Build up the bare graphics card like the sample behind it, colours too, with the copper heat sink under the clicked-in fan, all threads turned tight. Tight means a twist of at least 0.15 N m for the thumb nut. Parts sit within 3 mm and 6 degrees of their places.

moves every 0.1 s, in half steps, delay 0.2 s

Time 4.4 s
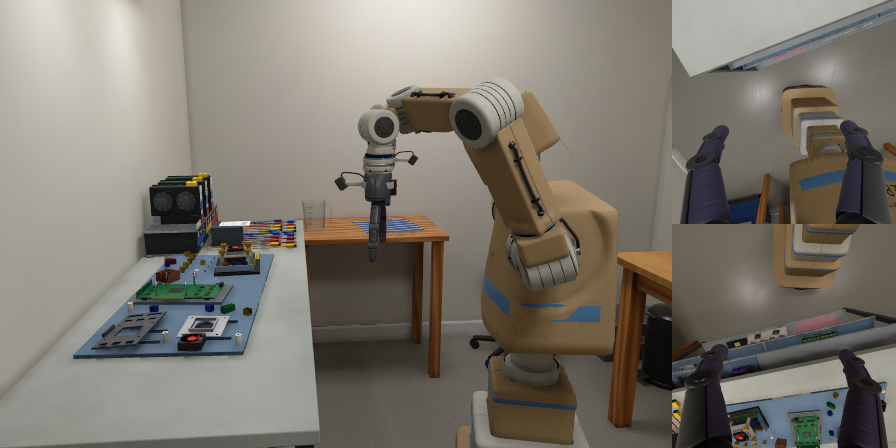C513 R527564612500600500479500402126t500426646i500574647e583503626 L516567518500600500521500598126t500575646i500426647e558501480

R503498501 L503498501
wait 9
R504494499 L504492499
R504482499e493490498 L504482499e497486503
R504466501e489474500 L504468501e494472502
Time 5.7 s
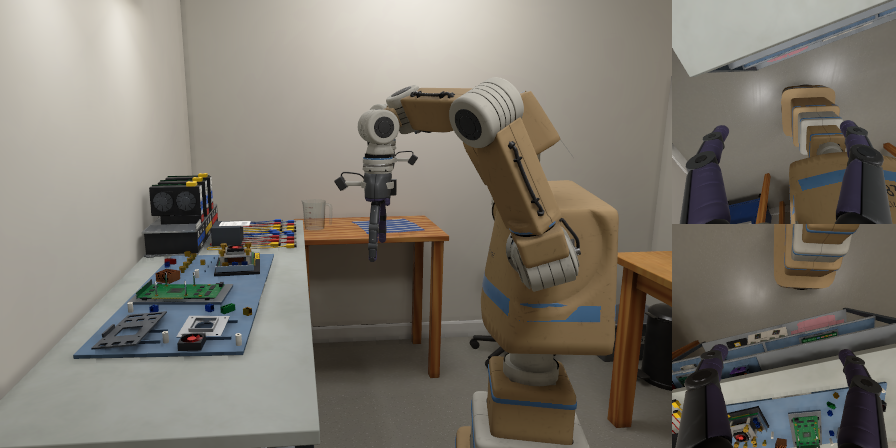C513 R527564612500600500479500402126t500426646i500574647e583503626 L516567518500600500521500598126t500575646i500426647e558501480

R503454501e490464495 L503454501e495460504
R503446501e492462484 L503444501e500456511
R504446501e495462481 L503444501e500456513
R504452501e496462484 L503450501e499460509
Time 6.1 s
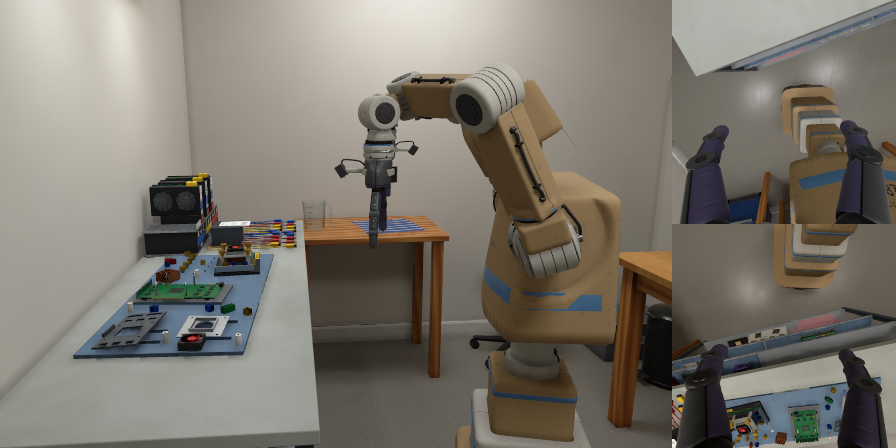C513 R528556612500600500479500402126t500426646i500574647e583497625 L516559518500600500521500598126t500575646i500426647e558495480

R502456499e497462492 L503454501e498460505
R503458501e496462495 L503458501e495462504
R503458501e497462497 L502460499e494462502
R503456501e496462495 L502456499e495460504
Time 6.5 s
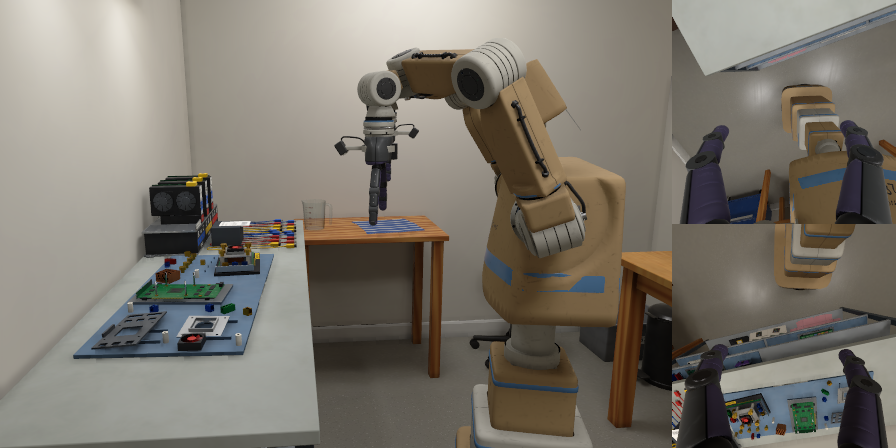C513 R528546612500600500479500402126t500426646i500574647e583488622 L516548518500600500521500598126t500575646i500426647e559486481

R503456501e495460498 L503454501e495460504
R504464499e493462509 L504464501e489464498
R504478499e492472513 L503478501e487476494
R503494501 Le491492499
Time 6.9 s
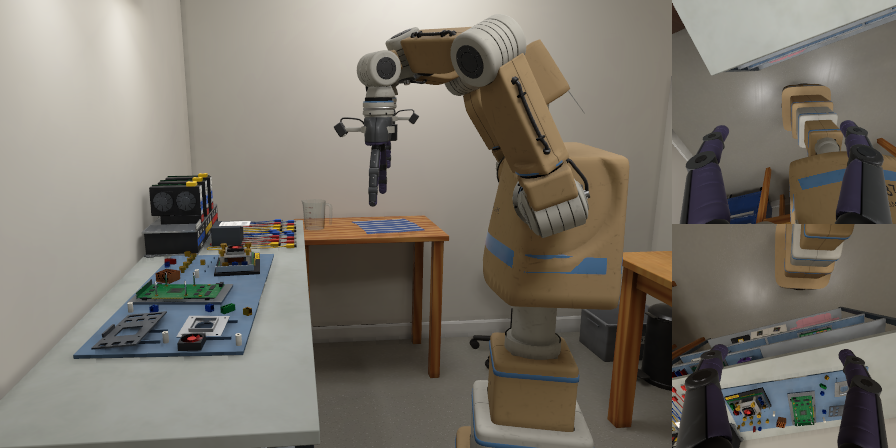C513 R527537612500600500479500402126t500426646i500574647e583479622 L516539518500600500521500598126t500575646i500426647e558477482

hold
hold
hold
hold
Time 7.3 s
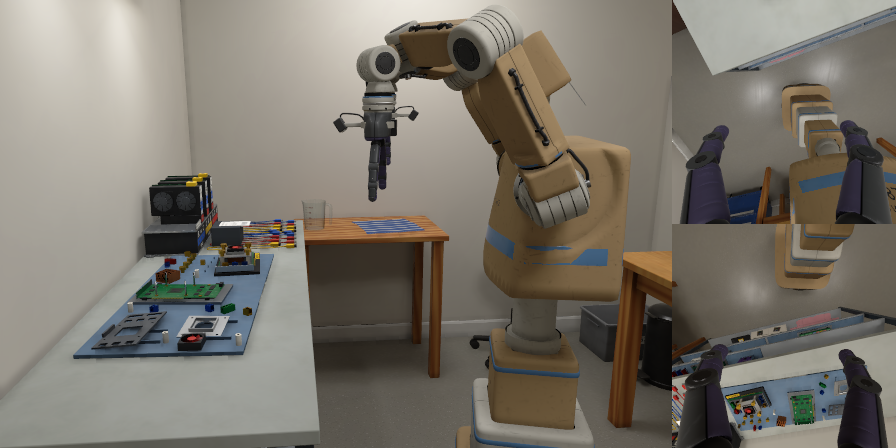C513 R527535612500600500479500402126t500426646i500574647e582475624 L516538518501600500521500598126t500575646i500426647e557474480

B500500501
B500499504
B500497510
B501494516
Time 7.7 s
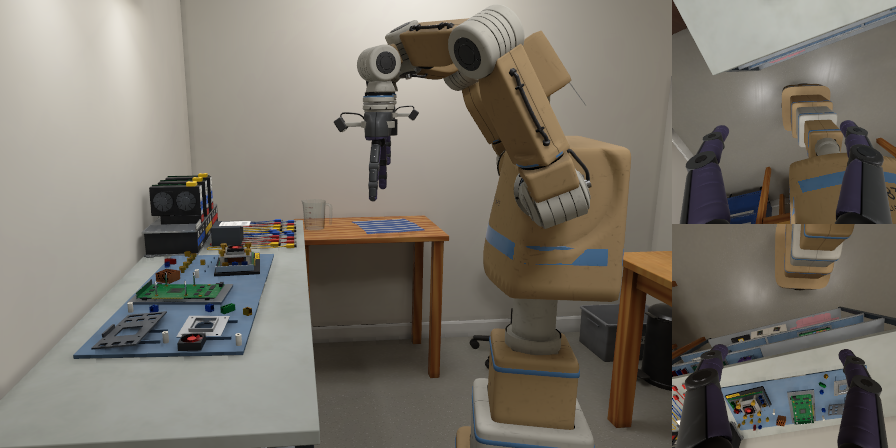C513 R527535612500600500480500402126t500426646i500574647e582475624 L516538518500600500520500598126t500575646i500426647e557474480

B501492522
R503498503 B501491527
B502490533
B502488538
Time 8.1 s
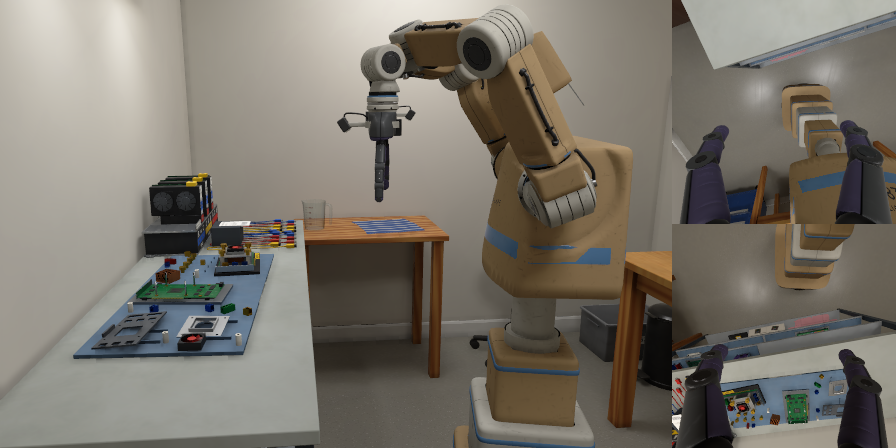C513 R524535610500600500485500401126t500426646i500574647e579475625 L518538516500600500515500599126t500575646i500426647e560474480

B502486544
B502484550
B503482553
B503481558
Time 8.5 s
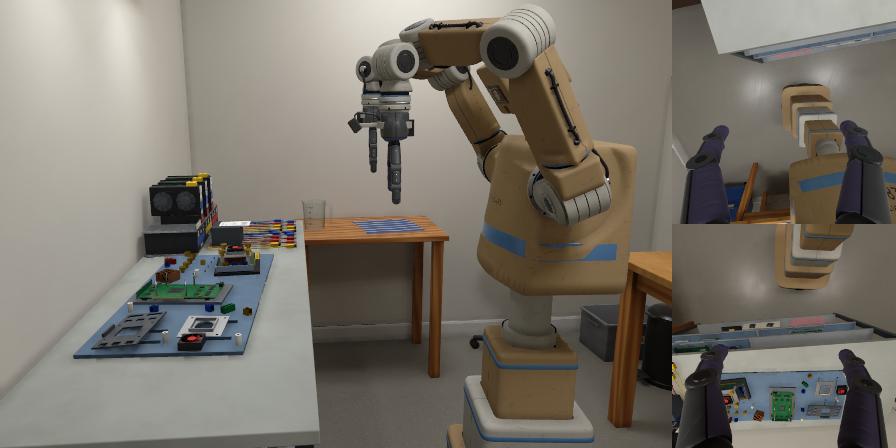C513 R518535604500600500497500400126t500426646i500574647e571475625 L524538510500600500503500600126t500575646i500426647e569474480

B503480563
B504478567
B504477570
B504477573
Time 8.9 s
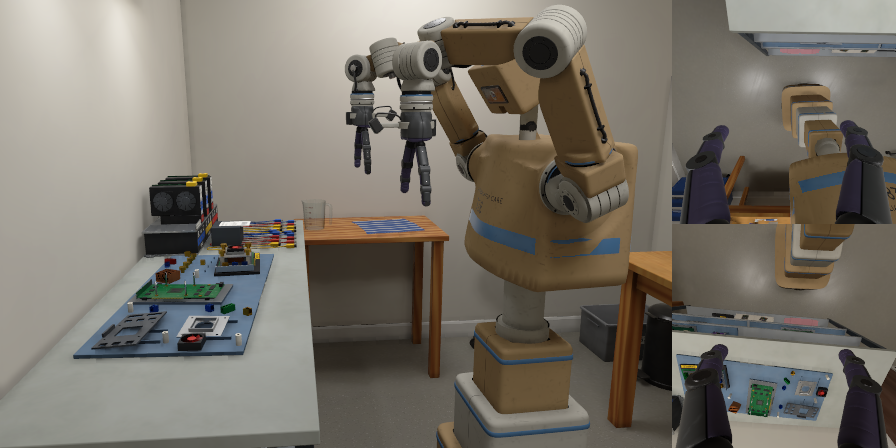C513 R511535595500600500515500401126t500426646i500574647e559475625 L533538503500600500485500599126t500575646i500426647e583474482

B504476575
B505474579
B505473582
L501498504 B505474581
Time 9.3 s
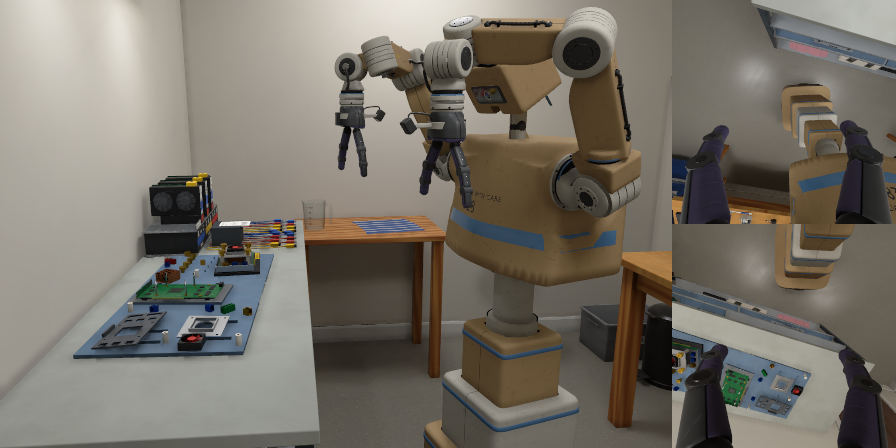C513 R504535582500600500537500407126t500426646i500574647e545475623 L547538498500600500463500593126t500575646i500426647e599474488

B505473584
B505473585
B505473585
B505473585
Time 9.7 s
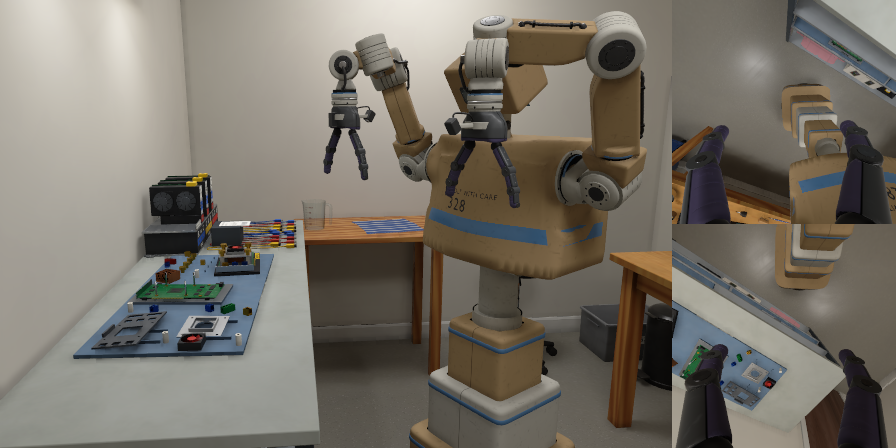C513 R500535566500600500559500419126t500426646i500574647e530475616 L562538495500600500441500581126t500575646i500426647e616474499

B505473583
B505472585
B505473584
B505473583
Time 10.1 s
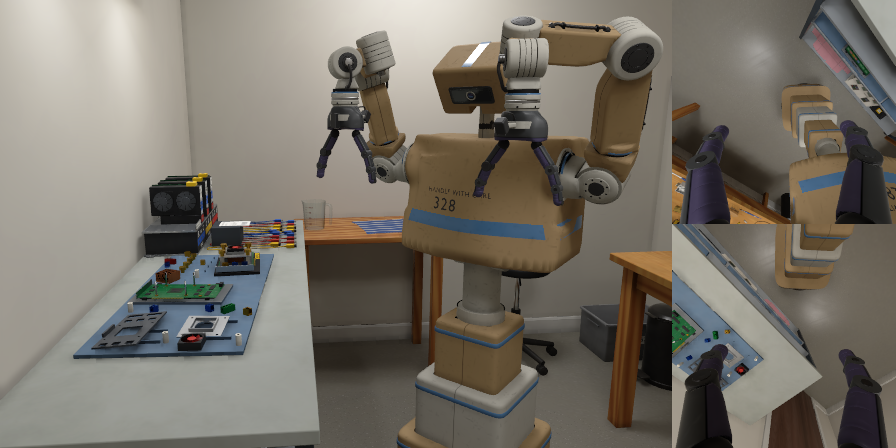C513 R501535549500600500578500437126t500426646i500574647e516475605 L579538497500600500422500563126t500575646i500426647e630474514

B505474579
B504475577
B504476575
B504477572
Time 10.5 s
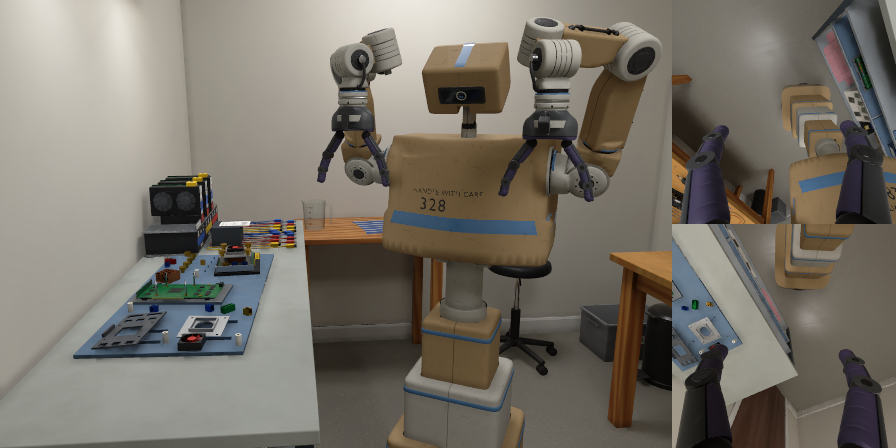C513 R505535534500600500591500458126t500426646i500574647e506475591 L594538502500600500409500542126t500575646i500426647e639474531

B504478567
B504479564
B503480561
B503482556
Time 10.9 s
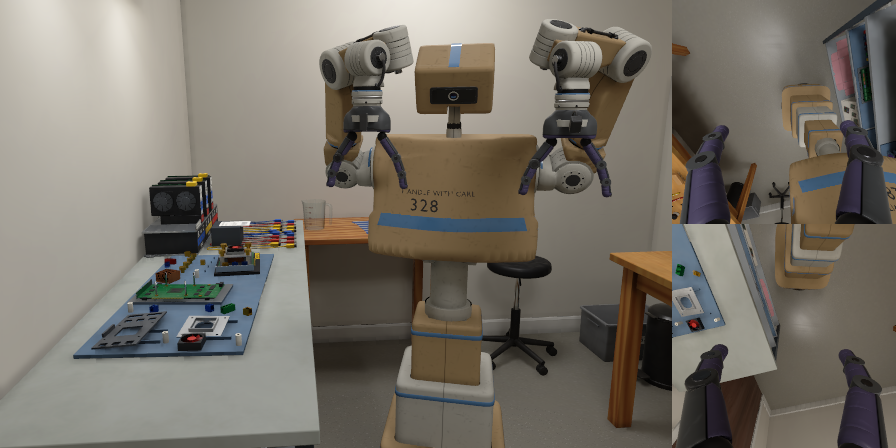C513 R511535522500600500598500479126t500426646i500574647e501475578 L605538509500600500402500522126t500575646i500426647e643474548

B503484550
B502485545
B502487541
B502489536
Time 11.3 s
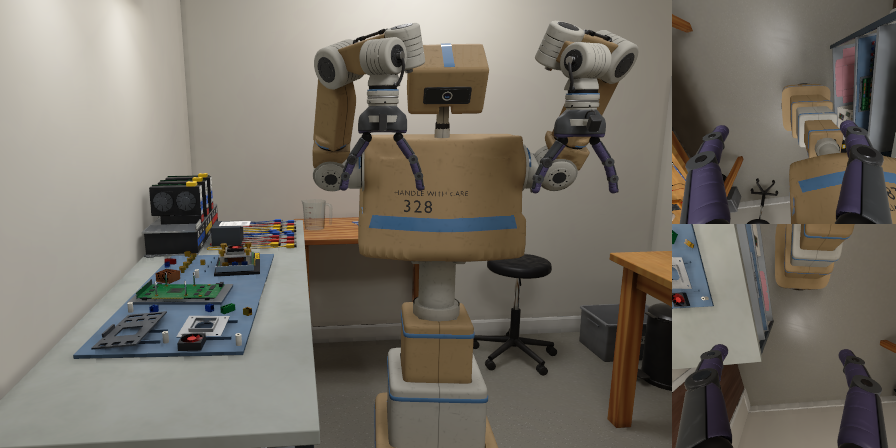C513 R518535513500600500600500495126t500426646i500574647e498475566 L613538517500600500400500505126t500575646i500426647e644474561

B501490530
B501492524
B501494518
B500496512
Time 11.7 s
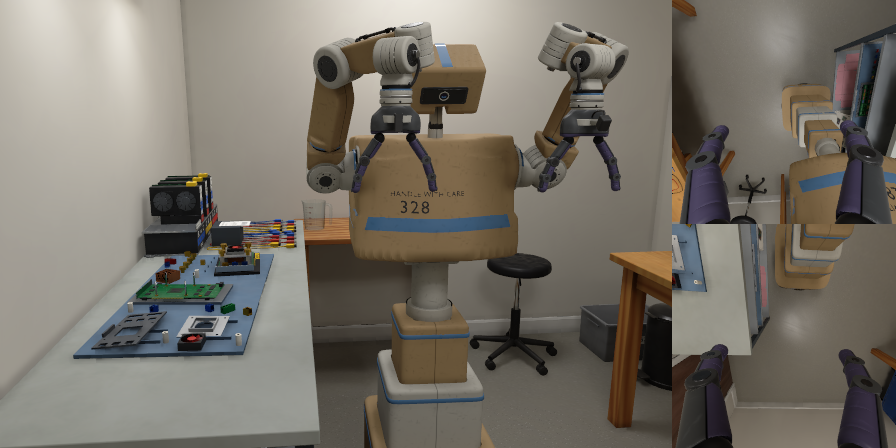C513 R523535509500600500600500505126t500426646i500574647e498475559 L617538522500600500400500495126t500575646i500426647e643474570

B500498507
B500497502
B500491500
B500488500
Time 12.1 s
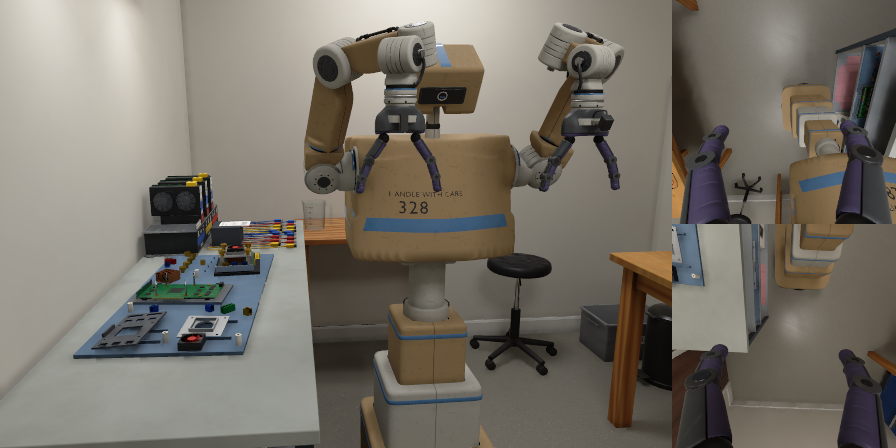C513 R525535507500600500600500509126t500426646i500574647e498475556 L618538524500600500400500491126t500575646i500426647e643474574

B500491500
hold
hold
hold
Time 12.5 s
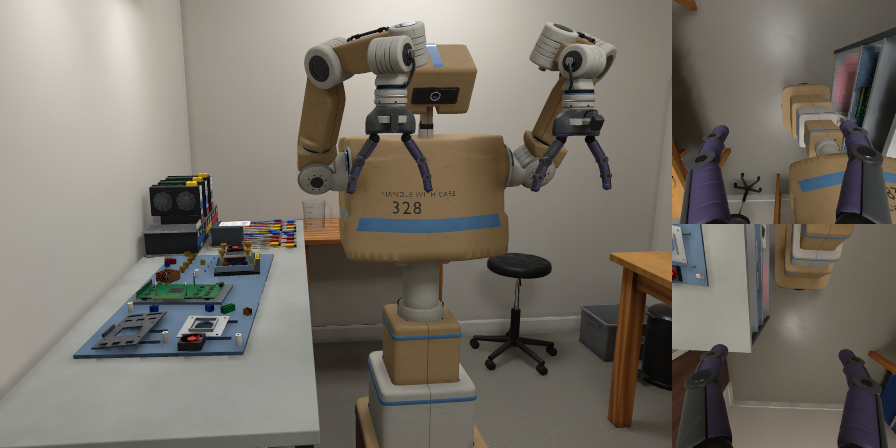C513 R520535507500600500600500509126t500426646i500574647e494475556 L613538523500600500400500492126t500575646i500426647e639474573

hold
hold
hold
hold
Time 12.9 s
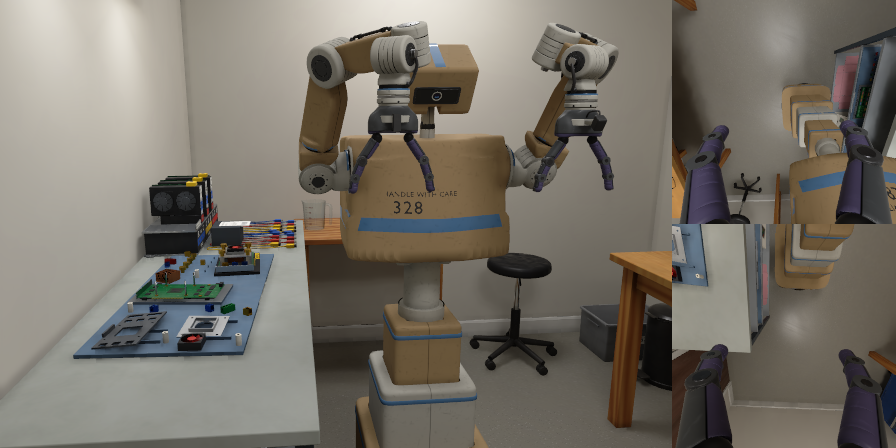C513 R521535507500600500600500509126t500426646i500574647e494475556 L614538523500600500400500491126t500575646i500426647e639474573

R499502503501498497500
R501508502505494496500
R500518500508492493500
R501526497510488488500
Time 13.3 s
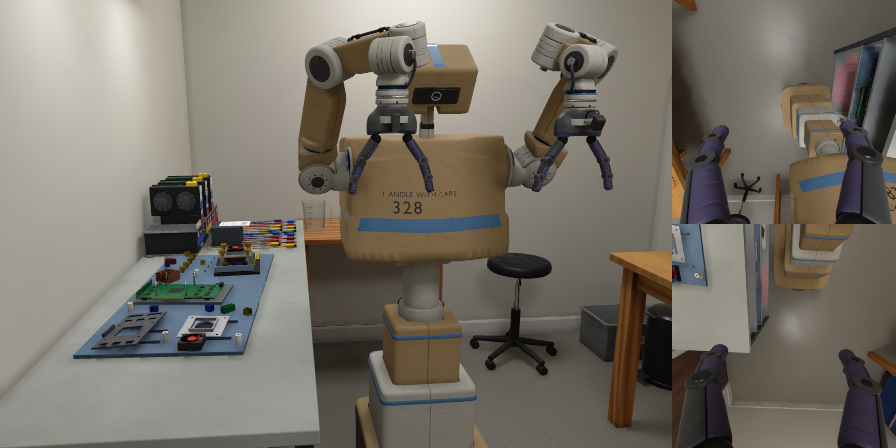C513 R521536507501600501600499510126t500426646i500574647e494476555 L614538523500600500400500491126t500575646i500426647e639474573

R501534497515484482500
R501540497517480477500
R503546497518480472500
R503552497518478468500
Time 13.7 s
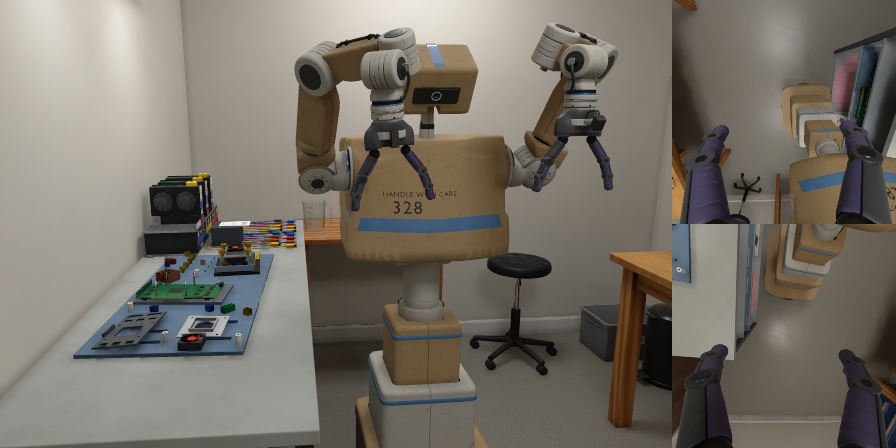C513 R522542506510599511597488519126t500426646i500574647e488479550 L614538523500600500400500491126t500575646i500426647e639474573

R501556496519478463500
R496556495517480458500
R494560496515484452500e422590447
R487560494511488449500
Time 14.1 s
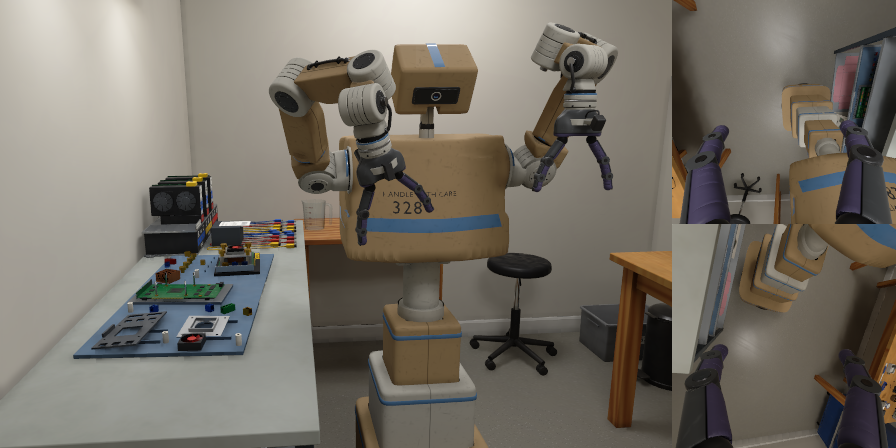C513 R523554505531591528587461531126t500426646i500574647e476489539 L614538523500600500400500492126t500575646i500426647e639474573

R478562491509494448500
R469562490504500447500
R457562488498508448500e408612510
R440566487494516449500e404618528
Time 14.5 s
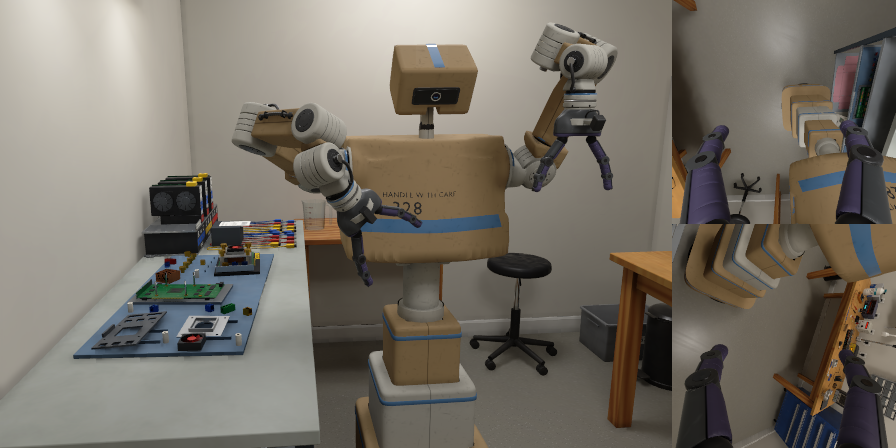C513 R521567503560570538563429533126t500426646i500574647e457509531 L614538523500600500400500491126t500575646i500426647e639474573

R421570488489524457500e406608551
R405572490483530466500e411592570
R383572495480536473500e414576591
R365570504476540485500e421556605
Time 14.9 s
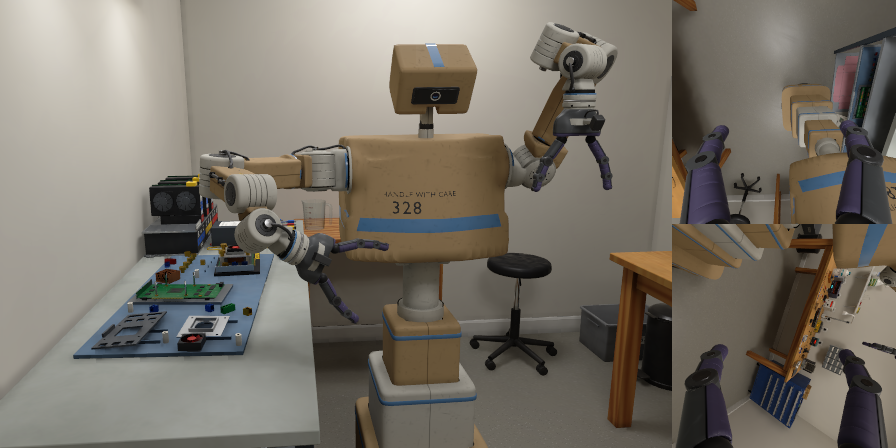C513 R507582499585547525539413531126t500426646i500574647e436533537 L614538523500600500400500492126t500575646i500426647e639474573

R350564514474542499500e434532617
R334554528472542512500e440506624
R325540540471538525500e452478621
R324522548470532536500
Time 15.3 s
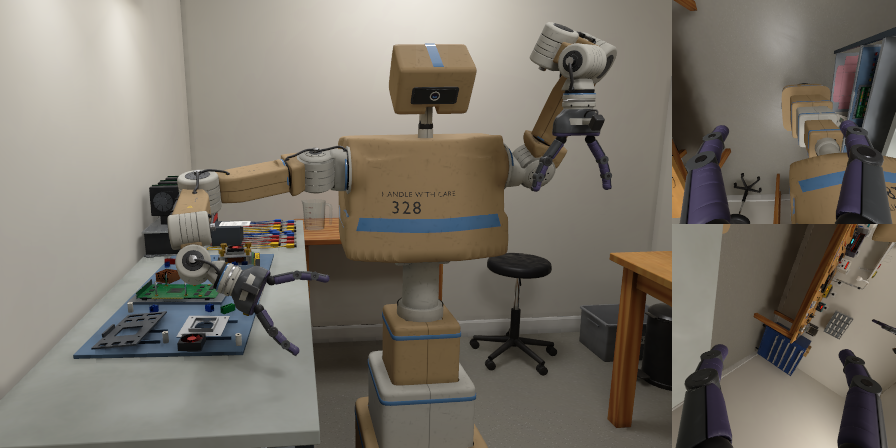C513 R476597500591541490542417536126t500426646i500574647e418545560 L614538523500600500400500492126t500575646i500426647e639474573

R325502557474524546500e480430599
R343490565484516550500e495418576
R363490573495510551500e506410557
R379496584507508549500e515408537
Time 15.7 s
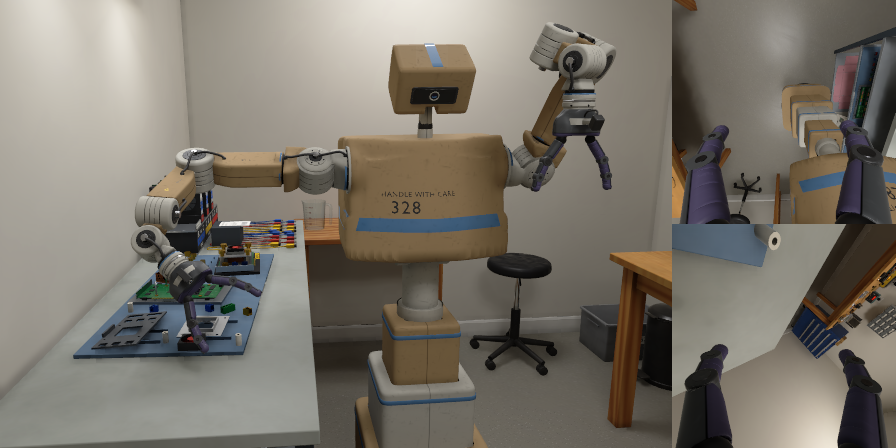C513 R437601510571560462570441539126t500426646i500574647e410535585 L614538523500600500400500491126t500575646i500426647e639474573

R400496587516504543500e523410515
R415490584519500542500e527414499
R423482576521498541500e533416486
R436474564520496537500e537424472
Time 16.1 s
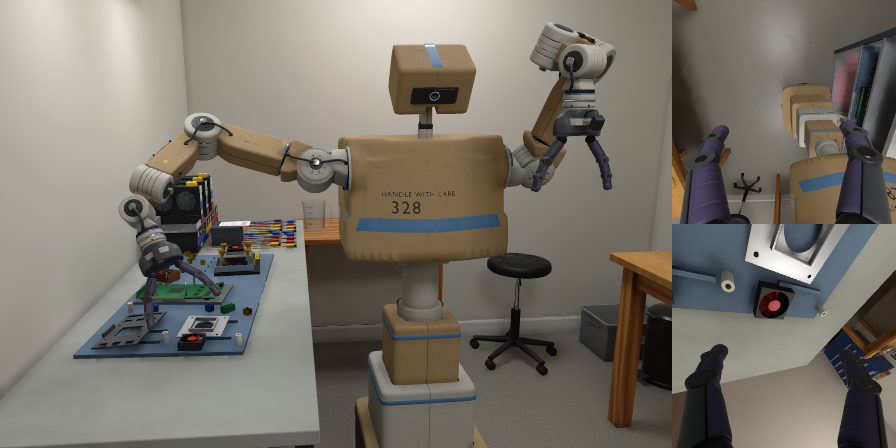C513 R411601527544582464588467534126t500426646i500574647e413516594 L614538523500600500400500491126t500575646i500426647e639474573

R448468551519492534500e538434463
R457464541519490529500e540442458
R467468531518488526500e537454455
R473472527517490524500e535464456
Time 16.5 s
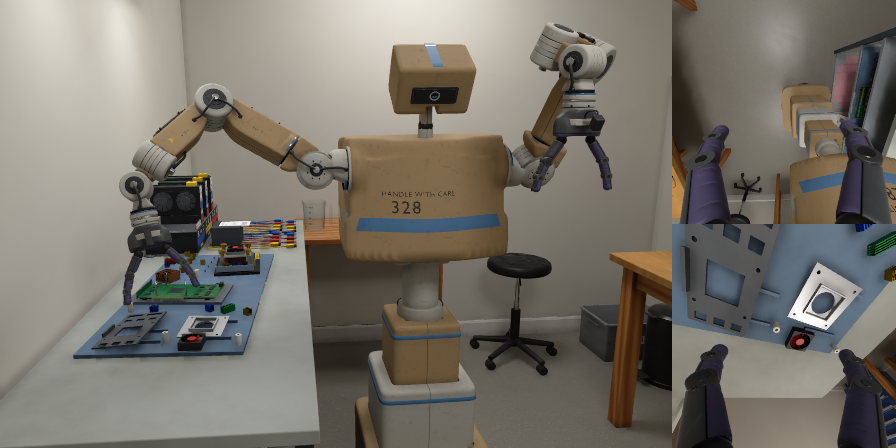C513 R397596540521595479593487534126t500426646i500574647e421498590 L614538523500600500400500491126t500575646i500426647e639474573

R479476525516492520500e532472459
R483482523514494516500e526480461
R487486522513498512500e521486465
R490488520512500509500e516490473
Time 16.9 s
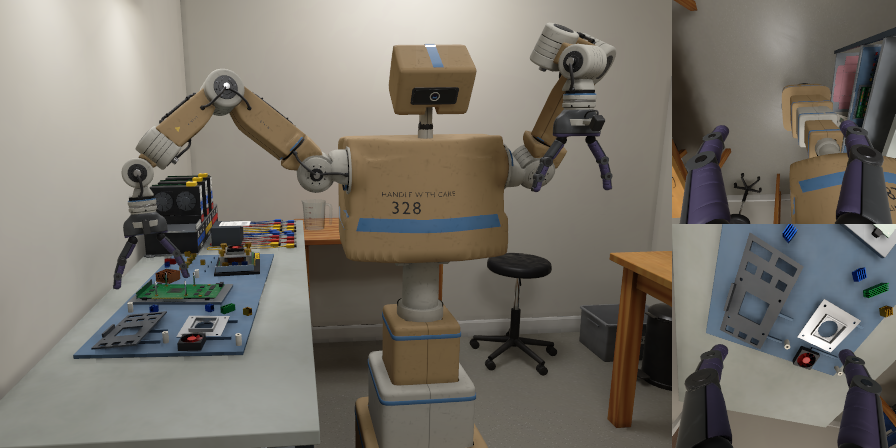C513 R390591546506599492592497540126t500426646i500574647e429490581 L614538523500600500400500491126t500575646i500426647e639474573

R493490515508498505500e510496481
R497492510e506498487
R500496506501500502500e504500492
Re501502496
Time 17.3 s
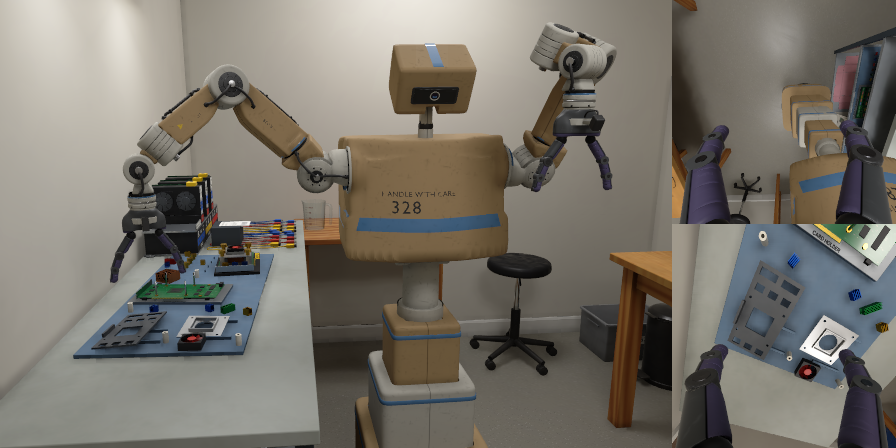C513 R388589549501600500591500541126t500426646i500574647e433487576 L614538523500600500400500492126t500575646i500426647e639474573

hold
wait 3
R503496503
R504494505
hold
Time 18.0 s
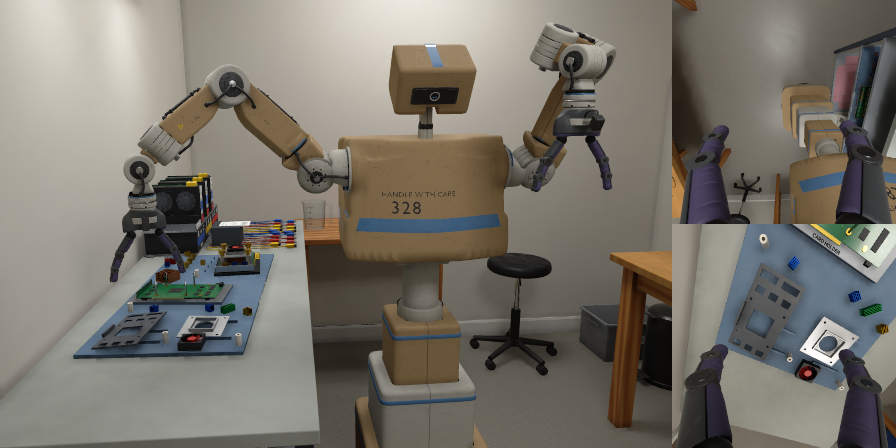C513 R388589550500600500591500541126t500426646i500574647e433487575 L614538523500600500400500491126t500575646i500426647e639474573

R503494503
hold
hold
R499496503500502500500t500507500i500493500
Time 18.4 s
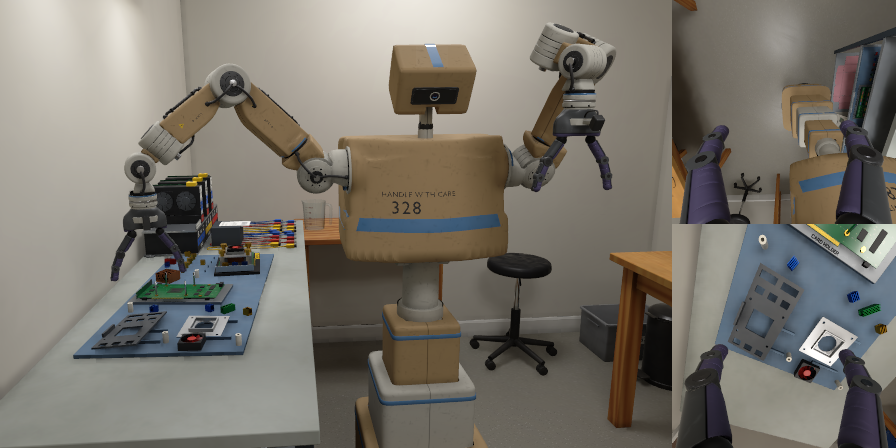C513 R388589550500600500591500541126t500426646i500574647e434486575 L614538523500600500400500491126t500575646i500426647e639474573

R496496501t500512500i500488500
R494498500501504502500t500511500i500489500
R490498502501508502500t500509499i500490499
R485496501500508500500t500507500i500489500
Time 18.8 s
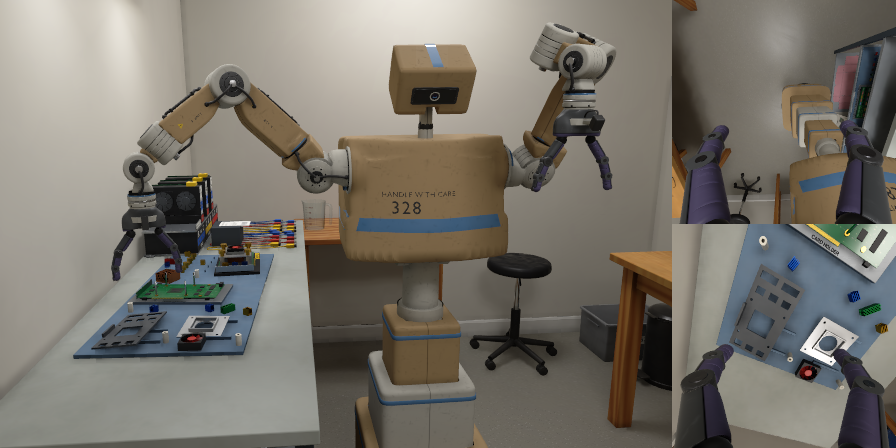C513 R387589550500600500592500540114t500434646i500565647e434487575 L614538523500600500400500491126t500575646i500426647e639474573

R485496501500508500500t500506500i500489500
R485498501500510500500t500506500i500488500
R485496501500510500500t500506500i500489498
R485496501500510500500t500507500i500489494
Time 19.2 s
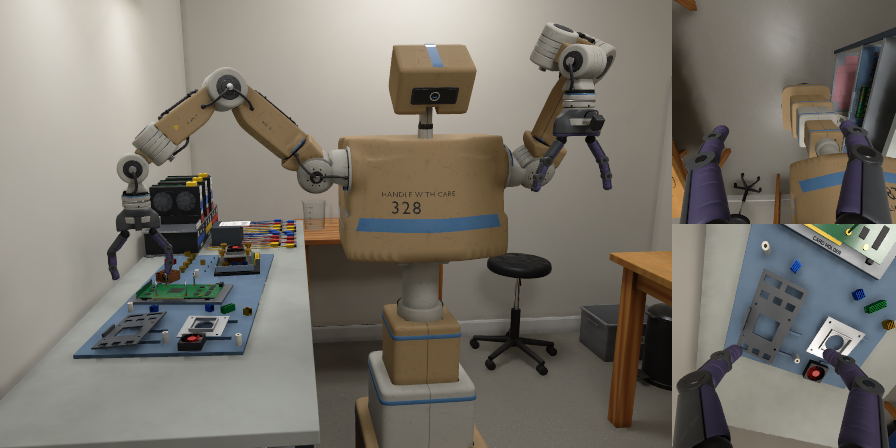C513 R384589550500600500594500534093t500443646i500552647e432488575 L614538523500600500400500491126t500575646i500426647e639474573

R485498501500510500500t500508500i500488488
R484496502500508500500t500508499i500487486
R485496501500508500500t500508495i500489489
R485496501499510503500t500508492i500490494
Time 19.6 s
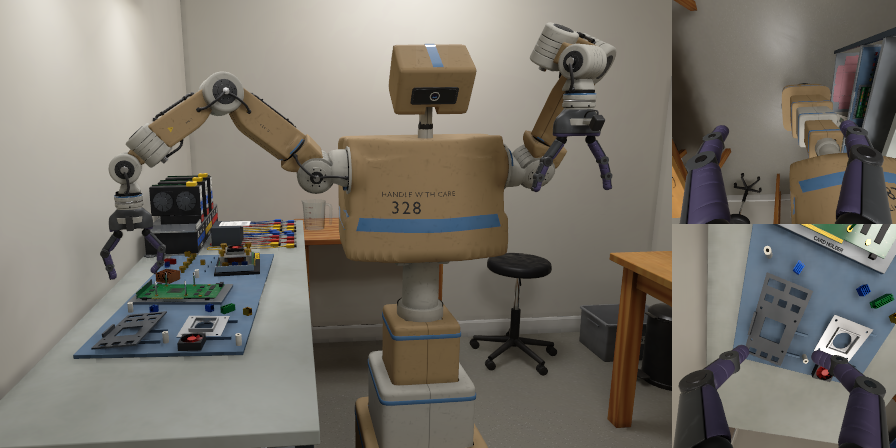C513 R380589549500600500596500527068t500452646i500537639e430491574 L614538523500600500400500491126t500575646i500426647e639474573

R485496501499510503500t500508490i500490498
R484496502500510500500t500512488i500488500
R485498501500508500500t500510491i500489500
R485498501500508500500t500508495i500495500
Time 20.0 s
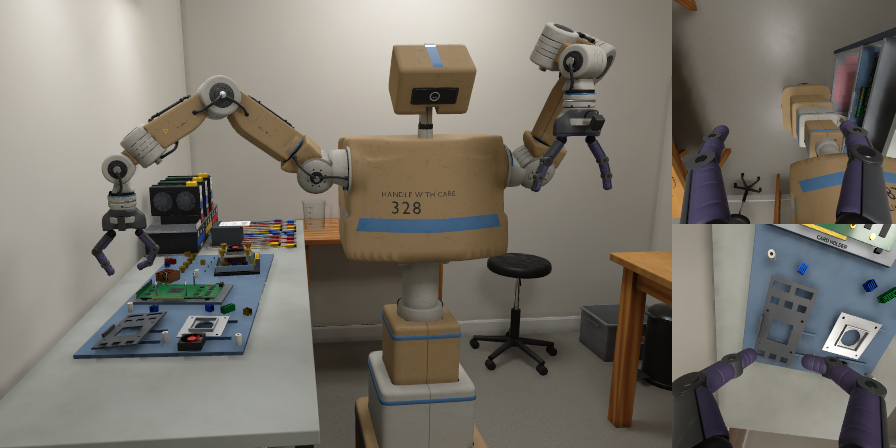C513 R376589549500600500598500520045t500463637i500524631e428493574 L614538523500600500400500491126t500575646i500426647e639474573

R485496501500510500500t500505499i500496500
R484496502500510500500t500505500
R484496502500508500500t500505500
R485498501500508500500t500507500
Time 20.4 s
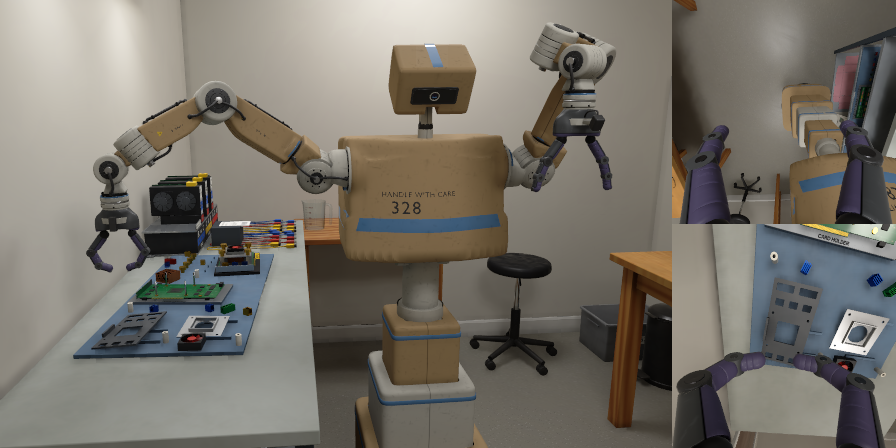C513 R372589549500600500599500513027t500473630i500517631e426496573 L614538523500600500400500491126t500575646i500426647e639474573

R485504501500510500500t500506500
R485526501499510498500t500505500
R484550502498510494500t500504500
R483576500499508492500t500500499i500497499
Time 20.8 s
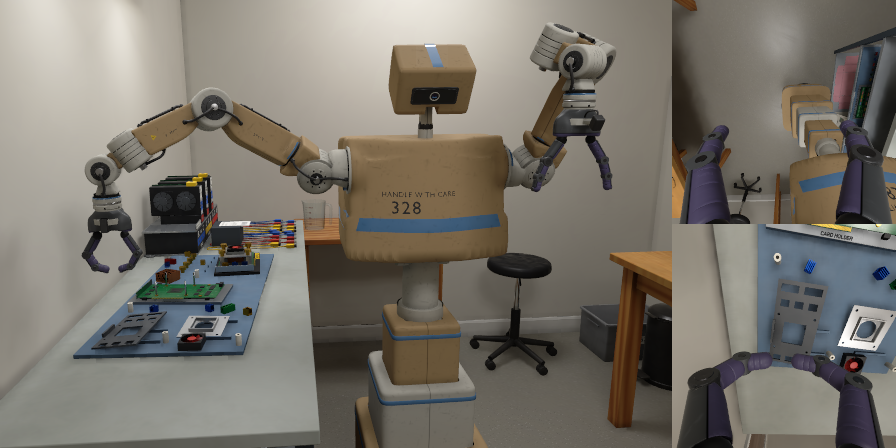C513 R369590548501600501600499506019t500480630i500515631e424499573 L614538523500600500400500491126t500575646i500426647e639474573

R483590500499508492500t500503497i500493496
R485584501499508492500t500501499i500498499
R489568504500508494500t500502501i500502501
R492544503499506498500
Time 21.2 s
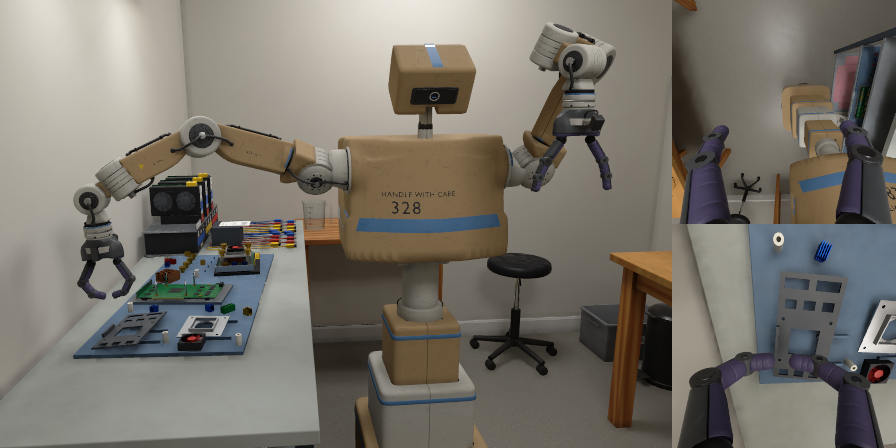C513 R365608548508600500600492499012t500483629i500512629e417515570 L614538523500600500400500491126t500575646i500426647e639474573

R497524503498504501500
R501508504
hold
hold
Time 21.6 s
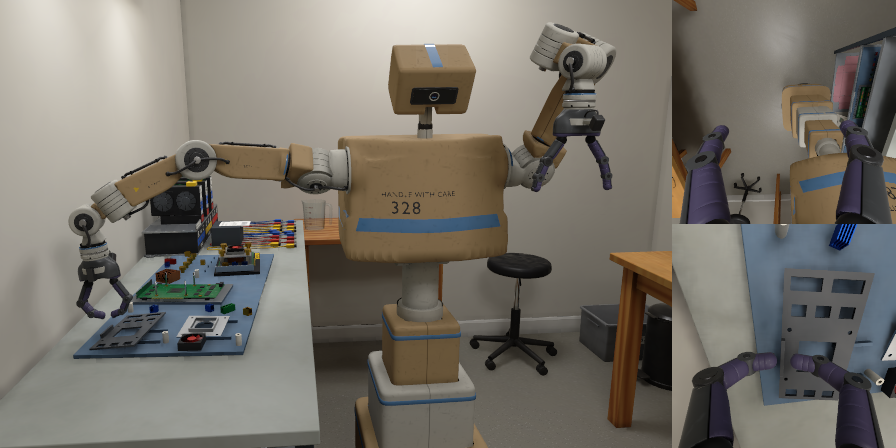C513 R363617548510599500599490495014t500484630i500514631e414528569 L614538523500600500400500492126t500575646i500426647e639474573

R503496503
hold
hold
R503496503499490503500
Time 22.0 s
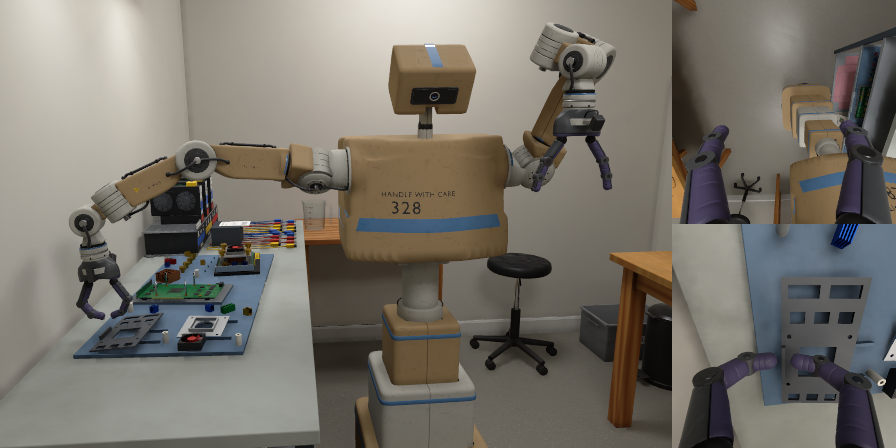C513 R363617548510600500599490495014t500484630i500515631e414528570 L614538523500600500400500491126t500575646i500426647e639474573

R504496501498476507500
R504494499497452510500
R504494499497432510500
R503496497497420510500
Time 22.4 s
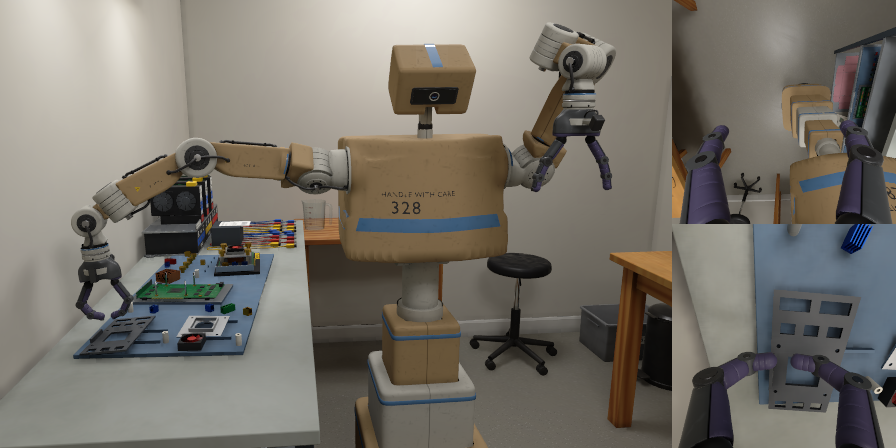C513 R363617548507600500599493509014t500484630i500515631e414526569 L614538523500600500400500491126t500575646i500426647e639474573

R503496497497412510500
R503496497498412505500
R501496497500412500500
R499496496500410500500
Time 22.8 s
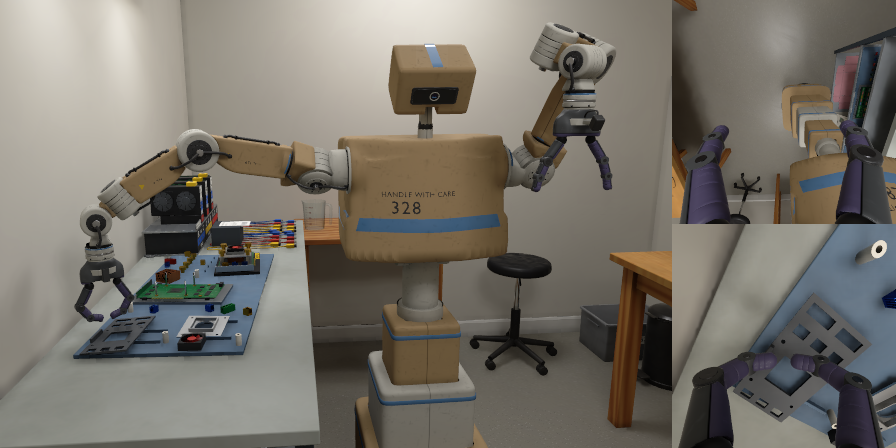C513 R363617546500600500576500565014t500484630i500515631e416522567 L614538523500600500400500491126t500575646i500426647e639474573

R501496497500410500500
R501494497498410501500
R501496497498410501500
R499496496500410500500
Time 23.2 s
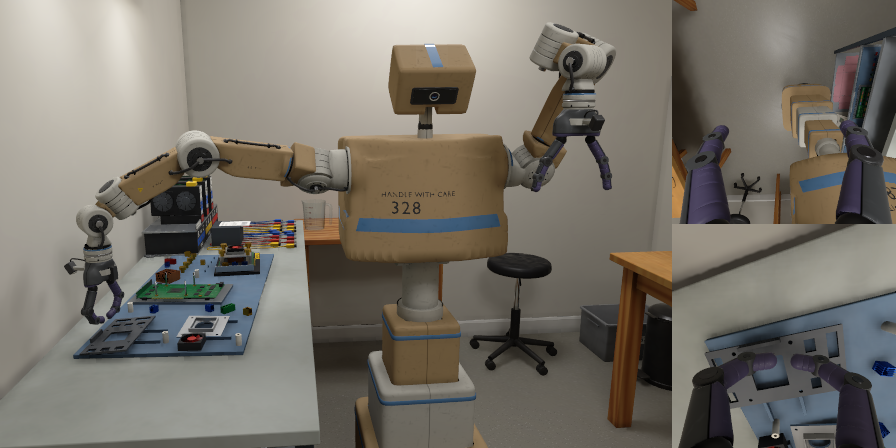C513 R362617545500600501518499598014t500484630i500515631e417523564 L614538523500600500400500491126t500575646i500426647e639474573

R499496496499412498500
R499496496499410496500e491530512
R497496497498410494500e489532517
R497496497497408492500e489534517
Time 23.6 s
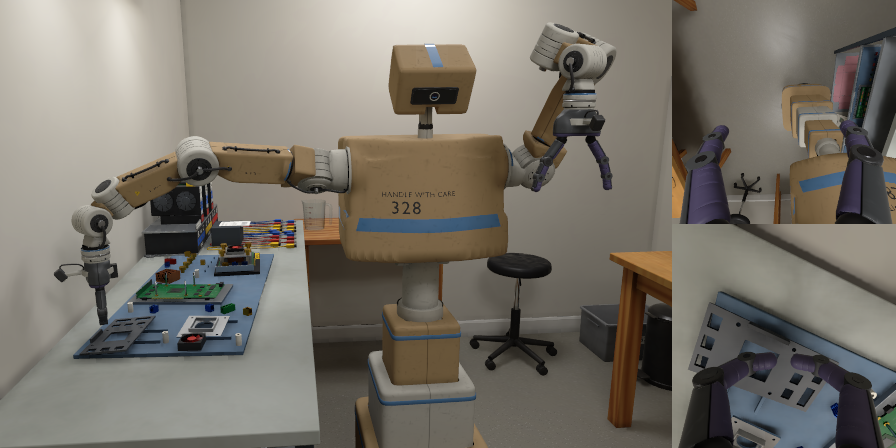C513 R361617544501600501452500588014t500484630i500515631e416528564 L614538523500600500400500491126t500575646i500426647e639474573

R497496499497414491500e492534513
R499496498495430493500
R500494500496450495500
R503496501497460497500e502504489
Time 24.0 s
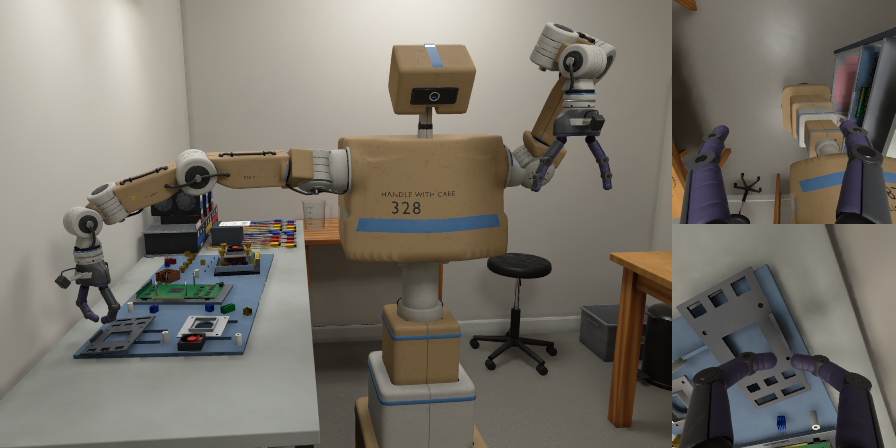C513 R360617542506600501409506540014t500484630i500515631e414534567 L614538523500600500400500491126t500575646i500426647e639474573

R507496502497468497500 Le495500498
R507494502497478499500
R505494502500488500500
hold
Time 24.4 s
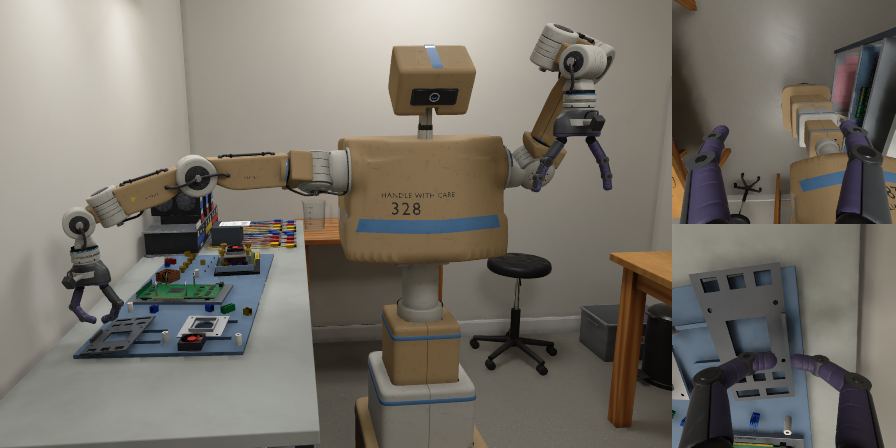C513 R360617542509600500401509514014t500484630i500515631e414536567 L614538523500600500400500491126t500575646i500426647e638474573

hold
hold
hold
R506494504
R508494505
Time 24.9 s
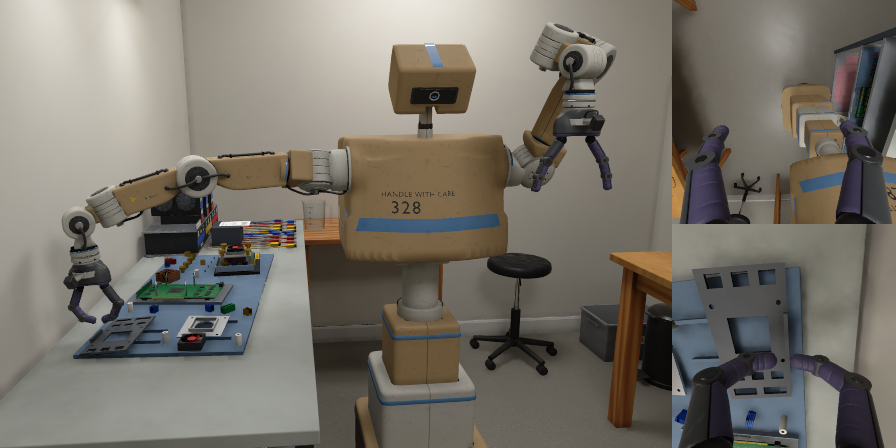C513 R360617542509600501401509511014t500484630i500515631e414537567 L614538523500600500400500491126t500575646i500426647e639474573

hold
hold
hold
hold
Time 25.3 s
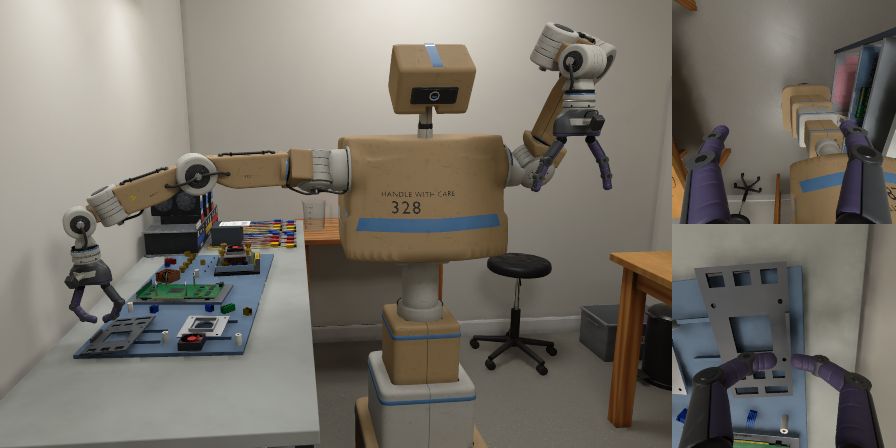C513 R360617542509600501401509511014t500484630i500515631e414535567 L614538523500600500400500491126t500575646i500426647e639474573

R505494507 B502500500
R504494511 B504500500
R504496516 B506499500
R504496522 B509499500
R504496524 B511499500
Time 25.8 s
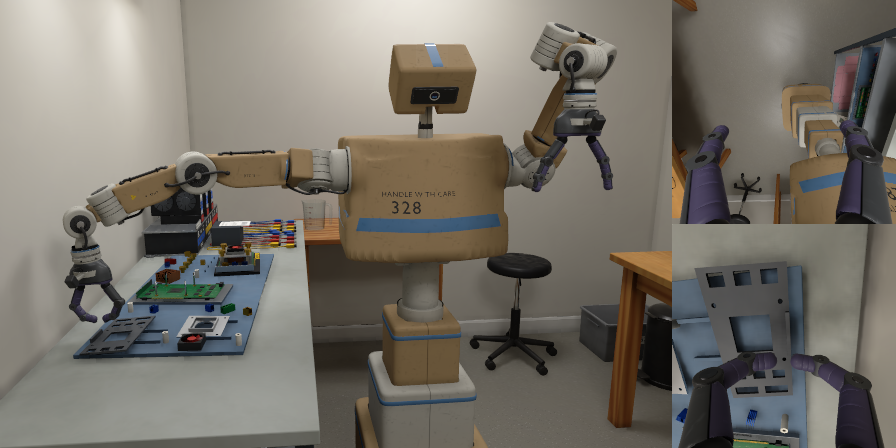C513 R360617542509600501401509511014t500484630i500515631e414534566 L614538522500600500400500491126t500575646i500426647e639474572

R505496526 B513499500
R505494530 B514499500
R503494533 B515499499
R503496533 B515499499
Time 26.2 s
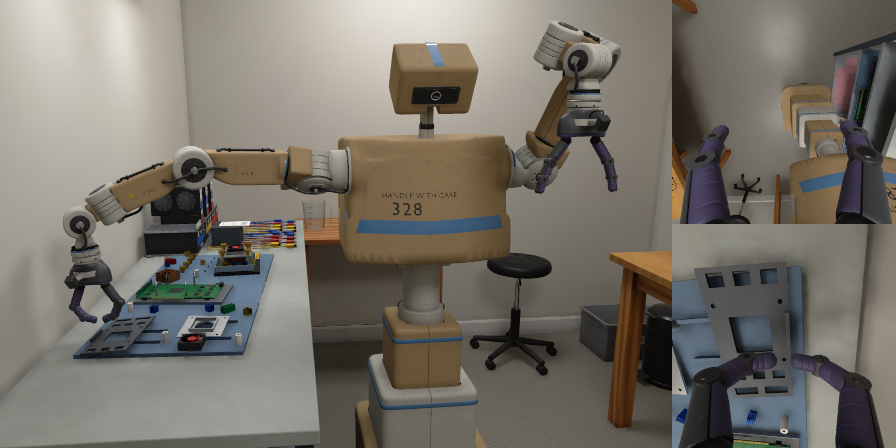C513 R360617542509600500401509511014t500484630i500515631e414531564 L614538517500600500400500491126t500575646i500426647e639474568

R503496531 B515499500
R503496533 B515499500
R504494528 B513499500
R503494526 B512500500
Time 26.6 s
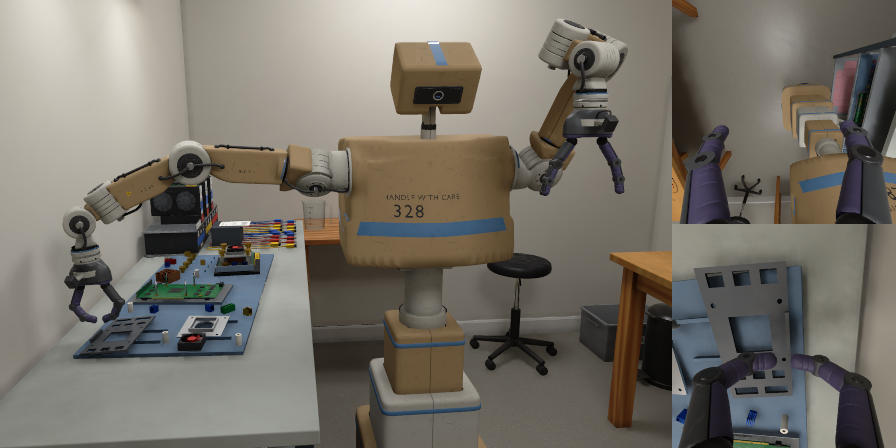C513 R360617542509600500401509511014t500484630i500515631e413528560 L614538510500600500400500492126t500575646i500426647e639474561

R504496524 B510500500
R503496520 B508499500
R503496514 B506499500
R502496510 B504500500
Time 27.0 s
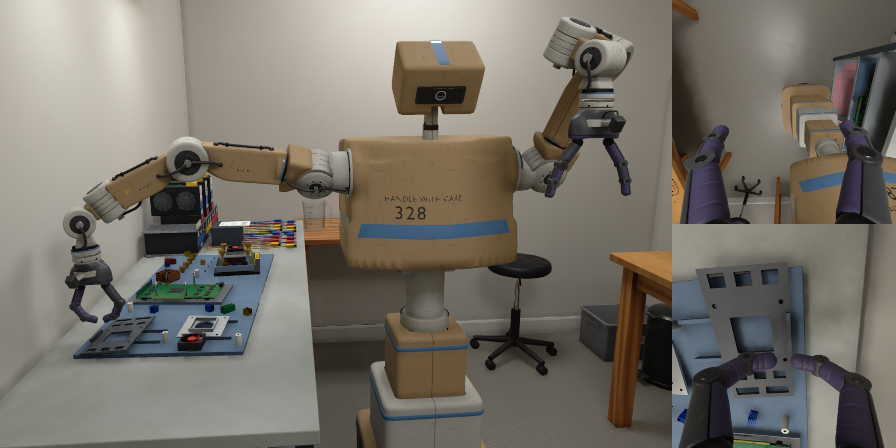C513 R361617542509600500401509511014t500484630i500515631e413526557 L614538505500600500400500492126t500575646i500426647e639474556

hold
hold
hold
hold
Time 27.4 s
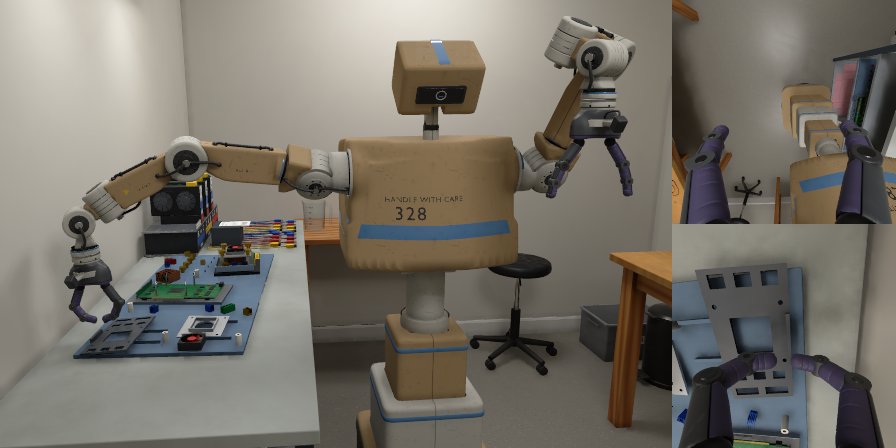C513 R361617542509600501401509511014t500484630i500515631e413525556 L614538504500600500400500492126t500575646i500426647e639474554

hold
R497500497498488501500
R492504495498478501500
R494508500
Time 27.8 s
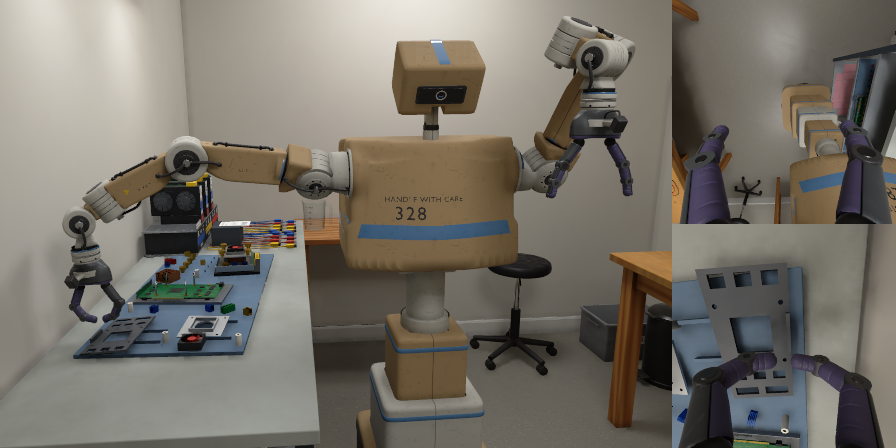C513 R360617542509600501401509510014t500484630i500515631e413525556 L614538504500600500400500492126t500575646i500426647e639474554

R501512502
R505516502498498501500
R505518502
R506516504500500500500
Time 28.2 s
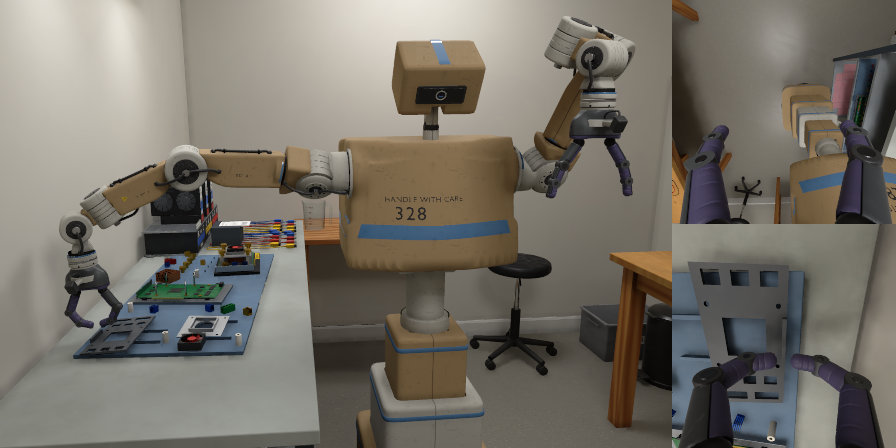C513 R359620541509600501400509501014t500484630i500515631e413530556 L614538504500600500400500492126t500575646i500426647e639474554

R506512504
R505506502
R503502503
hold
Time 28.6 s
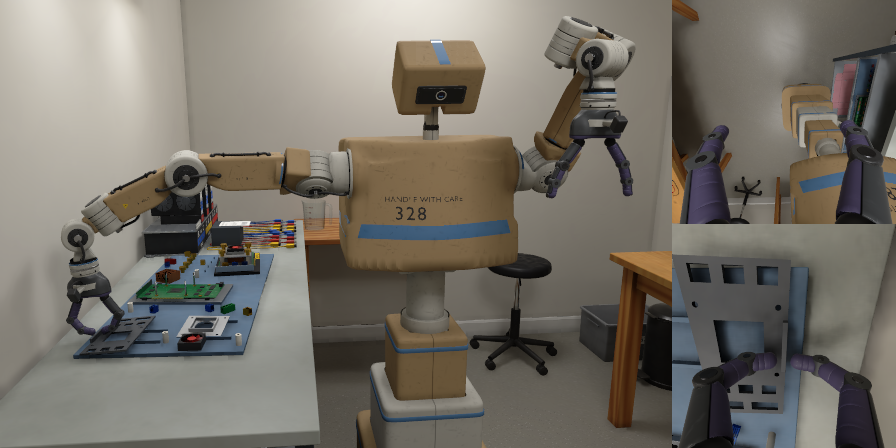C513 R359624541509600501400509500014t500484630i500515631e412533556 L614538504500600500400500492126t500575646i500426647e639474554

hold
Rt500505500i500495500
hold
R505496502i500495500
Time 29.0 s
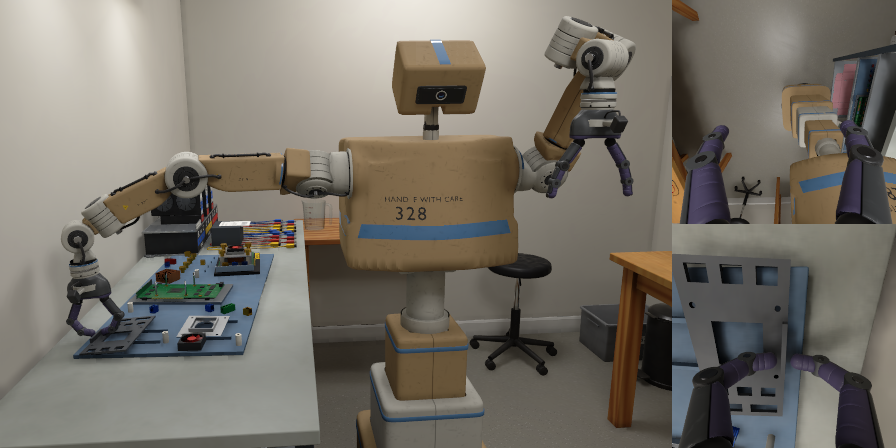C513 R359625541509600501400509500014t500485630i500515631e412534556 L614538504500600500400500492126t500575646i500426647e639474554

Rt500504500i500495500
Ri500495500
Rt500503500i500500499
Rt500502498i500494496
Rt500508493i500484488
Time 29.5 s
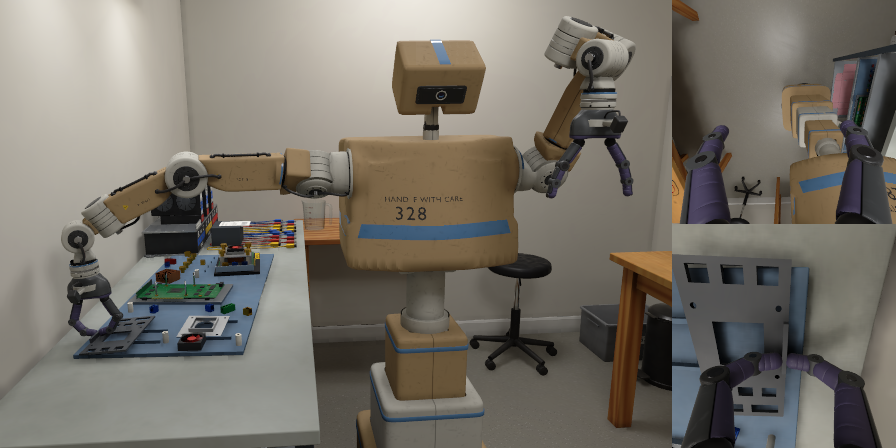C513 R359625541509600501400509500002t500491630i500509632e412534556 L614538504500600500400500492126t500575646i500426647e639474554

Rt500514488i500475480
Rt500515488i500474479
Rt500516489i500474480
R503492503
R503488503t500516488
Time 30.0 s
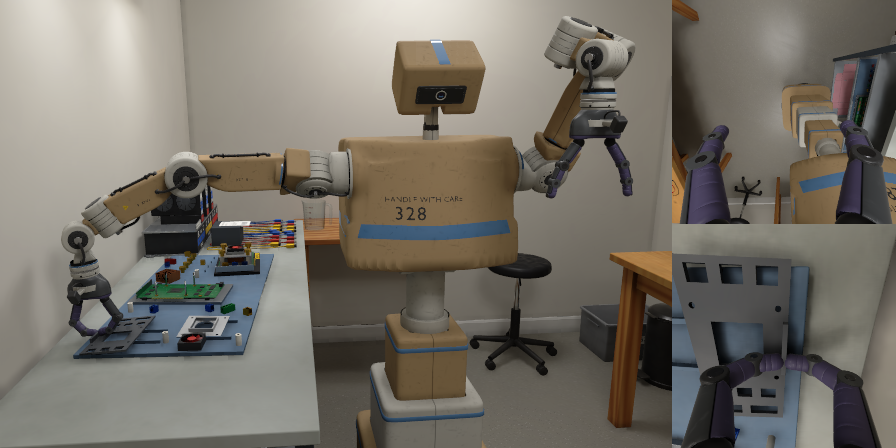C513 R359625541509600501400509500000t500492629i500508630e412534556 L614538504500600500400500492126t500575646i500426647e639474554

R503484503i500474479
R505476502
R507452502499500503500
R507422502498500507500
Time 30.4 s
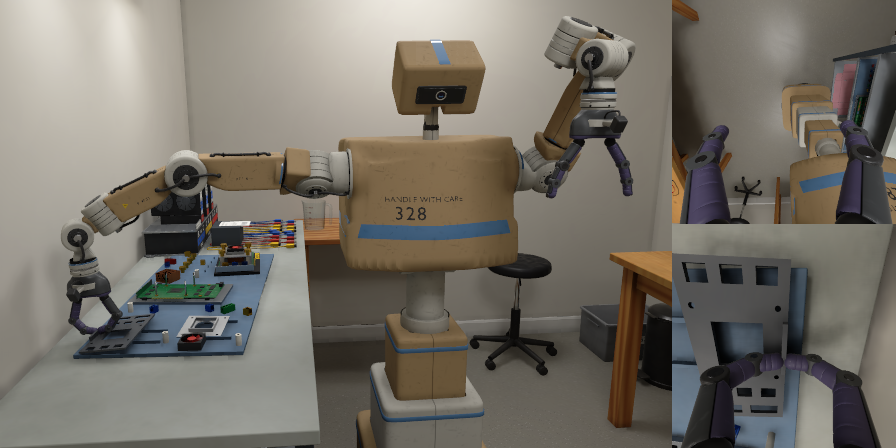C513 R359623541509600501400509501000t500492629i500508630e412533556 L614538504500600500400500492126t500575646i500426647e639474554

R506408504499500509500
R504410505500500506500
R503436503500500506500
R503462503500500506500
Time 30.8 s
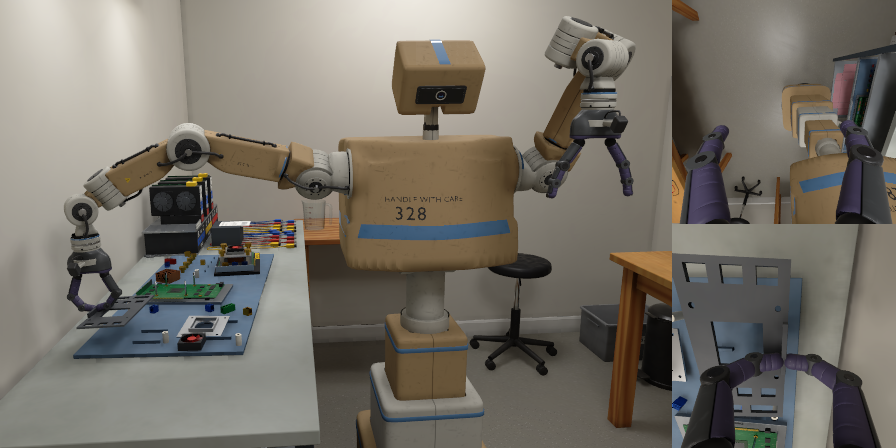C513 R360608541503600500400503501000t500492629i500508630e415519555 L614538504500600500400500492126t500575646i500426647e639474554

R501482504
hold
hold
hold
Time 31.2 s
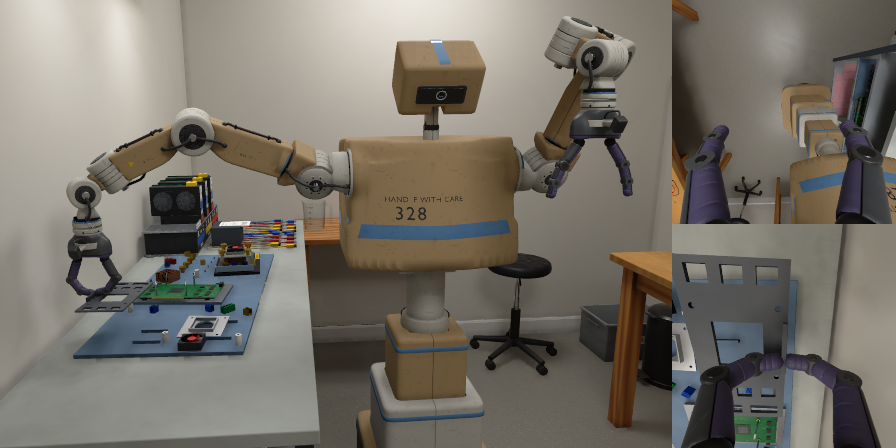C513 R360601541500600500400500501000t500492629i500508630e418511554 L614538504500600500400500492126t500575646i500426647e639474554

hold
hold
hold
R501496502
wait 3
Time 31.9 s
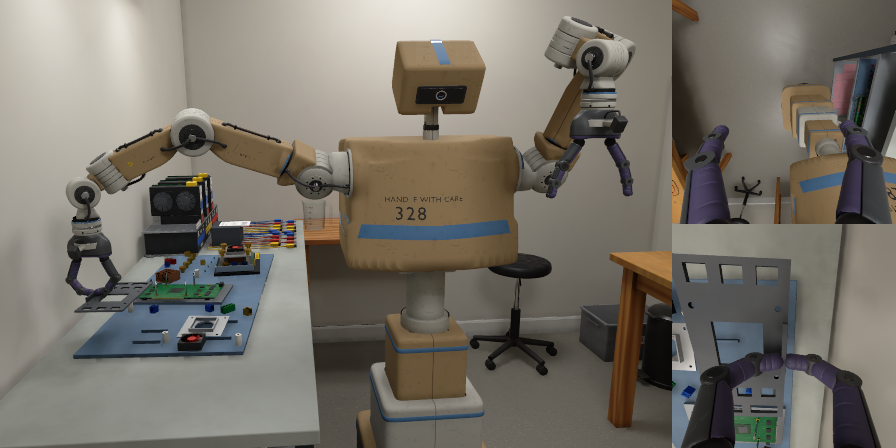C513 R359601541500600500400500501000t500492629i500508630e418511554 L614538504500600500400500492126t500575646i500426647e639474554

B496500500
B483500500
B468500501
B459500501
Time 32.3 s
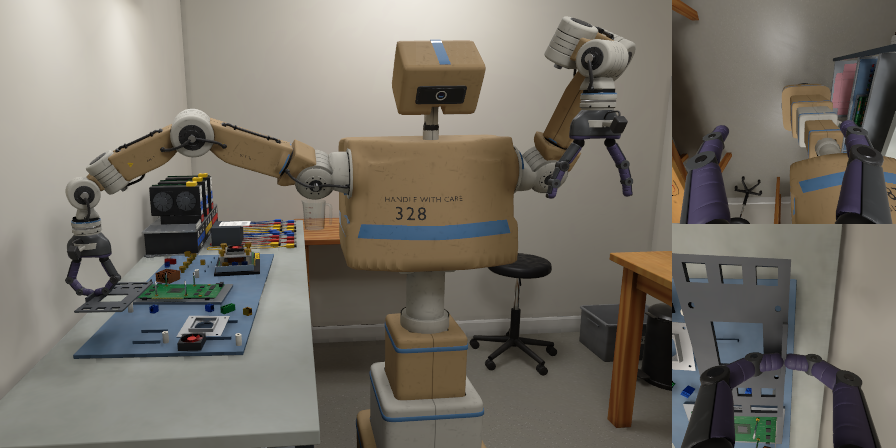C513 R359601542500600500400500501000t500492629i500508630e418511555 L614538505500600501400500492126t500575646i500426647e639474555

B459500501
B470500500
B486500500
R504498488
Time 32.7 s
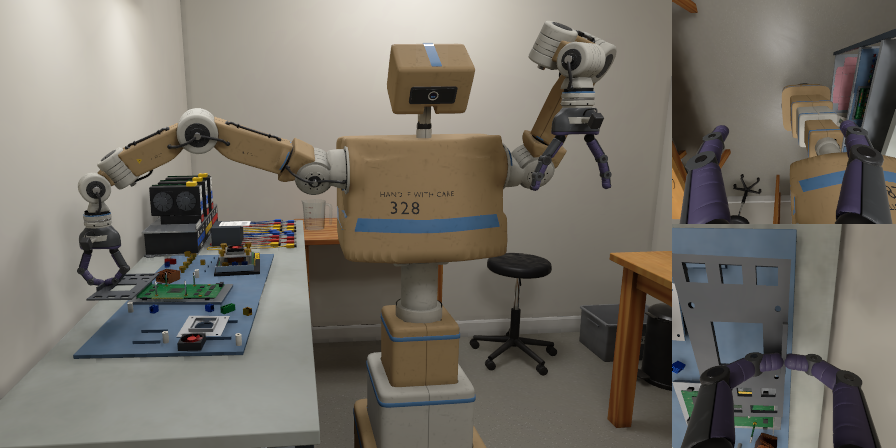C513 R358601560500600499400500500000t500492629i500508630e416511570 L613537524500600500400500491126t500575646i500426647e639473571

hold
hold
hold
hold
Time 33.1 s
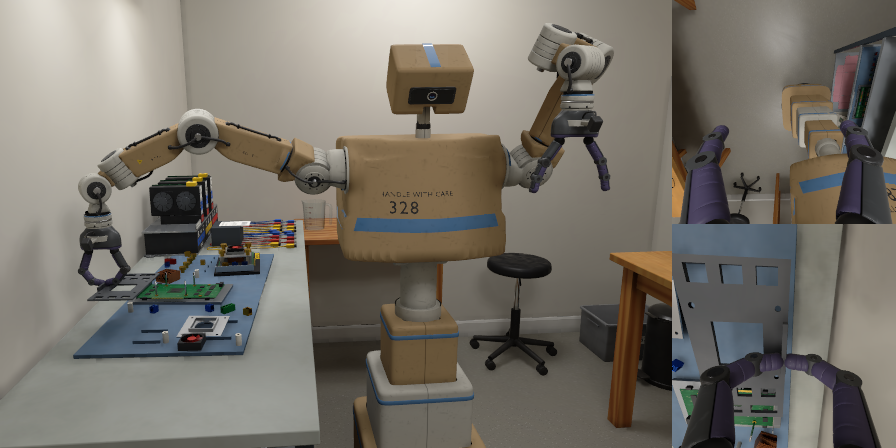C513 R358601559500600500400500500000t500492629i500508630e416511573 L613538522500600501400500491126t500575646i500426647e637474573

hold
hold
R509496514500510500500
R516496533500522500500
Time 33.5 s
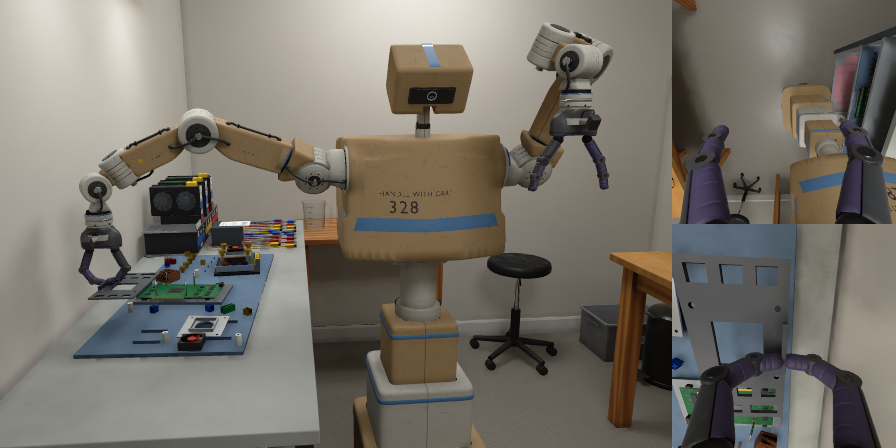C513 R358601560500600500400500500000t500492629i500508630e416511573 L612538524500600500400500491126t500575646i500426647e638474574

R527494558500542500500
R540494581500560500500
R548494598500572500500
R551496605500578500500
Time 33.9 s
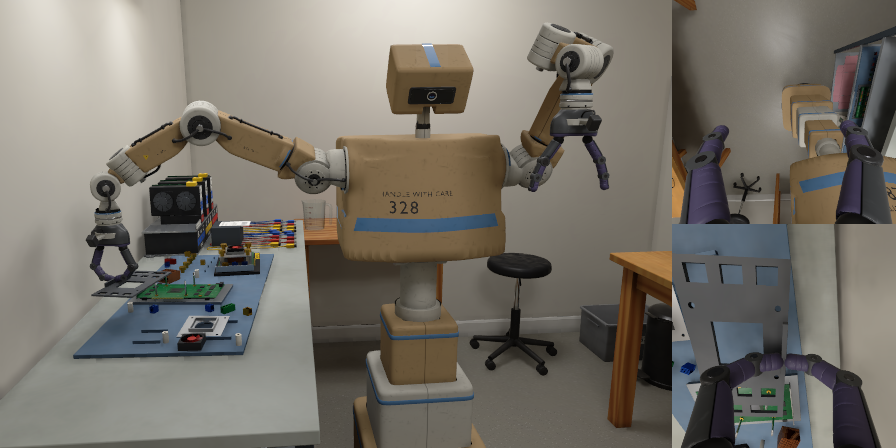C513 R362601568500600500403500523000t500492629i500508630e418507575 L612538524500600500400500491126t500575646i500426647e638474574

R549498606502578499500
R549496606501578497500
R551496607501580497500
R550498603500578500500
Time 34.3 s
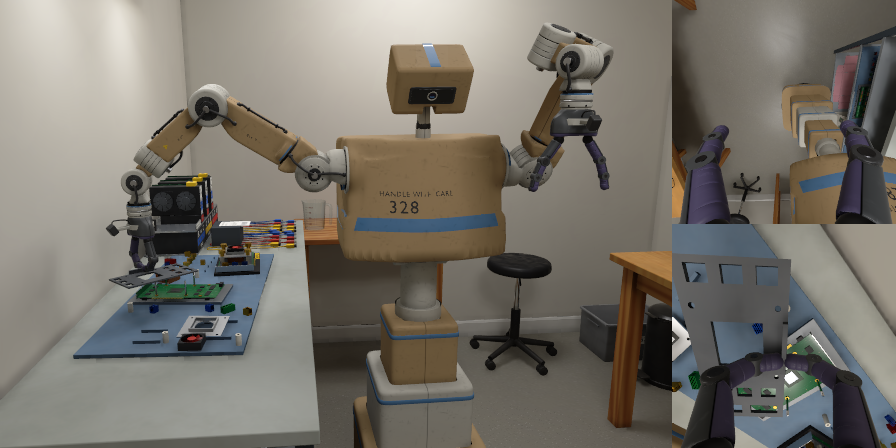C513 R372601591499600500432500573000t500492629i500508630e421497585 L612538524500600500400500491126t500575646i500426647e638474574

R549502599500576500500
R542510587501566497500
R530522566501548497500
R519530542502530499500
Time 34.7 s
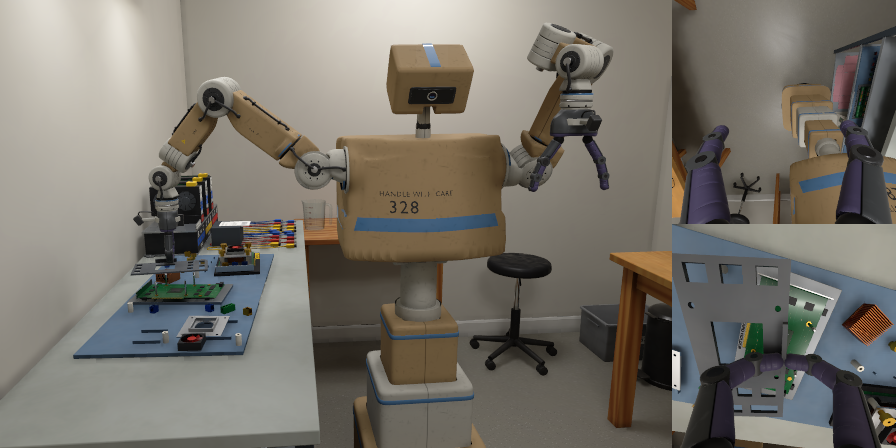C513 R383602612500600499483501598000t500492629i500508630e425492598 L613538524500600500400500491126t500575646i500426647e637474573

R511524519
R505512507500502500500
R501506502 L503498503
R500504500
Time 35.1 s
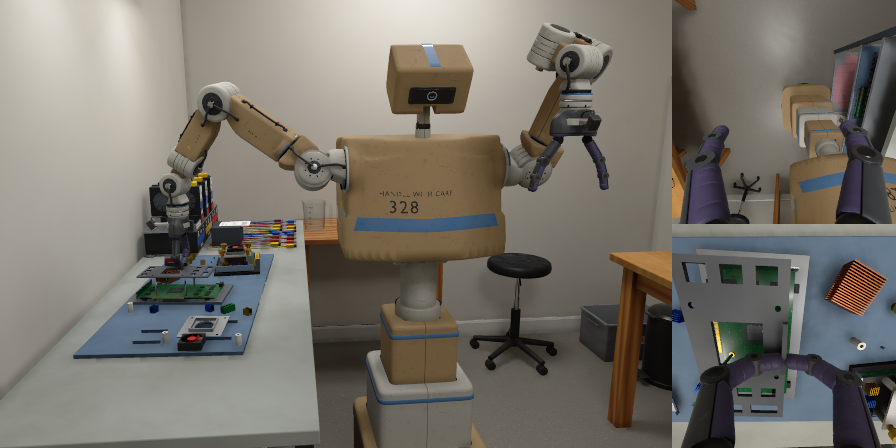C513 R386608620500600500502500600000t500492629i500508630e424494604 L612538524500600500400500491126t500575646i500426647e637474573

hold
R503498501
hold
hold
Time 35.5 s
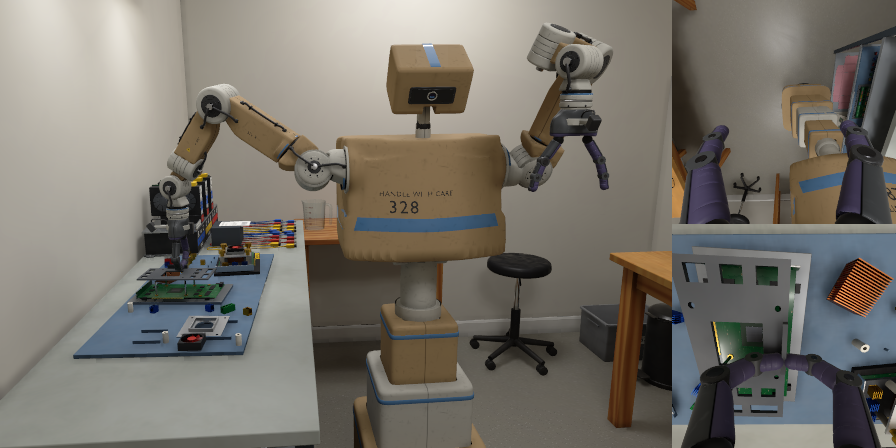C513 R386610620501600500502500600000t500492629i500508630e423496604 L612538524500600500400500491126t500575646i500426647e637474573

hold
R504494505
R506492506
R508492505499502503500
R508496505
R506500504500500500500
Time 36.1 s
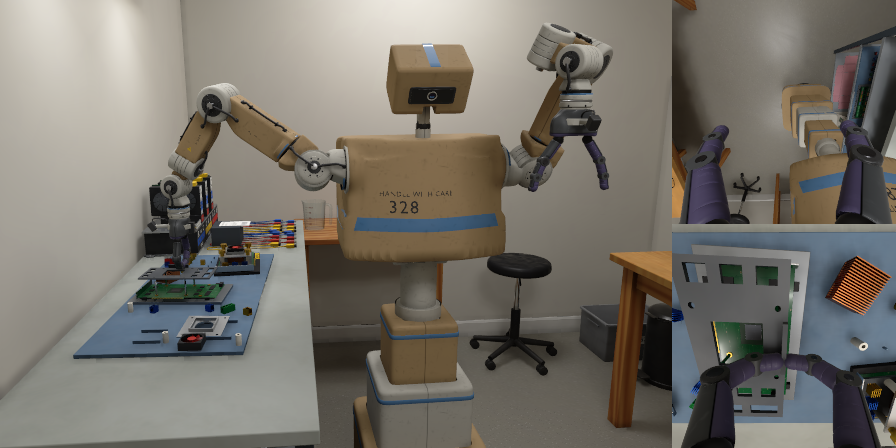C513 R387609620500600500502500600000t500492629i500508630e423495604 L612538524500600500400500491126t500575646i500426647e637474573

R503502503
R501500502
hold
R503498501
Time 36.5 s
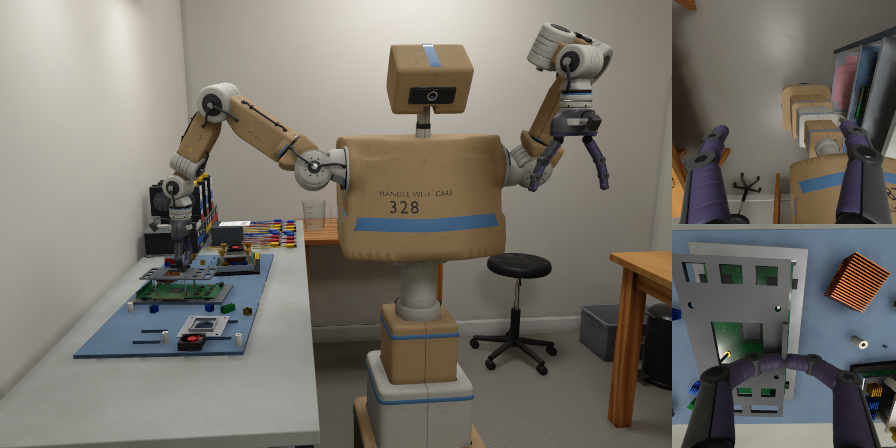C513 R387610620500600500502500600000t500492629i500508630e423495605 L612538524500600500400500491126t500575646i500426647e637474573

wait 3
R501498504
R501502502
R503502501
R503502501
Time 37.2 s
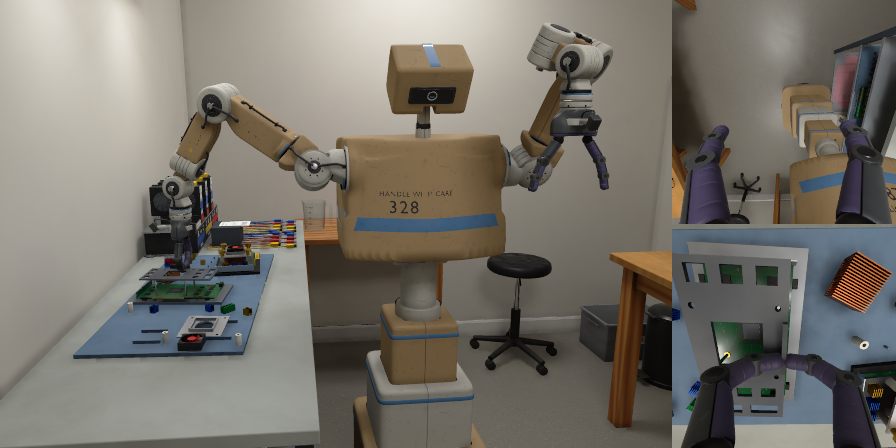C513 R387610621500600500502500600000t500492629i500508630e423495605 L612538524500600500400500491126t500575646i500426647e637474573

R501502504
R501502502
R503502501
R503504501
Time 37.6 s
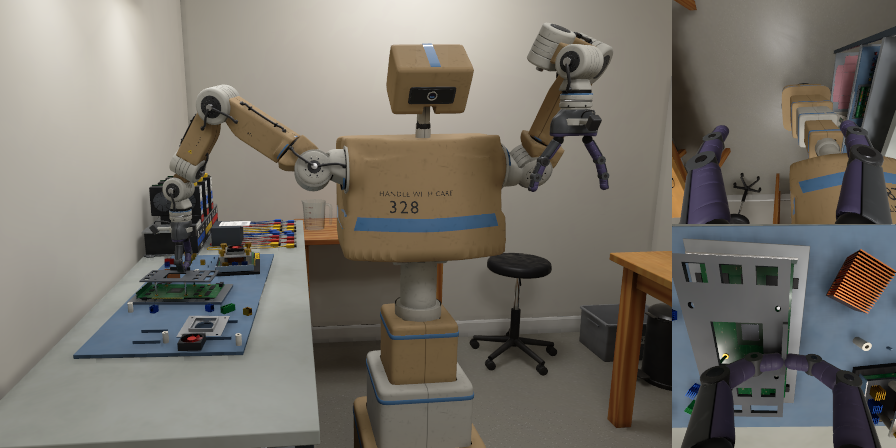C513 R387611621500600500502500600000t500492629i500508630e422496605 L612538524500600500400500491126t500575646i500426647e637474573

R503510501
R501514502
R501518502
R501520502
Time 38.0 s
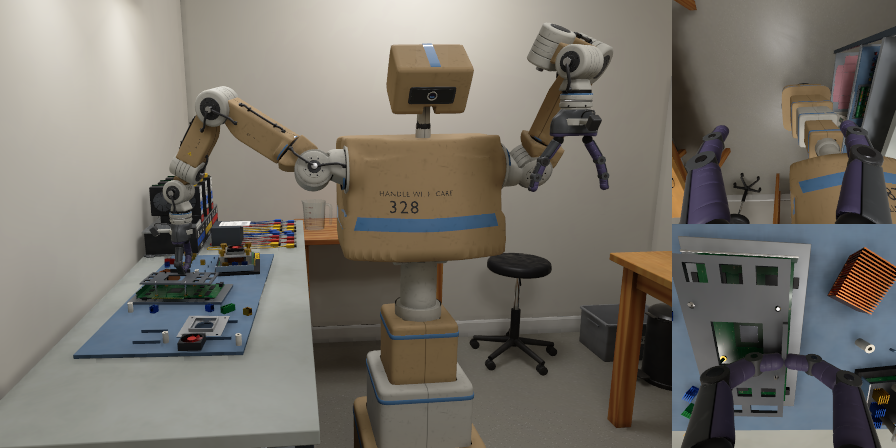C513 R388613620500600500502500600000t500492629i500508630e421498605 L612538524500600500400500491126t500575646i500426647e637474573

R503520503
R503516503
R503512501
R501506502
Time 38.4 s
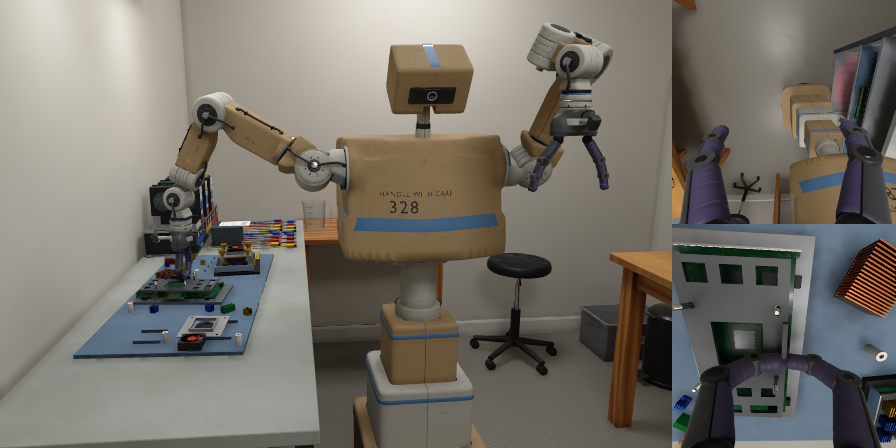C513 R387618620500600500502500600000t500492629i500508630e419501605 L612538524500600500400500491126t500575646i500426647e637474573

hold
hold
hold
R503498503t500509494i500485490
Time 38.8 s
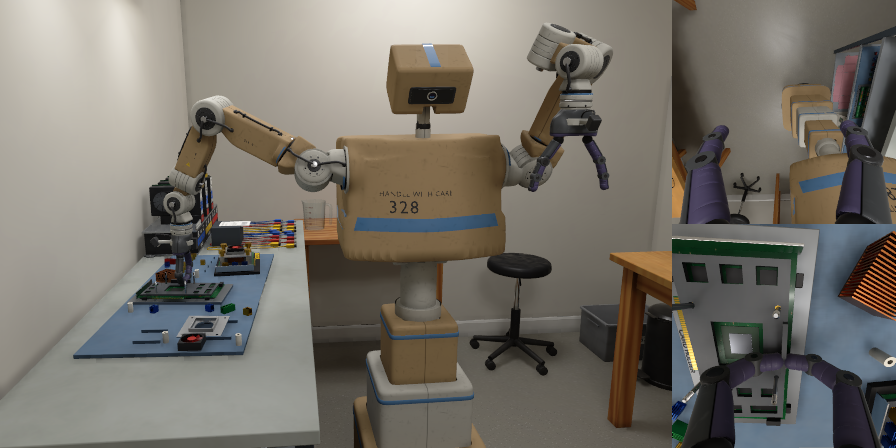C513 R387620620500600500502500600000t500492629i500508630e418503606 L612538524500600500400500491126t500575646i500426647e637474573

Rt500500499i500499500
Rt500498500i500502500
Rt500496500i500504500
Rt500490501i500511500
Rt500488501i500512500
Ri500508500
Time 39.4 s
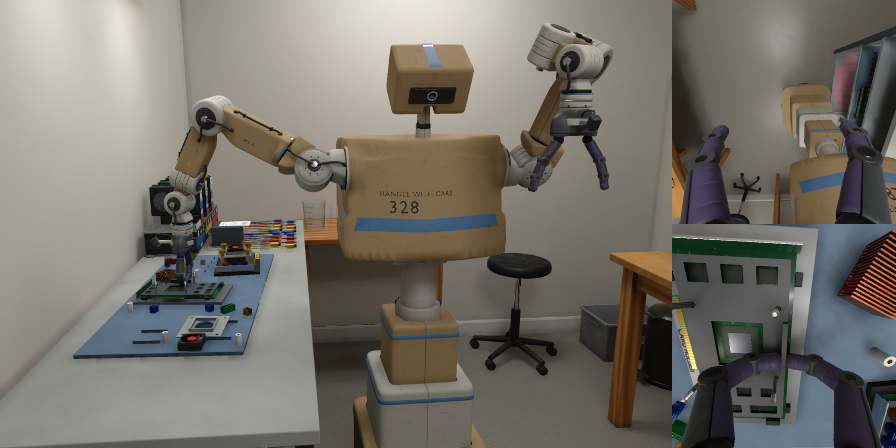C513 R388621621500600500502500600004t500489629i500509631e418503606 L612538524500600500400500491126t500575646i500426647e637474573

Rt500493501i500503500
hold
hold
hold
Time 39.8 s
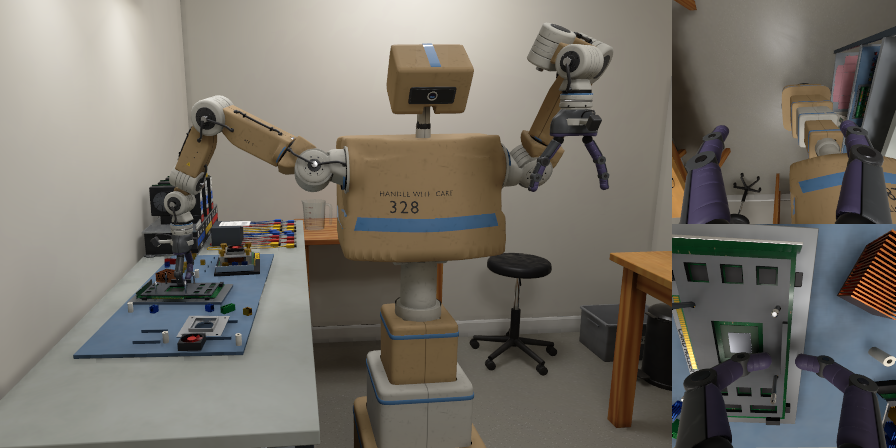C513 R388620621500600500502500600025t500478630i500519631e418503606 L612538524500600500400500491126t500575646i500426647e637474573

Rt500500501
hold
R501496502t500501501
R501494502t500501500
R501490502t500502500
R503486501t500503500
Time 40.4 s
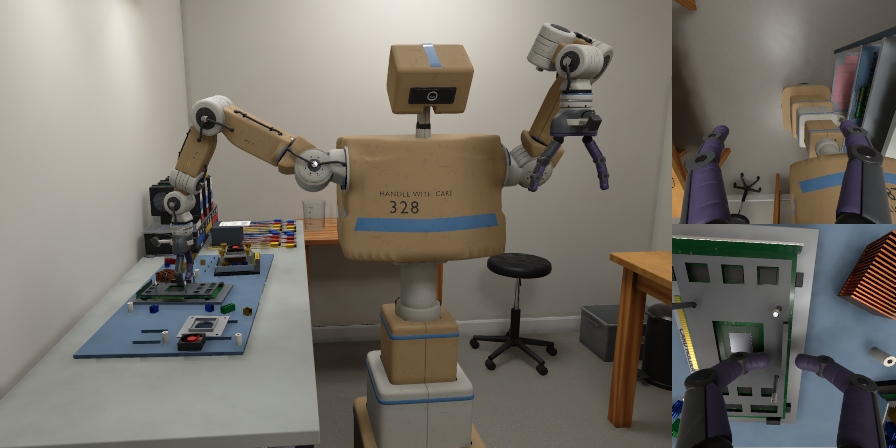C513 R387620620500600500502500600026t500477631i500519631e418503606 L612538524500600500400500491126t500575646i500426647e637474573

R503482503
R501480496500502500500
R497484480500504500500
R493488456500508500500
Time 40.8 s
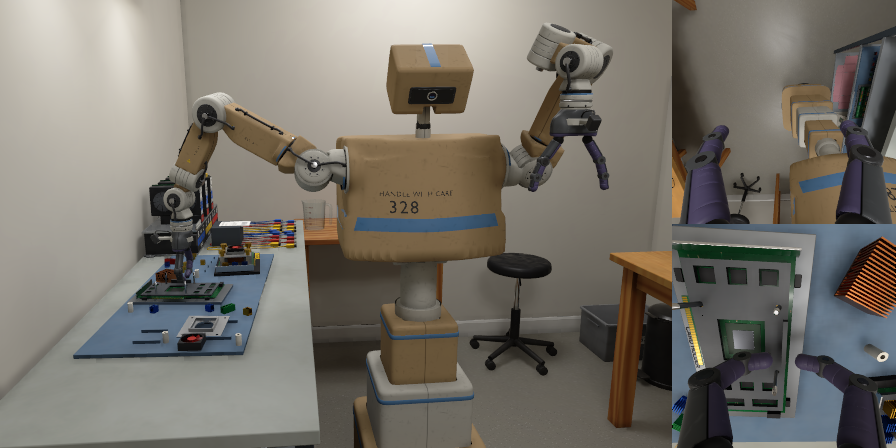C513 R387618620500600500503500600023t500480631i500519631e419501605 L612538524500600500400500491126t500575646i500426647e637474573

R486492426500514500500
R481496405500518500500
R480498390498520501500
R480498390498520501500
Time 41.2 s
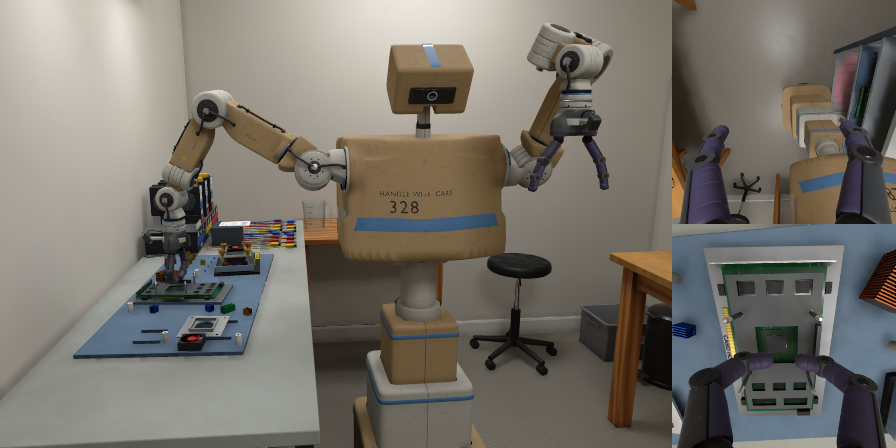C513 R385616608500600501511499599022t500480631i500519631e420499601 L612538524500600500400500491126t500575646i500426647e637474573

R481500394500520500500
R485502416500516500500
R490506448498510501500
R494506472
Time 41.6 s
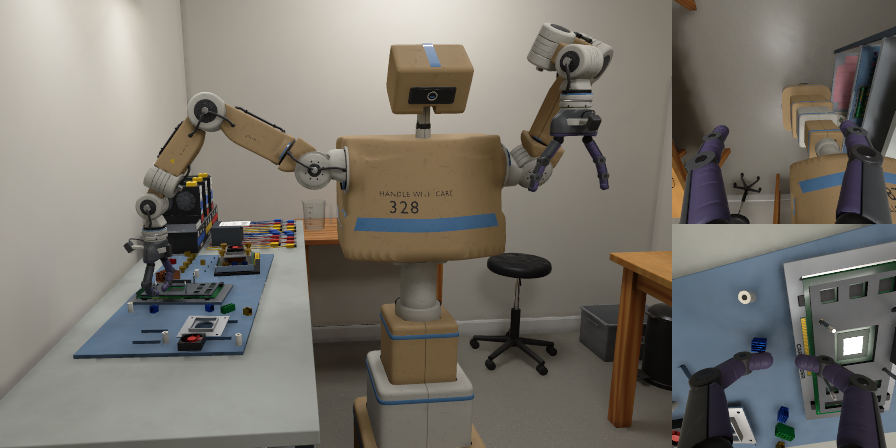C513 R380616584500600501525499597022t500480631i500519631e418501593 L612538524500600500400500491126t500575646i500426647e637474573

R500502489
hold
hold
hold
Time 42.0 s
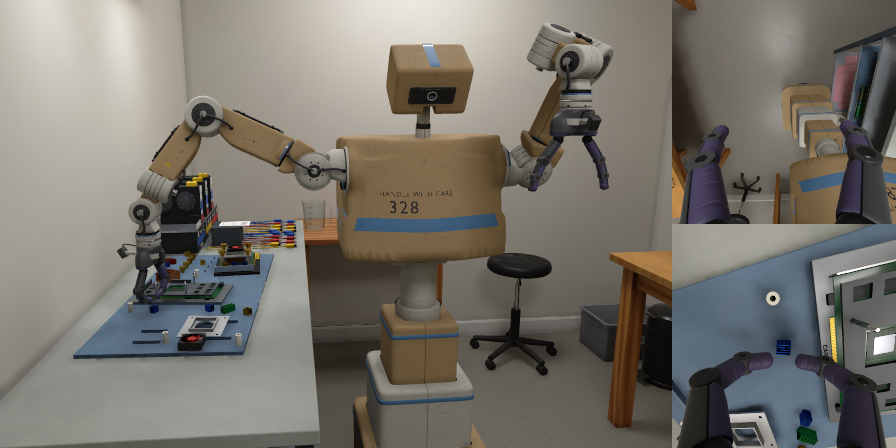C513 R379618578500600500528500596022t500480631i500519631e417504590 L612538524500600500400500491126t500575646i500426647e638474574

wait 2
R499498503
R499498503500502500500
hold
R503496503500500500500
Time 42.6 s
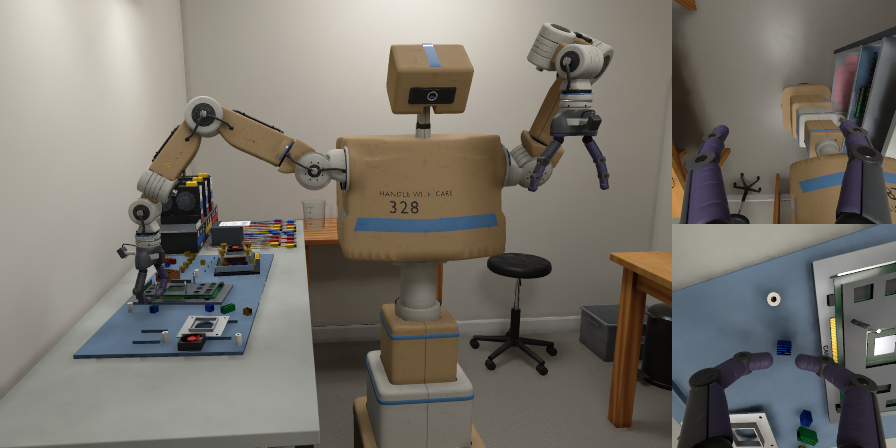C513 R378618578500600500528500596022t500480631i500519631e417504590 L612538524500600500400500491126t500575646i500426647e638474574

hold
hold
R503504501
R503510501
R501514502500502500500
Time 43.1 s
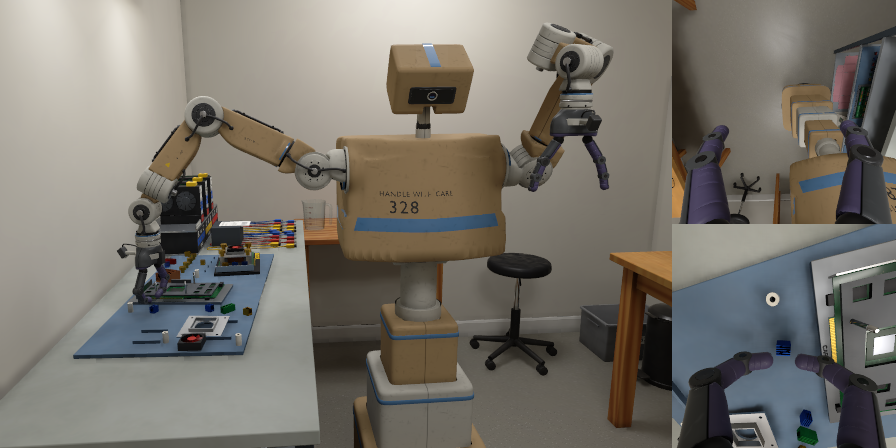C513 R378618579500600500529500596022t500480631i500519631e417504590 L612538524500600500400500491126t500575646i500426647e638474574

R501516502
R501514502
R503512503
R503508503
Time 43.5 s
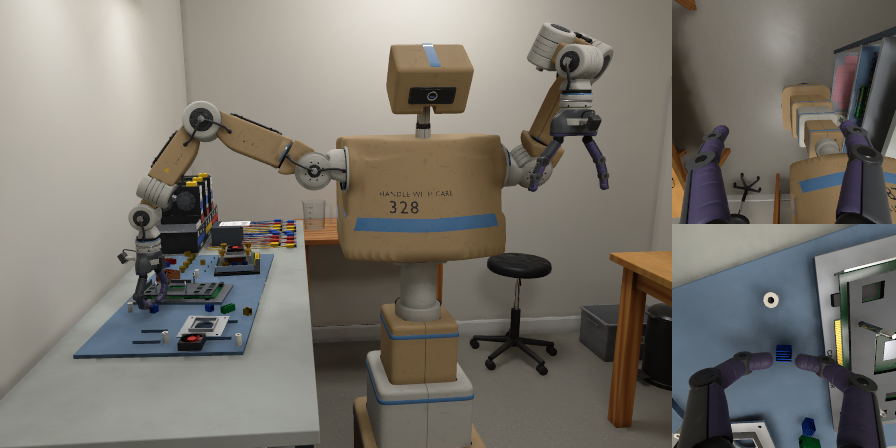C513 R378622579500600500529500596022t500480631i500519631e415507590 L612538524500600500400500491126t500575646i500426647e637474574

R503502501
hold
hold
Rt500504500i500495500
hold
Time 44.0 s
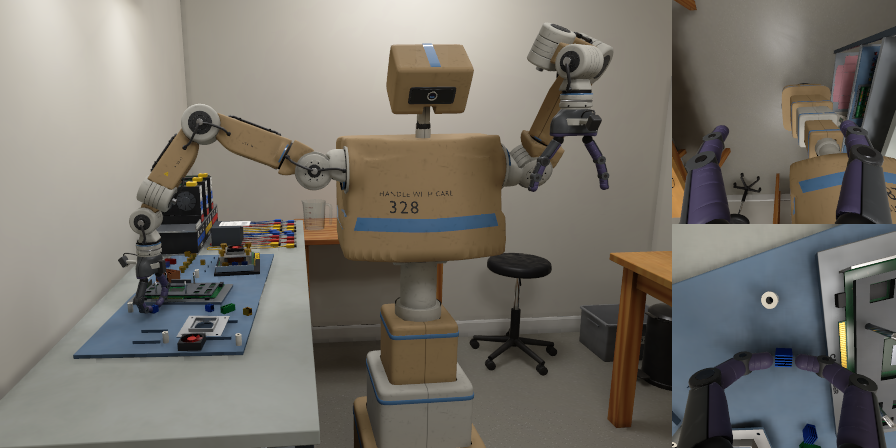C513 R379624579500600500529500596022t500480631i500519631e415508589 L612538524500600500400500491126t500575646i500426647e638474574

Ri500495500
Rt500501500i500498500
Rt500500498i500497498
R501498502t500502497i500494496
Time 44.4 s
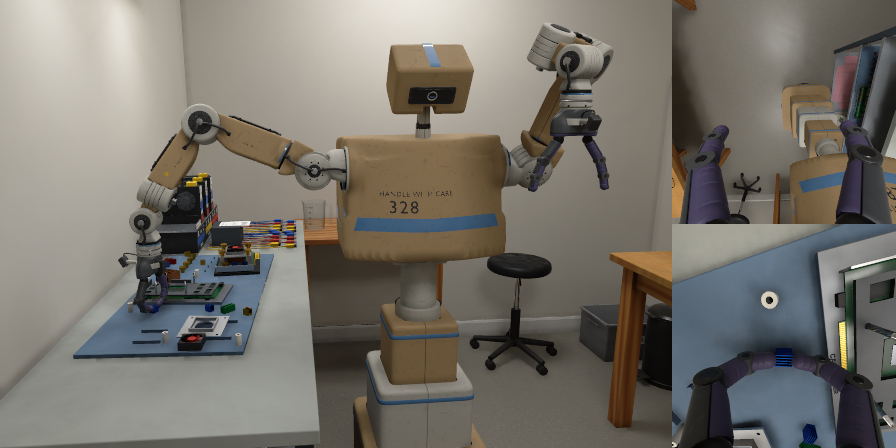C513 R379624579500600500529500596016t500483631i500516631e415508589 L612538524500600500400500491126t500575646i500426647e638474574

Rt500504497i500492496
R501494502
R503490503t500505498
R503486503i500493497
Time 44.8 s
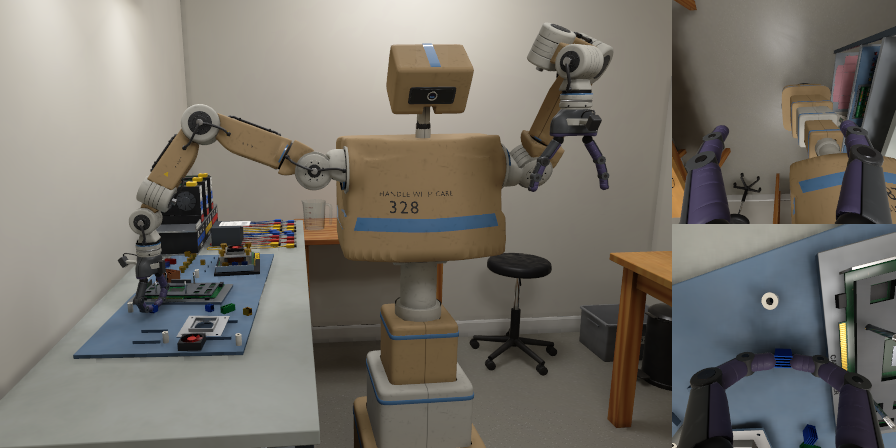C513 R378624579500600500529500596014t500483629i500514630e415508589 L612538524500600500400500491126t500575646i500426647e638474574

R501478504
R496452512498496501500t500505498
R489426527500490500500
R478426551500484500500
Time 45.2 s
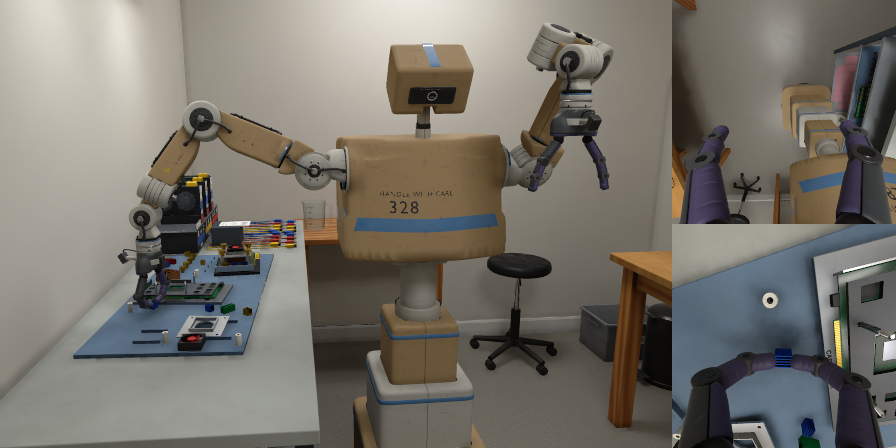C513 R378620579500600500529500596014t500484629i500514630e415506590 L612538524500600500400500491126t500575646i500426647e638474574

R466444572500478500500
R461468580500474500500
R464490577499474498500
R472506559500480500500
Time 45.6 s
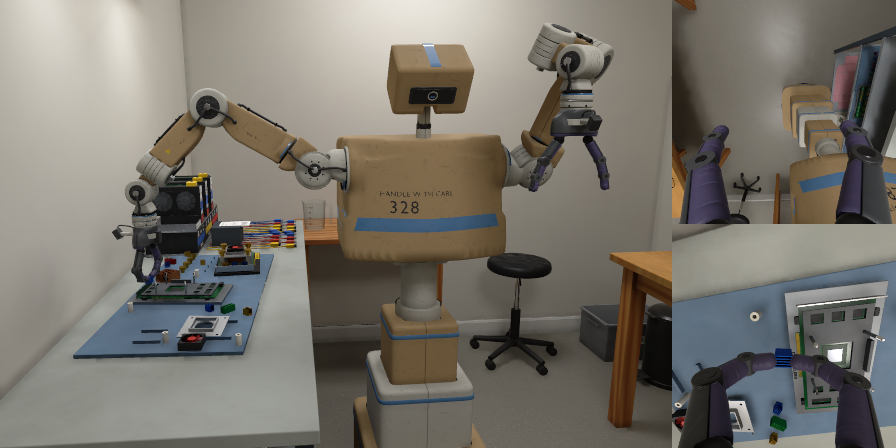C513 R372607591500600500516500599013t500484630i500514630e420499593 L613538524500600500400500491126t500575646i500426647e638474574

R484514538501488502500
R494528519
R500536506500498500500
R501532502
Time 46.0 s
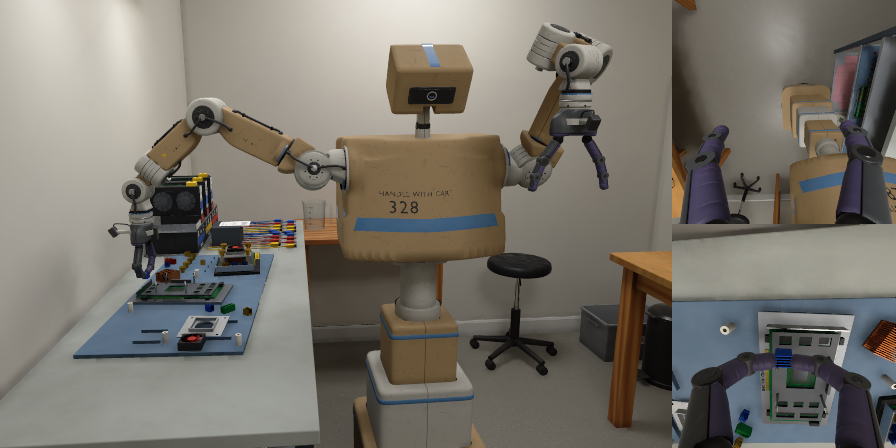C513 R367609602500600500503500600013t500484630i500514630e417503597 L612538524500600500400500491126t500575646i500426647e637474573

R503522501
R503514501
R503508501
R501504502
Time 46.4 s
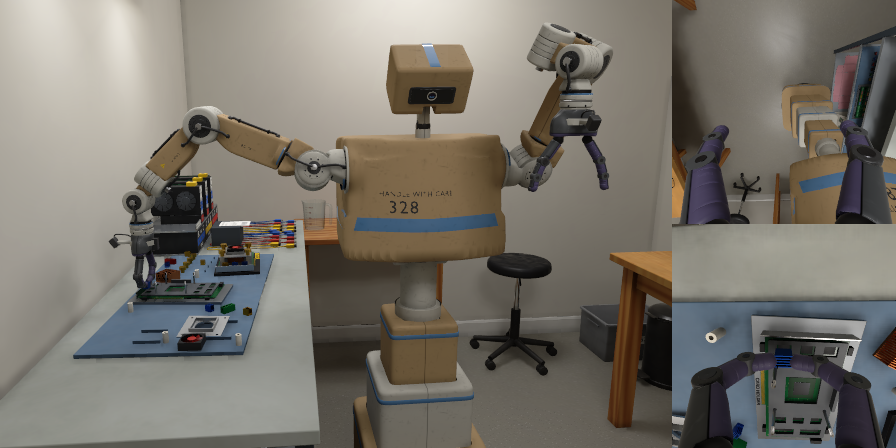C513 R367616602501600500502500600013t500484630i500514630e415508598 L612538524500600500400500491126t500575646i500426647e637474573

hold
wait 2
R503498503
R506500504
R505502502
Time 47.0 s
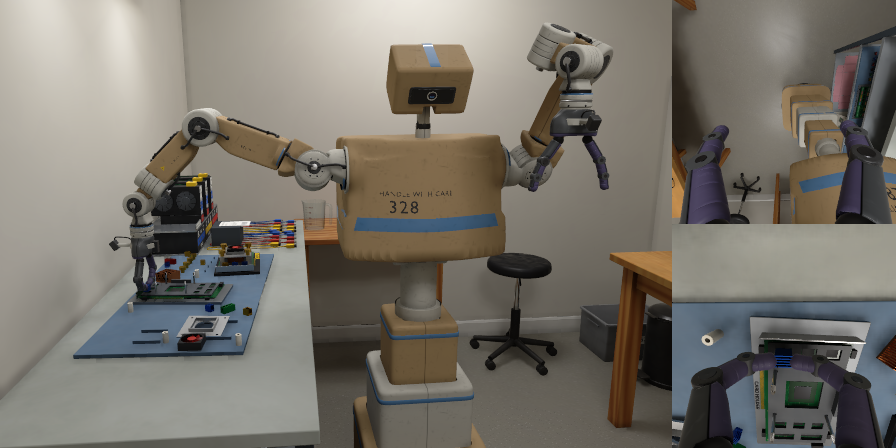C513 R367618602500600500502500600013t500484630i500514630e414510597 L612538524500600500400500491126t500575646i500426647e638474573

hold
R501500502
R501502504
R503502503
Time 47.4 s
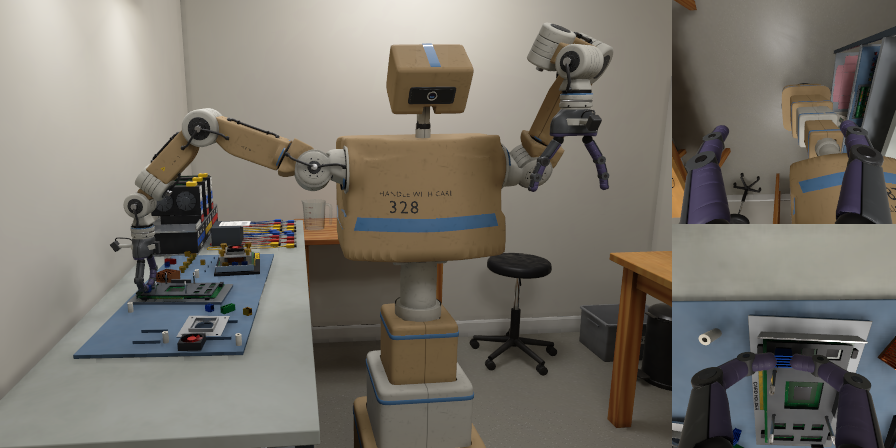C513 R367618602500600500502500600013t500484630i500514630e414510597 L612538524500600500400500491126t500575646i500426647e637474573

R503502501
hold
hold
hold
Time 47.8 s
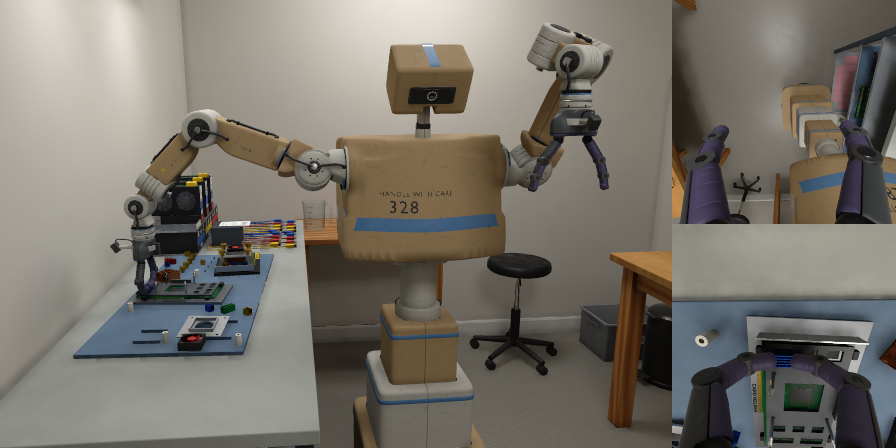C513 R367619602500600500502500600013t500484630i500514630e414511598 L612538524500600500400500491126t500575646i500426647e637474573

Rt500502499i500496498
Rt500501500i500499500
R501498502t500498500i500502500
Rt500497500i500502500
hold
Rt500499500i500501500
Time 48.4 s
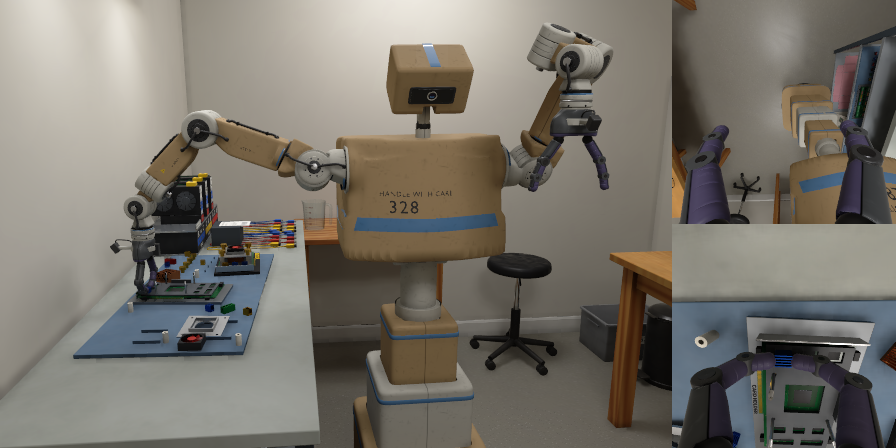C513 R367620602500600500502500600016t500483630i500515630e414511597 L612538524500600500400500491126t500575646i500426647e638474573

Ri500501500
R503496501i500502500
R503492501
R503488503
R503486503
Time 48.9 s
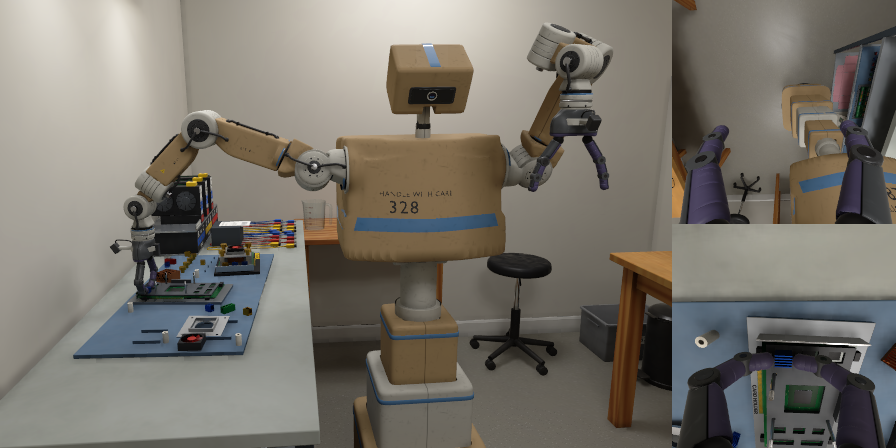C513 R367620602500600500502500600020t500481630i500517630e413511597 L612538524500600500400500491126t500575646i500426647e637474573

R501482502
R504472494
R512456481500502500500e516466498
R526456454500504500500
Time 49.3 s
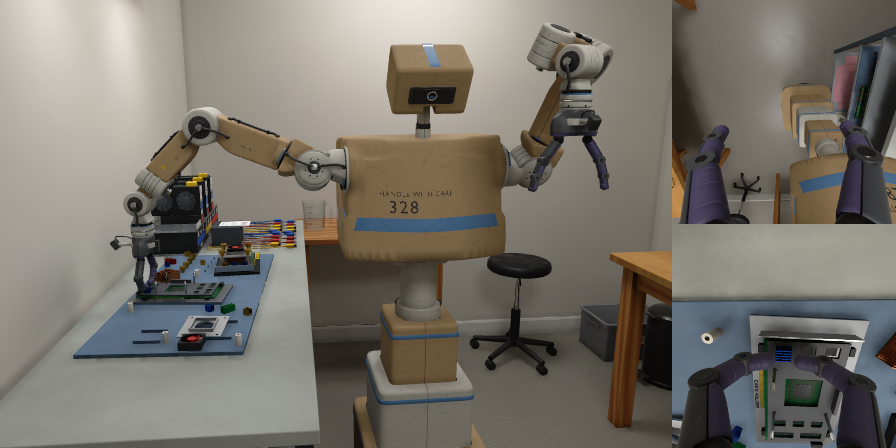C513 R367617602500600500502500600021t500481630i500518630e414509597 L612538524500600500400500491126t500575646i500426647e637474573

R539474426500506500500
R552488403500508500500
R556496390500510500500
R559498385499510498500
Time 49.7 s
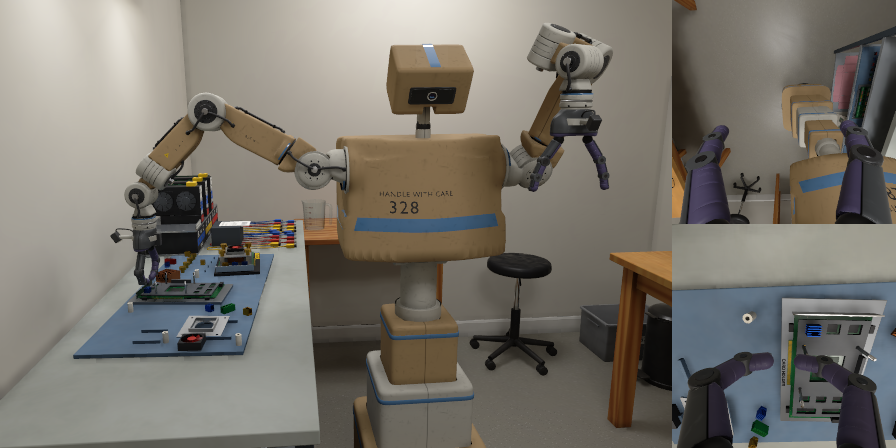C513 R373610589500600500506500600021t500481630i500518630e418501594 L613538524500600500400500491126t500575646i500426647e637474574

R561498385499510498500
R560496383498510501500
R560496383498510501500
R557500388499510498500
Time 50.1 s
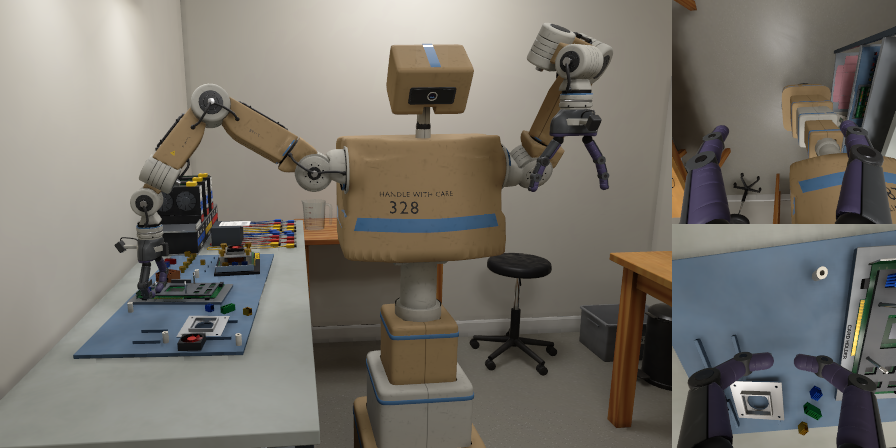C513 R386610563500600501514499599021t500481630i500518630e421497585 L612538524500600500400500491126t500575646i500426647e637474574

R555508393499508498500
R545516414497506499500
R528524447497504499500
R518524472
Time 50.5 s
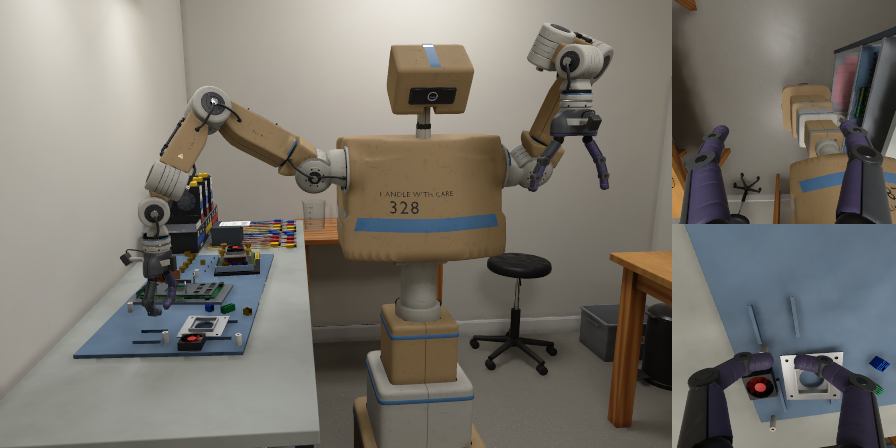C513 R398612539500600501520499598021t500481630i500518630e422500574 L612538524500600500400500491126t500575646i500426647e637474574

R509514488498502501500
R505504496
R504498501498500501500
hold
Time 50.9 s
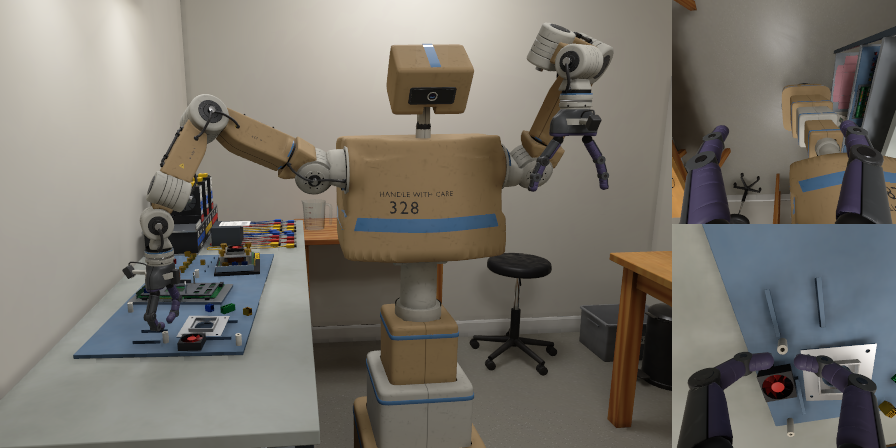C513 R400616533500600501523499597021t500481630i500518630e421505569 L612538524500600500400500491126t500575646i500426647e638474574

hold
hold
R499504503
R497512503
R497514503
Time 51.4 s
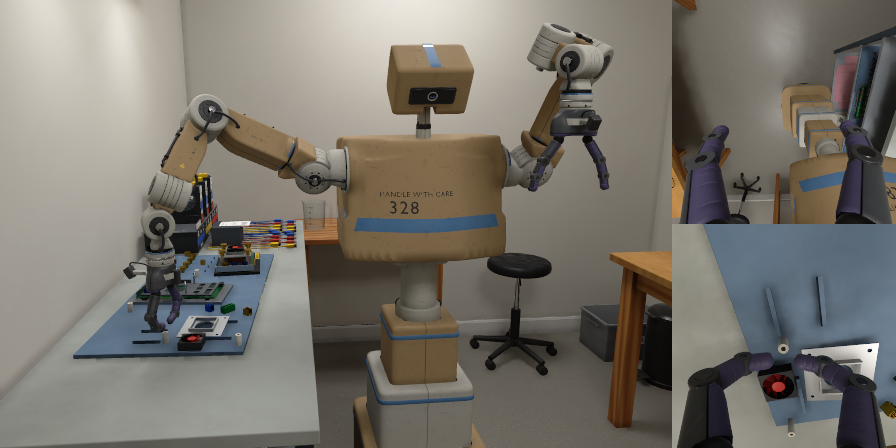C513 R401616533500600500522500597021t500481630i500518630e421505569 L612538524500600500400500491126t500575646i500426647e637474574

R499514503
R501514502
R503512501
R503506501
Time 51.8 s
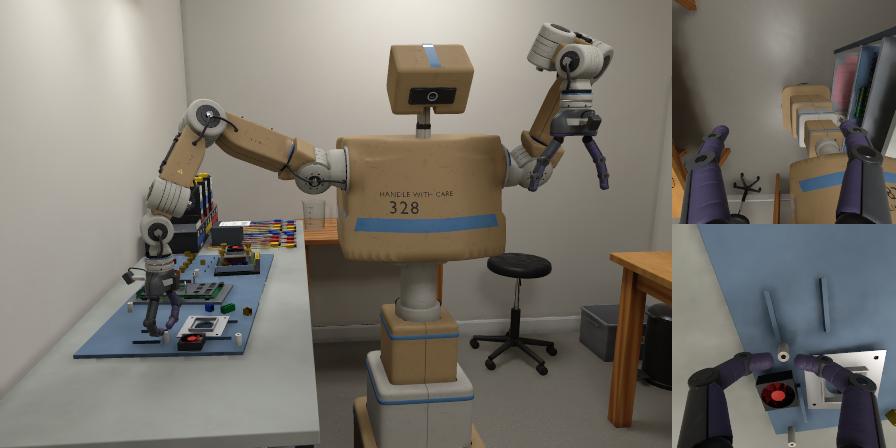C513 R400620533500600500522500597021t500481630i500518630e420508568 L612538524500600500400500491126t500575646i500426647e637474574

R503502501
hold
hold
R501496504
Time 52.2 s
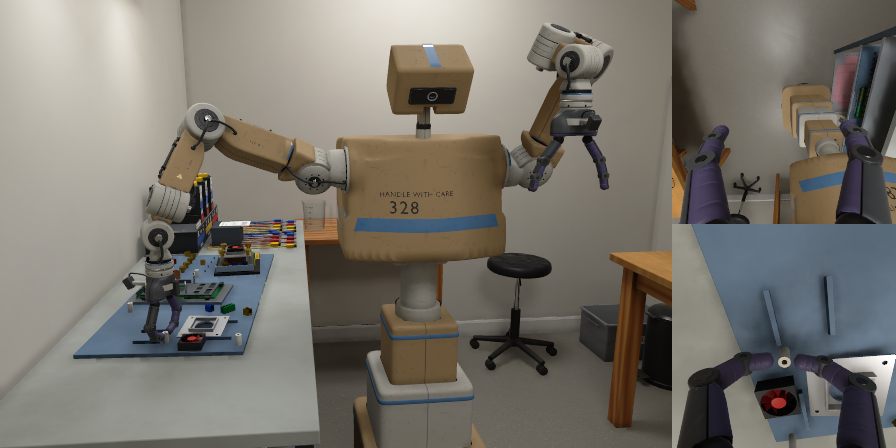C513 R400623533500600500522500597021t500481630i500518630e419509567 L612538524500600500400500491126t500575646i500426647e637474574

hold
Rt500505500i500495500
hold
Rt500505500
Rt500503500i500495500
Rt500503500i500495500
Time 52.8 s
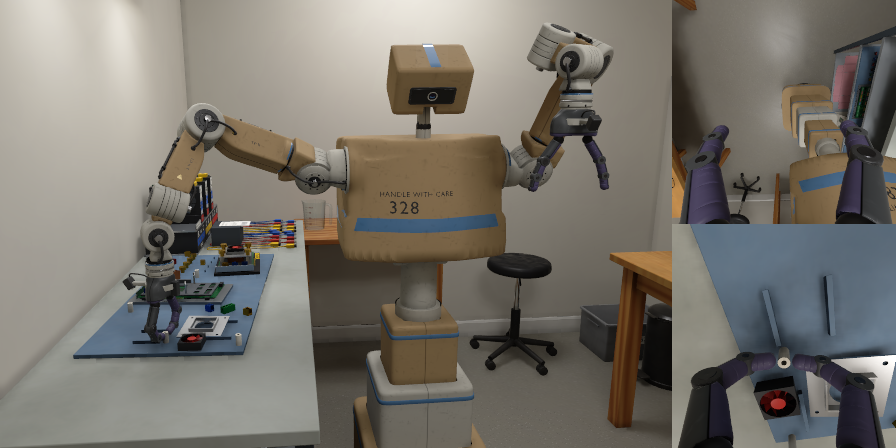C513 R400623533500600500522500597014t500485630i500515630e419510567 L612538524500600500400500491126t500575646i500426647e637474574

Rt500499499i500498499
Rt500501498i500495497
Rt500503497i500493495
Ri500494496
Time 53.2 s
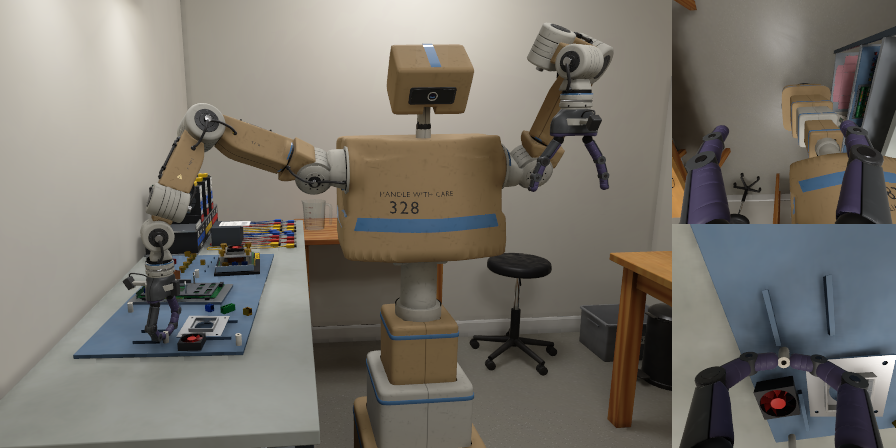C513 R400623533500600500522500597011t500486630i500513631e419510567 L612538524500600500400500491126t500575646i500426647e637474574

R501494504t500505498i500493497
R501490504
R503486501
R501478504
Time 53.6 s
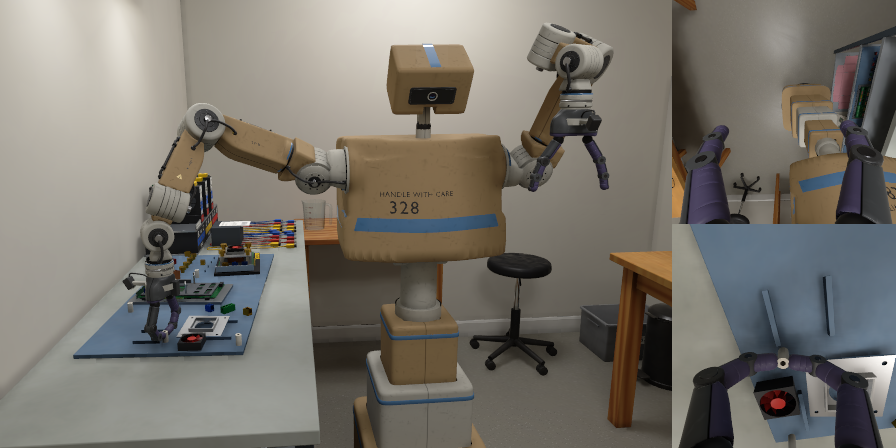C513 R400622533500600500522500597009t500486629i500511629e419509567 L612538524500600500400500491126t500575646i500426647e637474574

R497450516
R491424533
R477426561500502500500
R466442589
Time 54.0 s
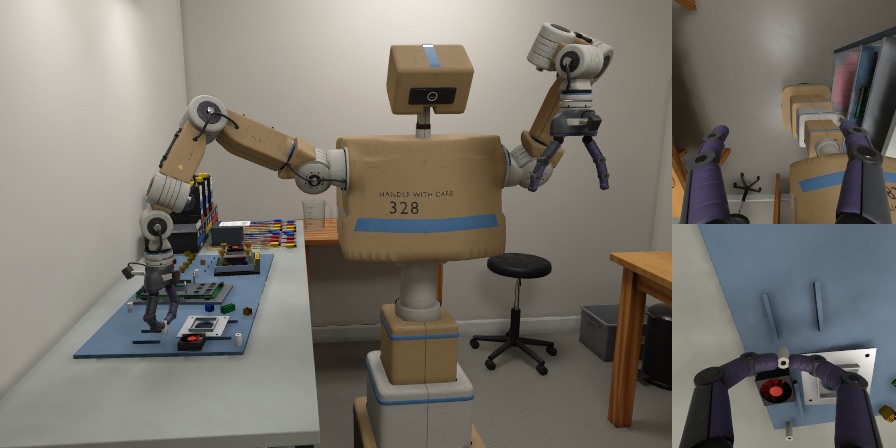C513 R399615535500600500522500597008t500487629i500511630e420505570 L612538524500600500400500491126t500575646i500426647e637474574

R459468606502504499500
R456488614502504499500
R455496616500504500500
R455498616
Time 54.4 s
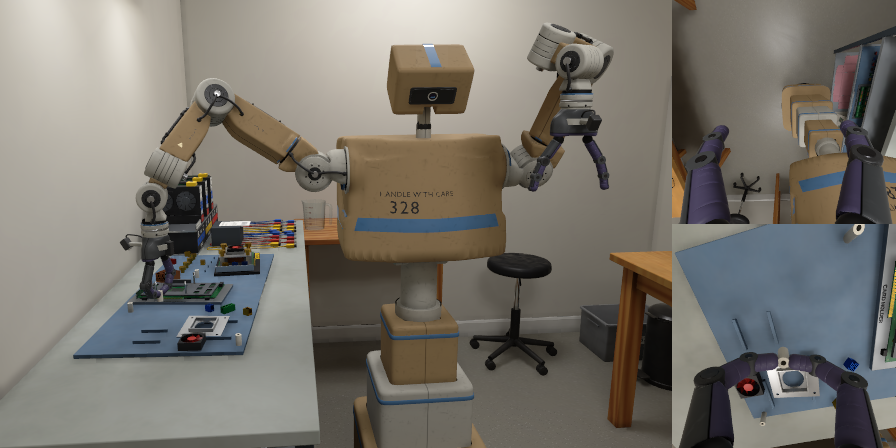C513 R391605554500600500525500597008t500487629i500511630e423495583 L612538524500600500400500491126t500575646i500426647e637474574

R457498617503504501500
R455496618
R458496609
R464498596500504500500
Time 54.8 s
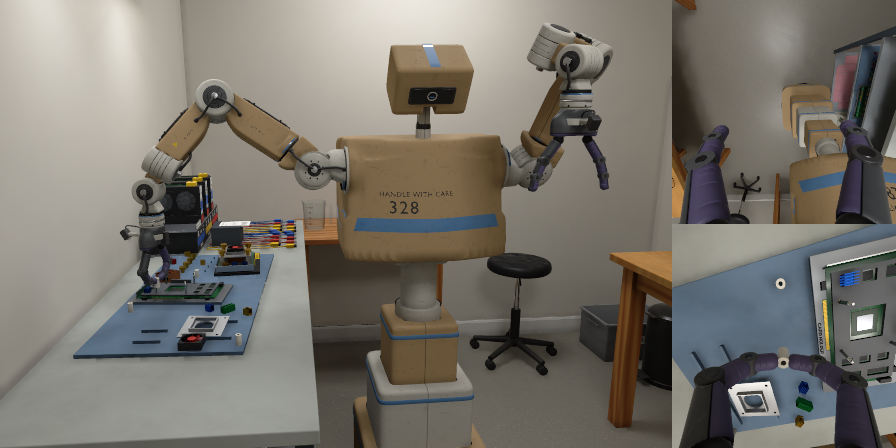C513 R381605580500600500527500596008t500487629i500511630e422495594 L612538524500600500400500491126t500575646i500426647e637474574

R474498571
R485498546
R493502522
R500506506
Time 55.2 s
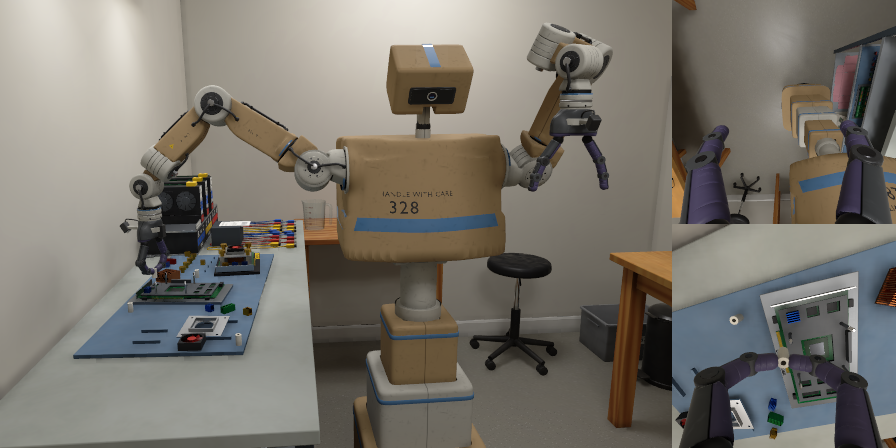C513 R374605597500600499529501596008t500487629i500511630e421497601 L612538524500600500400500491126t500575646i500426647e637474574

R503506501
R503504501
R501502502
hold
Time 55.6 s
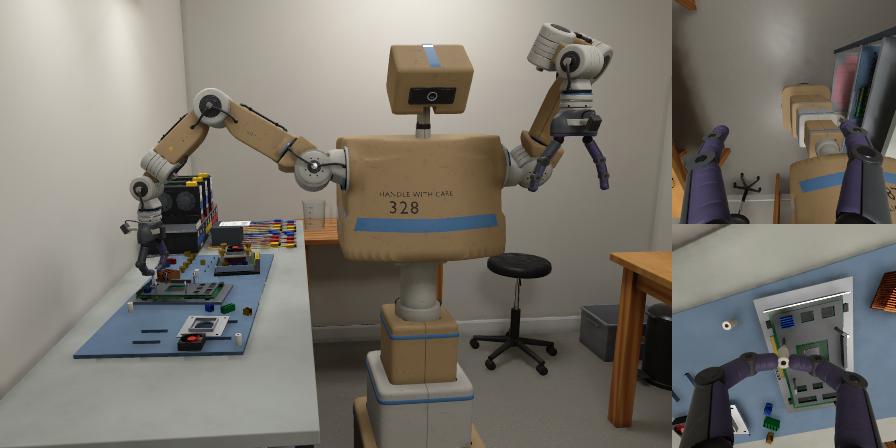C513 R374607599500600500529500596008t500487629i500511630e420499602 L612538524500600500400500491126t500575646i500426647e637474573

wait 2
R503500503
R503502503
R503504503
R503502503
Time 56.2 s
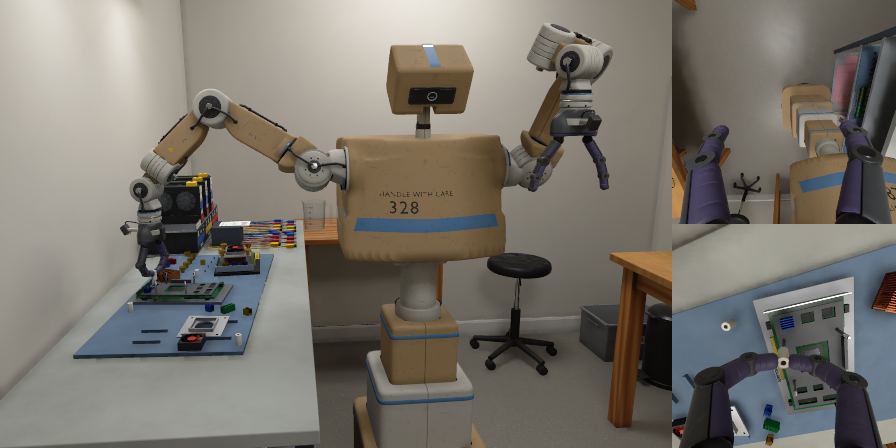C513 R374608599500600500529500596008t500487629i500511630e420499602 L612538524500600500400500491126t500575646i500426647e637474574

R503502501
R503506501
R501512502
R501516504
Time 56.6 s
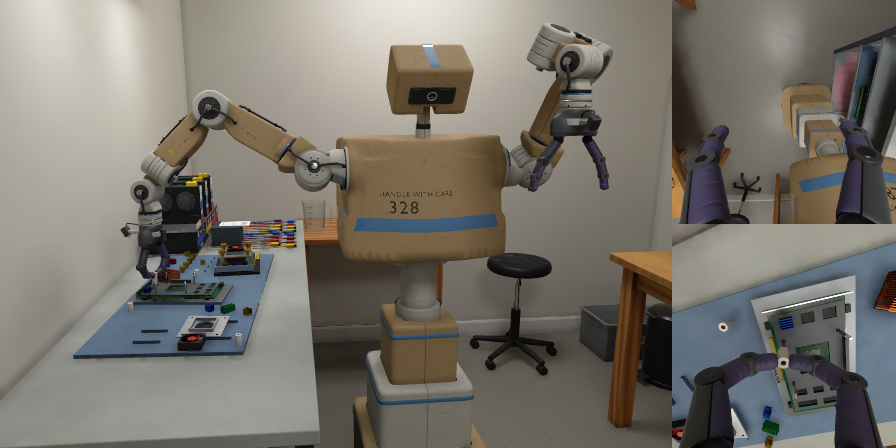C513 R374609599500600500529500596008t500487629i500511630e419500602 L612538524500600500400500491126t500575646i500426647e637474574

R501520504
R503520501
R503518501
R501514502
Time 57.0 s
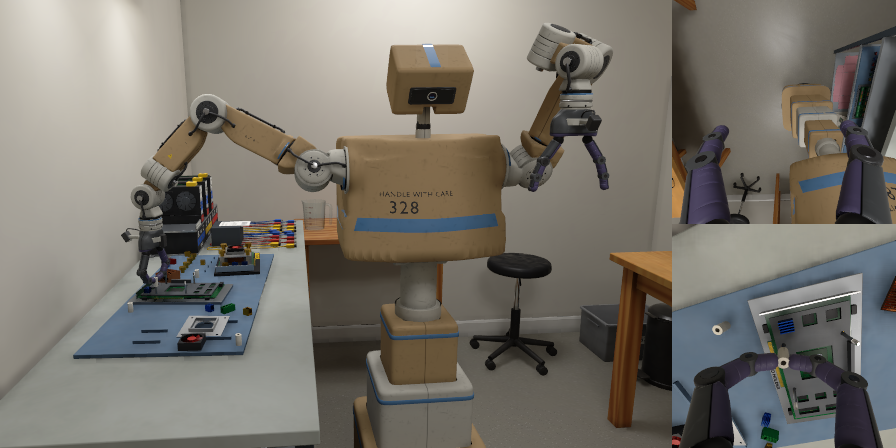C513 R374613599500600500529500596008t500487629i500511630e418503602 L612538524500600500400500491126t500575646i500426647e637474574

R501508504
R501502504
hold
R503498501
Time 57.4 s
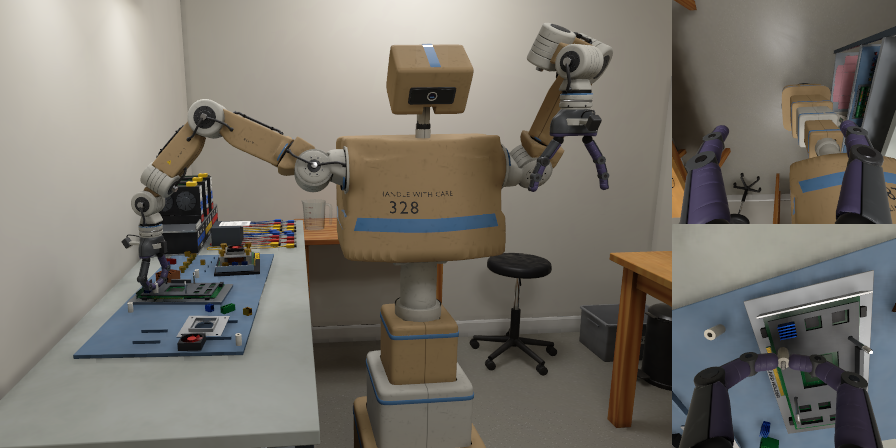C513 R374617599500600500529500596008t500487629i500511630e417505602 L612538524500600500400500491126t500575646i500426647e637474574

hold
hold
Rt500503499i500494497
Rt500501499i500498499
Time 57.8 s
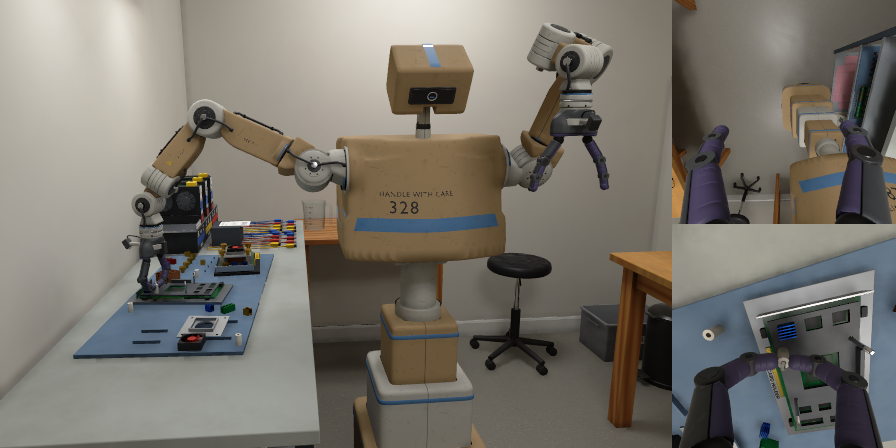C513 R374617599500600500529500596008t500487629i500511630e416505602 L612538524500600500400500491126t500575646i500426647e637474574

Rt500499500i500501500
Rt500497500i500503500
Rt500496500i500504500
hold
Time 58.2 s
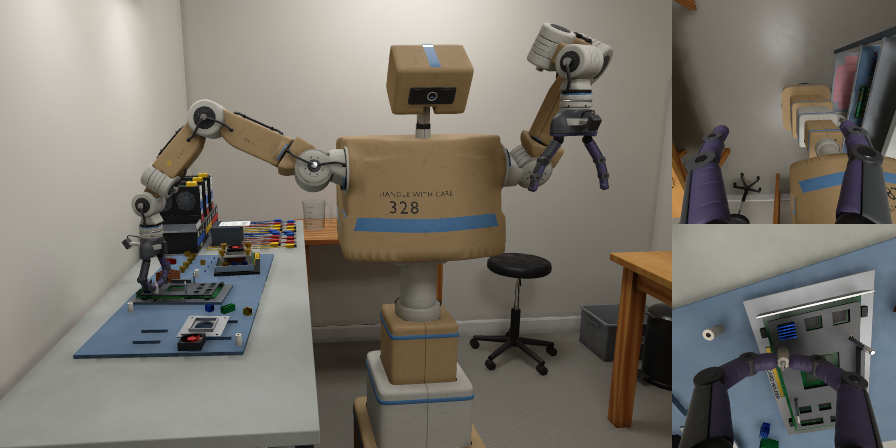C513 R374617599500600500529500596010t500486629i500512630e416505602 L612538524500600500400500491126t500575646i500426647e637474574

Ri500504500
hold
hold
hold
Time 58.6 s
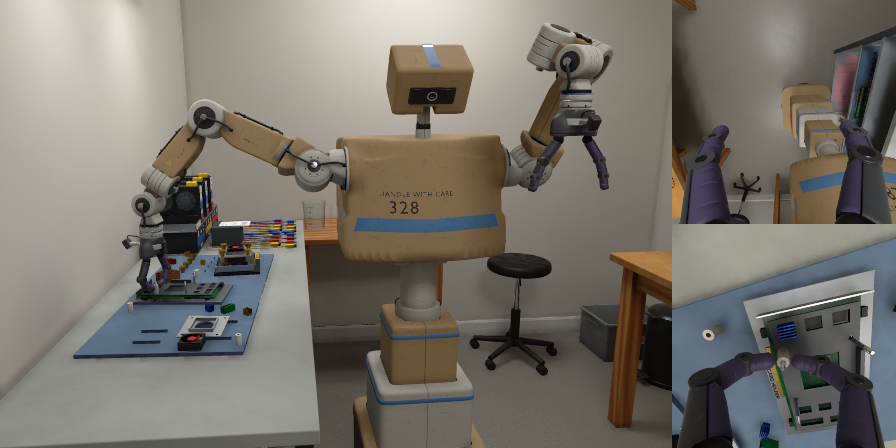C513 R374617599500600500529500596017t500482629i500516630e416505602 L612538524500600500400500491126t500575646i500426647e637474574

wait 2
R501494502
R501490502
R501488504
R503484503
R503480501
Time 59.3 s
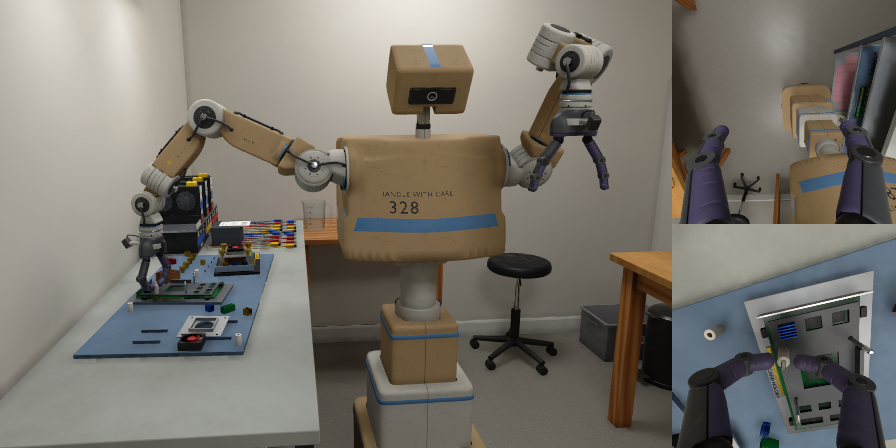C513 R374617599500600500529500596019t500482629i500518630e417505602 L612538524500600500400500491126t500575646i500426647e637474574

R499470498500502500500
R497464492500506500500
R486474473500520500500
R474490452500534500500
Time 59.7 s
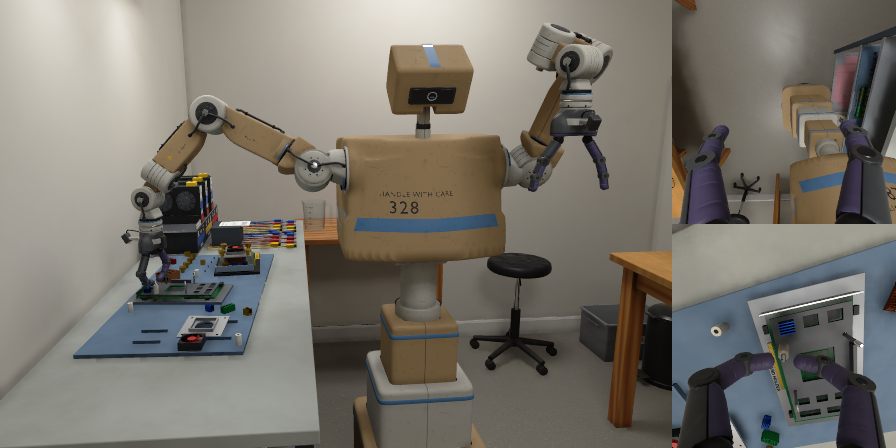C513 R374613599500600500529500596019t500482629i500518630e418502602 L612538524500600500400500491126t500575646i500426647e637474574

R465504432500546500500
R462514424500550500500
R471524442500540500500
R484530467499524503500
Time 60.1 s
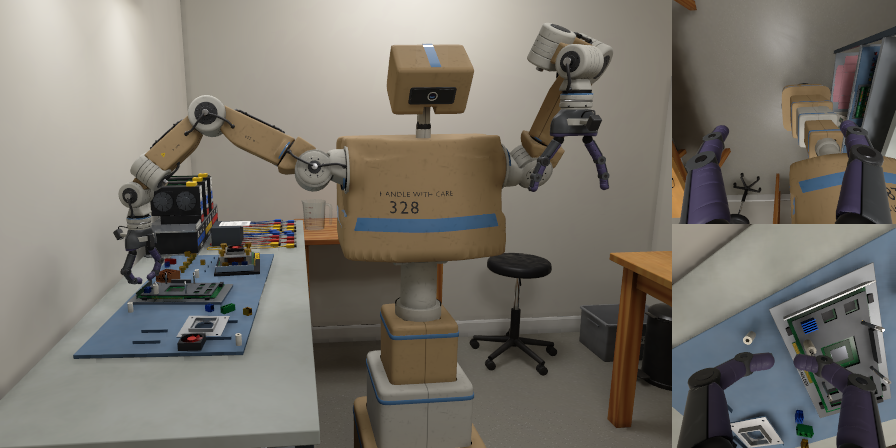C513 R368610589500600500550500586019t500482629i500518630e416505598 L612538524500600500400500491126t500575646i500426647e637474573

R493520486499512503500
R498508494
R500500500500502500500
hold
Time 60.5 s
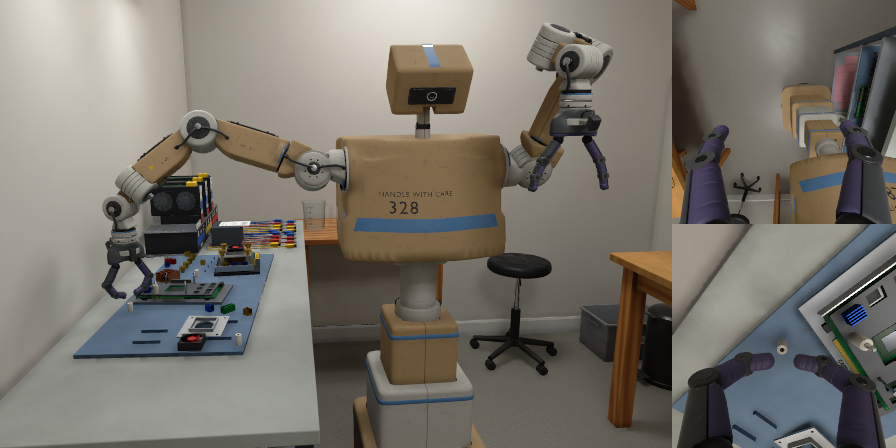C513 R363616580500600500568500574019t500482629i500518630e413513593 L612538524500600500400500491126t500575646i500426647e638474574

R503498501
hold
hold
hold
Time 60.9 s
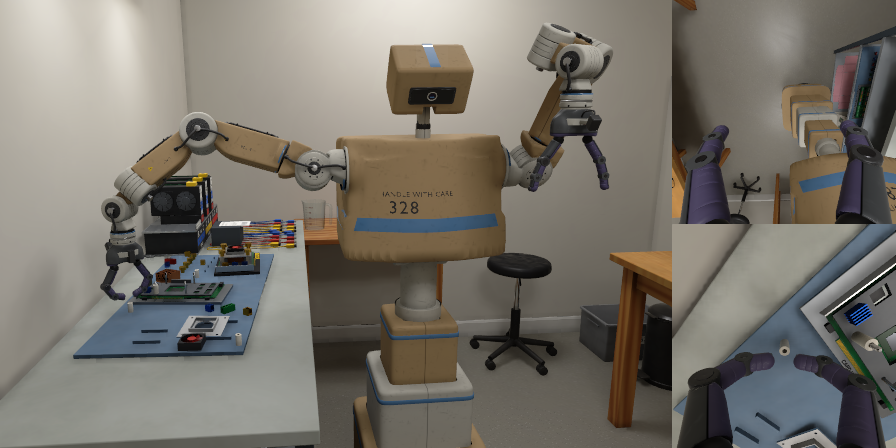C513 R363617579500600500568500573019t500482629i500518630e412514592 L612538524500600500400500491126t500575646i500426647e637474574

R501502504
R501510504
R501514504
R501516504
R503514503
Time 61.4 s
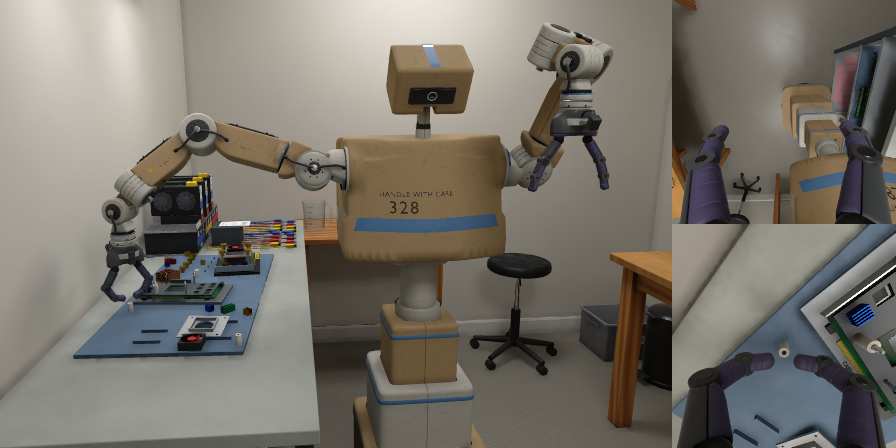C513 R363618580500600500568500573019t500482629i500518630e412515592 L612538524500600500400500491126t500575646i500426647e637474574

R503510501
R501506502
R501502502
R503500503
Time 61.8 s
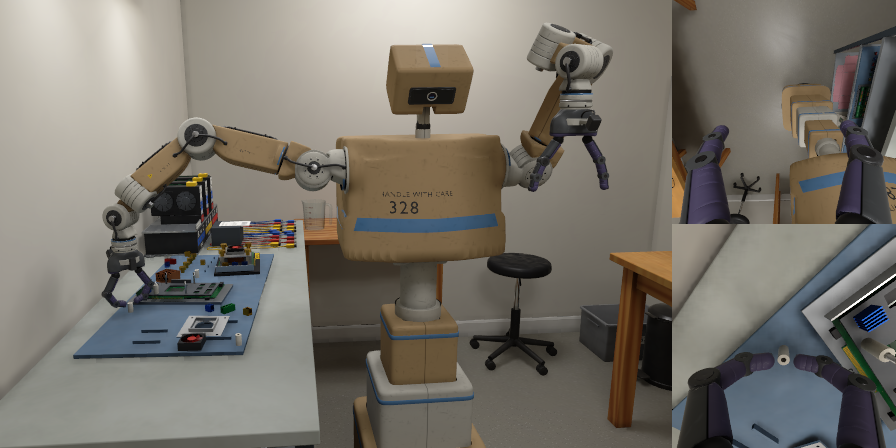C513 R363622580500600500568500573019t500482629i500518630e411517592 L612538524500600500400500491126t500575646i500426647e637474574

hold
hold
hold
Rt500506501i500496501
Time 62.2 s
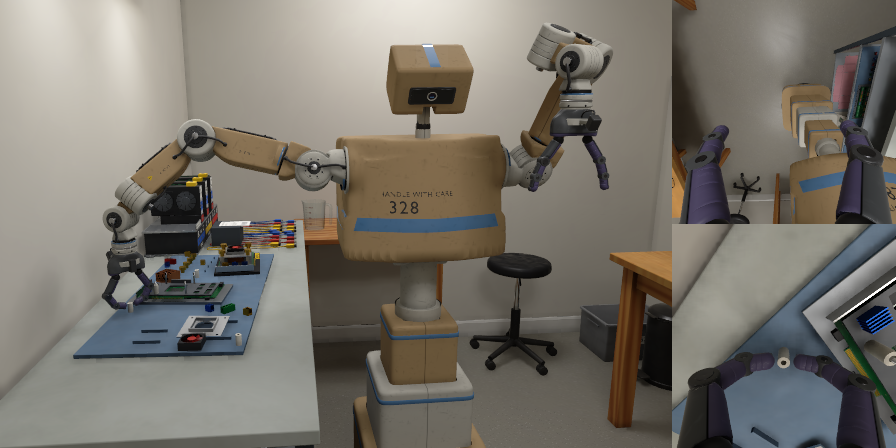C513 R363623580500600500568500573019t500482629i500518630e411518592 L612538524500600500400500491126t500575646i500426647e637474574

hold
Ri500495500
Rt500503500i500495500
Rt500498499i500499499
Rt500500498i500497498
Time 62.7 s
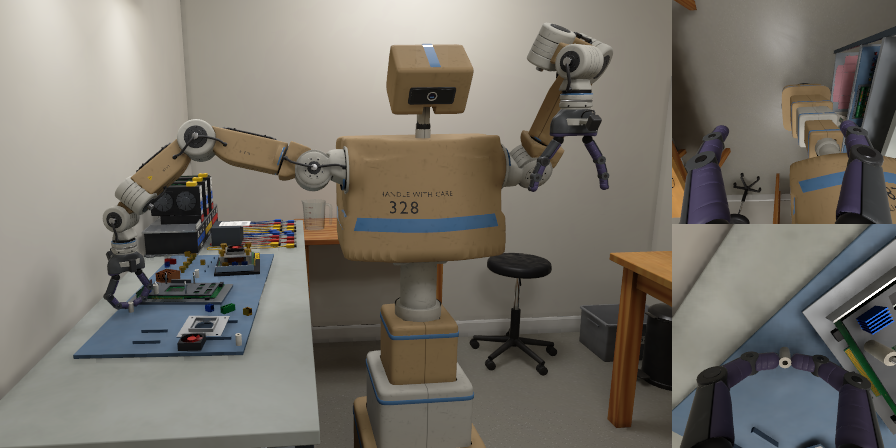C513 R363623580500600500568500573010t500487630i500514631e411518592 L612538524500600500400500491126t500575646i500426647e637474574

Rt500502497i500494496
Rt500505497i500493496
R503494501t500504498
R503492501t500505499
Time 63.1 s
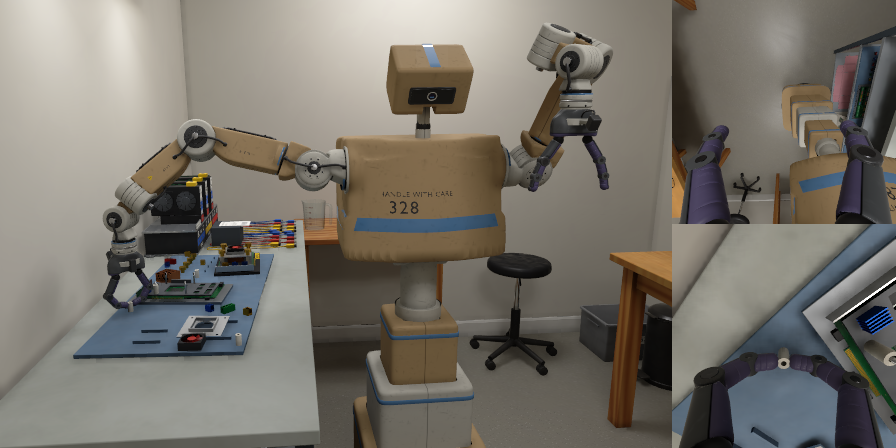C513 R363623580500600500568500573009t500487629i500512630e411518592 L612538524500600500400500491126t500575646i500426647e637474574

R501488502i500494498
R501486502
R503466509t500504498i500493497
R508436523500496500500
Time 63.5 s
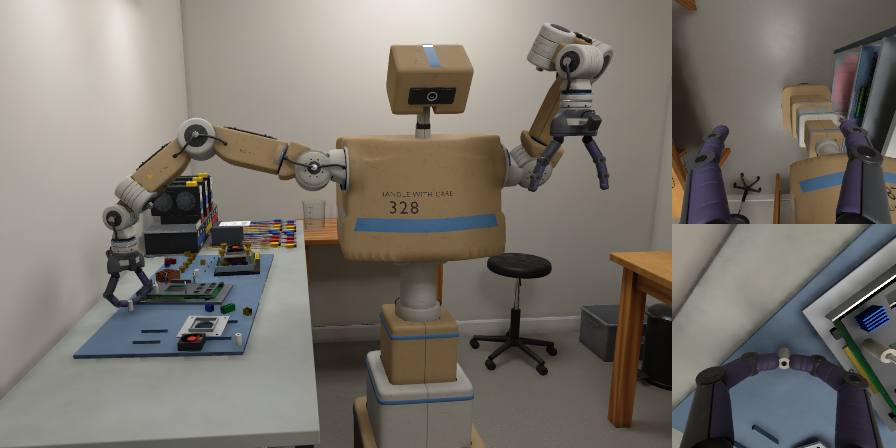C513 R363621580500600500568500573008t500488629i500512630e411517592 L612538524500600500400500491126t500575646i500426647e637474574

R516422545500492500500
R522432573500490500500
R526454597500488500500
R530478608499486498500
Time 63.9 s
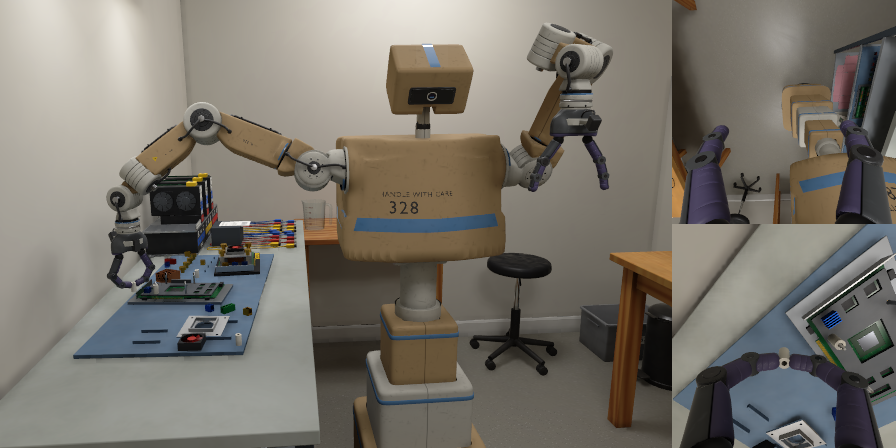C513 R365609586500600500565500576008t500488630i500512630e415508595 L612538524500600500400500491126t500575646i500426647e637474574

R530494606499484498500
R530498602500486500500
R525498580500488500500
R518496555500492500500
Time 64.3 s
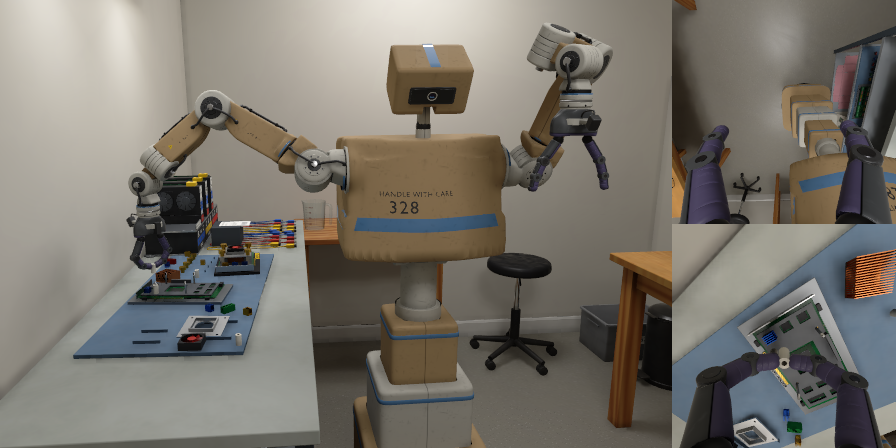C513 R371605609500600500557500582008t500488630i500512630e420500606 L612538524500600500400500491126t500575646i500426647e637474574

R509500531
R505506513502498499500
R501508504
R500506500
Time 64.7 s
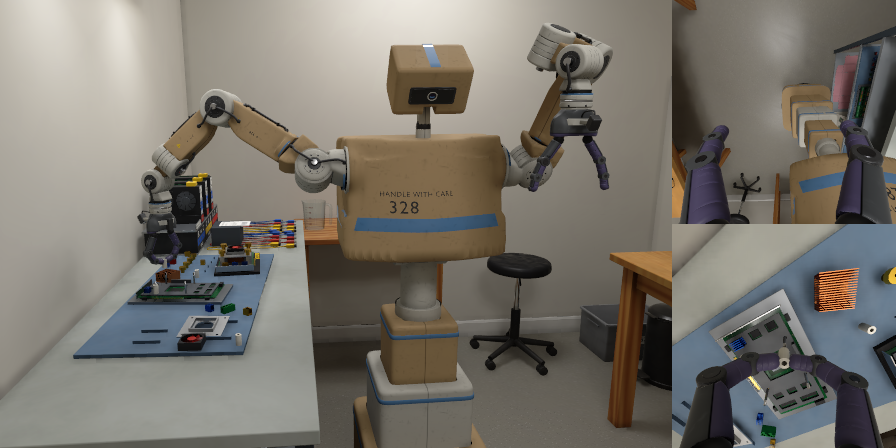C513 R374606619500600500553501585008t500488630i500512630e422499612 L613538524500600500400500491126t500575646i500426647e637474573

R503502501
R503500501
hold
R501498502
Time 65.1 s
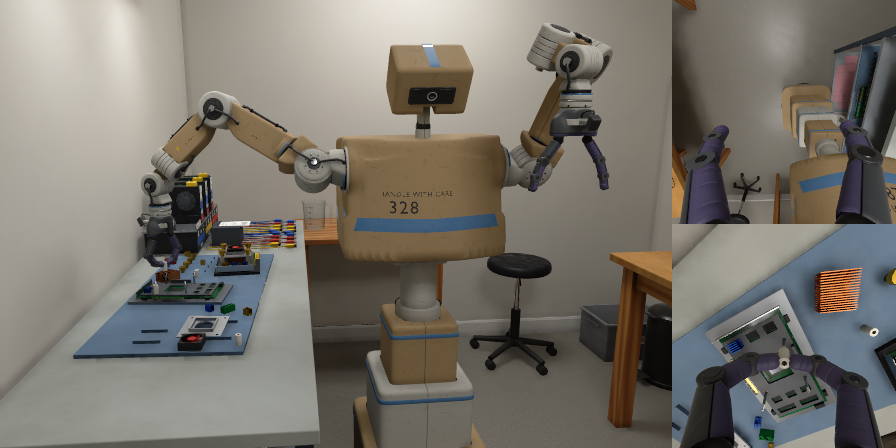C513 R374607619500600500552500585008t500488630i500512630e422500612 L612538524500600500400500491126t500575646i500426647e637474573

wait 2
R503498501
R503502501
R501504504
R501502504
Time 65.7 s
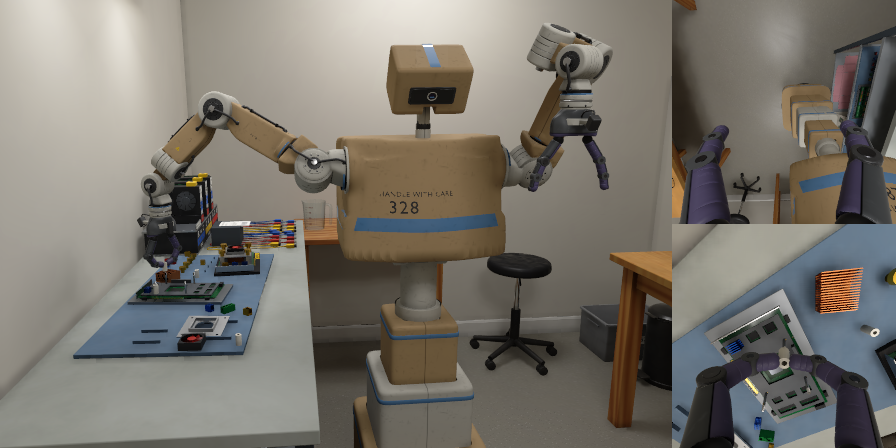C513 R374608619500600500552500585008t500488630i500512630e421500612 L612538524500600500400500491126t500575646i500426647e637474573

R503504501
R503506501
R503512501
R501516502
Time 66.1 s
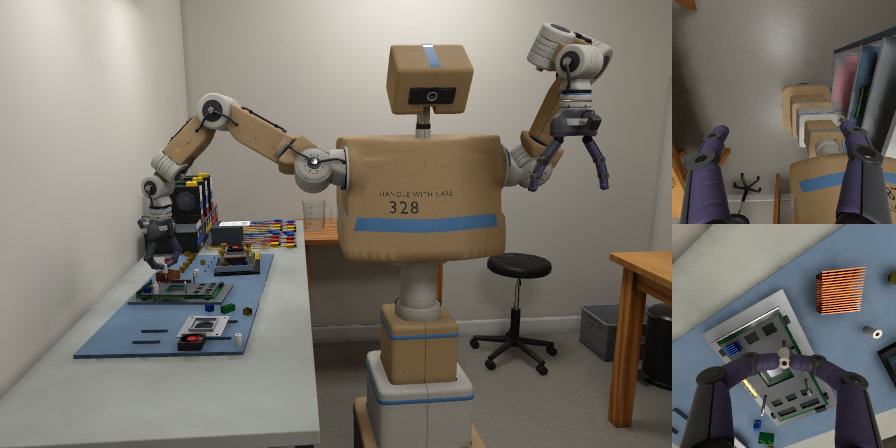C513 R374609619500600500552500585008t500488630i500512630e421501612 L612538524500600500400500491126t500575646i500426647e637474573

R501520502
R503520501
R503518501
R501512504
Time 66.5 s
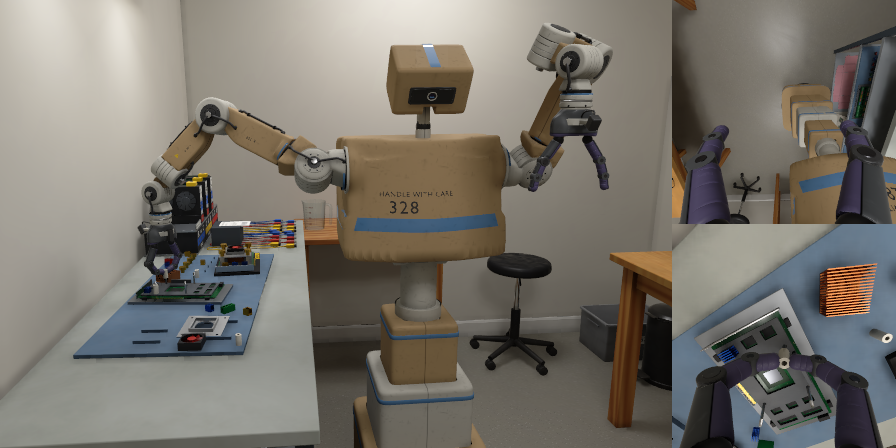C513 R374614619500600500552500585008t500488630i500512630e419504612 L612538524500600500400500491126t500575646i500426647e637474573

R501508504
R503504501
hold
hold
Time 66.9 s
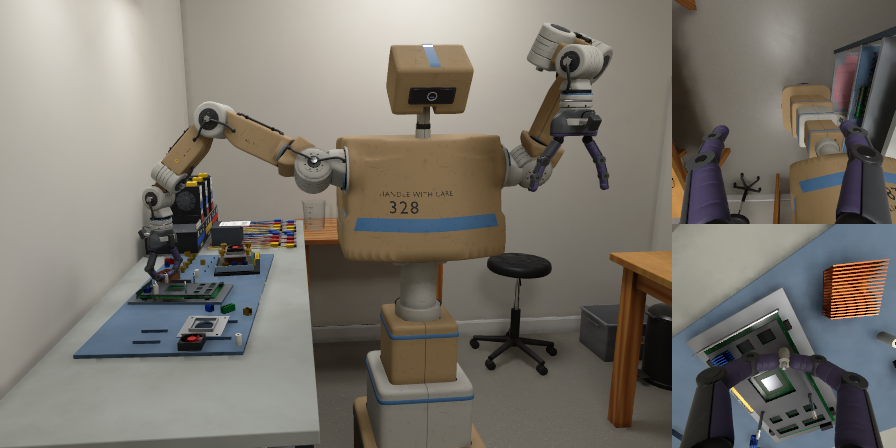C513 R374617619500600500552500585008t500488630i500512630e418506612 L612538524500600500400500491126t500575646i500426647e637474573

R501498504
hold
Ri500494497
Rt500501499i500498499
Rt500499500i500501500
Rt500497500i500503500
Rt500495500i500505500
hold
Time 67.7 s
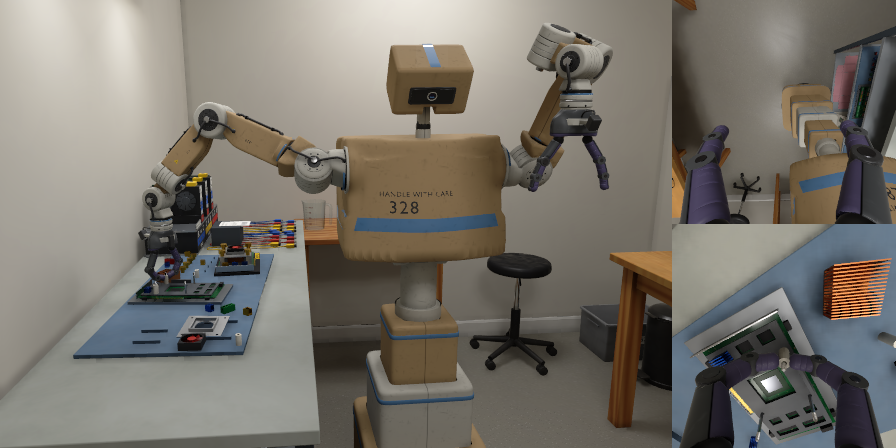C513 R374617619500600500552500585009t500487630i500513630e418507612 L612538524500600500400500491126t500575646i500426647e637474573

hold
hold
Rt500499500i500501500
R503496501
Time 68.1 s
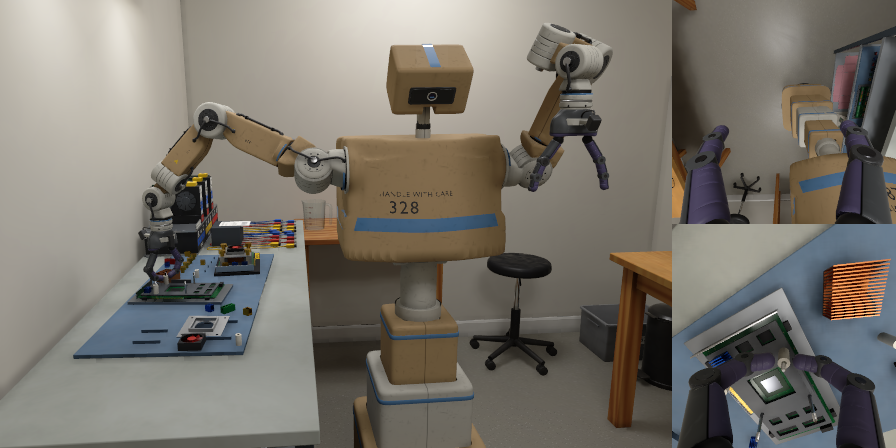C513 R374617619500600500552500585019t500482630i500517630e418507612 L612538524500600500400500491126t500575646i500426647e637474573

R503494501
R503490501
R503488501
R503484501
R502478499
R507454489
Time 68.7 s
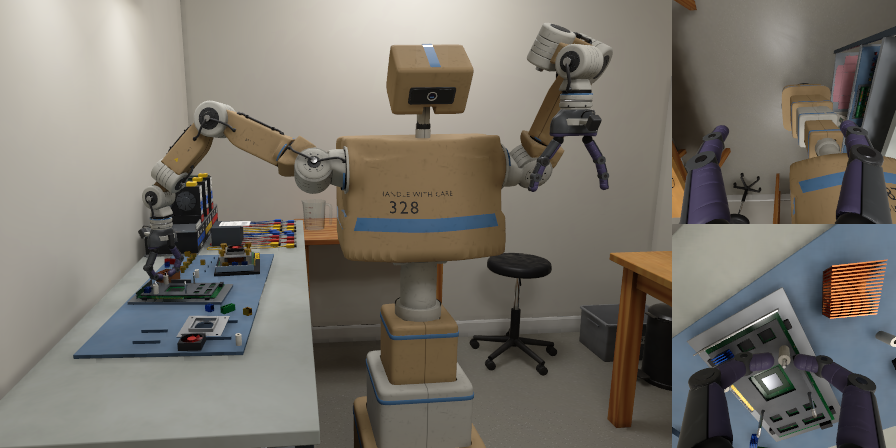C513 R374616619500600500552500585020t500482630i500518630e419506612 L612538524500600500400500491126t500575646i500426647e637474573

R515436471498498501500
R530452440498494501500
R542476410500492500500
R553494394499490498500
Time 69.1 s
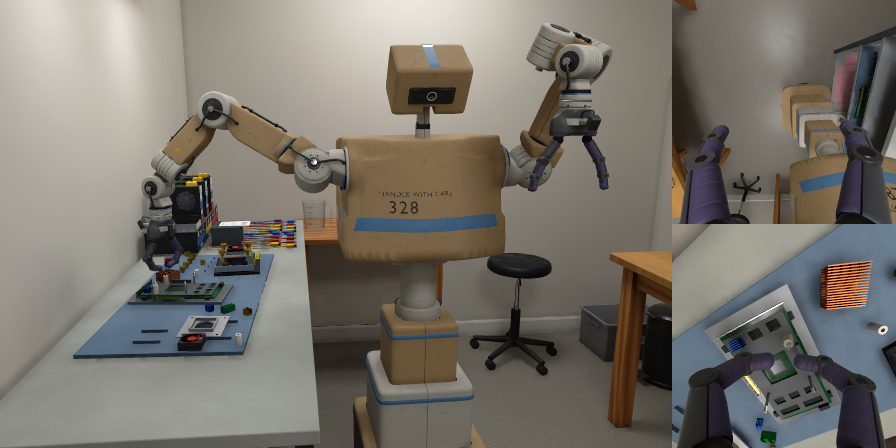C513 R375607616500600500552500586020t500482630i500518630e422499610 L612538524500600500400500491126t500575646i500426647e637474573

R560498389499490498500
R565498392500490500500
R570498392498490501500e507486468
R575496394497490499500e504490469
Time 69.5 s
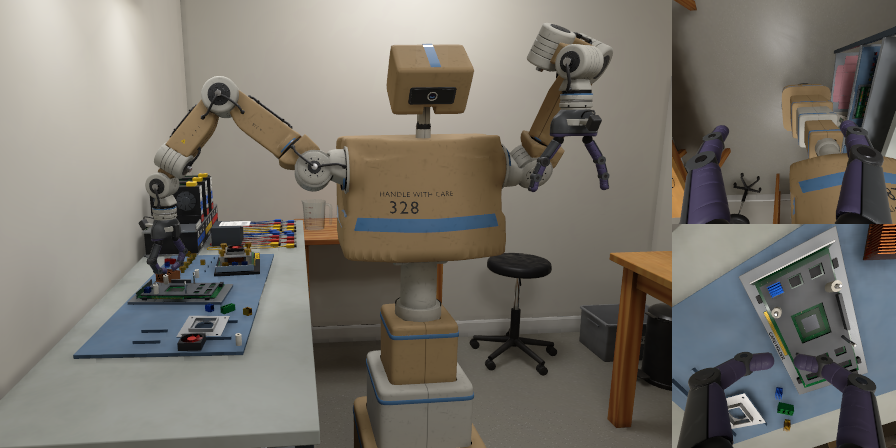C513 R386605593500600500546500589020t500482630i500518630e426491602 L612538524500600500400500491126t500575646i500426647e637474573

R576496398497490499500e504494463
R579498401499490498500
R584498402499488498500
R587496405497488499500
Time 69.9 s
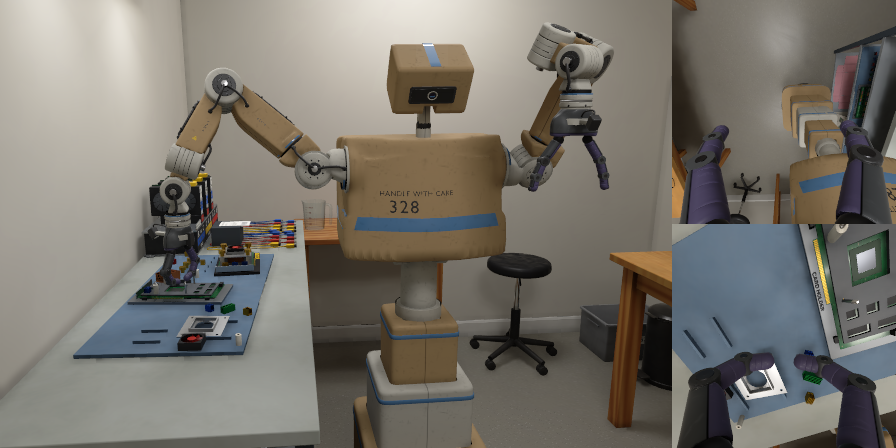C513 R401605570499600500539500592020t500482630i500518630e427488594 L612538524500600500400500491126t500575646i500426647e638474573

R589498411497490499500e491516457
R587496418497490499500e491522452
R590496419497490499500
R584496427500490500500
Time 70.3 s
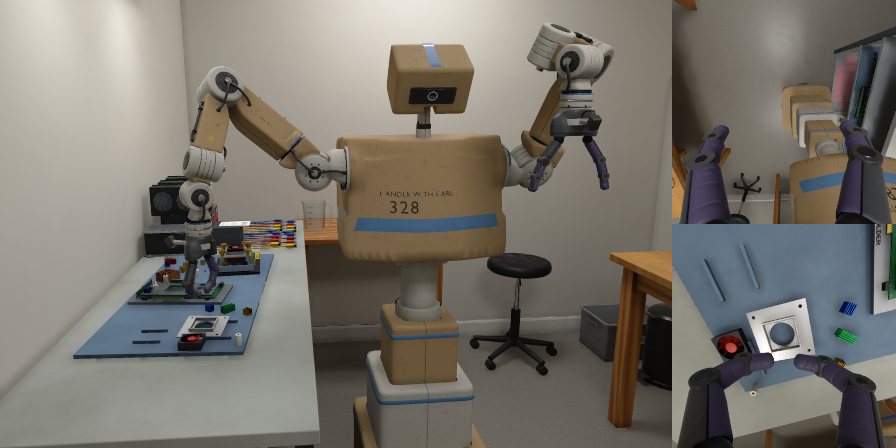C513 R419605549499600501531500595020t500482630i500518630e427490583 L613538524500600500400500491126t500575646i500426647e637474574

R578496438499490498500e514512438
R557496456e503518461
R535500474497496499500e499516475
R516518490
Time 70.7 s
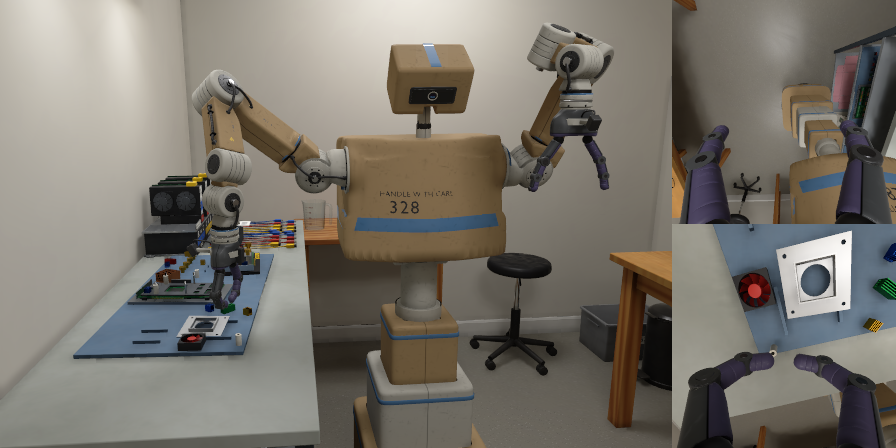C513 R437605533499600501524499597020t500482630i500518630e429492569 L613538524500600500400500491126t500575646i500426647e637474574

R506538498
R502544499
R503542501
R501528504
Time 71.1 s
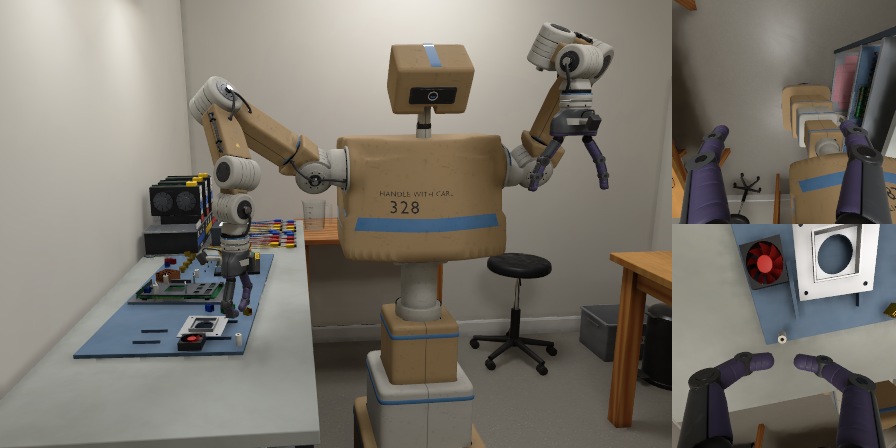C513 R441609529500600500523500597020t500482630i500518630e428497563 L612538524500600500400500491126t500575646i500426647e637474574

R501512504
hold
hold
hold
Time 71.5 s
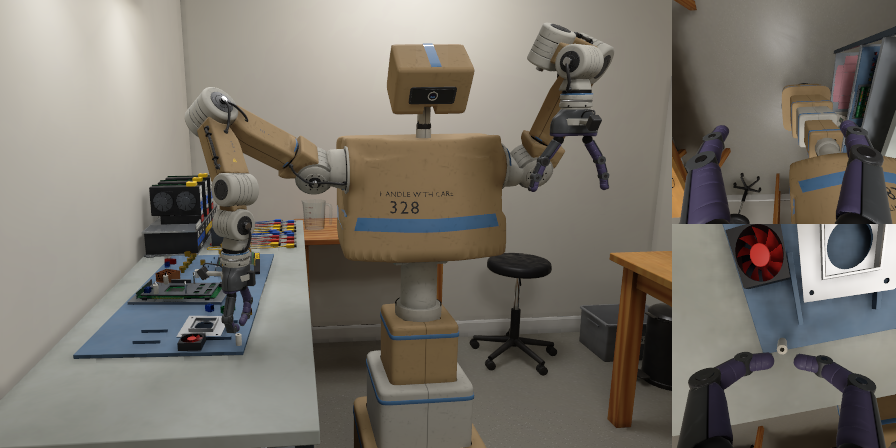C513 R442616529500600500522500597020t500482630i500518630e427502560 L612538524500600500400500491126t500575646i500426647e638474574

Re512492491
Re530478478
Re542470470
Re548470468
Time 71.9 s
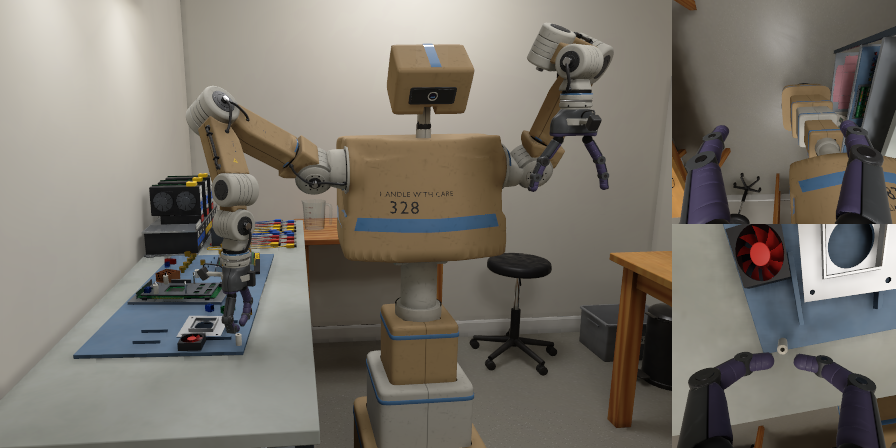C513 R442617529500600500523500597020t500482630i500518630e428501559 L612538524500600500400500491126t500575646i500426647e637474574

Re547478470
hold
hold
R498504501
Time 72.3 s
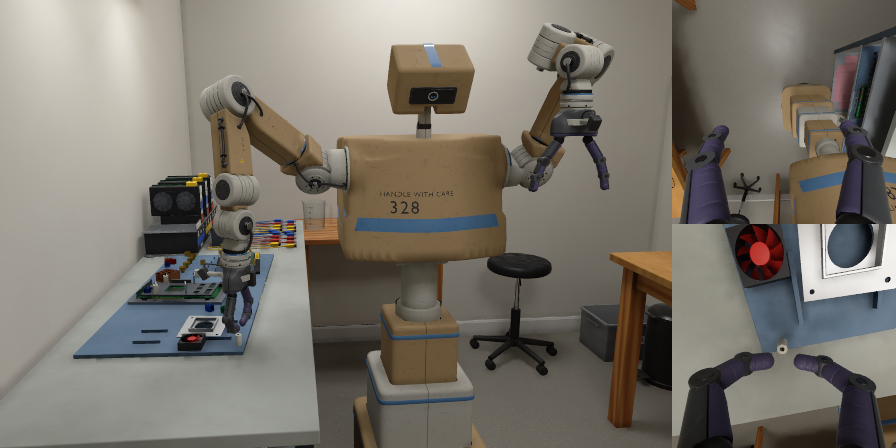C513 R442616529499600500522500597020t500482630i500518630e438495553 L613538524500600500400500491126t500575646i500426647e637474574

R496510499
R498514501499500498500e482522498
R501516502e477524500
R501516502e483524495
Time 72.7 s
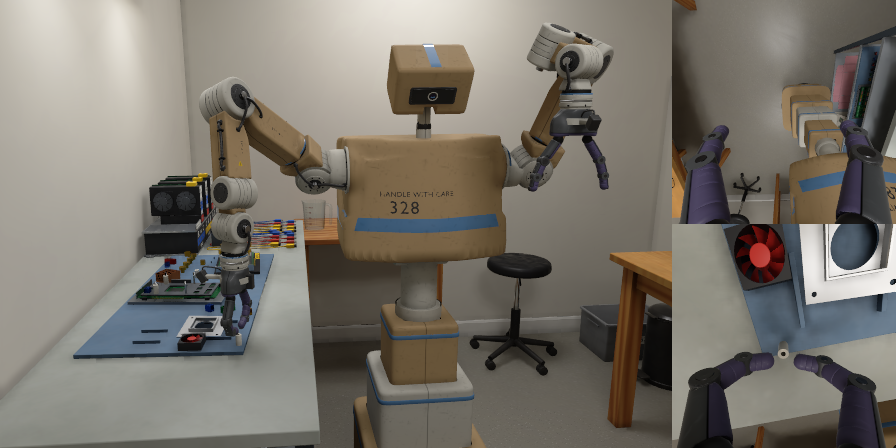C513 R441618529500600500522500597020t500482630i500518630e438496552 L612538524500600500400500491126t500575646i500426647e637474574

R503512501e486522497
R503506501e487518500
Re489512504
R501498504
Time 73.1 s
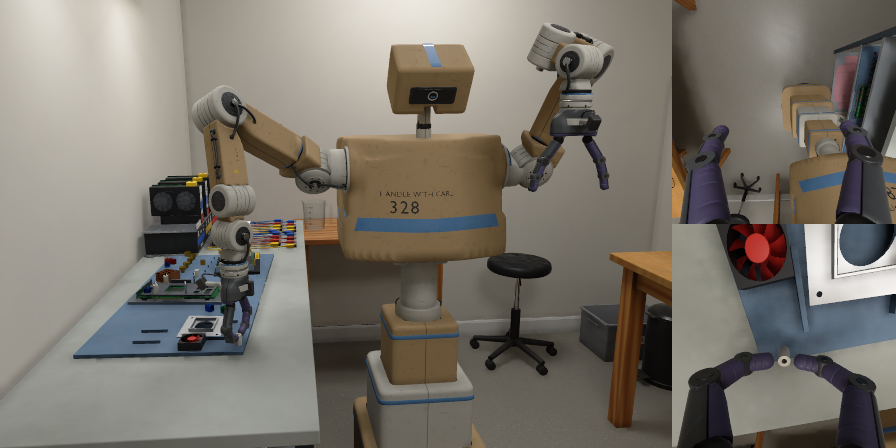C513 R441622529501600500523500597020t500482630i500518630e433501552 L612538524500600500400500491126t500575646i500426647e638474574

hold
hold
Rt500505500i500495500
hold
Ri500495500
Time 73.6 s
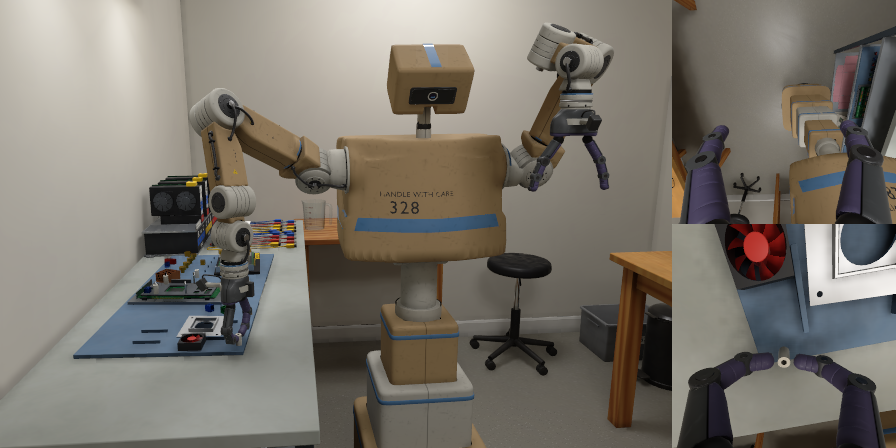C513 R441622529501600500523500597020t500482630i500518630e432502553 L612538524500600500400500491126t500575646i500426647e637474574

Rt500503500i500495500
Rt500498500i500499500
Rt500500499i500497498
Rt500502498i500494496
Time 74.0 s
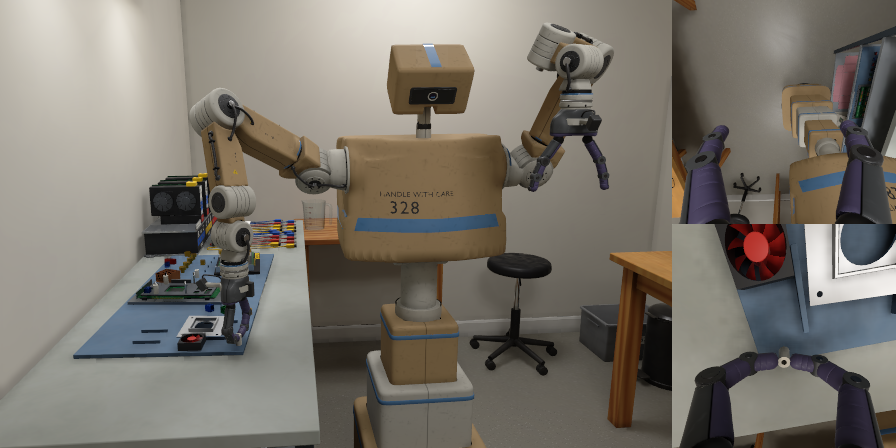C513 R441622529501600500523500597010t500486630i500513631e432502553 L612538524500600500400500491126t500575646i500426647e637474574

Rt500505497i500493496
Rt500504498
R501494502t500505498i500494498
R501490502e494502506
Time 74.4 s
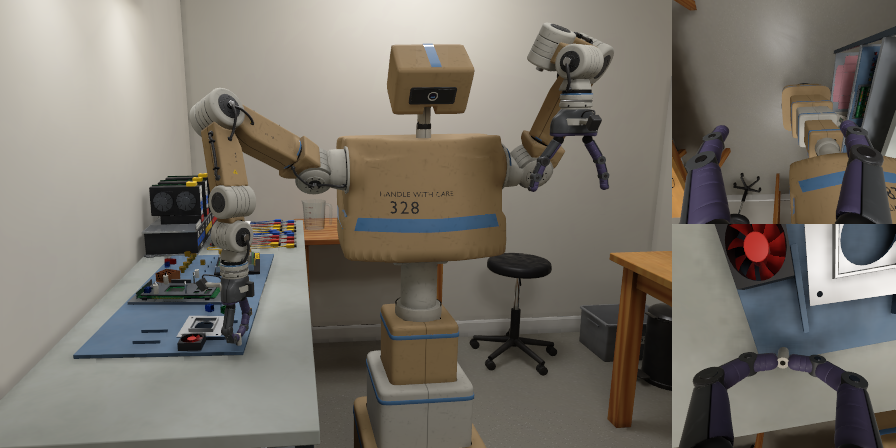C513 R441622529501600500523500597008t500486629i500511629e432502553 L612538524500600500400500491126t500575646i500426647e637474574

R501486504e490500512
R503480503i500493497e492496513
R501452502e499476526
R501424502e495464546
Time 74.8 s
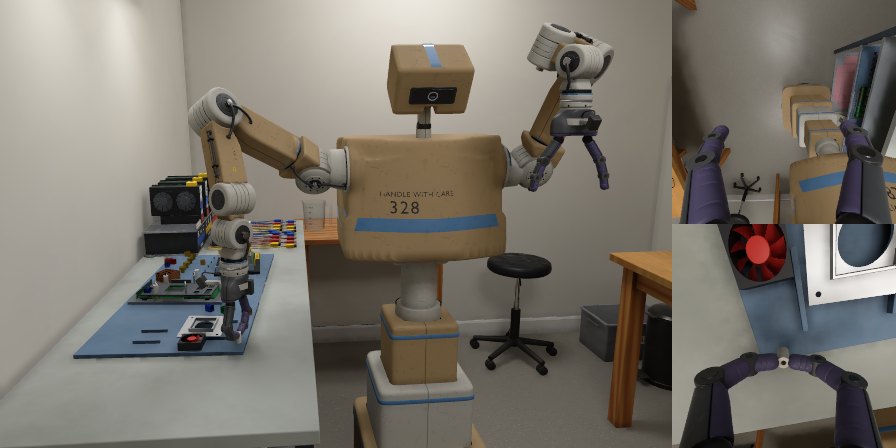C513 R441621529501600500522500597008t500487629i500511630e430502555 L612538524500600500400500491126t500575646i500426647e637474574

R500426506501502502500e496468548
R491442512501506502500e500474540
R471468525501516502500e493486539
R449488542500526500500e480496550
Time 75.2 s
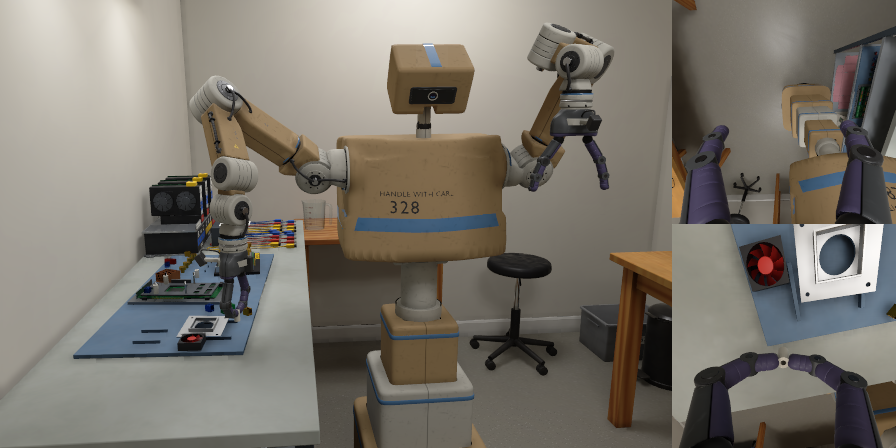C513 R440607530500600500524500597008t500487629i500511630e429495564 L613538524500600500400500491126t500575646i500426647e638474574

R428498566500536500500e475502566
R414498586500546500500e478498580
R414498597500550500500e489494581
R416496603501550502500
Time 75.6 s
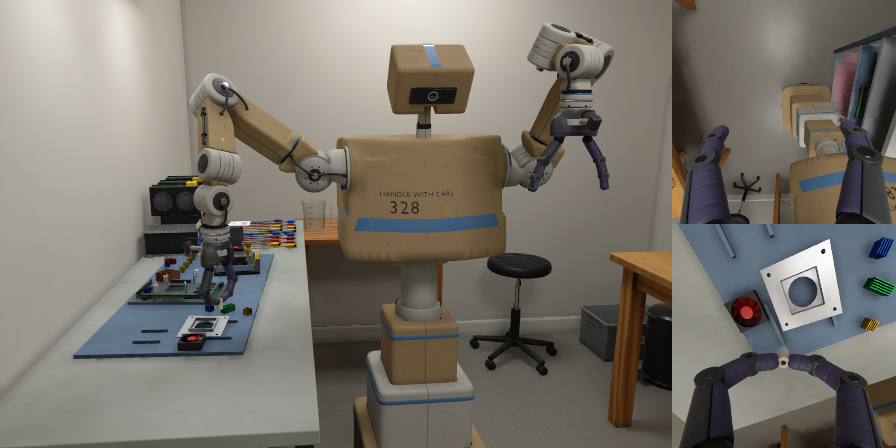C513 R428605540500600499545500589008t500487629i500511630e425494577 L612538524500600501400500491126t500575646i500426647e637474574

R421496611503550501500
R425496616503550501500
R433498620503550501500
R438498624503550501500
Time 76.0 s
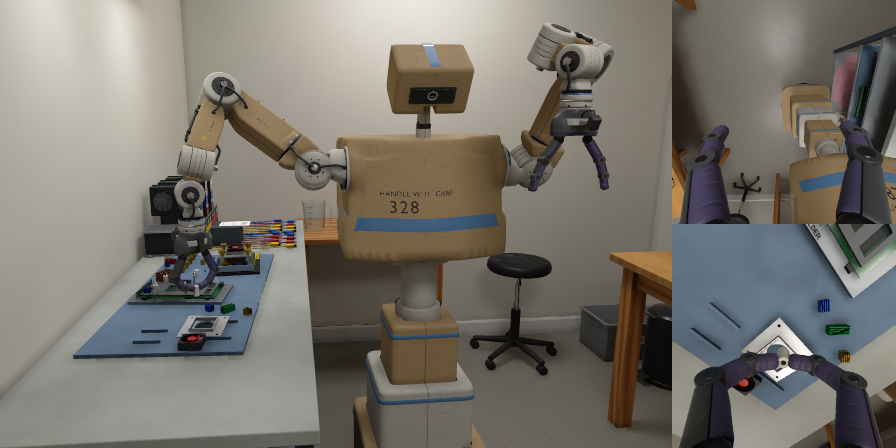C513 R410605563501600499575500566008t500487629i500511630e425492595 L612538524500600500400500491126t500575646i500426647e638474574

R449498618501548502500
R459498610501542502500e512498534
R471498585503532501500
R487496552502518499500
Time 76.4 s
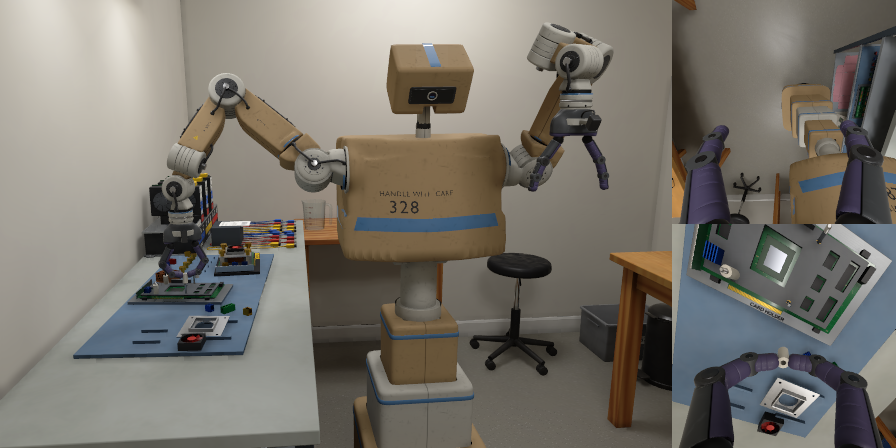C513 R397605589500600499594500535008t500487629i500511630e427491609 L612538524500600500400500491126t500575646i500426647e637474573

R494502525500508500500
R501508508501502502500
R501508502
R503504501
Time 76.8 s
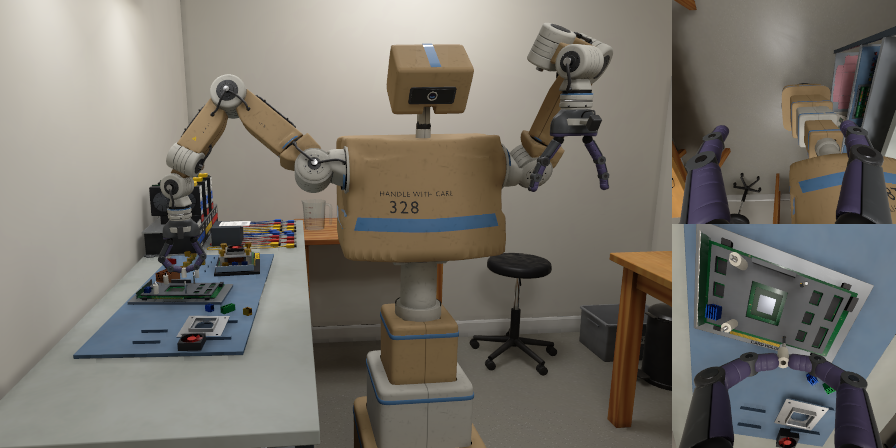C513 R394606598500600499597500523008t500487629i500511630e428492613 L612538524500600500400500491126t500575646i500426647e637474573

R503502501
hold
hold
hold
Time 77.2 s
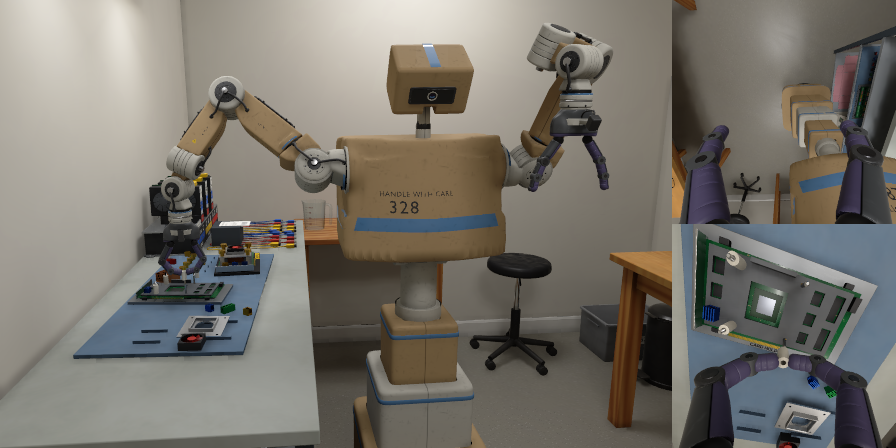C513 R394608598500600500597500523008t500487629i500511630e427492613 L612538524500600500400500491126t500575646i500426647e637474573

R503498501501500497500
R503500501500500494500
R501502502
R501502504
R503504503
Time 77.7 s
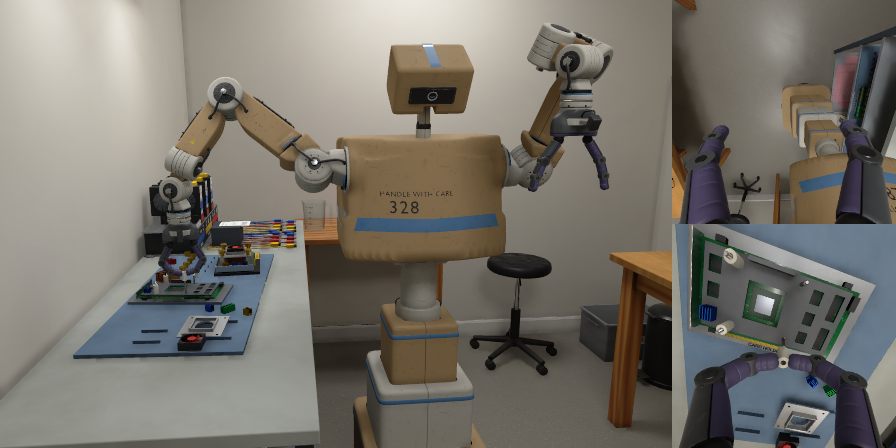C513 R394608598503600500597497523008t500487629i500511630e427493612 L612538524500600500400500491126t500575646i500426647e637474573

R503506501
R503512501
R503518501
R501520504
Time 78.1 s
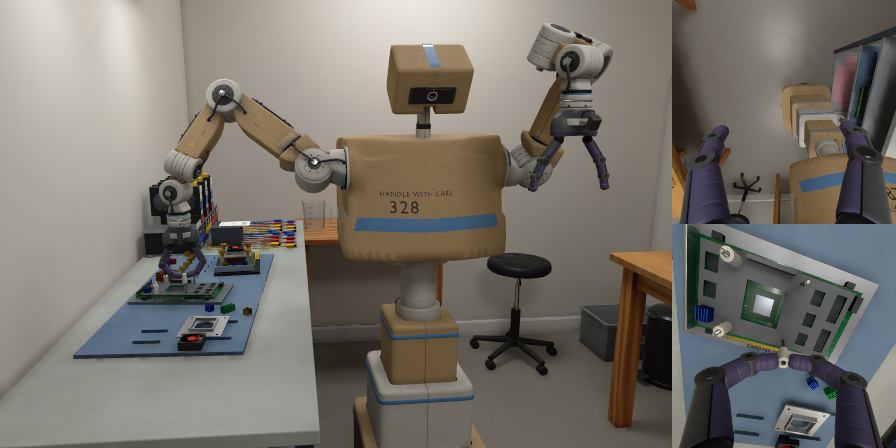C513 R394610598503600500597497523008t500487629i500511630e426494612 L612538524500600500400500491126t500575646i500426647e637474573

R501520504
R501516502
R503512501
R503508501
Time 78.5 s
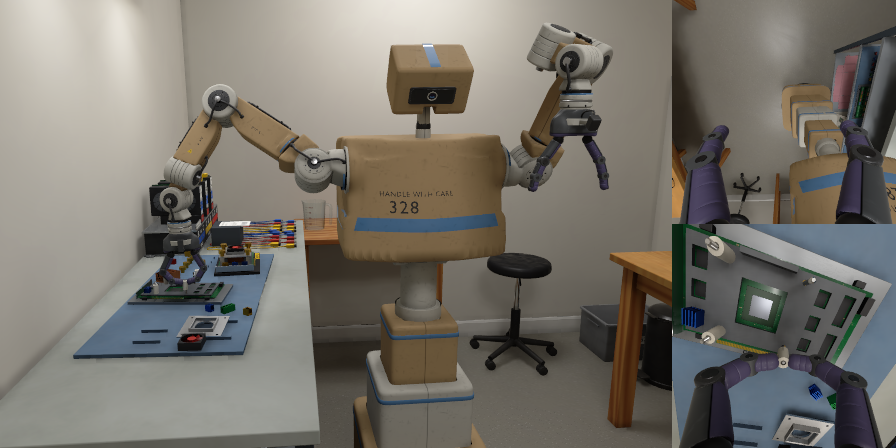C513 R394615598503600500597497523008t500487629i500511630e423497612 L612538524500600500400500491126t500575646i500426647e637474573

R501504502
hold
R503498503
hold
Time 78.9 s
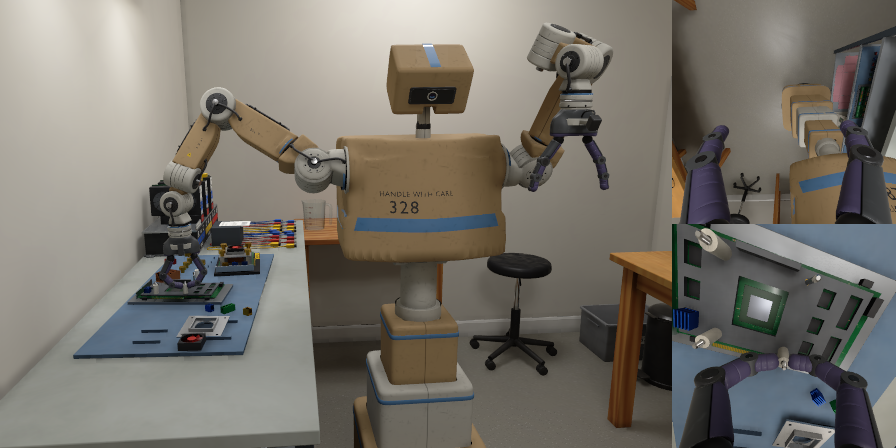C513 R394617598503600500597497523008t500487629i500511630e422499612 L612538524500600500400500491126t500575646i500426647e637474573

hold
Rt500503499i500494497
Rt500501499i500498499
Rt500499500i500501500
Rt500497500i500503500
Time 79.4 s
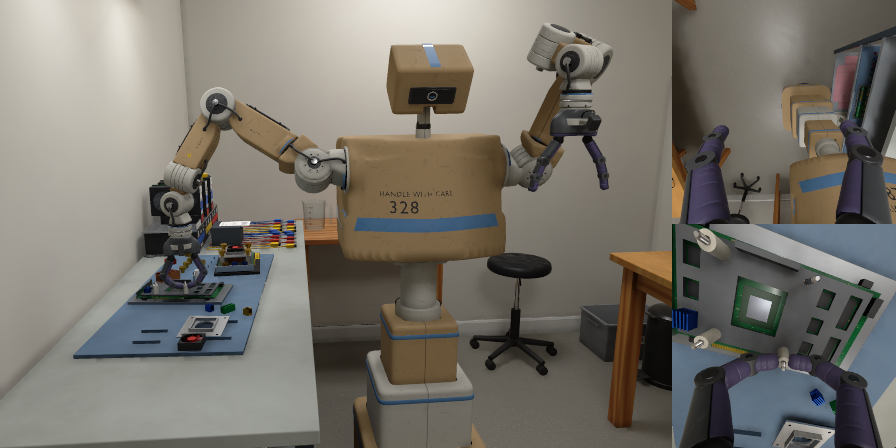C513 R394617598503600500597497523008t500487629i500511630e422499612 L612538524500600500400500491126t500575646i500426647e637474573

Rt500497500i500503500
hold
Ri500503500
hold
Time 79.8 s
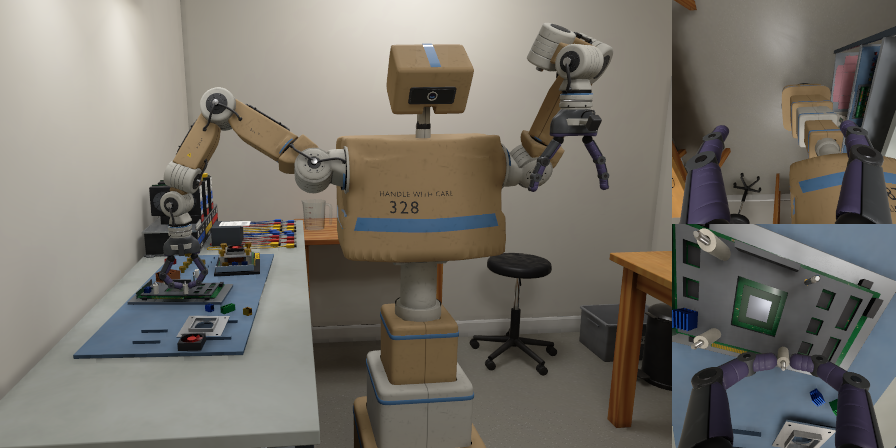C513 R394617598503600500597497523013t500484629i500514630e422499612 L612538524500600500400500491126t500575646i500426647e637474573

hold
R501496502
R501494502t500500501
R501492502
R503488501
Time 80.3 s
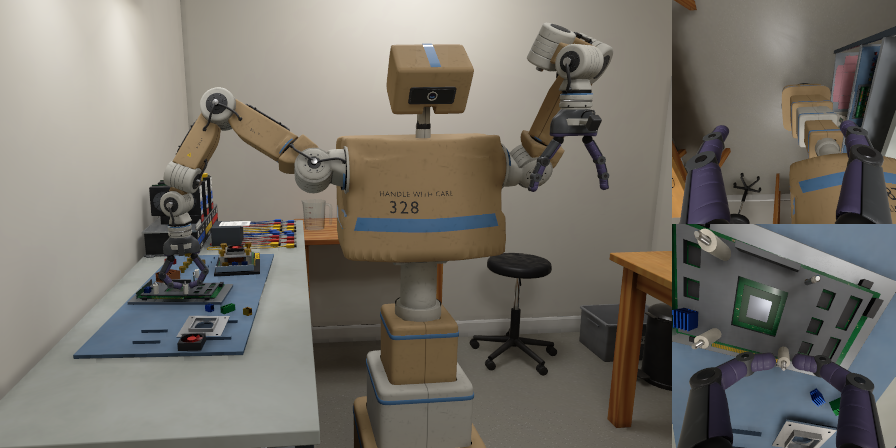C513 R394617598503600500597497523017t500483629i500516630e422499612 L612538524500600500400500491126t500575646i500426647e637474573

R503484501
R503478501
R501458504501500502500
R501442504
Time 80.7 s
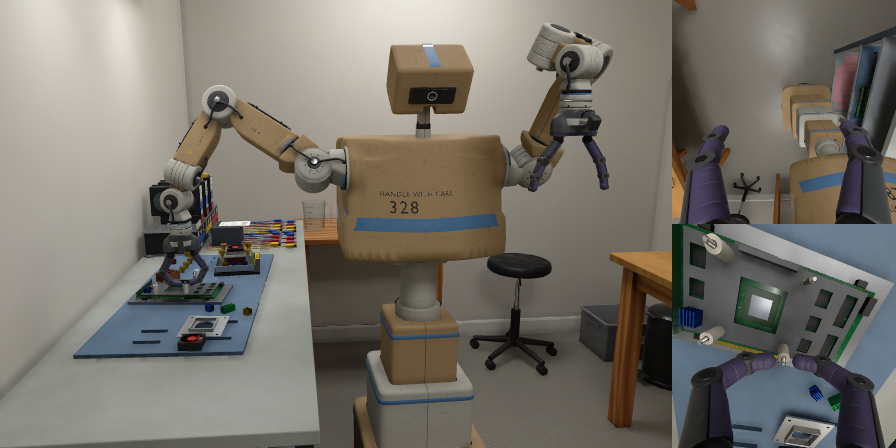C513 R394615598503600500597497523017t500483630i500516630e423498612 L612538524500600500400500491126t500575646i500426647e637474573

R503456501499500503500
R503482501499500504500
hold
hold
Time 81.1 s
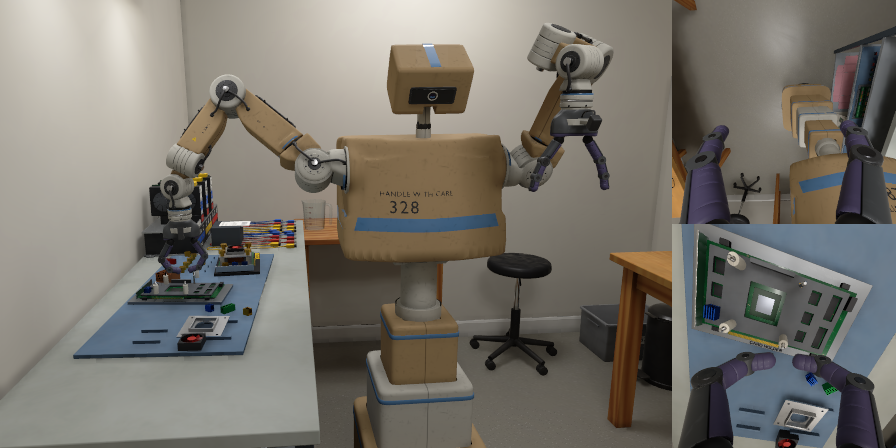C513 R394606598501600500597500523017t500483630i500516630e428492612 L613538524500600500400500491126t500575646i500426647e637474573

hold
hold
R503496501 B499500500
B494500500
B483501500
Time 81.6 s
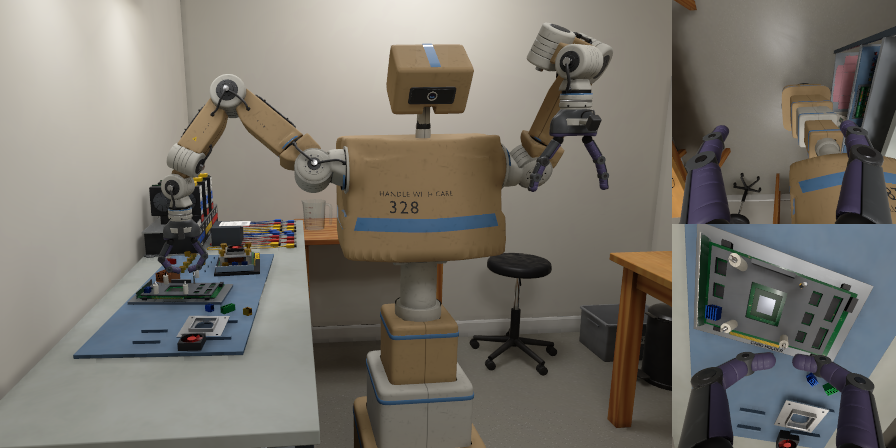C513 R394606598500600500597500523017t500483630i500516630e428491612 L612538524500600500400500491126t500575646i500426647e637474573

B471501499
B459501499
B451502499
B443502499
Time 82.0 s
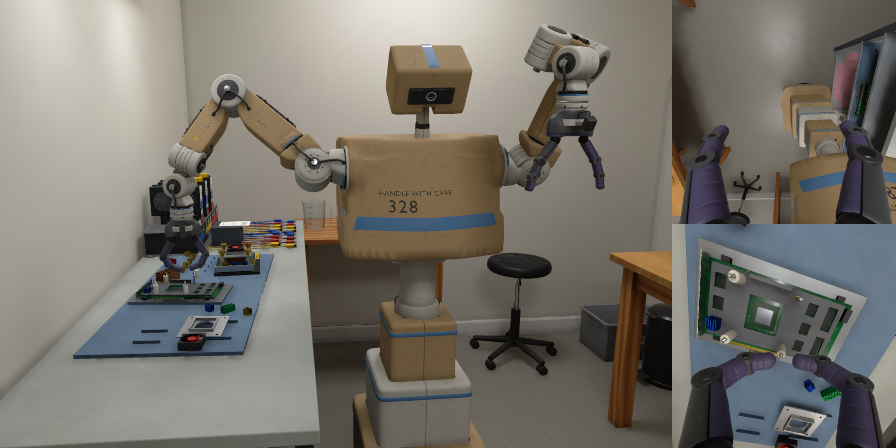C513 R394606605500600501597500523017t500483630i500516630e428491620 L612538530500600501400500492126t500575646i500426647e637474581

B438502499
B437502498
B435503498
B438503499
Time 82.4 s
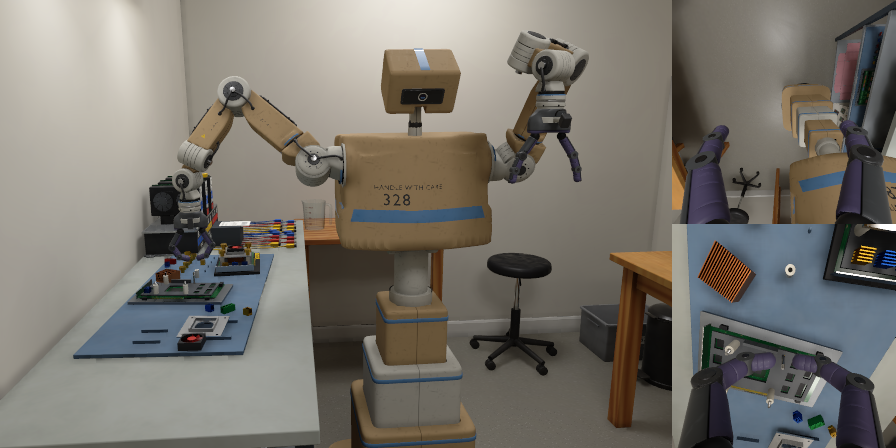C513 R392606630500600500597500523017t500483630i500516630e427491644 L611538555500600500400500492126t500575646i500426647e636474604

B442502499
B451501499
B461501499
B471501499
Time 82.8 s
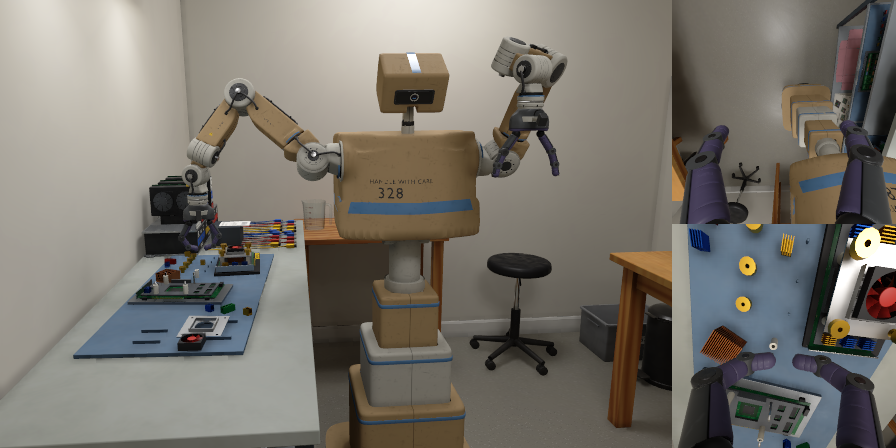C513 R391606658500600500598500522017t500483630i500516630e426491671 L609538581500600500400500492126t500575646i500426647e634474630

B484501500
hold
hold
hold
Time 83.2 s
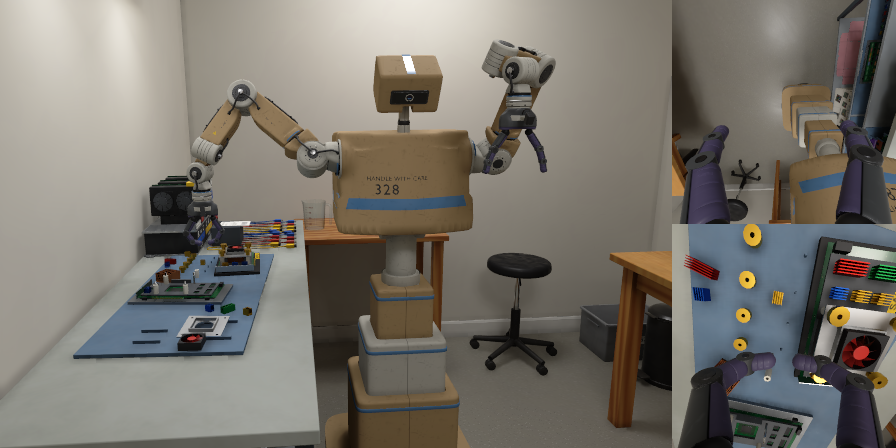C513 R390606671500600500598500522017t500483630i500516630e425491684 L608538595500600500400500492126t500575646i500426647e634474643

hold
hold
hold
hold
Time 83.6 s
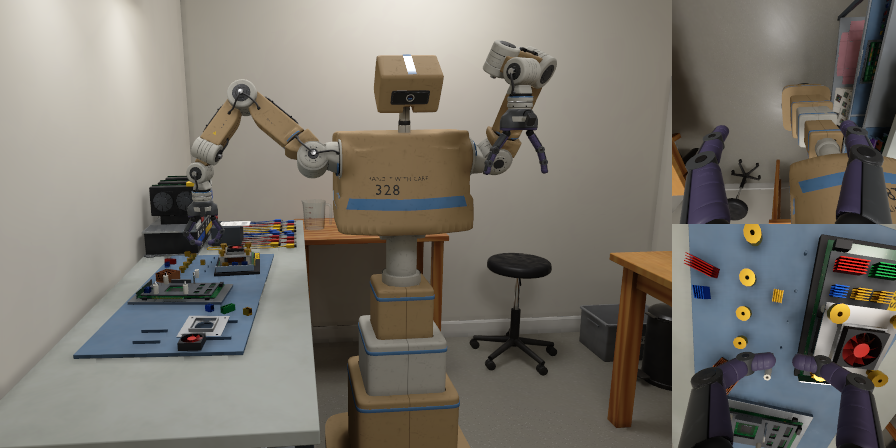C513 R390606670500600500598500522017t500483630i500516630e425491684 L608538593500600501400500492126t500575646i500426647e634474643

hold
hold
Re500494481
Re499490467
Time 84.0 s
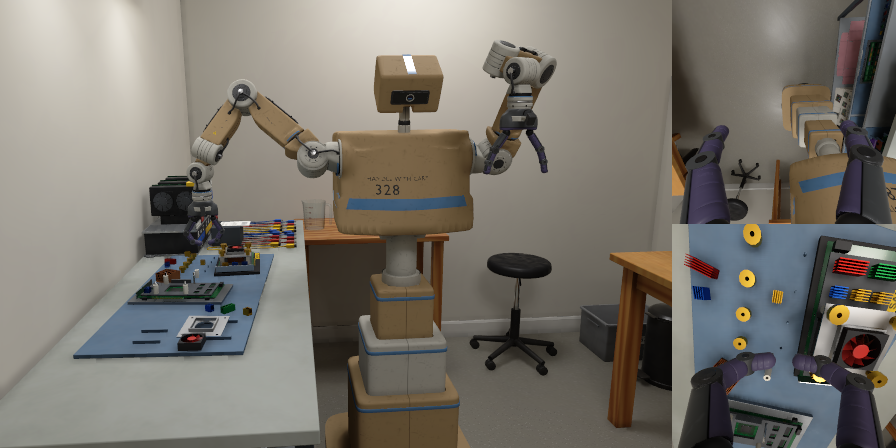C513 R391606670500600500598500522017t500483630i500516630e425491684 L608538594500600500400500492126t500575646i500426647e634474643

hold
Re498496488
hold
hold
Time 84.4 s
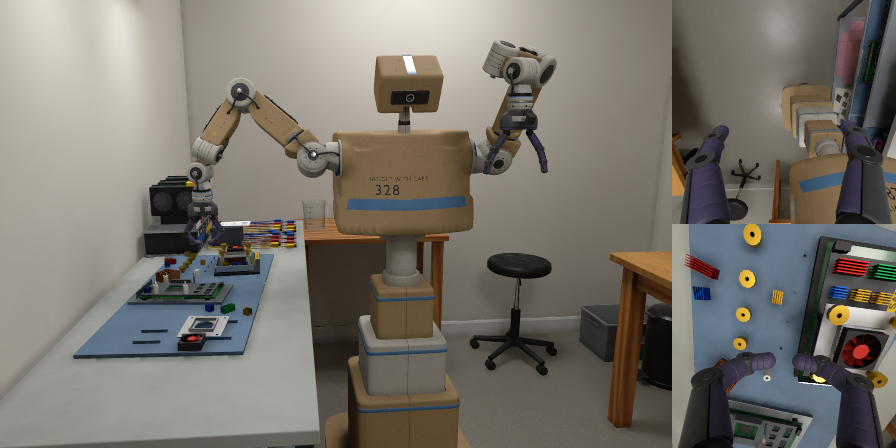C513 R390606670500600500598500522017t500483630i500516630e425490680 L608538594500600500400500492126t500575646i500426647e634474643

hold
R498498507500510500500t500497500i500503500
R496496512500524500500
R490496520498548501500
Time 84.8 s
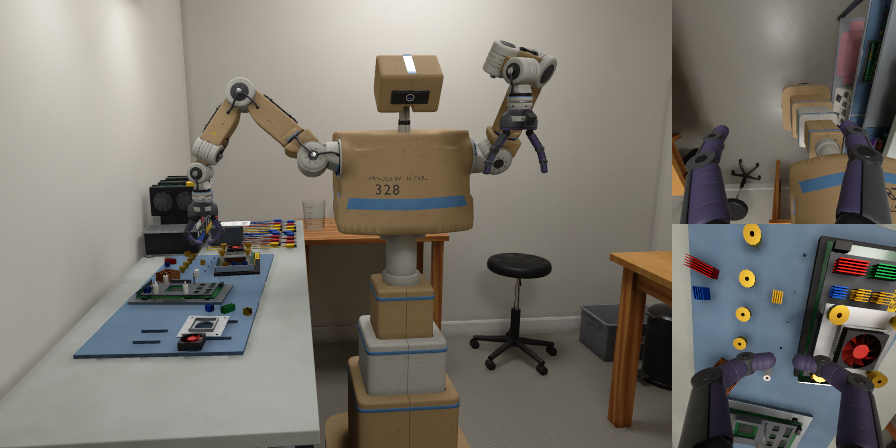C513 R391606671500600500598500522017t500483630i500516630e425489679 L608538594500600500400500492126t500575646i500426647e634474643

R484496527498568501500i500501500
R480498533500580500500
R481498535500586500500
R481498535500588500500
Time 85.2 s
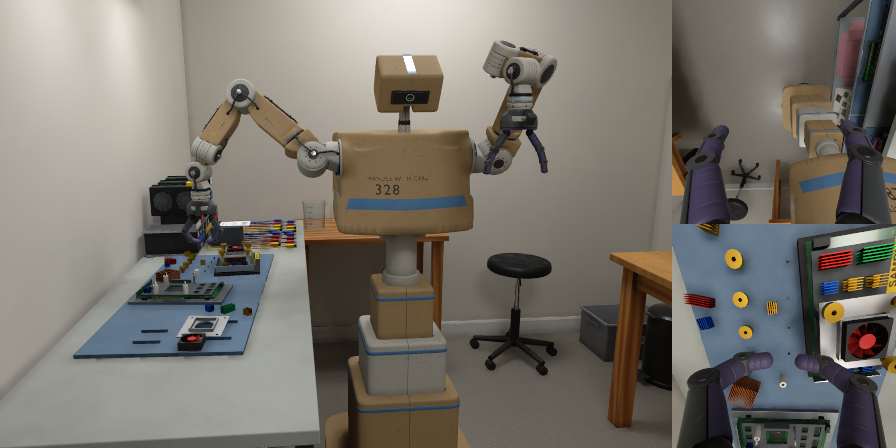C513 R388606674500600499599500488022t500480630i500519630e425491683 L608538594500600500400500492126t500575646i500426647e634474643

R479496537500590500500
R479496537500590500500
R479498535500590500500
R481498535500590500500
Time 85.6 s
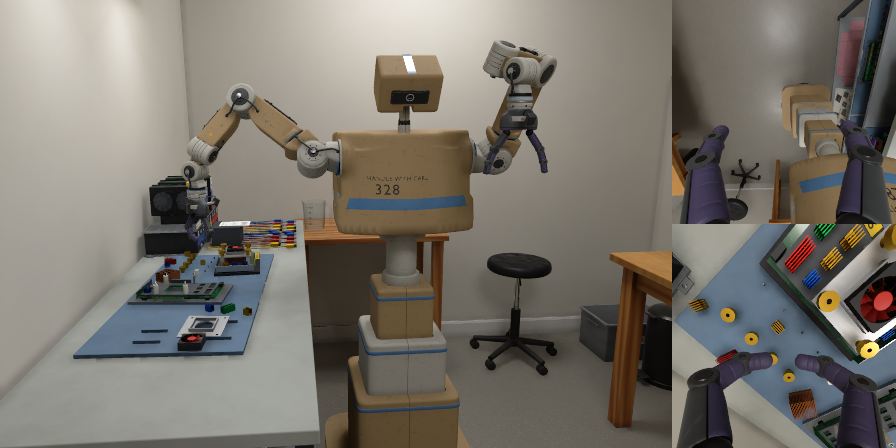C513 R383606682500600499571500430023t500480630i500519630e424495689 L608538594500600500400500492126t500575646i500426647e634474643

R479498535500590500500
R479496535500588500500
R479496537502590499500
R481498535502588499500
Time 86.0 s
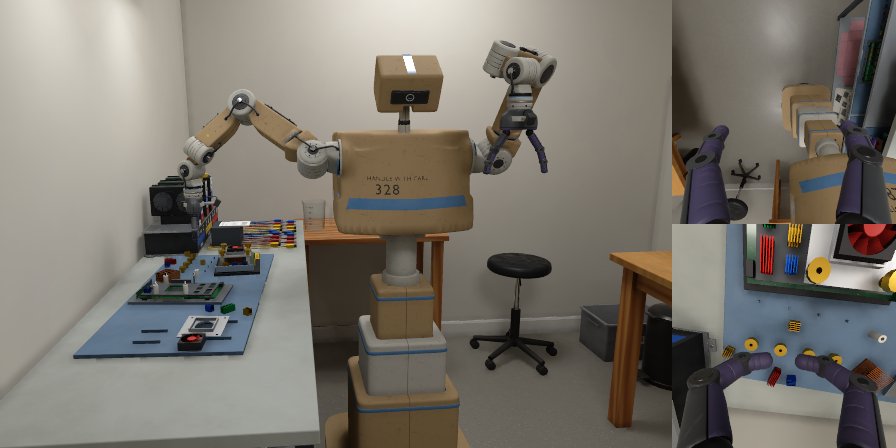C513 R378606689500600499512499401023t500480630i500519630e424499695 L608538594500600500400500492126t500575646i500426647e634474643

R481498535500590500500
R479496535500590500500
R479496535500590500500
R479498535501592502500
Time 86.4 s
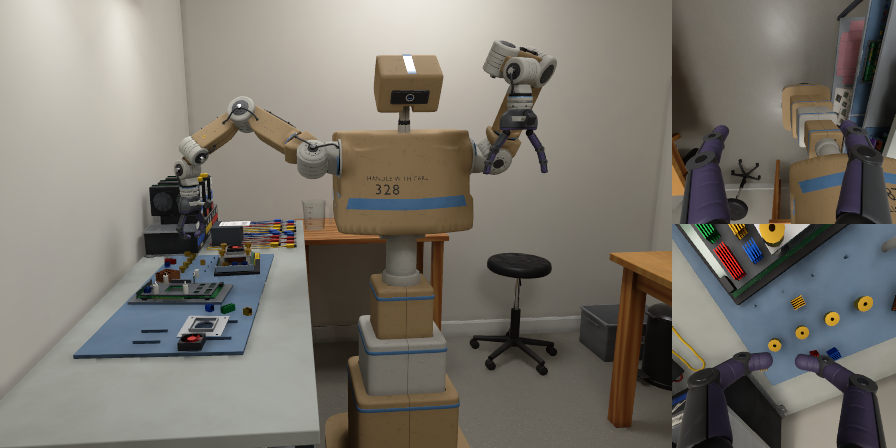C513 R373606696500600500447500415023t500480630i500519630e423505699 L608538594500600500400500492126t500575646i500426647e634474643

R479498537501590502500
R479496537500588500500
R482500532500584500500
R484522527502572499500
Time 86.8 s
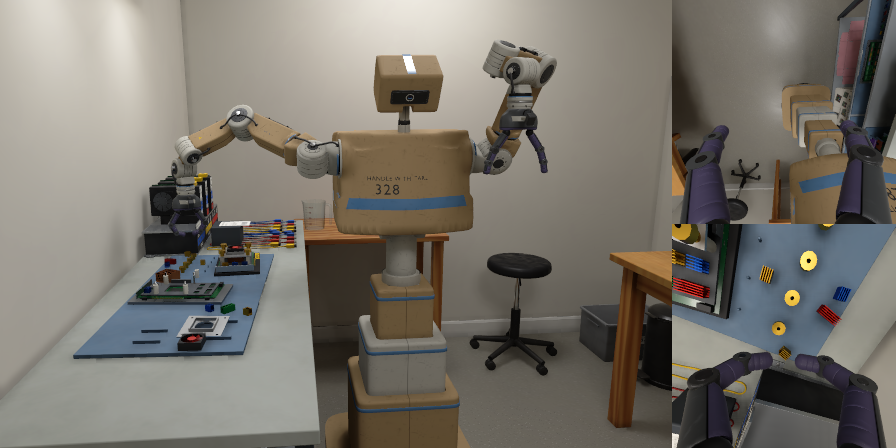C513 R368606704500600499405500469023t500480630i500519630e421512702 L608538594500600500400500492126t500575646i500426647e634474643

R488542521502554499500
R492548513501532502500
R498542507501514502500
R501526504
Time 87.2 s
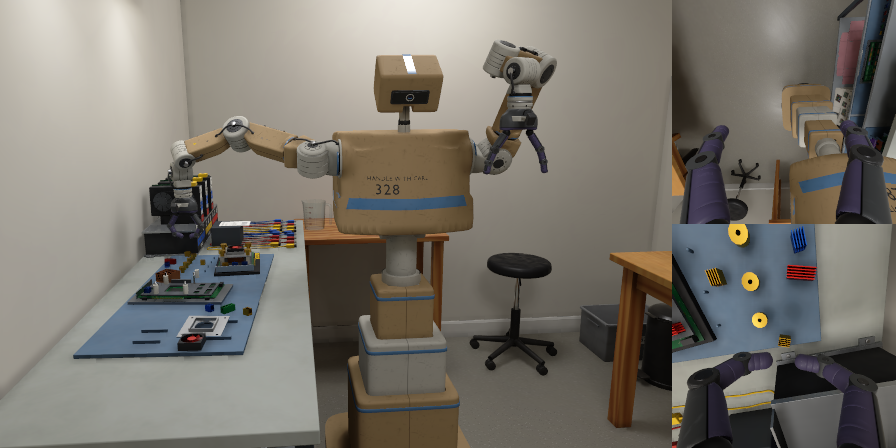C513 R365611710501600500403501522023t500480630i500519630e417521701 L608538594500600500400500492126t500575646i500426647e634474643

R503510501500502500500
hold
R503498501
hold
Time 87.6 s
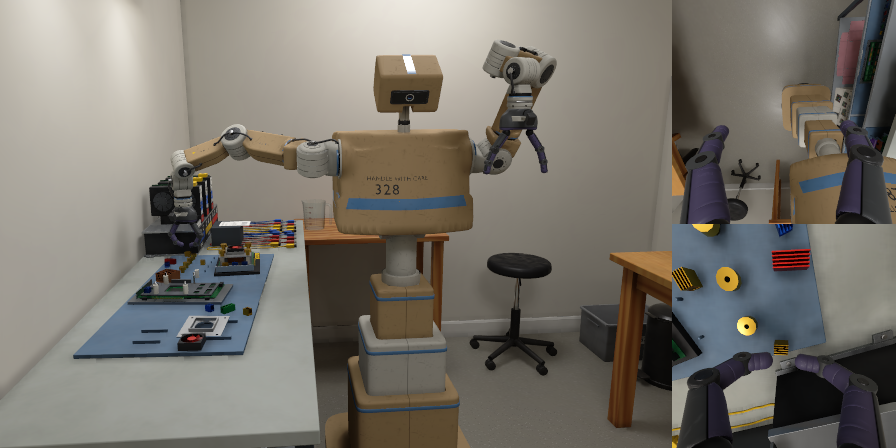C513 R364618711500600500404500529023t500480630i500519630e416526701 L608538594500600500400500492126t500575646i500426647e634474643

hold
R504504499
R508510497
R506514500
R504516501
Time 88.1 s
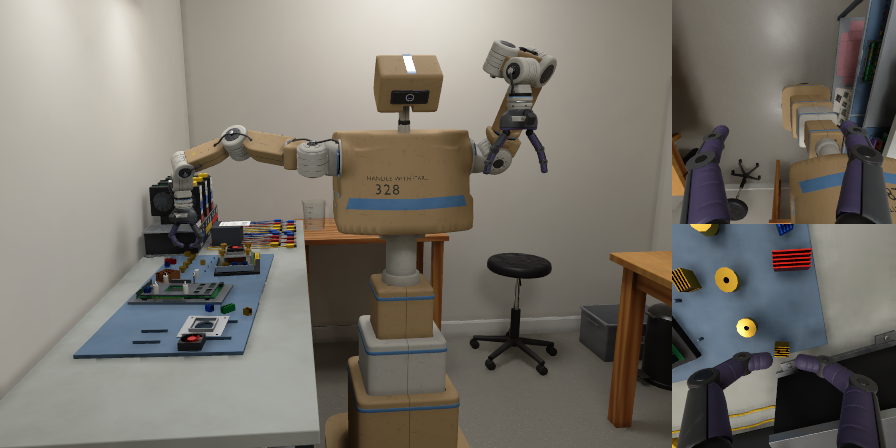C513 R365619710500600500404500529023t500480630i500519630e416527701 L608538594500600500400500492126t500575646i500426647e634474643

R503516501
R501512502
R503506501
R503502501
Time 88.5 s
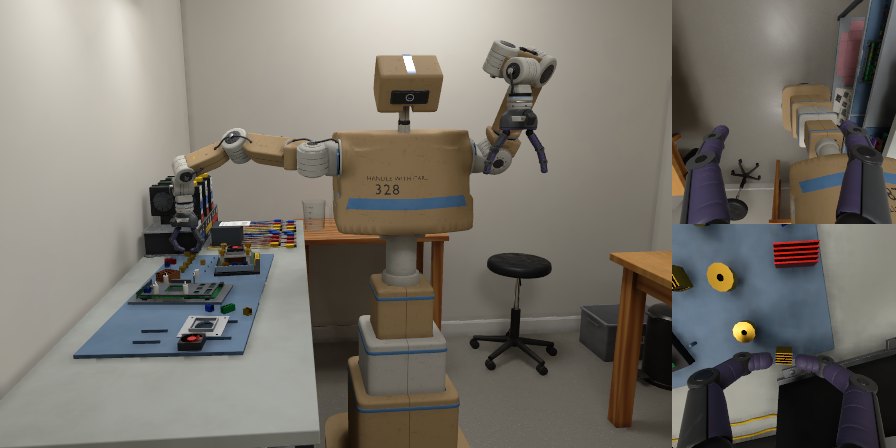C513 R365623710500600500404500529023t500480630i500519630e416529702 L608538594500600500400500492126t500575646i500426647e634474643

hold
R503498501
hold
hold
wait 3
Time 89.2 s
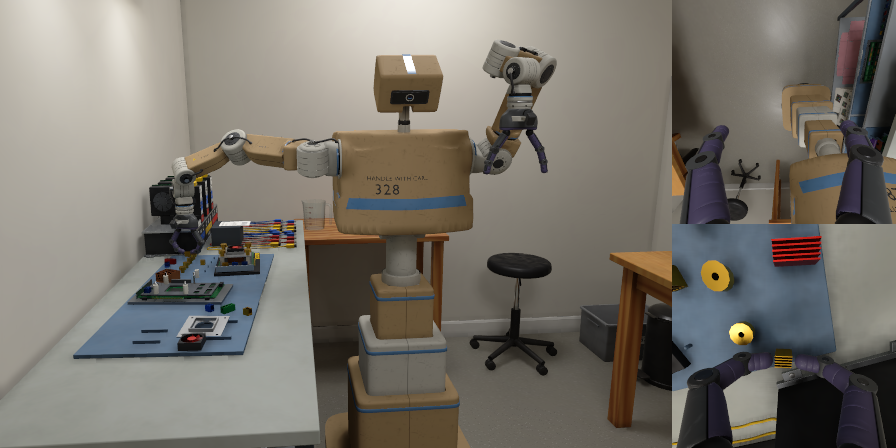C513 R365624710500600500404500529023t500480630i500519630e416530702 L608538594500600500400500492126t500575646i500426647e634474643

R504496501
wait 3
Rt500506500i500495500
hold
Ri500495500
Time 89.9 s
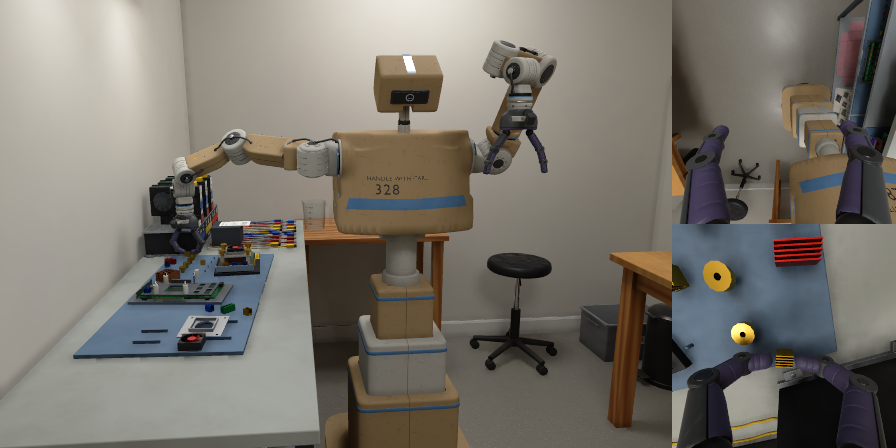C513 R365624710500600500404500529022t500480630i500519630e416530702 L608538594500600500400500492126t500575646i500426647e634474643

Rt500499500i500499500
Rt500500498i500497498
Rt500502497i500494496
R502498499t500505497i500492496
Rt500504498i500493497
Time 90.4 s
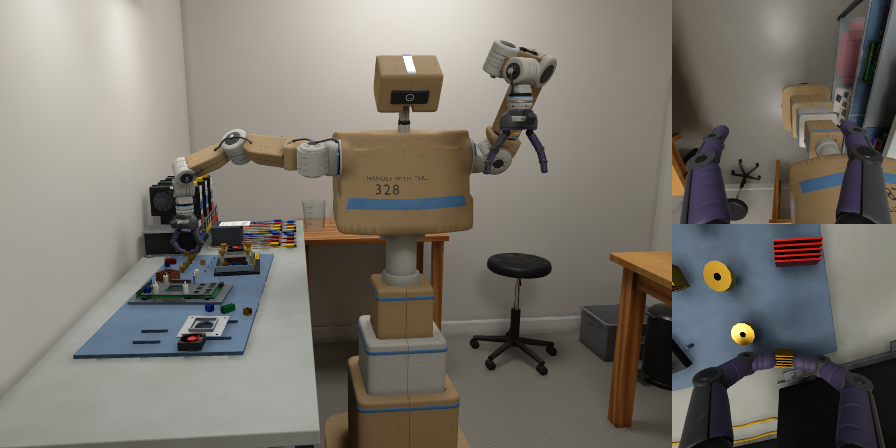C513 R365624710500600500404500529016t500483630i500516631e416530702 L608538594500600500400500492126t500575646i500426647e634474643

R503496501t500505498
R503492501501502502500
R503488501i500493497
R503486501500500500500
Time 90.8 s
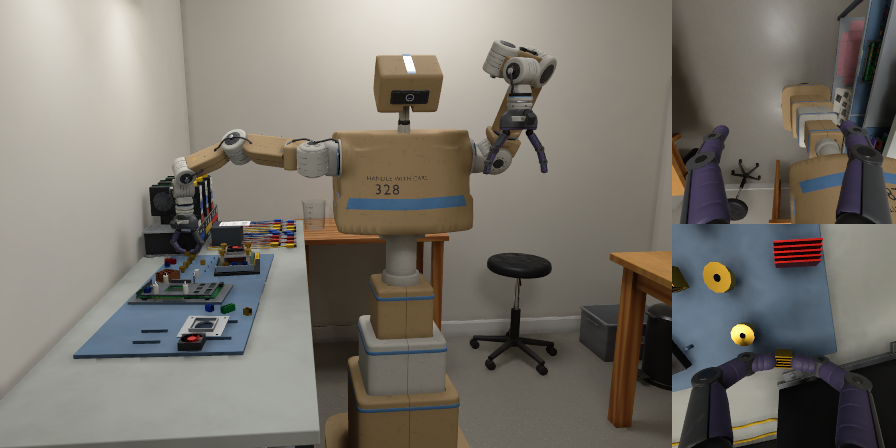C513 R365624710500600500404500529014t500484629i500514630e416530702 L608538594500600500400500492126t500575646i500426647e634474643

R501472497500494500500
R501450491500484500500
R503448480500466500500
R505470466500446500500
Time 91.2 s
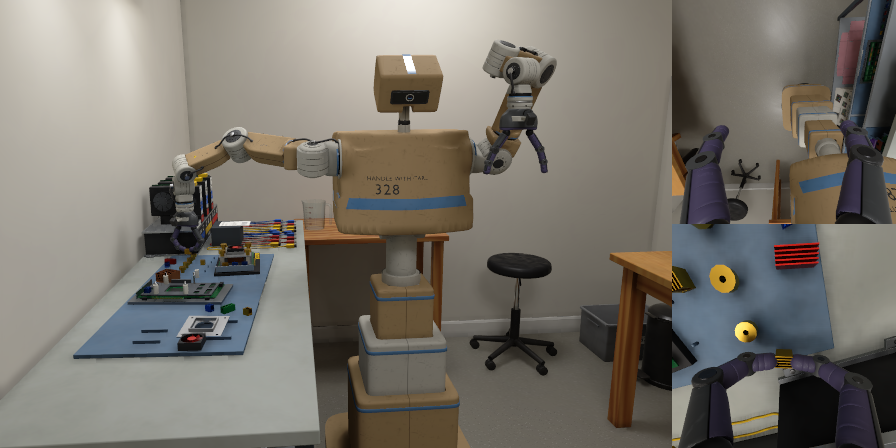C513 R365621710500600500404500528014t500485629i500515630e416528702 L608538594500600500400500492126t500575646i500426647e634474643

R505488454500428500500
R504496447499418498500e492474473
R503498444499414498500e493472469
R504498446498414501500
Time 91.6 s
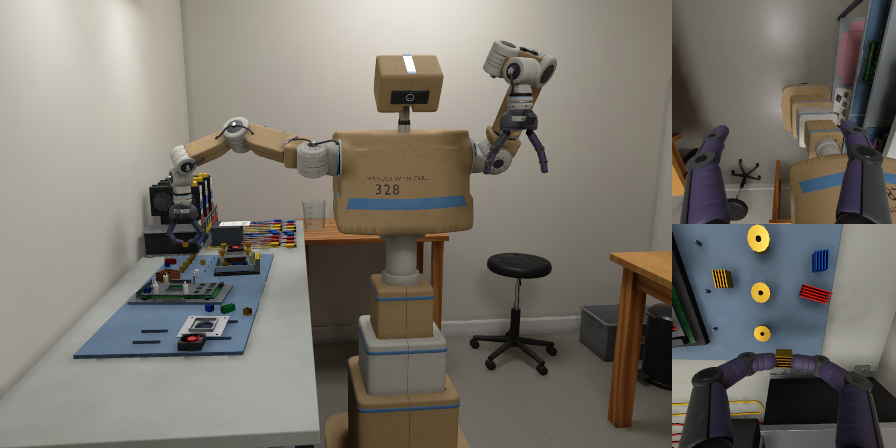C513 R365614703499600501400500491014t500485629i500515630e417520701 L608538594500600500400500492126t500575646i500426647e634474643

R504498446498416501500
R504496446500416500500
R504496446500414500500
R504498446498412501500
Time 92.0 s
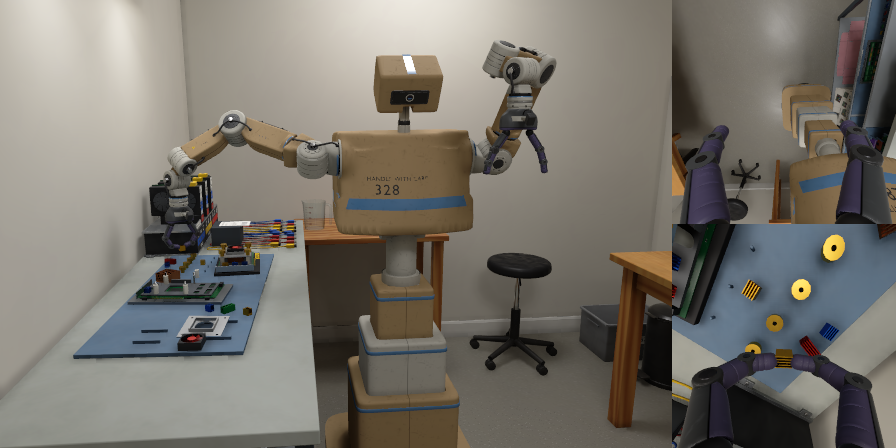C513 R366614690500600500426500433014t500485629i500515630e416514694 L608538594500600500400500492126t500575646i500426647e634474643

R504498447498416501500
R504496446500416500500
R504496446500414500500
R504498446498412501500
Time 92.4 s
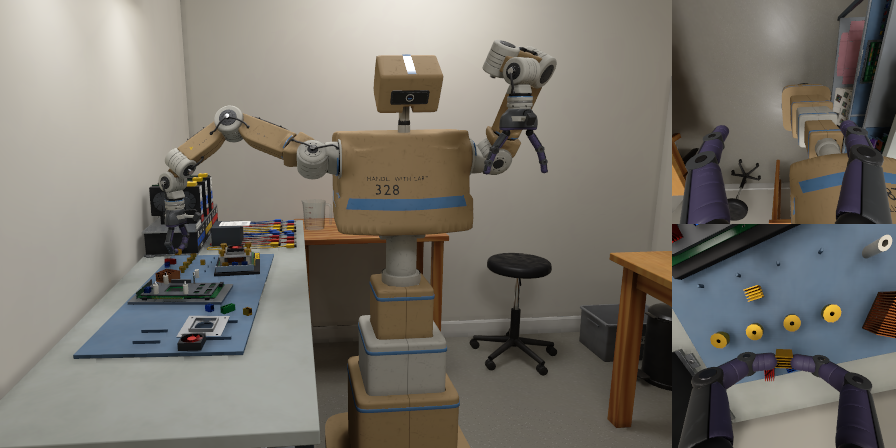C513 R366614678500600500482500402014t500485629i500515630e414511687 L608538594500600500400500492126t500575646i500426647e634474643

R503496448498414501500
R504496446500414500500
R504498446500414500500
R504498446498414501500
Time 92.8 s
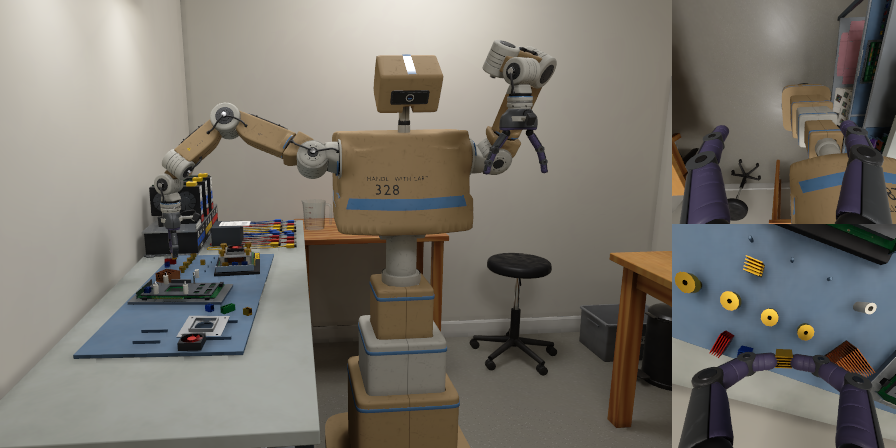C513 R366614666500600500545500411014t500485629i500515630e412508678 L608538594500600500400500492126t500575646i500426647e634474643

R504496446498414501500
R504496446500414500500
R503496448501414502500
R504496446498414501500
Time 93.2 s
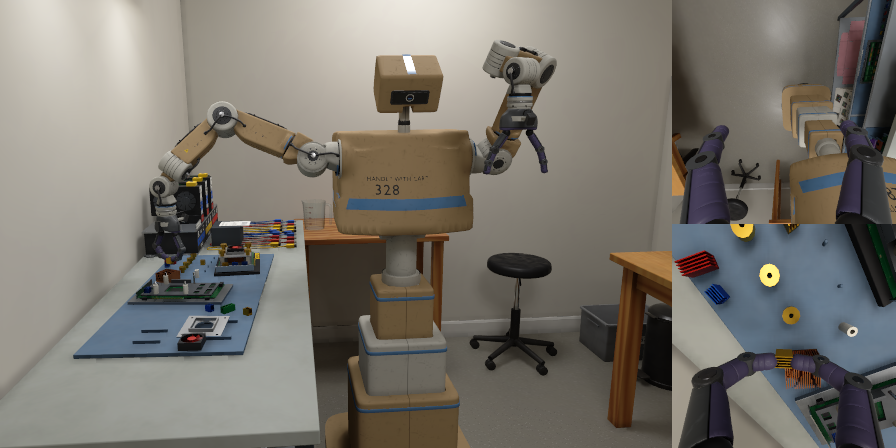C513 R367614653500600500590500457014t500485629i500515630e412507668 L608538594500600500400500492126t500575646i500426647e634474643

R504496447498416501500
R504498447500416500500
R503496448500414500500
R502496446498414501500
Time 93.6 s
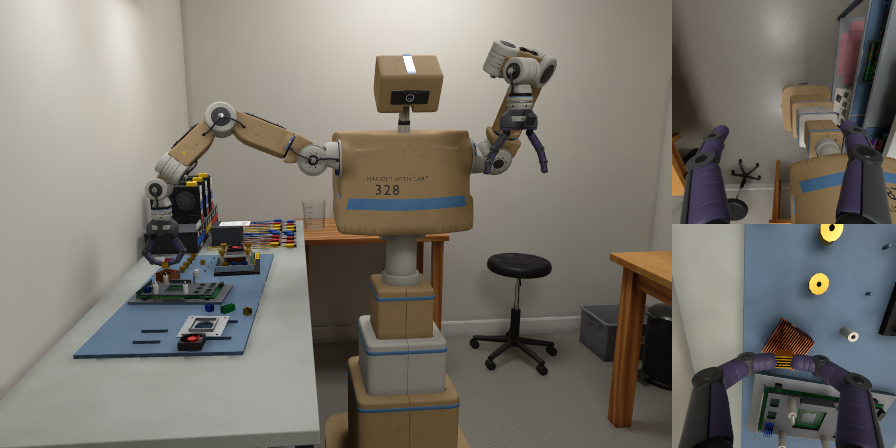C513 R367614641500600500598500521014t500485629i500514630e412507658 L608538594500600500400500492126t500575646i500426647e634474643

R504496446498414501500
R504496446498414501500
R503496450498418501500
R504496452498422501500
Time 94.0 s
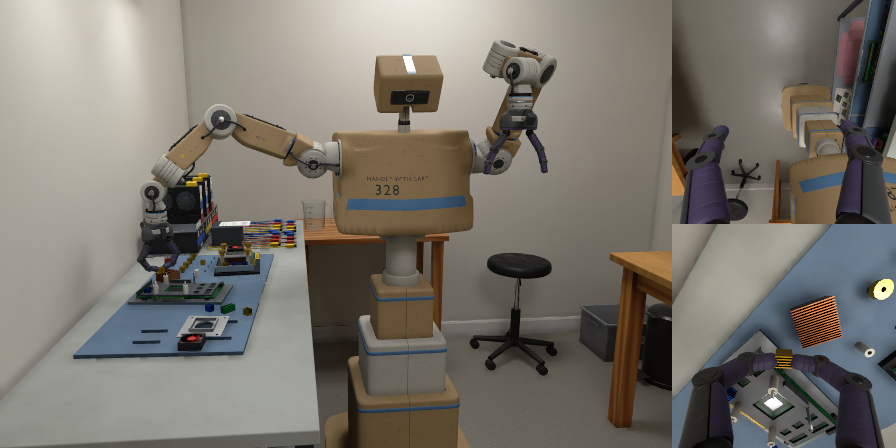C513 R367614629500600500565500576014t500485629i500514630e413509648 L608538594500600500400500492126t500575646i500426647e634474643

R504498463501438502500
R504498475501456502500
R504500488498478501500
R501508497497492499500
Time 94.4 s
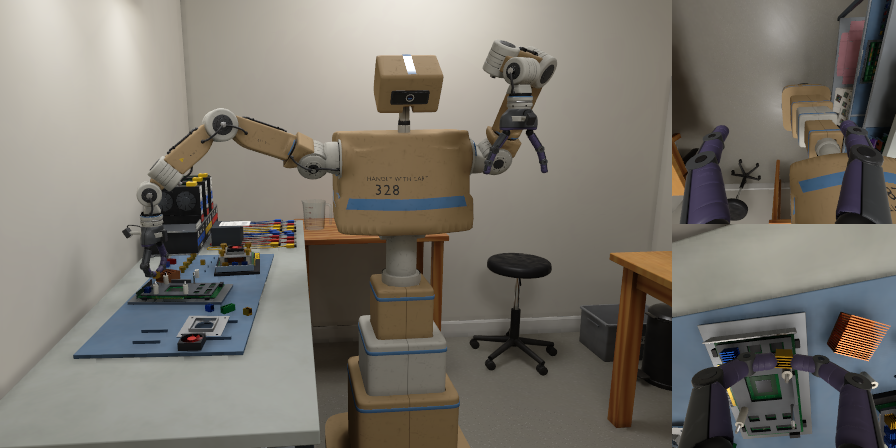C513 R368614618500600500514500599013t500485629i500514630e415511640 L608538594500600500400500492126t500575646i500426647e634474644

R501514502
R501510502
R503506503
R503502503
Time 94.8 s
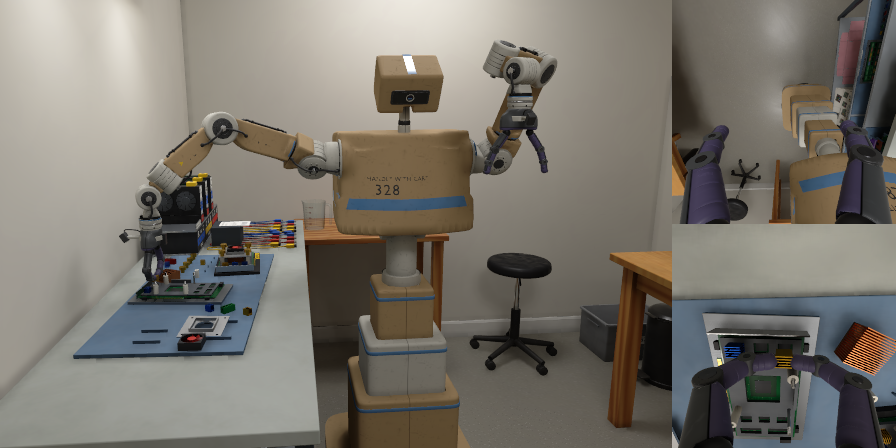C513 R368616616500600500504500600013t500485629i500514630e415513638 L608538594500600500400500492126t500575646i500426647e634474644

hold
hold
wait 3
R501496504
hold
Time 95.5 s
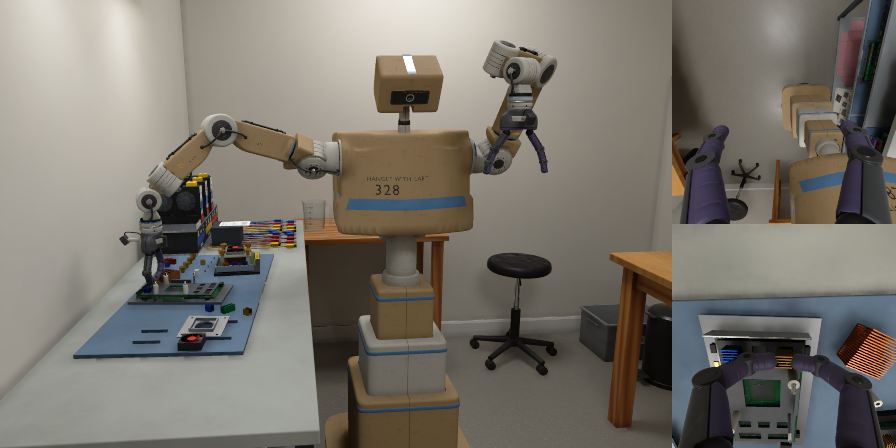C513 R368618616500600500504500600013t500485629i500514630e414514638 L608538594500600500400500492126t500575646i500426647e634474644

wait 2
R503496503501498502500
R501498504501496502500
R501500504
R501502504
R503502503
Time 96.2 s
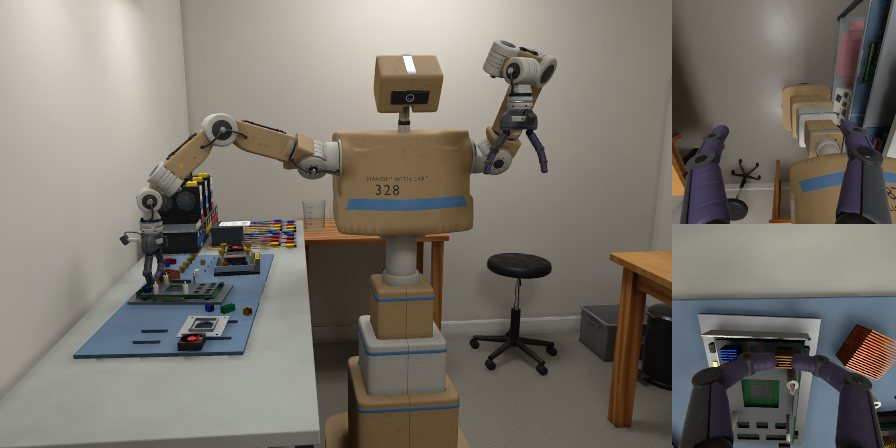C513 R367618617499600500503500600013t500485629i500514630e414513638 L608538594500600500400500492126t500575646i500426647e634474644

R503500501
hold
hold
hold
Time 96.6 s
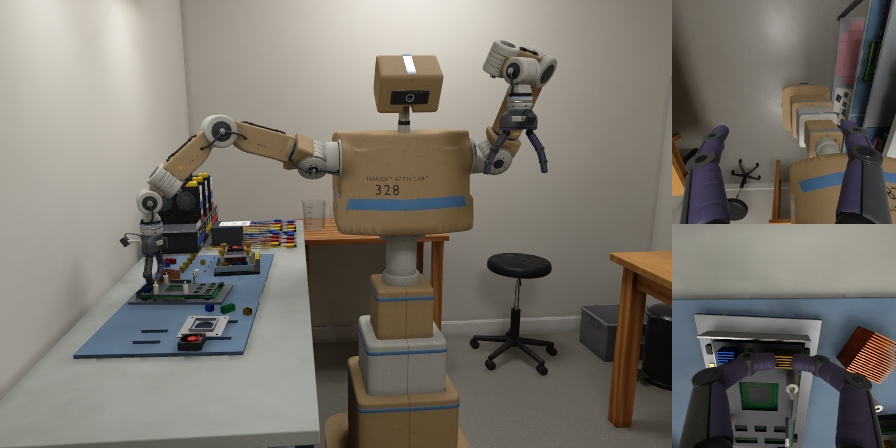C513 R367619617499600500502500600013t500485629i500514630e414514638 L608538594500600500400500492126t500575646i500426647e634474644

R501498504t500502499i500496498
Rt500501500i500499500
Rt500498500i500502500
Rt500496500i500503500
hold
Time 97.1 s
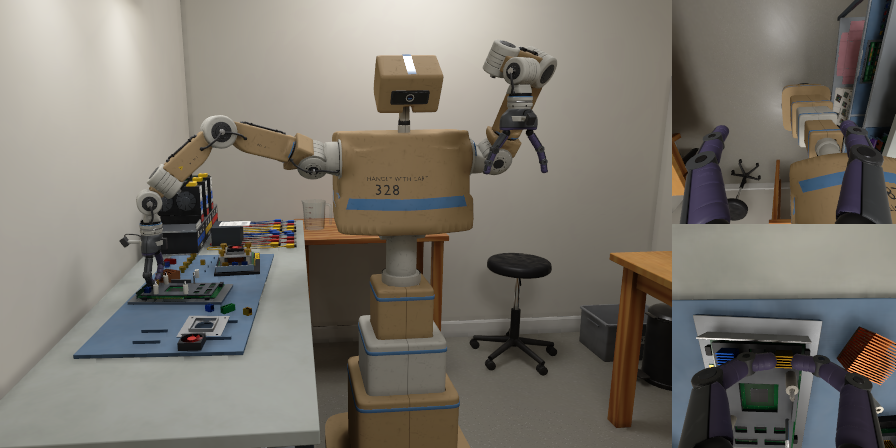C513 R367619617499600500502500600015t500484630i500515630e414515638 L608538594500600500400500492126t500575646i500426647e634474644

hold
Ri500502500
hold
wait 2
R503492501i500501501
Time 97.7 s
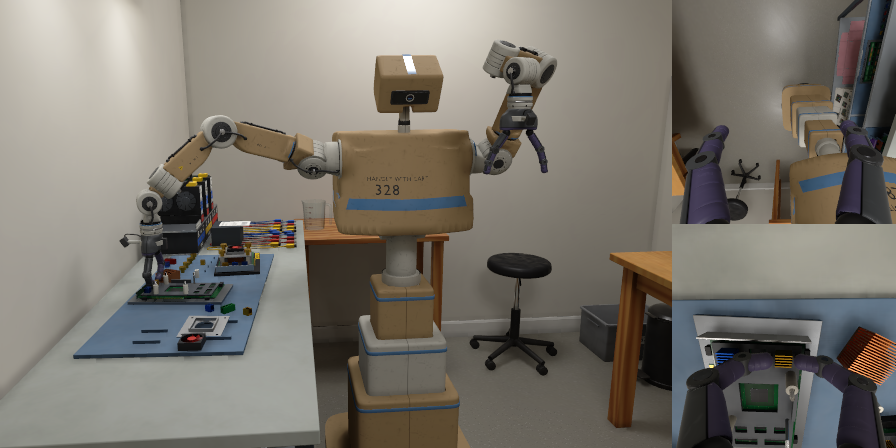C513 R367619617499600500502500600022t500480629i500519630e414515638 L608538594500600500400500492126t500575646i500426647e634474644

R503488503
R503484503
R503482501
R503478501
R501476504
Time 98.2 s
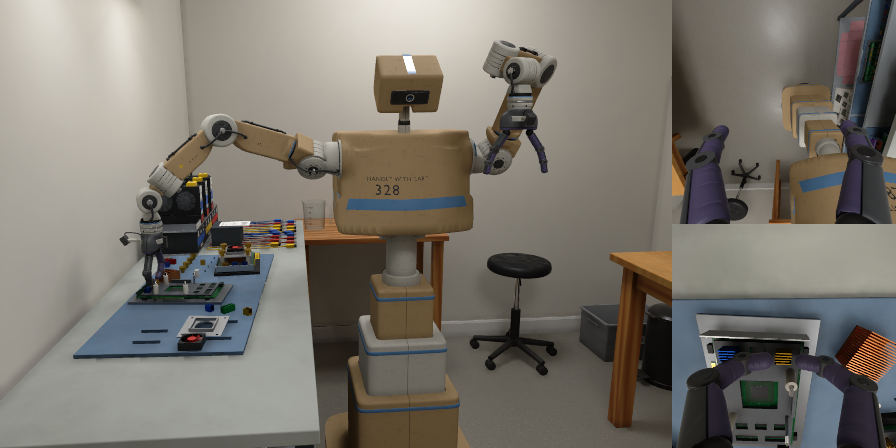C513 R367618617499600500502500600023t500480630i500520631e414513638 L608538594500600500400500492126t500575646i500426647e634474644

R501480504
hold
R503494501
hold
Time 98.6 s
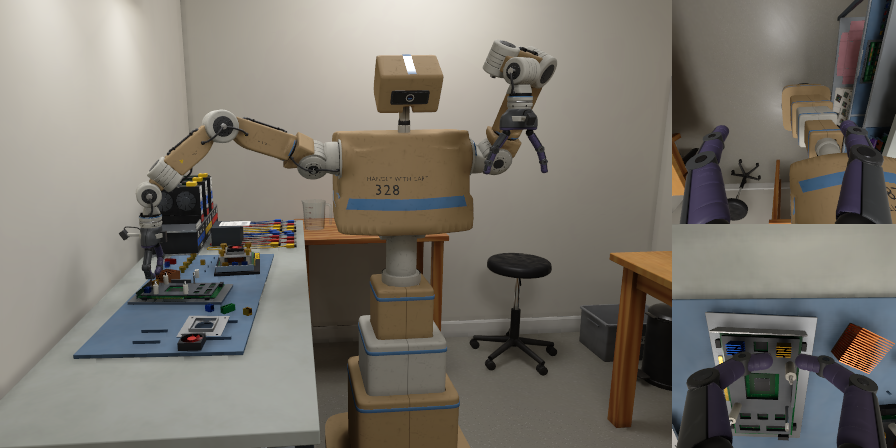C513 R367614617499600500502500600023t500480630i500520631e415511638 L608538594500600500400500492126t500575646i500426647e634474644

hold
hold
R515480495500504500500t500501500i500498499
R531468480500510500500t500503499i500495497
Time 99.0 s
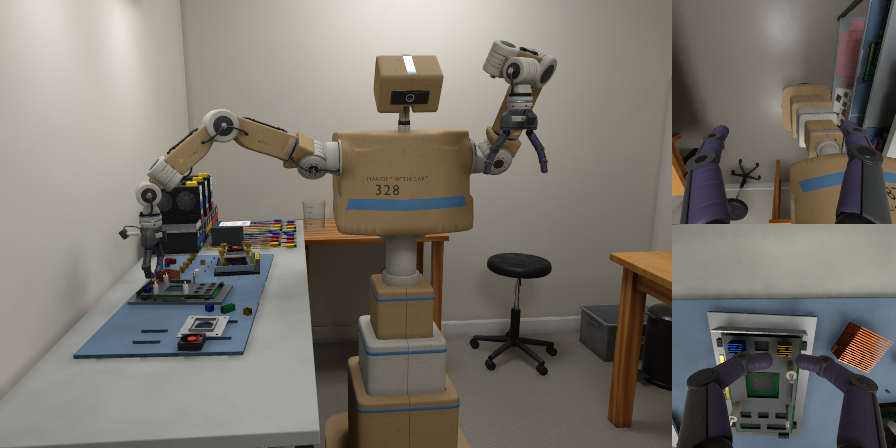C513 R367614617499600500502500600023t500480630i500520631e415511638 L608538594500600500400500492126t500575646i500426647e634474644

R556474461500518500500t500501500i500498499
R577486443499526498500t500502500i500496499e530474470
R593492428499532498500t500501501i500500502
R598496424500536500500t500501500i500498500
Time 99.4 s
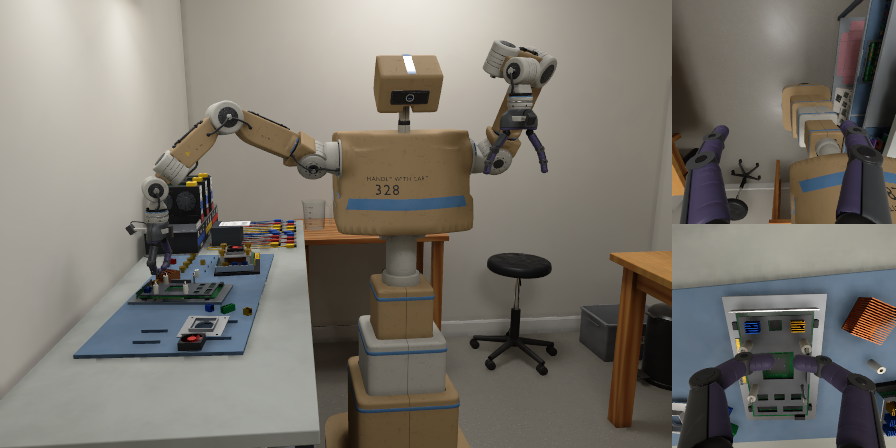C513 R376610610499600500513500599018t500482629i500517629e419505637 L608538594500600500400500492126t500575646i500426647e634474644

R602498423500536500500t500499500i500501501
R604498422500536500500t500500501
R596504429499534498500t500500501e519508465
R586514437499530498500e507524468
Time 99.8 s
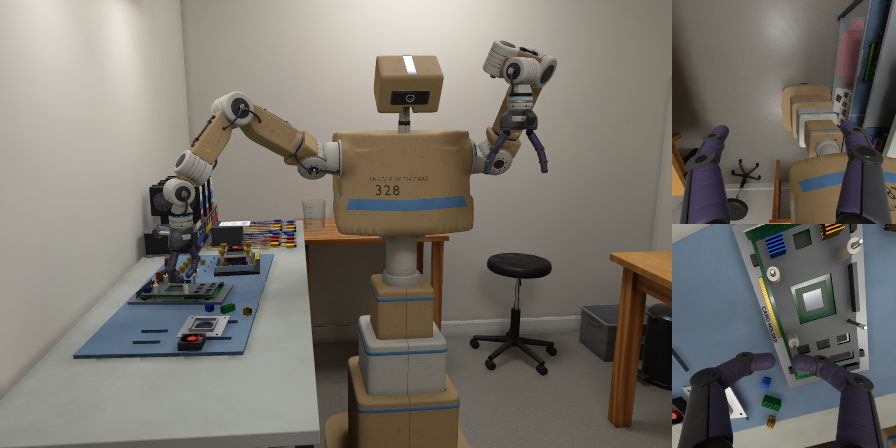C513 R397610593499600500538500592017t500482629i500516630e426501629 L608538594500600500400500492126t500575646i500426647e634474644

R560526455497522499500e501532472
R535532474497512499500e499532475
R519522489499506498500e500524483
R509510497
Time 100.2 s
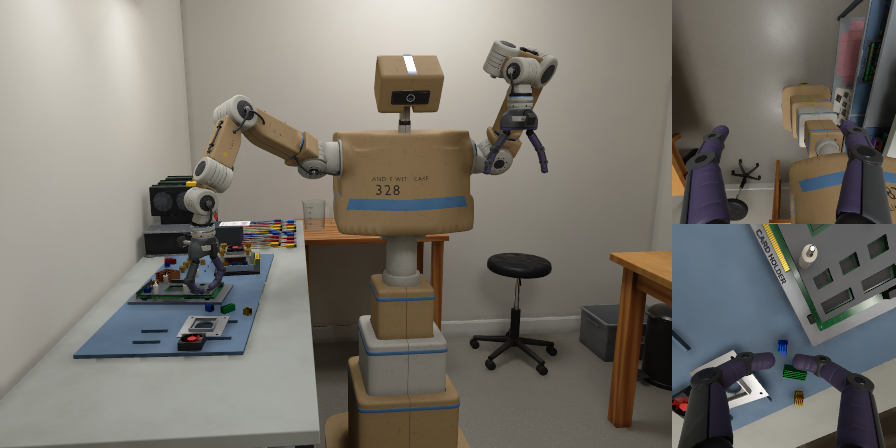C513 R413614580500600500556500583017t500483630i500516630e429504622 L608538594500600500400500492126t500575646i500426647e634474644

hold
R503496501498500501500
hold
hold
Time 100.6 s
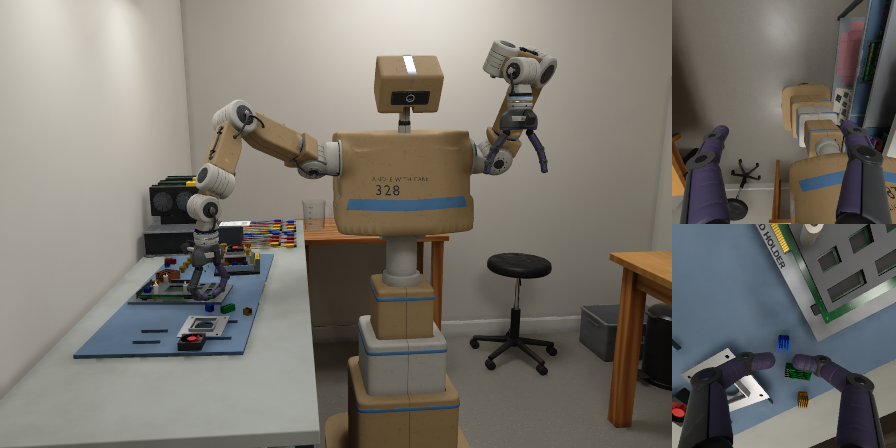C513 R415617579500600500557500582017t500483630i500516630e429507620 L608538594500600500400500492126t500575646i500426647e634474644

R499502503
R499508504500502500500
R501512504
R503512503
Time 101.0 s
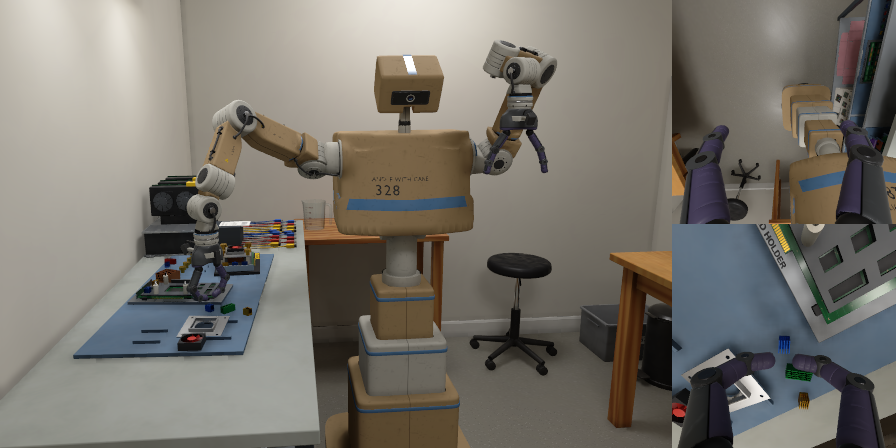C513 R414618579500600500557500582017t500483630i500516630e429507620 L608538594500600500400500492126t500575646i500426647e634474644

R503512501
R503508501
R501504502
R501500502
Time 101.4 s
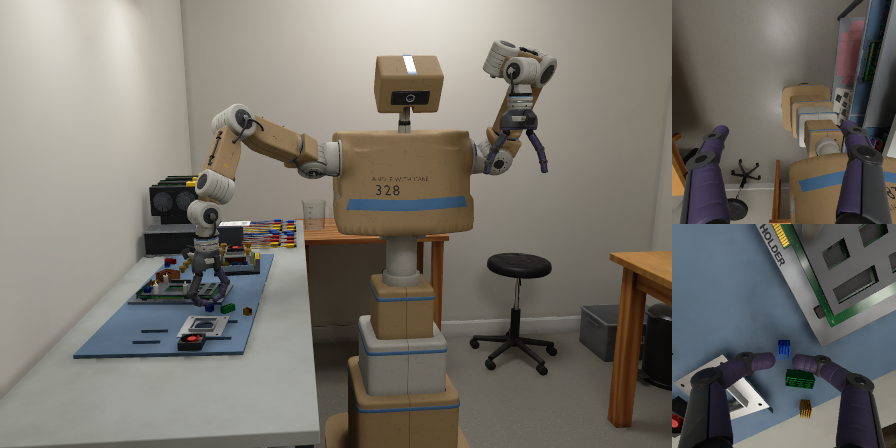C513 R414621579500600500558500582017t500483630i500516630e428509619 L608538594500600500400500492126t500575646i500426647e634474644

hold
hold
Rt500505499i500495500
hold
Rt500505500
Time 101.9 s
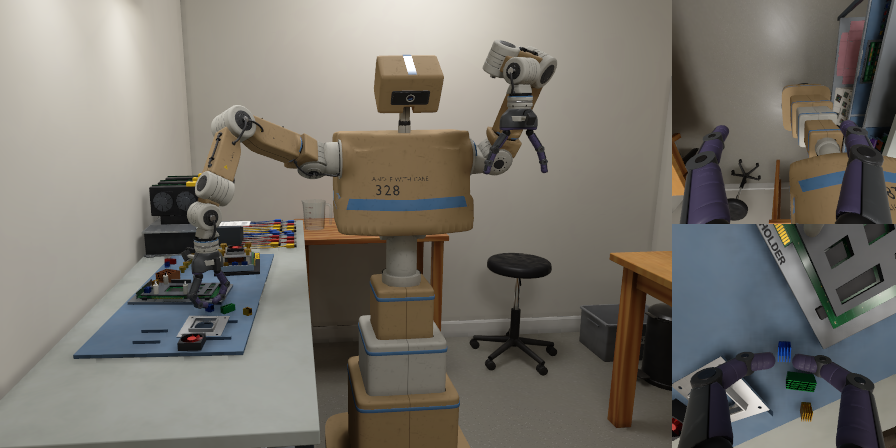C513 R414622579500600500558500582017t500483630i500516630e428510618 L608538594500600500400500492126t500575646i500426647e634474644

Rt500503500i500495500
Rt500498500i500499500
Rt500500499i500496498
Rt500502497i500494496
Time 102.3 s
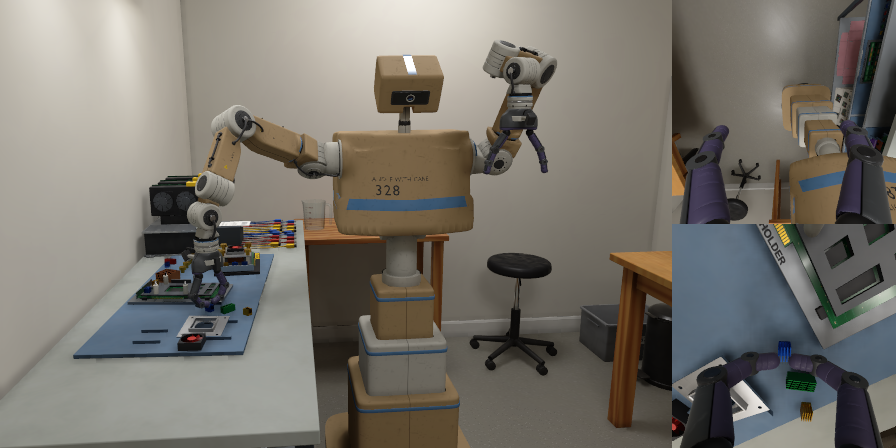C513 R414622579500600500558500582008t500487631i500512631e428510619 L608538594500600500400500492126t500575646i500426647e634474644

Rt500506497i500491495
Ri500492496
R503494503
R503490503
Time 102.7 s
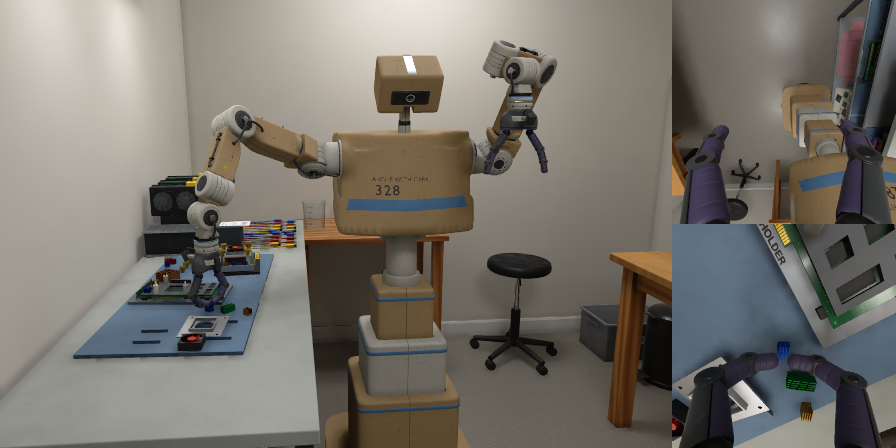C513 R414622579500600500558500582008t500486630i500511630e428510619 L608538594500600500400500492126t500575646i500426647e634474644

R501486504
R499480504
R497460514500510500500
R493440528500522500500
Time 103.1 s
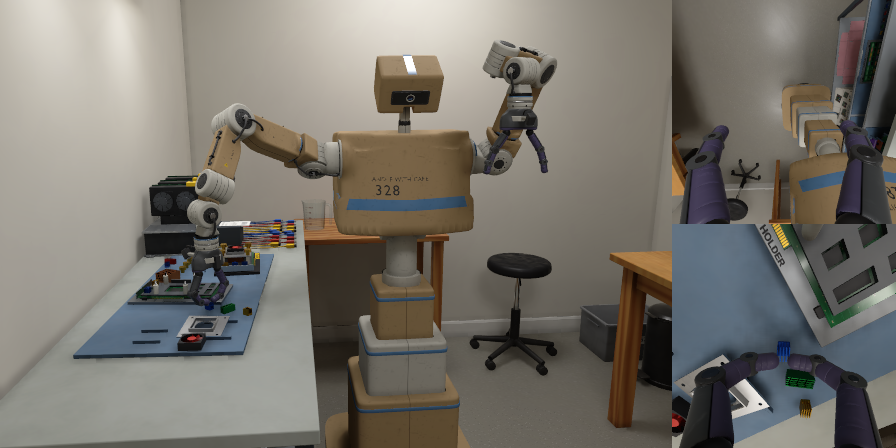C513 R414620579500600500558500582008t500487630i500511631e428509619 L608538594500600500400500492126t500575646i500426647e634474644

R482454555500540500500
R471478579500560500500
R465492591500572500500
R463496598502578499500
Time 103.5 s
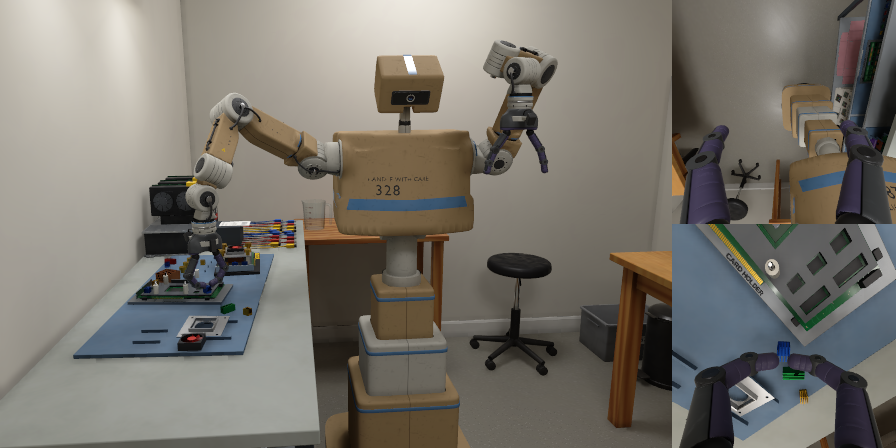C513 R411611587500600499575501567008t500487630i500511631e425503628 L609538594500600500400500492126t500575646i500426647e634474644

R465498598503574501500e473498572
R471498585503566501500e483496559
R481498560502548499500e491498539
R488500536500528500500
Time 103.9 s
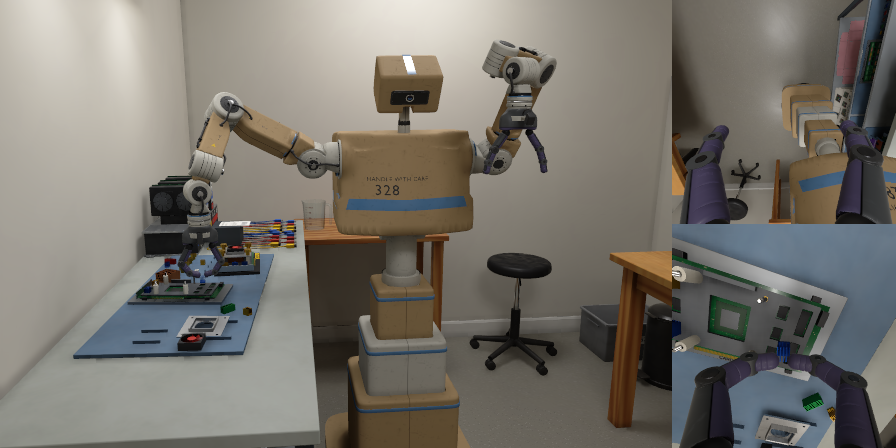C513 R403611608500600499599500517008t500487630i500511631e417502646 L608538594500600500400500492126t500575646i500426647e634474644

R492498520501514502500
R498498511
hold
hold
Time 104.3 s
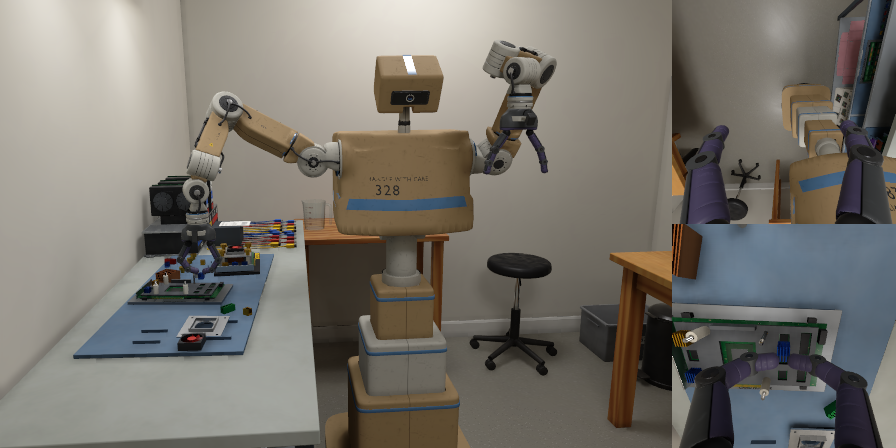C513 R400612614500600500600500497008t500487630i500511631e416502653 L608538594500600500400500492126t500575646i500426647e634474644

hold
R503498501
R503500501
R503504503
R503508503
R503510503
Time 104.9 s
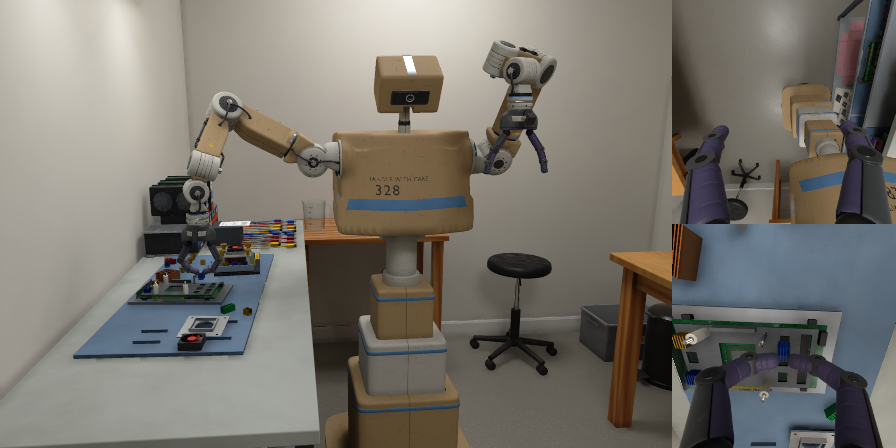C513 R400612615500600500600500497008t500487630i500511631e416502652 L608538594500600500400500492126t500575646i500426647e634474644

R503510501
R503506501
hold
R501498502
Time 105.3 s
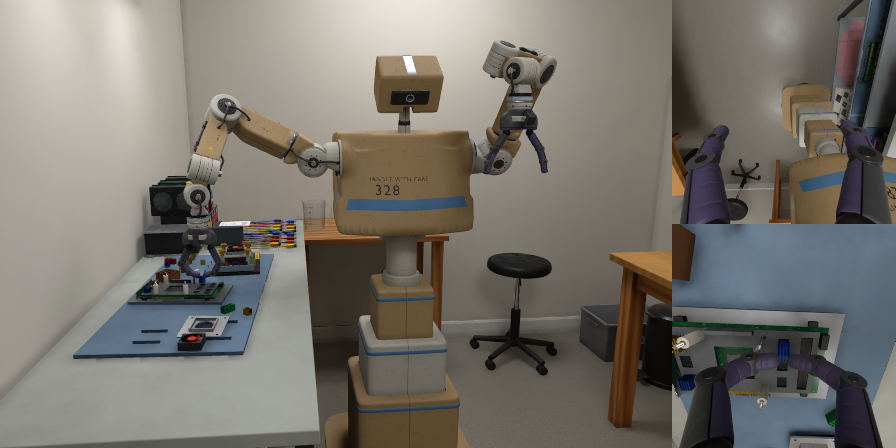C513 R401615615500600500600500497008t500487630i500511631e415504652 L608538594500600500400500492126t500575646i500426647e634474644

hold
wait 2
R501498504
R501500504
R503502503
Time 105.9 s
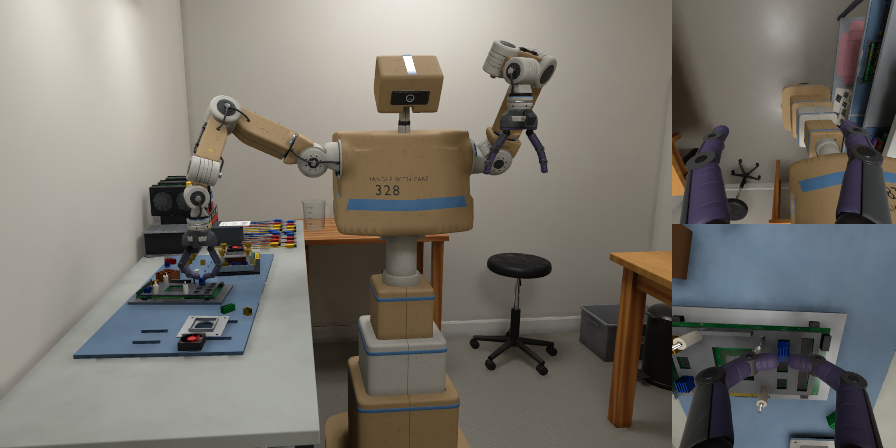C513 R401616615500600500600500497008t500487630i500511631e414504652 L608538594500600500400500492126t500575646i500426647e634474644

R503502501
R501502502
hold
hold
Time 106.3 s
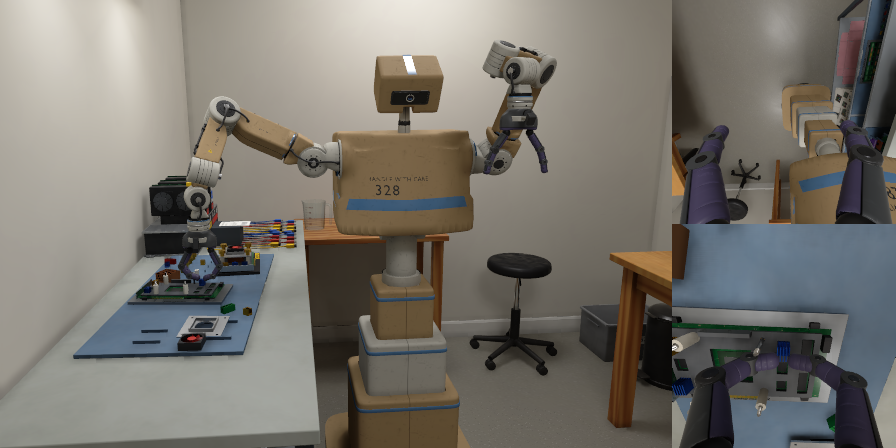C513 R401617615500600500600500497008t500487630i500511631e414505652 L608538594500600500400500492126t500575646i500426647e634474644

R503498503
hold
hold
Rt500504498i500493497
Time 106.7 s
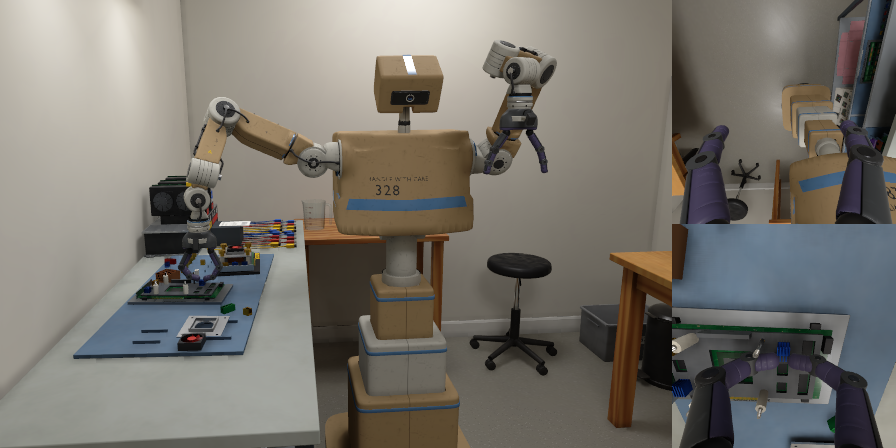C513 R401617615500600500600500497008t500487630i500511631e414505651 L608538594500600500400500492126t500575646i500426647e634474644

Rt500501499i500498499
R501498502t500499500i500501500
Rt500497500i500504500
Rt500494500i500506500
Ri500507500
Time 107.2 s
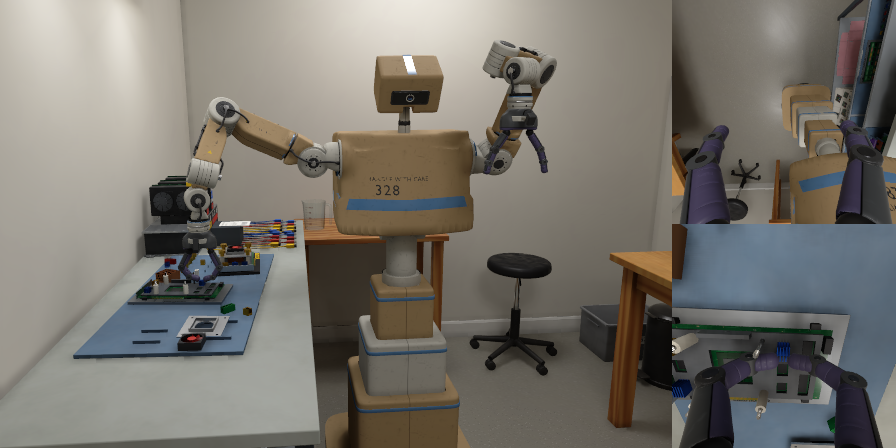C513 R401618615500600500600500497009t500486630i500512631e414505651 L608538594500600500400500492126t500575646i500426647e634474644

hold
hold
hold
hold
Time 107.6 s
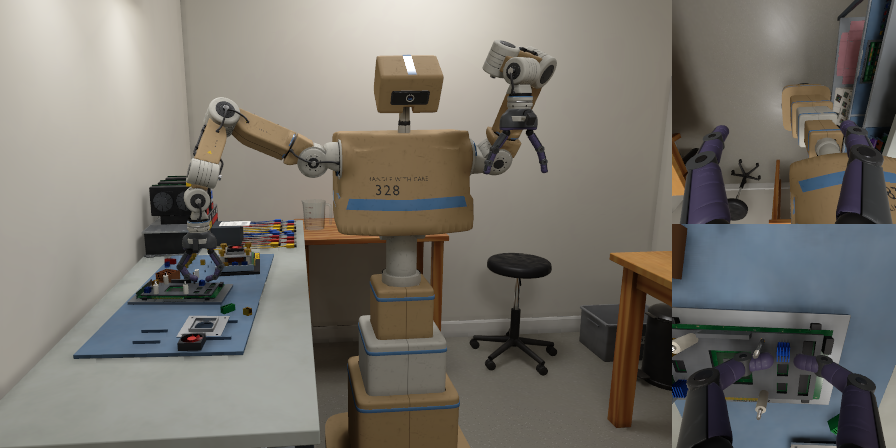C513 R401618615500600500600500497022t500481630i500519631e414506651 L608538594500600500400500492126t500575646i500426647e634474644

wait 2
R503494501
R503490501
R501486504
R501484504
R503480501
R503468501
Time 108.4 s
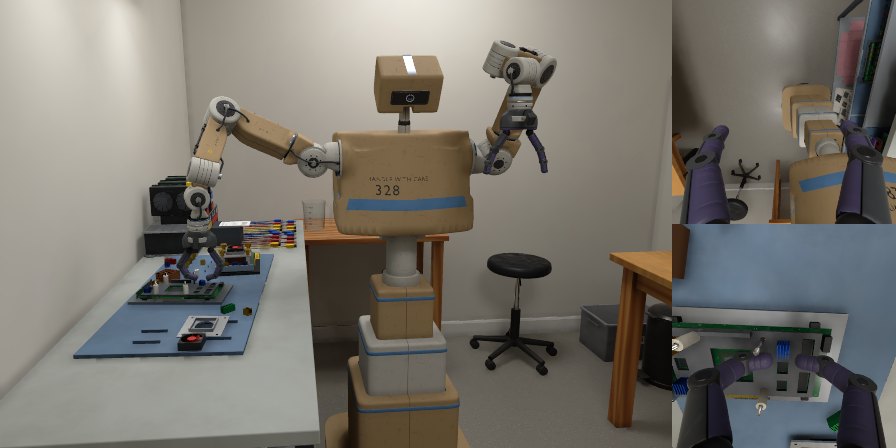C513 R401616615500600500600500497022t500480630i500519631e414505652 L608538594500600500400500492126t500575646i500426647e634474644

R502462506500498500500
R498472518500490500500
R494488536500478500500
R485494565500456500500
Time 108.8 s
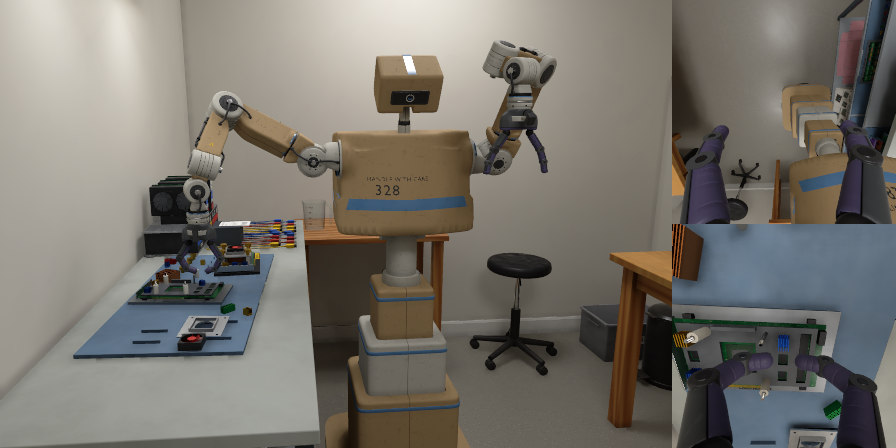C513 R401611615499600500600501498022t500480630i500519631e416501653 L608538594500600500400500492126t500575646i500426647e634474644

R480496592500438500500
R475496613500424500500
R473496625500416500500
R473496627502414499500e515478529
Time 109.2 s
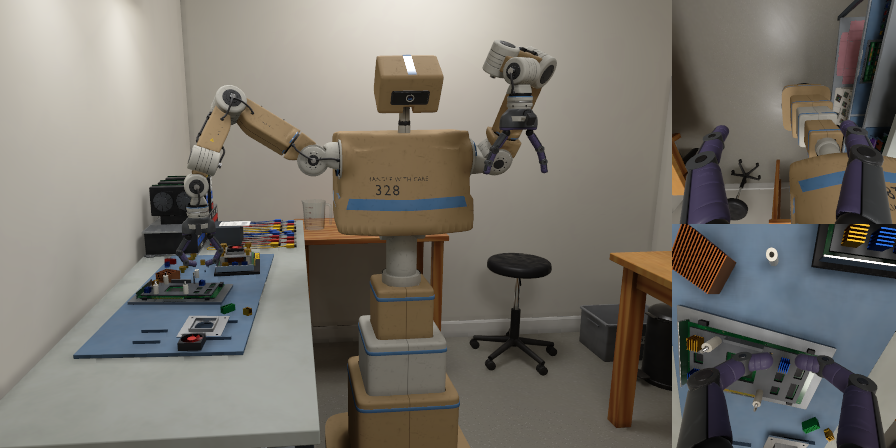C513 R398609628500600500596501527022t500480630i500519631e418496660 L608538594500600500400500492126t500575646i500426647e634474644

R473496625502414499500
R471498625501414502500
R471500627501416502500
R473506620501420502500
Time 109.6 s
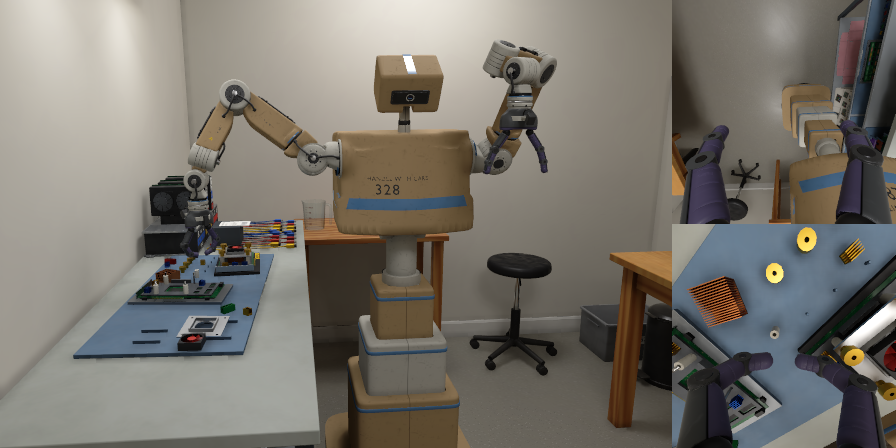C513 R391609654500600500562500579022t500480630i500519631e421491668 L608538594500600500400500492126t500575646i500426647e634474643

R478516606502428499500
R485528576502448499500
R491534546501468502500
R497526522501484502500
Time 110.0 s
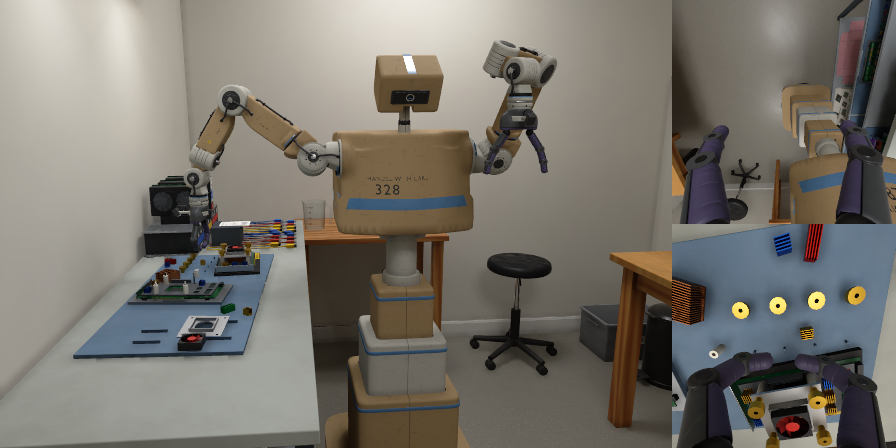C513 R386612679500600500508500600022t500480630i500519631e420494673 L608538594500600500400500492126t500575646i500426647e634474643

R500512511
hold
hold
hold
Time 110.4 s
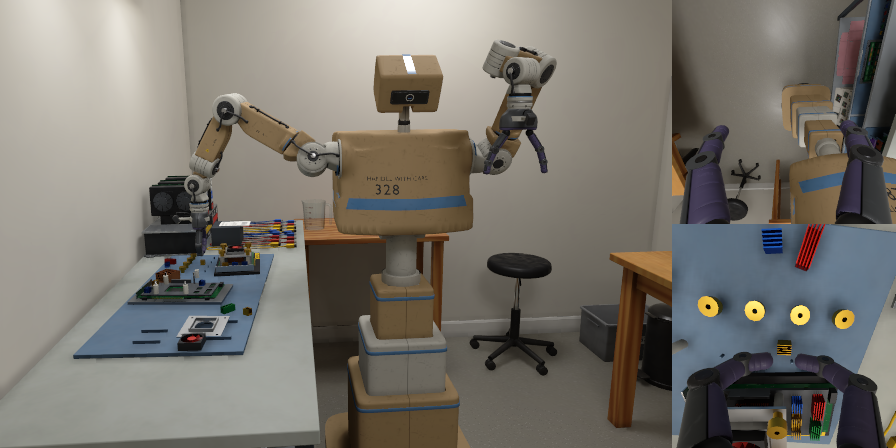C513 R384618685500600500492500600022t500480630i500519631e416500675 L608538594500600500400500492126t500575646i500426647e634474643

R503504501
R503512501
R503516501
R503518501
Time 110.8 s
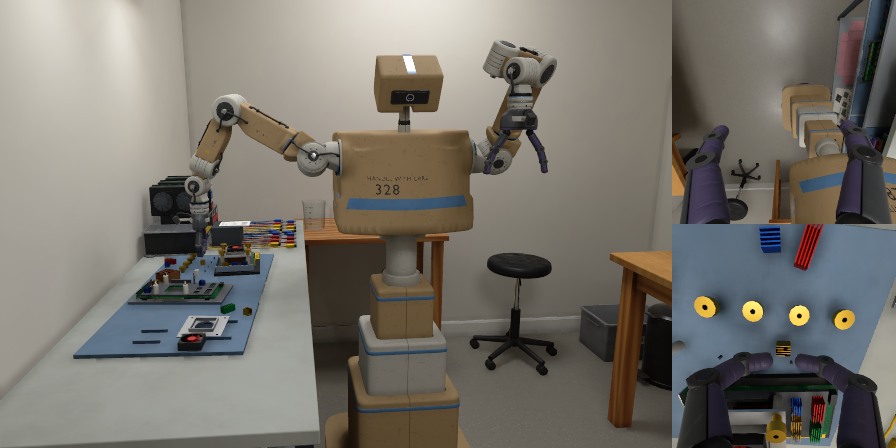C513 R384619685500600500493500600022t500480630i500519631e416500675 L608538594500600500400500492126t500575646i500426647e634474643

R503516501
R503512501
R501506502
R501502502
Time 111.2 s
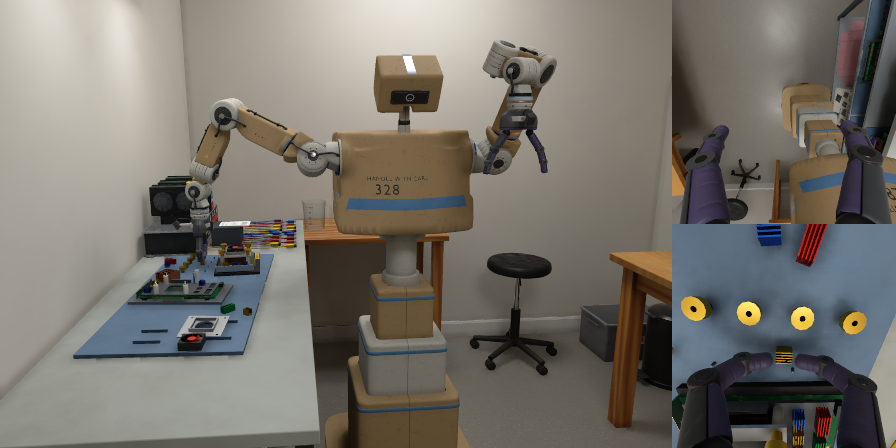C513 R384623685500600500493500600022t500480630i500519631e414503675 L608538594500600500400500492126t500575646i500426647e634474643

hold
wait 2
Rt500506500i500495500
hold
Ri500495500
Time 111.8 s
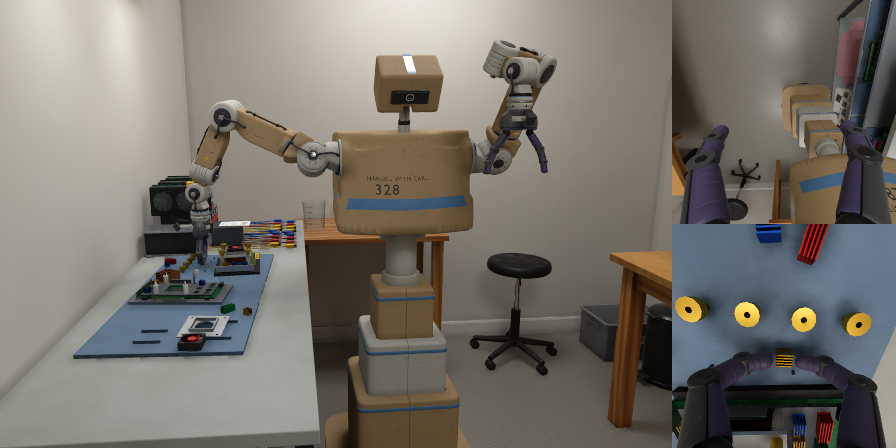C513 R384624685500600500493500600022t500480630i500519631e414504675 L608538594500600500400500492126t500575646i500426647e634474643

Rt500499499i500499499
Rt500500498i500496497
Rt500503498i500493496
Rt500505498i500492496
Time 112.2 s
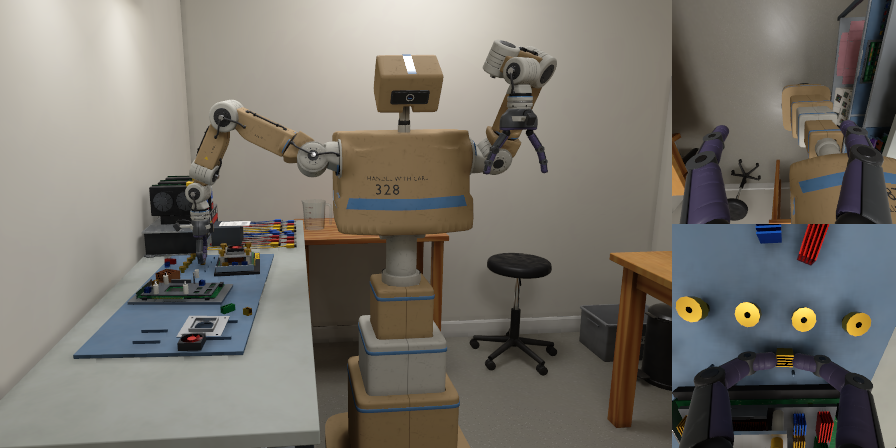C513 R384624685500600500493500600015t500484630i500516631e414504675 L608538594500600500400500492126t500575646i500426647e634474643

hold
R501496502t500505498
R501492504
R503488503i500493497
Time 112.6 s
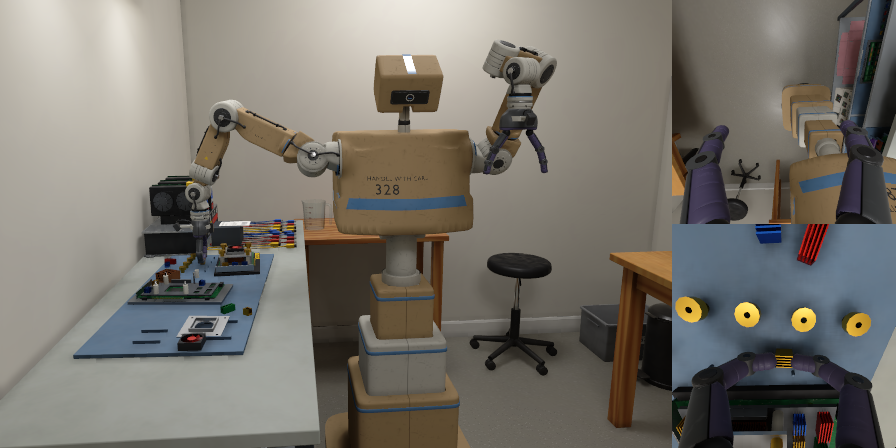C513 R384624685500600500493500600014t500485629i500515630e414504675 L608538594500600500400500492126t500575646i500426647e634474643

R503486501
R502466499
R503434497
R507424478
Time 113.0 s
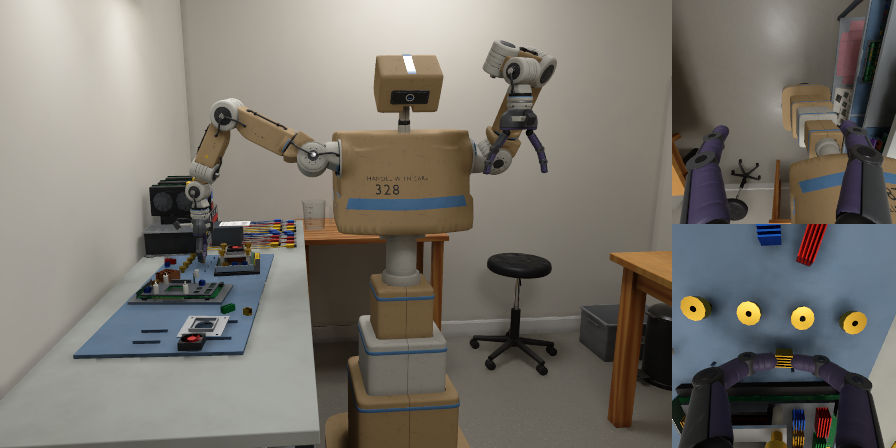C513 R384622685500600500493500600014t500485630i500515630e414503675 L608538594500600500400500492126t500575646i500426647e634474643

R513436448500502500500 L503498503
R519458417499504498500
R522482390499504498500
R525494374500504500500
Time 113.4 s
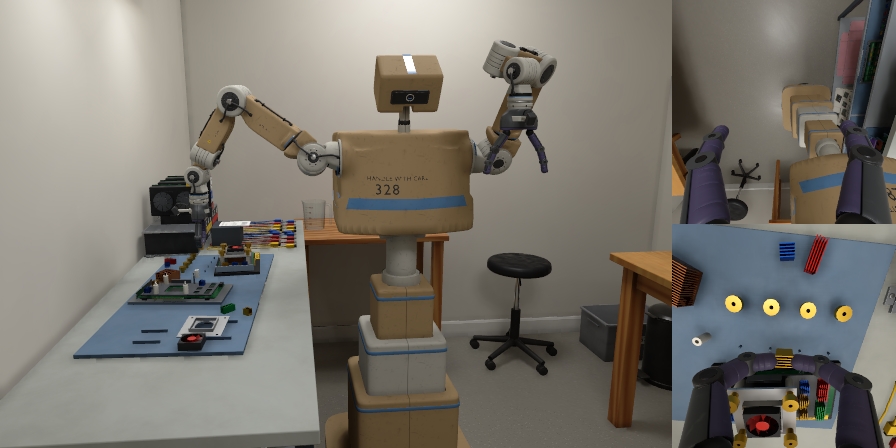C513 R385609679499600500493500600014t500485630i500515630e421492671 L609538594500600500400500492126t500575646i500426647e634474643

R528498371498504501500
R529496368498506501500
R528496371
R527498369497504499500
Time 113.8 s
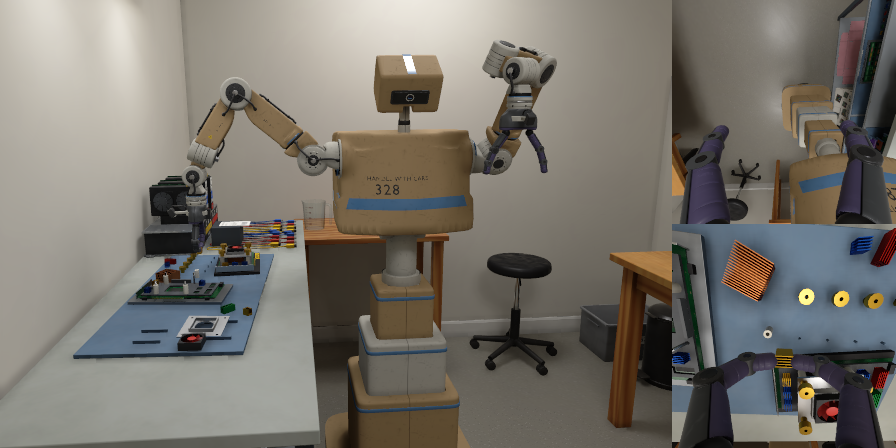C513 R390607652499600501496499600014t500485630i500515630e424489661 L608538594500600500400500492126t500575646i500426647e634474643

R527498369497504499500
R527500369498504501500
R526508382498504501500
R522520403497504499500
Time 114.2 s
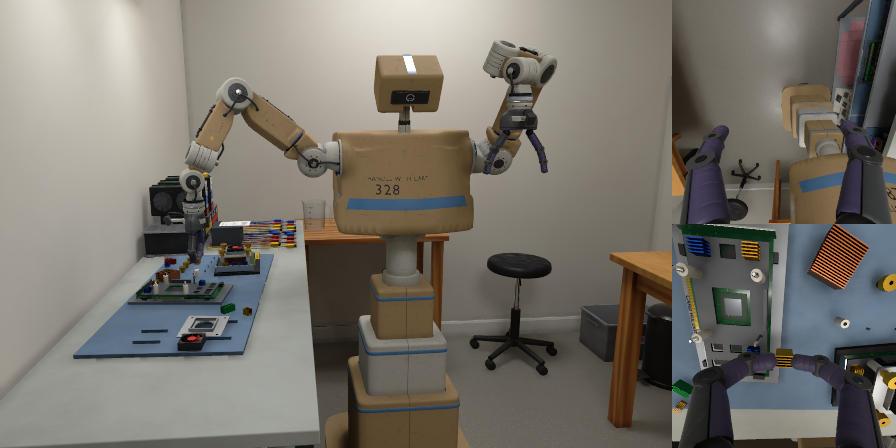C513 R396607624500600501500499600014t500485630i500515630e424491649 L608538594500600500400500492126t500575646i500426647e634474643

R516534433
R509536467
R504526488
R502514499
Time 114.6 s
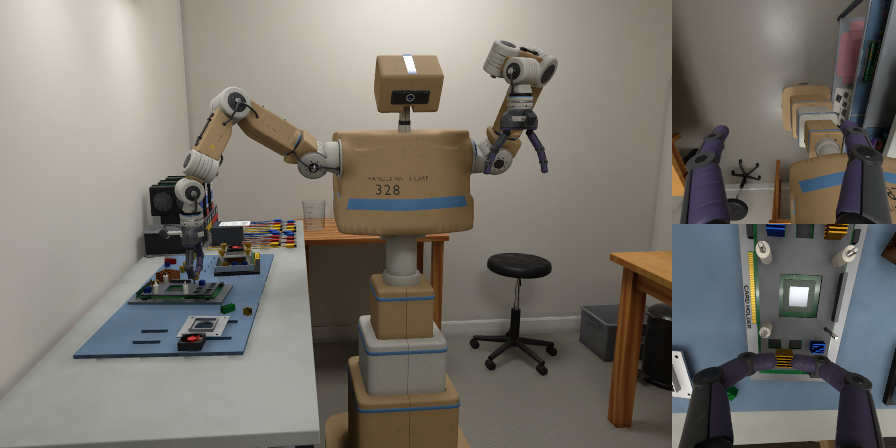C513 R400612603500600501503499600014t500485630i500515630e423499636 L608538594500600500400500492126t500575646i500426647e634474644

R503510501498500501500
R503506501
R501502502
hold
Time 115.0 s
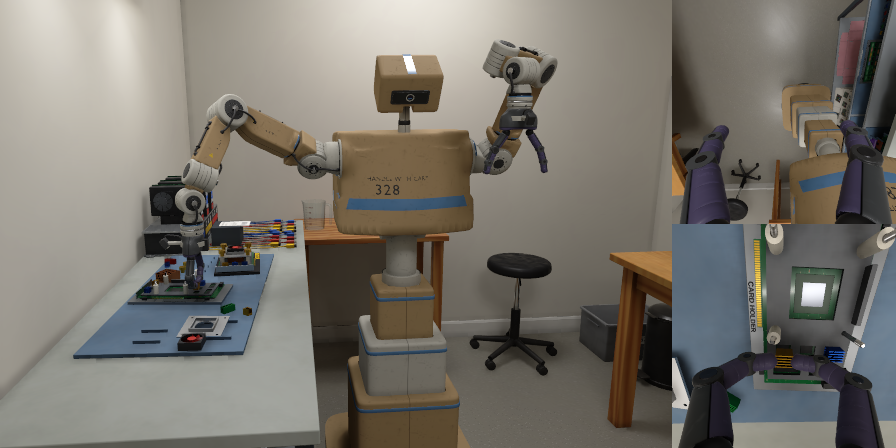C513 R400617601500600500503500600014t500485630i500515630e421503634 L608538594500600500400500492126t500575646i500426647e634474644

hold
hold
R503498503
R503502503
R501502504
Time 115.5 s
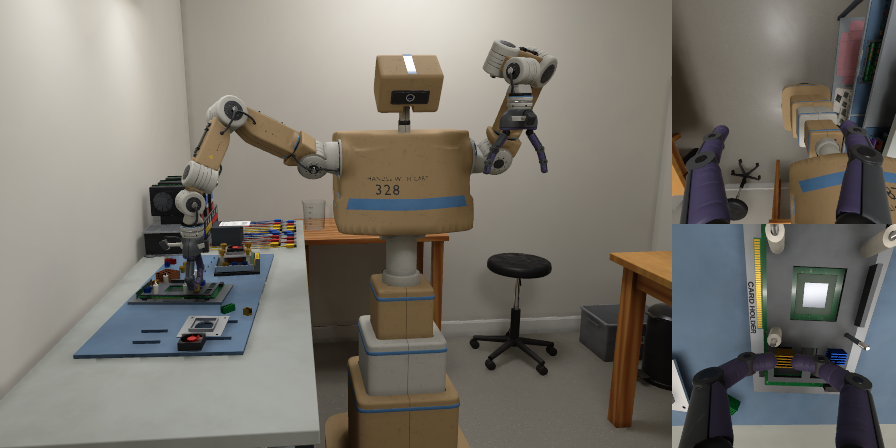C513 R400618601500600500503500600014t500485630i500515630e421504634 L608538594500600500400500492126t500575646i500426647e634474644

R501500502
R501502502
hold
R503500503
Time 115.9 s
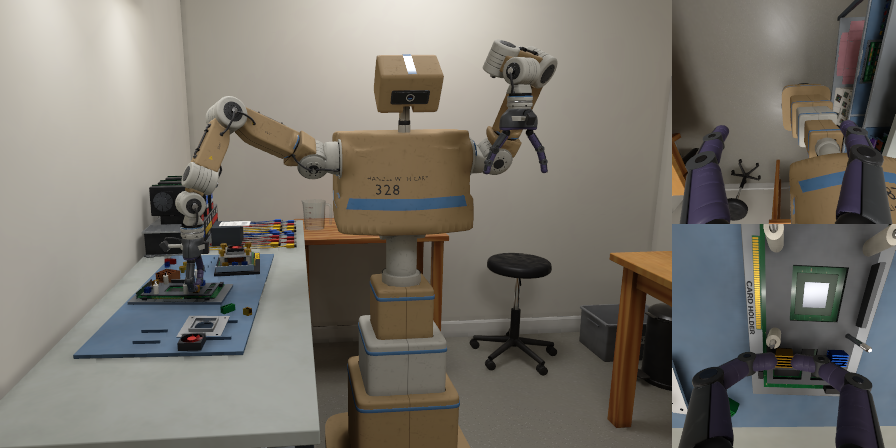C513 R400619601500600500503500600014t500485630i500515630e421504633 L608538594500600500400500492126t500575646i500426647e634474644

R503498503
hold
hold
Rt500502499i500497499
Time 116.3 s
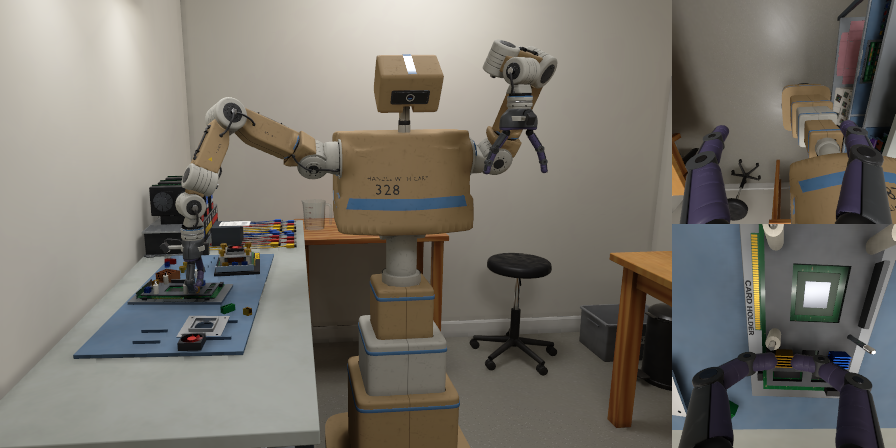C513 R400619601500600500503500600014t500485630i500515630e421505633 L608538594500600500400500492126t500575646i500426647e634474644

Rt500499500i500499500
Rt500498500i500502500
Rt500497500i500503500
hold
Rt500498500
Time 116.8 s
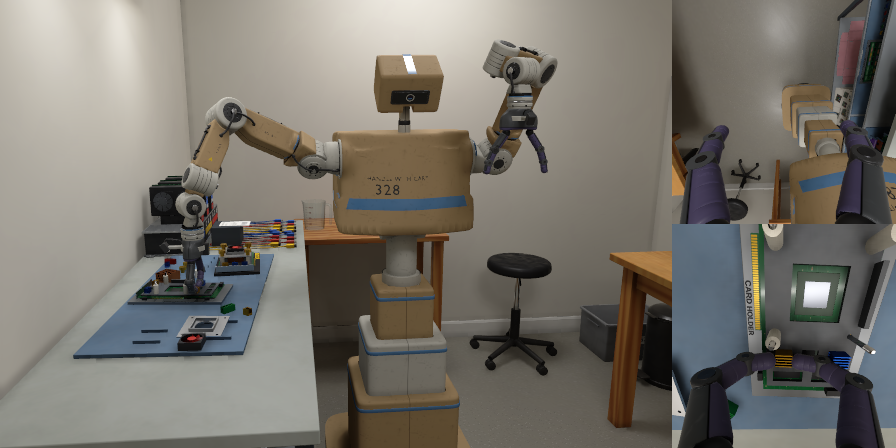C513 R400619601500600500503500600017t500483630i500516630e421505633 L608538594500600500400500492126t500575646i500426647e634474644

Ri500501500
Ri500501500
Ri500501500
hold
R503492501
R503488501
R501486504
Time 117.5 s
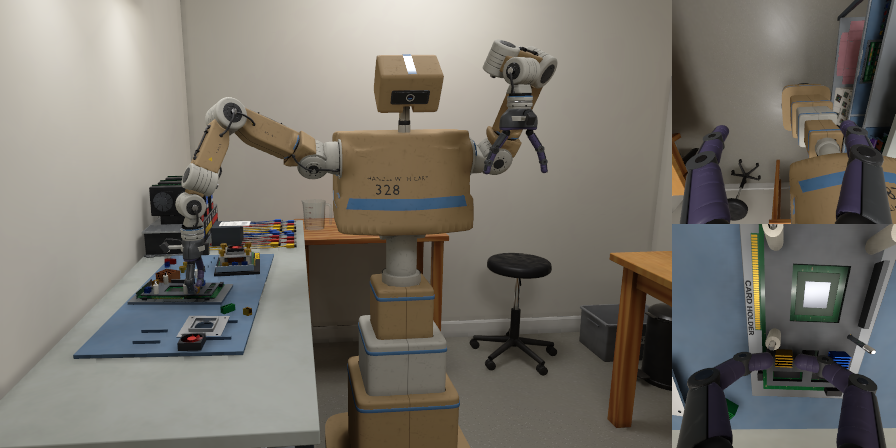C513 R400619601500600500503500600022t500481630i500519631e421505633 L608538594500600500400500492126t500575646i500426647e634474644

R501482504
R501478502
R503476501
R503480501
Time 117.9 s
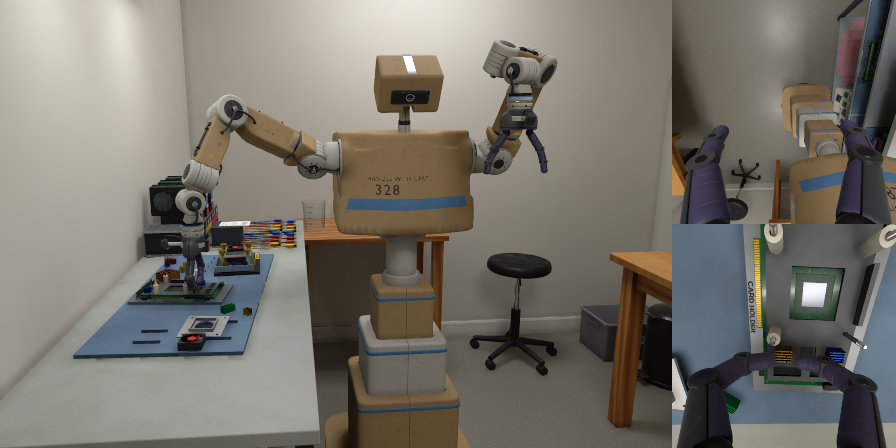C513 R400617601500600500503500600022t500481630i500519631e421503634 L608538594500600500400500492126t500575646i500426647e634474644

hold
R501494504
hold
hold
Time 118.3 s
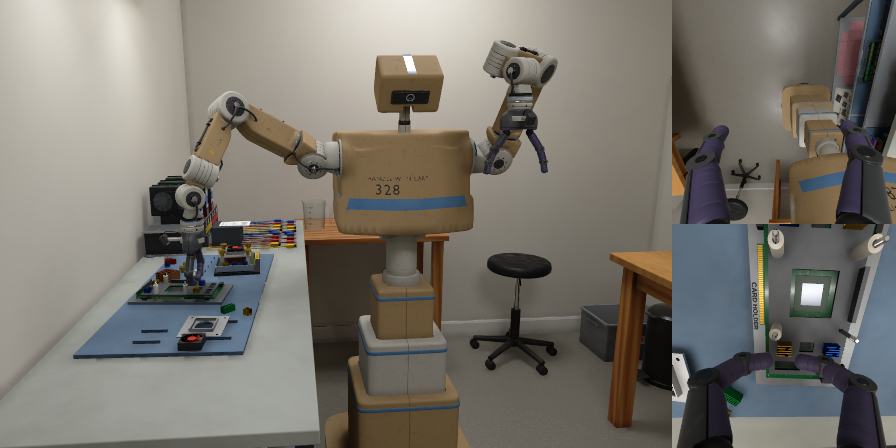C513 R400614601500600500503500600022t500481630i500519631e422501635 L608538594500600500400500492126t500575646i500426647e634474644

hold
R495482515500506500500t500502499i500498499
R484468533500516500500t500504499i500495498e504478522
R467472563500530500500t500501500i500498500
R453486587500544500500t500502500i500496499
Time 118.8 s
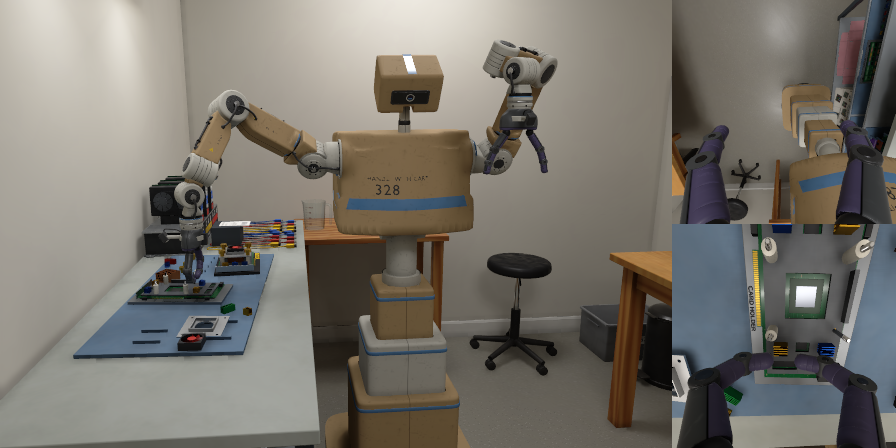C513 R399612603500600500506500600020t500481629i500518630e422500636 L608538594500600500400500492126t500575646i500426647e634474644

R444496605500552500500t500499500i500500501
R438498612501556502500t500502499i500497499
R437498614501558502500t500500501i500502501
R438496616500558500500
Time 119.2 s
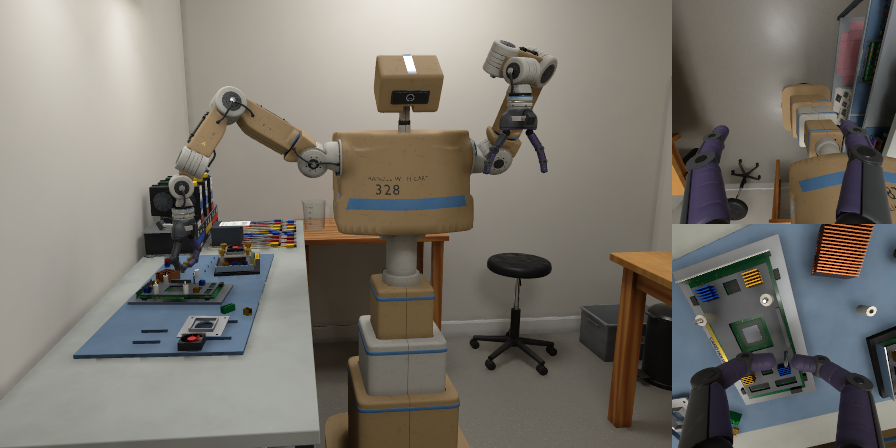C513 R388609622500600499539500592016t500483629i500515630e419497648 L608538594500600500400500492126t500575646i500426647e634474644

R439496615500558500500i500502501
R438496618503558501500
R436496619503558501500
R437498614501556502500
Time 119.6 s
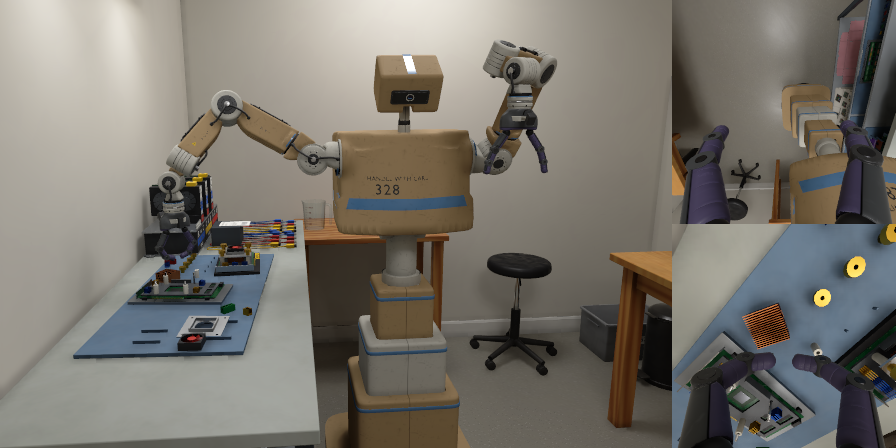C513 R374610647500600499575500566017t500483630i500516630e416499662 L608538594500600500400500492126t500575646i500426647e634474643

R440506611500554500500
R447514600502550499500
R463526569503534501500
R479532542501520502500
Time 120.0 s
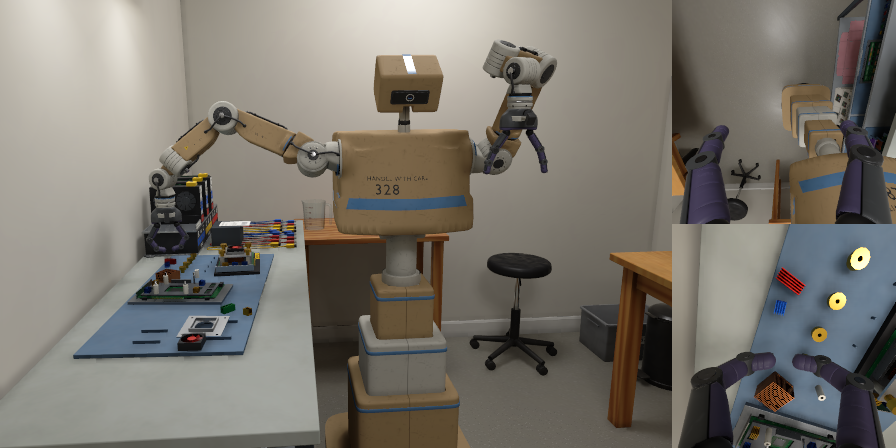C513 R361611671501600499595500530017t500483630i500516630e413506673 L608538594500600500400500492126t500575646i500426647e634474643

R492522520501510502500
R497508510
R500500506
hold
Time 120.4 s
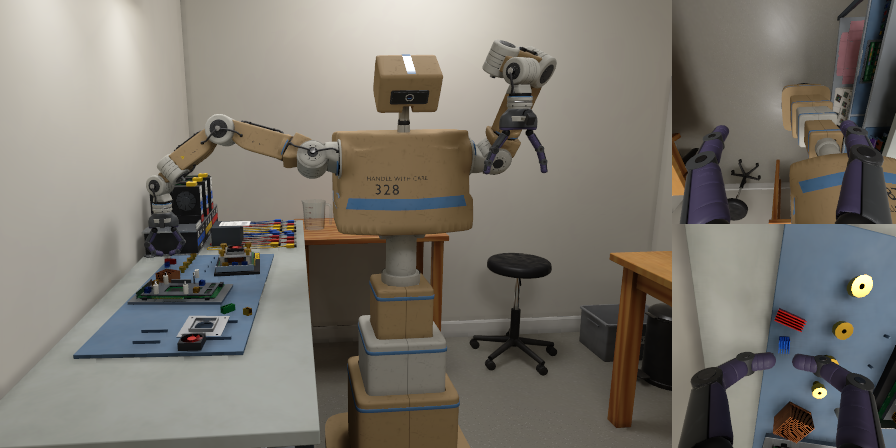C513 R356617679500600499599500516017t500483630i500516630e409515676 L608538594500600500400500492126t500575646i500426647e634474643

hold
hold
R503504501500502500500
R504510501
R504512501500502500500
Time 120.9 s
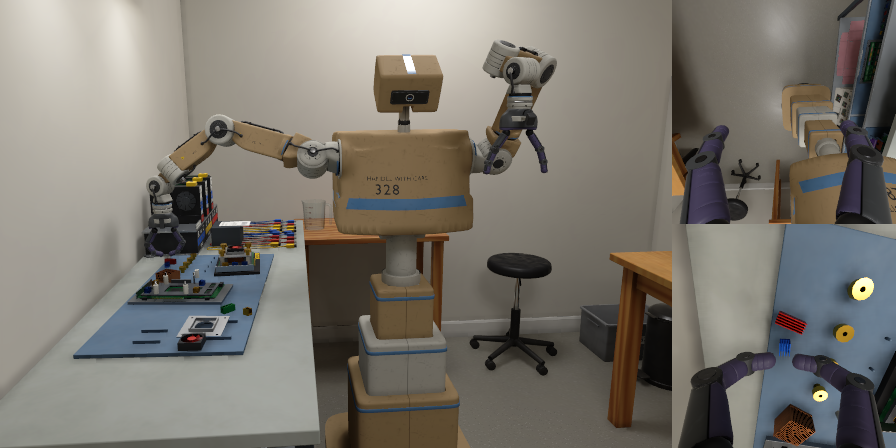C513 R356617679500600500599500516017t500483630i500516630e409516676 L608538594500600500400500492126t500575646i500426647e634474643

R503512501
R501512502
R503510501
R503506501
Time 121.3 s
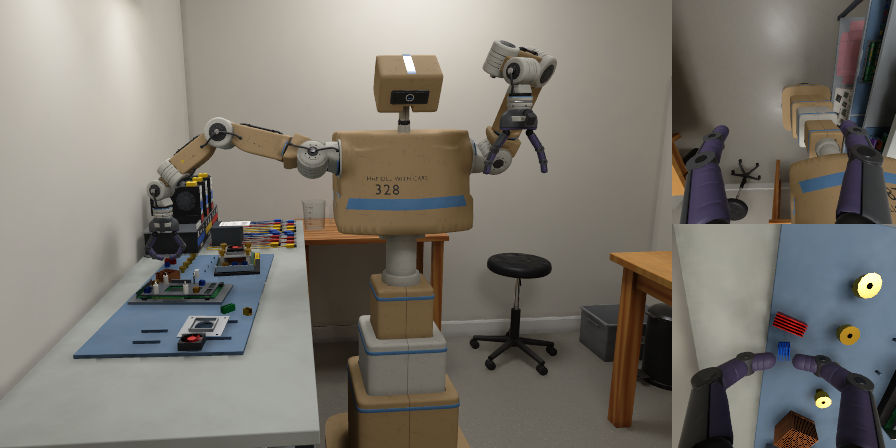C513 R356620679500600500599500515017t500483630i500516630e409518676 L608538594500600500400500492126t500575646i500426647e634474643

hold
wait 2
Rt500506500i500495500
hold
Ri500495500
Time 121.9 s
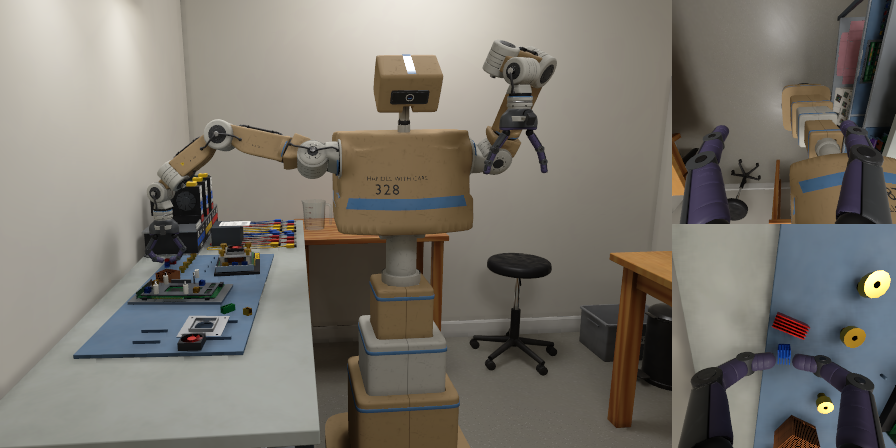C513 R356622679500600500599500515017t500483630i500516630e408519676 L608538594500600500400500492126t500575646i500426647e634474643

Rt500504500i500495500
Rt500500499i500498499
R503498503t500502497i500495496
Rt500504496i500492495
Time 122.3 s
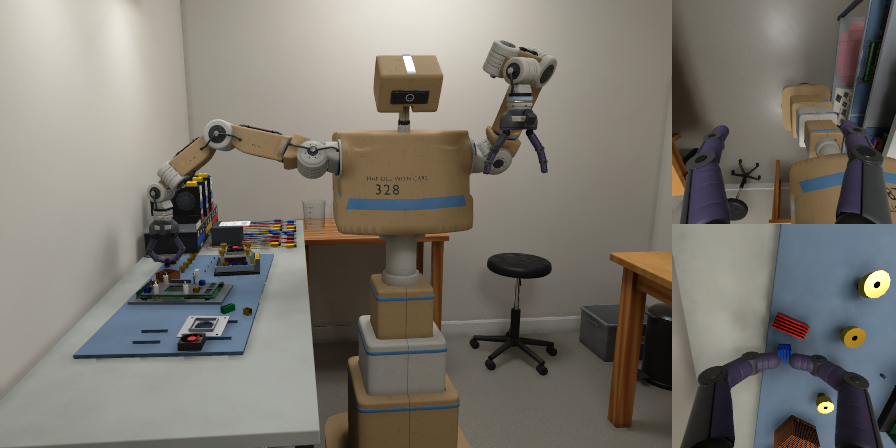C513 R356622679500600500599500515008t500488631i500513631e408519676 L608538594500600500400500492126t500575646i500426647e634474643

hold
R501496502i500492496
R501492502
R503488501
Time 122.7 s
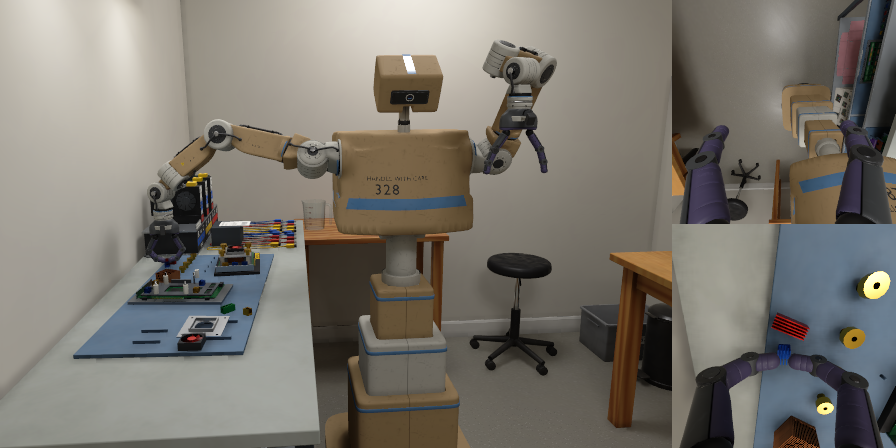C513 R356622679500600500599500515008t500487630i500512630e408519676 L608538594500600500400500492126t500575646i500426647e634474643

R503484501
R504470494
R506444481500502500500
R510440456500504500500
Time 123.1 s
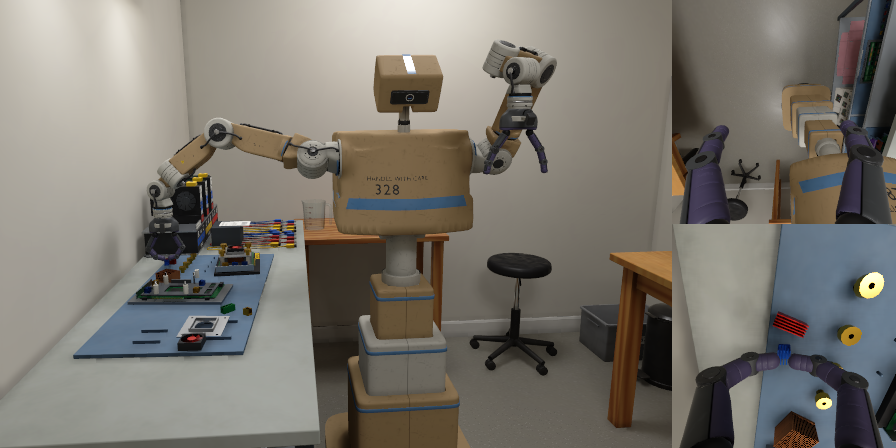C513 R356620679500600500599500515008t500487630i500512630e409518676 L608538594500600500400500492126t500575646i500426647e634474643

R515464424500506500500
R517488400500508500500
R519496387500508500500
R520498384497508499500
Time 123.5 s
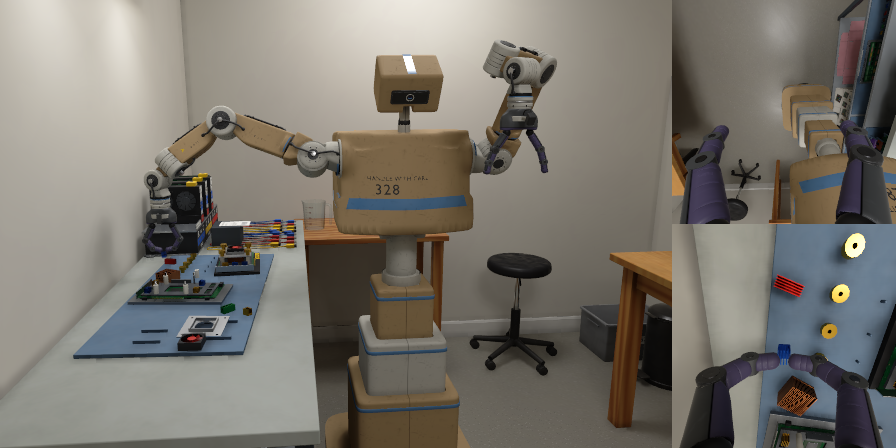C513 R358611666500600500599500512008t500487630i500512630e411510672 L609538594500600500400500492126t500575646i500426647e634474643

R522498379497510499500
R523496381498510501500
R523496381498508501500
R521496382498508501500
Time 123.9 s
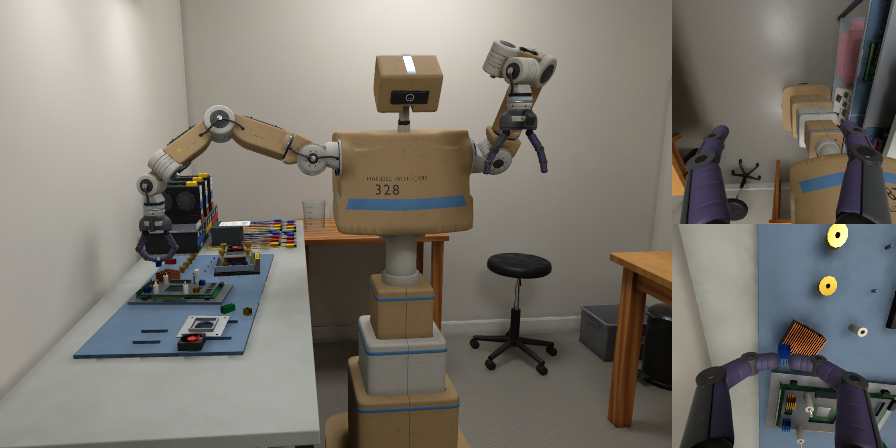C513 R362611640500600500600500505008t500487630i500512630e410510661 L608538594500600500400500492126t500575646i500426647e634474643

R518498391498508501500
R517500411497508499500
R513504442
R508506469
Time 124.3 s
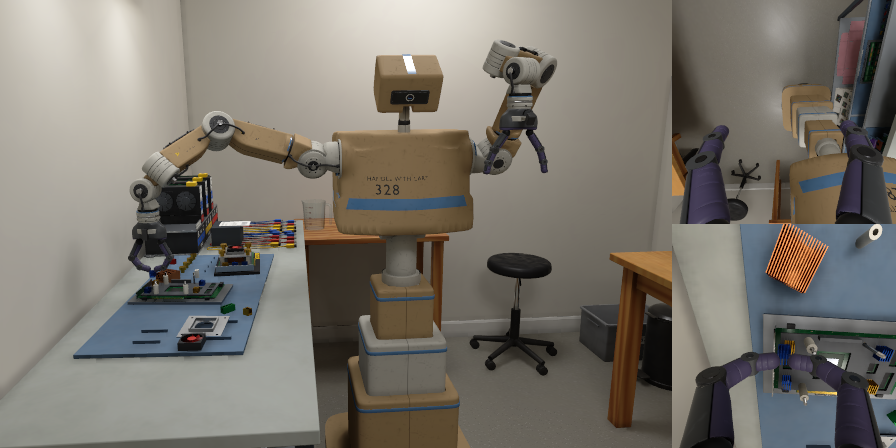C513 R366611615499600501600501498008t500487630i500512630e411515647 L608538594500600500400500492126t500575646i500426647e634474643

R505510490498500501500
R502512499
R503510501
R503506503
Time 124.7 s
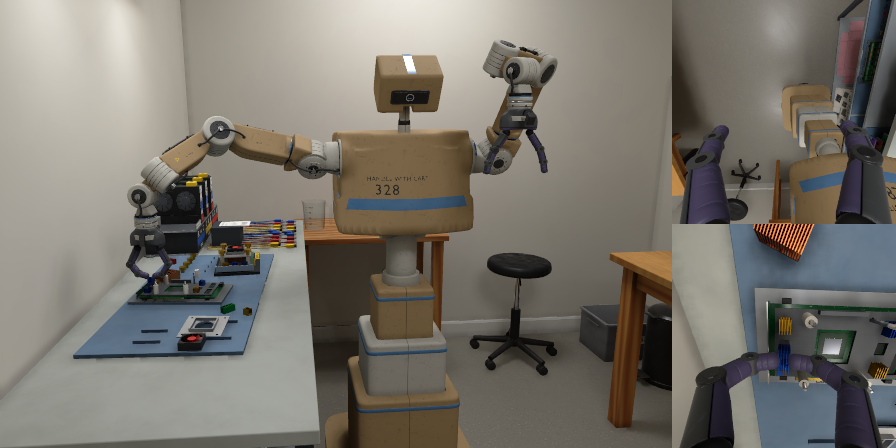C513 R367614609500600500600500497008t500487630i500512630e412518641 L608538594500600500400500492126t500575646i500426647e634474644

R503502503
hold
hold
R503498503
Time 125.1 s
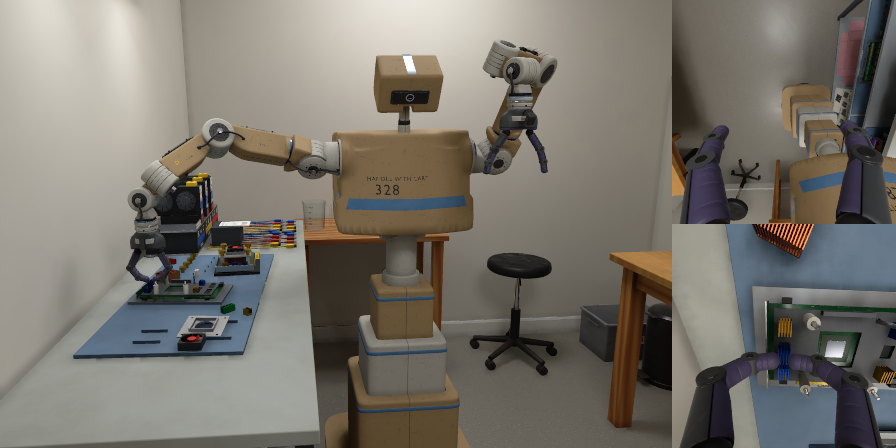C513 R367616609500600500600500497008t500487630i500512630e411519640 L608538594500600500400500492126t500575646i500426647e634474644

R503502503
R503502503500498500500
R503500503
R503500503
R501502504
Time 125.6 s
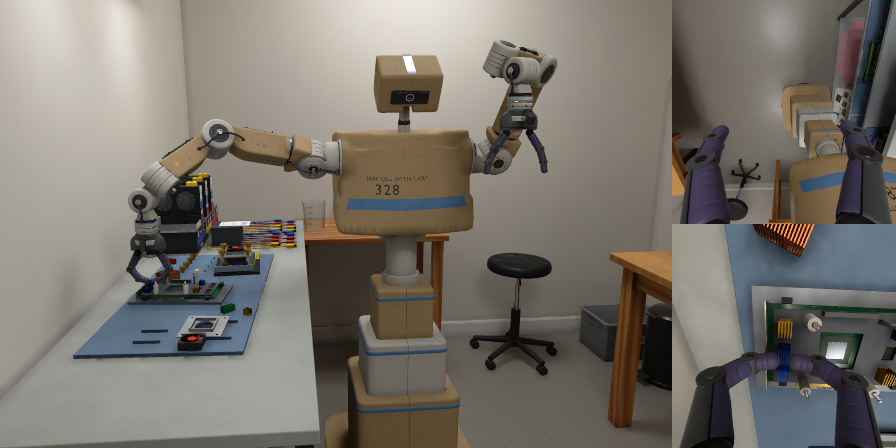C513 R367617609500600500600500498008t500487630i500512630e411520640 L608538594500600500400500492126t500575646i500426647e634474644

hold
hold
hold
Rt500503498i500496498
Rt500501500i500499500
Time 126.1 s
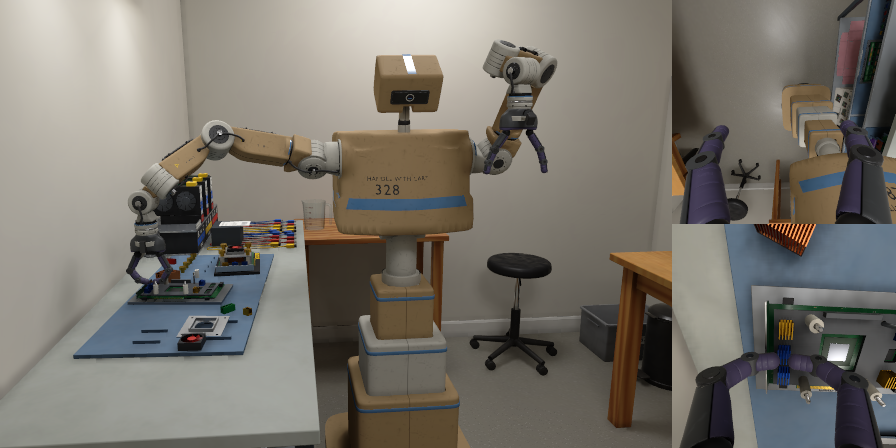C513 R367618609500600500600500498008t500487630i500512630e411521640 L608538594500600500400500492126t500575646i500426647e634474644

R503498503t500498500i500502500
Rt500495500i500505500
R503496503t500488500i500512500
Rt500485500i500515500
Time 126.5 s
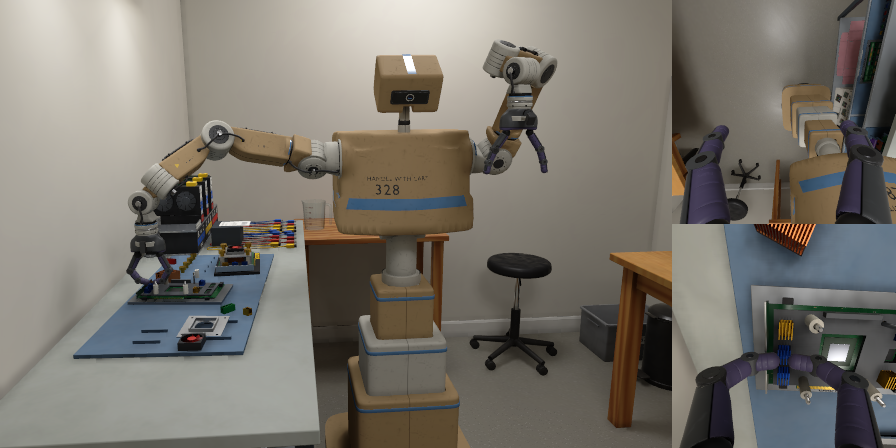C513 R367618609500600500600500498010t500487630i500513630e411521640 L608538594500600500400500492126t500575646i500426647e634474644

Rt500489500
hold
Ri500502500
hold
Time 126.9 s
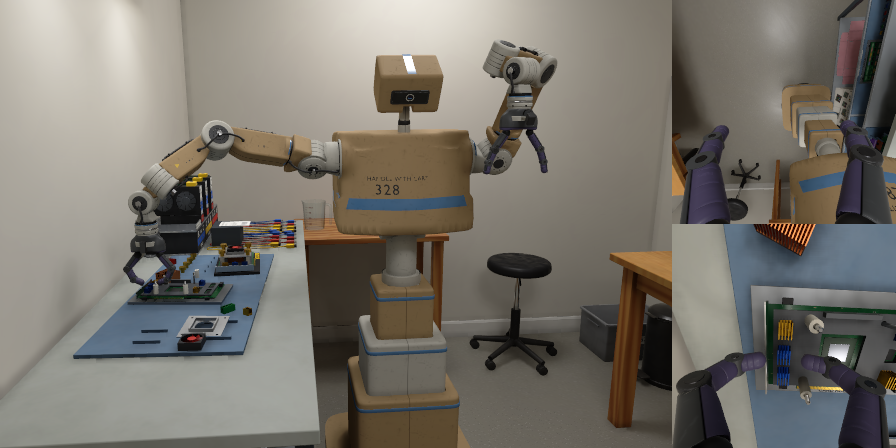C513 R367618609500600500600500498038t500472630i500527631e411521640 L608538594500600500400500492126t500575646i500426647e634474644

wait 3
R503494503
R503492503
R503488503
R503484503
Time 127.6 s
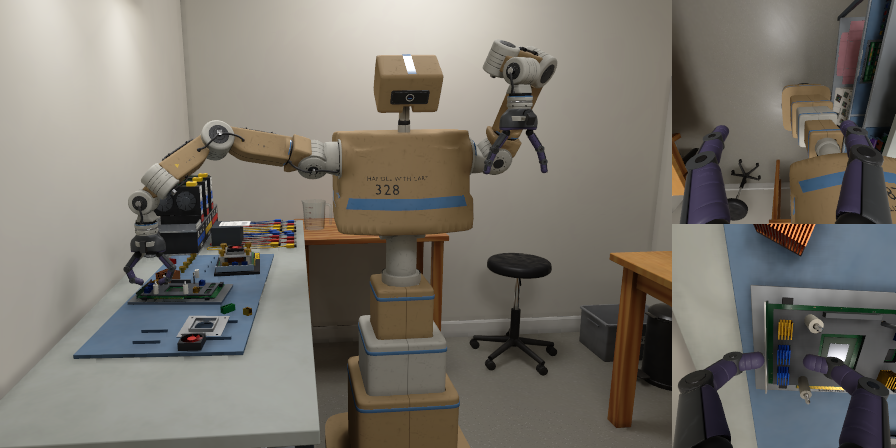C513 R367617609500600500600500498040t500471630i500528631e411521640 L608538594500600500400500492126t500575646i500426647e634474644

R503480503
R502474510
R500462523500502500500
R496464548500504500500
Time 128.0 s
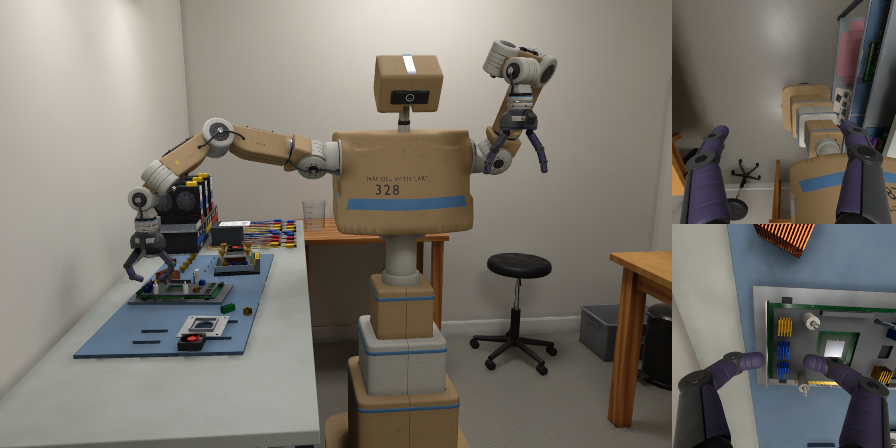C513 R367615609500600500600500498040t500471630i500528631e412519640 L608538594500600500400500492126t500575646i500426647e634474644

R492478577500506500500
R488492602500506500500
R487496613500506500500
R488496615502508499500e502480559
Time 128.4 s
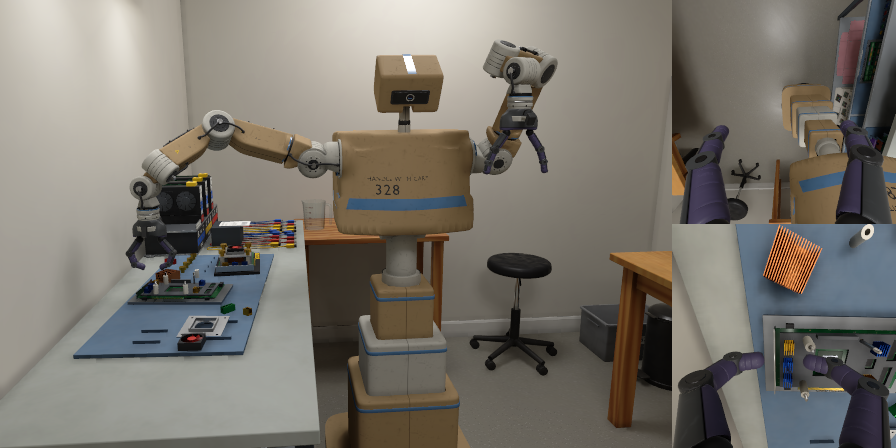C513 R365609621500600499600500494040t500471630i500528631e411514649 L608538594500600501400500492126t500575646i500426647e634474644

R486496620502508499500
R485496618502508499500
R485496618501508502500
R485496618501508502500
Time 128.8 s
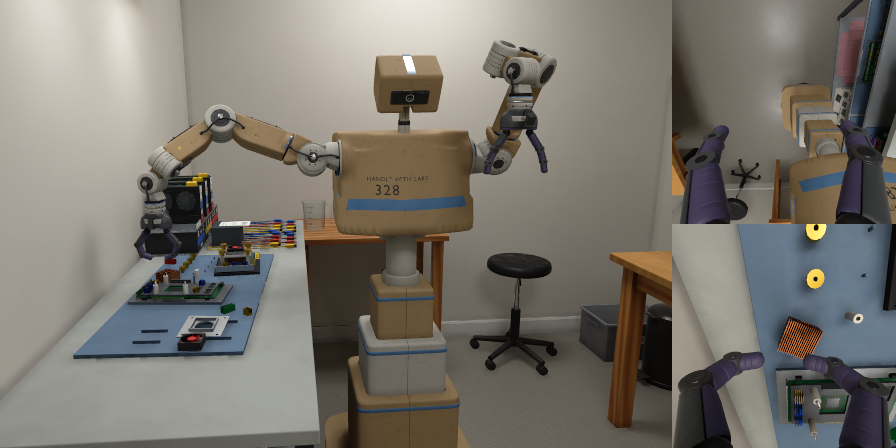C513 R362610646500600499599500489040t500471630i500528631e410510664 L608538594500600501400500492126t500575646i500426647e634474643

R486496620502508499500
R486502615502508499500
R487512607501506502500
R490522584501506502500
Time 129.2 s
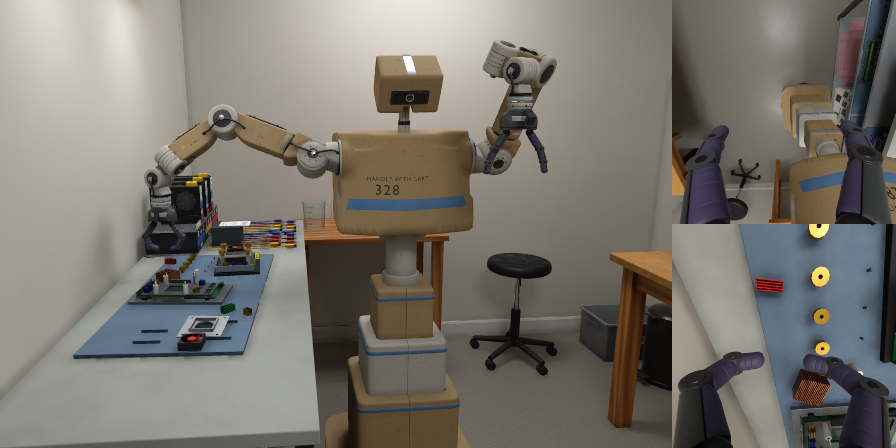C513 R359610671500600499599500483040t500471630i500528631e411510675 L608538594500600500400500492126t500575646i500426647e634474643

R494532555
R498532529
R500520513
R501506508
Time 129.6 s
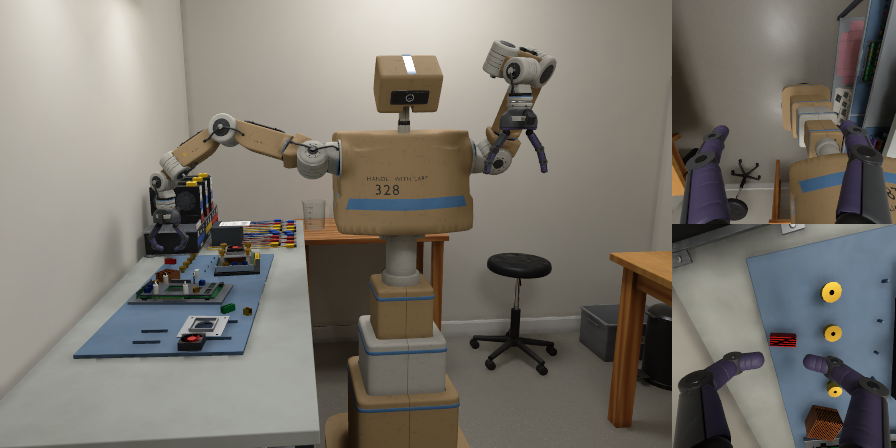C513 R357616687500600499598500480040t500471630i500528631e411516682 L608538594500600500400500492126t500575646i500426647e634474643

hold
hold
hold
R504504501500502500500
R504510499
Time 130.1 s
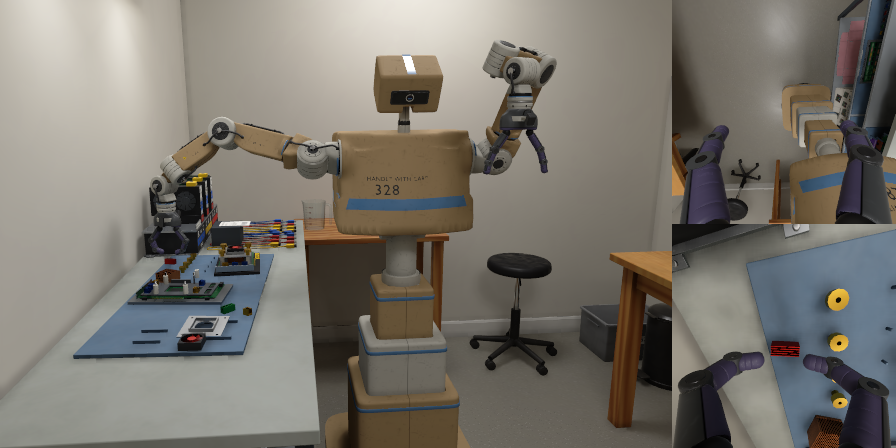C513 R356618688500600500598500480040t500471630i500528631e410518683 L608538594500600500400500492126t500575646i500426647e634474643

R504516499
R503516501
R501514504
R501512502
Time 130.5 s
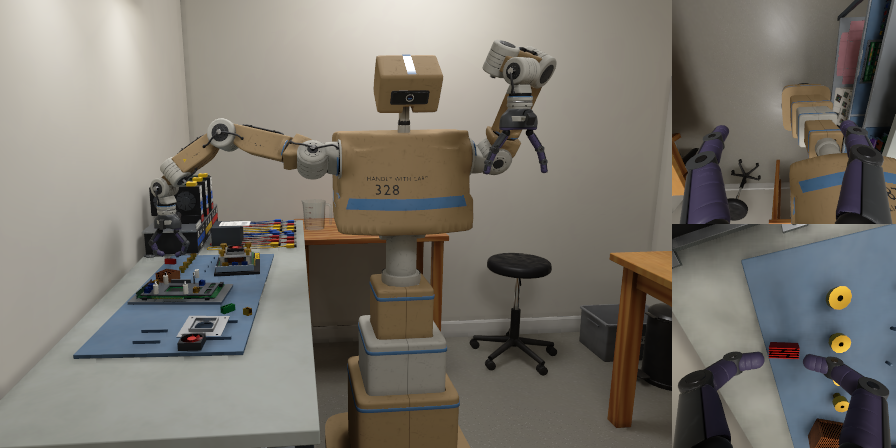C513 R357620687500600500598500479040t500471630i500528631e410520682 L608538594500600500400500492126t500575646i500426647e634474643

R503508501
R503502501
hold
R503498501
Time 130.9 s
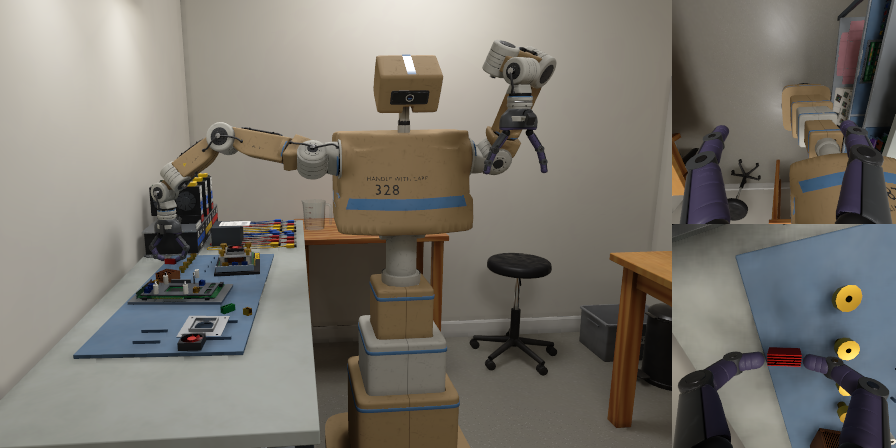C513 R356624687500600500598500479040t500471630i500528631e409522682 L608538594500600500400500492126t500575646i500426647e634474643

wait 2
Rt500507500i500495500
hold
Ri500495500
Rt500499499i500499499
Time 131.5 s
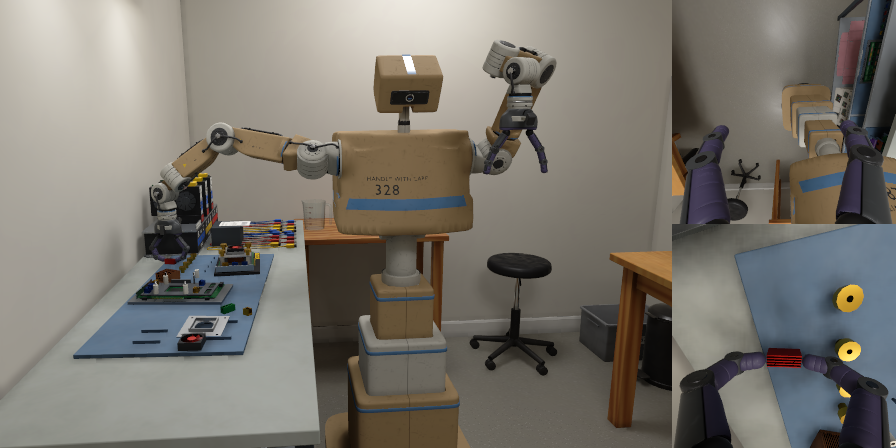C513 R356624687500600500598500479035t500474630i500526631e409522682 L608538594500600500400500492126t500575646i500426647e634474643

Rt500500498i500495498
Rt500503498i500492497
Rt500504498i500492497
R503494501t500506498i500492497
R503490503
R503486503
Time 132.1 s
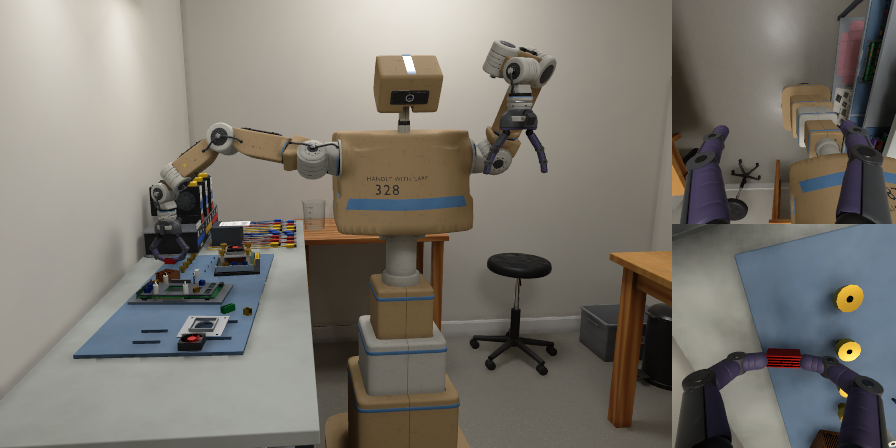C513 R356624687500600500598500479032t500475630i500523630e409522682 L608538594500600500400500492126t500575646i500426647e634474643

R503478501
R504452499500498500500
R508430493500494500500
R522442473500480500500
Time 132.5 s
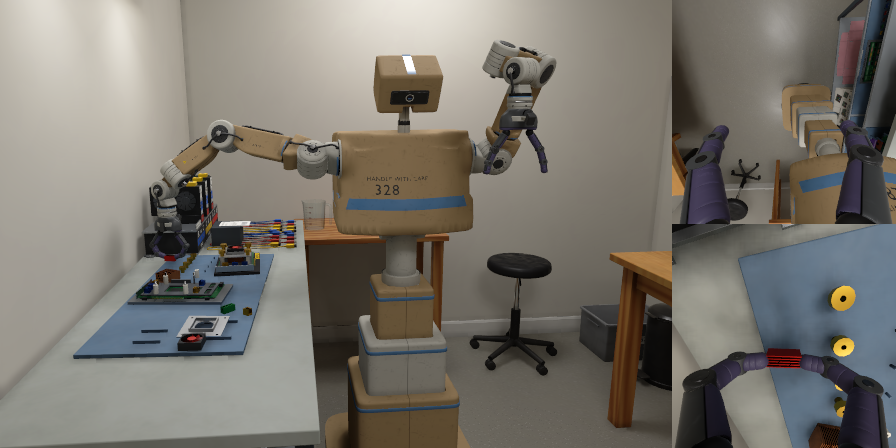C513 R357620687500600500598500479031t500476630i500523630e409520683 L608538594500600500400500492126t500575646i500426647e634474643

R538468452499466498500
R553486428499450498500
R564496413500438500500
R571498407500434500500
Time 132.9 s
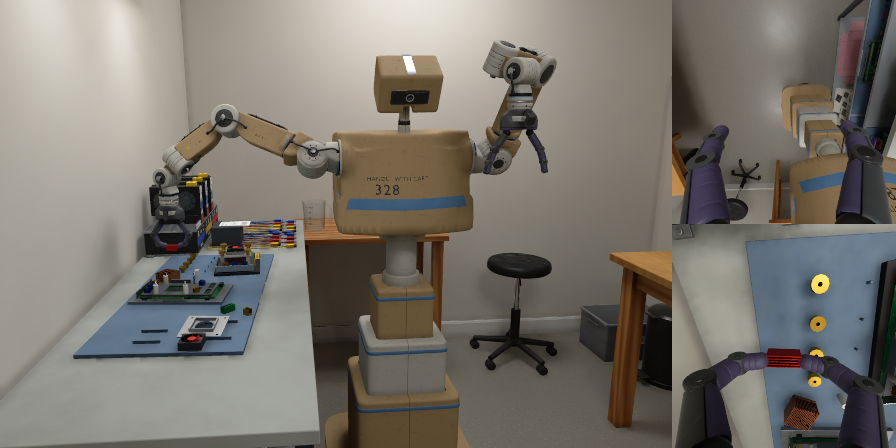C513 R362610679500600500600500498031t500476630i500523630e413509681 L608538594500600500400500492126t500575646i500426647e634474643

R573496401497432499500
R572496404497434499500
R572498404499432498500
R572498404499432498500
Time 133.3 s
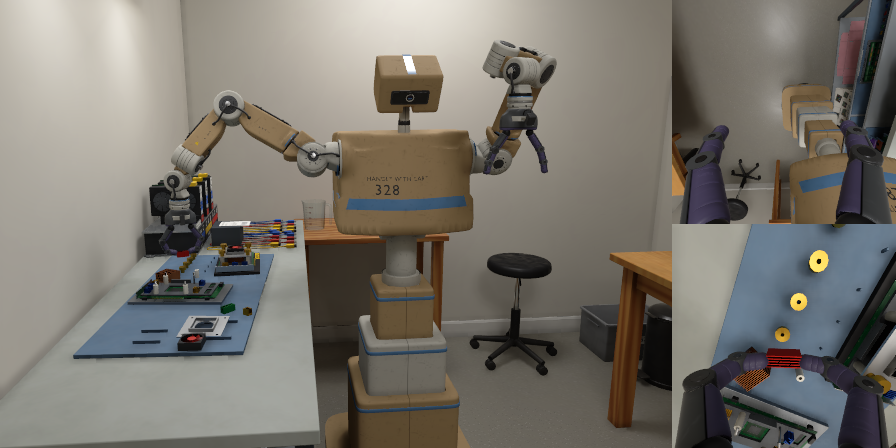C513 R377610658499600500588500547031t500476630i500523630e416499673 L608538594500600500400500492126t500575646i500426647e634474643

R573496401499432498500
R570496405498434501500
R572498404498432501500
R567500410499438498500
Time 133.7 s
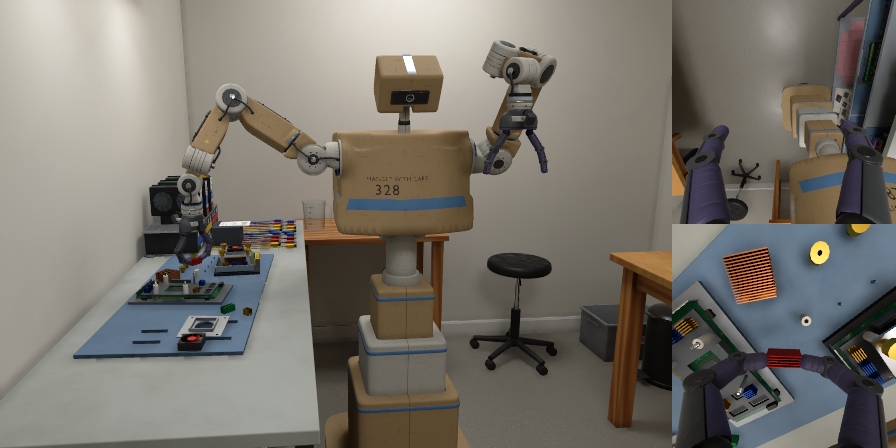C513 R393610636500600501553500585031t500476630i500523630e419495662 L608538594500600500400500492126t500575646i500426647e634474643

R562506418499442498500
R545512441497458499500
R528516465497476499500
R514518484497488499500
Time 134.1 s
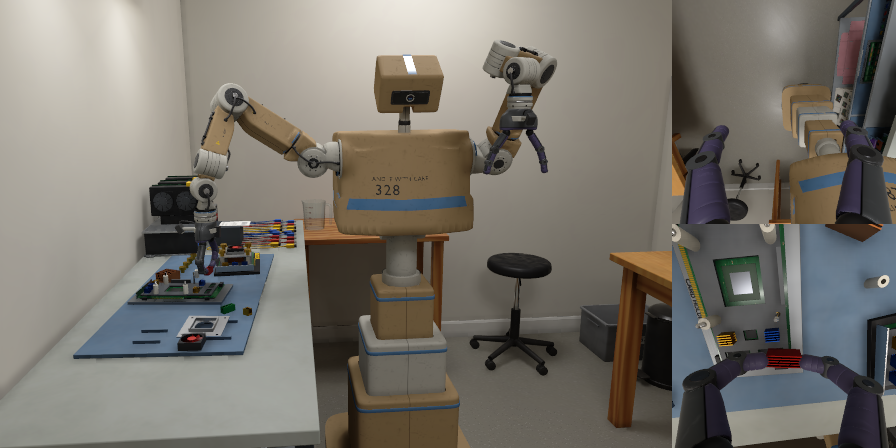C513 R406612617500600501511499599031t500476630i500523630e420496650 L608538594500600500400500492126t500575646i500426647e634474644

R503516497
R501512502
R503508503
R503504501
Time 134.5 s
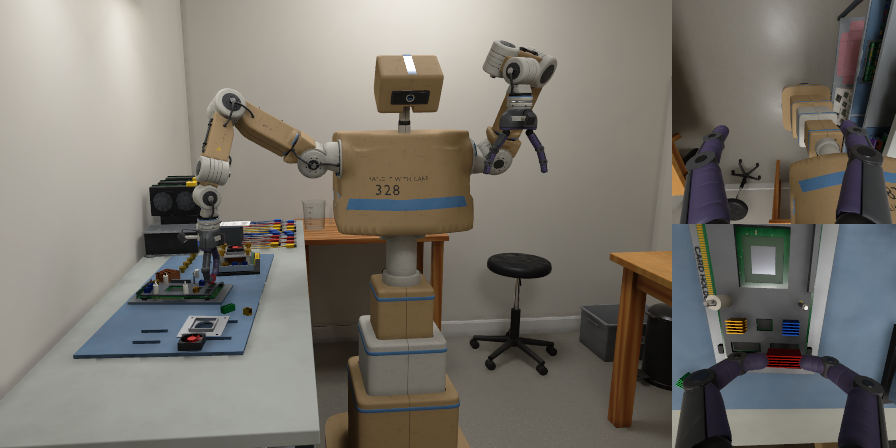C513 R408616614500600500503500600031t500476630i500523630e419499646 L608538594500600500400500492126t500575646i500426647e634474644

hold
hold
hold
R501500504
R499502504
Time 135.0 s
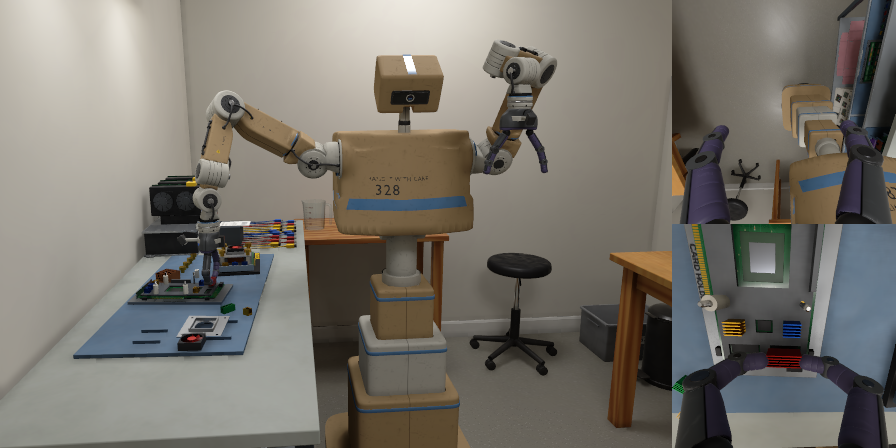C513 R408618614500600500503500600031t500476630i500523630e418501646 L608538594500600500400500492126t500575646i500426647e634474644

R499502504
R501502504
R503502503
R503500501
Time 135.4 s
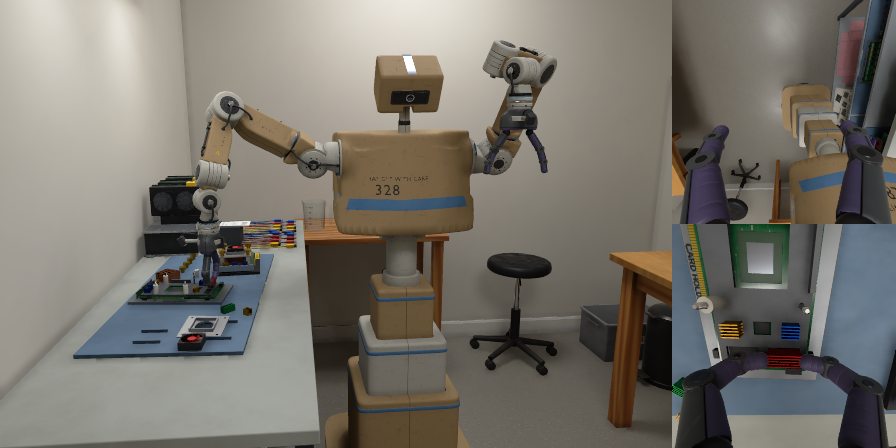C513 R408619614500600500503500600031t500476630i500523630e417501646 L608538594500600500400500492126t500575646i500426647e634474644

hold
R501498502
hold
hold
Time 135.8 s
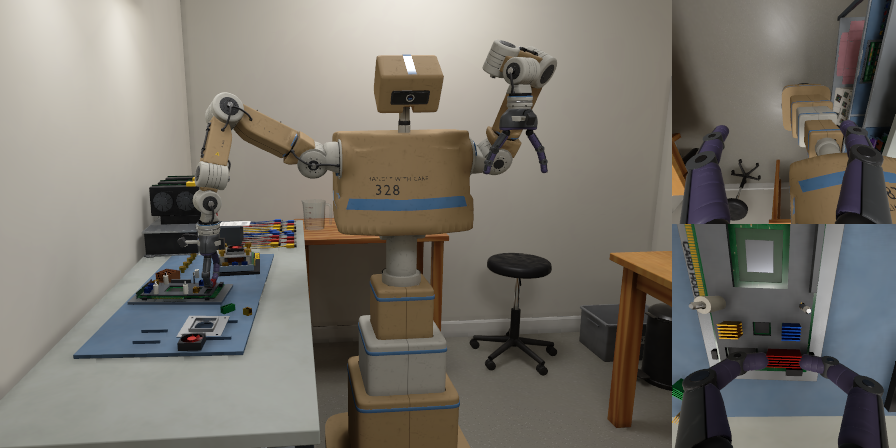C513 R408619614500600500503500600031t500476630i500523630e417502645 L608538594500600500400500492126t500575646i500426647e634474644

Rt500504499i500494498
Rt500501500i500498500
Rt500499500i500501500
Rt500497500i500503500
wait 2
R503498503
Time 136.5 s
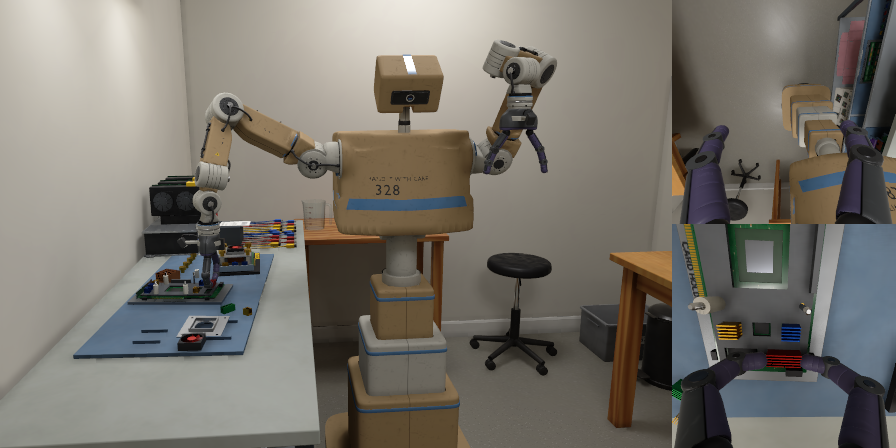C513 R408619614500600500503500600035t500474630i500525631e417502645 L608538594500600500400500492126t500575646i500426647e634474644

Ri500501500
hold
R501496502
R501494502
R501490502
R501486504
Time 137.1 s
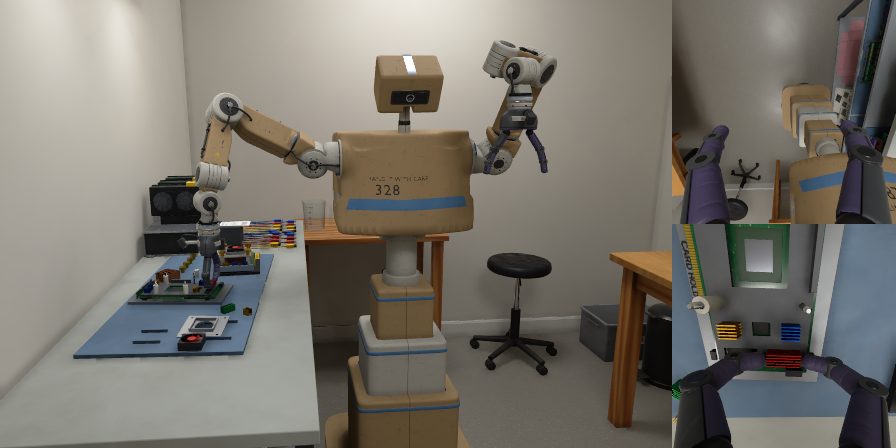C513 R408620614500600500503500600038t500472630i500527630e417502645 L608538594500600500400500492126t500575646i500426647e634474644

R503484503
R503482501
R504482499
R507484491501506502500
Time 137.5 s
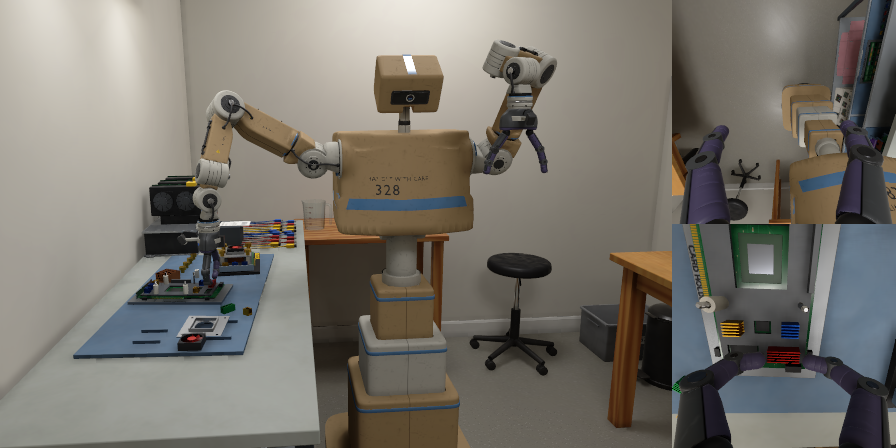C513 R408617614500600500503500600038t500472630i500527630e418501646 L608538594500600500400500492126t500575646i500426647e634474644

R518490468501520502500
R532494442500534500500
R544496416500548500500
R552496396500558500500
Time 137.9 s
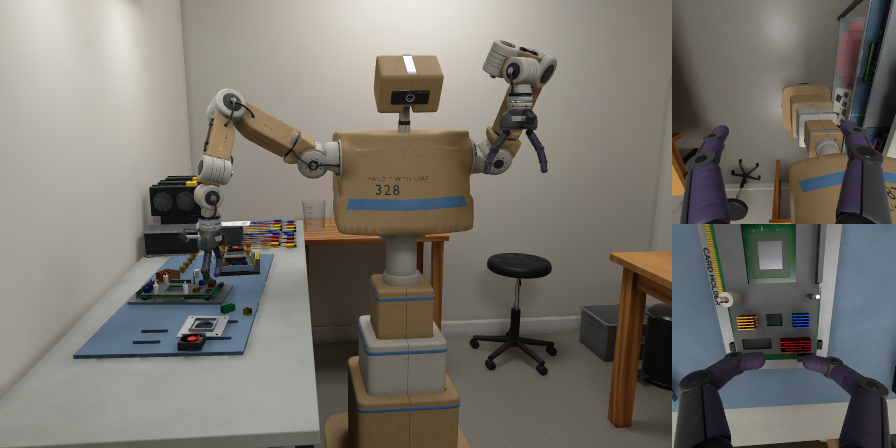C513 R411615609499600500513500599038t500472630i500527630e419500644 L608538594500600500400500492126t500575646i500426647e634474644

R555498393500560500500
R553500400497558499500
R543504429497542499500
R526506461497524499500
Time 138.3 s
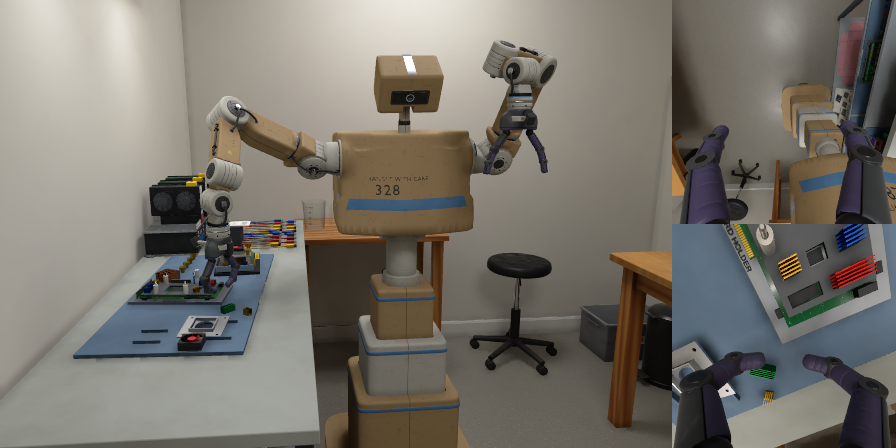C513 R421615587499600501553499585038t500472630i500527630e422505630 L608538594500600500400500492126t500575646i500426647e634474644

R511504483497510499500
R504500492498504501500
R503496497498502501500
hold
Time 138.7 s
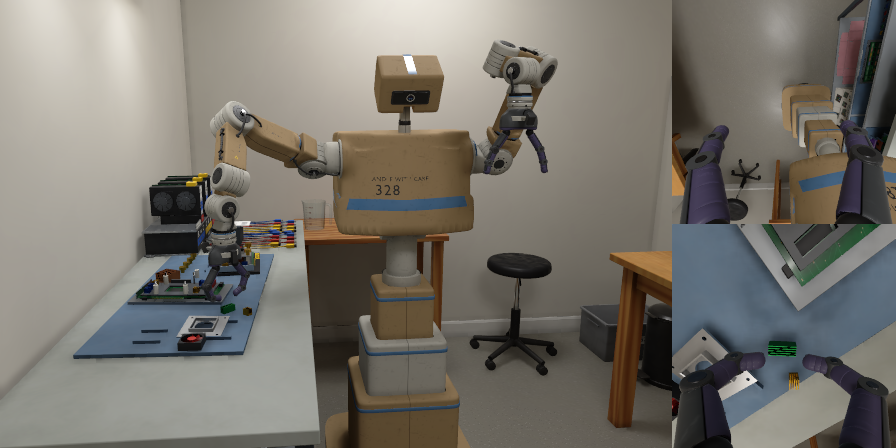C513 R425617579500600501566500575038t500472630i500527630e427509621 L608538594500600500400500492126t500575646i500426647e634474644

hold
hold
R501502504
R501508504
R501512502
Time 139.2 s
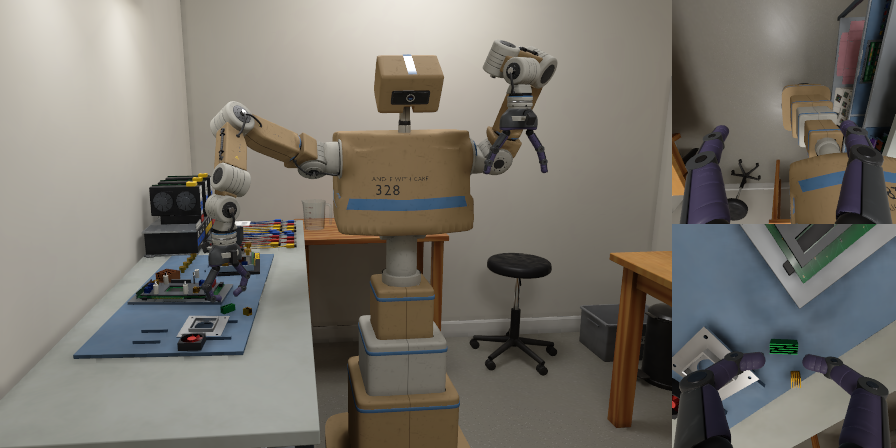C513 R426617578500600500567500575038t500472630i500527630e427509621 L608538594500600500400500492126t500575646i500426647e634474644

R501512502
R501510504
R501508504
R503506503
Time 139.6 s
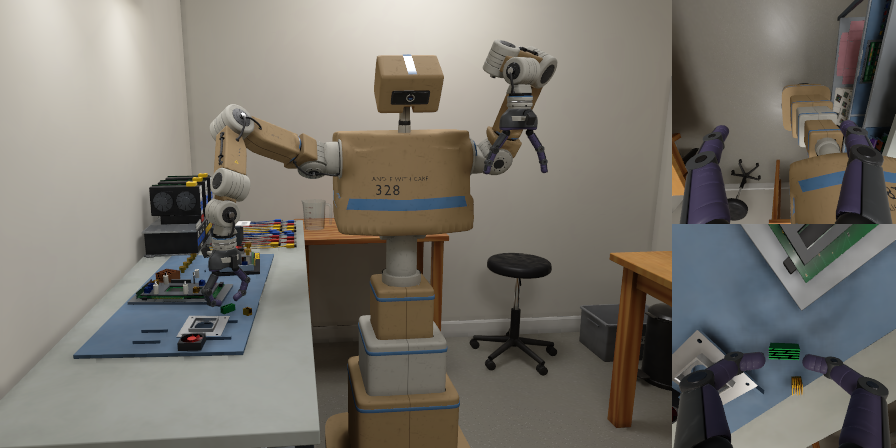C513 R425620578500600500567500575038t500472630i500527630e427511620 L608538594500600500400500492126t500575646i500426647e634474644

R503502501
hold
hold
Rt500505500i500495500
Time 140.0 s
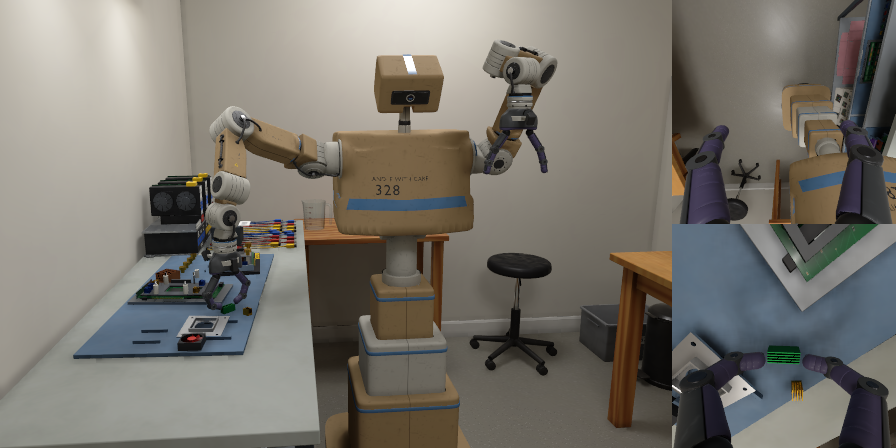C513 R426622578500600500567500575038t500472630i500527630e427512619 L608538594500600500400500492126t500575646i500426647e634474644

R501496504
Rt500505500i500495500
Ri500495500
Rt500498499i500498499
Rt500501498i500496498
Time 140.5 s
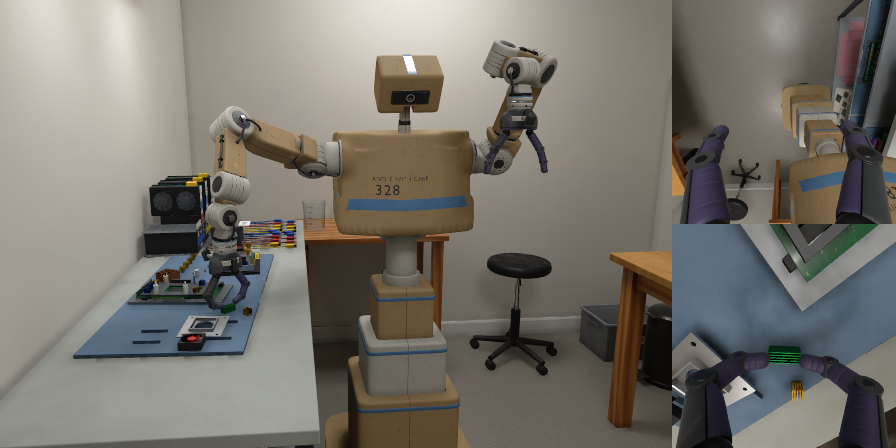C513 R426622578500600500566500575030t500477630i500523631e427512619 L608538594500600500400500492126t500575646i500426647e634474644

Rt500503498i500493497
Rt500504498
Rt500506498i500492497
R501494502
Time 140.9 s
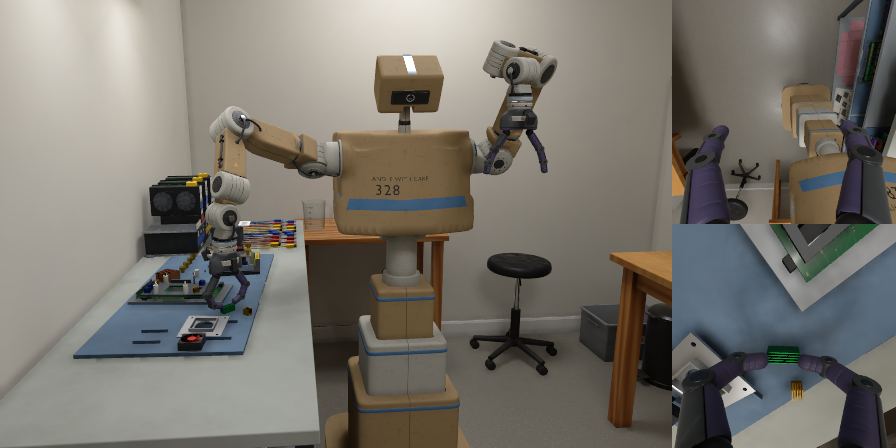C513 R426622578500600500567500575030t500475630i500522630e427512619 L608538594500600500400500492126t500575646i500426647e634474644

R501490502
R503486501
R501480504
R496460512500492500500
R486444526500482500500
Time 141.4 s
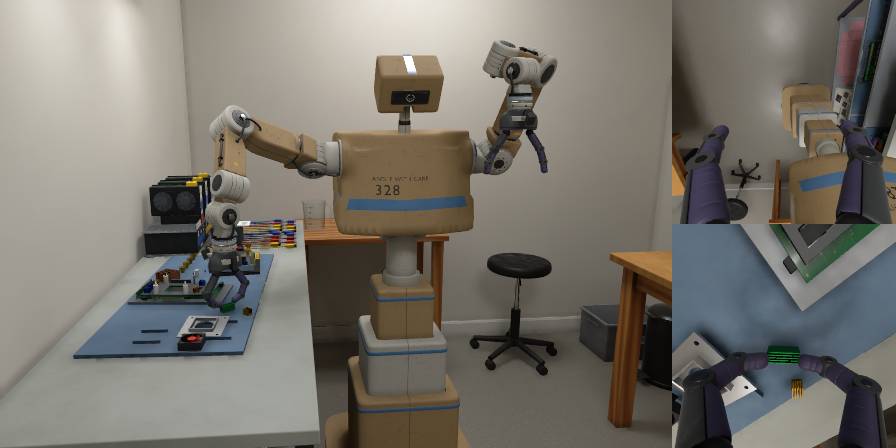C513 R425621578500600500567500575030t500476630i500522630e427511620 L608538594500600500400500492126t500575646i500426647e634474644

R469456545500466500500
R456478561500450500500e484476544
R447492572500442500500
R446496575501438502500
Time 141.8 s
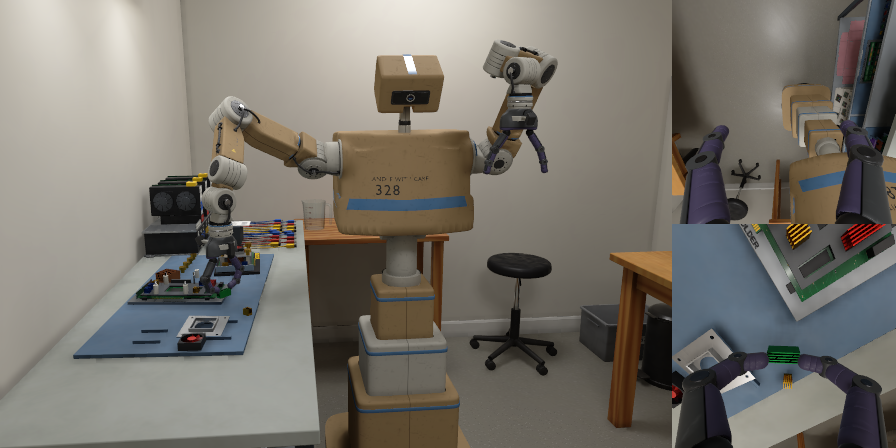C513 R422612583500600500555500584030t500476630i500522630e424505627 L608538594500600500400500492126t500575646i500426647e634474644

R454498568501444502500
R466496553503458501500
R478496533503474501500
R490498514500488500500
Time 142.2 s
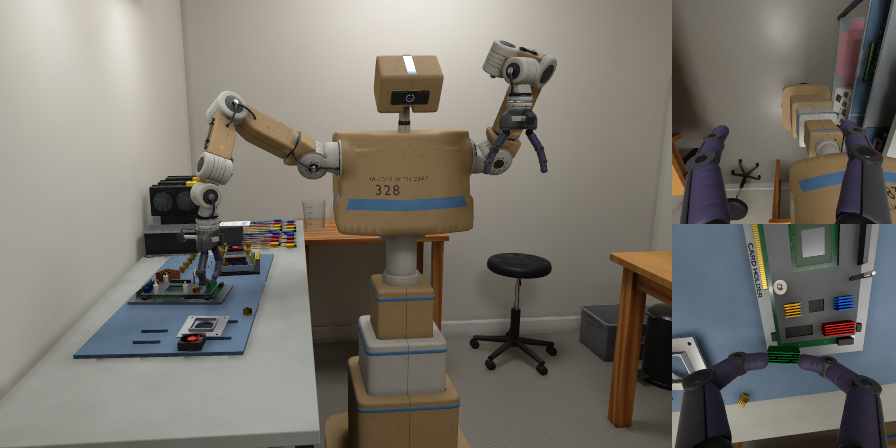C513 R411612598500600499515501599030t500476630i500522630e420501638 L608538594500600500400500492126t500575646i500426647e634474644

R498506507
R501512504
R503512501
R503508501
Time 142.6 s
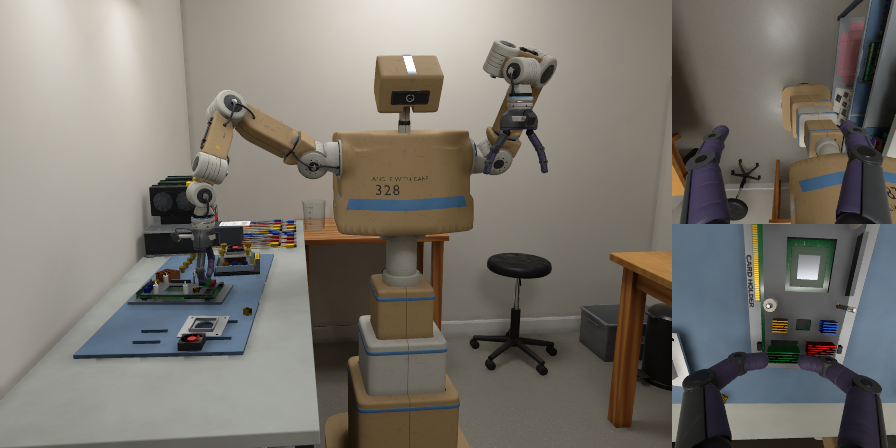C513 R407613602500600500503500600030t500476630i500522630e419501641 L608538594500600500400500492126t500575646i500426647e634474644

hold
R501500502
hold
hold
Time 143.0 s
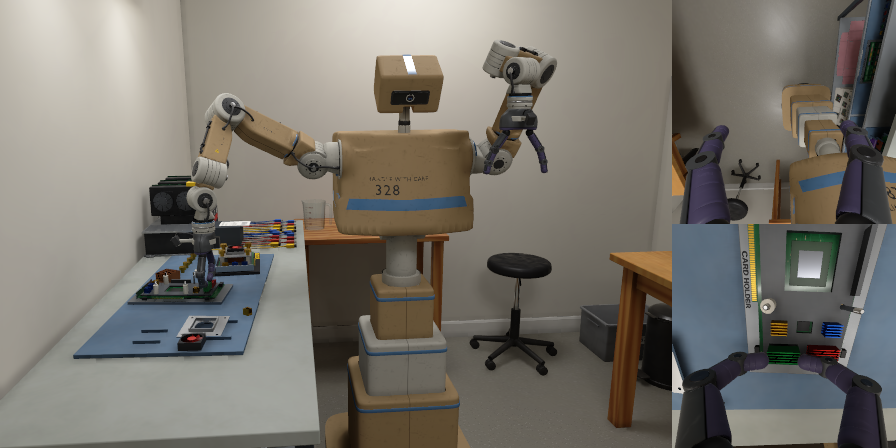C513 R407615602500600500503500600030t500476630i500522630e419503640 L608538594500600500400500492126t500575646i500426647e634474644

R503496503
hold
hold
R501500504
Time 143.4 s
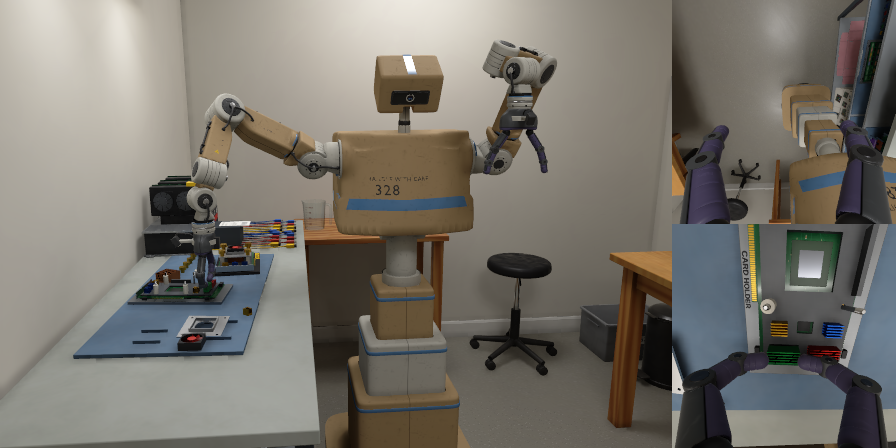C513 R407616602500600500503500600030t500476630i500522630e419503640 L608538594500600500400500492126t500575646i500426647e634474644

R503502503
R503502503500498500500
hold
R501500502
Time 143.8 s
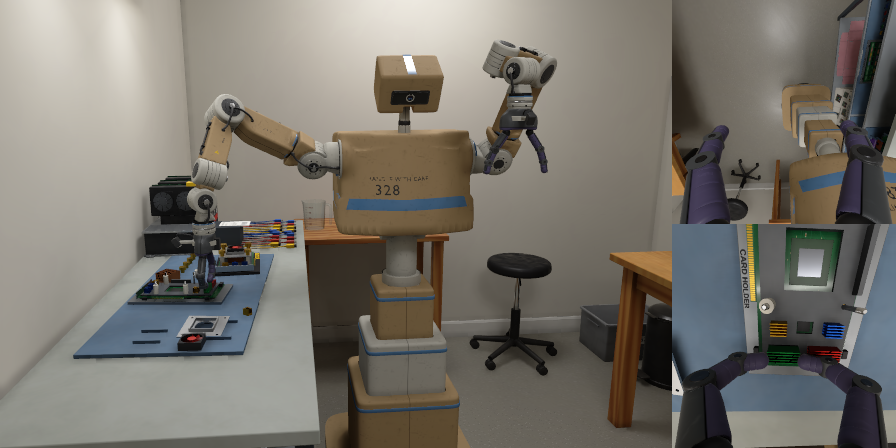C513 R408616602500600500503500600030t500476630i500522630e418503640 L608538594500600500400500492126t500575646i500426647e634474644

R501502502
hold
hold
hold
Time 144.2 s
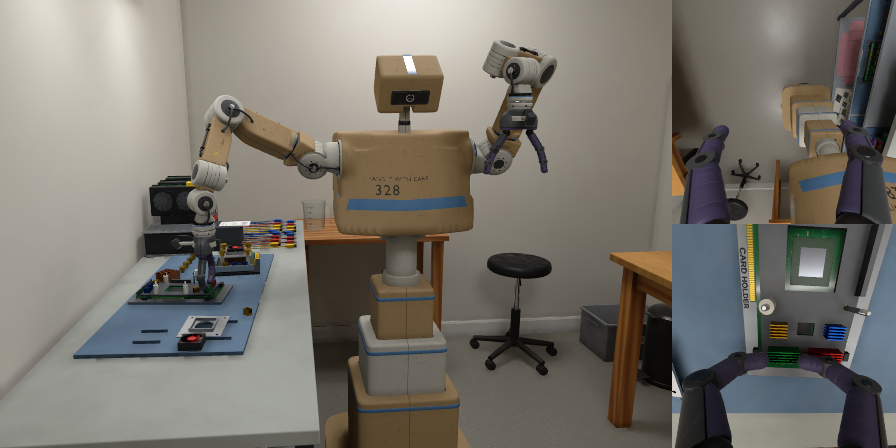C513 R407617602500600500502500600030t500476630i500522630e418504639 L608538594500600500400500492126t500575646i500426647e634474644

Rt500503499i500496499
Rt500499500i500499500
Rt500498500i500502500
Rt500496500i500504500
Rt500497500
hold
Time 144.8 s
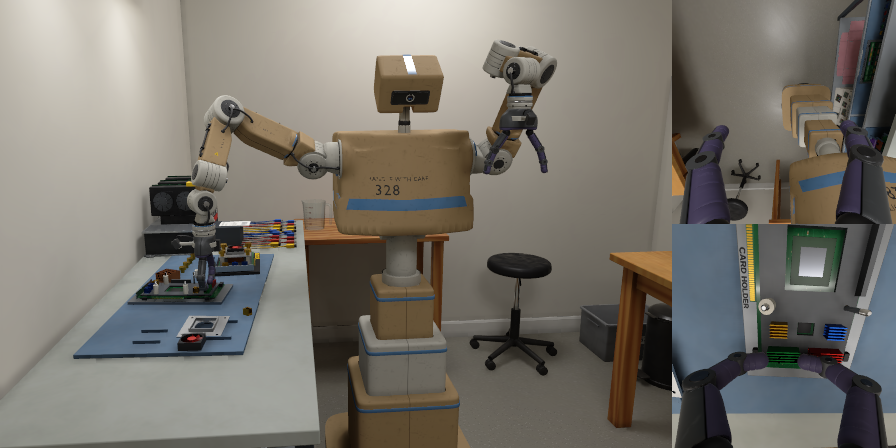C513 R408617602500600500502500600030t500475630i500522630e418504639 L608538594500600500400500492126t500575646i500426647e634474644

Ri500502500
hold
R503494503
hold
R501492502
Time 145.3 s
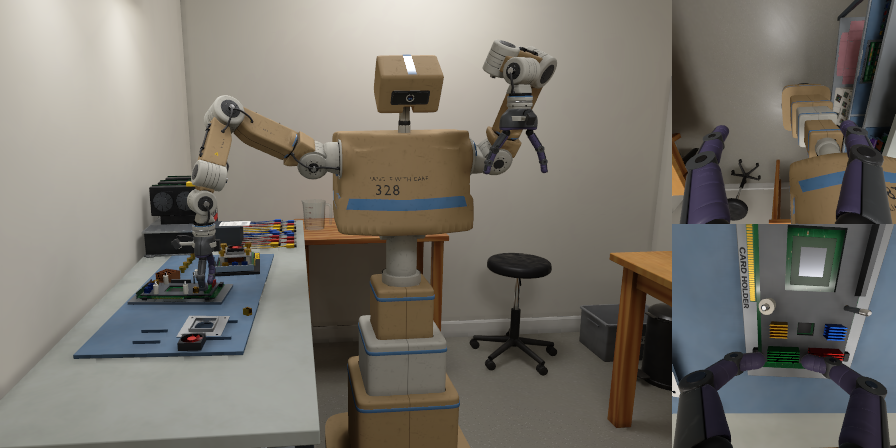C513 R408617602500600500502500600038t500472630i500526630e418504639 L608538594500600500400500492126t500575646i500426647e634474644

R501488502
R501484502
R501482504
R503480503
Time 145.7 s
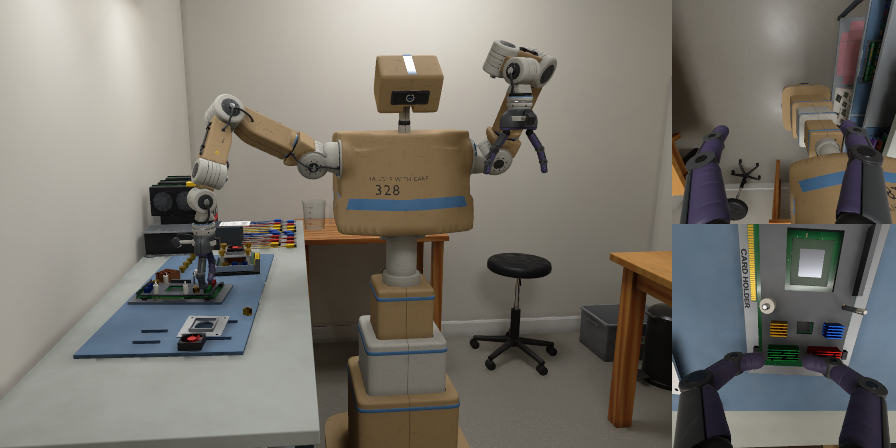C513 R408616602500600500502500600038t500472630i500527630e418503640 L608538594500600500400500492126t500575646i500426647e634474644

R503480501
R501482502
hold
hold
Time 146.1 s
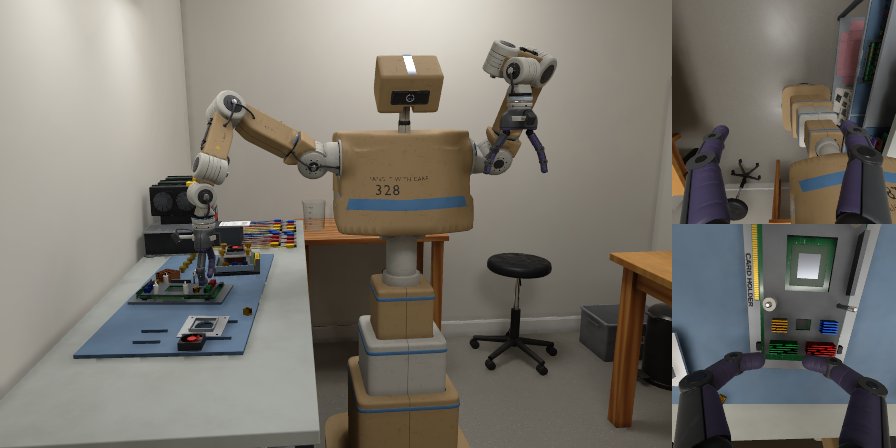C513 R408612602500600500502500600038t500472630i500527630e419501641 L608538594500600500400500492126t500575646i500426647e634474644

hold
R497488514500508500500t500506500i500495500
R490480531500518500500
R480482556500532500500i500495500
R471492579501546502500t500503500i500495500
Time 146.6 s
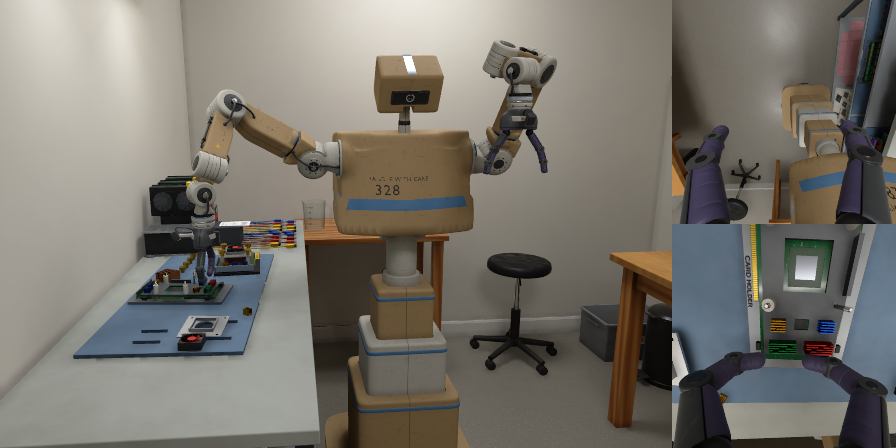C513 R407611603500600500504500600037t500473630i500526630e420500642 L608538594500600500400500492126t500575646i500426647e634474644

R466496593500554500500i500496500e494490560
R460496602500560500500t500497500i500499500e496488561
R459496604500562500500t500500499i500496498e498490560
R461498603503560501500t500503500i500499500
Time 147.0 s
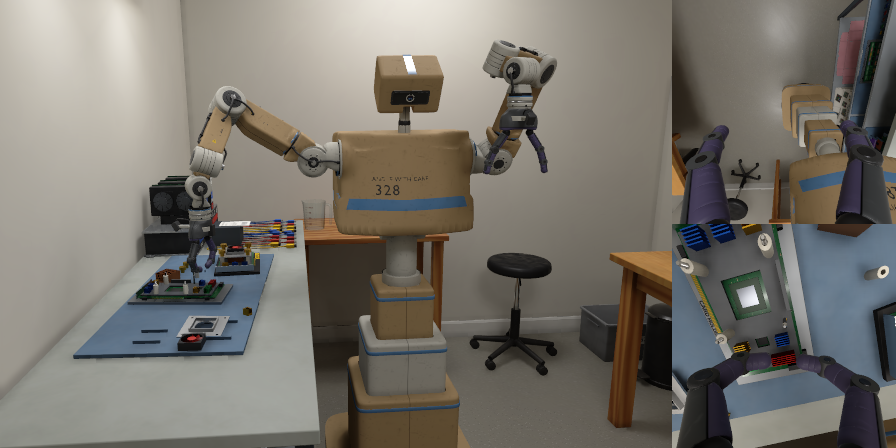C513 R401609619500600500535500594025t500479630i500520630e418497654 L608538594500600500400500492126t500575646i500426647e634474644

R463506598503556501500t500502499i500498499
R465514587500550500500t500503499i500495499
R476524564500536500500t500500501i500499500
R488528538503522501500t500502500i500497499
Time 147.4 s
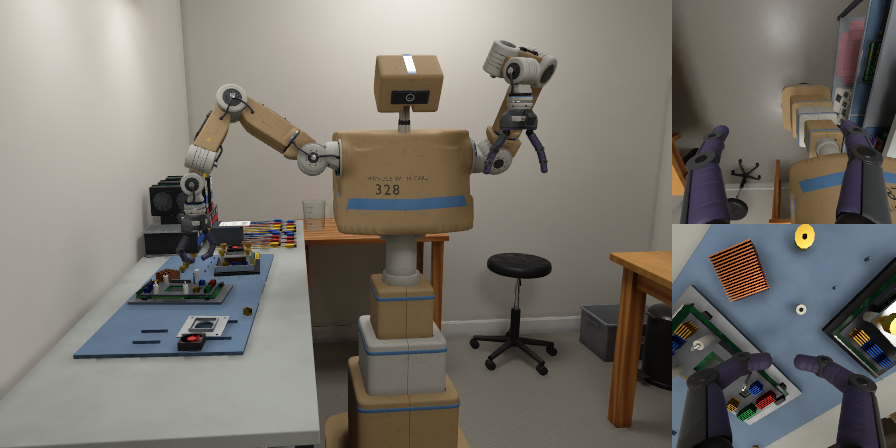C513 R392610640500600500573500568021t500480629i500518630e418496667 L608538594500600500400500492126t500575646i500426647e634474643

R495520517503510501500t500501501i500503501
R499510509501504502500
R500502506
R501498504500500500500i500501501
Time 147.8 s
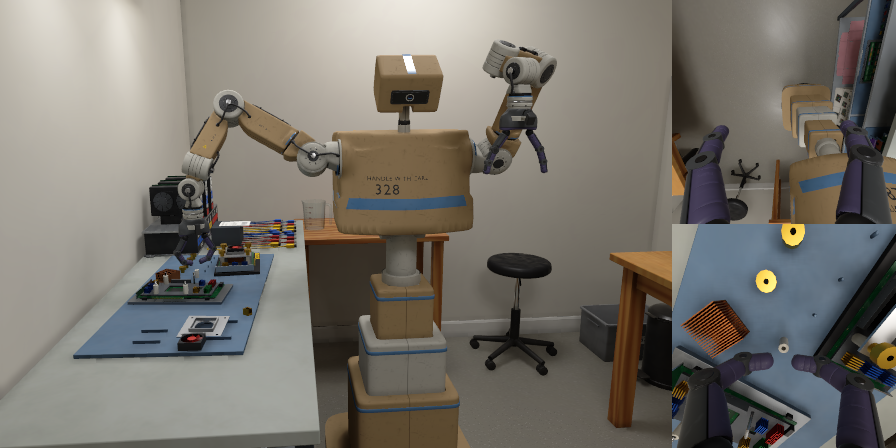C513 R388616650500600500585500553018t500481629i500515629e416500671 L608538594500600500400500492126t500575646i500426647e634474643

hold
hold
hold
hold
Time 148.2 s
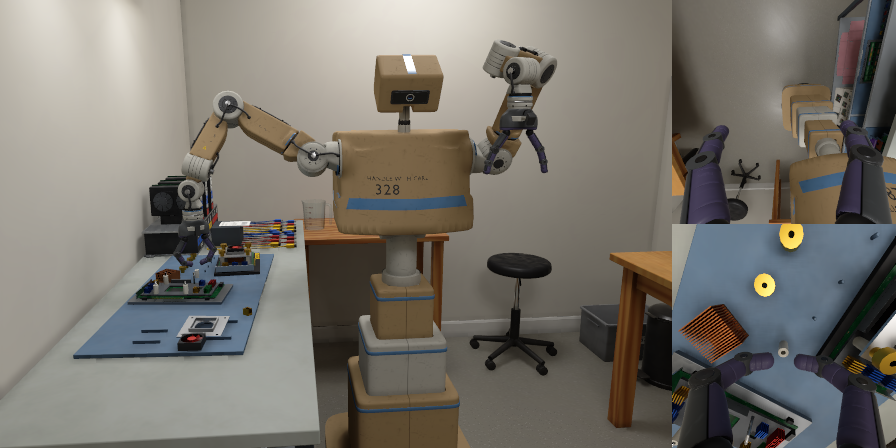C513 R388617650500600500585500552020t500482630i500518631e416500671 L608538594500600500400500492126t500575646i500426647e634474643

R503502501
R503510501
R502516499
R502516499
R503514501
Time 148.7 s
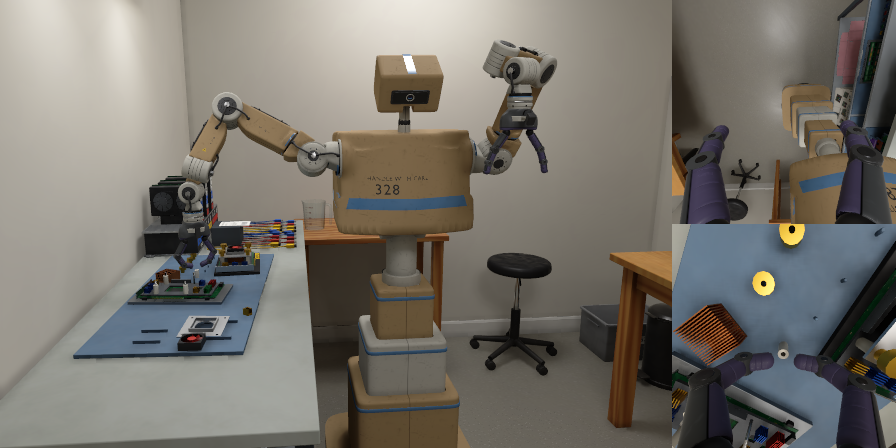C513 R388618650500600500585500552020t500482630i500518631e415501670 L608538594500600500400500492126t500575646i500426647e634474643

R501510504
R501506504
R501502502
R503500501
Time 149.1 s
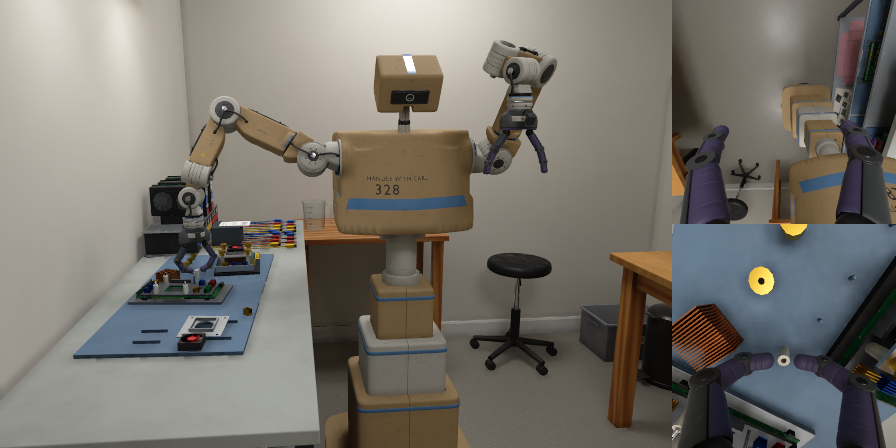C513 R388622650500600500585500552020t500482630i500518631e413504670 L608538594500600500400500492126t500575646i500426647e634474643

hold
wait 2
Rt500505500i500495500
hold
Ri500495500
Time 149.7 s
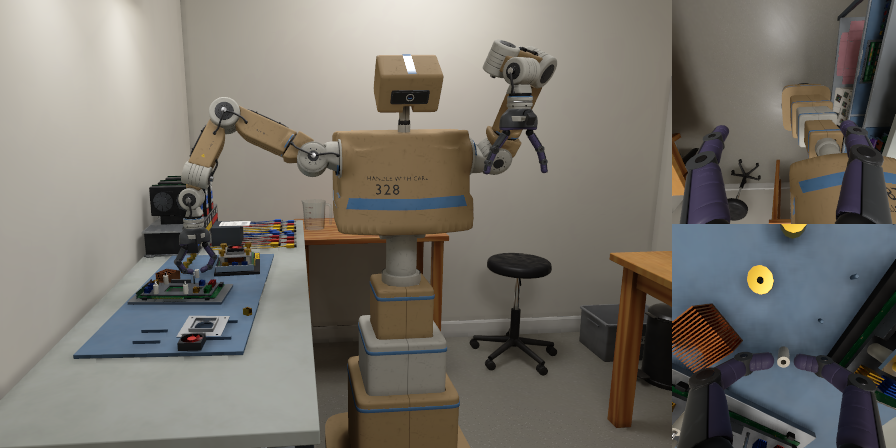C513 R388623650500600500585500552020t500482630i500518631e413504669 L608538594500600500400500492126t500575646i500426647e634474643

Rt500503500i500495500
Rt500503500i500495500
Rt500499499i500498498
Rt500501498i500495497
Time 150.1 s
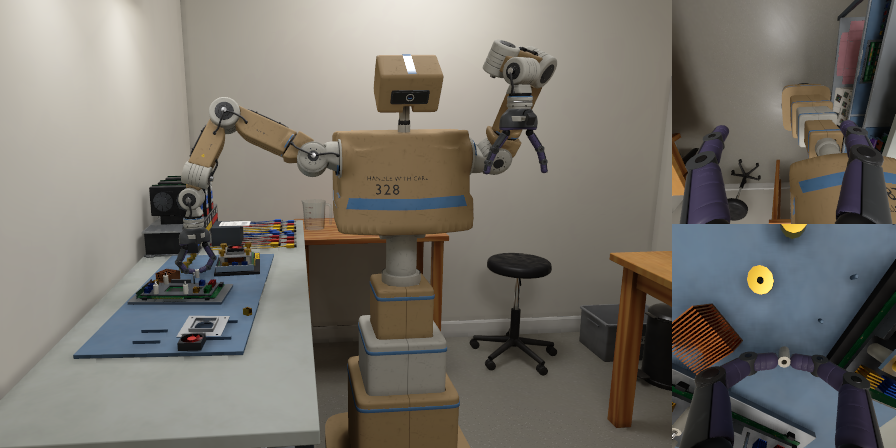C513 R388622650500600500585500552011t500486630i500513631e413504669 L608538594500600500400500492126t500575646i500426647e634474643

Rt500503497i500493495
R501496502
R501492502t500505498i500493497
R501488504
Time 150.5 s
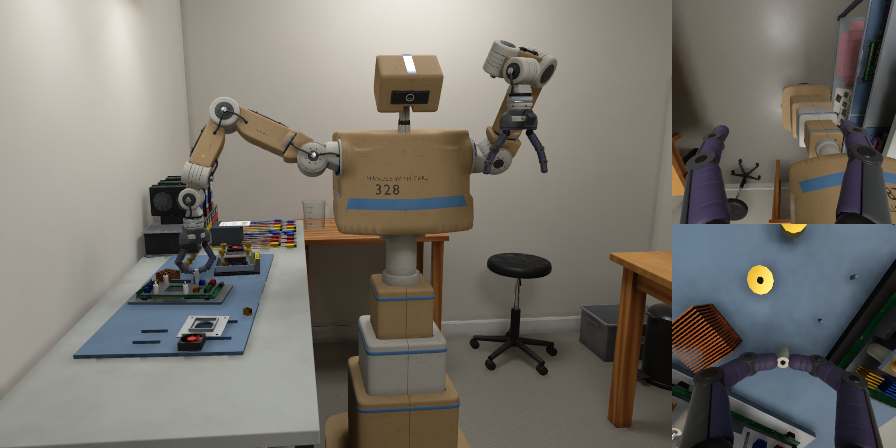C513 R388622650500600500585500552009t500486629i500511630e413504669 L608538594500600500400500492126t500575646i500426647e634474643

R503486503
R504468494t500505498
R505436483500502500500
R509422461
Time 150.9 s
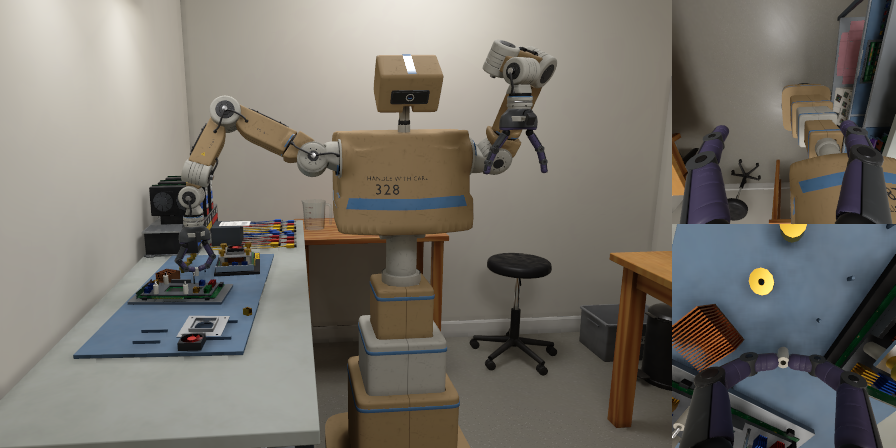C513 R388621650500600500585500552008t500487629i500511630e414503670 L608538594500600500400500492126t500575646i500426647e634474643

R517432434500504500500
R521456416
R520480403499506498500
R518496408499506498500
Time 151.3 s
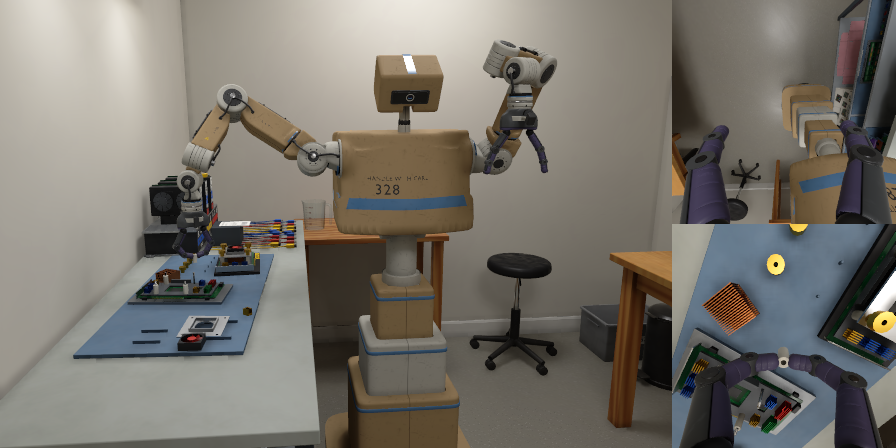C513 R390607641499600500586500551008t500487629i500511630e419495669 L609538594500600500400500492126t500575646i500426647e634474643

R517498424498504501500
R514496450498502501500
R508496476
R504500492
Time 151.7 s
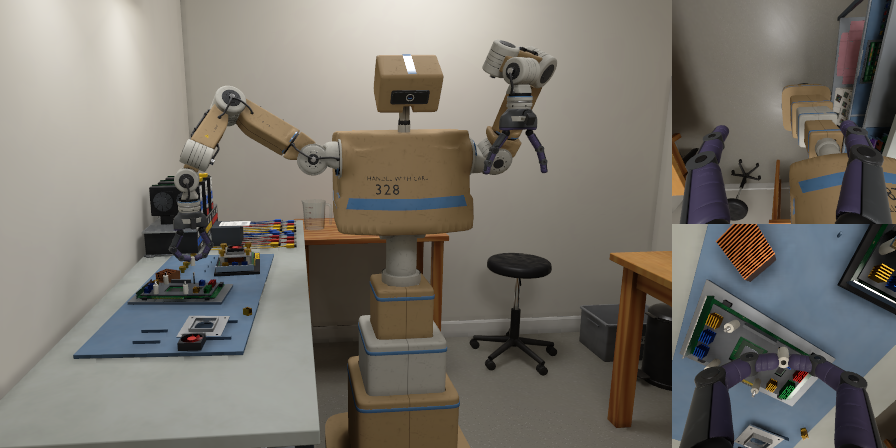C513 R393605622500600501588500548008t500487629i500511630e417498659 L608538594500600500400500492126t500575646i500426647e634474643

R502506499
R503508501
R503506503
hold
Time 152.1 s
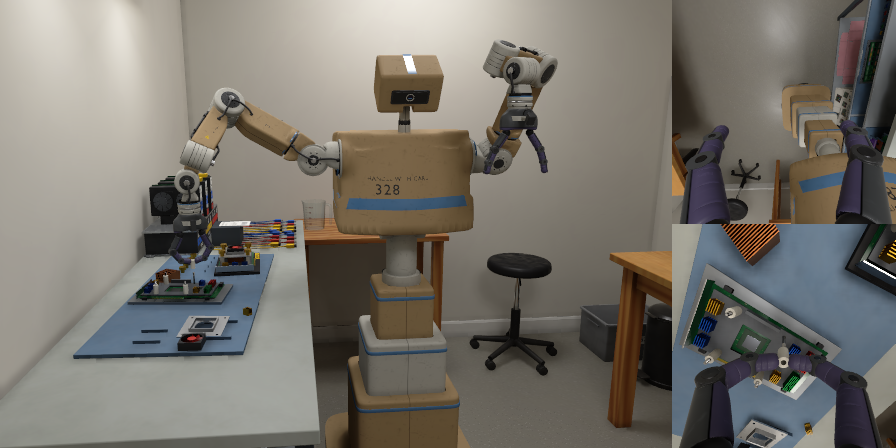C513 R394606618500600500588500547008t500487629i500511630e416499657 L608538594500600500400500492126t500575646i500426647e634473644

R501498502
R501498502
hold
hold
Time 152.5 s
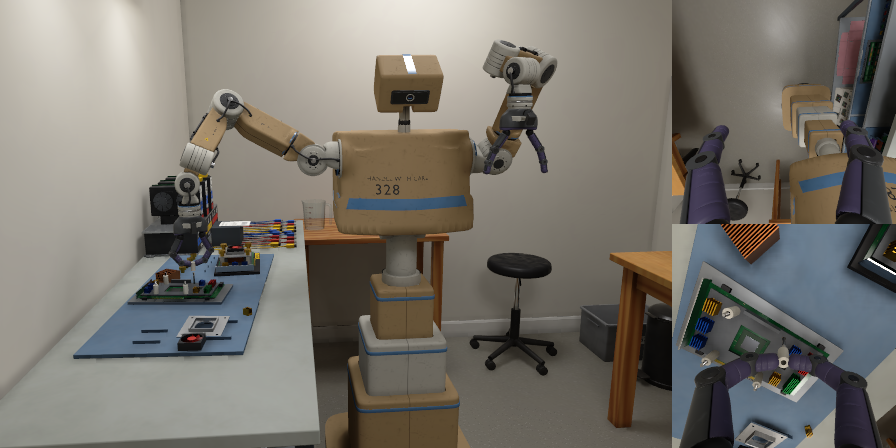C513 R394607618500600500588500547008t500487629i500511630e416500656 L608538594500600500400500492126t500575646i500426647e634474643

R501498504
R504502505
R503502503
R503502503
R501504504
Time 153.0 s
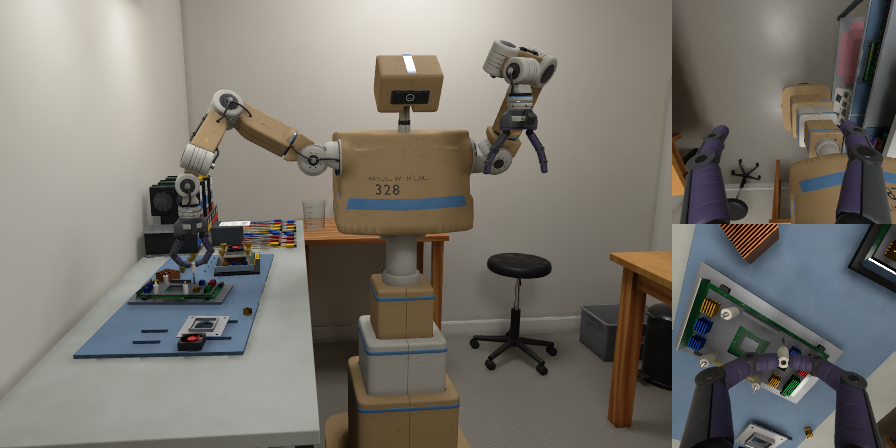C513 R395608618500600500588500547008t500487629i500511630e416500656 L608538594500600500400500492126t500575646i500426647e634474643

R501506504
R503512501
R503516501
R501518502
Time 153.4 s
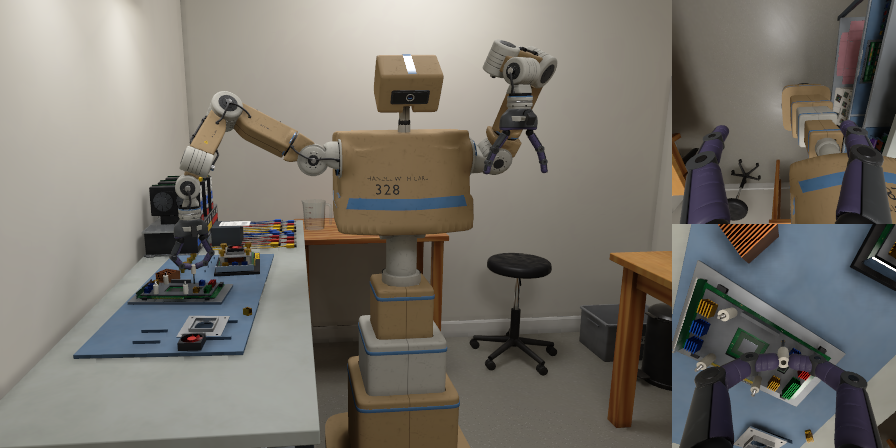C513 R394610618500600500588500547008t500487629i500511630e415501656 L608538594500600500400500492126t500575646i500426647e634474643

R501520504
R501518504
R501514502
R503508501
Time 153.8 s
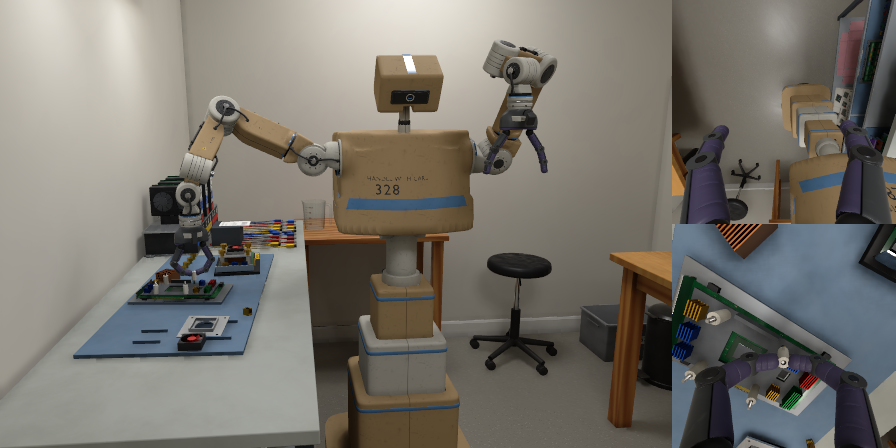C513 R394615618500600500588500547008t500487629i500511630e413504655 L608538594500600500400500492126t500575646i500426647e634474643

R503502503
R503500503
hold
hold
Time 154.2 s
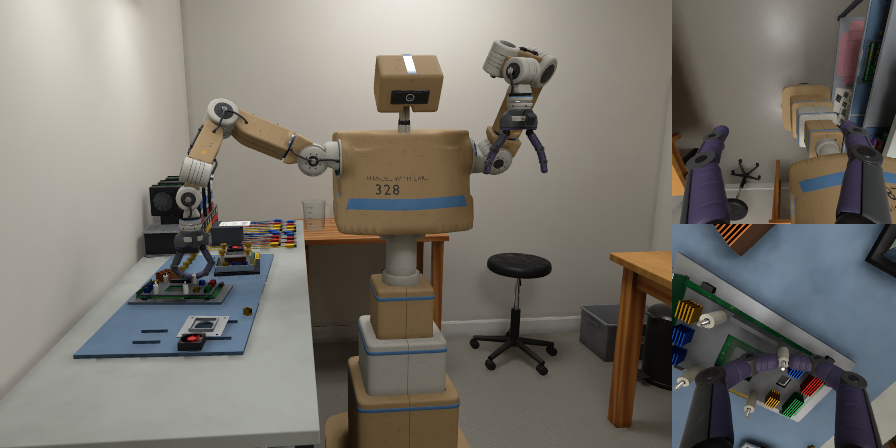C513 R394617618500600500588500547008t500487629i500511630e413506655 L608538594500600500400500492126t500575646i500426647e634474643

hold
Rt500502499i500496498
Rt500501500i500499500
Rt500498500i500502500
Rt500496500i500504500
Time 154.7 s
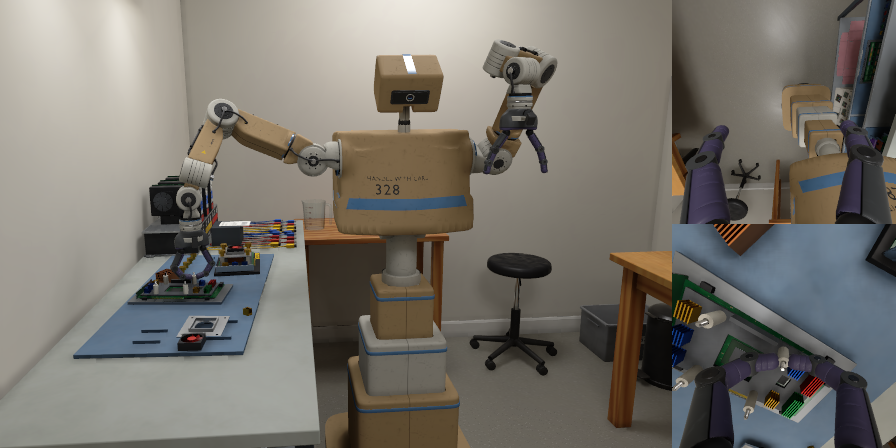C513 R394617618500600500588500547008t500487629i500511630e413507655 L608538594500600500400500492126t500575646i500426647e634474643

Rt500489500i500512500
Rt500479502i500524504
Rt500480506i500522507
Rt500487506
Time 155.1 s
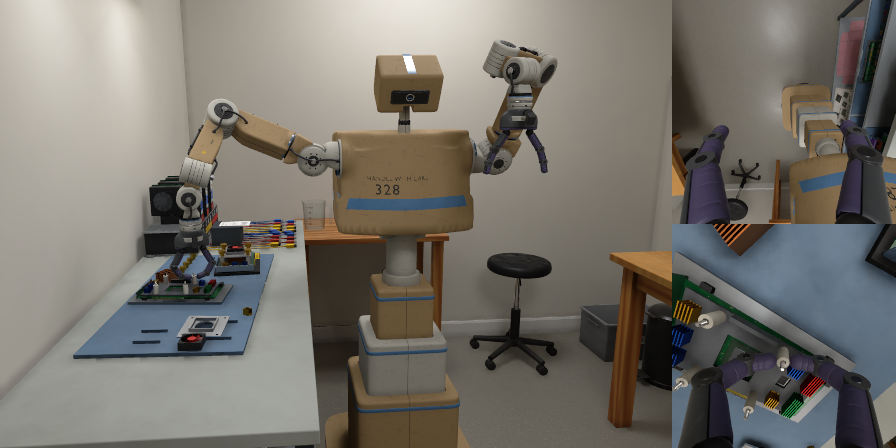C513 R395617618500600500588500547017t500482630i500515630e413507655 L608538594500600500400500492126t500575646i500426647e634474643

Rt500496504i500506503
hold
hold
R501494502
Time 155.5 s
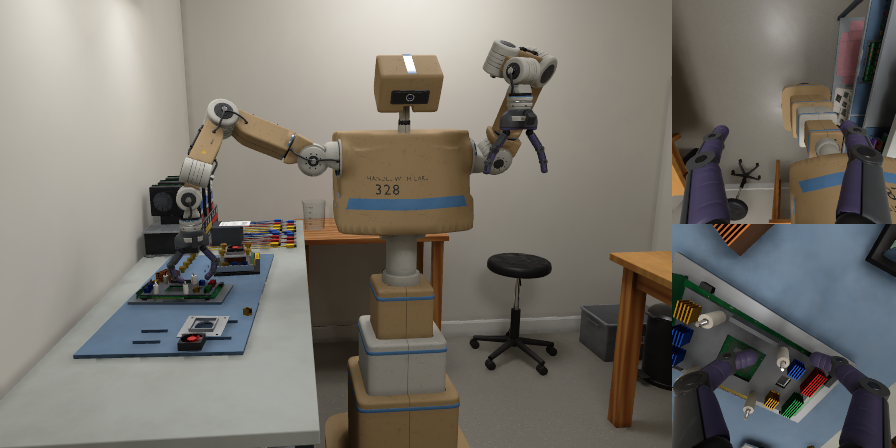C513 R395617618500600500588500547057t500463636i500537637e413507655 L608538594500600500400500492126t500575646i500426647e634474643

R501492502t500499500
R503488501
R503484503
R503482503
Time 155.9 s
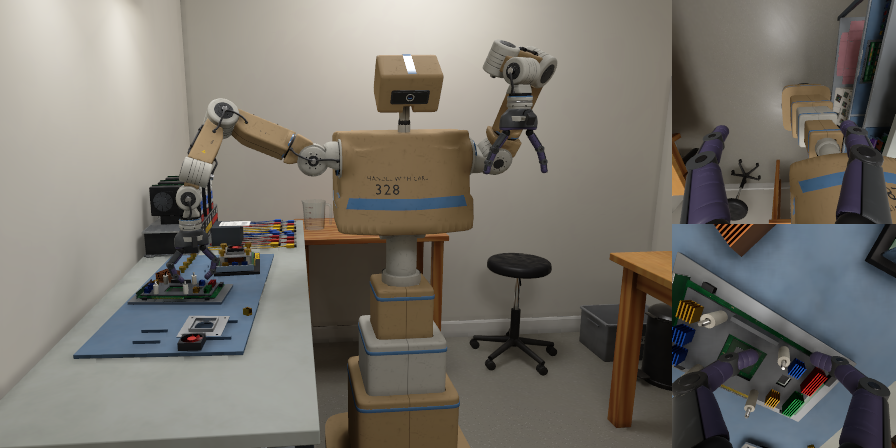C513 R394617618500600500588500547057t500463636i500537637e413506655 L608538594500600500400500492126t500575646i500426647e634474643

R496478508500504500500
R486474516500514500500
R472476529500528500500
R455486546500546500500
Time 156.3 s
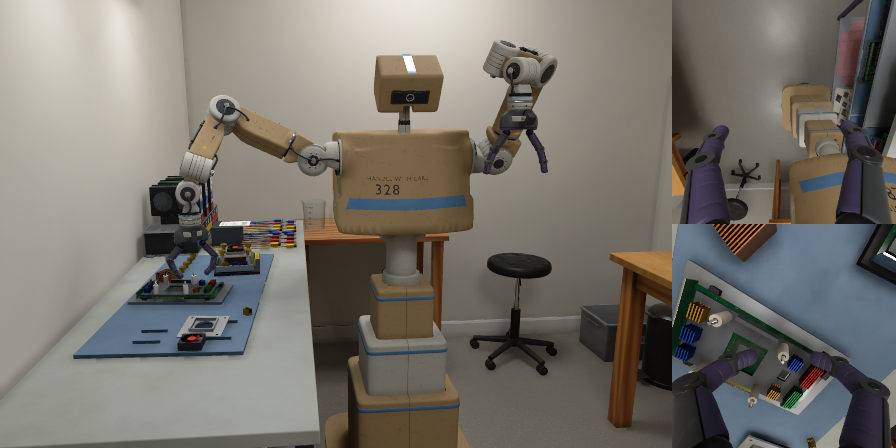C513 R394613619500600500589500545057t500463636i500537637e414504656 L608538594500600500400500492126t500575646i500426647e634474643

R439494560500560500500
R429498568500570500500
R429500568500570500500
R436502564501566502500
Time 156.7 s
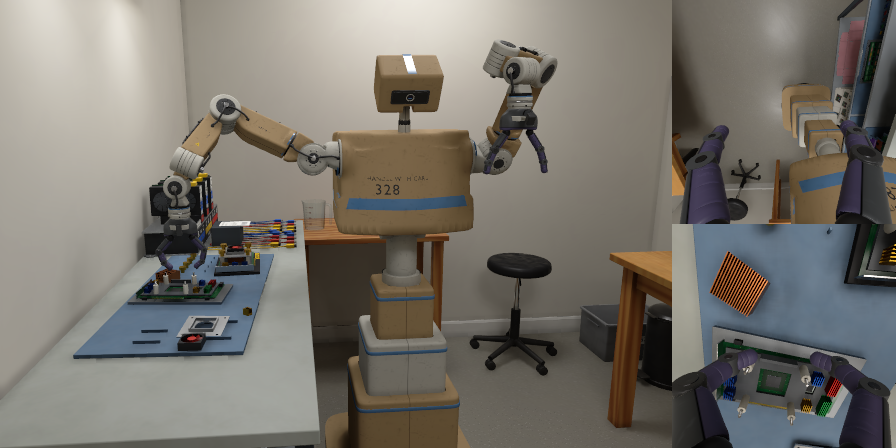C513 R383611629500600500600500509057t500463636i500537637e413503661 L608538594500600500400500492126t500575646i500426647e634474643

R449506552501554502500
R469512532501532502500
R483510519501516502500
R493506509501508502500
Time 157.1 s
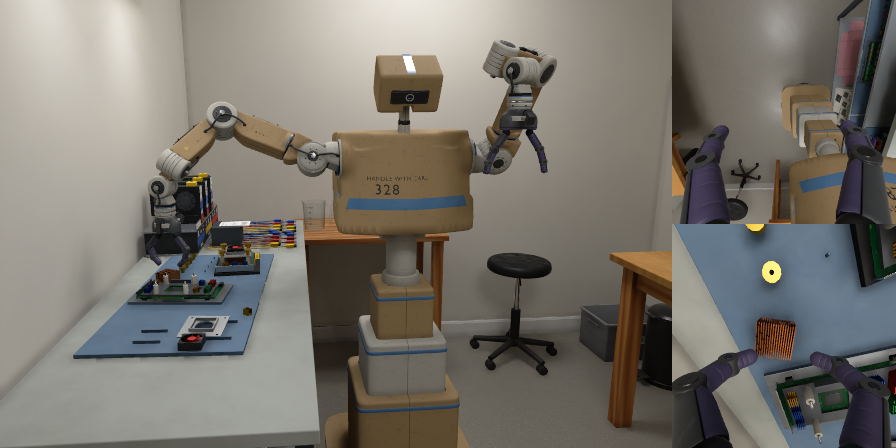C513 R370612641500600499594499466057t500463636i500537637e411508666 L608538594500600500400500492126t500575646i500426647e634474643

R498500505500504500500
R501498504
hold
hold
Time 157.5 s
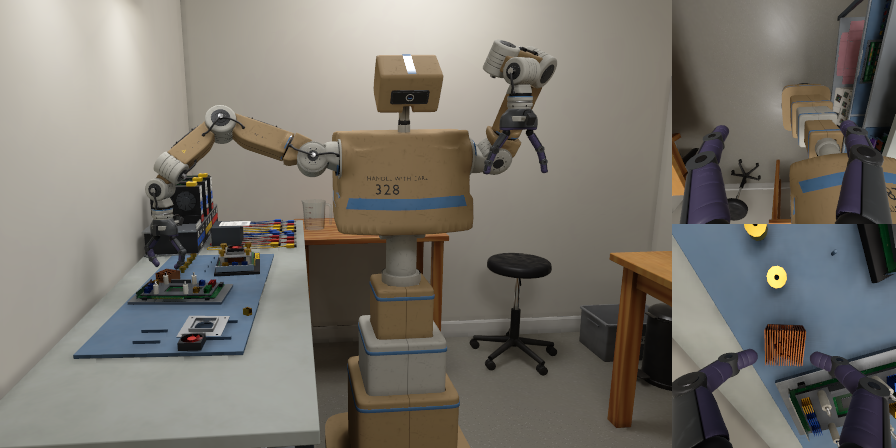C513 R368614643500600500592500460057t500463636i500537637e410511666 L608538594500600500400500492126t500575646i500426647e634474643

hold
R503504501
R503512503
R503518503
R503522501
R503520501
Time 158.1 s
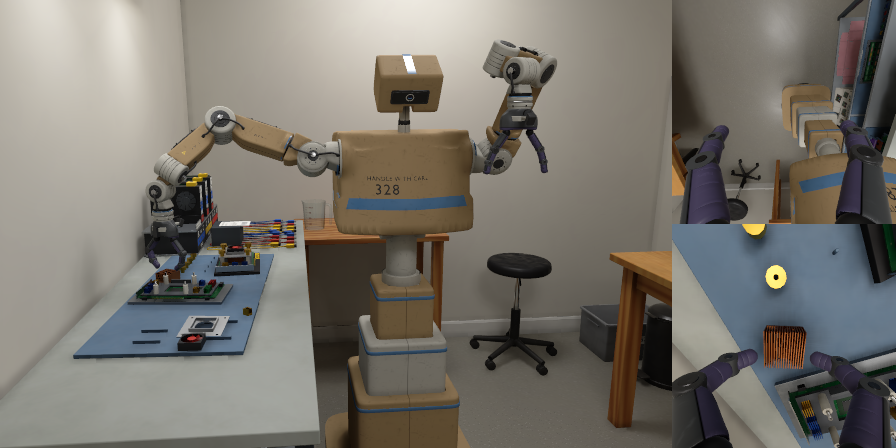C513 R368616643500600500592500460057t500463636i500537637e410512666 L608538594500600500400500492126t500575646i500426647e634474643

R503514501
R501508502
R501504502
hold
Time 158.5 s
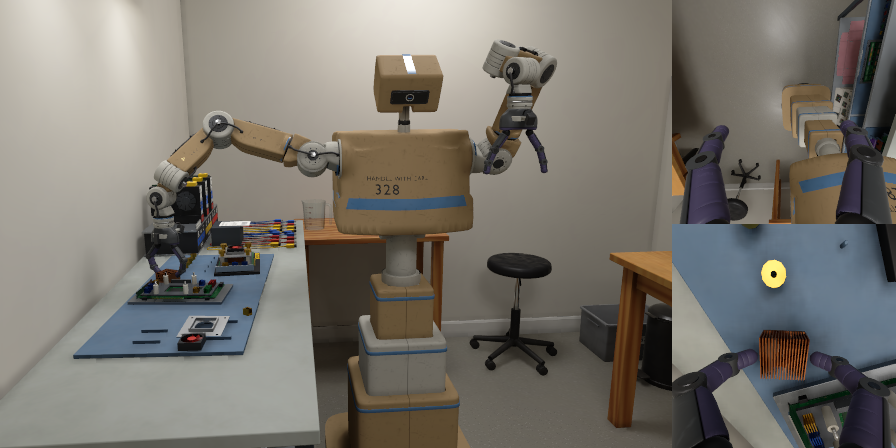C513 R368621643500600500592500460057t500463636i500537637e409515666 L608538594500600500400500492126t500575646i500426647e634474643

hold
R503496503
hold
Rt500502498i500495493
Rt500505494
hold
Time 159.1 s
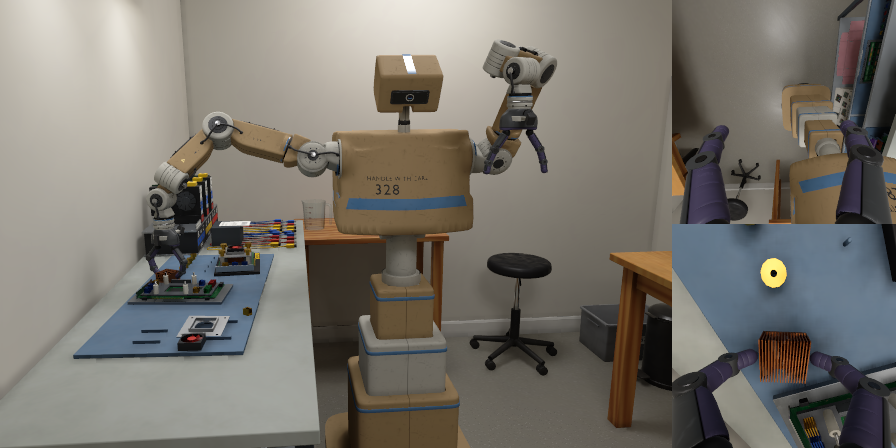C513 R368622643500600500592500460057t500463636i500536637e408515666 L608538594500600500400500492126t500575646i500426647e634474643

Ri500496498
Rt500501500i500499500
Rt500504503i500490497
Rt500511500i500481492
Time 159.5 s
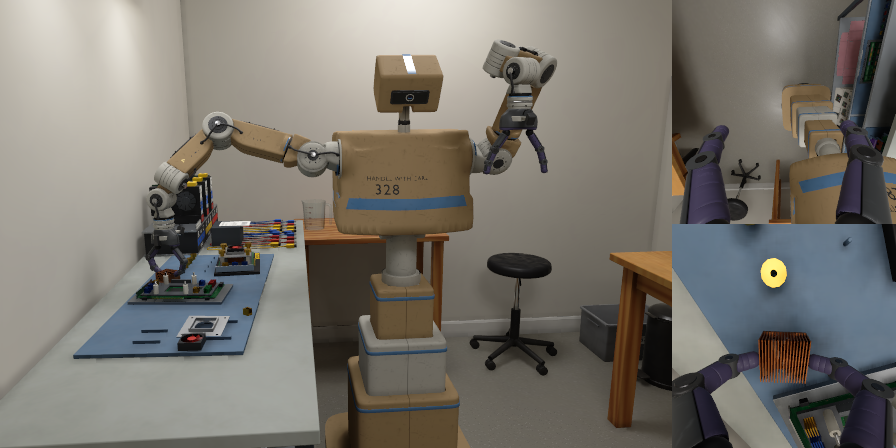C513 R368622643500600500592500460048t500467631i500532631e408515666 L608538594500600500400500492126t500575646i500426647e634474643

Rt500517497i500474488
Rt500517495i500476489
R501496502t500518491i500475489
R501492502t500518490
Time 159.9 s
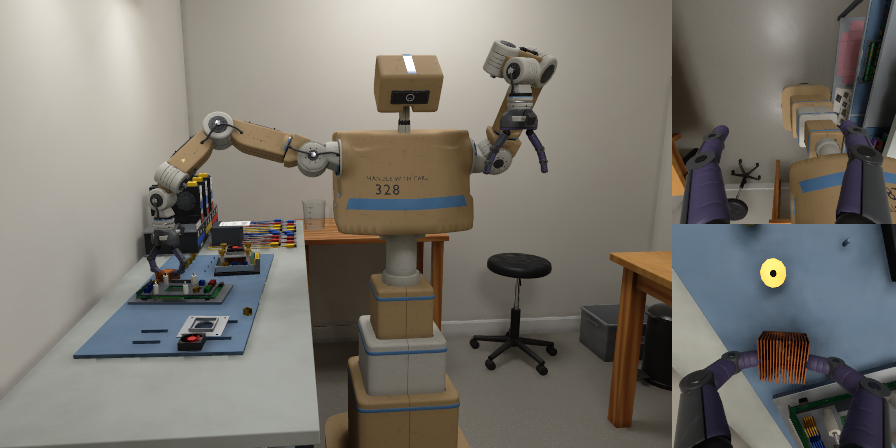C513 R368621643500600500592500460044t500468634i500529629e408515666 L608538594500600500400500492126t500575646i500426647e634474643

R501486502
R504476501t500517490
R510448488500496500500
R518422472500490500500
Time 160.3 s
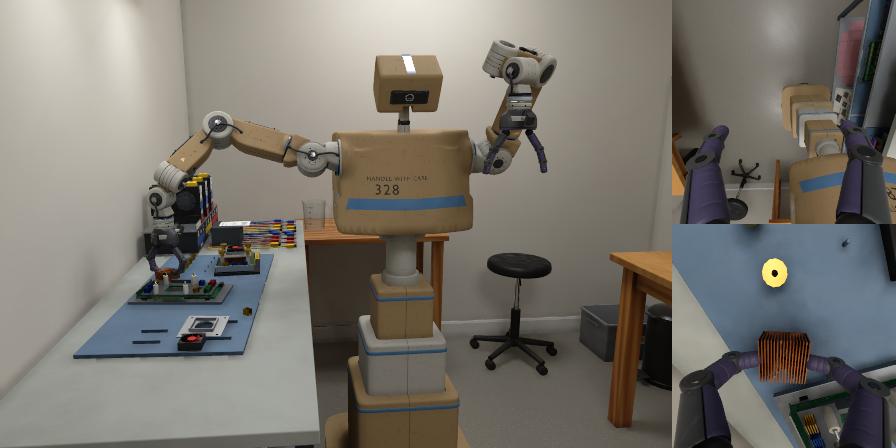C513 R368620643500600500592500460043t500469633i500529630e409515666 L608538594500600500400500492126t500575646i500426647e634474643

R529422445501482502500
R542438417500472500500
R550468401499468498500
R550488397499466498500
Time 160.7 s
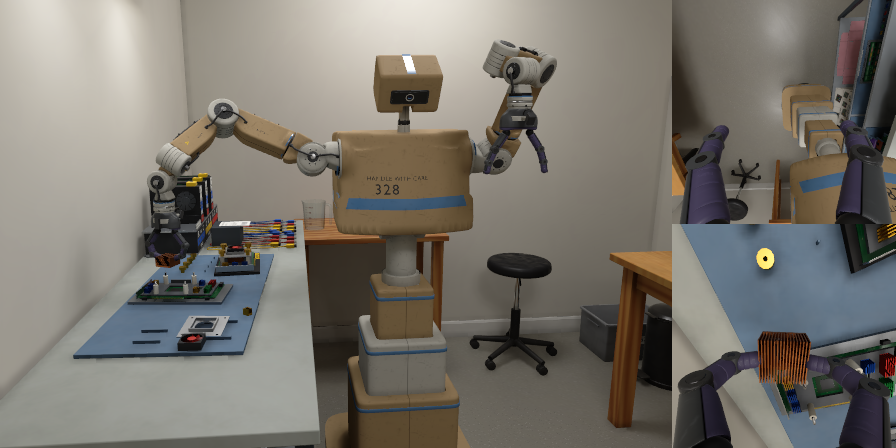C513 R373606633499600500595501470043t500469632i500529630e412506664 L608538594500600500400500492126t500575646i500426647e634474643

R544502410500470500500e507508436
R537512431498476501500e504512446
R524522460497486499500
R511530483497494499500
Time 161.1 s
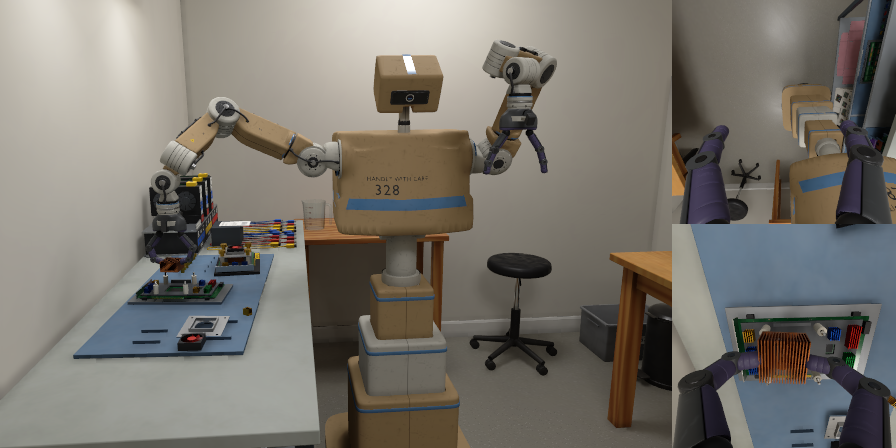C513 R382605613499600501600501493043t500469631i500529630e414505652 L608538594500600500400500492126t500575646i500426647e634474643

R503530497
R501522502
R501514502
R503508501
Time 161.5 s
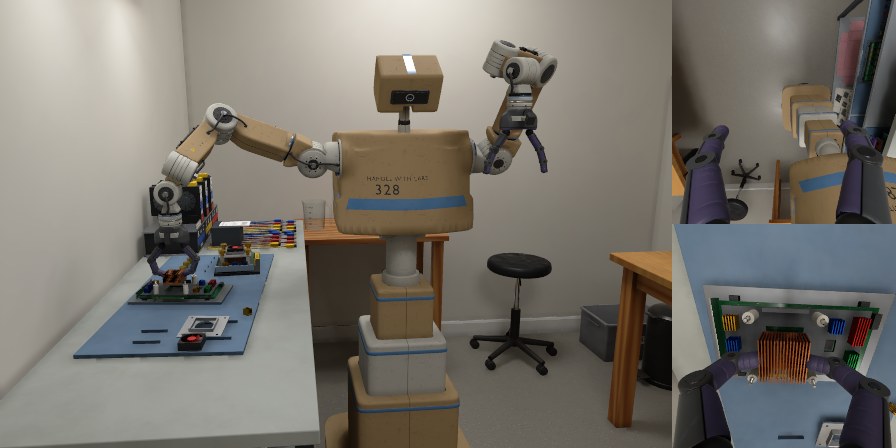C513 R384612609500600500600500498043t500469631i500529630e413510648 L608538594500600500400500492126t500575646i500426647e634474644

R503504503
hold
R503496503
hold
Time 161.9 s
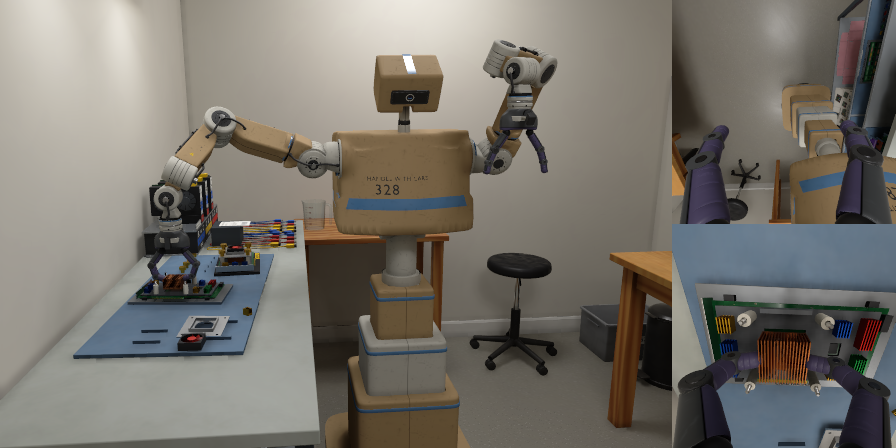C513 R384615609500600500600500497043t500469631i500529630e412512647 L608538594500600500400500492126t500575646i500426647e634474644

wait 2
R501498504
R504502505
R503502503
R503500503
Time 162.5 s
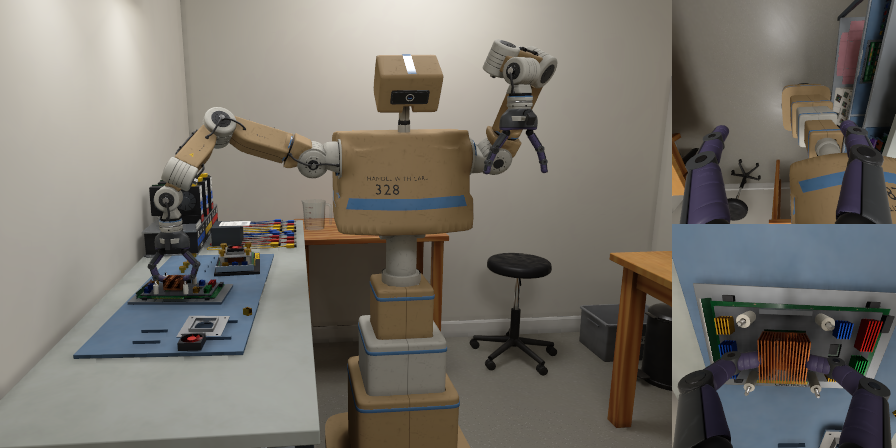C513 R384616609500600500600500497043t500469631i500529630e412512647 L608538594500600500400500492126t500575646i500426647e634474644

R501500504
R501500504
hold
hold
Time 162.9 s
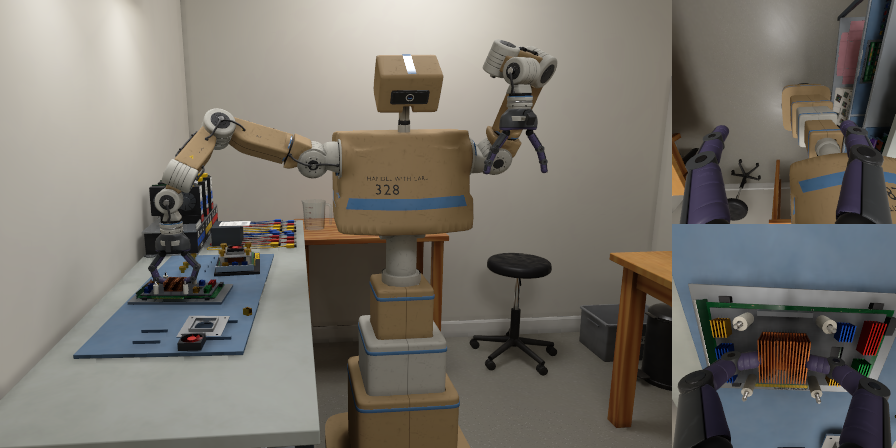C513 R384617609500600500600500497043t500469631i500529630e411513647 L608538594500600500400500492126t500575646i500426647e634474644

hold
R503496501t500509496i500486496
Rt500501500i500499500
Rt500498503i500502500
Rt500496506i500504502
Rt500497506i500503503
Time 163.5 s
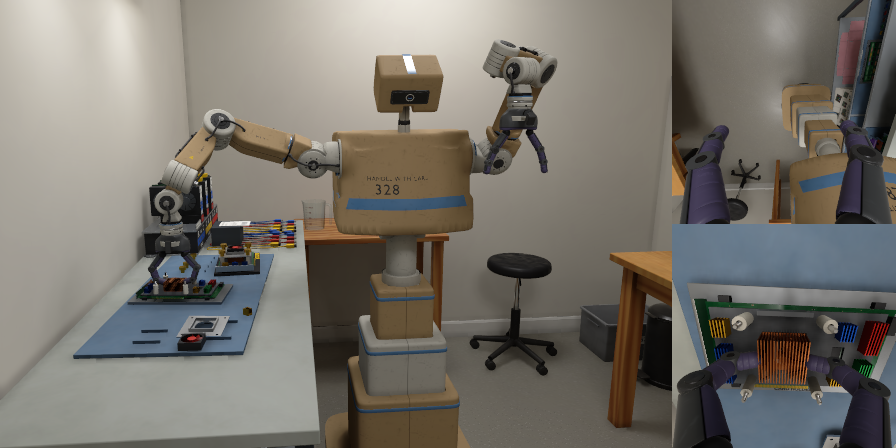C513 R384618609500600500600500497045t500468632i500529630e411514647 L608538594500600500400500492126t500575646i500426647e634474644

hold
Rt500502498i500503504
Rt500501497
Rt500500497i500502503
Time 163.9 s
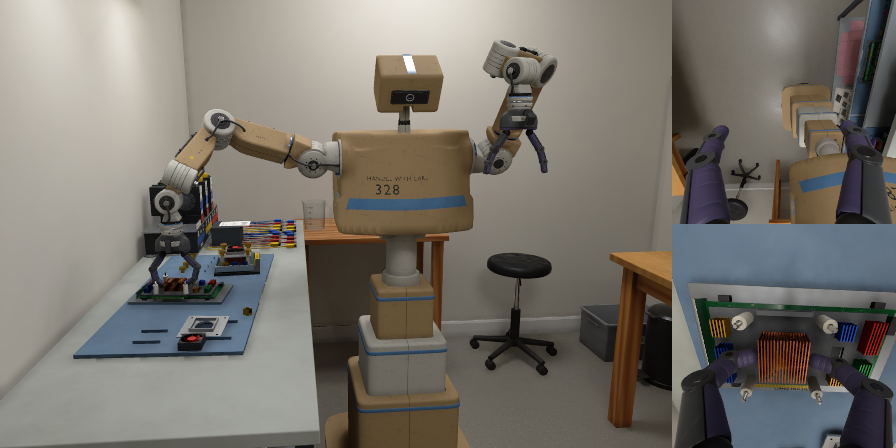C513 R384618609500600500600500497053t500464638i500533633e411514647 L608538594500600500400500492126t500575646i500426647e634474643

Rt500498499
Rt500498501
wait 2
R501494504
R501492504
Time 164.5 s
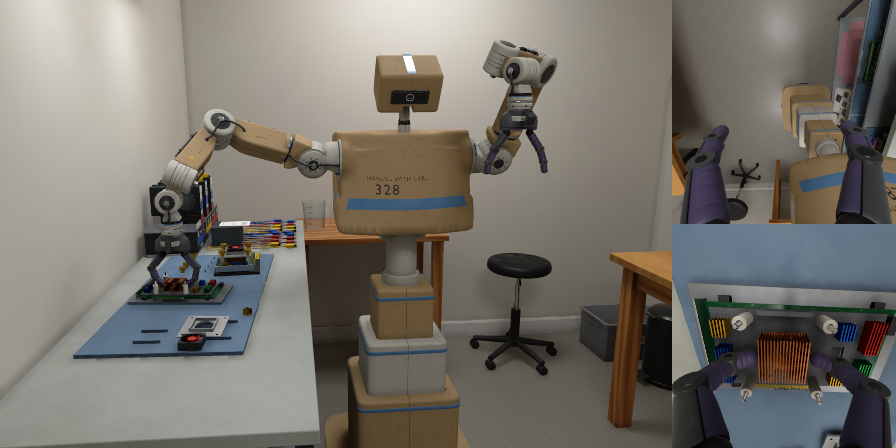C513 R384618609500600500600500497056t500464636i500536636e411514647 L608538594500600500400500492126t500575646i500426647e634474643

R503488503
R503486503
R503482503
R501468504
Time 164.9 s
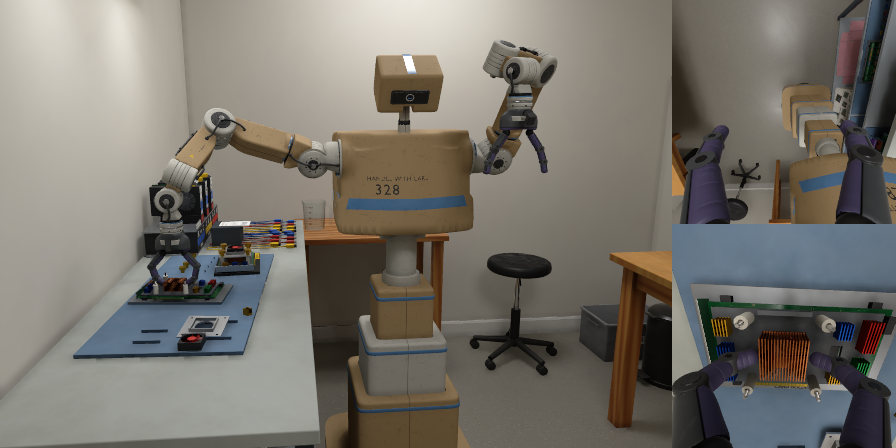C513 R384616609500600500600500497056t500464636i500536636e411513647 L608538594500600500400500492126t500575646i500426647e634474644

R501444504
R503442503
R503466503
R503488503
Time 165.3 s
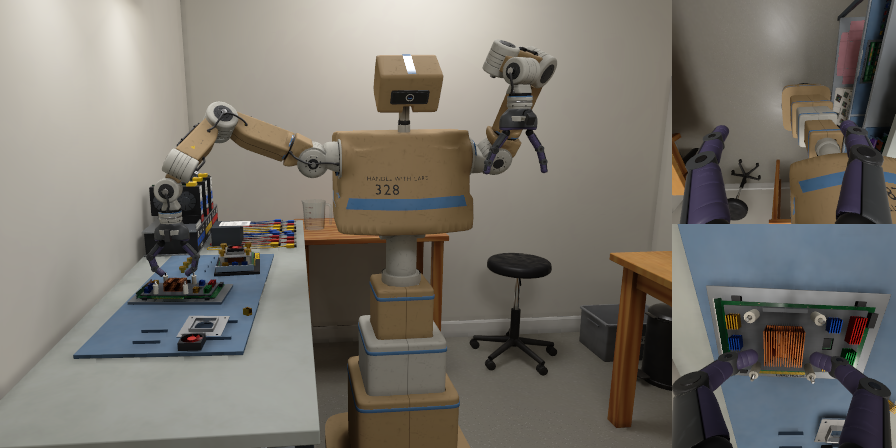C513 R384608609500600500600500497056t500464636i500536636e413509648 L608538594500600500400500492126t500575646i500426647e634474644

R501496502
hold
hold
hold
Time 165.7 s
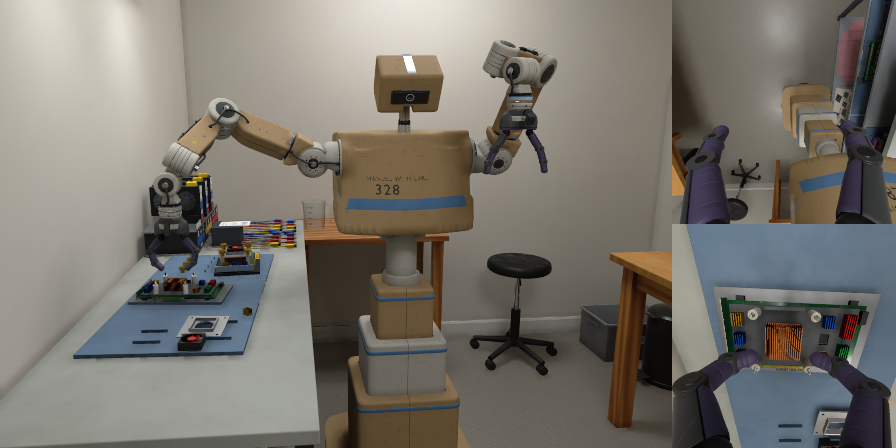C513 R384606609500600500600500497056t500464636i500536636e414506649 L608538594500600500400500492126t500575646i500426647e634474643

B502500500
B510500500
B521499500
B530499499
B535499499
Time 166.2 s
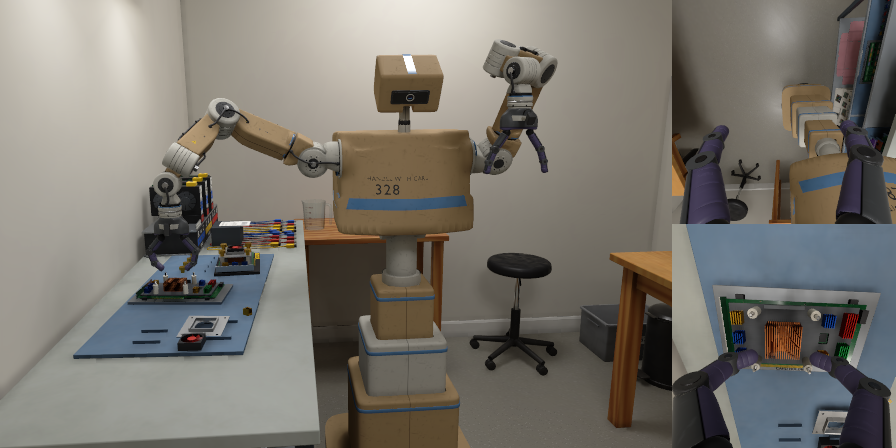C513 R384606608500600499600500497056t500464636i500536636e414506647 L608538593500600500400500492126t500575646i500426647e634474642

B538499500
B537499500
B531500499
B521500499
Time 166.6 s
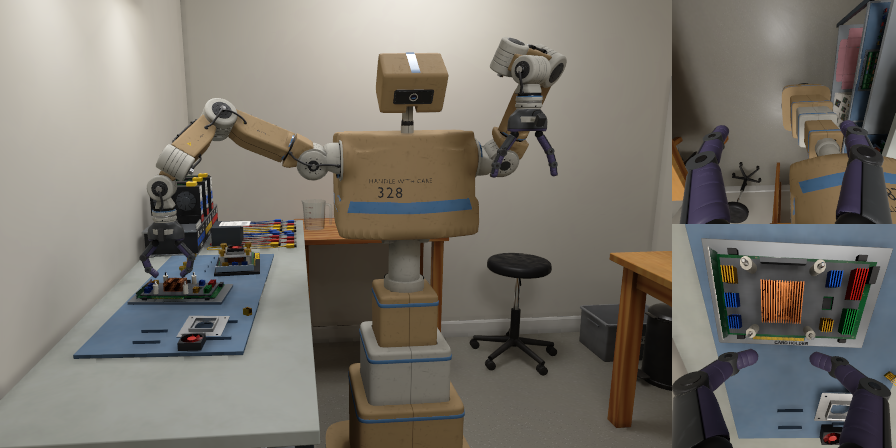C513 R385606592500600500600500497056t500464636i500536636e415506633 L609538577500600501400500493126t500575646i500426647e635474627

B511500500
hold
hold
hold
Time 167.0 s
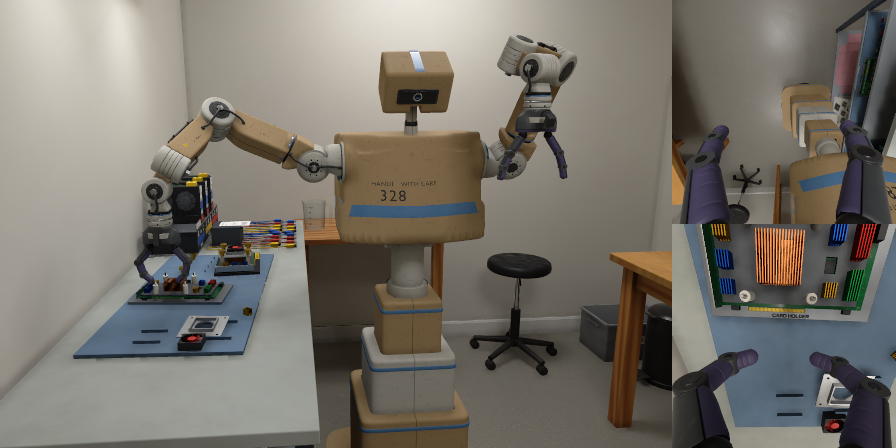C513 R385606583500600500600500497056t500464636i500536636e415506624 L610538567500600501400500493126t500575646i500426647e636473618

hold
hold
hold
hold
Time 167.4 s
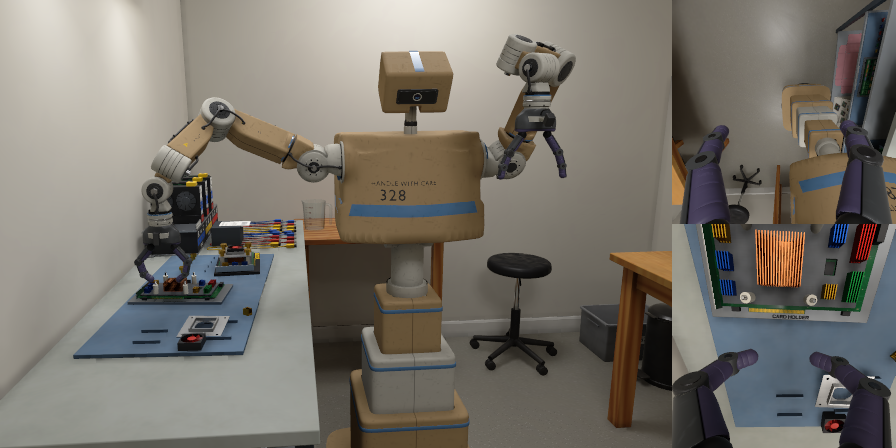C513 R385606583500600500600500497056t500464636i500536636e415506623 L609538568500600500400500493126t500575646i500426647e635474617

R515496501500504500500t500501499i500498497
R535496496500510500500t500513494i500488494
R562496490500520500500t500512494
R589496487500530500500i500490497
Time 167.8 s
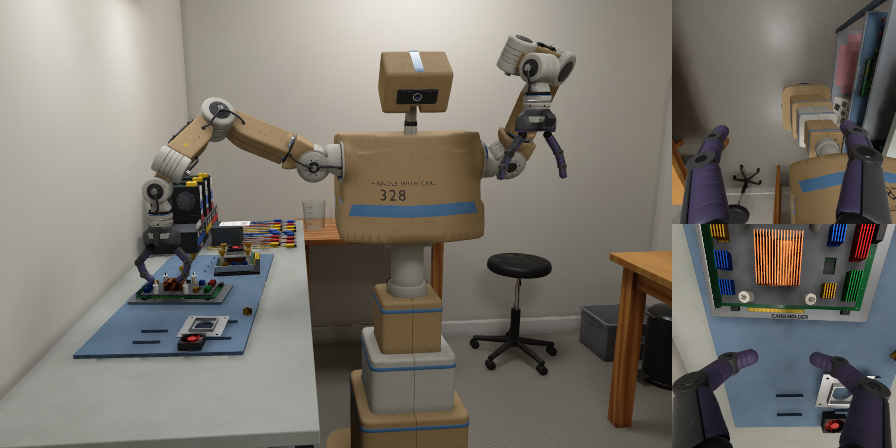C513 R386606583500600500600500496055t500464636i500536636e415506623 L609538568500600500400500493126t500575646i500426647e635474617

R605496484500534500500i500494499
R615496482500536500500i500495500
R618498481499540498500t500505500i500495500
R615500482499540498500t500508498i500495497e507504466
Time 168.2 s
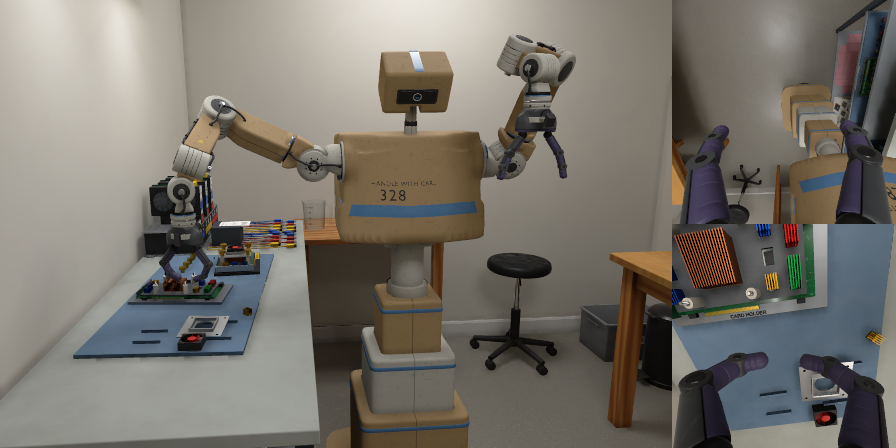C513 R404606580500600500597500476032t500475630i500524631e415505625 L610538568500600500400500493126t500575646i500426647e635474617

R610516482499538498500t500504500i500498500e511508449
R595532485499532498500t500501499i500494498
R569542490499522498500t500504497i500487494
R540542494499514498500t500500499i500497499
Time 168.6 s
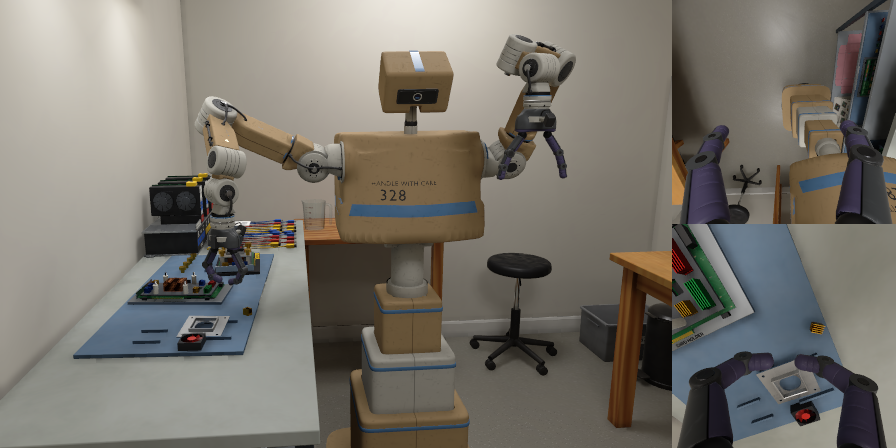C513 R428607575499600500586501450020t500482629i500518629e417506619 L610538568500600500400500493126t500575646i500426647e635474617

R521530499t500499501i500504502
R511512500499504498500
Rt500499502
hold
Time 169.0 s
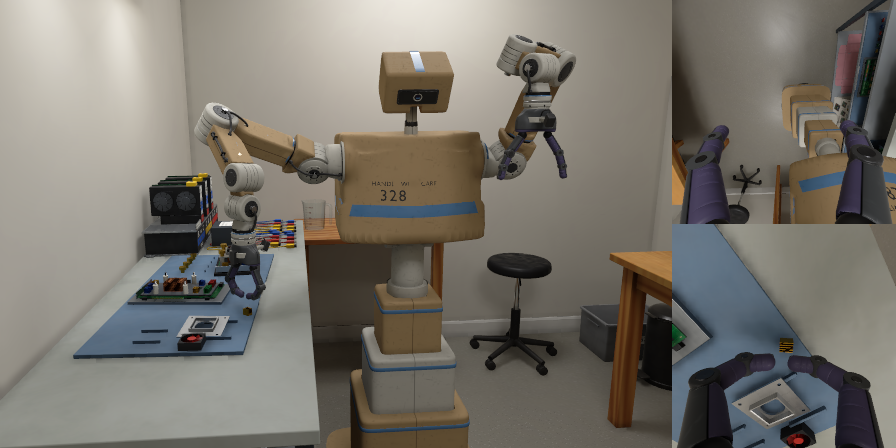C513 R438616573499600500580501440014t500482628i500513628e419510609 L609538568500600500400500493126t500575646i500426647e635474617

R501498504
hold
R501498502
R499502503
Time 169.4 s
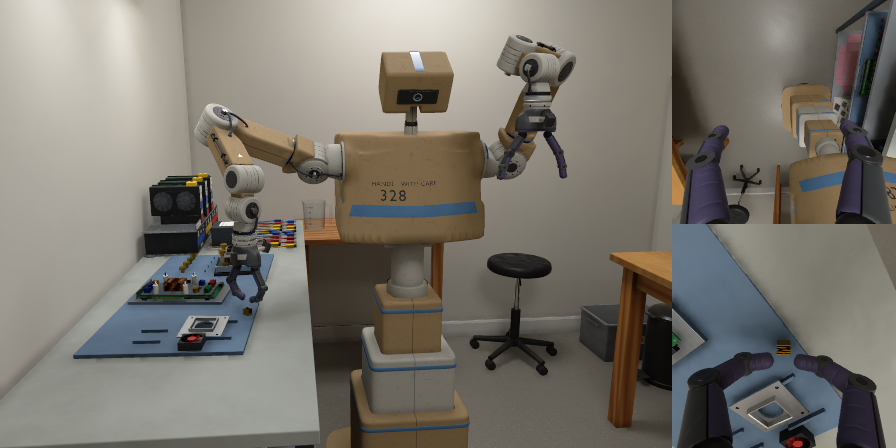C513 R439617573500600500579500439021t500481630i500518630e419510609 L610538568500600500400500493126t500575646i500426647e635474617

R499508503
R501512502
R503514501
R503512501
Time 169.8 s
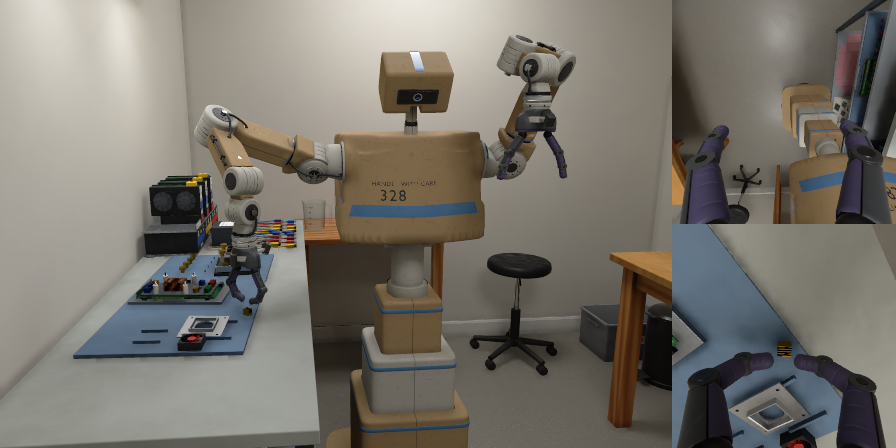C513 R439618573500600500579500439021t500481630i500518630e419511608 L610538568500600500400500493126t500575646i500426647e635474617

R501508504
R501504502
hold
R501498502
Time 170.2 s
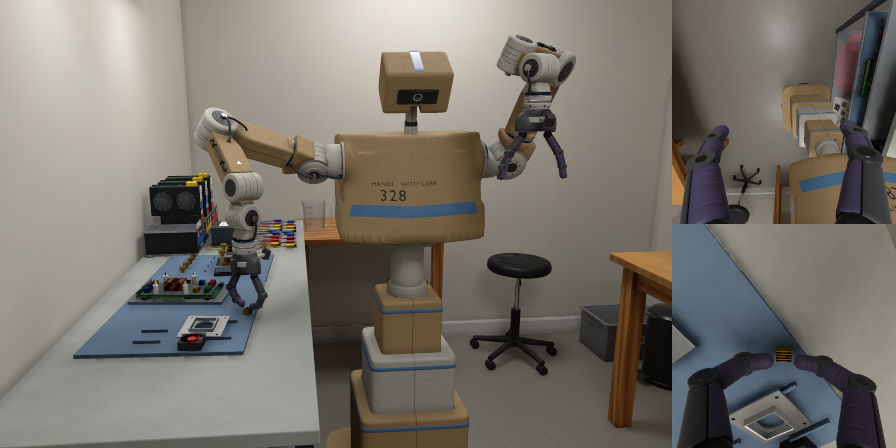C513 R439622573500600500579500439021t500481630i500518630e419513607 L610538568500600500400500493126t500575646i500426647e635474617

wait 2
R503496503t500506500i500495500
hold
Rt500506500
Rt500504500i500495500
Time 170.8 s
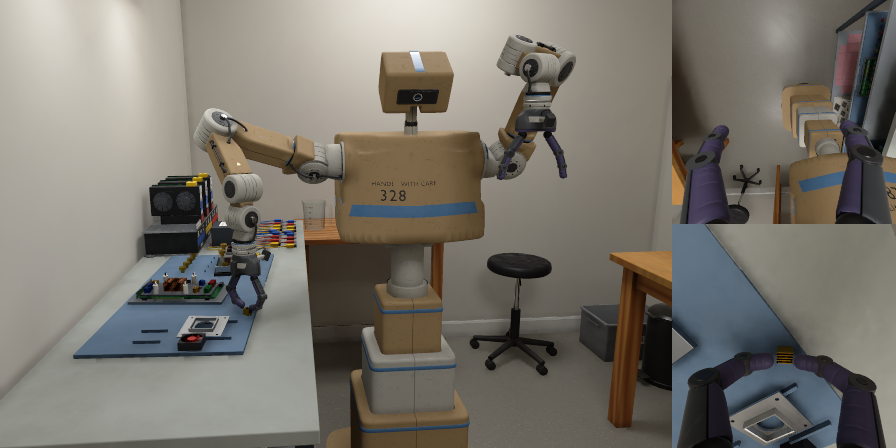C513 R439622573500600500579500439019t500482630i500518630e419513606 L610538568500600500400500493126t500575646i500426647e635474617

Rt500500499i500498499
Rt500501498i500494497
Rt500504496i500492495
R501498502t500504497
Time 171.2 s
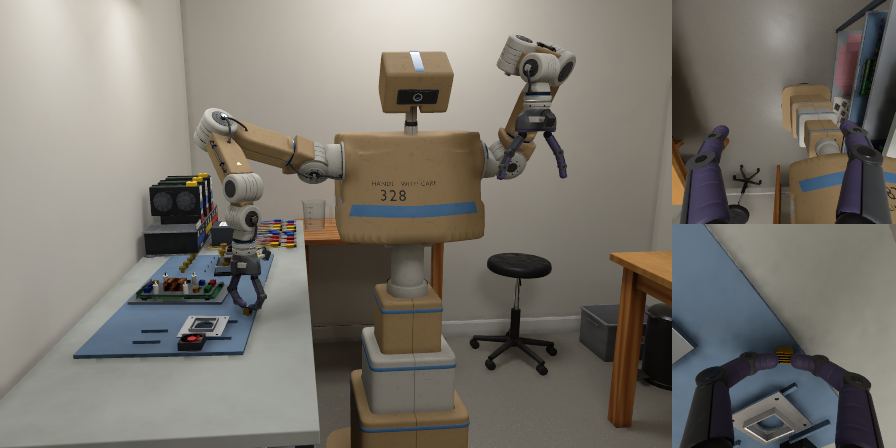C513 R439622573500600500579500439012t500486631i500515631e419513606 L610538568500600500400500493126t500575646i500426647e635474617

Rt500506497i500492496
R501494502
R501490502
R501486504
R499480504500502500500
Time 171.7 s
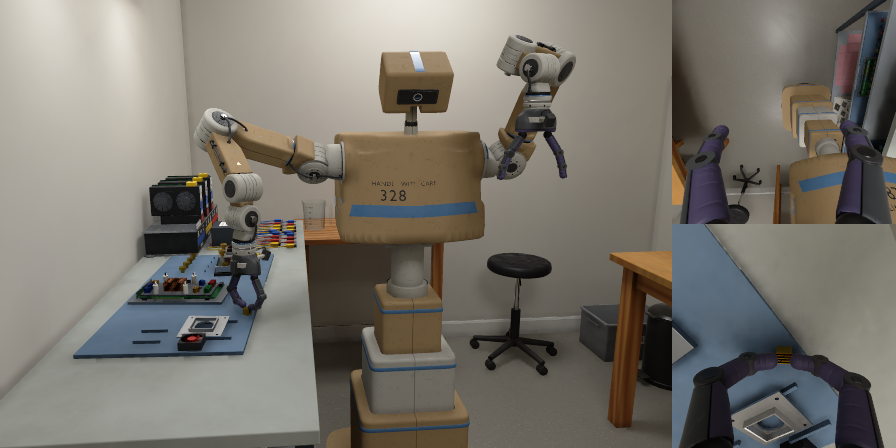C513 R439622573500600500579500439012t500485630i500514631e419513606 L609538568500600500400500493126t500575646i500426647e635474617

R491458512500508500500
R479440525500516500500
R458452543500530500500
R439480560501544502500e473502580
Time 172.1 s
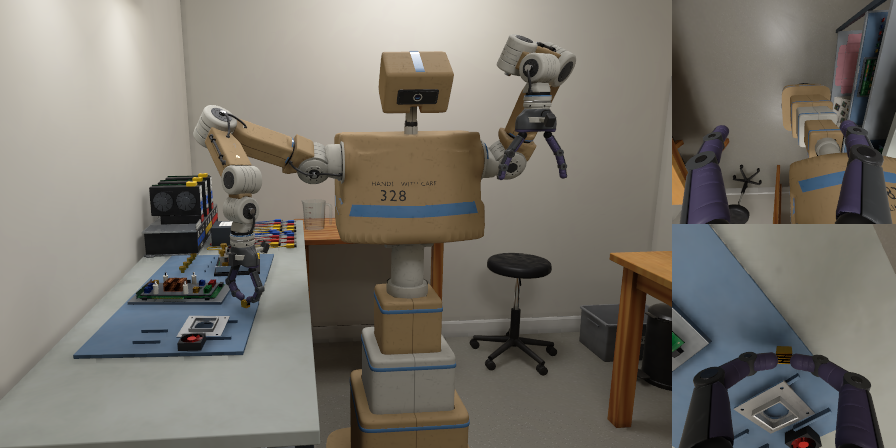C513 R437615574500600500577500436012t500486630i500514631e418511610 L610538568500600501400500493126t500575646i500426647e635474617

R426494571501554502500e484492580
R420496578501558502500e497476575
R418496580500558500500e508468569
R418498580502558499500
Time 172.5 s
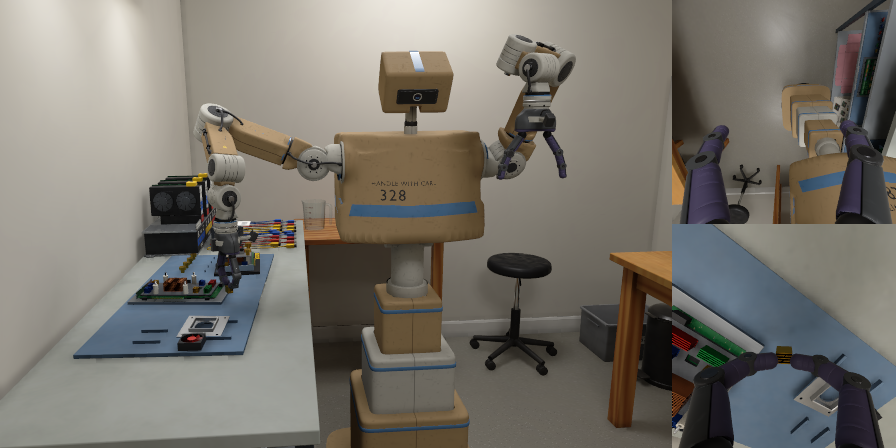C513 R424611587500600499551499414012t500486630i500514631e413510628 L609538568500600500400500493126t500575646i500426647e635473617

R423498575503554501500
R431498567501550502500
R452500549501536502500
R469502532501522502500
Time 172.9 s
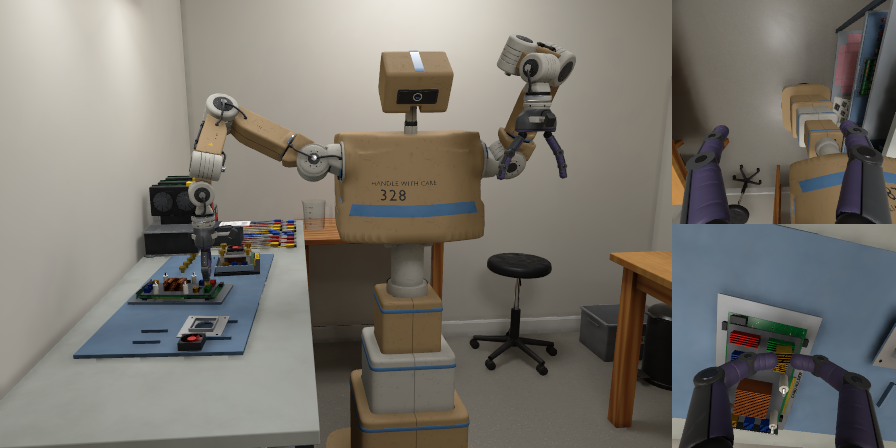C513 R406611603500600500512500401012t500486630i500514631e415503642 L610538568500600500400500493126t500575646i500426647e635474617

R486508516
R498514507
R503512503
R503508501
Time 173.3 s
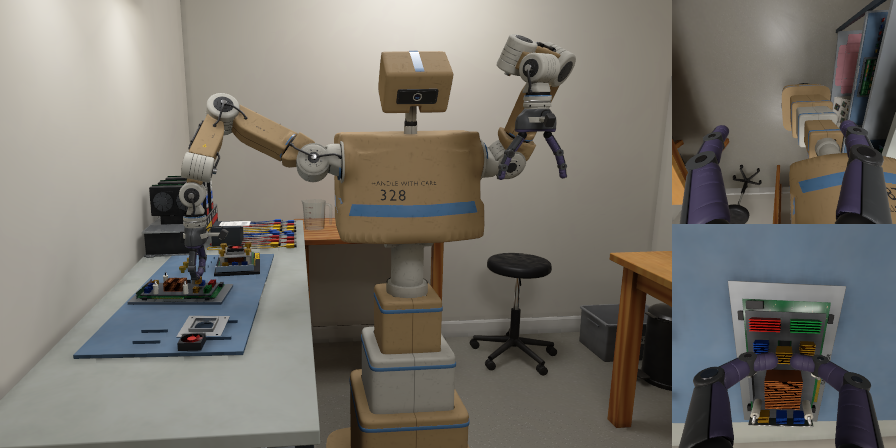C513 R400613608500600500497500400012t500486630i500514631e415503646 L610538568500600500400500493126t500575646i500426647e635474617

R501504502500502500500
hold
R503498501
hold
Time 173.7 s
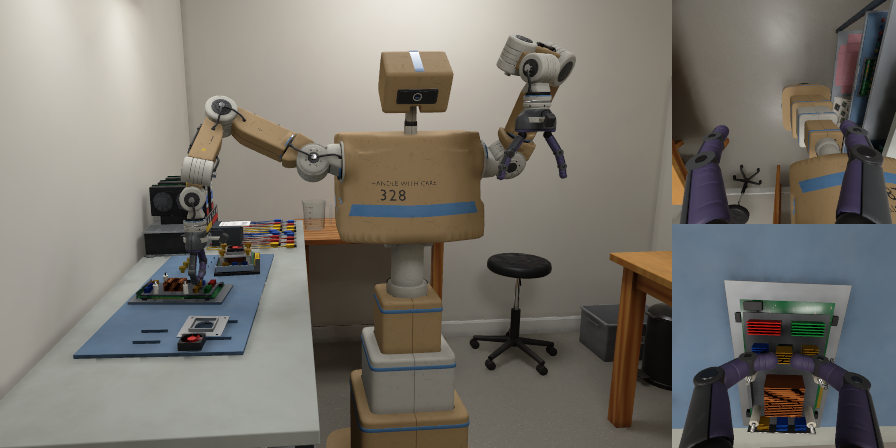C513 R400616609500600500497500400012t500486630i500514631e414505645 L609538568500600500400500493126t500575646i500426647e635474617

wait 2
R501498502500498500500
R503500501
R503502501
R503502501
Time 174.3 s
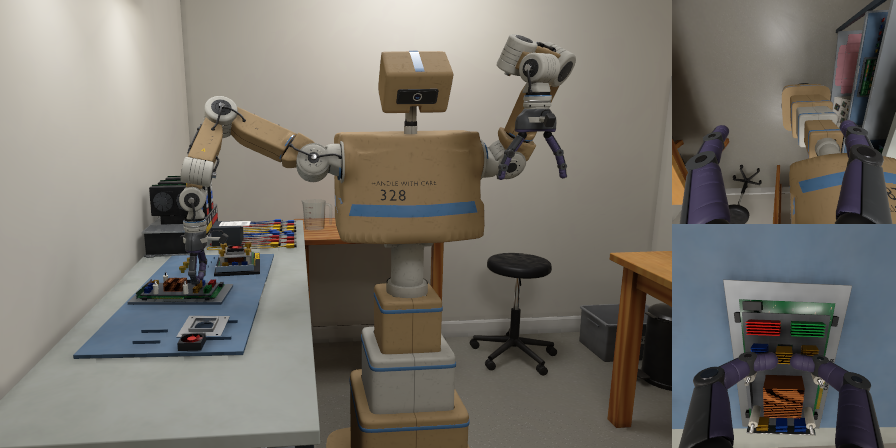C513 R400616608500600500497500400012t500486630i500514631e414505645 L610538568500600500400500493126t500575646i500426647e635474617

R501502502
R501502502
hold
hold
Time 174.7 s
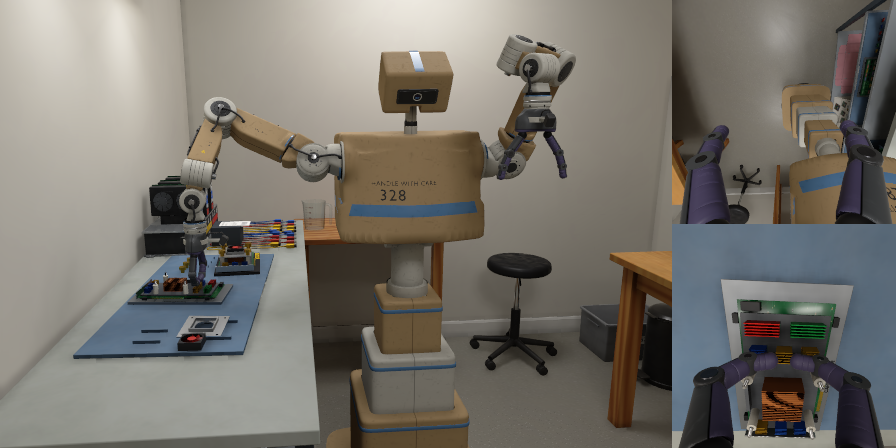C513 R400617608500600500497500400012t500486630i500514631e414506644 L609538568500600500400500493126t500575646i500426647e635474617

hold
Rt500504498i500493497
Rt500502499i500497499
Rt500499500i500501500
Rt500497500i500503500
R503496503t500494500i500506500
Rt500485500i500515500
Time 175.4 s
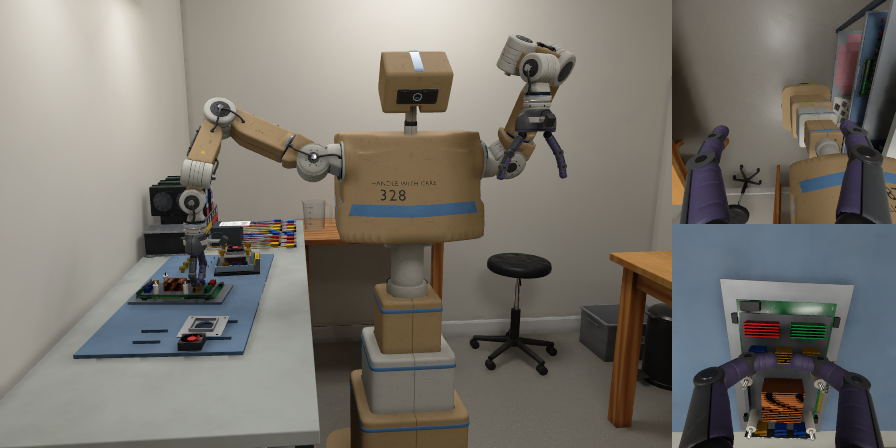C513 R400617608500600500497500400013t500485630i500514631e414506644 L609538568500600500400500493126t500575646i500426647e635474617

Rt500482505i500521508
Rt500479508
Rt500482508i500516508
Rt500485506i500516506
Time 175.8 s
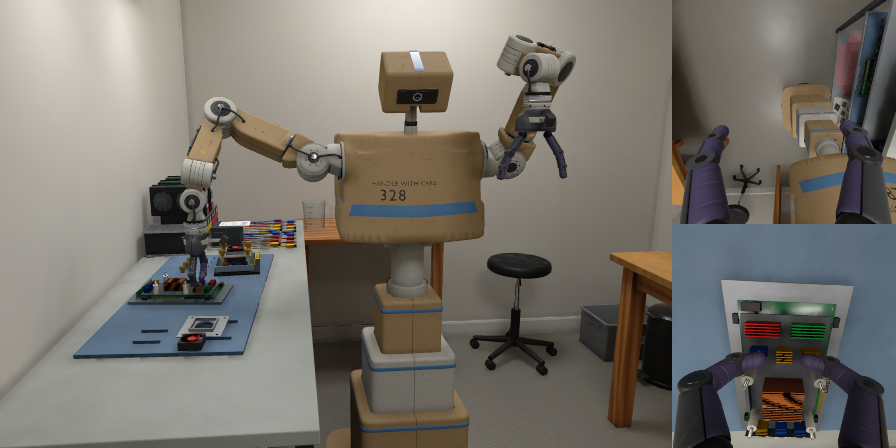C513 R400617608500600500497500400039t500471632i500526632e414506644 L610538568500600500400500493126t500575646i500426647e635474617

R501508502t500488504i500516505
Rt500491502i500515504
Rt500496500i500513504
Rt500503498i500512504
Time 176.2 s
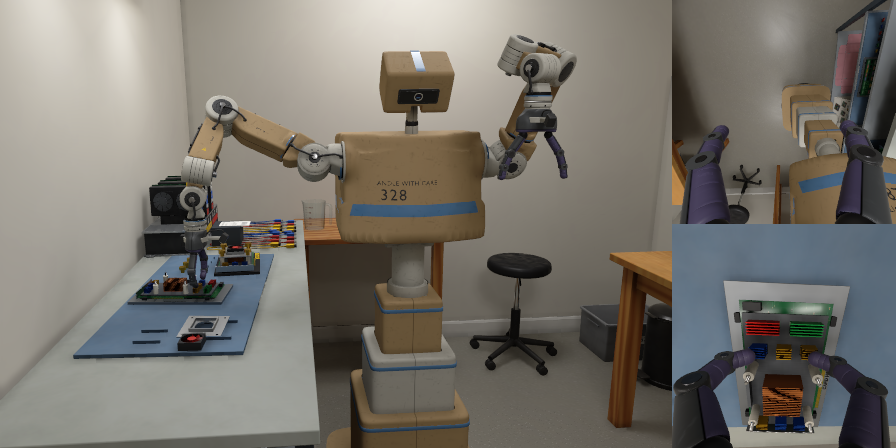C513 R400615608500600500497500400061t500458637i500536637e414505644 L610538568500600500400500493126t500575646i500426647e635474617

Rt500506499
Rt500505501i500503503
R503498501t500504501i500494499
R504492501t500505501i500490498
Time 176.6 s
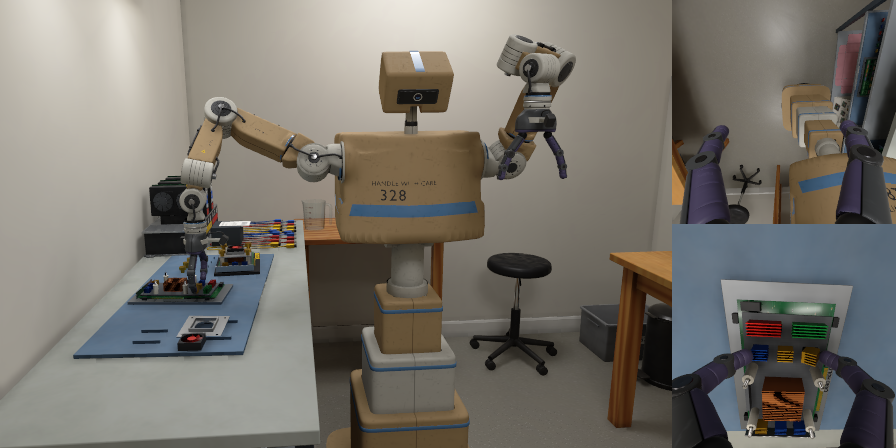C513 R400617608500600500497500400074t500458636i500548641e414506644 L609538568500600500400500493126t500575646i500426647e635474617

R503486501i500491497
R503482501i500494498
R503482501
R504484492500492500500t500499500
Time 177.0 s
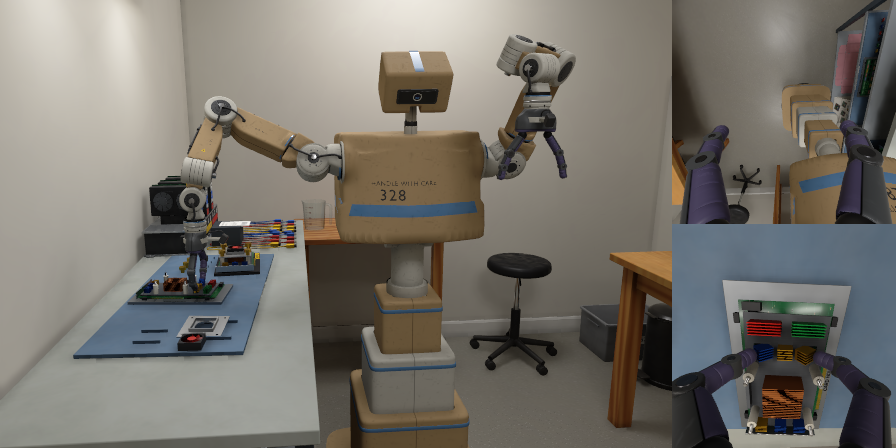C513 R400616608500600500497500400061t500462638i500540639e414505644 L610538568500600500400500493126t500575646i500426647e635474617

R507488478500480500500t500499500
R517492452500460500500
R523494428500444500500
R530496411500430500500
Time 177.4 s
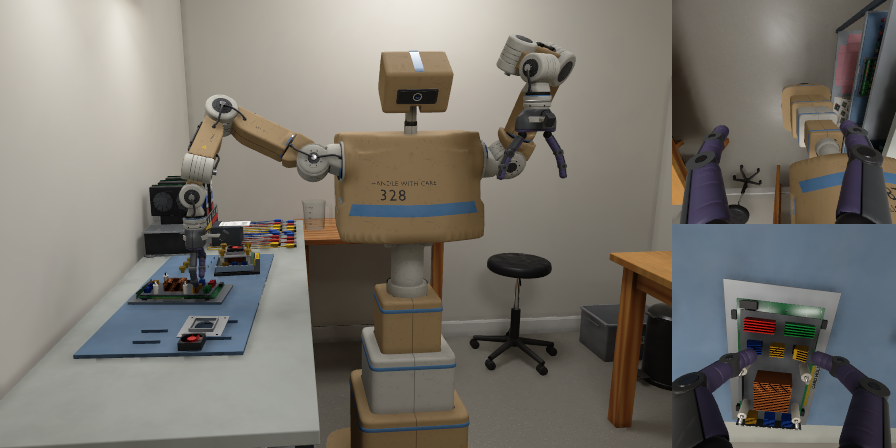C513 R401613604500600500508500400060t500462638i500538638e415504643 L610538568500600500400500493126t500575646i500426647e635474617

R531498404498424501500
R531498402498422501500e496532425
R529496403500424500500e507524414
R529494404502426499500
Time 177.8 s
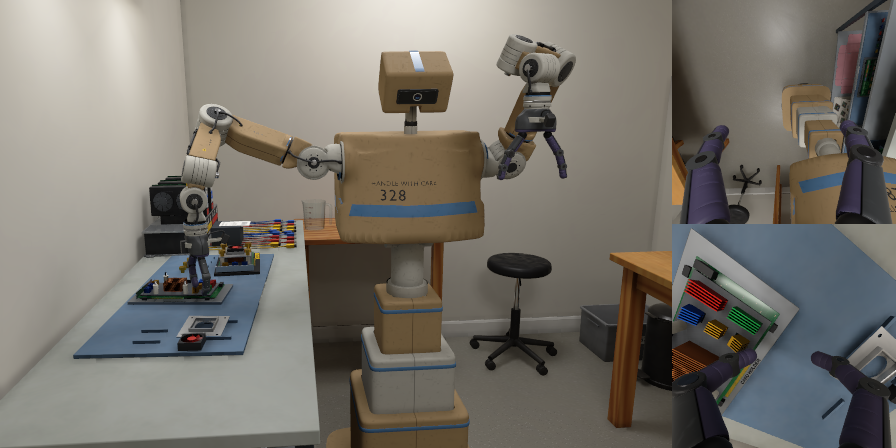C513 R407613584500600500558500418060t500462638i500538638e412510631 L609538568500600500400500493126t500575646i500426647e635474617

R531496404504426499500
R533498407506428498500
R531502414508432497500
R523506434508448497500
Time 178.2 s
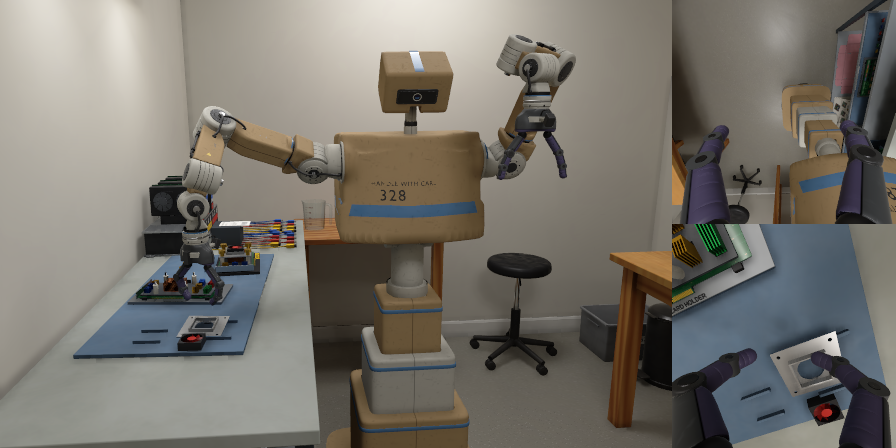C513 R412613563500600504592502461060t500462638i500538638e417512610 L609538568500600500400500493126t500575646i500426647e635474617

R514510463506468498500
R507506483504484499500
R504502494499494498500
hold
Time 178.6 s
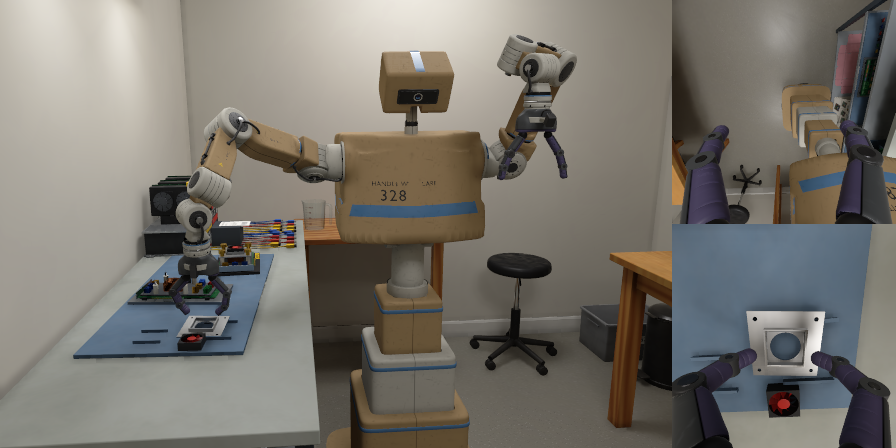C513 R417615551500599510600501495060t500462638i500538638e429512591 L610538568500600500400500493126t500575646i500426647e635473617

hold
hold
R501502504
R501510504500498500500
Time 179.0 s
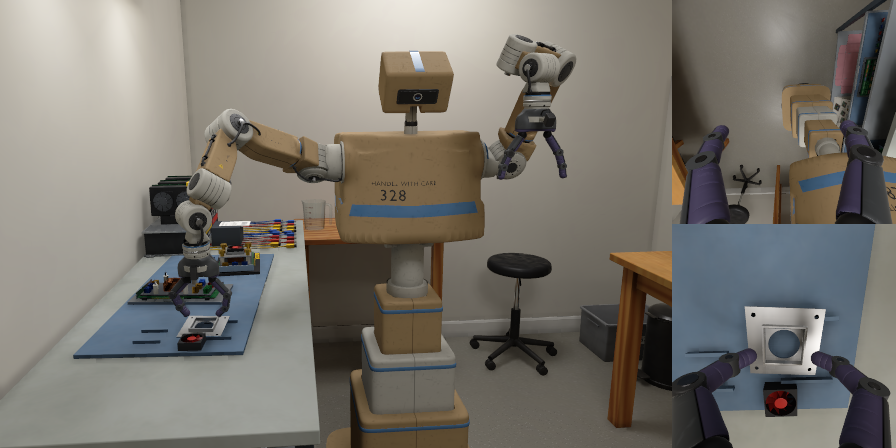C513 R417616550500600510600500496060t500462638i500538638e430513590 L610538568500600500400500493126t500575646i500426647e635473618

R502514506
R502516506
R502514506
R501510504
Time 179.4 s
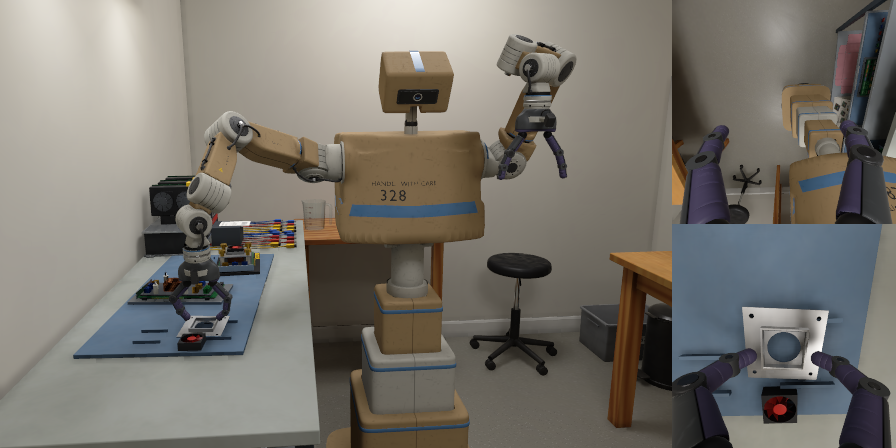C513 R417619551500600510600500497060t500462638i500538638e430515590 L609538568500600500400500493126t500575646i500426647e635473617

R501506504
R501502502
hold
hold
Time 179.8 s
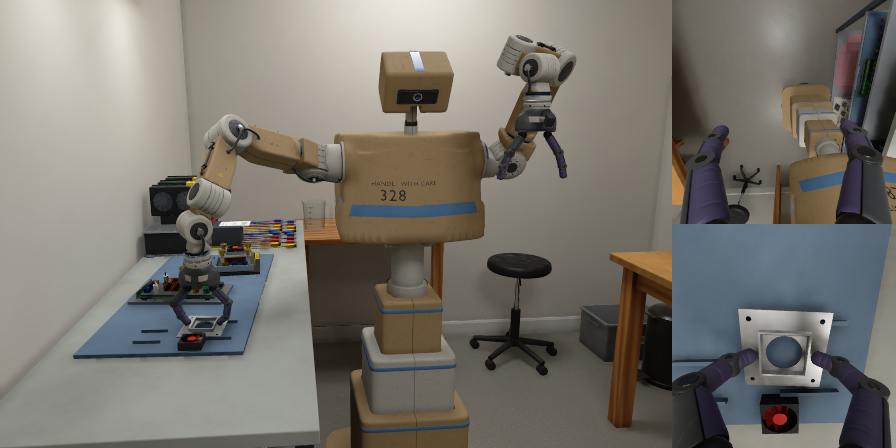C513 R417621551500600510600500497060t500462638i500538638e430517589 L610538568500600500400500493126t500575646i500426647e635473617

R503496503
hold
Rt500498504i500506508
R501488504t500488508i500513508
R501482504t500487508i500514508
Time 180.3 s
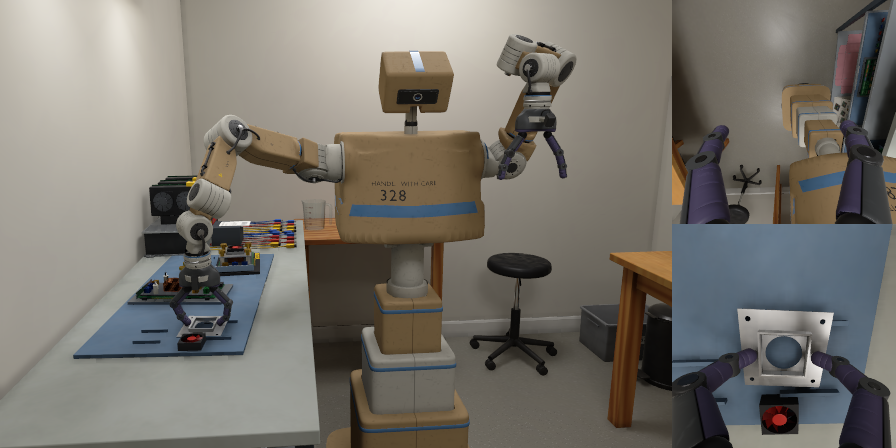C513 R417621551500600510600500497060t500462638i500538638e430517589 L610538568500600500400500493126t500575646i500426647e635473617

R501478504i500513504
R501468504498498501500i500507502
R499450515496490499500t500499500i500501500
R494440530494480500500i500498500
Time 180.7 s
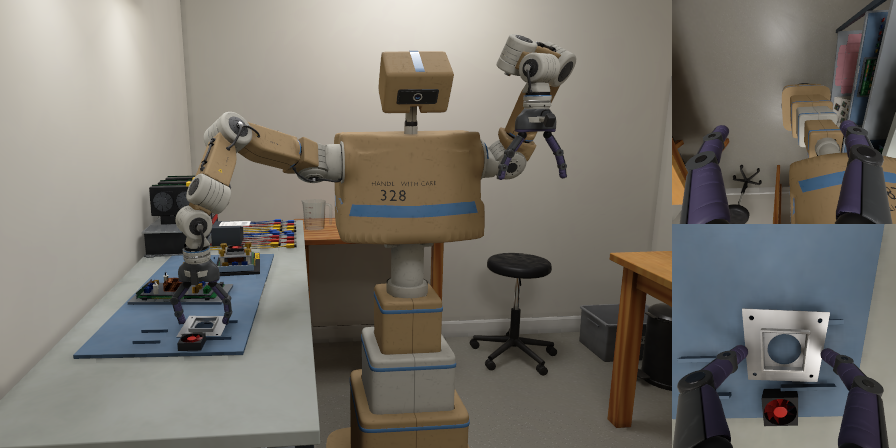C513 R417618551500600509600500497088t500449646i500553647e430515590 L609538568500600500400500493126t500575646i500426647e635473617

R485456554493460498500i500497499
R479480578493442498500e456480579
R474494592493430498500e456486590
R472496599493424498500
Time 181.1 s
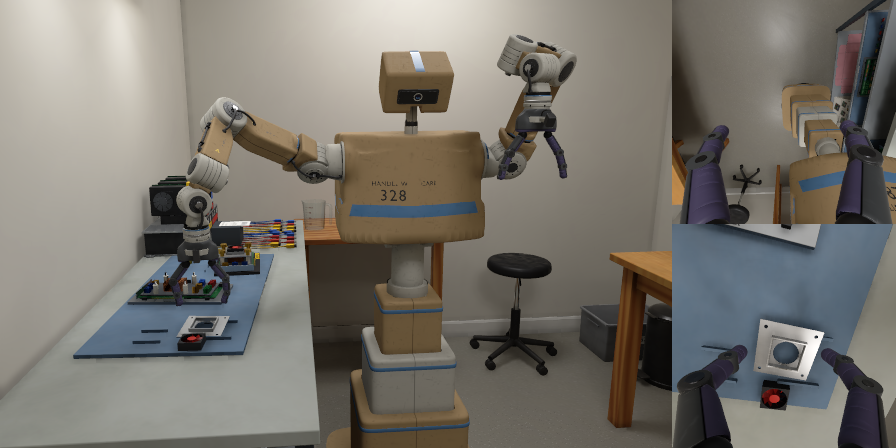C513 R414609559500600504598500520087t500449646i500552647e425506601 L610538568500600501400500493126t500575646i500426647e635473617

R475496602496420499500
R475496601500420500500
R471496604503418501500
R471498602503422501500e514464546
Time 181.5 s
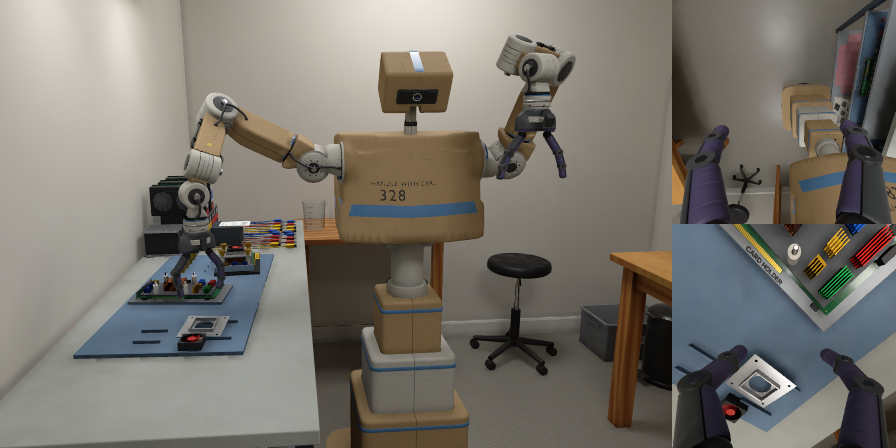C513 R408609580500600499572501570086t500449646i500551646e417503621 L609538568500600501400500493126t500575646i500426647e635474617

R474498594501428502500
R476496587501432502500
R482496562501452502500
R490496538502472499500
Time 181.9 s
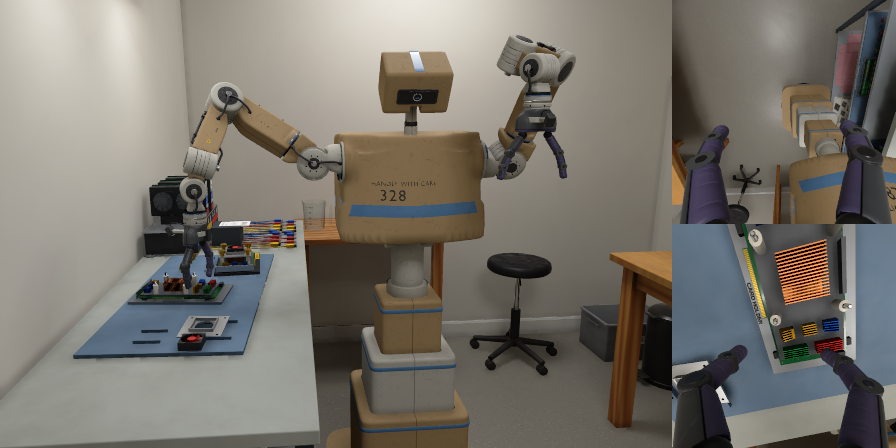C513 R402609600500600499523501597086t500449646i500551646e420496633 L610538568500600501400500493126t500575646i500426647e635474617

R496496518502486499500
R499496509
hold
hold
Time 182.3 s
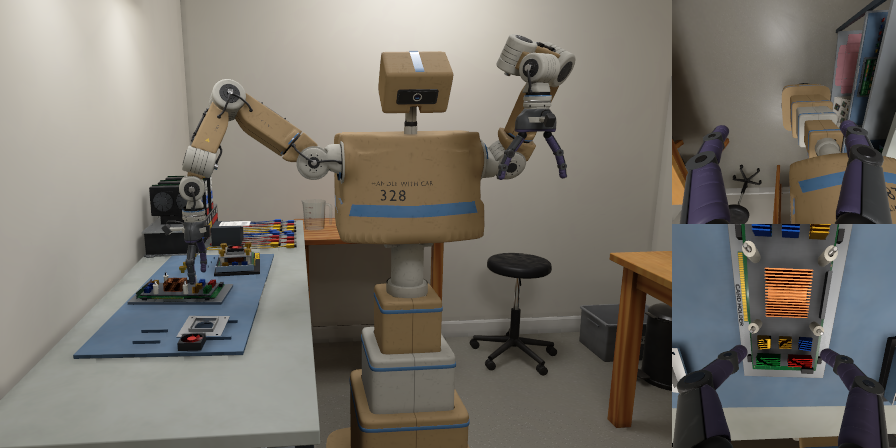C513 R400609608500600500503500600086t500449646i500551646e421493637 L609538568500600500400500493126t500575646i500426647e635474617

hold
hold
hold
R502498499
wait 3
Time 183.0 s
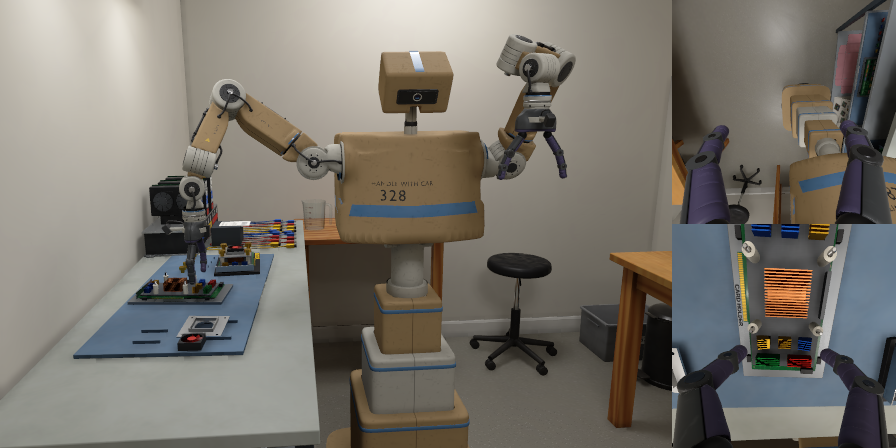C513 R400609608500600500503500600086t500449646i500551646e421493637 L609538568500600500400500493126t500575646i500426647e635474617

R503504503
R503512503
R503518501
R503520501
R503518501
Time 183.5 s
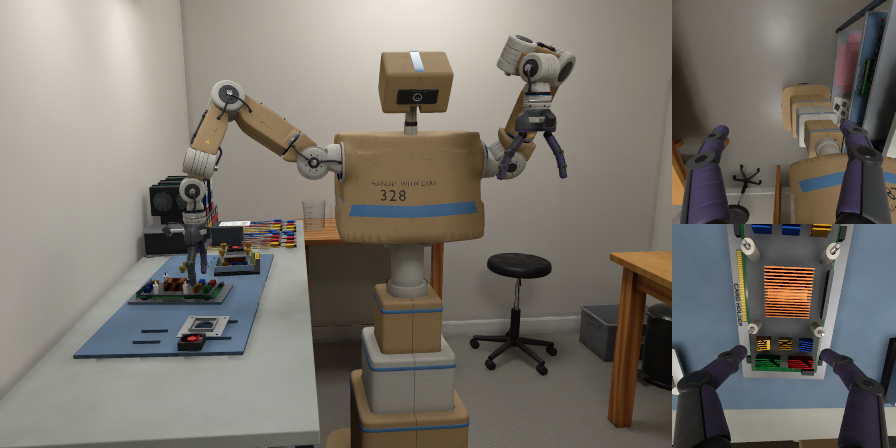C513 R400610607500600500504500600086t500449646i500551646e420495636 L610538568500600500400500493126t500575646i500426647e635474617

R501514502
R501508502
R503504501
R502500499
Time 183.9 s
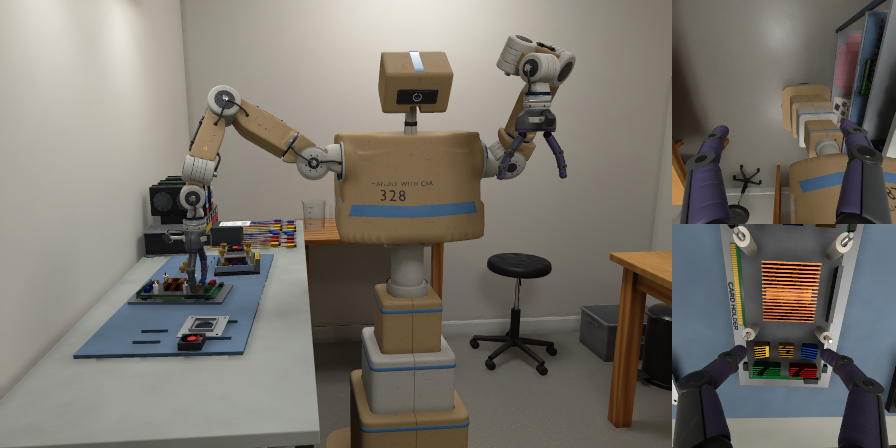C513 R400615607500600500504500600086t500449646i500551646e418498635 L609538568500600500400500493126t500575646i500426647e635474617

R501498497
R501496497
R502496499
R502496499
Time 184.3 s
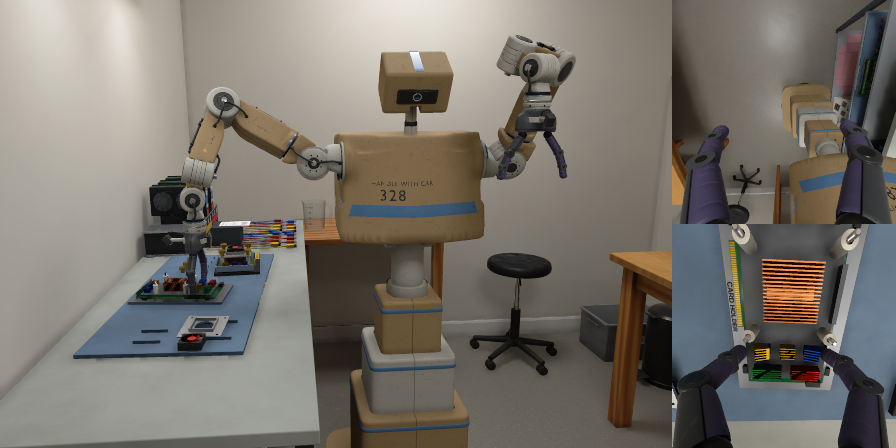C513 R400616607500600500504500600086t500449646i500551646e418499635 L610538568500600500400500493126t500575646i500426647e635474617

hold
hold
hold
R501498504
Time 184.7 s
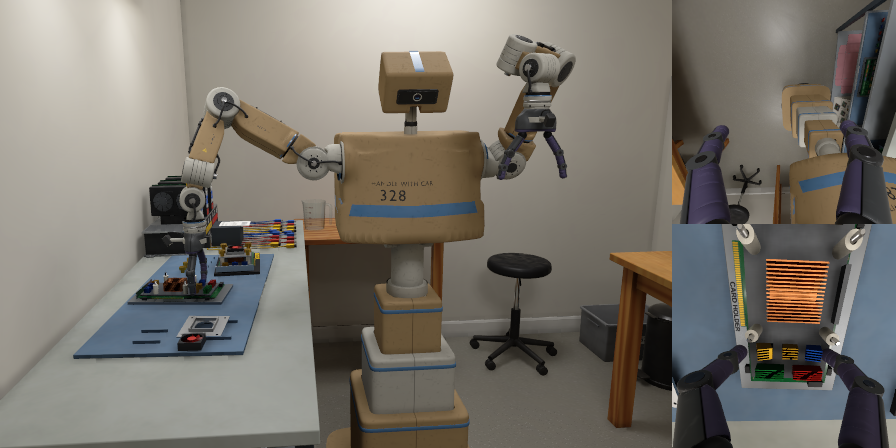C513 R400616606500600500504500600087t500449646i500551646e418499634 L610538568500600500400500493126t500575646i500426647e635474617

hold
R502496506
R502492510
R501486508
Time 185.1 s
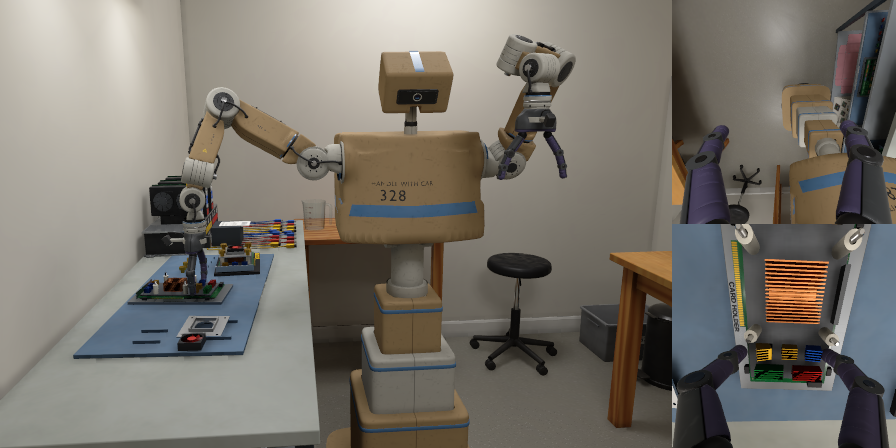C513 R400616606500600500504500600087t500449646i500551646e418499634 L609538568500600500400500493126t500575646i500426647e635474617

R502480506
R503472501
R502468495
R503472490
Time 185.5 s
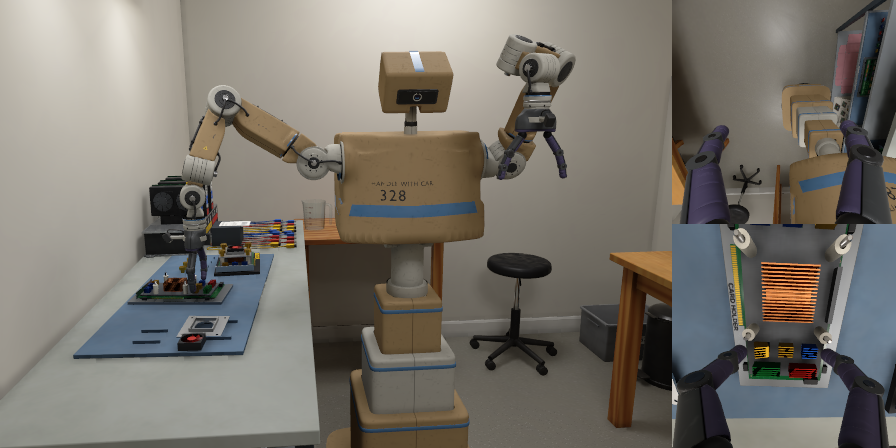C513 R400614607500600500503500600087t500449646i500551646e419497636 L609538568500600500400500493126t500575646i500426647e635474617

R502478489
R502486493
hold
hold
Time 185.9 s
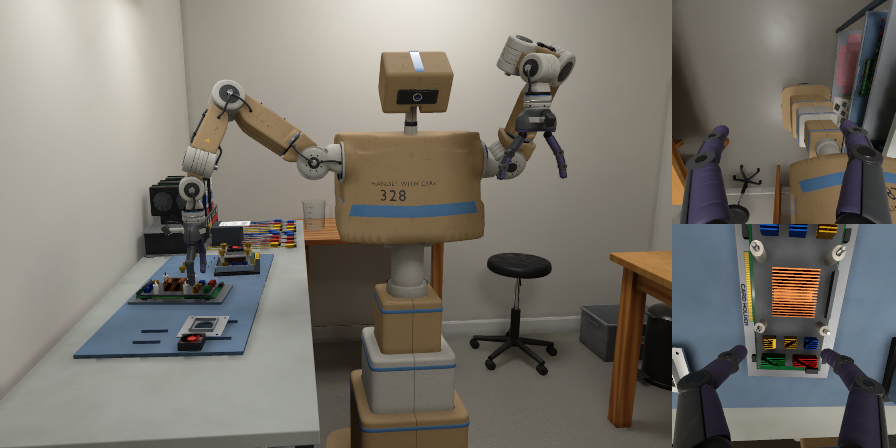C513 R400608605500600500504500600087t500449646i500551646e421494636 L610538568500600500400500493126t500575646i500426647e635474617

Rt500505500i500493500
R501496502t500511495i500487493
R500496500i500488492
R501498497t500508493i500486485
R501498497t500507492i500488489
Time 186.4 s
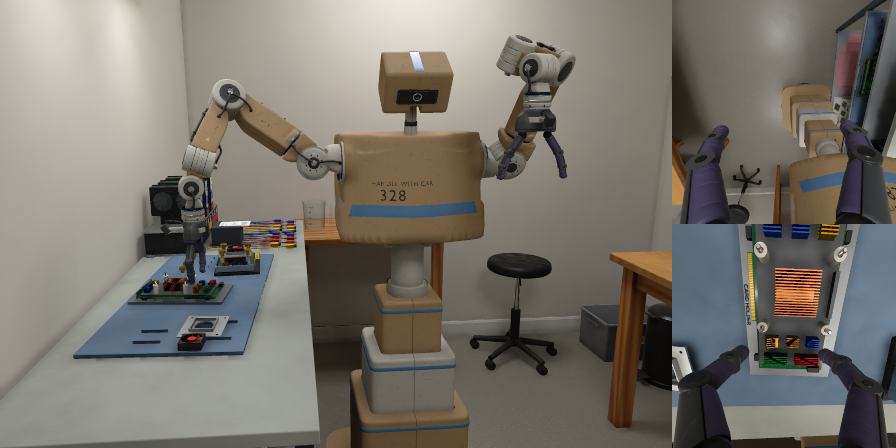C513 R400608605500600500504500600076t500453645i500545645e421494636 L609538568500600500400500493126t500575646i500426647e635474617

R501498497t500511489i500489492
R502498495t500510492i500490498
R501498496t500506495i500487499
R501498496t500503499i500490500
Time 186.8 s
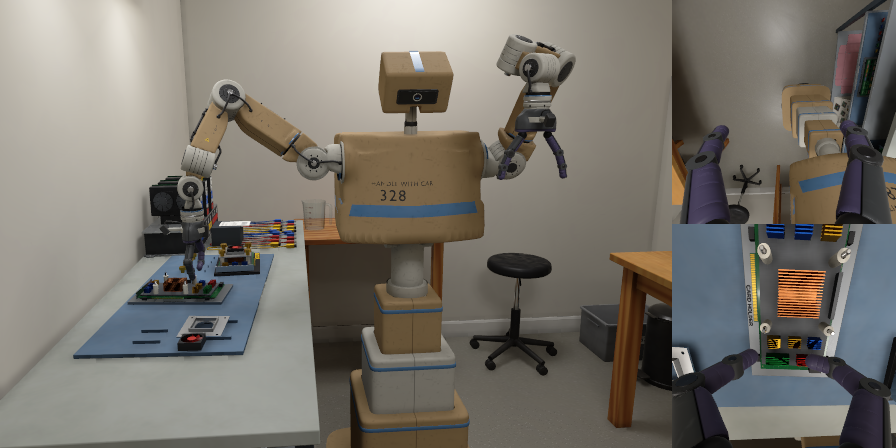C513 R400608604500600500503500600047t500465635i500529631e421494635 L609538568500600500400500493126t500575646i500426647e635474617

R501498497t500503500i500495500
R501498497t500506500i500497500
R501500496t500507500
R501500496
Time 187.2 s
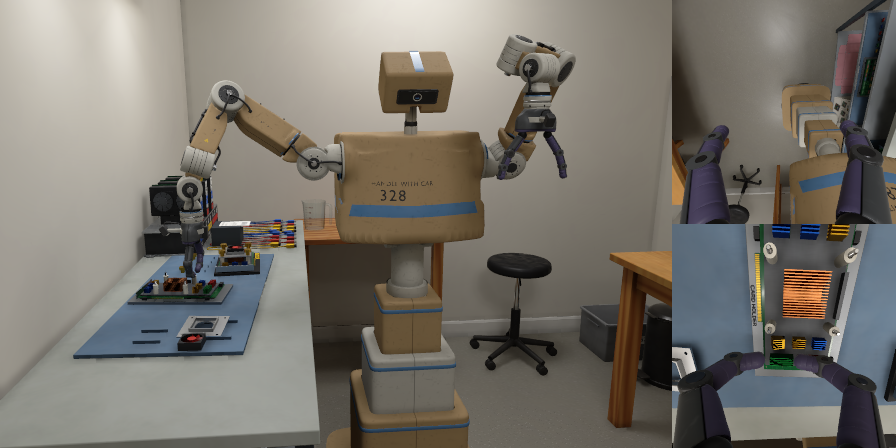C513 R400608602500600500504500600029t500472631i500518631e421495634 L609538568500600500400500493126t500575646i500426647e635474617

R501500497t500504499
R501502497t500504499
R501504497t500501500
R502504499t500501499i500497498
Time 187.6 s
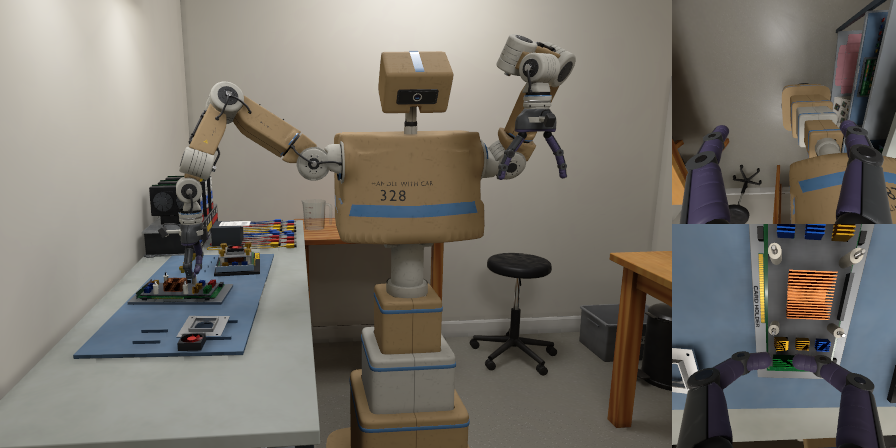C513 R400609601500600500504500600021t500479630i500517631e420495633 L609538568500600500400500493126t500575646i500426647e635474617

R503504501t500502500i500501500
R503506501t500502499i500497499
R503504501t500502501i500501501
R501502502
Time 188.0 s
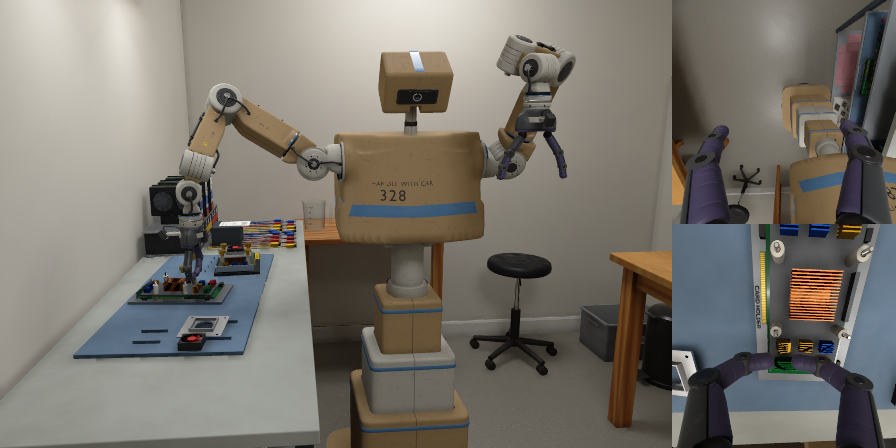C513 R400611601500600500504500600017t500481629i500515630e419497632 L609538568500600500400500493126t500575646i500426647e635474617

R501502504
hold
hold
hold
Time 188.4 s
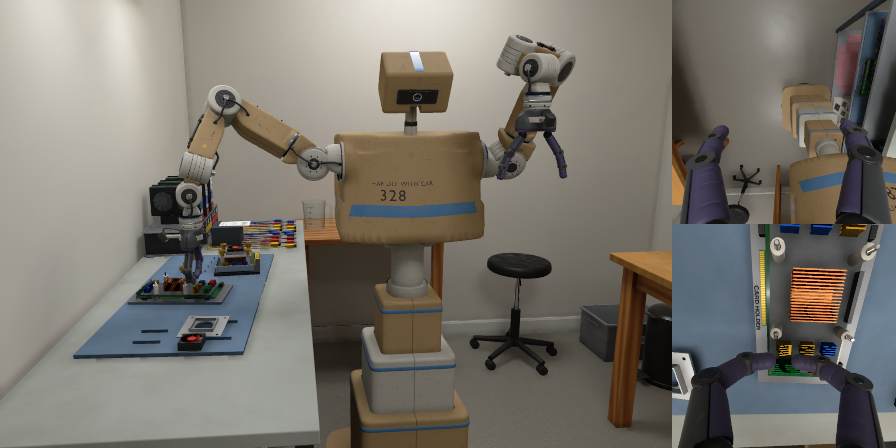C513 R400612600500600500504500600016t500483630i500516630e419498632 L610538568500600500400500493126t500575646i500426647e635474617

R503502501
R503508503
R503512503
R501512502
R501510502
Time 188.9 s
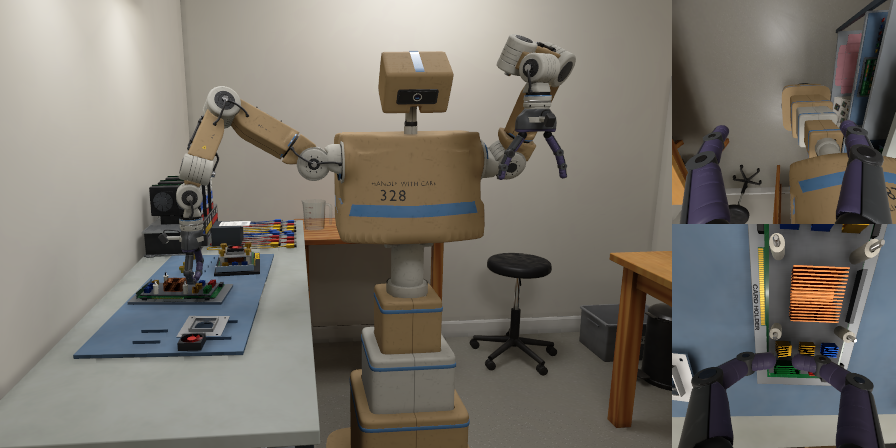C513 R400613601500600500504500600016t500483630i500516630e418499632 L610538568500600500400500493126t500575646i500426647e635474617

R503508501
R503504501
R503502501
R501500504
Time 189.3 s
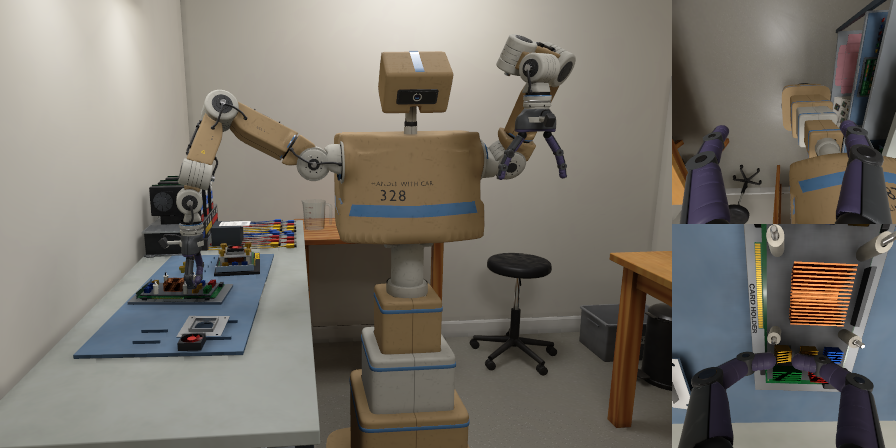C513 R400617601500600500503500600016t500483630i500516630e417501631 L609538568500600500400500493126t500575646i500426647e635474617

R501500504
hold
hold
hold
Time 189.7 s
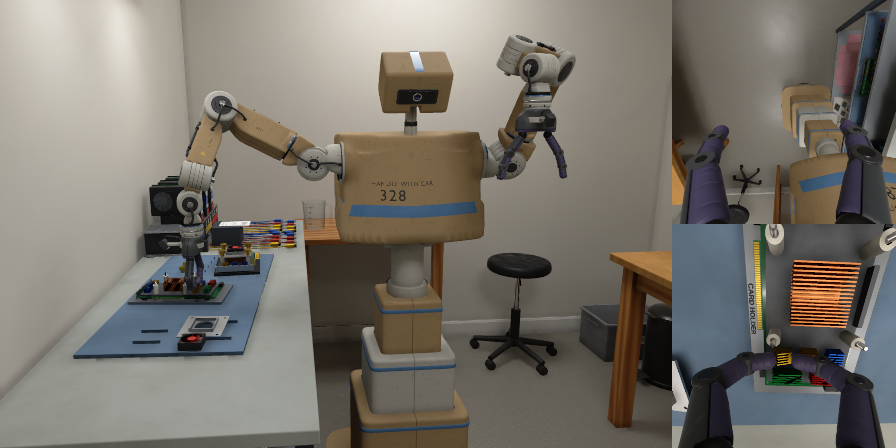C513 R400617601500600500504500600016t500483630i500516630e416502631 L610538568500600500400500493126t500575646i500426647e635474617

Rt500505499i500496500
Ri500495500
Rt500504500
Rt500499499i500499499
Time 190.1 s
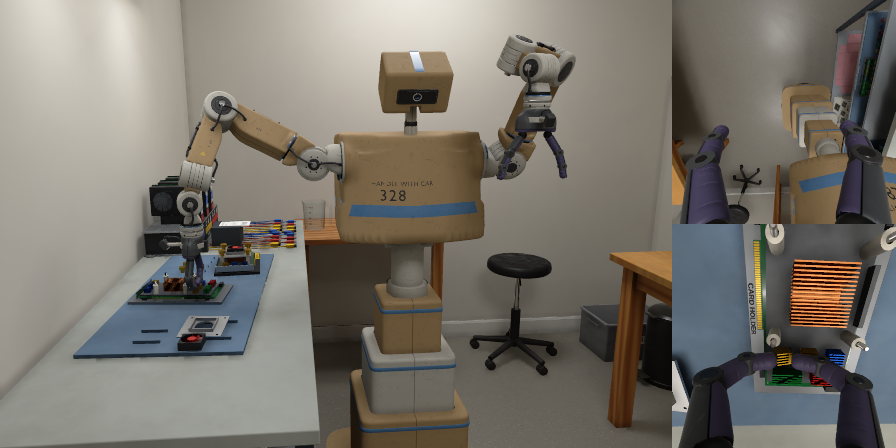C513 R400617601500600500504500600013t500485630i500515630e416502631 L610538568500600500400500493126t500575646i500426647e635474617

Rt500501498i500495497
Rt500502498
Rt500503499i500495498
R503494501t500503499i500496499
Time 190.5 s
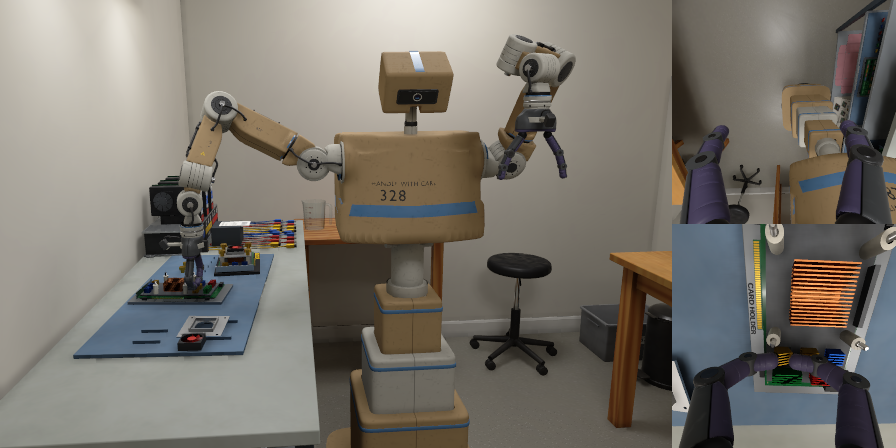C513 R400617601500600500504500600009t500486629i500512629e416502631 L609538568500600500400500493126t500575646i500426647e635474617

R503490501t500504499i500496499
R503486501t500504499i500495499
R501484504i500496499
R501480504t500502502i500499503
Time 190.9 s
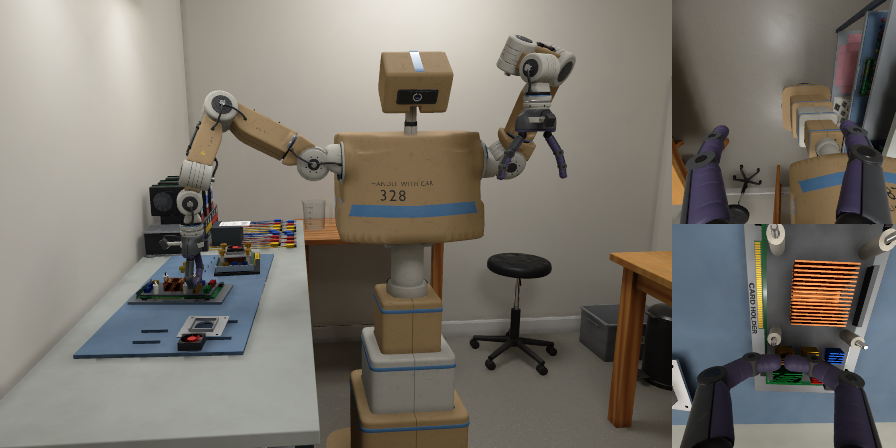C513 R400617600500600500504500600000t500490628i500507628e417501631 L609538568500600500400500493126t500575646i500426647e635474617

R501476502t500502502i500498503
R503482501t500503501
Rt500501500i500499500
Rt500502499i500497498
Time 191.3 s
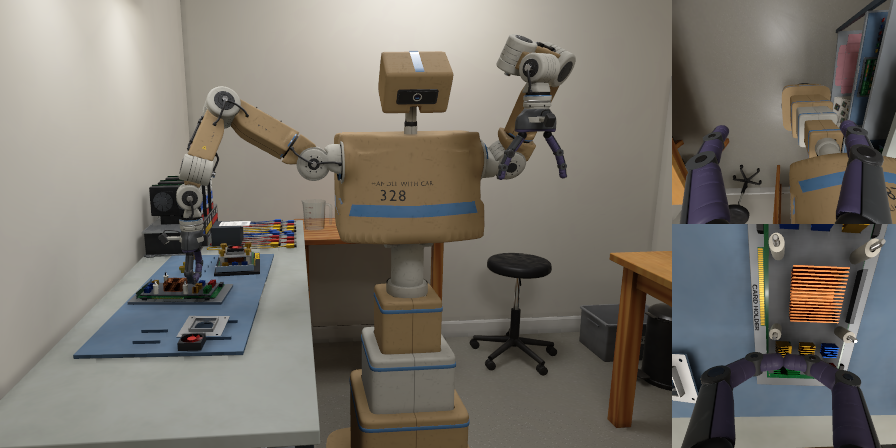C513 R400613600500600500504500600000t500492630i500506631e418498632 L610538568500600500400500493126t500575646i500426647e635474617

Rt500502498i500496497
R503492501i500496498
R503482503
R501472504
R501466502
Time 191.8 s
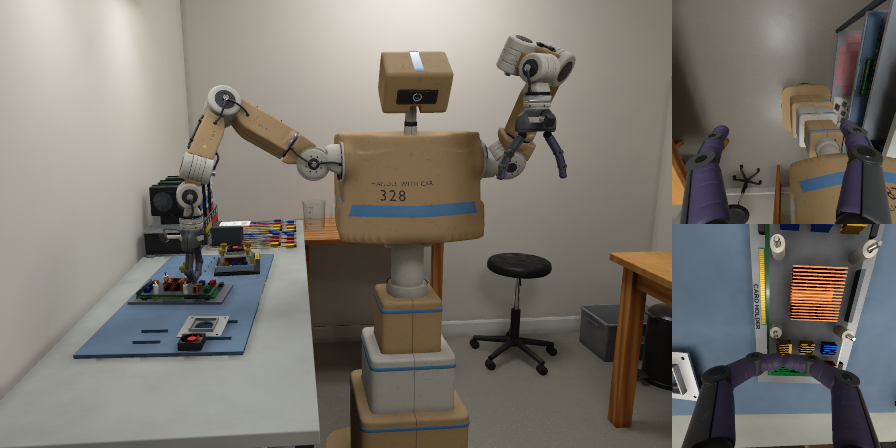C513 R400612600500600500504500600000t500492630i500505630e418498632 L609538568500600500400500493126t500575646i500426647e635474617

R503466501
R503472501t500502499i500497499
R503482503
hold
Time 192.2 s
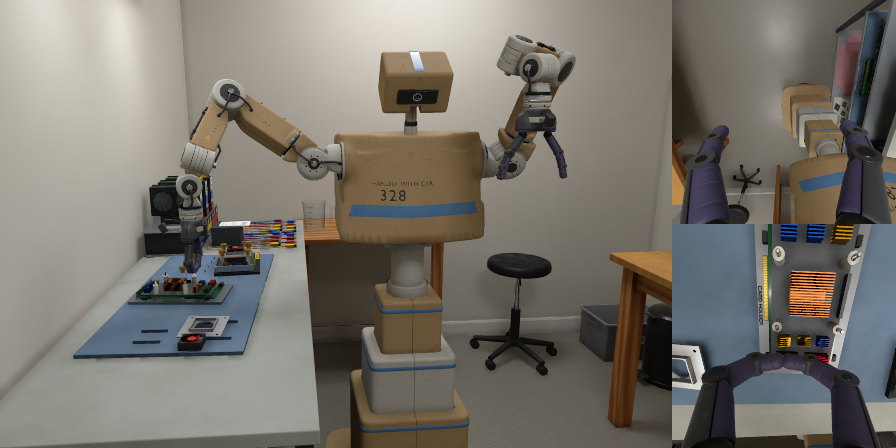C513 R400606600500600500504500600000t500492630i500505630e421494634 L610538568500600500400500493126t500575646i500426647e635474617

R501496502i500498498
hold
hold
Rt500498502i500501502
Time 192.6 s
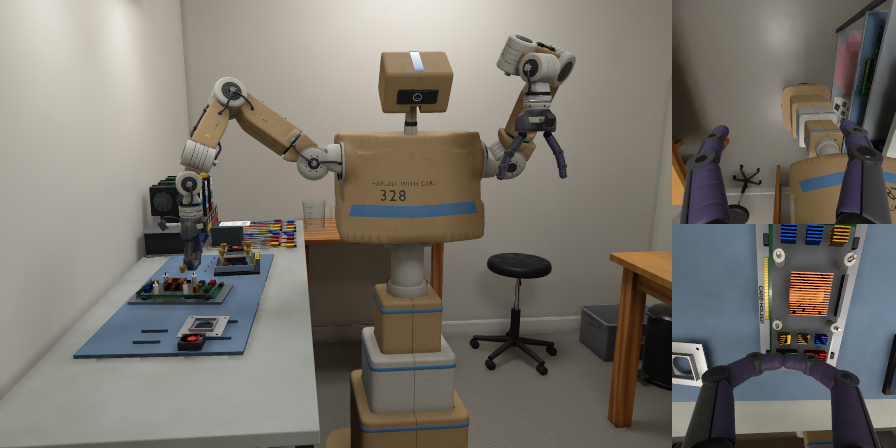C513 R400604600500600500504500600000t500492630i500505630e422493634 L609538568500600500400500493126t500575646i500426647e635474617

Rt500482513i500517513
Rt500462519i500543520
Rt500446514i500561514
Rt500450504i500550505
hold
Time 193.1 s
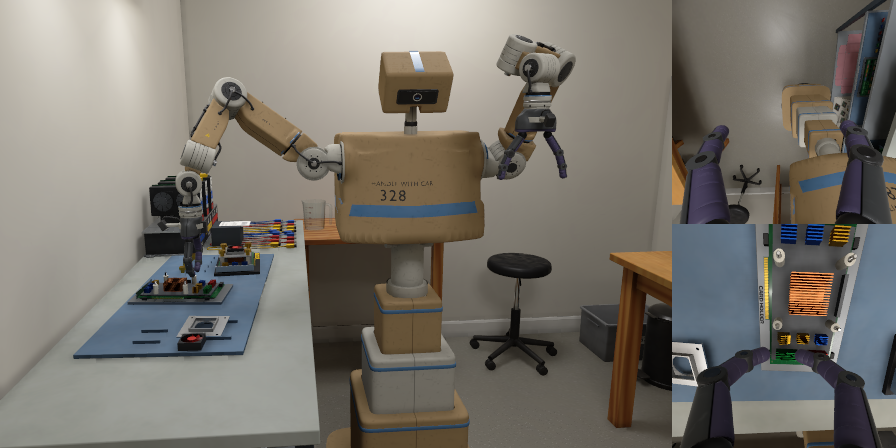C513 R400604600500600500504500600047t500467646i500530647e422493634 L610538568500600500400500493126t500575646i500426647e635474617

Rt500486497i500514497
Ri500507498
Ri500503498
R501496504500498500500t500513499i500490499
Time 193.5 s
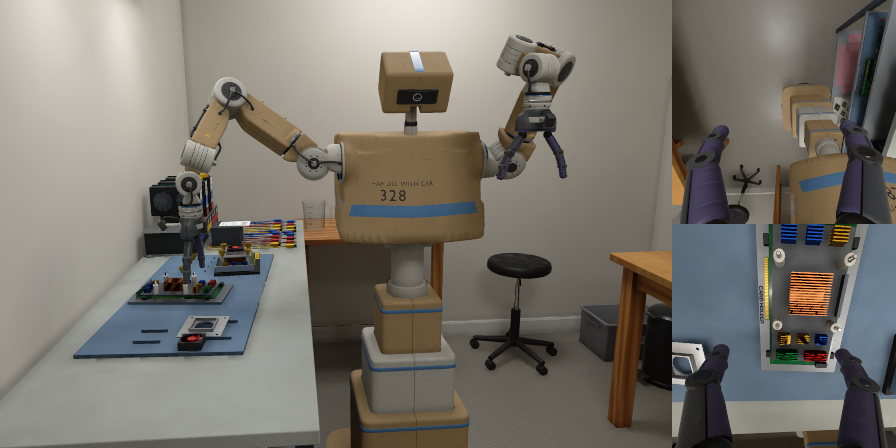C513 R400604600500600500504500600126t500426647i500571648e422493634 L610538568500600500400500493126t500575646i500426647e635474617

R501496504500496500500t500513500
R503496501500494500500t500512500i500489500
R503496501500488500500t500507500i500489500
R501496504500482500500t500505500i500488500
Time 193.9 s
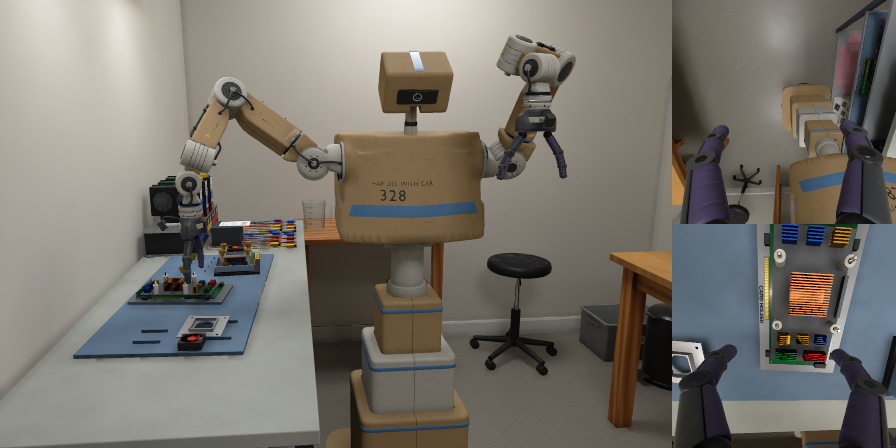C513 R400604601500600500501500600109t500438646i500563647e422492634 L609538568500600500400500493126t500575646i500426647e635474617

R501498504500478500500t500505500i500489500
R501498504500474500500t500505500i500489500
R501496502500468500500t500507500i500488500
R503496503498464501500t500507500i500488500
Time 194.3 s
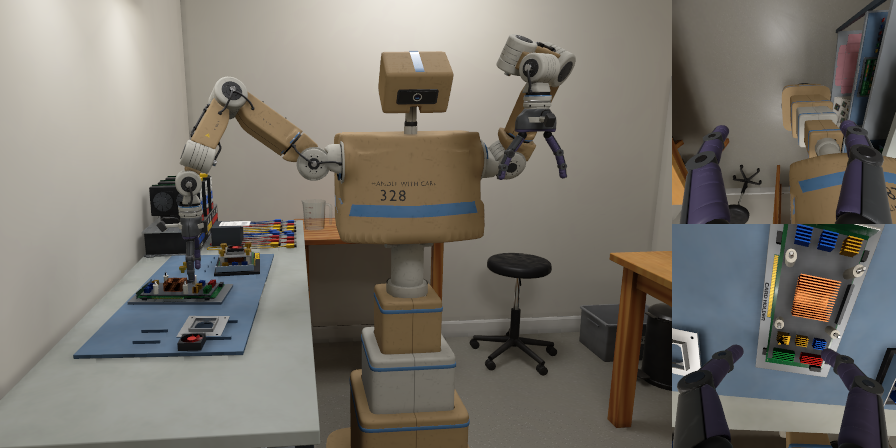C513 R400604601500600500487500599090t500444646i500551647e422492633 L610538568500600500400500493126t500575646i500426647e635474617

R503496503498460501500t500508500i500488500
R501496504500458500500t500508500i500488500
R501498504500458500500t500508500i500488500
R501498502500458500500t500508500i500488500
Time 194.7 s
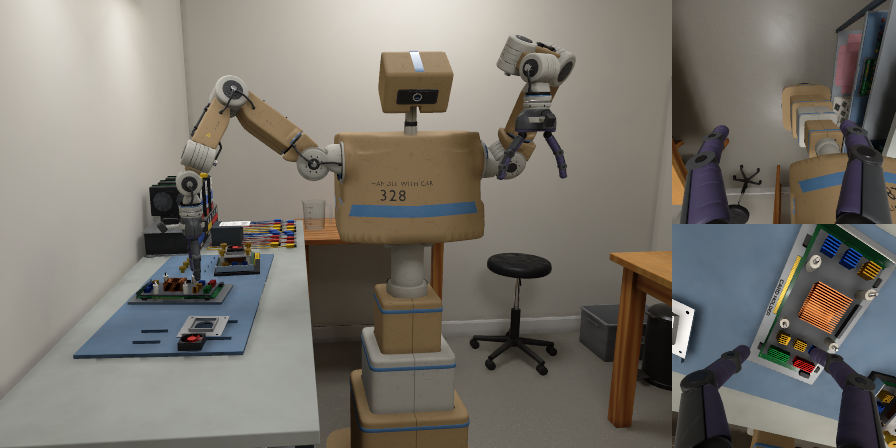C513 R400604601500600500460500591068t500453647i500537647e423491633 L610538568500600500400500493126t500575646i500426647e635474617

R501496504500458500500t500511500i500488500
R501496504500458500500t500512500i500488500
R501496504500458500500t500512500i500494500
R501496504498460501500t500513500i500495500
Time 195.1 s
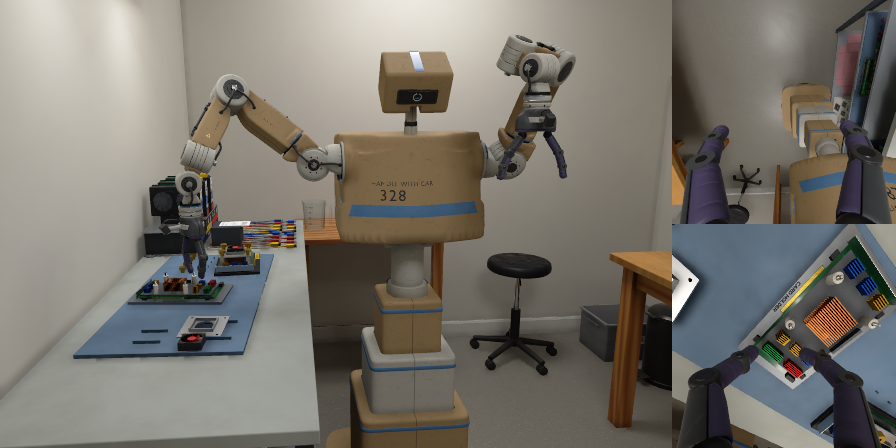C513 R400604601500600500433500574043t500464647i500523647e424490631 L609538568500600500400500493126t500575646i500426647e635474617

R501498504498458501500t500513500
R501498504500458500500t500509497i500484495
R501496502500458500500t500505500i500499500
R501496502500460500500
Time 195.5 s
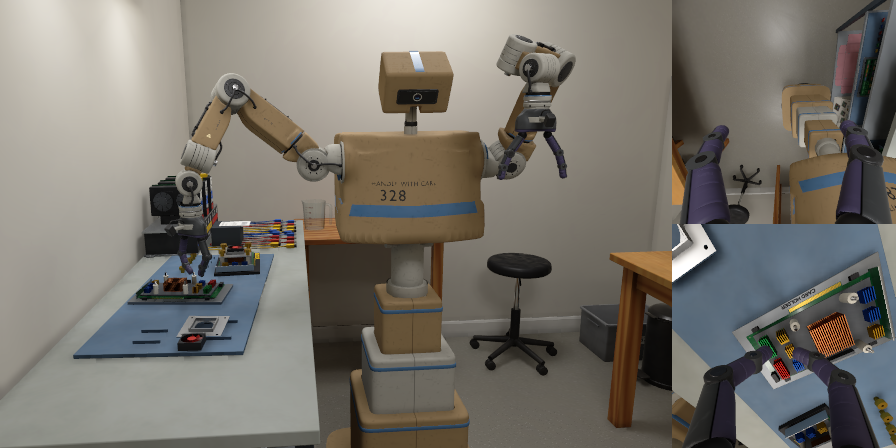C513 R400604601500600500413500549021t500480647i500517647e425490630 L610538568500600500400500493126t500575646i500426647e635474617

R503496503500462500500t500500501
R503496503500468500500
R501496504500472500500i500501500
R501498504500478500500
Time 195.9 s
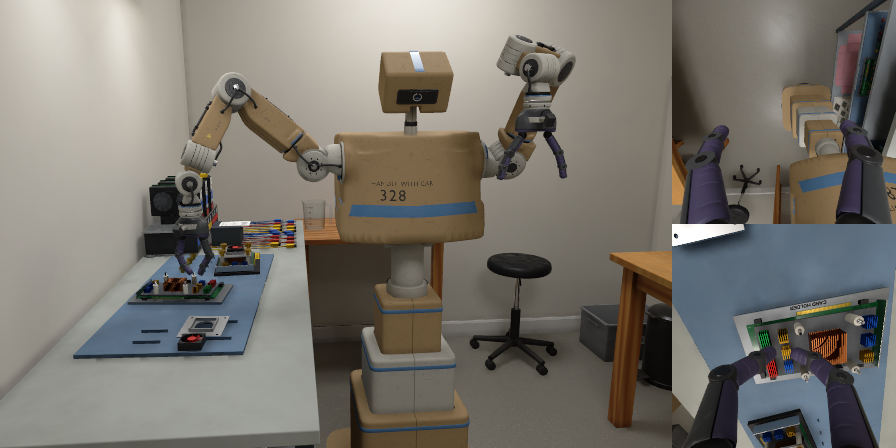C513 R400604601500600500402500522016t500483646i500516647e426489628 L609538568500600500400500493126t500575646i500426647e635474617

R501498504498482501500
R501498504498486501500
R501498502500492500500
R503500501500496500500
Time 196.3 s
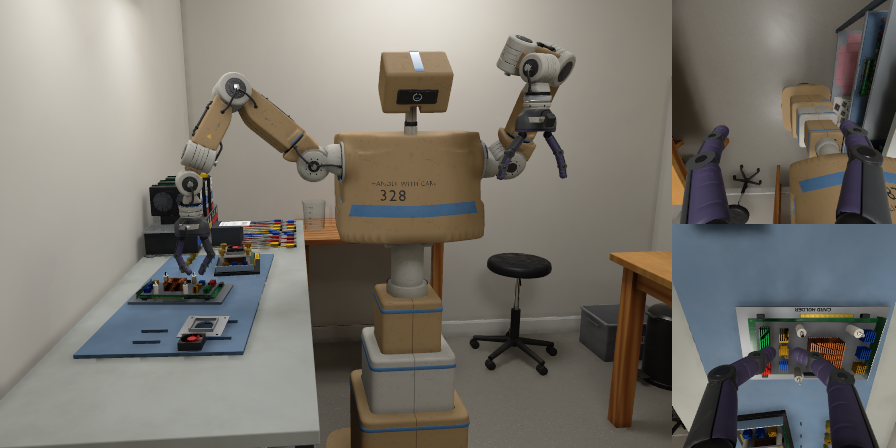C513 R400604602500600500400500506017t500483646i500516647e426489627 L609538568500600500400500493126t500575646i500426647e635474617

R503502501
R501504504
R501504502
R503506501
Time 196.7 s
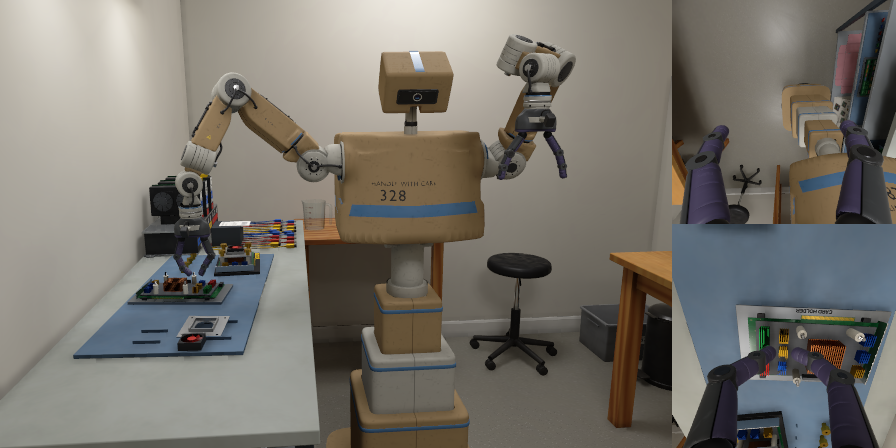C513 R400605602500600500400500503017t500483646i500516647e426489627 L610538568500600500400500493126t500575646i500426647e635474617

R503506501
R503504503
R501502504
R501502504
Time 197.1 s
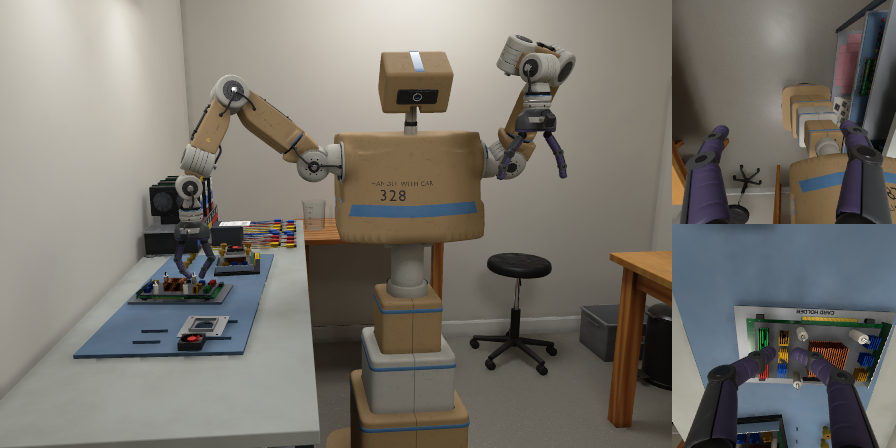C513 R400607602500600500400500503017t500483646i500516647e425490626 L609538568500600500400500493126t500575646i500426647e635474617

R501502502
hold
R503498501
hold
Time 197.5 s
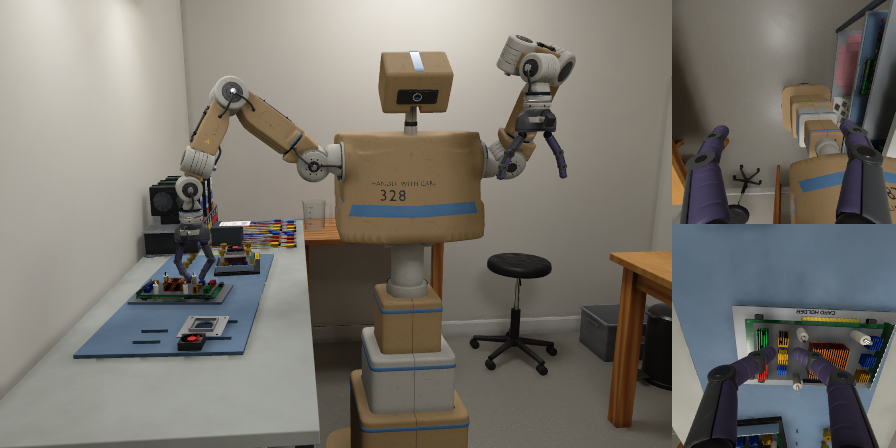C513 R400608602500600500400500503017t500483646i500516647e424491626 L610538568500600500400500493126t500575646i500426647e635474617

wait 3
R501502504
R501508504
R501512502
R503514501
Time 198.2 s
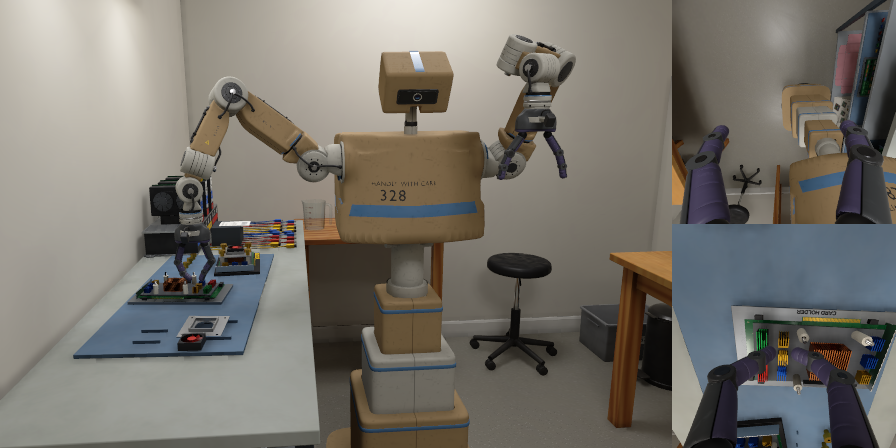C513 R400609602500600500400500503017t500483646i500516647e424492626 L610538568500600500400500493126t500575646i500426647e635474617

R503512501
R503508501
R501506502
hold
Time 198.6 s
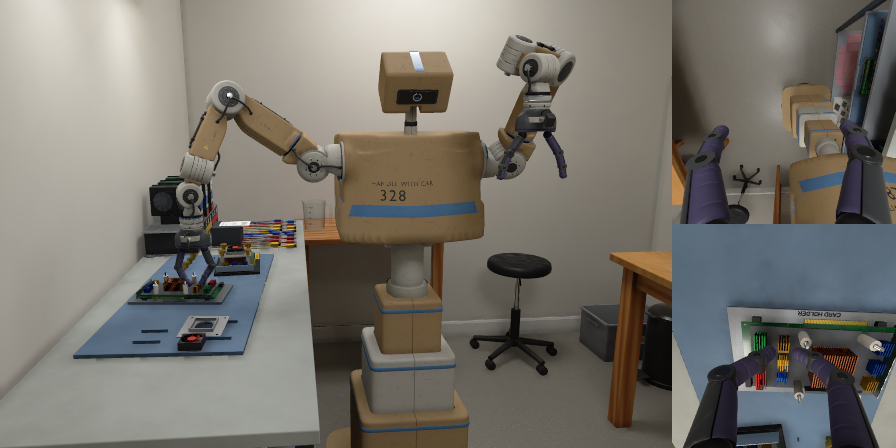C513 R400613602500600500400500503017t500483646i500516647e422494625 L609538568500600500400500493126t500575646i500426647e635474617

R501500504
R503500503
R503498501
hold
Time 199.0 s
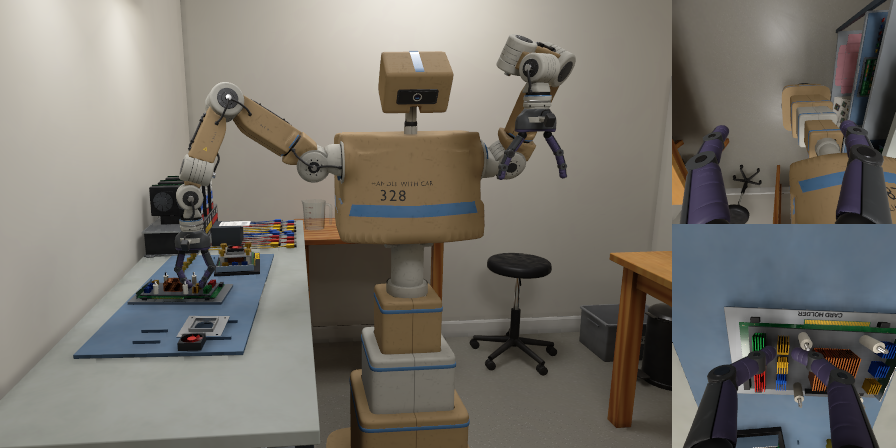C513 R400614602500600500400500503017t500483646i500516647e422495625 L610538568500600500400500493126t500575646i500426647e635474617

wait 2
Rt500503500i500496500
Rt500505500i500495500
Rt500505500i500495500
Rt500505500i500495500
Rt500502499i500496498
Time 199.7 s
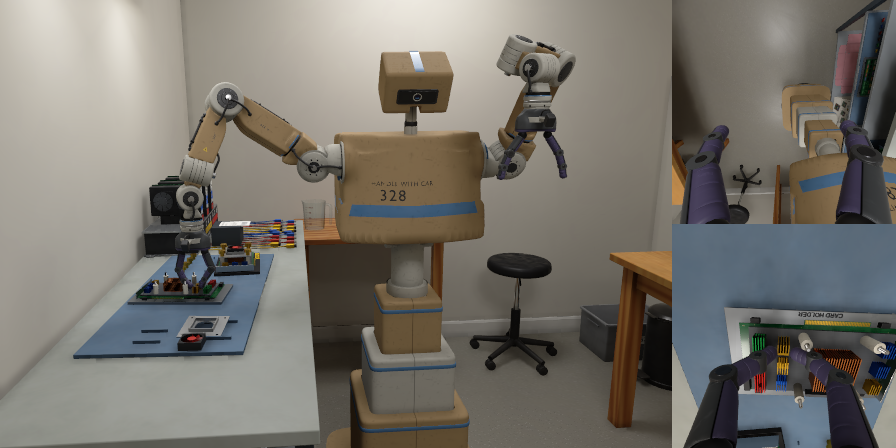C513 R400614602500600500400500503012t500485646i500514647e422495625 L609538568500600500400500493126t500575646i500426647e635474617

Rt500505497i500491496
Rt500508496i500487494
R501496502t500505498i500493497
R503492501
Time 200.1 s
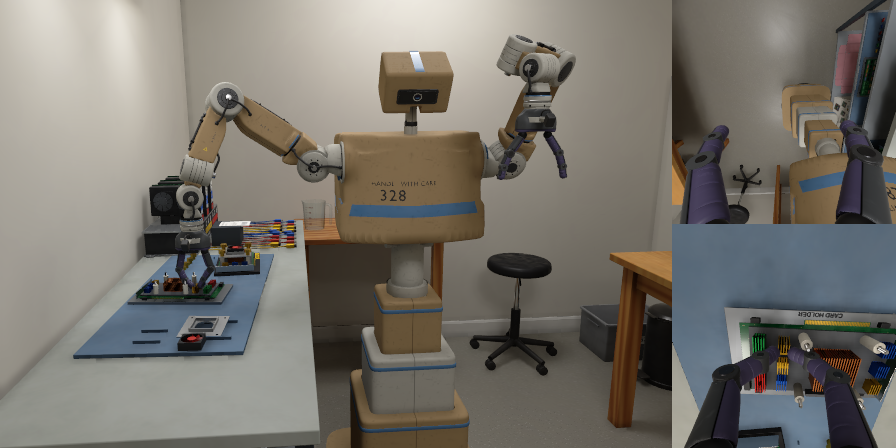C513 R400614602500600500400500503007t500487646i500511646e422495625 L610538568500600500400500493126t500575646i500426647e635474617

R503488501t500502500i500496499
R503484503i500495498
R503478503t500504499i500494498
R503472503i500495498
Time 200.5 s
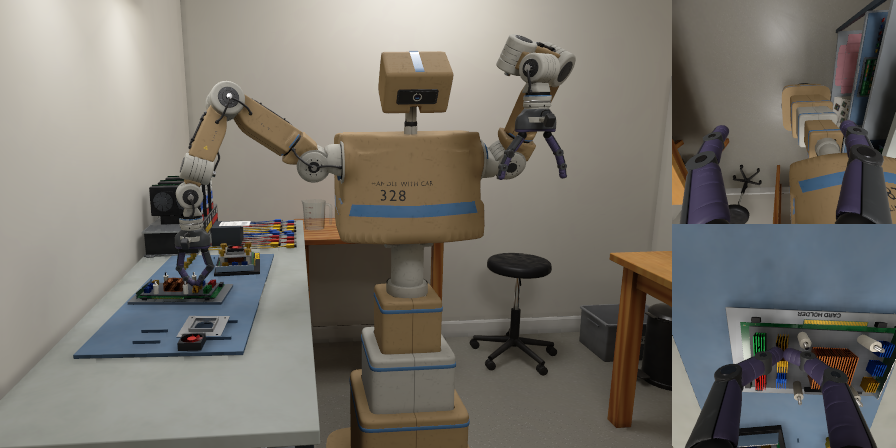C513 R400612602500600500400500503000t500491645i500507644e422494625 L609538568500600500400500493126t500575646i500426647e635474617

R501470504t500501499i500499499
R501472502t500499500i500500499
R501478502
R501484502t500501500i500499500
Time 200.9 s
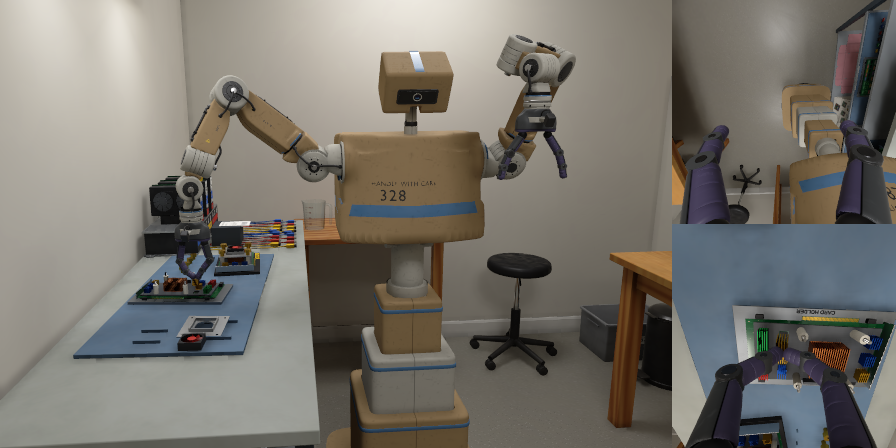C513 R400607602500600500400500503000t500491645i500506644e425491626 L610538568500600500400500493126t500575646i500426647e635474617

Rt500502499i500498500
Rt500502501i500501503
Rt500502501i500500502
Ri500499502
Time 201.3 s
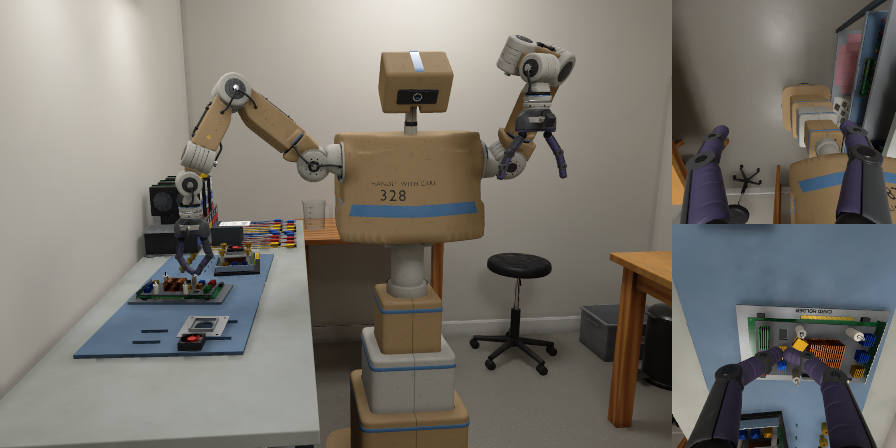C513 R400605602500600500400500503000t500491645i500506644e426489627 L609538568500600500400500493126t500575646i500426647e635474617

Rt500503501i500497501
Rt500497503i500504503
Rt500480506i500523506
Rt500453505i500548504
Rt500444499i500556499
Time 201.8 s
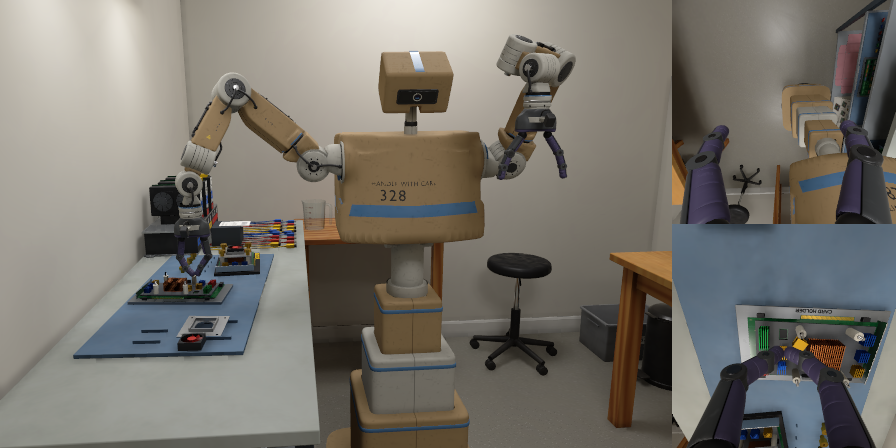C513 R400605602500600500400500503001t500491648i500509648e426489627 L610538568500600500400500493126t500575646i500426647e635474617

Ri500541497
Rt500475494i500528493
Rt500488496
hold
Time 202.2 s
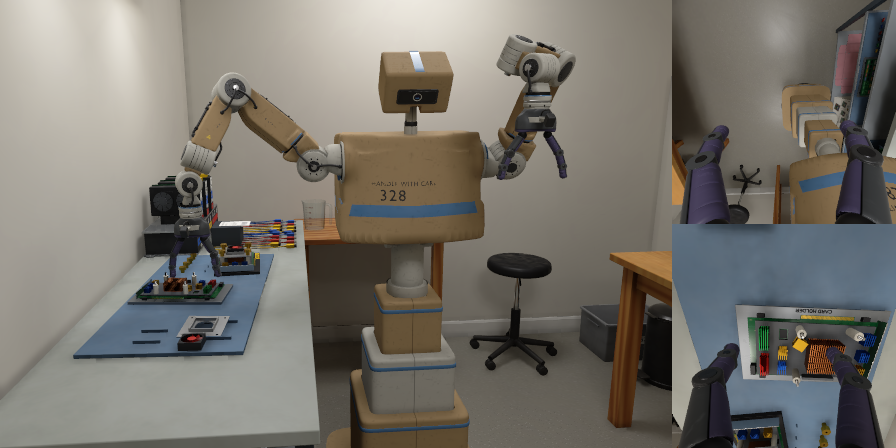C513 R400605602500600500400500503112t500434649i500563651e426489627 L610538568500600500400500493126t500575646i500426647e635474617

Rt500496498
Rt500502499i500497499
R501496502500506500500t500513500i500488500
R498496505500512500500i500488500
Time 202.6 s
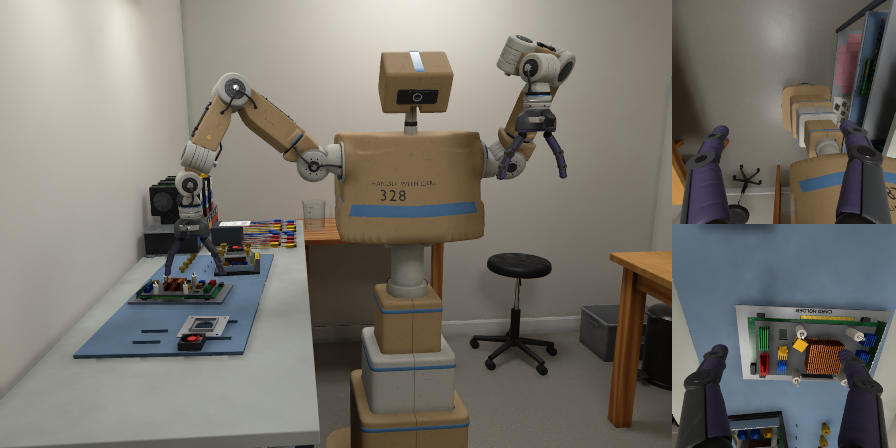C513 R400605602500600500400500503126t500425646i500573647e426489627 L609538568500600500400500493126t500575646i500426647e635474617

R494496506500524500500t500511500i500488500
R490496508500536500500t500507500i500489500
R486496509500544500500t500505500i500488500
R484496510500548500500t500505500i500488500
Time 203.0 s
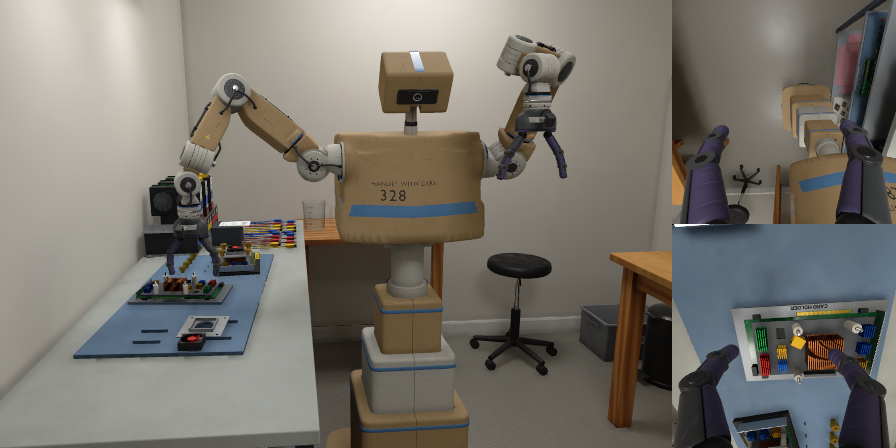C513 R398605602500600500401500516103t500440646i500559647e426489628 L610538568500600500400500493126t500575646i500426647e635474617

R484498510501550502500t500506499i500488497
R484498510501550502500t500507499i500488492
R484496510500552500500t500508500i500493494
R484496510500550500500t500508499i500495494
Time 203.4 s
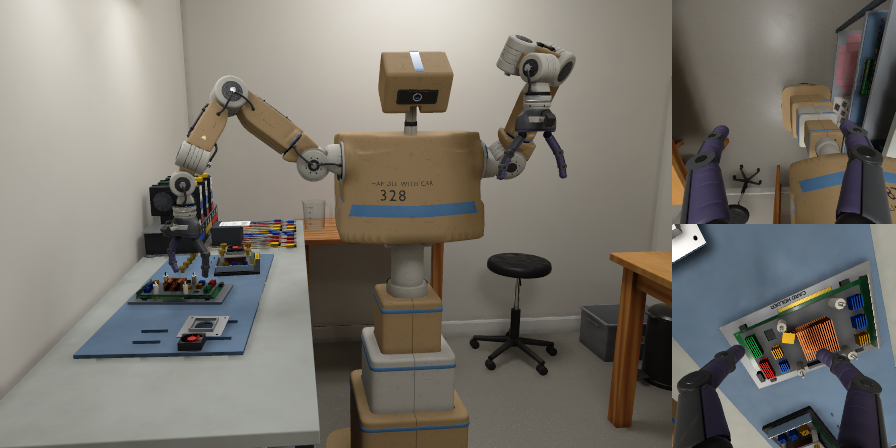C513 R395605604500600500414500550081t500447646i500544645e424491630 L609538568500600500400500493126t500575646i500426647e635474617

R484496510500550500500t500509496i500498496
R484498510500550500500t500509492
R484496510501550502500t500506495i500498498
R484496510501550502500t500501504i500494498
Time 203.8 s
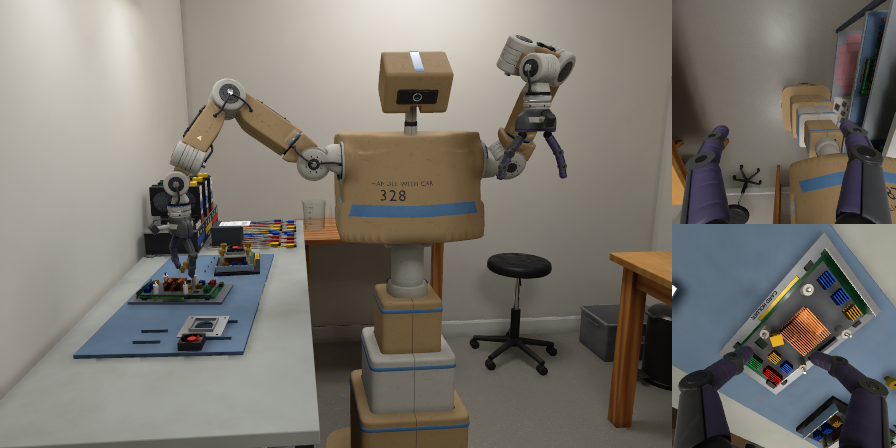C513 R391605606501600500439500579063t500458644i500537638e422493633 L609538568500600500400500493126t500575646i500426647e635474617

R484496508500550500500t500499501i500500499
R486498509500548500500t500502498i500499500
R486500509501546502500t500504497i500497500
R486506509499544503500t500501496i500502501
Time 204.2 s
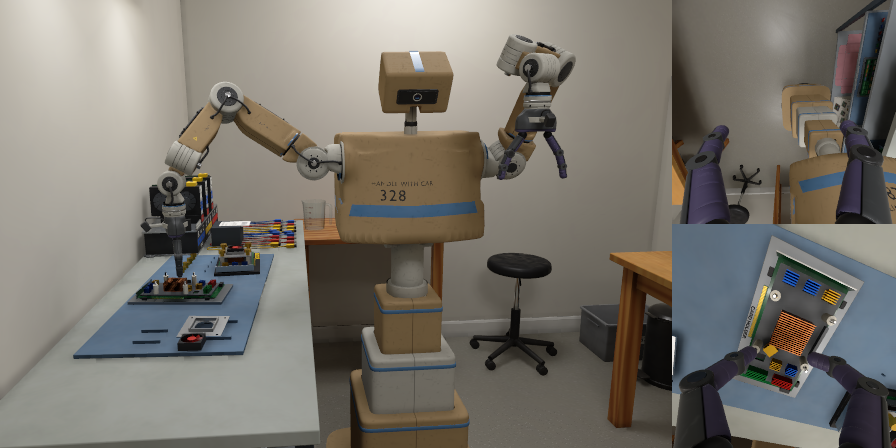C513 R387605607501600500473500596057t500461643i500534636e420495635 L610538568500600500400500493126t500575646i500426647e635474617

R490514508498532501500t500500496
R496518506500520500500
R499514503500510500500i500502500
R501506502500504500500
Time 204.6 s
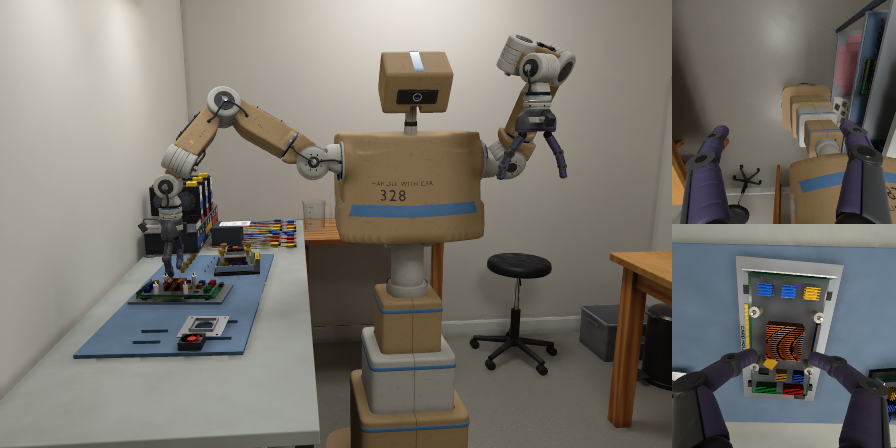C513 R384608609500600500501500600056t500463637i500535637e418498637 L609538568500600500400500493126t500575646i500426647e635474617

hold
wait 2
R501498502
Re502496489
Re509488473
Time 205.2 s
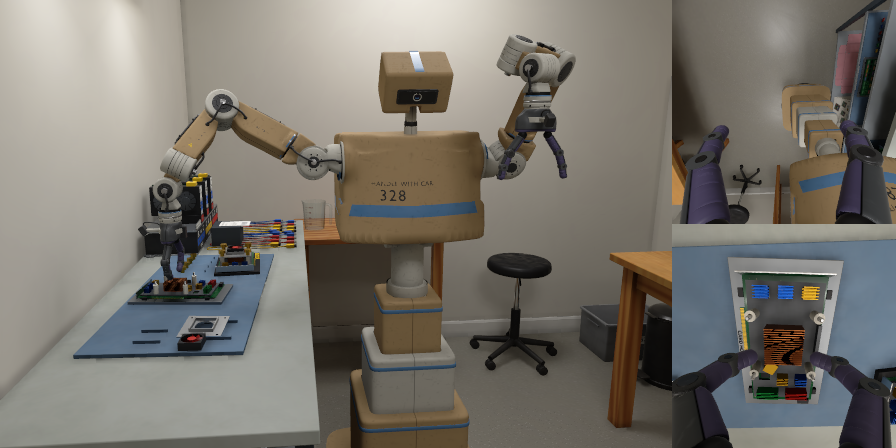C513 R384609609500600500504500600057t500463636i500536637e417500637 L610538568500600500400500493126t500575646i500426647e635474617

Re514484463
Re515484459
Re513488459
Re512492464
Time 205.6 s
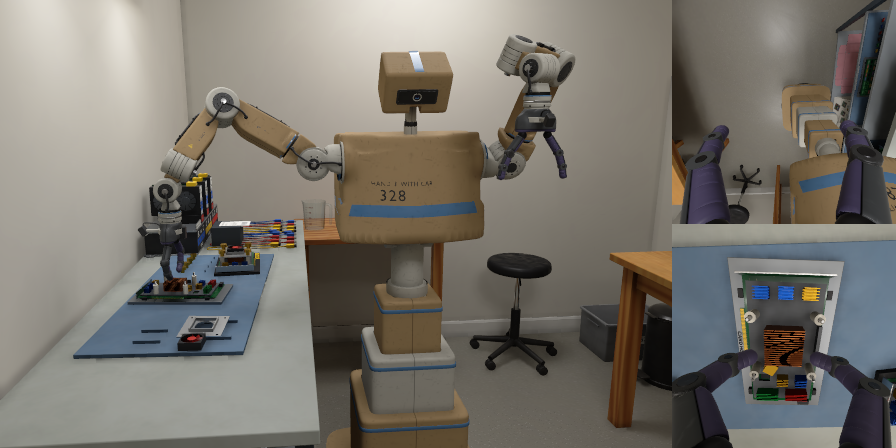C513 R384610609500600500504500600057t500463636i500536637e418498632 L609538568500600500400500493126t500575646i500426647e635474617

hold
hold
R501504504
R503512501498500501500
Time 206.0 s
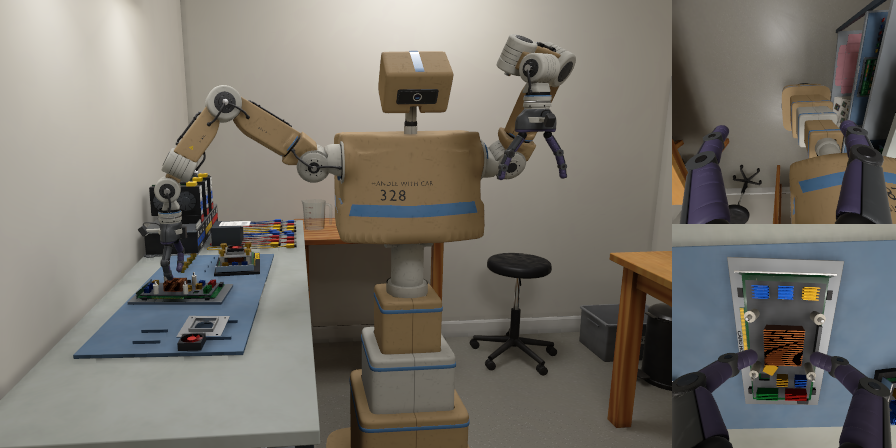C513 R384610609500600500504500600057t500463636i500536637e421496625 L610538568500600500400500493126t500575646i500426647e635474617

R503518501
R503520501
R501518502
R501514502
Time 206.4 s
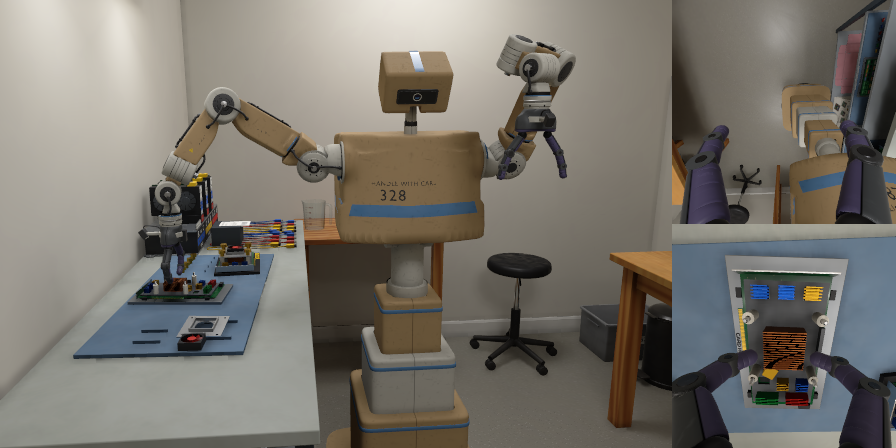C513 R384613608500600500504500600057t500463636i500536637e420498625 L609538568500600500400500493126t500575646i500426647e635474617

R503508503
R503502503
R503500503
hold
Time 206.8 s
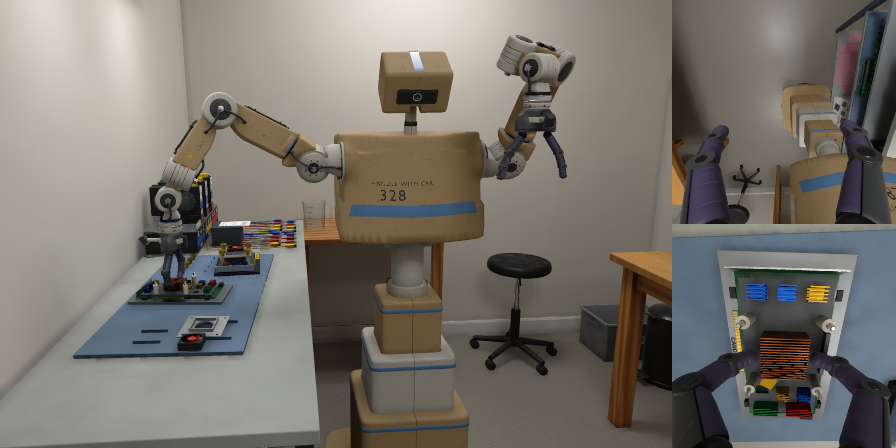C513 R384616608500600500504500600057t500463636i500536637e418500625 L609538568500600500400500493126t500575646i500426647e635474617

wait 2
Rt500504495i500495494
Rt500505494
hold
Rt500502498i500496498
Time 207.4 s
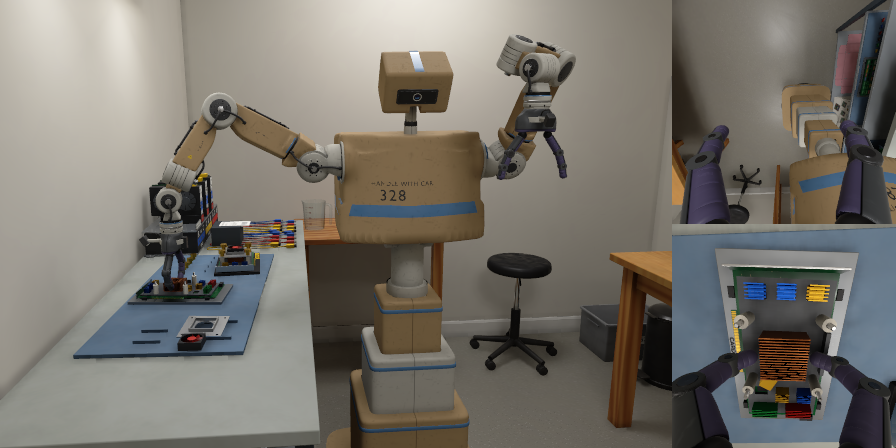C513 R384617609500600500504500600055t500464635i500535636e418501625 L609538568500600500400500493126t500575646i500426647e635474617

R501496502t500502502i500496499
Rt500507502i500485495
Rt500515498i500477490
Rt500517496i500475489
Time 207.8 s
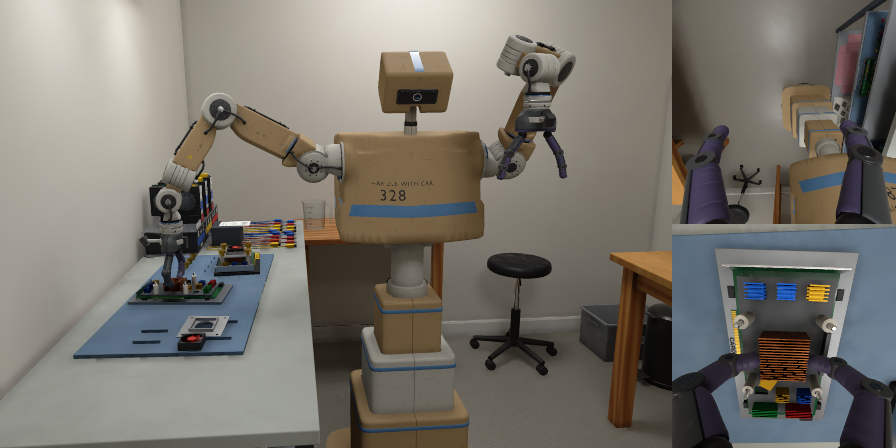C513 R384617609500600500504500600048t500467631i500531631e418501625 L609538568500600500400500493126t500575646i500426647e635474617

Rt500518494i500475488
R503494501t500518488
R503488501
R501484502
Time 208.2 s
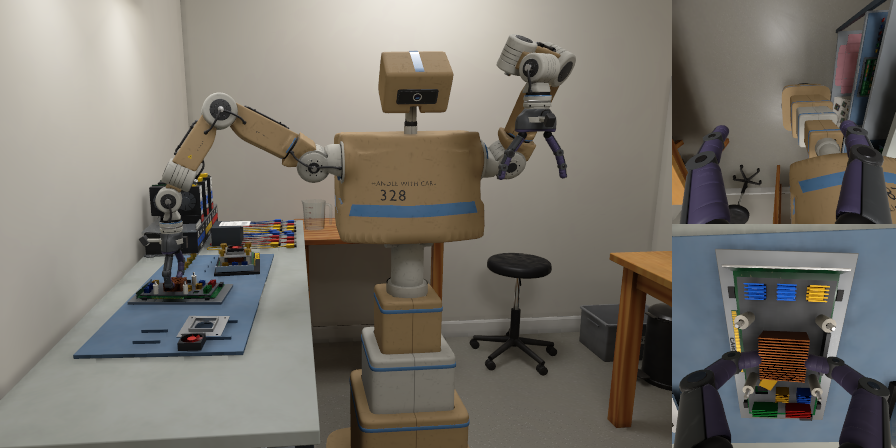C513 R384617609500600499504501600044t500469634i500529630e418501625 L610538568500600500400500493126t500575646i500426647e635474617

R503470501t500516491
R504452499
R502450482
R502470459
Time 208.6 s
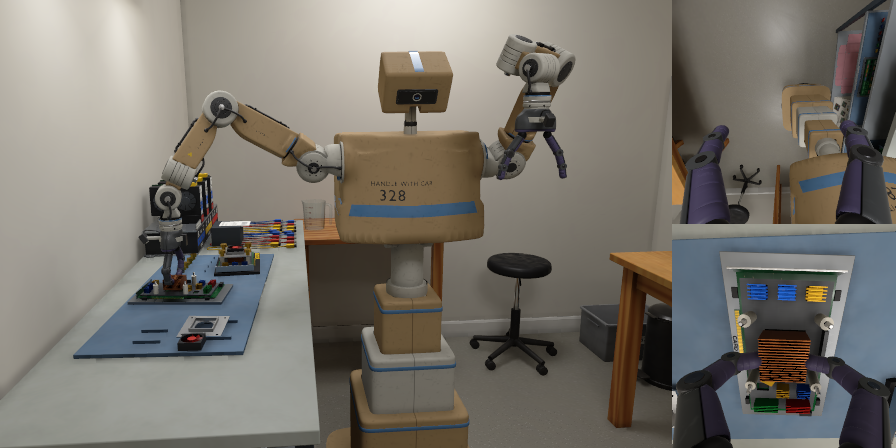C513 R384614608500600500504500600043t500469630i500529630e419499625 L609538568500600500400500493126t500575646i500426647e635474617

R502486429
R504496405
R504500394
R504508399
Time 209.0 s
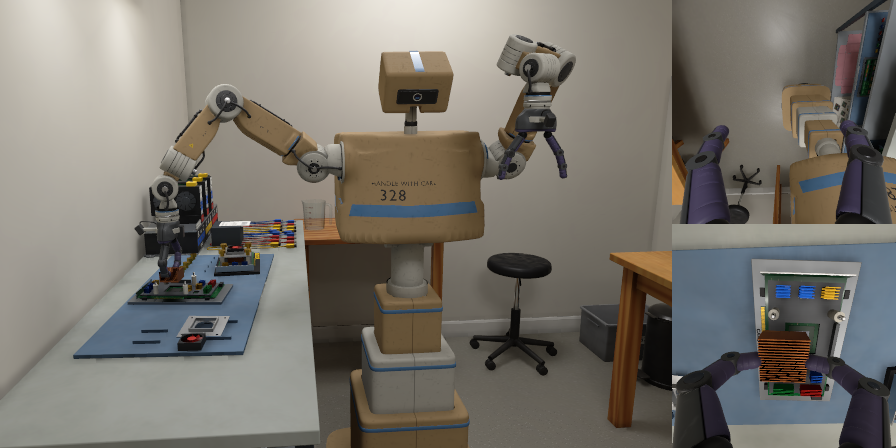C513 R384607599500600500504500600044t500469630i500529630e422496622 L610538568500600500400500493126t500575646i500426647e635474617

R503522420
R504538446
R502538471
R501526491
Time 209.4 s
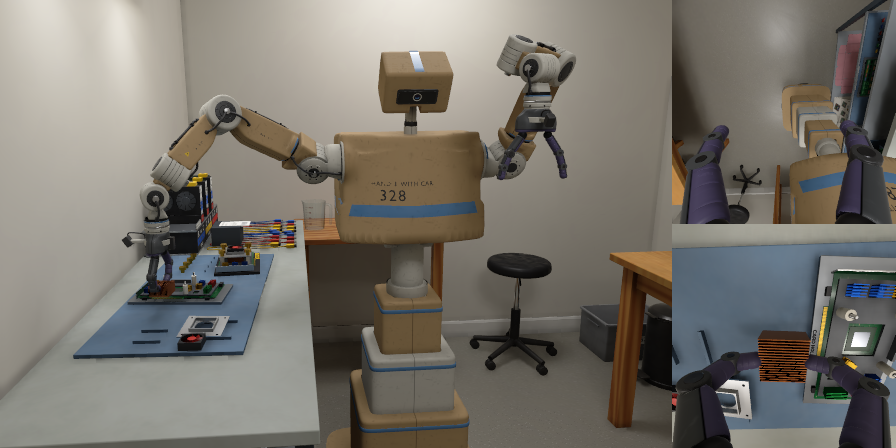C513 R384611578500600500504500600044t500469630i500529630e421504609 L610538568500600500400500493126t500575646i500426647e636474617

R503516501
R503512503
R501508502
R501506502
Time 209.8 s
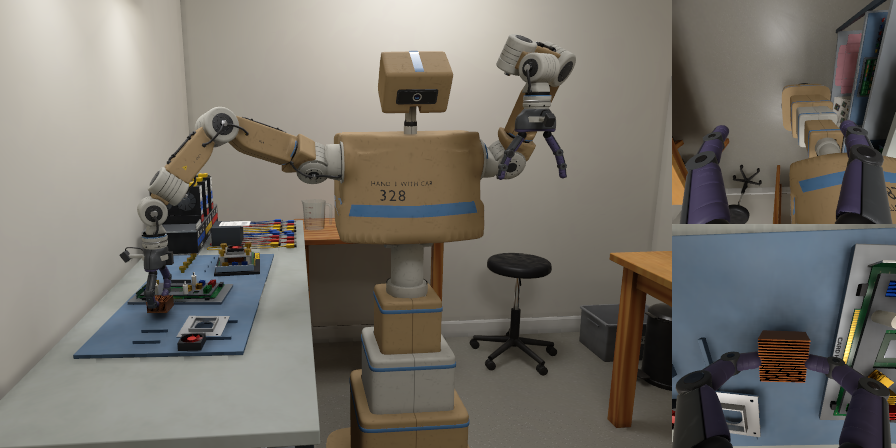C513 R384618574500600500504500600044t500469630i500529630e420511606 L609538568500600500400500493126t500575646i500426647e636474618

R503502503
R503498503
hold
R501494504
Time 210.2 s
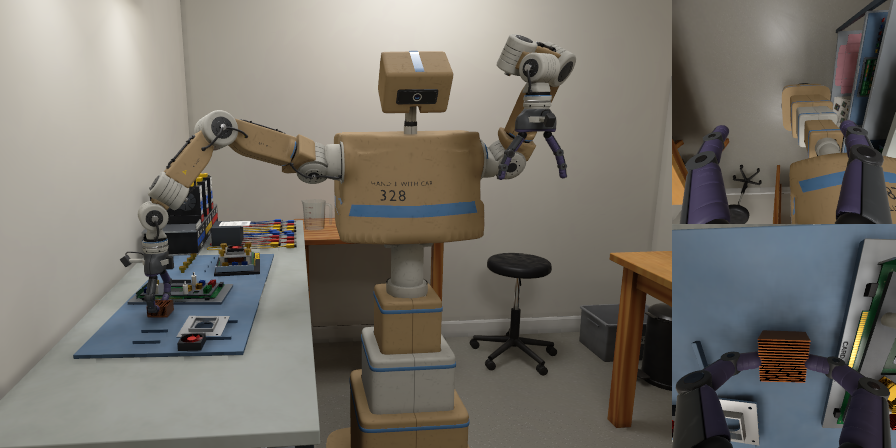C513 R384621574500600500504500600044t500469630i500529630e419512605 L609538568500600500400500493126t500575646i500426647e636474617

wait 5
R503496503t500509497i500486496
R503498503500498500500t500499500i500499500
R501498504t500498500i500502500
R501496504t500496501i500504501
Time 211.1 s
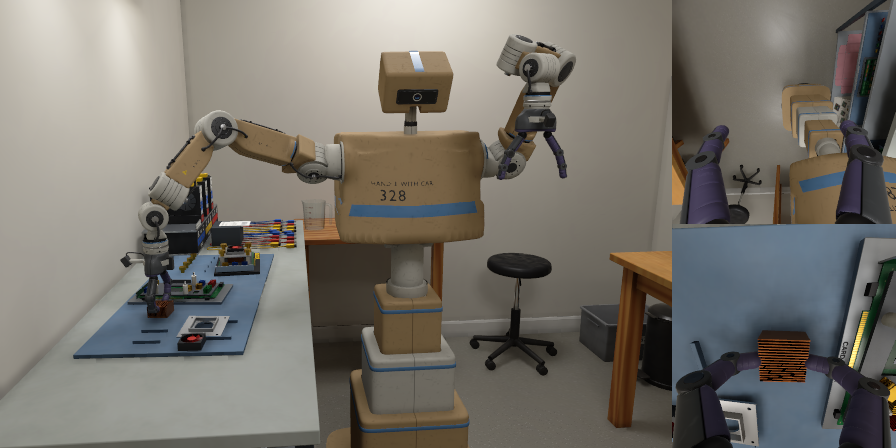C513 R384621574500600500504500600044t500469630i500529631e419513605 L609538568500600500400500493126t500575646i500426647e636474617

Rt500494505i500507506
R501494504t500496505
R503490503t500498503i500503503
R503486501t500501501
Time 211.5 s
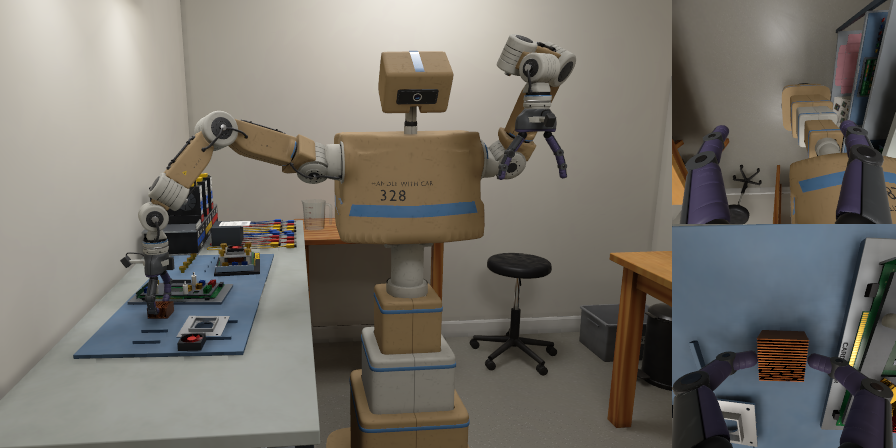C513 R384621574500600500503500600056t500463634i500535634e419513605 L610538568500600500400500493126t500575646i500426647e636474617

R503482501
R501480504t500501500
R501476504
R503474501
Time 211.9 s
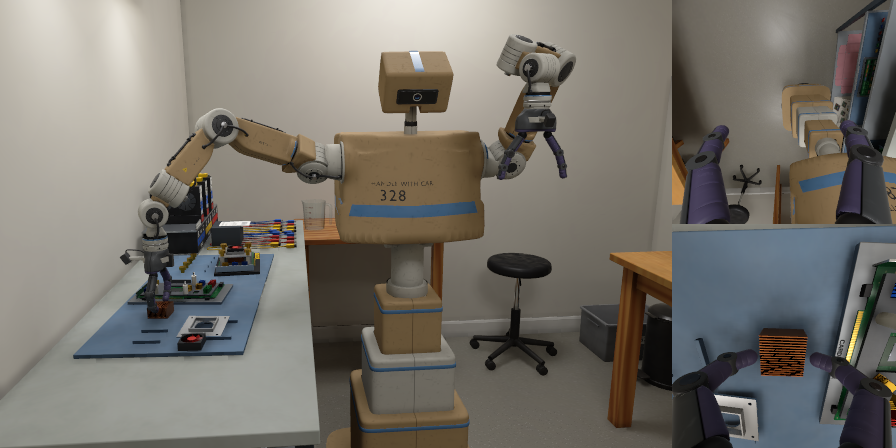C513 R384619574500600500503500600057t500463636i500536636e420511606 L610538568500600500400500493126t500575646i500426647e635474617

R503482501
hold
R501496504
hold
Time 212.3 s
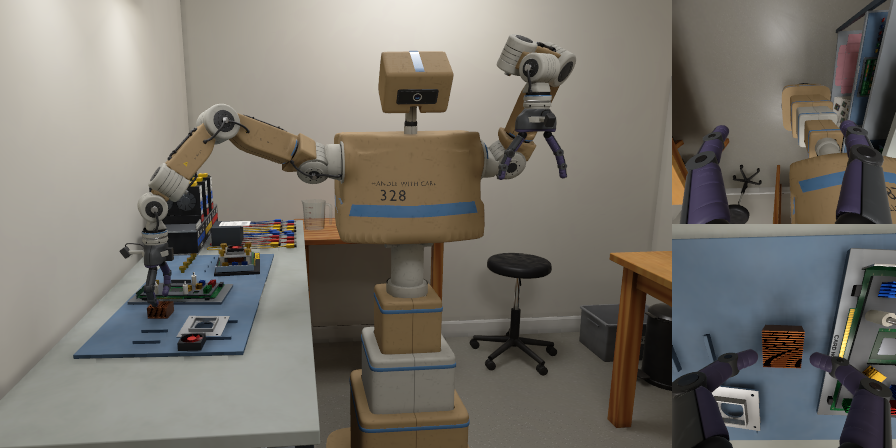C513 R384615574500600500503500600056t500463636i500536636e421509607 L610538568500600500400500493126t500575646i500426647e635474617

hold
R503486503t500503497i500494495
R503474501t500512494i500488495
R503462501i500488496
R503454503i500490498
R503460508500496500500t500503499
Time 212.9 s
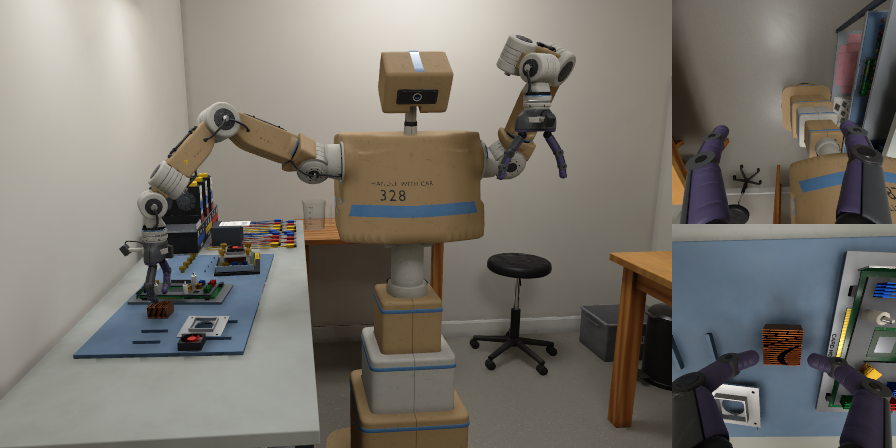C513 R384613574500600500503500600047t500467633i500531632e421507607 L609538568500600500400500493126t500575646i500426647e635474617

R504468511501492497500t500502500i500496499
R506482517502486493500t500505500i500499500
R507492525500478489500t500508499i500495498
R510498533501470485500t500501499i500497499
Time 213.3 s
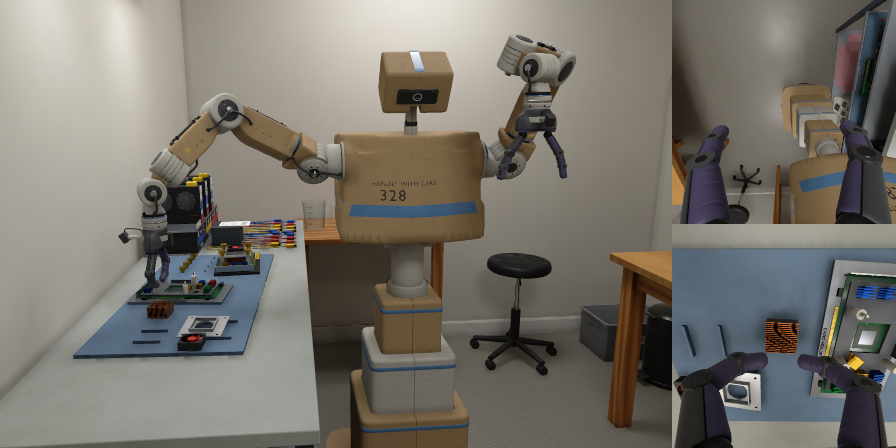C513 R385605575501600500501500600030t500475630i500521630e423502609 L610538568500600500400500493126t500575646i500426647e635474617

R512498538504462482500t500504497i500489495
R513496542506458481500t500499500i500497500
R514496544506458481500t500499502i500503502
R514498546508456480500t500498502
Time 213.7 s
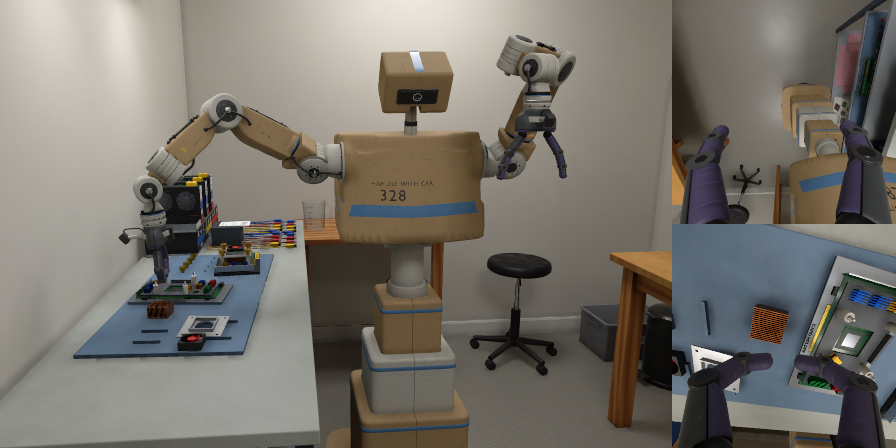C513 R387605581511599503478500598020t500480628i500517629e422502611 L609538568500600500400500493126t500575646i500426647e635474617

R514498546510456481500
R514496544511456483500
R514496544513458483500
R516498543514458484500
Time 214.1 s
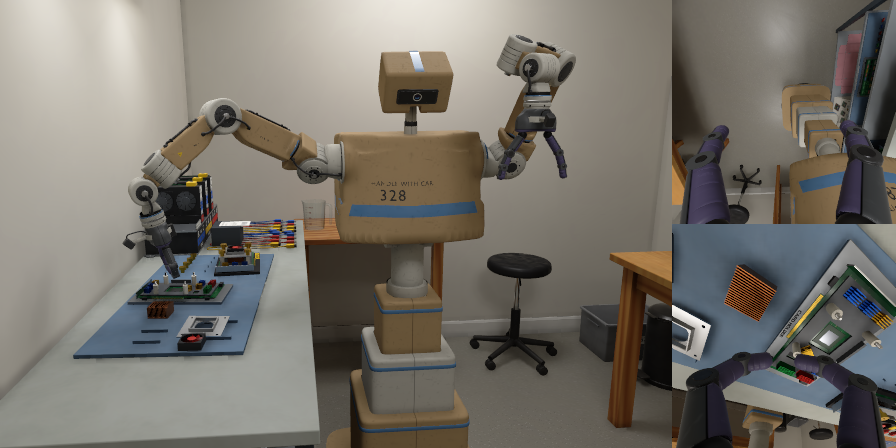C513 R390605591523596514448500585023t500480630i500519630e422504608 L609538568500600500400500493126t500575646i500426647e635474617

R514498540514462486500
R512496534513468489500
R509498526510474492500
R509504520507482495500
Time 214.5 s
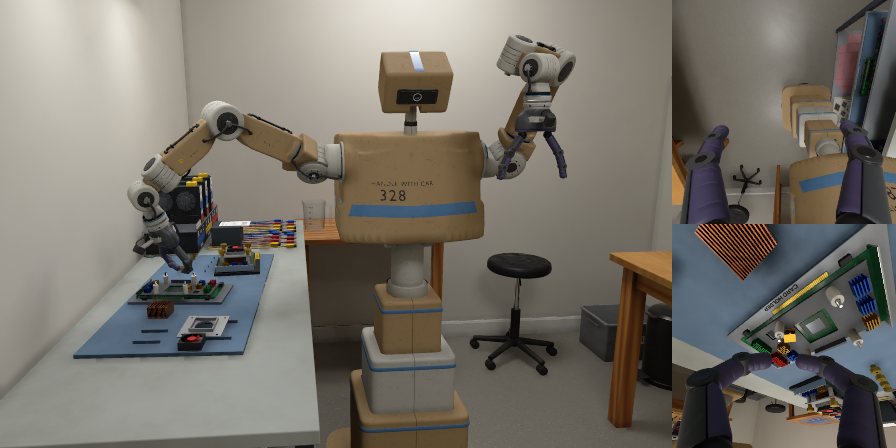C513 R393605600527591531424500565024t500480630i500520631e425506602 L610538568500600500400500493126t500575646i500426647e635474617

R507512512504490499500
R503518508502496499500
R501522504
R501520502
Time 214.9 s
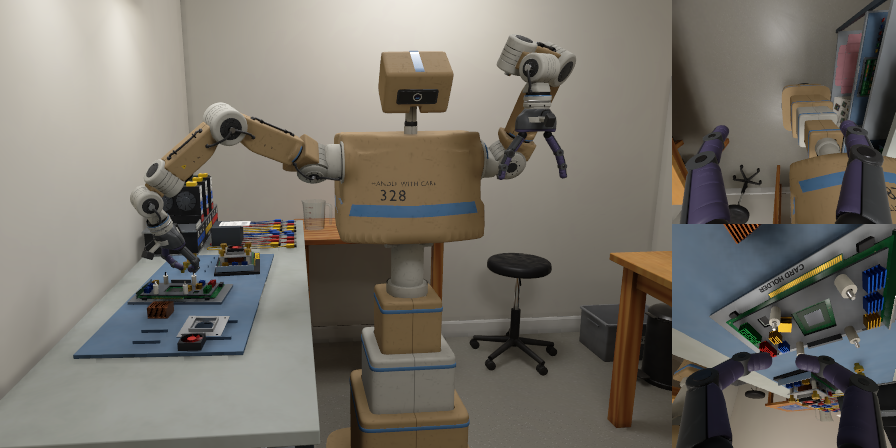C513 R394606604525588540416500554024t500480630i500520631e427508597 L610538568500600500400500493126t500575646i500426647e635474617

R503516501
hold
hold
hold
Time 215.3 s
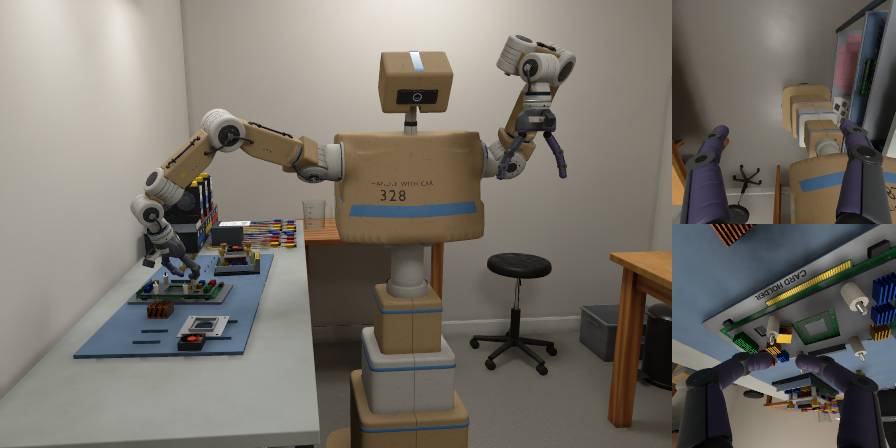C513 R394611605525588541415500553024t500480630i500520631e425512596 L609538568500600500400500493126t500575646i500426647e635474617

R503504501
R503514503500498500500
R501518504
R501518504
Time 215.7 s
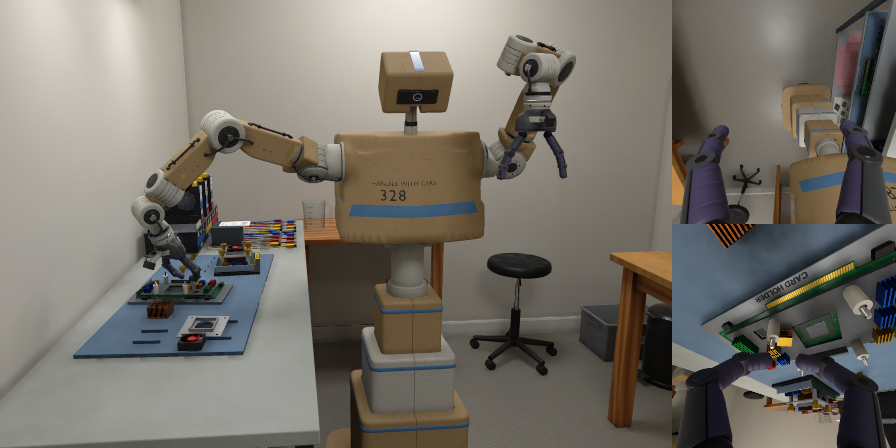C513 R394613604525588541415500553024t500480630i500520631e425513596 L610538568500600500400500493126t500575646i500426647e635474617

R503518503
R503514501
R501510502
R501506502
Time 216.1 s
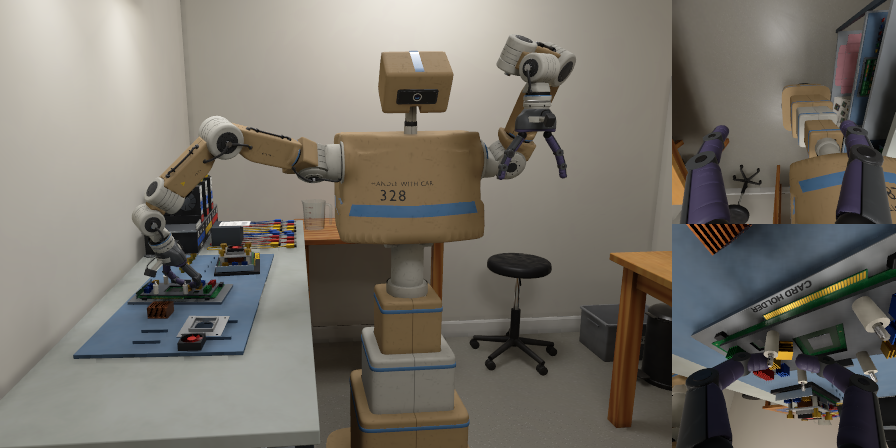C513 R394617605525588541415500553024t500480630i500520631e424516596 L609538568500600500400500493126t500575646i500426647e635474617

R503502501
hold
hold
hold
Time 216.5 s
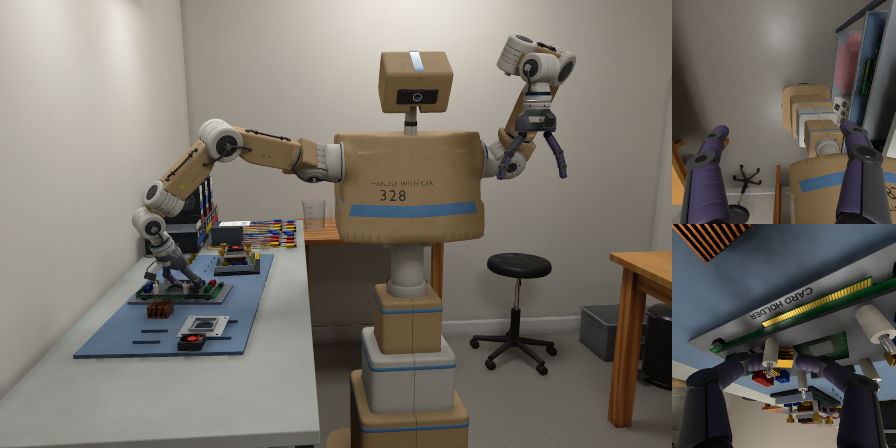C513 R394619604525588541415500553024t500480630i500520631e424518596 L609538568500600500400500493126t500575646i500426647e635474617

Rt500506500i500495500
hold
Rt500506500i500495500
Rt500501500i500498500
Rt500499499i500497498
Rt500501498i500494496
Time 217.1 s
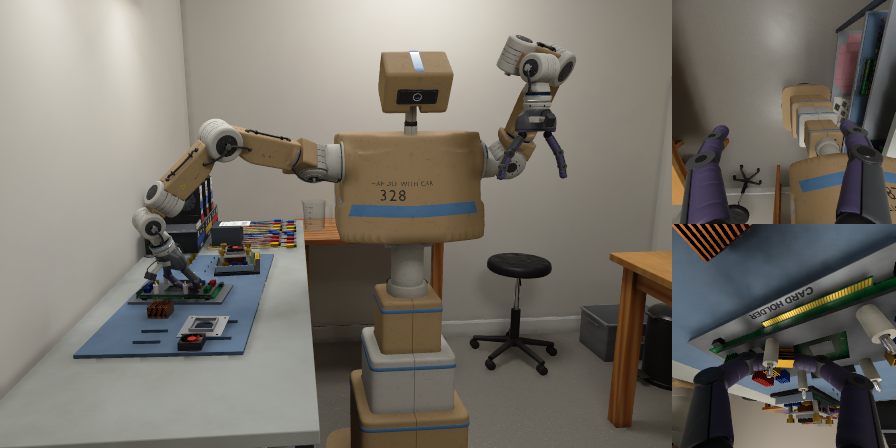C513 R394619604525588541415500553015t500485630i500516631e424518596 L609538568500600500400500493126t500575646i500426647e635474617

Rt500504497i500492495
Ri500493497
R501496504t500505498
R501492504
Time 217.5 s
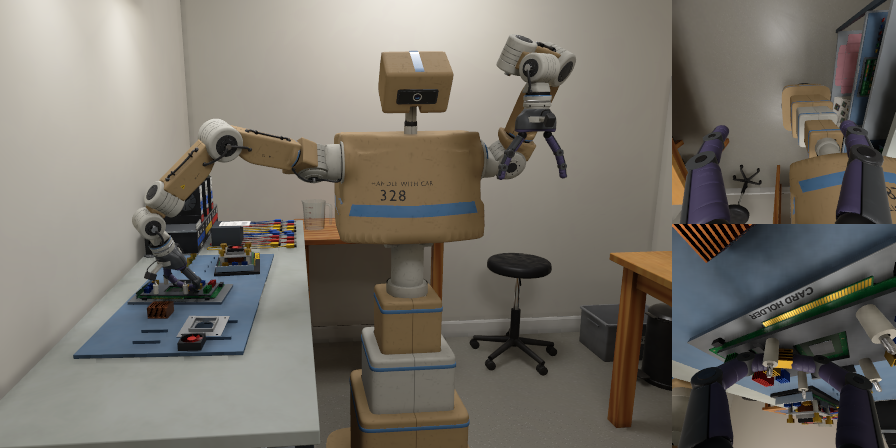C513 R394619604525588541415500552014t500484629i500514629e424518596 L609538568500600500400500493126t500575646i500426647e635474617

R503488503
R503484501i500493497
R503484501
R501482502
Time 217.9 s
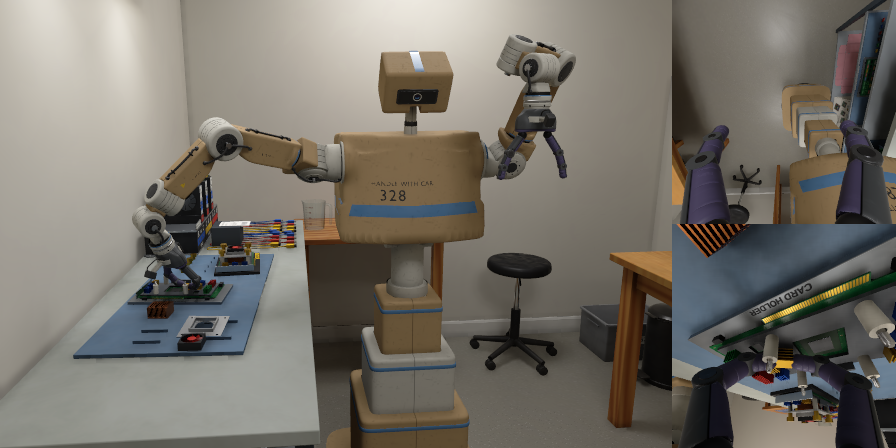C513 R394618605525588541415500553014t500485629i500515630e424517596 L609538568500600500400500493126t500575646i500426647e635474617

R501472502
R503452501
R504444505498502501500
R502452506496502501500
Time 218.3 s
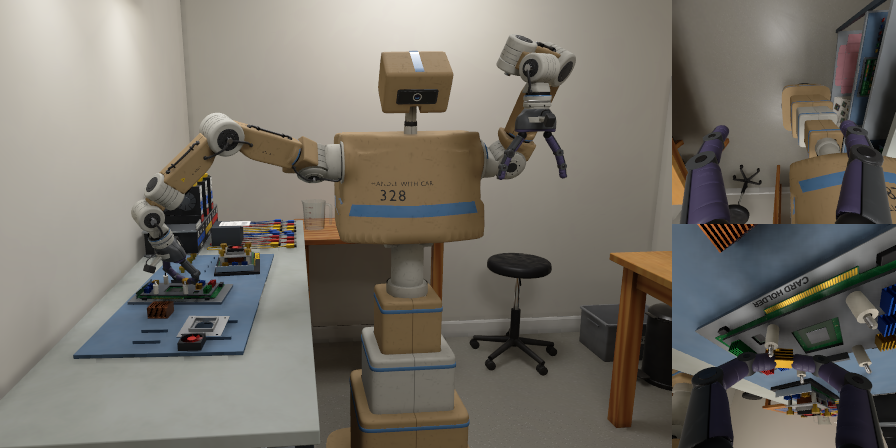C513 R394613604525588541415500552014t500485629i500515630e425514596 L609538568500600500400500493126t500575646i500426647e635474617

R499468509495506504500
R497484514492510507500
R493494522486514509500
R491496527483520512500
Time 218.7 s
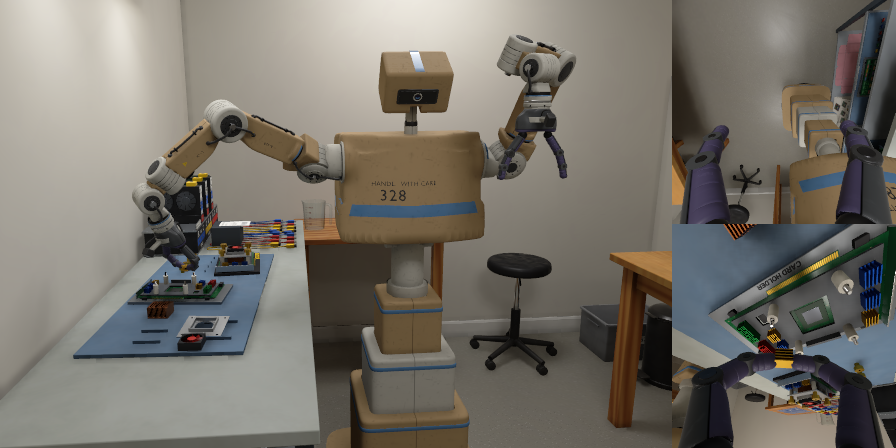C513 R393605605524590537417500555014t500485629i500515630e427506598 L610538568500600500400500493126t500575646i500426647e635474617

R490496531479524518500
R489496536476528521500
R488494538473530527500e501460557
R487496541475532530500e507462555
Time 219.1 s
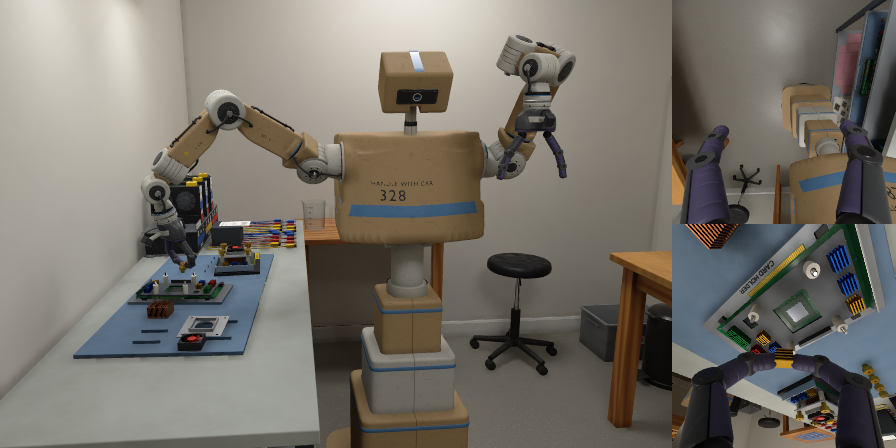C513 R391605611518596520427500568014t500485629i500515630e425499608 L609538568500600501400500493126t500575646i500426647e635474617

R487496541475534532500e507466555
R487496541476534534500e508472550
R486496543479534535500e507476544
R485496541481534537500e507484536
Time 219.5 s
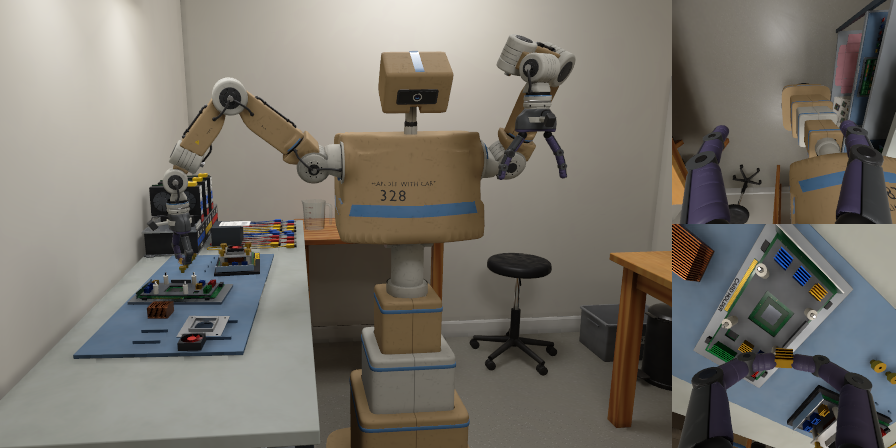C513 R387605619498600499446500584014t500485629i500515630e426491621 L610538568500600501400500493126t500575646i500426647e635474617

R486498539484534538500
R486498539486536539500
R486498539491536539500
R486500537493534541500
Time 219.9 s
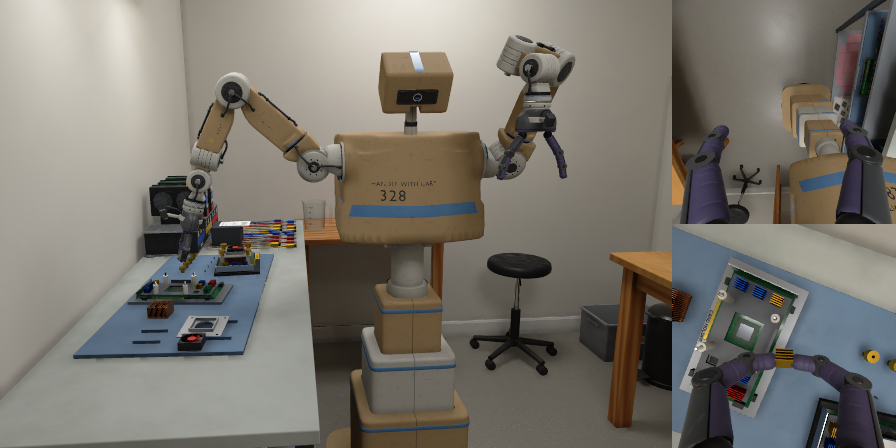C513 R383605627469595490470500595014t500485629i500515630e428487629 L610538568500600500400500493126t500575646i500426647e635474617

R486500537495532540500
R486498537497532539500
R487498534500530536500
R489498529503526533500
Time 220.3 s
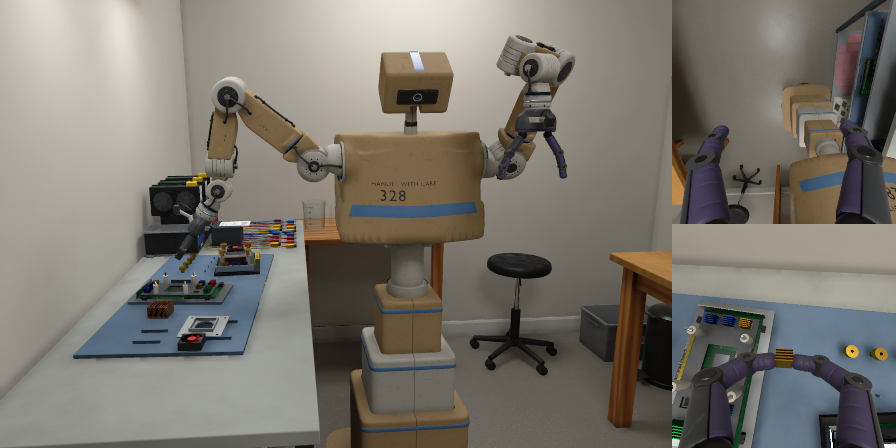C513 R379605635442581497495500600014t500485629i500515630e425490631 L610538568500600500400500493126t500575646i500426647e635474617

R493498522503520526500
R493498517501516521500
R495500515501514515500
R496506512502510510500
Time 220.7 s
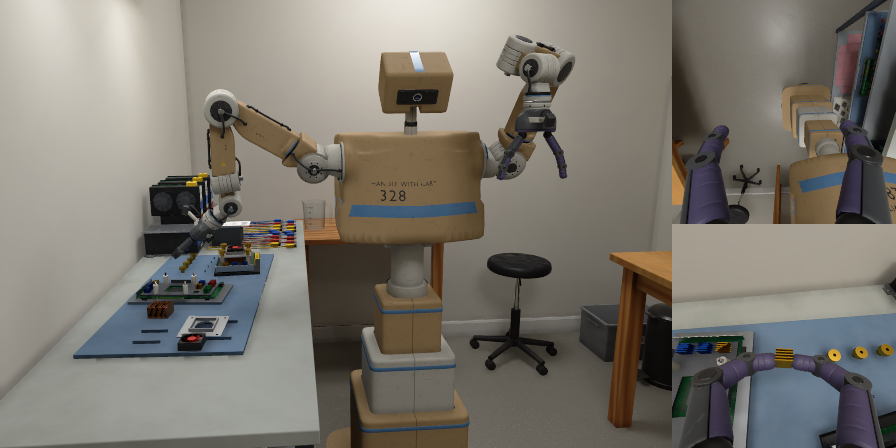C513 R377605640426567510513499599014t500485629i500515630e420499621 L609538568500600500400500493126t500575646i500426647e635474617

R497514510500504506500
R500524506
R501532504
R501538502
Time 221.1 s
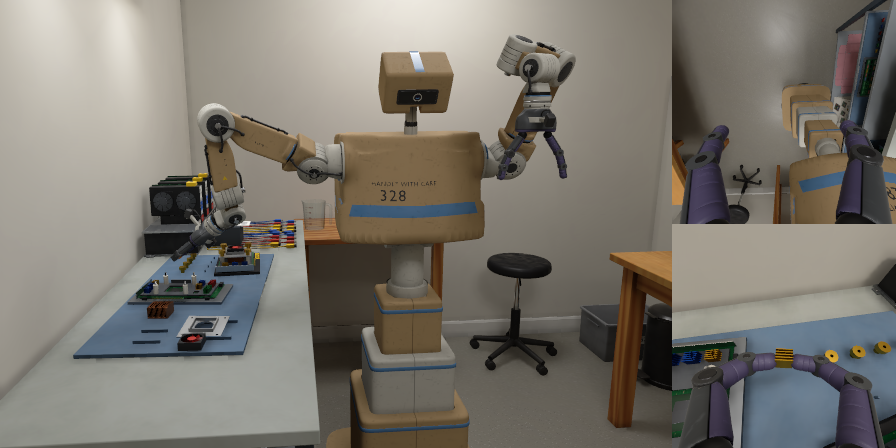C513 R376608642423562514518500598014t500485629i500515630e417508615 L609538568500600500400500493126t500575646i500426647e635474617

R501538502
R501536504
R501528504
R501518502
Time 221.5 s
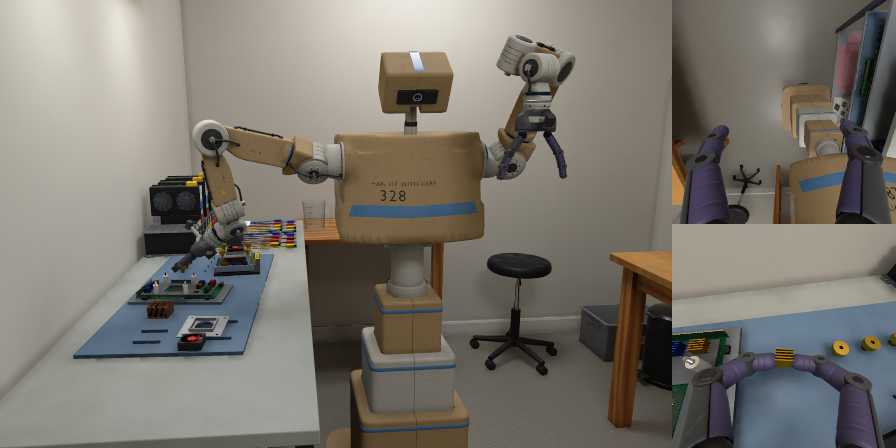C513 R375617642423562514518500598014t500485629i500515630e413518616 L609538568500600500400500493126t500575646i500426647e635474617

R503510501
hold
hold
hold
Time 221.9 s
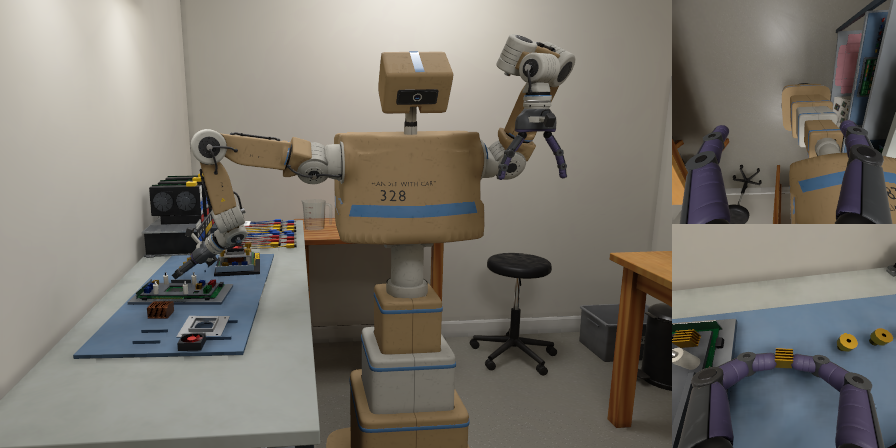C513 R376621642423562514518500598014t500485629i500515630e411523619 L610538568500600500400500493126t500575646i500426647e635474617

R501502502
R501508502
R503508501
R503508501
R501506502
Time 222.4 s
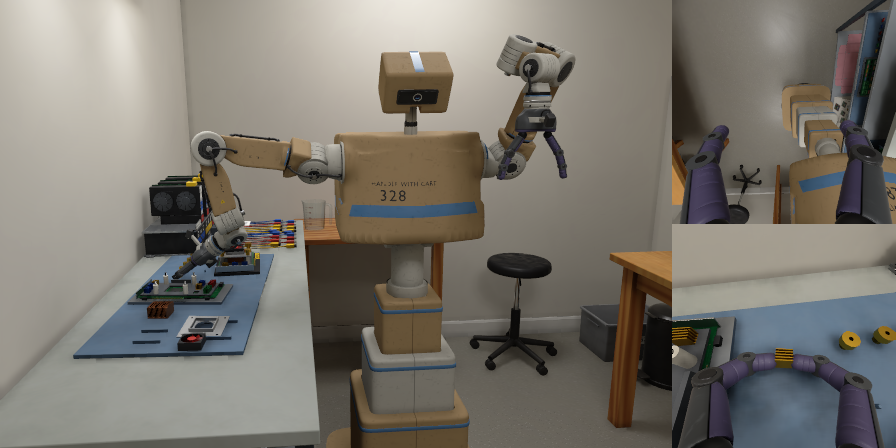C513 R375623642423562514518500598014t500485629i500515630e410525620 L609538568500600500400500493126t500575646i500426647e635474617

R501504502
hold
hold
hold
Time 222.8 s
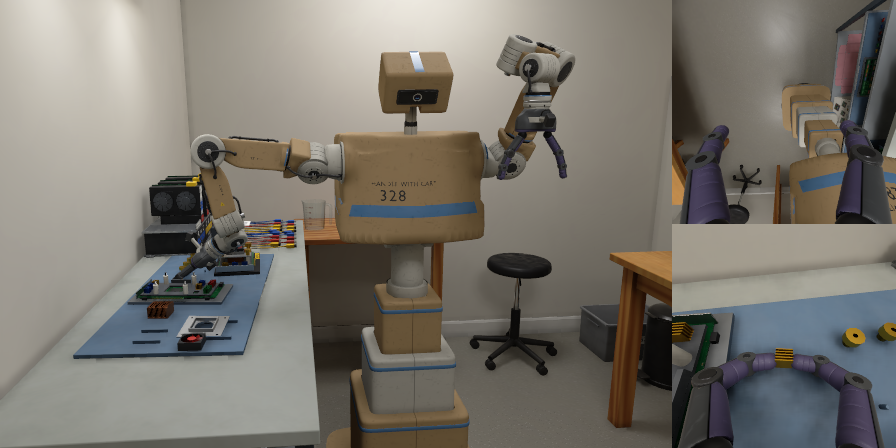C513 R375624642423562514518500598014t500485629i500515630e409527621 L609538568500600500400500493126t500575646i500426647e635474617

Rt500503499i500497499
Rt500500501i500499500
Rt500498500i500502500
Rt500497500i500503500
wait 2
Rt500499500i500501500
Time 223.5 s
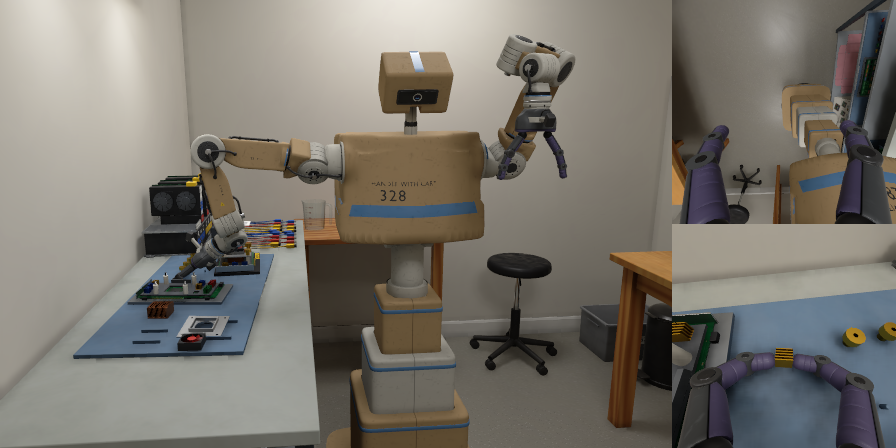C513 R375624642423562514518500598018t500483630i500516630e409527621 L610538568500600500400500493126t500575646i500426647e635474617

Rt500499500i500501500
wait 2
R501496504499502498500
R501496504498502494500
R504494505497500486500
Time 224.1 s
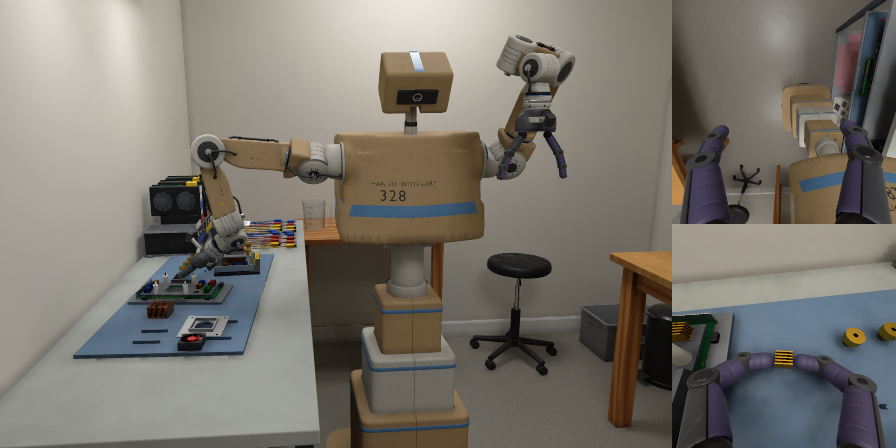C513 R375624642423562514518500598022t500481630i500519630e409527621 L609538568500600500400500493126t500575646i500426647e635474617

R503492503497500474500
R502490499493500464500e527428482
R501488496489500457500
R499488496487500452500
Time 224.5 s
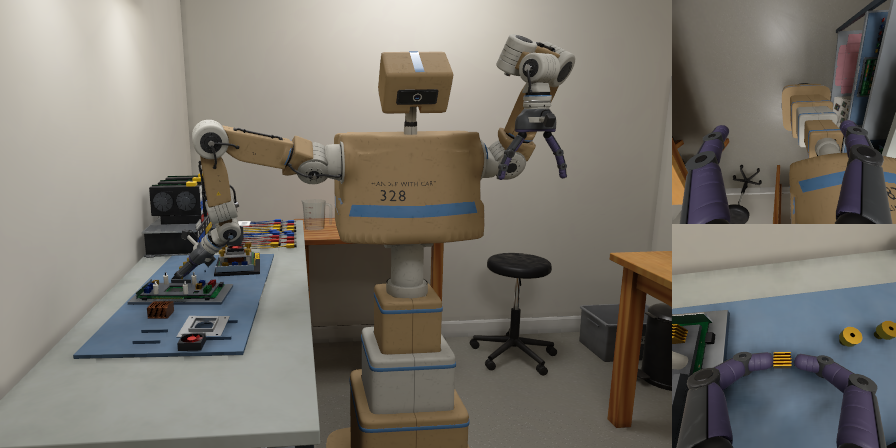C513 R376624643432572514519499598022t500481630i500519630e413518616 L610538568500600500400500493126t500575646i500426647e635474617

R499490498488500449500
R500490500489500451500
R502490499489500451500
R503492501491500452500
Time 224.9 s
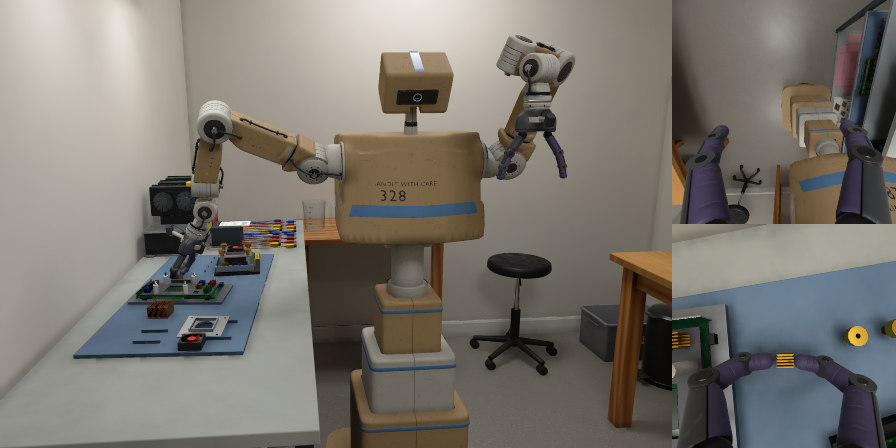C513 R376623642461592507520500598022t500481630i500519630e417507617 L610538568500600500400500493126t500575646i500426647e635474617

R501492504493500458500
R503494503494500470500
R505496502495500481500
R505498502498500488500
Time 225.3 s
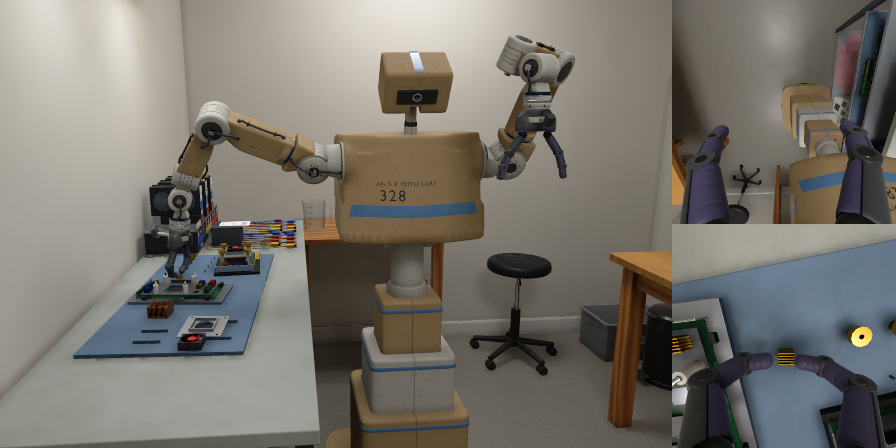C513 R376621642492600501519500598022t500481630i500519630e415508622 L609538568500600500400500493126t500575646i500426647e635474617

R503500501
R501502502
hold
hold
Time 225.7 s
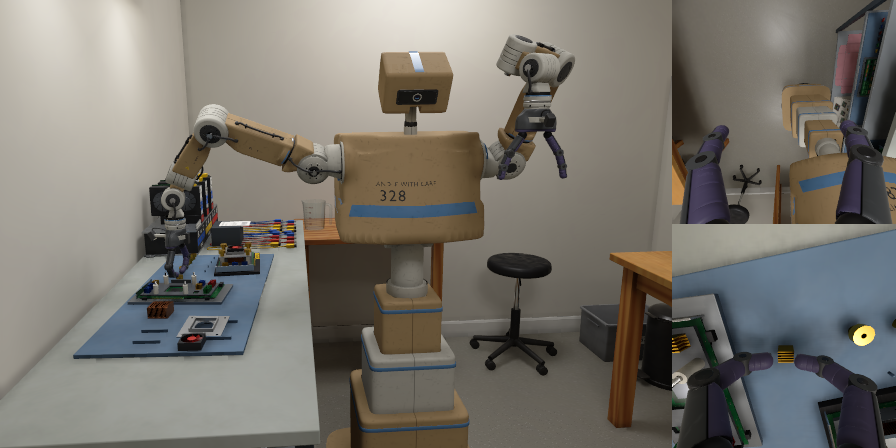C513 R377622642500600500519500598022t500481630i500519630e413510625 L610538568500600500400500493126t500575646i500426647e635474617

hold
R503498503500496500500
R504498505500492500500
hold
R503496503500496500500
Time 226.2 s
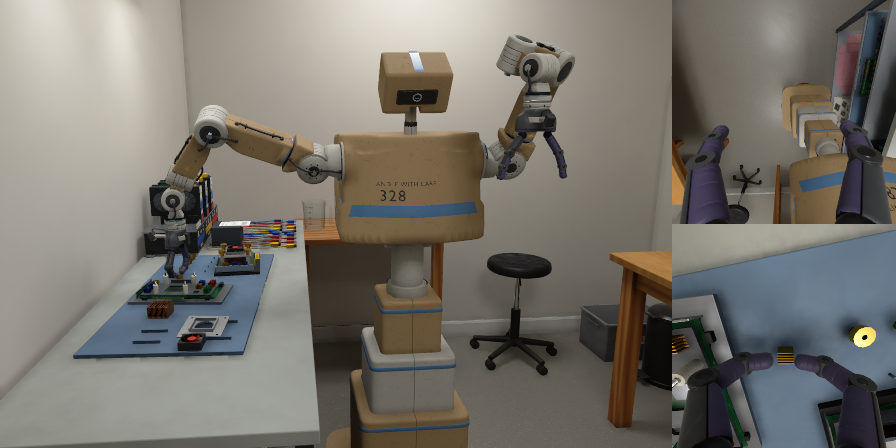C513 R377622642500600500518500598022t500481630i500519630e413511625 L610538568500600500400500493126t500575646i500426647e635474617

hold
hold
hold
Rt500505500i500495500
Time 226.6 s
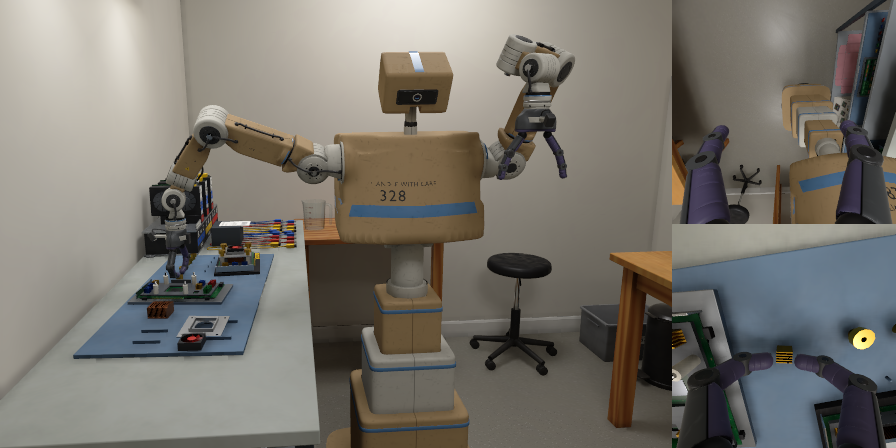C513 R377622642500600500514500599022t500481630i500519630e413511625 L609538568500600500400500493126t500575646i500426647e635474617

hold
Rt500505500
Rt500503500i500495500
Rt500499500i500498500
Rt500499499i500497498
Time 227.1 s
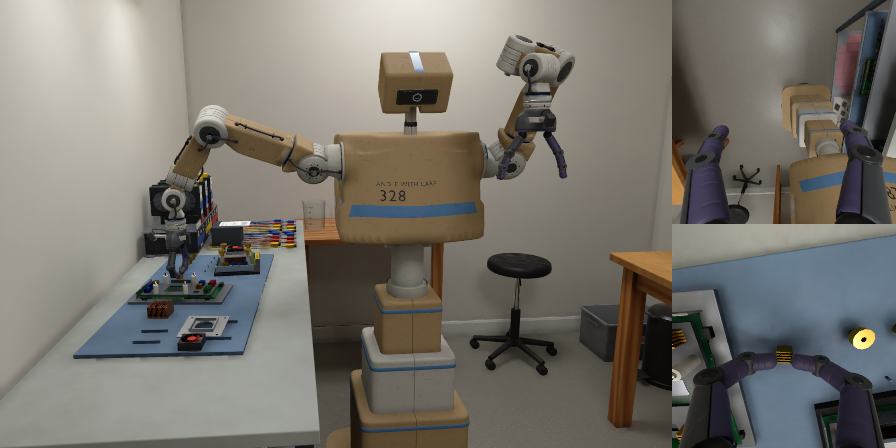C513 R377622642500600500514500599013t500485630i500515630e413511624 L609538568500600500400500493126t500575646i500426647e635474617

Rt500502498i500495497
Rt500504497i500493496
R501496502i500494497
R501492502t500506498i500493497
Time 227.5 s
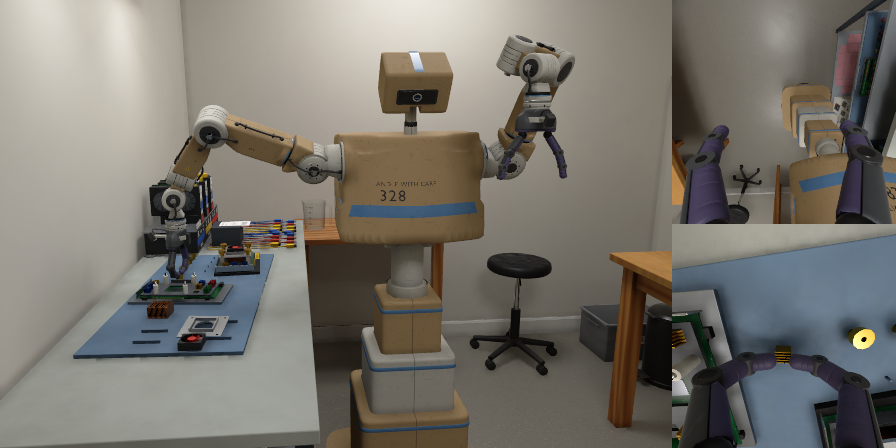C513 R377622642500600500515500599013t500484630i500513630e413511625 L609538568500600500400500493126t500575646i500426647e635474617

R501488504
R503486503t500506497
R506466494i500492496
R514434480
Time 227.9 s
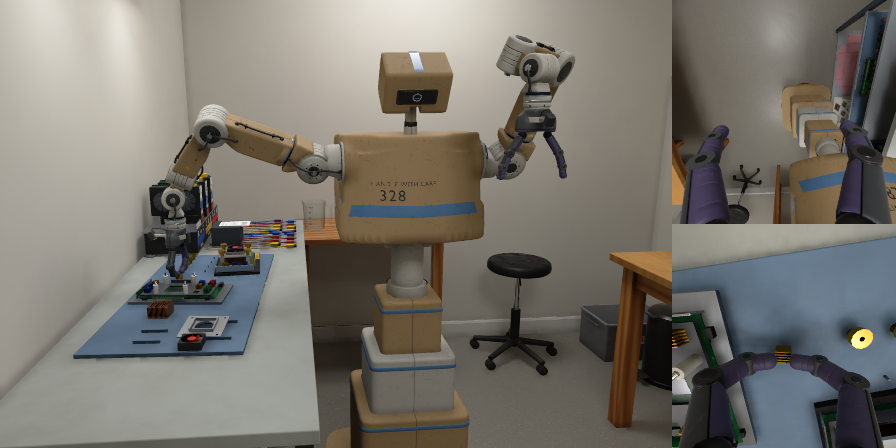C513 R377621642500600500515500599012t500485630i500513630e413510624 L609538568500600500400500493126t500575646i500426647e635474617

R527424456500496500500
R544440427500494500500
R557464403499494498500e552458439
R563484392499492498500
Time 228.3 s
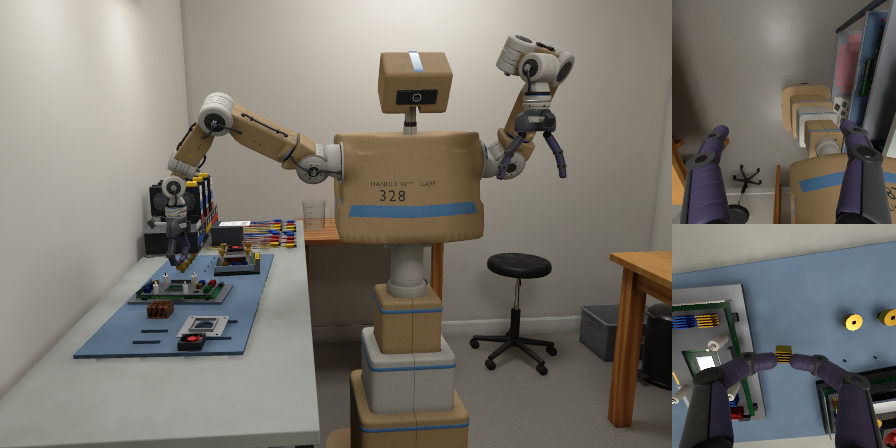C513 R380610637499600500513500599012t500485630i500514631e419501620 L609538568500600500400500493126t500575646i500426647e635474617

R563498390499492498500
R562506395497492499500
R549516418497494499500
R534528447500496500500e505512479
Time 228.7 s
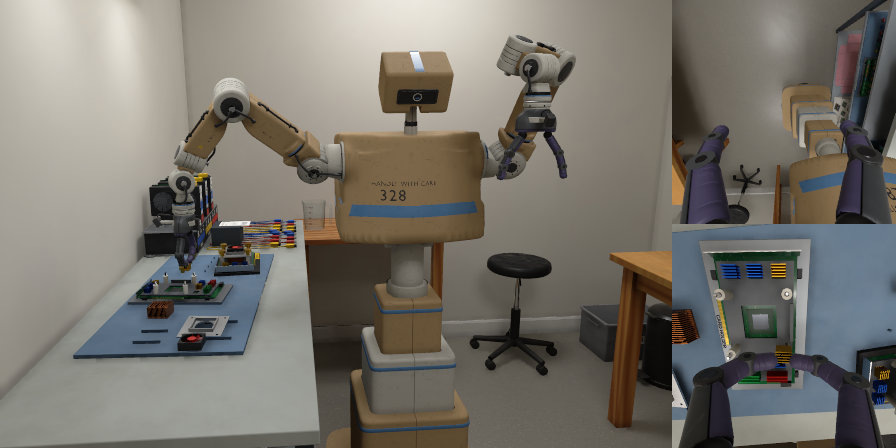C513 R392606614500600501508499600012t500485630i500514631e431493607 L609538568500600500400500493126t500575646i500426647e635474617

R520532472e488516496
R507524489e483514506
R502516499e484510510
R501510502e486508509
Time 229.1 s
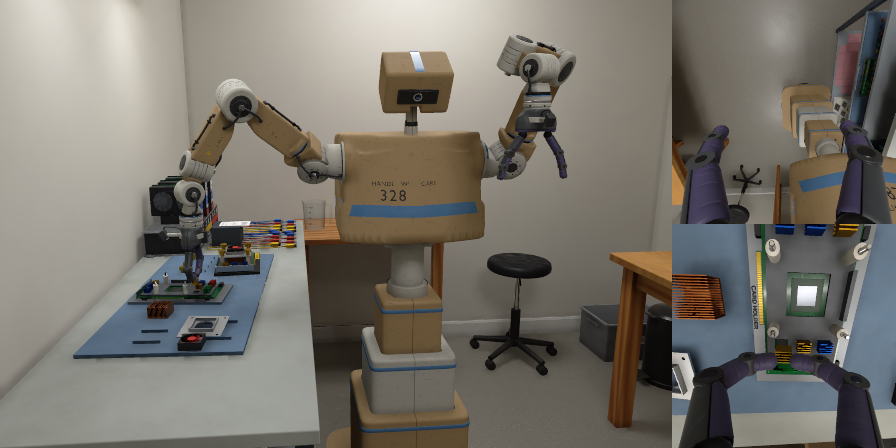C513 R400612601500600501505499600012t500485630i500514631e433494602 L610538568500600500400500493126t500575646i500426647e635474617

R503504501e489504510
R501502504e491502510
Re494502506
hold
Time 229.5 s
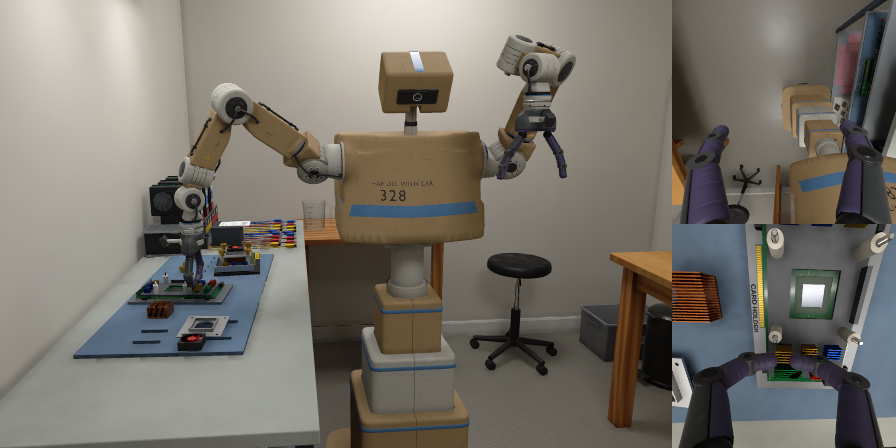C513 R400615600500600500505500600012t500485630i500514631e430496604 L610538568500600500400500493126t500575646i500426647e635474617

R503496501
hold
hold
R501500504500498500500
R501502504
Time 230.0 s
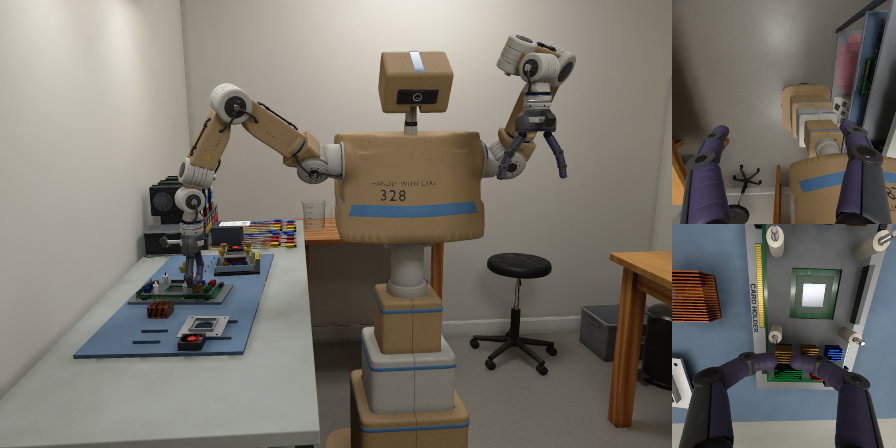C513 R400616600500600500505500600012t500485630i500514631e430496605 L610538568500600500400500493126t500575646i500426647e635474617

R503502503
R503502503
hold
R501500502
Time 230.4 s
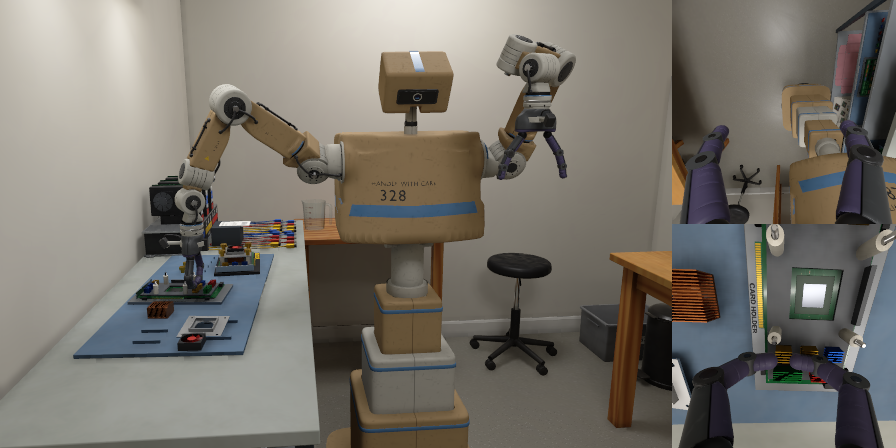C513 R400616600500600500504500600012t500485630i500514631e429496605 L609538568500600500400500493126t500575646i500426647e635474617

R501500502
hold
hold
Rt500504498i500493497
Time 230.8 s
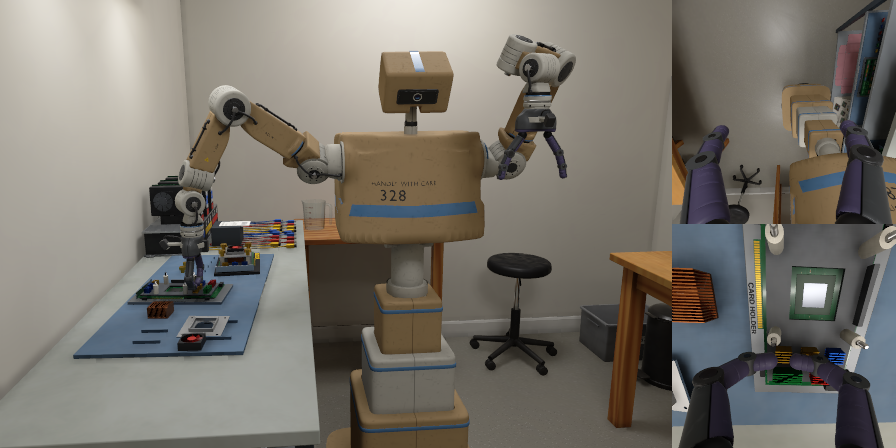C513 R400617601500600500504500600012t500485630i500514631e429497605 L610538568500600500400500493126t500575646i500426647e635474617

Rt500501499i500498499
Rt500499500i500501500
Rt500497500i500503500
hold
Rt500499500
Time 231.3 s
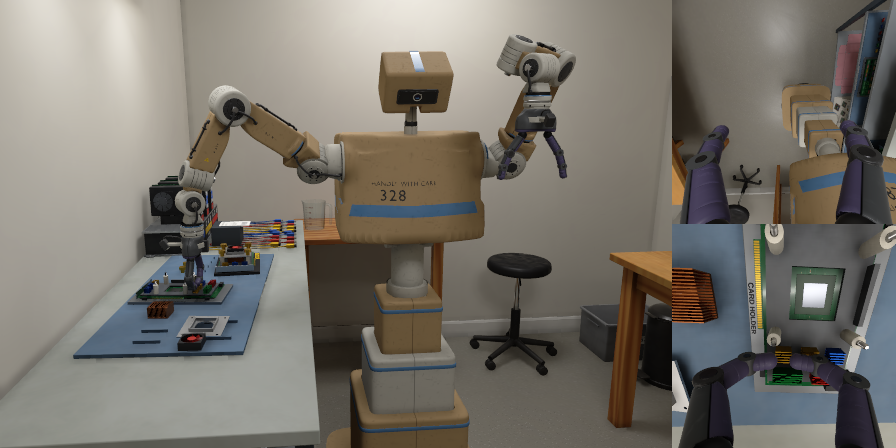C513 R400617601500600500504500600013t500485630i500514631e429497605 L610538568500600500400500493126t500575646i500426647e635474617

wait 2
R503494501
hold
R501492504
R501488504
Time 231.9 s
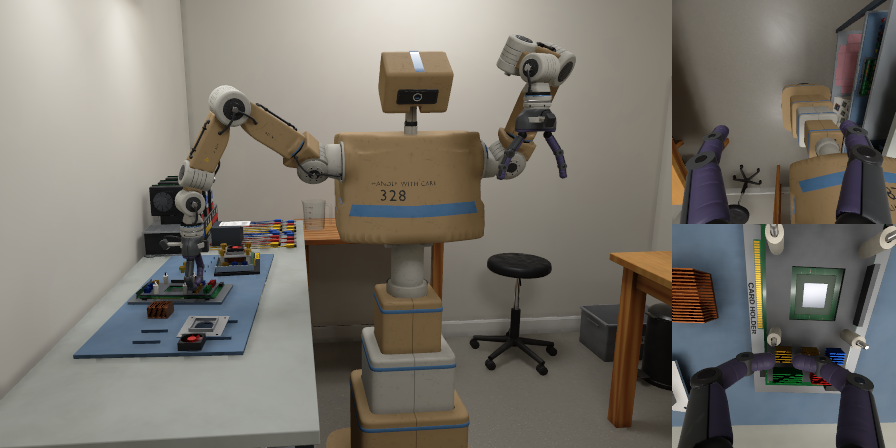C513 R400617600500600500504500600017t500483630i500516631e429497605 L609538568500600500400500493126t500575646i500426647e635474617

R503484503
R503480501
R501478502e505486513
R501480502e500486517
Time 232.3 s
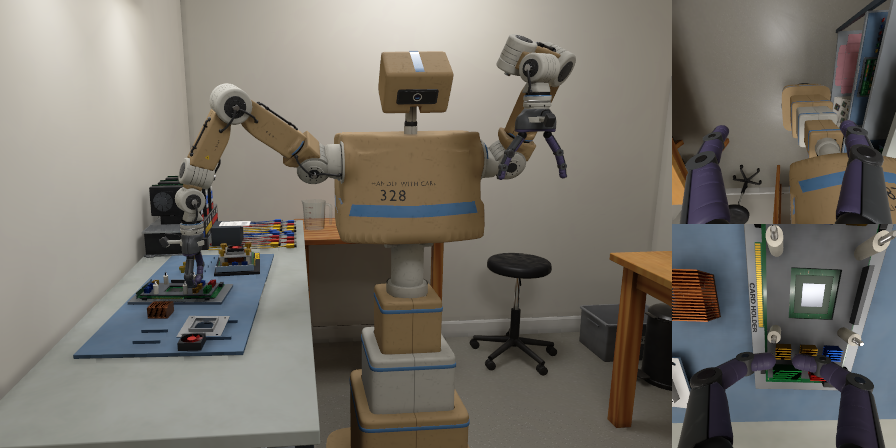C513 R400615601500600500504500600017t500483630i500516631e430496605 L609538568500600500400500493126t500575646i500426647e635474617

R503482503e501490515
hold
hold
R501496502
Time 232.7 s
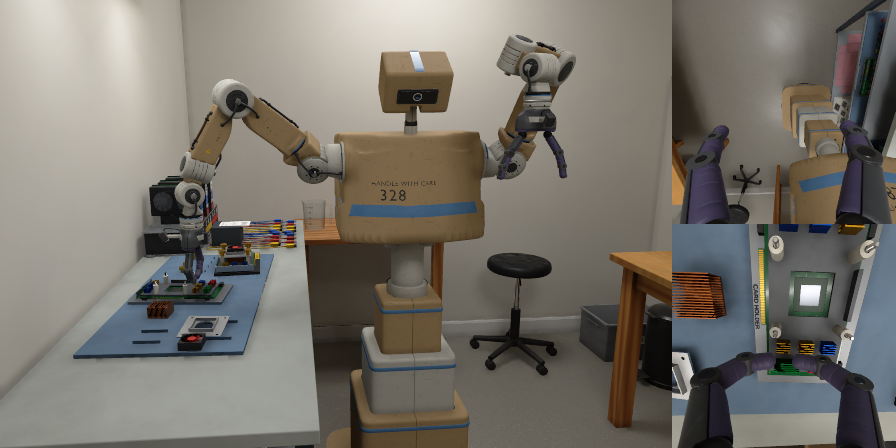C513 R400612601500600500504500600017t500483630i500516631e430492609 L609538568500600500400500493126t500575646i500426647e635474617

hold
R501494502t500495500i500505500
R498484494t500483502i500517502e500492511
R493474486t500481506i500520506e499488520
R485478471i500516506e491498516
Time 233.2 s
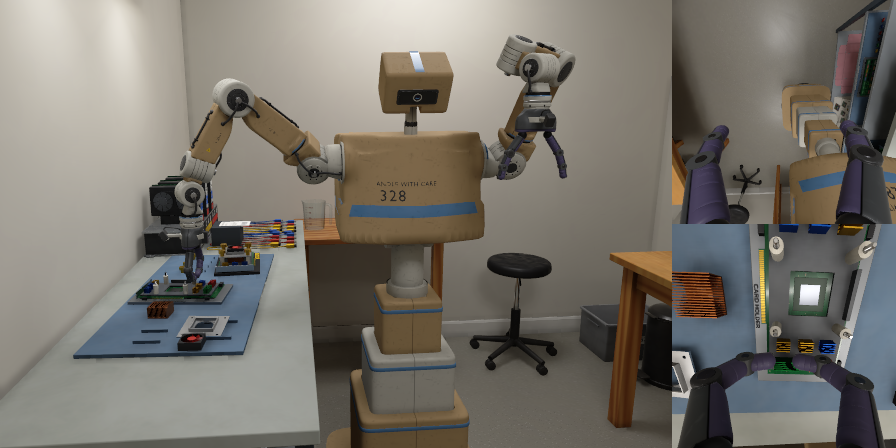C513 R400611601500600500504500600018t500482630i500517631e431492609 L609538568500600500400500493126t500575646i500426647e635474617

R477488459e485512505
R469496449
R468498446
R469496443498500501500
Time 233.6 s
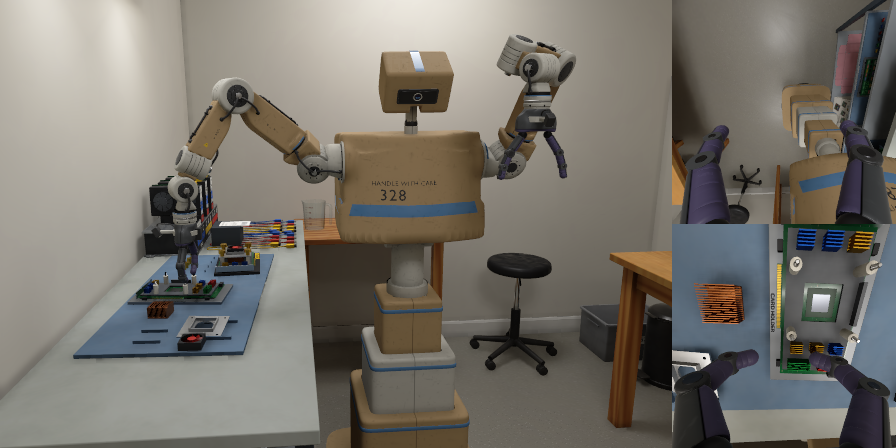C513 R397608594500600500504500600056t500464636i500536637e429492612 L610538568500600500400500493126t500575646i500426647e635473617

R470496445
R469502449t500499501
R474512456
R482522468
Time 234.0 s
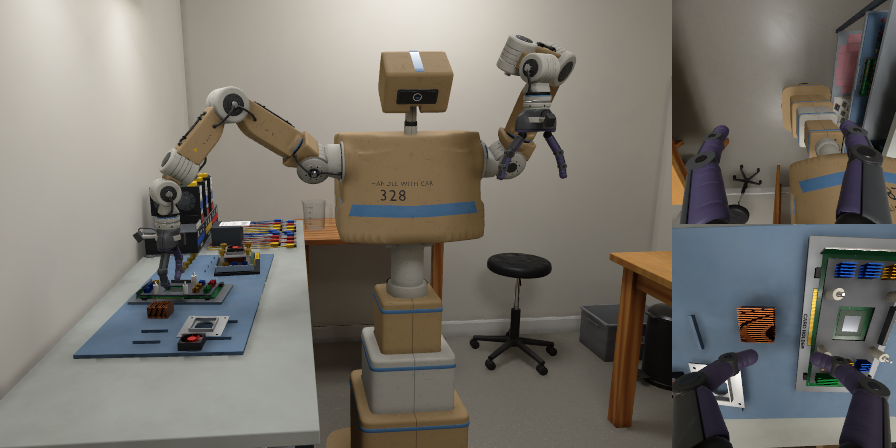C513 R389608582500600500504500600057t500463636i500537637e427498607 L609538568500600500400500493126t500575646i500426647e635474617

R489526483
R497518492
R501508497
hold
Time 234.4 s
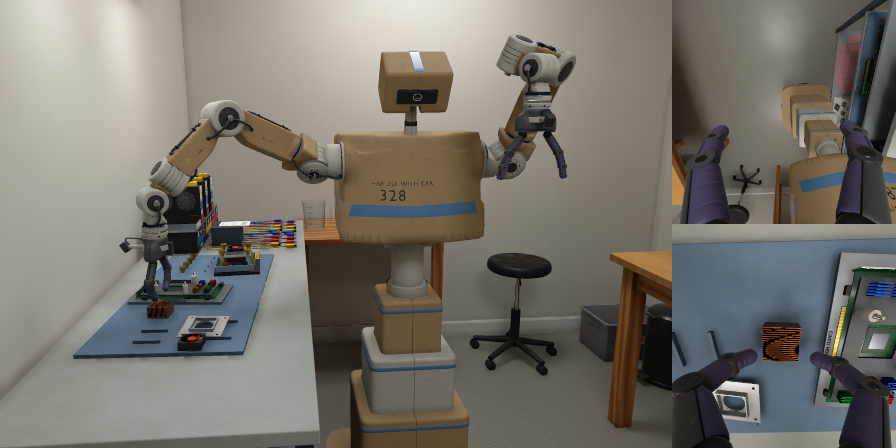C513 R384613574500600500504500600058t500462637i500537637e424506603 L609538568500600500400500493126t500575646i500426647e636474617

hold
hold
R501504502
R501514502500498500500
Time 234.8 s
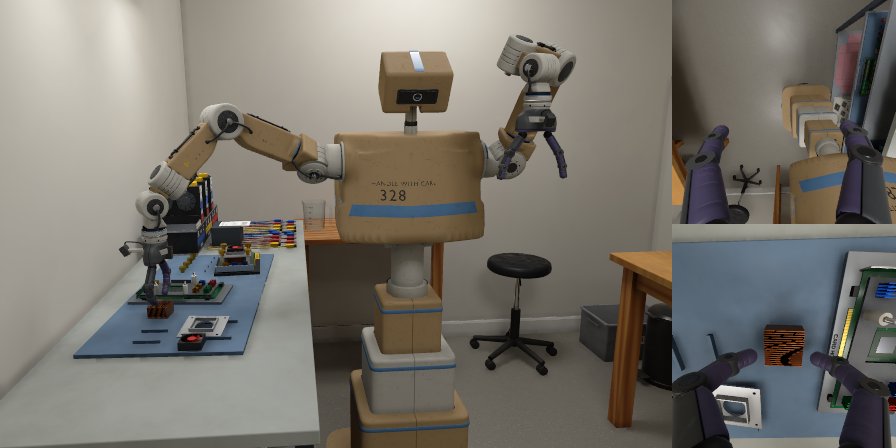C513 R384614574500600500504500600058t500462637i500537637e424507603 L610538568500600500400500493126t500575646i500426647e636474617

R503520503
R503520503
R501518504
R501514502
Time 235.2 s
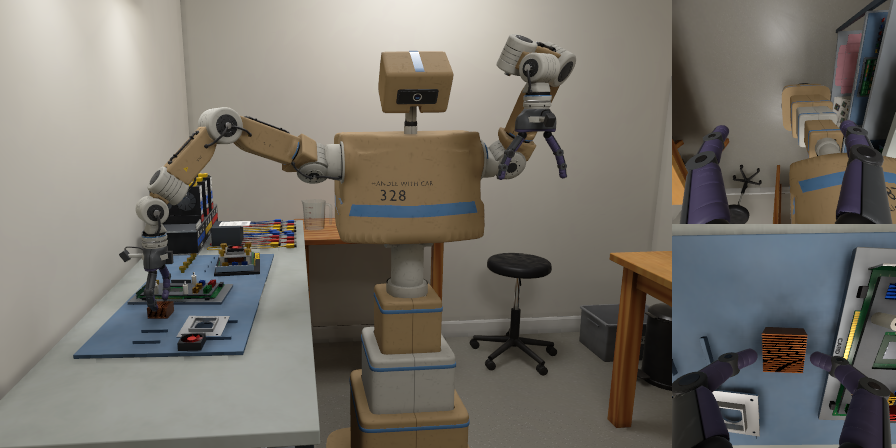C513 R384618574500600500503500600058t500462637i500537637e423509602 L609538568500600500400500493126t500575646i500426647e635474617

R503508501
R503504503
hold
hold
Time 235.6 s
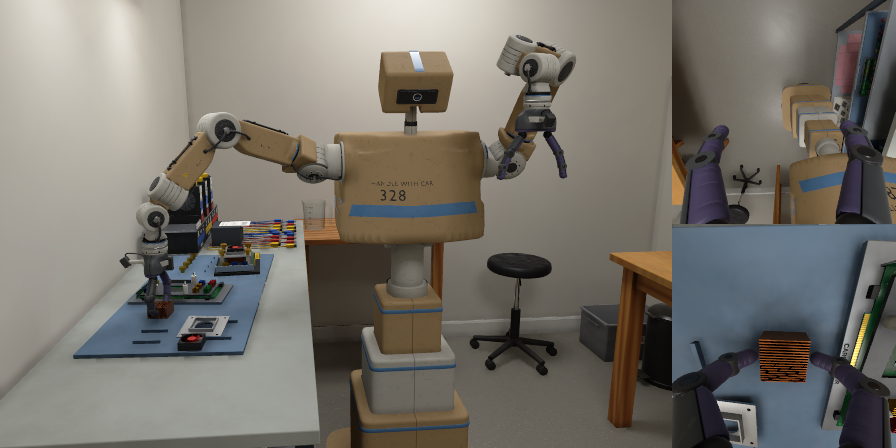C513 R384621574500600500503500600058t500462637i500537637e422512601 L609538568500600500400500493126t500575646i500426647e636474617

hold
Rt500505495i500495494
Rt500505493i500495493
hold
Ri500496498
Rt500498503i500499500
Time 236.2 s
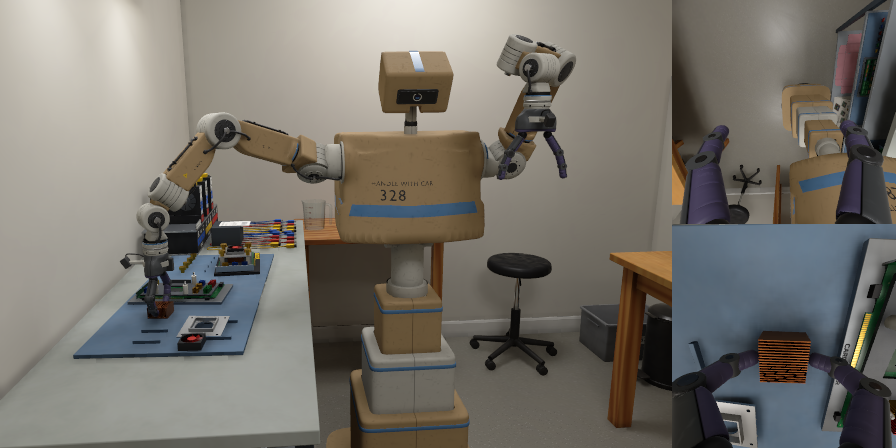C513 R384622574500600500503500600050t500466633i500533633e422512601 L610538568500600500400500493126t500575646i500426647e636474617

Rt500504504i500490497
Rt500512500i500481492
Rt500519496i500474488
Ri500477489
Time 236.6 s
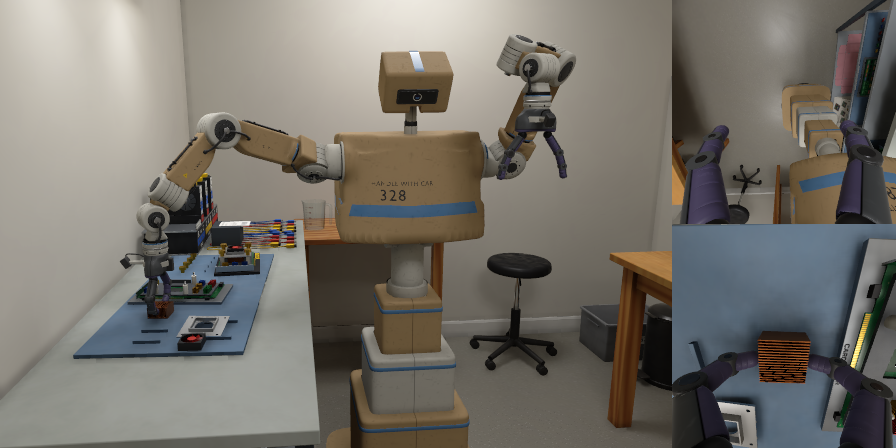C513 R384622574500600500503500600048t500466633i500531631e422512601 L610538568500600500400500493126t500575646i500426647e635474617

R503492501t500518490i500475488
R501488502t500518488
R501484502
R502464510t500517490
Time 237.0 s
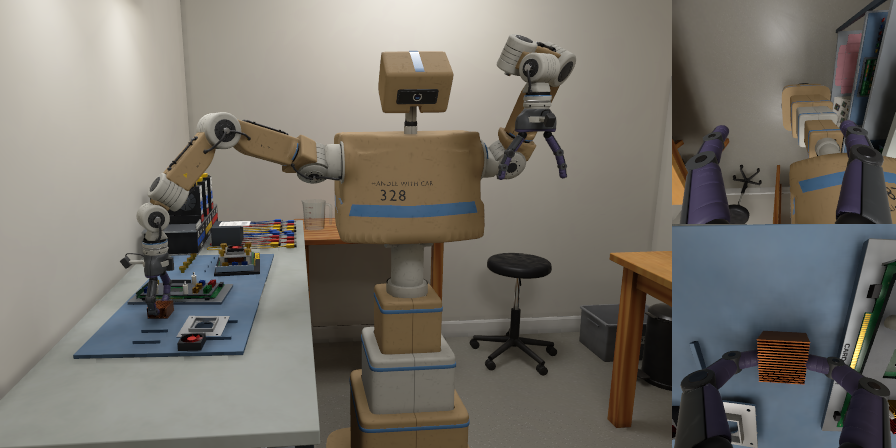C513 R384621574500600500503500600044t500468635i500528630e422512601 L609538568500600500400500493126t500575646i500426647e635474617

R502432525
R502424548
R502442578
R500468600
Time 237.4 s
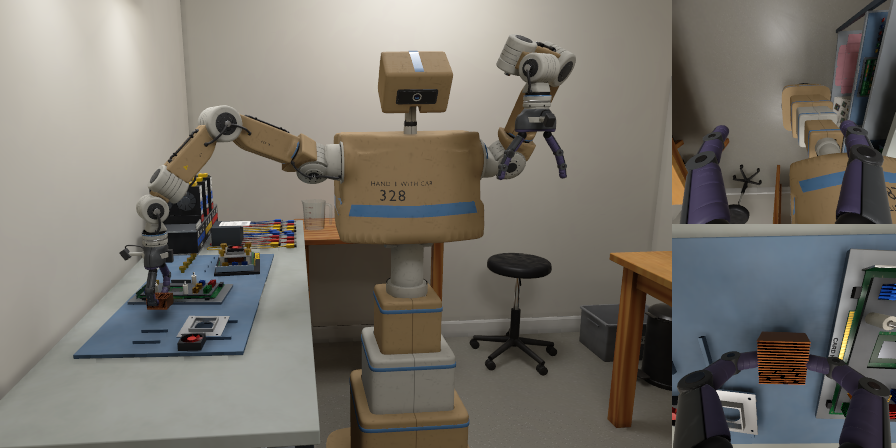C513 R384614576500600500503500600043t500469632i500529630e423506604 L609538568500600500400500493126t500575646i500426647e636474617

R499486609e500474540
R499498604
R501502585
R501508557
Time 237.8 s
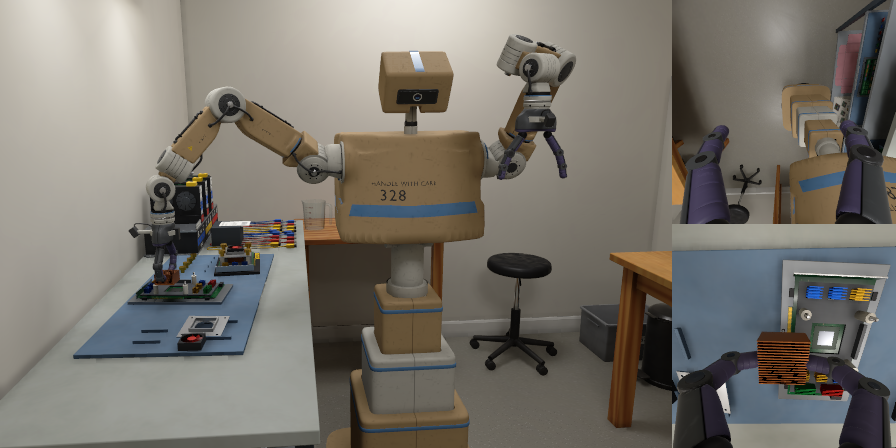C513 R384607595500600499503501600043t500469632i500529630e424496614 L609538568500600500400500493126t500575646i500426647e635474617

R503514531502502499500
R501518515
R502520506
R501516502
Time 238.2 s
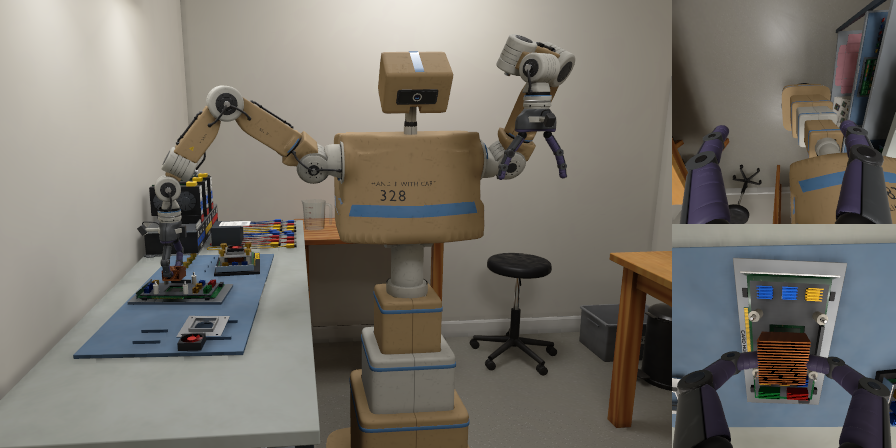C513 R384610608500600500503500600043t500469632i500529630e423496619 L610538568500600500400500493126t500575646i500426647e635474617

R501512502
R503506501
R503502501
hold
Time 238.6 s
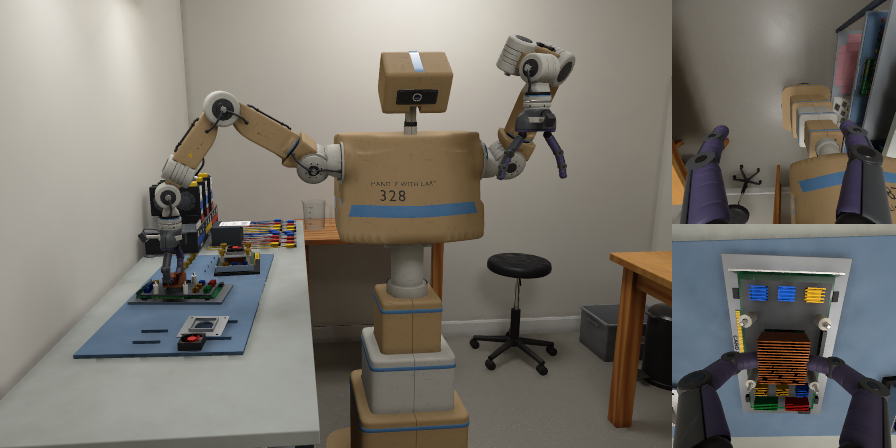C513 R384614609500600500504500600043t500469632i500529630e421499619 L609538568500600500400500493126t500575646i500426647e635474617

hold
R503496503
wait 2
R501500504
R501504504
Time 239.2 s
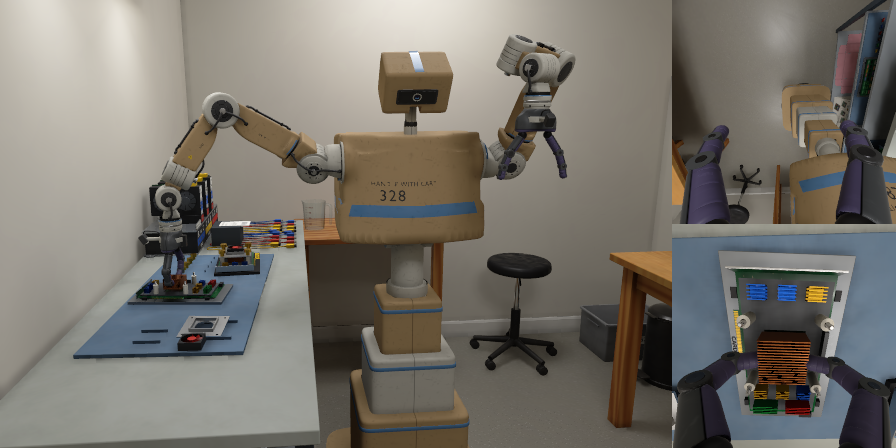C513 R384615608500600500504500600043t500469632i500529630e420500619 L609538568500600500400500493126t500575646i500426647e635474617

R501502504
R503500503
R503500503
R503500503t500516493
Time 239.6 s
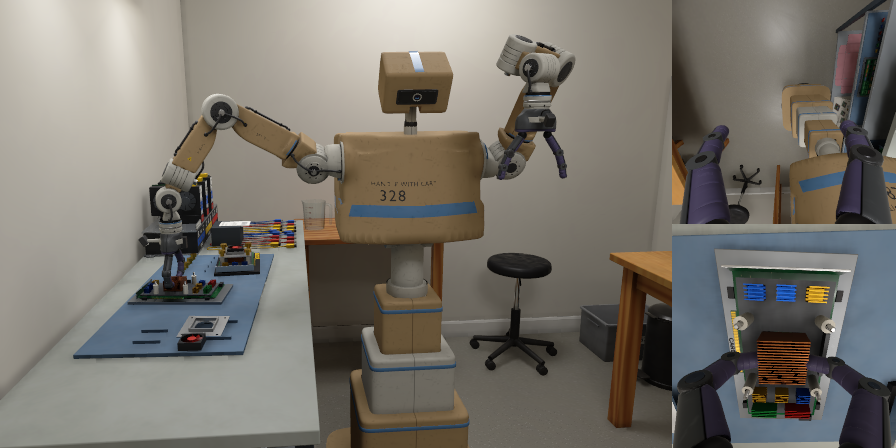C513 R384617609500600500504500600043t500469632i500529630e420501619 L609538568500600500400500493126t500575646i500426647e635474617

R501498502
hold
hold
hold
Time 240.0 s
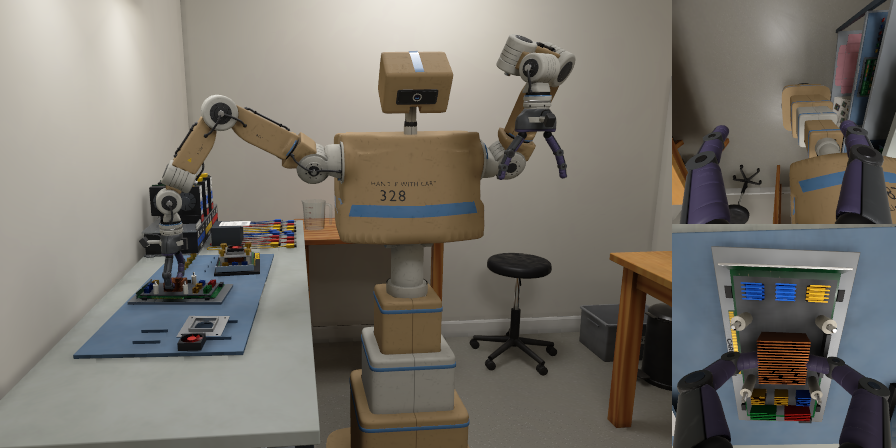C513 R384618609500600500504500600044t500469632i500529630e419501619 L609538568500600500400500493126t500575646i500426647e635474617

R503496503t500509497i500486495
Rt500500499i500499500
Rt500498503i500502500
R501494502t500497506i500504502
R501494502t500495509i500508509
R503494501t500495506i500509510
R503492501t500498500i500505506
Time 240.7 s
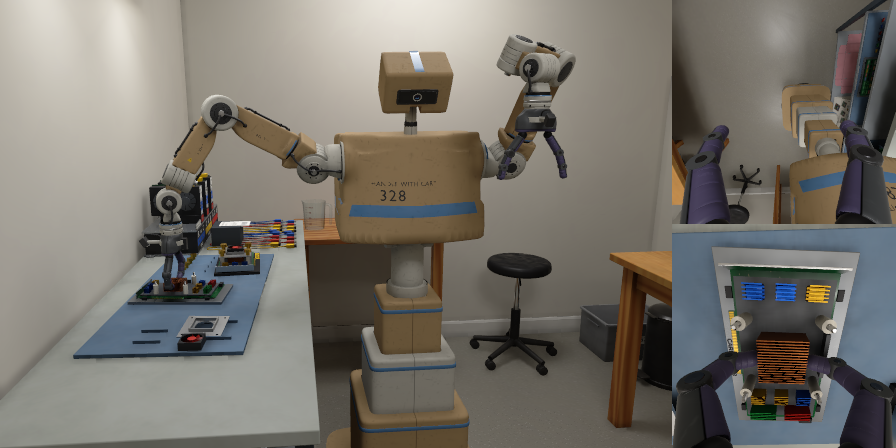C513 R384617609500600500504500600049t500466635i500531630e419501619 L610538568500600500400500493126t500575646i500426647e635474617

R503488503t500498499
R501484504t500499499
R501478502t500500499
R501472502
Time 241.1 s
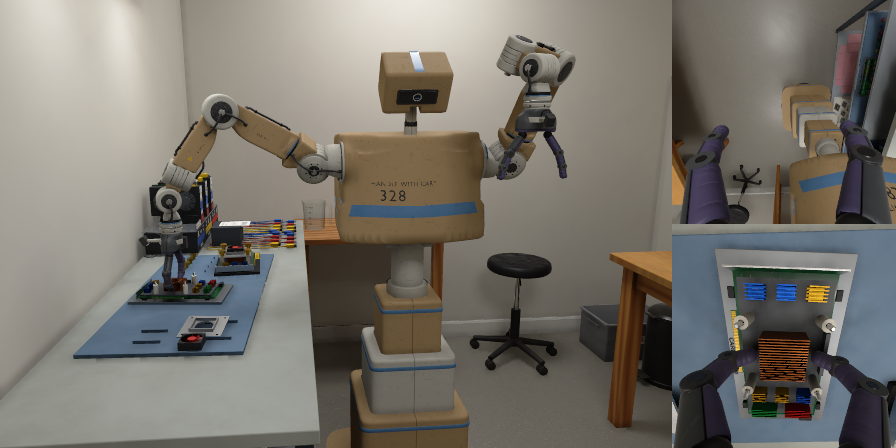C513 R384616609500600500504500600060t500462639i500538639e420500619 L609538568500600500400500493126t500575646i500426647e635474617

R504468501498502501500
R509476490500510500500
R516490475500520500500
R530496449500540500500
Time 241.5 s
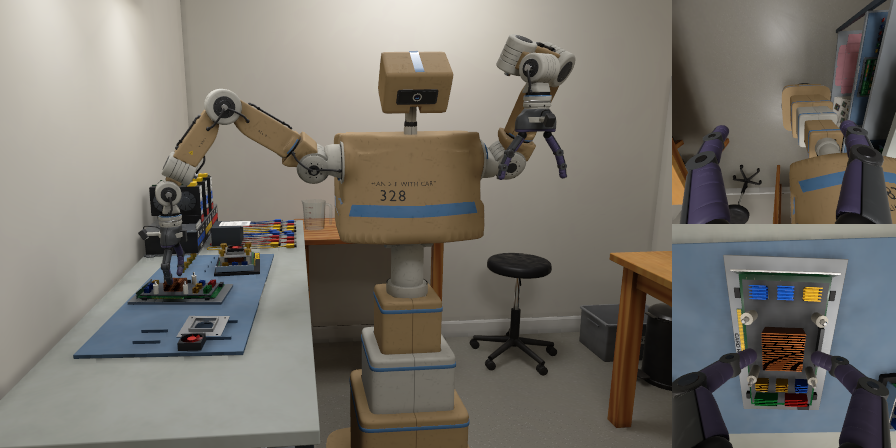C513 R384611609500600500504500600060t500462638i500538639e422497619 L609538568500600500400500493126t500575646i500426647e635474617

R546496426500558500500
R555496410500570500500
R559496404500576500500e511506464
R558496402500580500500e510512458
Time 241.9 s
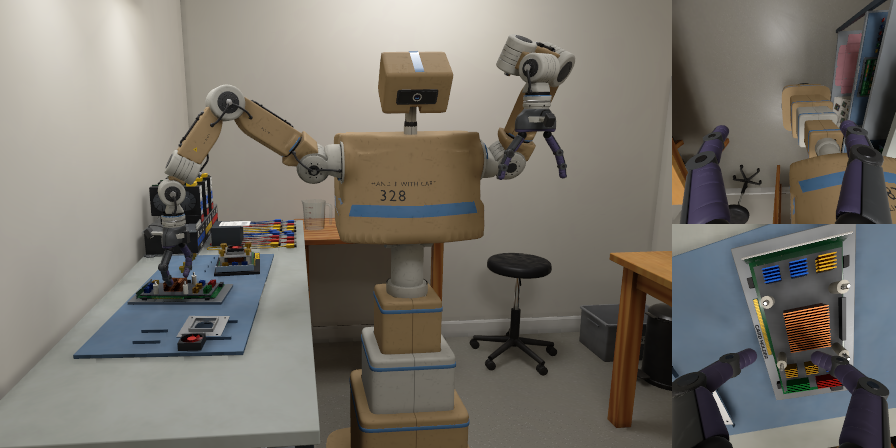C513 R390610598500600500532500595060t500462638i500538639e424495617 L609538568500600500400500493126t500575646i500426647e635474617

R558496402500580500500e512516455
R558496401503578501500
R559496398504578501500
R557502403507576502500
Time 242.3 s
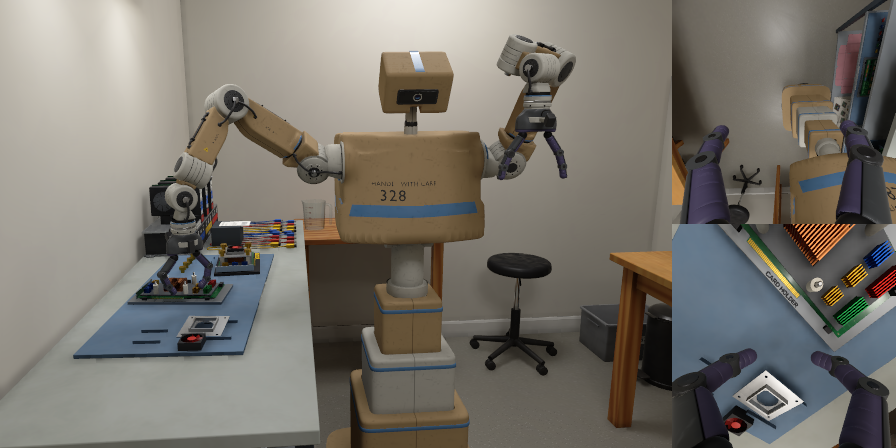C513 R402610576500600501579500561060t500462638i500538639e426497609 L610538568500600500400500493126t500575646i500426647e635474617

R551510418507566502500
R538518440507548502500
R524520466505528502500e513542459
R512514485503514501500e505530477
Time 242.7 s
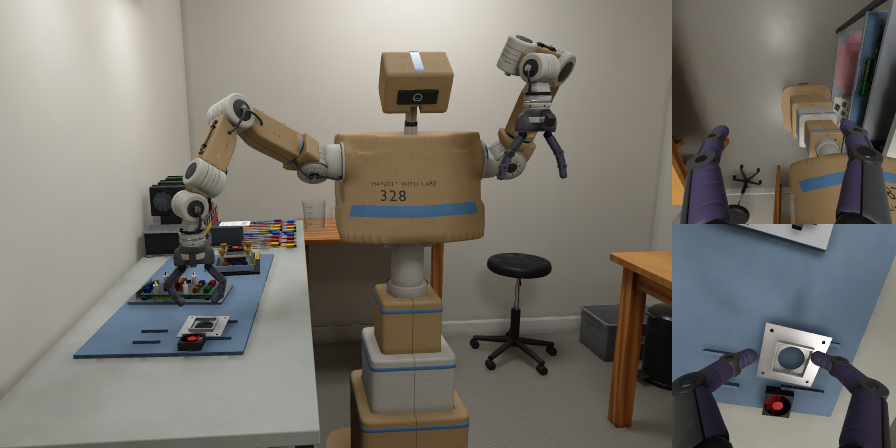C513 R414612555500600507599500511060t500462638i500538639e432505594 L610538568500600500400500493126t500575646i500426647e635474617

R505506496
hold
hold
hold
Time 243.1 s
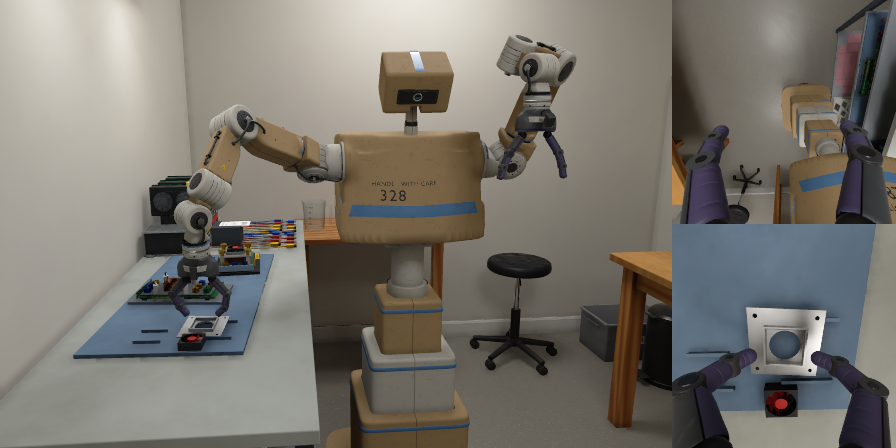C513 R417616550500599510600500497060t500462638i500538639e434510588 L609538568500600500400500493126t500575646i500426647e635473618

hold
R501502504
R504510505
R504514505
R502516506
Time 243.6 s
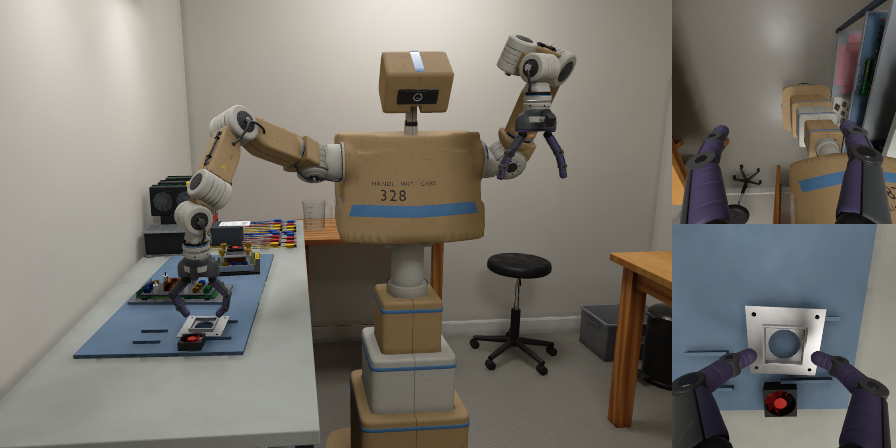C513 R417616550500600510600500497060t500462638i500538639e434511588 L610538568500600500400500493126t500575646i500426647e635474617

R501514504
R501510504
R501506504
hold
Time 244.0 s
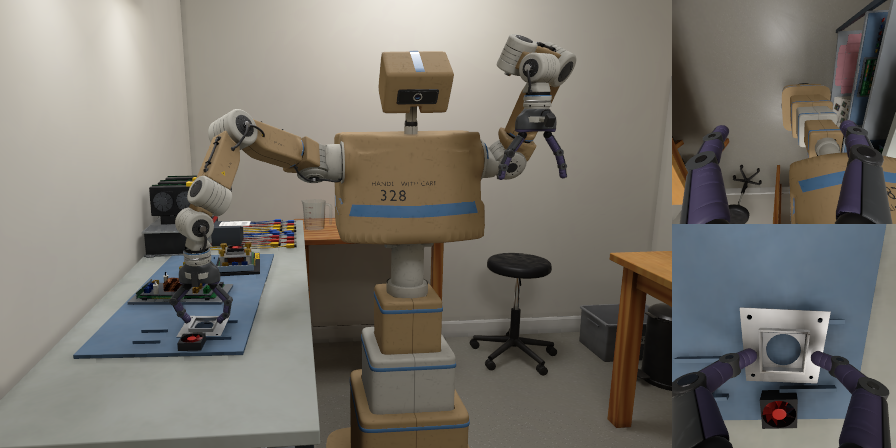C513 R417620551500600510600500497060t500462638i500538639e433513587 L609538568500600500400500493126t500575646i500426647e635474617

R501498502
hold
hold
R503502503t500502498i500495494
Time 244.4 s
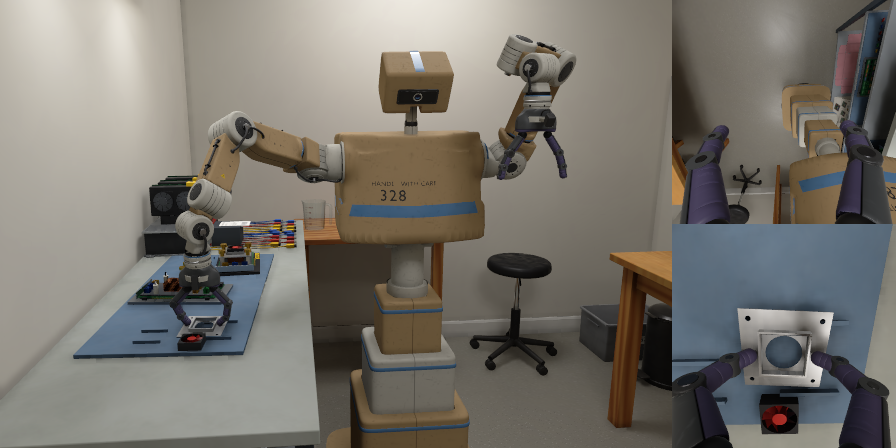C513 R417621551500600510600500497060t500462638i500538639e433514587 L610538568500600500400500493126t500575646i500426647e635474617

R503506503t500505494i500495493
R501506504i500495493
R501504504t500503497i500500501
Rt500501504i500495501
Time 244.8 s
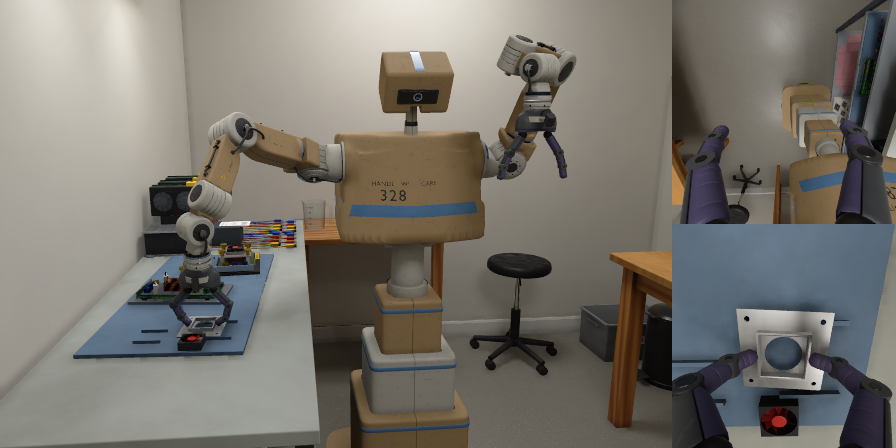C513 R417622551500600510600500497054t500464634i500534633e433515587 L610538568500600500400500493126t500575646i500426647e635474617

Rt500504504i500490500
Rt500507503i500486498
R501502504500500500500i500488497
Rt500509497i500488495
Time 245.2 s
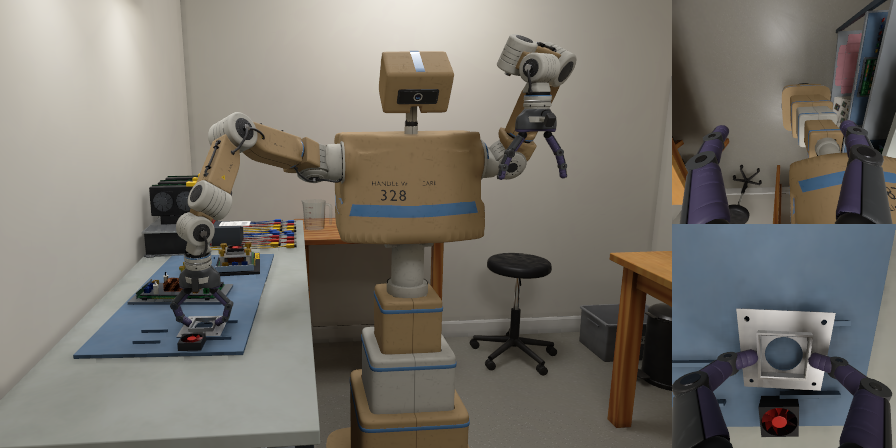C513 R417622551499600509600501497053t500464636i500533634e433515587 L610538568500600500400500493126t500575646i500426647e635473617

hold
R501500504
R501494504
R501490504
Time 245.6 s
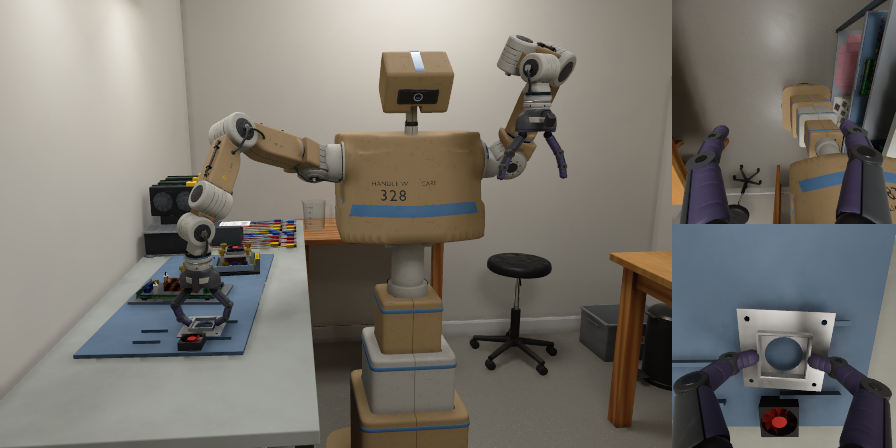C513 R417622551499600509600501497052t500465635i500533633e433515587 L610538568500600500400500493126t500575646i500426647e635474617

R503484503
R503480503
R501476504
R495450515496500501500
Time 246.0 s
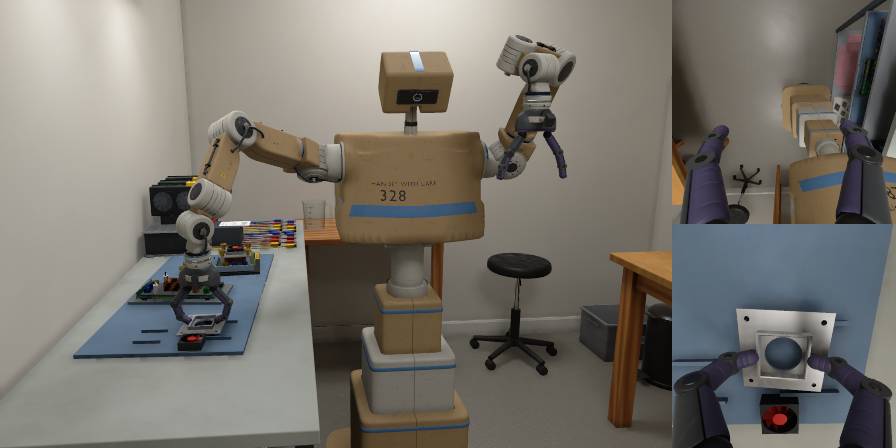C513 R417621551500600509600501497052t500464635i500532633e433514587 L609538568500600500400500493126t500575646i500426647e635474617

R486424531494500500500
R471432555491500499500
R458454579491502499500
R449476595494500500500
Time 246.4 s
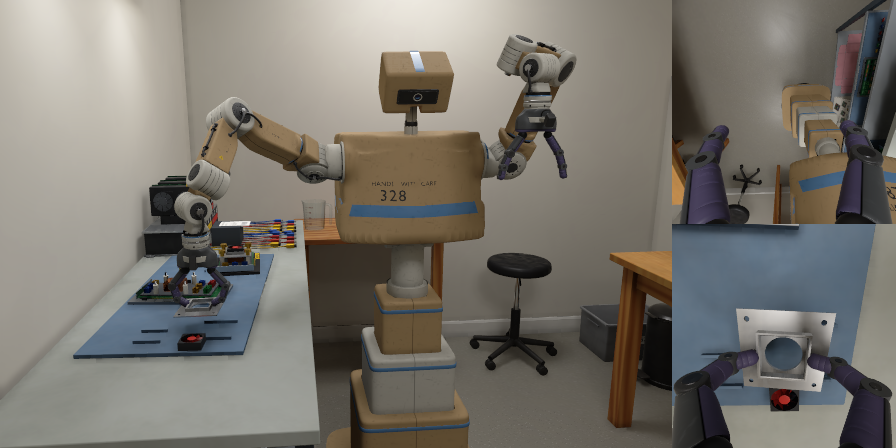C513 R414610555499600506600501497052t500464635i500532633e431506594 L610538568500600501400500493126t500575646i500426647e635473618

R445490601494500500500e465484585
R445498603e475488577
R445498603e484490567
R444496603e491490558
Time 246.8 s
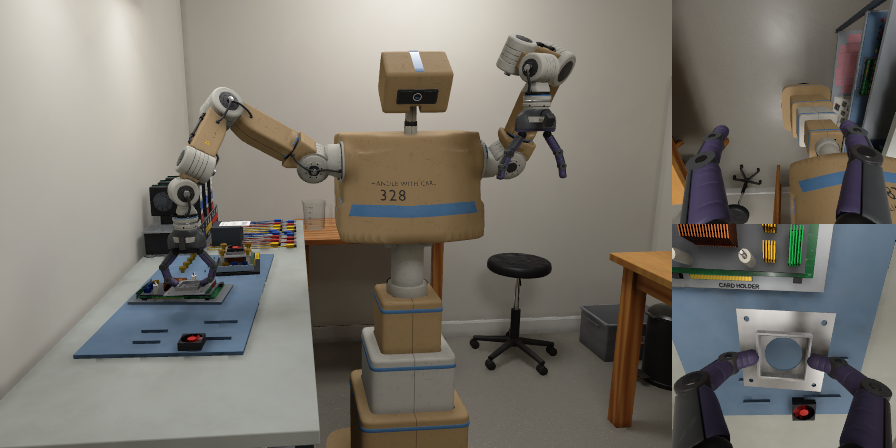C513 R403606575500600500600500496052t500464635i500532633e422500614 L609538568500600500400500493126t500575646i500426647e635473617

R444494603e496490553
R447496596e497494544
R453496587e498496535
R465496563
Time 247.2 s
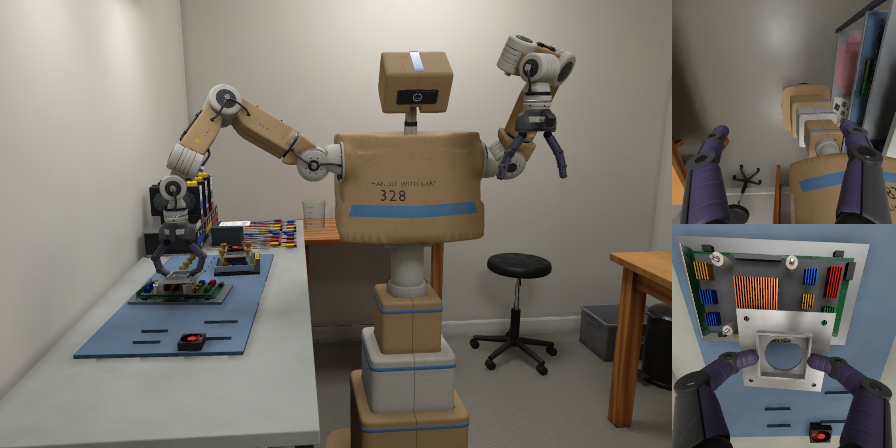C513 R391606597500600499600500497052t500464635i500532633e419497629 L610538568500600500400500493126t500575646i500426647e635474617

R479498542
R492502520
R500506506
R501506502
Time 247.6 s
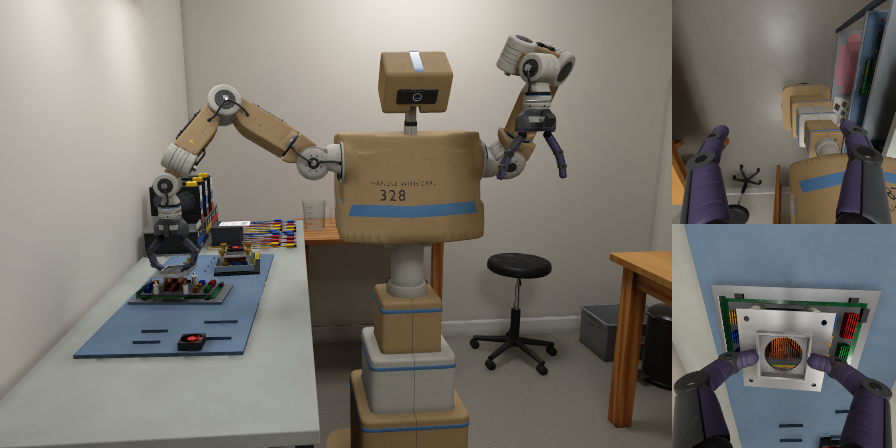C513 R384606608500600500600500496052t500464635i500532633e419497635 L609538568500600500400500493126t500575646i500426647e635474617

R501504502
hold
R503498503
R503498501
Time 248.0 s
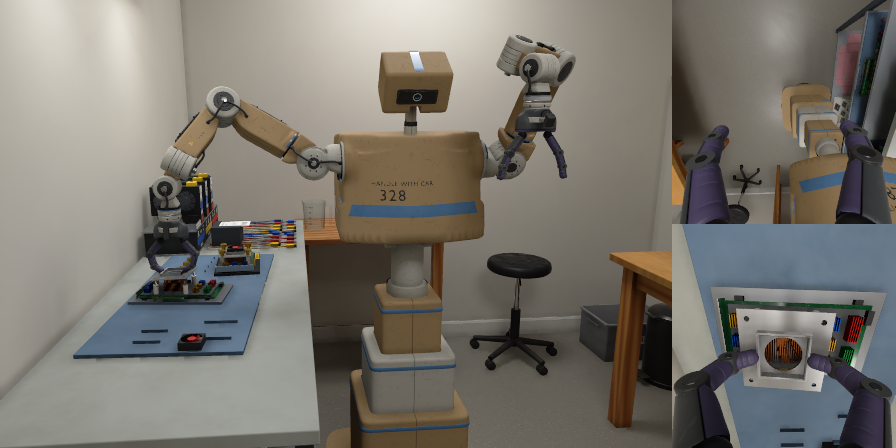C513 R384608609500600500600500496052t500464635i500532633e418498635 L609538568500600500400500493126t500575646i500426647e635474617

hold
Rt500509497i500489498
R503496503
hold
R505500502500498506500
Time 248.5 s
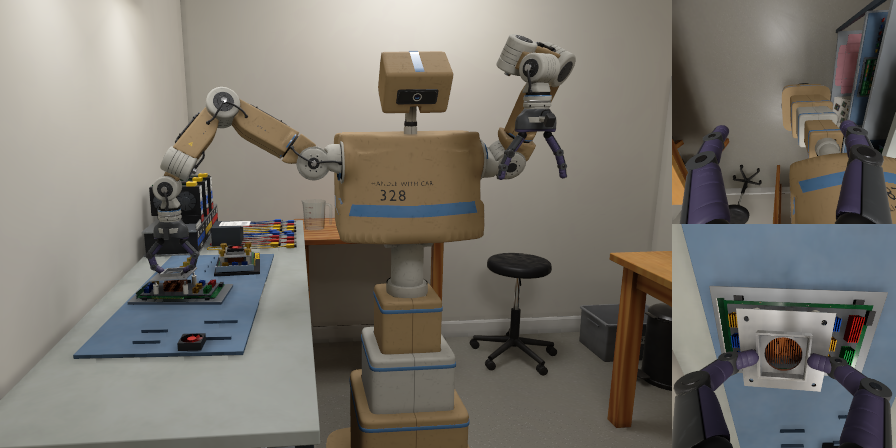C513 R384608608500600500600500496052t500464635i500532633e418498635 L609538568500600500400500493126t500575646i500426647e635474617

R505504502500498513500
R505502502
R503500501
R501502502
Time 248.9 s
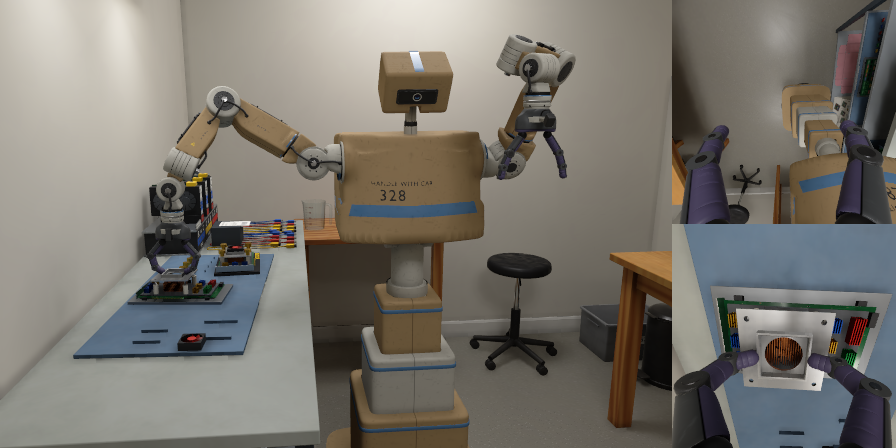C513 R384609609495600501600505497052t500465635i500533633e418498635 L609538568500600500400500493126t500575646i500426647e635474617

R501502502
R503502501
R503502501
R503502503
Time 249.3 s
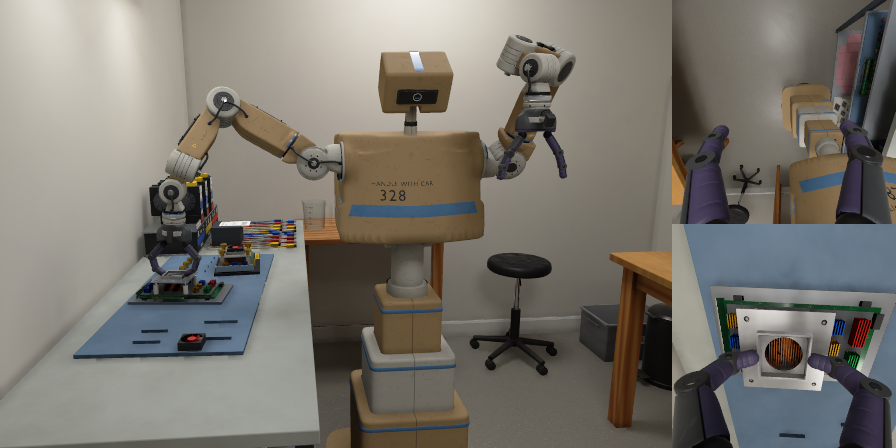C513 R384610609495600501600505497052t500465635i500533633e418498635 L609538568500600500400500493126t500575646i500426647e635474617

R501502504
R501502502
R501502502
hold
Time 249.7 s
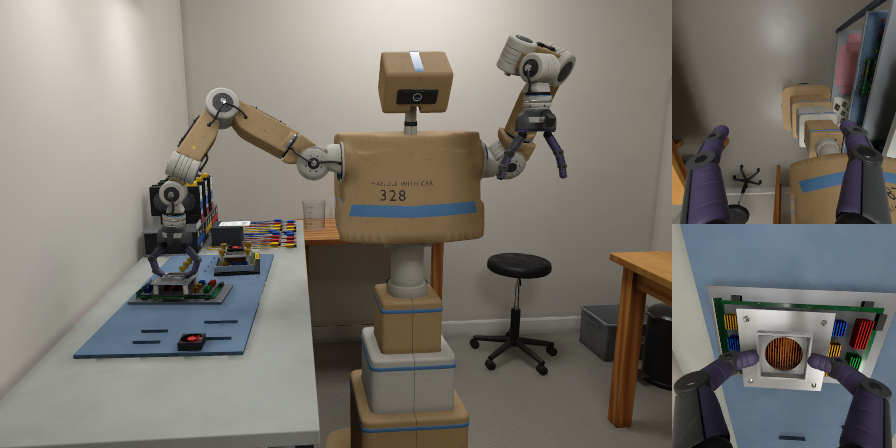C513 R384612609495600500600506497052t500465635i500533633e417499635 L610538568500600500400500493126t500575646i500426647e635474617

hold
hold
hold
hold
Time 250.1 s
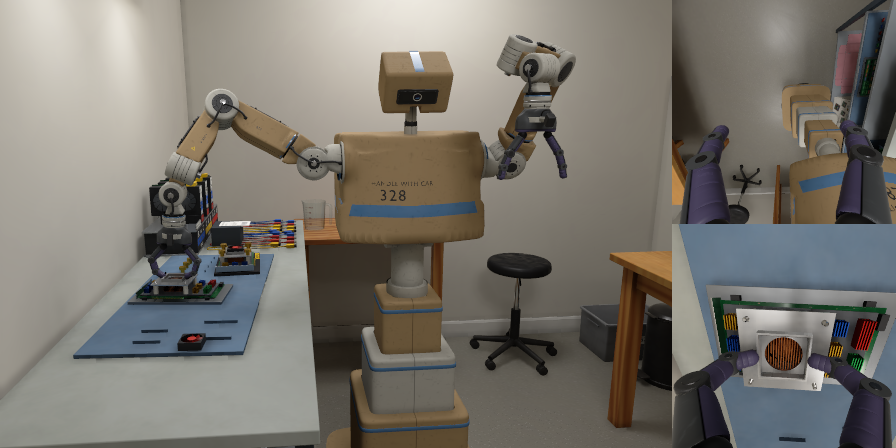C513 R384612608495600500600505497052t500465635i500533633e417500634 L610538568500600500400500493126t500575646i500426647e635474617

hold
hold
hold
hold
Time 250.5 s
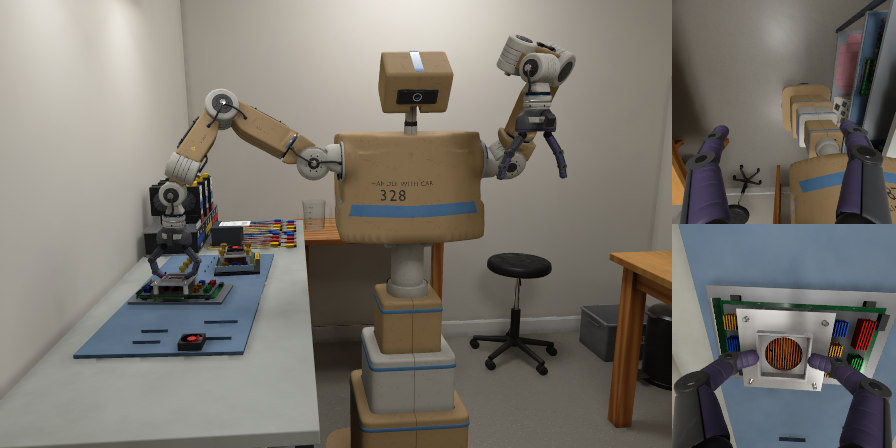C513 R384612608495600500600505497052t500465635i500533633e417500634 L610538568500600500400500493126t500575646i500426647e635474617

R503496503t500506498i500492498
R503494503t500502500i500498500
R501492502t500498502i500501502
R501488502t500497504i500503505
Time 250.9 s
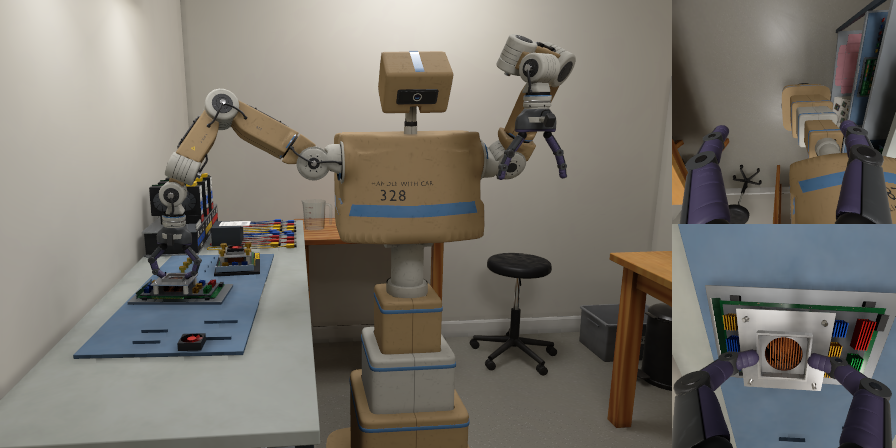C513 R384612609495600501600505497052t500465635i500533633e417500634 L609538568500600500400500493126t500575646i500426647e635474617

R503482501t500498504i500503505
R503480501i500502504
R501478502499500498500i500502502
R501478502500500494500
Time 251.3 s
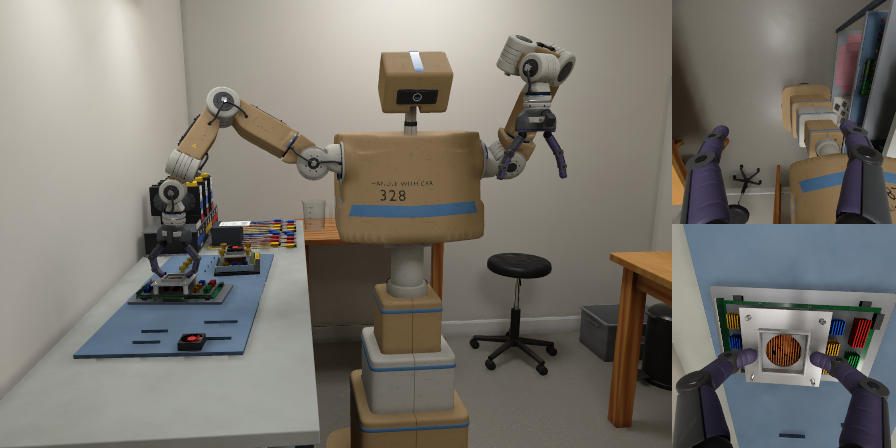C513 R384610609494600501600506497059t500462639i500537638e418498635 L610538568500600500400500493126t500575646i500426647e635474617

R501484502499500492500t500499499
R501492502498500494500
R501496504499500496500
hold
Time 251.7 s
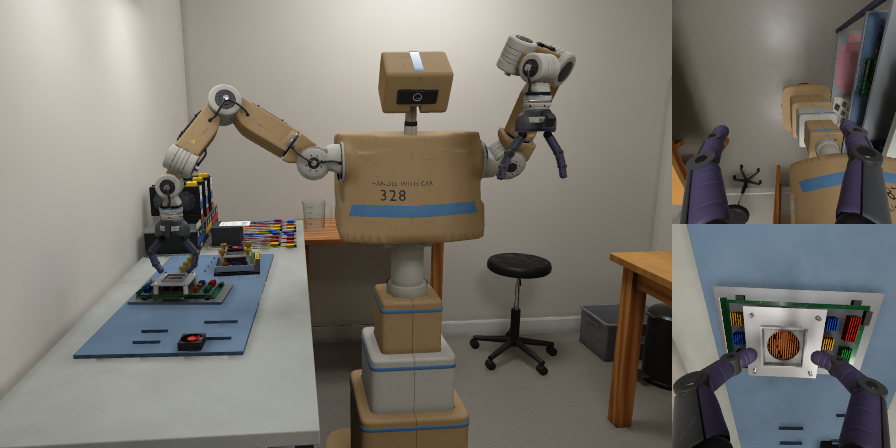C513 R384607608499600500600501497060t500462639i500538639e419497635 L609538568500600500400500493126t500575646i500426647e635474617

hold
hold
R499498515500502500500t500506495i500489491
R498498535t500512491
R493496562500504500500i500490492
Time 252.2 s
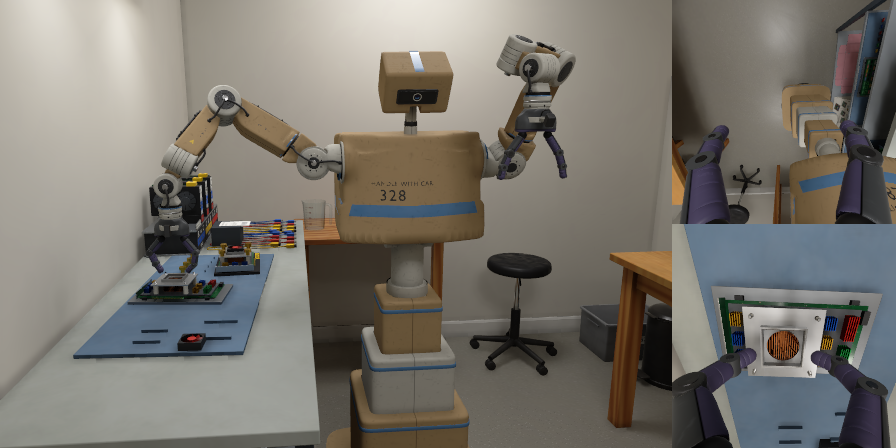C513 R384607609500600500600500497061t500461639i500538639e419497636 L610538568500600500400500493126t500575646i500426647e635474617

R489496589500506500500i500493497
R487496607500508500500i500494500
R484496616500510500500t500502500i500495500
R484498616500508500500t500505500i500496500
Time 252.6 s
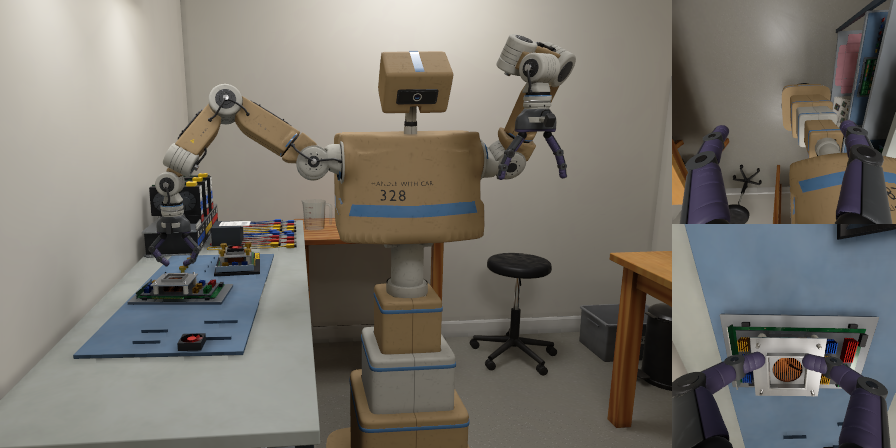C513 R382607621500600500600500494037t500473630i500526631e419496642 L609538568500600500400500493126t500575646i500426647e635474617

R484496616501508502500t500506500i500499499
R485496618501508502500t500506499i500496498
R484496621500510500500t500498500i500499500
R485498618502510499500t500500499i500495499
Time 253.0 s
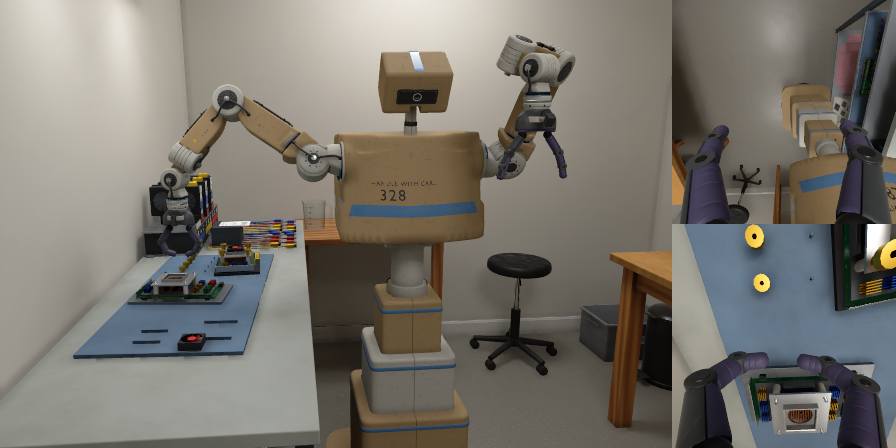C513 R379607646500600499599500488028t500477630i500521631e421496652 L609538568500600500400500493126t500575646i500426647e635474617

R484500616503508501500t500500501i500501501
R486508609501508502500t500503499i500497499
R488518598500508500500t500502501i500502501
R492534571
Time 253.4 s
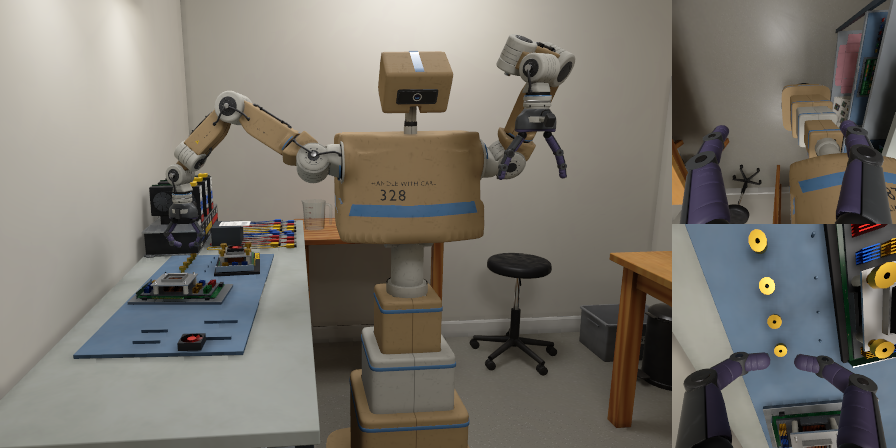C513 R375607671500600500598500481024t500478629i500518630e422500662 L609538568500600500400500493126t500575646i500426647e635474617

R494542543503502501500t500500501
R499530520
R501514508
hold
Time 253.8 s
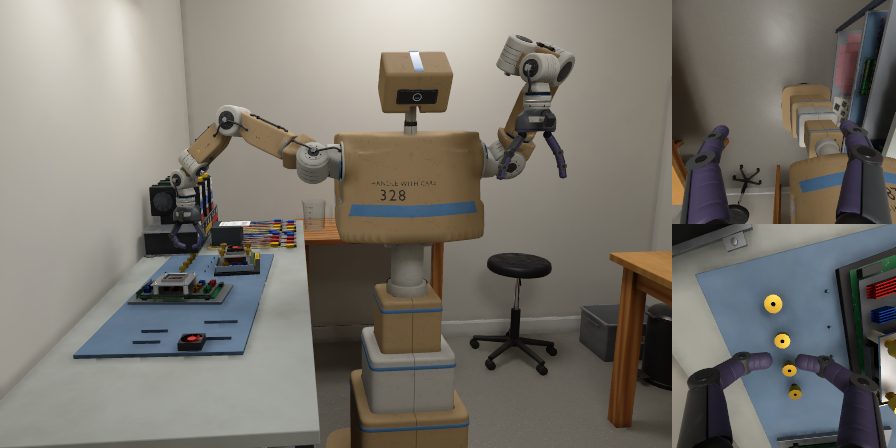C513 R373614687500600499597499477023t500480630i500519630e419510670 L609538568500600500400500493126t500575646i500426647e635474617

hold
hold
hold
hold
hold
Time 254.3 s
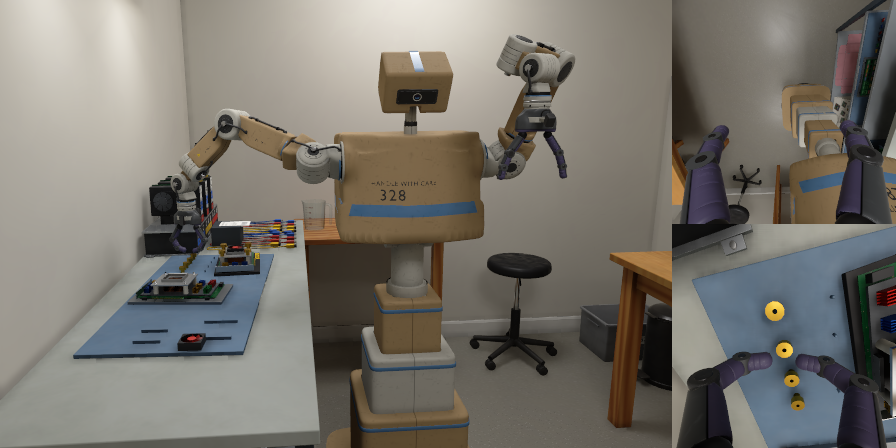C513 R373617688500600500597500477024t500480630i500520631e419511670 L609538568500600500400500493126t500575646i500426647e635474617

R503498501
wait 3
R502504499
R501512497
R502516499
R503518501
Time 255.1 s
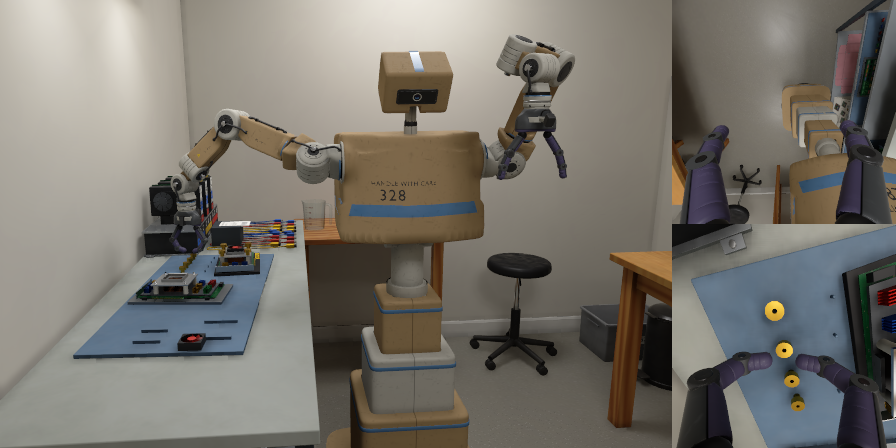C513 R373617688500600500597500477024t500480630i500520631e419512670 L610538568500600500400500493126t500575646i500426647e635474617

R503516501
R501512502
R501508502
R503504501e501510508
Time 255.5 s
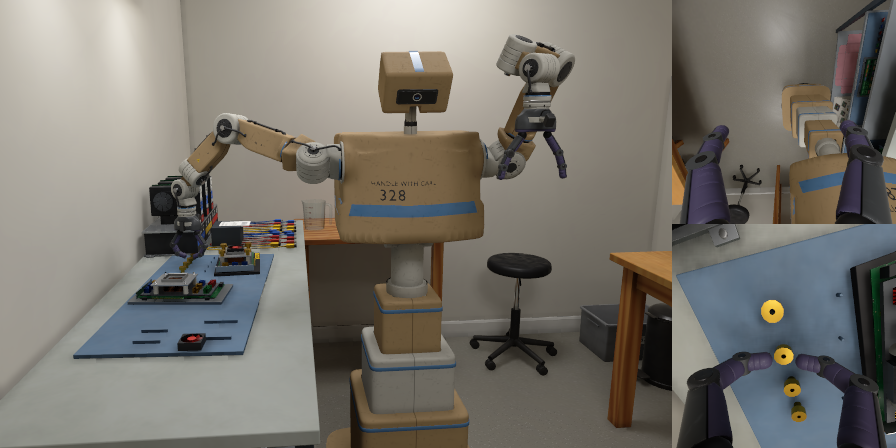C513 R373622688500600500597500477024t500480630i500520631e418515670 L609538568500600500400500493126t500575646i500426647e635474617

hold
R503498501
hold
hold
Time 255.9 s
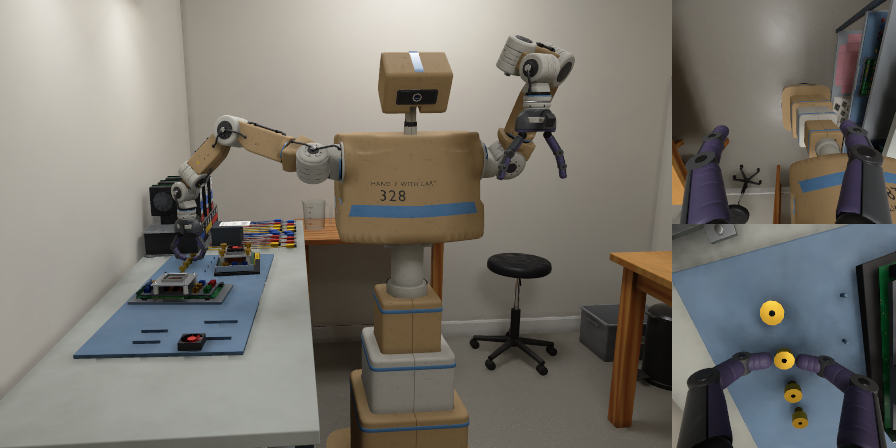C513 R373623688500600500597500477024t500480630i500520631e418516672 L610538568500600500400500493126t500575646i500426647e635474617

Rt500505500i500495500
hold
Rt500505500i500495500
Rt500499499i500499499
Rt500502498i500495497
Rt500504496i500491495
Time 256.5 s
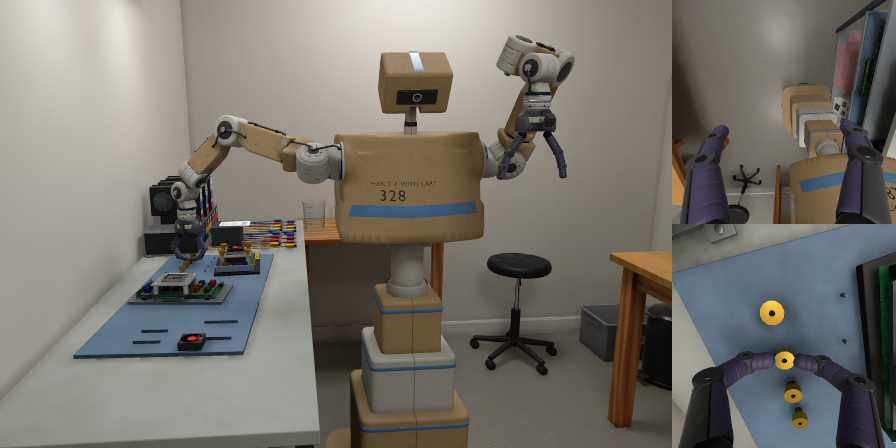C513 R373623688500600500597500477018t500483631i500517631e418516672 L609538568500600500400500493126t500575646i500426647e635474617

Rt500506497i500490495
R503494501t500506497
R503490501i500491496
R503486501
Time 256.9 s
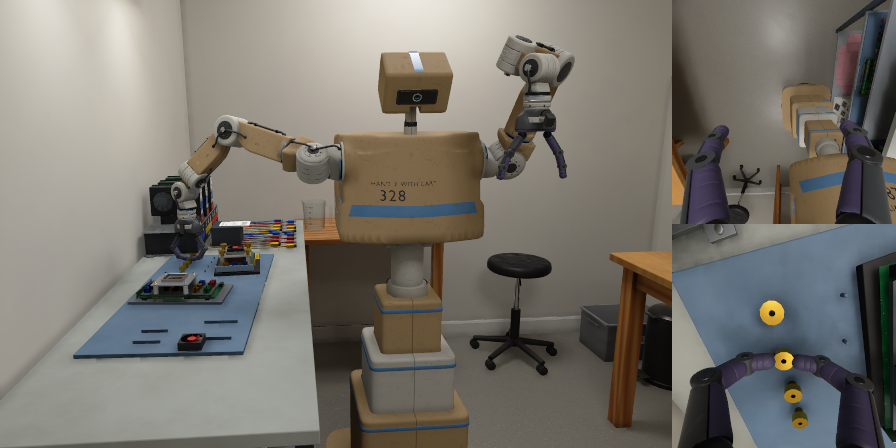C513 R373623688500600500597500477016t500483629i500516630e418516672 L609538568500600500400500493126t500575646i500426647e635474617

R503480501
R502452493500490500500
R502424482500476500500
R502424465500454500500
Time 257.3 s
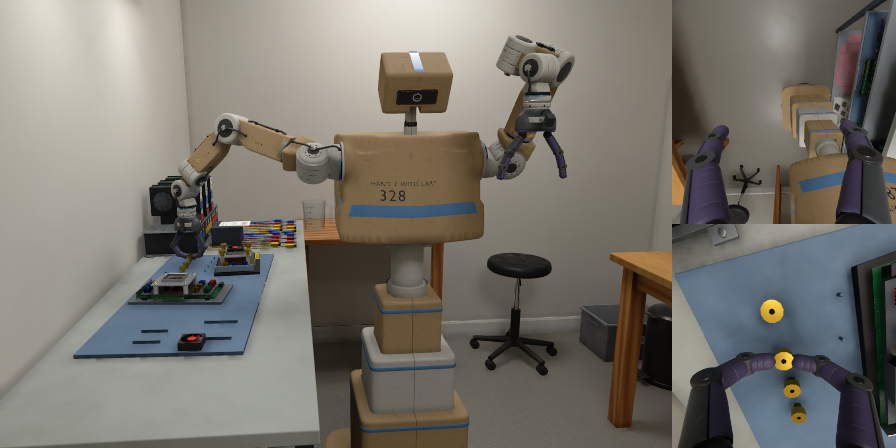C513 R373621688500600500597500477016t500483629i500515630e418514671 L609538568500600500400500493126t500575646i500426647e635474617

R503444448500432500500
R502468435499418498500
R503488431497414499500
R502498429497410499500
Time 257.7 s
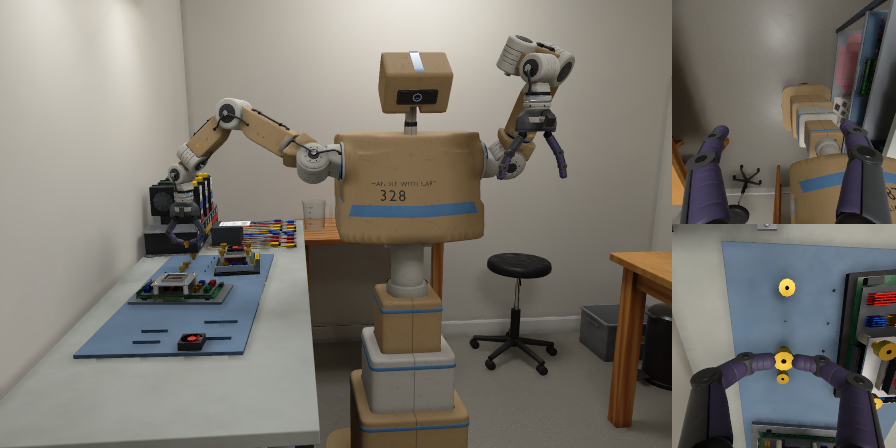C513 R373607680499600501599501510016t500483629i500515630e421502664 L610538568500600500400500493126t500575646i500426647e635474617

R503498431498410501500
R504498428500408500500
R504496428500410500500
R503496431497410499500
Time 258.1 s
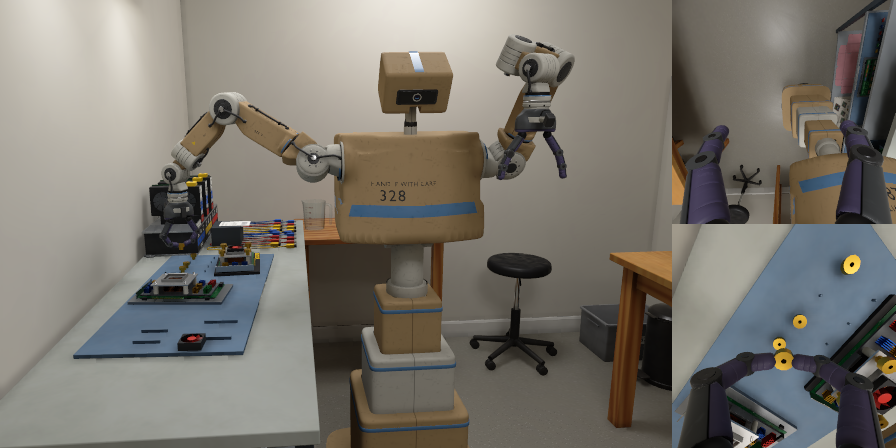C513 R373606664500600500572500570016t500483629i500515630e419498652 L609538568500600500400500493126t500575646i500426647e635474617

R503498431497408499500
R503498431498410501500
R503496431498412501500
R502496429498410501500
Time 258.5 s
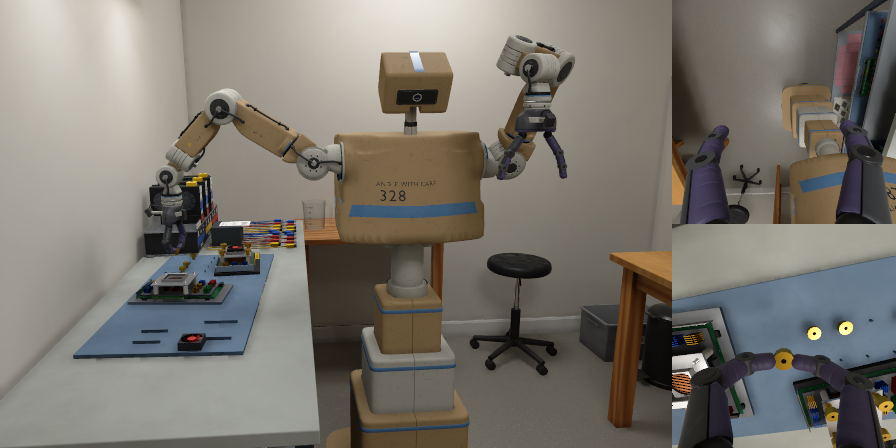C513 R373606649500600500511500599016t500483629i500515630e418497639 L609538568500600500400500493126t500575646i500426647e635474617

R503496431500410500500
R503496431500408500500
R502496429498408501500
R503496431498410501500
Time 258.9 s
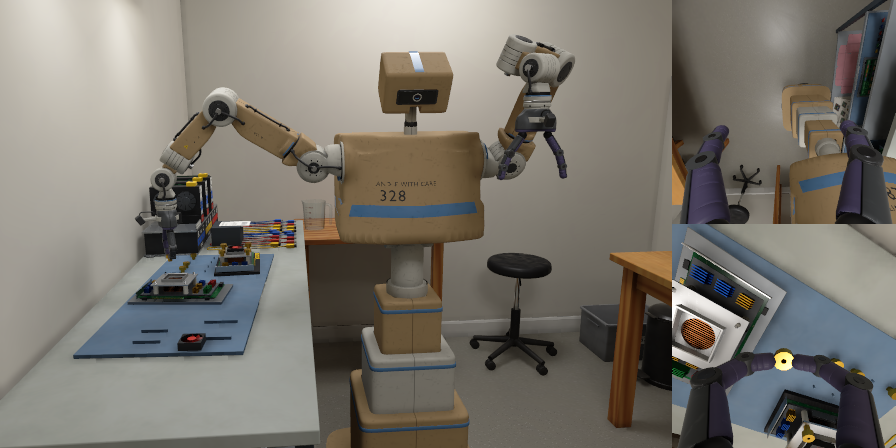C513 R373606633500600501446499584016t500483629i500515630e419498627 L610538568500600500400500493126t500575646i500426647e635474617

R503496431498410501500
R502496429499410498500
R502496429499410498500
R502498435498414501500
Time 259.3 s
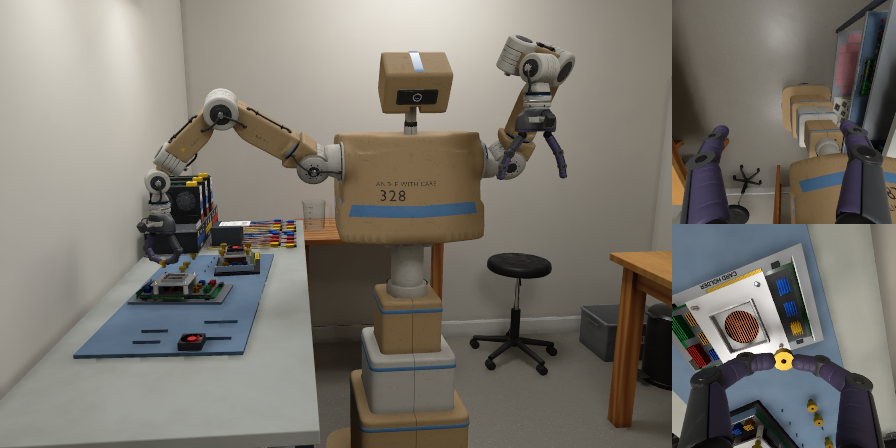C513 R373606617499600500405499531016t500483629i500515630e421499616 L609538568500600500400500493126t500575646i500426647e635474617

R503498444498426501500
R502496459498444501500
R502498476498466501500e504518475
R503502490498484501500
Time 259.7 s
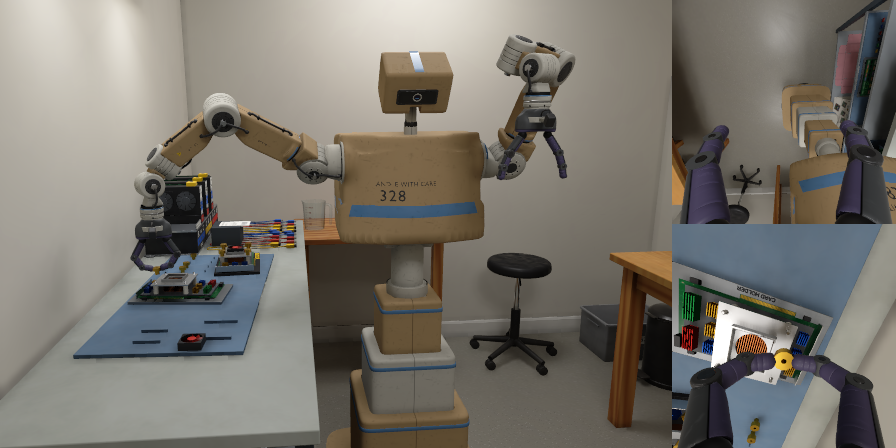C513 R373606603500600500405500469016t500483629i500515630e423503608 L609538568500600500400500493126t500575646i500426647e635474617

R502508499
R503506501
R501504504
hold
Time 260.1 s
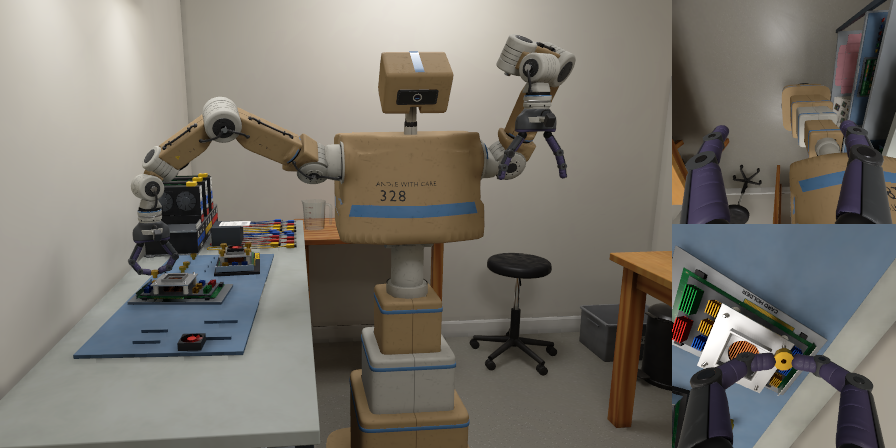C513 R374607599500600500411500454016t500483629i500515630e424506604 L610538568500600500400500493126t500575646i500426647e635474617

hold
R503496501
hold
hold
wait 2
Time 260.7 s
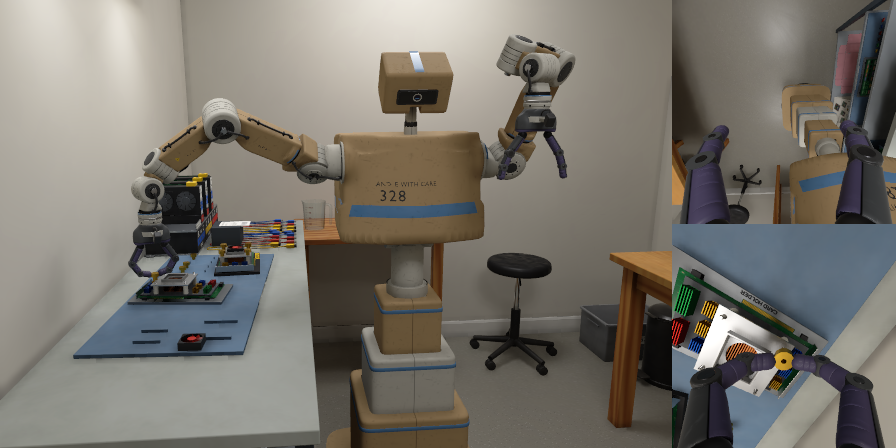C513 R374608599500600500411500454016t500483629i500515630e423506604 L609538568500600500400500493126t500575646i500426647e635474617

hold
R501496504
hold
hold
R503496503
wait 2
R503500501
R501502502
R501502502
R503502501
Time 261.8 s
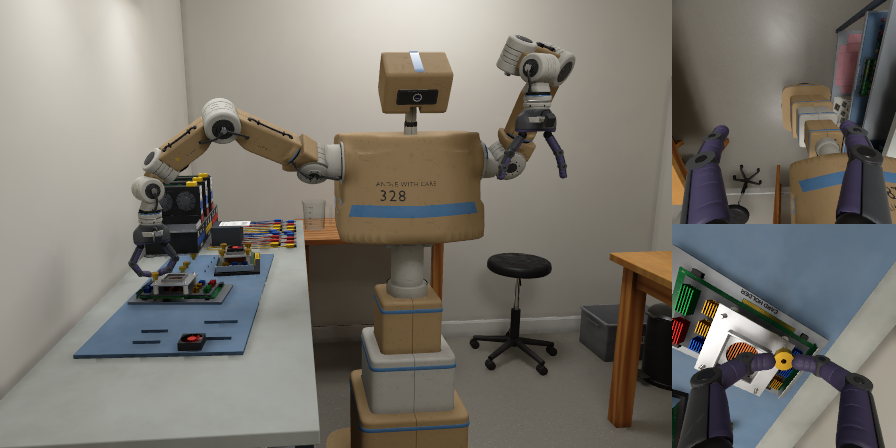C513 R374609599500600499411500454016t500483629i500515630e423506604 L610538568500600500400500493126t500575646i500426647e635474617

R503502501
R503502503
R501502504
R501502502500508500500
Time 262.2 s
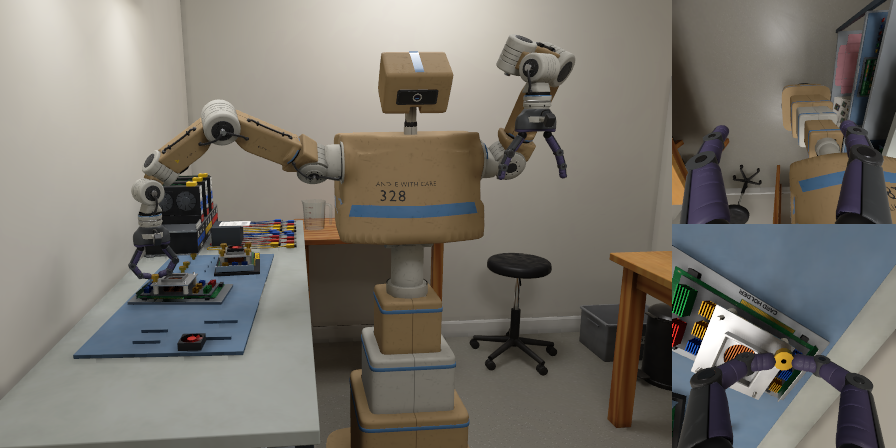C513 R374610599500600500411500454016t500483629i500515630e423507604 L609538568500600500400500493126t500575646i500426647e635474617

R503498501500548500500
R503498503500592500500
R503498503500612500500
R503498503500614500500
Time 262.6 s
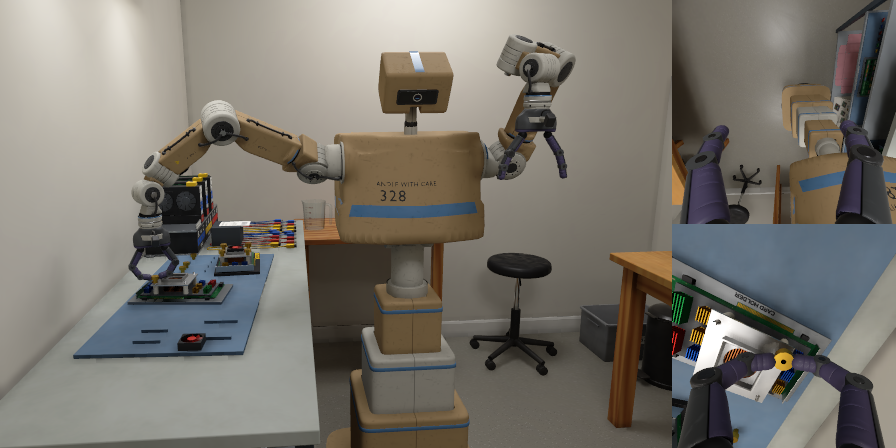C513 R373611599500600500405500468016t500483629i500515630e422507605 L610538568500600500400500493126t500575646i500426647e635474617

R503498501500614500500
R503498501500616500500
R503498501500616500500
R503498501500618500500
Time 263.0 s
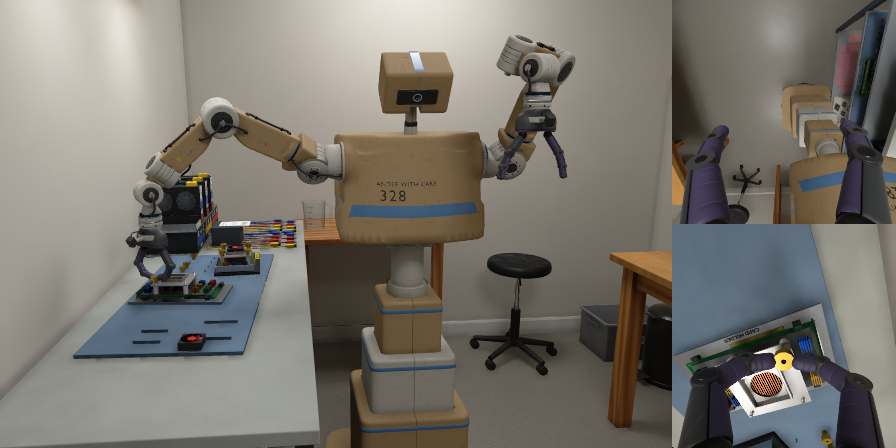C513 R374611599500600500414500550015t500484629i500515630e421504611 L610538568500600500400500493126t500575646i500426647e635474617

R503498501500616500500
R503496501500614500500
R503498501501614502500
R501498502501614502500
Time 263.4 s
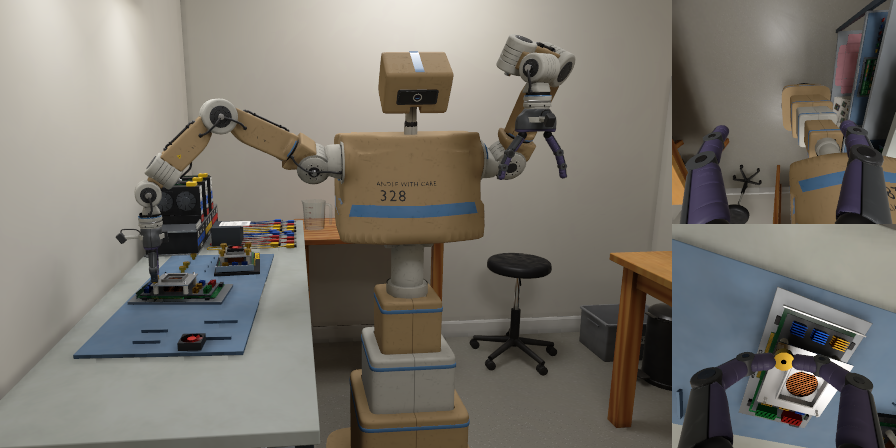C513 R374611599500600500484500599015t500484629i500515630e419504617 L610538568500600500400500493126t500575646i500426647e635474617

R501496502500614500500
R501498502500616500500
R501498502500616500500
R501496502500618500500
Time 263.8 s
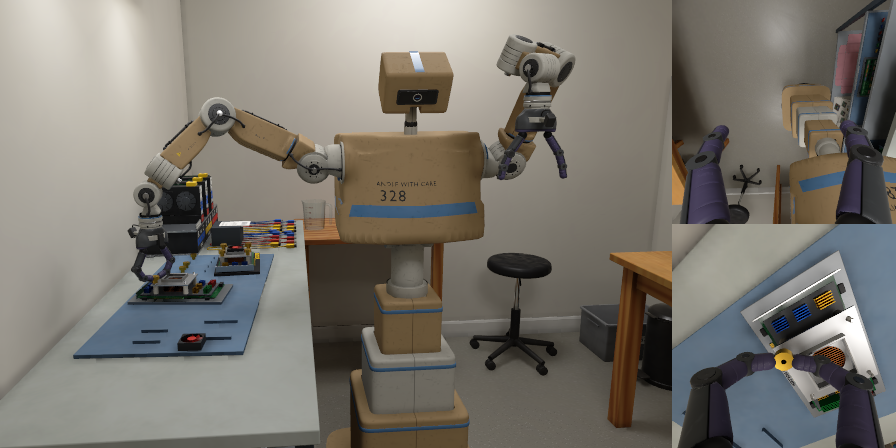C513 R374611599500600500564500577015t500484629i500515630e416505623 L610538568500600500400500493126t500575646i500426647e635474617

R501498502500614500500
R501498502500614500500t500505498i500490495
R501496502500614500500e491516510
R501496504500616500500
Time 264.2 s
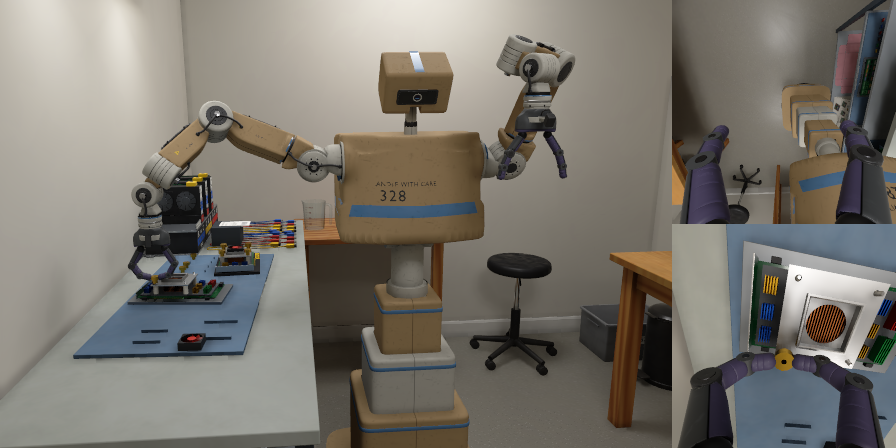C513 R374611599500600500600500499015t500484629i500515630e413508628 L609538568500600500400500493126t500575646i500426647e635474617

R501498504500616500500
R501496504500616500500
R501496504500616500500
R501498504500616500500
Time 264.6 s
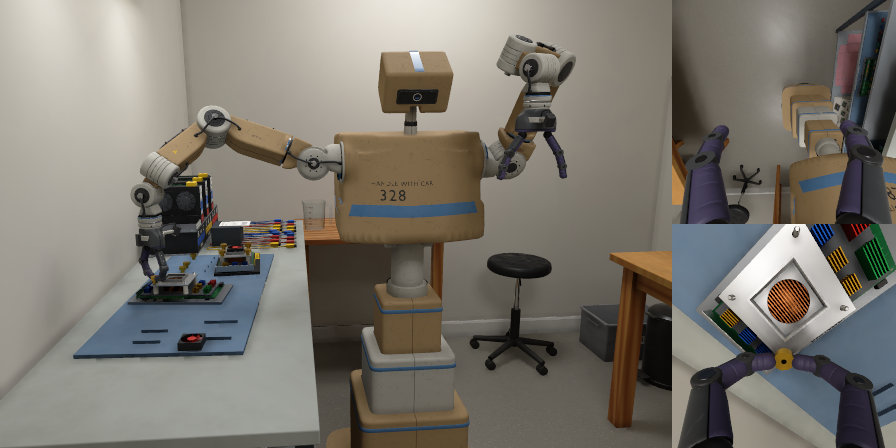C513 R373611599500600500564500423015t500484629i500515630e411512632 L609538568500600500400500493126t500575646i500426647e635474617

R501496504500616500500
R503496503500618500500
R503498503500616500500
R503498503500616500500
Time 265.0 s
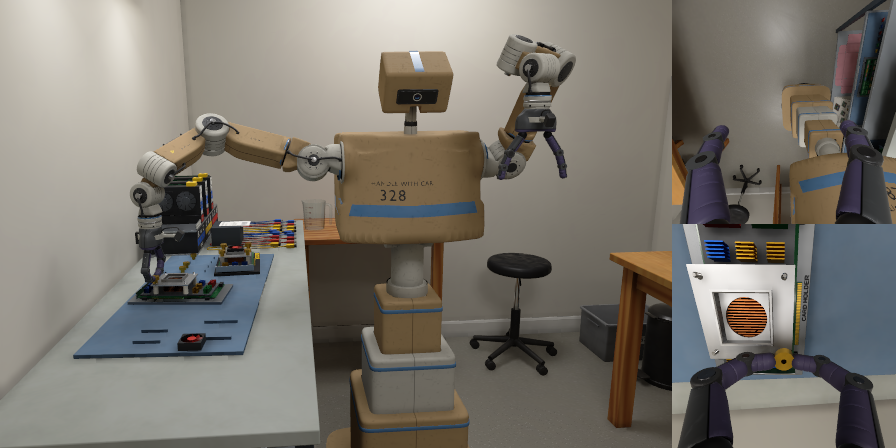C513 R373611599500600500483500401015t500484629i500515630e409517635 L610538568500600500400500493126t500575646i500426647e635474617

R503496503500616500500
R503496503500616500500
R503496503498616501500
R503496503498606501500
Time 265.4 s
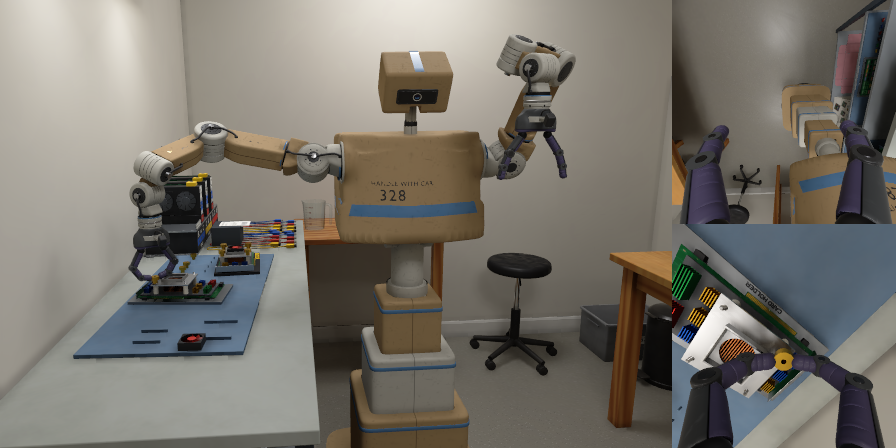C513 R373611599500600500414500449015t500483629i500515630e408522636 L609538568500600500400500493126t500575646i500426647e635474617

R503496503500566500500
R503496501500526500500
hold
hold
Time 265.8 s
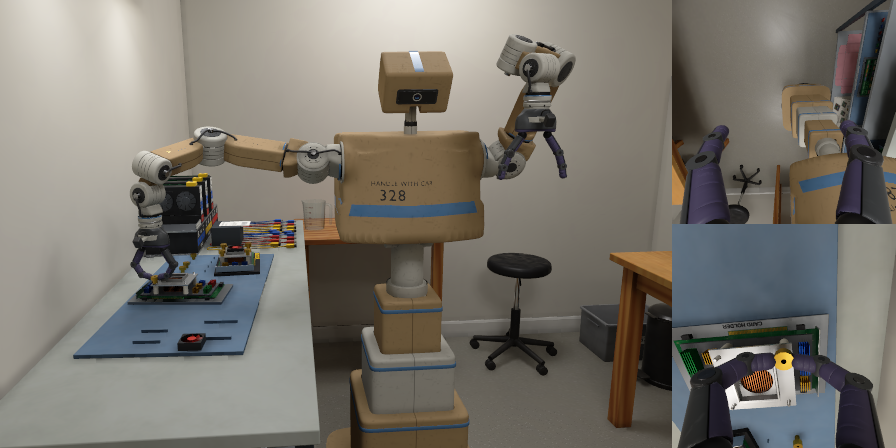C513 R374611599500600500402500519015t500483629i500515630e408525638 L609538568500600500400500493126t500575646i500426647e635474617

R503490501t500504499i500492496
R503484501500488500500t500501500i500497499
R503484501500448500500t500499500i500501500e505476492
R503488501501408502500t500498499i500502500
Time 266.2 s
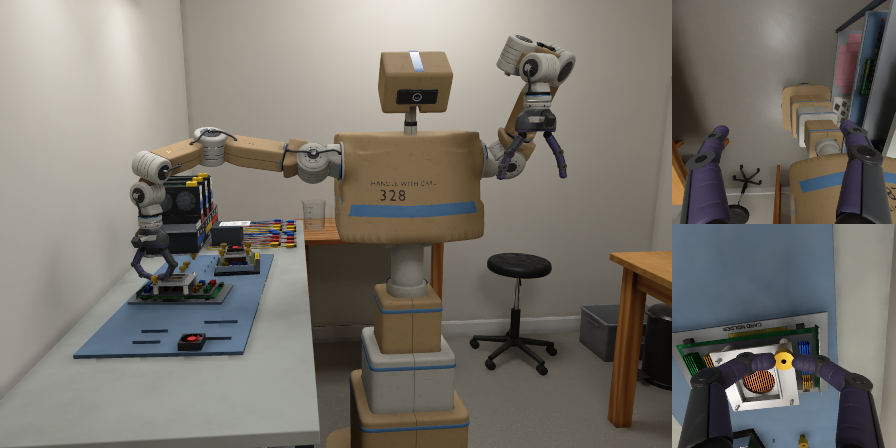C513 R374611599500600500402500521016t500483630i500515630e408525638 L609538568500600500400500493126t500575646i500426647e635474617

R503496503501390502500
R503498503500386500500i500502500
R501498504499384498500i500502500
R501496504500386500500
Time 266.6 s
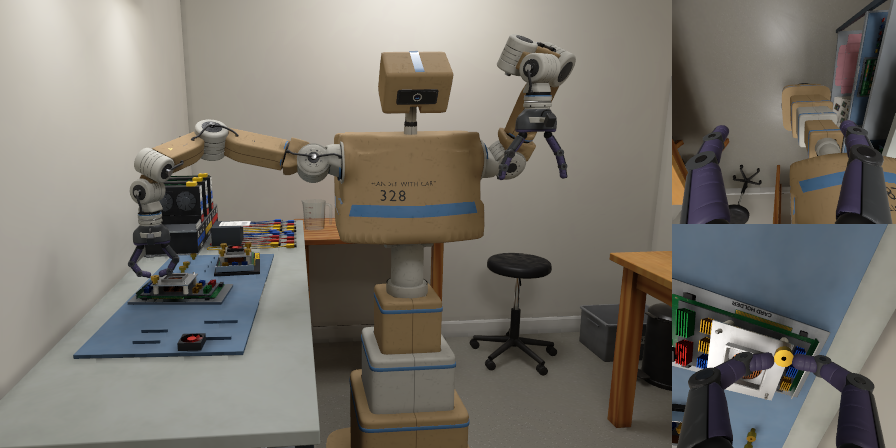C513 R374609599499600500407500464019t500481630i500517630e409520636 L610538568500600500400500493126t500575646i500426647e635474617

R503496503500384500500
R503496503500386500500
R501498504500386500500
R501496504500382500500
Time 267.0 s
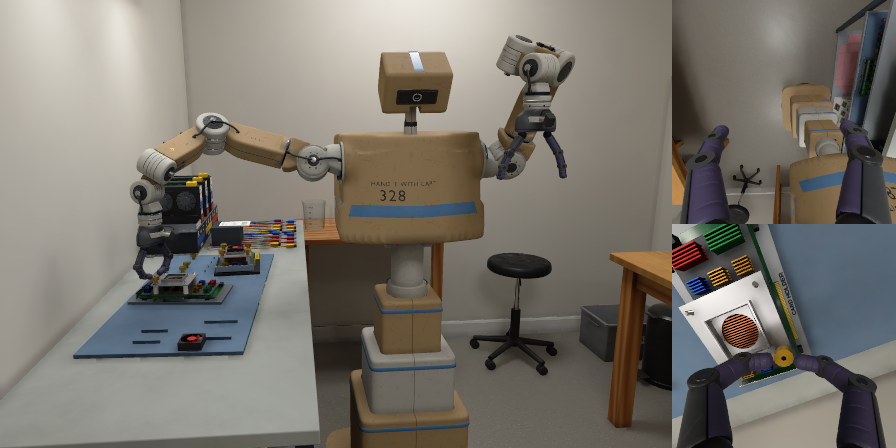C513 R374609599500600500468500405021t500481630i500518630e410515635 L609538568500600500400500493126t500575646i500426647e635474617

R503496503500384500500
R503496501498386501500
R503498501500384500500
R501496504500382500500
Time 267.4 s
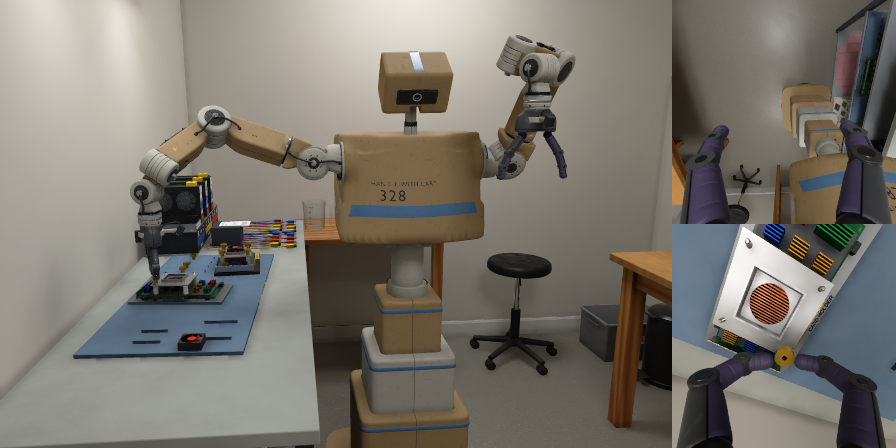C513 R374609599500600500550501414021t500481630i500519630e412511632 L609538568500600500400500493126t500575646i500426647e635474617

R503496503500386500500
R503496503500388500500
R501496502500384500500
R501496502500386500500
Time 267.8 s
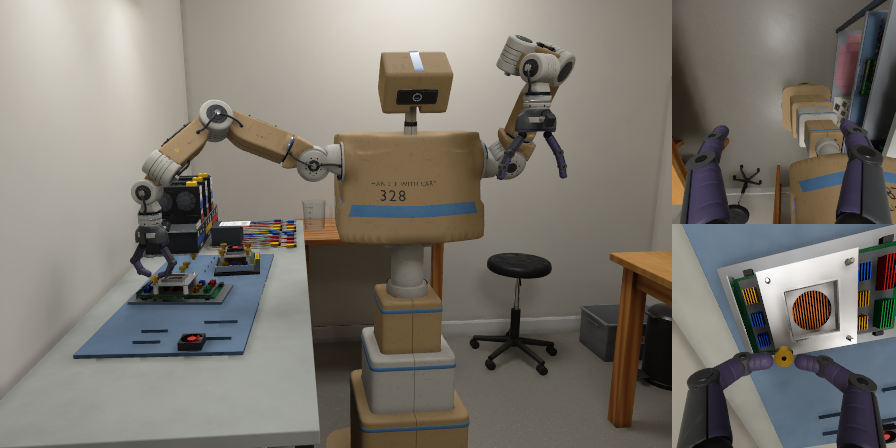C513 R374609599500600500599500483021t500481630i500519630e414507628 L609538568500600500400500493126t500575646i500426647e635474617

R501496504498388501500e513488470
R503496503498386501500
R503496503500384500500
R501496502500388500500
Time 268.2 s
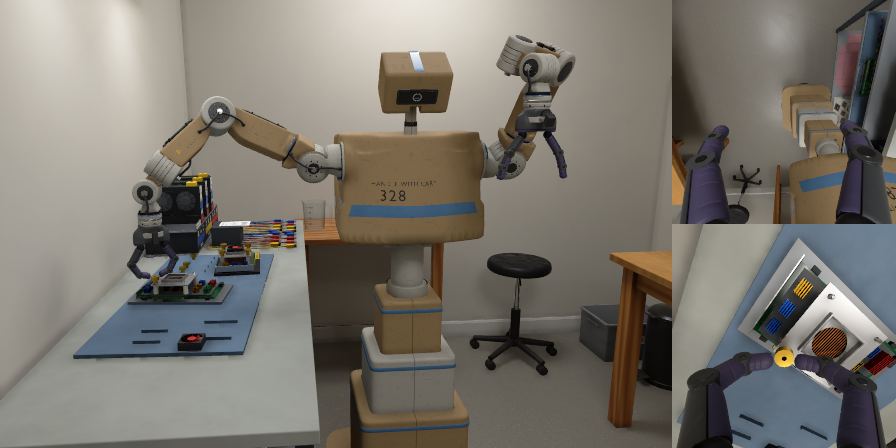C513 R374609599500600500577500564021t500481630i500519630e417504622 L609538568500600500400500493126t500575646i500426647e635474617

R501496502500386500500
R501496504500386500500
R503496503499384498500
R503496501499386498500
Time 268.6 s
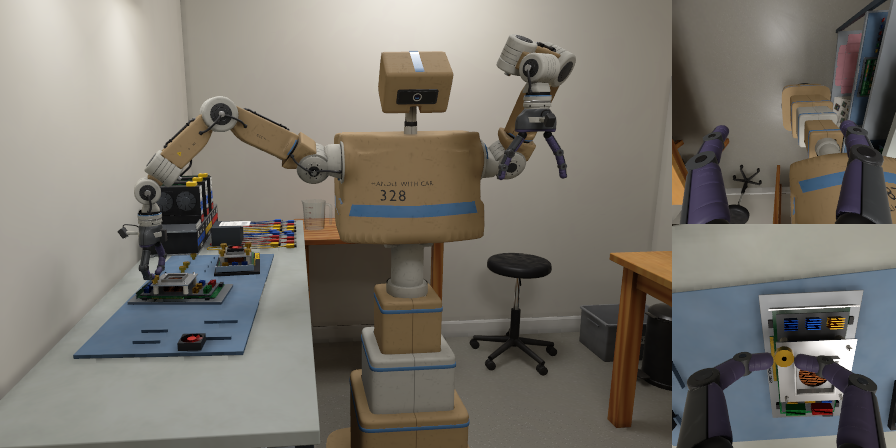C513 R374609599500600501501499600022t500481630i500519630e419502616 L609538568500600500400500493126t500575646i500426647e635474617

R501496502498384501500
R501498502498384501500
R503498501500386500500
R501496502500386500500e507520468
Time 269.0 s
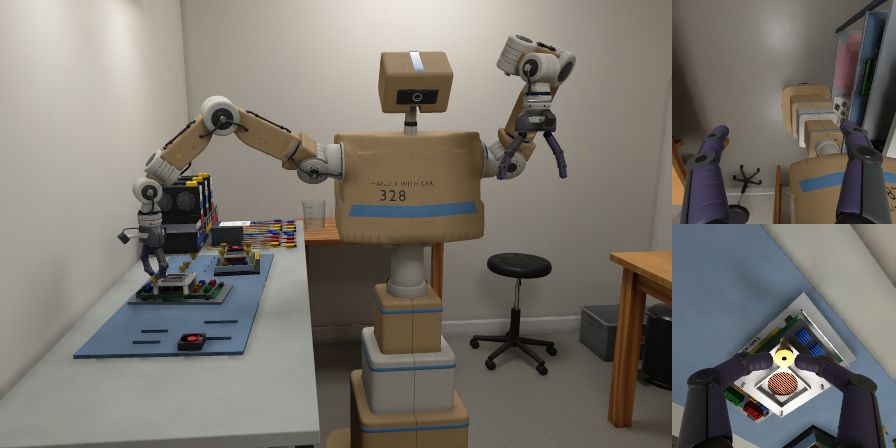C513 R374609599500600500424500565022t500481630i500519630e421503610 L609538568500600500400500493126t500575646i500426647e635474617

R501496504500384500500
R503496503499392498500
R503496501499432498500
hold
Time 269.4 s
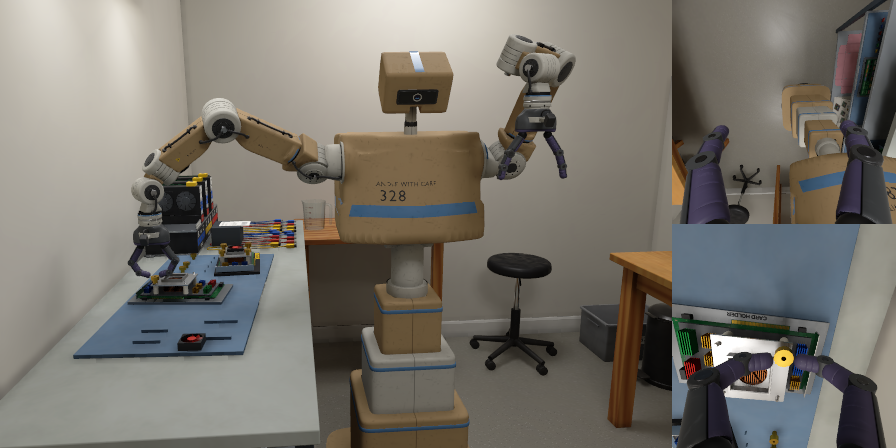C513 R374609599499600501401500484022t500481630i500519630e423507604 L610538568500600500400500493126t500575646i500426647e635474617

R501498504498498501500
hold
R503496503
hold
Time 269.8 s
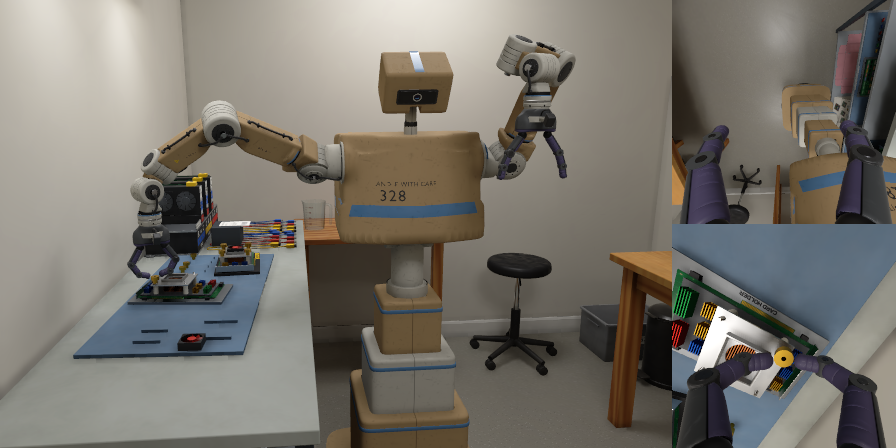C513 R374609599500600500411500455022t500481630i500519630e423508602 L609538568500600500400500493126t500575646i500426647e635474617

Rt500505500i500495500
hold
Rt500505500
R501496502500504500500t500500501i500501500
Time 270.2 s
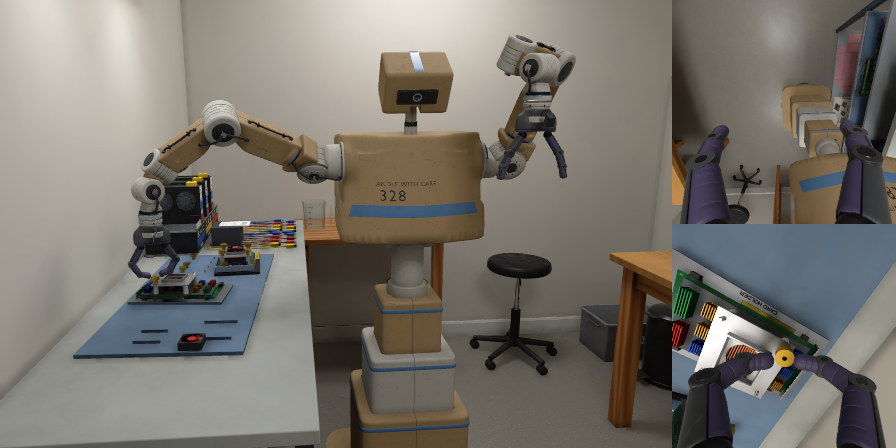C513 R374609599500600500410500456018t500483630i500517630e423508602 L610538568500600500400500493126t500575646i500426647e635474617

R501498502500516500500t500501499i500496498
R501498502500554500500t500503497i500492496
R503498501500594500500t500505497i500490495
R503498501500610500500t500506497
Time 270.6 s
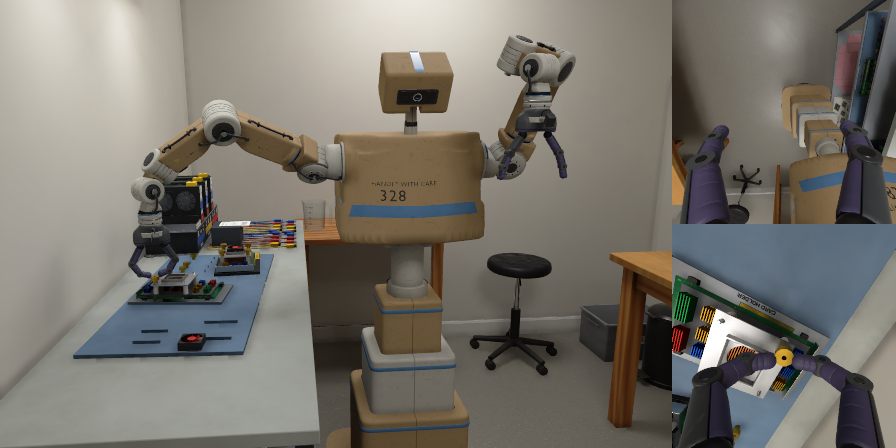C513 R374609599500600500406500465016t500484630i500516630e423508603 L610538568500600500400500493126t500575646i500426647e635474617

R503498501500612500500i500490495
R503498501500614500500
R503498501500614500500
R503498501500616500500
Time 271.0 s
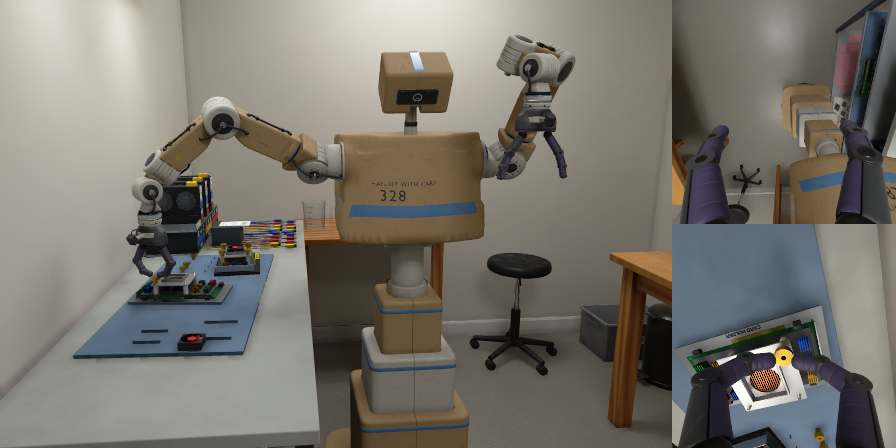C513 R374609599500600500410500545015t500483630i500515630e422505608 L610538568500600500400500493126t500575646i500426647e635474617

R503498501501616502500
R503498501501616502500
R501498502498616501500
R501498502498614501500
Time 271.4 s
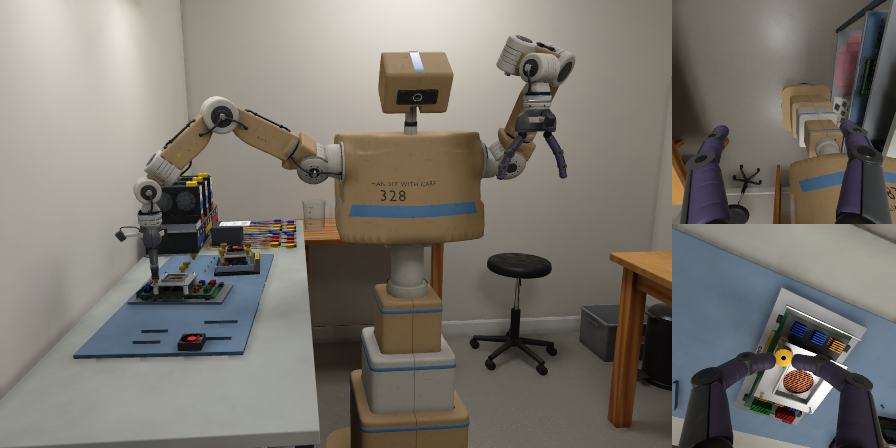C513 R374609599500600500476500597015t500484630i500515630e420503614 L609538568500600500400500493126t500575646i500426647e635474617

R501498502500614500500
R501498502502614499500e490508514
R501498502500614500500
R501498502500614500500
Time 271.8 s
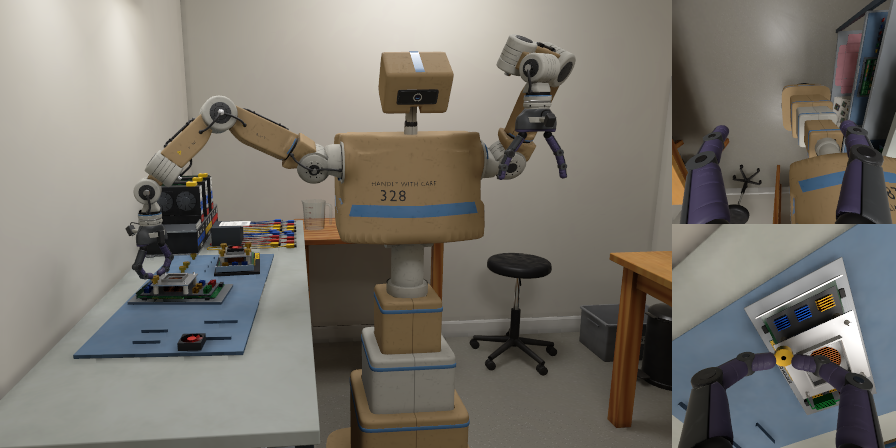C513 R374609599500600500559500581015t500484630i500515630e418503620 L610538568500600500400500493126t500575646i500426647e635474617

R501498502500616500500
R501498502500614500500
R501498504500614500500
R501498504500614500500
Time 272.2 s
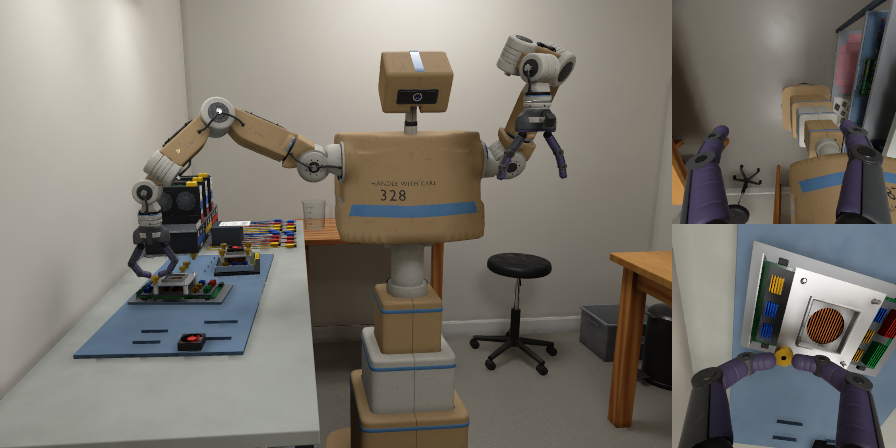C513 R374609599500600500600500507015t500484630i500516630e415505625 L610538568500600500400500493126t500575646i500426647e635474617

R501498504500614500500
R501498504500614500500
R501498504500614500500
R501498504500616500500
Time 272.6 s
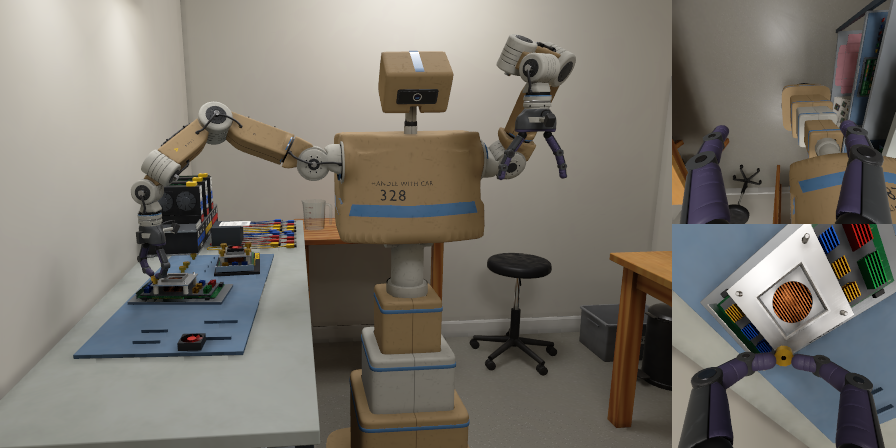C513 R374609599500600500571500429015t500484630i500515630e413509630 L609538568500600500400500493126t500575646i500426647e635474617

R503498503500616500500e492522507
R503498503500614500500
R503498503500614500500
R503498503498614501500
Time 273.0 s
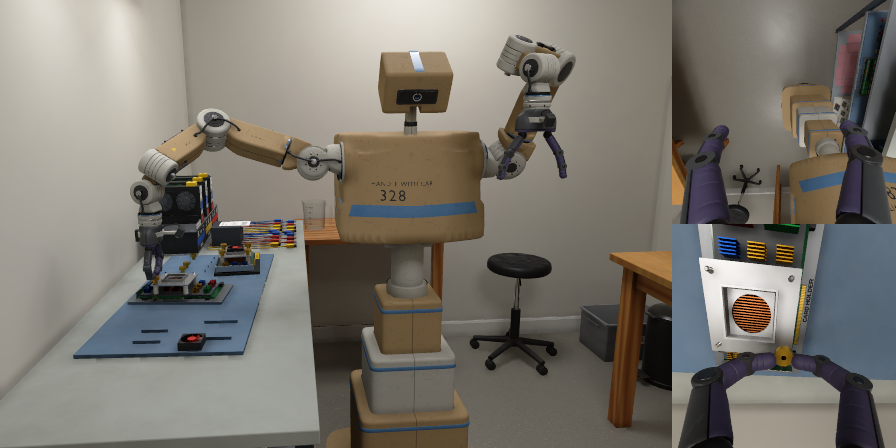C513 R374609599500600500492500400015t500484630i500515630e411513634 L609538568500600500400500493126t500575646i500426647e635474617

R503498503498614501500
R503498503500616500500
R503498501500616500500
R503498501498614501500
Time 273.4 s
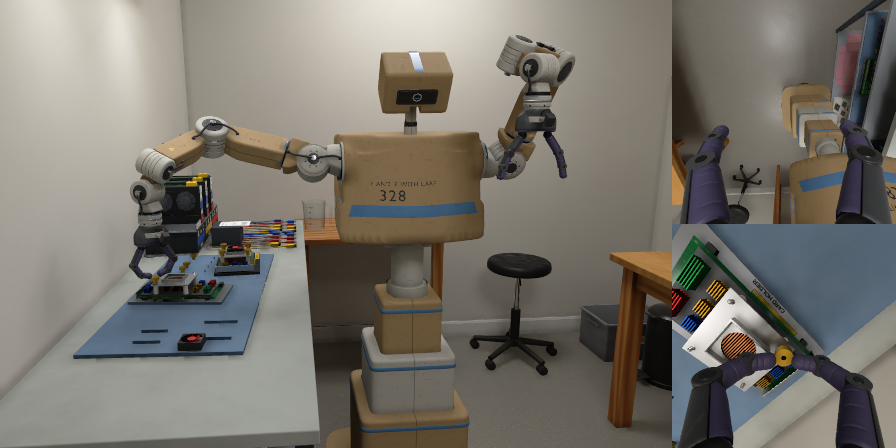C513 R374609599500600500419500441015t500484630i500516630e409518636 L609538568500600500400500493126t500575646i500426647e635474617

R503498501498606501500
R503498501500566500500
hold
hold
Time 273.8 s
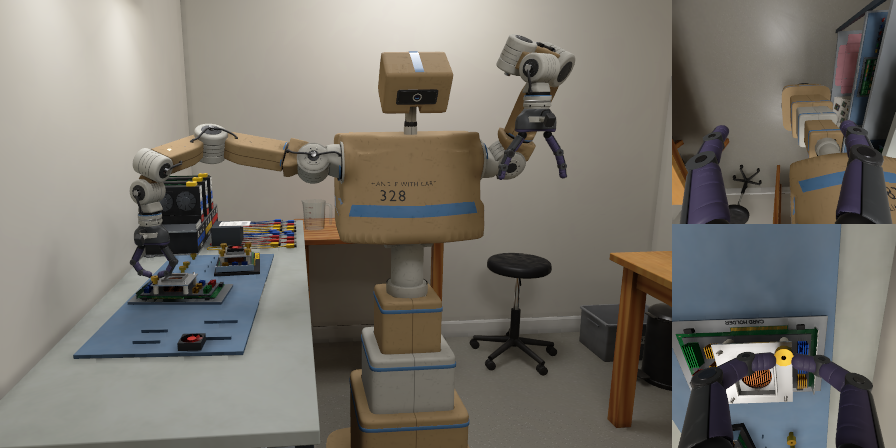C513 R374609599500600500401500517015t500484630i500516630e408523637 L610538568500600500400500493126t500575646i500426647e635474617

hold
Rt500503499i500494498
R503498501498488501500t500499500i500499500
R503498501498448501500t500498500i500502500
R503498501500408500500t500497500i500503500
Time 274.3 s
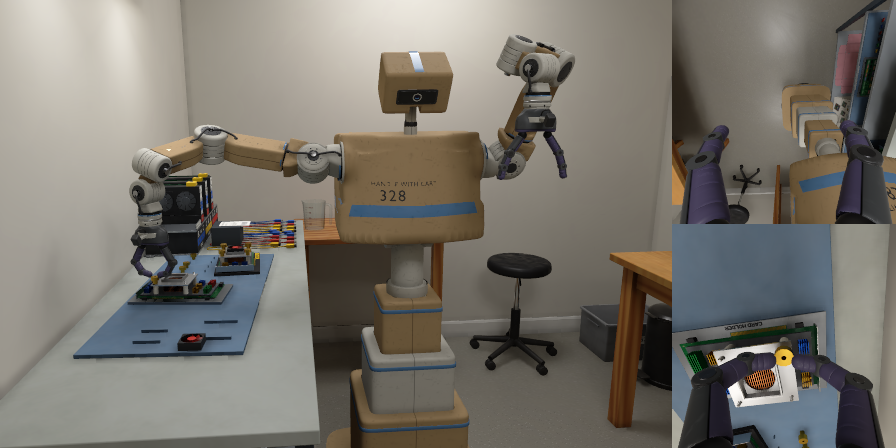C513 R374609599500600500402500520015t500484630i500516630e408523637 L610538568500600500400500493126t500575646i500426647e635474617

R503496501500390500500t500497500e505480490
R501496504500386500500i500502500
R501496504500384500500
R501496504500388500500
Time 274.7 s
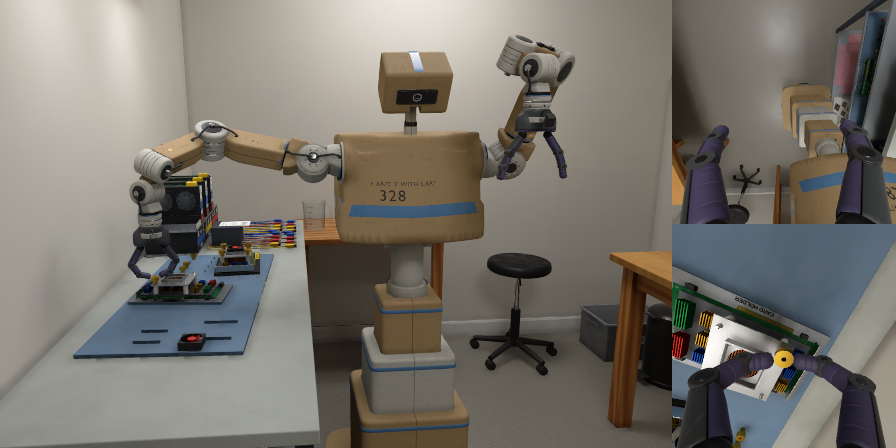C513 R374609599500600500411500455021t500481630i500518631e408521636 L609538568500600500400500493126t500575646i500426647e635474617

R501496504500386500500
R503496503498384501500
R503496503498388501500
R503496503500388500500e510476480
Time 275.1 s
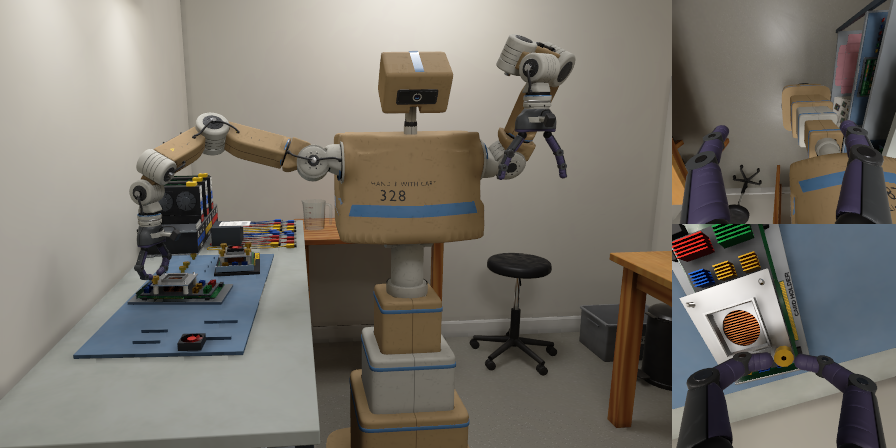C513 R374609599500600500476500403022t500480630i500519630e410516634 L609538568500600500400500493126t500575646i500426647e635474617

R501496502500386500500
R501496502500386500500
R503498503500386500500
R503496503500386500500
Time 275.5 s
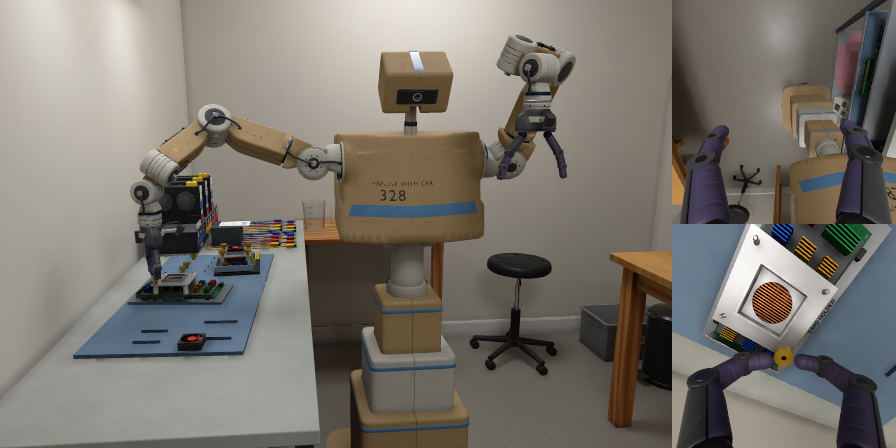C513 R374609599500600500557500418022t500480630i500519630e412511632 L610538568500600500400500493126t500575646i500426647e635474617

R501496502498388501500
R501496504498386501500
R501496504500390500500
R503496501500386500500
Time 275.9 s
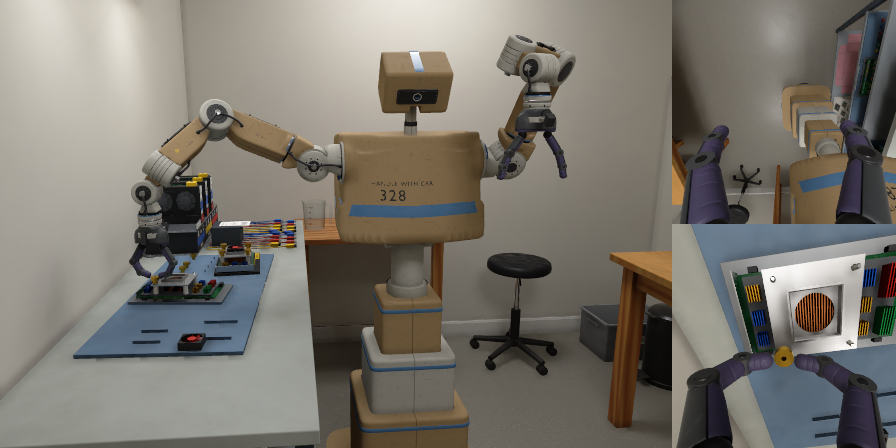C513 R374609599500600500599500489022t500480630i500519630e414507628 L610538568500600500400500493126t500575646i500426647e635474617

R503496501500386500500
R503496503498386501500
R501496504498386501500
R501496502500388500500e513498466
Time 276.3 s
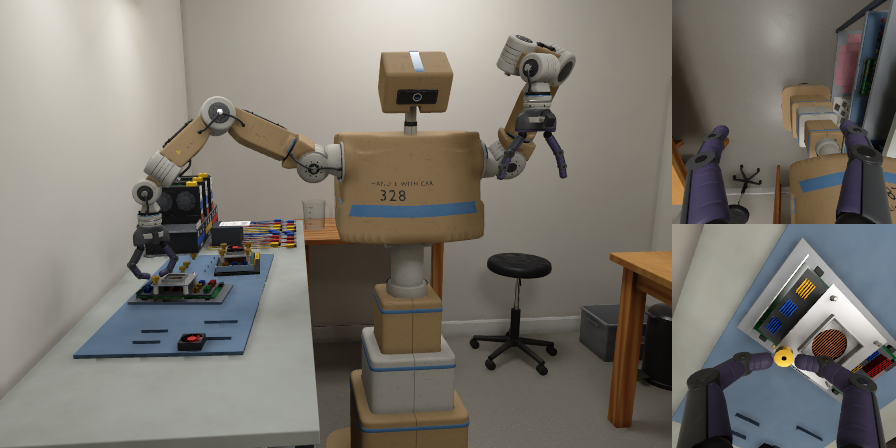C513 R374609599500600501573500568022t500480630i500519630e417504623 L609538568500600500400500493126t500575646i500426647e635474617

R501496502500388500500
R503496503500386500500
R503496501498386501500
R501498504498388501500
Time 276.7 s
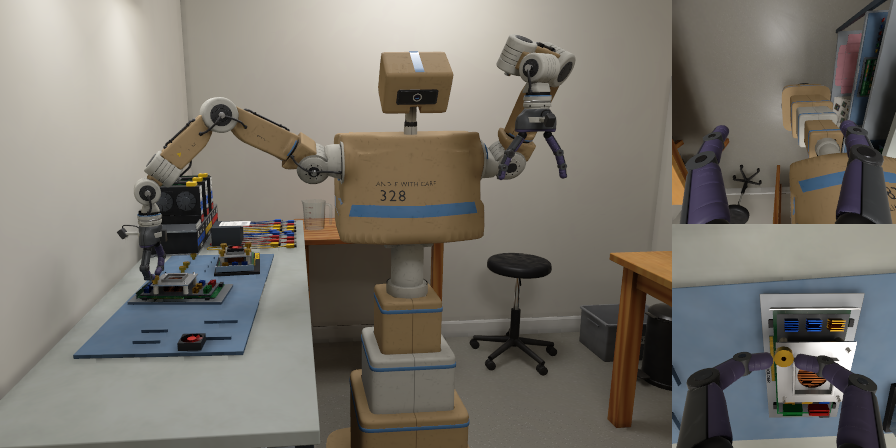C513 R374609599500600501497499600022t500480630i500519630e419503616 L610538568500600500400500493126t500575646i500426647e635474617

R501496504500388500500
R501496502500388500500
R503498501499388498500
R503496501500386500500
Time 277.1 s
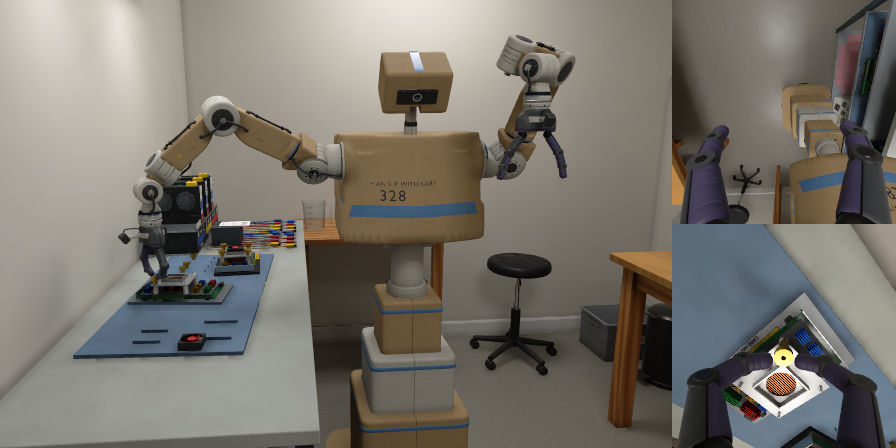C513 R374609599500600500423499563022t500480630i500519630e421503610 L609538568500600500400500493126t500575646i500426647e635474617

R501496502498386501500
R503496503499396498500
R501498504500434500500
R501498502500476500500
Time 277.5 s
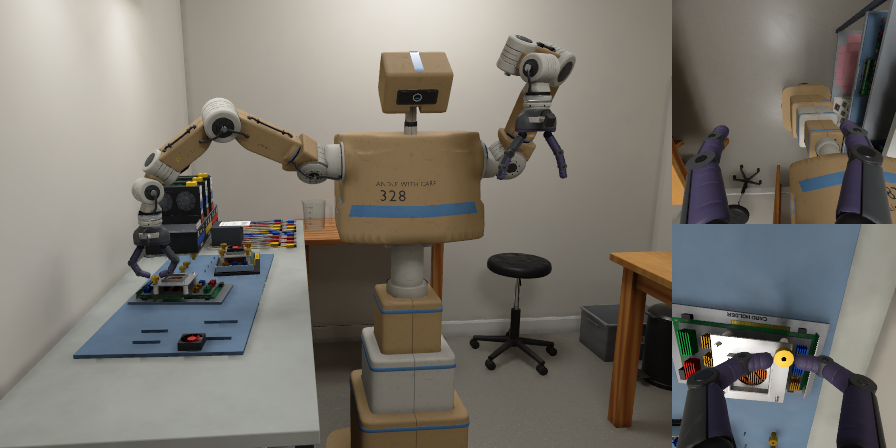C513 R374609599500600500401500484022t500480630i500519630e423506605 L610538568500600500400500493126t500575646i500426647e635474617

R503496503
hold
Rt500506500i500495500
hold
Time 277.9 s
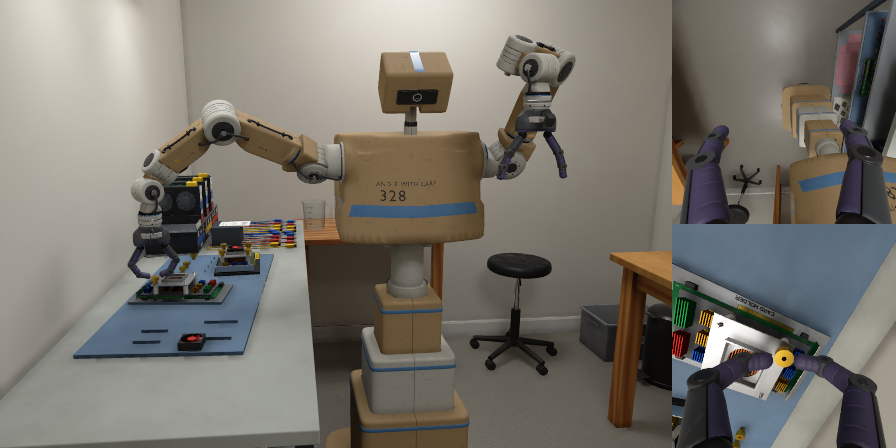C513 R374609599500600500406500465022t500480630i500519630e423507603 L609538568500600500400500493126t500575646i500426647e635474617

Ri500495500
R501498502498506501500t500500499i500498499
R501498502500516500500t500502498i500494497
R501498502500554500500
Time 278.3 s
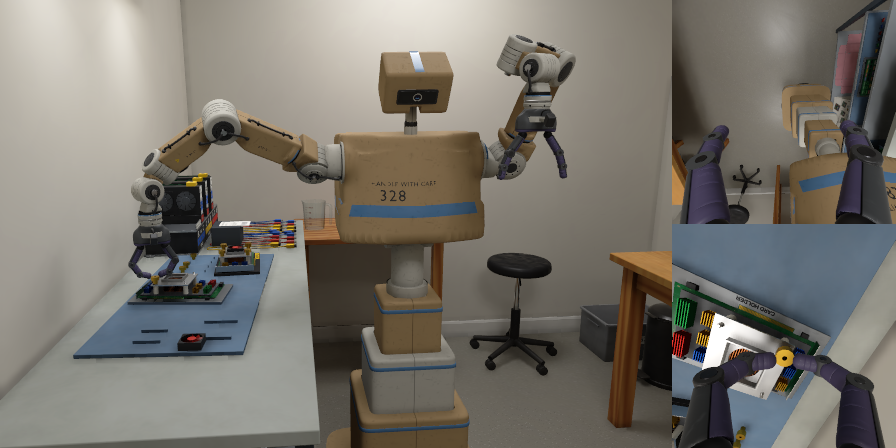C513 R374609599500600500406500465017t500484631i500517631e423507603 L610538568500600500400500493126t500575646i500426647e635474617

R501498504500592500500
R503498503500610500500t500504498
R503498503500612500500i500494497
R503498501500614500500t500505498i500493497
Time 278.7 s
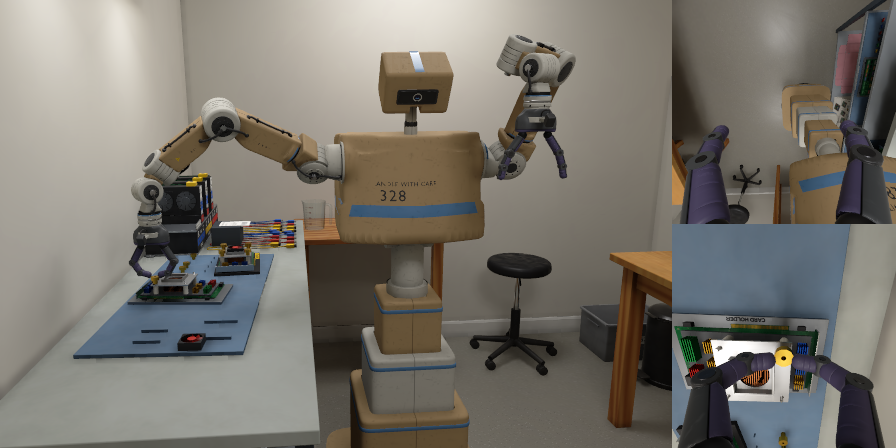C513 R374609599500600500401500513016t500483630i500516630e422506606 L610538568500600500400500493126t500575646i500426647e635474617

R503498501501614502500
R503498501501616502500t500506497i500492496
R503498501500614500500i500491496
R501498502498612501500t500506497i500490495e490500520
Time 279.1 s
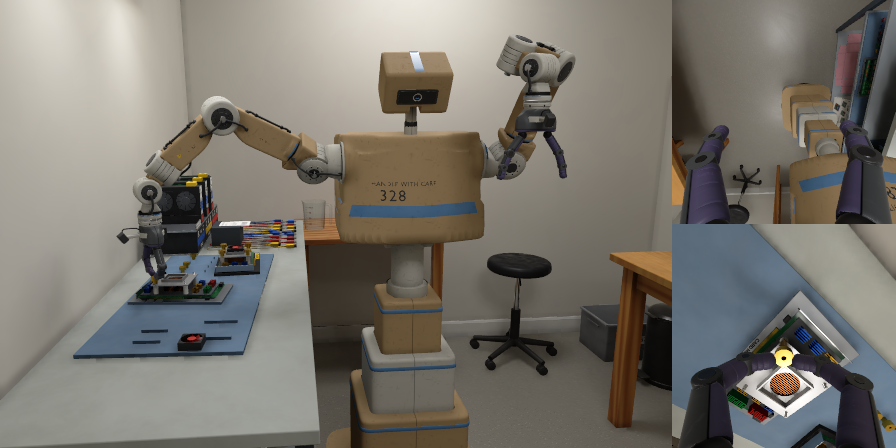C513 R374609599500600500445500583016t500483630i500516630e421503612 L610538568500600500400500493126t500575646i500426647e635474617

R501498502498612501500
R503498501500612500500
R503498501500612500500
R501498502500614500500
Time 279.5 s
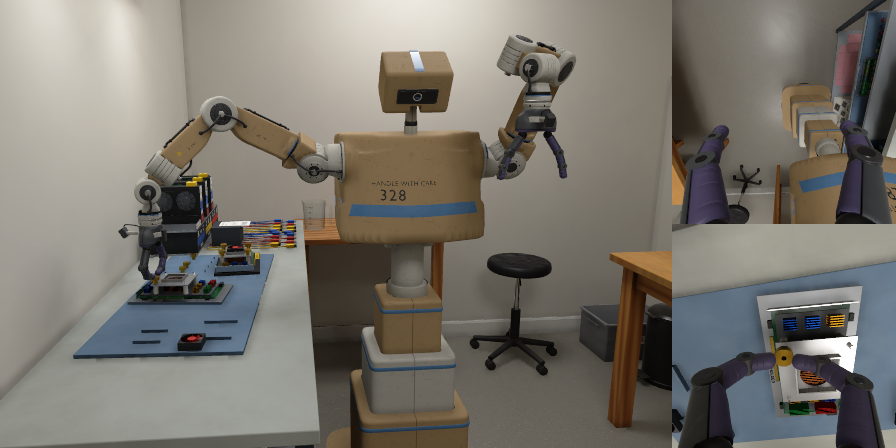C513 R374609599500600500526500597016t500483630i500516630e419503617 L610538568500600500400500493126t500575646i500426647e635474617

R501498502500612500500
R501498502500614500500
R501498502500612500500
R501498502500612500500
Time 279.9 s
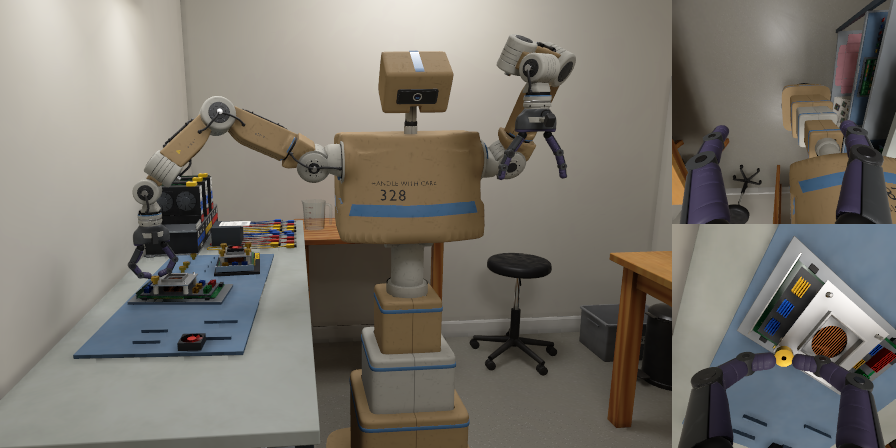C513 R374609599500600500590500544016t500484630i500516630e416504623 L610538568500600500400500493126t500575646i500426647e635474617

R501498502500612500500
R501498502500614500500
R501498502500612500500
R501498502500614500500e491518512
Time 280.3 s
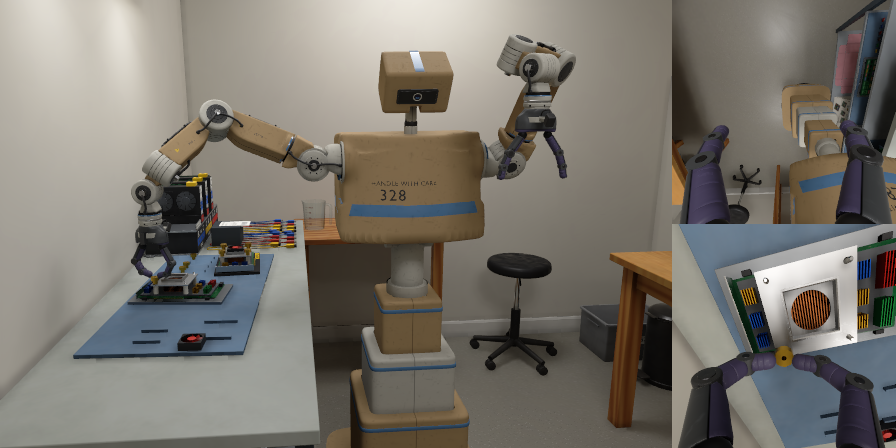C513 R374609599500600500592500461016t500484630i500516630e414507628 L610538568500600500400500493126t500575646i500426647e635474617

R501498502500612500500
R501498502500612500500
R501498502500614500500
R501498504500614500500
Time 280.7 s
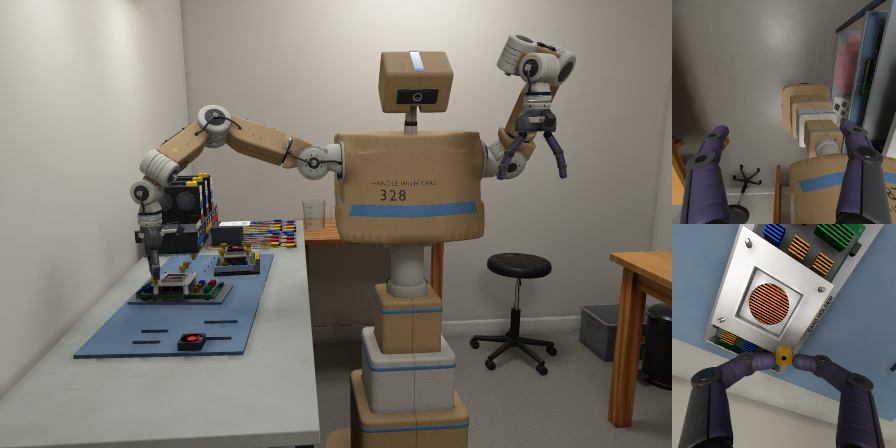C513 R374609599500600500532500405016t500483630i500516630e412511632 L610538568500600500400500493126t500575646i500426647e635474617

R501498504500614500500
R501498502500614500500
R503498501500614500500
R503498503498616501500
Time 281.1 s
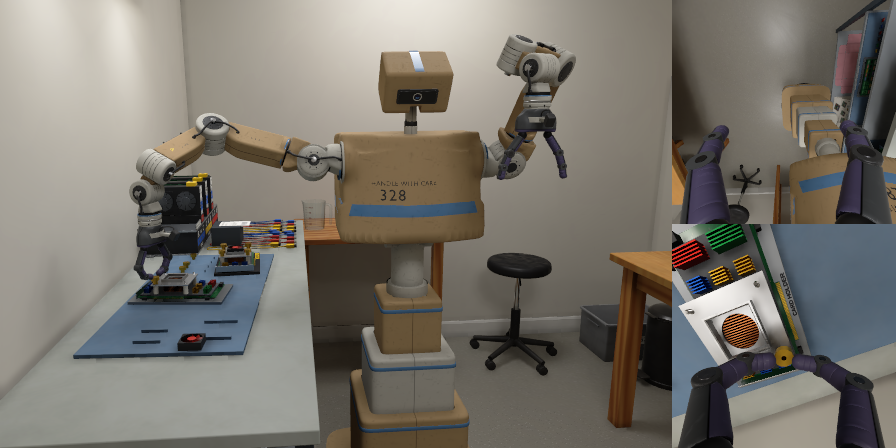C513 R374609599500600500450500413016t500483630i500516630e410516635 L609538568500600500400500493126t500575646i500426647e635474617

R503498503498614501500
R503498503500614500500
R503498501500606500500
R503498501500566500500
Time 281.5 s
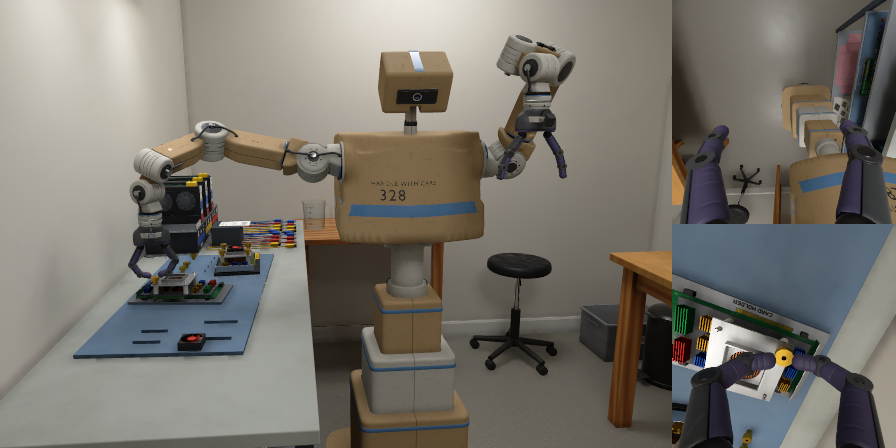C513 R374609599500600500402500481016t500483630i500516630e408521637 L609538568500600500400500493126t500575646i500426647e635474617

R503498501500522500500
hold
hold
Rt500505497i500492496
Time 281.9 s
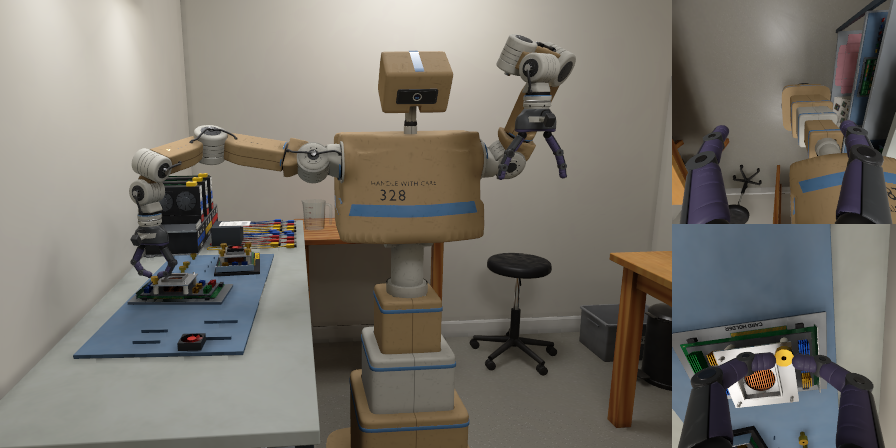C513 R374609599500600500402500521016t500483630i500516630e408524637 L609538568500600500400500493126t500575646i500426647e635474617

R501498502500488500500t500502499i500497499
R501498502500450500500t500499500i500501500
R503498503498410501500t500498500i500502500
R503498503500390500500e506476494
R501496504501386502500
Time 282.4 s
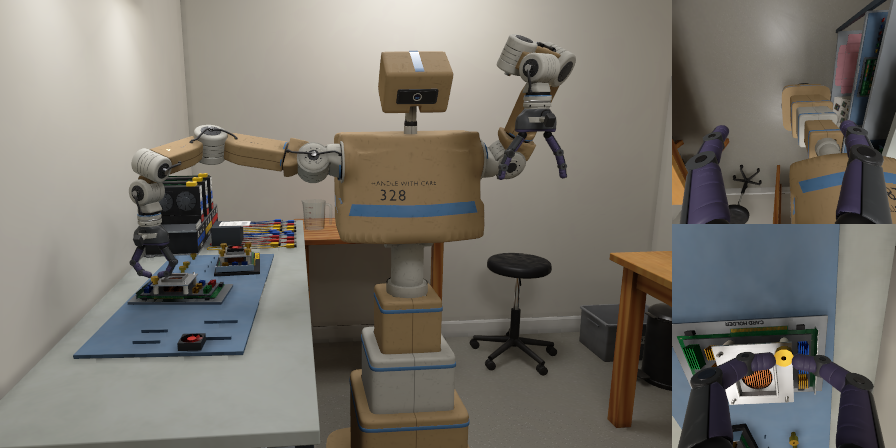C513 R374609599500600500400500505016t500483630i500516630e408523637 L610538568500600500400500493126t500575646i500426647e635474617

R501496504500386500500
R503496503500388500500
R503496503498386501500
R503496503500384500500
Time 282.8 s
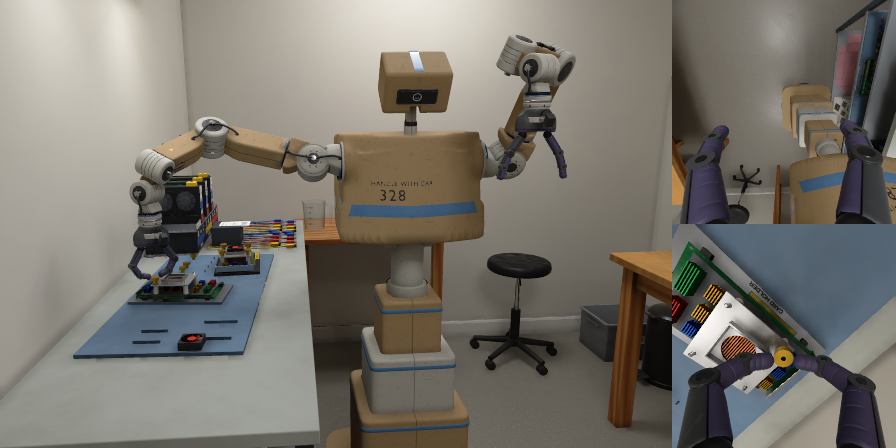C513 R374610599500600500430500429020t500481630i500518630e409518635 L610538568500600500400500493126t500575646i500426647e635474617

R501496504500388500500
R503498501500386500500
R503496501500388500500
R501496502500386500500
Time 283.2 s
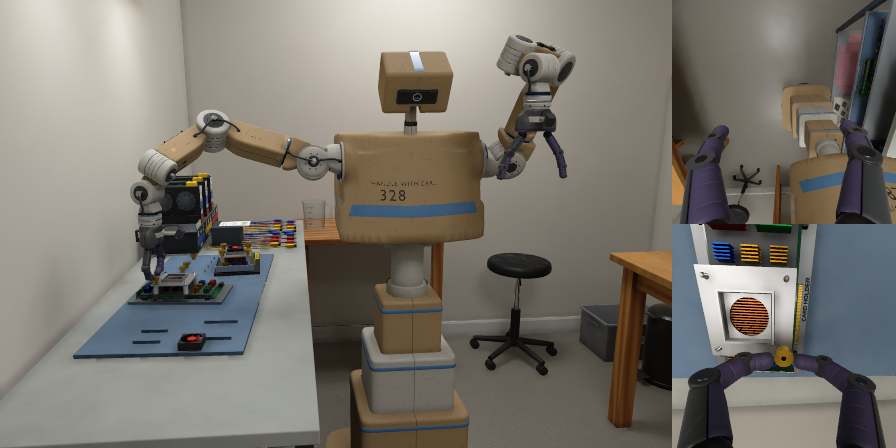C513 R374610599500600500507500400020t500481630i500518630e411513633 L610538568500600500400500493126t500575646i500426647e635474617

R501496504500388500500
R501496504498388501500e513478476
R503496503500388500500
R503496503500384500500
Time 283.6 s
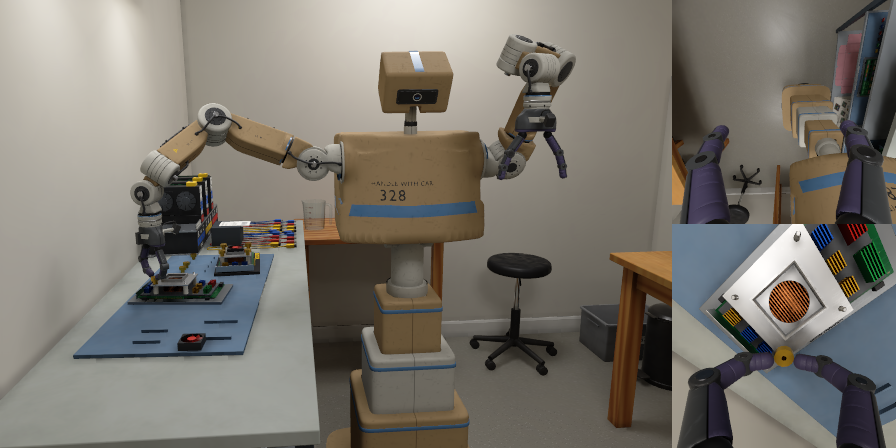C513 R373610599500600501580501440020t500481630i500518630e413509630 L609538568500600500400500493126t500575646i500426647e635474617

R503496501498388501500
R501496504500388500500
R501496504500388500500
R503496501500398500500
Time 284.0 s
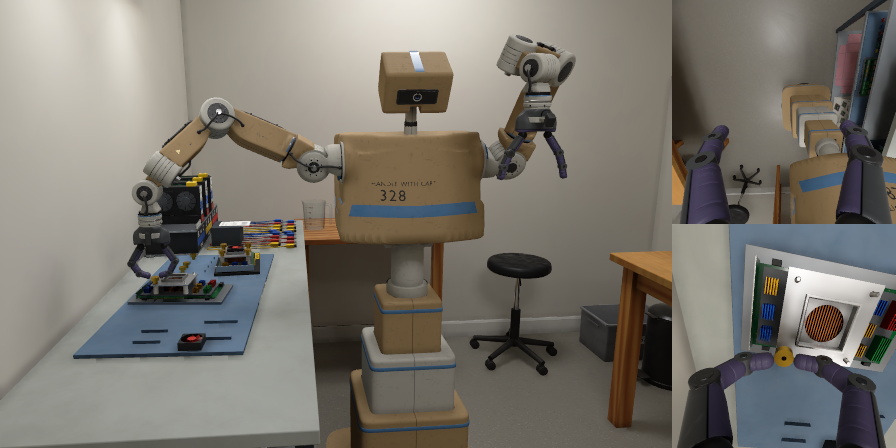C513 R374610599500600500598500521020t500481630i500518630e416505625 L610538568500600500400500493126t500575646i500426647e635474617

R503496501498432501500
hold
R501496504500496500500
hold
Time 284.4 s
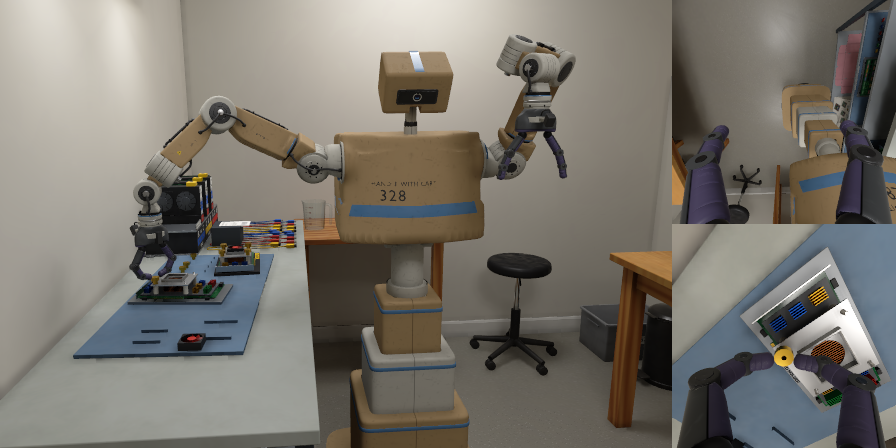C513 R374610599500600500561500579020t500481630i500518630e418503621 L610538568500600500400500493126t500575646i500426647e635474617

hold
Rt500506500i500495500
R501496502498502501500
R501496502498506501500
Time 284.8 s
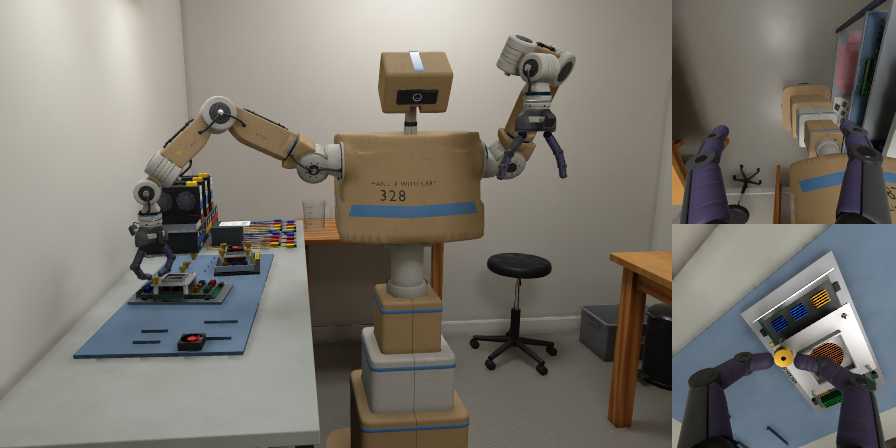C513 R374609599500600500560500580020t500481630i500518630e418503621 L609538568500600500400500493126t500575646i500426647e635474617

R503498503500516500500t500500499i500498499
R503500503500552500500t500502497i500494496
R501500504500592500500
R501498502500610500500t500504498i500494498
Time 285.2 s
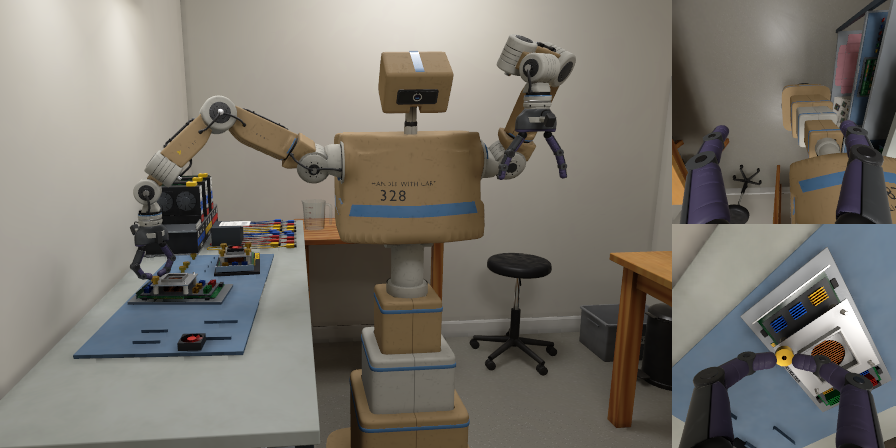C513 R374609599500600500568500574016t500484631i500516631e417503621 L610538568500600500400500493126t500575646i500426647e635474617

R501496502500612500500
R501496502500612500500t500505498i500493497
R501498502500614500500i500492496
R503498501500612500500
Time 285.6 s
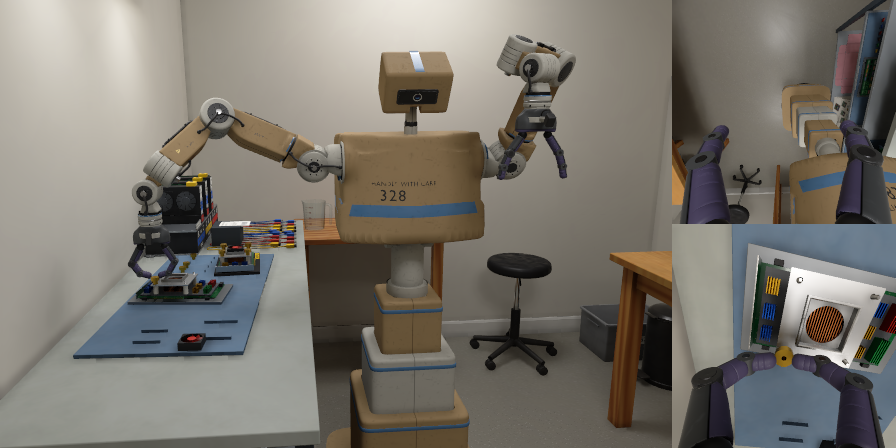C513 R374609599500600500600500501016t500484630i500516631e415506626 L610538568500600500400500493126t500575646i500426647e635474617

R503498503498614501500t500506497i500490495
R501498504498612501500e490518512
R501498502500612500500t500507496i500489494
R503498501500612500500
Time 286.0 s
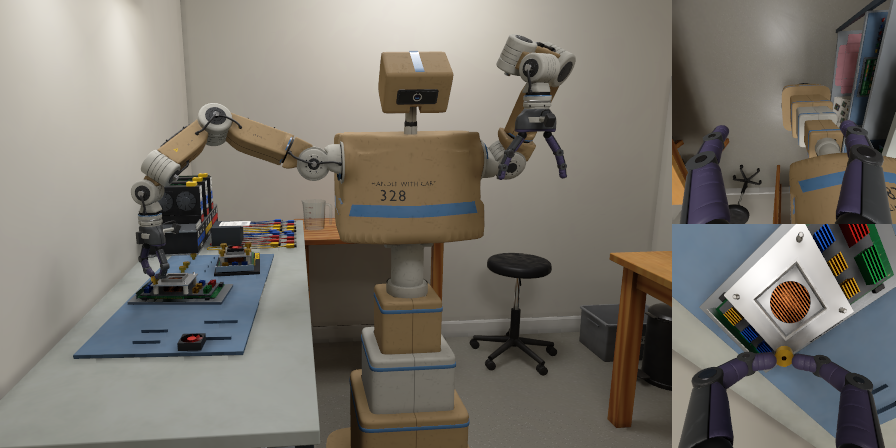C513 R374609599500600500567500426015t500484630i500516631e412510631 L609538568500600500400500493126t500575646i500426647e635474617

R503498501500612500500
R501498502499612498500
R501498502498612501500
R503498501498614501500
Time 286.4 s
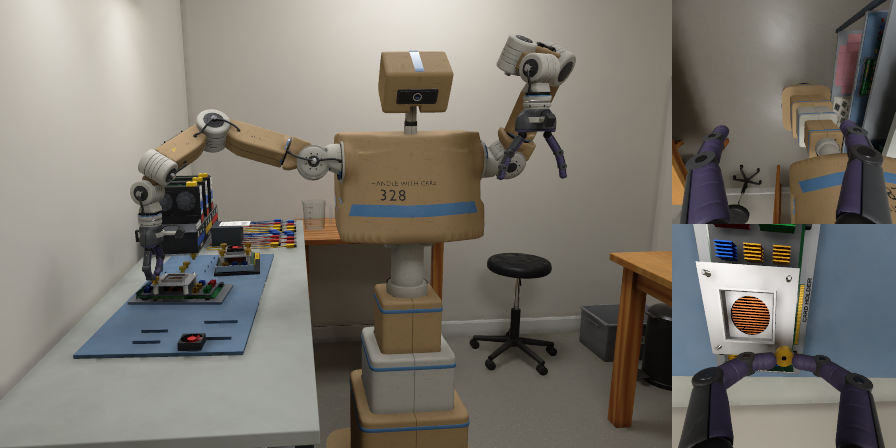C513 R374609599500600500489500401015t500484630i500516631e410514634 L609538568500600500400500493126t500575646i500426647e635474617

R503498501500614500500
R501498502500610500500
R501498502500614500500
R503498501500614500500
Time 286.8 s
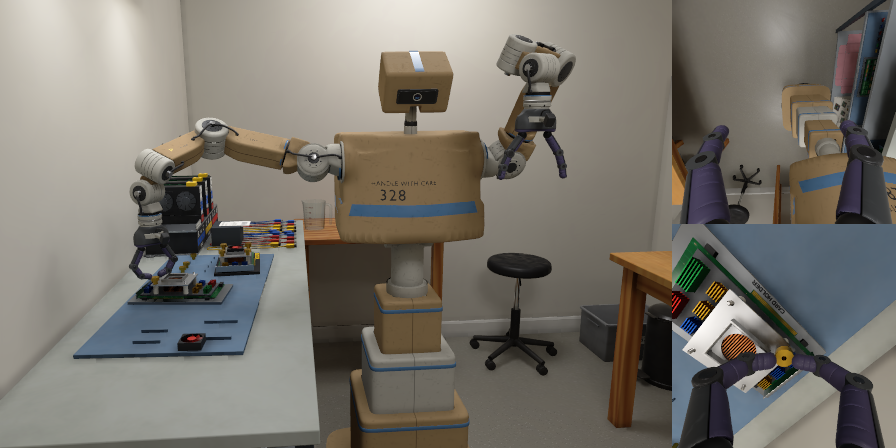C513 R374610599500600500418500442015t500484630i500516631e409519636 L609538568500600500400500493126t500575646i500426647e635474617

R503498501500606500500
R503498501498566501500
hold
hold
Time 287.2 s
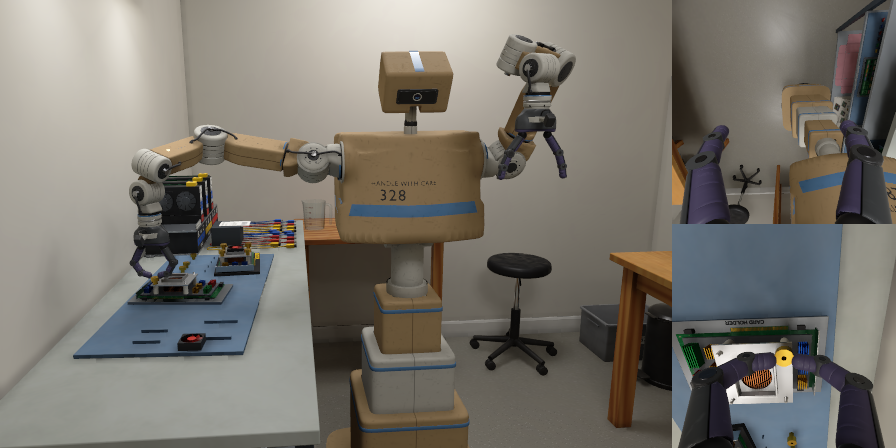C513 R374610599501600500401500517015t500484630i500516631e408524637 L609538568500600500400500493126t500575646i500426647e635474617

R501498502500500500500
hold
hold
R503498501501496502500t500505497i500492496
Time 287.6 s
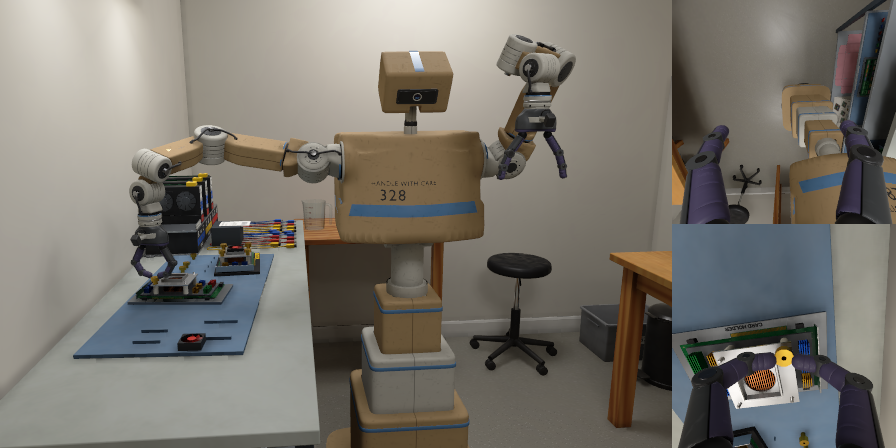C513 R374610599500600500402500522015t500484630i500516631e408524637 L610538568500600500400500493126t500575646i500426647e635474617

R503498501501488502500t500502499i500497499
R501498502500450500500t500499500i500501500
R501498502500408500500t500497500i500502500
R501498504500388500500i500503500e506478494
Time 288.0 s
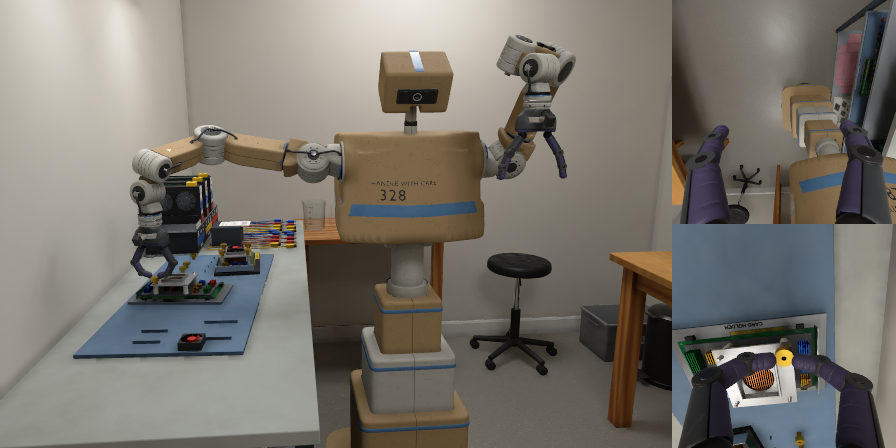C513 R374610599500600500401500513015t500484630i500516631e408524637 L609538568500600500400500493126t500575646i500426647e635474617

R504496505500384500500
R503496503500386500500
R503496503500384500500
R503496503499388498500
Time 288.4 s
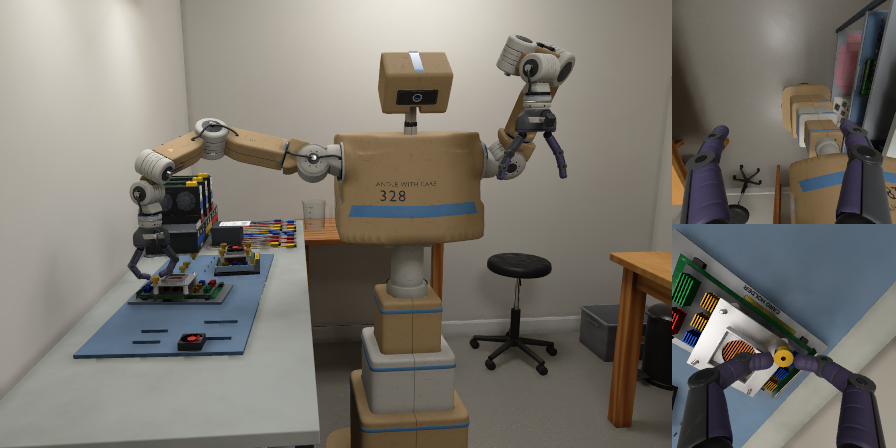C513 R374610599500600501423500436021t500481630i500518630e409519636 L609538568500600500400500493126t500575646i500426647e635474617

R503496503499388498500
R501496502498386501500
R501498504498384501500
R503496503500386500500
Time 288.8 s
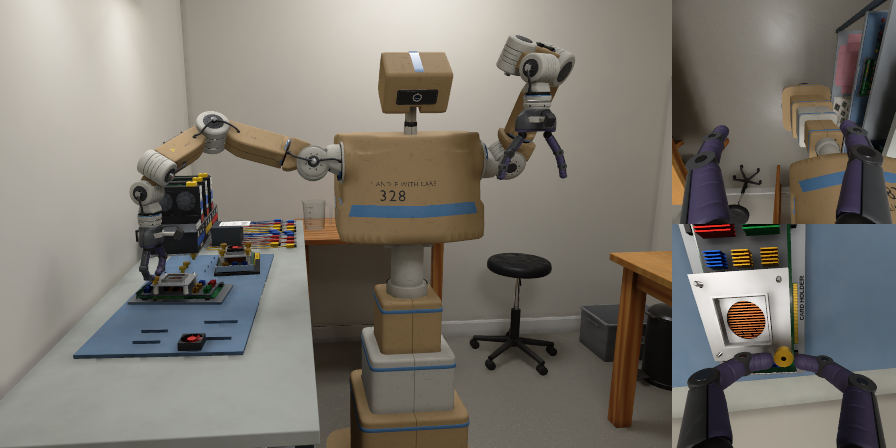C513 R374610599500600500498500400021t500481630i500518630e410515634 L609538568500600500400500493126t500575646i500426647e635474617

R503496503500386500500
R503496501500386500500e511478477
R501496502498386501500
R501496504498386501500
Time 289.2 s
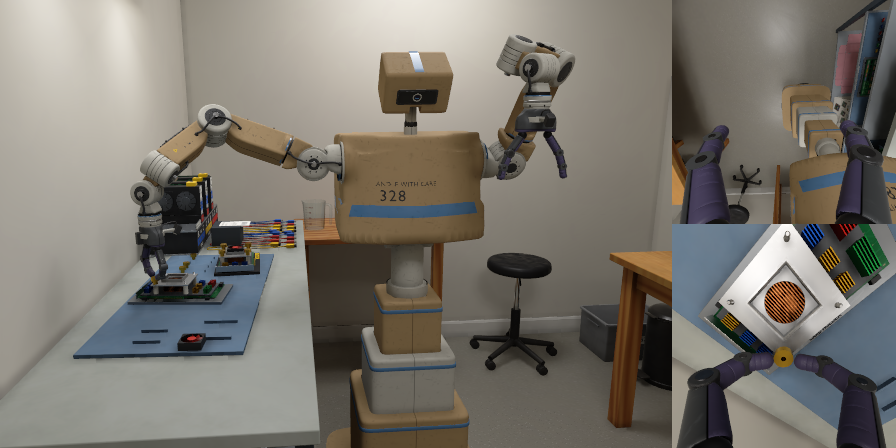C513 R374610599500600500575500434021t500481630i500518630e412510631 L610538568500600500400500493126t500575646i500426647e635474617

R503496503500386500500
R503496501500388500500
R501498502498392501500
R501496504498434501500
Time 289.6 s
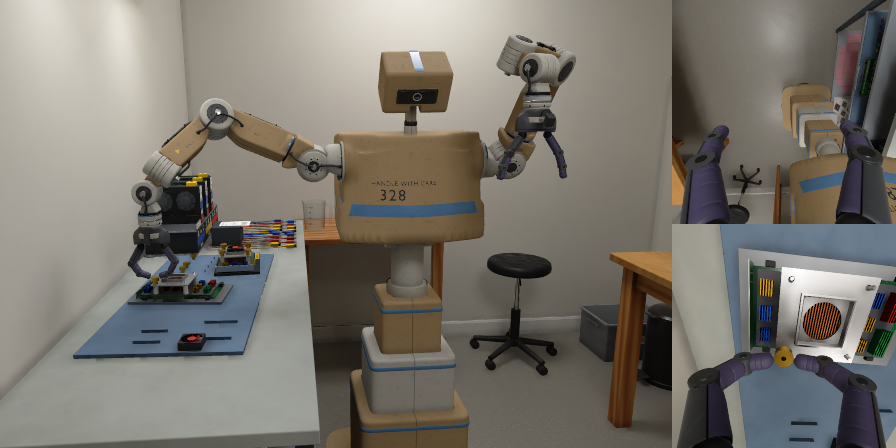C513 R374610599500600500599500514021t500481630i500518630e415506626 L609538568500600500400500493126t500575646i500426647e636474617

R503496503500474500500
hold
hold
Rt500506500i500495500
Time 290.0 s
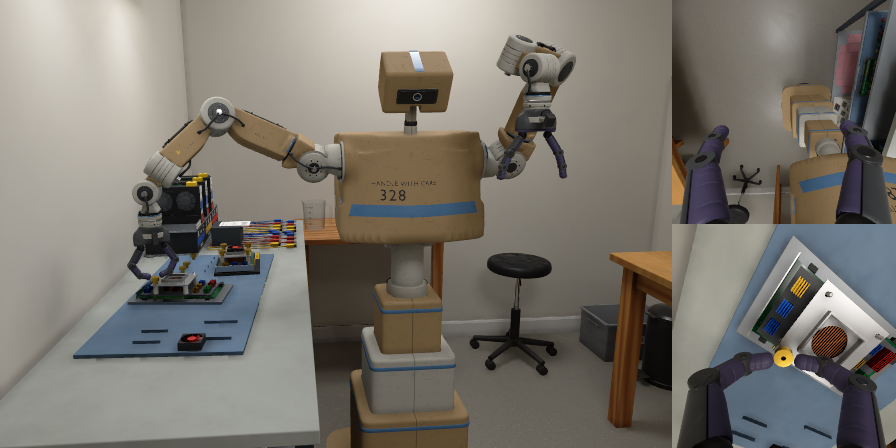C513 R374610599500600500585499553021t500481630i500518630e416504624 L609538568500600500400500493126t500575646i500426647e636474617

R501496502498502501500
R501496502498506501500t500506500
R503498503500516500500t500502498i500495497
R503498503500548500500t500502497
R503498503500582500500i500494497
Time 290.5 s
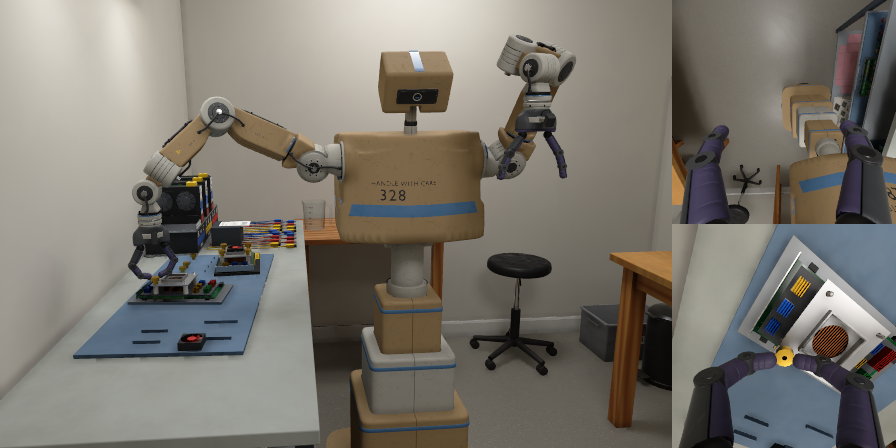C513 R374609599500600500586500551016t500484631i500517631e416504624 L610538568500600500400500493126t500575646i500426647e636474617

R501498504500598500500t500503498i500495498
R501496502500600500500e493514509
R501496502500600500500
R501496502500602500500
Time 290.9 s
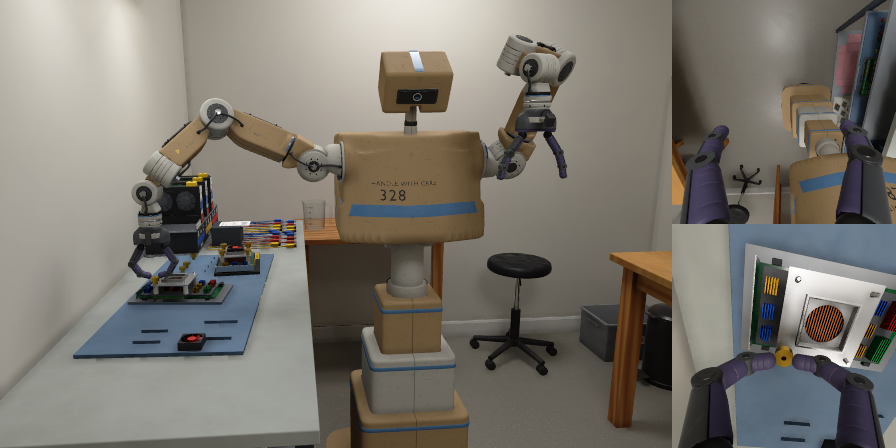C513 R374610599500600500600500501016t500483630i500516630e414506627 L609538568500600500400500493126t500575646i500426647e636474617

R501498504500602500500
R503498503500598500500
R503498503500586500500t500504498i500494497
R501498502500576500500t500505498i500493497
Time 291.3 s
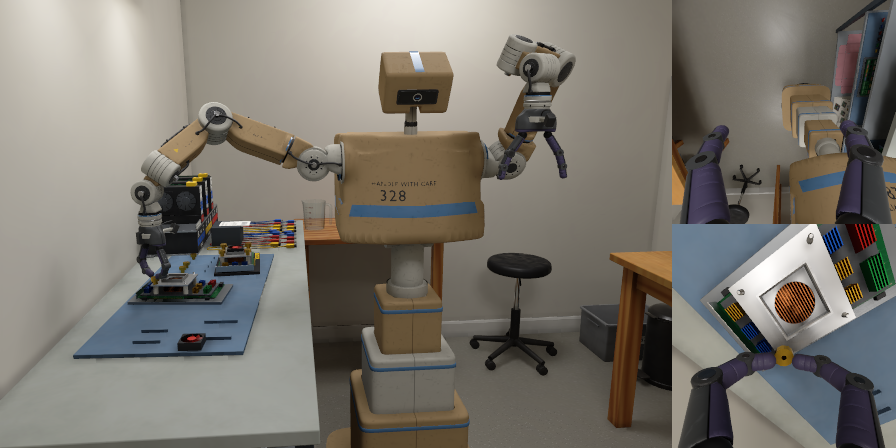C513 R374610599500600500573500432016t500484630i500516630e413509631 L610538568500600500400500493126t500575646i500426647e635474617

R501498502500562500500i500492496
R503498503500550500500t500505497i500491496
R503498503500528500500t500506497
R503498503500510500500t500507497i500490495
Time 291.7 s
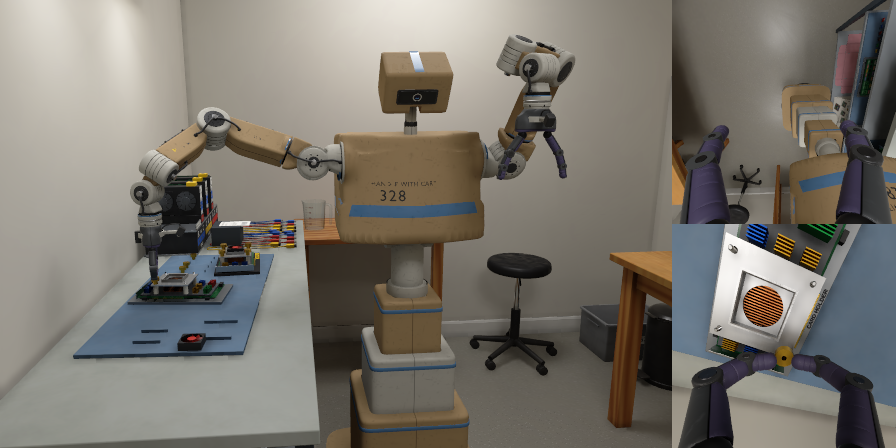C513 R374610599500600500524500403015t500484630i500515630e411513633 L609538568500600500400500493126t500575646i500426647e635474617

Ri500489495
Rt500508496i500488494
R503498501500504500500
R503498501500528500500i500486493
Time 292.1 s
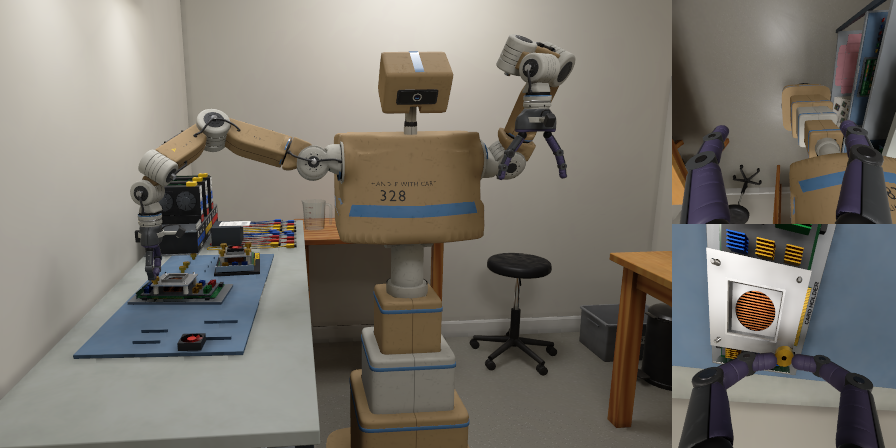C513 R374610599500600500511500401015t500485630i500516630e411514634 L609538568500600500400500493126t500575646i500426647e635474617

R503498501500554500500t500509495i500485492
R503498501500560500500
R503498501500550500500t500510494i500484491
R503498501498530501500
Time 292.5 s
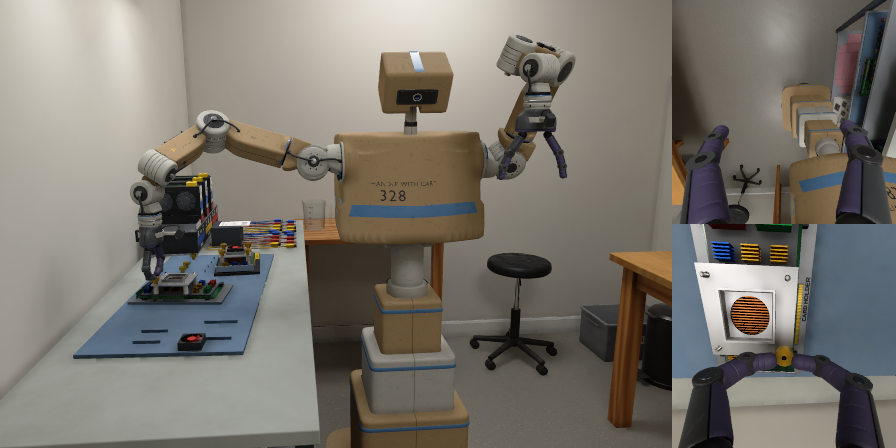C513 R374610599500600500491500400015t500485630i500515630e410515634 L610538568500600500400500493126t500575646i500426647e635474617

Rt500511494i500483490
hold
Rt500512493i500481489
R503498501500504500500
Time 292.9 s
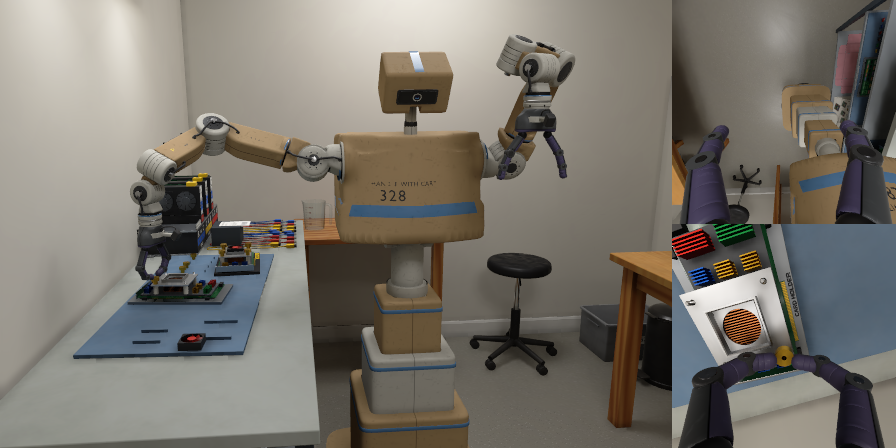C513 R374610599500600500467500406015t500485630i500515630e410516635 L610538568500600500400500493126t500575646i500426647e635474617

R503498501500530500500t500513492i500480487
R503498501500556500500
R503498501500558500500t500514491i500479486
R503498501498550501500
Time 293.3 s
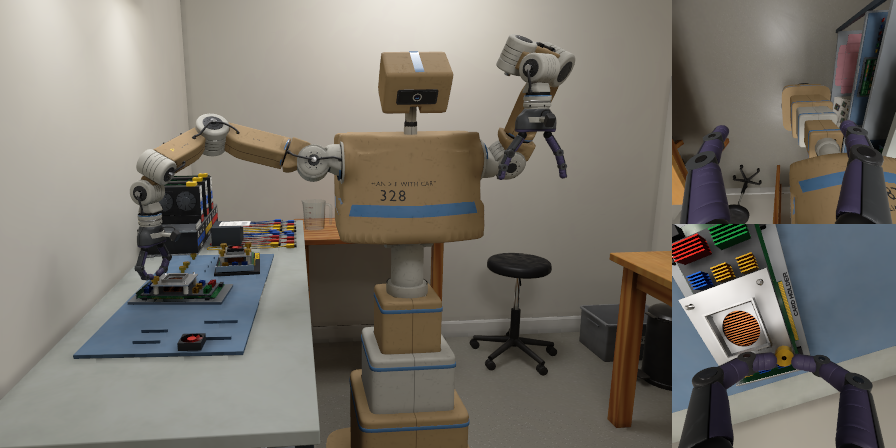C513 R374610599500600500459500409015t500484630i500515630e409517635 L610538568500600500400500493126t500575646i500426647e635474617

R503498501498530501500t500515490i500477485
hold
Rt500516490i500476484
hold
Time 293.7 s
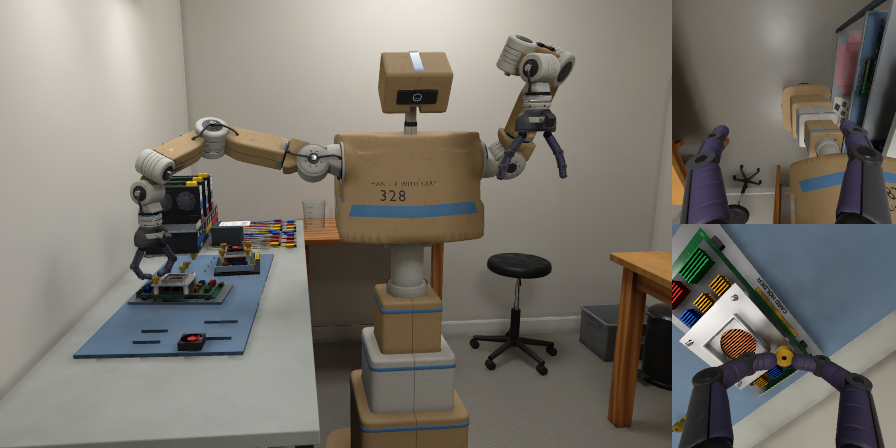C513 R374610599500600500430500429015t500485630i500516630e409519636 L610538568500600500400500493126t500575646i500426647e635474617

R503498501500504500500t500517489i500475482
R503498501500530500500
R503498501500556500500t500517488i500473481
R503498501498560501500
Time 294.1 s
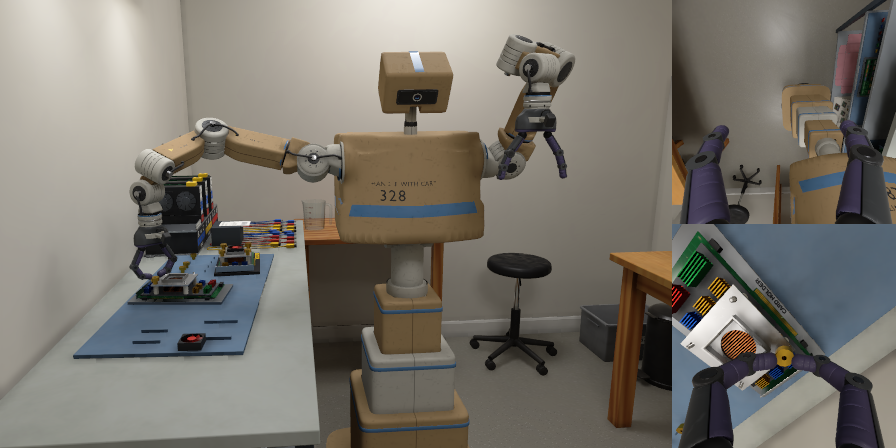C513 R374610599500600500427500432014t500485630i500516630e409519636 L610538568500600500400500493126t500575646i500426647e635474617

R503498501498550501500
R503498501500530500500
hold
hold
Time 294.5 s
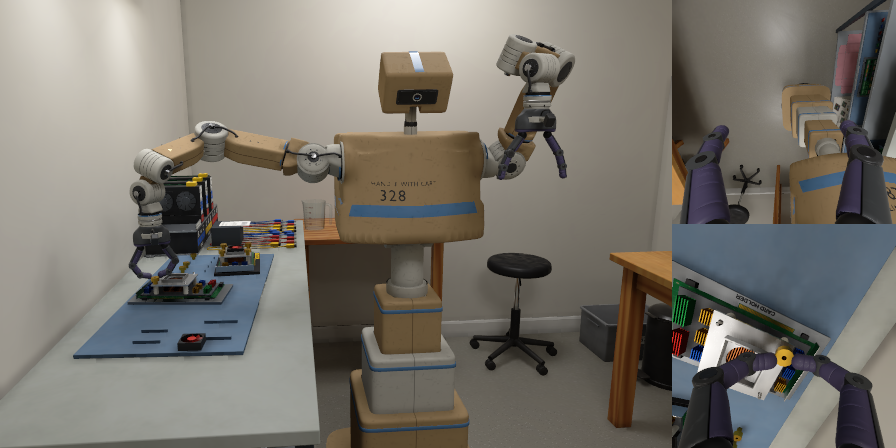C513 R374610599500600500406500465014t500485630i500516630e408521637 L609538568500600500400500493126t500575646i500426647e635474617

R503498501500520500500
R501498502500538500500
R503498501498538501500
R503498501499532503500
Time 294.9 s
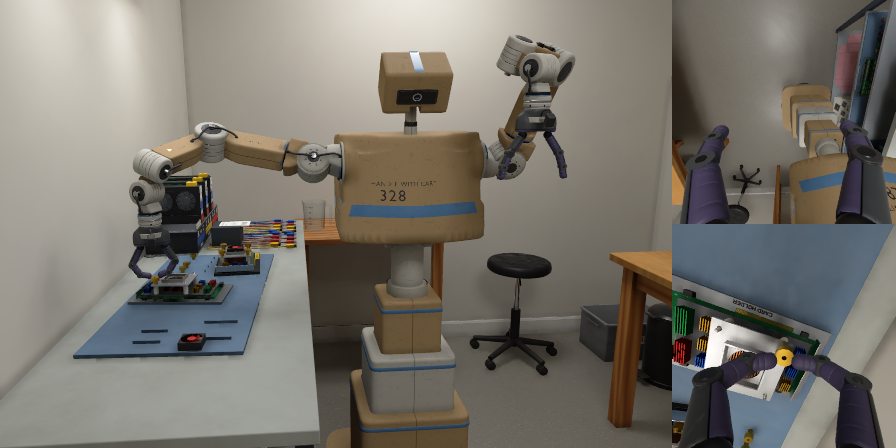C513 R374610599501600500403501476014t500485630i500515630e408522636 L610538568500600500400500493126t500575646i500426647e635474617

R501498502501520502500
R501498502500508500500
hold
hold
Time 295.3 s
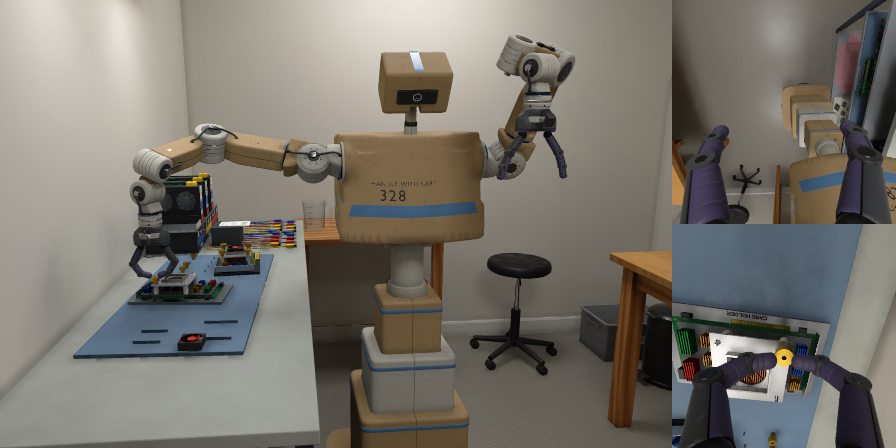C513 R374610599500600500400500494014t500485630i500515630e408523637 L610538568500600500400500493126t500575646i500426647e635474617

R503498501500518500500
R503498501500536500500
R501498502500538500500
R501498502500530500500
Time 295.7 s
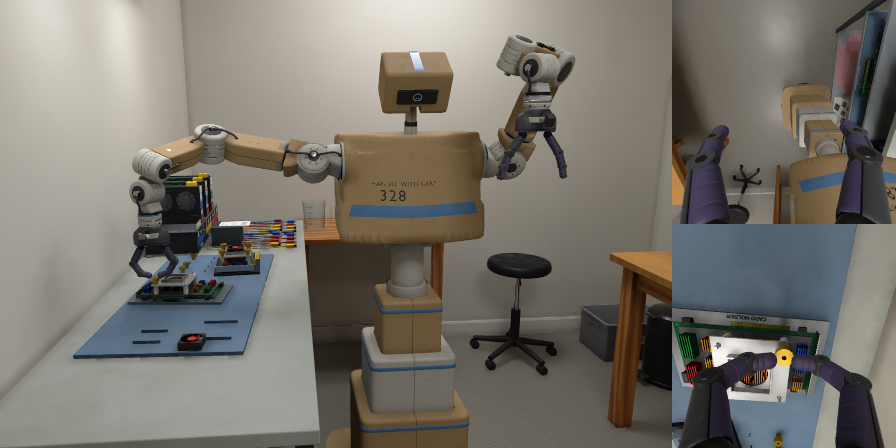C513 R374610599500600500400500502014t500485630i500515630e408523637 L609538568500600500400500493126t500575646i500426647e635474617

R503498501501520502500
hold
hold
Rt500514491i500478486
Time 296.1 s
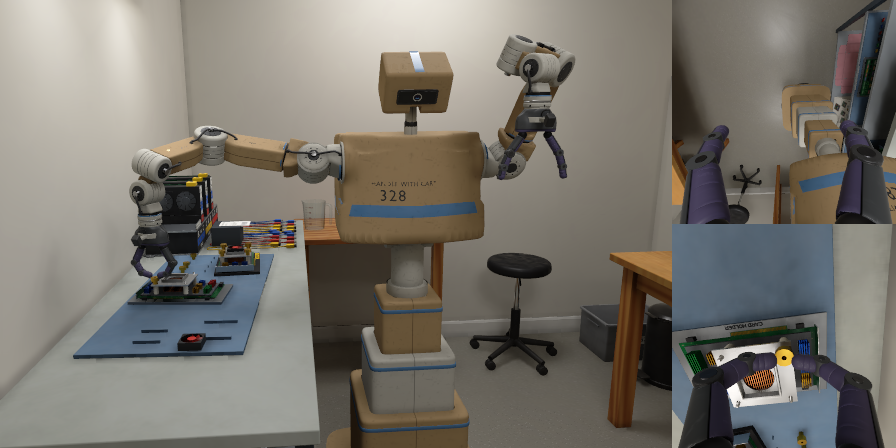C513 R374610599500600500402500520015t500485630i500516631e408524637 L610538568500600500400500493126t500575646i500426647e635474617

Rt500505497i500492496
Rt500499500i500501500
Rt500497500i500503500
Rt500495500i500505500
R501498504
hold
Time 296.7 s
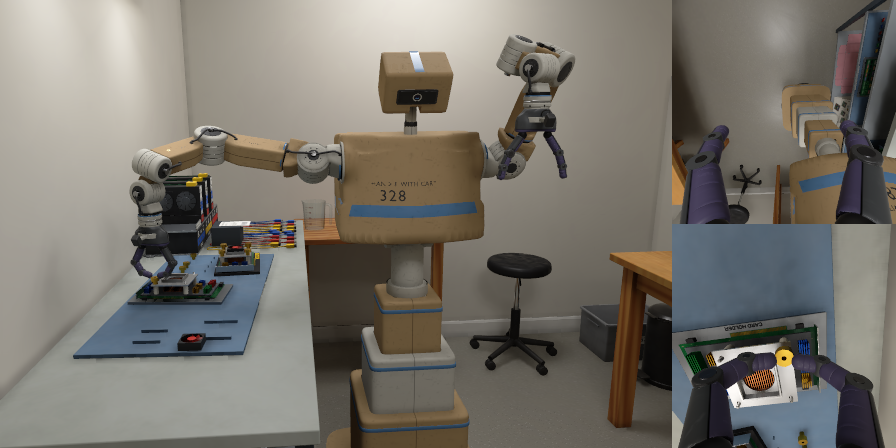C513 R374610599500600500402500521016t500484630i500516630e408524637 L609538568500600500400500493126t500575646i500426647e635474617

Ri500501500
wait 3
R503496503
R503494503
R503490503
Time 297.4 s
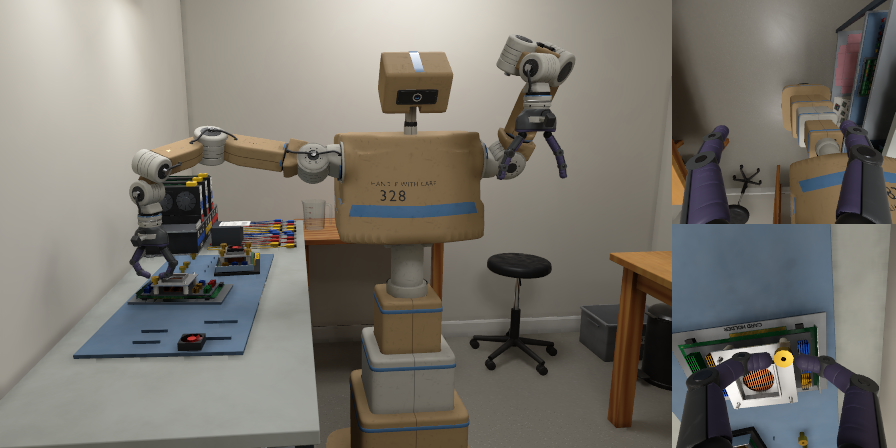C513 R374610599500600500402500521025t500479630i500520631e408524637 L609538568500600500400500493126t500575646i500426647e635474617

R501488504
R501484504e503488497
R504482505500498500500e504484499
R504486511500490500500e503488508
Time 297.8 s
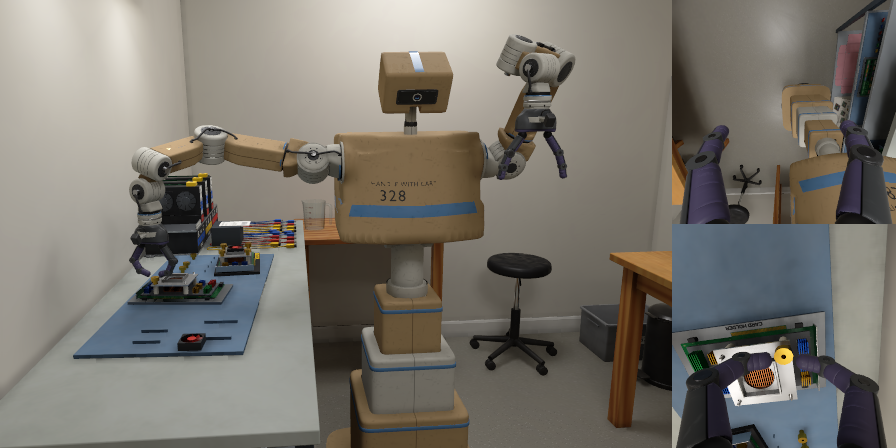C513 R373608599500600500402500521025t500479630i500520631e408524637 L609538568500600500400500493126t500575646i500426647e635474617

R502494525498478501500e503482514
R500498547500458500500e507476531
R501496568500438500500e510470541
R501496578500426500500
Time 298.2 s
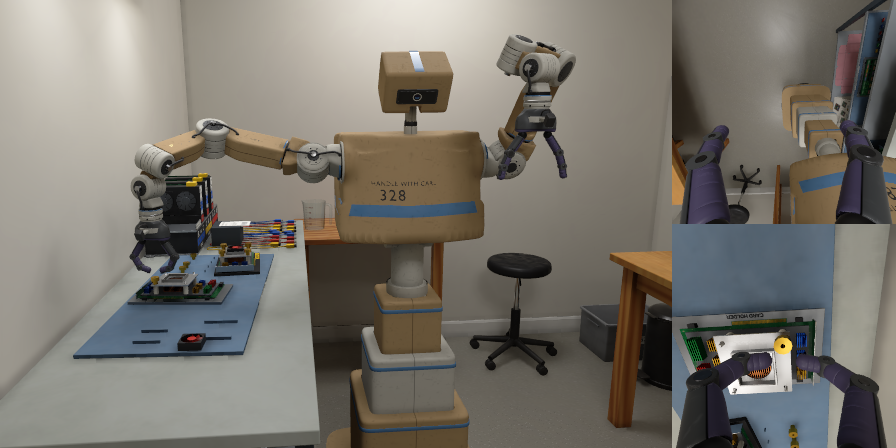C513 R374607602500600500400500509025t500479630i500520631e409519639 L609538568500600500400500493126t500575646i500426647e635474617

R503496586500420500500
R501496587499418498500e522458537
R501496587499418498500
R501496587500416500500
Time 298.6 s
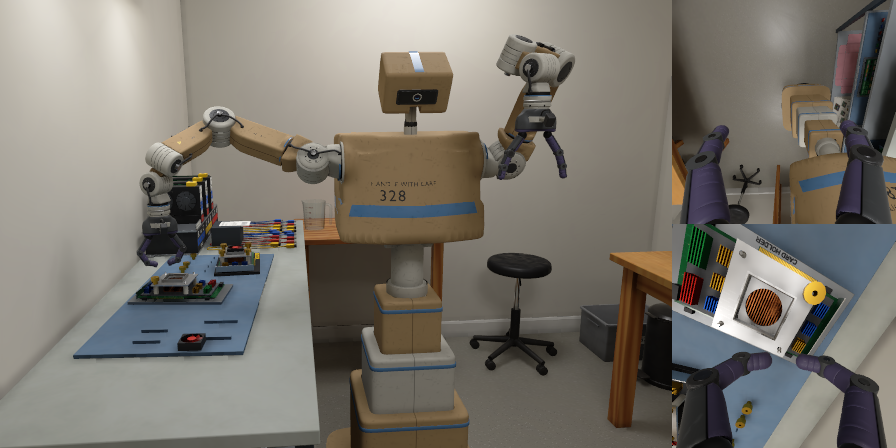C513 R374607619500600500411500454024t500479630i500520631e412512650 L610538568500600500400500493126t500575646i500426647e635474617

R501496585500418500500
R500496587500418500500
R500496589500416500500
R501496585501416502500
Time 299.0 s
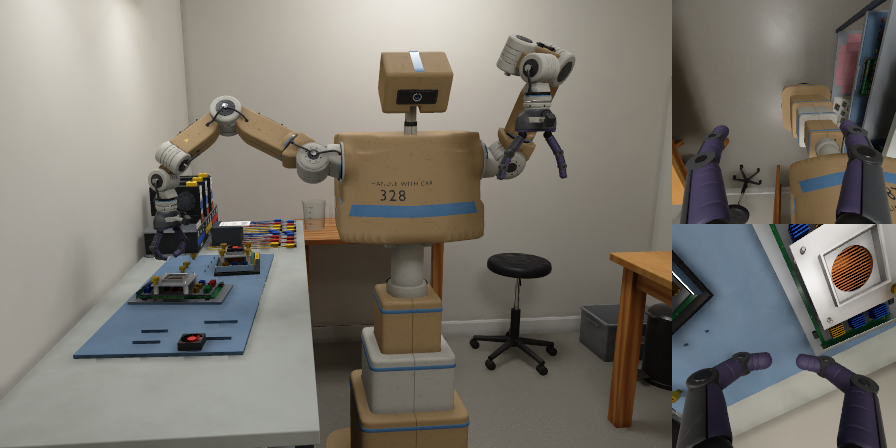C513 R373607638500600500455500411024t500479630i500520631e417504657 L610538568500600500400500493126t500575646i500426647e635474617

R501496587501414502500
R500496589500416500500
R500500587500418500500
R501508580500422500500
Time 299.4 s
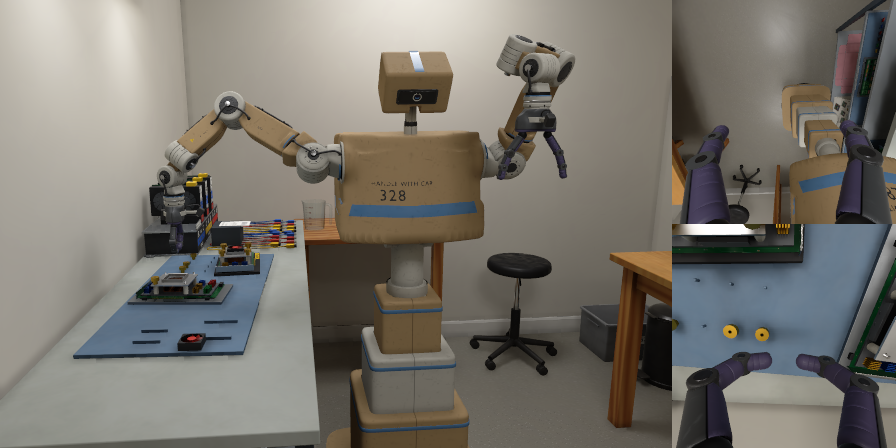C513 R373606656500600500516500401024t500479630i500520631e420501661 L610538568500600500400500493126t500575646i500426647e635474617

R502520571501430502500
R502534552501448502500
R500542530503472501500
R501532515502486499500
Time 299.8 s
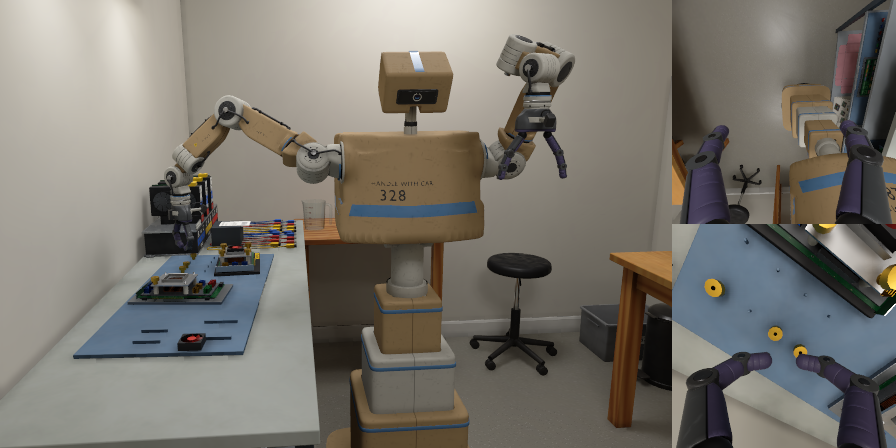C513 R373610673500600499565500424024t500479630i500520631e420502664 L609538568500600500400500493126t500575646i500426647e635474617

R502514506500494500500
R501502504
hold
R503498501
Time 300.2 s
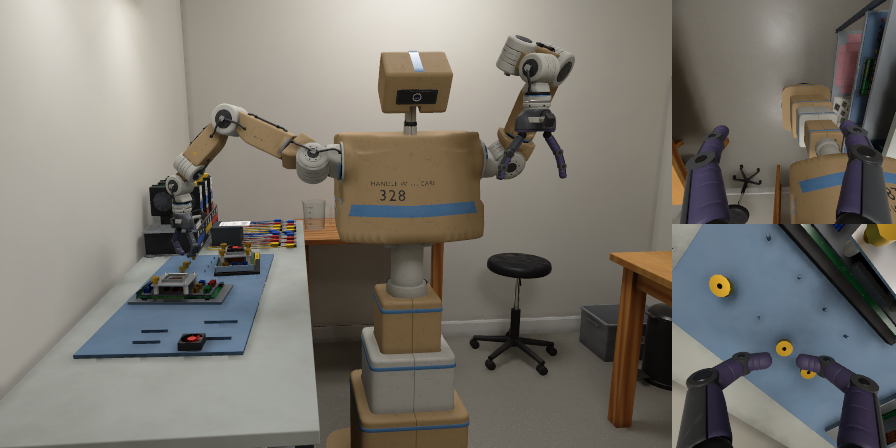C513 R373616675500600500572500431024t500479630i500520631e418508665 L609538568500600500400500493126t500575646i500426647e635474617

R503498501
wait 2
R503504501
R503512501
R503518501
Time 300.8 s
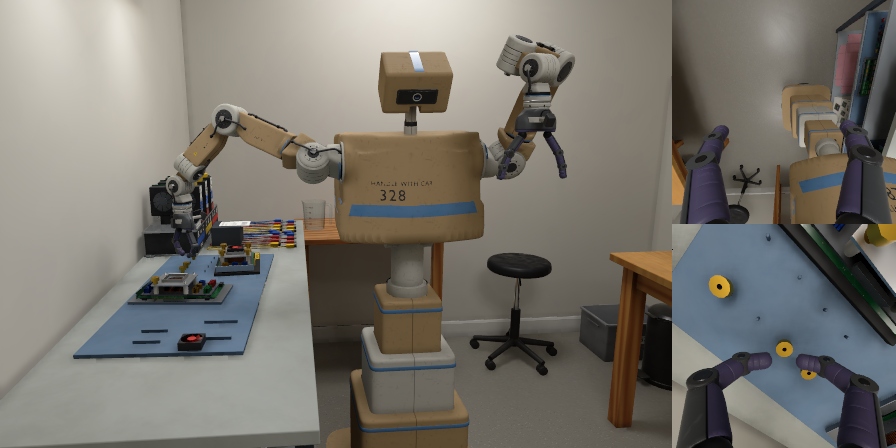C513 R373616676500600500572500431024t500479630i500520631e418508665 L609538568500600500400500493126t500575646i500426647e635474617

R501520502
R501518502
R501512502
R503508501
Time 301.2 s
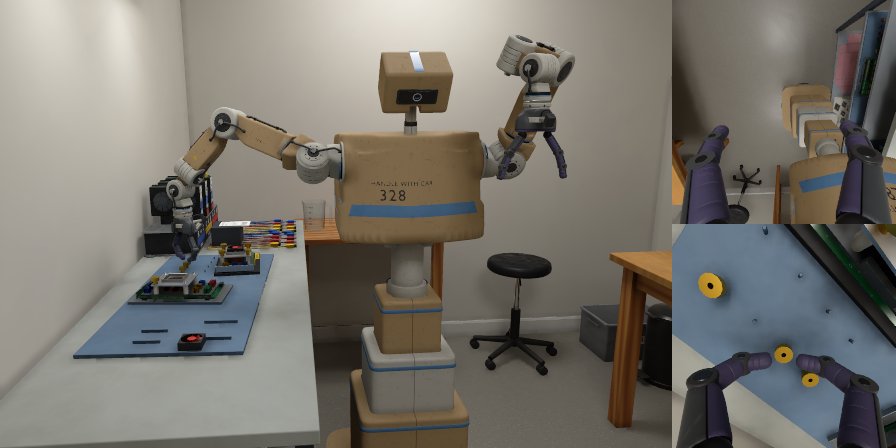C513 R373620675500600500572500431024t500479630i500520631e417511665 L609538568500600500400500493126t500575646i500426647e635474617

R503504501
hold
hold
hold
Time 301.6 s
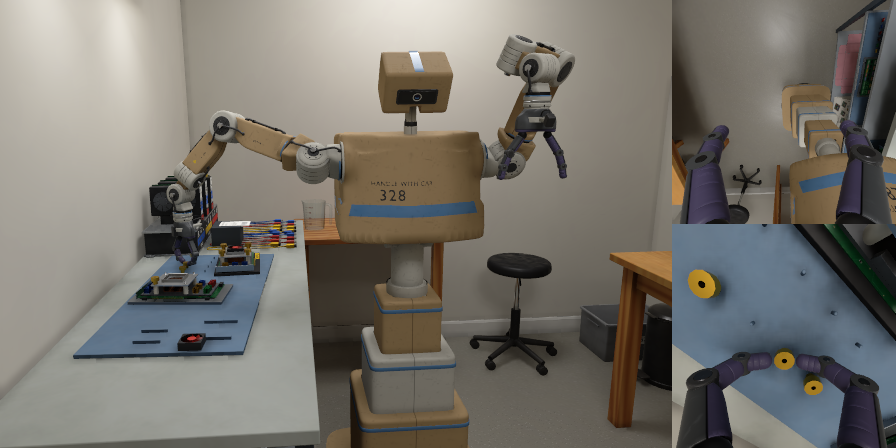C513 R373623675500600500572500431024t500479630i500520631e416513665 L610538568500600500400500493126t500575646i500426647e635474617

Rt500506500i500495500
hold
Ri500495500
Rt500499499i500498499
Rt500501497i500494496
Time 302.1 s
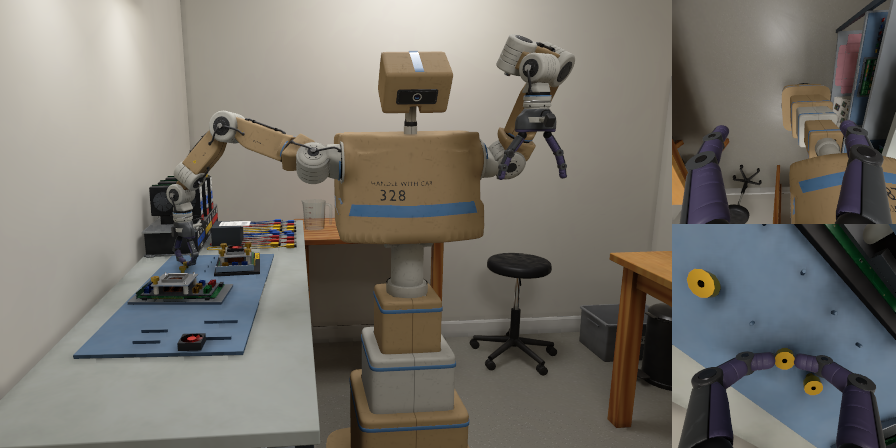C513 R373623675500600500572500431019t500483631i500518631e416513665 L609538568500600500400500493126t500575646i500426647e635474617

Rt500504496i500490494
R503496501t500506497
R503492501t500506498i500491496
R503488503
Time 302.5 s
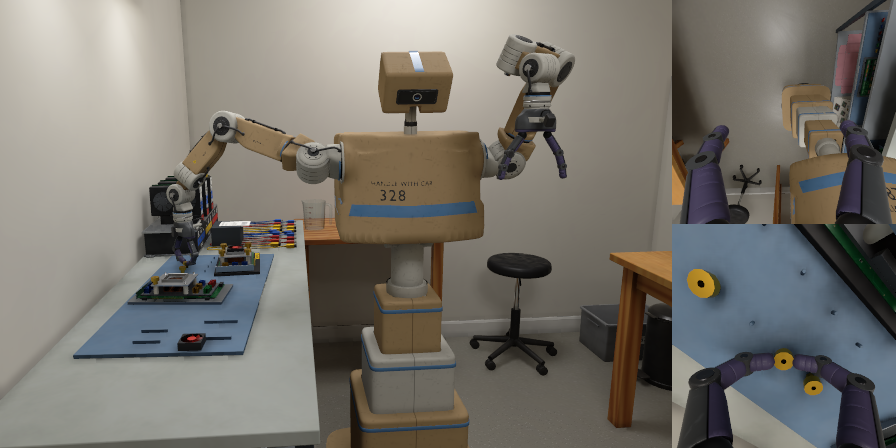C513 R373623675500600500572500431018t500482629i500516629e416513665 L609538568500600500400500493126t500575646i500426647e635474617

R503486503t500504499i500494498
R502466499500494500500t500502499i500497499
R500436494500484500500
R502422487500466500500
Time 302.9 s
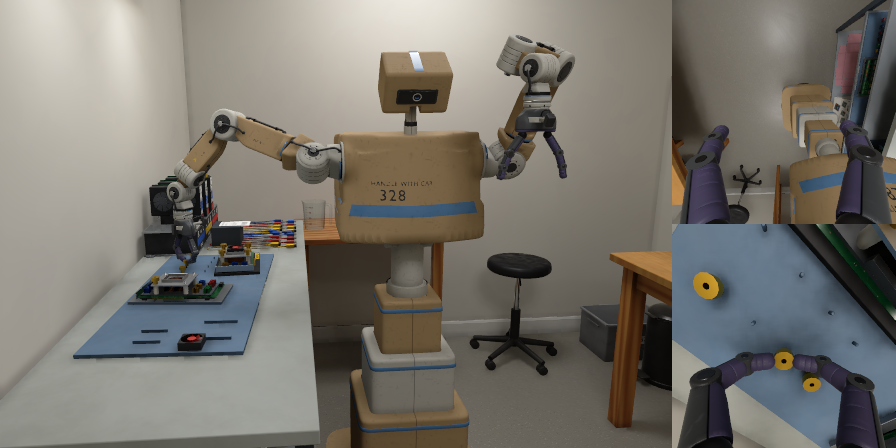C513 R373621675500600500573500431017t500483630i500517630e417511665 L609538568500600500400500493126t500575646i500426647e635474617

R504434475498446501500t500503499i500496499
R504454469498430501500i500494498
R502480465500420500500t500504498i500493497
R502494463500416500500t500505497i500492496
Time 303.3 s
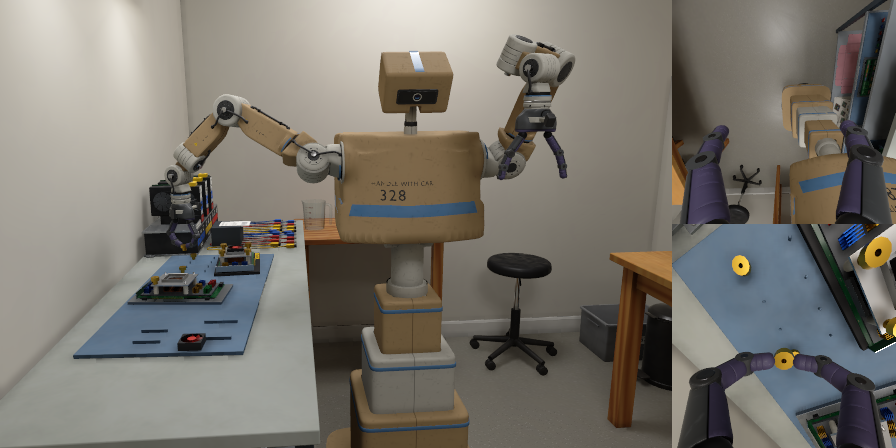C513 R373607671500600500590500457018t500482630i500517630e420501661 L610538568500600500400500493126t500575646i500426647e635474617

R502498463499414498500t500506497i500492496
R502496463500414500500i500491495
R504498463498416501500
R505498462498414501500t500506498i500490496
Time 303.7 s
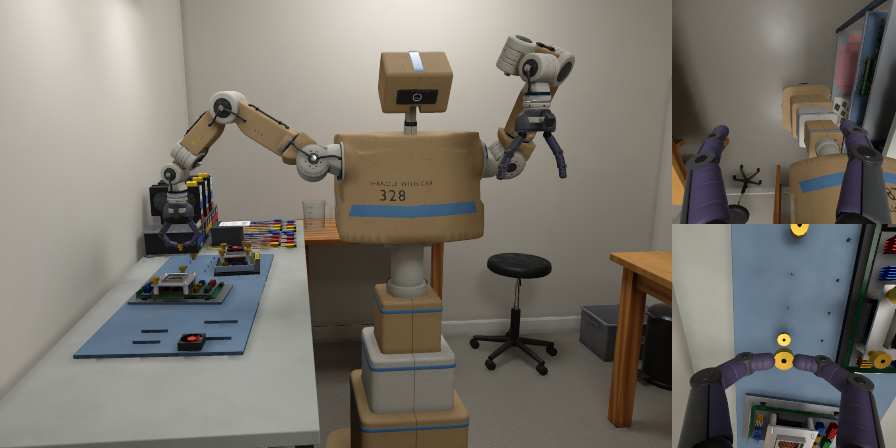C513 R373606663500600501598500519017t500483629i500516630e419498652 L609538568500600500400500493126t500575646i500426647e635474617

R504496463500414500500t500506497
R502496463500416500500
R502498463500416500500
R504498464498418501500
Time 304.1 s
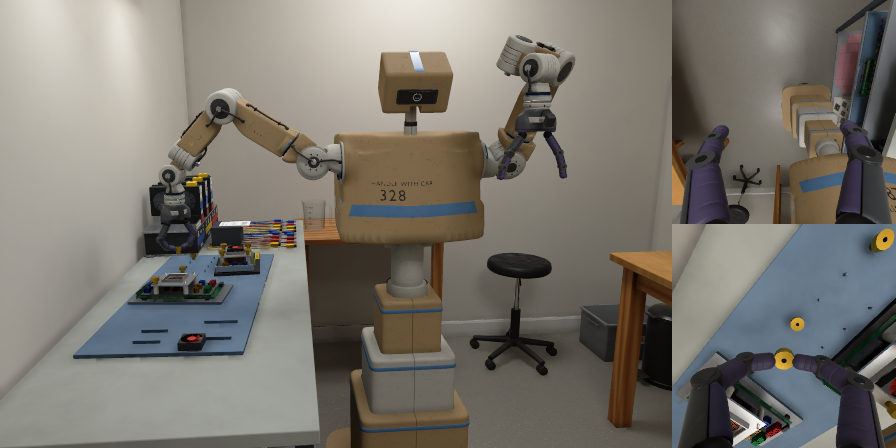C513 R374606654500600501567500574017t500483630i500516630e419497643 L610538568500600500400500493126t500575646i500426647e635474617

R504496464497416499500
R502496465500414500500
R502496463500416500500
R504496463498416501500
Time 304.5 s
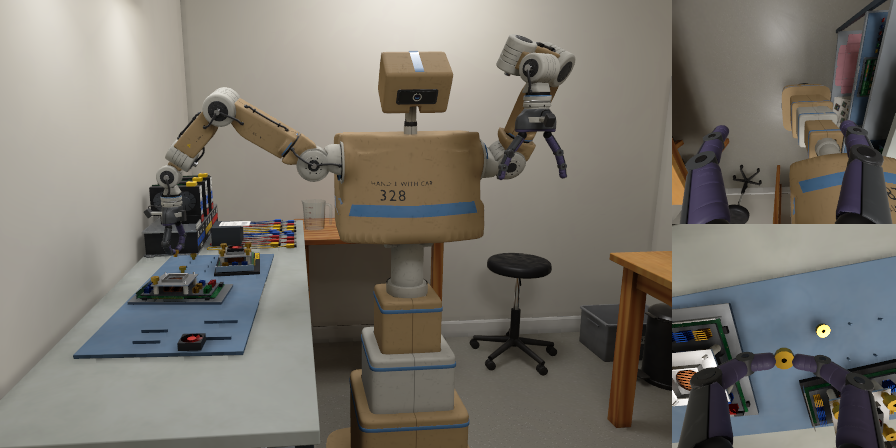C513 R374606646500600500509500600017t500483629i500516630e418498635 L610538568500600500400500493126t500575646i500426647e635474617

R504498463497416499500
R504498463500414500500
R502496463500414500500
R504496463498414501500
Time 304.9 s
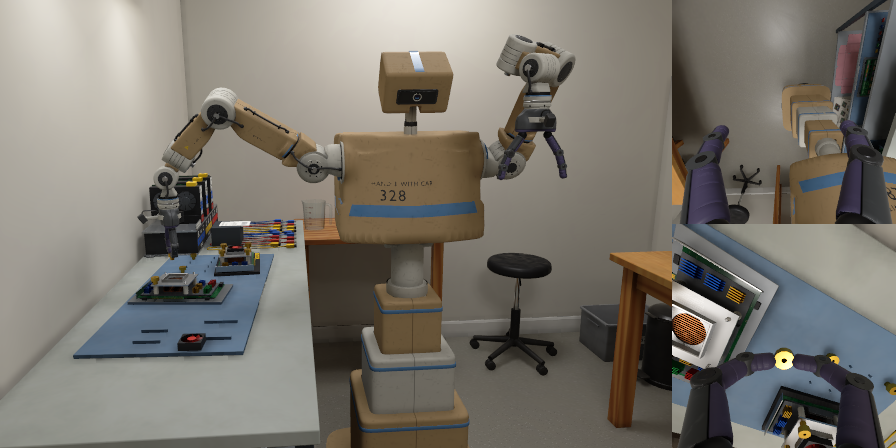C513 R374606637500600500449500586017t500483629i500516630e419499627 L610538568500600500400500493126t500575646i500426647e635474617

R502496465498416501500
R502496465500416500500
R504496463500414500500
R504496463497416499500
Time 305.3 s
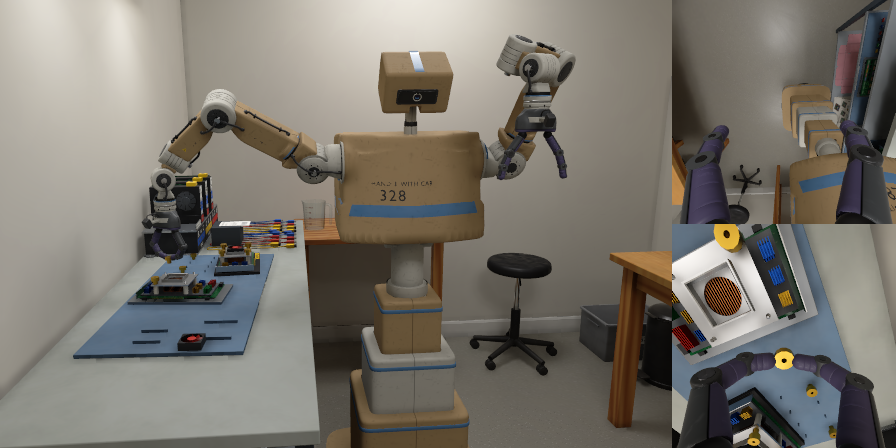C513 R374606629500600500407500538017t500483629i500516630e420500619 L610538568500600500400500493126t500575646i500426647e635474617

R503498467497424499500
R502498476500440500500
R501498485500460500500
R502500493500476500500t500505498i500491496e500514483
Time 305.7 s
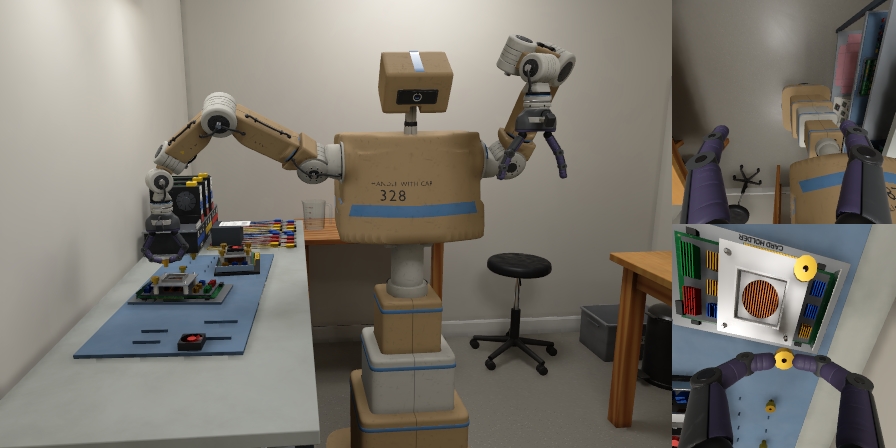C513 R374606621500600500402500479017t500483629i500516630e421503612 L609538568500600500400500493126t500575646i500426647e635474617

R502506499t500503499i500495497
R503508501t500502500i500496498
R503506501
Rt500503499
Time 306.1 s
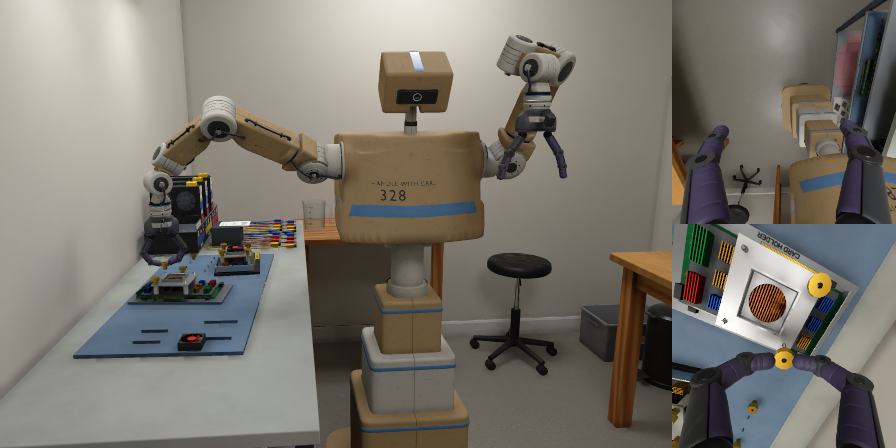C513 R374607619500600500407500464017t500483630i500517630e421505609 L610538568500600500400500493126t500575646i500426647e635474617

R501498504t500503498
R501498504
hold
hold
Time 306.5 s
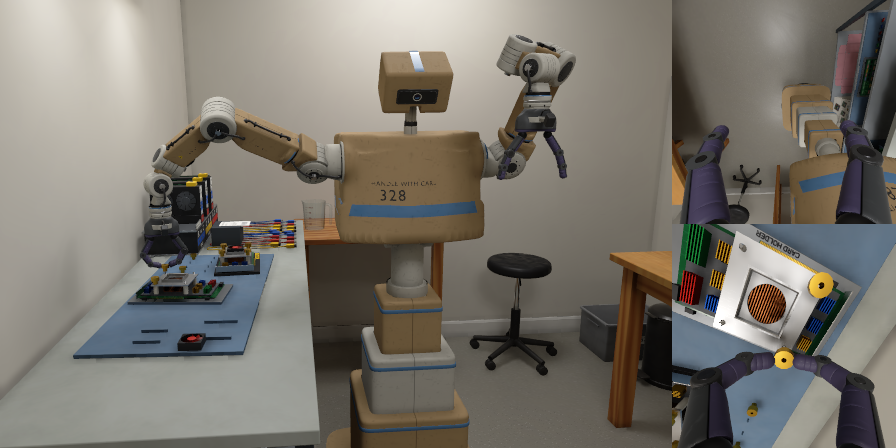C513 R374608619500600500406500465018t500482630i500517630e421506609 L610538568500600500400500493126t500575646i500426647e635474617

hold
R503498503
R503500503
R501502504
R501502502
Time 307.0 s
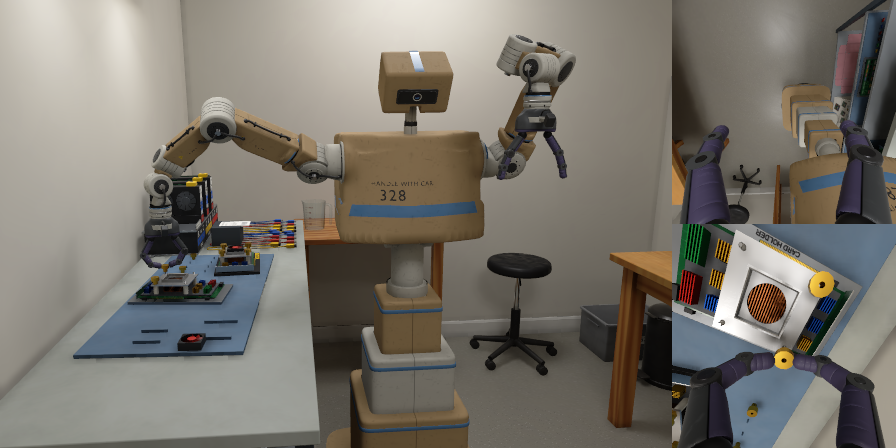C513 R374609619500600500406500465018t500482630i500517630e421506609 L610538568500600500400500493126t500575646i500426647e635474617

R503502501
R503502501
hold
R503500503500508500500
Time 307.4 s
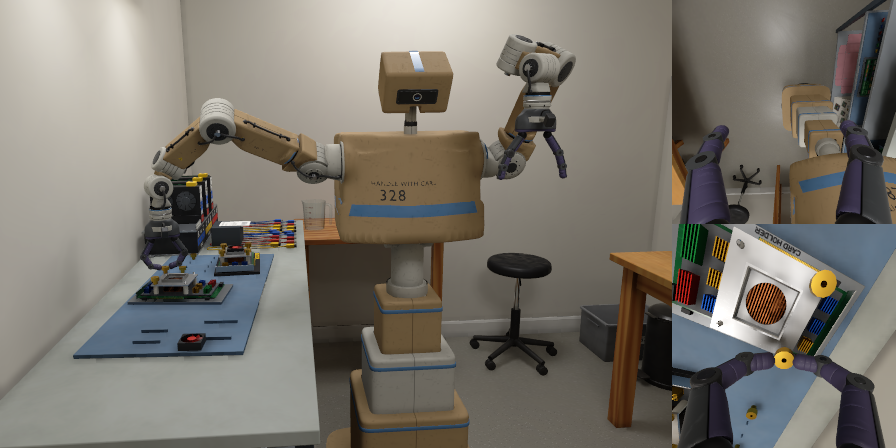C513 R374610619500600500406500465018t500482630i500517630e420507609 L609538568500600500400500493126t500575646i500426647e635474617

R503500503500546500500e499500503
R503498501500588500500
R503498501498610501500t500503499i500494498
R503498503501612502500t500504499i500493497
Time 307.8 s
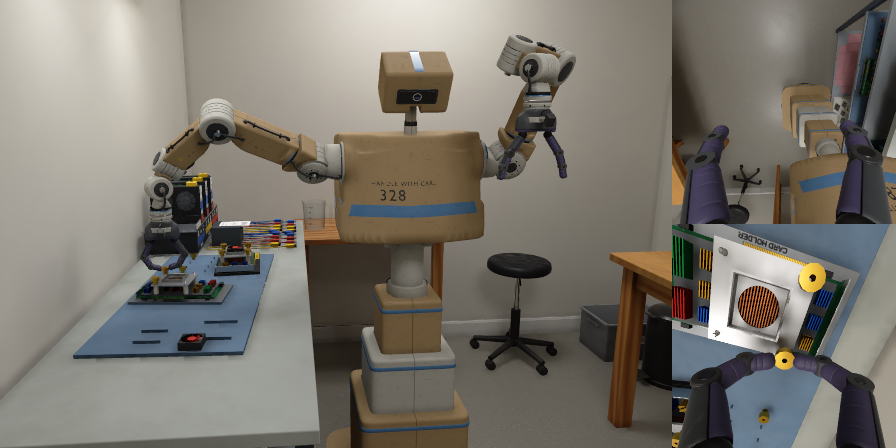C513 R374610619500600500401500488017t500483629i500517630e420507609 L610538568500600500400500493126t500575646i500426647e635474617

R503496503500614500500i500492497
R503496501500614500500t500505498i500492496
R503498501500614500500t500505497i500491495
R503498501501614502500t500506497
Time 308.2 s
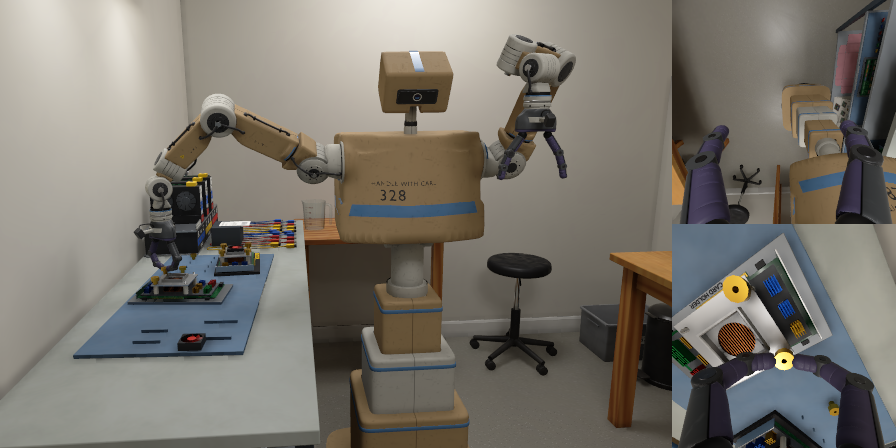C513 R374610619500600500425500566016t500483630i500516630e420503614 L609538568500600500400500493126t500575646i500426647e635474617

R503496501501614502500
R502496499500614500500i500491496
R502496499500612500500
R503496501500612500500
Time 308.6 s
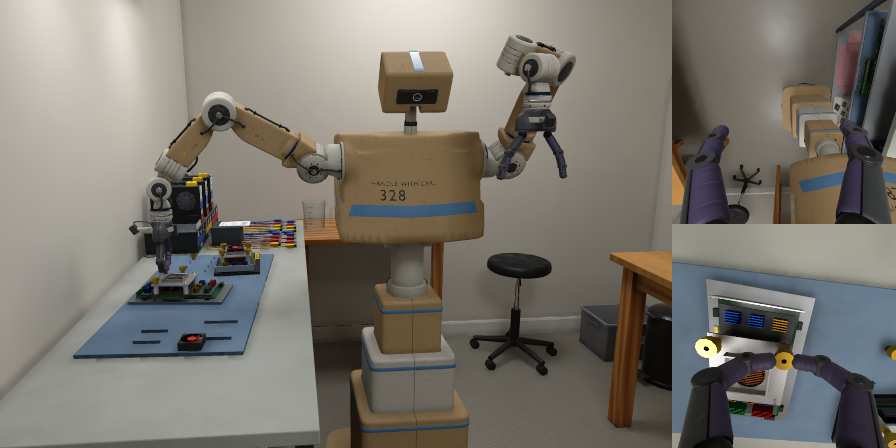C513 R374611619500600500501500600016t500484629i500516630e419500621 L609538568500600500400500493126t500575646i500426647e635474617

R501496502500612500500
R501496502500612500500e495504521
R501496502501610502500
R501496502501614502500
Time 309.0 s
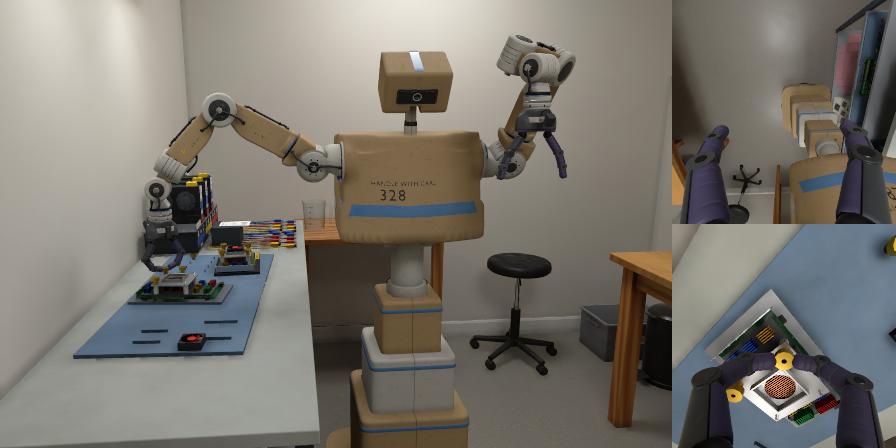C513 R374611619500600500575500566016t500484629i500516630e418500627 L609538568500600500400500493126t500575646i500426647e635474617

R501496502500614500500
R501496502500612500500
R501496502500614500500
R501496502500612500500
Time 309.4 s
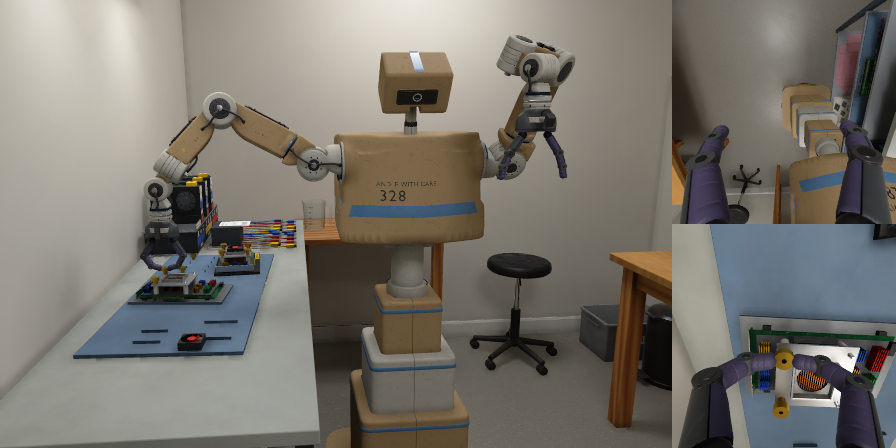C513 R374611619500600500599500487016t500484630i500516630e417500633 L610538568500600500400500493126t500575646i500426647e635474617

R501496502500614500500
R501496504500614500500
R501496504500612500500
R501496504500612500500
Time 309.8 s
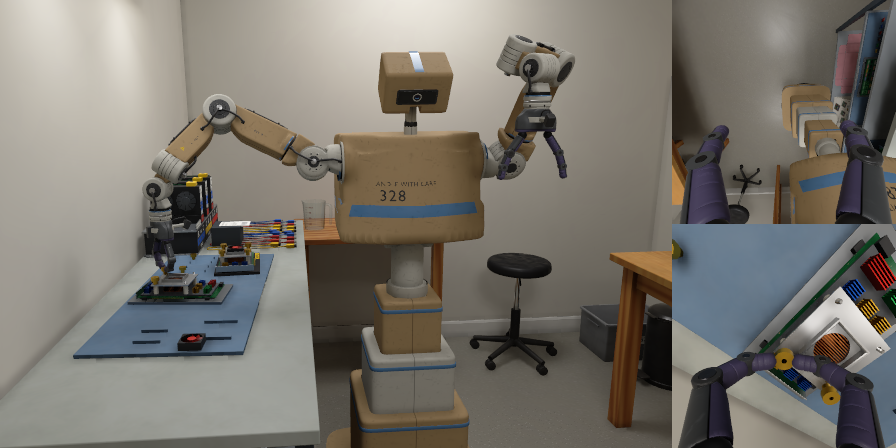C513 R374611619500600500555500416016t500484630i500516630e415503639 L610538568500600500400500493126t500575646i500426647e635474617

R501496504500614500500e493514515
R501496504500610500500
R501496504500614500500
R503496503500614500500
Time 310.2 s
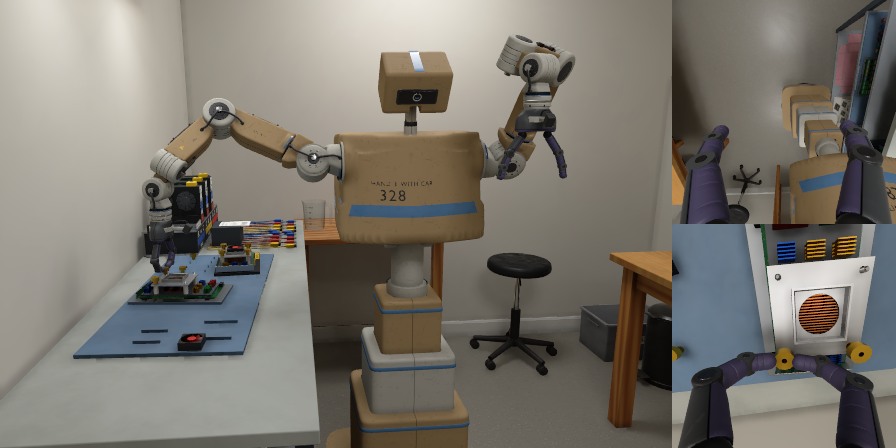C513 R374611619500600500475500403016t500484630i500516630e414506644 L609538568500600500400500493126t500575646i500426647e635474617

R503496503500614500500
R503496503500614500500
R503496503500614500500
R503496503500606500500
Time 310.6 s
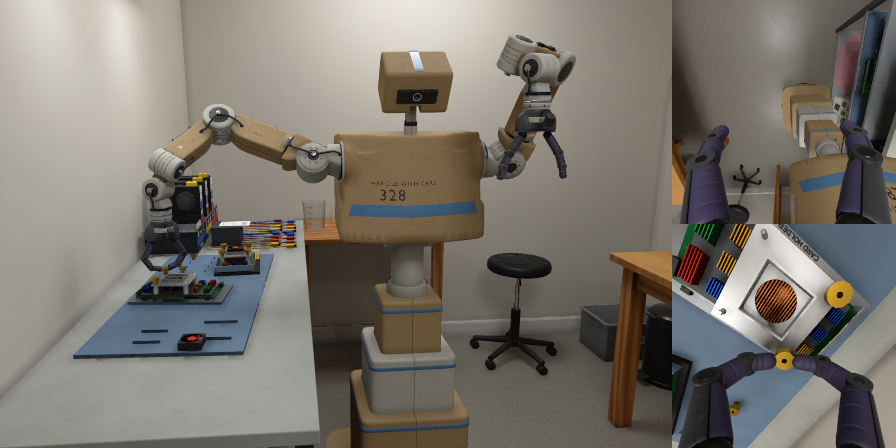C513 R374611619500600500410500455016t500484630i500516630e412510649 L609538568500600500400500493126t500575646i500426647e635474617

R503496503500564500500
R503496503500522500500
hold
hold
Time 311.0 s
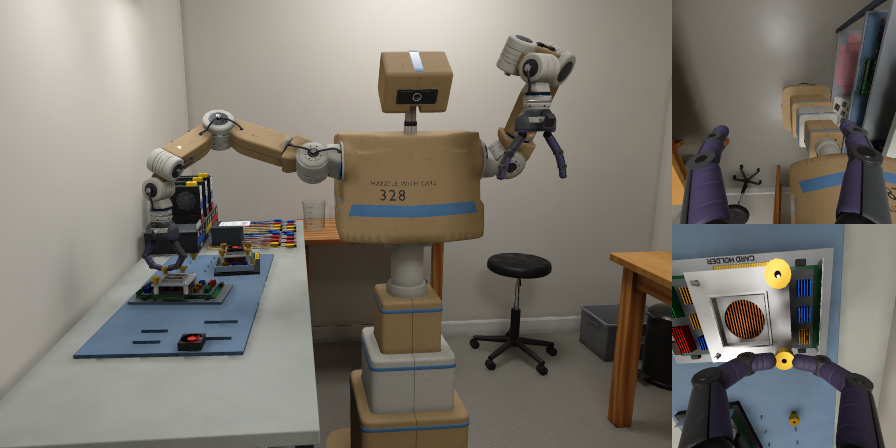C513 R374611619500600500401500515016t500484630i500516630e411514652 L609538568500600500400500493126t500575646i500426647e635474617

R501492502t500503499i500495498
R500486500500490500500t500499500i500499500
R500486500500450500500t500498500i500502500
R503490501498410501500t500498499i500502499
R503496503500390500500
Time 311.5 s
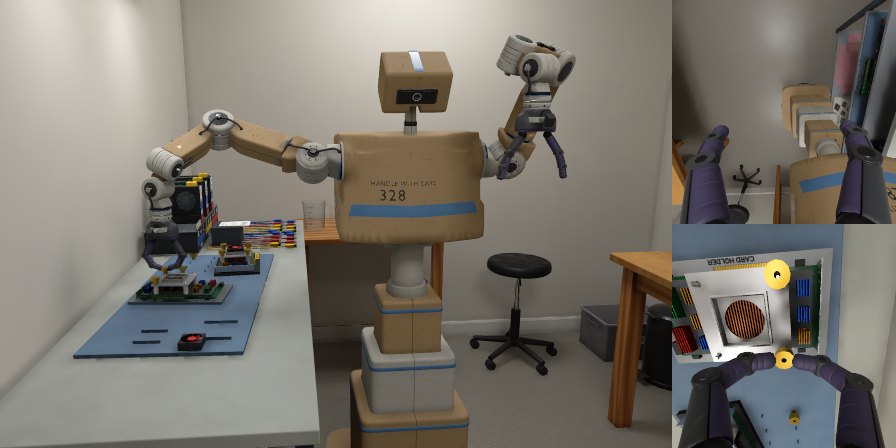C513 R374610619500600500401500512017t500483630i500516631e412514651 L609538568500600500400500493126t500575646i500426647e636474617

R501498502500388500500i500502500e506476476
R502498499500388500500t500499500
R503498501498388501500
R503496503498390501500
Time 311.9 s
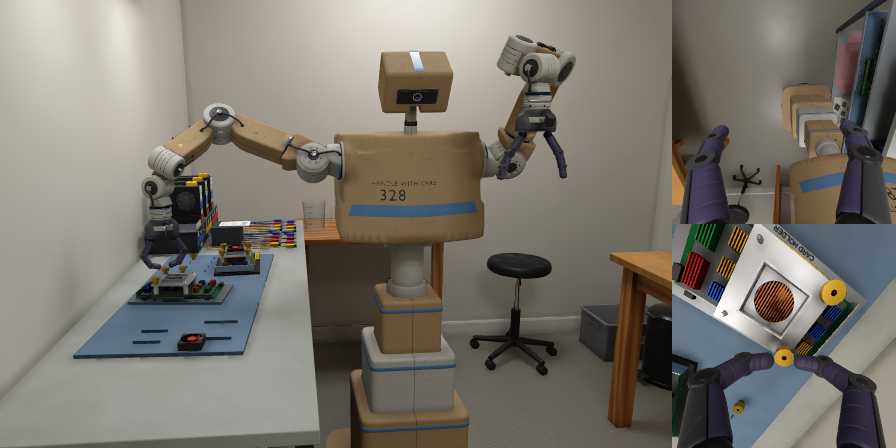C513 R374609619500600500419500441020t500481629i500518630e413509648 L610538568500600500400500493126t500575646i500426647e635474617

R501496504500386500500
R501496502500388500500
R501496502500386500500
R503496503500386500500
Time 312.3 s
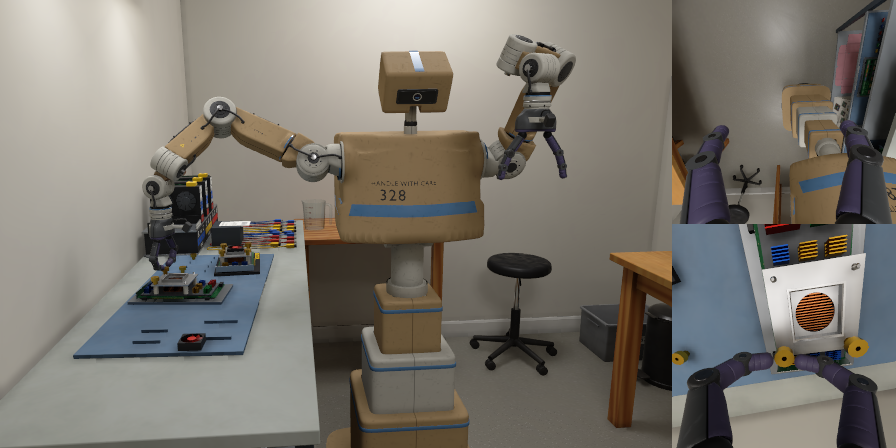C513 R374609619500600500490500401022t500481630i500519630e414505644 L610538568500600500400500493126t500575646i500426647e635474617

R503498503500388500500
R503498501498386501500
R501496502498386501500e507490468
R501496502500390500500
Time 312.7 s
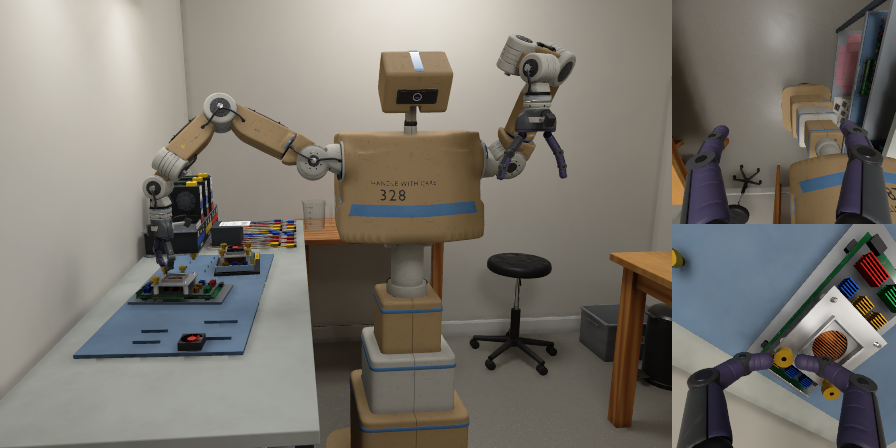C513 R374609619500600501568500427022t500481630i500519630e416502639 L609538568500600500400500493126t500575646i500426647e635474617

R503496503500390500500
R503496501500386500500
R501496502500388500500
R501496502498386501500
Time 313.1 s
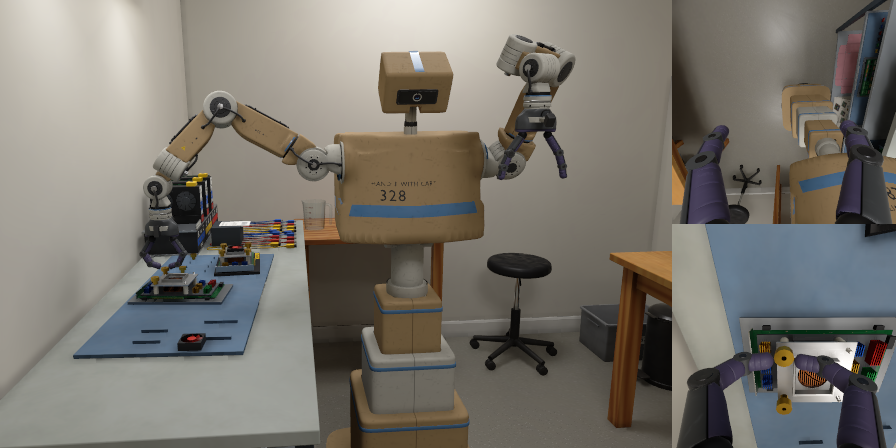C513 R374609619500600500600500504022t500481630i500519630e417499633 L610538568500600500400500493126t500575646i500426647e635474617

R503496503498386501500
R503498503500388500500
R501498502500390500500
R501496502500388500500
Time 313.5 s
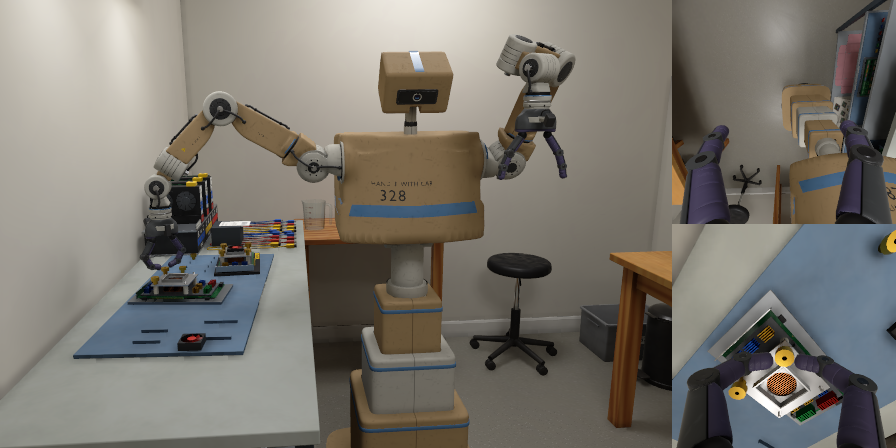C513 R374609619500600500563500578022t500481630i500519630e419499627 L609538568500600500400500493126t500575646i500426647e635474617

R503496503498390501500
R503496503498388501500
R501496504500386500500
R501496502500388500500e502518465
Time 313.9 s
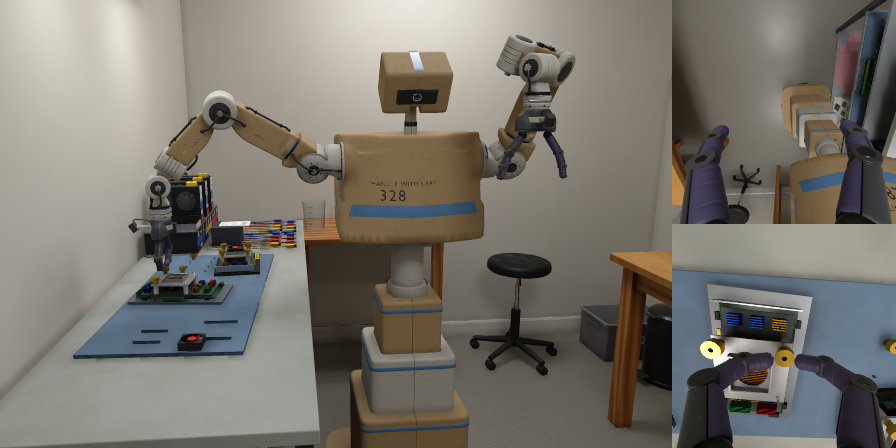C513 R374609619500600500485500599022t500481630i500519630e420500620 L609538568500600500400500493126t500575646i500426647e635474617

R501498502500386500500
R501498502500388500500
R503496503499388498500
R503496503499390498500
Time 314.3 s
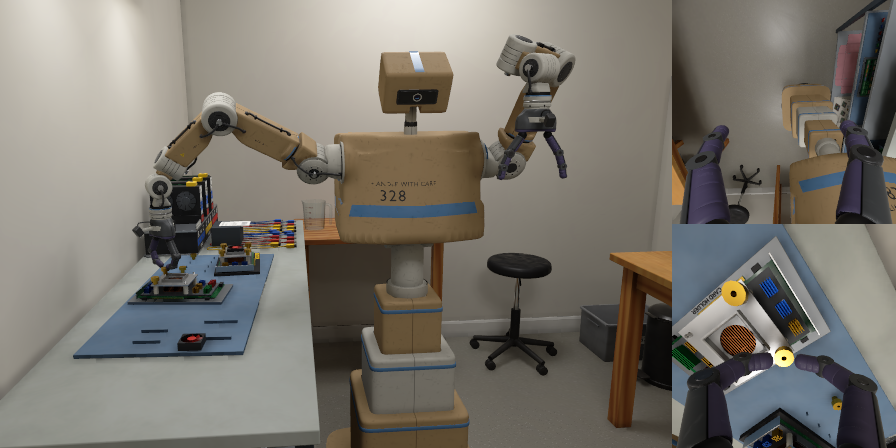C513 R374609619500600500416499554022t500481630i500519630e421503613 L609538568500600500400500493126t500575646i500426647e635474617

R501498504498396501500
R501498502498434501500
hold
R503496501500496500500
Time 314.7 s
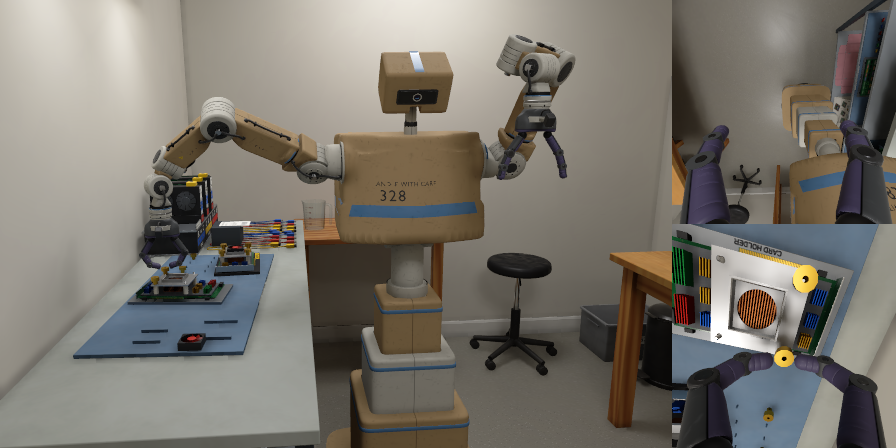C513 R374609619500600500403500475022t500481630i500519630e421506609 L610538568500600500400500493126t500575646i500426647e635474617

hold
hold
Rt500505500i500495500
R501496502500502500500
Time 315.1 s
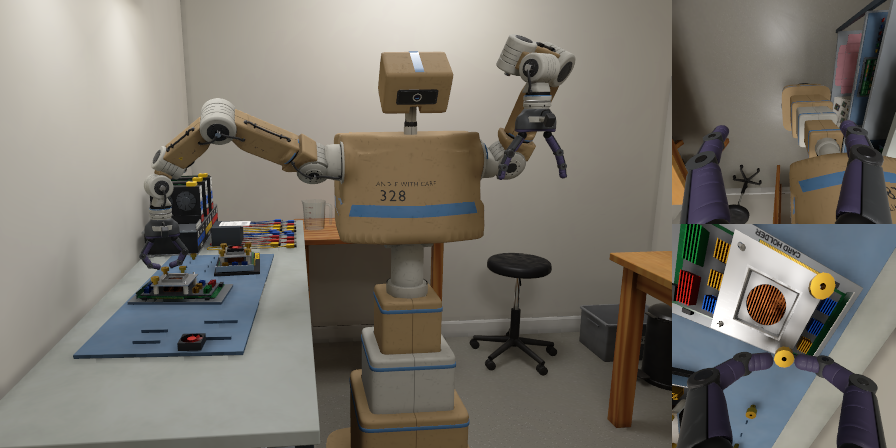C513 R374609619500600500407500464022t500481630i500519630e421507608 L610538568500600500400500493126t500575646i500426647e635474617

R501496504500506500500
R501498504500516500500t500499500i500499500
R501498502500552500500t500501499i500496498
R501498502500592500500t500502498i500495497
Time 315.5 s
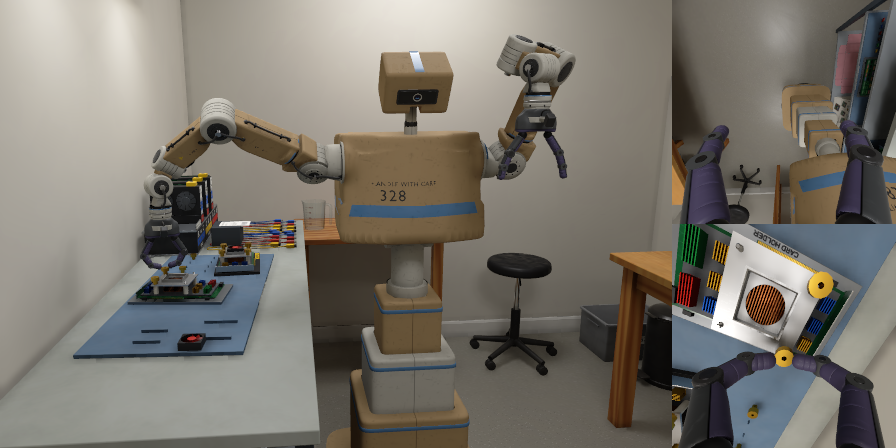C513 R374609619500600500405500467016t500484630i500516631e421507608 L610538568500600500400500493126t500575646i500426647e635474617

R503498503498610501500i500495498
R503498503500612500500t500504498
R503498501500614500500
R503498501500614500500
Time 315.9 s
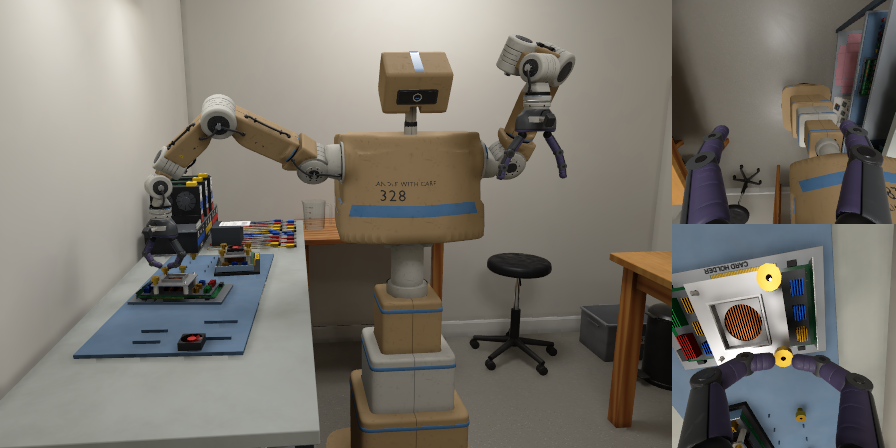C513 R374609619500600500405500533016t500483630i500516630e420504612 L609538568500600500400500493126t500575646i500426647e635474617

R503498501500612500500t500503499
R503498501500612500500
R503498501501610502500
R503498501501612502500
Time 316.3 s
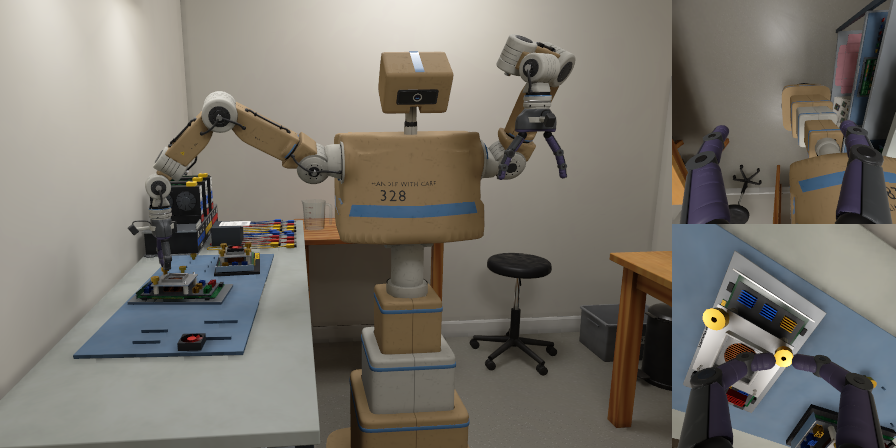C513 R374609619501600500462500592016t500483630i500516630e420501618 L610538568500600500400500493126t500575646i500426647e635474617

R503498501500614500500e495498521
R503498501500614500500
R503498501500614500500
R503498501500612500500
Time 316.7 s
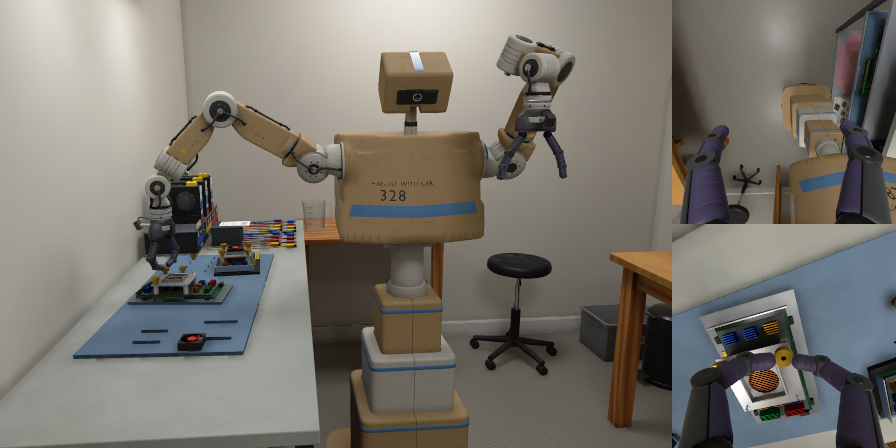C513 R374609619500600500543500590016t500483630i500516630e419499624 L609538568500600500400500493126t500575646i500426647e635474617

R501498502500612500500
R501498502500612500500
R501498502501612502500
R501498502501612502500
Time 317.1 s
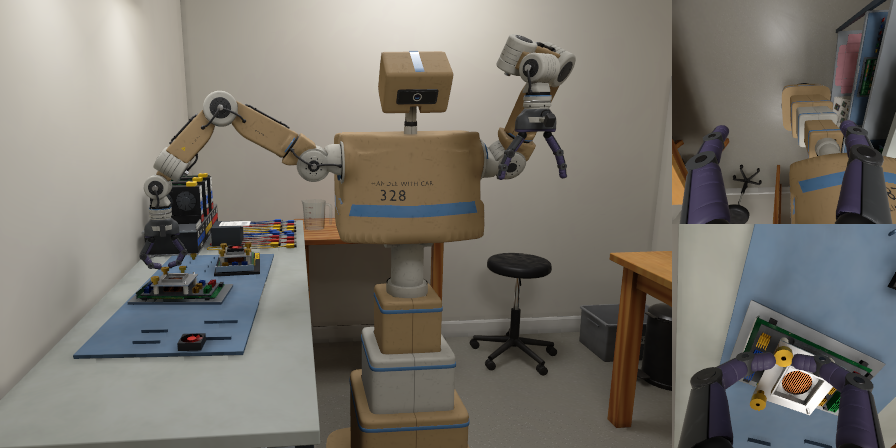C513 R374609619500600500596500527016t500483630i500516630e418499630 L610538568500600500400500493126t500575646i500426647e635474617

R501498502500612500500
R501498502500612500500
R501498502500612500500
R501498502498612501500e494512519
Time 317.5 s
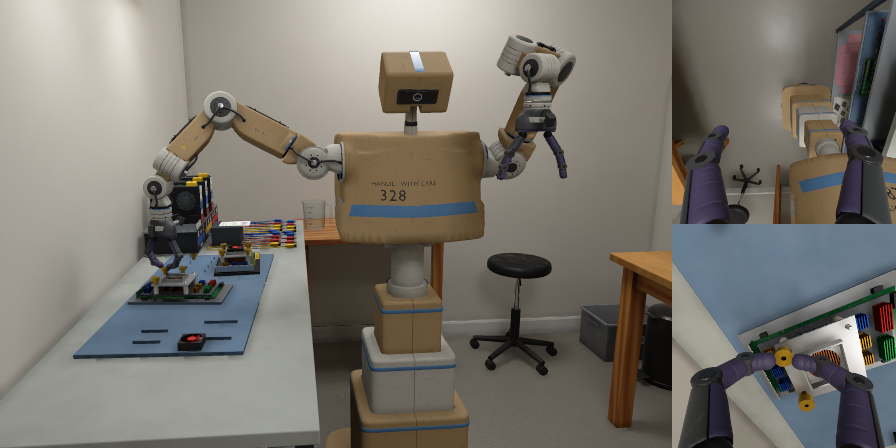C513 R374609619500600500584500446016t500483630i500516630e416501637 L610538568500600500400500493126t500575646i500426647e635474617

R501498502498614501500
R501498502500614500500
R501498502500612500500
R501498504500614500500
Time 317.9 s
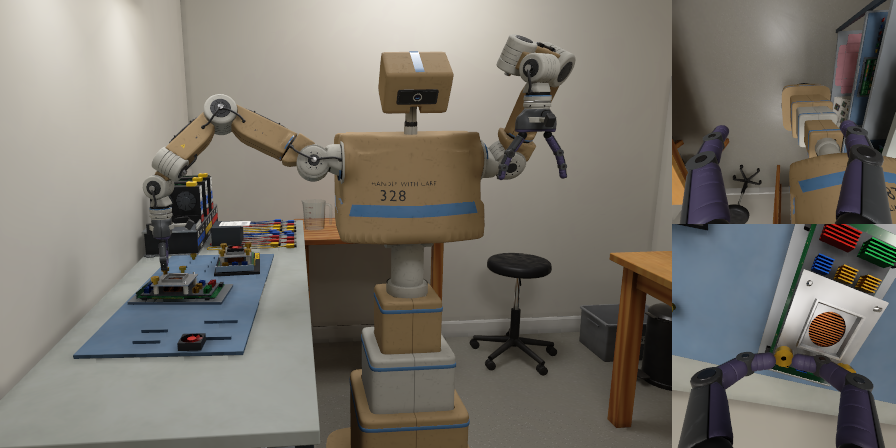C513 R374609619500600500516500401016t500483630i500516630e415503642 L610538568500600500400500493126t500575646i500426647e635474617

R501498504500610500500
R501498504500612500500
R503498503500614500500
R503498503500614500500
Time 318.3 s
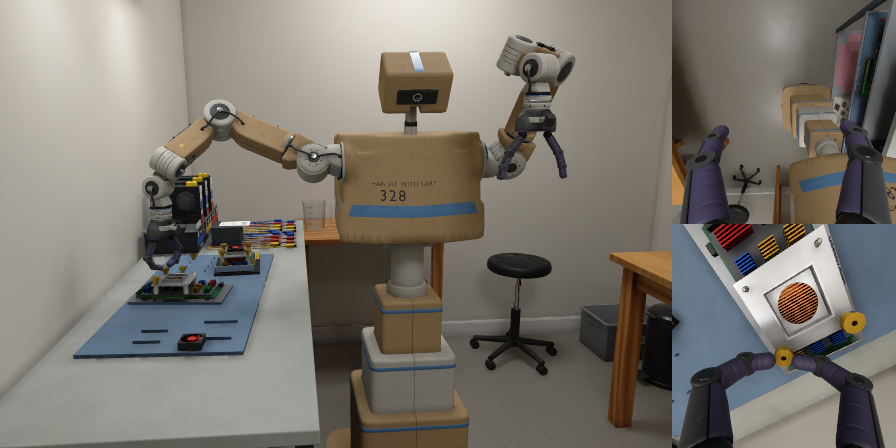C513 R374609619500600500437500423016t500483630i500516630e413507647 L609538568500600500400500493126t500575646i500426647e635474617

R503498501500614500500
R503498501500604500500
R503498501498566501500
R503498501498524501500
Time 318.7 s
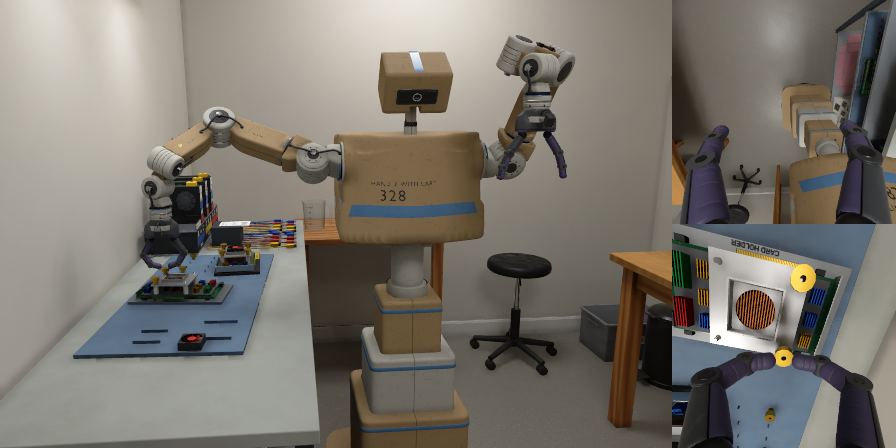C513 R374609619500600501400500496016t500483630i500516630e412512650 L609538568500600500400500493126t500575646i500426647e635474617

hold
hold
R503498501500498500500i500496499
R503498501500488500500t500501500i500499500
R503498501500450500500t500499500i500501500
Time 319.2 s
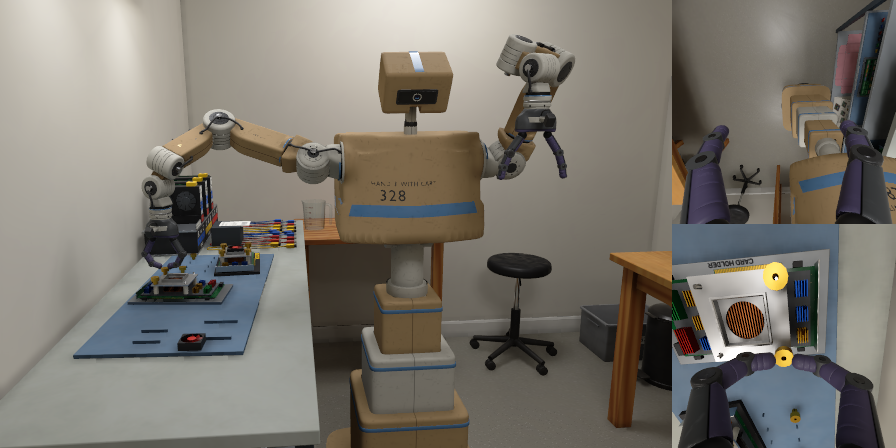C513 R374609619500600500401500516016t500483630i500516630e412514652 L610538568500600500400500493126t500575646i500426647e635474617

R503498501500410500500t500498500i500502500e505480483
R501498504500390500500
R501496504500386500500
R501496504500388500500
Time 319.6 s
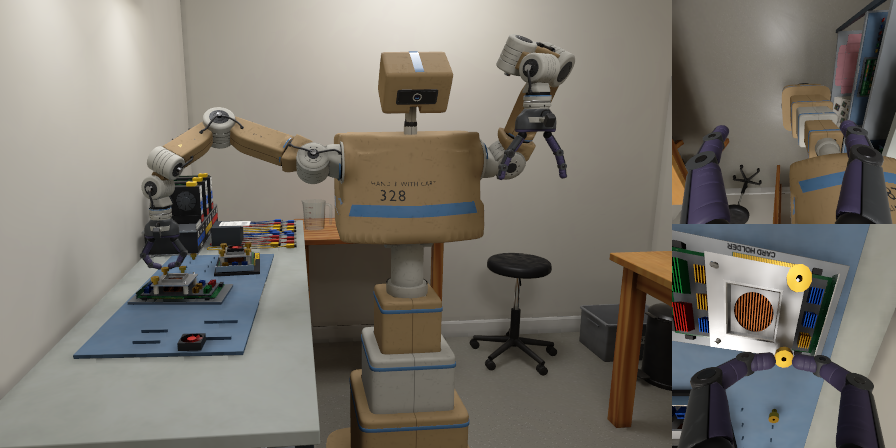C513 R374609619500600500402500480017t500483630i500516631e412512650 L609538568500600500400500493126t500575646i500426647e635474617

R501496502498388501500
R503496501500388500500
R503496503500388500500
R503498503500386500500
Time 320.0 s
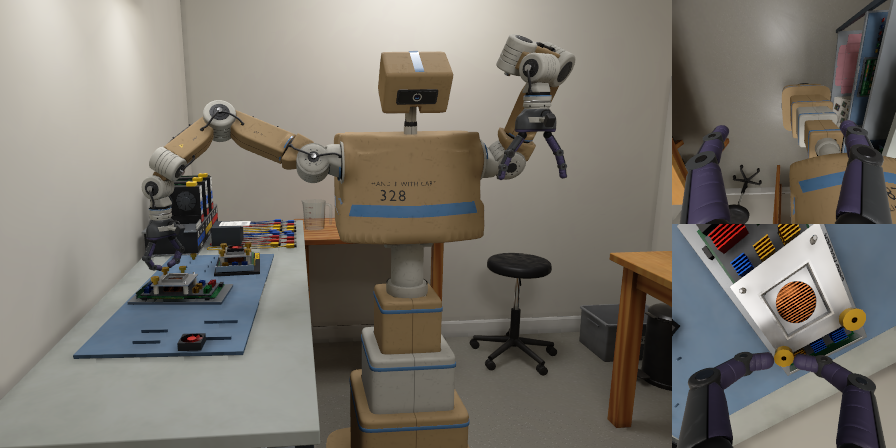C513 R374609619500600500451500413020t500481630i500518631e414507646 L609538568500600500400500493126t500575646i500426647e635474617

R501498502500386500500
R501496502500388500500e506484470
R503496501500386500500
R503496503500386500500
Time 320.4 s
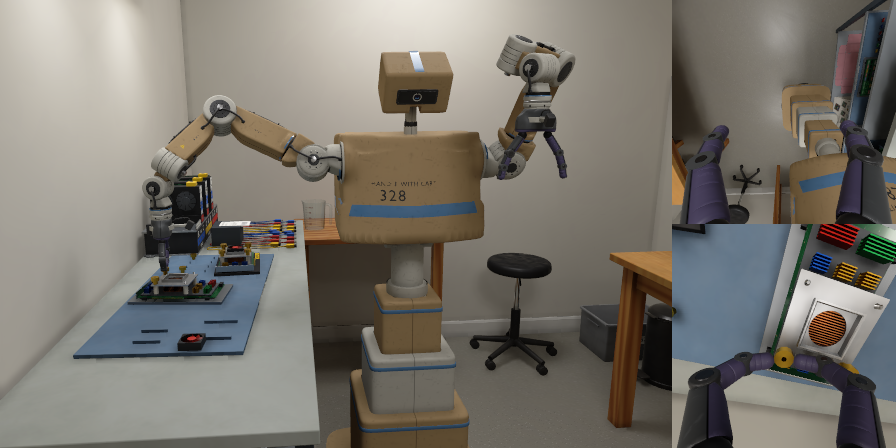C513 R374610619500600500532500405020t500481630i500518631e415504642 L610538568500600500400500493126t500575646i500426647e635474617

R501496502498388501500
R501496502498388501500
R503498503500386500500
R503498503500386500500
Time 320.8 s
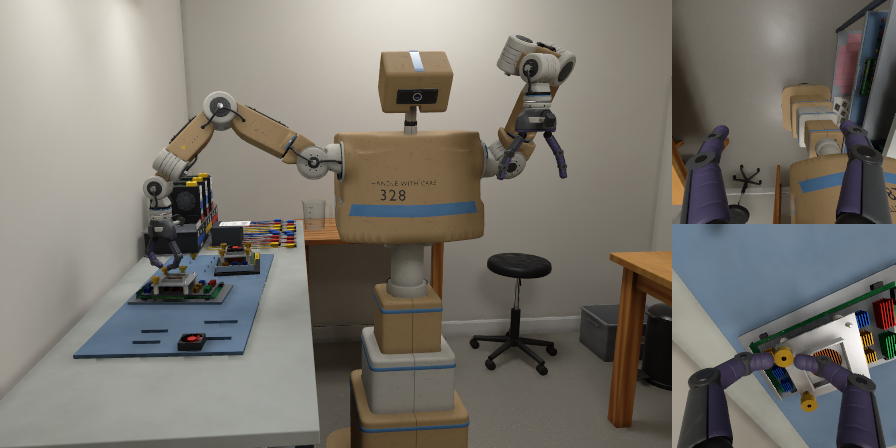C513 R374609619500600500592500461020t500481630i500518631e416500636 L610538568500600500400500493126t500575646i500426647e635474617

R503496501500386500500
R501496502500390500500e507500466
R501496504500386500500
R501496504500386500500
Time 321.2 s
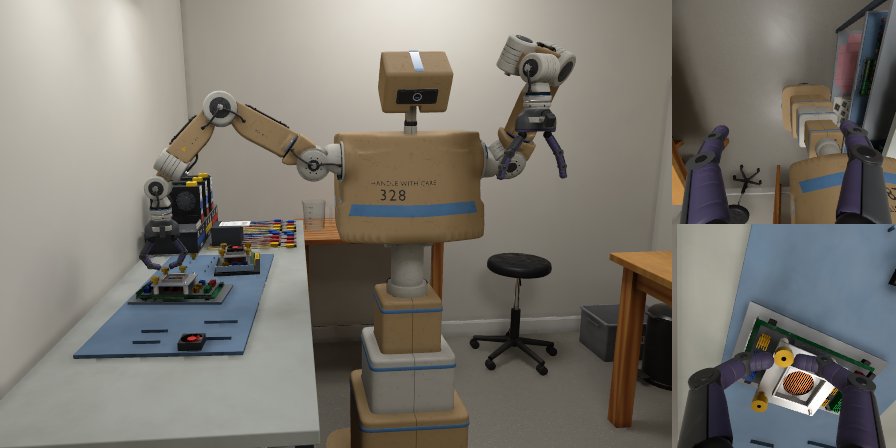C513 R374609619500600500590500543020t500481630i500518631e418499630 L609538568500600500400500493126t500575646i500426647e635474617

R503496501498386501500
R501496502498388501500
R501496504500386500500
R501498504500388500500
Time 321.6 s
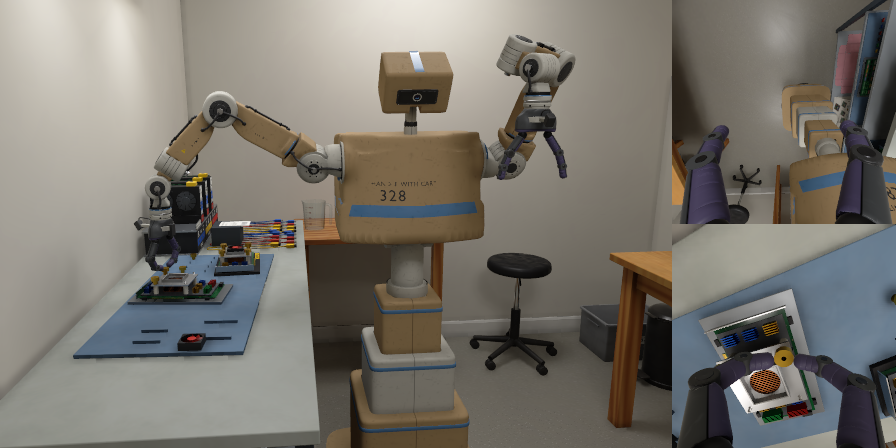C513 R374609619500600500527500596020t500481630i500518631e419499623 L609538568500600500400500493126t500575646i500426647e635474617

R503498501500388500500
R503496501500388500500
R501496502500390500500
R501496504499386498500e500520470
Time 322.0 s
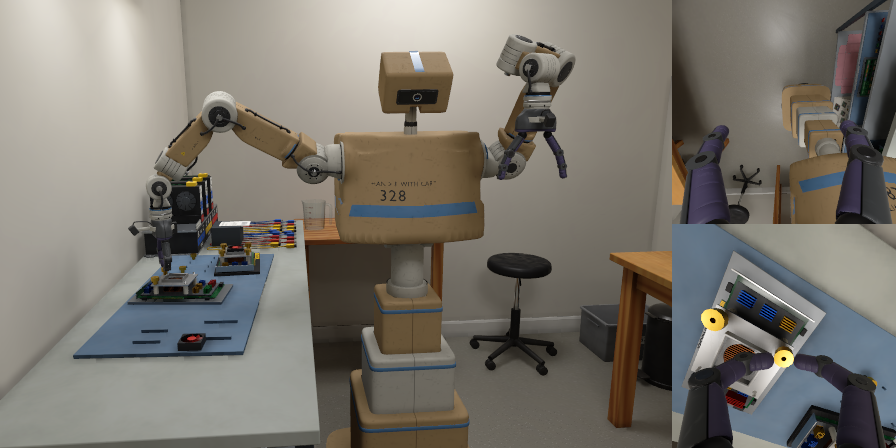C513 R374609619500600500444499583020t500481630i500518631e420501617 L609538568500600500400500493126t500575646i500426647e635474617

R503498503499384498500
R503498501500388500500
R501496502498398501500
R501496504498436501500
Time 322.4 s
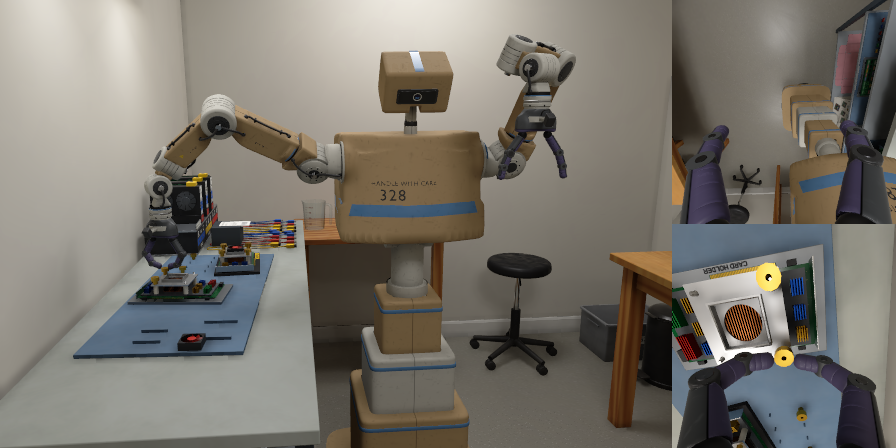C513 R374609619500600501401500513020t500481630i500518631e420504611 L609538568500600500400500493126t500575646i500426647e635474617

R503498503500478500500
hold
hold
R501496502t500506500i500495500
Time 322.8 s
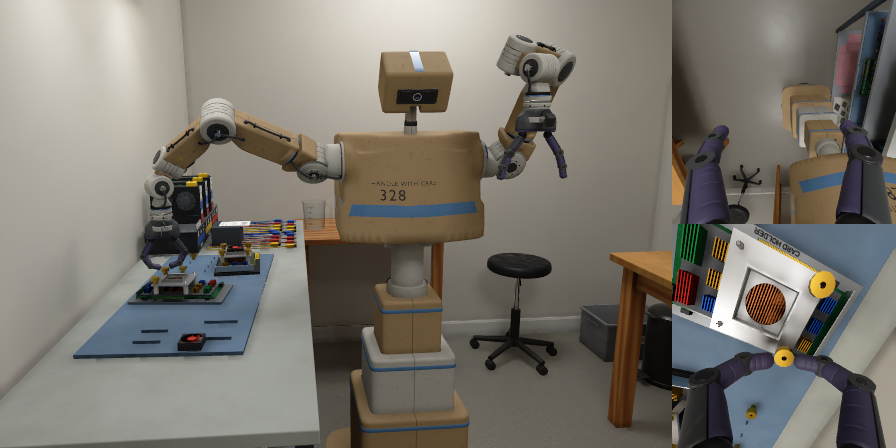C513 R374609619500600500407500464020t500481630i500518631e421507608 L609538568500600500400500493126t500575646i500426647e636474617

hold
R503496501500504500500i500495500
R501498502500516500500t500501499i500497498
R501498502498554501500t500502497i500494496
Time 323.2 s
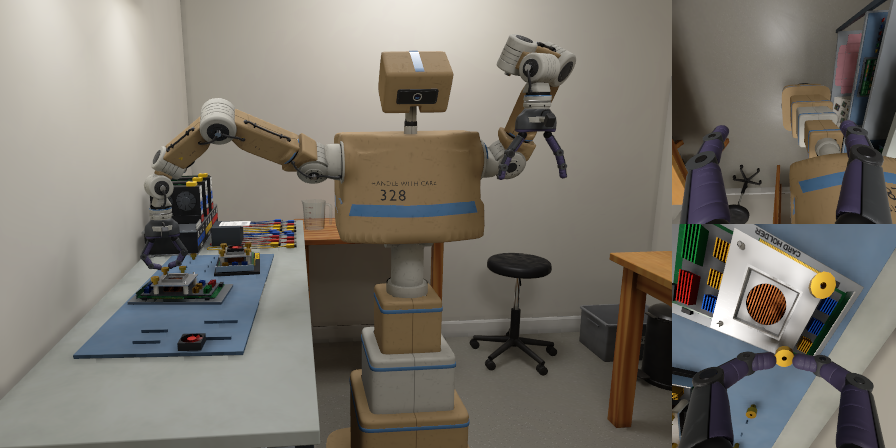C513 R374609619500600500407500465016t500484631i500517631e421507608 L610538568500600500400500493126t500575646i500426647e635474617

R501498502498592501500
R503498501500608500500t500503498i500495498
R503498501500612500500t500504498i500495498
R503498501500610500500i500494498
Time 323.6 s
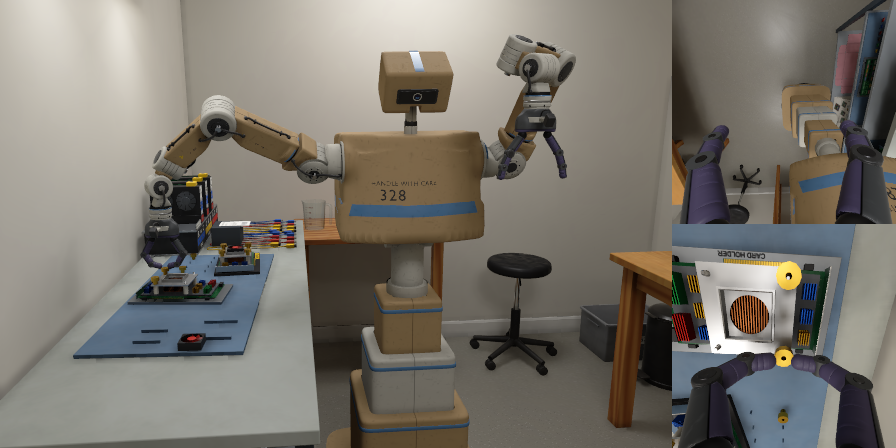C513 R374609619500600500401500513015t500484629i500515630e420505611 L609538568500600500400500493126t500575646i500426647e635474617

R503498501500614500500t500505498i500493497
R503498501500612500500
R503498501500612500500t500506497i500491496
R501498502500610500500
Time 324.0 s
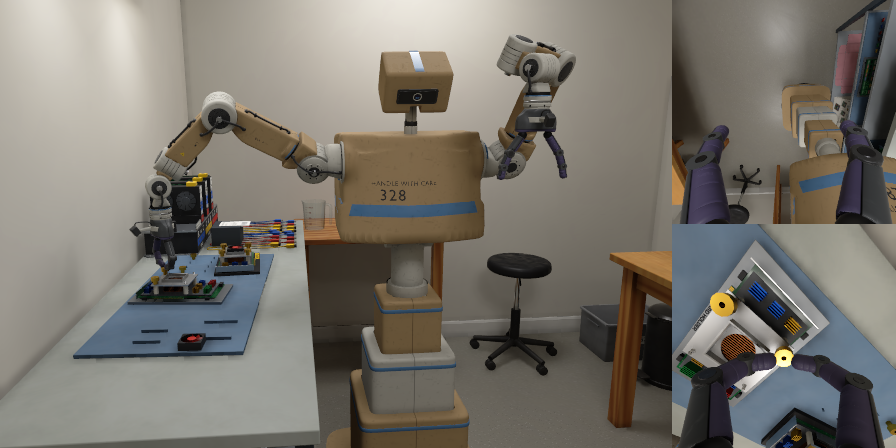C513 R374609619500600500444500583015t500484630i500515630e420501617 L610538568500600500400500493126t500575646i500426647e635474617

R501498502501612502500
R501498502501614502500e497498520
R501498502500612500500
R501498502500612500500
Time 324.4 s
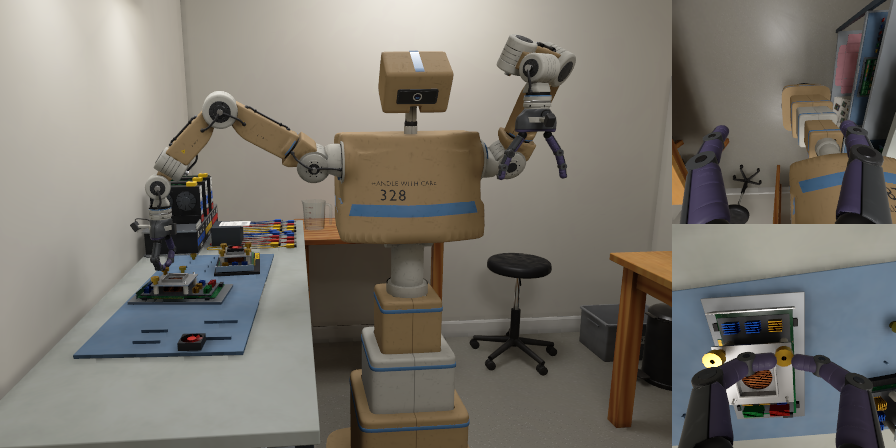C513 R374609619500600500524500597015t500484630i500515630e419499623 L610538568500600500400500493126t500575646i500426647e635474617

R501498502500614500500
R501498502500612500500
R503498501501614502500
R503498501501612502500
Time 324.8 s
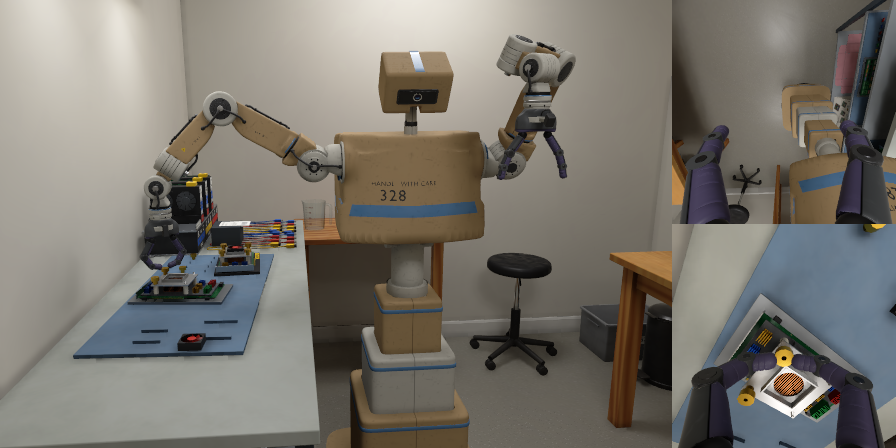C513 R374609619500600500589500546015t500484630i500515630e418499629 L610538568500600500400500493126t500575646i500426647e635474617

R501498502500612500500
R501498504498612501500
R503498503498614501500
R503498501500612500500e493512517
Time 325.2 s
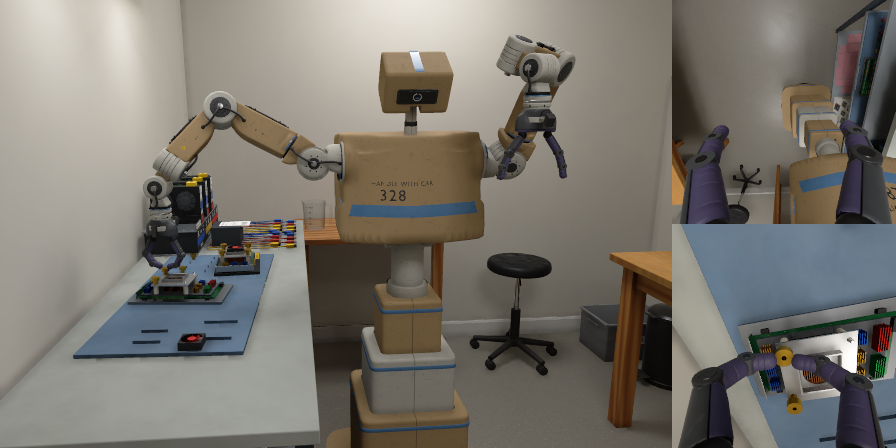C513 R374609619500600500593500465015t500484630i500515630e417500635 L609538568500600500400500493126t500575646i500426647e635474617

R503498501500614500500
R503498501500612500500
R503498501499610498500
R503498501500612500500
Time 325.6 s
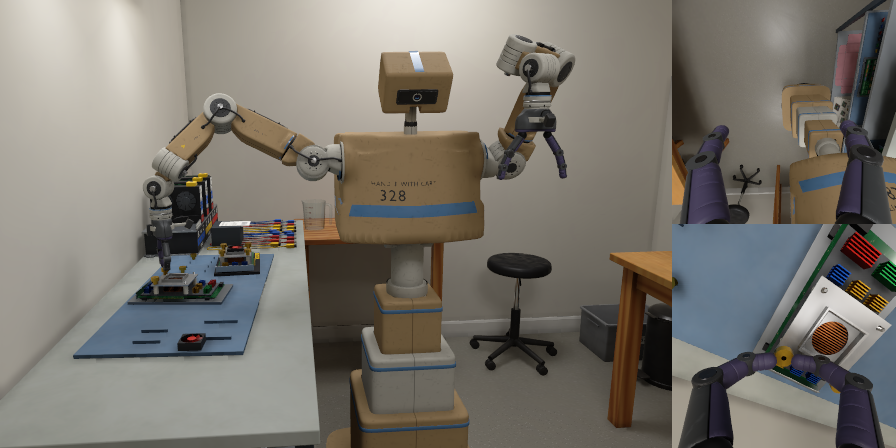C513 R374609619499600500536500407015t500484630i500515630e415503641 L609538568500600500400500493126t500575646i500426647e635474617

R503498501500614500500
R503498501498612501500
R503498501498614501500
R503498501500612500500
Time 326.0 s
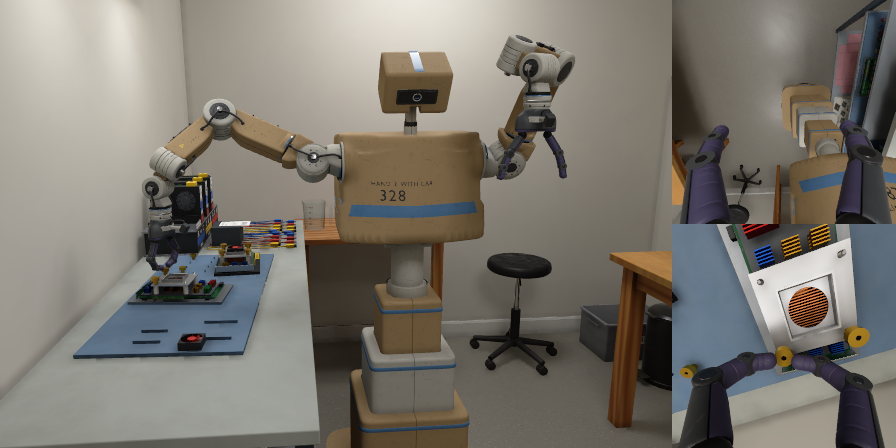C513 R374609619500600500454500411015t500484630i500515630e414507646 L609538568500600500400500493126t500575646i500426647e635474617

R503498501500610500500
R503498501500612500500e495518508
R503498501500606500500
R503498501500564500500
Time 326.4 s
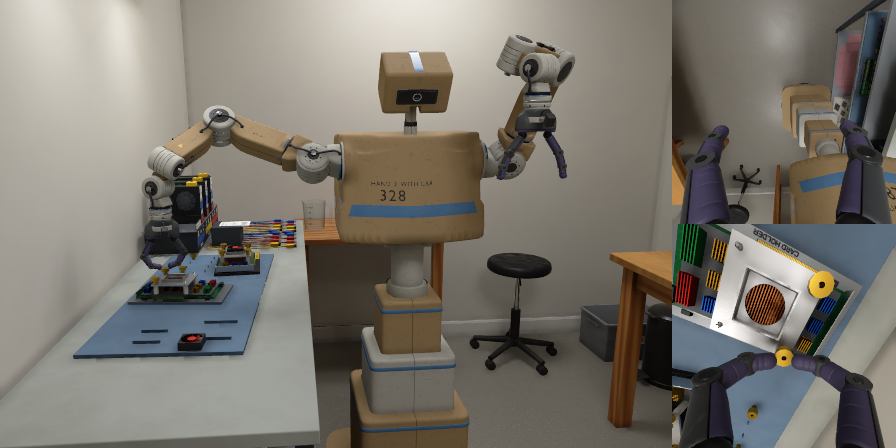C513 R374609619500600500403500476015t500484630i500515630e412511650 L609538568500600500400500493126t500575646i500426647e635474617

hold
R503498501498502501500
hold
R501498502500500500500
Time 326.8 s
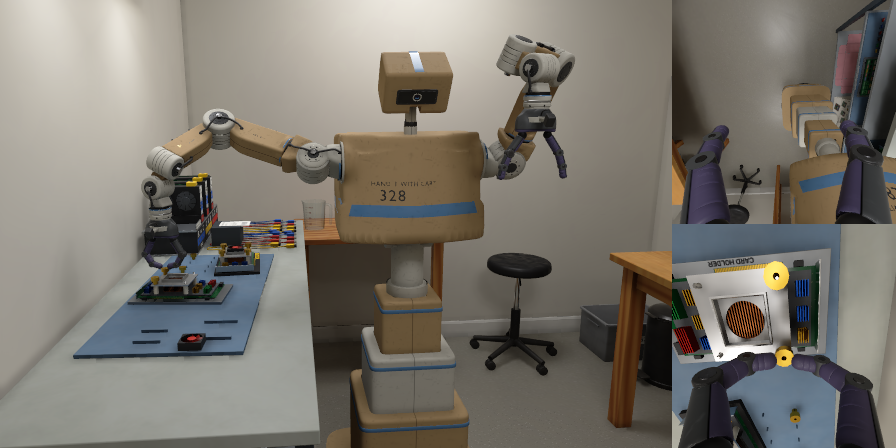C513 R374609619500600500401500515015t500484630i500515630e412514651 L609538568500600500400500493126t500575646i500426647e635474617

hold
hold
R503498501500498500500t500505497i500493497
R503498501500488500500t500502499i500497499
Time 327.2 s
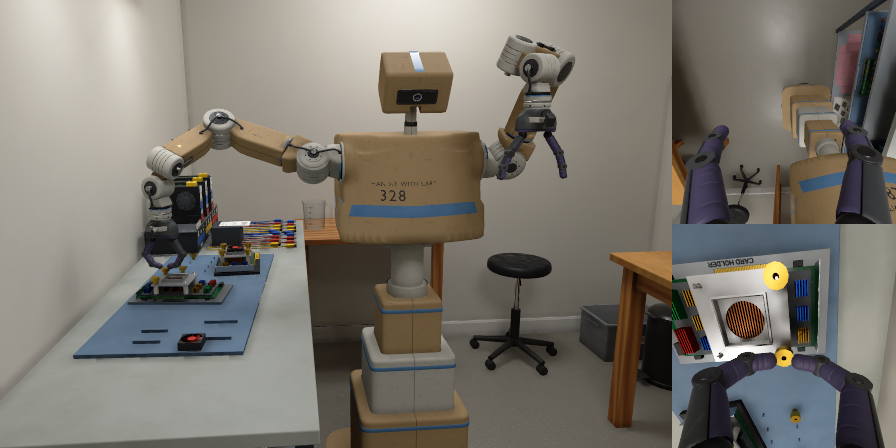C513 R374609619500600500401500516015t500484630i500515630e412514651 L610538568500600500400500493126t500575646i500426647e635474617

R503498501500448500500t500499500i500501500
R503498501500406500500t500497500i500503500
R503498501500386500500
R501498504498382501500
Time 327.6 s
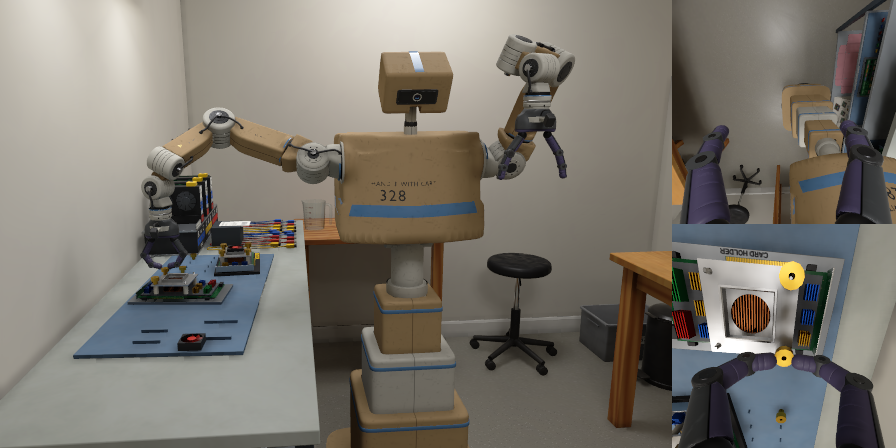C513 R374609619500600500401500489016t500484630i500516630e412513651 L609538568500600500400500493126t500575646i500426647e635474617

R501496504498382501500
R501496504500384500500
R503496501500382500500
R503496501500380500500e507478472
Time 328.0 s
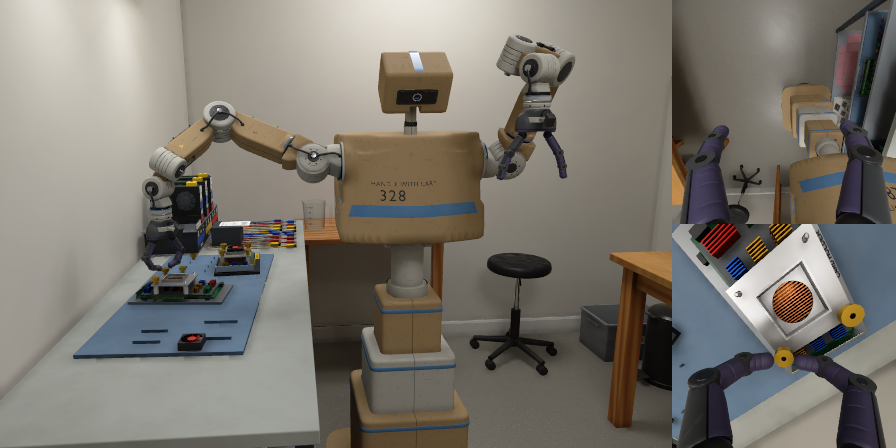C513 R374610619500600500445500416020t500481630i500518630e413508648 L610538568500600500400500493126t500575646i500426647e635474617

R501496502500380500500
R501496504500382500500
R503498503498382501500
R503498503498380501500
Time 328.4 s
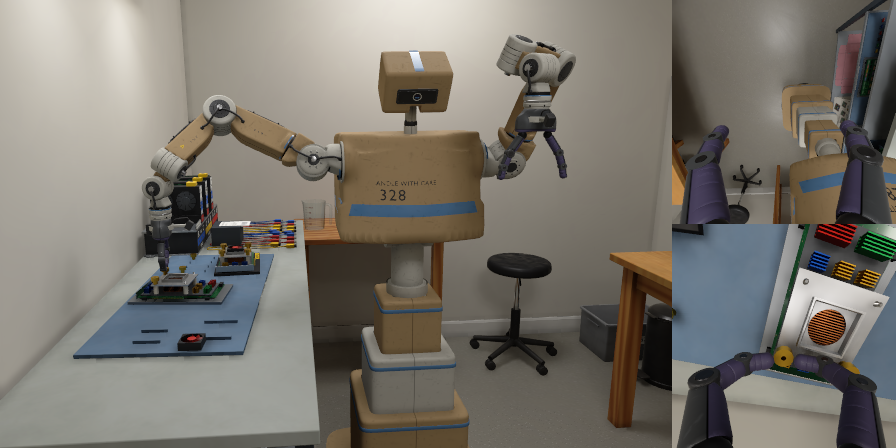C513 R374610619500600500531500405021t500481630i500518630e415504642 L610538568500600500400500493126t500575646i500426647e635474617

R501496502500382500500
R501496502500382500500
R501496502500380500500
R503496503500382500500
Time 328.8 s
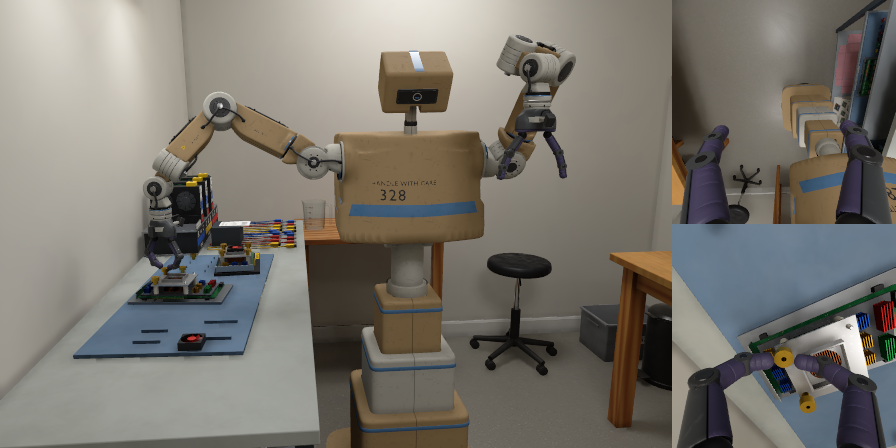C513 R374610619500600500593500464021t500481630i500518630e416501637 L610538568500600500400500493126t500575646i500426647e635474617

R503496503498382501500e508496463
R501496502498382501500
R501496502500384500500
R503498501500382500500
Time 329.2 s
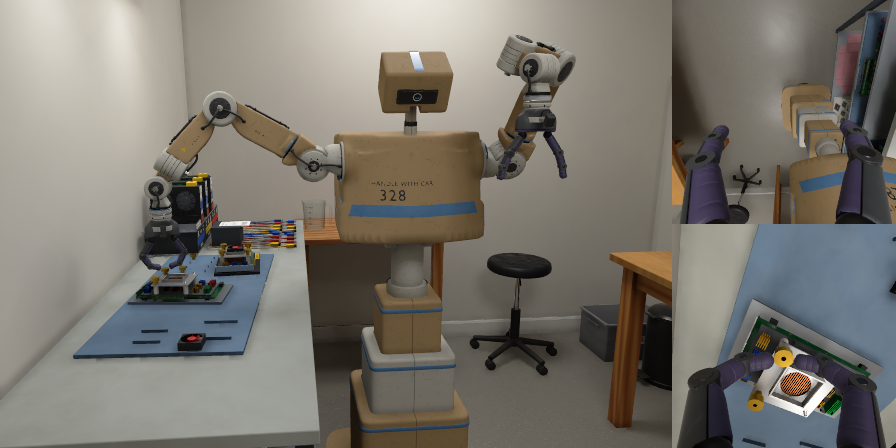C513 R374610619500600500586500550021t500481630i500518630e418499630 L610538568500600500400500493126t500575646i500426647e635474617

R503498503498380501500
R501496504498382501500
R501496502500384500500
R503496501500392500500
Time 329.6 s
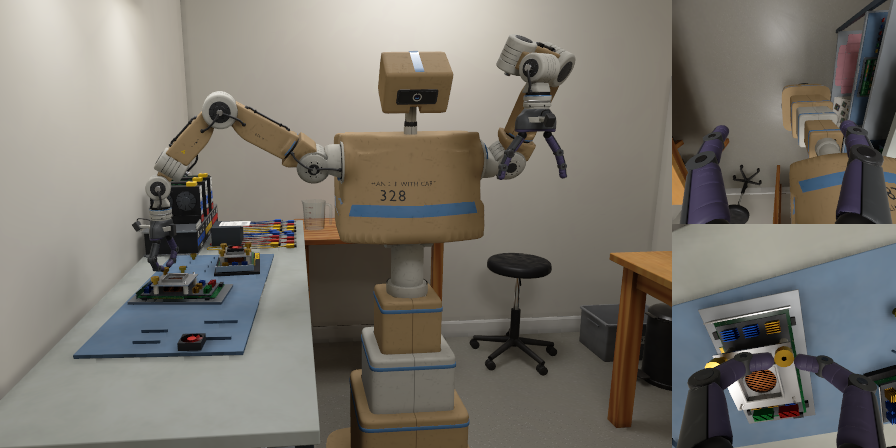C513 R374610619500600500515500599021t500481630i500518630e419500623 L609538568500600500400500493126t500575646i500426647e635474617

R503496501500434500500
R501496504498476501500
R501498504
hold
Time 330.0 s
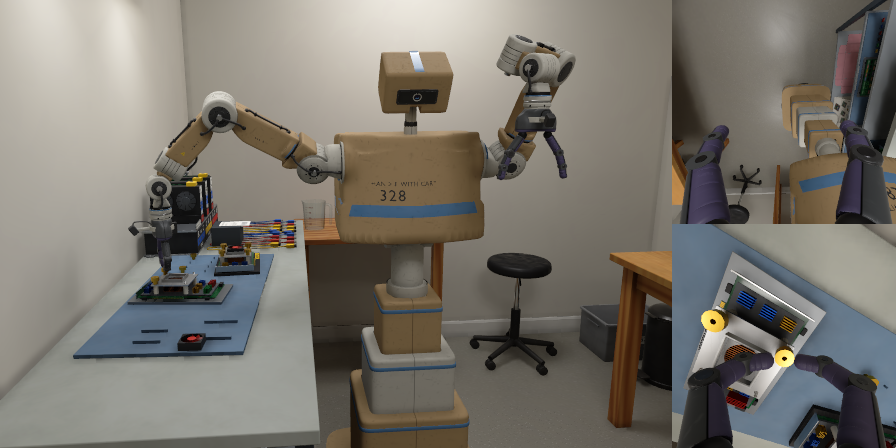C513 R374609619500600500454499589021t500481630i500518630e420501618 L609538568500600500400500493126t500575646i500426647e635474617

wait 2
Rt500506500i500495500
hold
R503496501500504500500
R501496504500516500500t500501499i500498499
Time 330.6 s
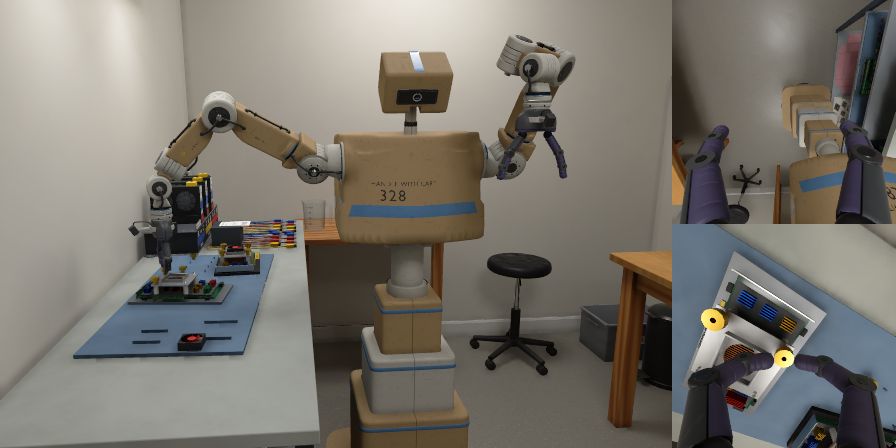C513 R374610619500600500454500589019t500482630i500518630e420501618 L610538568500600500400500493126t500575646i500426647e635474617

R501498504500556500500t500503497i500494496
R501498504500596500500
R501498502500612500500t500504498i500495498
R501498502500616500500
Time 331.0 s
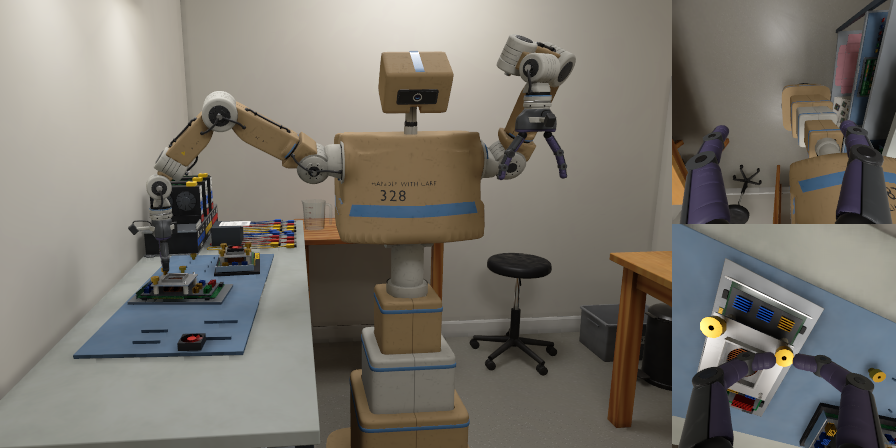C513 R374609619500600500472500596017t500483630i500516630e420500620 L610538568500600500400500493126t500575646i500426647e635474617

R501498502500618500500
R503498501500618500500
R503498501500618500500
R503498503500616500500
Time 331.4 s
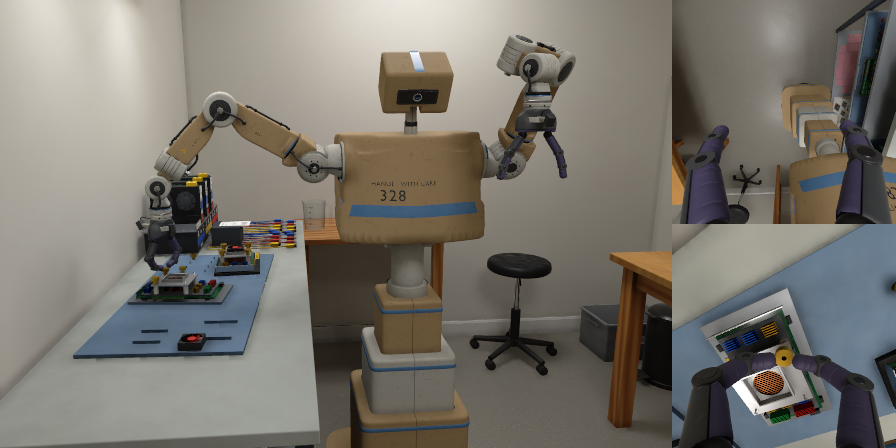C513 R374609619500600500555500584016t500484630i500516630e418499626 L610538568500600500400500493126t500575646i500426647e635474617

R503498503500616500500e493506522
R503498501500620500500
R503498501500618500500
R503498501498618501500
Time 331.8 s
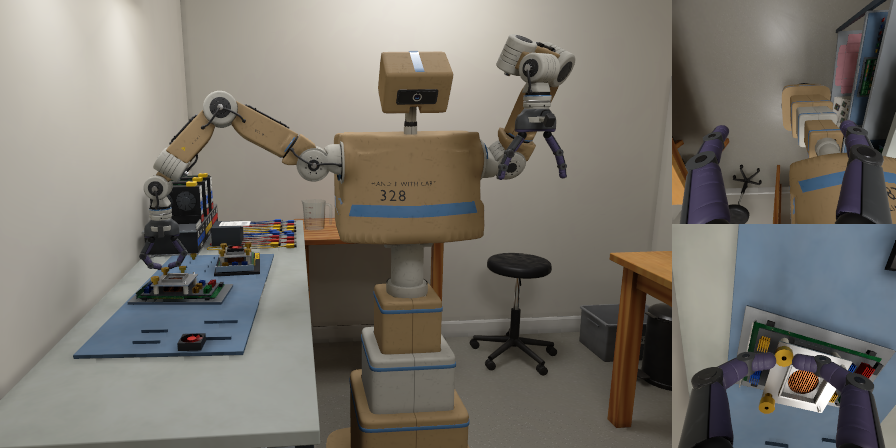C513 R374609619500600500599500511016t500484630i500516630e417500633 L609538568500600500400500493126t500575646i500426647e635474617

R503498501500618500500
R503498501500618500500
R503498501500616500500
R503498501500618500500
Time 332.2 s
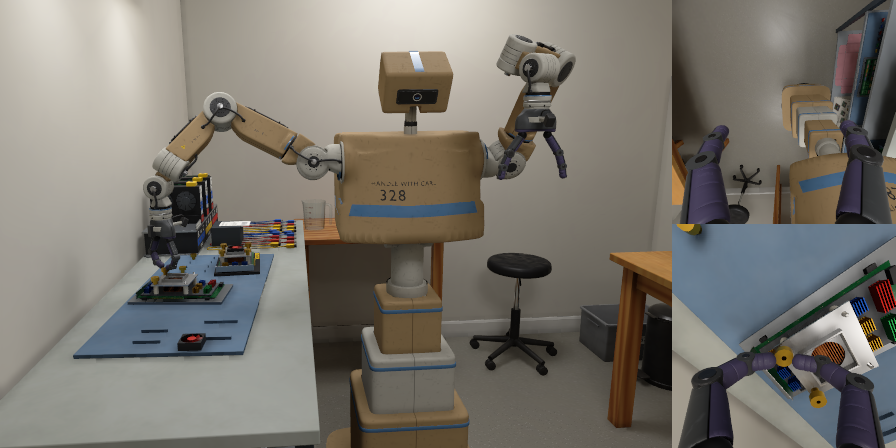C513 R374609619500600500571500429016t500484630i500516630e416502639 L609538568500600500400500493126t500575646i500426647e635474617

R503498501500618500500
R501498502498620501500e493518517
R501498502498620501500
R501498502500616500500
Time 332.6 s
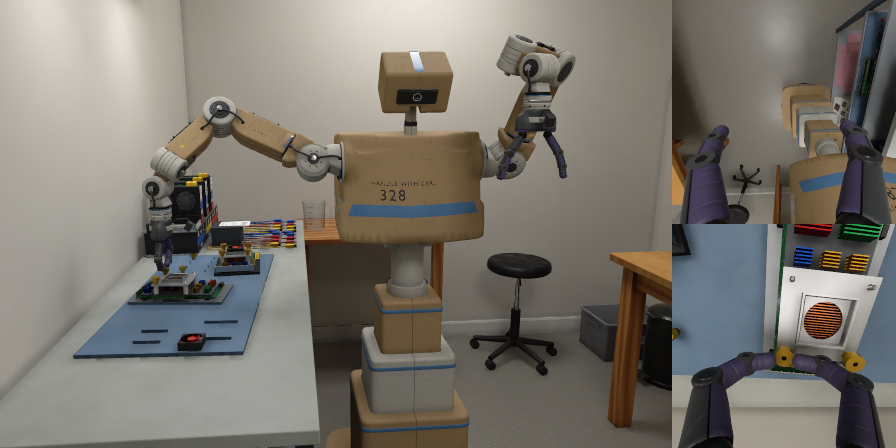C513 R374609619500600500492500400016t500484630i500516630e414506644 L609538568500600500400500493126t500575646i500426647e635474617

R501498502500616500500
R501498502500620500500
R501498502500618500500
R503500501500610500500
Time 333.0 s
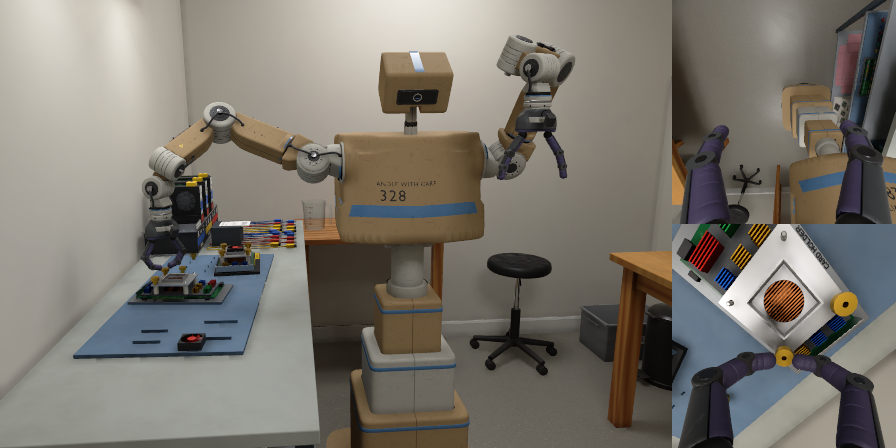C513 R374609619500600500418500443016t500484630i500516630e413510649 L610538568500600500400500493126t500575646i500426647e635474617

R503500501500568500500
Rt500505497i500494497
R501498502i500493497
Rt500506497i500492496
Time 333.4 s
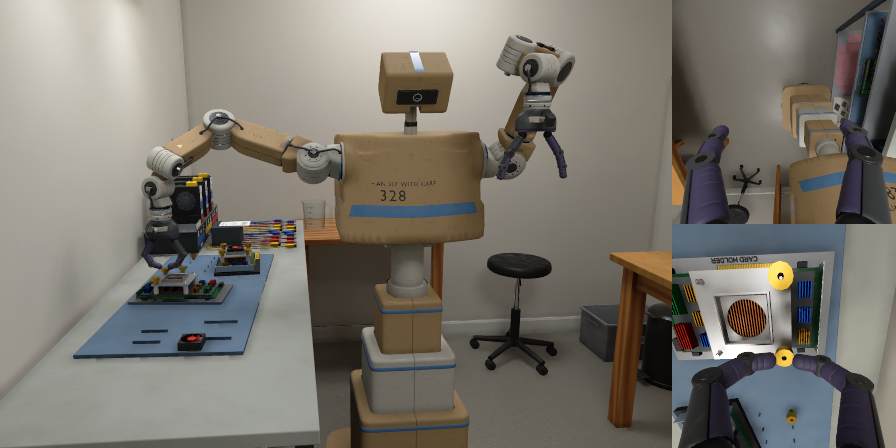C513 R374610619500600500401500514016t500484630i500516630e412514651 L610538568500600500400500493126t500575646i500426647e635474617

Rt500505498i500493497
Rt500502499i500498499
R501498502500490500500t500499500i500501500
R501498502500450500500t500498500i500502500
R501498502498406501500
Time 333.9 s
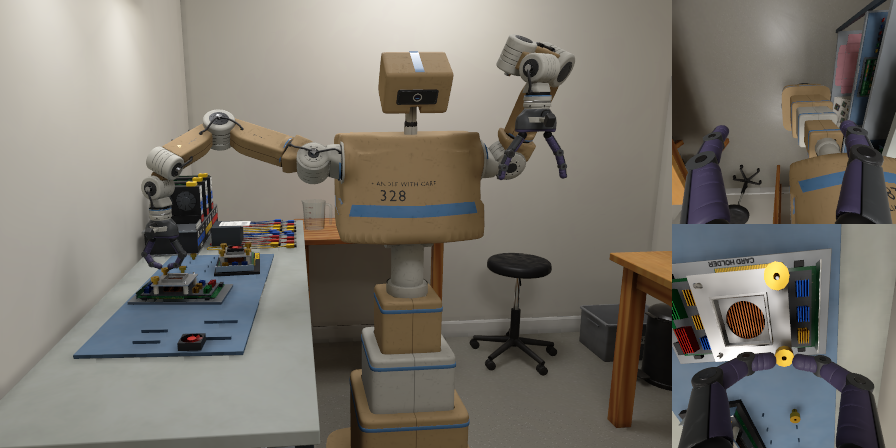C513 R374610619500600500401500514016t500484630i500516630e411514651 L610538568500600500400500493126t500575646i500426647e635474617

R503498503498390501500i500501500
R503496503501386502500
R503496503500386500500e506476476
R503496501500384500500
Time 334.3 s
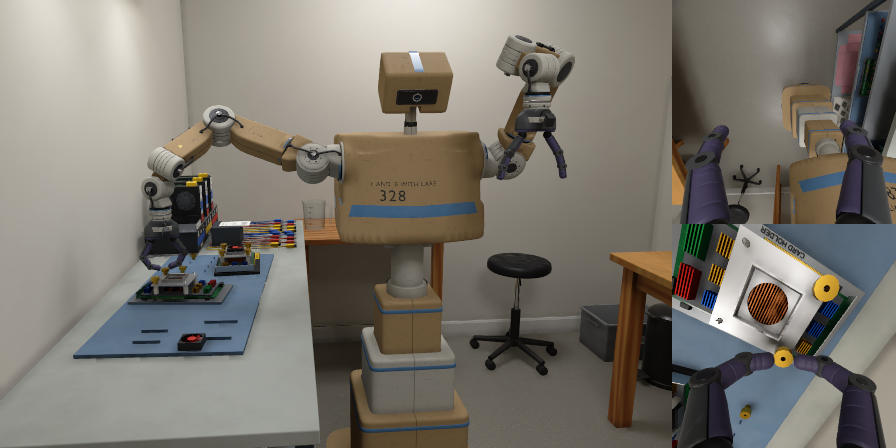C513 R374610619500600500414500449020t500482630i500518630e412511650 L609538568500600500400500493126t500575646i500426647e635474617

R501496504500382500500
R501498504500386500500
R503498501500386500500
R503496501500386500500t500499500
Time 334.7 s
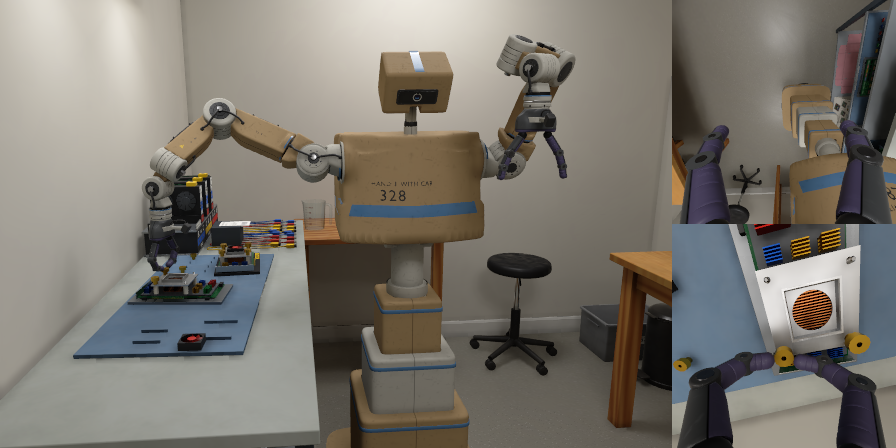C513 R374610619500600500483500402020t500482630i500518630e414506645 L610538568500600500400500493126t500575646i500426647e635474617

R501496502498384501500
R501496504498386501500
R503496503500386500500
R503496501500384500500e506490464
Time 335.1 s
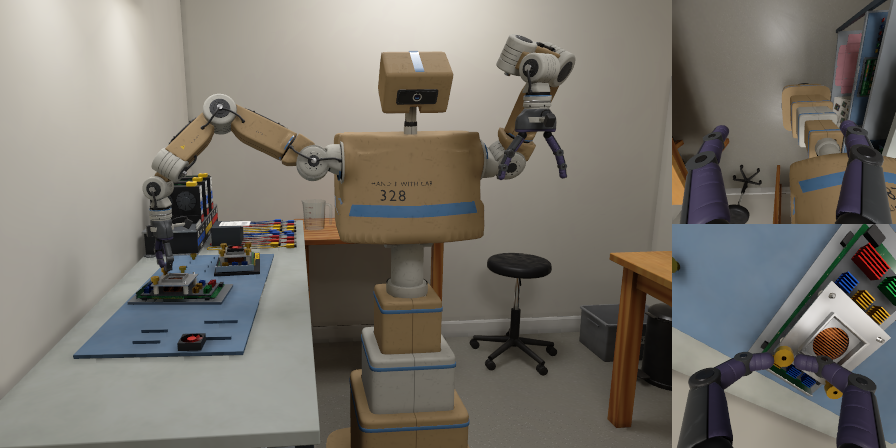C513 R374610619500600500563500423020t500481630i500518630e415503640 L610538568500600500400500493126t500575646i500426647e635474617

R503496501500386500500
R501496504500384500500
R501498504500384500500
R501498502498392501500
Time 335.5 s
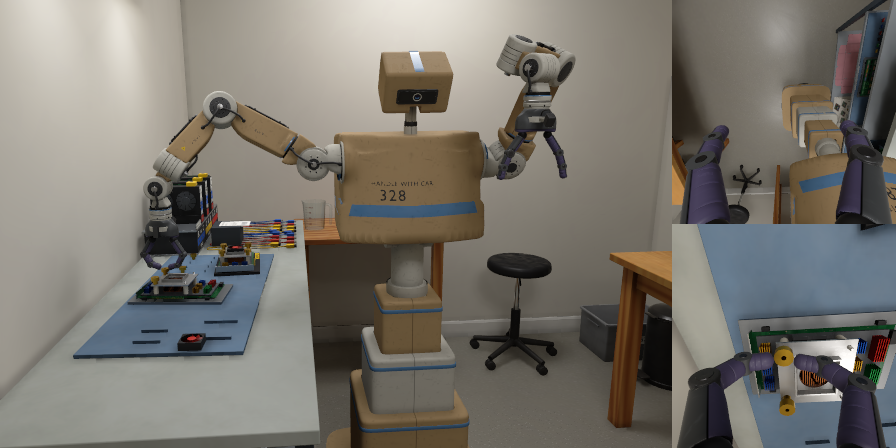C513 R374610619500600500600500498020t500481630i500518630e417500634 L609538568500600500400500493126t500575646i500426647e635474617

R503496501498434501500
hold
hold
R501498504500500500500
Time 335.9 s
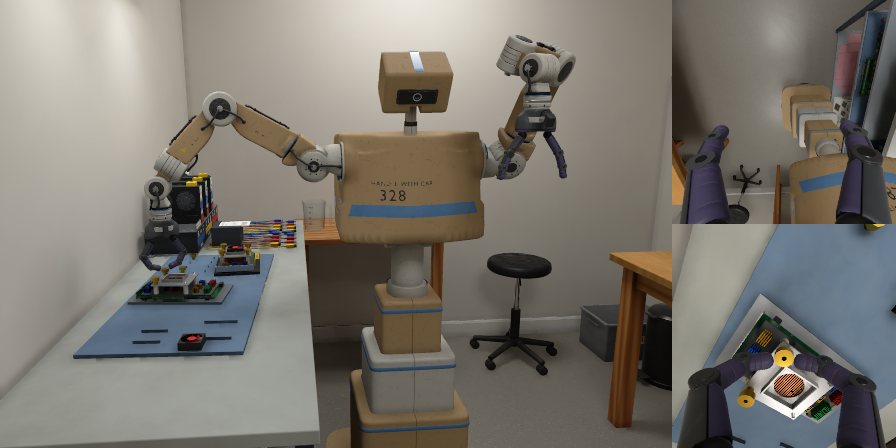C513 R374610619500600500582500557020t500481630i500518630e418499629 L609538568500600500400500493126t500575646i500426647e635474617

hold
hold
R503496501t500505500i500495500
R503496501500502500500
R501496502500506500500t500505500
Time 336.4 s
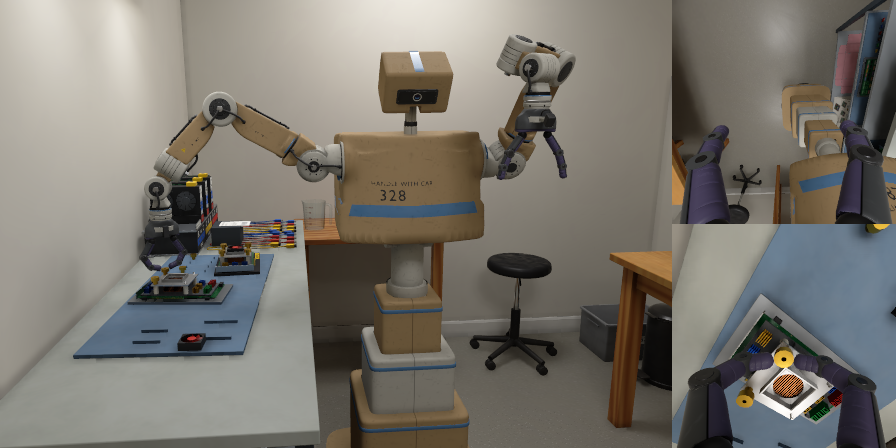C513 R374610619500600500582500557020t500481630i500518630e418499629 L609538568500600500400500493126t500575646i500426647e635474617

R501496502500514500500t500502498i500495497
R503498503500548500500
R503498503500582500500t500503498i500493497
R501498502500596500500
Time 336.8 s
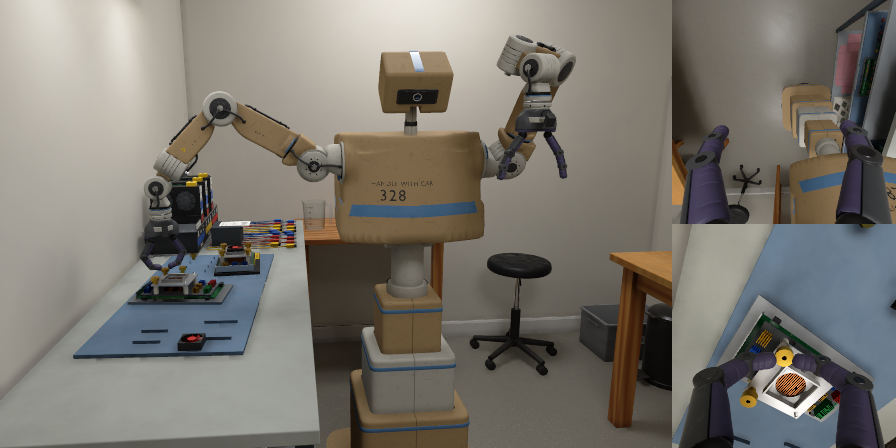C513 R374610619500600500587500548016t500484630i500516631e418499629 L610538568500600500400500493126t500575646i500426647e635474617

R501498502500600500500t500504499i500494498
R501498502500600500500t500504498i500493497
R501498502500602500500t500505497i500492496
R501498502500600500500t500506497i500491496
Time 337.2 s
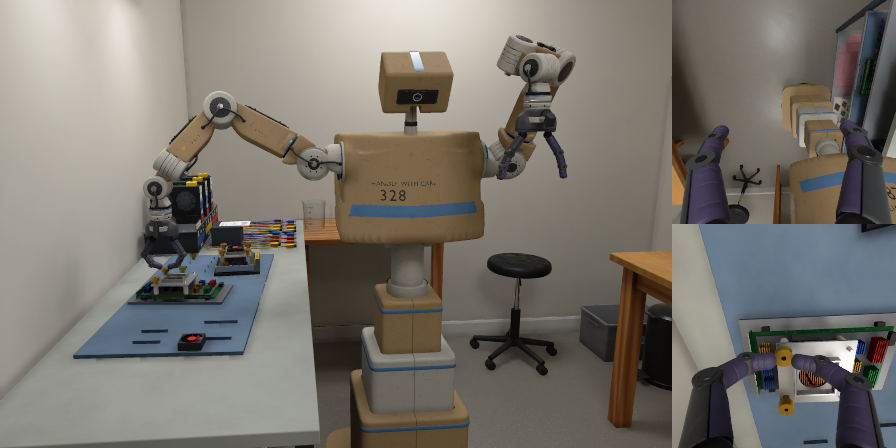C513 R374610619500600500598500479015t500484630i500515630e417500635 L610538568500600500400500493126t500575646i500426647e635474617

R501498502501596502500i500490495e495510515
R503498501501588502500
R503498501500576500500t500507496i500488494
R501498502499564498500
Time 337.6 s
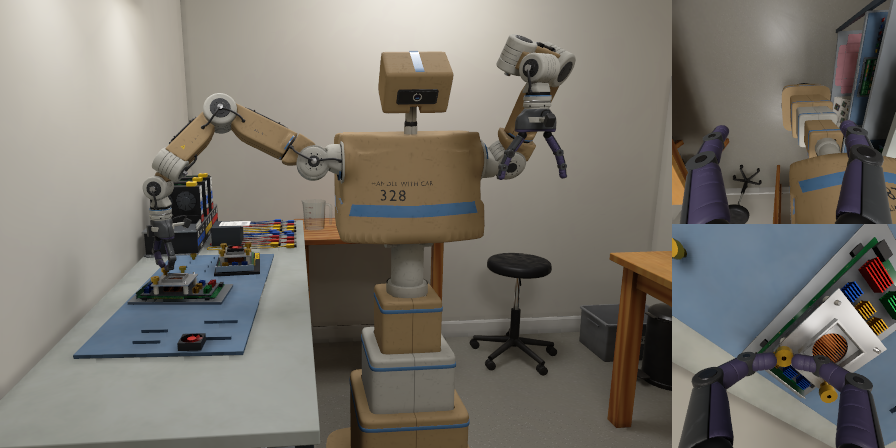C513 R374610619500600500558500419015t500484630i500515630e415502640 L610538568500600500400500493126t500575646i500426647e635474617

R501498502500550500500t500508495i500487493
R501498502498528501500
R501498502498510501500t500509495i500485492
hold
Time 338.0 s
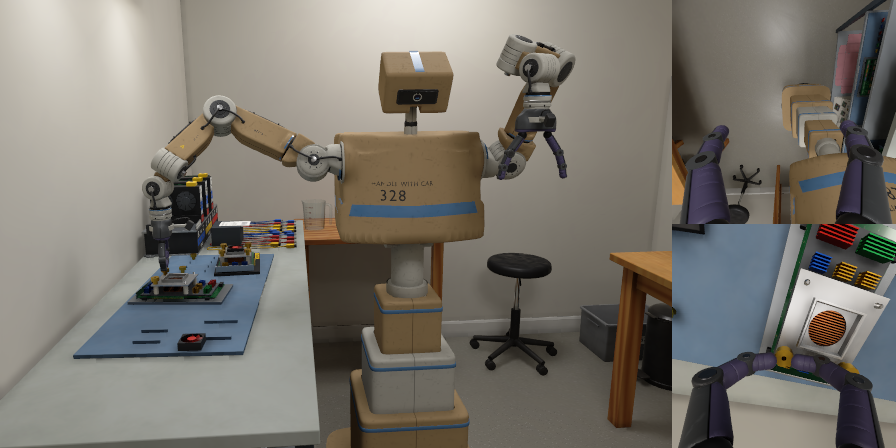C513 R374610619500600500519500402015t500484630i500515630e415504642 L610538568500600500400500493126t500575646i500426647e635474617

Rt500510494i500484491
R501498502500504500500
R501498502500530500500t500511494i500482490
R501498502500556500500
R501498502500560500500t500512493i500481489
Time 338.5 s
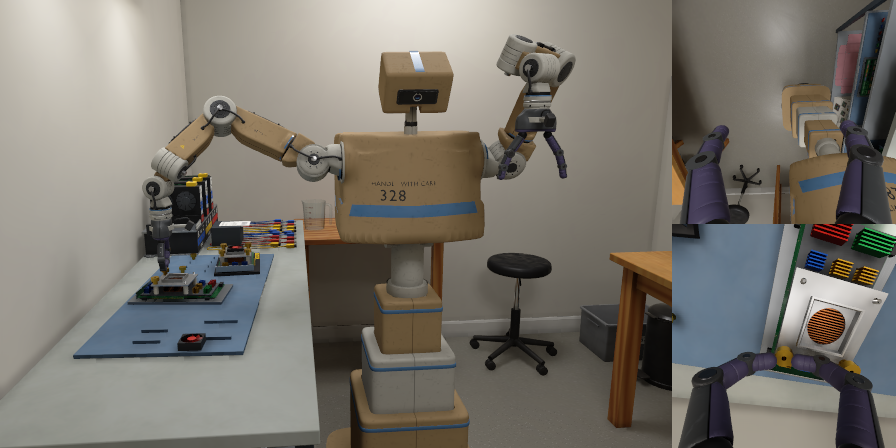C513 R374610619500600500516500401015t500484630i500515630e414504643 L610538568500600500400500493126t500575646i500426647e635474617

R501498502500550500500
R501498502500528500500t500513492i500479487
hold
Rt500514491i500478486
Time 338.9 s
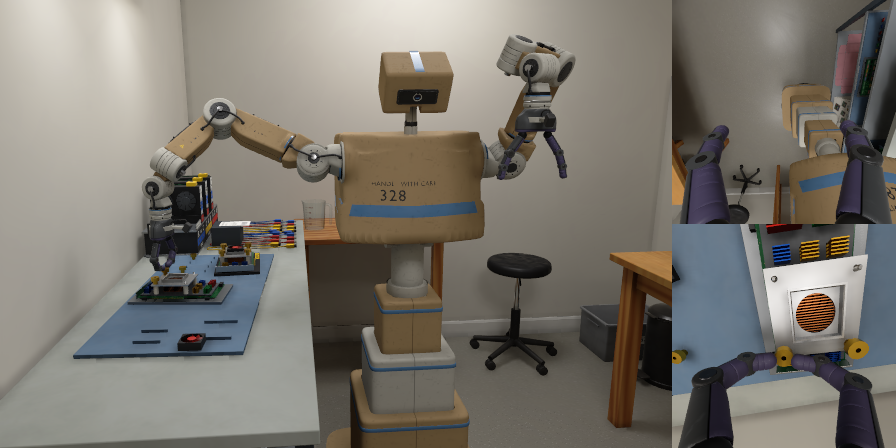C513 R374610619500600500477500403014t500484630i500515630e414506645 L610538568500600500400500493126t500575646i500426647e635474617

hold
R501498504500506500500t500515490i500477485
R501498504500530500500
R501498502500554500500t500516490i500476484
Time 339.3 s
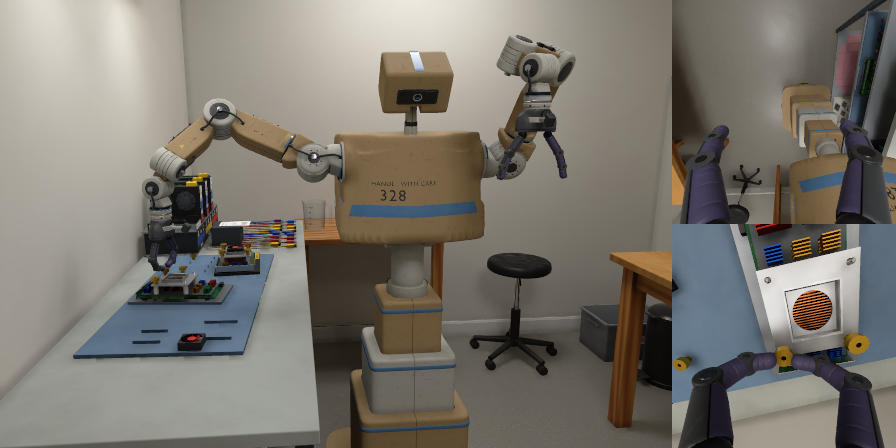C513 R374610619500600500473500404014t500484630i500515630e414507645 L610538568500600500400500493126t500575646i500426647e635474617

R501498502500560500500t500517489i500475483
R503498501498550501500
R503498501498530501500i500474481
hold
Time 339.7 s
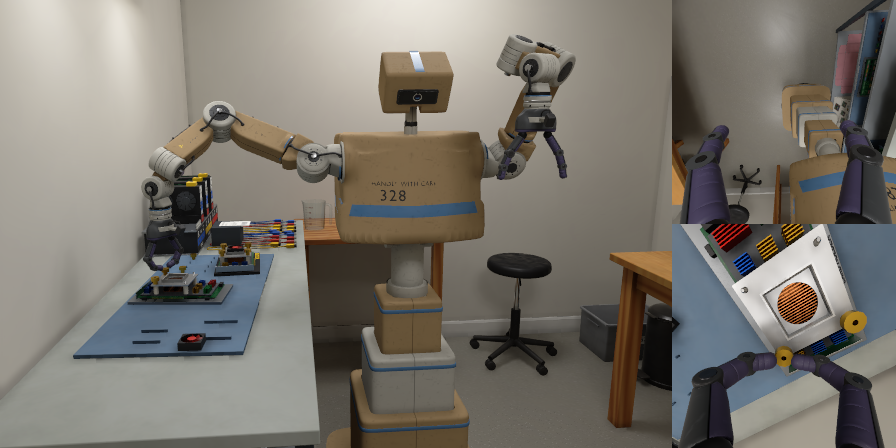C513 R374610619500600500440500420014t500484630i500515630e413508647 L610538568500600500400500493126t500575646i500426647e635474617

Rt500518488i500473480
hold
R501498502500506500500
R501498502500530500500
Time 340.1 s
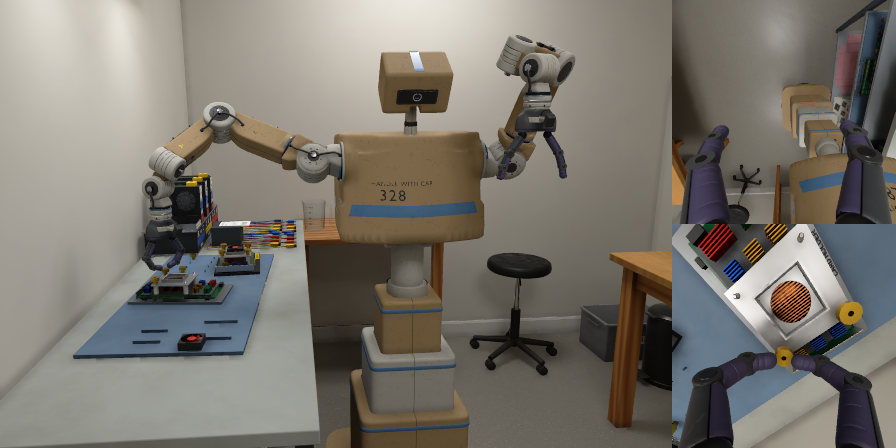C513 R374610619500600500434500425014t500484630i500515630e413509648 L609538568500600500400500493126t500575646i500426647e635474617

R501498502500556500500e498508505
R503498501500560500500
R503498501501550502500
R503498501500528500500
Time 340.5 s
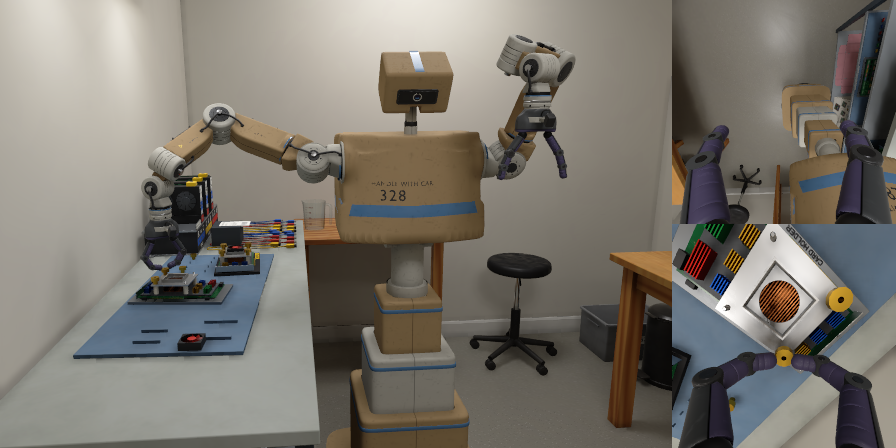C513 R374610619500600500416500446014t500484630i500515630e413510648 L610538568500600500400500493126t500575646i500426647e635474617

R503498501498510501500
hold
hold
R501498502500530500500
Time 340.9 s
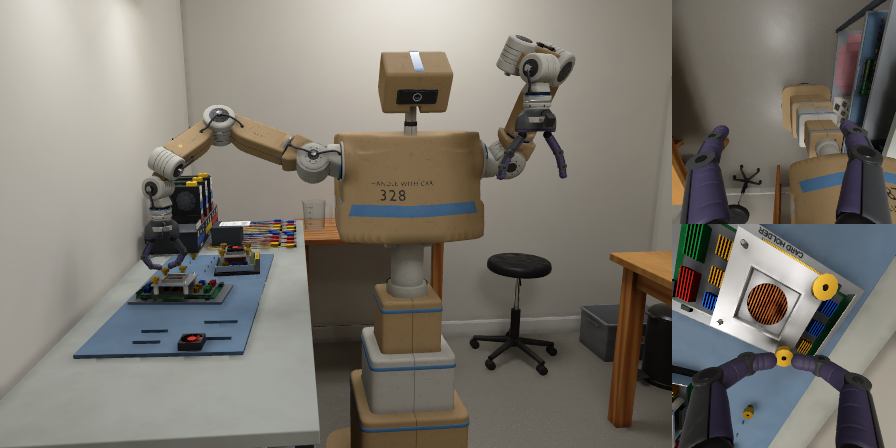C513 R374610619500600500408500461014t500484630i500515630e412511650 L609538568500600500400500493126t500575646i500426647e635474617

R501498502500558500500
R503498501500560500500
R503498501500548500500
R503498501500528500500
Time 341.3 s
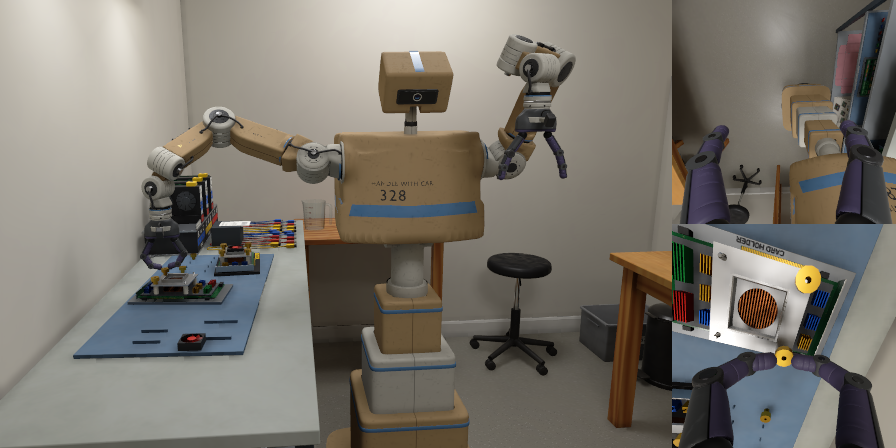C513 R374610619500600500401500486014t500484630i500515630e412512650 L610538568500600500400500493126t500575646i500426647e635474617

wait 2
Rt500514491i500478486
Rt500505497i500491496
Rt500499500i500501500
Rt500497500i500503500
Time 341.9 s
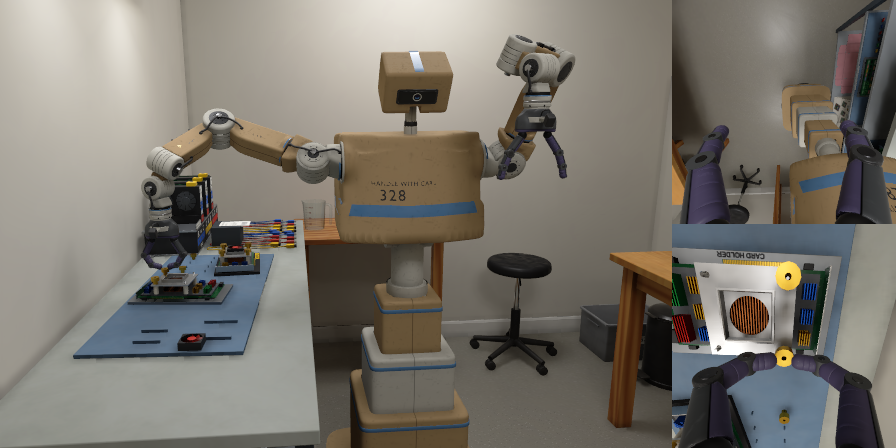C513 R374610619500600500400500503014t500484630i500515630e412513651 L609538568500600500400500493126t500575646i500426647e635474617

R501498504500502500500t500495500i500505500
R501498504
hold
hold
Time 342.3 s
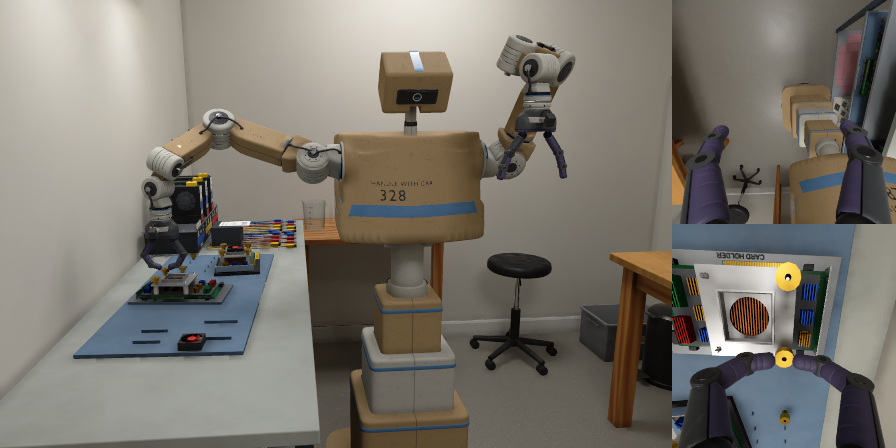C513 R374610619500600500400500503019t500482630i500517630e412513651 L609538568500600500400500493126t500575646i500426647e635474617

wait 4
R503494501
R503490501
R501486504
R501484504
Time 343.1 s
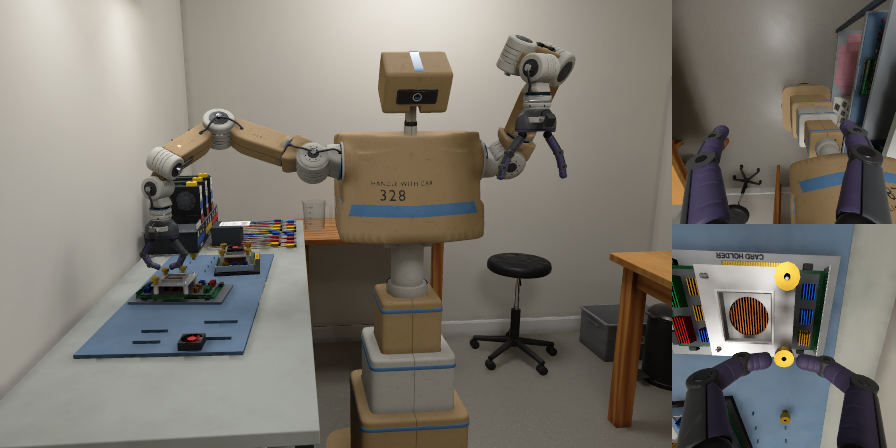C513 R374609619500600500400500504024t500479630i500520631e412513651 L609538568500600500400500493126t500575646i500426647e635474617

R501482504500498500500
R502488510500490500500
R502494523500478500500
R502496542498458501500
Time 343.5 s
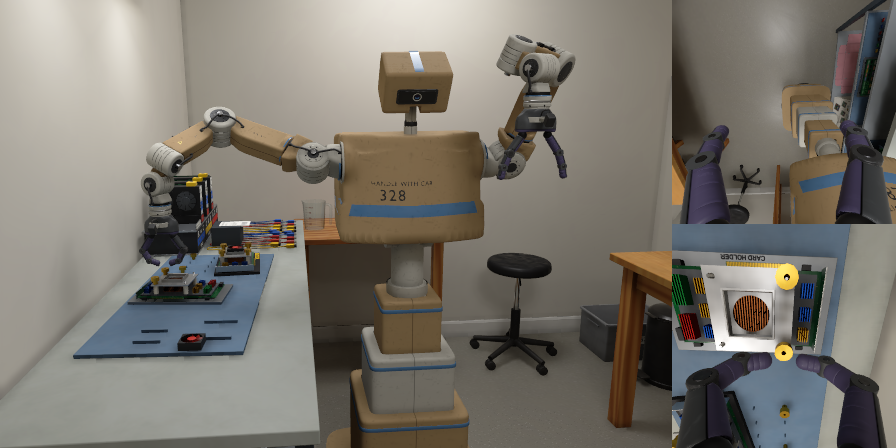C513 R374607619500600500400500502024t500479630i500520631e412512651 L609538568500600500400500493126t500575646i500426647e635474617

R501496561498440501500
R500496572500426500500
R500496577500420500500
R501496578500418500500e518474515
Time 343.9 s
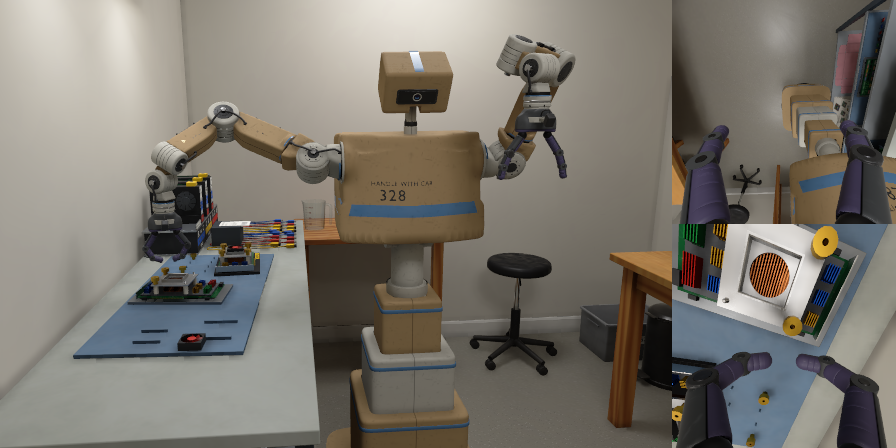C513 R374607629500600500406500467025t500479630i500520631e415509656 L609538568500600500400500493126t500575646i500426647e635474617

R500498577500420500500e517476511
R500496577500420500500
R501498578500418500500
R501508574501424502500
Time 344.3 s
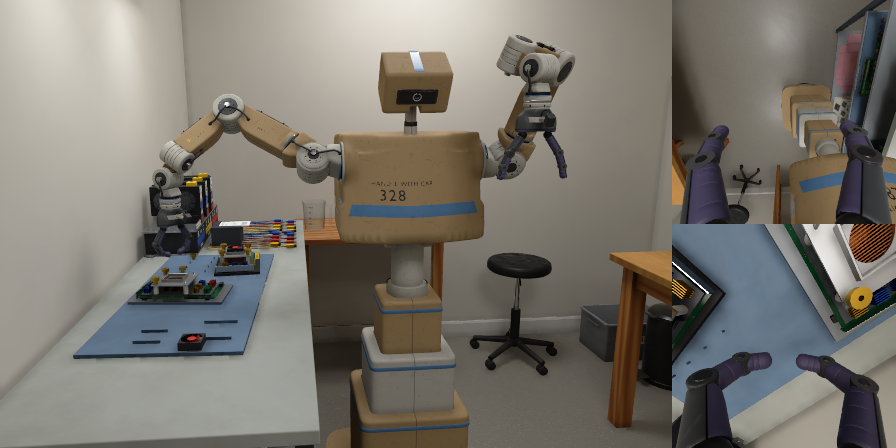C513 R374607646500600500442500418025t500479630i500520631e419503660 L610538568500600500400500493126t500575646i500426647e635474617

R500522566501430502500
R500534547500450500500
R501542527500470500500
R501532515500486500500
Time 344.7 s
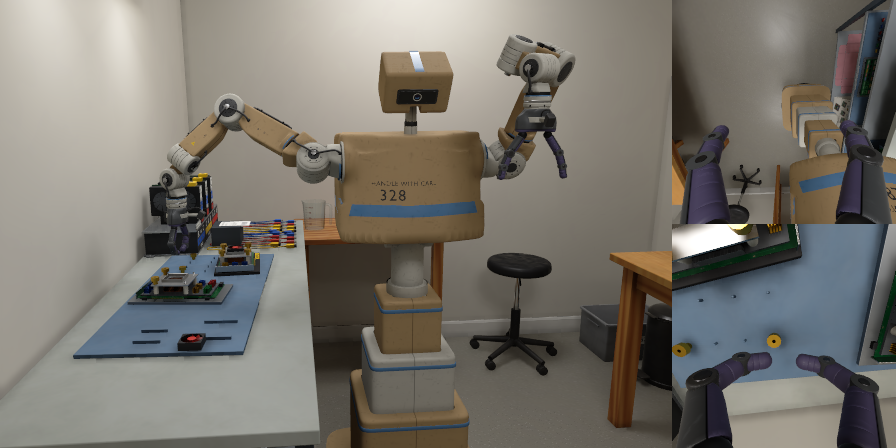C513 R374610660500600500492500400025t500479630i500520631e420502662 L610538568500600500400500493126t500575646i500426647e635474617

R501516508501494502500
hold
hold
hold
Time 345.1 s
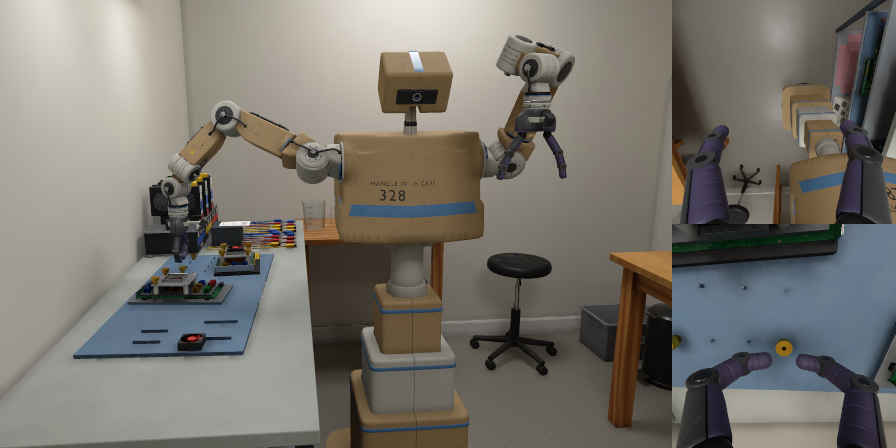C513 R373617663500600500503500400025t500479630i500520631e418507663 L609538568500600500400500493126t500575646i500426647e635474617

hold
R503504501
R504512501
R503518501
R503520501
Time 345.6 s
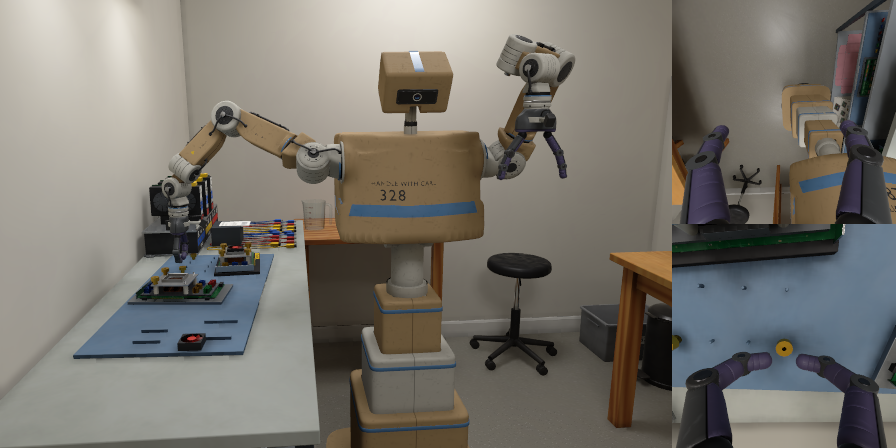C513 R373617663500600500503500400025t500479630i500520631e418507663 L609538568500600500400500493126t500575646i500426647e635474617

R503518501
R501512502
R501508504
R503504503
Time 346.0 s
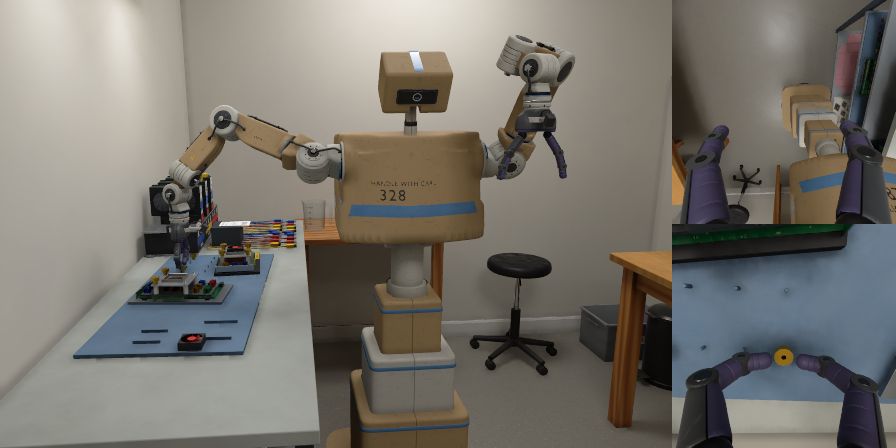C513 R374621663500600500503500400025t500479630i500520631e416510663 L609538568500600500400500493126t500575646i500426647e635474617

R503500501500500500500
hold
hold
Rt500506500i500495500
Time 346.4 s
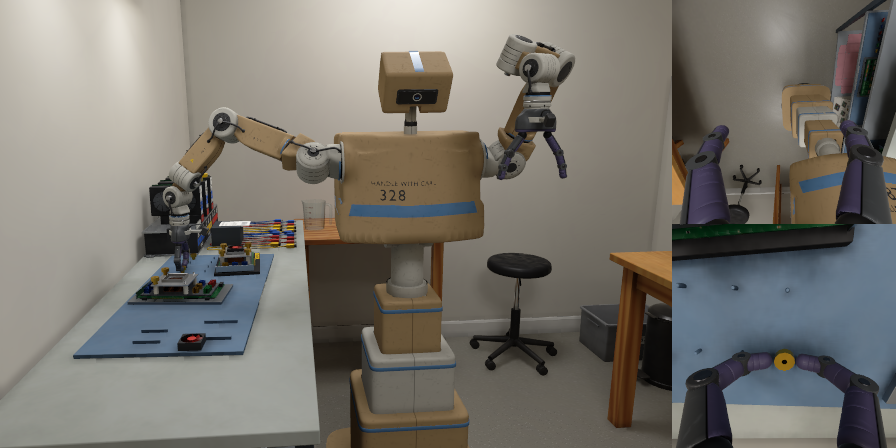C513 R374623663500600500503500400025t500479630i500520631e416511663 L610538568500600500400500493126t500575646i500426647e635474617

hold
Rt500506500i500495500
Rt500500499i500498499
Rt500502497i500494496
Rt500504496i500490494
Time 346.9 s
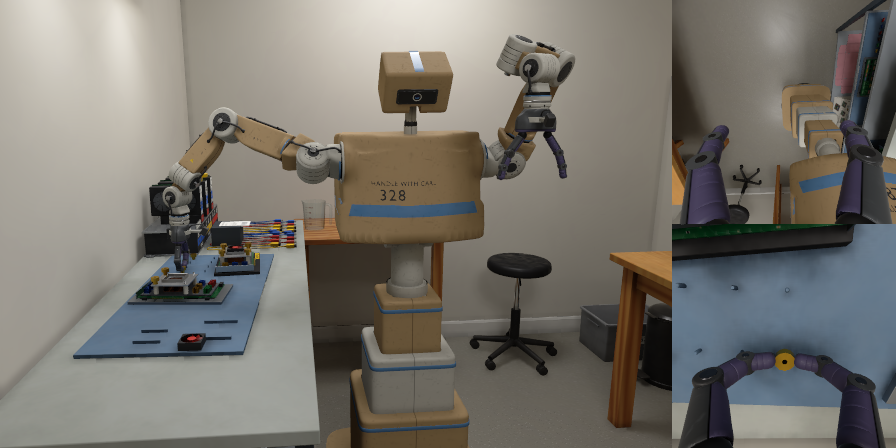C513 R374623663500600500503500400019t500483631i500518631e416511663 L610538568500600500400500493126t500575646i500426647e635474617

Rt500506497
R501494502i500490496
R503490501
R503486501t500505498i500492497
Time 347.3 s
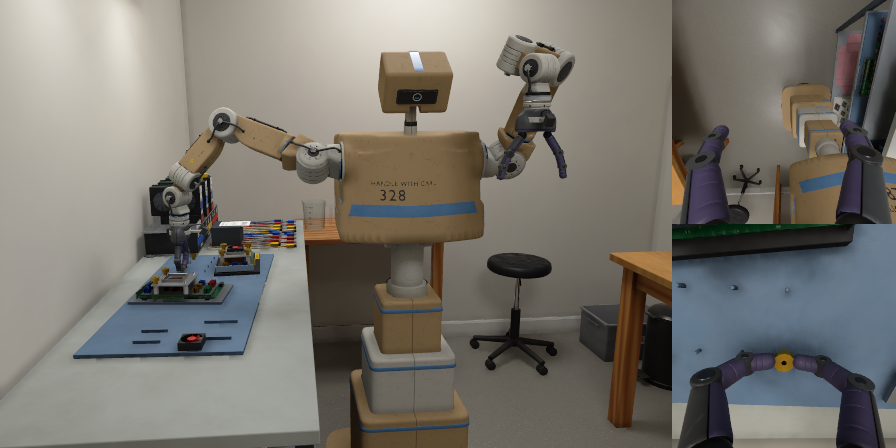C513 R374623663500600500503500400017t500483629i500517630e416511663 L609538568500600500400500493126t500575646i500426647e635474617

R503480501500498500500t500503499i500496498
R504452499500490500500t500502499i500497499
R505426492500476500500
R508426482500454500500i500495498
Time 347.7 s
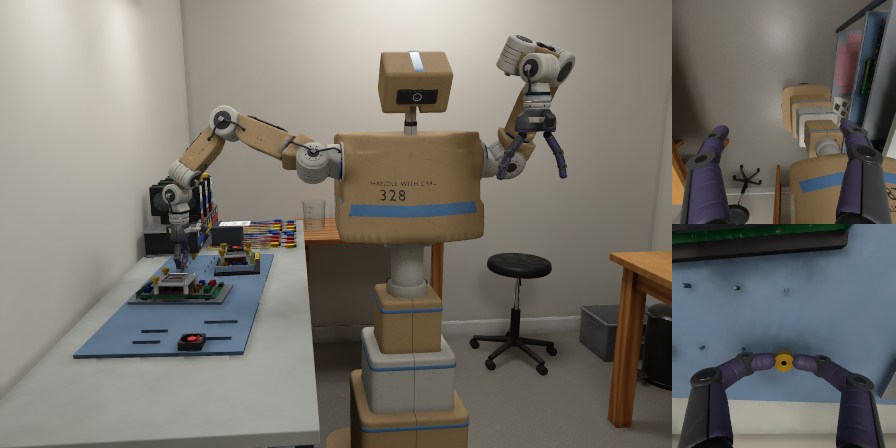C513 R374621663500600500503500400017t500483630i500517630e416510663 L609538568500600500400500493126t500575646i500426647e635474617

R511442473499434498500t500504498i500494497
R512468468499422498500i500493497
R513488466500416500500t500505498i500492497
R514498463500412500500i500491496
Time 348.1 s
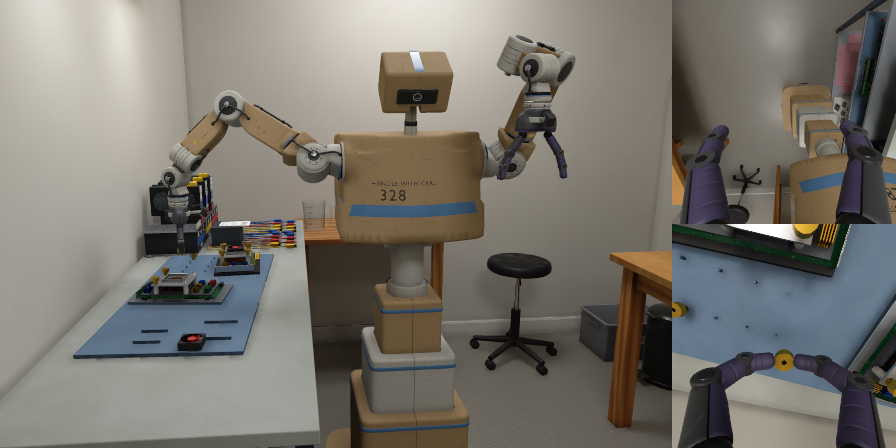C513 R375607659500600500535500406018t500483630i500517630e421499659 L610538568500600500400500493126t500575646i500426647e635474617

R514498463499410498500t500506497
R514496463497410499500
R514496463498410501500t500507497i500490496
R512496464498412501500i500490495
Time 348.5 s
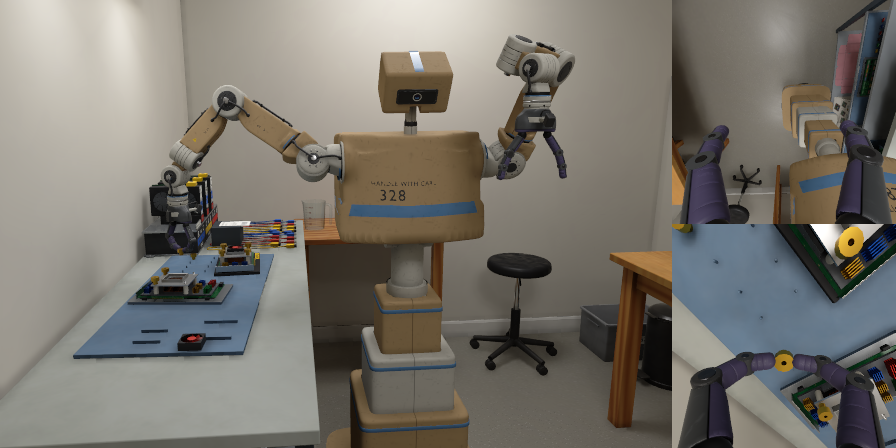C513 R377606650500600501584500446017t500483630i500516630e421495651 L609538568500600500400500493126t500575646i500426647e635474617

R514498463500410500500
R514498463500412500500
R514496463498412501500
R513496466498412501500e505496456
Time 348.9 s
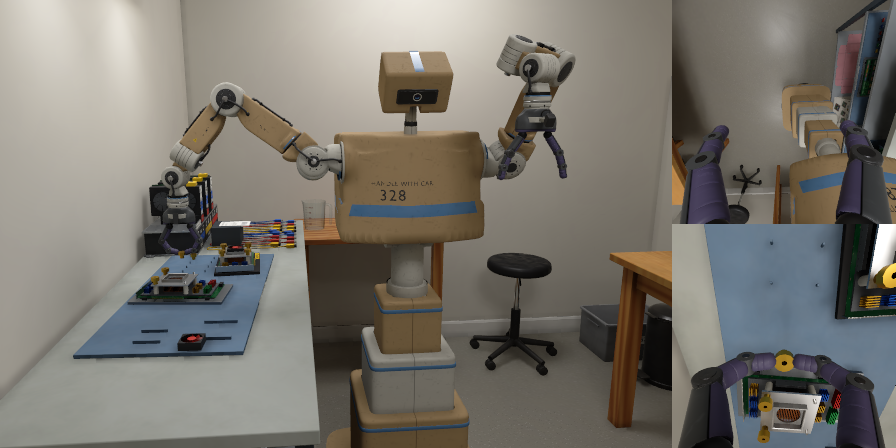C513 R380606642500600500599500511017t500484630i500517630e422493643 L610538568500600500400500493126t500575646i500426647e635474617

R515496465500412500500
R514496463500412500500
R514496463498410501500
R514498463498410501500
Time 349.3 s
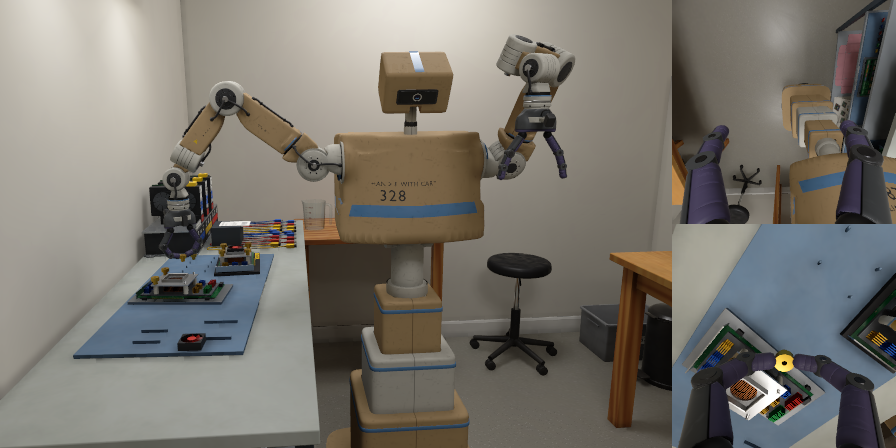C513 R383606633500600500571500571016t500484630i500517630e423492633 L610538568500600500400500493126t500575646i500426647e635474617

R514498463500412500500
R515496465500412500500
R514496463498410501500
R512496464498412501500
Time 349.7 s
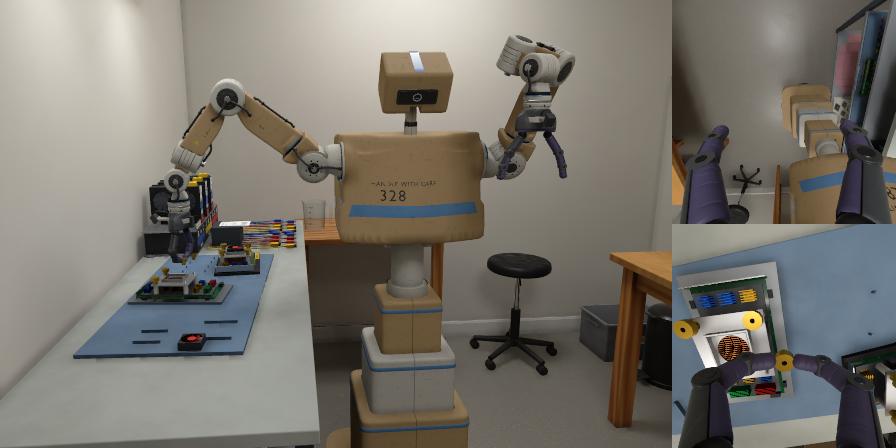C513 R385606625500600500512500599016t500484630i500517630e425491625 L609538568500600500400500493126t500575646i500426647e635474617

R513496466500412500500
R514496463500410500500
R514496463499412498500
R514498463499410498500e514508457
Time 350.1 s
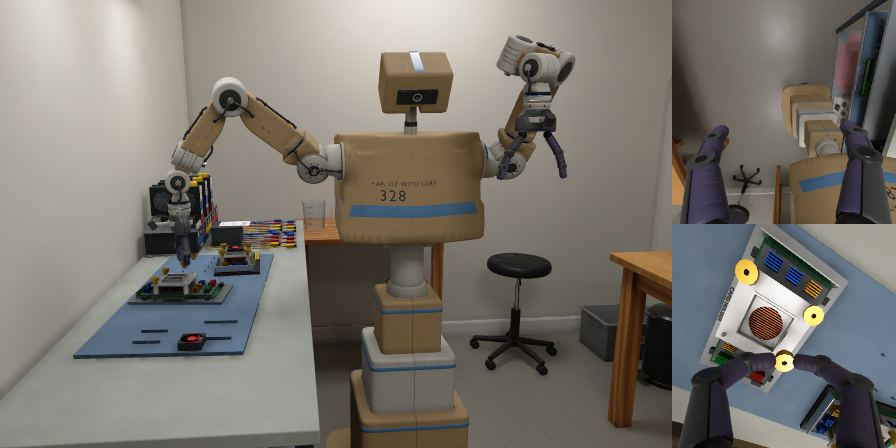C513 R388606616500600500447500585016t500484630i500517630e427491617 L609538568500600500400500493126t500575646i500426647e635474617

R513496466498412501500
R513496466498412501500
R513496466500414500500
R511496466500418500500
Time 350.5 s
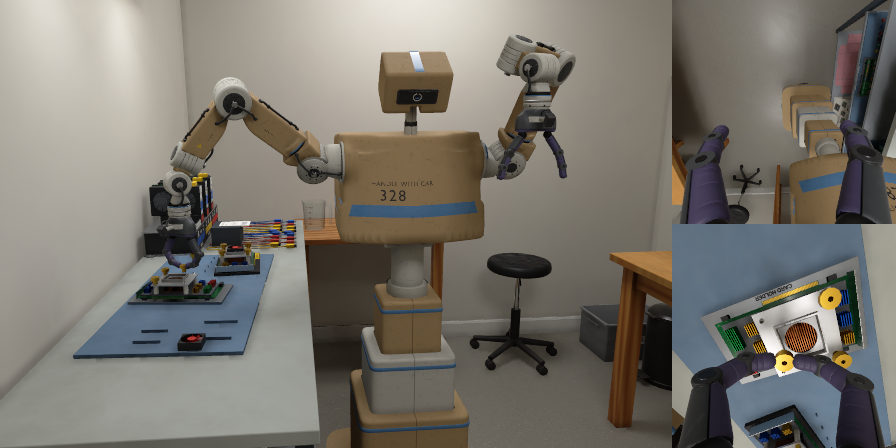C513 R391606608500600500405500532016t500484630i500517630e431493608 L609538568500600500400500493126t500575646i500426647e635474617

R513498470500426500500
R510498480498446501500
R507500489498466501500
R505504496500484500500t500505498i500491496
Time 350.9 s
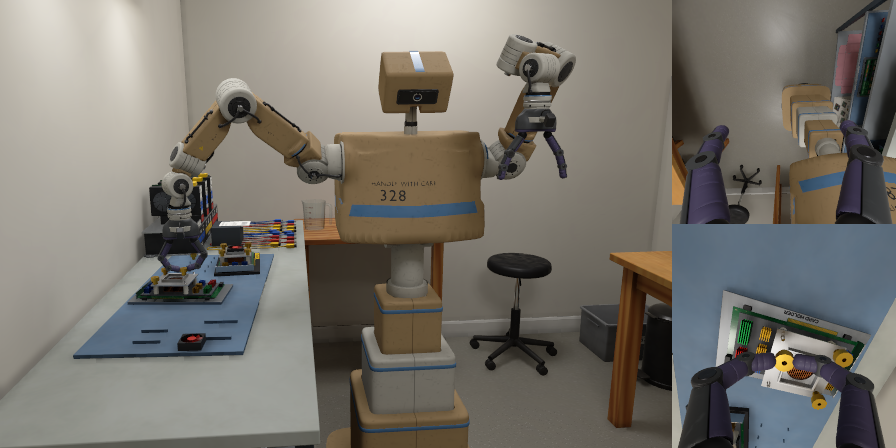C513 R393606600500600500404500472016t500484630i500517630e434494601 L609538568500600500400500493126t500575646i500426647e635474617

R502506499t500503499i500494498
R501506502t500502499i500495498
R501504502
hold
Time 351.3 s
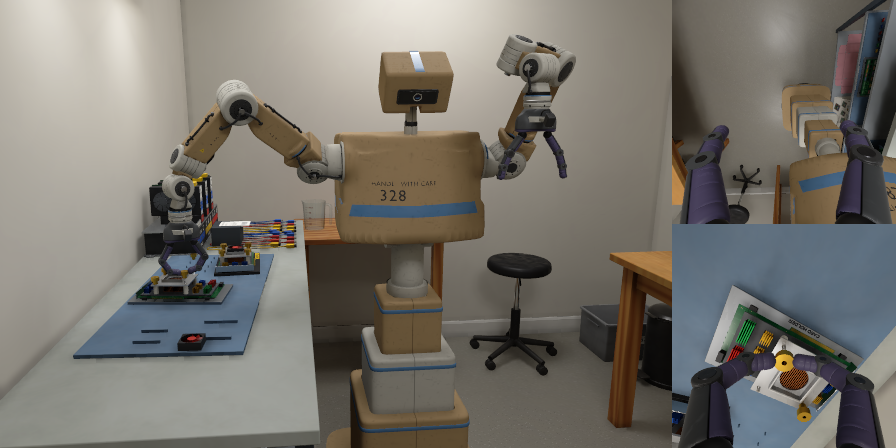C513 R394607598500600500410500457017t500483630i500517630e434495599 L609538568500600500400500493126t500575646i500426647e635474617

R503498503
hold
hold
hold
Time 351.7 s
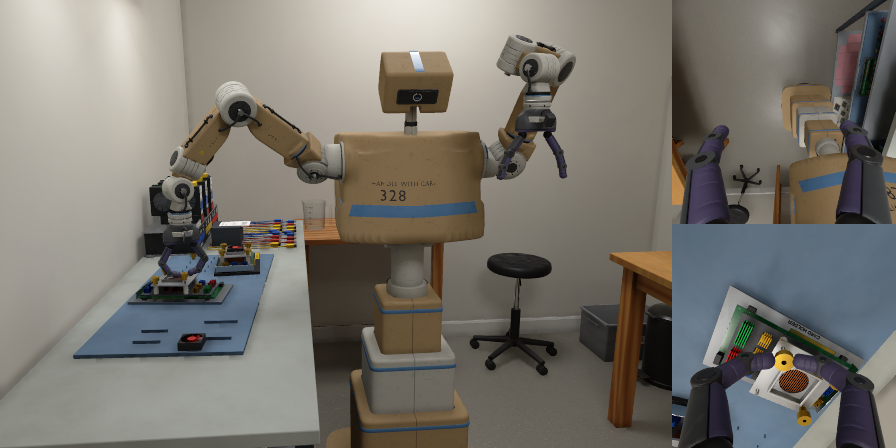C513 R394608598500600500409500458018t500483630i500517631e434496599 L609538568500600500400500493126t500575646i500426647e635474617

R501498502
R503500501
R503502501
R503502503
R501502504
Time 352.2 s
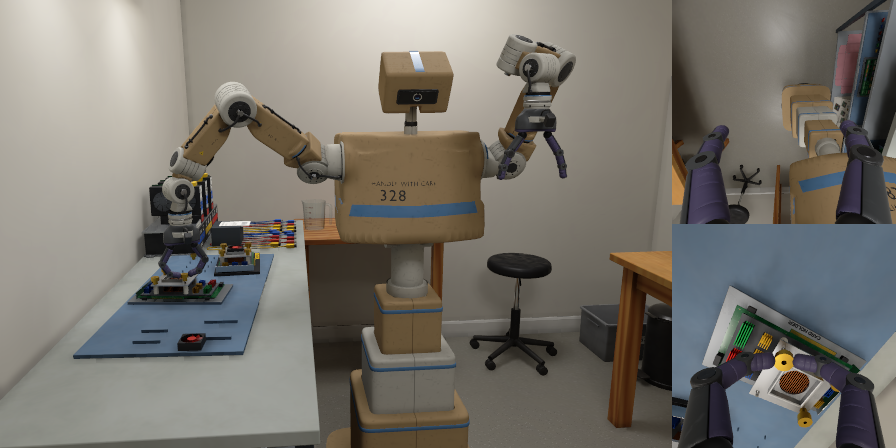C513 R394609598500600500409500458018t500483630i500517631e434496599 L609538568500600500400500493126t500575646i500426647e635474617

R501502502
R501502502
R503500501500508500500
R501498502500548500500e495500504
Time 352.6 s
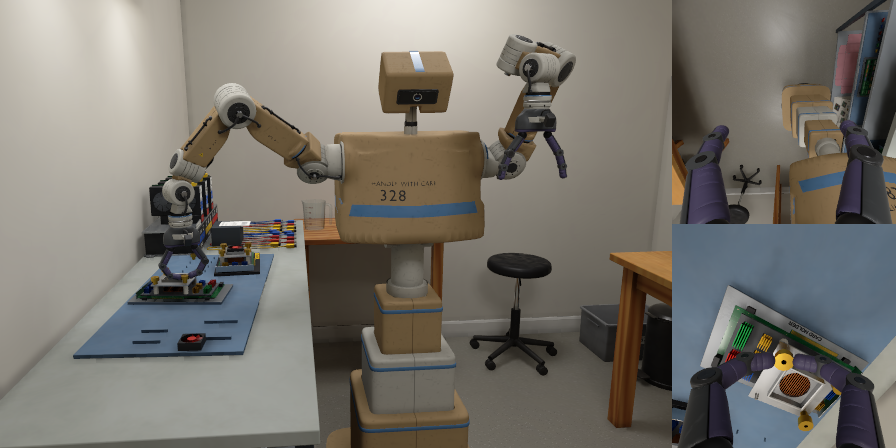C513 R394610598500600500409500458018t500483630i500517631e433497599 L609538568500600500400500493126t500575646i500426647e635474617

R501498502500588500500
R501498504500610500500t500504499
R501498504498614501500t500504498i500494497
R501498502500612500500t500505498i500493497
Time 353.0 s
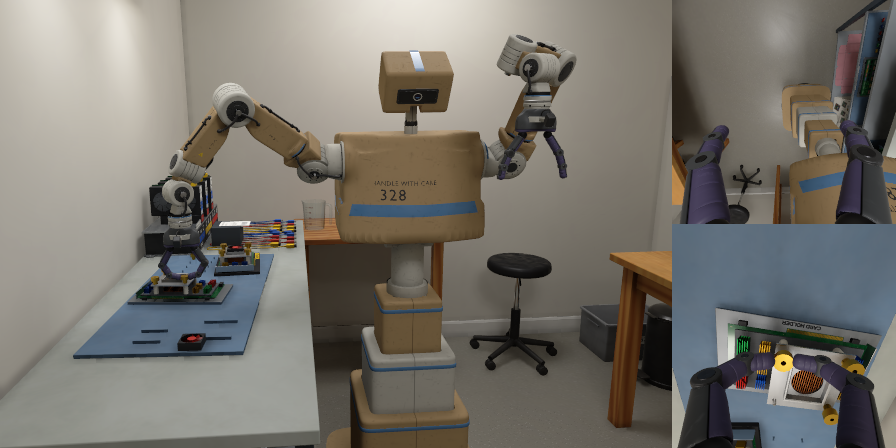C513 R394610598500600500400500502017t500483630i500516630e432497601 L610538568500600500400500493126t500575646i500426647e636473617

R501498502500616500500t500505497i500492496e490498520
R501496502501612502500t500506497i500491496
R501496504501614502500i500490496
R501498504500614500500t500506497
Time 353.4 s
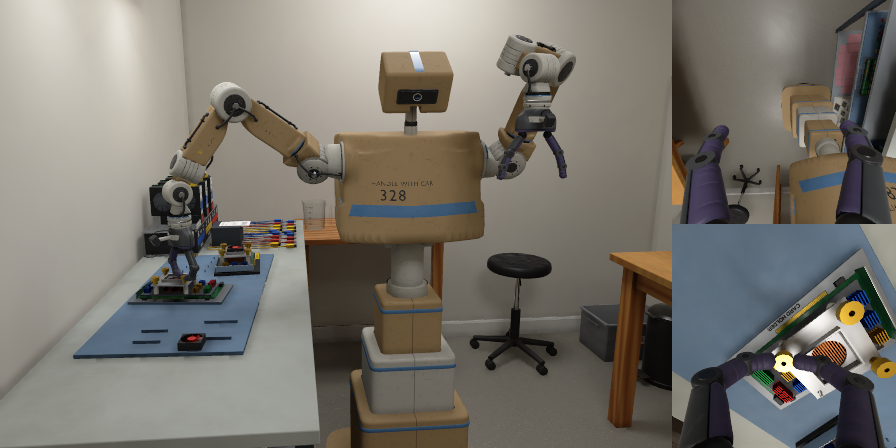C513 R393611598500600500435500576017t500483630i500516630e429495607 L609538568500600500400500493126t500575646i500426647e635474617

R501498504500612500500
R501496504500614500500
R503496501500616500500e487502522
R503498501500612500500
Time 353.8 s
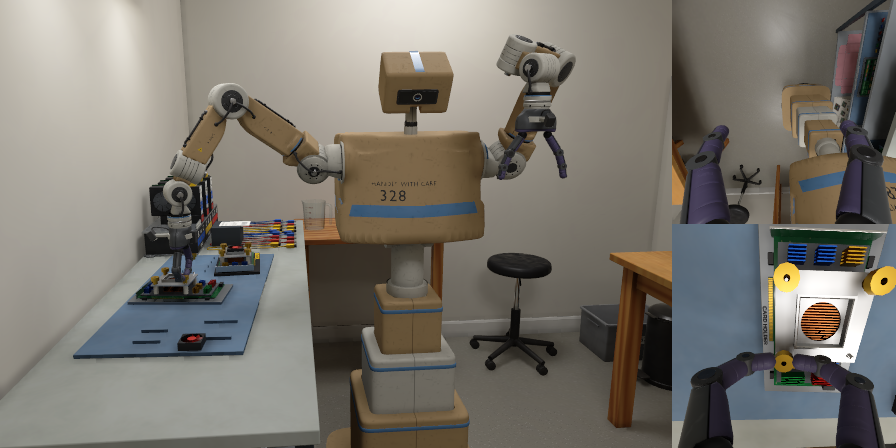C513 R393611598500600500516500599016t500483630i500516630e426494614 L610538568500600500400500493126t500575646i500426647e635474617

R503498501501614502500
R501496502501612502500
R503496501500614500500
R501498502500616500500e488510521
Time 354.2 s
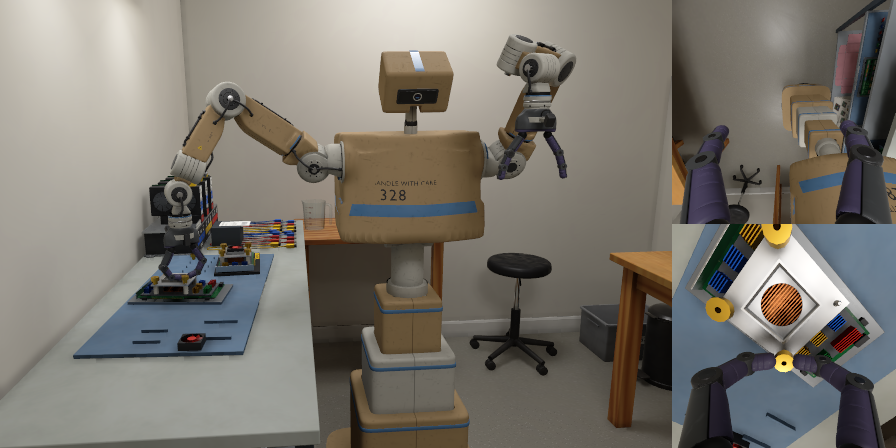C513 R393611599500600500584500554016t500484630i500516630e423494620 L610538568500600500400500493126t500575646i500426647e635473617

R501498502500614500500
R503496501500614500500
R503496501500612500500
R501496502500612500500e487512517
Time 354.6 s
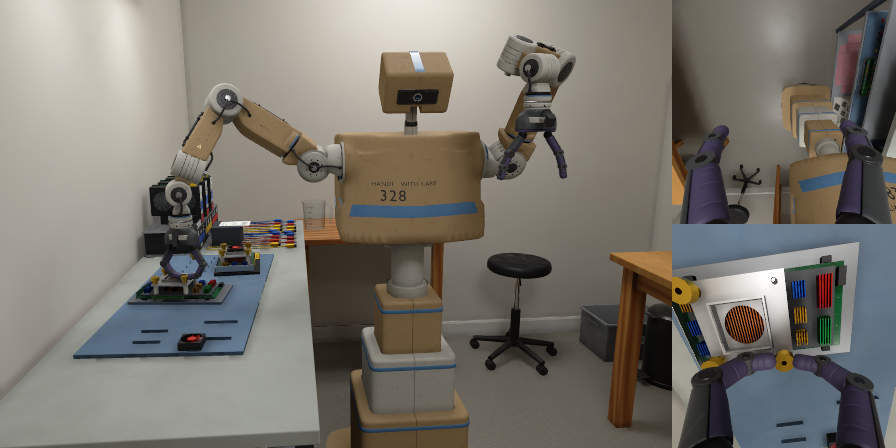C513 R394611599500600500596500471016t500484630i500516630e421496625 L610538568500600500400500493126t500575646i500426647e635474617

R501496502500612500500
R503498501501614502500
R503498501501614502500
R501496502500612500500
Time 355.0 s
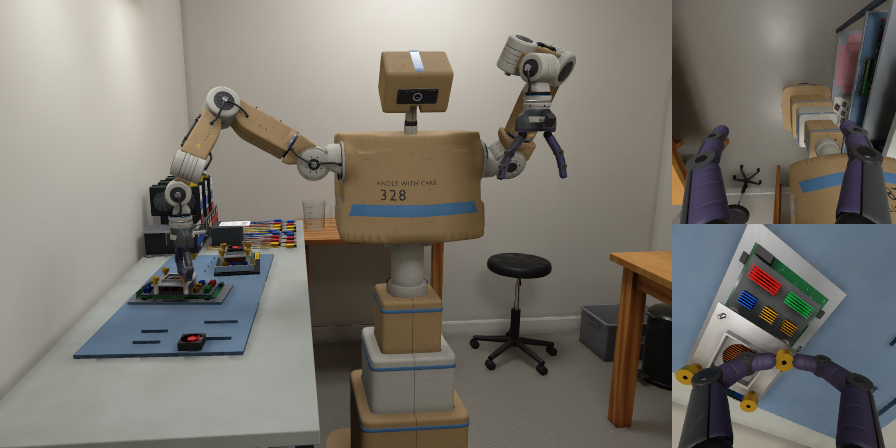C513 R394611598500600500541500409016t500484630i500516630e418499630 L610538568500600500400500493126t500575646i500426647e635473617

R501496502498612501500e492516513
R501498502498616501500
R501496502500614500500
R501496502500612500500
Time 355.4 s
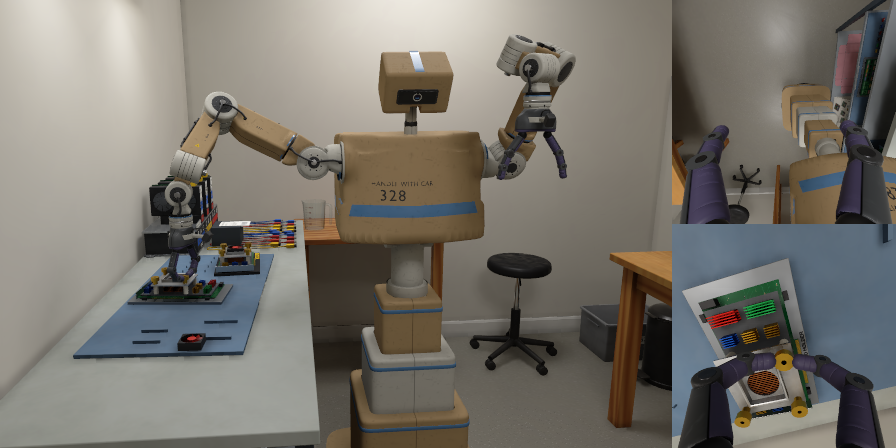C513 R394611598499600500458500409016t500484630i500516630e416502635 L610538568500600500400500493126t500575646i500426647e635474617

R501498502500606500500
R501498502500566500500
hold
hold
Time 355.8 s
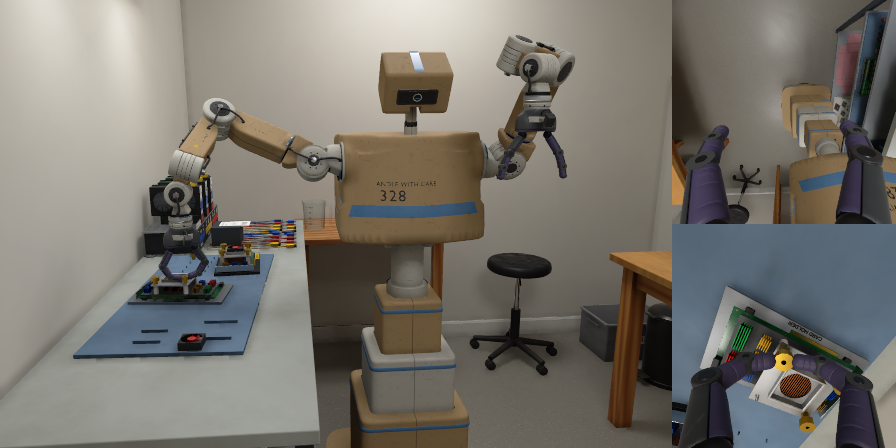C513 R394611598500600500406500465016t500484630i500516630e414506638 L609538568500600500400500493126t500575646i500426647e635474617

hold
R501490504t500503499i500495498
R501486504500490500500t500500501i500499500
R501488504500450500500t500498500i500502500e507482491
R501490504498408501500t500498499e511478483
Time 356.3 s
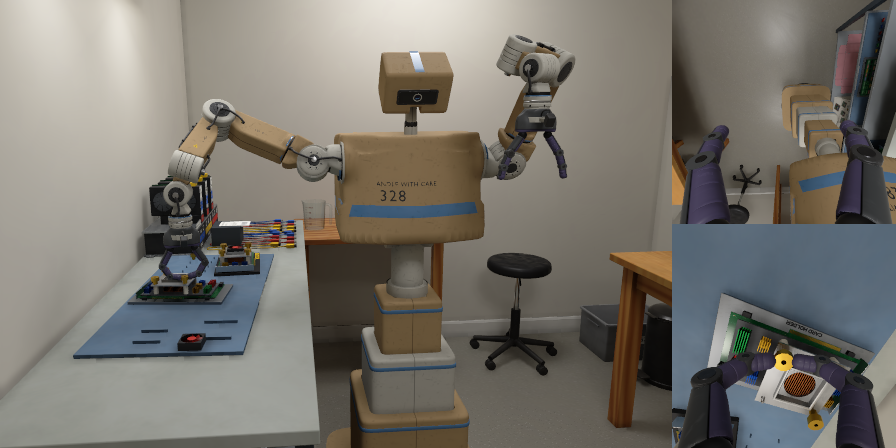C513 R394610598500600500405500470016t500483630i500516631e413507639 L609538568500600500400500493126t500575646i500426647e635474617

R503494503500390500500
R503498501500388500500i500502500
R501498502500386500500
R501498504500386500500
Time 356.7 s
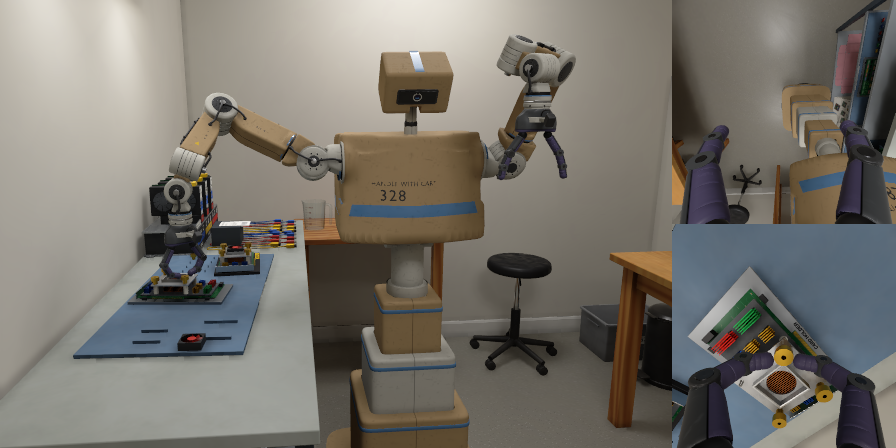C513 R394609598500600500436500423020t500481630i500518631e415503636 L610538568500600500400500493126t500575646i500426647e635474617

R503496503500388500500e512484474
R503496501500388500500
R503496501500386500500
R501496502500386500500
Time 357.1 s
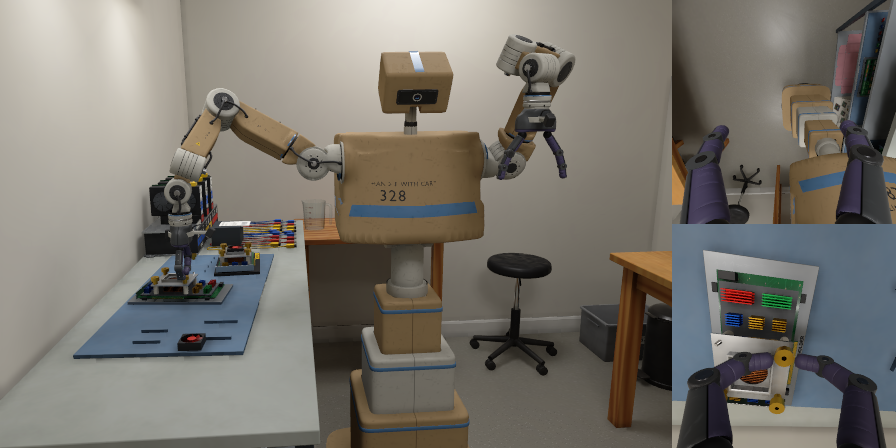C513 R393609598500600500516500401022t500481630i500519631e418499633 L609538568500600500400500493126t500575646i500426647e635474617

R501496502500388500500
R501496504500388500500e513488472
R503498503500388500500
R503498503500386500500
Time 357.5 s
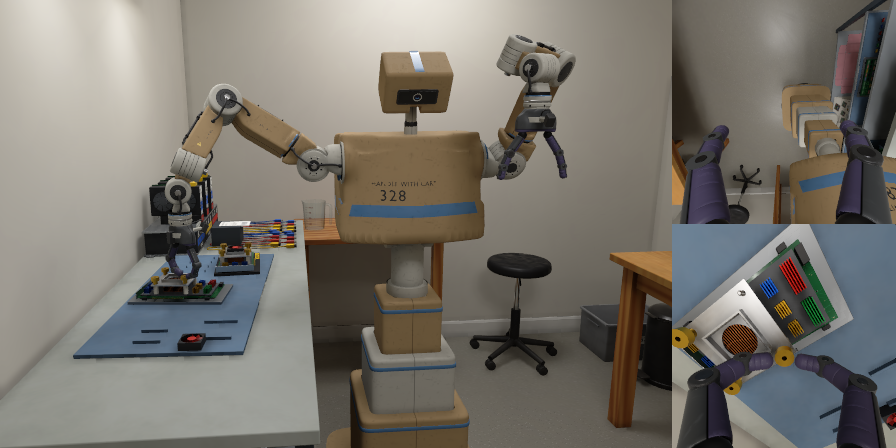C513 R393609598500600500585500447022t500481630i500519631e420496628 L609538568500600500400500493126t500575646i500426647e635474617

R503496501500386500500
R501496502500386500500e514494469
R501496504500386500500
R503496503500386500500
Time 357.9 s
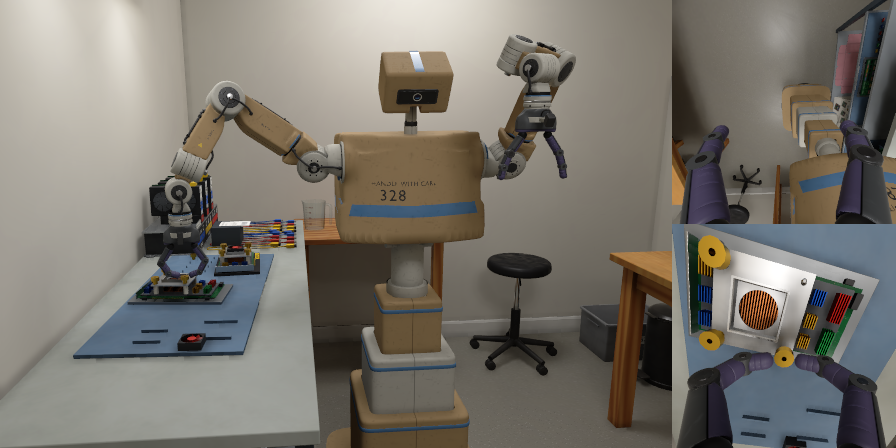C513 R394609598500600500596500528022t500481630i500519631e423494622 L610538568500600500400500493126t500575646i500426647e635474617

R503496501500388500500
R501498502499388498500e513500470
R501496502499388498500
R503496503498386501500
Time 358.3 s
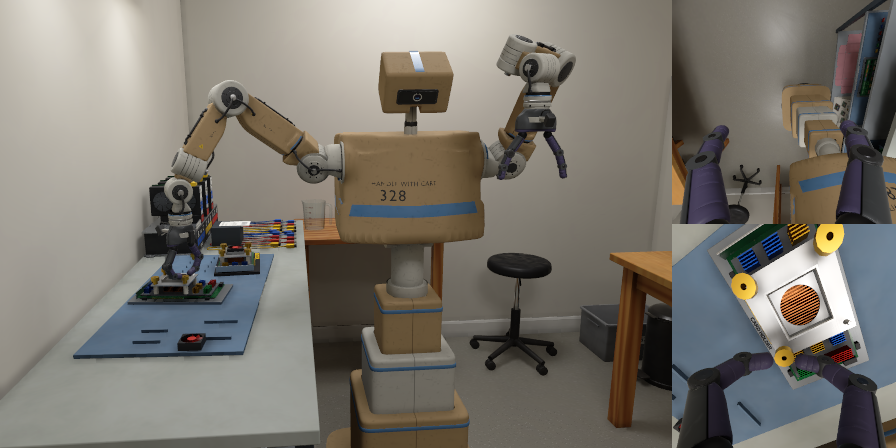C513 R394609598500600501542500591022t500481630i500519631e426493616 L610538568500600500400500493126t500575646i500426647e635474617

R501496504498386501500
R501496502500388500500
R501498502500386500500e513508466
R503498503500386500500
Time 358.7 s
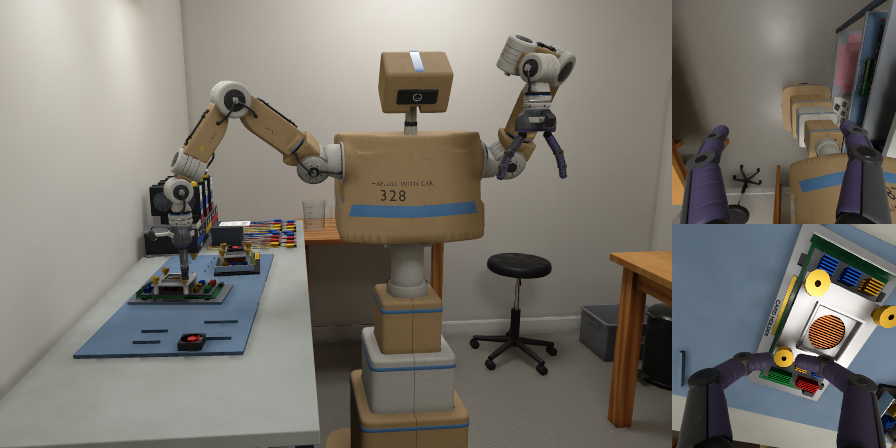C513 R394609598500600500460500592022t500481630i500519631e429493611 L610538568500600500400500493126t500575646i500426647e635474617

R503496501500386500500
R501496502500388500500
R501496504499388498500
R501498504499392498500
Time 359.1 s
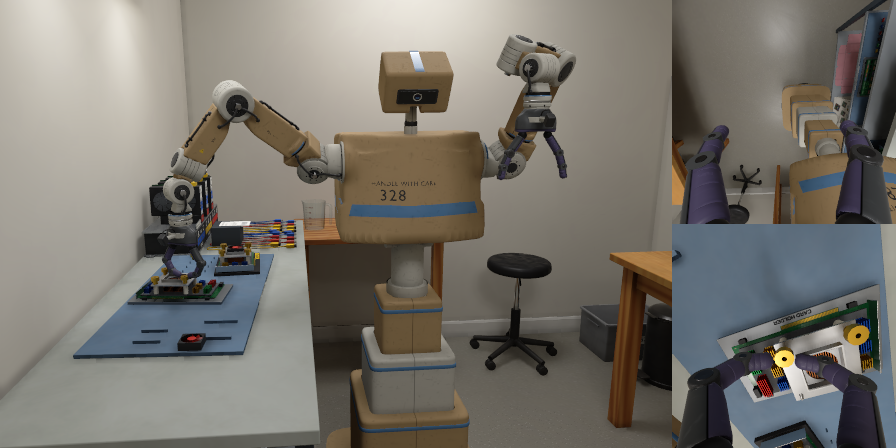C513 R394609598500600501404500529022t500481630i500519631e432495604 L610538568500600500400500493126t500575646i500426647e635474617

R501496502498436501500
R503496501498478501500e505506490
hold
hold
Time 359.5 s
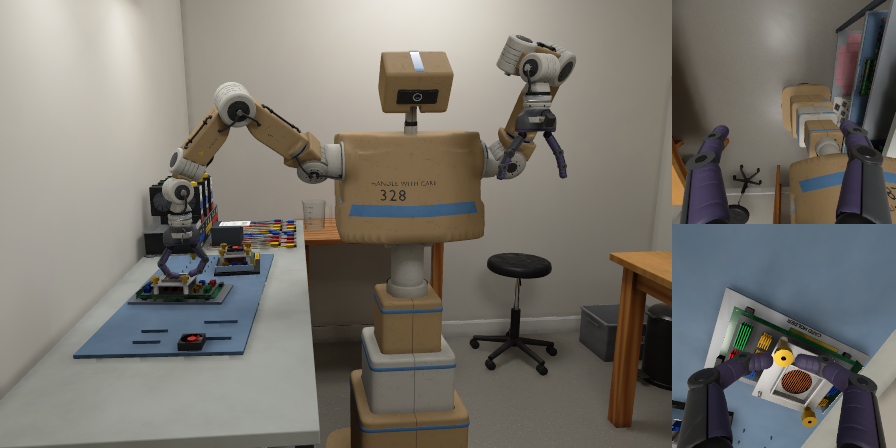C513 R393609598500600500408500461022t500481630i500519631e433496600 L609538568500600500400500493126t500575646i500426647e635474617

Rt500506500i500495500
R501496502500502500500
R501496502500506500500i500495500
R501498502500516500500t500500499i500498499
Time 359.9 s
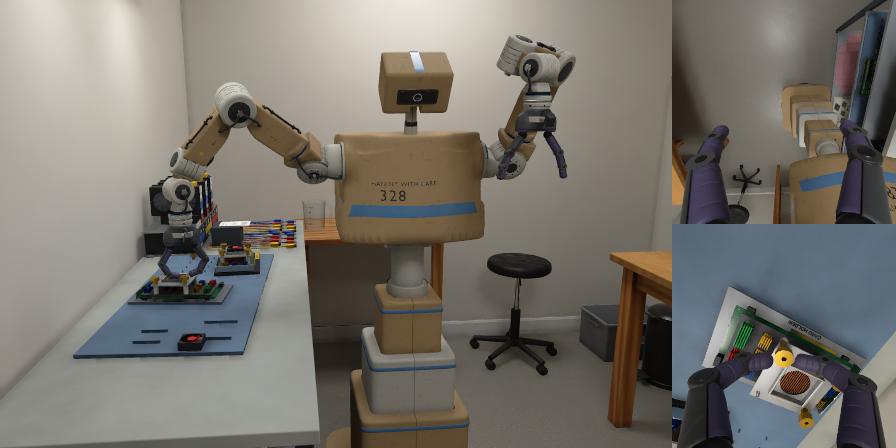C513 R394609598500600500409500459020t500482630i500518631e433497599 L610538568500600500400500493126t500575646i500426647e635474617

R501498502500552500500t500502497i500495496
R501498502500592500500i500495497
R503498501500608500500t500503499
R503498503500614500500t500504499i500495499
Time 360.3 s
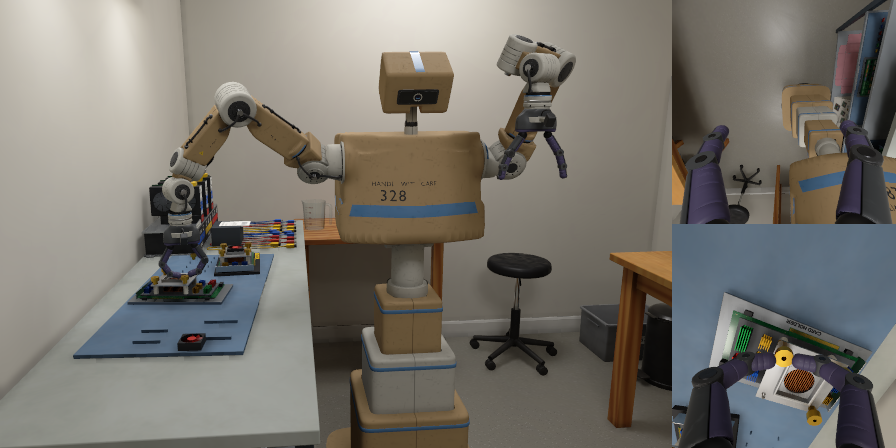C513 R394609598500600500403500477015t500484630i500515630e433496601 L610538568500600500400500493126t500575646i500426647e635474617

R503498501500612500500i500494498e490494520
R503498501500612500500t500505498i500493497
R503498501500612500500i500492496
R503498501500612500500
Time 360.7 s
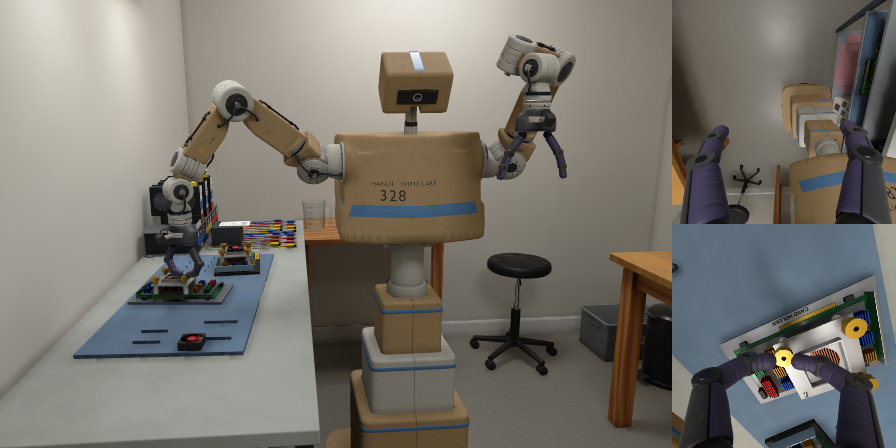C513 R394609598500600500417500556015t500484630i500515630e430494607 L610538568500600500400500493126t500575646i500426647e635474617

R501498502500614500500t500506497i500490496
R501498502500614500500e488500521
R503498501501614502500
R503498501501610502500
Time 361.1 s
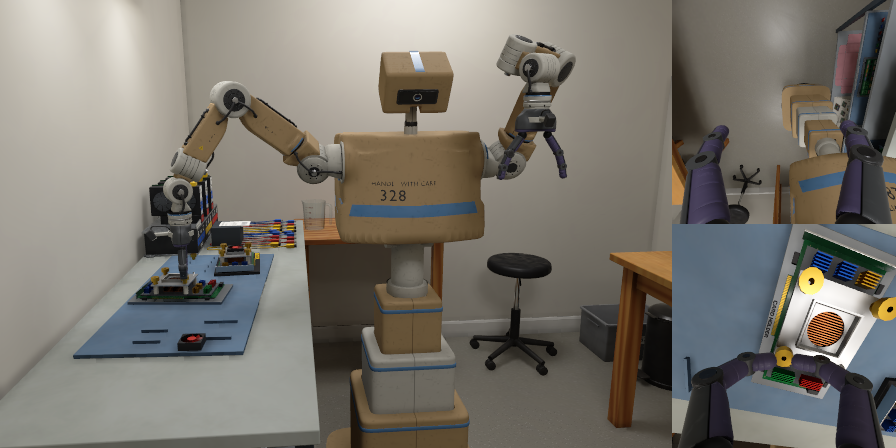C513 R394609598500600500487500599015t500484630i500515630e427493613 L610538568500600500400500493126t500575646i500426647e635474617

R501498502500612500500
R501498502500614500500
R501498502500612500500
R501498502500610500500e488508519
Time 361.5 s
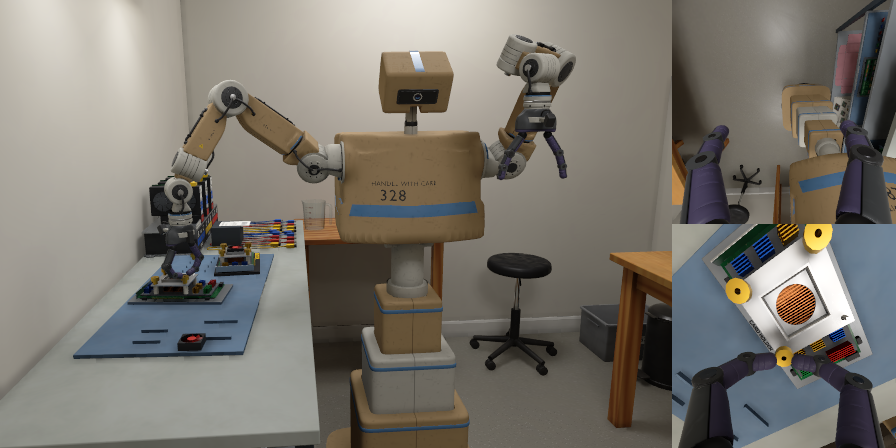C513 R394609598500600500567500575015t500484630i500515630e425493619 L609538568500600500400500493126t500575646i500426647e635474617

R501498502498614501500
R501498502500614500500
R501498502500612500500
R501498502500614500500
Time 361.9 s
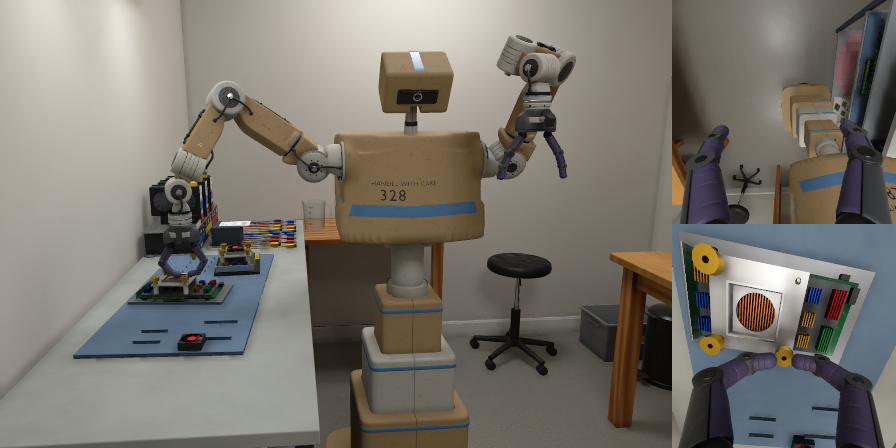C513 R394609598500600500600500500015t500484630i500515630e422495624 L610538568500600500400500493126t500575646i500426647e635474617

R501500502500612500500e489512517
R501500502500614500500
R501498502500614500500
R501498502500612500500
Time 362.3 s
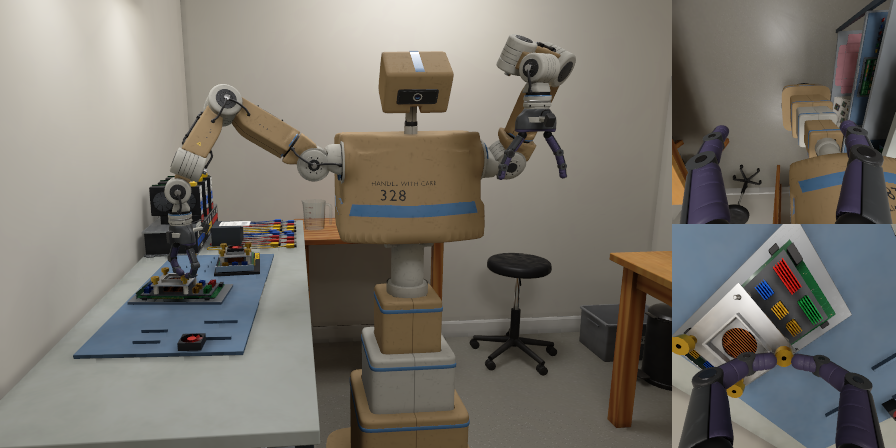C513 R394609598500600500567500426015t500484630i500515630e419497630 L610538568500600500400500493126t500575646i500426647e635474617

R501500502500614500500
R501500502500612500500e490516512
R501500502500610500500
R501500502500614500500
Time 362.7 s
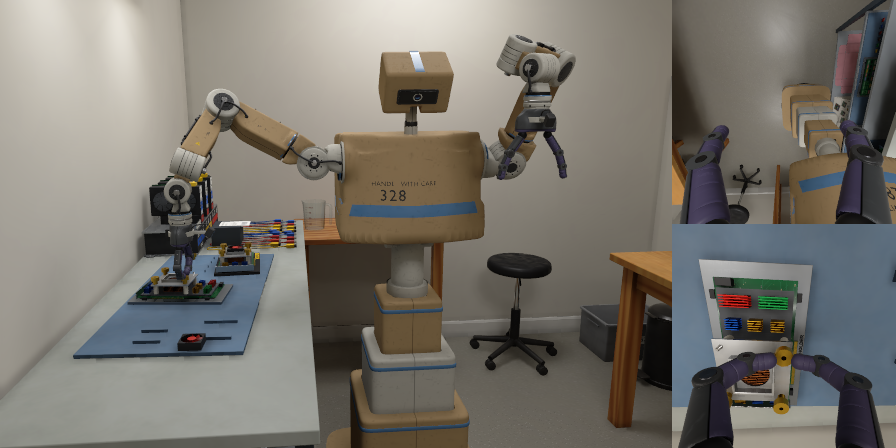C513 R394609598500600500487500401015t500484630i500515631e416501634 L610538568500600500400500493126t500575646i500426647e635474617

R501500502500614500500
R501498504500604500500
R501498504500564500500
hold
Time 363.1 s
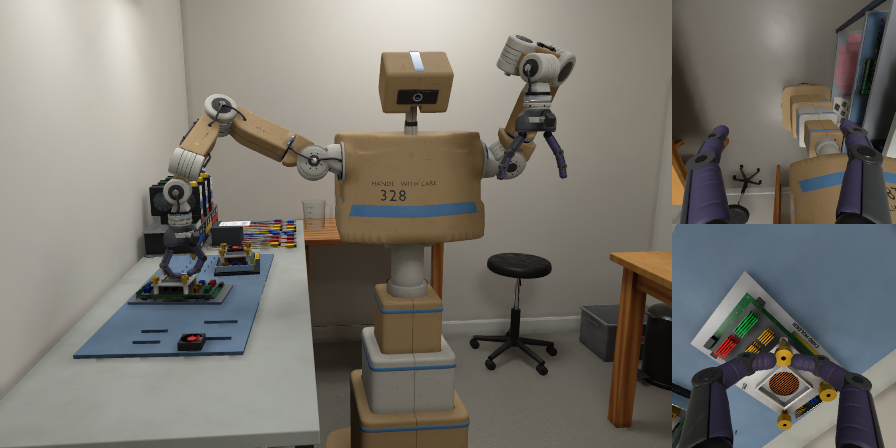C513 R394609598500600500417500444015t500484630i500515630e414504638 L609538568500600500400500493126t500575646i500426647e635474617

R501500502500504500500
hold
hold
R503498503500498500500t500505497i500493497
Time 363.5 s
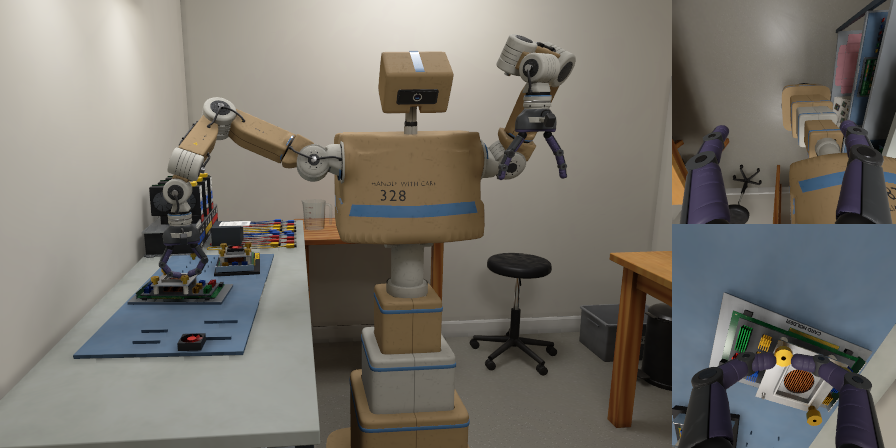C513 R394609598500600500405500470015t500484630i500515631e414506639 L610538568500600500400500493126t500575646i500426647e635474617

R503498503500488500500t500502499i500497499
R501498504500450500500t500499500i500501500
R501498504500408500500t500497500i500503500e508484482
R503498501500390500500
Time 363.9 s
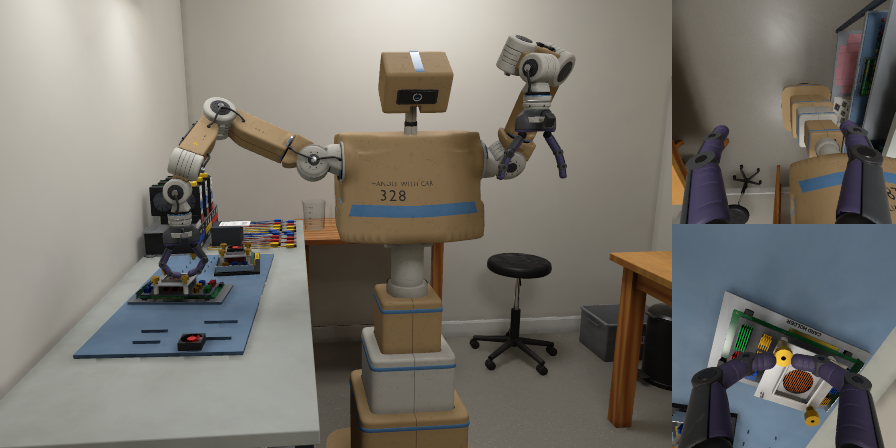C513 R394609598500600500407500462015t500484630i500515631e414506639 L609538568500600500400500493126t500575646i500426647e635474617

R503498501498386501500
R503498501498386501500
R501496504500388500500i500501500e511482477
R503496503500388500500
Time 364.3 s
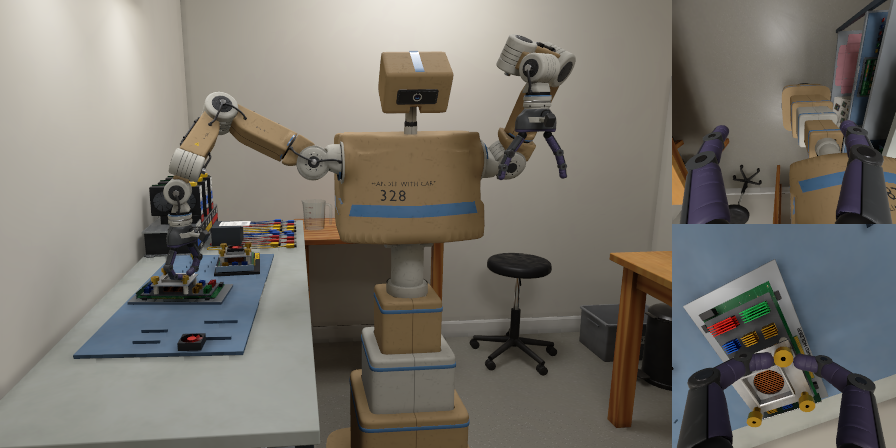C513 R394609598500600500464500407020t500481630i500518631e416502636 L609538568500600500400500493126t500575646i500426647e635474617

R503496501500388500500
R501496502500386500500
R501496502500386500500e514486474
R501496504498386501500
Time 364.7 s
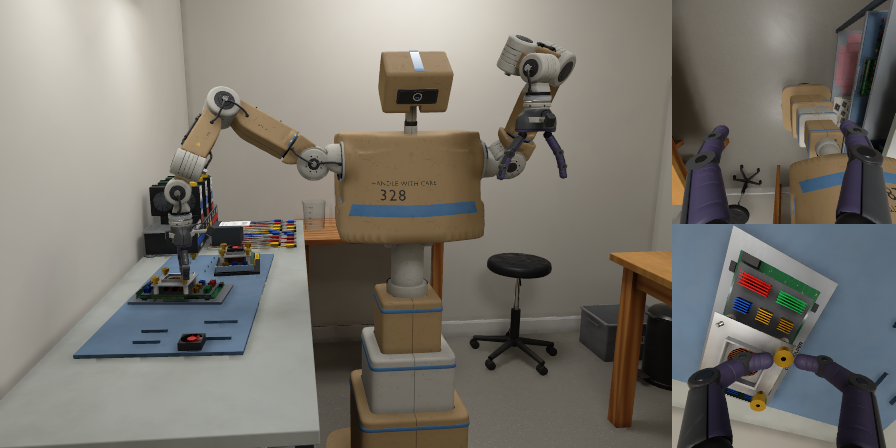C513 R394609598500600500546500411021t500481630i500518631e418499631 L610538568500600500400500493126t500575646i500426647e635474617

R503496503500388500500
R503496501500386500500
R503498501500384500500e514492469
R501496504500388500500
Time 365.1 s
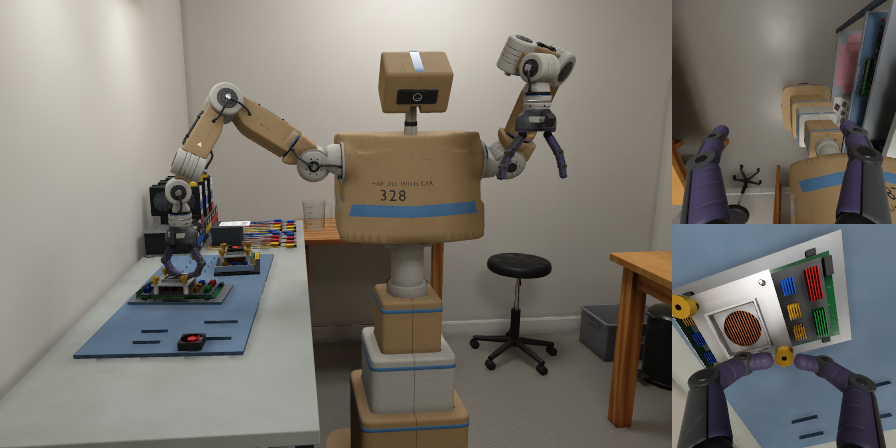C513 R394609598500600500597500476021t500481630i500518631e421496627 L610538568500600500400500493126t500575646i500426647e635474617

R501496504500386500500
R501496502498386501500
R501498502498388501500e513496470
R503496503500388500500
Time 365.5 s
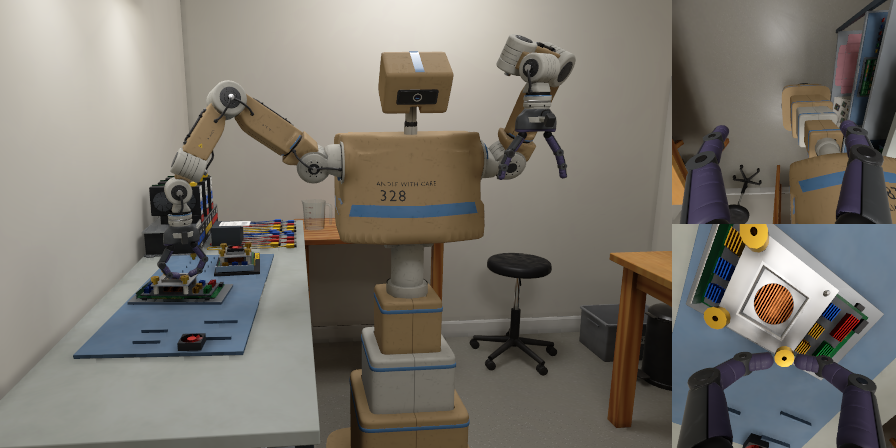C513 R394609598500600500582500557021t500481630i500518631e424494621 L610538568500600500400500493126t500575646i500426647e635474617

R503496503500386500500
R501496502500386500500
R501498502500388500500
R501498504500390500500
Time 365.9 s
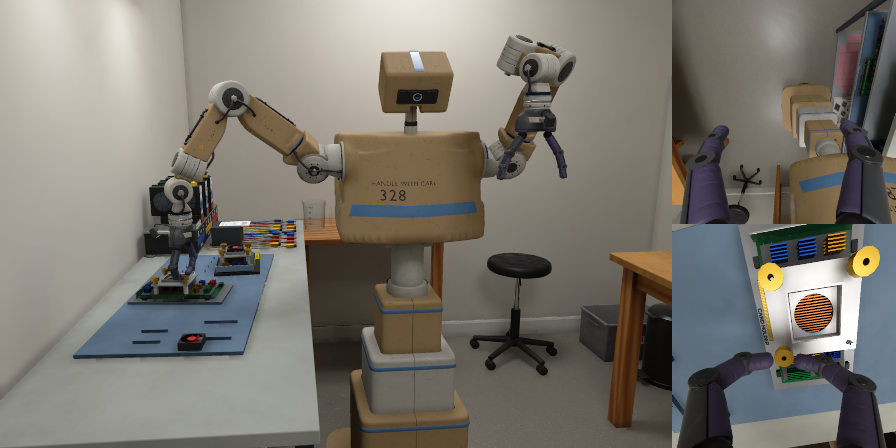C513 R394609598500600500510500599021t500481630i500518631e427493615 L610538568500600500400500493126t500575646i500426647e635474617

R501496504500388500500e514506467
R503496501500386500500
R503496501500386500500
R503496501499388498500
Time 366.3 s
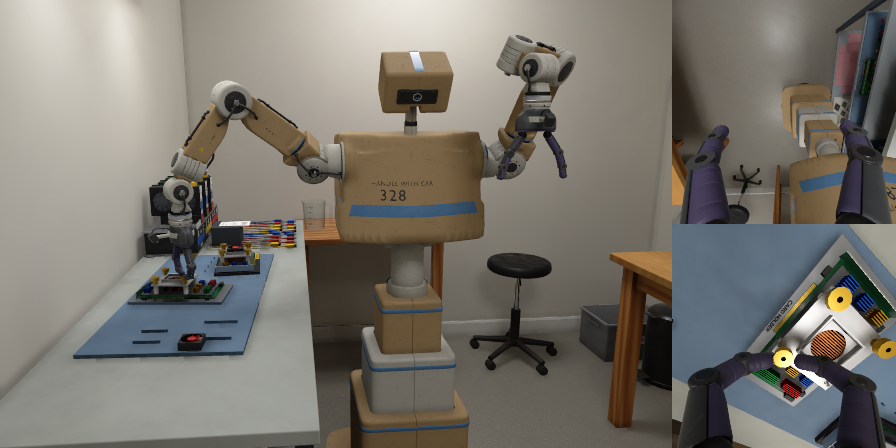C513 R394609598500600501432499574021t500481630i500518631e429493609 L609538568500600500400500493126t500575646i500426647e635474617

R501496504499386498500
R501496504498386501500e511514471
R501498502498396501500
R503498501500434500500
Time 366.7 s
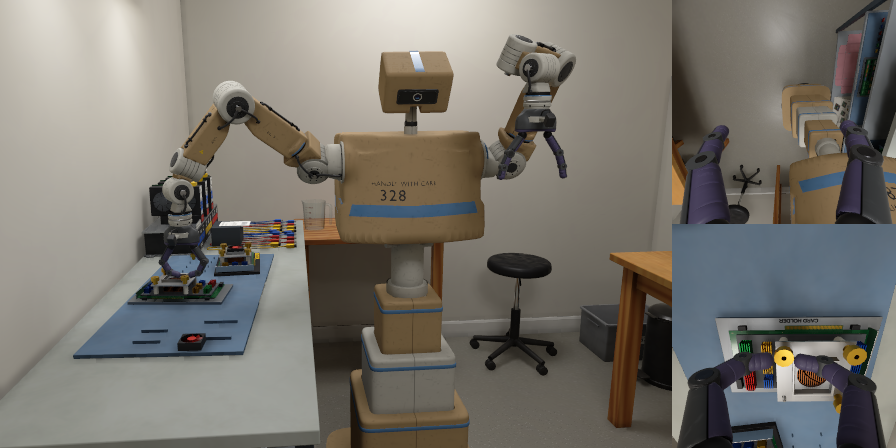C513 R394609598500600500400500498021t500481630i500518631e432495603 L609538568500600500400500493126t500575646i500426647e635474617

R503496501500478500500
R501496504500496500500
hold
Rt500505500i500495500
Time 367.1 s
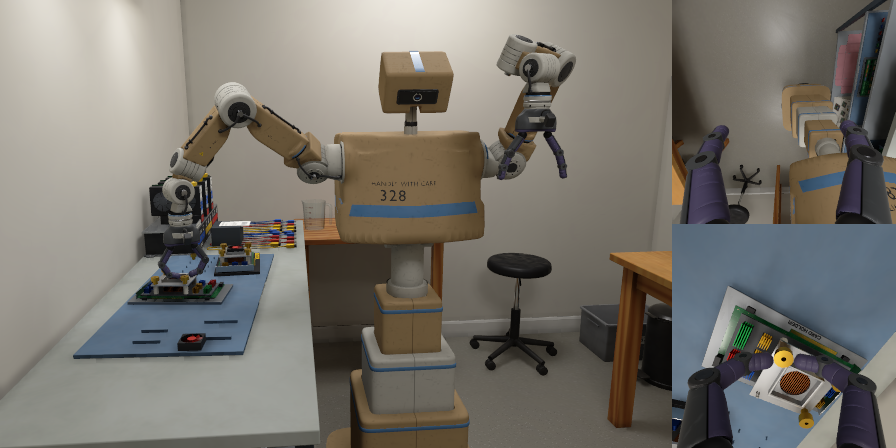C513 R394609598500600500409500459021t500481630i500518631e433497599 L609538568500600500400500493126t500575646i500426647e635474617

hold
Rt500505500i500495500
R503496501500504500500t500499499i500499499
R501498502500516500500t500502498i500495497
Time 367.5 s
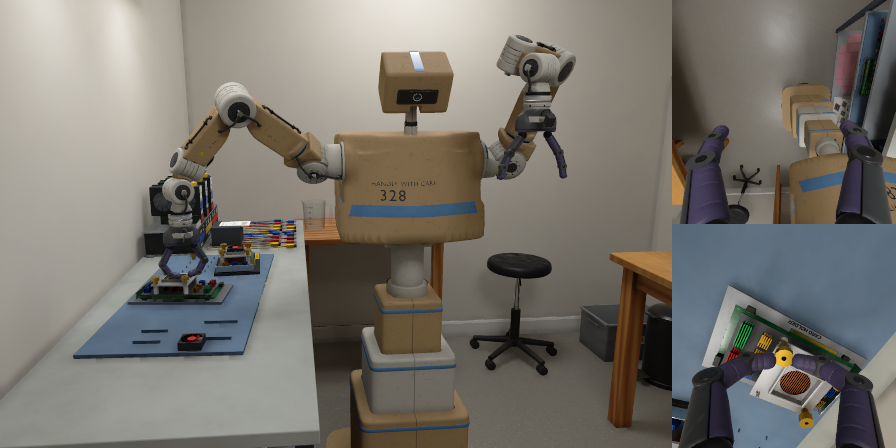C513 R394609598500600500409500459016t500484630i500516631e433497599 L610538568500600500400500493126t500575646i500426647e635474617

R501498502500554500500i500494497
R503498501500592500500t500503499
R503498501500608500500
R503498501498612501500t500504498i500493497e490494520
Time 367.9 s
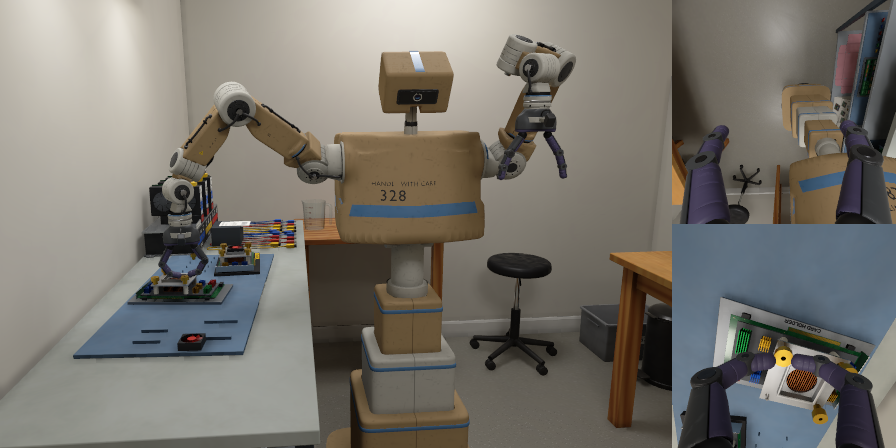C513 R393609598500600500401500486015t500483630i500515630e433496601 L609538568500600500400500493126t500575646i500426647e635474617

R503498501498614501500t500505498
R503498501500614500500i500491496
R503498501500612500500
R503498501500614500500t500506497i500490495
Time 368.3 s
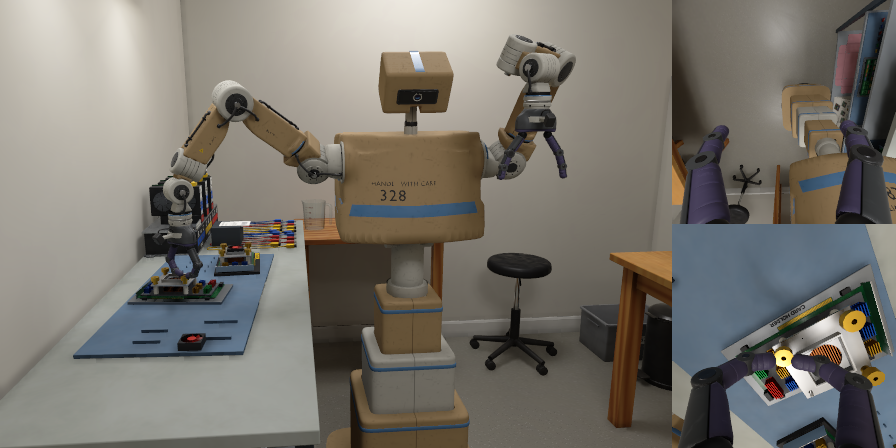C513 R394609598500600500423500564015t500484630i500515630e430494606 L610538568500600500400500493126t500575646i500426647e635474617

R501498502500612500500
R501498502500614500500e488500521
R501498502500610500500
R501498502500614500500
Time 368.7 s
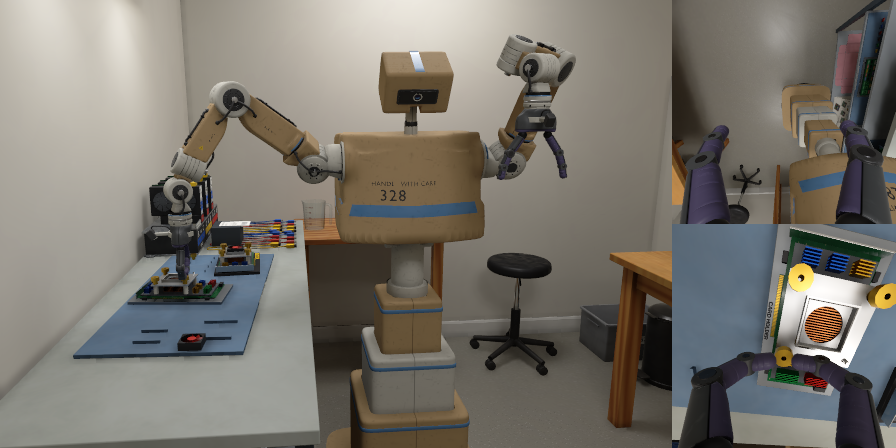C513 R394609598500600500498500600015t500484630i500515631e427493613 L610538568500600500400500493126t500575646i500426647e635474617

R501498502500614500500
R501498502500614500500
R501498502500614500500
R501498502500612500500e489508517
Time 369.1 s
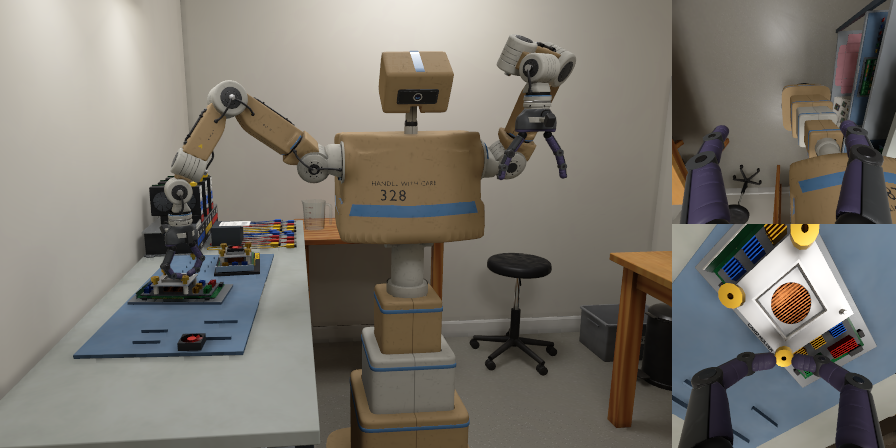C513 R394609598500600500574500568015t500484630i500515631e425493619 L610538568500600500400500493126t500575646i500426647e635474617

R501498502500614500500
R501498502500612500500
R501498502500612500500
R501498502500614500500
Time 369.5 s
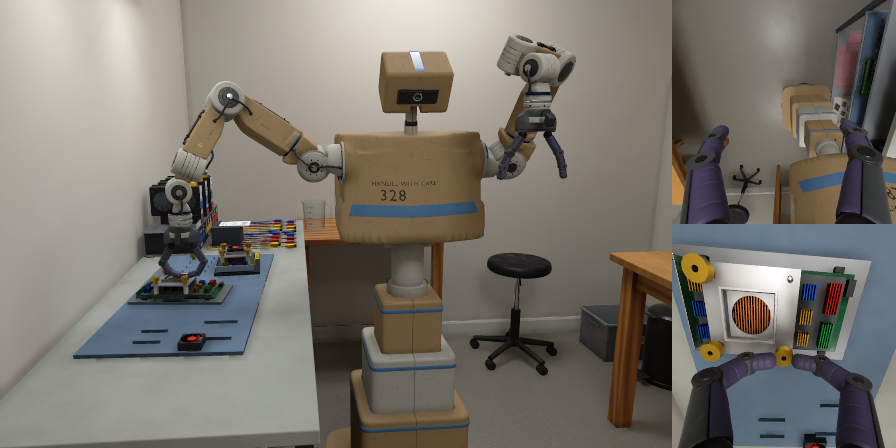C513 R394609598500600500600500490015t500484630i500515631e422495624 L610538568500600500400500493126t500575646i500426647e635474617

R501498502500614500500
R501498502500612500500e488514515
R501498502500614500500
R501498502500612500500
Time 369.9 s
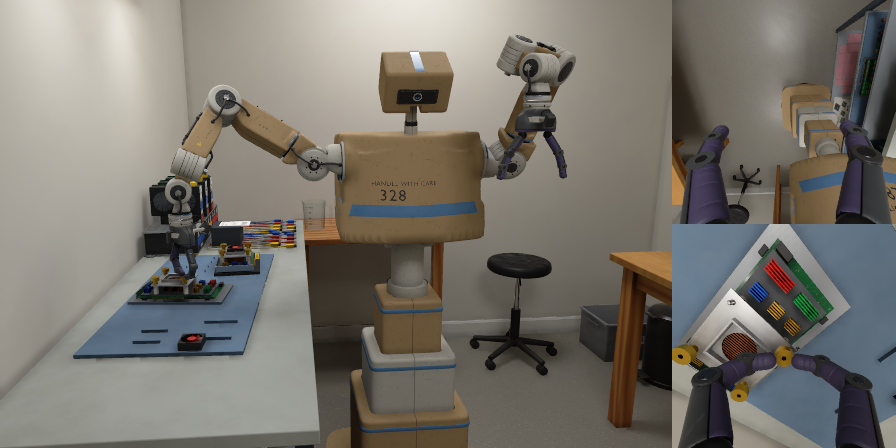C513 R394609598500600500558500419015t500484630i500515631e419497630 L609538568500600500400500493126t500575646i500426647e635474617

R501498502500614500500
R501498502500612500500
R501498502498614501500e490516514
R501498502498616501500
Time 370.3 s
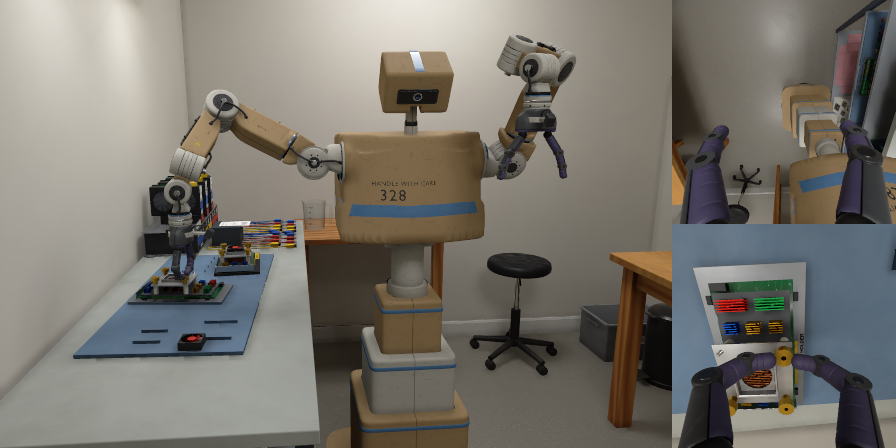C513 R394609598500600500478500402015t500484630i500515631e416501634 L610538568500600500400500493126t500575646i500426647e635474617

R501498504500614500500
R501498502500606500500
R501498502500566500500
hold
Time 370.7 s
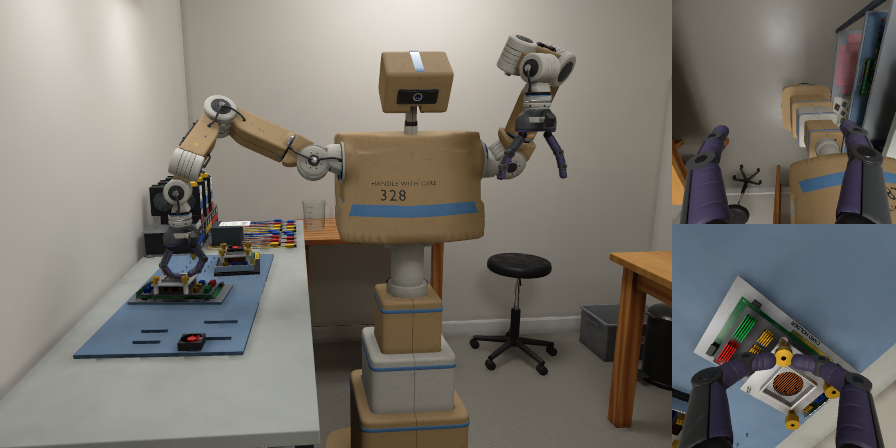C513 R394609598500600500413500451015t500484630i500515631e414505638 L610538568500600500400500493126t500575646i500426647e635474617

hold
hold
Rt500503498i500495497
R503498501498490501500t500500501i500499500
R503498501500450500500t500498500i500502500
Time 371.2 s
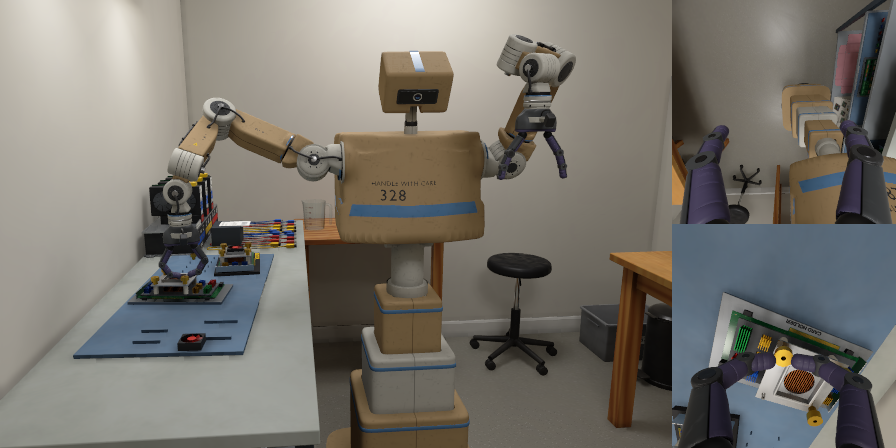C513 R394609598500600500405500470015t500484630i500515631e413506639 L610538568500600500400500493126t500575646i500426647e635474617

R503498503500410500500t500497500i500503500e508484482
R503498503500392500500
R501496504500388500500
R501496504500386500500i500501500
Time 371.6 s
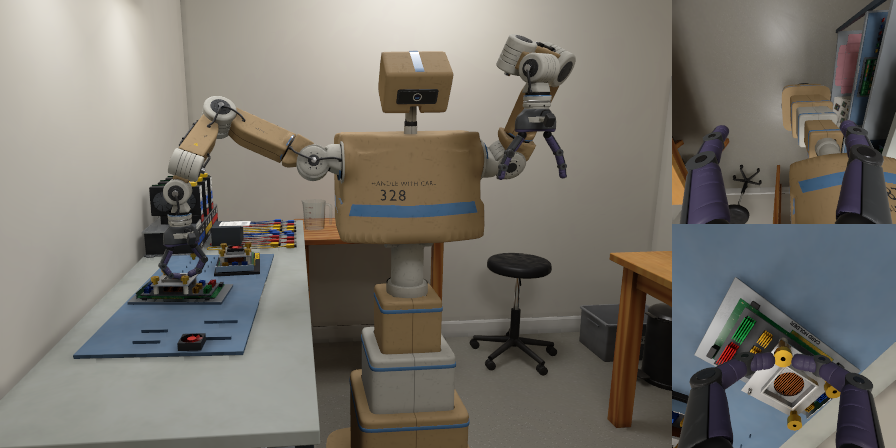C513 R394610598500600500422500438018t500482630i500516630e414504637 L609538568500600500400500493126t500575646i500426647e635474617

R501496504500386500500t500501500
R503496501500388500500e513484476
R503498501500388500500
R503498501500388500500
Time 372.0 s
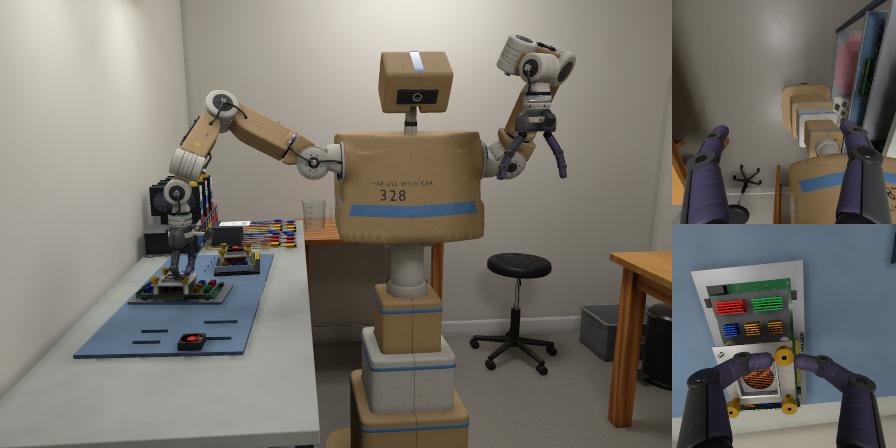C513 R393609598500600500495500400021t500481630i500518630e417501634 L609538568500600500400500493126t500575646i500426647e635474617

R501496502500386500500
R501496504500388500500e512486474
R503496503499388498500
R503496501499388498500
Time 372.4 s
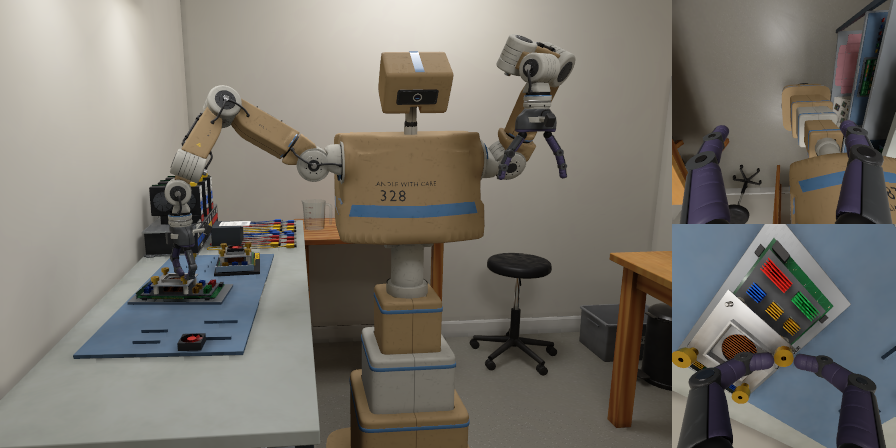C513 R393610598500600501572501430020t500481630i500518630e419497629 L610538568500600500400500493126t500575646i500426647e635474617

R501496502498388501500
R501496504498386501500e515490471
R501496504500386500500
R501496502500388500500
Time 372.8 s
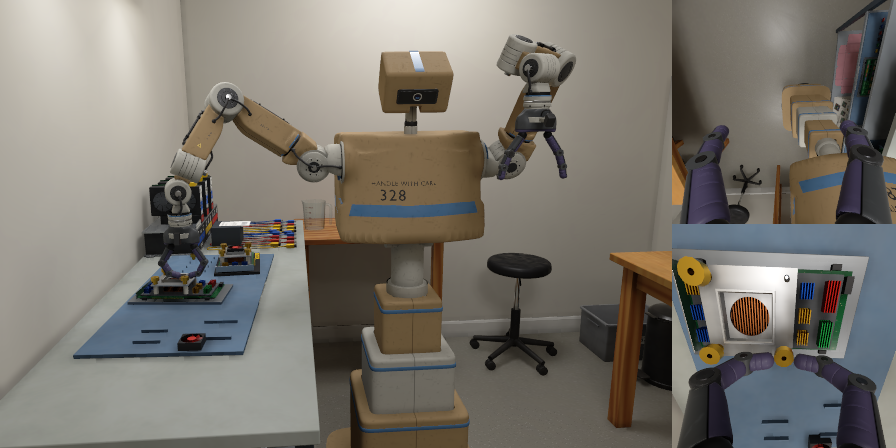C513 R394610598500600500600500507020t500481630i500518630e422495624 L609538568500600500400500493126t500575646i500426647e635474617

R503498501498384501500
R503498503498388501500
R501496504500388500500e516500467
R501496504500388500500
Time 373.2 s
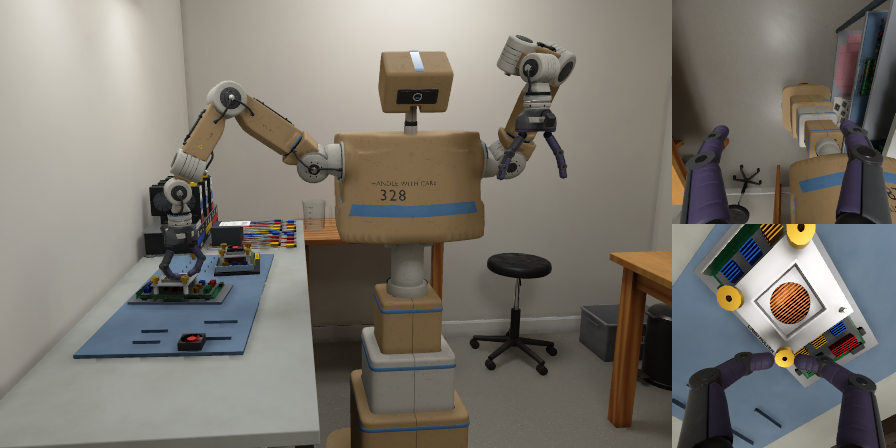C513 R394610598500600500560500580020t500481630i500518630e425493618 L610538568500600500400500493126t500575646i500426647e635474617

R503496501500386500500
R503496501500388500500
R501496502498386501500
R501498504498388501500
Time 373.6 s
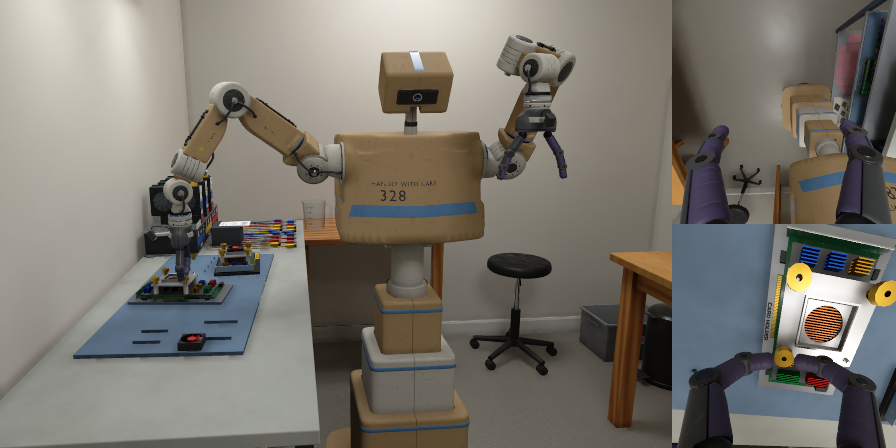C513 R394610598500600500480500598020t500481630i500518630e428493612 L610538568500600500400500493126t500575646i500426647e635474617

R501498504500388500500e513510466
R503496501500388500500
R503496501500388500500
R501496502500386500500
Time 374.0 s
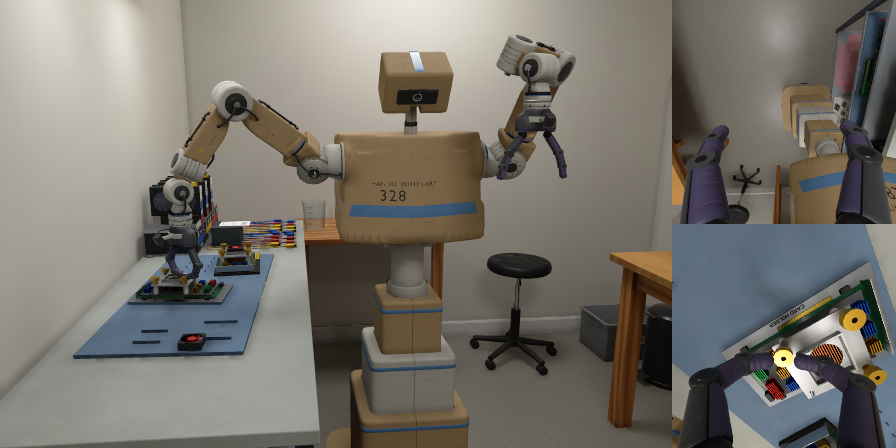C513 R393610598500600500413500549020t500481630i500518630e431494606 L609538568500600500400500493126t500575646i500426647e635474617

R501496502500396500500
R501496504500432500500
hold
hold
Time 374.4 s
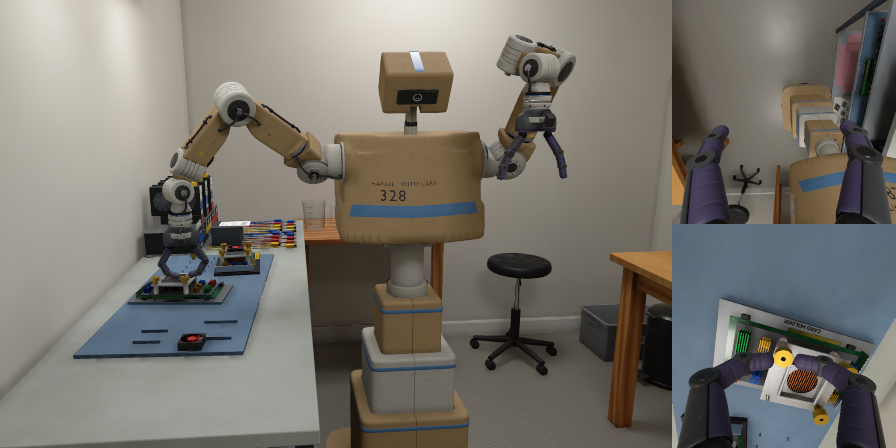C513 R393609598500600500405500469020t500481630i500518630e433496600 L610538568500600500400500493126t500575646i500426647e635474617

R503498501
Rt500505500i500495500
hold
Ri500495500
R501496502500504500500t500500499i500498499
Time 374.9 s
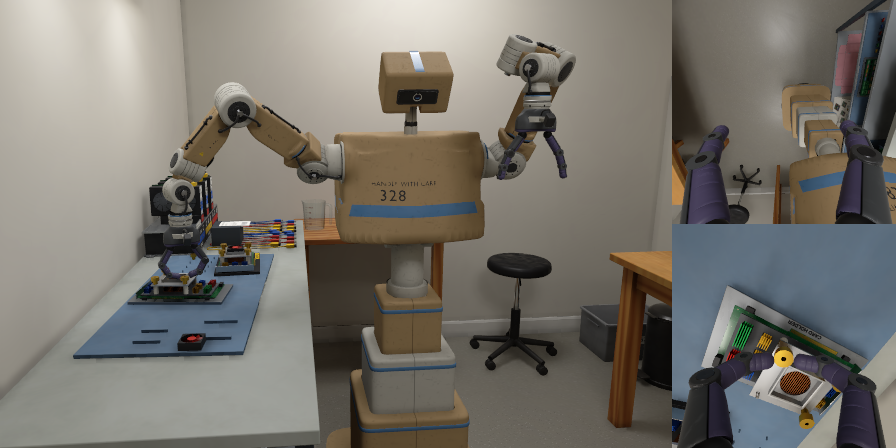C513 R394610598500600500409500460019t500482630i500518630e433497600 L610538568500600500400500493126t500575646i500426647e635474617

R501498502500516500500t500502498i500495497
R501498502500552500500
R503498503498592501500t500504498i500495497e491494516
R503498503498610501500i500495498
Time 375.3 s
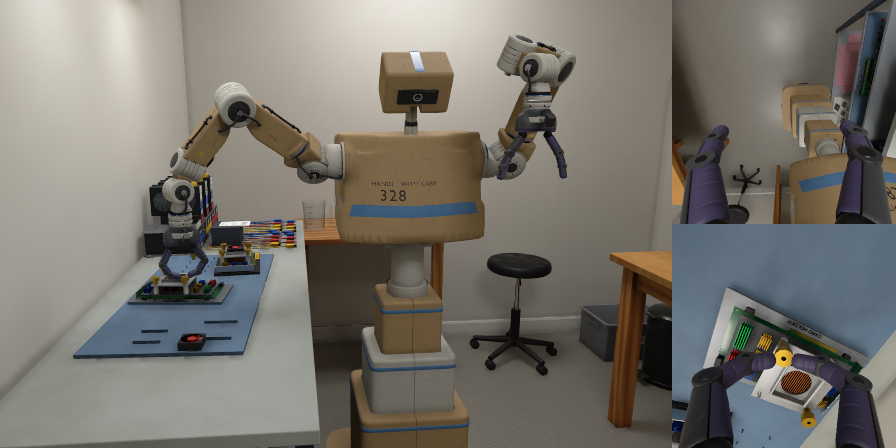C513 R393609598500600500407500464015t500483630i500515631e433496600 L610538568500600500400500493126t500575646i500426647e635474617

R503496501500612500500
R503496501500610500500t500503499
R501498502500612500500
R501498502500612500500t500504498i500493497e489498523
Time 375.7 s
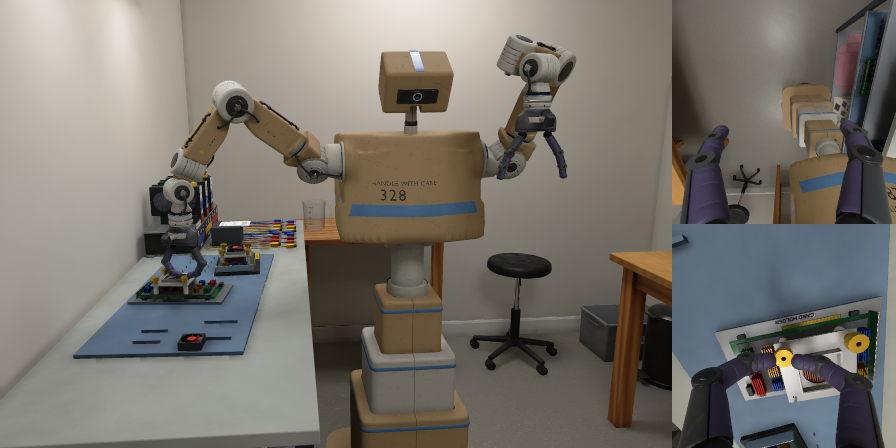C513 R394609598500600500407500538015t500484630i500515630e431494605 L609538568500600500400500493126t500575646i500426647e635473617

R501498502500612500500
R503498501500612500500t500505498i500492496
R503498501500614500500
R501498502501612502500t500506497i500490495e488500521
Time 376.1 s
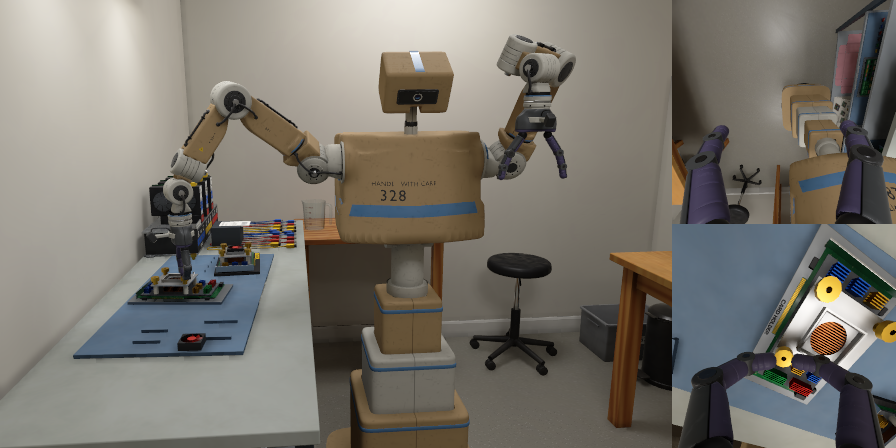C513 R394609598500600500466500594015t500484630i500515631e428494611 L610538568500600500400500493126t500575646i500426647e635474617

R501498502501614502500
R501498502500614500500
R501498502498612501500
R501498502500614500500e488506521
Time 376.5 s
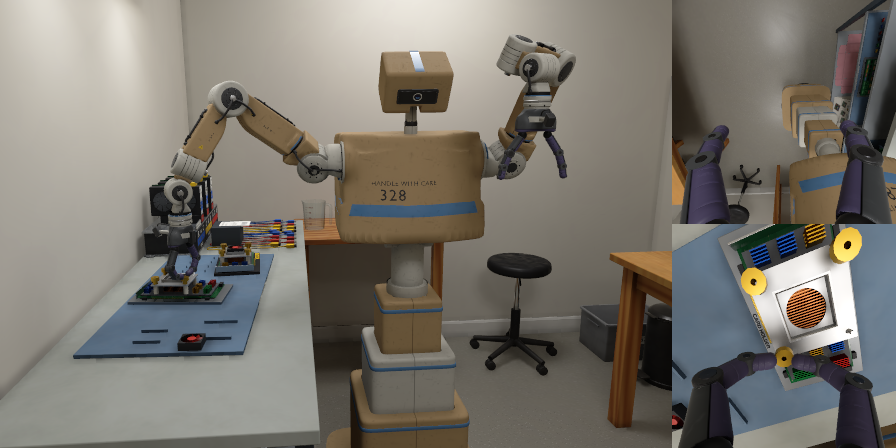C513 R394610598500600500549500587015t500484630i500516631e425493617 L610538568500600500400500493126t500575646i500426647e635474617

R503498501500614500500
R503498501500612500500
R501498502500610500500
R501498502500612500500
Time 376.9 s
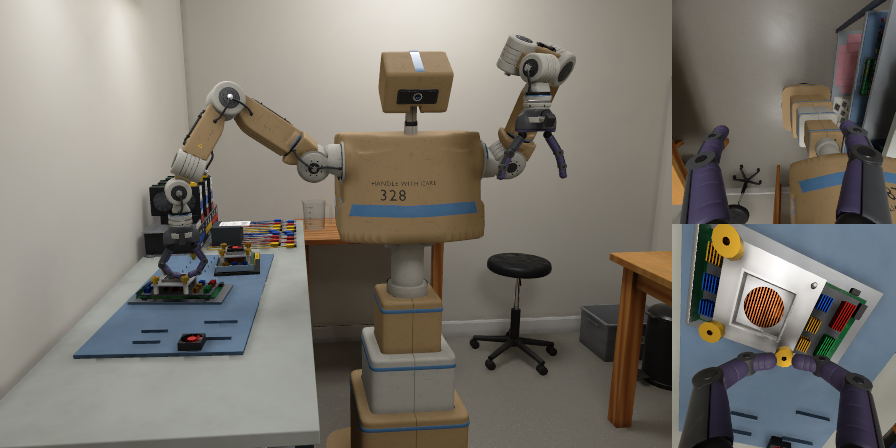C513 R394610598500600500598500520015t500484630i500516631e422495623 L610538568500600500400500493126t500575646i500426647e635474617

R501498502500612500500e489512517
R501498502500612500500
R501498502500614500500
R501498502500612500500
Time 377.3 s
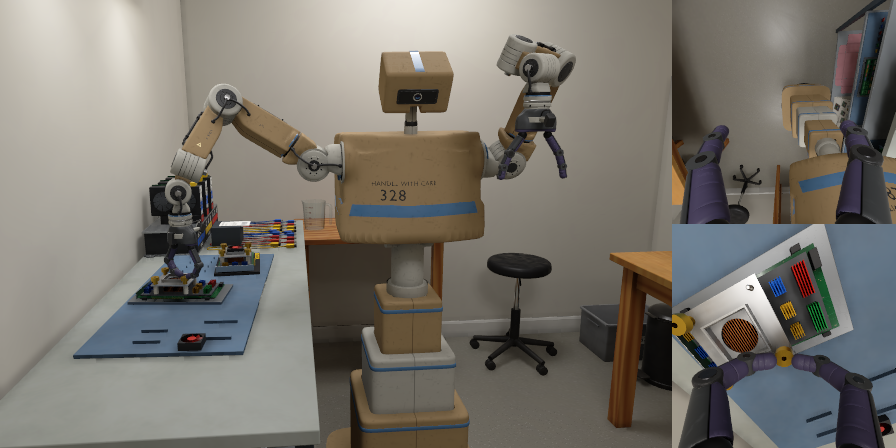C513 R394610598500600500581500442015t500484630i500516631e420497628 L610538568500600500400500493126t500575646i500426647e635474617

R501498502500614500500
R501498502500612500500e490514514
R501498502500612500500
R501498502500612500500
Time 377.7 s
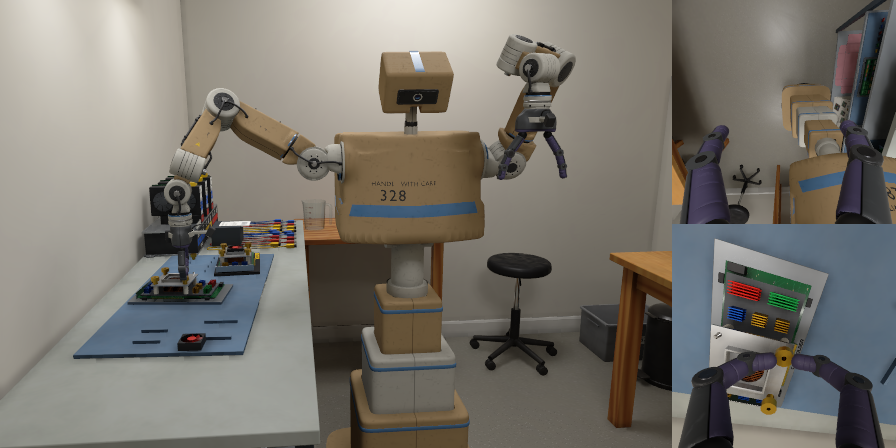C513 R394610598500600500508500400015t500484630i500515631e417500633 L610538568500600500400500493126t500575646i500426647e635474617

R501498502498612501500
R501498502501612502500
R501498502500606500500
R501498502500568500500
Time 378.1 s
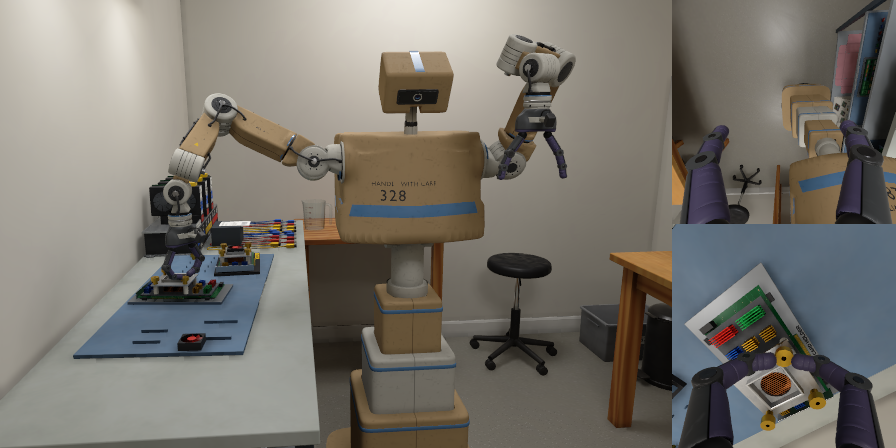C513 R394610598500600500431500427015t500484630i500515631e415504637 L609538568500600500400500493126t500575646i500426647e635474617

R501498502500526500500
hold
hold
R501498502498496501500t500505498i500492496
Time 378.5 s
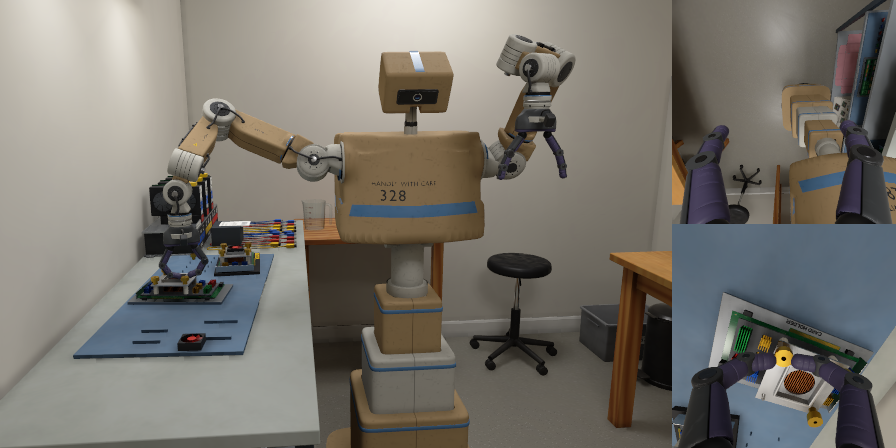C513 R394610598500600500405500470015t500484630i500515631e413507639 L610538568500600500400500493126t500575646i500426647e635474617

R501498502498488501500t500502499i500497499e502494495
R501498502500452500500t500499500i500501500
R501498504501412502500t500497500i500503500
R501498504500390500500
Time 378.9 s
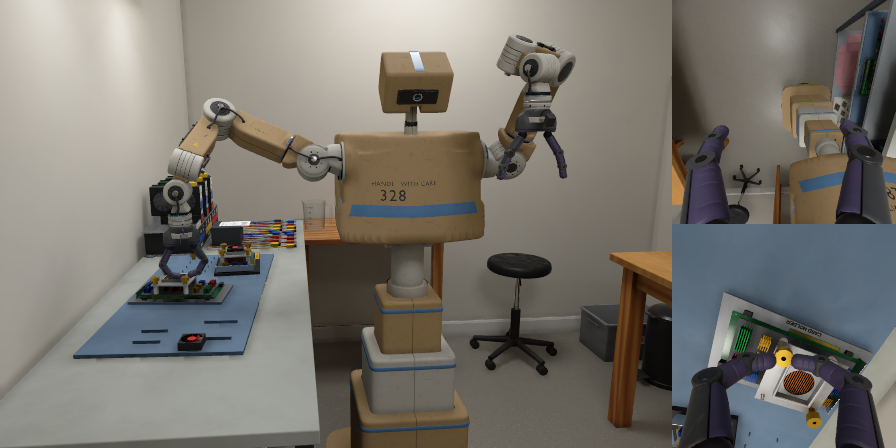C513 R394610598500600500406500467015t500484630i500515630e414506639 L610538568500600500400500493126t500575646i500426647e635474617

R503498503500390500500
R503496501500388500500e512482479
R503496501500388500500
R503496503500388500500
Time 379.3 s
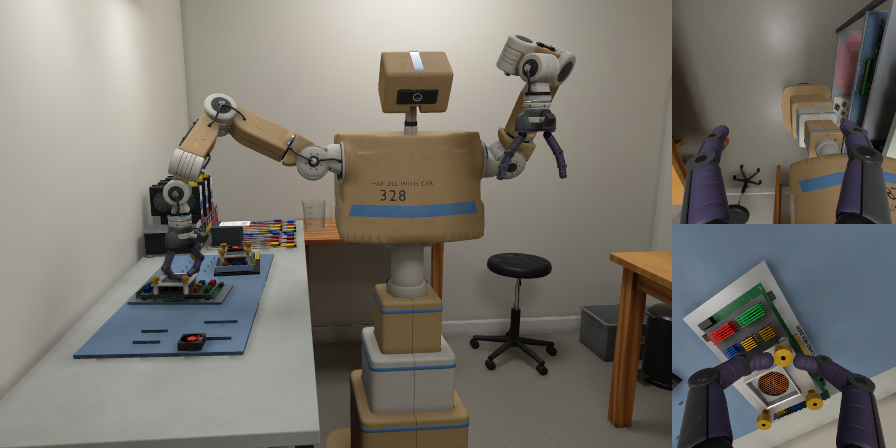C513 R393610598500600500452500412020t500481630i500518631e415503636 L609538568500600500400500493126t500575646i500426647e635474617

R503496503500388500500
R501496504500388500500e512484474
R503498501500390500500
R503496501500390500500
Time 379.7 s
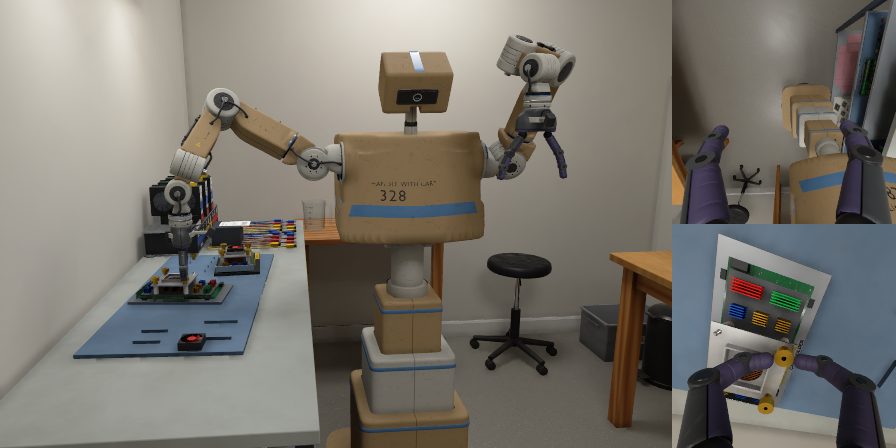C513 R394610598500600500534501406021t500481630i500518631e418499632 L610538568500600500400500493126t500575646i500426647e635474617

R501496502499390498500
R501496502500390500500e514490474
R501496504498390501500
R503496503498388501500
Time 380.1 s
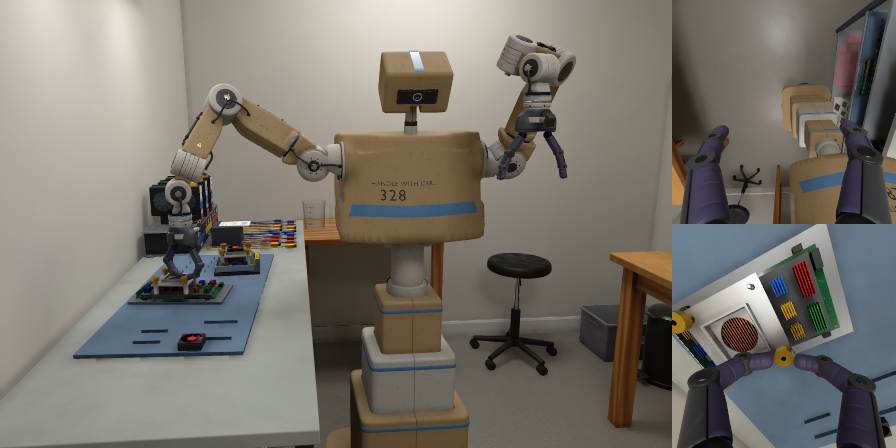C513 R394610598500600500592500462021t500481630i500518631e420496627 L610538568500600500400500493126t500575646i500426647e635474617

R503498503500388500500
R501498502500388500500e513496466
R501496502500388500500
R503496501500390500500
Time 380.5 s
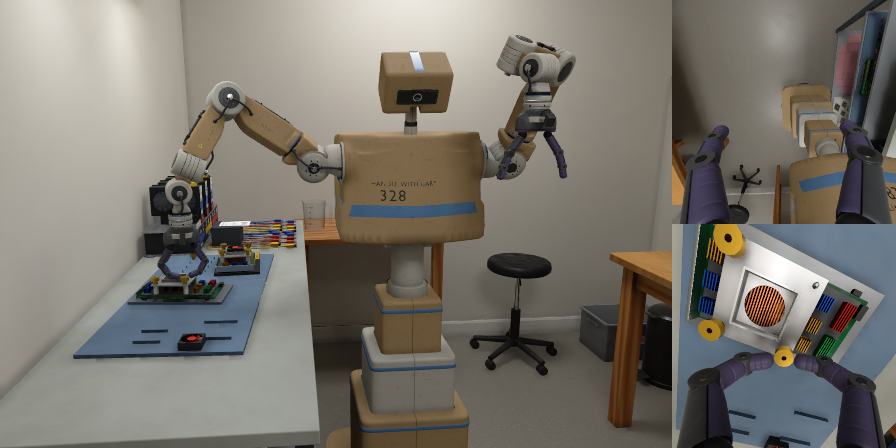C513 R394610598500600500591500542021t500481630i500518631e423494622 L610538568500600500400500493126t500575646i500426647e635474617

R503496503500388500500
R501496504498388501500
R501496504498396501500
R501498502500436500500
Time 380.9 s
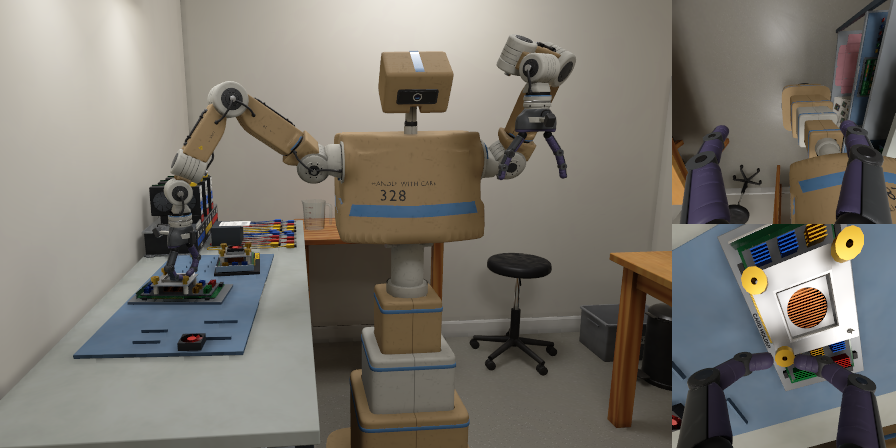C513 R394610598500600501529499596021t500481630i500518631e426493615 L610538568500600500400500493126t500575646i500426647e635474617

R501498502500480500500
hold
R503496503500500500500
Rt500507500i500495500
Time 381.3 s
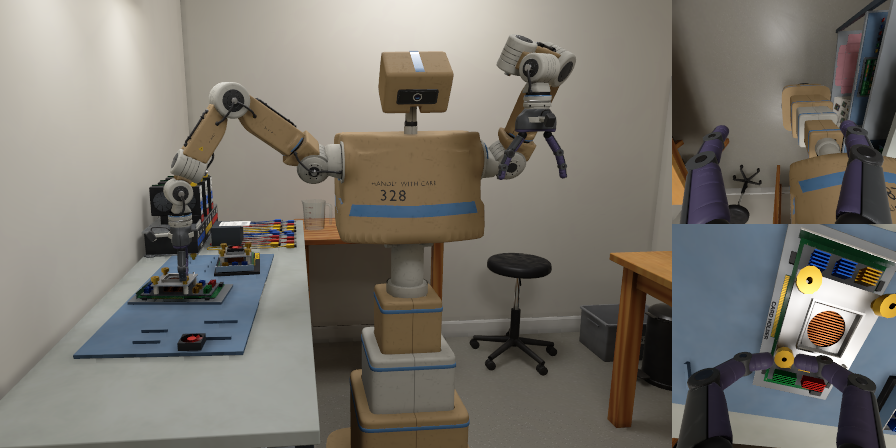C513 R393610598500600500480500598021t500481630i500518631e427493612 L610538568500600500400500493126t500575646i500426647e635474617

hold
Ri500495500
R501498504500506500500t500503498i500494497e502504493
R501498504500516500500t500502497i500494496
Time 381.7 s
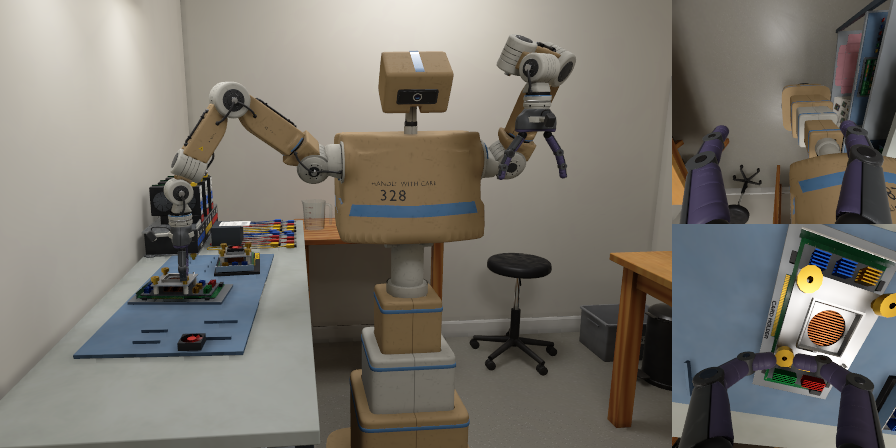C513 R394610598500600500480500598017t500484631i500517632e427493613 L610538568500600500400500493126t500575646i500426647e635474617

R501498504500556500500
R501498502498596501500
R501498502500614500500
R501498502500618500500
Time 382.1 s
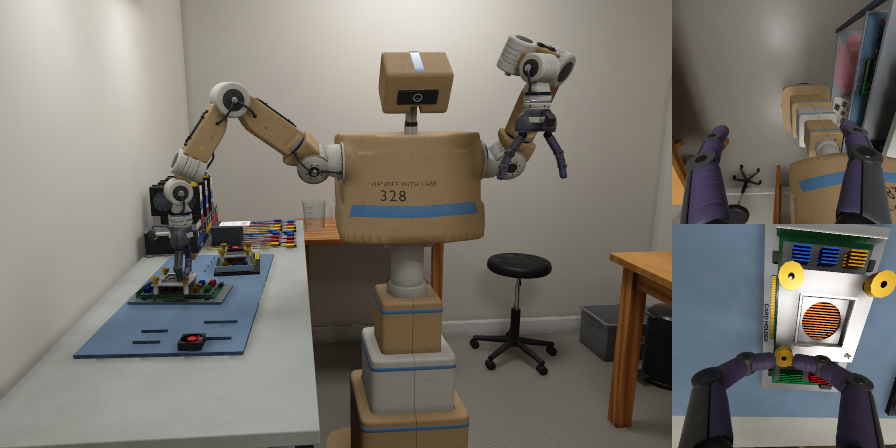C513 R394610598500600500509500600016t500483630i500516630e427493613 L609538568500600500400500493126t500575646i500426647e635474617

R501498502500618500500e487506522
R503498501500620500500
R503498501500618500500
R503498501500620500500
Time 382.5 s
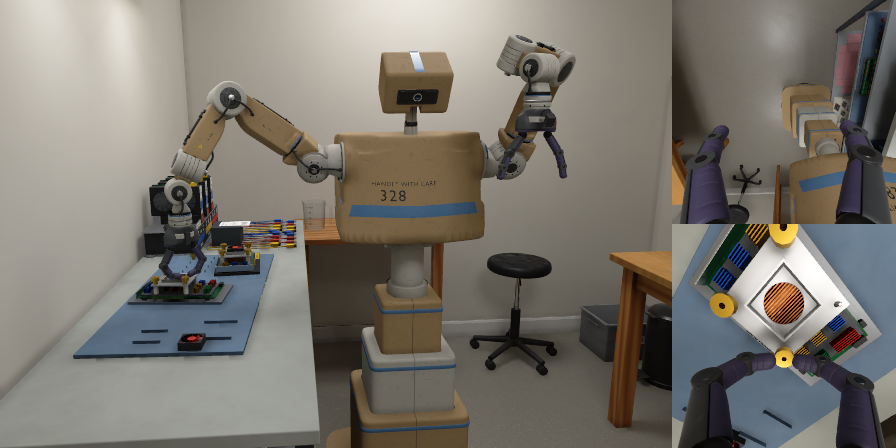C513 R393610598500600500582500557016t500484630i500516630e424494620 L610538568500600500400500493126t500575646i500426647e635474617

R501498502500618500500t500504499i500495498
R501498502500614500500e487510517
R501498502500600500500t500505498i500492497
R503498503500582500500
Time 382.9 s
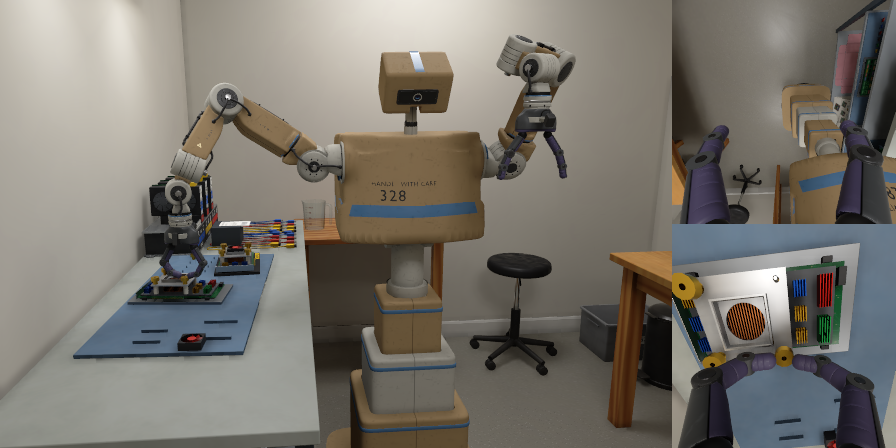C513 R394610598500600500596500473016t500484630i500516630e421496626 L610538568500600500400500493126t500575646i500426647e635474617

R503498503500562500500t500506497i500490496
R503498503500548500500
R501498502500530500500t500508496i500489495
hold
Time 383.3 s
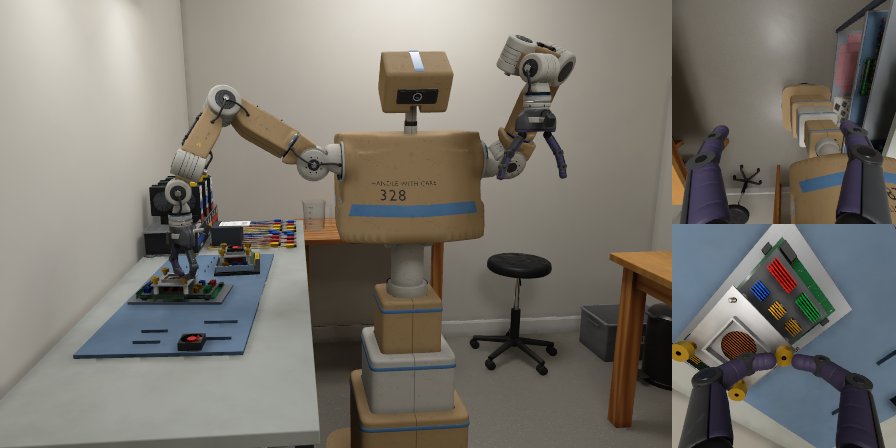C513 R394610598500600500566500425015t500484630i500515630e419497630 L609538568500600500400500493126t500575646i500426647e635474617

Ri500488494
Rt500509495i500487493
R503498501500504500500
R503498501500530500500t500510495i500485492
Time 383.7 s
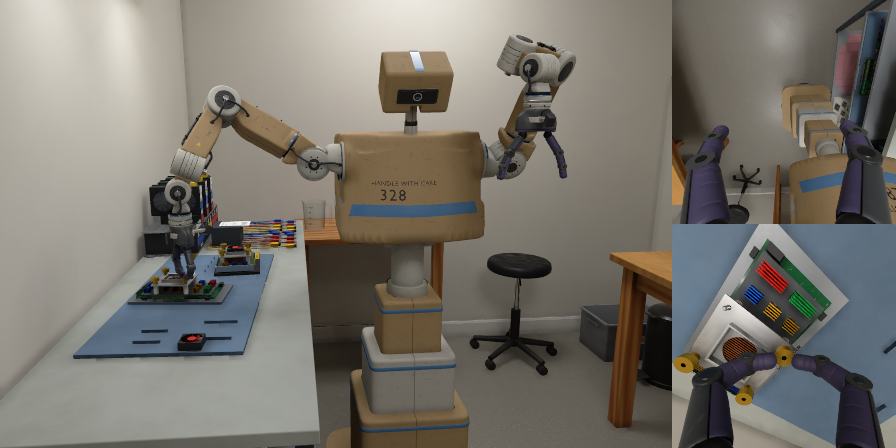C513 R394610598500600500559500419015t500484630i500515630e418498630 L610538568500600500400500493126t500575646i500426647e635474617

R503498501500554500500
R501498502500558500500t500511494i500484491
R503498501500548500500
R503498501498528501500t500512493i500482490
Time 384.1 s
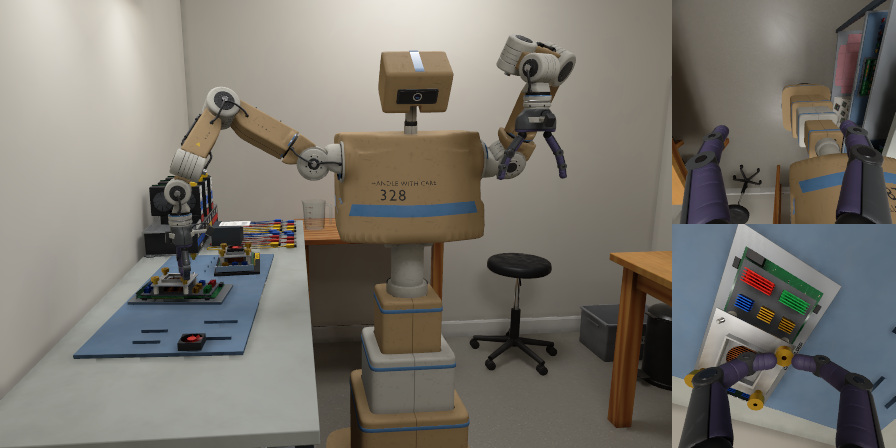C513 R394610598500600500536500407015t500484630i500515630e418499631 L609538568500600500400500493126t500575646i500426647e635474617

R503498501498510501500
R503498501500502500500t500513492i500481488
hold
R503498501500504500500t500514491i500479487
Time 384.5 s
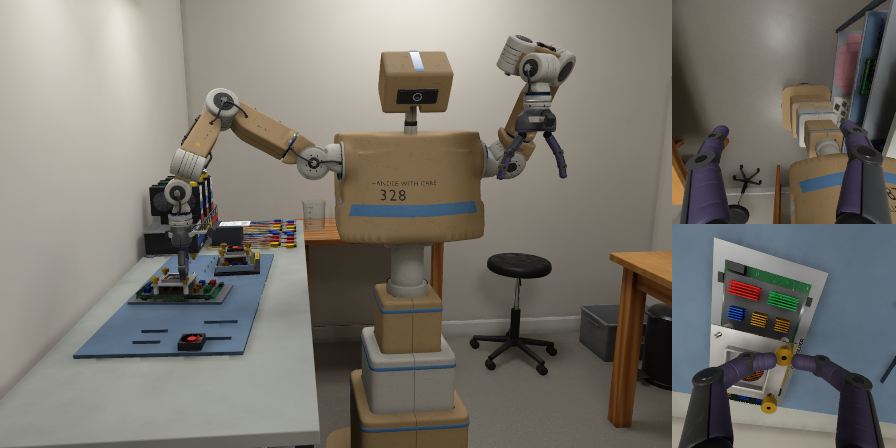C513 R394610598500600500519500402015t500485630i500515630e417500633 L609538568500600500400500493126t500575646i500426647e635474617

R503498501500524500500e499502498
R503498501500544500500
R503498501498546501500t500515490i500478485
R503498501498540501500
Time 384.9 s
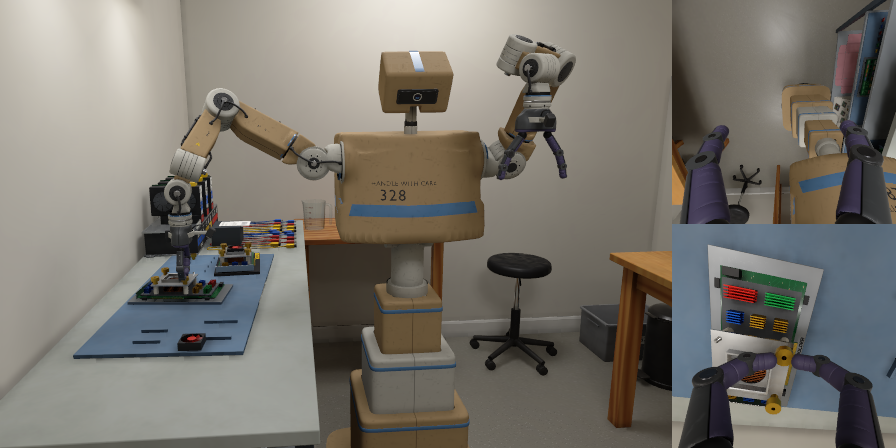C513 R394610598500600501507501400015t500484630i500515630e417500633 L609538568500600500400500493126t500575646i500426647e635474617

R503498501500524500500t500516489i500476484
hold
Rt500517489i500475483
hold
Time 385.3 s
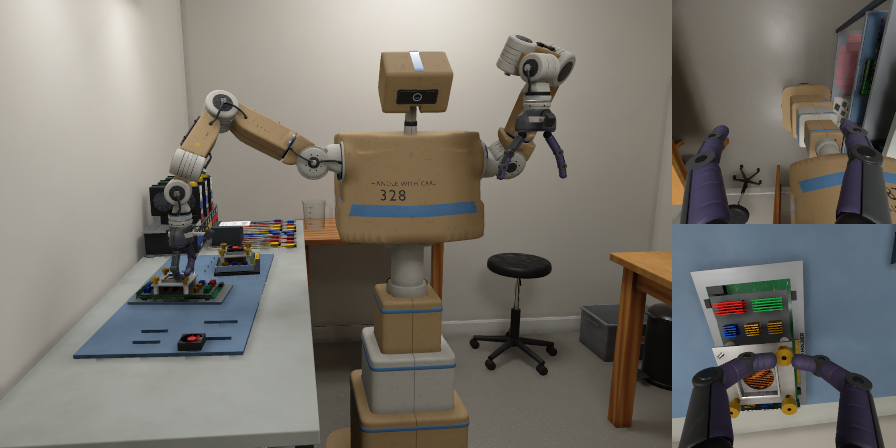C513 R394610598500600500484500401015t500485630i500515630e416501634 L609538568500600500400500493126t500575646i500426647e635474617

R503498501498502501500t500518488i500474482
R503498501498516501500
R503498501500528500500t500518487i500473480
R503498501500522500500
hold
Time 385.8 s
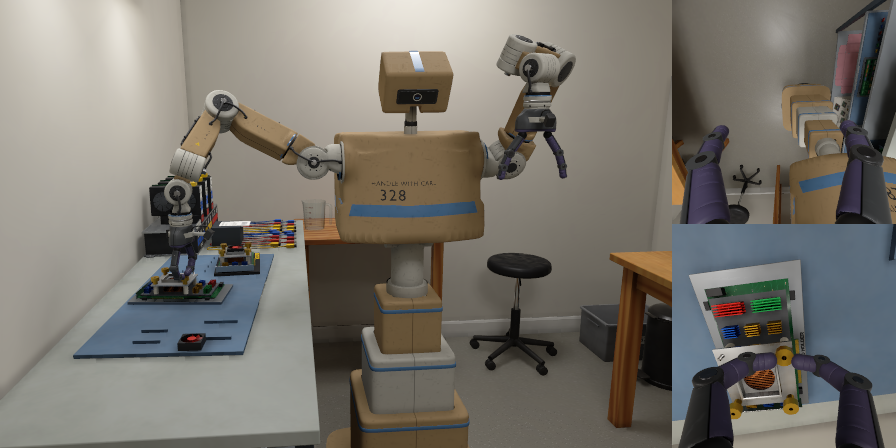C513 R394610598500600500479500402014t500485630i500515631e416501635 L610538568500600500400500493126t500575646i500426647e635474617

hold
R503498501500516500500
R503498501500530500500
R503498501498524501500
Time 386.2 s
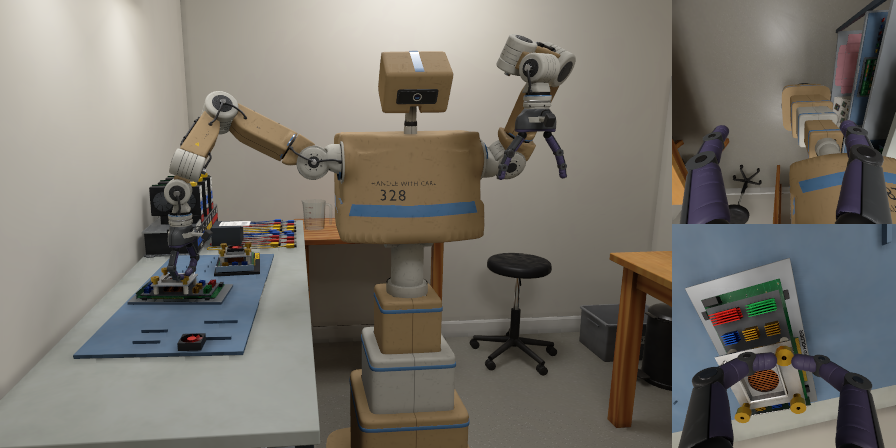C513 R394610598500600500469500405014t500485630i500515630e416502635 L609538568500600500400500493126t500575646i500426647e635474617

hold
R503498501500502500500
hold
hold
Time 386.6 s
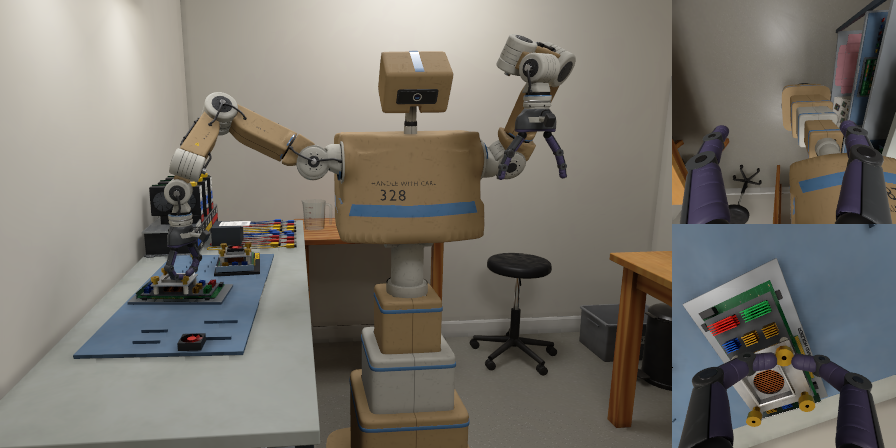C513 R394610598500600500455500411014t500485630i500515630e415502636 L610538568500600500400500493126t500575646i500426647e635474617

R503498501500516500500
R503498501500530500500
R503498501498524501500
hold
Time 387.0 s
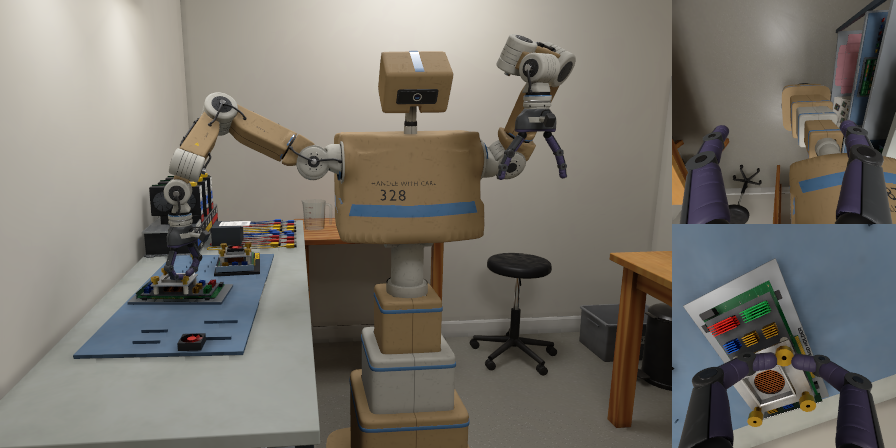C513 R394610598500600501451500413014t500485630i500515630e415503636 L609538568500600500400500493126t500575646i500426647e635474617

hold
hold
R503498501500530500500
R503498501500558500500e496508501
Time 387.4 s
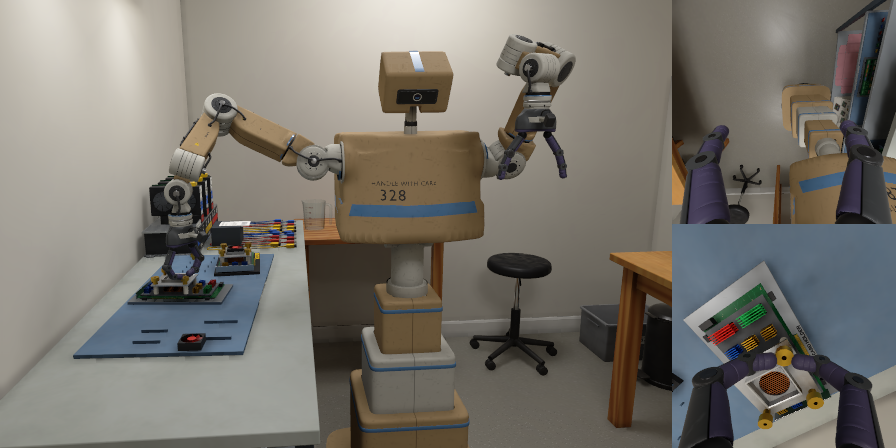C513 R394610598500600500443500418014t500485630i500515630e415503637 L610538568500600500400500493126t500575646i500426647e635474617

R501498502500562500500
R501498502500550500500
R501498502500530500500
hold
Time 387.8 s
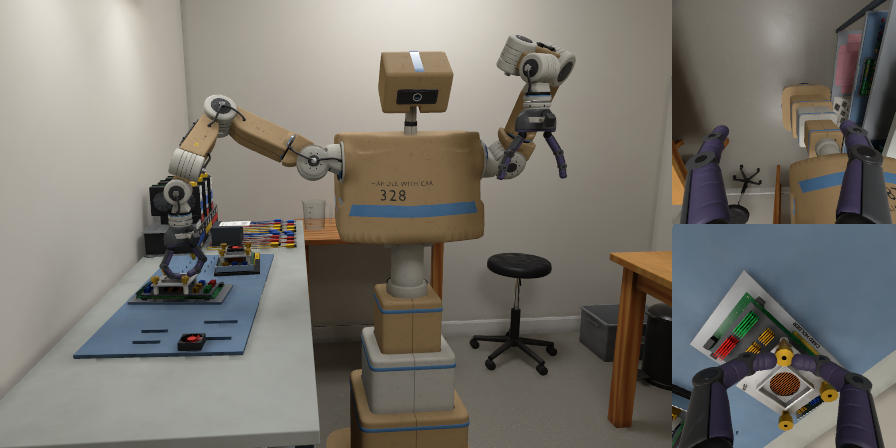C513 R394610598500600500420500440014t500485630i500515630e414504637 L610538568500600500400500493126t500575646i500426647e635474617

R503498501498504501500
hold
hold
R501498502500520500500
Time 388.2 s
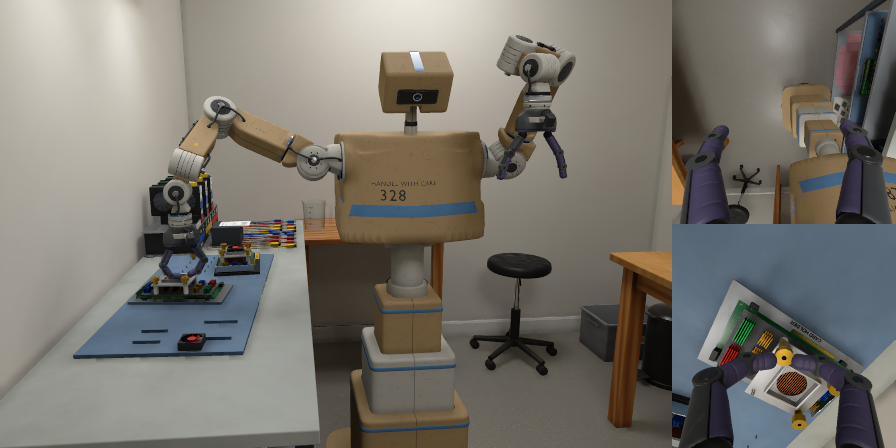C513 R394610598500600500413500451015t500485630i500516630e414505638 L610538568500600500400500493126t500575646i500426647e635474617

R501498502500536500500
R501498502500528500500
hold
hold
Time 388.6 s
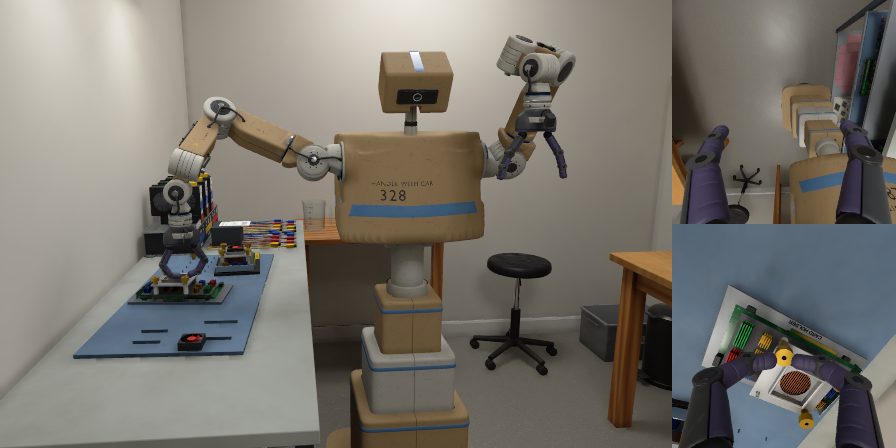C513 R394610598500600500407500462015t500485630i500515630e414506639 L610538568500600500400500493126t500575646i500426647e635474617

Rt500514491i500479487
Rt500505497i500492496
Rt500499500i500501500
Rt500497500i500503500
Rt500496500i500504500
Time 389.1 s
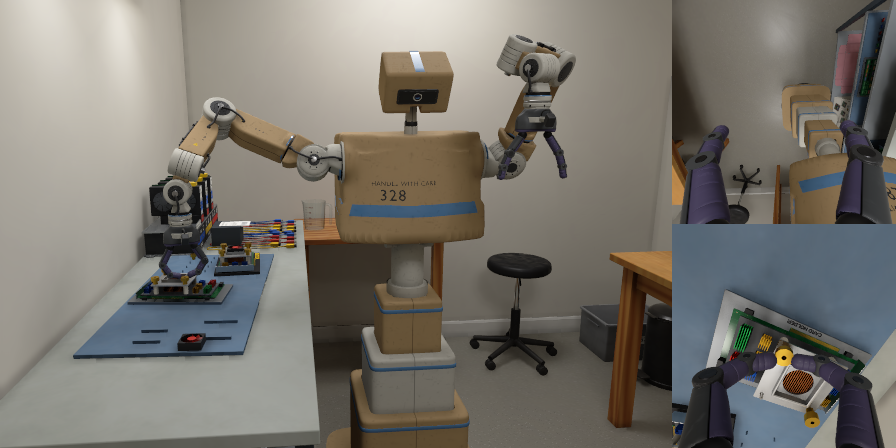C513 R394610598500600500406500466015t500484630i500515631e414506639 L610538568500600500400500493126t500575646i500426647e635474617

R503498501
hold
hold
hold
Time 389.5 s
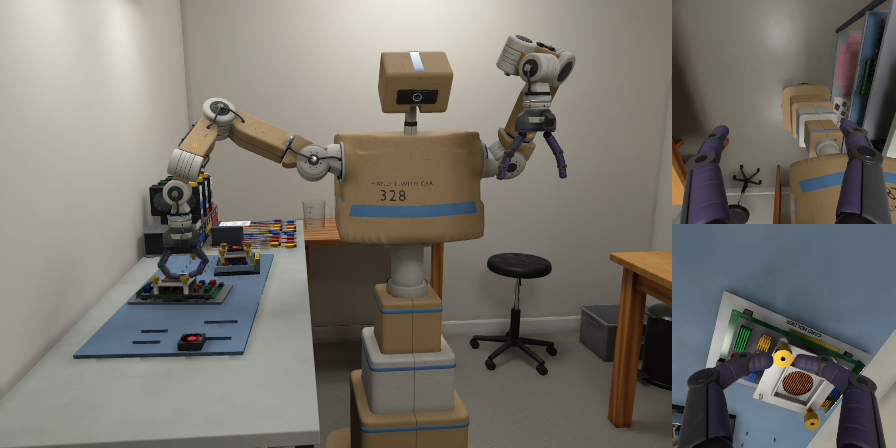C513 R393610598500600500406500466022t500480630i500519631e413506639 L609538568500600500400500493126t500575646i500426647e635474617

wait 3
R501494504
R503490503
R503488501
R503484501
R501480504
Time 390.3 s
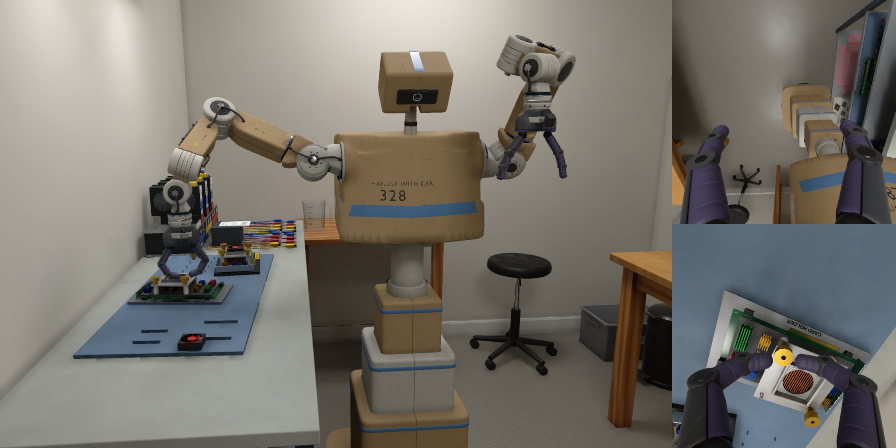C513 R394609598500600500406500466023t500480630i500519631e414506639 L609538568500600500400500493126t500575646i500426647e635474617

R501482504
R501486502
R503490501
hold
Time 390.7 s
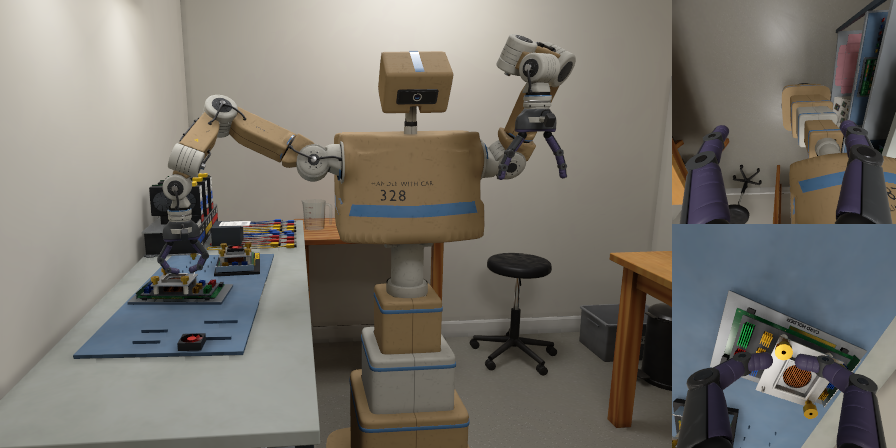C513 R394606598500600500406500466023t500480630i500519631e415504640 L610538568500600500400500493126t500575646i500426647e635474617

hold
R501496502
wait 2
B499500500
B490500500
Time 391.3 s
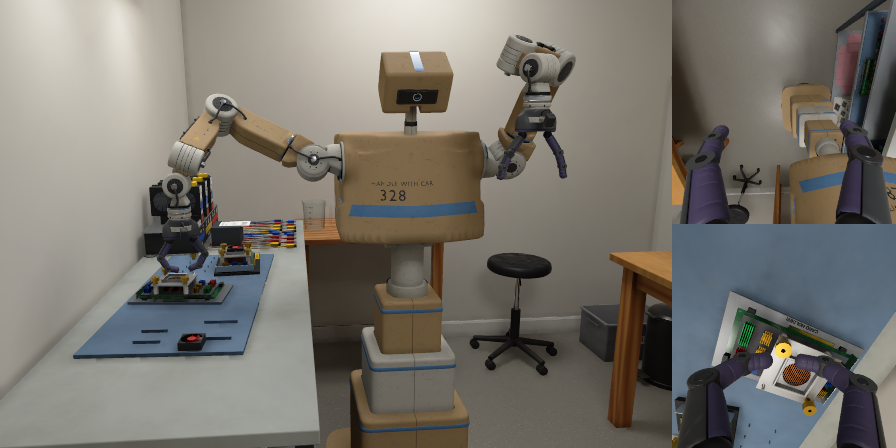C513 R393605598500600500406500466023t500480630i500519631e415503640 L609538568500600500400500493126t500575646i500426647e635474617

B476501501
B466501501
B466501501
B475501500
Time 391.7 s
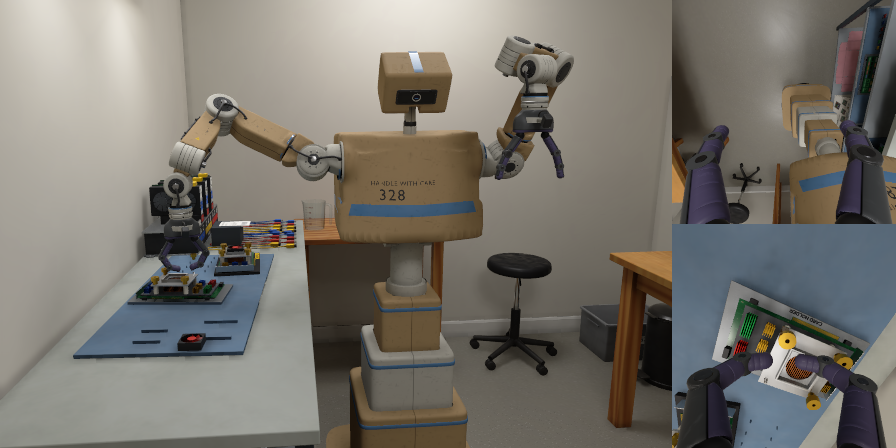C513 R393605604500600500406500466023t500480630i500519631e415503645 L609538574500600501400500493126t500575646i500426647e635474623

hold
hold
hold
hold
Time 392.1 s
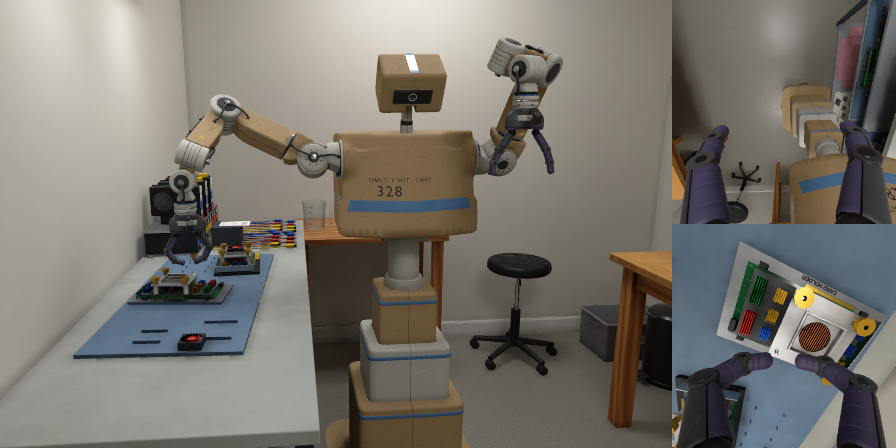C513 R393605614500600499406500466023t500480630i500519631e414504655 L609538584500600500400500492126t500575646i500426647e635474632

hold
R499496515498490501500t500499500i500501500 L502496510
R499496520498476501500
R493498534500454500500
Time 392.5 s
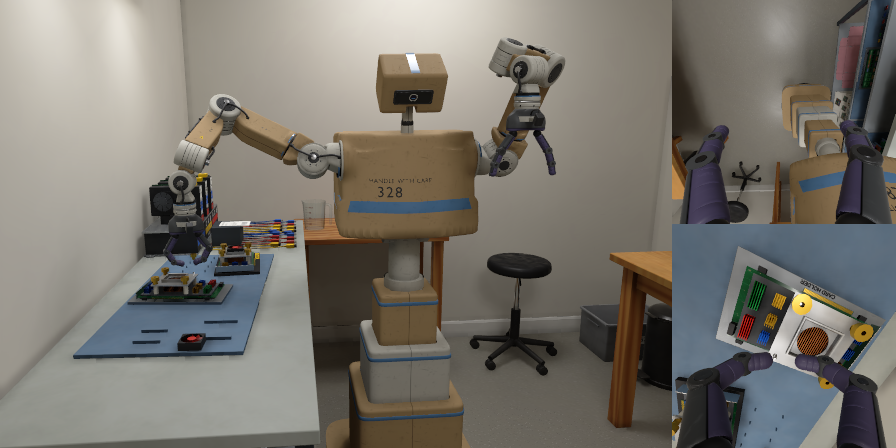C513 R393605613500600500406500466023t500480630i500519631e414503655 L609538583500600500400500493126t500575646i500426647e635474633

R490498550500432500500
R488496562500420500500
R486496569500414500500
R487496571501410502500
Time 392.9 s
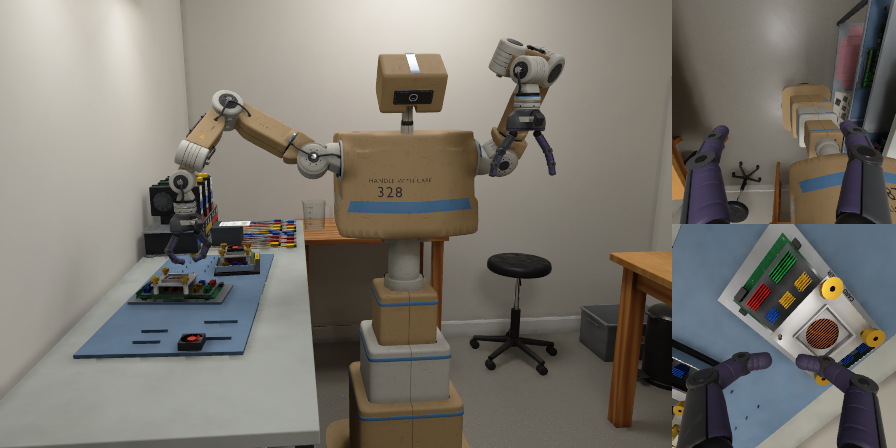C513 R391605621500600500427500432024t500479630i500520631e416501658 L609538583500600501400500492126t500575646i500426647e635474632

R486496567499412503500
R486496567500410500500e515480507
R486498567500410500500e513484500
R486498569500410500500
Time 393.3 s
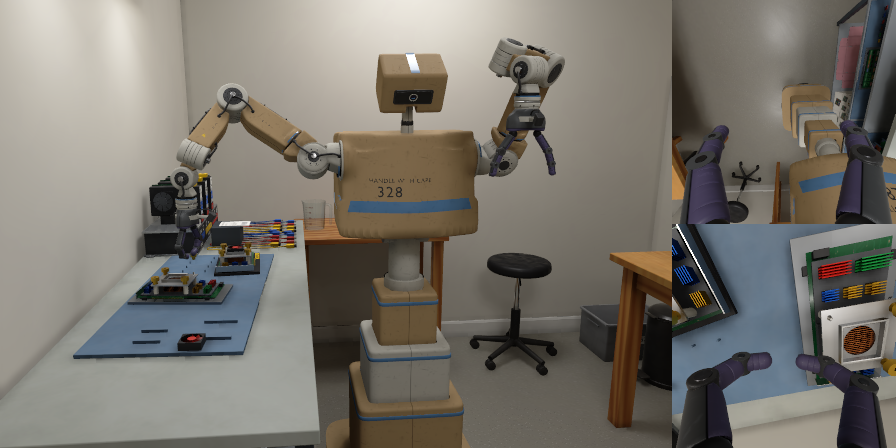C513 R388605636500600499484499401024t500479630i500520631e420496663 L609538583500600500400500492126t500575646i500426647e635474632

R486496569501410502500
R486496569501410502500
R486496567500412500500
R486498569500408500500
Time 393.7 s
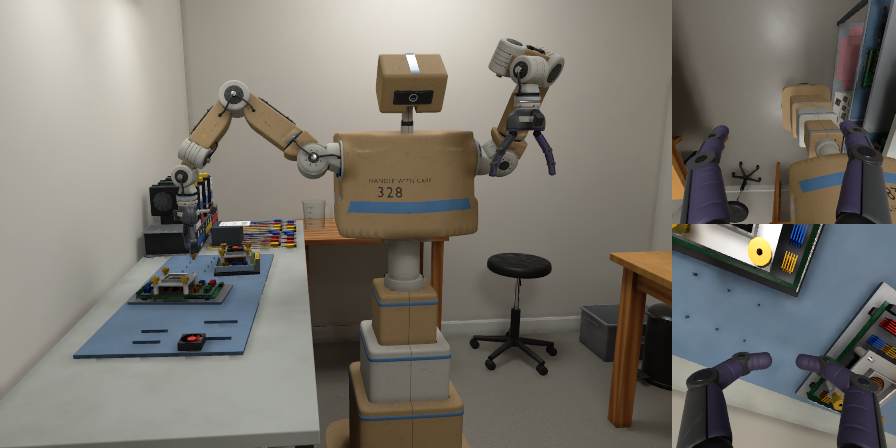C513 R384605650500600499549499413024t500479630i500520631e422492664 L609538583500600500400500492126t500575646i500426647e634474632

R486498569501410502500
R486496567501412502500
R485496569501408502500
R486498567500412500500
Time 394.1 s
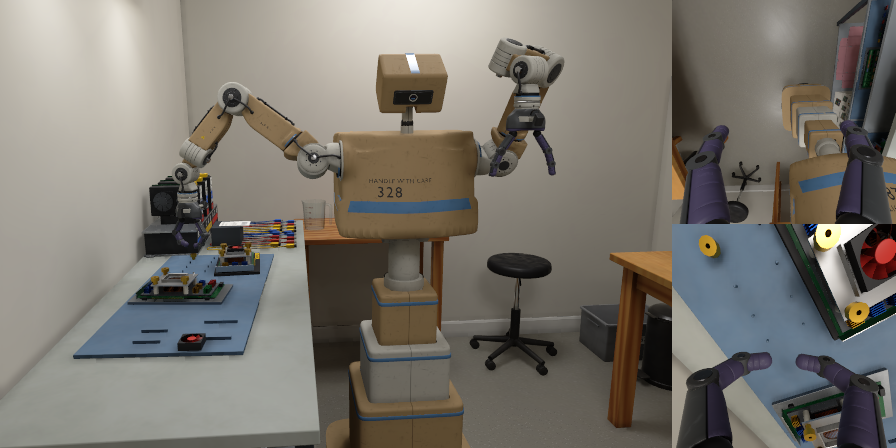C513 R381605665500600499593500463024t500479630i500520631e422492664 L609538583500600500400500492126t500575646i500426647e634474632

R488498568500412500500
R486498569501410502500
R486498567501410502500
R486496567501412502500
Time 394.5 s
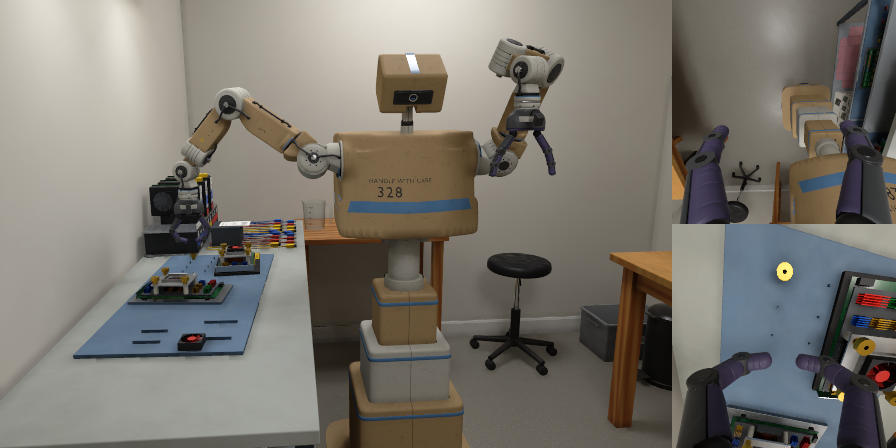C513 R378605680500600500595500530024t500479630i500520631e421495665 L609538583500600500400500492126t500575646i500426647e634474632

R486500567500412500500
R488516562500418500500
R491532557501426502500e488542543
R491542541499446503500e493540545
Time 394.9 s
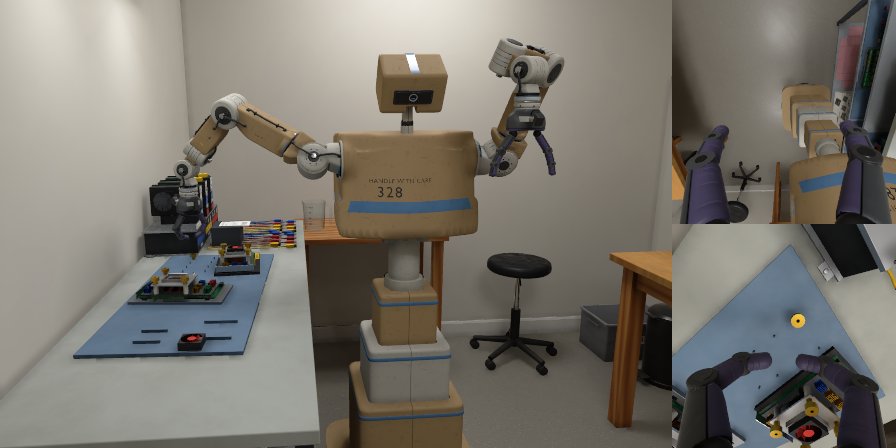C513 R374606694501600500557500582024t500479630i500520631e417501668 L609538583500600500400500492126t500575646i500426647e634474632

R496542525500468500500e492538531
R500528513503484501500e495522517
R502514506501494502500e498510507
Re499506503
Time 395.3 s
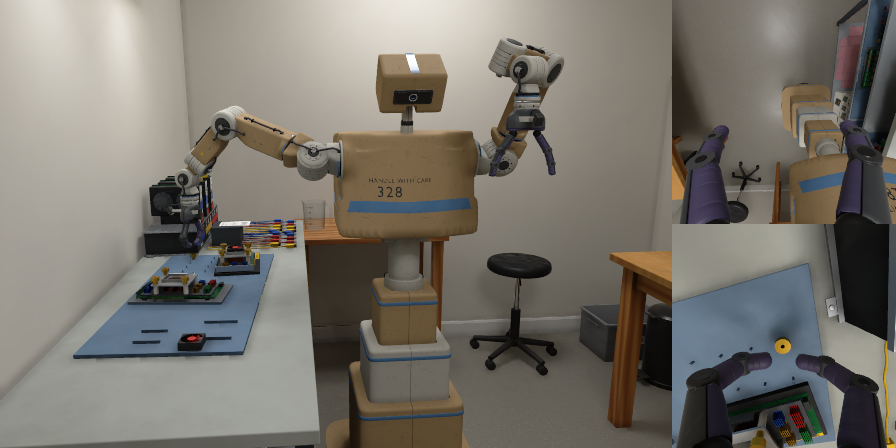C513 R373615701501600499525501597024t500479630i500520631e415510677 L609538583500600500400500492126t500575646i500426647e634474632

hold
hold
hold
R501504497
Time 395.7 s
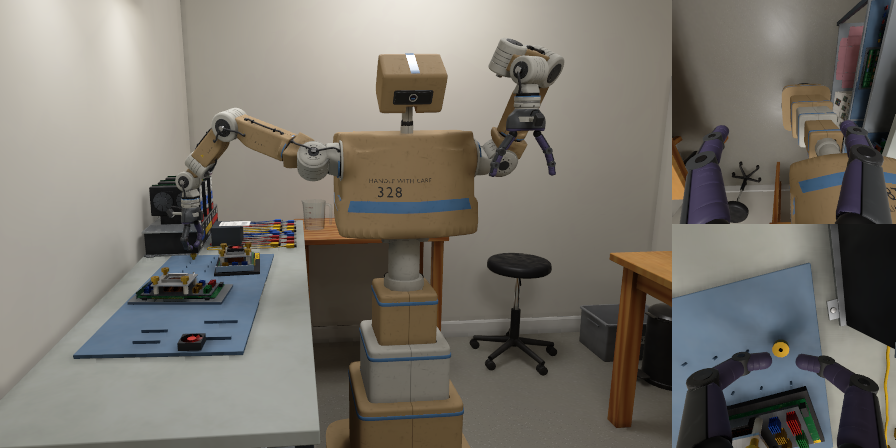C513 R373617701500600499524501597024t500479630i500520631e415511678 L609538583500600500400500492126t500575646i500426647e634474632

R500510494
R501516496
R502520499e496516506
R503518501e500512511
R503512501e500510511
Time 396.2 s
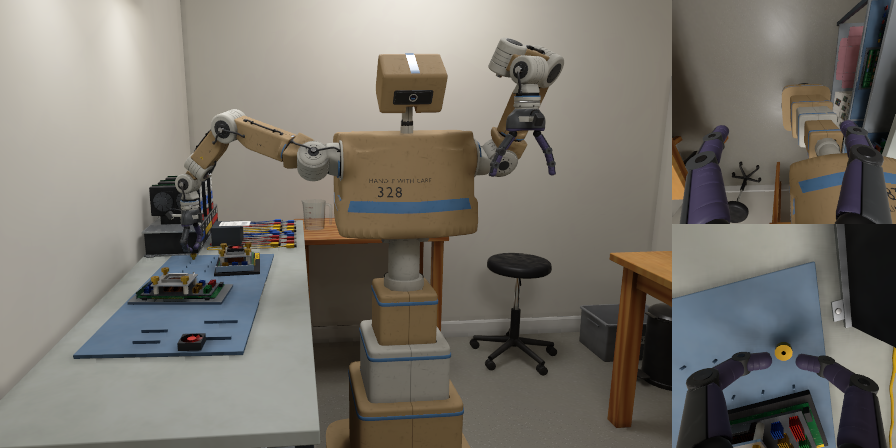C513 R372619701500600499524501597024t500479630i500520631e414513677 L609538583500600500400500492126t500575646i500426647e634474632

R503508501e500508506
R503504501e499506503
Re500502500
hold
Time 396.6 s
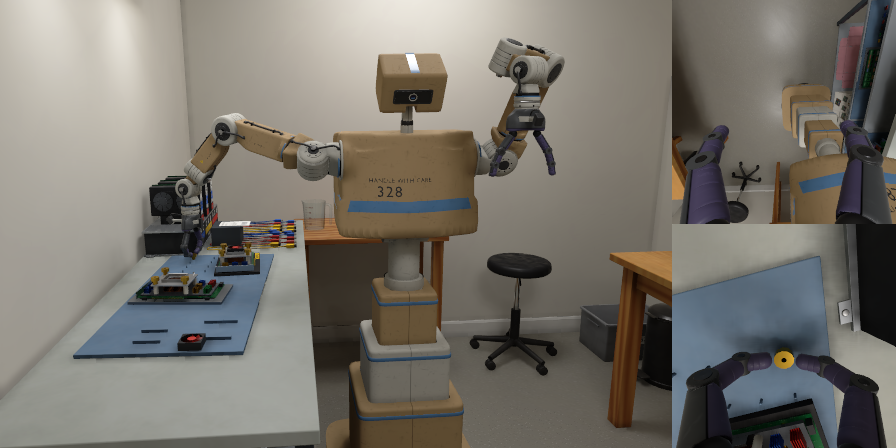C513 R372623700500600499524501597024t500479630i500520631e414515680 L609538583500600500400500493126t500575646i500426647e635474632

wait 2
Rt500506500i500495500
hold
Ri500495500
Rt500499499i500498499
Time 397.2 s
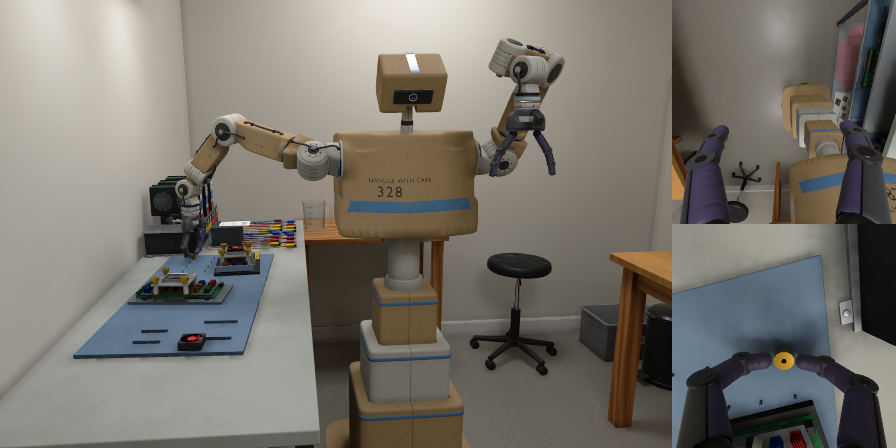C513 R372623700500600499524501597023t500480630i500519631e414515680 L609538583500600500400500492126t500575646i500426647e635474632

Rt500501498i500495497
Rt500504497i500491495
R501496502t500506497i500491495
R501492502t500507497i500491496
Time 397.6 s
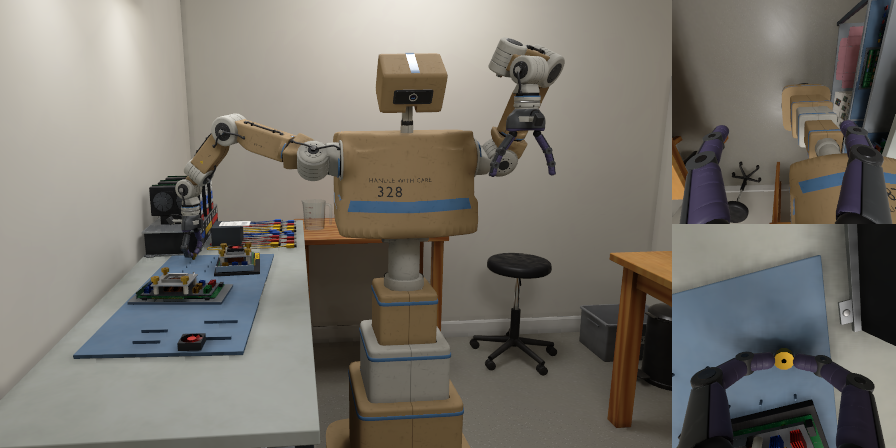C513 R372623700500600499524501597018t500482630i500517631e414515680 L609538583500600500400500492126t500575646i500426647e635474632

R503488501i500491496e503494503
R503486501e505492502
R503468501502498499500e508480497
R503436497502496499500e515456488
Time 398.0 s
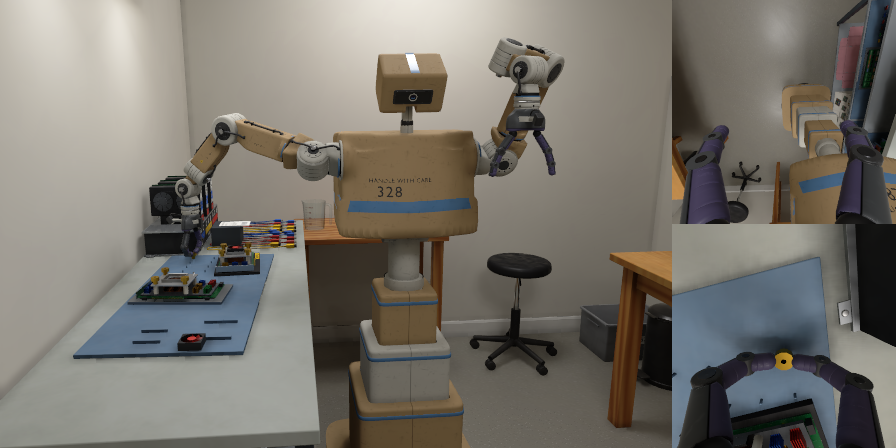C513 R372622700500600499524501597016t500484629i500516630e415514680 L609538583500600500400500492126t500575646i500426647e635474632

R508422480500484500500e516442475
R515432459498468501500
R520454431498448501500
R524478408500430500500
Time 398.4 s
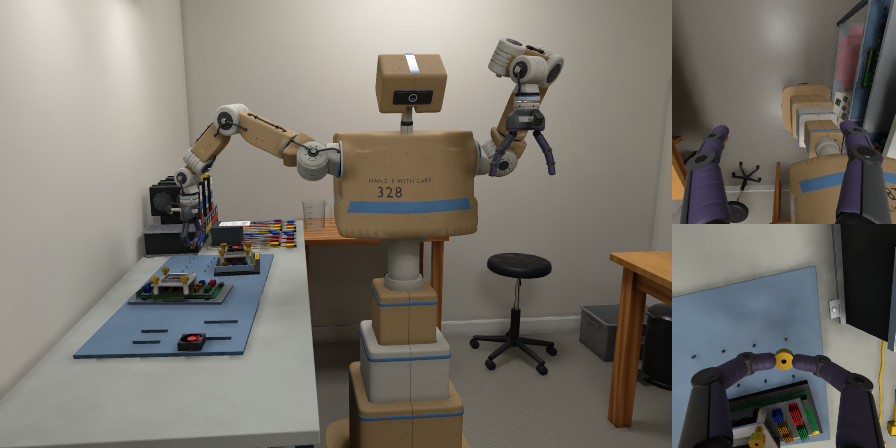C513 R373611698500600501518499598016t500484629i500516630e418505677 L609538583500600500400500492126t500575646i500426647e634474632

R530494394499420498500
R531500391499418498500
R532498393497418499500
R533496390497416499500
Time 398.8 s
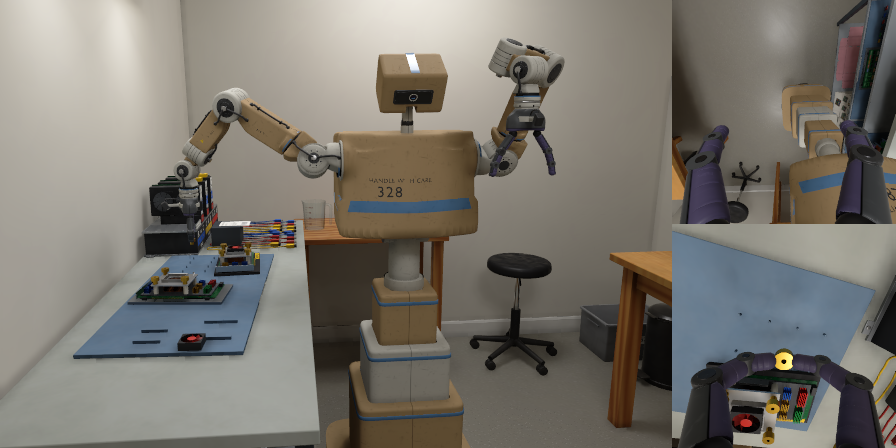C513 R378605679500600501470499595016t500484629i500516630e419496662 L609538583500600500400500492126t500575646i500426647e634474632

R533496390497418499500
R533498390498416501500
R531496391498416501500
R531496391499416498500
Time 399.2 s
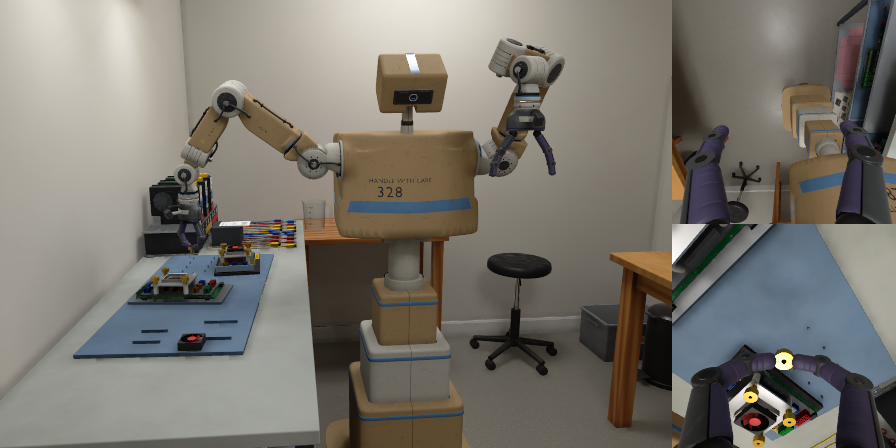C513 R384606655500600501420500560016t500484629i500516630e423492645 L609538583500600500400500492126t500575646i500426647e635474632

R530498394499420498500
R529498403497426499500
R524496419497438499500
R517496447498458501500
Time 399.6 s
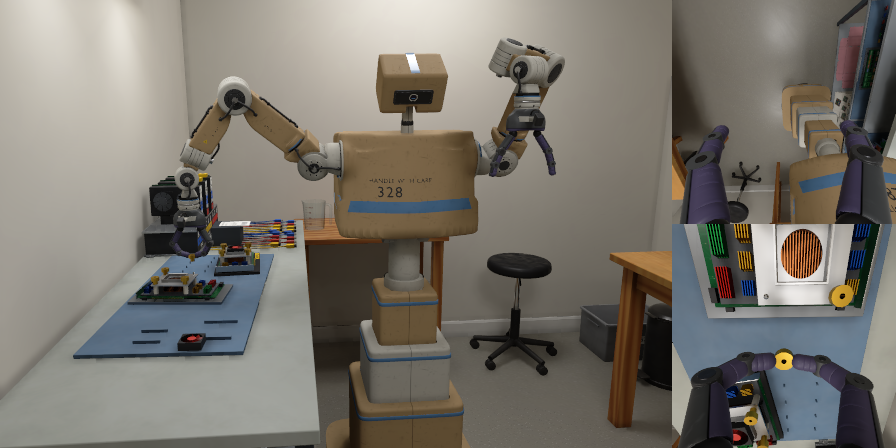C513 R390606631500600501400500501016t500484629i500516630e428490630 L609538583500600500400500493126t500575646i500426647e635474632

R509500473498478501500
R504506492
R502508499
R501506504500500500500
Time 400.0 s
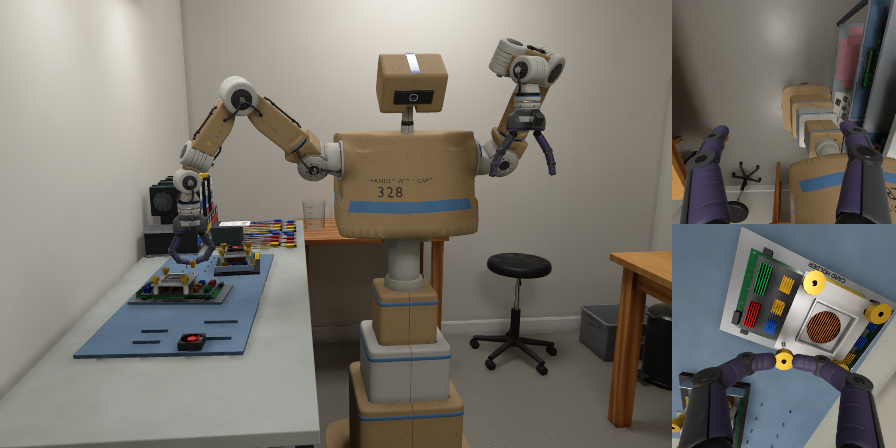C513 R394606618500600500405500468016t500484629i500516630e431491623 L609538583500600500400500493126t500575646i500426647e635474632

R501502504
hold
hold
hold
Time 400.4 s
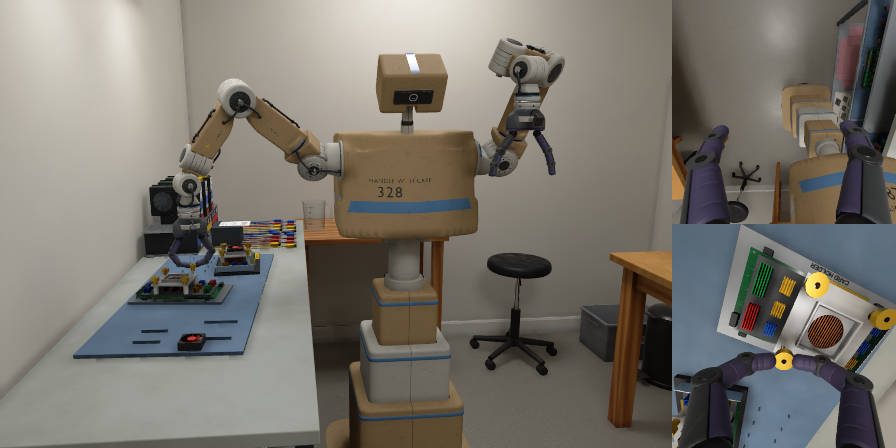C513 R394608618500600500406500467016t500484629i500516630e430492623 L609538583500600500400500492126t500575646i500426647e635474632

R503500503
R504502505
R503502503
R501502504
R501502502
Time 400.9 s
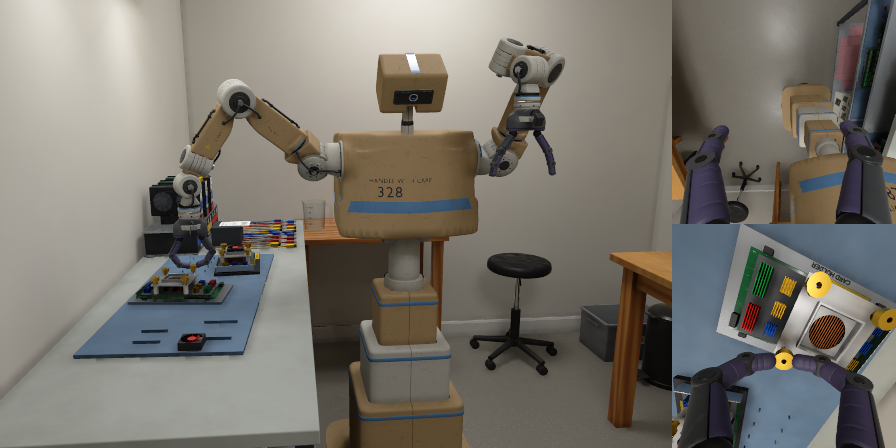C513 R394609618500600500405500467016t500484629i500516630e430493623 L609538583500600500400500492126t500575646i500426647e635474632

R501502502
R503502501
R503502501500508500500
R503500503500546500500
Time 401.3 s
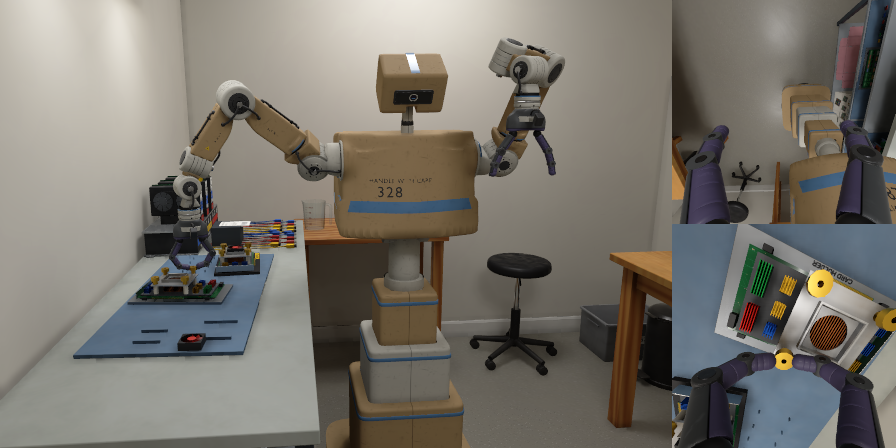C513 R394610618500600500405500467016t500484629i500516630e429493623 L609538583500600500400500492126t500575646i500426647e635474632

R501498502498588501500
R501498502498610501500
R503498501500614500500
R503498501500614500500
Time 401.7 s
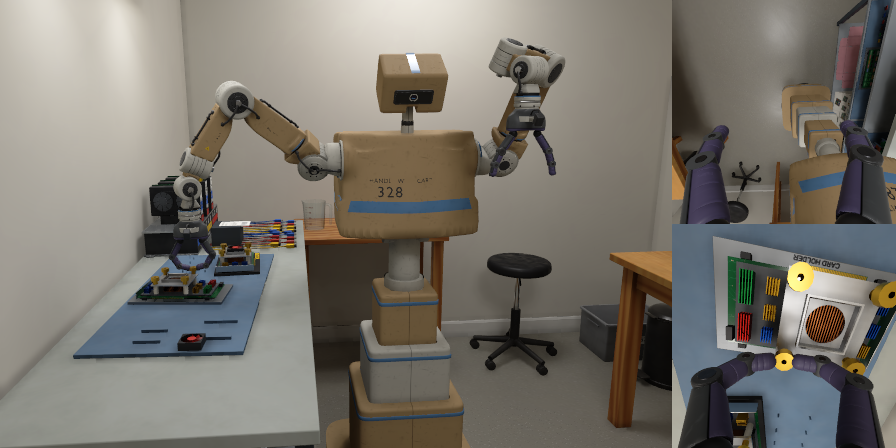C513 R394610618500600500400500500015t500484629i500516630e428493625 L609538583500600500400500492126t500575646i500426647e635474632

R503498501500612500500
R501498502500612500500
R501498502500612500500
R501498502500614500500e490504519
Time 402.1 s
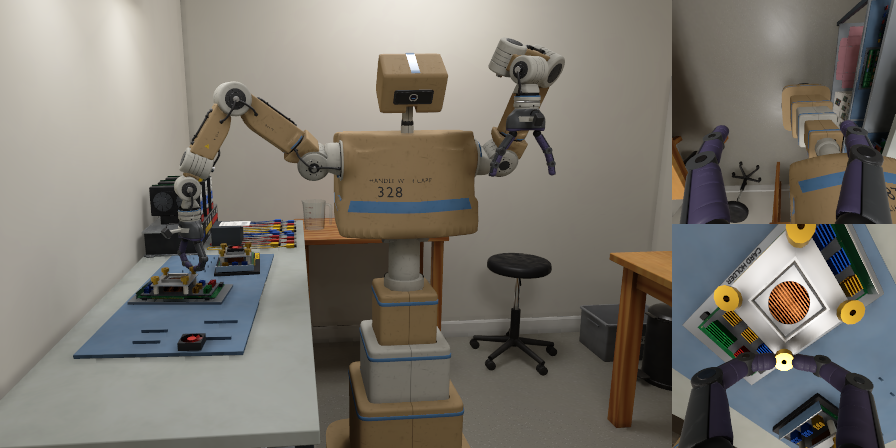C513 R394610618500600500434500575015t500484629i500516630e425493632 L609538583500600500400500492126t500575646i500426647e635474632

R501498502500614500500
R501498502501610502500
R501498502501610502500
R501498502500612500500
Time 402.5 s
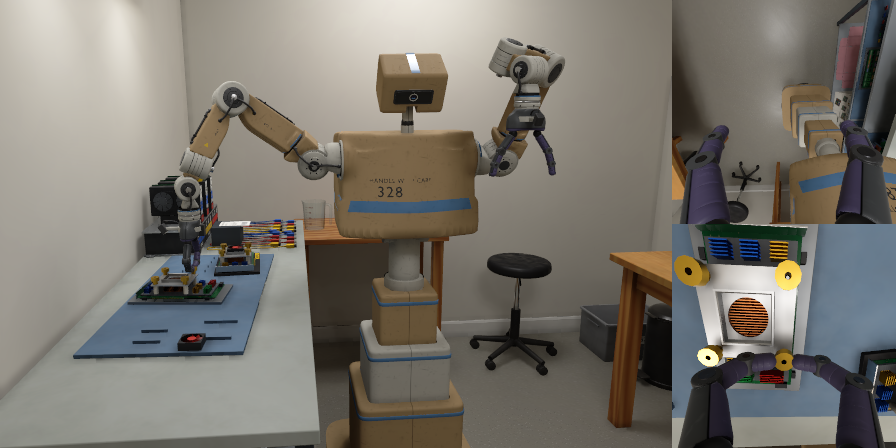C513 R394610618500600500513500599015t500484629i500516630e423493637 L609538583500600500400500492126t500575646i500426647e635474632

R501498502500612500500
R501498502500612500500
R501498502500612500500
R501498502500614500500e491512516
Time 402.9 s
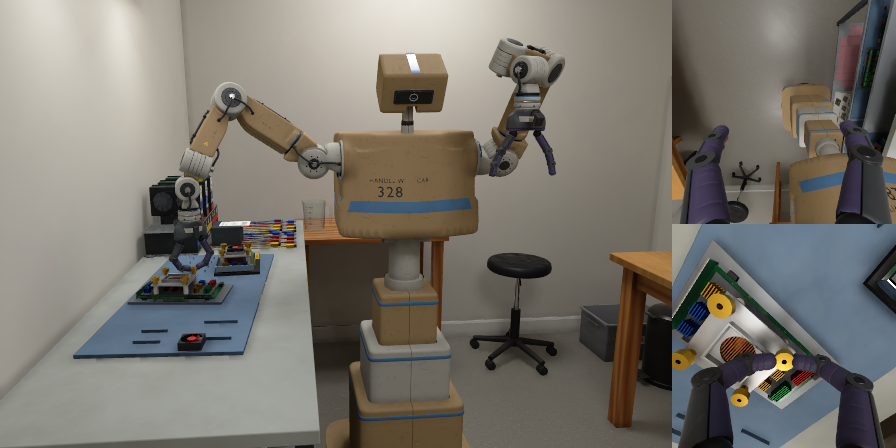C513 R394611618500600500583500556015t500484629i500516630e420495643 L609538583500600500400500492126t500575646i500426647e635474632

R501498502500614500500
R501498502500614500500
R501498502500614500500
R501498502500614500500
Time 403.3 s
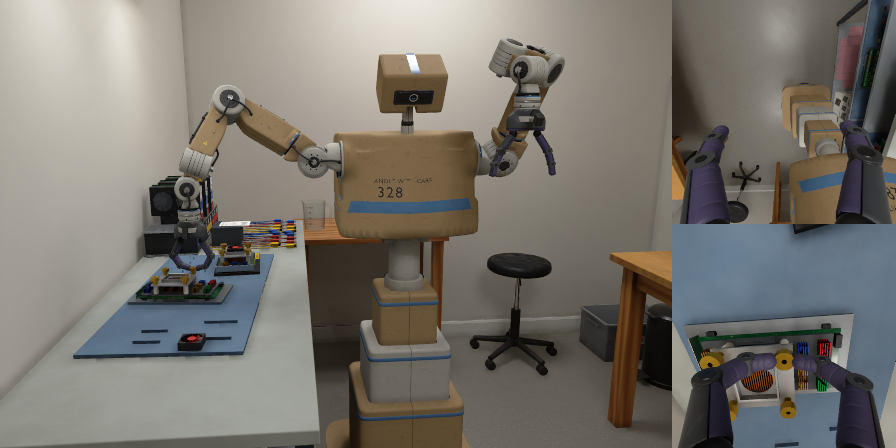C513 R394611618500600500597500476015t500484629i500516630e418497648 L609538583500600500400500492126t500575646i500426647e634474632

R501498502500612500500
R501498504500614500500e491514512
R501498504500614500500
R501498504500610500500
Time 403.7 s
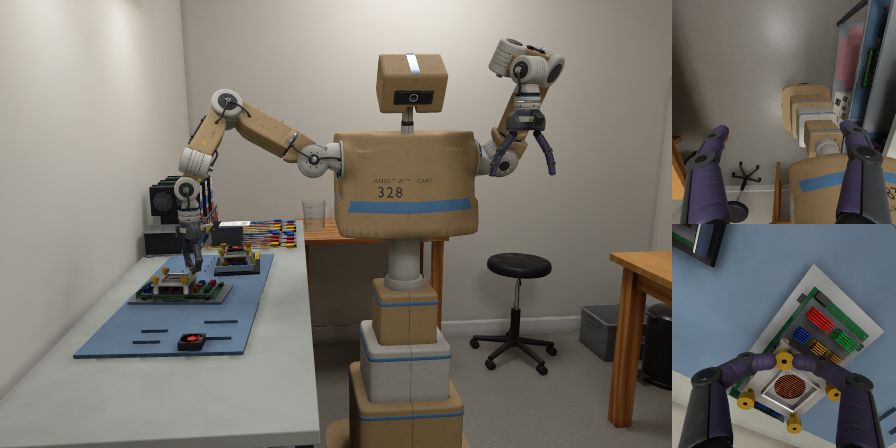C513 R394611618500600500546500411015t500484629i500516630e416500653 L609538583500600500400500492126t500575646i500426647e634474632

R501498502500612500500
R501498502500614500500
R503498501500614500500
R503498501500612500500
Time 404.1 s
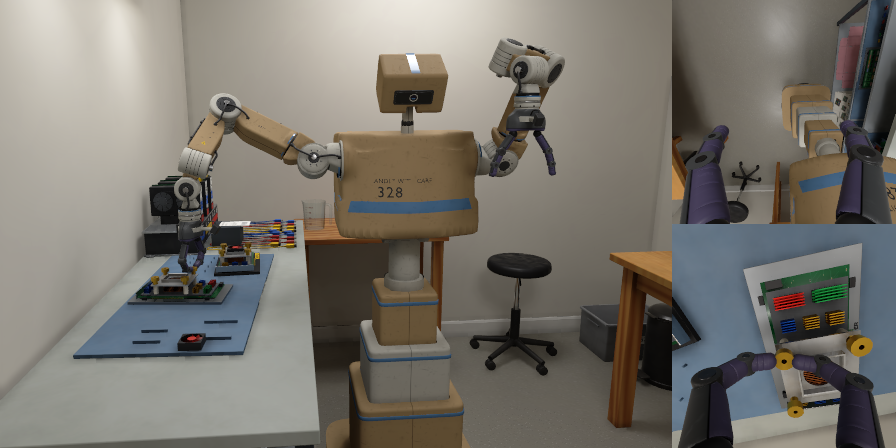C513 R394611618500600500464500407015t500484629i500516630e414503656 L609538583500600500400500492126t500575646i500426647e634474632

R501498502500604500500
R501498504500564500500
R501498504500524500500
hold
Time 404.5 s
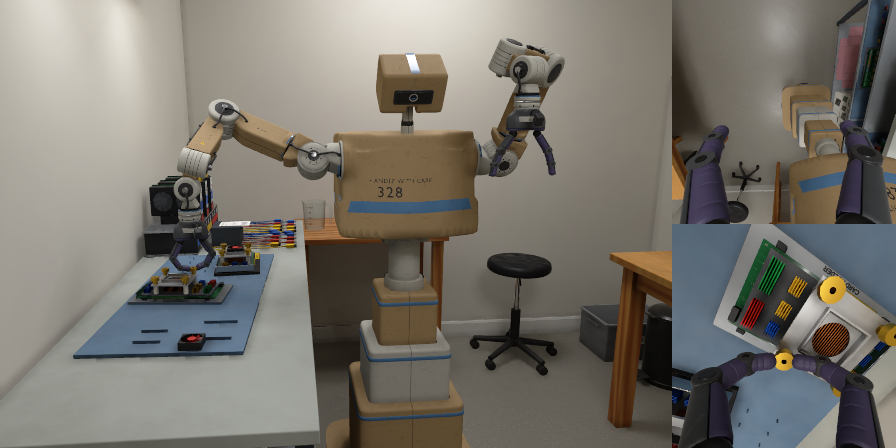C513 R394611618500600500407500463015t500484629i500516630e413507659 L609538583500600500400500492126t500575646i500426647e634474632

hold
R501492502500498500500t500504499i500492497
R501486502500488500500t500501499i500497499
R501488502500452500500t500499500i500501500e506484494
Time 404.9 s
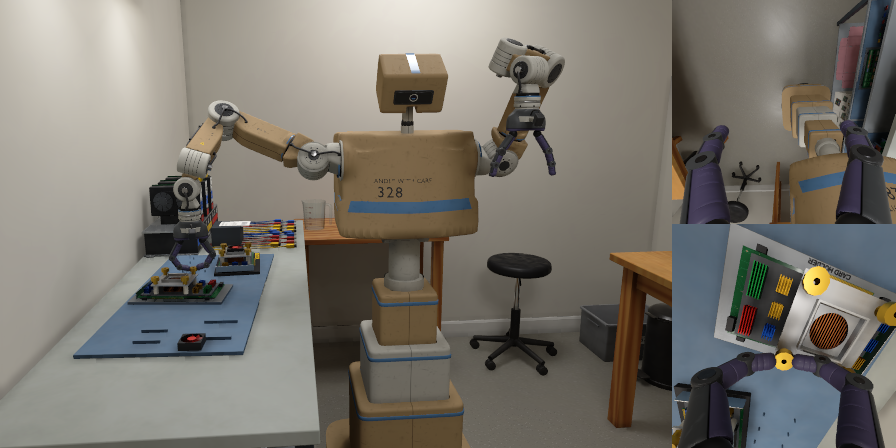C513 R394611618500600500404500473015t500484629i500516630e412508660 L609538583500600500400500492126t500575646i500426647e634474632

R503492501500412500500t500498499i500503500e507480485
R503496501500392500500
R503498501500386500500
R501498502500386500500
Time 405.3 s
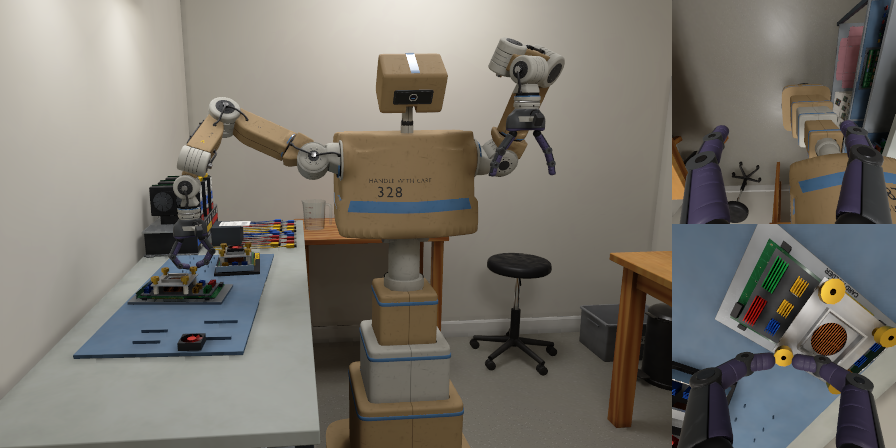C513 R394609618500600500418500442017t500483629i500516630e414505658 L609538583500600500400500492126t500575646i500426647e635474632

R501496504499388498500i500501500
R503496503499388498500t500499501
R503496501498390501500
R503496501498390501500e511484477
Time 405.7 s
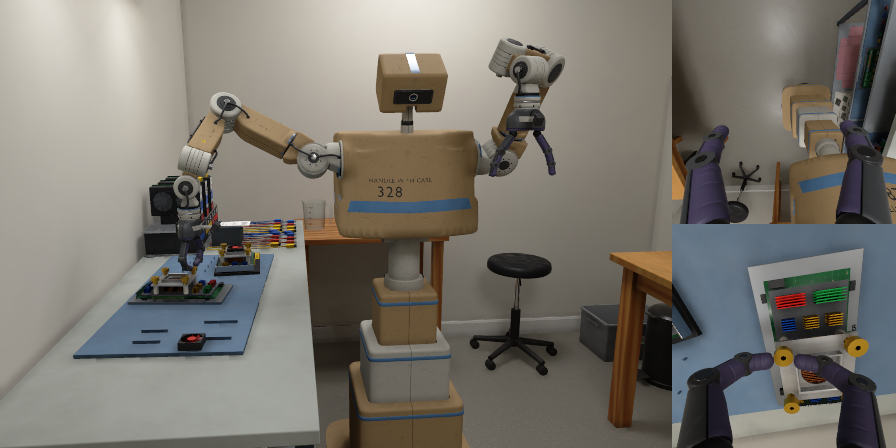C513 R394609618500600501490501401021t500481629i500518630e415502655 L609538583500600500400500493126t500575646i500426647e635474632

R503496503500390500500
R503496503500388500500
R501496502500386500500
R501498502500388500500
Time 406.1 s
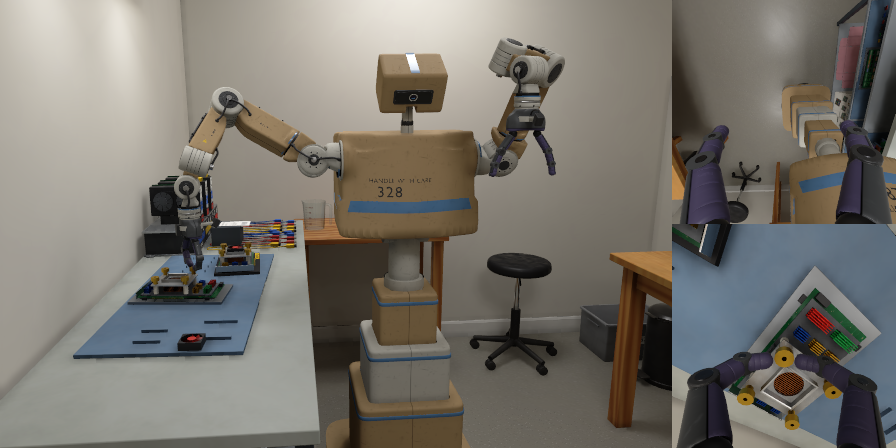C513 R394609618500600500566500425022t500480630i500519630e417498651 L609538583500600500400500492126t500575646i500426647e635474632

R501498502500390500500
R503496501500388500500
R503496501498388501500e511490473
R501496502498386501500
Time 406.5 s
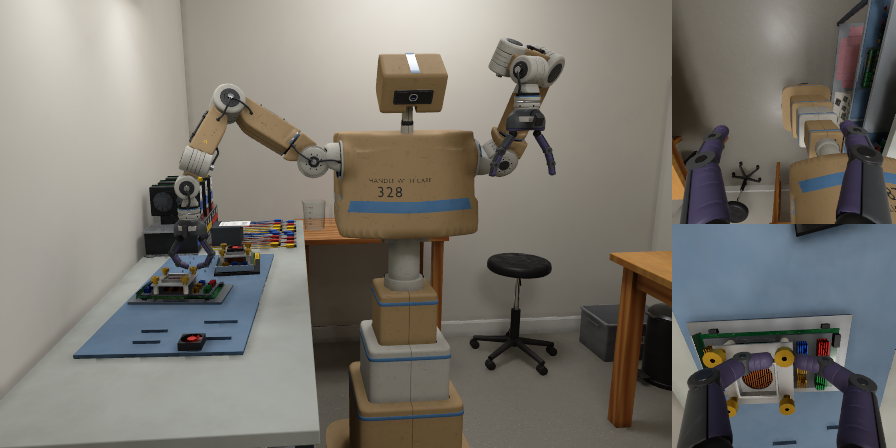C513 R394609618500600501600500499022t500480630i500519630e419496647 L609538583500600500400500492126t500575646i500426647e635474632

R501496504500388500500
R503496503500392500500
R501498504500390500500
R501498504500390500500
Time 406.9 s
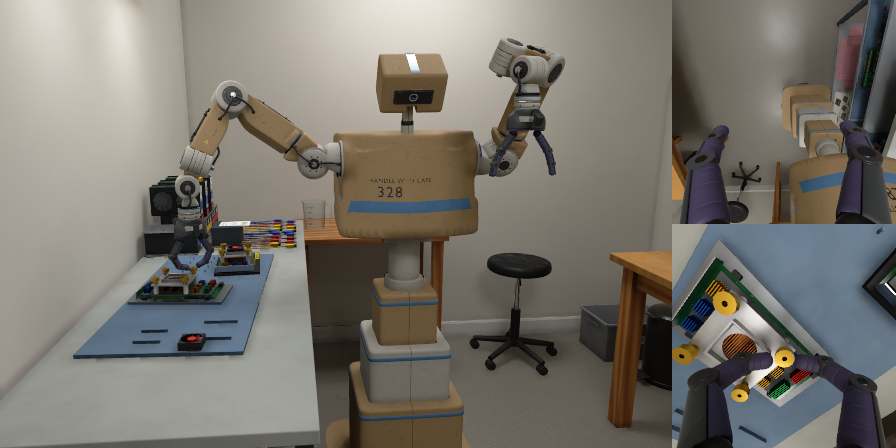C513 R394609618500600500567500574022t500480630i500519630e422493642 L609538583500600500400500492126t500575646i500426647e635474632

R501496502500388500500e512496468
R503496501500388500500
R503496503500390500500
R501496504499390498500
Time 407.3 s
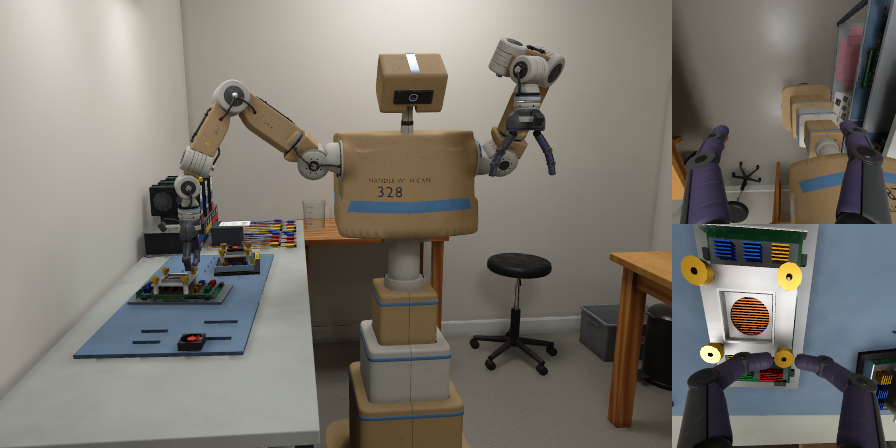C513 R394609618500600500491500600022t500480630i500519630e424492636 L609538583500600500400500492126t500575646i500426647e635474632

R501498502499390498500
R501498502498390501500
R501496502498390501500e513504470
R503496501500390500500
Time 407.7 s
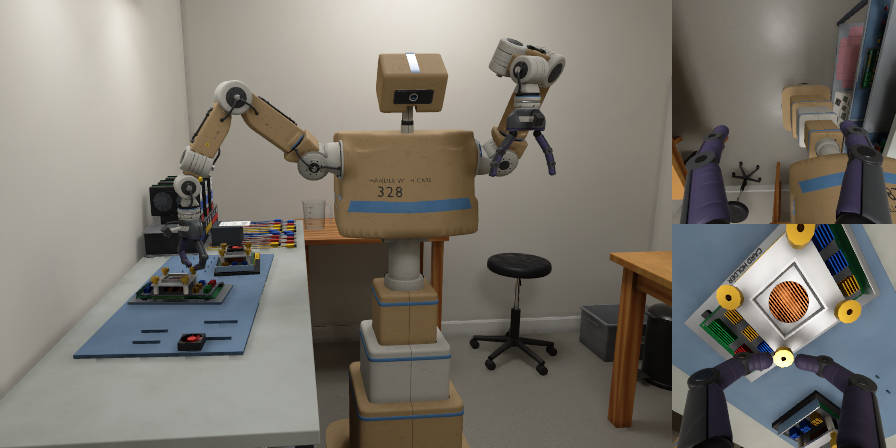C513 R394609618500600501420500560022t500480630i500519630e426492631 L609538583500600500400500493126t500575646i500426647e635474632

R503496503500398500500
R501496504500436500500
R501496502500478500500
hold
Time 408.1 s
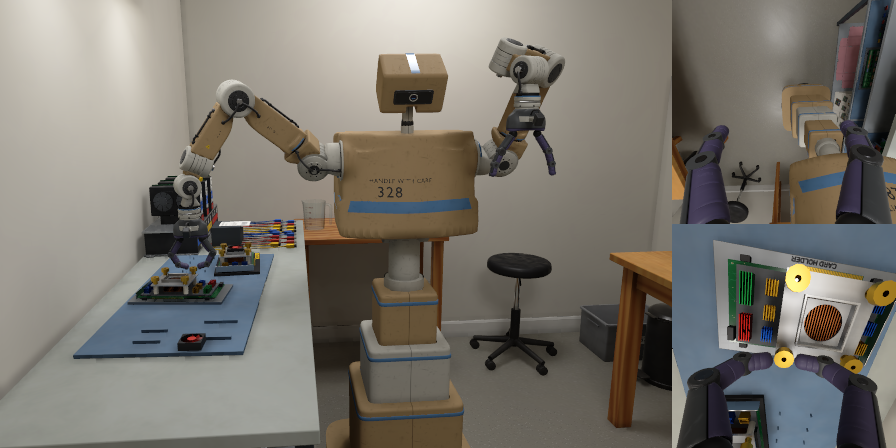C513 R394609618500600500401500483022t500480630i500519630e429492625 L609538583500600500400500492126t500575646i500426647e635474632

hold
R503498503t500506500i500495500
hold
R501496502500504500500i500495500
R501496502500516500500t500499499i500499499
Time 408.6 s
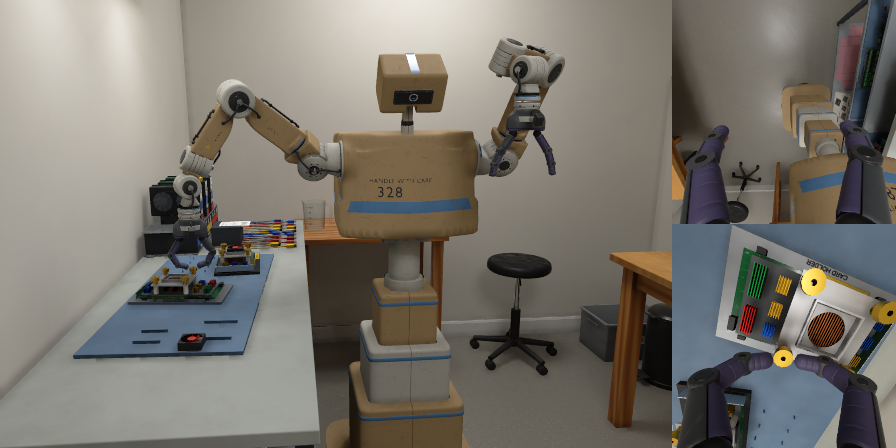C513 R394609618500600500404500473021t500481630i500518630e429492624 L609538583500600500400500492126t500575646i500426647e635474632

R501498502498556501500t500502497i500496497
R501498502498596501500i500495497
R503498501500612500500
R503498501500618500500t500504498
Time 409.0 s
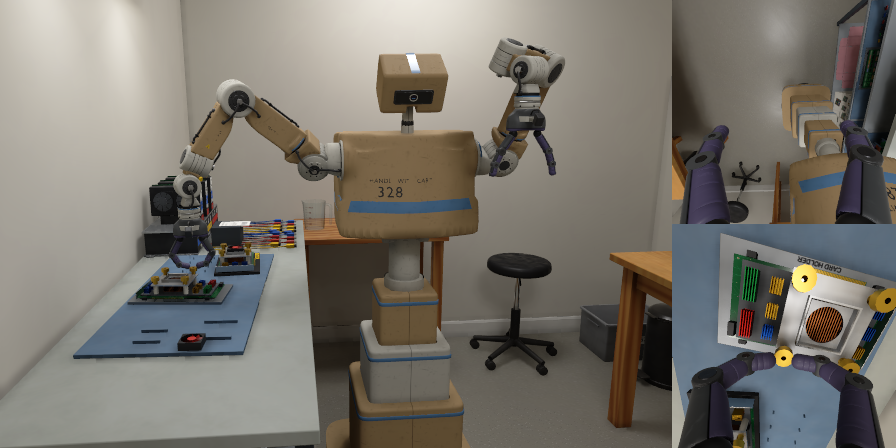C513 R394609618500600500400500493016t500483630i500515630e429492626 L609538583500600500400500492126t500575646i500426647e635474632

R503498501500620500500i500494498e488500521
R503498501500618500500t500505498i500493497
R503498501500620500500
R501498502500620500500t500506498i500491497
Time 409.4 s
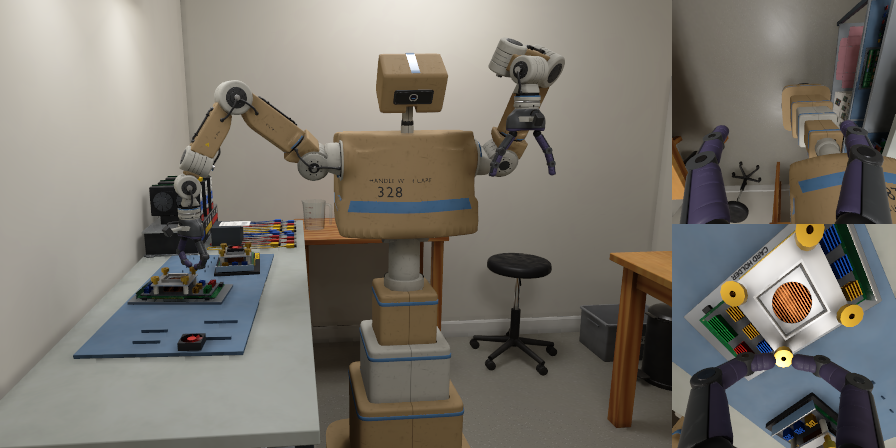C513 R394609618500600500429500571016t500483629i500515630e426492632 L609538583500600500400500492126t500575646i500426647e635474632

R501498502500620500500i500490496
R501498502501618502500
R501498502501618502500e490508520
R501498502500620500500
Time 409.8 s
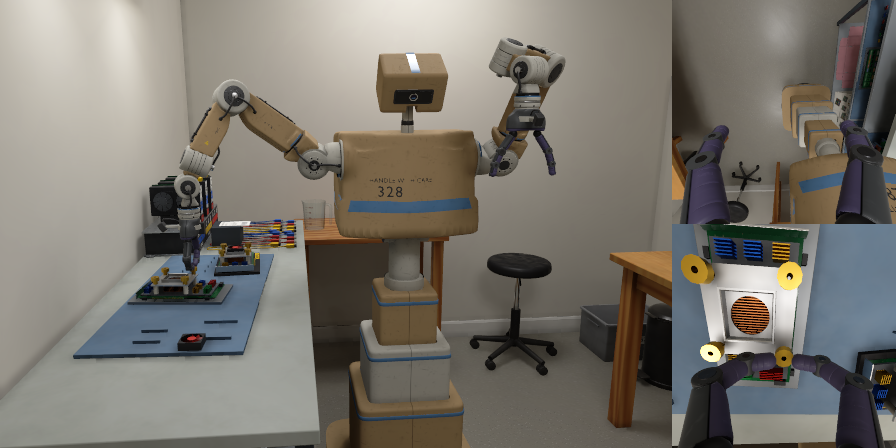C513 R394609618501600500512500599016t500484630i500516630e423492638 L609538583500600500400500493126t500575646i500426647e635474632

R501498502500618500500
R501498502500618500500
R501498502500620500500e490510519
R501498502500618500500
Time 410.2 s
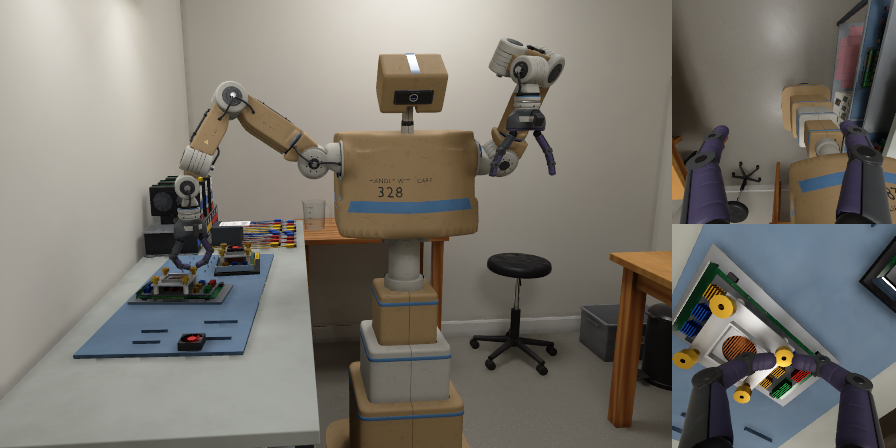C513 R394609618500600500584500554015t500484630i500516631e421494644 L609538583500600500400500492126t500575646i500426647e634474632

R501498502501618502500
R501498502500618500500
R501498502500620500500
R501498502500620500500
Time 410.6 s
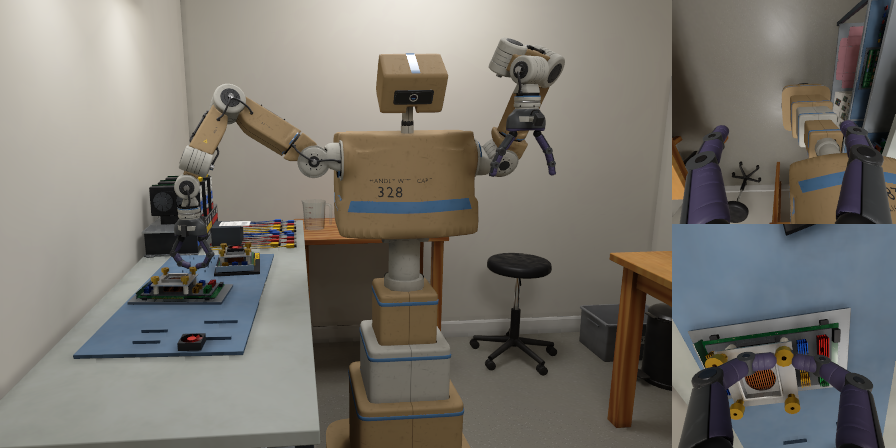C513 R394609618500600500595500468015t500484630i500516631e419496649 L609538583500600500400500492126t500575646i500426647e634474632

R501498502500618500500
R501498502500618500500e491514512
R501498502500618500500
R501498502500620500500
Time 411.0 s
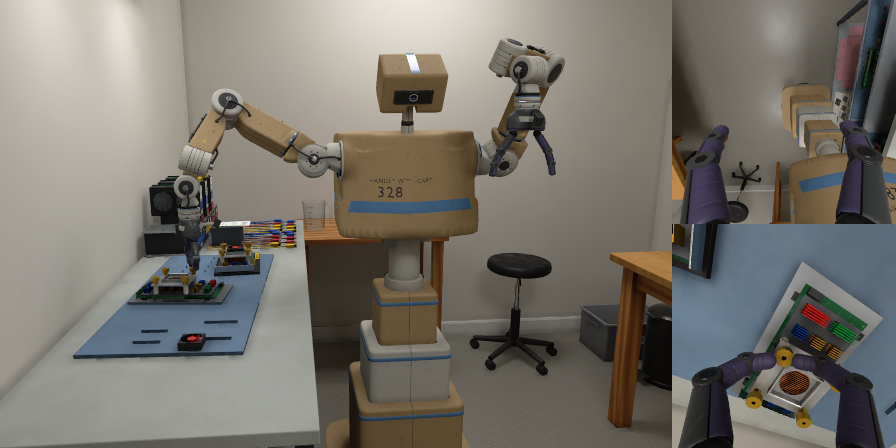C513 R394609618500600500534500406015t500484630i500516631e416500654 L609538583500600500400500492126t500575646i500426647e634474632

R501498502500618500500
R501498504500620500500
R501498504500618500500
R501498502500608500500
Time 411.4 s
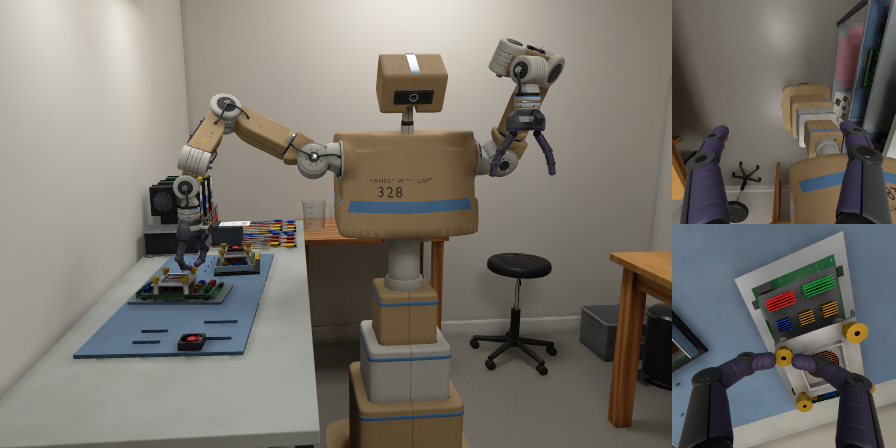C513 R394609618500600500448500414015t500484630i500515631e414504657 L609538583500600500400500492126t500575646i500426647e634474632

R501498502500570500500
hold
hold
hold
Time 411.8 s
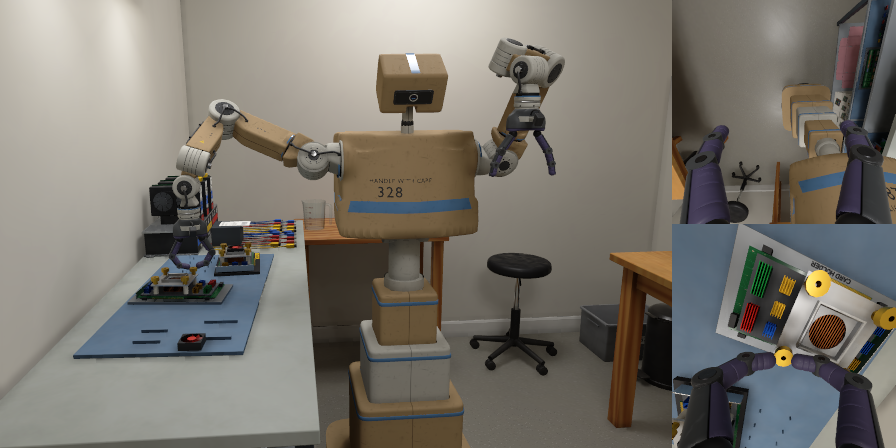C513 R394609618501600500404501471015t500483630i500515631e413507660 L609538583500600500400500492126t500575646i500426647e634474632

Rt500503498i500495497
R503498501501490502500t500499500i500499500
R503498503501450502500t500498500i500502500
R503498503500410500500t500497500i500503500e507482485
R503498501499392498500t500498500
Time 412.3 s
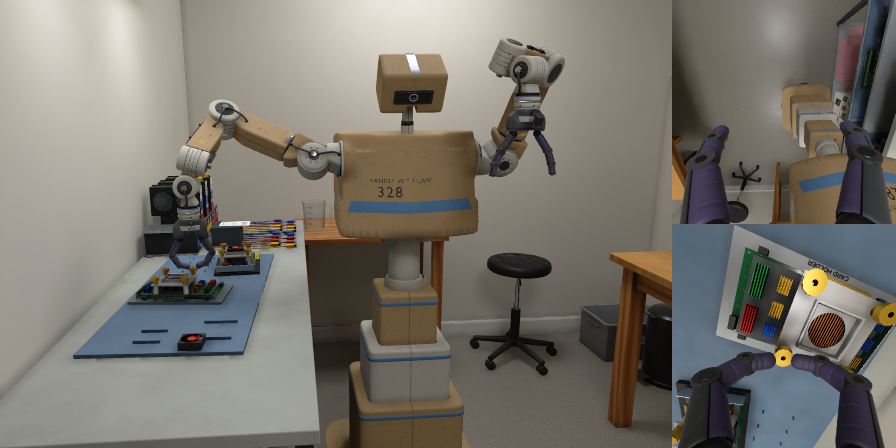C513 R394609618500600500405500470015t500483630i500515630e413507660 L609538583500600500400500492126t500575646i500426647e634474632

R503498501499388498500
R501496502498388501500i500501500
R501496504498390501500
R503496503500390500500
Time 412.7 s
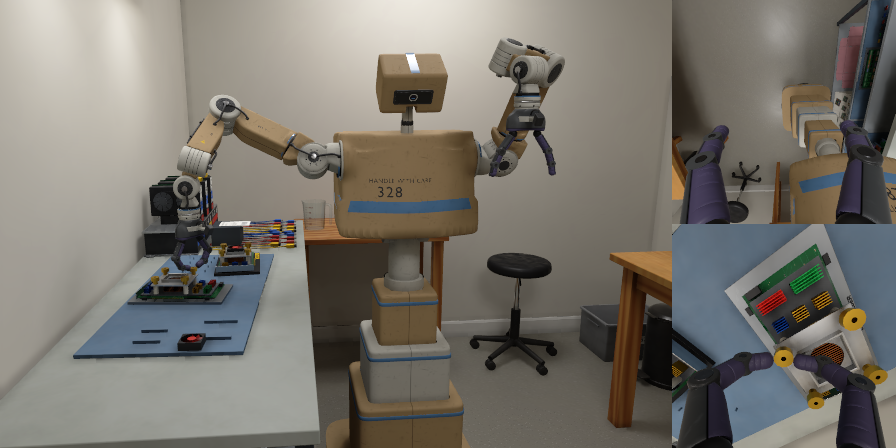C513 R394610618500600501450501413021t500481630i500518630e414503657 L609538583500600500400500492126t500575646i500426647e635474632

R503496501500390500500
R501496502500388500500
R501498504500388500500e510484475
R503498503500390500500
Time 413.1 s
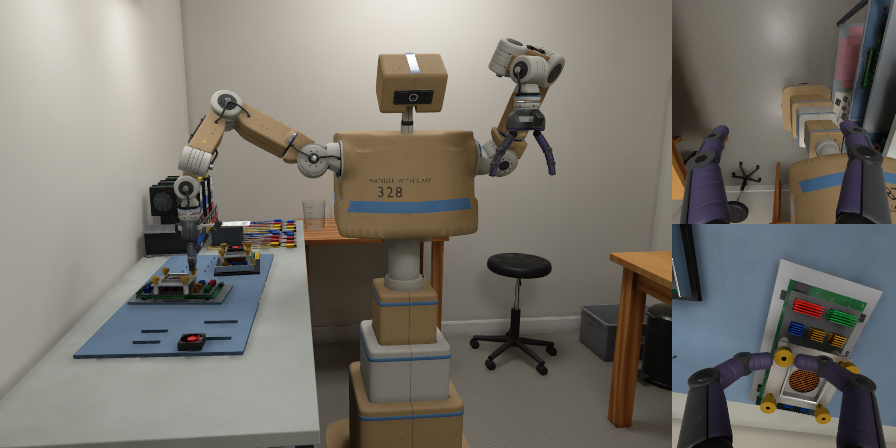C513 R394609618500600500530500405021t500481630i500518631e416500654 L609538583500600500400500492126t500575646i500426647e635474632

R503496501500388500500
R503496501500388500500
R501496502498388501500
R501496502498388501500
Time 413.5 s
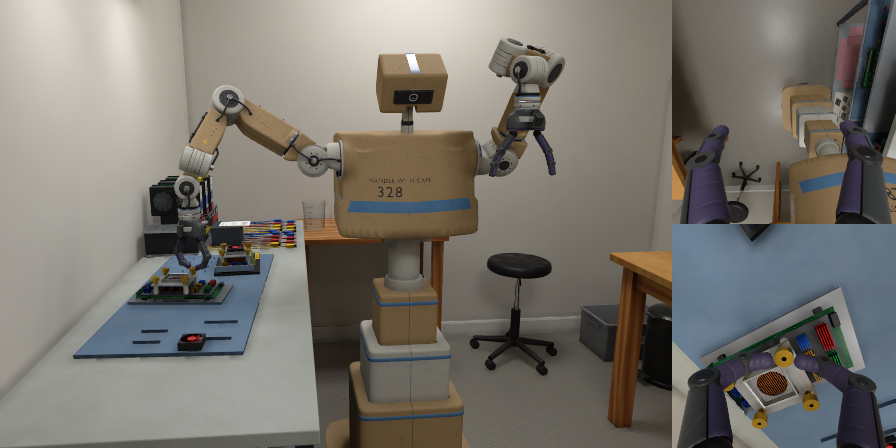C513 R394609618500600501591500458021t500481630i500518631e418497649 L609538583500600500400500493126t500575646i500426647e635474632

R501496502500388500500e511490473
R501496504500388500500
R503496503500390500500
R503498503500388500500
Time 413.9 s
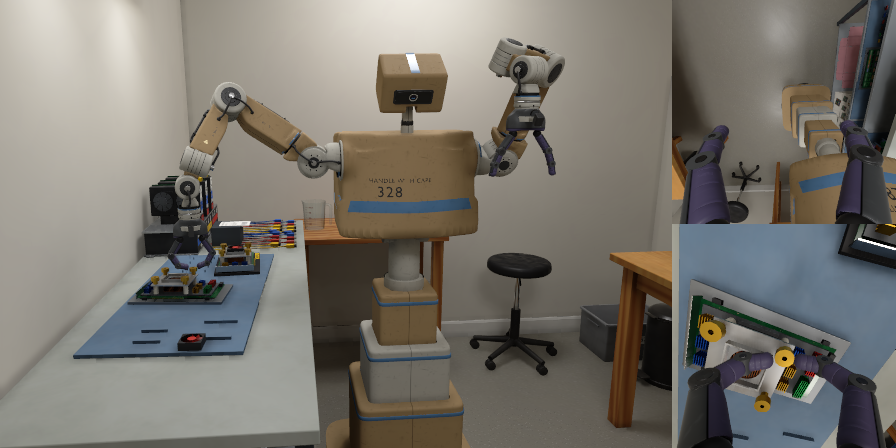C513 R394609618500600500592500540021t500481630i500518631e421494644 L609538583500600500400500492126t500575646i500426647e635474632

R501498502500390500500
R501496502500390500500e513496470
R501496502500388500500
R503496503500392500500
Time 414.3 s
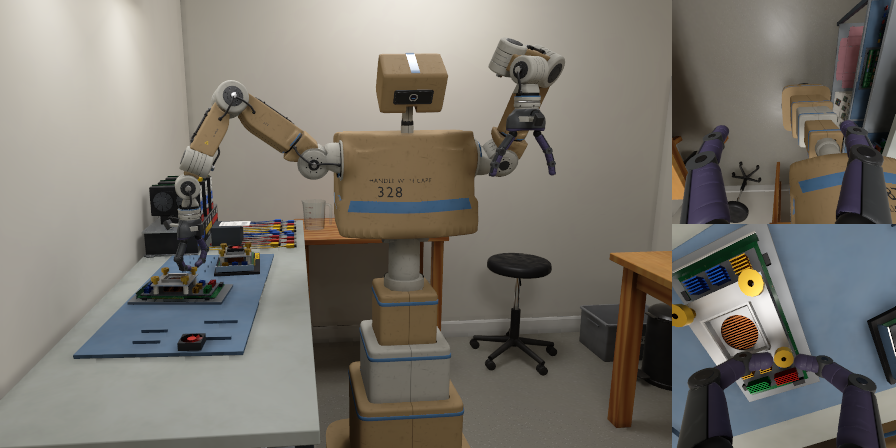C513 R394609618500600500533500595021t500481630i500518631e423493640 L609538583500600500400500492126t500575646i500426647e635474632

R503496503499388498500
R501496504499388498500
R501498502498388501500
R503498501498388501500e512502468
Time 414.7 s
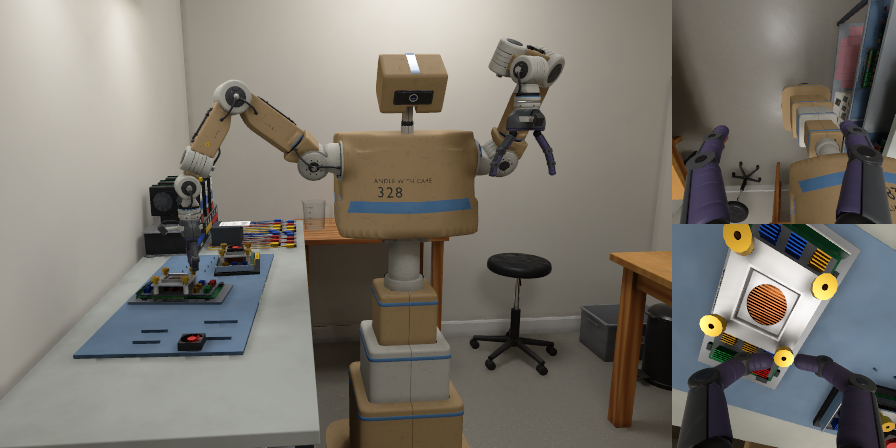C513 R394609618500600501452499587021t500481630i500518631e425492634 L609538583500600500400500492126t500575646i500426647e635474632

R503496503500390500500
R501496502500388500500
R501498502500396500500
R501496504500436500500
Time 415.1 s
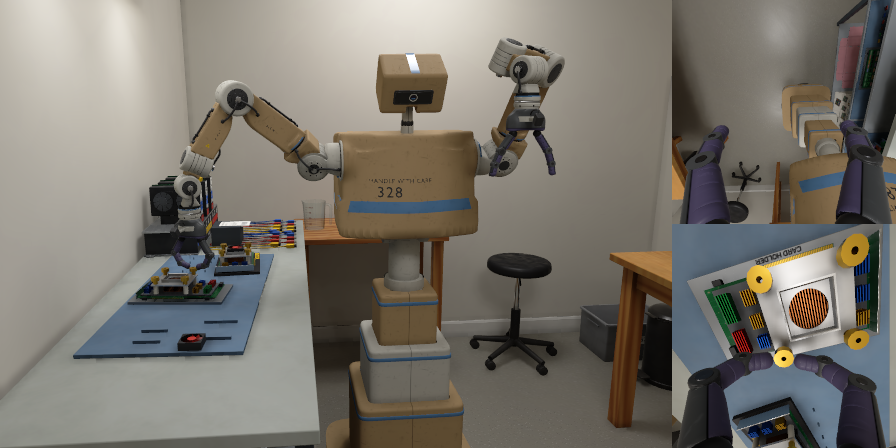C513 R394609618500600500403500523021t500481630i500518631e428492628 L609538583500600500400500492126t500575646i500426647e635474632

hold
hold
hold
Rt500506500i500495500
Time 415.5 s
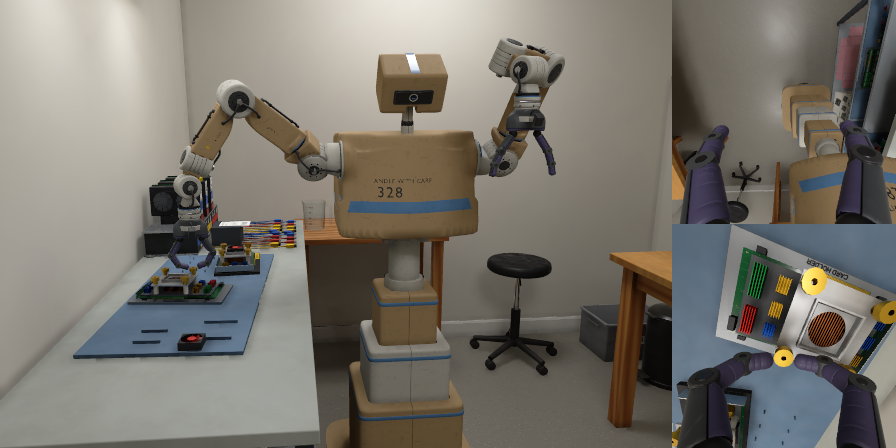C513 R394609618500600500404500473021t500481630i500518631e429492624 L609538583500600500400500492126t500575646i500426647e635474632

hold
R501498502500504500500i500495500
R501498502500516500500t500500499i500498499
R501498502500556500500t500502498i500494497
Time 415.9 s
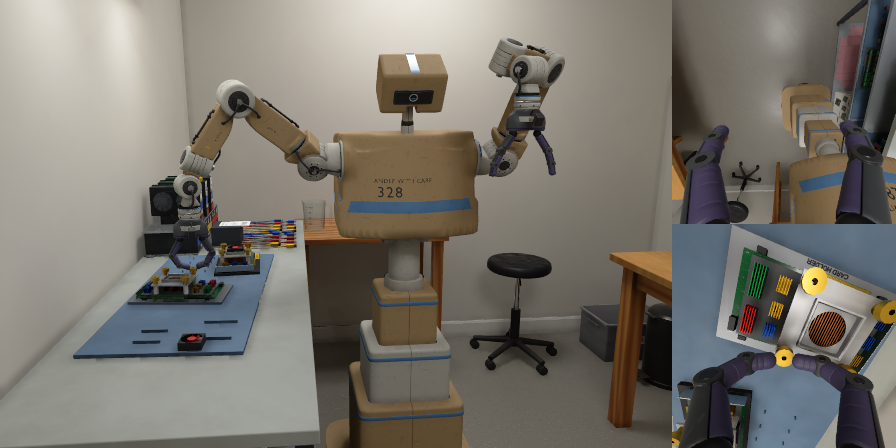C513 R394609618500600500403500474016t500484631i500516631e429492625 L609538583500600500400500492126t500575646i500426647e635474632

R501498502498596501500
R503498501498616501500t500504498
R503498501500618500500e490500520
R503498501500620500500
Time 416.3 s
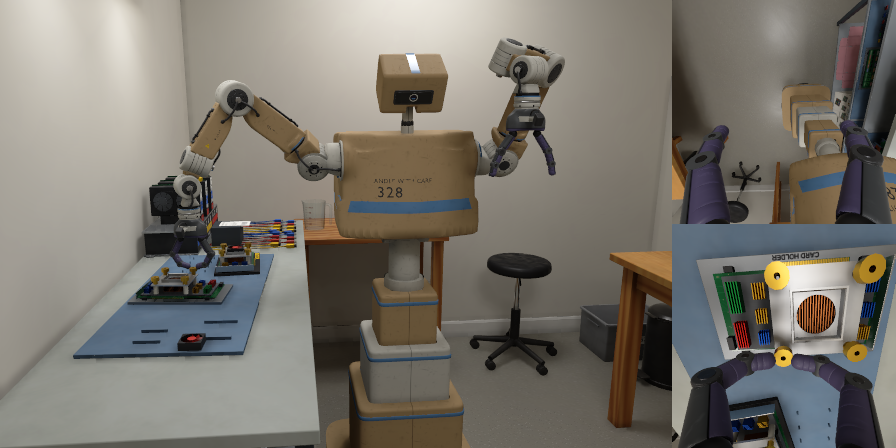C513 R394609618500600500403500523016t500483630i500515631e428492628 L609538583500600500400500492126t500575646i500426647e634474632

R503498501500618500500
R501498502500618500500
R501498502500620500500
R501498502501618502500
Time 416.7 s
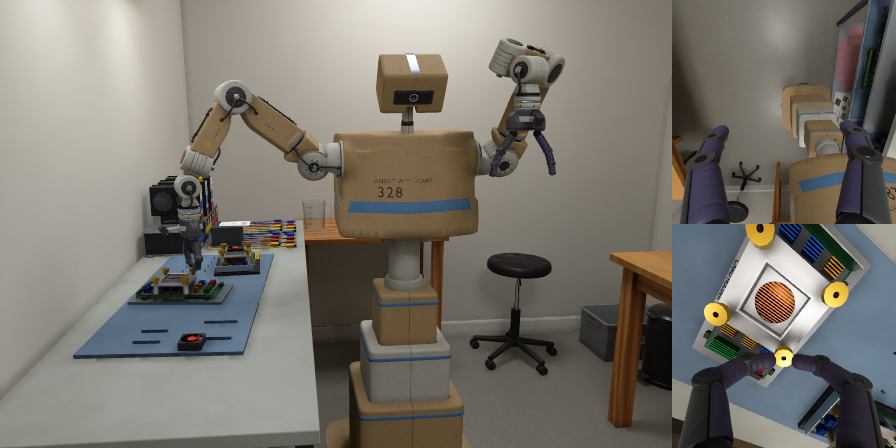C513 R394609618500600500458500591016t500483630i500516631e426492634 L609538583500600500400500492126t500575646i500426647e634474632

R501498502501618502500e490506519
R501498502500620500500
R501498502500618500500
R501498502500618500500
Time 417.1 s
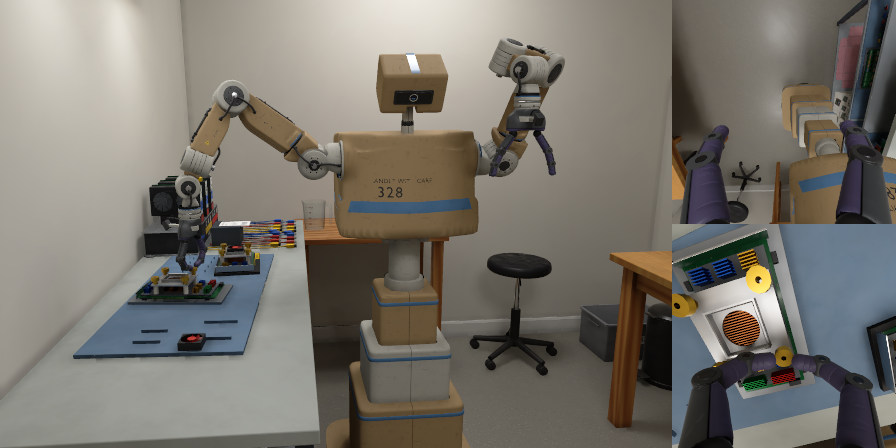C513 R394609618500600500544500590016t500484630i500516631e423493640 L609538583500600500400500492126t500575646i500426647e634474632

R501498502500620500500
R501498502500618500500e490510519
R501498502500618500500
R501498502500618500500
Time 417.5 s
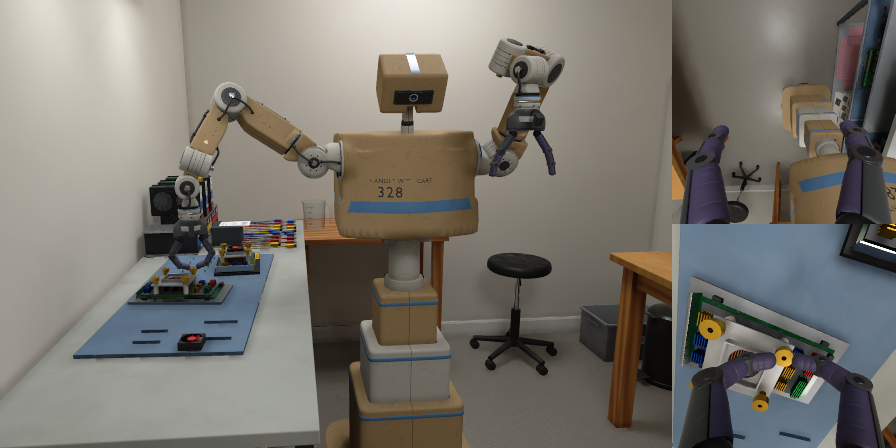C513 R394609618500600500598500522016t500484630i500516631e420495646 L609538583500600500400500492126t500575646i500426647e634474632

R501498502500618500500
R501498504500620500500
R501498502500620500500
R501498502500620500500e490514512
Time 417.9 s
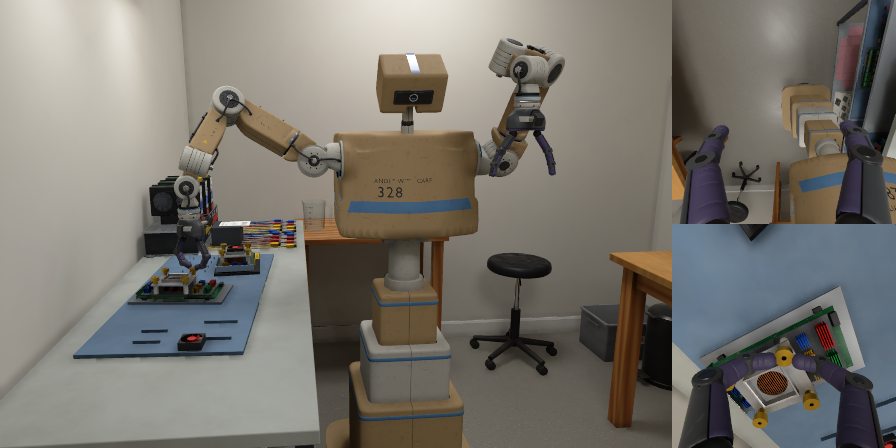C513 R394609618500600500579500439016t500484630i500516631e418498650 L609538583500600500400500492126t500575646i500426647e634474632

R501498502500618500500
R503498501500620500500
R503498501500618500500
R501498502500618500500
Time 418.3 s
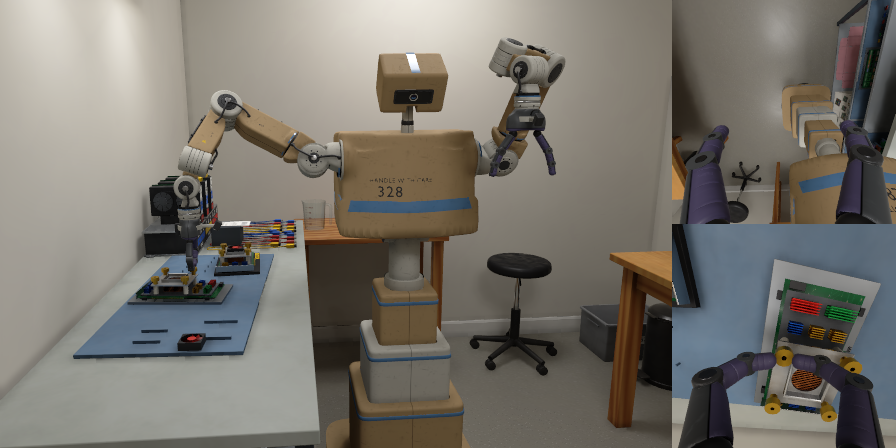C513 R394609618500600500501500400016t500484630i500516631e416501654 L609538583500600500400500493126t500575646i500426647e635474632

R501498502500620500500
R501498502500618500500
R503498501500612500500
R503498501500568500500
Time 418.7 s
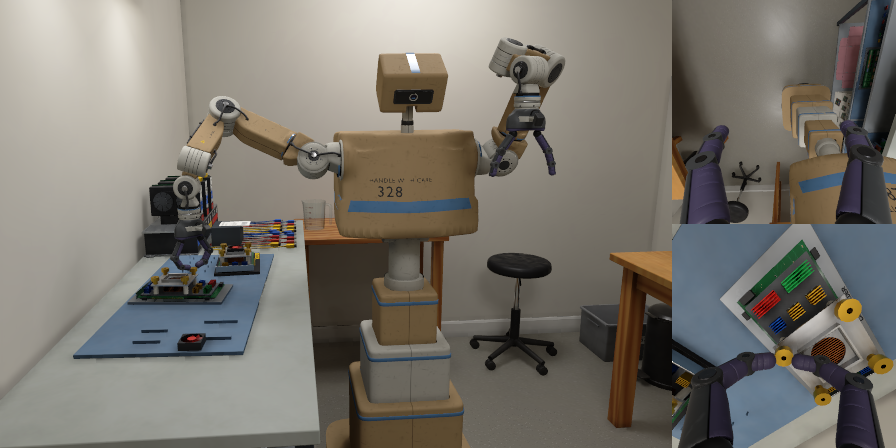C513 R394609618500600500423500436016t500484630i500516631e414505658 L609538583500600500400500492126t500575646i500426647e635474632

R503498501500524500500
hold
hold
R503498501500496500500t500502499i500496498
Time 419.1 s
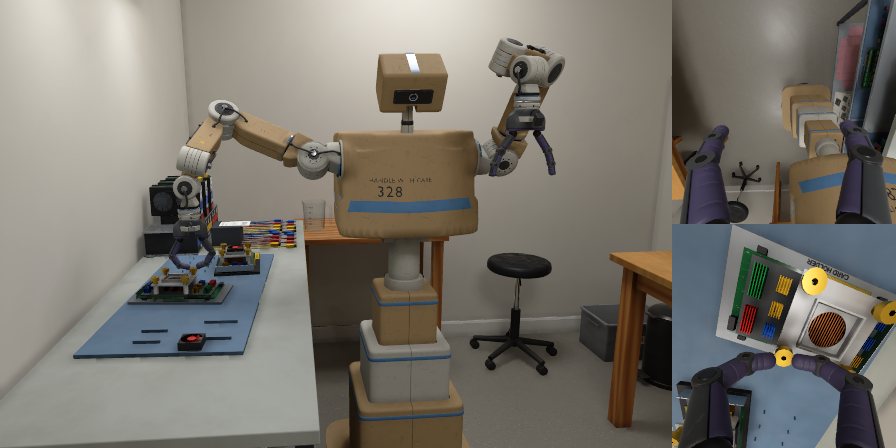C513 R394609618500600500404500473016t500484630i500516631e413507660 L609538583500600500400500492126t500575646i500426647e635474632

R501498502500488500500t500501500i500499500
R501498502500452500500t500499500i500501500
R501498504498412501500t500498500i500503500e508484487
R501498504498392501500
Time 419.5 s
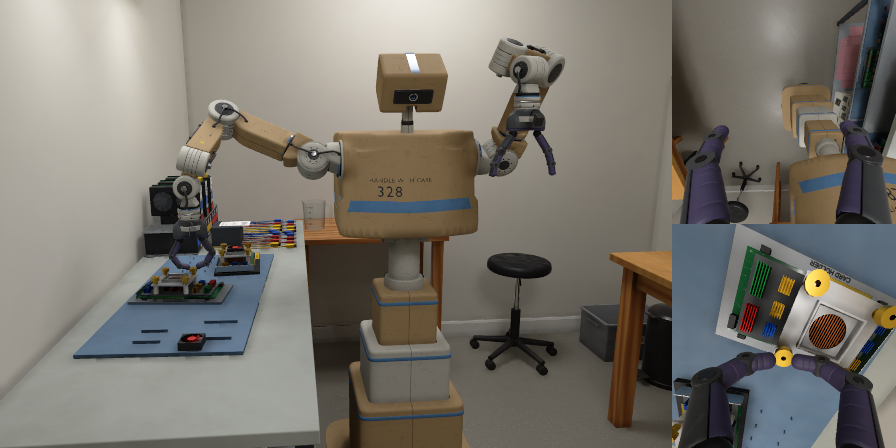C513 R394609618500600500406500466015t500483630i500515630e413507660 L609538583500600500400500492126t500575646i500426647e635474632

R501498502500388500500i500502500
R503496501500388500500t500499500
R503496501500388500500
R503496503500388500500
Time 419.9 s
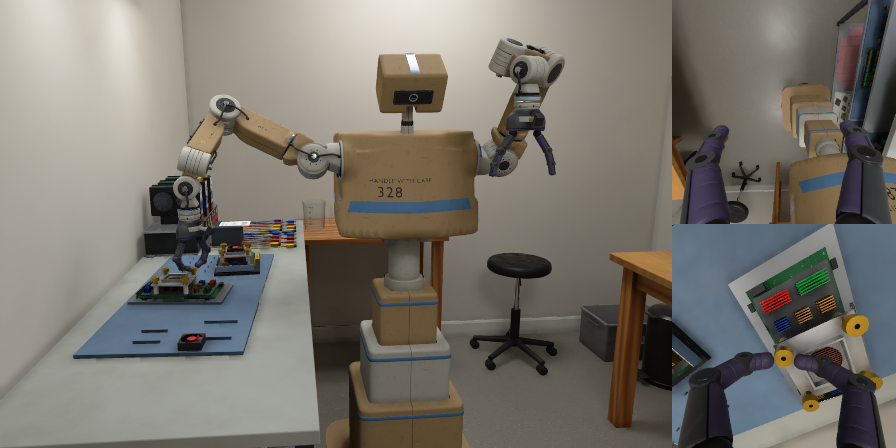C513 R394610618500600500459500409020t500482630i500518630e414504657 L609538583500600500400500492126t500575646i500426647e635474632

R503496503500390500500
R501496502500388500500e511482477
R501496502500390500500
R503498503500388500500
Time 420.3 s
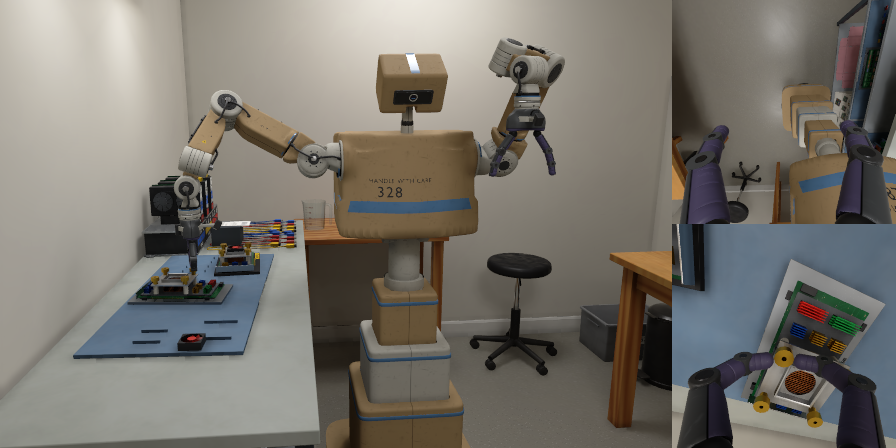C513 R394610618500600500540500408021t500481630i500518630e416500654 L609538583500600500400500492126t500575646i500426647e635474632

R503498503499390498500
R501496502499390498500
R501496502498390501500
R501496502498390501500
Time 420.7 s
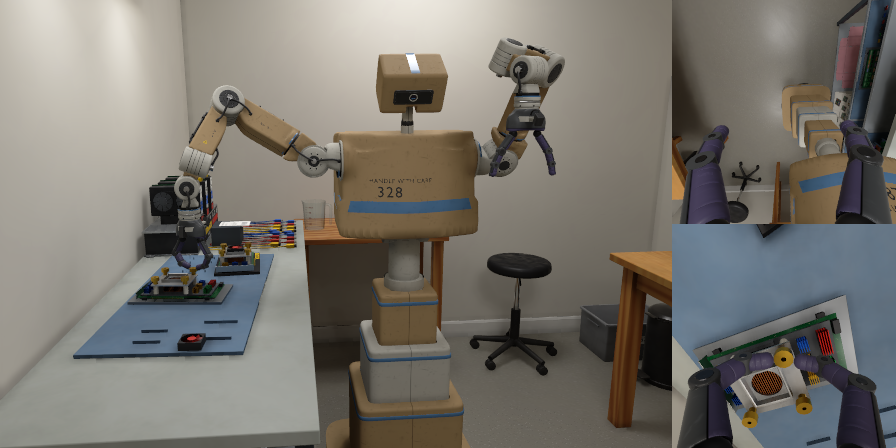C513 R394610618501600501595500469021t500481630i500518630e418497649 L609538583500600500400500492126t500575646i500426647e635474632

R501496504500388500500e513488470
R503496503500390500500
R503496501498388501500
R501498502498388501500
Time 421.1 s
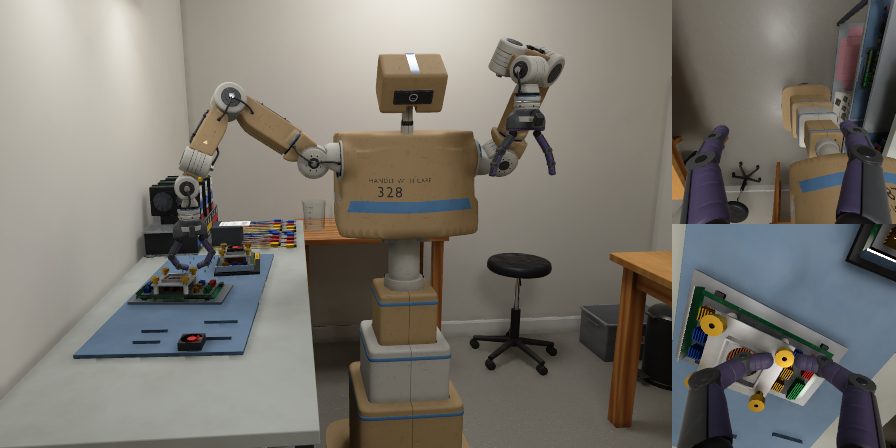C513 R394610618500600501587500549021t500481630i500518630e420495644 L609538583500600500400500492126t500575646i500426647e635474632

R501498504500388500500
R503496503500390500500
R501496502500388500500
R501496502500390500500e512498468
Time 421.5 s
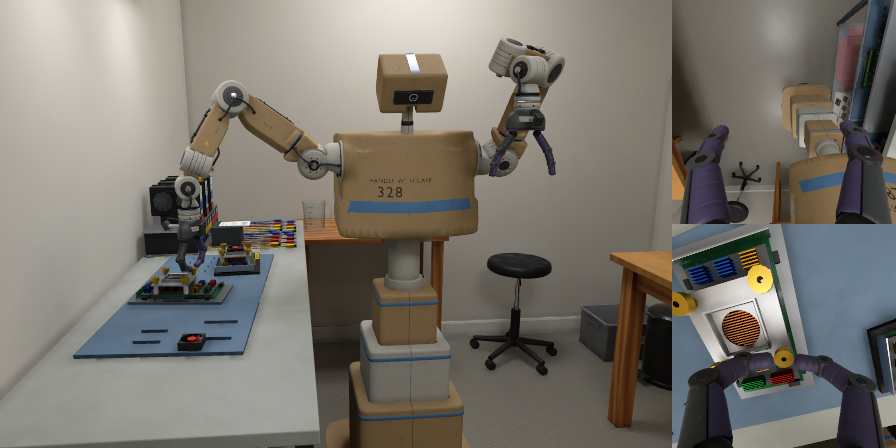C513 R394610618500600500522499598021t500481630i500518630e423493639 L609538583500600500400500492126t500575646i500426647e635474632

R501496502498390501500
R503496503498390501500
R503498503500388500500
R501498504500388500500
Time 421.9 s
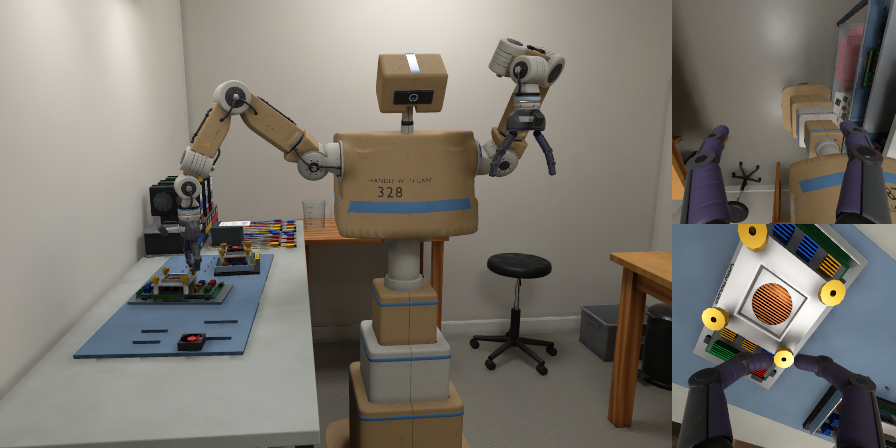C513 R394610618500600500442500582021t500481630i500518630e425492634 L609538583500600500400500492126t500575646i500426647e635474632

R501496502500388500500
R501496502500390500500e512506468
R503496501499398498500
R503496501499434498500
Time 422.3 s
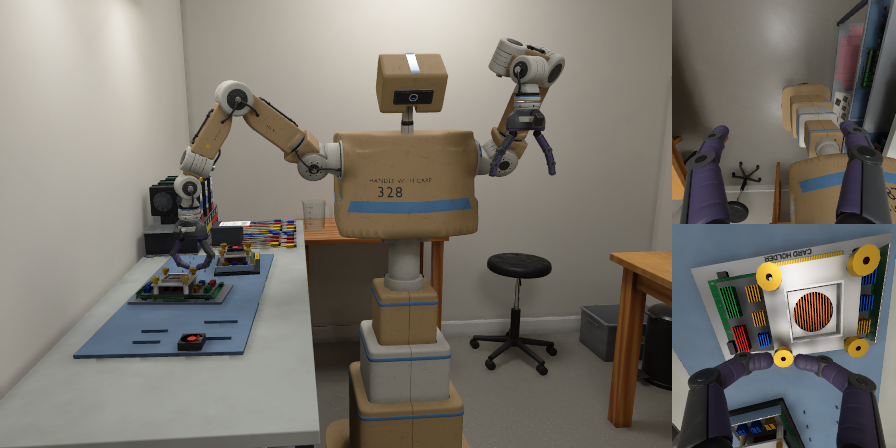C513 R394610618500600500401499512021t500481630i500518630e428492628 L609538583500600500400500492126t500575646i500426647e635474632

hold
R501498504
hold
Rt500506500i500495500
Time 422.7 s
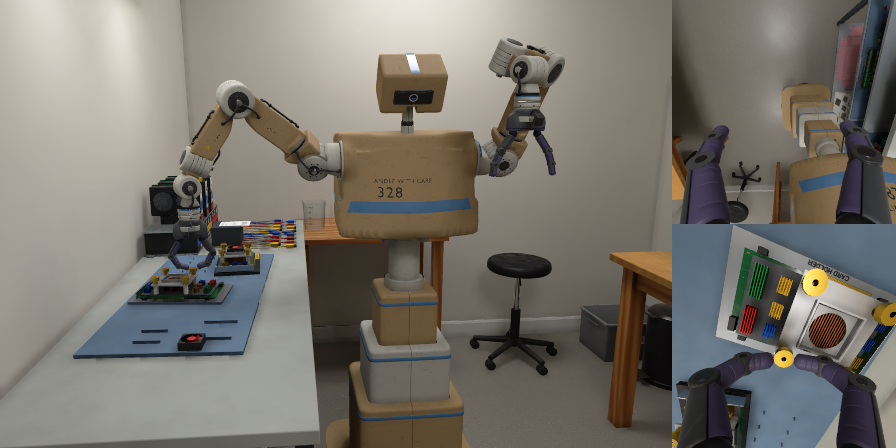C513 R394610618500600500404500473021t500481630i500518630e429493624 L609538583500600500400500492126t500575646i500426647e635474632

hold
Ri500495500
R501496502501504502500t500500499i500498499
R501498502500516500500t500502497i500494496
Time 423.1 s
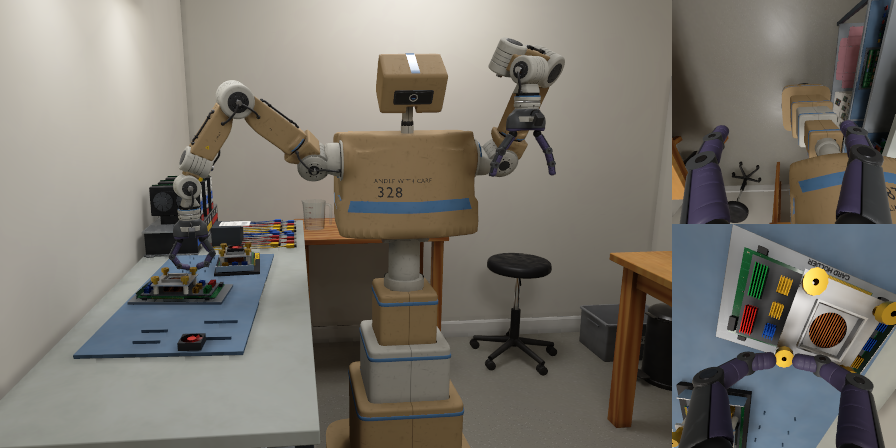C513 R394610618500600500404500473016t500484631i500516631e429493625 L609538583500600500400500492126t500575646i500426647e635474632

R501498502500556500500
R501498502500596500500t500504498i500494497
R503496501500616500500i500495498
R503496501501616502500
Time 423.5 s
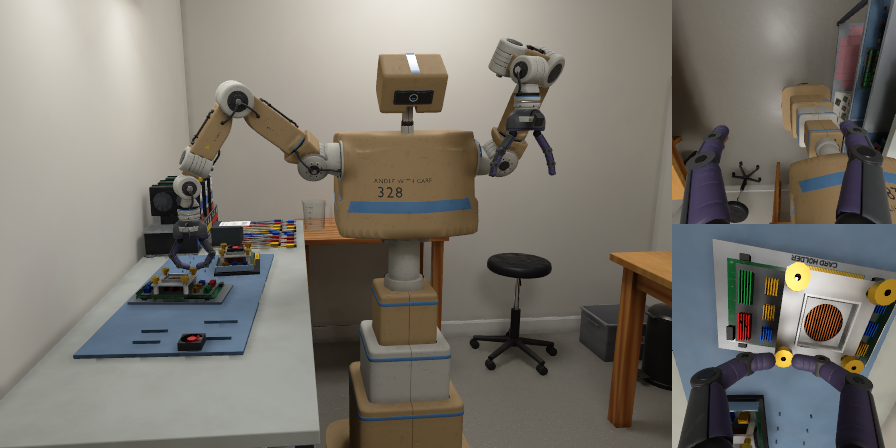C513 R394610618500600500400500503016t500483630i500515630e428493626 L609538583500600500400500492126t500575646i500426647e634474632

R503496501501618502500i500494497e490500520
R501498502498618501500t500505498i500492497
R501498502498620501500
R501498502500618500500t500506497i500491495
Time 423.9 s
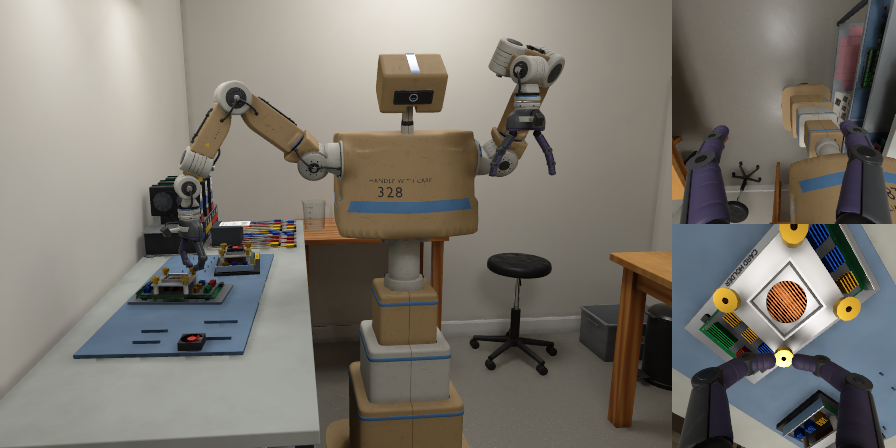C513 R394610618500600500438500579016t500484630i500516631e426492632 L609538583500600500400500492126t500575646i500426647e635474632

R501498502500618500500
R501498502500618500500t500507496i500489494e490506519
R501498502500620500500
R501498502500620500500
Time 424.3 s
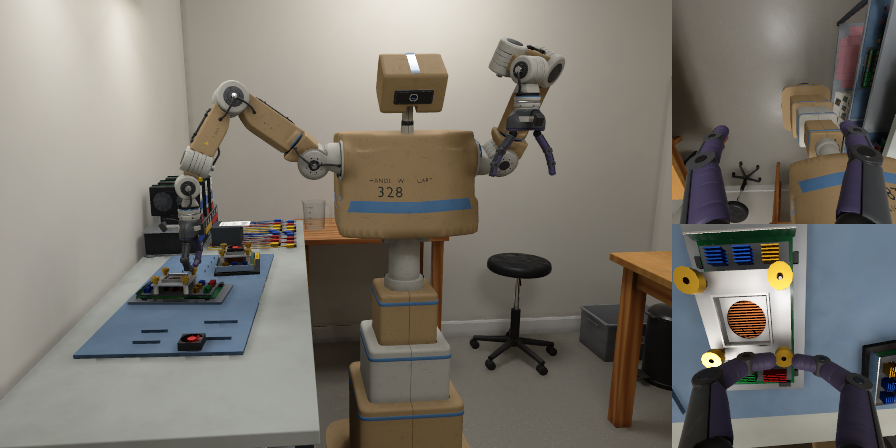C513 R394610618500600500522500598016t500484630i500516631e423493639 L609538583500600500400500492126t500575646i500426647e635474632

R501498502500620500500
R501498502502618499500
R501498502500618500500
R501498502500620500500
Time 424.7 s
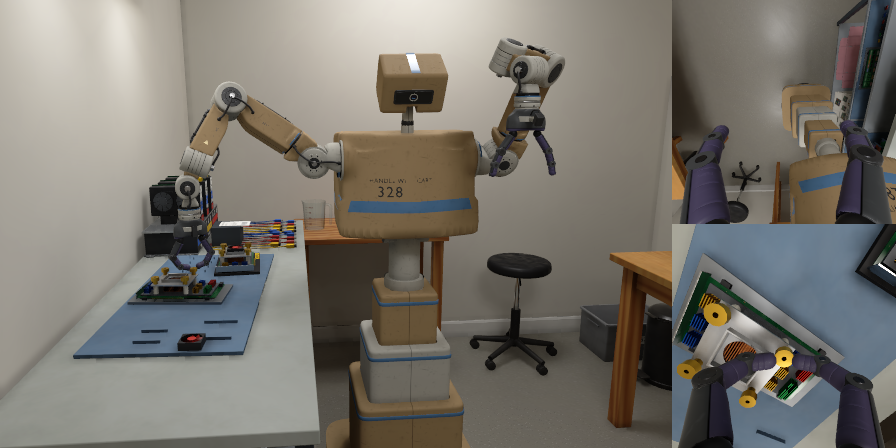C513 R394610618500600500590500544016t500484630i500516631e421494644 L609538583500600500400500492126t500575646i500426647e635474632

R501498502500620500500e491512516
R501498502500616500500
R501498502500618500500
R501498502500618500500
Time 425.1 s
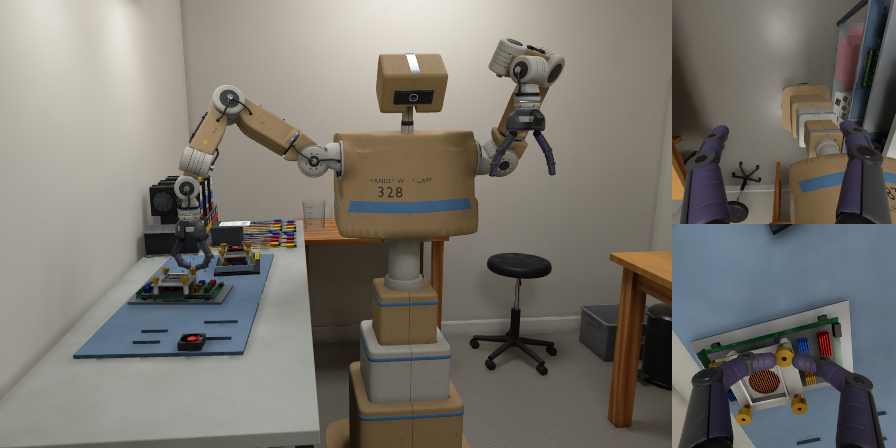C513 R394610618500600500590500457016t500484630i500516631e418497649 L609538583500600500400500492126t500575646i500426647e635474632

R501498502500618500500
R501498502500620500500
R501498502500620500500
R501498502500618500500e491516510
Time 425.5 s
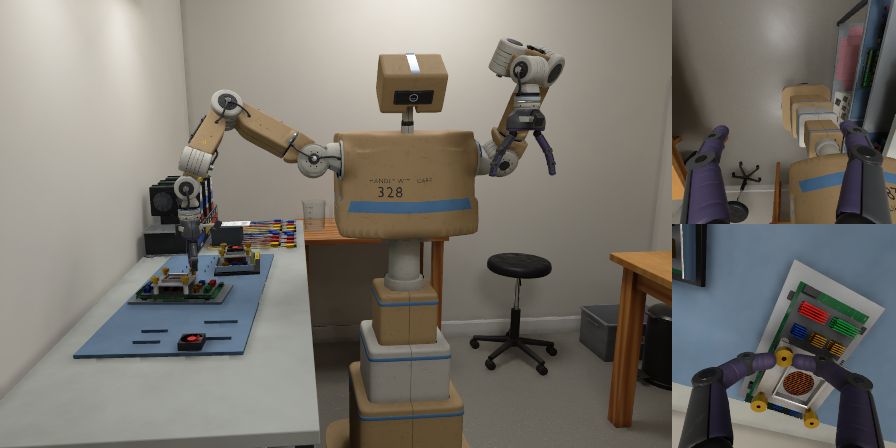C513 R394610618500600500524500403016t500484630i500516631e416500654 L609538583500600500400500492126t500575646i500426647e634474632

R501498502500620500500
R501498502500618500500
R501498502500618500500
R501498502500612500500
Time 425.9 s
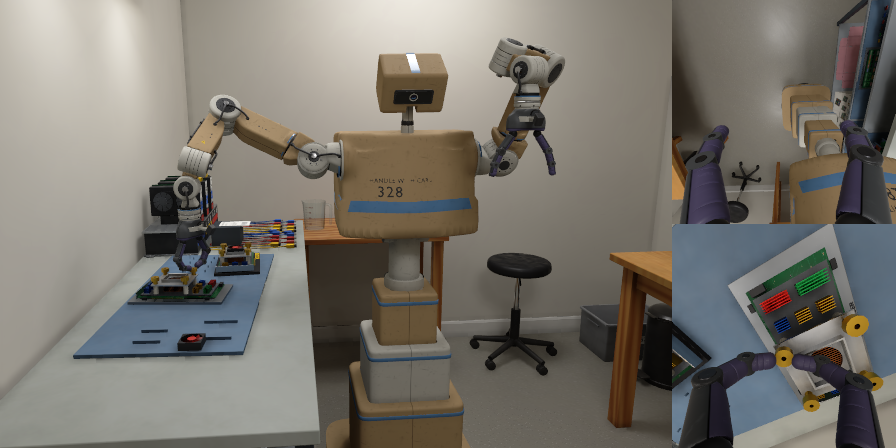C513 R394610618500600500440500420016t500484630i500516631e414504657 L609538583500600500400500493126t500575646i500426647e635474632

R501498502500568500500
R501498502500526500500
hold
hold
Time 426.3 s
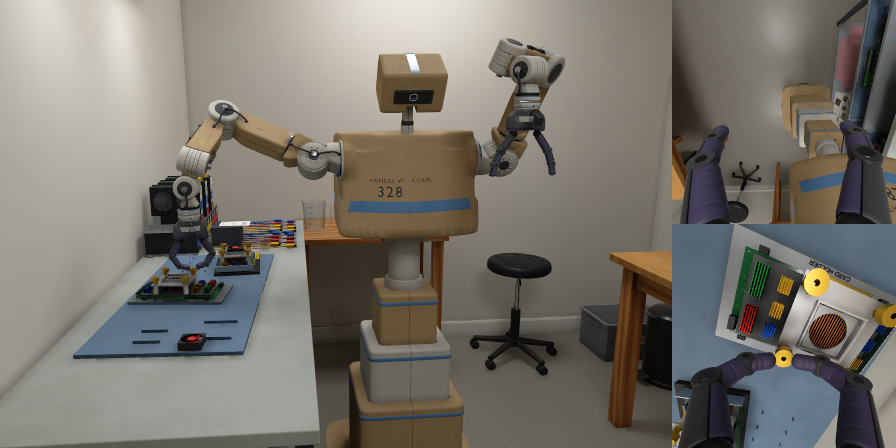C513 R394610618500600500404500472016t500483630i500515631e413507660 L609538583500600500400500492126t500575646i500426647e635474632

Rt500505498i500492496
R501498502498488501500t500502499i500497499
R501498504498450501500t500499500i500501500
R503498503500410500500t500498500i500503500
R503498503500392500500e508482480
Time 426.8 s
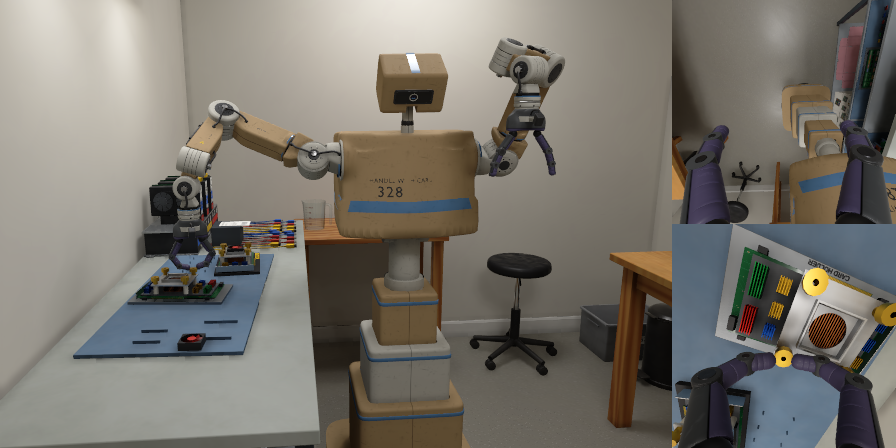C513 R394610618500600500405500470016t500483630i500515630e413507660 L609538583500600500400500492126t500575646i500426647e635474632

R503498501500388500500t500498500
R503496501500388500500
R503496501500390500500
R501496504498388501500
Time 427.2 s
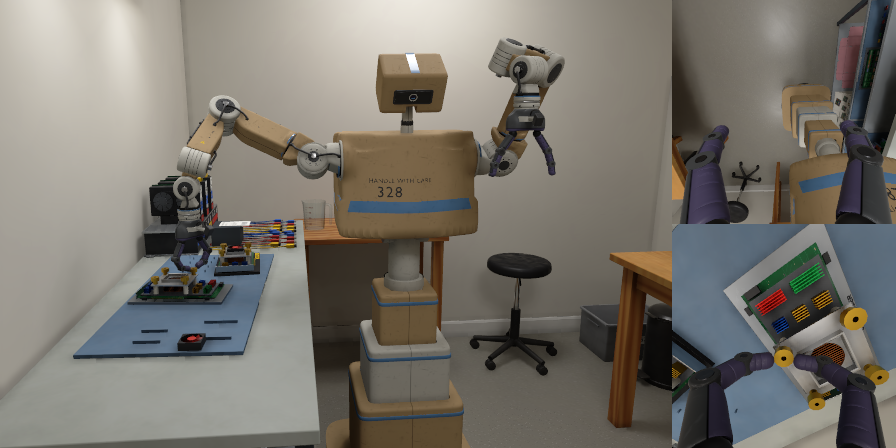C513 R394610618500600500450500413020t500481630i500518631e414504657 L609538583500600500400500492126t500575646i500426647e635474632

R501496504498390501500
R503496501500388500500
R503498501500390500500e510486475
R503498501500390500500
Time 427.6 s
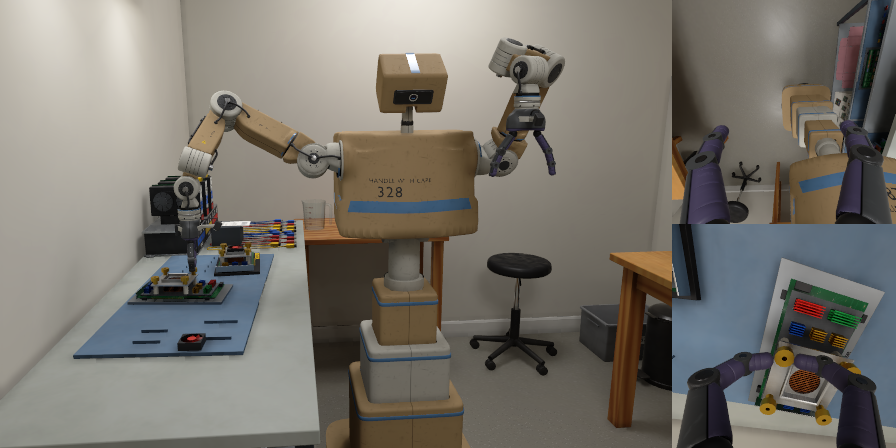C513 R394610618500600500531500405021t500481630i500518631e416501654 L609538583500600500400500492126t500575646i500426647e635474632

R501496504500390500500
R501496502500388500500
R501496504500390500500
R503496501500390500500
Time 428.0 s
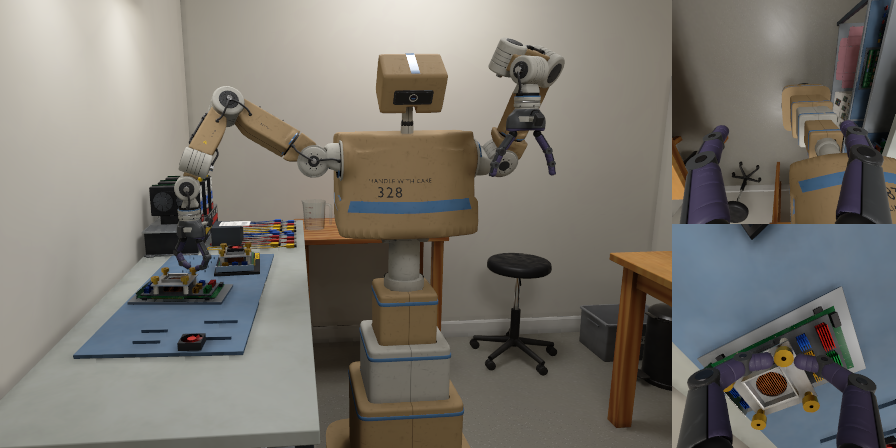C513 R394610618500600500591500458021t500481630i500518631e418497649 L609538583500600500400500492126t500575646i500426647e634474632

R503496501498390501500
R503496501498386501500e511490473
R501496504500388500500
R501498504500390500500
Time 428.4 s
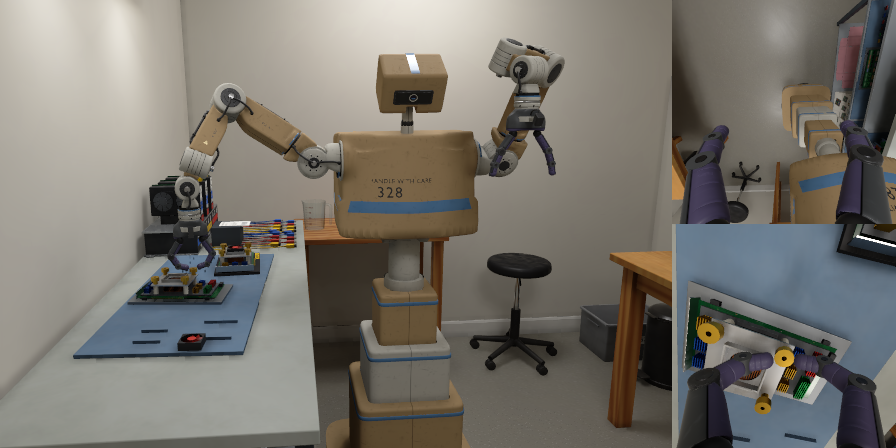C513 R394610618500600500592500538021t500481630i500518631e420495645 L609538583500600500400500492126t500575646i500426647e634474632

R501498502500390500500
R501496504500390500500
R503496503500390500500
R503496501500390500500e511498471
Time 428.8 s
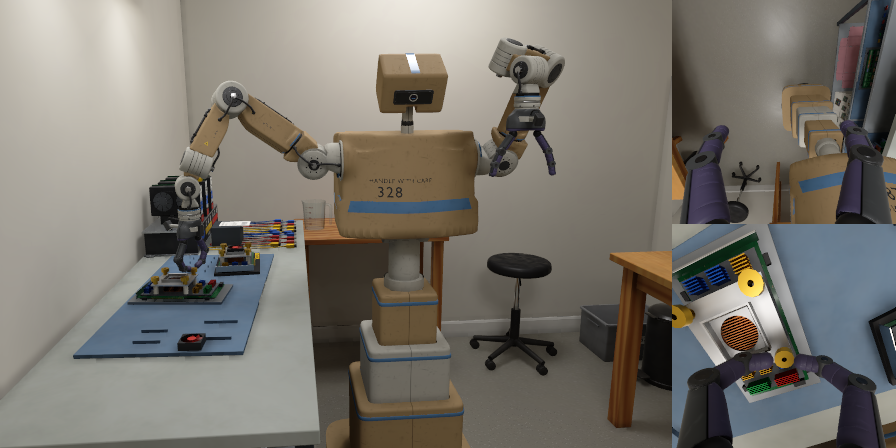C513 R394610618500600500533500594021t500481630i500518631e423493639 L609538583500600500400500492126t500575646i500426647e635474632

R501496502500396500500
R501496502499434498500
R501498504497476499500
R501498504498496501500
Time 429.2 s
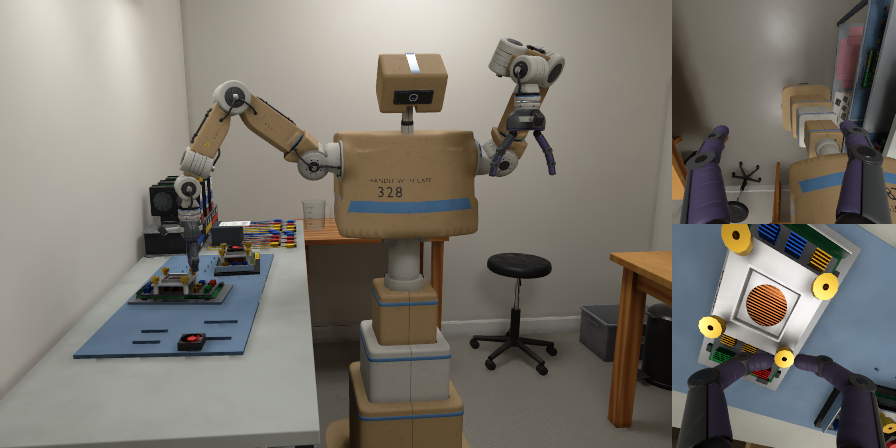C513 R394610618500600501454499589021t500481630i500518631e425492634 L609538583500600500400500492126t500575646i500426647e635474632

hold
R503496501t500506500i500495500
hold
Ri500495500
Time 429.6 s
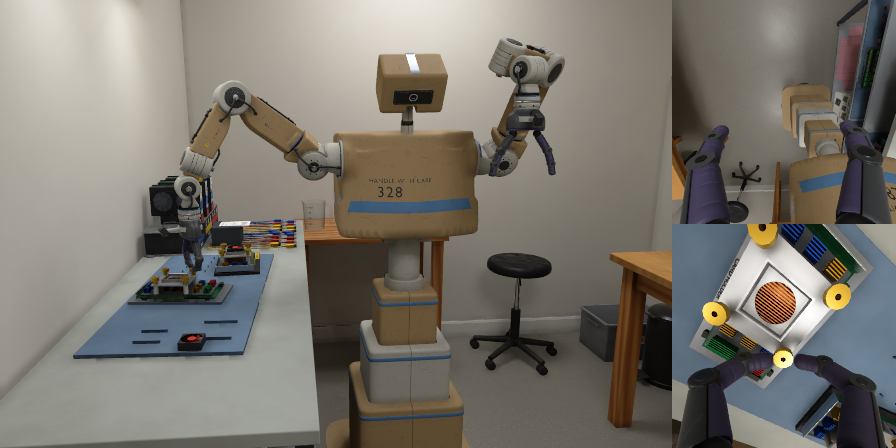C513 R394610618500600500445500584021t500481630i500518631e425492634 L609538583500600500400500493126t500575646i500426647e635474632

R501496504500504500500t500502498i500495497
R501498504500516500500
R501498502500556500500t500503498i500494497
R503498501500596500500t500504498e491504516
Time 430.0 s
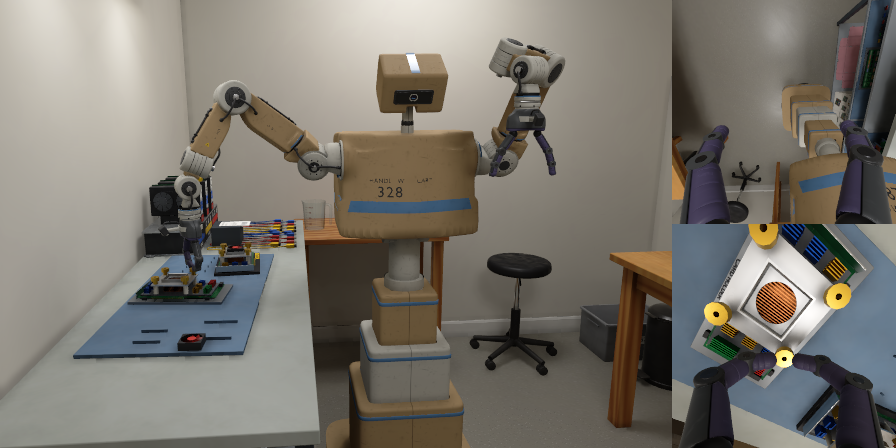C513 R394610618500600500446500584015t500484631i500516631e425492634 L609538583500600500400500492126t500575646i500426647e635474632

R503498501500612500500
R503498501500614500500
R501498502500614500500
R501498502500618500500
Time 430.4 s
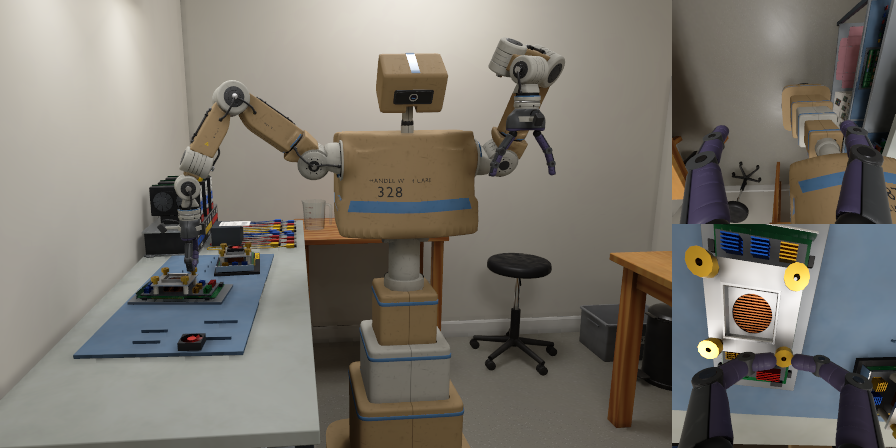C513 R394610618500600500504500600015t500484630i500515630e423493638 L609538583500600500400500493126t500575646i500426647e635474632

R501498502501618502500e490510519
R501498502501618502500
R503498501500616500500
R501498502500616500500
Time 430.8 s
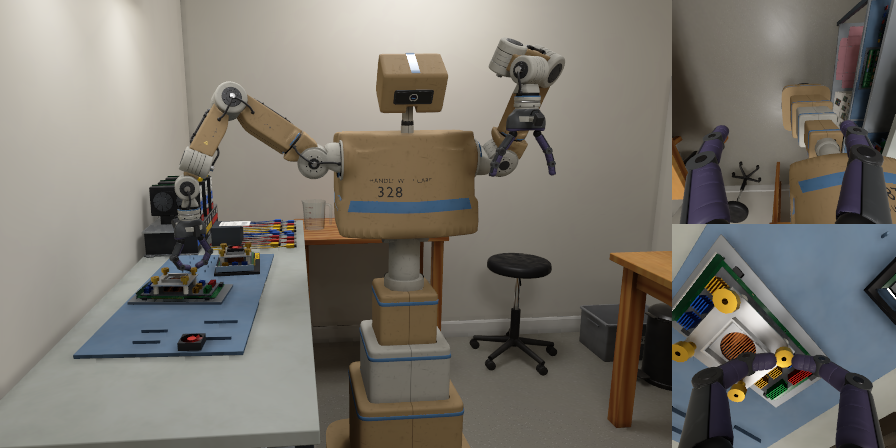C513 R394610618500600500579500562015t500484630i500515630e421494643 L609538583500600500400500492126t500575646i500426647e635474632

R501498502500616500500
R503498501500612500500t500504498i500493497e490512514
R503500501500600500500
R501500502500580500500i500491496
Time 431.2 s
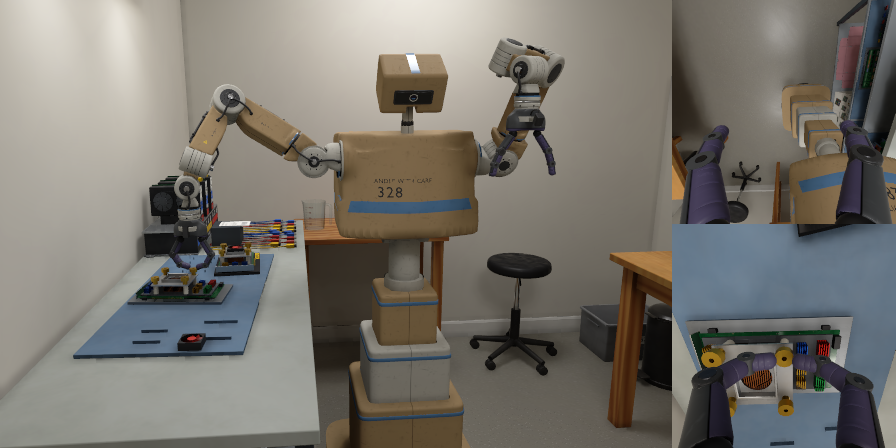C513 R394610618500600500598500480016t500484630i500516631e418497649 L609538583500600500400500492126t500575646i500426647e634474632

R501500502500562500500t500505497
R501500504500548500500
R501500504500528500500t500506497i500490496
R501498504500510500500
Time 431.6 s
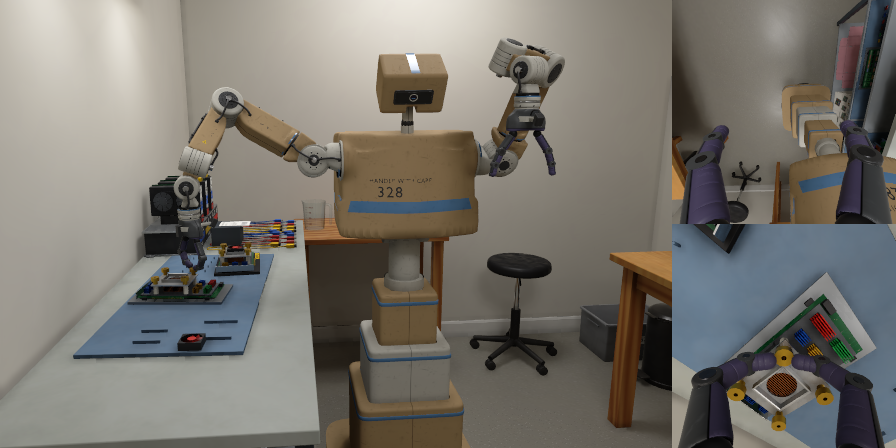C513 R394610618500600500567500426015t500484630i500515630e417499652 L609538583500600500400500492126t500575646i500426647e634474632

Rt500508497i500489495
Rt500508496i500488494
R501500502500504500500
R503500501500530500500t500509495i500486493
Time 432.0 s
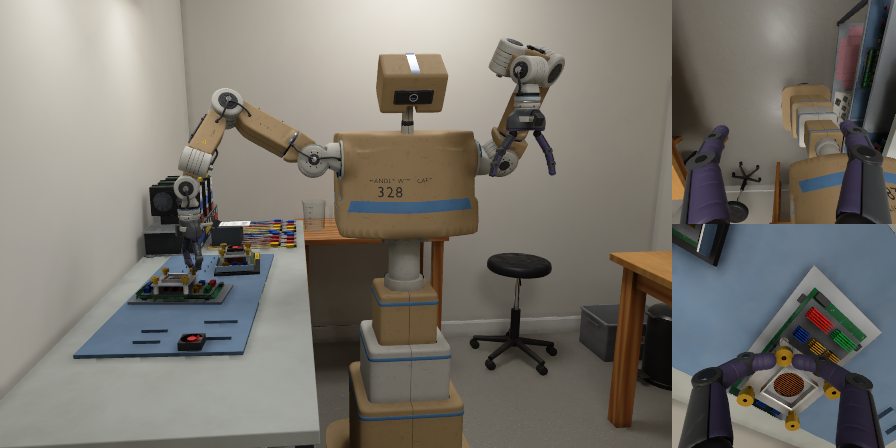C513 R394610618500600500557500418015t500484630i500516630e417499652 L609538583500600500400500492126t500575646i500426647e634474632

R503500501500556500500i500485492
R501500504500560500500
R501498502500550500500t500510494i500484491
R503500503500530500500
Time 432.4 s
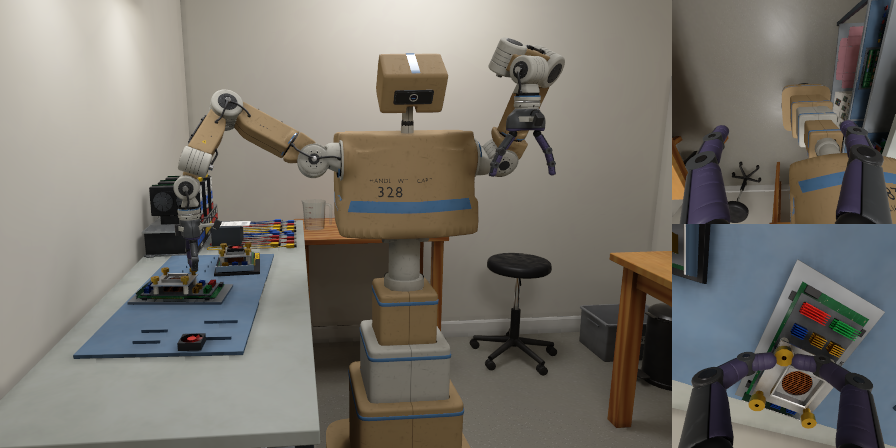C513 R394610618500600500533500406015t500484630i500516630e416500653 L609538583500600500400500492126t500575646i500426647e634474632

R503500503t500512493i500482490
hold
Rt500513492i500481489
R503500503500504500500
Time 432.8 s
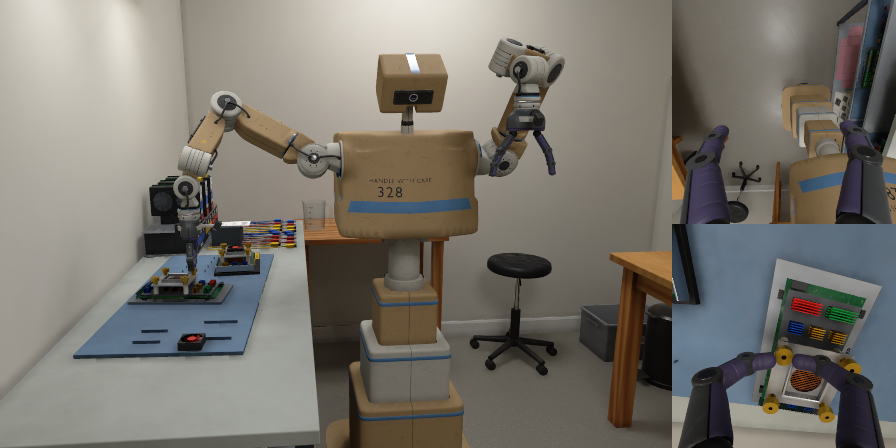C513 R394610618500600500516500401016t500484630i500516630e415501655 L609538583500600500400500492126t500575646i500426647e634474632

R503500503500522500500t500514492i500479488
R503500503500542500500
R503500503500544500500t500515491i500478487
R503500503500538500500t500515490i500477486
R503500501500522500500
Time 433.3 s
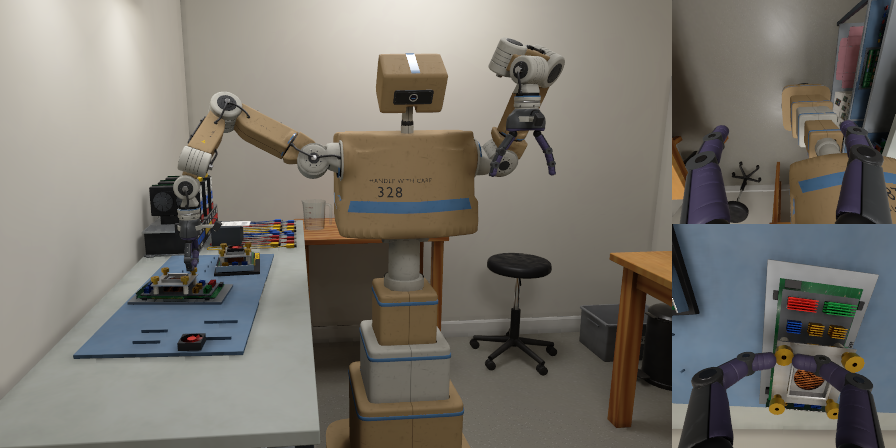C513 R394610618500600500500500400016t500484630i500516631e415502655 L609538583500600500400500492126t500575646i500426647e635474632

R503500501t500516490i500476484
R503500501500502500500
Rt500517489i500475483
R503500501500506500500
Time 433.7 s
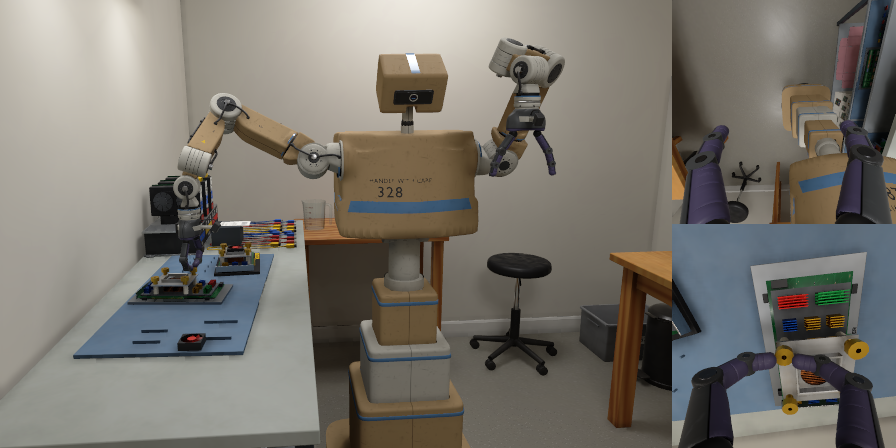C513 R394609618500600500483500401016t500484630i500516631e415503656 L609538583500600500400500492126t500575646i500426647e634474632

R503500501500530500500t500518488i500473482
R503500501500552500500
R501500502500556500500i500473481e496506501
R501500502500548500500
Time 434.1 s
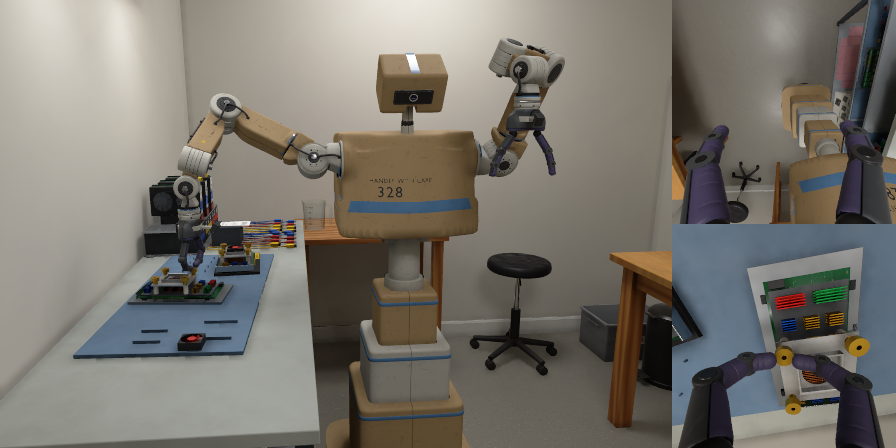C513 R394610618500600500473500404015t500484630i500516631e414503656 L609538583500600500400500492126t500575646i500426647e634474632

R501500502498530501500
hold
hold
R503500501500502500500t500514491i500478486
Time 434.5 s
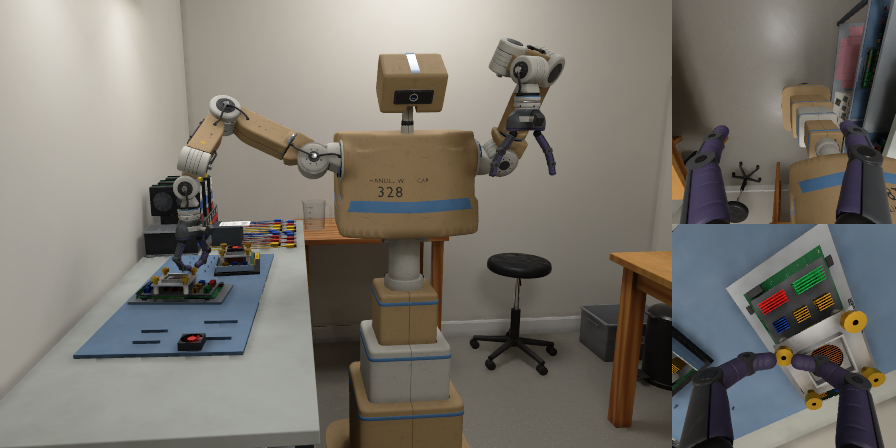C513 R394610618500600500444500417014t500484630i500515631e414504657 L609538583500600500400500492126t500575646i500426647e635474632

Rt500505497i500492496
Rt500499500i500501500
Rt500497500i500503500
Rt500496500i500504500
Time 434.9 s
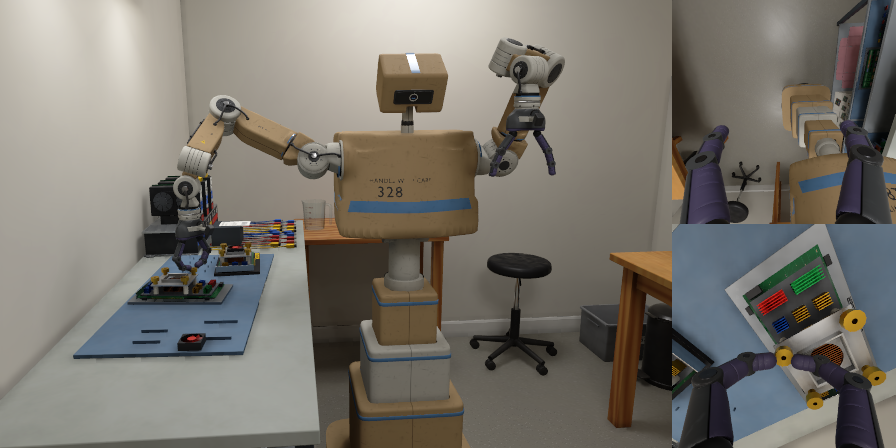C513 R394610618500600500443500418015t500484630i500515631e414504657 L609538583500600500400500492126t500575646i500426647e634474632

R501498504
hold
hold
hold
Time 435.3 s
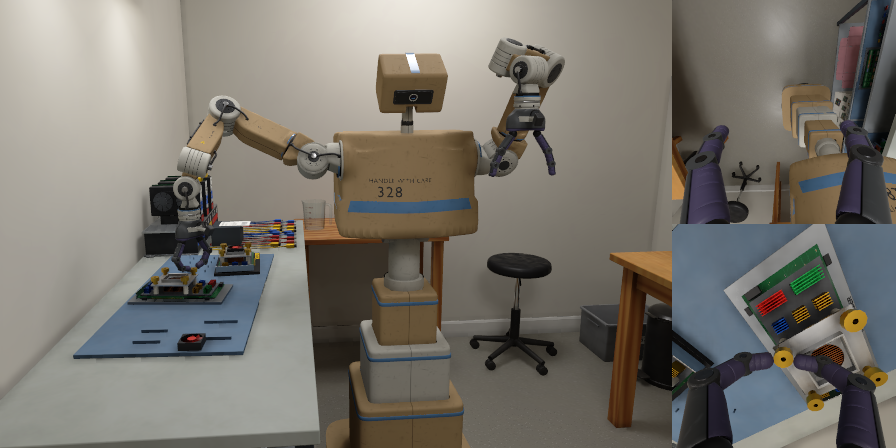C513 R394610618500600500442500418021t500480630i500518630e414504657 L609538583500600500400500492126t500575646i500426647e635474632

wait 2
R503496501
R503494501
R501490502t500501500
R501488504
R503484503
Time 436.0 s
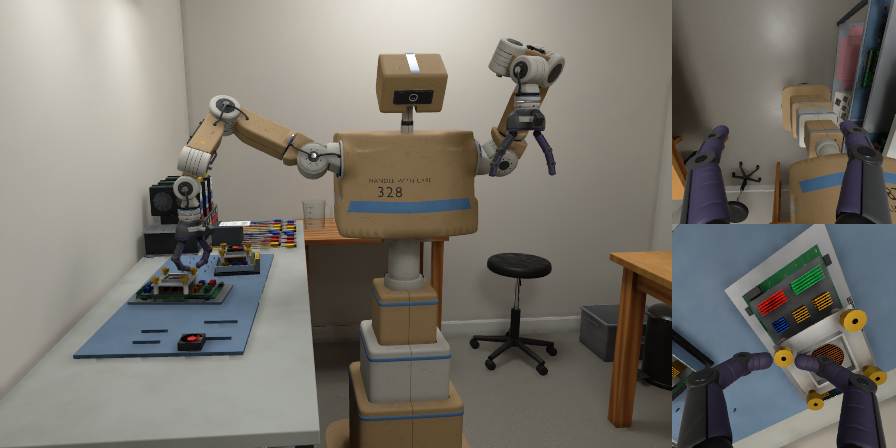C513 R394610618500600500442500418023t500480630i500519631e414504657 L609538583500600500400500492126t500575646i500426647e635474632

R503482501
R503482501
R501484504
R501488504
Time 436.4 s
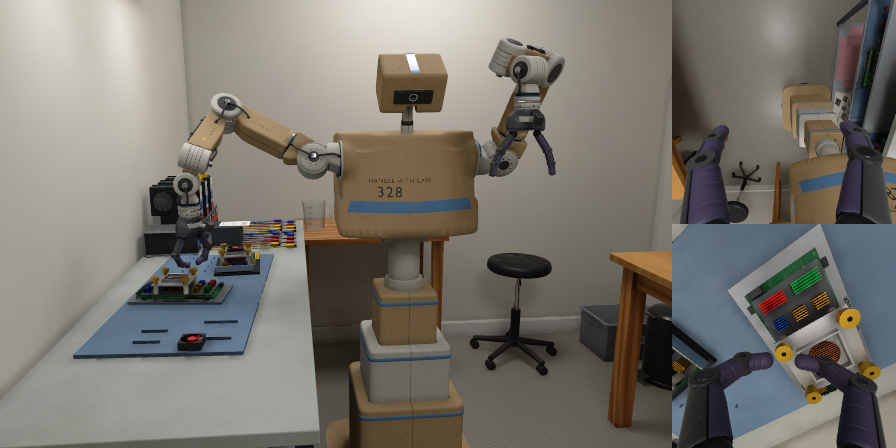C513 R394607618500600500442500418022t500481630i500519631e415502658 L609538583500600500400500492126t500575646i500426647e635474632

hold
hold
hold
B502500500
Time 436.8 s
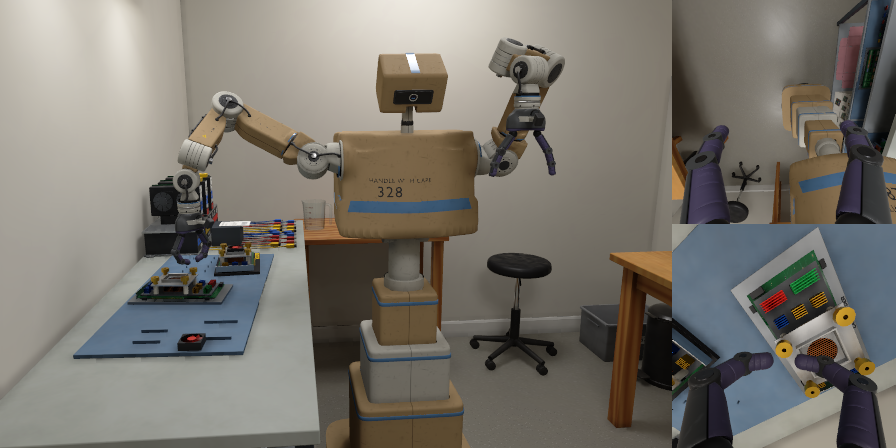C513 R394605618500600500442500418022t500481630i500519631e416501659 L609538583500600500400500492126t500575646i500426647e635474632

B509500500
B519500499
B528500499
B536500499
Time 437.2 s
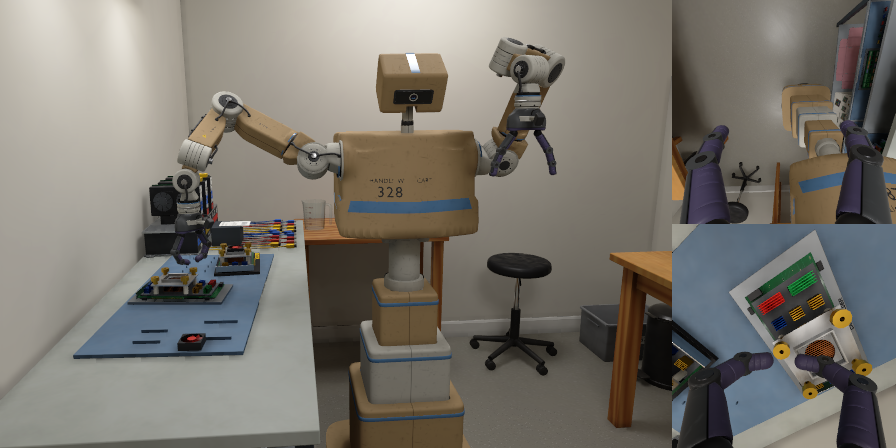C513 R394605616500600500442500418022t500481630i500519631e416501657 L609538581500600500400500492126t500575646i500426647e635474631

B540499499
B543499499
B541500499
B538500499
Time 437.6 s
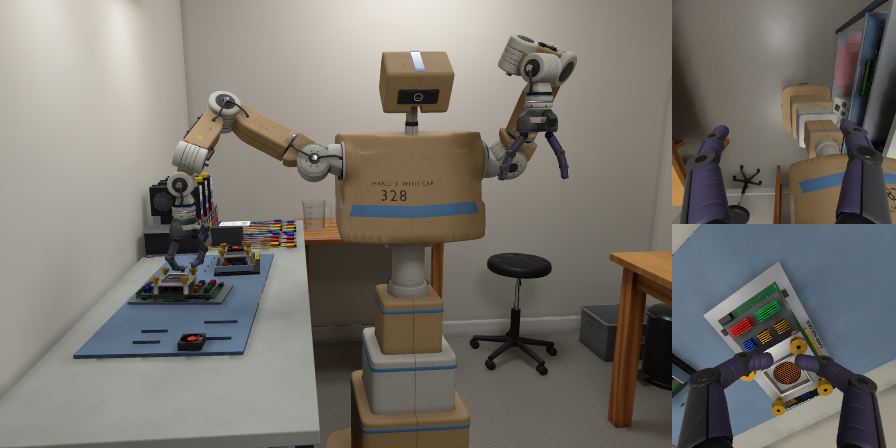C513 R395605600500600500442500418022t500481630i500519631e416502643 L610538564500600500400500493126t500575646i500426647e635474616

B532500499
B525500500
B515500500
hold
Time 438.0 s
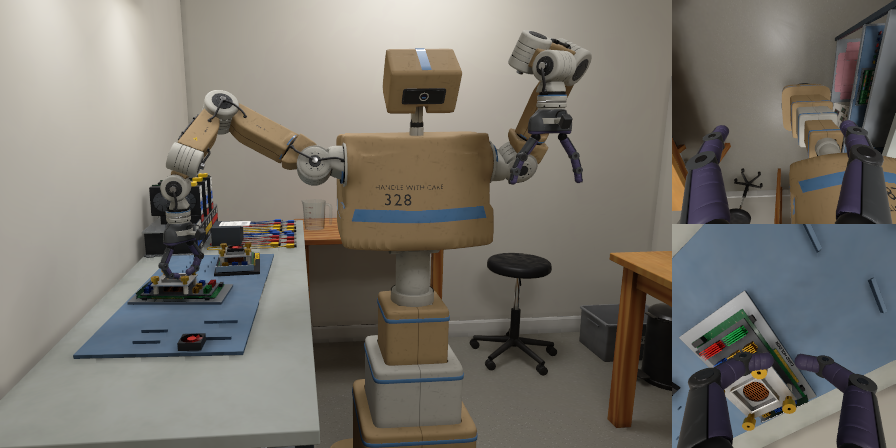C513 R396605585500600500442500419022t500481630i500519631e418501627 L611538548500600500400500493126t500575646i500426647e637474600

hold
hold
hold
hold
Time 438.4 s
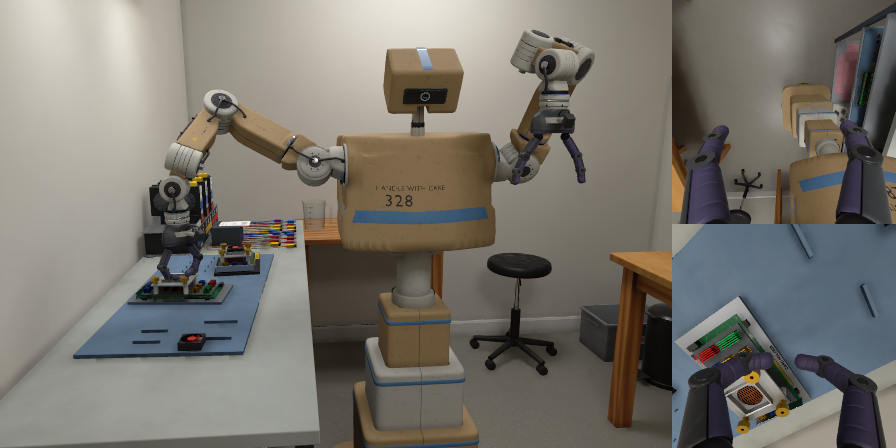C513 R396605584500600500442500419022t500481630i500519631e418501624 L611538547500600500400500493126t500575646i500426647e637474596

hold
hold
hold
R507486491500496500500t500491500i500508500
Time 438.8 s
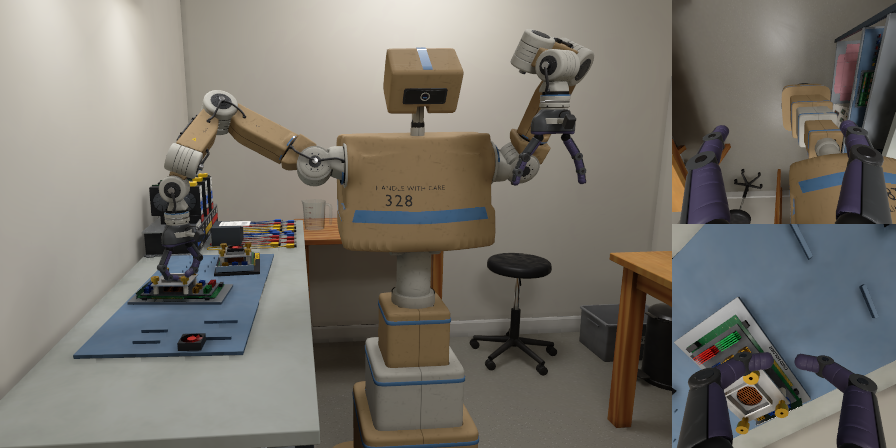C513 R396605583500600500442500419022t500481630i500519631e418501623 L611538546500600501400500493126t500575646i500426647e637474595

R513478472500490500500t500485503i500518506
R521482446500482500500t500485505
R528490424500474500500
R534496407500468500500
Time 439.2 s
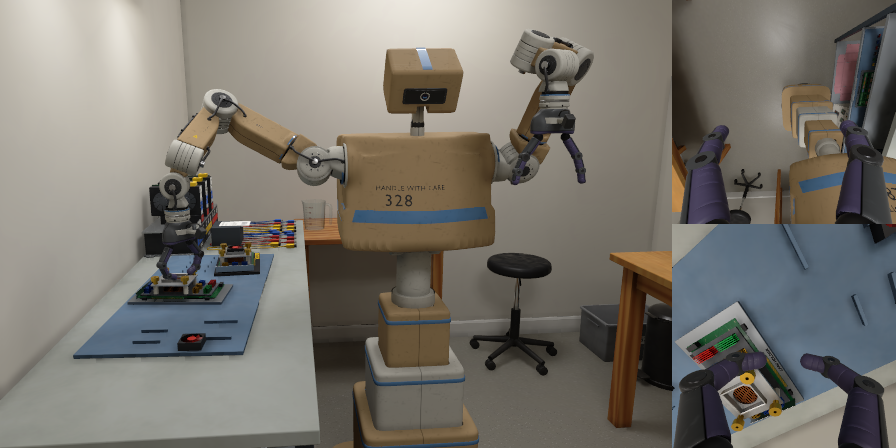C513 R398603579500600500446500416042t500471632i500529634e418501622 L611538546500600500400500493126t500575646i500426647e637474596

R538496399498464501500e502516416
R540496398498464501500e514508408
R540496398498464501500
R541496396498464501500t500499501
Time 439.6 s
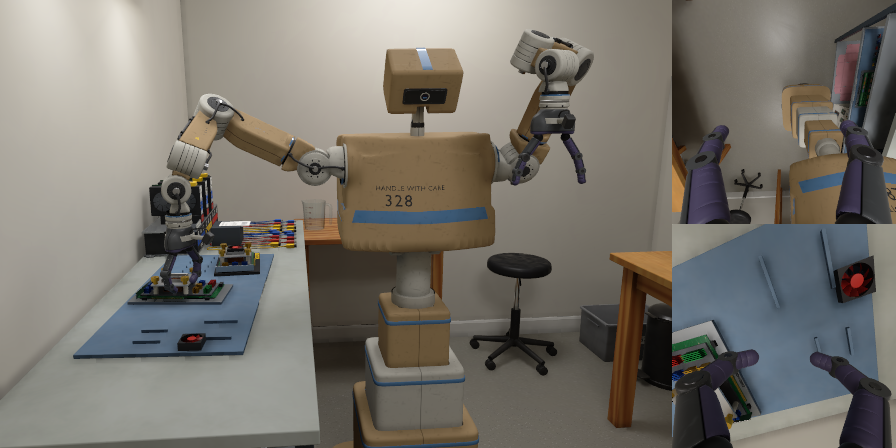C513 R405602558500600501468501405056t500465635i500536636e417504607 L611538546500600500400500493126t500575646i500426647e637474596

R538496399498464501500
R533496416497470499500t500499501
R528496435497476499500
R516496462497486499500
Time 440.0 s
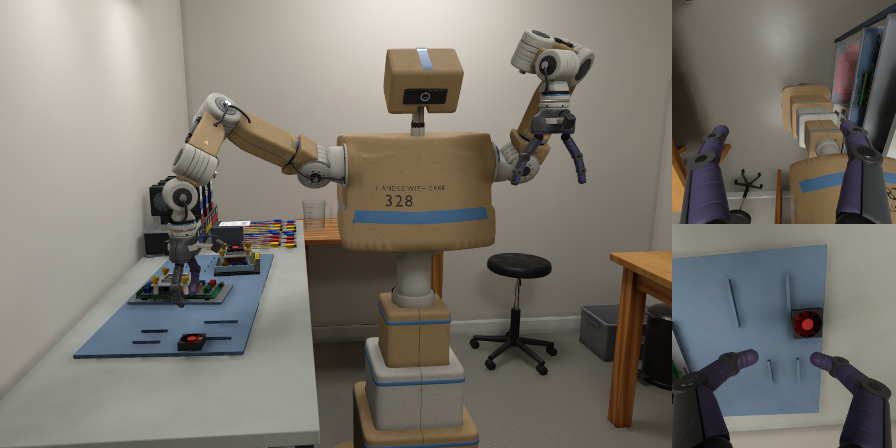C513 R413602536500600501494501400056t500464636i500537636e424504586 L611538546500600500400500493126t500575646i500426647e637474596

R506502487
R503530497498498501500
R501558502
R501558502
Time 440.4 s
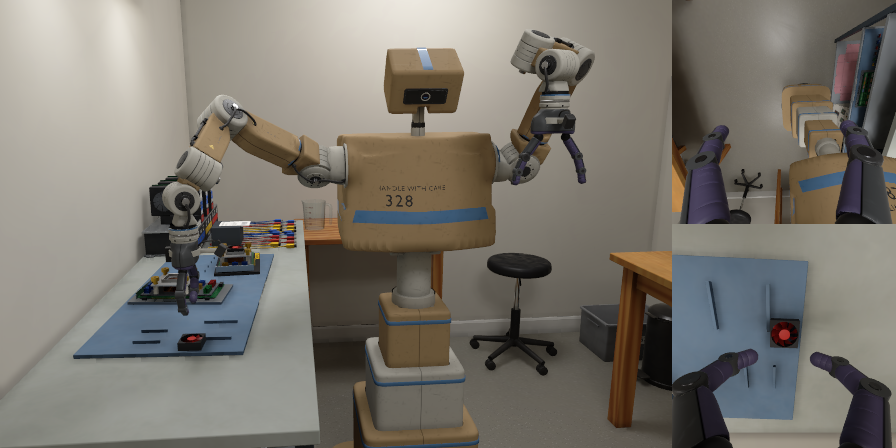C513 R415604528500600500503500400057t500463636i500537636e429505578 L611538546500600500400500493126t500575646i500426647e637474596

R501540502
R501520504
R503508503
hold
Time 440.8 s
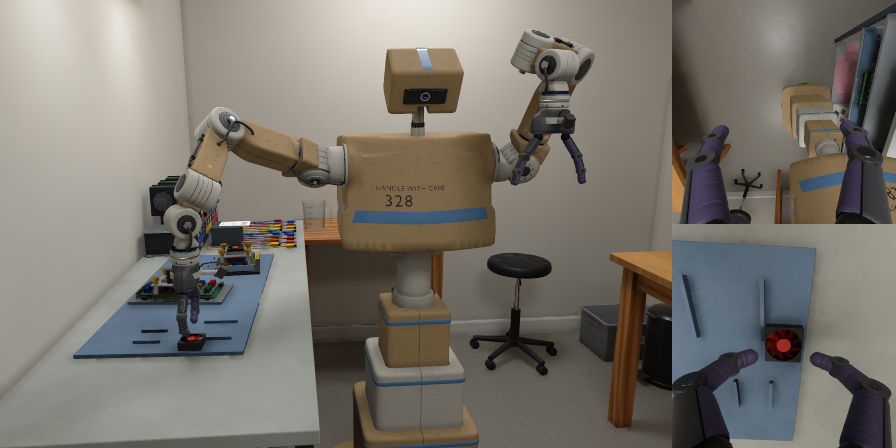C513 R415615528500600501503501400057t500463636i500537636e428512575 L611538546500600500400500493126t500575646i500426647e637474596

hold
hold
R501502504
R501510504
R501514504
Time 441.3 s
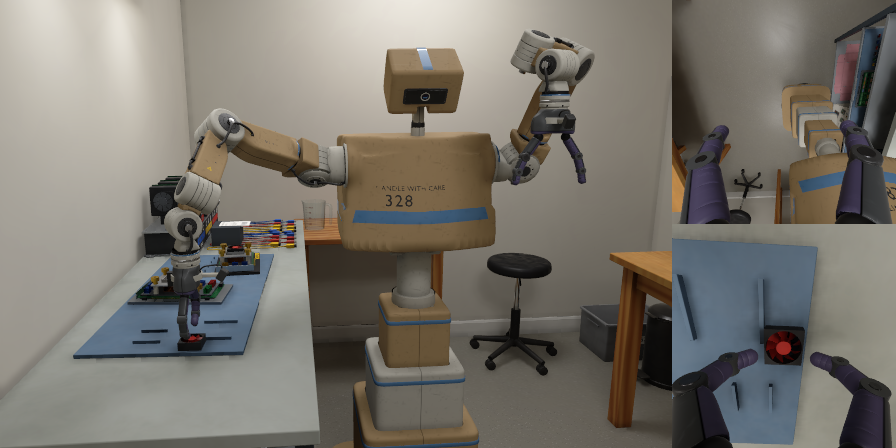C513 R415616528500600500503500400057t500463636i500537636e428513574 L611538546500600500400500493126t500575646i500426647e637474596

R503516503
R503514503
R501510502
R501506502
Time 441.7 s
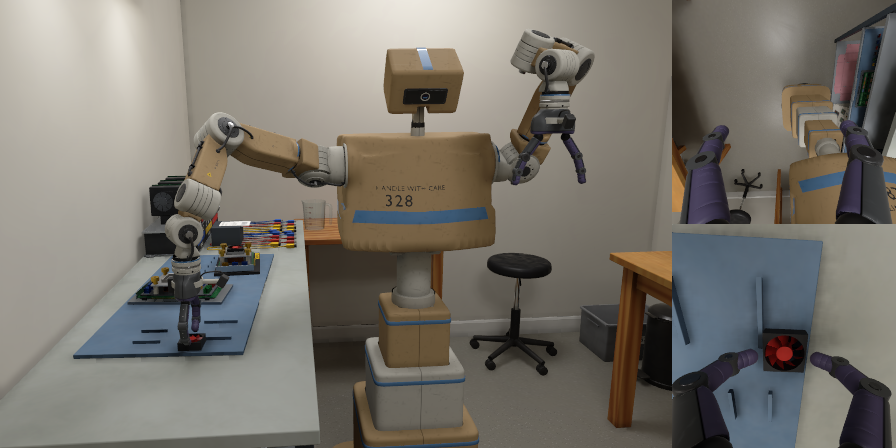C513 R416620528500600500503500400057t500463636i500537636e428515573 L611538546500600500400500493126t500575646i500426647e637474596

R503502503
hold
hold
hold
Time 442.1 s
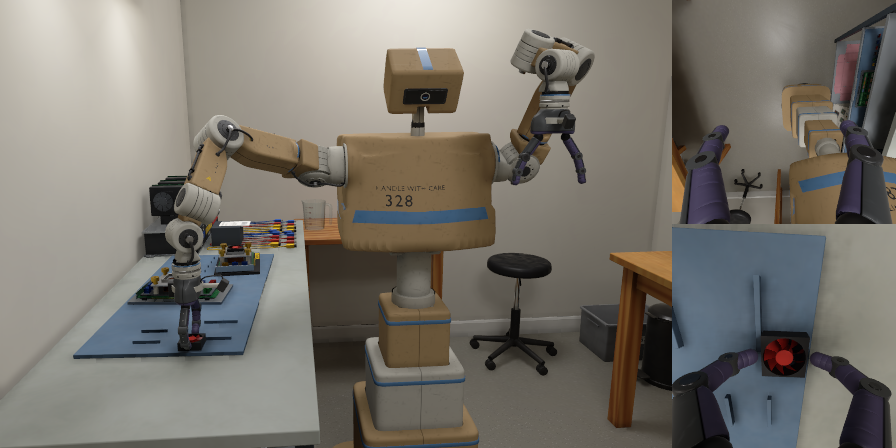C513 R415622528500600500503500400057t500463636i500537636e428517573 L611538546500600500400500493126t500575646i500426647e637474596

Rt500505494i500495494
hold
Ri500495495
Rt500501498i500496498
Ri500496499
Rt500501500i500495500
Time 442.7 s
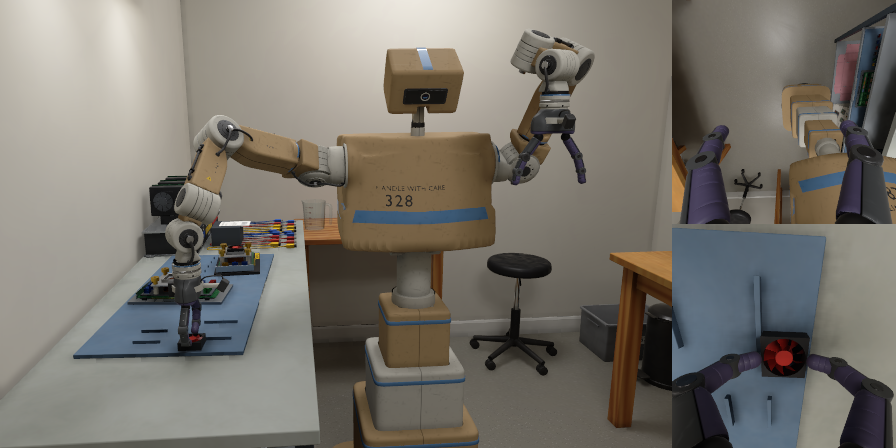C513 R415622528500600500503500400047t500468631i500531631e428517573 L611538546500600500400500493126t500575646i500426647e637474596

Rt500502500i500500499
Rt500502501i500496498
R501494502i500495498
R501492502t500502500i500494499
R501490502
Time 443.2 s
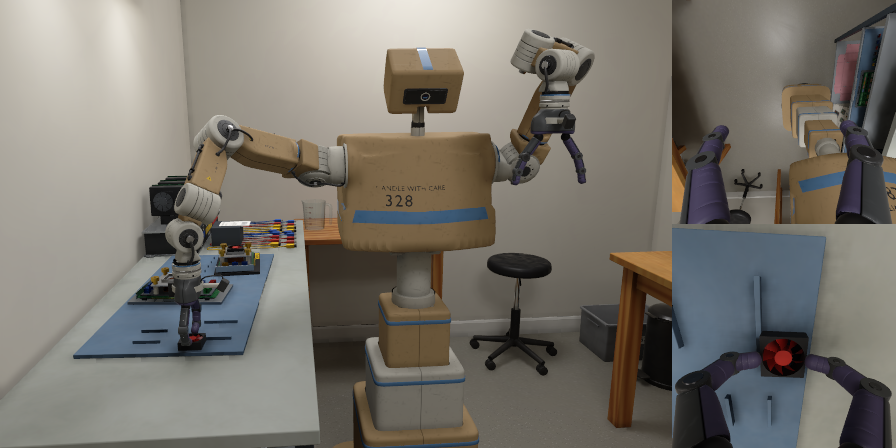C513 R415622528500600500503500400045t500468631i500530630e427517573 L611538546500600500400500493126t500575646i500426647e637474596

R503486503t500503498
R503466503t500504498i500495499
R501434504t500505497i500494498
R501418504i500492498
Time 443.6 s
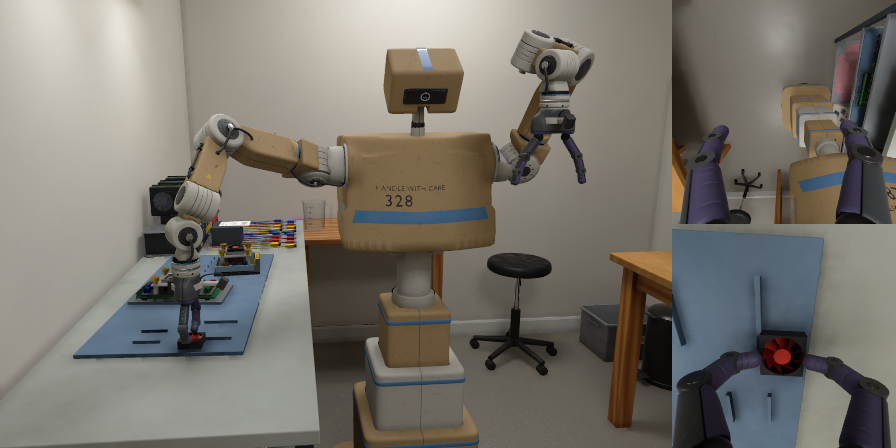C513 R415621528500600500503500400043t500468631i500528630e428516573 L611538546500600500400500493126t500575646i500426647e637474596

R503420503t500505497i500491497
R500442511500502500500t500506498i500490497
R492470526t500507497i500489496e497480520
R479490554e482488538
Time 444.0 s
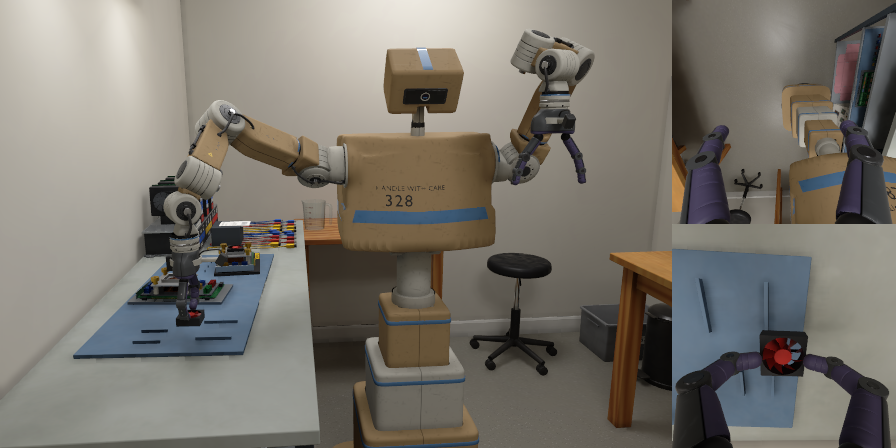C513 R415606529500600500503500400043t500469630i500528631e428507578 L611538546500600500400500493126t500575646i500426647e637474596

R465494587500502500500t500508497i500488495e464492566
R457496611e458496590
R455496623501502502500t500509496i500486494e461498599
R453498630503502501500e475494601
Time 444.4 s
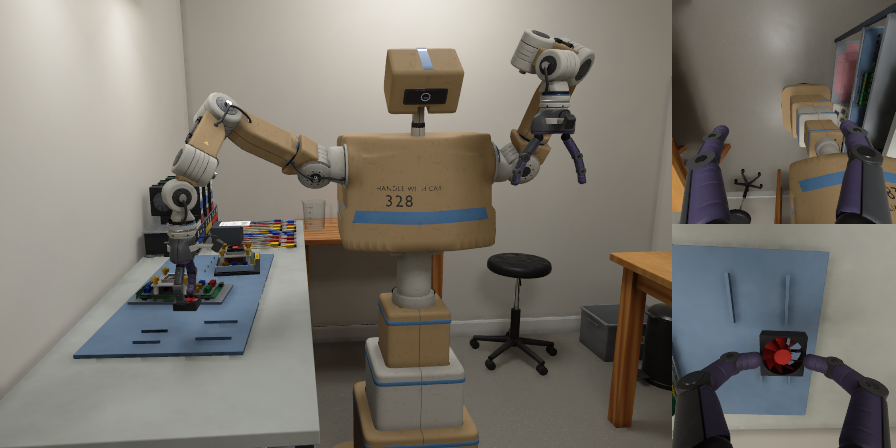C513 R411602539500600499502499400043t500469630i500528631e423504589 L611538546500600501400500493126t500575646i500426647e637474596

R455498629503502501500t500510496i500484493e491486593
R452498628503504501500e503480584
R449496631t500511496i500483493e511476577
R452496632502504499500i500482492e515478567
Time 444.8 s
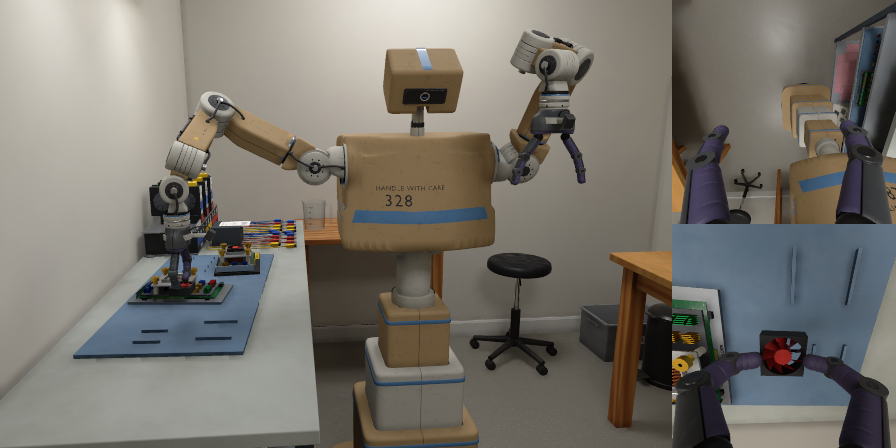C513 R401603566500600499501499400043t500469630i500528631e418502611 L611538546500600501400500493126t500575646i500426647e637474596

R451496630t500512495i500481491
R455496618
R465498598503502501500t500513494i500480490
R478502568
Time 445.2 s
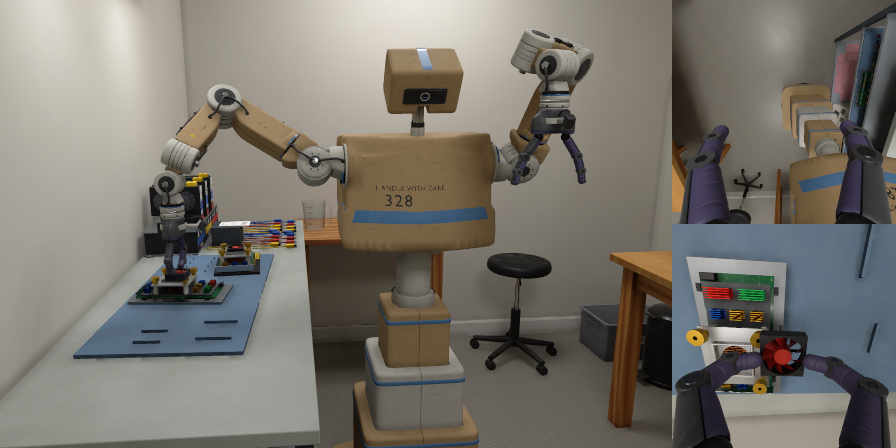C513 R390603593501600499498499400043t500469630i500528631e421497627 L611538546500600500400500493126t500575646i500426647e637474596

R488502536501502502500t500514494i500478489
R497504514
R501508504
R503510501
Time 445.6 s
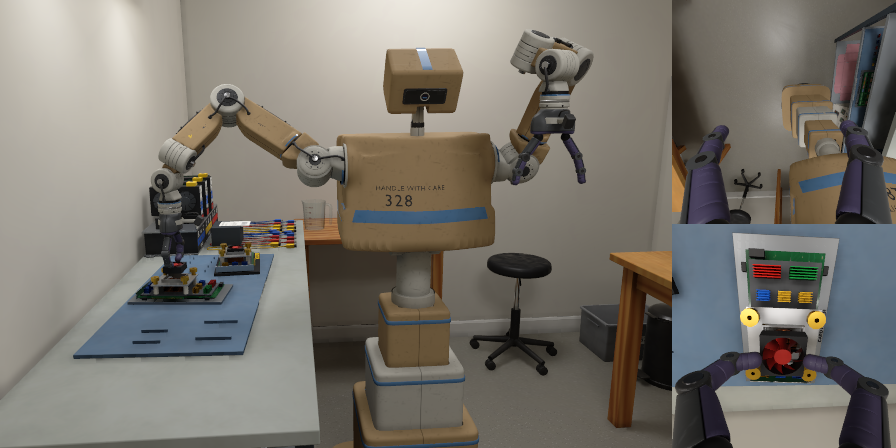C513 R384603608500600499497499400043t500469630i500528631e422497633 L611538546500600500400500493126t500575646i500426647e637474595

R503506501
R501502502
hold
hold
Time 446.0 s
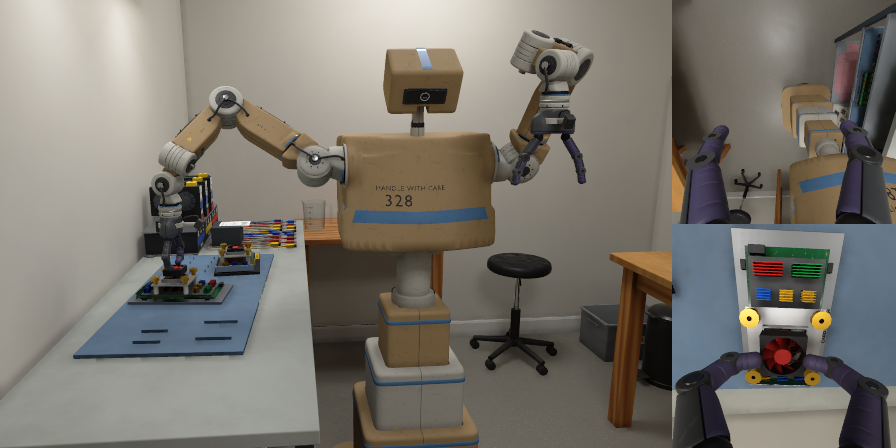C513 R384606609500600500497500400043t500469630i500528631e421498633 L611538546500600500400500493126t500575646i500426647e637474595

hold
R502500499
hold
R502500499
R503502501
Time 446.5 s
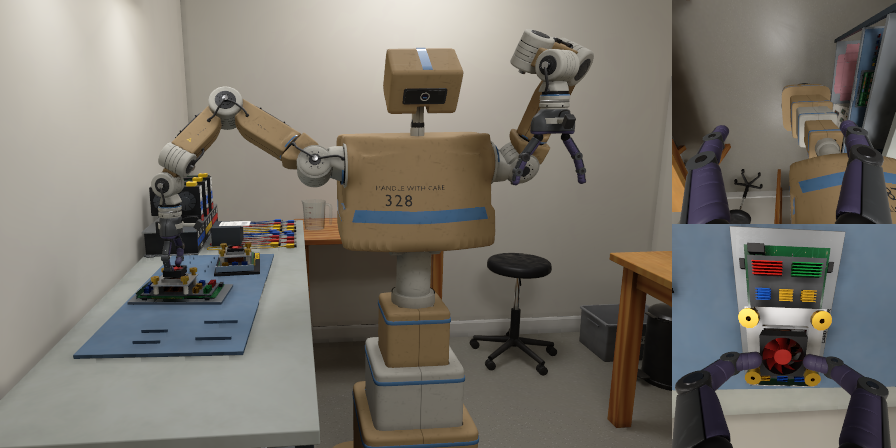C513 R384606608500600500497500400043t500469630i500528631e421499633 L611538546500600500400500493126t500575646i500426647e637474596

R503502501500498500500
R503502501
R501502502
R501502502
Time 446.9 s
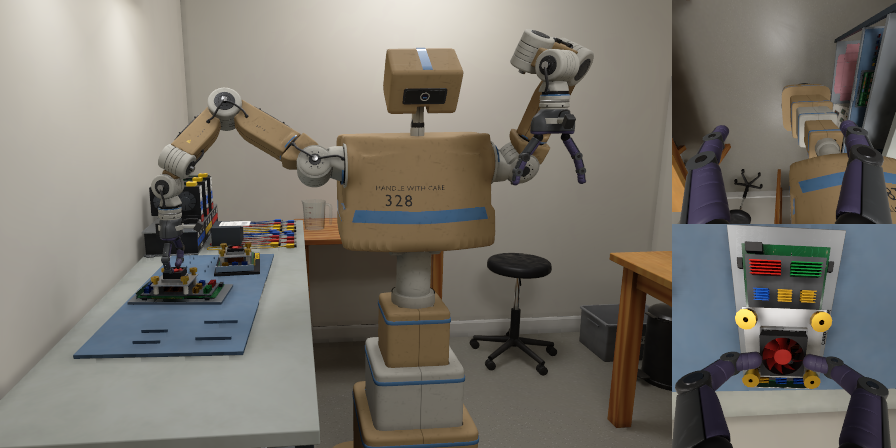C513 R384607608500600500497500400043t500469630i500528631e421500633 L611538546500600500400500493126t500575646i500426647e637474596

R503502501
R503502501
R501502504
R501500504
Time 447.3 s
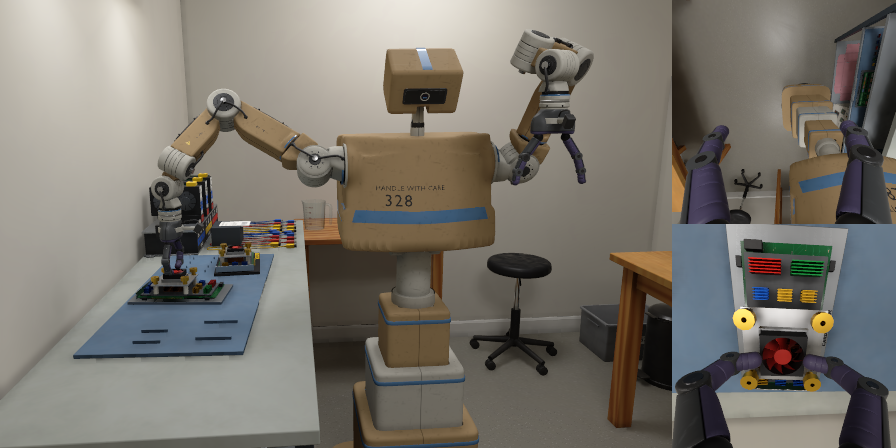C513 R384608608500600500497500400043t500469630i500528631e420500633 L611538546500600500400500493126t500575646i500426647e637474596

hold
hold
R503504501
R503510501
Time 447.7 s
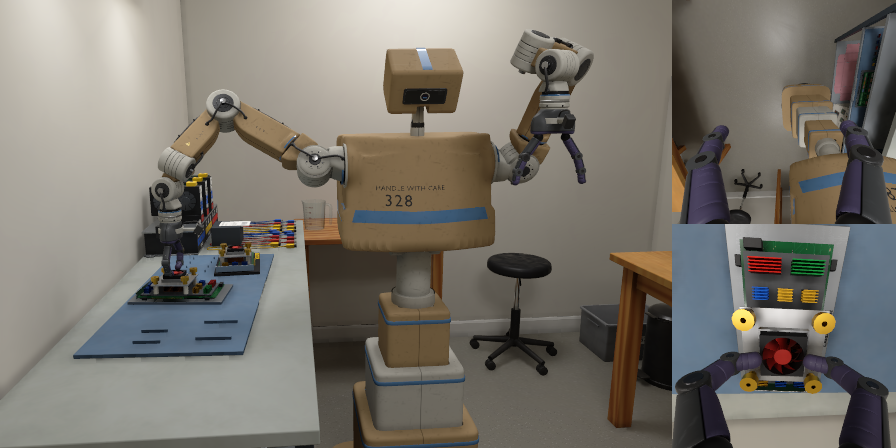C513 R384609608500600500497500400043t500469630i500528631e420501633 L611538546500600500400500493126t500575646i500426647e637474596

R503514501
R503518503
R503524503
R503526503
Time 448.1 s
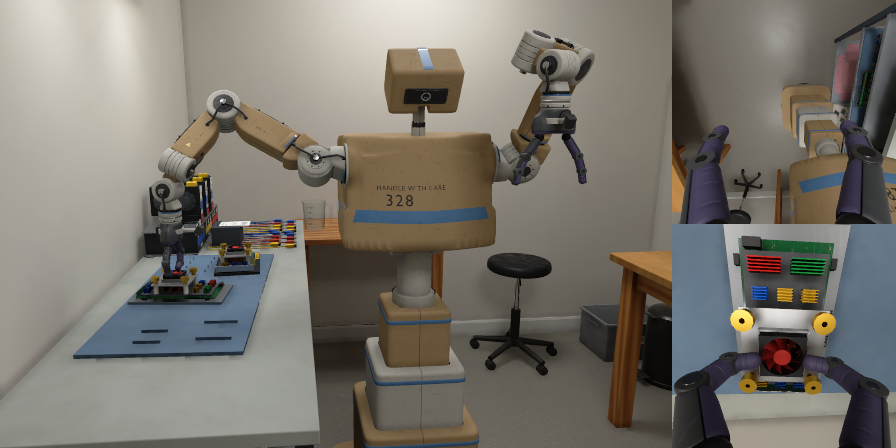C513 R384610608499600500497500400043t500468629i500528629e419501632 L611538546500600500400500493126t500575646i500426647e637474595

R503524503
hold
R503516501
R503508501
R503500501
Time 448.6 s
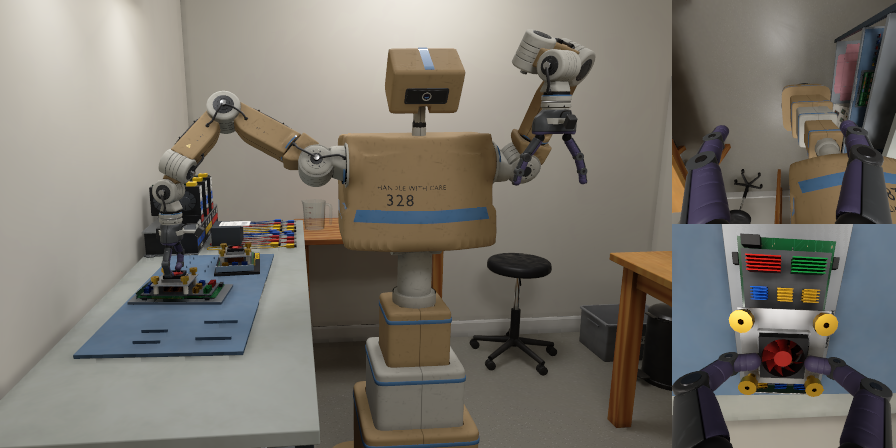C513 R384611608499600500497500400044t500468628i500529627e419502632 L612538546500600500400500493126t500575646i500426647e637474595

R503494503
R503494503
R503494503
hold
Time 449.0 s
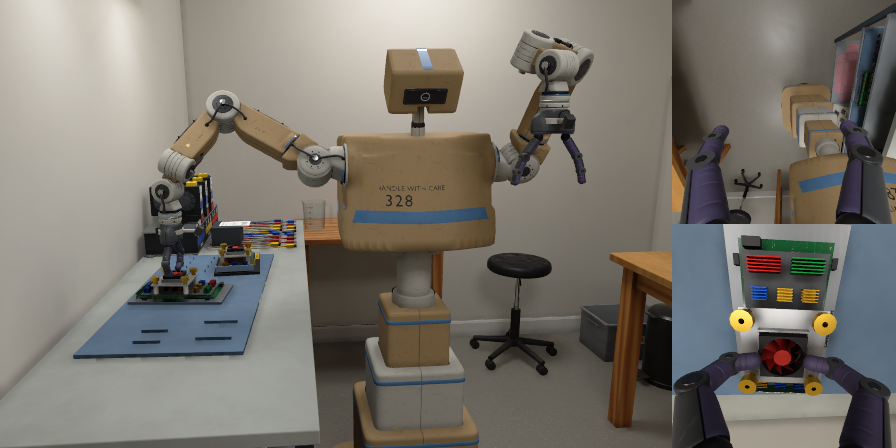C513 R384610608500600500497500400043t500468629i500528629e419501632 L611538546500600500400500493126t500575646i500426647e636474595

hold
Rt500508497i500488495
Rt500500499i500499500
Rt500498503i500502500
Rt500496506i500504501
Rt500492512i500513513
Rt500491513i500514515
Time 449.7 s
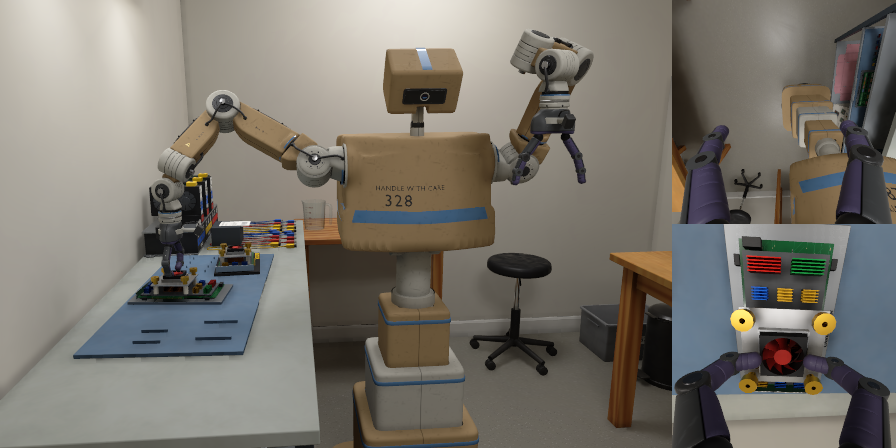C513 R384610608500600500497500400043t500468630i500528630e420501633 L611538546500600500400500493126t500575646i500426647e637474596

Rt500494508
hold
Rt500497501
Rt500499499
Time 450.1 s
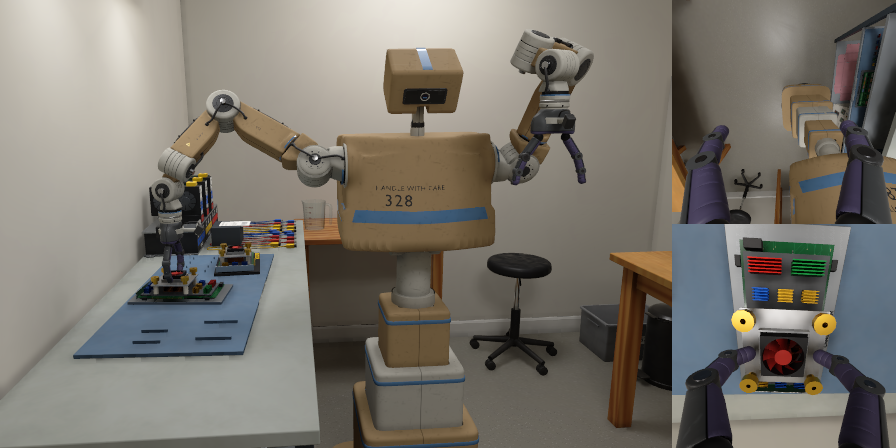C513 R384610608500600500497500400068t500458644i500543644e420501633 L611538546500600500400500493126t500575646i500426647e637474596

Rt500498499
hold
hold
hold
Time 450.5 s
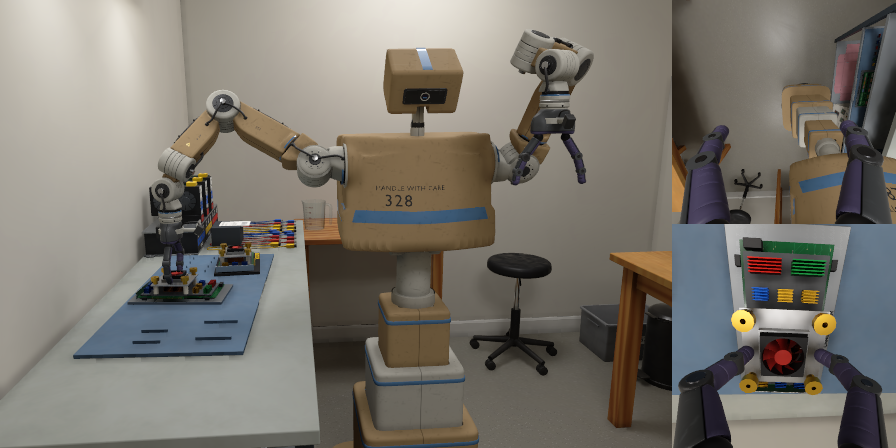C513 R384610608500600500497500400071t500456644i500543645e420501633 L611538546500600500400500493126t500575646i500426647e637474596

R501496502
R501494502
R503492501
R503490501
R503486501
R501482504
R508464497
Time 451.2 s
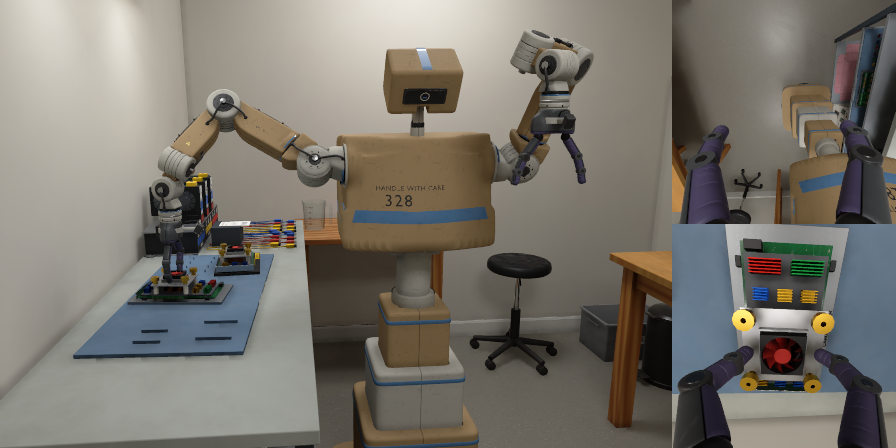C513 R384609608500600500497500400071t500456644i500543645e420500633 L611538546500600500400500493126t500575646i500426647e637474596

R519438487
R539418471
R561412450
R575426437e529468502
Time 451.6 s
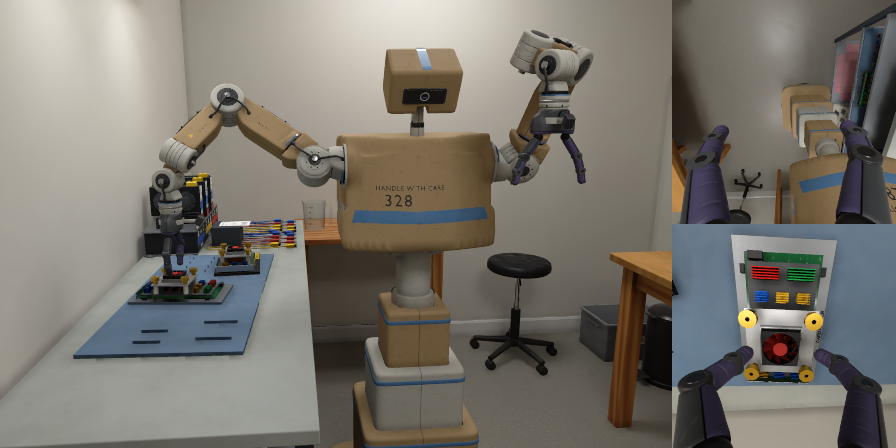C513 R386601607500600500497500400071t500456644i500543645e423496633 L611538546500600500400500493126t500575646i500426647e637474596

R578452434e503500509
R565474445e484520508
R545490465e478526504
R527498480e483520500
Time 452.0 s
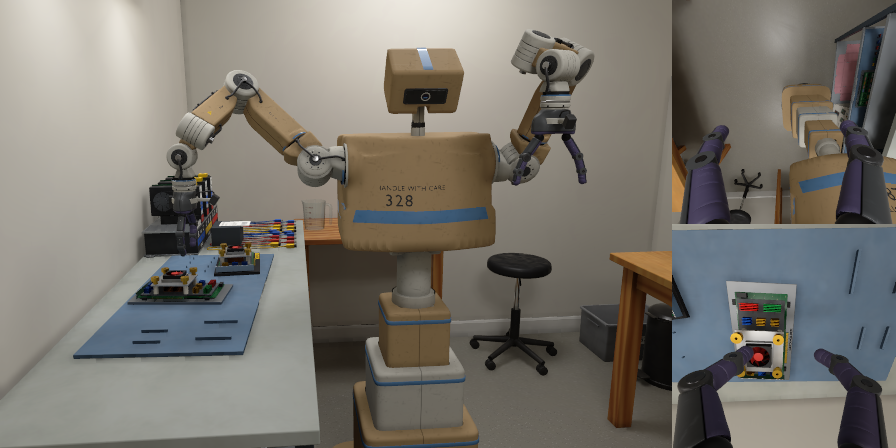C513 R400586594499600500497500400071t500456644i500543645e429489635 L611538546500600500400500493126t500575646i500426647e637474595

Re490510497
hold
hold
hold
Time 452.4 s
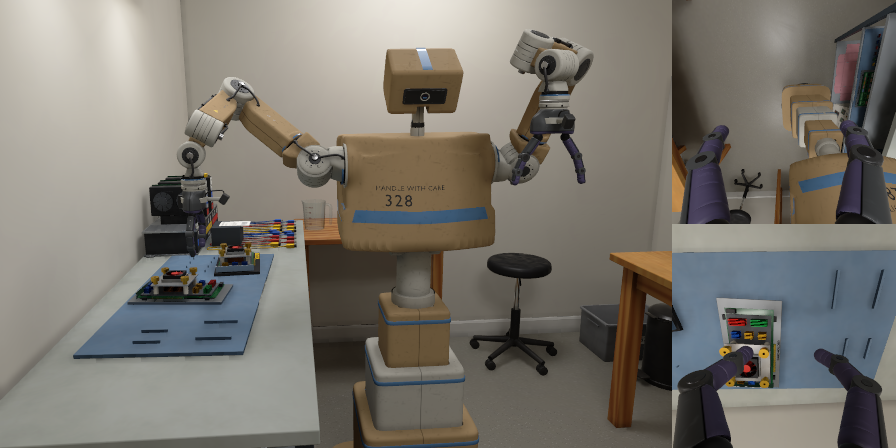C513 R406585588500600500497500400071t500456644i500543645e426492635 L611538546500600500400500493126t500575646i500426647e637474596

hold
hold
hold
hold
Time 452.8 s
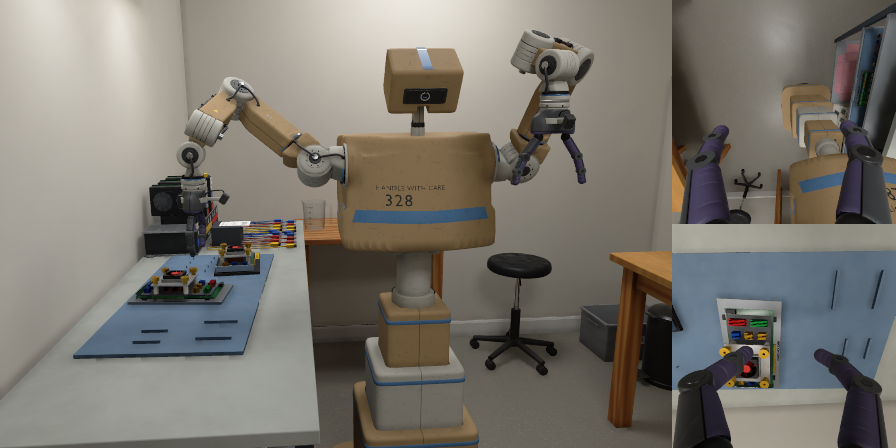C513 R406585588500600500497500400071t500456644i500543645e426492635 L611538546500600500400500493126t500575646i500426647e637474595

hold
hold
hold
hold
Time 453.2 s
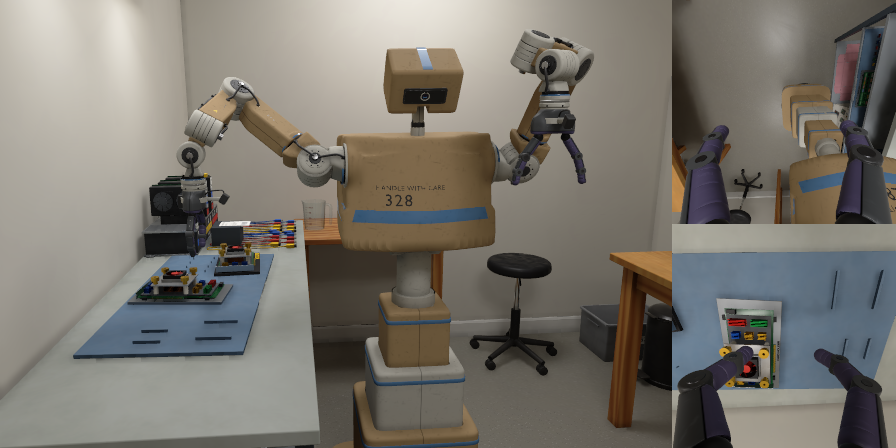C513 R406585588500600500497500400071t500456644i500543645e426492635 L611538546500600500400500493126t500575646i500426647e637474595

done
